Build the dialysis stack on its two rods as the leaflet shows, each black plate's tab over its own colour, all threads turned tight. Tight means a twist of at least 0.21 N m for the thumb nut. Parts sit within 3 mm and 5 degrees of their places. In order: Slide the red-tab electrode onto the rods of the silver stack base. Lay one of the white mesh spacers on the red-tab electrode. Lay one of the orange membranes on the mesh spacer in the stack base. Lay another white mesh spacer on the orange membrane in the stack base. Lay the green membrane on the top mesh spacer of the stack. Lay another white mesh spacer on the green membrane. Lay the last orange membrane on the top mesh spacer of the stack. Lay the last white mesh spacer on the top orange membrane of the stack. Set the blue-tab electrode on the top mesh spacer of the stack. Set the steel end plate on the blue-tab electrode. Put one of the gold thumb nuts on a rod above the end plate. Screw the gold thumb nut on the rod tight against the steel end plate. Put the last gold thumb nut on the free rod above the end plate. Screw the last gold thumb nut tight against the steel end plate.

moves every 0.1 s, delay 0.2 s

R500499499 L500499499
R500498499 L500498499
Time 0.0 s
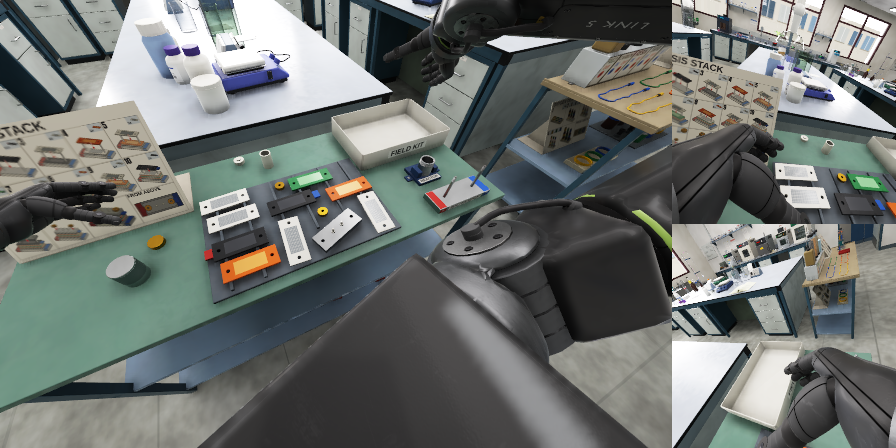C555 R535540369445556562583528548081t513490603i518589604m503590605r489590602l476588586e602511289 L409570310567558545561490422081t513510603i518411604m503411605r489410602l476412586e387580206 E460554

R500495499e500495501 L500495499e500495500
R501489499e500489500 L501489499e500490500
R501482498e500483500 L501483499e500483500
R501476498e500478500 L501477498e500478500
R500471498e499474501 L500471498e500474501
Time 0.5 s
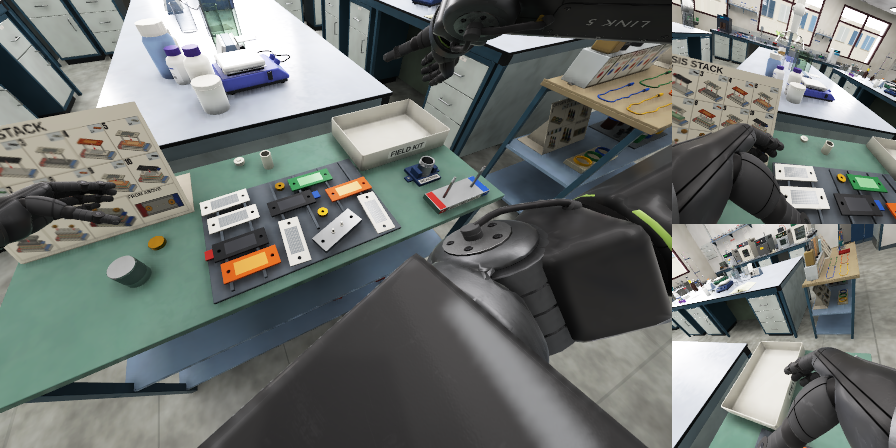C555 R535540369445556562583528548081t513490603i518589604m503590605r489590602l476588586e602510289 L409570310567559545561490422081t513510603i518411604m503411605r489410602l476412586e387579206 E460554

R500467499e499471501 L500467499e499471502
R500467499e499471501 L500466499e500470502
R500468499e500471500 L500468499e500470501
R501470499e500471500 L500470499e500471501
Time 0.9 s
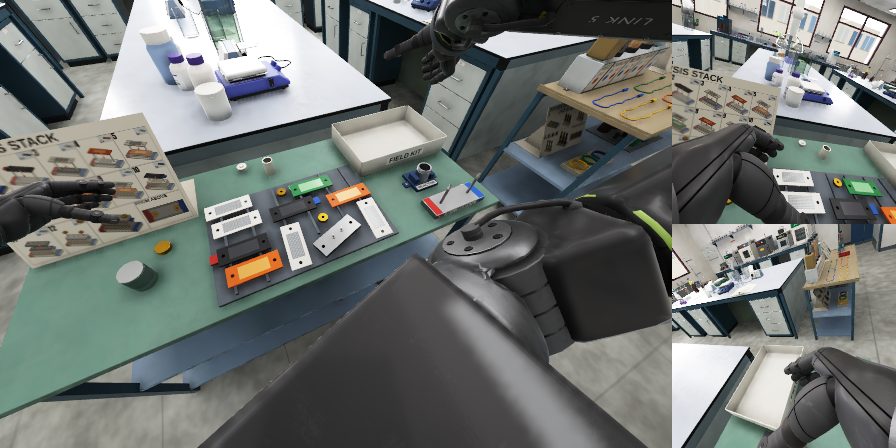C555 R535539369446556562583528548081t513490603i518589604m503590605r489590602l476588586e601509289 L409569310567559545561490422081t513510603i518411604m503411605r489410602l476412586e387578206 E460554

R501470498e500471500 L501471499e500472500
R500470498e500471501 L501470499e500471500
R500471498e500471501 L501471499e500472500
R500471499e500471501 L500471499e500472500
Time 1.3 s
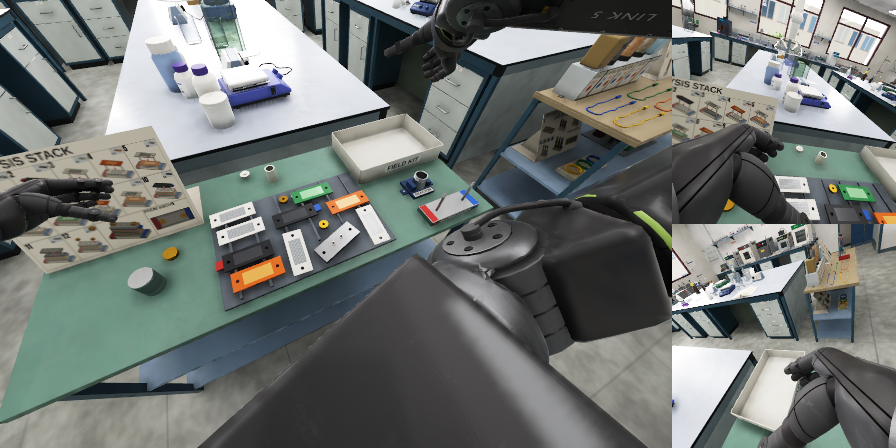C555 R535538369446556562583528548081t513490603i518589604m503590605r489590602l476588586e601509289 L409569310567559545561490422081t513510603i518411604m503411605r489410602l476412586e387578206 E460554

R500472499e500472501 L500472499e500472500
R501471499e500472501 L500471499e500472500
R501472499e500472501 L500472498e500472500
R501471498e500471501 L500471498e500472500
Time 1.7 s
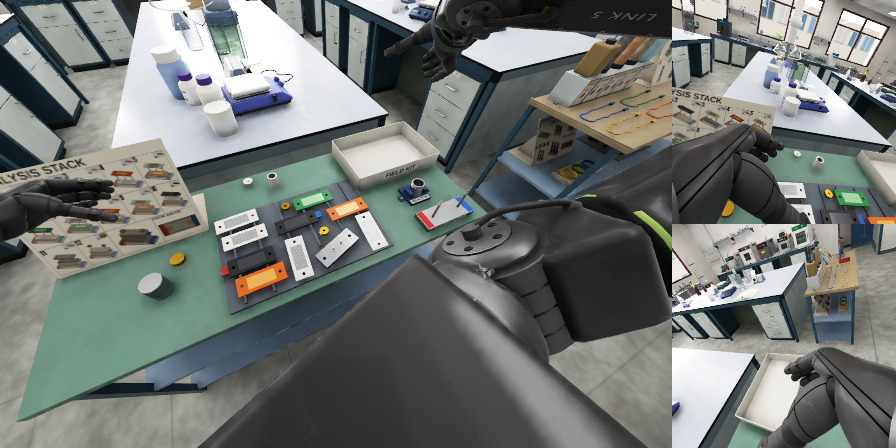C555 R535538369445556562583528548081t513490603i518589604m503590605r489590602l476588586e601509289 L409569310567559545561490421081t513510603i518411604m503411605r489410602l476412586e387578206 E460554

R500471498e499470501 L501471498e500471500
R500470498e499470501 L501470499e500471501
R500470499e499471501 L500471499e500471501
R500471499e500472501 L500471499e500472501
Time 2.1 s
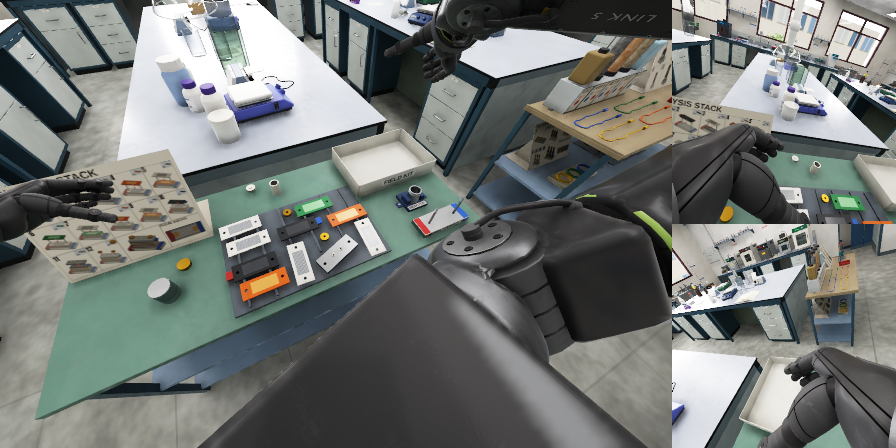C555 R535538369446556562583528548081t513490603i518589604m503590605r489590602l476588586e601509289 L409569310567559545561490422081t513510603i518411604m503411605r489410602l476412586e387578206 E460554

R500471499e500472501 L500471499e500472500
R501472498e500472501 L500472499e500472500
R501471498e500471501 L501471498e500472500
R501470498e500471501 L501470498e500471500
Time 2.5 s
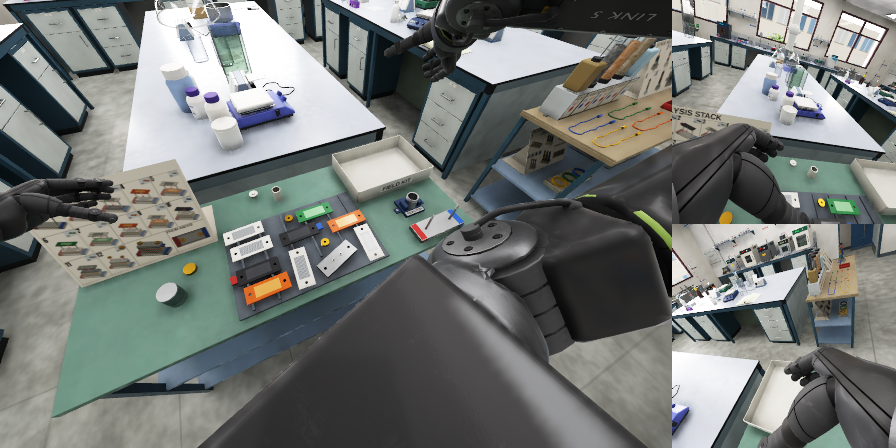C555 R535538369445556562583528548081t513490603i518589604m503590605r489590602l476588586e601509289 L409569310567559545561490422081t513510603i518411604m503411605r489410602l476412586e387578206 E460554

R500472499e500471501 L501472498e500472500
R500476499e500472502 L500476499e501474499
R500482499e500477502 L500482499e501479498
R500488498e500485501 L500488499
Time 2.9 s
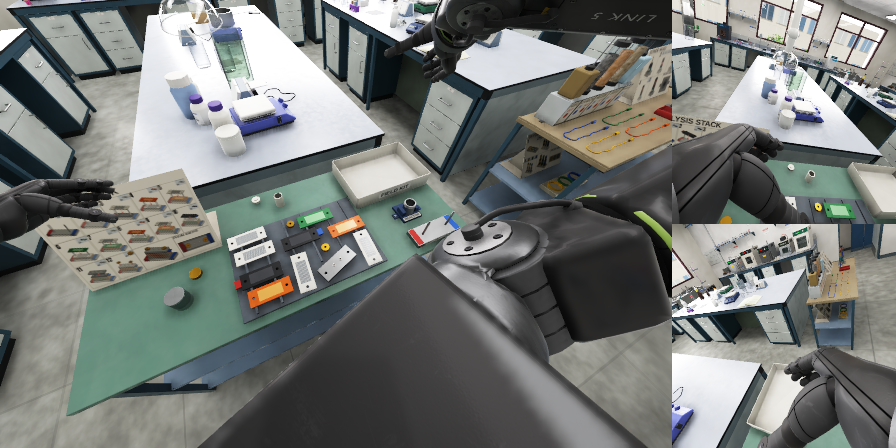C555 R535539369445556562583528548081t513490603i518589604m503590605r489590602l476588586e602510289 L409569310567559545561490422081t513510603i518411604m503411605r489410602l476412586e387578206 E460554

hold
hold
R501498499
hold
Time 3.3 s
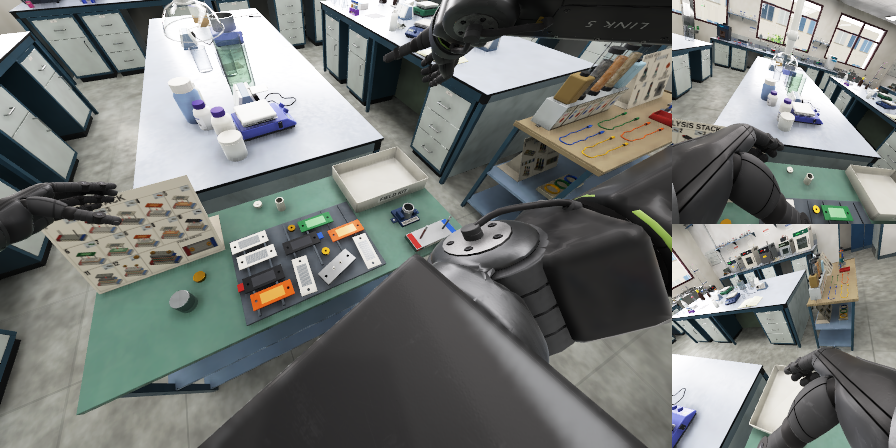C555 R535540369445556562583528548081t513490603i518589604m503590605r489590602l476588586e602511289 L409570310567559545561490422081t513510603i518411604m503411605r489410602l476412586e387580206 E460554

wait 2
E498501
E490504
E481507
E480508
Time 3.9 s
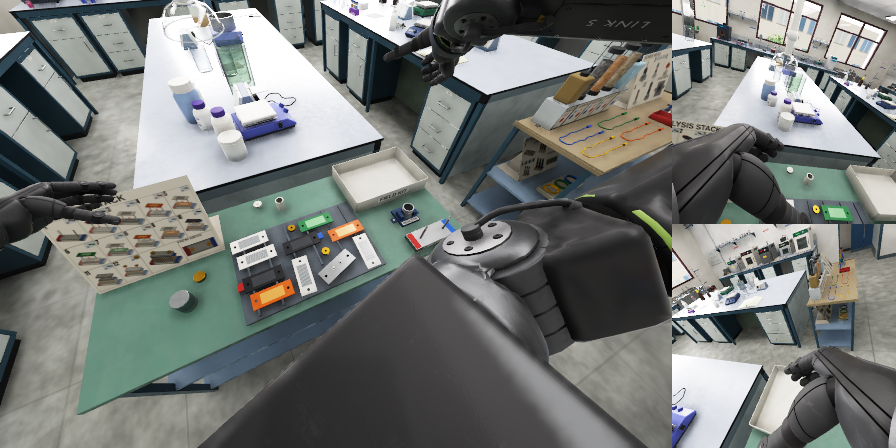C555 R534540369445556562583528548081t513490603i518589604m503590605r489590602l476588586e601511290 L409570310567559545562490422081t513510603i518411604m503411605r489410602l476412586e388580205 E460554

hold
hold
hold
hold
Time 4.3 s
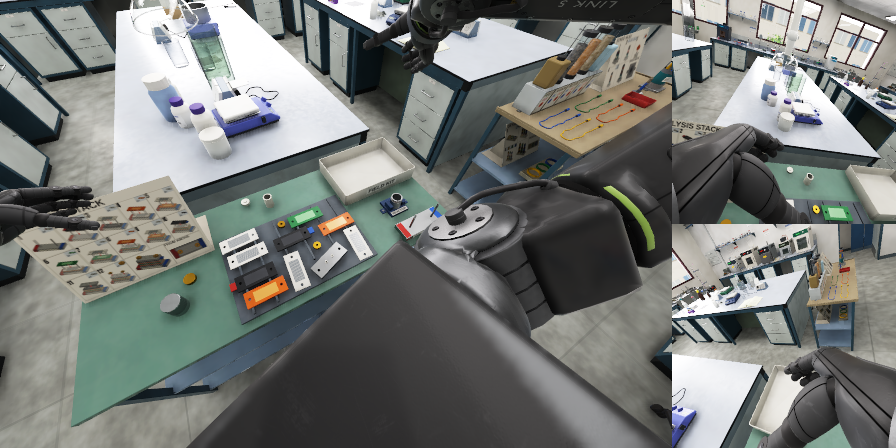C556 R524539371441556558579528554081t513490603i518589604m503590605r489590602l476588586e597510297 L403570303564559550567490426081t513510603i518411604m503411605r489410602l476412586e390579198 E456556

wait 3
R499500498500500501500
R496502500499499503500
R489507502497499508500
R480514505493498514500
R470521507489497521500e497517528
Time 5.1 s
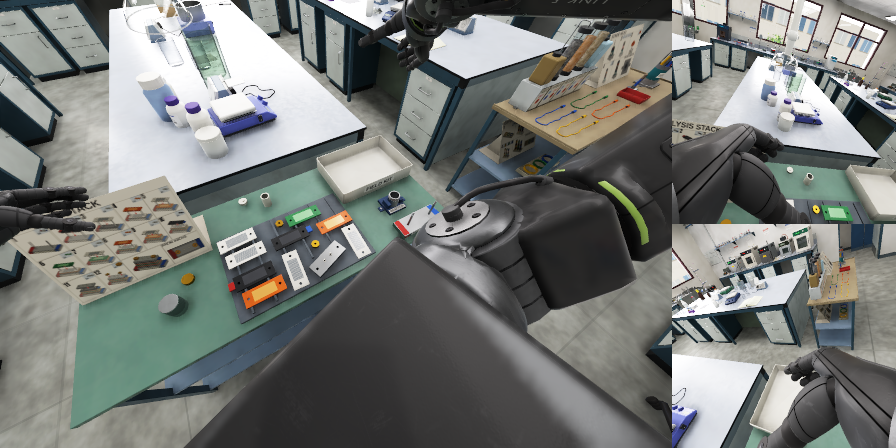C557 R523540372439556557578530555081t513490603i518589604m503590605r489590602l476588586e597511299 L403570303563559550567490427081t513510603i518411604m503411605r489410602l476412586e390579197 E455556

R459528508485497528500e495524536
R451534507480498534500e493532542
R442539505475499541500e490543547
R436544502469501546500e486552549
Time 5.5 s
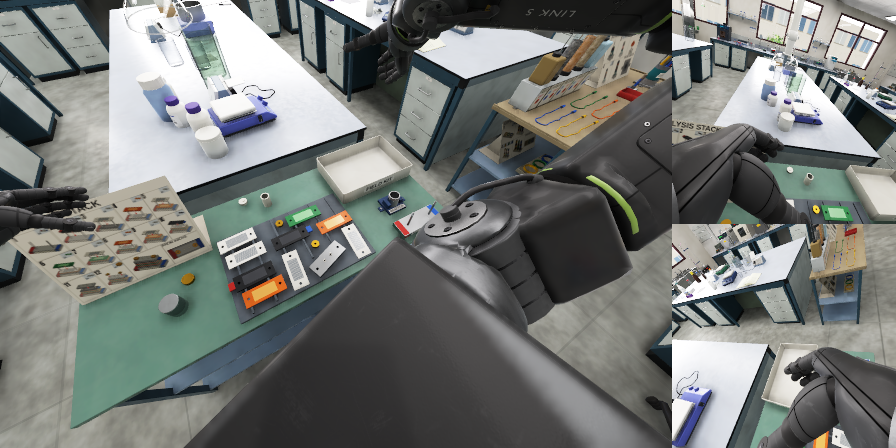C557 R512547374426546549567553551081t513490603i518589604m503590605r489590602l476588586e595518309 L403570303563559551567490427081t513510603i518411604m503411605r489410602l476412586e390579197 E455556

R431548499462504550500e483563549
R428551495454507552500e478573547
R426554492447511554500e472583542
R426557488439514554500e466593534
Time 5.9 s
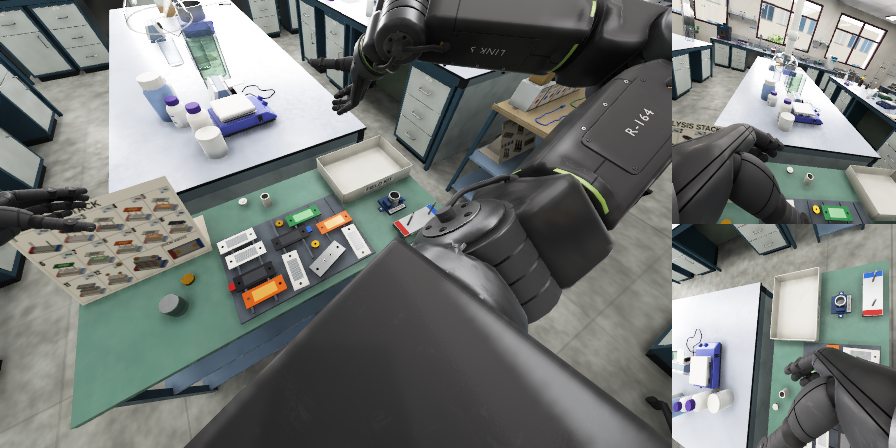C557 R492560375410520539531592525081t513490603i518589604m503590605r489590602l476588586e590536325 L403570303563559550567490427081t513510603i518411604m503411605r489410602l476412586e390579197 E455556

R428559484433516553500
R432561480427519552500
R436564477422520550500
R441566474418521547500e453605480
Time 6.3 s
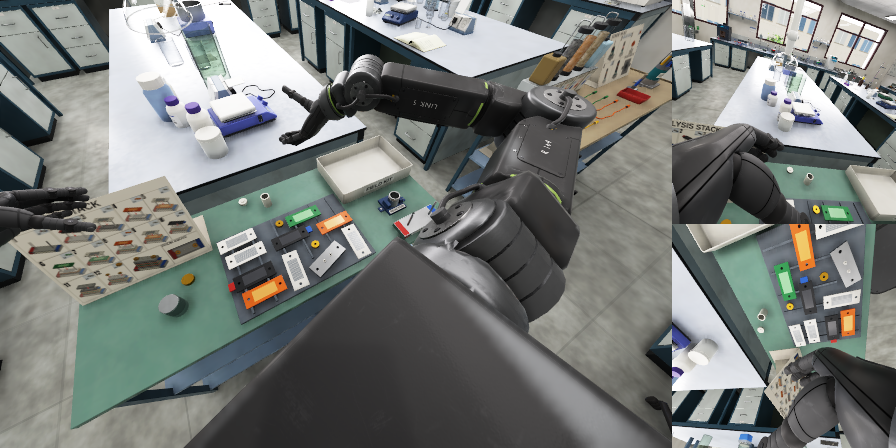C557 R468577372413495548474588461081t513490603i518589604m503590605r489590602l476588586e580565333 L403570303563559550567490427081t513510603i518411604m503411605r489410602l476412586e390579197 E455556

R445569470416522544500e451603465
R450571466415522541500e450596452
R455572461416523539500e450586441
R460572457418523536500e452575433
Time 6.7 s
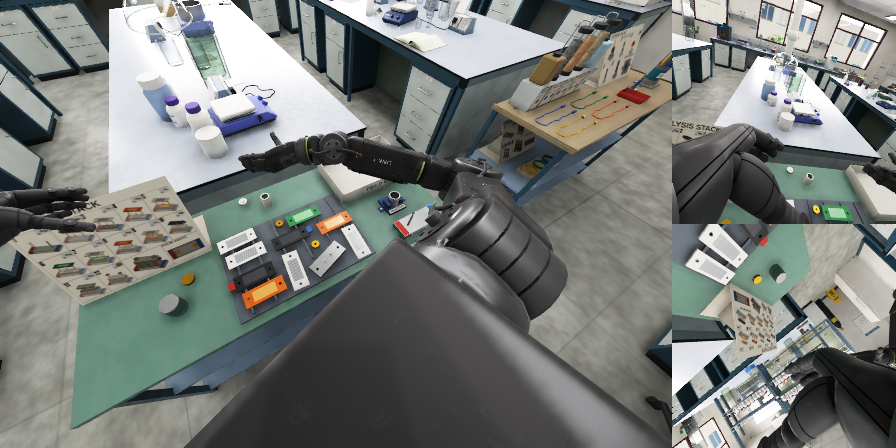C557 R450598366427507568432507427081t513490603i518589604m503590605r490590602l476588586e565597326 L403570303563559550567490427081t513510603i518411604m503411605r489410602l476412586e390579197 E455556

R464569453422523534500e453563427
R469566450426522531500e455551425
R472561448432522528500e458539426
R476556448438521524500e461528429
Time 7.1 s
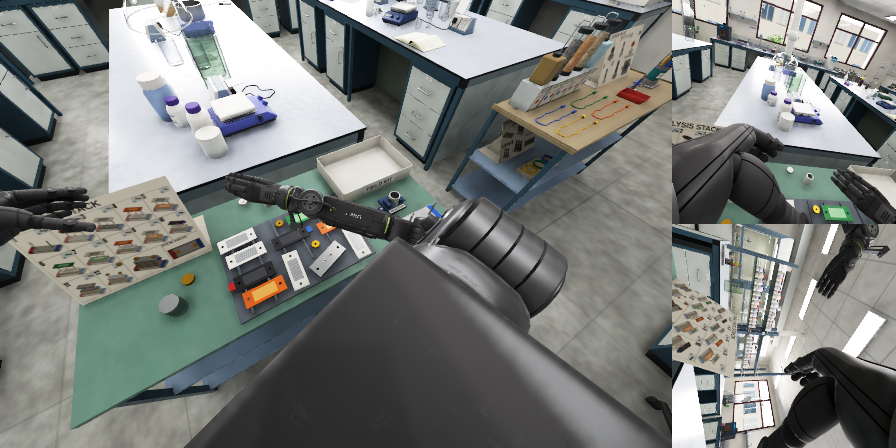C557 R437622353435541564432431475081t513490603i518589604m503590605r490590602l476588586e551619304 L403570303563559550567490427081t513510603i518411604m503411605r489410602l476412586e390579197 E455556

R480549449445520521500e465520435
R483541452452518518500e469513442
R486533457460516515500e474507451
R489525464468513511500
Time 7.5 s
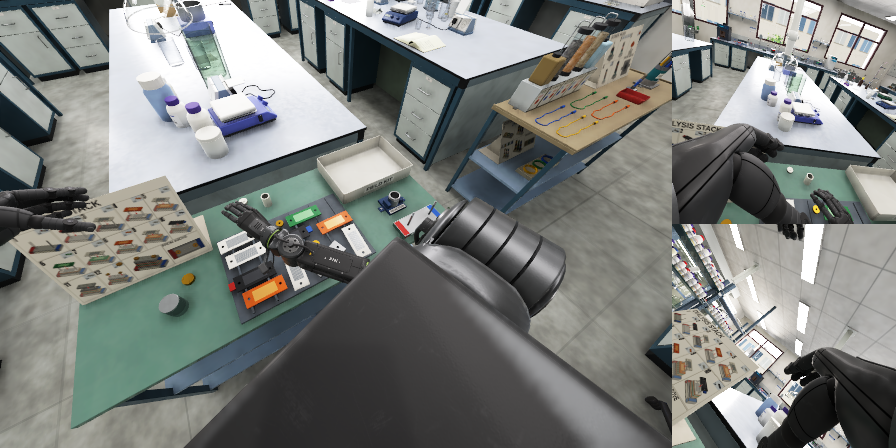C557 R430640337433560543455420541081t513490603i518589604m503590605r490590602l476588586e540627284 L403570303563558550567490427081t513510603i518411604m503411605r489410602l476412586e390579197 E455556

R493518473476510508500
R496511482485507505500
hold
hold
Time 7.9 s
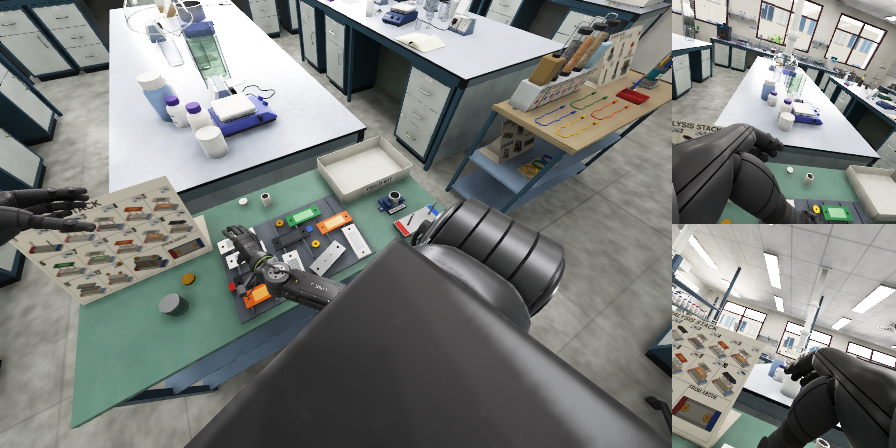C557 R426648326430564531472436571081t513490603i518589604m503590605r490590602l476588586e534627273 L403570303564558551567490427081t513510603i518411604m503411605r489410602l476412586e390579197 E455556

hold
R501500499499500500500
hold
hold
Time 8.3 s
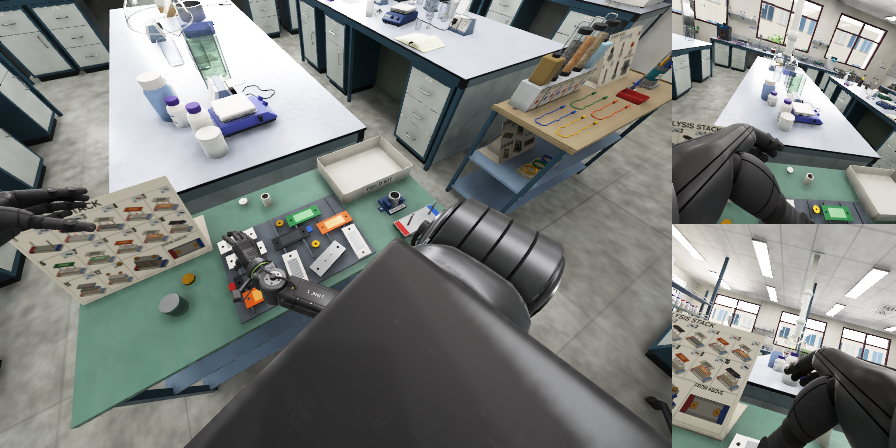C557 R425649324430565530475438575081t513490603i518589604m503590605r490590602l476588586e534627271 L403570303564558551567490427081t513510603i518411604m503411605r489410602l476412586e390579197 E455556

R502502500497500495500t500502501i500498501m500497500r500497500l500498501e502500511
R503506500495500489500t500508501i500492501m500492500r500492500l500494503e503500522
R504511499492500483500t500511501i500488501m500488500r500488500l500492504e503499532
R505514498491499480500t500506500i500495500m500495500r500495500e501497537
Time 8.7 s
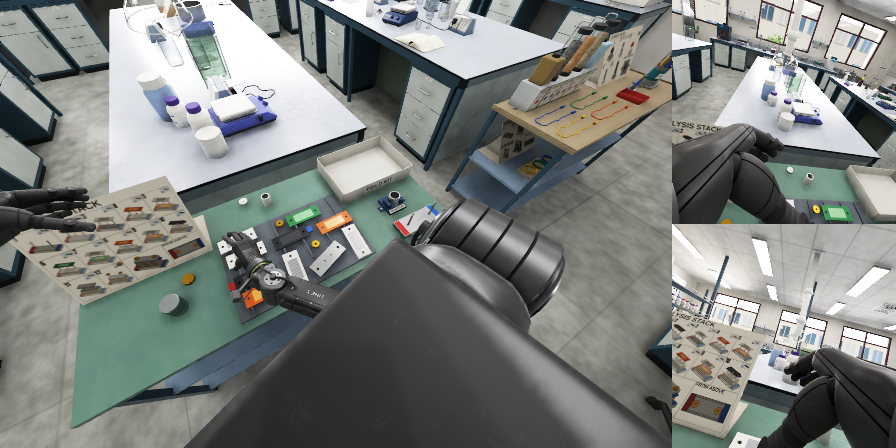C557 R426649324432567529474440576081t513491604i518588605m503588605r490588602l476586587e534627274 L403570303564558551567490427081t513510603i518411604m503411605r489410602l476412586e390579197 E455556

R505515498490499478500t500504500i500496500m500495500r500495500l500496502e498496539
R505516498490499478500t500506501m500498500e493494539
R505516498490499478500t500518501i500491501m500495500e489493538
R504516498490499478500t500503500i500499500m500499500e486491535
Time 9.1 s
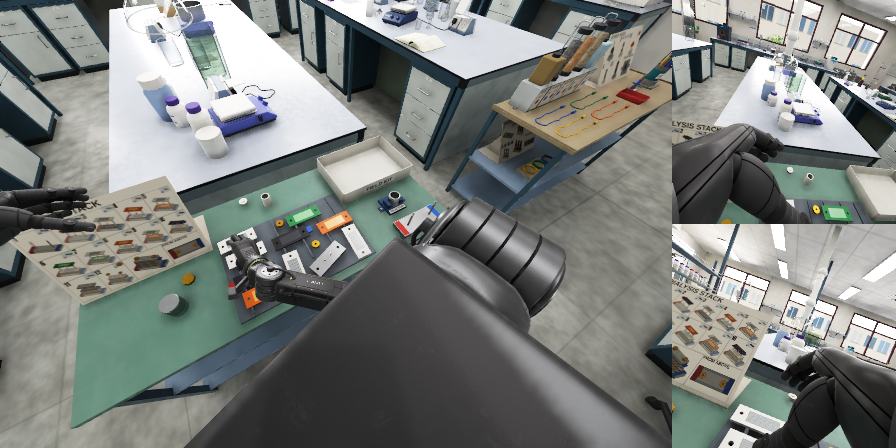C557 R427654323447582522463454581066t513500604i518578606m503578605r490578602l476579590e534626285 L403570303563558551567490427081t513510603i518411604m503411605r489410602l476412586e390579197 E455556

R504515499489499478500t500510499i500495500m500497500e481491528
R504516499489500478500t500491499i500504499m500501500e478492519
R503517499490500479500
R503518498491500481500
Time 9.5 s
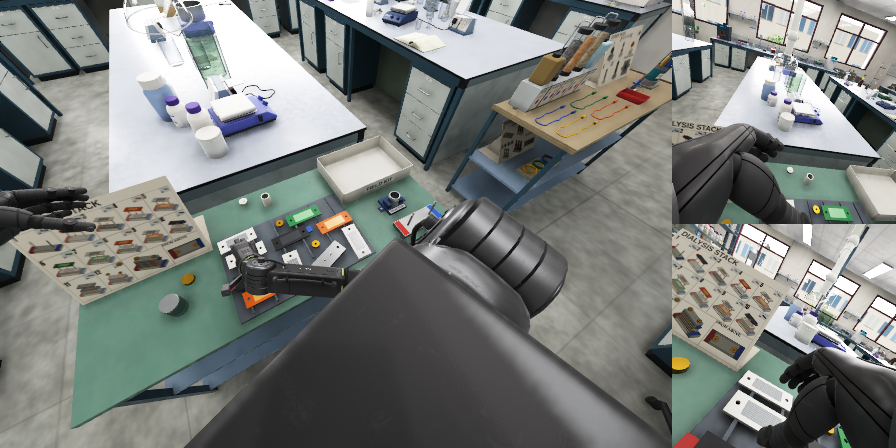C557 R429660322468594512454474585050t513511605i518572606m503575605r490577602l476578591e529624294 L403570303563558551567490427081t513510603i518411604m503411605r489410602l476412586e390579197 E455556

R502521499492499483500i500501500
R502523499493499485500t500499500
R501523500494500487500
R501520500495500490500
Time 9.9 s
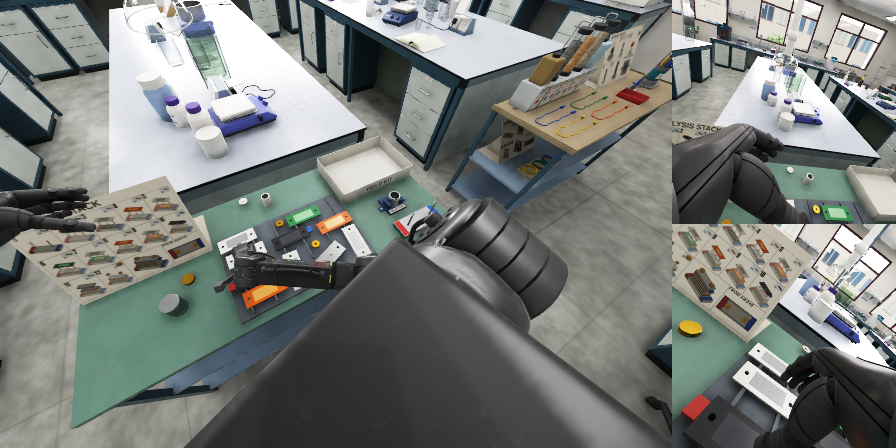C557 R430667322488599502450492586062t513502605i518577605m503577605r490577602l476578591e523622295 L403570303563558551567490427081t513510603i518411604m503411605r489410602l476412586e391579197 E455556

R501514500497500493500
hold
hold
hold
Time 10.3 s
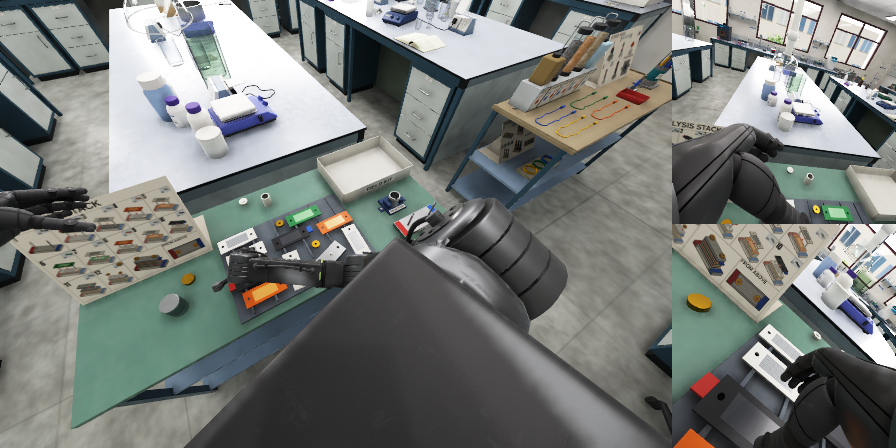C557 R430673322499600497449502586062t513502605i518577605m503577605r490577602l476578591e518622295 L403570303563558551567490427081t513510603i518411604m503411605r489410602l476412586e391579197 E455556

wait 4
R502499500
hold
hold
hold
R500507499
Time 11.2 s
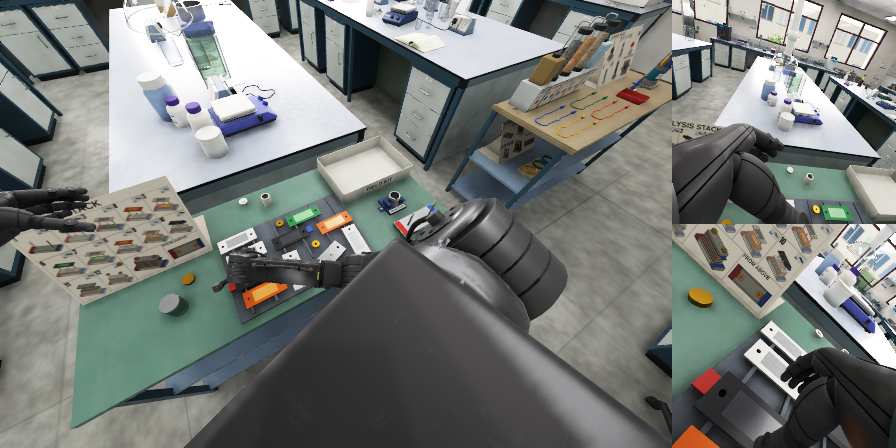C557 R430673322500600497449503586062t513502605i518577605m503577605r490577602l476578591e518622295 L403570303564558551567490427081t513510603i518411604m503411605r489410602l476412586e391579197 E455556

R499515498501501500500
R498523496502501500500
R497528495503501500500
R497528496
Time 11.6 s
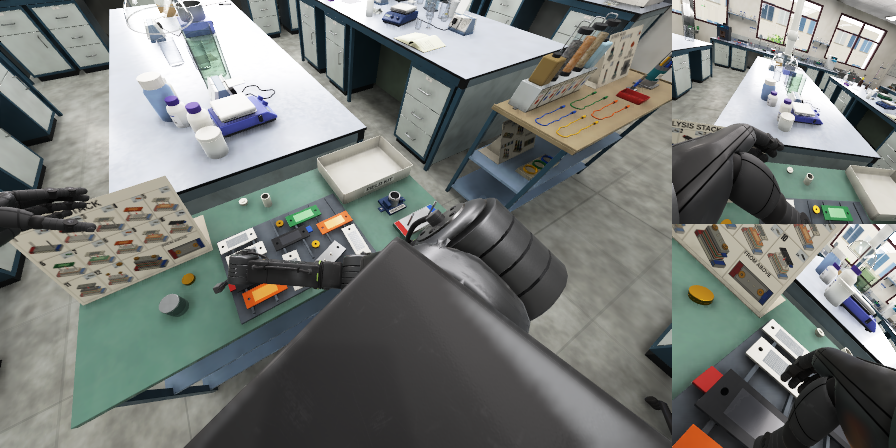C557 R430677321500600498450502587062t513502605i518577605m503577605r490577602l476578591e517622294 L403570303563558551567490427081t513510603i518411604m503411605r489410602l476412586e390579197 E455556

R498525497
R500520498
R501515499
hold
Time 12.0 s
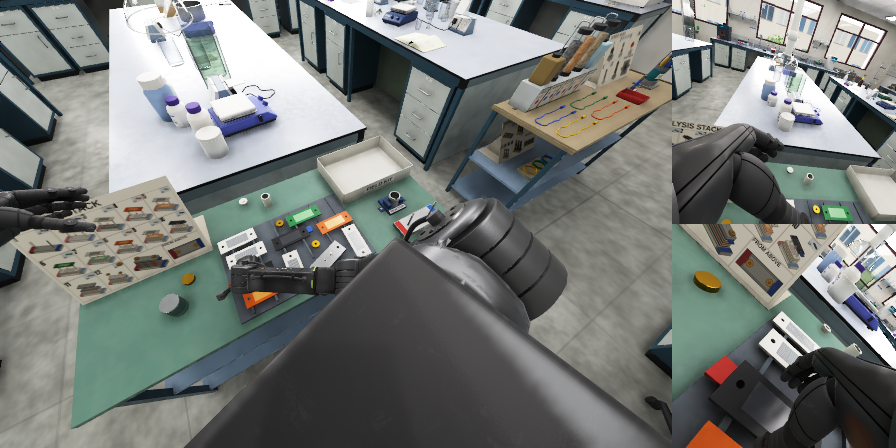C557 R429686320500600500451501587062t513502605i518577605m503577605r490577602l476578591e514621292 L403570303563558551567490427081t513510603i518411604m503411605r489410602l476412586e391579197 E455556

hold
R502501499
R503500498
R503500497
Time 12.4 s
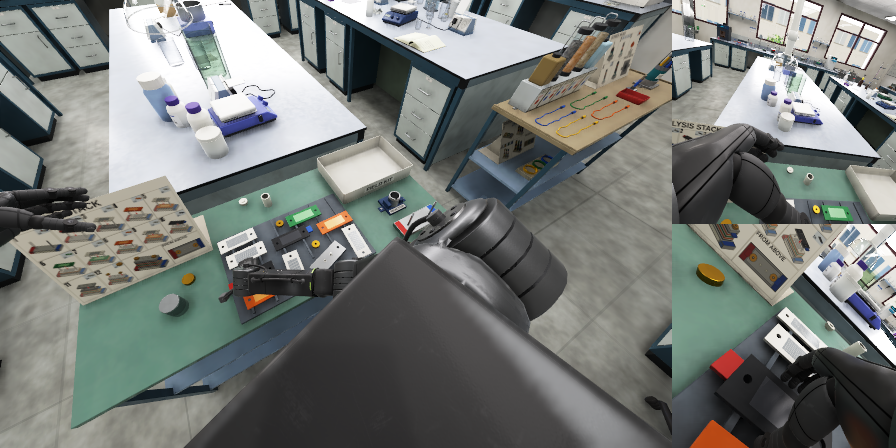C557 R429688320500600500450500587062t513502605i518577605m503577605r490577602l476578591e513621291 L403570303563558551567490427081t513510603i518411604m503411605r489410602l476412586e391579197 E455556

R503500497
hold
R502499498
R501498500
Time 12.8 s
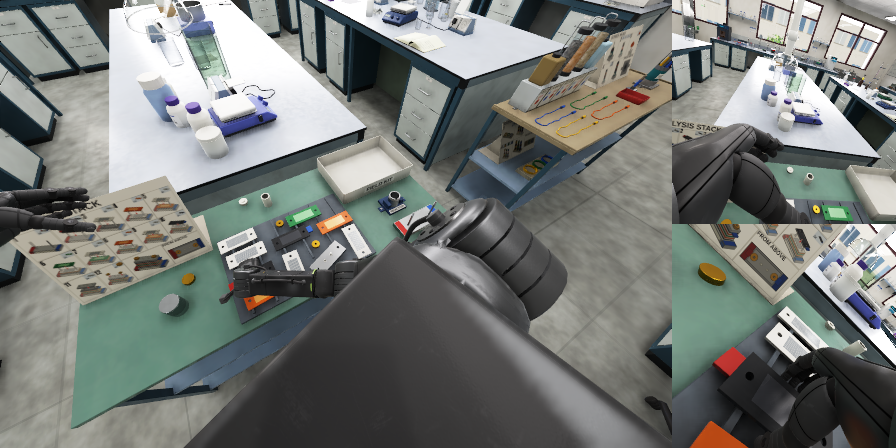C557 R429688319500600500450500587062t513502605i518577605m503577605r490577602l476578591e514621291 L403570303564558551567490427081t513510603i518411604m503411605r489410602l476412586e391579197 E455556

R501497501t500502500i500497500m500497500r500497500l500497501
R501498502t500505500i500495500m500495500r500495500l501495501
R501500501i500495500m500495500r500495500
Rt500504500i500495500m500495500r500495500l500495500
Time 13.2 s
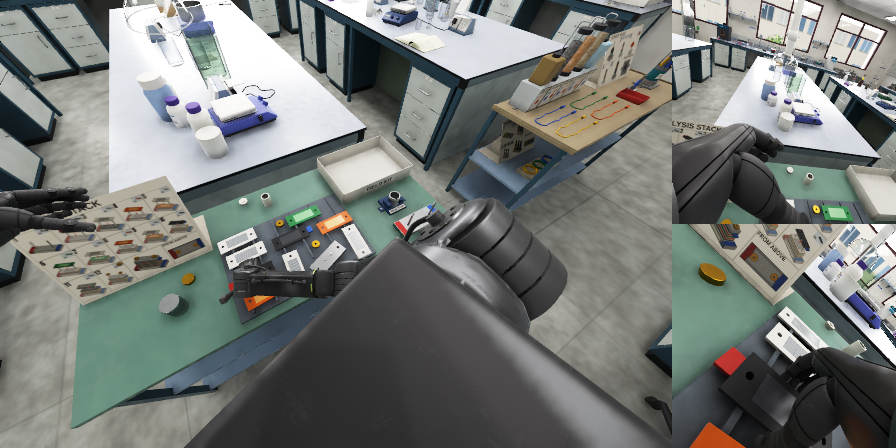C557 R429688320500600500450500587058t513504605i518574605m503574605r490574602l477575592e514621291 L403570303564558551567490427081t513510603i518411604m503411605r489410602l476412586e391579197 E455556

Rt500499500i500499500m500498500r500495500l500496500
Rt500508500i500497500r500498500l500496500
Rt501517499i500494500m500498500
Rt501522497i500490499m500496499r500499500
Rt501520498r500498500
R501498500t500521497i500488499m500493499l500498500
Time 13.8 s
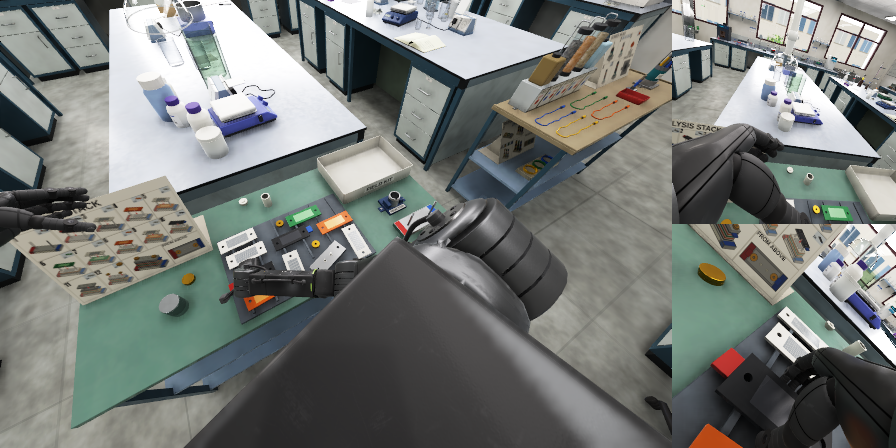C557 R429688320500600500450500587052t513507605i518571605m503572605r489571602l477569592e513621291 L403570303564558551567490427081t513510603i518411604m503411605r489410602l476412586e390579197 E455556

R501491500t500520497
R502481501r500497500e505500506
R505470505e511501510
R511463512e516501514
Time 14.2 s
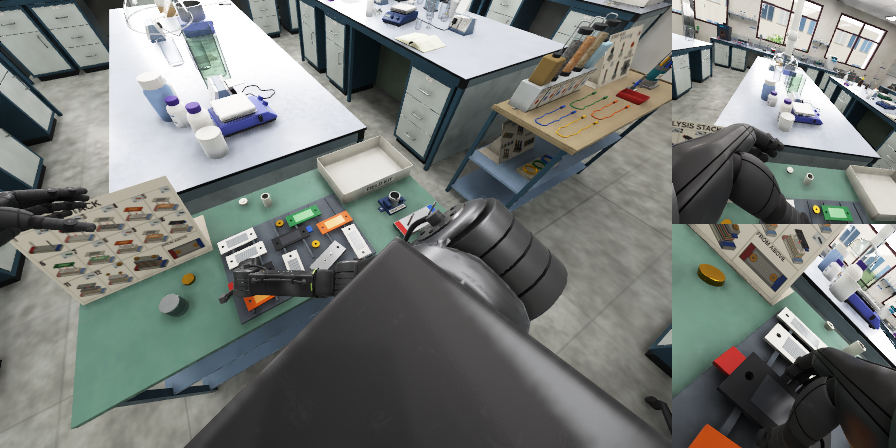C557 R429686320500600500451500587051t513508604i518571605m503571605r489571602l477567592e514621291 L403570303564558551567490427081t513510603i518411604m503411605r489410602l476412586e391579197 E455556

R520459523e524500519
R529458534e530499524
R538462542500500500500e536497528
R544468548e539494530
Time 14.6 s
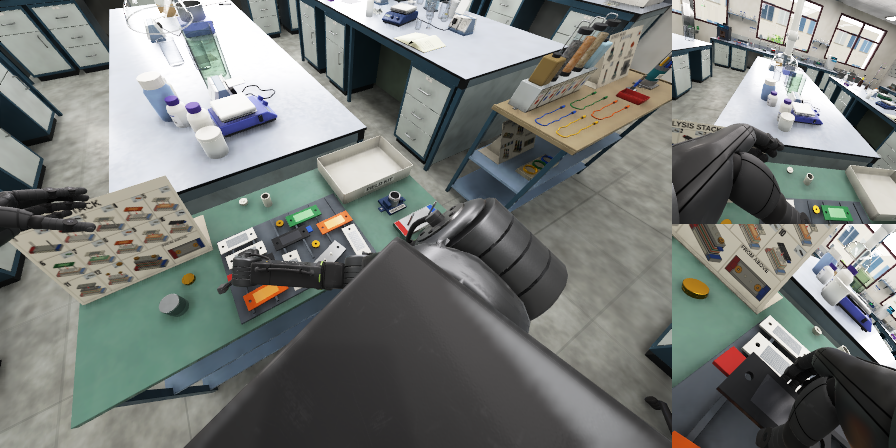C557 R434674326500600500451500587051t513508604i518571605m503571605r489571602l477567592e521622297 L403570303564558551567490427081t513510603i518411604m503411605r489410602l476412586e391579197 E455556

R548474550e542491529
R551479550e543489528
R553483549e545487526
R555485548e546484524
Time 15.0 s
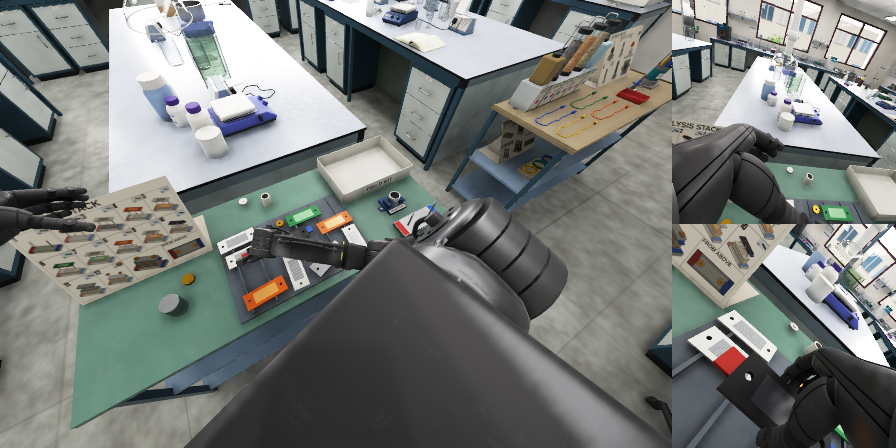C557 R448665341500600500451500587051t513508604i518571605m503571605r489571602l477567592e535620306 L403570303564558551567490427081t513510603i518411604m503411605r489410602l476412586e390579197 E455556

R558487545e547482522
R560489543e548479519
R561490541500501500500t499520497e549477517
R562491539e548474515
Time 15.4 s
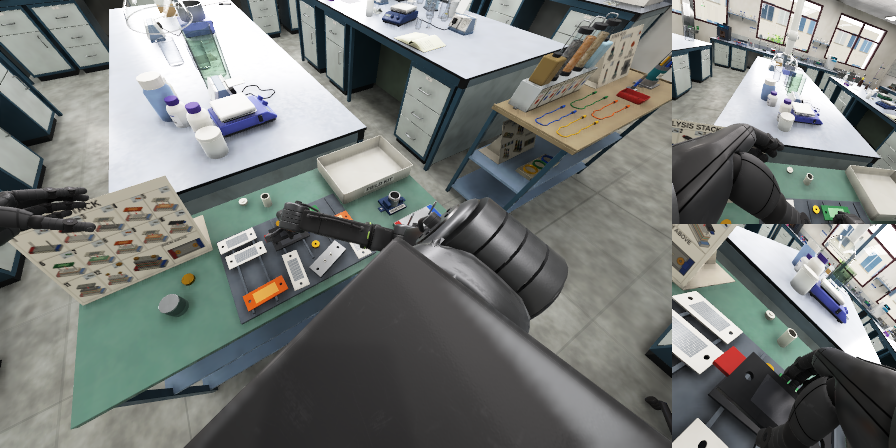C557 R465661355500600499451500587051t513508604i518571605m503571605r489571602l477567592e550614313 L403570303564558550567490427081t513510603i518411604m503411605r489410602l476412586e390579197 E455556

R564492536
R566493533
R567494530
R568494528
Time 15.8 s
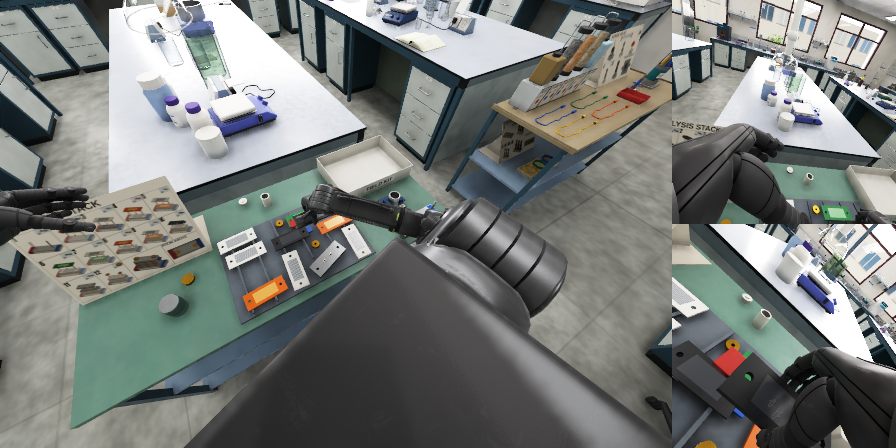C557 R485659367500600499451500587051t512508604i518571605m503571605r489571602l477567592e566606317 L403570303564558550567490427081t513510603i518411604m503411605r489410602l476412586e390579197 E455556

R570495525
R571495522
R572496519
R572496516
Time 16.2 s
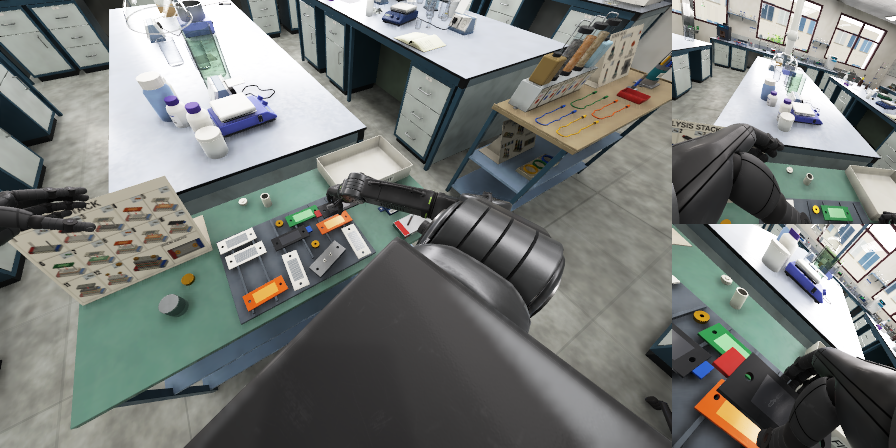C557 R507658376499600499451500587051t512508604i518571605m503571605r489571602l477567592e581593318 L403570303564558550567490427081t513510603i518411604m503411605r489410602l476412586e390579197 E455556

R572497513e530445504
R572497509
R572498506
R571499503e517460497
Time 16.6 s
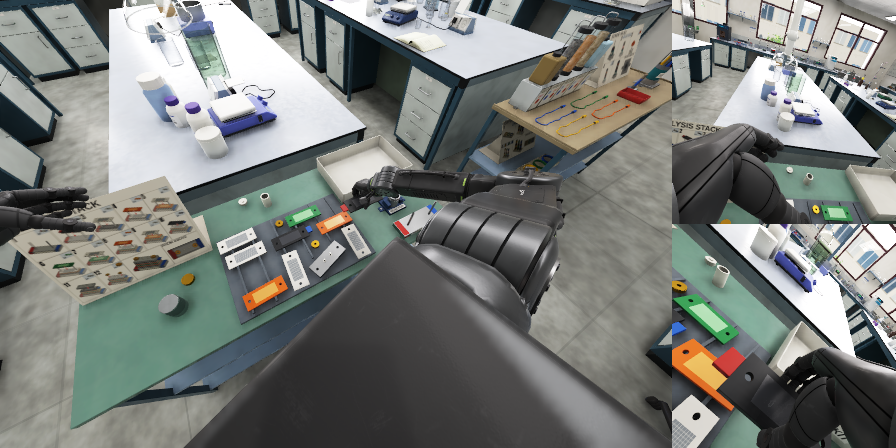C557 R530657381499600500451500587051t512508604i518571605m503571605r489571602l477567592e592576318 L403570303563558550567490427081t513510603i518411604m503411605r489410602l476412586e390579197 E455556

R571500500e516470491
R572501498e517482483
R574502496e518494476
R576503495501501499500e520513462
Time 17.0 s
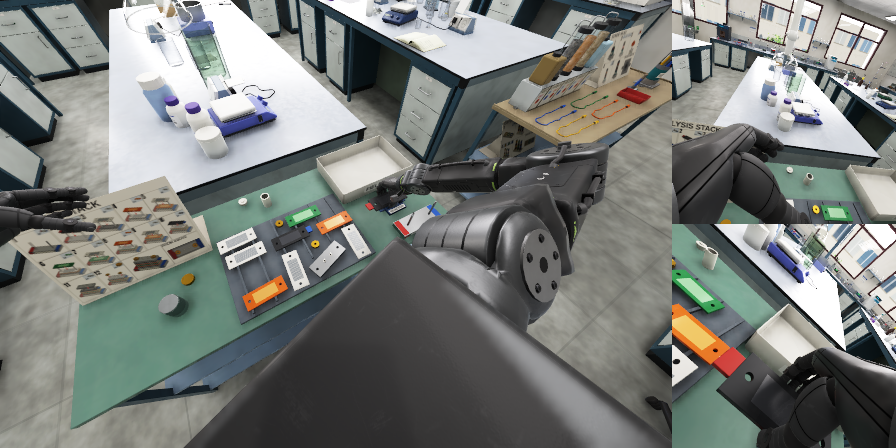C557 R552658382499600499451500587051t512508604i518571605m503571605r489571602l477567592e597565316 L403570303563559550567490427081t513510603i518411604m503411605r489410602l476412586e390579197 E455556

R573506493e517536452
R565509491e510551448
R549513491e500550459
R534513493
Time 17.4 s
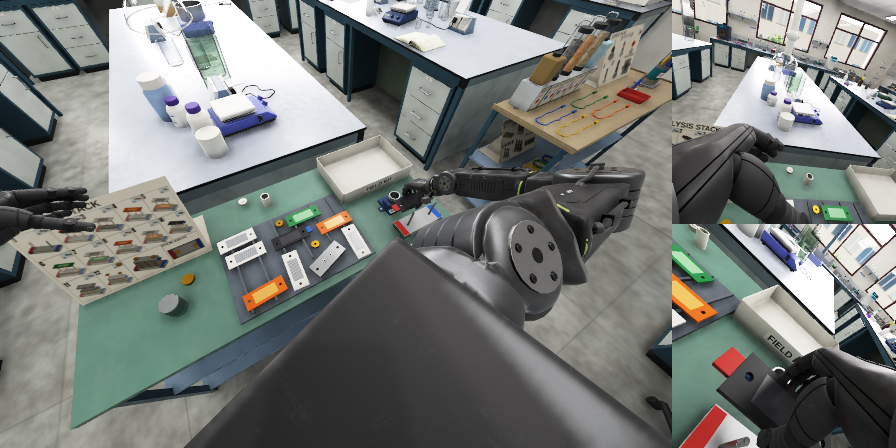C557 R575659381500600500452500588051t512508604i518571605m503571605r489571602l477567592e603573302 L403570303563559550567490427081t513510603i518411604m503411605r489410602l476412586e390579197 E455556

R519510495
hold
R503502498
hold
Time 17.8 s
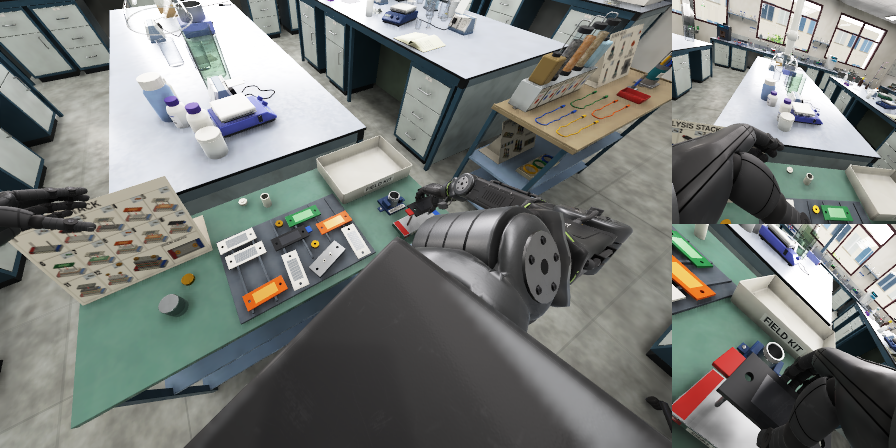C557 R584663380500600500452500588051t512508604i518571605m503571605r489571602l477567592e602582296 L403570303563559550567490427081t513510603i518411604m503411605r489410602l476412586e390579197 E455556

hold
Rt501520498i499488499r501497499
hold
hold
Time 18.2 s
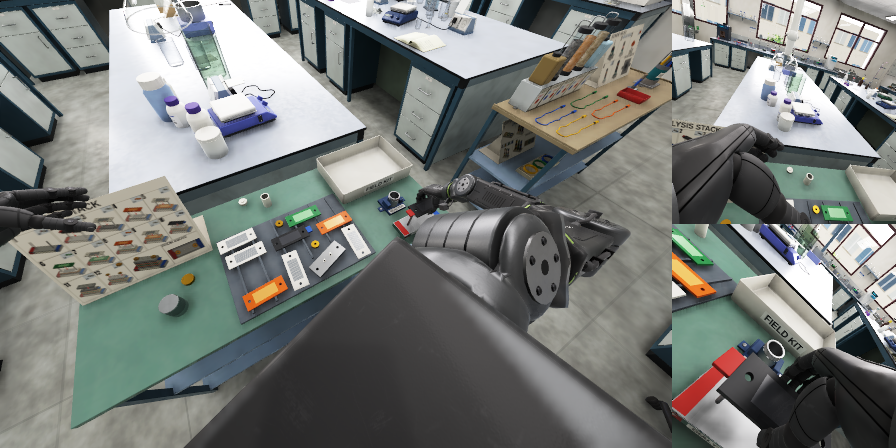C557 R584663380500600500452500588051t512508604i518571605m503571605r489571602l477567592e601583296 L403570303563559550567490427081t513510603i518411604m503411605r489410602l476412586e390579197 E455556

R499498499
hold
R500498498
R500498498
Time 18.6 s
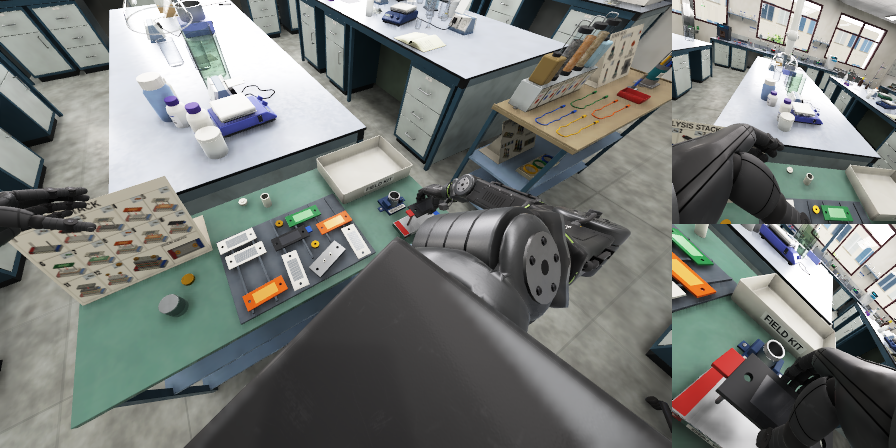C557 R584663380500600500452500588051t513507605i517571605m503571605r490571602l477567592e602582296 L403570303563559550567490427081t513510603i518411604m503411605r489410602l476412586e390579197 E455556

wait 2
R498501499499498501500
R497503500499497501500
R497505500499497501500
R498505500
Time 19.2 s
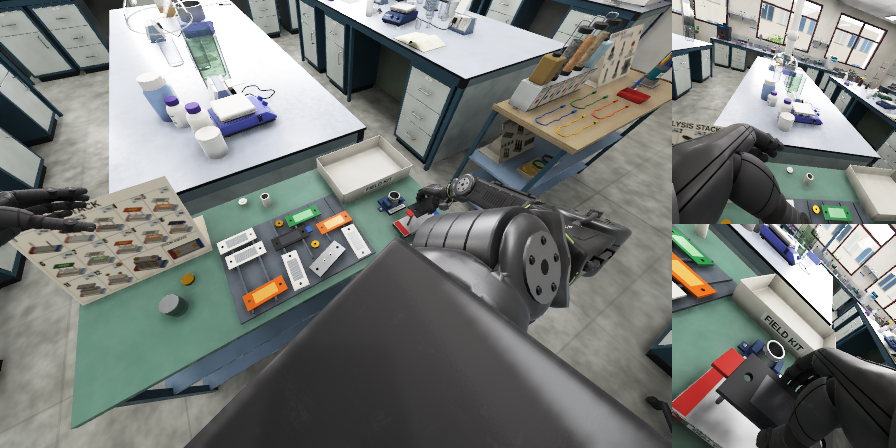C557 R584663379500600499451500587051t513507605i517571605m503571605r490571602l477567592e601583296 L403570303563559550567490427081t513510603i518411604m503411605r489410602l476412586e390579197 E455556

R499507499
R499507499
R500505498
R500502499
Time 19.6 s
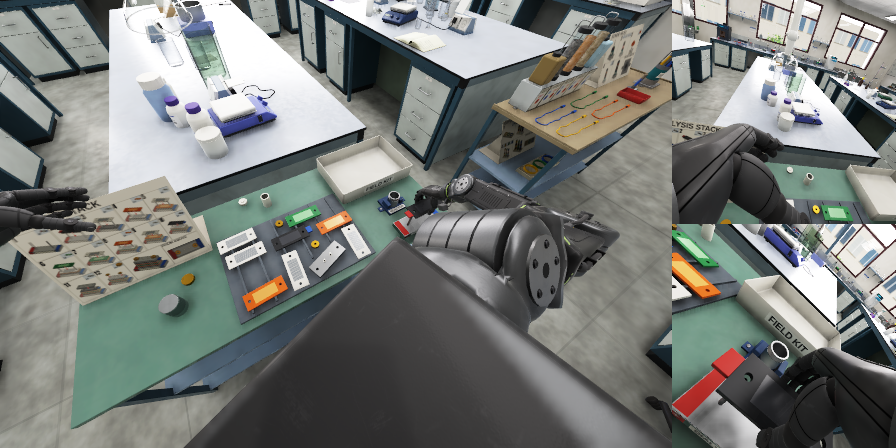C557 R583666380499600498449501586051t513507605i517571605m503571605r490571602l477567592e600585297 L403570303563559550567490427081t513510603i518411604m503411605r489410602l476412586e390579197 E455556

hold
hold
hold
R500504498
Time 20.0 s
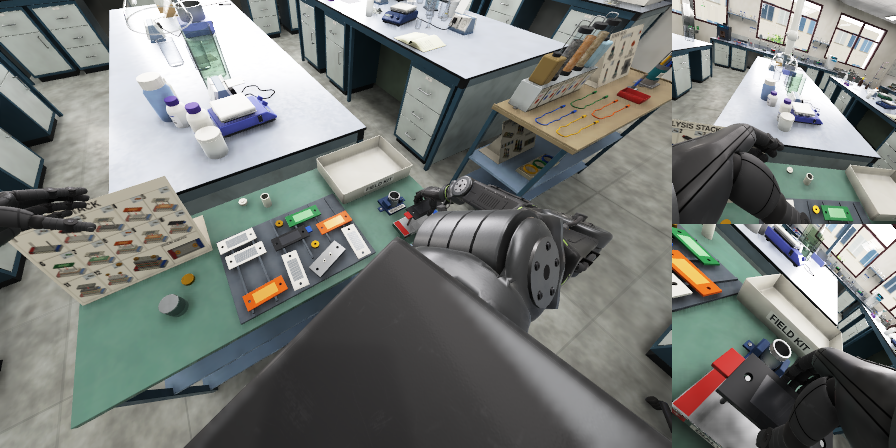C557 R583667380499600499449501586051t513507605i517571605m503571605r490571602l477567592e599586297 L403570303563559550567490427081t513510603i518411604m503411605r489410602l476412586e390579197 E455556

R501508498
R500510498
R500510499
R500510499
R500511499
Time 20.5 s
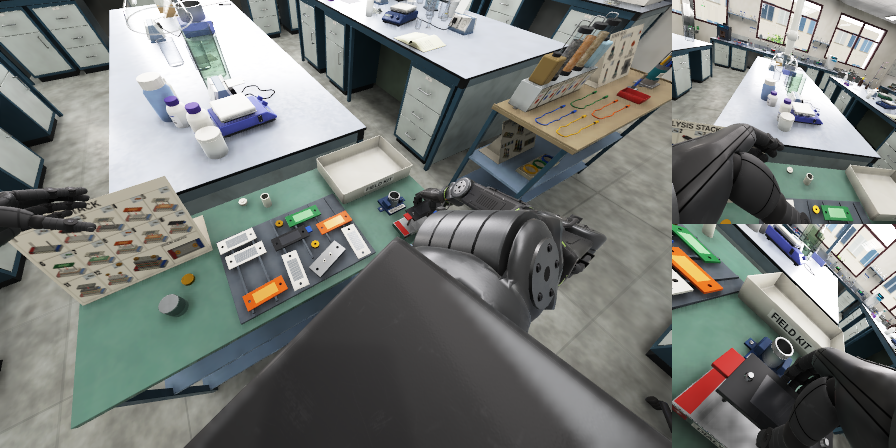C557 R583670380499600498449501586051t513507605i517571605m503571605r490571602l477567592e598589298 L403570303563559550567490427081t513510603i518411604m503411605r489410602l476412586e390579197 E455556

R500515499
R500520499
R500525499
R500528499
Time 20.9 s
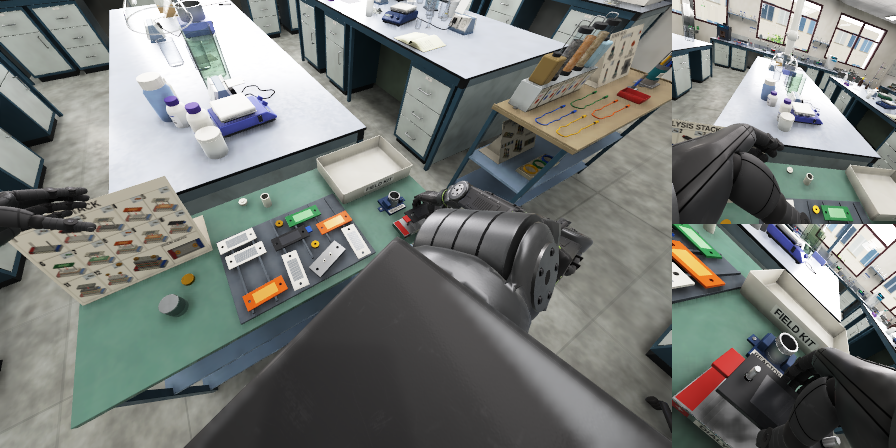C557 R583674380499600498449501586051t513507605i517571605m503571605r490571602l477567592e595593298 L403570303563559550567490427081t513510603i518411604m503411605r489410602l476412586e390579197 E455556

R500525498
R499521498t500516498i500491499m500495499r500498500
R500514498t500505500i500497500m500498500r500499500
R500508498t500499500i500501500m500501500r500501500l500501500
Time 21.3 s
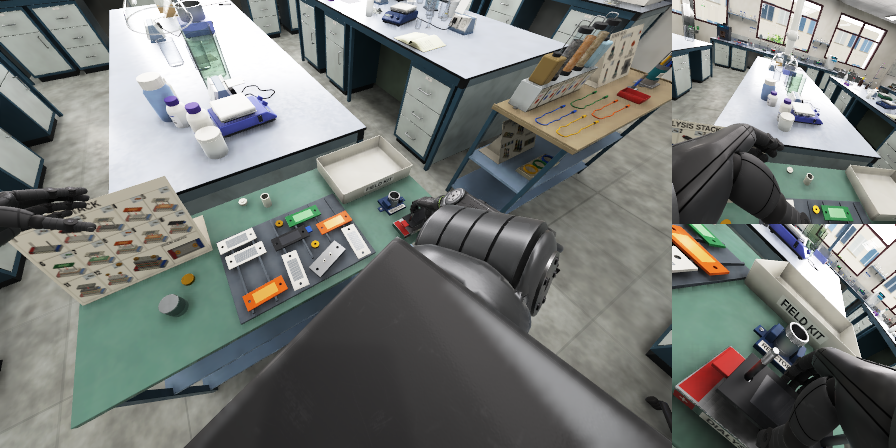C557 R583682380499600498449501586051t513507605i517571605m503571605r490571602l477567592e588599300 L403570303563559550567490427081t513510603i518411604m503411605r489410602l476412586e390579197 E455556

Rt500499500i500501500r500502500l500502500
Rt500499500i500502500m500502500r500502500l500503500
Rt500498500i500502500m500503500r500503500l500503500
Rt500496500i500504500m500505500r500504500l500506500
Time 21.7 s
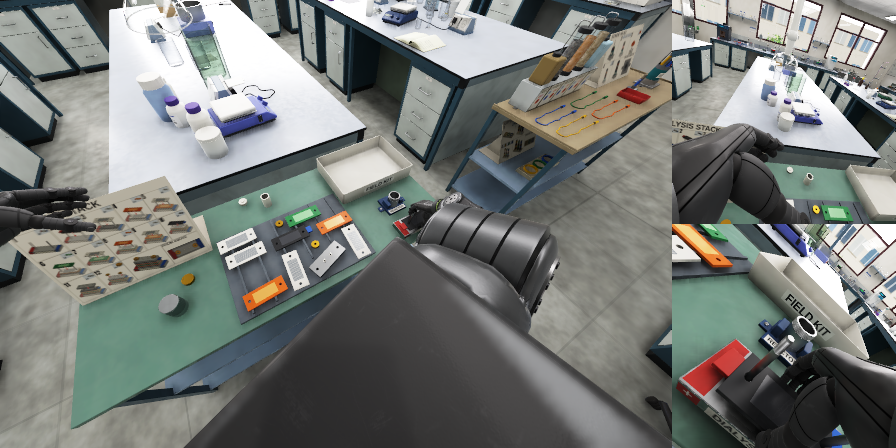C557 R583685380499600499449500586055t513505604i517573605m503572605r490572602l477568592e587600301 L403570303563559550567490427081t513510603i518411604m503411605r489410602l476412586e390579197 E455556

Rt500497500m500506500l500507499
hold
R500498500m500505501l500502500
R500489500
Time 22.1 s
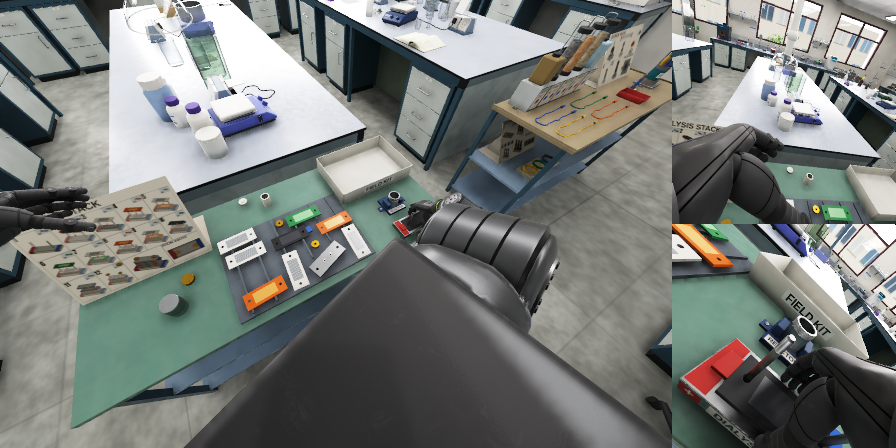C557 R583685380499600499449500586062t513502605i517576605m503576605r490576602l477575591e587600301 L403570303563559550567490427081t513510603i518411604m503411605r489410602l476412586e390579197 E455556

R501478500m501503501l500501500
R501462499m500498500l500501499e529471491
R500449498e535461491
R497442497501498500500e535455490
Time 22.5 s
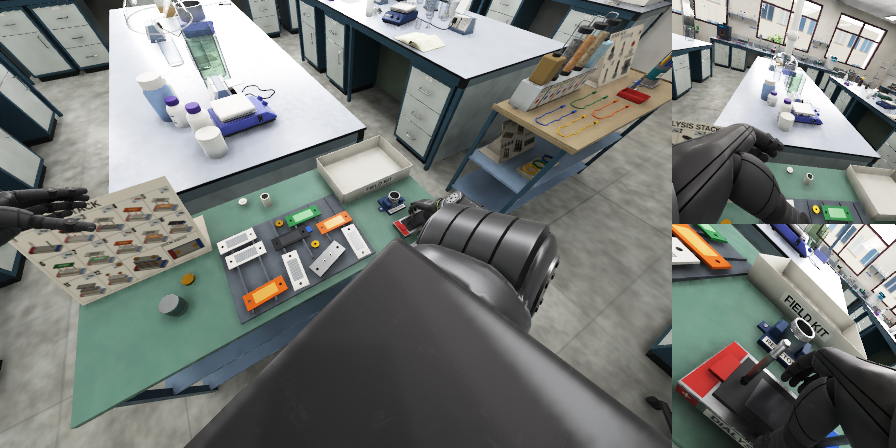C557 R584682380499600499449501586064t513502604i517577605m504580606r490577602l477577591e591597299 L403570303563559550567490427081t513510603i518411604m503411605r489410602l476412586e390579197 E455556

R491441496503494500500m500498500e530457489
R475450491509484496500m500499500e522472481
R457462485516473493500e511497471
R443475479522465489500e503513467
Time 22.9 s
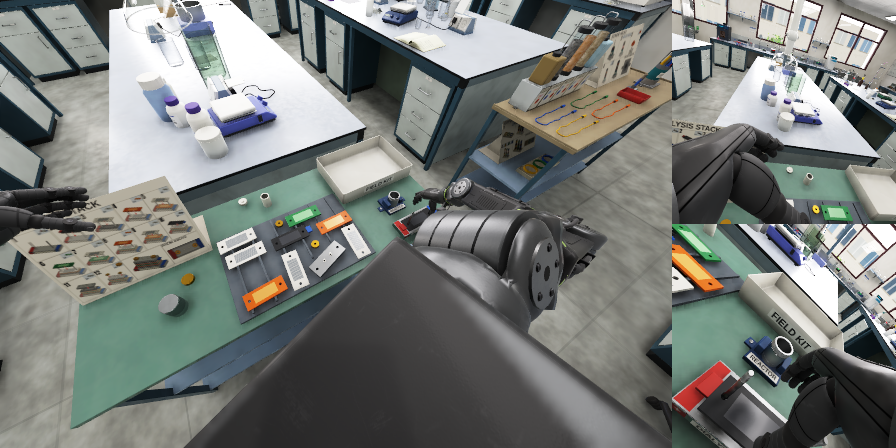C557 R583664380500600501447499585063t513502604i517577605m503577606r490577602l478575592e601583296 L403570303563559550567490427081t513510603i518411604m503411605r489410602l476412586e390579197 E455556

R435485476524460488500
R430494473521457488500
R427502472517455489500
R425510470508453491500
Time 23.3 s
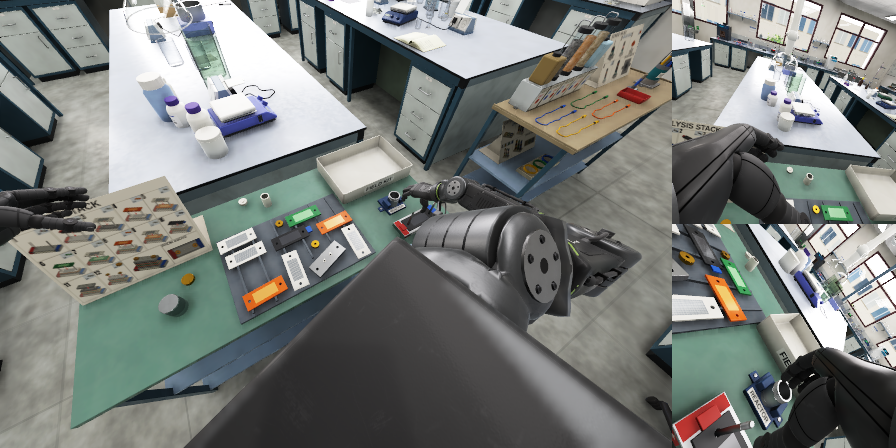C557 R566657375507597524419492558063t513502604i517577605m503577606r490577602l478575592e602586287 L403570303563559550567490427081t513510603i518411604m503411605r489410602l476412586e390579197 E455556

R425516469499452493500
R429523469490452494500
R436529470483453494500
R447536473480456494500
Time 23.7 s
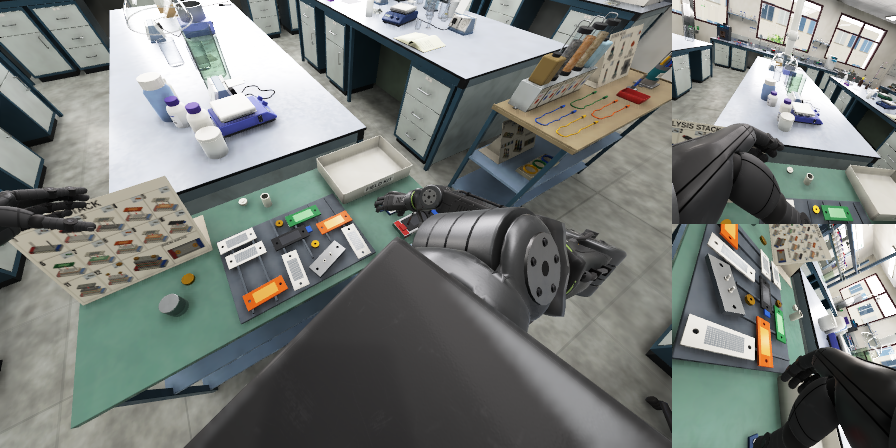C557 R542660366502594534401498512063t513502604i517577605m503577606r490577602l478575592e599588296 L403570303563559550567490427081t513510603i518411604m503411605r489410602l476412586e390579197 E455556

R458540478481460495500
R471536484486470496500
R481529489492480498500
R490518493
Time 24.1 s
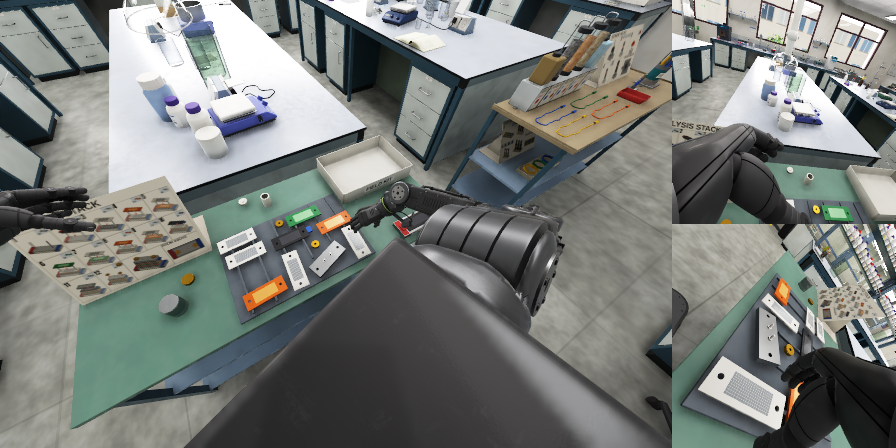C557 R526672357497599514406502466063t513502604i517577605m503577606r490577602l478575592e586596310 L403570303563559550567490427081t513510603i518411604m503411605r489410602l476412586e390579197 E455556

hold
hold
hold
hold
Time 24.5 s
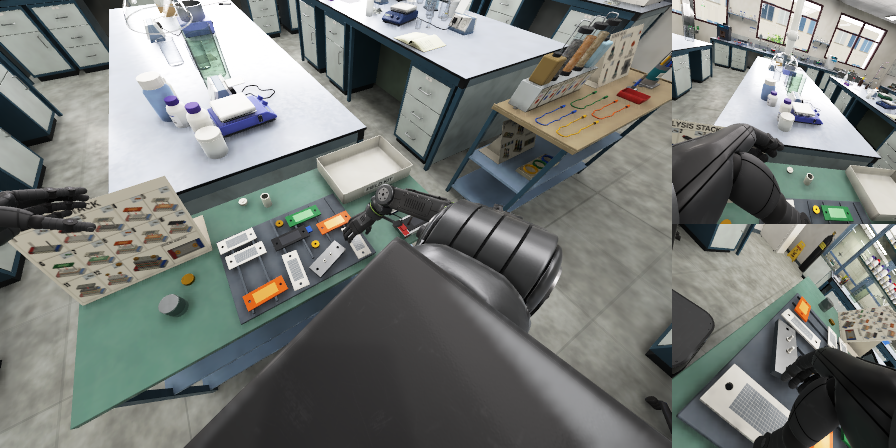C557 R522678355497600509411501454063t513502604i517577605m503577606r490577602l478575592e581599312 L403570303563559550567490427081t513510603i518411604m503411605r489410602l476412586e390579197 E455556

hold
hold
R501507499500500501500
R503514499
R502520499
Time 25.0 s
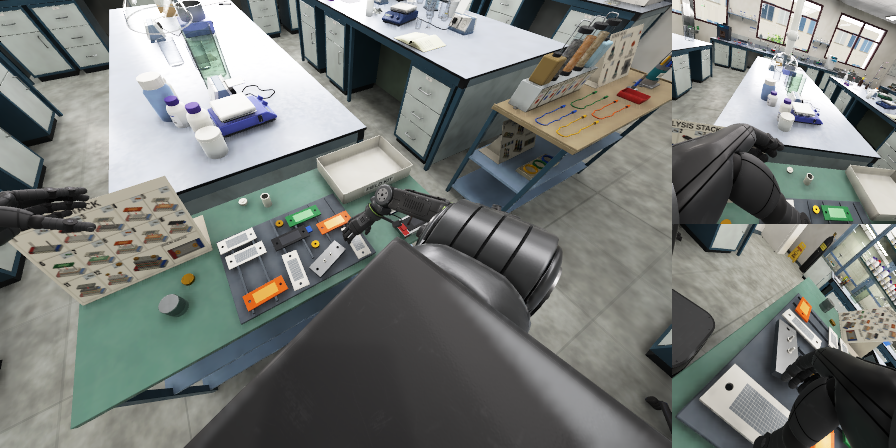C557 R522679355497600509411501454063t513502604i517577605m503577606r490577602l478575592e580600311 L403570303563559550567490427081t513510603i518411604m503411605r489410602l476412586e390579197 E455556

R501521499500500501500
R501519500
R500516500t500503500i500496500m500497500r500496500l499498500
Rt500505500i500494500m500495500r500494500l499496500
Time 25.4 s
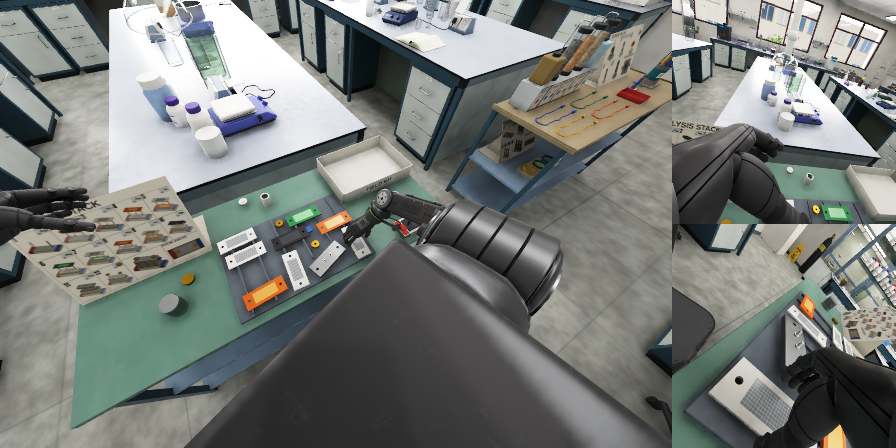C557 R522686355495600509411500454063t513502604i517577605m503577606r490577602l478575592e576603311 L403570303563559550567490427081t513510603i518411604m503411605r489410602l476412586e390579197 E455556

R500506499t500505500i500494500m500495500r500494500l499497500
Rt500505500i500494500m500495500r500495500l499500499
Rt500501500i500499500m500500499r500496500l499501498
Rt500508500i500496500m500499499r500499500l500500498
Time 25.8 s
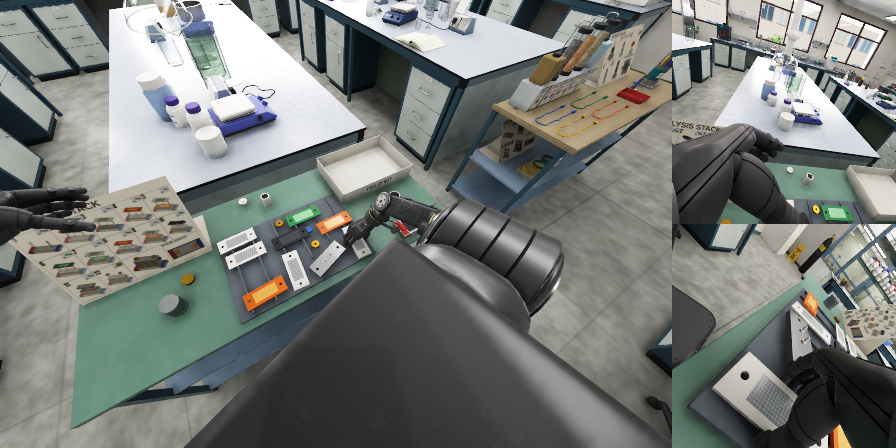C557 R522688355495600509411500454054t513505604i517571605m503572606r490571602l477568593e574605311 L403570303563559550567490427081t513510603i518411604m503411605r489410602l476412586e390579197 E455556

Rt501517499i500493500m500497500r500499500
Rt501522498i500490500m500495500r500498500
Rr500497500
R500499499t501521497i500488499m500494499l500498500
R500491499
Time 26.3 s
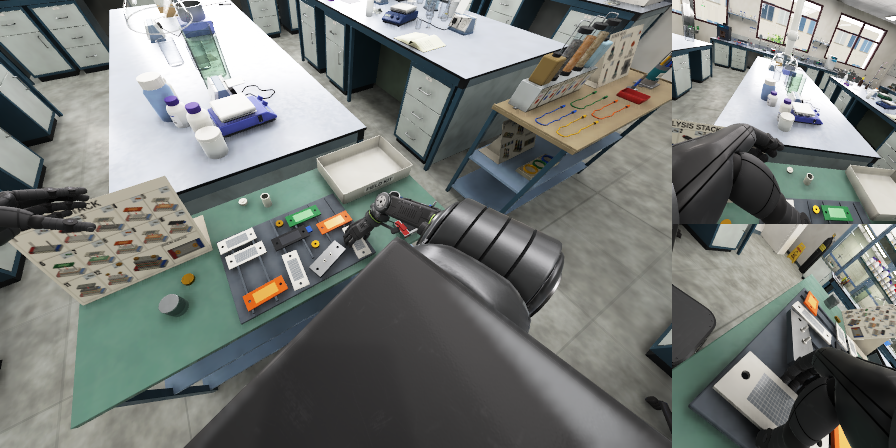C557 R522688355495600509411500454052t513507605i517571605m503571605r490571602l477568591e574605311 L403570303563559550567490427081t513510603i518411604m503411605r489410602l476412586e390579197 E455556

R501482499501502500500
R504470501507508502500
R508462501514515504500
R513458503521521506500
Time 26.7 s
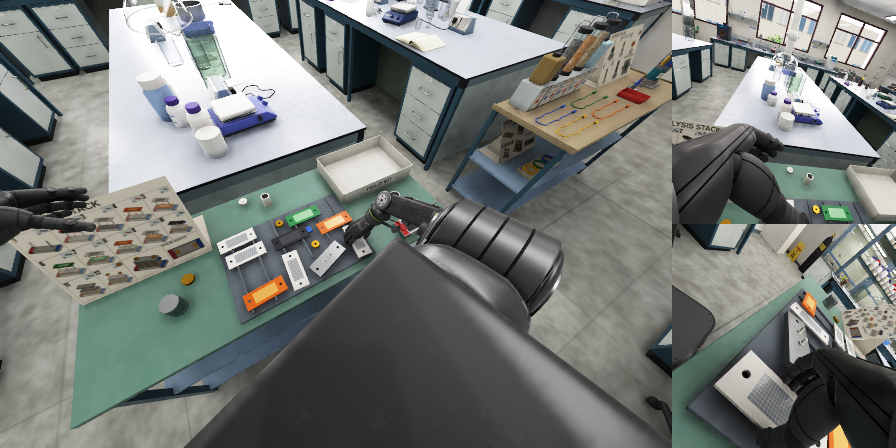C557 R523684355496599511410501456051t513508604i517571605m503571605r489571602l477566591e578602310 L403570303564559550567490427081t513510603i518411604m503411605r489410602l476412586e390579197 E455556

R518457505525525508500
R523459509527527509500
R529461513528528509500
R537465517526530510500
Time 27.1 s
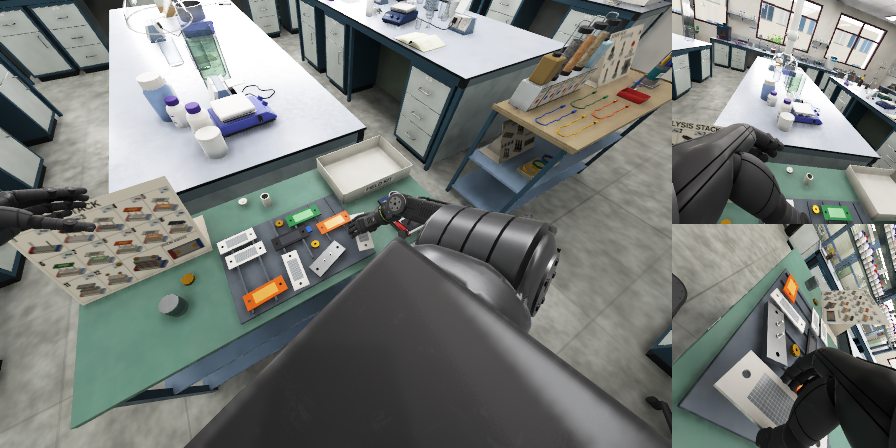C557 R528672358495593535402502480051t513508604i517571605m503571605r489571602l477566591e593594300 L403570303563558550567490427081t513510603i518411604m503411605r489410602l476412586e390579197 E455556

R545468520522532510500
R554471523514534510500
R560475524506536511500
R562481524496535511500t499520498
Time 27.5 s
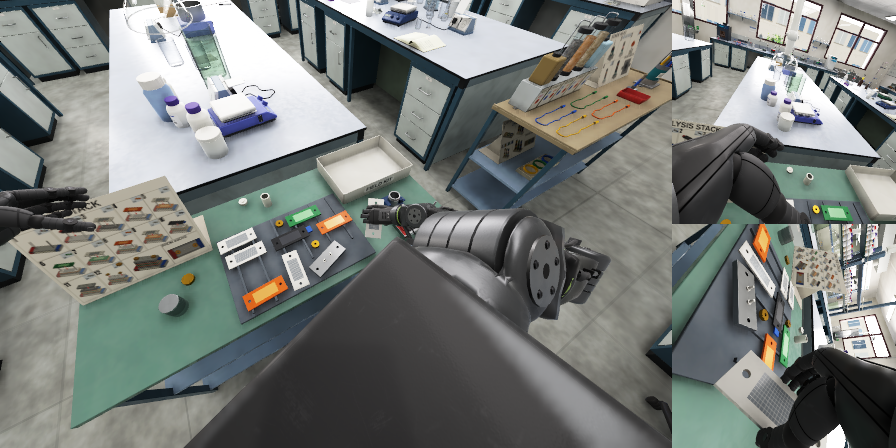C557 R540661365501582557401492513051t513508604i517571605m503571605r489571602l477566591e600592284 L403570303564558550567490427081t513510603i518411604m503411605r489410602l476412586e390579197 E455556

R560487522487534512500
R557492521480532512500
R553495519476530513500
R551499518474528513500
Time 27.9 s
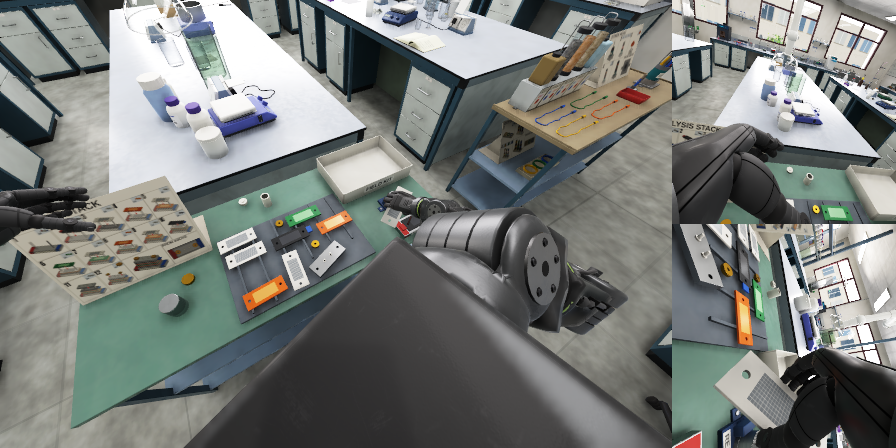C557 R559656372510588546414484549051t512507605i517571605m503571605r489571602l477566591e599595277 L403570303563559550567490427081t513510603i518411604m503411605r489410602l476412586e390579197 E455556

R548502516473528513500
R547507516473528513500
R545513514475526511500
R537516511482521508500
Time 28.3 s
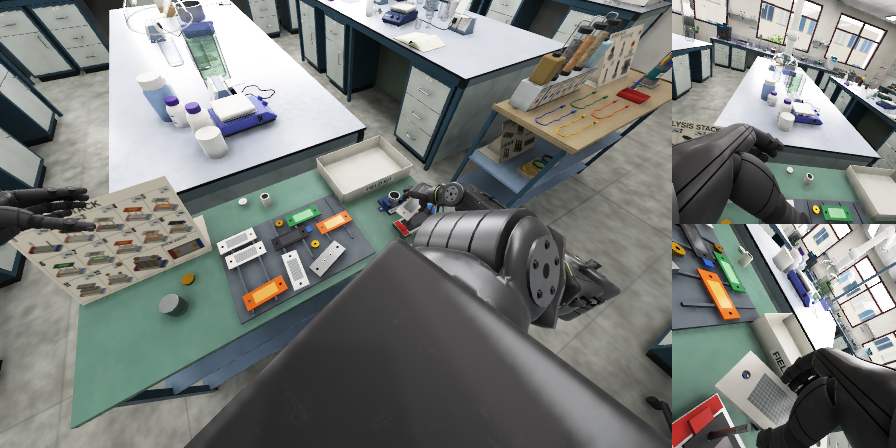C557 R574657377506599516435492575051t512507605i517571605m503571605r489571602l477566591e599593284 L403570303563559550567490427081t513510603i518411604m503411605r489410602l476412586e390579197 E455556

R527517507490514504500
R516513503
hold
hold
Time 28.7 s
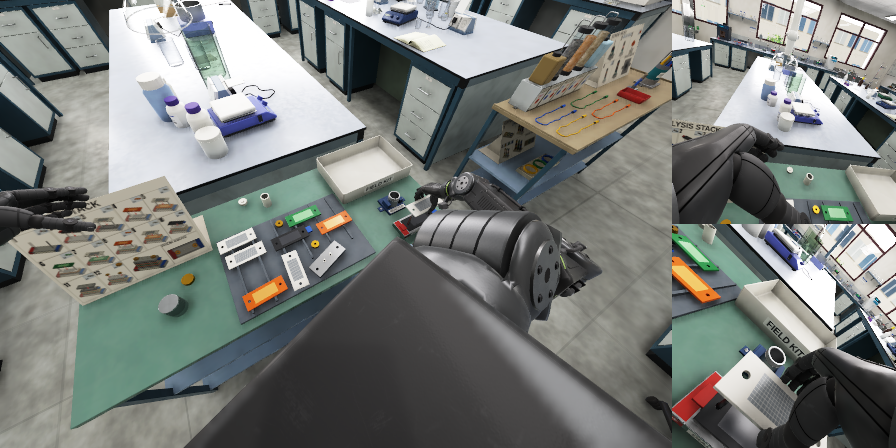C557 R583663379500600500450500587051t512507605i517571605m503571605r489571602l477566591e597594291 L403570303563559550567490427081t513510603i518411604m503411605r489410602l476412586e390579197 E455556

hold
hold
R499502500501499498500
R499504501503498497500
R499505500
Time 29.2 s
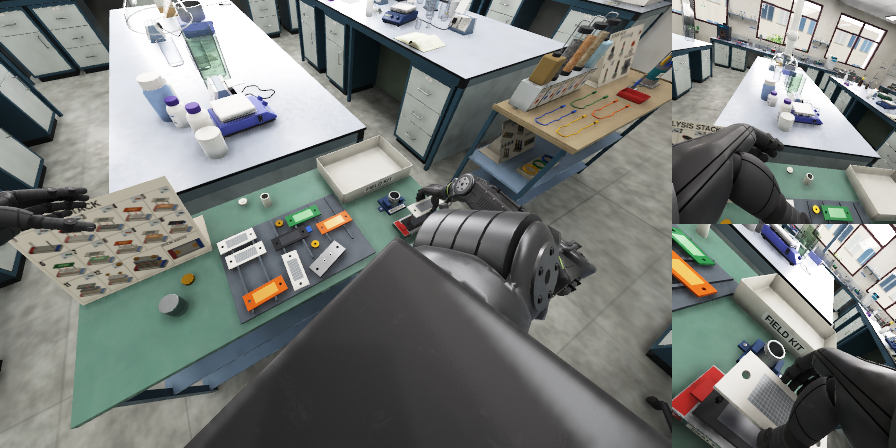C557 R584663380501600500451500587051t512507605i517571605m503571605r489571602l477566591e596594291 L403570303563559550567490427081t513510603i518411604m503411605r489410602l476412586e390579197 E455556

R499505499
R500505499
R500506499t501521497
R500505499
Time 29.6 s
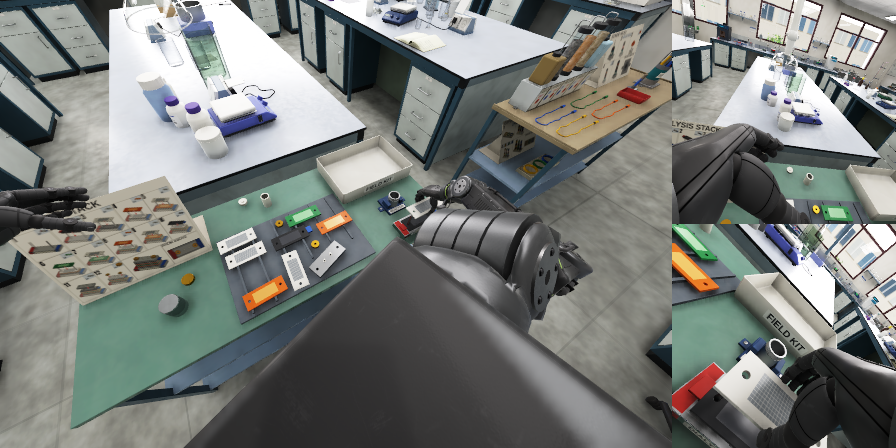C557 R584665380503600502449500586051t512507605i517571605m503571605r489571602l477566591e595595291 L403570303563559550567490427081t513510603i518411604m503411605r489410602l476412586e390579197 E455556

hold
hold
hold
hold
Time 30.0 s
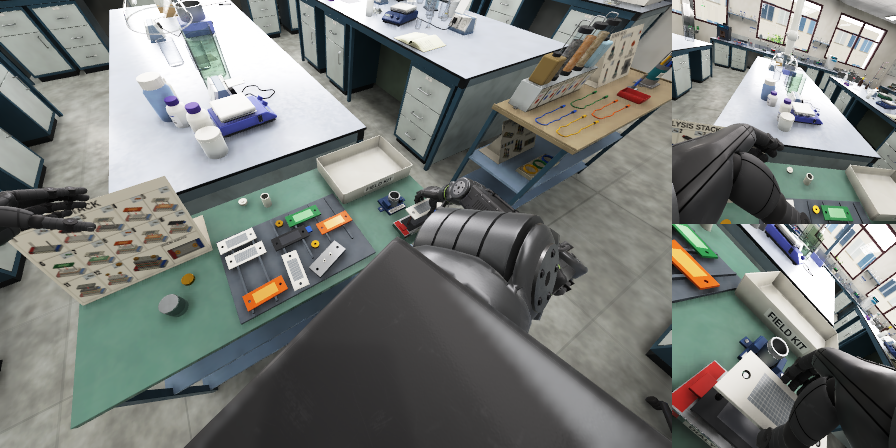C557 R584667380503600502449500586051t512507605i517571605m503571605r489571602l477566591e595596292 L403570303563559550567490427081t513510603i518411604m503411605r489410602l476412586e390579197 E455556

hold
R500503499
R500507499
R500510499
R500510498
R500510498
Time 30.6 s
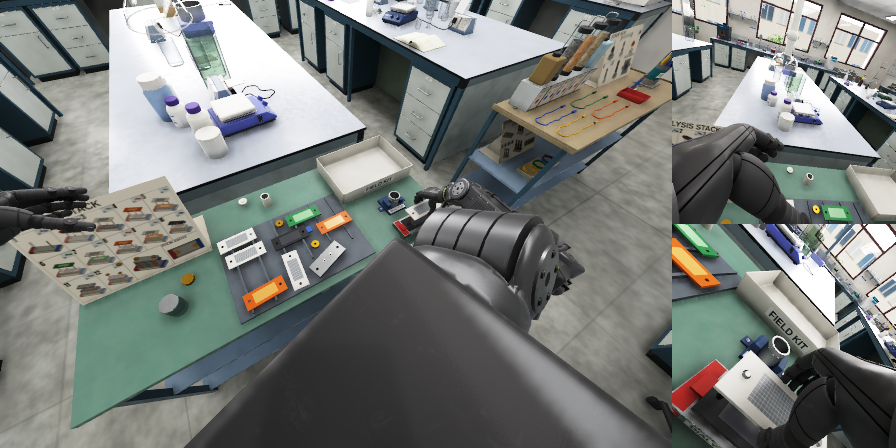C557 R584669380503600502449500586051t513507605i517571605m503571605r489571602l477566591e594597292 L403570303563559550567490427081t513510603i518411604m503411605r489410602l476412586e390579197 E455556

R500510499
R500514499
R500519499
R500525499
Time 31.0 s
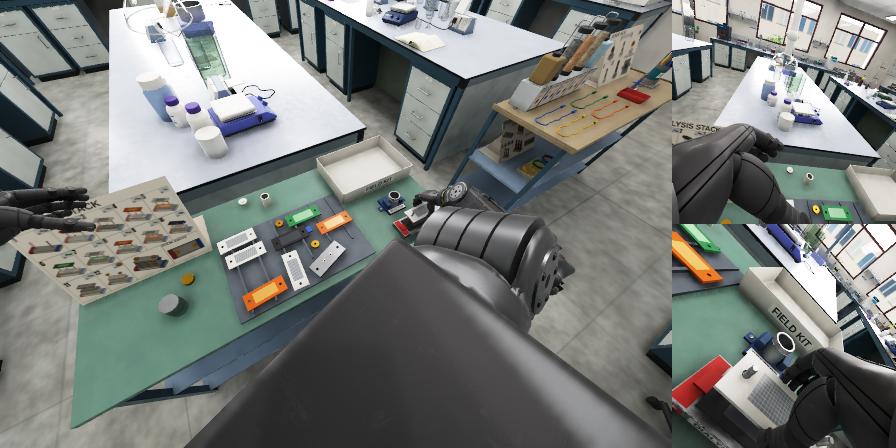C557 R584673380503600502449500586051t513507605i517571605m503571605r489571602l477566591e592599293 L403570303563559550567490427081t513510603i518411604m503411605r489410602l476412586e390579197 E455556

R501528499
R501526498
R500520498t501516498i500491499m501495499
R500513499t500505500i500497500m500498500r500499500
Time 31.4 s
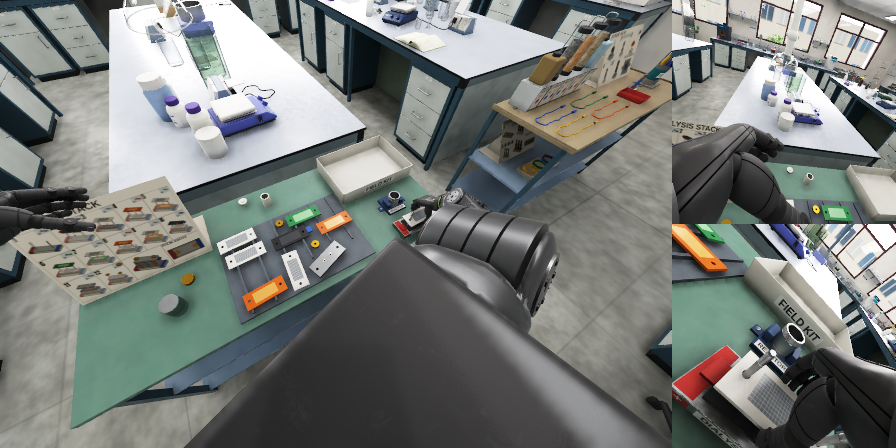C557 R584681380503600502449500586051t513507605i517571605m503571605r489571602l477566591e587603296 L403570303563559550567490427081t513510603i518411604m503411605r489410602l476412586e390579197 E455556

R500507499t500499500i500501500m500501500r500501500l500501500
R500503499t500499500m500502500r500502500l500502500
Rt500499500i500502500m500502500r500502500l500503500
Rt500498500i500503500m500503500r500503500l500503500
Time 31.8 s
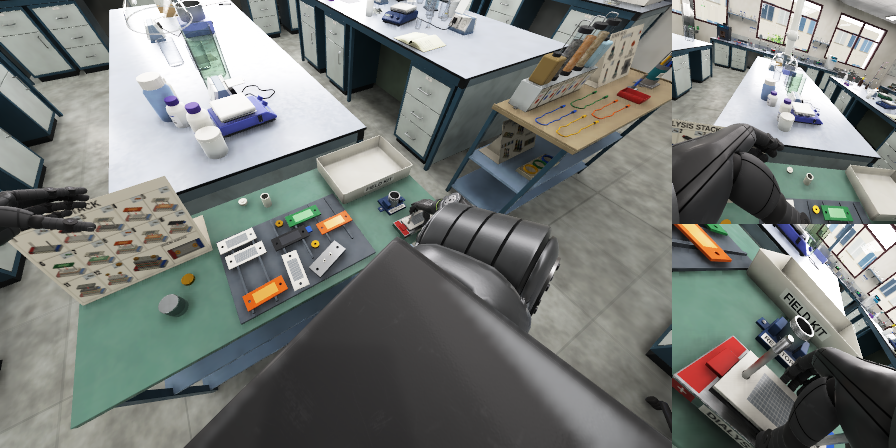C557 R584685380503600502449500586055t513505605i517572605m503572605r489572602l477567592e584605297 L403570303563559550567490427081t513510603i518411604m503411605r489410602l476412586e390579197 E455556

Rt500496500i500504500m500504500r500505500l500506500
Rt500497500l500509499
hold
R500497499
R500489499
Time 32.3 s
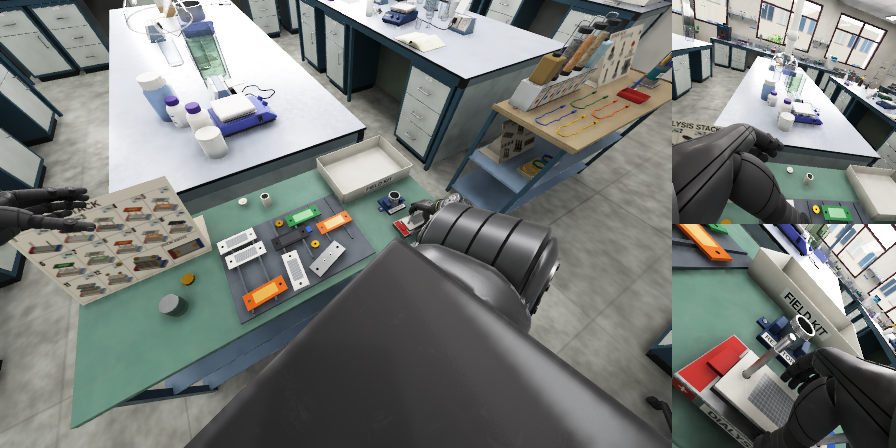C557 R584685380503600502449500586062t513502605i517576605m503576605r489577602l477577591e584605297 L403570303563559550567490427081t513510603i518411604m503411605r489410602l476412586e390579197 E455556

R500478499
R500464498
R500452498t500501500
R498444498
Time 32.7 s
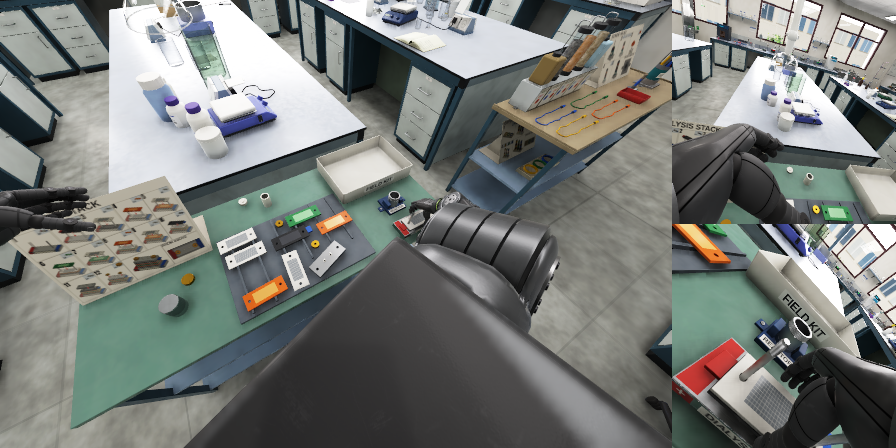C557 R584681380503600502450500586063t513501605i517576605m503577605r489577602l477578590e588602295 L403570303563559550567490427081t513510603i518411604m503411605r489410602l476412586e390579197 E455556

R493443498
R475452499
R455465499
R439478499
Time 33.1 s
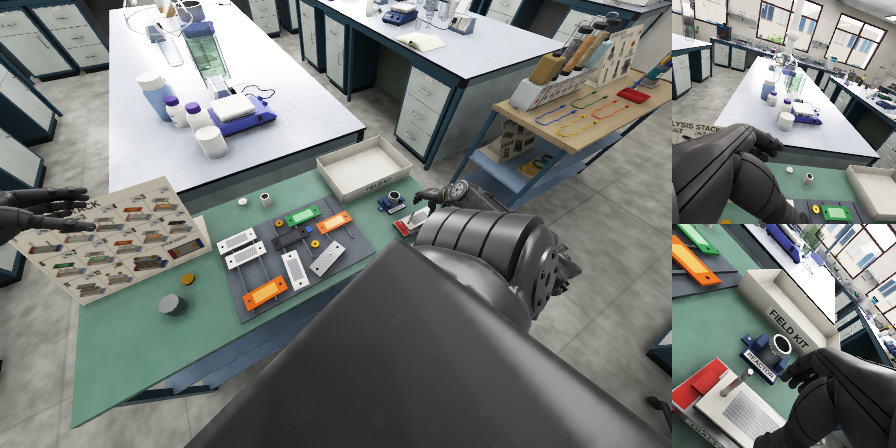C557 R583665380503600502450500586062t513502604i517576605m503577605r489577602l477578591e596594291 L403570303563559550567490427081t513510603i518411604m503411605r489410602l476412586e390579197 E455556

R431486498
R428491496500500501500
R427494495
R427496493
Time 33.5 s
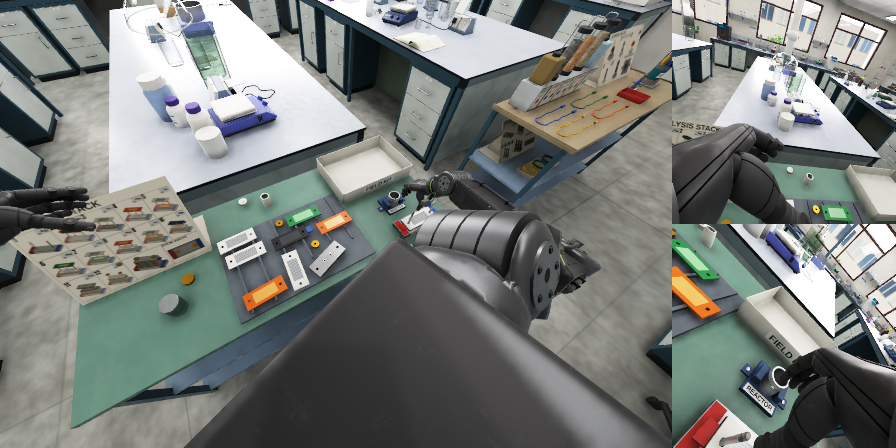C557 R565658380504600502450500586062t513502604i517576605m503577605r489577602l477578591e596595292 L403570303563559550567490427081t513510603i518411604m503411605r489410602l476412586e390579197 E455556

R427497491
R427498488500500501500
R427498486
R427499483500500502500
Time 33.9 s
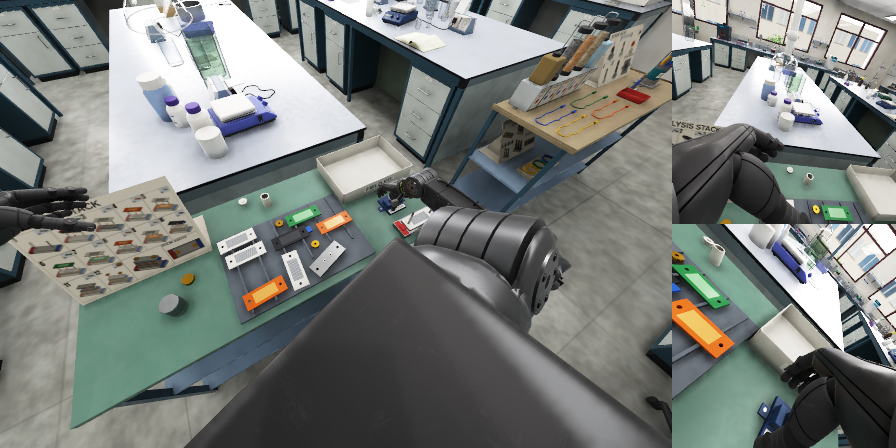C557 R542657378503600502450500586062t513502604i517576605m503577605r489577602l477578590e588602294 L403570303563559550567490427081t513510603i518411604m503411605r489410602l476412586e390579197 E455556

R428499481
R429500478
R430501475500500501500
R431501471
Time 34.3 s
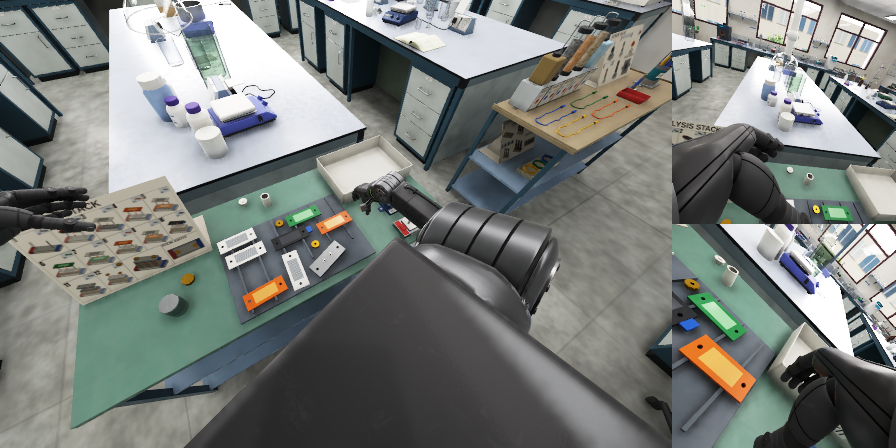C557 R519657373502600501450500587062t513502604i517576605m503577605r489577602l477578590e577611296 L403570303563559550567490427081t513510603i518411604m503411605r489410602l476412586e390579197 E455556

R433502468
R434502465500500501500
R436502463
R438503460
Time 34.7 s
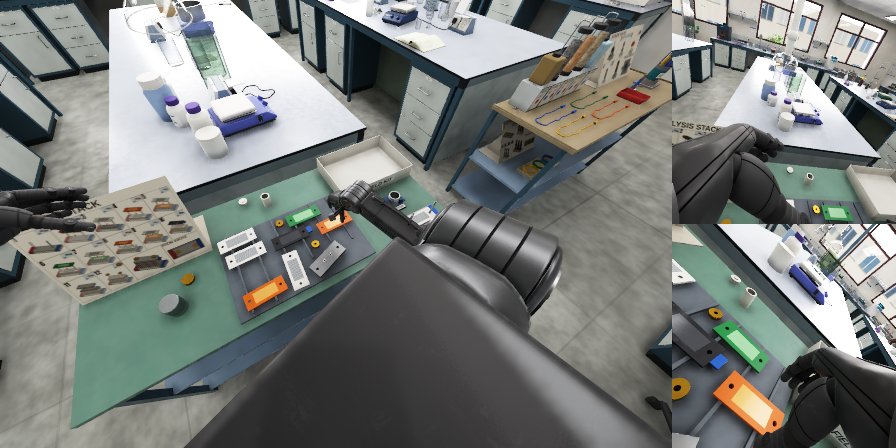C557 R497658365502600501450500587062t513502604i517576605m503577605r489577602l477578590e564619294 L403570303563559550567490427081t513510603i518411604m503411605r489410602l476412586e390579197 E455556

R440504457499500501500
R442505454
R444506452e460511480
R446506449500500501500e468507489
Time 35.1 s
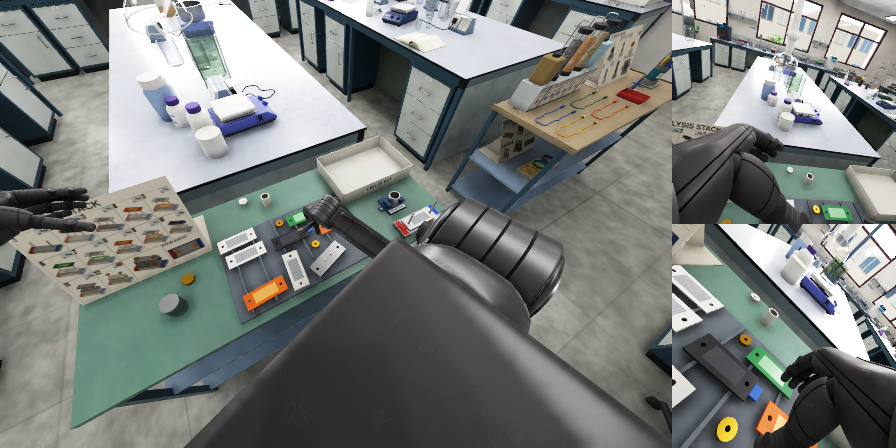C557 R478659352502600501450500587062t513502604i517576605m503577605r489577602l477578590e550624289 L403570303563559550567490427081t513510603i518411604m503411605r489410602l476412586e390579197 E455556

R449507447e474503498
R453510445e475502495
R456513444500500501500e472503485
R459516442e470503476
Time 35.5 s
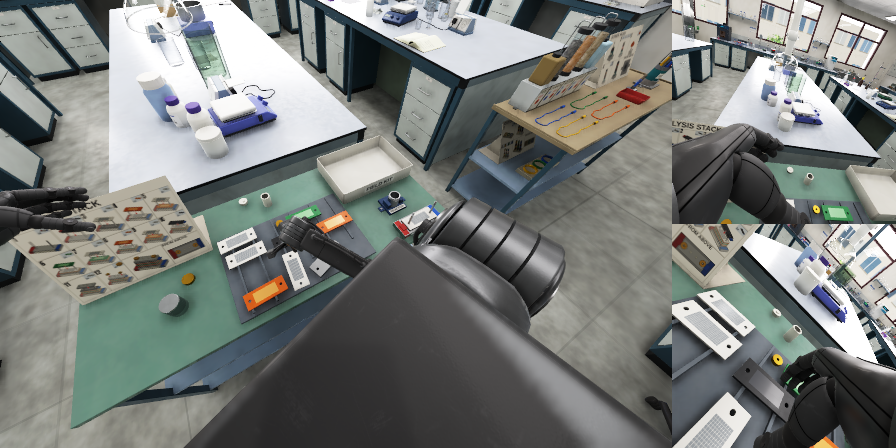C557 R460662336501600501451500587062t513502604i517576605m503577605r489577602l477578590e541626286 L403570303563558551567490427081t513510603i518411604m503411605r489410602l476412586e390579197 E455556

R461519442e470503472
R466525445499500501500e473501472
R472529451e477500475
R480529463e483499482
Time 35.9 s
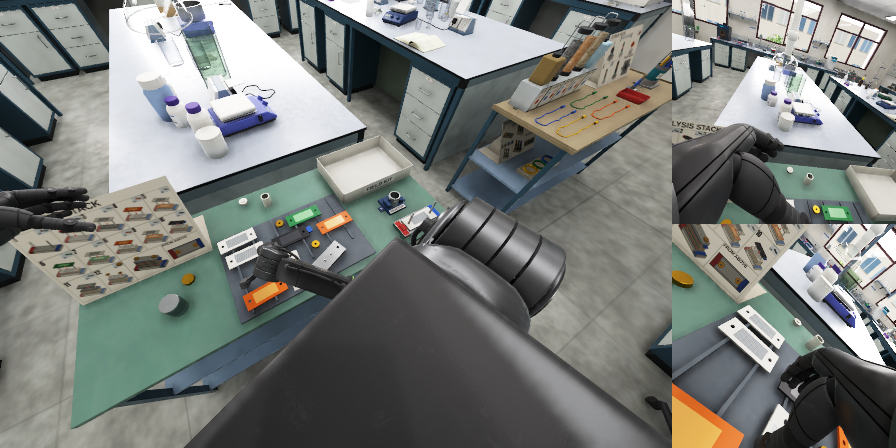C557 R447667318501600501451500587062t513502605i517576605m503577605r489577602l477578591e531627278 L403570303563558551567490427081t513510603i518411604m503411605r489410602l476412586e390579197 E455556

R488525475500500501500e489499494
R494516487
hold
R500503498
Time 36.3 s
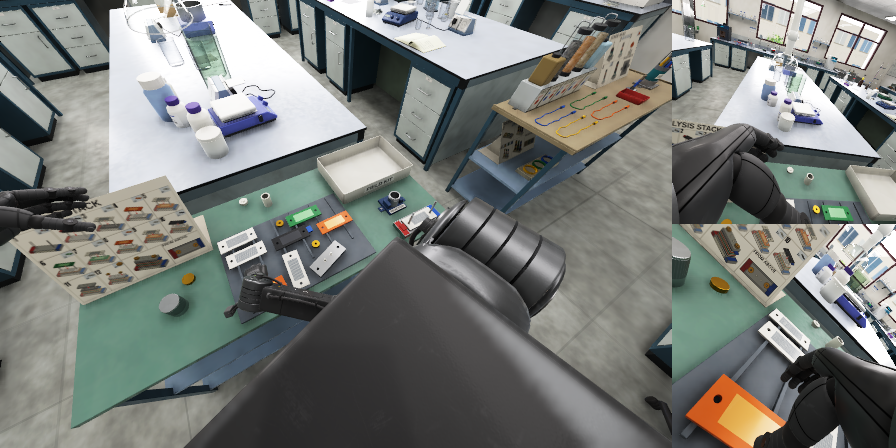C557 R441676307501600501451500587062t513502605i517576605m503577605r489577602l477578591e527627274 L403570303563558551567490427081t513510603i518411604m503411605r489410602l476412586e391579197 E455556

hold
hold
hold
hold
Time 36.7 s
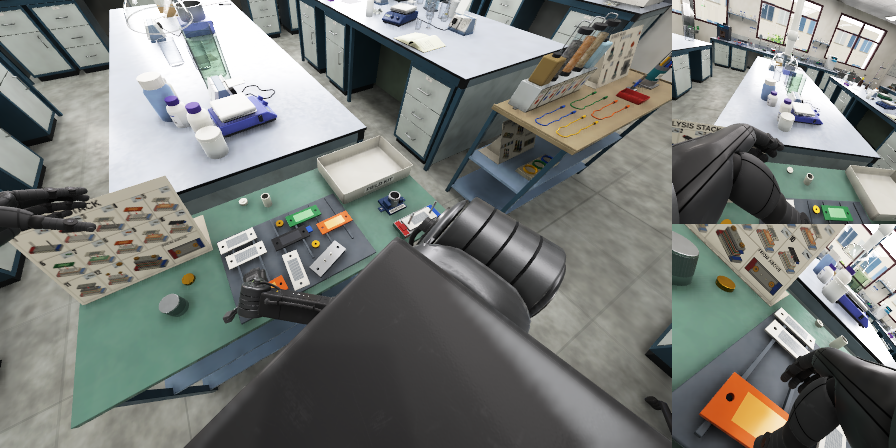C557 R440678306500600501451500587062t513502605i517576605m503577605r489577602l477578591e527627274 L403570303564558551567490427081t513510603i518411604m503411605r489410602l476412586e390579197 E455556

hold
R503500501
hold
hold
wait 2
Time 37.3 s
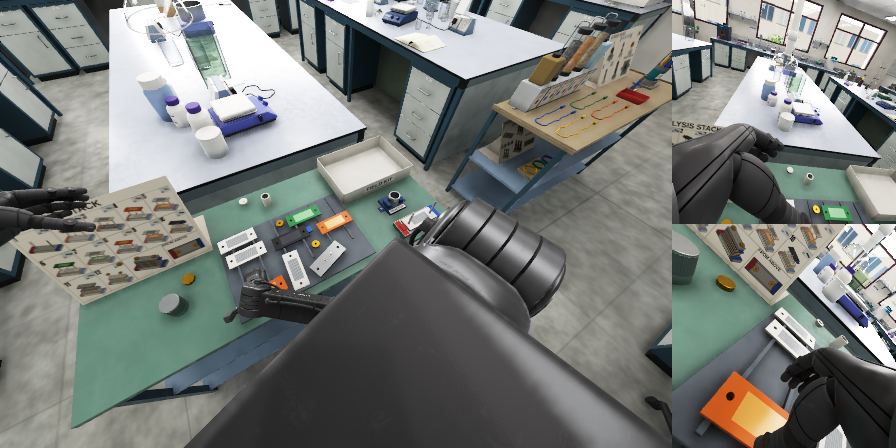C557 R440678306500600500451500587062t513502605i517576605m503577605r489577602l477578591e527627274 L403570303564558551567490427081t513510603i518411604m503411605r489410602l476412586e390579197 E455556

R504506499499498500500
R506513498499496500500
R507520497499495500500
R505522497499496500500e503500510
R504520498e501500513
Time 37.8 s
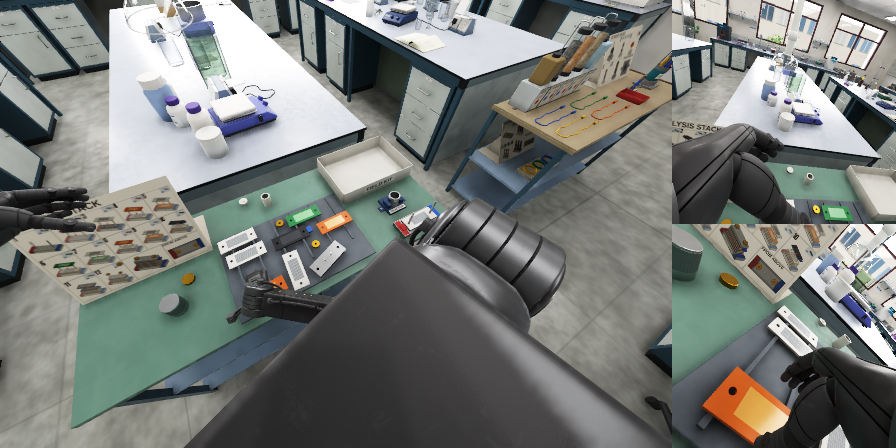C557 R441681306500600500448500586062t513502605i517576605m503577605r489577602l477578591e529627275 L403570303564558551567490427081t513510603i518411604m503411605r489410602l476412586e390579197 E455556

R502516500t500503500i500497500m500497500r500496500l500498501e499499514
R502511500t500505500i500495500m500495500r500494500l500496501
Rt500505500i500495500m500495500l500495501
R502503500t500505500i500495500m500495500r500495500l500494500
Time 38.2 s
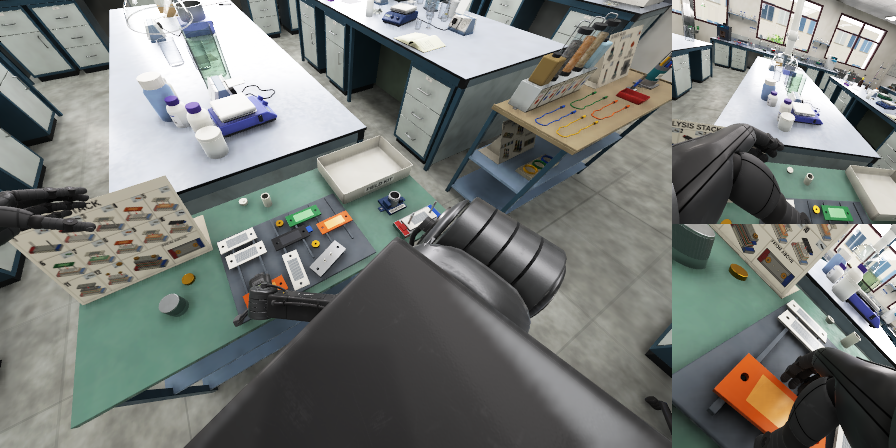C557 R442687305500600499447501584057t513505605i517574605m503574605r489574602l477576591e529627278 L403570303563558551567490427081t513510603i518411604m503411605r489410602l476412586e390579197 E455556

Rt499500500i500499500m501500500r500500501l500495500
Rt500508500i500496500m500499500r500499500
R501501500t501516499i500493500m500497500r500498500
Rt501521498i500490500m500495500
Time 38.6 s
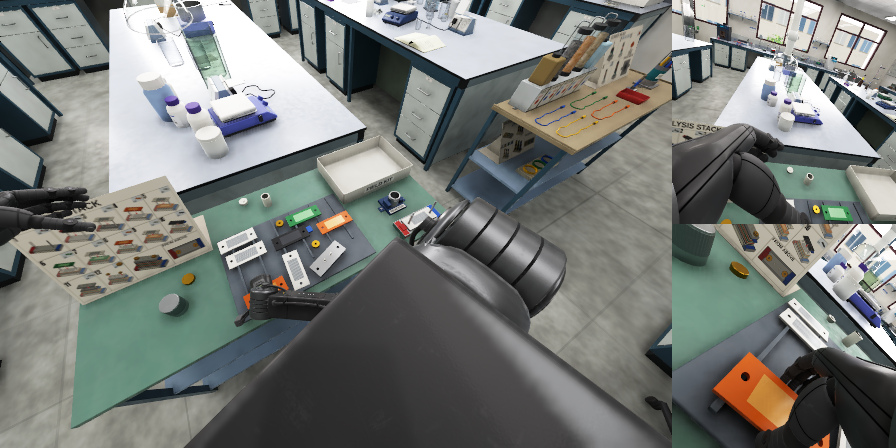C557 R442688305500600499447501584053t513506605i517571605m504572605r489572602l477569592e529627279 L403570303563558551567490427081t513510603i518411604m503411605r489410602l476412586e390579197 E455556

Rm500495499r500497500
R501499500t501521497i500488499m500493499l500498500
R501491500
R502481501
R505470507
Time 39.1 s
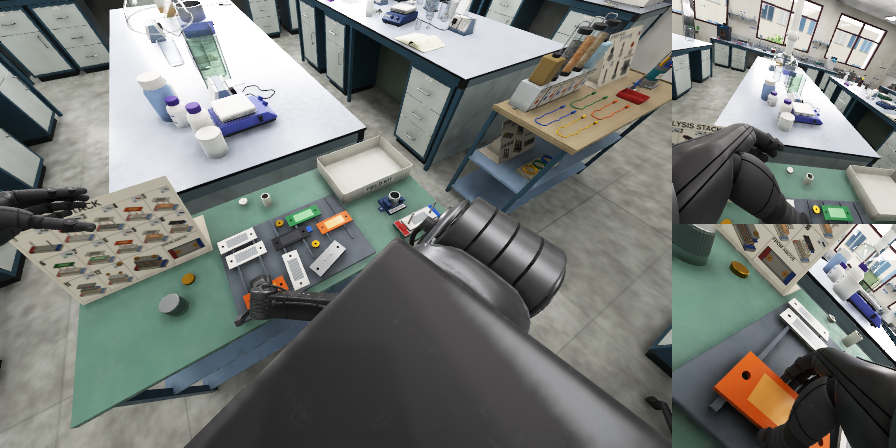C557 R442687305500600499446501584051t513508605i517571605m503571605r489571602l477568592e529627279 L403570303564558551567490427081t513510603i518411604m503411605r489410602l476412586e390579197 E455556

R509462515
R516458529
R524458541e522497526
R532463551e527495532
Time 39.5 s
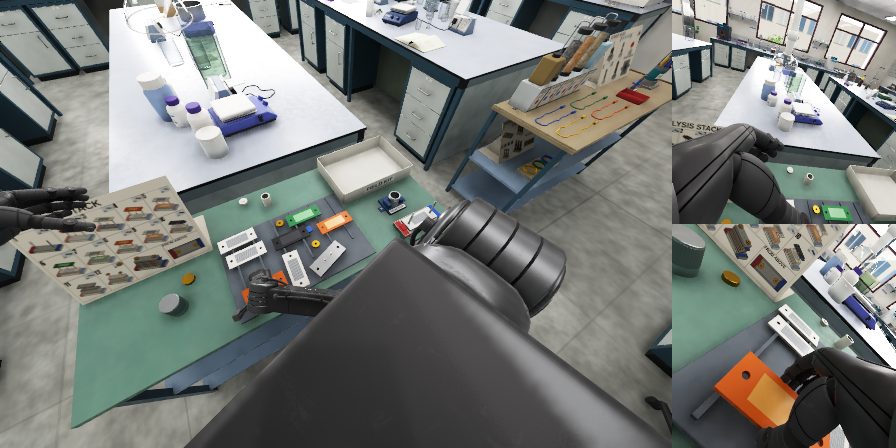C557 R444677310500600499447501585051t513508604i517571605m503571605r489571602l477567592e532627281 L403570303564558551567490427081t513510603i518411604m503411605r489410602l476412586e390579197 E455556

R537469556500501500500e530493535
R542475558
R545479558
R549483557
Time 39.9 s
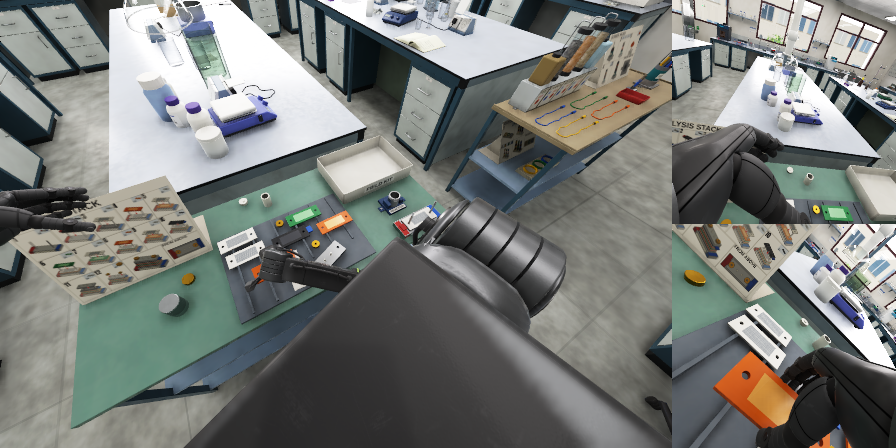C557 R454666326500600499447501585051t513508604i517571605m503571605r489571602l477567592e542625291 L403570303564558551567490427081t513510603i518411604m503411605r489410602l476412586e390579197 E455556

R551486555
R554488553501501500500
R557489551
R560491547t499520497r501497500e546473522
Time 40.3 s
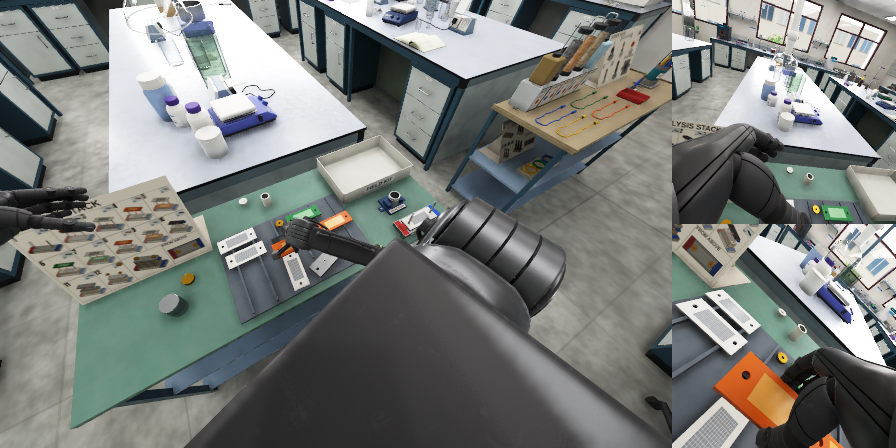C557 R470662344500600499447501585051t513508604i517571605m503571605r489571602l477567592e554620300 L403570303564558551567490427081t513510603i518411604m503411605r489410602l476412586e390579197 E455556

R562491544
R564492541
R566493539500501499500
R567494535
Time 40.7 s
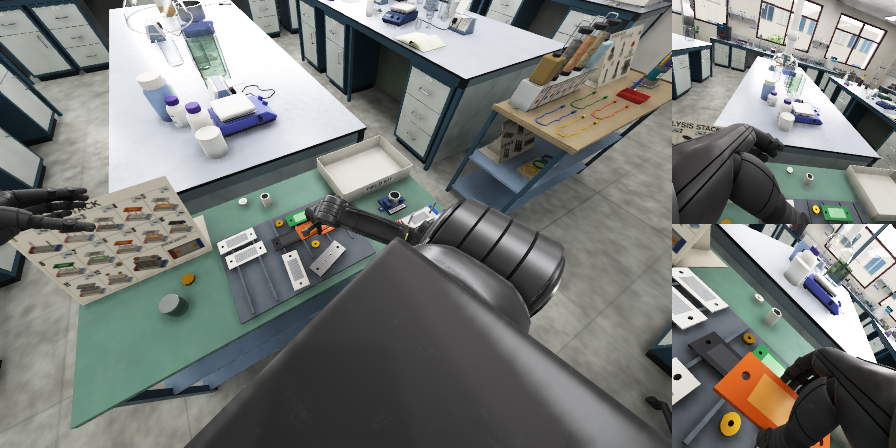C557 R489659358500600499448501585051t513508604i518571605m503571605r490571602l477567592e569611306 L403570303564558550567490427081t513510603i518411604m503411605r489410602l476412586e390579197 E455556

R569495532
R570495528501501500500
R572496525
R573496522501501500500
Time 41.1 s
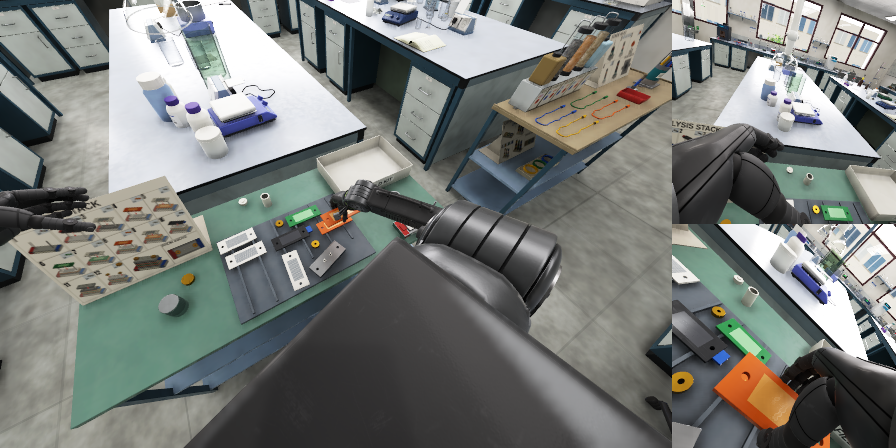C557 R510658369500600499449501586051t512507604i518571605m503571605r490571602l477567592e584599308 L403570303564558550567490427081t513510603i518411604m503411605r489410602l476412586e390579197 E455556

R574497519
R574497516
R574498513500501499500t501521497r500497500
R574499511
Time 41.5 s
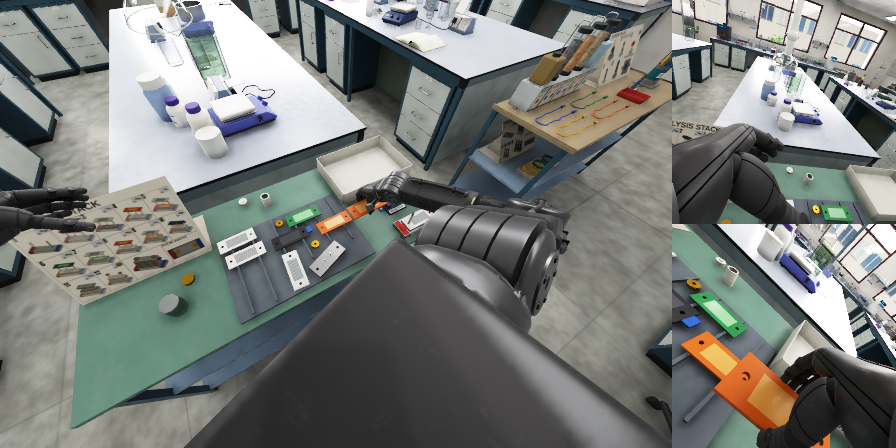C557 R534658376500600499449500586051t512507604i518571605m503571605r490571602l477567592e595585307 L403570303563558550567490427081t513510603i518411604m503411605r489410602l476412586e390579197 E455556

R575500509e517466496
R575501507501501499500e514480488
R576503505e510502477
R574506502501502499500e505522469
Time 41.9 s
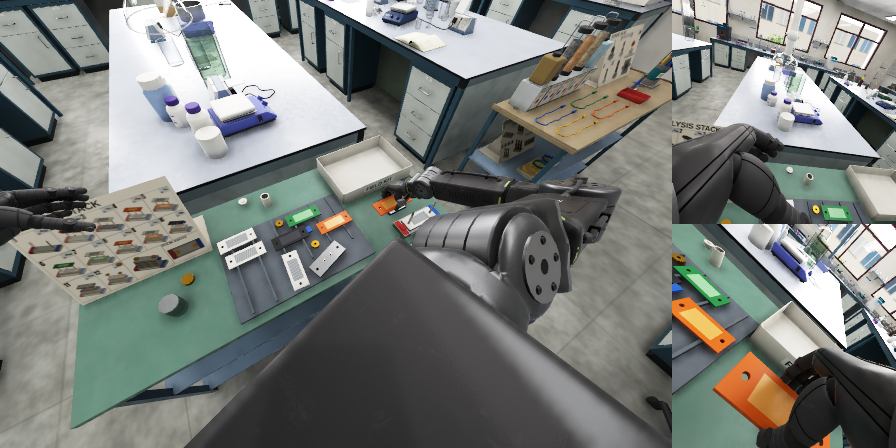C557 R557658379500600499449501586051t513508604i518571605m503571605r490571602l477567592e601574306 L403570303563559550567490427081t513510603i518411604m503411605r489410602l476412586e390579197 E455556

R568510499501501500500e500531471
R553513498
R537513498
R521510499
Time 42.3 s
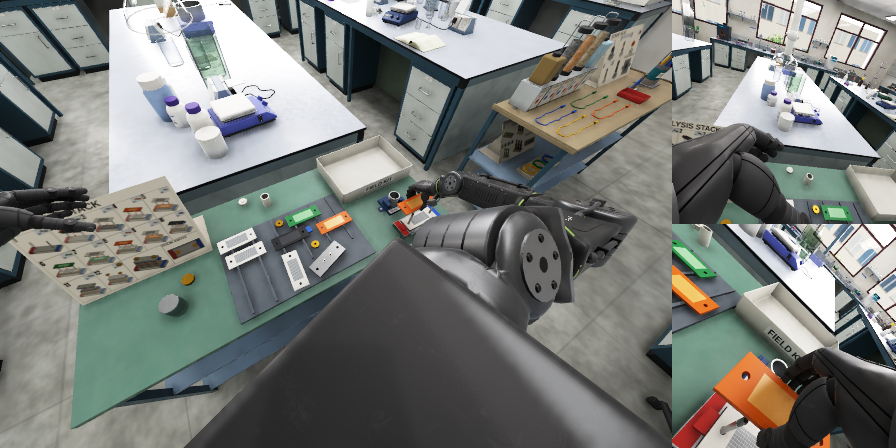C557 R579661380500600500451500587051t513508604i518571605m503571605r490571602l477567592e602581297 L403570303563559550567490427081t513510603i518411604m503411605r489410602l476412586e390579197 E455556

hold
hold
hold
hold
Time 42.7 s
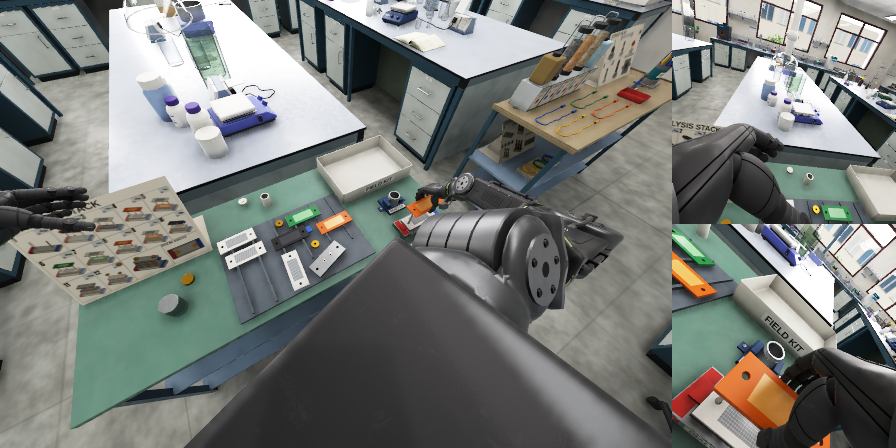C557 R584663380500600500451500587051t513508604i518571605m503571605r490571602l477567592e601584296 L403570303563559550567490427081t513510603i518411604m503411605r489410602l476412586e390579197 E455556

hold
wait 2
Rt502521497r500497500
R499498498
hold
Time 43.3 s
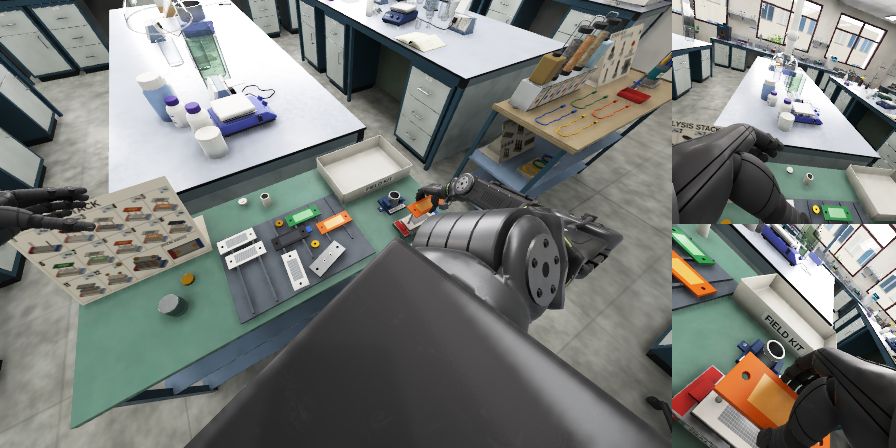C557 R584663380500600500451500587051t513508604i518571605m503571605r490571602l477567592e601584296 L403570303563559550567490427081t513510603i518411604m503411605r489410602l476412586e390579197 E455556

hold
hold
R500501499499499500500
R500504499499497500500
R500507499
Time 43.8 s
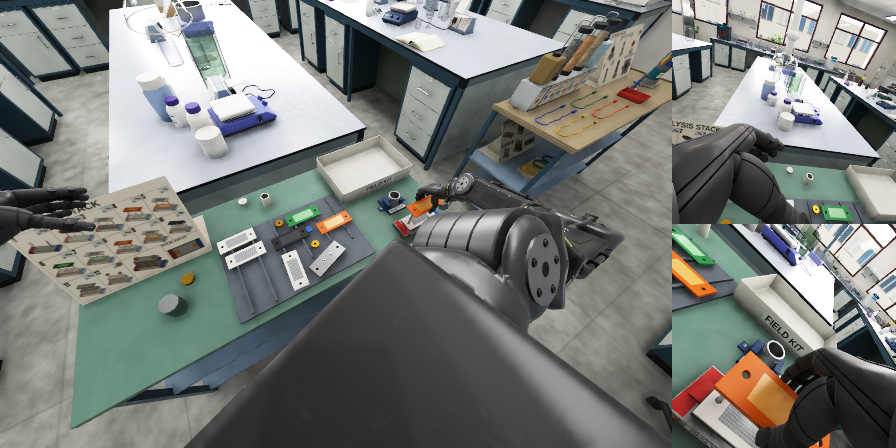C557 R584663380500600500451500587051t514508604i518571605m503571605r490571602l477567592e601584296 L403570303563559550567490427081t513510603i518411604m503411605r489410602l476412586e390579197 E455556

R500509499t499521497
hold
hold
hold
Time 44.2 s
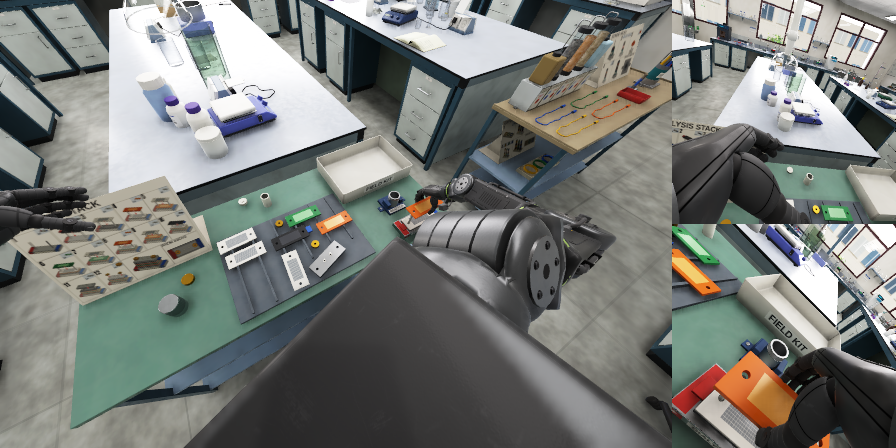C557 R584666380500600499448501586051t514508604i518571605m503571605r490571602l477567592e599587297 L403570303563559550567490427081t513510603i518411604m503411605r489410602l476412586e390579197 E455556

hold
R500504498501500500500
R501508499
R501511499
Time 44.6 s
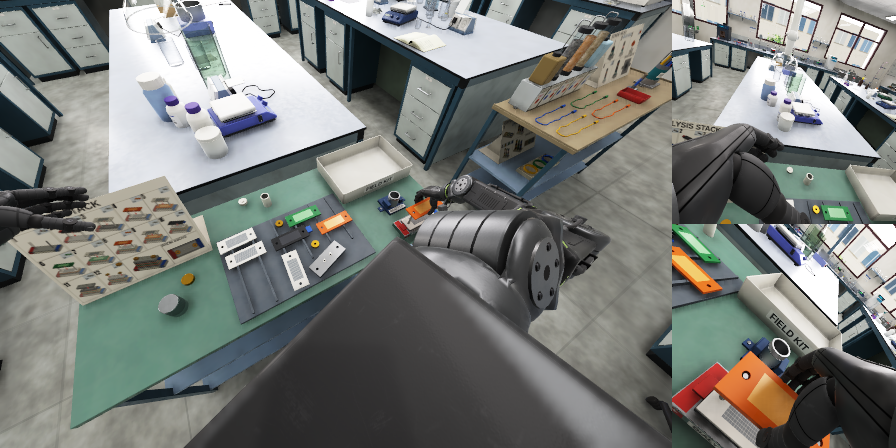C557 R584667380500600499448501586051t513508604i518571605m503571605r490571602l477567592e599587297 L403570303563559550567490427081t513510603i518411604m503411605r489410602l476412586e390579197 E455556

R500511499
R500510499
R500511498
R500514498
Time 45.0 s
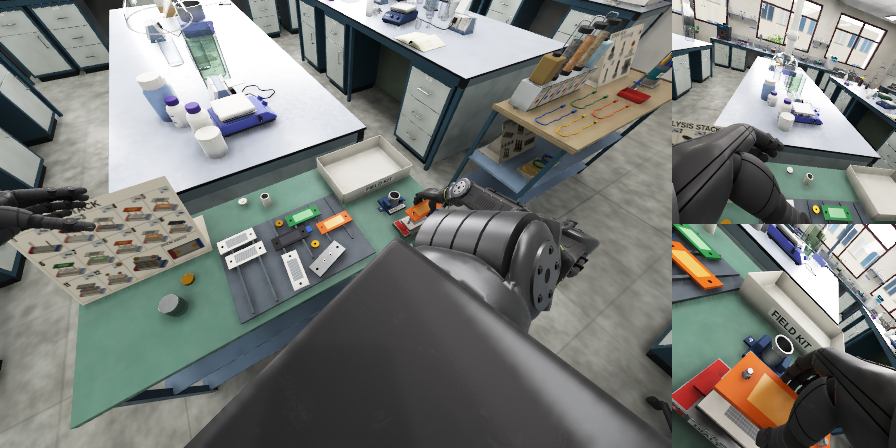C557 R584670380500600500448501586051t513508604i518571605m503571605r490571602l477567592e597590297 L403570303563559550567490427081t513510603i518411604m503411605r489410602l476412586e390579197 E455556

R500518498
R500522499501500500500
R500524499
R500522499
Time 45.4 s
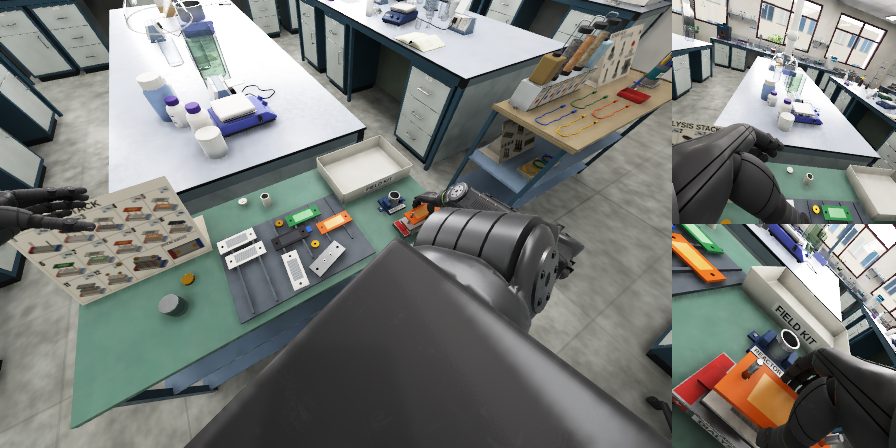C557 R584676380500600500448500586051t513508604i518571605m503571605r490571602l477567592e593595298 L403570303563559550567490427081t513510603i518411604m503411605r489410602l476412586e390579197 E455556

R499518499t500516498i500491499m500495499r500498500
R500512498500500500500t500505500i500497500m500498500r500499500
R500507499t500499500i500501500m500501500r500501500l500501500
Rt500499500m500502500r500502500l500502500
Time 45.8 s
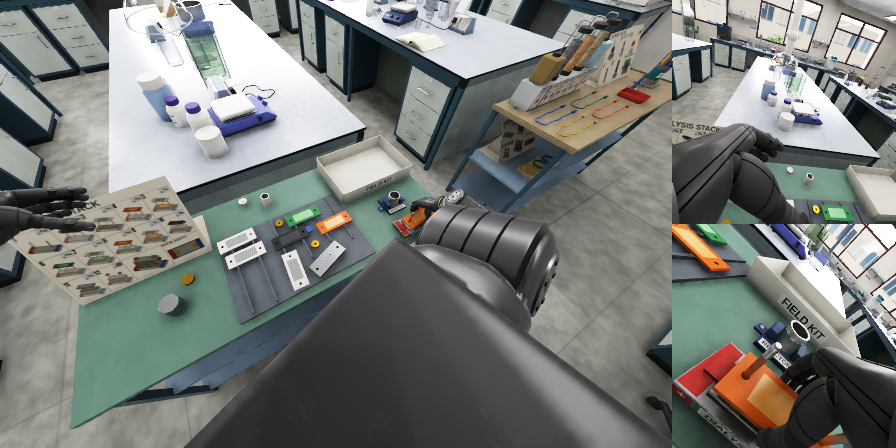C557 R584682380500600500448500586052t513507604i518571605m503571605r489571602l477567592e588599300 L403570303563559550567490427081t513510603i518411604m503411605r489410602l476412586e390579197 E455556

Rt500499500i500502500m500502500r500502500l500503500
Rt500498500i500503500m500503500r500503500l500503500
Rt500495500i500505500m500504500r500505500l500506500
Rt500496500i500503500m500503500r500503500l500506500
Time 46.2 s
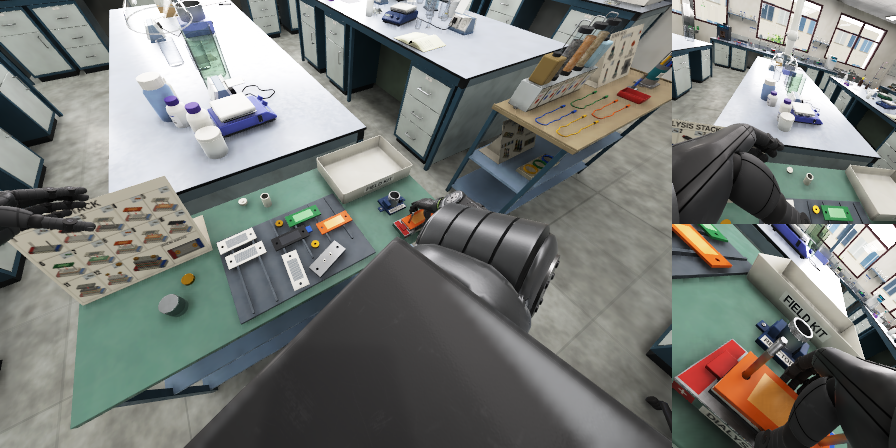C557 R584683380500600500448500586057t513505604i518574605m503574605r489574602l477570592e588600300 L403570303563559550567490427081t513510603i518411604m503411605r489410602l476412586e390579197 E455556

Rt499498500
R500497499t499500500l500503499
R500489498
R501478499t500501500
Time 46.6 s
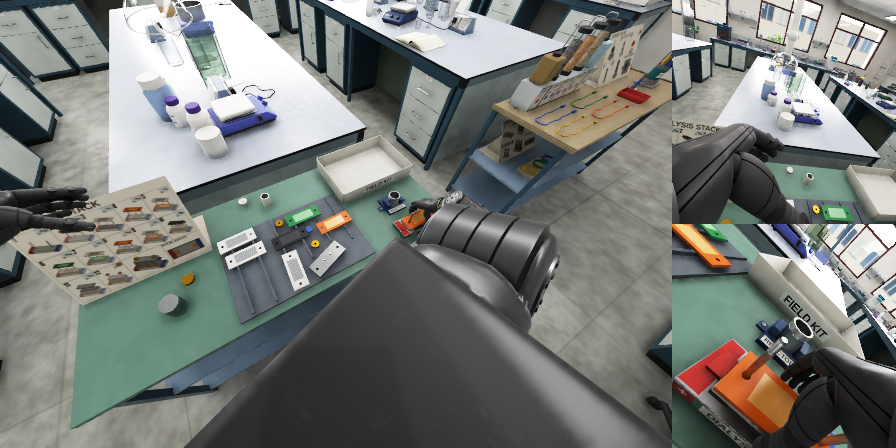C557 R584683380500600500448500586063t513501604i518577605m503577605r489577602l477576591e588600300 L403570303563559550567490427081t513510603i518411604m503411605r489410602l476412586e390579197 E455556

R501463499e526472492
R500451499e532462491
R496444497502499500500e534455490
R488443496505496498500e530459486
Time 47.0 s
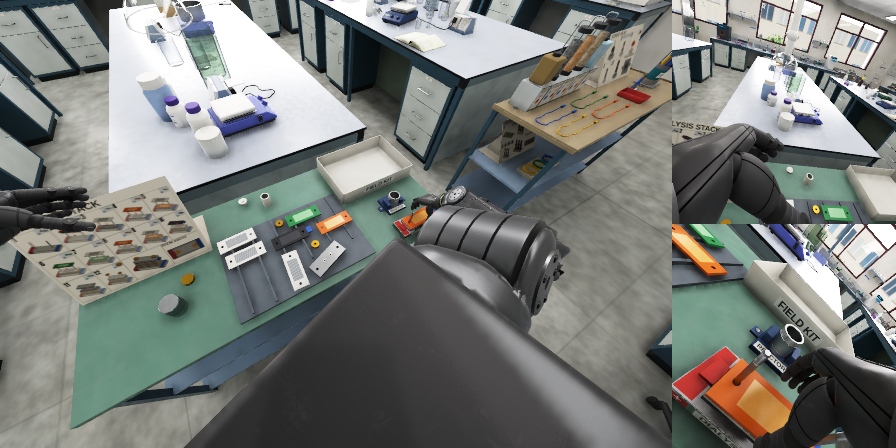C557 R585674380501600500449500586063t513502604i518577605m503577605r489577602l477578591e595593298 L403570303563559550567490427081t513510603i518411604m503411605r489410602l476412586e390579197 E455556

R470451493514490494500e521477475
R451461490524484490500e509503462
R438472487534480488500e497526453
R430480486539478488500
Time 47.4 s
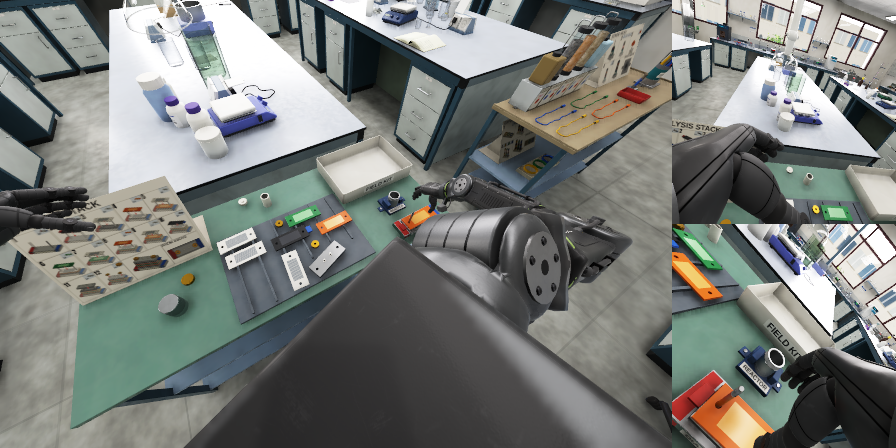C557 R577659379506599512441493581063t513502604i518577605m503577605r489577602l477578591e602584291 L403570303563559550567490427081t513510603i518411604m503411605r489410602l476412586e390579197 E455556

R425486484542477489500
R422492483543477490500
R419496480541476493500
R418499478537476495500
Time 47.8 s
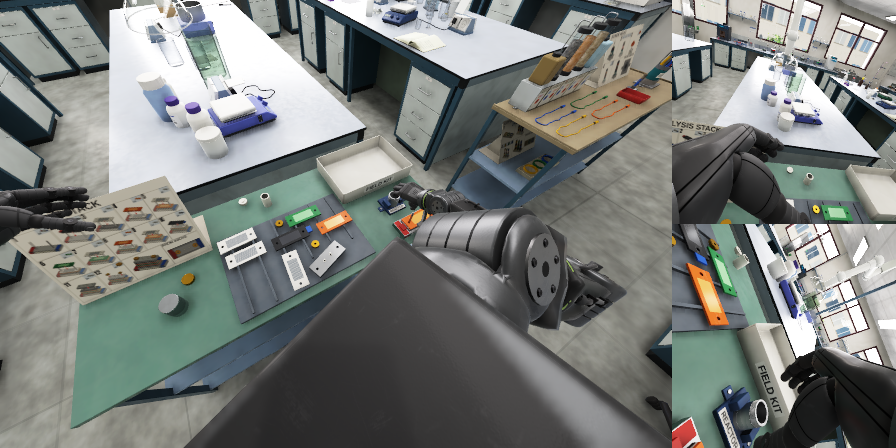C557 R556654377510584554422473557063t513502604i518577605m503577605r489577602l477578590e597597277 L403570303563559550567490427081t513510603i518411604m503411605r489410602l476412586e390579197 E455556

R418502475530475497500
R420504473522475499500
R422505471513474500500
R424506468504474500500
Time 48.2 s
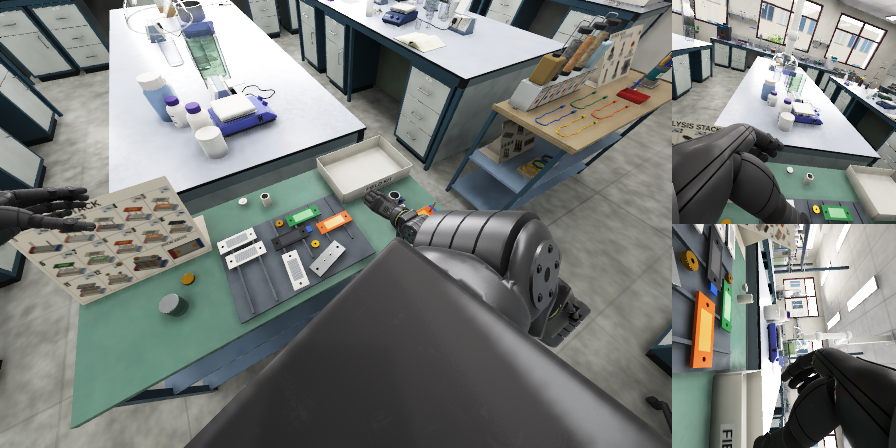C557 R530653371496559580410463523063t513502604i518577605m503577605r489577602l477578590e591604275 L403570303563559550567490427081t513510603i518411604m503411605r489410602l476412586e390579197 E455556

R426506465494474498500
R427507462486475495500
R429508460478475490500
R432510457472475486500e485489566
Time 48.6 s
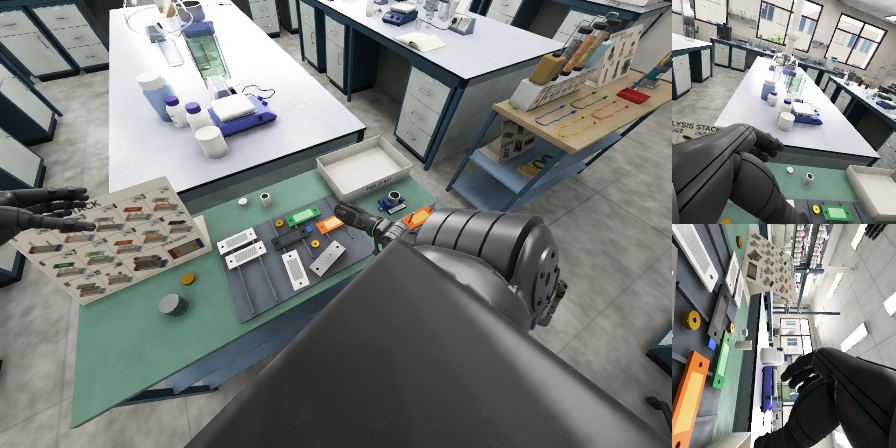C557 R505655360476560576407464499063t513502604i518577605m503577605r489577602l477578590e589605285 L403570303563559550567490427081t513510603i518411604m503411605r489410602l476412586e390579197 E455556

R436512455468475481500e475488573
R441516453466475477500e462491573
R447521452466475473500e449500565
R452526452468476471500
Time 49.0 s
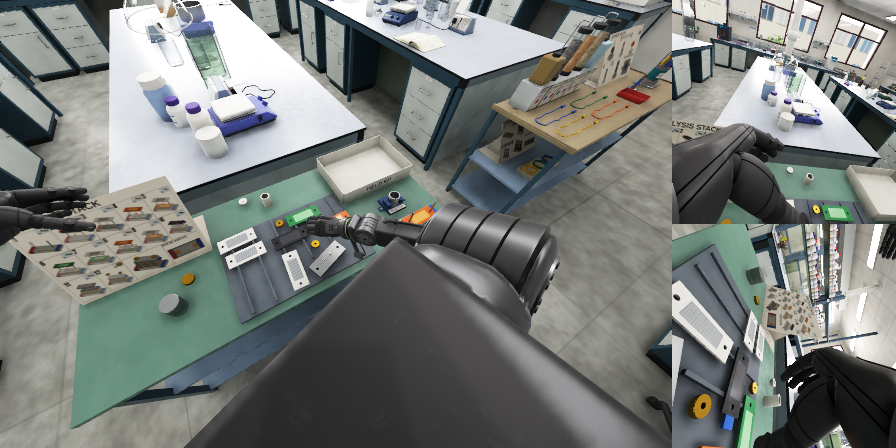C557 R484660346472584546404477483063t513502604i518577605m503577605r489577602l477578590e582603304 L403570303563559551567490427081t513510603i518411604m503411605r489410602l476412586e390579197 E455556

R459531454474477474500
R465535459481479480500
R475533469489485488500
R484528479
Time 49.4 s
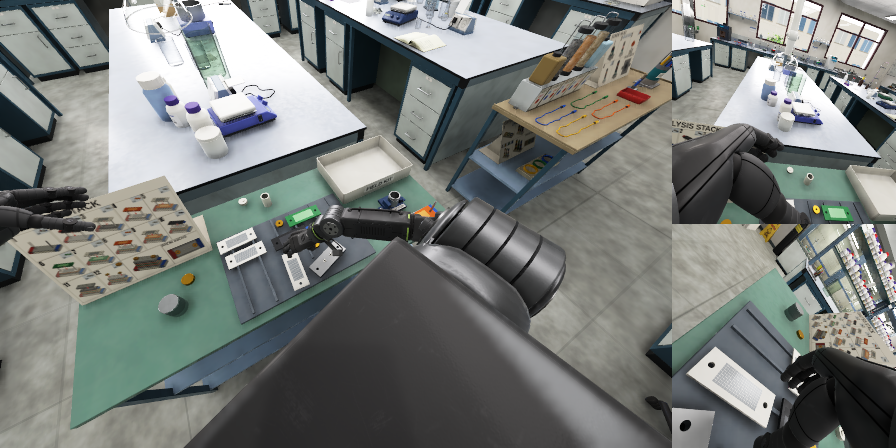C557 R471671330491599514407497464063t513502604i518577605m503577605r489577602l477578590e564607316 L403570303563559550567490427081t513510603i518411604m503411605r489410602l476412586e390579197 E455556

R492518488
R498509494499499499500
hold
hold
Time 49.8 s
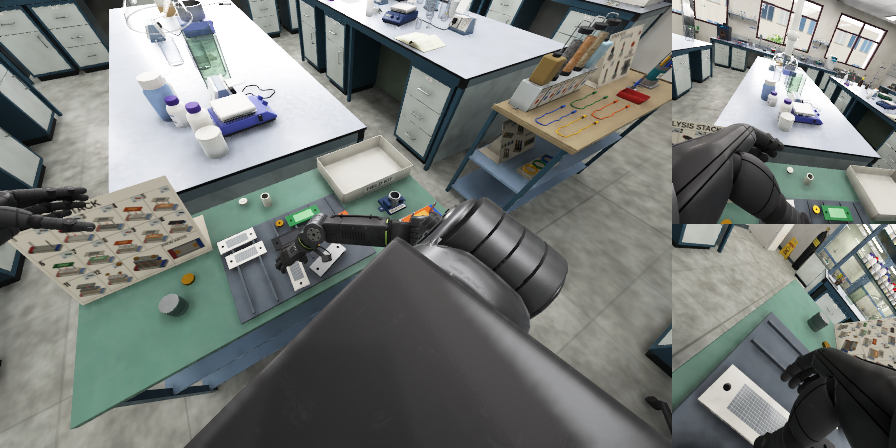C557 R467678325496600508409500458063t513502604i518577605m503577605r489577602l477578590e557611315 L403570303563559551567490427081t513510603i518411604m503411605r489410602l476412586e390579197 E455556

R500500500
hold
hold
R502507499501500501500
R503514499
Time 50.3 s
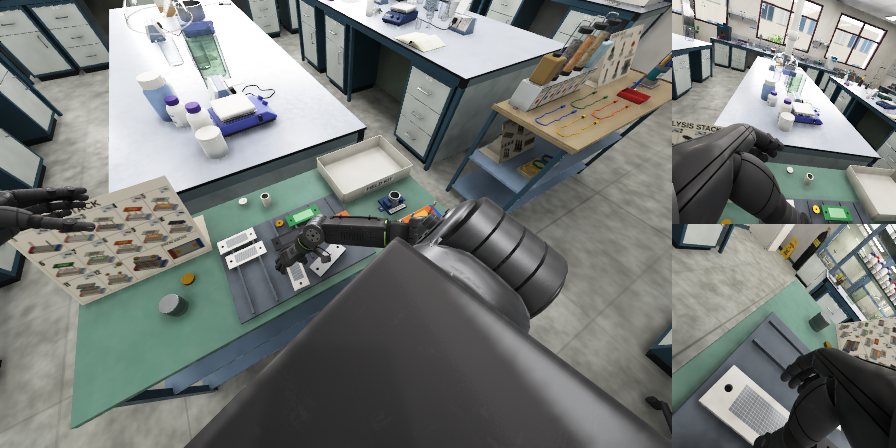C557 R467678325496600508409500458063t513502604i518577605m503577605r489577602l477578590e556611315 L403570303563558550567490427081t513510603i518411604m503411605r489410602l476412586e390579197 E455556

R503521499
R502523500501500501500
R501521500
R501516500t500503500i500497500m500497500r500498500l500497501
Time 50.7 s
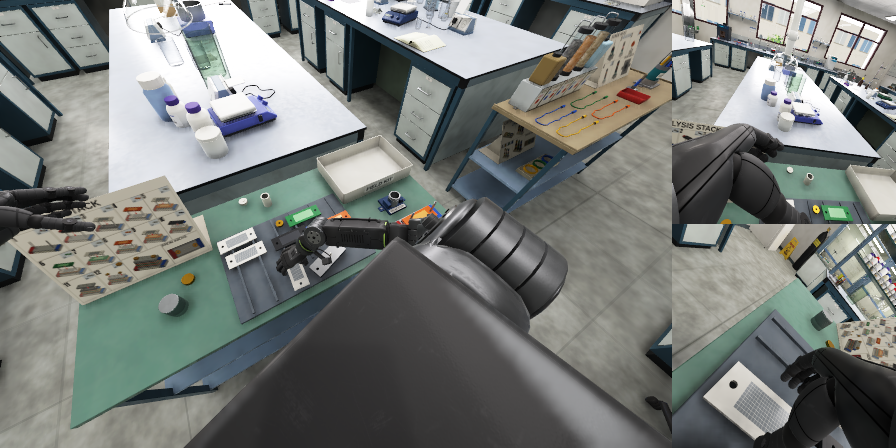C557 R467683325495600509409499458063t513502604i518577605m503577605r489577602l477578590e555612314 L403570303563559550567490427081t513510603i518411604m503411605r489410602l476412586e390579197 E455556

R501510500t500506500i500495500m500495500r500496500l500495501
R500506500i500495500m500495500r500496500
Rt500505500i500495500m500495500r500496500l500495500
Rt500501500i500499500m500499500r500494500l500496500
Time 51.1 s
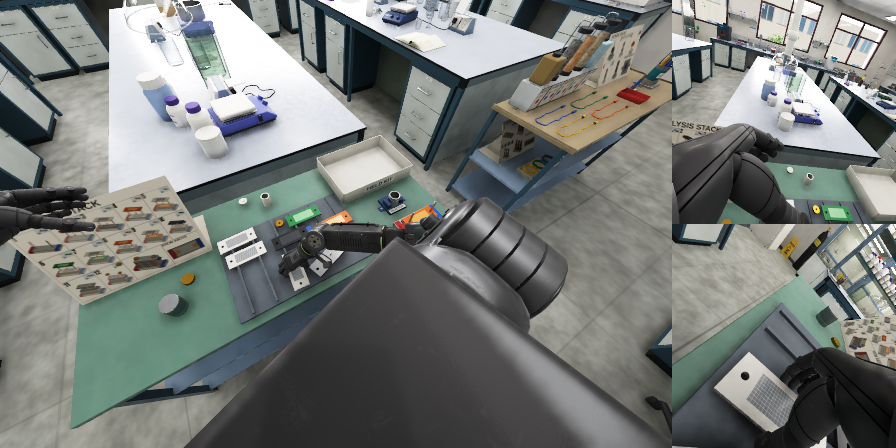C557 R467688325495599509409499458055t513506604i518573605m503573605r489574602l477574592e554614312 L403570303563559550567490427081t513510603i518411604m503411605r489410602l476412586e390579197 E455556

Rt500509500i500496500m500498500l500497500
Rt501517499i500493500m500497500r500499500
Rt501522497i500490499m500495499r500498500
R501500499
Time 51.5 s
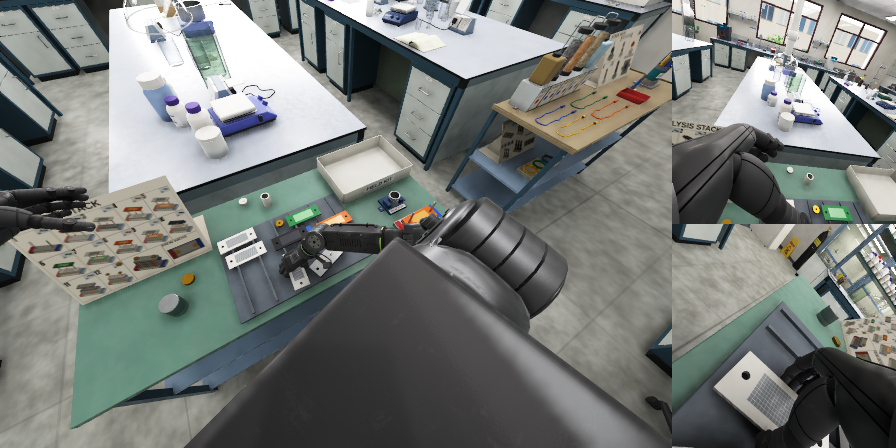C557 R467688326495599509409499458053t513506604i518571605m503572605r489571603l477569592e553614313 L403570303563558551567490427081t513510603i518411604m503411605r489410602l476412586e390579197 E455556

R501499499t500521497i500489499m500494499l500498500
R501491499m500493499
R501482500500501501500
R504470503502504505500
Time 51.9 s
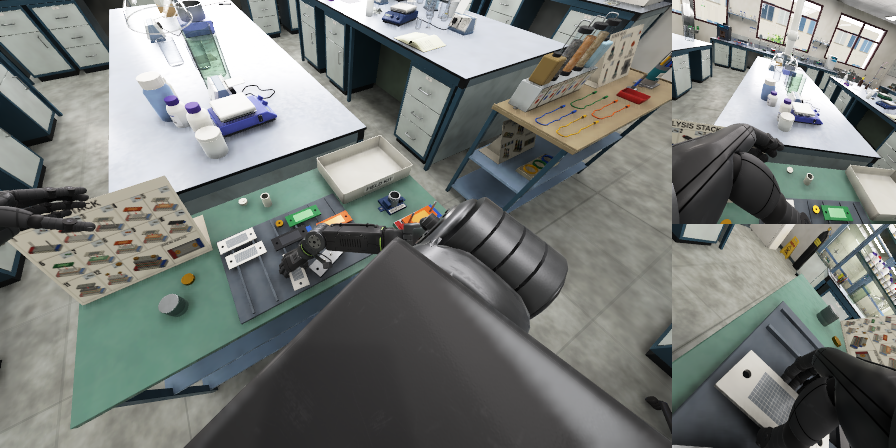C557 R467688326495599509409499458051t513508604i518572605m503572605r489572603l477568592e554614313 L403570303563559550567490427081t513510603i518411604m503411605r489410602l476412586e390579197 E455556

R508463508506508509500
R517458516511513515500
R524455524516517520500
R532458531520519524500
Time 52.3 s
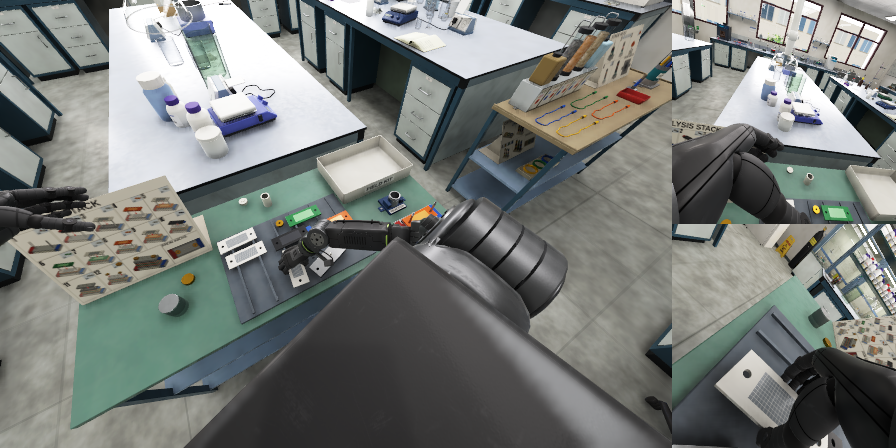C557 R468679327490599513408496462051t513508604i518572605m503572605r489572603l477567592e562610313 L403570303564558550567490427081t513510603i518411604m503411605r489410602l476412586e390579197 E455556

R537463535522519525500
R543469539524520524500
R549474541525521521500
R555479542525522518500
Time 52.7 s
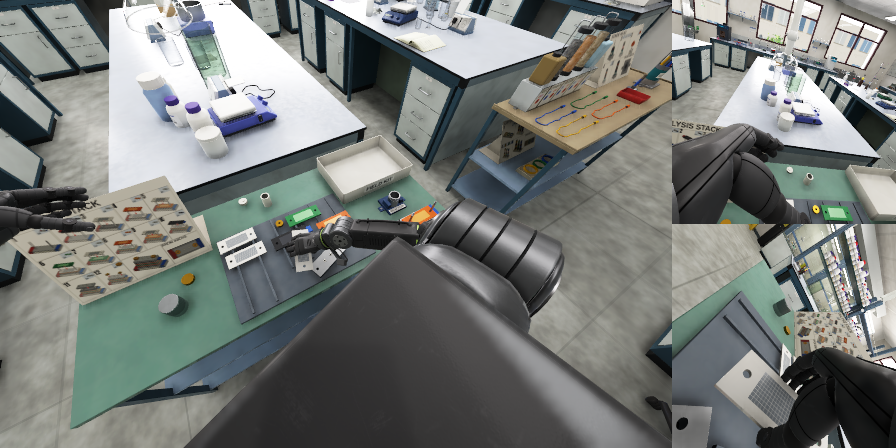C557 R477667338472589536405478479051t513508604i518572605m503572605r489572603l477567592e579606305 L403570303564558550567490427081t513510603i518411604m503411605r489410602l476412586e390579197 E455556

R561482542524523514500
R565485541520524510500
R569487540515525507500
R571489537509525503500
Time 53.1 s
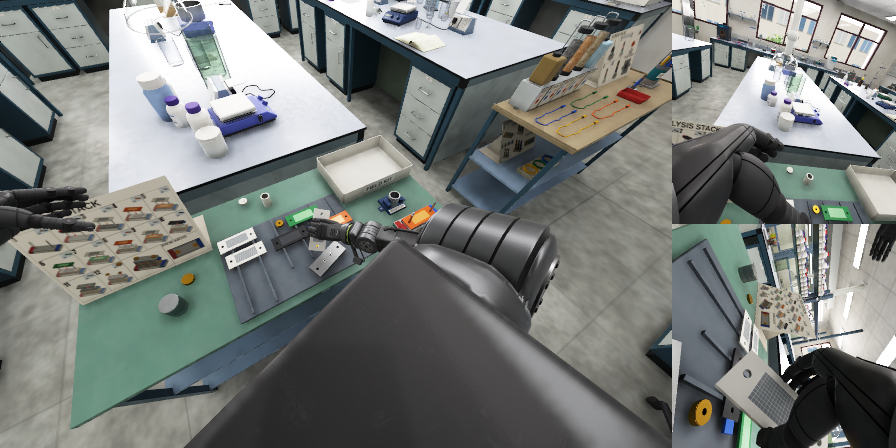C557 R493659352467570563407463493051t513508604i518572605m503572605r489572603l477567592e587605289 L403570303564558550567490427081t513510603i518411604m503411605r489410602l476412586e390579197 E455556

R573491535502525501500
R574492532494525499500
R575492529487525499500
R575493526481525499500e505495482
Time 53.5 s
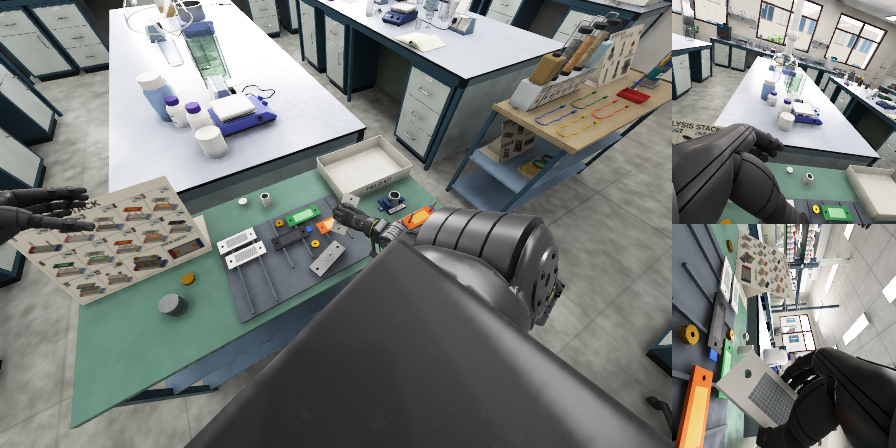C557 R515655365483564575410459514051t513508604i518572605m503572605r489572603l477567592e590605279 L403570303563558550567490427081t513510603i518411604m503411605r489410602l476412586e390579197 E455556

R574494523476524500500e506494490
R572496520472523502500e508491500
R569497517469522504500e512485510
R567499515468521505500e515479520
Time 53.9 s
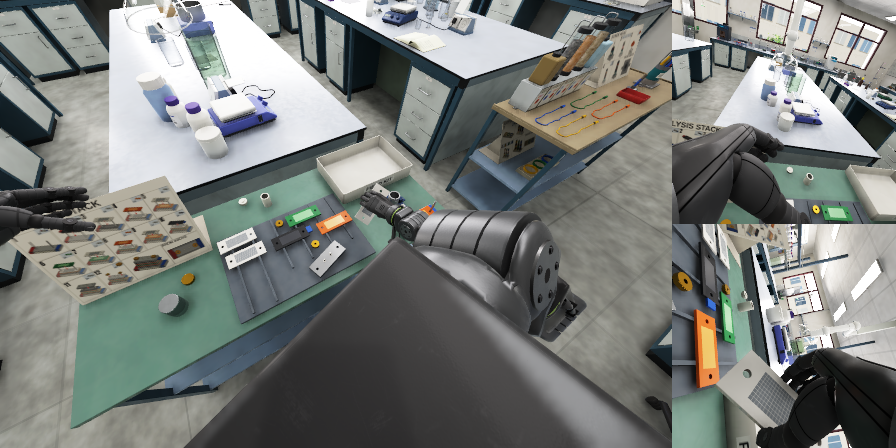C557 R538654373501578562417466544051t513508604i518572605m503572605r489572603l477567592e593602276 L403570303563558550567490427081t513510603i518411604m503411605r489410602l476412586e390579197 E455556

R566501514467520506500e517474527
R565504512467520508500t499521497r501497499e515473531
R565506511468520509500e510477533
R562511509474519508500
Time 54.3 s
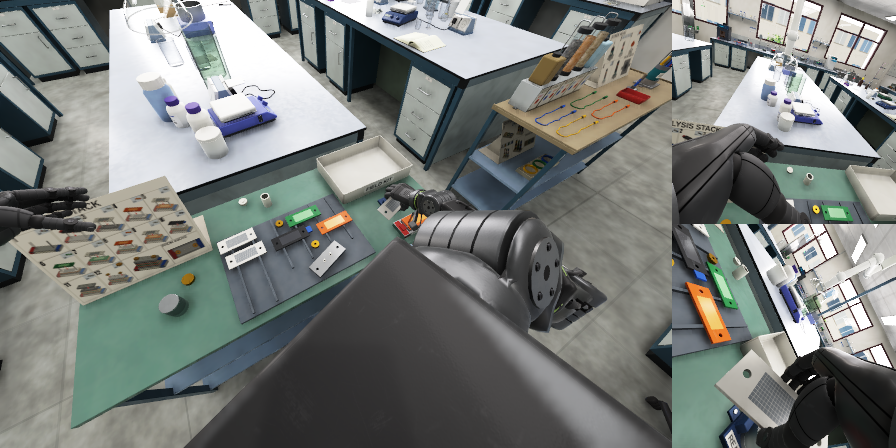C557 R559655377507595531431482570051t513508604i518572605m503572605r489572603l477567592e598595283 L403570303563559550567490427081t513510603i518411604m503411605r489410602l476412586e390579197 E455556

R557515507481516506500
R545517505489512504500
R532517502
R518512500498503500500
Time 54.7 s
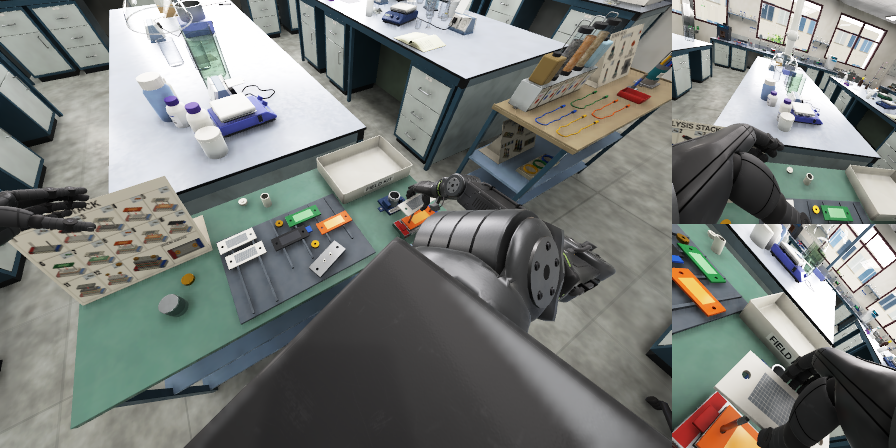C557 R578659379501600502447499585051t512508604i518571605m503572605r490572602l477567592e598591290 L403570303563559550567490427081t513510603i518411604m503411605r489410602l476412586e390579197 E455556

hold
hold
R501500499
hold
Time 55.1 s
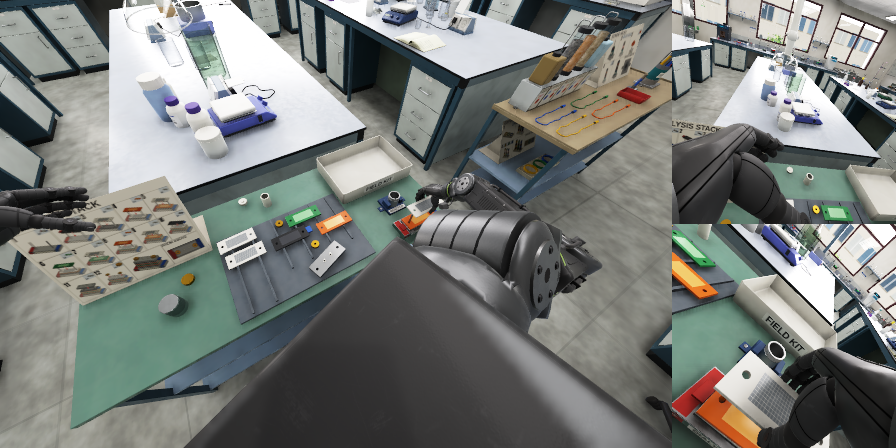C557 R584663380500600499451501587051t512508604i518571605m503572605r490572602l477567592e597593292 L403570303563559550567490427081t513510603i518411604m503411605r489410602l476412586e390579197 E455556

hold
R500501500501500499500
R499503501
R499504501
R500505500
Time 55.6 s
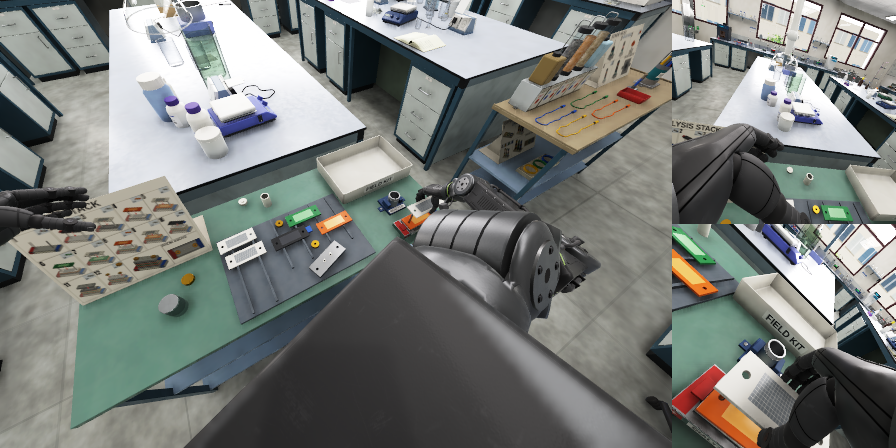C557 R584664380501600499451501587051t512508604i518571605m503572605r490572602l477567592e597593292 L403570303563559550567490427081t513510603i518411604m503411605r489410602l476412586e390579197 E455556

R500506499
R500507498
R500505499t501521497i499488499m501493499r500497500
hold
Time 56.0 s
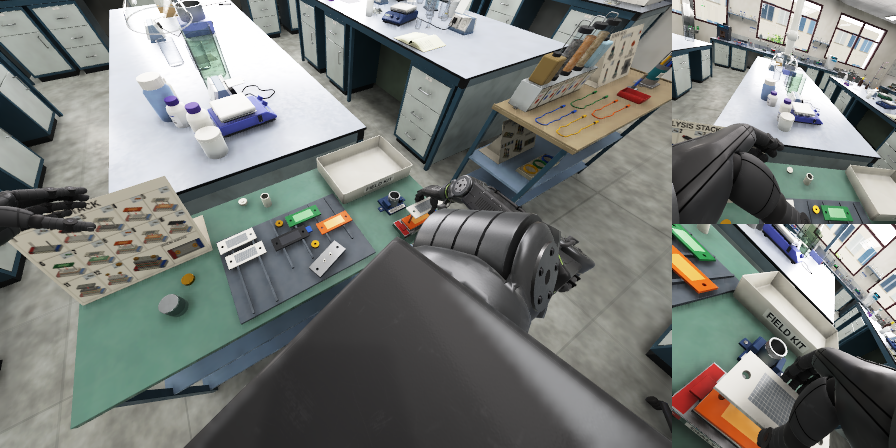C557 R584666380501600500451501587051t512508604i518571605m503572605r490572602l477567592e596594293 L403570303563559550567490427081t513510603i518411604m503411605r489410602l476412586e390579197 E455556

R500500499
hold
hold
R500503498501499500500
R499507498
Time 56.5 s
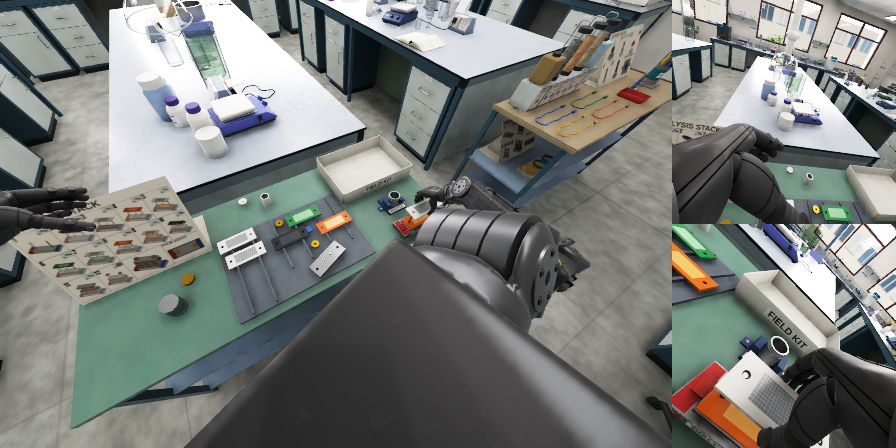C557 R584667380501600500451501587051t512508604i517571605m504572605r490572602l477567592e595595293 L403570303563559550567490427081t513510603i518411604m503411605r489410602l476412586e390579197 E455556

R499510498
R499510498
R500510499
R500510499
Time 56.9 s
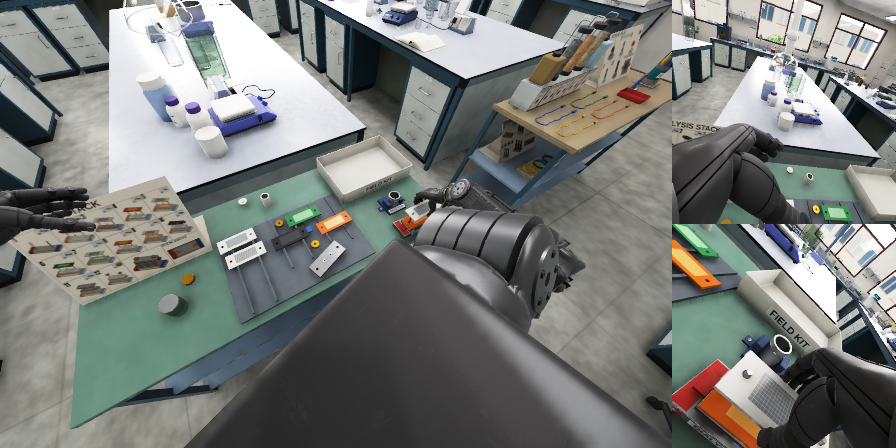C557 R584670380501600500450500587051t513508604i517571605m504572605r490572602l477567592e594596293 L403570303563559550567490427081t513510603i518411604m503411605r489410602l476412586e390579197 E455556

R500513499
R501519498
R501523499
R500523499t501511499m500493500l500497500
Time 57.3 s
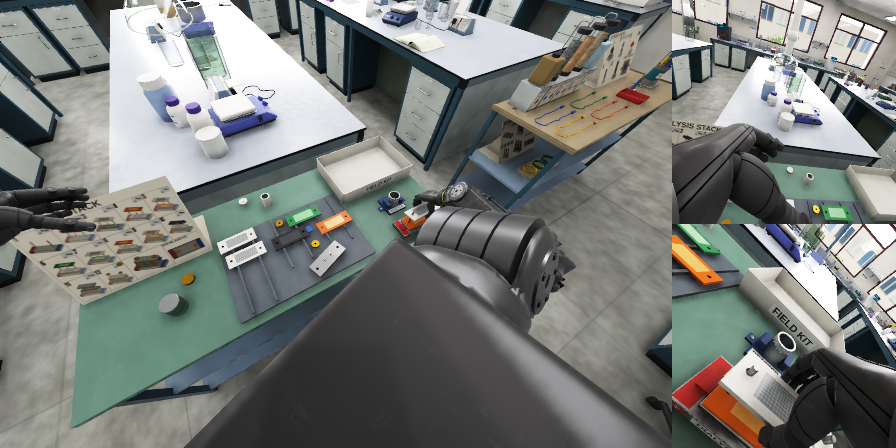C557 R584674381501600501450500587042t513515604i517569605m504570605r490571602l477567592e592598295 L403570303563559551567490427081t513510603i518411604m503411605r489410602l476412586e390579197 E455556

R500522499t501506500i500492500m500495500
R500520499t500502500i500497500m500499500
R501518499498500500500t500501500i500501500m500502500r500501500l500497501
R501509500t500499500i500504500m500503500r500502500l500500501
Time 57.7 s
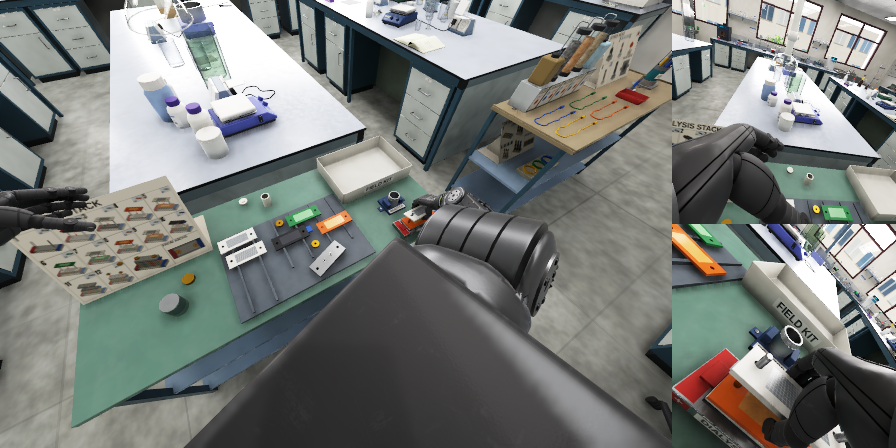C556 R584680381501600501450499586034t513518604i517564605m504564605r490569602l477569591e588602297 L403570303563558551567490427081t513510603i518411604m503411605r489410602l476412586e390579198 E455556

Rt500498500i500505500m500504500r500503500l500501500
Rt500497500i500506500m500504500r500503500l500501500
R501504499t500496500i500506500m500505500r500503500l500501500
Rt500491501i500510501m500508501r500506500l500505500
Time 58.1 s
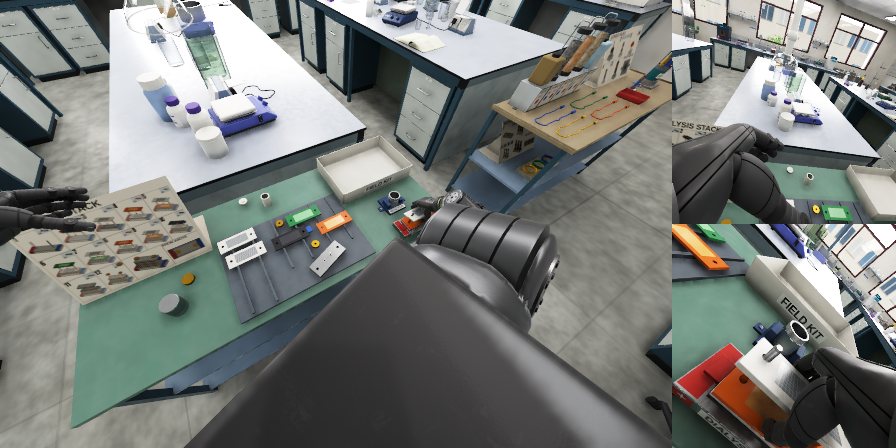C556 R584681381501600501450500586038t513516603i517566604m504568604r490572602l477571591e587603298 L403570303563558551567490427081t513510603i518411604m503411605r489410602l476412586e390579198 E455556

Rt500485501i500510501m500512501r500507500l500509498
Rt499483501i500505500m500507500r500504500l500506499
Rt499482500m500502500r500499500l500502500
Rt500492500i501500500m500499500r500498500
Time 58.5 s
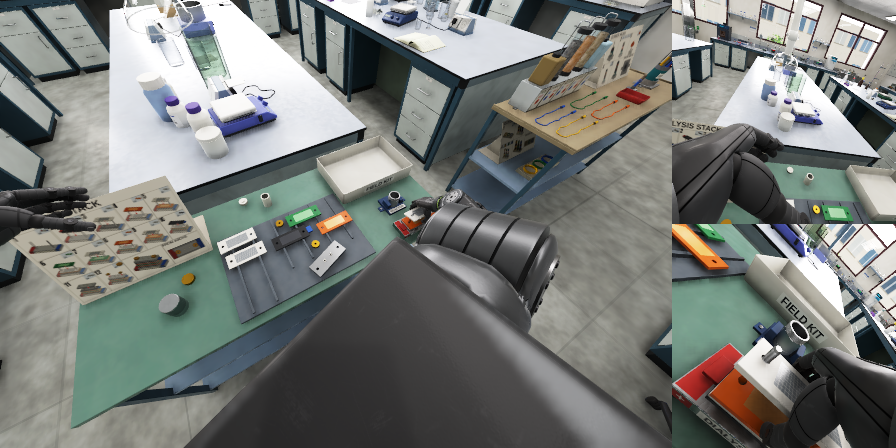C557 R584682380502600500450501586060t513505604i517577605m504578605r490579602l477579590e587603298 L403570303564558550567490427081t513510603i518411604m503411605r489410602l476412586e390579197 E455556

Rt500501500r500499500
Rt500505500
hold
Rt500502500
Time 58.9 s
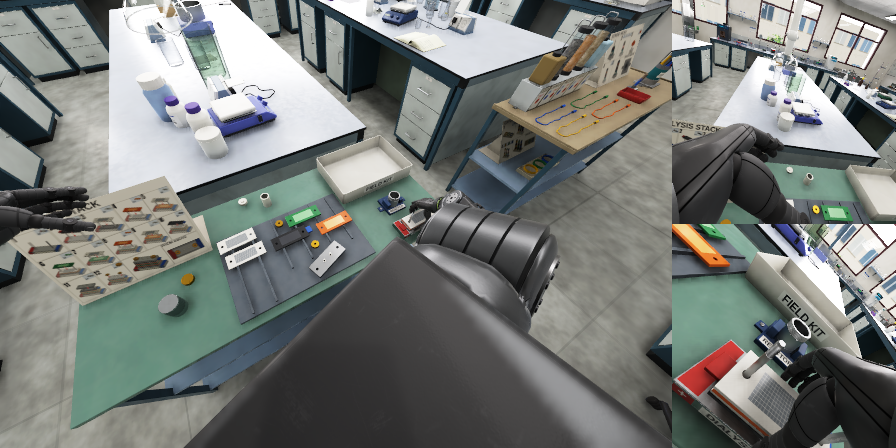C557 R584682380501600500450501586065t512500604i518577605m504577605r490577602l477578590e586603297 L403570303563559550567490427081t513510603i518411604m503411605r489410602l476412586e390579197 E455556

R500499499
hold
R500497499
R500489499
R500478499
R500464499
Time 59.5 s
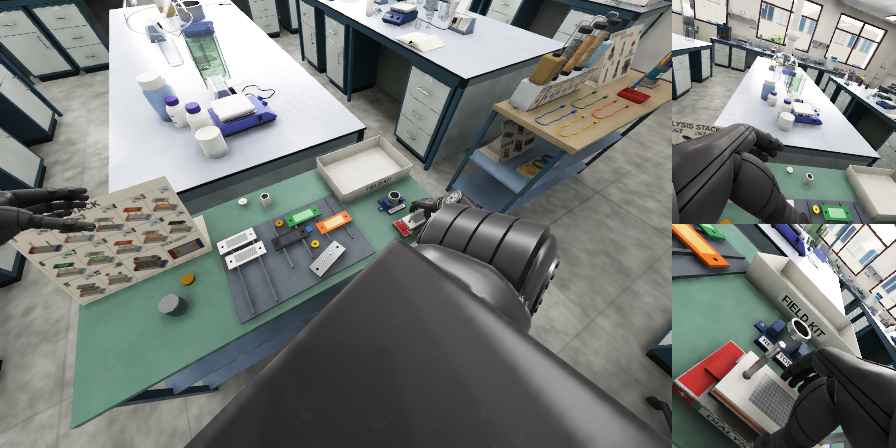C557 R584682380501600500450501587063t512502604i518577605m504577605r490577602l477578590e587602297 L403570303563559550567490427081t513510603i518411604m503411605r489410602l476412586e390579197 E455556

R500453499
R495446499502500499500e529470486
R488446499506500498500e527471483
R470454502517500494500e517486475
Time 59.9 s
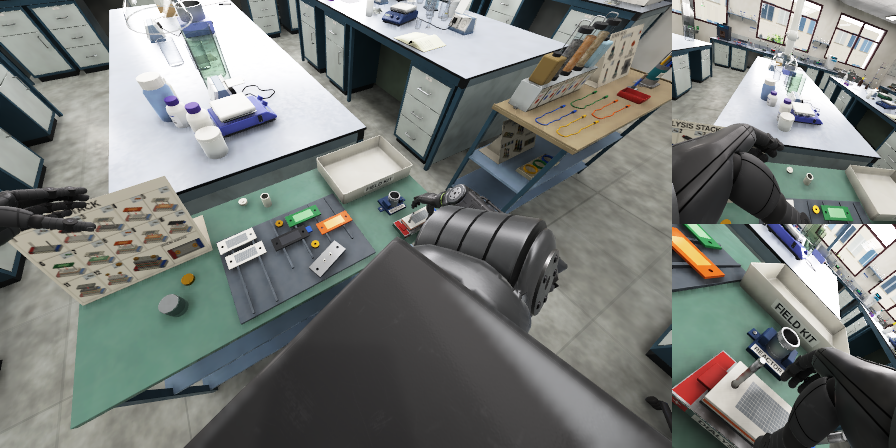C557 R584671380502600500450500587063t513502604i518577605m504577605r490577602l477578590e594596293 L403570303563559550567490427081t513510603i518411604m503411605r489410602l476412586e390579197 E455556

R452464505529500492500e498515465
R437474508540499493500e472546456
R428480509546499495500e448566453
R423486507547498499500e433568458
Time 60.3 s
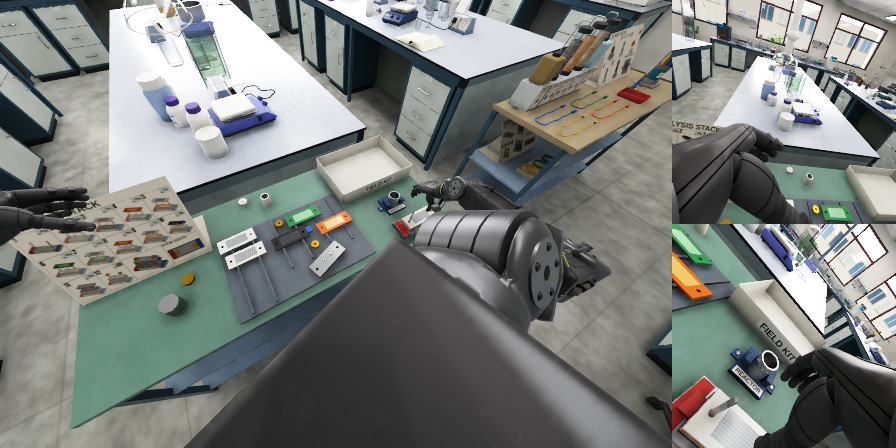C557 R575658382509598519450488586063t513502604i518577605m504577605r490577602l477578590e596597283 L403570303563559550567490427081t513510603i518411604m503411605r489410602l476412586e389579197 E455556

R420492505545497503500
R418496503540496508500
R417500501533495512500
R417502499522494515500
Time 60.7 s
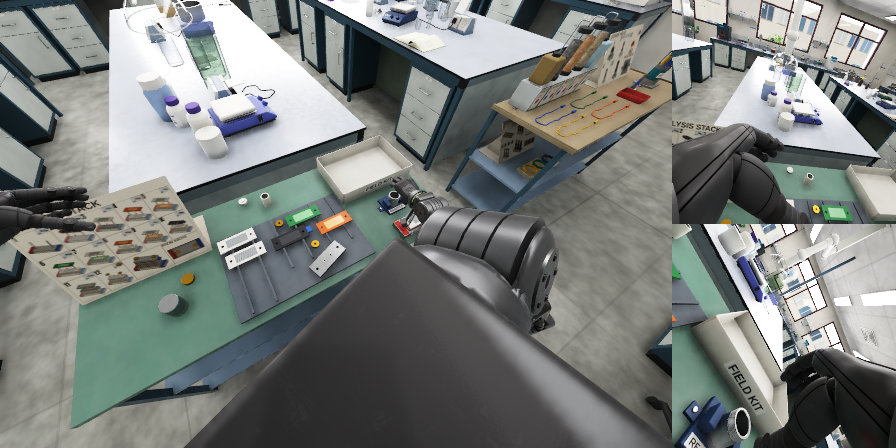C557 R552653386509577563448450569063t513502604i518577605m504577605r490577602l477578590e576616272 L403570303563559550567490427081t513510603i518411604m503411605r489410602l476412586e390579197 E455556

R418503497511493516500
R419504495499493516500
R420506493488493514500
R421508493477494510500
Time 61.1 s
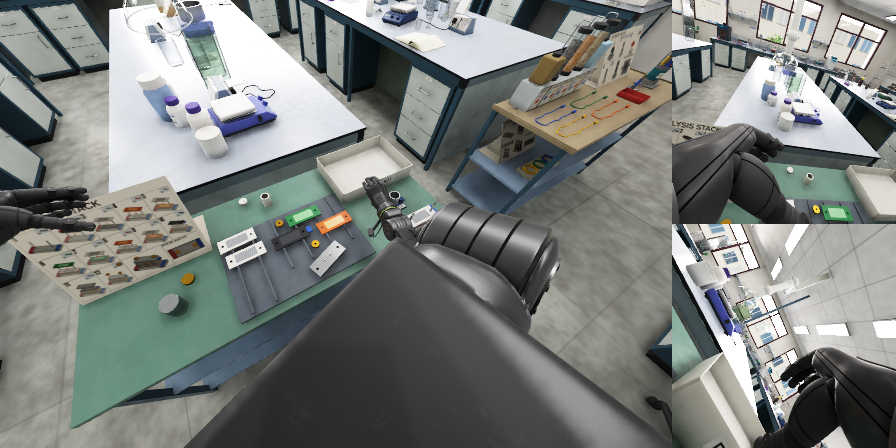C557 R526653387494561579454428552063t513502604i518577605m504577605r490577602l477578590e562623273 L403570303563559550567490427081t513510603i518411604m503411605r489410602l476412586e390579197 E455556

R421510494468494506500
R422512497461495501500e419508516
R424516500457497496500e421500532
R426521503455499490500e431491549
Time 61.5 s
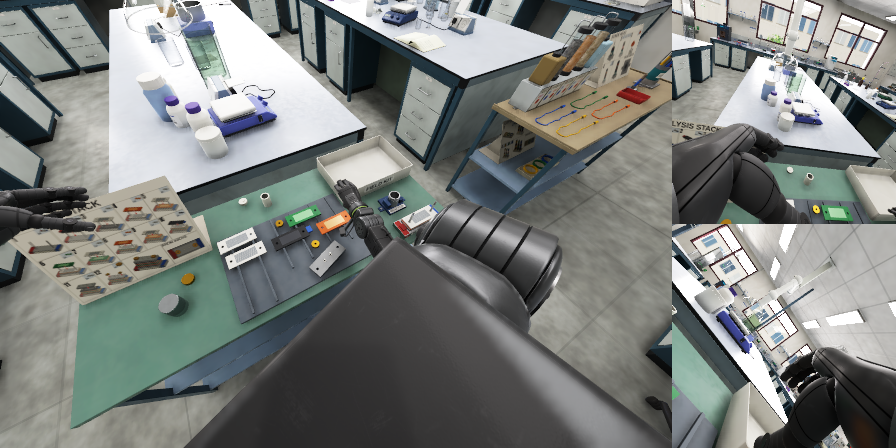C557 R501657385483577561458438566063t513502604i518577605m504577605r490577602l477578590e543627276 L403570303563559551567490427081t513510603i518411604m503411605r489410602l476412586e390579197 E455556

R431526505456500486500e445483565
R441531505463501485500e461478568
R453534504473501487500e474475563
R469532503484501491500e486479548 L502499499
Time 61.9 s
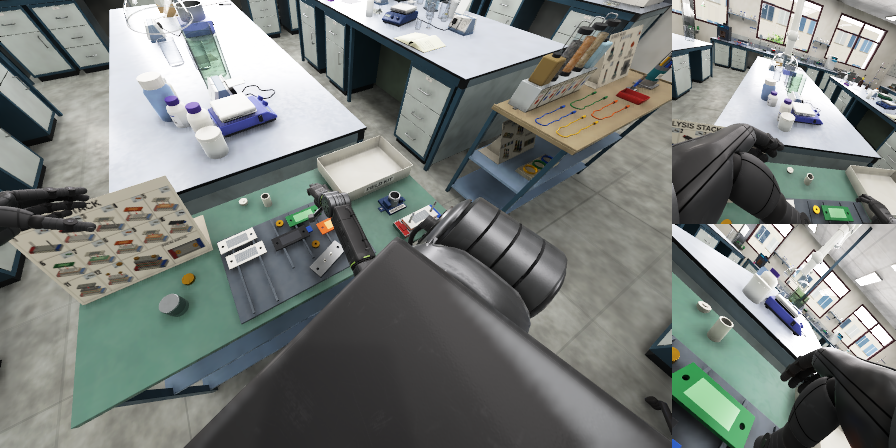C557 R477666384490598518452479585063t513502604i518577605m504577605r490577602l477578590e524624293 L403570303563558551567490427081t513510603i518411604m503411605r489410602l476412586e390579197 E455556

R482527501e494484533
R492518500e498491519
hold
hold
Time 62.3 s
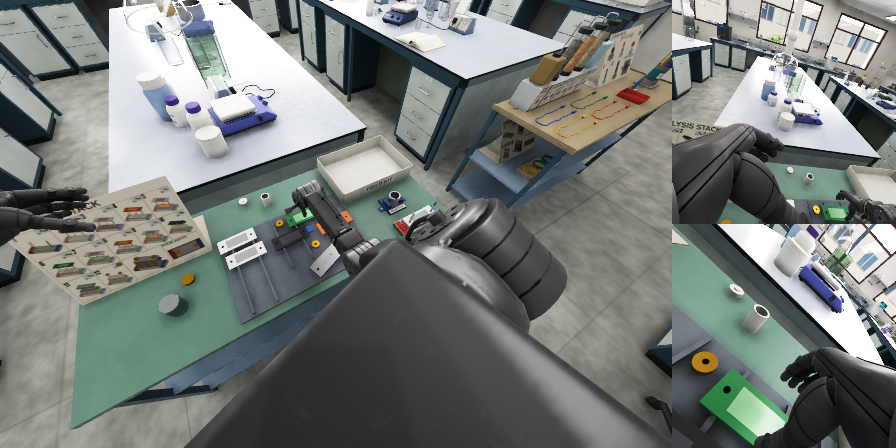C557 R467676385500600500452500588063t513502604i518577605m504577605r490577602l477578590e521618304 L404570303563559551567490427081t513510603i518411604m503411605r489410602l476412586e391579196 E455556

hold
hold
hold
hold
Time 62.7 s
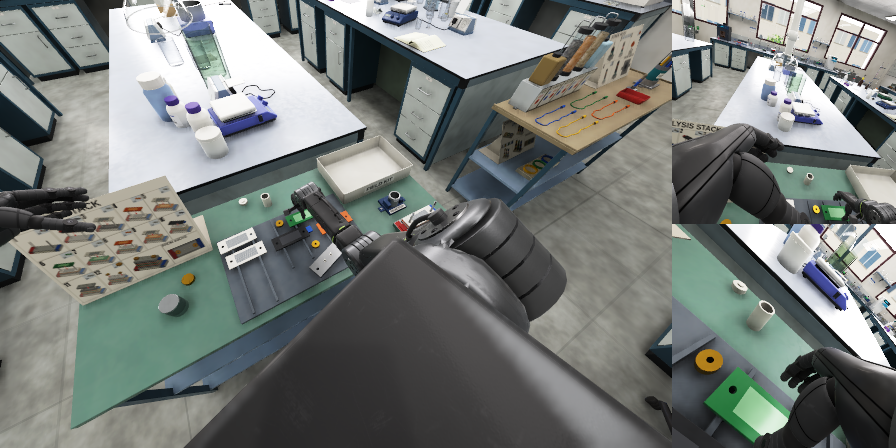C557 R466678385500600500452501588063t513502604i518577605m504577605r490577602l477578590e521618306 L403570303563558550567490427081t513510603i518411604m503411605r489410602l476412586e390579197 E455556

hold
hold
R502500499
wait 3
R501506499e500497506
R501514499e501496509
R502520499e499495510
R502522499e496494509
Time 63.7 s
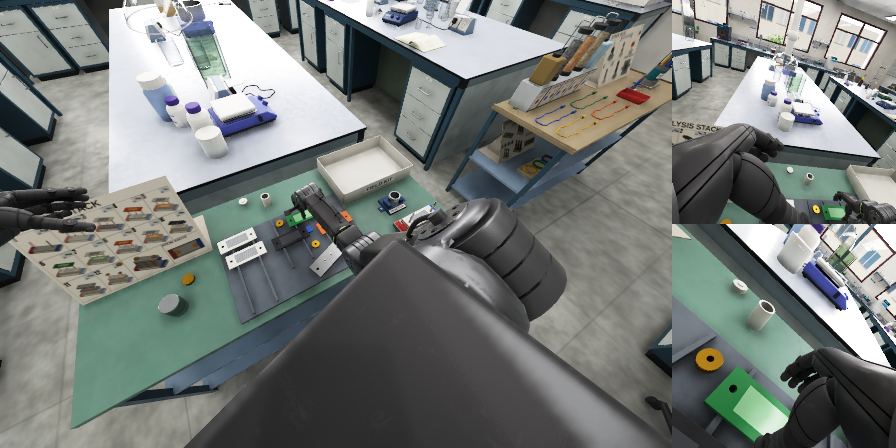C557 R466679385500600500452501588063t513502604i518577605m504577605r490577602l477578590e521618306 L403570303563558551567490427081t513510603i518411604m503411605r489410602l476412586e390579197 E455556

R502519500500501500500e494494508
R501515499t500504500i500497500m500497500r500497500l500494501e493495506
R501510499t500506500i500495500m500495500r500495500l500492501
Rt500506500i500495500m500495500r500495500l500493501
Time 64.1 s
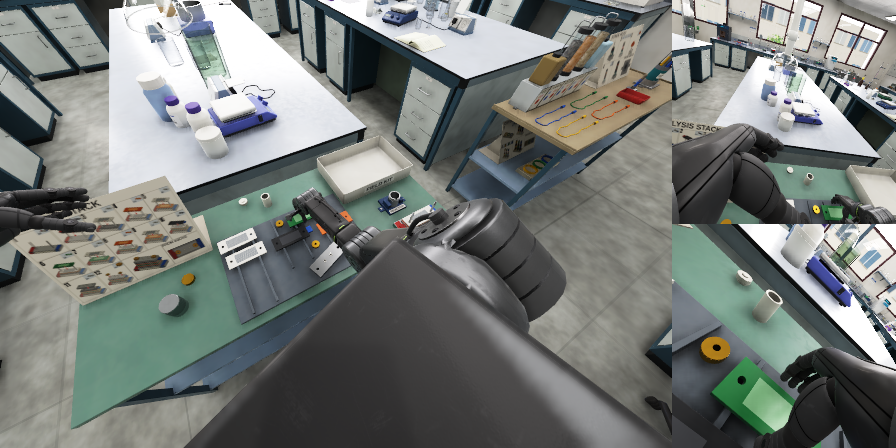C557 R466686385500600499452501588063t513502604i518577605m504577605r490577602l477578591e520616308 L403570303563559551567490427081t513510603i518411604m503411605r489410602l476412586e390579197 E455556

R501502499t500506500i500495500m500495500r500495500
R501501499t500501500i500499500m500498500r500495500
Rt500508500i500497500r500499500
Rt501517499i500493500m500497500r500499500
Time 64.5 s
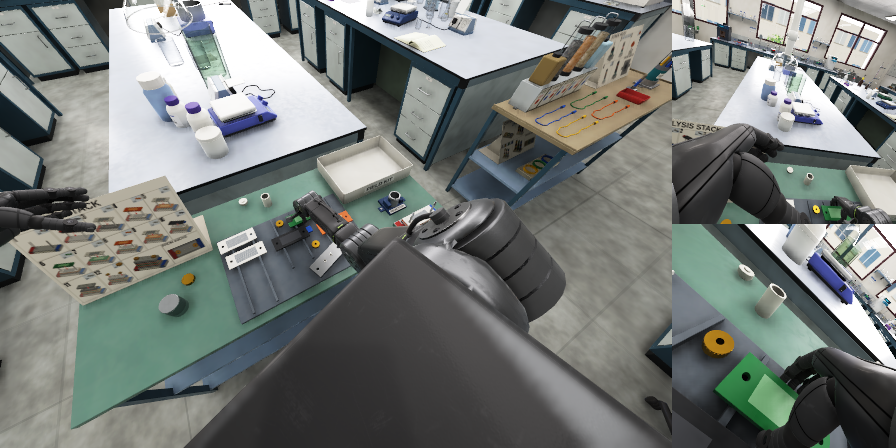C557 R466688385500600500453501588054t513506604i518572605m504572605r490572602l477570592e520616309 L403570303563558551567490427081t513510603i518411604m503411605r489410602l476412586e390579197 E455556

Rt501523497i499490499m500496499r500498500
Rm500495499
R501498500i500488499m500494499l500498500
R501491500m500493499r500497500
R503481500
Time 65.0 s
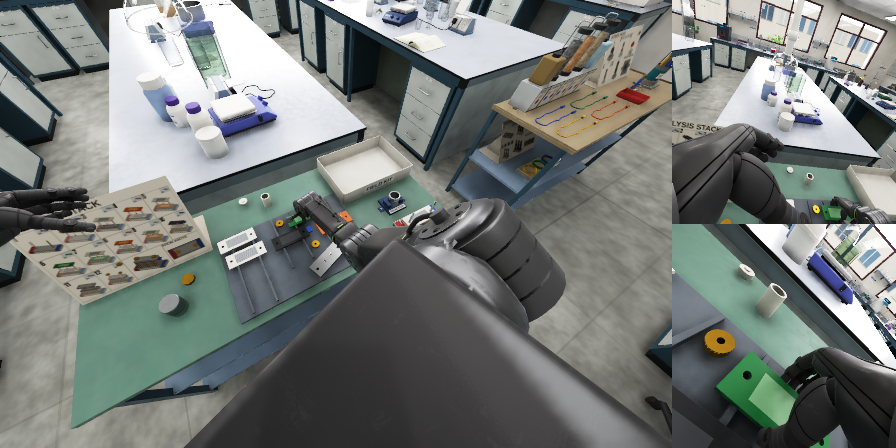C557 R466688385501600500453501588051t513508604i517572605m504572605r489572602l477569592e519616309 L403570303563558551567490427081t513510603i518411604m503411605r489410602l476412586e390579197 E455556

R508469499503500502500e521509492
R517459497505500503500
R533453496510499505500
R549451495513499506500
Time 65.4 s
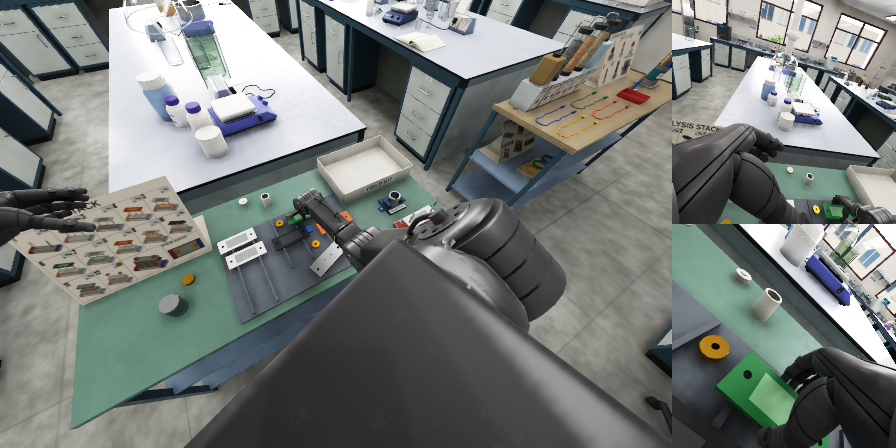C557 R468682385500600501453499588051t513508604i518572605m504572605r489572602l477568592e525618306 L404570303564558550567490427081t513510603i518411604m503411605r489410602l476412586e391579196 E455556

R563455494516499506500
R572461494517499505500
R577468497516499503500
R580473501515500501500
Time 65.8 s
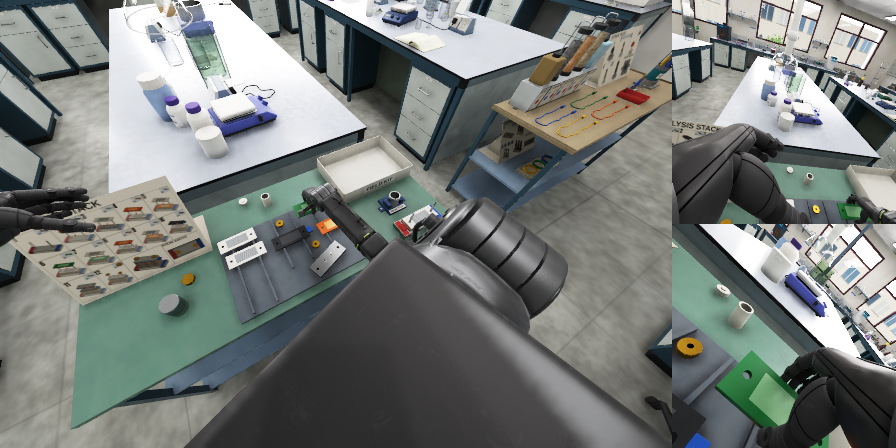C557 R482667384494599515453484587051t513508604i518572605m504572605r489572602l477568592e545623297 L403570303564558550567490427081t513510603i518411604m503411605r489410602l476412586e390579197 E455556

R581479505512500498500t499521497
R582483508509500496500
R582486508504500494500
R583489507500500494500
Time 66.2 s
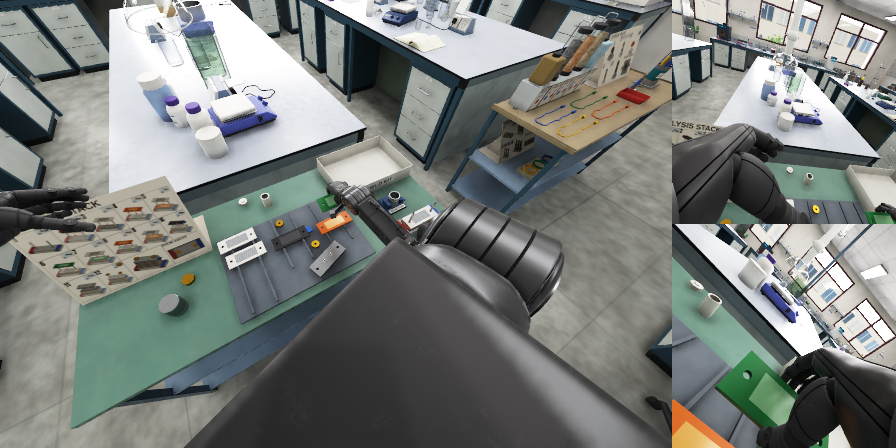C557 R507659385493595530453471583051t513508604i518572605m504572605r489572602l477568592e566619291 L403570303564558550567490427081t513510603i518411604m503411605r489410602l476412586e390579197 E455556

R583491504495501494500
R583493501491501494500
R583496498487501495500
R583498495485500496500
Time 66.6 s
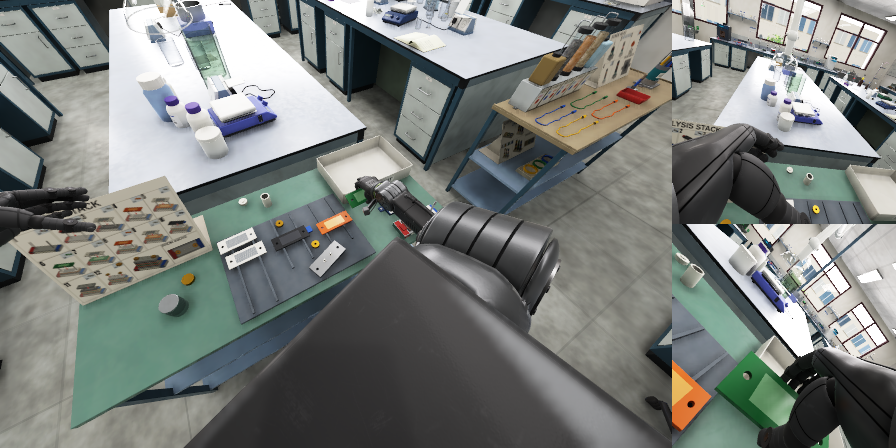C557 R533656387499596529451474583051t512508604i518572605m504572605r489572602l477568592e585606292 L403570303564558550567490427081t513510603i518411604m503411605r489410602l476412586e390579197 E455556

R583501492483500498500e541434520
R581504489482500500500e531441517
R576508487484500501500e518462508
R568511486488500502500e508486499
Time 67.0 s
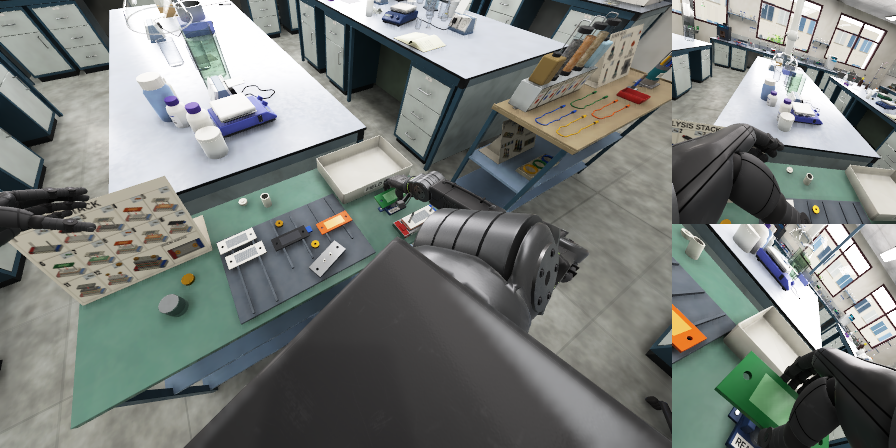C557 R560657385503599513450490586051t512508604i518572605m504572605r489572602l477568592e599586297 L403570303563558550567490427081t513510603i518411604m503411605r489410602l476412586e390579197 E455556

R552513488e501502495
R537513491
R521510494
hold
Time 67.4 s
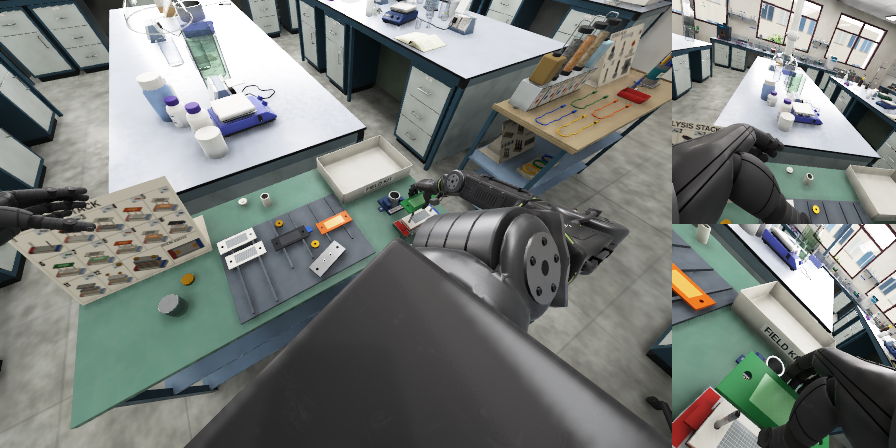C557 R580661381501600500450500587051t512508604i518572605m504572605r489572602l477568592e601584296 L403570303563559550567490427081t513510603i518411604m503411605r489410602l476412586e390579197 E455556

hold
hold
hold
hold
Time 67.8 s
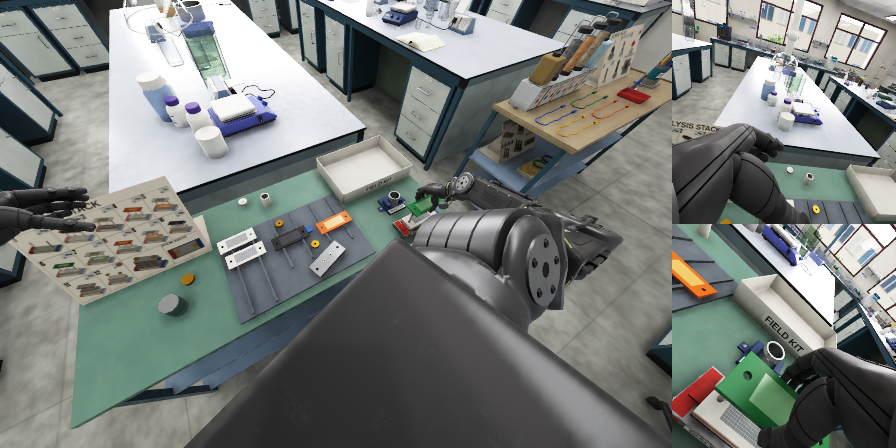C557 R584663380501600500450501587051t512508604i518572605m504572605r489572602l477568592e601585296 L403570303563559550567490427081t513510603i518411604m503411605r489410602l476412586e390579197 E455556

hold
hold
R499498499
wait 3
R500501497500500499500
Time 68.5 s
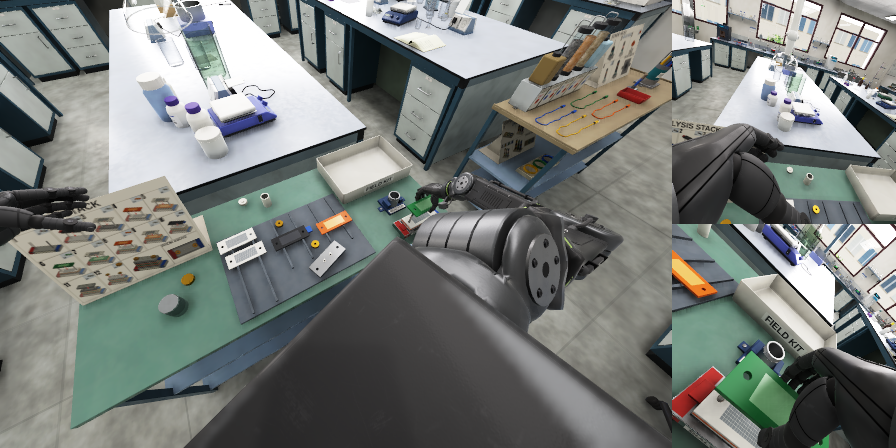C557 R584663380501600500450501587051t512508604i518572605m504572605r489572602l477568592e601585296 L403570303563559550567490427081t513510603i518411604m503411605r489410602l476412586e390579197 E455556

R500503497500501498500
R499505497t501521497i499488499r501496500
R500505497
R500506498
R500506498
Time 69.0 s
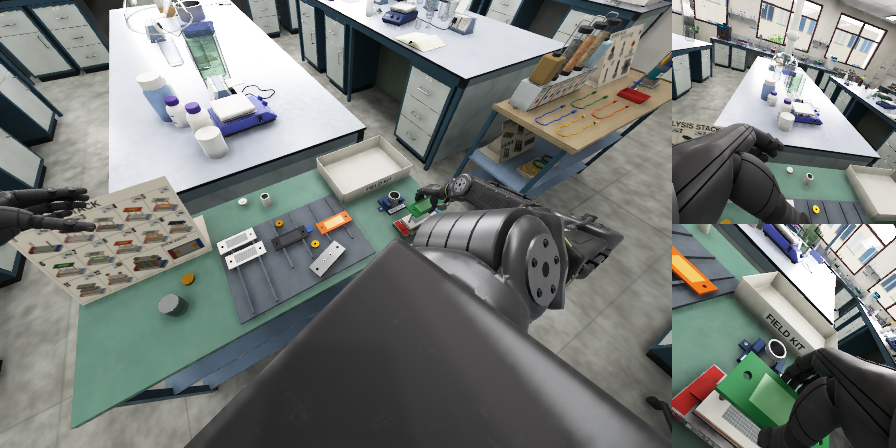C557 R584664380503600499451502587051t512508604i517572605m504572605r490572602l477568592e601585296 L403570303563559550567490427081t513510603i518411604m503411605r489410602l476412586e390579197 E455556

R500505499
hold
hold
hold
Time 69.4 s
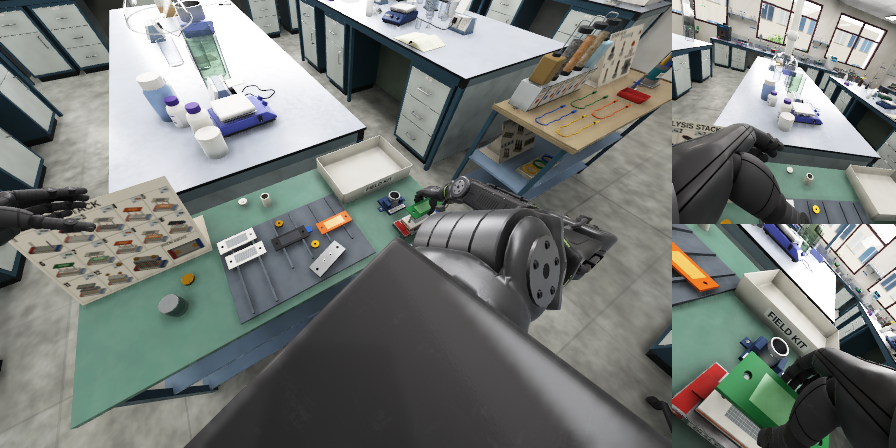C557 R584666380503600499451502587051t512508604i517572605m504572605r490572602l477568592e600586296 L403570303563559550567490427081t513510603i518411604m503411605r489410602l476412586e390579197 E455556

hold
R500503499500499499500
R500507499501499499500
R499510499
R500510498
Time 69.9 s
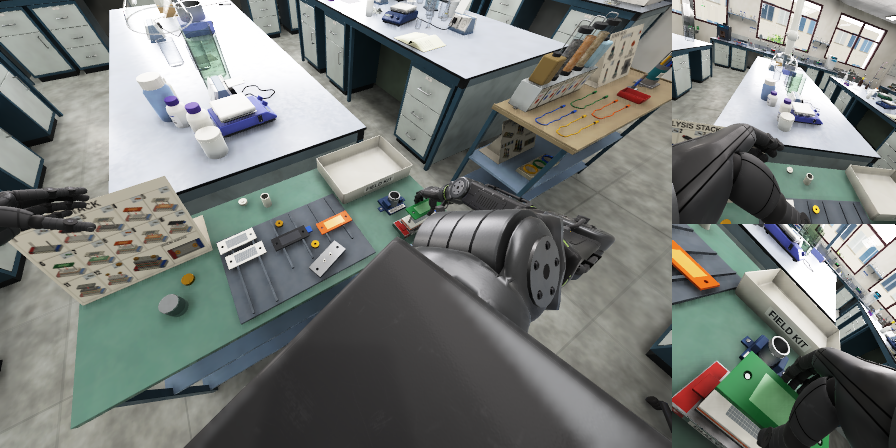C557 R584667380503600500451502587051t512508604i517572605m504572605r490572602l477568592e599587297 L403570303563559550567490427081t513510603i518411604m503411605r489410602l476412586e390579197 E455556

R500510498
R500511498
R500516499
R500521499
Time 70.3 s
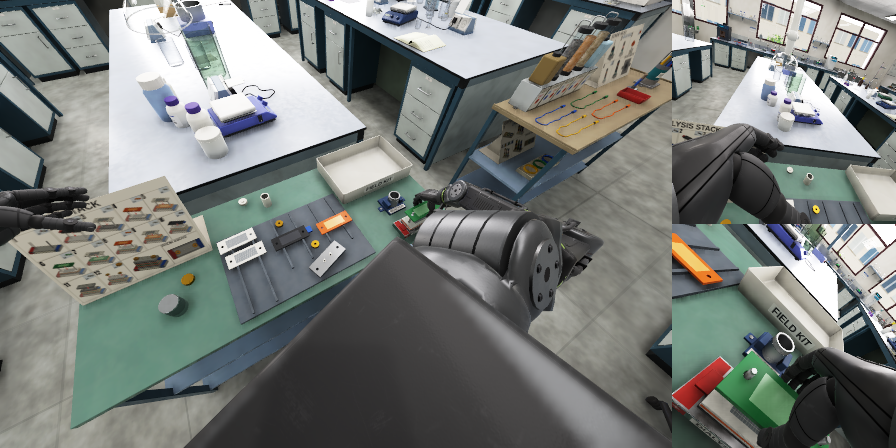C557 R584671380503600500450501587051t512508604i517572605m504572605r490572602l477568592e597590297 L403570303563559550567490427081t513510603i518411604m503411605r489410602l476412586e390579197 E455556

R500523499
R500521499t500516499i500491500m500495500r500498500
R500515498t500505500i500497500m500498500r500499500
R500508499t500499500i500501500m500501500r500501500l500501500
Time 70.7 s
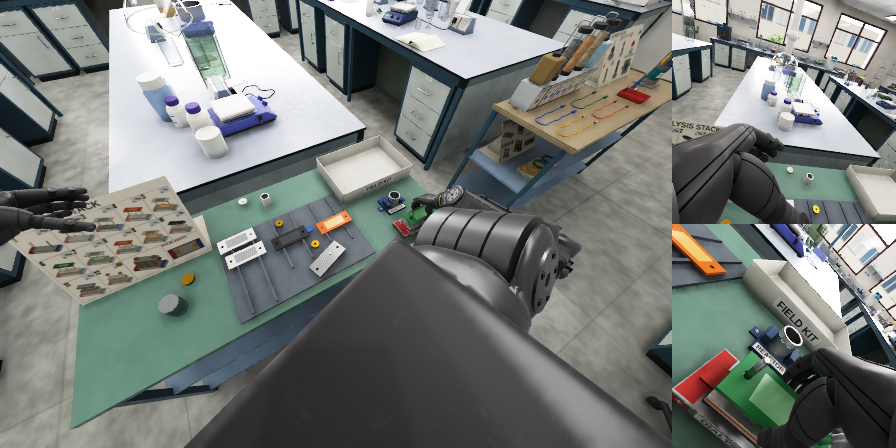C557 R584678380503600500450502587051t512508604i517572605m504572605r490572602l477568592e593595298 L403570303563559550567490427081t513510603i518411604m503411605r489410602l476412586e390579197 E455556

Rt500499500i500502500m500502500r500502500l500502500
Rt500499500i500502500m500502500r500502500l500503500
Rt500498500i500502500m500503500r500503500
Rt500495500i500504500m500504500r500505500l500504500
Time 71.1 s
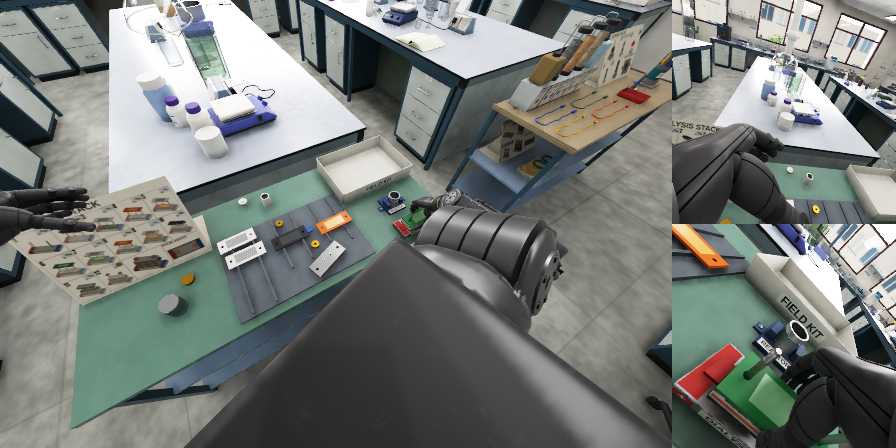C557 R584680380503600500450502587056t512506604i518574605m504574605r490574602l477570592e591597298 L403570303563559550567490427081t513510603i518411604m503411605r489410602l476412586e390579197 E455556

Rt500496500i500503500m500502500r500502500l500505499
Ri500501500r500501500
R500498499l500503499
R500491498
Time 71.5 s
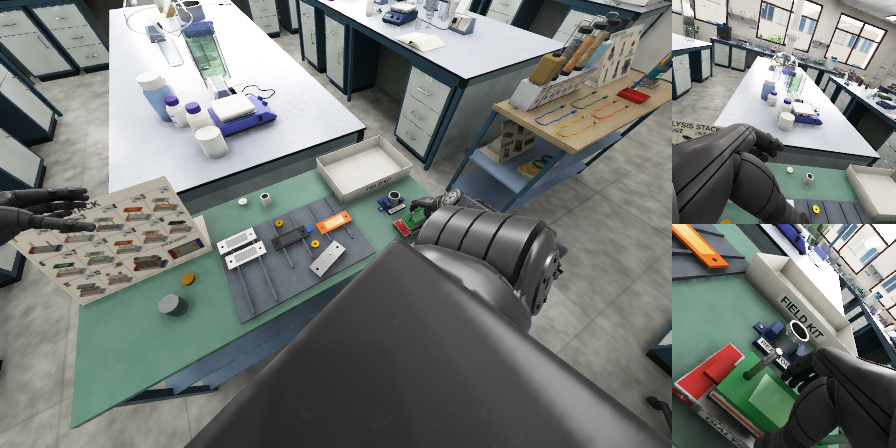C557 R584680380504600500450502587063t512502605i518577605m503577605r490577602l477575591e591597298 L403570303563559550567490427081t513510603i518411604m503411605r489410602l476412586e390579197 E455556

R500482498
R501469499t500501500
R501458499e525465497
R500452499e525462496
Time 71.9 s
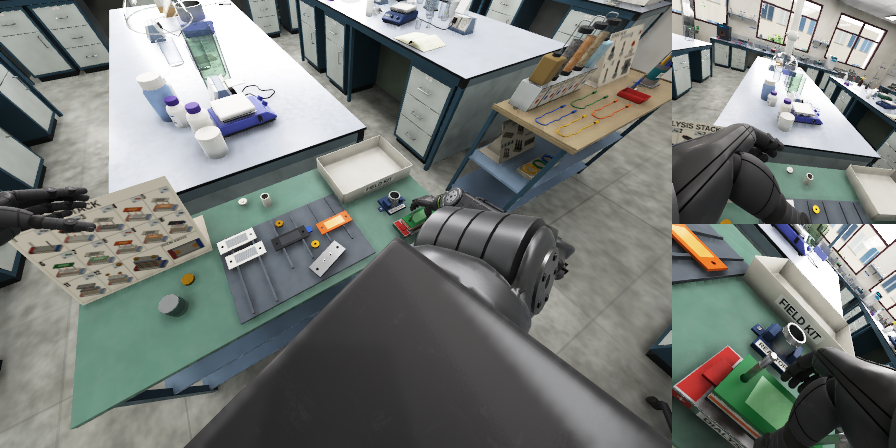C557 R584676380504600500450502587063t512502605i518577605m503577605r490577602l477577591e594594297 L403570303563559550567490427081t513510603i518411604m503411605r489410602l476412586e390579197 E455556

R498452499e521467494
R498460499e514479492
R498469498e509488492
R499481498e504496494
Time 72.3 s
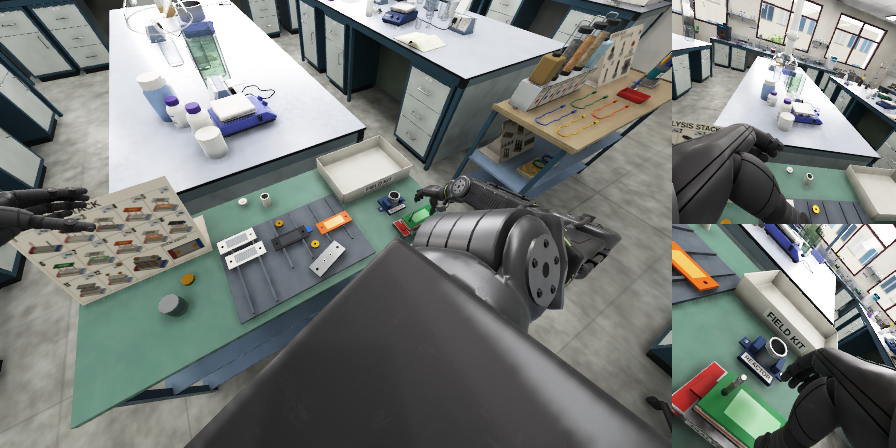C557 R584662380504600501450501587062t512502605i518577605m503577605r490577602l477577591e601583295 L403570303563559550567490427081t513510603i518411604m503411605r489410602l476412586e390579197 E455556

R500490499
hold
hold
hold
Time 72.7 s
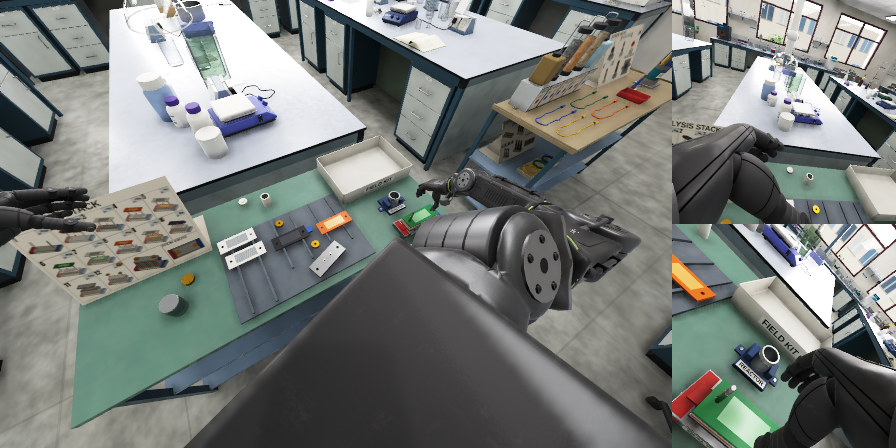C557 R583657380504600500450502587062t512502605i518577605m503577605r490577602l477577591e603582294 L403570303563559550567490427081t513510603i518411604m503411605r489410602l476412586e390579197 E455556

hold
B501499505
B505495518
B510491536
B514488551
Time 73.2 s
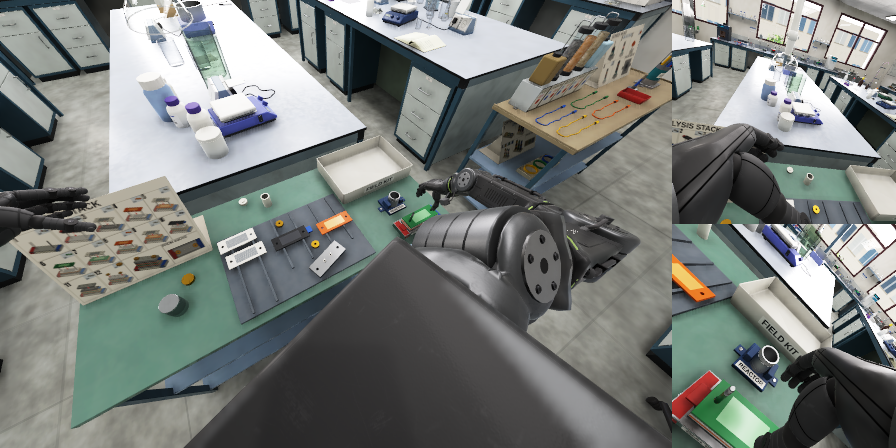C557 R583657380503600500450501587062t512502605i518577605m503577605r490577602l477577591e602582296 L403570303563559551567490427081t513510603i518411604m503411605r489410602l476412586e390580197 E455556

B516486559
B516485559
B514487552
B510491539
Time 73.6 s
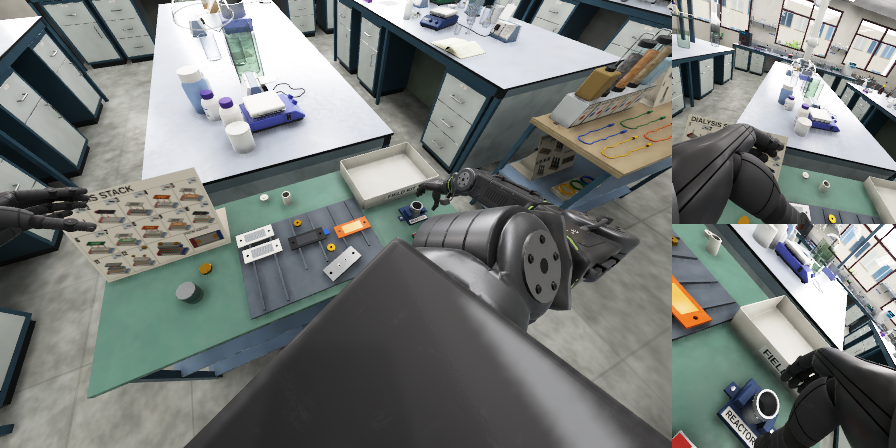C557 R583658380503600500450502587062t512502605i518577605m503577605r490577602l477577591e601582297 L403570303563559550567490427081t513510603i518411604m503411605r489410602l476412586e390579195 E455556

B505496520
hold
hold
hold
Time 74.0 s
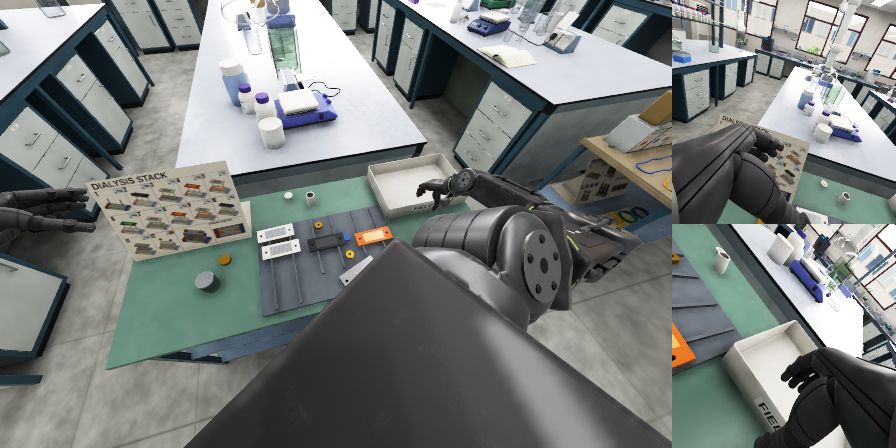C557 R584658379504600500450502587062t512502605i518577605m503577605r490577602l477577591e603582292 L403570302564559550567490427081t513510603i518411604m503411605r489410602l476412586e390579195 E455556

hold
hold
hold
hold
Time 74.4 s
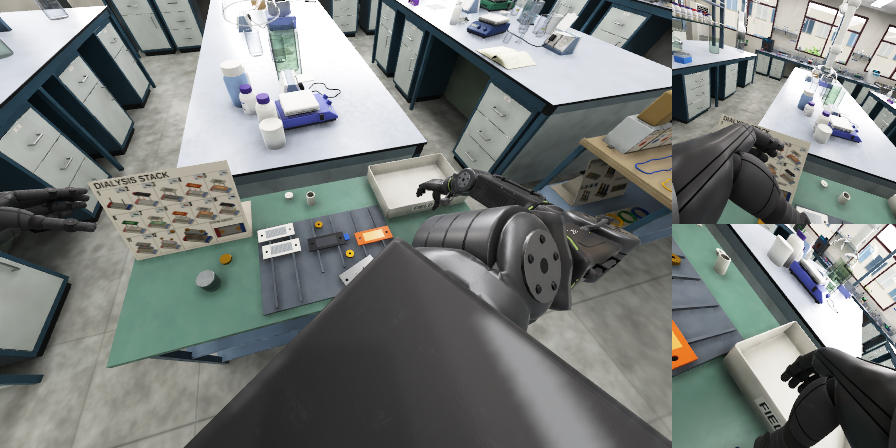C557 R583657380503600500450502587062t512502605i518577605m503577605r490577602l477577591e602582294 L403570303563559550567490427081t513510603i518411604m503411605r489410602l476412586e390579197 E455556

hold
R490495499502500500500e499503498
R479493502503501499500e498507496
R461491505507502498500e496511496
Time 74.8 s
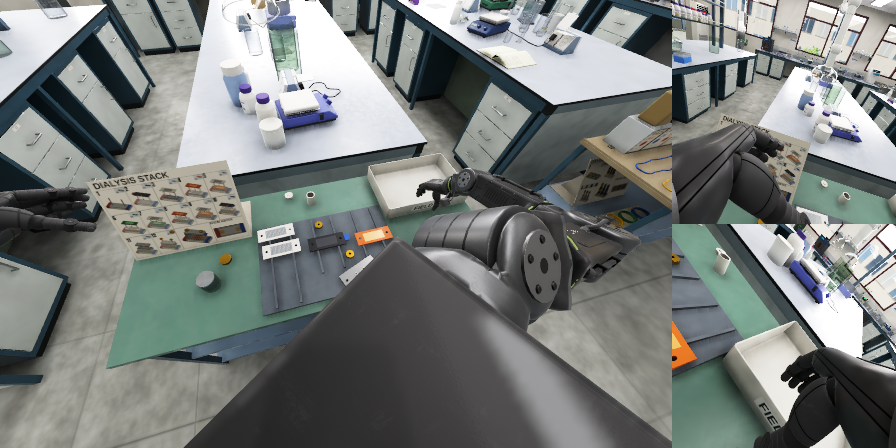C557 R583657380504600500450501587062t512502605i518577605m503577605r490577602l477577591e603582294 L403570303563559550567490427081t513510603i518411604m503411605r489410602l476412586e390579197 E455556

R445491507510503498500e491519496
R431492507514503499500e482534492
R422493506516503501500
R417495503517504502500
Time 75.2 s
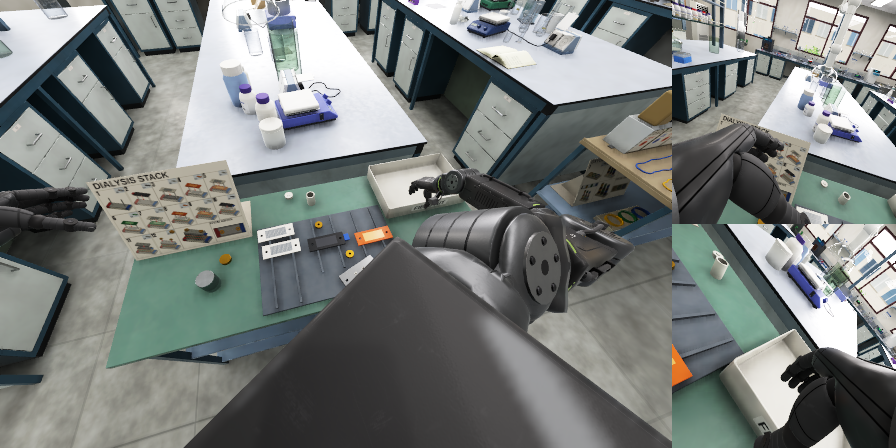C557 R571655382506600507452497588062t512502605i518577605m503577605r490577602l477577591e600588292 L403570303563559550567490427081t513510603i518411604m503411605r489410602l476412586e390579197 E455556

R416497501517504504500
R415498497515504506500
R415499494513503507500
R416500491509502508500
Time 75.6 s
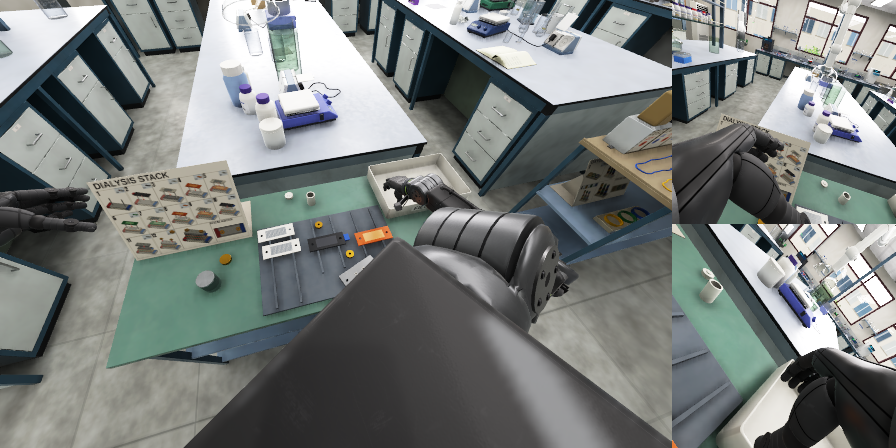C557 R546655384504597524456480588062t512502605i518577605m503577605r490577602l477577591e586607287 L403570303563559550567490427081t513510603i518411604m503411605r489410602l476412586e390580197 E455556

R417502487506502509500
R418503484502502509500
R418504480499502509500
R419505477495502508500e445518496
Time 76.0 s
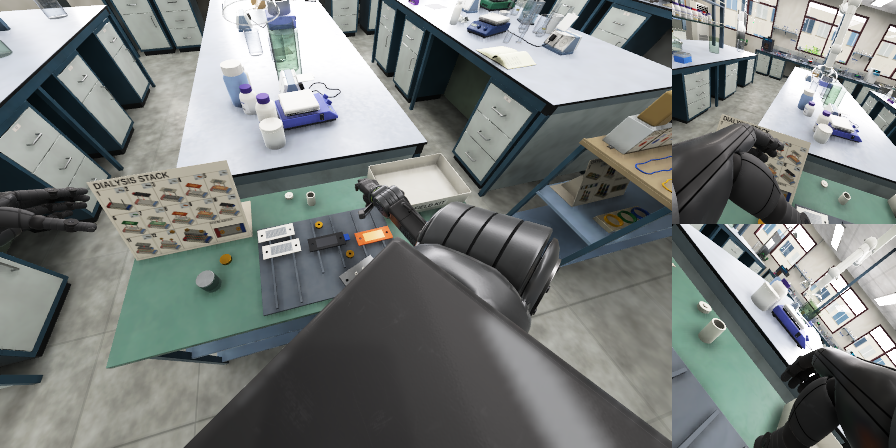C557 R519655381497594533461469587062t512502605i518577605m503577605r490577602l477577591e566621282 L403570303563559550567490427081t513510603i518411604m503411605r489410602l476412586e390579197 E455556

R420506474492502507500e458511506
R423508470489503504500e466506515
R425510467487503502500e469502522
R427512464486504499500e468500525
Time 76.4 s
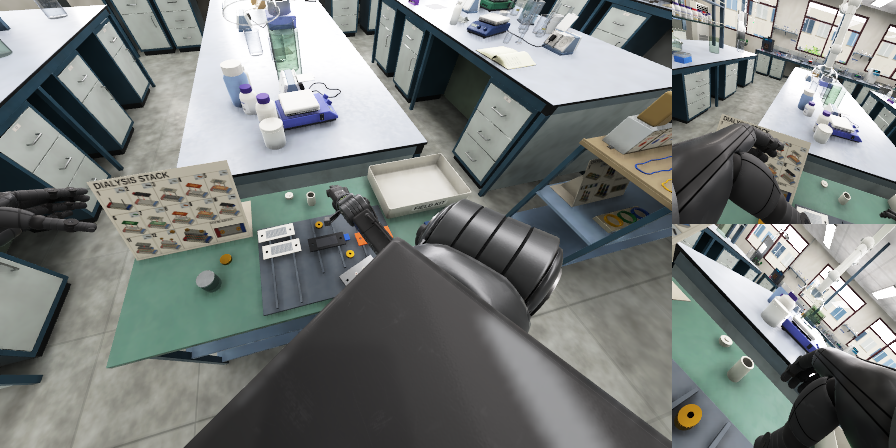C557 R493657374490596528466471589062t512502605i518577605m503577605r490577602l477577591e551625282 L403570303563559550567490427081t513510603i518411604m503411605r489410602l476412586e390580197 E455556

R428515462486503497500e465497529
R431520459486504495500e461496529
R435525458487504494500e459493529
R444531461489503494500e461492526
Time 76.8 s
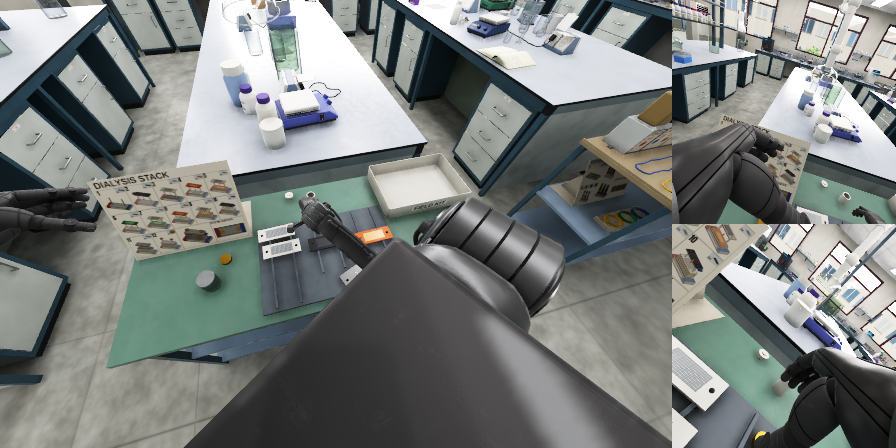C557 R470662362492599514470485594062t512502605i518577605m503577605r490577602l477577591e540625290 L403570303563559551567490427081t513510603i518411604m503411605r489410602l476412586e390579197 E455556

R455535466493503495500e462493515
R469533475e470495506
R481528483498501499500e480497503
R491517490e489498503
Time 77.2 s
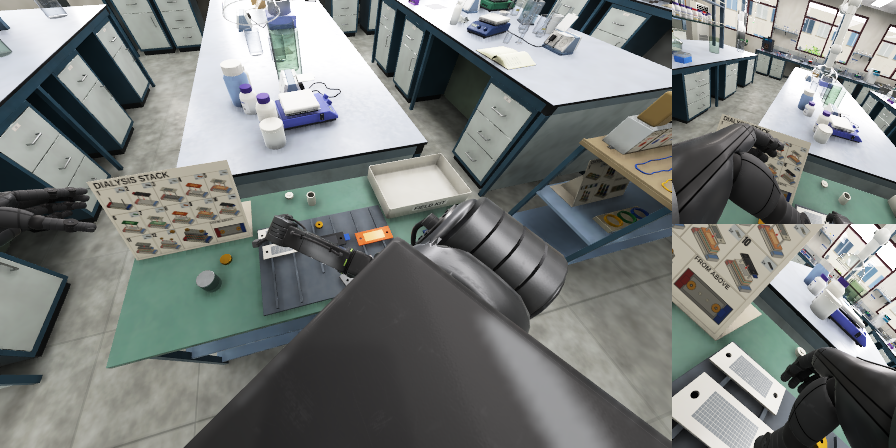C557 R452672350499600503473497596062t512502605i518577605m503577605r490577602l477577591e528623296 L403570303563559551567490427081t513510603i518411604m503411605r489410602l476412586e391579197 E455556

R497509495
hold
hold
R501500500
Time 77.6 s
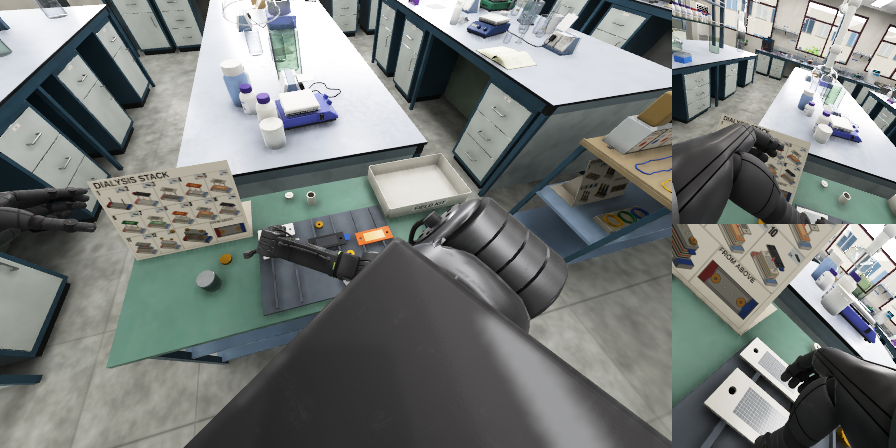C557 R449678347499600502473498596062t512502605i518577605m503577605r490577602l477577591e526623296 L403570303563558551567490427081t513510603i518411604m503411605r489410602l476412586e390579197 E455556

hold
R501501500
R502506500499500499500
R502513500e496497506
R502519500498500499500e496496510
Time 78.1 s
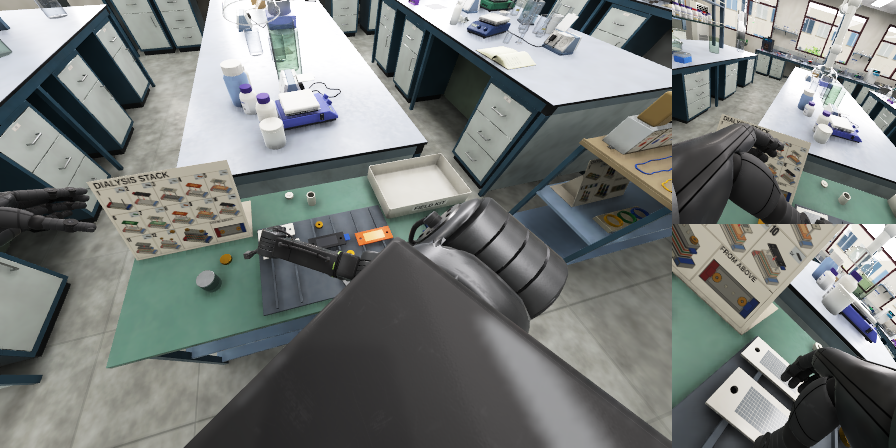C557 R449679347499600501473498596062t512502605i518577605m503577605r490577602l477577591e526623296 L403570303563558551567490427081t513510603i518411604m503411605r489410602l476412586e390579197 E455556

R502522501e495496509
R502520501e494497506
R502516500t500503500i500496500m500497500r500497500l500495501
R502510499t500505500i500494500m500495500r500495500l500493501
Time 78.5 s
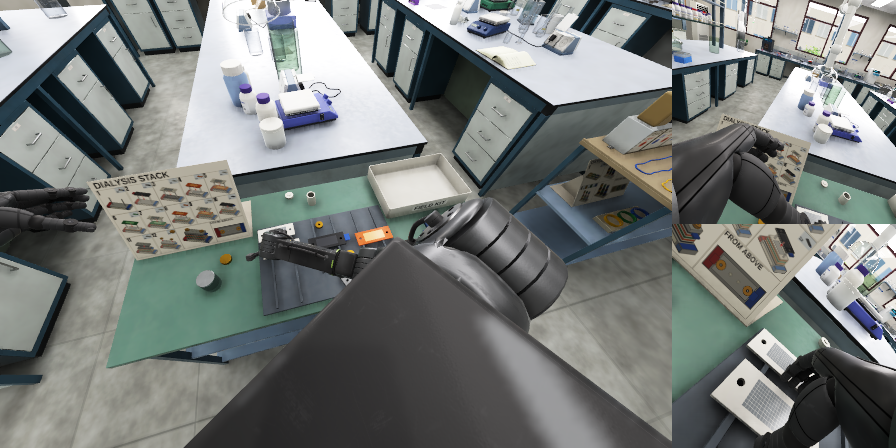C557 R449685347501600500473500596062t512502605i518577605m503577605r490577602l477577591e524622299 L403570303563558551567490427081t513510603i518411604m503411605r489410602l476412586e390579197 E455556

R501506499t500505500i500494500m500495500r500495500
Rt500505500i500494500m500495500r500495500
Rt500499500i500499500m500495500r500495500
Rt501507500i500497500m500499500r500495500l500498500
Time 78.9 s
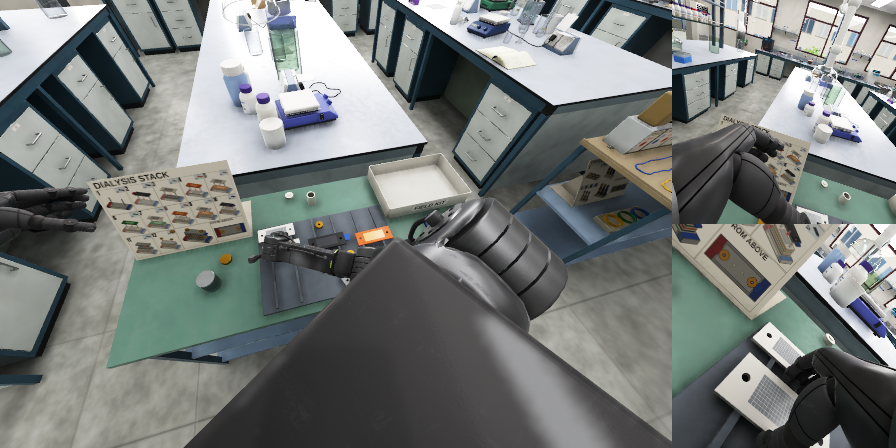C557 R449688347500600500473500596054t512506604i518571605m503572605r490572602l477570592e524621299 L403570303563558551567490427081t513510603i518411604m503411605r489410602l476412586e390579197 E455556

Rt501516499i500493500m500498500r500499500
Rt501523497i500490499m500497499r500499500
Rr500498500
R501499500t501522497i500488499m500494499l499498500
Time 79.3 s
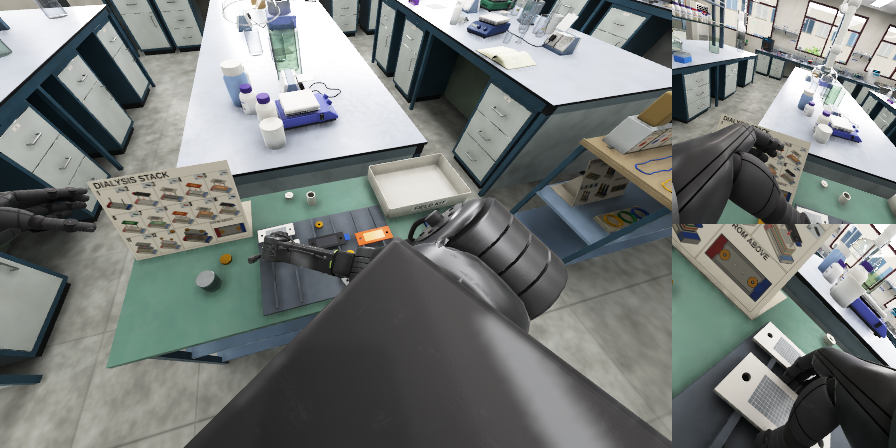C557 R449688347500600500473500596052t513507604i518571605m503571605r490571602l477568592e523621299 L403570303563558551567490427081t513510603i518411604m503411605r489410602l476412586e390579197 E455556

R502491500
R503481501
R508469504t500521497
R515461508
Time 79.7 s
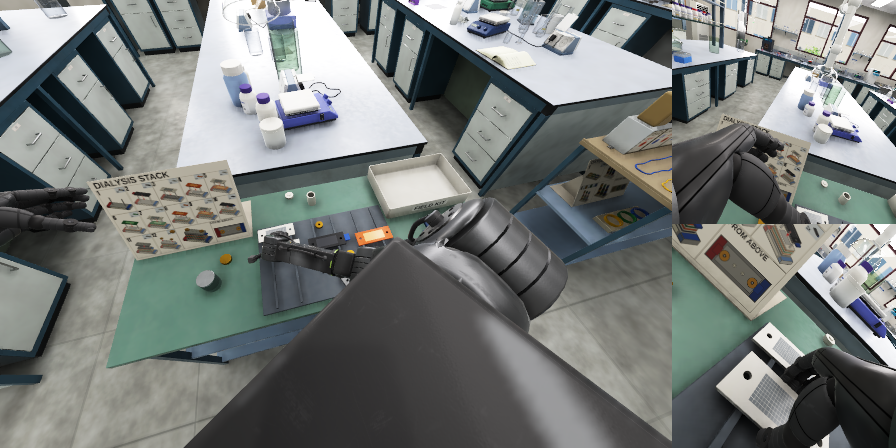C557 R449686347500600500473500596051t513508604i518571605m503571605r489571602l477566592e525622299 L403570303564558550567490427081t513510603i518411604m503411605r489410602l476412586e391579197 E455556

R529457515
R542457522
R554462528
R560468531e553488519
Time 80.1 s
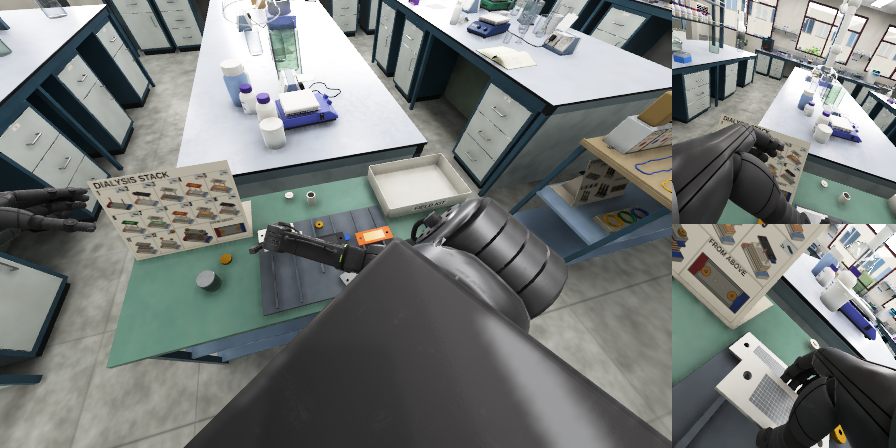C557 R456674351500600500474500596051t513508604i518571605m503571605r489571602l477566592e534622302 L403570303564558551567490427081t513510603i518411604m503411605r489410602l476412586e391579197 E455556

R565474532e556484519
R568479531e557481516
R570483529e558478512
R571486527e557475509
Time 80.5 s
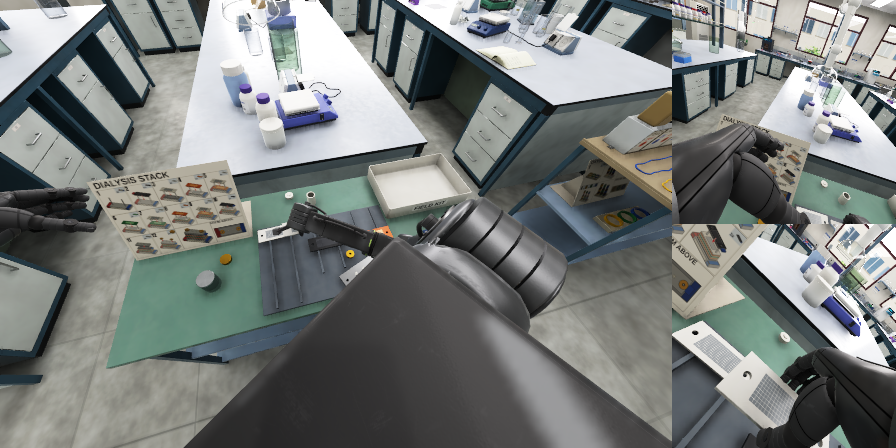C557 R475665361500600500474500596051t513508604i518571605m503571605r489571602l477566592e551618307 L403570303564558550567490427081t513510603i518411604m503411605r489410602l476412586e390579197 E455556

R572488524e557472506
R573489521e556468504
R574491518t499521497e555465501
R575492515500501500500e553461498
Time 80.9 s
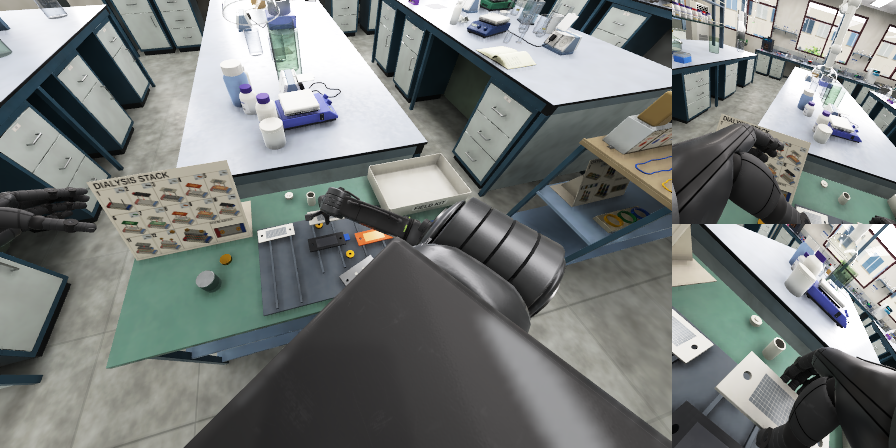C557 R498661369500600500473500596051t513508604i518571605m503571605r489571602l477566592e570609309 L403570303564558550567490427081t513510603i518411604m503411605r489410602l476412586e390579197 E455556

R575493511
R575493508
R576494504
R576495501
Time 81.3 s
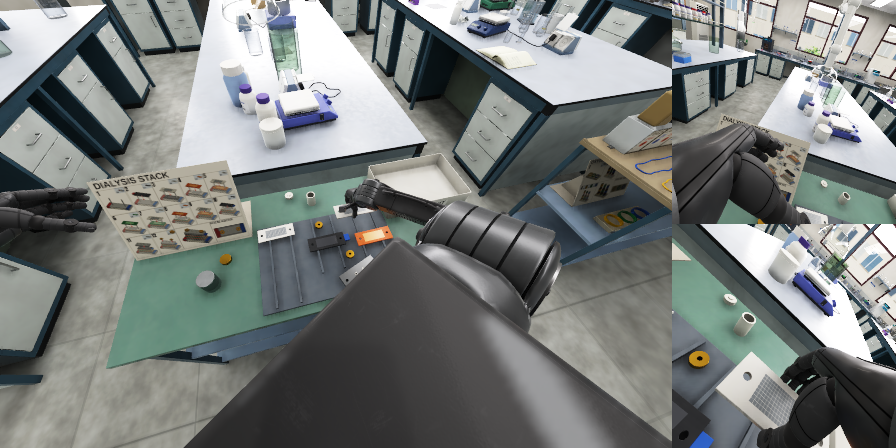C557 R522659374499600499474500597051t512508604i518571605m503571605r489571602l477566592e587597307 L403570303564558550567490427081t513510603i518411604m503411605r489410602l476412586e390580197 E455556

R576495497
R575496494
R575496490e527475468
R575497486e522485460
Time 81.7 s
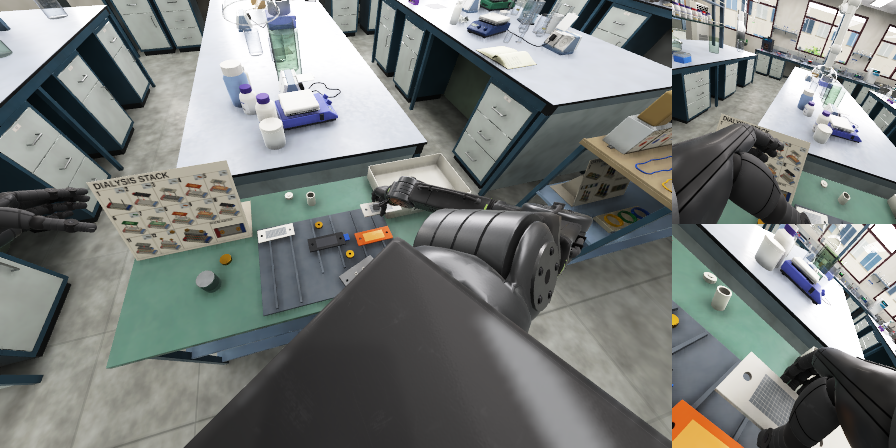C557 R546658374499600499474501597051t512508604i518571605m503571605r489571602l477566592e599584301 L403570303564558550567490427081t513510603i518411604m503411605r489410602l476412586e390580197 E455556

R576497483e518492455
R575498479e514493455
R575499476e511493456
R573499472e509493458
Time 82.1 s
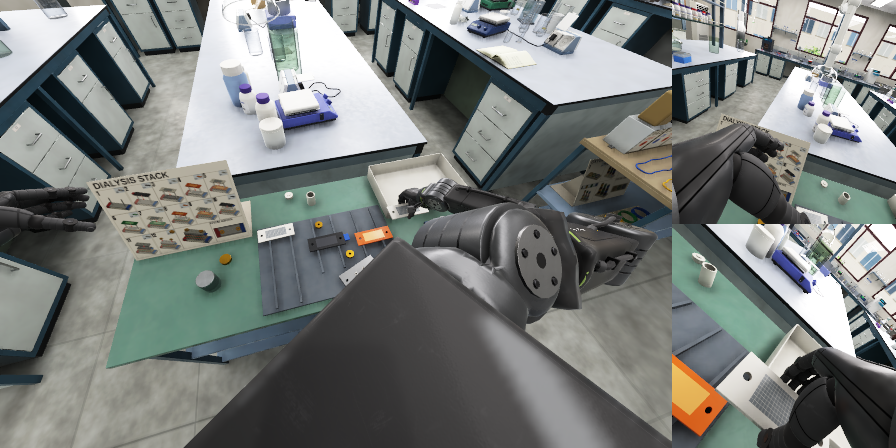C557 R569657369499600499474501597051t512508604i518571605m503571605r489571602l477566592e606579288 L403570303563559550567490427081t513510603i518411604m503411605r489410602l476412586e390579197 E455556

R572500469e505498458
R570501467e500506456
R569503464501501499500e493517454
R567504462e486528455
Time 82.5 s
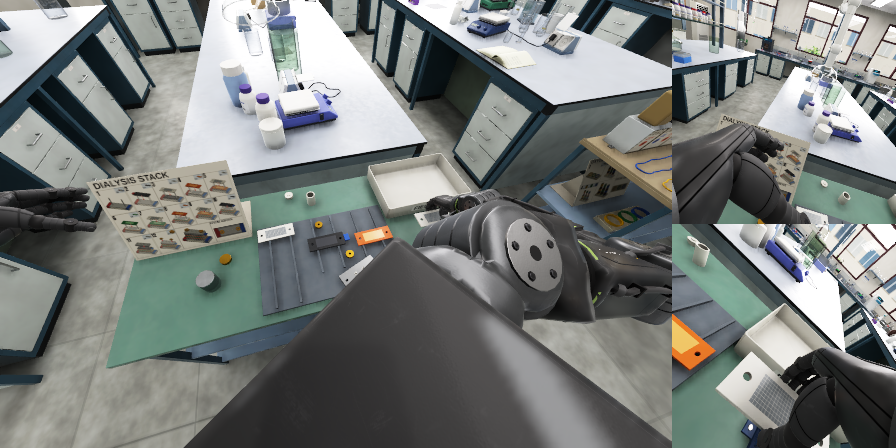C557 R592658360500600499474501597051t512508604i518571605m503571605r489571602l477566592e608578274 L403570303563559550567490427081t513510603i518411604m503411605r489410602l476412586e390579197 E455556

R563508461e479536460
R556511461e475539470
R543514467e476535482
R530514475e480528491
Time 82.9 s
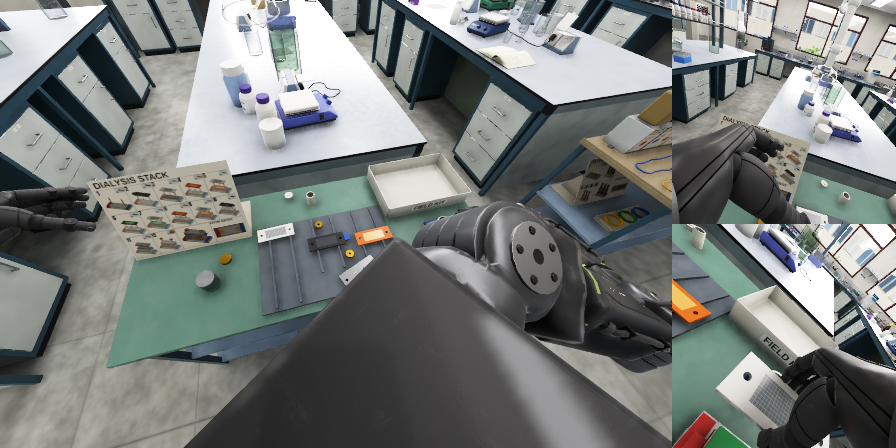C557 R612659349500600500475500597051t512508604i518571605m503571605r489571602l477566592e602587262 L403570303563559550567490427081t513510603i518411604m503411605r489410602l476412586e390579197 E455556

R517511485e487518497
Re494510500
hold
Rt501521497i499488499
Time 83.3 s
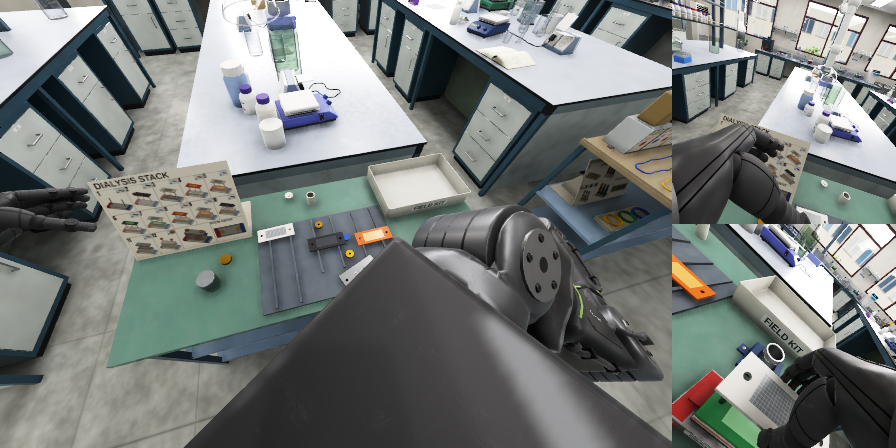C557 R620663343500600500475500597051t512508604i518571605m503571605r489571602l477566592e597595259 L403570303563559550567490427081t513510603i518411604m503411605r489410602l476412586e390580197 E455556

hold
hold
R499501499500500498500
R499503499500500497500
R499505499
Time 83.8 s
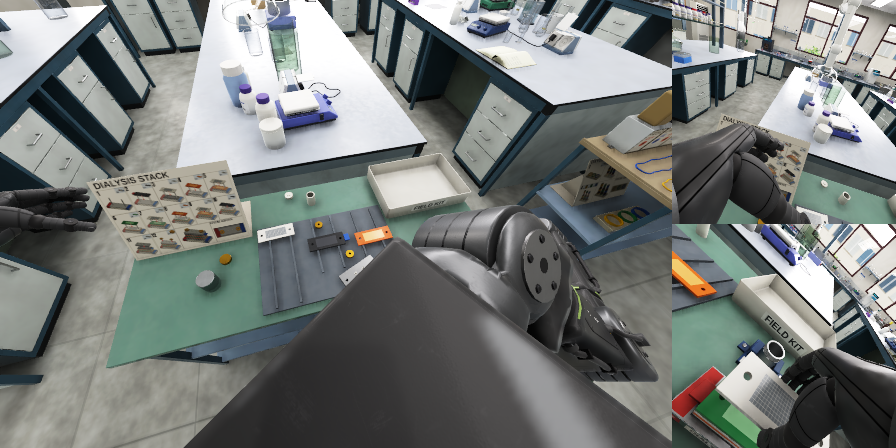C557 R620664343500600500475500597051t512508604i517571605m503571605r489571602l477566592e597595259 L403570303563559550567490427081t513510603i518411604m503411605r489410602l476412586e390580197 E455556

R499505499
R500506499
R500507499
R500506499
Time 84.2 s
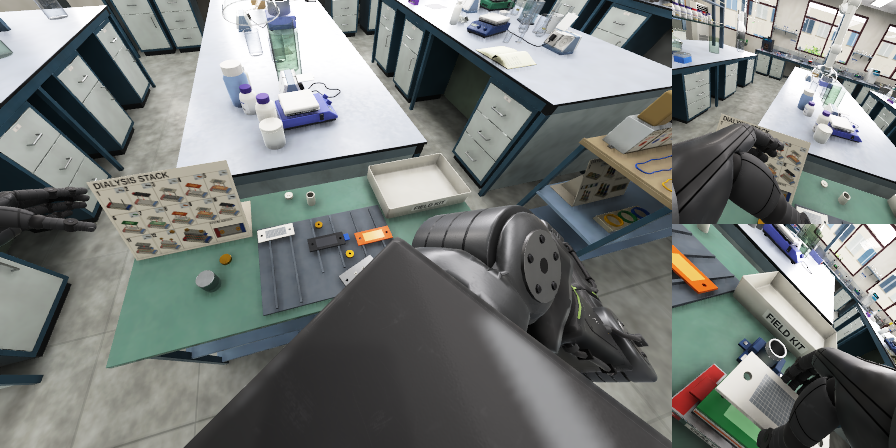C557 R620665343503600500475501597051t512508604i517571605m503571605r489571602l477566592e597596259 L403570303563559550567490427081t513510603i518411604m503411605r489410602l476412586e390579197 E455556

hold
hold
hold
hold
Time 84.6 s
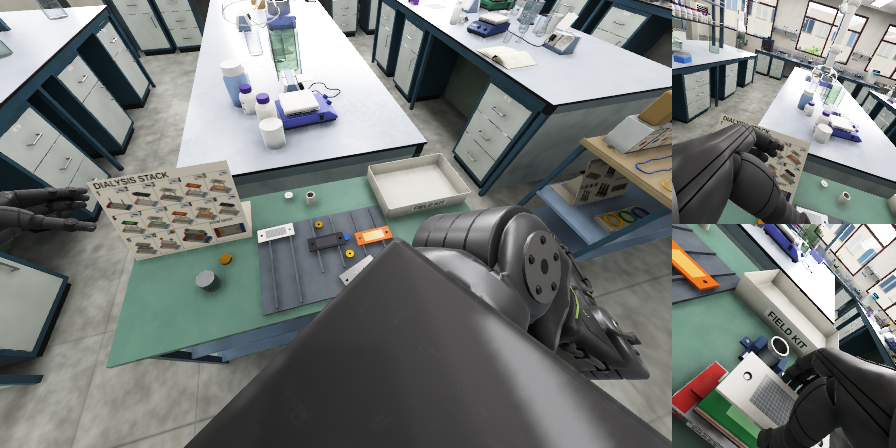C557 R620667343503600500475501597051t512508604i517571605m503571605r489571602l477566592e596597260 L403570303563559550567490427081t513510603i518411604m503411605r489410602l476412586e390579197 E455556

R500503499
R500507500500499499500
R500510500
R500511500
R500511499
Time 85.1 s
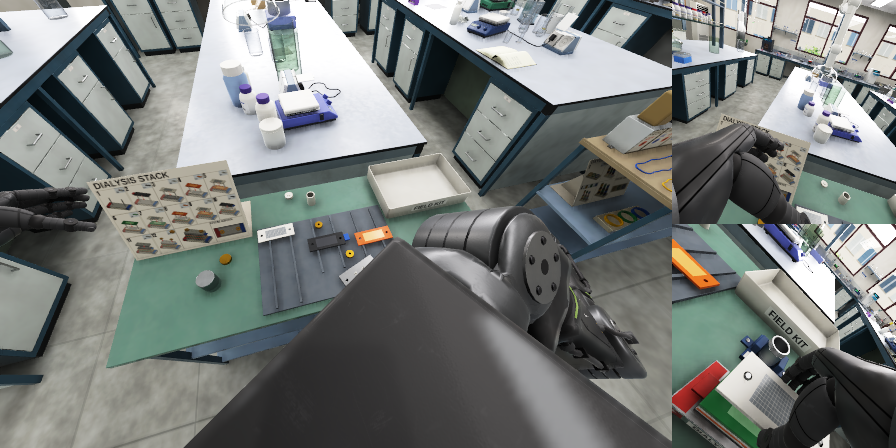C557 R620668343503600500474501597051t512508604i517571605m503571605r489571602l477566592e596597261 L403570303563559550567490427081t513510603i518411604m503411605r489410602l476412586e390580197 E455556

R500511499
R500514499
R500518499
R500519499
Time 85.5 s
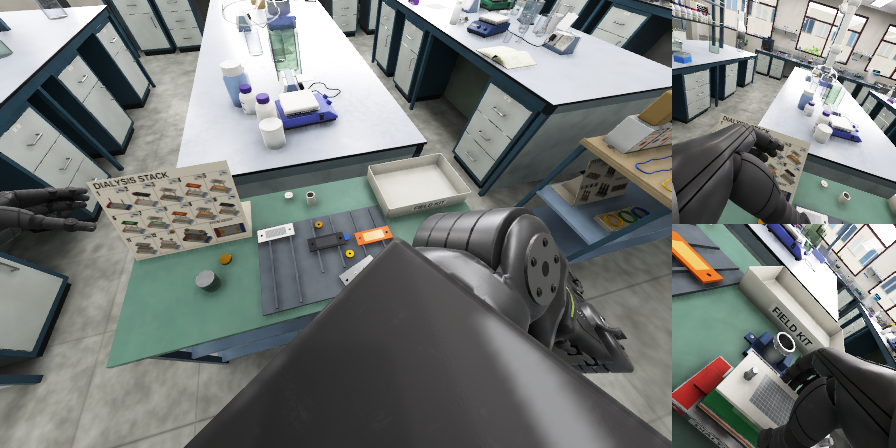C557 R620672343504600500474501597051t512508604i517571605m503571605r489571602l477566592e594599262 L403570303563559550567490427081t513510603i518411604m503411605r489410602l476412586e390579197 E455556

R500517499t500516499i500491500m500495500r501498500
R500512499t500505500i500497500m500498500r500499500
R500507499t500499500i500501500m500501500r500501500l500501500
Rt500499500l500502500
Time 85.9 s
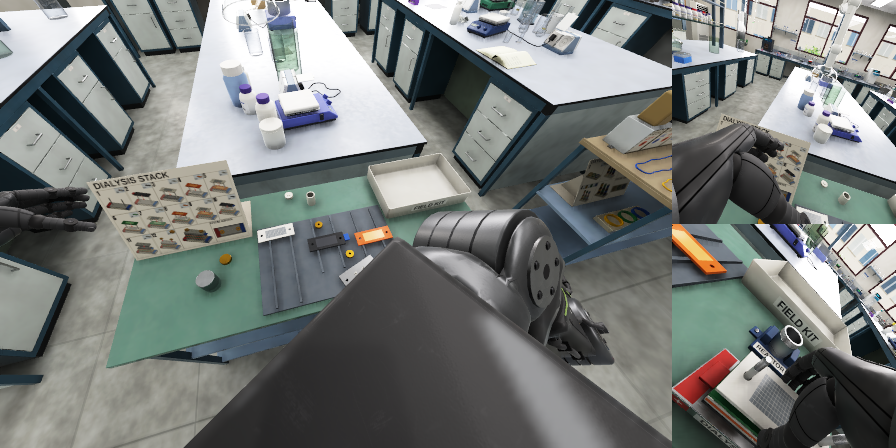C557 R620678343503600500474501597052t512507604i517571605m503571605r490572602l477566592e592602265 L403570303563559550567490427081t513510603i518411604m503411605r489410602l476412586e390579197 E455556

R500501499t500499500i500502500m500502500r500502500l500503500
Rt500498500i500502500m500503500r500503500l500503500
Rt500495500i500505500m500505500r500505500l500506500
Rt500496500i500503500m500503500r500503500l500507499
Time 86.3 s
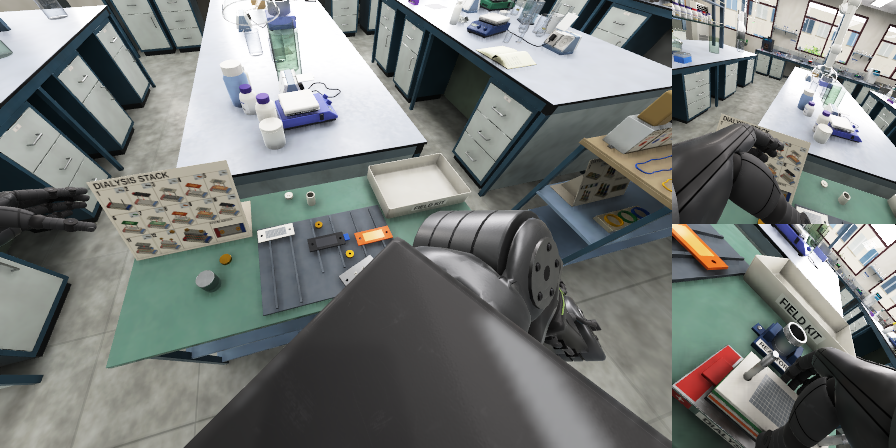C557 R620680343504600500474501597056t512505604i517573605m503573605r489573602l477569592e592603265 L403570303563559550567490427081t513510603i518411604m503411605r489410602l476412586e390580197 E455556

Rt500498500l501505499
R500498499
R500489499t500501500
R500477499
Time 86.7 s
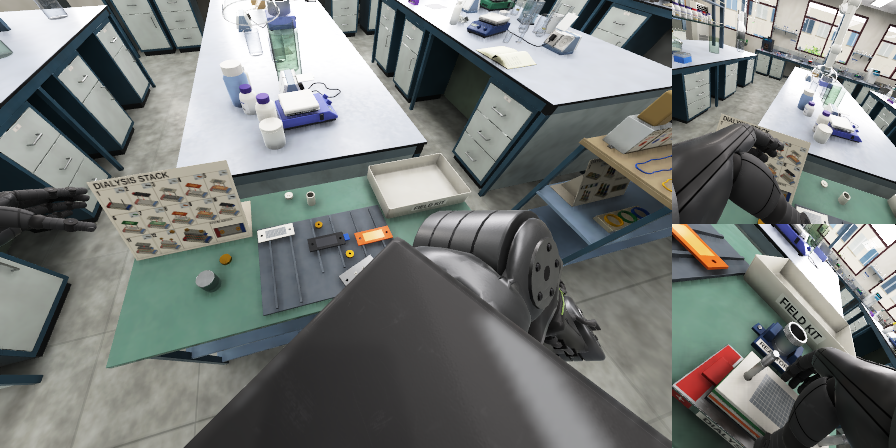C557 R620680343504600500474501597063t512501604i517576605m503577605r489577602l477576591e592603265 L403570303563559550567490427081t513510603i518411604m503411605r489410602l476412586e390579197 E455556

R500462499
R498451500501500500500
R486450504506500495500e501490471
R471455510513500489500e488503466
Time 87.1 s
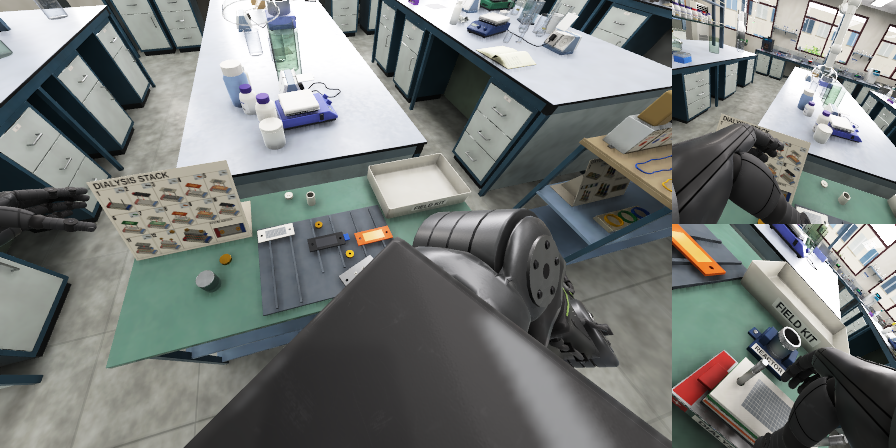C557 R620672343504600500474501597063t512502604i517576605m503577605r489577602l477577591e595598261 L403570303563559550567490427081t513510603i518411604m503411605r489410602l476412586e390579197 E455556

R451470517522500482500e472518462
R435483524531499479500e452535465
R423494526535498482500e437545473
R417501527534498487500e432546483
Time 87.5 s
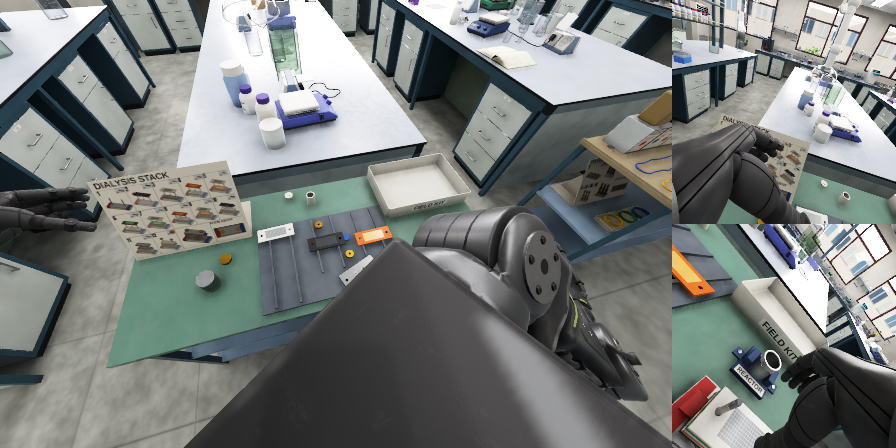C557 R611660347517598514474491596063t512502604i517576605m503577605r489577602l477576591e589602250 L403570303563559550567490427081t513510603i518411604m503411605r489410602l476412586e389580197 E455556

R416506525527497496500e439539494
R416510523517496504500e451530503
R417512520503496512500e464523512
R418514518490496517500e471520521
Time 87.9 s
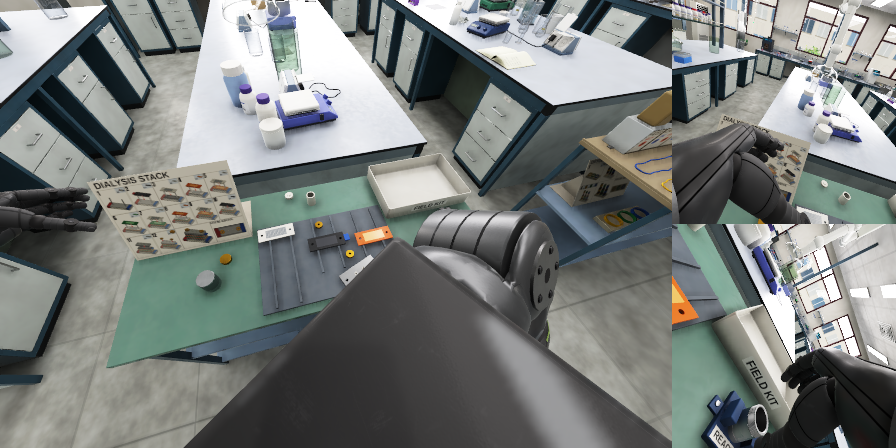C557 R587660357528585545469464588063t512502604i517576605m503577605r489577602l477576591e570615246 L403570303563559550567490427081t513510603i518411604m503411605r489410602l476412586e390580198 E455556

R419517515476497519500e473521532
R421520512467498519500e484517543
R428523508464499515500e497511549
R437526504467500510500e508505549
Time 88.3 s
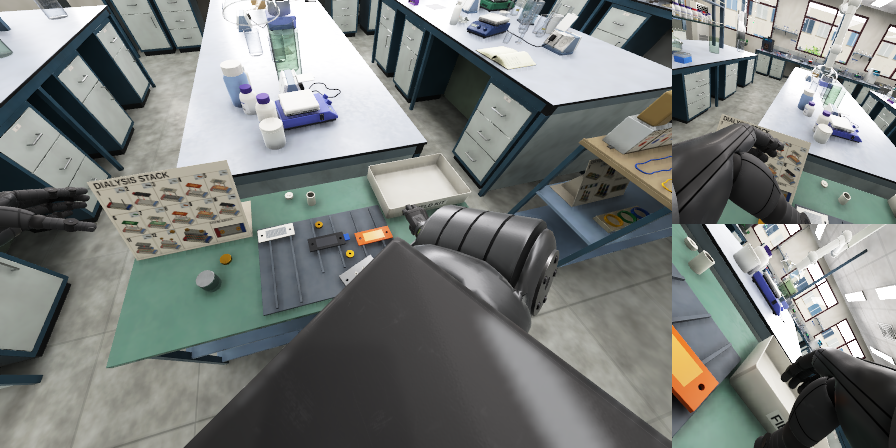C557 R559665362511593535471469591062t512502604i517576605m503577605r489577602l477576591e560621255 L403570303563559551567490427081t513510603i518411604m503411605r489410602l476412586e390580197 E455556

R454526500477500505500e512501538
R470523498486500502500e511499526
R484515497494500501500e508498514
R493508498
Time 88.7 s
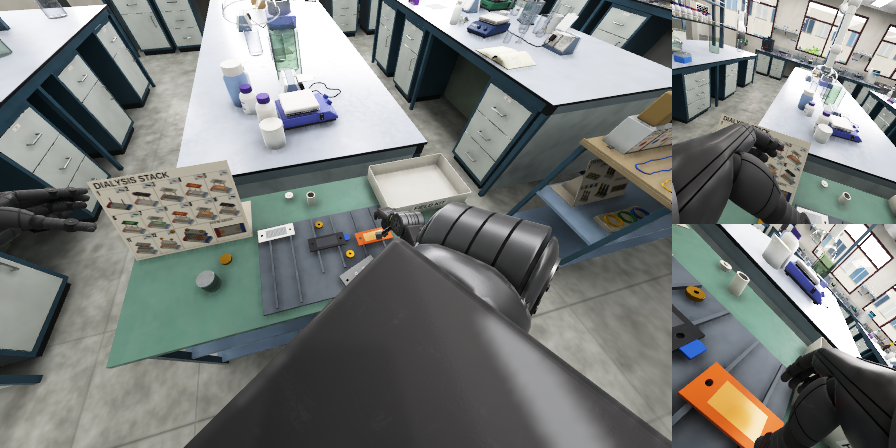C557 R540674362500600504473497596062t512502604i517576605m503577605r489577602l477576591e563623267 L403570303563559550567490427081t513510603i518411604m503411605r489410602l476412586e390579197 E455556

hold
hold
hold
hold
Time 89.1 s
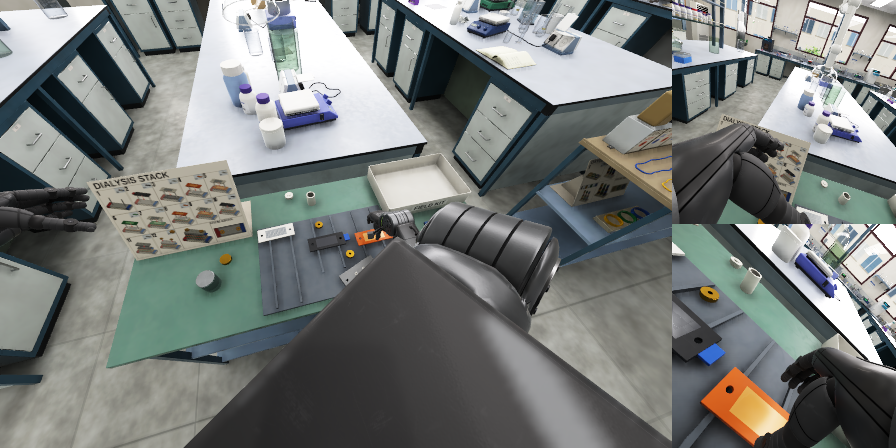C557 R537677362500600500473500596062t512502604i517576605m503577605r489577602l477576591e564622269 L403570303563559551567490427081t513510603i518411604m503411605r489410602l476412586e390579197 E455556

hold
R501500499
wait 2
R501508499e504499503
R500516498e506498506
R500523498e504499507
R500525498500501500500e499500506
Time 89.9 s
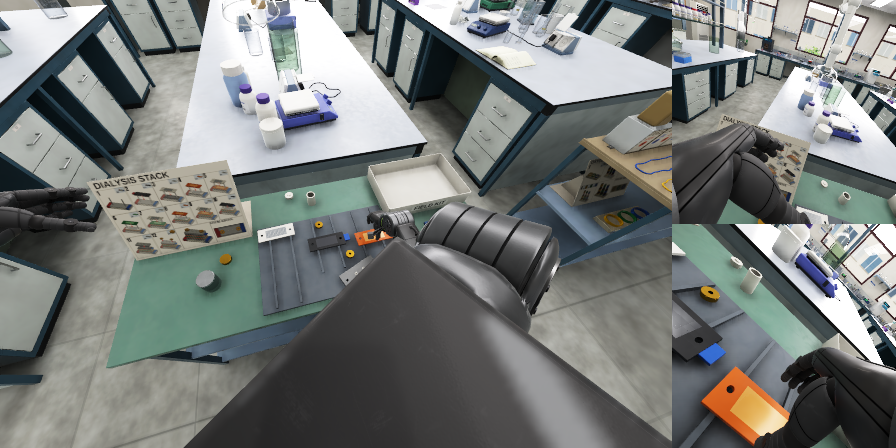C557 R537678362500600500473500596062t512502604i517576605m503577605r489577602l477576591e565622269 L403570303563558550567490427081t513510603i518411604m503411605r489410602l476412586e390579197 E455556

R500522499
R500517499t501503500i500497500m500497500r500498500l499495501
R500511499t501505500i500494500m500495500r500496500l499493501
R501507499t500505500m500495500r500496500
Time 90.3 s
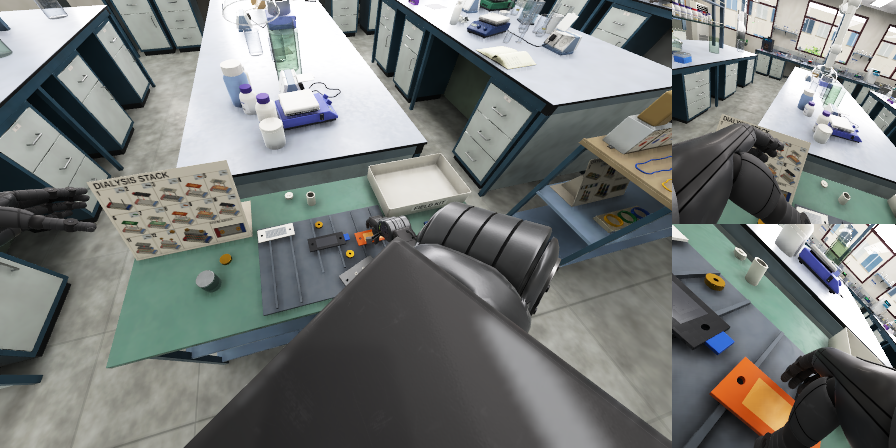C557 R537686362500600500474500596062t512502604i517576605m503577605r489577602l477576591e565622271 L403570303563559550567490427081t513510603i518411604m503411605r489410602l476412586e390580197 E455556

R501503499t500505500i501495500m500495500r500495500l500498500
Rt500501500i501499500m500498500r500495500l500499500
Rt500508500i500496500r500494500l500499500
Rt501516499i499492500m500497499r500499500
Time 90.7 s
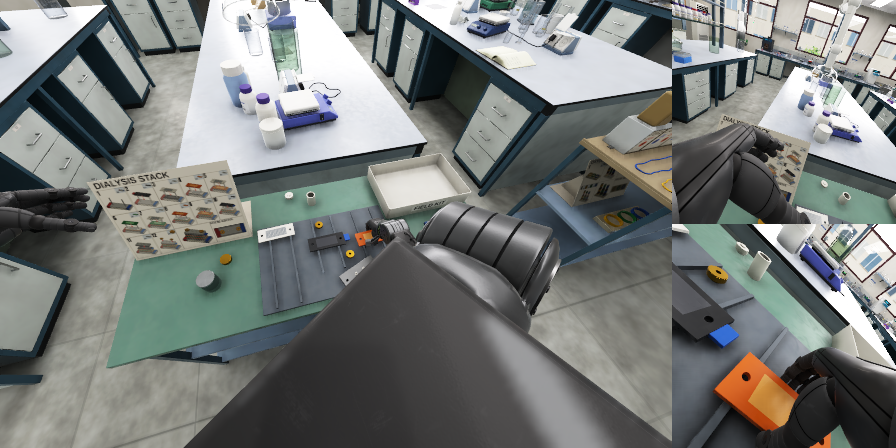C557 R537688362500600500474500596054t513506604i518571605m503572605r489572602l477570592e564622271 L403570303563558550567490427081t513510603i518411604m503411605r489410602l476412586e390580197 E455556

Rt501522498i499490500m500496499r500498500
Rm500496499
R500499500t501521497i500488499m500494499l500498500
R500492500
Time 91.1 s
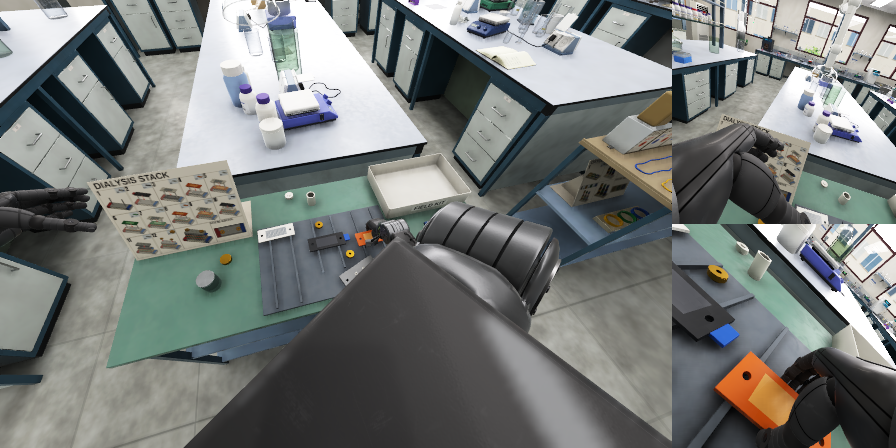C557 R537688362500600500474500596052t513508605i517571605m503572605r489571603l477569592e564622271 L403570303563558551567490427081t513510603i518411604m503411605r489410602l476412586e390580197 E455556

R501483500
R505472500
R511464500
R522457501
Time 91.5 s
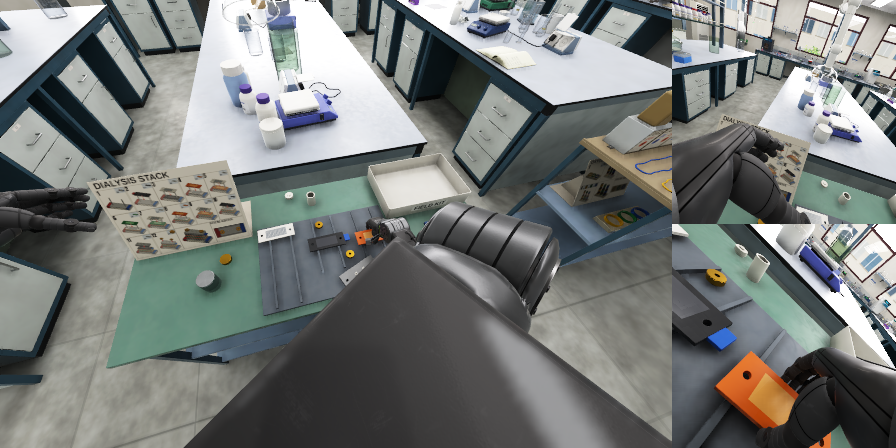C557 R537684362500600500474500596051t514508604i517571605m503571605r489571603l477567592e565622270 L403570303563559550567490427081t513510603i518411604m503411605r489410602l476412586e390580197 E455556

R535454502499500500500
R547456502t499520498
R555461500
R561467498
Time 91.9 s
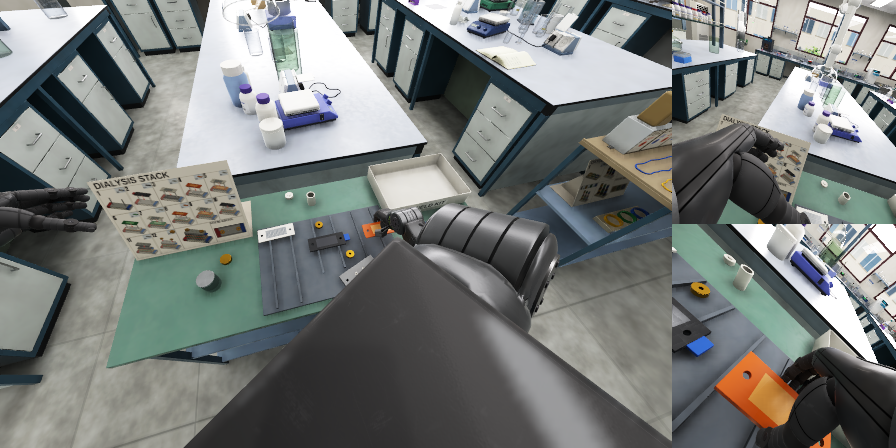C557 R546671362500600500474500597051t513508604i517571605m503571605r489571603l477567592e575617270 L403570303564558550567490427081t513510603i518411604m503411605r489410602l476412586e390580197 E455556

R565473495
R567478492
R568482489e530471487
R568486486500501499500
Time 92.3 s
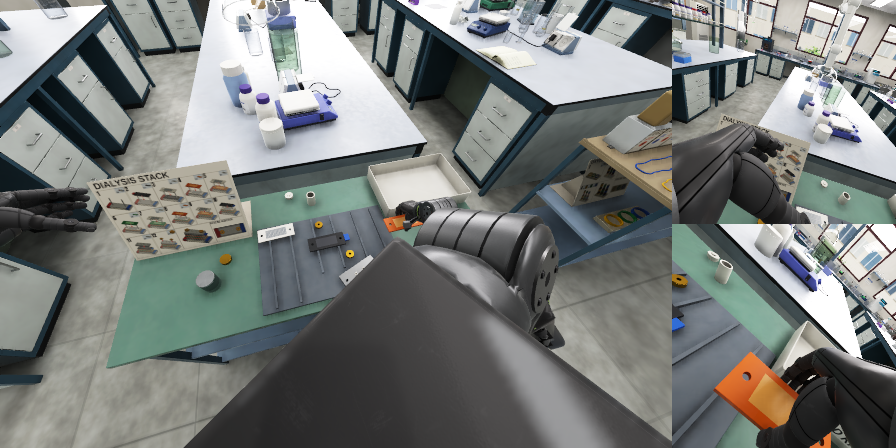C557 R566662361500600499474501596051t513507605i517571605m503571605r489571603l477567592e587608267 L403570303563558550567490427081t513510603i518411604m503411605r489410602l476412586e390580197 E455556

R569489483
R568492480
R568494478e512482485
R568498475e504491486
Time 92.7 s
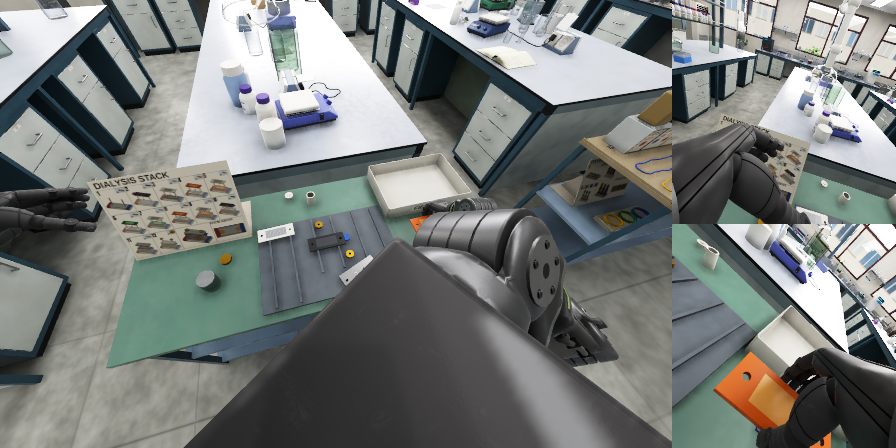C557 R587658357500600499474501597051t512507605i517571605m503571605r489571603l477567592e595599263 L403570303563558550567490427081t513510603i518411604m503411605r489410602l476412586e390580197 E455556

R566501473e501495488
R561506472
R555511473
R543514478
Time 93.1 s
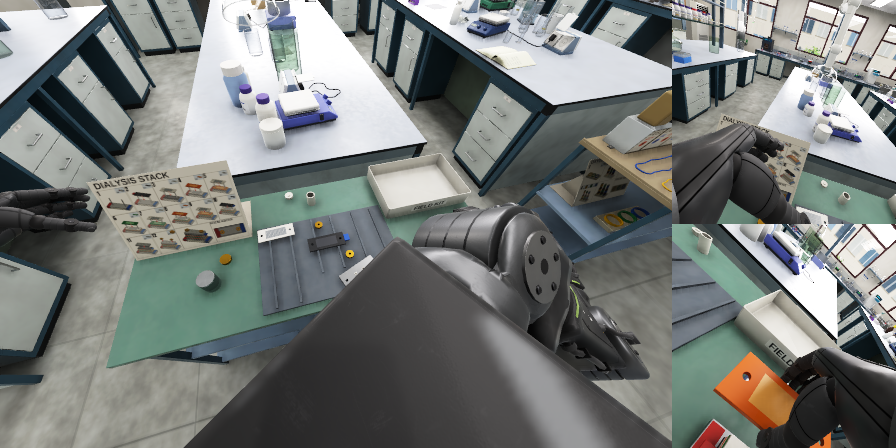C557 R608658349500600499474501597051t512507605i517571605m503571605r489571603l477567592e596596259 L403570303563559550567490427081t513510603i518411604m503411605r489410602l476412586e390580197 E455556

R530514485
R516510491
R507505496
hold
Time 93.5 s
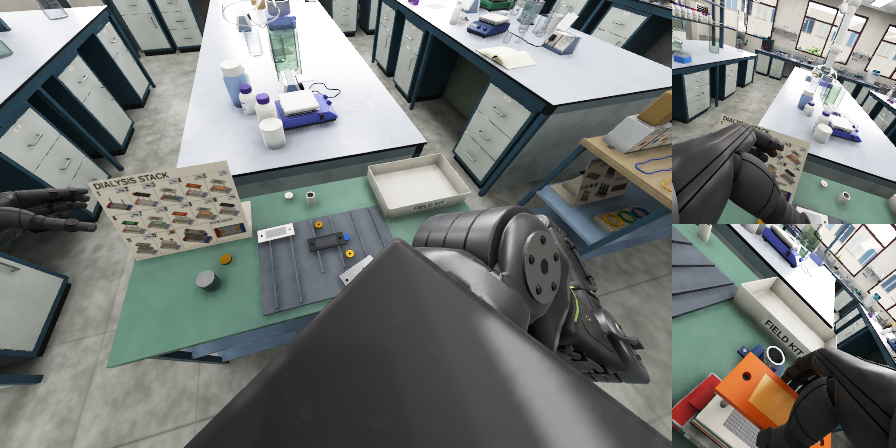C557 R619663344500600499474501597051t512507605i517571605m503571605r489571603l477567592e596597259 L403570303563559550567490427081t513510603i518411604m503411605r489410602l476412586e390580197 E455556

hold
hold
R500504498
R500508498
R500511499
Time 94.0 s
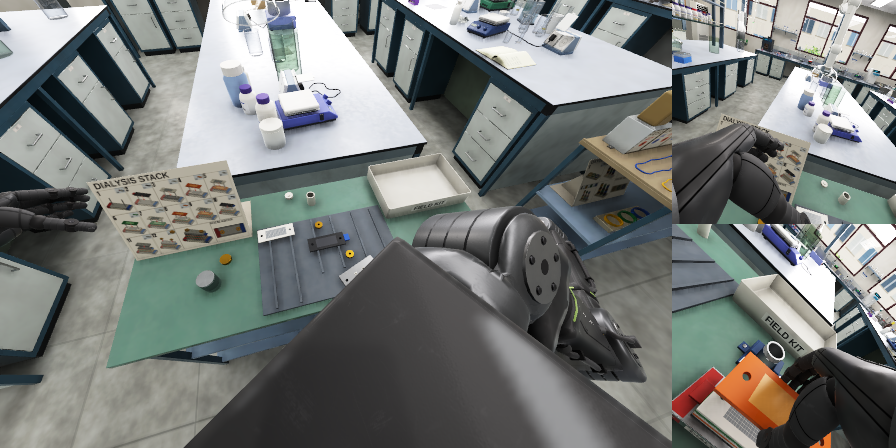C557 R620663343501600499474501597051t512507605i517571605m503571605r489571603l477567592e596597259 L403570303563559550567490427081t513510603i518411604m503411605r489410602l476412586e390580197 E455556

R500511499
hold
R500504499
hold
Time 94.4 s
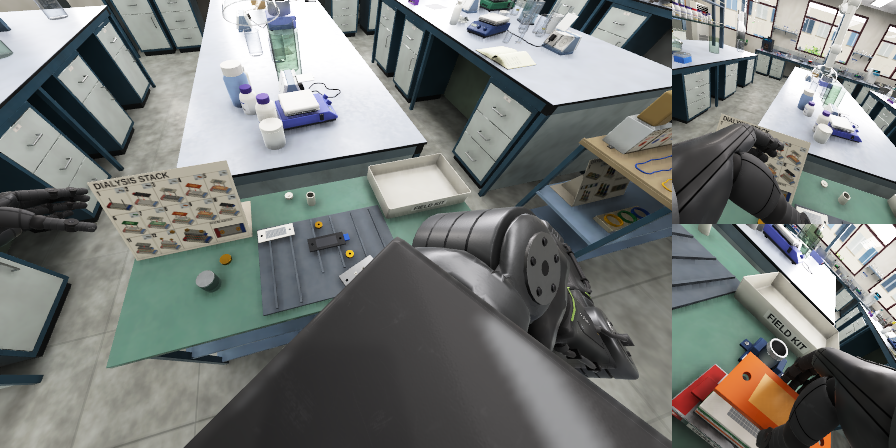C557 R620667343501600499474501597051t512507605i517571605m503571605r489571603l477567592e595598261 L403570303563559550567490427081t513510603i518411604m503411605r489410602l476412586e390580197 E455556

hold
hold
R501503499501501500500
R501507499
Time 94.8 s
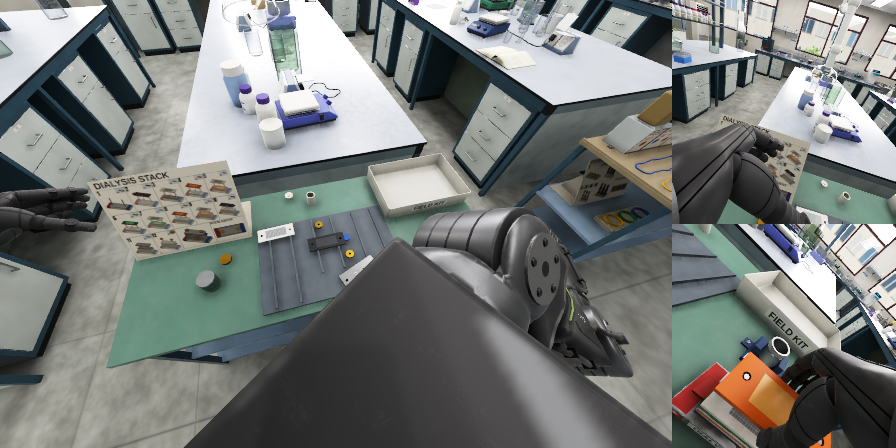C557 R620667343501600499474501597051t512507605i517571605m503571605r489571603l477567592e595599261 L403570303563559550567490427081t513510603i518411604m503411605r489410602l476412586e390580197 E455556

R500510499
R500510500
R500510500
R500511499
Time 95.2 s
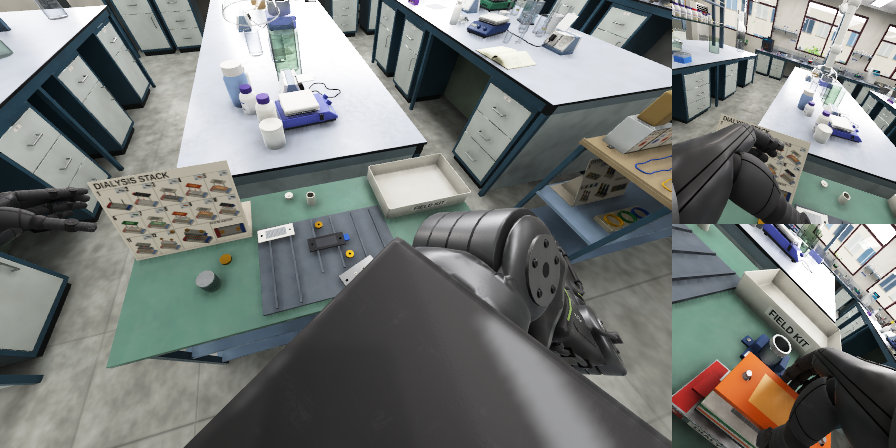C557 R620670343501600500475500597051t512507605i517571605m503571605r489571603l477567592e594600262 L403570303563559550567490427081t513510603i518411604m503411605r489410602l476412586e390580197 E455556

R500513499
R500516499
R500515499
R500514499t500516498i500491499m501496500r501498500
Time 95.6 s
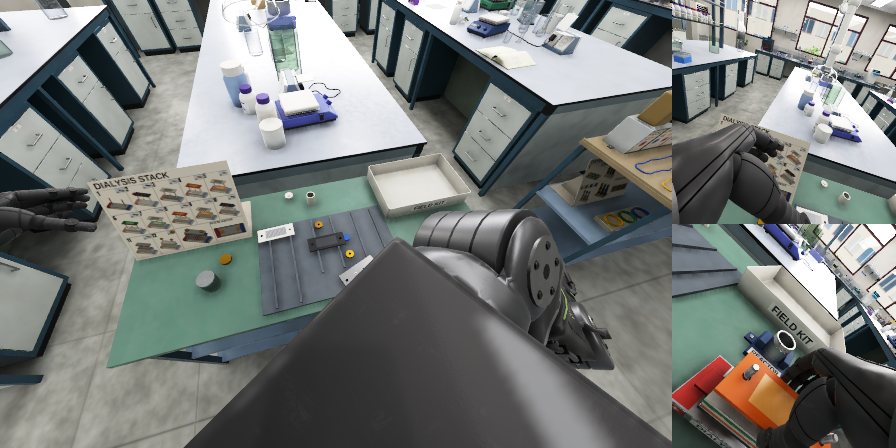C557 R620674343501600500475500597051t512507605i517571605m503571605r489571603l477567592e592602264 L403570303563559550567490427081t513510603i518411604m503411605r489410602l476412586e390580197 E455556

R500510499t500505500i500497500m500499500r500499500
R500506499t500499500i500501500m500501500r500501500l500501500
Rt500499500i500501500r500501500l500502500
Rt500499500i500502500m500502500r500502500l500503500
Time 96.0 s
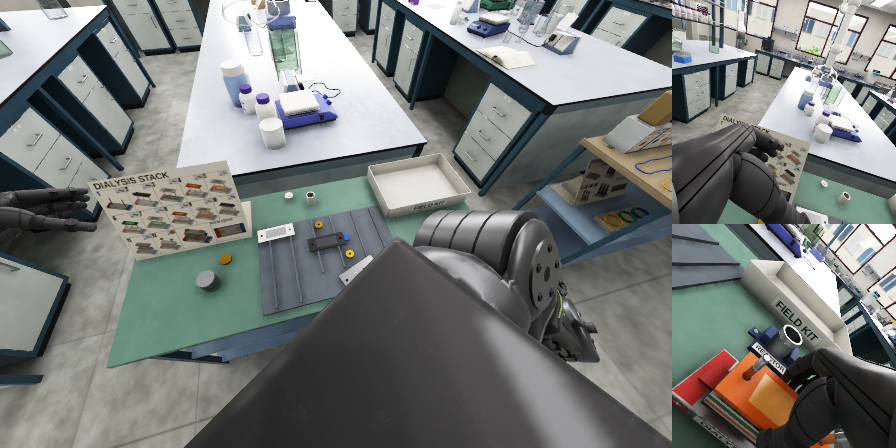C557 R620678343501600500475500597054t513506605i517571605m503572605r489572603l477567592e591604265 L403570303563559550567490427081t513510603i518411604m503411605r489410602l476412586e390580197 E455556

Rt500498500i500502500m500503500r500503500l500503500
Rt500496500i500504500m500504500r500504500l500503500
Rt500497500l500504500
Rl500505500
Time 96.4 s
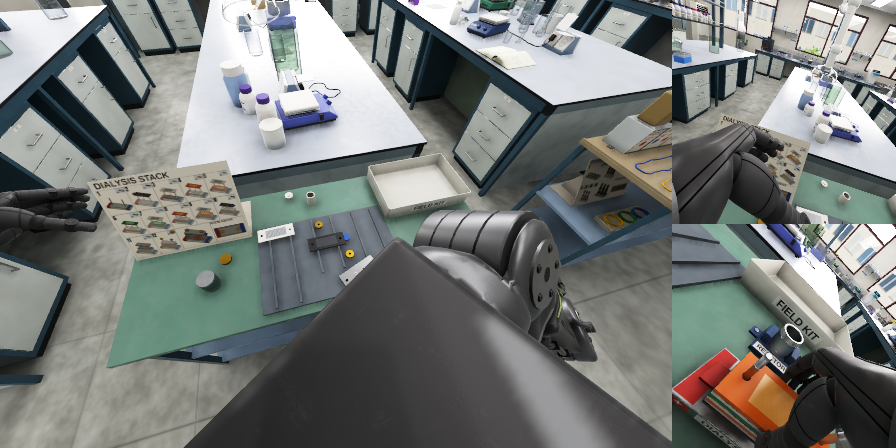C557 R620678343501600500475500597059t513503605i517574605m503575605r489575603l477571592e591604266 L403570303563559550567490427081t513510603i518411604m503411605r489410602l476412586e390580197 E455556

R500498499
R500490499l500503499
R500479499
R501464499l500503499
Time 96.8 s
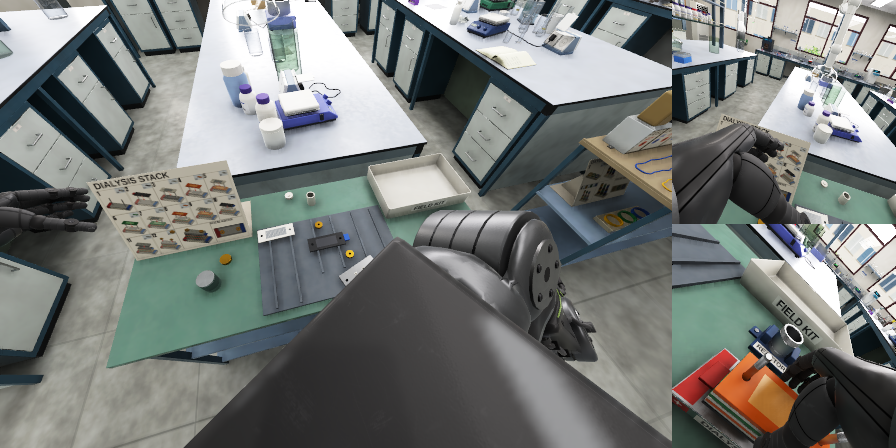C557 R620678343501600500475500597063t512502605i517576605m503577605r489577603l477575592e591603265 L403570303563559550567490427081t513510603i518411604m503411605r489410602l476412586e390580197 E455556

R499454500
R489454509
R476460521
R462471532
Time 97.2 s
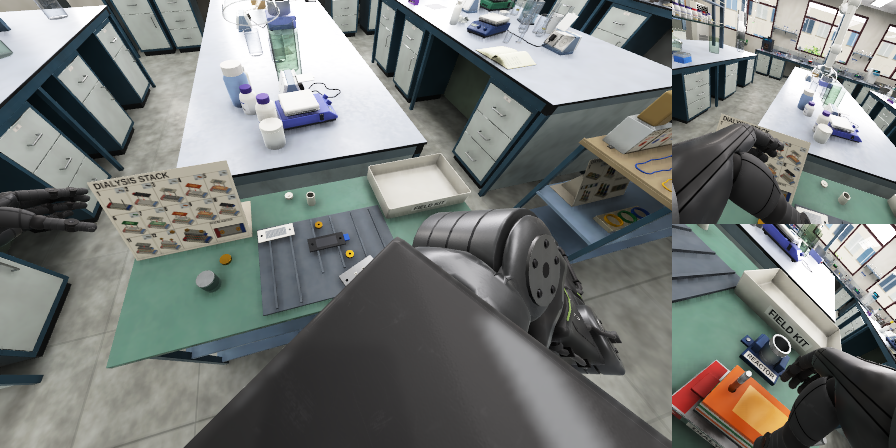C557 R619666344501600500475501597063t512502605i517576605m503577605r489577603l477578591e595598260 L403570303563559550567490427081t513510603i518411604m503411605r489410602l476412586e390580197 E455556

R452481539
R445489542
R441493542
R439495540501499501500
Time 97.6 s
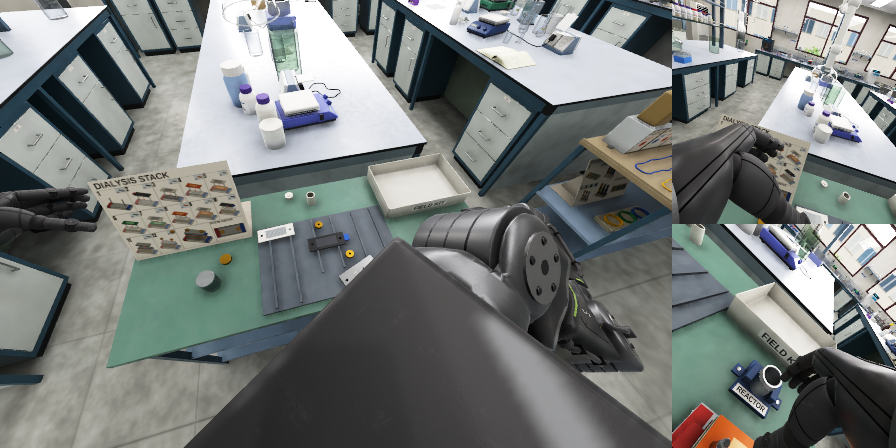C557 R606658355501600499475501597063t512502605i517576605m503577605r489577603l477578591e596597264 L403570303563559550567490427081t513510603i518411604m503411605r489410602l476412586e390580197 E455556

R437496537
R436496534
R435497531
R433497528
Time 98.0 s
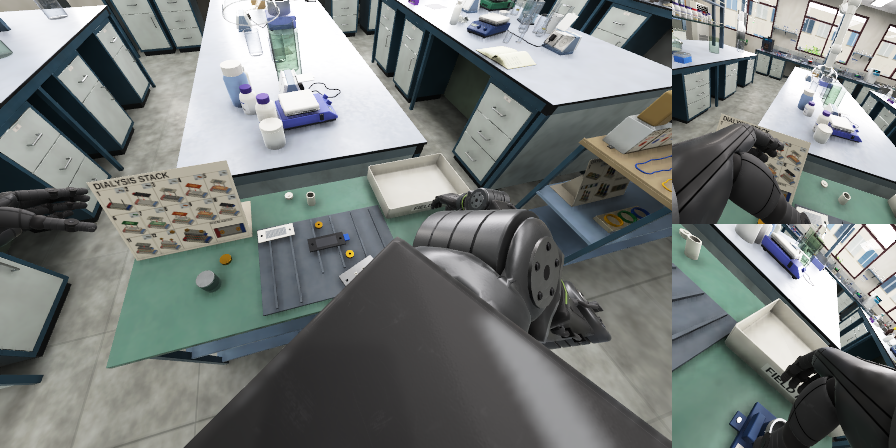C557 R586657368500600500475501597063t512502605i517576605m503577605r489577603l477578591e594601273 L403570303563559550567490427081t513510603i518411604m503411605r489410602l476412586e390580197 E455556

R432498524
R430498520
R429499516
R428499512
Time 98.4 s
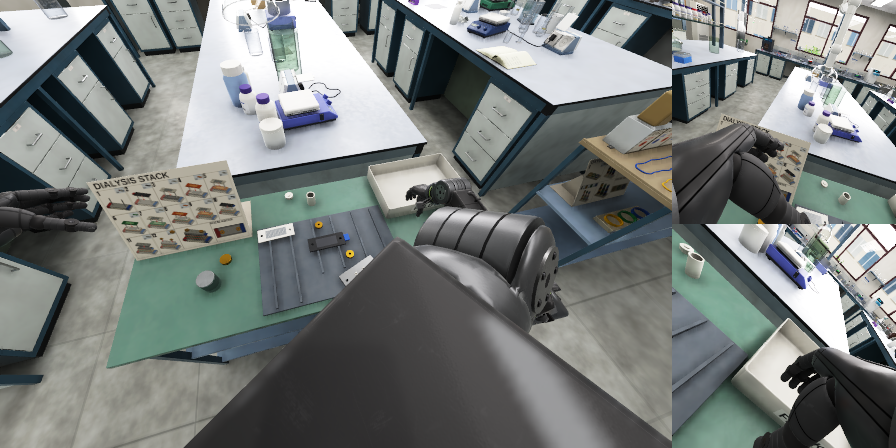C557 R565657376501600500475500597063t512502605i517576605m503577605r489577603l477578591e587608281 L403570303563559550567490427081t513510603i518411604m503411605r489410602l476412586e390580197 E455556

R427500509501499501500
R427500506
R427501503
R427501499
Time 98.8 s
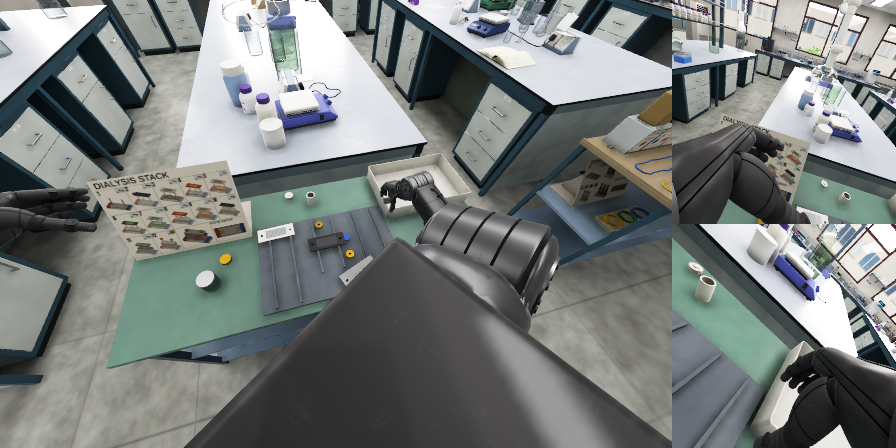C557 R542657380500600500474500597063t512502605i517576605m503577605r489577603l477578591e577614288 L403570303563559550567490427081t513510603i518411604m503411605r489410602l476412586e390580197 E455556

R427501497
R427502493
R427502491
R428503488
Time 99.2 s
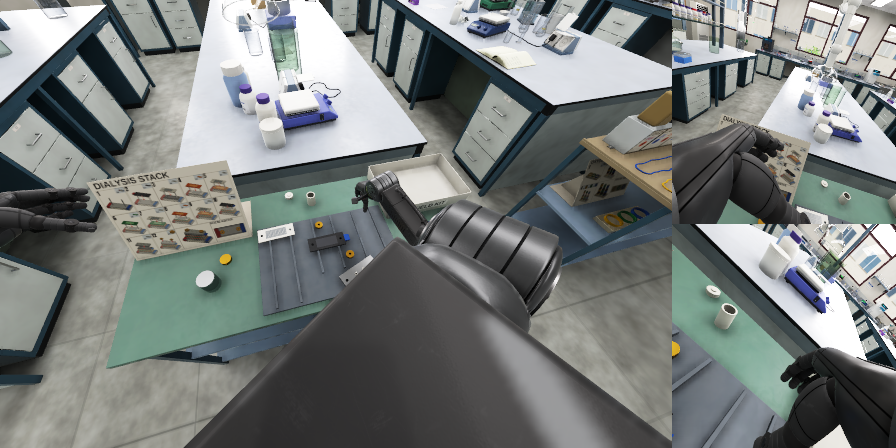C557 R519658379500600500474500597063t512502605i517576605m503577605r489577603l477578591e563620292 L403570303563559550567490427081t513510603i518411604m503411605r489410602l476412586e390580197 E455556

R428504485
R429505482500499500500
R430506479
R431507477e462504503
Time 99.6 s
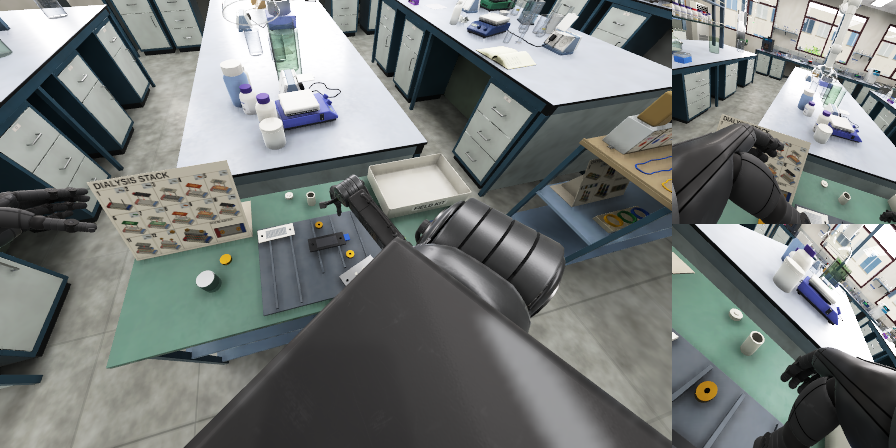C557 R497660375500600500474500597063t512502605i517576605m503577605r489577603l477578591e548624293 L403570303563559550567490427081t513510603i518411604m503411605r489410602l476412586e390580197 E455556

R431509475500499501500e468500509
R433512475e471497512
R433516476e471494517
R434519482501499501500e467490524
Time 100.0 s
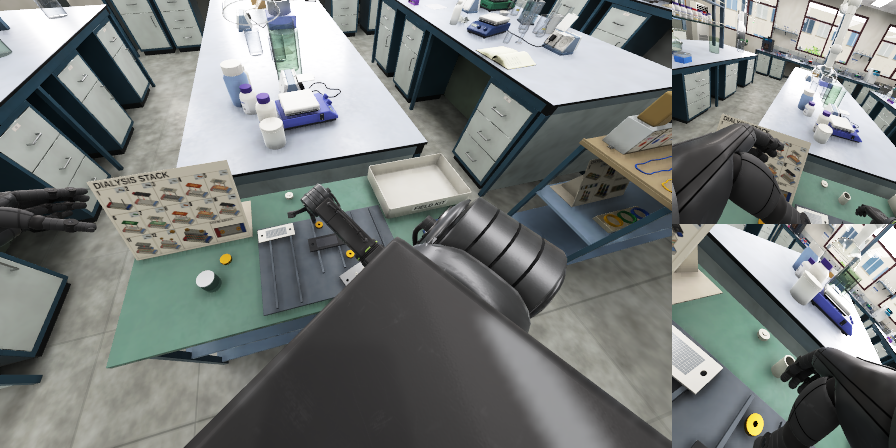C557 R475663368500600500473500596063t512502605i517576605m503577605r489577603l477578591e537624295 L403570303563559551567490427081t513510603i518411604m503411605r489410602l476412586e390579197 E455556

R434522490e463484532
R439526498e458480534
R446528503e453479527
R460526505
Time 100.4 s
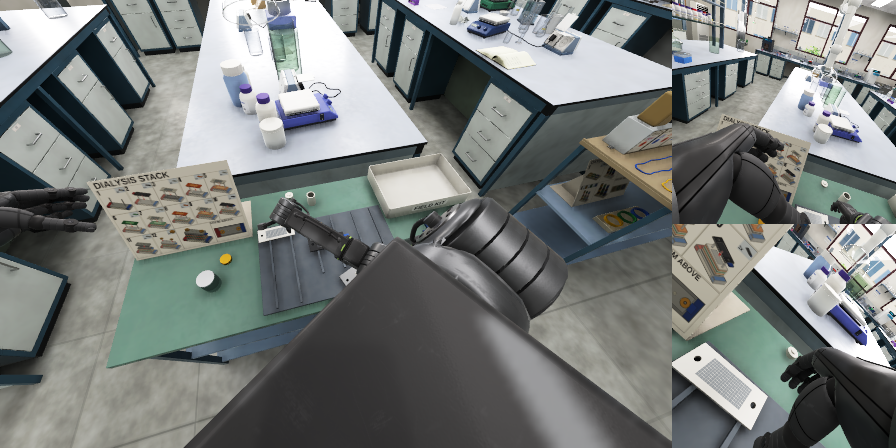C557 R453670364500600501472499596063t513502605i517576605m503577605r489577603l477578591e526620303 L403570303563559551567490427081t513510603i518411604m503411605r489410602l476412586e390579197 E455556

R473521504
R486514501
R495507500
hold
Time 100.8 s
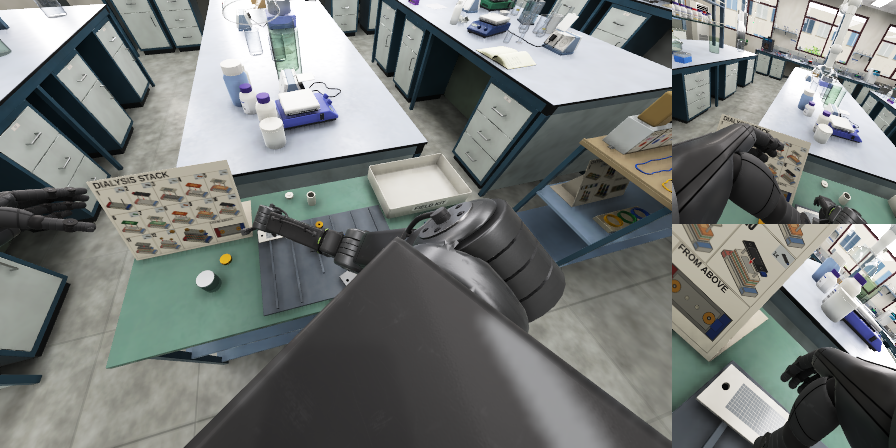C557 R442677365500600501472499596063t513502605i517576605m503577605r489577603l477578591e514615307 L404570303563558551567490427081t513510603i518411604m503411605r489410602l476412586e391579197 E455556

hold
hold
hold
R500506499499500500500
R500514498
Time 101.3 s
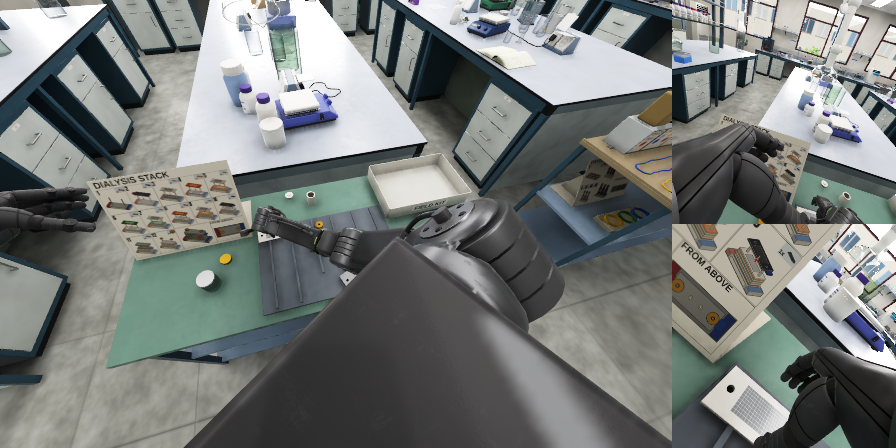C557 R442678365500600501472499596063t512502605i517576605m503577605r489577603l477578591e513615307 L403570303563558551567490427081t513510603i518411604m503411605r489410602l476412586e390579197 E455556

R500520498
R500522498499500500500
R500519498
R501515499t500502500i500497500m500497500r500498500l500497501
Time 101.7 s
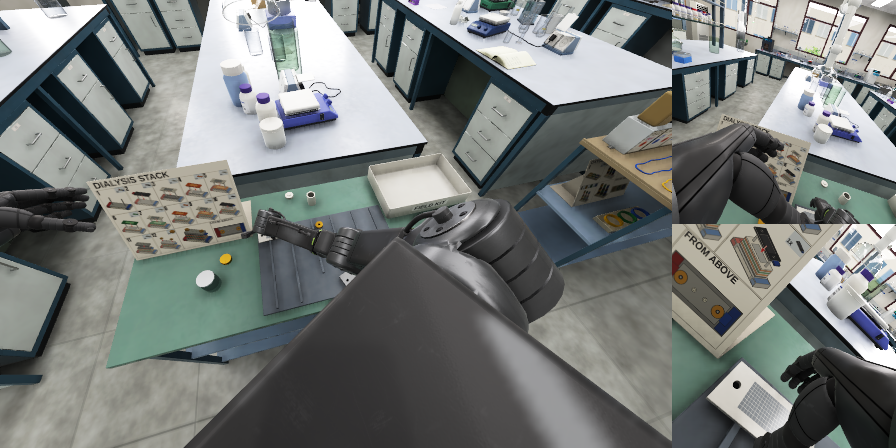C557 R441684365500600500472500596063t512502605i517576605m503577605r489577603l477578591e510614307 L403570303563558551567490427081t513510603i518411604m503411605r489410602l476412586e390579197 E455556

R501509499t500508500i500495500m500495500r500496500l500495501
R501506499t500505500i500495500m500495500
Rt500504500i500495500m500495500r500496500l500495500
Ri500498500m500499500r500494500l500496500
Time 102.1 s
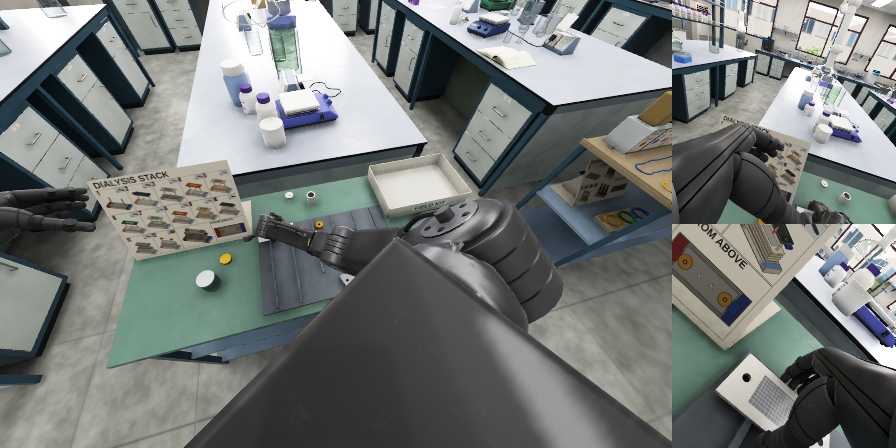C557 R441688365500600499472501596054t513506605i517573605m503573605r489573603l477573592e508613307 L404570303563558551567490427081t513510603i518411604m503411605r489410602l476412586e391579197 E455556

Rt501511500i500495500m500498500
R502500500t501519499i500492500m500497500r500499499
Rt501521498i500491500m500496500r500498499
Rt501521497i500490499m500494499l500499500
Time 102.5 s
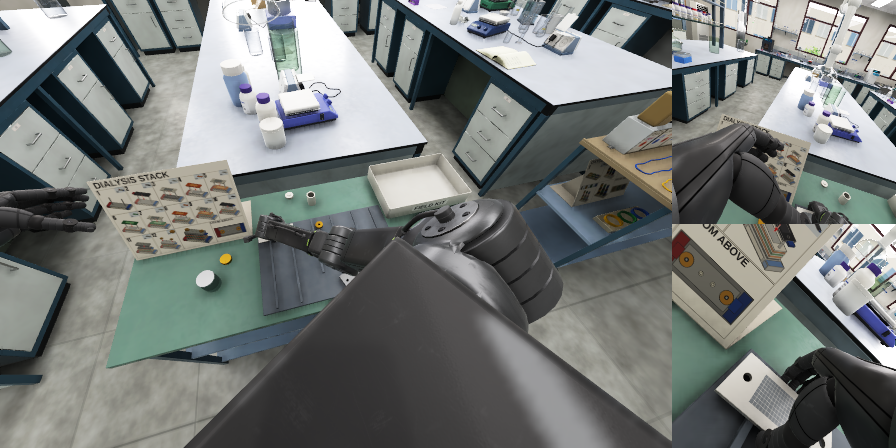C557 R441688365500600499472501596052t513507605i517571605m503572605r489571602l477569592e507613307 L403570303563558551567490427081t513510603i518411604m503411605r489410602l476412586e390579197 E455556

R502498500t500520497i500489499l500498500
R502491500
R503482499
R510471498
R520464497
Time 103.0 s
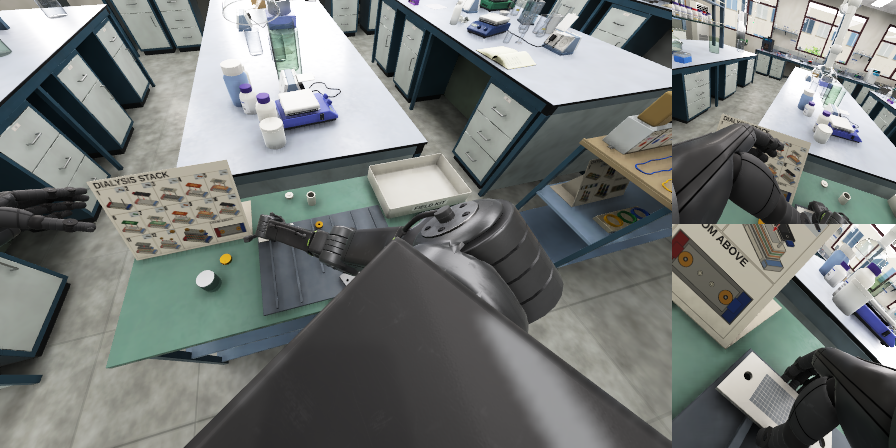C557 R441687365500600499472501596051t513508605i517571605m503572605r489572602l477568592e509613306 L403570303564558550567490427081t513510603i518411604m503411605r489410602l476412586e391579197 E455556

R536461495
R550461494
R561464498
R566467505e565502505
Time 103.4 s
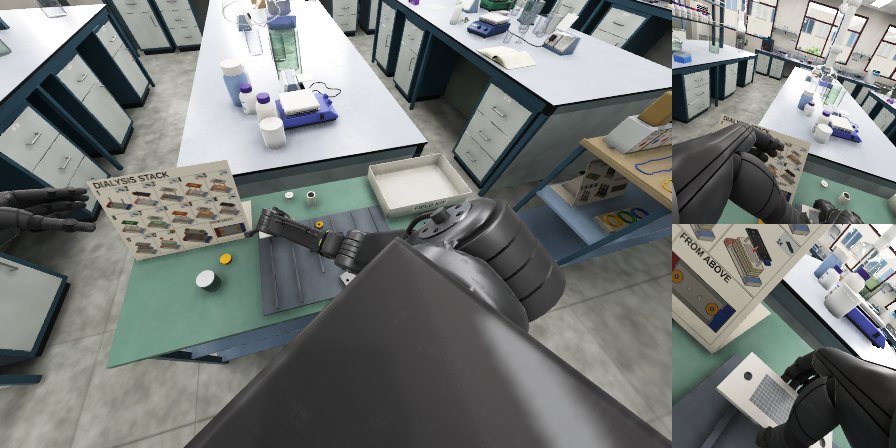C557 R448676364500600500472500596051t513508605i517571605m503572605r489571602l477568592e523618305 L404570303564558551567490427081t513510603i518411604m503411605r489410602l476412586e391579197 E455556

R568472513e562495509
R568476520e559490511
R569480523500501499500e557487510
R570483524
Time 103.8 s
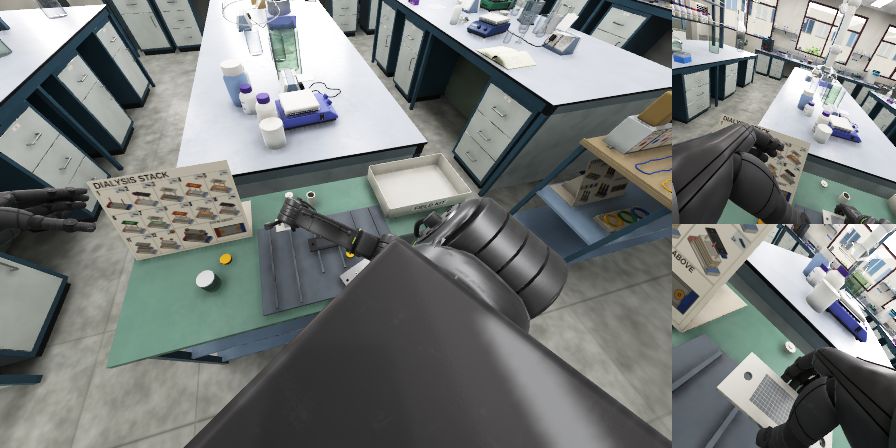C557 R468667366499600500472500596051t513508605i517571605m503572605r489571602l477568592e544619307 L403570303564558551567490427081t513510603i518411604m503411605r489410602l476412586e390579197 E455556

R571486523
R572488521t499519497m501494499r501497500
R573490518
R573491516
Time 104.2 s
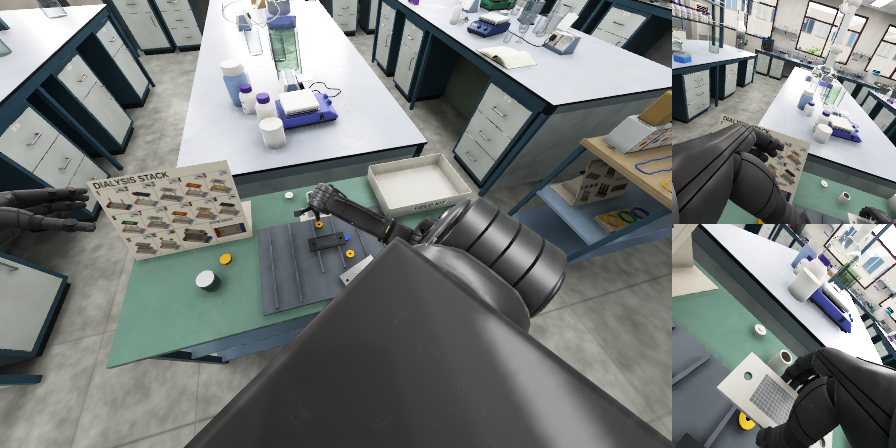C557 R489662373500600500473500596051t513508605i517571605m503572605r489571602l477568592e562613309 L403570303564558550567490427081t513510603i518411604m503411605r489410602l476412586e390579197 E455556

R574492513
R574492510
R574493507
R574494503
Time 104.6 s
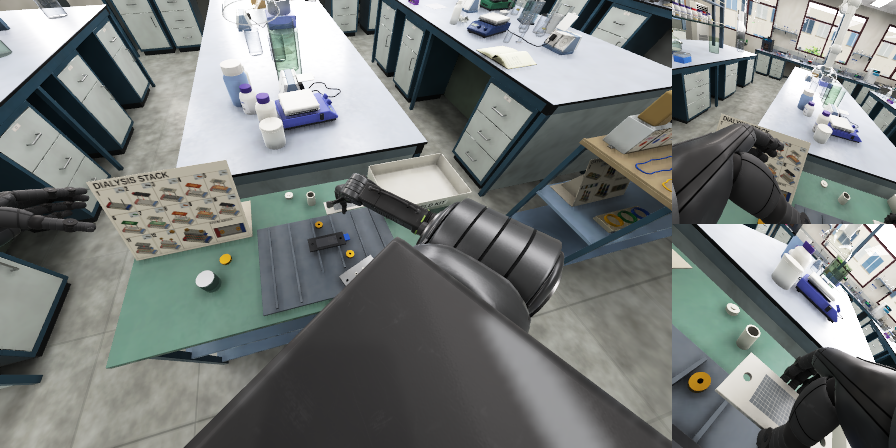C557 R513659378500600500473500596051t512508604i518571605m504572605r490572602l477568592e579604307 L403570303564558550567490427081t513510603i518411604m503411605r489410602l476412586e390579197 E455556

R574495500
R574496497500501499500
R574496494
R574496491
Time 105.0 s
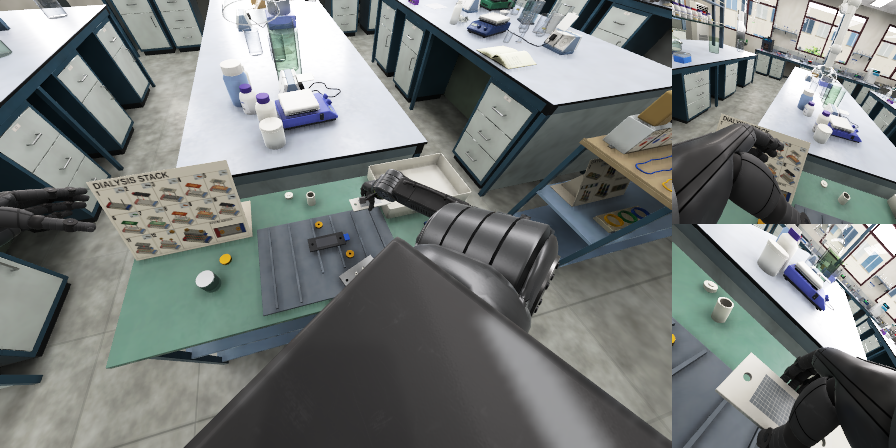C557 R536658380500600500473500596051t512508604i518571605m504572605r490572602l477568592e593593302 L403570303564558550567490427081t513510603i518411604m503411605r489410602l476412586e390579197 E455556

R574497487
R573497484e523475471
R572498480e517487464
R572498476e512497457
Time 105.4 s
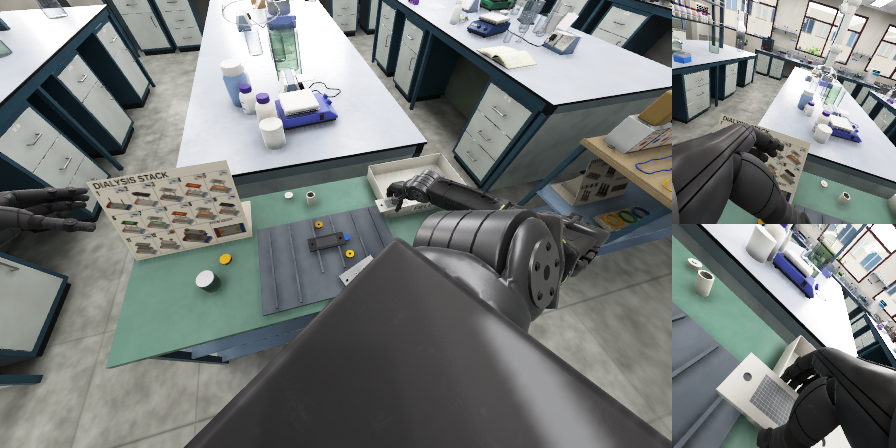C557 R559657377500600499474501596051t512508604i518571605m504572605r490572602l477568592e602583294 L403570303564558550567490427081t513510603i518411604m503411605r489410602l476412586e390579197 E455556

R570499471e507505453
R569500467500501499500e502510451
R567501463e497515451
R565502460e491521452
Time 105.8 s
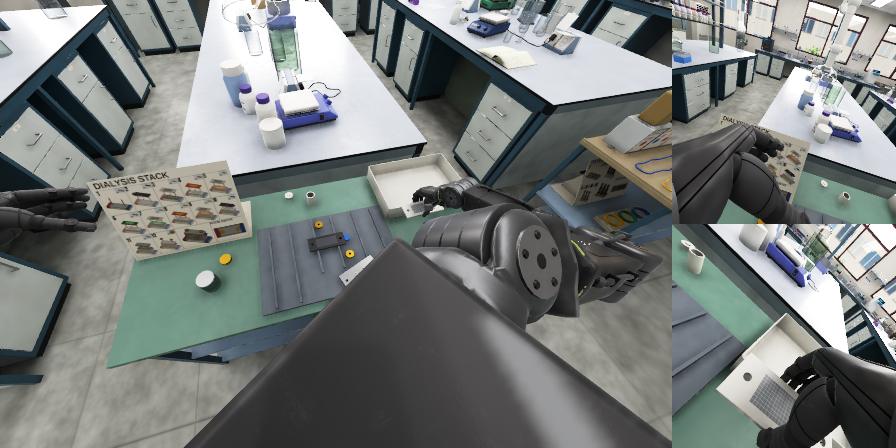C557 R581657370500600499474501597051t512508604i518571605m504572605r490572602l477568592e605583280 L403570303563559550567490427081t513510603i518411604m503411605r489410602l476412586e390580197 E455556

R563503458t501520497e485526455
R561505456e479530460
R556508455e477530467
R550512456e481522475
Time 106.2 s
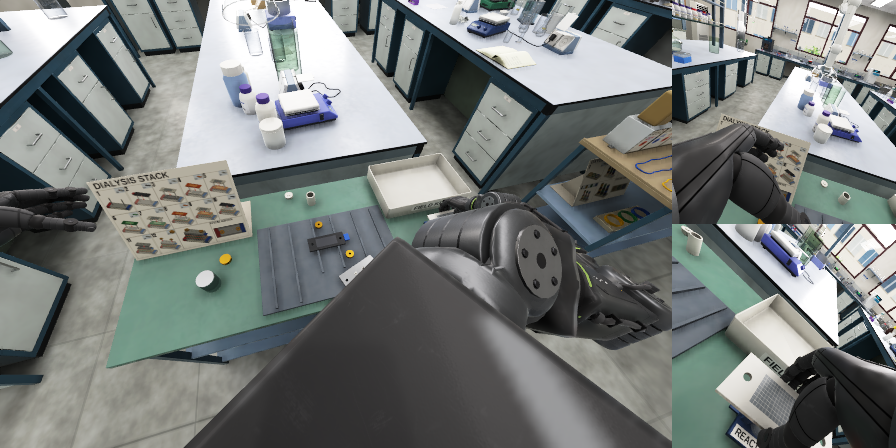C557 R602658358501600499475501597051t512508604i518571605m504572605r490572602l477568592e601590266 L403570303563559550567490427081t513510603i518411604m503411605r489410602l476412586e390579197 E455556

R539513463
R528513473
R516509484
hold
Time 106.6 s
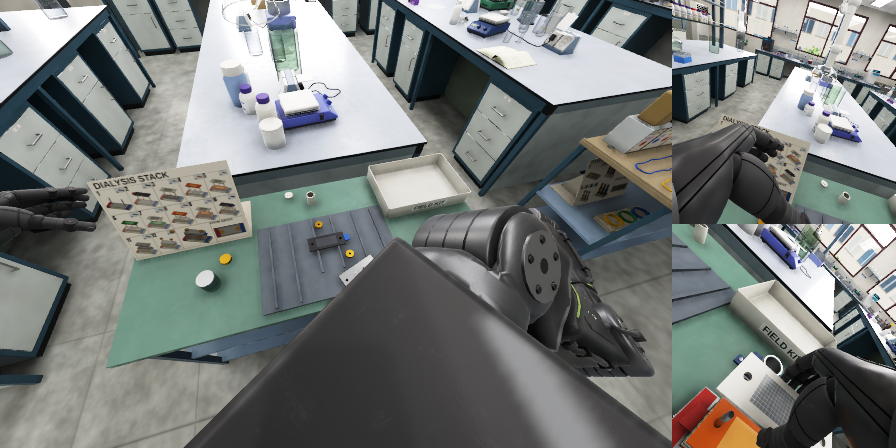C557 R617661346500600500474501597051t513508604i518571605m504572605r490572602l477568592e596596259 L403570303563559550567490427081t513510603i518411604m503411605r489410602l476412586e390579197 E455556

hold
hold
hold
hold
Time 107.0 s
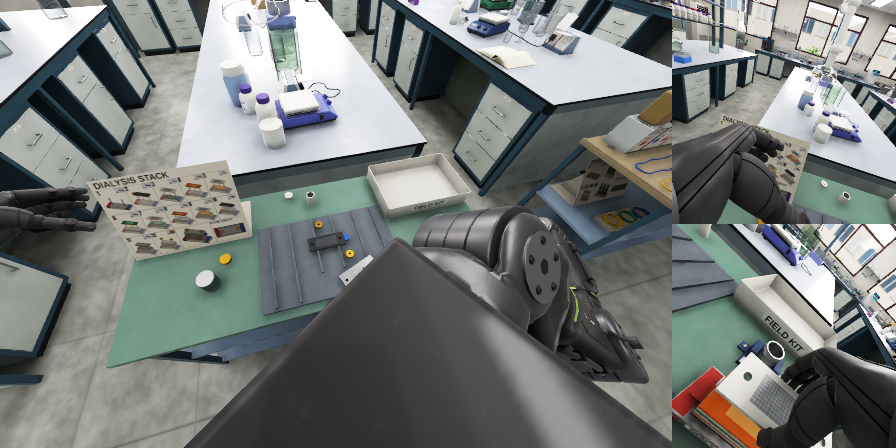C557 R620663343501600499474501597051t513508604i518571605m504572605r490572602l477568592e596596259 L403570303563559550567490427081t513510603i518411604m503411605r489410602l476412586e390579197 E455556

R500499499
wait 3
R498501499500500501500
R498504499500500502500
R498506499
R499507499
R500508499
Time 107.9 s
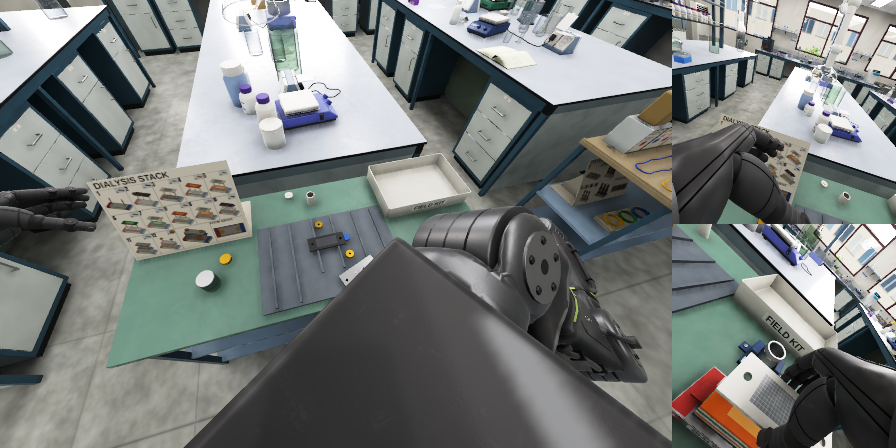C557 R620664343499600499474501597051t513508604i518571605m504572605r490572602l477568592e596597260 L403570303563559550567490427081t513510603i518411604m503411605r489410602l476412586e390579197 E455556

R500509499
hold
hold
hold
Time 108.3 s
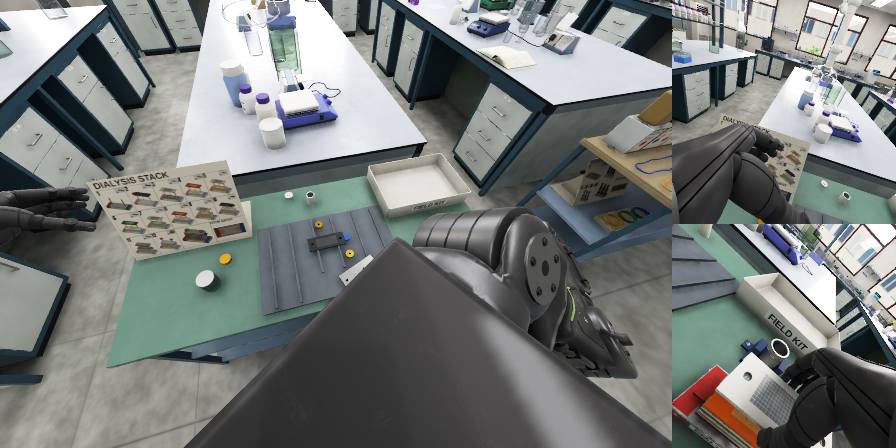C557 R619667343499600499474501597051t513508604i518571605m504572605r490572602l477568592e595598261 L403570303563559550567490427081t513510603i518411604m503411605r489410602l476412586e390579197 E455556

Rt502520498m500494499r500497500
hold
hold
R500504499
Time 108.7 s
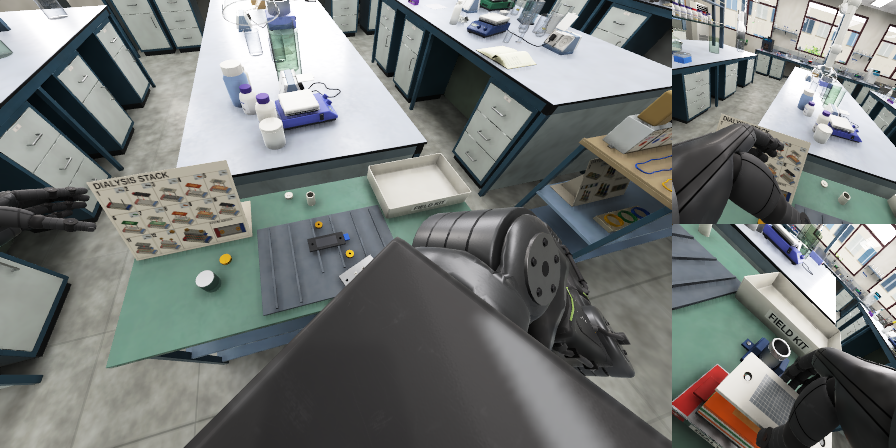C557 R619667343499600499474501597051t513508604i518571605m504571605r490571602l477568592e595598261 L403570303563559550567490427081t513510603i518411604m503411605r489410602l476412586e390579197 E455556

R501508499500499500500
R501511499
R501511499
R500511499
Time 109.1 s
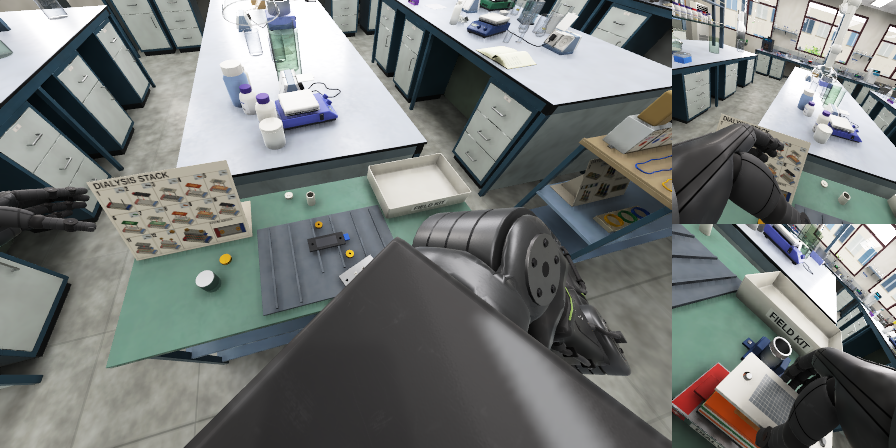C557 R620669343499600499474501597051t514508605i518571605m503571605r490571602l477568592e594599262 L403570303563559550567490427081t513510603i518411604m503411605r489410602l476412586e390579197 E455556

R500511499
R500511499t499520497
R500512499
R500512499
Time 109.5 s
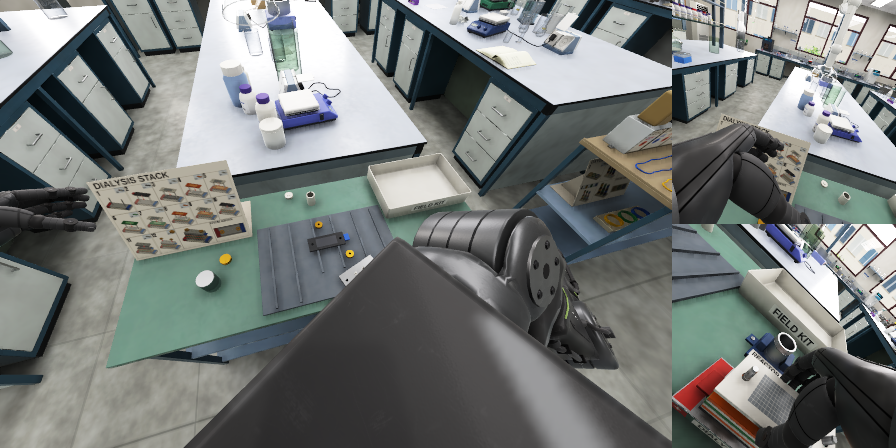C557 R620673343499600499474501596051t514508605i518571605m503571605r490571602l477568592e593601263 L403570303563559550567490427081t513510603i518411604m503411605r489410602l476412586e390579197 E455556

R500510499t500515499i500492500m500496500r500498500
R500507499t500505500i500497500m500499500r500499500
R500504500t500499500i500501500m500501500r500501500l500501500
R500502499t500499500i500501500m500501500l500502500
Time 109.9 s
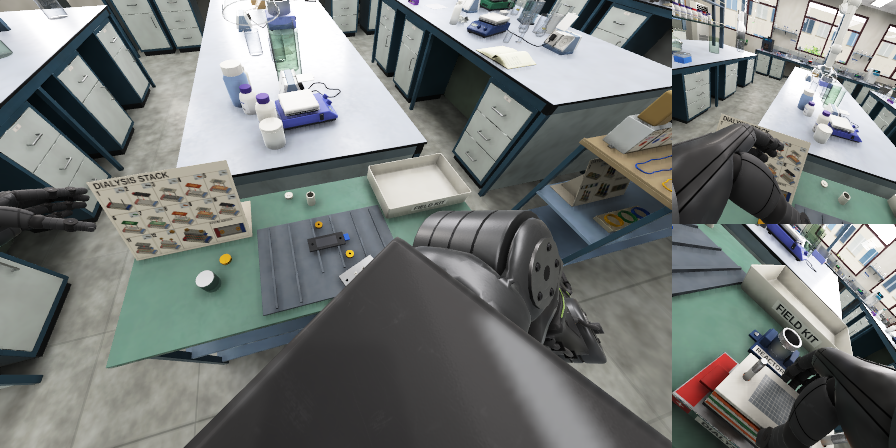C557 R620676343499600499474501596052t513507605i518572605m503572605r490572602l477568592e592602265 L403570303563559550567490427081t513510603i518411604m503411605r489410602l476412586e390579197 E455556

Rt500499500i500502500m500502500r500502500l500503500
Rt500498500i500502500m500503500r500503500l500503500
Rt500495500i500504500m500505500r500505500l500506500
Rt500496500i500503500m500502500r500503500l500506500
Rt500498500m500501500
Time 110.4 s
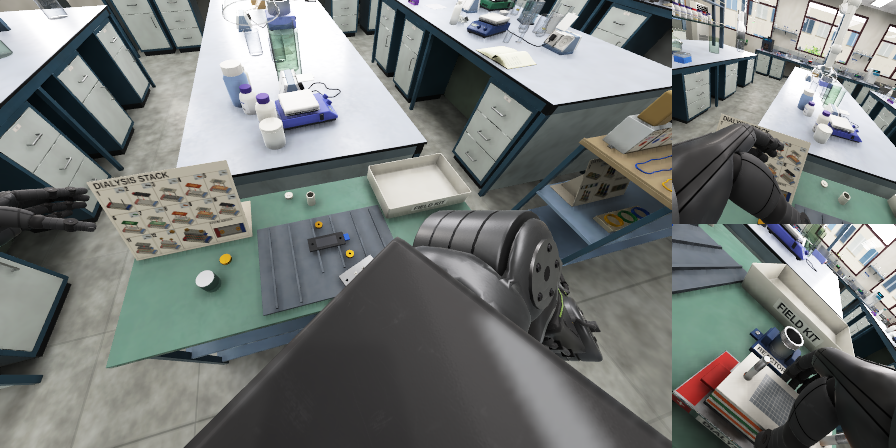C557 R620677343499600499474501596058t513504605i518574605m503575605r490575602l477572592e592603266 L403570303563559550567490427081t513510603i518411604m503411605r489410602l476412586e390579197 E455556

R500498499l500502499
R500489499
R500478499l499503499
R500464499
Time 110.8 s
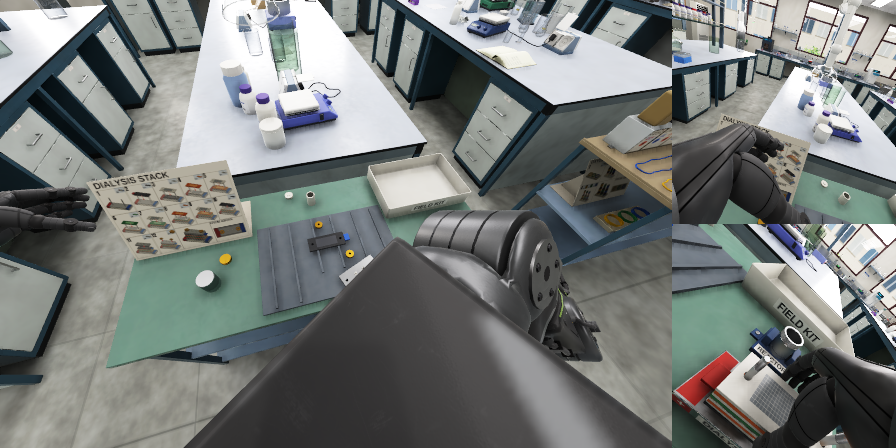C557 R620677343499600499474501596063t513501605i518577605m503577605r490577602l478575592e592602265 L403570303563559550567490427081t513510603i518411604m503411605r489410602l476412586e390579197 E455556

R497454501
R484455508
R468462517
R452474525
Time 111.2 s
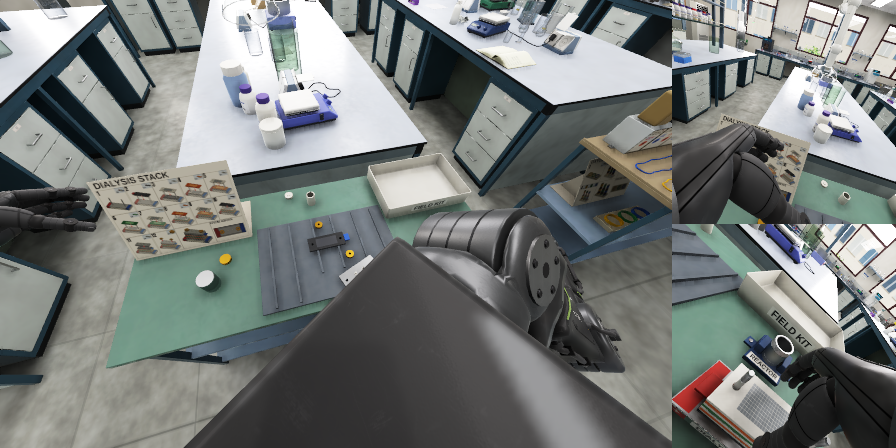C557 R619666343500600499474501596063t513501605i518577605m503577605r490577602l477577591e596597260 L403570303563559550567490427081t513510603i518411604m503411605r489410602l476412586e390579197 E455556

R441483529
R435490530
R433494529
R432496527
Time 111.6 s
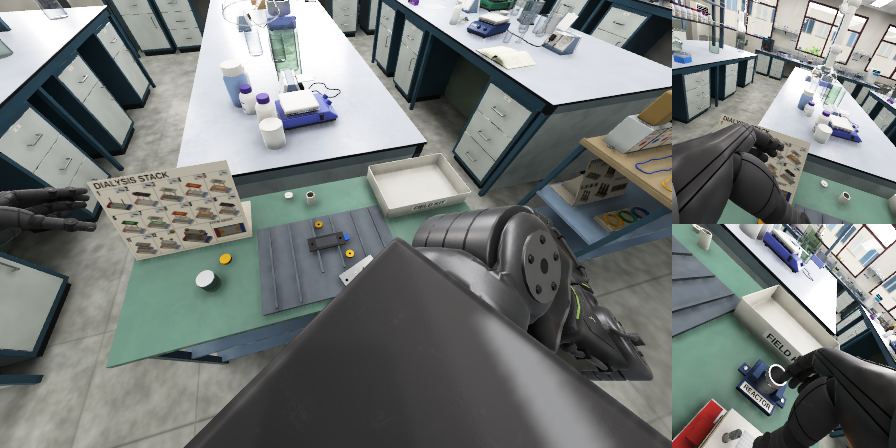C557 R605658351500600499474501596063t513501605i518577605m503577605r490577602l477577591e596597261 L403570303563559550567490427081t513510603i518411604m503411605r489410602l476412586e390579197 E455556

R431498525
R430499522
R429500520
R428501516
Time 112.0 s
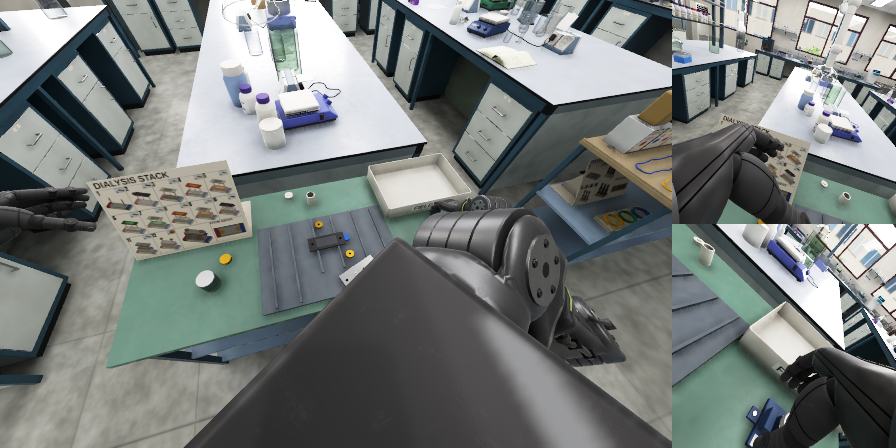C557 R583657360500600499474501596063t513501605i518577605m503577605r490577602l477577591e593602266 L403570303563559550567490427081t513510603i518411604m503411605r489410602l476412586e390579197 E455556

R428502514
R427502510
R427503506
R427504503
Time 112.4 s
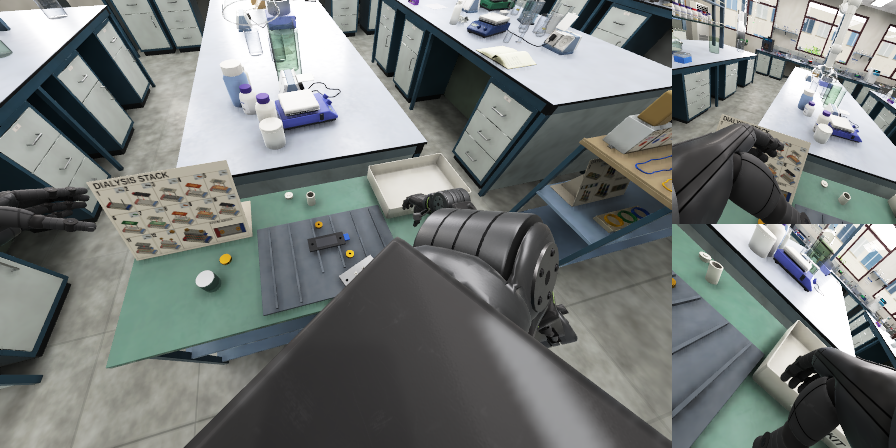C557 R561658365500600499474501596063t513501605i518577605m503577605r490577602l477577591e584610272 L403570303563559550567490427081t513510603i518411604m503411605r489410602l476412586e390579197 E455556

R427505500
R427507496
R427508493
R428510489
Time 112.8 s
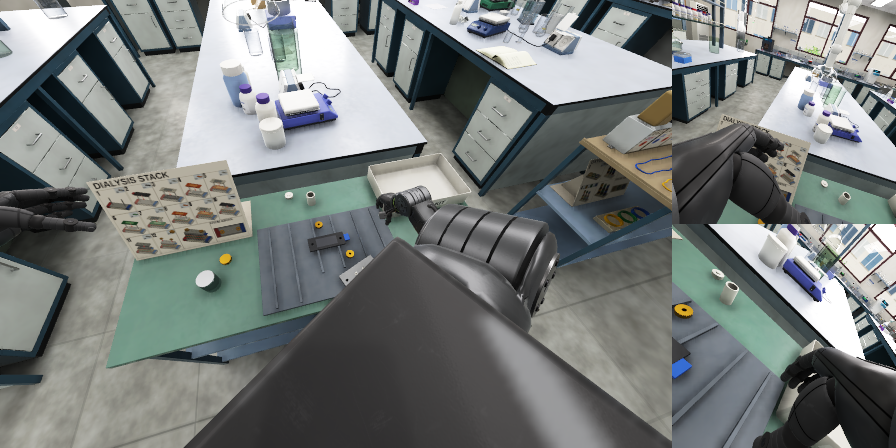C557 R538660367500600499474501597063t513501605i518577605m503577605r490577602l477577591e572618276 L403570303563559550567490427081t513510603i518411604m503411605r489410602l476412586e390579197 E455556

R428513486e456516502
R430517483e463512503
R433521480e472508506
R440527480e480505509
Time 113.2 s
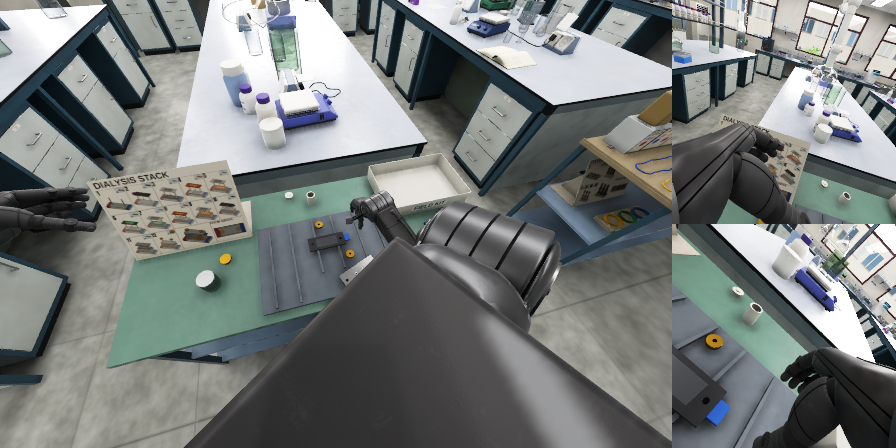C557 R515663363500600499474501597063t513501605i518577605m503577605r490577602l477577591e559624277 L403570303563559550567490427081t513510603i518411604m503411605r489410602l476412586e390579197 E455556

R449532480e483503509
R464531484e486503506
R477526489e491501506
R488517493e496500505
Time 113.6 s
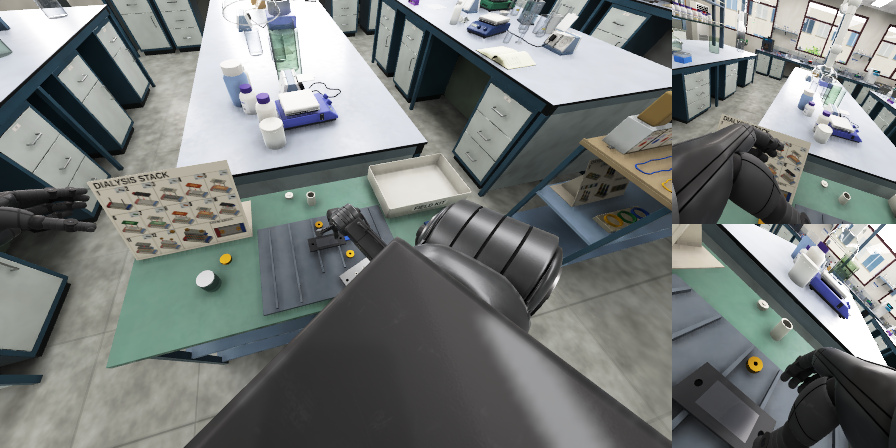C557 R496672358500600499474501597063t513501605i518577605m503577605r490577602l477577591e553625280 L403570303563559551567490427081t513510603i518411604m503411605r489410602l476412586e390579197 E455556

Re499500504
hold
hold
hold
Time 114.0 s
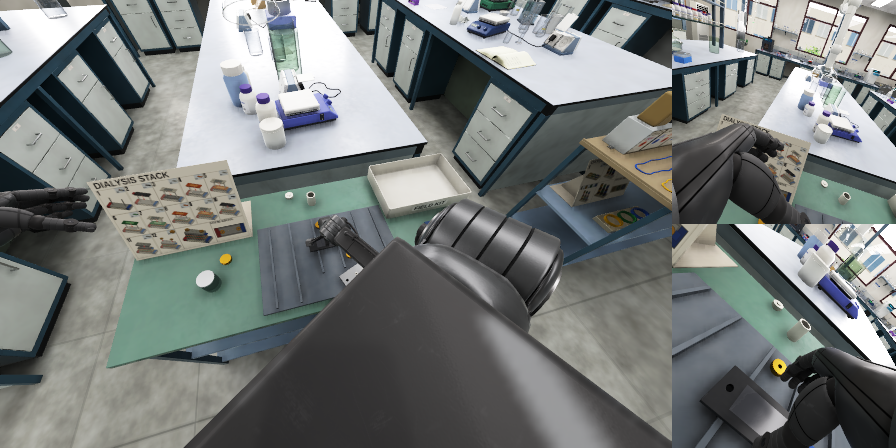C557 R492678355499600499474501596063t513501605i518577605m503577605r490577602l477577591e552625280 L403570303563558551567490427081t513510603i518411604m503411605r489410602l476412586e390579197 E455556

hold
hold
R501500500500501500500
R502500500
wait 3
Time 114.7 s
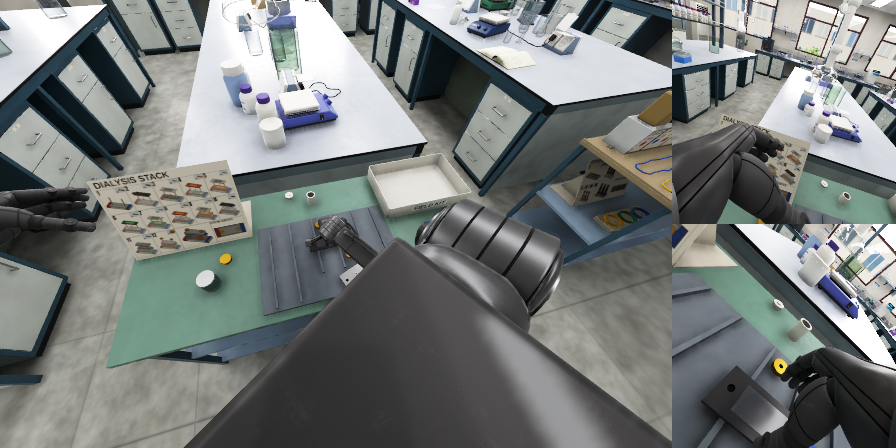C557 R492678356499600499474501597063t513501605i518577605m503577605r490577602l477577591e552625280 L403570303563558551567490427081t513510603i518411604m503411605r489410602l476412586e390579197 E455556

R501507499
R500514498501500499500
R500521498
R500522498e498500504
R501520499e500499506
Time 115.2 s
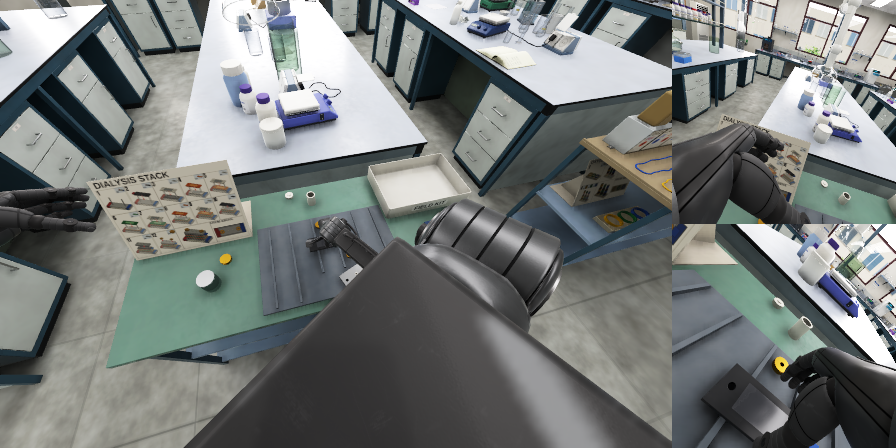C557 R492681355500600499474501597063t513501605i518577605m503577605r490577602l477577591e551626280 L403570303563558551567490427081t513510603i518411604m503411605r489410602l476412586e390579197 E455556

R502516500t499502500i500497500m500497500r500497500l500497501
R501511499t499508500i500495500m500495500r500495500l500495501
R501506499t500504500i500495500m500495500r500495500l500495500
Rt500504500i500495500m500495500r500495500l500497500
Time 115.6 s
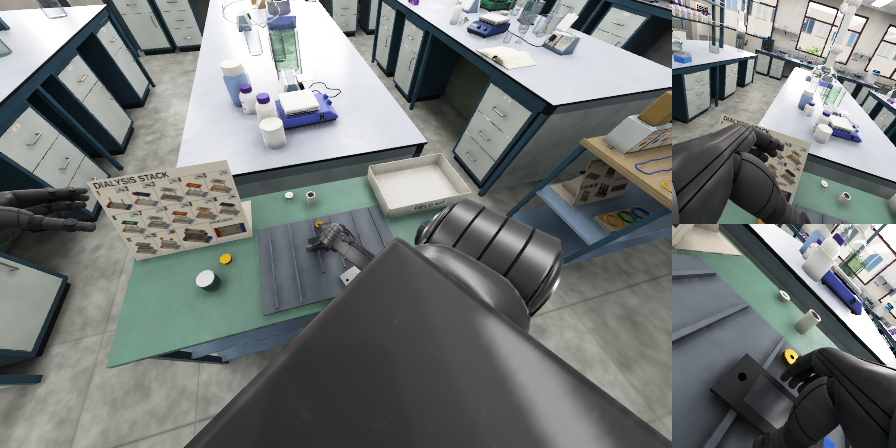C557 R492687355500600500474500597060t513503605i518575605m503575605r490575602l477575592e551625281 L403570303563558551567490427081t513510603i518411604m503411605r489410602l476412586e390579197 E455556

Rt500501500i500499500m500499500r500495500l499499499
Rt500509500i500497500m500499500r500499500l499500498
Rt501517499i500493500m500498500r500499500
Rt501522498i500491500m500496500r500498500
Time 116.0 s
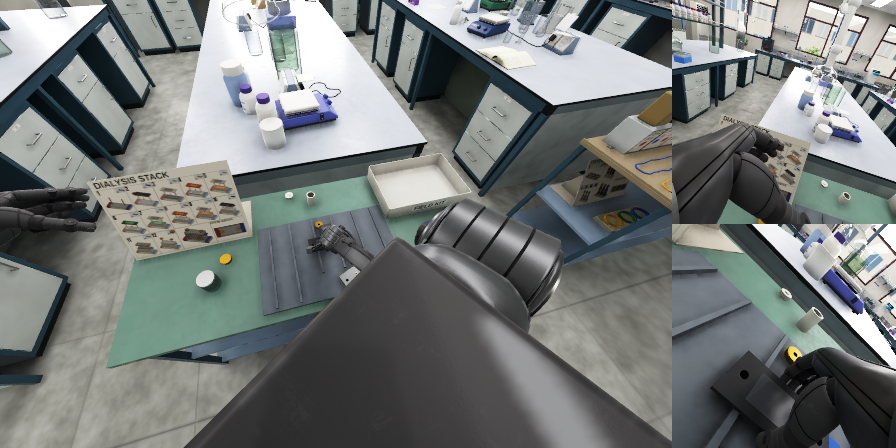C557 R492688355500600500474500597054t512505605i518572605m503572605r490571602l478567594e551626282 L403570303563558551567490427081t513510603i518411604m503411605r489410602l476412586e390579197 E455556

Rt501520498i500490500
R501499500t501520497i499488499m500493499l500499500
R501491500
R502481501t500520497
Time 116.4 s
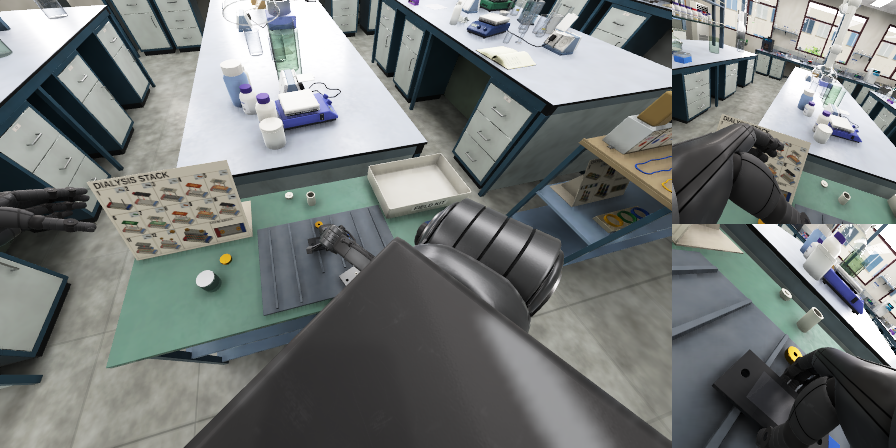C557 R492688355500600500474500597051t513508605i518572605m503572606r489572602l477568591e551626282 L403570303563558551567490427081t513510603i518411604m503411605r489410602l476412586e390579197 E455556

R507469503i500488499
R516461506
R530456511
R544455516
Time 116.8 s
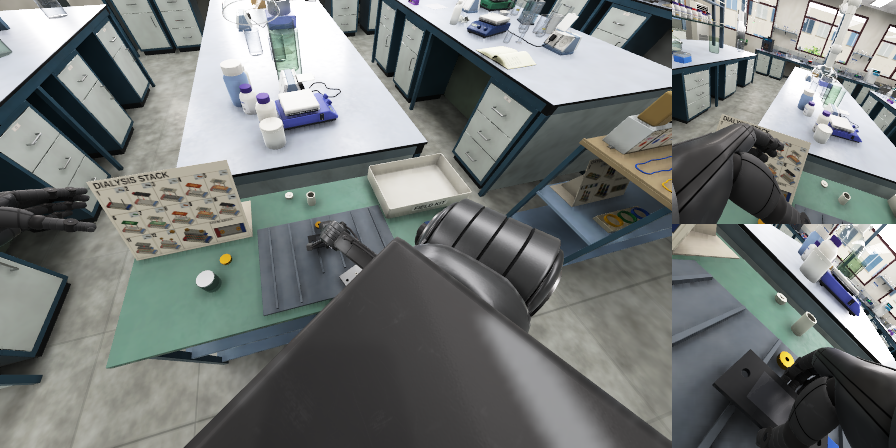C557 R494680356500600500475500597051t513508605i517571605m503571605r489571602l477567592e554625281 L403570303564558550567490427081t513510603i518411604m503411605r489410602l476412586e390579197 E455556

R556460519
R564467520
R568473518
R571478515
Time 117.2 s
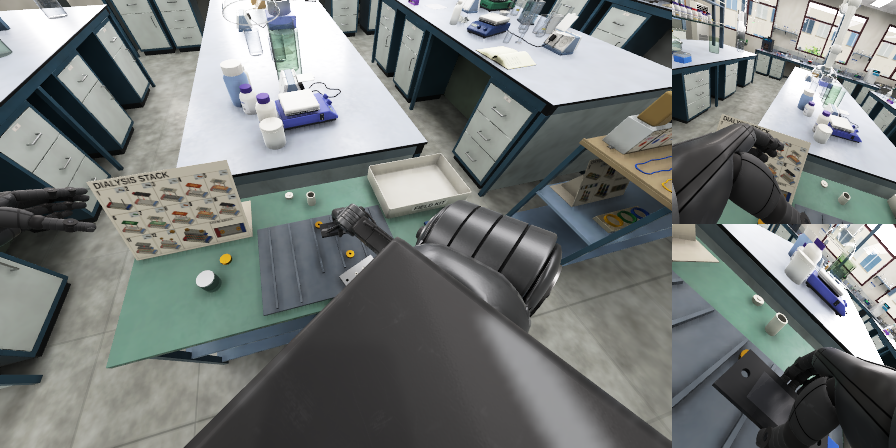C557 R509668361500600500475500597051t513508605i517571605m503571605r489571602l477567592e567620284 L403570303564558550567490427081t513510603i518411604m503411605r489410602l476412586e390579197 E455556

R573481512
R575484509
R576487505
R576489501
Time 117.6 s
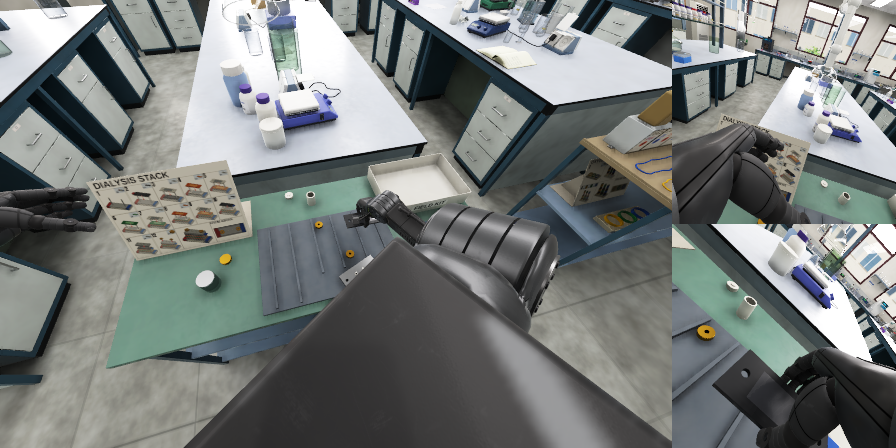C557 R532662366500600500474500597051t513508605i517571605m503571605r489571602l477567592e583611283 L403570303564558550567490427081t513510603i518411604m503411605r489410602l476412586e390579197 E455556

R576490497t499520497
R576492494
R576493490
R576494487e524468478
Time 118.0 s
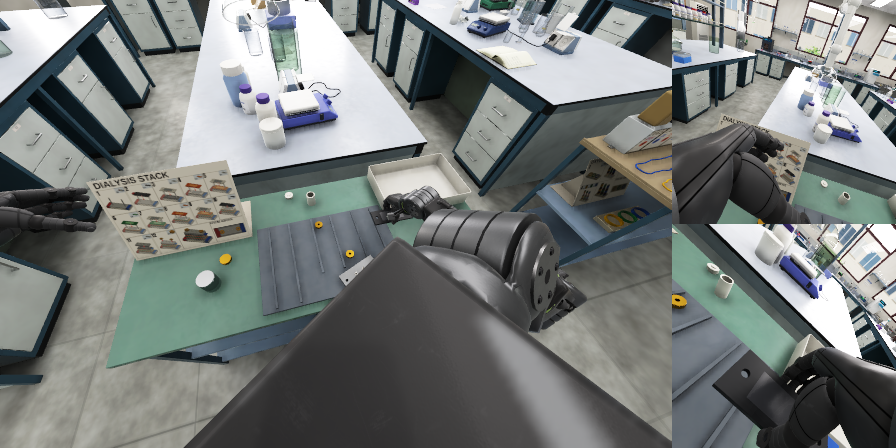C557 R555659366500600500474500597051t512508604i517571605m503571605r489571602l477567592e596599278 L403570303563558550567490427081t513510603i518411604m503411605r489410602l476412586e390579197 E455556

R575494483e513481472
R575496480500501499500e503494467
R574497476e495505466
R573499473e489512468
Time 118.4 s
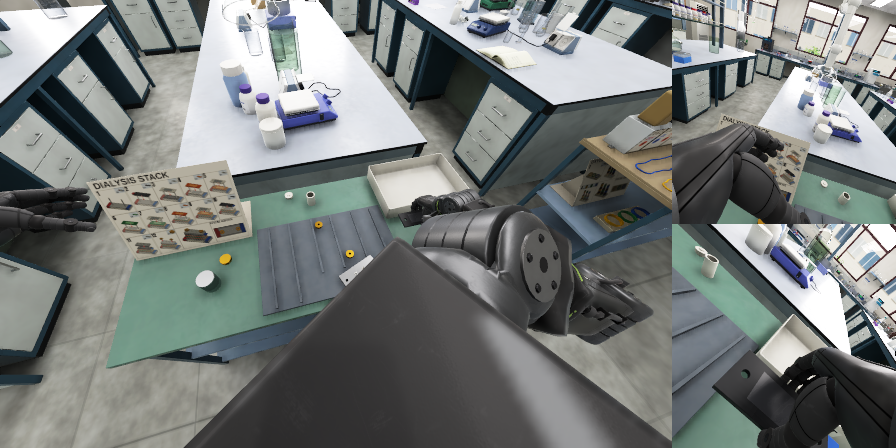C557 R579657362500600500474500597051t512508604i517571605m503571605r489572602l477567592e601591270 L403570303563559550567490427081t513510603i518411604m503411605r489410602l476412586e390580197 E455556

R572502469e486516472
R570504467e485517478
R566508466e487515485
R560511468e491510492
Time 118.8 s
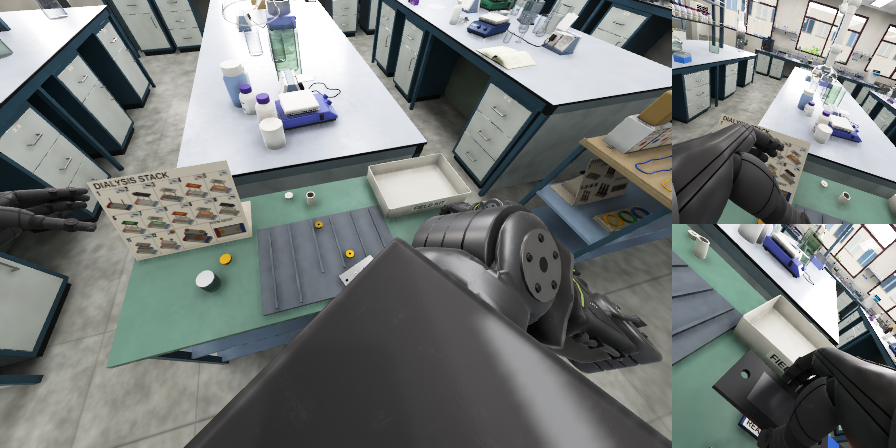C557 R602658353500600500475500597051t512508604i517571605m503571605r489572602l477567592e598595261 L403570303563559550567490427081t513510603i518411604m503411605r489410602l476412586e390580197 E455556

R547514474
R533514481
R519510488
hold
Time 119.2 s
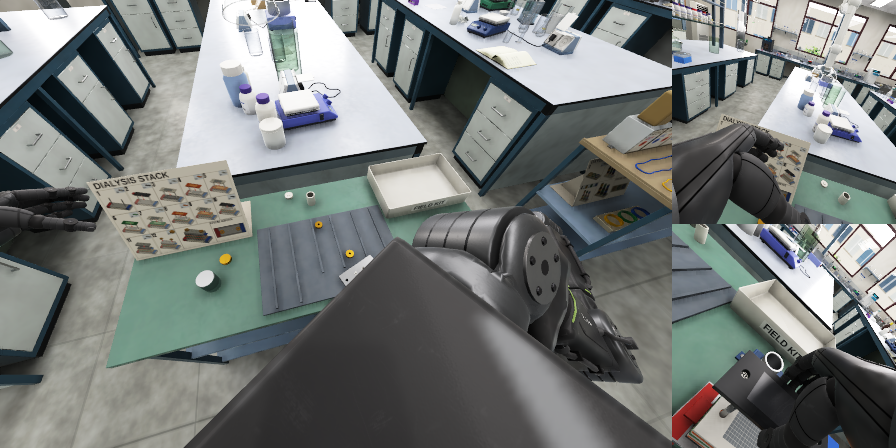C557 R618662345500600500475500597051t512508604i517571605m503571605r489572602l477567592e595598259 L403570303563559550567490427081t513510603i518411604m503411605r489410602l476412586e390580197 E455556

hold
hold
hold
hold
hold
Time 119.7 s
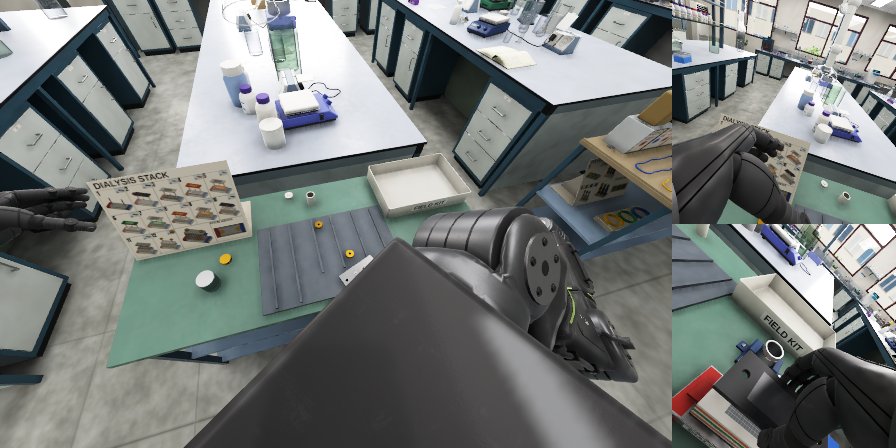C557 R621663343501600500475501597051t512508604i517571605m503571605r489572602l477567592e595598260 L403570303563559550567490427081t513510603i518411604m503411605r489410602l476412586e390580197 E455556

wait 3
R499501499501499499500
R498504498502499498500
R498505498
R499506498
R500506499
R500507499
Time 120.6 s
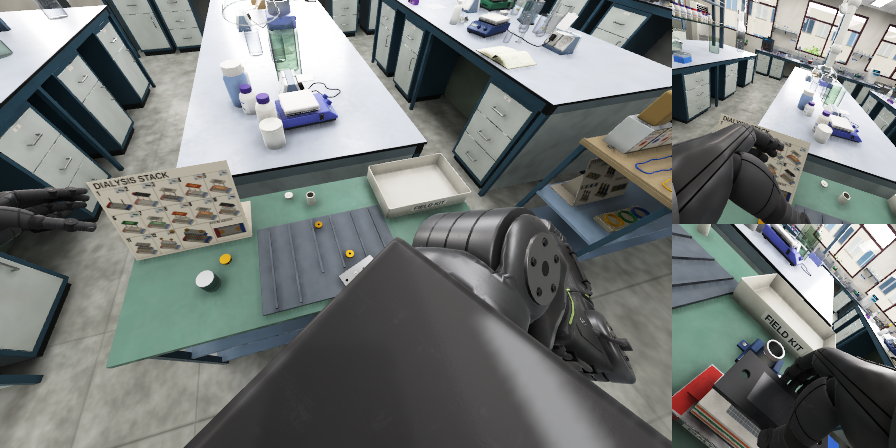C557 R620664343502600501474500597051t512508604i517571605m503571605r489572602l477567592e594599259 L403570303563559550567490427081t513510603i518411604m503411605r489410602l476412586e390580197 E455556

R500506499
R500503499
Rt502520497i500489499
hold
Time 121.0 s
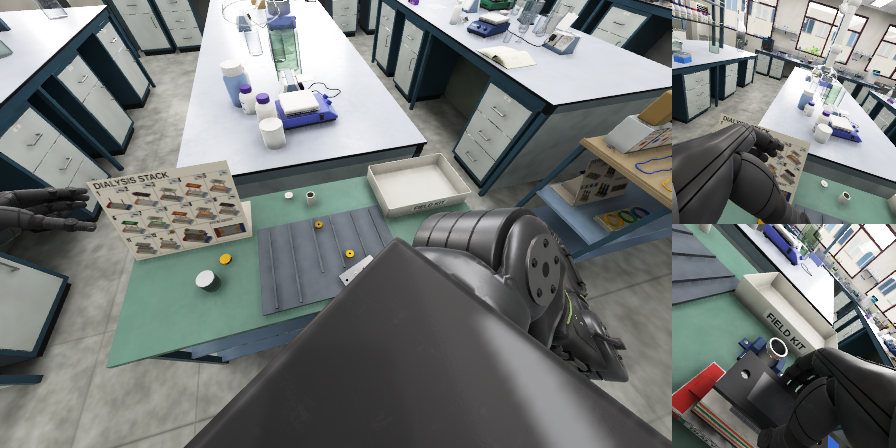C557 R620667343502600501474499597051t512508604i517571605m503571605r489572602l477567592e594600260 L403570303563559550567490427081t513510603i518411604m503411605r489410602l476412586e390580197 E455556

hold
R500503499
R500507499501500500500
R500510499
R500511499
R500511499
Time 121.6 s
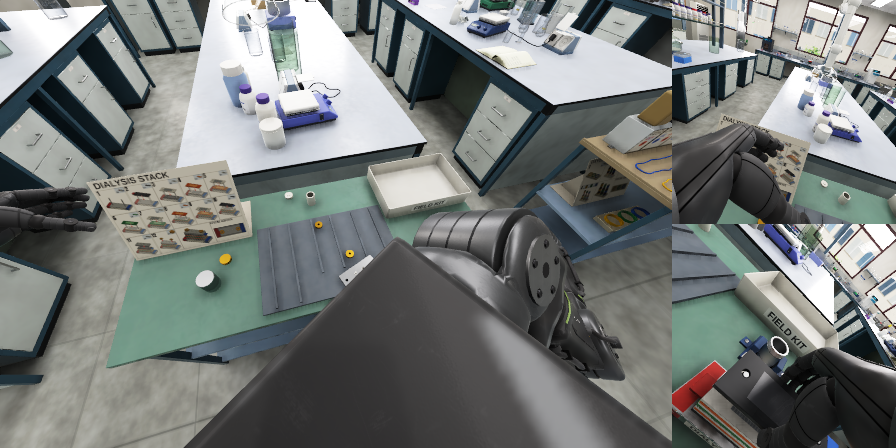C557 R620668343502600502474499597051t512508604i518571605m503571605r489571602l477567592e593601261 L403570303563559550567490427081t513510603i518411604m503411605r489410602l476412586e390580197 E455556

R500511499
R500512499
R500515499t500516499i500492500m500496500r500498500
R501515499t500505500i500497500m500499500r500499500
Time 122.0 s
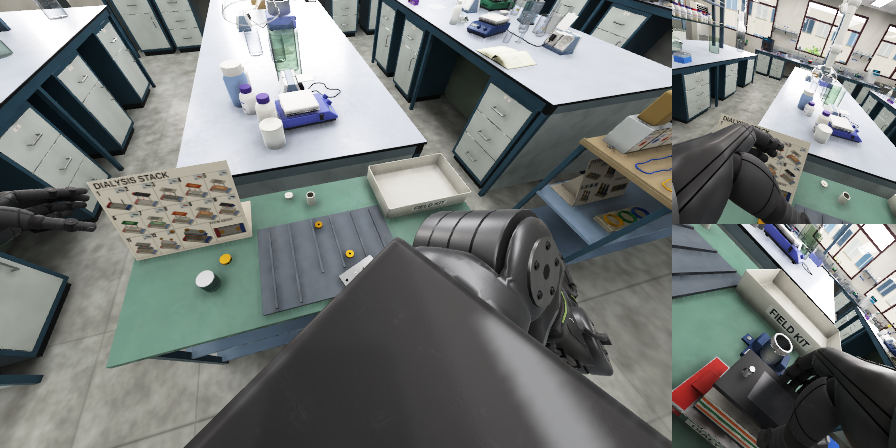C557 R621671344502600502474498597051t512507604i518571605m503571605r489571602l477567592e592602262 L403570303563558551567490427081t513510603i518411604m503411605r489410602l476412586e390580198 E455556

R501508500t500493500i500502500m500501500r500501500l500501500
R501504499t500493500i500503500m500503500r500502500l500502500
Rt500494500i500503500m500503500r500503500l500503500
Rt500493500i500504500m500504500r500503500l500503500
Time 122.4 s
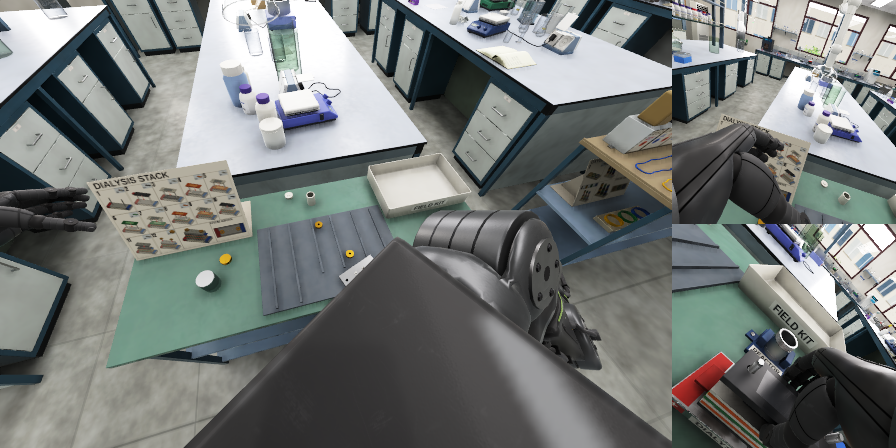C557 R620675343502600502474499597048t513511604i518571605m503571605r489571602l477568592e591603263 L403570303563559550567490427081t513510603i518411604m503411605r489410602l476412586e390579197 E455556

Rt500489500i500506500m500506500r500506500l500506500
Rt500491500i500504500m500504500r500504500l500509499
Rt500496500
R500497499t500500501
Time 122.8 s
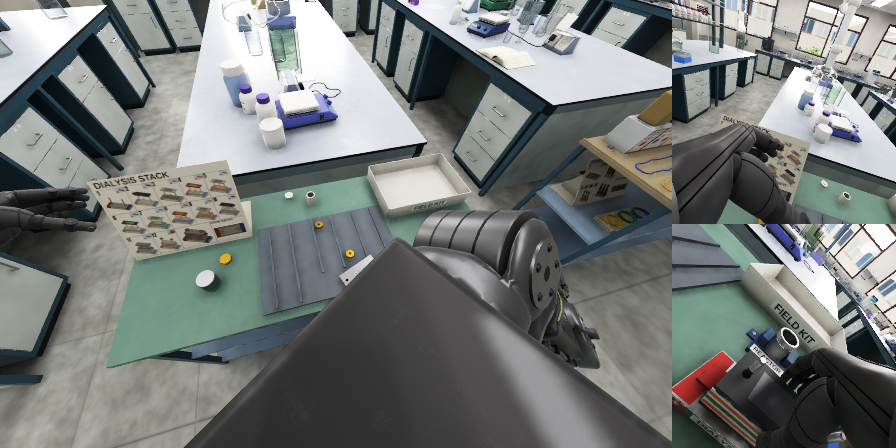C557 R620675343502600502474499597063t512502604i518577605m503577605r489577602l477575592e591604264 L403570303563559550567490427081t513510603i518411604m503411605r489410602l476412586e390580197 E455556

R499489499
R500478499t500502500
R499464499
R495455499500499500500
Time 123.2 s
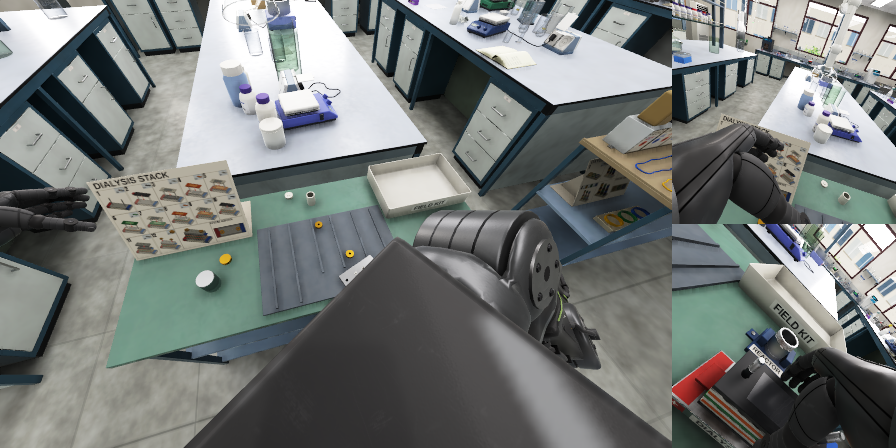C557 R620674343502600502474499597065t512500605i518577605m503577605r489578602l477578591e592603262 L403570303563559550567490427081t513510603i518411604m503411605r489410602l476412586e390579197 E455556

R478457498500497500500
R457465497500495500500e498494474
R440477497500494500500e487506475
R431485496500493500500e482512477
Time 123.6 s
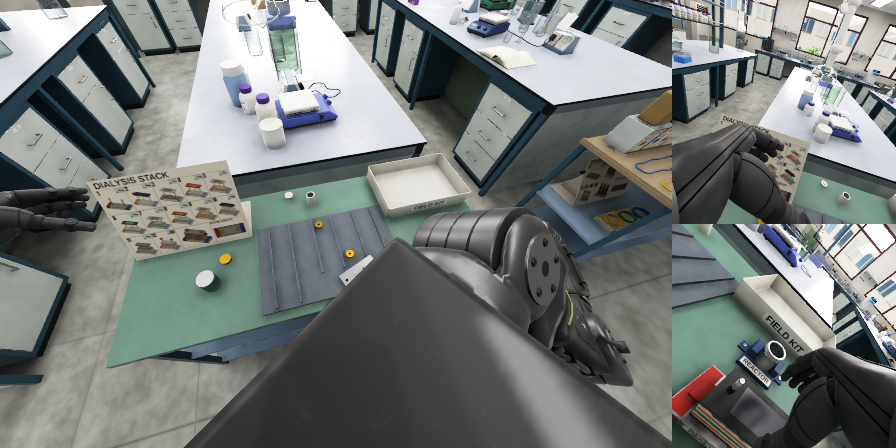C557 R617661343503600502473499596064t512501604i518577605m503578605r489578602l477578591e594598255 L403570303563559550567490427081t513510603i518411604m503411605r489410602l476412586e389580197 E455556

R427492496500493500500e485509481
R426497496500493500500e486508485
R426500495500493500500
R426502495501493501500
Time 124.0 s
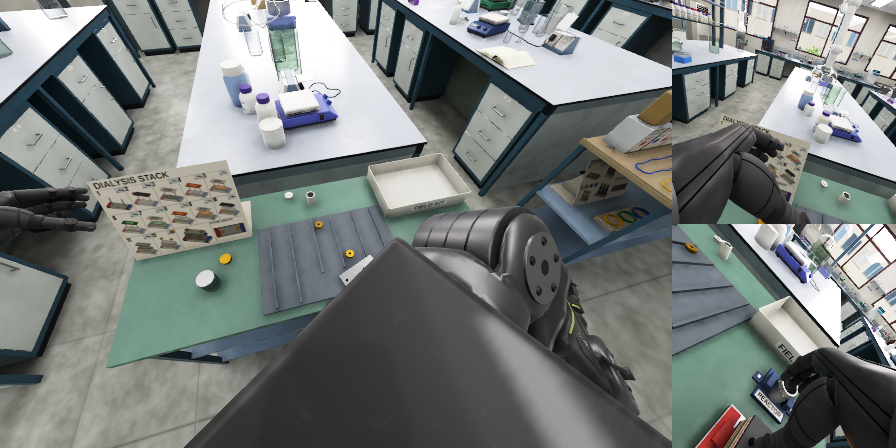C557 R596656342504600502466500594064t512501604i518577605m503578605r489578602l477578591e589601249 L403570303563559550567490427081t513510603i518411604m503411605r489410602l476412586e390579197 E455556

R425504493501493501500
R425506492501492500500
R426508490500492500500e479516495
R428510488500493500500e489508499
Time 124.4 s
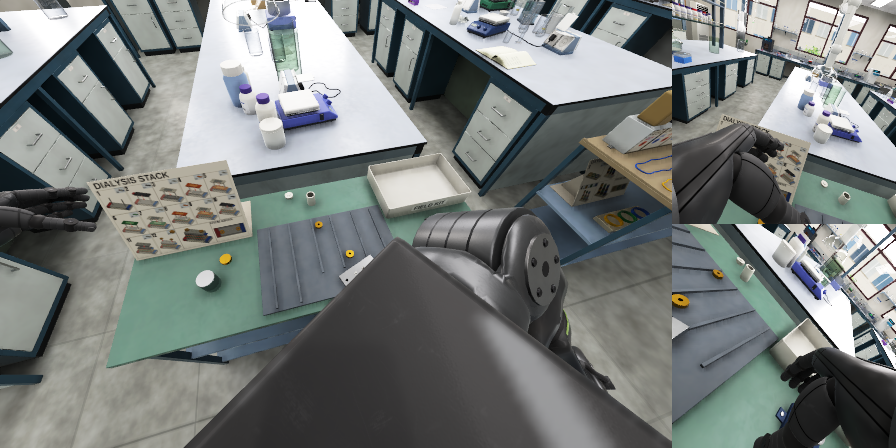C557 R573658341504600503459499591064t512501604i518577605m503578605r489578602l477578591e583605246 L403570303563559550567490427081t513510603i518411604m503411605r489410602l476412586e390579197 E455556

R429511485500493500500e498502502
R431514481500493500500e503499504
R433518477500492500500e503500506
R436522474500492500500e502502508
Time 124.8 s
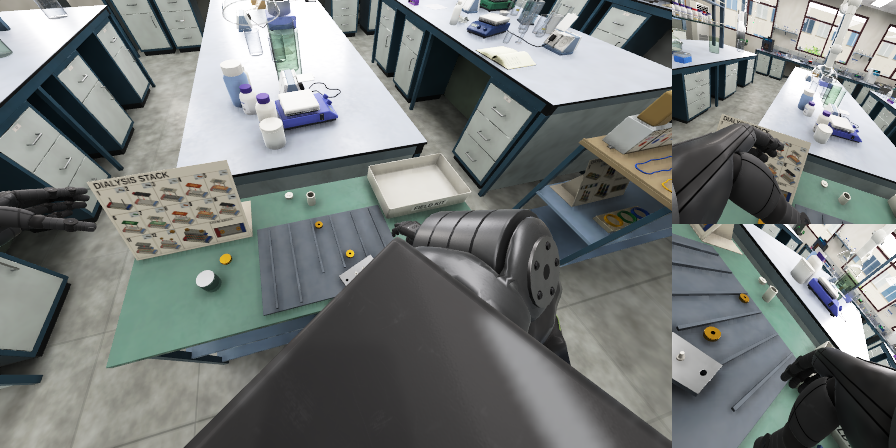C557 R550661337505600503452500588064t512501604i518577605m503578605r489578602l477578591e580608246 L403570303563559550567490427081t513510603i518411604m503411605r489410602l476412586e390580197 E455556

R442528472500493500500e502503510
R451532473500494501500e503504512
R465531478500495501500e504503513
R478527484500497501500e504502512
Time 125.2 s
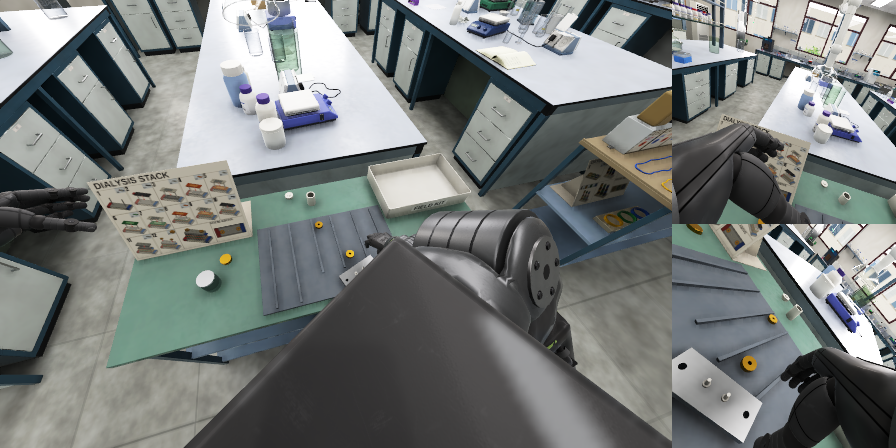C557 R530669330506600503445500584064t512501604i518577605m503578605r489578602l477578591e580609248 L403570303563559550567490427081t513510603i518411604m503411605r489410602l476412586e390580197 E455556

R489517491e503501509
hold
hold
hold
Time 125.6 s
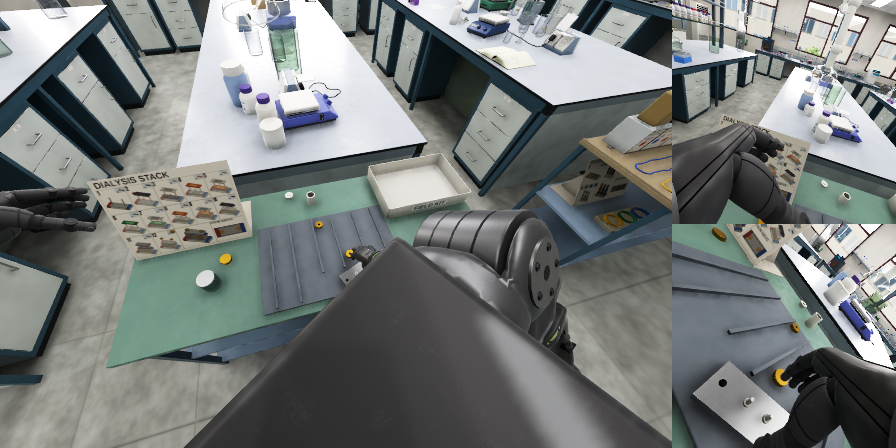C557 R523676325505600504443500582064t512501604i518577605m503578605r489578602l477578591e581609251 L403570303563559551567490427081t513510603i518411604m503411605r489410602l476412586e390579197 E455556

hold
R501500499
hold
R501504499
R501511499500501499500e501501506
R500519499e499503508
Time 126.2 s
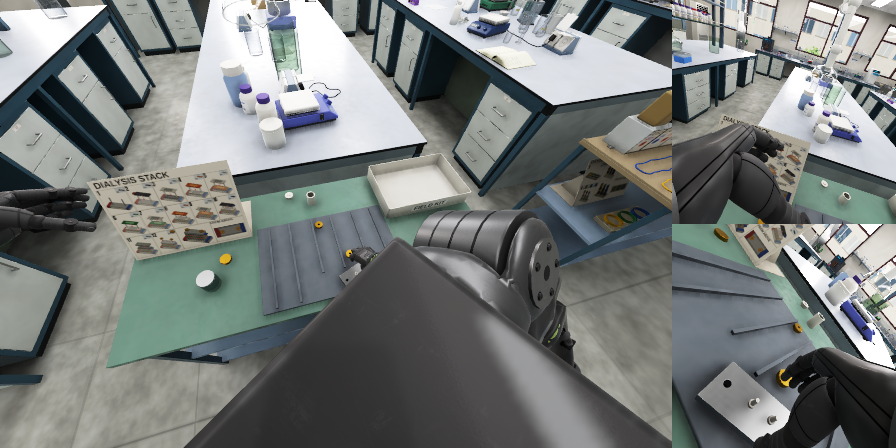C557 R522677325505600504443500582064t512501604i518577605m503578605r489578602l477578591e581609251 L403570303563558550567490427081t513510603i518411604m503411605r489410602l476412586e390579197 E455556

R501524499e497505507
R501524500e494506504
R502520500e494505503
R502514500501500500500t500507500i500494500m500494500r500495500l499494501e495504502
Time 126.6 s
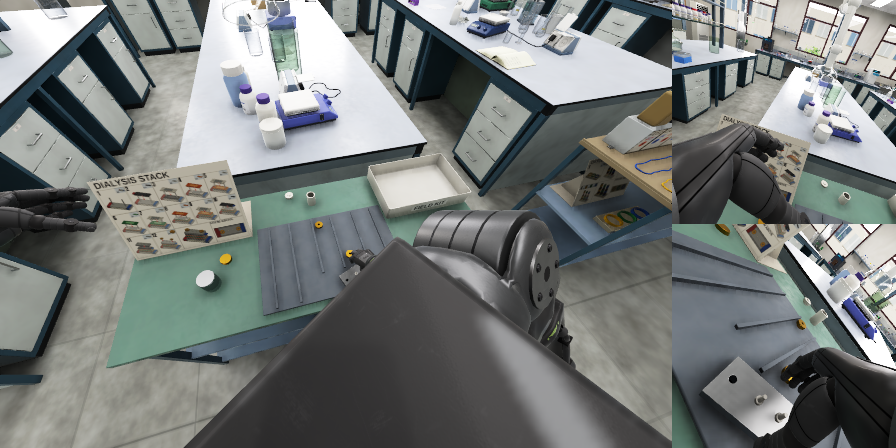C557 R522683324506600504443500582064t512501604i518577605m503578605r489578602l477578591e580611253 L403570303563559550567490427081t513510603i518411604m503411605r489410602l476412586e390580197 E455556

R501508499t500512500i500489500m500489500r500489500l499489501
R501504499t500513500i500488500m500488500r500488500l500488500
Rt500504500i500499500m501500500r501500500l500498499
Rt501514499i500495500m501499499r501499500
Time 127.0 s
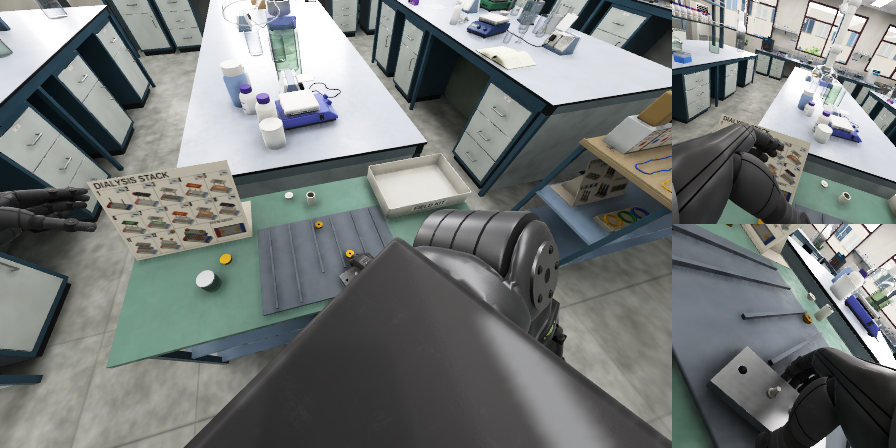C557 R523687325506600504443500582053t512507604i518572605m503572605r489572602l477568593e579612254 L403570303563558550567490427081t513510603i518411604m503411605r489410602l476412586e390580197 E455556

Rt502528495i500488499m500495498r500498499
Rt503536491i499481498m500490498r500496499
Rt503534492r500495500
Rt503535491i500479497m500487498r500494500l500498500
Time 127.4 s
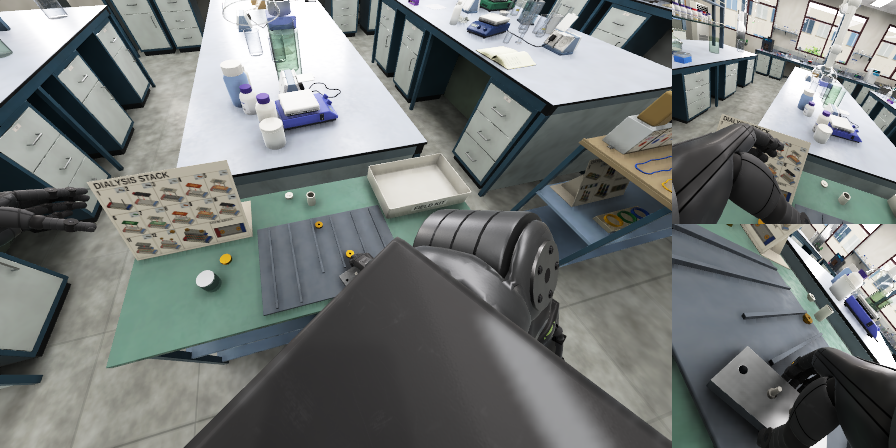C557 R523687325506600505443500582051t512510604i518572605m503573605r489573602l477569592e579612254 L403570303563558551567490427081t513510603i518411604m503411605r489410602l476412586e390580197 E455556

R501501500i500479497
Rl500499500
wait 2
Re496502496
Re489504490
Re482506484
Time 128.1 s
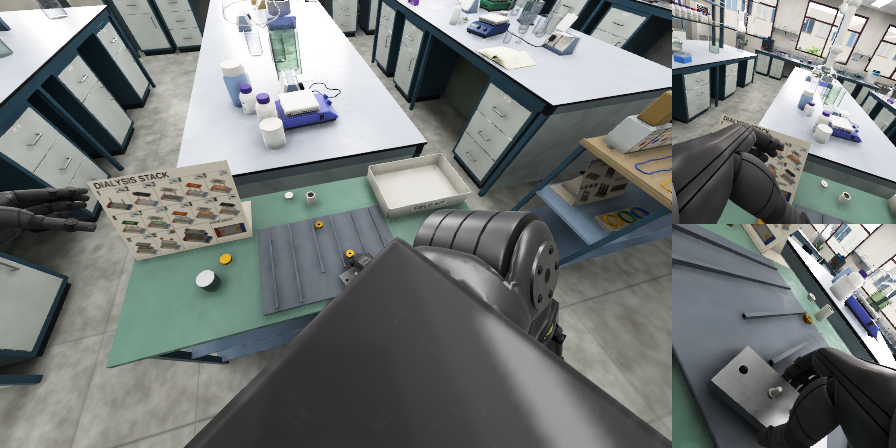C557 R523687325506600504443500582050t512509604i518572605m503572605r489572602l477567592e579612254 L403570303563558551567490427081t513510603i518411604m503411605r489410602l476412586e390580197 E455556

Re481506483
hold
hold
hold
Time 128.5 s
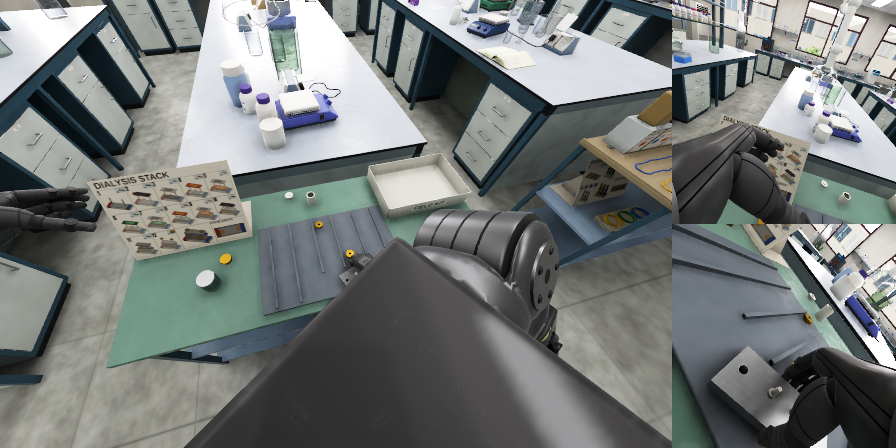C557 R523687325506600504443500582050t512509605i518572605m503572605r489572602l477567592e574613250 L403570303563558551567490427081t513510603i518411604m503411605r489410602l476412586e390580198 E455556

hold
hold
R501492499e505497501
R502482500
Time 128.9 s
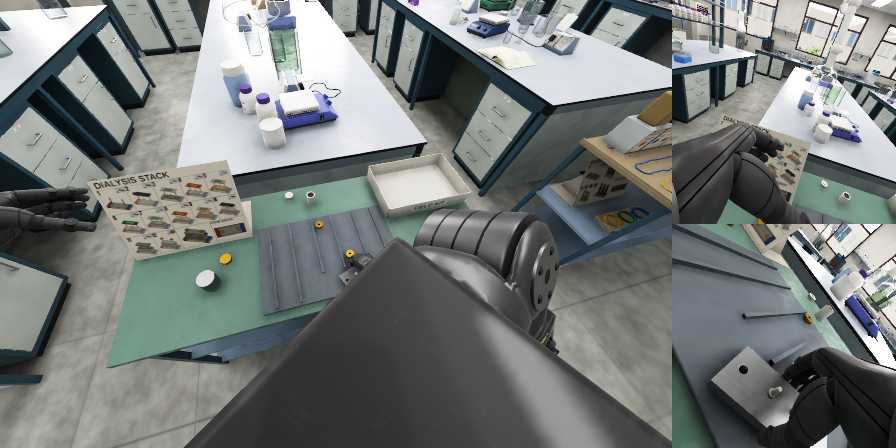C557 R523687325506600504443500582050t512509605i518572605m503572605r489572602l477567592e574614249 L403570303563558551567490427081t513510603i518411604m503411605r489410602l476412586e390580197 E455556

R507469504500502501500
R513458509500503501500t502536490m501489498
R524455513500505501500
R533453518500505501500
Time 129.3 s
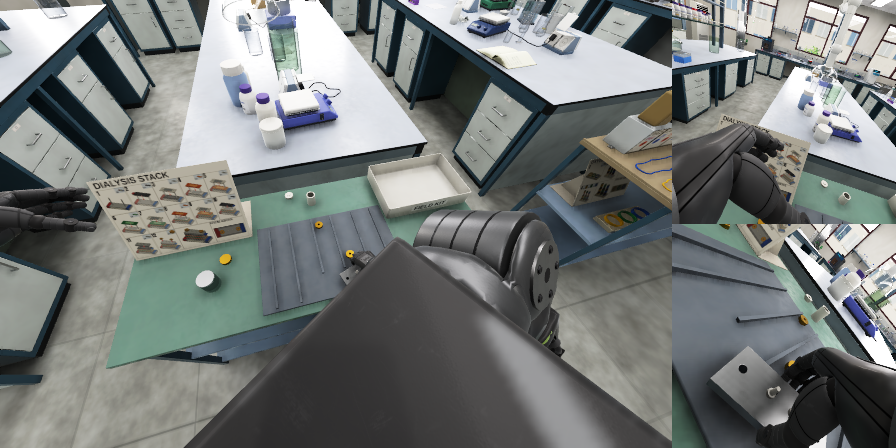C557 R524681325506600504445500583050t514509605i518572605m503572605r489572602l477567592e577611248 L403570303563559550567490427081t513510603i518411604m503411605r489410602l476412586e390579197 E455556

R542458521499506501500
R548464522499506501500
R553472521499506501500
R555476519500506501500
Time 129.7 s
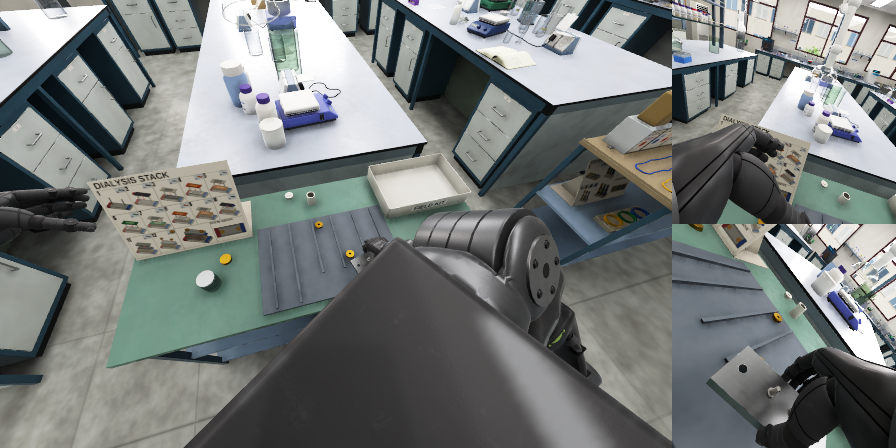C557 R536668332505600502450500586050t514509605i518572605m503572605r489572602l477567592e587604252 L403570303563558550567490427081t513510603i518411604m503411605r489410602l476412586e390580197 E455556

R557480516500506501500t500536490
R559482514500506500500e521473501
R560484511500506500500e511482493
R561485509500506500500e502491488
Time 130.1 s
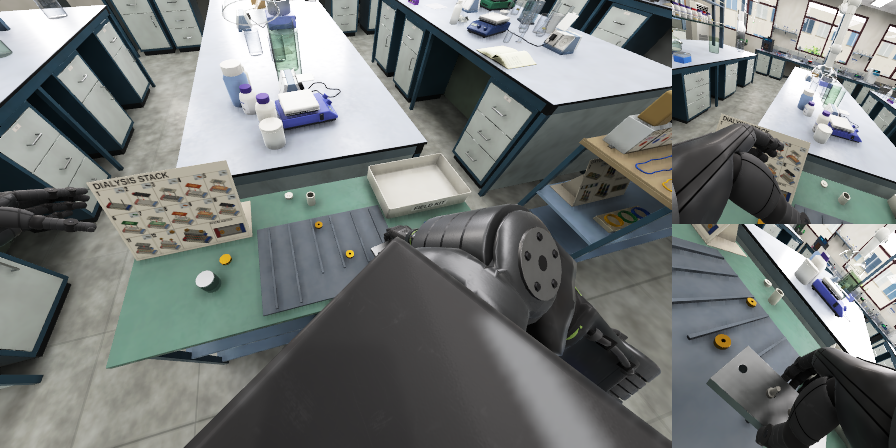C557 R554662337504600501455500590050t513509605i518572605m503572605r489572602l477567592e597594254 L403570303563559550567490427081t513510603i518411604m503411605r489410602l476412586e390579197 E455556

R562486507500506501500e497498486
R562488505500506501500e493504487
R563490504500506501500e489510489
R563491503500506500500e485516492
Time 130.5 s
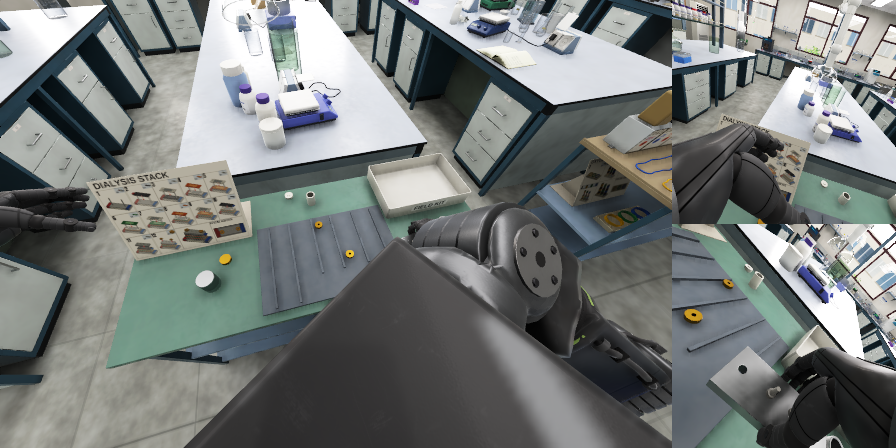C557 R573658341503600500461501592050t513509605i518572605m503572605r489572602l477567592e597592250 L403570303563559550567490427081t513510603i518411604m503411605r489410602l476412586e390579197 E455556

R563492502500506500500e482521497
R563494500500506500500e486519503
R562497500500506501500
R562499499500506501500
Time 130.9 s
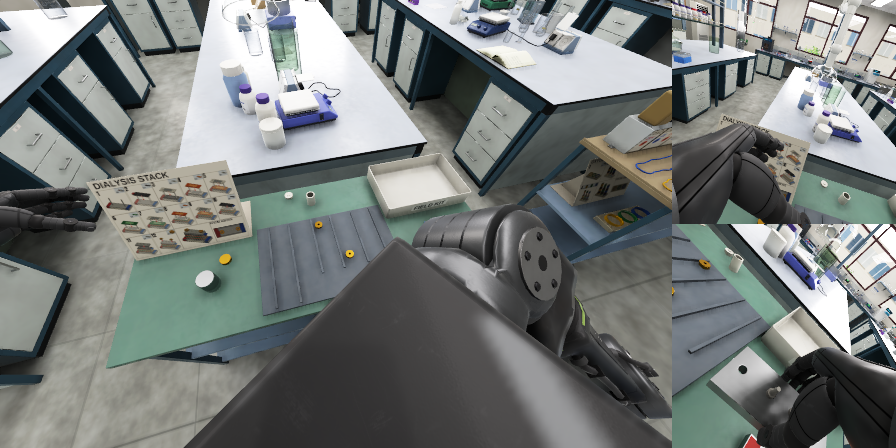C557 R593657342502600500467501594050t513509605i518572605m503572605r489572602l477567592e592597249 L403570303563559550567490427081t513510603i518411604m503411605r489410602l476412586e390579197 E455556

R561502500500506500500
R559505500500506500500
R548507500
R536508500
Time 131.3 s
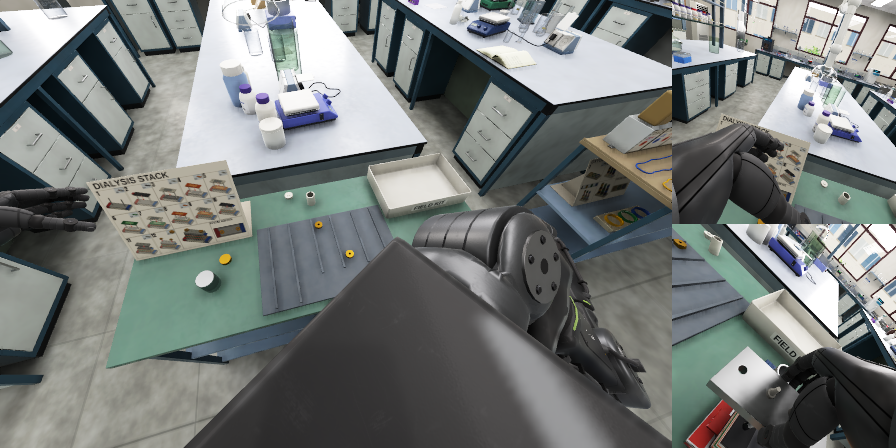C557 R612658342500600499473501596050t513509605i518572605m503572605r489572602l477567592e594598254 L403570303563559550567490427081t513510603i518411604m503411605r489410602l476412586e389579197 E455556

R521505499
R510501499
hold
hold
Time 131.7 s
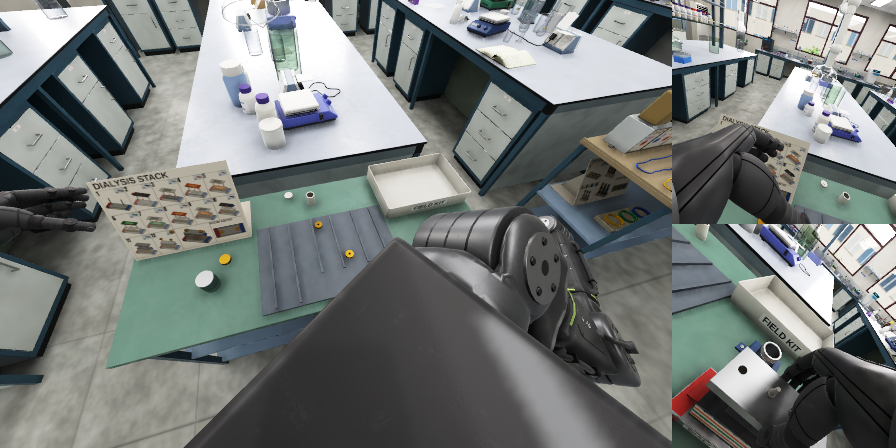C557 R621661343500600499475501597050t513509605i518572605m503572605r489572602l477567592e595598258 L403570303563559550567490427081t513510603i518411604m503411605r489410602l476412586e389579197 E455556

hold
hold
R499499500499499500500
R499501501499498500500
R499503501
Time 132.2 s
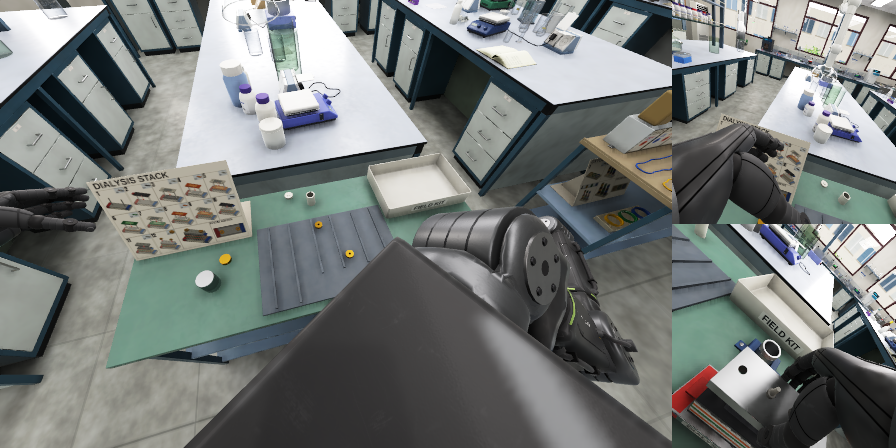C557 R622661343500600499475501597050t513509605i518572605m503572605r489572602l477567592e595598259 L403570303563559550567490427081t513510603i518411604m503411605r489410602l476412586e389579197 E455556

R499503500
R500504499
R500504498t500535490m500489499r501495500
R500502498
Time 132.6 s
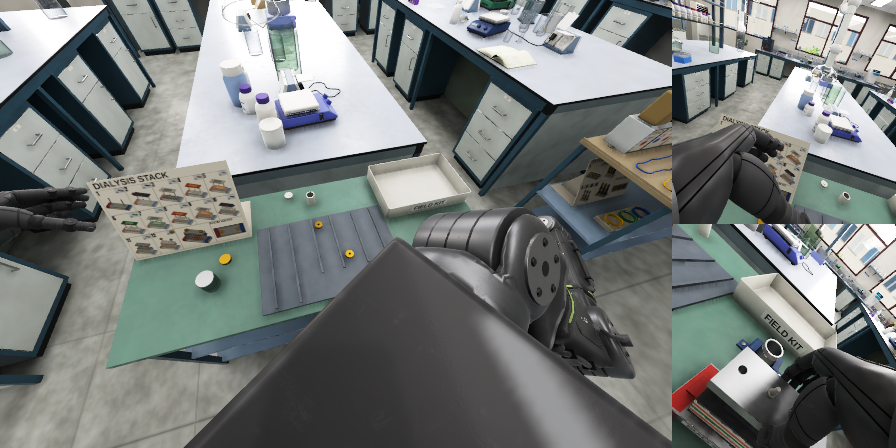C557 R621663343500600498473502596050t513509605i518572605m503572605r489572602l477567592e595598261 L403570303563559550567490427081t513510603i518411604m503411605r489410602l476412586e389579197 E455556

hold
hold
hold
hold
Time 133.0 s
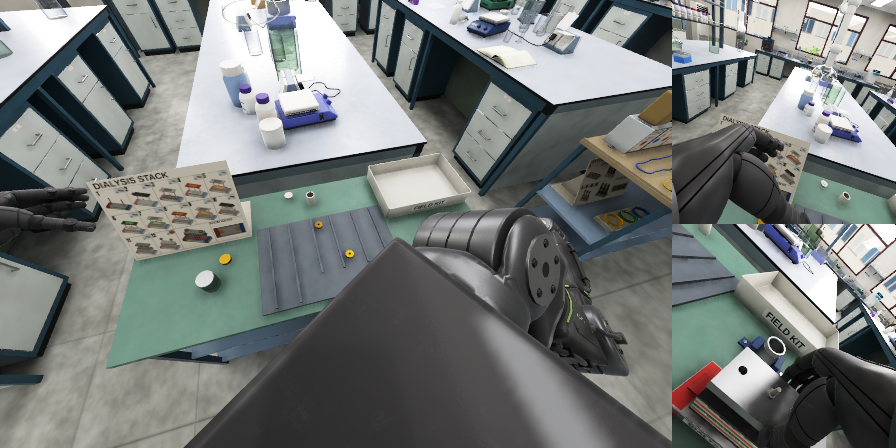C557 R622665343500600498474502596050t512509605i518572605m503572606r490572602l477567592e594599261 L403570303563559550567490427081t513510603i518411604m503411605r489410602l476412586e389579197 E455556

hold
hold
R499496498
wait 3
R499500498
R499505498
R499508499500499499500t502535490
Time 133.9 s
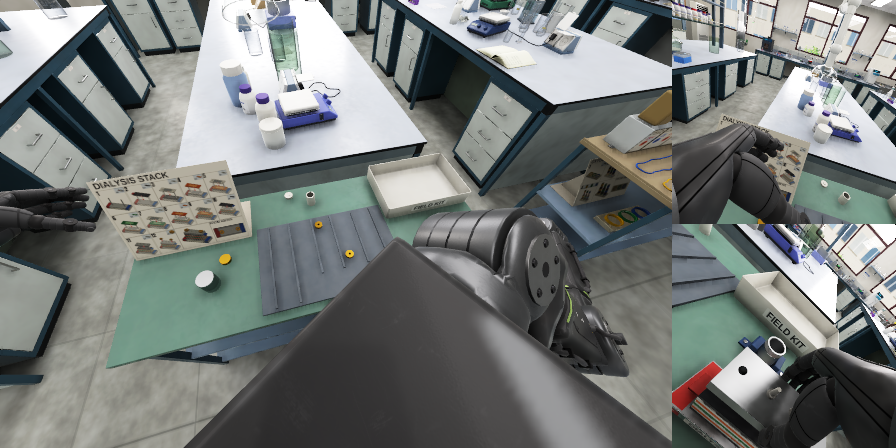C557 R621665343500600498473502596050t512509605i518572605m503572606r490572602l477567592e594599261 L403570303563559550567490427081t513510603i518411604m503411605r489410602l476412586e389579197 E455556

R499508499
R500507499
R500507499501500500500
R500506499
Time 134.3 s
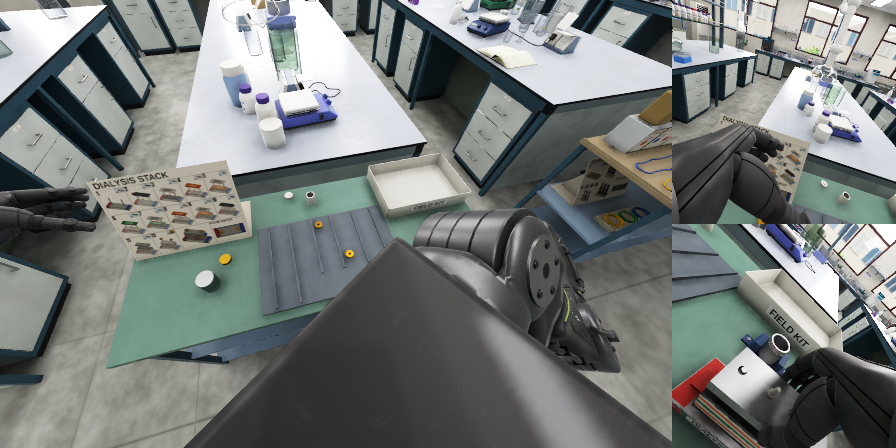C557 R621669343501600498473502596050t512509605i518572605m503572606r490572603l477567592e593600262 L403570303563559550567490427081t513510603i518411604m503411605r489410602l476412586e389579197 E455556

R500507499t502527494i500485498m500491498r500496500
R499505499t500509499i500495500m500497500r500499500
R500502499t500499500i500501500m500501500r500501500
Ri500501500r500502500l500502500
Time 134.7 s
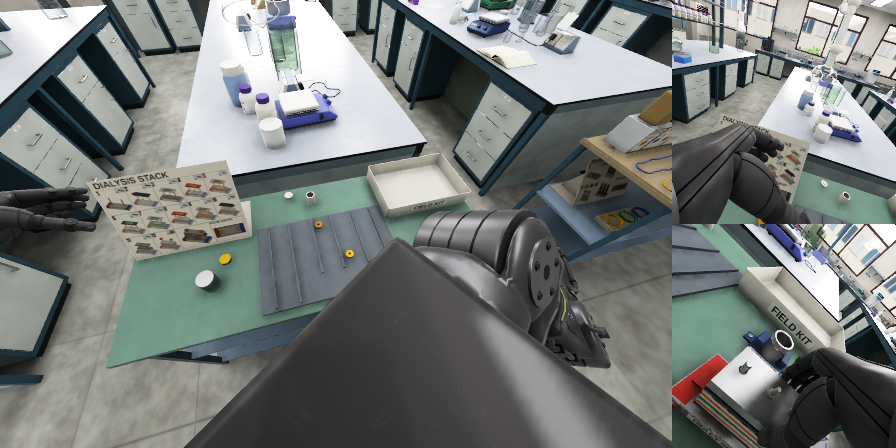C557 R621672343501600499473501596051t512508605i518572605m503572606r490572603l477567592e592602264 L403570303563559550567490427081t513510603i518411604m503411605r489410602l476412586e389579197 E455556

R500499498t500499500i500502500m500502500r500502500l500503500
Rt500499500i500502500m500503500r500503500l500503500
Rt500495500i500506500m500506500r500506500l500506500
Rt500491500i500508500m500508500r500508500l500509498
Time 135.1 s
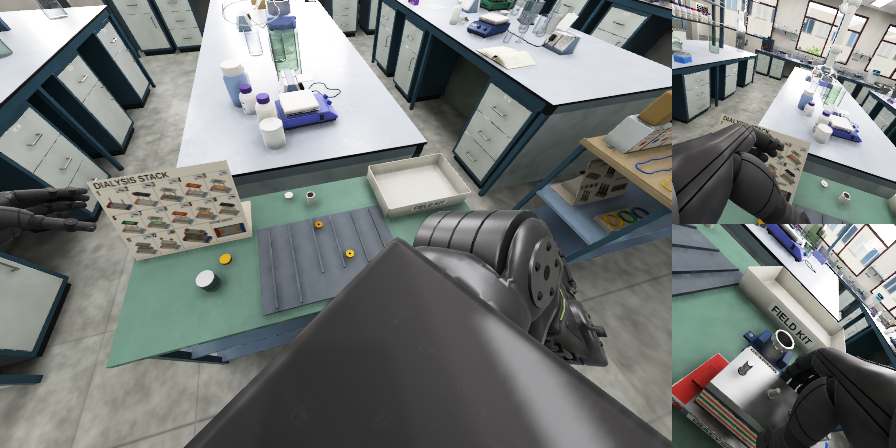C557 R622672344501600499473501596056t512506605i518574605m503575606r490575603l477570592e593602265 L403570303563559550567490427081t513510603i518411604m503411605r489410602l476412586e390580197 E455556

Rt500494500i500505500m500504500r500505500
Ri499500500m500500499r500501500l500504499
Rt500501500i500497500m500498499r500498500
R500498499
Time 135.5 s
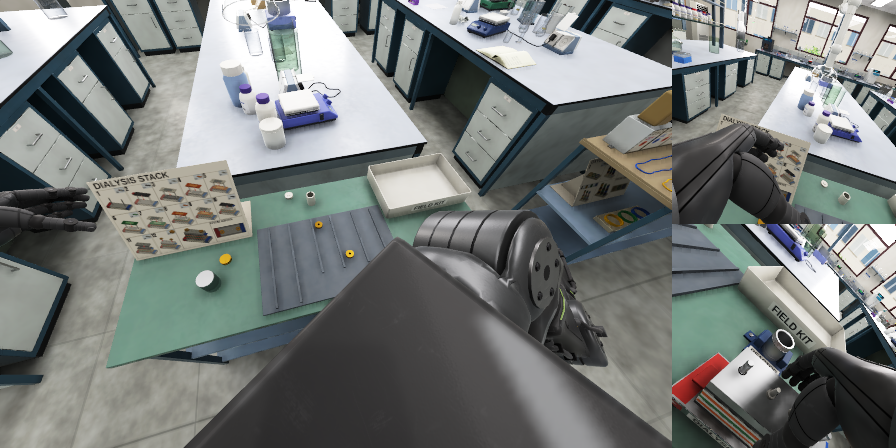C557 R622672343501600499473501596070t512499605i518581605m503580606r490582603l477577591e593602264 L403570303563559550567490427081t513510603i518411604m503411605r489410602l476412586e390579197 E455556

R500493499
R500487499
R500479499
R500474498
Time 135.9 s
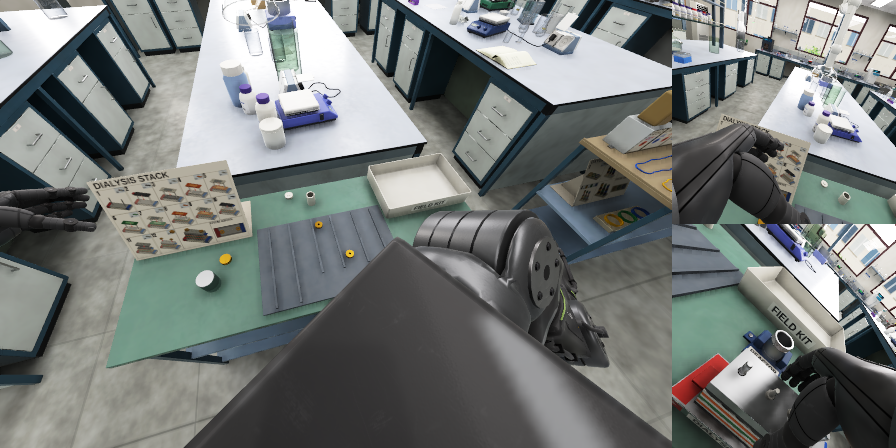C557 R622670343501600499473501596067t512500605i518578605m503579605r490580603l477580590e593601264 L403570303563559550567490427081t513510603i518411604m503411605r489410602l476412586e390579197 E455556

R500475499
R500479498
R500487499
hold
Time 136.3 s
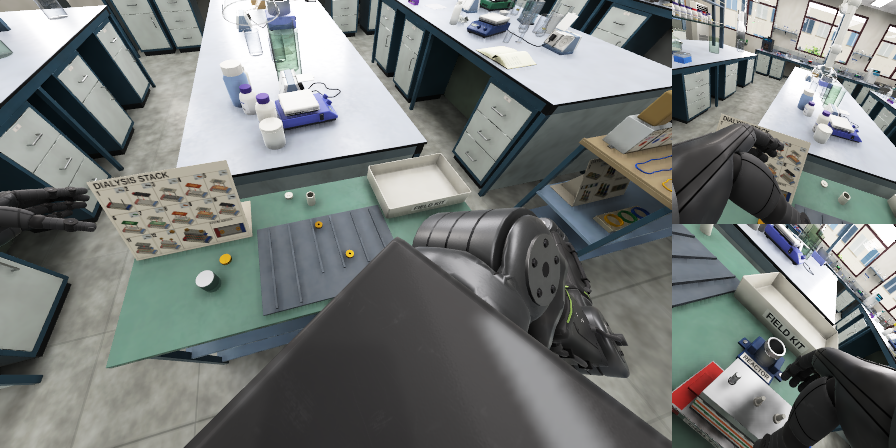C557 R622663343501600499473502596067t512500605i518578605m503579605r490580603l477580590e595598261 L403570303563559550567490427081t513510603i518411604m503411605r489410602l476412586e390580197 E455556

hold
hold
hold
hold
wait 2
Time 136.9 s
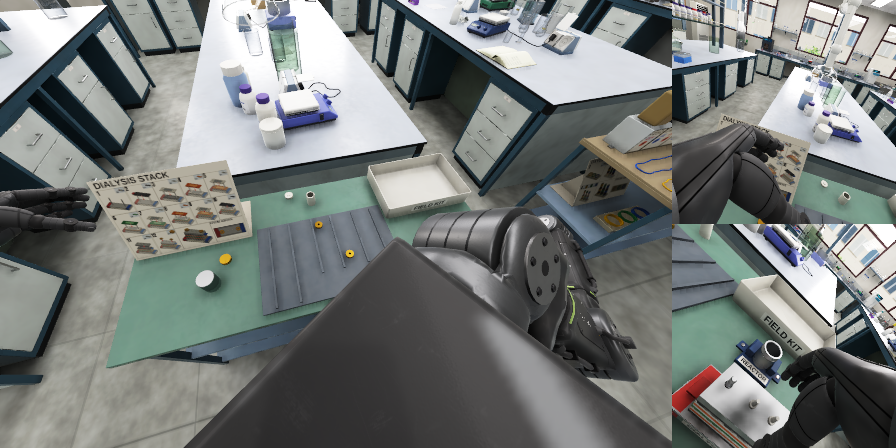C557 R622661343501600499473501596067t512500605i518579605m503579605r490580603l477580590e595598260 L403570303563559550567490427081t513510603i518411604m503411605r489410602l476412586e390579197 E455556

hold
Ri500501500
Rt501498500i500503500m501501500r500493499l500499501
Rt501494500i501507500m501505501r500474493l502483503
Rt500491499i502509499m502508500r501459474l505461494
Rt500493499i502507499m502509500r502464461l506455472
Rt500496499r501482464l503473459
Rr501496479l500494469
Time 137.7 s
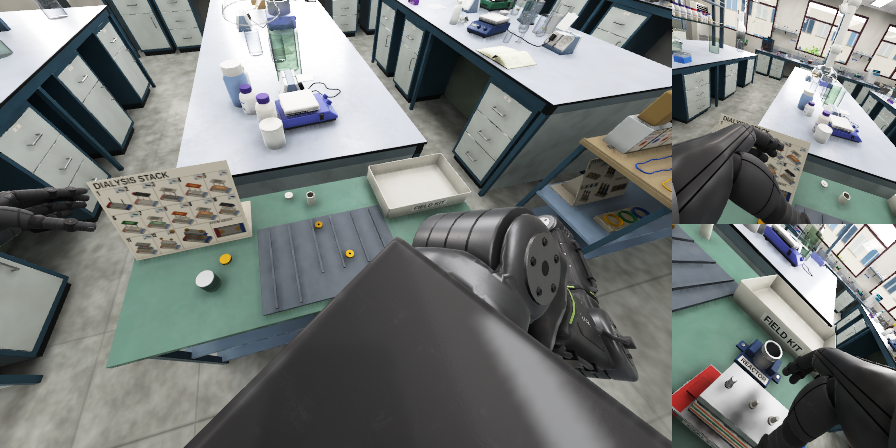C557 R622661343501600499473501596081t512491604i520588605m505587605r491537577l482538583e595598260 L403570303563559550567490427081t513510603i518411604m503411605r489410602l476412586e390579197 E455556

Rl499503486
hold
R496497501t500505501i500495501m500494500l501500498
R487492503500499500500t500511501i500489501m500489500l501500499
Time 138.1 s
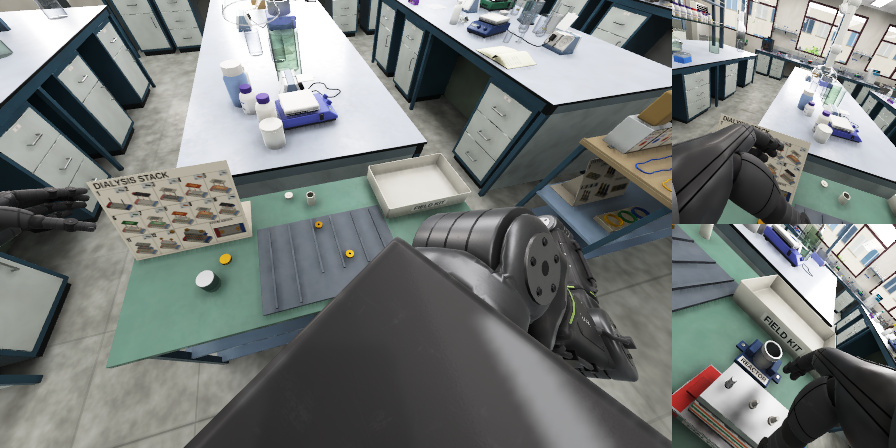C557 R622661343501600499473501596081t513489603i520589604m506590605r492533556l482533551e595598260 L403570303563559550567490427081t513510603i518411604m503411605r489410602l476412586e390579197 E455556

R472488506500498500500t500511501i500488500m500488500
R456487510500496500500t500512500i500492499m500488500
R442489513500495500500t500512500i500492499m500488500
R433492514500495501500t500512500i500489500m500489500
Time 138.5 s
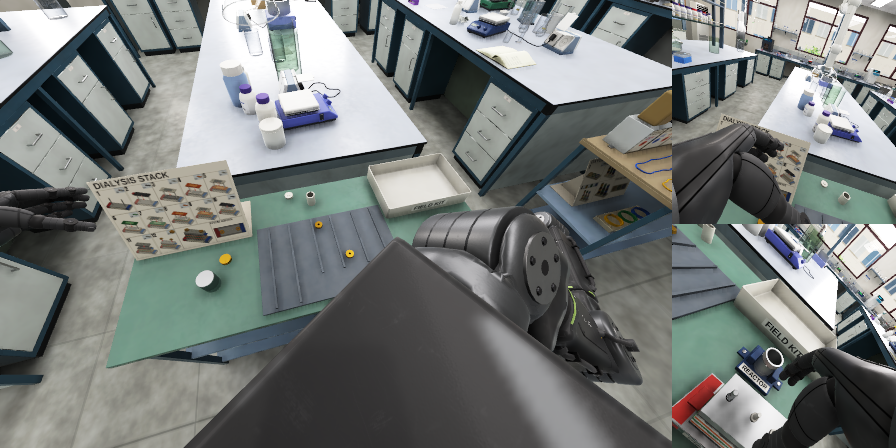C557 R615659345501600499471502596061t513502605i520575605m506576605r492533556l482533550e595597258 L403570303563559550567490427081t513510603i518411604m503411605r489410602l476412586e390579197 E455556

R427495514500495501500t500509500i500494500m500496499r500500499l500500499
R425498513500494501500t500501500i500499500m500498500
R424500512501494501500t500501500i500499500m500499500
R424502510501494501500t501513498i499492499m500492499r500501499l500500499
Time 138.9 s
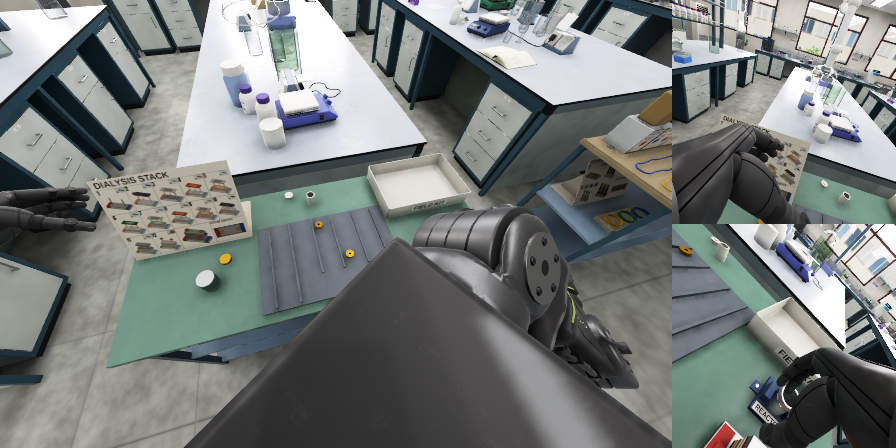C557 R593657350502600498466502594042t513513605i520567605m506567605r492533555l482533550e593600257 L403570303563559550567490427081t513510603i518411604m503411605r489410602l476412586e390579197 E455556

R424503507501494501500t500501500i500498500m500498500r500500501l500500501
R424504504500494501500i501500500r500500501l500500501
R424506501500494501500
R425508498500495501500
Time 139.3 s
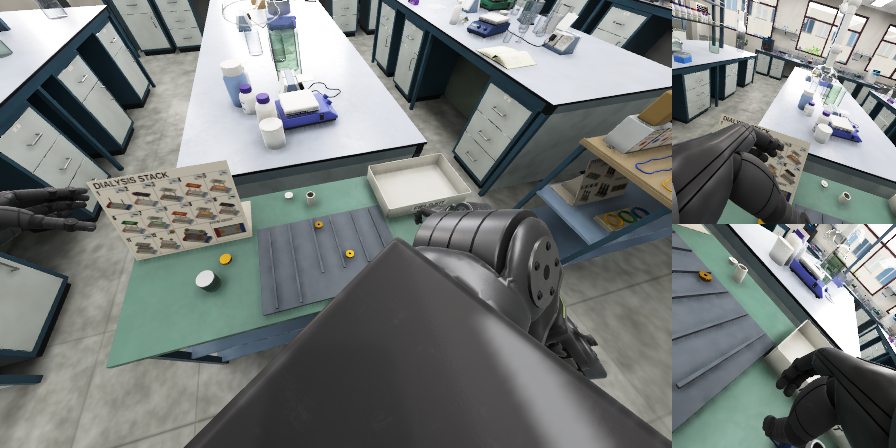C557 R569658353501600499460501592035t513516604i520564605m506564605r492533555l482533550e588606260 L403570303563559550567490427081t513510603i518411604m503411605r489410602l476412586e390579197 E455556

R426510494501495501500e466526504
R426512490501495501500e470521503
R427515486501494501500i499500500e474517503
R429519482500494501500e480513504
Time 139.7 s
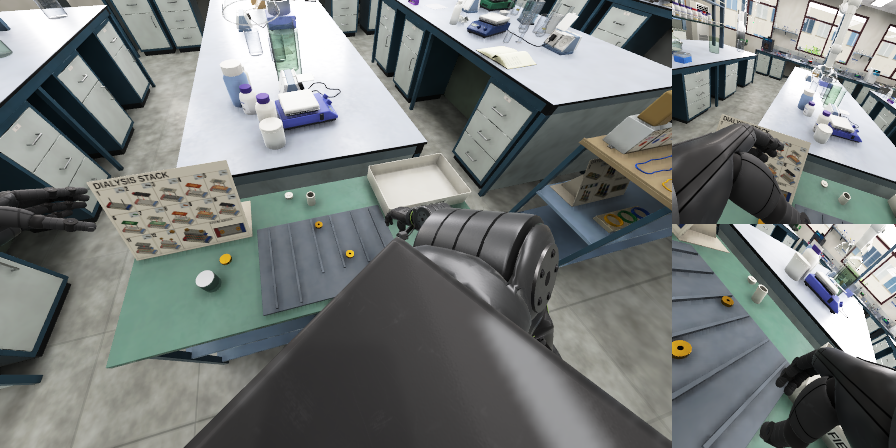C557 R545662352501600499455501589038t513514605i520565605m506564605r492534556l482533550e579614261 L403570303563559550567490427081t513510603i518411604m503411605r489410602l476412586e390579197 E455556

R434525480500494501500e484510505
R441531478500495501500e488508506
R454533480500495501500e489507504
R468530485e491505504
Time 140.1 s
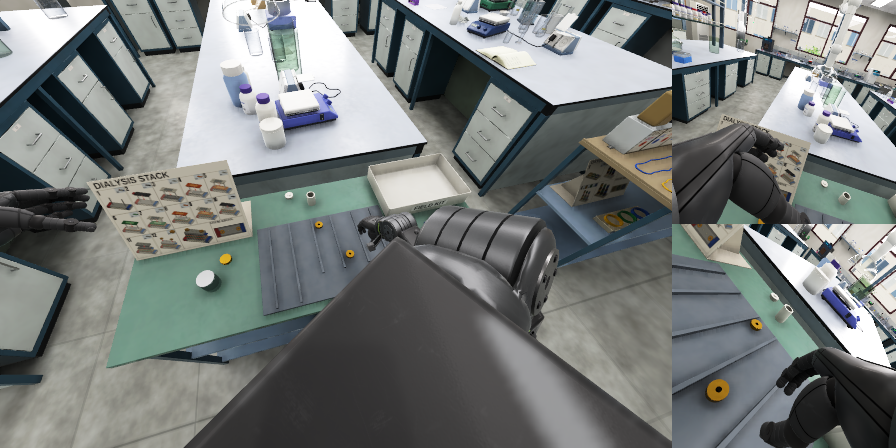C557 R524669346501600499450501586038t513514605i520565605m506564605r492534556l482533550e573618263 L403570303563559550567490427081t513510603i518411604m503411605r489410602l476412586e390579197 E455556

R482523490e495503504
Re499501503
R497506497
hold
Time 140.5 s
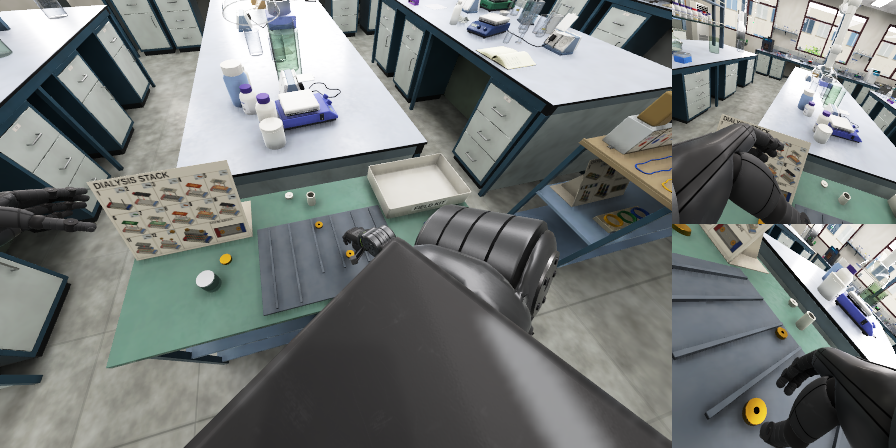C557 R515677342500600499447501585038t513514605i520565605m506564605r492534556l482533550e571619264 L403570303563558551567490427081t513510603i518411604m503411605r489410602l476412586e390579197 E455556

hold
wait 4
R502500500
hold
hold
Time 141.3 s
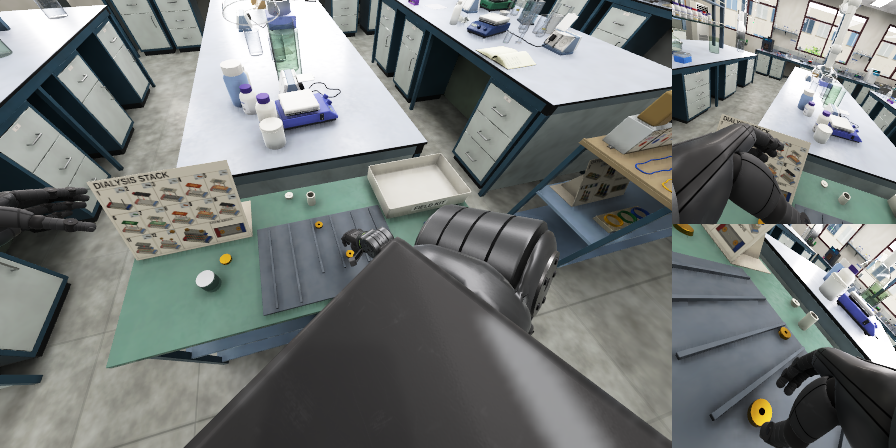C557 R515678342500600499447501585038t513514605i520565605m506564605r492534556l482533550e571619264 L403570303563558550567490427081t513510603i518411604m503411605r489410602l476412586e390579197 E455556

R501499500
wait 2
R500507500501500500500
R500515500
R500522499
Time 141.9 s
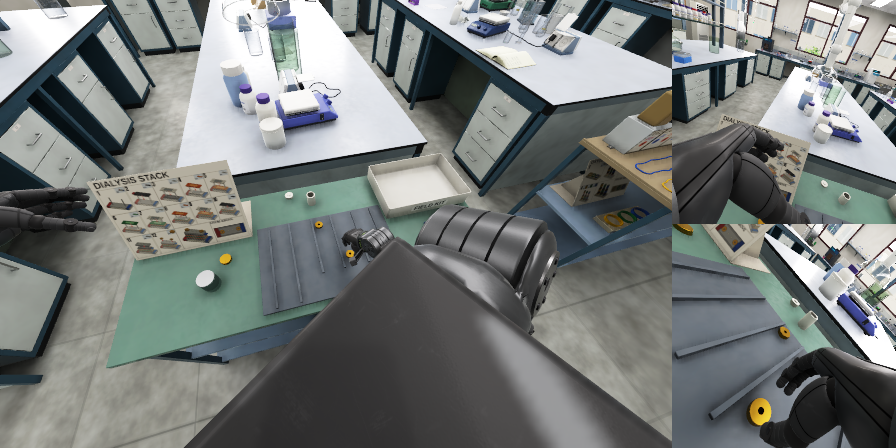C557 R515678343500600499447500585038t513514605i520565605m506564605r492534556l482533550e571619264 L403570303563558550567490427081t513510603i518411604m503411605r489410602l476412586e390579197 E455556

R500524499
R500521499
R500517499t500503500i500498500m500497500
R500511500t500505500i500492500m500495500
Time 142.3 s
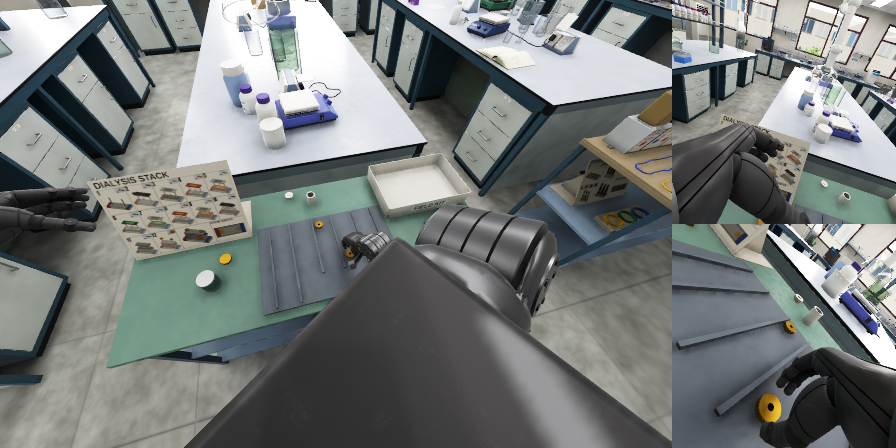C557 R515685342500600500447500585038t513514605i520565605m506564605r492534556l482533550e569620265 L403570303563559550567490427081t513510603i518411604m503411605r489410602l476412586e390579197 E455556

R501507499t500505500i500490500m500495500
Rt500505500i500496500m500495500
R501501499t500505500m500495500
Rt500501500i500499500m500499500
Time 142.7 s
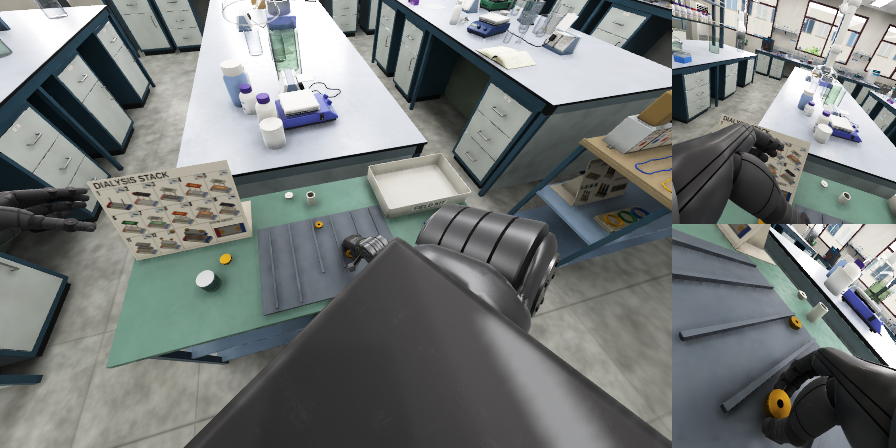C557 R515688343500600500447500585027t513519605i520557605m506559605r492534556l482533550e568620265 L403570303563558550567490427081t513510603i518411604m503411605r489410602l476412586e390579197 E455556

Rt500506498i500495499m500497499r500500499l500500499
Rt501513496i499492498m499494497r500500497l500500498
Rt501517495i499490498m499492497l501500498
R501498500i499491498r500500497l501500498
R501491500t501517495i499490497m500492497l501500498
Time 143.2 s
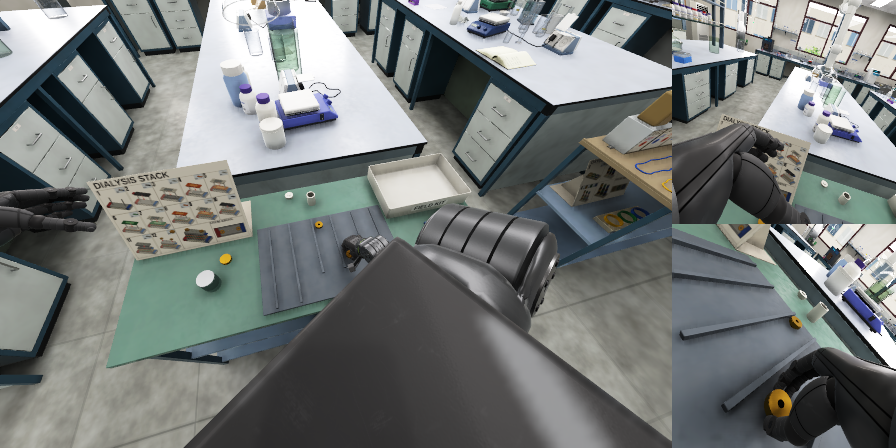C557 R515688342500600500447500585024t513521604i520556605m505557605r492534554l482533549e568620265 L403570303563558550567490427081t513510603i518411604m503411605r489410602l476412586e390579197 E455556

R502482500501501500500r500500498
R506471502503505500500r500500498l500500498e511494496
R512463505505509501500e514492492
R525457511509515502500t502517496r500500498l500500498e519488487
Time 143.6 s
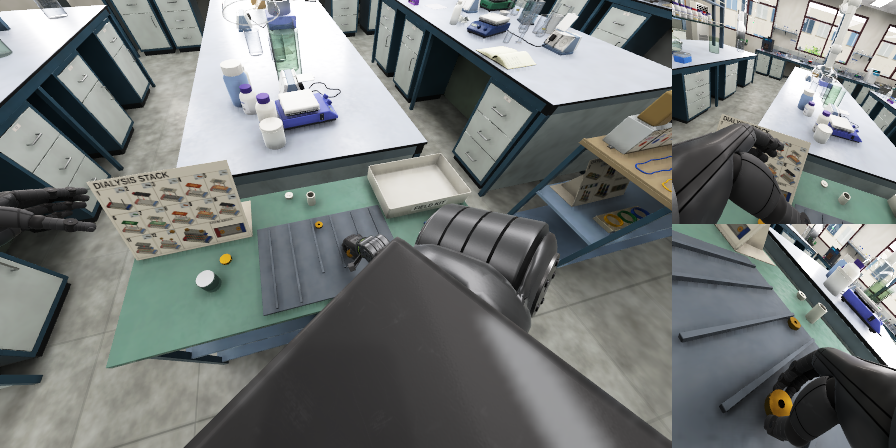C557 R515685343500600500448500585023t512521604i520555605m505557605r492533551l483533547e569619264 L403570303563558550567490427081t513510603i518411604m503411605r489410602l476412586e390579197 E455556

R539455515513520503500e520486482
R552458519516523503500e521484479
R561463520517524502500t503517495r500501499l500501499e522482481
R568469518516525500500e520482482
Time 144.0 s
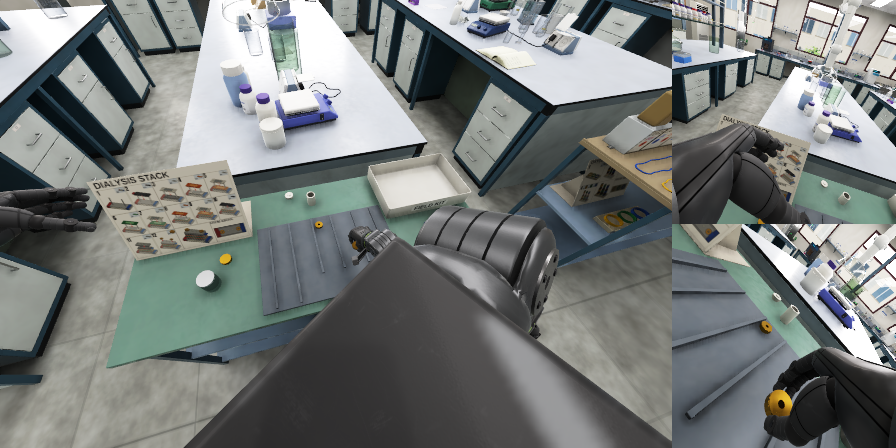C557 R523672346499599510462490592023t512521604i520555605m505557605r492533549l482533545e576615259 L403570303564558550567490427081t513510603i518411604m503411605r489410602l476412586e390580197 E455556

R572474516515525499500e517483482
R575478513513526499500e514484484
R577482510510526499500r499501499l500501499e508489484
R578485506507526499500e503492485
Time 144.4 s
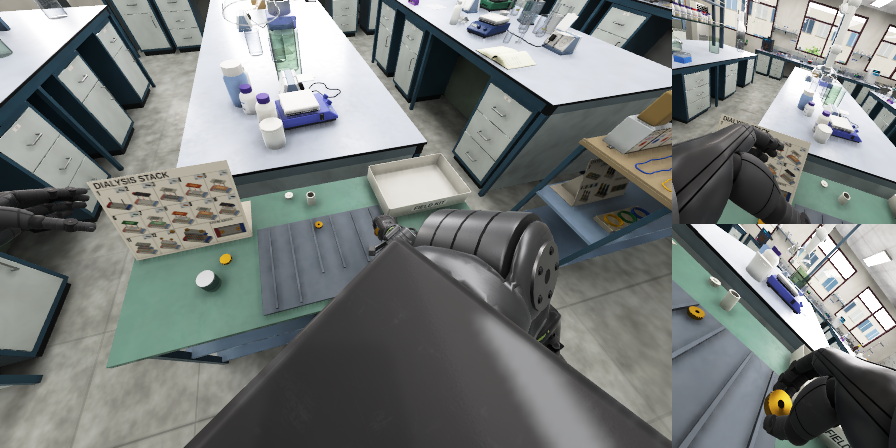C557 R544662353503596526488474596023t513521604i520555605m505557605r492534548l482534544e582610254 L403570303563558550567490427081t513510603i518411604m503411605r489410602l476412586e390579197 E455556

R579487503504526499500
R580489499500526500500
R581490497497526502500r500501499
R581492494494526504500
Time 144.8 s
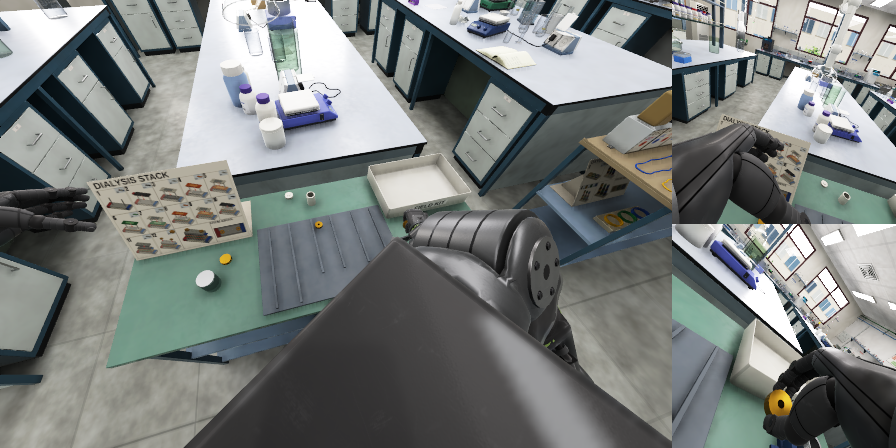C557 R569658356512594531514468594023t513521604i520555605m505557605r491535547l482535543e584607250 L403570303563558550567490427081t513510603i518411604m503411605r489410602l476412586e390579197 E455556

R581494492492526506500
R581496490490526508500
R581497489489527510500
R581500486488527512500
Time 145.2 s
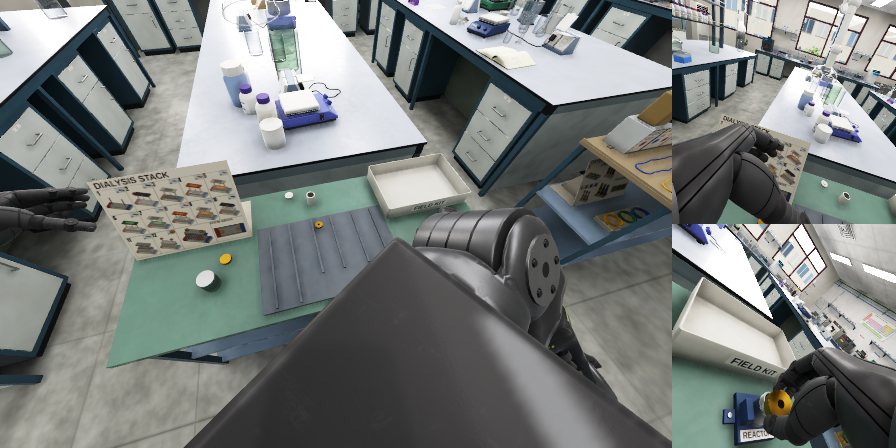C557 R594656354514597521541475588023t513521604i520555605m505557605r491536547l482535543e589602251 L403570303564558550567490427081t513510603i518411604m503411605r489410602l476412586e390580197 E455556

R580503484488526512500e513492518
R574508485490523510500e507498519
R565512487493520508500e504501519
R550514490
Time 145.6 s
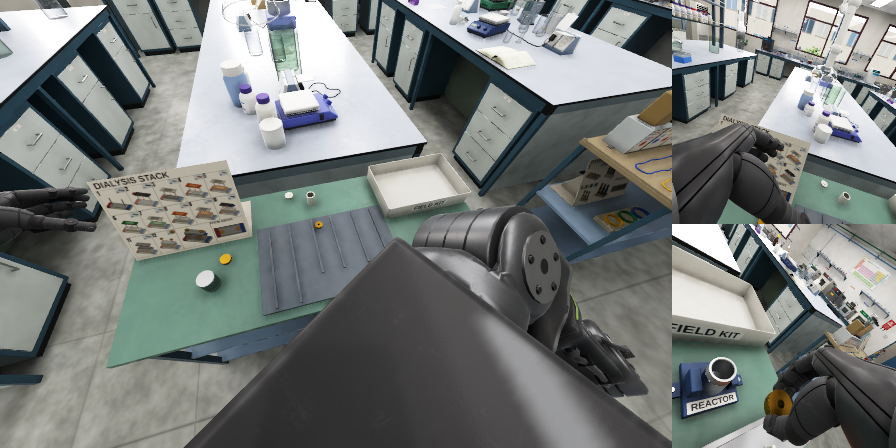C557 R619656349505600505566492575023t513521604i520555605m505557605r491536547l482535543e594598257 L403570303563559550567490427081t513510603i518411604m503411605r489410602l476412586e390580197 E455556

R535513494498508502500
R521509497
hold
hold
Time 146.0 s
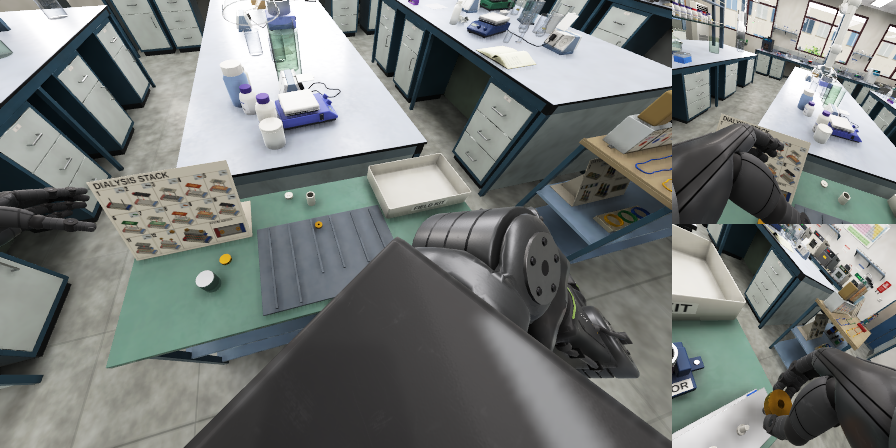C557 R634660347500600500576500565023t513521604i520555605m505557605r491536547l482535543e595598261 L403570303563559550567490427081t513510603i518411604m503411605r489410602l476412586e390580197 E455556

hold
hold
hold
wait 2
R499499498
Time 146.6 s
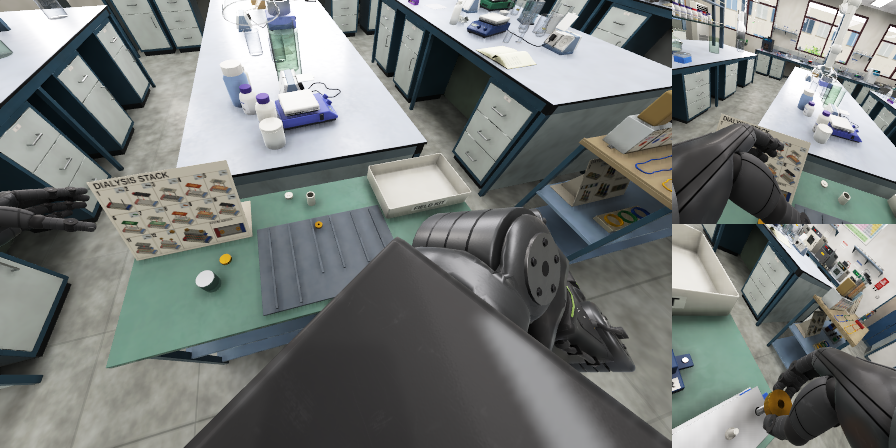C557 R635661347500600500577500564023t513521604i520555605m505557605r491536547l482535543e595598262 L403570303563559550567490427081t513510603i518411604m503411605r489410602l476412586e390579197 E455556

hold
hold
Rt501517495m500493498
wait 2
R502501500
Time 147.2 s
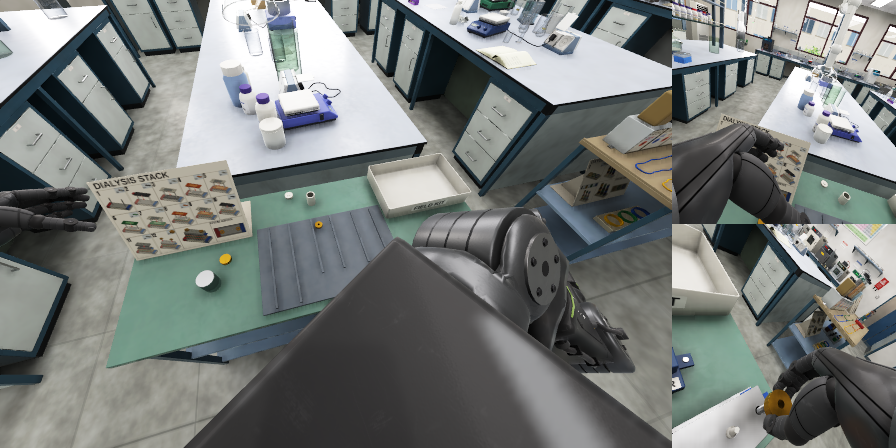C557 R635661346500600500577500564023t513521604i520555605m505557605r491536547l482535543e595598262 L403570303563559550567490427081t513510603i518411604m503411605r489410602l476412586e390580197 E455556

R504502501
R504505501
R503507500
R501509500
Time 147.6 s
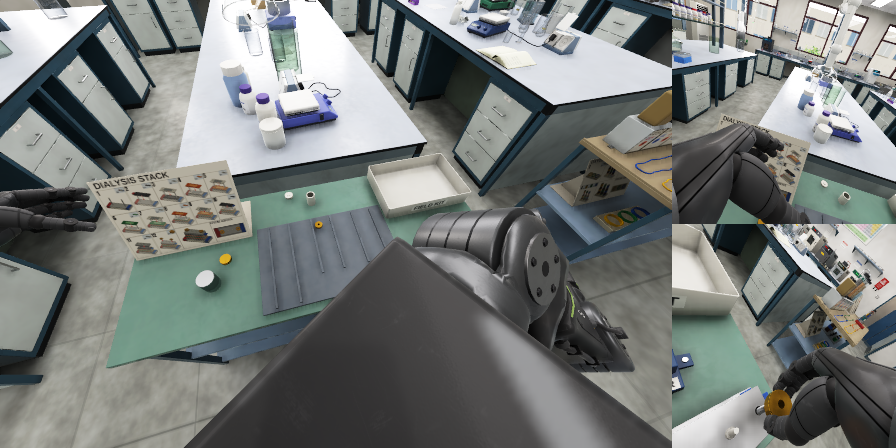C557 R636662347500600500577500564023t512521604i520555605m505557605r491536547l482535543e595598262 L403570303563559550567490427081t513510603i518411604m503411605r489410602l476412586e390579197 E455556

R501510499
R500510499
R500510499
R499512498
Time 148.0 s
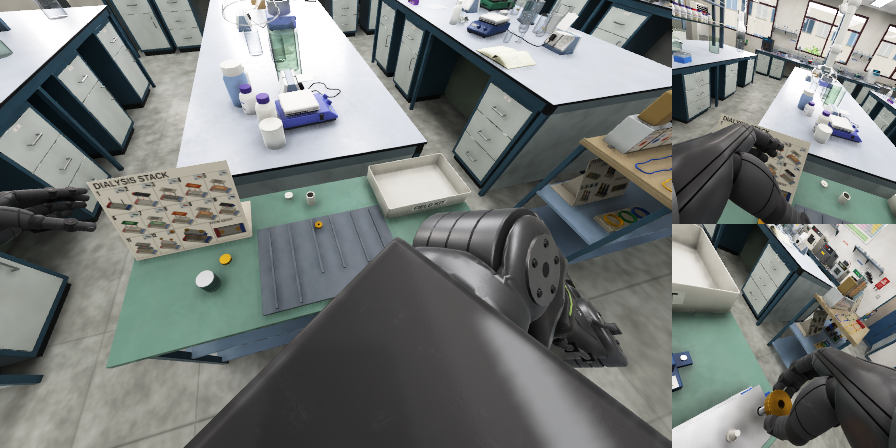C557 R636665347500600500577500564023t512521604i520555605m505557605r491536547l482535543e595599264 L403570303563559550567490427081t513510603i518411604m503411605r489410602l476412586e390579197 E455556

R500513498
Rm500492498
Rt501508498i500497500
Ri500498500
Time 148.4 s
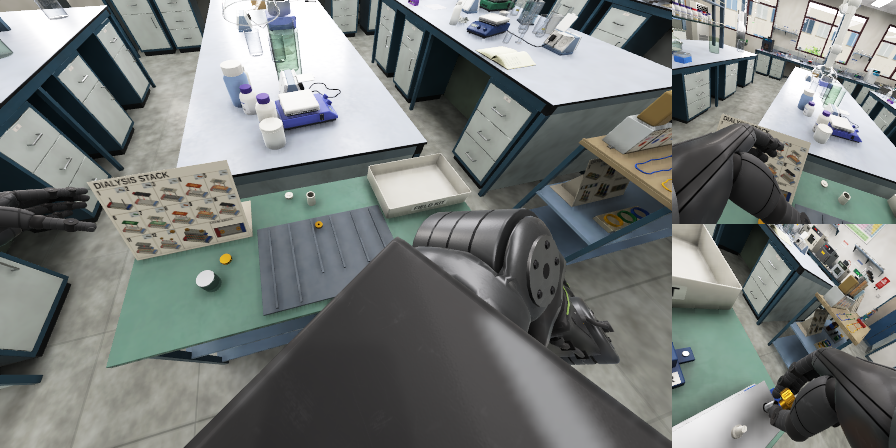C557 R636668347500600500577500564006t513531602i519547603m505551603r491536547l482535543e594601264 L403570303563559550567490427081t513510603i518411604m503411605r489410602l476412586e390579197 E455556

Rt501505499i500499500m500499500
Rt501502500i500499501m500501501
Rt501500501i500500501m500502501
Rt501497501i500501501m500503501r500500501l500500501
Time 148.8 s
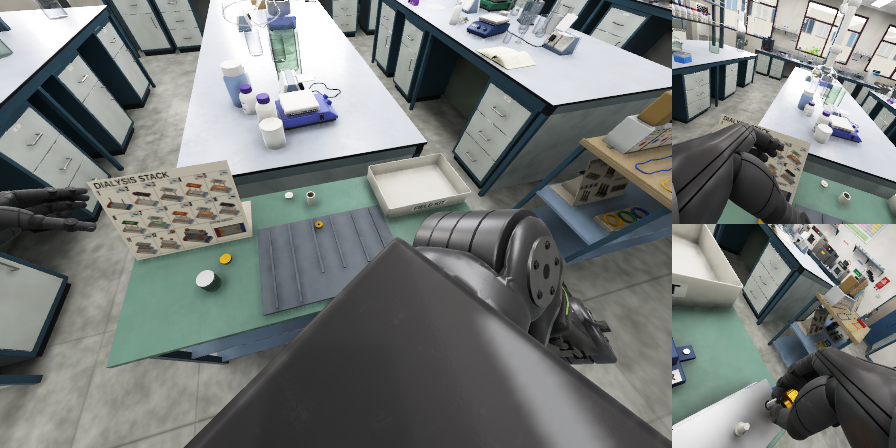C557 R636668347500600500577500564004t512532602i519547603m505549603r491536547l482535543e594601265 L403570303563558551567490427081t513510603i518411604m503411605r489410602l476412586e390580198 E455556

R500500500t500495501i500503501r500500502l501499502
Rt500495501i500504501m500502501r500499504l501498503
Rt500495501i501506501m500503501r500498507l501498506
Rt500497501
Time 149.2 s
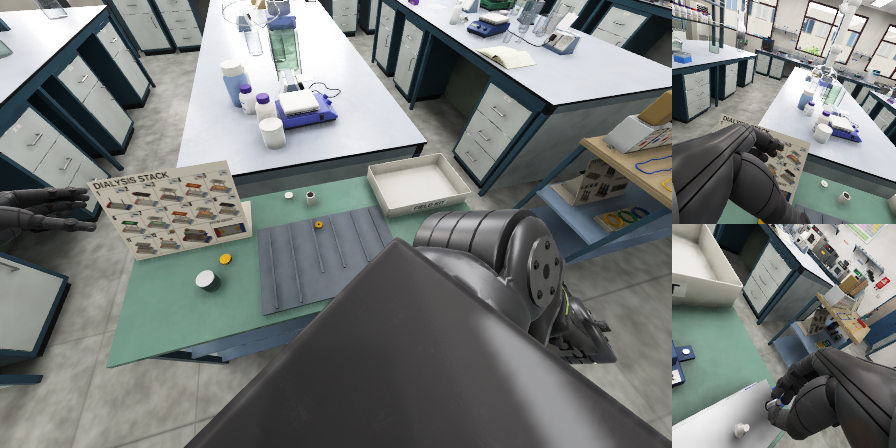C557 R636668347500600500577500564011t513528603i519549605m505552605r491535548l482534544e593601264 L403570303563559550567490427081t513510603i518411604m503411605r489410602l476412586e390579197 E455556

hold
Ri500501500r500500502l500500501
hold
hold
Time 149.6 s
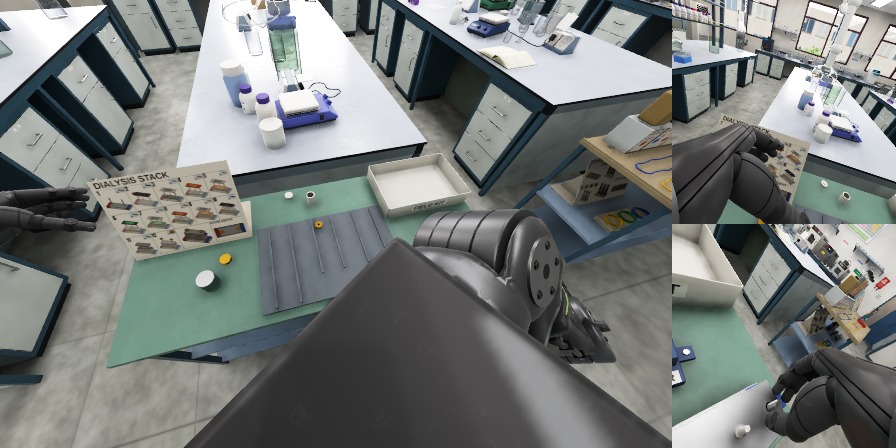C557 R636668347500600500577500564019t512524605i520554606m505555605r492534555l482533550e594601264 L403570303563559550567490427081t513510603i518411604m503411605r489410602l476412586e390579197 E455556

hold
hold
hold
hold
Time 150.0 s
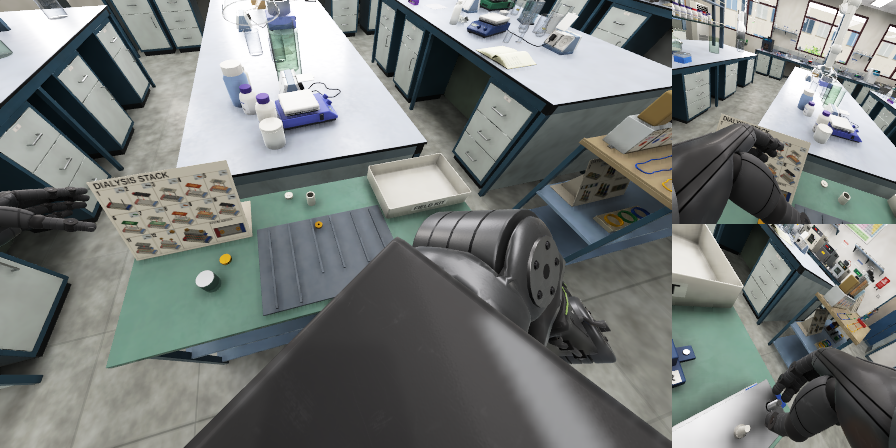C557 R636668347500600500577500564019t512524605i520554606m505555605r492534556l482533550e593601264 L403570303563559550567490427081t513510603i518411604m503411605r489410602l476412586e390579197 E455556

hold
hold
hold
hold
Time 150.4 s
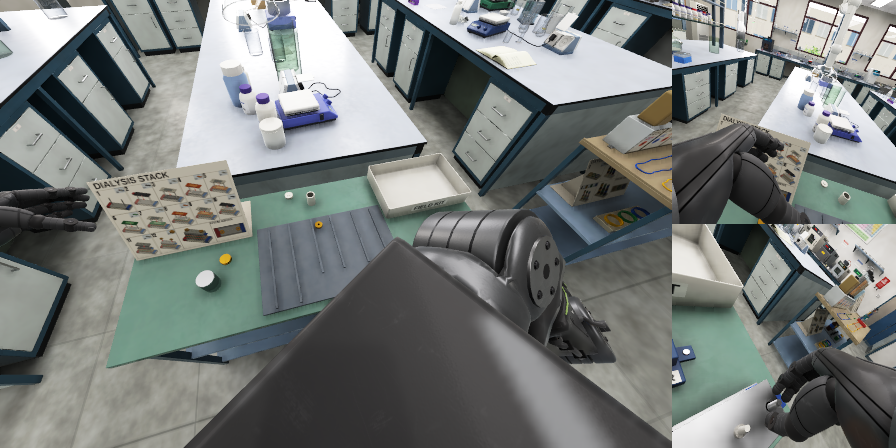C557 R636668347500600500577500564019t512524605i520554606m505555605r492534556l482533550e593601264 L403570303563559550567490427081t513510603i518411604m503411605r489410602l476412586e390579197 E455556

hold
hold
hold
hold
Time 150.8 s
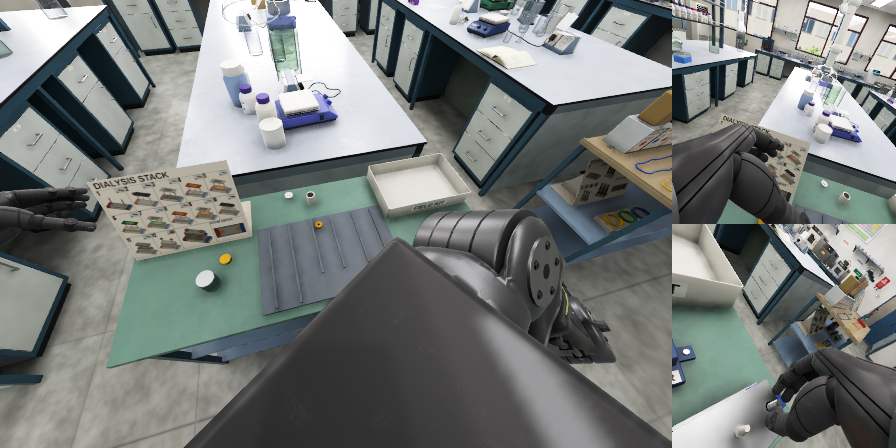C557 R636668347500600500577500564019t512524605i520554606m505555605r492534556l482533550e593601264 L403570303563559550567490427081t513510603i518411604m503411605r489410602l476412586e390579197 E455556

hold
hold
hold
hold
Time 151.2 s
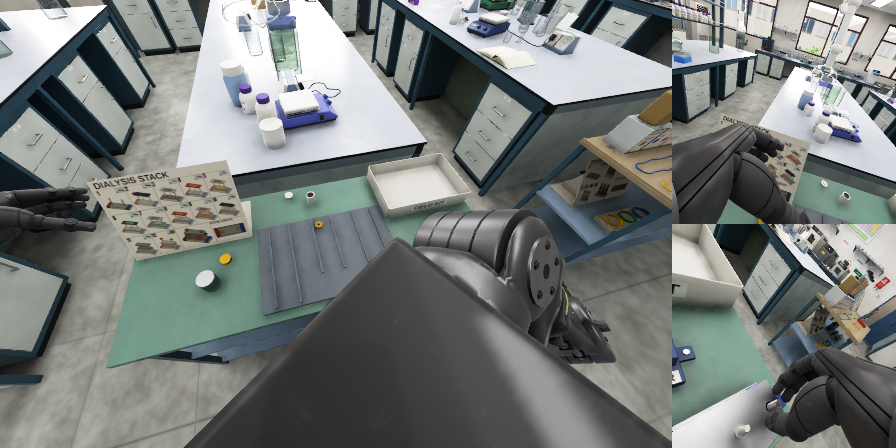C557 R636668347500600500577500564019t512524605i520554606m505555605r492534556l482533550e593601264 L403570303563559550567490427081t513510603i518411604m503411605r489410602l476412586e390579197 E455556

hold
hold
hold
hold
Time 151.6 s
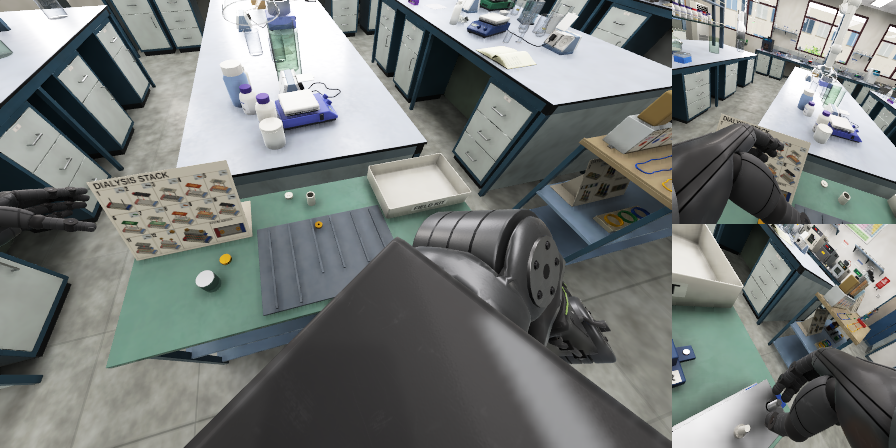C557 R636668347500600500577500564019t512524605i520554606m505555605r492534556l482533550e593601264 L403570303563559550567490427081t513510603i518411604m503411605r489410602l476412586e390579197 E455556

hold
hold
hold
hold
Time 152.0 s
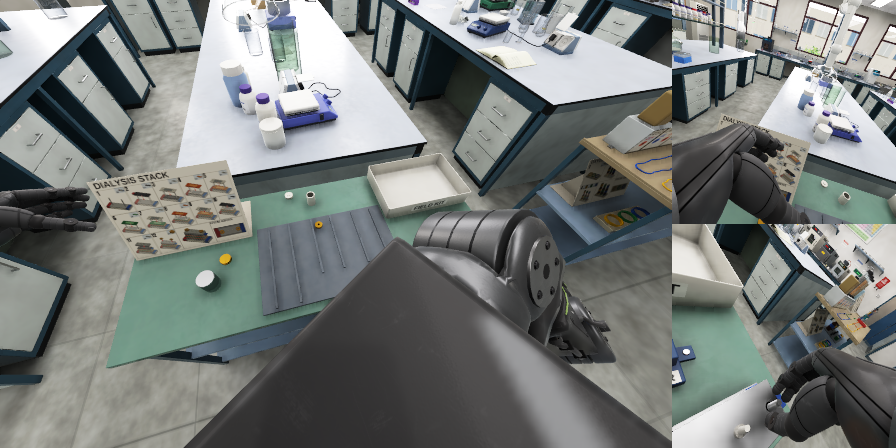C557 R636668347500600500577500564019t512524605i520554606m505555605r492534556l482533550e593601264 L403570303563559550567490427081t513510603i518411604m503411605r489410602l476412586e390579197 E455556

hold
hold
hold
hold
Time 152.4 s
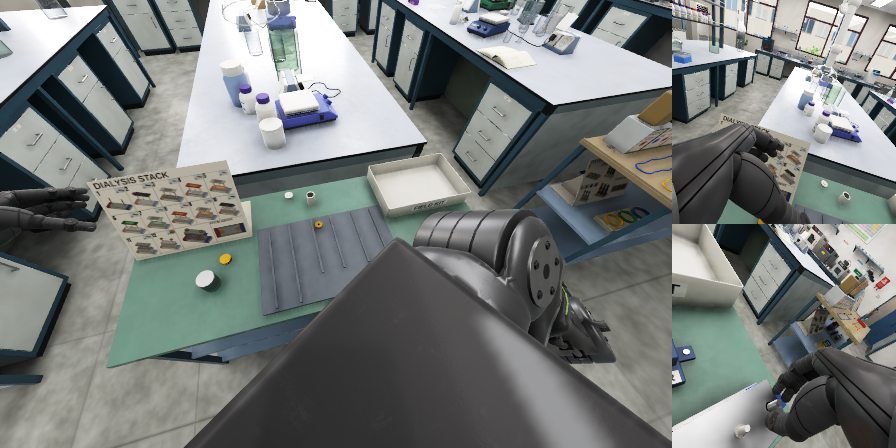C557 R636668347500600500577500564019t512524605i520554606m505555605r492534556l482533550e593601264 L403570303563559550567490427081t513510603i518411604m503411605r489410602l476412586e390580197 E455556

hold
hold
hold
hold
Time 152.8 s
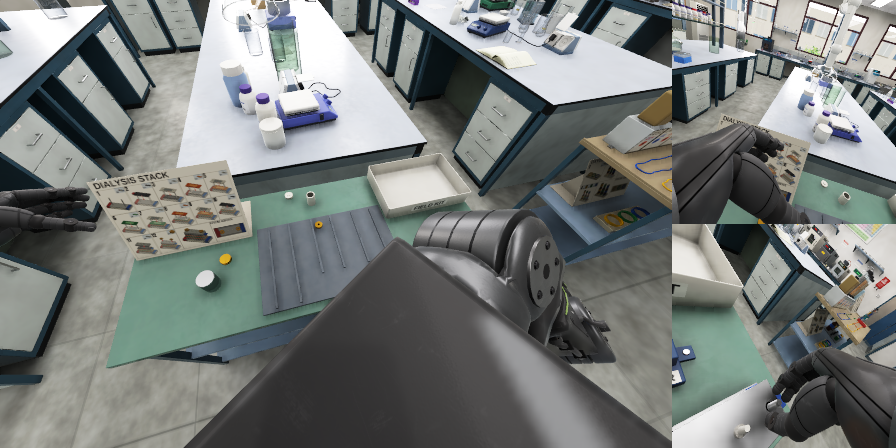C557 R636668347500600500577500564019t512524605i520554606m505555605r492534556l482533550e593601264 L403570303563559550567490427081t513510603i518411604m503411605r489410602l476412586e390579197 E455556

hold
hold
hold
hold
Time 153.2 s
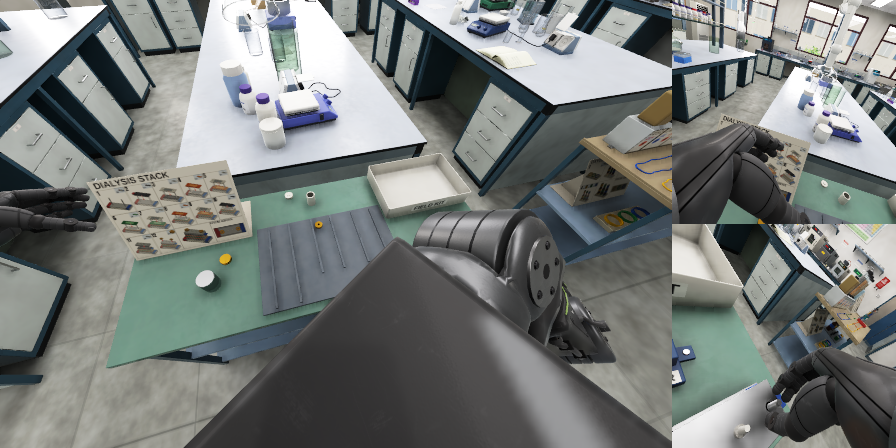C557 R636668347500600500577500564019t512524605i520554606m505555605r492534556l482533550e593601264 L403570303563559550567490427081t513510603i518411604m503411605r489410602l476412586e390579197 E455556

hold
hold
hold
hold
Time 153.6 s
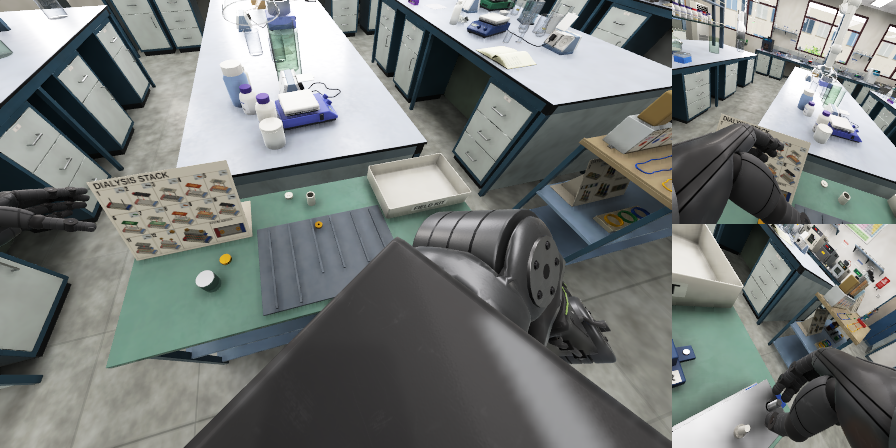C557 R636668347500600500577500564019t512524605i520554606m505555605r492534556l482533550e593601264 L403570303563559550567490427081t513510603i518411604m503411605r489410602l476412586e390580197 E455556

hold
hold
hold
hold
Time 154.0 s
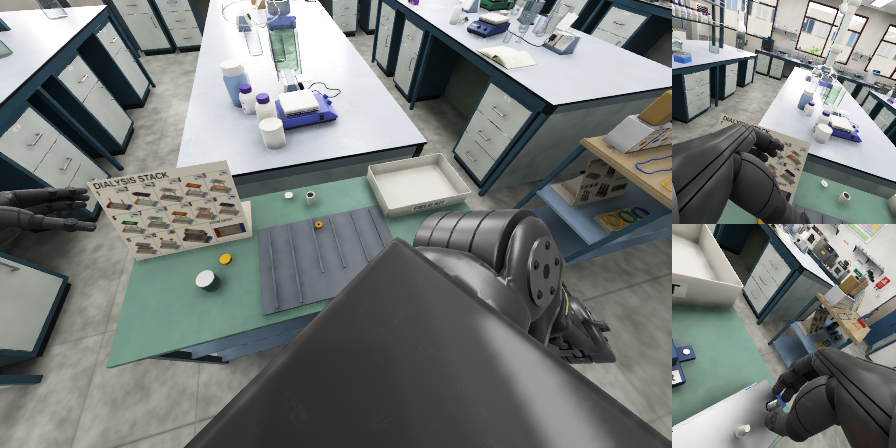C557 R636668347500600500577500564019t512524605i520554606m505555605r492534556l482533550e593601264 L403570303563559550567490427081t513510603i518411604m503411605r489410602l476412586e390579197 E455556

hold
hold
hold
hold
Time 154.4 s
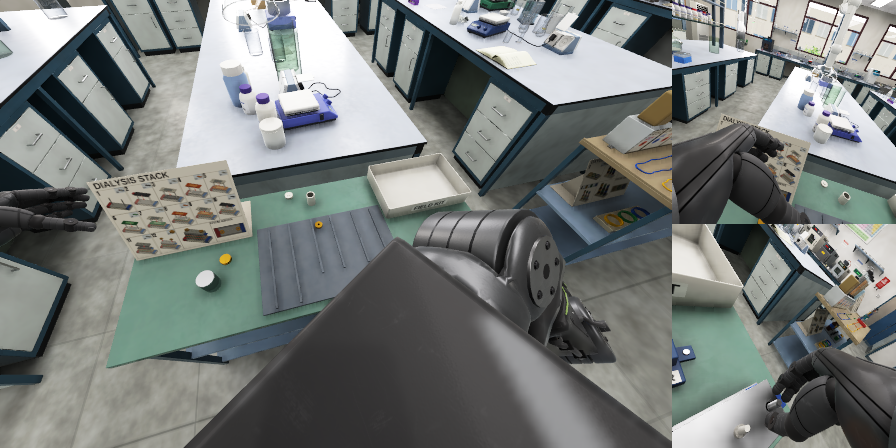C557 R636668347500600500577500564019t512524605i520554606m505555605r492534556l482533550e593601264 L403570303563559550567490427081t513510603i518411604m503411605r489410602l476412586e390580197 E455556

hold
R500490499
R497480499501500500500t500498500i500502500m500502500
R484470502503497497500t500493500i500508500m500508500
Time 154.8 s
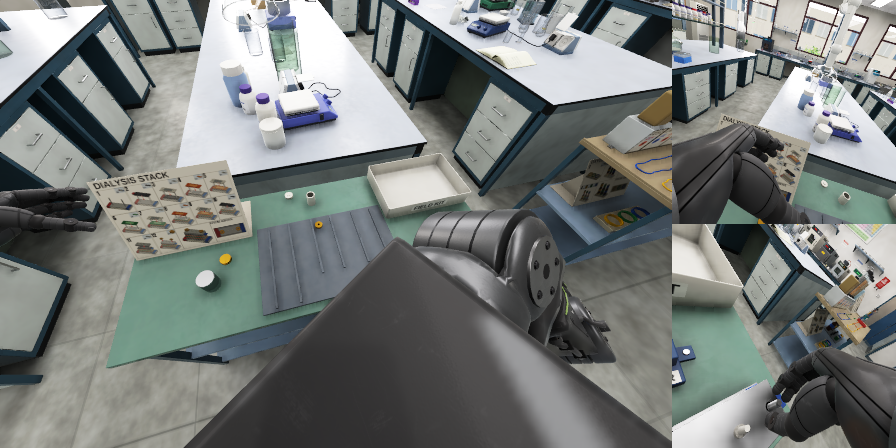C557 R636668347500600500577500564019t512524605i520554606m505555605r492534556l482533550e594601264 L403570303563559550567490427081t513510603i518411604m503411605r489410602l476412586e390579197 E455556

R467467506506494493500t500491500i500510500m500509500
R449471516511492488500m500507500
R437477525515490485500
R431484534518489484500e462534494
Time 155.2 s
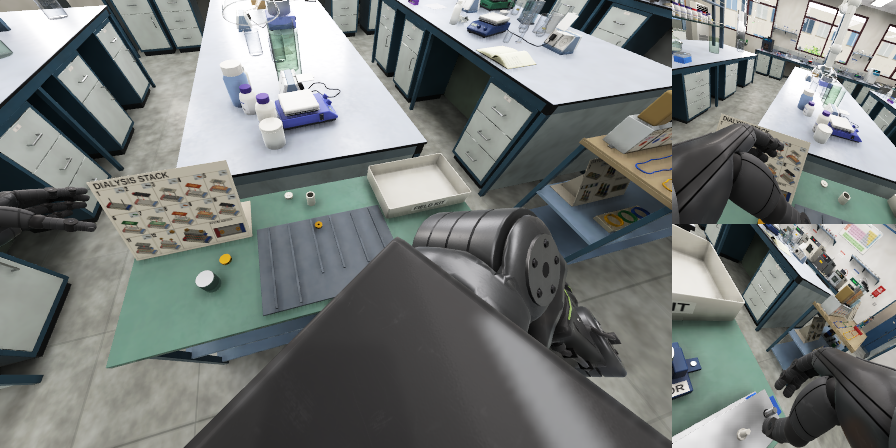C557 R628659349506600505574492567036t512516605i520564606m505563605r492534556l482533550e592601259 L403570303563559550567490427081t513510603i518411604m503411605r489410602l476412586e389579197 E455556

R428489539520488485500
R427493540521487487500
R426496539521487489500
R424498536520487492500e446531508
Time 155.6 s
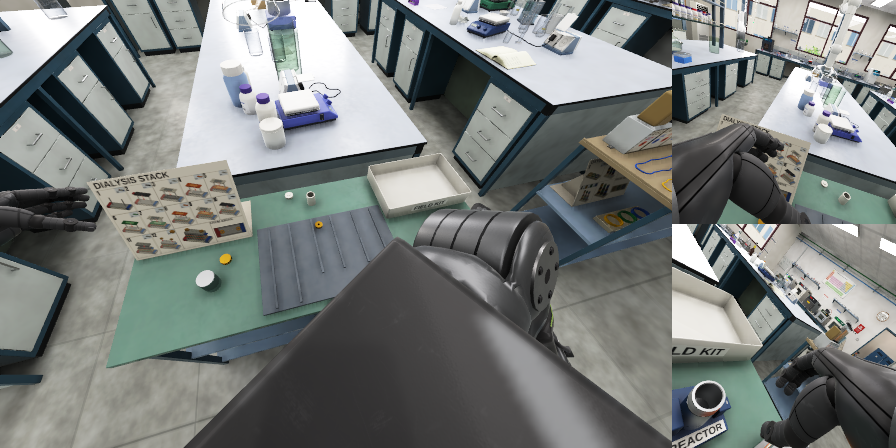C557 R608655361521594526562467571038t512515605i520565606m505565606r492534556l482533550e579612257 L403570303563559550567490427081t513510603i518411604m503411605r489410602l476412586e390579197 E455556

R423499534518486495500
R422500530515486498500
R422501527511486501500
R421502524507486503500
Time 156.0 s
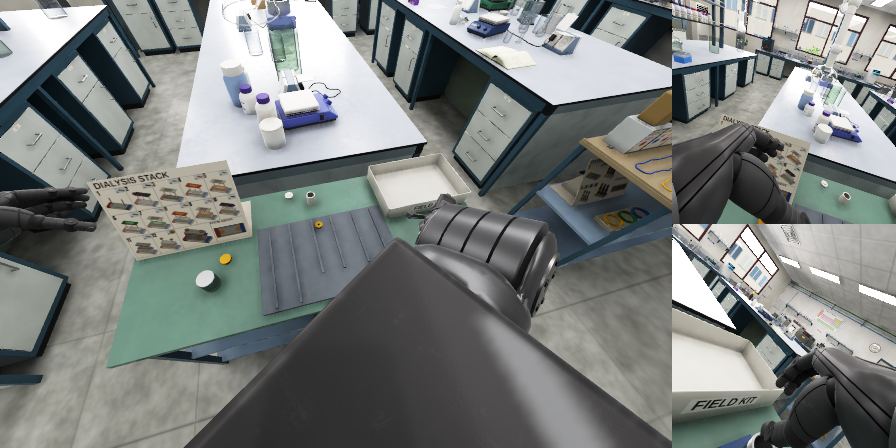C557 R584654373522585547548448571038t512515605i520565606m505565606r492534556l482533550e563622260 L403570303563559550567490427081t513510603i518411604m503411605r489410602l476412586e390579197 E455556

R421503521503486505500e481508515
R421503518499486506500e505501521
R421504515495486506500e525495530
R421505510490486506500e527493537
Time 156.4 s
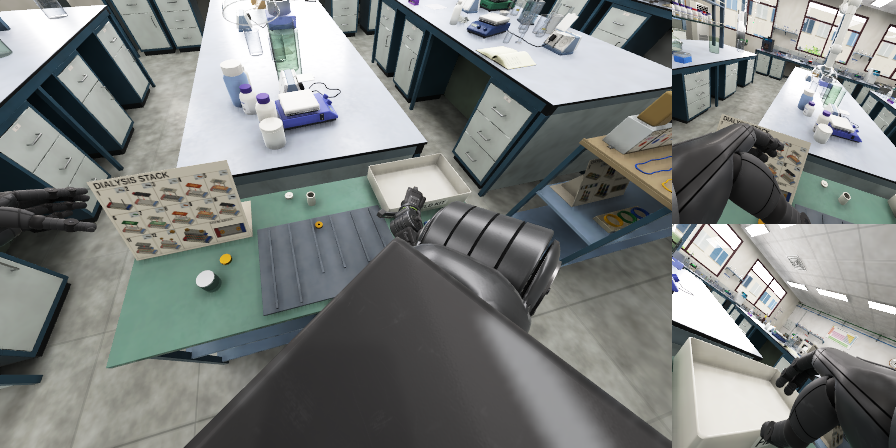C557 R558655380512583554540446575038t512515605i520565606m505565606r492534556l482533550e555625265 L403570303563558550567490427081t513510603i518411604m503411605r489410602l476412586e390579197 E455556

R421507506486486505500e515496539
R421509502481486504500
R420510498478486503500
R420512494476486501500
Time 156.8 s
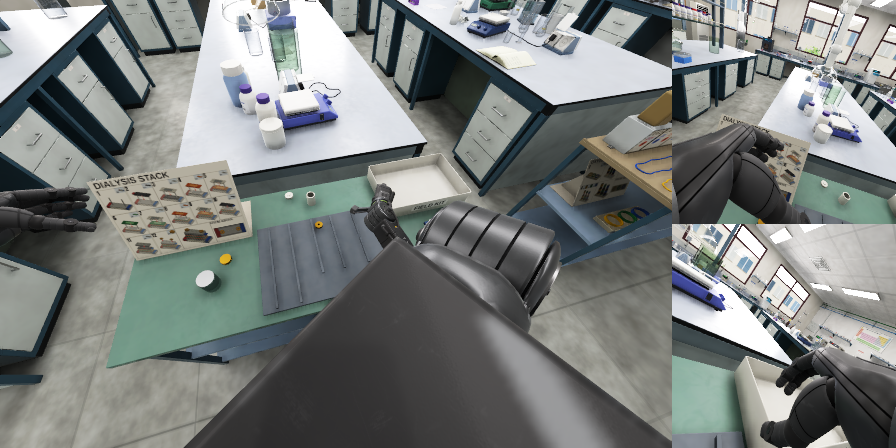C557 R532657383500590544531458585038t512514605i520565606m505565606r492534556l482533550e559624276 L403570303563559551567490427081t513510603i518411604m503411605r489410602l476412586e390579197 E455556

R420515490474487499500
R422520487474487497500
R425524485475487495500
R433530484481488495500e459497528
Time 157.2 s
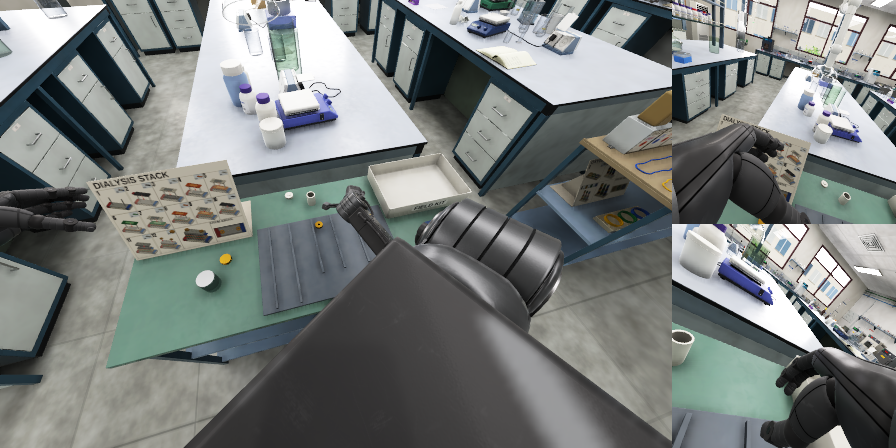C557 R507662380496598519518482597038t512514605i520565606m505565606r492534556l482533550e550625287 L403570303563559551567490427081t513510603i518411604m503411605r489410602l476412586e390579197 E455556

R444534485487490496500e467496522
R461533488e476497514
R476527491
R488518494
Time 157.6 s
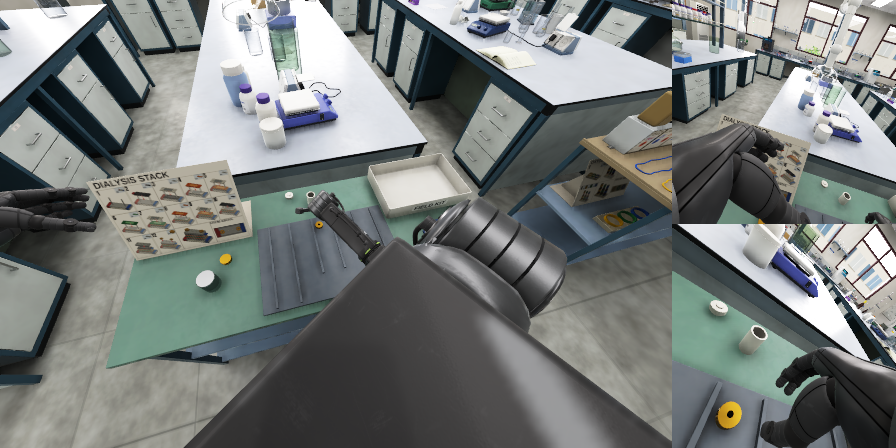C557 R488673375500600502507498600038t512515605i520565606m505565606r492534556l482533550e539624295 L403570303563559551567490427081t513510603i518411604m503411605r489410602l476412586e390579197 E455556

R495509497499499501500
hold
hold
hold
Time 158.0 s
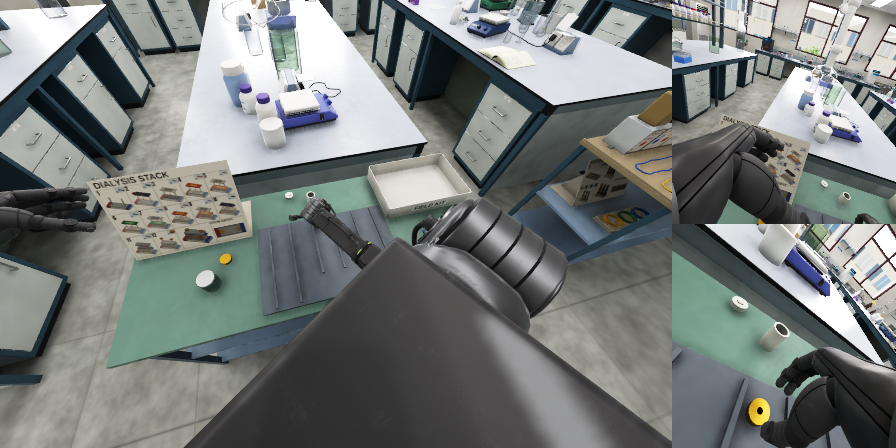C557 R485677374500600500506500600038t512514605i520565606m505565606r492534556l482533550e536624295 L403570303563559551567490427081t513510603i518411604m503411605r489410602l476412586e390579197 E455556

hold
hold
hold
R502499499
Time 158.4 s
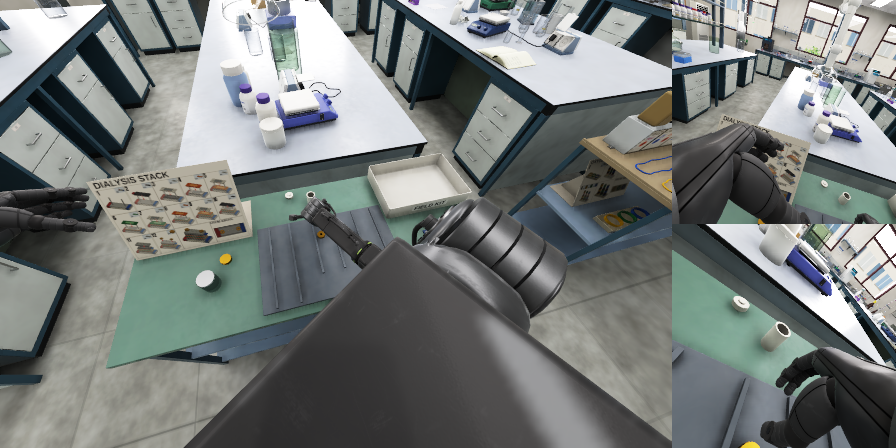C557 R485677374500600500505500600038t512515605i520565606m505565606r492534556l482533550e536624295 L403570303563558550567490427081t513510603i518411604m503411605r489410602l476412586e390579197 E455556

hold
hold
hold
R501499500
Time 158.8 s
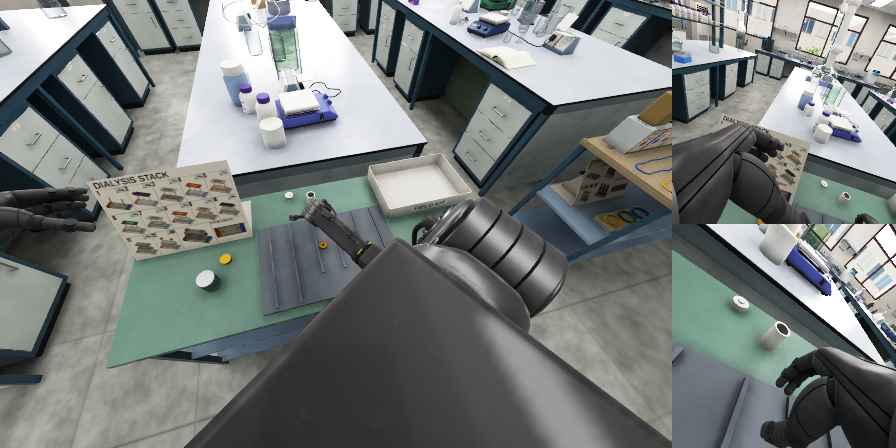C557 R485677374500600500505500600038t512515605i520565606m505565606r492534556l482533550e536624295 L403570303563558550567490427081t513510603i518411604m503411605r489410602l476412586e390579197 E455556

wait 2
R502491495500497500500
R503484487500493500500
R506480471500488500500
R509483457500484500500
R511495448500481500500
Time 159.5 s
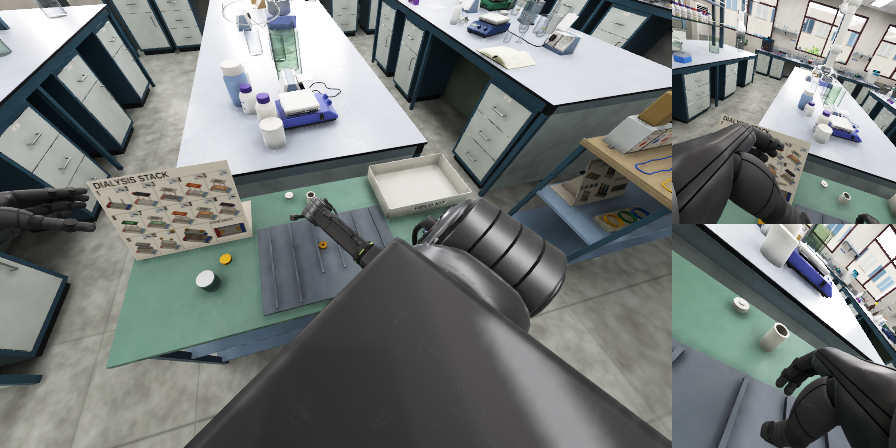C557 R486674372500600500501500600038t512515605i520565606m505565606r492534556l482533550e540624293 L403570303564558550567490427081t513510603i518411604m503411605r489410602l476412586e390579197 E455556

R511509447500480499500
R508518458500484499500
R505521472499489500500
R503515486499494500500
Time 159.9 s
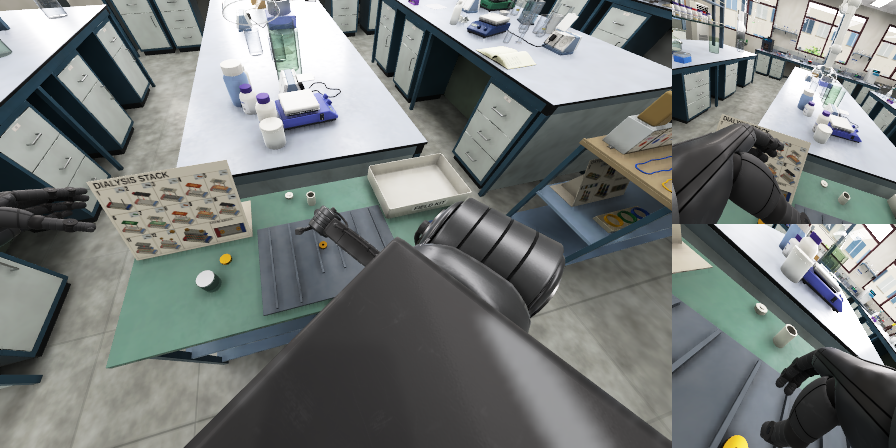C557 R489673357500600501482499598038t512515605i520565606m505565606r492534556l482533550e552625284 L403570303564558551567490427081t513510603i518411604m503411605r489410602l476412586e390579197 E455556

R502509494
hold
hold
hold
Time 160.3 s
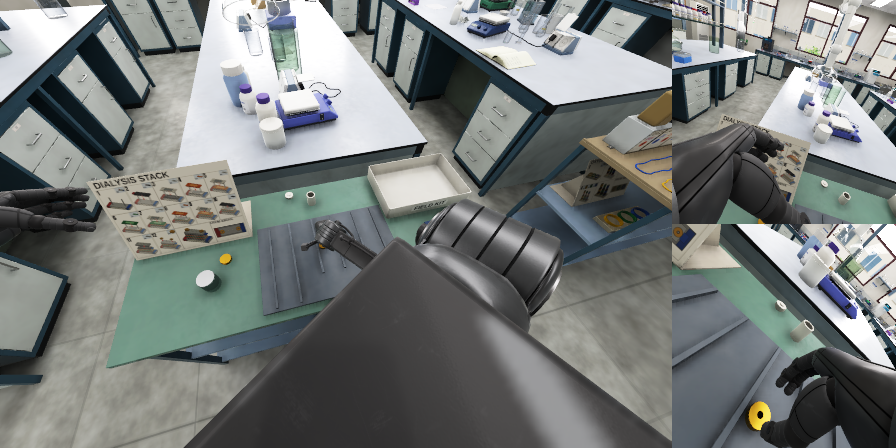C557 R489678352501600500475500597038t512515605i520565606m505565606r492534556l482533550e554625282 L403570303564558550567490427081t513510603i518411604m503411605r489410602l476412586e390579197 E455556

R501506498
R502514497500500501500
R501520497
R502523497
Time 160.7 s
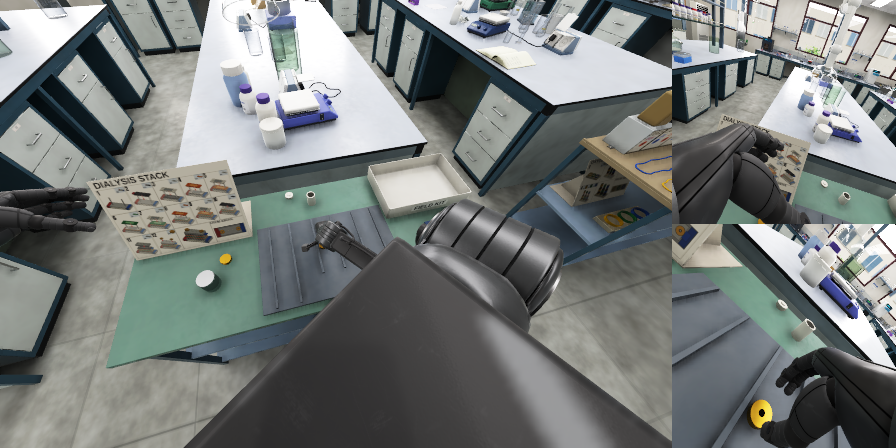C557 R490680352500600500474500597038t512515605i520565606m505565606r492534556l482533550e554625282 L403570303563558551567490427081t513510603i518411604m503411605r489410602l476412586e390579197 E455556

R501520498
R501516499t500504500i500496500m500497500
R500510499t500506500i500494500m500495500
R501506499t500506500i500494500m500494500
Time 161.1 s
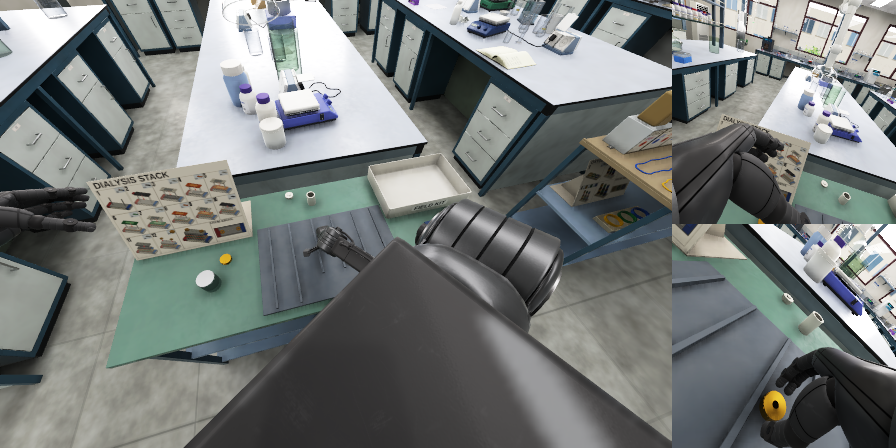C557 R490687351500600500475500597036t512515605i520564606m505564605r492534556l482533550e553625281 L403570303563558551567490427081t513510603i518411604m503411605r489410602l476412586e390579197 E455556

Rt500505500i500494500m500494500
Rt500502500i500497500m500499500
Rt501506499i499497499m500497499r500500499
Rt501513496i499494498m500494497r500500497l500500498
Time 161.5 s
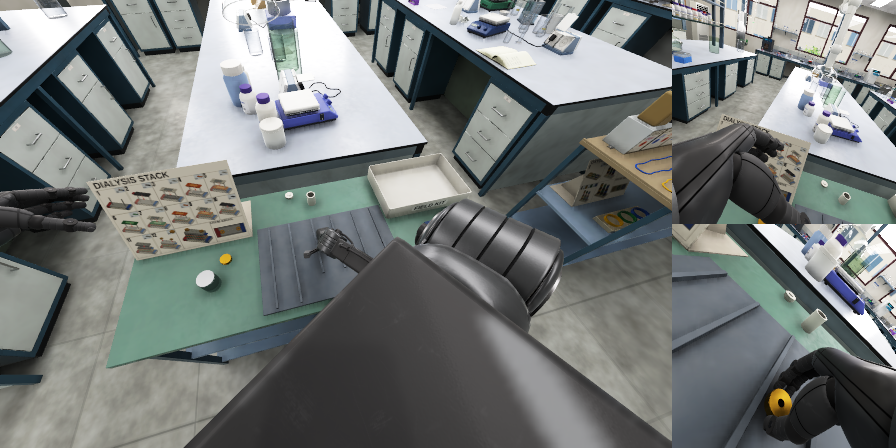C557 R490688351500600500475500597026t512520605i520558606m505559606r492534556l482533550e552625281 L403570303563558551567490427081t513510603i518411604m503411605r489410602l476412586e390579197 E455556

Rt501515496i499493498m500493497l501500498
R501500500t501511497i499494498m500495498l501500498
R501498500r500500498l501500498
R501491500r500500498
R502481500501500500500i499494499r500500498l500500498e507498503
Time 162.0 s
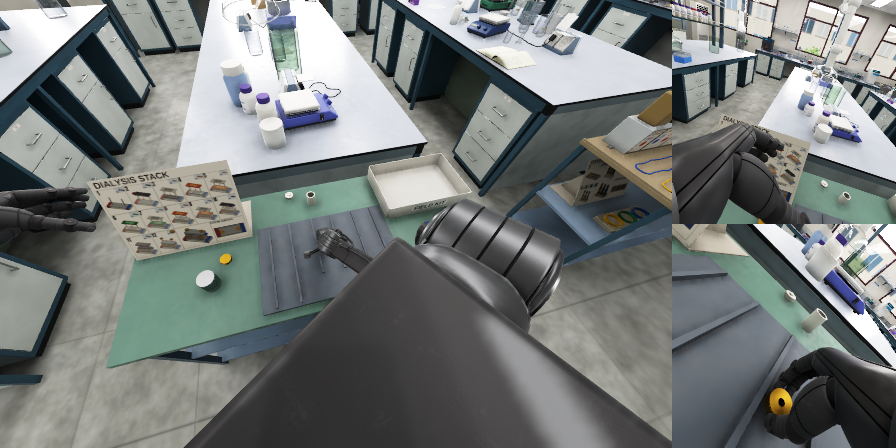C557 R490688351500600500475500597024t513522604i520558605m506558605r492534553l483533548e552625281 L403570303563558551567490427081t513510603i518411604m503411605r489410602l476412586e390579197 E455556

R506470502503502502500
R512462506507506504500r500500498l500500498
R526456512512510507500t501512496i499493498m499494498r500500498
R540454518517513508500t501514496i499492498m499493498l500501498
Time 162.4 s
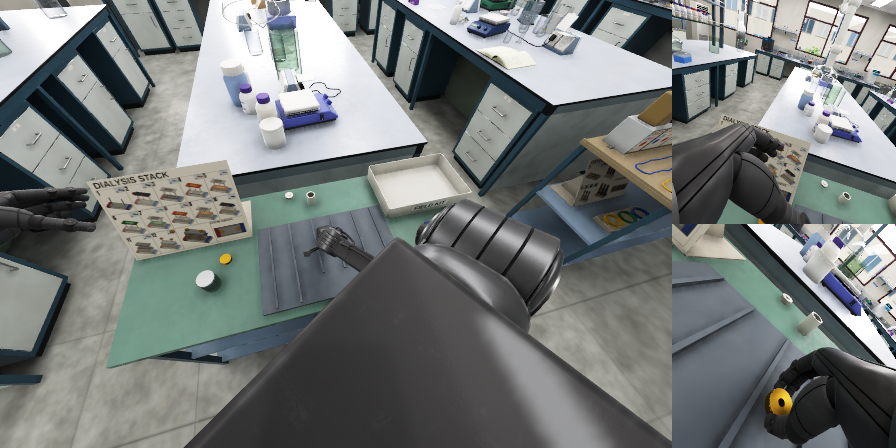C557 R491682352499600502476498597024t513522604i520558605m506558605r492533551l482533546e556624281 L403570303564558550567490427081t513510603i518411604m503411605r489410602l476412586e390579197 E455556

R555457522522515508500t501516496m500492498r500501499
R564463524524517507500i499492498r500501499
R571470523525517505500t501517495i499491498m500492497l500501499e522491466
R574476521525518503500r500501499e520490470
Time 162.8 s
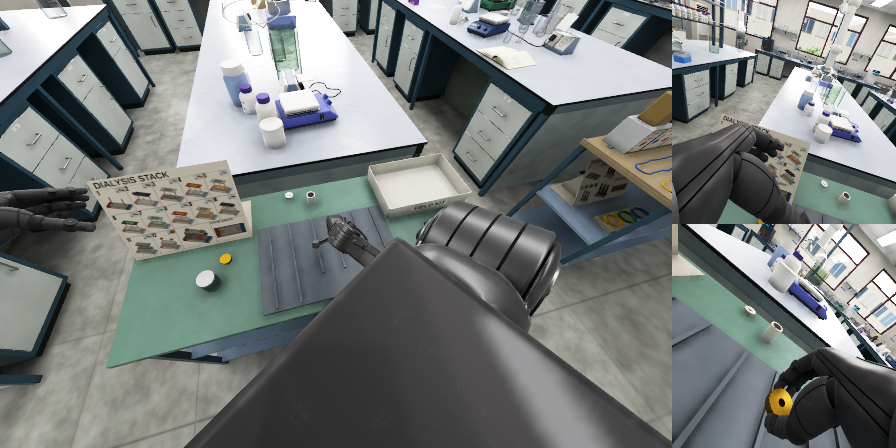C557 R503669358492598520490479597023t513522604i520557605m505558605r492534549l482534544e564622272 L403570303564558550567490427081t513510603i518411604m503411605r489410602l476412586e390579197 E455556

R577481518523518501500e522488477
R578484515520518499500e518489480
R579487511516518497500e518488484
R579488507511518496500r499501499e515489485
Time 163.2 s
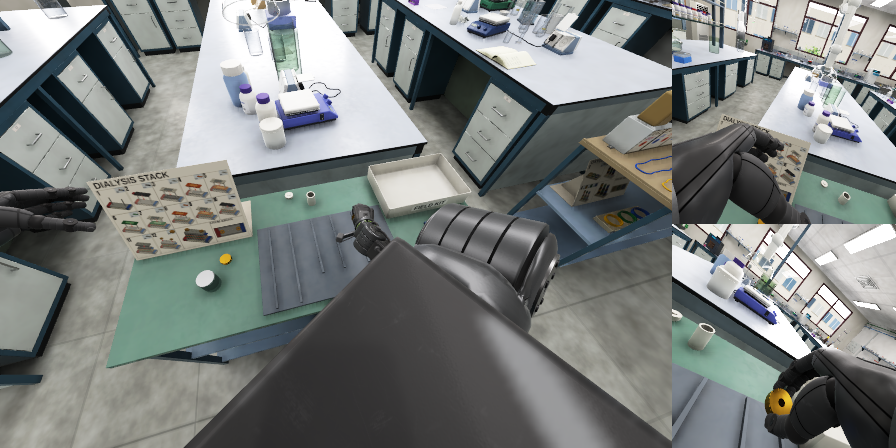C557 R526661366495589545510456589023t512522604i520557605m505558605r492535548l482535543e571619264 L403570303564558550567490427081t513510603i518411604m503411605r489410602l476412586e390579197 E455556

R580490503507518496500e515489487
R581491500502518496500
R581492496498518497500
R582493493494519498500
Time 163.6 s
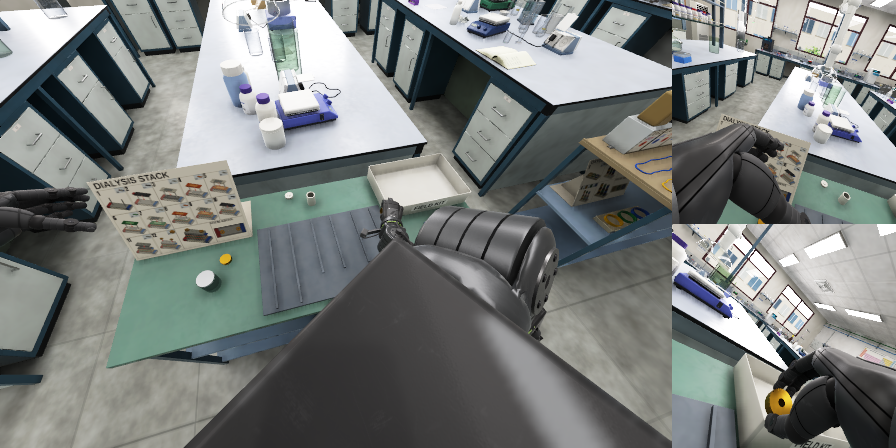C557 R550657369507583555524445580023t512522604i520557605m505558605r491536547l482535543e576615260 L403570303563558550567490427081t513510603i518411604m503411605r489410602l476412586e390580197 E455556

R582494490490519500500e530477499
R582495487486518502500e536472503
R581495484483518505500e540466506
R580496482481518508500e541461507
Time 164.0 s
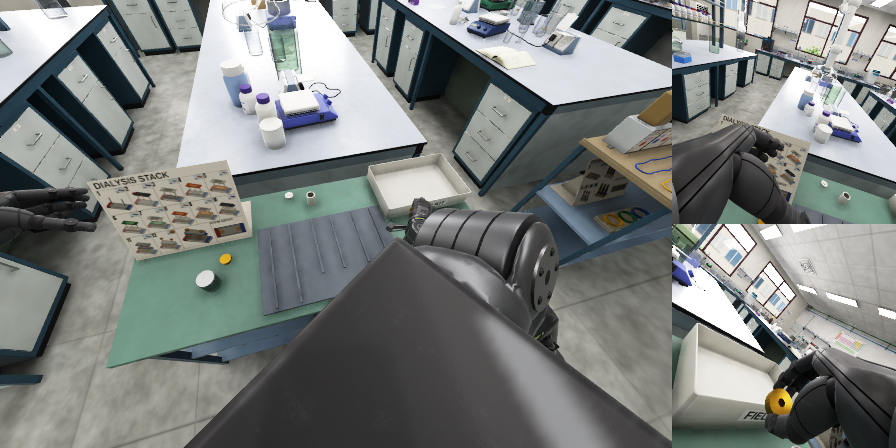C557 R576655367518587546539450578023t512522604i520557605m505558605r491536547l482535543e585609259 L403570303564558550567490427081t513510603i518411604m503411605r489410602l476412586e390580197 E455556

R579497479480518511500e536461507
R578499475479518513500e524471503
R577502470480517515500e510486498
R574505467482517516500e499500496
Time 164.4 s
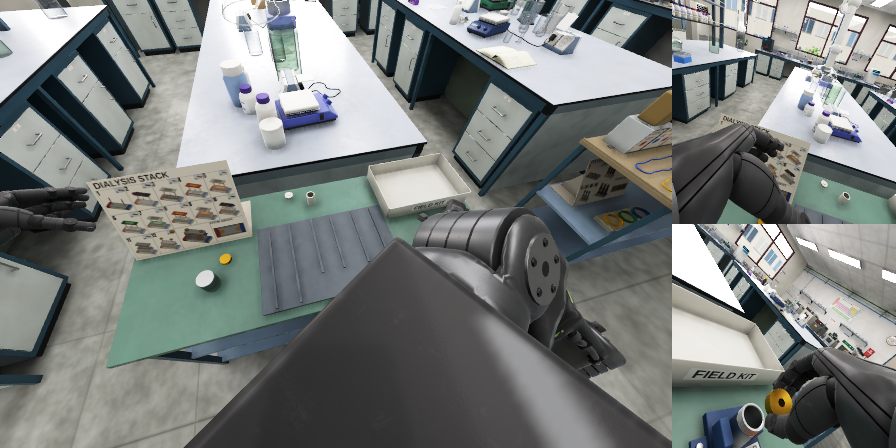C557 R601655360517596524557471577023t512522604i520557605m505558605r491536547l482535543e596597260 L403570303563559550567490427081t513510603i518411604m503411605r489410602l476412586e390579197 E455556

R568510469486515514500e495506500
R561513475491512510500e498504506
R548515484495508506500
R535514491
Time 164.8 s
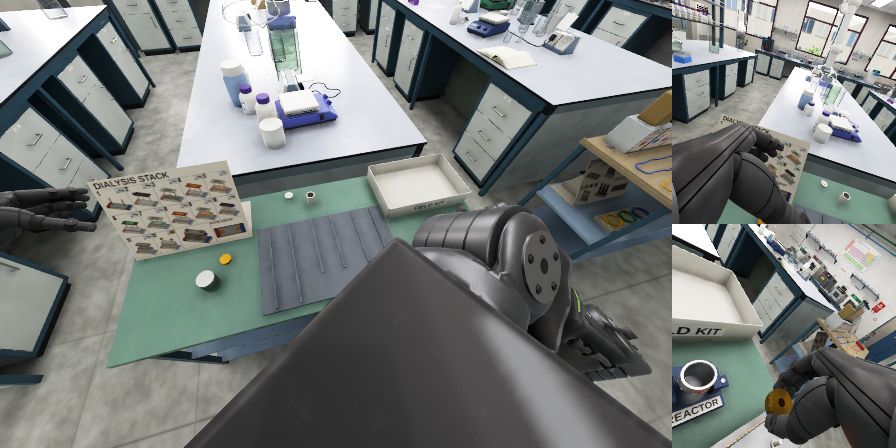C557 R624658351503600503573495568023t512522604i520557605m505558605r491536547l482535543e596597260 L403570303563559550567490427081t513510603i518411604m503411605r489410602l476412586e390580197 E455556

R521510496
hold
hold
hold
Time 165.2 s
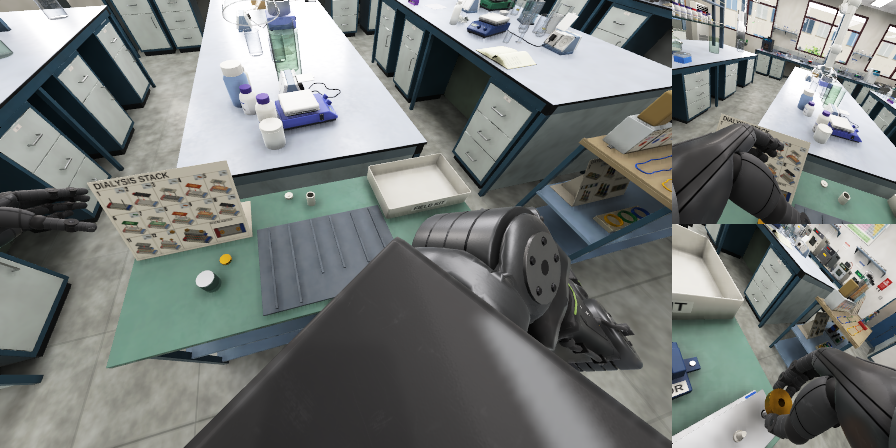C557 R635662348499600500576500565023t512522604i520557605m505558605r491536547l482535543e596597263 L403570303563559550567490427081t513510603i518411604m503411605r489410602l476412586e390580197 E455556

R500499499500500499500
hold
hold
R500502498
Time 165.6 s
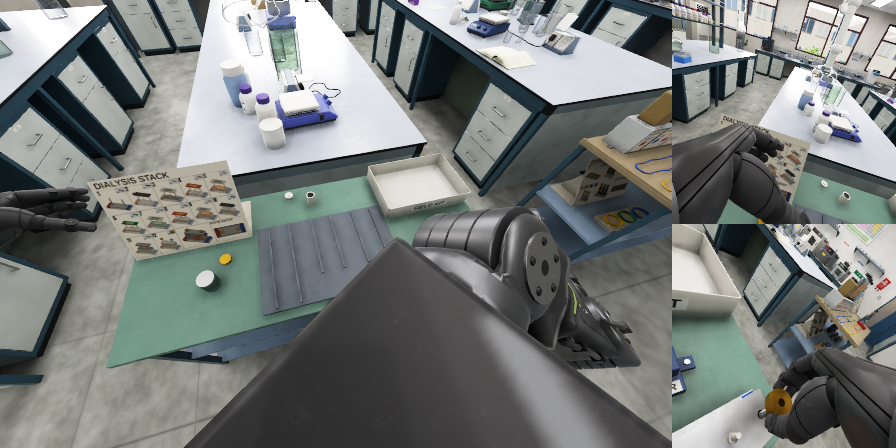C557 R635662348500600500576500565023t512522604i520557605m505558605r491536547l482535543e596597263 L403570303563559550567490427081t513510603i518411604m503411605r489410602l476412586e390580197 E455556

R500505497
R500507497
R500507497
R500506498
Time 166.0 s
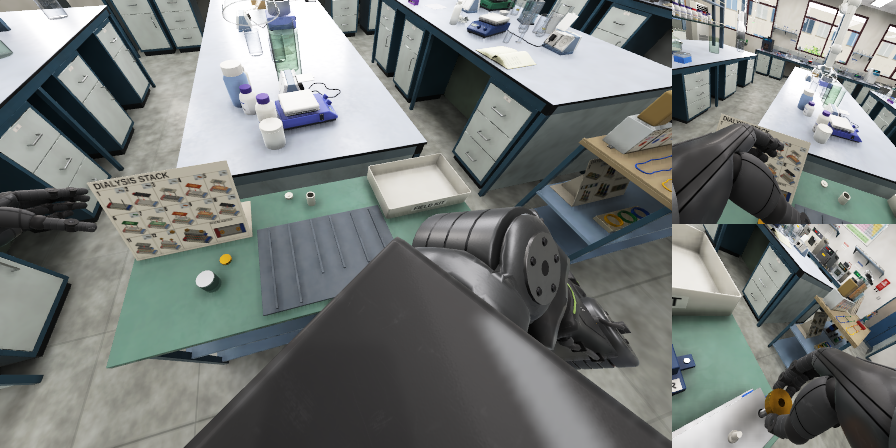C557 R635663347500600500576500565023t512522604i520557605m505558605r491536547l482535543e596598263 L403570303563559550567490427081t513510603i518411604m503411605r489410602l476412586e390580197 E455556

R500505498
R500503499
hold
hold
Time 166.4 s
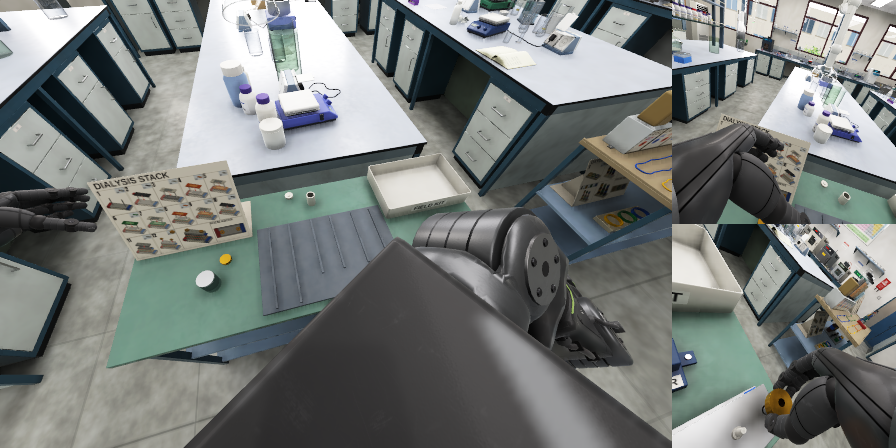C557 R635665347500600500576500565023t512522604i520557605m505558605r491536547l482535543e595598263 L403570303563559550567490427081t513510603i518411604m503411605r489410602l476412586e390580197 E455556

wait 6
R500503498
R500506498
R500508498499500500500i498490497m500493498
R500508499
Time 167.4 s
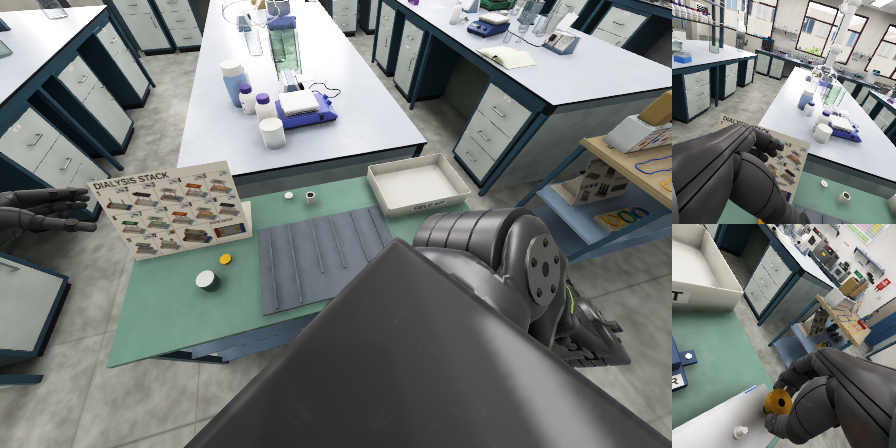C557 R635666347500600500576500565023t512522604i520557605m505558605r491536547l482535543e595599264 L403570303563559550567490427081t513510603i518411604m503411605r489410602l476412586e390580197 E455556

hold
hold
hold
hold
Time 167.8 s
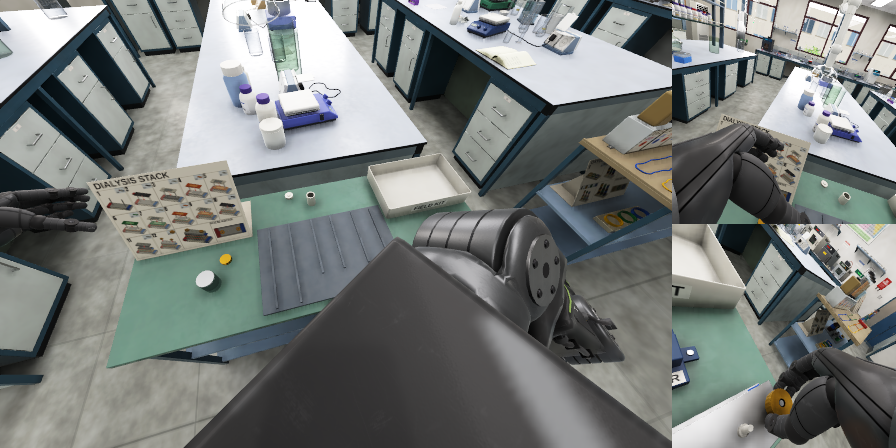C557 R635668347500600499576500565023t512522604i520557605m505558605r491536547l482535543e595599265 L403570303563559550567490427081t513510603i518411604m503411605r489410602l476412586e390580197 E455556

hold
Re493509499
Re480523500
Re466535504
Re457541510
Re452541517
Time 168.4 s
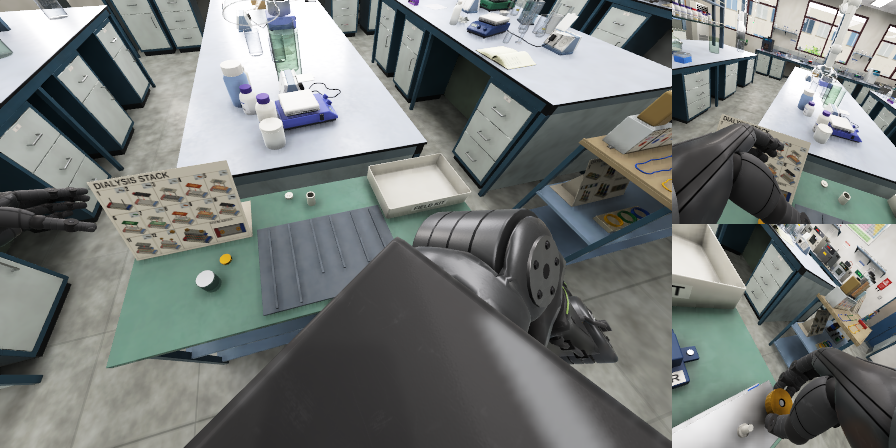C557 R635668347500600499576500565023t512522604i520557605m505558605r491536547l482535543e590604265 L403570303563559550567490427081t513510603i518411604m503411605r489410602l476412586e390580197 E455556

Re450538524
Re449533530
Re449527537
Re457520536
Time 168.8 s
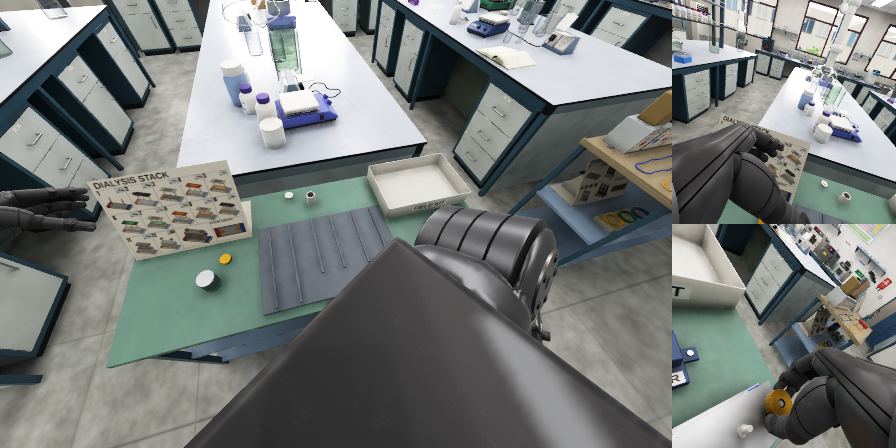C557 R635668347500600500576500565023t512522604i520556605m505558605r491536547l482535543e576616271 L403570303563559551567490427081t513510603i518411604m503411605r489410602l476412586e390579197 E455556

hold
hold
hold
hold
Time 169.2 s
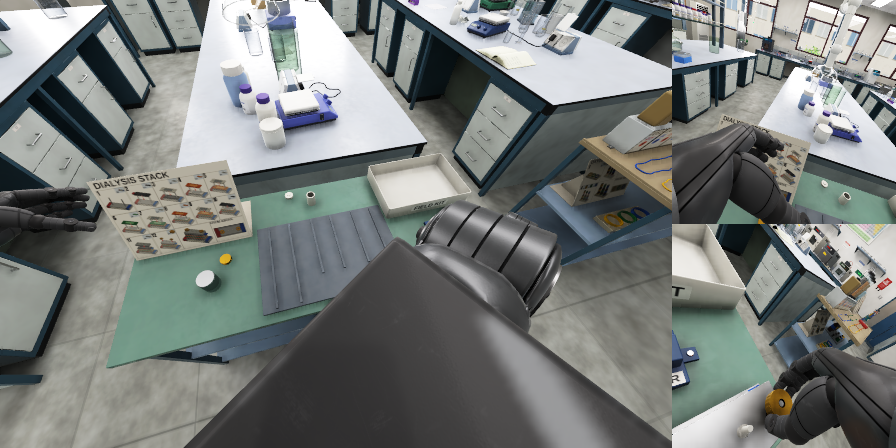C557 R636668347500600500576500565023t512522604i520556605m505558605r491536547l482535543e566621279 L403570303563559550567490427081t513510603i518411604m503411605r489410602l476412586e390579197 E455556

hold
hold
R500501498500511500500
R500501498500522500500t501519494m501492498
R500501498500539500500
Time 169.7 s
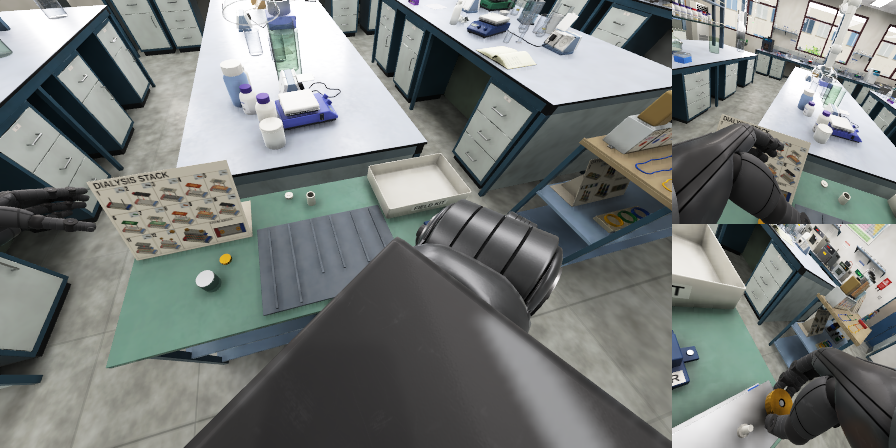C557 R635668347500600499577500564023t512522604i520557605m505558605r491536547l482535543e564622280 L403570303563559550567490427081t513510603i518411604m503411605r489410602l476412586e390579197 E455556

R500501498500552500500
R500502498500562500500t502518494
R500501498500564500500t502514496i498492498m499494498
R500501498499557499500t501505499i499497499m500498499
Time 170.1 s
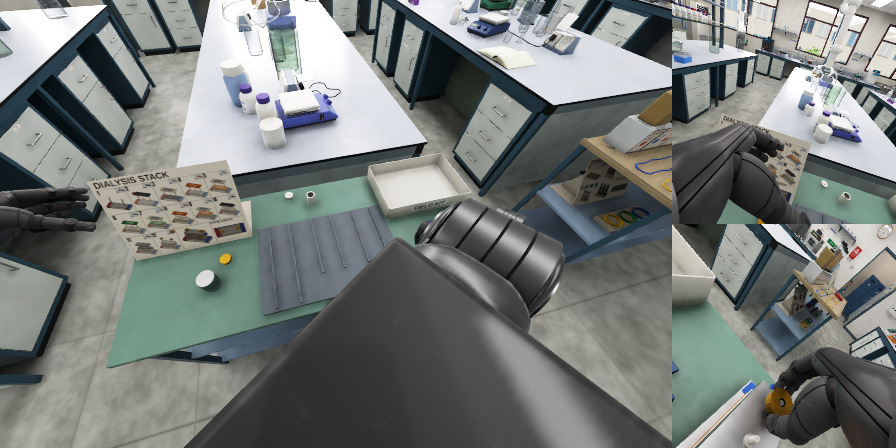C557 R636668347500600500596500528023t511523604i520557605m506558605r491536547l482535543e556622293 L403570303563559551567490427081t513510603i518411604m503411605r489410602l476412586e390579197 E455556

R500501498499546499500t500499500i500501500m500501500e497480544
R500501498499530499500t499499500i500501500m500501500
R500500498499515499500t499498500i500501500m500502500e497490520
R500499499499496500500i500501500m500502500
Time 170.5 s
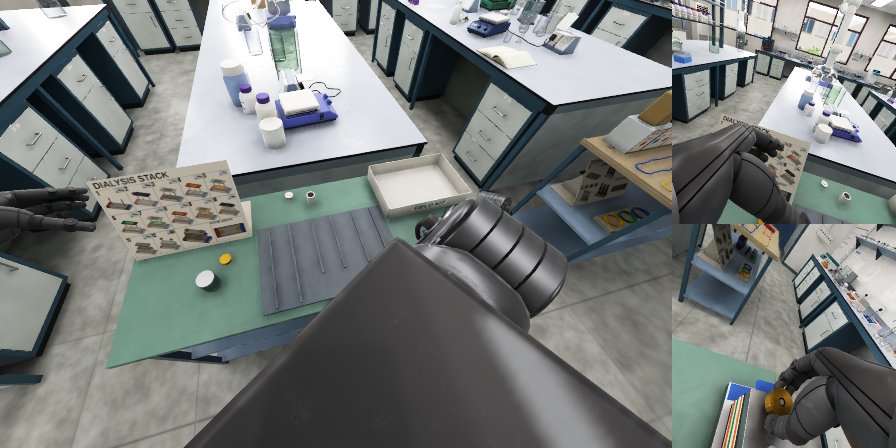C557 R636668347500600500595500470026t512521604i520559605m506559605r491536547l482535543e554616307 L403570303563559550567490427081t513510603i518411604m503411605r489410602l476412586e390579197 E455556

R500499499500478500500t500499500i500501500
R500499499500457500500e495518465
R500499498500441500500
R500499498500431500500t500499500r500500501l500500501e518518435
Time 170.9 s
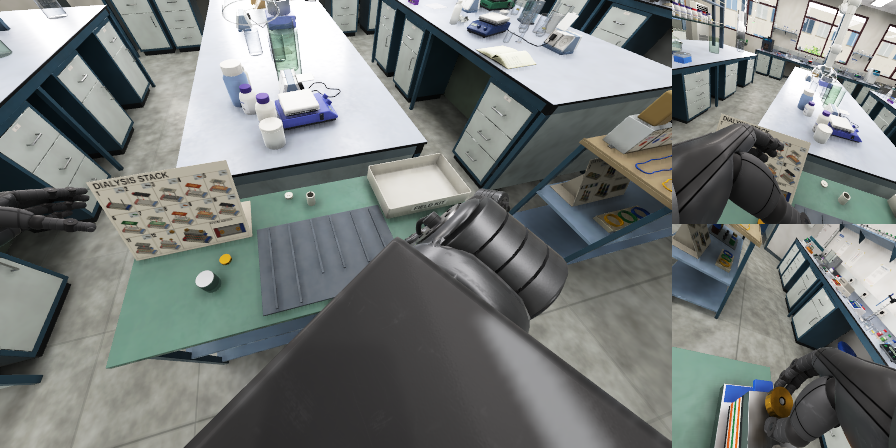C557 R635669347499600499597500475029t511519604i520560605m506561605r491536547l482535543e552618305 L403570303563559550567490427081t513510603i518411604m503411605r489410602l476412586e390579197 E455556

R500498498501426500500t501499500r500500503l500500502
R500498498502423500500l500499503
R500498498502423500500r500500503l500500503
R500498498502423501500r500500503l501499504e563475458
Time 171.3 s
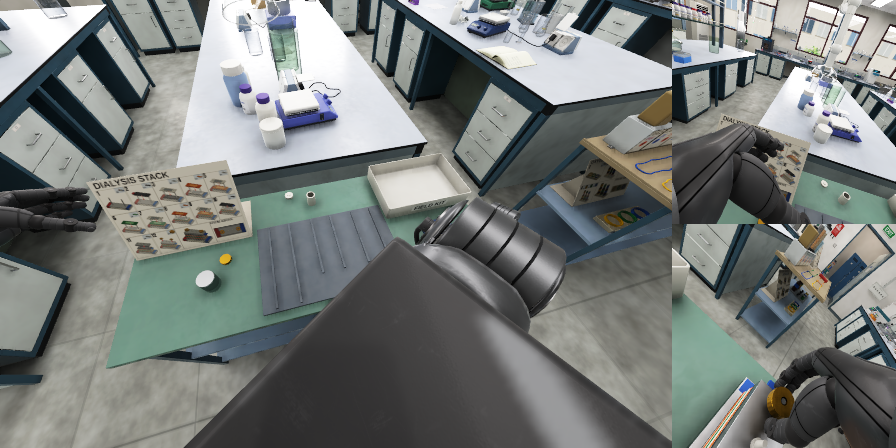C557 R635669347500600498589501546030t511519604i520560605m506561605r491535549l481535544e561622285 L403570303564559550567490427081t513510603i518411604m503411605r489410602l476412586e390579197 E455556

R501498497502425501500t501502500i500498500m499497500r500498506l501499504
R501497498502435501500t501504500i500495500m499495500l501499503
R502497498503450501500m500495500
R501497499502478501500t500504500m500500499
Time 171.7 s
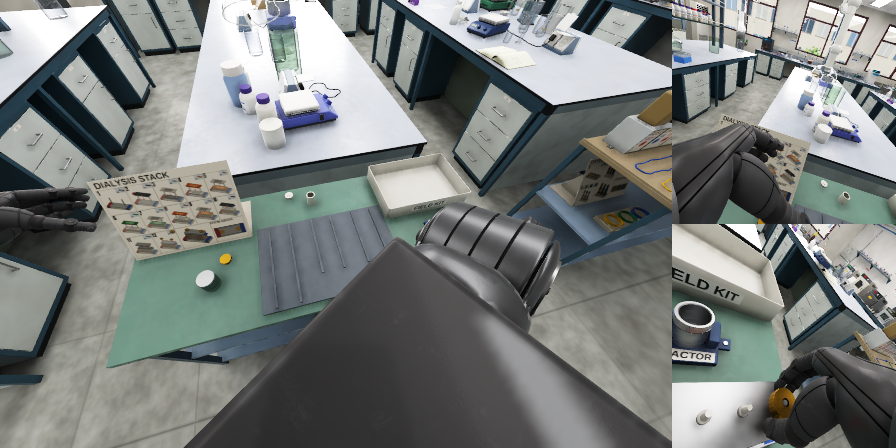C557 R635669347501600497526502597028t512519604i520559605m505560605r491534554l482533549e579614276 L403570303564558550567490427081t513510603i518411604m503411605r489410602l476412586e390580197 E455556

R500497499502507501500t500505499i499498499m500497498r500500499
R500498499501536501500t500513497i499494499m500494498r500500497l500500498e475519491
R499498499501556500500i499494498m500493498
R500498499501568499500t501513496i499493498m500492498r500500497l501500498e445532510
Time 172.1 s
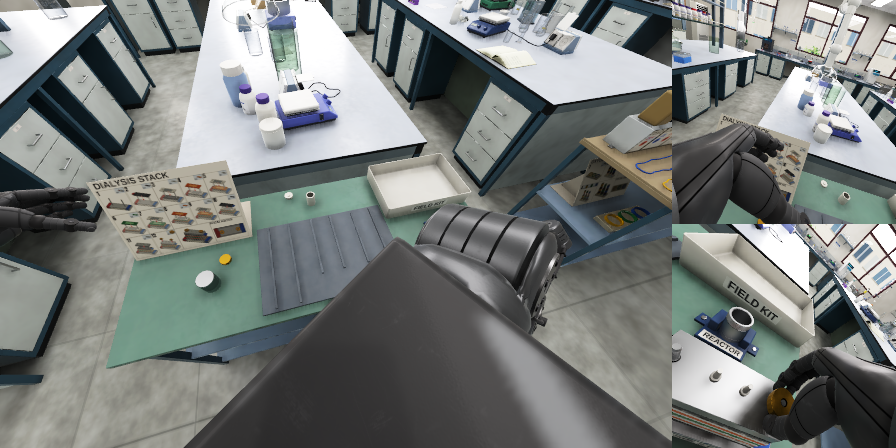C557 R635669347500600499505501600025t513521604i520557605m505559605r491533555l482533550e581613275 L403570303563559550567490427081t513510603i518411604m503411605r489410602l476412586e389580197 E455556

R500498499501574499500t502514496i499492498m499490497l501500498
R501497499501576498500t502516496i498491498m499489497r500500498
R501497499500577498500t502518494i498490497m499489496r500500498l500500498
R500497498500578498500r500500498
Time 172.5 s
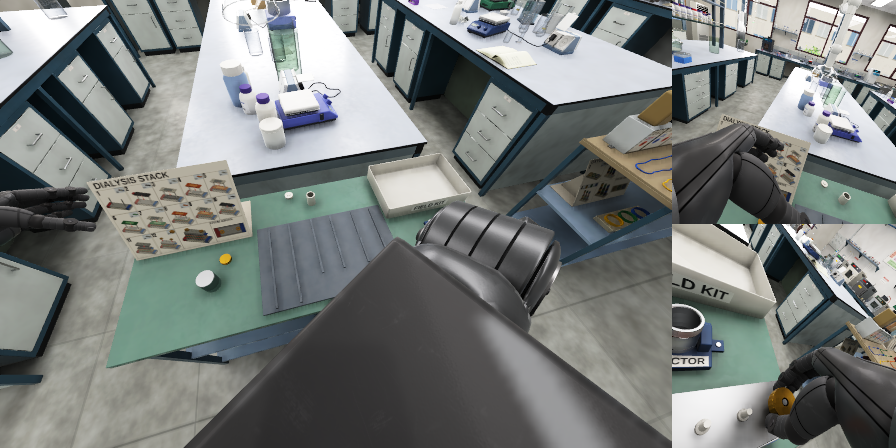C557 R635669347499600499569502573022t512523604i521556605m505558605r491533552l482533547e564621281 L403570303563559550567490427081t513510603i518411604m503411605r489410602l476412586e390579197 E455556

R500497498499576498500t501514496i499493498m500492497
R500496497499566498500t500504499i500498499m500498499r500500501
R500496497499551498500t500499500i500501500m500499500l500500501
R500496497499523498500t501499500i500501500m500501500
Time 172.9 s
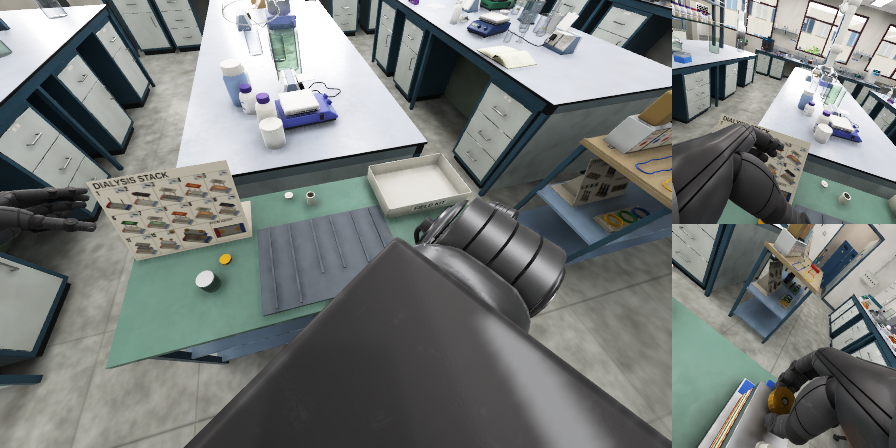C557 R635669347499600501600501498023t512522604i520556605m506559606r492533550l482533545e554619301 L403570303563559550567490427081t513510603i518411604m503411605r489410602l476412586e390579196 E455556

R500497498499493499500t500498500i499501500m500502500
R499498498499464500500t500498500i499502500m500503500
R499499499500444500500m500501500
R500499499500431500500t500499500e517516438
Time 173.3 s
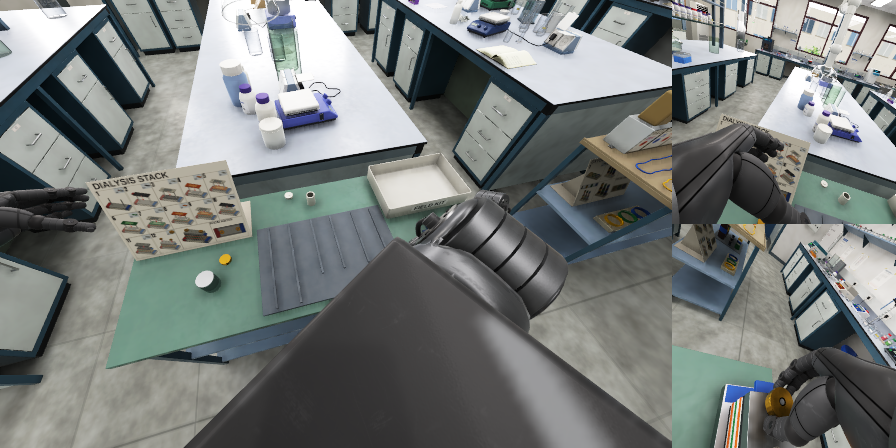C557 R635669347500600500597500476028t512520604i520559605m505560605r492533551l482533546e553618304 L403570303563559550567490427081t513510603i518411604m503411605r489410602l476412586e390579197 E455556

R500499499501425500500
R500498498501423500500
R500498498501423500500r500500501l501500501
R500498498502423501500r500500502e563475458
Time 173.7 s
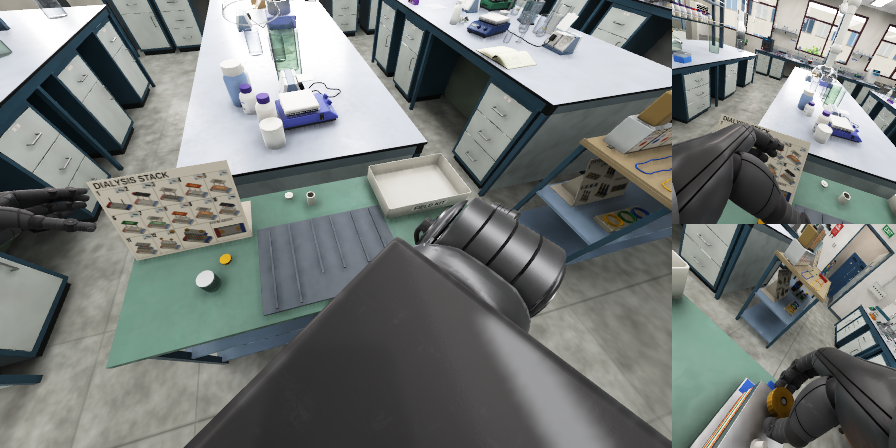C557 R635669347500600498589501546030t512519604i520560605m505561606r492533551l482533546e561622285 L403570303564559550567490427081t513510603i518411604m503411605r489410602l476412586e390579197 E455556

R501498498502425501500t500502500i500497500m500497500r500501504l500500504
R501497498503434501500t500504500i500495500m500494500
R501497498503449501500t500504500i500495500m500497500
R501497499503478501500t501500500i500499500
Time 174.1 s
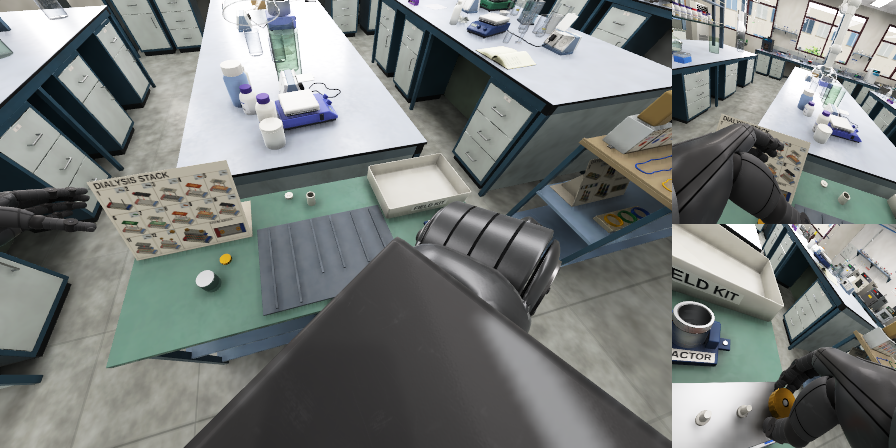C557 R635669347501600497526502596027t512519604i520559605m505560606r492534554l482533549e579614275 L403570303563558550567490427081t513510603i518411604m503411605r489410602l476412586e390579198 E455556

R500497499502506501500t500507499i499497499m500496498r500500499l500500499
R500498498501535500500t500515496i499493498m500493497r500500497l501500498e475518491
R499498498500556500500t500520494i499491497m500491496
R500498499501569499500t501518494m499490496r500500498l501500498e445532509
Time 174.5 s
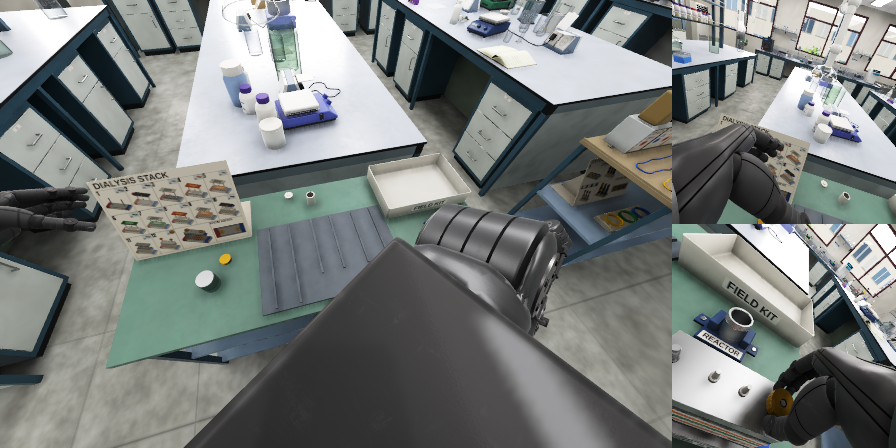C557 R635669347500600499505501600024t513521604i520557605m505558606r492534555l482533550e581612274 L403570303563559550567490427081t513510603i518411604m503411605r489410602l476412586e389579197 E455556

R500498499501574499500t502518495i499490497m499488496r500500498l500500498
R501497499501576498500r500500498l500500498
R501497499501577498500r500500498l500500498
R501497498500578498500
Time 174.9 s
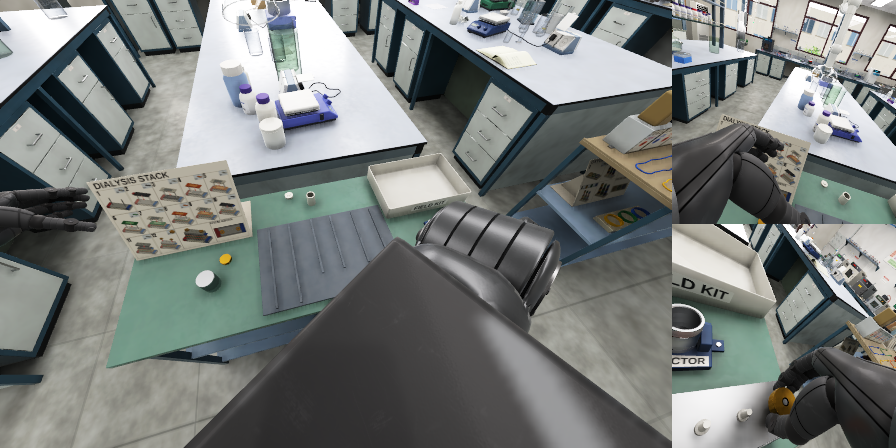C557 R635669347499600499569502572022t512523604i521556605m505559606r492534552l482533547e565621280 L403570303563559550567490427081t513510603i518411604m503411605r489410602l476412586e390579197 E455556

R500497498499576498500t502514496i498493498m500491497r500500499
R500496498499566498500t500505499i499498499m500498499
R500496498499553498500t500499500i500501500m500501500r500500501l500500501
R499497497499534498500i500501500
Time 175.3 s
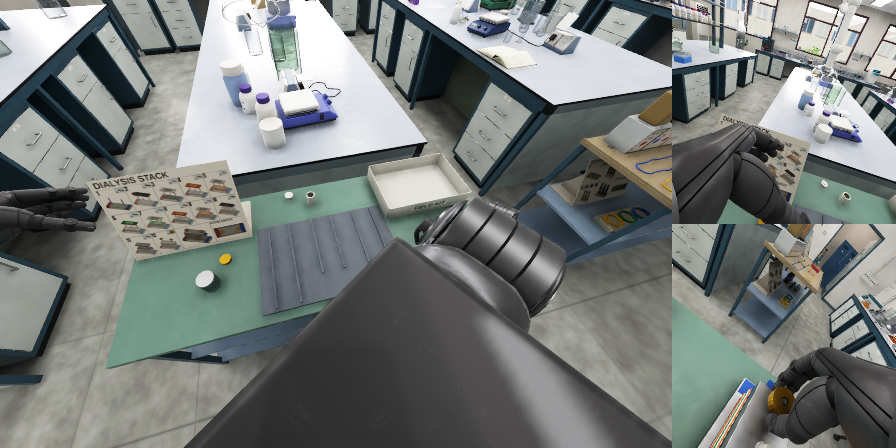C557 R635669347498600501600502498023t512522604i521556605m506559606r492534550l482533545e554619300 L403570303563559550567490427081t513510603i518411604m503411605r489410602l476412586e390579197 E455556

R499497497t501499500i500502500m499499499
Rt501499500i500502500m499502500
Rt500498500m500502500
hold
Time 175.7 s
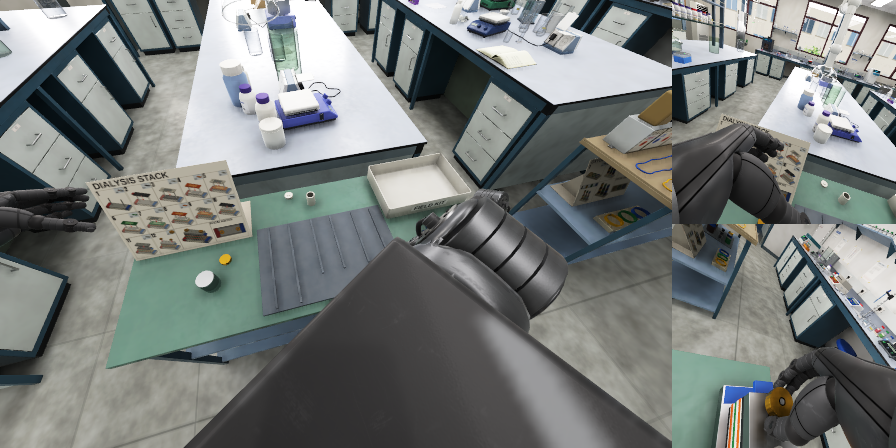C557 R635669347500600500592500462028t512520604i521559605m505560606r492534551l482533546e554616308 L403570303563559551567490427081t513510603i518411604m503411605r489410602l476412586e390579197 E455556

Rt500499500
Ri499500500m500499500r500500502l500500501
Rm500499499l500499502
Rt501500500
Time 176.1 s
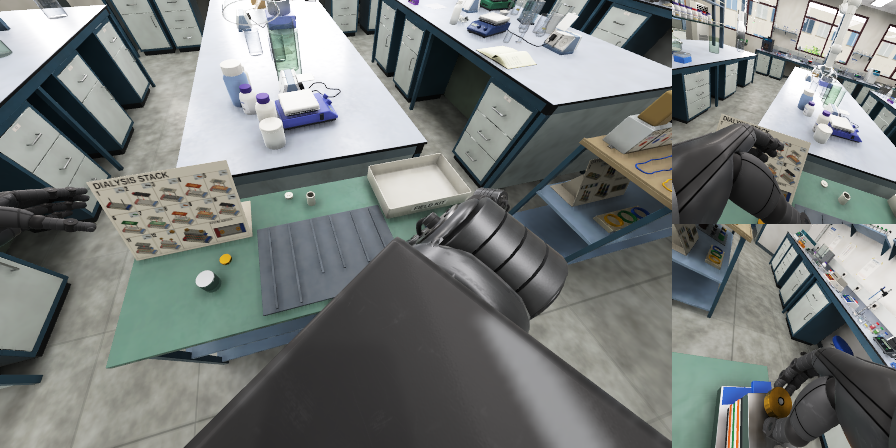C557 R635668347501600500592499461030t512518604i520560605m506561606r492534552l482533547e555616308 L403570303563559550567490427081t513510603i518411604m503411605r489410602l476412586e390579197 E455556

R500499499500500501500r500500502l500500501
R500498499500495501500l501500501e496500501
R500499499500485501500
R500499498500469501500
R501499498500454500500
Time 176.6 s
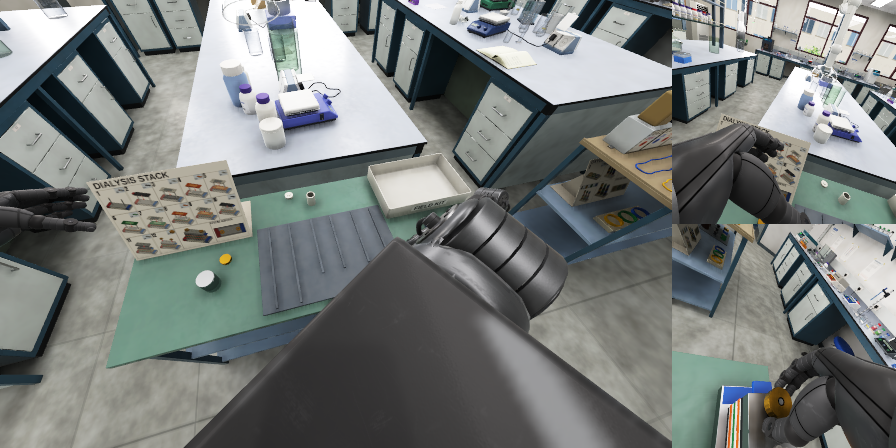C557 R635668347499600500594500466030t513518604i520560605m505561605r492534555l482532549e554616308 L403570303563559550567490427081t513510603i518411604m503411605r489410602l476412586e390579197 E455556

R501499498501442500500
R500499498501435500500
R501498498501432499500
R501498498502431499500
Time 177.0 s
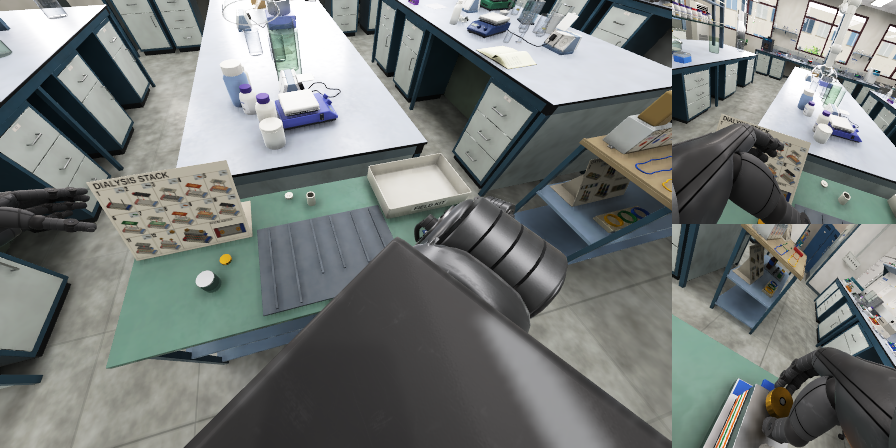C557 R635669347499600499598502520030t513518604i520560605m506561605r492534555l483532549e554621296 L403570303563559550567490427081t513510603i518411604m503411605r489410602l476412586e390579197 E455556

R501498498502430500500
R500499498502430501500l500500501
R501498498502436501500t500505500i500496500m500495500r500500501
R501498497502447501500
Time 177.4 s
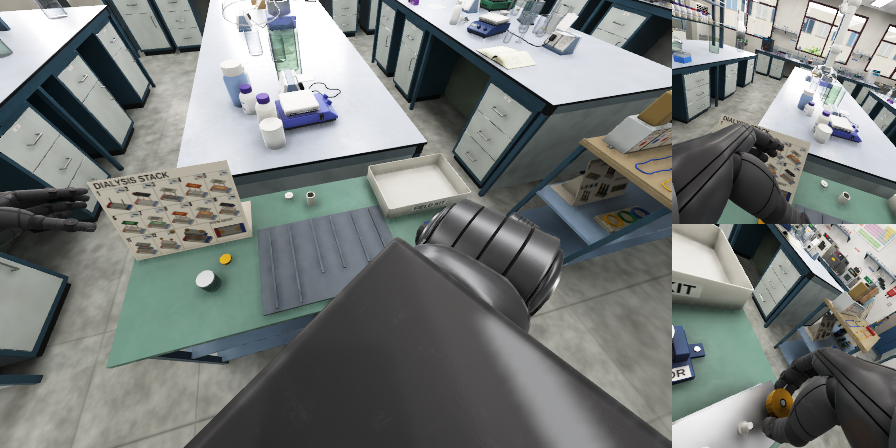C557 R635669347500600498557502582030t513518604i520560605m506561605r492534555l482532549e569620279 L403570303564558550567490427081t513510603i518411604m503411605r489410602l476412586e390580197 E455556

R501497498502468501500t500502500i500496500m500495500
R501498498502495501500t500506498i499498499m500498499r500500499
R500499498501523501500t500514496i499495498m500495497r500500498l500500498e482512500
R499499499500548500500t501520494i499492498m500492497r500500497
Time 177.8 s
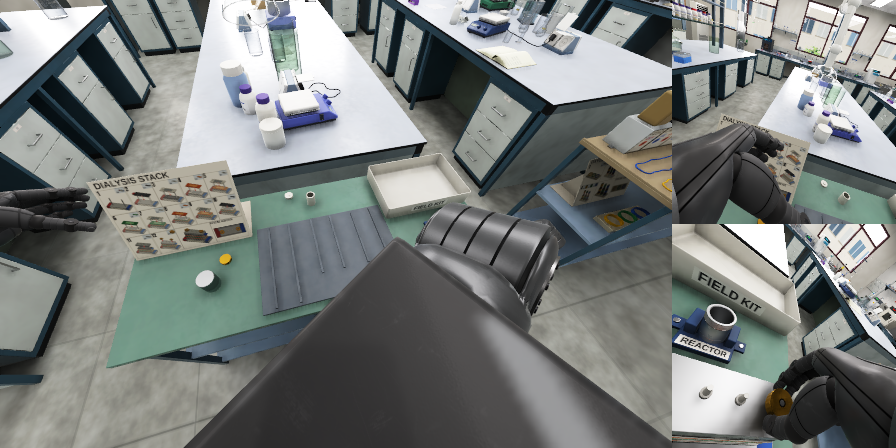C557 R635669347500600499518501598025t513520605i520558605m505558606r492534555l482532550e579614275 L403570303563559550567490427081t513510603i518411604m503411605r489410602l476412586e389580197 E455556

R500498499500564500500l501500498e447526522
R500498499500572499500i498491498m499491497r500500498l501501498
R500498499500576499500m499490497r500500498
R500498499499577498500i498490497r500500498l500500498
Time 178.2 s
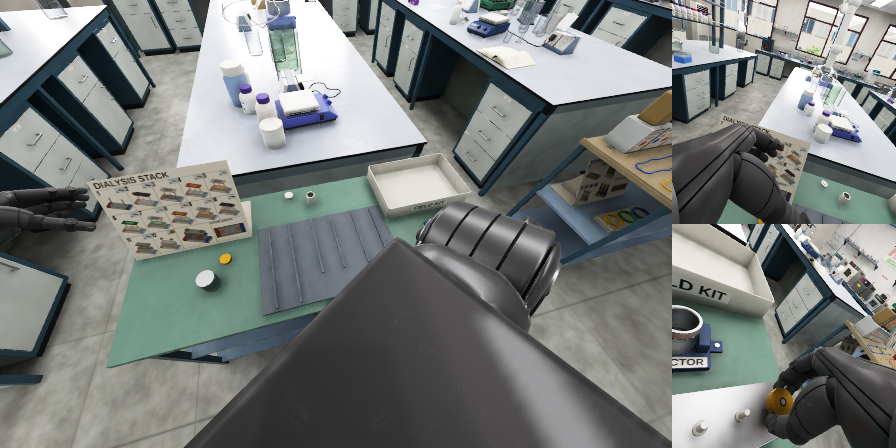C557 R635669347498600499569502572023t512523604i520558605m505559605r492534552l483533547e566621280 L403570303563559551567490427081t513510603i518411604m503411605r489410602l476412586e390579198 E455556

R501498499499578498500
R500498498499578498500r500500498l500500498
R500497498499572498500t501509498i499495499m500495499r500500499l500500499
R500497498498560498500t499500500i500501500m500501500r500500501l500500501e505468557
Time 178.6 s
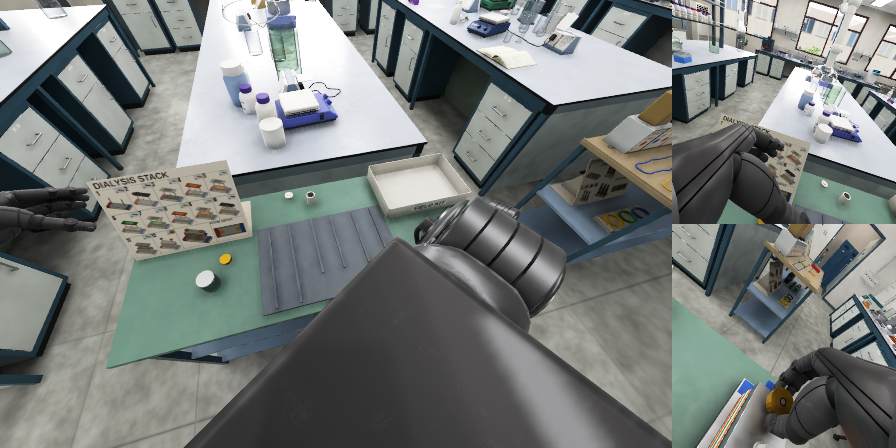C557 R636669347498600501600502497023t513522604i520557605m505558605r492533550l482533545e554620300 L403570303563559550567490427081t513510603i518411604m503411605r489410602l476412586e390579197 E455556

Rt499499500i500501500m500501500e502474542
R500497498499508499500t499499500i500502500m500502500
R499498499499478500500i500502500m500503500
R499499498500453500500m500501500
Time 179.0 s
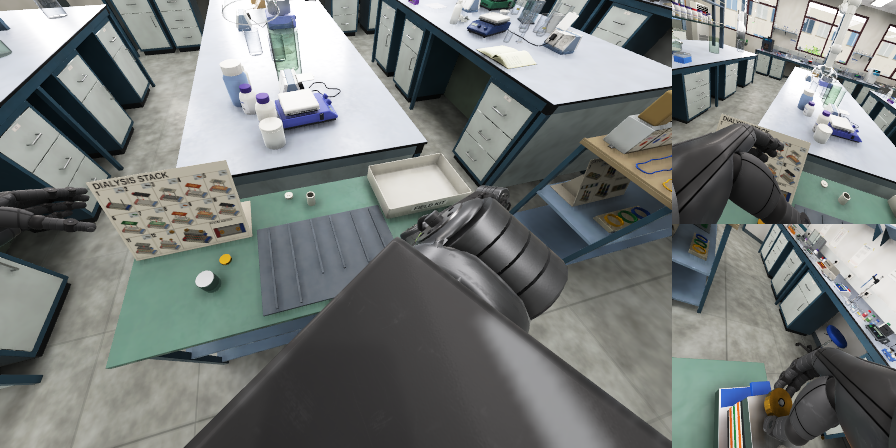C557 R635668346499600500587501451027t512520605i520559605m505559605r492533551l482533546e554612314 L403570303563559550567490427081t513510603i518411604m503411605r489410602l476412586e390579196 E455556

R500499498500437500500e490528453
R500499498501428499500t500499500i500499500
R501498499501424499500i500499500r500500501l500500501
R501498499502423499500
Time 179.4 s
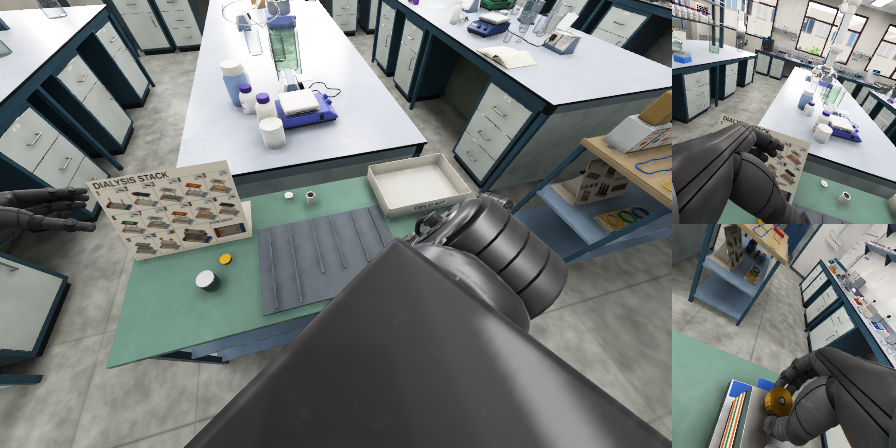C557 R635668347498600499600502506028t512520604i520561605m505560605r492533551l482533546e551619303 L403570303563559550567490427081t513510603i518411604m503411605r489410602l476412586e390579197 E455556

R501498498502422500500
R500498498502422500500
R500498497502429501500t501505500i500495500m500495500r499500503l500500503e559479463
R500498497503440501500
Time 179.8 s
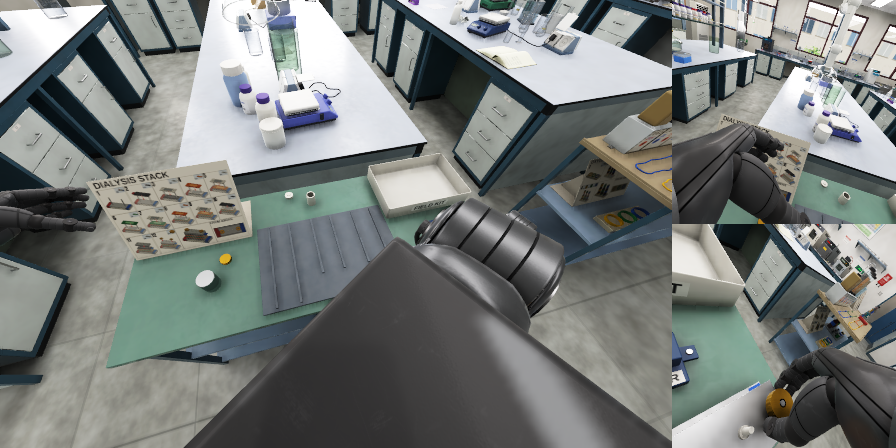C557 R635668347500600498562502578029t512519604i520560605m505560605r492533552l482533547e564621284 L403570303564558550567490427081t513510603i518411604m503411605r489410602l476412586e390579197 E455556

R501497498503463501500t500501500i499500500m500499500
R500498499502492501500t500507498i499497499m500497498
R499498499501522500500t500515496i499494498m500494497r500500498l501500498
R499499499500547500500t501519494i499491498m500491497e461519509
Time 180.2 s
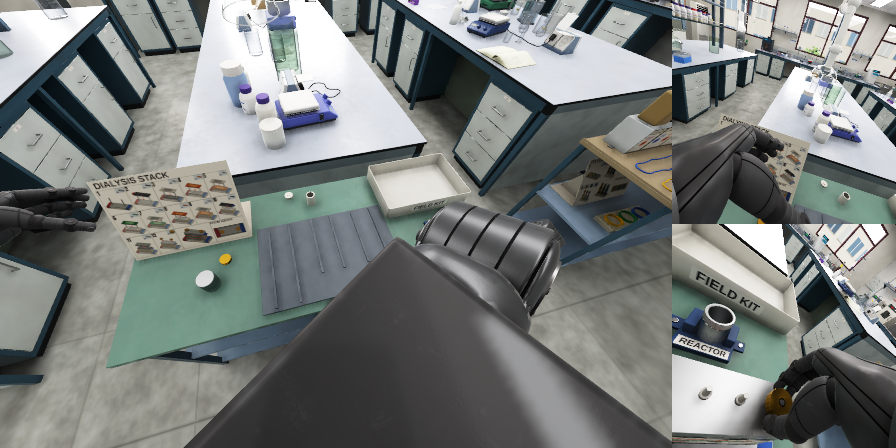C557 R635668347500600499519501598025t513521605i520558605m505558605r491533555l482533550e575616279 L403570303563559550567490427081t513510603i518411604m503411605r489410602l476412586e389580197 E455556

R499498499500563500500i499491498r500500497
R500498499501572499500t503519494i499490497m500490496l501500498
R500498499500576499500r500500498
R500498499500577498500r500500498l500500498
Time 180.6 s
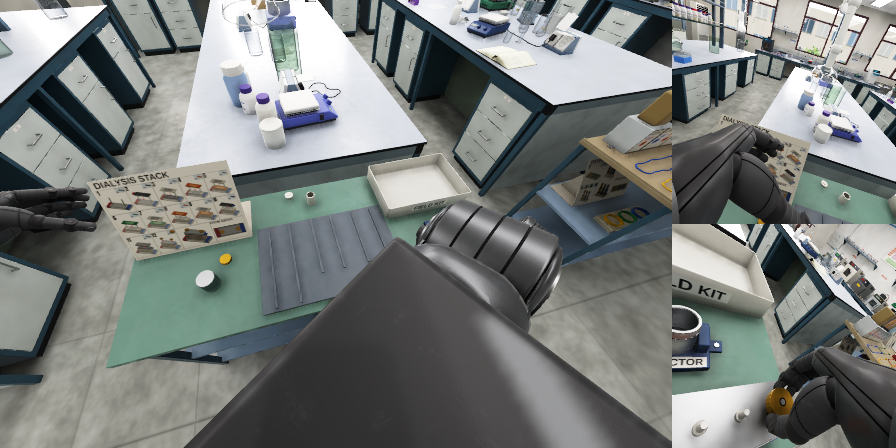C557 R635669347498600499569502572023t512523604i521557605m505558605r491533552l482533547e563622284 L403570303563559550567490427081t513510603i518411604m503411605r489410602l476412586e390579197 E455556

R500498499499577499500
R500498499499577499500i498491498m500491497r500500498l500500498
R500497499498571498500t501509498i499495499m500495499r500500499l500500499
R500497498498560498500t499500500i500499500m500499500r500500501l500500501
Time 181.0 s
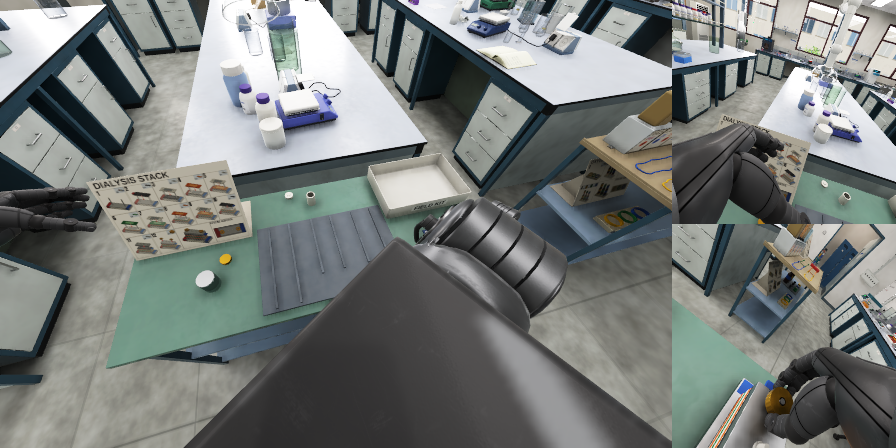C557 R636669347498600501600502497022t512523604i521557605m505557605r492533550l482533545e551619304 L403570303563559550567490427081t513510603i518411604m503411605r489410602l476412586e390579197 E455556

R500497498498543498500t499499500i500501500m500501500e514474533
R500497498499526498500t500499500i500501500m500502500
R500497499499512499500t500499500i500502500m500503500
Rm500501500
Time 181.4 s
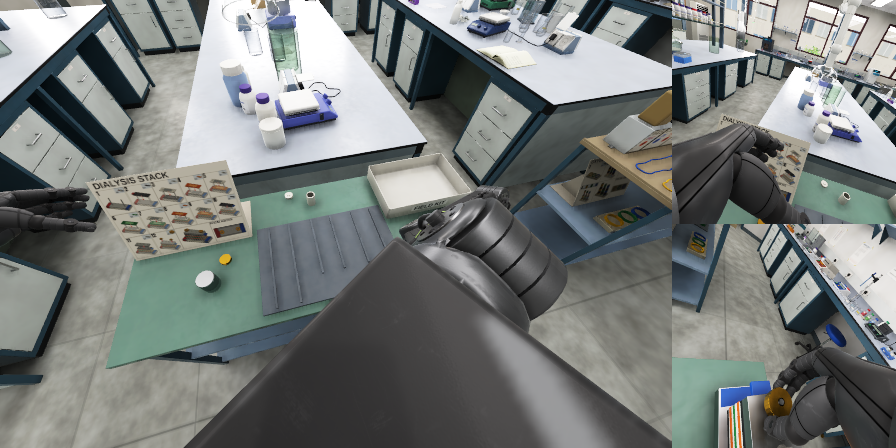C557 R635669346500600500584500446027t511520605i521559605m505559605r492533551l482533546e554611316 L403570303563559550567490427081t513510603i518411604m503411605r489410602l476412586e390579197 E455556

hold
Ri500499500
Ri500499500
R500500499500494500500
R500500498500484500500
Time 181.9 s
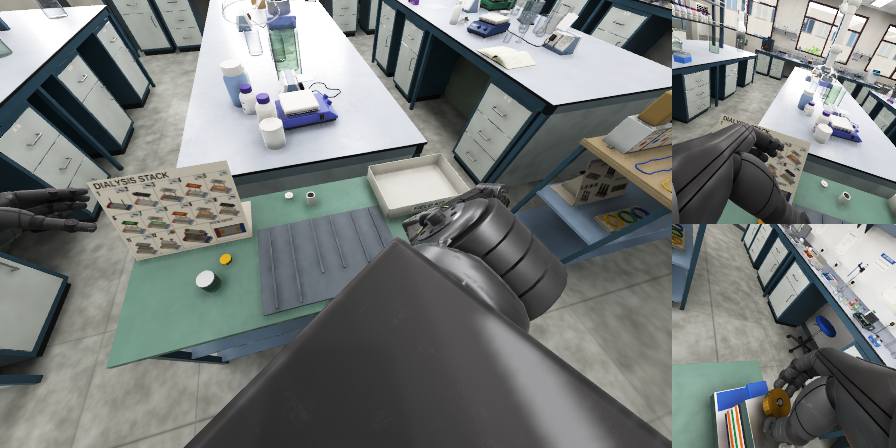C557 R635668347500600500582500442028t511519605i521559605m505560605r492533551l482533546e555610317 L403570303563559550567490427081t513510603i518411604m503411605r489410602l476412586e390580197 E455556

R500500498500469501500
R500499498501453501500
R500499499501441500500
R500498498501434499500
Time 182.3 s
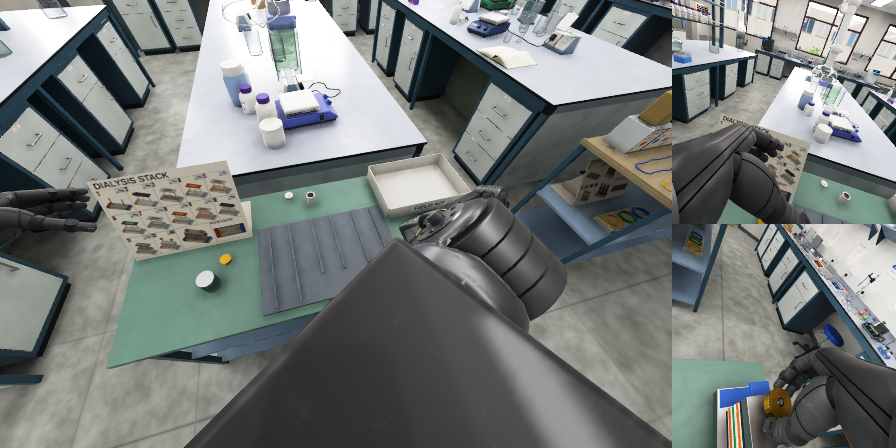C557 R635669347499600499592501460028t512519605i521559605m505560605r492533551l482533546e551614313 L403570303563559550567490427081t513510603i518411604m503411605r489410602l476412586e390580197 E455556

R500498498501431499500
R501498498501430499500
R501498499502429499500
R501498499502429500500
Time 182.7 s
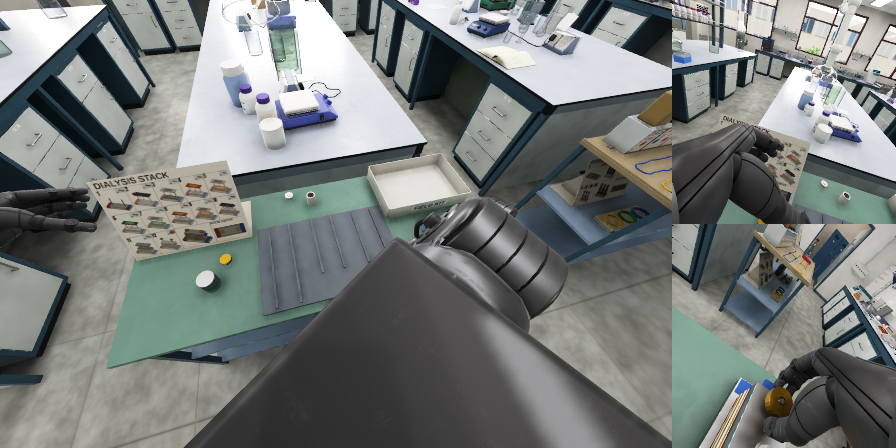C557 R635669347499600498596502529028t512519605i521560605m505560605r492533551l482533546e552621297 L403570303563559550567490427081t513510603i518411604m503411605r489410602l476412586e390580197 E455556

R500499498502429501500t501499500i499500500r500500501
R500499497502429501500l501500501e562478469
R500498497502435501500t500501500i499495500m500495500r500501504l500500504
R501497498502445501500t500501500
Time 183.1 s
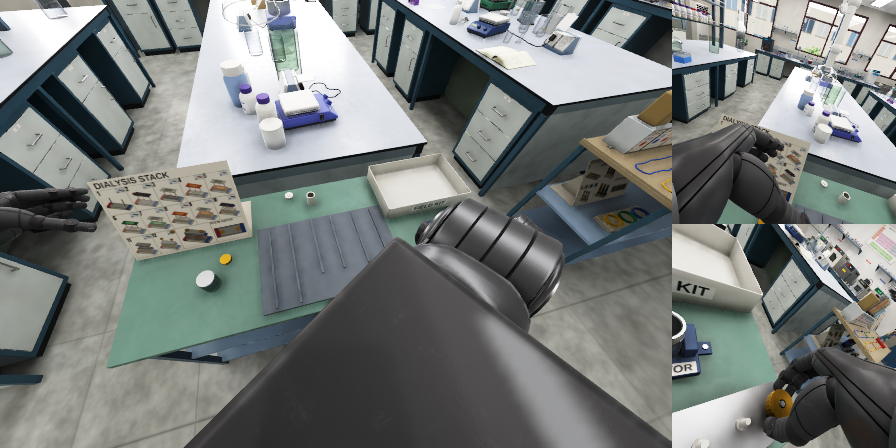C557 R635669347500600498549502587029t512519605i521559605m505560605r492533552l482533546e569619282 L403570303564558550567490427081t513510603i518411604m503411605r489410602l476412586e390580197 E455556

R501497499502467501500t500504500i499499500m500499500l500500502
R500498498502494501500t501510498i499497499m500498498r500500499l501500499
R499499498501523501500t501517495i499493497m500495497r500500497l501500498
R499499498500548501500t502519494i499491497m500493497e461524498
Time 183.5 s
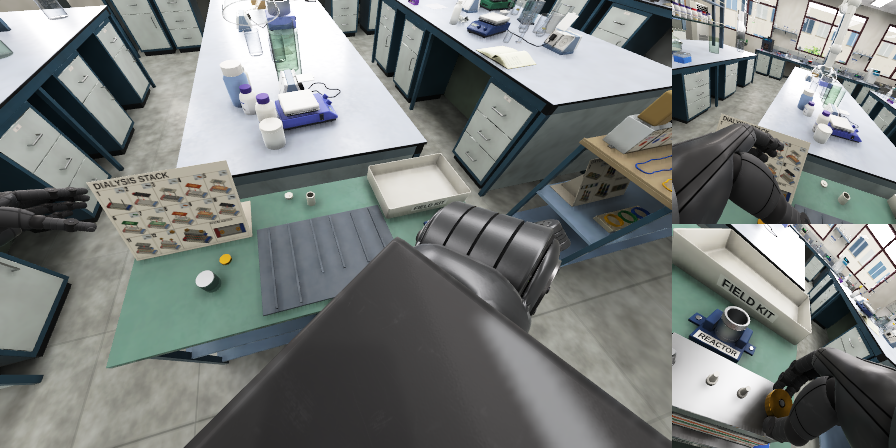C557 R635669347501600499497501600026t513520605i520558606m505558605r492534555l482533550e579613281 L403570303563559550567490427081t513510603i518411604m503411605r489410602l476412586e389580197 E455556

R499498499500564500500r500500498l501500498
R499498500501572500500t503517495i498489497m500491497r500500498l501500498e438525526
R500498500501576499500m500490497r500500498
R500498499500577499500r500500498l500500498
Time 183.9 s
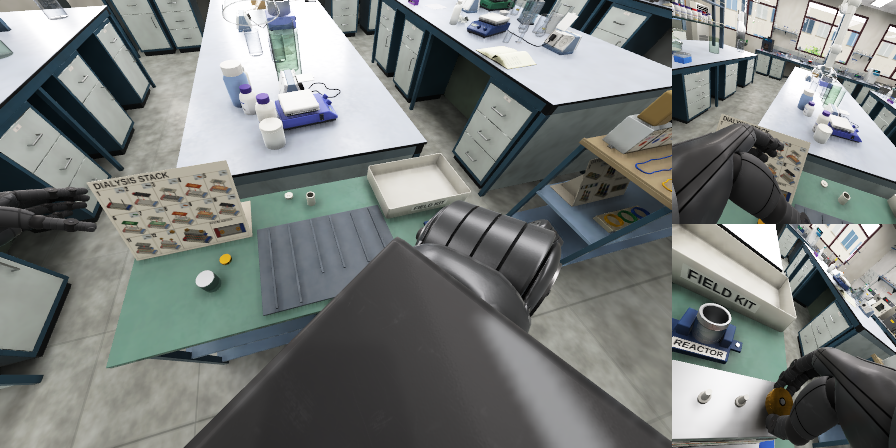C557 R635669347499600499544502590023t511523604i520558605m505558605r492534552l483533547e566620282 L403570303563559550567490427081t513510603i518411604m503411605r489410602l476412586e390580197 E455556

R500498499499578499500
R500498499499578498500r500500498l500500498
R500498499499571498500t502509498i499495499m500496499r500500499l500500499
R500497499498560498500t499500500i500500501m500501500r500500501l500500501
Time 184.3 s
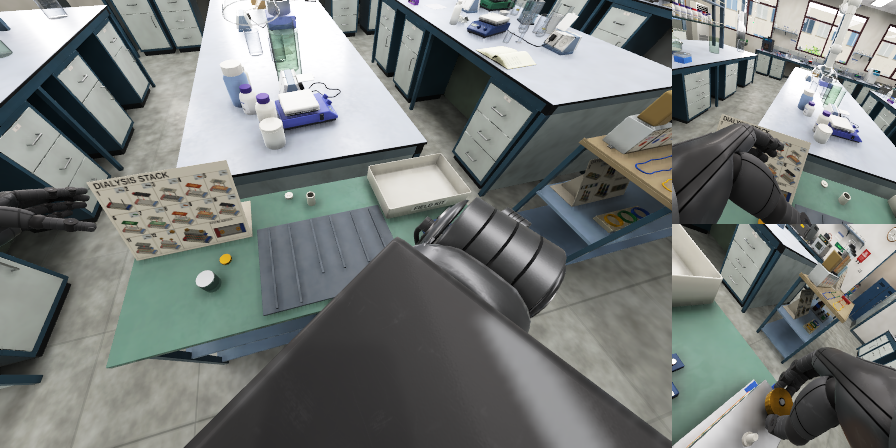C557 R636669347498600500596502528023t512522604i520558605m505557605r492534550l482533545e551620301 L403570303563559550567490427081t513510603i518411604m503411605r489410602l476412586e390579197 E455556

Rt499499500i500501500m500501500
R500497498499508498500t500499500i500501500m500501500
R500498498500478499500t501499500i500502500m500501500
R499499498500453500500i500501500
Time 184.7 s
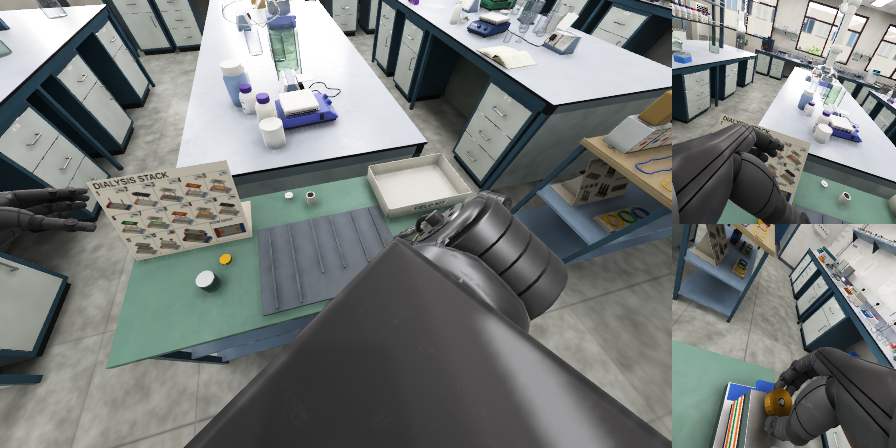C557 R635668347499600500595501470027t511520604i520559605m505559605r492534550l482533546e550614312 L403570303563559550567490427081t513510603i518411604m503411605r489410602l476412586e390579197 E455556

R500499498500437500500e506524449
R501498498501428500500t500499500i500499500m500499500
R501498499501424499500
R501498499502423500500
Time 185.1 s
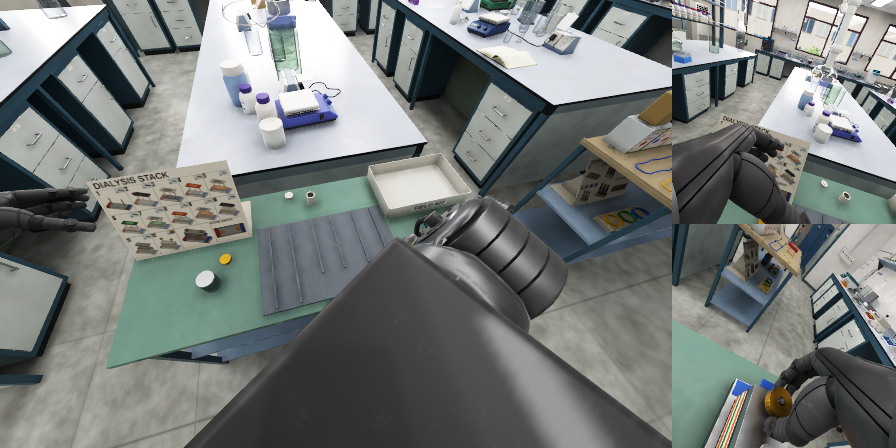C557 R635669347499600499599502517029t512520604i520561605m505560605r492534550l482533546e551621300 L403570303563559550567490427081t513510603i518411604m503411605r489410602l476412586e390579197 E455556

R500499498502423500500
R500499497502423501500e565478463
R500498497502429501500t501505500i500495500m500495500r500500505l500500504
R501497498503440501500m500500501
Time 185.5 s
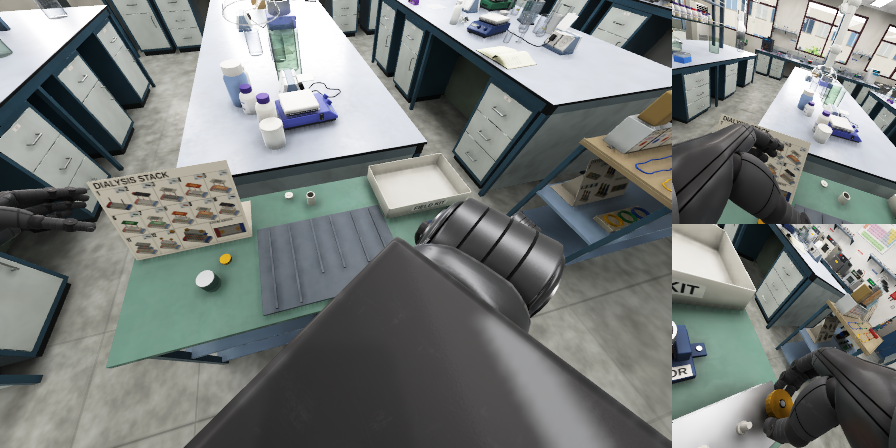C557 R635669347500600498554502584029t512519604i520560606m505559605r492534550l482533546e568620282 L403570303564558550567490427081t513510603i518411604m503411605r489410602l476412586e390579197 E455556

Rt501501500i500499500m500499500
R500497499502492501500t500508498i499496498m500497498r500501500
R499498499501522501500t500515496i499492497m500493497r500500498l500500498
R499498499500547500500t500516495i499491497m500493497l501500498e461524498
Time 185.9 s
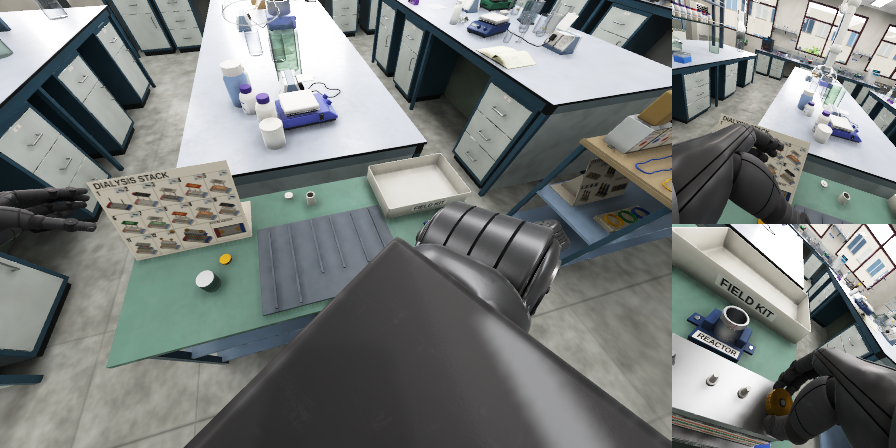C557 R635669347500600499498501600026t513520605i520558606m505559606r492534555l482533550e579613281 L403570303563559550567490427081t513510603i518411604m503411605r489410602l476412586e389580197 E455556

R499498499500563500500t502517495i499491498m499492498r500500498
R500498499501572499500t503518495i498490498r500500498l501500498e438524525
R500498499501576499500m500491497r500500498
R500498499500577499500i498489497r500500498l500500498
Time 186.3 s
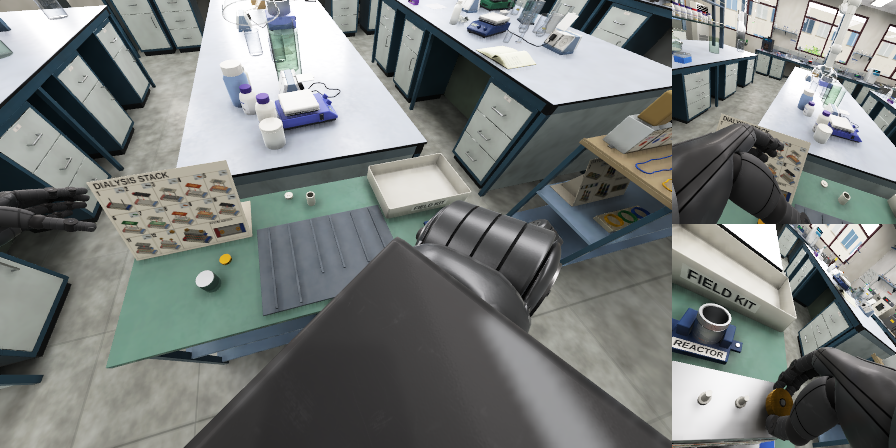C557 R635669347499600499544502590023t511522604i521557605m505558605r492534553l483533548e566620282 L403570303563559550567490427081t513510603i518411604m503411605r489410602l476412586e390579197 E455556

R500498498500577499500r500500498l500500498
R500498498499578499500
R500498498498571498500t501509498i499495499m500496499
R500497498498560498500t499500500i499500500m500500501r500500501l500500501
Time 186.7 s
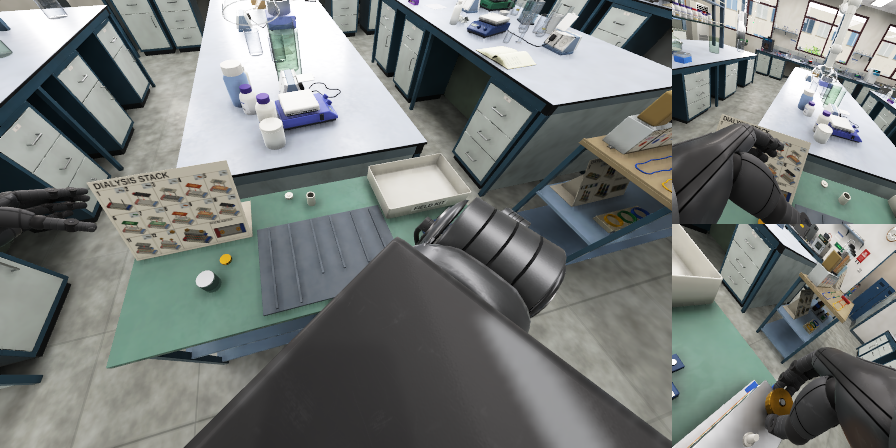C557 R635669347498600501596502528023t512522604i520557605m506558605r492534550l483533545e551620301 L403570303563559550567490427081t513510603i518411604m503411605r489410602l476412586e390580197 E455556

R500497498498543498500t499499500i500501500m500501500
Rt500499500i500501500m500502500
R500498499499512499500t500499500i500502500m500502500
R500498499t501499500i500502500m500502500
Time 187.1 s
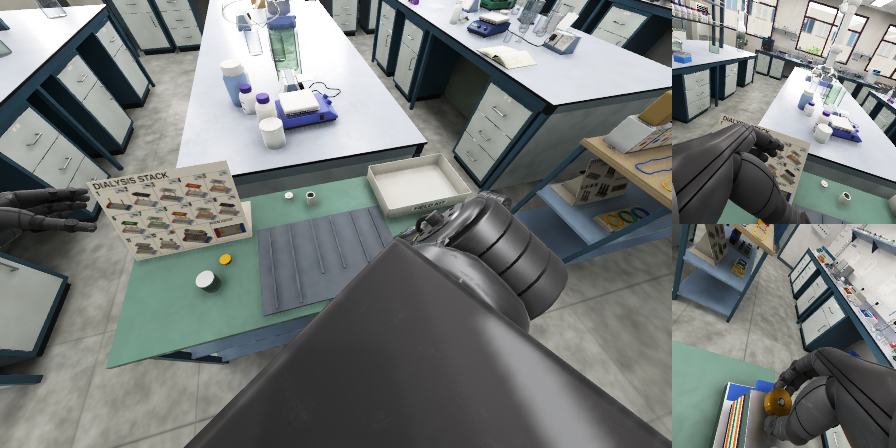C557 R635669346499600500594501467027t511520605i520559606m506559606r492534551l482533546e551614313 L403570303563559550567490427081t513510603i518411604m503411605r489410602l476412586e390580196 E455556

Rm500501500
hold
hold
R500500499500491500500r500500501l500500501
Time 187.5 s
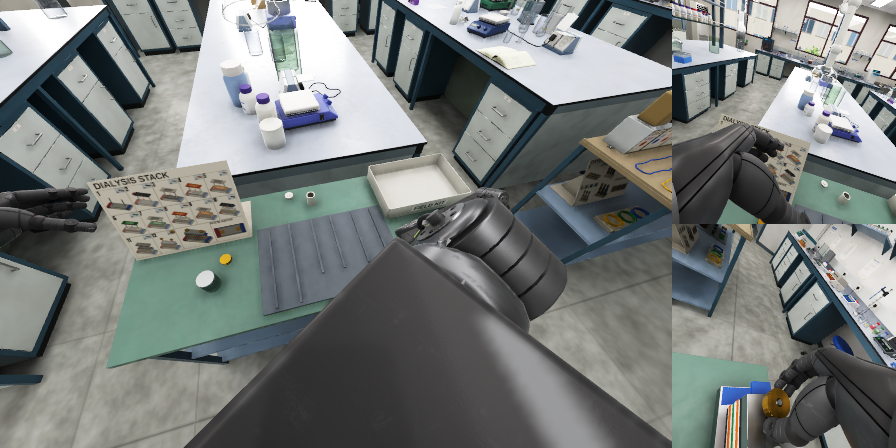C557 R636668347500600500592500461030t512519605i520561606m506561605r492534551l482533546e551613314 L403570303563559550567490427081t513510603i518411604m503411605r489410602l476412586e390580197 E455556

R500500499500480500500r500500502l500500502
R500500499500465501500l500500503
R500499498501453501500r499500502
R500499498501444500500e502523455
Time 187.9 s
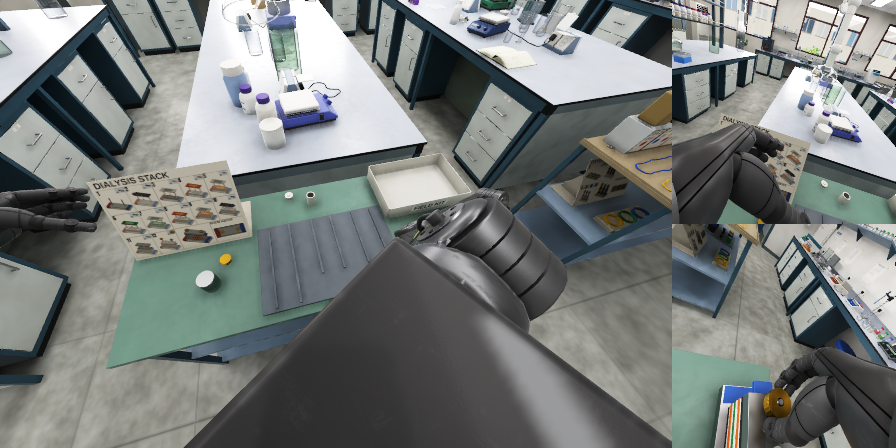C557 R635668347500600499596500472030t512519605i520561606m506561605r492533552l482533547e550615311 L403570303563559550567490427081t513510603i518411604m503411605r489410602l476412586e390580197 E455556

R501498498501440499500t501499500r500500502l500500501
R501498498501439499500
R501498498501438500500
R500499498502438500500
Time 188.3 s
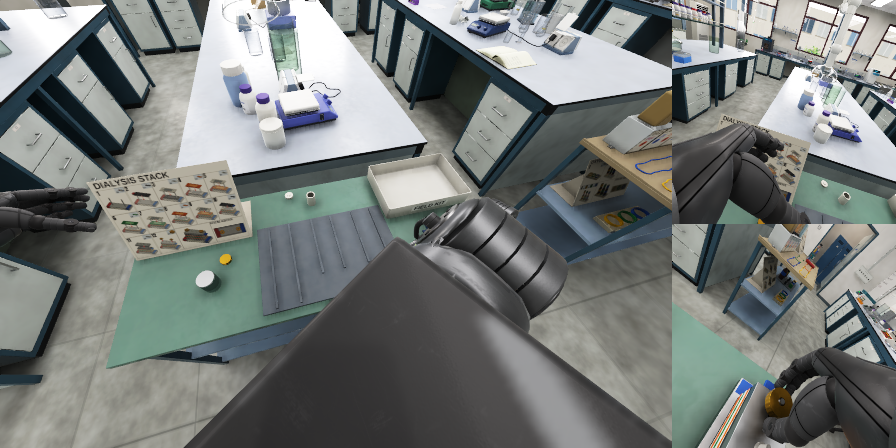C557 R635668347499600499595501530030t512518605i520561606m506561605r492533555l482533549e552621297 L403570303563559550567490427081t513510603i518411604m503411605r489410602l476412586e390579197 E455556

R500499498502440501500t500503500i500496500m500497500
R500499498502448501500t500505500i500494500m500494500
R501498498502460501500t500505500
R500499498502484501500t500503499i499497499m500498499
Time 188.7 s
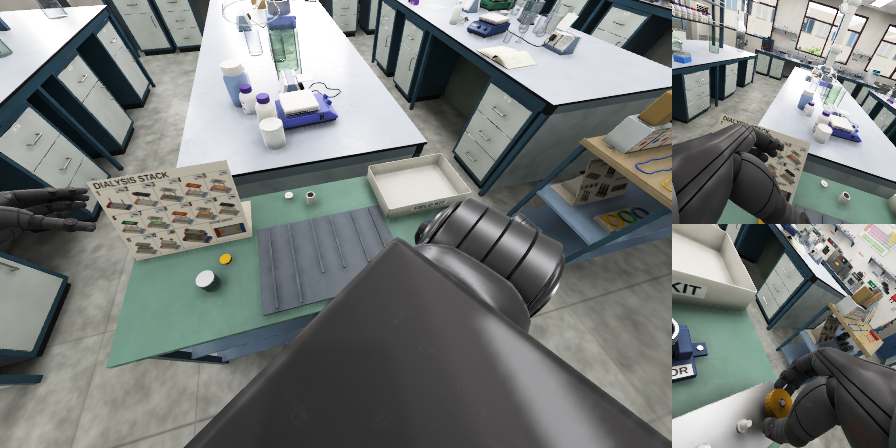C557 R635668347500600498557501582028t513519605i520559606m506560606r492533555l482533550e566620282 L403570303563559550567490427081t513510603i518411604m503411605r489410602l476412586e390579197 E455556

R500499498501510500500t500510497i499494498m499495497r500501499l500500499e491504504
R499499498500537500500t501518494i498491497m499492496r500500497l501500498
R499499499500557500500t501518494i499490497m500491496
R500498499500569500500t501515496i499491498m500492498r500500498l501500498
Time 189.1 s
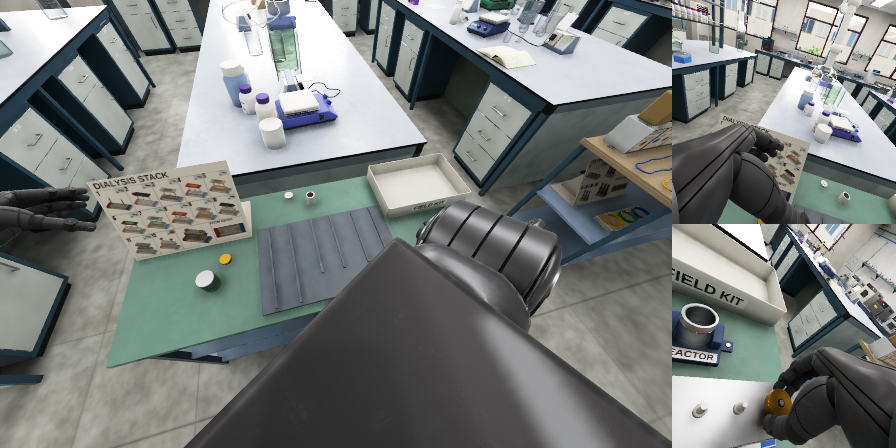C557 R635668347500600500545501590024t513522604i520557605m505558605r492534554l482533549e566620282 L403570303563559550567490427081t513510603i518411604m503411605r489410602l476412586e389579197 E455556

R500498499500575499500t502517495i498490497m500491497r500500498l500500498
R500498499499577499500i498490497r500500498l500500498
R500498498499575499500t502513497i498493498m500493498
R500498498499565498500t500504499i500497499m500498499r500500501l500500501
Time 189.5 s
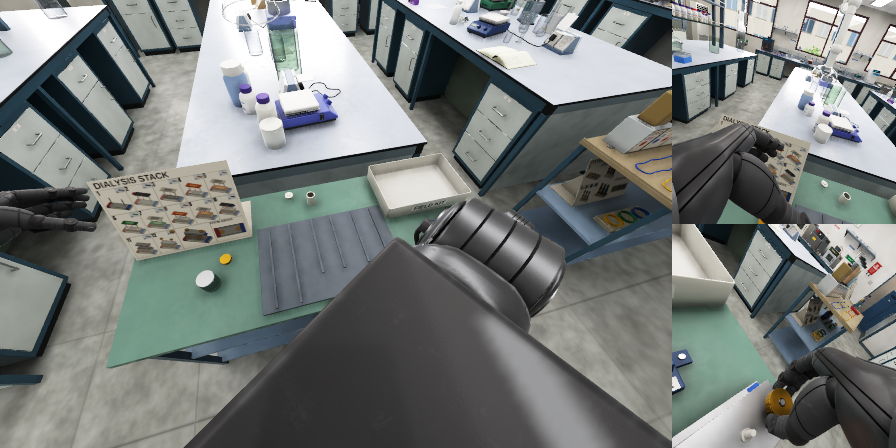C557 R635669347498600500593502538023t512522604i520557605m505558605r492534551l482533546e552621298 L403570303563559550567490427081t513510603i518411604m503411605r489410602l476412586e390579197 E455556

R500497498499550498500t499500500i501500500m500501500
R500497498498522498500t499499500i500501500m500502500
R500498498499494499500t500498500i500502500m500502500
R500499498500465500500i499502500m500502500
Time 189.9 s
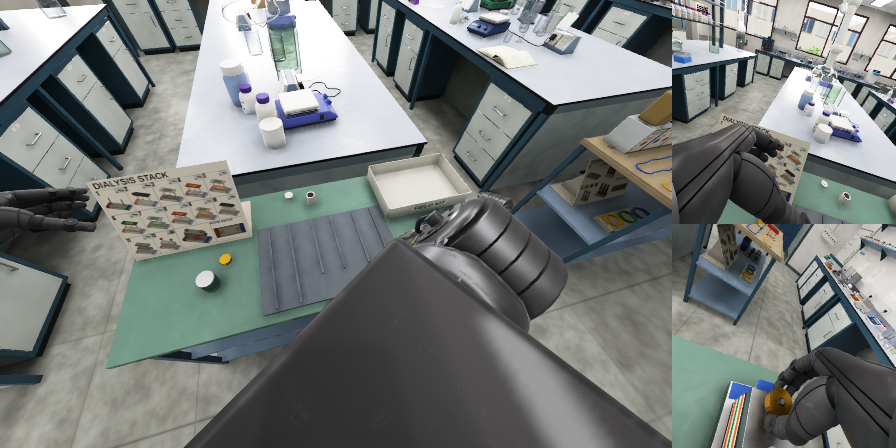C557 R635668346499600501596501472025t512521604i522558605m505559605r492534552l482533547e550614312 L403570303563559550567490427081t513510603i518411604m503411605r489410602l476412586e390579196 E455556

R500499498500444500500m500501500
R500499499500431500500i500501500
R501498499501425499500i500501500
R501498499502423499500
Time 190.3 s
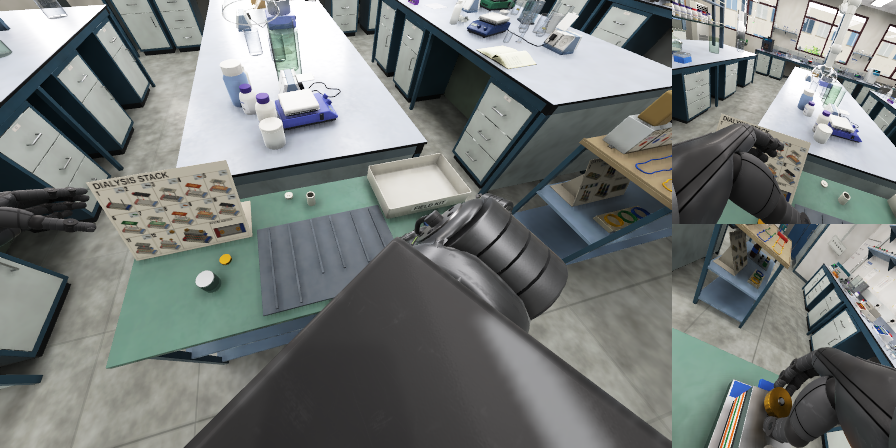C557 R635669347498600499600502507029t512519604i521560605m505561605r492534552l482533547e550620303 L403570303563559550567490427081t513510603i518411604m503411605r489410602l476412586e390579197 E455556

R501498498502425500500t500502500i499497500m500497500r499500504l500500503
R500498497502434500500t500504500i499494500m500495500
R500497497502449501500
R500498498502477501500t500502500i500499500m500499500
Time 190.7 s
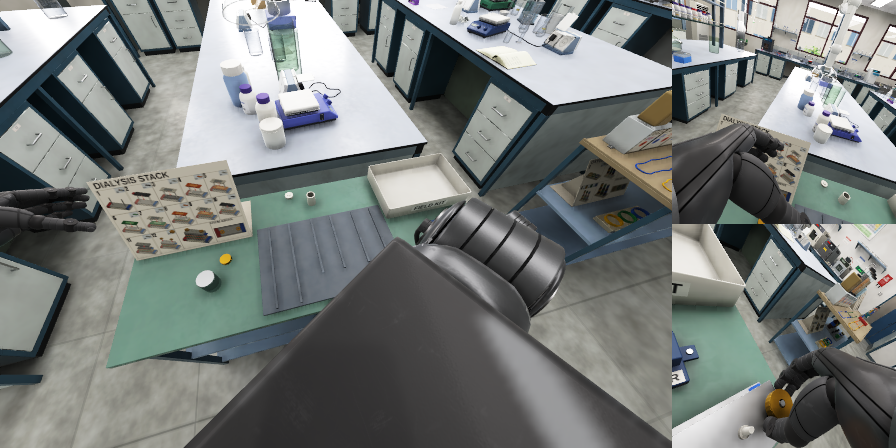C557 R635669347500600498563502577027t512520604i520559605m505560605r492533554l482533549e564621284 L403570303564558550567490427081t513510603i518411604m503411605r489410602l476412586e390579197 E455556

R500498499502506501500t500509498i499495498m500495498r500501498l500500499e494502502
R499499499501536500500t501516495i499491497m500492496r500500497l501500498
R499499499501556500500t501518494i499490497m500491496
R500498499500569499500t502518495m499490497r500500498l501500498
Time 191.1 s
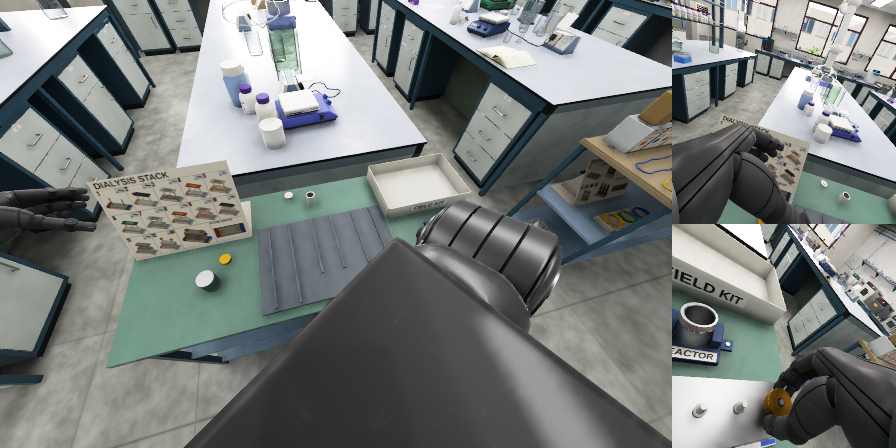C557 R635668347500600499545501589024t513521604i520557605m505558605r491534555l482533549e566620282 L403570303563559550567490427081t513510603i518411604m503411605r489410602l476412586e389580197 E455556

R500498499500574499500i498490498r500500498l500500498
R500498499499577499500r500500498l500500498
R500498498499575499500t502513496i498493498m500493497
R500498498499566498500t500505499i500497499m500498499r500500501l501500500
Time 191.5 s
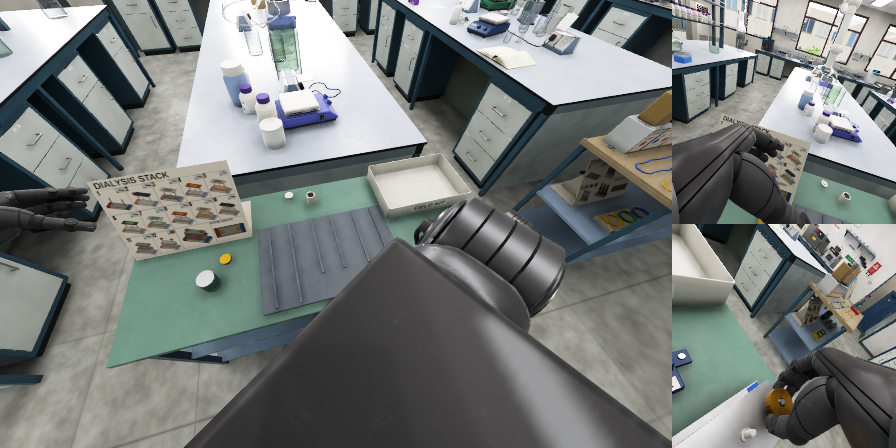C557 R636669347498600500593502538023t512522604i520557605m505558605r491534552l482533547e552621299 L403570303563559550567490427081t513510603i518411604m503411605r489410602l476412586e390579197 E455556

R500497498499550498500t499500500i501500500m500501500l500500501
R500497498499522498500t499499500i500501500m500502500
R500498498499493499500t500498500i500502500m500502500l500500501
R500499499499465500500m500502500
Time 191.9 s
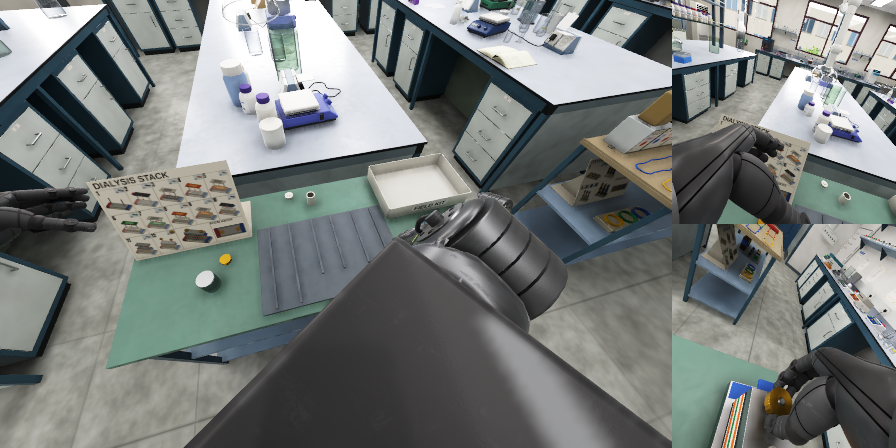C557 R635669346499600501596501472025t511521604i521558606m505559605r492533552l482533547e550614312 L403570303563559550567490427081t513510603i518411604m503411605r489410602l476412586e390579196 E455556

R500499499500444500500m500501500
R500499499501432500500
R501498498501426499500
R501498498502423499500m500499500
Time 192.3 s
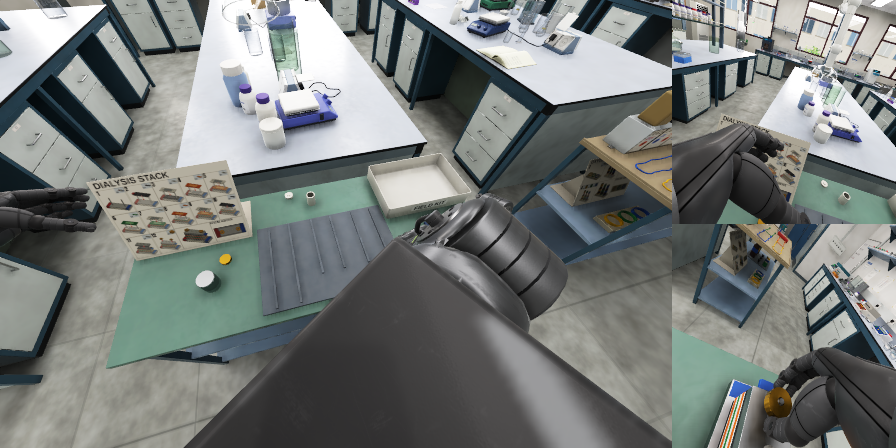C557 R635669347498600499600502507029t512520604i521560605m505561605r492534552l482533547e550619304 L403570303563559550567490427081t513510603i518411604m503411605r489410602l476412586e390579197 E455556

R501498498502424500500t501502500i499496500m501498500r500500503l500500503
R500498498502434500500t501504500i499495500m501496500
R500497498502449500500m501496500
R500498498502477500500m500499499
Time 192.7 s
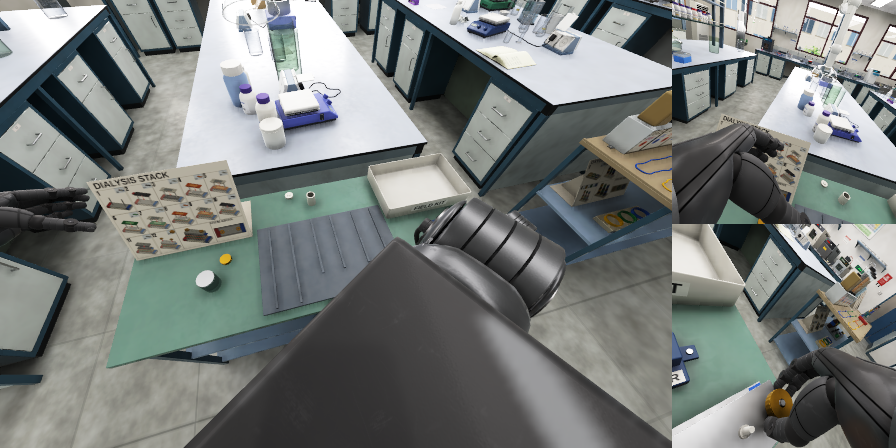C557 R635669347500600498563502577027t512520604i521558606m505560605r492533554l482533549e564621285 L403570303564558550567490427081t513510603i518411604m503411605r489410602l476412586e390579197 E455556

R500498498502506501500t500510497i499494498m500496498r500501499l501500498
R500499499501535501500t500517495i498490497m499493497r500500497e470510517
R500498499501556500500t500519494i498490497m499492497
R500498499500569499500i498489497m499490497r500500498l501500498
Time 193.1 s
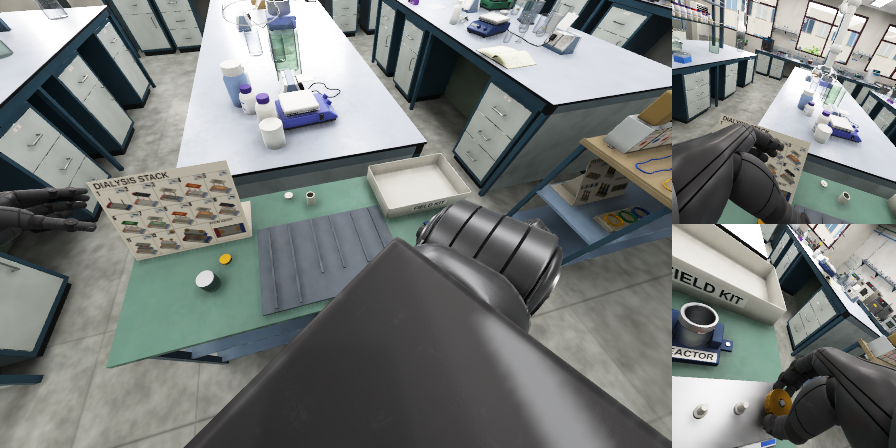C557 R635669347500600499545501589024t513522604i521557606m506559605r492534555l482533549e566621283 L403570303563559550567490427081t513510603i518411604m503411605r489410602l476412586e389580197 E455556

R501498498500575499500r500500498
R501498498500577499500r500500498l500500498
R500498498499575499500t502514496i499492498m500493498
R500497498498565498500t500505499i500497499m500498499r500500501l500500501
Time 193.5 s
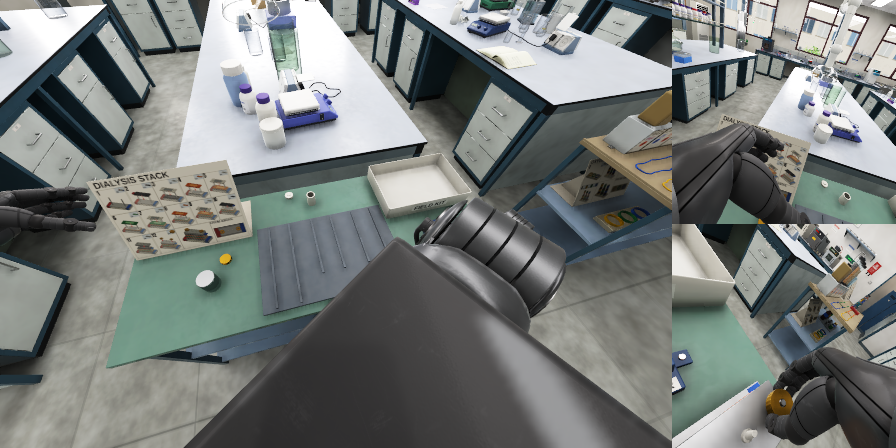C557 R636669347498600500593502537023t512522604i520557605m504558605r492534552l483533547e551621300 L403570303563559550567490427081t513510603i518411604m503411605r489410602l476412586e390579197 E455556

R500497498498552498500t499500500i500501500m500501500
R500497498498534498500t499499500i499501500m500502500
Rt500498500i499502500m500503500
Rm500502500
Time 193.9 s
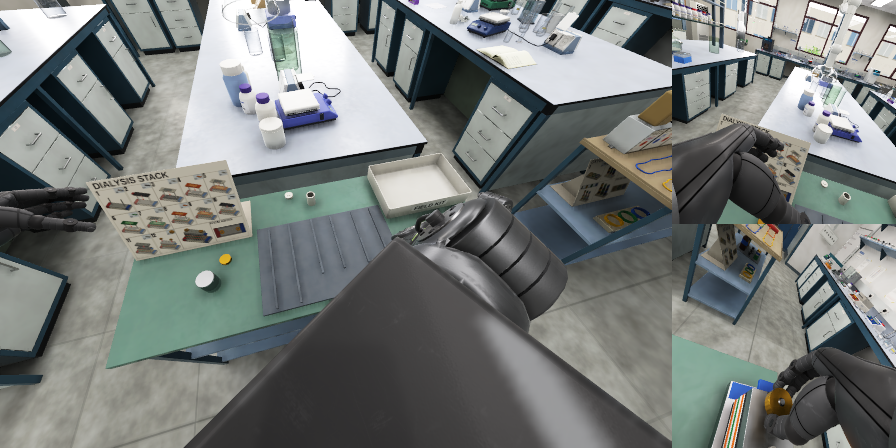C557 R635668347499600500596501470025t511521604i521558605m504559605r492533552l482533547e550613314 L403570303563559550567490427081t513510603i518411604m503411605r489410602l476412586e390579196 E455556

Rm500499500
hold
hold
hold
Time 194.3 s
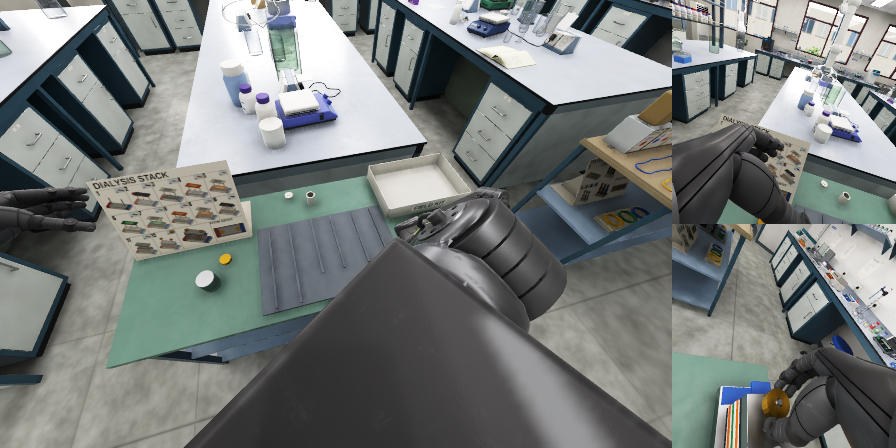C557 R635668347500600499592500461028t512519604i520560605m504560605r492534552l482533548e551612316 L403570303563559550567490427081t513510603i518411604m503411605r489410602l476412586e390579197 E455556

hold
R500499499501491500500
R500500499501480500500
R500500498501464500500
R500499498500452500500
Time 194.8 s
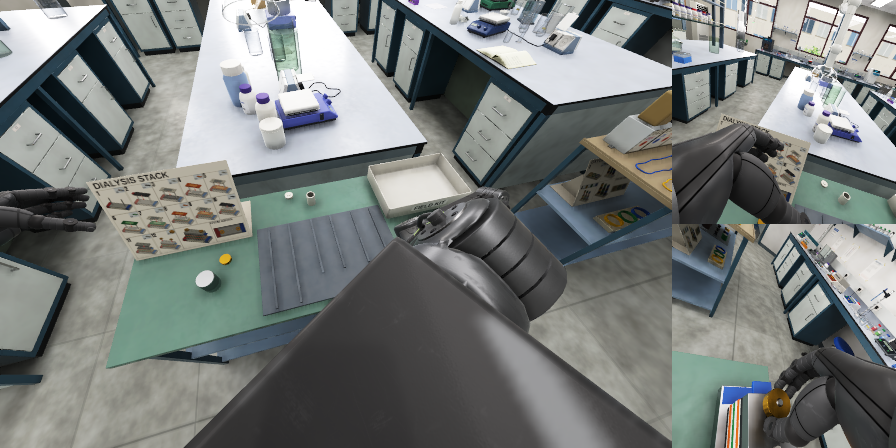C557 R635668347499600500595500468028t512519604i520560605m504559605r492534552l482533548e549613314 L403570303563559550567490427081t513510603i518411604m503411605r489410602l476412586e390579197 E455556

R500499498500444500500
R501498499501441500500
R501498499501439500500
R501498499502438500500
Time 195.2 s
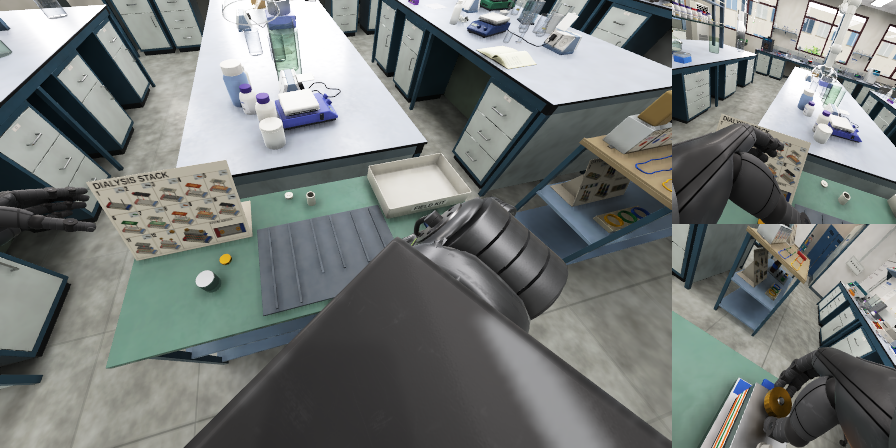C557 R635668347499600499598501522028t512519604i520561606m504560605r492534553l482533548e549620303 L403570303563559550567490427081t513510603i518411604m503411605r489410602l476412586e390579197 E455556

R500499498502438500500
R500499498502440500500t501502500i500497500m501498500r500500503l500500503
R500499498502448501500t501505500i500495500m501496500
R501498498502460501500t501502500i500499500m501499500l500500502
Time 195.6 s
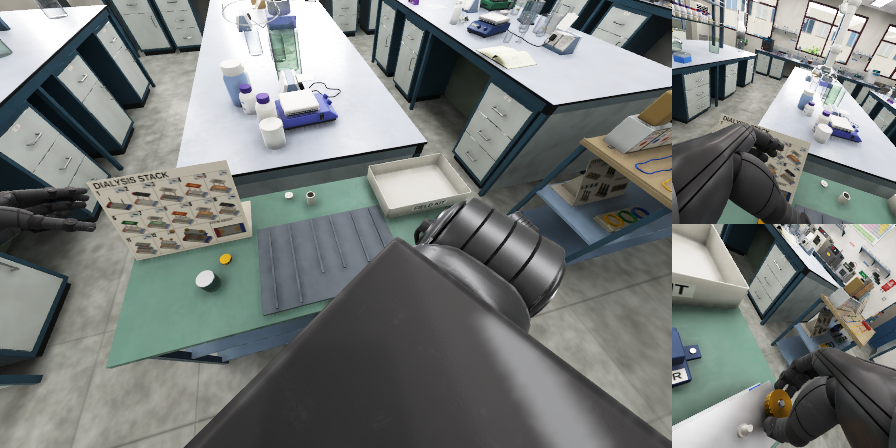C557 R635668347500600498563501578027t512520604i520559605m505559605r492533553l482533548e561622287 L403570303564559550567490427081t513510603i518411604m503411605r489410602l476412586e390579197 E455556

R501498498501484501500t500509498i499496499m500497499r500501499l500500499
R500499498501510500500t500516495i499492497m500493497r500500497l500500498
R500499499500537500500t500519494i499491497m499492497l501500498e468510517
R500499499500557500500t500519494i499490497m499491497r500500498l501500498
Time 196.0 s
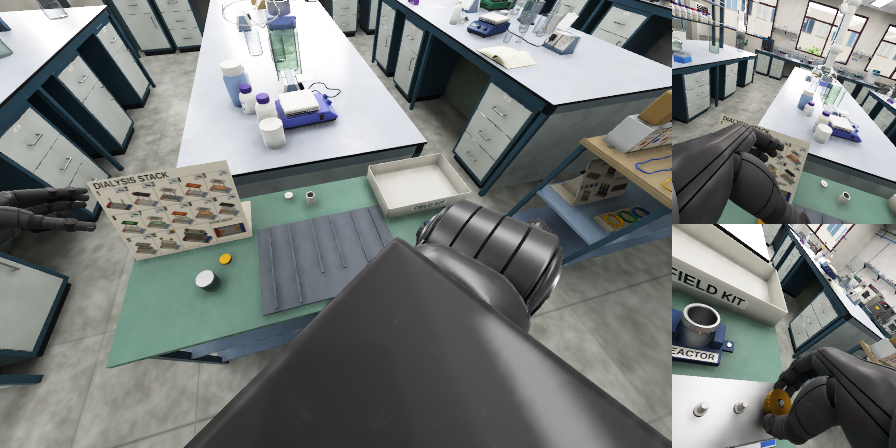C557 R635668347500600499540501592024t514522604i520558605m505558605r492534554l482533549e568620282 L403570303563559550567490427081t513510603i518411604m503411605r489410602l476412586e389579197 E455556

R500499499500569500500r500500498l501500498
R501499498500575499500m500490497r500500498l500500498
R501499498500577499500i498491498r500500498l500500498
R500498498499575499500t501514497i499493499m500493498
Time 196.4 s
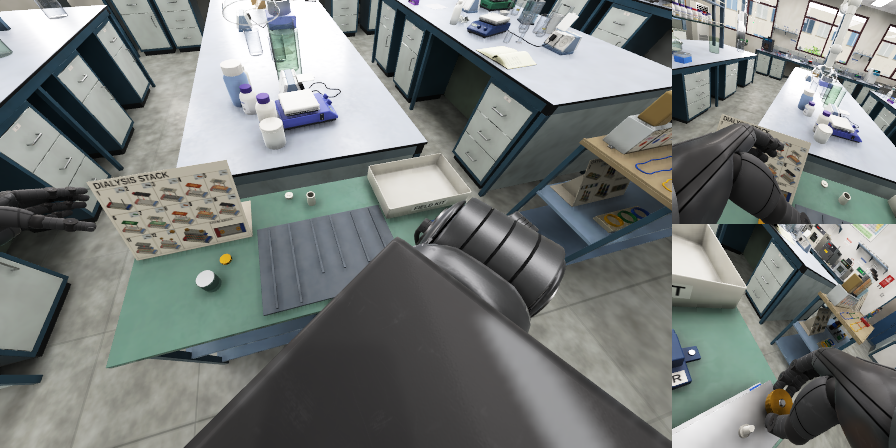C557 R636668347498600500588502547023t513523604i521557605m505558605r492534551l483533547e554622295 L403570303563559550567490427081t513510603i518411604m503411605r489410602l476412586e390579197 E455556

R500498498499565498500t500505499i500498499m500498499r500500501l501500500
R500498498498550498500t499500500i500500499m499501500l500500501
R500498498498522498500t499499500i500501500m499501500
R500498498499494499500t500499500i500502500m500502500
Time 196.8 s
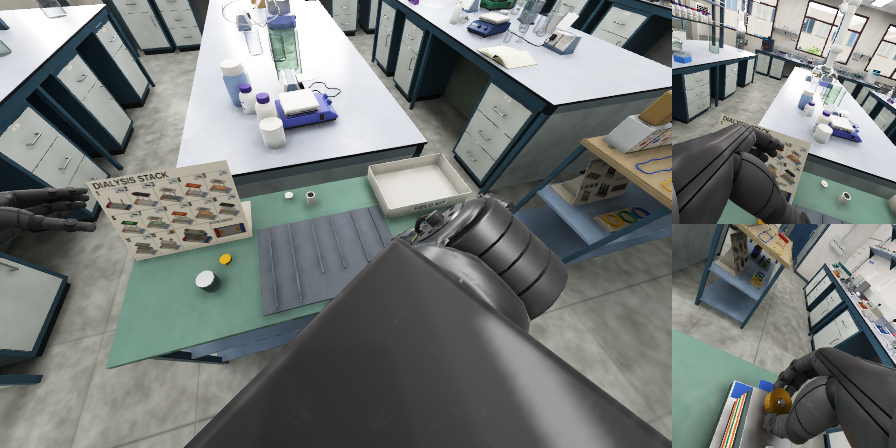C557 R636668347499600501597501477025t513521604i521558605m505559605r492533551l483533546e549614312 L403570303563559550567490427081t513510603i518411604m503411605r489410602l476412586e390579196 E455556

R500499498500464500500
R500499498500444500500m501500500
R500498498500431500500t500500499m500499500
R501498499501426499500
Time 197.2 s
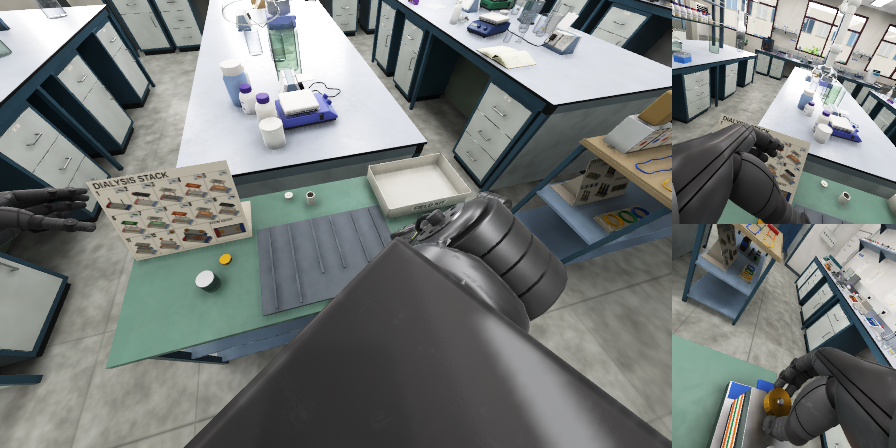C557 R635669347498600499600502498028t513520604i521560605m505561605r492533551l482533546e548617309 L403570303563559550567490427081t513510603i518411604m503411605r489410602l476412586e390579197 E455556

R501498499502423499500
R501498499502424500500t500501500i499499500m500501500r500500504l500500504
R500498498502434500500t500503501i499496501
R500497498502449501500t500498501
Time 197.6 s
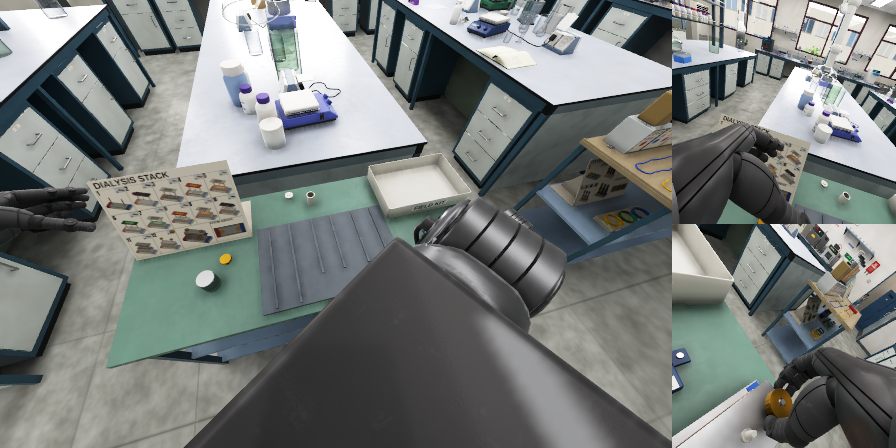C557 R635669347500600498570502571028t513520604i521560605m505560605r492533553l482533548e559622290 L403570303564558550567490427081t513510603i518411604m503411605r489410602l476412586e390579197 E455556

R500498498502477501500i500498500
R501498499502506501500t500506499i499497499m500497500l500500499
R500499499501535500500t501515496i499494498m500493498r500500498l500500498e469509517
R500499499501556500500t501520494i498491497m500491497l501500498
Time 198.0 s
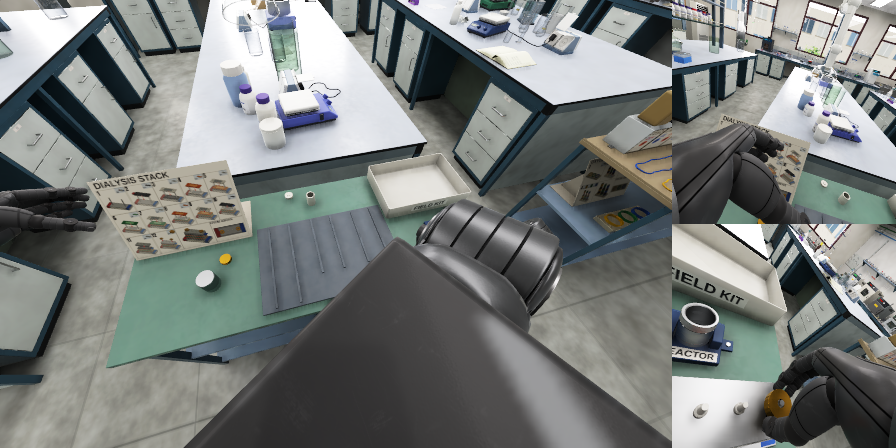C557 R635668347500600499541501591027t513520605i520558606m505561605r492533555l482533550e567620283 L403570303563559550567490427081t513510603i518411604m503411605r489410602l476412586e389579197 E455556

R500498499500569499500t502516496i499492498m500494498r500500497l501500498
R500498499500575499500t502517495i498491498m500493498l501500498
R500498499499577499500r500500498l500500498
R500498499499575499500t502512496i499493498m500495498
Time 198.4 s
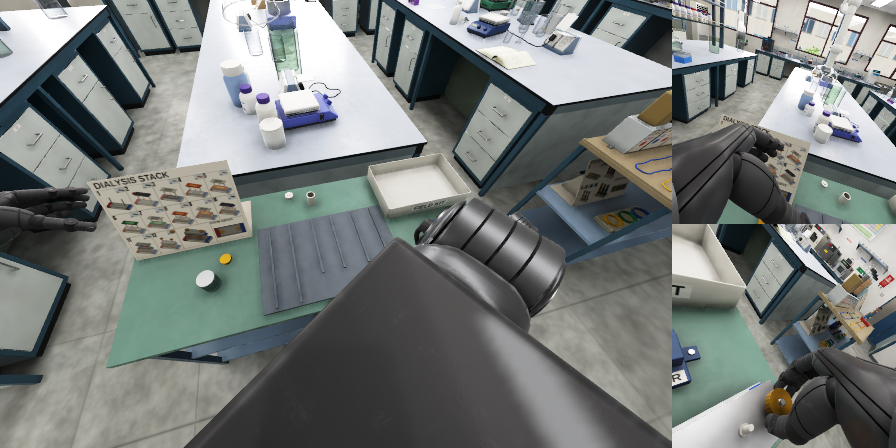C557 R636669347498600500588502547023t512523604i520558605m505558605r492533552l483533547e553622296 L403570303563559550567490427081t513510603i518411604m503411605r489410602l476412586e390579197 E455556

R500498498499565498500t500504499i500497499m500498499r499500500l500500501
R500497498499550498500t499499500i501500500m500501500r500500501
R500497498499522498500t499499500i500501500m500501500
R500498498499493499500t500499500i499502500m500502500
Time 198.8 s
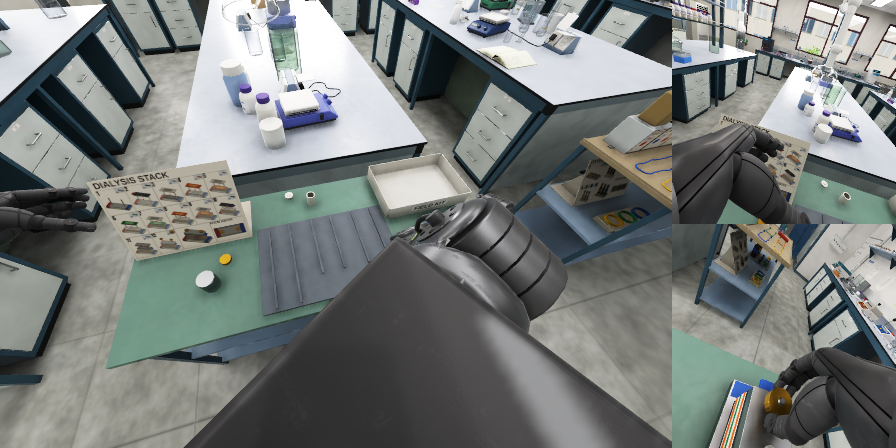C557 R635669346499600501597502476025t513521604i521558605m505559604r492533552l482533547e548614313 L403570303563559550567490427081t513510603i518411604m503411605r489410602l476412586e390579196 E455556

R500499499500464500500i499501500
R500499499500444500500m500500501
R501498499500432499500m500499500
R501498499501426499500
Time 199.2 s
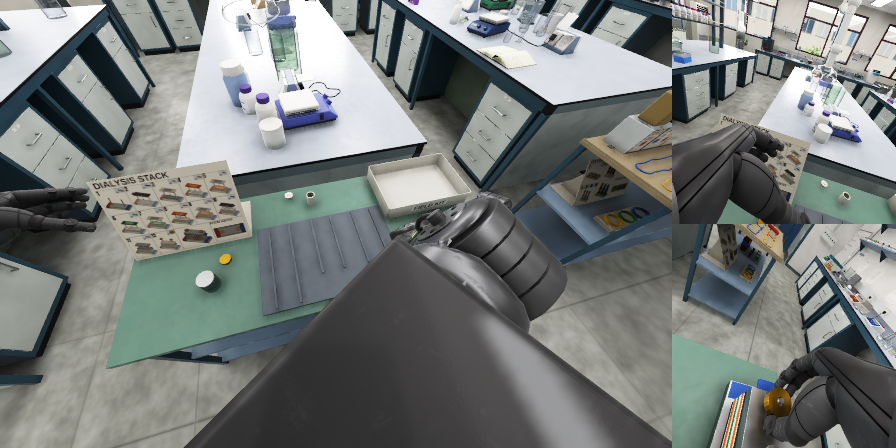C557 R635669347498600500600502498028t512520604i520560605m505561605r492533553l482533548e548616310 L403570303563559550567490427081t513510603i518411604m503411605r489410602l476412586e390579197 E455556

R501498498502423499500
R501498498502424500500t500501501i500497500m500501501r499500503l500500502
R501498497502434500500t500502500i500498500m500500501
R501497498502449500500t501510498i499495499m500496499r500501501l500500501
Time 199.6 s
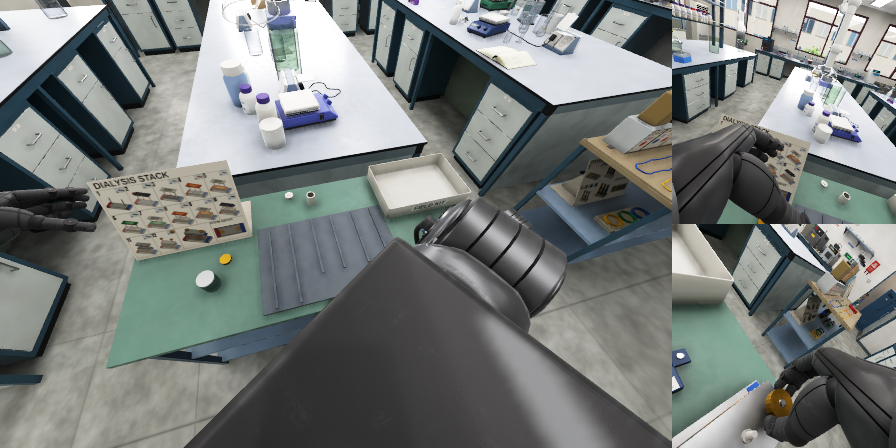C557 R635669347500600498571502571028t513520604i520559605m505560605r492533553l482533548e558622291 L403570303564559550567490427081t513510603i518411604m503411605r489410602l476412586e390579197 E455556

R501497498502477501500t501517495i499491498m500491497r500500498l500500498
R500498499502506501500t501519494i499490497m500491497
R500498499501535500500i499489497m500491497r500500498e469509517
R500498499501556500500t500518494r500500498l501501498
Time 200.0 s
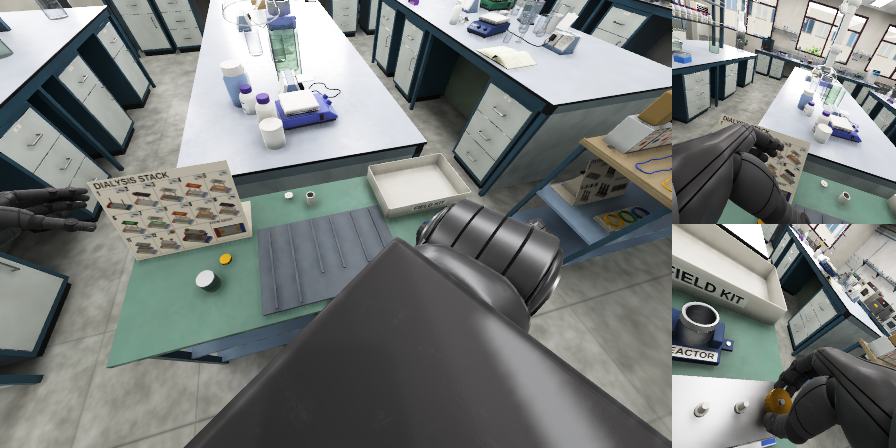C557 R635669347500600499541501591023t514523604i520558605m505558605r492533553l482533548e567620284 L403570303563559550567490427081t513510603i518411604m503411605r489410602l476412586e389580197 E455556

R500498499500568499500r500500498
R500498499500574499500r500500498l500500498
R500498499499576499500
R500498498499575499500t501514496i498493498m500493498r500500498l500500499
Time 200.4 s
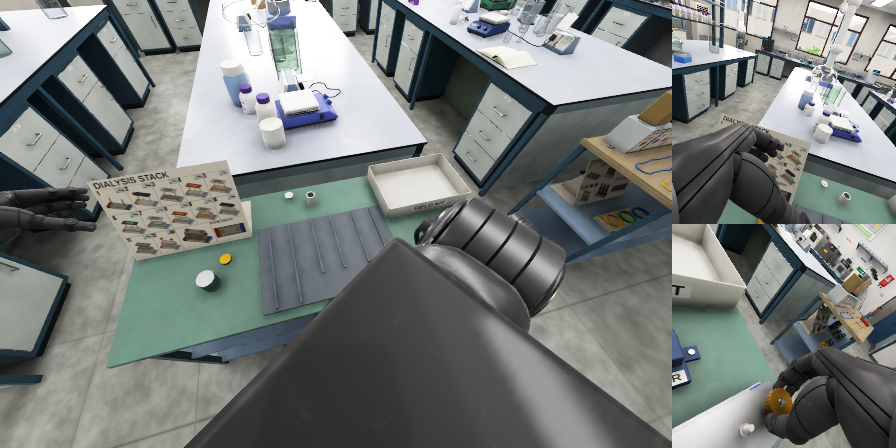C557 R635669347498600500588502547023t512523604i521557605m505559605r492533551l482534546e553621296 L403570303563559550567490427081t513510603i518411604m503411605r489410602l476412586e390579197 E455556

R500497498499566498500t500505499i499498499m500498499r500501500
R500497498499552498500t500499500i500501500m500501500r500500501l500500501
R501497498498534498500t500499500i500501500m500501500
Rt500498500i500501500m500502500
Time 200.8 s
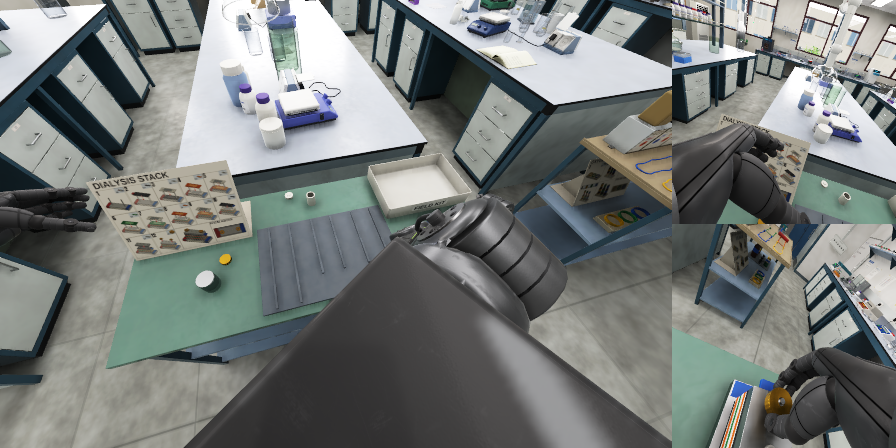C557 R635669346499600501597502476025t512522604i521558605m505559605r492534550l482534545e548614314 L403570303563559550567490427081t513510603i518411604m503411605r489410602l476412586e390579196 E455556

Ri500501500
R500498499m500499500
Rm500499500
hold
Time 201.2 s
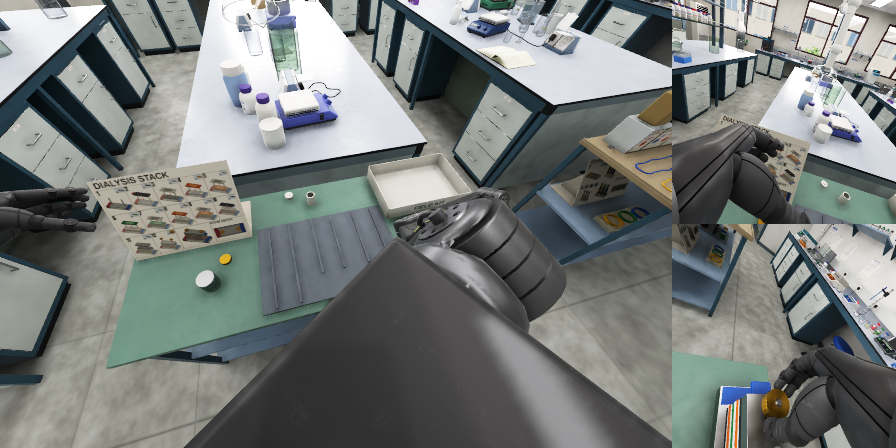C557 R636668347500600499592500461029t512519604i521560605m505561605r492533551l482534546e550611317 L403570303563559550567490427081t513510603i518411604m503411605r489410602l476412586e390579197 E455556

R500499499501498500500
R500500499501490500500
R500500499501478500500
R500500499500462500500
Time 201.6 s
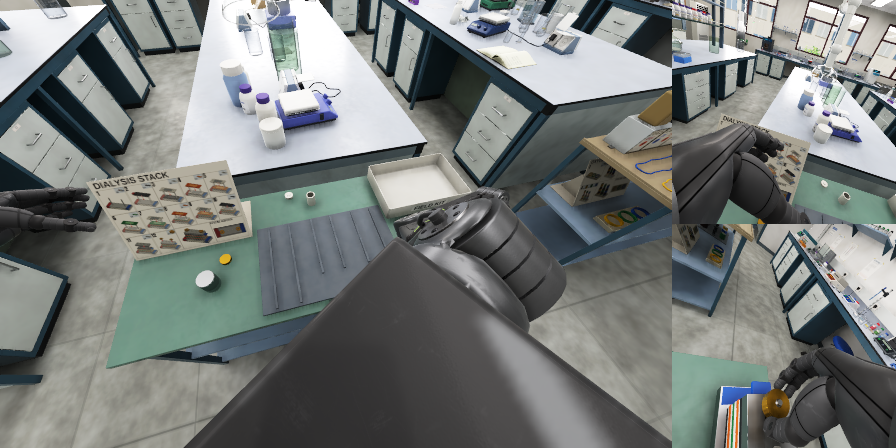C557 R635668347500600500593500464028t512519604i521560605m505560605r492533551l482534546e549612317 L403570303563559550567490427081t513510603i518411604m503411605r489410602l476412586e390579197 E455556

R500499498500449500500t500499500r500500502l501500501
R500499498500440500500
R500498498501435500500l500500501
R501498499501433500500i499500500l500500501
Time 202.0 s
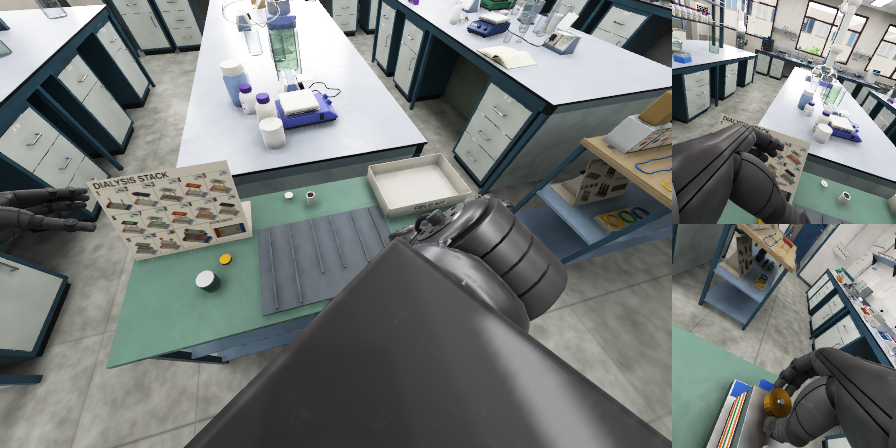C557 R635669347499600499599501510029t512519604i521560605m505560605r492533552l482533547e547617308 L403570303563559550567490427081t513510603i518411604m503411605r489410602l476412586e390579197 E455556

R501498499502434500500t501502500i499497500m500498500r500501503l500499503
R500499498502442500500t501505500i499495500m500500501
R500499498502456500500m500501500
R500499498502482500500t500501500i499500500m500499500
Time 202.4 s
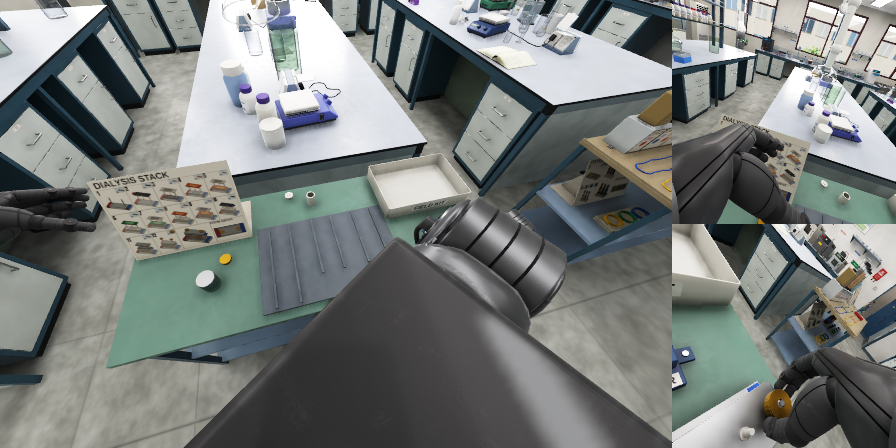C557 R635668347500600498570501572027t513520604i520558605m505560605r492534555l482533549e558622291 L403570303563559550567490427081t513510603i518411604m503411605r489410602l476412586e390579197 E455556

R500499498501509501500t500507499i499496499m500495499r500500499l500500499
R500499499501537501500t500514496i499492498m500492498r500500497l500500498
R500499499500557500500t500518494i499490497m499491497l501500498
R500499499500569499500r500500498l501500498
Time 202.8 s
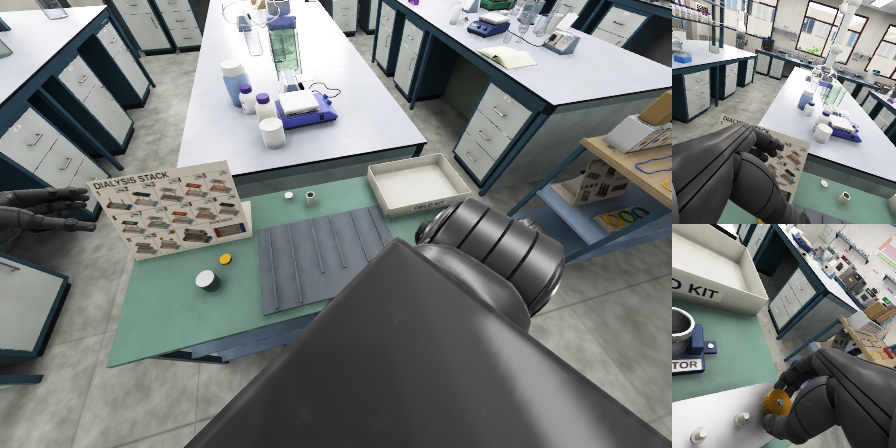C557 R635668347499600499567501574024t513522604i520558605m506559605r492534554l482533549e559622290 L403570303563559550567490427081t513510603i518411604m503411605r489410602l476412586e390579197 E455556

R500499499500572499500t501514496i499492498
R500498498500564499500t501504500i500497500m501498500l499500500
R500498498499550499500t501499500i500501500m501501500r500500501l499500501
R500498498499522499500t501498500i499502500m501502500
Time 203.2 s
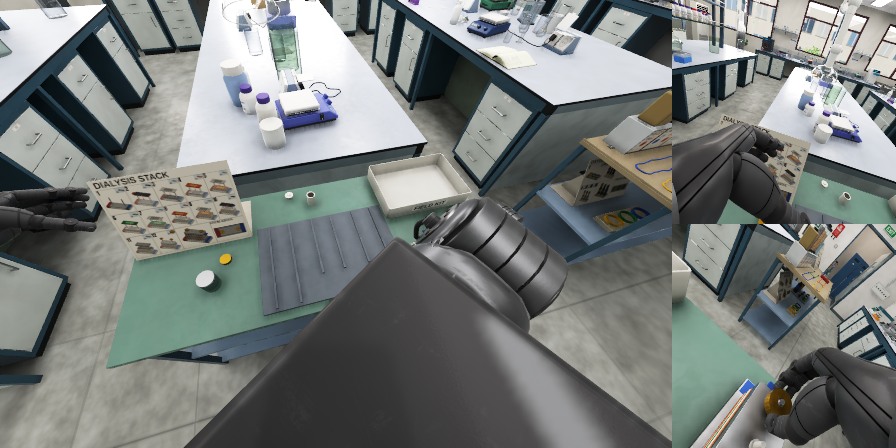C557 R636668347498600501599501510024t512522604i521557605m505558605r492534552l482533547e548618307 L403570303563559550567490427081t513510603i518411604m503411605r489410602l476412586e390579197 E455556

R500499498499494499500t500498500i499502500m500502500
R500499498499465499500m500502500
R500499498500444500500t500499500m500501500
R500499499500431500500
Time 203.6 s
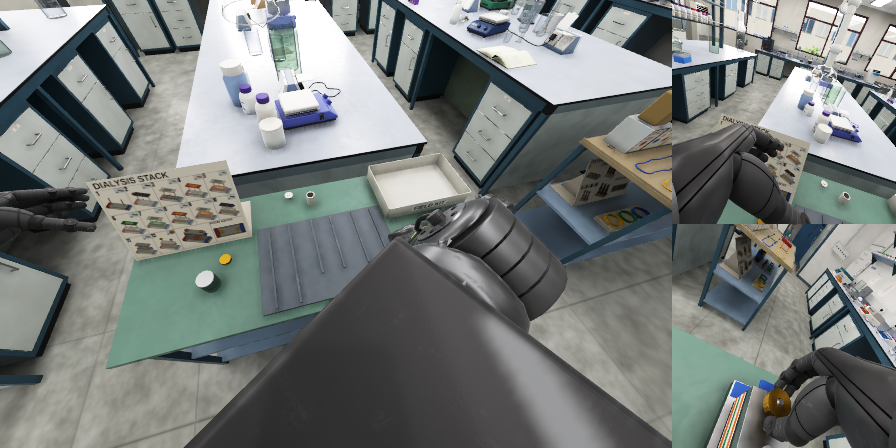C557 R635668347499600500600501503029t512520604i520560605m506561605r492534553l482533548e547617310 L403570303563559550567490427081t513510603i518411604m503411605r489410602l476412586e390579197 E455556

R501498499501427500500t500503500i500499500m500497500r500500502l501500502
R501498498502435500500t500505500m500495500
R500498498502449500500m500495500
R500498498502477500500t500503499i500498499m500499499
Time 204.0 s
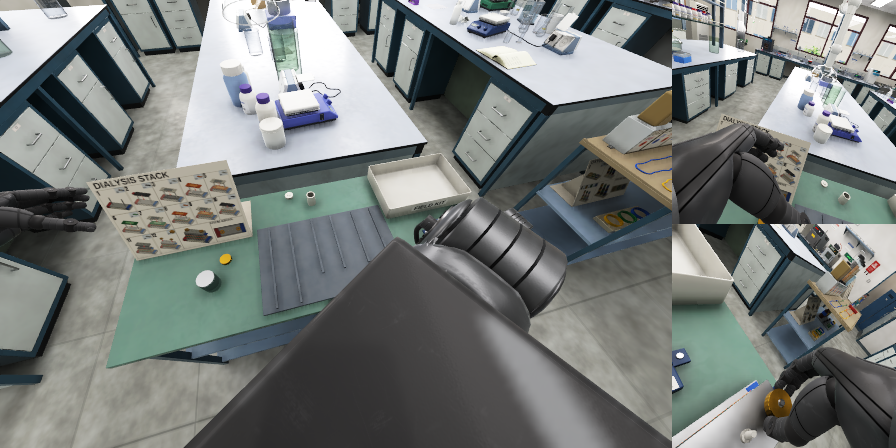C557 R635668347499600498572502569027t513521605i520560606m506559605r492534555l482532550e557622292 L403570303564559550567490427081t513510603i518411604m503411605r489410602l476412586e390579197 E455556

R500499499502506500500t500510497i499494498m500496498r500500499l500501499
R499499500501535500500t501517495i499490498m500493497r500500497l500500498e470502527
R499499500501556500500t501519494i499490498m499491497
R500498499500569500500t503518494r499500498l500500498
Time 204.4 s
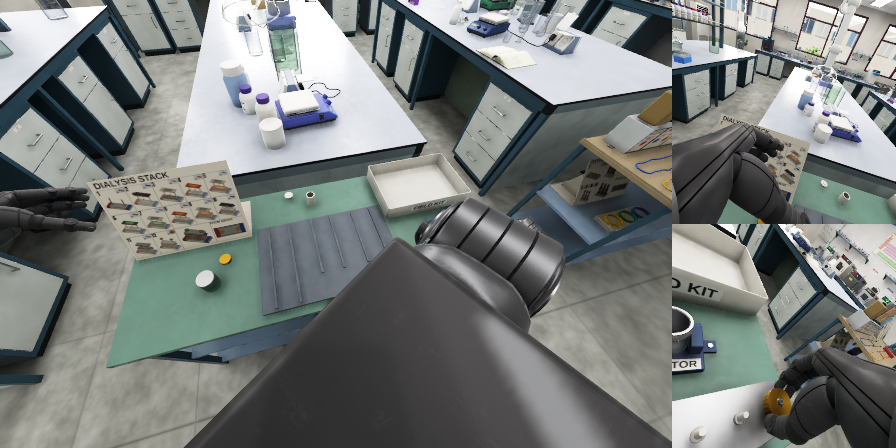C557 R635669347500600499567501575024t512522604i520558605m506558605r492534554l482533549e558622290 L403570303563559550567490427081t513510603i518411604m503411605r489410602l476412586e389580197 E455556

R500498499500573499500t503514496i499493498m500493498r500500499
R500498499499565499500t501504499i499498499m501498499l501500500
R500498499499550498500t500499500i500501500m501501500r500500501l500500501
R500498499499522499500t500498500i500501500m500501500r500500501
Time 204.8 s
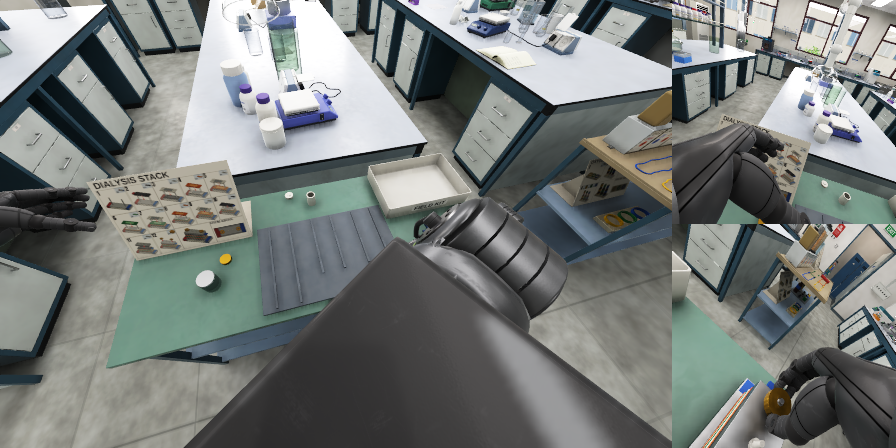C557 R636669347498600501599501510024t511522604i520559605m506558605r492534552l482533547e547617308 L403570303563559550567490427081t513510603i518411604m503411605r489410602l476412586e390579197 E455556

R500498499499493499500i500501500m500501500
R500499499500465500500i500501500
R500499498500444500500
R501499498500432500500
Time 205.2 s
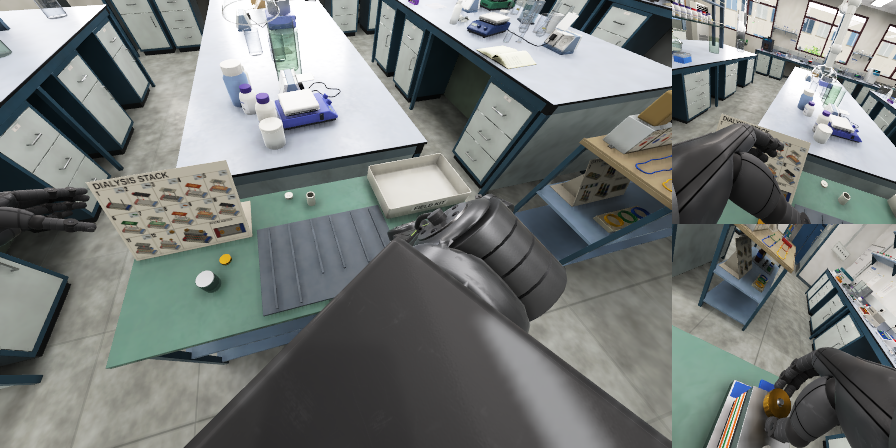C557 R635668347499600500600501503028t511520604i520560605m506560605r492534553l482533548e546616311 L403570303563559550567490427081t513510603i518411604m503411605r489410602l476412586e390579197 E455556

R501498498501427499500t502502500i500498500m499500500r500500503l500500502
R501498498502435499500t502504500i500496500
R500498498502449500500t501499500i500496500
R500498498502477500500t500499500i499500500
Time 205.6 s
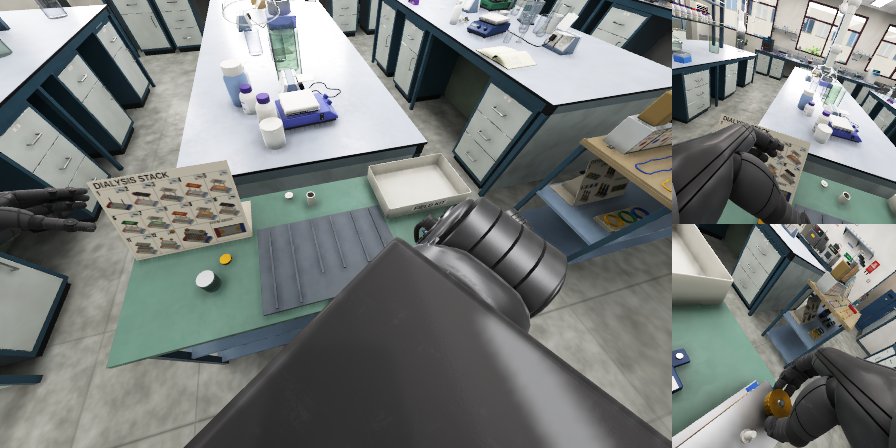C557 R635668347500600498572501569027t513521604i520559605m505560605r492534555l482533550e556622294 L403570303564559550567490427081t513510603i518411604m503411605r489410602l476412586e390579197 E455556

R500499499502506501500t500507498i499497499m500496499r500500499l500500499
R499499499501535501500t501515496i499493498m500493498r500500497l501500498
R500499499500556500500t501519495i499491498m500491498
R500499499500569500500t502517495i499491498m500492497r500500498l501500498
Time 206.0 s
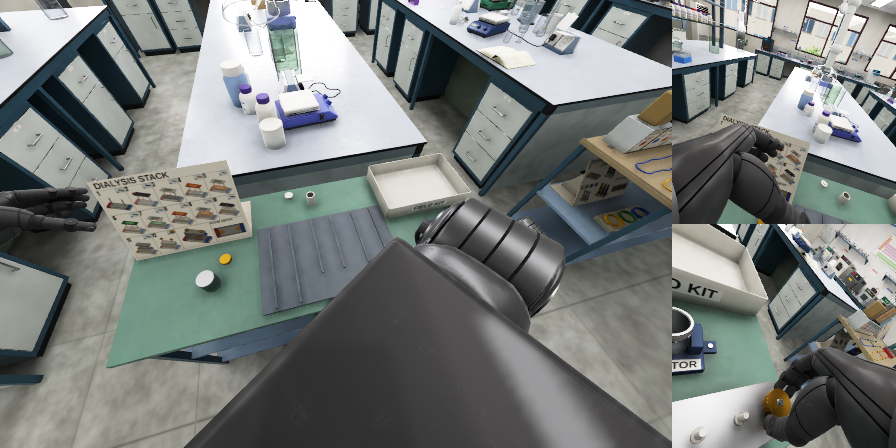C557 R635668347499600500567501574024t512522604i520558605m505559605r492534555l482533549e558622291 L403570303563559550567490427081t513510603i518411604m503411605r489410602l476412586e389580197 E455556

R500499499500573499500t502513497i499493499m500494498
R500498499499565499500t501504499i499498499m500498499l500500501
R500498499499550498500t500499500i500501500m500501500r500500501
R501498499499522498500t500499500m500501500
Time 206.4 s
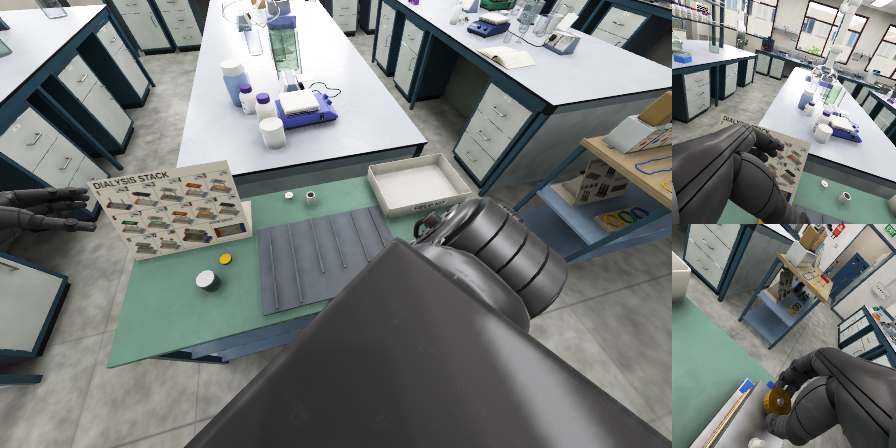C557 R636668347498600501599502510024t512522604i521558605m505559605r492534553l483533548e547617309 L403570303563559550567490427081t513510603i518411604m503411605r489410602l476412586e390579197 E455556

R501498499499493499500
R500499498499464500500
R500499498500444500500
R500499498501432500500
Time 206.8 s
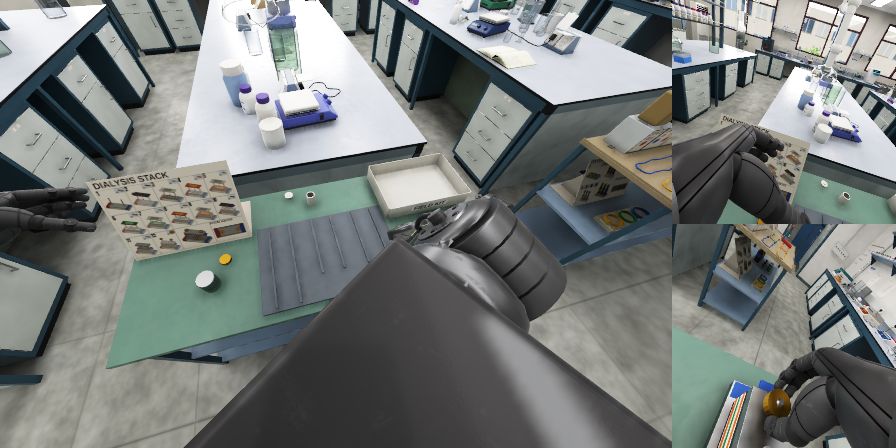C557 R635668347499600500600501503027t512520604i521559605m505560605r492534554l482533549e546616311 L403570303563559550567490427081t513510603i518411604m503411605r489410602l476412586e390579197 E455556

R501498499501427500500t500499500i499500500m500498500r499500502l500500501
R501498498502435500500m500496500
R500498498502449500500t501504500i499498500m500499500r500500501
R500499498502476500500t501512498i499494499m500497499r500500498l500500499
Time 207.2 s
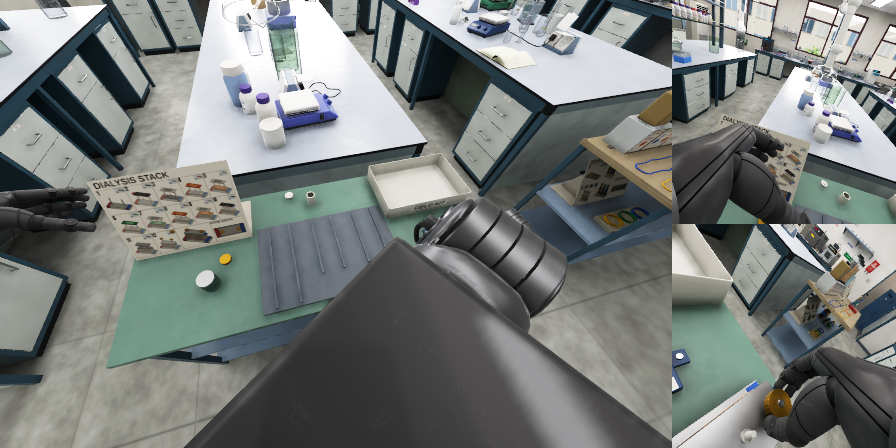C557 R636668347499600498572502569028t512519604i520560605m505559605r491534555l482533550e556622294 L403570303563559550567490427081t513510603i518411604m503411605r489410602l476412586e390579197 E455556

R499499499502504500500t502518495i499490498m500494497l500500498e494501503
R499499500501532500500t501517494m500493497r500500497l501500498
R499499500500552500500t501518494i499489497m500492497l501500498
R500499500500564500500t502517495r500500498l501500498
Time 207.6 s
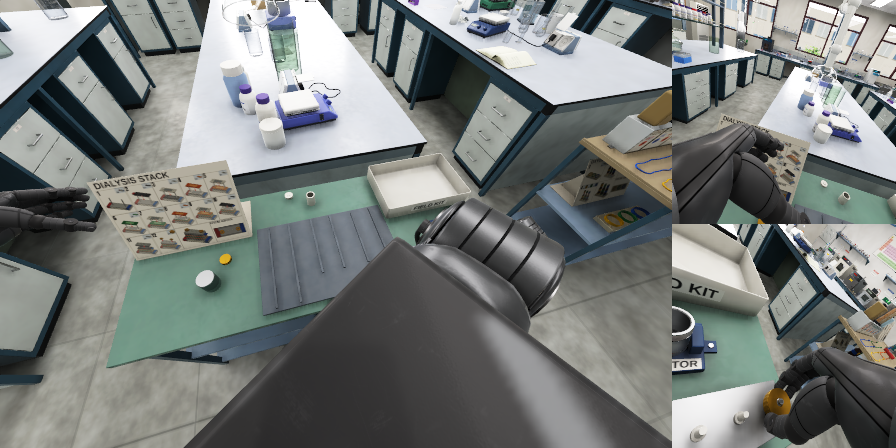C557 R635668347500600500566501575023t512523604i520558605m505558604r492534553l482533548e558622292 L403570303563559550567490427081t513510603i518411604m503411605r489410602l476412586e390580197 E455556

R500499499500567499500t502513497i499492498m500494498
R500498499500560499500t501505499i499498500m500498500r500501500l500500501
R500498499499548499500t501500500i500501500m500501500r500500501
R500498499499531499500t500499500i500502500m500501500
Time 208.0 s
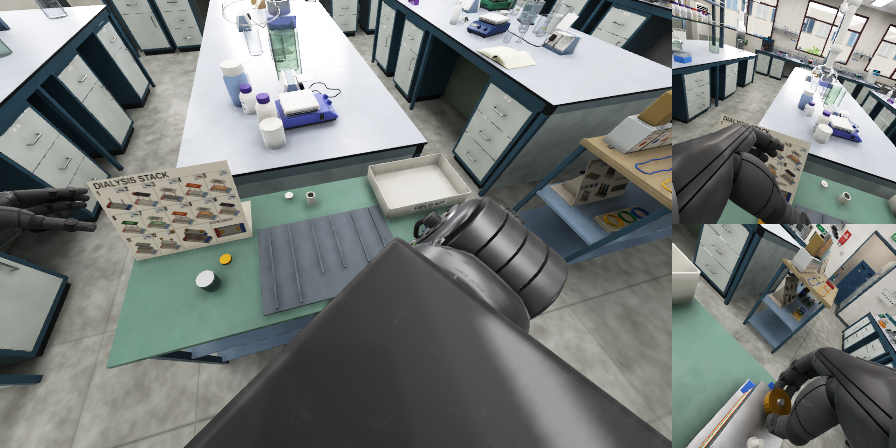C557 R636669347499600501598501517024t512522604i520558605m505558604r492534551l483533547e547618308 L403570303563559550567490427081t513510603i518411604m503411605r489410602l476412586e390579197 E455556

R501498498499517499500m500501500
hold
R500499499
Rm500499500
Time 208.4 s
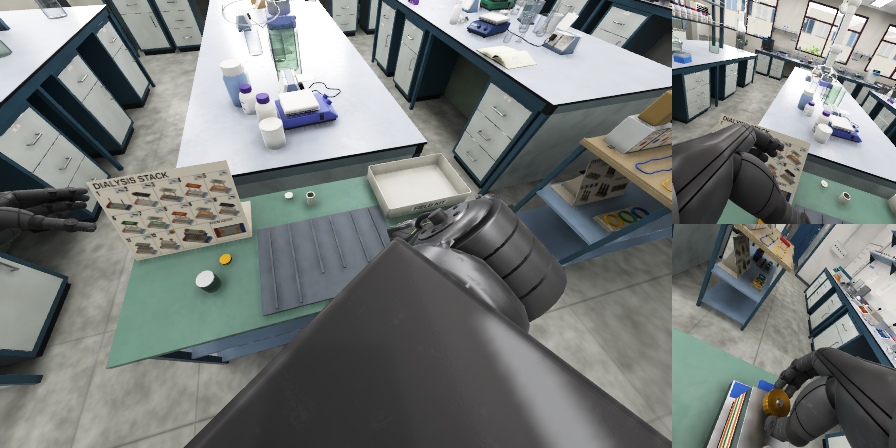C557 R635668347500600500600500491027t511520604i520560605m505560605r492534552l482533548e546614314 L403570303563559550567490427081t513510603i518411604m503411605r489410602l476412586e390579197 E455556

Rt501501499
hold
R500501499
R501502499500498500500
R501502499500490500500
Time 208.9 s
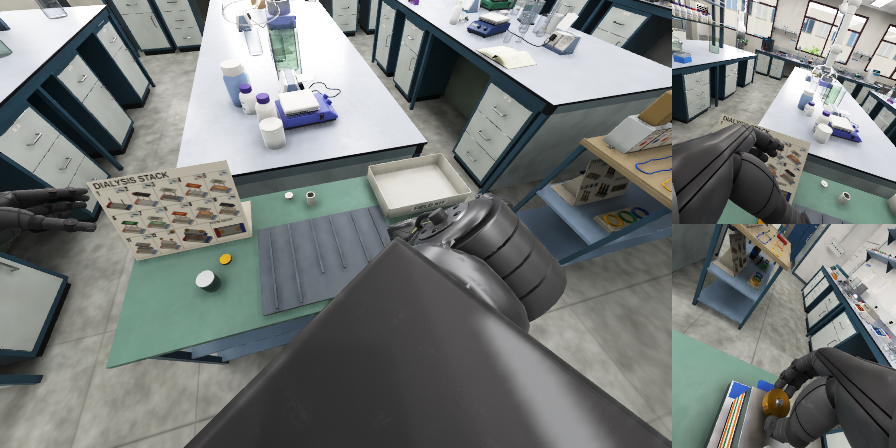C557 R635668347500600500599500490027t512520603i520560605m505559605r492534552l482533548e546614315 L403570303563559550567490427081t513510603i518411604m503411605r489410602l476412586e390579197 E455556

R500501499500480500500
R500500499500465500500t501501500
R501500498501452500500
R501500498501443500500m500500499
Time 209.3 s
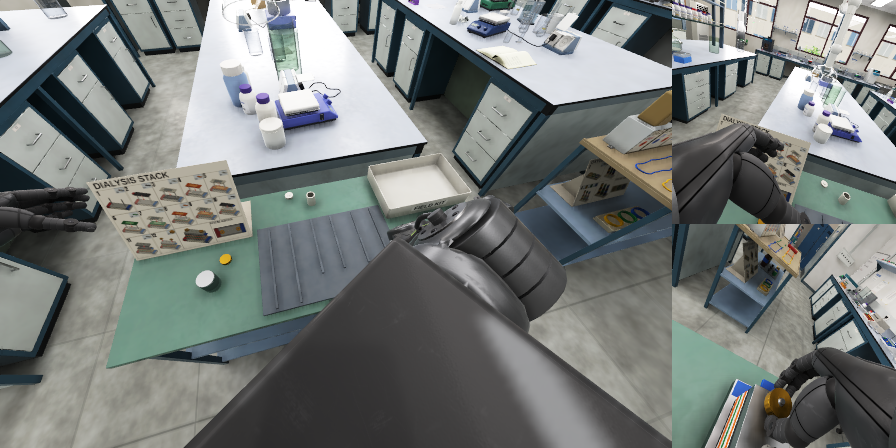C557 R635669347500600499600500508027t512520603i520560605m505559605r492534552l482533548e546616311 L403570303563559550567490427081t513510603i518411604m503411605r489410602l476412586e390579197 E455556

R501499498501439500500
R501498498501437500500
R500499498501438500500t499501500e548500454
R500499498502446501500
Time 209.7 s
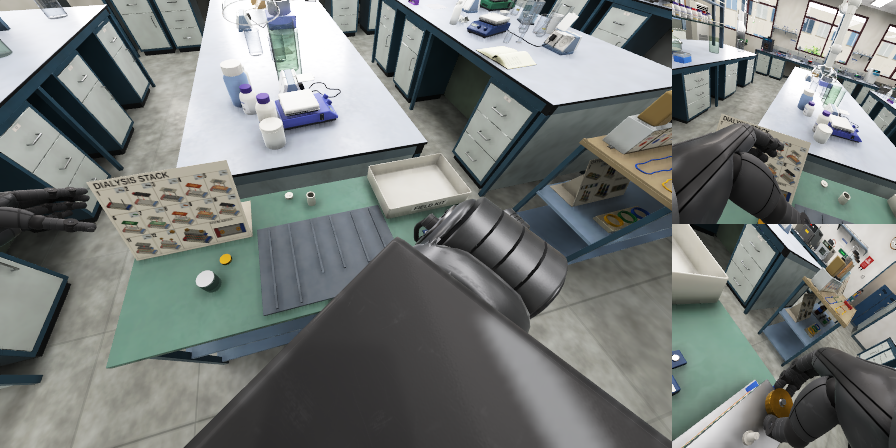C557 R636669347500600498576501565027t513520603i520560605m505560604r492534552l482533548e555621295 L403570303564559550567490427081t513510603i518411604m503411605r489410602l476412586e390579197 E455556

R501498498502457501500
R500498499502472501500t499501500
Rt499501500
R500499499m500499501
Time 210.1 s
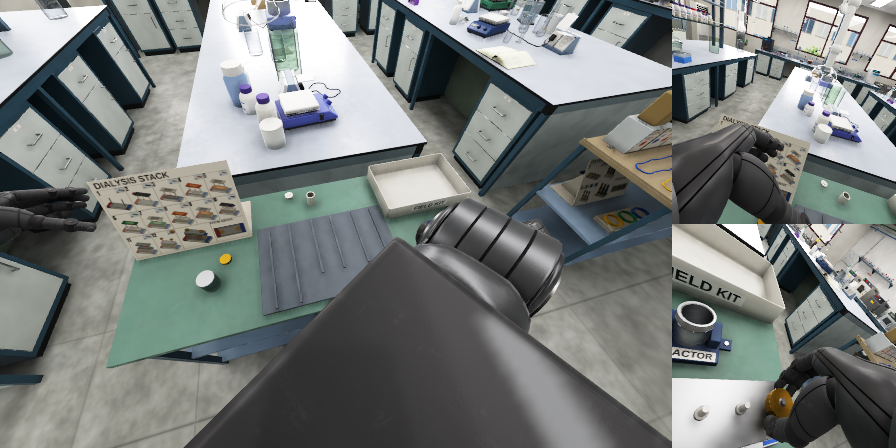C557 R635669347500600499534501594028t513520604i520560605m505560604r492534552l482533548e567619286 L403570303563559550567490427081t513510603i518411604m503411605r489410602l476412586e390580197 E455556

Rt500498501i500497500r500500503l500500502
Ri500495500m500494501
Ri500495500m500498500
Ri500495500m500501500
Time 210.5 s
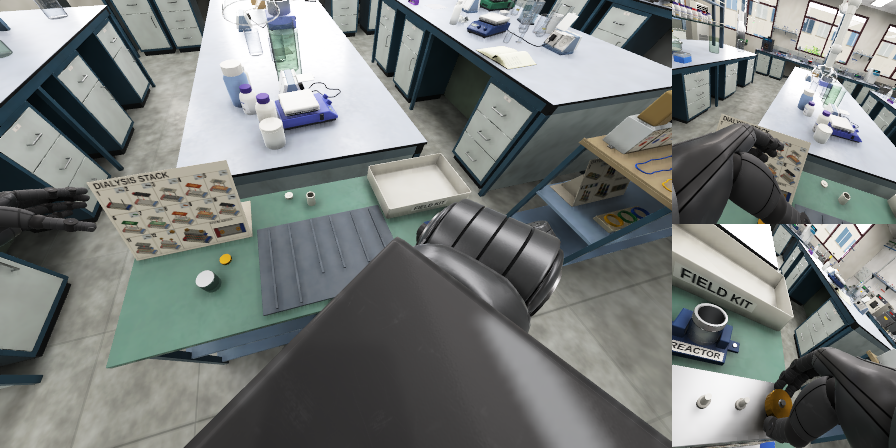C557 R635669347500600500529500596028t512518604i520558605m505559605r492534555l482533549e569619286 L403570303563559550567490427081t513510603i518411604m503411605r489410602l476412586e390580197 E455556

Rt501512497i499495498m500495498r500500499
Rt502524492i498489496m500489496r500500498l500500498
Rt503532487i497484494m499484493r500500497
Rt502522493i498488497m500488496l501500498
Rt502520494i498489497m500489496r500500498l501501498
Rr500500498
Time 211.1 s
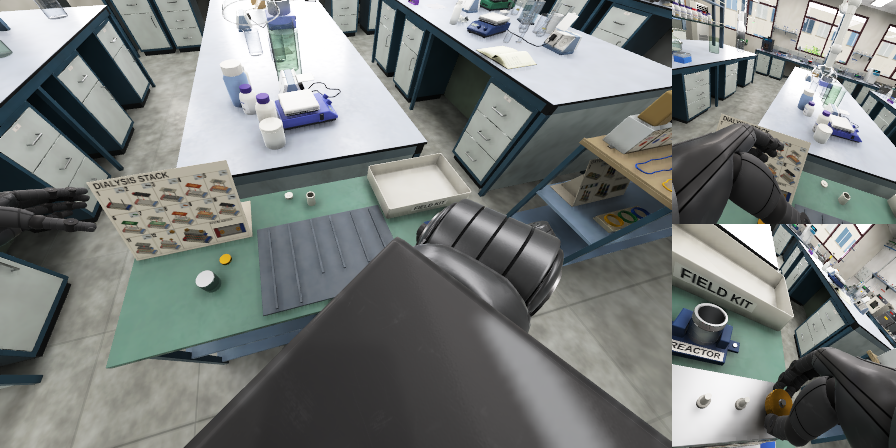C557 R635669347500600500530500596022t513522604i520556605m505557605r492534552l482533548e568619286 L403570303563559550567490427081t513510603i518411604m503411605r489410602l476412586e390579197 E455556

Rr500500498l500500498
hold
Rr500500498l500500498
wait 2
R500499499500503500500t501520493r500501499l500501499
R501499499500507500500
R501499498500514500500
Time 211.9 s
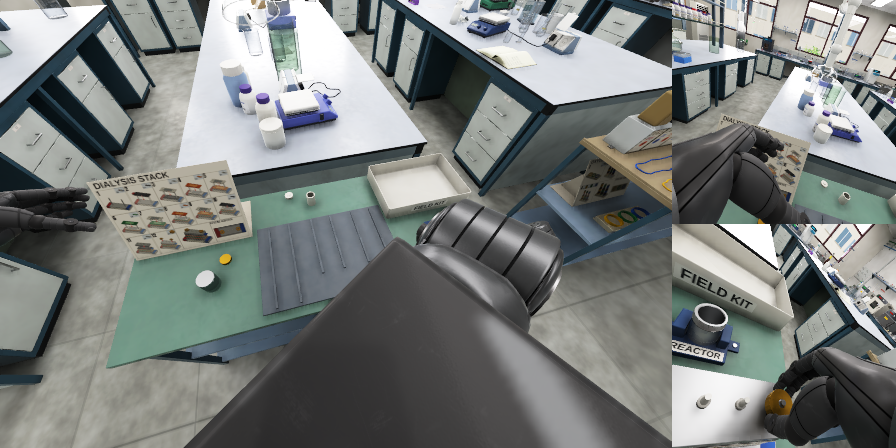C557 R635669347500600500530500596023t513522604i520556605m505557605r492534549l482534544e568619286 L403570303563559550567490427081t513510603i518411604m503411605r489410602l476412586e390579197 E455556

R501499498500520500500r499501499l500501499
R500499498500525500500
R500499499500527499500e474506515
R500499499500528499500
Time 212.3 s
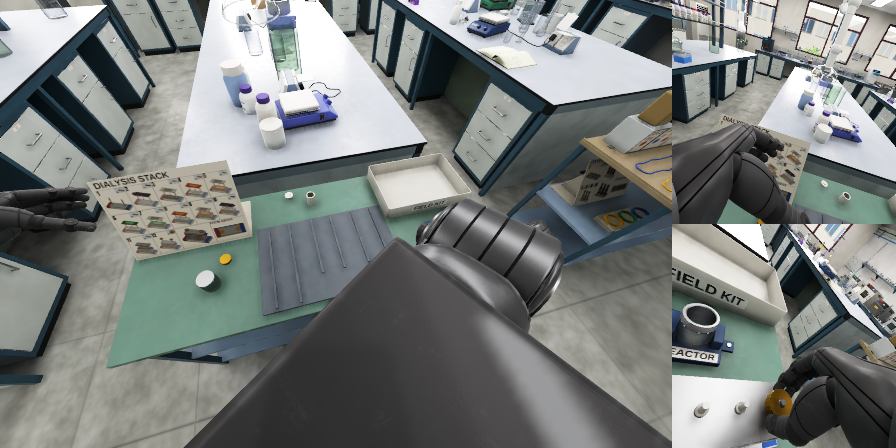C557 R635669347499600500544500590023t512522604i520556605m505558605r492535548l482535543e564621287 L403570303563559550567490427081t513510603i518411604m503411605r489410602l476412586e390579197 E455556

R500499498500528500500
R501499498500529500500
R501499498500529500500
R500499498499529499500
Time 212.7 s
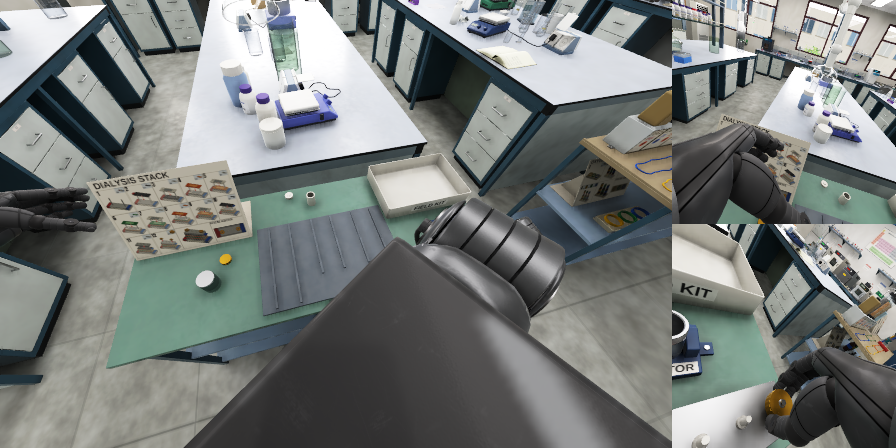C557 R635669347500600500569500573022t512522604i520556605m505558605r491535547l482535543e556622293 L403570303563559550567490427081t513510603i518411604m503411605r489410602l476412586e390579197 E455556

R500499498499528499500
R500499498499528500500
R500499498500528500500t503523492i498487496m499487495r500501499
R500499498500529500500t503520494i498489497m499489496
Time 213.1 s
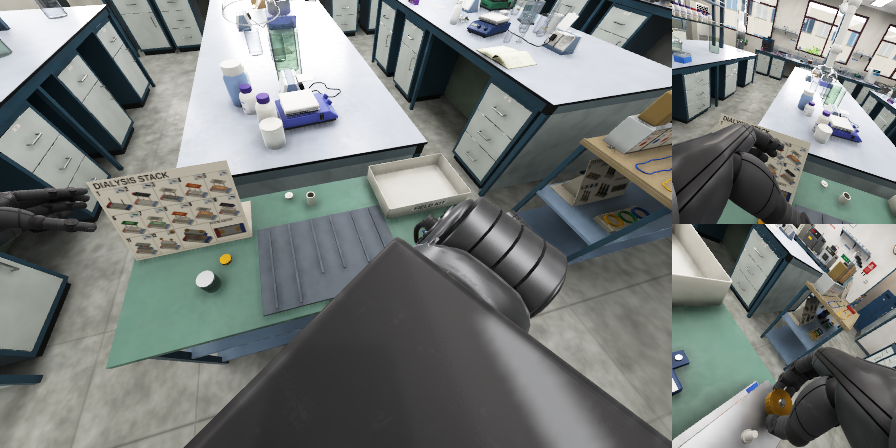C557 R636669347500600500588500548022t512522604i520556605m505557605r491535547l482535543e550621300 L403570303563559550567490427081t513510603i518411604m503411605r489410602l476412586e390579197 E455556

R500499498500529500500m500489496
R500499498500524500500t503523492i498487496m500488495
Rt502521493i498488496m500489496
R500499498499507500500
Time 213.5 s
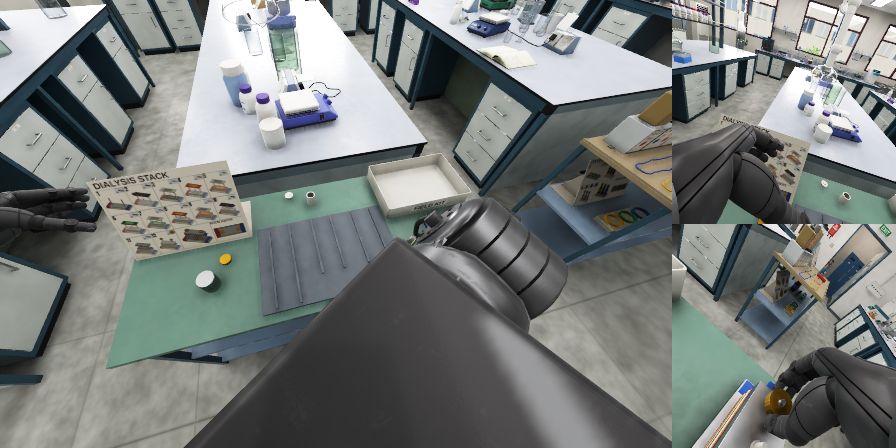C557 R636669347500600501598500518022t513522604i520556605m505557605r491536547l482535543e546617308 L403570303563559550567490427081t513510603i518411604m503411605r489410602l476412586e390579197 E455556

Rt502524491i498487495m500488495
Rt503527489i497485495m500486494
Rt503529489
R500499498500500500500i497485495
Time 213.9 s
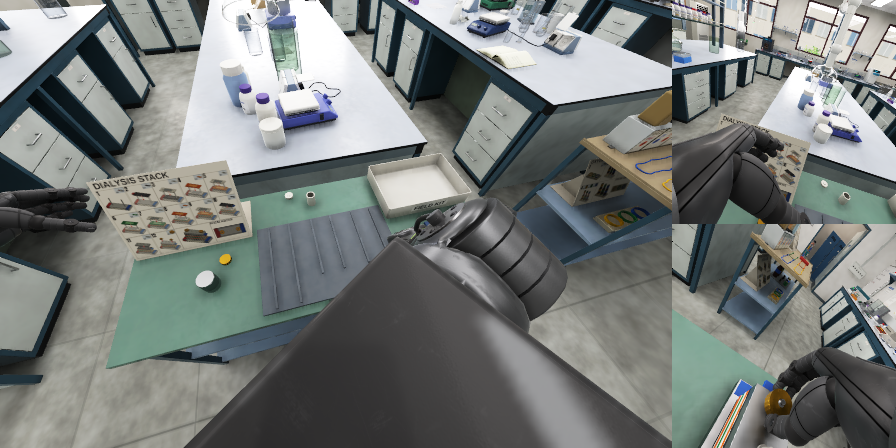C557 R636669347500600500600500509022t512522604i521556605m504557605r491536547l482535543e546616310 L403570303563559550567490427081t513510603i518411604m503411605r489410602l476412586e390579196 E455556

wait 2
Rt501515496i499492498m500492498
Rt500499500i499500500m500499500
R500499498500499500500i500501500m500501500
Rt500499500i500502500m500501500
Rt500499500i500502500m500502500
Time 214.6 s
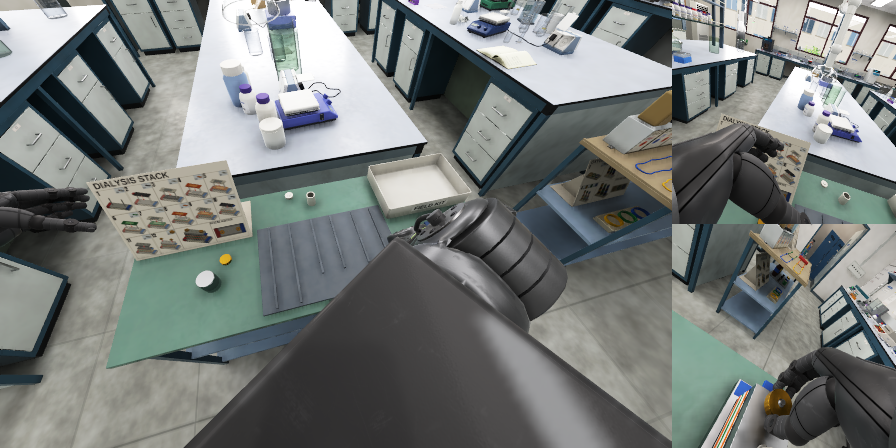C557 R636669347500600500600500509025t512520604i521557605m504558605r491536547l482535543e546616310 L403570303563559550567490427081t513510603i518411604m503411605r489410602l476412586e390579197 E455556

Rt500498500i500502500m500503500
Rt500496500i499503500m500504500
Rt500497500m500501500
Rr500499503l500498502
Rm501500500l500499502
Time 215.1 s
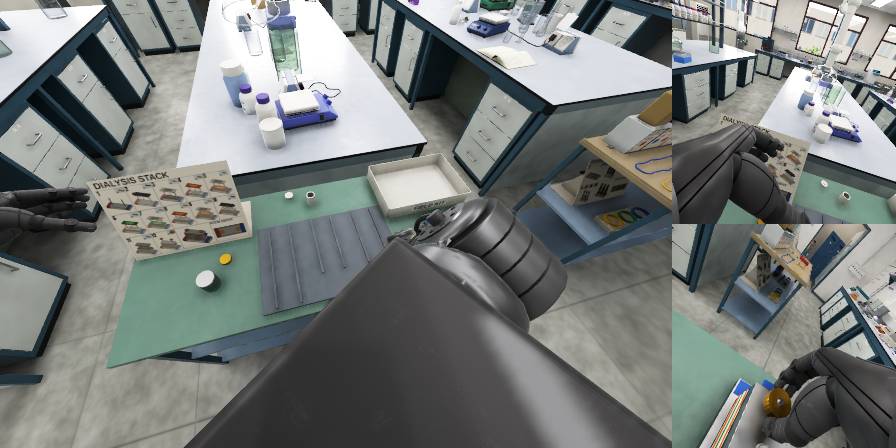C557 R636669347500600500600500509032t512517604i520561605m505562605r491536547l482535543e546616310 L403570303563559550567490427081t513510603i518411604m503411605r489410602l476412586e390580197 E455556

R500499499500498500500t500501500i500499500m501500500r500498506l500498505
R500499499500490500500l500499502
R500499499500480500500r500500503l501498503
R500500499500464500500r500500502l501499502
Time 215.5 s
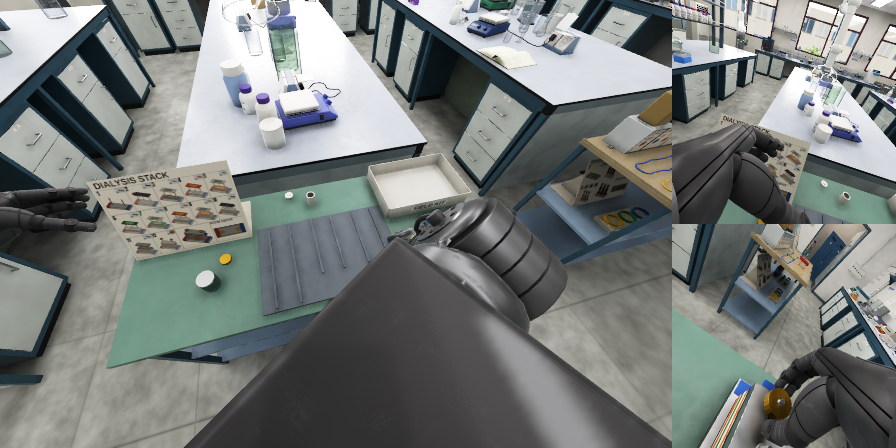C557 R635669347500600500599500510032t512517604i520561605m505561605r491534552l481533546e546617310 L403570303563559550567490427081t513510603i518411604m503411605r489410602l476412586e390580197 E455556

R501500499501451500500r500500502
R501499498501442500500e534513450
R501499498501438500500r500500501l500500501
R500499498501437500500
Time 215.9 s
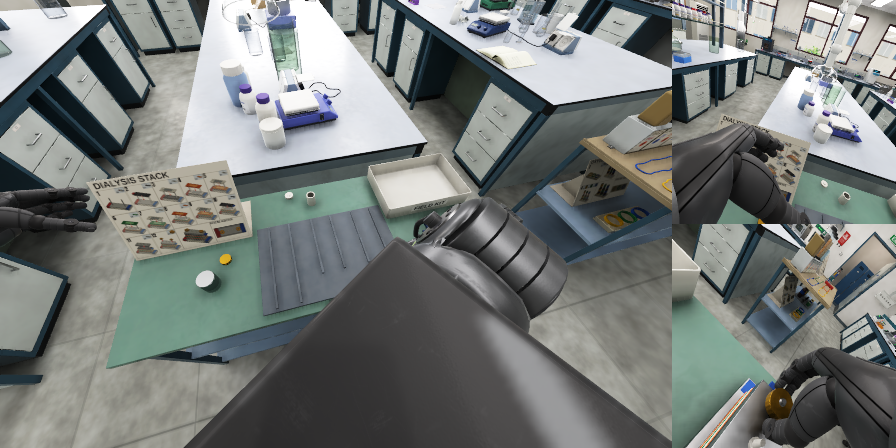C557 R636669347500600499588501547031t512517604i520561605m505561605r492534555l482532549e552621298 L403570303564559550567490427081t513510603i518411604m503411605r489410602l476412586e390580197 E455556

R500498498501438501500l500501501
R500498498502446501500e549484478
R501498498502456501500
R501498499502472501500i500501500
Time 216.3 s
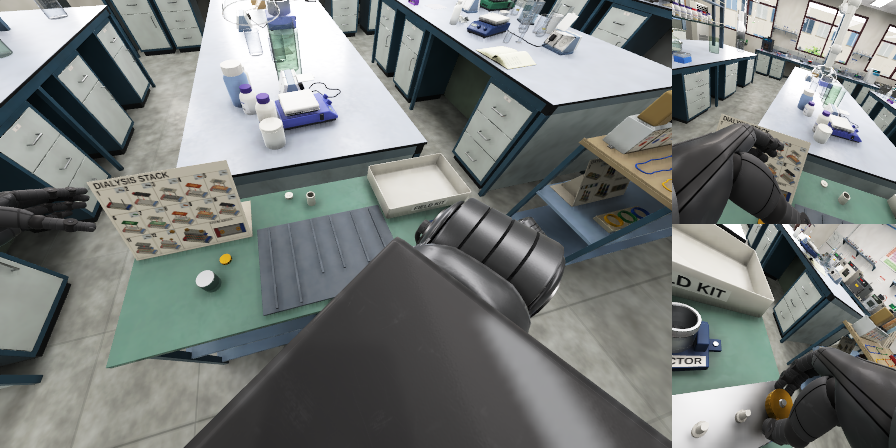C557 R635669347501600498540501592031t512517604i520561605m505561605r492534555l482533550e567619286 L403570303563559550567490427081t513510603i518411604m503411605r489410602l476412586e390579197 E455556

hold
hold
Rt500503500i500497500m500497500
R500499499500499500500t500505500i500495500m500495500
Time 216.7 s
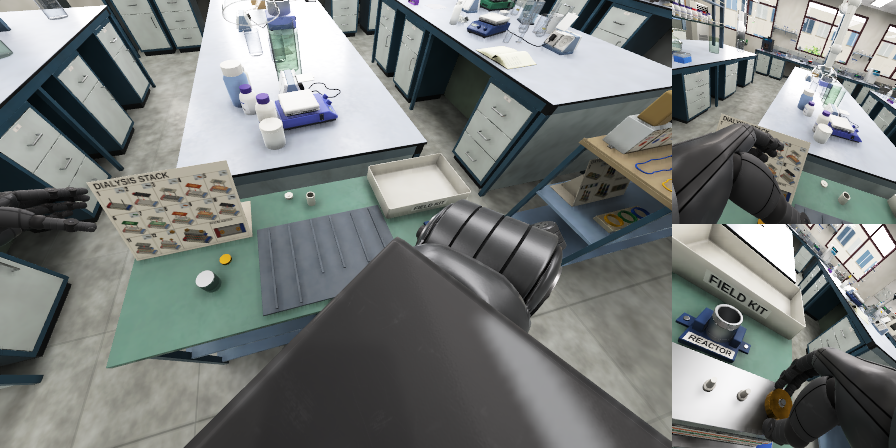C557 R635669347500600500510500599032t512517604i520561605m505561605r492534555l482533550e574616285 L403570303563559550567490427081t513510603i518411604m503411605r489410602l476412586e390580197 E455556

Ri500495500m500495500
Rt500499500i500494500m500497500
Rt501507499i499496499m500497499
R500500498t502520494i499492497m499492496r500500498l500500498
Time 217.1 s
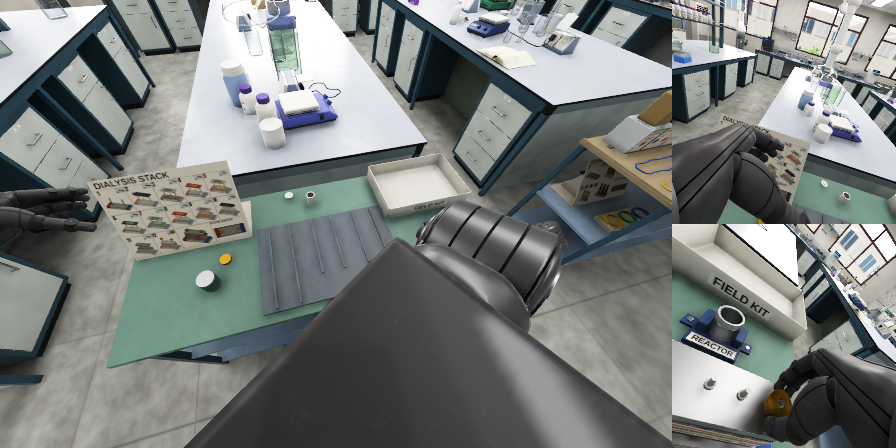C557 R635669347500600500509500600026t512519605i520557606m506558606r492534555l482533550e574616285 L403570303563559550567490427081t513510603i518411604m503411605r489410602l476412586e390580197 E455556

Rt503531488i498487495m499487494l501500498
Rt504532487i498485495m499486494r500500497
Ri498484495m500485494l501500498
Rr500500498
Rr500500498l500500498
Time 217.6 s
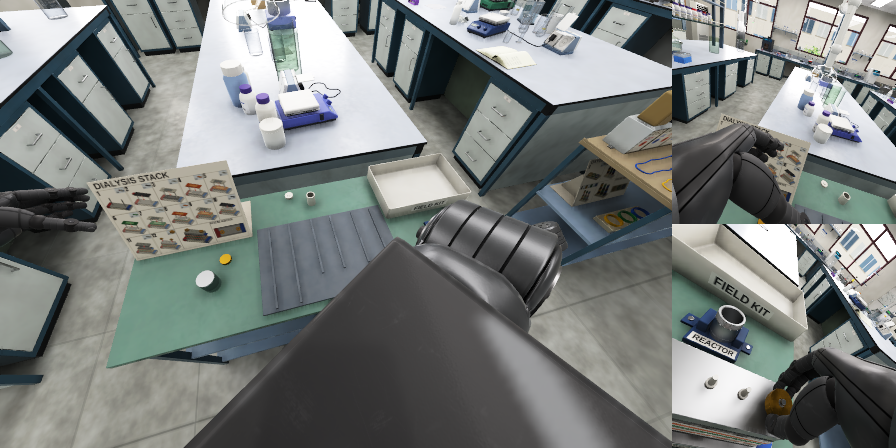C557 R635669347500600500509500600022t512522604i521556605m505557605r492534552l483533547e574616285 L403570303563559550567490427081t513510603i518411604m503411605r489410602l476412586e390580197 E455556

R500499499r500500498l500500498
hold
Rr500500498l500501498
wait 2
R500499499500505500500r500501499l500501499
R499499499500510500500
R499499499500517500500
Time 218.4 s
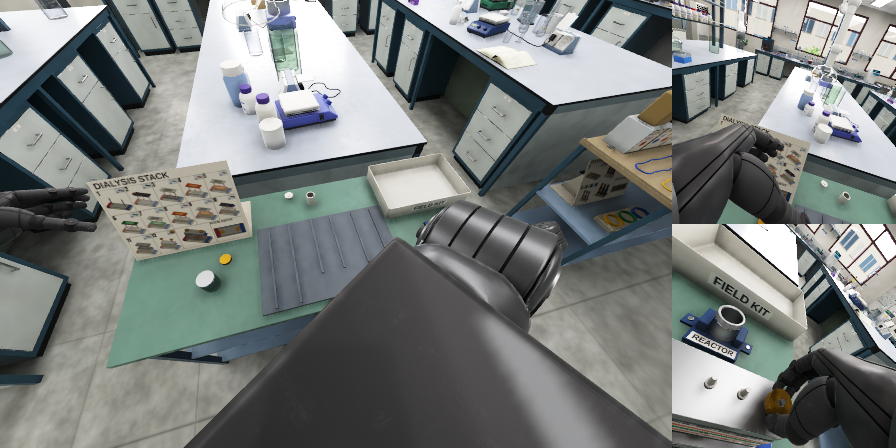C557 R635669347500600500509500600022t512522604i521556605m505557605r492534549l482534544e574616285 L403570303563559550567490427081t513510603i518411604m503411605r489410602l476412586e390580197 E455556

R500499499501523500500
R500499499501526500500t506531487r500501499
R500499499500528500500e474510509
R500499499500529500500
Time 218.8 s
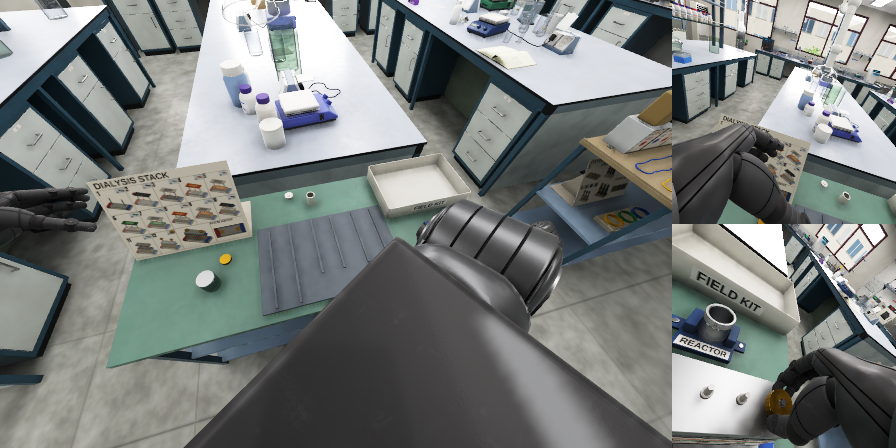C557 R635669347500600500527500596022t511522604i521555605m506557605r492534548l482535543e568619285 L403570303563559550567490427081t513510603i518411604m503411605r489410602l476412586e390580197 E455556

R500499499500529500500
R500499499500529500500t508531487r499501499
R500499499500529499500
R500499499500529499500
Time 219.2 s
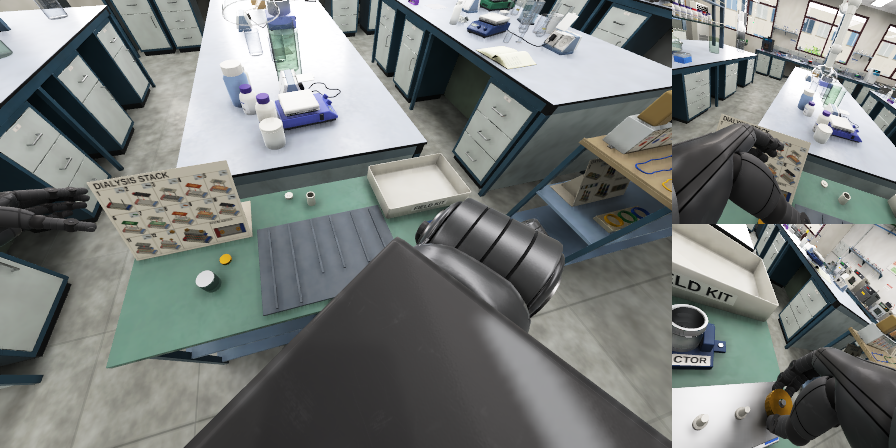C557 R635669347499600500555500583022t510522604i521555605m506557605r492535547l482535543e560621289 L403570303563559550567490427081t513510603i518411604m503411605r489410602l476412586e390580197 E455556

R500499499500529499500
R500499499500529500500
R500499499500529500500e478495529
R500499499500529500500i496484494
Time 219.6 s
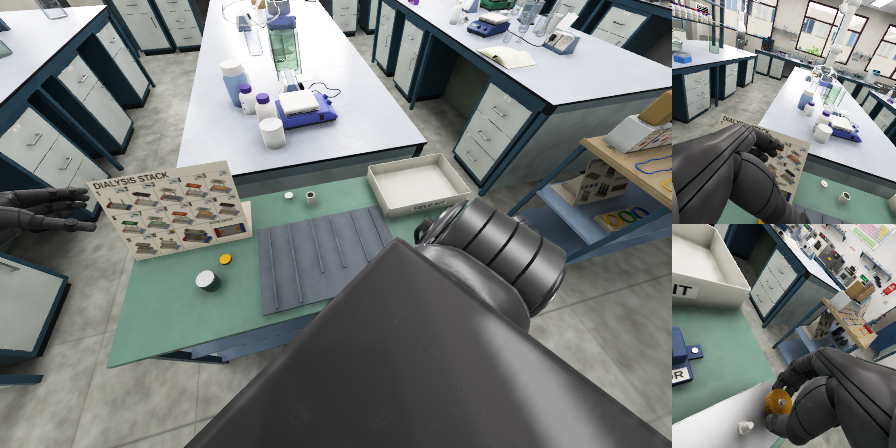C557 R635669347500600500578500562022t512522604i521556605m506557605r491536547l482535543e553622295 L403570303563559550567490427081t513510603i518411604m503411605r489410602l476412586e390580197 E455556

R500499499499529500500
R500499499499529500500
R500499499499529500500
R500499498500529500500
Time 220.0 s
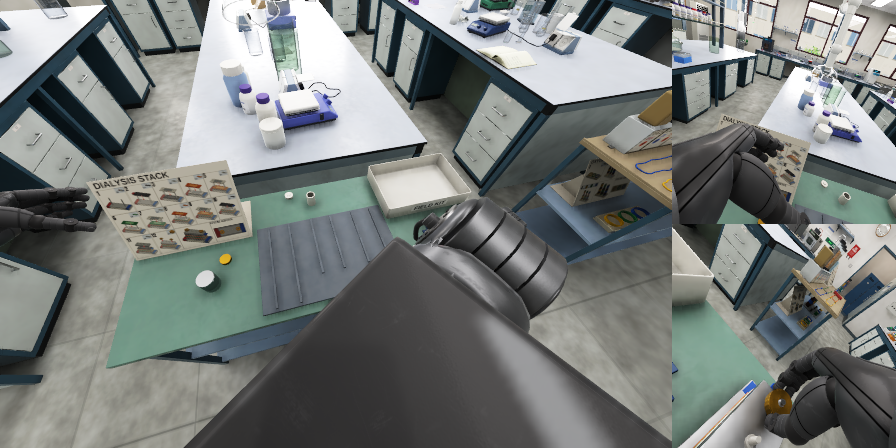C557 R635669347500600500594500535022t512522604i520556605m506557605r491536547l482535543e548619304 L403570303563559550567490427081t513510603i518411604m503411605r489410602l476412586e390579197 E455556

R500499498500529499500
R500499498499529500500
R499499498499529500500
R499499498499529500500
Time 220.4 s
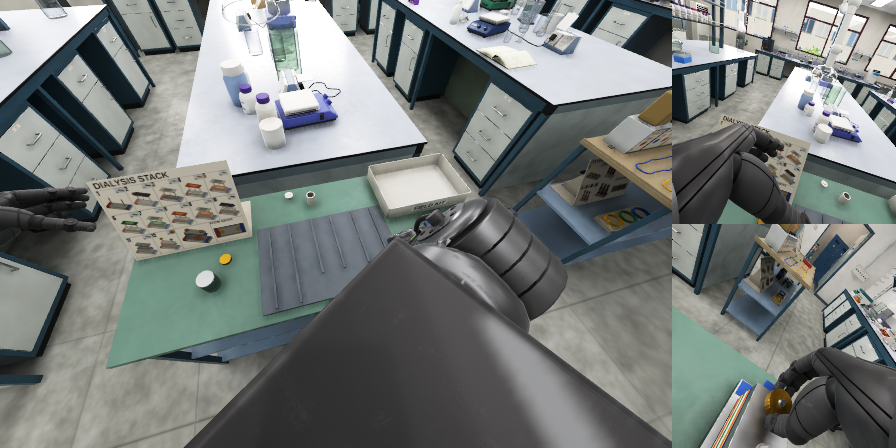C557 R635669347500600501600500504022t512522604i520556605m506557605r491536547l482535543e546615312 L403570303563559550567490427081t513510603i518411604m503411605r489410602l476412586e390579197 E455556

R499499498500529500500
R500499498500529500500
R500499498500527500500
R499499498500520500500
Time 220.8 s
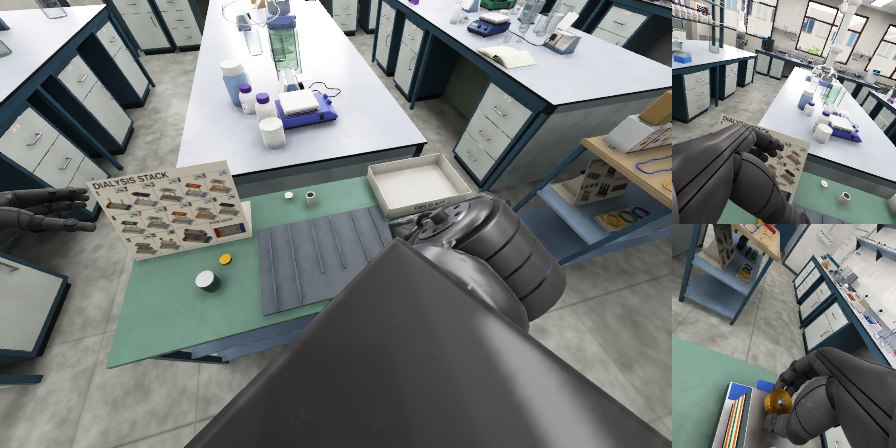C557 R635669347500600500596500473022t512522604i520556605m506557605r491536547l482535543e547611318 L403570303563559550567490427081t513510603i518411604m503411605r489410602l476412586e390579196 E455556

Rt508531487i497483494
hold
hold
R499499498500501500500
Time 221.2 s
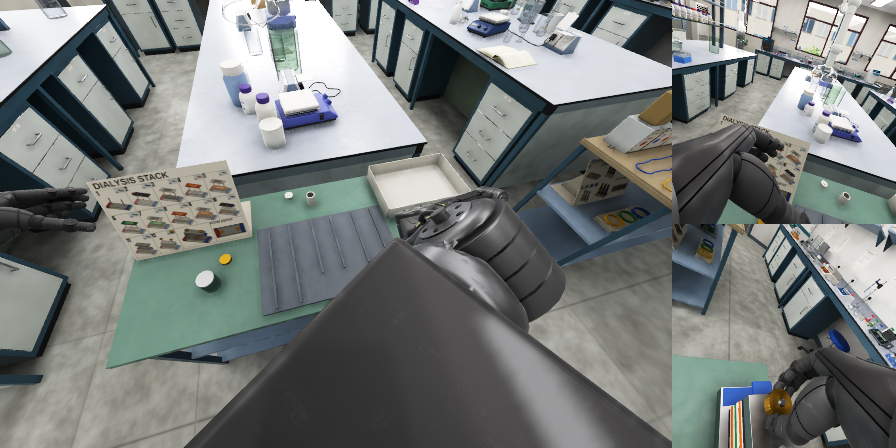C557 R635669347500600500589500454022t511522604i520557605m506557605r491536547l482535543e550609320 L403570303563559550567490427081t513510603i518411604m503411605r489410602l476412586e390579197 E455556

hold
hold
hold
hold
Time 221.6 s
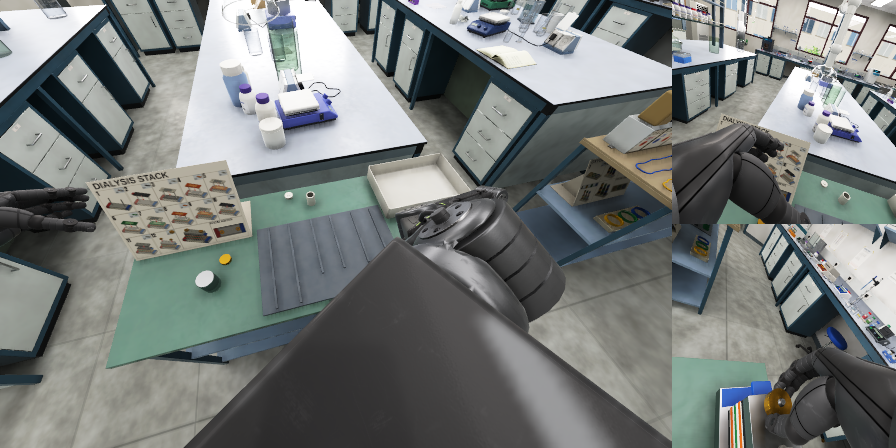C557 R635669347500600500588500453022t512522604i520557605m506557605r491536547l482535543e550609320 L403570303563559550567490427081t513510603i518411604m503411605r489410602l476412586e390579197 E455556

hold
R500499499
Rt508527489i498485495m499487495
Rt503512497i499494498m499494498
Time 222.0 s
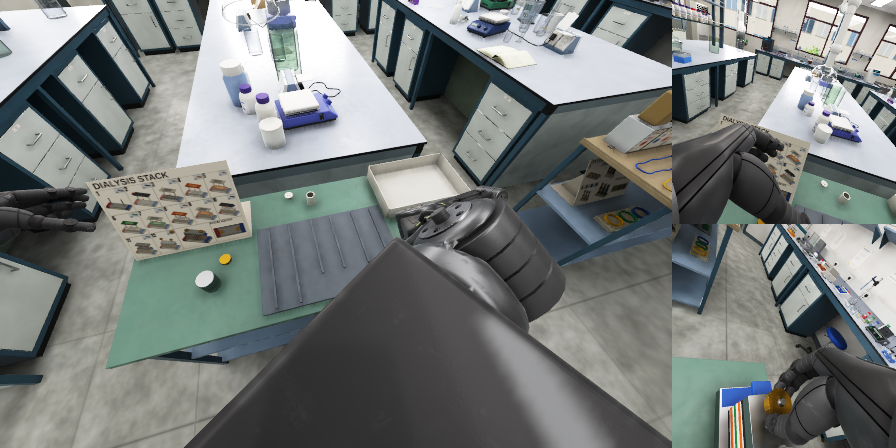C557 R635669347500600500588500453022t512522604i520557605m506557605r491536547l482535543e550609320 L403570303563559550567490427081t513510603i518411604m503411605r489410602l476412586e390579197 E455556

R499499498500499500500t500499500i500501500m500501500
Rt500499500i500501500
Rt500499500i500501500m500501500
Rt500498500i500502500m500502500
Rt500495500i500504500m500504500r500500501
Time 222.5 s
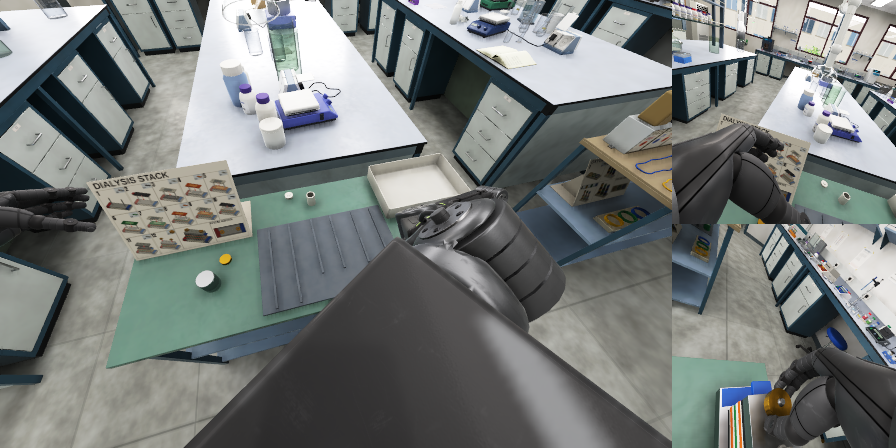C557 R635669347500600500589500454027t512520604i520559605m506559605r491536547l482535543e550609320 L403570303563559550567490427081t513510603i518411604m503411605r489410602l476412586e390579197 E455556

Ri500504500m500504500l500499503
Rt501497500i500501500m500501500r500498505
Rt501500500r500499503l501499505
Rr501498504
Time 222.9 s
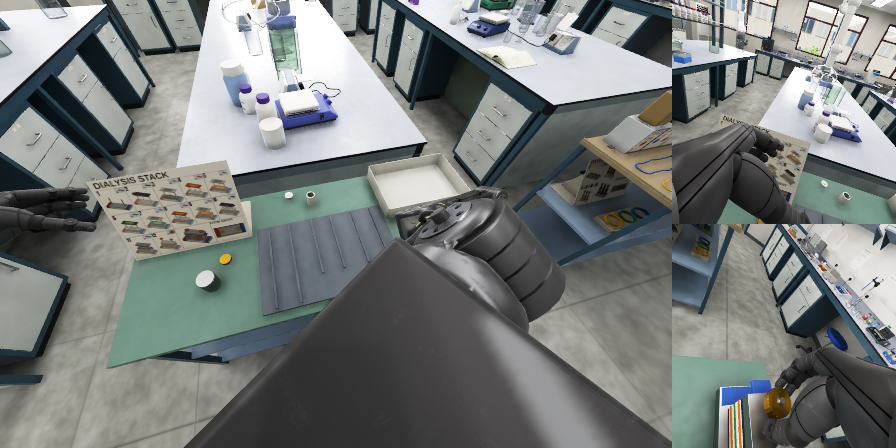C557 R635669347500600500589500454035t512516604i520563606m506563605r491536548l482534545e550609320 L403570303563559550567490427081t513510603i518411604m503411605r489410602l476412586e390579197 E455556

Rt500502500i500498500m499499500r500499505l501499504
R501499499t501505499i500497499m499498499r500500504l500499502
Rt500501500i500499500m500499500r500500502
R501499499500493500500
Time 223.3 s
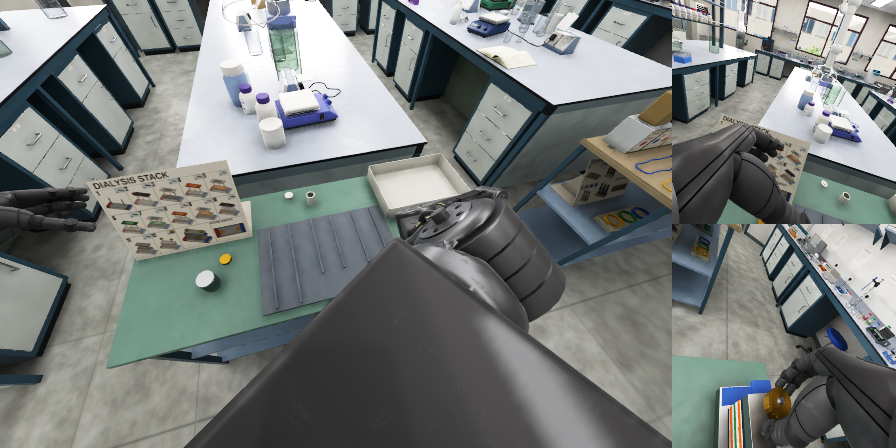C557 R635669347500600500589500454032t512517604i520561605m505562605r492533554l482533550e550609320 L403570303563559550567490427081t513510603i518411604m503411605r489410602l476412586e390579197 E455556

R501499498500482500500
R500499498500467500500
R500500498500453501500
R500499498500443500500
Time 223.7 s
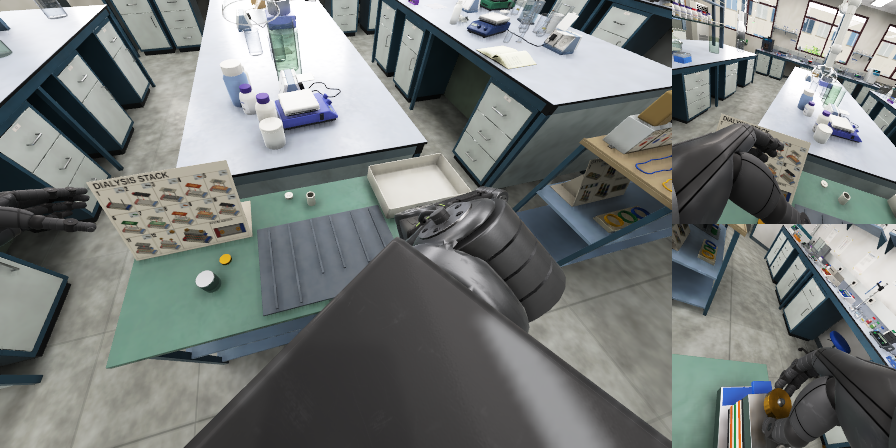C557 R636669347500600500593500463031t513518604i520561605m506561605r492533555l482533550e548611318 L403570303563559550567490427081t513510603i518411604m503411605r489410602l476412586e390579197 E455556

R501498498501438499500
R501498499501436499500
R501498499501436499500
R501498499502436500500
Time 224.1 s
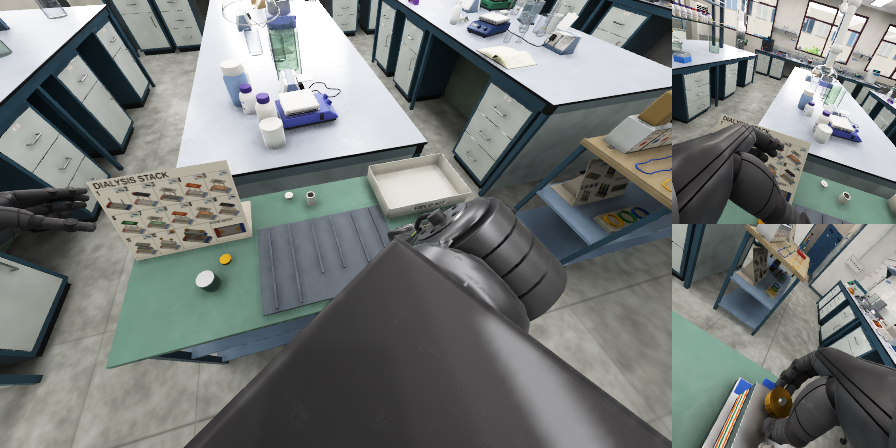C557 R636669347499600499598501522031t512518604i520561605m506561605r492533555l482532550e548618306 L403570303563559550567490427081t513510603i518411604m503411605r489410602l476412586e390579197 E455556

R500499498502436500500
R500499498502443501500
R500499497502453501500
R500499497501469501500
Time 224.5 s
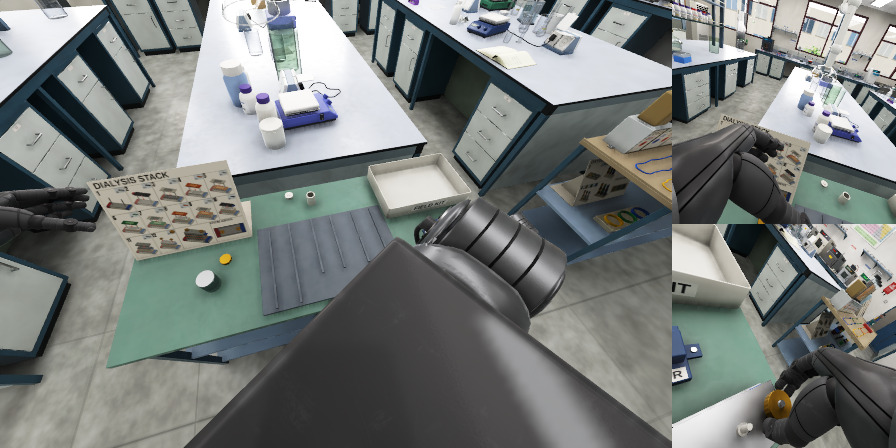C557 R636669347500600499561501579031t512518604i520561605m506561605r492533555l482533550e561621290 L403570303563559550567490427081t513510603i518411604m503411605r489410602l476412586e390579197 E455556

R500499498501483501500
hold
Rt500501500i500498500m500498500
Rt500504500i500494500m500495500
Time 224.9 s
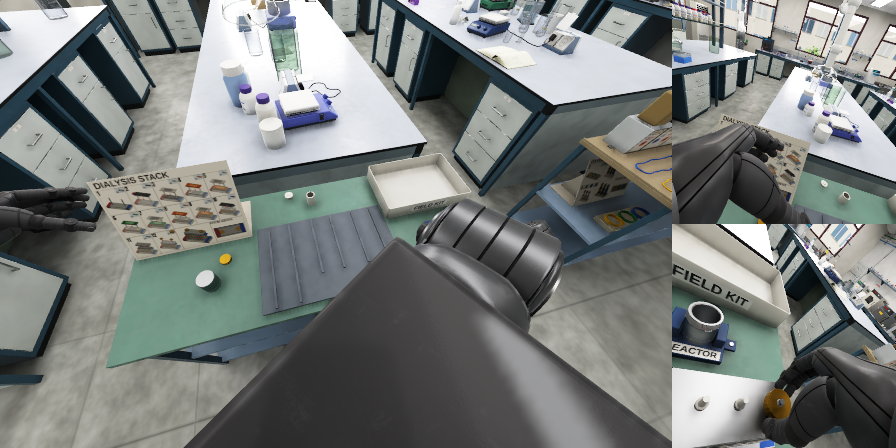C557 R635669347500600500531500595031t512518604i520561605m506561605r492533555l482532550e568619286 L403570303563559550567490427081t513510603i518411604m503411605r489410602l476412586e390580197 E455556

Rm500495500
Rt500504500i500494500m500497500
Rt500504499i500497499m500497499
Rt501516495i499491497m499492496r500501499l500501499
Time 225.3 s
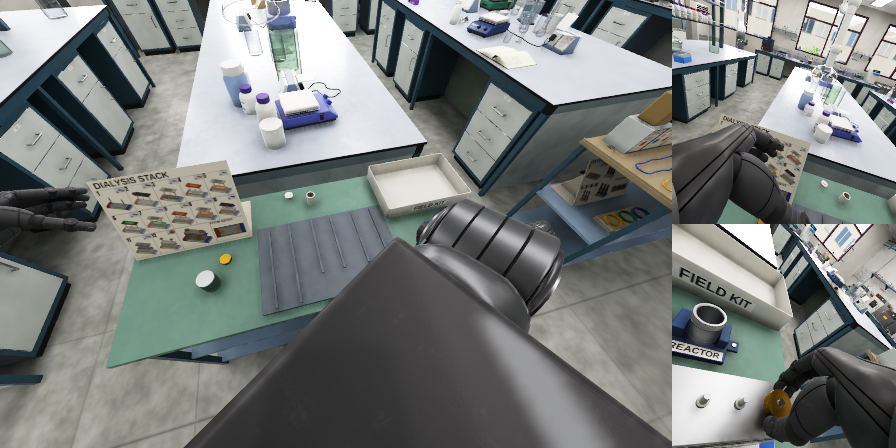C557 R636669347500600500530500595024t513521604i521557605m505557605r492534555l482533550e568619286 L403570303563559550567490427081t513510603i518411604m503411605r489410602l476412586e390579197 E455556

Rt503527490i498486495m499486494r500500497l501500498
Rt503531487i497483494m499485493l501500498
Rm500485494r500500498l501500498
R500499499500502500500i497483494r500500498l501500498
R500499499500505500500r500500498l500500498
R500499499500510500500m499484494r500500498l500500498
R500499499500514500500
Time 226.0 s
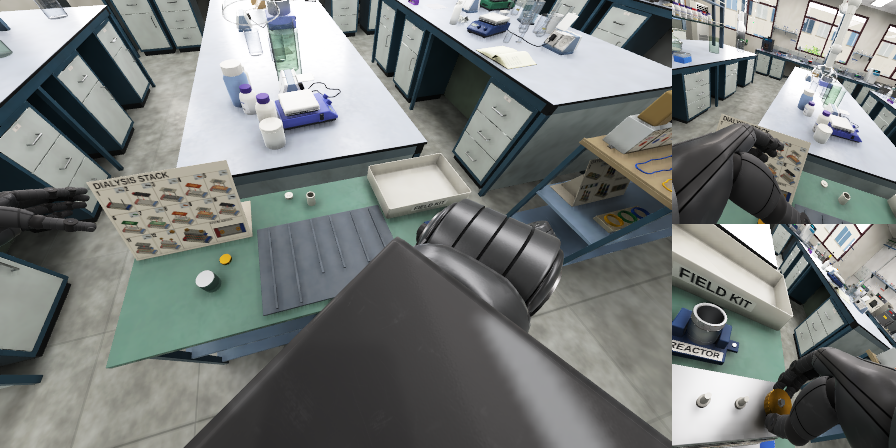C557 R635669347500600500531500595022t512522604i520556605m506557605r492534551l483533547e568619286 L403570303563559550567490427081t513510603i518411604m503411605r489410602l476412586e390579197 E455556

R500499499500517500500t505530487r500500498l500501498
R501499499500518500500
R501499499500514500500
Rt508530487r500501499l500501499
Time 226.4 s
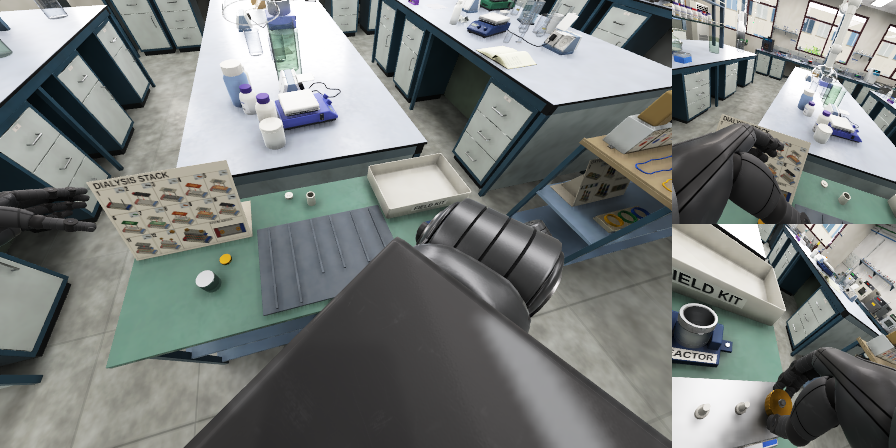C557 R635669347500600500545500590022t509523604i520556605m505557605r492533549l482534544e564621287 L403570303563559550567490427081t513510603i518411604m503411605r489410602l476412586e390579197 E455556

hold
Rt510530487m499483492
hold
R501499498500501500500t511530487r499501499
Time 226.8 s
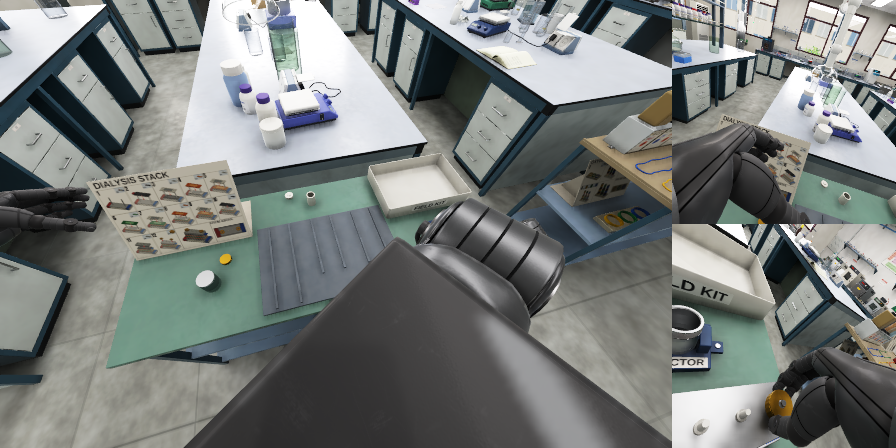C557 R635669347500600500553500585021t508523604i521555605m505557605r492534548l482535543e562621288 L403570303563559550567490427081t513510603i518411604m503411605r489410602l476412586e390579197 E455556

hold
hold
R501499498500503500500e496500505
R501499498500506500500
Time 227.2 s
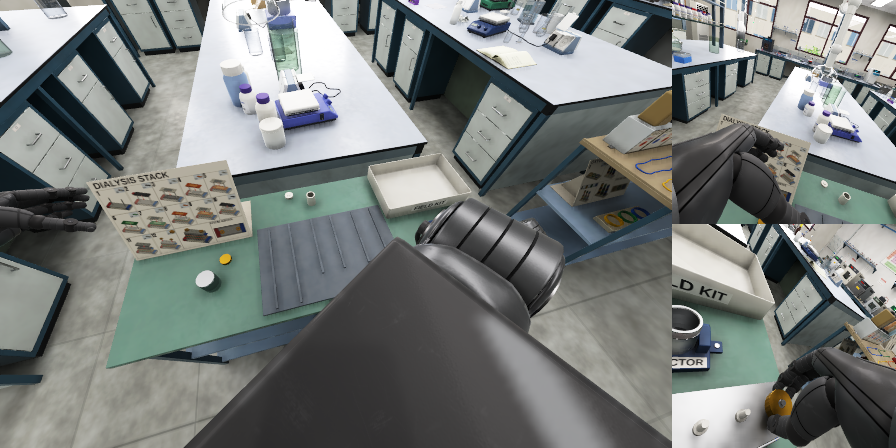C557 R635669347500600500553500585021t510522604i521555605m504557605r491535547l482535543e562621288 L403570303563559550567490427081t513510603i518411604m503411605r489410602l476412586e390579197 E455556

R501499498500509500500
R501499498500511500500
R501499498500512500500t510531487i497483494m500484494r500501500
R501499498500513499500
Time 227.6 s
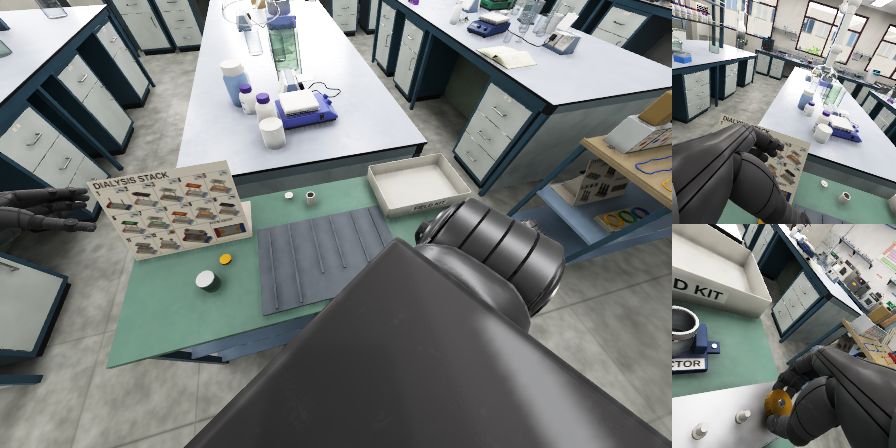C557 R635669347500600500558500582021t510522604i521555605m504557605r491535547l482535543e560621290 L403570303563559550567490427081t513510603i518411604m503411605r489410602l476412586e390579197 E455556

R501499498500513499500
R501499498500513500500
R501499498500513500500t511531487m499484493
R501499498500514500500
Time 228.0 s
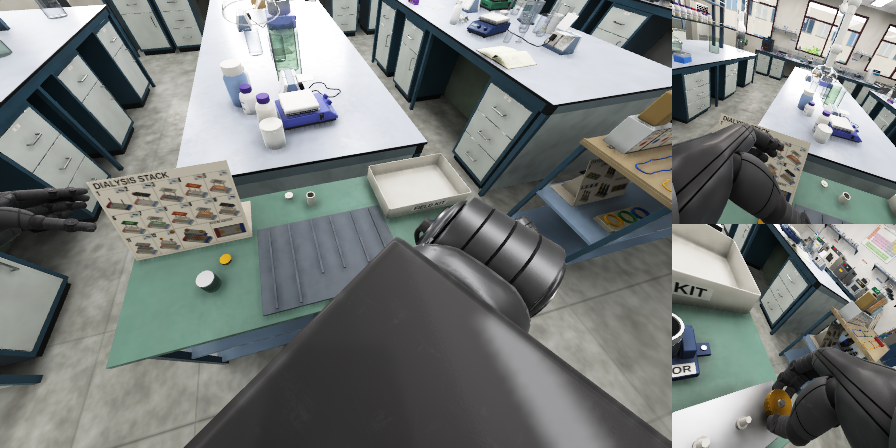C557 R636669347500600500568500573021t510523604i522555605m505557605r491536547l482535543e557622292 L403570303563559550567490427081t513510603i518411604m503411605r489410602l476412586e390579197 E455556

R501499498500514500500
R501499498500514500500
R501499498500513500500i496482493
R501499498500513500500
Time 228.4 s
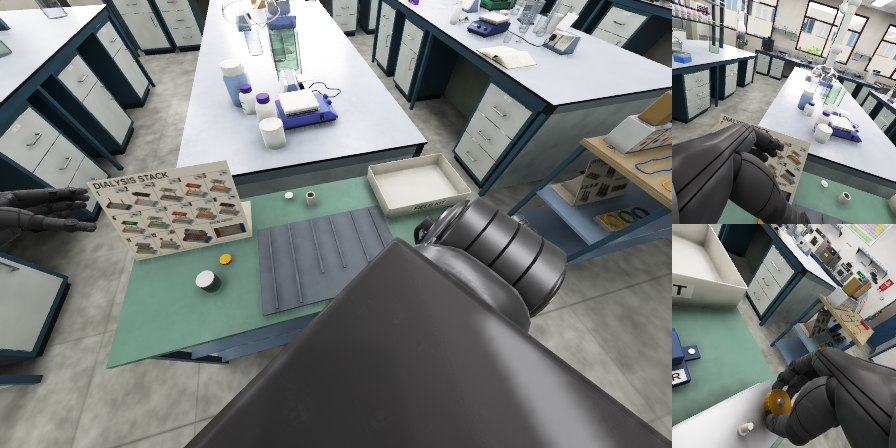C557 R636669347500600500578500563021t512522604i522556605m504556605r491536547l482535543e554622295 L403570303563559550567490427081t513510603i518411604m503411605r489410602l476412586e390579197 E455556

R500499499500513500500
R500499499500514500500
R500499498500514500500
R501499498500514500500
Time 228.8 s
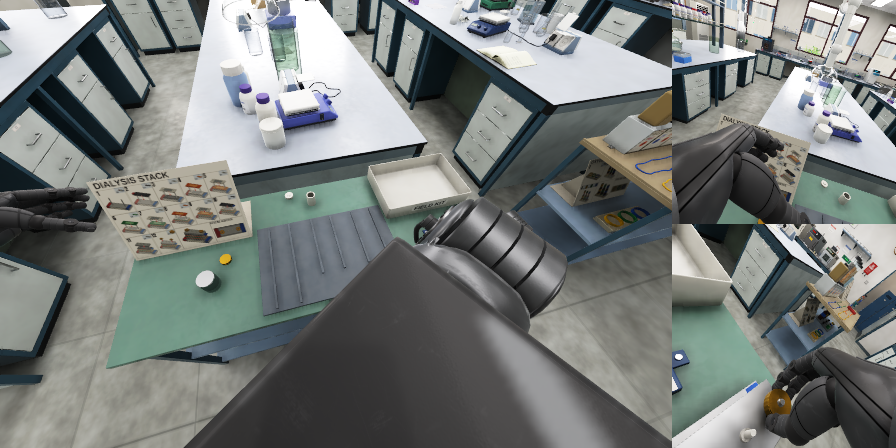C557 R636669347500600500586500552021t511522604i522555605m504556605r491536547l482535543e551621299 L403570303563559550567490427081t513510603i518411604m503411605r489410602l476412586e390579197 E455556

R501499498500513500500t511531486i495481493
R500499498500513500500
R500499498500514500500
R501499498500514500500
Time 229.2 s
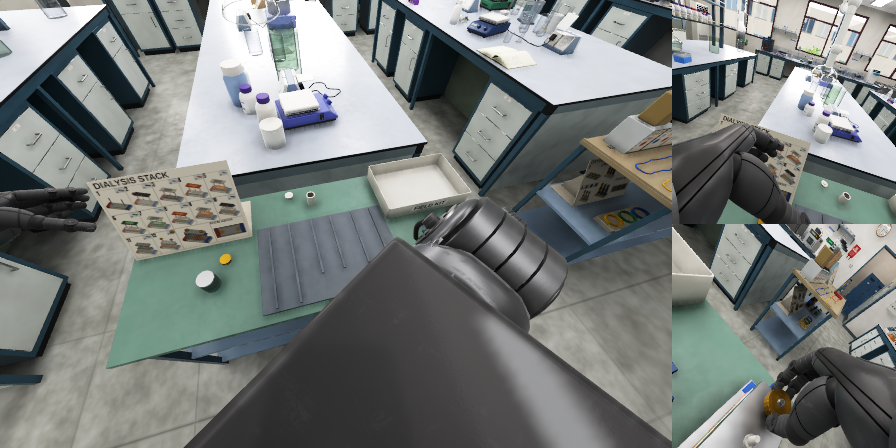C557 R636669347500600500592500539021t512522604i521556605m504556605r491536547l482535543e549620302 L403570303563559550567490427081t513510603i518411604m503411605r489410602l476412586e390579197 E455556

R500499498499514500500
R500499499500513500500
R500499500500513500500m501489495
R500499500500513500500e494492516
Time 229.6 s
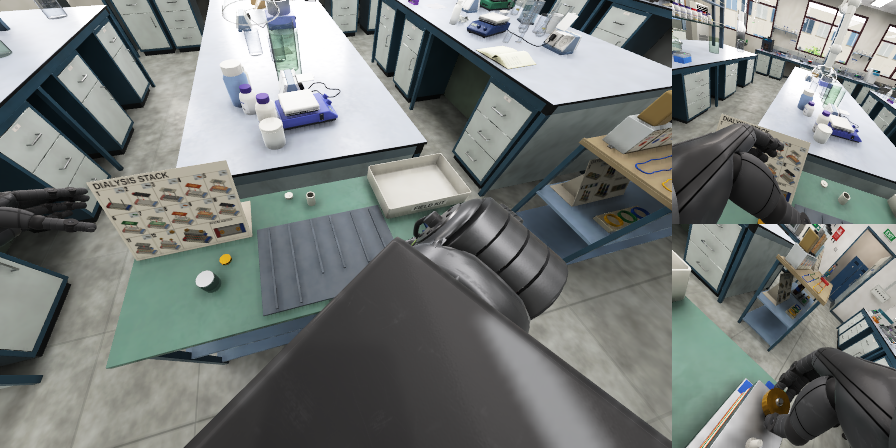C557 R636669346500600500597500526021t513522604i519557606m504554604r491536547l482535543e547618307 L403570303563559551567490427081t513510603i518411604m503411605r489410602l476412586e390580197 E455556

R500499500500514500500
R500499501500514500500
R500499501500514500500
R500499500500513500500
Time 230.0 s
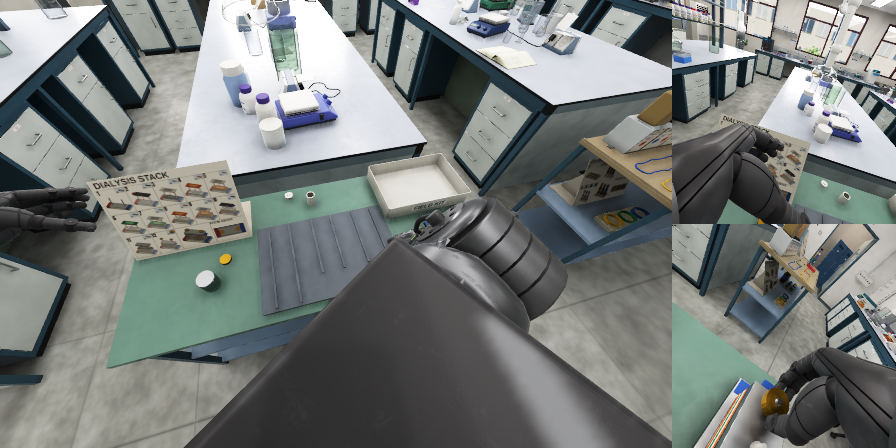C557 R636669346500600500599500512021t511522604i519557606m505554604r491536547l482535543e546616311 L403570303563559550567490427081t513510603i518411604m503411605r489410602l476412586e390580197 E455556

R500499500500513500500
R500499500500513500500
R500499500500514500500t515532486
R500499500500514500500
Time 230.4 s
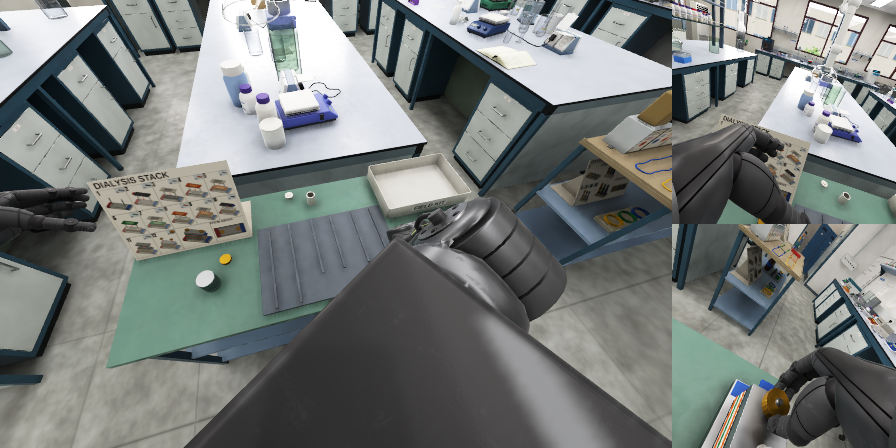C557 R636669347500600500600500499021t509522604i519556606m505555605r491536547l482535543e546614314 L403570303563559550567490427081t513510603i518411604m503411605r489410602l476412586e390579197 E455556

R500499500500514500500
R500499500500514500500
R500500500500497500500
Rt516532485
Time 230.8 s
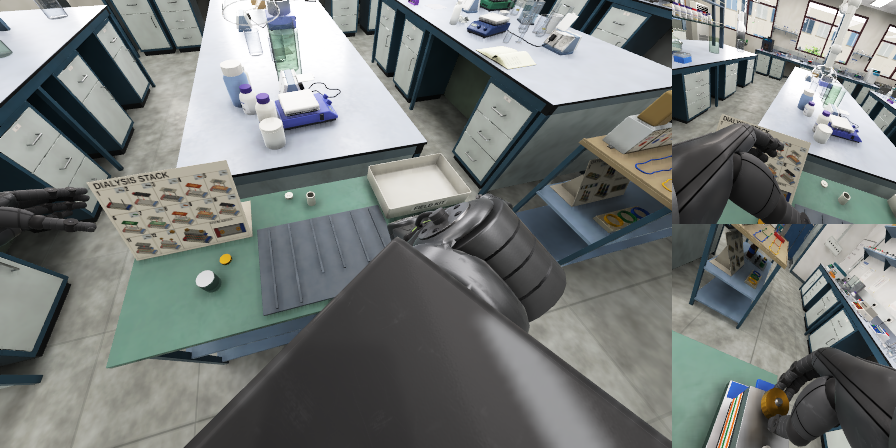C557 R636669346500600500599500484020t509523604i519557606m505554604r491536547l482535543e546612317 L403570303563558551567490427081t513510603i518411604m503411605r489410602l476412586e390580197 E455556

hold
hold
hold
hold
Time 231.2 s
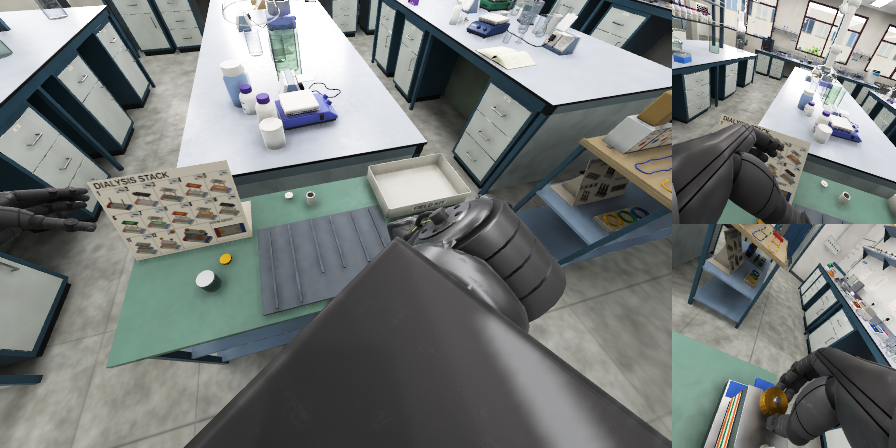C557 R636669346500600500599500489020t511523604i518557606m505553604r491536547l482535543e545613316 L403570303563558551567490427081t513510603i518411604m503411605r489410602l476412586e390580198 E455556

R501500500t514531485m499491496
hold
hold
Rm500494498
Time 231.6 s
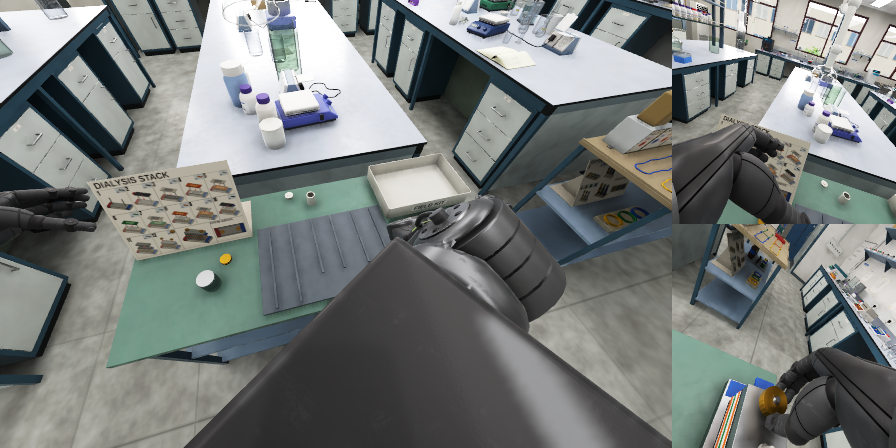C557 R636669346500600500599500489019t512523604i518557606m504551603r491536547l482535543e545613316 L403570303563558551567490427081t513510603i518411604m503411605r489410602l476412586e390580198 E455556

hold
R501500502t510526489i499482493m500496498
R501500503t505512497i499492498m500498499
R501500504t500499500i499500500m500501500
Rt500499500i499501500m500501500
Rt501499500i500502500m500502500
Rt502499500i500502500m500503500
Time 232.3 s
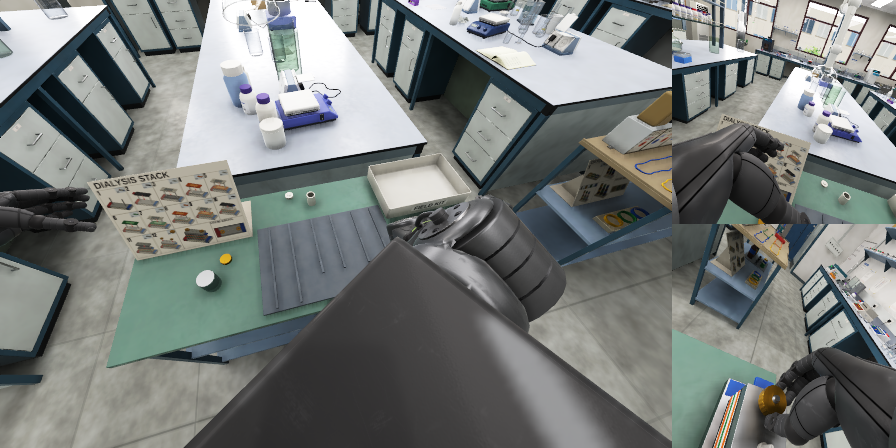C557 R636669346500600500599500489022t511521604i518558606m504551603r491536547l482535543e546613316 L403570303563558551567490427081t513510603i518411604m503411605r489410602l476412586e390580197 E455556

Rt502496500i500504500m500505500
Rt502495500i501504500m501508501r500499504l500499503
Ri501501499m501509501r500499503
Rt500499500m501506501r500497504
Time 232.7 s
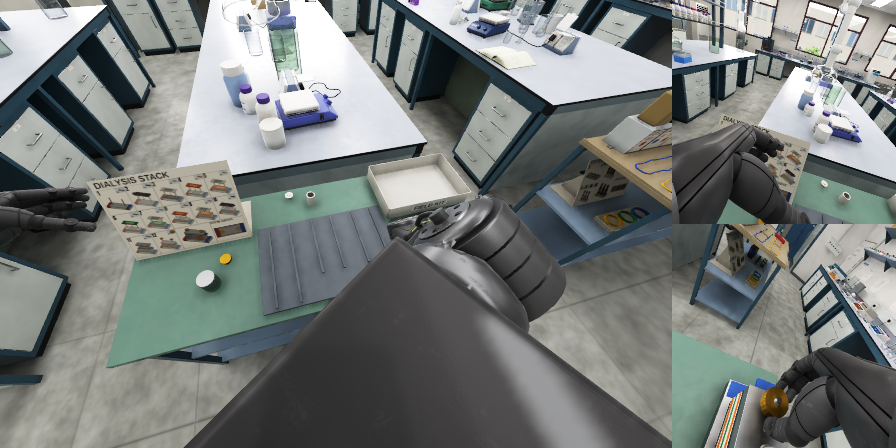C557 R636669346500600500599500489029t513518604i518562606m504556604r491536548l482535543e546613316 L403570303563559550567490427081t513510603i518411604m503411605r489410602l476412586e390579197 E455556

Ri501499500m501502501r500498503l501498503
Rr500499503l501499503
Rm500499500
R500499499t500501500i500499500r500501502l500500502
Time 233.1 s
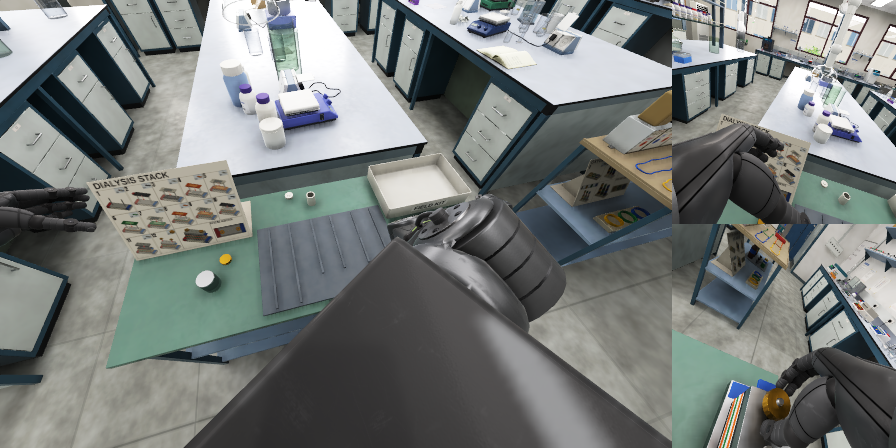C557 R636669346500600500599500489035t513516604i520562605m505563605r492533553l482532547e546613316 L403570303563559550567490427081t513510603i518411604m503411605r489410602l476412586e390579197 E455556

R500499500t500508499i500496499m500497499l500500501
R499499500500496500500t500501500i500498500m500499500l500500501
R499499500500488500500i500501500r500500501
R500499500500477500500
R500499499500463500500i500501500
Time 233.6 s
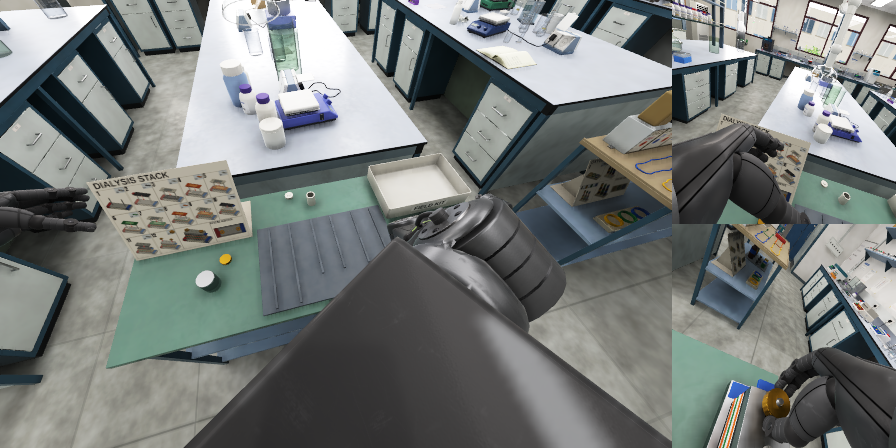C557 R636669347500600500600500491029t513519604i520560605m505561605r492534555l482532550e545614315 L403570303563559550567490427081t513510603i518411604m503411605r489410602l476412586e390579197 E455556

R500499499501452500500
R501499498501445500500
R501499498501445500500
R500499498501452500500
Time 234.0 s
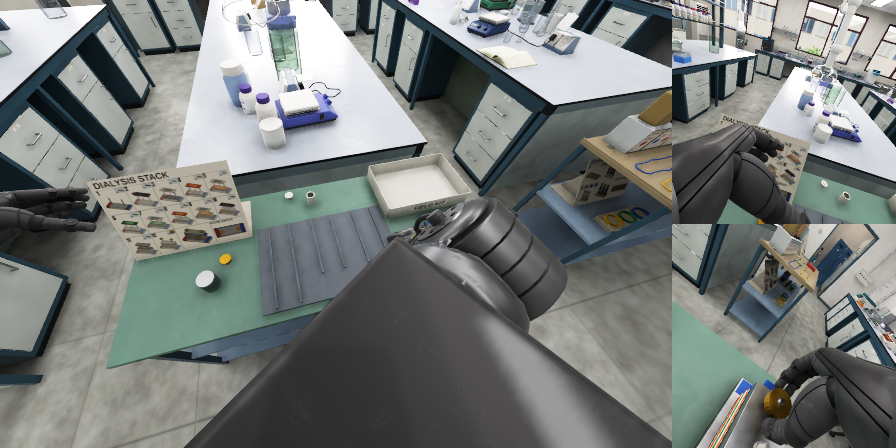C557 R635669347500600499596501530032t513517604i520561605m505561605r492534556l482533550e548619305 L403570303563559550567490427081t513510603i518411604m503411605r489410602l476412586e390579197 E455556

R500499499501463500500
hold
R500499499501489500500
hold
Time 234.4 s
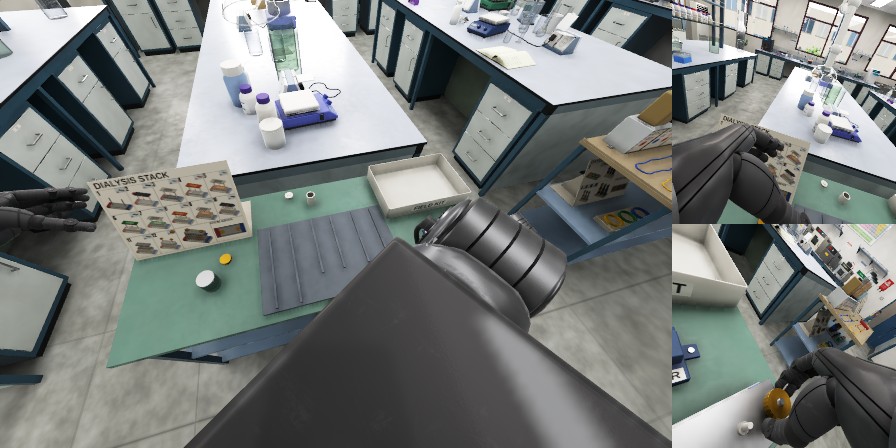C557 R635669347500600499570500571032t513517604i520561605m505561605r492534556l482533550e556622293 L403570303563559550567490427081t513510603i518411604m503411605r489410602l476412586e390580197 E455556

Rt500504500i500496500m500496500
Rt500510500i500495500m500490500
Rt499504500i500495500m500495500
Rt500501500i500498500m500499500
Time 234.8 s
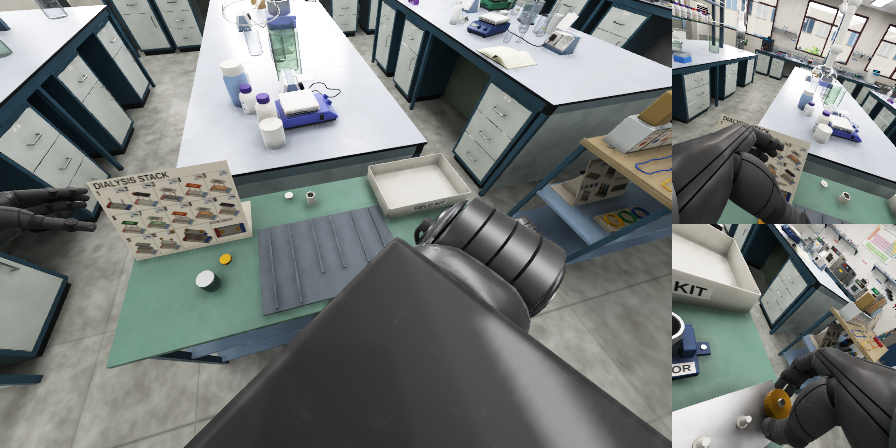C557 R635669347501600500565500576028t513519604i520559605m505559605r492534556l482533550e557622292 L403570303563559550567490427081t513510603i518411604m503411605r489410602l476412586e390579197 E455556

Rt501514496i499492498m500493497r500500498l500501499
Rt502526491i498487496m499487495l501500498
R500500499500501500500t503531487i498484495m499485493r500500497l501500498
R500499499500504500500l501500498
R500499499500508500500t504531487i497483494m500484493r500500498l501500498
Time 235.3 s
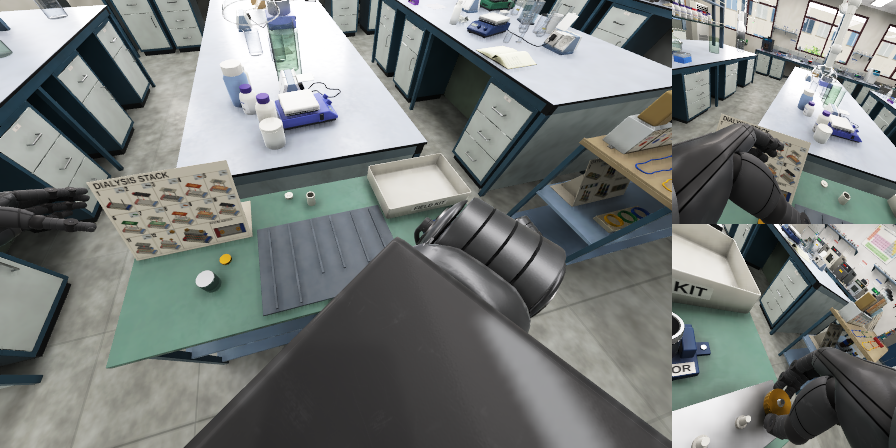C557 R635669347500600500565500576022t513522604i520557605m505557605r492534554l482533549e557622292 L403570303563559550567490427081t513510603i518411604m503411605r489410602l476412586e390579197 E455556

R501499499500512500500r500500498l500500498
R501499499500516500500r500500498l500500498
R501499498501518500500
R501499498500517500500t507531486i498484495r500500498l500501498
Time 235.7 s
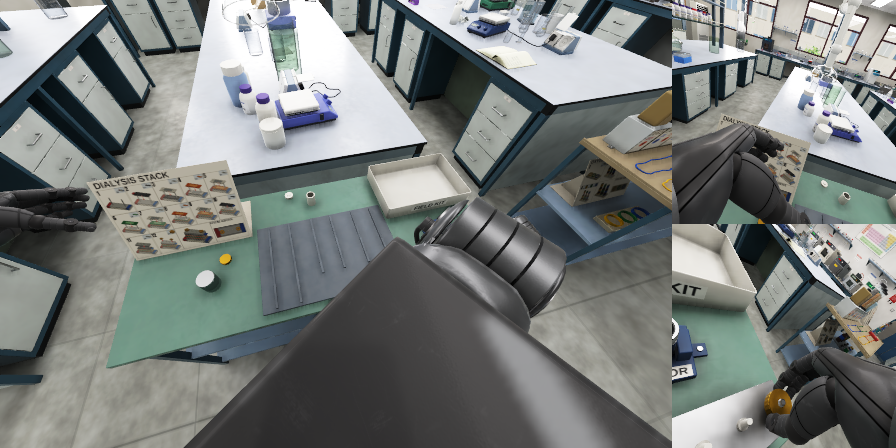C557 R635669347500600500572500570022t511523604i520557605m504557605r492534551l482533546e555622294 L403570303563559550567490427081t513510603i518411604m503411605r489410602l476412586e390579197 E455556

hold
R500499498500506500500
Rt510531487r500501499l500501499
hold
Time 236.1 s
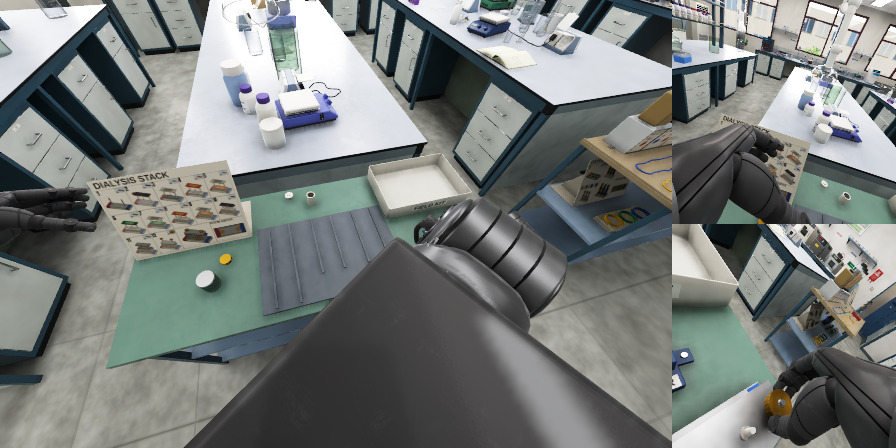C557 R636669347500600500582500557022t508523604i521556605m505557605r492533549l482534544e552621297 L403570303563559550567490427081t513510603i518411604m503411605r489410602l476412586e390579197 E455556

Rt511531487r500501499l500501499
hold
R501499498500501500500t512531486r500501499
R501499498500503500500
R501499498500506500500
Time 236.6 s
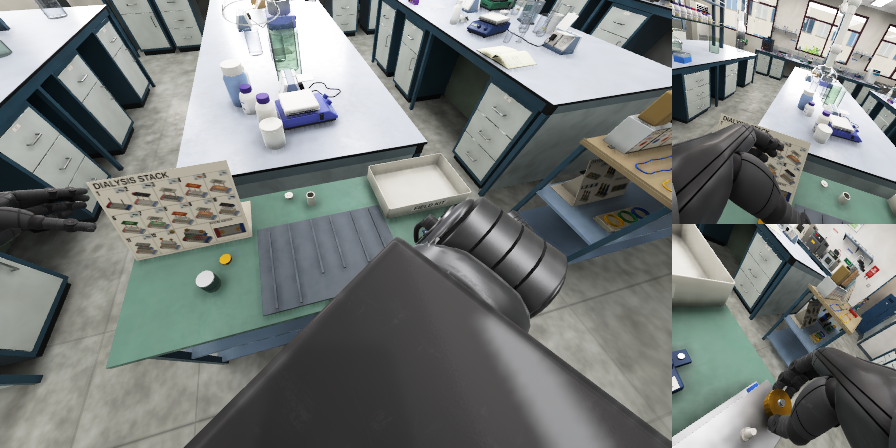C557 R635669347500600500582500557022t509523604i521556605m505557605r492535548l482535543e552621298 L403570303563559550567490427081t513510603i518411604m503411605r489410602l476412586e390579197 E455556

R500499498500509500500
R500499499500511500500
R500499499500513500500t511531486i496482494r499501499
R500499499500513500500
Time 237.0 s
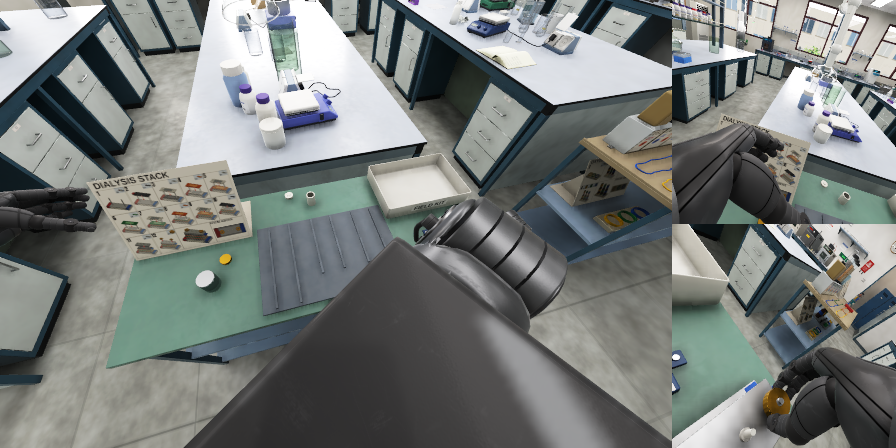C557 R635669347500600500586500550021t510523604i521557605m504556605r492535547l482535543e550621300 L403570303563559550567490427081t513510603i518411604m503411605r489410602l476412586e390580197 E455556

R500499500500513500500
R500499500500513500500t513531486
R500499500500514500500
R500499499500514500500
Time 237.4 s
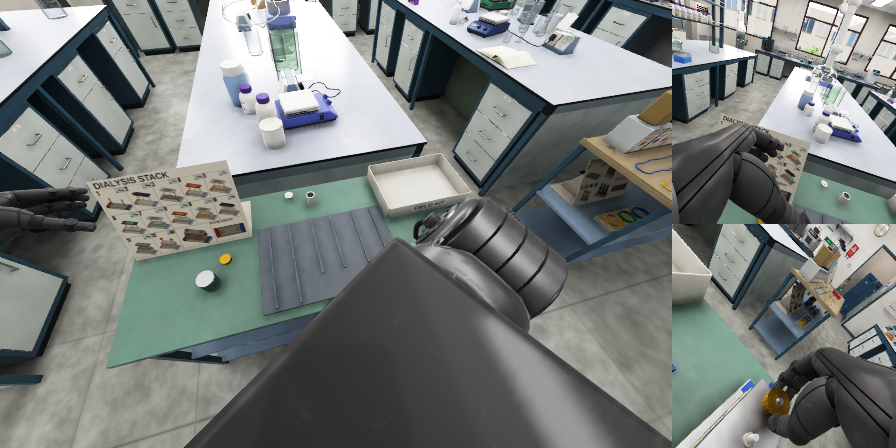C557 R636669347500600500592500538021t509523604i521557606m504556605r491536547l482535543e548620303 L403570303563559550567490427081t513510603i518411604m503411605r489410602l476412586e390579197 E455556

R500499499500514500500
R500499499500513500500e493493516
R500499498500513500500
R500499498500513500500
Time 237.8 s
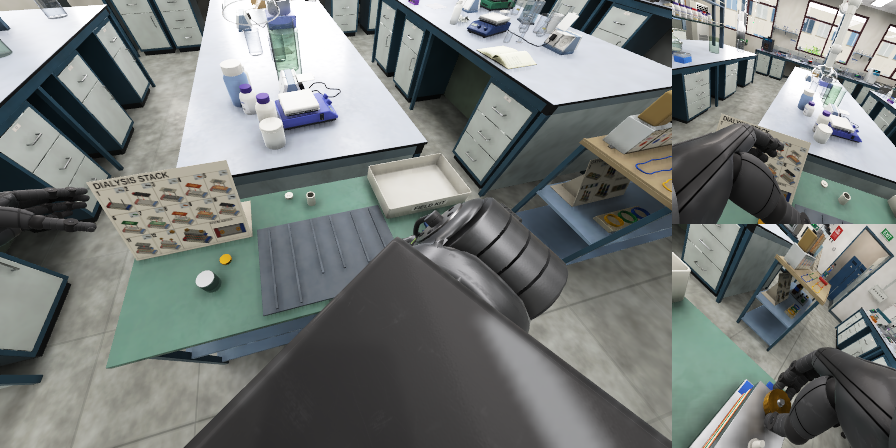C557 R636669347500600500597500525021t513522604i520556605m504556605r491536547l482535543e546618307 L403570303563559550567490427081t513510603i518411604m503411605r489410602l476412586e390579197 E455556

R500499498500512500500
R500499498500509500500
R500499498500507500500
R500499498500506500500
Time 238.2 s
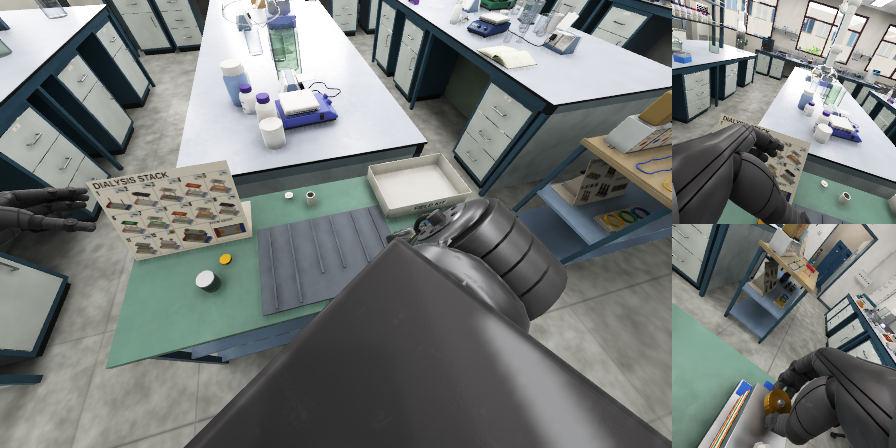C557 R636669347500600500599500513021t512523604i521556605m505557605r491536547l482535543e545616311 L403570303563559550567490427081t513510603i518411604m503411605r489410602l476412586e390579197 E455556

R500499498500506500500
R500499498500506500500t512532485
R500499498500506500500
R500499498500505500500
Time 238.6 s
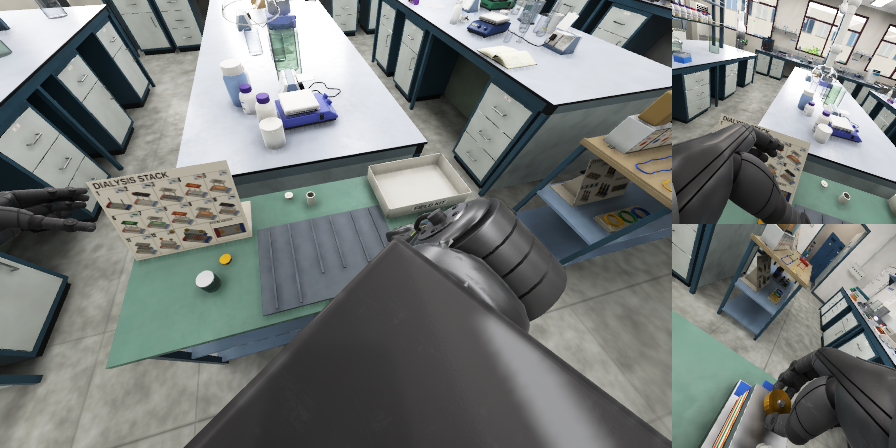C557 R635669347500600500600500508021t512523604i521556605m505557605r491536547l482535543e545615312 L403570303563559550567490427081t513510603i518411604m503411605r489410602l476412586e390579197 E455556

R501499498500505500500
R501499498500505500500
R501499498500506500500
R500499498500506500500
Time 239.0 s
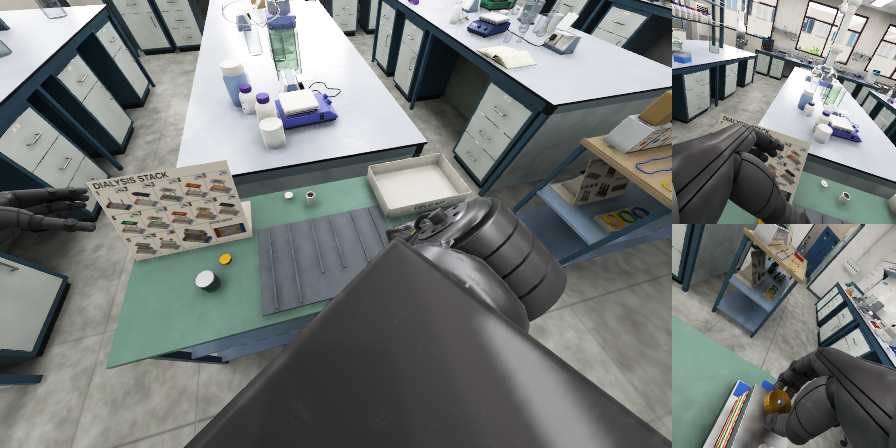C557 R636669347500600500600500504021t512523604i521556605m505557605r491536547l482535543e545615313 L403570303563559550567490427081t513510603i518411604m503411605r489410602l476412586e390579197 E455556

R500499498500506500500
R500499498500505500500
R500499498500499500500
hold
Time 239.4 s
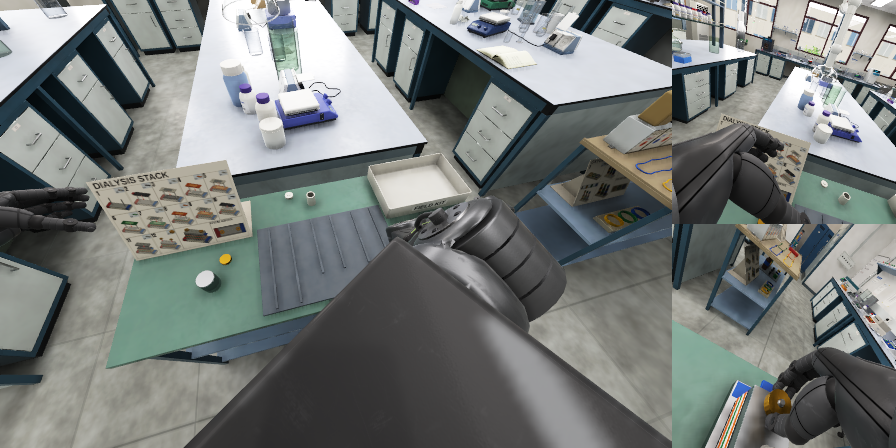C557 R636669347500600500600500499022t512523604i521556605m505557605r491536547l482535543e545614314 L403570303563559550567490427081t513510603i518411604m503411605r489410602l476412586e390579197 E455556

hold
Rt513532485i496482493
hold
Rt510524491i497487496m500489496
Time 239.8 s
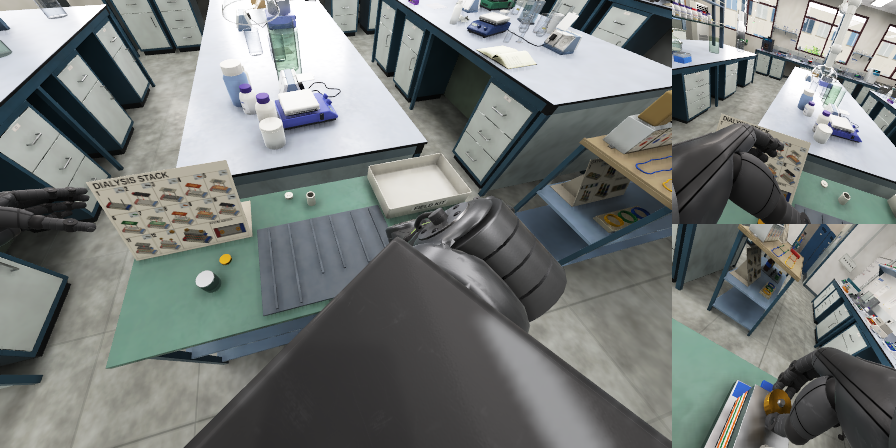C557 R636669347500600500600500502022t512522604i520556605m505557605r491536547l482535543e545614314 L403570303563559550567490427081t513510603i518411604m503411605r489410602l476412586e390579197 E455556

Rt503507498i500496499m500497499
Rt500499500i501500500m500501500
Rt500499500i500501500m500501500
Rt501499500i500502500m500501500
Rt501499500i500502500m500502500
Rt501494500i500505500m500505500r500500501l500500501
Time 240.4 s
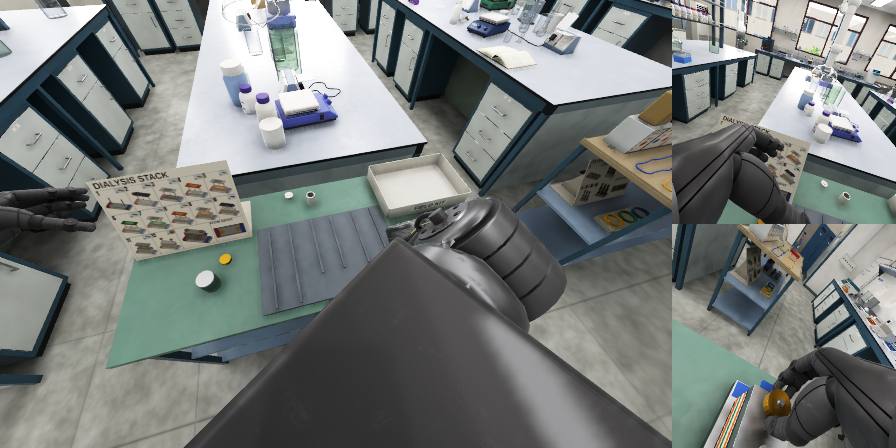C557 R636669347500600500600500501026t511520604i521558606m505559605r491536547l482535543e545614314 L403570303563559550567490427081t513510603i518411604m503411605r489410602l476412586e390579197 E455556

Rt501495500i499504500m500504500r500499503l501498502
Rt500498500i499502500m500501500l500498505
Rr500498505l501498503
Rt500501500r500500503l500500504
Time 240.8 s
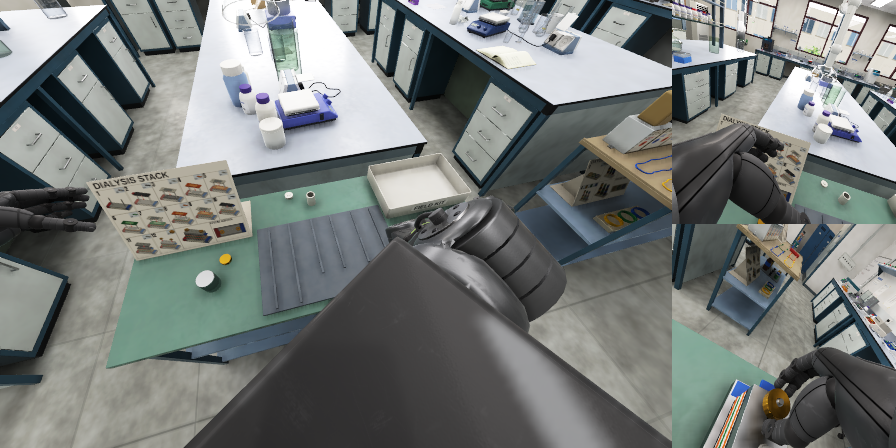C557 R635669347500600500600500501035t512515604i521563606m505563605r491535549l482534544e545614314 L403570303563559550567490427081t513510603i518411604m503411605r489410602l476412586e390579197 E455556

R501498499t500497500i500503500m501503500r500500503
R500491499t500495500i500505500m501506500l500500501
R500483499r500500502l501500501
R500472499
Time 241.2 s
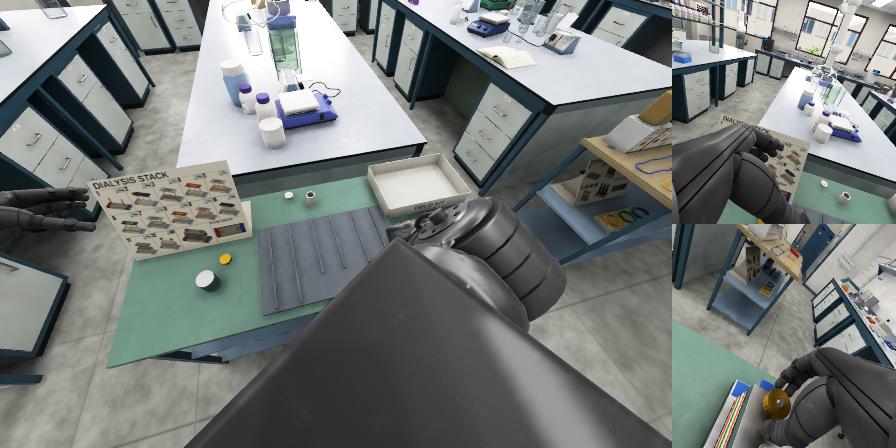C557 R636668347500600500600500501037t512515604i520564606m505564605r491535553l482533549e545614314 L403570303563559550567490427081t513510603i518411604m503411605r489410602l476412586e390579197 E455556

R500465499
R501460499l500500501
R500460499r500499501
R500466498
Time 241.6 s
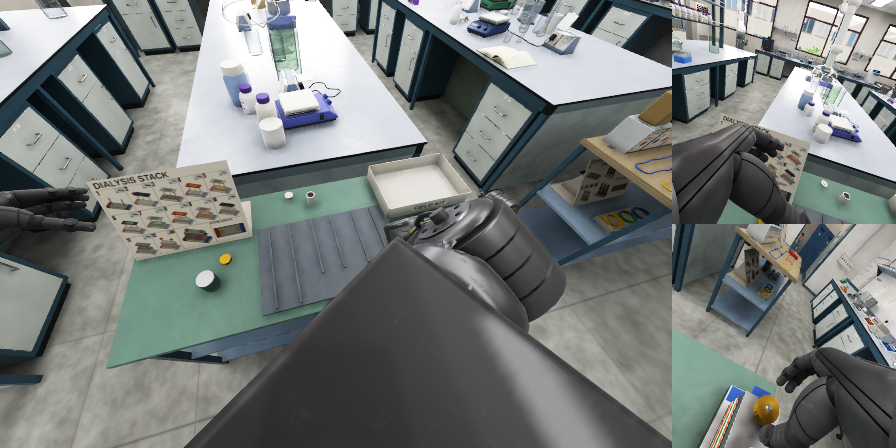C557 R636660347501600500600499501044t512511604i520567606m506568605r491535554l482533550e543613316 L403570303563559550567490427081t513510603i518411604m503411605r489410602l476412586e390579197 E455556

R500474499
R500484499
hold
hold
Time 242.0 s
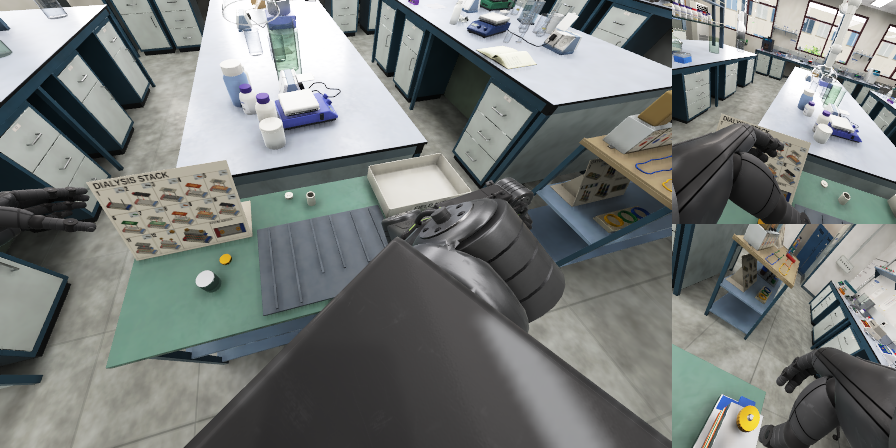C557 R635650347500600500600500501044t512511604i520568606m506568605r491534555l482533550e543611318 L403570303563559550567490427081t513510603i518411604m503411605r489410602l476412586e390579197 E455556

hold
hold
hold
R501498499500499499500
R501494502498497497500
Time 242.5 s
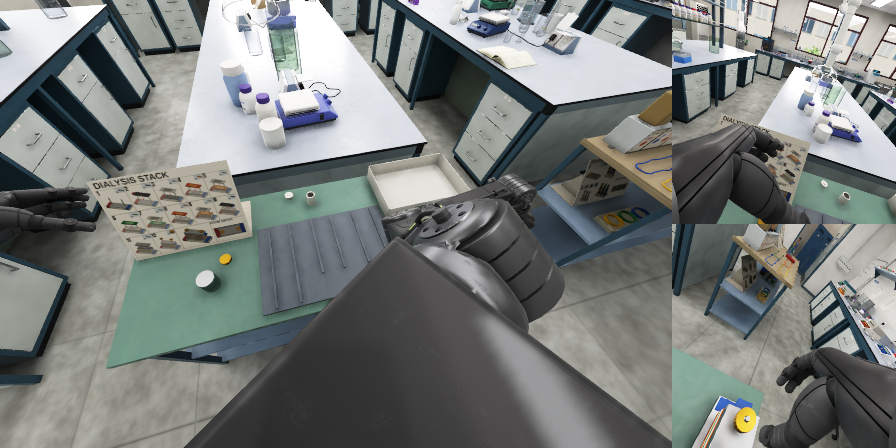C557 R635648347500600500600500501044t512511604i520568606m506568605r491534555l482533550e543611319 L403570303563559550567490427081t513510603i518411604m503411605r489410602l476412586e390579197 E455556

R502488506496494494500
R502482511493490490500e500507491
R500476516490486486500e500510486
R496472523487483482500e500513481
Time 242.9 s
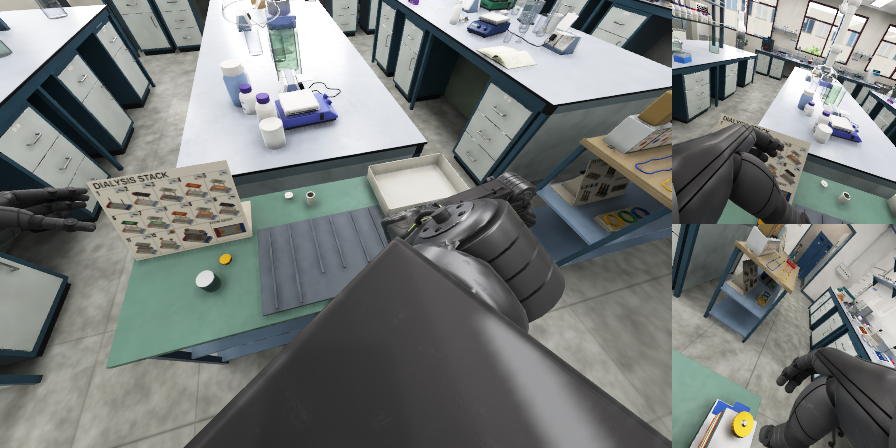C557 R636646349506600497600494506044t512511604i520568606m506568605r491534555l482533550e542612318 L403570303563559550567490427081t513510603i518411604m503411605r489410602l476412586e390579197 E455556

R490468529485479479500e499514478
R480467536483475476500e499516474
R468469543481471474500e499517470
R453474548480467472500e499519465
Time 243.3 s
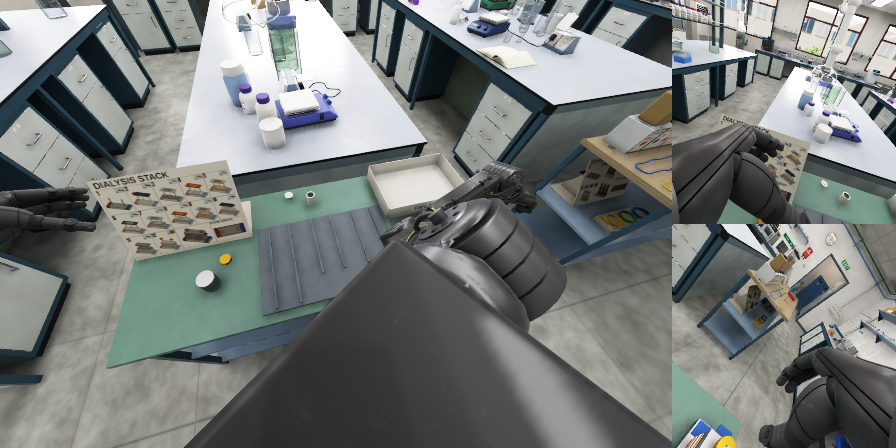C557 R635636357529594484593476529044t512511604i520568606m506568605r491534555l482533550e542616312 L403570303563559550567490427081t513510603i518411604m503411605r489410602l476412586e390579197 E455556

R436482550479463470500e499519459
R420493549478458468500e502519453
R413504550476448463500e513517444
R424514548476438458500e532512440
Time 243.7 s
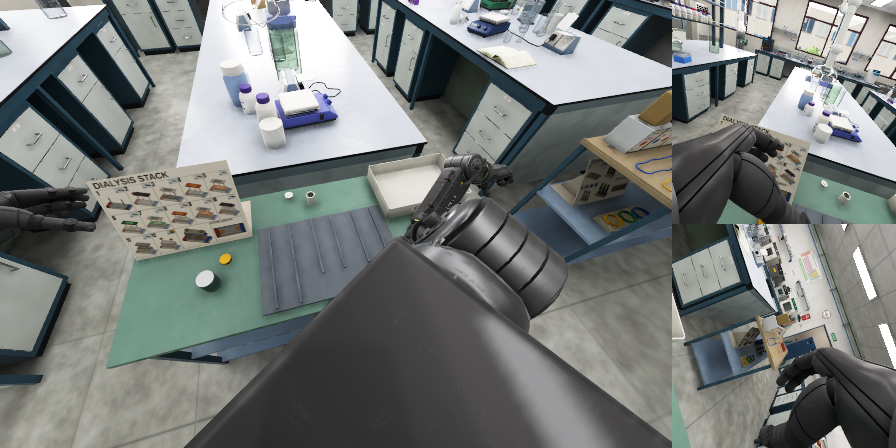C557 R618628373564575482564462567044t512511604i520568606m506568605r491534555l482533550e542622300 L403570303563559550567490427081t513510603i518411604m503411605r489410602l476412586e390579197 E455556

R445521542478432456500e549504442
R461527532481431458500e561495446
R466532518484430460500e566486451
R455537503485427462500e568478455
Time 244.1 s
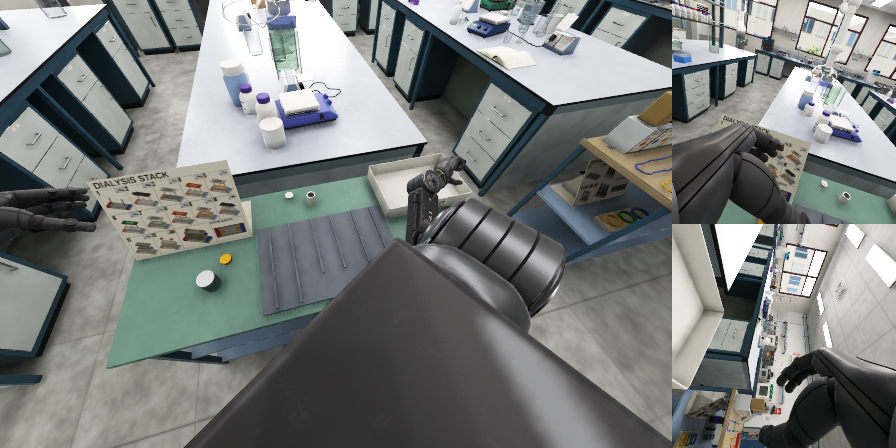C557 R599631389590537522488470595044t512511604i520568606m506568605r491534555l482533550e554625282 L403570303564558550567490427081t513510603i518411604m503411605r489410602l476412586e390579197 E455556

R420546487486421465500
R371550471489422481500
R334545461489435508500
R321530454484454531500
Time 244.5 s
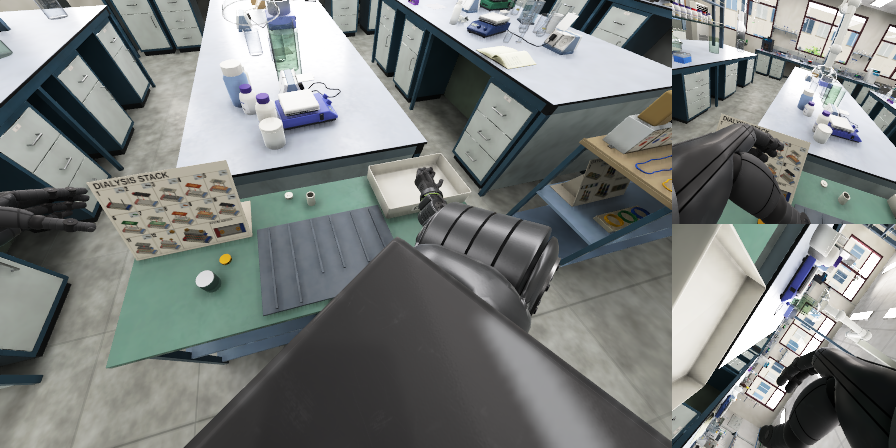C557 R575643391556515581418502557045t512511604i520568606m506568605r491534555l482533550e573618270 L403570303563559550567490427081t513510603i518411604m503411605r489410602l476412586e390579197 E455556

R329512450479470544500
R344497445476479548500e495503517
R361486439474484548500e493504517
R376477433474486546500e493504518
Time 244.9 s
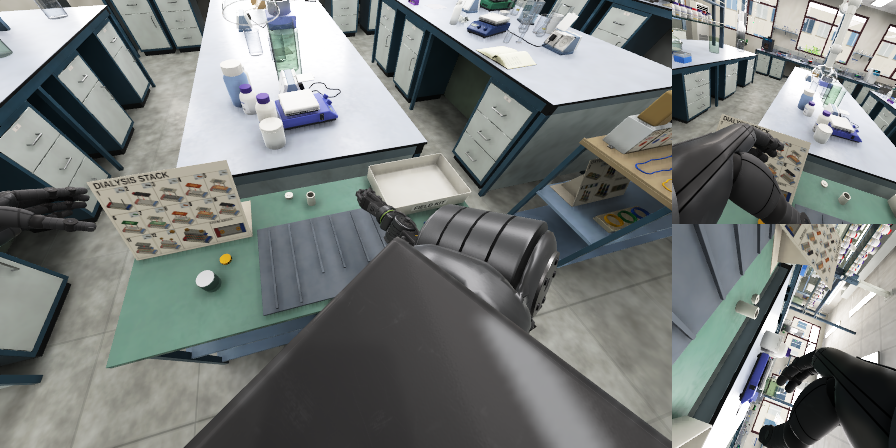C557 R520651377509542590406475521045t512511604i520568606m506568605r491534555l482533550e575617271 L403570303564559550567490427081t513510603i518411604m503411605r489410602l476412586e390579197 E455556

R389470430474488545500e492504516
R408468431475489540500e492504514
R424467434476489536500e492503512
R439468439477490532500e494502510
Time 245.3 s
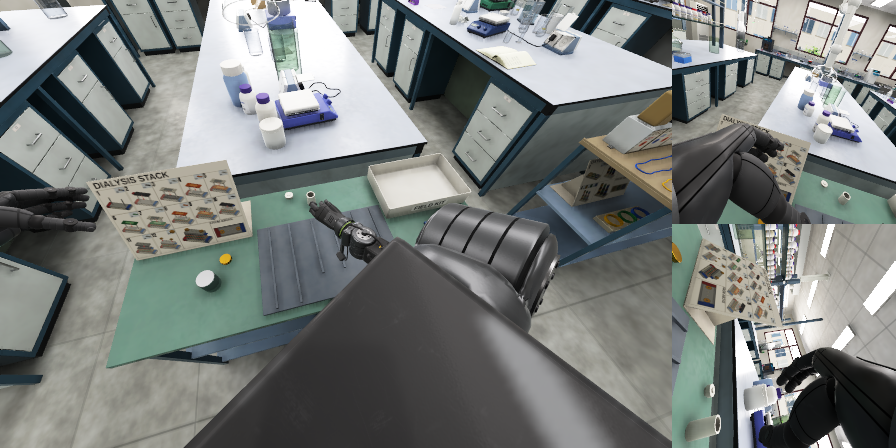C557 R483645356474561575424440522045t512511604i520568606m506568605r491534555l482533550e572618276 L403570303563559550567490427081t513510603i518411604m503411605r489410602l476412586e390579197 E455556

R452470445480491528500e494502509
R463473453482492523500e495502508
R473477462486494519500e496502506
R481483472489495514500e497501505
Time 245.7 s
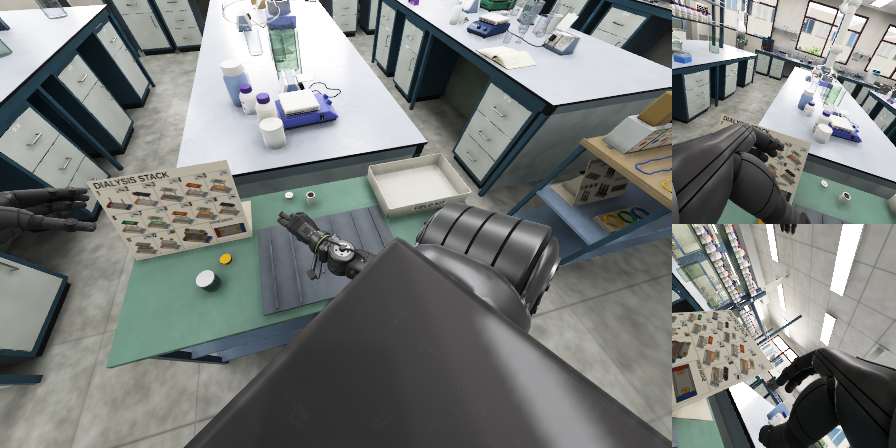C557 R464636337448564557443425532045t512511604i520568606m506568605r491534555l482533550e571619278 L403570303563558550567490427081t513510603i518411604m503411605r489410602l476412586e390579197 E455556

R489489482493497509500e498500504
R495494491e499500502
hold
hold
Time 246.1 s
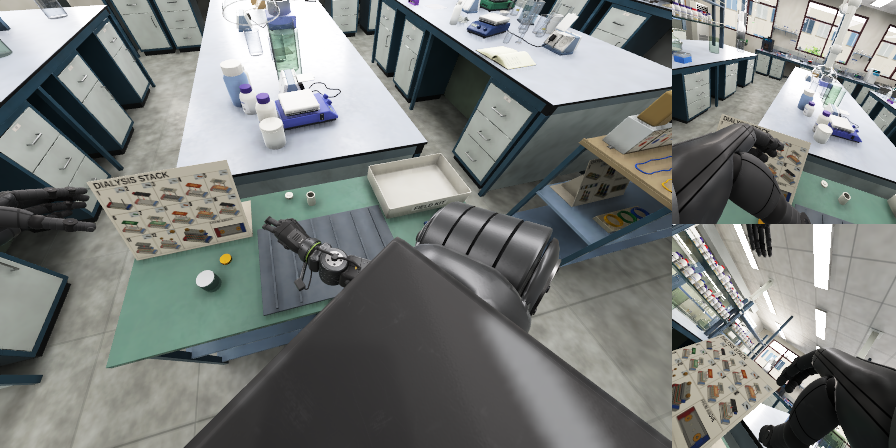C557 R459632330438562548451421537045t512511604i520568606m506568605r491534555l482533550e570619279 L403570303563558551567490427081t513510603i518411604m503411605r489410602l476412586e390579197 E455556

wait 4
R502500500
hold
hold
hold
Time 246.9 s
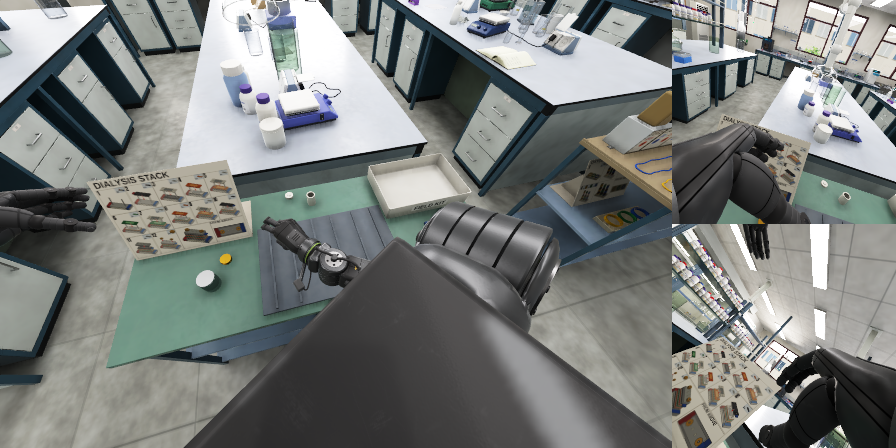C557 R459632329437562548451421537044t512511604i520568606m506568605r491534555l482533550e570619279 L403570303563558551567490427081t513510603i518411604m503411605r489410602l476412586e390579197 E455556

hold
B498500496
B493500484
B485501468
B478501453
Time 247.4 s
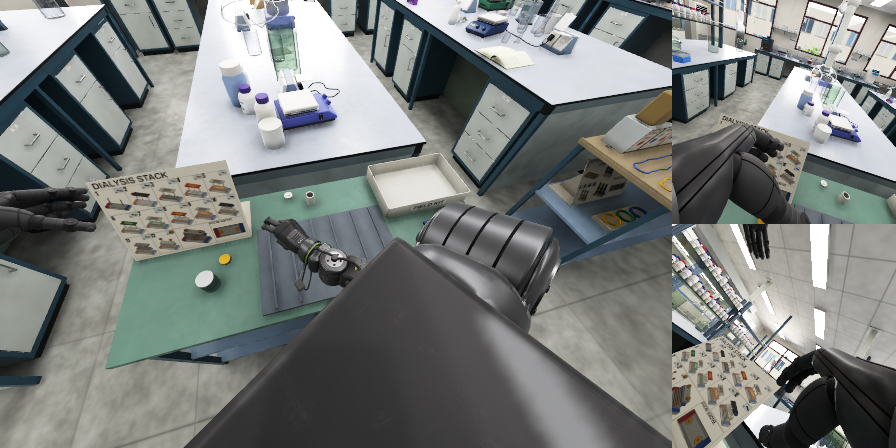C557 R459632329438562548451421538044t512511604i520568606m506568605r491534555l482533550e571619279 L403570303564558550567490427081t513510603i518411604m503411605r489410602l476412586e391579197 E455556

B473501442
B470502435
B468503430
B467502430
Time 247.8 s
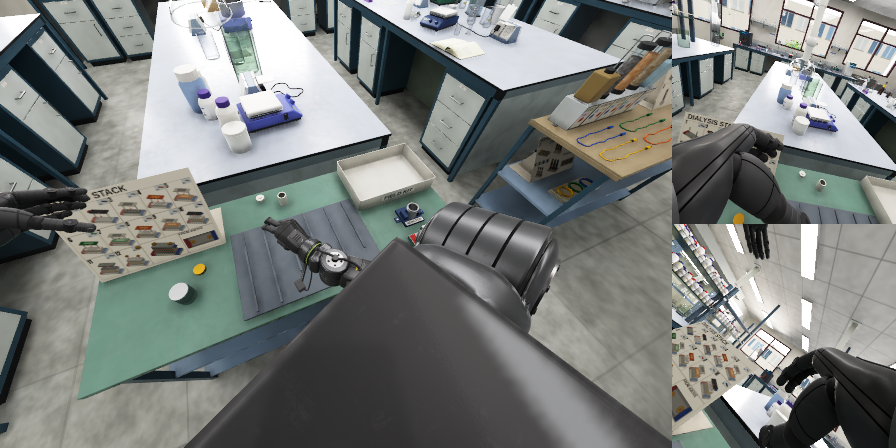C557 R459632329437562548451421537044t512511604i520568606m506568605r491534555l482533550e570619279 L403570303563559550567490427081t513510603i518411604m503411605r489410602l476412586e390579197 E455556

B469502434
B474502443
B479501454
B485500468
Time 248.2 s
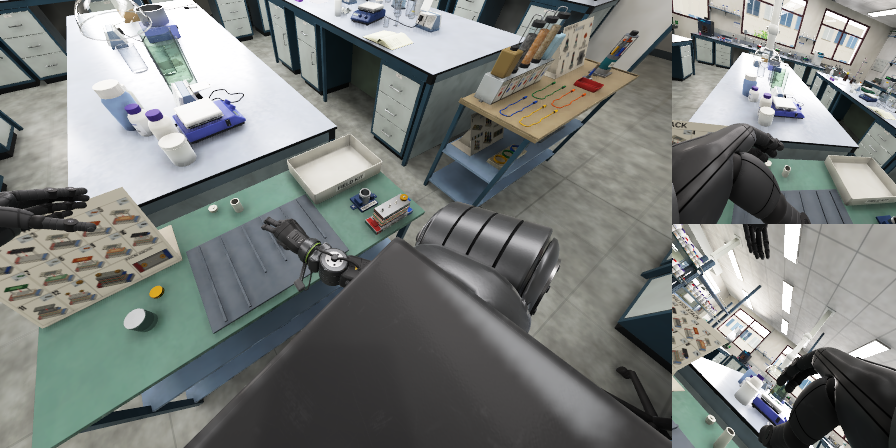C557 R459632330437562548451421537045t512511604i520568606m506568605r491534555l482533550e569619279 L403570303563559550567490427081t513510603i518411604m503411605r489410602l476412586e389580197 E455556

B493500484
B499500495
B501500496
B501499491
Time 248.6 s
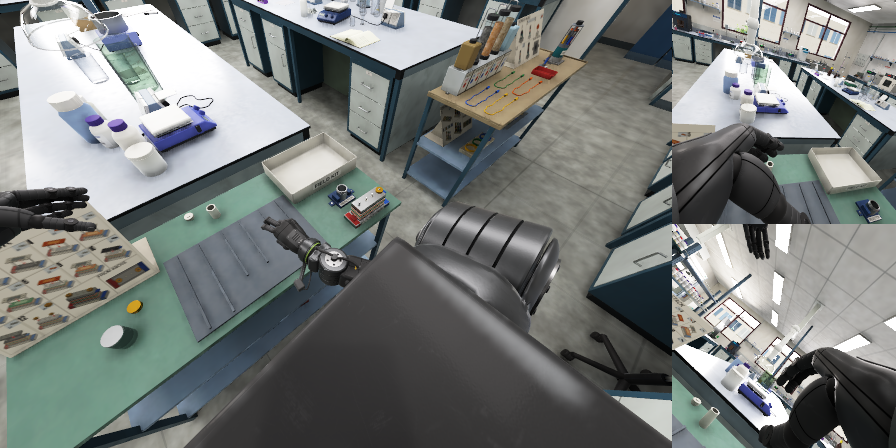C557 R459632330437562548451421537045t512511604i520568606m506568605r491534555l482533550e569619280 L403570303563559551567490427081t513510603i518411604m503411605r489410602l476412586e389580198 E455556

B501498486
B501497481
B501496476
B501496471
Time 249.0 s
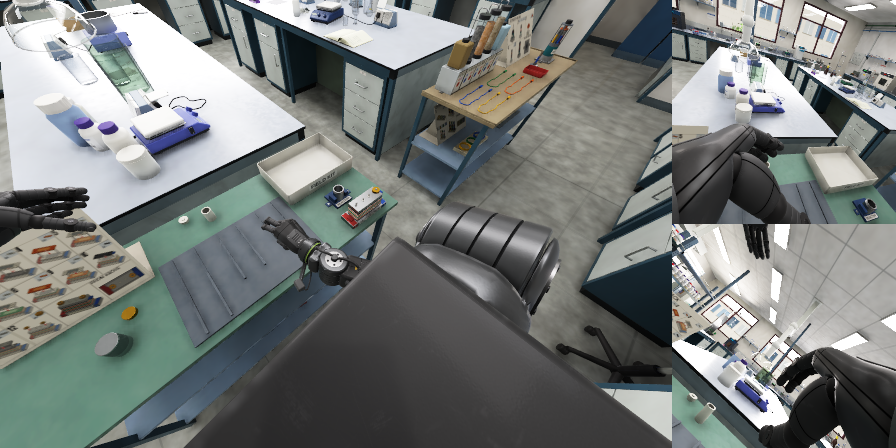C557 R459632330438562548451421537044t512511604i520568606m506568605r491534555l482533550e571619279 L403570303564558551567490427081t513510603i518411604m503411605r489410602l476412586e390579197 E455556

B501496467
B502495463
B502494459
B502494455
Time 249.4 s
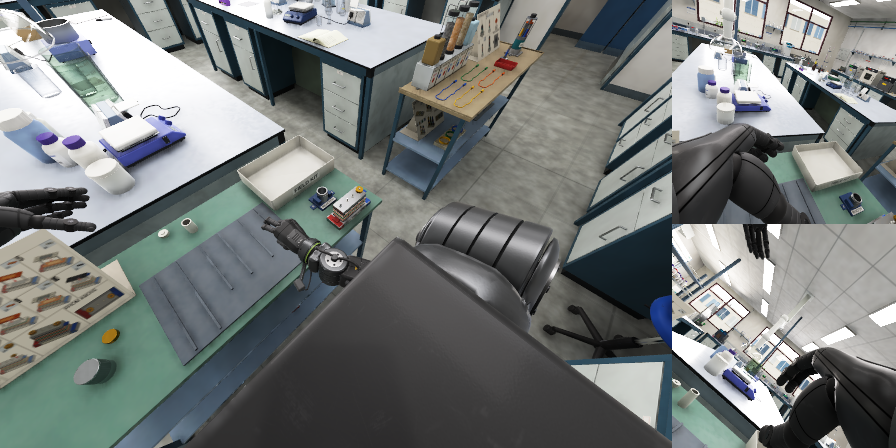C557 R459632330437562548451421537044t512511604i520568606m506568605r491534555l482533550e570619279 L403570303564558551567490427081t513510603i518411604m503411605r489410602l476412586e390579197 E455556

B502493451
B503492447
B503492443
B503492439
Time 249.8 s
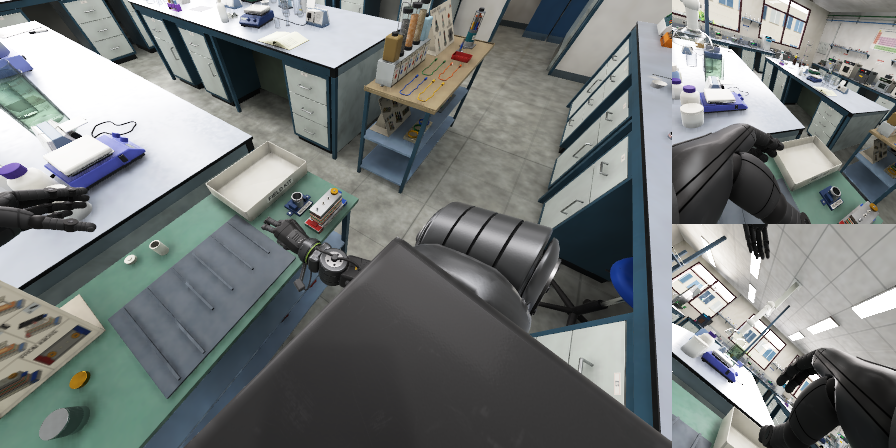C557 R459632330437562548451421537044t512511604i520568606m506568605r491534555l482533550e570619279 L403570303563558551567490427081t513510603i518411604m503411605r489410602l476412586e390579197 E455556

B503491436
B503490433
B503490430
B503490428
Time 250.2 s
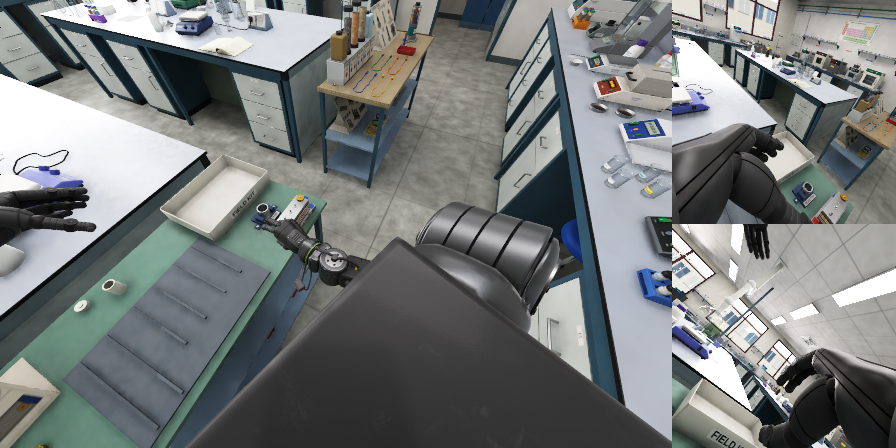C557 R459632330437562548451421537044t512511604i520568606m506568605r491534555l482533550e571619279 L403570303564558550567490427081t513510603i518411604m503411605r489410602l476412586e391579197 E455556

B503490425
B504489422
B504489420
B504488419
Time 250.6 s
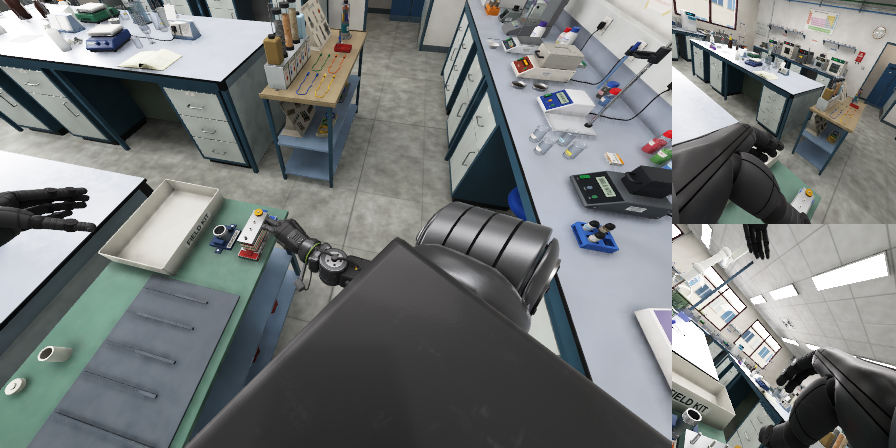C557 R459632330437562548451421537044t512511604i520568606m506568605r491534555l482533550e570619279 L403570303564558550567490427081t513510603i518411604m503411605r489410602l476412586e390579197 E455556

B503488417
B503488416
B504488415
B504488414
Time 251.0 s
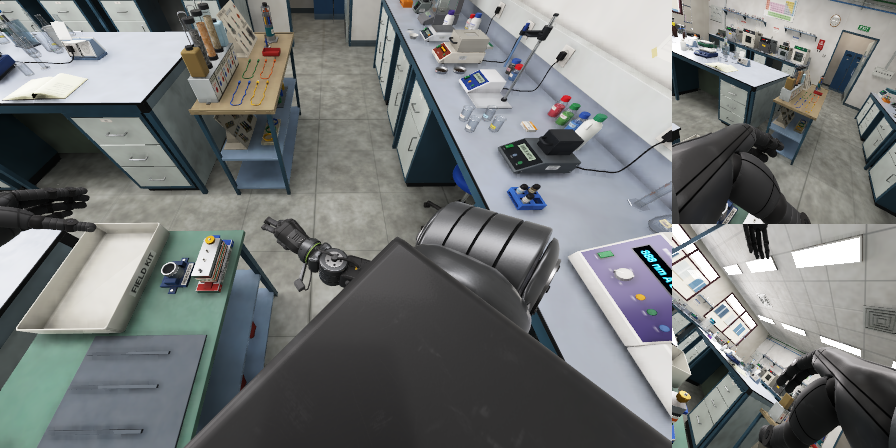C557 R459632329437562548451421537044t512511604i520568606m506568605r491534555l482533550e571619279 L403570303564558550567490427081t513510603i518411604m503411605r489410602l476412586e390579197 E455556

B504488413
B504488413
B504487413
B504487412
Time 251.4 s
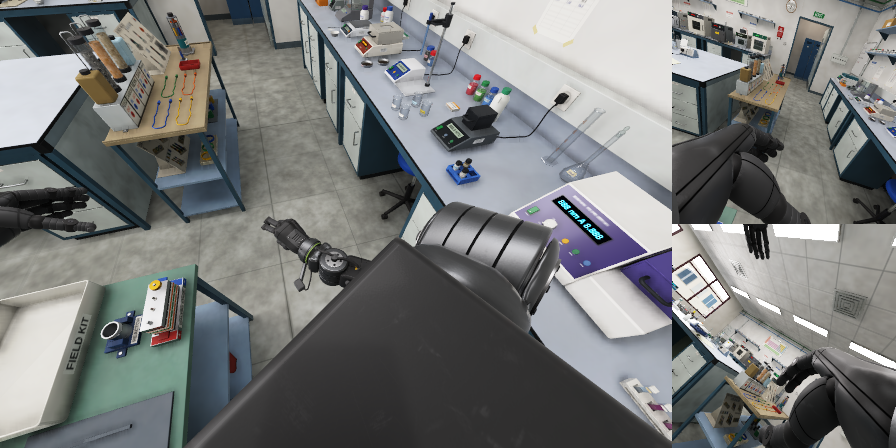C557 R459632329437562548451421537044t512511604i520568606m506568605r491534555l482533550e571619279 L403570303564558550567490427081t513510603i518411604m503411605r489410602l476412586e390579197 E455556

B504488413
B503488414
B503488415
B504488416
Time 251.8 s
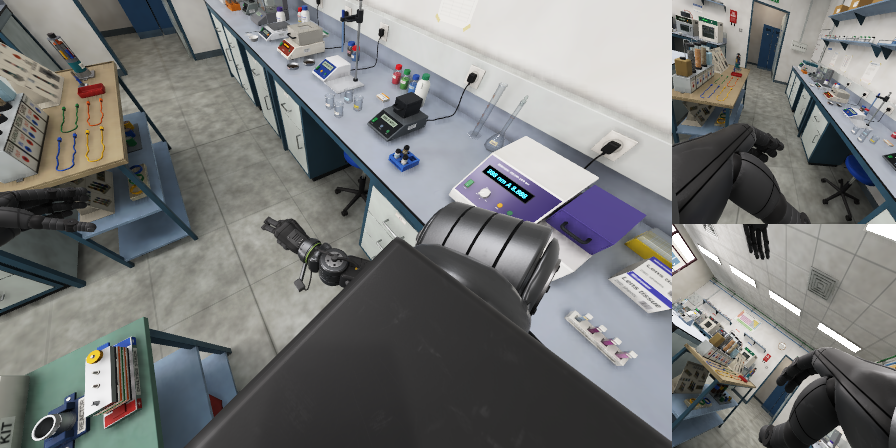C557 R459632329437562548451421537044t512511604i520568606m506568605r491534555l482533550e570619279 L403570303564559550567490427081t513510603i518411604m503411605r489410602l476412586e390579197 E455556

B504488417
B503488419
B503489421
B504490423
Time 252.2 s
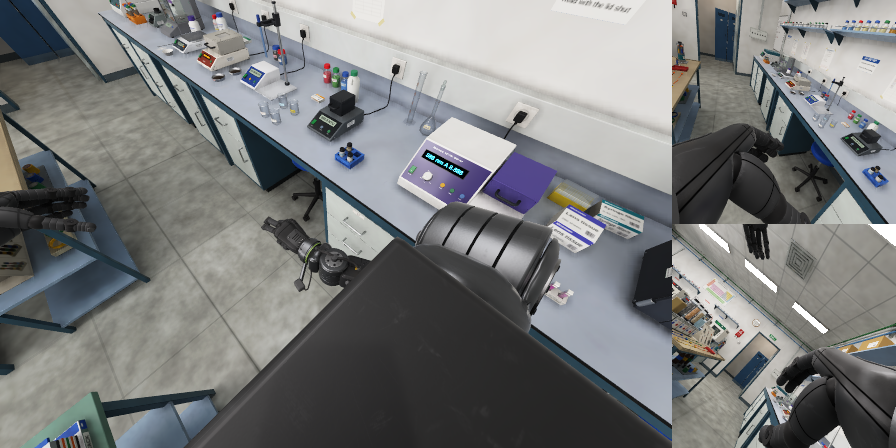C557 R459632329437562548451421537044t512511604i520568606m506568605r491534555l482533550e571619279 L403570303564558550567490427081t513510603i518411604m503411605r489410602l476412586e390579197 E455556

B504490425
R500499499 B503490428
B503490431
B503490434
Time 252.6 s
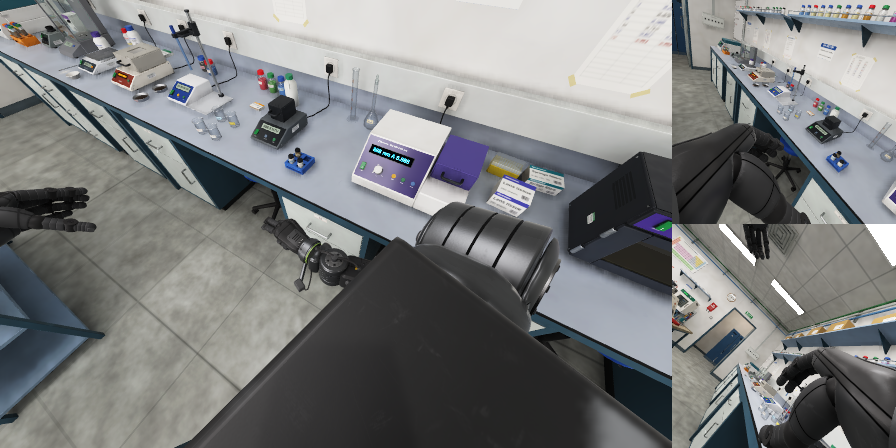C557 R459632329437562548451421537044t512511604i520568606m506568605r491534555l482533550e570619279 L403570303564558550567490427081t513510603i518411604m503411605r489410602l476412586e390579197 E455556

B503491437
B503492440
B503492443
B502492447
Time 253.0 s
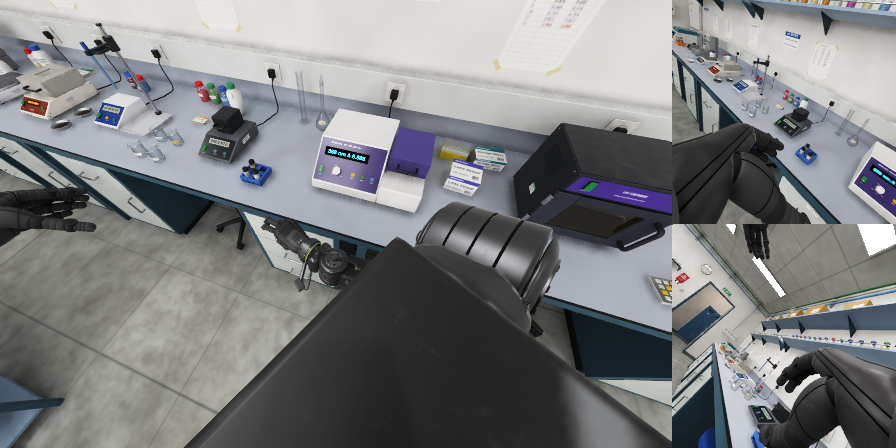C557 R459632329437562548451421538044t512511604i520568606m506568605r491534555l482533550e570619279 L403570303563559550567490427081t513510603i518411604m503411605r489410602l476412586e390579197 E455556

B502493451
B502494456
B502495460
B502495464
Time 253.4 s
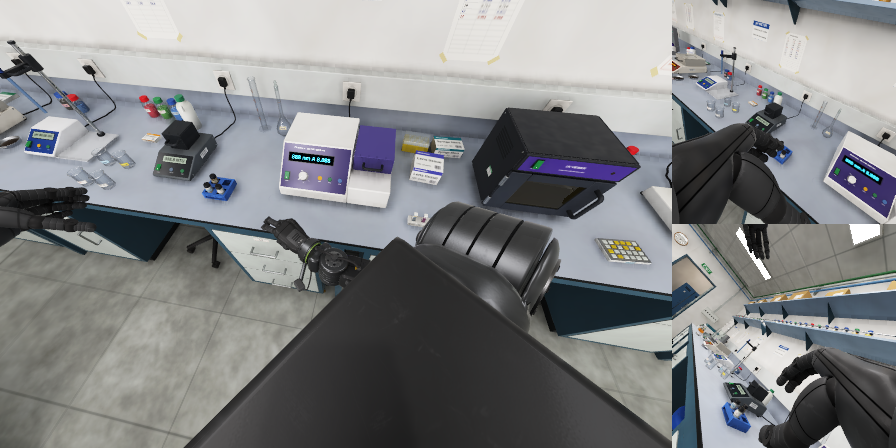C557 R459632329437562548451421537044t512511604i520568606m506568605r491534555l482533550e570619279 L403570303563559550567490427081t513510603i518411604m503411605r489410602l476412586e390579197 E455556

B502495468
B501496472
B501497477
B501498482
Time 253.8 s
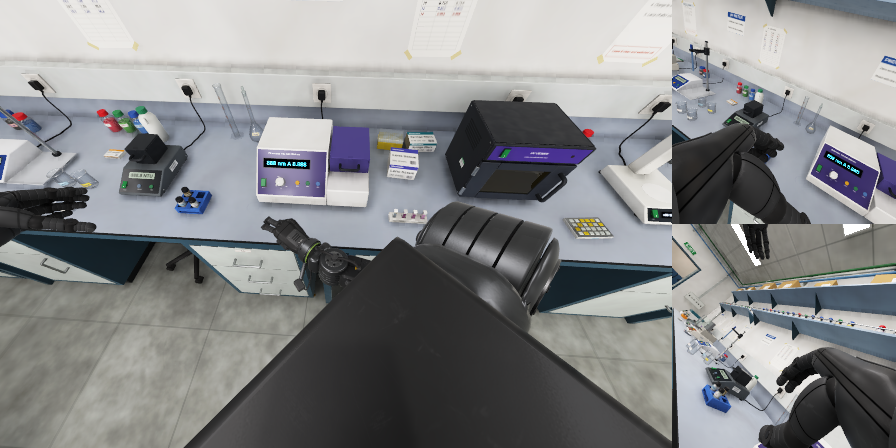C557 R459632329437562548451421538044t512511604i520568606m506568605r491534555l482533550e570619279 L403570303563559550567490427081t513510603i518411604m503411605r489410602l476412586e390579197 E455556

B501498486
B500499491
B500499496
hold
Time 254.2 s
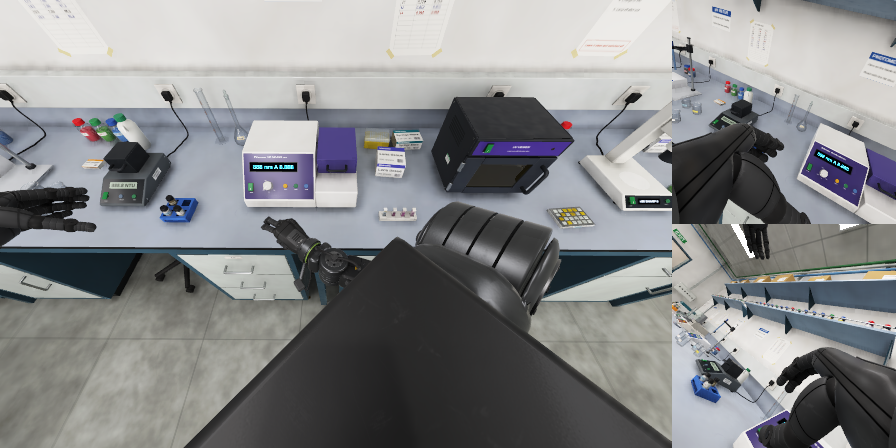C557 R459632329437562548451421537044t512511604i520568606m506568605r491534555l482533550e570619279 L403570303563559550567490427081t513510603i518411604m503411605r489410602l476412586e390579197 E455556

hold
hold
E512501
E536503
E561506
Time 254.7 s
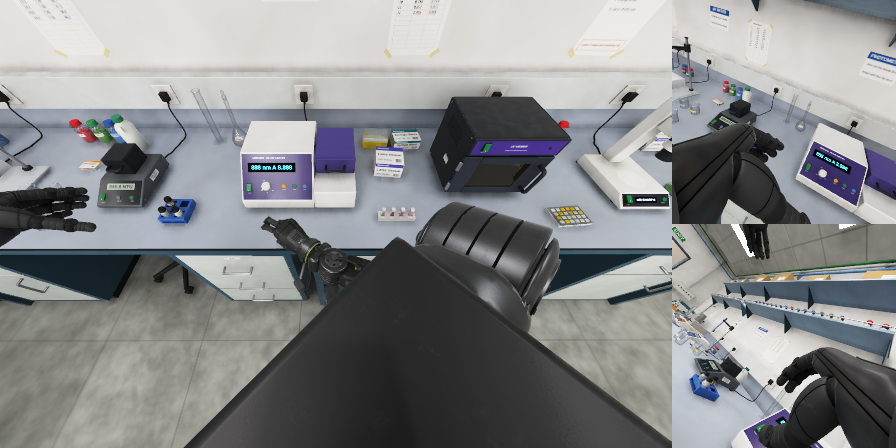C557 R459632330438562548451421538044t512511604i520568606m506568605r491534555l482533550e570619279 L403570303564558550567490427081t513510603i518411604m503411605r489410602l476412586e390579197 E456556

E570508
E557507
hold
hold
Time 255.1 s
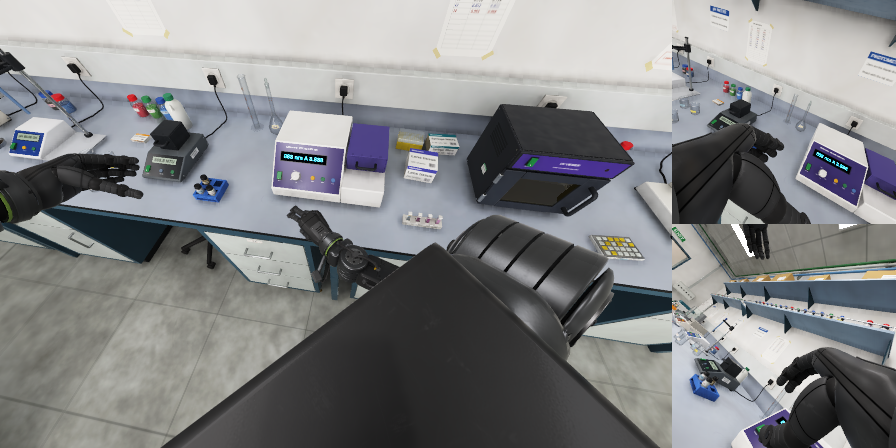C558 R483631337450562561461421548044t512511604i520568606m506568605r491534555l482533550e579619262 L423570325574558534548490413081t513510603i518411604m503411605r489410602l476412586e385579225 E469558

hold
hold
hold
hold
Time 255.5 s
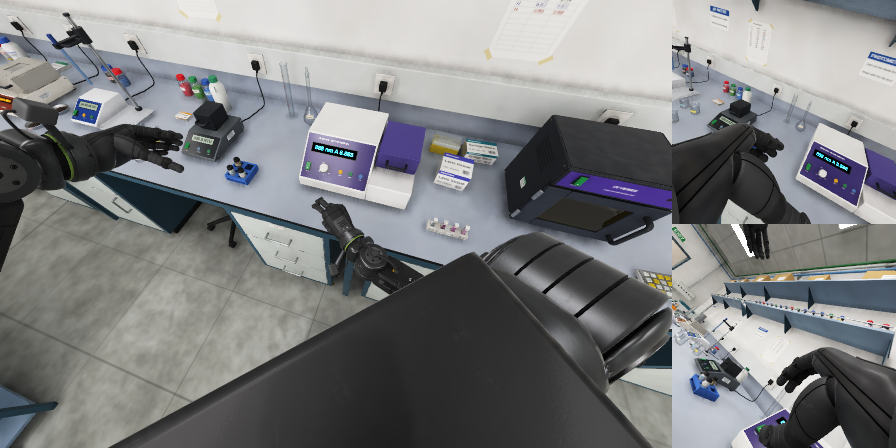C559 R491631339455562565465421551044t512511604i520568606m506568605r491534555l482533550e581619256 L430569331576558528541490409081t513510603i518411604m503411605r489410602l476412586e385579234 E474558

hold
R501500499 L501500499
R501503499e500503501 L501503499e500503501
R501507499e500507501 L501506499e500507501
R501511499e500512501 L501511499e500512501
R501515499e500516501 L501515499e500516501
R500519499e500521501 L501519499e500520501
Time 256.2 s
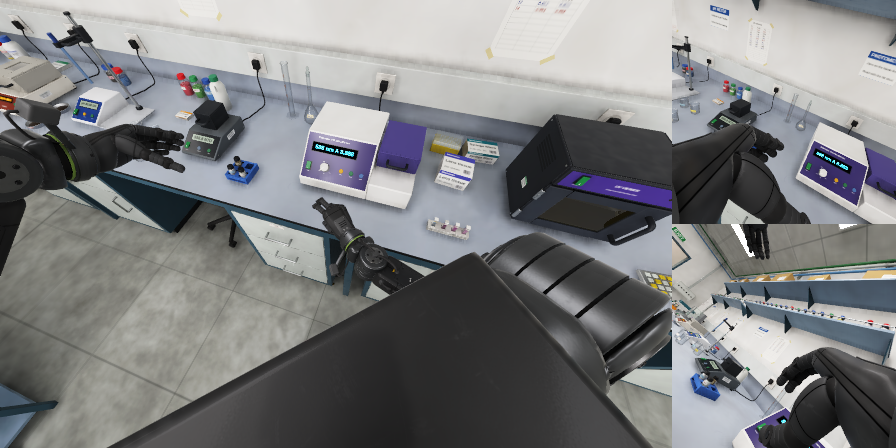C559 R492631339455562565465421551044t512511604i520568606m506568605r491534555l482533550e581619256 L430570331576559528541490409081t513510603i518411604m503411605r489410602l476412586e385579234 E474558

R500524499e500525501 L501523499e500525501
R500528499e499528500 L501527499e500528500
R501532500e497530498 L501531499e501530499
R501534500e496530496 L501534499e501531498
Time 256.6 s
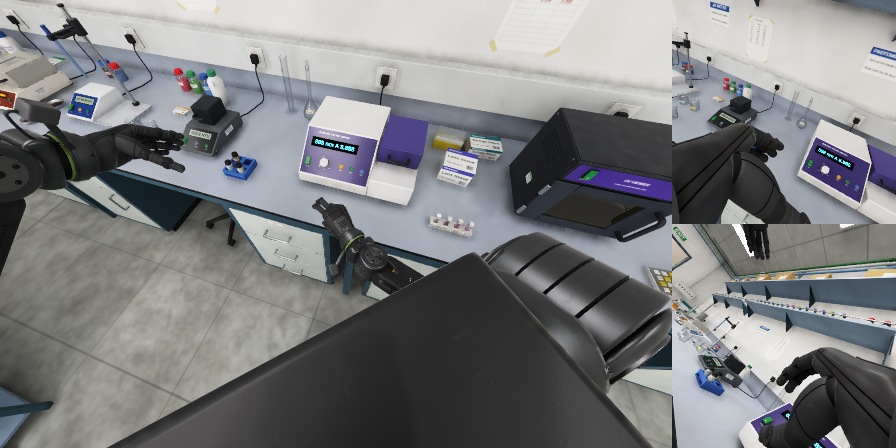C559 R491631338455562565465421551044t512511604i520568606m506568605r491534555l482533550e581619256 L430570331576558528541490409081t513510603i518411604m503411605r489410602l476412586e385579234 E474558

R501532499e497529497 L501532499e501530499
R501530499e497529497 L501530499e501529499
R501528499e499528499 L501528499e500529500
R501528499e499528500 L501528499e500528500
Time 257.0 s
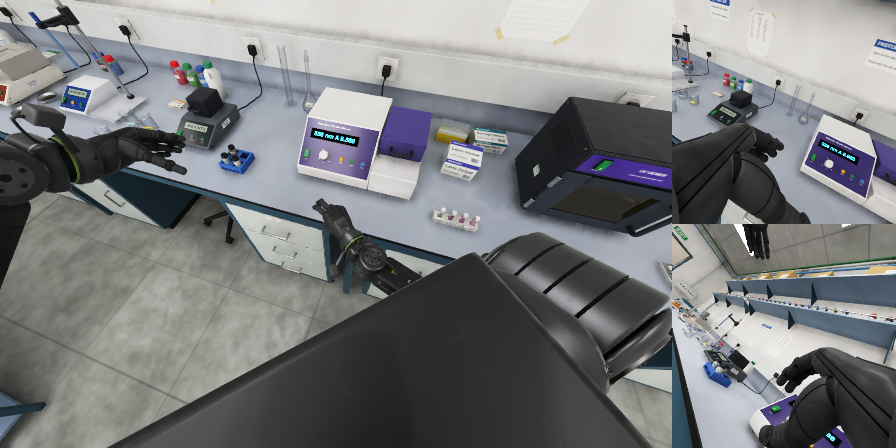C559 R491633339455562565465421551044t512511604i520568606m506568605r491534555l482533550e580619255 L430571331576558528541490409081t513510603i518411604m503411605r489410602l476412586e385580234 E474558

R501527499e500528501 L500526499e500528501
R501527499e500528501 L500527499e500528501
R501526499e501528502 L500526499e500528501
R501528499e500529501 L501528499e500528501
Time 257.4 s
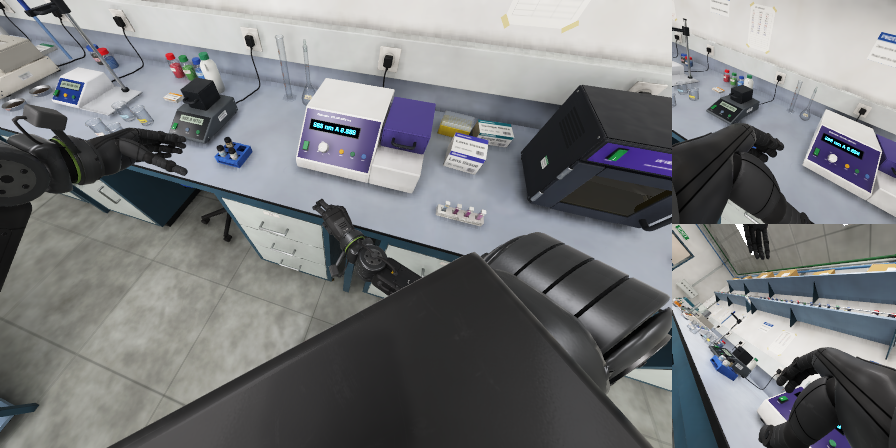C559 R491633339455562565465421551044t512511604i520568606m506568605r491534555l482533550e580619255 L430571331576558528541490409081t513510603i518411604m503411605r489410602l476412586e385580234 E474558

R501529499e499529501 L501529499e500529500
R501529500e499529501 L501528499e500529500
R500528500e500529501 L501527499e500529501
R500529499e499529501 L501528499e500529501
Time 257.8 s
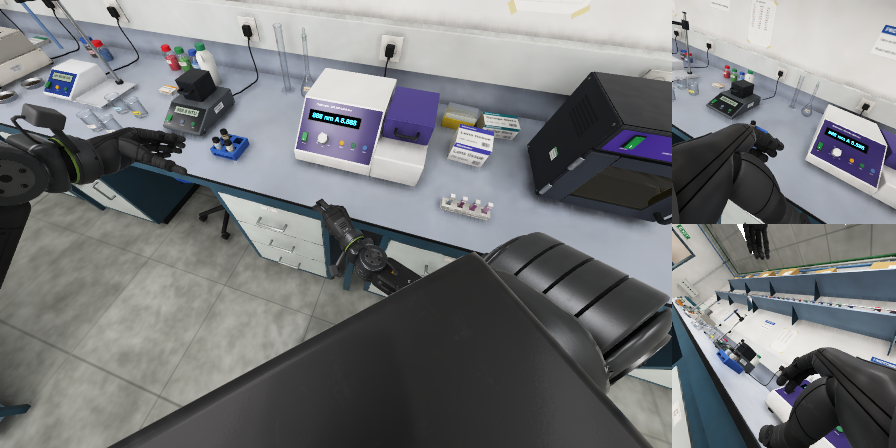C559 R492633339455562565465421551044t512511604i520568606m506568605r491534555l482533550e580619255 L430571331576558528541490409081t513510603i518411604m503411605r489410602l476412586e385580234 E474558

R500528499e500529501 L501528499e500529501
R501528499e500529501 L501528499e500529501
R501529499e500529500 L501529499e500529500
R501529499e500529500 L501529499e500529500
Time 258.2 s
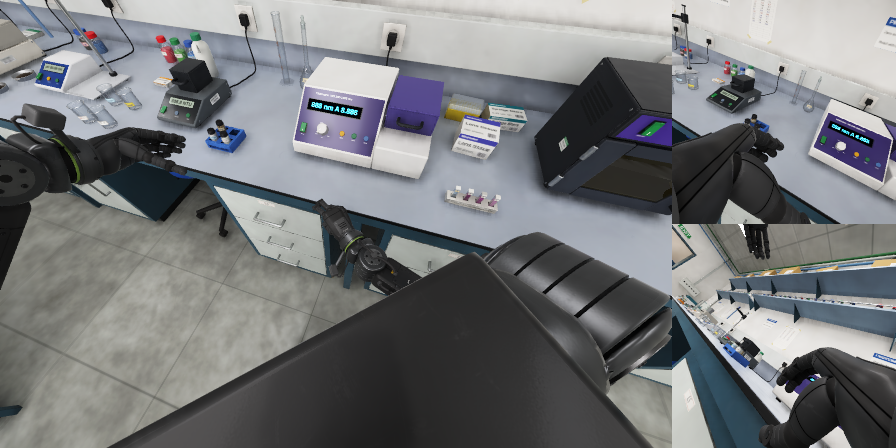C559 R491633339455562565465421551044t512511604i520568606m506568605r491534555l482533550e580619255 L430571331576558528541490409081t513510603i518411604m503411605r489410602l476412586e385580234 E474558

R501528499e500529501 L501528499e500529501
R501529500e499529500 L501529499e500530501
R501528500e500529501 L501528499e500529501
R501528500e500529501 L501527499e500529501
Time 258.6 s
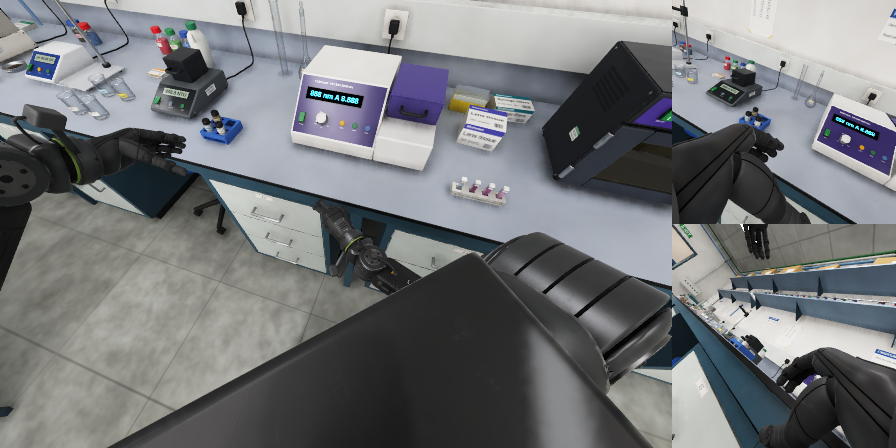C559 R491633339455562565465421551044t512511604i520568606m506568605r491534555l482533550e580619255 L430571331576558528541490409081t513510603i518411604m503411605r489410602l476412586e385580234 E474558

R500528499e500529501 L501528499e500529501
R500527499e500529502 L500527499e500529501
R500528499e500529501 L500528499e500529501
R501529499e500529501 L500529500e500529501
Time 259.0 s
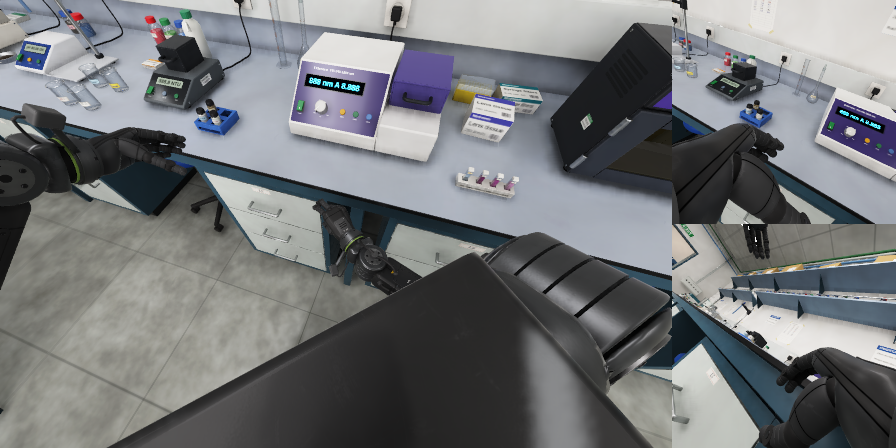C559 R491633339455562565465421551044t512511604i520568606m506568605r491534555l482533550e580619255 L430571331576558528541490409081t513510603i518411604m503411605r489410602l476412586e385580234 E474558

R501529499e500529500 L501529500e500529501
R501529499e500529500 L501529499e500529501
R501528500e500529501 L501527499e500529501
R500528500e500529501 L501528499e500529500
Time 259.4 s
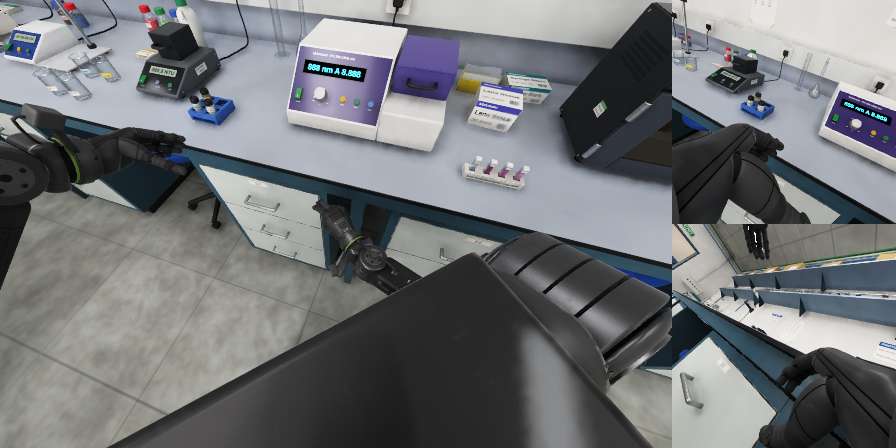C559 R491633339455562565465421551044t512511604i520568606m506568605r491534555l482533550e580619255 L430571331576558528541490409081t513510603i518411604m503411605r489410602l476412586e385580234 E474558

R500529500e499529501 L501528499e500529500
R500529499e500529500 L501528499e500529500
R501529499e500529500 L501529499e500529500
R501528499e501529501 L500528499e500529501
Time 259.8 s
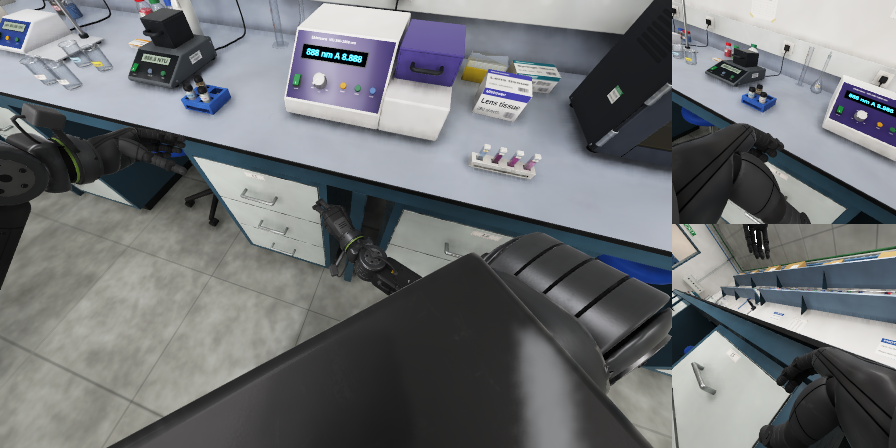C559 R491633339455562565465421551044t512511604i520568606m506568605r491534555l482533550e580619255 L430571331576558528541490409081t513510603i518411604m503411605r489410602l476412586e385580234 E474558

R501528500e500529501 L500529499e500529501
R500528500e500529501 L500528500e500529501
R500526500e501528503 L501526500e500528501
R500523499e504527505 L501522499e500526503
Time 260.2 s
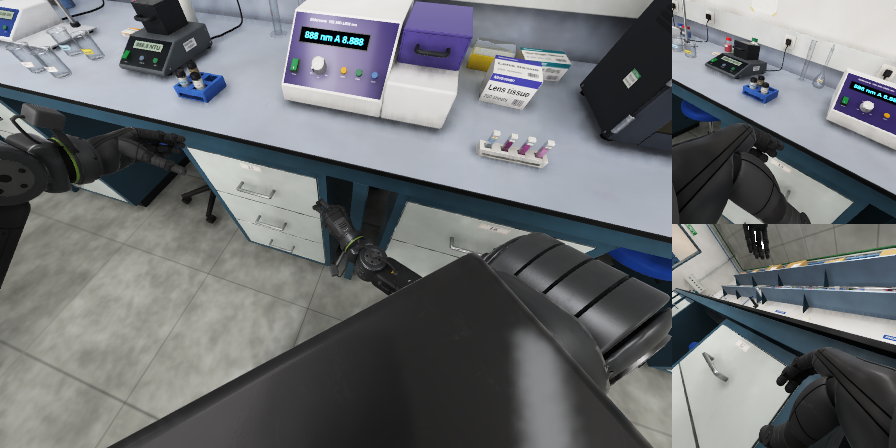C559 R491633339455562565465421551044t512511604i520568606m506568605r491534555l482533550e580619255 L430571331576558528541490409081t513510603i518411604m503411605r489410602l476412586e385580234 E474558

R501518499e505523506 L501518499e500522503
R501514499e503518504 L501513499e500517502
R501509499e501511502 L501509499
hold
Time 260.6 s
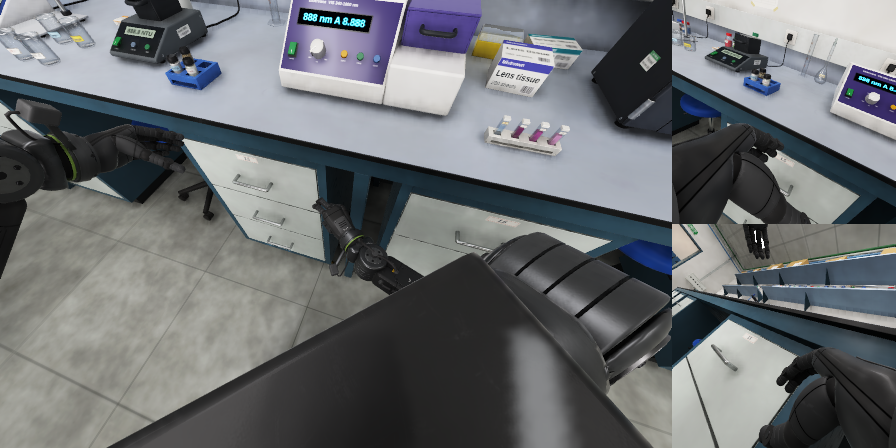C559 R491631339455562565465421551044t512511604i520568606m506568605r491534555l482533550e581619256 L430569331576558528541490409081t513510603i518411604m503411605r489410602l476412586e385579234 E474558

hold
R500501500
hold
hold
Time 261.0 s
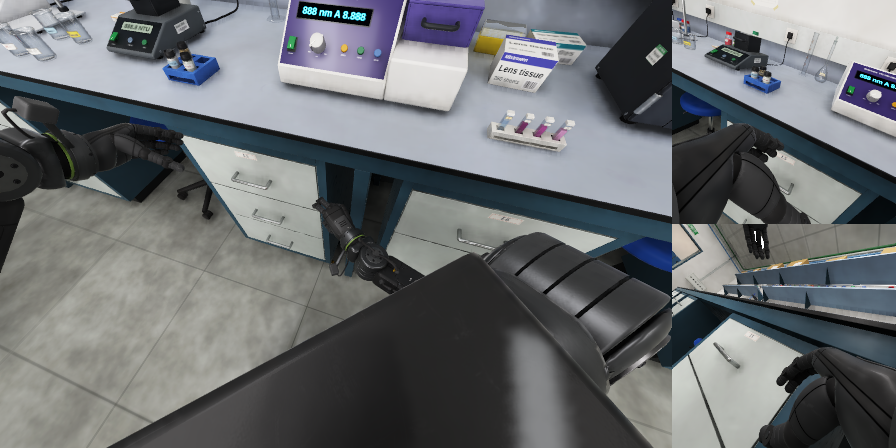C559 R491631339455562565465421551044t512511604i520568606m506568605r491534555l482533550e581619256 L430569331576558528541490409081t513510603i518411604m503411605r489410602l476412586e385579234 E474558

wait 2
R501502499 L501502500
R501505499e500506500 L501505500e500505501
R500509499e500510501 L500509499e500510501
R500513499e501515502 L500513499e500515501
R500517500e500518501 L500517499e500518500
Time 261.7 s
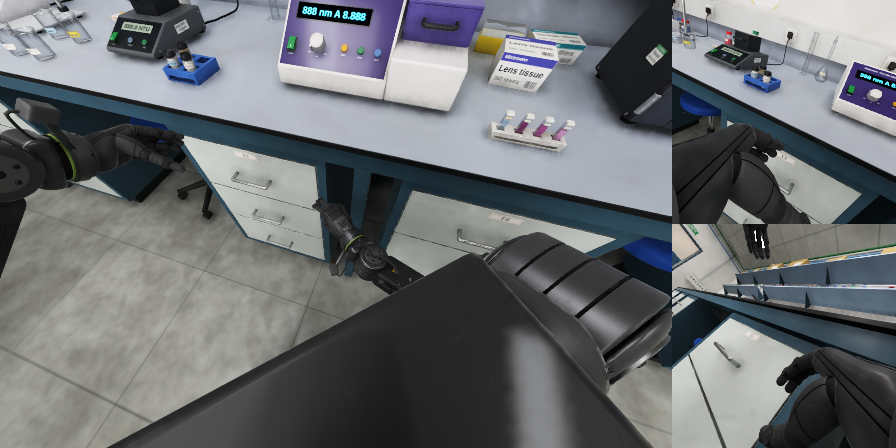C559 R492631339455562565465421551044t512511604i520568606m506568605r491534555l482533550e581619256 L430570331576558528541490409081t513510603i518411604m503411605r489410602l476412586e385579234 E474558

R501521500e500522500 L501521499e500522500
R501526500e499526499 L501526499e500526500
R501530499e498529498 L501530499e500529500
R500534499e496531496 L501534500e501532499
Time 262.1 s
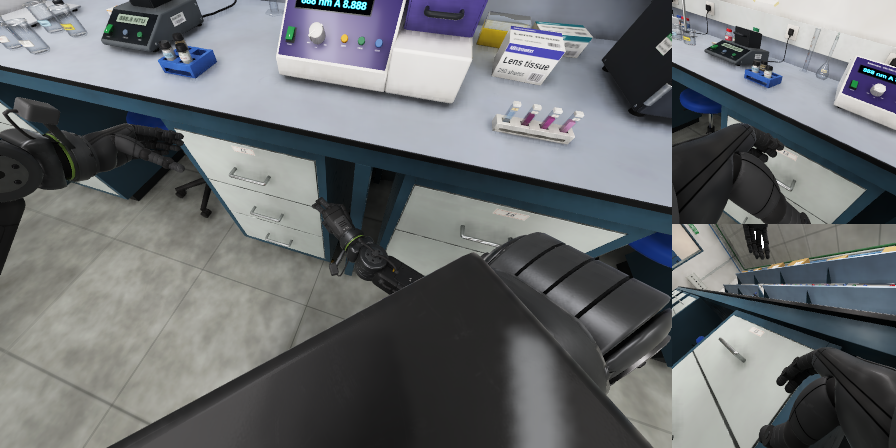C559 R491631339455562565465421551044t512511604i520568606m506568605r491534555l482533550e581620256 L430570331576558528541490409081t513510603i518411604m503411605r489410602l476412586e385580234 E474558

R500533499e497531497 L500533500e501531499
R500532499e497530498 L500531500e501531500
R501530500e499529500 L500529499e500529500
R501530500e499529499 L501529499e500529500
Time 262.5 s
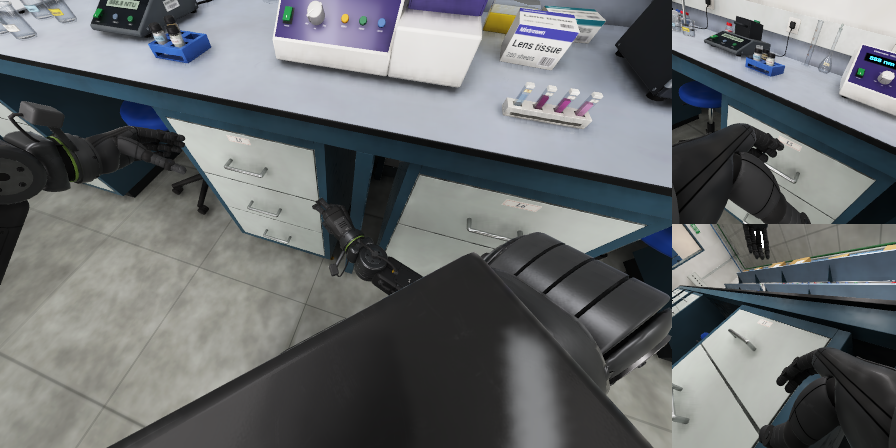C559 R491632339455562565465421551044t512511604i520568606m506568605r491534555l482533550e580620255 L430571331576558528541490409081t513510603i518411604m503411605r489410602l476412586e385581234 E474558

R501528500e500529501 L501528499e500528500
R500528499e500529501 L501528499e500529501
R500528499e500529501 L501528499e500529501
R500529499e499529500 L501529499e500530500
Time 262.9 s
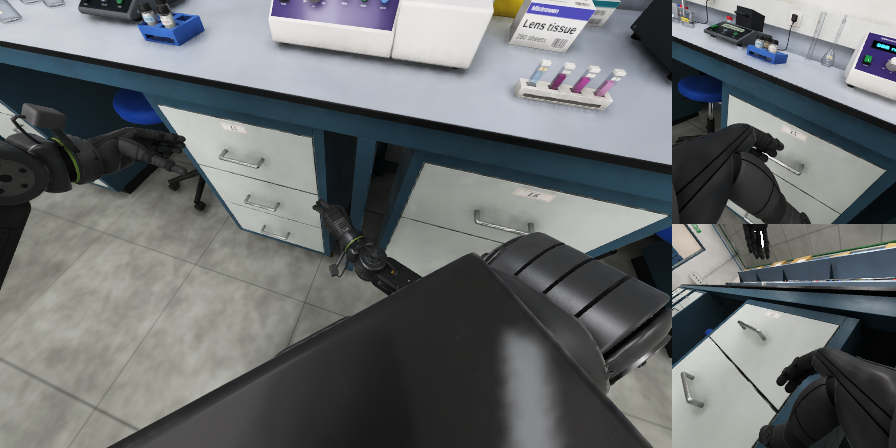C559 R491633339455562565465421551044t512511604i520568606m506568605r491534555l482533550e580620255 L430571331576558528541490409081t513510603i518411604m503411605r489410602l476412586e385581234 E474558

R501528500e500529500 L500528500e500529500
R501529500e499529500 L500529500e500529500
R501528500e500529500 L500528500e500529501
R500528500e500529501 L501527499e500529501
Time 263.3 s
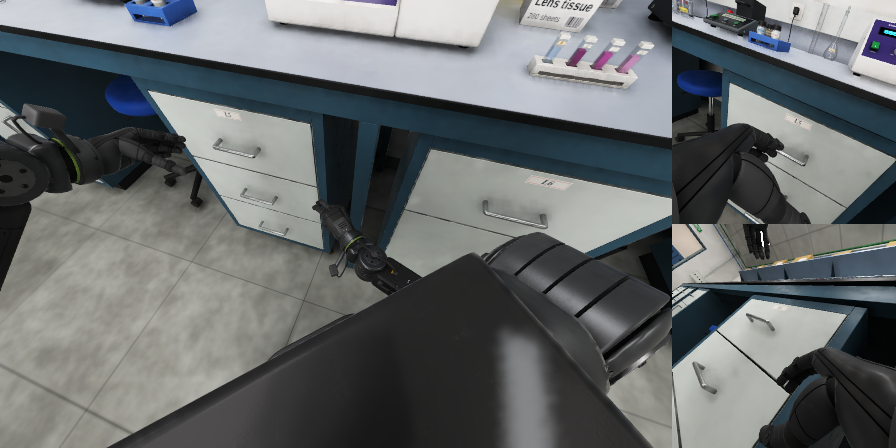C559 R491633339455562565465421551044t512511604i520568606m506568605r491534555l482533550e580620255 L430571331576558528541490409081t513510603i518411604m503411605r489410602l476412586e385581234 E474558

R500529499e500529500 L501528499e500529500
R500529499e500529501 L501528499e500529500
R500528499e500529501 L500528500e500529500
R500529500e500529500 L500529500e500530500
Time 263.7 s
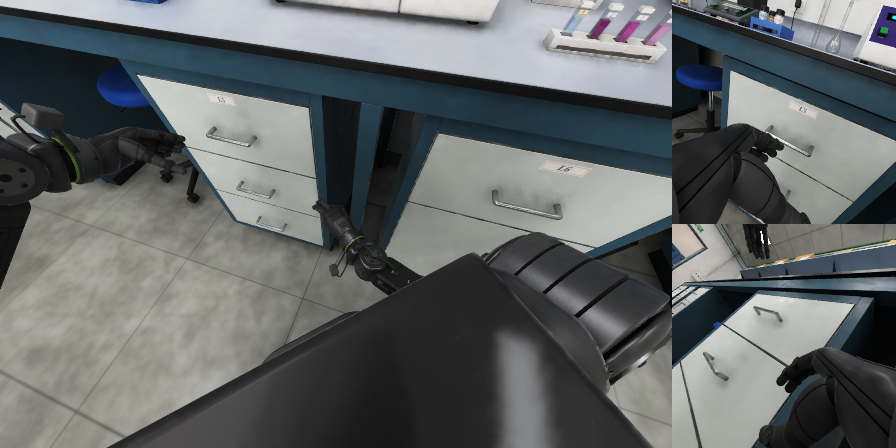C559 R491633339455562565465421551044t512511604i520568606m506568605r491534555l482533550e580620255 L430571331576558528541490409081t513510603i518411604m503411605r489410602l476412586e385581234 E474558

R501528500e500529500 L500529500e500529500
R501528500e500529501 L501528499e500529500
R501529500e500529500 L501529499e500529500
R500529500e500529501 L501528499e500529500
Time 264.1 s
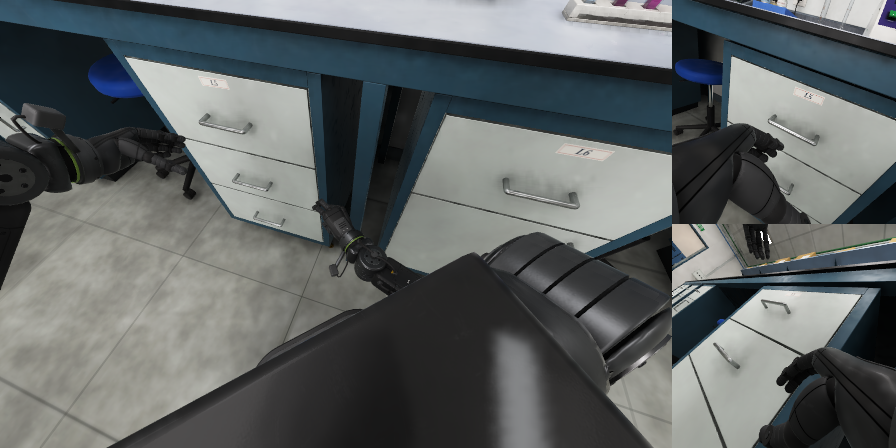C559 R491633339455562565465421551044t512511604i520568606m506568605r491534555l482533550e580620255 L430571331576558528541490409081t513510603i518411604m503411605r489410602l476412586e385581234 E474558

R500528500e500529501 L500527499e500529501
R500528499e500529501 L500528500e500529501
R500529499e500529500 L500529500e500530500
R500528499e500529501 L501528500e500529501
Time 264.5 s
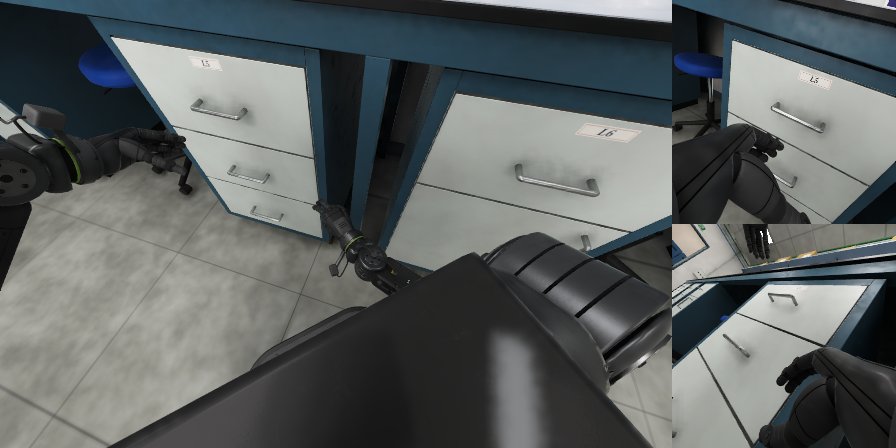C559 R491633339455562565465421551044t512511604i520568606m506568605r491534555l482533550e580620255 L430571331576558528541490409081t513510603i518411604m503411605r489410602l476412586e385581234 E474558

R500528500e500529501 L501528499e500529500
R501527500e500529501 L501527499e500529500
R501529500e500529500 L500529499e500529500
R501529500e500529500 L500528500e500529500
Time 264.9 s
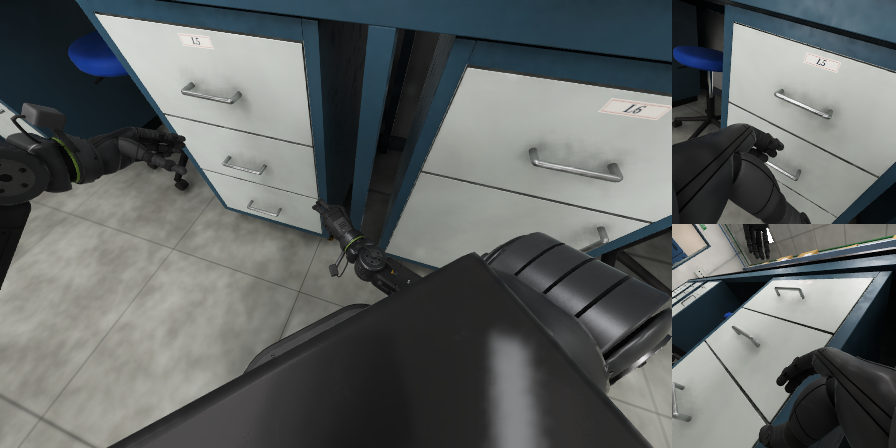C559 R491633339455562565465421551044t512511604i520568606m506568605r491534555l482533550e580620255 L430571331576558528541490409081t513510603i518411604m503411605r489410602l476412586e385581234 E474558

R500529500e500529500 L500529500e500529500
R500528500e500529500 L501528500e500529500
R500529499e500529500 L501528499e500529500
R500528499e500529500 L501528499e500529500
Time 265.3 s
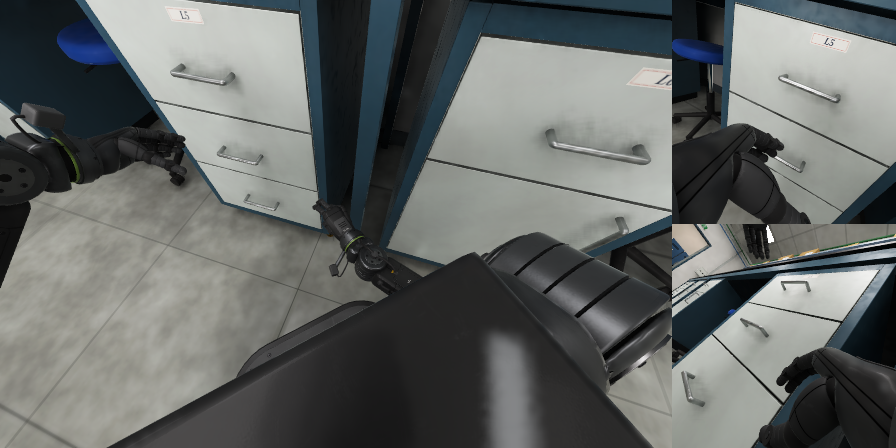C559 R491633339455562565465421551044t512511604i520568606m506568605r491534555l482533550e580620255 L430571331576558528541490409081t513510603i518411604m503411605r489410602l476412586e385581234 E474558

R500528499e500529500 L500528499e500529500
R500528500e500529501 L500528500e500529501
R500527500e502528502 L500526500e500529501
R500524500e504527505 L500523500e500527502
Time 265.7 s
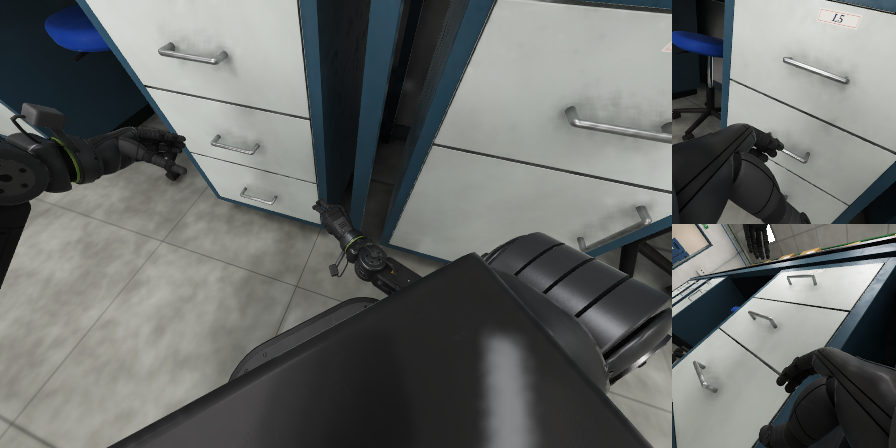C559 R491633339455562565465421551044t512511604i520568606m506568605r491534555l482533550e580620255 L430571331576558528541490409081t513510603i518411604m503411605r489410602l476412586e385581234 E474558

R500519500e504524506 L500519500e500524502
R500515500e503519504 L501515499e500518502
R500511500e501513502 L501511499e500513501
hold
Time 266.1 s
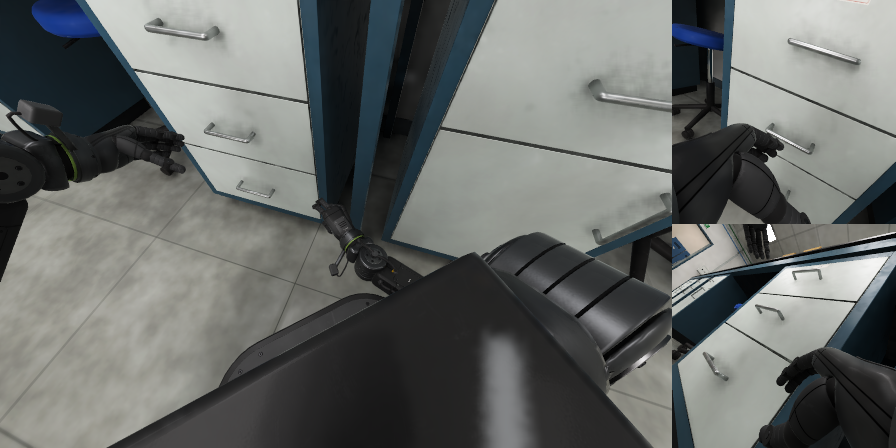C559 R491631339455562565465421551044t512511604i520568606m506568605r491534555l482533550e581619257 L430570331576558528541490409081t513510603i518411604m503411605r489410602l476412586e385580235 E474558

hold
hold
hold
R501509501498501499500e502500506
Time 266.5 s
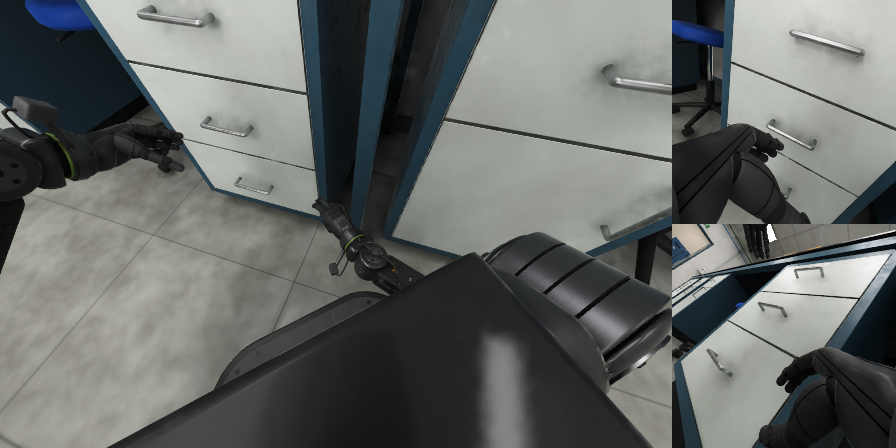C559 R491631339455562565465421551044t512511604i520568606m506568605r491534555l482533550e581619257 L430569331576558528541490409081t513510603i518411604m503411605r489410602l476412586e385579235 E474558

R502519502496502498500e504499513 L500500500
R503530504493504496500e506498521
R504538506491505495500e503498522
R504543507490506494500e499499521
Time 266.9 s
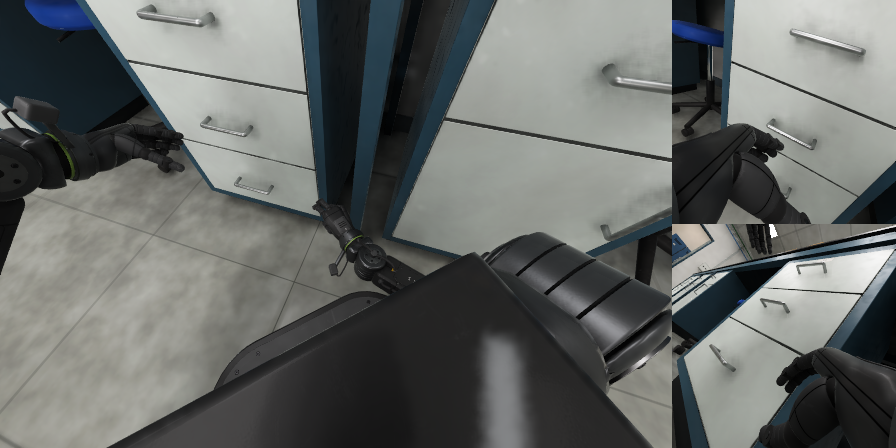C559 R492636339458565563465424554044t512511604i520568606m506568605r491534555l482533550e582618260 L430569331576558528541490409081t513510603i518411604m503411605r489410602l476412586e385579235 E474558

R504546507489507494500e494502515
R505547507489507494500
R505547507489506494500
R504547507489506494500
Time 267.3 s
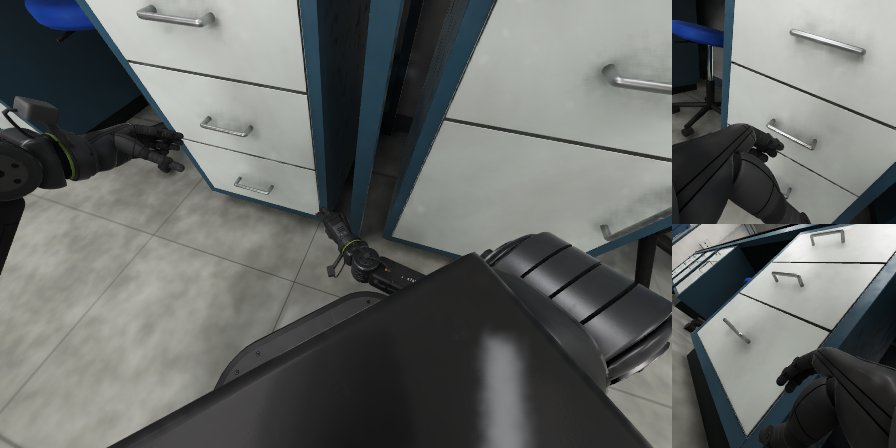C559 R493650342466574558465433565044t512511604i520568606m506568605r491534555l482533550e581619265 L430569331576559528541490409081t513510603i518411604m503411605r489410602l476412586e385579235 E474558

R504546507488506494500
R500499500500500500500
hold
hold
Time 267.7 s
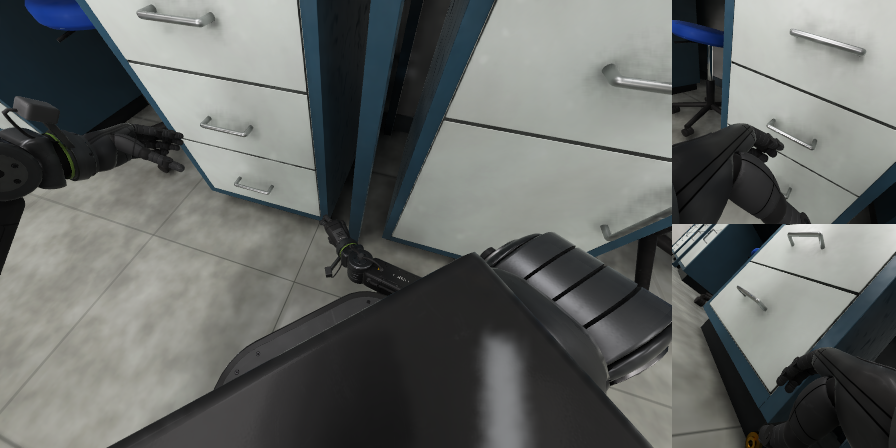C559 R494663343473581552465441573044t512511604i520568606m506568605r491534555l482533550e576621266 L430569331576559528541490409081t513510603i518411604m503411605r489410602l476412586e385579235 E474558

hold
hold
R500499500
Re504498508
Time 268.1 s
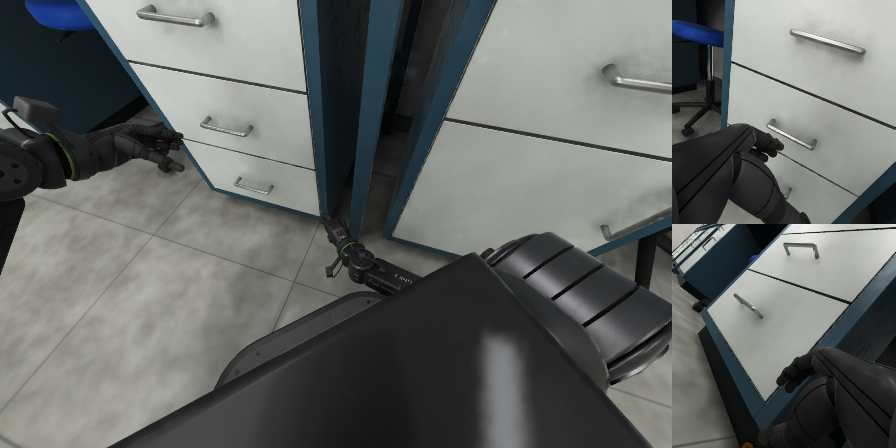C559 R494658343470578555465438570044t512511604i520568606m506568605r491534555l482533550e578620265 L430569331576558528541490409081t513510603i518411604m503411605r489410602l476412586e385579235 E474558

Re508495516
Re510493522
hold
hold
hold
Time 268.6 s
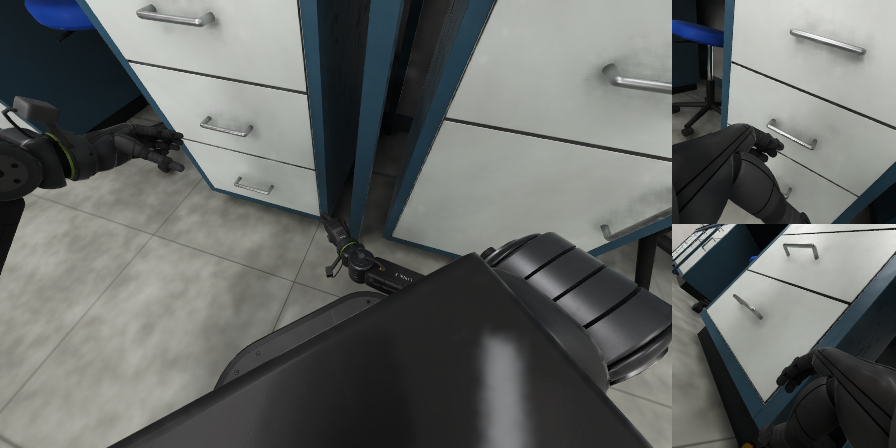C559 R494658343470578555465438570044t512511604i520568606m506568605r491534555l482533550e580618270 L430569331576558528541490409081t513510603i518411604m503411605r489410602l476412586e385579235 E474558

hold
hold
B500502502
B498512510
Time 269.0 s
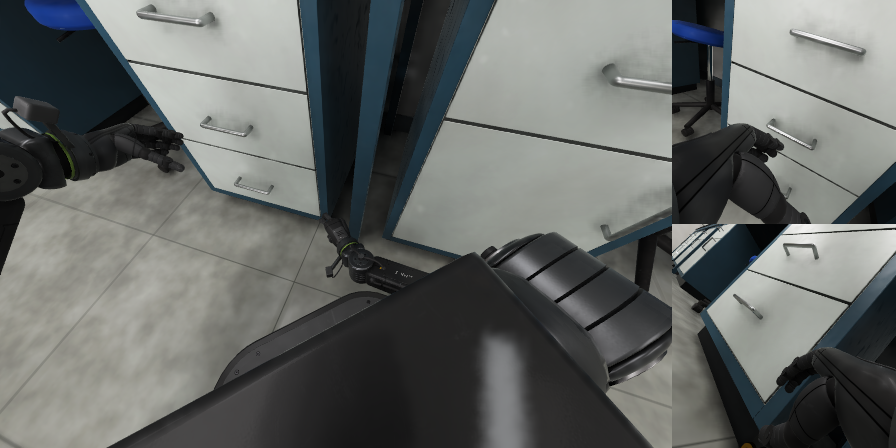C559 R494658343470578555465438570044t512511604i520568606m506568605r491534555l482533550e581618271 L430569331576558528541490409081t513510603i518411604m503411605r489410602l476412586e385579235 E474558

B495527523
B492541535
B491550543
B490555547
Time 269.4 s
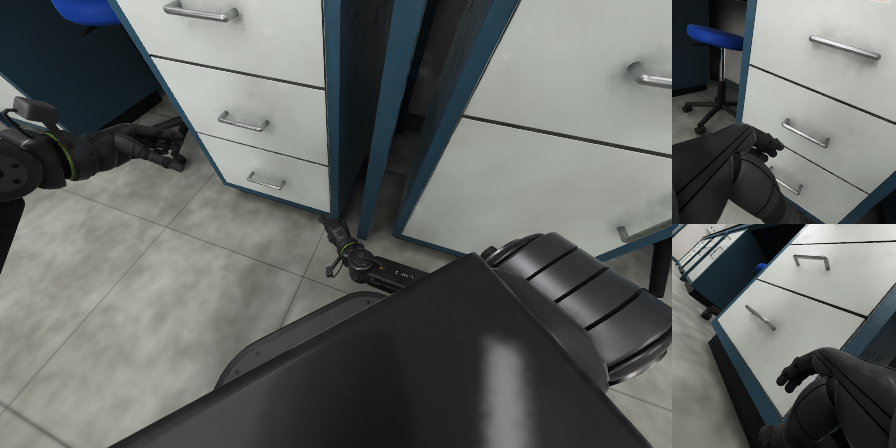C559 R494658342470578555465438570044t512511604i520568606m506568605r491534555l482533550e581618270 L430569331576559528541490409081t513510603i518411604m503411605r489410602l476412586e384579234 E474558

B489555547
B490549542
B493539533
B496525522
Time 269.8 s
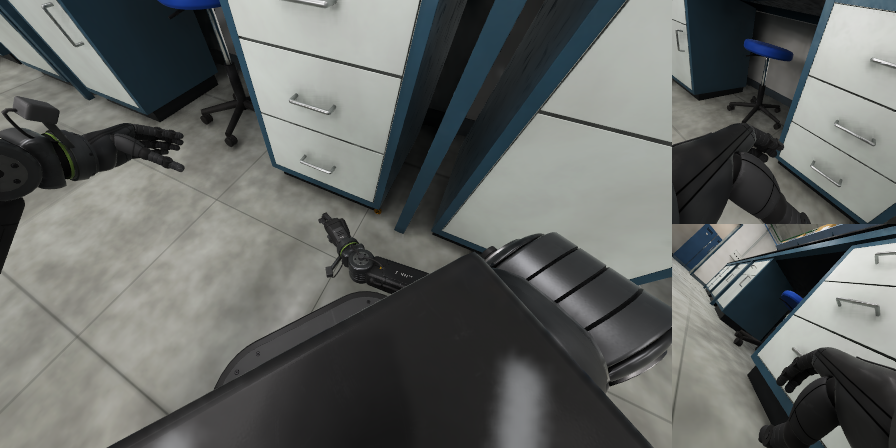C559 R494657343471578555465438570045t512511604i520568606m506568605r491534555l482533550e581618271 L430569331576558528541490409081t513510603i518411604m503411605r489410602l476412586e385579235 E474558

hold
hold
hold
hold
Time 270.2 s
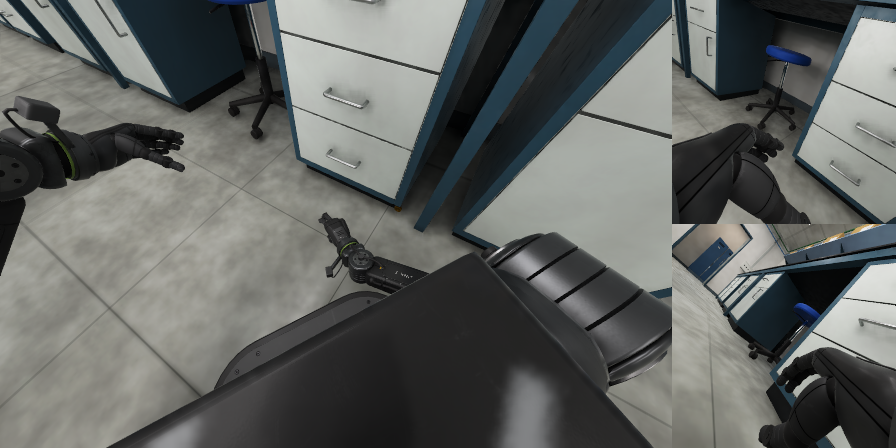C559 R494658343470578555465438570044t512511604i520568606m506568605r491534555l482533550e581618270 L430569331576559528541490409081t513510603i518411604m503411605r489410602l476412586e385579235 E474558

hold
E490498
E467496
E442493
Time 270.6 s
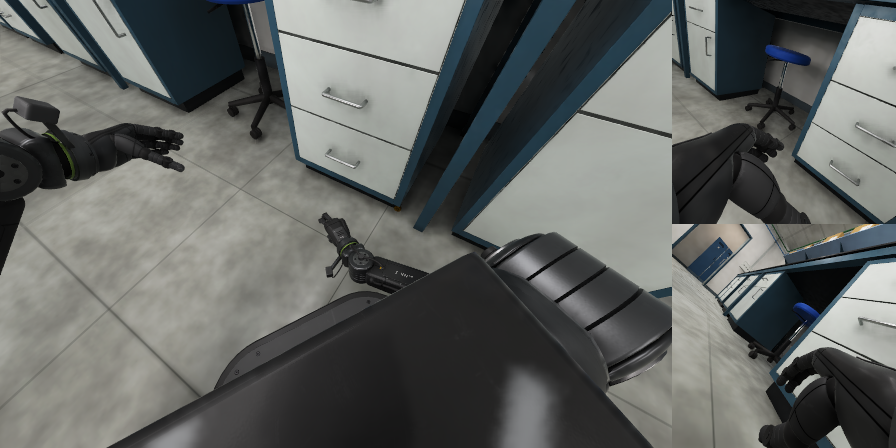C559 R493658343470578555464438569044t512511604i520568606m506568605r491534555l482533550e580618271 L429569330576558529542490410081t513510603i518411604m503411605r489410602l476412586e385579234 E473558

E429492
E440493
hold
hold
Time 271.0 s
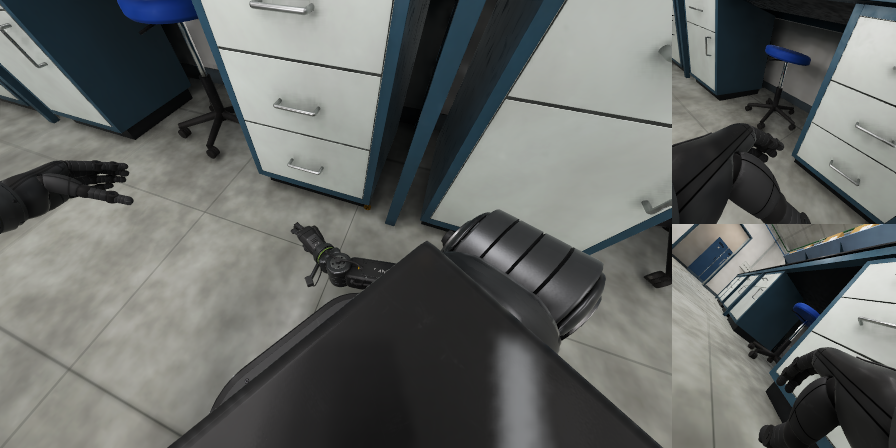C557 R466658336457578545448438558044t512511604i520568606m506568605r491534555l482533550e568619289 L407570308566558547563490423081t513510603i518411604m503411605r489410602l476412586e388580204 E459556

hold
hold
hold
hold
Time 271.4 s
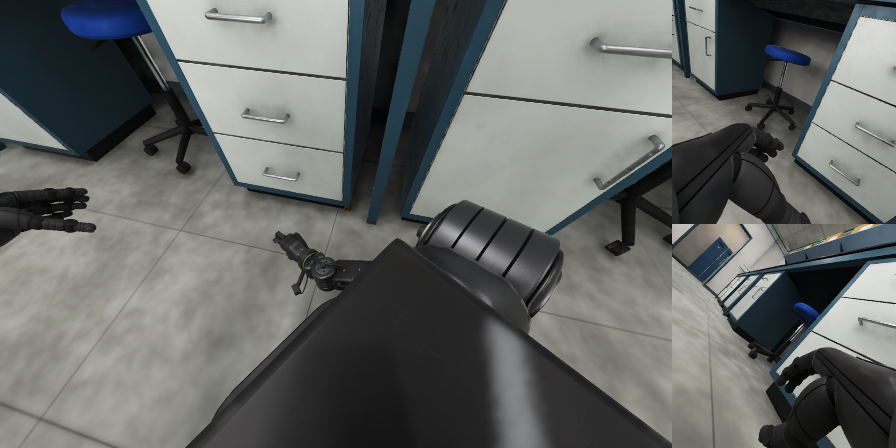C556 R460658334455578543445438555044t512511604i520568606m506568605r491534555l482533550e565619293 L403570303563558551567490427081t513510603i518411604m503411605r489410602l476412586e390580197 E455556

hold
Rt504502501i500503500
Rt524514499i500513499m500510502r500500504l500500501
Rt542533489i502535490m499531499r499508529l500500512
Rt540550474i502541483m498548489r495543545l493518533
Rt517557463i501535479m498545481r494579525l486554530
Rt492546467m499528482r496573499l484564510
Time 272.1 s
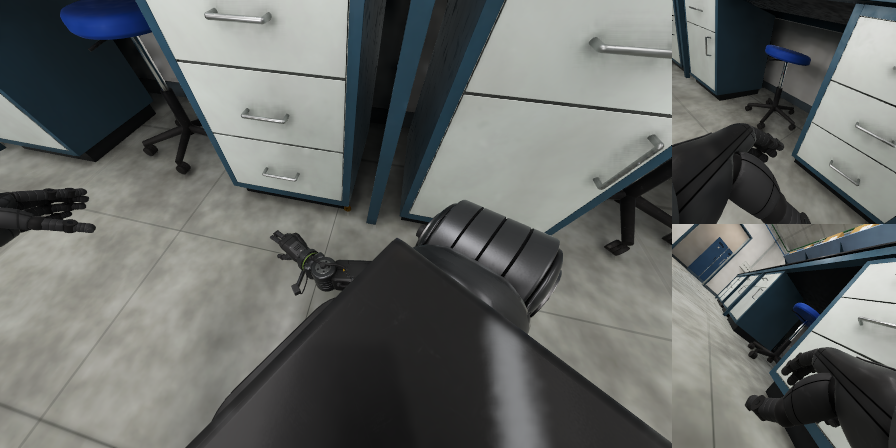C556 R460658334455578543445438555047t555541595i522601598m505600605r490543588l482534567e565619293 L403570303563558551567490427081t513510603i518411604m503411605r489410602l476412586e390580197 E455556

Rt486525483i500508492l489548489
Rt491509495i501503496m500505495r500513490l498518489
Rt495503499r499506494l501506495
R505500502499502500500t496502500i500501499r499504496l501504495
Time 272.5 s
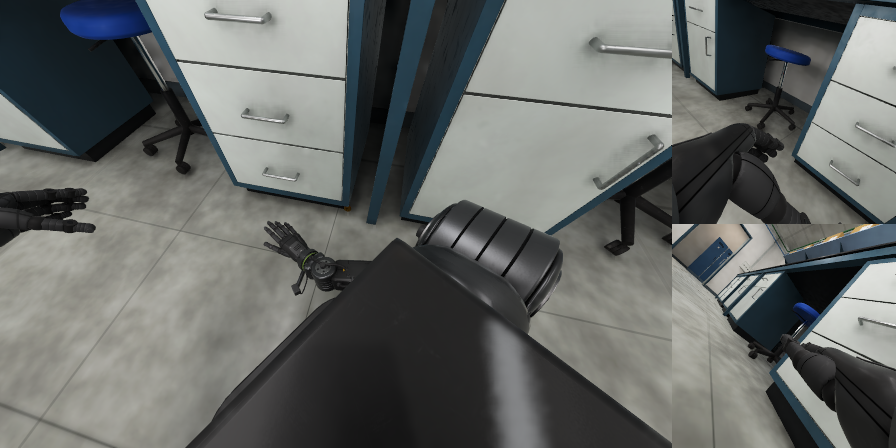C556 R460658334455578543445438555026t550585564i522619582m504628587r486616587l466599576e565619293 L403570303563558551567490427081t513510603i518411604m503411605r489410602l476412586e390580197 E455556

R512500506497504499500t497502499
R524500511495508497500t499501499l500500499
R536500517492512496500r500501499l500502498
R545501522490516495500
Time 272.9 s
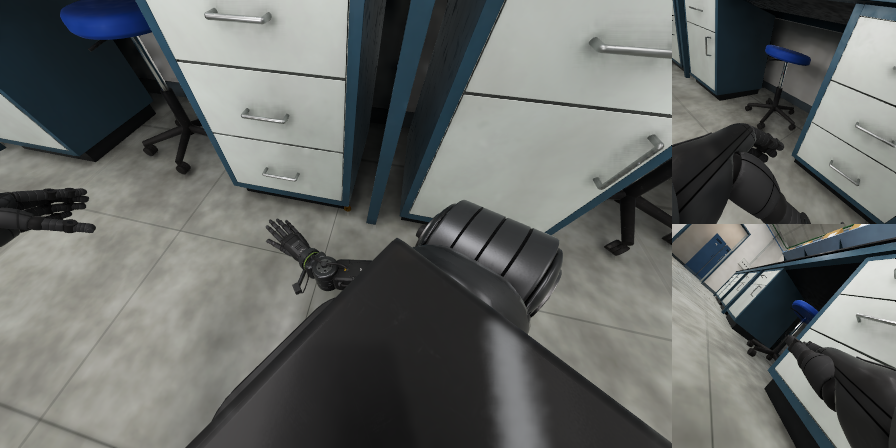C556 R463659336457580542446440559025t547587563i522621581m504629585r485620583l467601574e567618293 L403570303563558551567490427081t513510603i518411604m503411605r489410602l476412586e390580197 E455556

R550504524488518494500r500501499e523485507
R550508525488519494500l500500499e521485508
R549512524488519494500r500501500l500500499
R547516523488519494500r500501500
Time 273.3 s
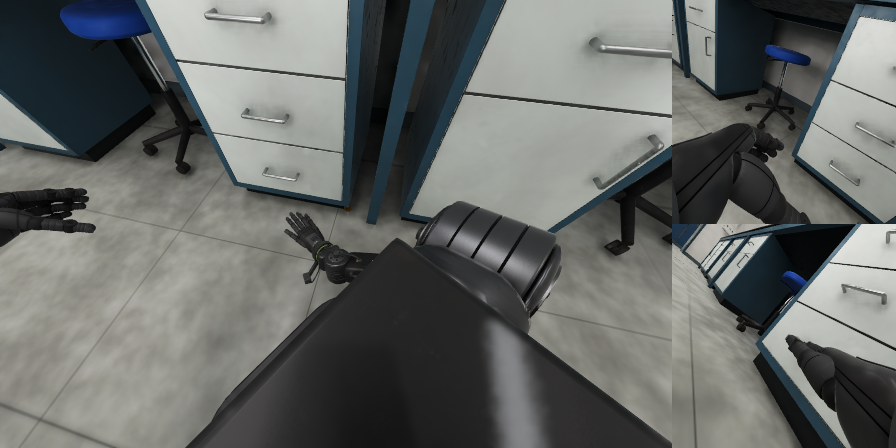C556 R478660343469587539455451574025t547587562i522620581m504629585r485621582l467603572e574614295 L403570303563558551567490427081t513510603i518411604m503411605r489410602l476412586e390580197 E455556

R544520522489518494500
R541523521489517494500
R539526520489517494500
R537529519489516495500e500499504
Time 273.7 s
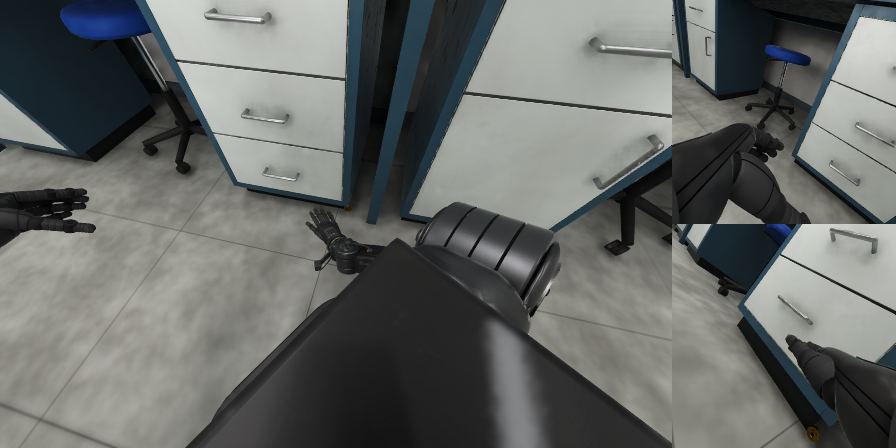C556 R493666350481593532468463587025t547587562i522620581m504629585r485622582l467603571e578611295 L403570303563558551567490427081t513510603i518411604m503411605r489410602l476412586e390580197 E455556

R536531518490516495500e497500504
R534531517490516495500e495502505
R534531517490516494500
R530529515491514495500
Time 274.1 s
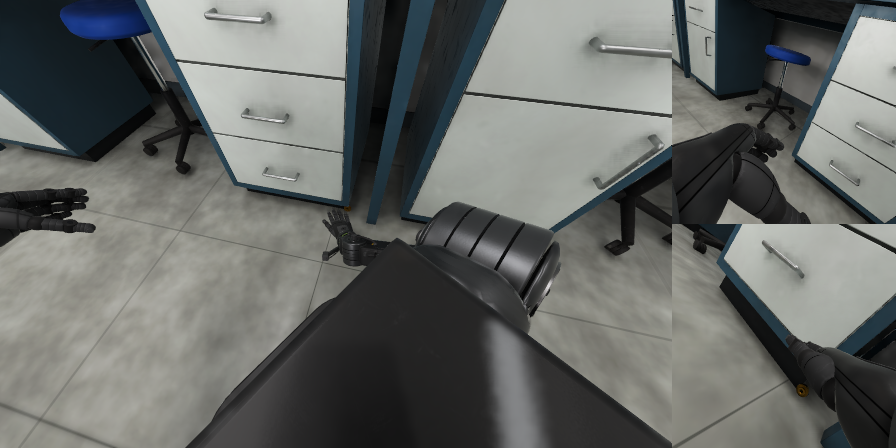C556 R504676355491597523483475595025t547587562i522620581m504629585r485622582l467603571e578611296 L403570303563559551567490427081t513510603i518411604m503411605r489410602l476412586e390580197 E455556

R525523512493512496500
R517515509495508497500
R510508505
hold
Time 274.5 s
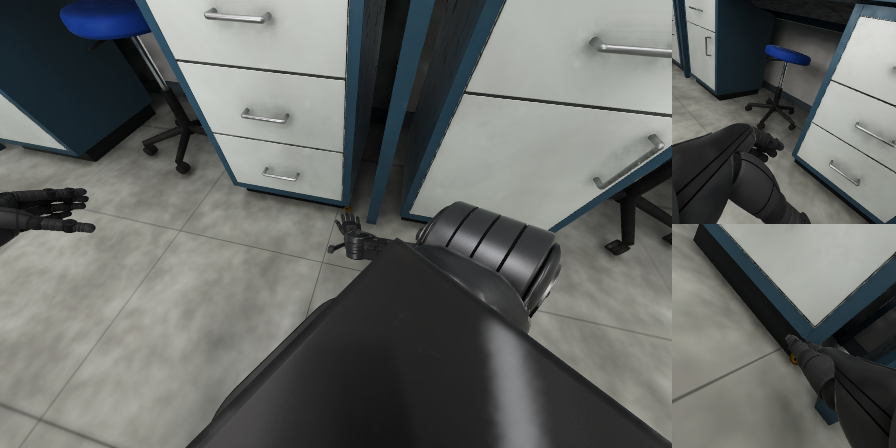C556 R513684359498599515495485599025t547587562i522620581m504629585r485622582l467603571e576612297 L403570303563559551567490427081t513510603i518411604m503411605r489410602l476412586e390580197 E455556

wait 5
R499500500
hold
hold
hold
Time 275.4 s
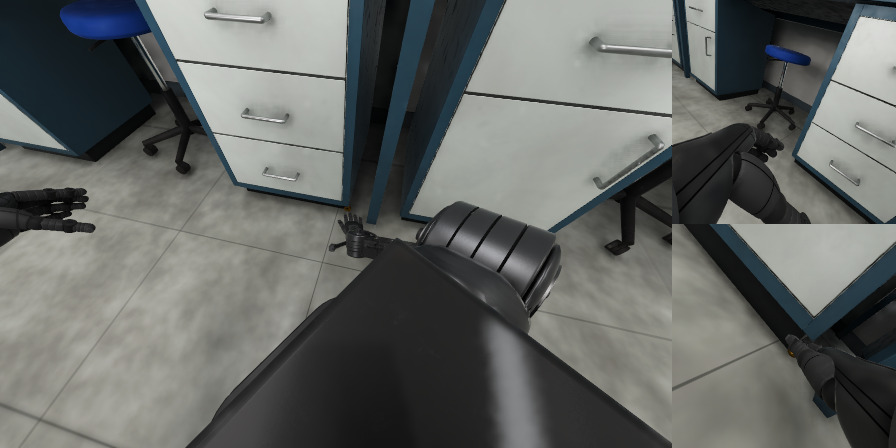C556 R514685360500599514496486599025t547587562i522620581m504629585r485622582l467603571e575612298 L403570303563559551567490427081t513510603i518411604m503411605r489410602l476412586e390580197 E455556

hold
R500500502501500500500
R499502504502501501500
R499503505
R499504505503500501500
R500504505503500500500
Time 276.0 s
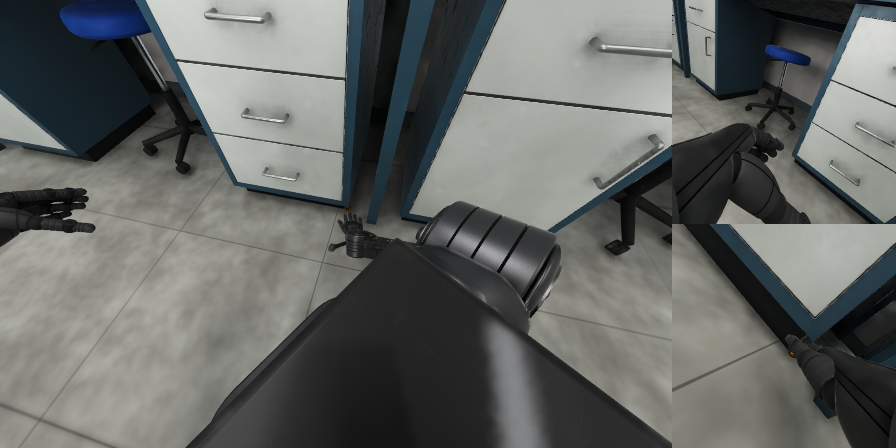C556 R514686361500599515497485599025t547587562i522620581m504629585r485622582l467603571e574612297 L403570303563559551567490427081t513510603i518411604m503411605r489410602l476412586e390580197 E455556

R500505505503500500500
R500504506503500500500
R500504506503500500500
R500504506503500500500
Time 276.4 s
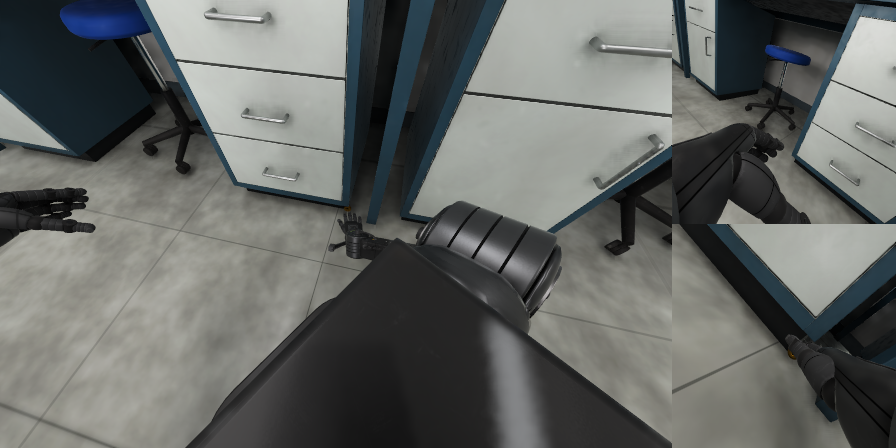C556 R514687362499598518497482598025t547587562i522620581m504629585r485622582l467603571e573614297 L403570303563559551567490427081t513510603i518411604m503411605r489410602l476412586e390580197 E455556

R499504505503500500500
R500504505503500500500
R499504506503500500500
R500505506503500500500
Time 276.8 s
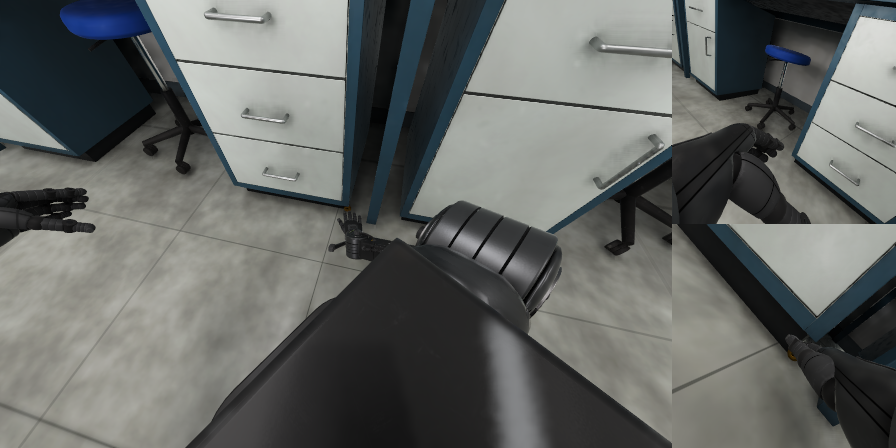C556 R513689364499598521497479598025t547587562i522620581m504629585r485622582l467603571e571615297 L403570303563559551567490427081t513510603i518411604m503411605r489410602l476412586e390580197 E455556

R500505506503500500500
R500504506504500500500
R499504506
R500504506503500501500
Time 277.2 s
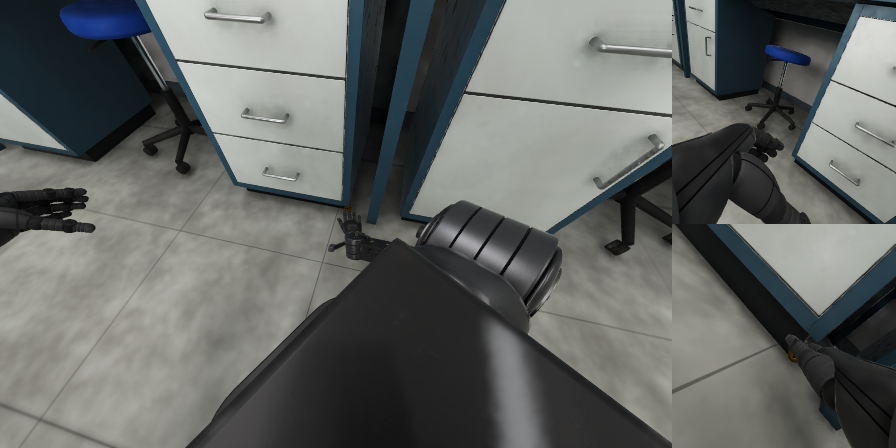C556 R513690366499597524497476597025t547587562i522620581m504629585r485622582l467603571e569616296 L403570303563559551567490427081t513510603i518411604m503411605r489410602l476412586e390580197 E455556

R500503506
R500502507502500500500
R500501508
R500500508
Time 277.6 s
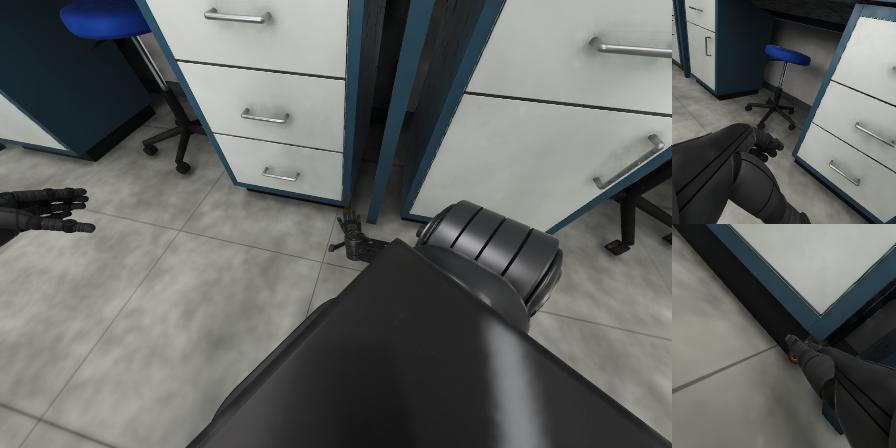C556 R513692368499596527497473596025t547587562i522620581m504629585r485622582l467603571e567617296 L403570303563559551567490427081t513510603i518411604m503411605r489410602l476412586e390580197 E455556

R501500508
R500500508
R500500508
R500501508
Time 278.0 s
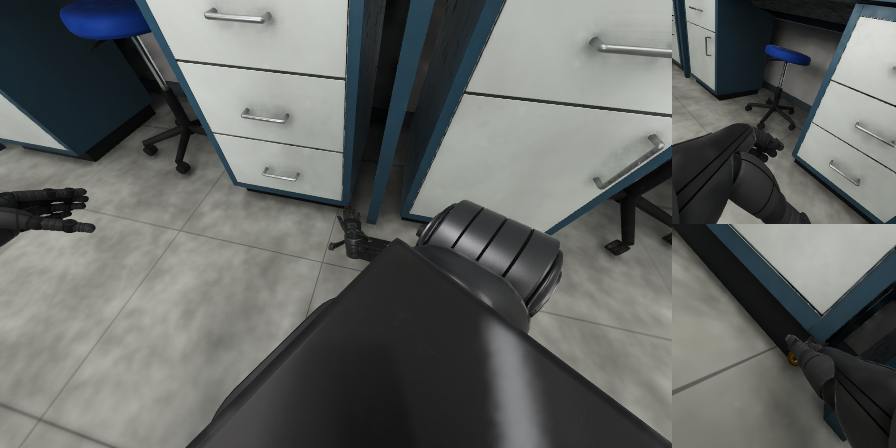C556 R513692371499596528497472596025t547587562i522620581m504629585r485622582l467603571e566617298 L403570303563559551567490427081t513510603i518411604m503411605r489410602l476412586e390580197 E455556

R501501508
R500500508
R500500508
R500500508
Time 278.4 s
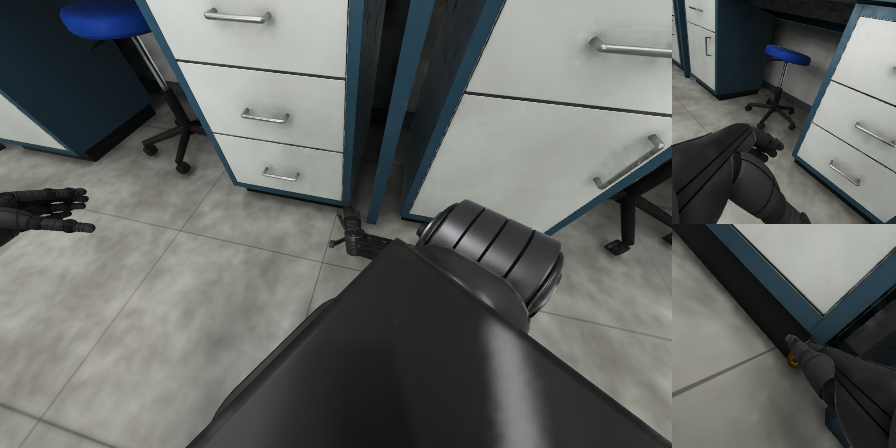C556 R513692373499596528497472596025t547587562i522620581m504629585r485622582l467603571e565617299 L403570303563559551567490427081t513510603i518411604m503411605r489410602l476412586e390580197 E455556

R500500508
R500500508
R501500508
R501500507
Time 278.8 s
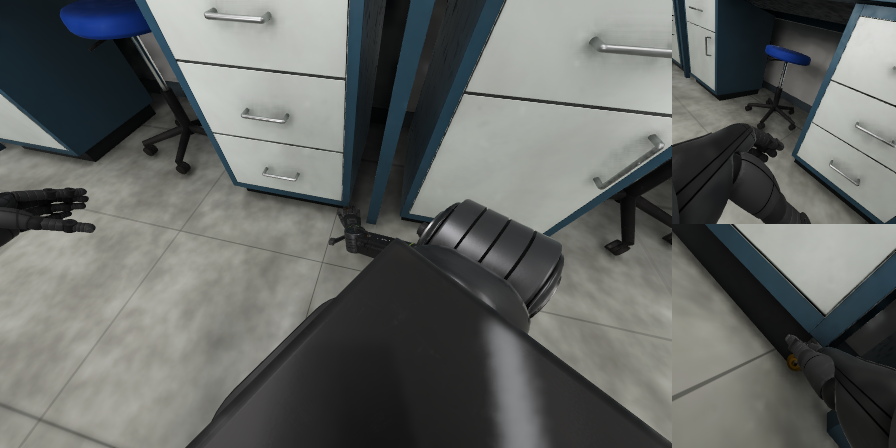C556 R513693376499596528497472596025t547587562i522620581m504629585r485622582l467603571e564617300 L403570303563559551567490427081t513510603i518411604m503411605r489410602l476412586e390580197 E455556

R500501505
R500501503
R500502501
hold
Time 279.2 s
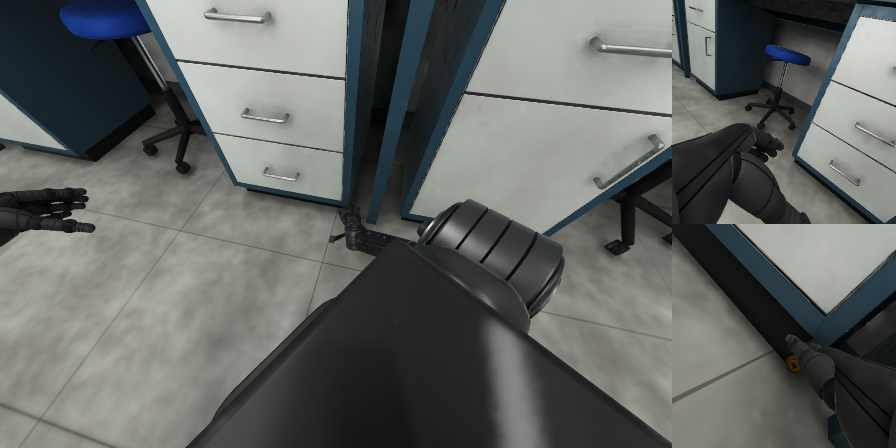C556 R514693378499596528497472596025t547587562i522620581m504629585r485622582l467603571e562617301 L403570303563559551567490427081t513510603i518411604m503411605r489410602l476412586e390580197 E455556

R500501500
R500501500
R500502500
R500502500
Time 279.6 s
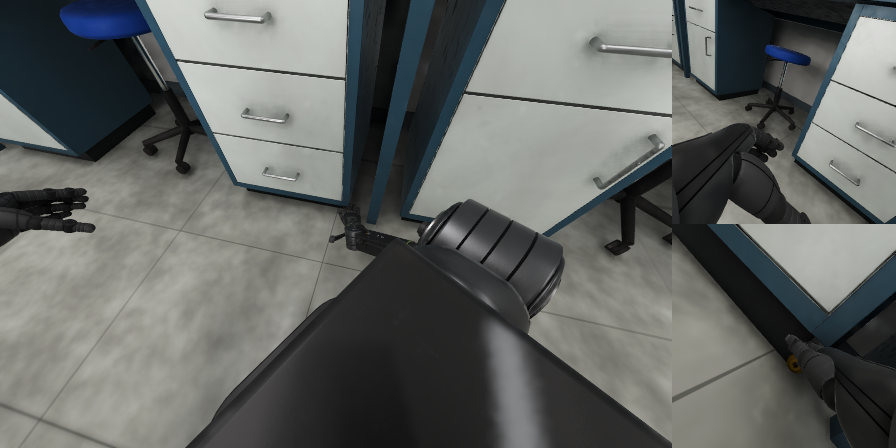C556 R514694378499596528497472596025t547587562i522620581m504629585r485622582l467603571e562617301 L403570303563559551567490427081t513510603i518411604m503411605r489410602l476412586e390580197 E455556

R500502500
hold
R500501500
R500501500
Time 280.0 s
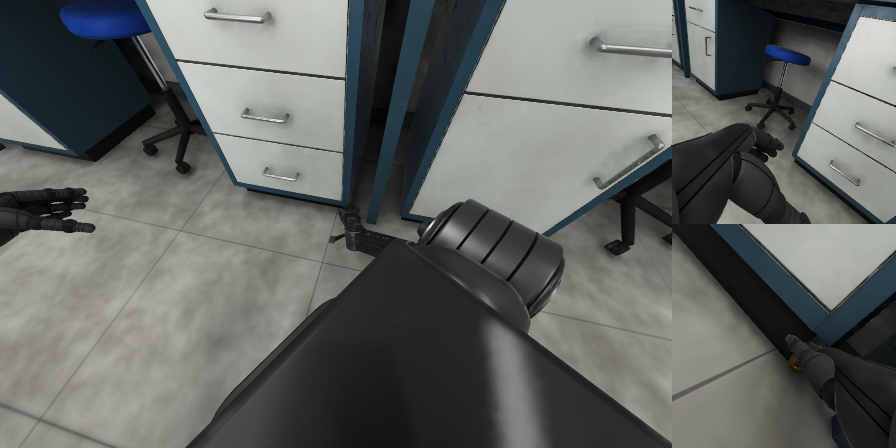C556 R514694378499596528497472596025t547587562i522620581m504629585r485622582l467603571e561617301 L403570303563559551567490427081t513510603i518411604m503411605r489410602l476412586e390580197 E455556

R500501498
R499501496
R499500493
R499500492e503499499
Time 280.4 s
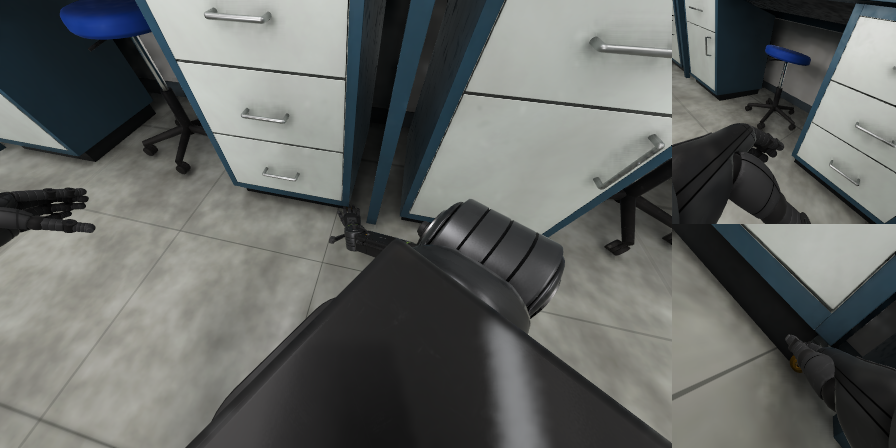C556 R514695378499596528497472596025t547587562i522620581m504629585r485622582l467603571e561617301 L403570303563559551567490427081t513510603i518411604m503411605r489410602l476412586e390580197 E455556

R499500492
R499500493
R499500493
R499500492
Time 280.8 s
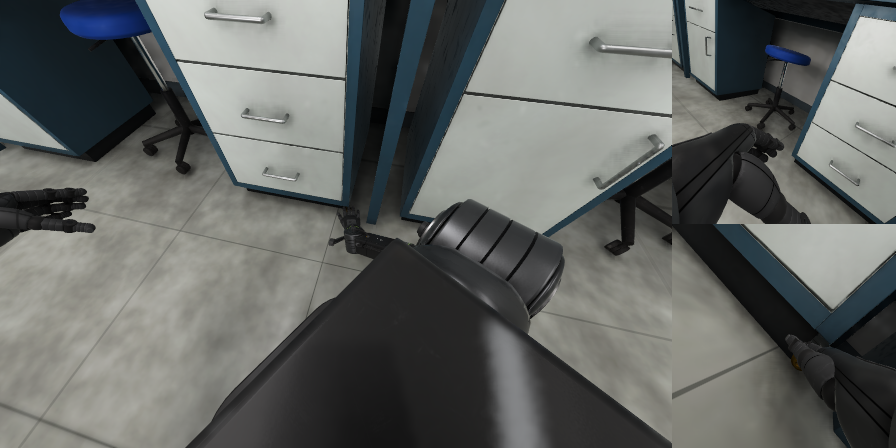C556 R513695376499596528497472596026t547587562i522620581m504630584r485622582l467603571e562617300 L403570303563558551567490427081t513510603i518411604m503411605r489410602l476412586e390580197 E455556

R499500492m499498502
R499500492
R499499492m499498502
R499499494
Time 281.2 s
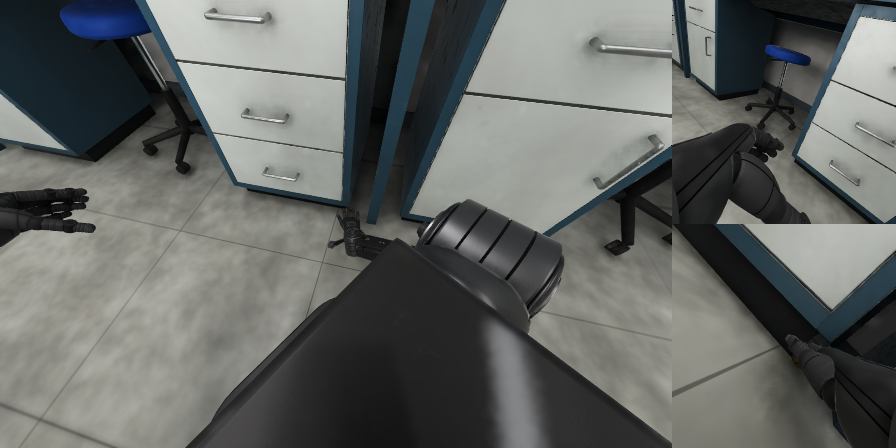C556 R513695373499596528497472596025t547587562i522620581m504629585r485622582l467603571e563618299 L403570303563559551567490427081t513510603i518411604m503411605r489410602l476412586e390580197 E455556

Rm501500500
Rm500501499
Rm500501499
hold
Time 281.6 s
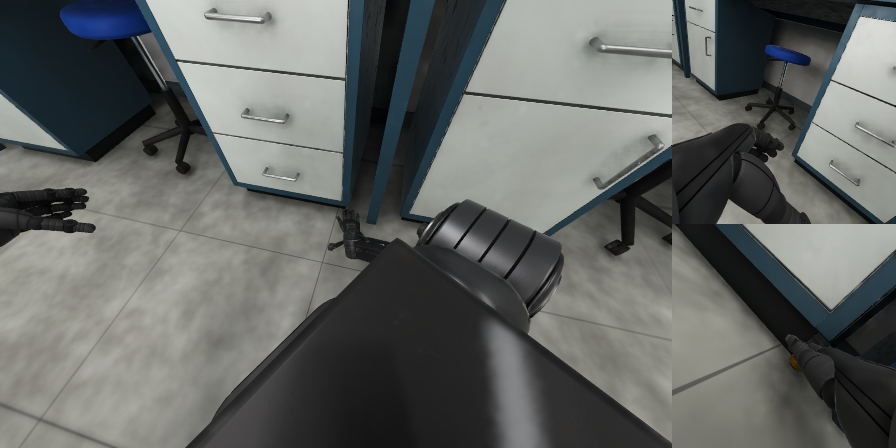C556 R513695371499596528497472596025t547587562i522620581m504629586r485622582l467603571e563618298 L403570303563559551567490427081t513510603i518411604m503411605r489410602l476412586e390580197 E455556

hold
R500499500499500501500
R500498501497499502500
R500496502494499503500
R501495503492498503500
R501494504491498503500
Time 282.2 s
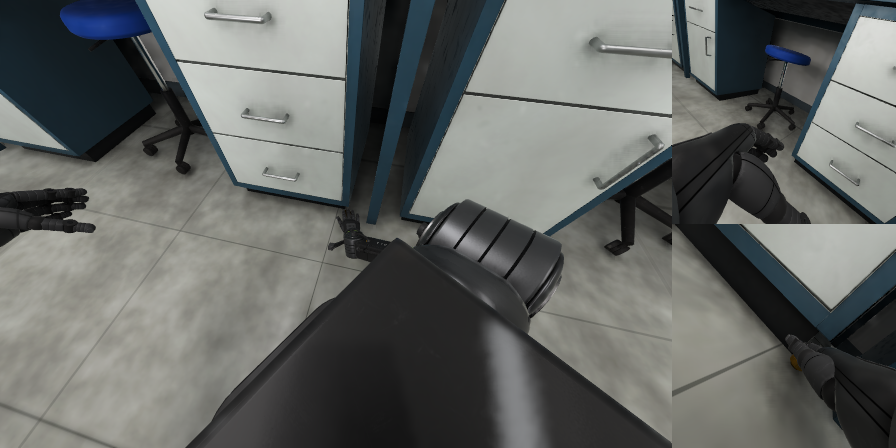C556 R513695372497597525497475597025t547587562i522620581m503629586r485622582l467603571e564617299 L403570303563559551567490427081t513510603i518411604m503411605r489410602l476412586e390580197 E455556

R501494504491498503500
R501494504491498504500
R501494504491498504500
R501494504491498504500
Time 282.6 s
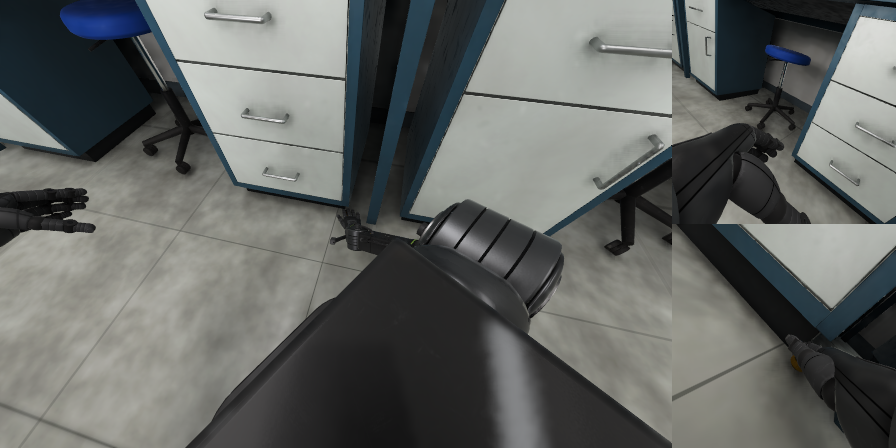C556 R513693372494599515496484599025t547587562i522620581m503629586r485622582l467603571e567614303 L403570303563559551567490427081t513510603i518411604m503411605r489410602l476412586e390580197 E455556

R501493504491498504500
R501493505491498504500
R501494505491498504500
R501495505492498503500
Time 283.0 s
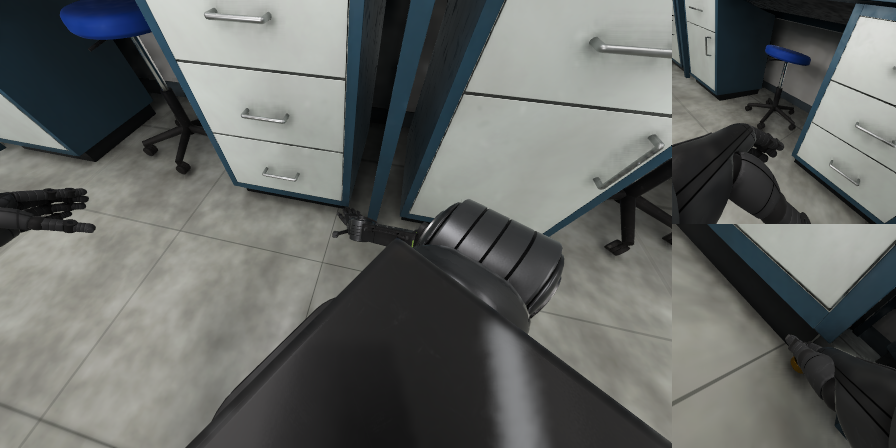C556 R513692373489599506494494600025t547587562i522620581m503629586r485622582l467603571e570610307 L403570303563559551567490427081t513510603i518411604m503411605r489410602l476412586e390580197 E455556

R501497504
R500499503
R501501503499500501500
R500502503
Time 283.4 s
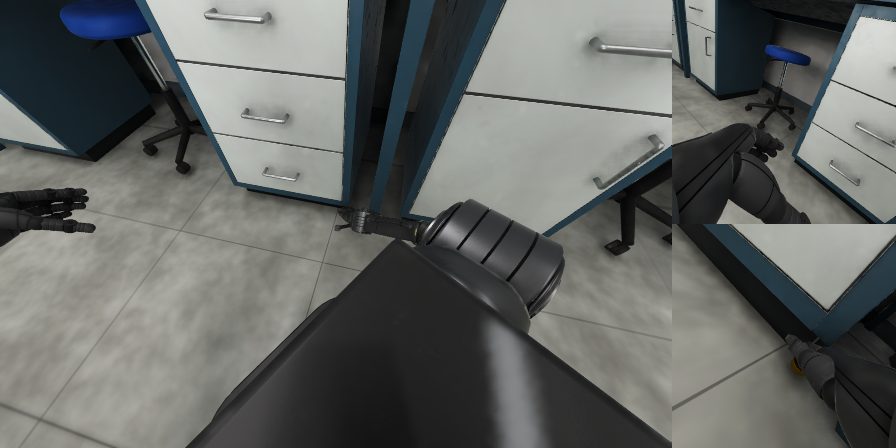C556 R513691374487599499492500600025t547587562i522620581m503629586r485622582l467603571e570608311 L403570303563559551567490427081t513510603i518411604m503411605r489410602l476412586e390580197 E455556

R500502502
R500503501
R500503500
R500502500
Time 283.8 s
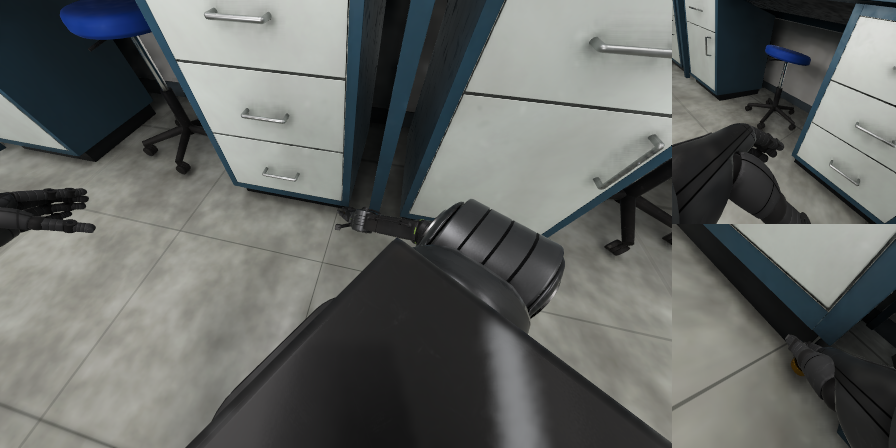C556 R513692375486599498492501600025t547587562i522620581m503629585r485622582l467603571e570608311 L403570303563559551567490427081t513510603i518411604m503411605r489410602l476412586e390580197 E455556

R500501500
hold
hold
R499499497
R497499494
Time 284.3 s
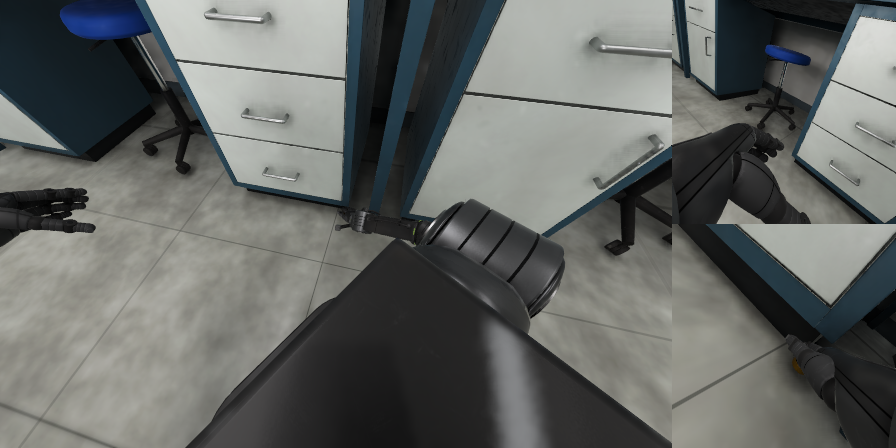C556 R513693375486599498492501600025t547587562i522620581m503629585r485622582l467603571e569608311 L403570303563559551567490427081t513510603i518411604m503411605r489410602l476412586e390580197 E455556

R496499491
R495500489500499500500
R495500488
R495500486
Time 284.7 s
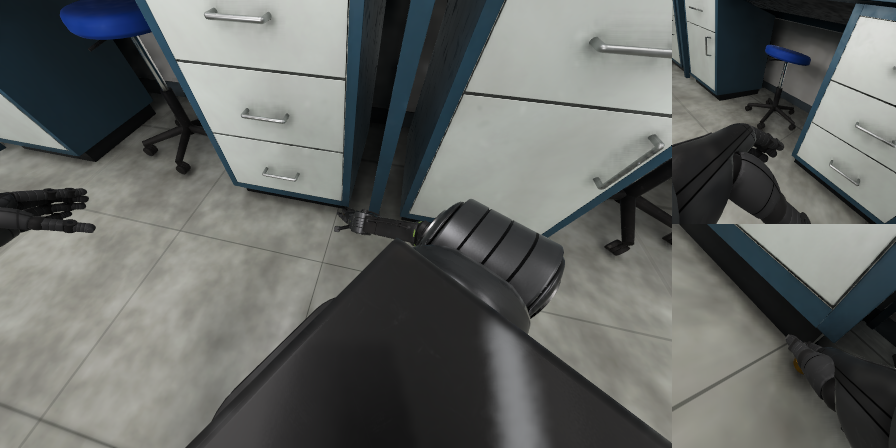C556 R512692373486599498492501600025t547587562i522620581m503629585r485622582l467603571e569609310 L403570303563559551567490427081t513510603i518411604m503411605r489410602l476412586e390580197 E455556

R495500484m501499501
R495500482m501499502
R495500480
R495500479
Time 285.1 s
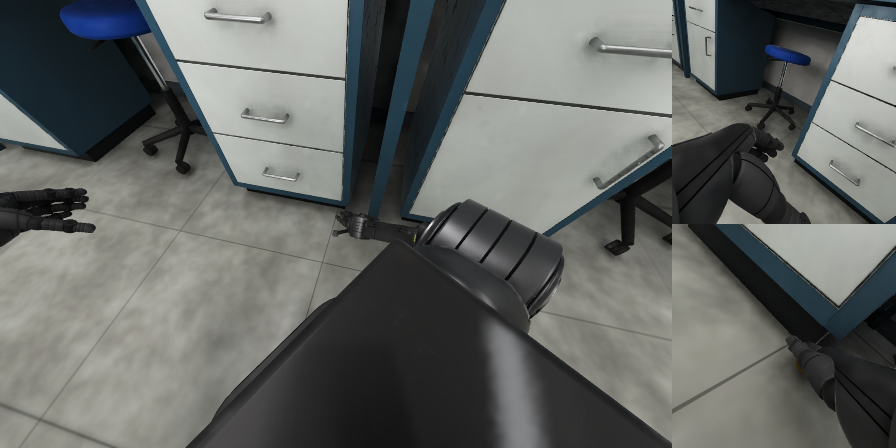C556 R510693368486599498492501600025t547587562i522620581m504630585r485622582l467603571e570610307 L403570303563559551567490427081t513510603i518411604m503411605r489410602l476412586e390580197 E455556

R494500479500500500500
R494500479e504502492
R495500479m499498502
R495499479
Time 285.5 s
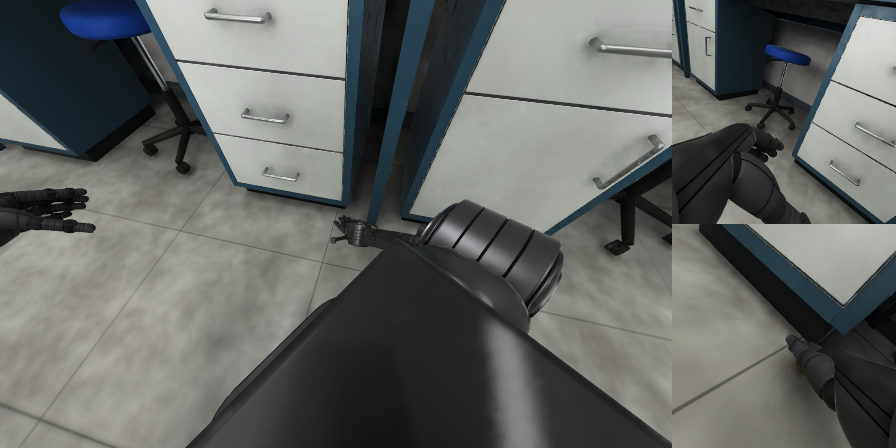C556 R509693362486599499492500600026t547587562i522620581m504630585r485622582l467603571e572611304 L403570303563559551567490427081t513510603i518411604m503411605r489410602l476412586e390580197 E455556

R495499480
R495499482m500499501
R497494488m500498501
R498487493
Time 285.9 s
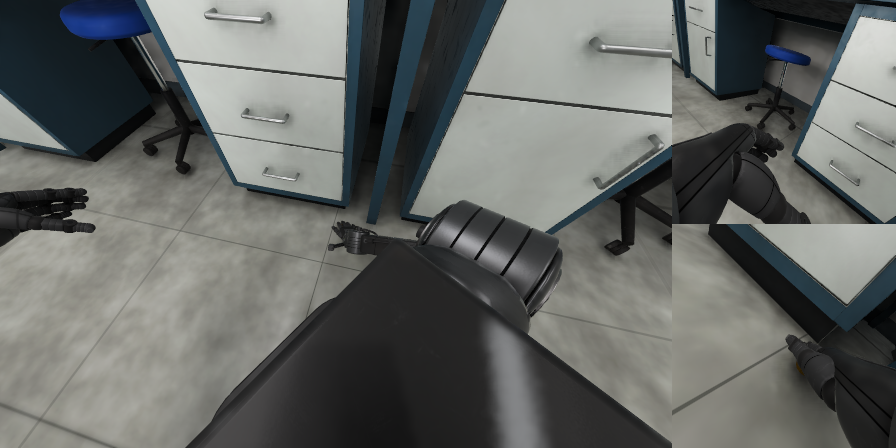C556 R507692355486599499492500600025t547587562i522620581m503629586r485622582l467603571e573612301 L403570303563559551567490427081t513510603i518411604m503411605r489410602l476412586e390580197 E455556

R499477495m500499500
R500470494m500501500
R500469494
R500473494m500501500
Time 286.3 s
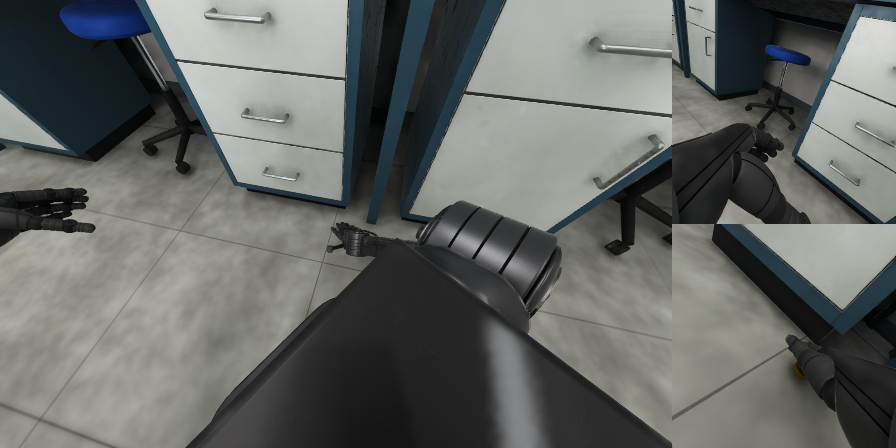C556 R507687353486599498492500600024t547587562i522620581m504628586r485622582l467603571e576610301 L403570303563558551567490427081t513510603i518411604m503411605r489410602l476412586e390580197 E455556

R500482496
R500490498
Rm500500499
R500498500
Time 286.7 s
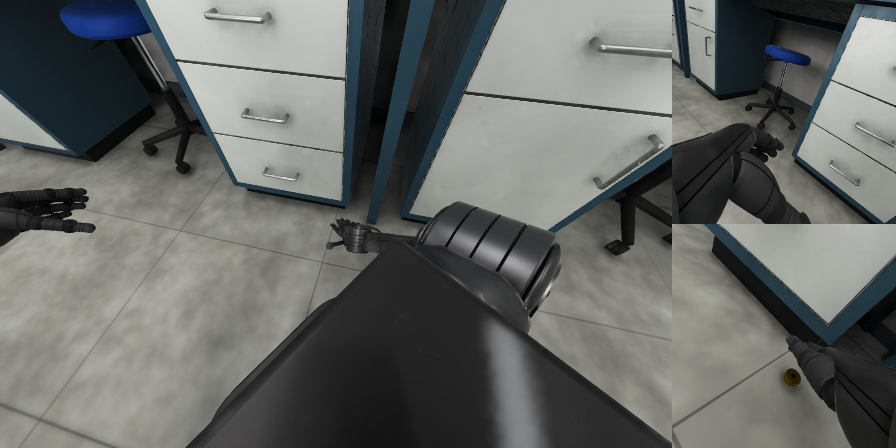C556 R507680352486599498492501600025t547587562i522620581m504629586r485622582l467603571e579607301 L403570303563558551567490427081t513510603i518411604m503411605r489410602l476412586e390580197 E455556

Rm500500499
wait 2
Rt509493504i500496505m500498503r500499501
Rt519472518i499488512m501489510r501479515l500495506
Rt511447532i498476519m501476516r503441516l505465517
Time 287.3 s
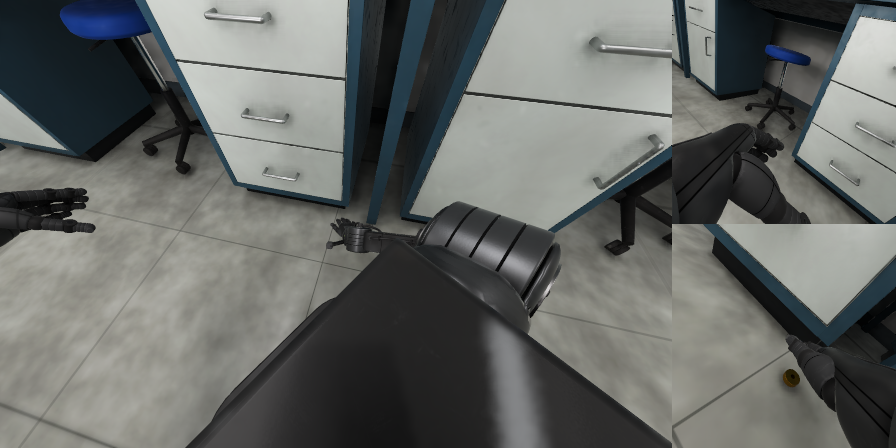C556 R507680352486599498492501600025t547587562i522620582m504629585r485622582l467603571e579607301 L403570303563559551567490427081t513510603i518411604m503411605r489410602l476412586e390580197 E455556

Rt482429537i498476516m501468515r506420486l513436501
Rt451429524i499483510m501476510r506439457l514440474
Ri500490504m501485503l504467465
Rt472475499m501494501r501496481l505492479
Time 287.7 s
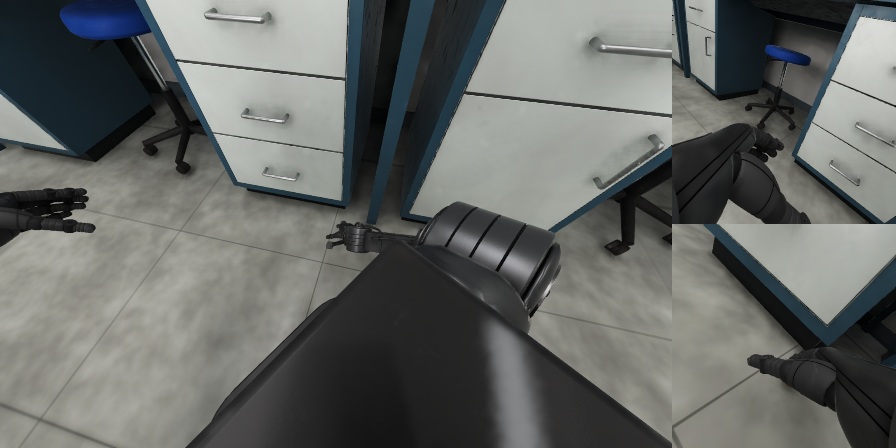C556 R507680352486599498492501600060t551525601i520596601m505599603r490545587l477551583e579607301 L403570303563559551567490427081t513510603i518411604m503411605r489410602l476412586e390580197 E455556

Rt491491498i500498501m500497500r500500495l503500494
Rt496500500i500499501l502501496
R500499504500500499500t498508501i500489501m500493500l501501497
R501499509500500498500t499512501i500486501m500488500
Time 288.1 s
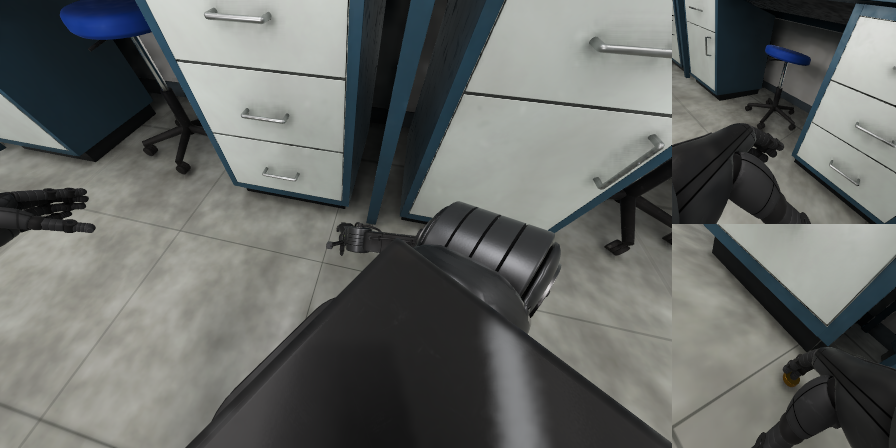C556 R507680352486599498492501600081t514490604i520590604m505590605r492534556l481532553e579607301 L403570303563559551567490427081t513510603i518411604m503411605r489410602l476412586e390580197 E455556

R502498515501499497500t500512500i500488500m500488500
R502498518501499496500t500510500i500489500m500488500
R502498520501499496500t500510500i500489500m500488500
R502498521501500496500t500506500i500495500m500489500
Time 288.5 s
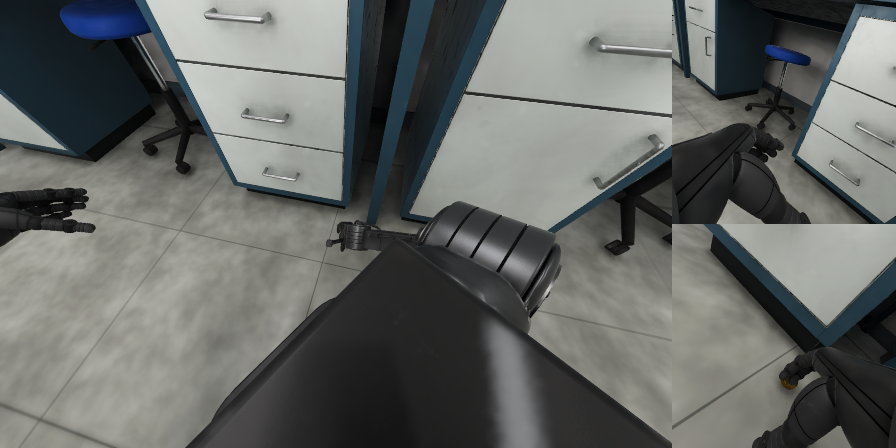C556 R507679355488599498491501600060t513504605i520574605m505577605r492534556l482533550e578607304 L403570303563559551567490427081t513510603i518411604m503411605r489410602l476412586e390580197 E455556

R502498521501500496500t500504500i500496500m500495500
R503498521501500496500t500503500m500497500e492496514
R503498521501499495500t500500499i500499500m500499500e492496514
R503498521501499495500t500509498i499495499m500494499r500500499l500500499
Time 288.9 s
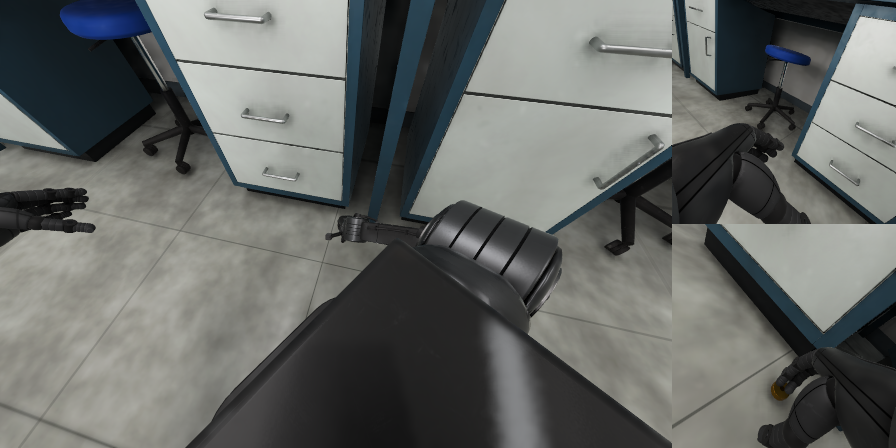C556 R508679361493600499491500600042t513511605i520566605m505566605r492534556l482533550e576606307 L403570303563559551567490427081t513510603i518411604m503411605r489410602l476412586e390580197 E455556

R502498520501499496500t500502500i500499500m500499500r499500500
R502498519501500496500i500501500
R502499515
R501499509500500498500l501500501
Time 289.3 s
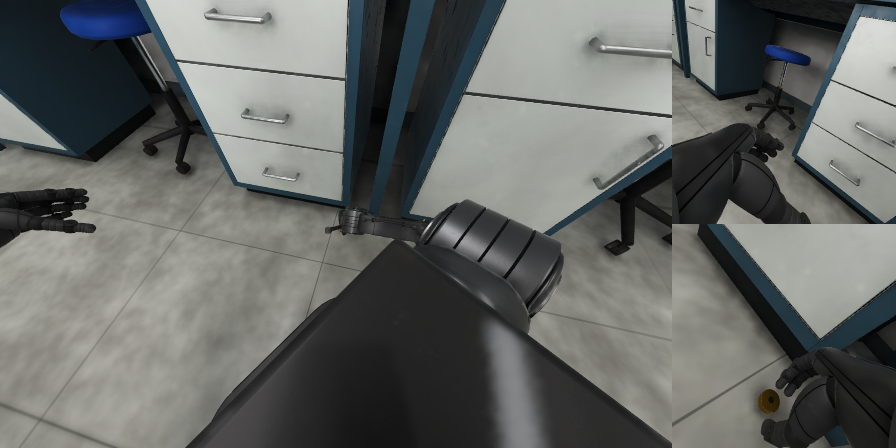C556 R509679368498600500490500599035t513516604i520563605m505563605r491534555l482533550e573606311 L403570303563559551567490427081t513510603i518411604m503411605r489410602l476412586e390580197 E455556

Rr501500500
hold
hold
R500500500
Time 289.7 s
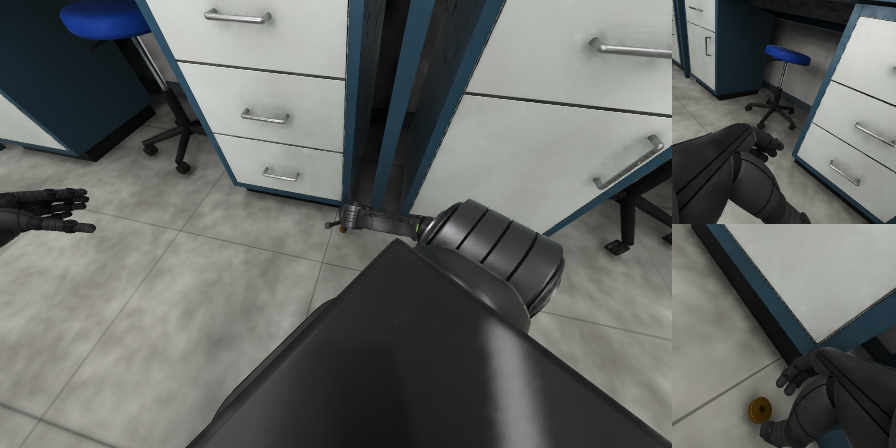C556 R509679371500600500490500599038t513514605i520565605m505564605r492534556l482533550e572606312 L403570303563559551567490427081t513510603i518411604m503411605r489410602l476412586e390580197 E455556

R500507502
R500516503
R500523504
R500526503
R500523502
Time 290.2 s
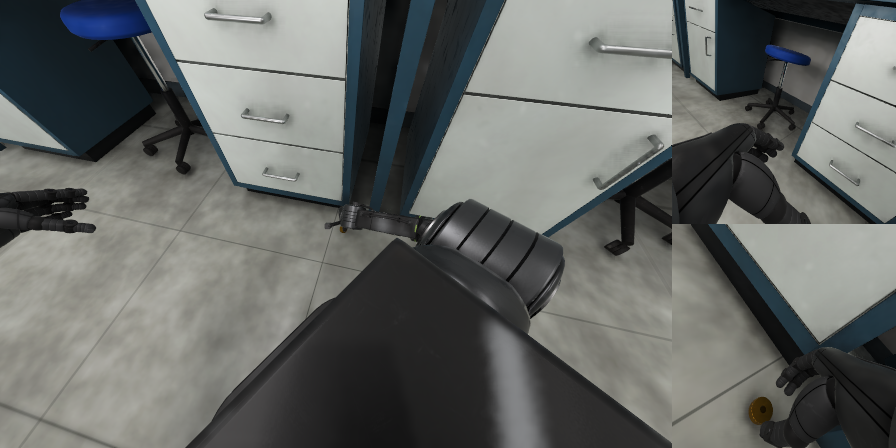C556 R509682371500600500490500599038t513514605i520565605m505564605r492534556l483533550e570607312 L403570303563559551567490427081t513510603i518411604m503411605r489410602l476412586e390580197 E455556

R500518502t500503500i500497500m500497500
R500512500t500505500i500492500m500495500
R500507500t500505500i500495500m500495500
Rt500505500i500495500m500495500
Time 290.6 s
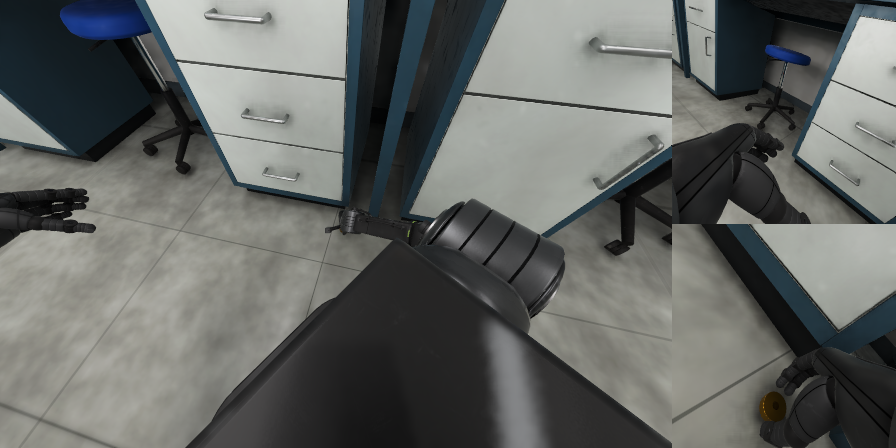C556 R509689372500600500490500599035t513516605i520563605m505563605r492534556l483533550e566610310 L403570303563559551567490427081t513510603i518411604m503411605r489410602l476412586e390580197 E455556

R500501500t500505500i500496500m500495500
Rt500501500i500499500m500499500
Rt500508498i499497499m500498499r500500499l500500499
Rt501515496i499494498m500495498r500500497l500500498
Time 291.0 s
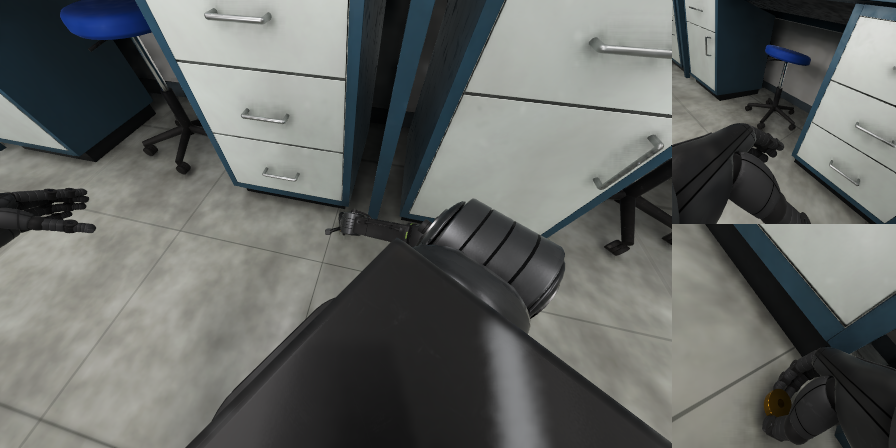C556 R509690372500600500490500599026t513520605i520558605m505558605r492534555l482533550e566610310 L403570303563559551567490427081t513510603i518411604m503411605r489410602l476412586e390580197 E455556

Rt502518495i499492498m500492497
R500498500l501500498
R500490499t502517495i499490498m500491497r500500498l501500498
R500481498r500500498
R499471496t501517495r500500498l500500498
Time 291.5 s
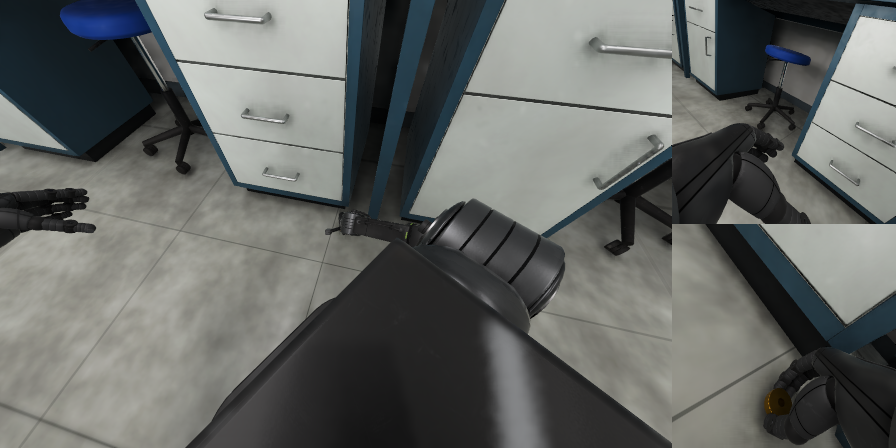C556 R509690372500600500490500599023t513522604i520558605m505557605r492534552l483533548e566610310 L403570303563559551567490427081t513510603i518411604m503411605r489410602l476412586e390580197 E455556

R498465495501499501500e518486507
R495462495502498501500r499500498l500500498e518484507
R492462494504496502500
R487462493507491504500r500501498l500501498
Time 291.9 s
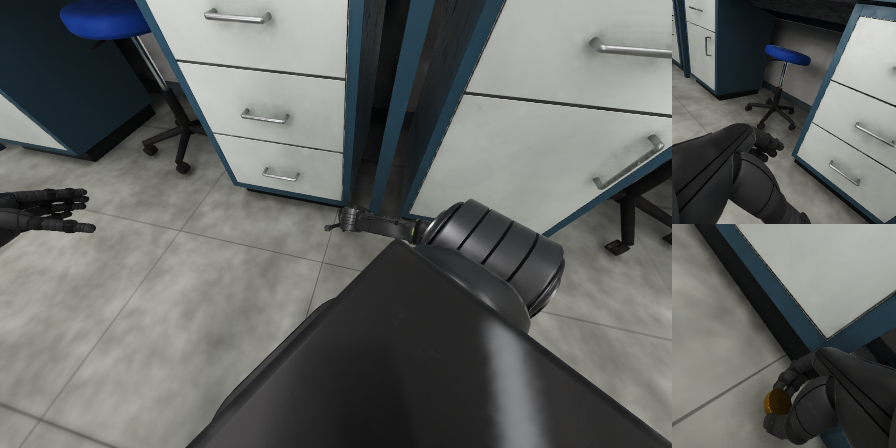C556 R509680371500600501489499599023t513522604i521557605m506557605r492534550l483533546e572606312 L403570303563559551567490427081t513510603i518411604m503411605r489410602l476412586e390580197 E455556

R483462492511487506500
R480461492514484508500
R478462492515483509500
R476462492515482509500r499501499l500501499
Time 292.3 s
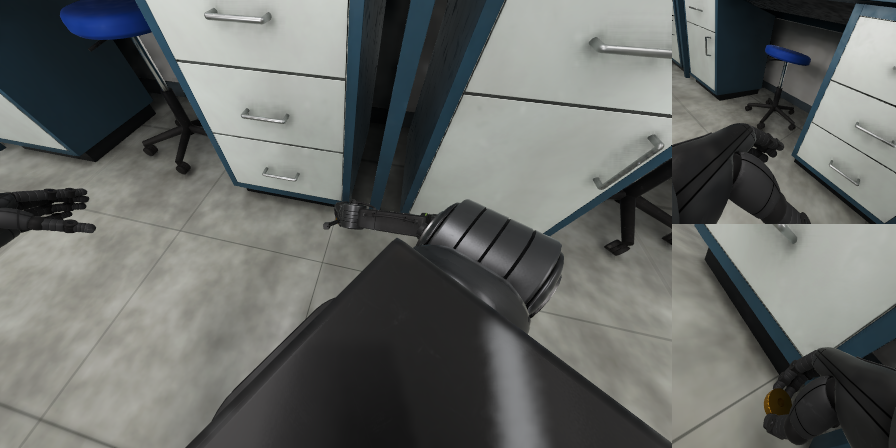C556 R504668369494599511478488597023t513521604i521557605m506557605r492534548l482534544e577602312 L403570303563558551567490427081t513510603i518411604m503411605r489410602l476412586e390580197 E455556

R475462492515482509500
R476463492516482509500
R476463492516482509500e509493498
R476463492516482509500e508494499
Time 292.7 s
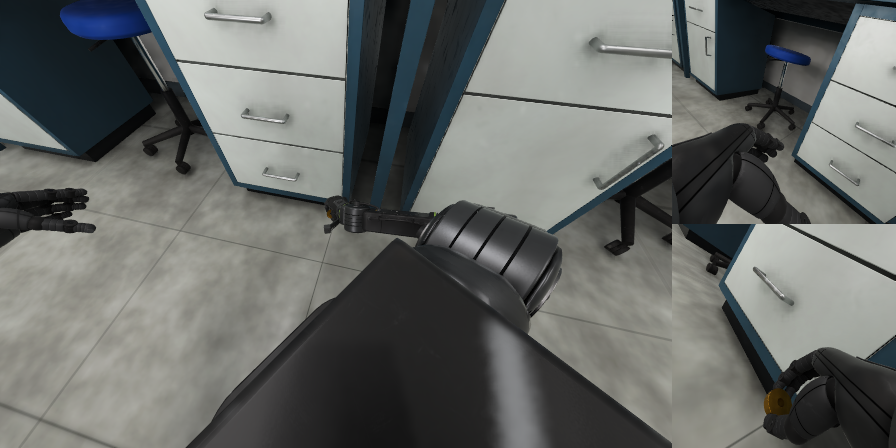C556 R496656367481595525462470587023t513521604i521557605m506557605r491535547l482535543e581600311 L403570303563558551567490427081t513510603i518411604m503411605r489410602l476412586e390580197 E455556

R476463492516482509500
R476463493516482509500
R476463493515482509500
R476464493515482509500
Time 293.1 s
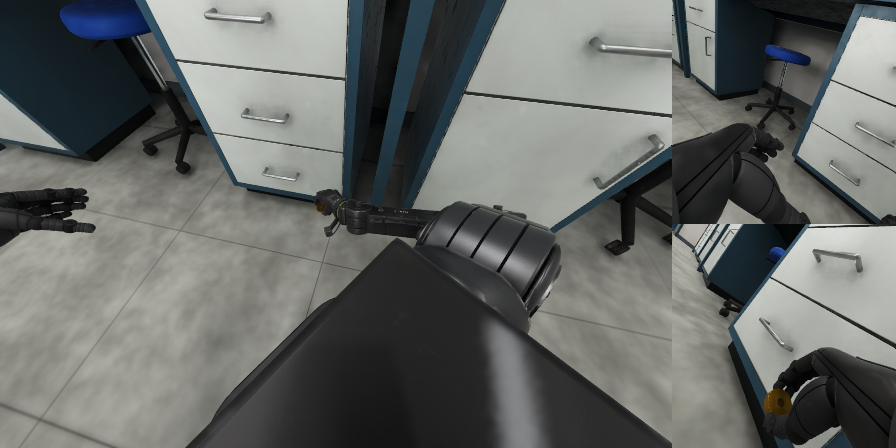C556 R488644365466587536450452572023t513521604i520557605m506557605r491535547l482535543e583598310 L403570303563559551567490427081t513510603i518411604m503411605r489410602l476412586e390580197 E455556

R476464493515482509500
R480468494514485508500
R484474495511488507500
R490483497507492505500
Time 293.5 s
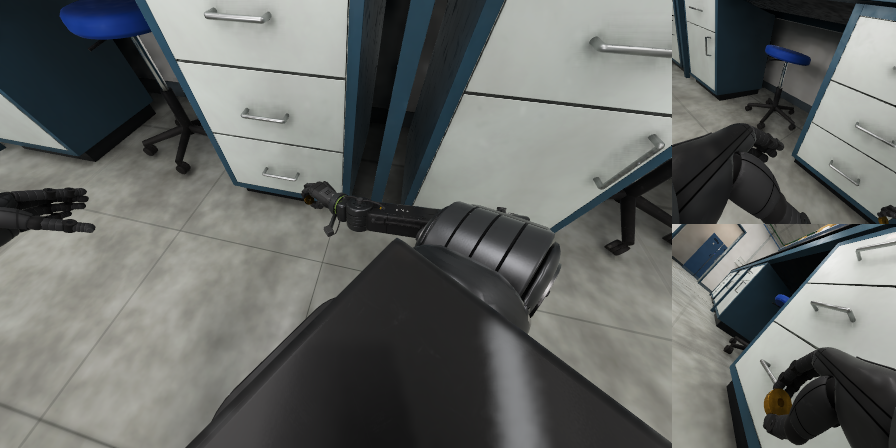C556 R480633363452577541443437553023t513521604i520557605m506557605r491535547l482535543e584599309 L403570303563559551567490427081t513510603i518411604m503411605r489410602l476412586e390580197 E455556

hold
hold
hold
hold
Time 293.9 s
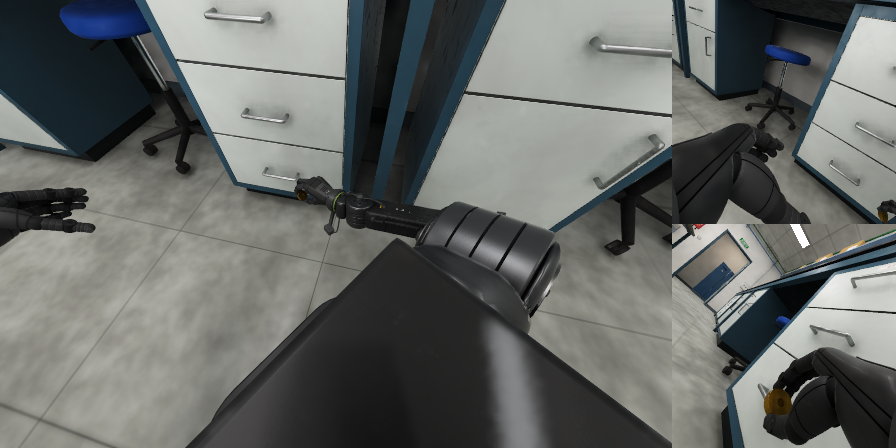C556 R477629363446573542443431545023t513521604i520557605m506557605r491535547l482535543e583600308 L403570303563559551567490427081t513510603i518411604m503411605r489410602l476412586e390580197 E455556

hold
R500498499 L500498500
R500495499e500494502 L500495500e500495500
R500491499e500489502 L501490500e500491500
R500486500e500485501 L501486499e500486500
R500482500e499482500 L501482499e500483500
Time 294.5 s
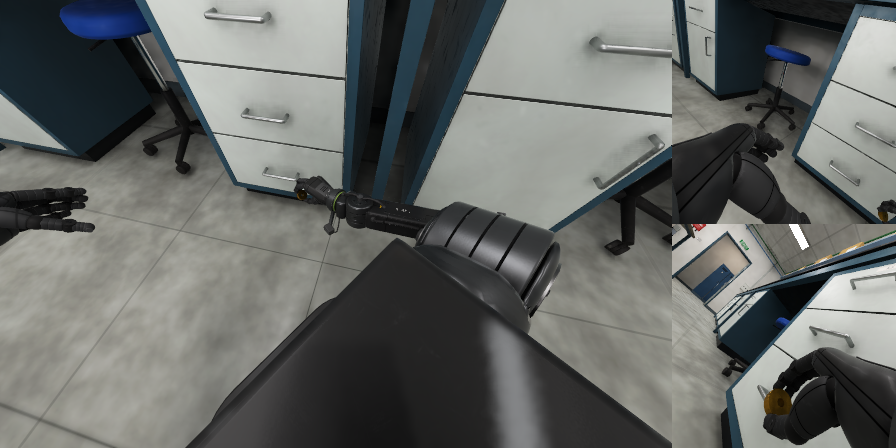C556 R477628362445573542443431545023t513521604i520557605m506557605r491535547l482535543e583599308 L403570303563559551567490427081t513510603i518411604m503411605r489410602l476412586e390579197 E455556

R500477500t502518495i498490497r500501499e500478500 L500478499e500478500
R500473500e500474501 L500474499e500475500
R500469500e501470502 L500470500e500472501
R500466500e501467503 L500466500e499470502
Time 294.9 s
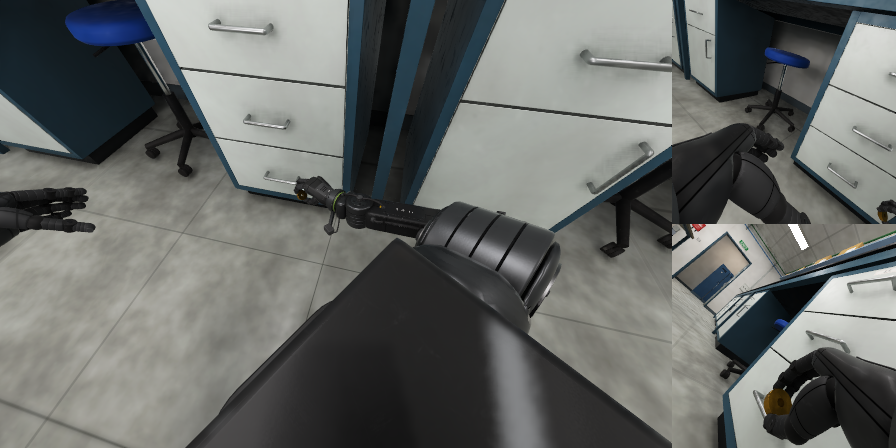C556 R477629362446573542443431545023t513521604i520557605m506557605r491536547l482535543e583599308 L403570303563559551567490427081t513510603i518411604m503411605r489410602l476412586e390578197 E455556

R500465500e501467503 L500465500e499469502
R500467499e501469502 L500467499e500470501
R500468499e501470501 L500469499e500471501
R500470499e500471501 L500470499e500471500
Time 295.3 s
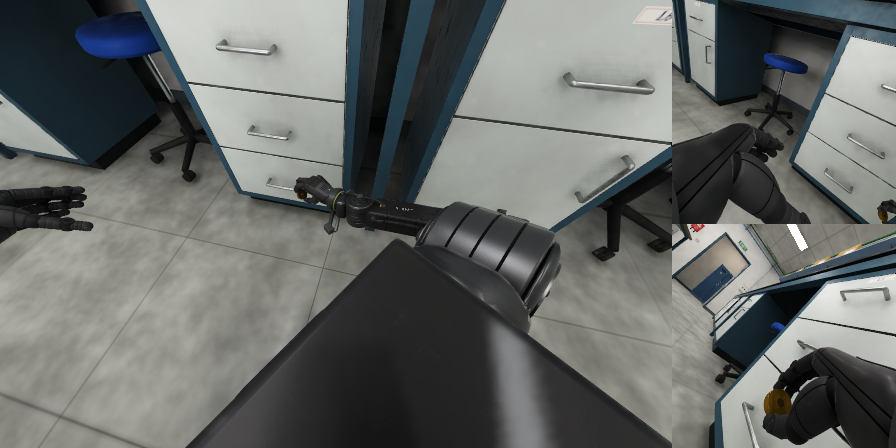C556 R477627363446573542443431545023t513521605i520557605m506556605r491536547l482535543e583597309 L403569303563559551567490427081t513510603i518411604m503411605r489410602l476412586e390578198 E455556

R501470500e500471500 L501470500e500471500
R501470500e500471500 L501470500e500471500
R500471500e500472499 L501471500e500472500
R500471499e499472500 L500471499e500472500
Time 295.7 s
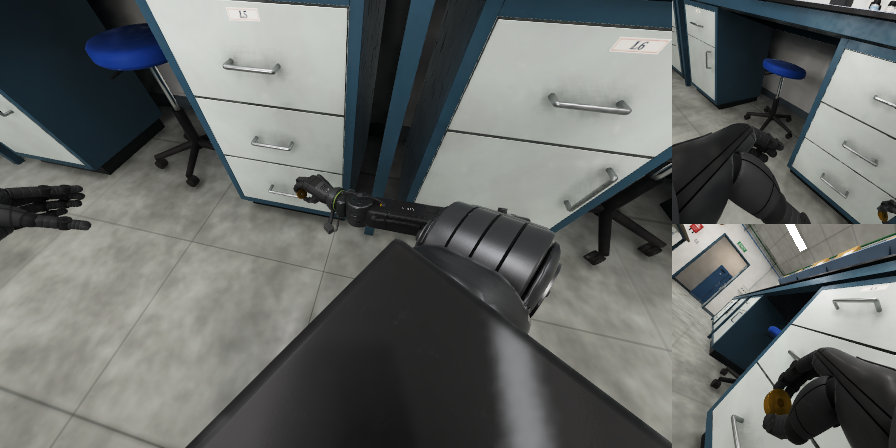C556 R477627362446573542443431545023t513521605i520557605m506556605r491536547l482535543e584597309 L403568303563559551567490427081t513510603i518411604m503411605r489410602l476412586e390578198 E455556

R500472499e499472500 L500472499e500472500
R500470499e500471501 L500471499e500472500
R500471500e500471501 L500471499e500472500
R500471500e500472500 L500471499e500472500
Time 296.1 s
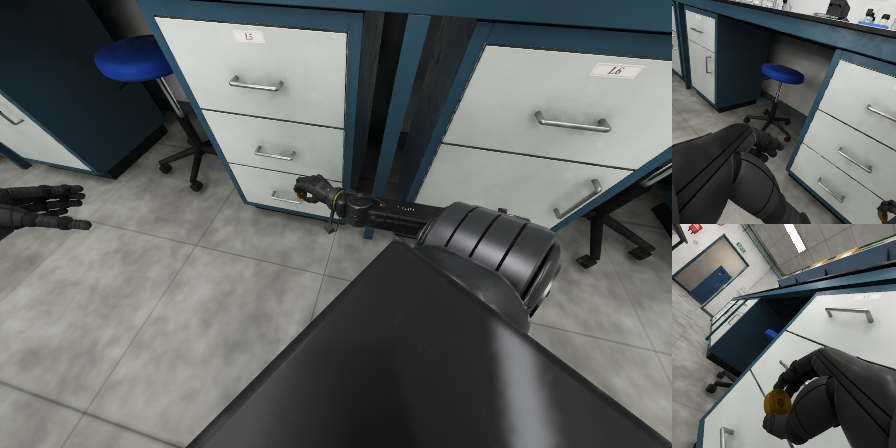C556 R477627362446573542443431545023t513521605i520557605m506556605r491536547l482535543e584597309 L403568303563559551567490427081t513510603i518411604m503411605r489410602l476412586e390578198 E455556

R500472500e499473499 L500472499e500472500
R501470499e500471500 L500471500e500471501
R501470499e500471500 L501471500e500471501
R500470499e500471500 L501471500e500472501
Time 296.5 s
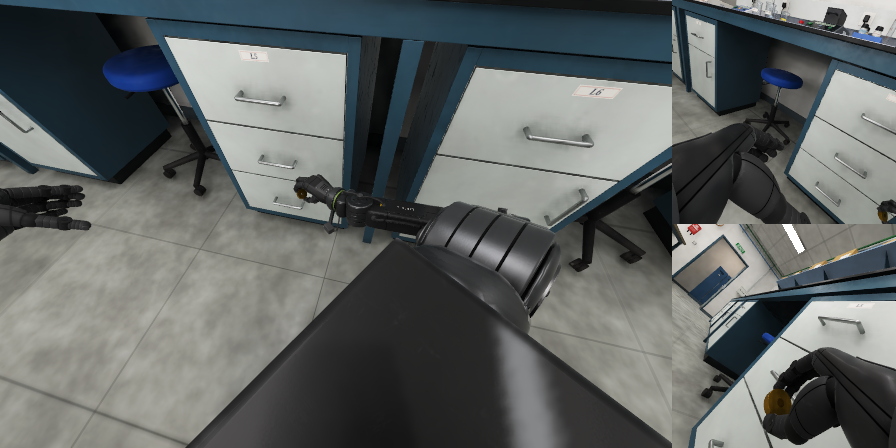C556 R477627362446573542443431545023t513521605i520557605m506556605r491536547l482535543e584597309 L403568303563559551567490427081t513510603i518411604m503411605r489410602l476412586e390578198 E455556

R500471500e499472500 L501471499e500472500
R500470500e500471501 L500470499e500471500
R500470500e500471500 L500470499e500471500
R500469499e500470501 L500469499e500471500
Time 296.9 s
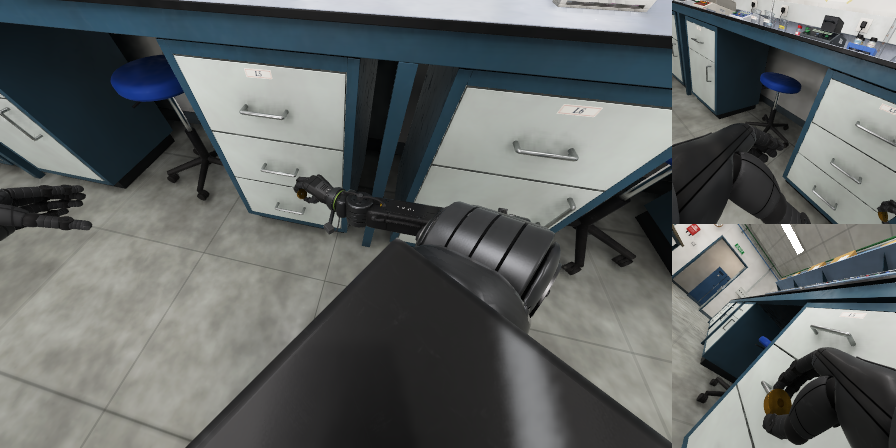C556 R477627362446573542443431545023t513521605i520557605m506556605r491536547l482535543e584597309 L403568303563559551567490427081t513510603i518411604m503411605r489410602l476412586e390578198 E455556

R500470499e500471500 L500471499e500471500
R501471499e499472499 L501472499e500472500
R501471500e500472500 L501471499e500472500
R501472500e499473500 L500472499e500472500
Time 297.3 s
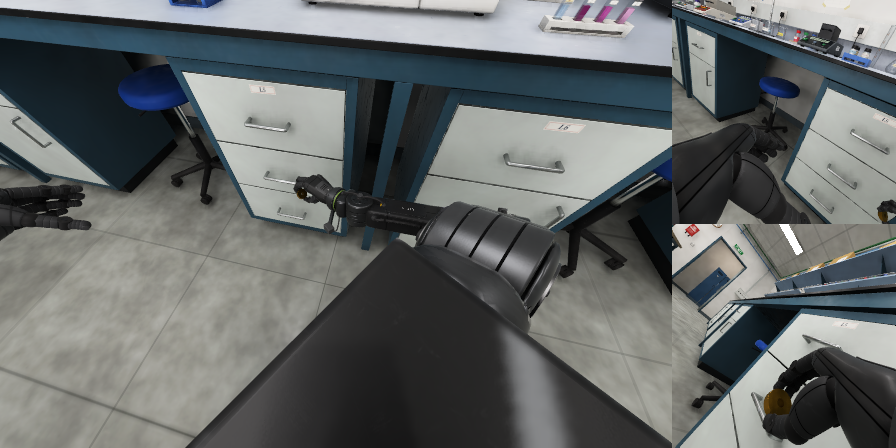C556 R477627362446573542443431545023t513521605i520557605m506556605r491536547l482535543e584597309 L403568303563559551567490427081t513510603i518411604m503411605r489410602l476412586e390578198 E455556

R500471500e500472501 L500471499e500472501
R500471499e500472501 L500471499e500472501
R500472499e499473500 L500472499e500473501
R500471499e500472500 L501471500e500472501
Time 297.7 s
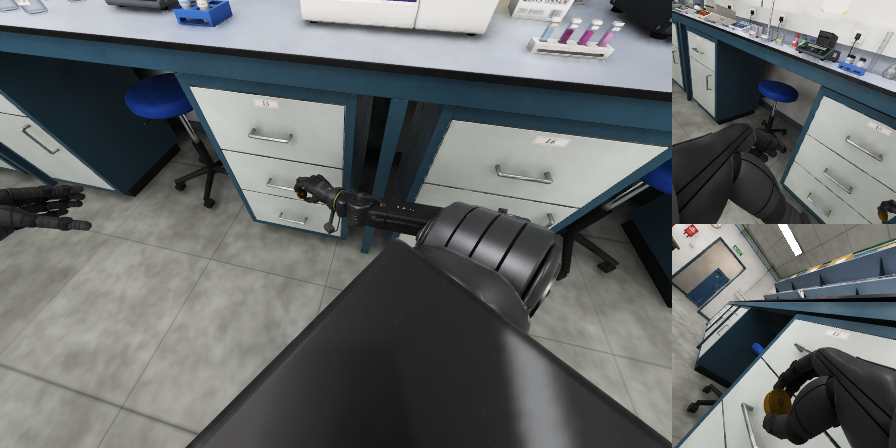C556 R477627363446573542443431545023t513521605i520557605m506556605r491536547l482535543e584597309 L403568303563559551567490427081t513510603i518411604m503411605r489410602l476412586e390578198 E455556

R500472499e499472500 L501472500e500472501
R500471500t501518495m499493498e499472500 L501471499e500472500
R501471500e499472500 L500472499e500472500
R501471499e500472500 L500471499e500472500
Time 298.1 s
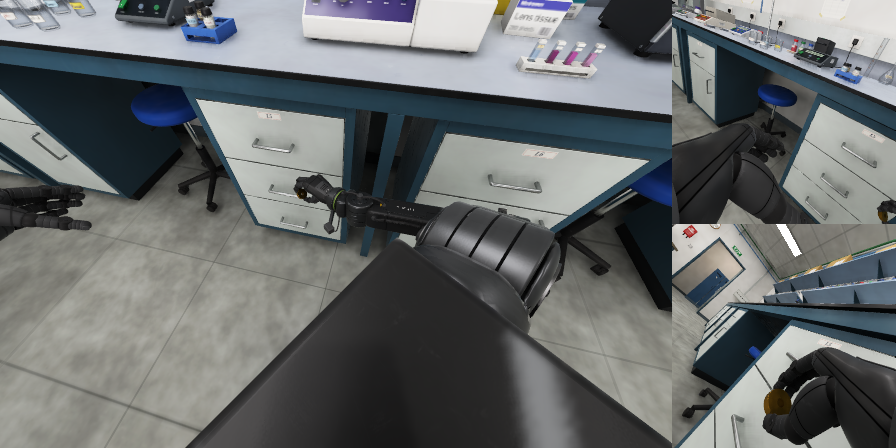C556 R477627362446573542443431545023t513521605i520557605m506556605r491536547l482535543e584597309 L403568303563559551567490427081t513510603i518411604m503411605r489410602l476412586e390578198 E455556

R501471499e500472500 L500471499e500472501
R500471499e500472501 L500471499e500472501
R500472499e499472501 L501472499e500473500
R500473499e499474499 L501474499e501473500
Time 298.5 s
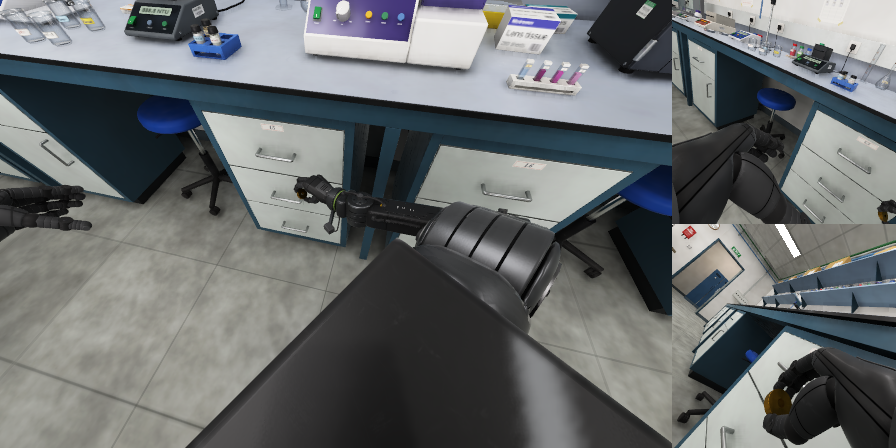C556 R477627362446573542443431545023t513521605i520557605m505556605r491536547l482535543e584597309 L403568303563559551567490427081t513510603i518411604m503411605r489410602l476412586e390578198 E455556

R500476500e498476497 L501477499e501474499
R501480500e498480497 L500481499e501478499
R501485500e498485498 L500485499e501483499
R501490499t500515496i499492498m500494498e499490499 L500489499e500489500
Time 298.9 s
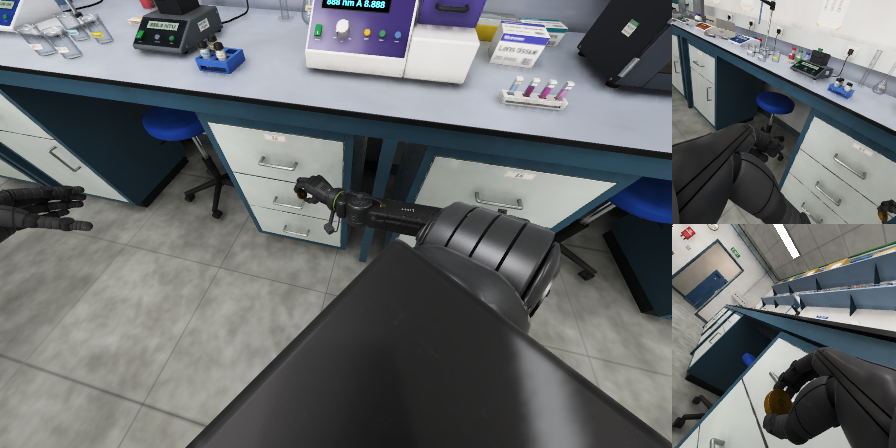C556 R477628362445573542443431545023t513521605i520557605m505556605r491536547l482535543e583599308 L403569303563559551567490427081t513510603i518411604m503411605r489410602l476412586e390578197 E455556

Rt500512497i499493498m501496499
R500496499
Rm500495498
hold
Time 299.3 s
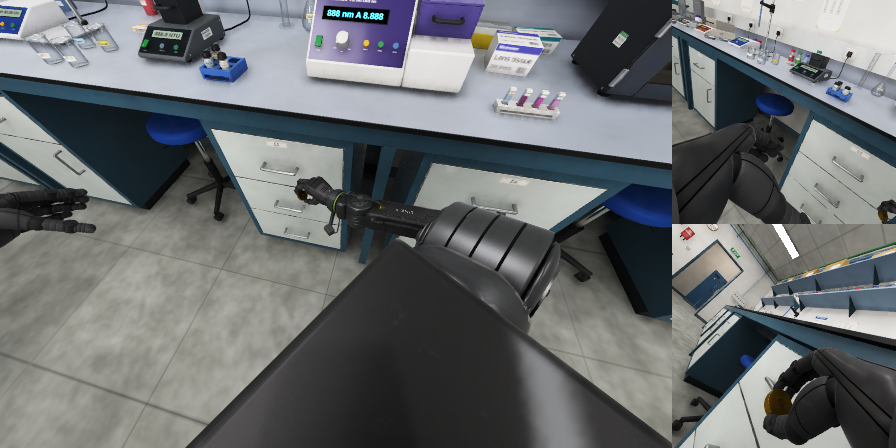C556 R477629362445573542443431545024t513521605i520557605m505557605r491536547l482535543e583600308 L403570303563559551567490427081t513510603i518411604m503411605r489410602l476412586e390580197 E455556

hold
hold
hold
R501496499e500496500 L501496499e500497501
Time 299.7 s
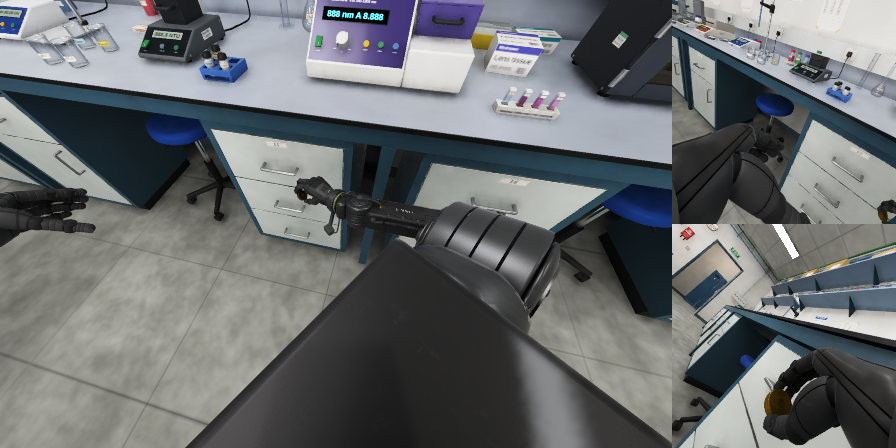C556 R477629362446573542443431545023t513521605i520557605m505557605r491536547l482535543e583600308 L403570303563559551567490427081t513510603i518411604m503411605r489410602l476412586e390579197 E455556

R501492499e500493500 L501492499e500493501
R501487499e499488500 L500487499e500488501
R500483500e499484500 L500483499e500484501
R500479500e499480501 L500479499e500480501
R500475500e499476501 L501476499e500476501
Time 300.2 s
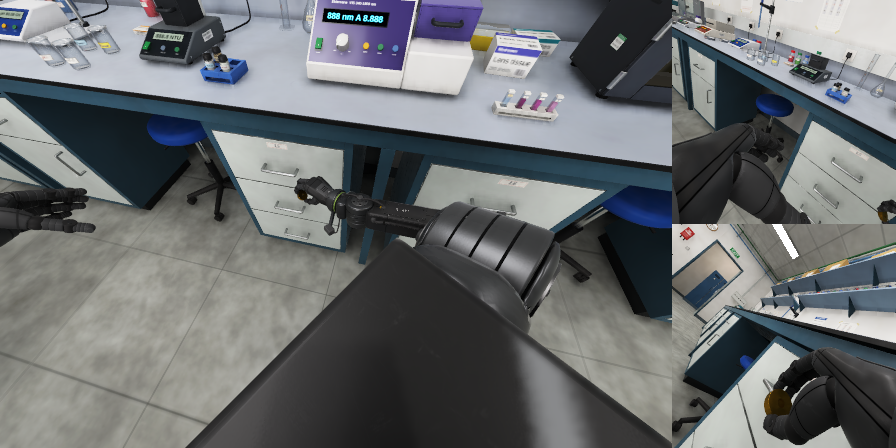C556 R477629362446573542443431545023t513521605i520557605m505557605r491536547l482535543e583599308 L403570303563559551567490427081t513510603i518411604m503411605r489410602l476412586e390579197 E455556

R500471499e500472502 L501471499e500473501
R501466499t500515496i499492498m500494498e501468503 L501467499e499470502
R501464499t501516496i499491498e502467504 L500465499e499469503
R501467499t501518494i499490497m500493497e501469503 L500467499e499470502
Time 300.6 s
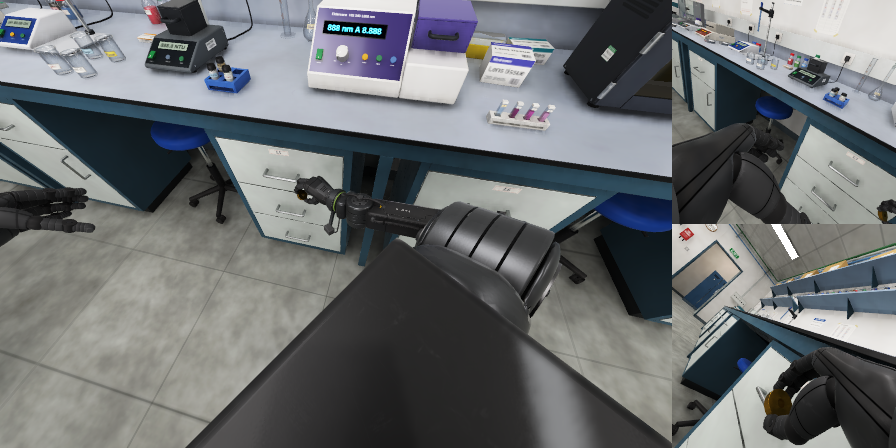C556 R477628362446573542443431545023t513521605i520557605m505557605r491536547l482535543e583598308 L403570303563559551567490427081t513510603i518411604m503411605r489410602l476412586e390578197 E455556

R500470499e500471502 L500470499e500472501
R500472499t501518495e499472501 L500472499e500472501
R500471499e499472500 L501472499e500472500
R500471499e499472500 L501471499e500472501
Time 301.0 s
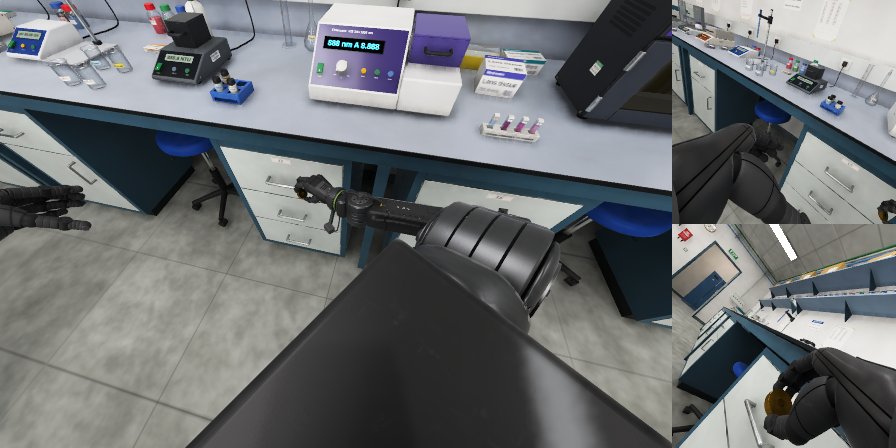C556 R477627362446573542443431545023t512521604i521556605m505557605r491536547l482535543e584597309 L403568303563559551567490427081t513510603i518411604m503411605r489410602l476412586e390578198 E455556

R500470499e499471501 L501470499e500471501
R500470499e500471501 L500470499e500471501
R501470499e500471501 L500471499e500471501
R501471499e499472500 L500472499e500472500
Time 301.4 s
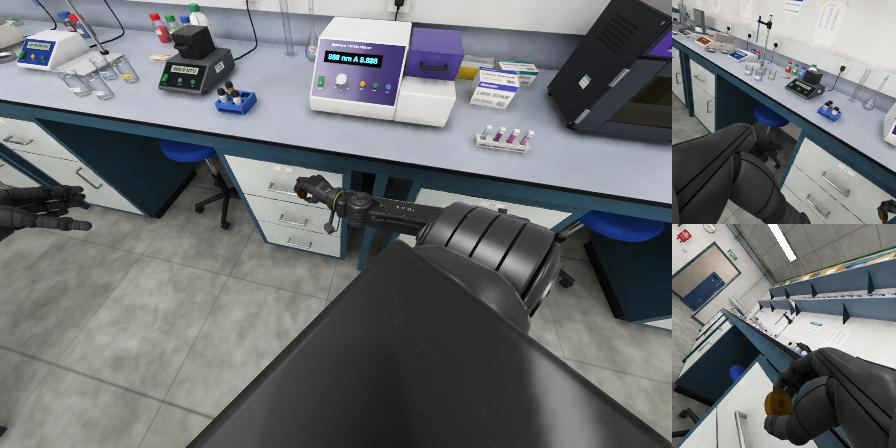C556 R477627362446573542443431545023t512521604i521556605m505557605r491536547l482535543e584597309 L403568303563559551567490427081t513510603i518411604m503411605r489410602l476412586e390578198 E455556

R501470499t503518495m500493498e500472500 L501471499e500472501
R500471499e499472501 L501471499e500472501
R500471499e499472501 L501471499e500472501
R500472499e499472500 L500472499e500472501
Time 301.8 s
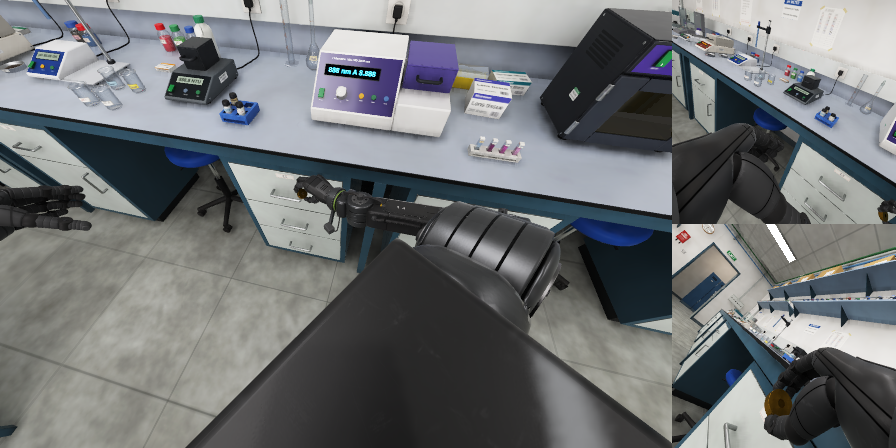C556 R477627362446573542443431545023t512521604i521556605m505557605r491536547l482535543e584597309 L403568303563559551567490427081t513510603i518411604m503411605r489410602l476412586e390578197 E455556

R501470499e499471501 L500470499e500471501
R501470499e499471500 L500470499e500471501
R501470499e499471500 L501470499e500471500
R500470499e499471501 L501470499e500471501
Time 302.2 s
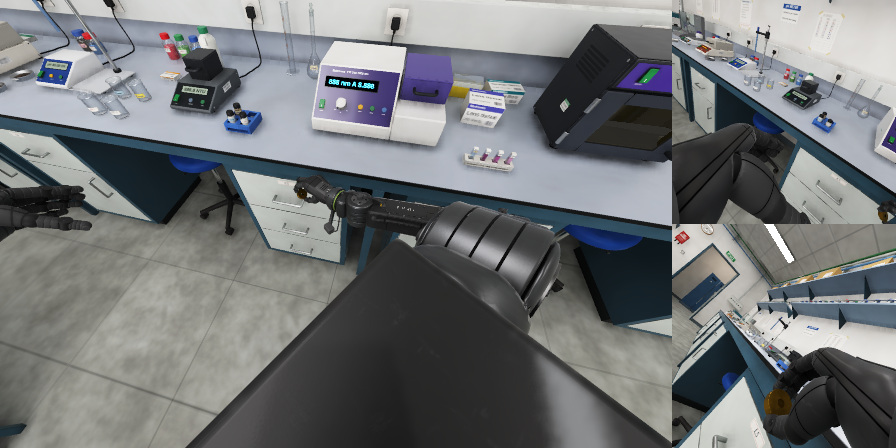C556 R477627362446573542443431545023t513521604i521556605m505556605r491536547l482535543e584597309 L403568303563559551567490427081t513510603i518411604m503411605r489410602l476412586e390578198 E455556

R500470499e499472501 L501471499e500471500
R500471499e499472501 L500471499e500472500
R501472499e499472500 L500472499e500472500
R501471499e499471500 L500471499e500472501
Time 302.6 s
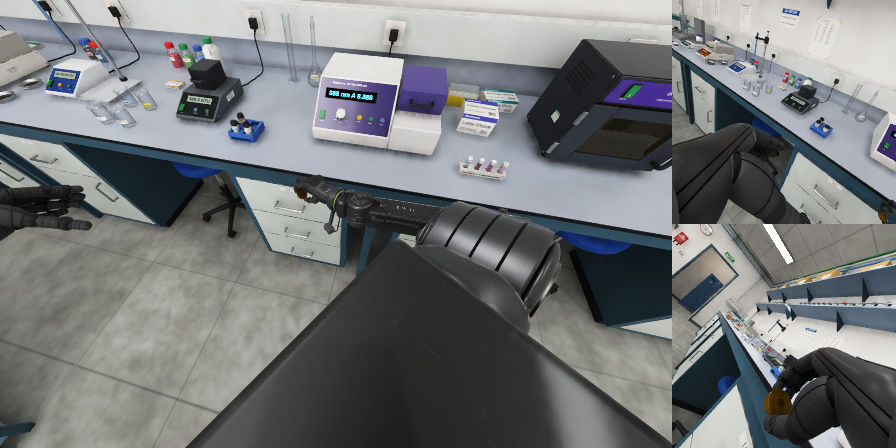C556 R477627362446573542443431545023t513521604i521556605m505556605r491536547l482535543e584597309 L403568303563559551567490427081t513510603i518411604m503411605r489410602l476412586e390578197 E455556

R501469499e500471501 L501470498e500471501
R501470499e499472501 L501470498e500472501
R500472499e499473501 L501472498e500473500
R500472499e499473501 L501472499e500473501
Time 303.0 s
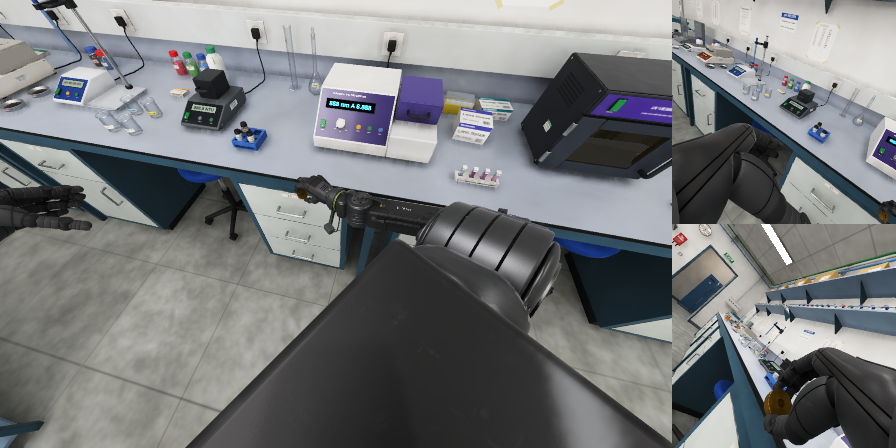C556 R477627362446573542443431545023t513521604i521556605m505556605r491536547l482535543e584597309 L403568303563559551567490427081t513510603i518411604m503411605r489410602l476412586e390578197 E455556

R500473499e499473500 L500473499e500473501
R501471499e499472501 L500471499e500472501
R501471499e499472501 L500471499e500472501
R501471499e499472500 L501472499e500472501
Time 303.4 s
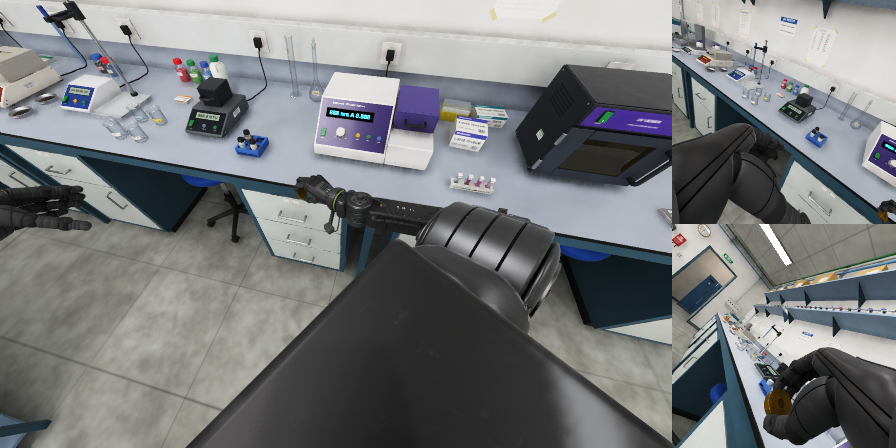C556 R477627362446573542443431545023t513521604i521556605m505556605r491536547l482535543e584597309 L403568303563559551567490427081t513510603i518411604m503411605r489410602l476412586e390578197 E455556

R501470499e499471501 L501471499e500471501
R500471499e499472500 L501471499e500471500
R500471499e499472501 L501471499e500471500
R500471499e499472501 L501471498e500472501
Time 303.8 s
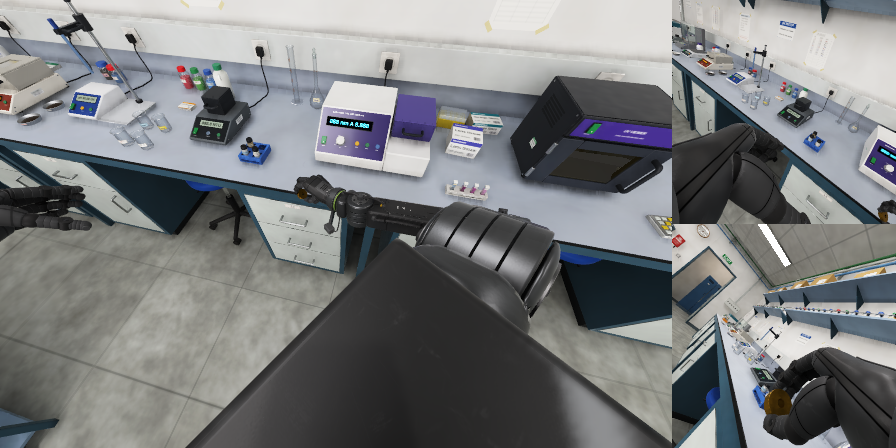C556 R477627362446573542443431545023t513521604i521556605m505556605r491536547l482535543e584597309 L403568303563559551567490427081t513510603i518411604m503411605r489410602l476412586e390578197 E455556

R501471499e499472501 L501471498e500473501
R501472499e499473500 L500472498e500473501
R501474499e499475499 L500475499e501474500
R501478499e497477497 L500478499e501475499
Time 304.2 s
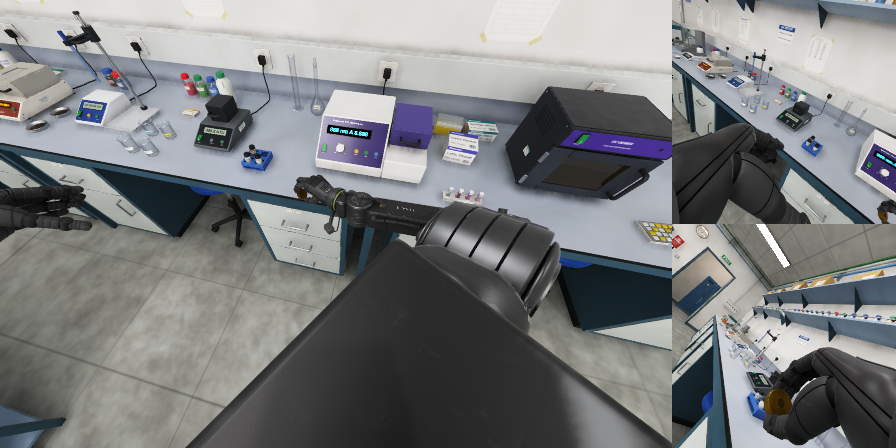C556 R477627362446573542443431545023t513521604i521556605m505556605r491536547l482535543e584597309 L403568303563559551567490427081t513510603i518411604m503411605r489410602l476412586e390578197 E455556

R500482499e497482497 L501482499e501480499
R500486499e498487498 L501487499e501485500
Re499492500 L501491498
hold
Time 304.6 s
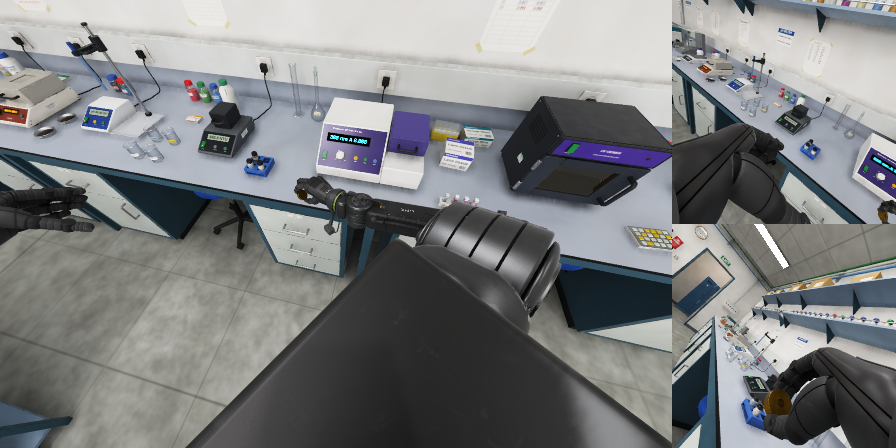C556 R477629362445573542443431545023t513521604i521556605m505556605r491536547l482535543e583599307 L403570303563558551567490427081t513510603i518411604m503411605r489410602l476412586e390579197 E455556

R501497499
hold
hold
hold
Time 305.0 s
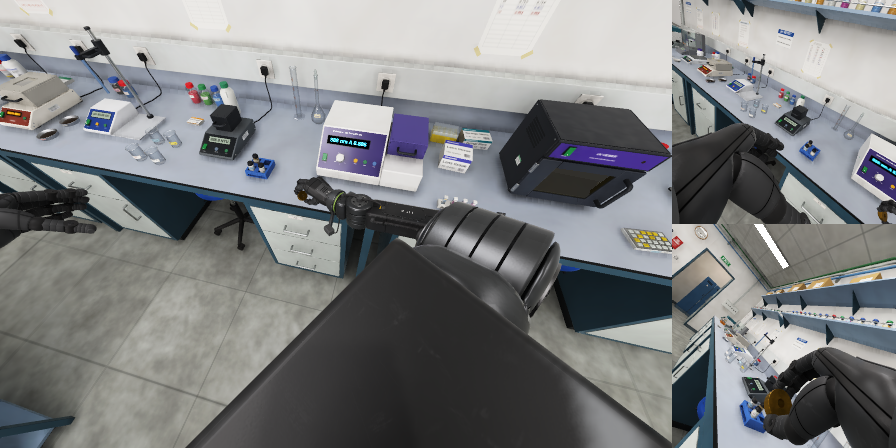C556 R477629362445573542443431545023t513521604i521556605m505556605r491536547l482535543e583600307 L403570303563559551567490427081t513510603i518411604m503411605r489410602l476412586e390580197 E455556

hold
B500500503
B499500507
B498500511
B498500516
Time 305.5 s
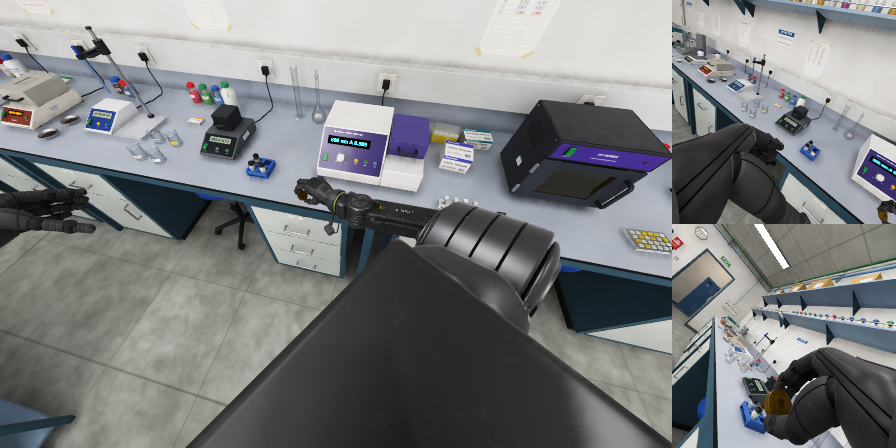C556 R477629362445573542443431545023t513521604i521556605m505556605r491536547l482535543e583600307 L403570303563559551567490427081t513510603i518411604m503411605r489410602l476412586e390580196 E455556

L501499498 B497501521
B496501526
B496500531
Ri497490497m501493498 B495500535
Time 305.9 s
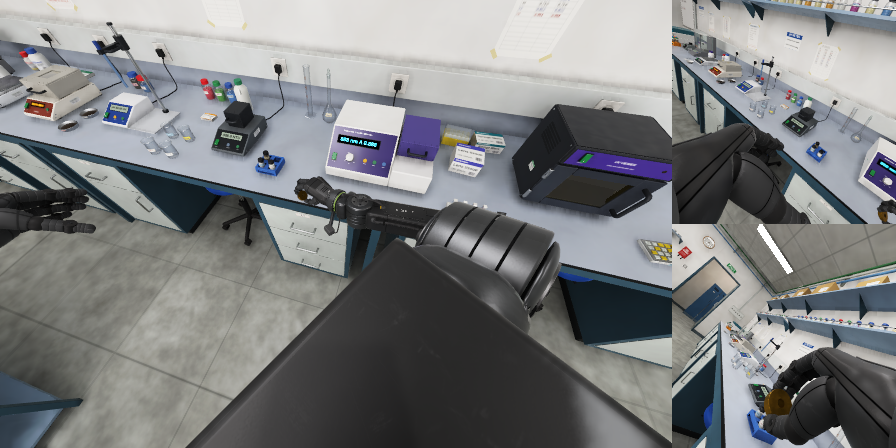C556 R477629362445573542443431545023t513521604i521556605m505556605r491536547l482535543e583600307 L403570303563559551567490427081t513510603i518411604m503411605r489410602l476412586e390580196 E455556

B494501539
Rt502516496i498491498m500494498 B494501544
Rt501513497i499493498m500496499 B494500548
Rt501514497i499492498 B493500552
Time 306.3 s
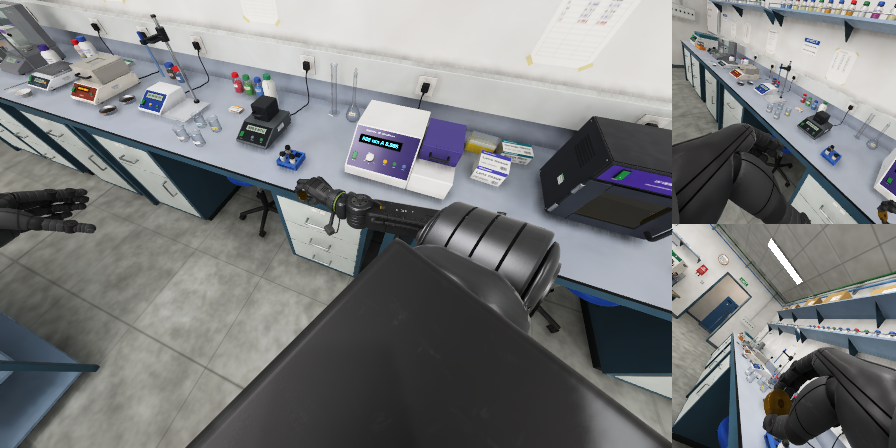C556 R477629362445573542443431545023t513521605i519557605m506556605r491536547l482535543e583600307 L403570303563559551567490427081t513510603i518411604m503411605r489410602l476412586e390580197 E455556

Rt501516496m500495498 B492500556
Rt501518495i499490497m500493497 B491501560
B491501563
B491501566
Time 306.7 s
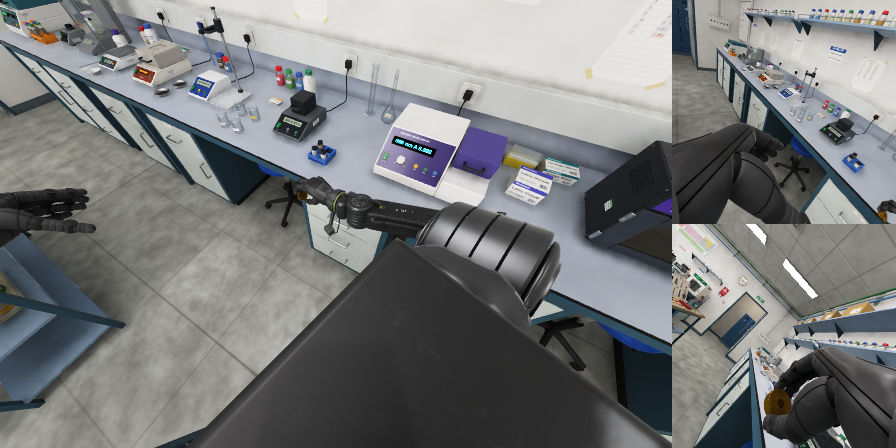C556 R477629362446573542443431545023t513521605i520557605m506556605r491536547l482535543e583600307 L403570303563559551567490427081t513510603i518411604m503411605r489410602l476412586e390580196 E455556

Rm500494498 B490500569
B490500572
B490500575
L501499499 B489501577
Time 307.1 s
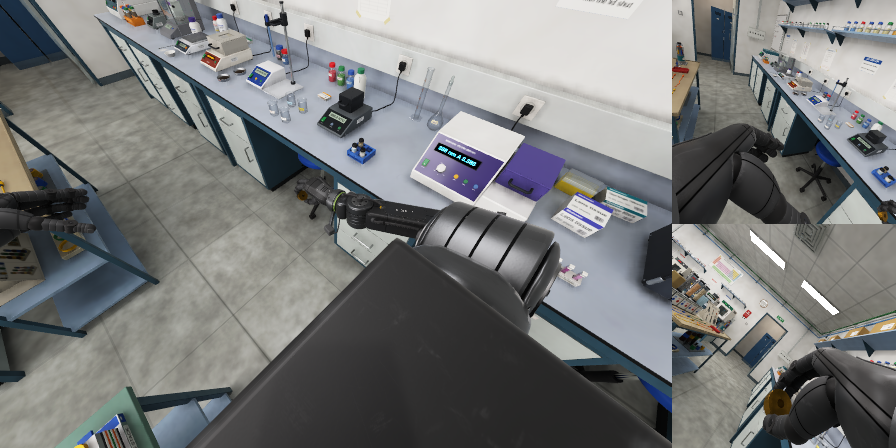C556 R477629362446573542443431545023t513521605i520556605m506556605r491536547l482535543e584600307 L403570303563558551567490427081t513510603i518411604m503411605r489410602l476412586e390580197 E455556

B489501579
B489500581
B488500583
B488501584
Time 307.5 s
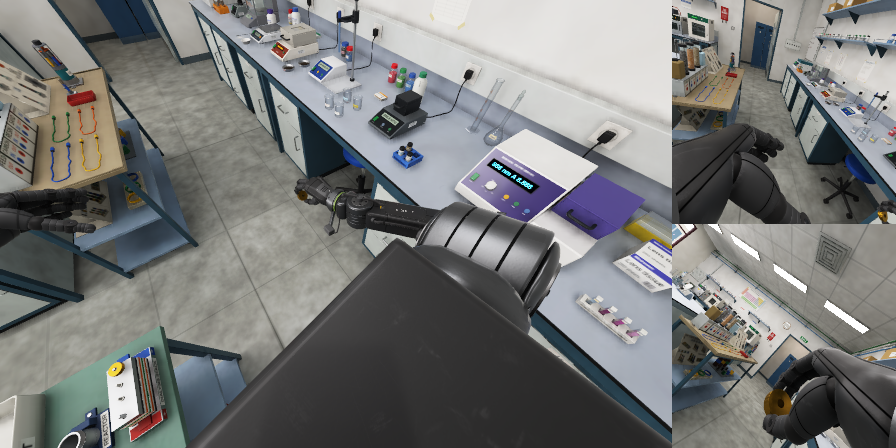C556 R477629362446573542443431545023t513521605i520556605m506556605r491536547l482535543e584600308 L403570303563558551567490427081t513510603i518411604m503411605r489410602l476412586e390580197 E455556

B488501585
B488500586
B488500587
B488501588
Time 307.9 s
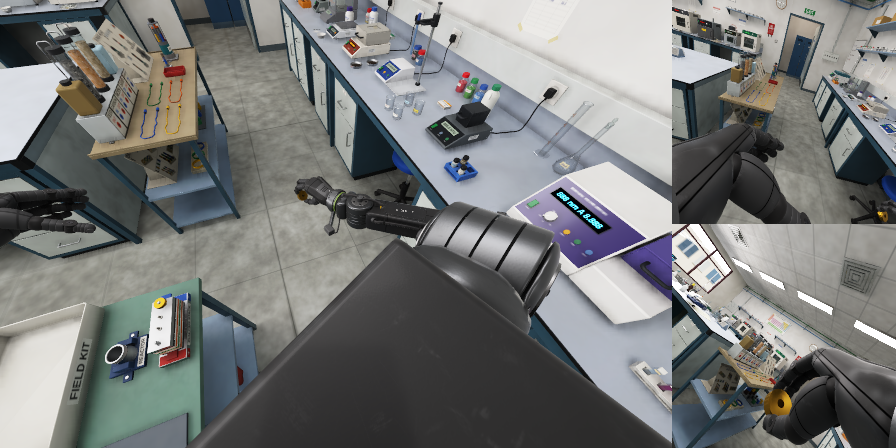C556 R477629362446573542443431545023t513521605i520556605m506556605r491536547l482535543e584600308 L403570303563558551567490427081t513510603i518411604m503411605r489410602l476412586e390580197 E455556

B488501588
B488500587
B488500586
B488501586
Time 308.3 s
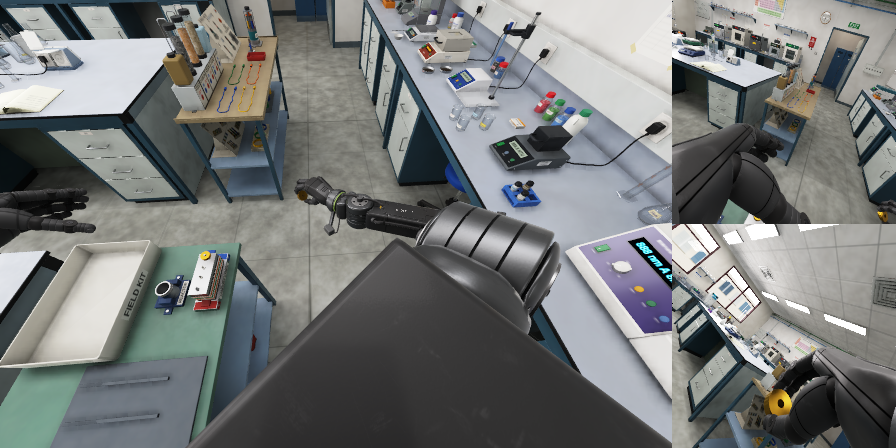C556 R477629362446573542443431545023t513521605i520556605m506556605r491536547l482535543e584600308 L403570303563558551567490427081t513510603i518411604m503411605r489410602l476412586e390580197 E455556

B488501585
B488500583
B488500582
B489501580
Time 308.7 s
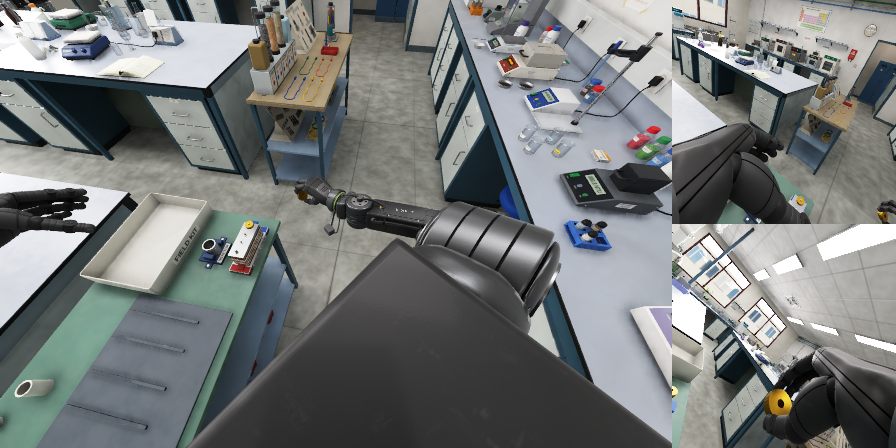C556 R477629362446573542443431545023t513521605i520556605m506556605r491536547l482535543e584600308 L403570303563558551567490427081t513510603i518411604m503411605r489410602l476412586e390580197 E455556

B489501578
B489500576
B490500574
B490500570
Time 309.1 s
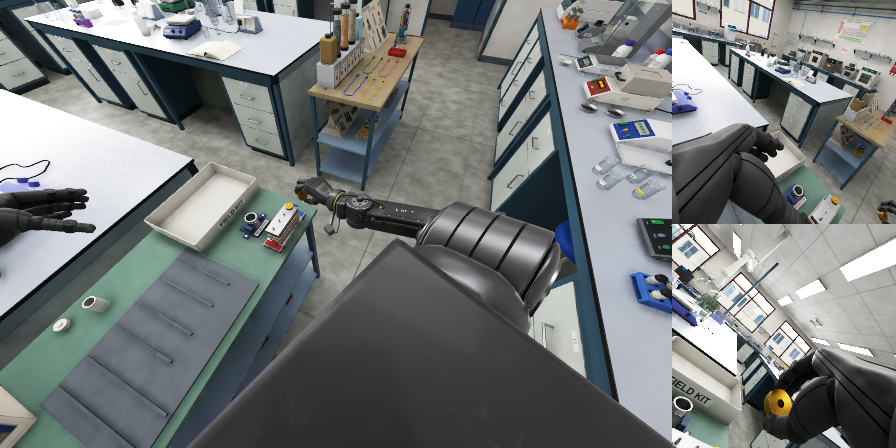C556 R477629362446573542443431545023t513521605i520556605m506556605r491536547l482535543e584600308 L403570303563558551567490427081t513510603i518411604m503411605r489410602l476412586e390580197 E455556

B491501567
B491501564
B492501561
B492500558
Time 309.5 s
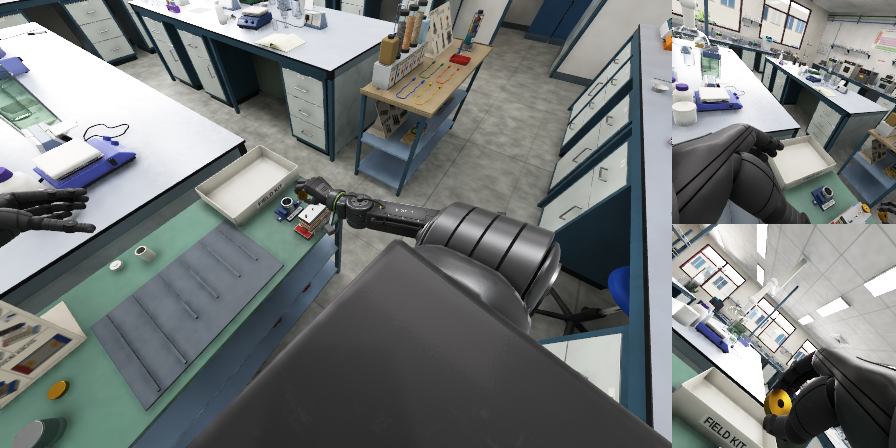C556 R477629362446573542443431545023t513521605i520556605m506556605r491536547l482535543e583600308 L403570303563559551567490427081t513510603i518411604m503411605r489410602l476412586e390580197 E455556

B492500554
B493500549
B494501545
B494501541
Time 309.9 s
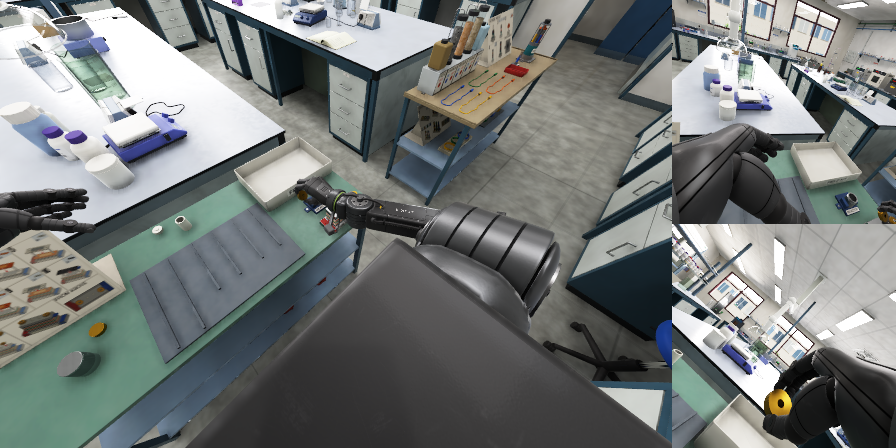C556 R477629362446573542443431545023t513521605i520556605m506556605r491536547l482535543e583600308 L403570303563558551567490427081t513510603i518411604m503411605r489410602l476412586e390580197 E455556

B495500537
B496500533
B496501528
B496501523
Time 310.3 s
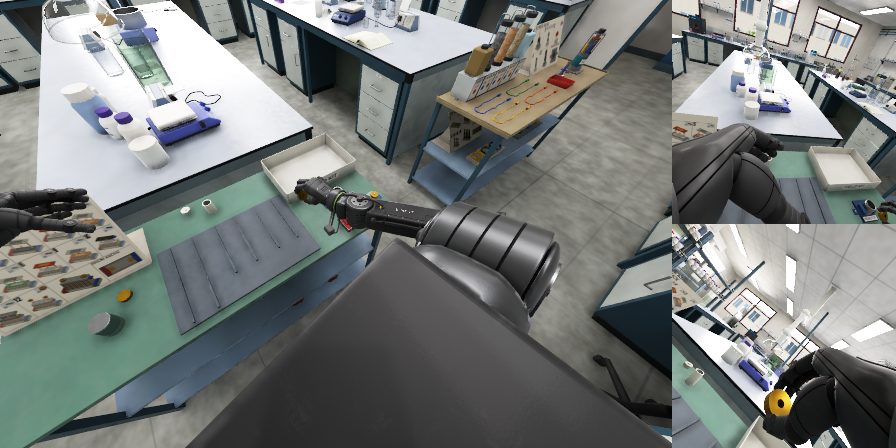C556 R477629362446573542443431545023t513521605i520556605m506556605r491536547l482535543e584600308 L403570303563558551567490427081t513510603i518411604m503411605r489410602l476412586e390580197 E455556

B497500518
B498500514
B499500509
hold
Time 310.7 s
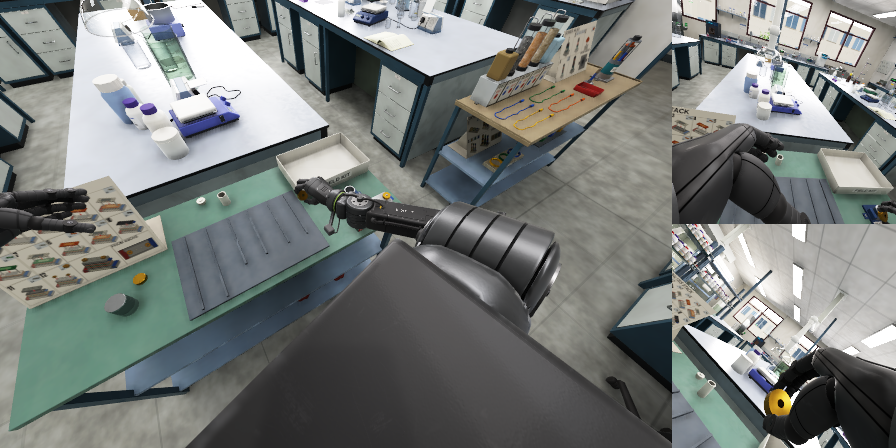C556 R477629362446573542443431545023t513521605i520556605m506556605r491536547l482535543e583600308 L403570303563558551567490427081t513510603i518411604m503411605r489410602l476412586e390580197 E455556

hold
hold
hold
hold
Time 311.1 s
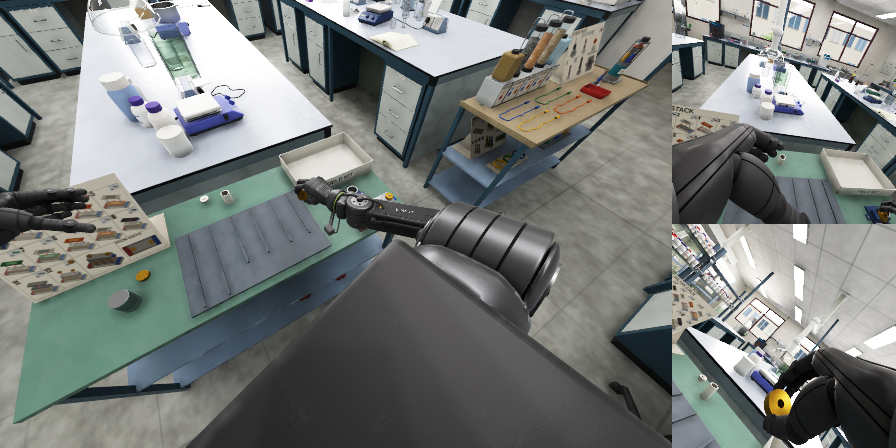C556 R477629362446573542443431545023t513521605i520556605m506556605r491536547l482535543e583600307 L403570303563559551567490427081t513510603i518411604m503411605r489410602l476412586e390580197 E455556

Re498504497
Re495512488
Re492520479
Re490523475
Re488523474
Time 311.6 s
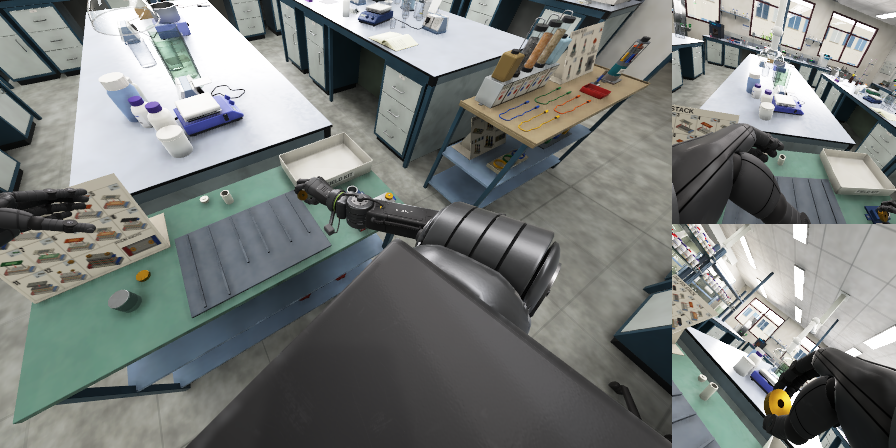C556 R477629362446573542443431545023t513521605i520556605m506556605r491536547l482535543e583603305 L403570303563559551567490427081t513510603i518411604m503411605r489410602l476412586e390580197 E455556

Re487522476
Re486521476
Re485520477
Re483520477
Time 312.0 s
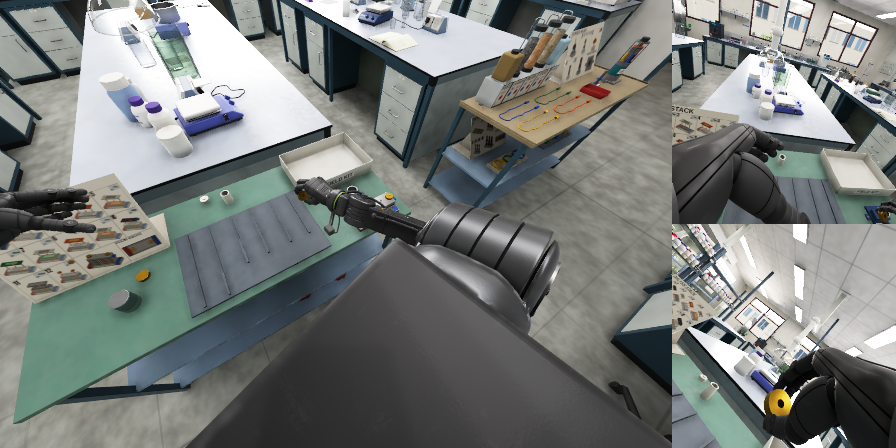C556 R477629362446573542443431545023t513521605i520556605m506556605r491536547l482535543e579610297 L403570303563559551567490427081t513510603i518411604m503411605r489410602l476412586e390580197 E455556

Re481520476
Re477520474
Re472521471
Re465523467
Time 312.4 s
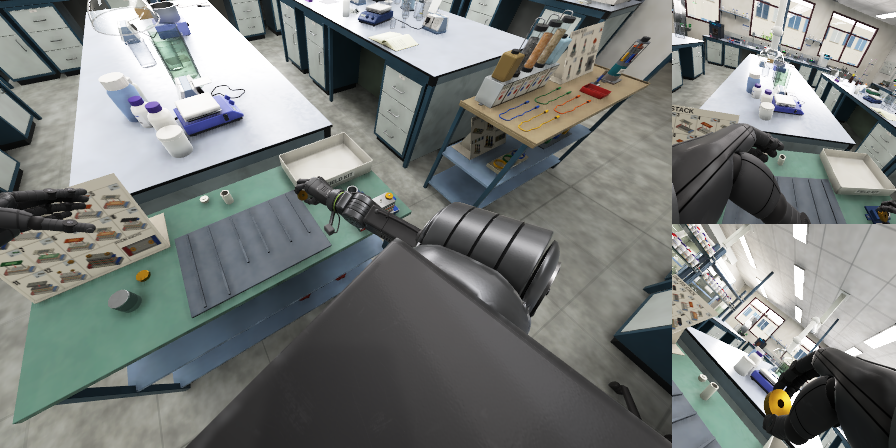C556 R477629362446573542443431545023t513521605i520556605m506556605r491536547l482535543e574615289 L403570303563559551567490427081t513510603i518411604m503411605r489410602l476412586e390579197 E455556

Re461522467
hold
Re480509486
hold
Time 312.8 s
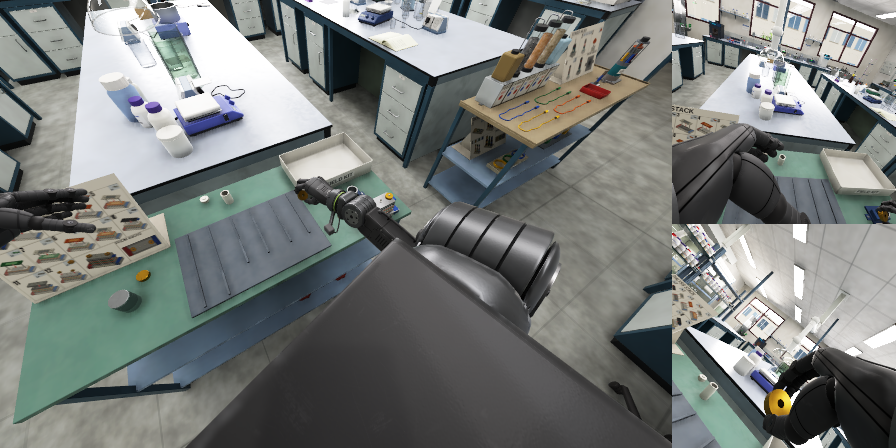C556 R477629362446573542443431545023t513521605i520556605m506556605r491536547l482535543e564622280 L403570303563559551567490427081t513510603i518411604m503411605r489410602l476412586e390580197 E455556

hold
hold
hold
R508502502498501498500
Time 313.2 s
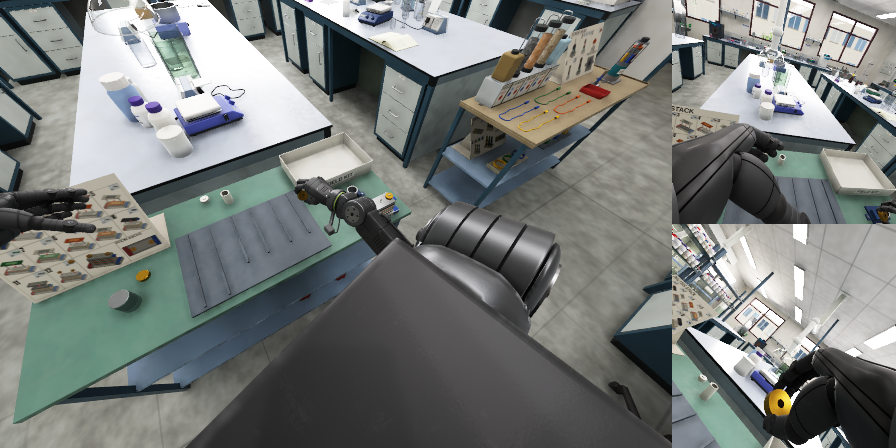C556 R477629362445573542443431545023t513521605i520556605m506556605r491536547l482535543e561623278 L403570303563558551567490427081t513510603i518411604m503411605r489410602l476412586e390580197 E455556

R517505506496501496500
R531509511493502492500
R543512516491502489500
R551515520489503487500
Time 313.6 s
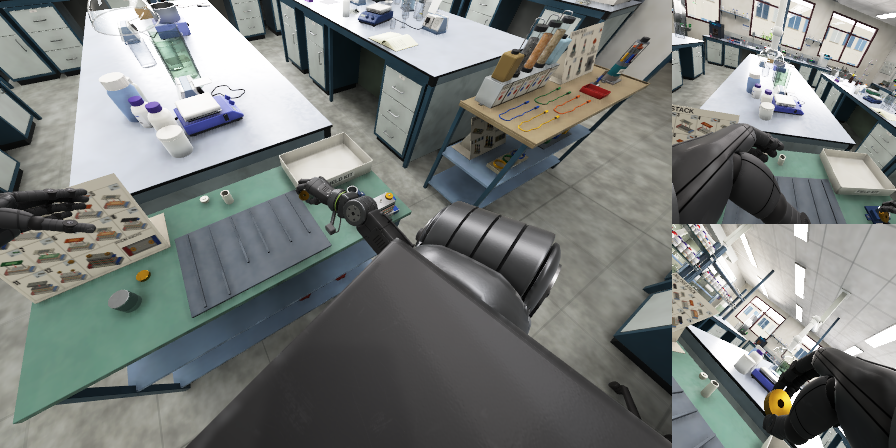C556 R480630363448575540441434547023t513521605i520556605m506556605r491536547l482535543e564622279 L403570303563558551567490427081t513510603i518411604m503411605r489410602l476412586e390580197 E455556

R556517522488503486500
R558517523487504485500e526484519
R559518523487504485500e525482521
R559518523487504485500e523481522
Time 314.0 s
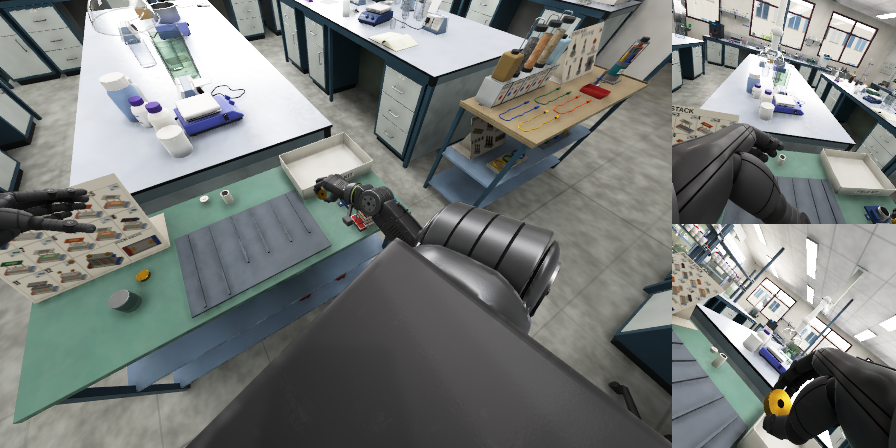C556 R496635369460586532435448555023t513521605i520556605m506556605r491536547l482535543e572618284 L403570303563558551567490427081t513510603i518411604m503411605r489410602l476412586e390580197 E455556

R558519523487504485500e522480524
R555521522487503484500e518481524
R550525520487503485500
R540527516489503486500
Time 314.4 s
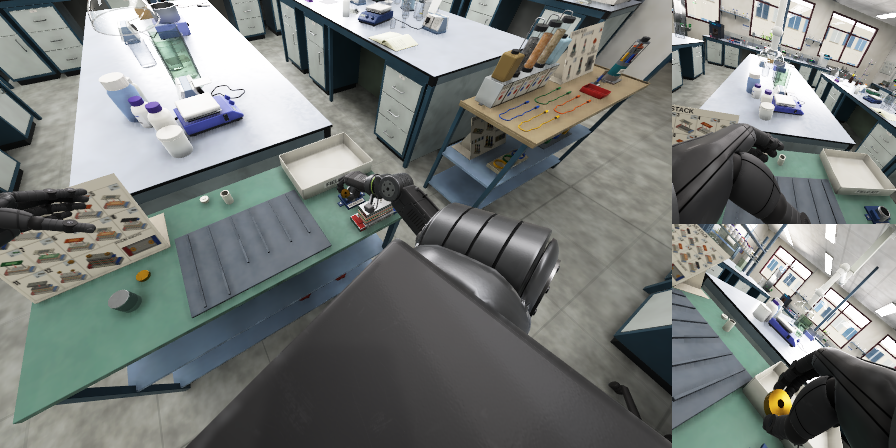C556 R514642377475595520430468564023t513521605i520556605m506556605r491536547l482535543e579611291 L403570303563558551567490427081t513510603i518411604m503411605r489410602l476412586e390580197 E455556

R530528512490503488500
R521529508491503489500
R515530506492502490500
R510528504493502491500
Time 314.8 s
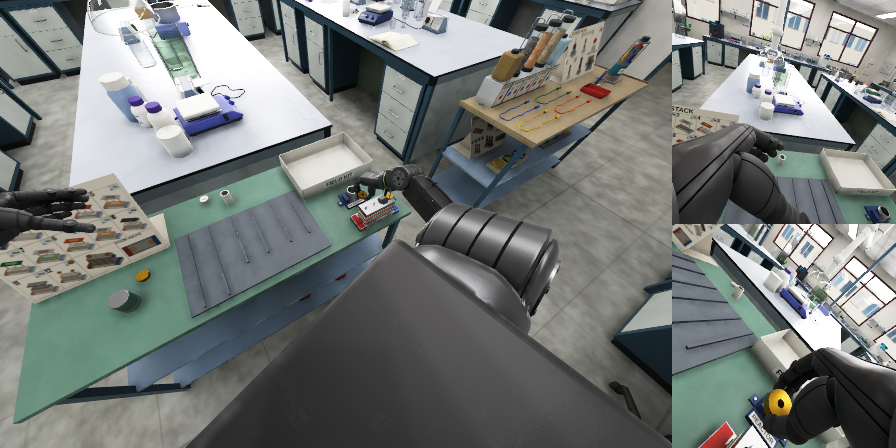C556 R527651381490599508429487569023t513521605i520556605m506556605r491536547l482535543e581608297 L403570303563559551567490427081t513510603i518411604m503411605r489410602l476412586e390580197 E455556

R507523502495501493500
R504515500497501495500
hold
hold
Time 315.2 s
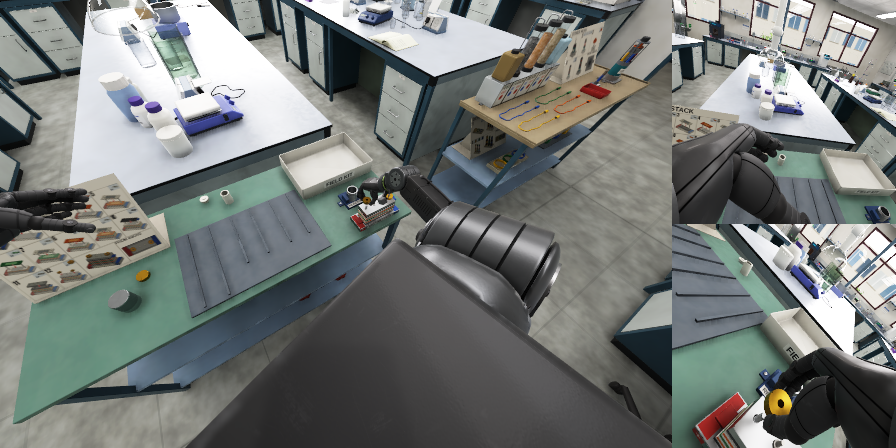C556 R531660383499600501429499571023t513521605i520556605m506556605r491536547l482535543e579608300 L403570303563559551567490427081t513510603i518411604m503411605r489410602l476412586e390580197 E455556

hold
hold
hold
hold
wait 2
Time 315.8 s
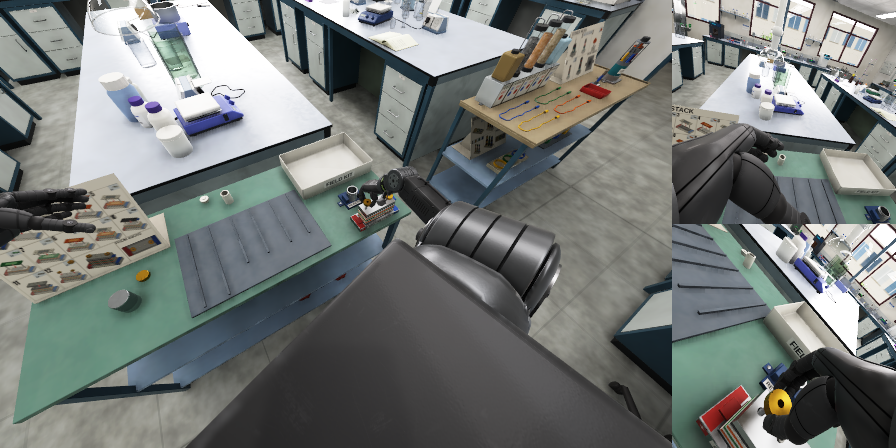C556 R531661383501600500430500571023t513521605i520556605m506556605r491536547l482535543e578608300 L403570303563559551567490427081t513510603i518411604m503411605r489410602l476412586e390580197 E455556

R500503499
R499507500500500501500
R499508500t501519494i499492497m499493497
R499507500
R500506500
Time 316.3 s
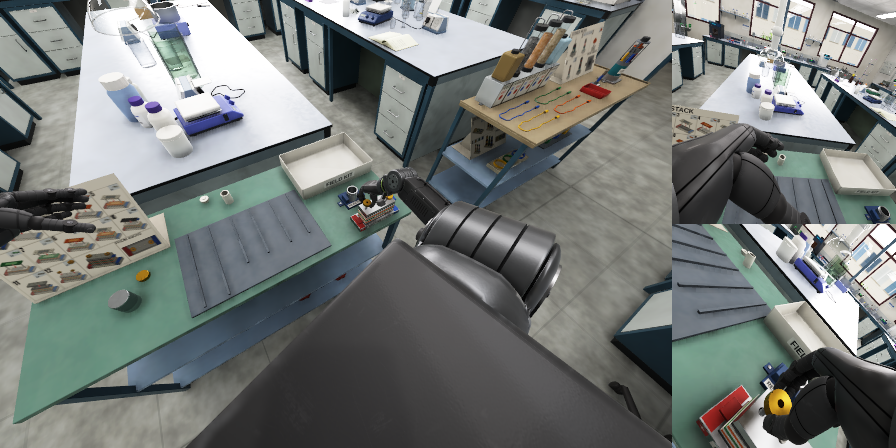C556 R531663383500600500430500571023t513521605i520556605m505556605r491536547l482535543e578609301 L403570303563559551567490427081t513510603i518411604m503411605r489410602l476412586e390580197 E455556

R500505499
hold
R500502499
hold
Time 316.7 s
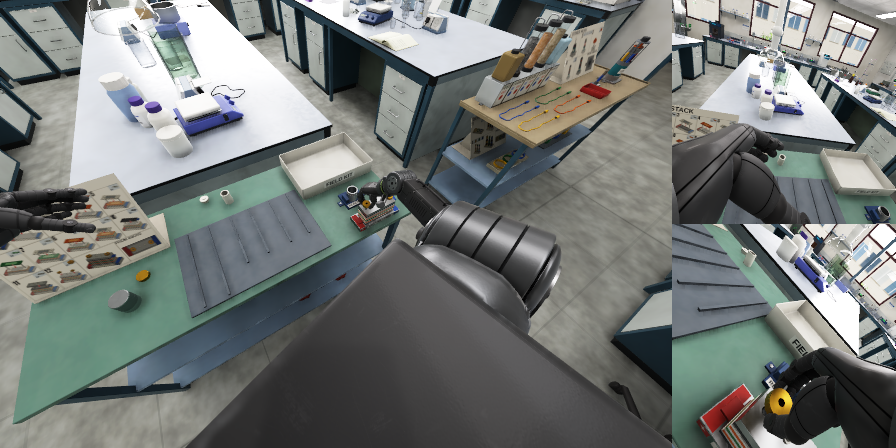C556 R531665383500600500430500571023t513522604i520557605m505557605r491536547l482535543e577609301 L403570303563559551567490427081t513510603i518411604m503411605r489410602l476412586e390580197 E455556

hold
hold
hold
R500502498
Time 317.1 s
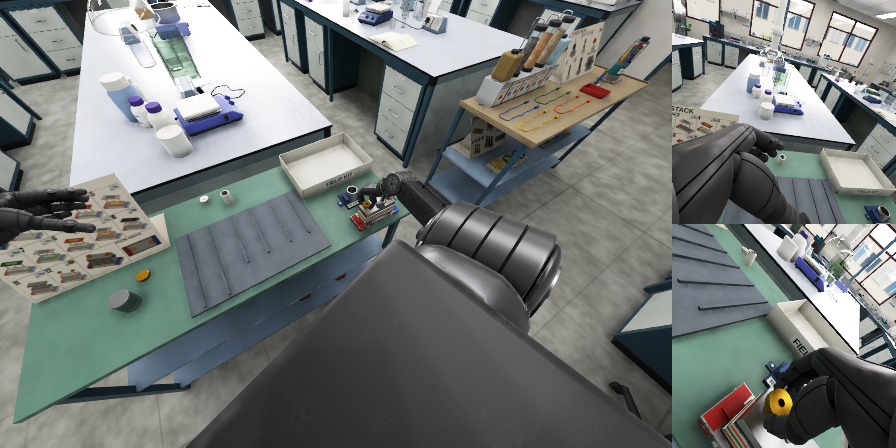C556 R531666383500600500430500571023t513521604i520557605m505557605r491536547l482535543e577609301 L403570303563559551567490427081t513510603i518411604m503411605r489410602l476412586e390580197 E455556

R500505498
R500507498
R500508499
hold
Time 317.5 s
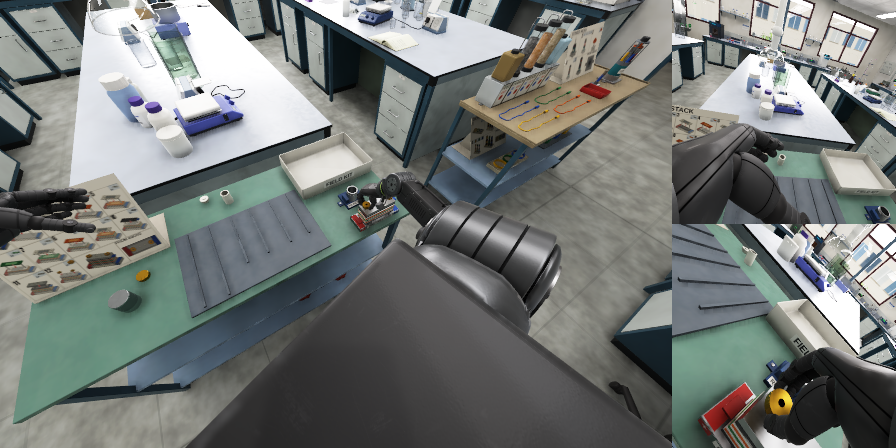C556 R531667383500600500430500571023t513522604i520557605m505557605r491536547l482535543e576609301 L403570303563559551567490427081t513510603i518411604m503411605r489410602l476412586e390580197 E455556

hold
hold
hold
hold
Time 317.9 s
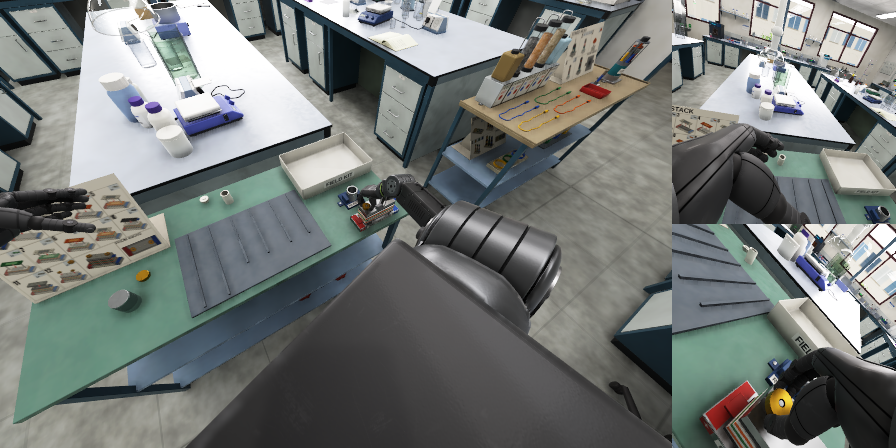C556 R531668384500600500430500571023t513521604i520556604m505557605r491536547l482535543e576610301 L403570303563559551567490427081t513510603i518411604m503411605r489410602l476412586e390580197 E455556

Re487511494
Re474520489
Re463526486
Re457526486
Re461521490
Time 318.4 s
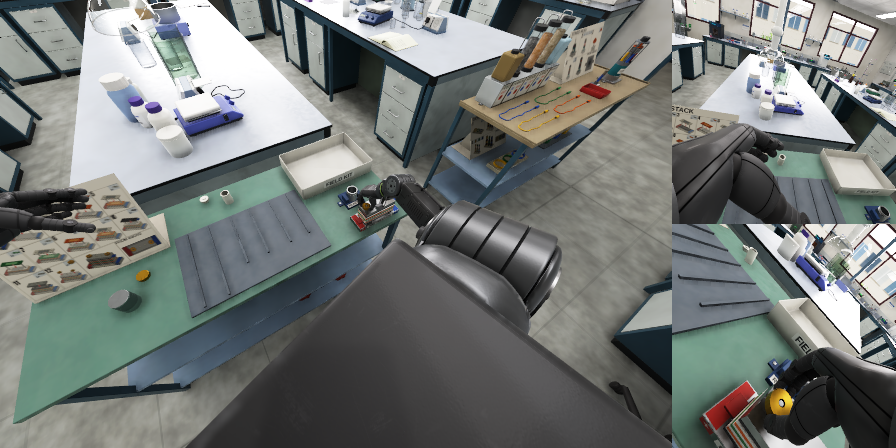C556 R531668384500600500430500571023t513521604i520556604m505556605r491536547l482535543e570614298 L403570303563559551567490427081t513510603i518411604m503411605r489410602l476412586e390580197 E455556

R499501499500500499500
hold
hold
hold
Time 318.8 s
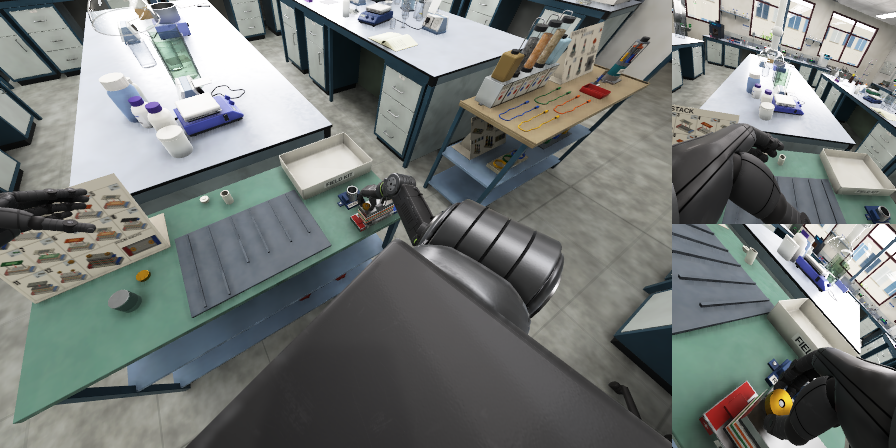C556 R531668384500600500430500571023t513521604i520556604m505556605r491536547l482535543e561619296 L403570303563559551567490427081t513510603i518411604m503411605r489410602l476412586e390580197 E455556

hold
R500500499500511500500
R500500499500524500500t501520494i498491498
R500501499500542500500m501492498e464517475
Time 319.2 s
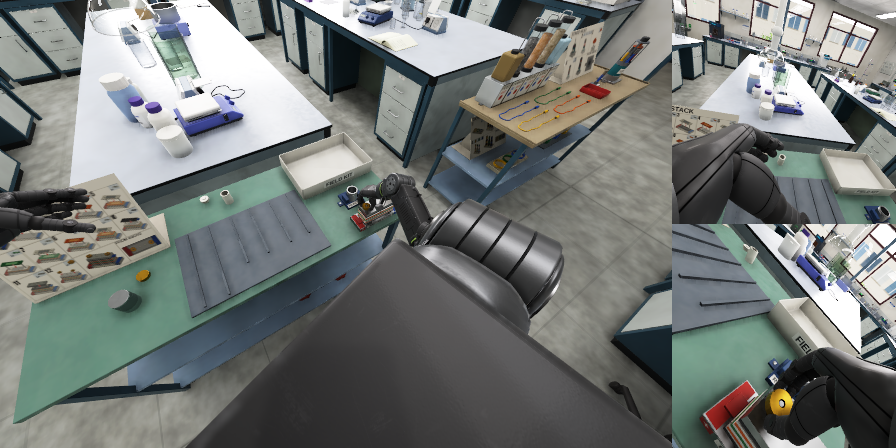C556 R531668384500600500430500571023t513521604i520556604m505556605r491536547l482535543e560620296 L403570303563559551567490427081t513510603i518411604m503411605r489410602l476412586e390580197 E455556

R500501499500556500500e457517474
R500501498500565500500e459514479
R500501499501570499500e468508489
R500501499501572499500t505519495m499490497e474503502
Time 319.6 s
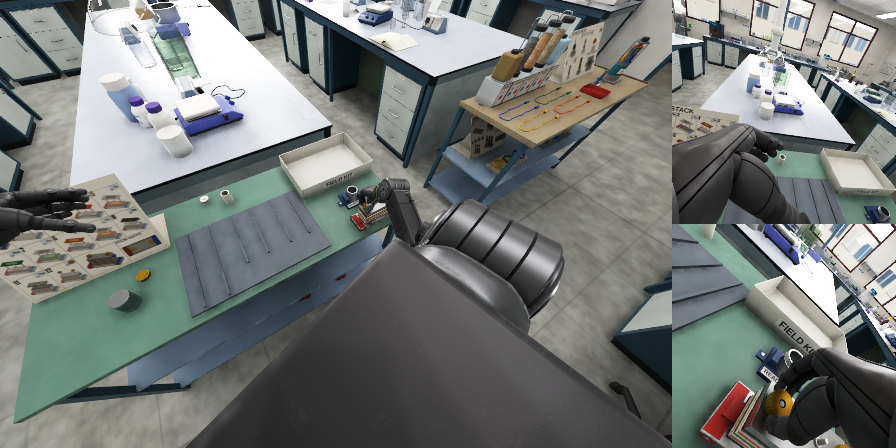C556 R531668384500600499467501595023t510522604i520556605m506557605r491536547l482535543e550624289 L403570303563559551567490427081t513510603i518411604m503411605r489410602l476412586e390580197 E455556

R501500499502571499500t504514496i499493498m500492497e468501511
R501500499502562499500t501505499i500498499m500497499
R501500499502550499500t499499500i499500500m501500500
R500500499501532499500t499499500i499501500m500501500
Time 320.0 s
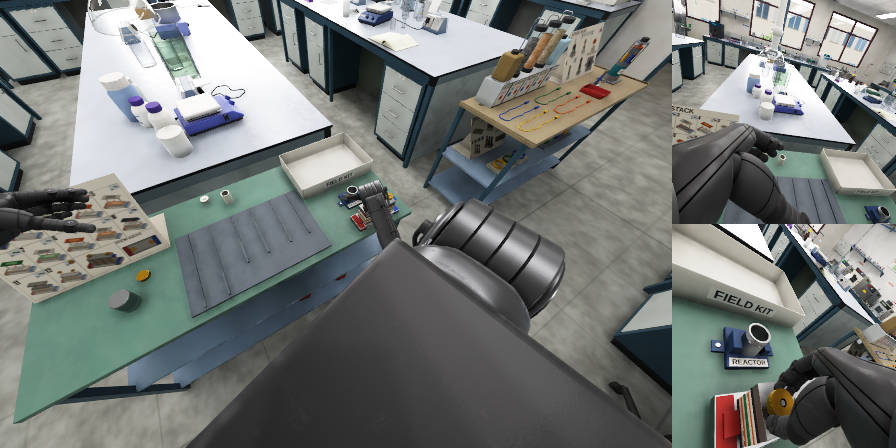C556 R531668383499600499541501591023t511522604i520557605m505558605r491536547l482535543e540625290 L403570303563559551567490427081t513510603i518411604m503411605r489410602l476412586e390580197 E455556

R501500499500515499500t500498500i500501500m500502500
R501499498500496499500t500498500i500501500m500502500
R502499498500478499500i500501500
R502499499500458500500e545500489
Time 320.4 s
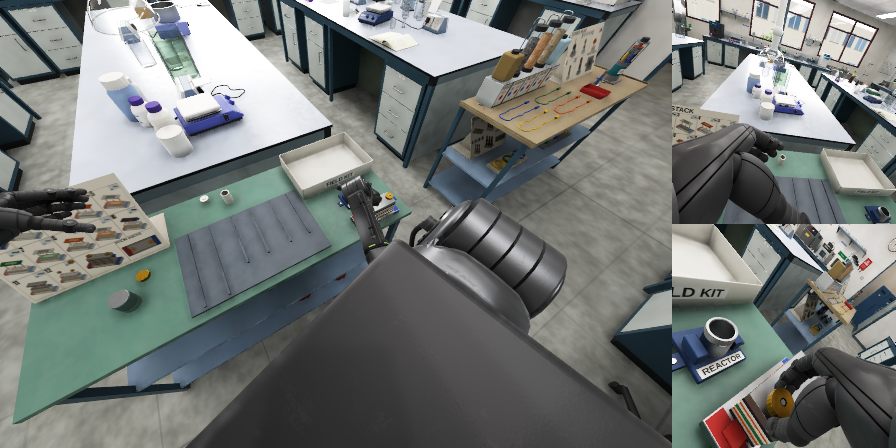C556 R531668383500600500569500572028t510520604i520559605m506561605r491536547l482535543e535625292 L403570303563559551567490427081t513510603i518411604m503411605r489410602l476412586e391579197 E455556

R501500499500441500500
R501499499500431500500
R500499499500425501500t501499500m500499500r500499503l500500502
R500498499500424501500t502499500l500499503
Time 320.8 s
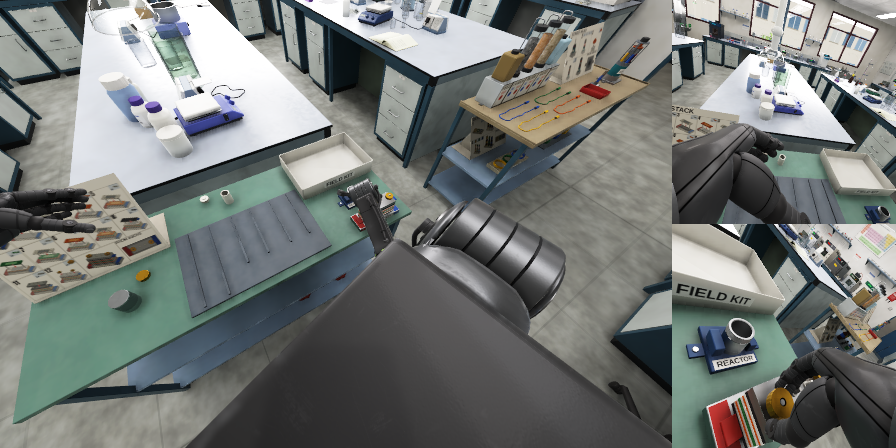C556 R531669383501600499531500595030t510519604i520560605m506561605r491536547l482535543e551624289 L403570303563558551567490427081t513510603i518411604m503411605r489410602l476412586e390580197 E455556

R501498499500425502500t503503500i500498500m499497500r500498508l500498507
R502498499500435502500t502505500i500496500m499495500
R503497499500451502500m500495500
R503497500501479502500t499500500m500499499
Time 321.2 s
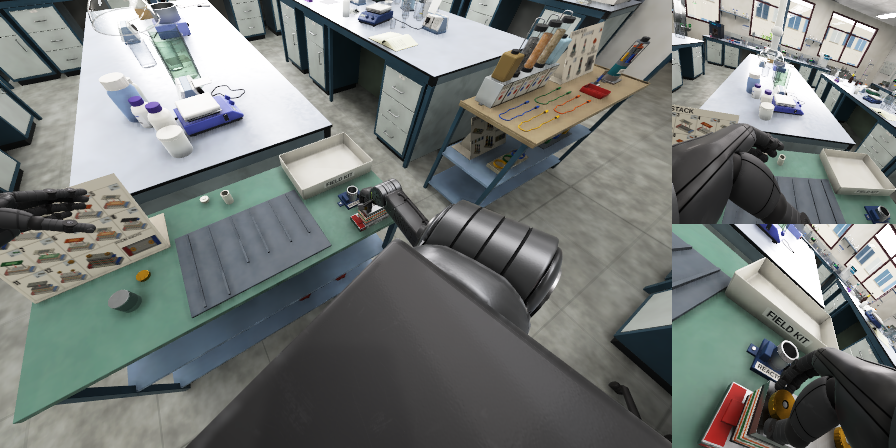C556 R530669383502600499451502587028t512519604i520559605m505559605r491534553l482533548e575611299 L403570303563558551567490427081t513510603i518411604m503411605r489410602l476412586e390580197 E455556

R502497500501507502500t500507498m500497498l501500500
R500497499500536501500t500514496i499496499m500494497r500500498l501500498
R500497499500556501500e461539465
R500497500501569500500t501513497i499495499m500493498r500500497l501500498
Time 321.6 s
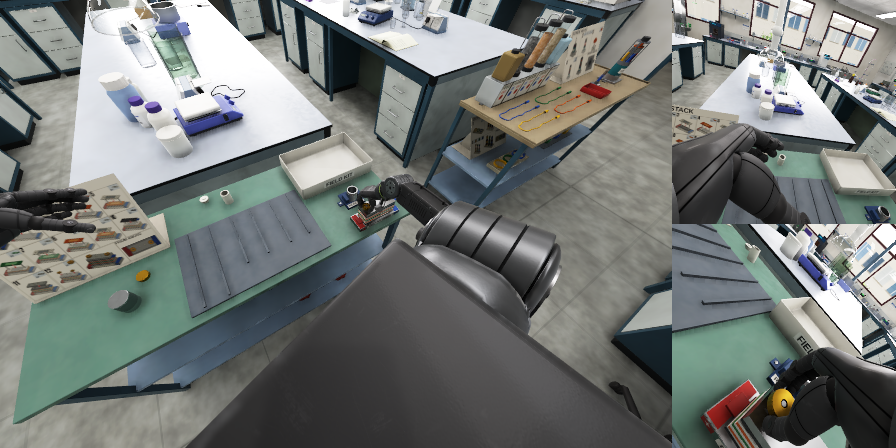C556 R531669383501600500434501575025t513520604i520557605m505558605r491534555l482533550e578609300 L403570303563559551567490427081t513510603i518411604m503411605r489410602l476412586e390580196 E455556

R501497500502575500500t502514496i500494498m499491497l501500498
R501497500502578499500t503516496i499493498m499490497r500500498
R501497499502577499500t501513497i499495499m500492498l500500499
R501497498501567499500t500505499i499499500m500498499r500501500l500500501
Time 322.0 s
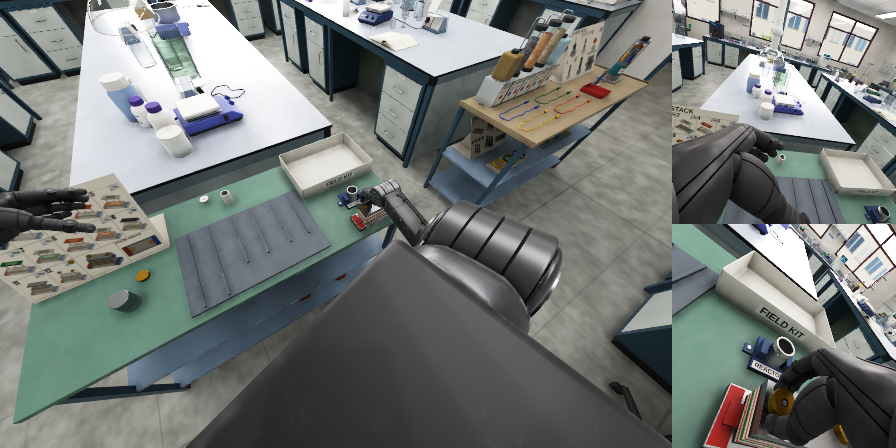C556 R530669383499600499498501600023t513522604i520556605m505558605r492534552l483533547e557622290 L403570303563559551567490427081t513510603i518411604m503411605r489410602l476412586e390580197 E455556

R500497498501551498500t499500500i500501500m500501500r500500501
R500497498500523498500t499499500i500501500m500502500e476500507
R501498498500494499500t499498500i500501500m500502500
R501498499500465499500i500501500
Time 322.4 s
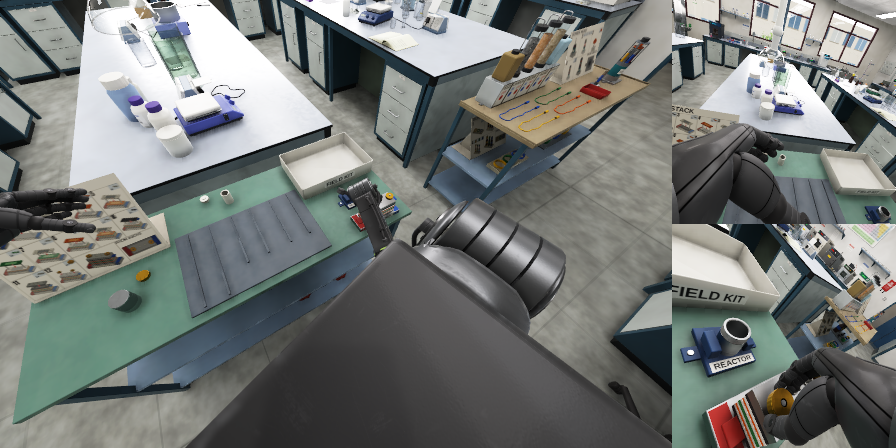C556 R531669383499600500562500579026t513521604i520558605m505560606r492534552l482533548e538625291 L403570303563559551567490427081t513510603i518411604m503411605r489410602l476412586e391579196 E455556

R501499499500444500500
R501499499500431500500m500499500e578483501
R501499499500426500500
R500499499500423501500
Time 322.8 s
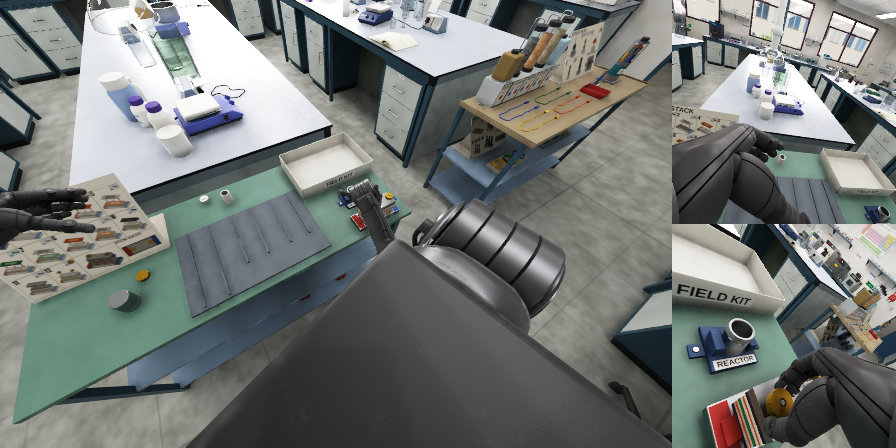C556 R531668384501600499531500595029t512519604i520559605m505561606r492534553l482533548e552624290 L403570303563558551567490427081t513510603i518411604m503411605r489410602l476412586e390579197 E455556

R500499498500425502500t501503500i500498500m500497500r500500503l500500502
R502498498500435502500t501500500i500495500m500494500
R503497499500451502500t500503500i500499500m500498500
R503497500501479502500t500510498i500497499m500496498r500500499l500500499
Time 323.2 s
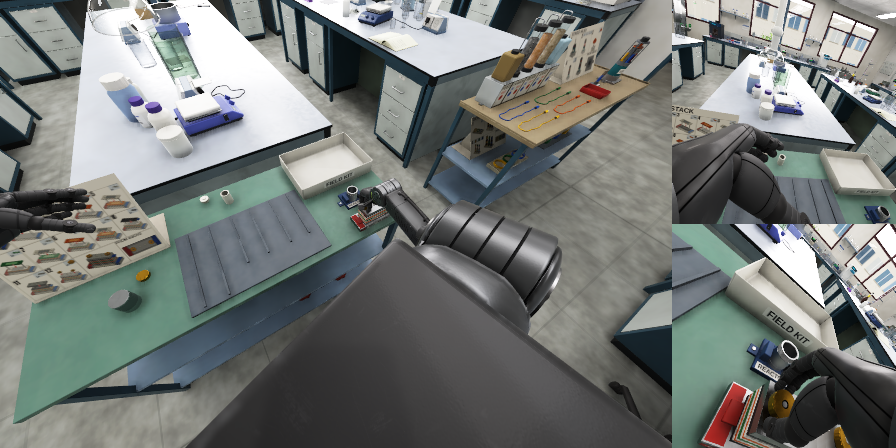C556 R530669383502600499451502587027t513520604i520558605m505559606r492533554l482533549e576610300 L403570303563558551567490427081t513510603i518411604m503411605r489410602l476412586e390580197 E455556

R501497500501507502500t501517495i499494498m500493496r500500497l500500498
R500497499501536501500t500519494i499493498m500492496l501500498e484524477
R500497500501556501500t499519495i499492498m499490497r500500498l501500498
R501497501501569500500t500516496i499493498m499490497r500500498l501500498
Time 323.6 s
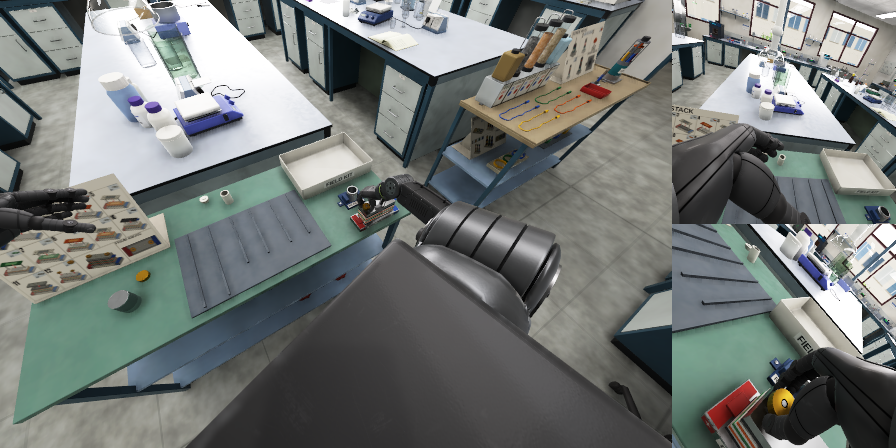C556 R531669383501600500434501575023t514522604i520556605m505558605r492534553l482533548e579607301 L403570303563559551567490427081t513510603i518411604m503411605r489410602l476412586e390580197 E455556

R502496501501575500500t502517495i499492498m500489496r500500498
R502497500502578499500r500500498l500500498
R502497499502577499500t500514496i499494498m500492497
R501497498501567499500t499505499i499498499m499497499r500500501l500500501
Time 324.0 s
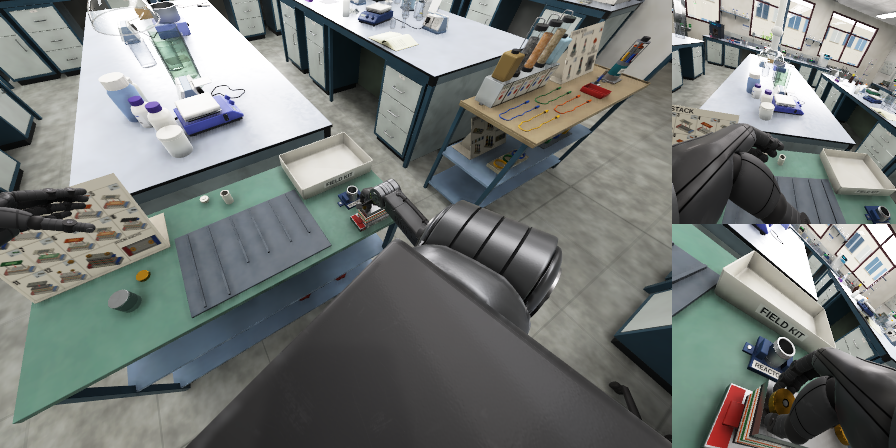C556 R531669383499600499498501600022t514522604i520556605m505558605r492533551l483533546e559622291 L403570303563559551567490427081t513510603i518411604m503411605r489410602l476412586e390579197 E455556

R501497498501551499500t499500500i500501500m499501500
R501497498501523498500t499499500i500501500m499501500
R501497498500494498500t499499500i500502500m500502500
R501498498500464499500t499498500m500502500
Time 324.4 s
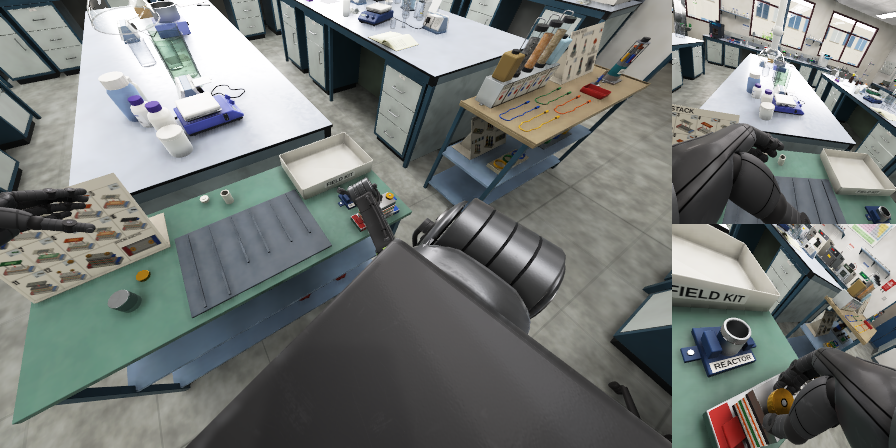C556 R531669383499600500562501578025t514521605i521558605m505559606r492533551l482533546e540625291 L403570303563559551567490427081t513510603i518411604m503411605r489410602l476412586e391579196 E455556

R501499499500443500500i499501500e562491494
R500500499500431500500
R500499499500425500500
R499499498500423501500r500500501l500500501
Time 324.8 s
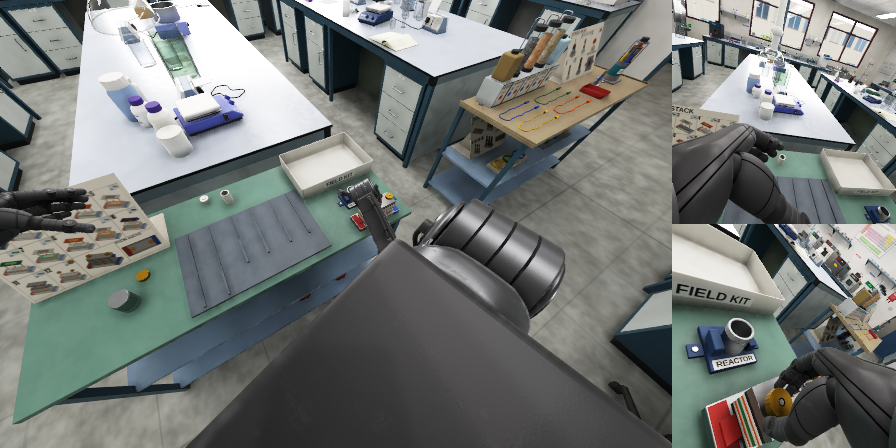C556 R531668384501600500531500595029t513519605i520559605m505561606r492533552l482533547e554623290 L403570303563558551567490427081t513510603i518411604m503411605r489410602l476412586e390579197 E455556

R500499498500425502500t500504500i500498501m501496500r500500504l500500504
R501498498500435502500t500505500i500496501m501494500l500500503
R503497500500451502500t500505500i500495500
R503497500500479502500t499507498i500498499m500497498r500501500
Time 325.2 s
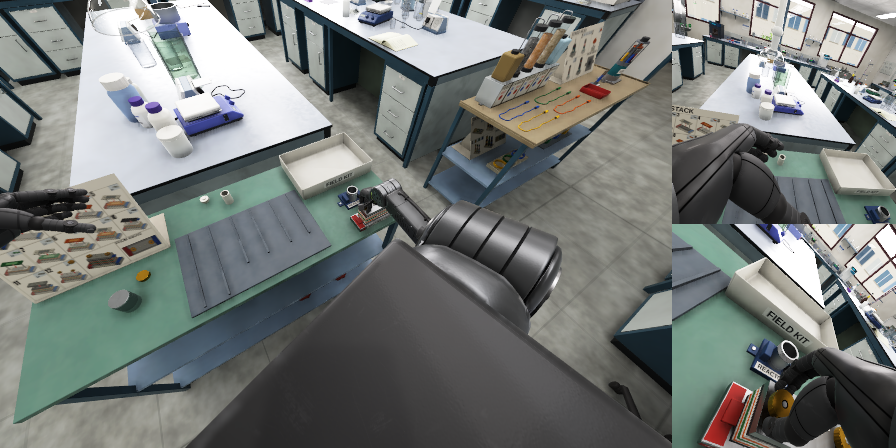C556 R530669383502600500451501587027t513520605i520559606m505559606r492533554l482533549e577609300 L403570303563558551567490427081t513510603i518411604m503411605r489410602l476412586e390580197 E455556

R502497500500507502500t499515496i499496498m499494497r500500498l500500498
R501498499500535501500t499520493i499493497m499492496e485524476
R500497500501556501500r500500497l501500498
R501497501502569500500t500516495m500491496l501501498
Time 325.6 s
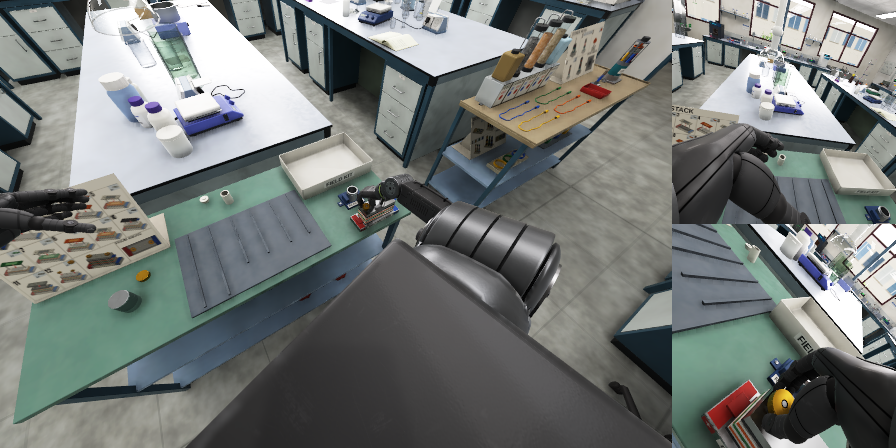C556 R531669383501600499434501575023t514522605i520556605m505558605r492534554l482533549e580606302 L403570303563559551567490427081t513510603i518411604m503411605r489410602l476412586e390580197 E455556

R501496501502576500500t501517495i499492498m500489496r500500498
R502496501502578499500t501518494i499491498r500500498l500500498
R502496500502577499500t500514496i499493498m499492497l500500499
R501496499501567499500t499505499i500498499m500497499r500501500
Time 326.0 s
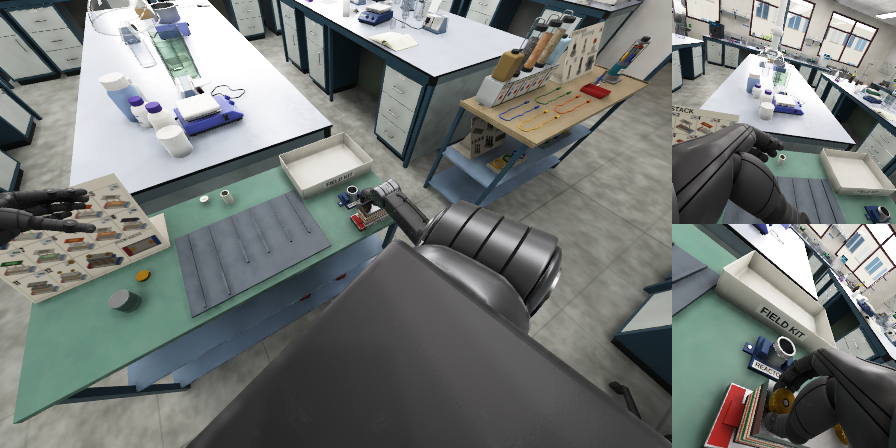C556 R530669383499600499499501600022t514522604i520556605m506558605r492534551l483534546e560621291 L403570303563559551567490427081t513510603i518411604m503411605r489410602l476412586e390580197 E455556

R501496498501553498500t499500500i500501500m500501500r500500501l500500501
R501497497501534498500t499500500i500502500m500502500
Rt500499500i500502500m500502500
R500499498i499502500m500502500
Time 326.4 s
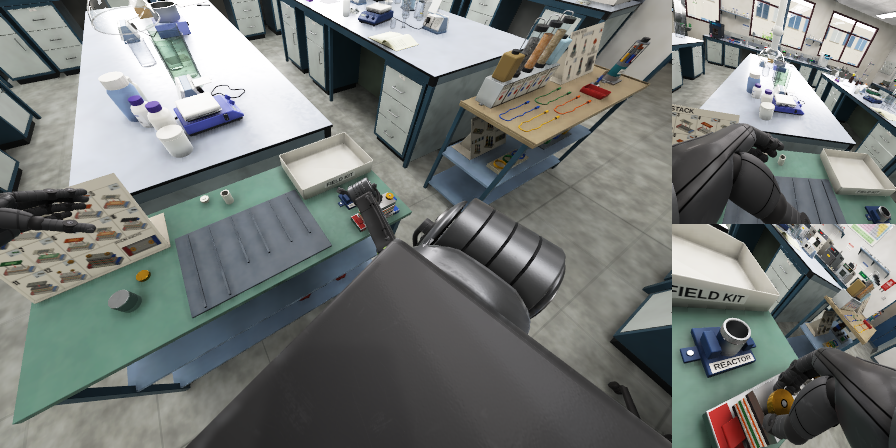C556 R531669383499600500564500577026t513520605i520557605m506559605r492534551l482533546e540625292 L403570303563559551567490427081t513510603i518411604m503411605r489410602l476412586e391579196 E455556

Rm500502500
Rm500502500
Rm500502500
hold
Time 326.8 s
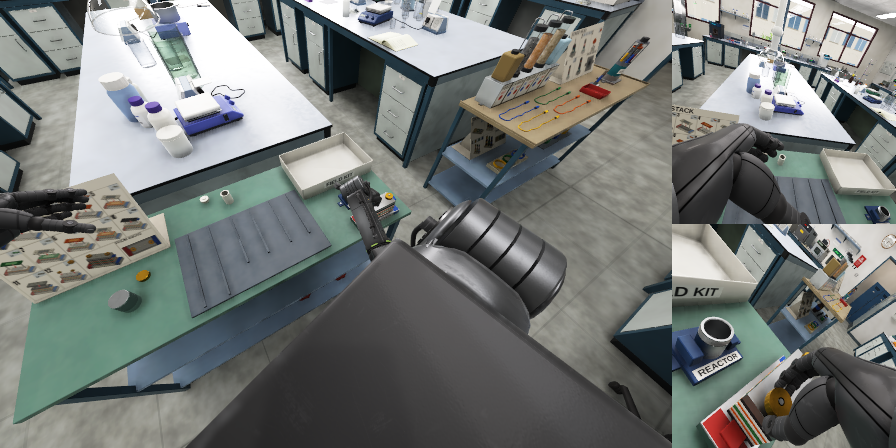C556 R531668383501600501571499570028t513520605i520560605m506561605r492534551l482533547e537625293 L403570303563558551567490427081t513510603i518411604m503411605r489410602l476412586e390580197 E455556

Rm500502500
Ri500499499
R501500500
Ri500498500
hold
Rm500502501
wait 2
R502500499499500501500
R503500500499498501500
R503500500499490501500e514500499
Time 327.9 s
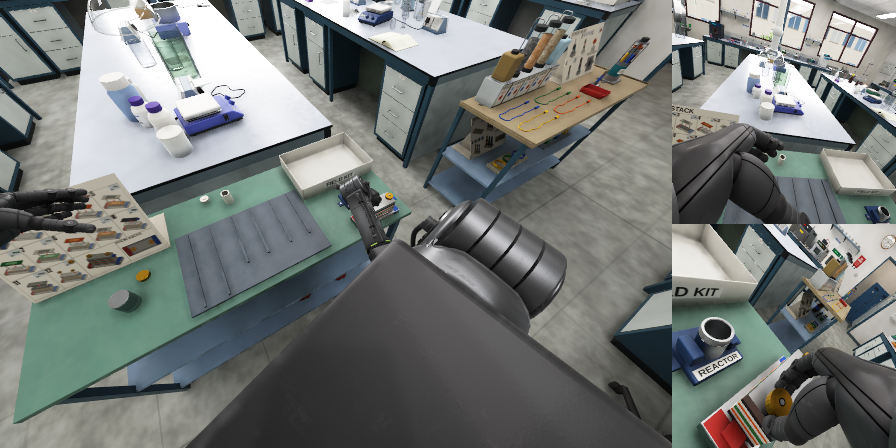C556 R531668383501600501571499570029t513520605i520560605m506561605r492534551l482533547e537624293 L403570303563558551567490427081t513510603i518411604m503411605r489410602l476412586e390580197 E455556

R502500500500478501500i500498499
R502500500500461501500
R502500499500447501500m500503500
R502499499500438501500t500500499m500499500
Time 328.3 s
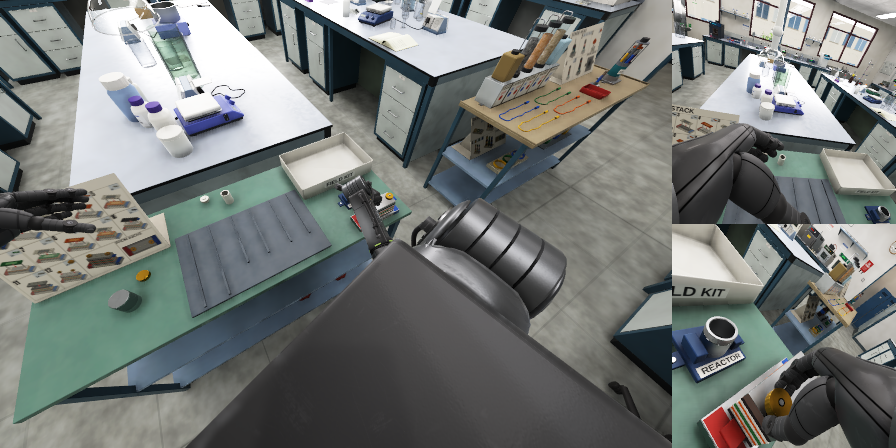C556 R531668384500600500561500579029t514519605i520559604m506562606r492534551l482533547e544624292 L403570303563558551567490427081t513510603i518411604m503411605r489410602l476412586e391580197 E455556

R501498499501433501500i500501500
R500498499501431502500t499501499i500501501m500498500
R500498499501431502500
R500498498500431502500t499501500
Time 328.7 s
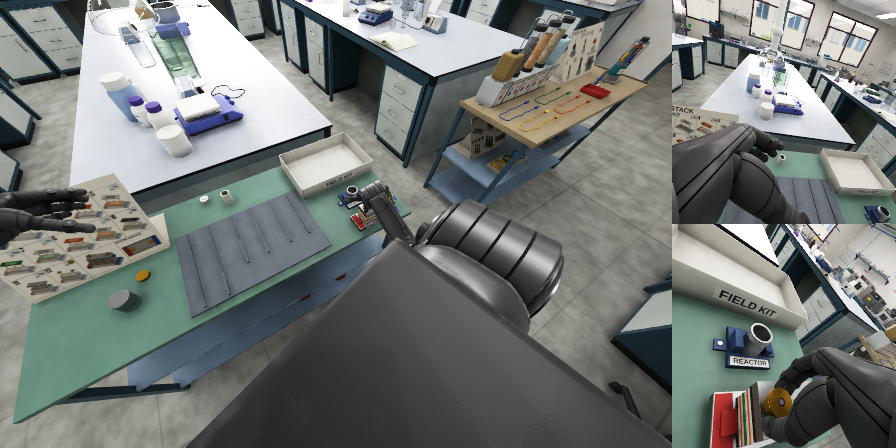C556 R531669384501600499500501600029t514519604i520559604m506562606r492534551l482533547e565619293 L403570303563558551567490427081t513510603i518411604m503411605r489410602l476412586e390580197 E455556

R502498499500433502500t499498501i500499501m500496500r499500504l500499504
R503497500501442502500i500496501m500494500
R504496501501456502500i500495500m500494500
R503496501501482502500t500506499i500498499m500498499l500501500
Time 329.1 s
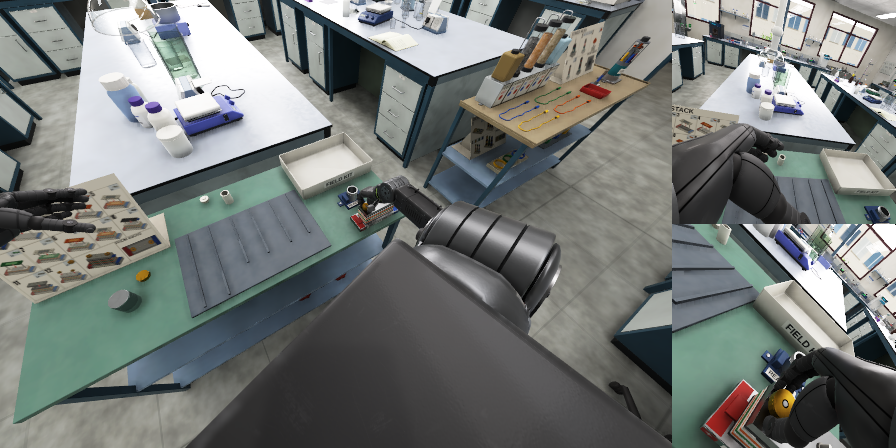C556 R530669383501600499431502573029t513518604i520559606m506559606r492533554l482533549e580603306 L403570303563559551567490427081t513510603i518411604m503411605r489410602l476412586e390580197 E455556

R501497499500509501500t501513497i499495498m499496497r500501498l500500498e503500497
R501498497500537500500t502519495i499492497m499493496r500500497l501500498
R499498497500556500500i499490497m499492497l501500498e487531465
R499497499501568500500t502516496i498488497m500490497r500500498l501501498
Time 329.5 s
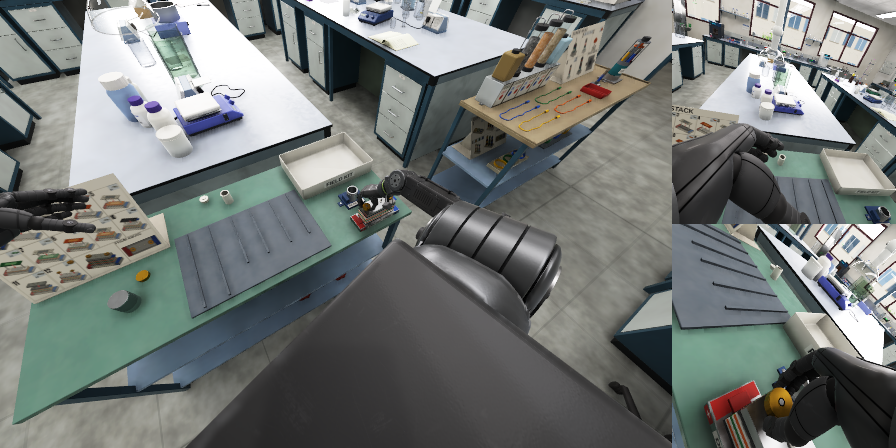C556 R531669383500600499420501560024t512521604i520558605m505557605r491534554l482533549e582602307 L403570303563559550567490427081t513510603i518411604m503411605r489410602l476412586e390579196 E455556

R500497500502575500500r500500498l501500498
R501496500502578500500t504516496i498489497r500500498l500500498
R501496500502577499500t503512497i499492498m500493498l500500499
R501497499502567499500t500505499i500497499m500498499r500501500
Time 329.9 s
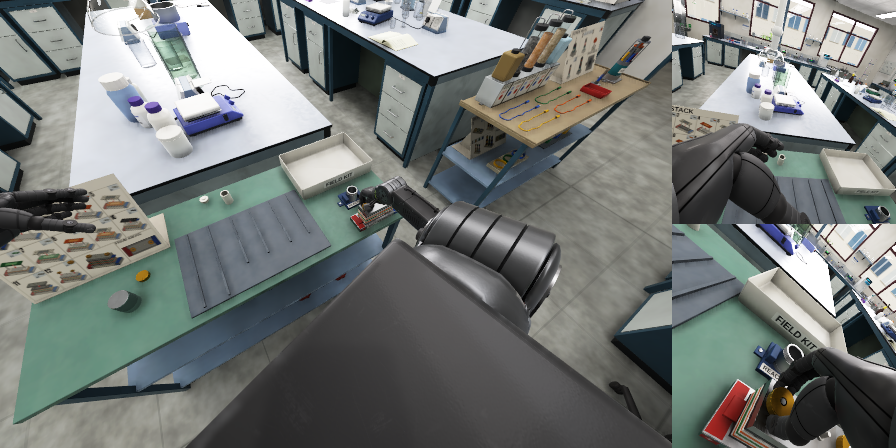C556 R531669383499600498478502598023t511522604i520557605m505557605r492534551l483533547e568617294 L403570303563559551567490427081t513510603i518411604m503411605r489410602l476412586e390580197 E455556

R500497499501552498500t498501500i500501500m500502500r500500501l500500501
R500497499501523499500t499500500i500502500m500502500
R500498499501494499500t500500499i499502500m500503500
R501499499501465499500t501500499i500502500
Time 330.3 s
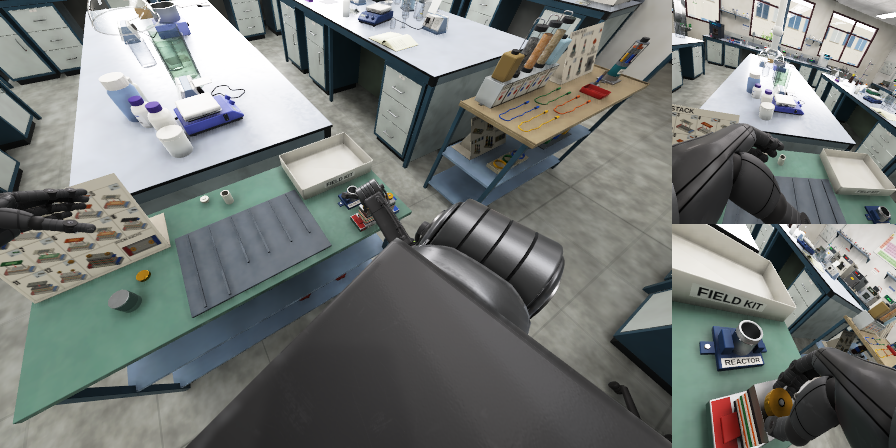C556 R532669383499600499545501589026t510520605i521558605m505558605r492534551l482533546e550624292 L403570303563559551567490427081t513510603i518411604m503411605r489410602l476412586e391580197 E455556

R501499499500444500500e563479506
R501499499500431500500i500501500
R500499499500425501500
R500499498500423502500
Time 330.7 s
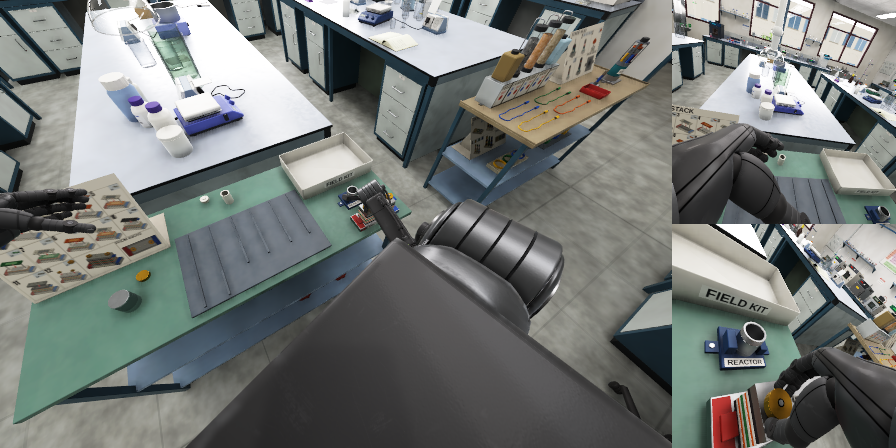C556 R531669384500600499511501599029t511519604i521560605m505560605r492533552l482533547e565619293 L403570303563558551567490427081t513510603i518411604m503411605r489410602l476412586e390580197 E455556

R502499498500426502500t501501501i500497500m500498500r500500504l500500503e548440551
R504497500501437502500t501503501i500495500m500496500
R504496501501452502500t501504501i500495500m500501500
R503496501501479502500t501501500i500499500m500499500
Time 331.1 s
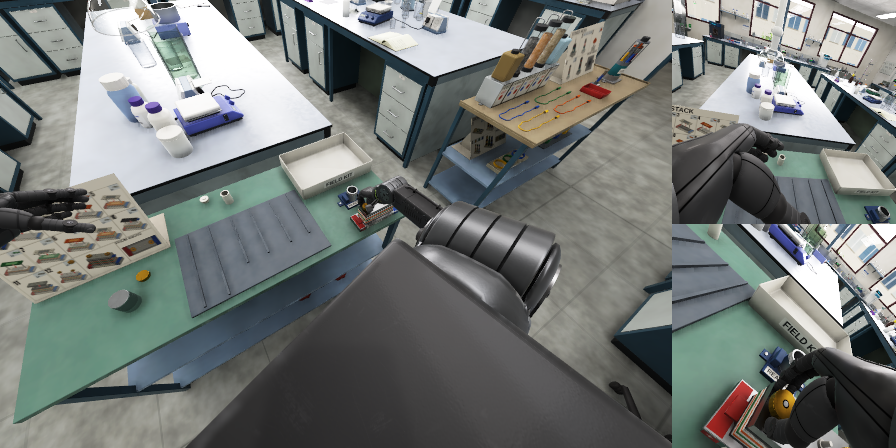C556 R530669383501600498434502575028t512519604i520559605m505560605r492533554l482533548e582602307 L403570303563559551567490427081t513510603i518411604m503411605r489410602l476412586e390580197 E455556

R501497500501507502500t501507498i499496499m500496499r500500499
R500498499500534501500t500515496i498492498m500492498r500500497l501500498e498517478
R499498499500553500500t500513497m500494498
R500497500501566500500t501513497i499492498m500494498r500500497e464552453
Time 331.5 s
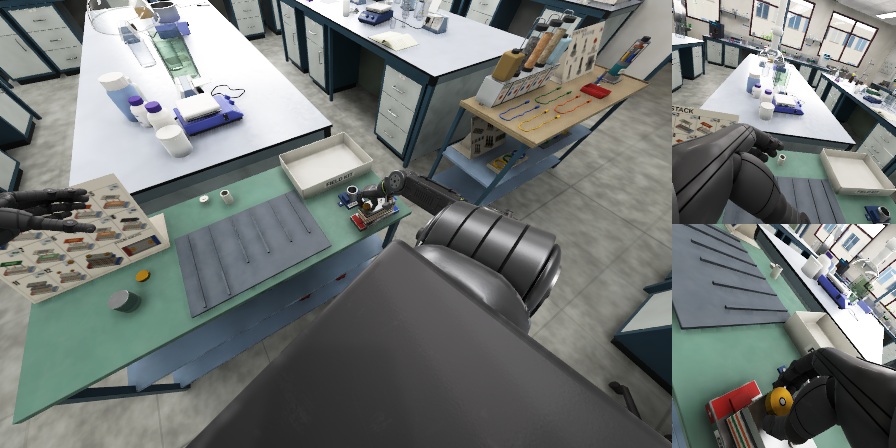C556 R531669383500600499420501560025t513521604i521558606m505559605r492533555l482533550e583600308 L403570303563559551567490427081t513510603i518411604m503411605r489410602l476412586e390580196 E455556

R501497501502574500500t502514496m500492498l501500498
R502497501502578499500t503516495i499491497m500491497r500500498
R502497500501578499500t502514496i499493498m499493498l500500499
R501497499501568499500t500506499i499497499m500498499r500501500
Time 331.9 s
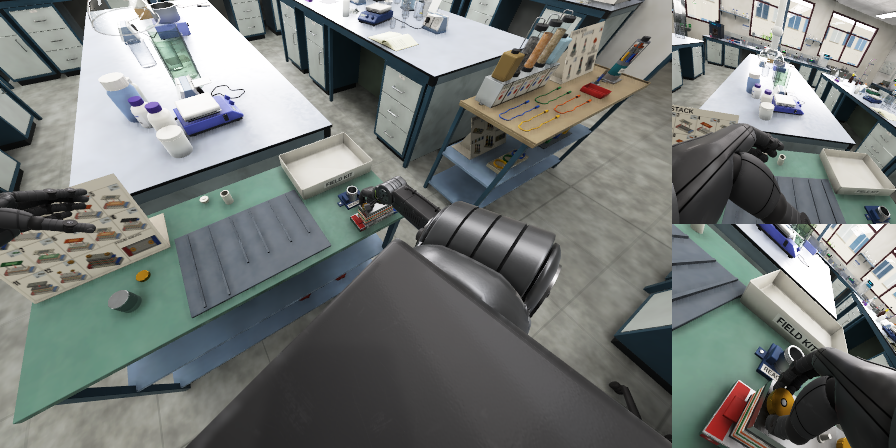C556 R531669383499600498476502597023t511522604i521556605m506558605r492533552l483533547e569616295 L403570303563559551567490427081t513510603i518411604m503411605r489410602l476412586e390580197 E455556

R501497499501554498500t499500500i500501500m500501500r500500501l500500501
R501497499501526498500t499499500i500502500m500502500
R501498499501497499500t500499500i500502500m500503500e504500501
R501499499500467499500t500499500i500503500m500503500e538491500
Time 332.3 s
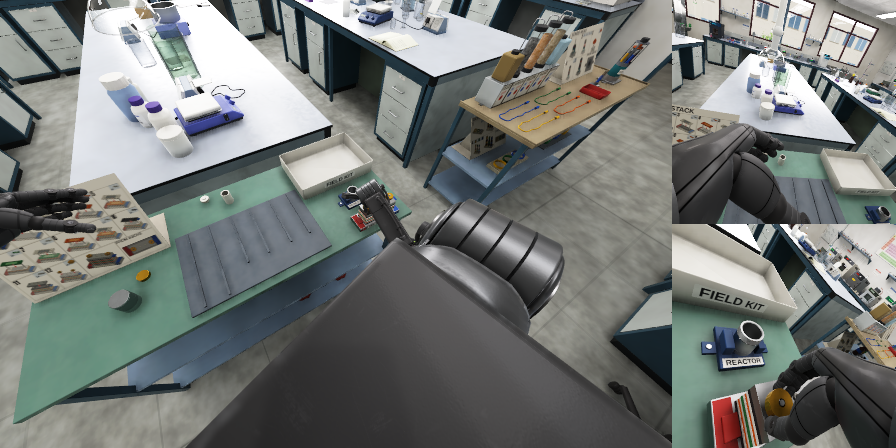C556 R532669383499600499544501590026t511520605i521557605m505558605r492534552l482533547e550624292 L403570303563558551567490427081t513510603i518411604m503411605r489410602l476412586e391580197 E455556

R501500499500445500500m500501500
R501500499500432500500
R500499498500426501500
R500499498500424502500t501500500i499501500r500500501l500500501
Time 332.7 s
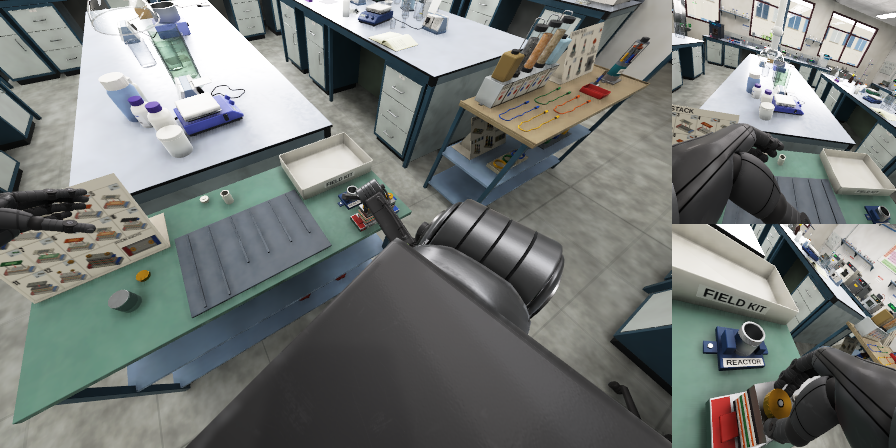C556 R531669384500600499513501599030t511518605i521560605m505561605r492533552l482533547e564619293 L403570303563558551567490427081t513510603i518411604m503411605r489410602l476412586e390580197 E455556

R501498498500426502500t502503500i499498500m500499500r500500504l500500503e550439551
R503497500501436502500t502506500i499495500m500496500
R504496501501449502500i500495500
R503496502501474502500t500503499i500499500m500499500
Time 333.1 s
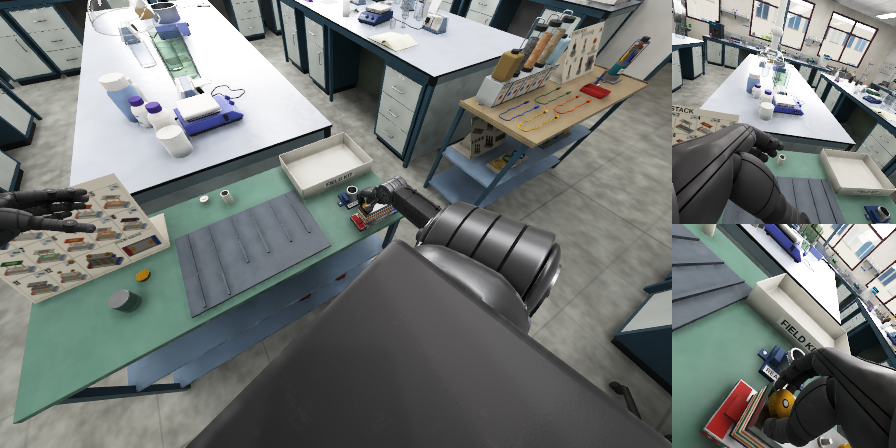C556 R530669383501600498436502577028t512520605i520560605m505560605r492533555l482533549e581602306 L403570303563559551567490427081t513510603i518411604m503411605r489410602l476412586e390580197 E455556

R502497501501501502500t499510497i500497499m500497499r500501498l500500499
R500498499500529501500t499517495i499493498m500493498r500500497l500500498e500513482
R499498499500550501500t499520494i499491497m500492497e489532465
R500497500501565500500t500520494i498490498m500491497r500500498l501500498
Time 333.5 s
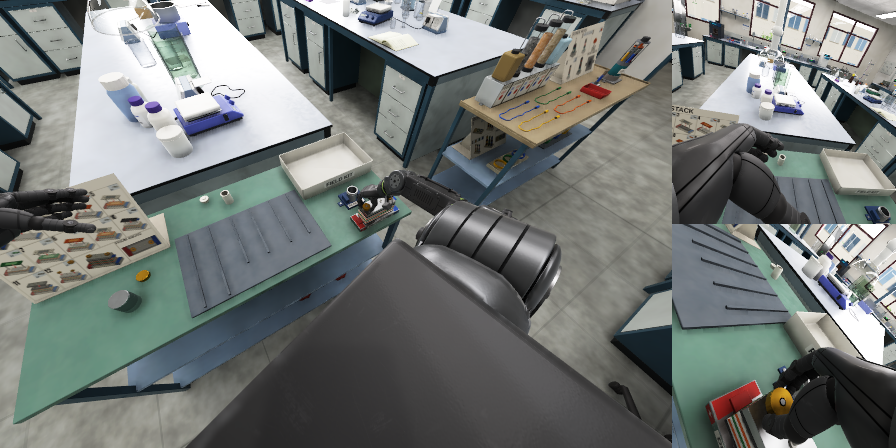C556 R531669383500600499419501559024t514522604i520558605m505559605r492534555l482533550e583599309 L403570303563559551567490427081t513510603i518411604m503411605r489410602l476412586e390580197 E455556

R501497501501573500500t502519494m499490497r500500498l501501498
R502496501502577499500t504519494r500500498
R502497501502578499500t503517495i499492498m499491497l500500499
R502497500501570498500t500508498i500496499m500496499
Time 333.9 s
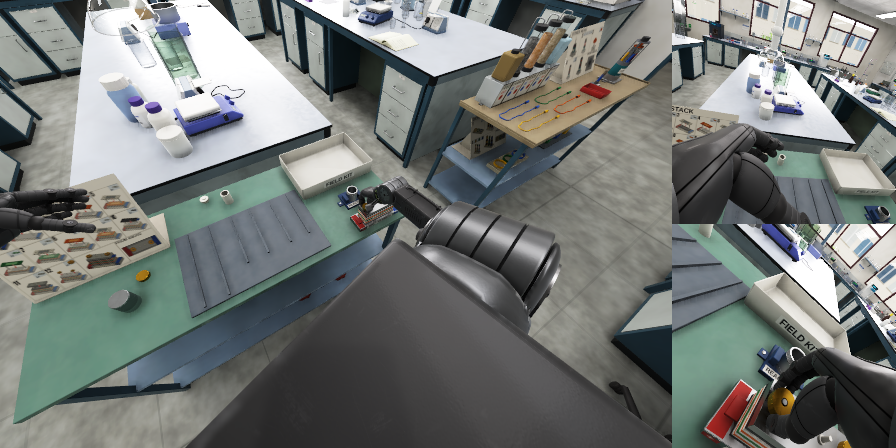C556 R530669383499600498472502596023t511523604i520557606m505559605r492534552l483534547e571615295 L403570303563559551567490427081t513510603i518411604m503411605r489410602l476412586e390580197 E455556

R501497500501559498500t498500500i500500499m501501500r500500501l500500501
R501497499501540498500t498500500i500501500m501502500l500500501
R501498499500523499500t499500499i499502500m500503500
R500499498500510499500t500500499i500503500m500504500
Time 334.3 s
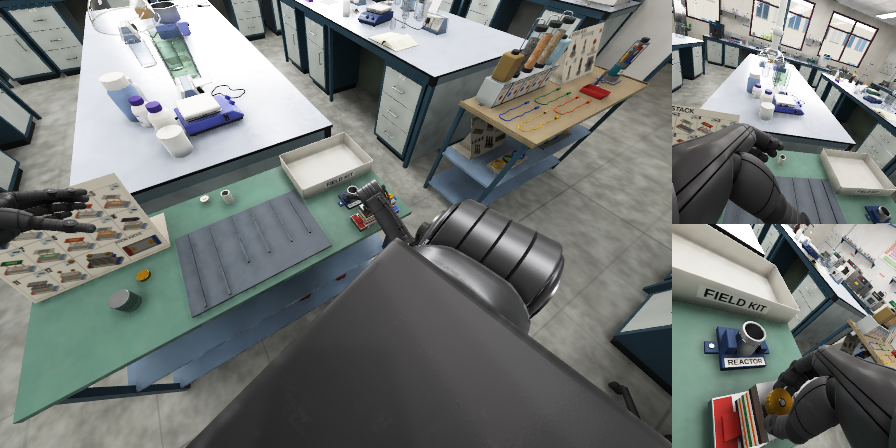C556 R532669384499600499544501590026t511520605i520557605m505558605r492533552l482534547e550624292 L403570303563558551567490427081t513510603i518411604m503411605r489410602l476412586e391580197 E455556

Rm500502500
Ri500502500m500499500
Rm500499500
hold
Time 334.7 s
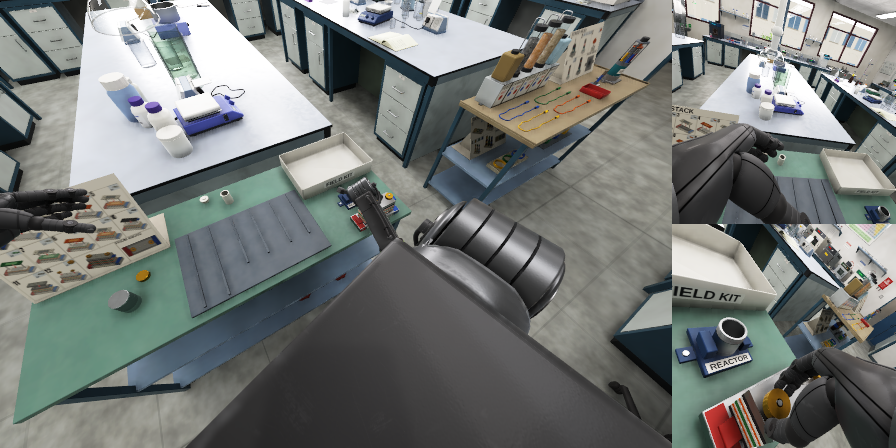C556 R531668383499600500555500583030t511519604i520560605m506562605r492533552l482534547e546624292 L403570303563559551567490427081t513510603i518411604m503411605r489410602l476412586e390580197 E455556

R501499499500494500500
R501499499500485500500
R501499500500471500500
R501499500500458501500e547489500
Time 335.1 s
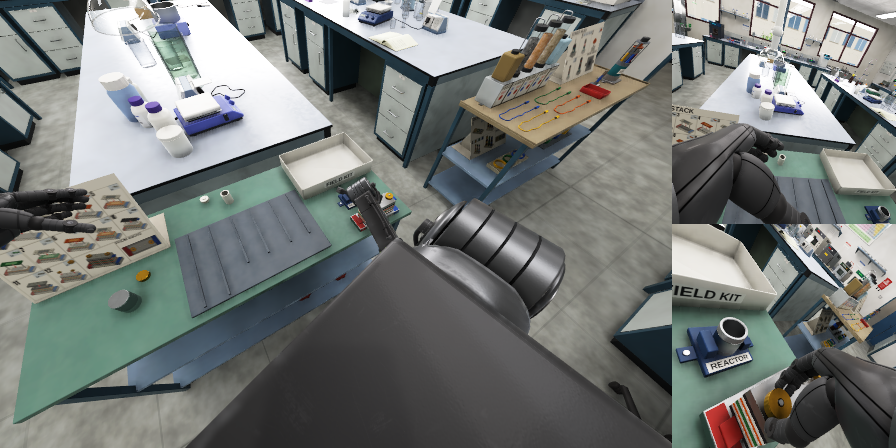C556 R531668383500600500553500585029t511519604i520561605m506561605r492533552l482534547e548624292 L403570303563558551567490427081t513510603i518411604m503411605r489410602l476412586e390580197 E455556

R501499499500449501500t500499500r500500501l500500501
R501499499500445501500t500499500
R501499499501443501500
R501499499501443501500t502500500i500499500m500499500r500500503l500499502
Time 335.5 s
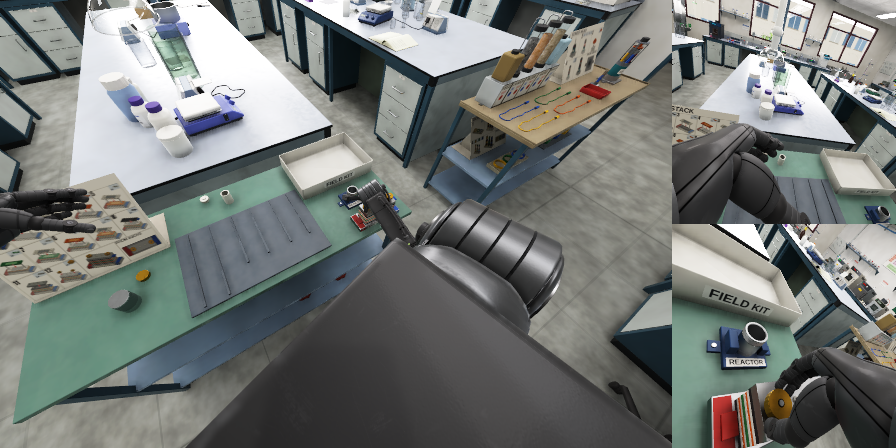C556 R531668384500600499512501599030t511518604i520561605m506561605r492533553l482534548e564619293 L403570303563558551567490427081t513510603i518411604m503411605r489410602l476412586e390580197 E455556

R501498499501449502500t502504500i500495500m500495500
R502498499500458502500
R502498499500479501500i500495500m500495500
R501498499500504501500t500504499i500498499m500498499r500500499
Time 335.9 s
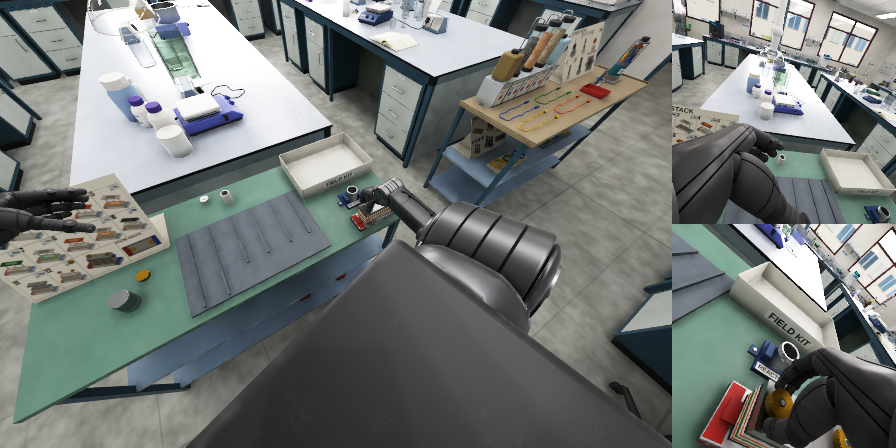C556 R531669383501600500454500589027t513519604i520558605m506558605r492533555l482533550e579607301 L403570303563559551567490427081t513510603i518411604m503411605r489410602l476412586e390580197 E455556

R500498499500530501500t500512497i499494498m500495497r500500498l500501498
R500498499500552500500t501519494i498491497m499492496r500500497l501500498
R501498499500566500500t502518495l501500498
R501498500500574499500t502516496i499491498r500500498
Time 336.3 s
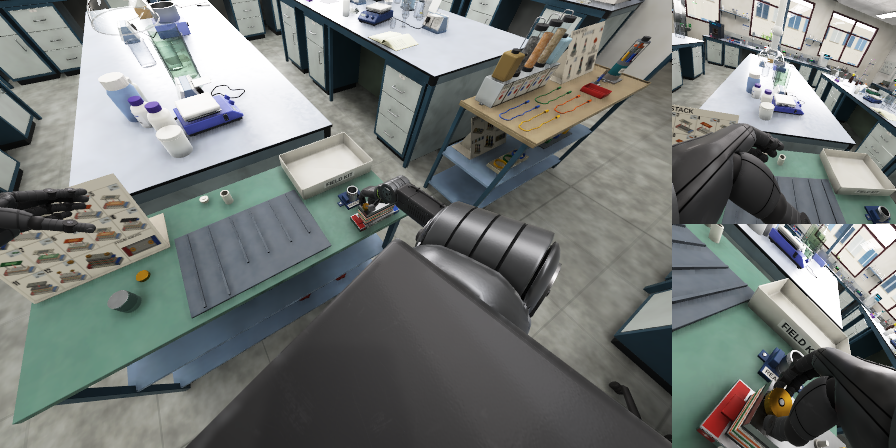C556 R531669383500600499458501591024t512521604i520557605m506557605r492533554l482533549e576611298 L403570303563559551567490427081t513510603i518411604m503411605r489410602l476412586e390580197 E455556

R501498499501569499500t501507498i500496499m500497499r499500500
R500497499501558499500t499500500i500501500m501501500r500500501l499500501
R500498499501532499500t499499500m501502500
R501498499501503499500t500499500i500502500m500502500
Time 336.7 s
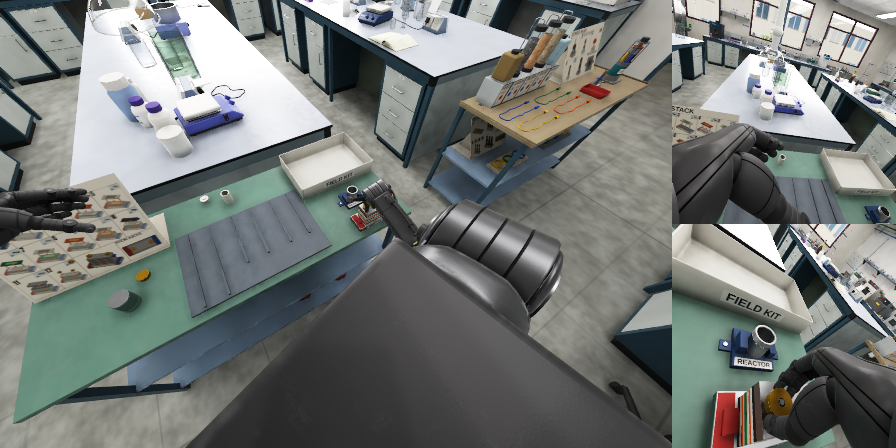C556 R531669384498600499530502595024t512521604i521557605m505557605r492533553l482533547e554623292 L403570303563559551567490427081t513510603i518411604m503411605r489410602l476412586e390580197 E455556

R501498499501473499500i500501500m500501500e530492500
R501499499501449499500
R501499499500434500500
R500499499500427501500i500499500r500500502l501500502
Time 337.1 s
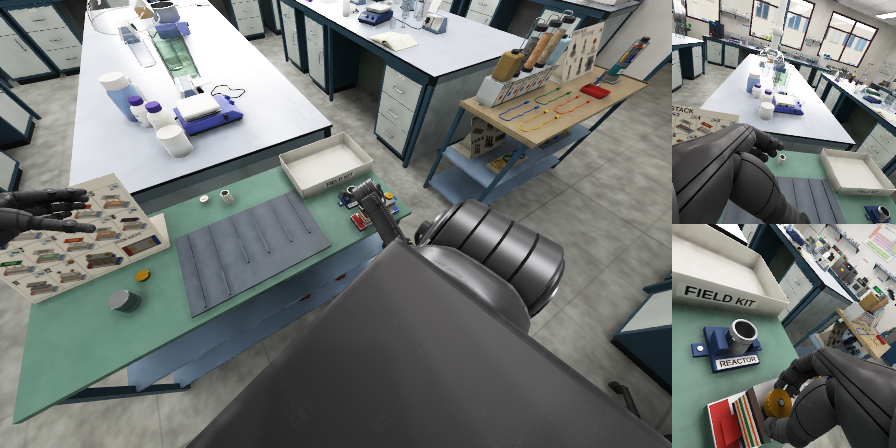C556 R531668383499600500532501595028t512519604i520559605m505559605r492533554l481533548e558622292 L403570303563558551567490427081t513510603i518411604m503411605r489410602l476412586e390580197 E455556

R501498499500433501500i500496500m500496500
R502498499501445502500
R502498499501471502500t501502500i499500500m499500500
R502498499500499502500t501510498i499497499m500498499r499501499l500500499
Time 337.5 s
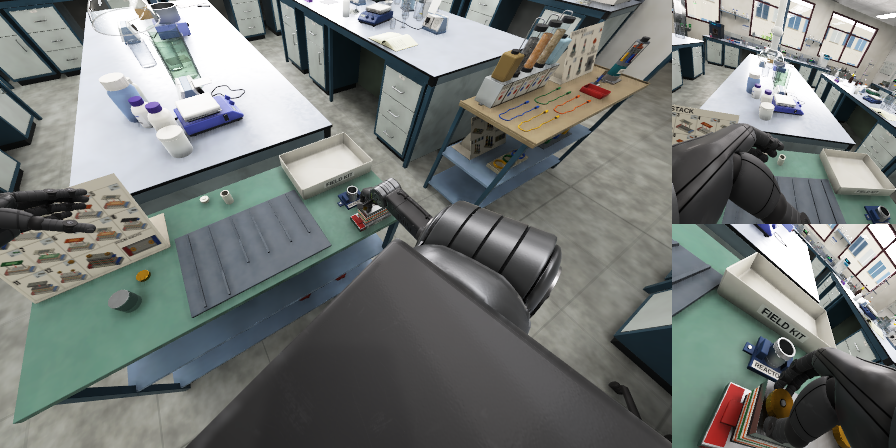C556 R530669383501600499459501591027t512519604i520557605m505558605r492533555l482533550e578608301 L403570303563559551567490427081t513510603i518411604m503411605r489410602l476412586e390580197 E455556

R501498499500528501500t501517496i499493498m500495498r500500497l500500498
R500498499500551500500t501519495i499491497m500493497
R500498500500566500500i499490497m500491497r500500498l501500498
R501497500501574499500t502516496i499491498r500500498
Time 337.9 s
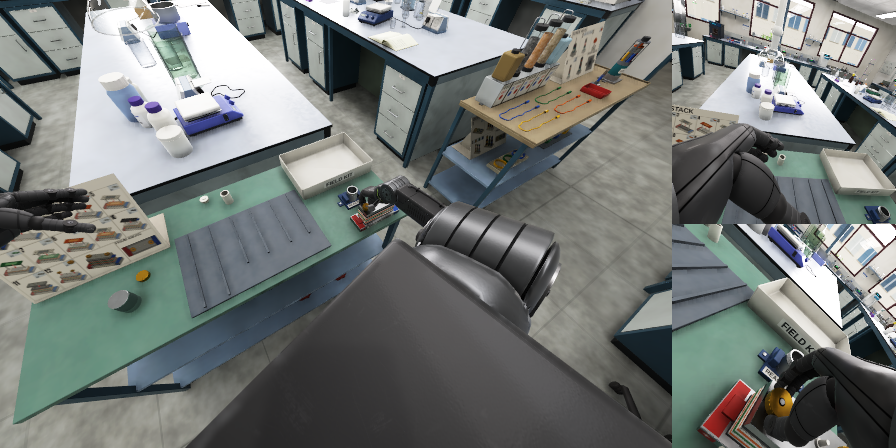C556 R531669383499600499459501591024t512522604i520558605m505558605r492534554l482533549e576611298 L403570303563559551567490427081t513510603i518411604m503411605r489410602l476412586e390580197 E455556

R501497499501569499500t501507498i499496499m500497499r500500499
R500497499501558498500t501500500i500501500m500501500r500500501l500500501
R500497499501532499500t500499500i500502500m500502500
R500498499501503499500i500502500m500502500
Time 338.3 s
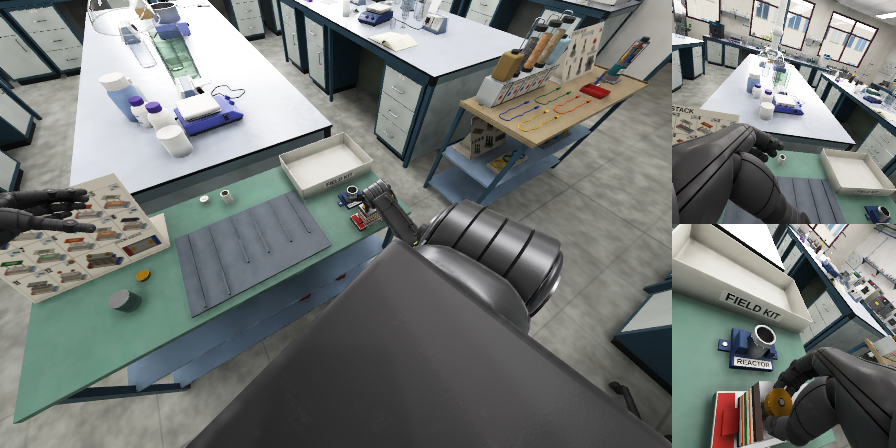C556 R531669384498600499530502595025t511520604i520557605m506557605r492533552l483533547e554623292 L403570303563559551567490427081t513510603i518411604m503411605r489410602l476412586e390580197 E455556

R501499499501472499500e531492500
R502499499500449500500
R502499499500434500500
R500499499500427501500t501500500r500500502l500500502
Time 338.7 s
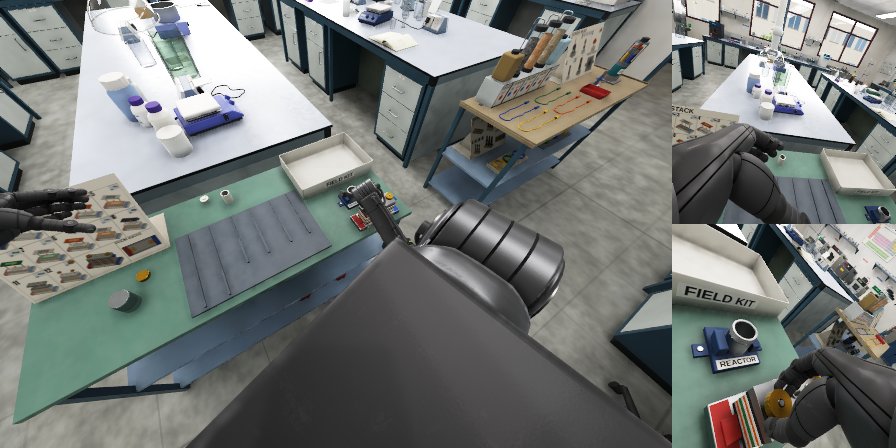C556 R531668383500600500532501595028t512519604i520559605m506560605r492533553l482533548e559621292 L403570303563558551567490427081t513510603i518411604m503411605r489410602l476412586e391580197 E455556

R500499499501433501500i500496500m500496500
R501498499501444502500
R502497499501470502500i500496500m500499500
R502497499500499502500t501507499i499499500m500499499l500500499
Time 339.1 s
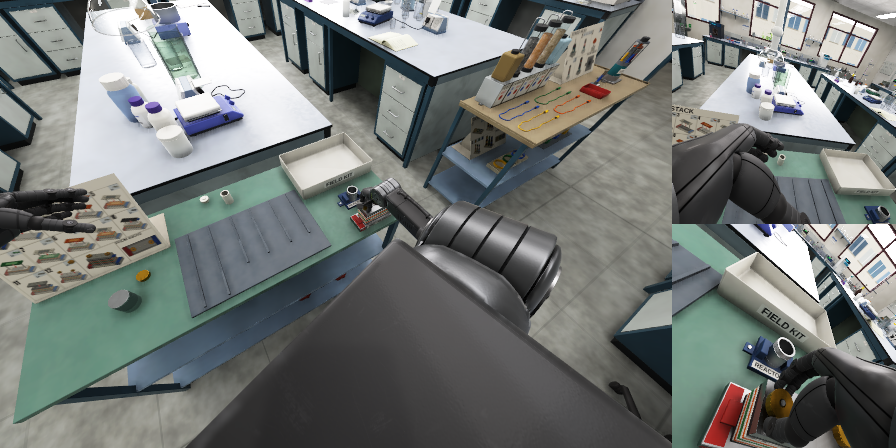C556 R530669383501600499459501591027t512519604i520557605m506558605r492533555l482533550e579608301 L403570303563559551567490427081t513510603i518411604m503411605r489410602l476412586e390580197 E455556

R501498498500528501500t501514497i499496499m500495498r500500498l500500498
R501498498500551500500t501516496i499494498m499494498
R501498499500566500500t501513497r500500497l501500498
R501498500501574499500t502512497
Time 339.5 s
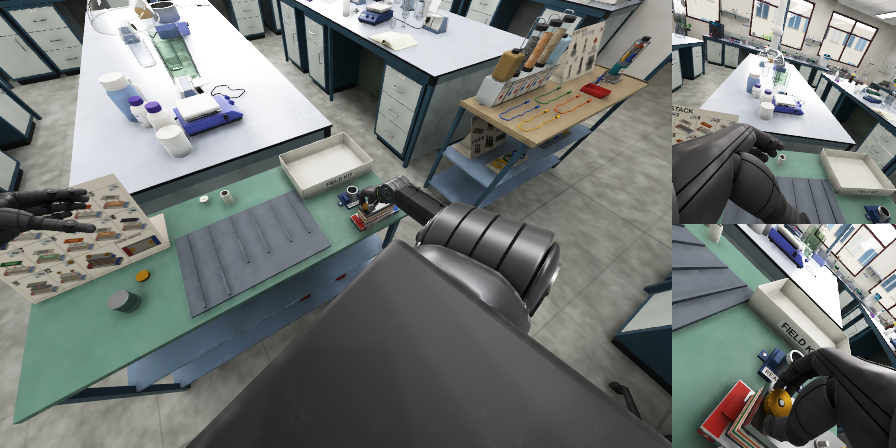C556 R531669383499600499458501591024t512521604i520557605m506558605r492533554l482533549e577610298 L403570303563559551567490427081t513510603i518411604m503411605r489410602l476412586e390580197 E455556

R501498500501569499500t501505499i499497499m500497499r500500499
R500498499501558498500t499500500i500501500m501501500r500500502l499500501
R500498499501532499500t500499500m501502500r500500502
R501498499501503499500t500499500i500502500m500503500r500500501e497500501
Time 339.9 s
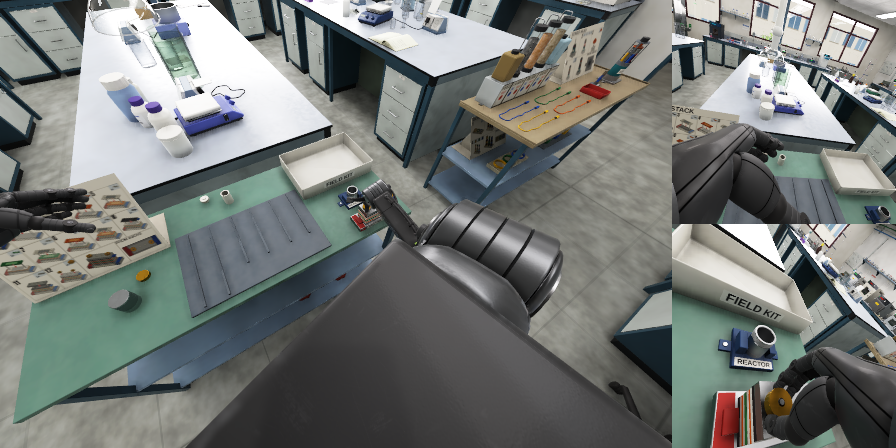C556 R531669384498600499530501595024t512521604i521557605m505557604r492533552l483533547e555622293 L403570303563559551567490427081t513510603i518411604m503411605r489410602l476412586e390580197 E455556

R501499499500473499500m500502500e531491501
R502499499500449500500m500501500
R501500499500434500500m500499500
R500499499501427501500t501501500i499500500m500500501r499500502l501500502
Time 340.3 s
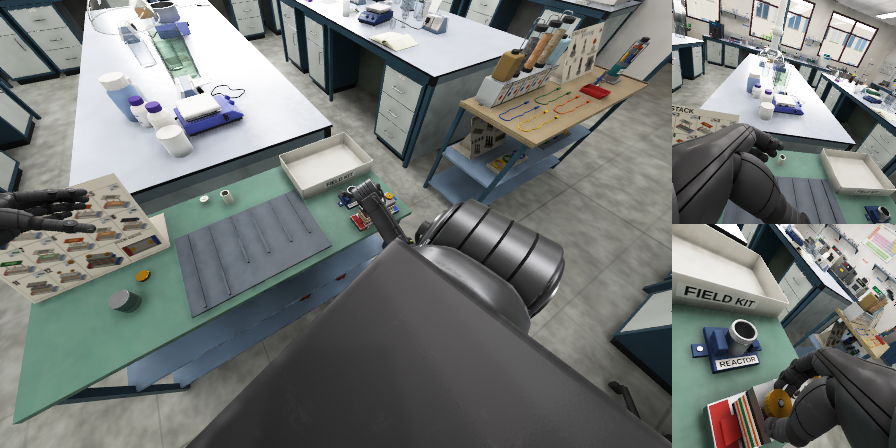C556 R531669383500600499532501595029t512519604i521559605m505560605r492533554l482533549e559621293 L403570303563558551567490427081t513510603i518411604m503411605r489410602l476412586e390580197 E455556

R500498499501433501500t501500500i499496500m500496500
R501498499501444502500m500496500
R502497499500470502500t500501500i500498500m500497500
R502497499500499501500t500509498i500498499m500498499r500501499l500500499
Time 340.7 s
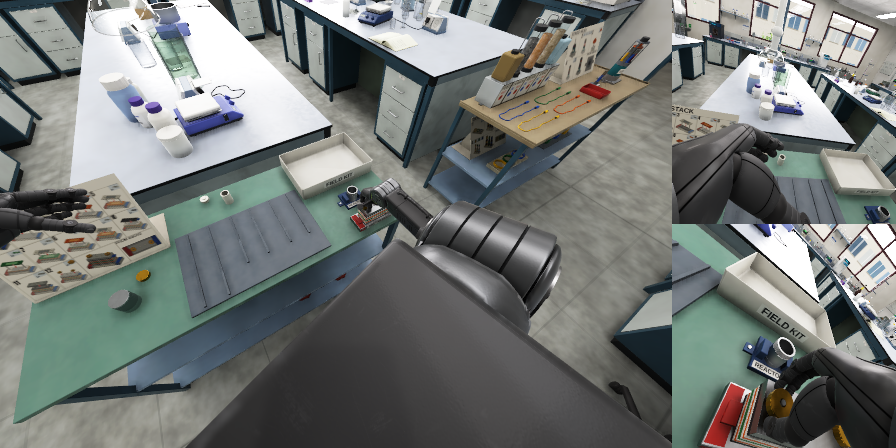C556 R530669383501600499459501591027t513519604i520558605m505559605r491533555l482533550e579607301 L403570303563559551567490427081t513510603i518411604m503411605r489410602l476412586e390580197 E455556

R501498499500528501500t501516496i499495498m500495498r500500497l500500498
R501498499500551500500t501520495i499492498m500493497
R501498499500566500500t502518495i499491498r500500498l501500498
R501497500501574499500t502516496m499492497r500500498
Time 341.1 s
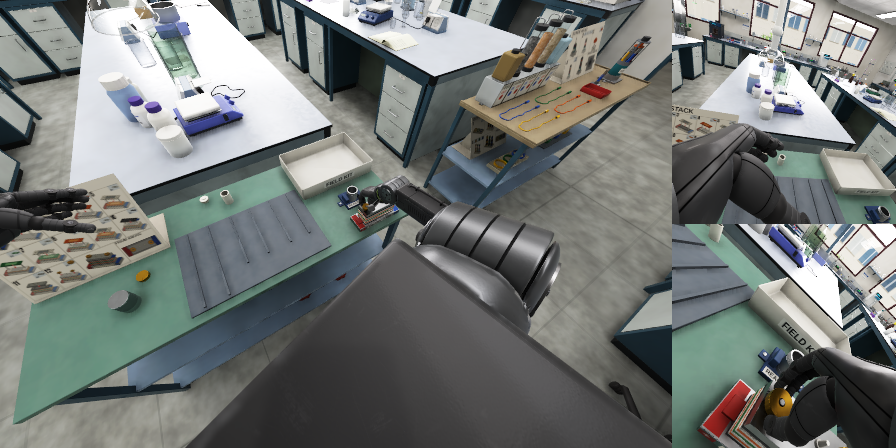C556 R531669383500600499458501591024t512521604i520558605m505558605r491534554l482533549e577610299 L403570303563559551567490427081t513510603i518411604m503411605r489410602l476412586e390580196 E455556

R501497500501569499500t501507498i499496499m500496499r500500499
R500497499501558499500t500499500i499500500m500501500r500500501l500500501
R500498499501540499500i500502500m500502500
R500498499501523499500t500500499i500502500m500502500
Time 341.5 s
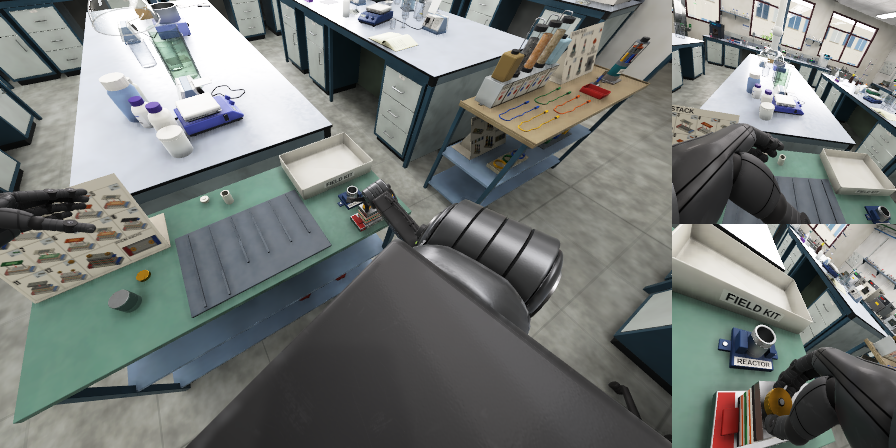C556 R532669384499600499530502595024t512521604i520557605m505557605r492533552l482533547e556622293 L403570303563559551567490427081t513510603i518411604m503411605r489410602l476412586e390580197 E455556

Rt501501500
hold
hold
hold
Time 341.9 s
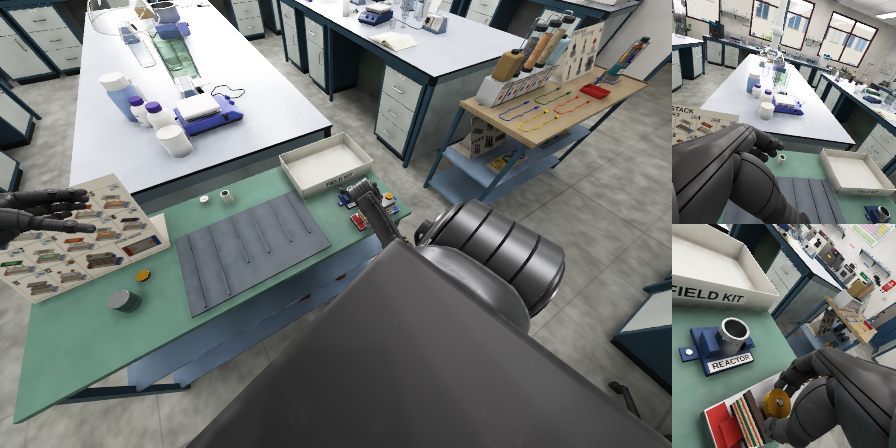C556 R531668383499600500554501584028t512519604i520559605m505559605r491533553l482533549e549623293 L403570303563559551567490427081t513510603i518411604m503411605r489410602l476412586e390580197 E455556

R501500499500489500500
R501500499500475500500t500501499
R501500499500456500500e550487499
R501499499500441500500t500501499
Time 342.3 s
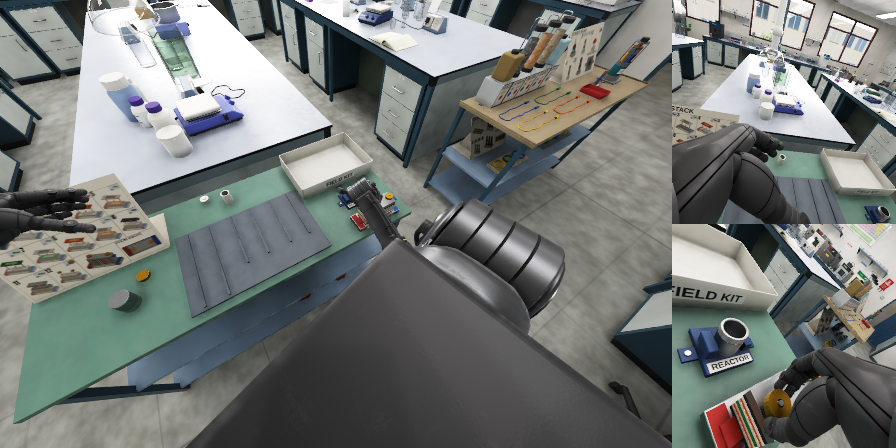C556 R531668383499600500550501586028t512519604i520559605m505559605r491533553l482533549e552623293 L403570303563558551567490427081t513510603i518411604m503411605r489410602l476412586e390580197 E455556

R502499499500430501500
R501498499500427501500t501499500i500498500m500498500r500500502l500500501
R501498499501436502500t500498501i500496500m500496500
R502497499501451502500t500498501i500496500m500496500
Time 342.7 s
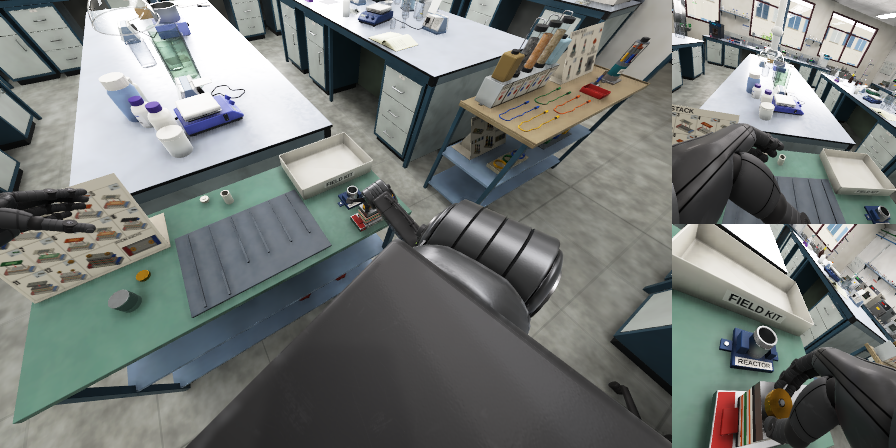C556 R531669384501600499490501599028t512519604i520559605m505559605r491533553l482533549e573613297 L403570303563558551567490427081t513510603i518411604m503411605r489410602l476412586e390580197 E455556

R502497499501479502500t500503500i499499500m500499500
R501498499500507501500t501511498i499497499m500496498r500501498l500500499
R500498498500536501500t502518496i499493498m500493497r500500497l501500498
R500498498500557500500t502517496i499491498m499492497
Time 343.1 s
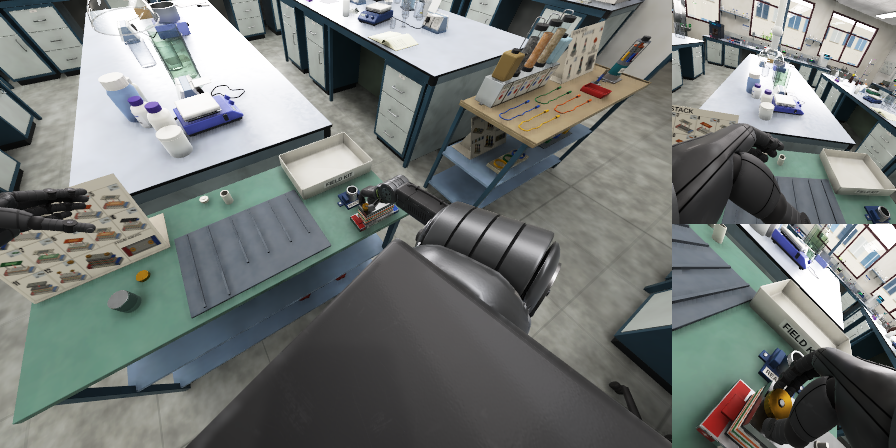C556 R531669383500600500446500584027t513519604i520558605m505558605r492533555l482533550e582604303 L403570303563559550567490427081t513510603i518411604m503411605r489410602l476412586e390580196 E455556

R501498499501570500500t502518495i499490497m499490496r500500498l501500498
R501498499501574499500t502513497i499492498m500492498
R500497499501566499500t501504499i499498499m501498499r500501500l500500501
R500497499501551499500t500499500i500501500m501502500r500500501
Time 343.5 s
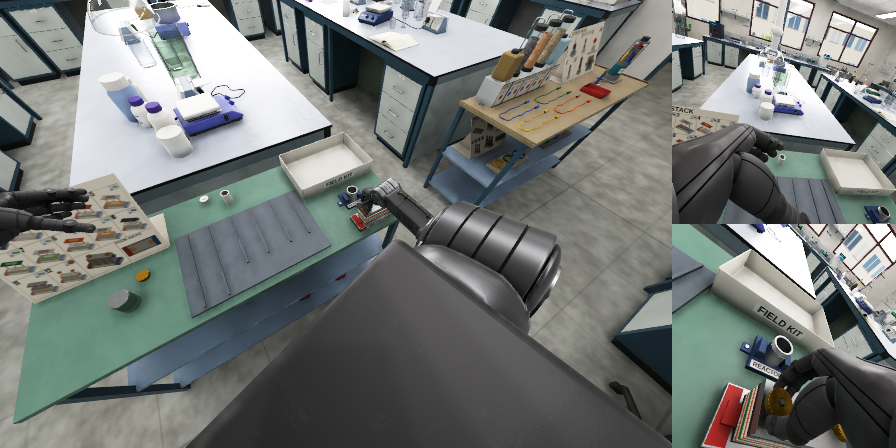C556 R531669384499600499499501600023t512521604i520557605m505556604r492534552l482533547e565618294 L403570303563559551567490427081t513510603i518411604m503411605r489410602l476412586e390580197 E455556

R500498499501523499500i500502500m500502500
R501498499501494499500t500499500i500502500m500502500e507498501
R501499499500465499500
R501499499500444500500
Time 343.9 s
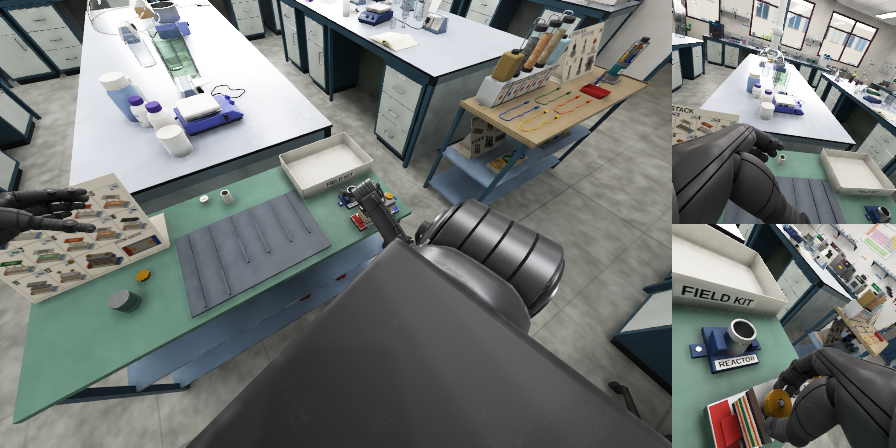C556 R531668383499600500546501589027t511519604i521558605m506559605r492534553l482533548e554623293 L403570303563559551567490427081t513510603i518411604m503411605r489410602l476412586e391579197 E455556

R501499499500431501500
R500499499500427501500t501500500i500498500m500498500r500500503l500500502
R501498499501436502500i500496500m500496500
R502498499501451502500m500500501e542450536
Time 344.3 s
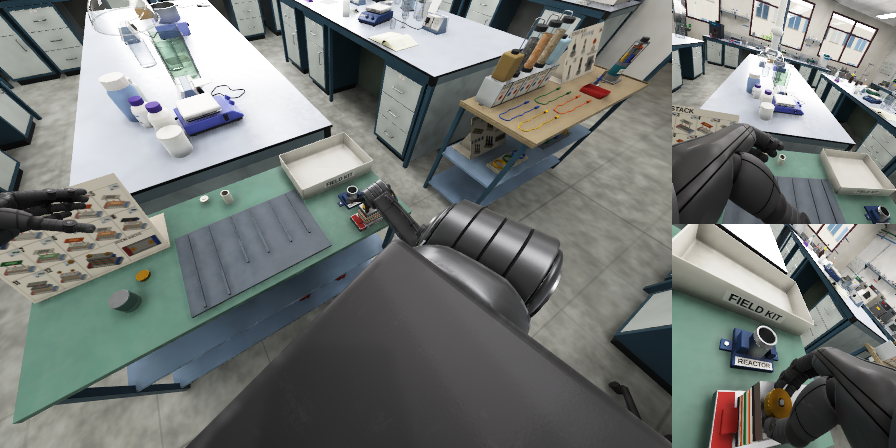C556 R531669384501600499490501599028t511519604i520559605m506560605r492534553l482533548e573613297 L403570303563558551567490427081t513510603i518411604m503411605r489410602l476412586e390580197 E455556

R502497499501479502500t501505500i499499500m500499500
R502497499500507501500t501513498i499496499m500496498r500500498l500500498
R501498499500536501500t502519495i498493498m499492497
R500498499500557500500t501515496i499492498r500500497l501500498
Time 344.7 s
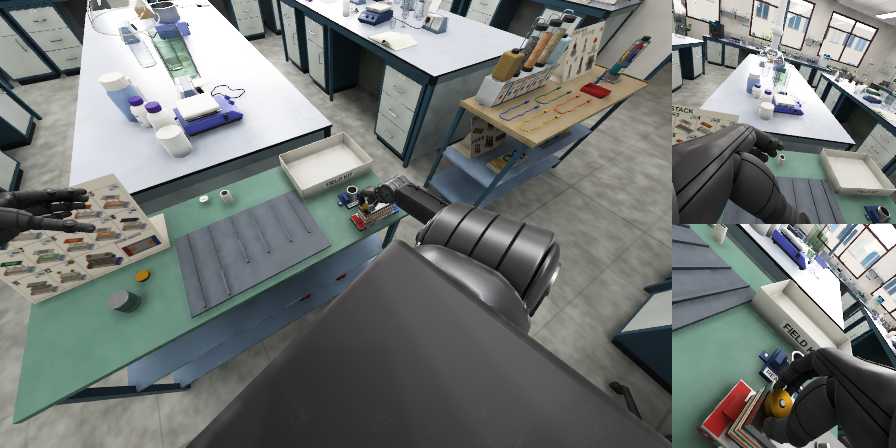C556 R531669383500600499445501584026t513520604i520558605m506558605r492534556l482533550e582603303 L403570303563559551567490427081t513510603i518411604m503411605r489410602l476412586e390580196 E455556

R501498500501570500500t502515496l501501498
R501498500501574499500t501512497i499493498m500495498l501500499
R501498499501566499500t500504499i499498499m500498499r500500501l500500501
R500497499501551499500t499500500i499501500m500501500
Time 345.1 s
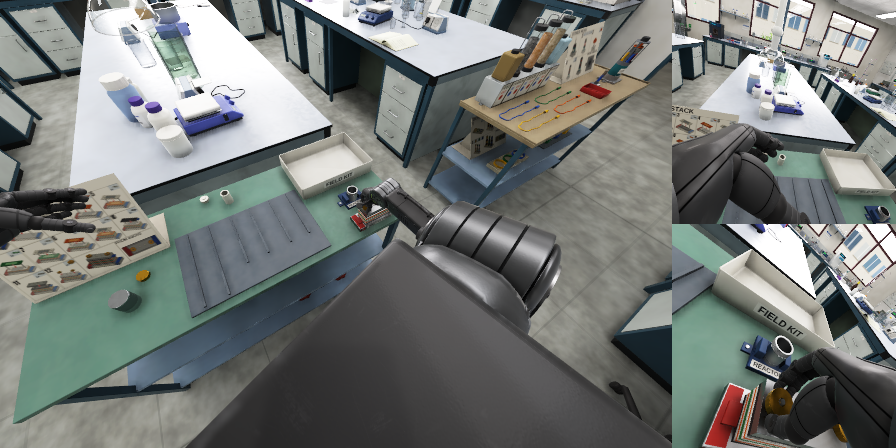C556 R531669383499600498499502600023t513522604i520557605m505557605r492534553l482534547e566618294 L403570303563559551567490427081t513510603i518411604m503411605r489410602l476412586e390580197 E455556

R501498499501523499500t500499500i500502500m500502500
R501498499500494499500t501499500i500502500m500503500
R501499499500465499500i500502500e538487502
R501499499500444500500i500501500m500501500
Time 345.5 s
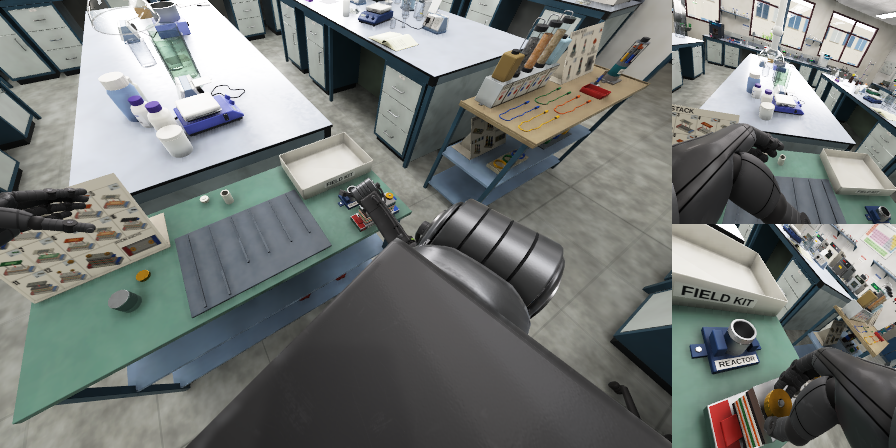C556 R531668383499600500546501589027t511519605i520559605m505559605r492534554l482533548e555622293 L403570303563559551567490427081t513510603i518411604m503411605r489410602l476412586e391579197 E455556

R501499499501431500500
R500499499501427501500t500504500i500498500m501498500r500500502l500499502
R501498499501436502500t500501500i500496500m501496500
R502498499500451502500i500496500l500500501
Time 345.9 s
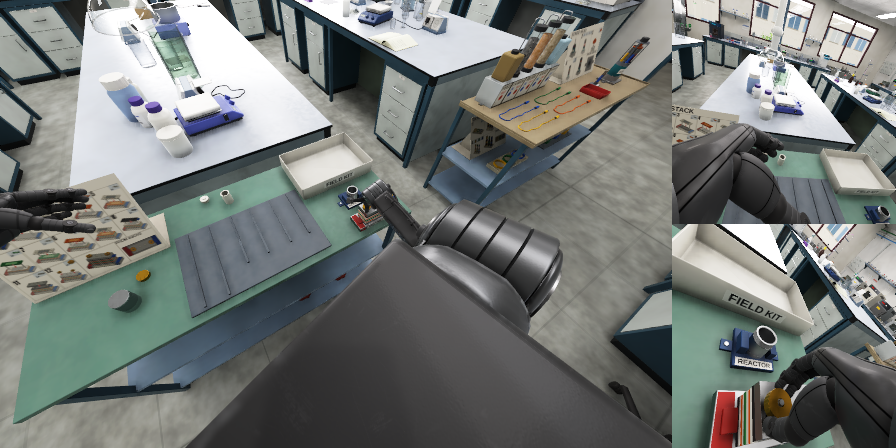C556 R531669384501600499490501599029t513519605i520560605m505560605r492534554l482533549e574613297 L403570303563558551567490427081t513510603i518411604m503411605r489410602l476412586e390580197 E455556

R503497500500479502500t500502499i500501500m500501500
R502498499500507501500t500510498i499498499m500498499r500500499l500500499
R501498499500536500500t501518495i499494498m499495498r500500497l500500498
R500498499500556500500t501521494i499491498m499492497l501500498
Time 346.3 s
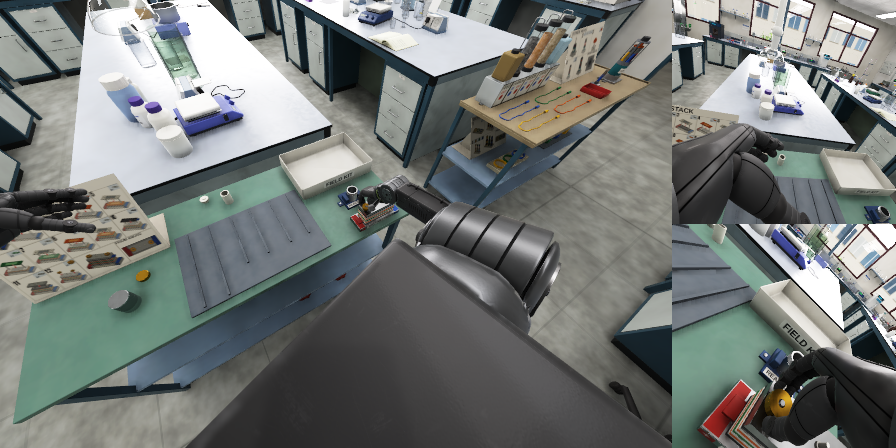C556 R531669383500600499446501584027t513520604i520559605m506559605r492534556l482533550e582603304 L403570303563559551567490427081t513510603i518411604m503411605r489410602l476412586e390580196 E455556

R501498500501570499500t502519494m499491497r500500497l501501498
R501498500501574499500t502514496i499493498m500493498
R501498500501566499500t500505499i499498500m500498500r500500501l500500501
R500497500501552499500t499500500i500501500m500501500
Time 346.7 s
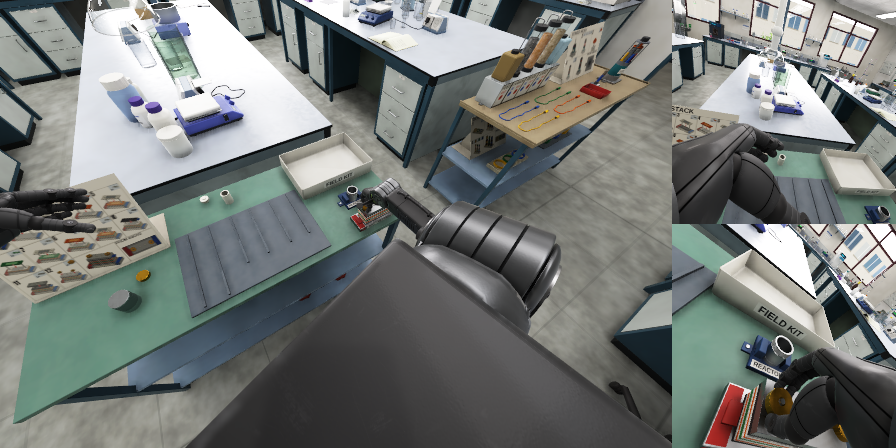C556 R531669383499600498499502600023t513522604i520558605m505558605r492534552l483533547e566618295 L403570303563559551567490427081t513510603i518411604m503411605r489410602l476412586e390580197 E455556

R501498499501523499500t500499500i500502500m500502500
R501498499501494499500i500502500m500502500
R501499499501464499500e538488501
R501499499500444500500i500499500
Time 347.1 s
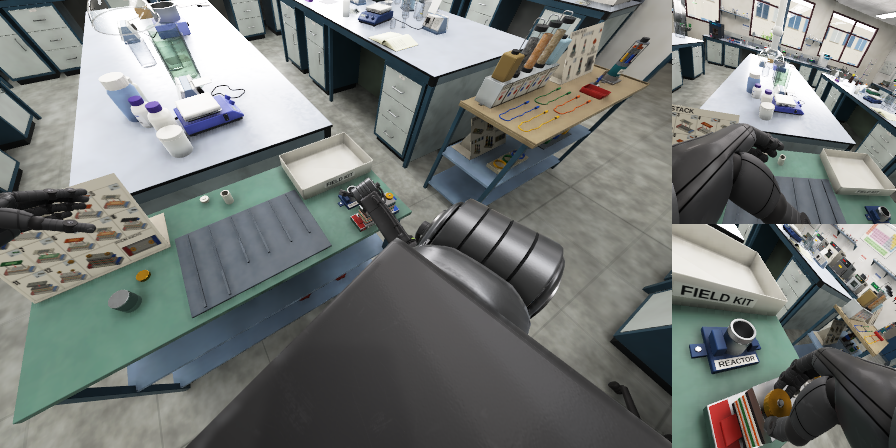C556 R532668383499600499547501589027t512519605i520559605m505559605r492534553l482533549e555622293 L403570303563559551567490427081t513510603i518411604m503411605r489410602l476412586e391580197 E455556

R501500499500431500500i500499500
R500499499500428501500i500498500m500498500r500500502l500500501
R501498499501436502500i500496500m500496500
R502498499501451502500i500496500m500496500
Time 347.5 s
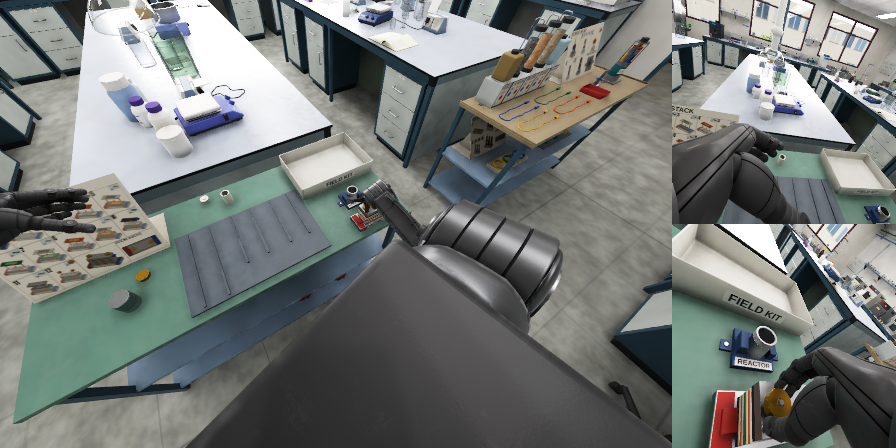C556 R531669384501600499490501599028t513519604i520559605m505560605r492534554l482533549e574613298 L403570303563558551567490427081t513510603i518411604m503411605r489410602l476412586e390580197 E455556

R502497500501479502500i499500500m501500500
R502498499500507501500t500509498i499498499m500498499r500500499
R501498499500536500500t501516496i499494498m500495498r500500498l500500498
R500498499500556500500t501520494i499491497m500492497r500500497
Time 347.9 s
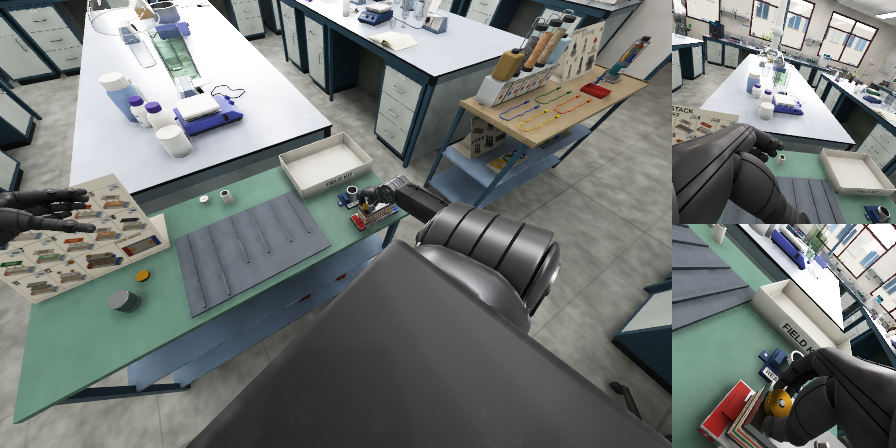C556 R531669383500600500446500584026t513519604i520558605m505558605r492533555l482533550e582603304 L403570303563559551567490427081t513510603i518411604m503411605r489410602l476412586e390580196 E455556

R501498500500569500500t502518495m500492497l501500498
R501497500501574499500t502514497i499493499m500493498e425544480
R501497499501566499500t501505499i500498500m500498500r500500501l500500501
R500497499501554498500t499500500i500501500m500501500
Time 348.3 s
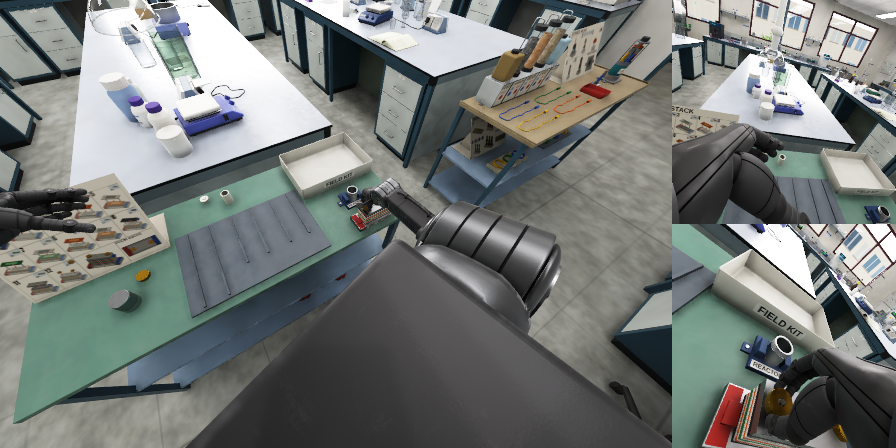C556 R531669384499600498499502600023t512522604i520557605m505557605r492533552l482533548e566618295 L403570303563559551567490427081t513510603i518411604m503411605r489410602l476412586e390580197 E455556

R500498499501535499500t500499500i500502500m500502500
Rm500502500
hold
hold
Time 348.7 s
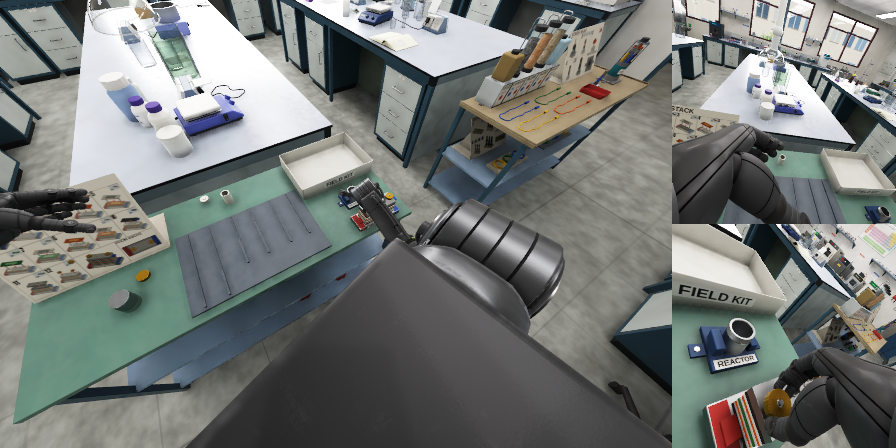C556 R532669383499600499552501585027t511519605i520559605m505559605r492533554l482533549e553622294 L403570303563559551567490427081t513510603i518411604m503411605r489410602l476412586e390580197 E455556

hold
Rt501501499
R500499499500499500500
R501499499500491500500
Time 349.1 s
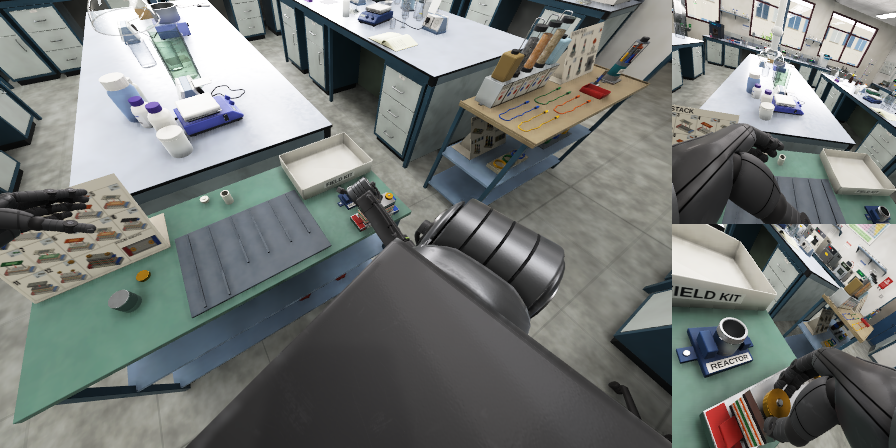C556 R531668383499600500555501583028t512519604i520559605m506560605r492533554l482533549e551623295 L403570303563559551567490427081t513510603i518411604m503411605r489410602l476412586e390580197 E455556

R501499499500481500500
R502500499500467500500
R501499500500456500500
R501499499500448500500e557476507
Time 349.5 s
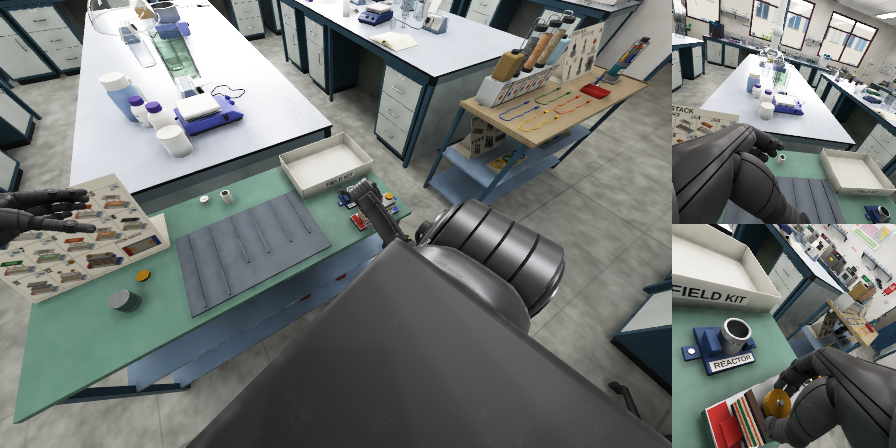C556 R531668383500600500545501589028t512519604i520559605m506560605r492533554l482533549e556622294 L403570303563558551567490427081t513510603i518411604m503411605r489410602l476412586e390580197 E455556

R501499499501444501500
R501499499501443501500t499501500
R501498499500444502500t500498501i500497500m500498500r500500502l500500501
R501498499500451502500i500495500m500495500
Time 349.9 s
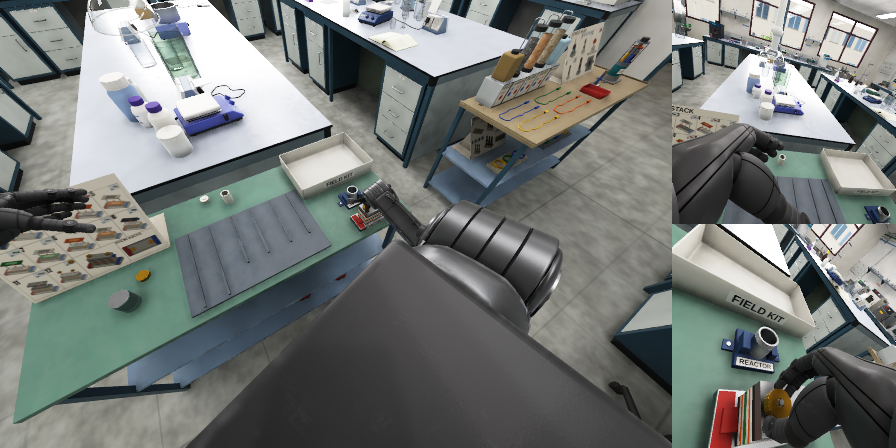C556 R531669383501600499491501600028t513519604i520559605m505560605r492533554l482533549e574613297 L403570303563558551567490427081t513510603i518411604m503411605r489410602l476412586e390580197 E455556

R502498499500463502500t500499500i499498500m500497500
R502498499500487501500t501508499i499498499m500498499r500501500
R501498499500512501500t501515496i499494498m500495497r500500498l500500498
R500498498500538500500t501519495i499491498m499492497l501500498
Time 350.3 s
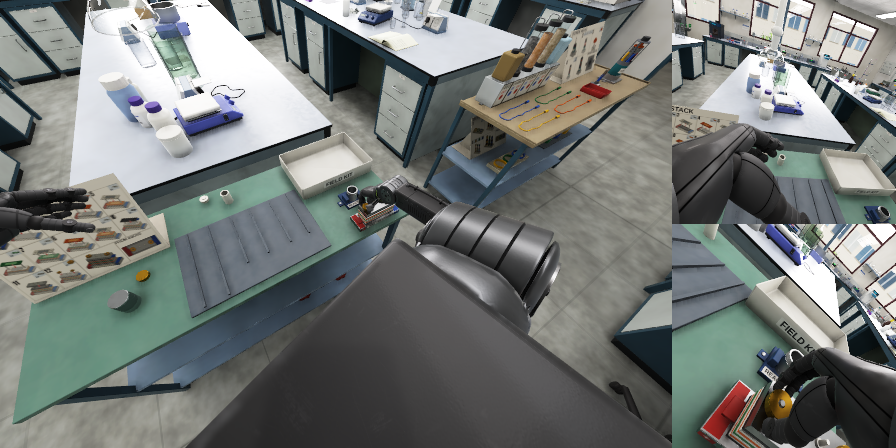C556 R531669383500600499444500583027t513518604i520558606m505558605r492533555l482533550e584600306 L403570303563559551567490427081t513510603i518411604m503411605r489410602l476412586e390579197 E455556

R500498499500557500500r500500497
R501498500501570499500t503517495i498489497m500491497l501500498
R501498500501574499500t503513497i499492498m500493498
R501497499501567499500t500505499i500497499m500498499r500500501l499500500
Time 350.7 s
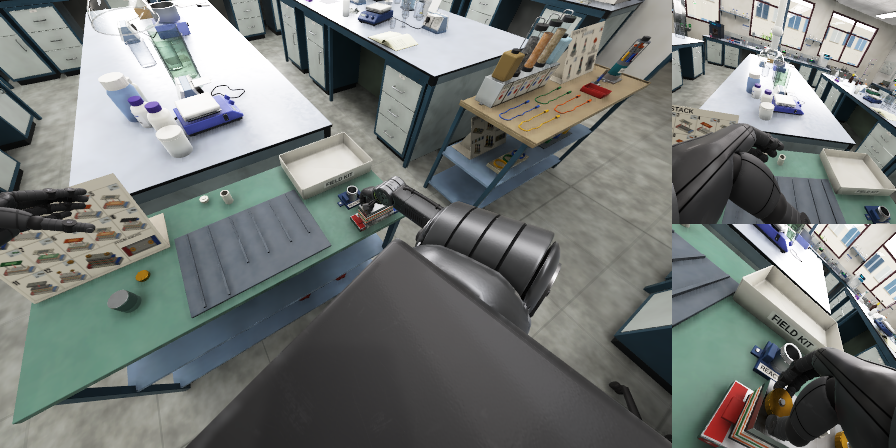C556 R531669383499600498479502598023t511522604i520557605m505557605r492534553l483533548e573613297 L403570303563559551567490427081t513510603i518411604m503411605r489410602l476412586e390579197 E455556

R500497499501552499500t499500500i500501500m500501500l500500501
R500498499501523499500t499500499i500502500m500502500
R501498499501494499500t500500499i500502500m500502500
R501499499501465499500t501500500e538486501
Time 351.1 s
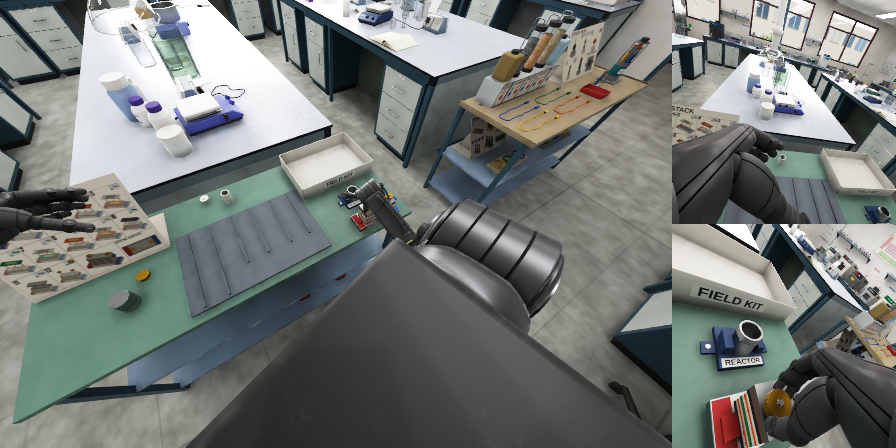C556 R532668383499600499545501590026t510520604i521558605m505558605r492534553l482533547e555622294 L403570303563559551567490427081t513510603i518411604m503411605r489410602l476412586e391579197 E455556

R501499499500444500500
R501499499500431500500
R500499498500427501500t502502500i499497500m500498500r500500502l500500503
R501498499500436502500i499495500m500496500
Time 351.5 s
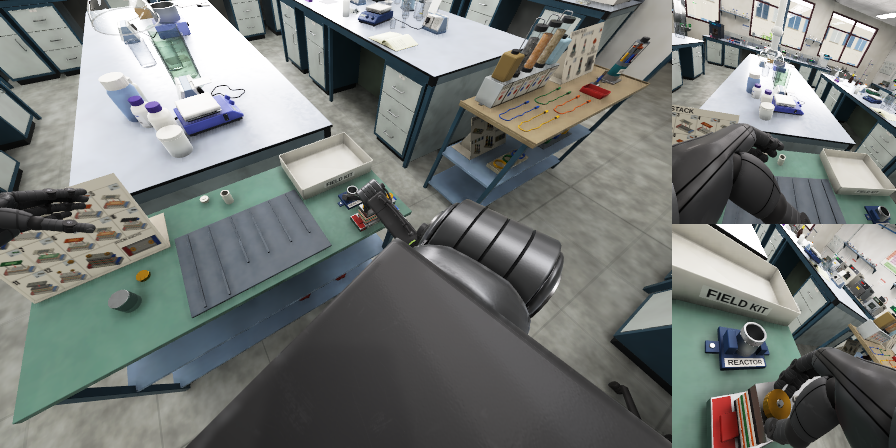C556 R531669384500600499510501599028t511519604i521559605m505560605r492534553l482533547e570616296 L403570303563558551567490427081t513510603i518411604m503411605r489410602l476412586e390580197 E455556

R502498499501451502500t501500500
R502497499501479502500t500504500i500499500m500499500
R502498499500507501500t500512498i499496499m500496499r499500498l500500498
R501498498500536501500t501519495i499492497m500493497
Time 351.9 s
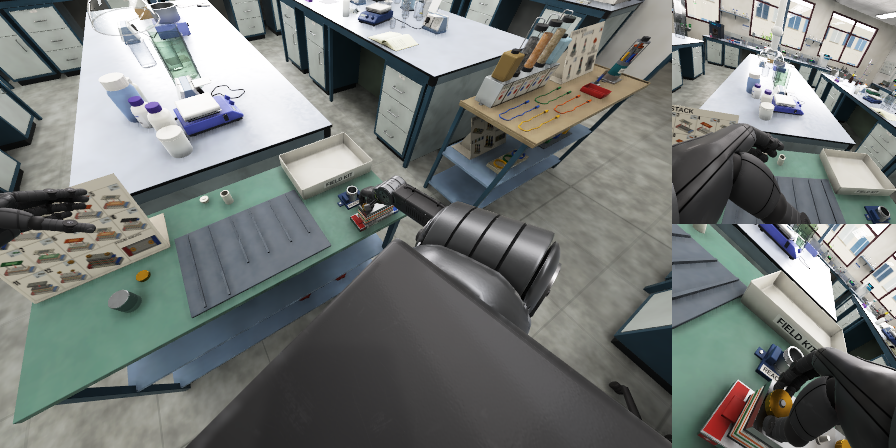C556 R531669383500600499447501585026t513519604i520557606m505558605r492534555l482533550e583601305 L403570303563559551567490427081t513510603i518411604m503411605r489410602l476412586e390580196 E455556

R500498499500557500500t500513497i499494498m500495498r500500497
R501498500501570499500i499493498m500494498l501500498
R501498500501574499500t502510497i499495498m500495498
R501497499501566499500t501504499i500498499m500498499r500500501l500501500e431533491
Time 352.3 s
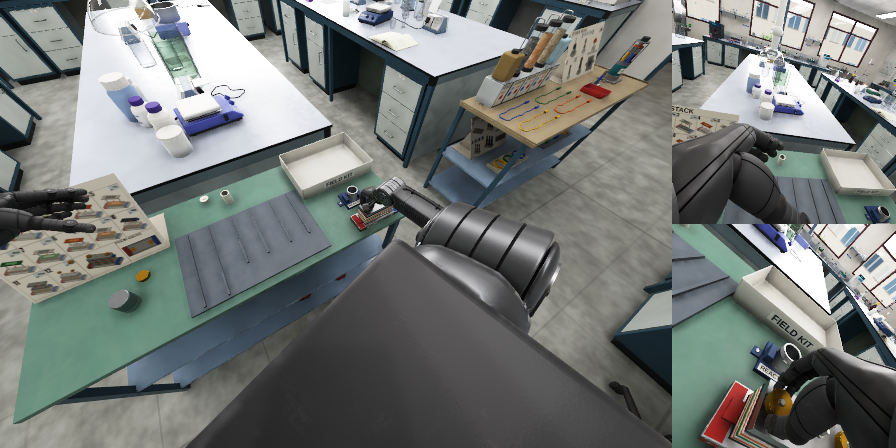C556 R531669383499600498479501598024t512522604i520557605m505558605r492534553l482533548e573613297 L403570303563559551567490427081t513510603i518411604m503411605r489410602l476412586e390580197 E455556

R500497499501551499500t499500500i500501500m500501500l500500501
R500498499501523499500t500499500i500502500m500502500
R501498499501494499500t500499500i500502500m500503500
R501499499500465499500
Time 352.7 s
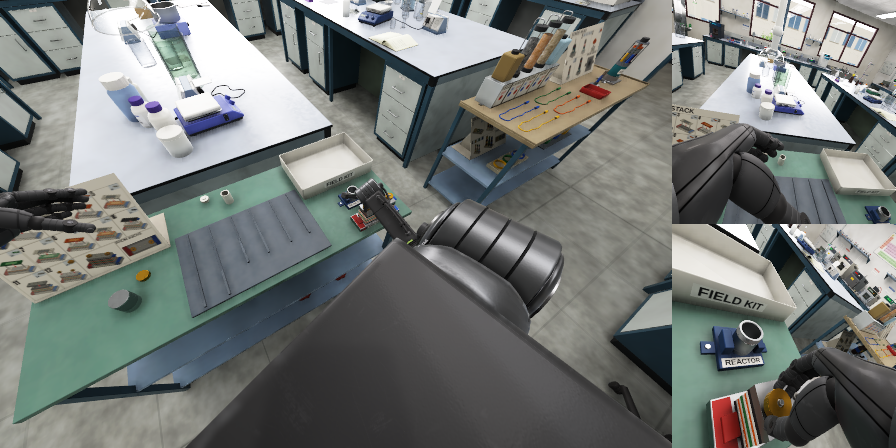C556 R532668383499600499544501590026t511520604i521558605m505558605r492534553l482533548e556621294 L403570303563559551567490427081t513510603i518411604m503411605r489410602l476412586e391580197 E455556

R501499499500444500500m500501500
R501500499500431500500e571458519
R500499499501427501500t501500500i499499500m500498500r500500502l500500502
R501498499501435502500i499496500m500496500
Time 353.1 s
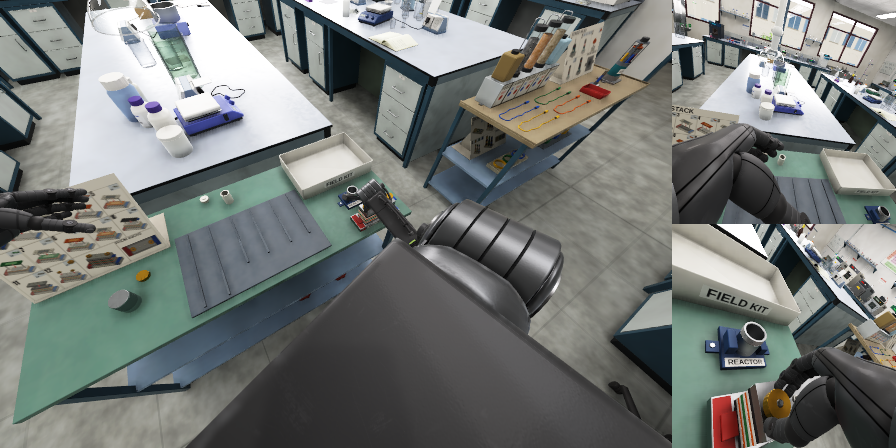C556 R531669384500600499510501599029t512519604i521559605m505561605r492534553l482533548e570616296 L403570303563558551567490427081t513510603i518411604m503411605r489410602l476412586e390580197 E455556

R502498499500451502500m500496500
R503497500500479502500i500499500m500498500
R502498499500508501500t500508499i500499500m500498499
R501498498500536501500t501515497i499495499m500495498r500500498l500500498
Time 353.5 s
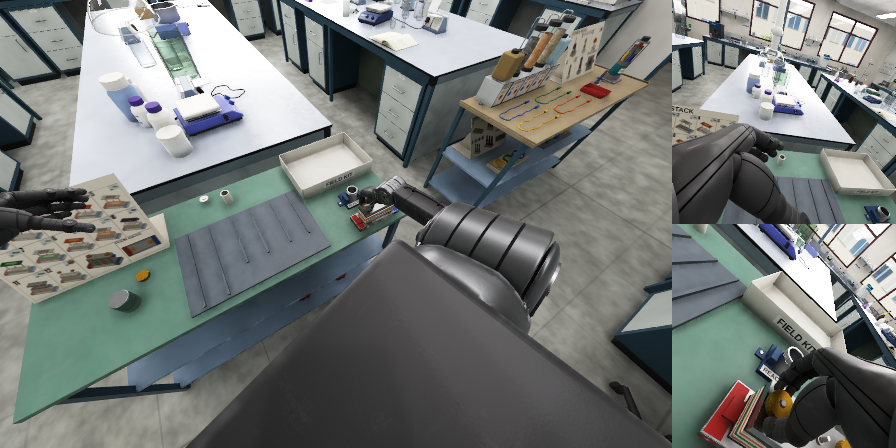C556 R530669383500600499446501584027t513519604i520557605m505558605r492534555l482533550e584600306 L403570303563559551567490427081t513510603i518411604m503411605r489410602l476412586e390580197 E455556

R500498498500556500500t502520494i499491497m500493497
R501498499501569500500t503517495m500492497r500500497l501500498
R501498500501574499500t503514497i499492498m500492498
R500497500501567499500t501504499i499497500m500498499r500500501l500500501
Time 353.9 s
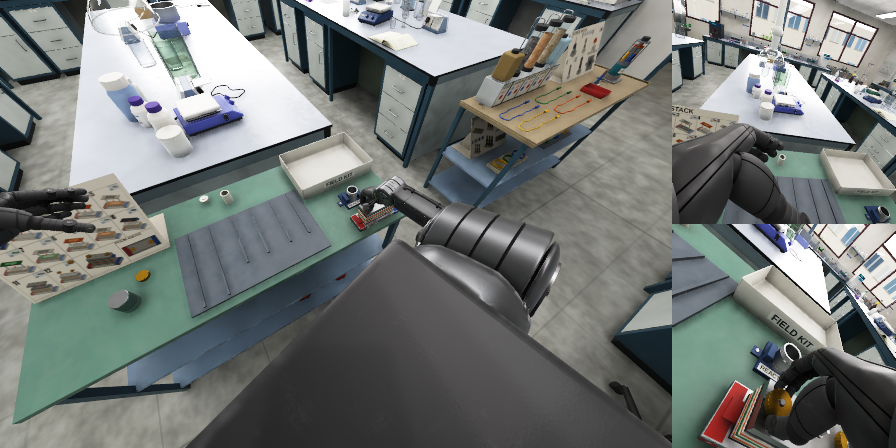C556 R531669383499600498479502598023t511522604i520558605m505558605r492534553l482533548e574612298 L403570303563559551567490427081t513510603i518411604m503411605r489410602l476412586e390579197 E455556

R500497499501552498500t499500500i500501500m500501500
R500498499501523499500t499499500i500502500m500503500
R500498499501494499500t500499500i500503500
R501499499500465500500e537486501
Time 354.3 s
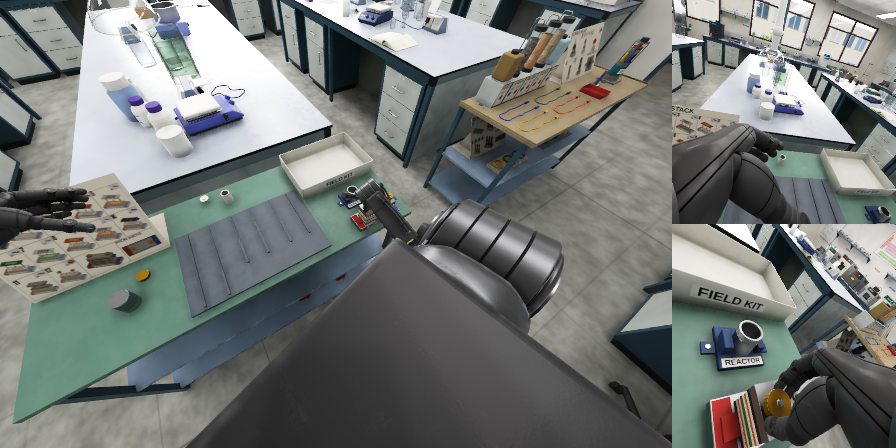C556 R532668383499600499545501590026t511520604i520558605m506558605r492533554l482533549e556621295 L403570303563559551567490427081t513510603i518411604m503411605r489410602l476412586e391579197 E455556

R501499499500444500500i500501500
R501499499500431500500
R500499499501427501500t502504500i500498500m500498500r500500502l500500501
R500498499501435502500t501505500i500496500m500496500
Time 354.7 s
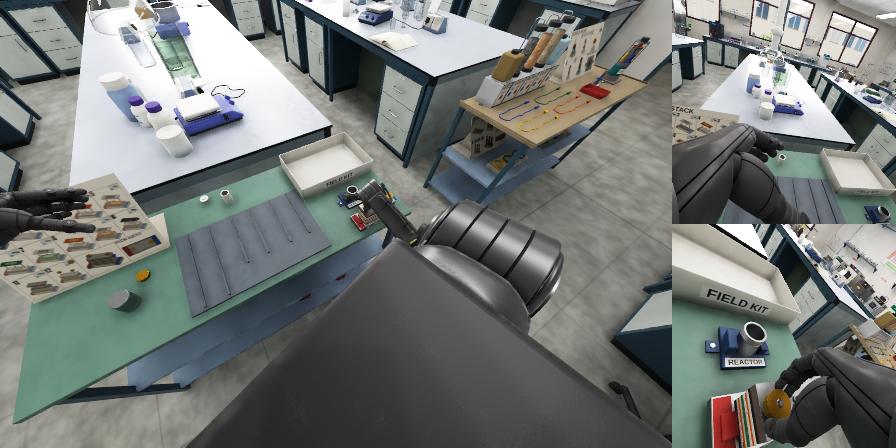C556 R531669384500600499510501599029t511519604i520560605m506560605r492533554l482533549e570615296 L403570303563558551567490427081t513510603i518411604m503411605r489410602l476412586e390580197 E455556

R502498499501451502500t501502500
R503497500501480502500i500501500m499500500e518472520
R502498500500508501500t500509498i499498500m499497499r500500499l500500499
R501498499500536500500t500517496i499494499m500494498r500500497l500500498
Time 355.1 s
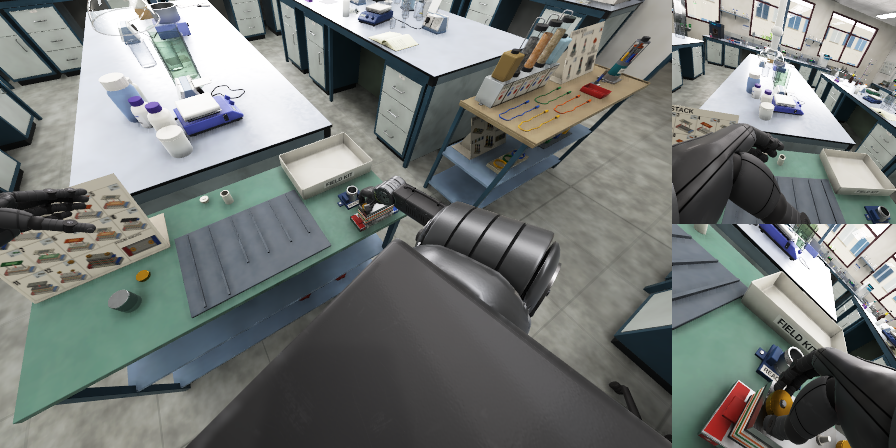C556 R530669383500600499446501584026t513520605i520557605m506558605r492533556l482533550e584600306 L403570303563559551567490427081t513510603i518411604m503411605r489410602l476412586e390580197 E455556

R500498499500556500500t500515496m500494498l501500498
R501498500501569500500t502515495i499494498m500493497r500500497l501500498
R501498500501574499500t502512497i499495499m500494498
R501498500501566499500t500504500i500498500m500498500r500500501l499500500
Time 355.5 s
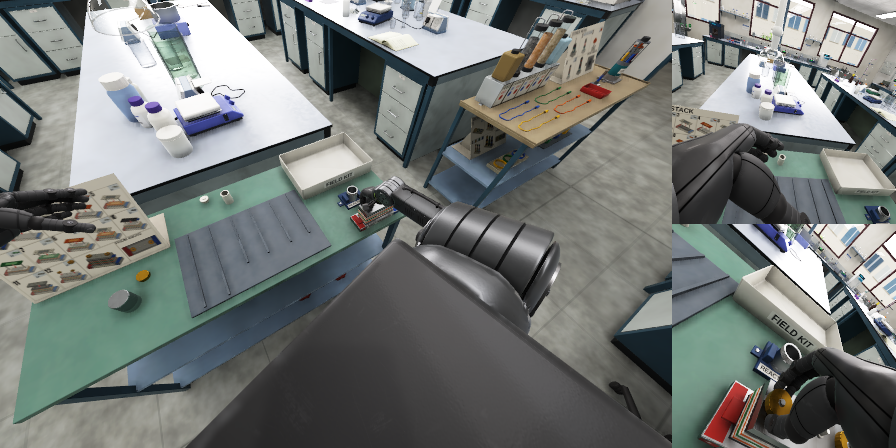C556 R531669383499600498479501598024t512522604i520557605m505558605r492533553l482533548e574612298 L403570303563559551567490427081t513510603i518411604m503411605r489410602l476412586e390580197 E455556

R501497499501554499500t499500500i500501500m500501500l500500501
R501498499501535499500t500499500i500502500m500502500l500500501
R501498499500519499500t501499500i500503500m500503500l500500501
Rt501499500
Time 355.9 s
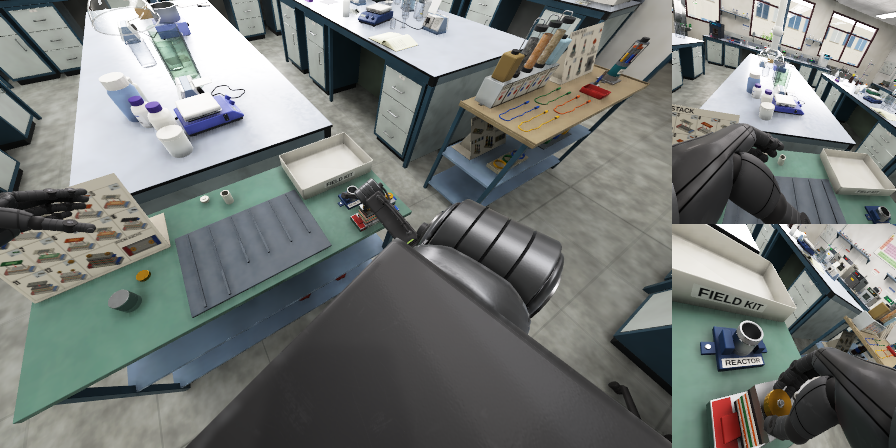C556 R532669383498600500546501589026t511520605i520558605m505558605r492533553l482533548e556621295 L403570303563559551567490427081t513510603i518411604m503411605r489410602l476412586e391580197 E455556

R500499499m500501500
hold
hold
hold
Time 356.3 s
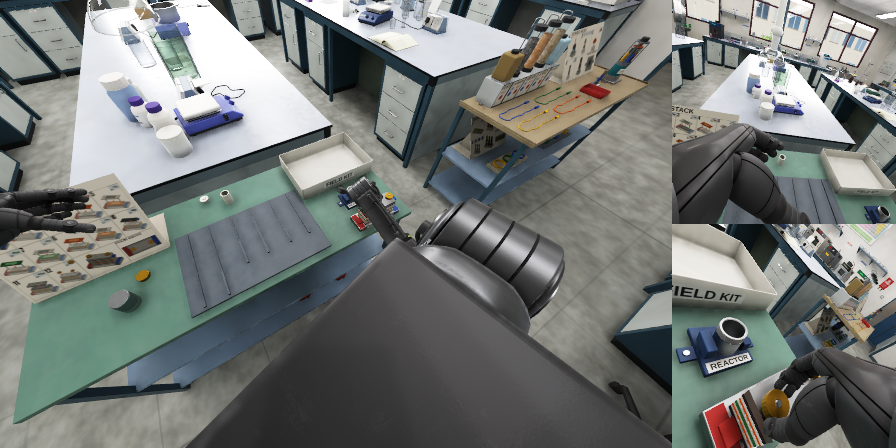C556 R531668383499600500555501584030t512518605i520560605m505561605r492533554l482533549e553622295 L403570303563559551567490427081t513510603i518411604m503411605r489410602l476412586e390580197 E455556

Re491503497
Rr500500501l500500501e481506493
Re472508489
Rr500500501
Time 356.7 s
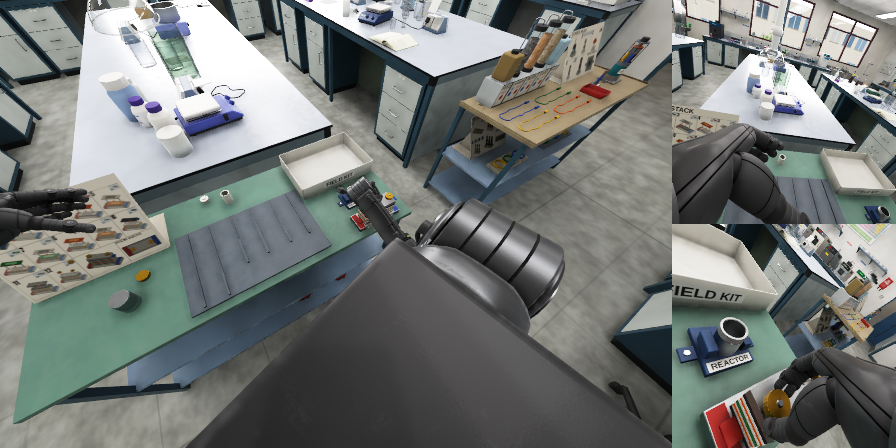C556 R531668383499600499555501583030t512518605i520560605m505561605r492533554l482533549e551623294 L403570303563559551567490427081t513510603i518411604m503411605r489410602l476412586e390580197 E455556

hold
Rr500500501
hold
hold
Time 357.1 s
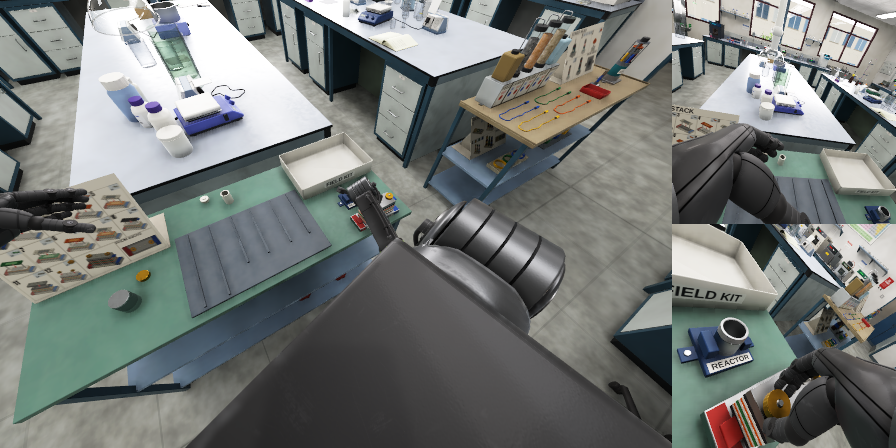C556 R531668383499600499555501584030t512518605i520560605m505561605r492533555l482533549e546624292 L403570303563558551567490427081t513510603i518411604m503411605r489410602l476412586e390580197 E455556

R501499500500491500500
R501499499500481500500
R501499499501467500500
R501499499501456500500
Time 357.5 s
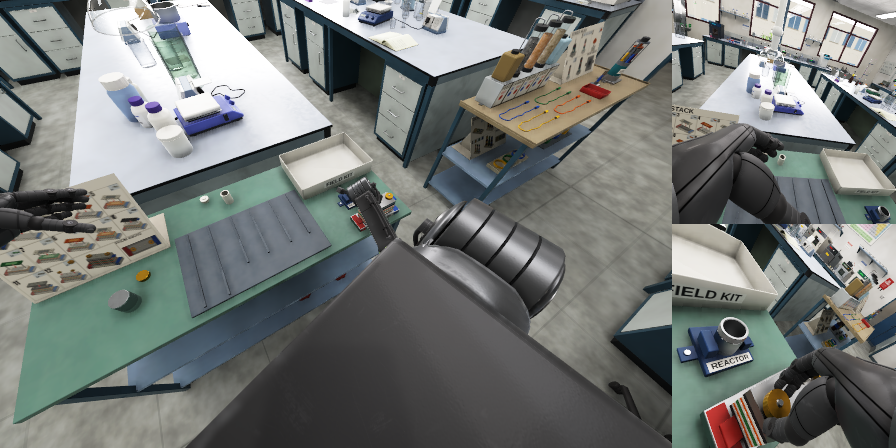C556 R531668383499600499551501586030t512518605i520560605m505561605r492533555l482533550e548624292 L403570303563559551567490427081t513510603i518411604m503411605r489410602l476412586e390580197 E455556

R501499499501448501500
R501499499500444501500
R501499499500443501500
R501499499500444501500t501504500i500497500m500498500
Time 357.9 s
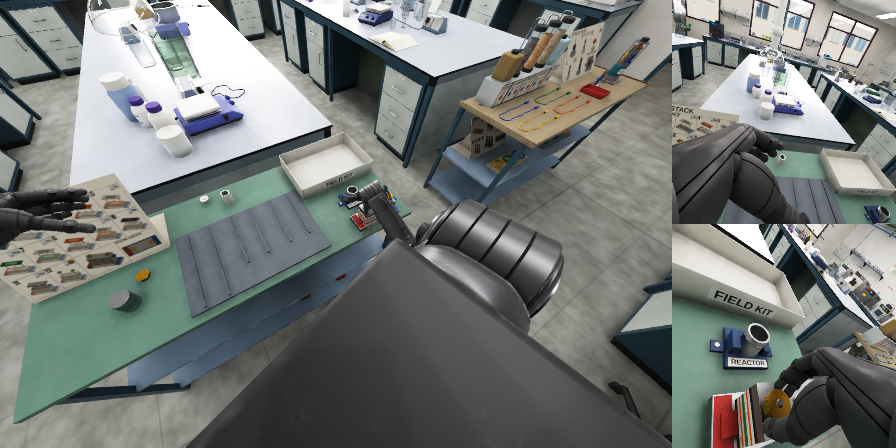C556 R531669384500600499507501600030t512518605i520560605m505561605r492533555l482533550e564619292 L403570303563558551567490427081t513510603i518411604m503411605r489410602l476412586e390580197 E455556

R501498499500451502500t501506500i500495500m500496500
R502498499501463502500i500495500m500496501
R502498500500487502500t499502499i500499499m500498500
R501498499500512501500t499509498i499496499m500498499r500500499l501500500
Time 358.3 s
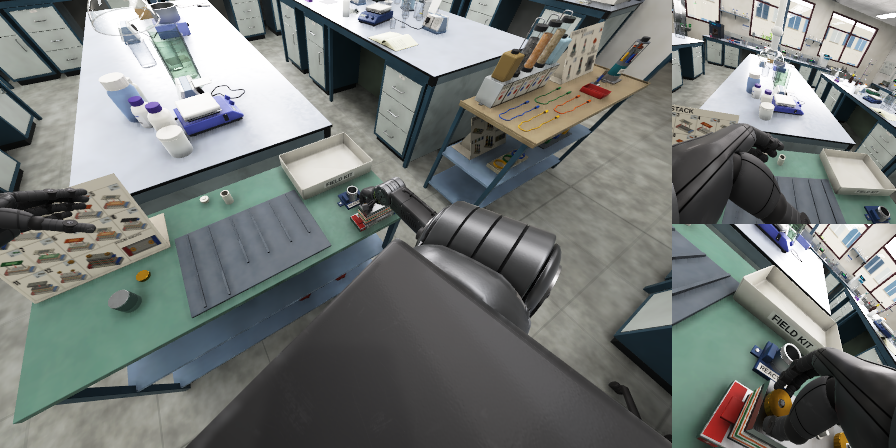C556 R531669383501600499451501587026t513520605i520558606m505559605r492533555l482533550e579608301 L403570303563558551567490427081t513510603i518411604m503411605r489410602l476412586e390580197 E455556

R500499499500538500500t500516495i498492498m500495497r500500498l501500498
R500498499500557500500t501521493i498489497m500492496r500500497
R501498500500569500500t503520493l500500498
R501498500501574499500t502515496i499492498m500494498
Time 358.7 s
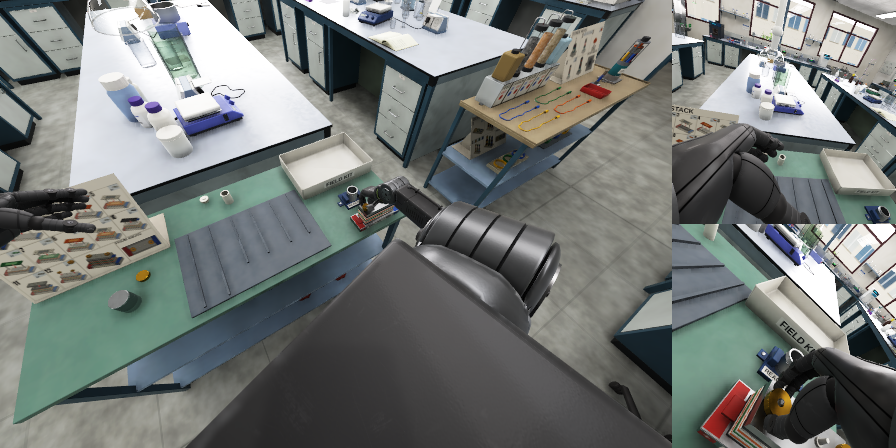C556 R531669383500600499463501593023t512522605i520557605m505558605r492533554l482533548e573613296 L403570303563559551567490427081t513510603i518411604m503411605r489410602l476412586e390580197 E455556

R501498500501566499500t500505499i499497500m500498500r500500501l500500501
R500497499501552498500t499500500i500501500m500501500
R500498499501523499500t500499500i500502500m500502500
R501498499501494499500t501499500i500503500m500503500
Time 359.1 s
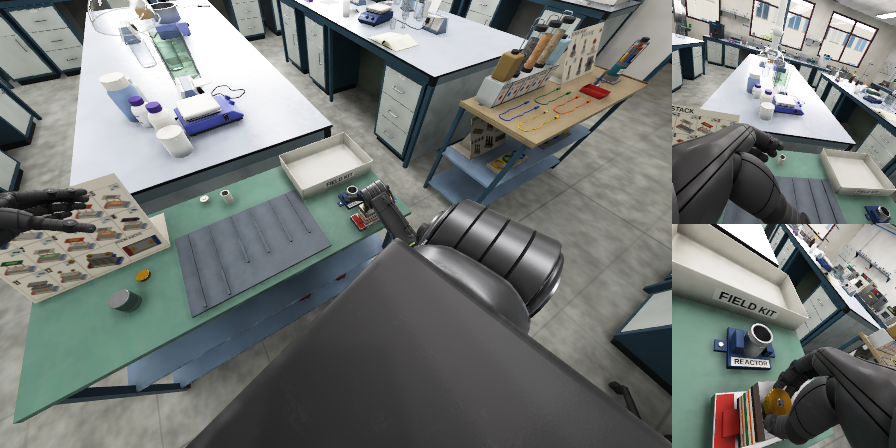C556 R532669384498600499535501594025t512521605i520557606m506558605r492533553l482533548e552623292 L403570303563558551567490427081t513510603i518411604m503411605r489410602l476412586e391580197 E455556

R502499499500464499500t501499500
R502499499500444500500m500501500
R501499499500431500500m500499500
R500499499501428501500t501504500i499496500m500498501r500500502l500499502
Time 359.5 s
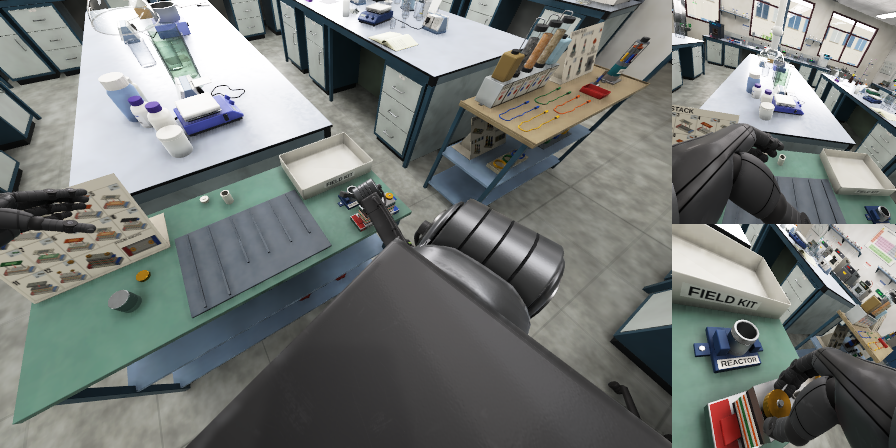C556 R531669383500600499528501596030t512519605i520560606m506561605r492533554l482533548e558622291 L403570303563558551567490427081t513510603i518411604m503411605r489410602l476412586e390580197 E455556

R500498499501436502500t501505500i500494500m500496501
R502498499501451502500i500495500m500495500l500500501
R502498499500479502500t500506499i500498499m500498499
R502498499500507501500t499513496i499495498m499495497r500500498l500500498
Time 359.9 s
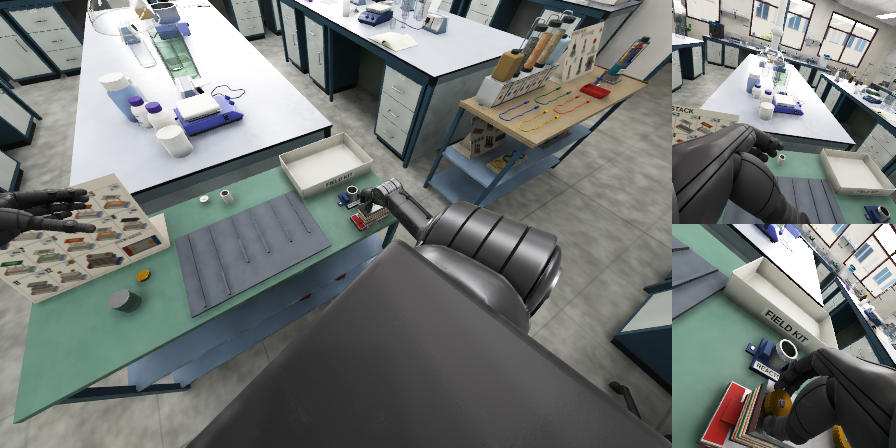C556 R530669383501600499456501590025t513520605i520557606m506559606r492533555l482532550e577609300 L403570303563559551567490427081t513510603i518411604m503411605r489410602l476412586e390580197 E455556

R501498499500535501500t499520493i498491497m499492496
R501498500500556500500t499517495i499492498m499493497r500500497l501500498
R501498500501569500500t500513496i499494498m500494498l501501498
R501497500501574499500t500510498i499495499m500495499l501500499
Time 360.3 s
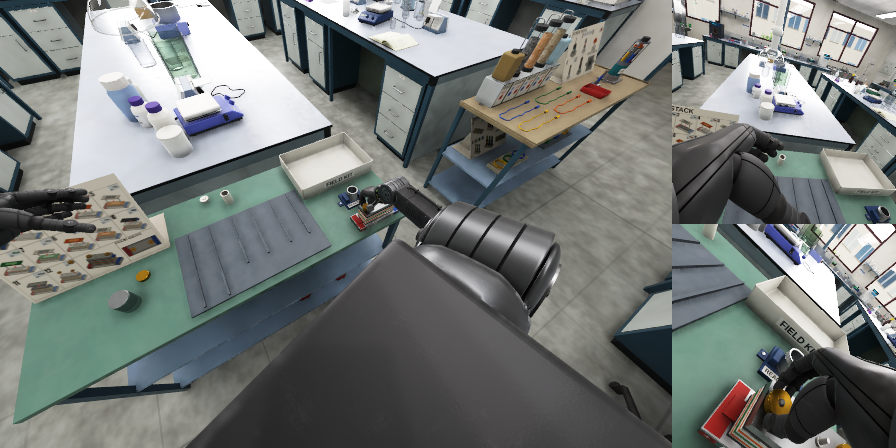C556 R531669383499600499463501593023t513522604i520557605m505558605r492533554l482533548e573613296 L403570303563559551567490427081t513510603i518411604m503411605r489410602l476412586e390580197 E455556

R501497500501566499500t500504499i499498500m500499500r500500501l500500501
R501497499501551498500t500501500i500501500m500501500
R501498499501523499500t501500500i500502500m500502500
R501499499500494499500t501499500i500502500m500503500e508498501
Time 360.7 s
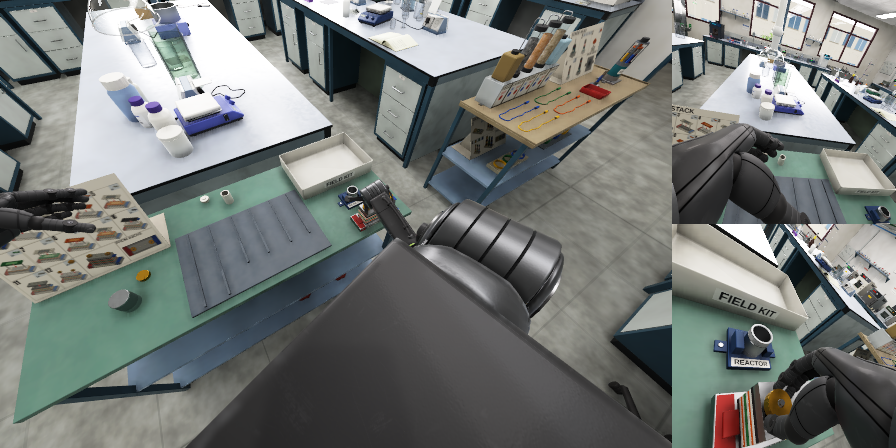C556 R531669384498600499535501594025t512520605i520557605m505558605r492533553l483533548e551624291 L403570303563559551567490427081t513510603i518411604m503411605r489410602l476412586e391580197 E455556

R501499499500464499500i500502500
R501500499500444500500m500501500
R501500499500431500500t500500499m500499500
R501499499501427501500t500501500i499497500m500498500r499501502l500500502
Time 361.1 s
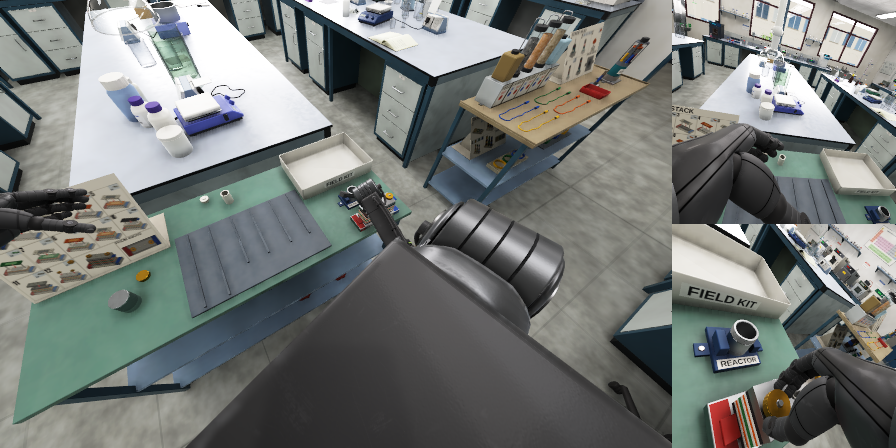C556 R531668384500600499528501596029t513519605i521560605m505561605r492533554l482533548e558622292 L403570303563558551567490427081t513510603i518411604m503411605r489410602l476412586e390580197 E455556

R501498499501435502500i499495500m500495500
R502498499501450502500t499500500
R502497499500477502500t500503500i500499500m500499500
R502498499500503501500t500512498i499495499m500498499r500500498l500500499
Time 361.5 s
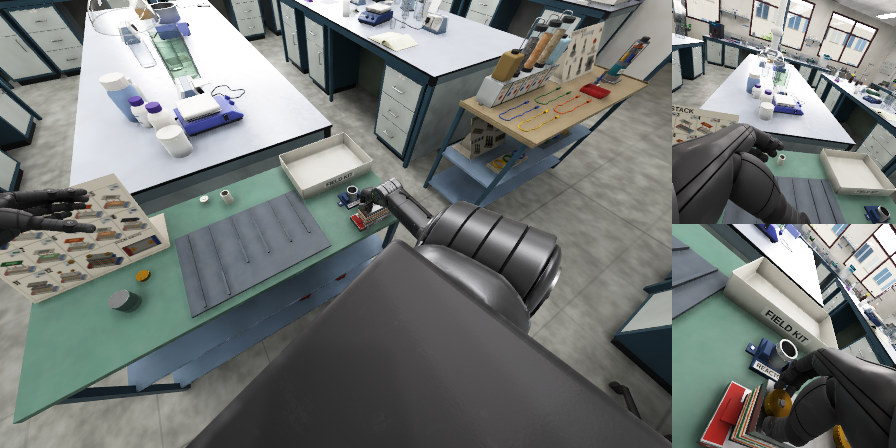C556 R531669383501600499456501590027t513519605i520558606m505558605r491534555l482533550e578608300 L403570303563559551567490427081t513510603i518411604m503411605r489410602l476412586e390580197 E455556

R500498498500528501500t501518495i499491497m500494497l500500498
R500498498500545500500r500500497l501500498
R500498499500555500500t503513497m500495498l501500498
R500498499500559500500t503510498i499493499
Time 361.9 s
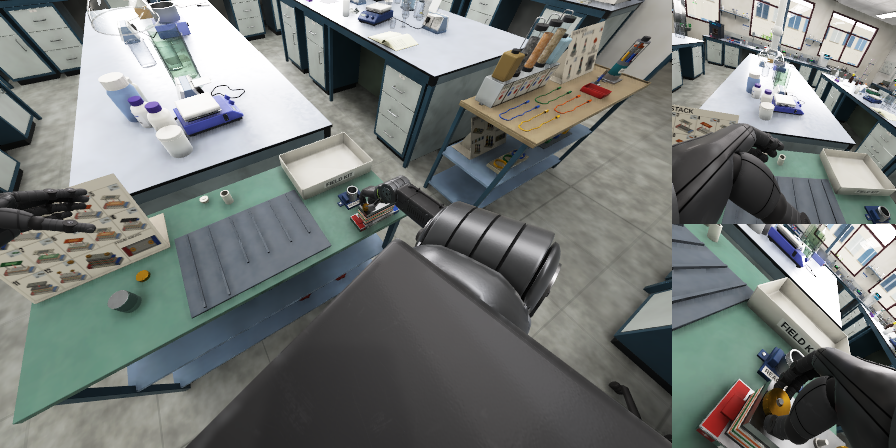C556 R531669383500600499458501591023t511522604i520558605m505557605r491534554l482533549e576611297 L403570303563559551567490427081t513510603i518411604m503411605r489410602l476412586e390580197 E455556

R500498499501553499500t501503500i499498500m500498500r500500501l500500501
R500498499501543499500t499500500i500501500m500501500
R500498499501528499500t500499500i500502500m500502500
Rt500499500i500502500m500502500
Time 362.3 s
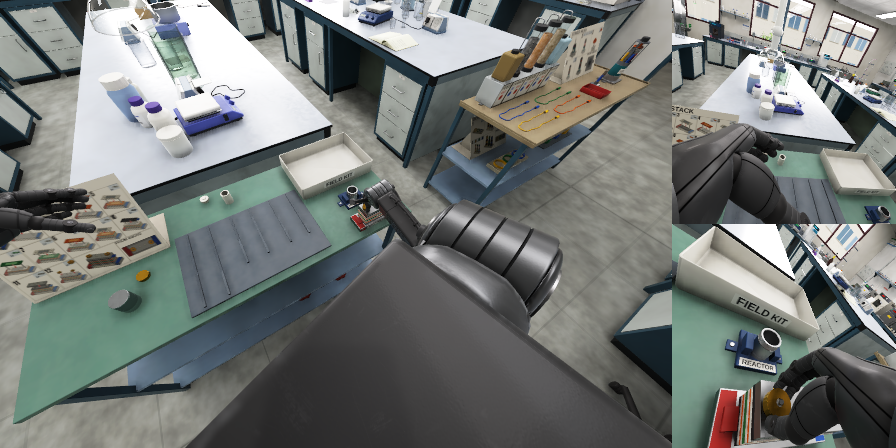C556 R531669383499600499516501599025t511520605i520558606m505557605r491534553l482533548e559621292 L403570303563559551567490427081t513510603i518411604m503411605r489410602l476412586e390580197 E455556

Ri500502500m500502500
Rt501499500
Rm499500500
Rt501500499m500499500
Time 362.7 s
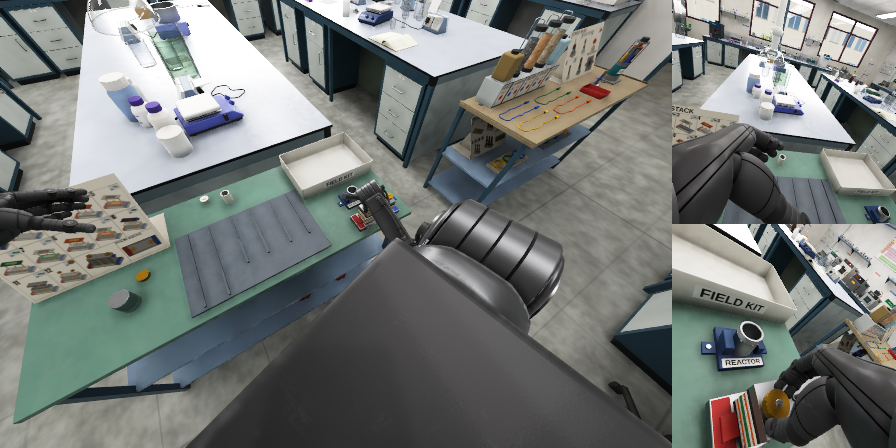C556 R531668383499600500533500594029t510519605i520560606m505560605r491534554l482533549e554623291 L403570303563559551567490427081t513510603i518411604m503411605r489410602l476412586e390580197 E455556

Ri500501500m500499500
R499500499500500499500m500501500
R499501499500499499500m500501500
R499501499500491499500
R500501499500480499500t500499501
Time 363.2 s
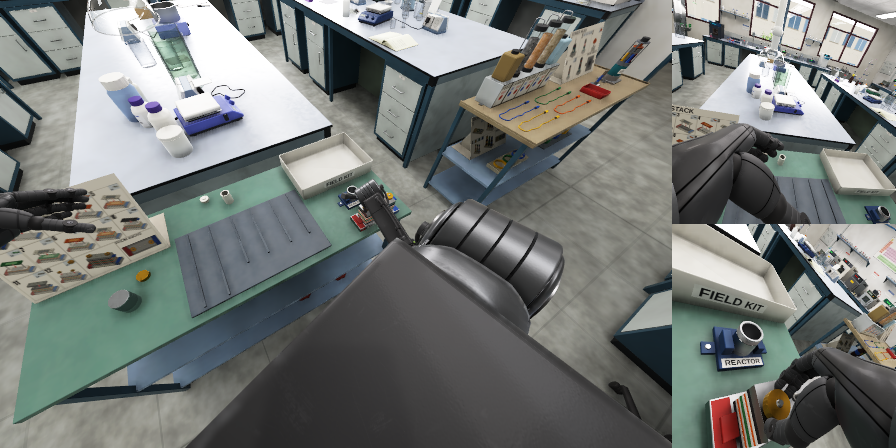C556 R531669383500600500533500594030t511519604i520561606m505560605r491534554l482533549e554623291 L403570303563559551567490427081t513510603i518411604m503411605r489410602l476412586e390580197 E455556

R501500499500465500500t501499501r500500501l500500501
R501500499500452500500m500501500
R501499499500444501500r500500501
R501499499500441501500r500500501
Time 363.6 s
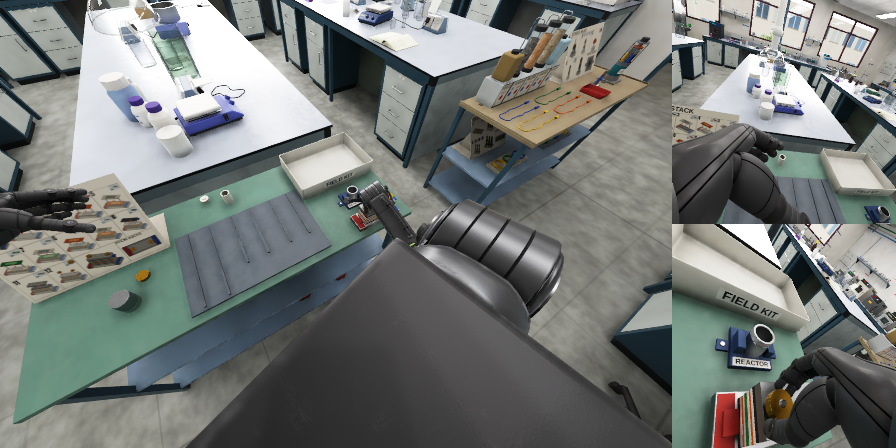C556 R531669383501600500503500600031t512518605i520561606m505561605r491534555l482533550e563620293 L403570303563558551567490427081t513510603i518411604m503411605r489410602l476412586e390580197 E455556

R502498499500448501500
R502498499500459501500
R502498500500474501500
hold
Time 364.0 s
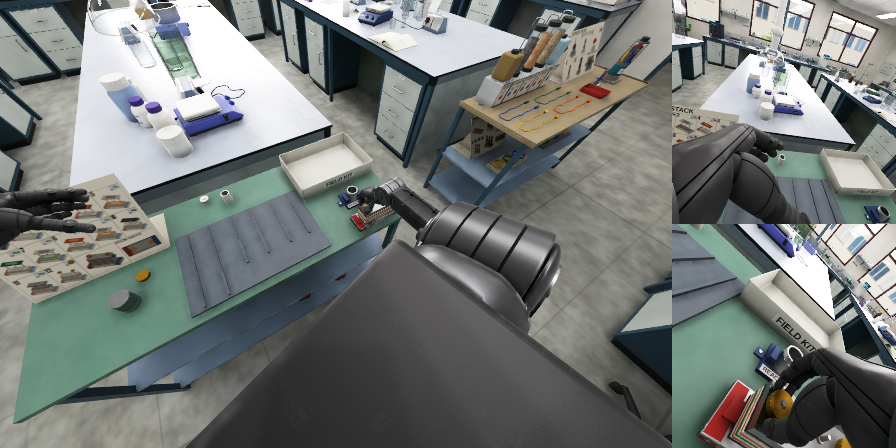C556 R530669383502600500448501585031t512518605i520562606m505561605r492534555l482533550e579607301 L403570303563559551567490427081t513510603i518411604m503411605r489410602l476412586e390580197 E455556

hold
Rt501504500i500496500m500498501
Rt501506500i500494500m500492501
Rt500506500i500494500m500495500
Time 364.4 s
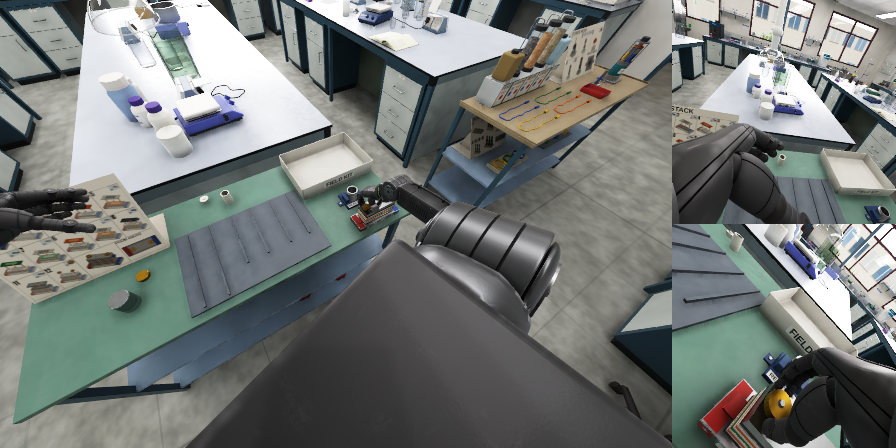C556 R531669384501600500438500578030t512518605i520561606m505561605r492534555l482533550e582604304 L403570303563559551567490427081t513510603i518411604m503411605r489410602l476412586e390580197 E455556

Rt500500499i500494500m500494500
Rt501509498i499496499m500496498
Rt502522494i498491497m500490496r500500498l500500498
Rt504533487i498486495m500486493
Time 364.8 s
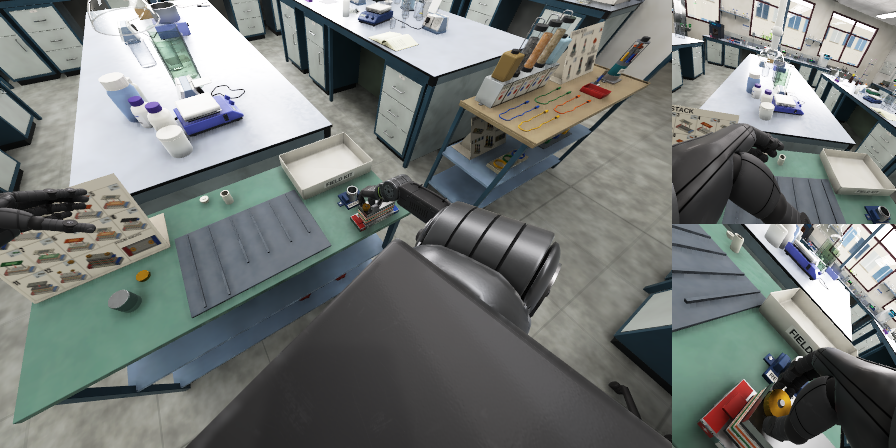C556 R531669384501600500438500578025t512519605i520556606m505556606r492534555l482533550e582603304 L403570303563559551567490427081t513510603i518411604m503411605r489410602l476412586e390580197 E455556

R500499498t504534485i498485494m500485493r500500497l501500498
Rt503534485i497483494m499484493l501501498
Rt503533486r500500498
Rr500500498l500500498
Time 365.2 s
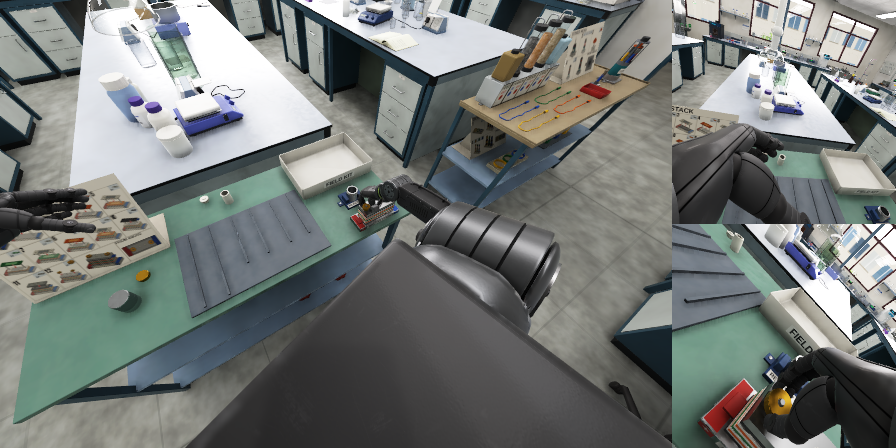C556 R531669383501600500438500578022t513522604i520556605m505556605r492534552l482533547e581604304 L403570303563559551567490427081t513510603i518411604m503411605r489410602l476412586e390580197 E455556

Ri498483494m501484493r500500498l500500498
hold
Rr500500498l500500498
hold
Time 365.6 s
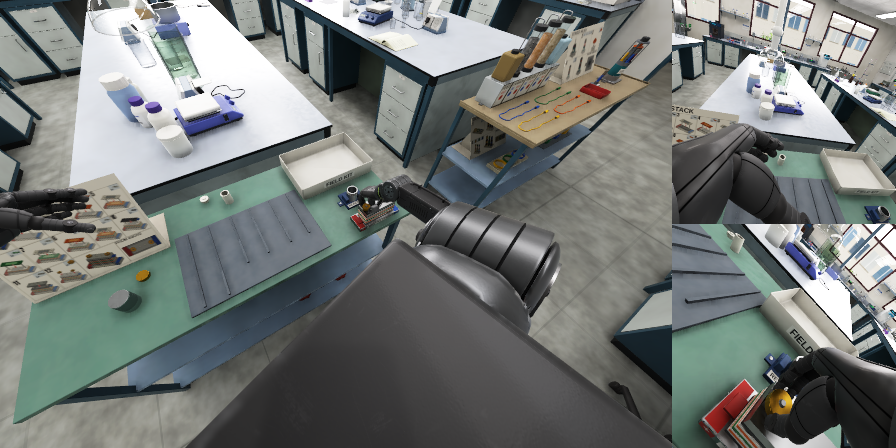C556 R531669383501600500438500578022t512522605i520556605m504556605r492534550l482534545e581604304 L403570303563559551567490427081t513510603i518411604m503411605r489410602l476412586e390580197 E455556

hold
Rr500501499l500501499
R500499499500502500500
R500499499500507500500
R500499499500513500500
R500499499500520500500r500501499
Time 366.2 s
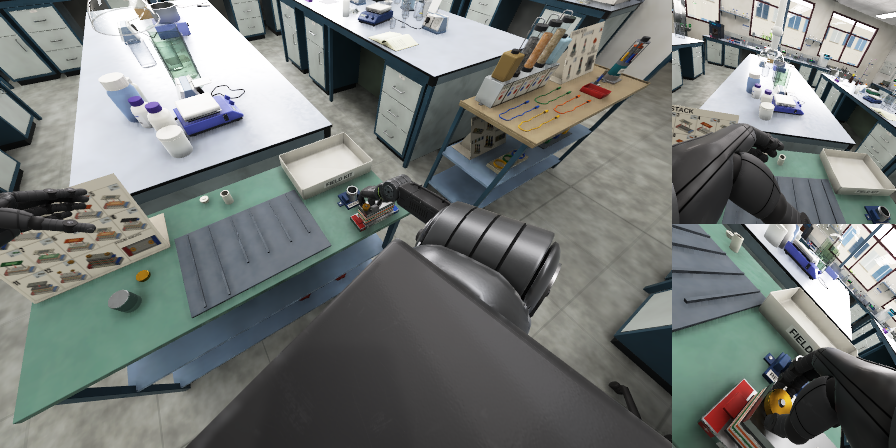C556 R531669383501600500440501580021t512522605i521555605m505556605r492535548l482535543e581604304 L403570303563559551567490427081t513510603i518411604m503411605r489410602l476412586e390580197 E455556

R500499499500525500500
R500499499500527500500
R500499499501528500500
R500499499501529500500t507533485r500501499
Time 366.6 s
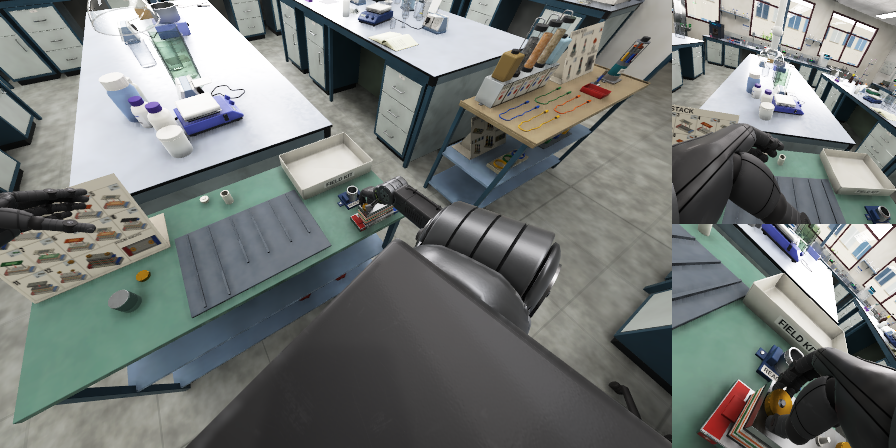C556 R531669383500600499460501592021t510522605i521555605m505556606r492535547l482535543e577610299 L403570303563559551567490427081t513510603i518411604m503411605r489410602l476412586e390580197 E455556

R500499499501529500500
R500499499500529500500
R500499499500529499500
R500499499500529499500
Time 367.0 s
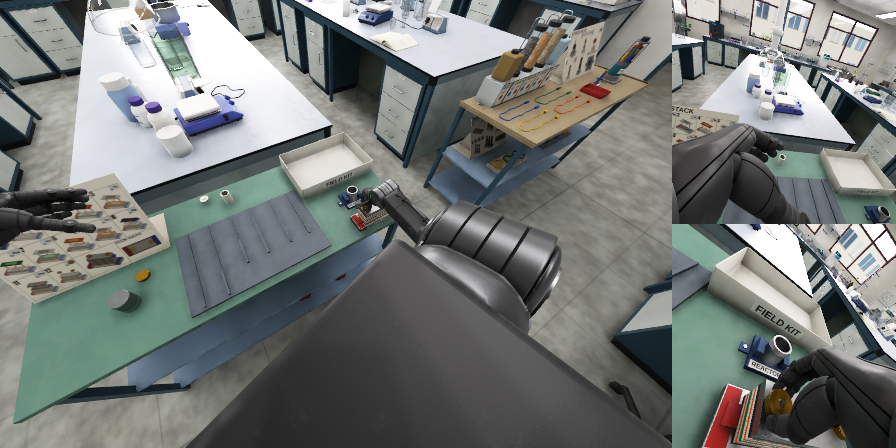C556 R531669383500600500490500599021t511522604i521555605m505556606r492536547l482535543e568617294 L403570303563559551567490427081t513510603i518411604m503411605r489410602l476412586e390580197 E455556

R499499499500529499500
R500499499501529500500
R500499499501529500500
R500499499500529499500
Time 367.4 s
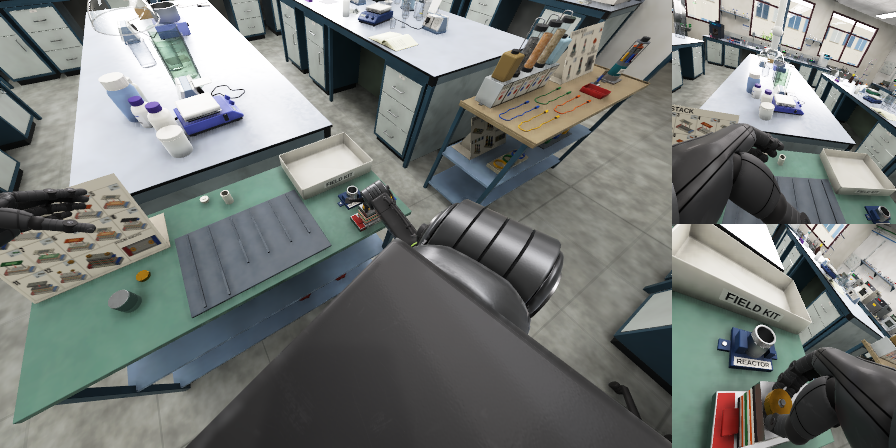C556 R531669383500600499521501598021t512522604i521555605m505556606r492536547l482535543e558622292 L403570303563559551567490427081t513510603i518411604m503411605r489410602l476412586e390580197 E455556

R500499499500525499500
hold
hold
hold
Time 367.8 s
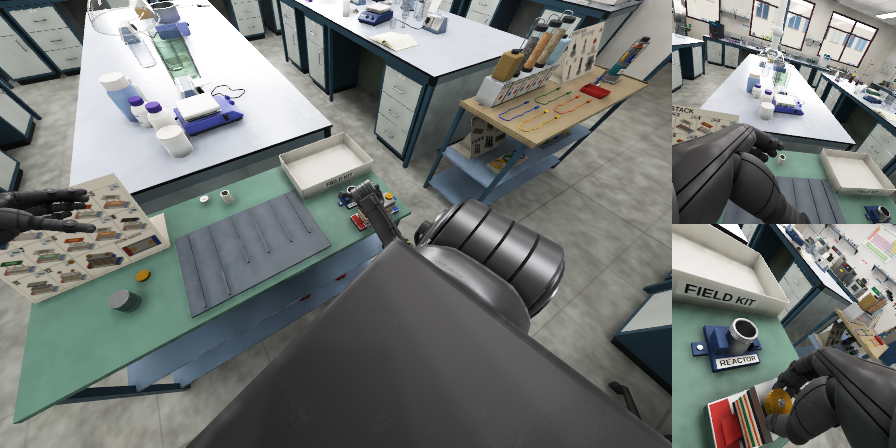C556 R531669383500600500547500588021t512522604i521555605m505556606r492536547l482535543e549624292 L403570303563559551567490427081t513510603i518411604m503411605r489410602l476412586e390580197 E455556

hold
Rt507533486i497483494
hold
hold
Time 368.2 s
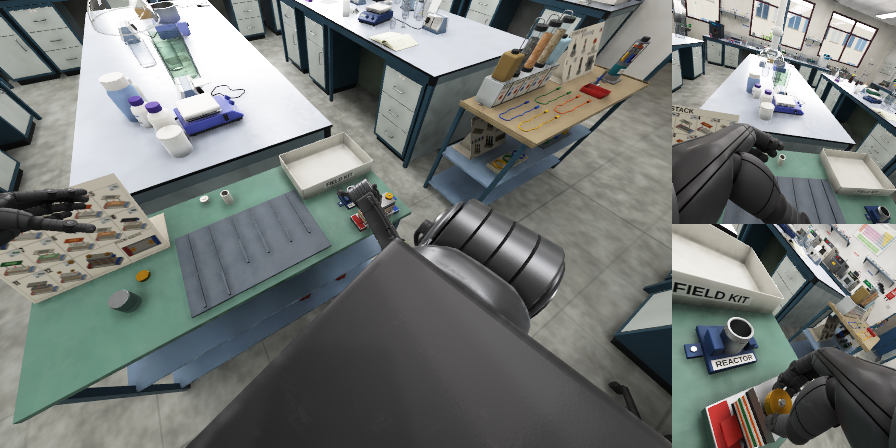C556 R531669383501600500549500587021t512522604i521555605m505556606r492536547l482535543e548624292 L403570303563559551567490427081t513510603i518411604m503411605r489410602l476412586e390580197 E455556

Rt505526491i497487496m500487495
Rt501509498i499495499m500495499
Rt499500500i500501500m500501500
Rt500499500i500501500m500501500
Rt500499500i500502500m500501500
R500499499t501498500i500502500m500502500
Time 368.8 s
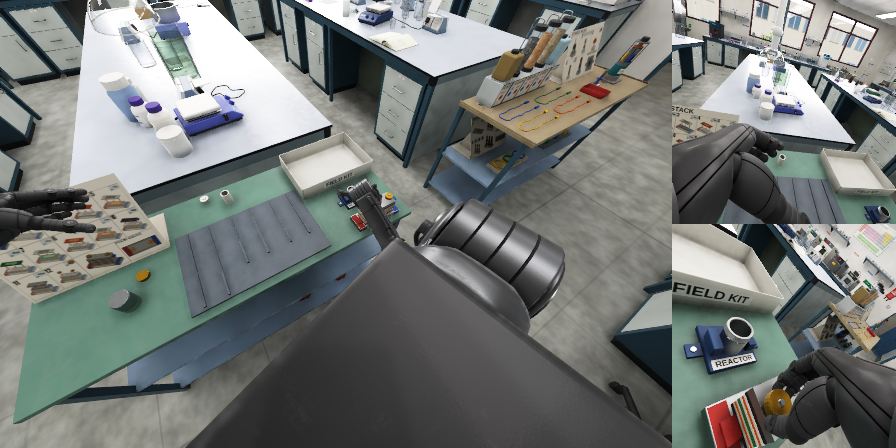C556 R531669383501600500549500587026t512520605i521558606m505558606r492536547l482535543e548624292 L403570303563559551567490427081t513510603i518411604m503411605r489410602l476412586e390580197 E455556

Rt501495499i500505499m500505499r500499501l500500501
Ri499504500m500506499l501498502
Rt500498500m500503499r500499504l501498505
Rm500499500r500499503l500499503
Rt500502500i499499500m500497500r500499507l500500505
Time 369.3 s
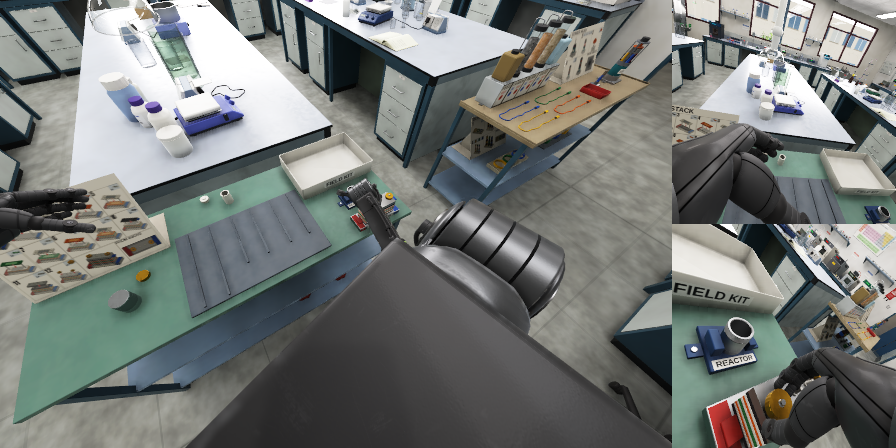C556 R531669383501600500549500587035t513515604i521562606m505564605r492535548l482533544e548624292 L403570303563559551567490427081t513510603i518411604m503411605r489410602l476412586e390580197 E455556

Rt500506499i499496499l500500503
R502499499500498501500t500502500i500499500r499500503
R502499499500489501500r500500501e516497499
R502499499500476501500
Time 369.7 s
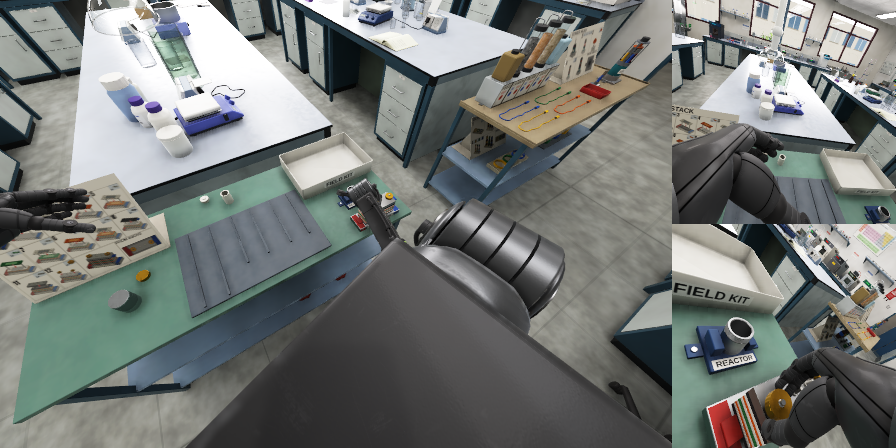C556 R531669383501600500549500587030t513519604i519560605m505561605r492534555l482533550e548624292 L403570303563559551567490427081t513510603i518411604m503411605r489410602l476412586e390580197 E455556

R501500499500459500500t500499500
R501500499500444500500
R501500499500434501500
R501499498500432501500
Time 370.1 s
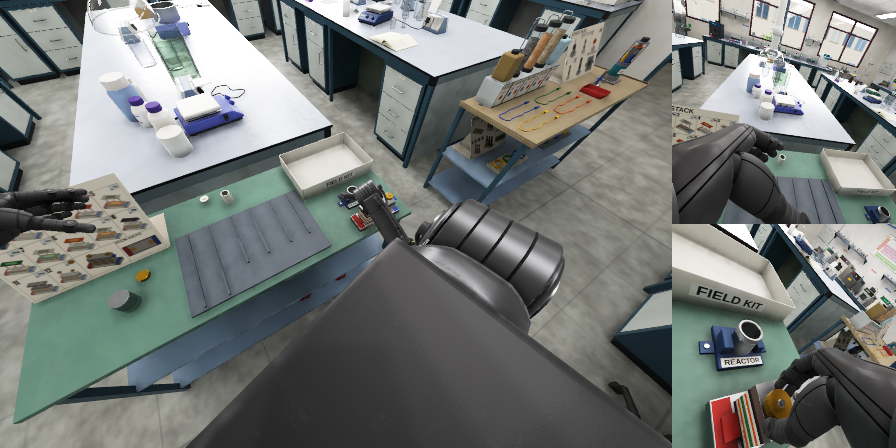C556 R531669384501600499522500597031t512518604i520561606m505561605r492534555l482533550e561621292 L403570303563558551567490427081t513510603i518411604m503411605r489410602l476412586e390580197 E455556

R501498498500440502500
R502498499500452502500
R502498500500469502500i500500499
hold
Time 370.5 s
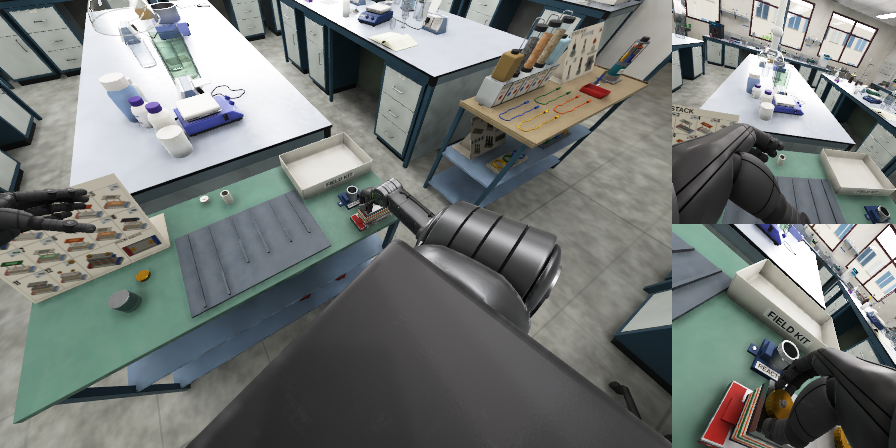C556 R530669383501600499454501589032t512517604i520561606m505561605r492534555l482533550e579607302 L403570303563559551567490427081t513510603i518411604m503411605r489410602l476412586e390580197 E455556

hold
Rt500502500i500498500m500497500
Rt500505500i500492501m500495500
Ri500491500m500495500
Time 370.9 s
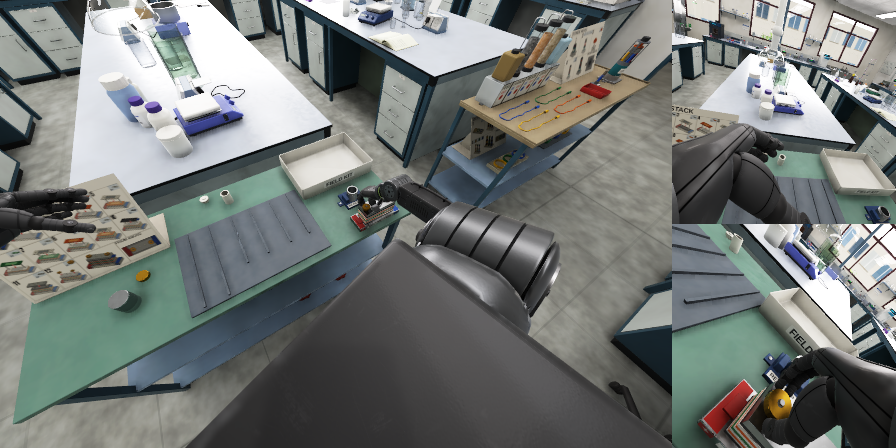C556 R531669383500600500438500578031t512517604i520561605m505561605r492534555l482533550e582603305 L403570303563559551567490427081t513510603i518411604m503411605r489410602l476412586e390580197 E455556

Rt500499500i500495500m500497500
Rt501511497i499496498m500495498r500500499
Rt502524492i498490496m500490495r500500498l500500498
Rt504533487i498486495m499485494r500500497l501500498
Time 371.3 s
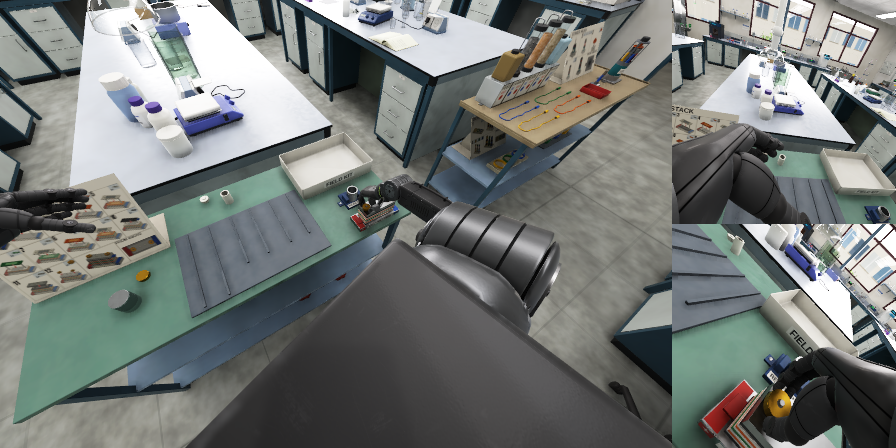C556 R531669383500600500437500578026t513519605i520556606m505557606r492534555l482533550e582603305 L403570303563559551567490427081t513510603i518411604m503411605r489410602l476412586e390580197 E455556

Rt503531488i498485495m499486494
Rm500485494r500500498l501501498
R500499499i498484495r500500498l500500498
Rr500500498l500500498
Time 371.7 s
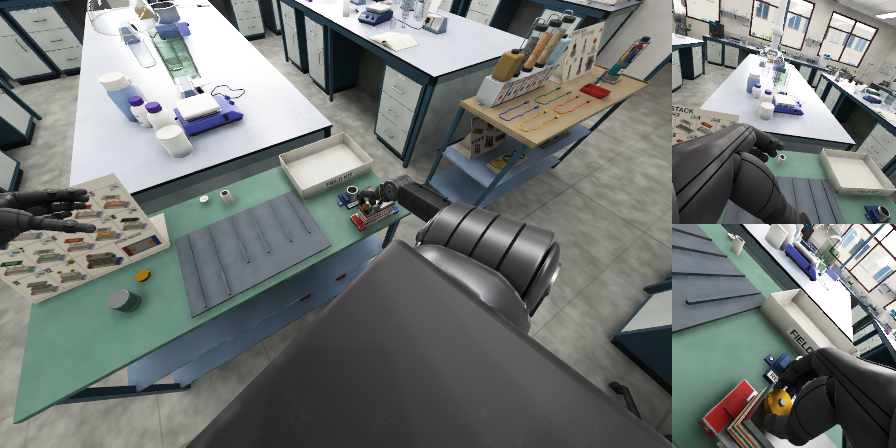C556 R531669383500600500437500578022t513522604i520556605m504556605r492534552l483533548e582603305 L403570303563559551567490427081t513510603i518411604m503411605r489410602l476412586e390580197 E455556

hold
Rr499500498l500500498
hold
hold
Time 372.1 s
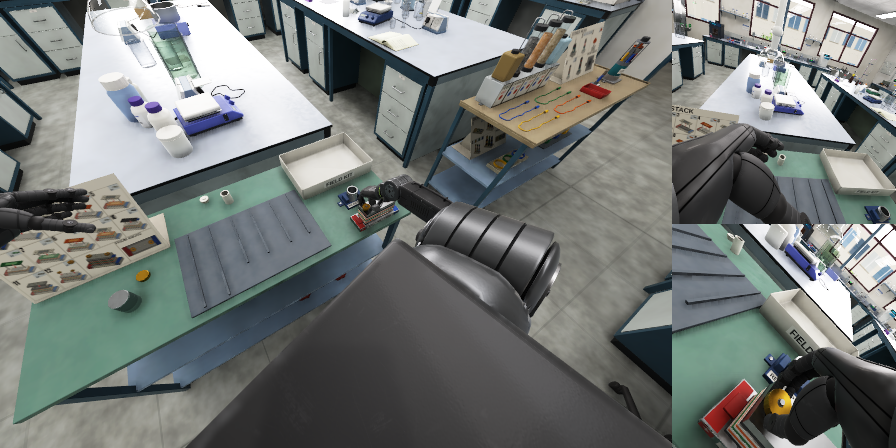C556 R531669383500600500437500578022t513522604i521555605m506557605r492534550l482533545e582603305 L403570303563559551567490427081t513510603i518411604m503411605r489410602l476412586e390580197 E455556

R500499498t503531487r500501499l500501499
hold
hold
R500498498501502500500
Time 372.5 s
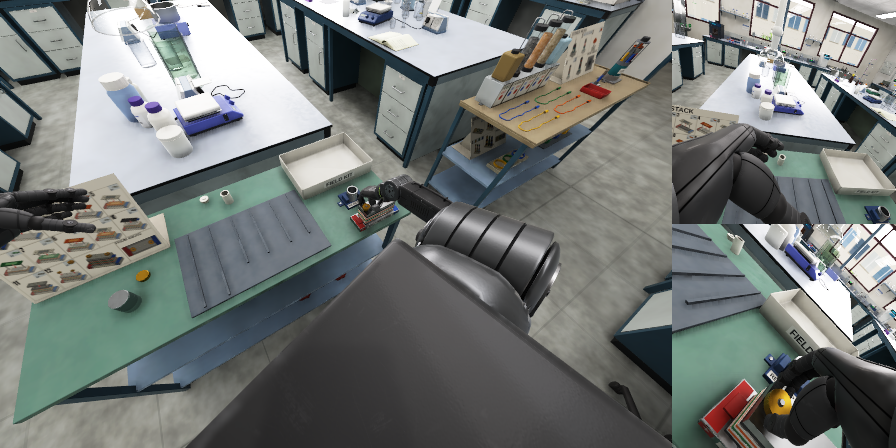C556 R531669383500600500437500578022t513522604i522555605m506557605r492534548l482534544e582603305 L403570303563559551567490427081t513510603i518411604m503411605r489410602l476412586e390580197 E455556

R499498498501507500500t503523492i497489497m499488496r500501499l500501499
R499499498500514500500t503521493m499489496
R499499498500520500500
R500499498500525500500t505523492m500488495r500501499
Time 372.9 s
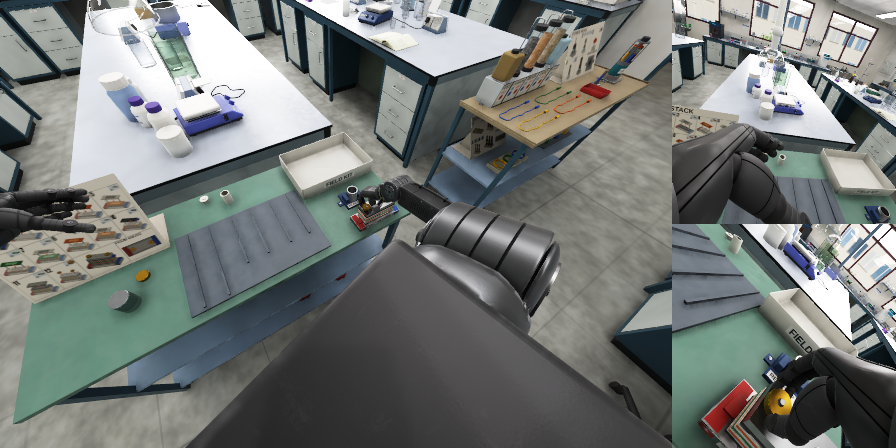C556 R531669383500600500441500580022t511522604i521556605m505557605r492535548l482535543e581604303 L403570303563559551567490427081t513510603i518411604m503411605r489410602l476412586e390580197 E455556

R500499498500527500500t505526490i497487495m500486494
R500499498500529500500t506529488i497485494m500484493
R500499498500529500500t506530487i497484494
R500499498501529499500m499484493
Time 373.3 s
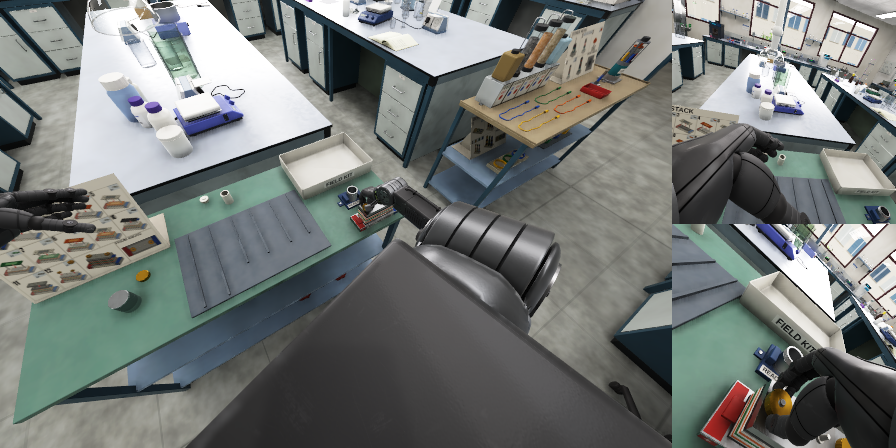C556 R531669383499600500463500593022t511522604i520556605m505557605r492536547l482535543e576611297 L403570303563559551567490427081t513510603i518411604m503411605r489410602l476412586e390580197 E455556

R499498498501529499500
R500498498500529499500
R500498499500530500500
R500499499500529500500
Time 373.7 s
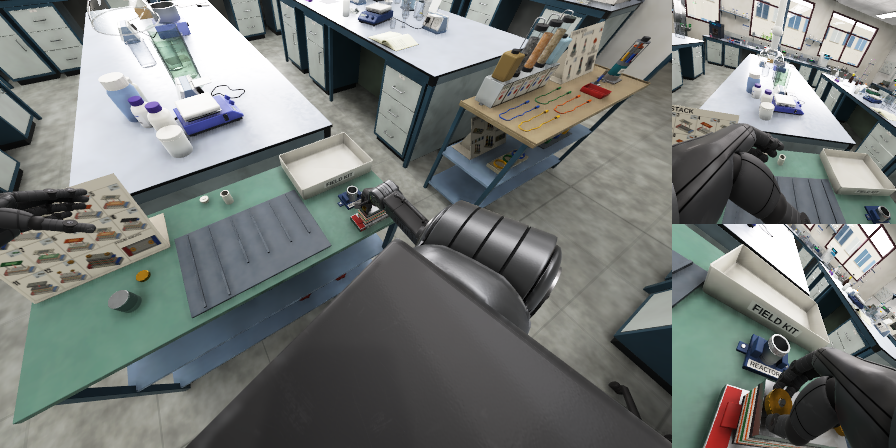C556 R531669383500600500493500600022t512523604i520556605m505557605r492536547l482535543e567618293 L403570303563559551567490427081t513510603i518411604m503411605r489410602l476412586e390580197 E455556

R500498498500529500500
R500498498500529499500e468509501
R500499498500529499500
R500498498500525499500
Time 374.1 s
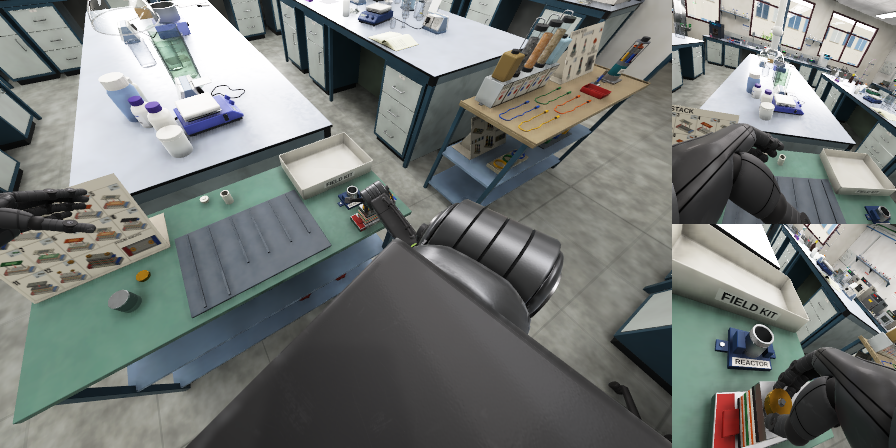C556 R531669383499600500525500597022t512523604i520556605m505557605r492536547l482535543e556622291 L403570303563559551567490427081t513510603i518411604m503411605r489410602l476412586e390580197 E455556

hold
hold
hold
hold
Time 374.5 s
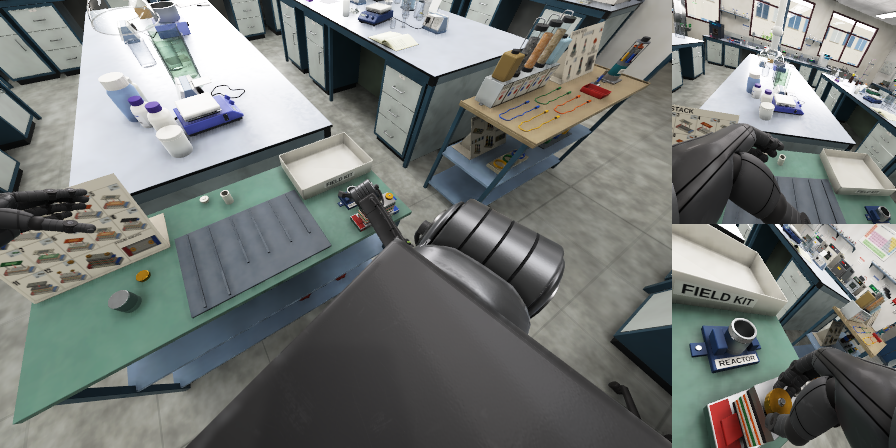C556 R531669383500600500547500588022t512523604i520556605m505557605r492536547l482535543e550623292 L403570303563559551567490427081t513510603i518411604m503411605r489410602l476412586e390580196 E455556

R500498498500501500500
hold
Rt506529488i497483494
Rt503515496i498491498m500491497
R500499498500499500500t499500500i501500500m500499500
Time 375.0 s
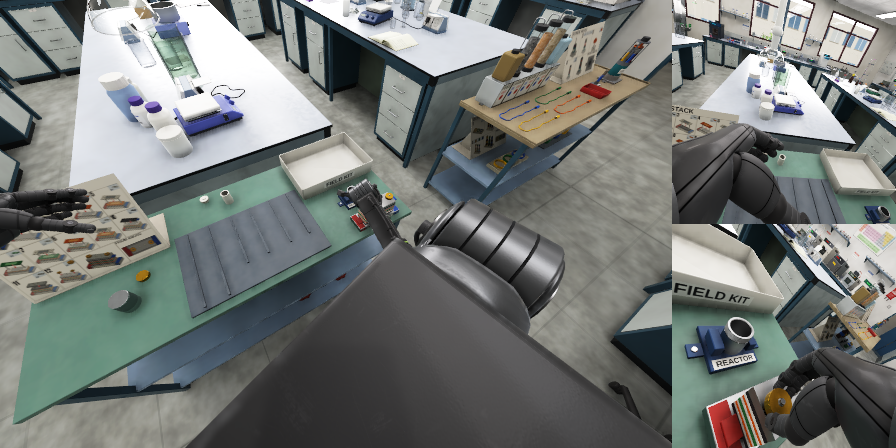C556 R531669383500600500549500587022t512523604i520556605m505557605r492536547l482535543e550624292 L403570303563559551567490427081t513510603i518411604m503411605r489410602l476412586e390580196 E455556

Rt500499500i500501500m500501500
Rt500499500i500501500m500501500
R500499499t500499500i499501500m500501500
Rt500498500i500502500m500502500
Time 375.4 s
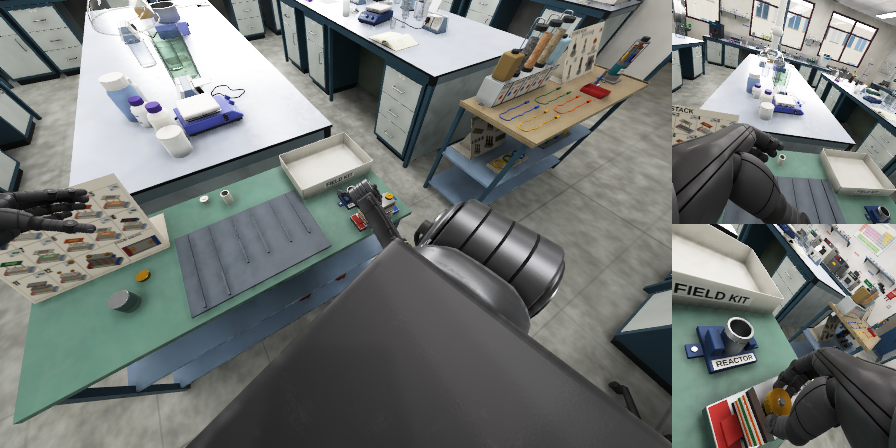C556 R531669383500600500548500588026t512521604i521559606m505560606r492536547l482535543e550624292 L403570303563559551567490427081t513510603i518411604m503411605r489410602l476412586e390580197 E455556

Rt500495500i499504499m500504499r500499503l500499503
Rt500496500
Ri499501500m500501500r500498506l501498505
Rm500499500l500500503
Rr500500503l500500502
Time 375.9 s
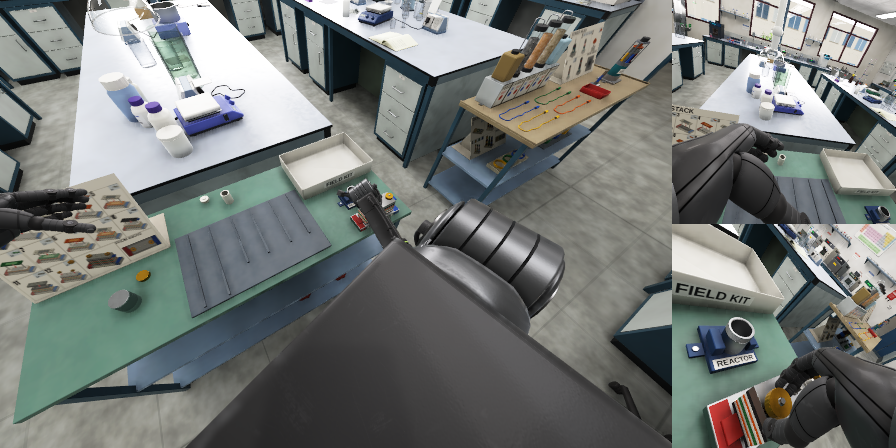C556 R531669383500600500548500588034t512517604i520563605m505564605r492535550l481534545e550624292 L403570303563559551567490427081t513510603i518411604m503411605r489410602l476412586e390580197 E455556

Rr500500502l500500501
Rr500500502l500500501
R501499500
Rl501499502
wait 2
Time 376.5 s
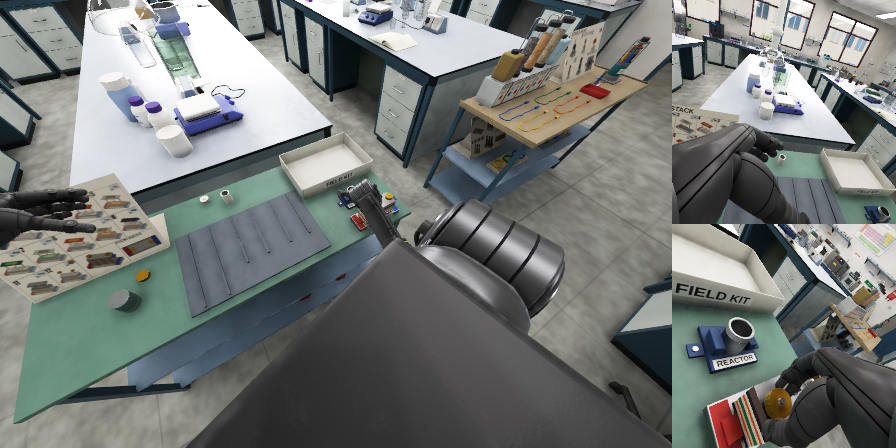C556 R531669383500600500548500588034t512516604i520562605m505563605r492534555l482533550e550624292 L403570303563559551567490427081t513510603i518411604m503411605r489410602l476412586e390580197 E455556

R501500499
R501500500501498501500t501506499i500497499m500497499l500500499
R501500499501489501500t500501500i500499500m501499500l500501500
R501500499500477500500t501507499i500496499m500497499l500500499
R502500499500460500500t500498501i500501501m500500501l500500501
R502500500500445500500
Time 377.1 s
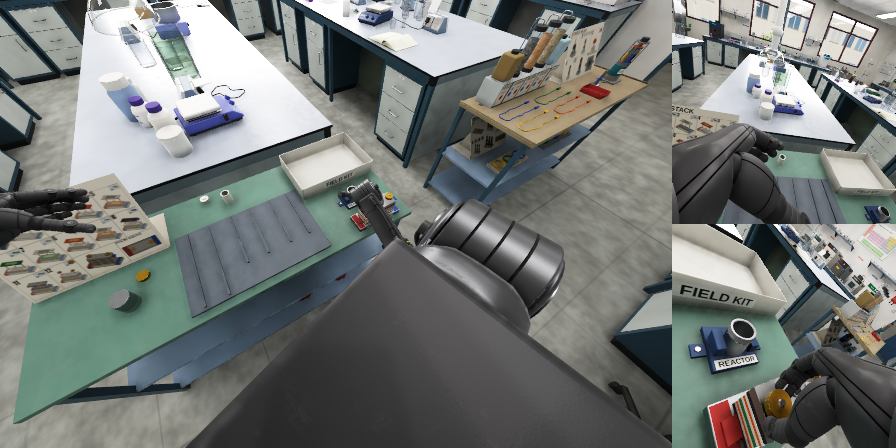C556 R531669383500600500540500592028t513520604i520560605m505561605r492534555l482533550e553623292 L403570303563558551567490427081t513510603i518411604m503411605r489410602l476412586e390580197 E455556

R501499499500435500500
R501499499500432501500
R501499499500440501500
R502498499500452502500
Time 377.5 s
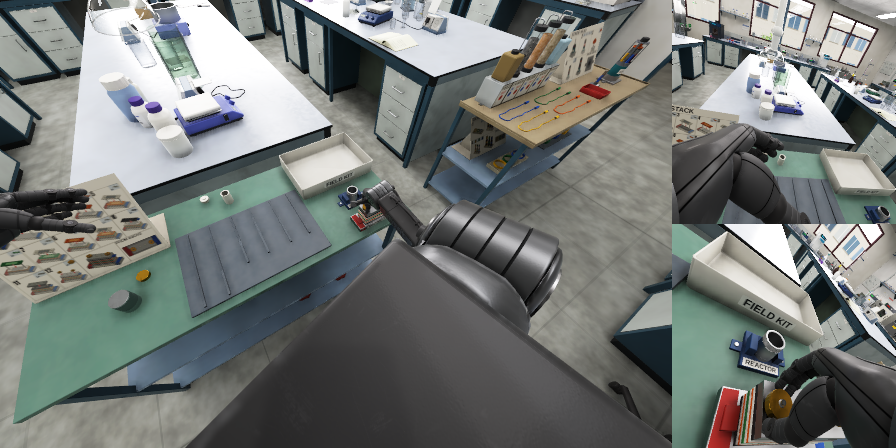C556 R531669384501600500477501597032t513517605i519562606m505561606r492534555l482533551e572614296 L403570303563558551567490427081t513510603i518411604m503411605r489410602l476412586e390580197 E455556

R502498499500470501500i501499500l500500499e525466527
R502498499500484501500i501499499
hold
Rt500504500i500496500m500496500
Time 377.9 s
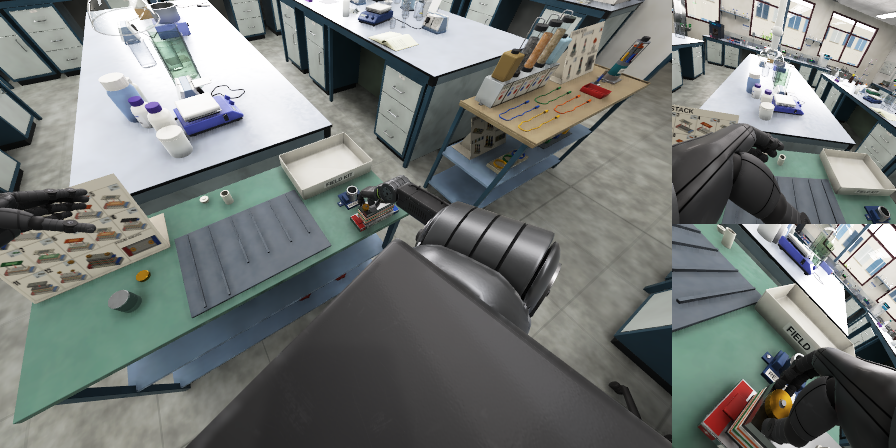C556 R531669383500600500439500580031t513517605i520561606m505561606r492534555l482533550e582602305 L403570303563559551567490427081t513510603i518411604m503411605r489410602l476412586e390580197 E455556

R501499499t500506500m500494500
Ri500496500m500494499
Rt500502499i500499499m500498499
Rt501514496i499494498m500493497r500500499l500500499
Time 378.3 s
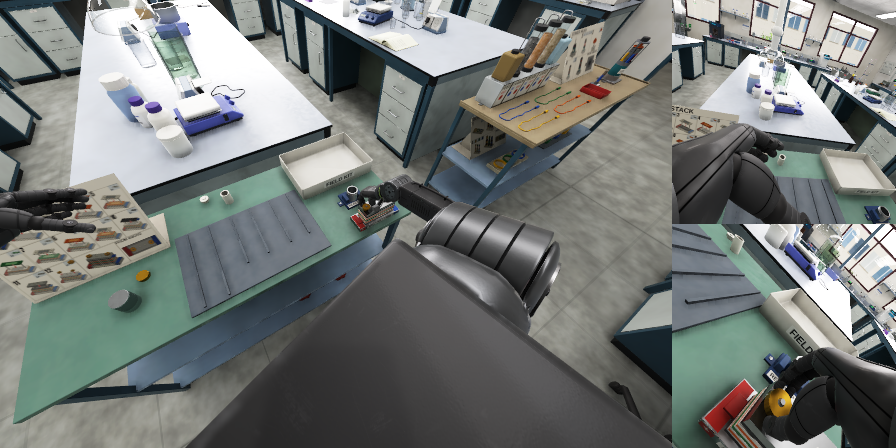C556 R531669383500600500438500578026t513520605i520558605m505558606r492534555l482533550e583601306 L403570303563559551567490427081t513510603i518411604m503411605r489410602l476412586e390580197 E455556

Rt502526491i498488497m500488495r500500497l500500498
Rt503533486i498484495m499484493l501500498
Rr500500498l501501498
Rt502528489i498486496m500486494r500500498l501501498
Rt501525491i498488496m501487495r500500498l500500498
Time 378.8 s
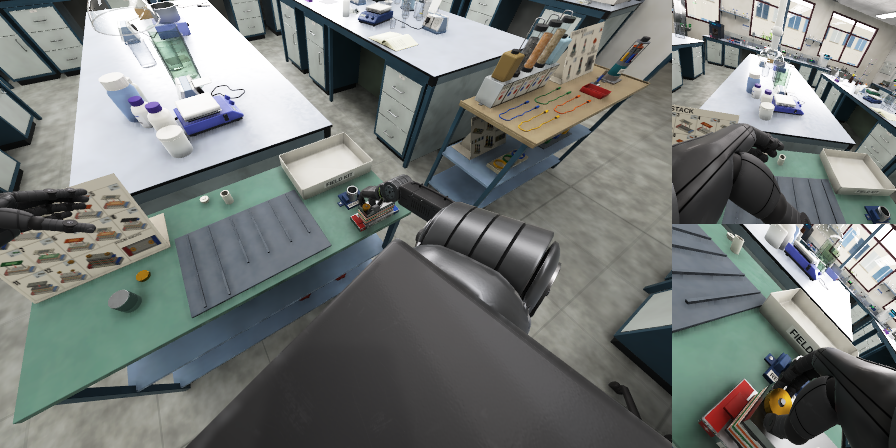C556 R531669383500600500438500578022t513522604i521556605m504557605r492534552l482533547e583601306 L403570303563559551567490427081t513510603i518411604m503411605r489410602l476412586e390580197 E455556

Rt501524492m501488496r500500498l500500498
Rt501523492i498489497m500489496r500500498l500500498
Rt501525491m499488495r500500498
Rt502529488i497486496m499486494r500501498l500501498
R500499499501505500500t501527489i498487496
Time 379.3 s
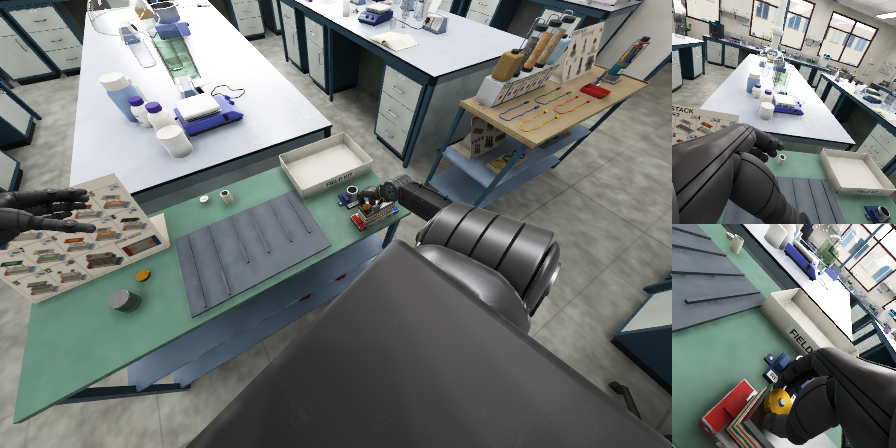C556 R531669383500600500438500578023t514522604i521557605m505557605r492534549l482534544e583601306 L403570303563559551567490427081t513510603i518411604m503411605r489410602l476412586e390580197 E455556

R500499499501510500500t501524491i498488496m500488495
R500499499500517500500t501523492i498489497r499501499l500501499
R500499499500523500500
R500499499500526500500i498490497
R500499499500528500500
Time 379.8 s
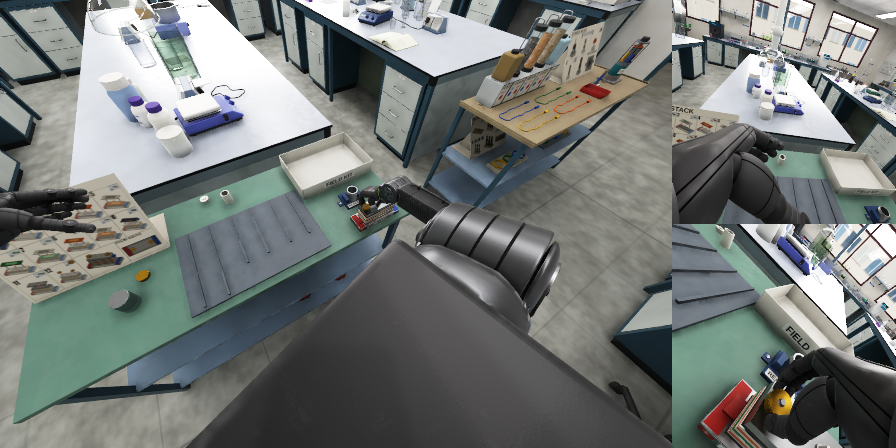C556 R531669383500600500447500585023t512522604i520556605m506557605r492535547l482535543e581605302 L403570303563559551567490427081t513510603i518411604m503411605r489410602l476412586e390580197 E455556

R500499499500529500500
R501499499501529500500
R501499499501529500500t506526491i498489497m498486495r500501500
R501499499501529500500t507529489i498487496m498484494
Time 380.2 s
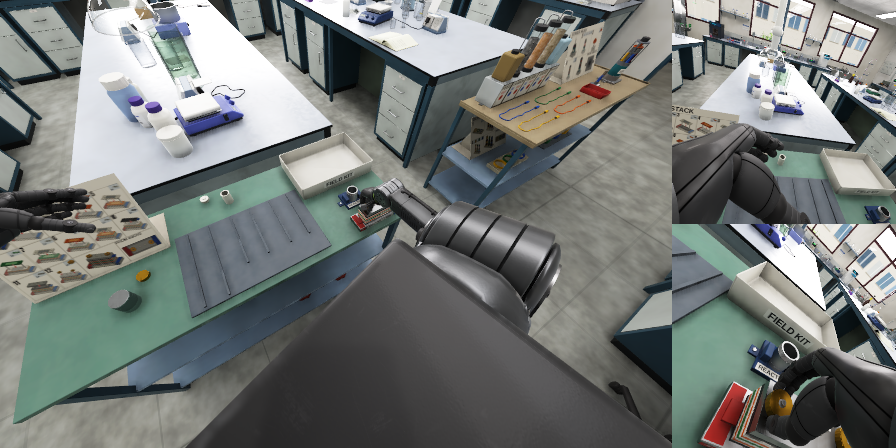C556 R531669383499600500475500597023t510522604i520556605m506558605r491535547l482535542e573613296 L403570303563559551567490427081t513510603i518411604m503411605r489410602l476412586e390580197 E455556

R501499499500529499500t508532486i498486495m499483492
R501499499500529499500i498485495m500484493
R500499499500529500500
R500499499500529500500
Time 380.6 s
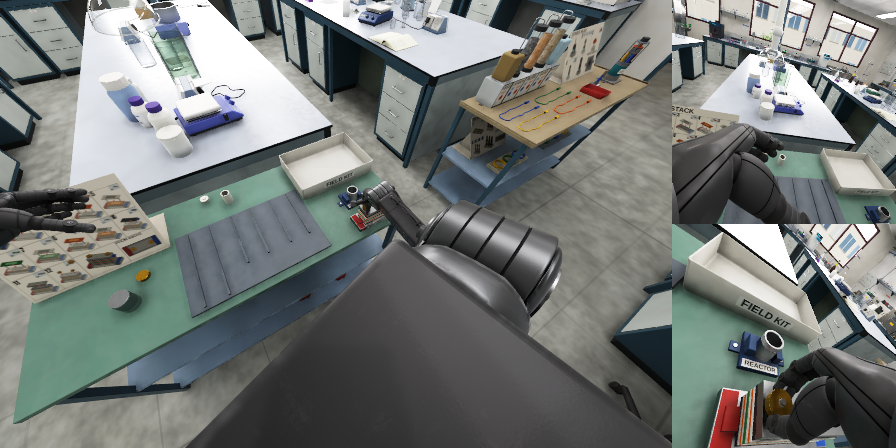C556 R531669383499600500506500600022t511522604i521556605m505557605r491536547l482535542e564619292 L403570303563559551567490427081t513510603i518411604m503411605r489410602l476412586e390580197 E455556

R500499499500529500500
R500499499500527499500
R500499499500520499500
Rt510531487
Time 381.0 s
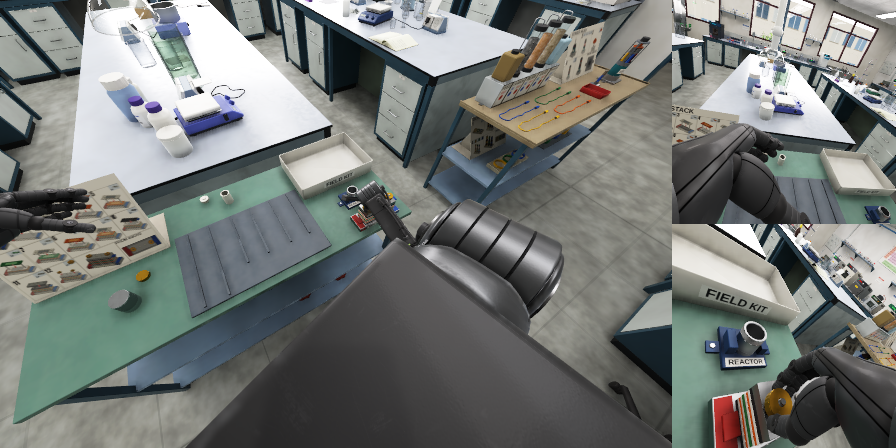C556 R531669383499600500537500593021t510523604i522555605m505557605r491536547l482535542e553623292 L403570303563559551567490427081t513510603i518411604m503411605r489410602l476412586e390580197 E455556

hold
R501499499500502500500
hold
Rt511531486i496485495m499483493
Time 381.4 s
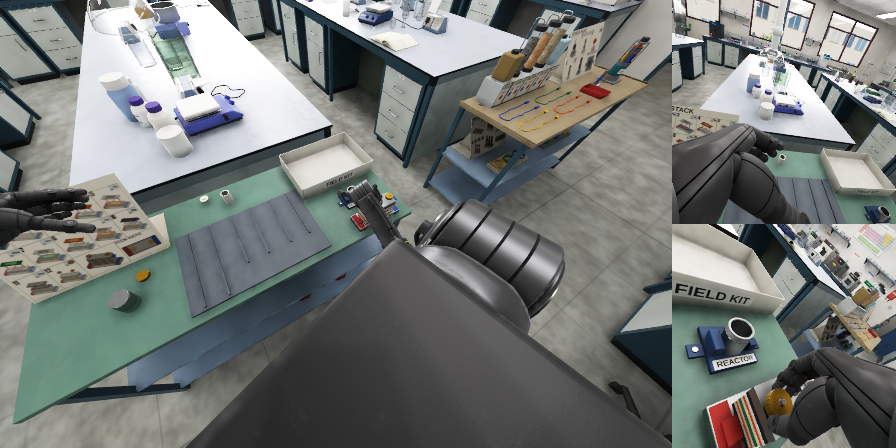C556 R531669383500600500549500587021t510523604i522555605m505557605r491536547l482535542e550623292 L403570303563559551567490427081t513510603i518411604m503411605r489410602l476412586e390580197 E455556

Rt508524491i497489496m499487495
Rt503509498i499496499m500495499
R501499499500500500500t499500500i501500500m501500500
Rt499499500i500501500m500501500
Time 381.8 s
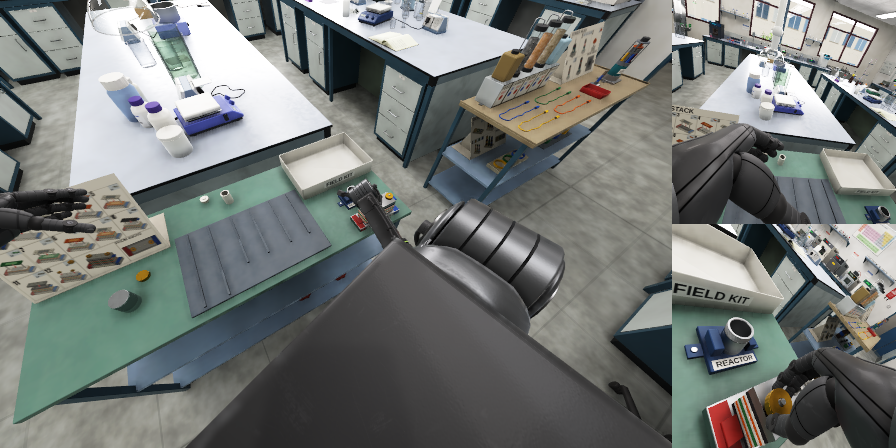C556 R531669383500600500549500587022t511522604i522556605m505557605r491536547l482535542e550623292 L403570303563559551567490427081t513510603i518411604m503411605r489410602l476412586e390580197 E455556

Rt500499500i500502500m500502500
Rt500498500i500502500m500502500
Rt501494500i500505500m500505500r500499501l500499501
Rt502495500i499505500m500503500r500500503
Rt502498500i498503500m500501499r500498505l500499503
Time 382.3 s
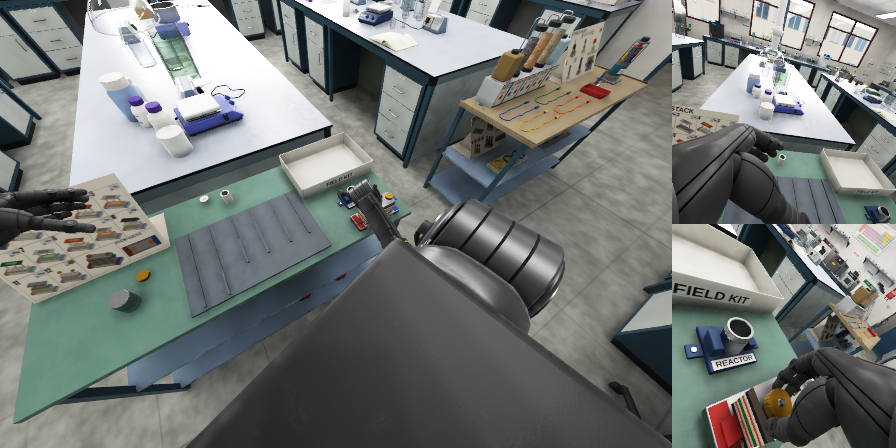C556 R531669383500600500549500587028t510519604i522559605m505560606r491536547l482535542e550623292 L403570303563559551567490427081t513510603i518411604m503411605r489410602l476412586e390580197 E455556

Rr500499503l501498504
Rt501501500r500498503l501499505
R500499499500498500500t501501500i499500500r500499504l501499505
R500499499500489500500t501506499i499497500m500498500r500500503l500500502
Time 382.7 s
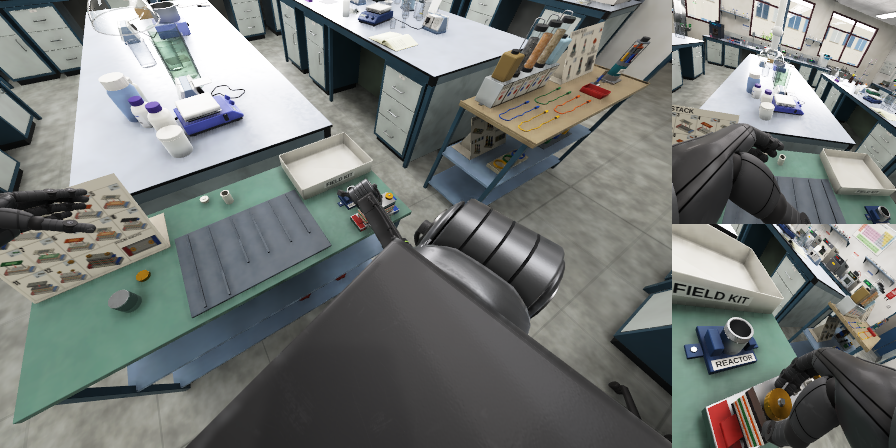C556 R531669383500600500549500587034t512516604i521563605m505562605r492534552l482533546e550623292 L403570303563559551567490427081t513510603i518411604m503411605r489410602l476412586e390580197 E455556

R500499499500476500500t500501500i500499500m500499500r500500502l500500501
R501499500500459500500t500507499i500497499m500497499
R501499500500444501500t500498500i500501500m500500501e564475509
R501499499500435501500i500501500
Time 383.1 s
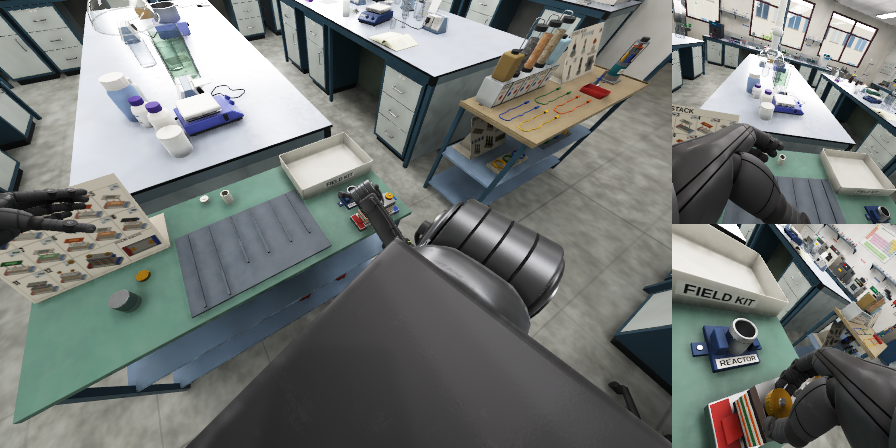C556 R531669383500600500535500593030t513519604i520561605m505561605r492534555l482533550e556622292 L403570303563558551567490427081t513510603i518411604m503411605r489410602l476412586e390580197 E455556

R501499499500432501500m500501501
R502498499500440501500
R502498499500452502500
R503498500501469502500
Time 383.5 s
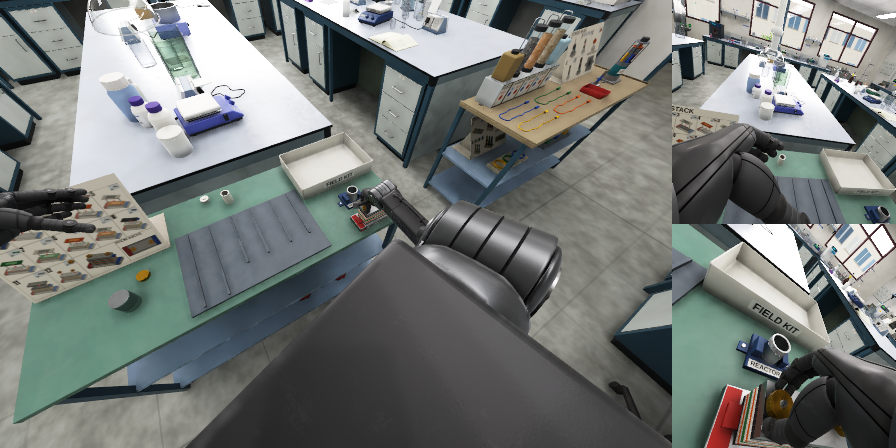C556 R530669383501600500468501595031t513517604i520561605m505561605r492533555l482533550e577609300 L403570303563558551567490427081t513510603i518411604m503411605r489410602l476412586e390580197 E455556

hold
hold
Rt500502500i500498500m500496499
Rt500508500i500493500m500494499
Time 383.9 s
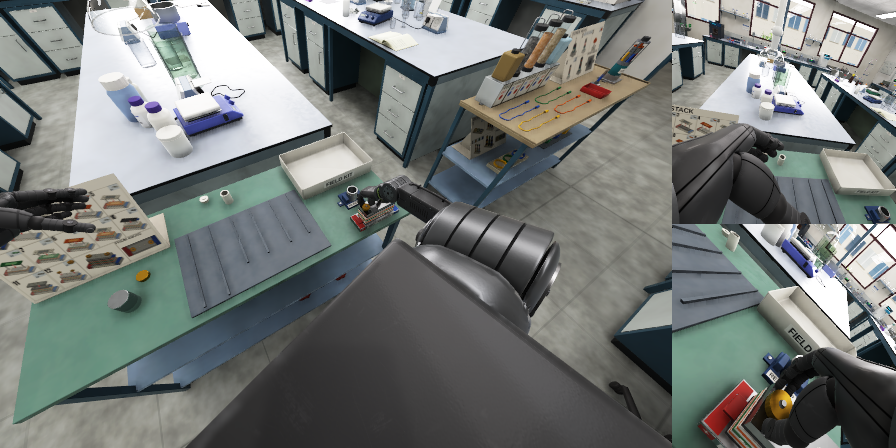C556 R531669383500600500438500579032t513517604i520561605m505561606r492533555l482533550e583602305 L403570303563559551567490427081t513510603i518411604m503411605r489410602l476412586e390580197 E455556

Rt500509501i500491501
R500499499t500499500i500496500m500501500
Rt500506498m500497499
Rt501519494i498493497m499491497r500501498l500500498
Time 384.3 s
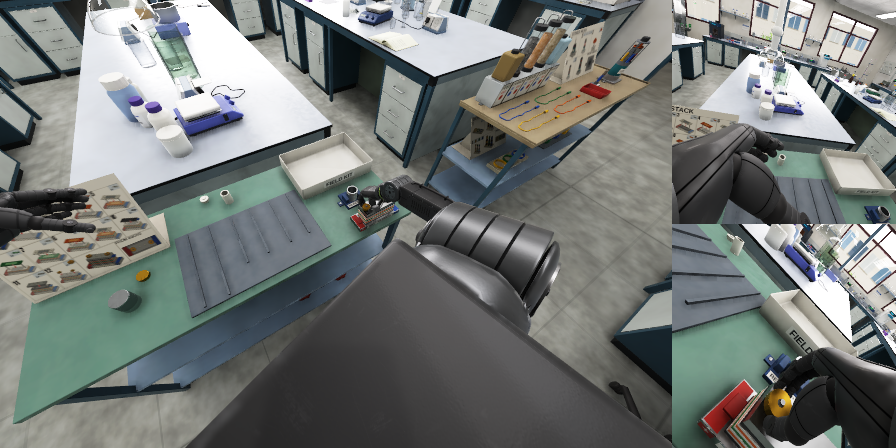C556 R531669384499600500437499578025t513520605i520557606m505558605r492533555l482533550e583601306 L403570303563559551567490427081t513510603i518411604m503411605r489410602l476412586e390580197 E455556

Rt502524492i498490497m499488496r500500497
Rl501500498
Rt502523493i499489497m500489496r500500498l501501498
R500499499500503500500t502523492r500500498
R500499499500506500500t502524492r500500498l500500498
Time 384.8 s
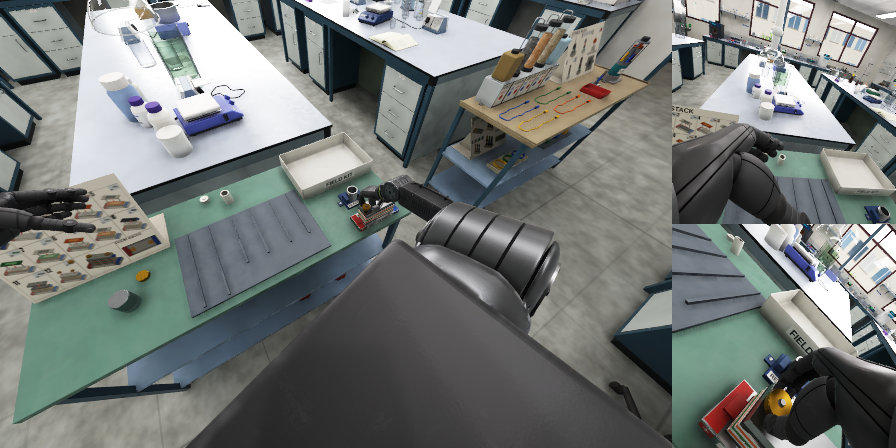C556 R531669383499600500437499578023t513522604i520556605m504557605r492534553l482533548e583601306 L403570303563559551567490427081t513510603i518411604m503411605r489410602l476412586e390580197 E455556

R500499499500511500500t502525491i498488496m500488495r500500498l500500498
R500499499500515500500r500500498
R500499499500518500500t503526490r500500498l500501498
R500499499500518500500i498488496m500487495r500501498
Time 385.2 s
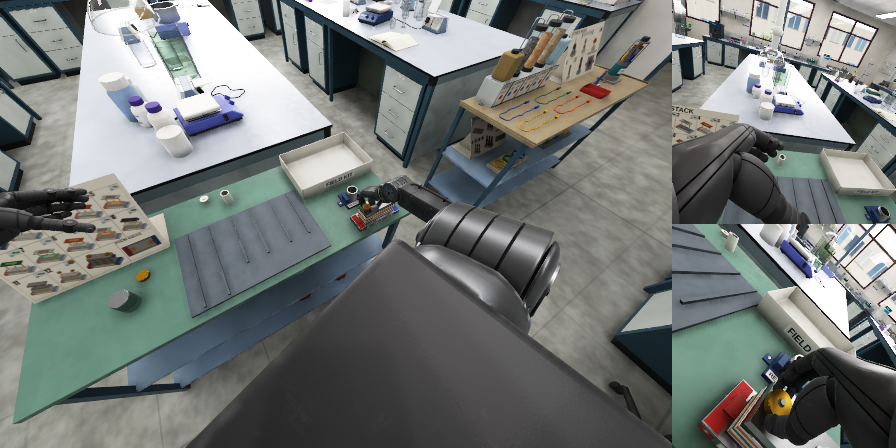C556 R531669383499600500443500582022t512522604i520556605m505556605r492534550l482533545e582604303 L403570303563559551567490427081t513510603i518411604m503411605r489410602l476412586e390580197 E455556

R501499499500513500500t506528489i498487496m500486495
Rt507531487i497486495m499484493l500501499
Rt508531487r500501499
Rt509531487
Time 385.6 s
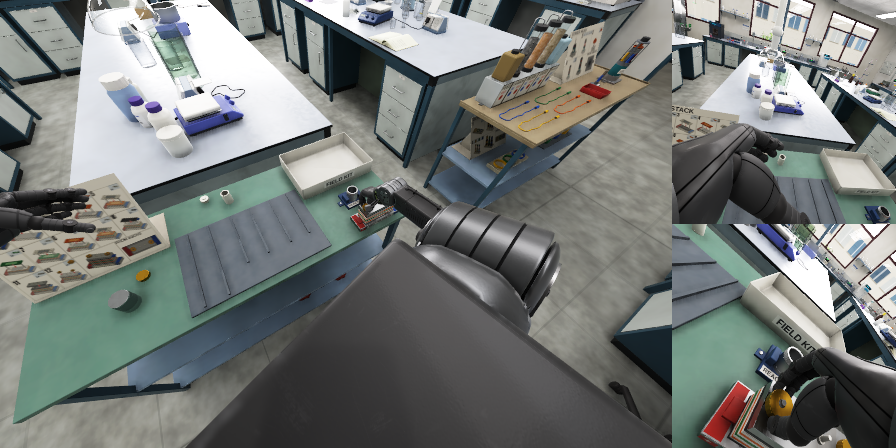C556 R531669383499600500458500591022t509522604i521555605m506557605r492534548l482534543e579608300 L403570303563559551567490427081t513510603i518411604m503411605r489410602l476412586e390580197 E455556

hold
hold
R501499500500502500500
R501499500500505500500
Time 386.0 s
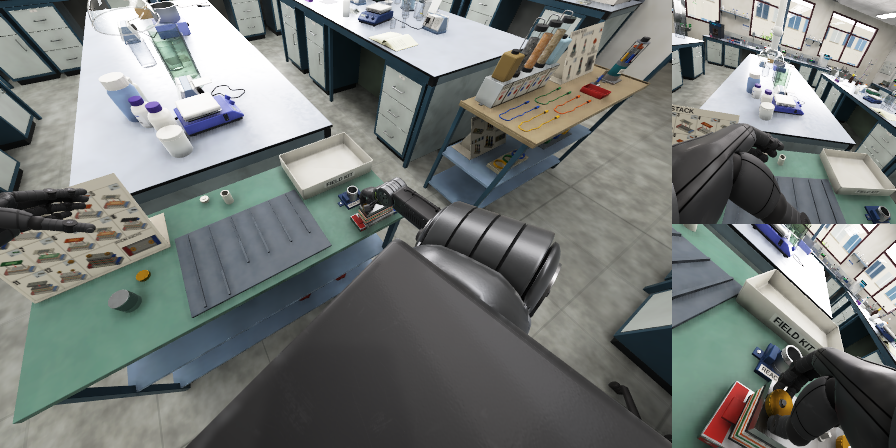C556 R531669383499600500459500591021t510522604i520555605m504557605r492535547l482535543e579608300 L403570303563559551567490427081t513510603i518411604m503411605r489410602l476412586e390580197 E455556

R501499500500508500500
R501499500500511500500
R501499500500512500500t509531487i498485495r499501499
R502499500500513499500
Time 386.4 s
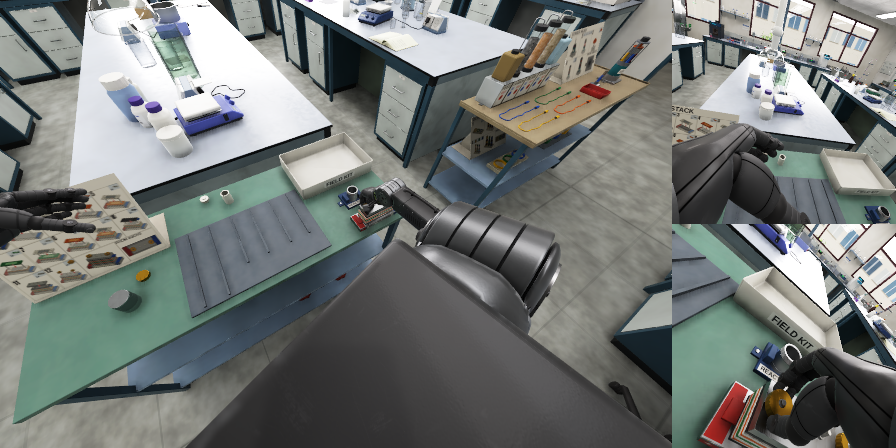C556 R531669383499600500464500593021t510522604i520555605m504556605r492535547l482535543e577610299 L403570303563559551567490427081t513510603i518411604m503411605r489410602l476412586e390580197 E455556

R501499500501513499500
R501499500501513500500
R501499500500513500500t510531486i496485494m500485494
R501499500500513500500
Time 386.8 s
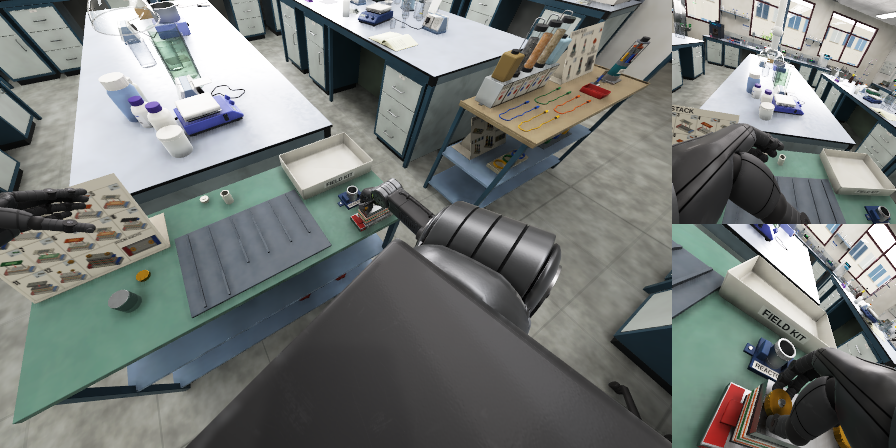C556 R531669383500600500477500597021t510522604i521555605m504556605r491536547l482535543e574613296 L403570303563559551567490427081t513510603i518411604m503411605r489410602l476412586e390580197 E455556

R501499500500513500500
R501499499500513500500
R501499499500513500500
R501499499500513500500
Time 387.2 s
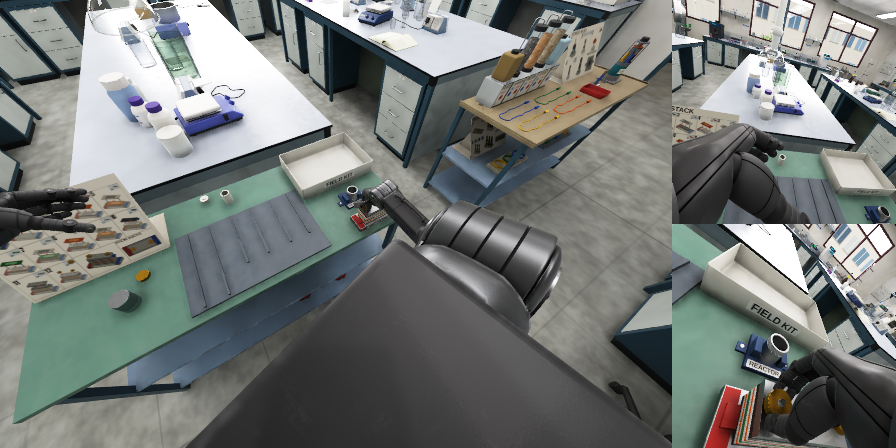C556 R531669384500600500490500600021t512522604i520556605m504555605r491536547l482535543e569616294 L403570303563559551567490427081t513510603i518411604m503411605r489410602l476412586e390580197 E455556

R501499500500514500500
R501499500500514500500
R500499500500514500500
R500499499500513499500
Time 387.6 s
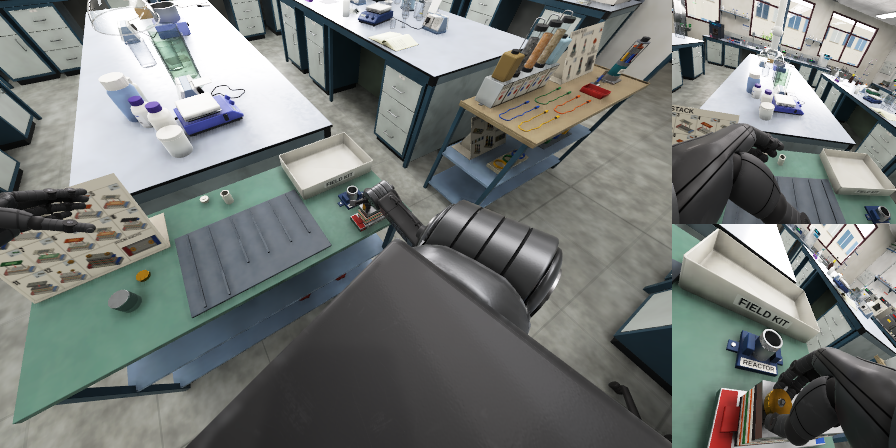C556 R531669383499600500504500600021t512522604i520556605m504556605r491536547l482535543e565619293 L403570303563559551567490427081t513510603i518411604m503411605r489410602l476412586e390580197 E455556

R501499499500512499500
R501499499501509500500
R501499499500507500500
R501499499500506500500
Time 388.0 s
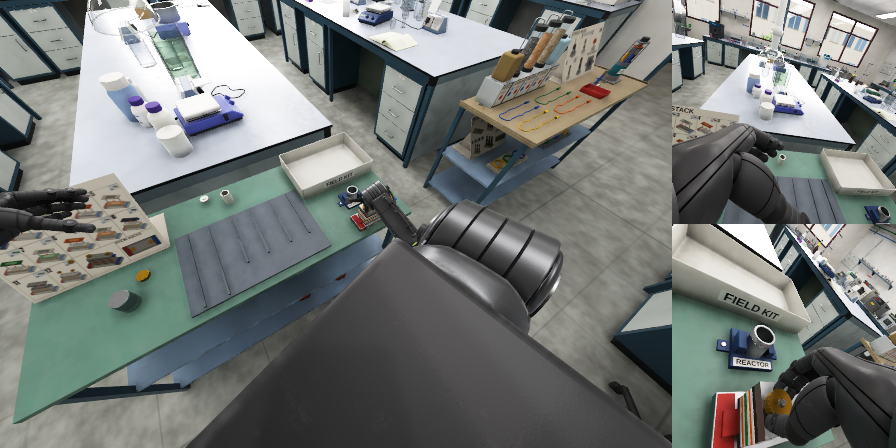C556 R531669383500600500517500598021t512522604i520556605m504556605r491536547l482535543e561621292 L403570303563559551567490427081t513510603i518411604m503411605r489410602l476412586e390580197 E455556

R501499499500505500500
R501499499500505500500
R501499499500506500500
R501499499500509500500
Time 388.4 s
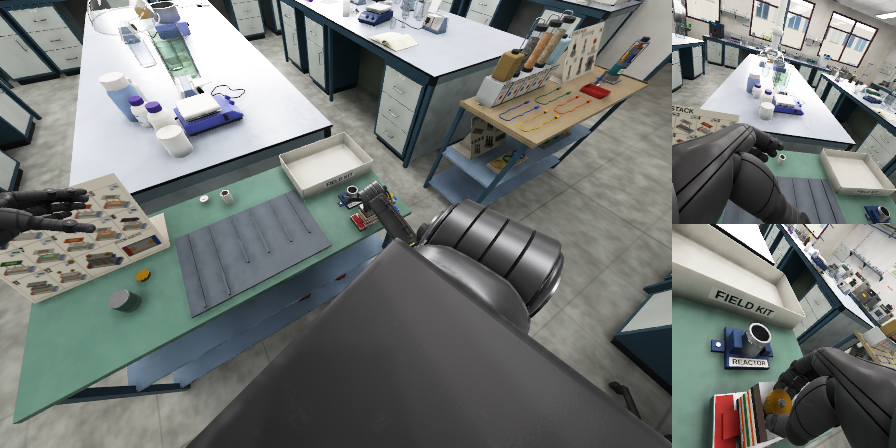C556 R531669383500600500523500597021t512522604i520556605m504556605r491536547l482535543e559621292 L403570303563559551567490427081t513510603i518411604m503411605r489410602l476412586e390580197 E455556

R501499499500510500500
R501499499500509500500
R501499499500507500500
R501499499500506500500
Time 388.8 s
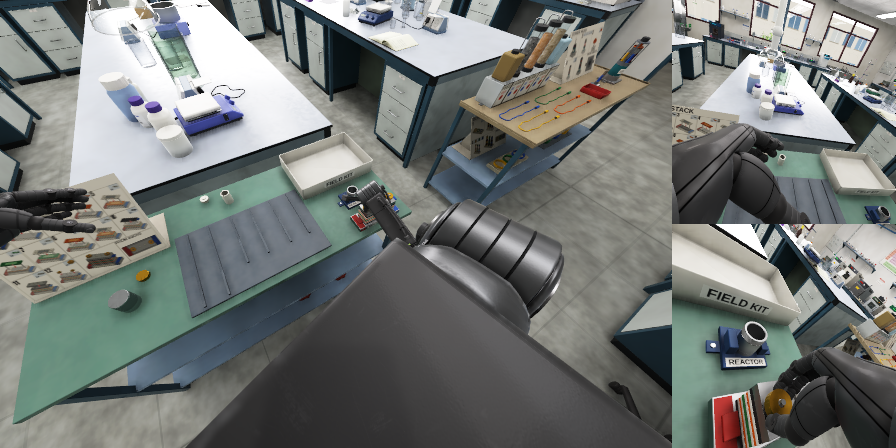C556 R531669383500600500531500595021t512522604i520556605m504556605r491536547l482535543e556622292 L403570303563559551567490427081t513510603i518411604m503411605r489410602l476412586e390579197 E455556

R501499499500505500500
R501499499500505500500
R501499499500505500500
R501499499500505500500
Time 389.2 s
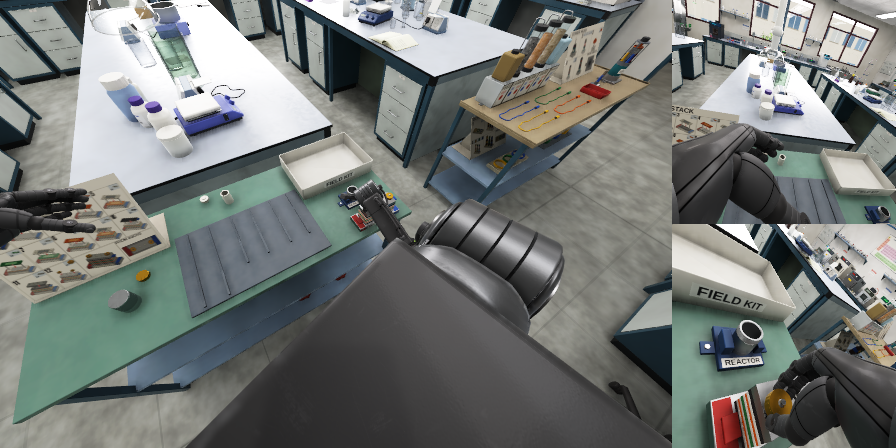C556 R531669383500600500536500593021t511522604i520556605m504556605r491536547l482535543e555623292 L403570303563559551567490427081t513510603i518411604m503411605r489410602l476412586e390580197 E455556

R501499499500505500500
R501499499500505500500
R501499499500505500500
R501499499500506500500
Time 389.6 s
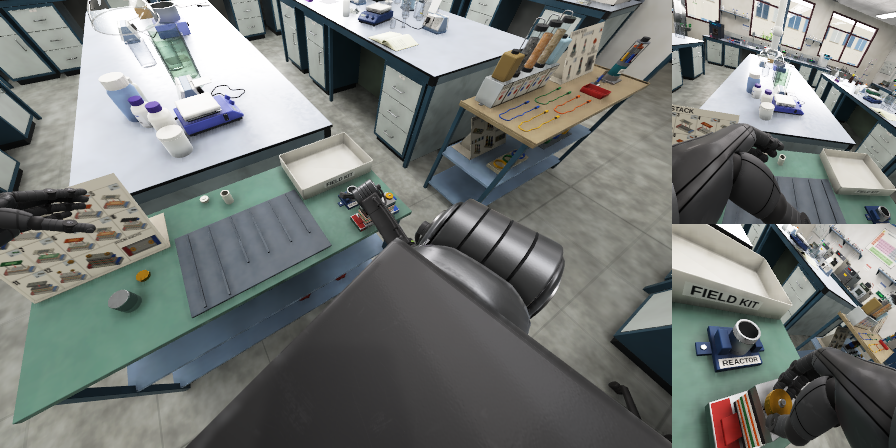C556 R531669383500600500540500592021t511522604i520556605m504556605r491536547l482535543e553623292 L403570303563559551567490427081t513510603i518411604m503411605r489410602l476412586e390579197 E455556

R501499499500507500500
R501499499500509500500
R501499499500509500500
hold
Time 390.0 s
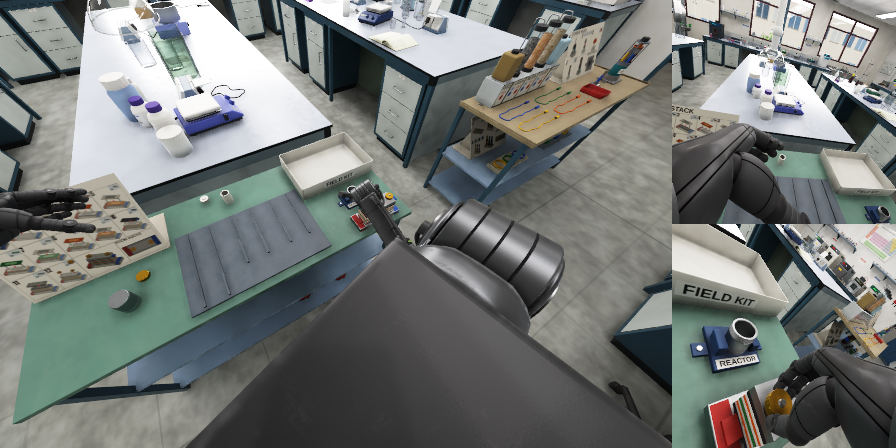C556 R531669383500600500545500589021t511522604i520556605m504556605r491536547l482535543e551623292 L403570303563559551567490427081t513510603i518411604m503411605r489410602l476412586e390579197 E455556

hold
hold
hold
Rt508524491i498487496m501488495
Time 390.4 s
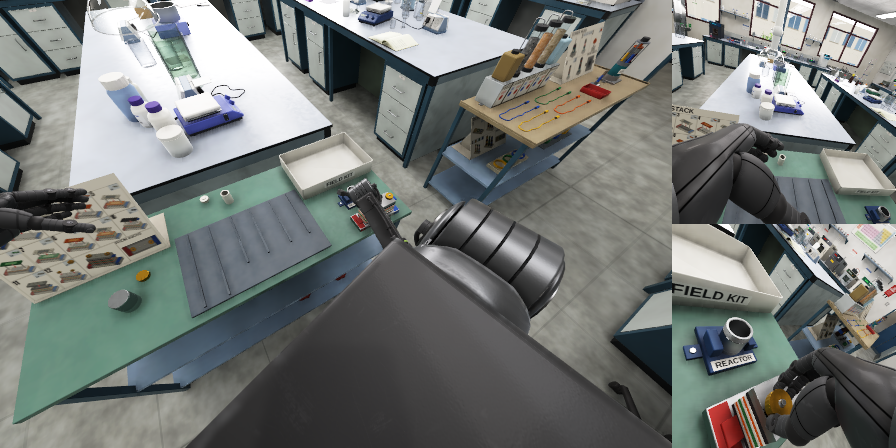C556 R531669383500600500551500586021t511522604i520556605m504556605r491536547l482535543e550623292 L403570303563559551567490427081t513510603i518411604m503411605r489410602l476412586e390579197 E455556

Rt503509498i499496499m501496499
Rt500499500i500501500m499500500
Rt500499500i499501500m499501500
R501499499t501499500i499502500m499501500
Rt501498500i500502500m500502500
Rt501495500i500505500m500505500r500499501l500500501
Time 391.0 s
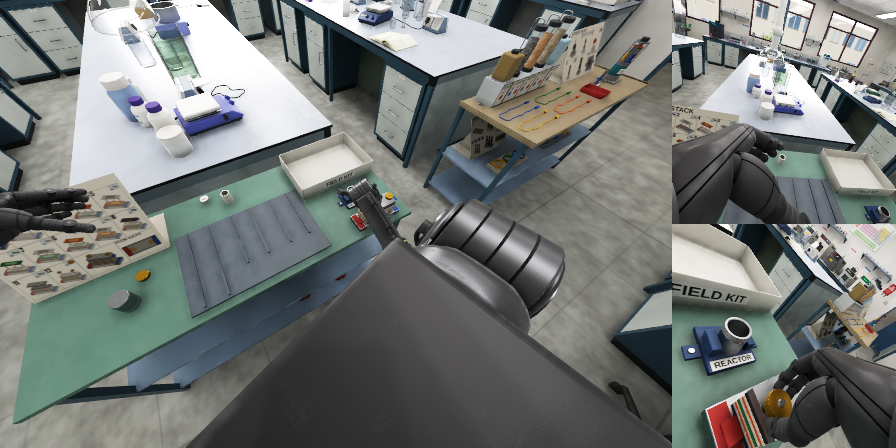C556 R531669383500600500551500586026t510520604i520558605m504558606r491536547l482535543e549623293 L403570303563559551567490427081t513510603i518411604m503411605r489410602l476412586e390580197 E455556

Rt502496500i500505500m501504500
Rt501498500i500502500r500500504l501498504
Rt501500500r500499503l501497504
R500498499t501498500i500502500m501503500r500499506l500499504
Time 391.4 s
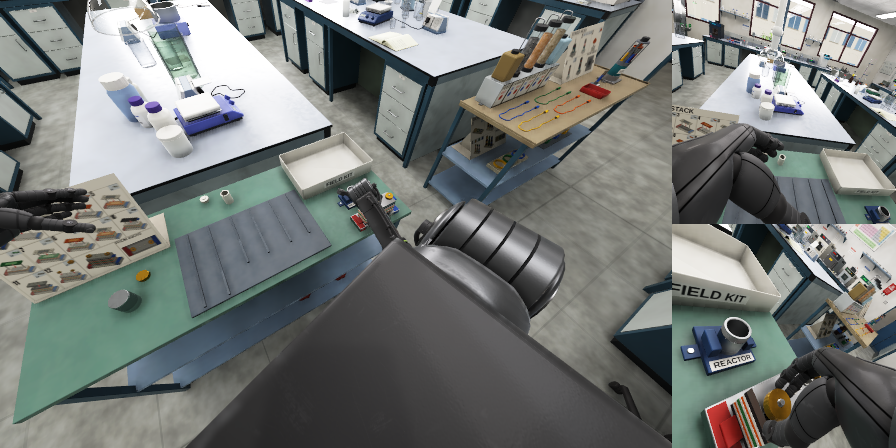C556 R531669383500600500552500586035t512516604i520563605m504562606r491535548l482534544e549623293 L403570303563559551567490427081t513510603i518411604m503411605r489410602l476412586e390580197 E455556

R500490499t501495500i500505500m501506499l500500503
R500480499501499500500r500500504
R498472499504497499500m500503500
R495469498508494499500l501500501e510499495
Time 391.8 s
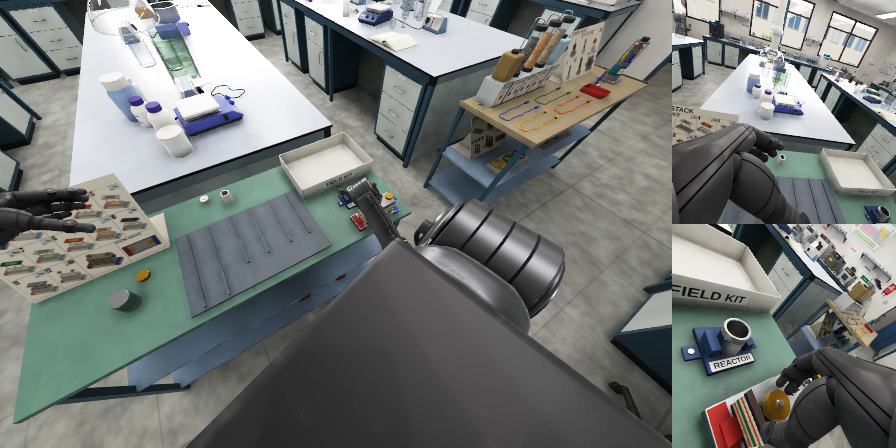C556 R531667383500600500551500586043t513512604i520567605m505567605r491534554l482533549e549623293 L403570303563559551567490427081t513510603i518411604m503411605r489410602l476412586e390580197 E455556

R490470497513490498500e514500488
R485473496518486497500e517500482
R482475495522484497500
R481477494524482497500
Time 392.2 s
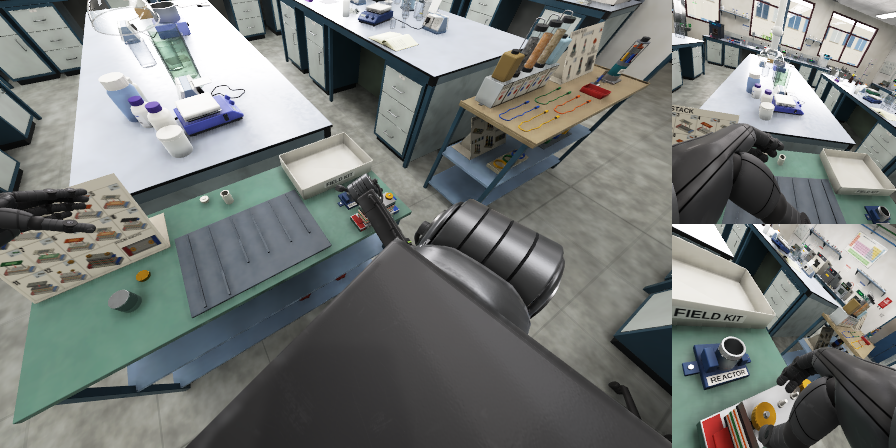C556 R528657383501599512543489589045t513511604i520568605m505568605r491534556l482533550e553624289 L403570303563559551567490427081t513510603i518411604m503411605r489410602l476412586e390580197 E455556

R480478494525482497500
R481478494525481497500
R481478495525481497500
R481478495525481497500
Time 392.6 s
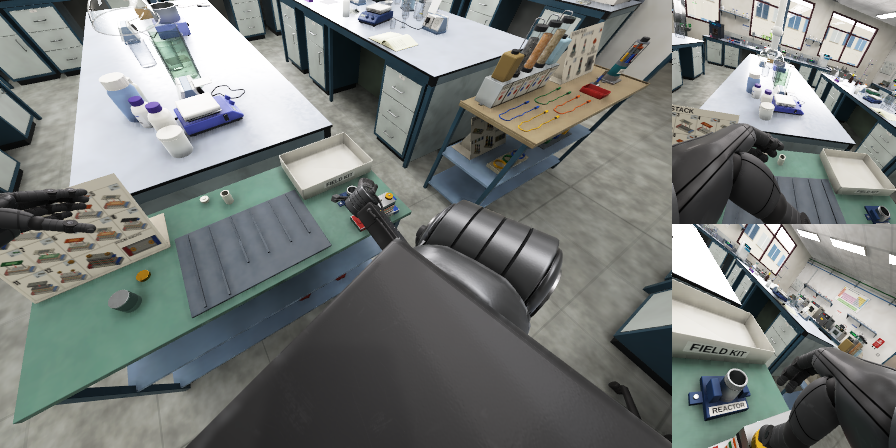C556 R522650383501593538525464590045t513511604i520568605m505568605r491534556l482533550e559623282 L403570303563558551567490427081t513510603i518411604m503411605r489410602l476412586e390580197 E455556

R481478495525481497500
R481479495525481497500
R481479495526481496500e501501483
R481480496525481496500e498501485
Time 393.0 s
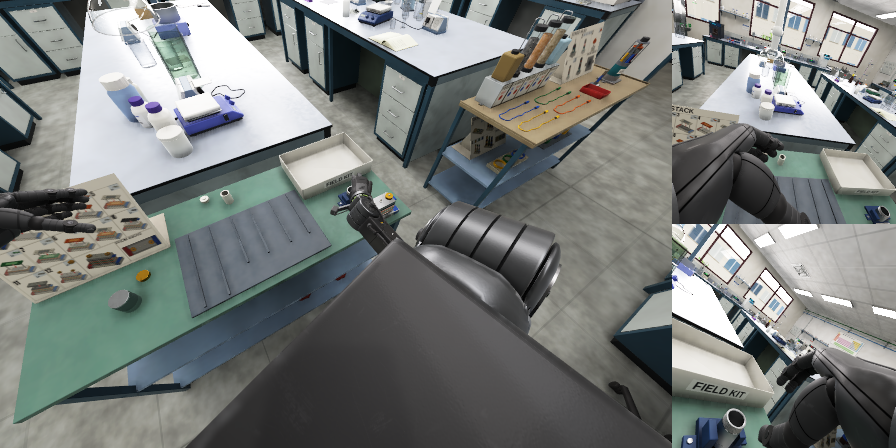C556 R516643383494580560506440580045t513511604i520568605m505568605r491534556l482533550e562623276 L403570303563558551567490427081t513510603i518411604m503411605r489410602l476412586e390580197 E455556

R483481496523482497500e497502488
R485484496520484497500e495502491
R489491497513489498500e495502494
R494496498507493499500e496501497
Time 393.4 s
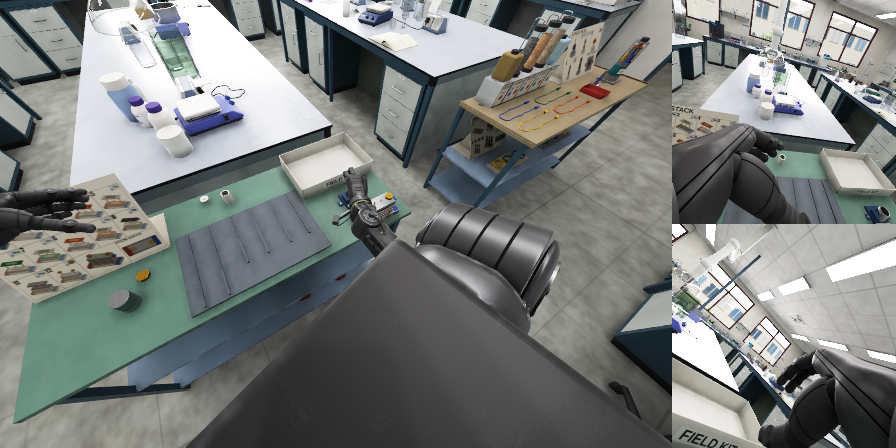C556 R510635382484562577490422561045t513511604i520568605m505568605r491534556l482533550e562623272 L403570303563558551567490427081t513510603i518411604m503411605r489410602l476412586e390580197 E455556

R498498499503497500500e497501499
R500499499
hold
hold
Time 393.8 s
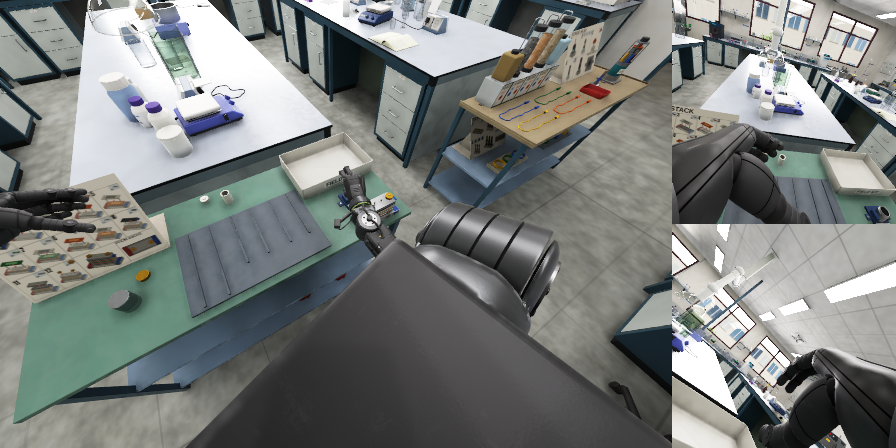C556 R509634382480557579486418556045t513511604i520568605m505568605r491534556l482533550e561623271 L403570303563558551567490427081t513510603i518411604m503411605r489410602l476412586e390580197 E455556

hold
hold
hold
hold
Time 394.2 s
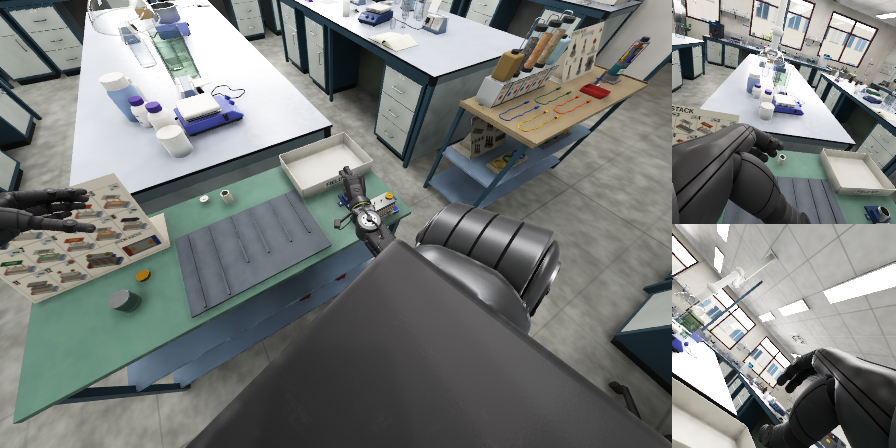C556 R509634382480557580486418555045t513511604i520568605m505568605r491534556l482533550e561623271 L403570303563558551567490427081t513510603i518411604m503411605r489410602l476412586e390580197 E455556

hold
hold
hold
hold
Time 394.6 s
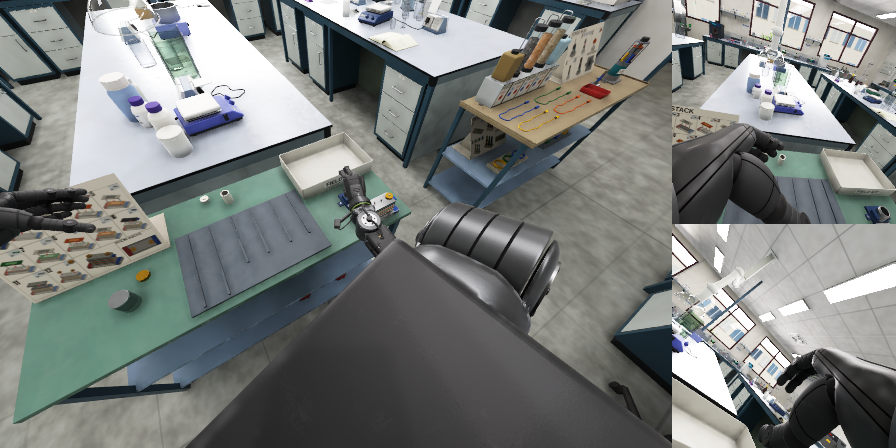C556 R509634382480557580486418555045t513511604i520568605m505568605r491534556l482533550e561624271 L403570303563558551567490427081t513510603i518411604m503411605r489410602l476412586e390580197 E455556

done
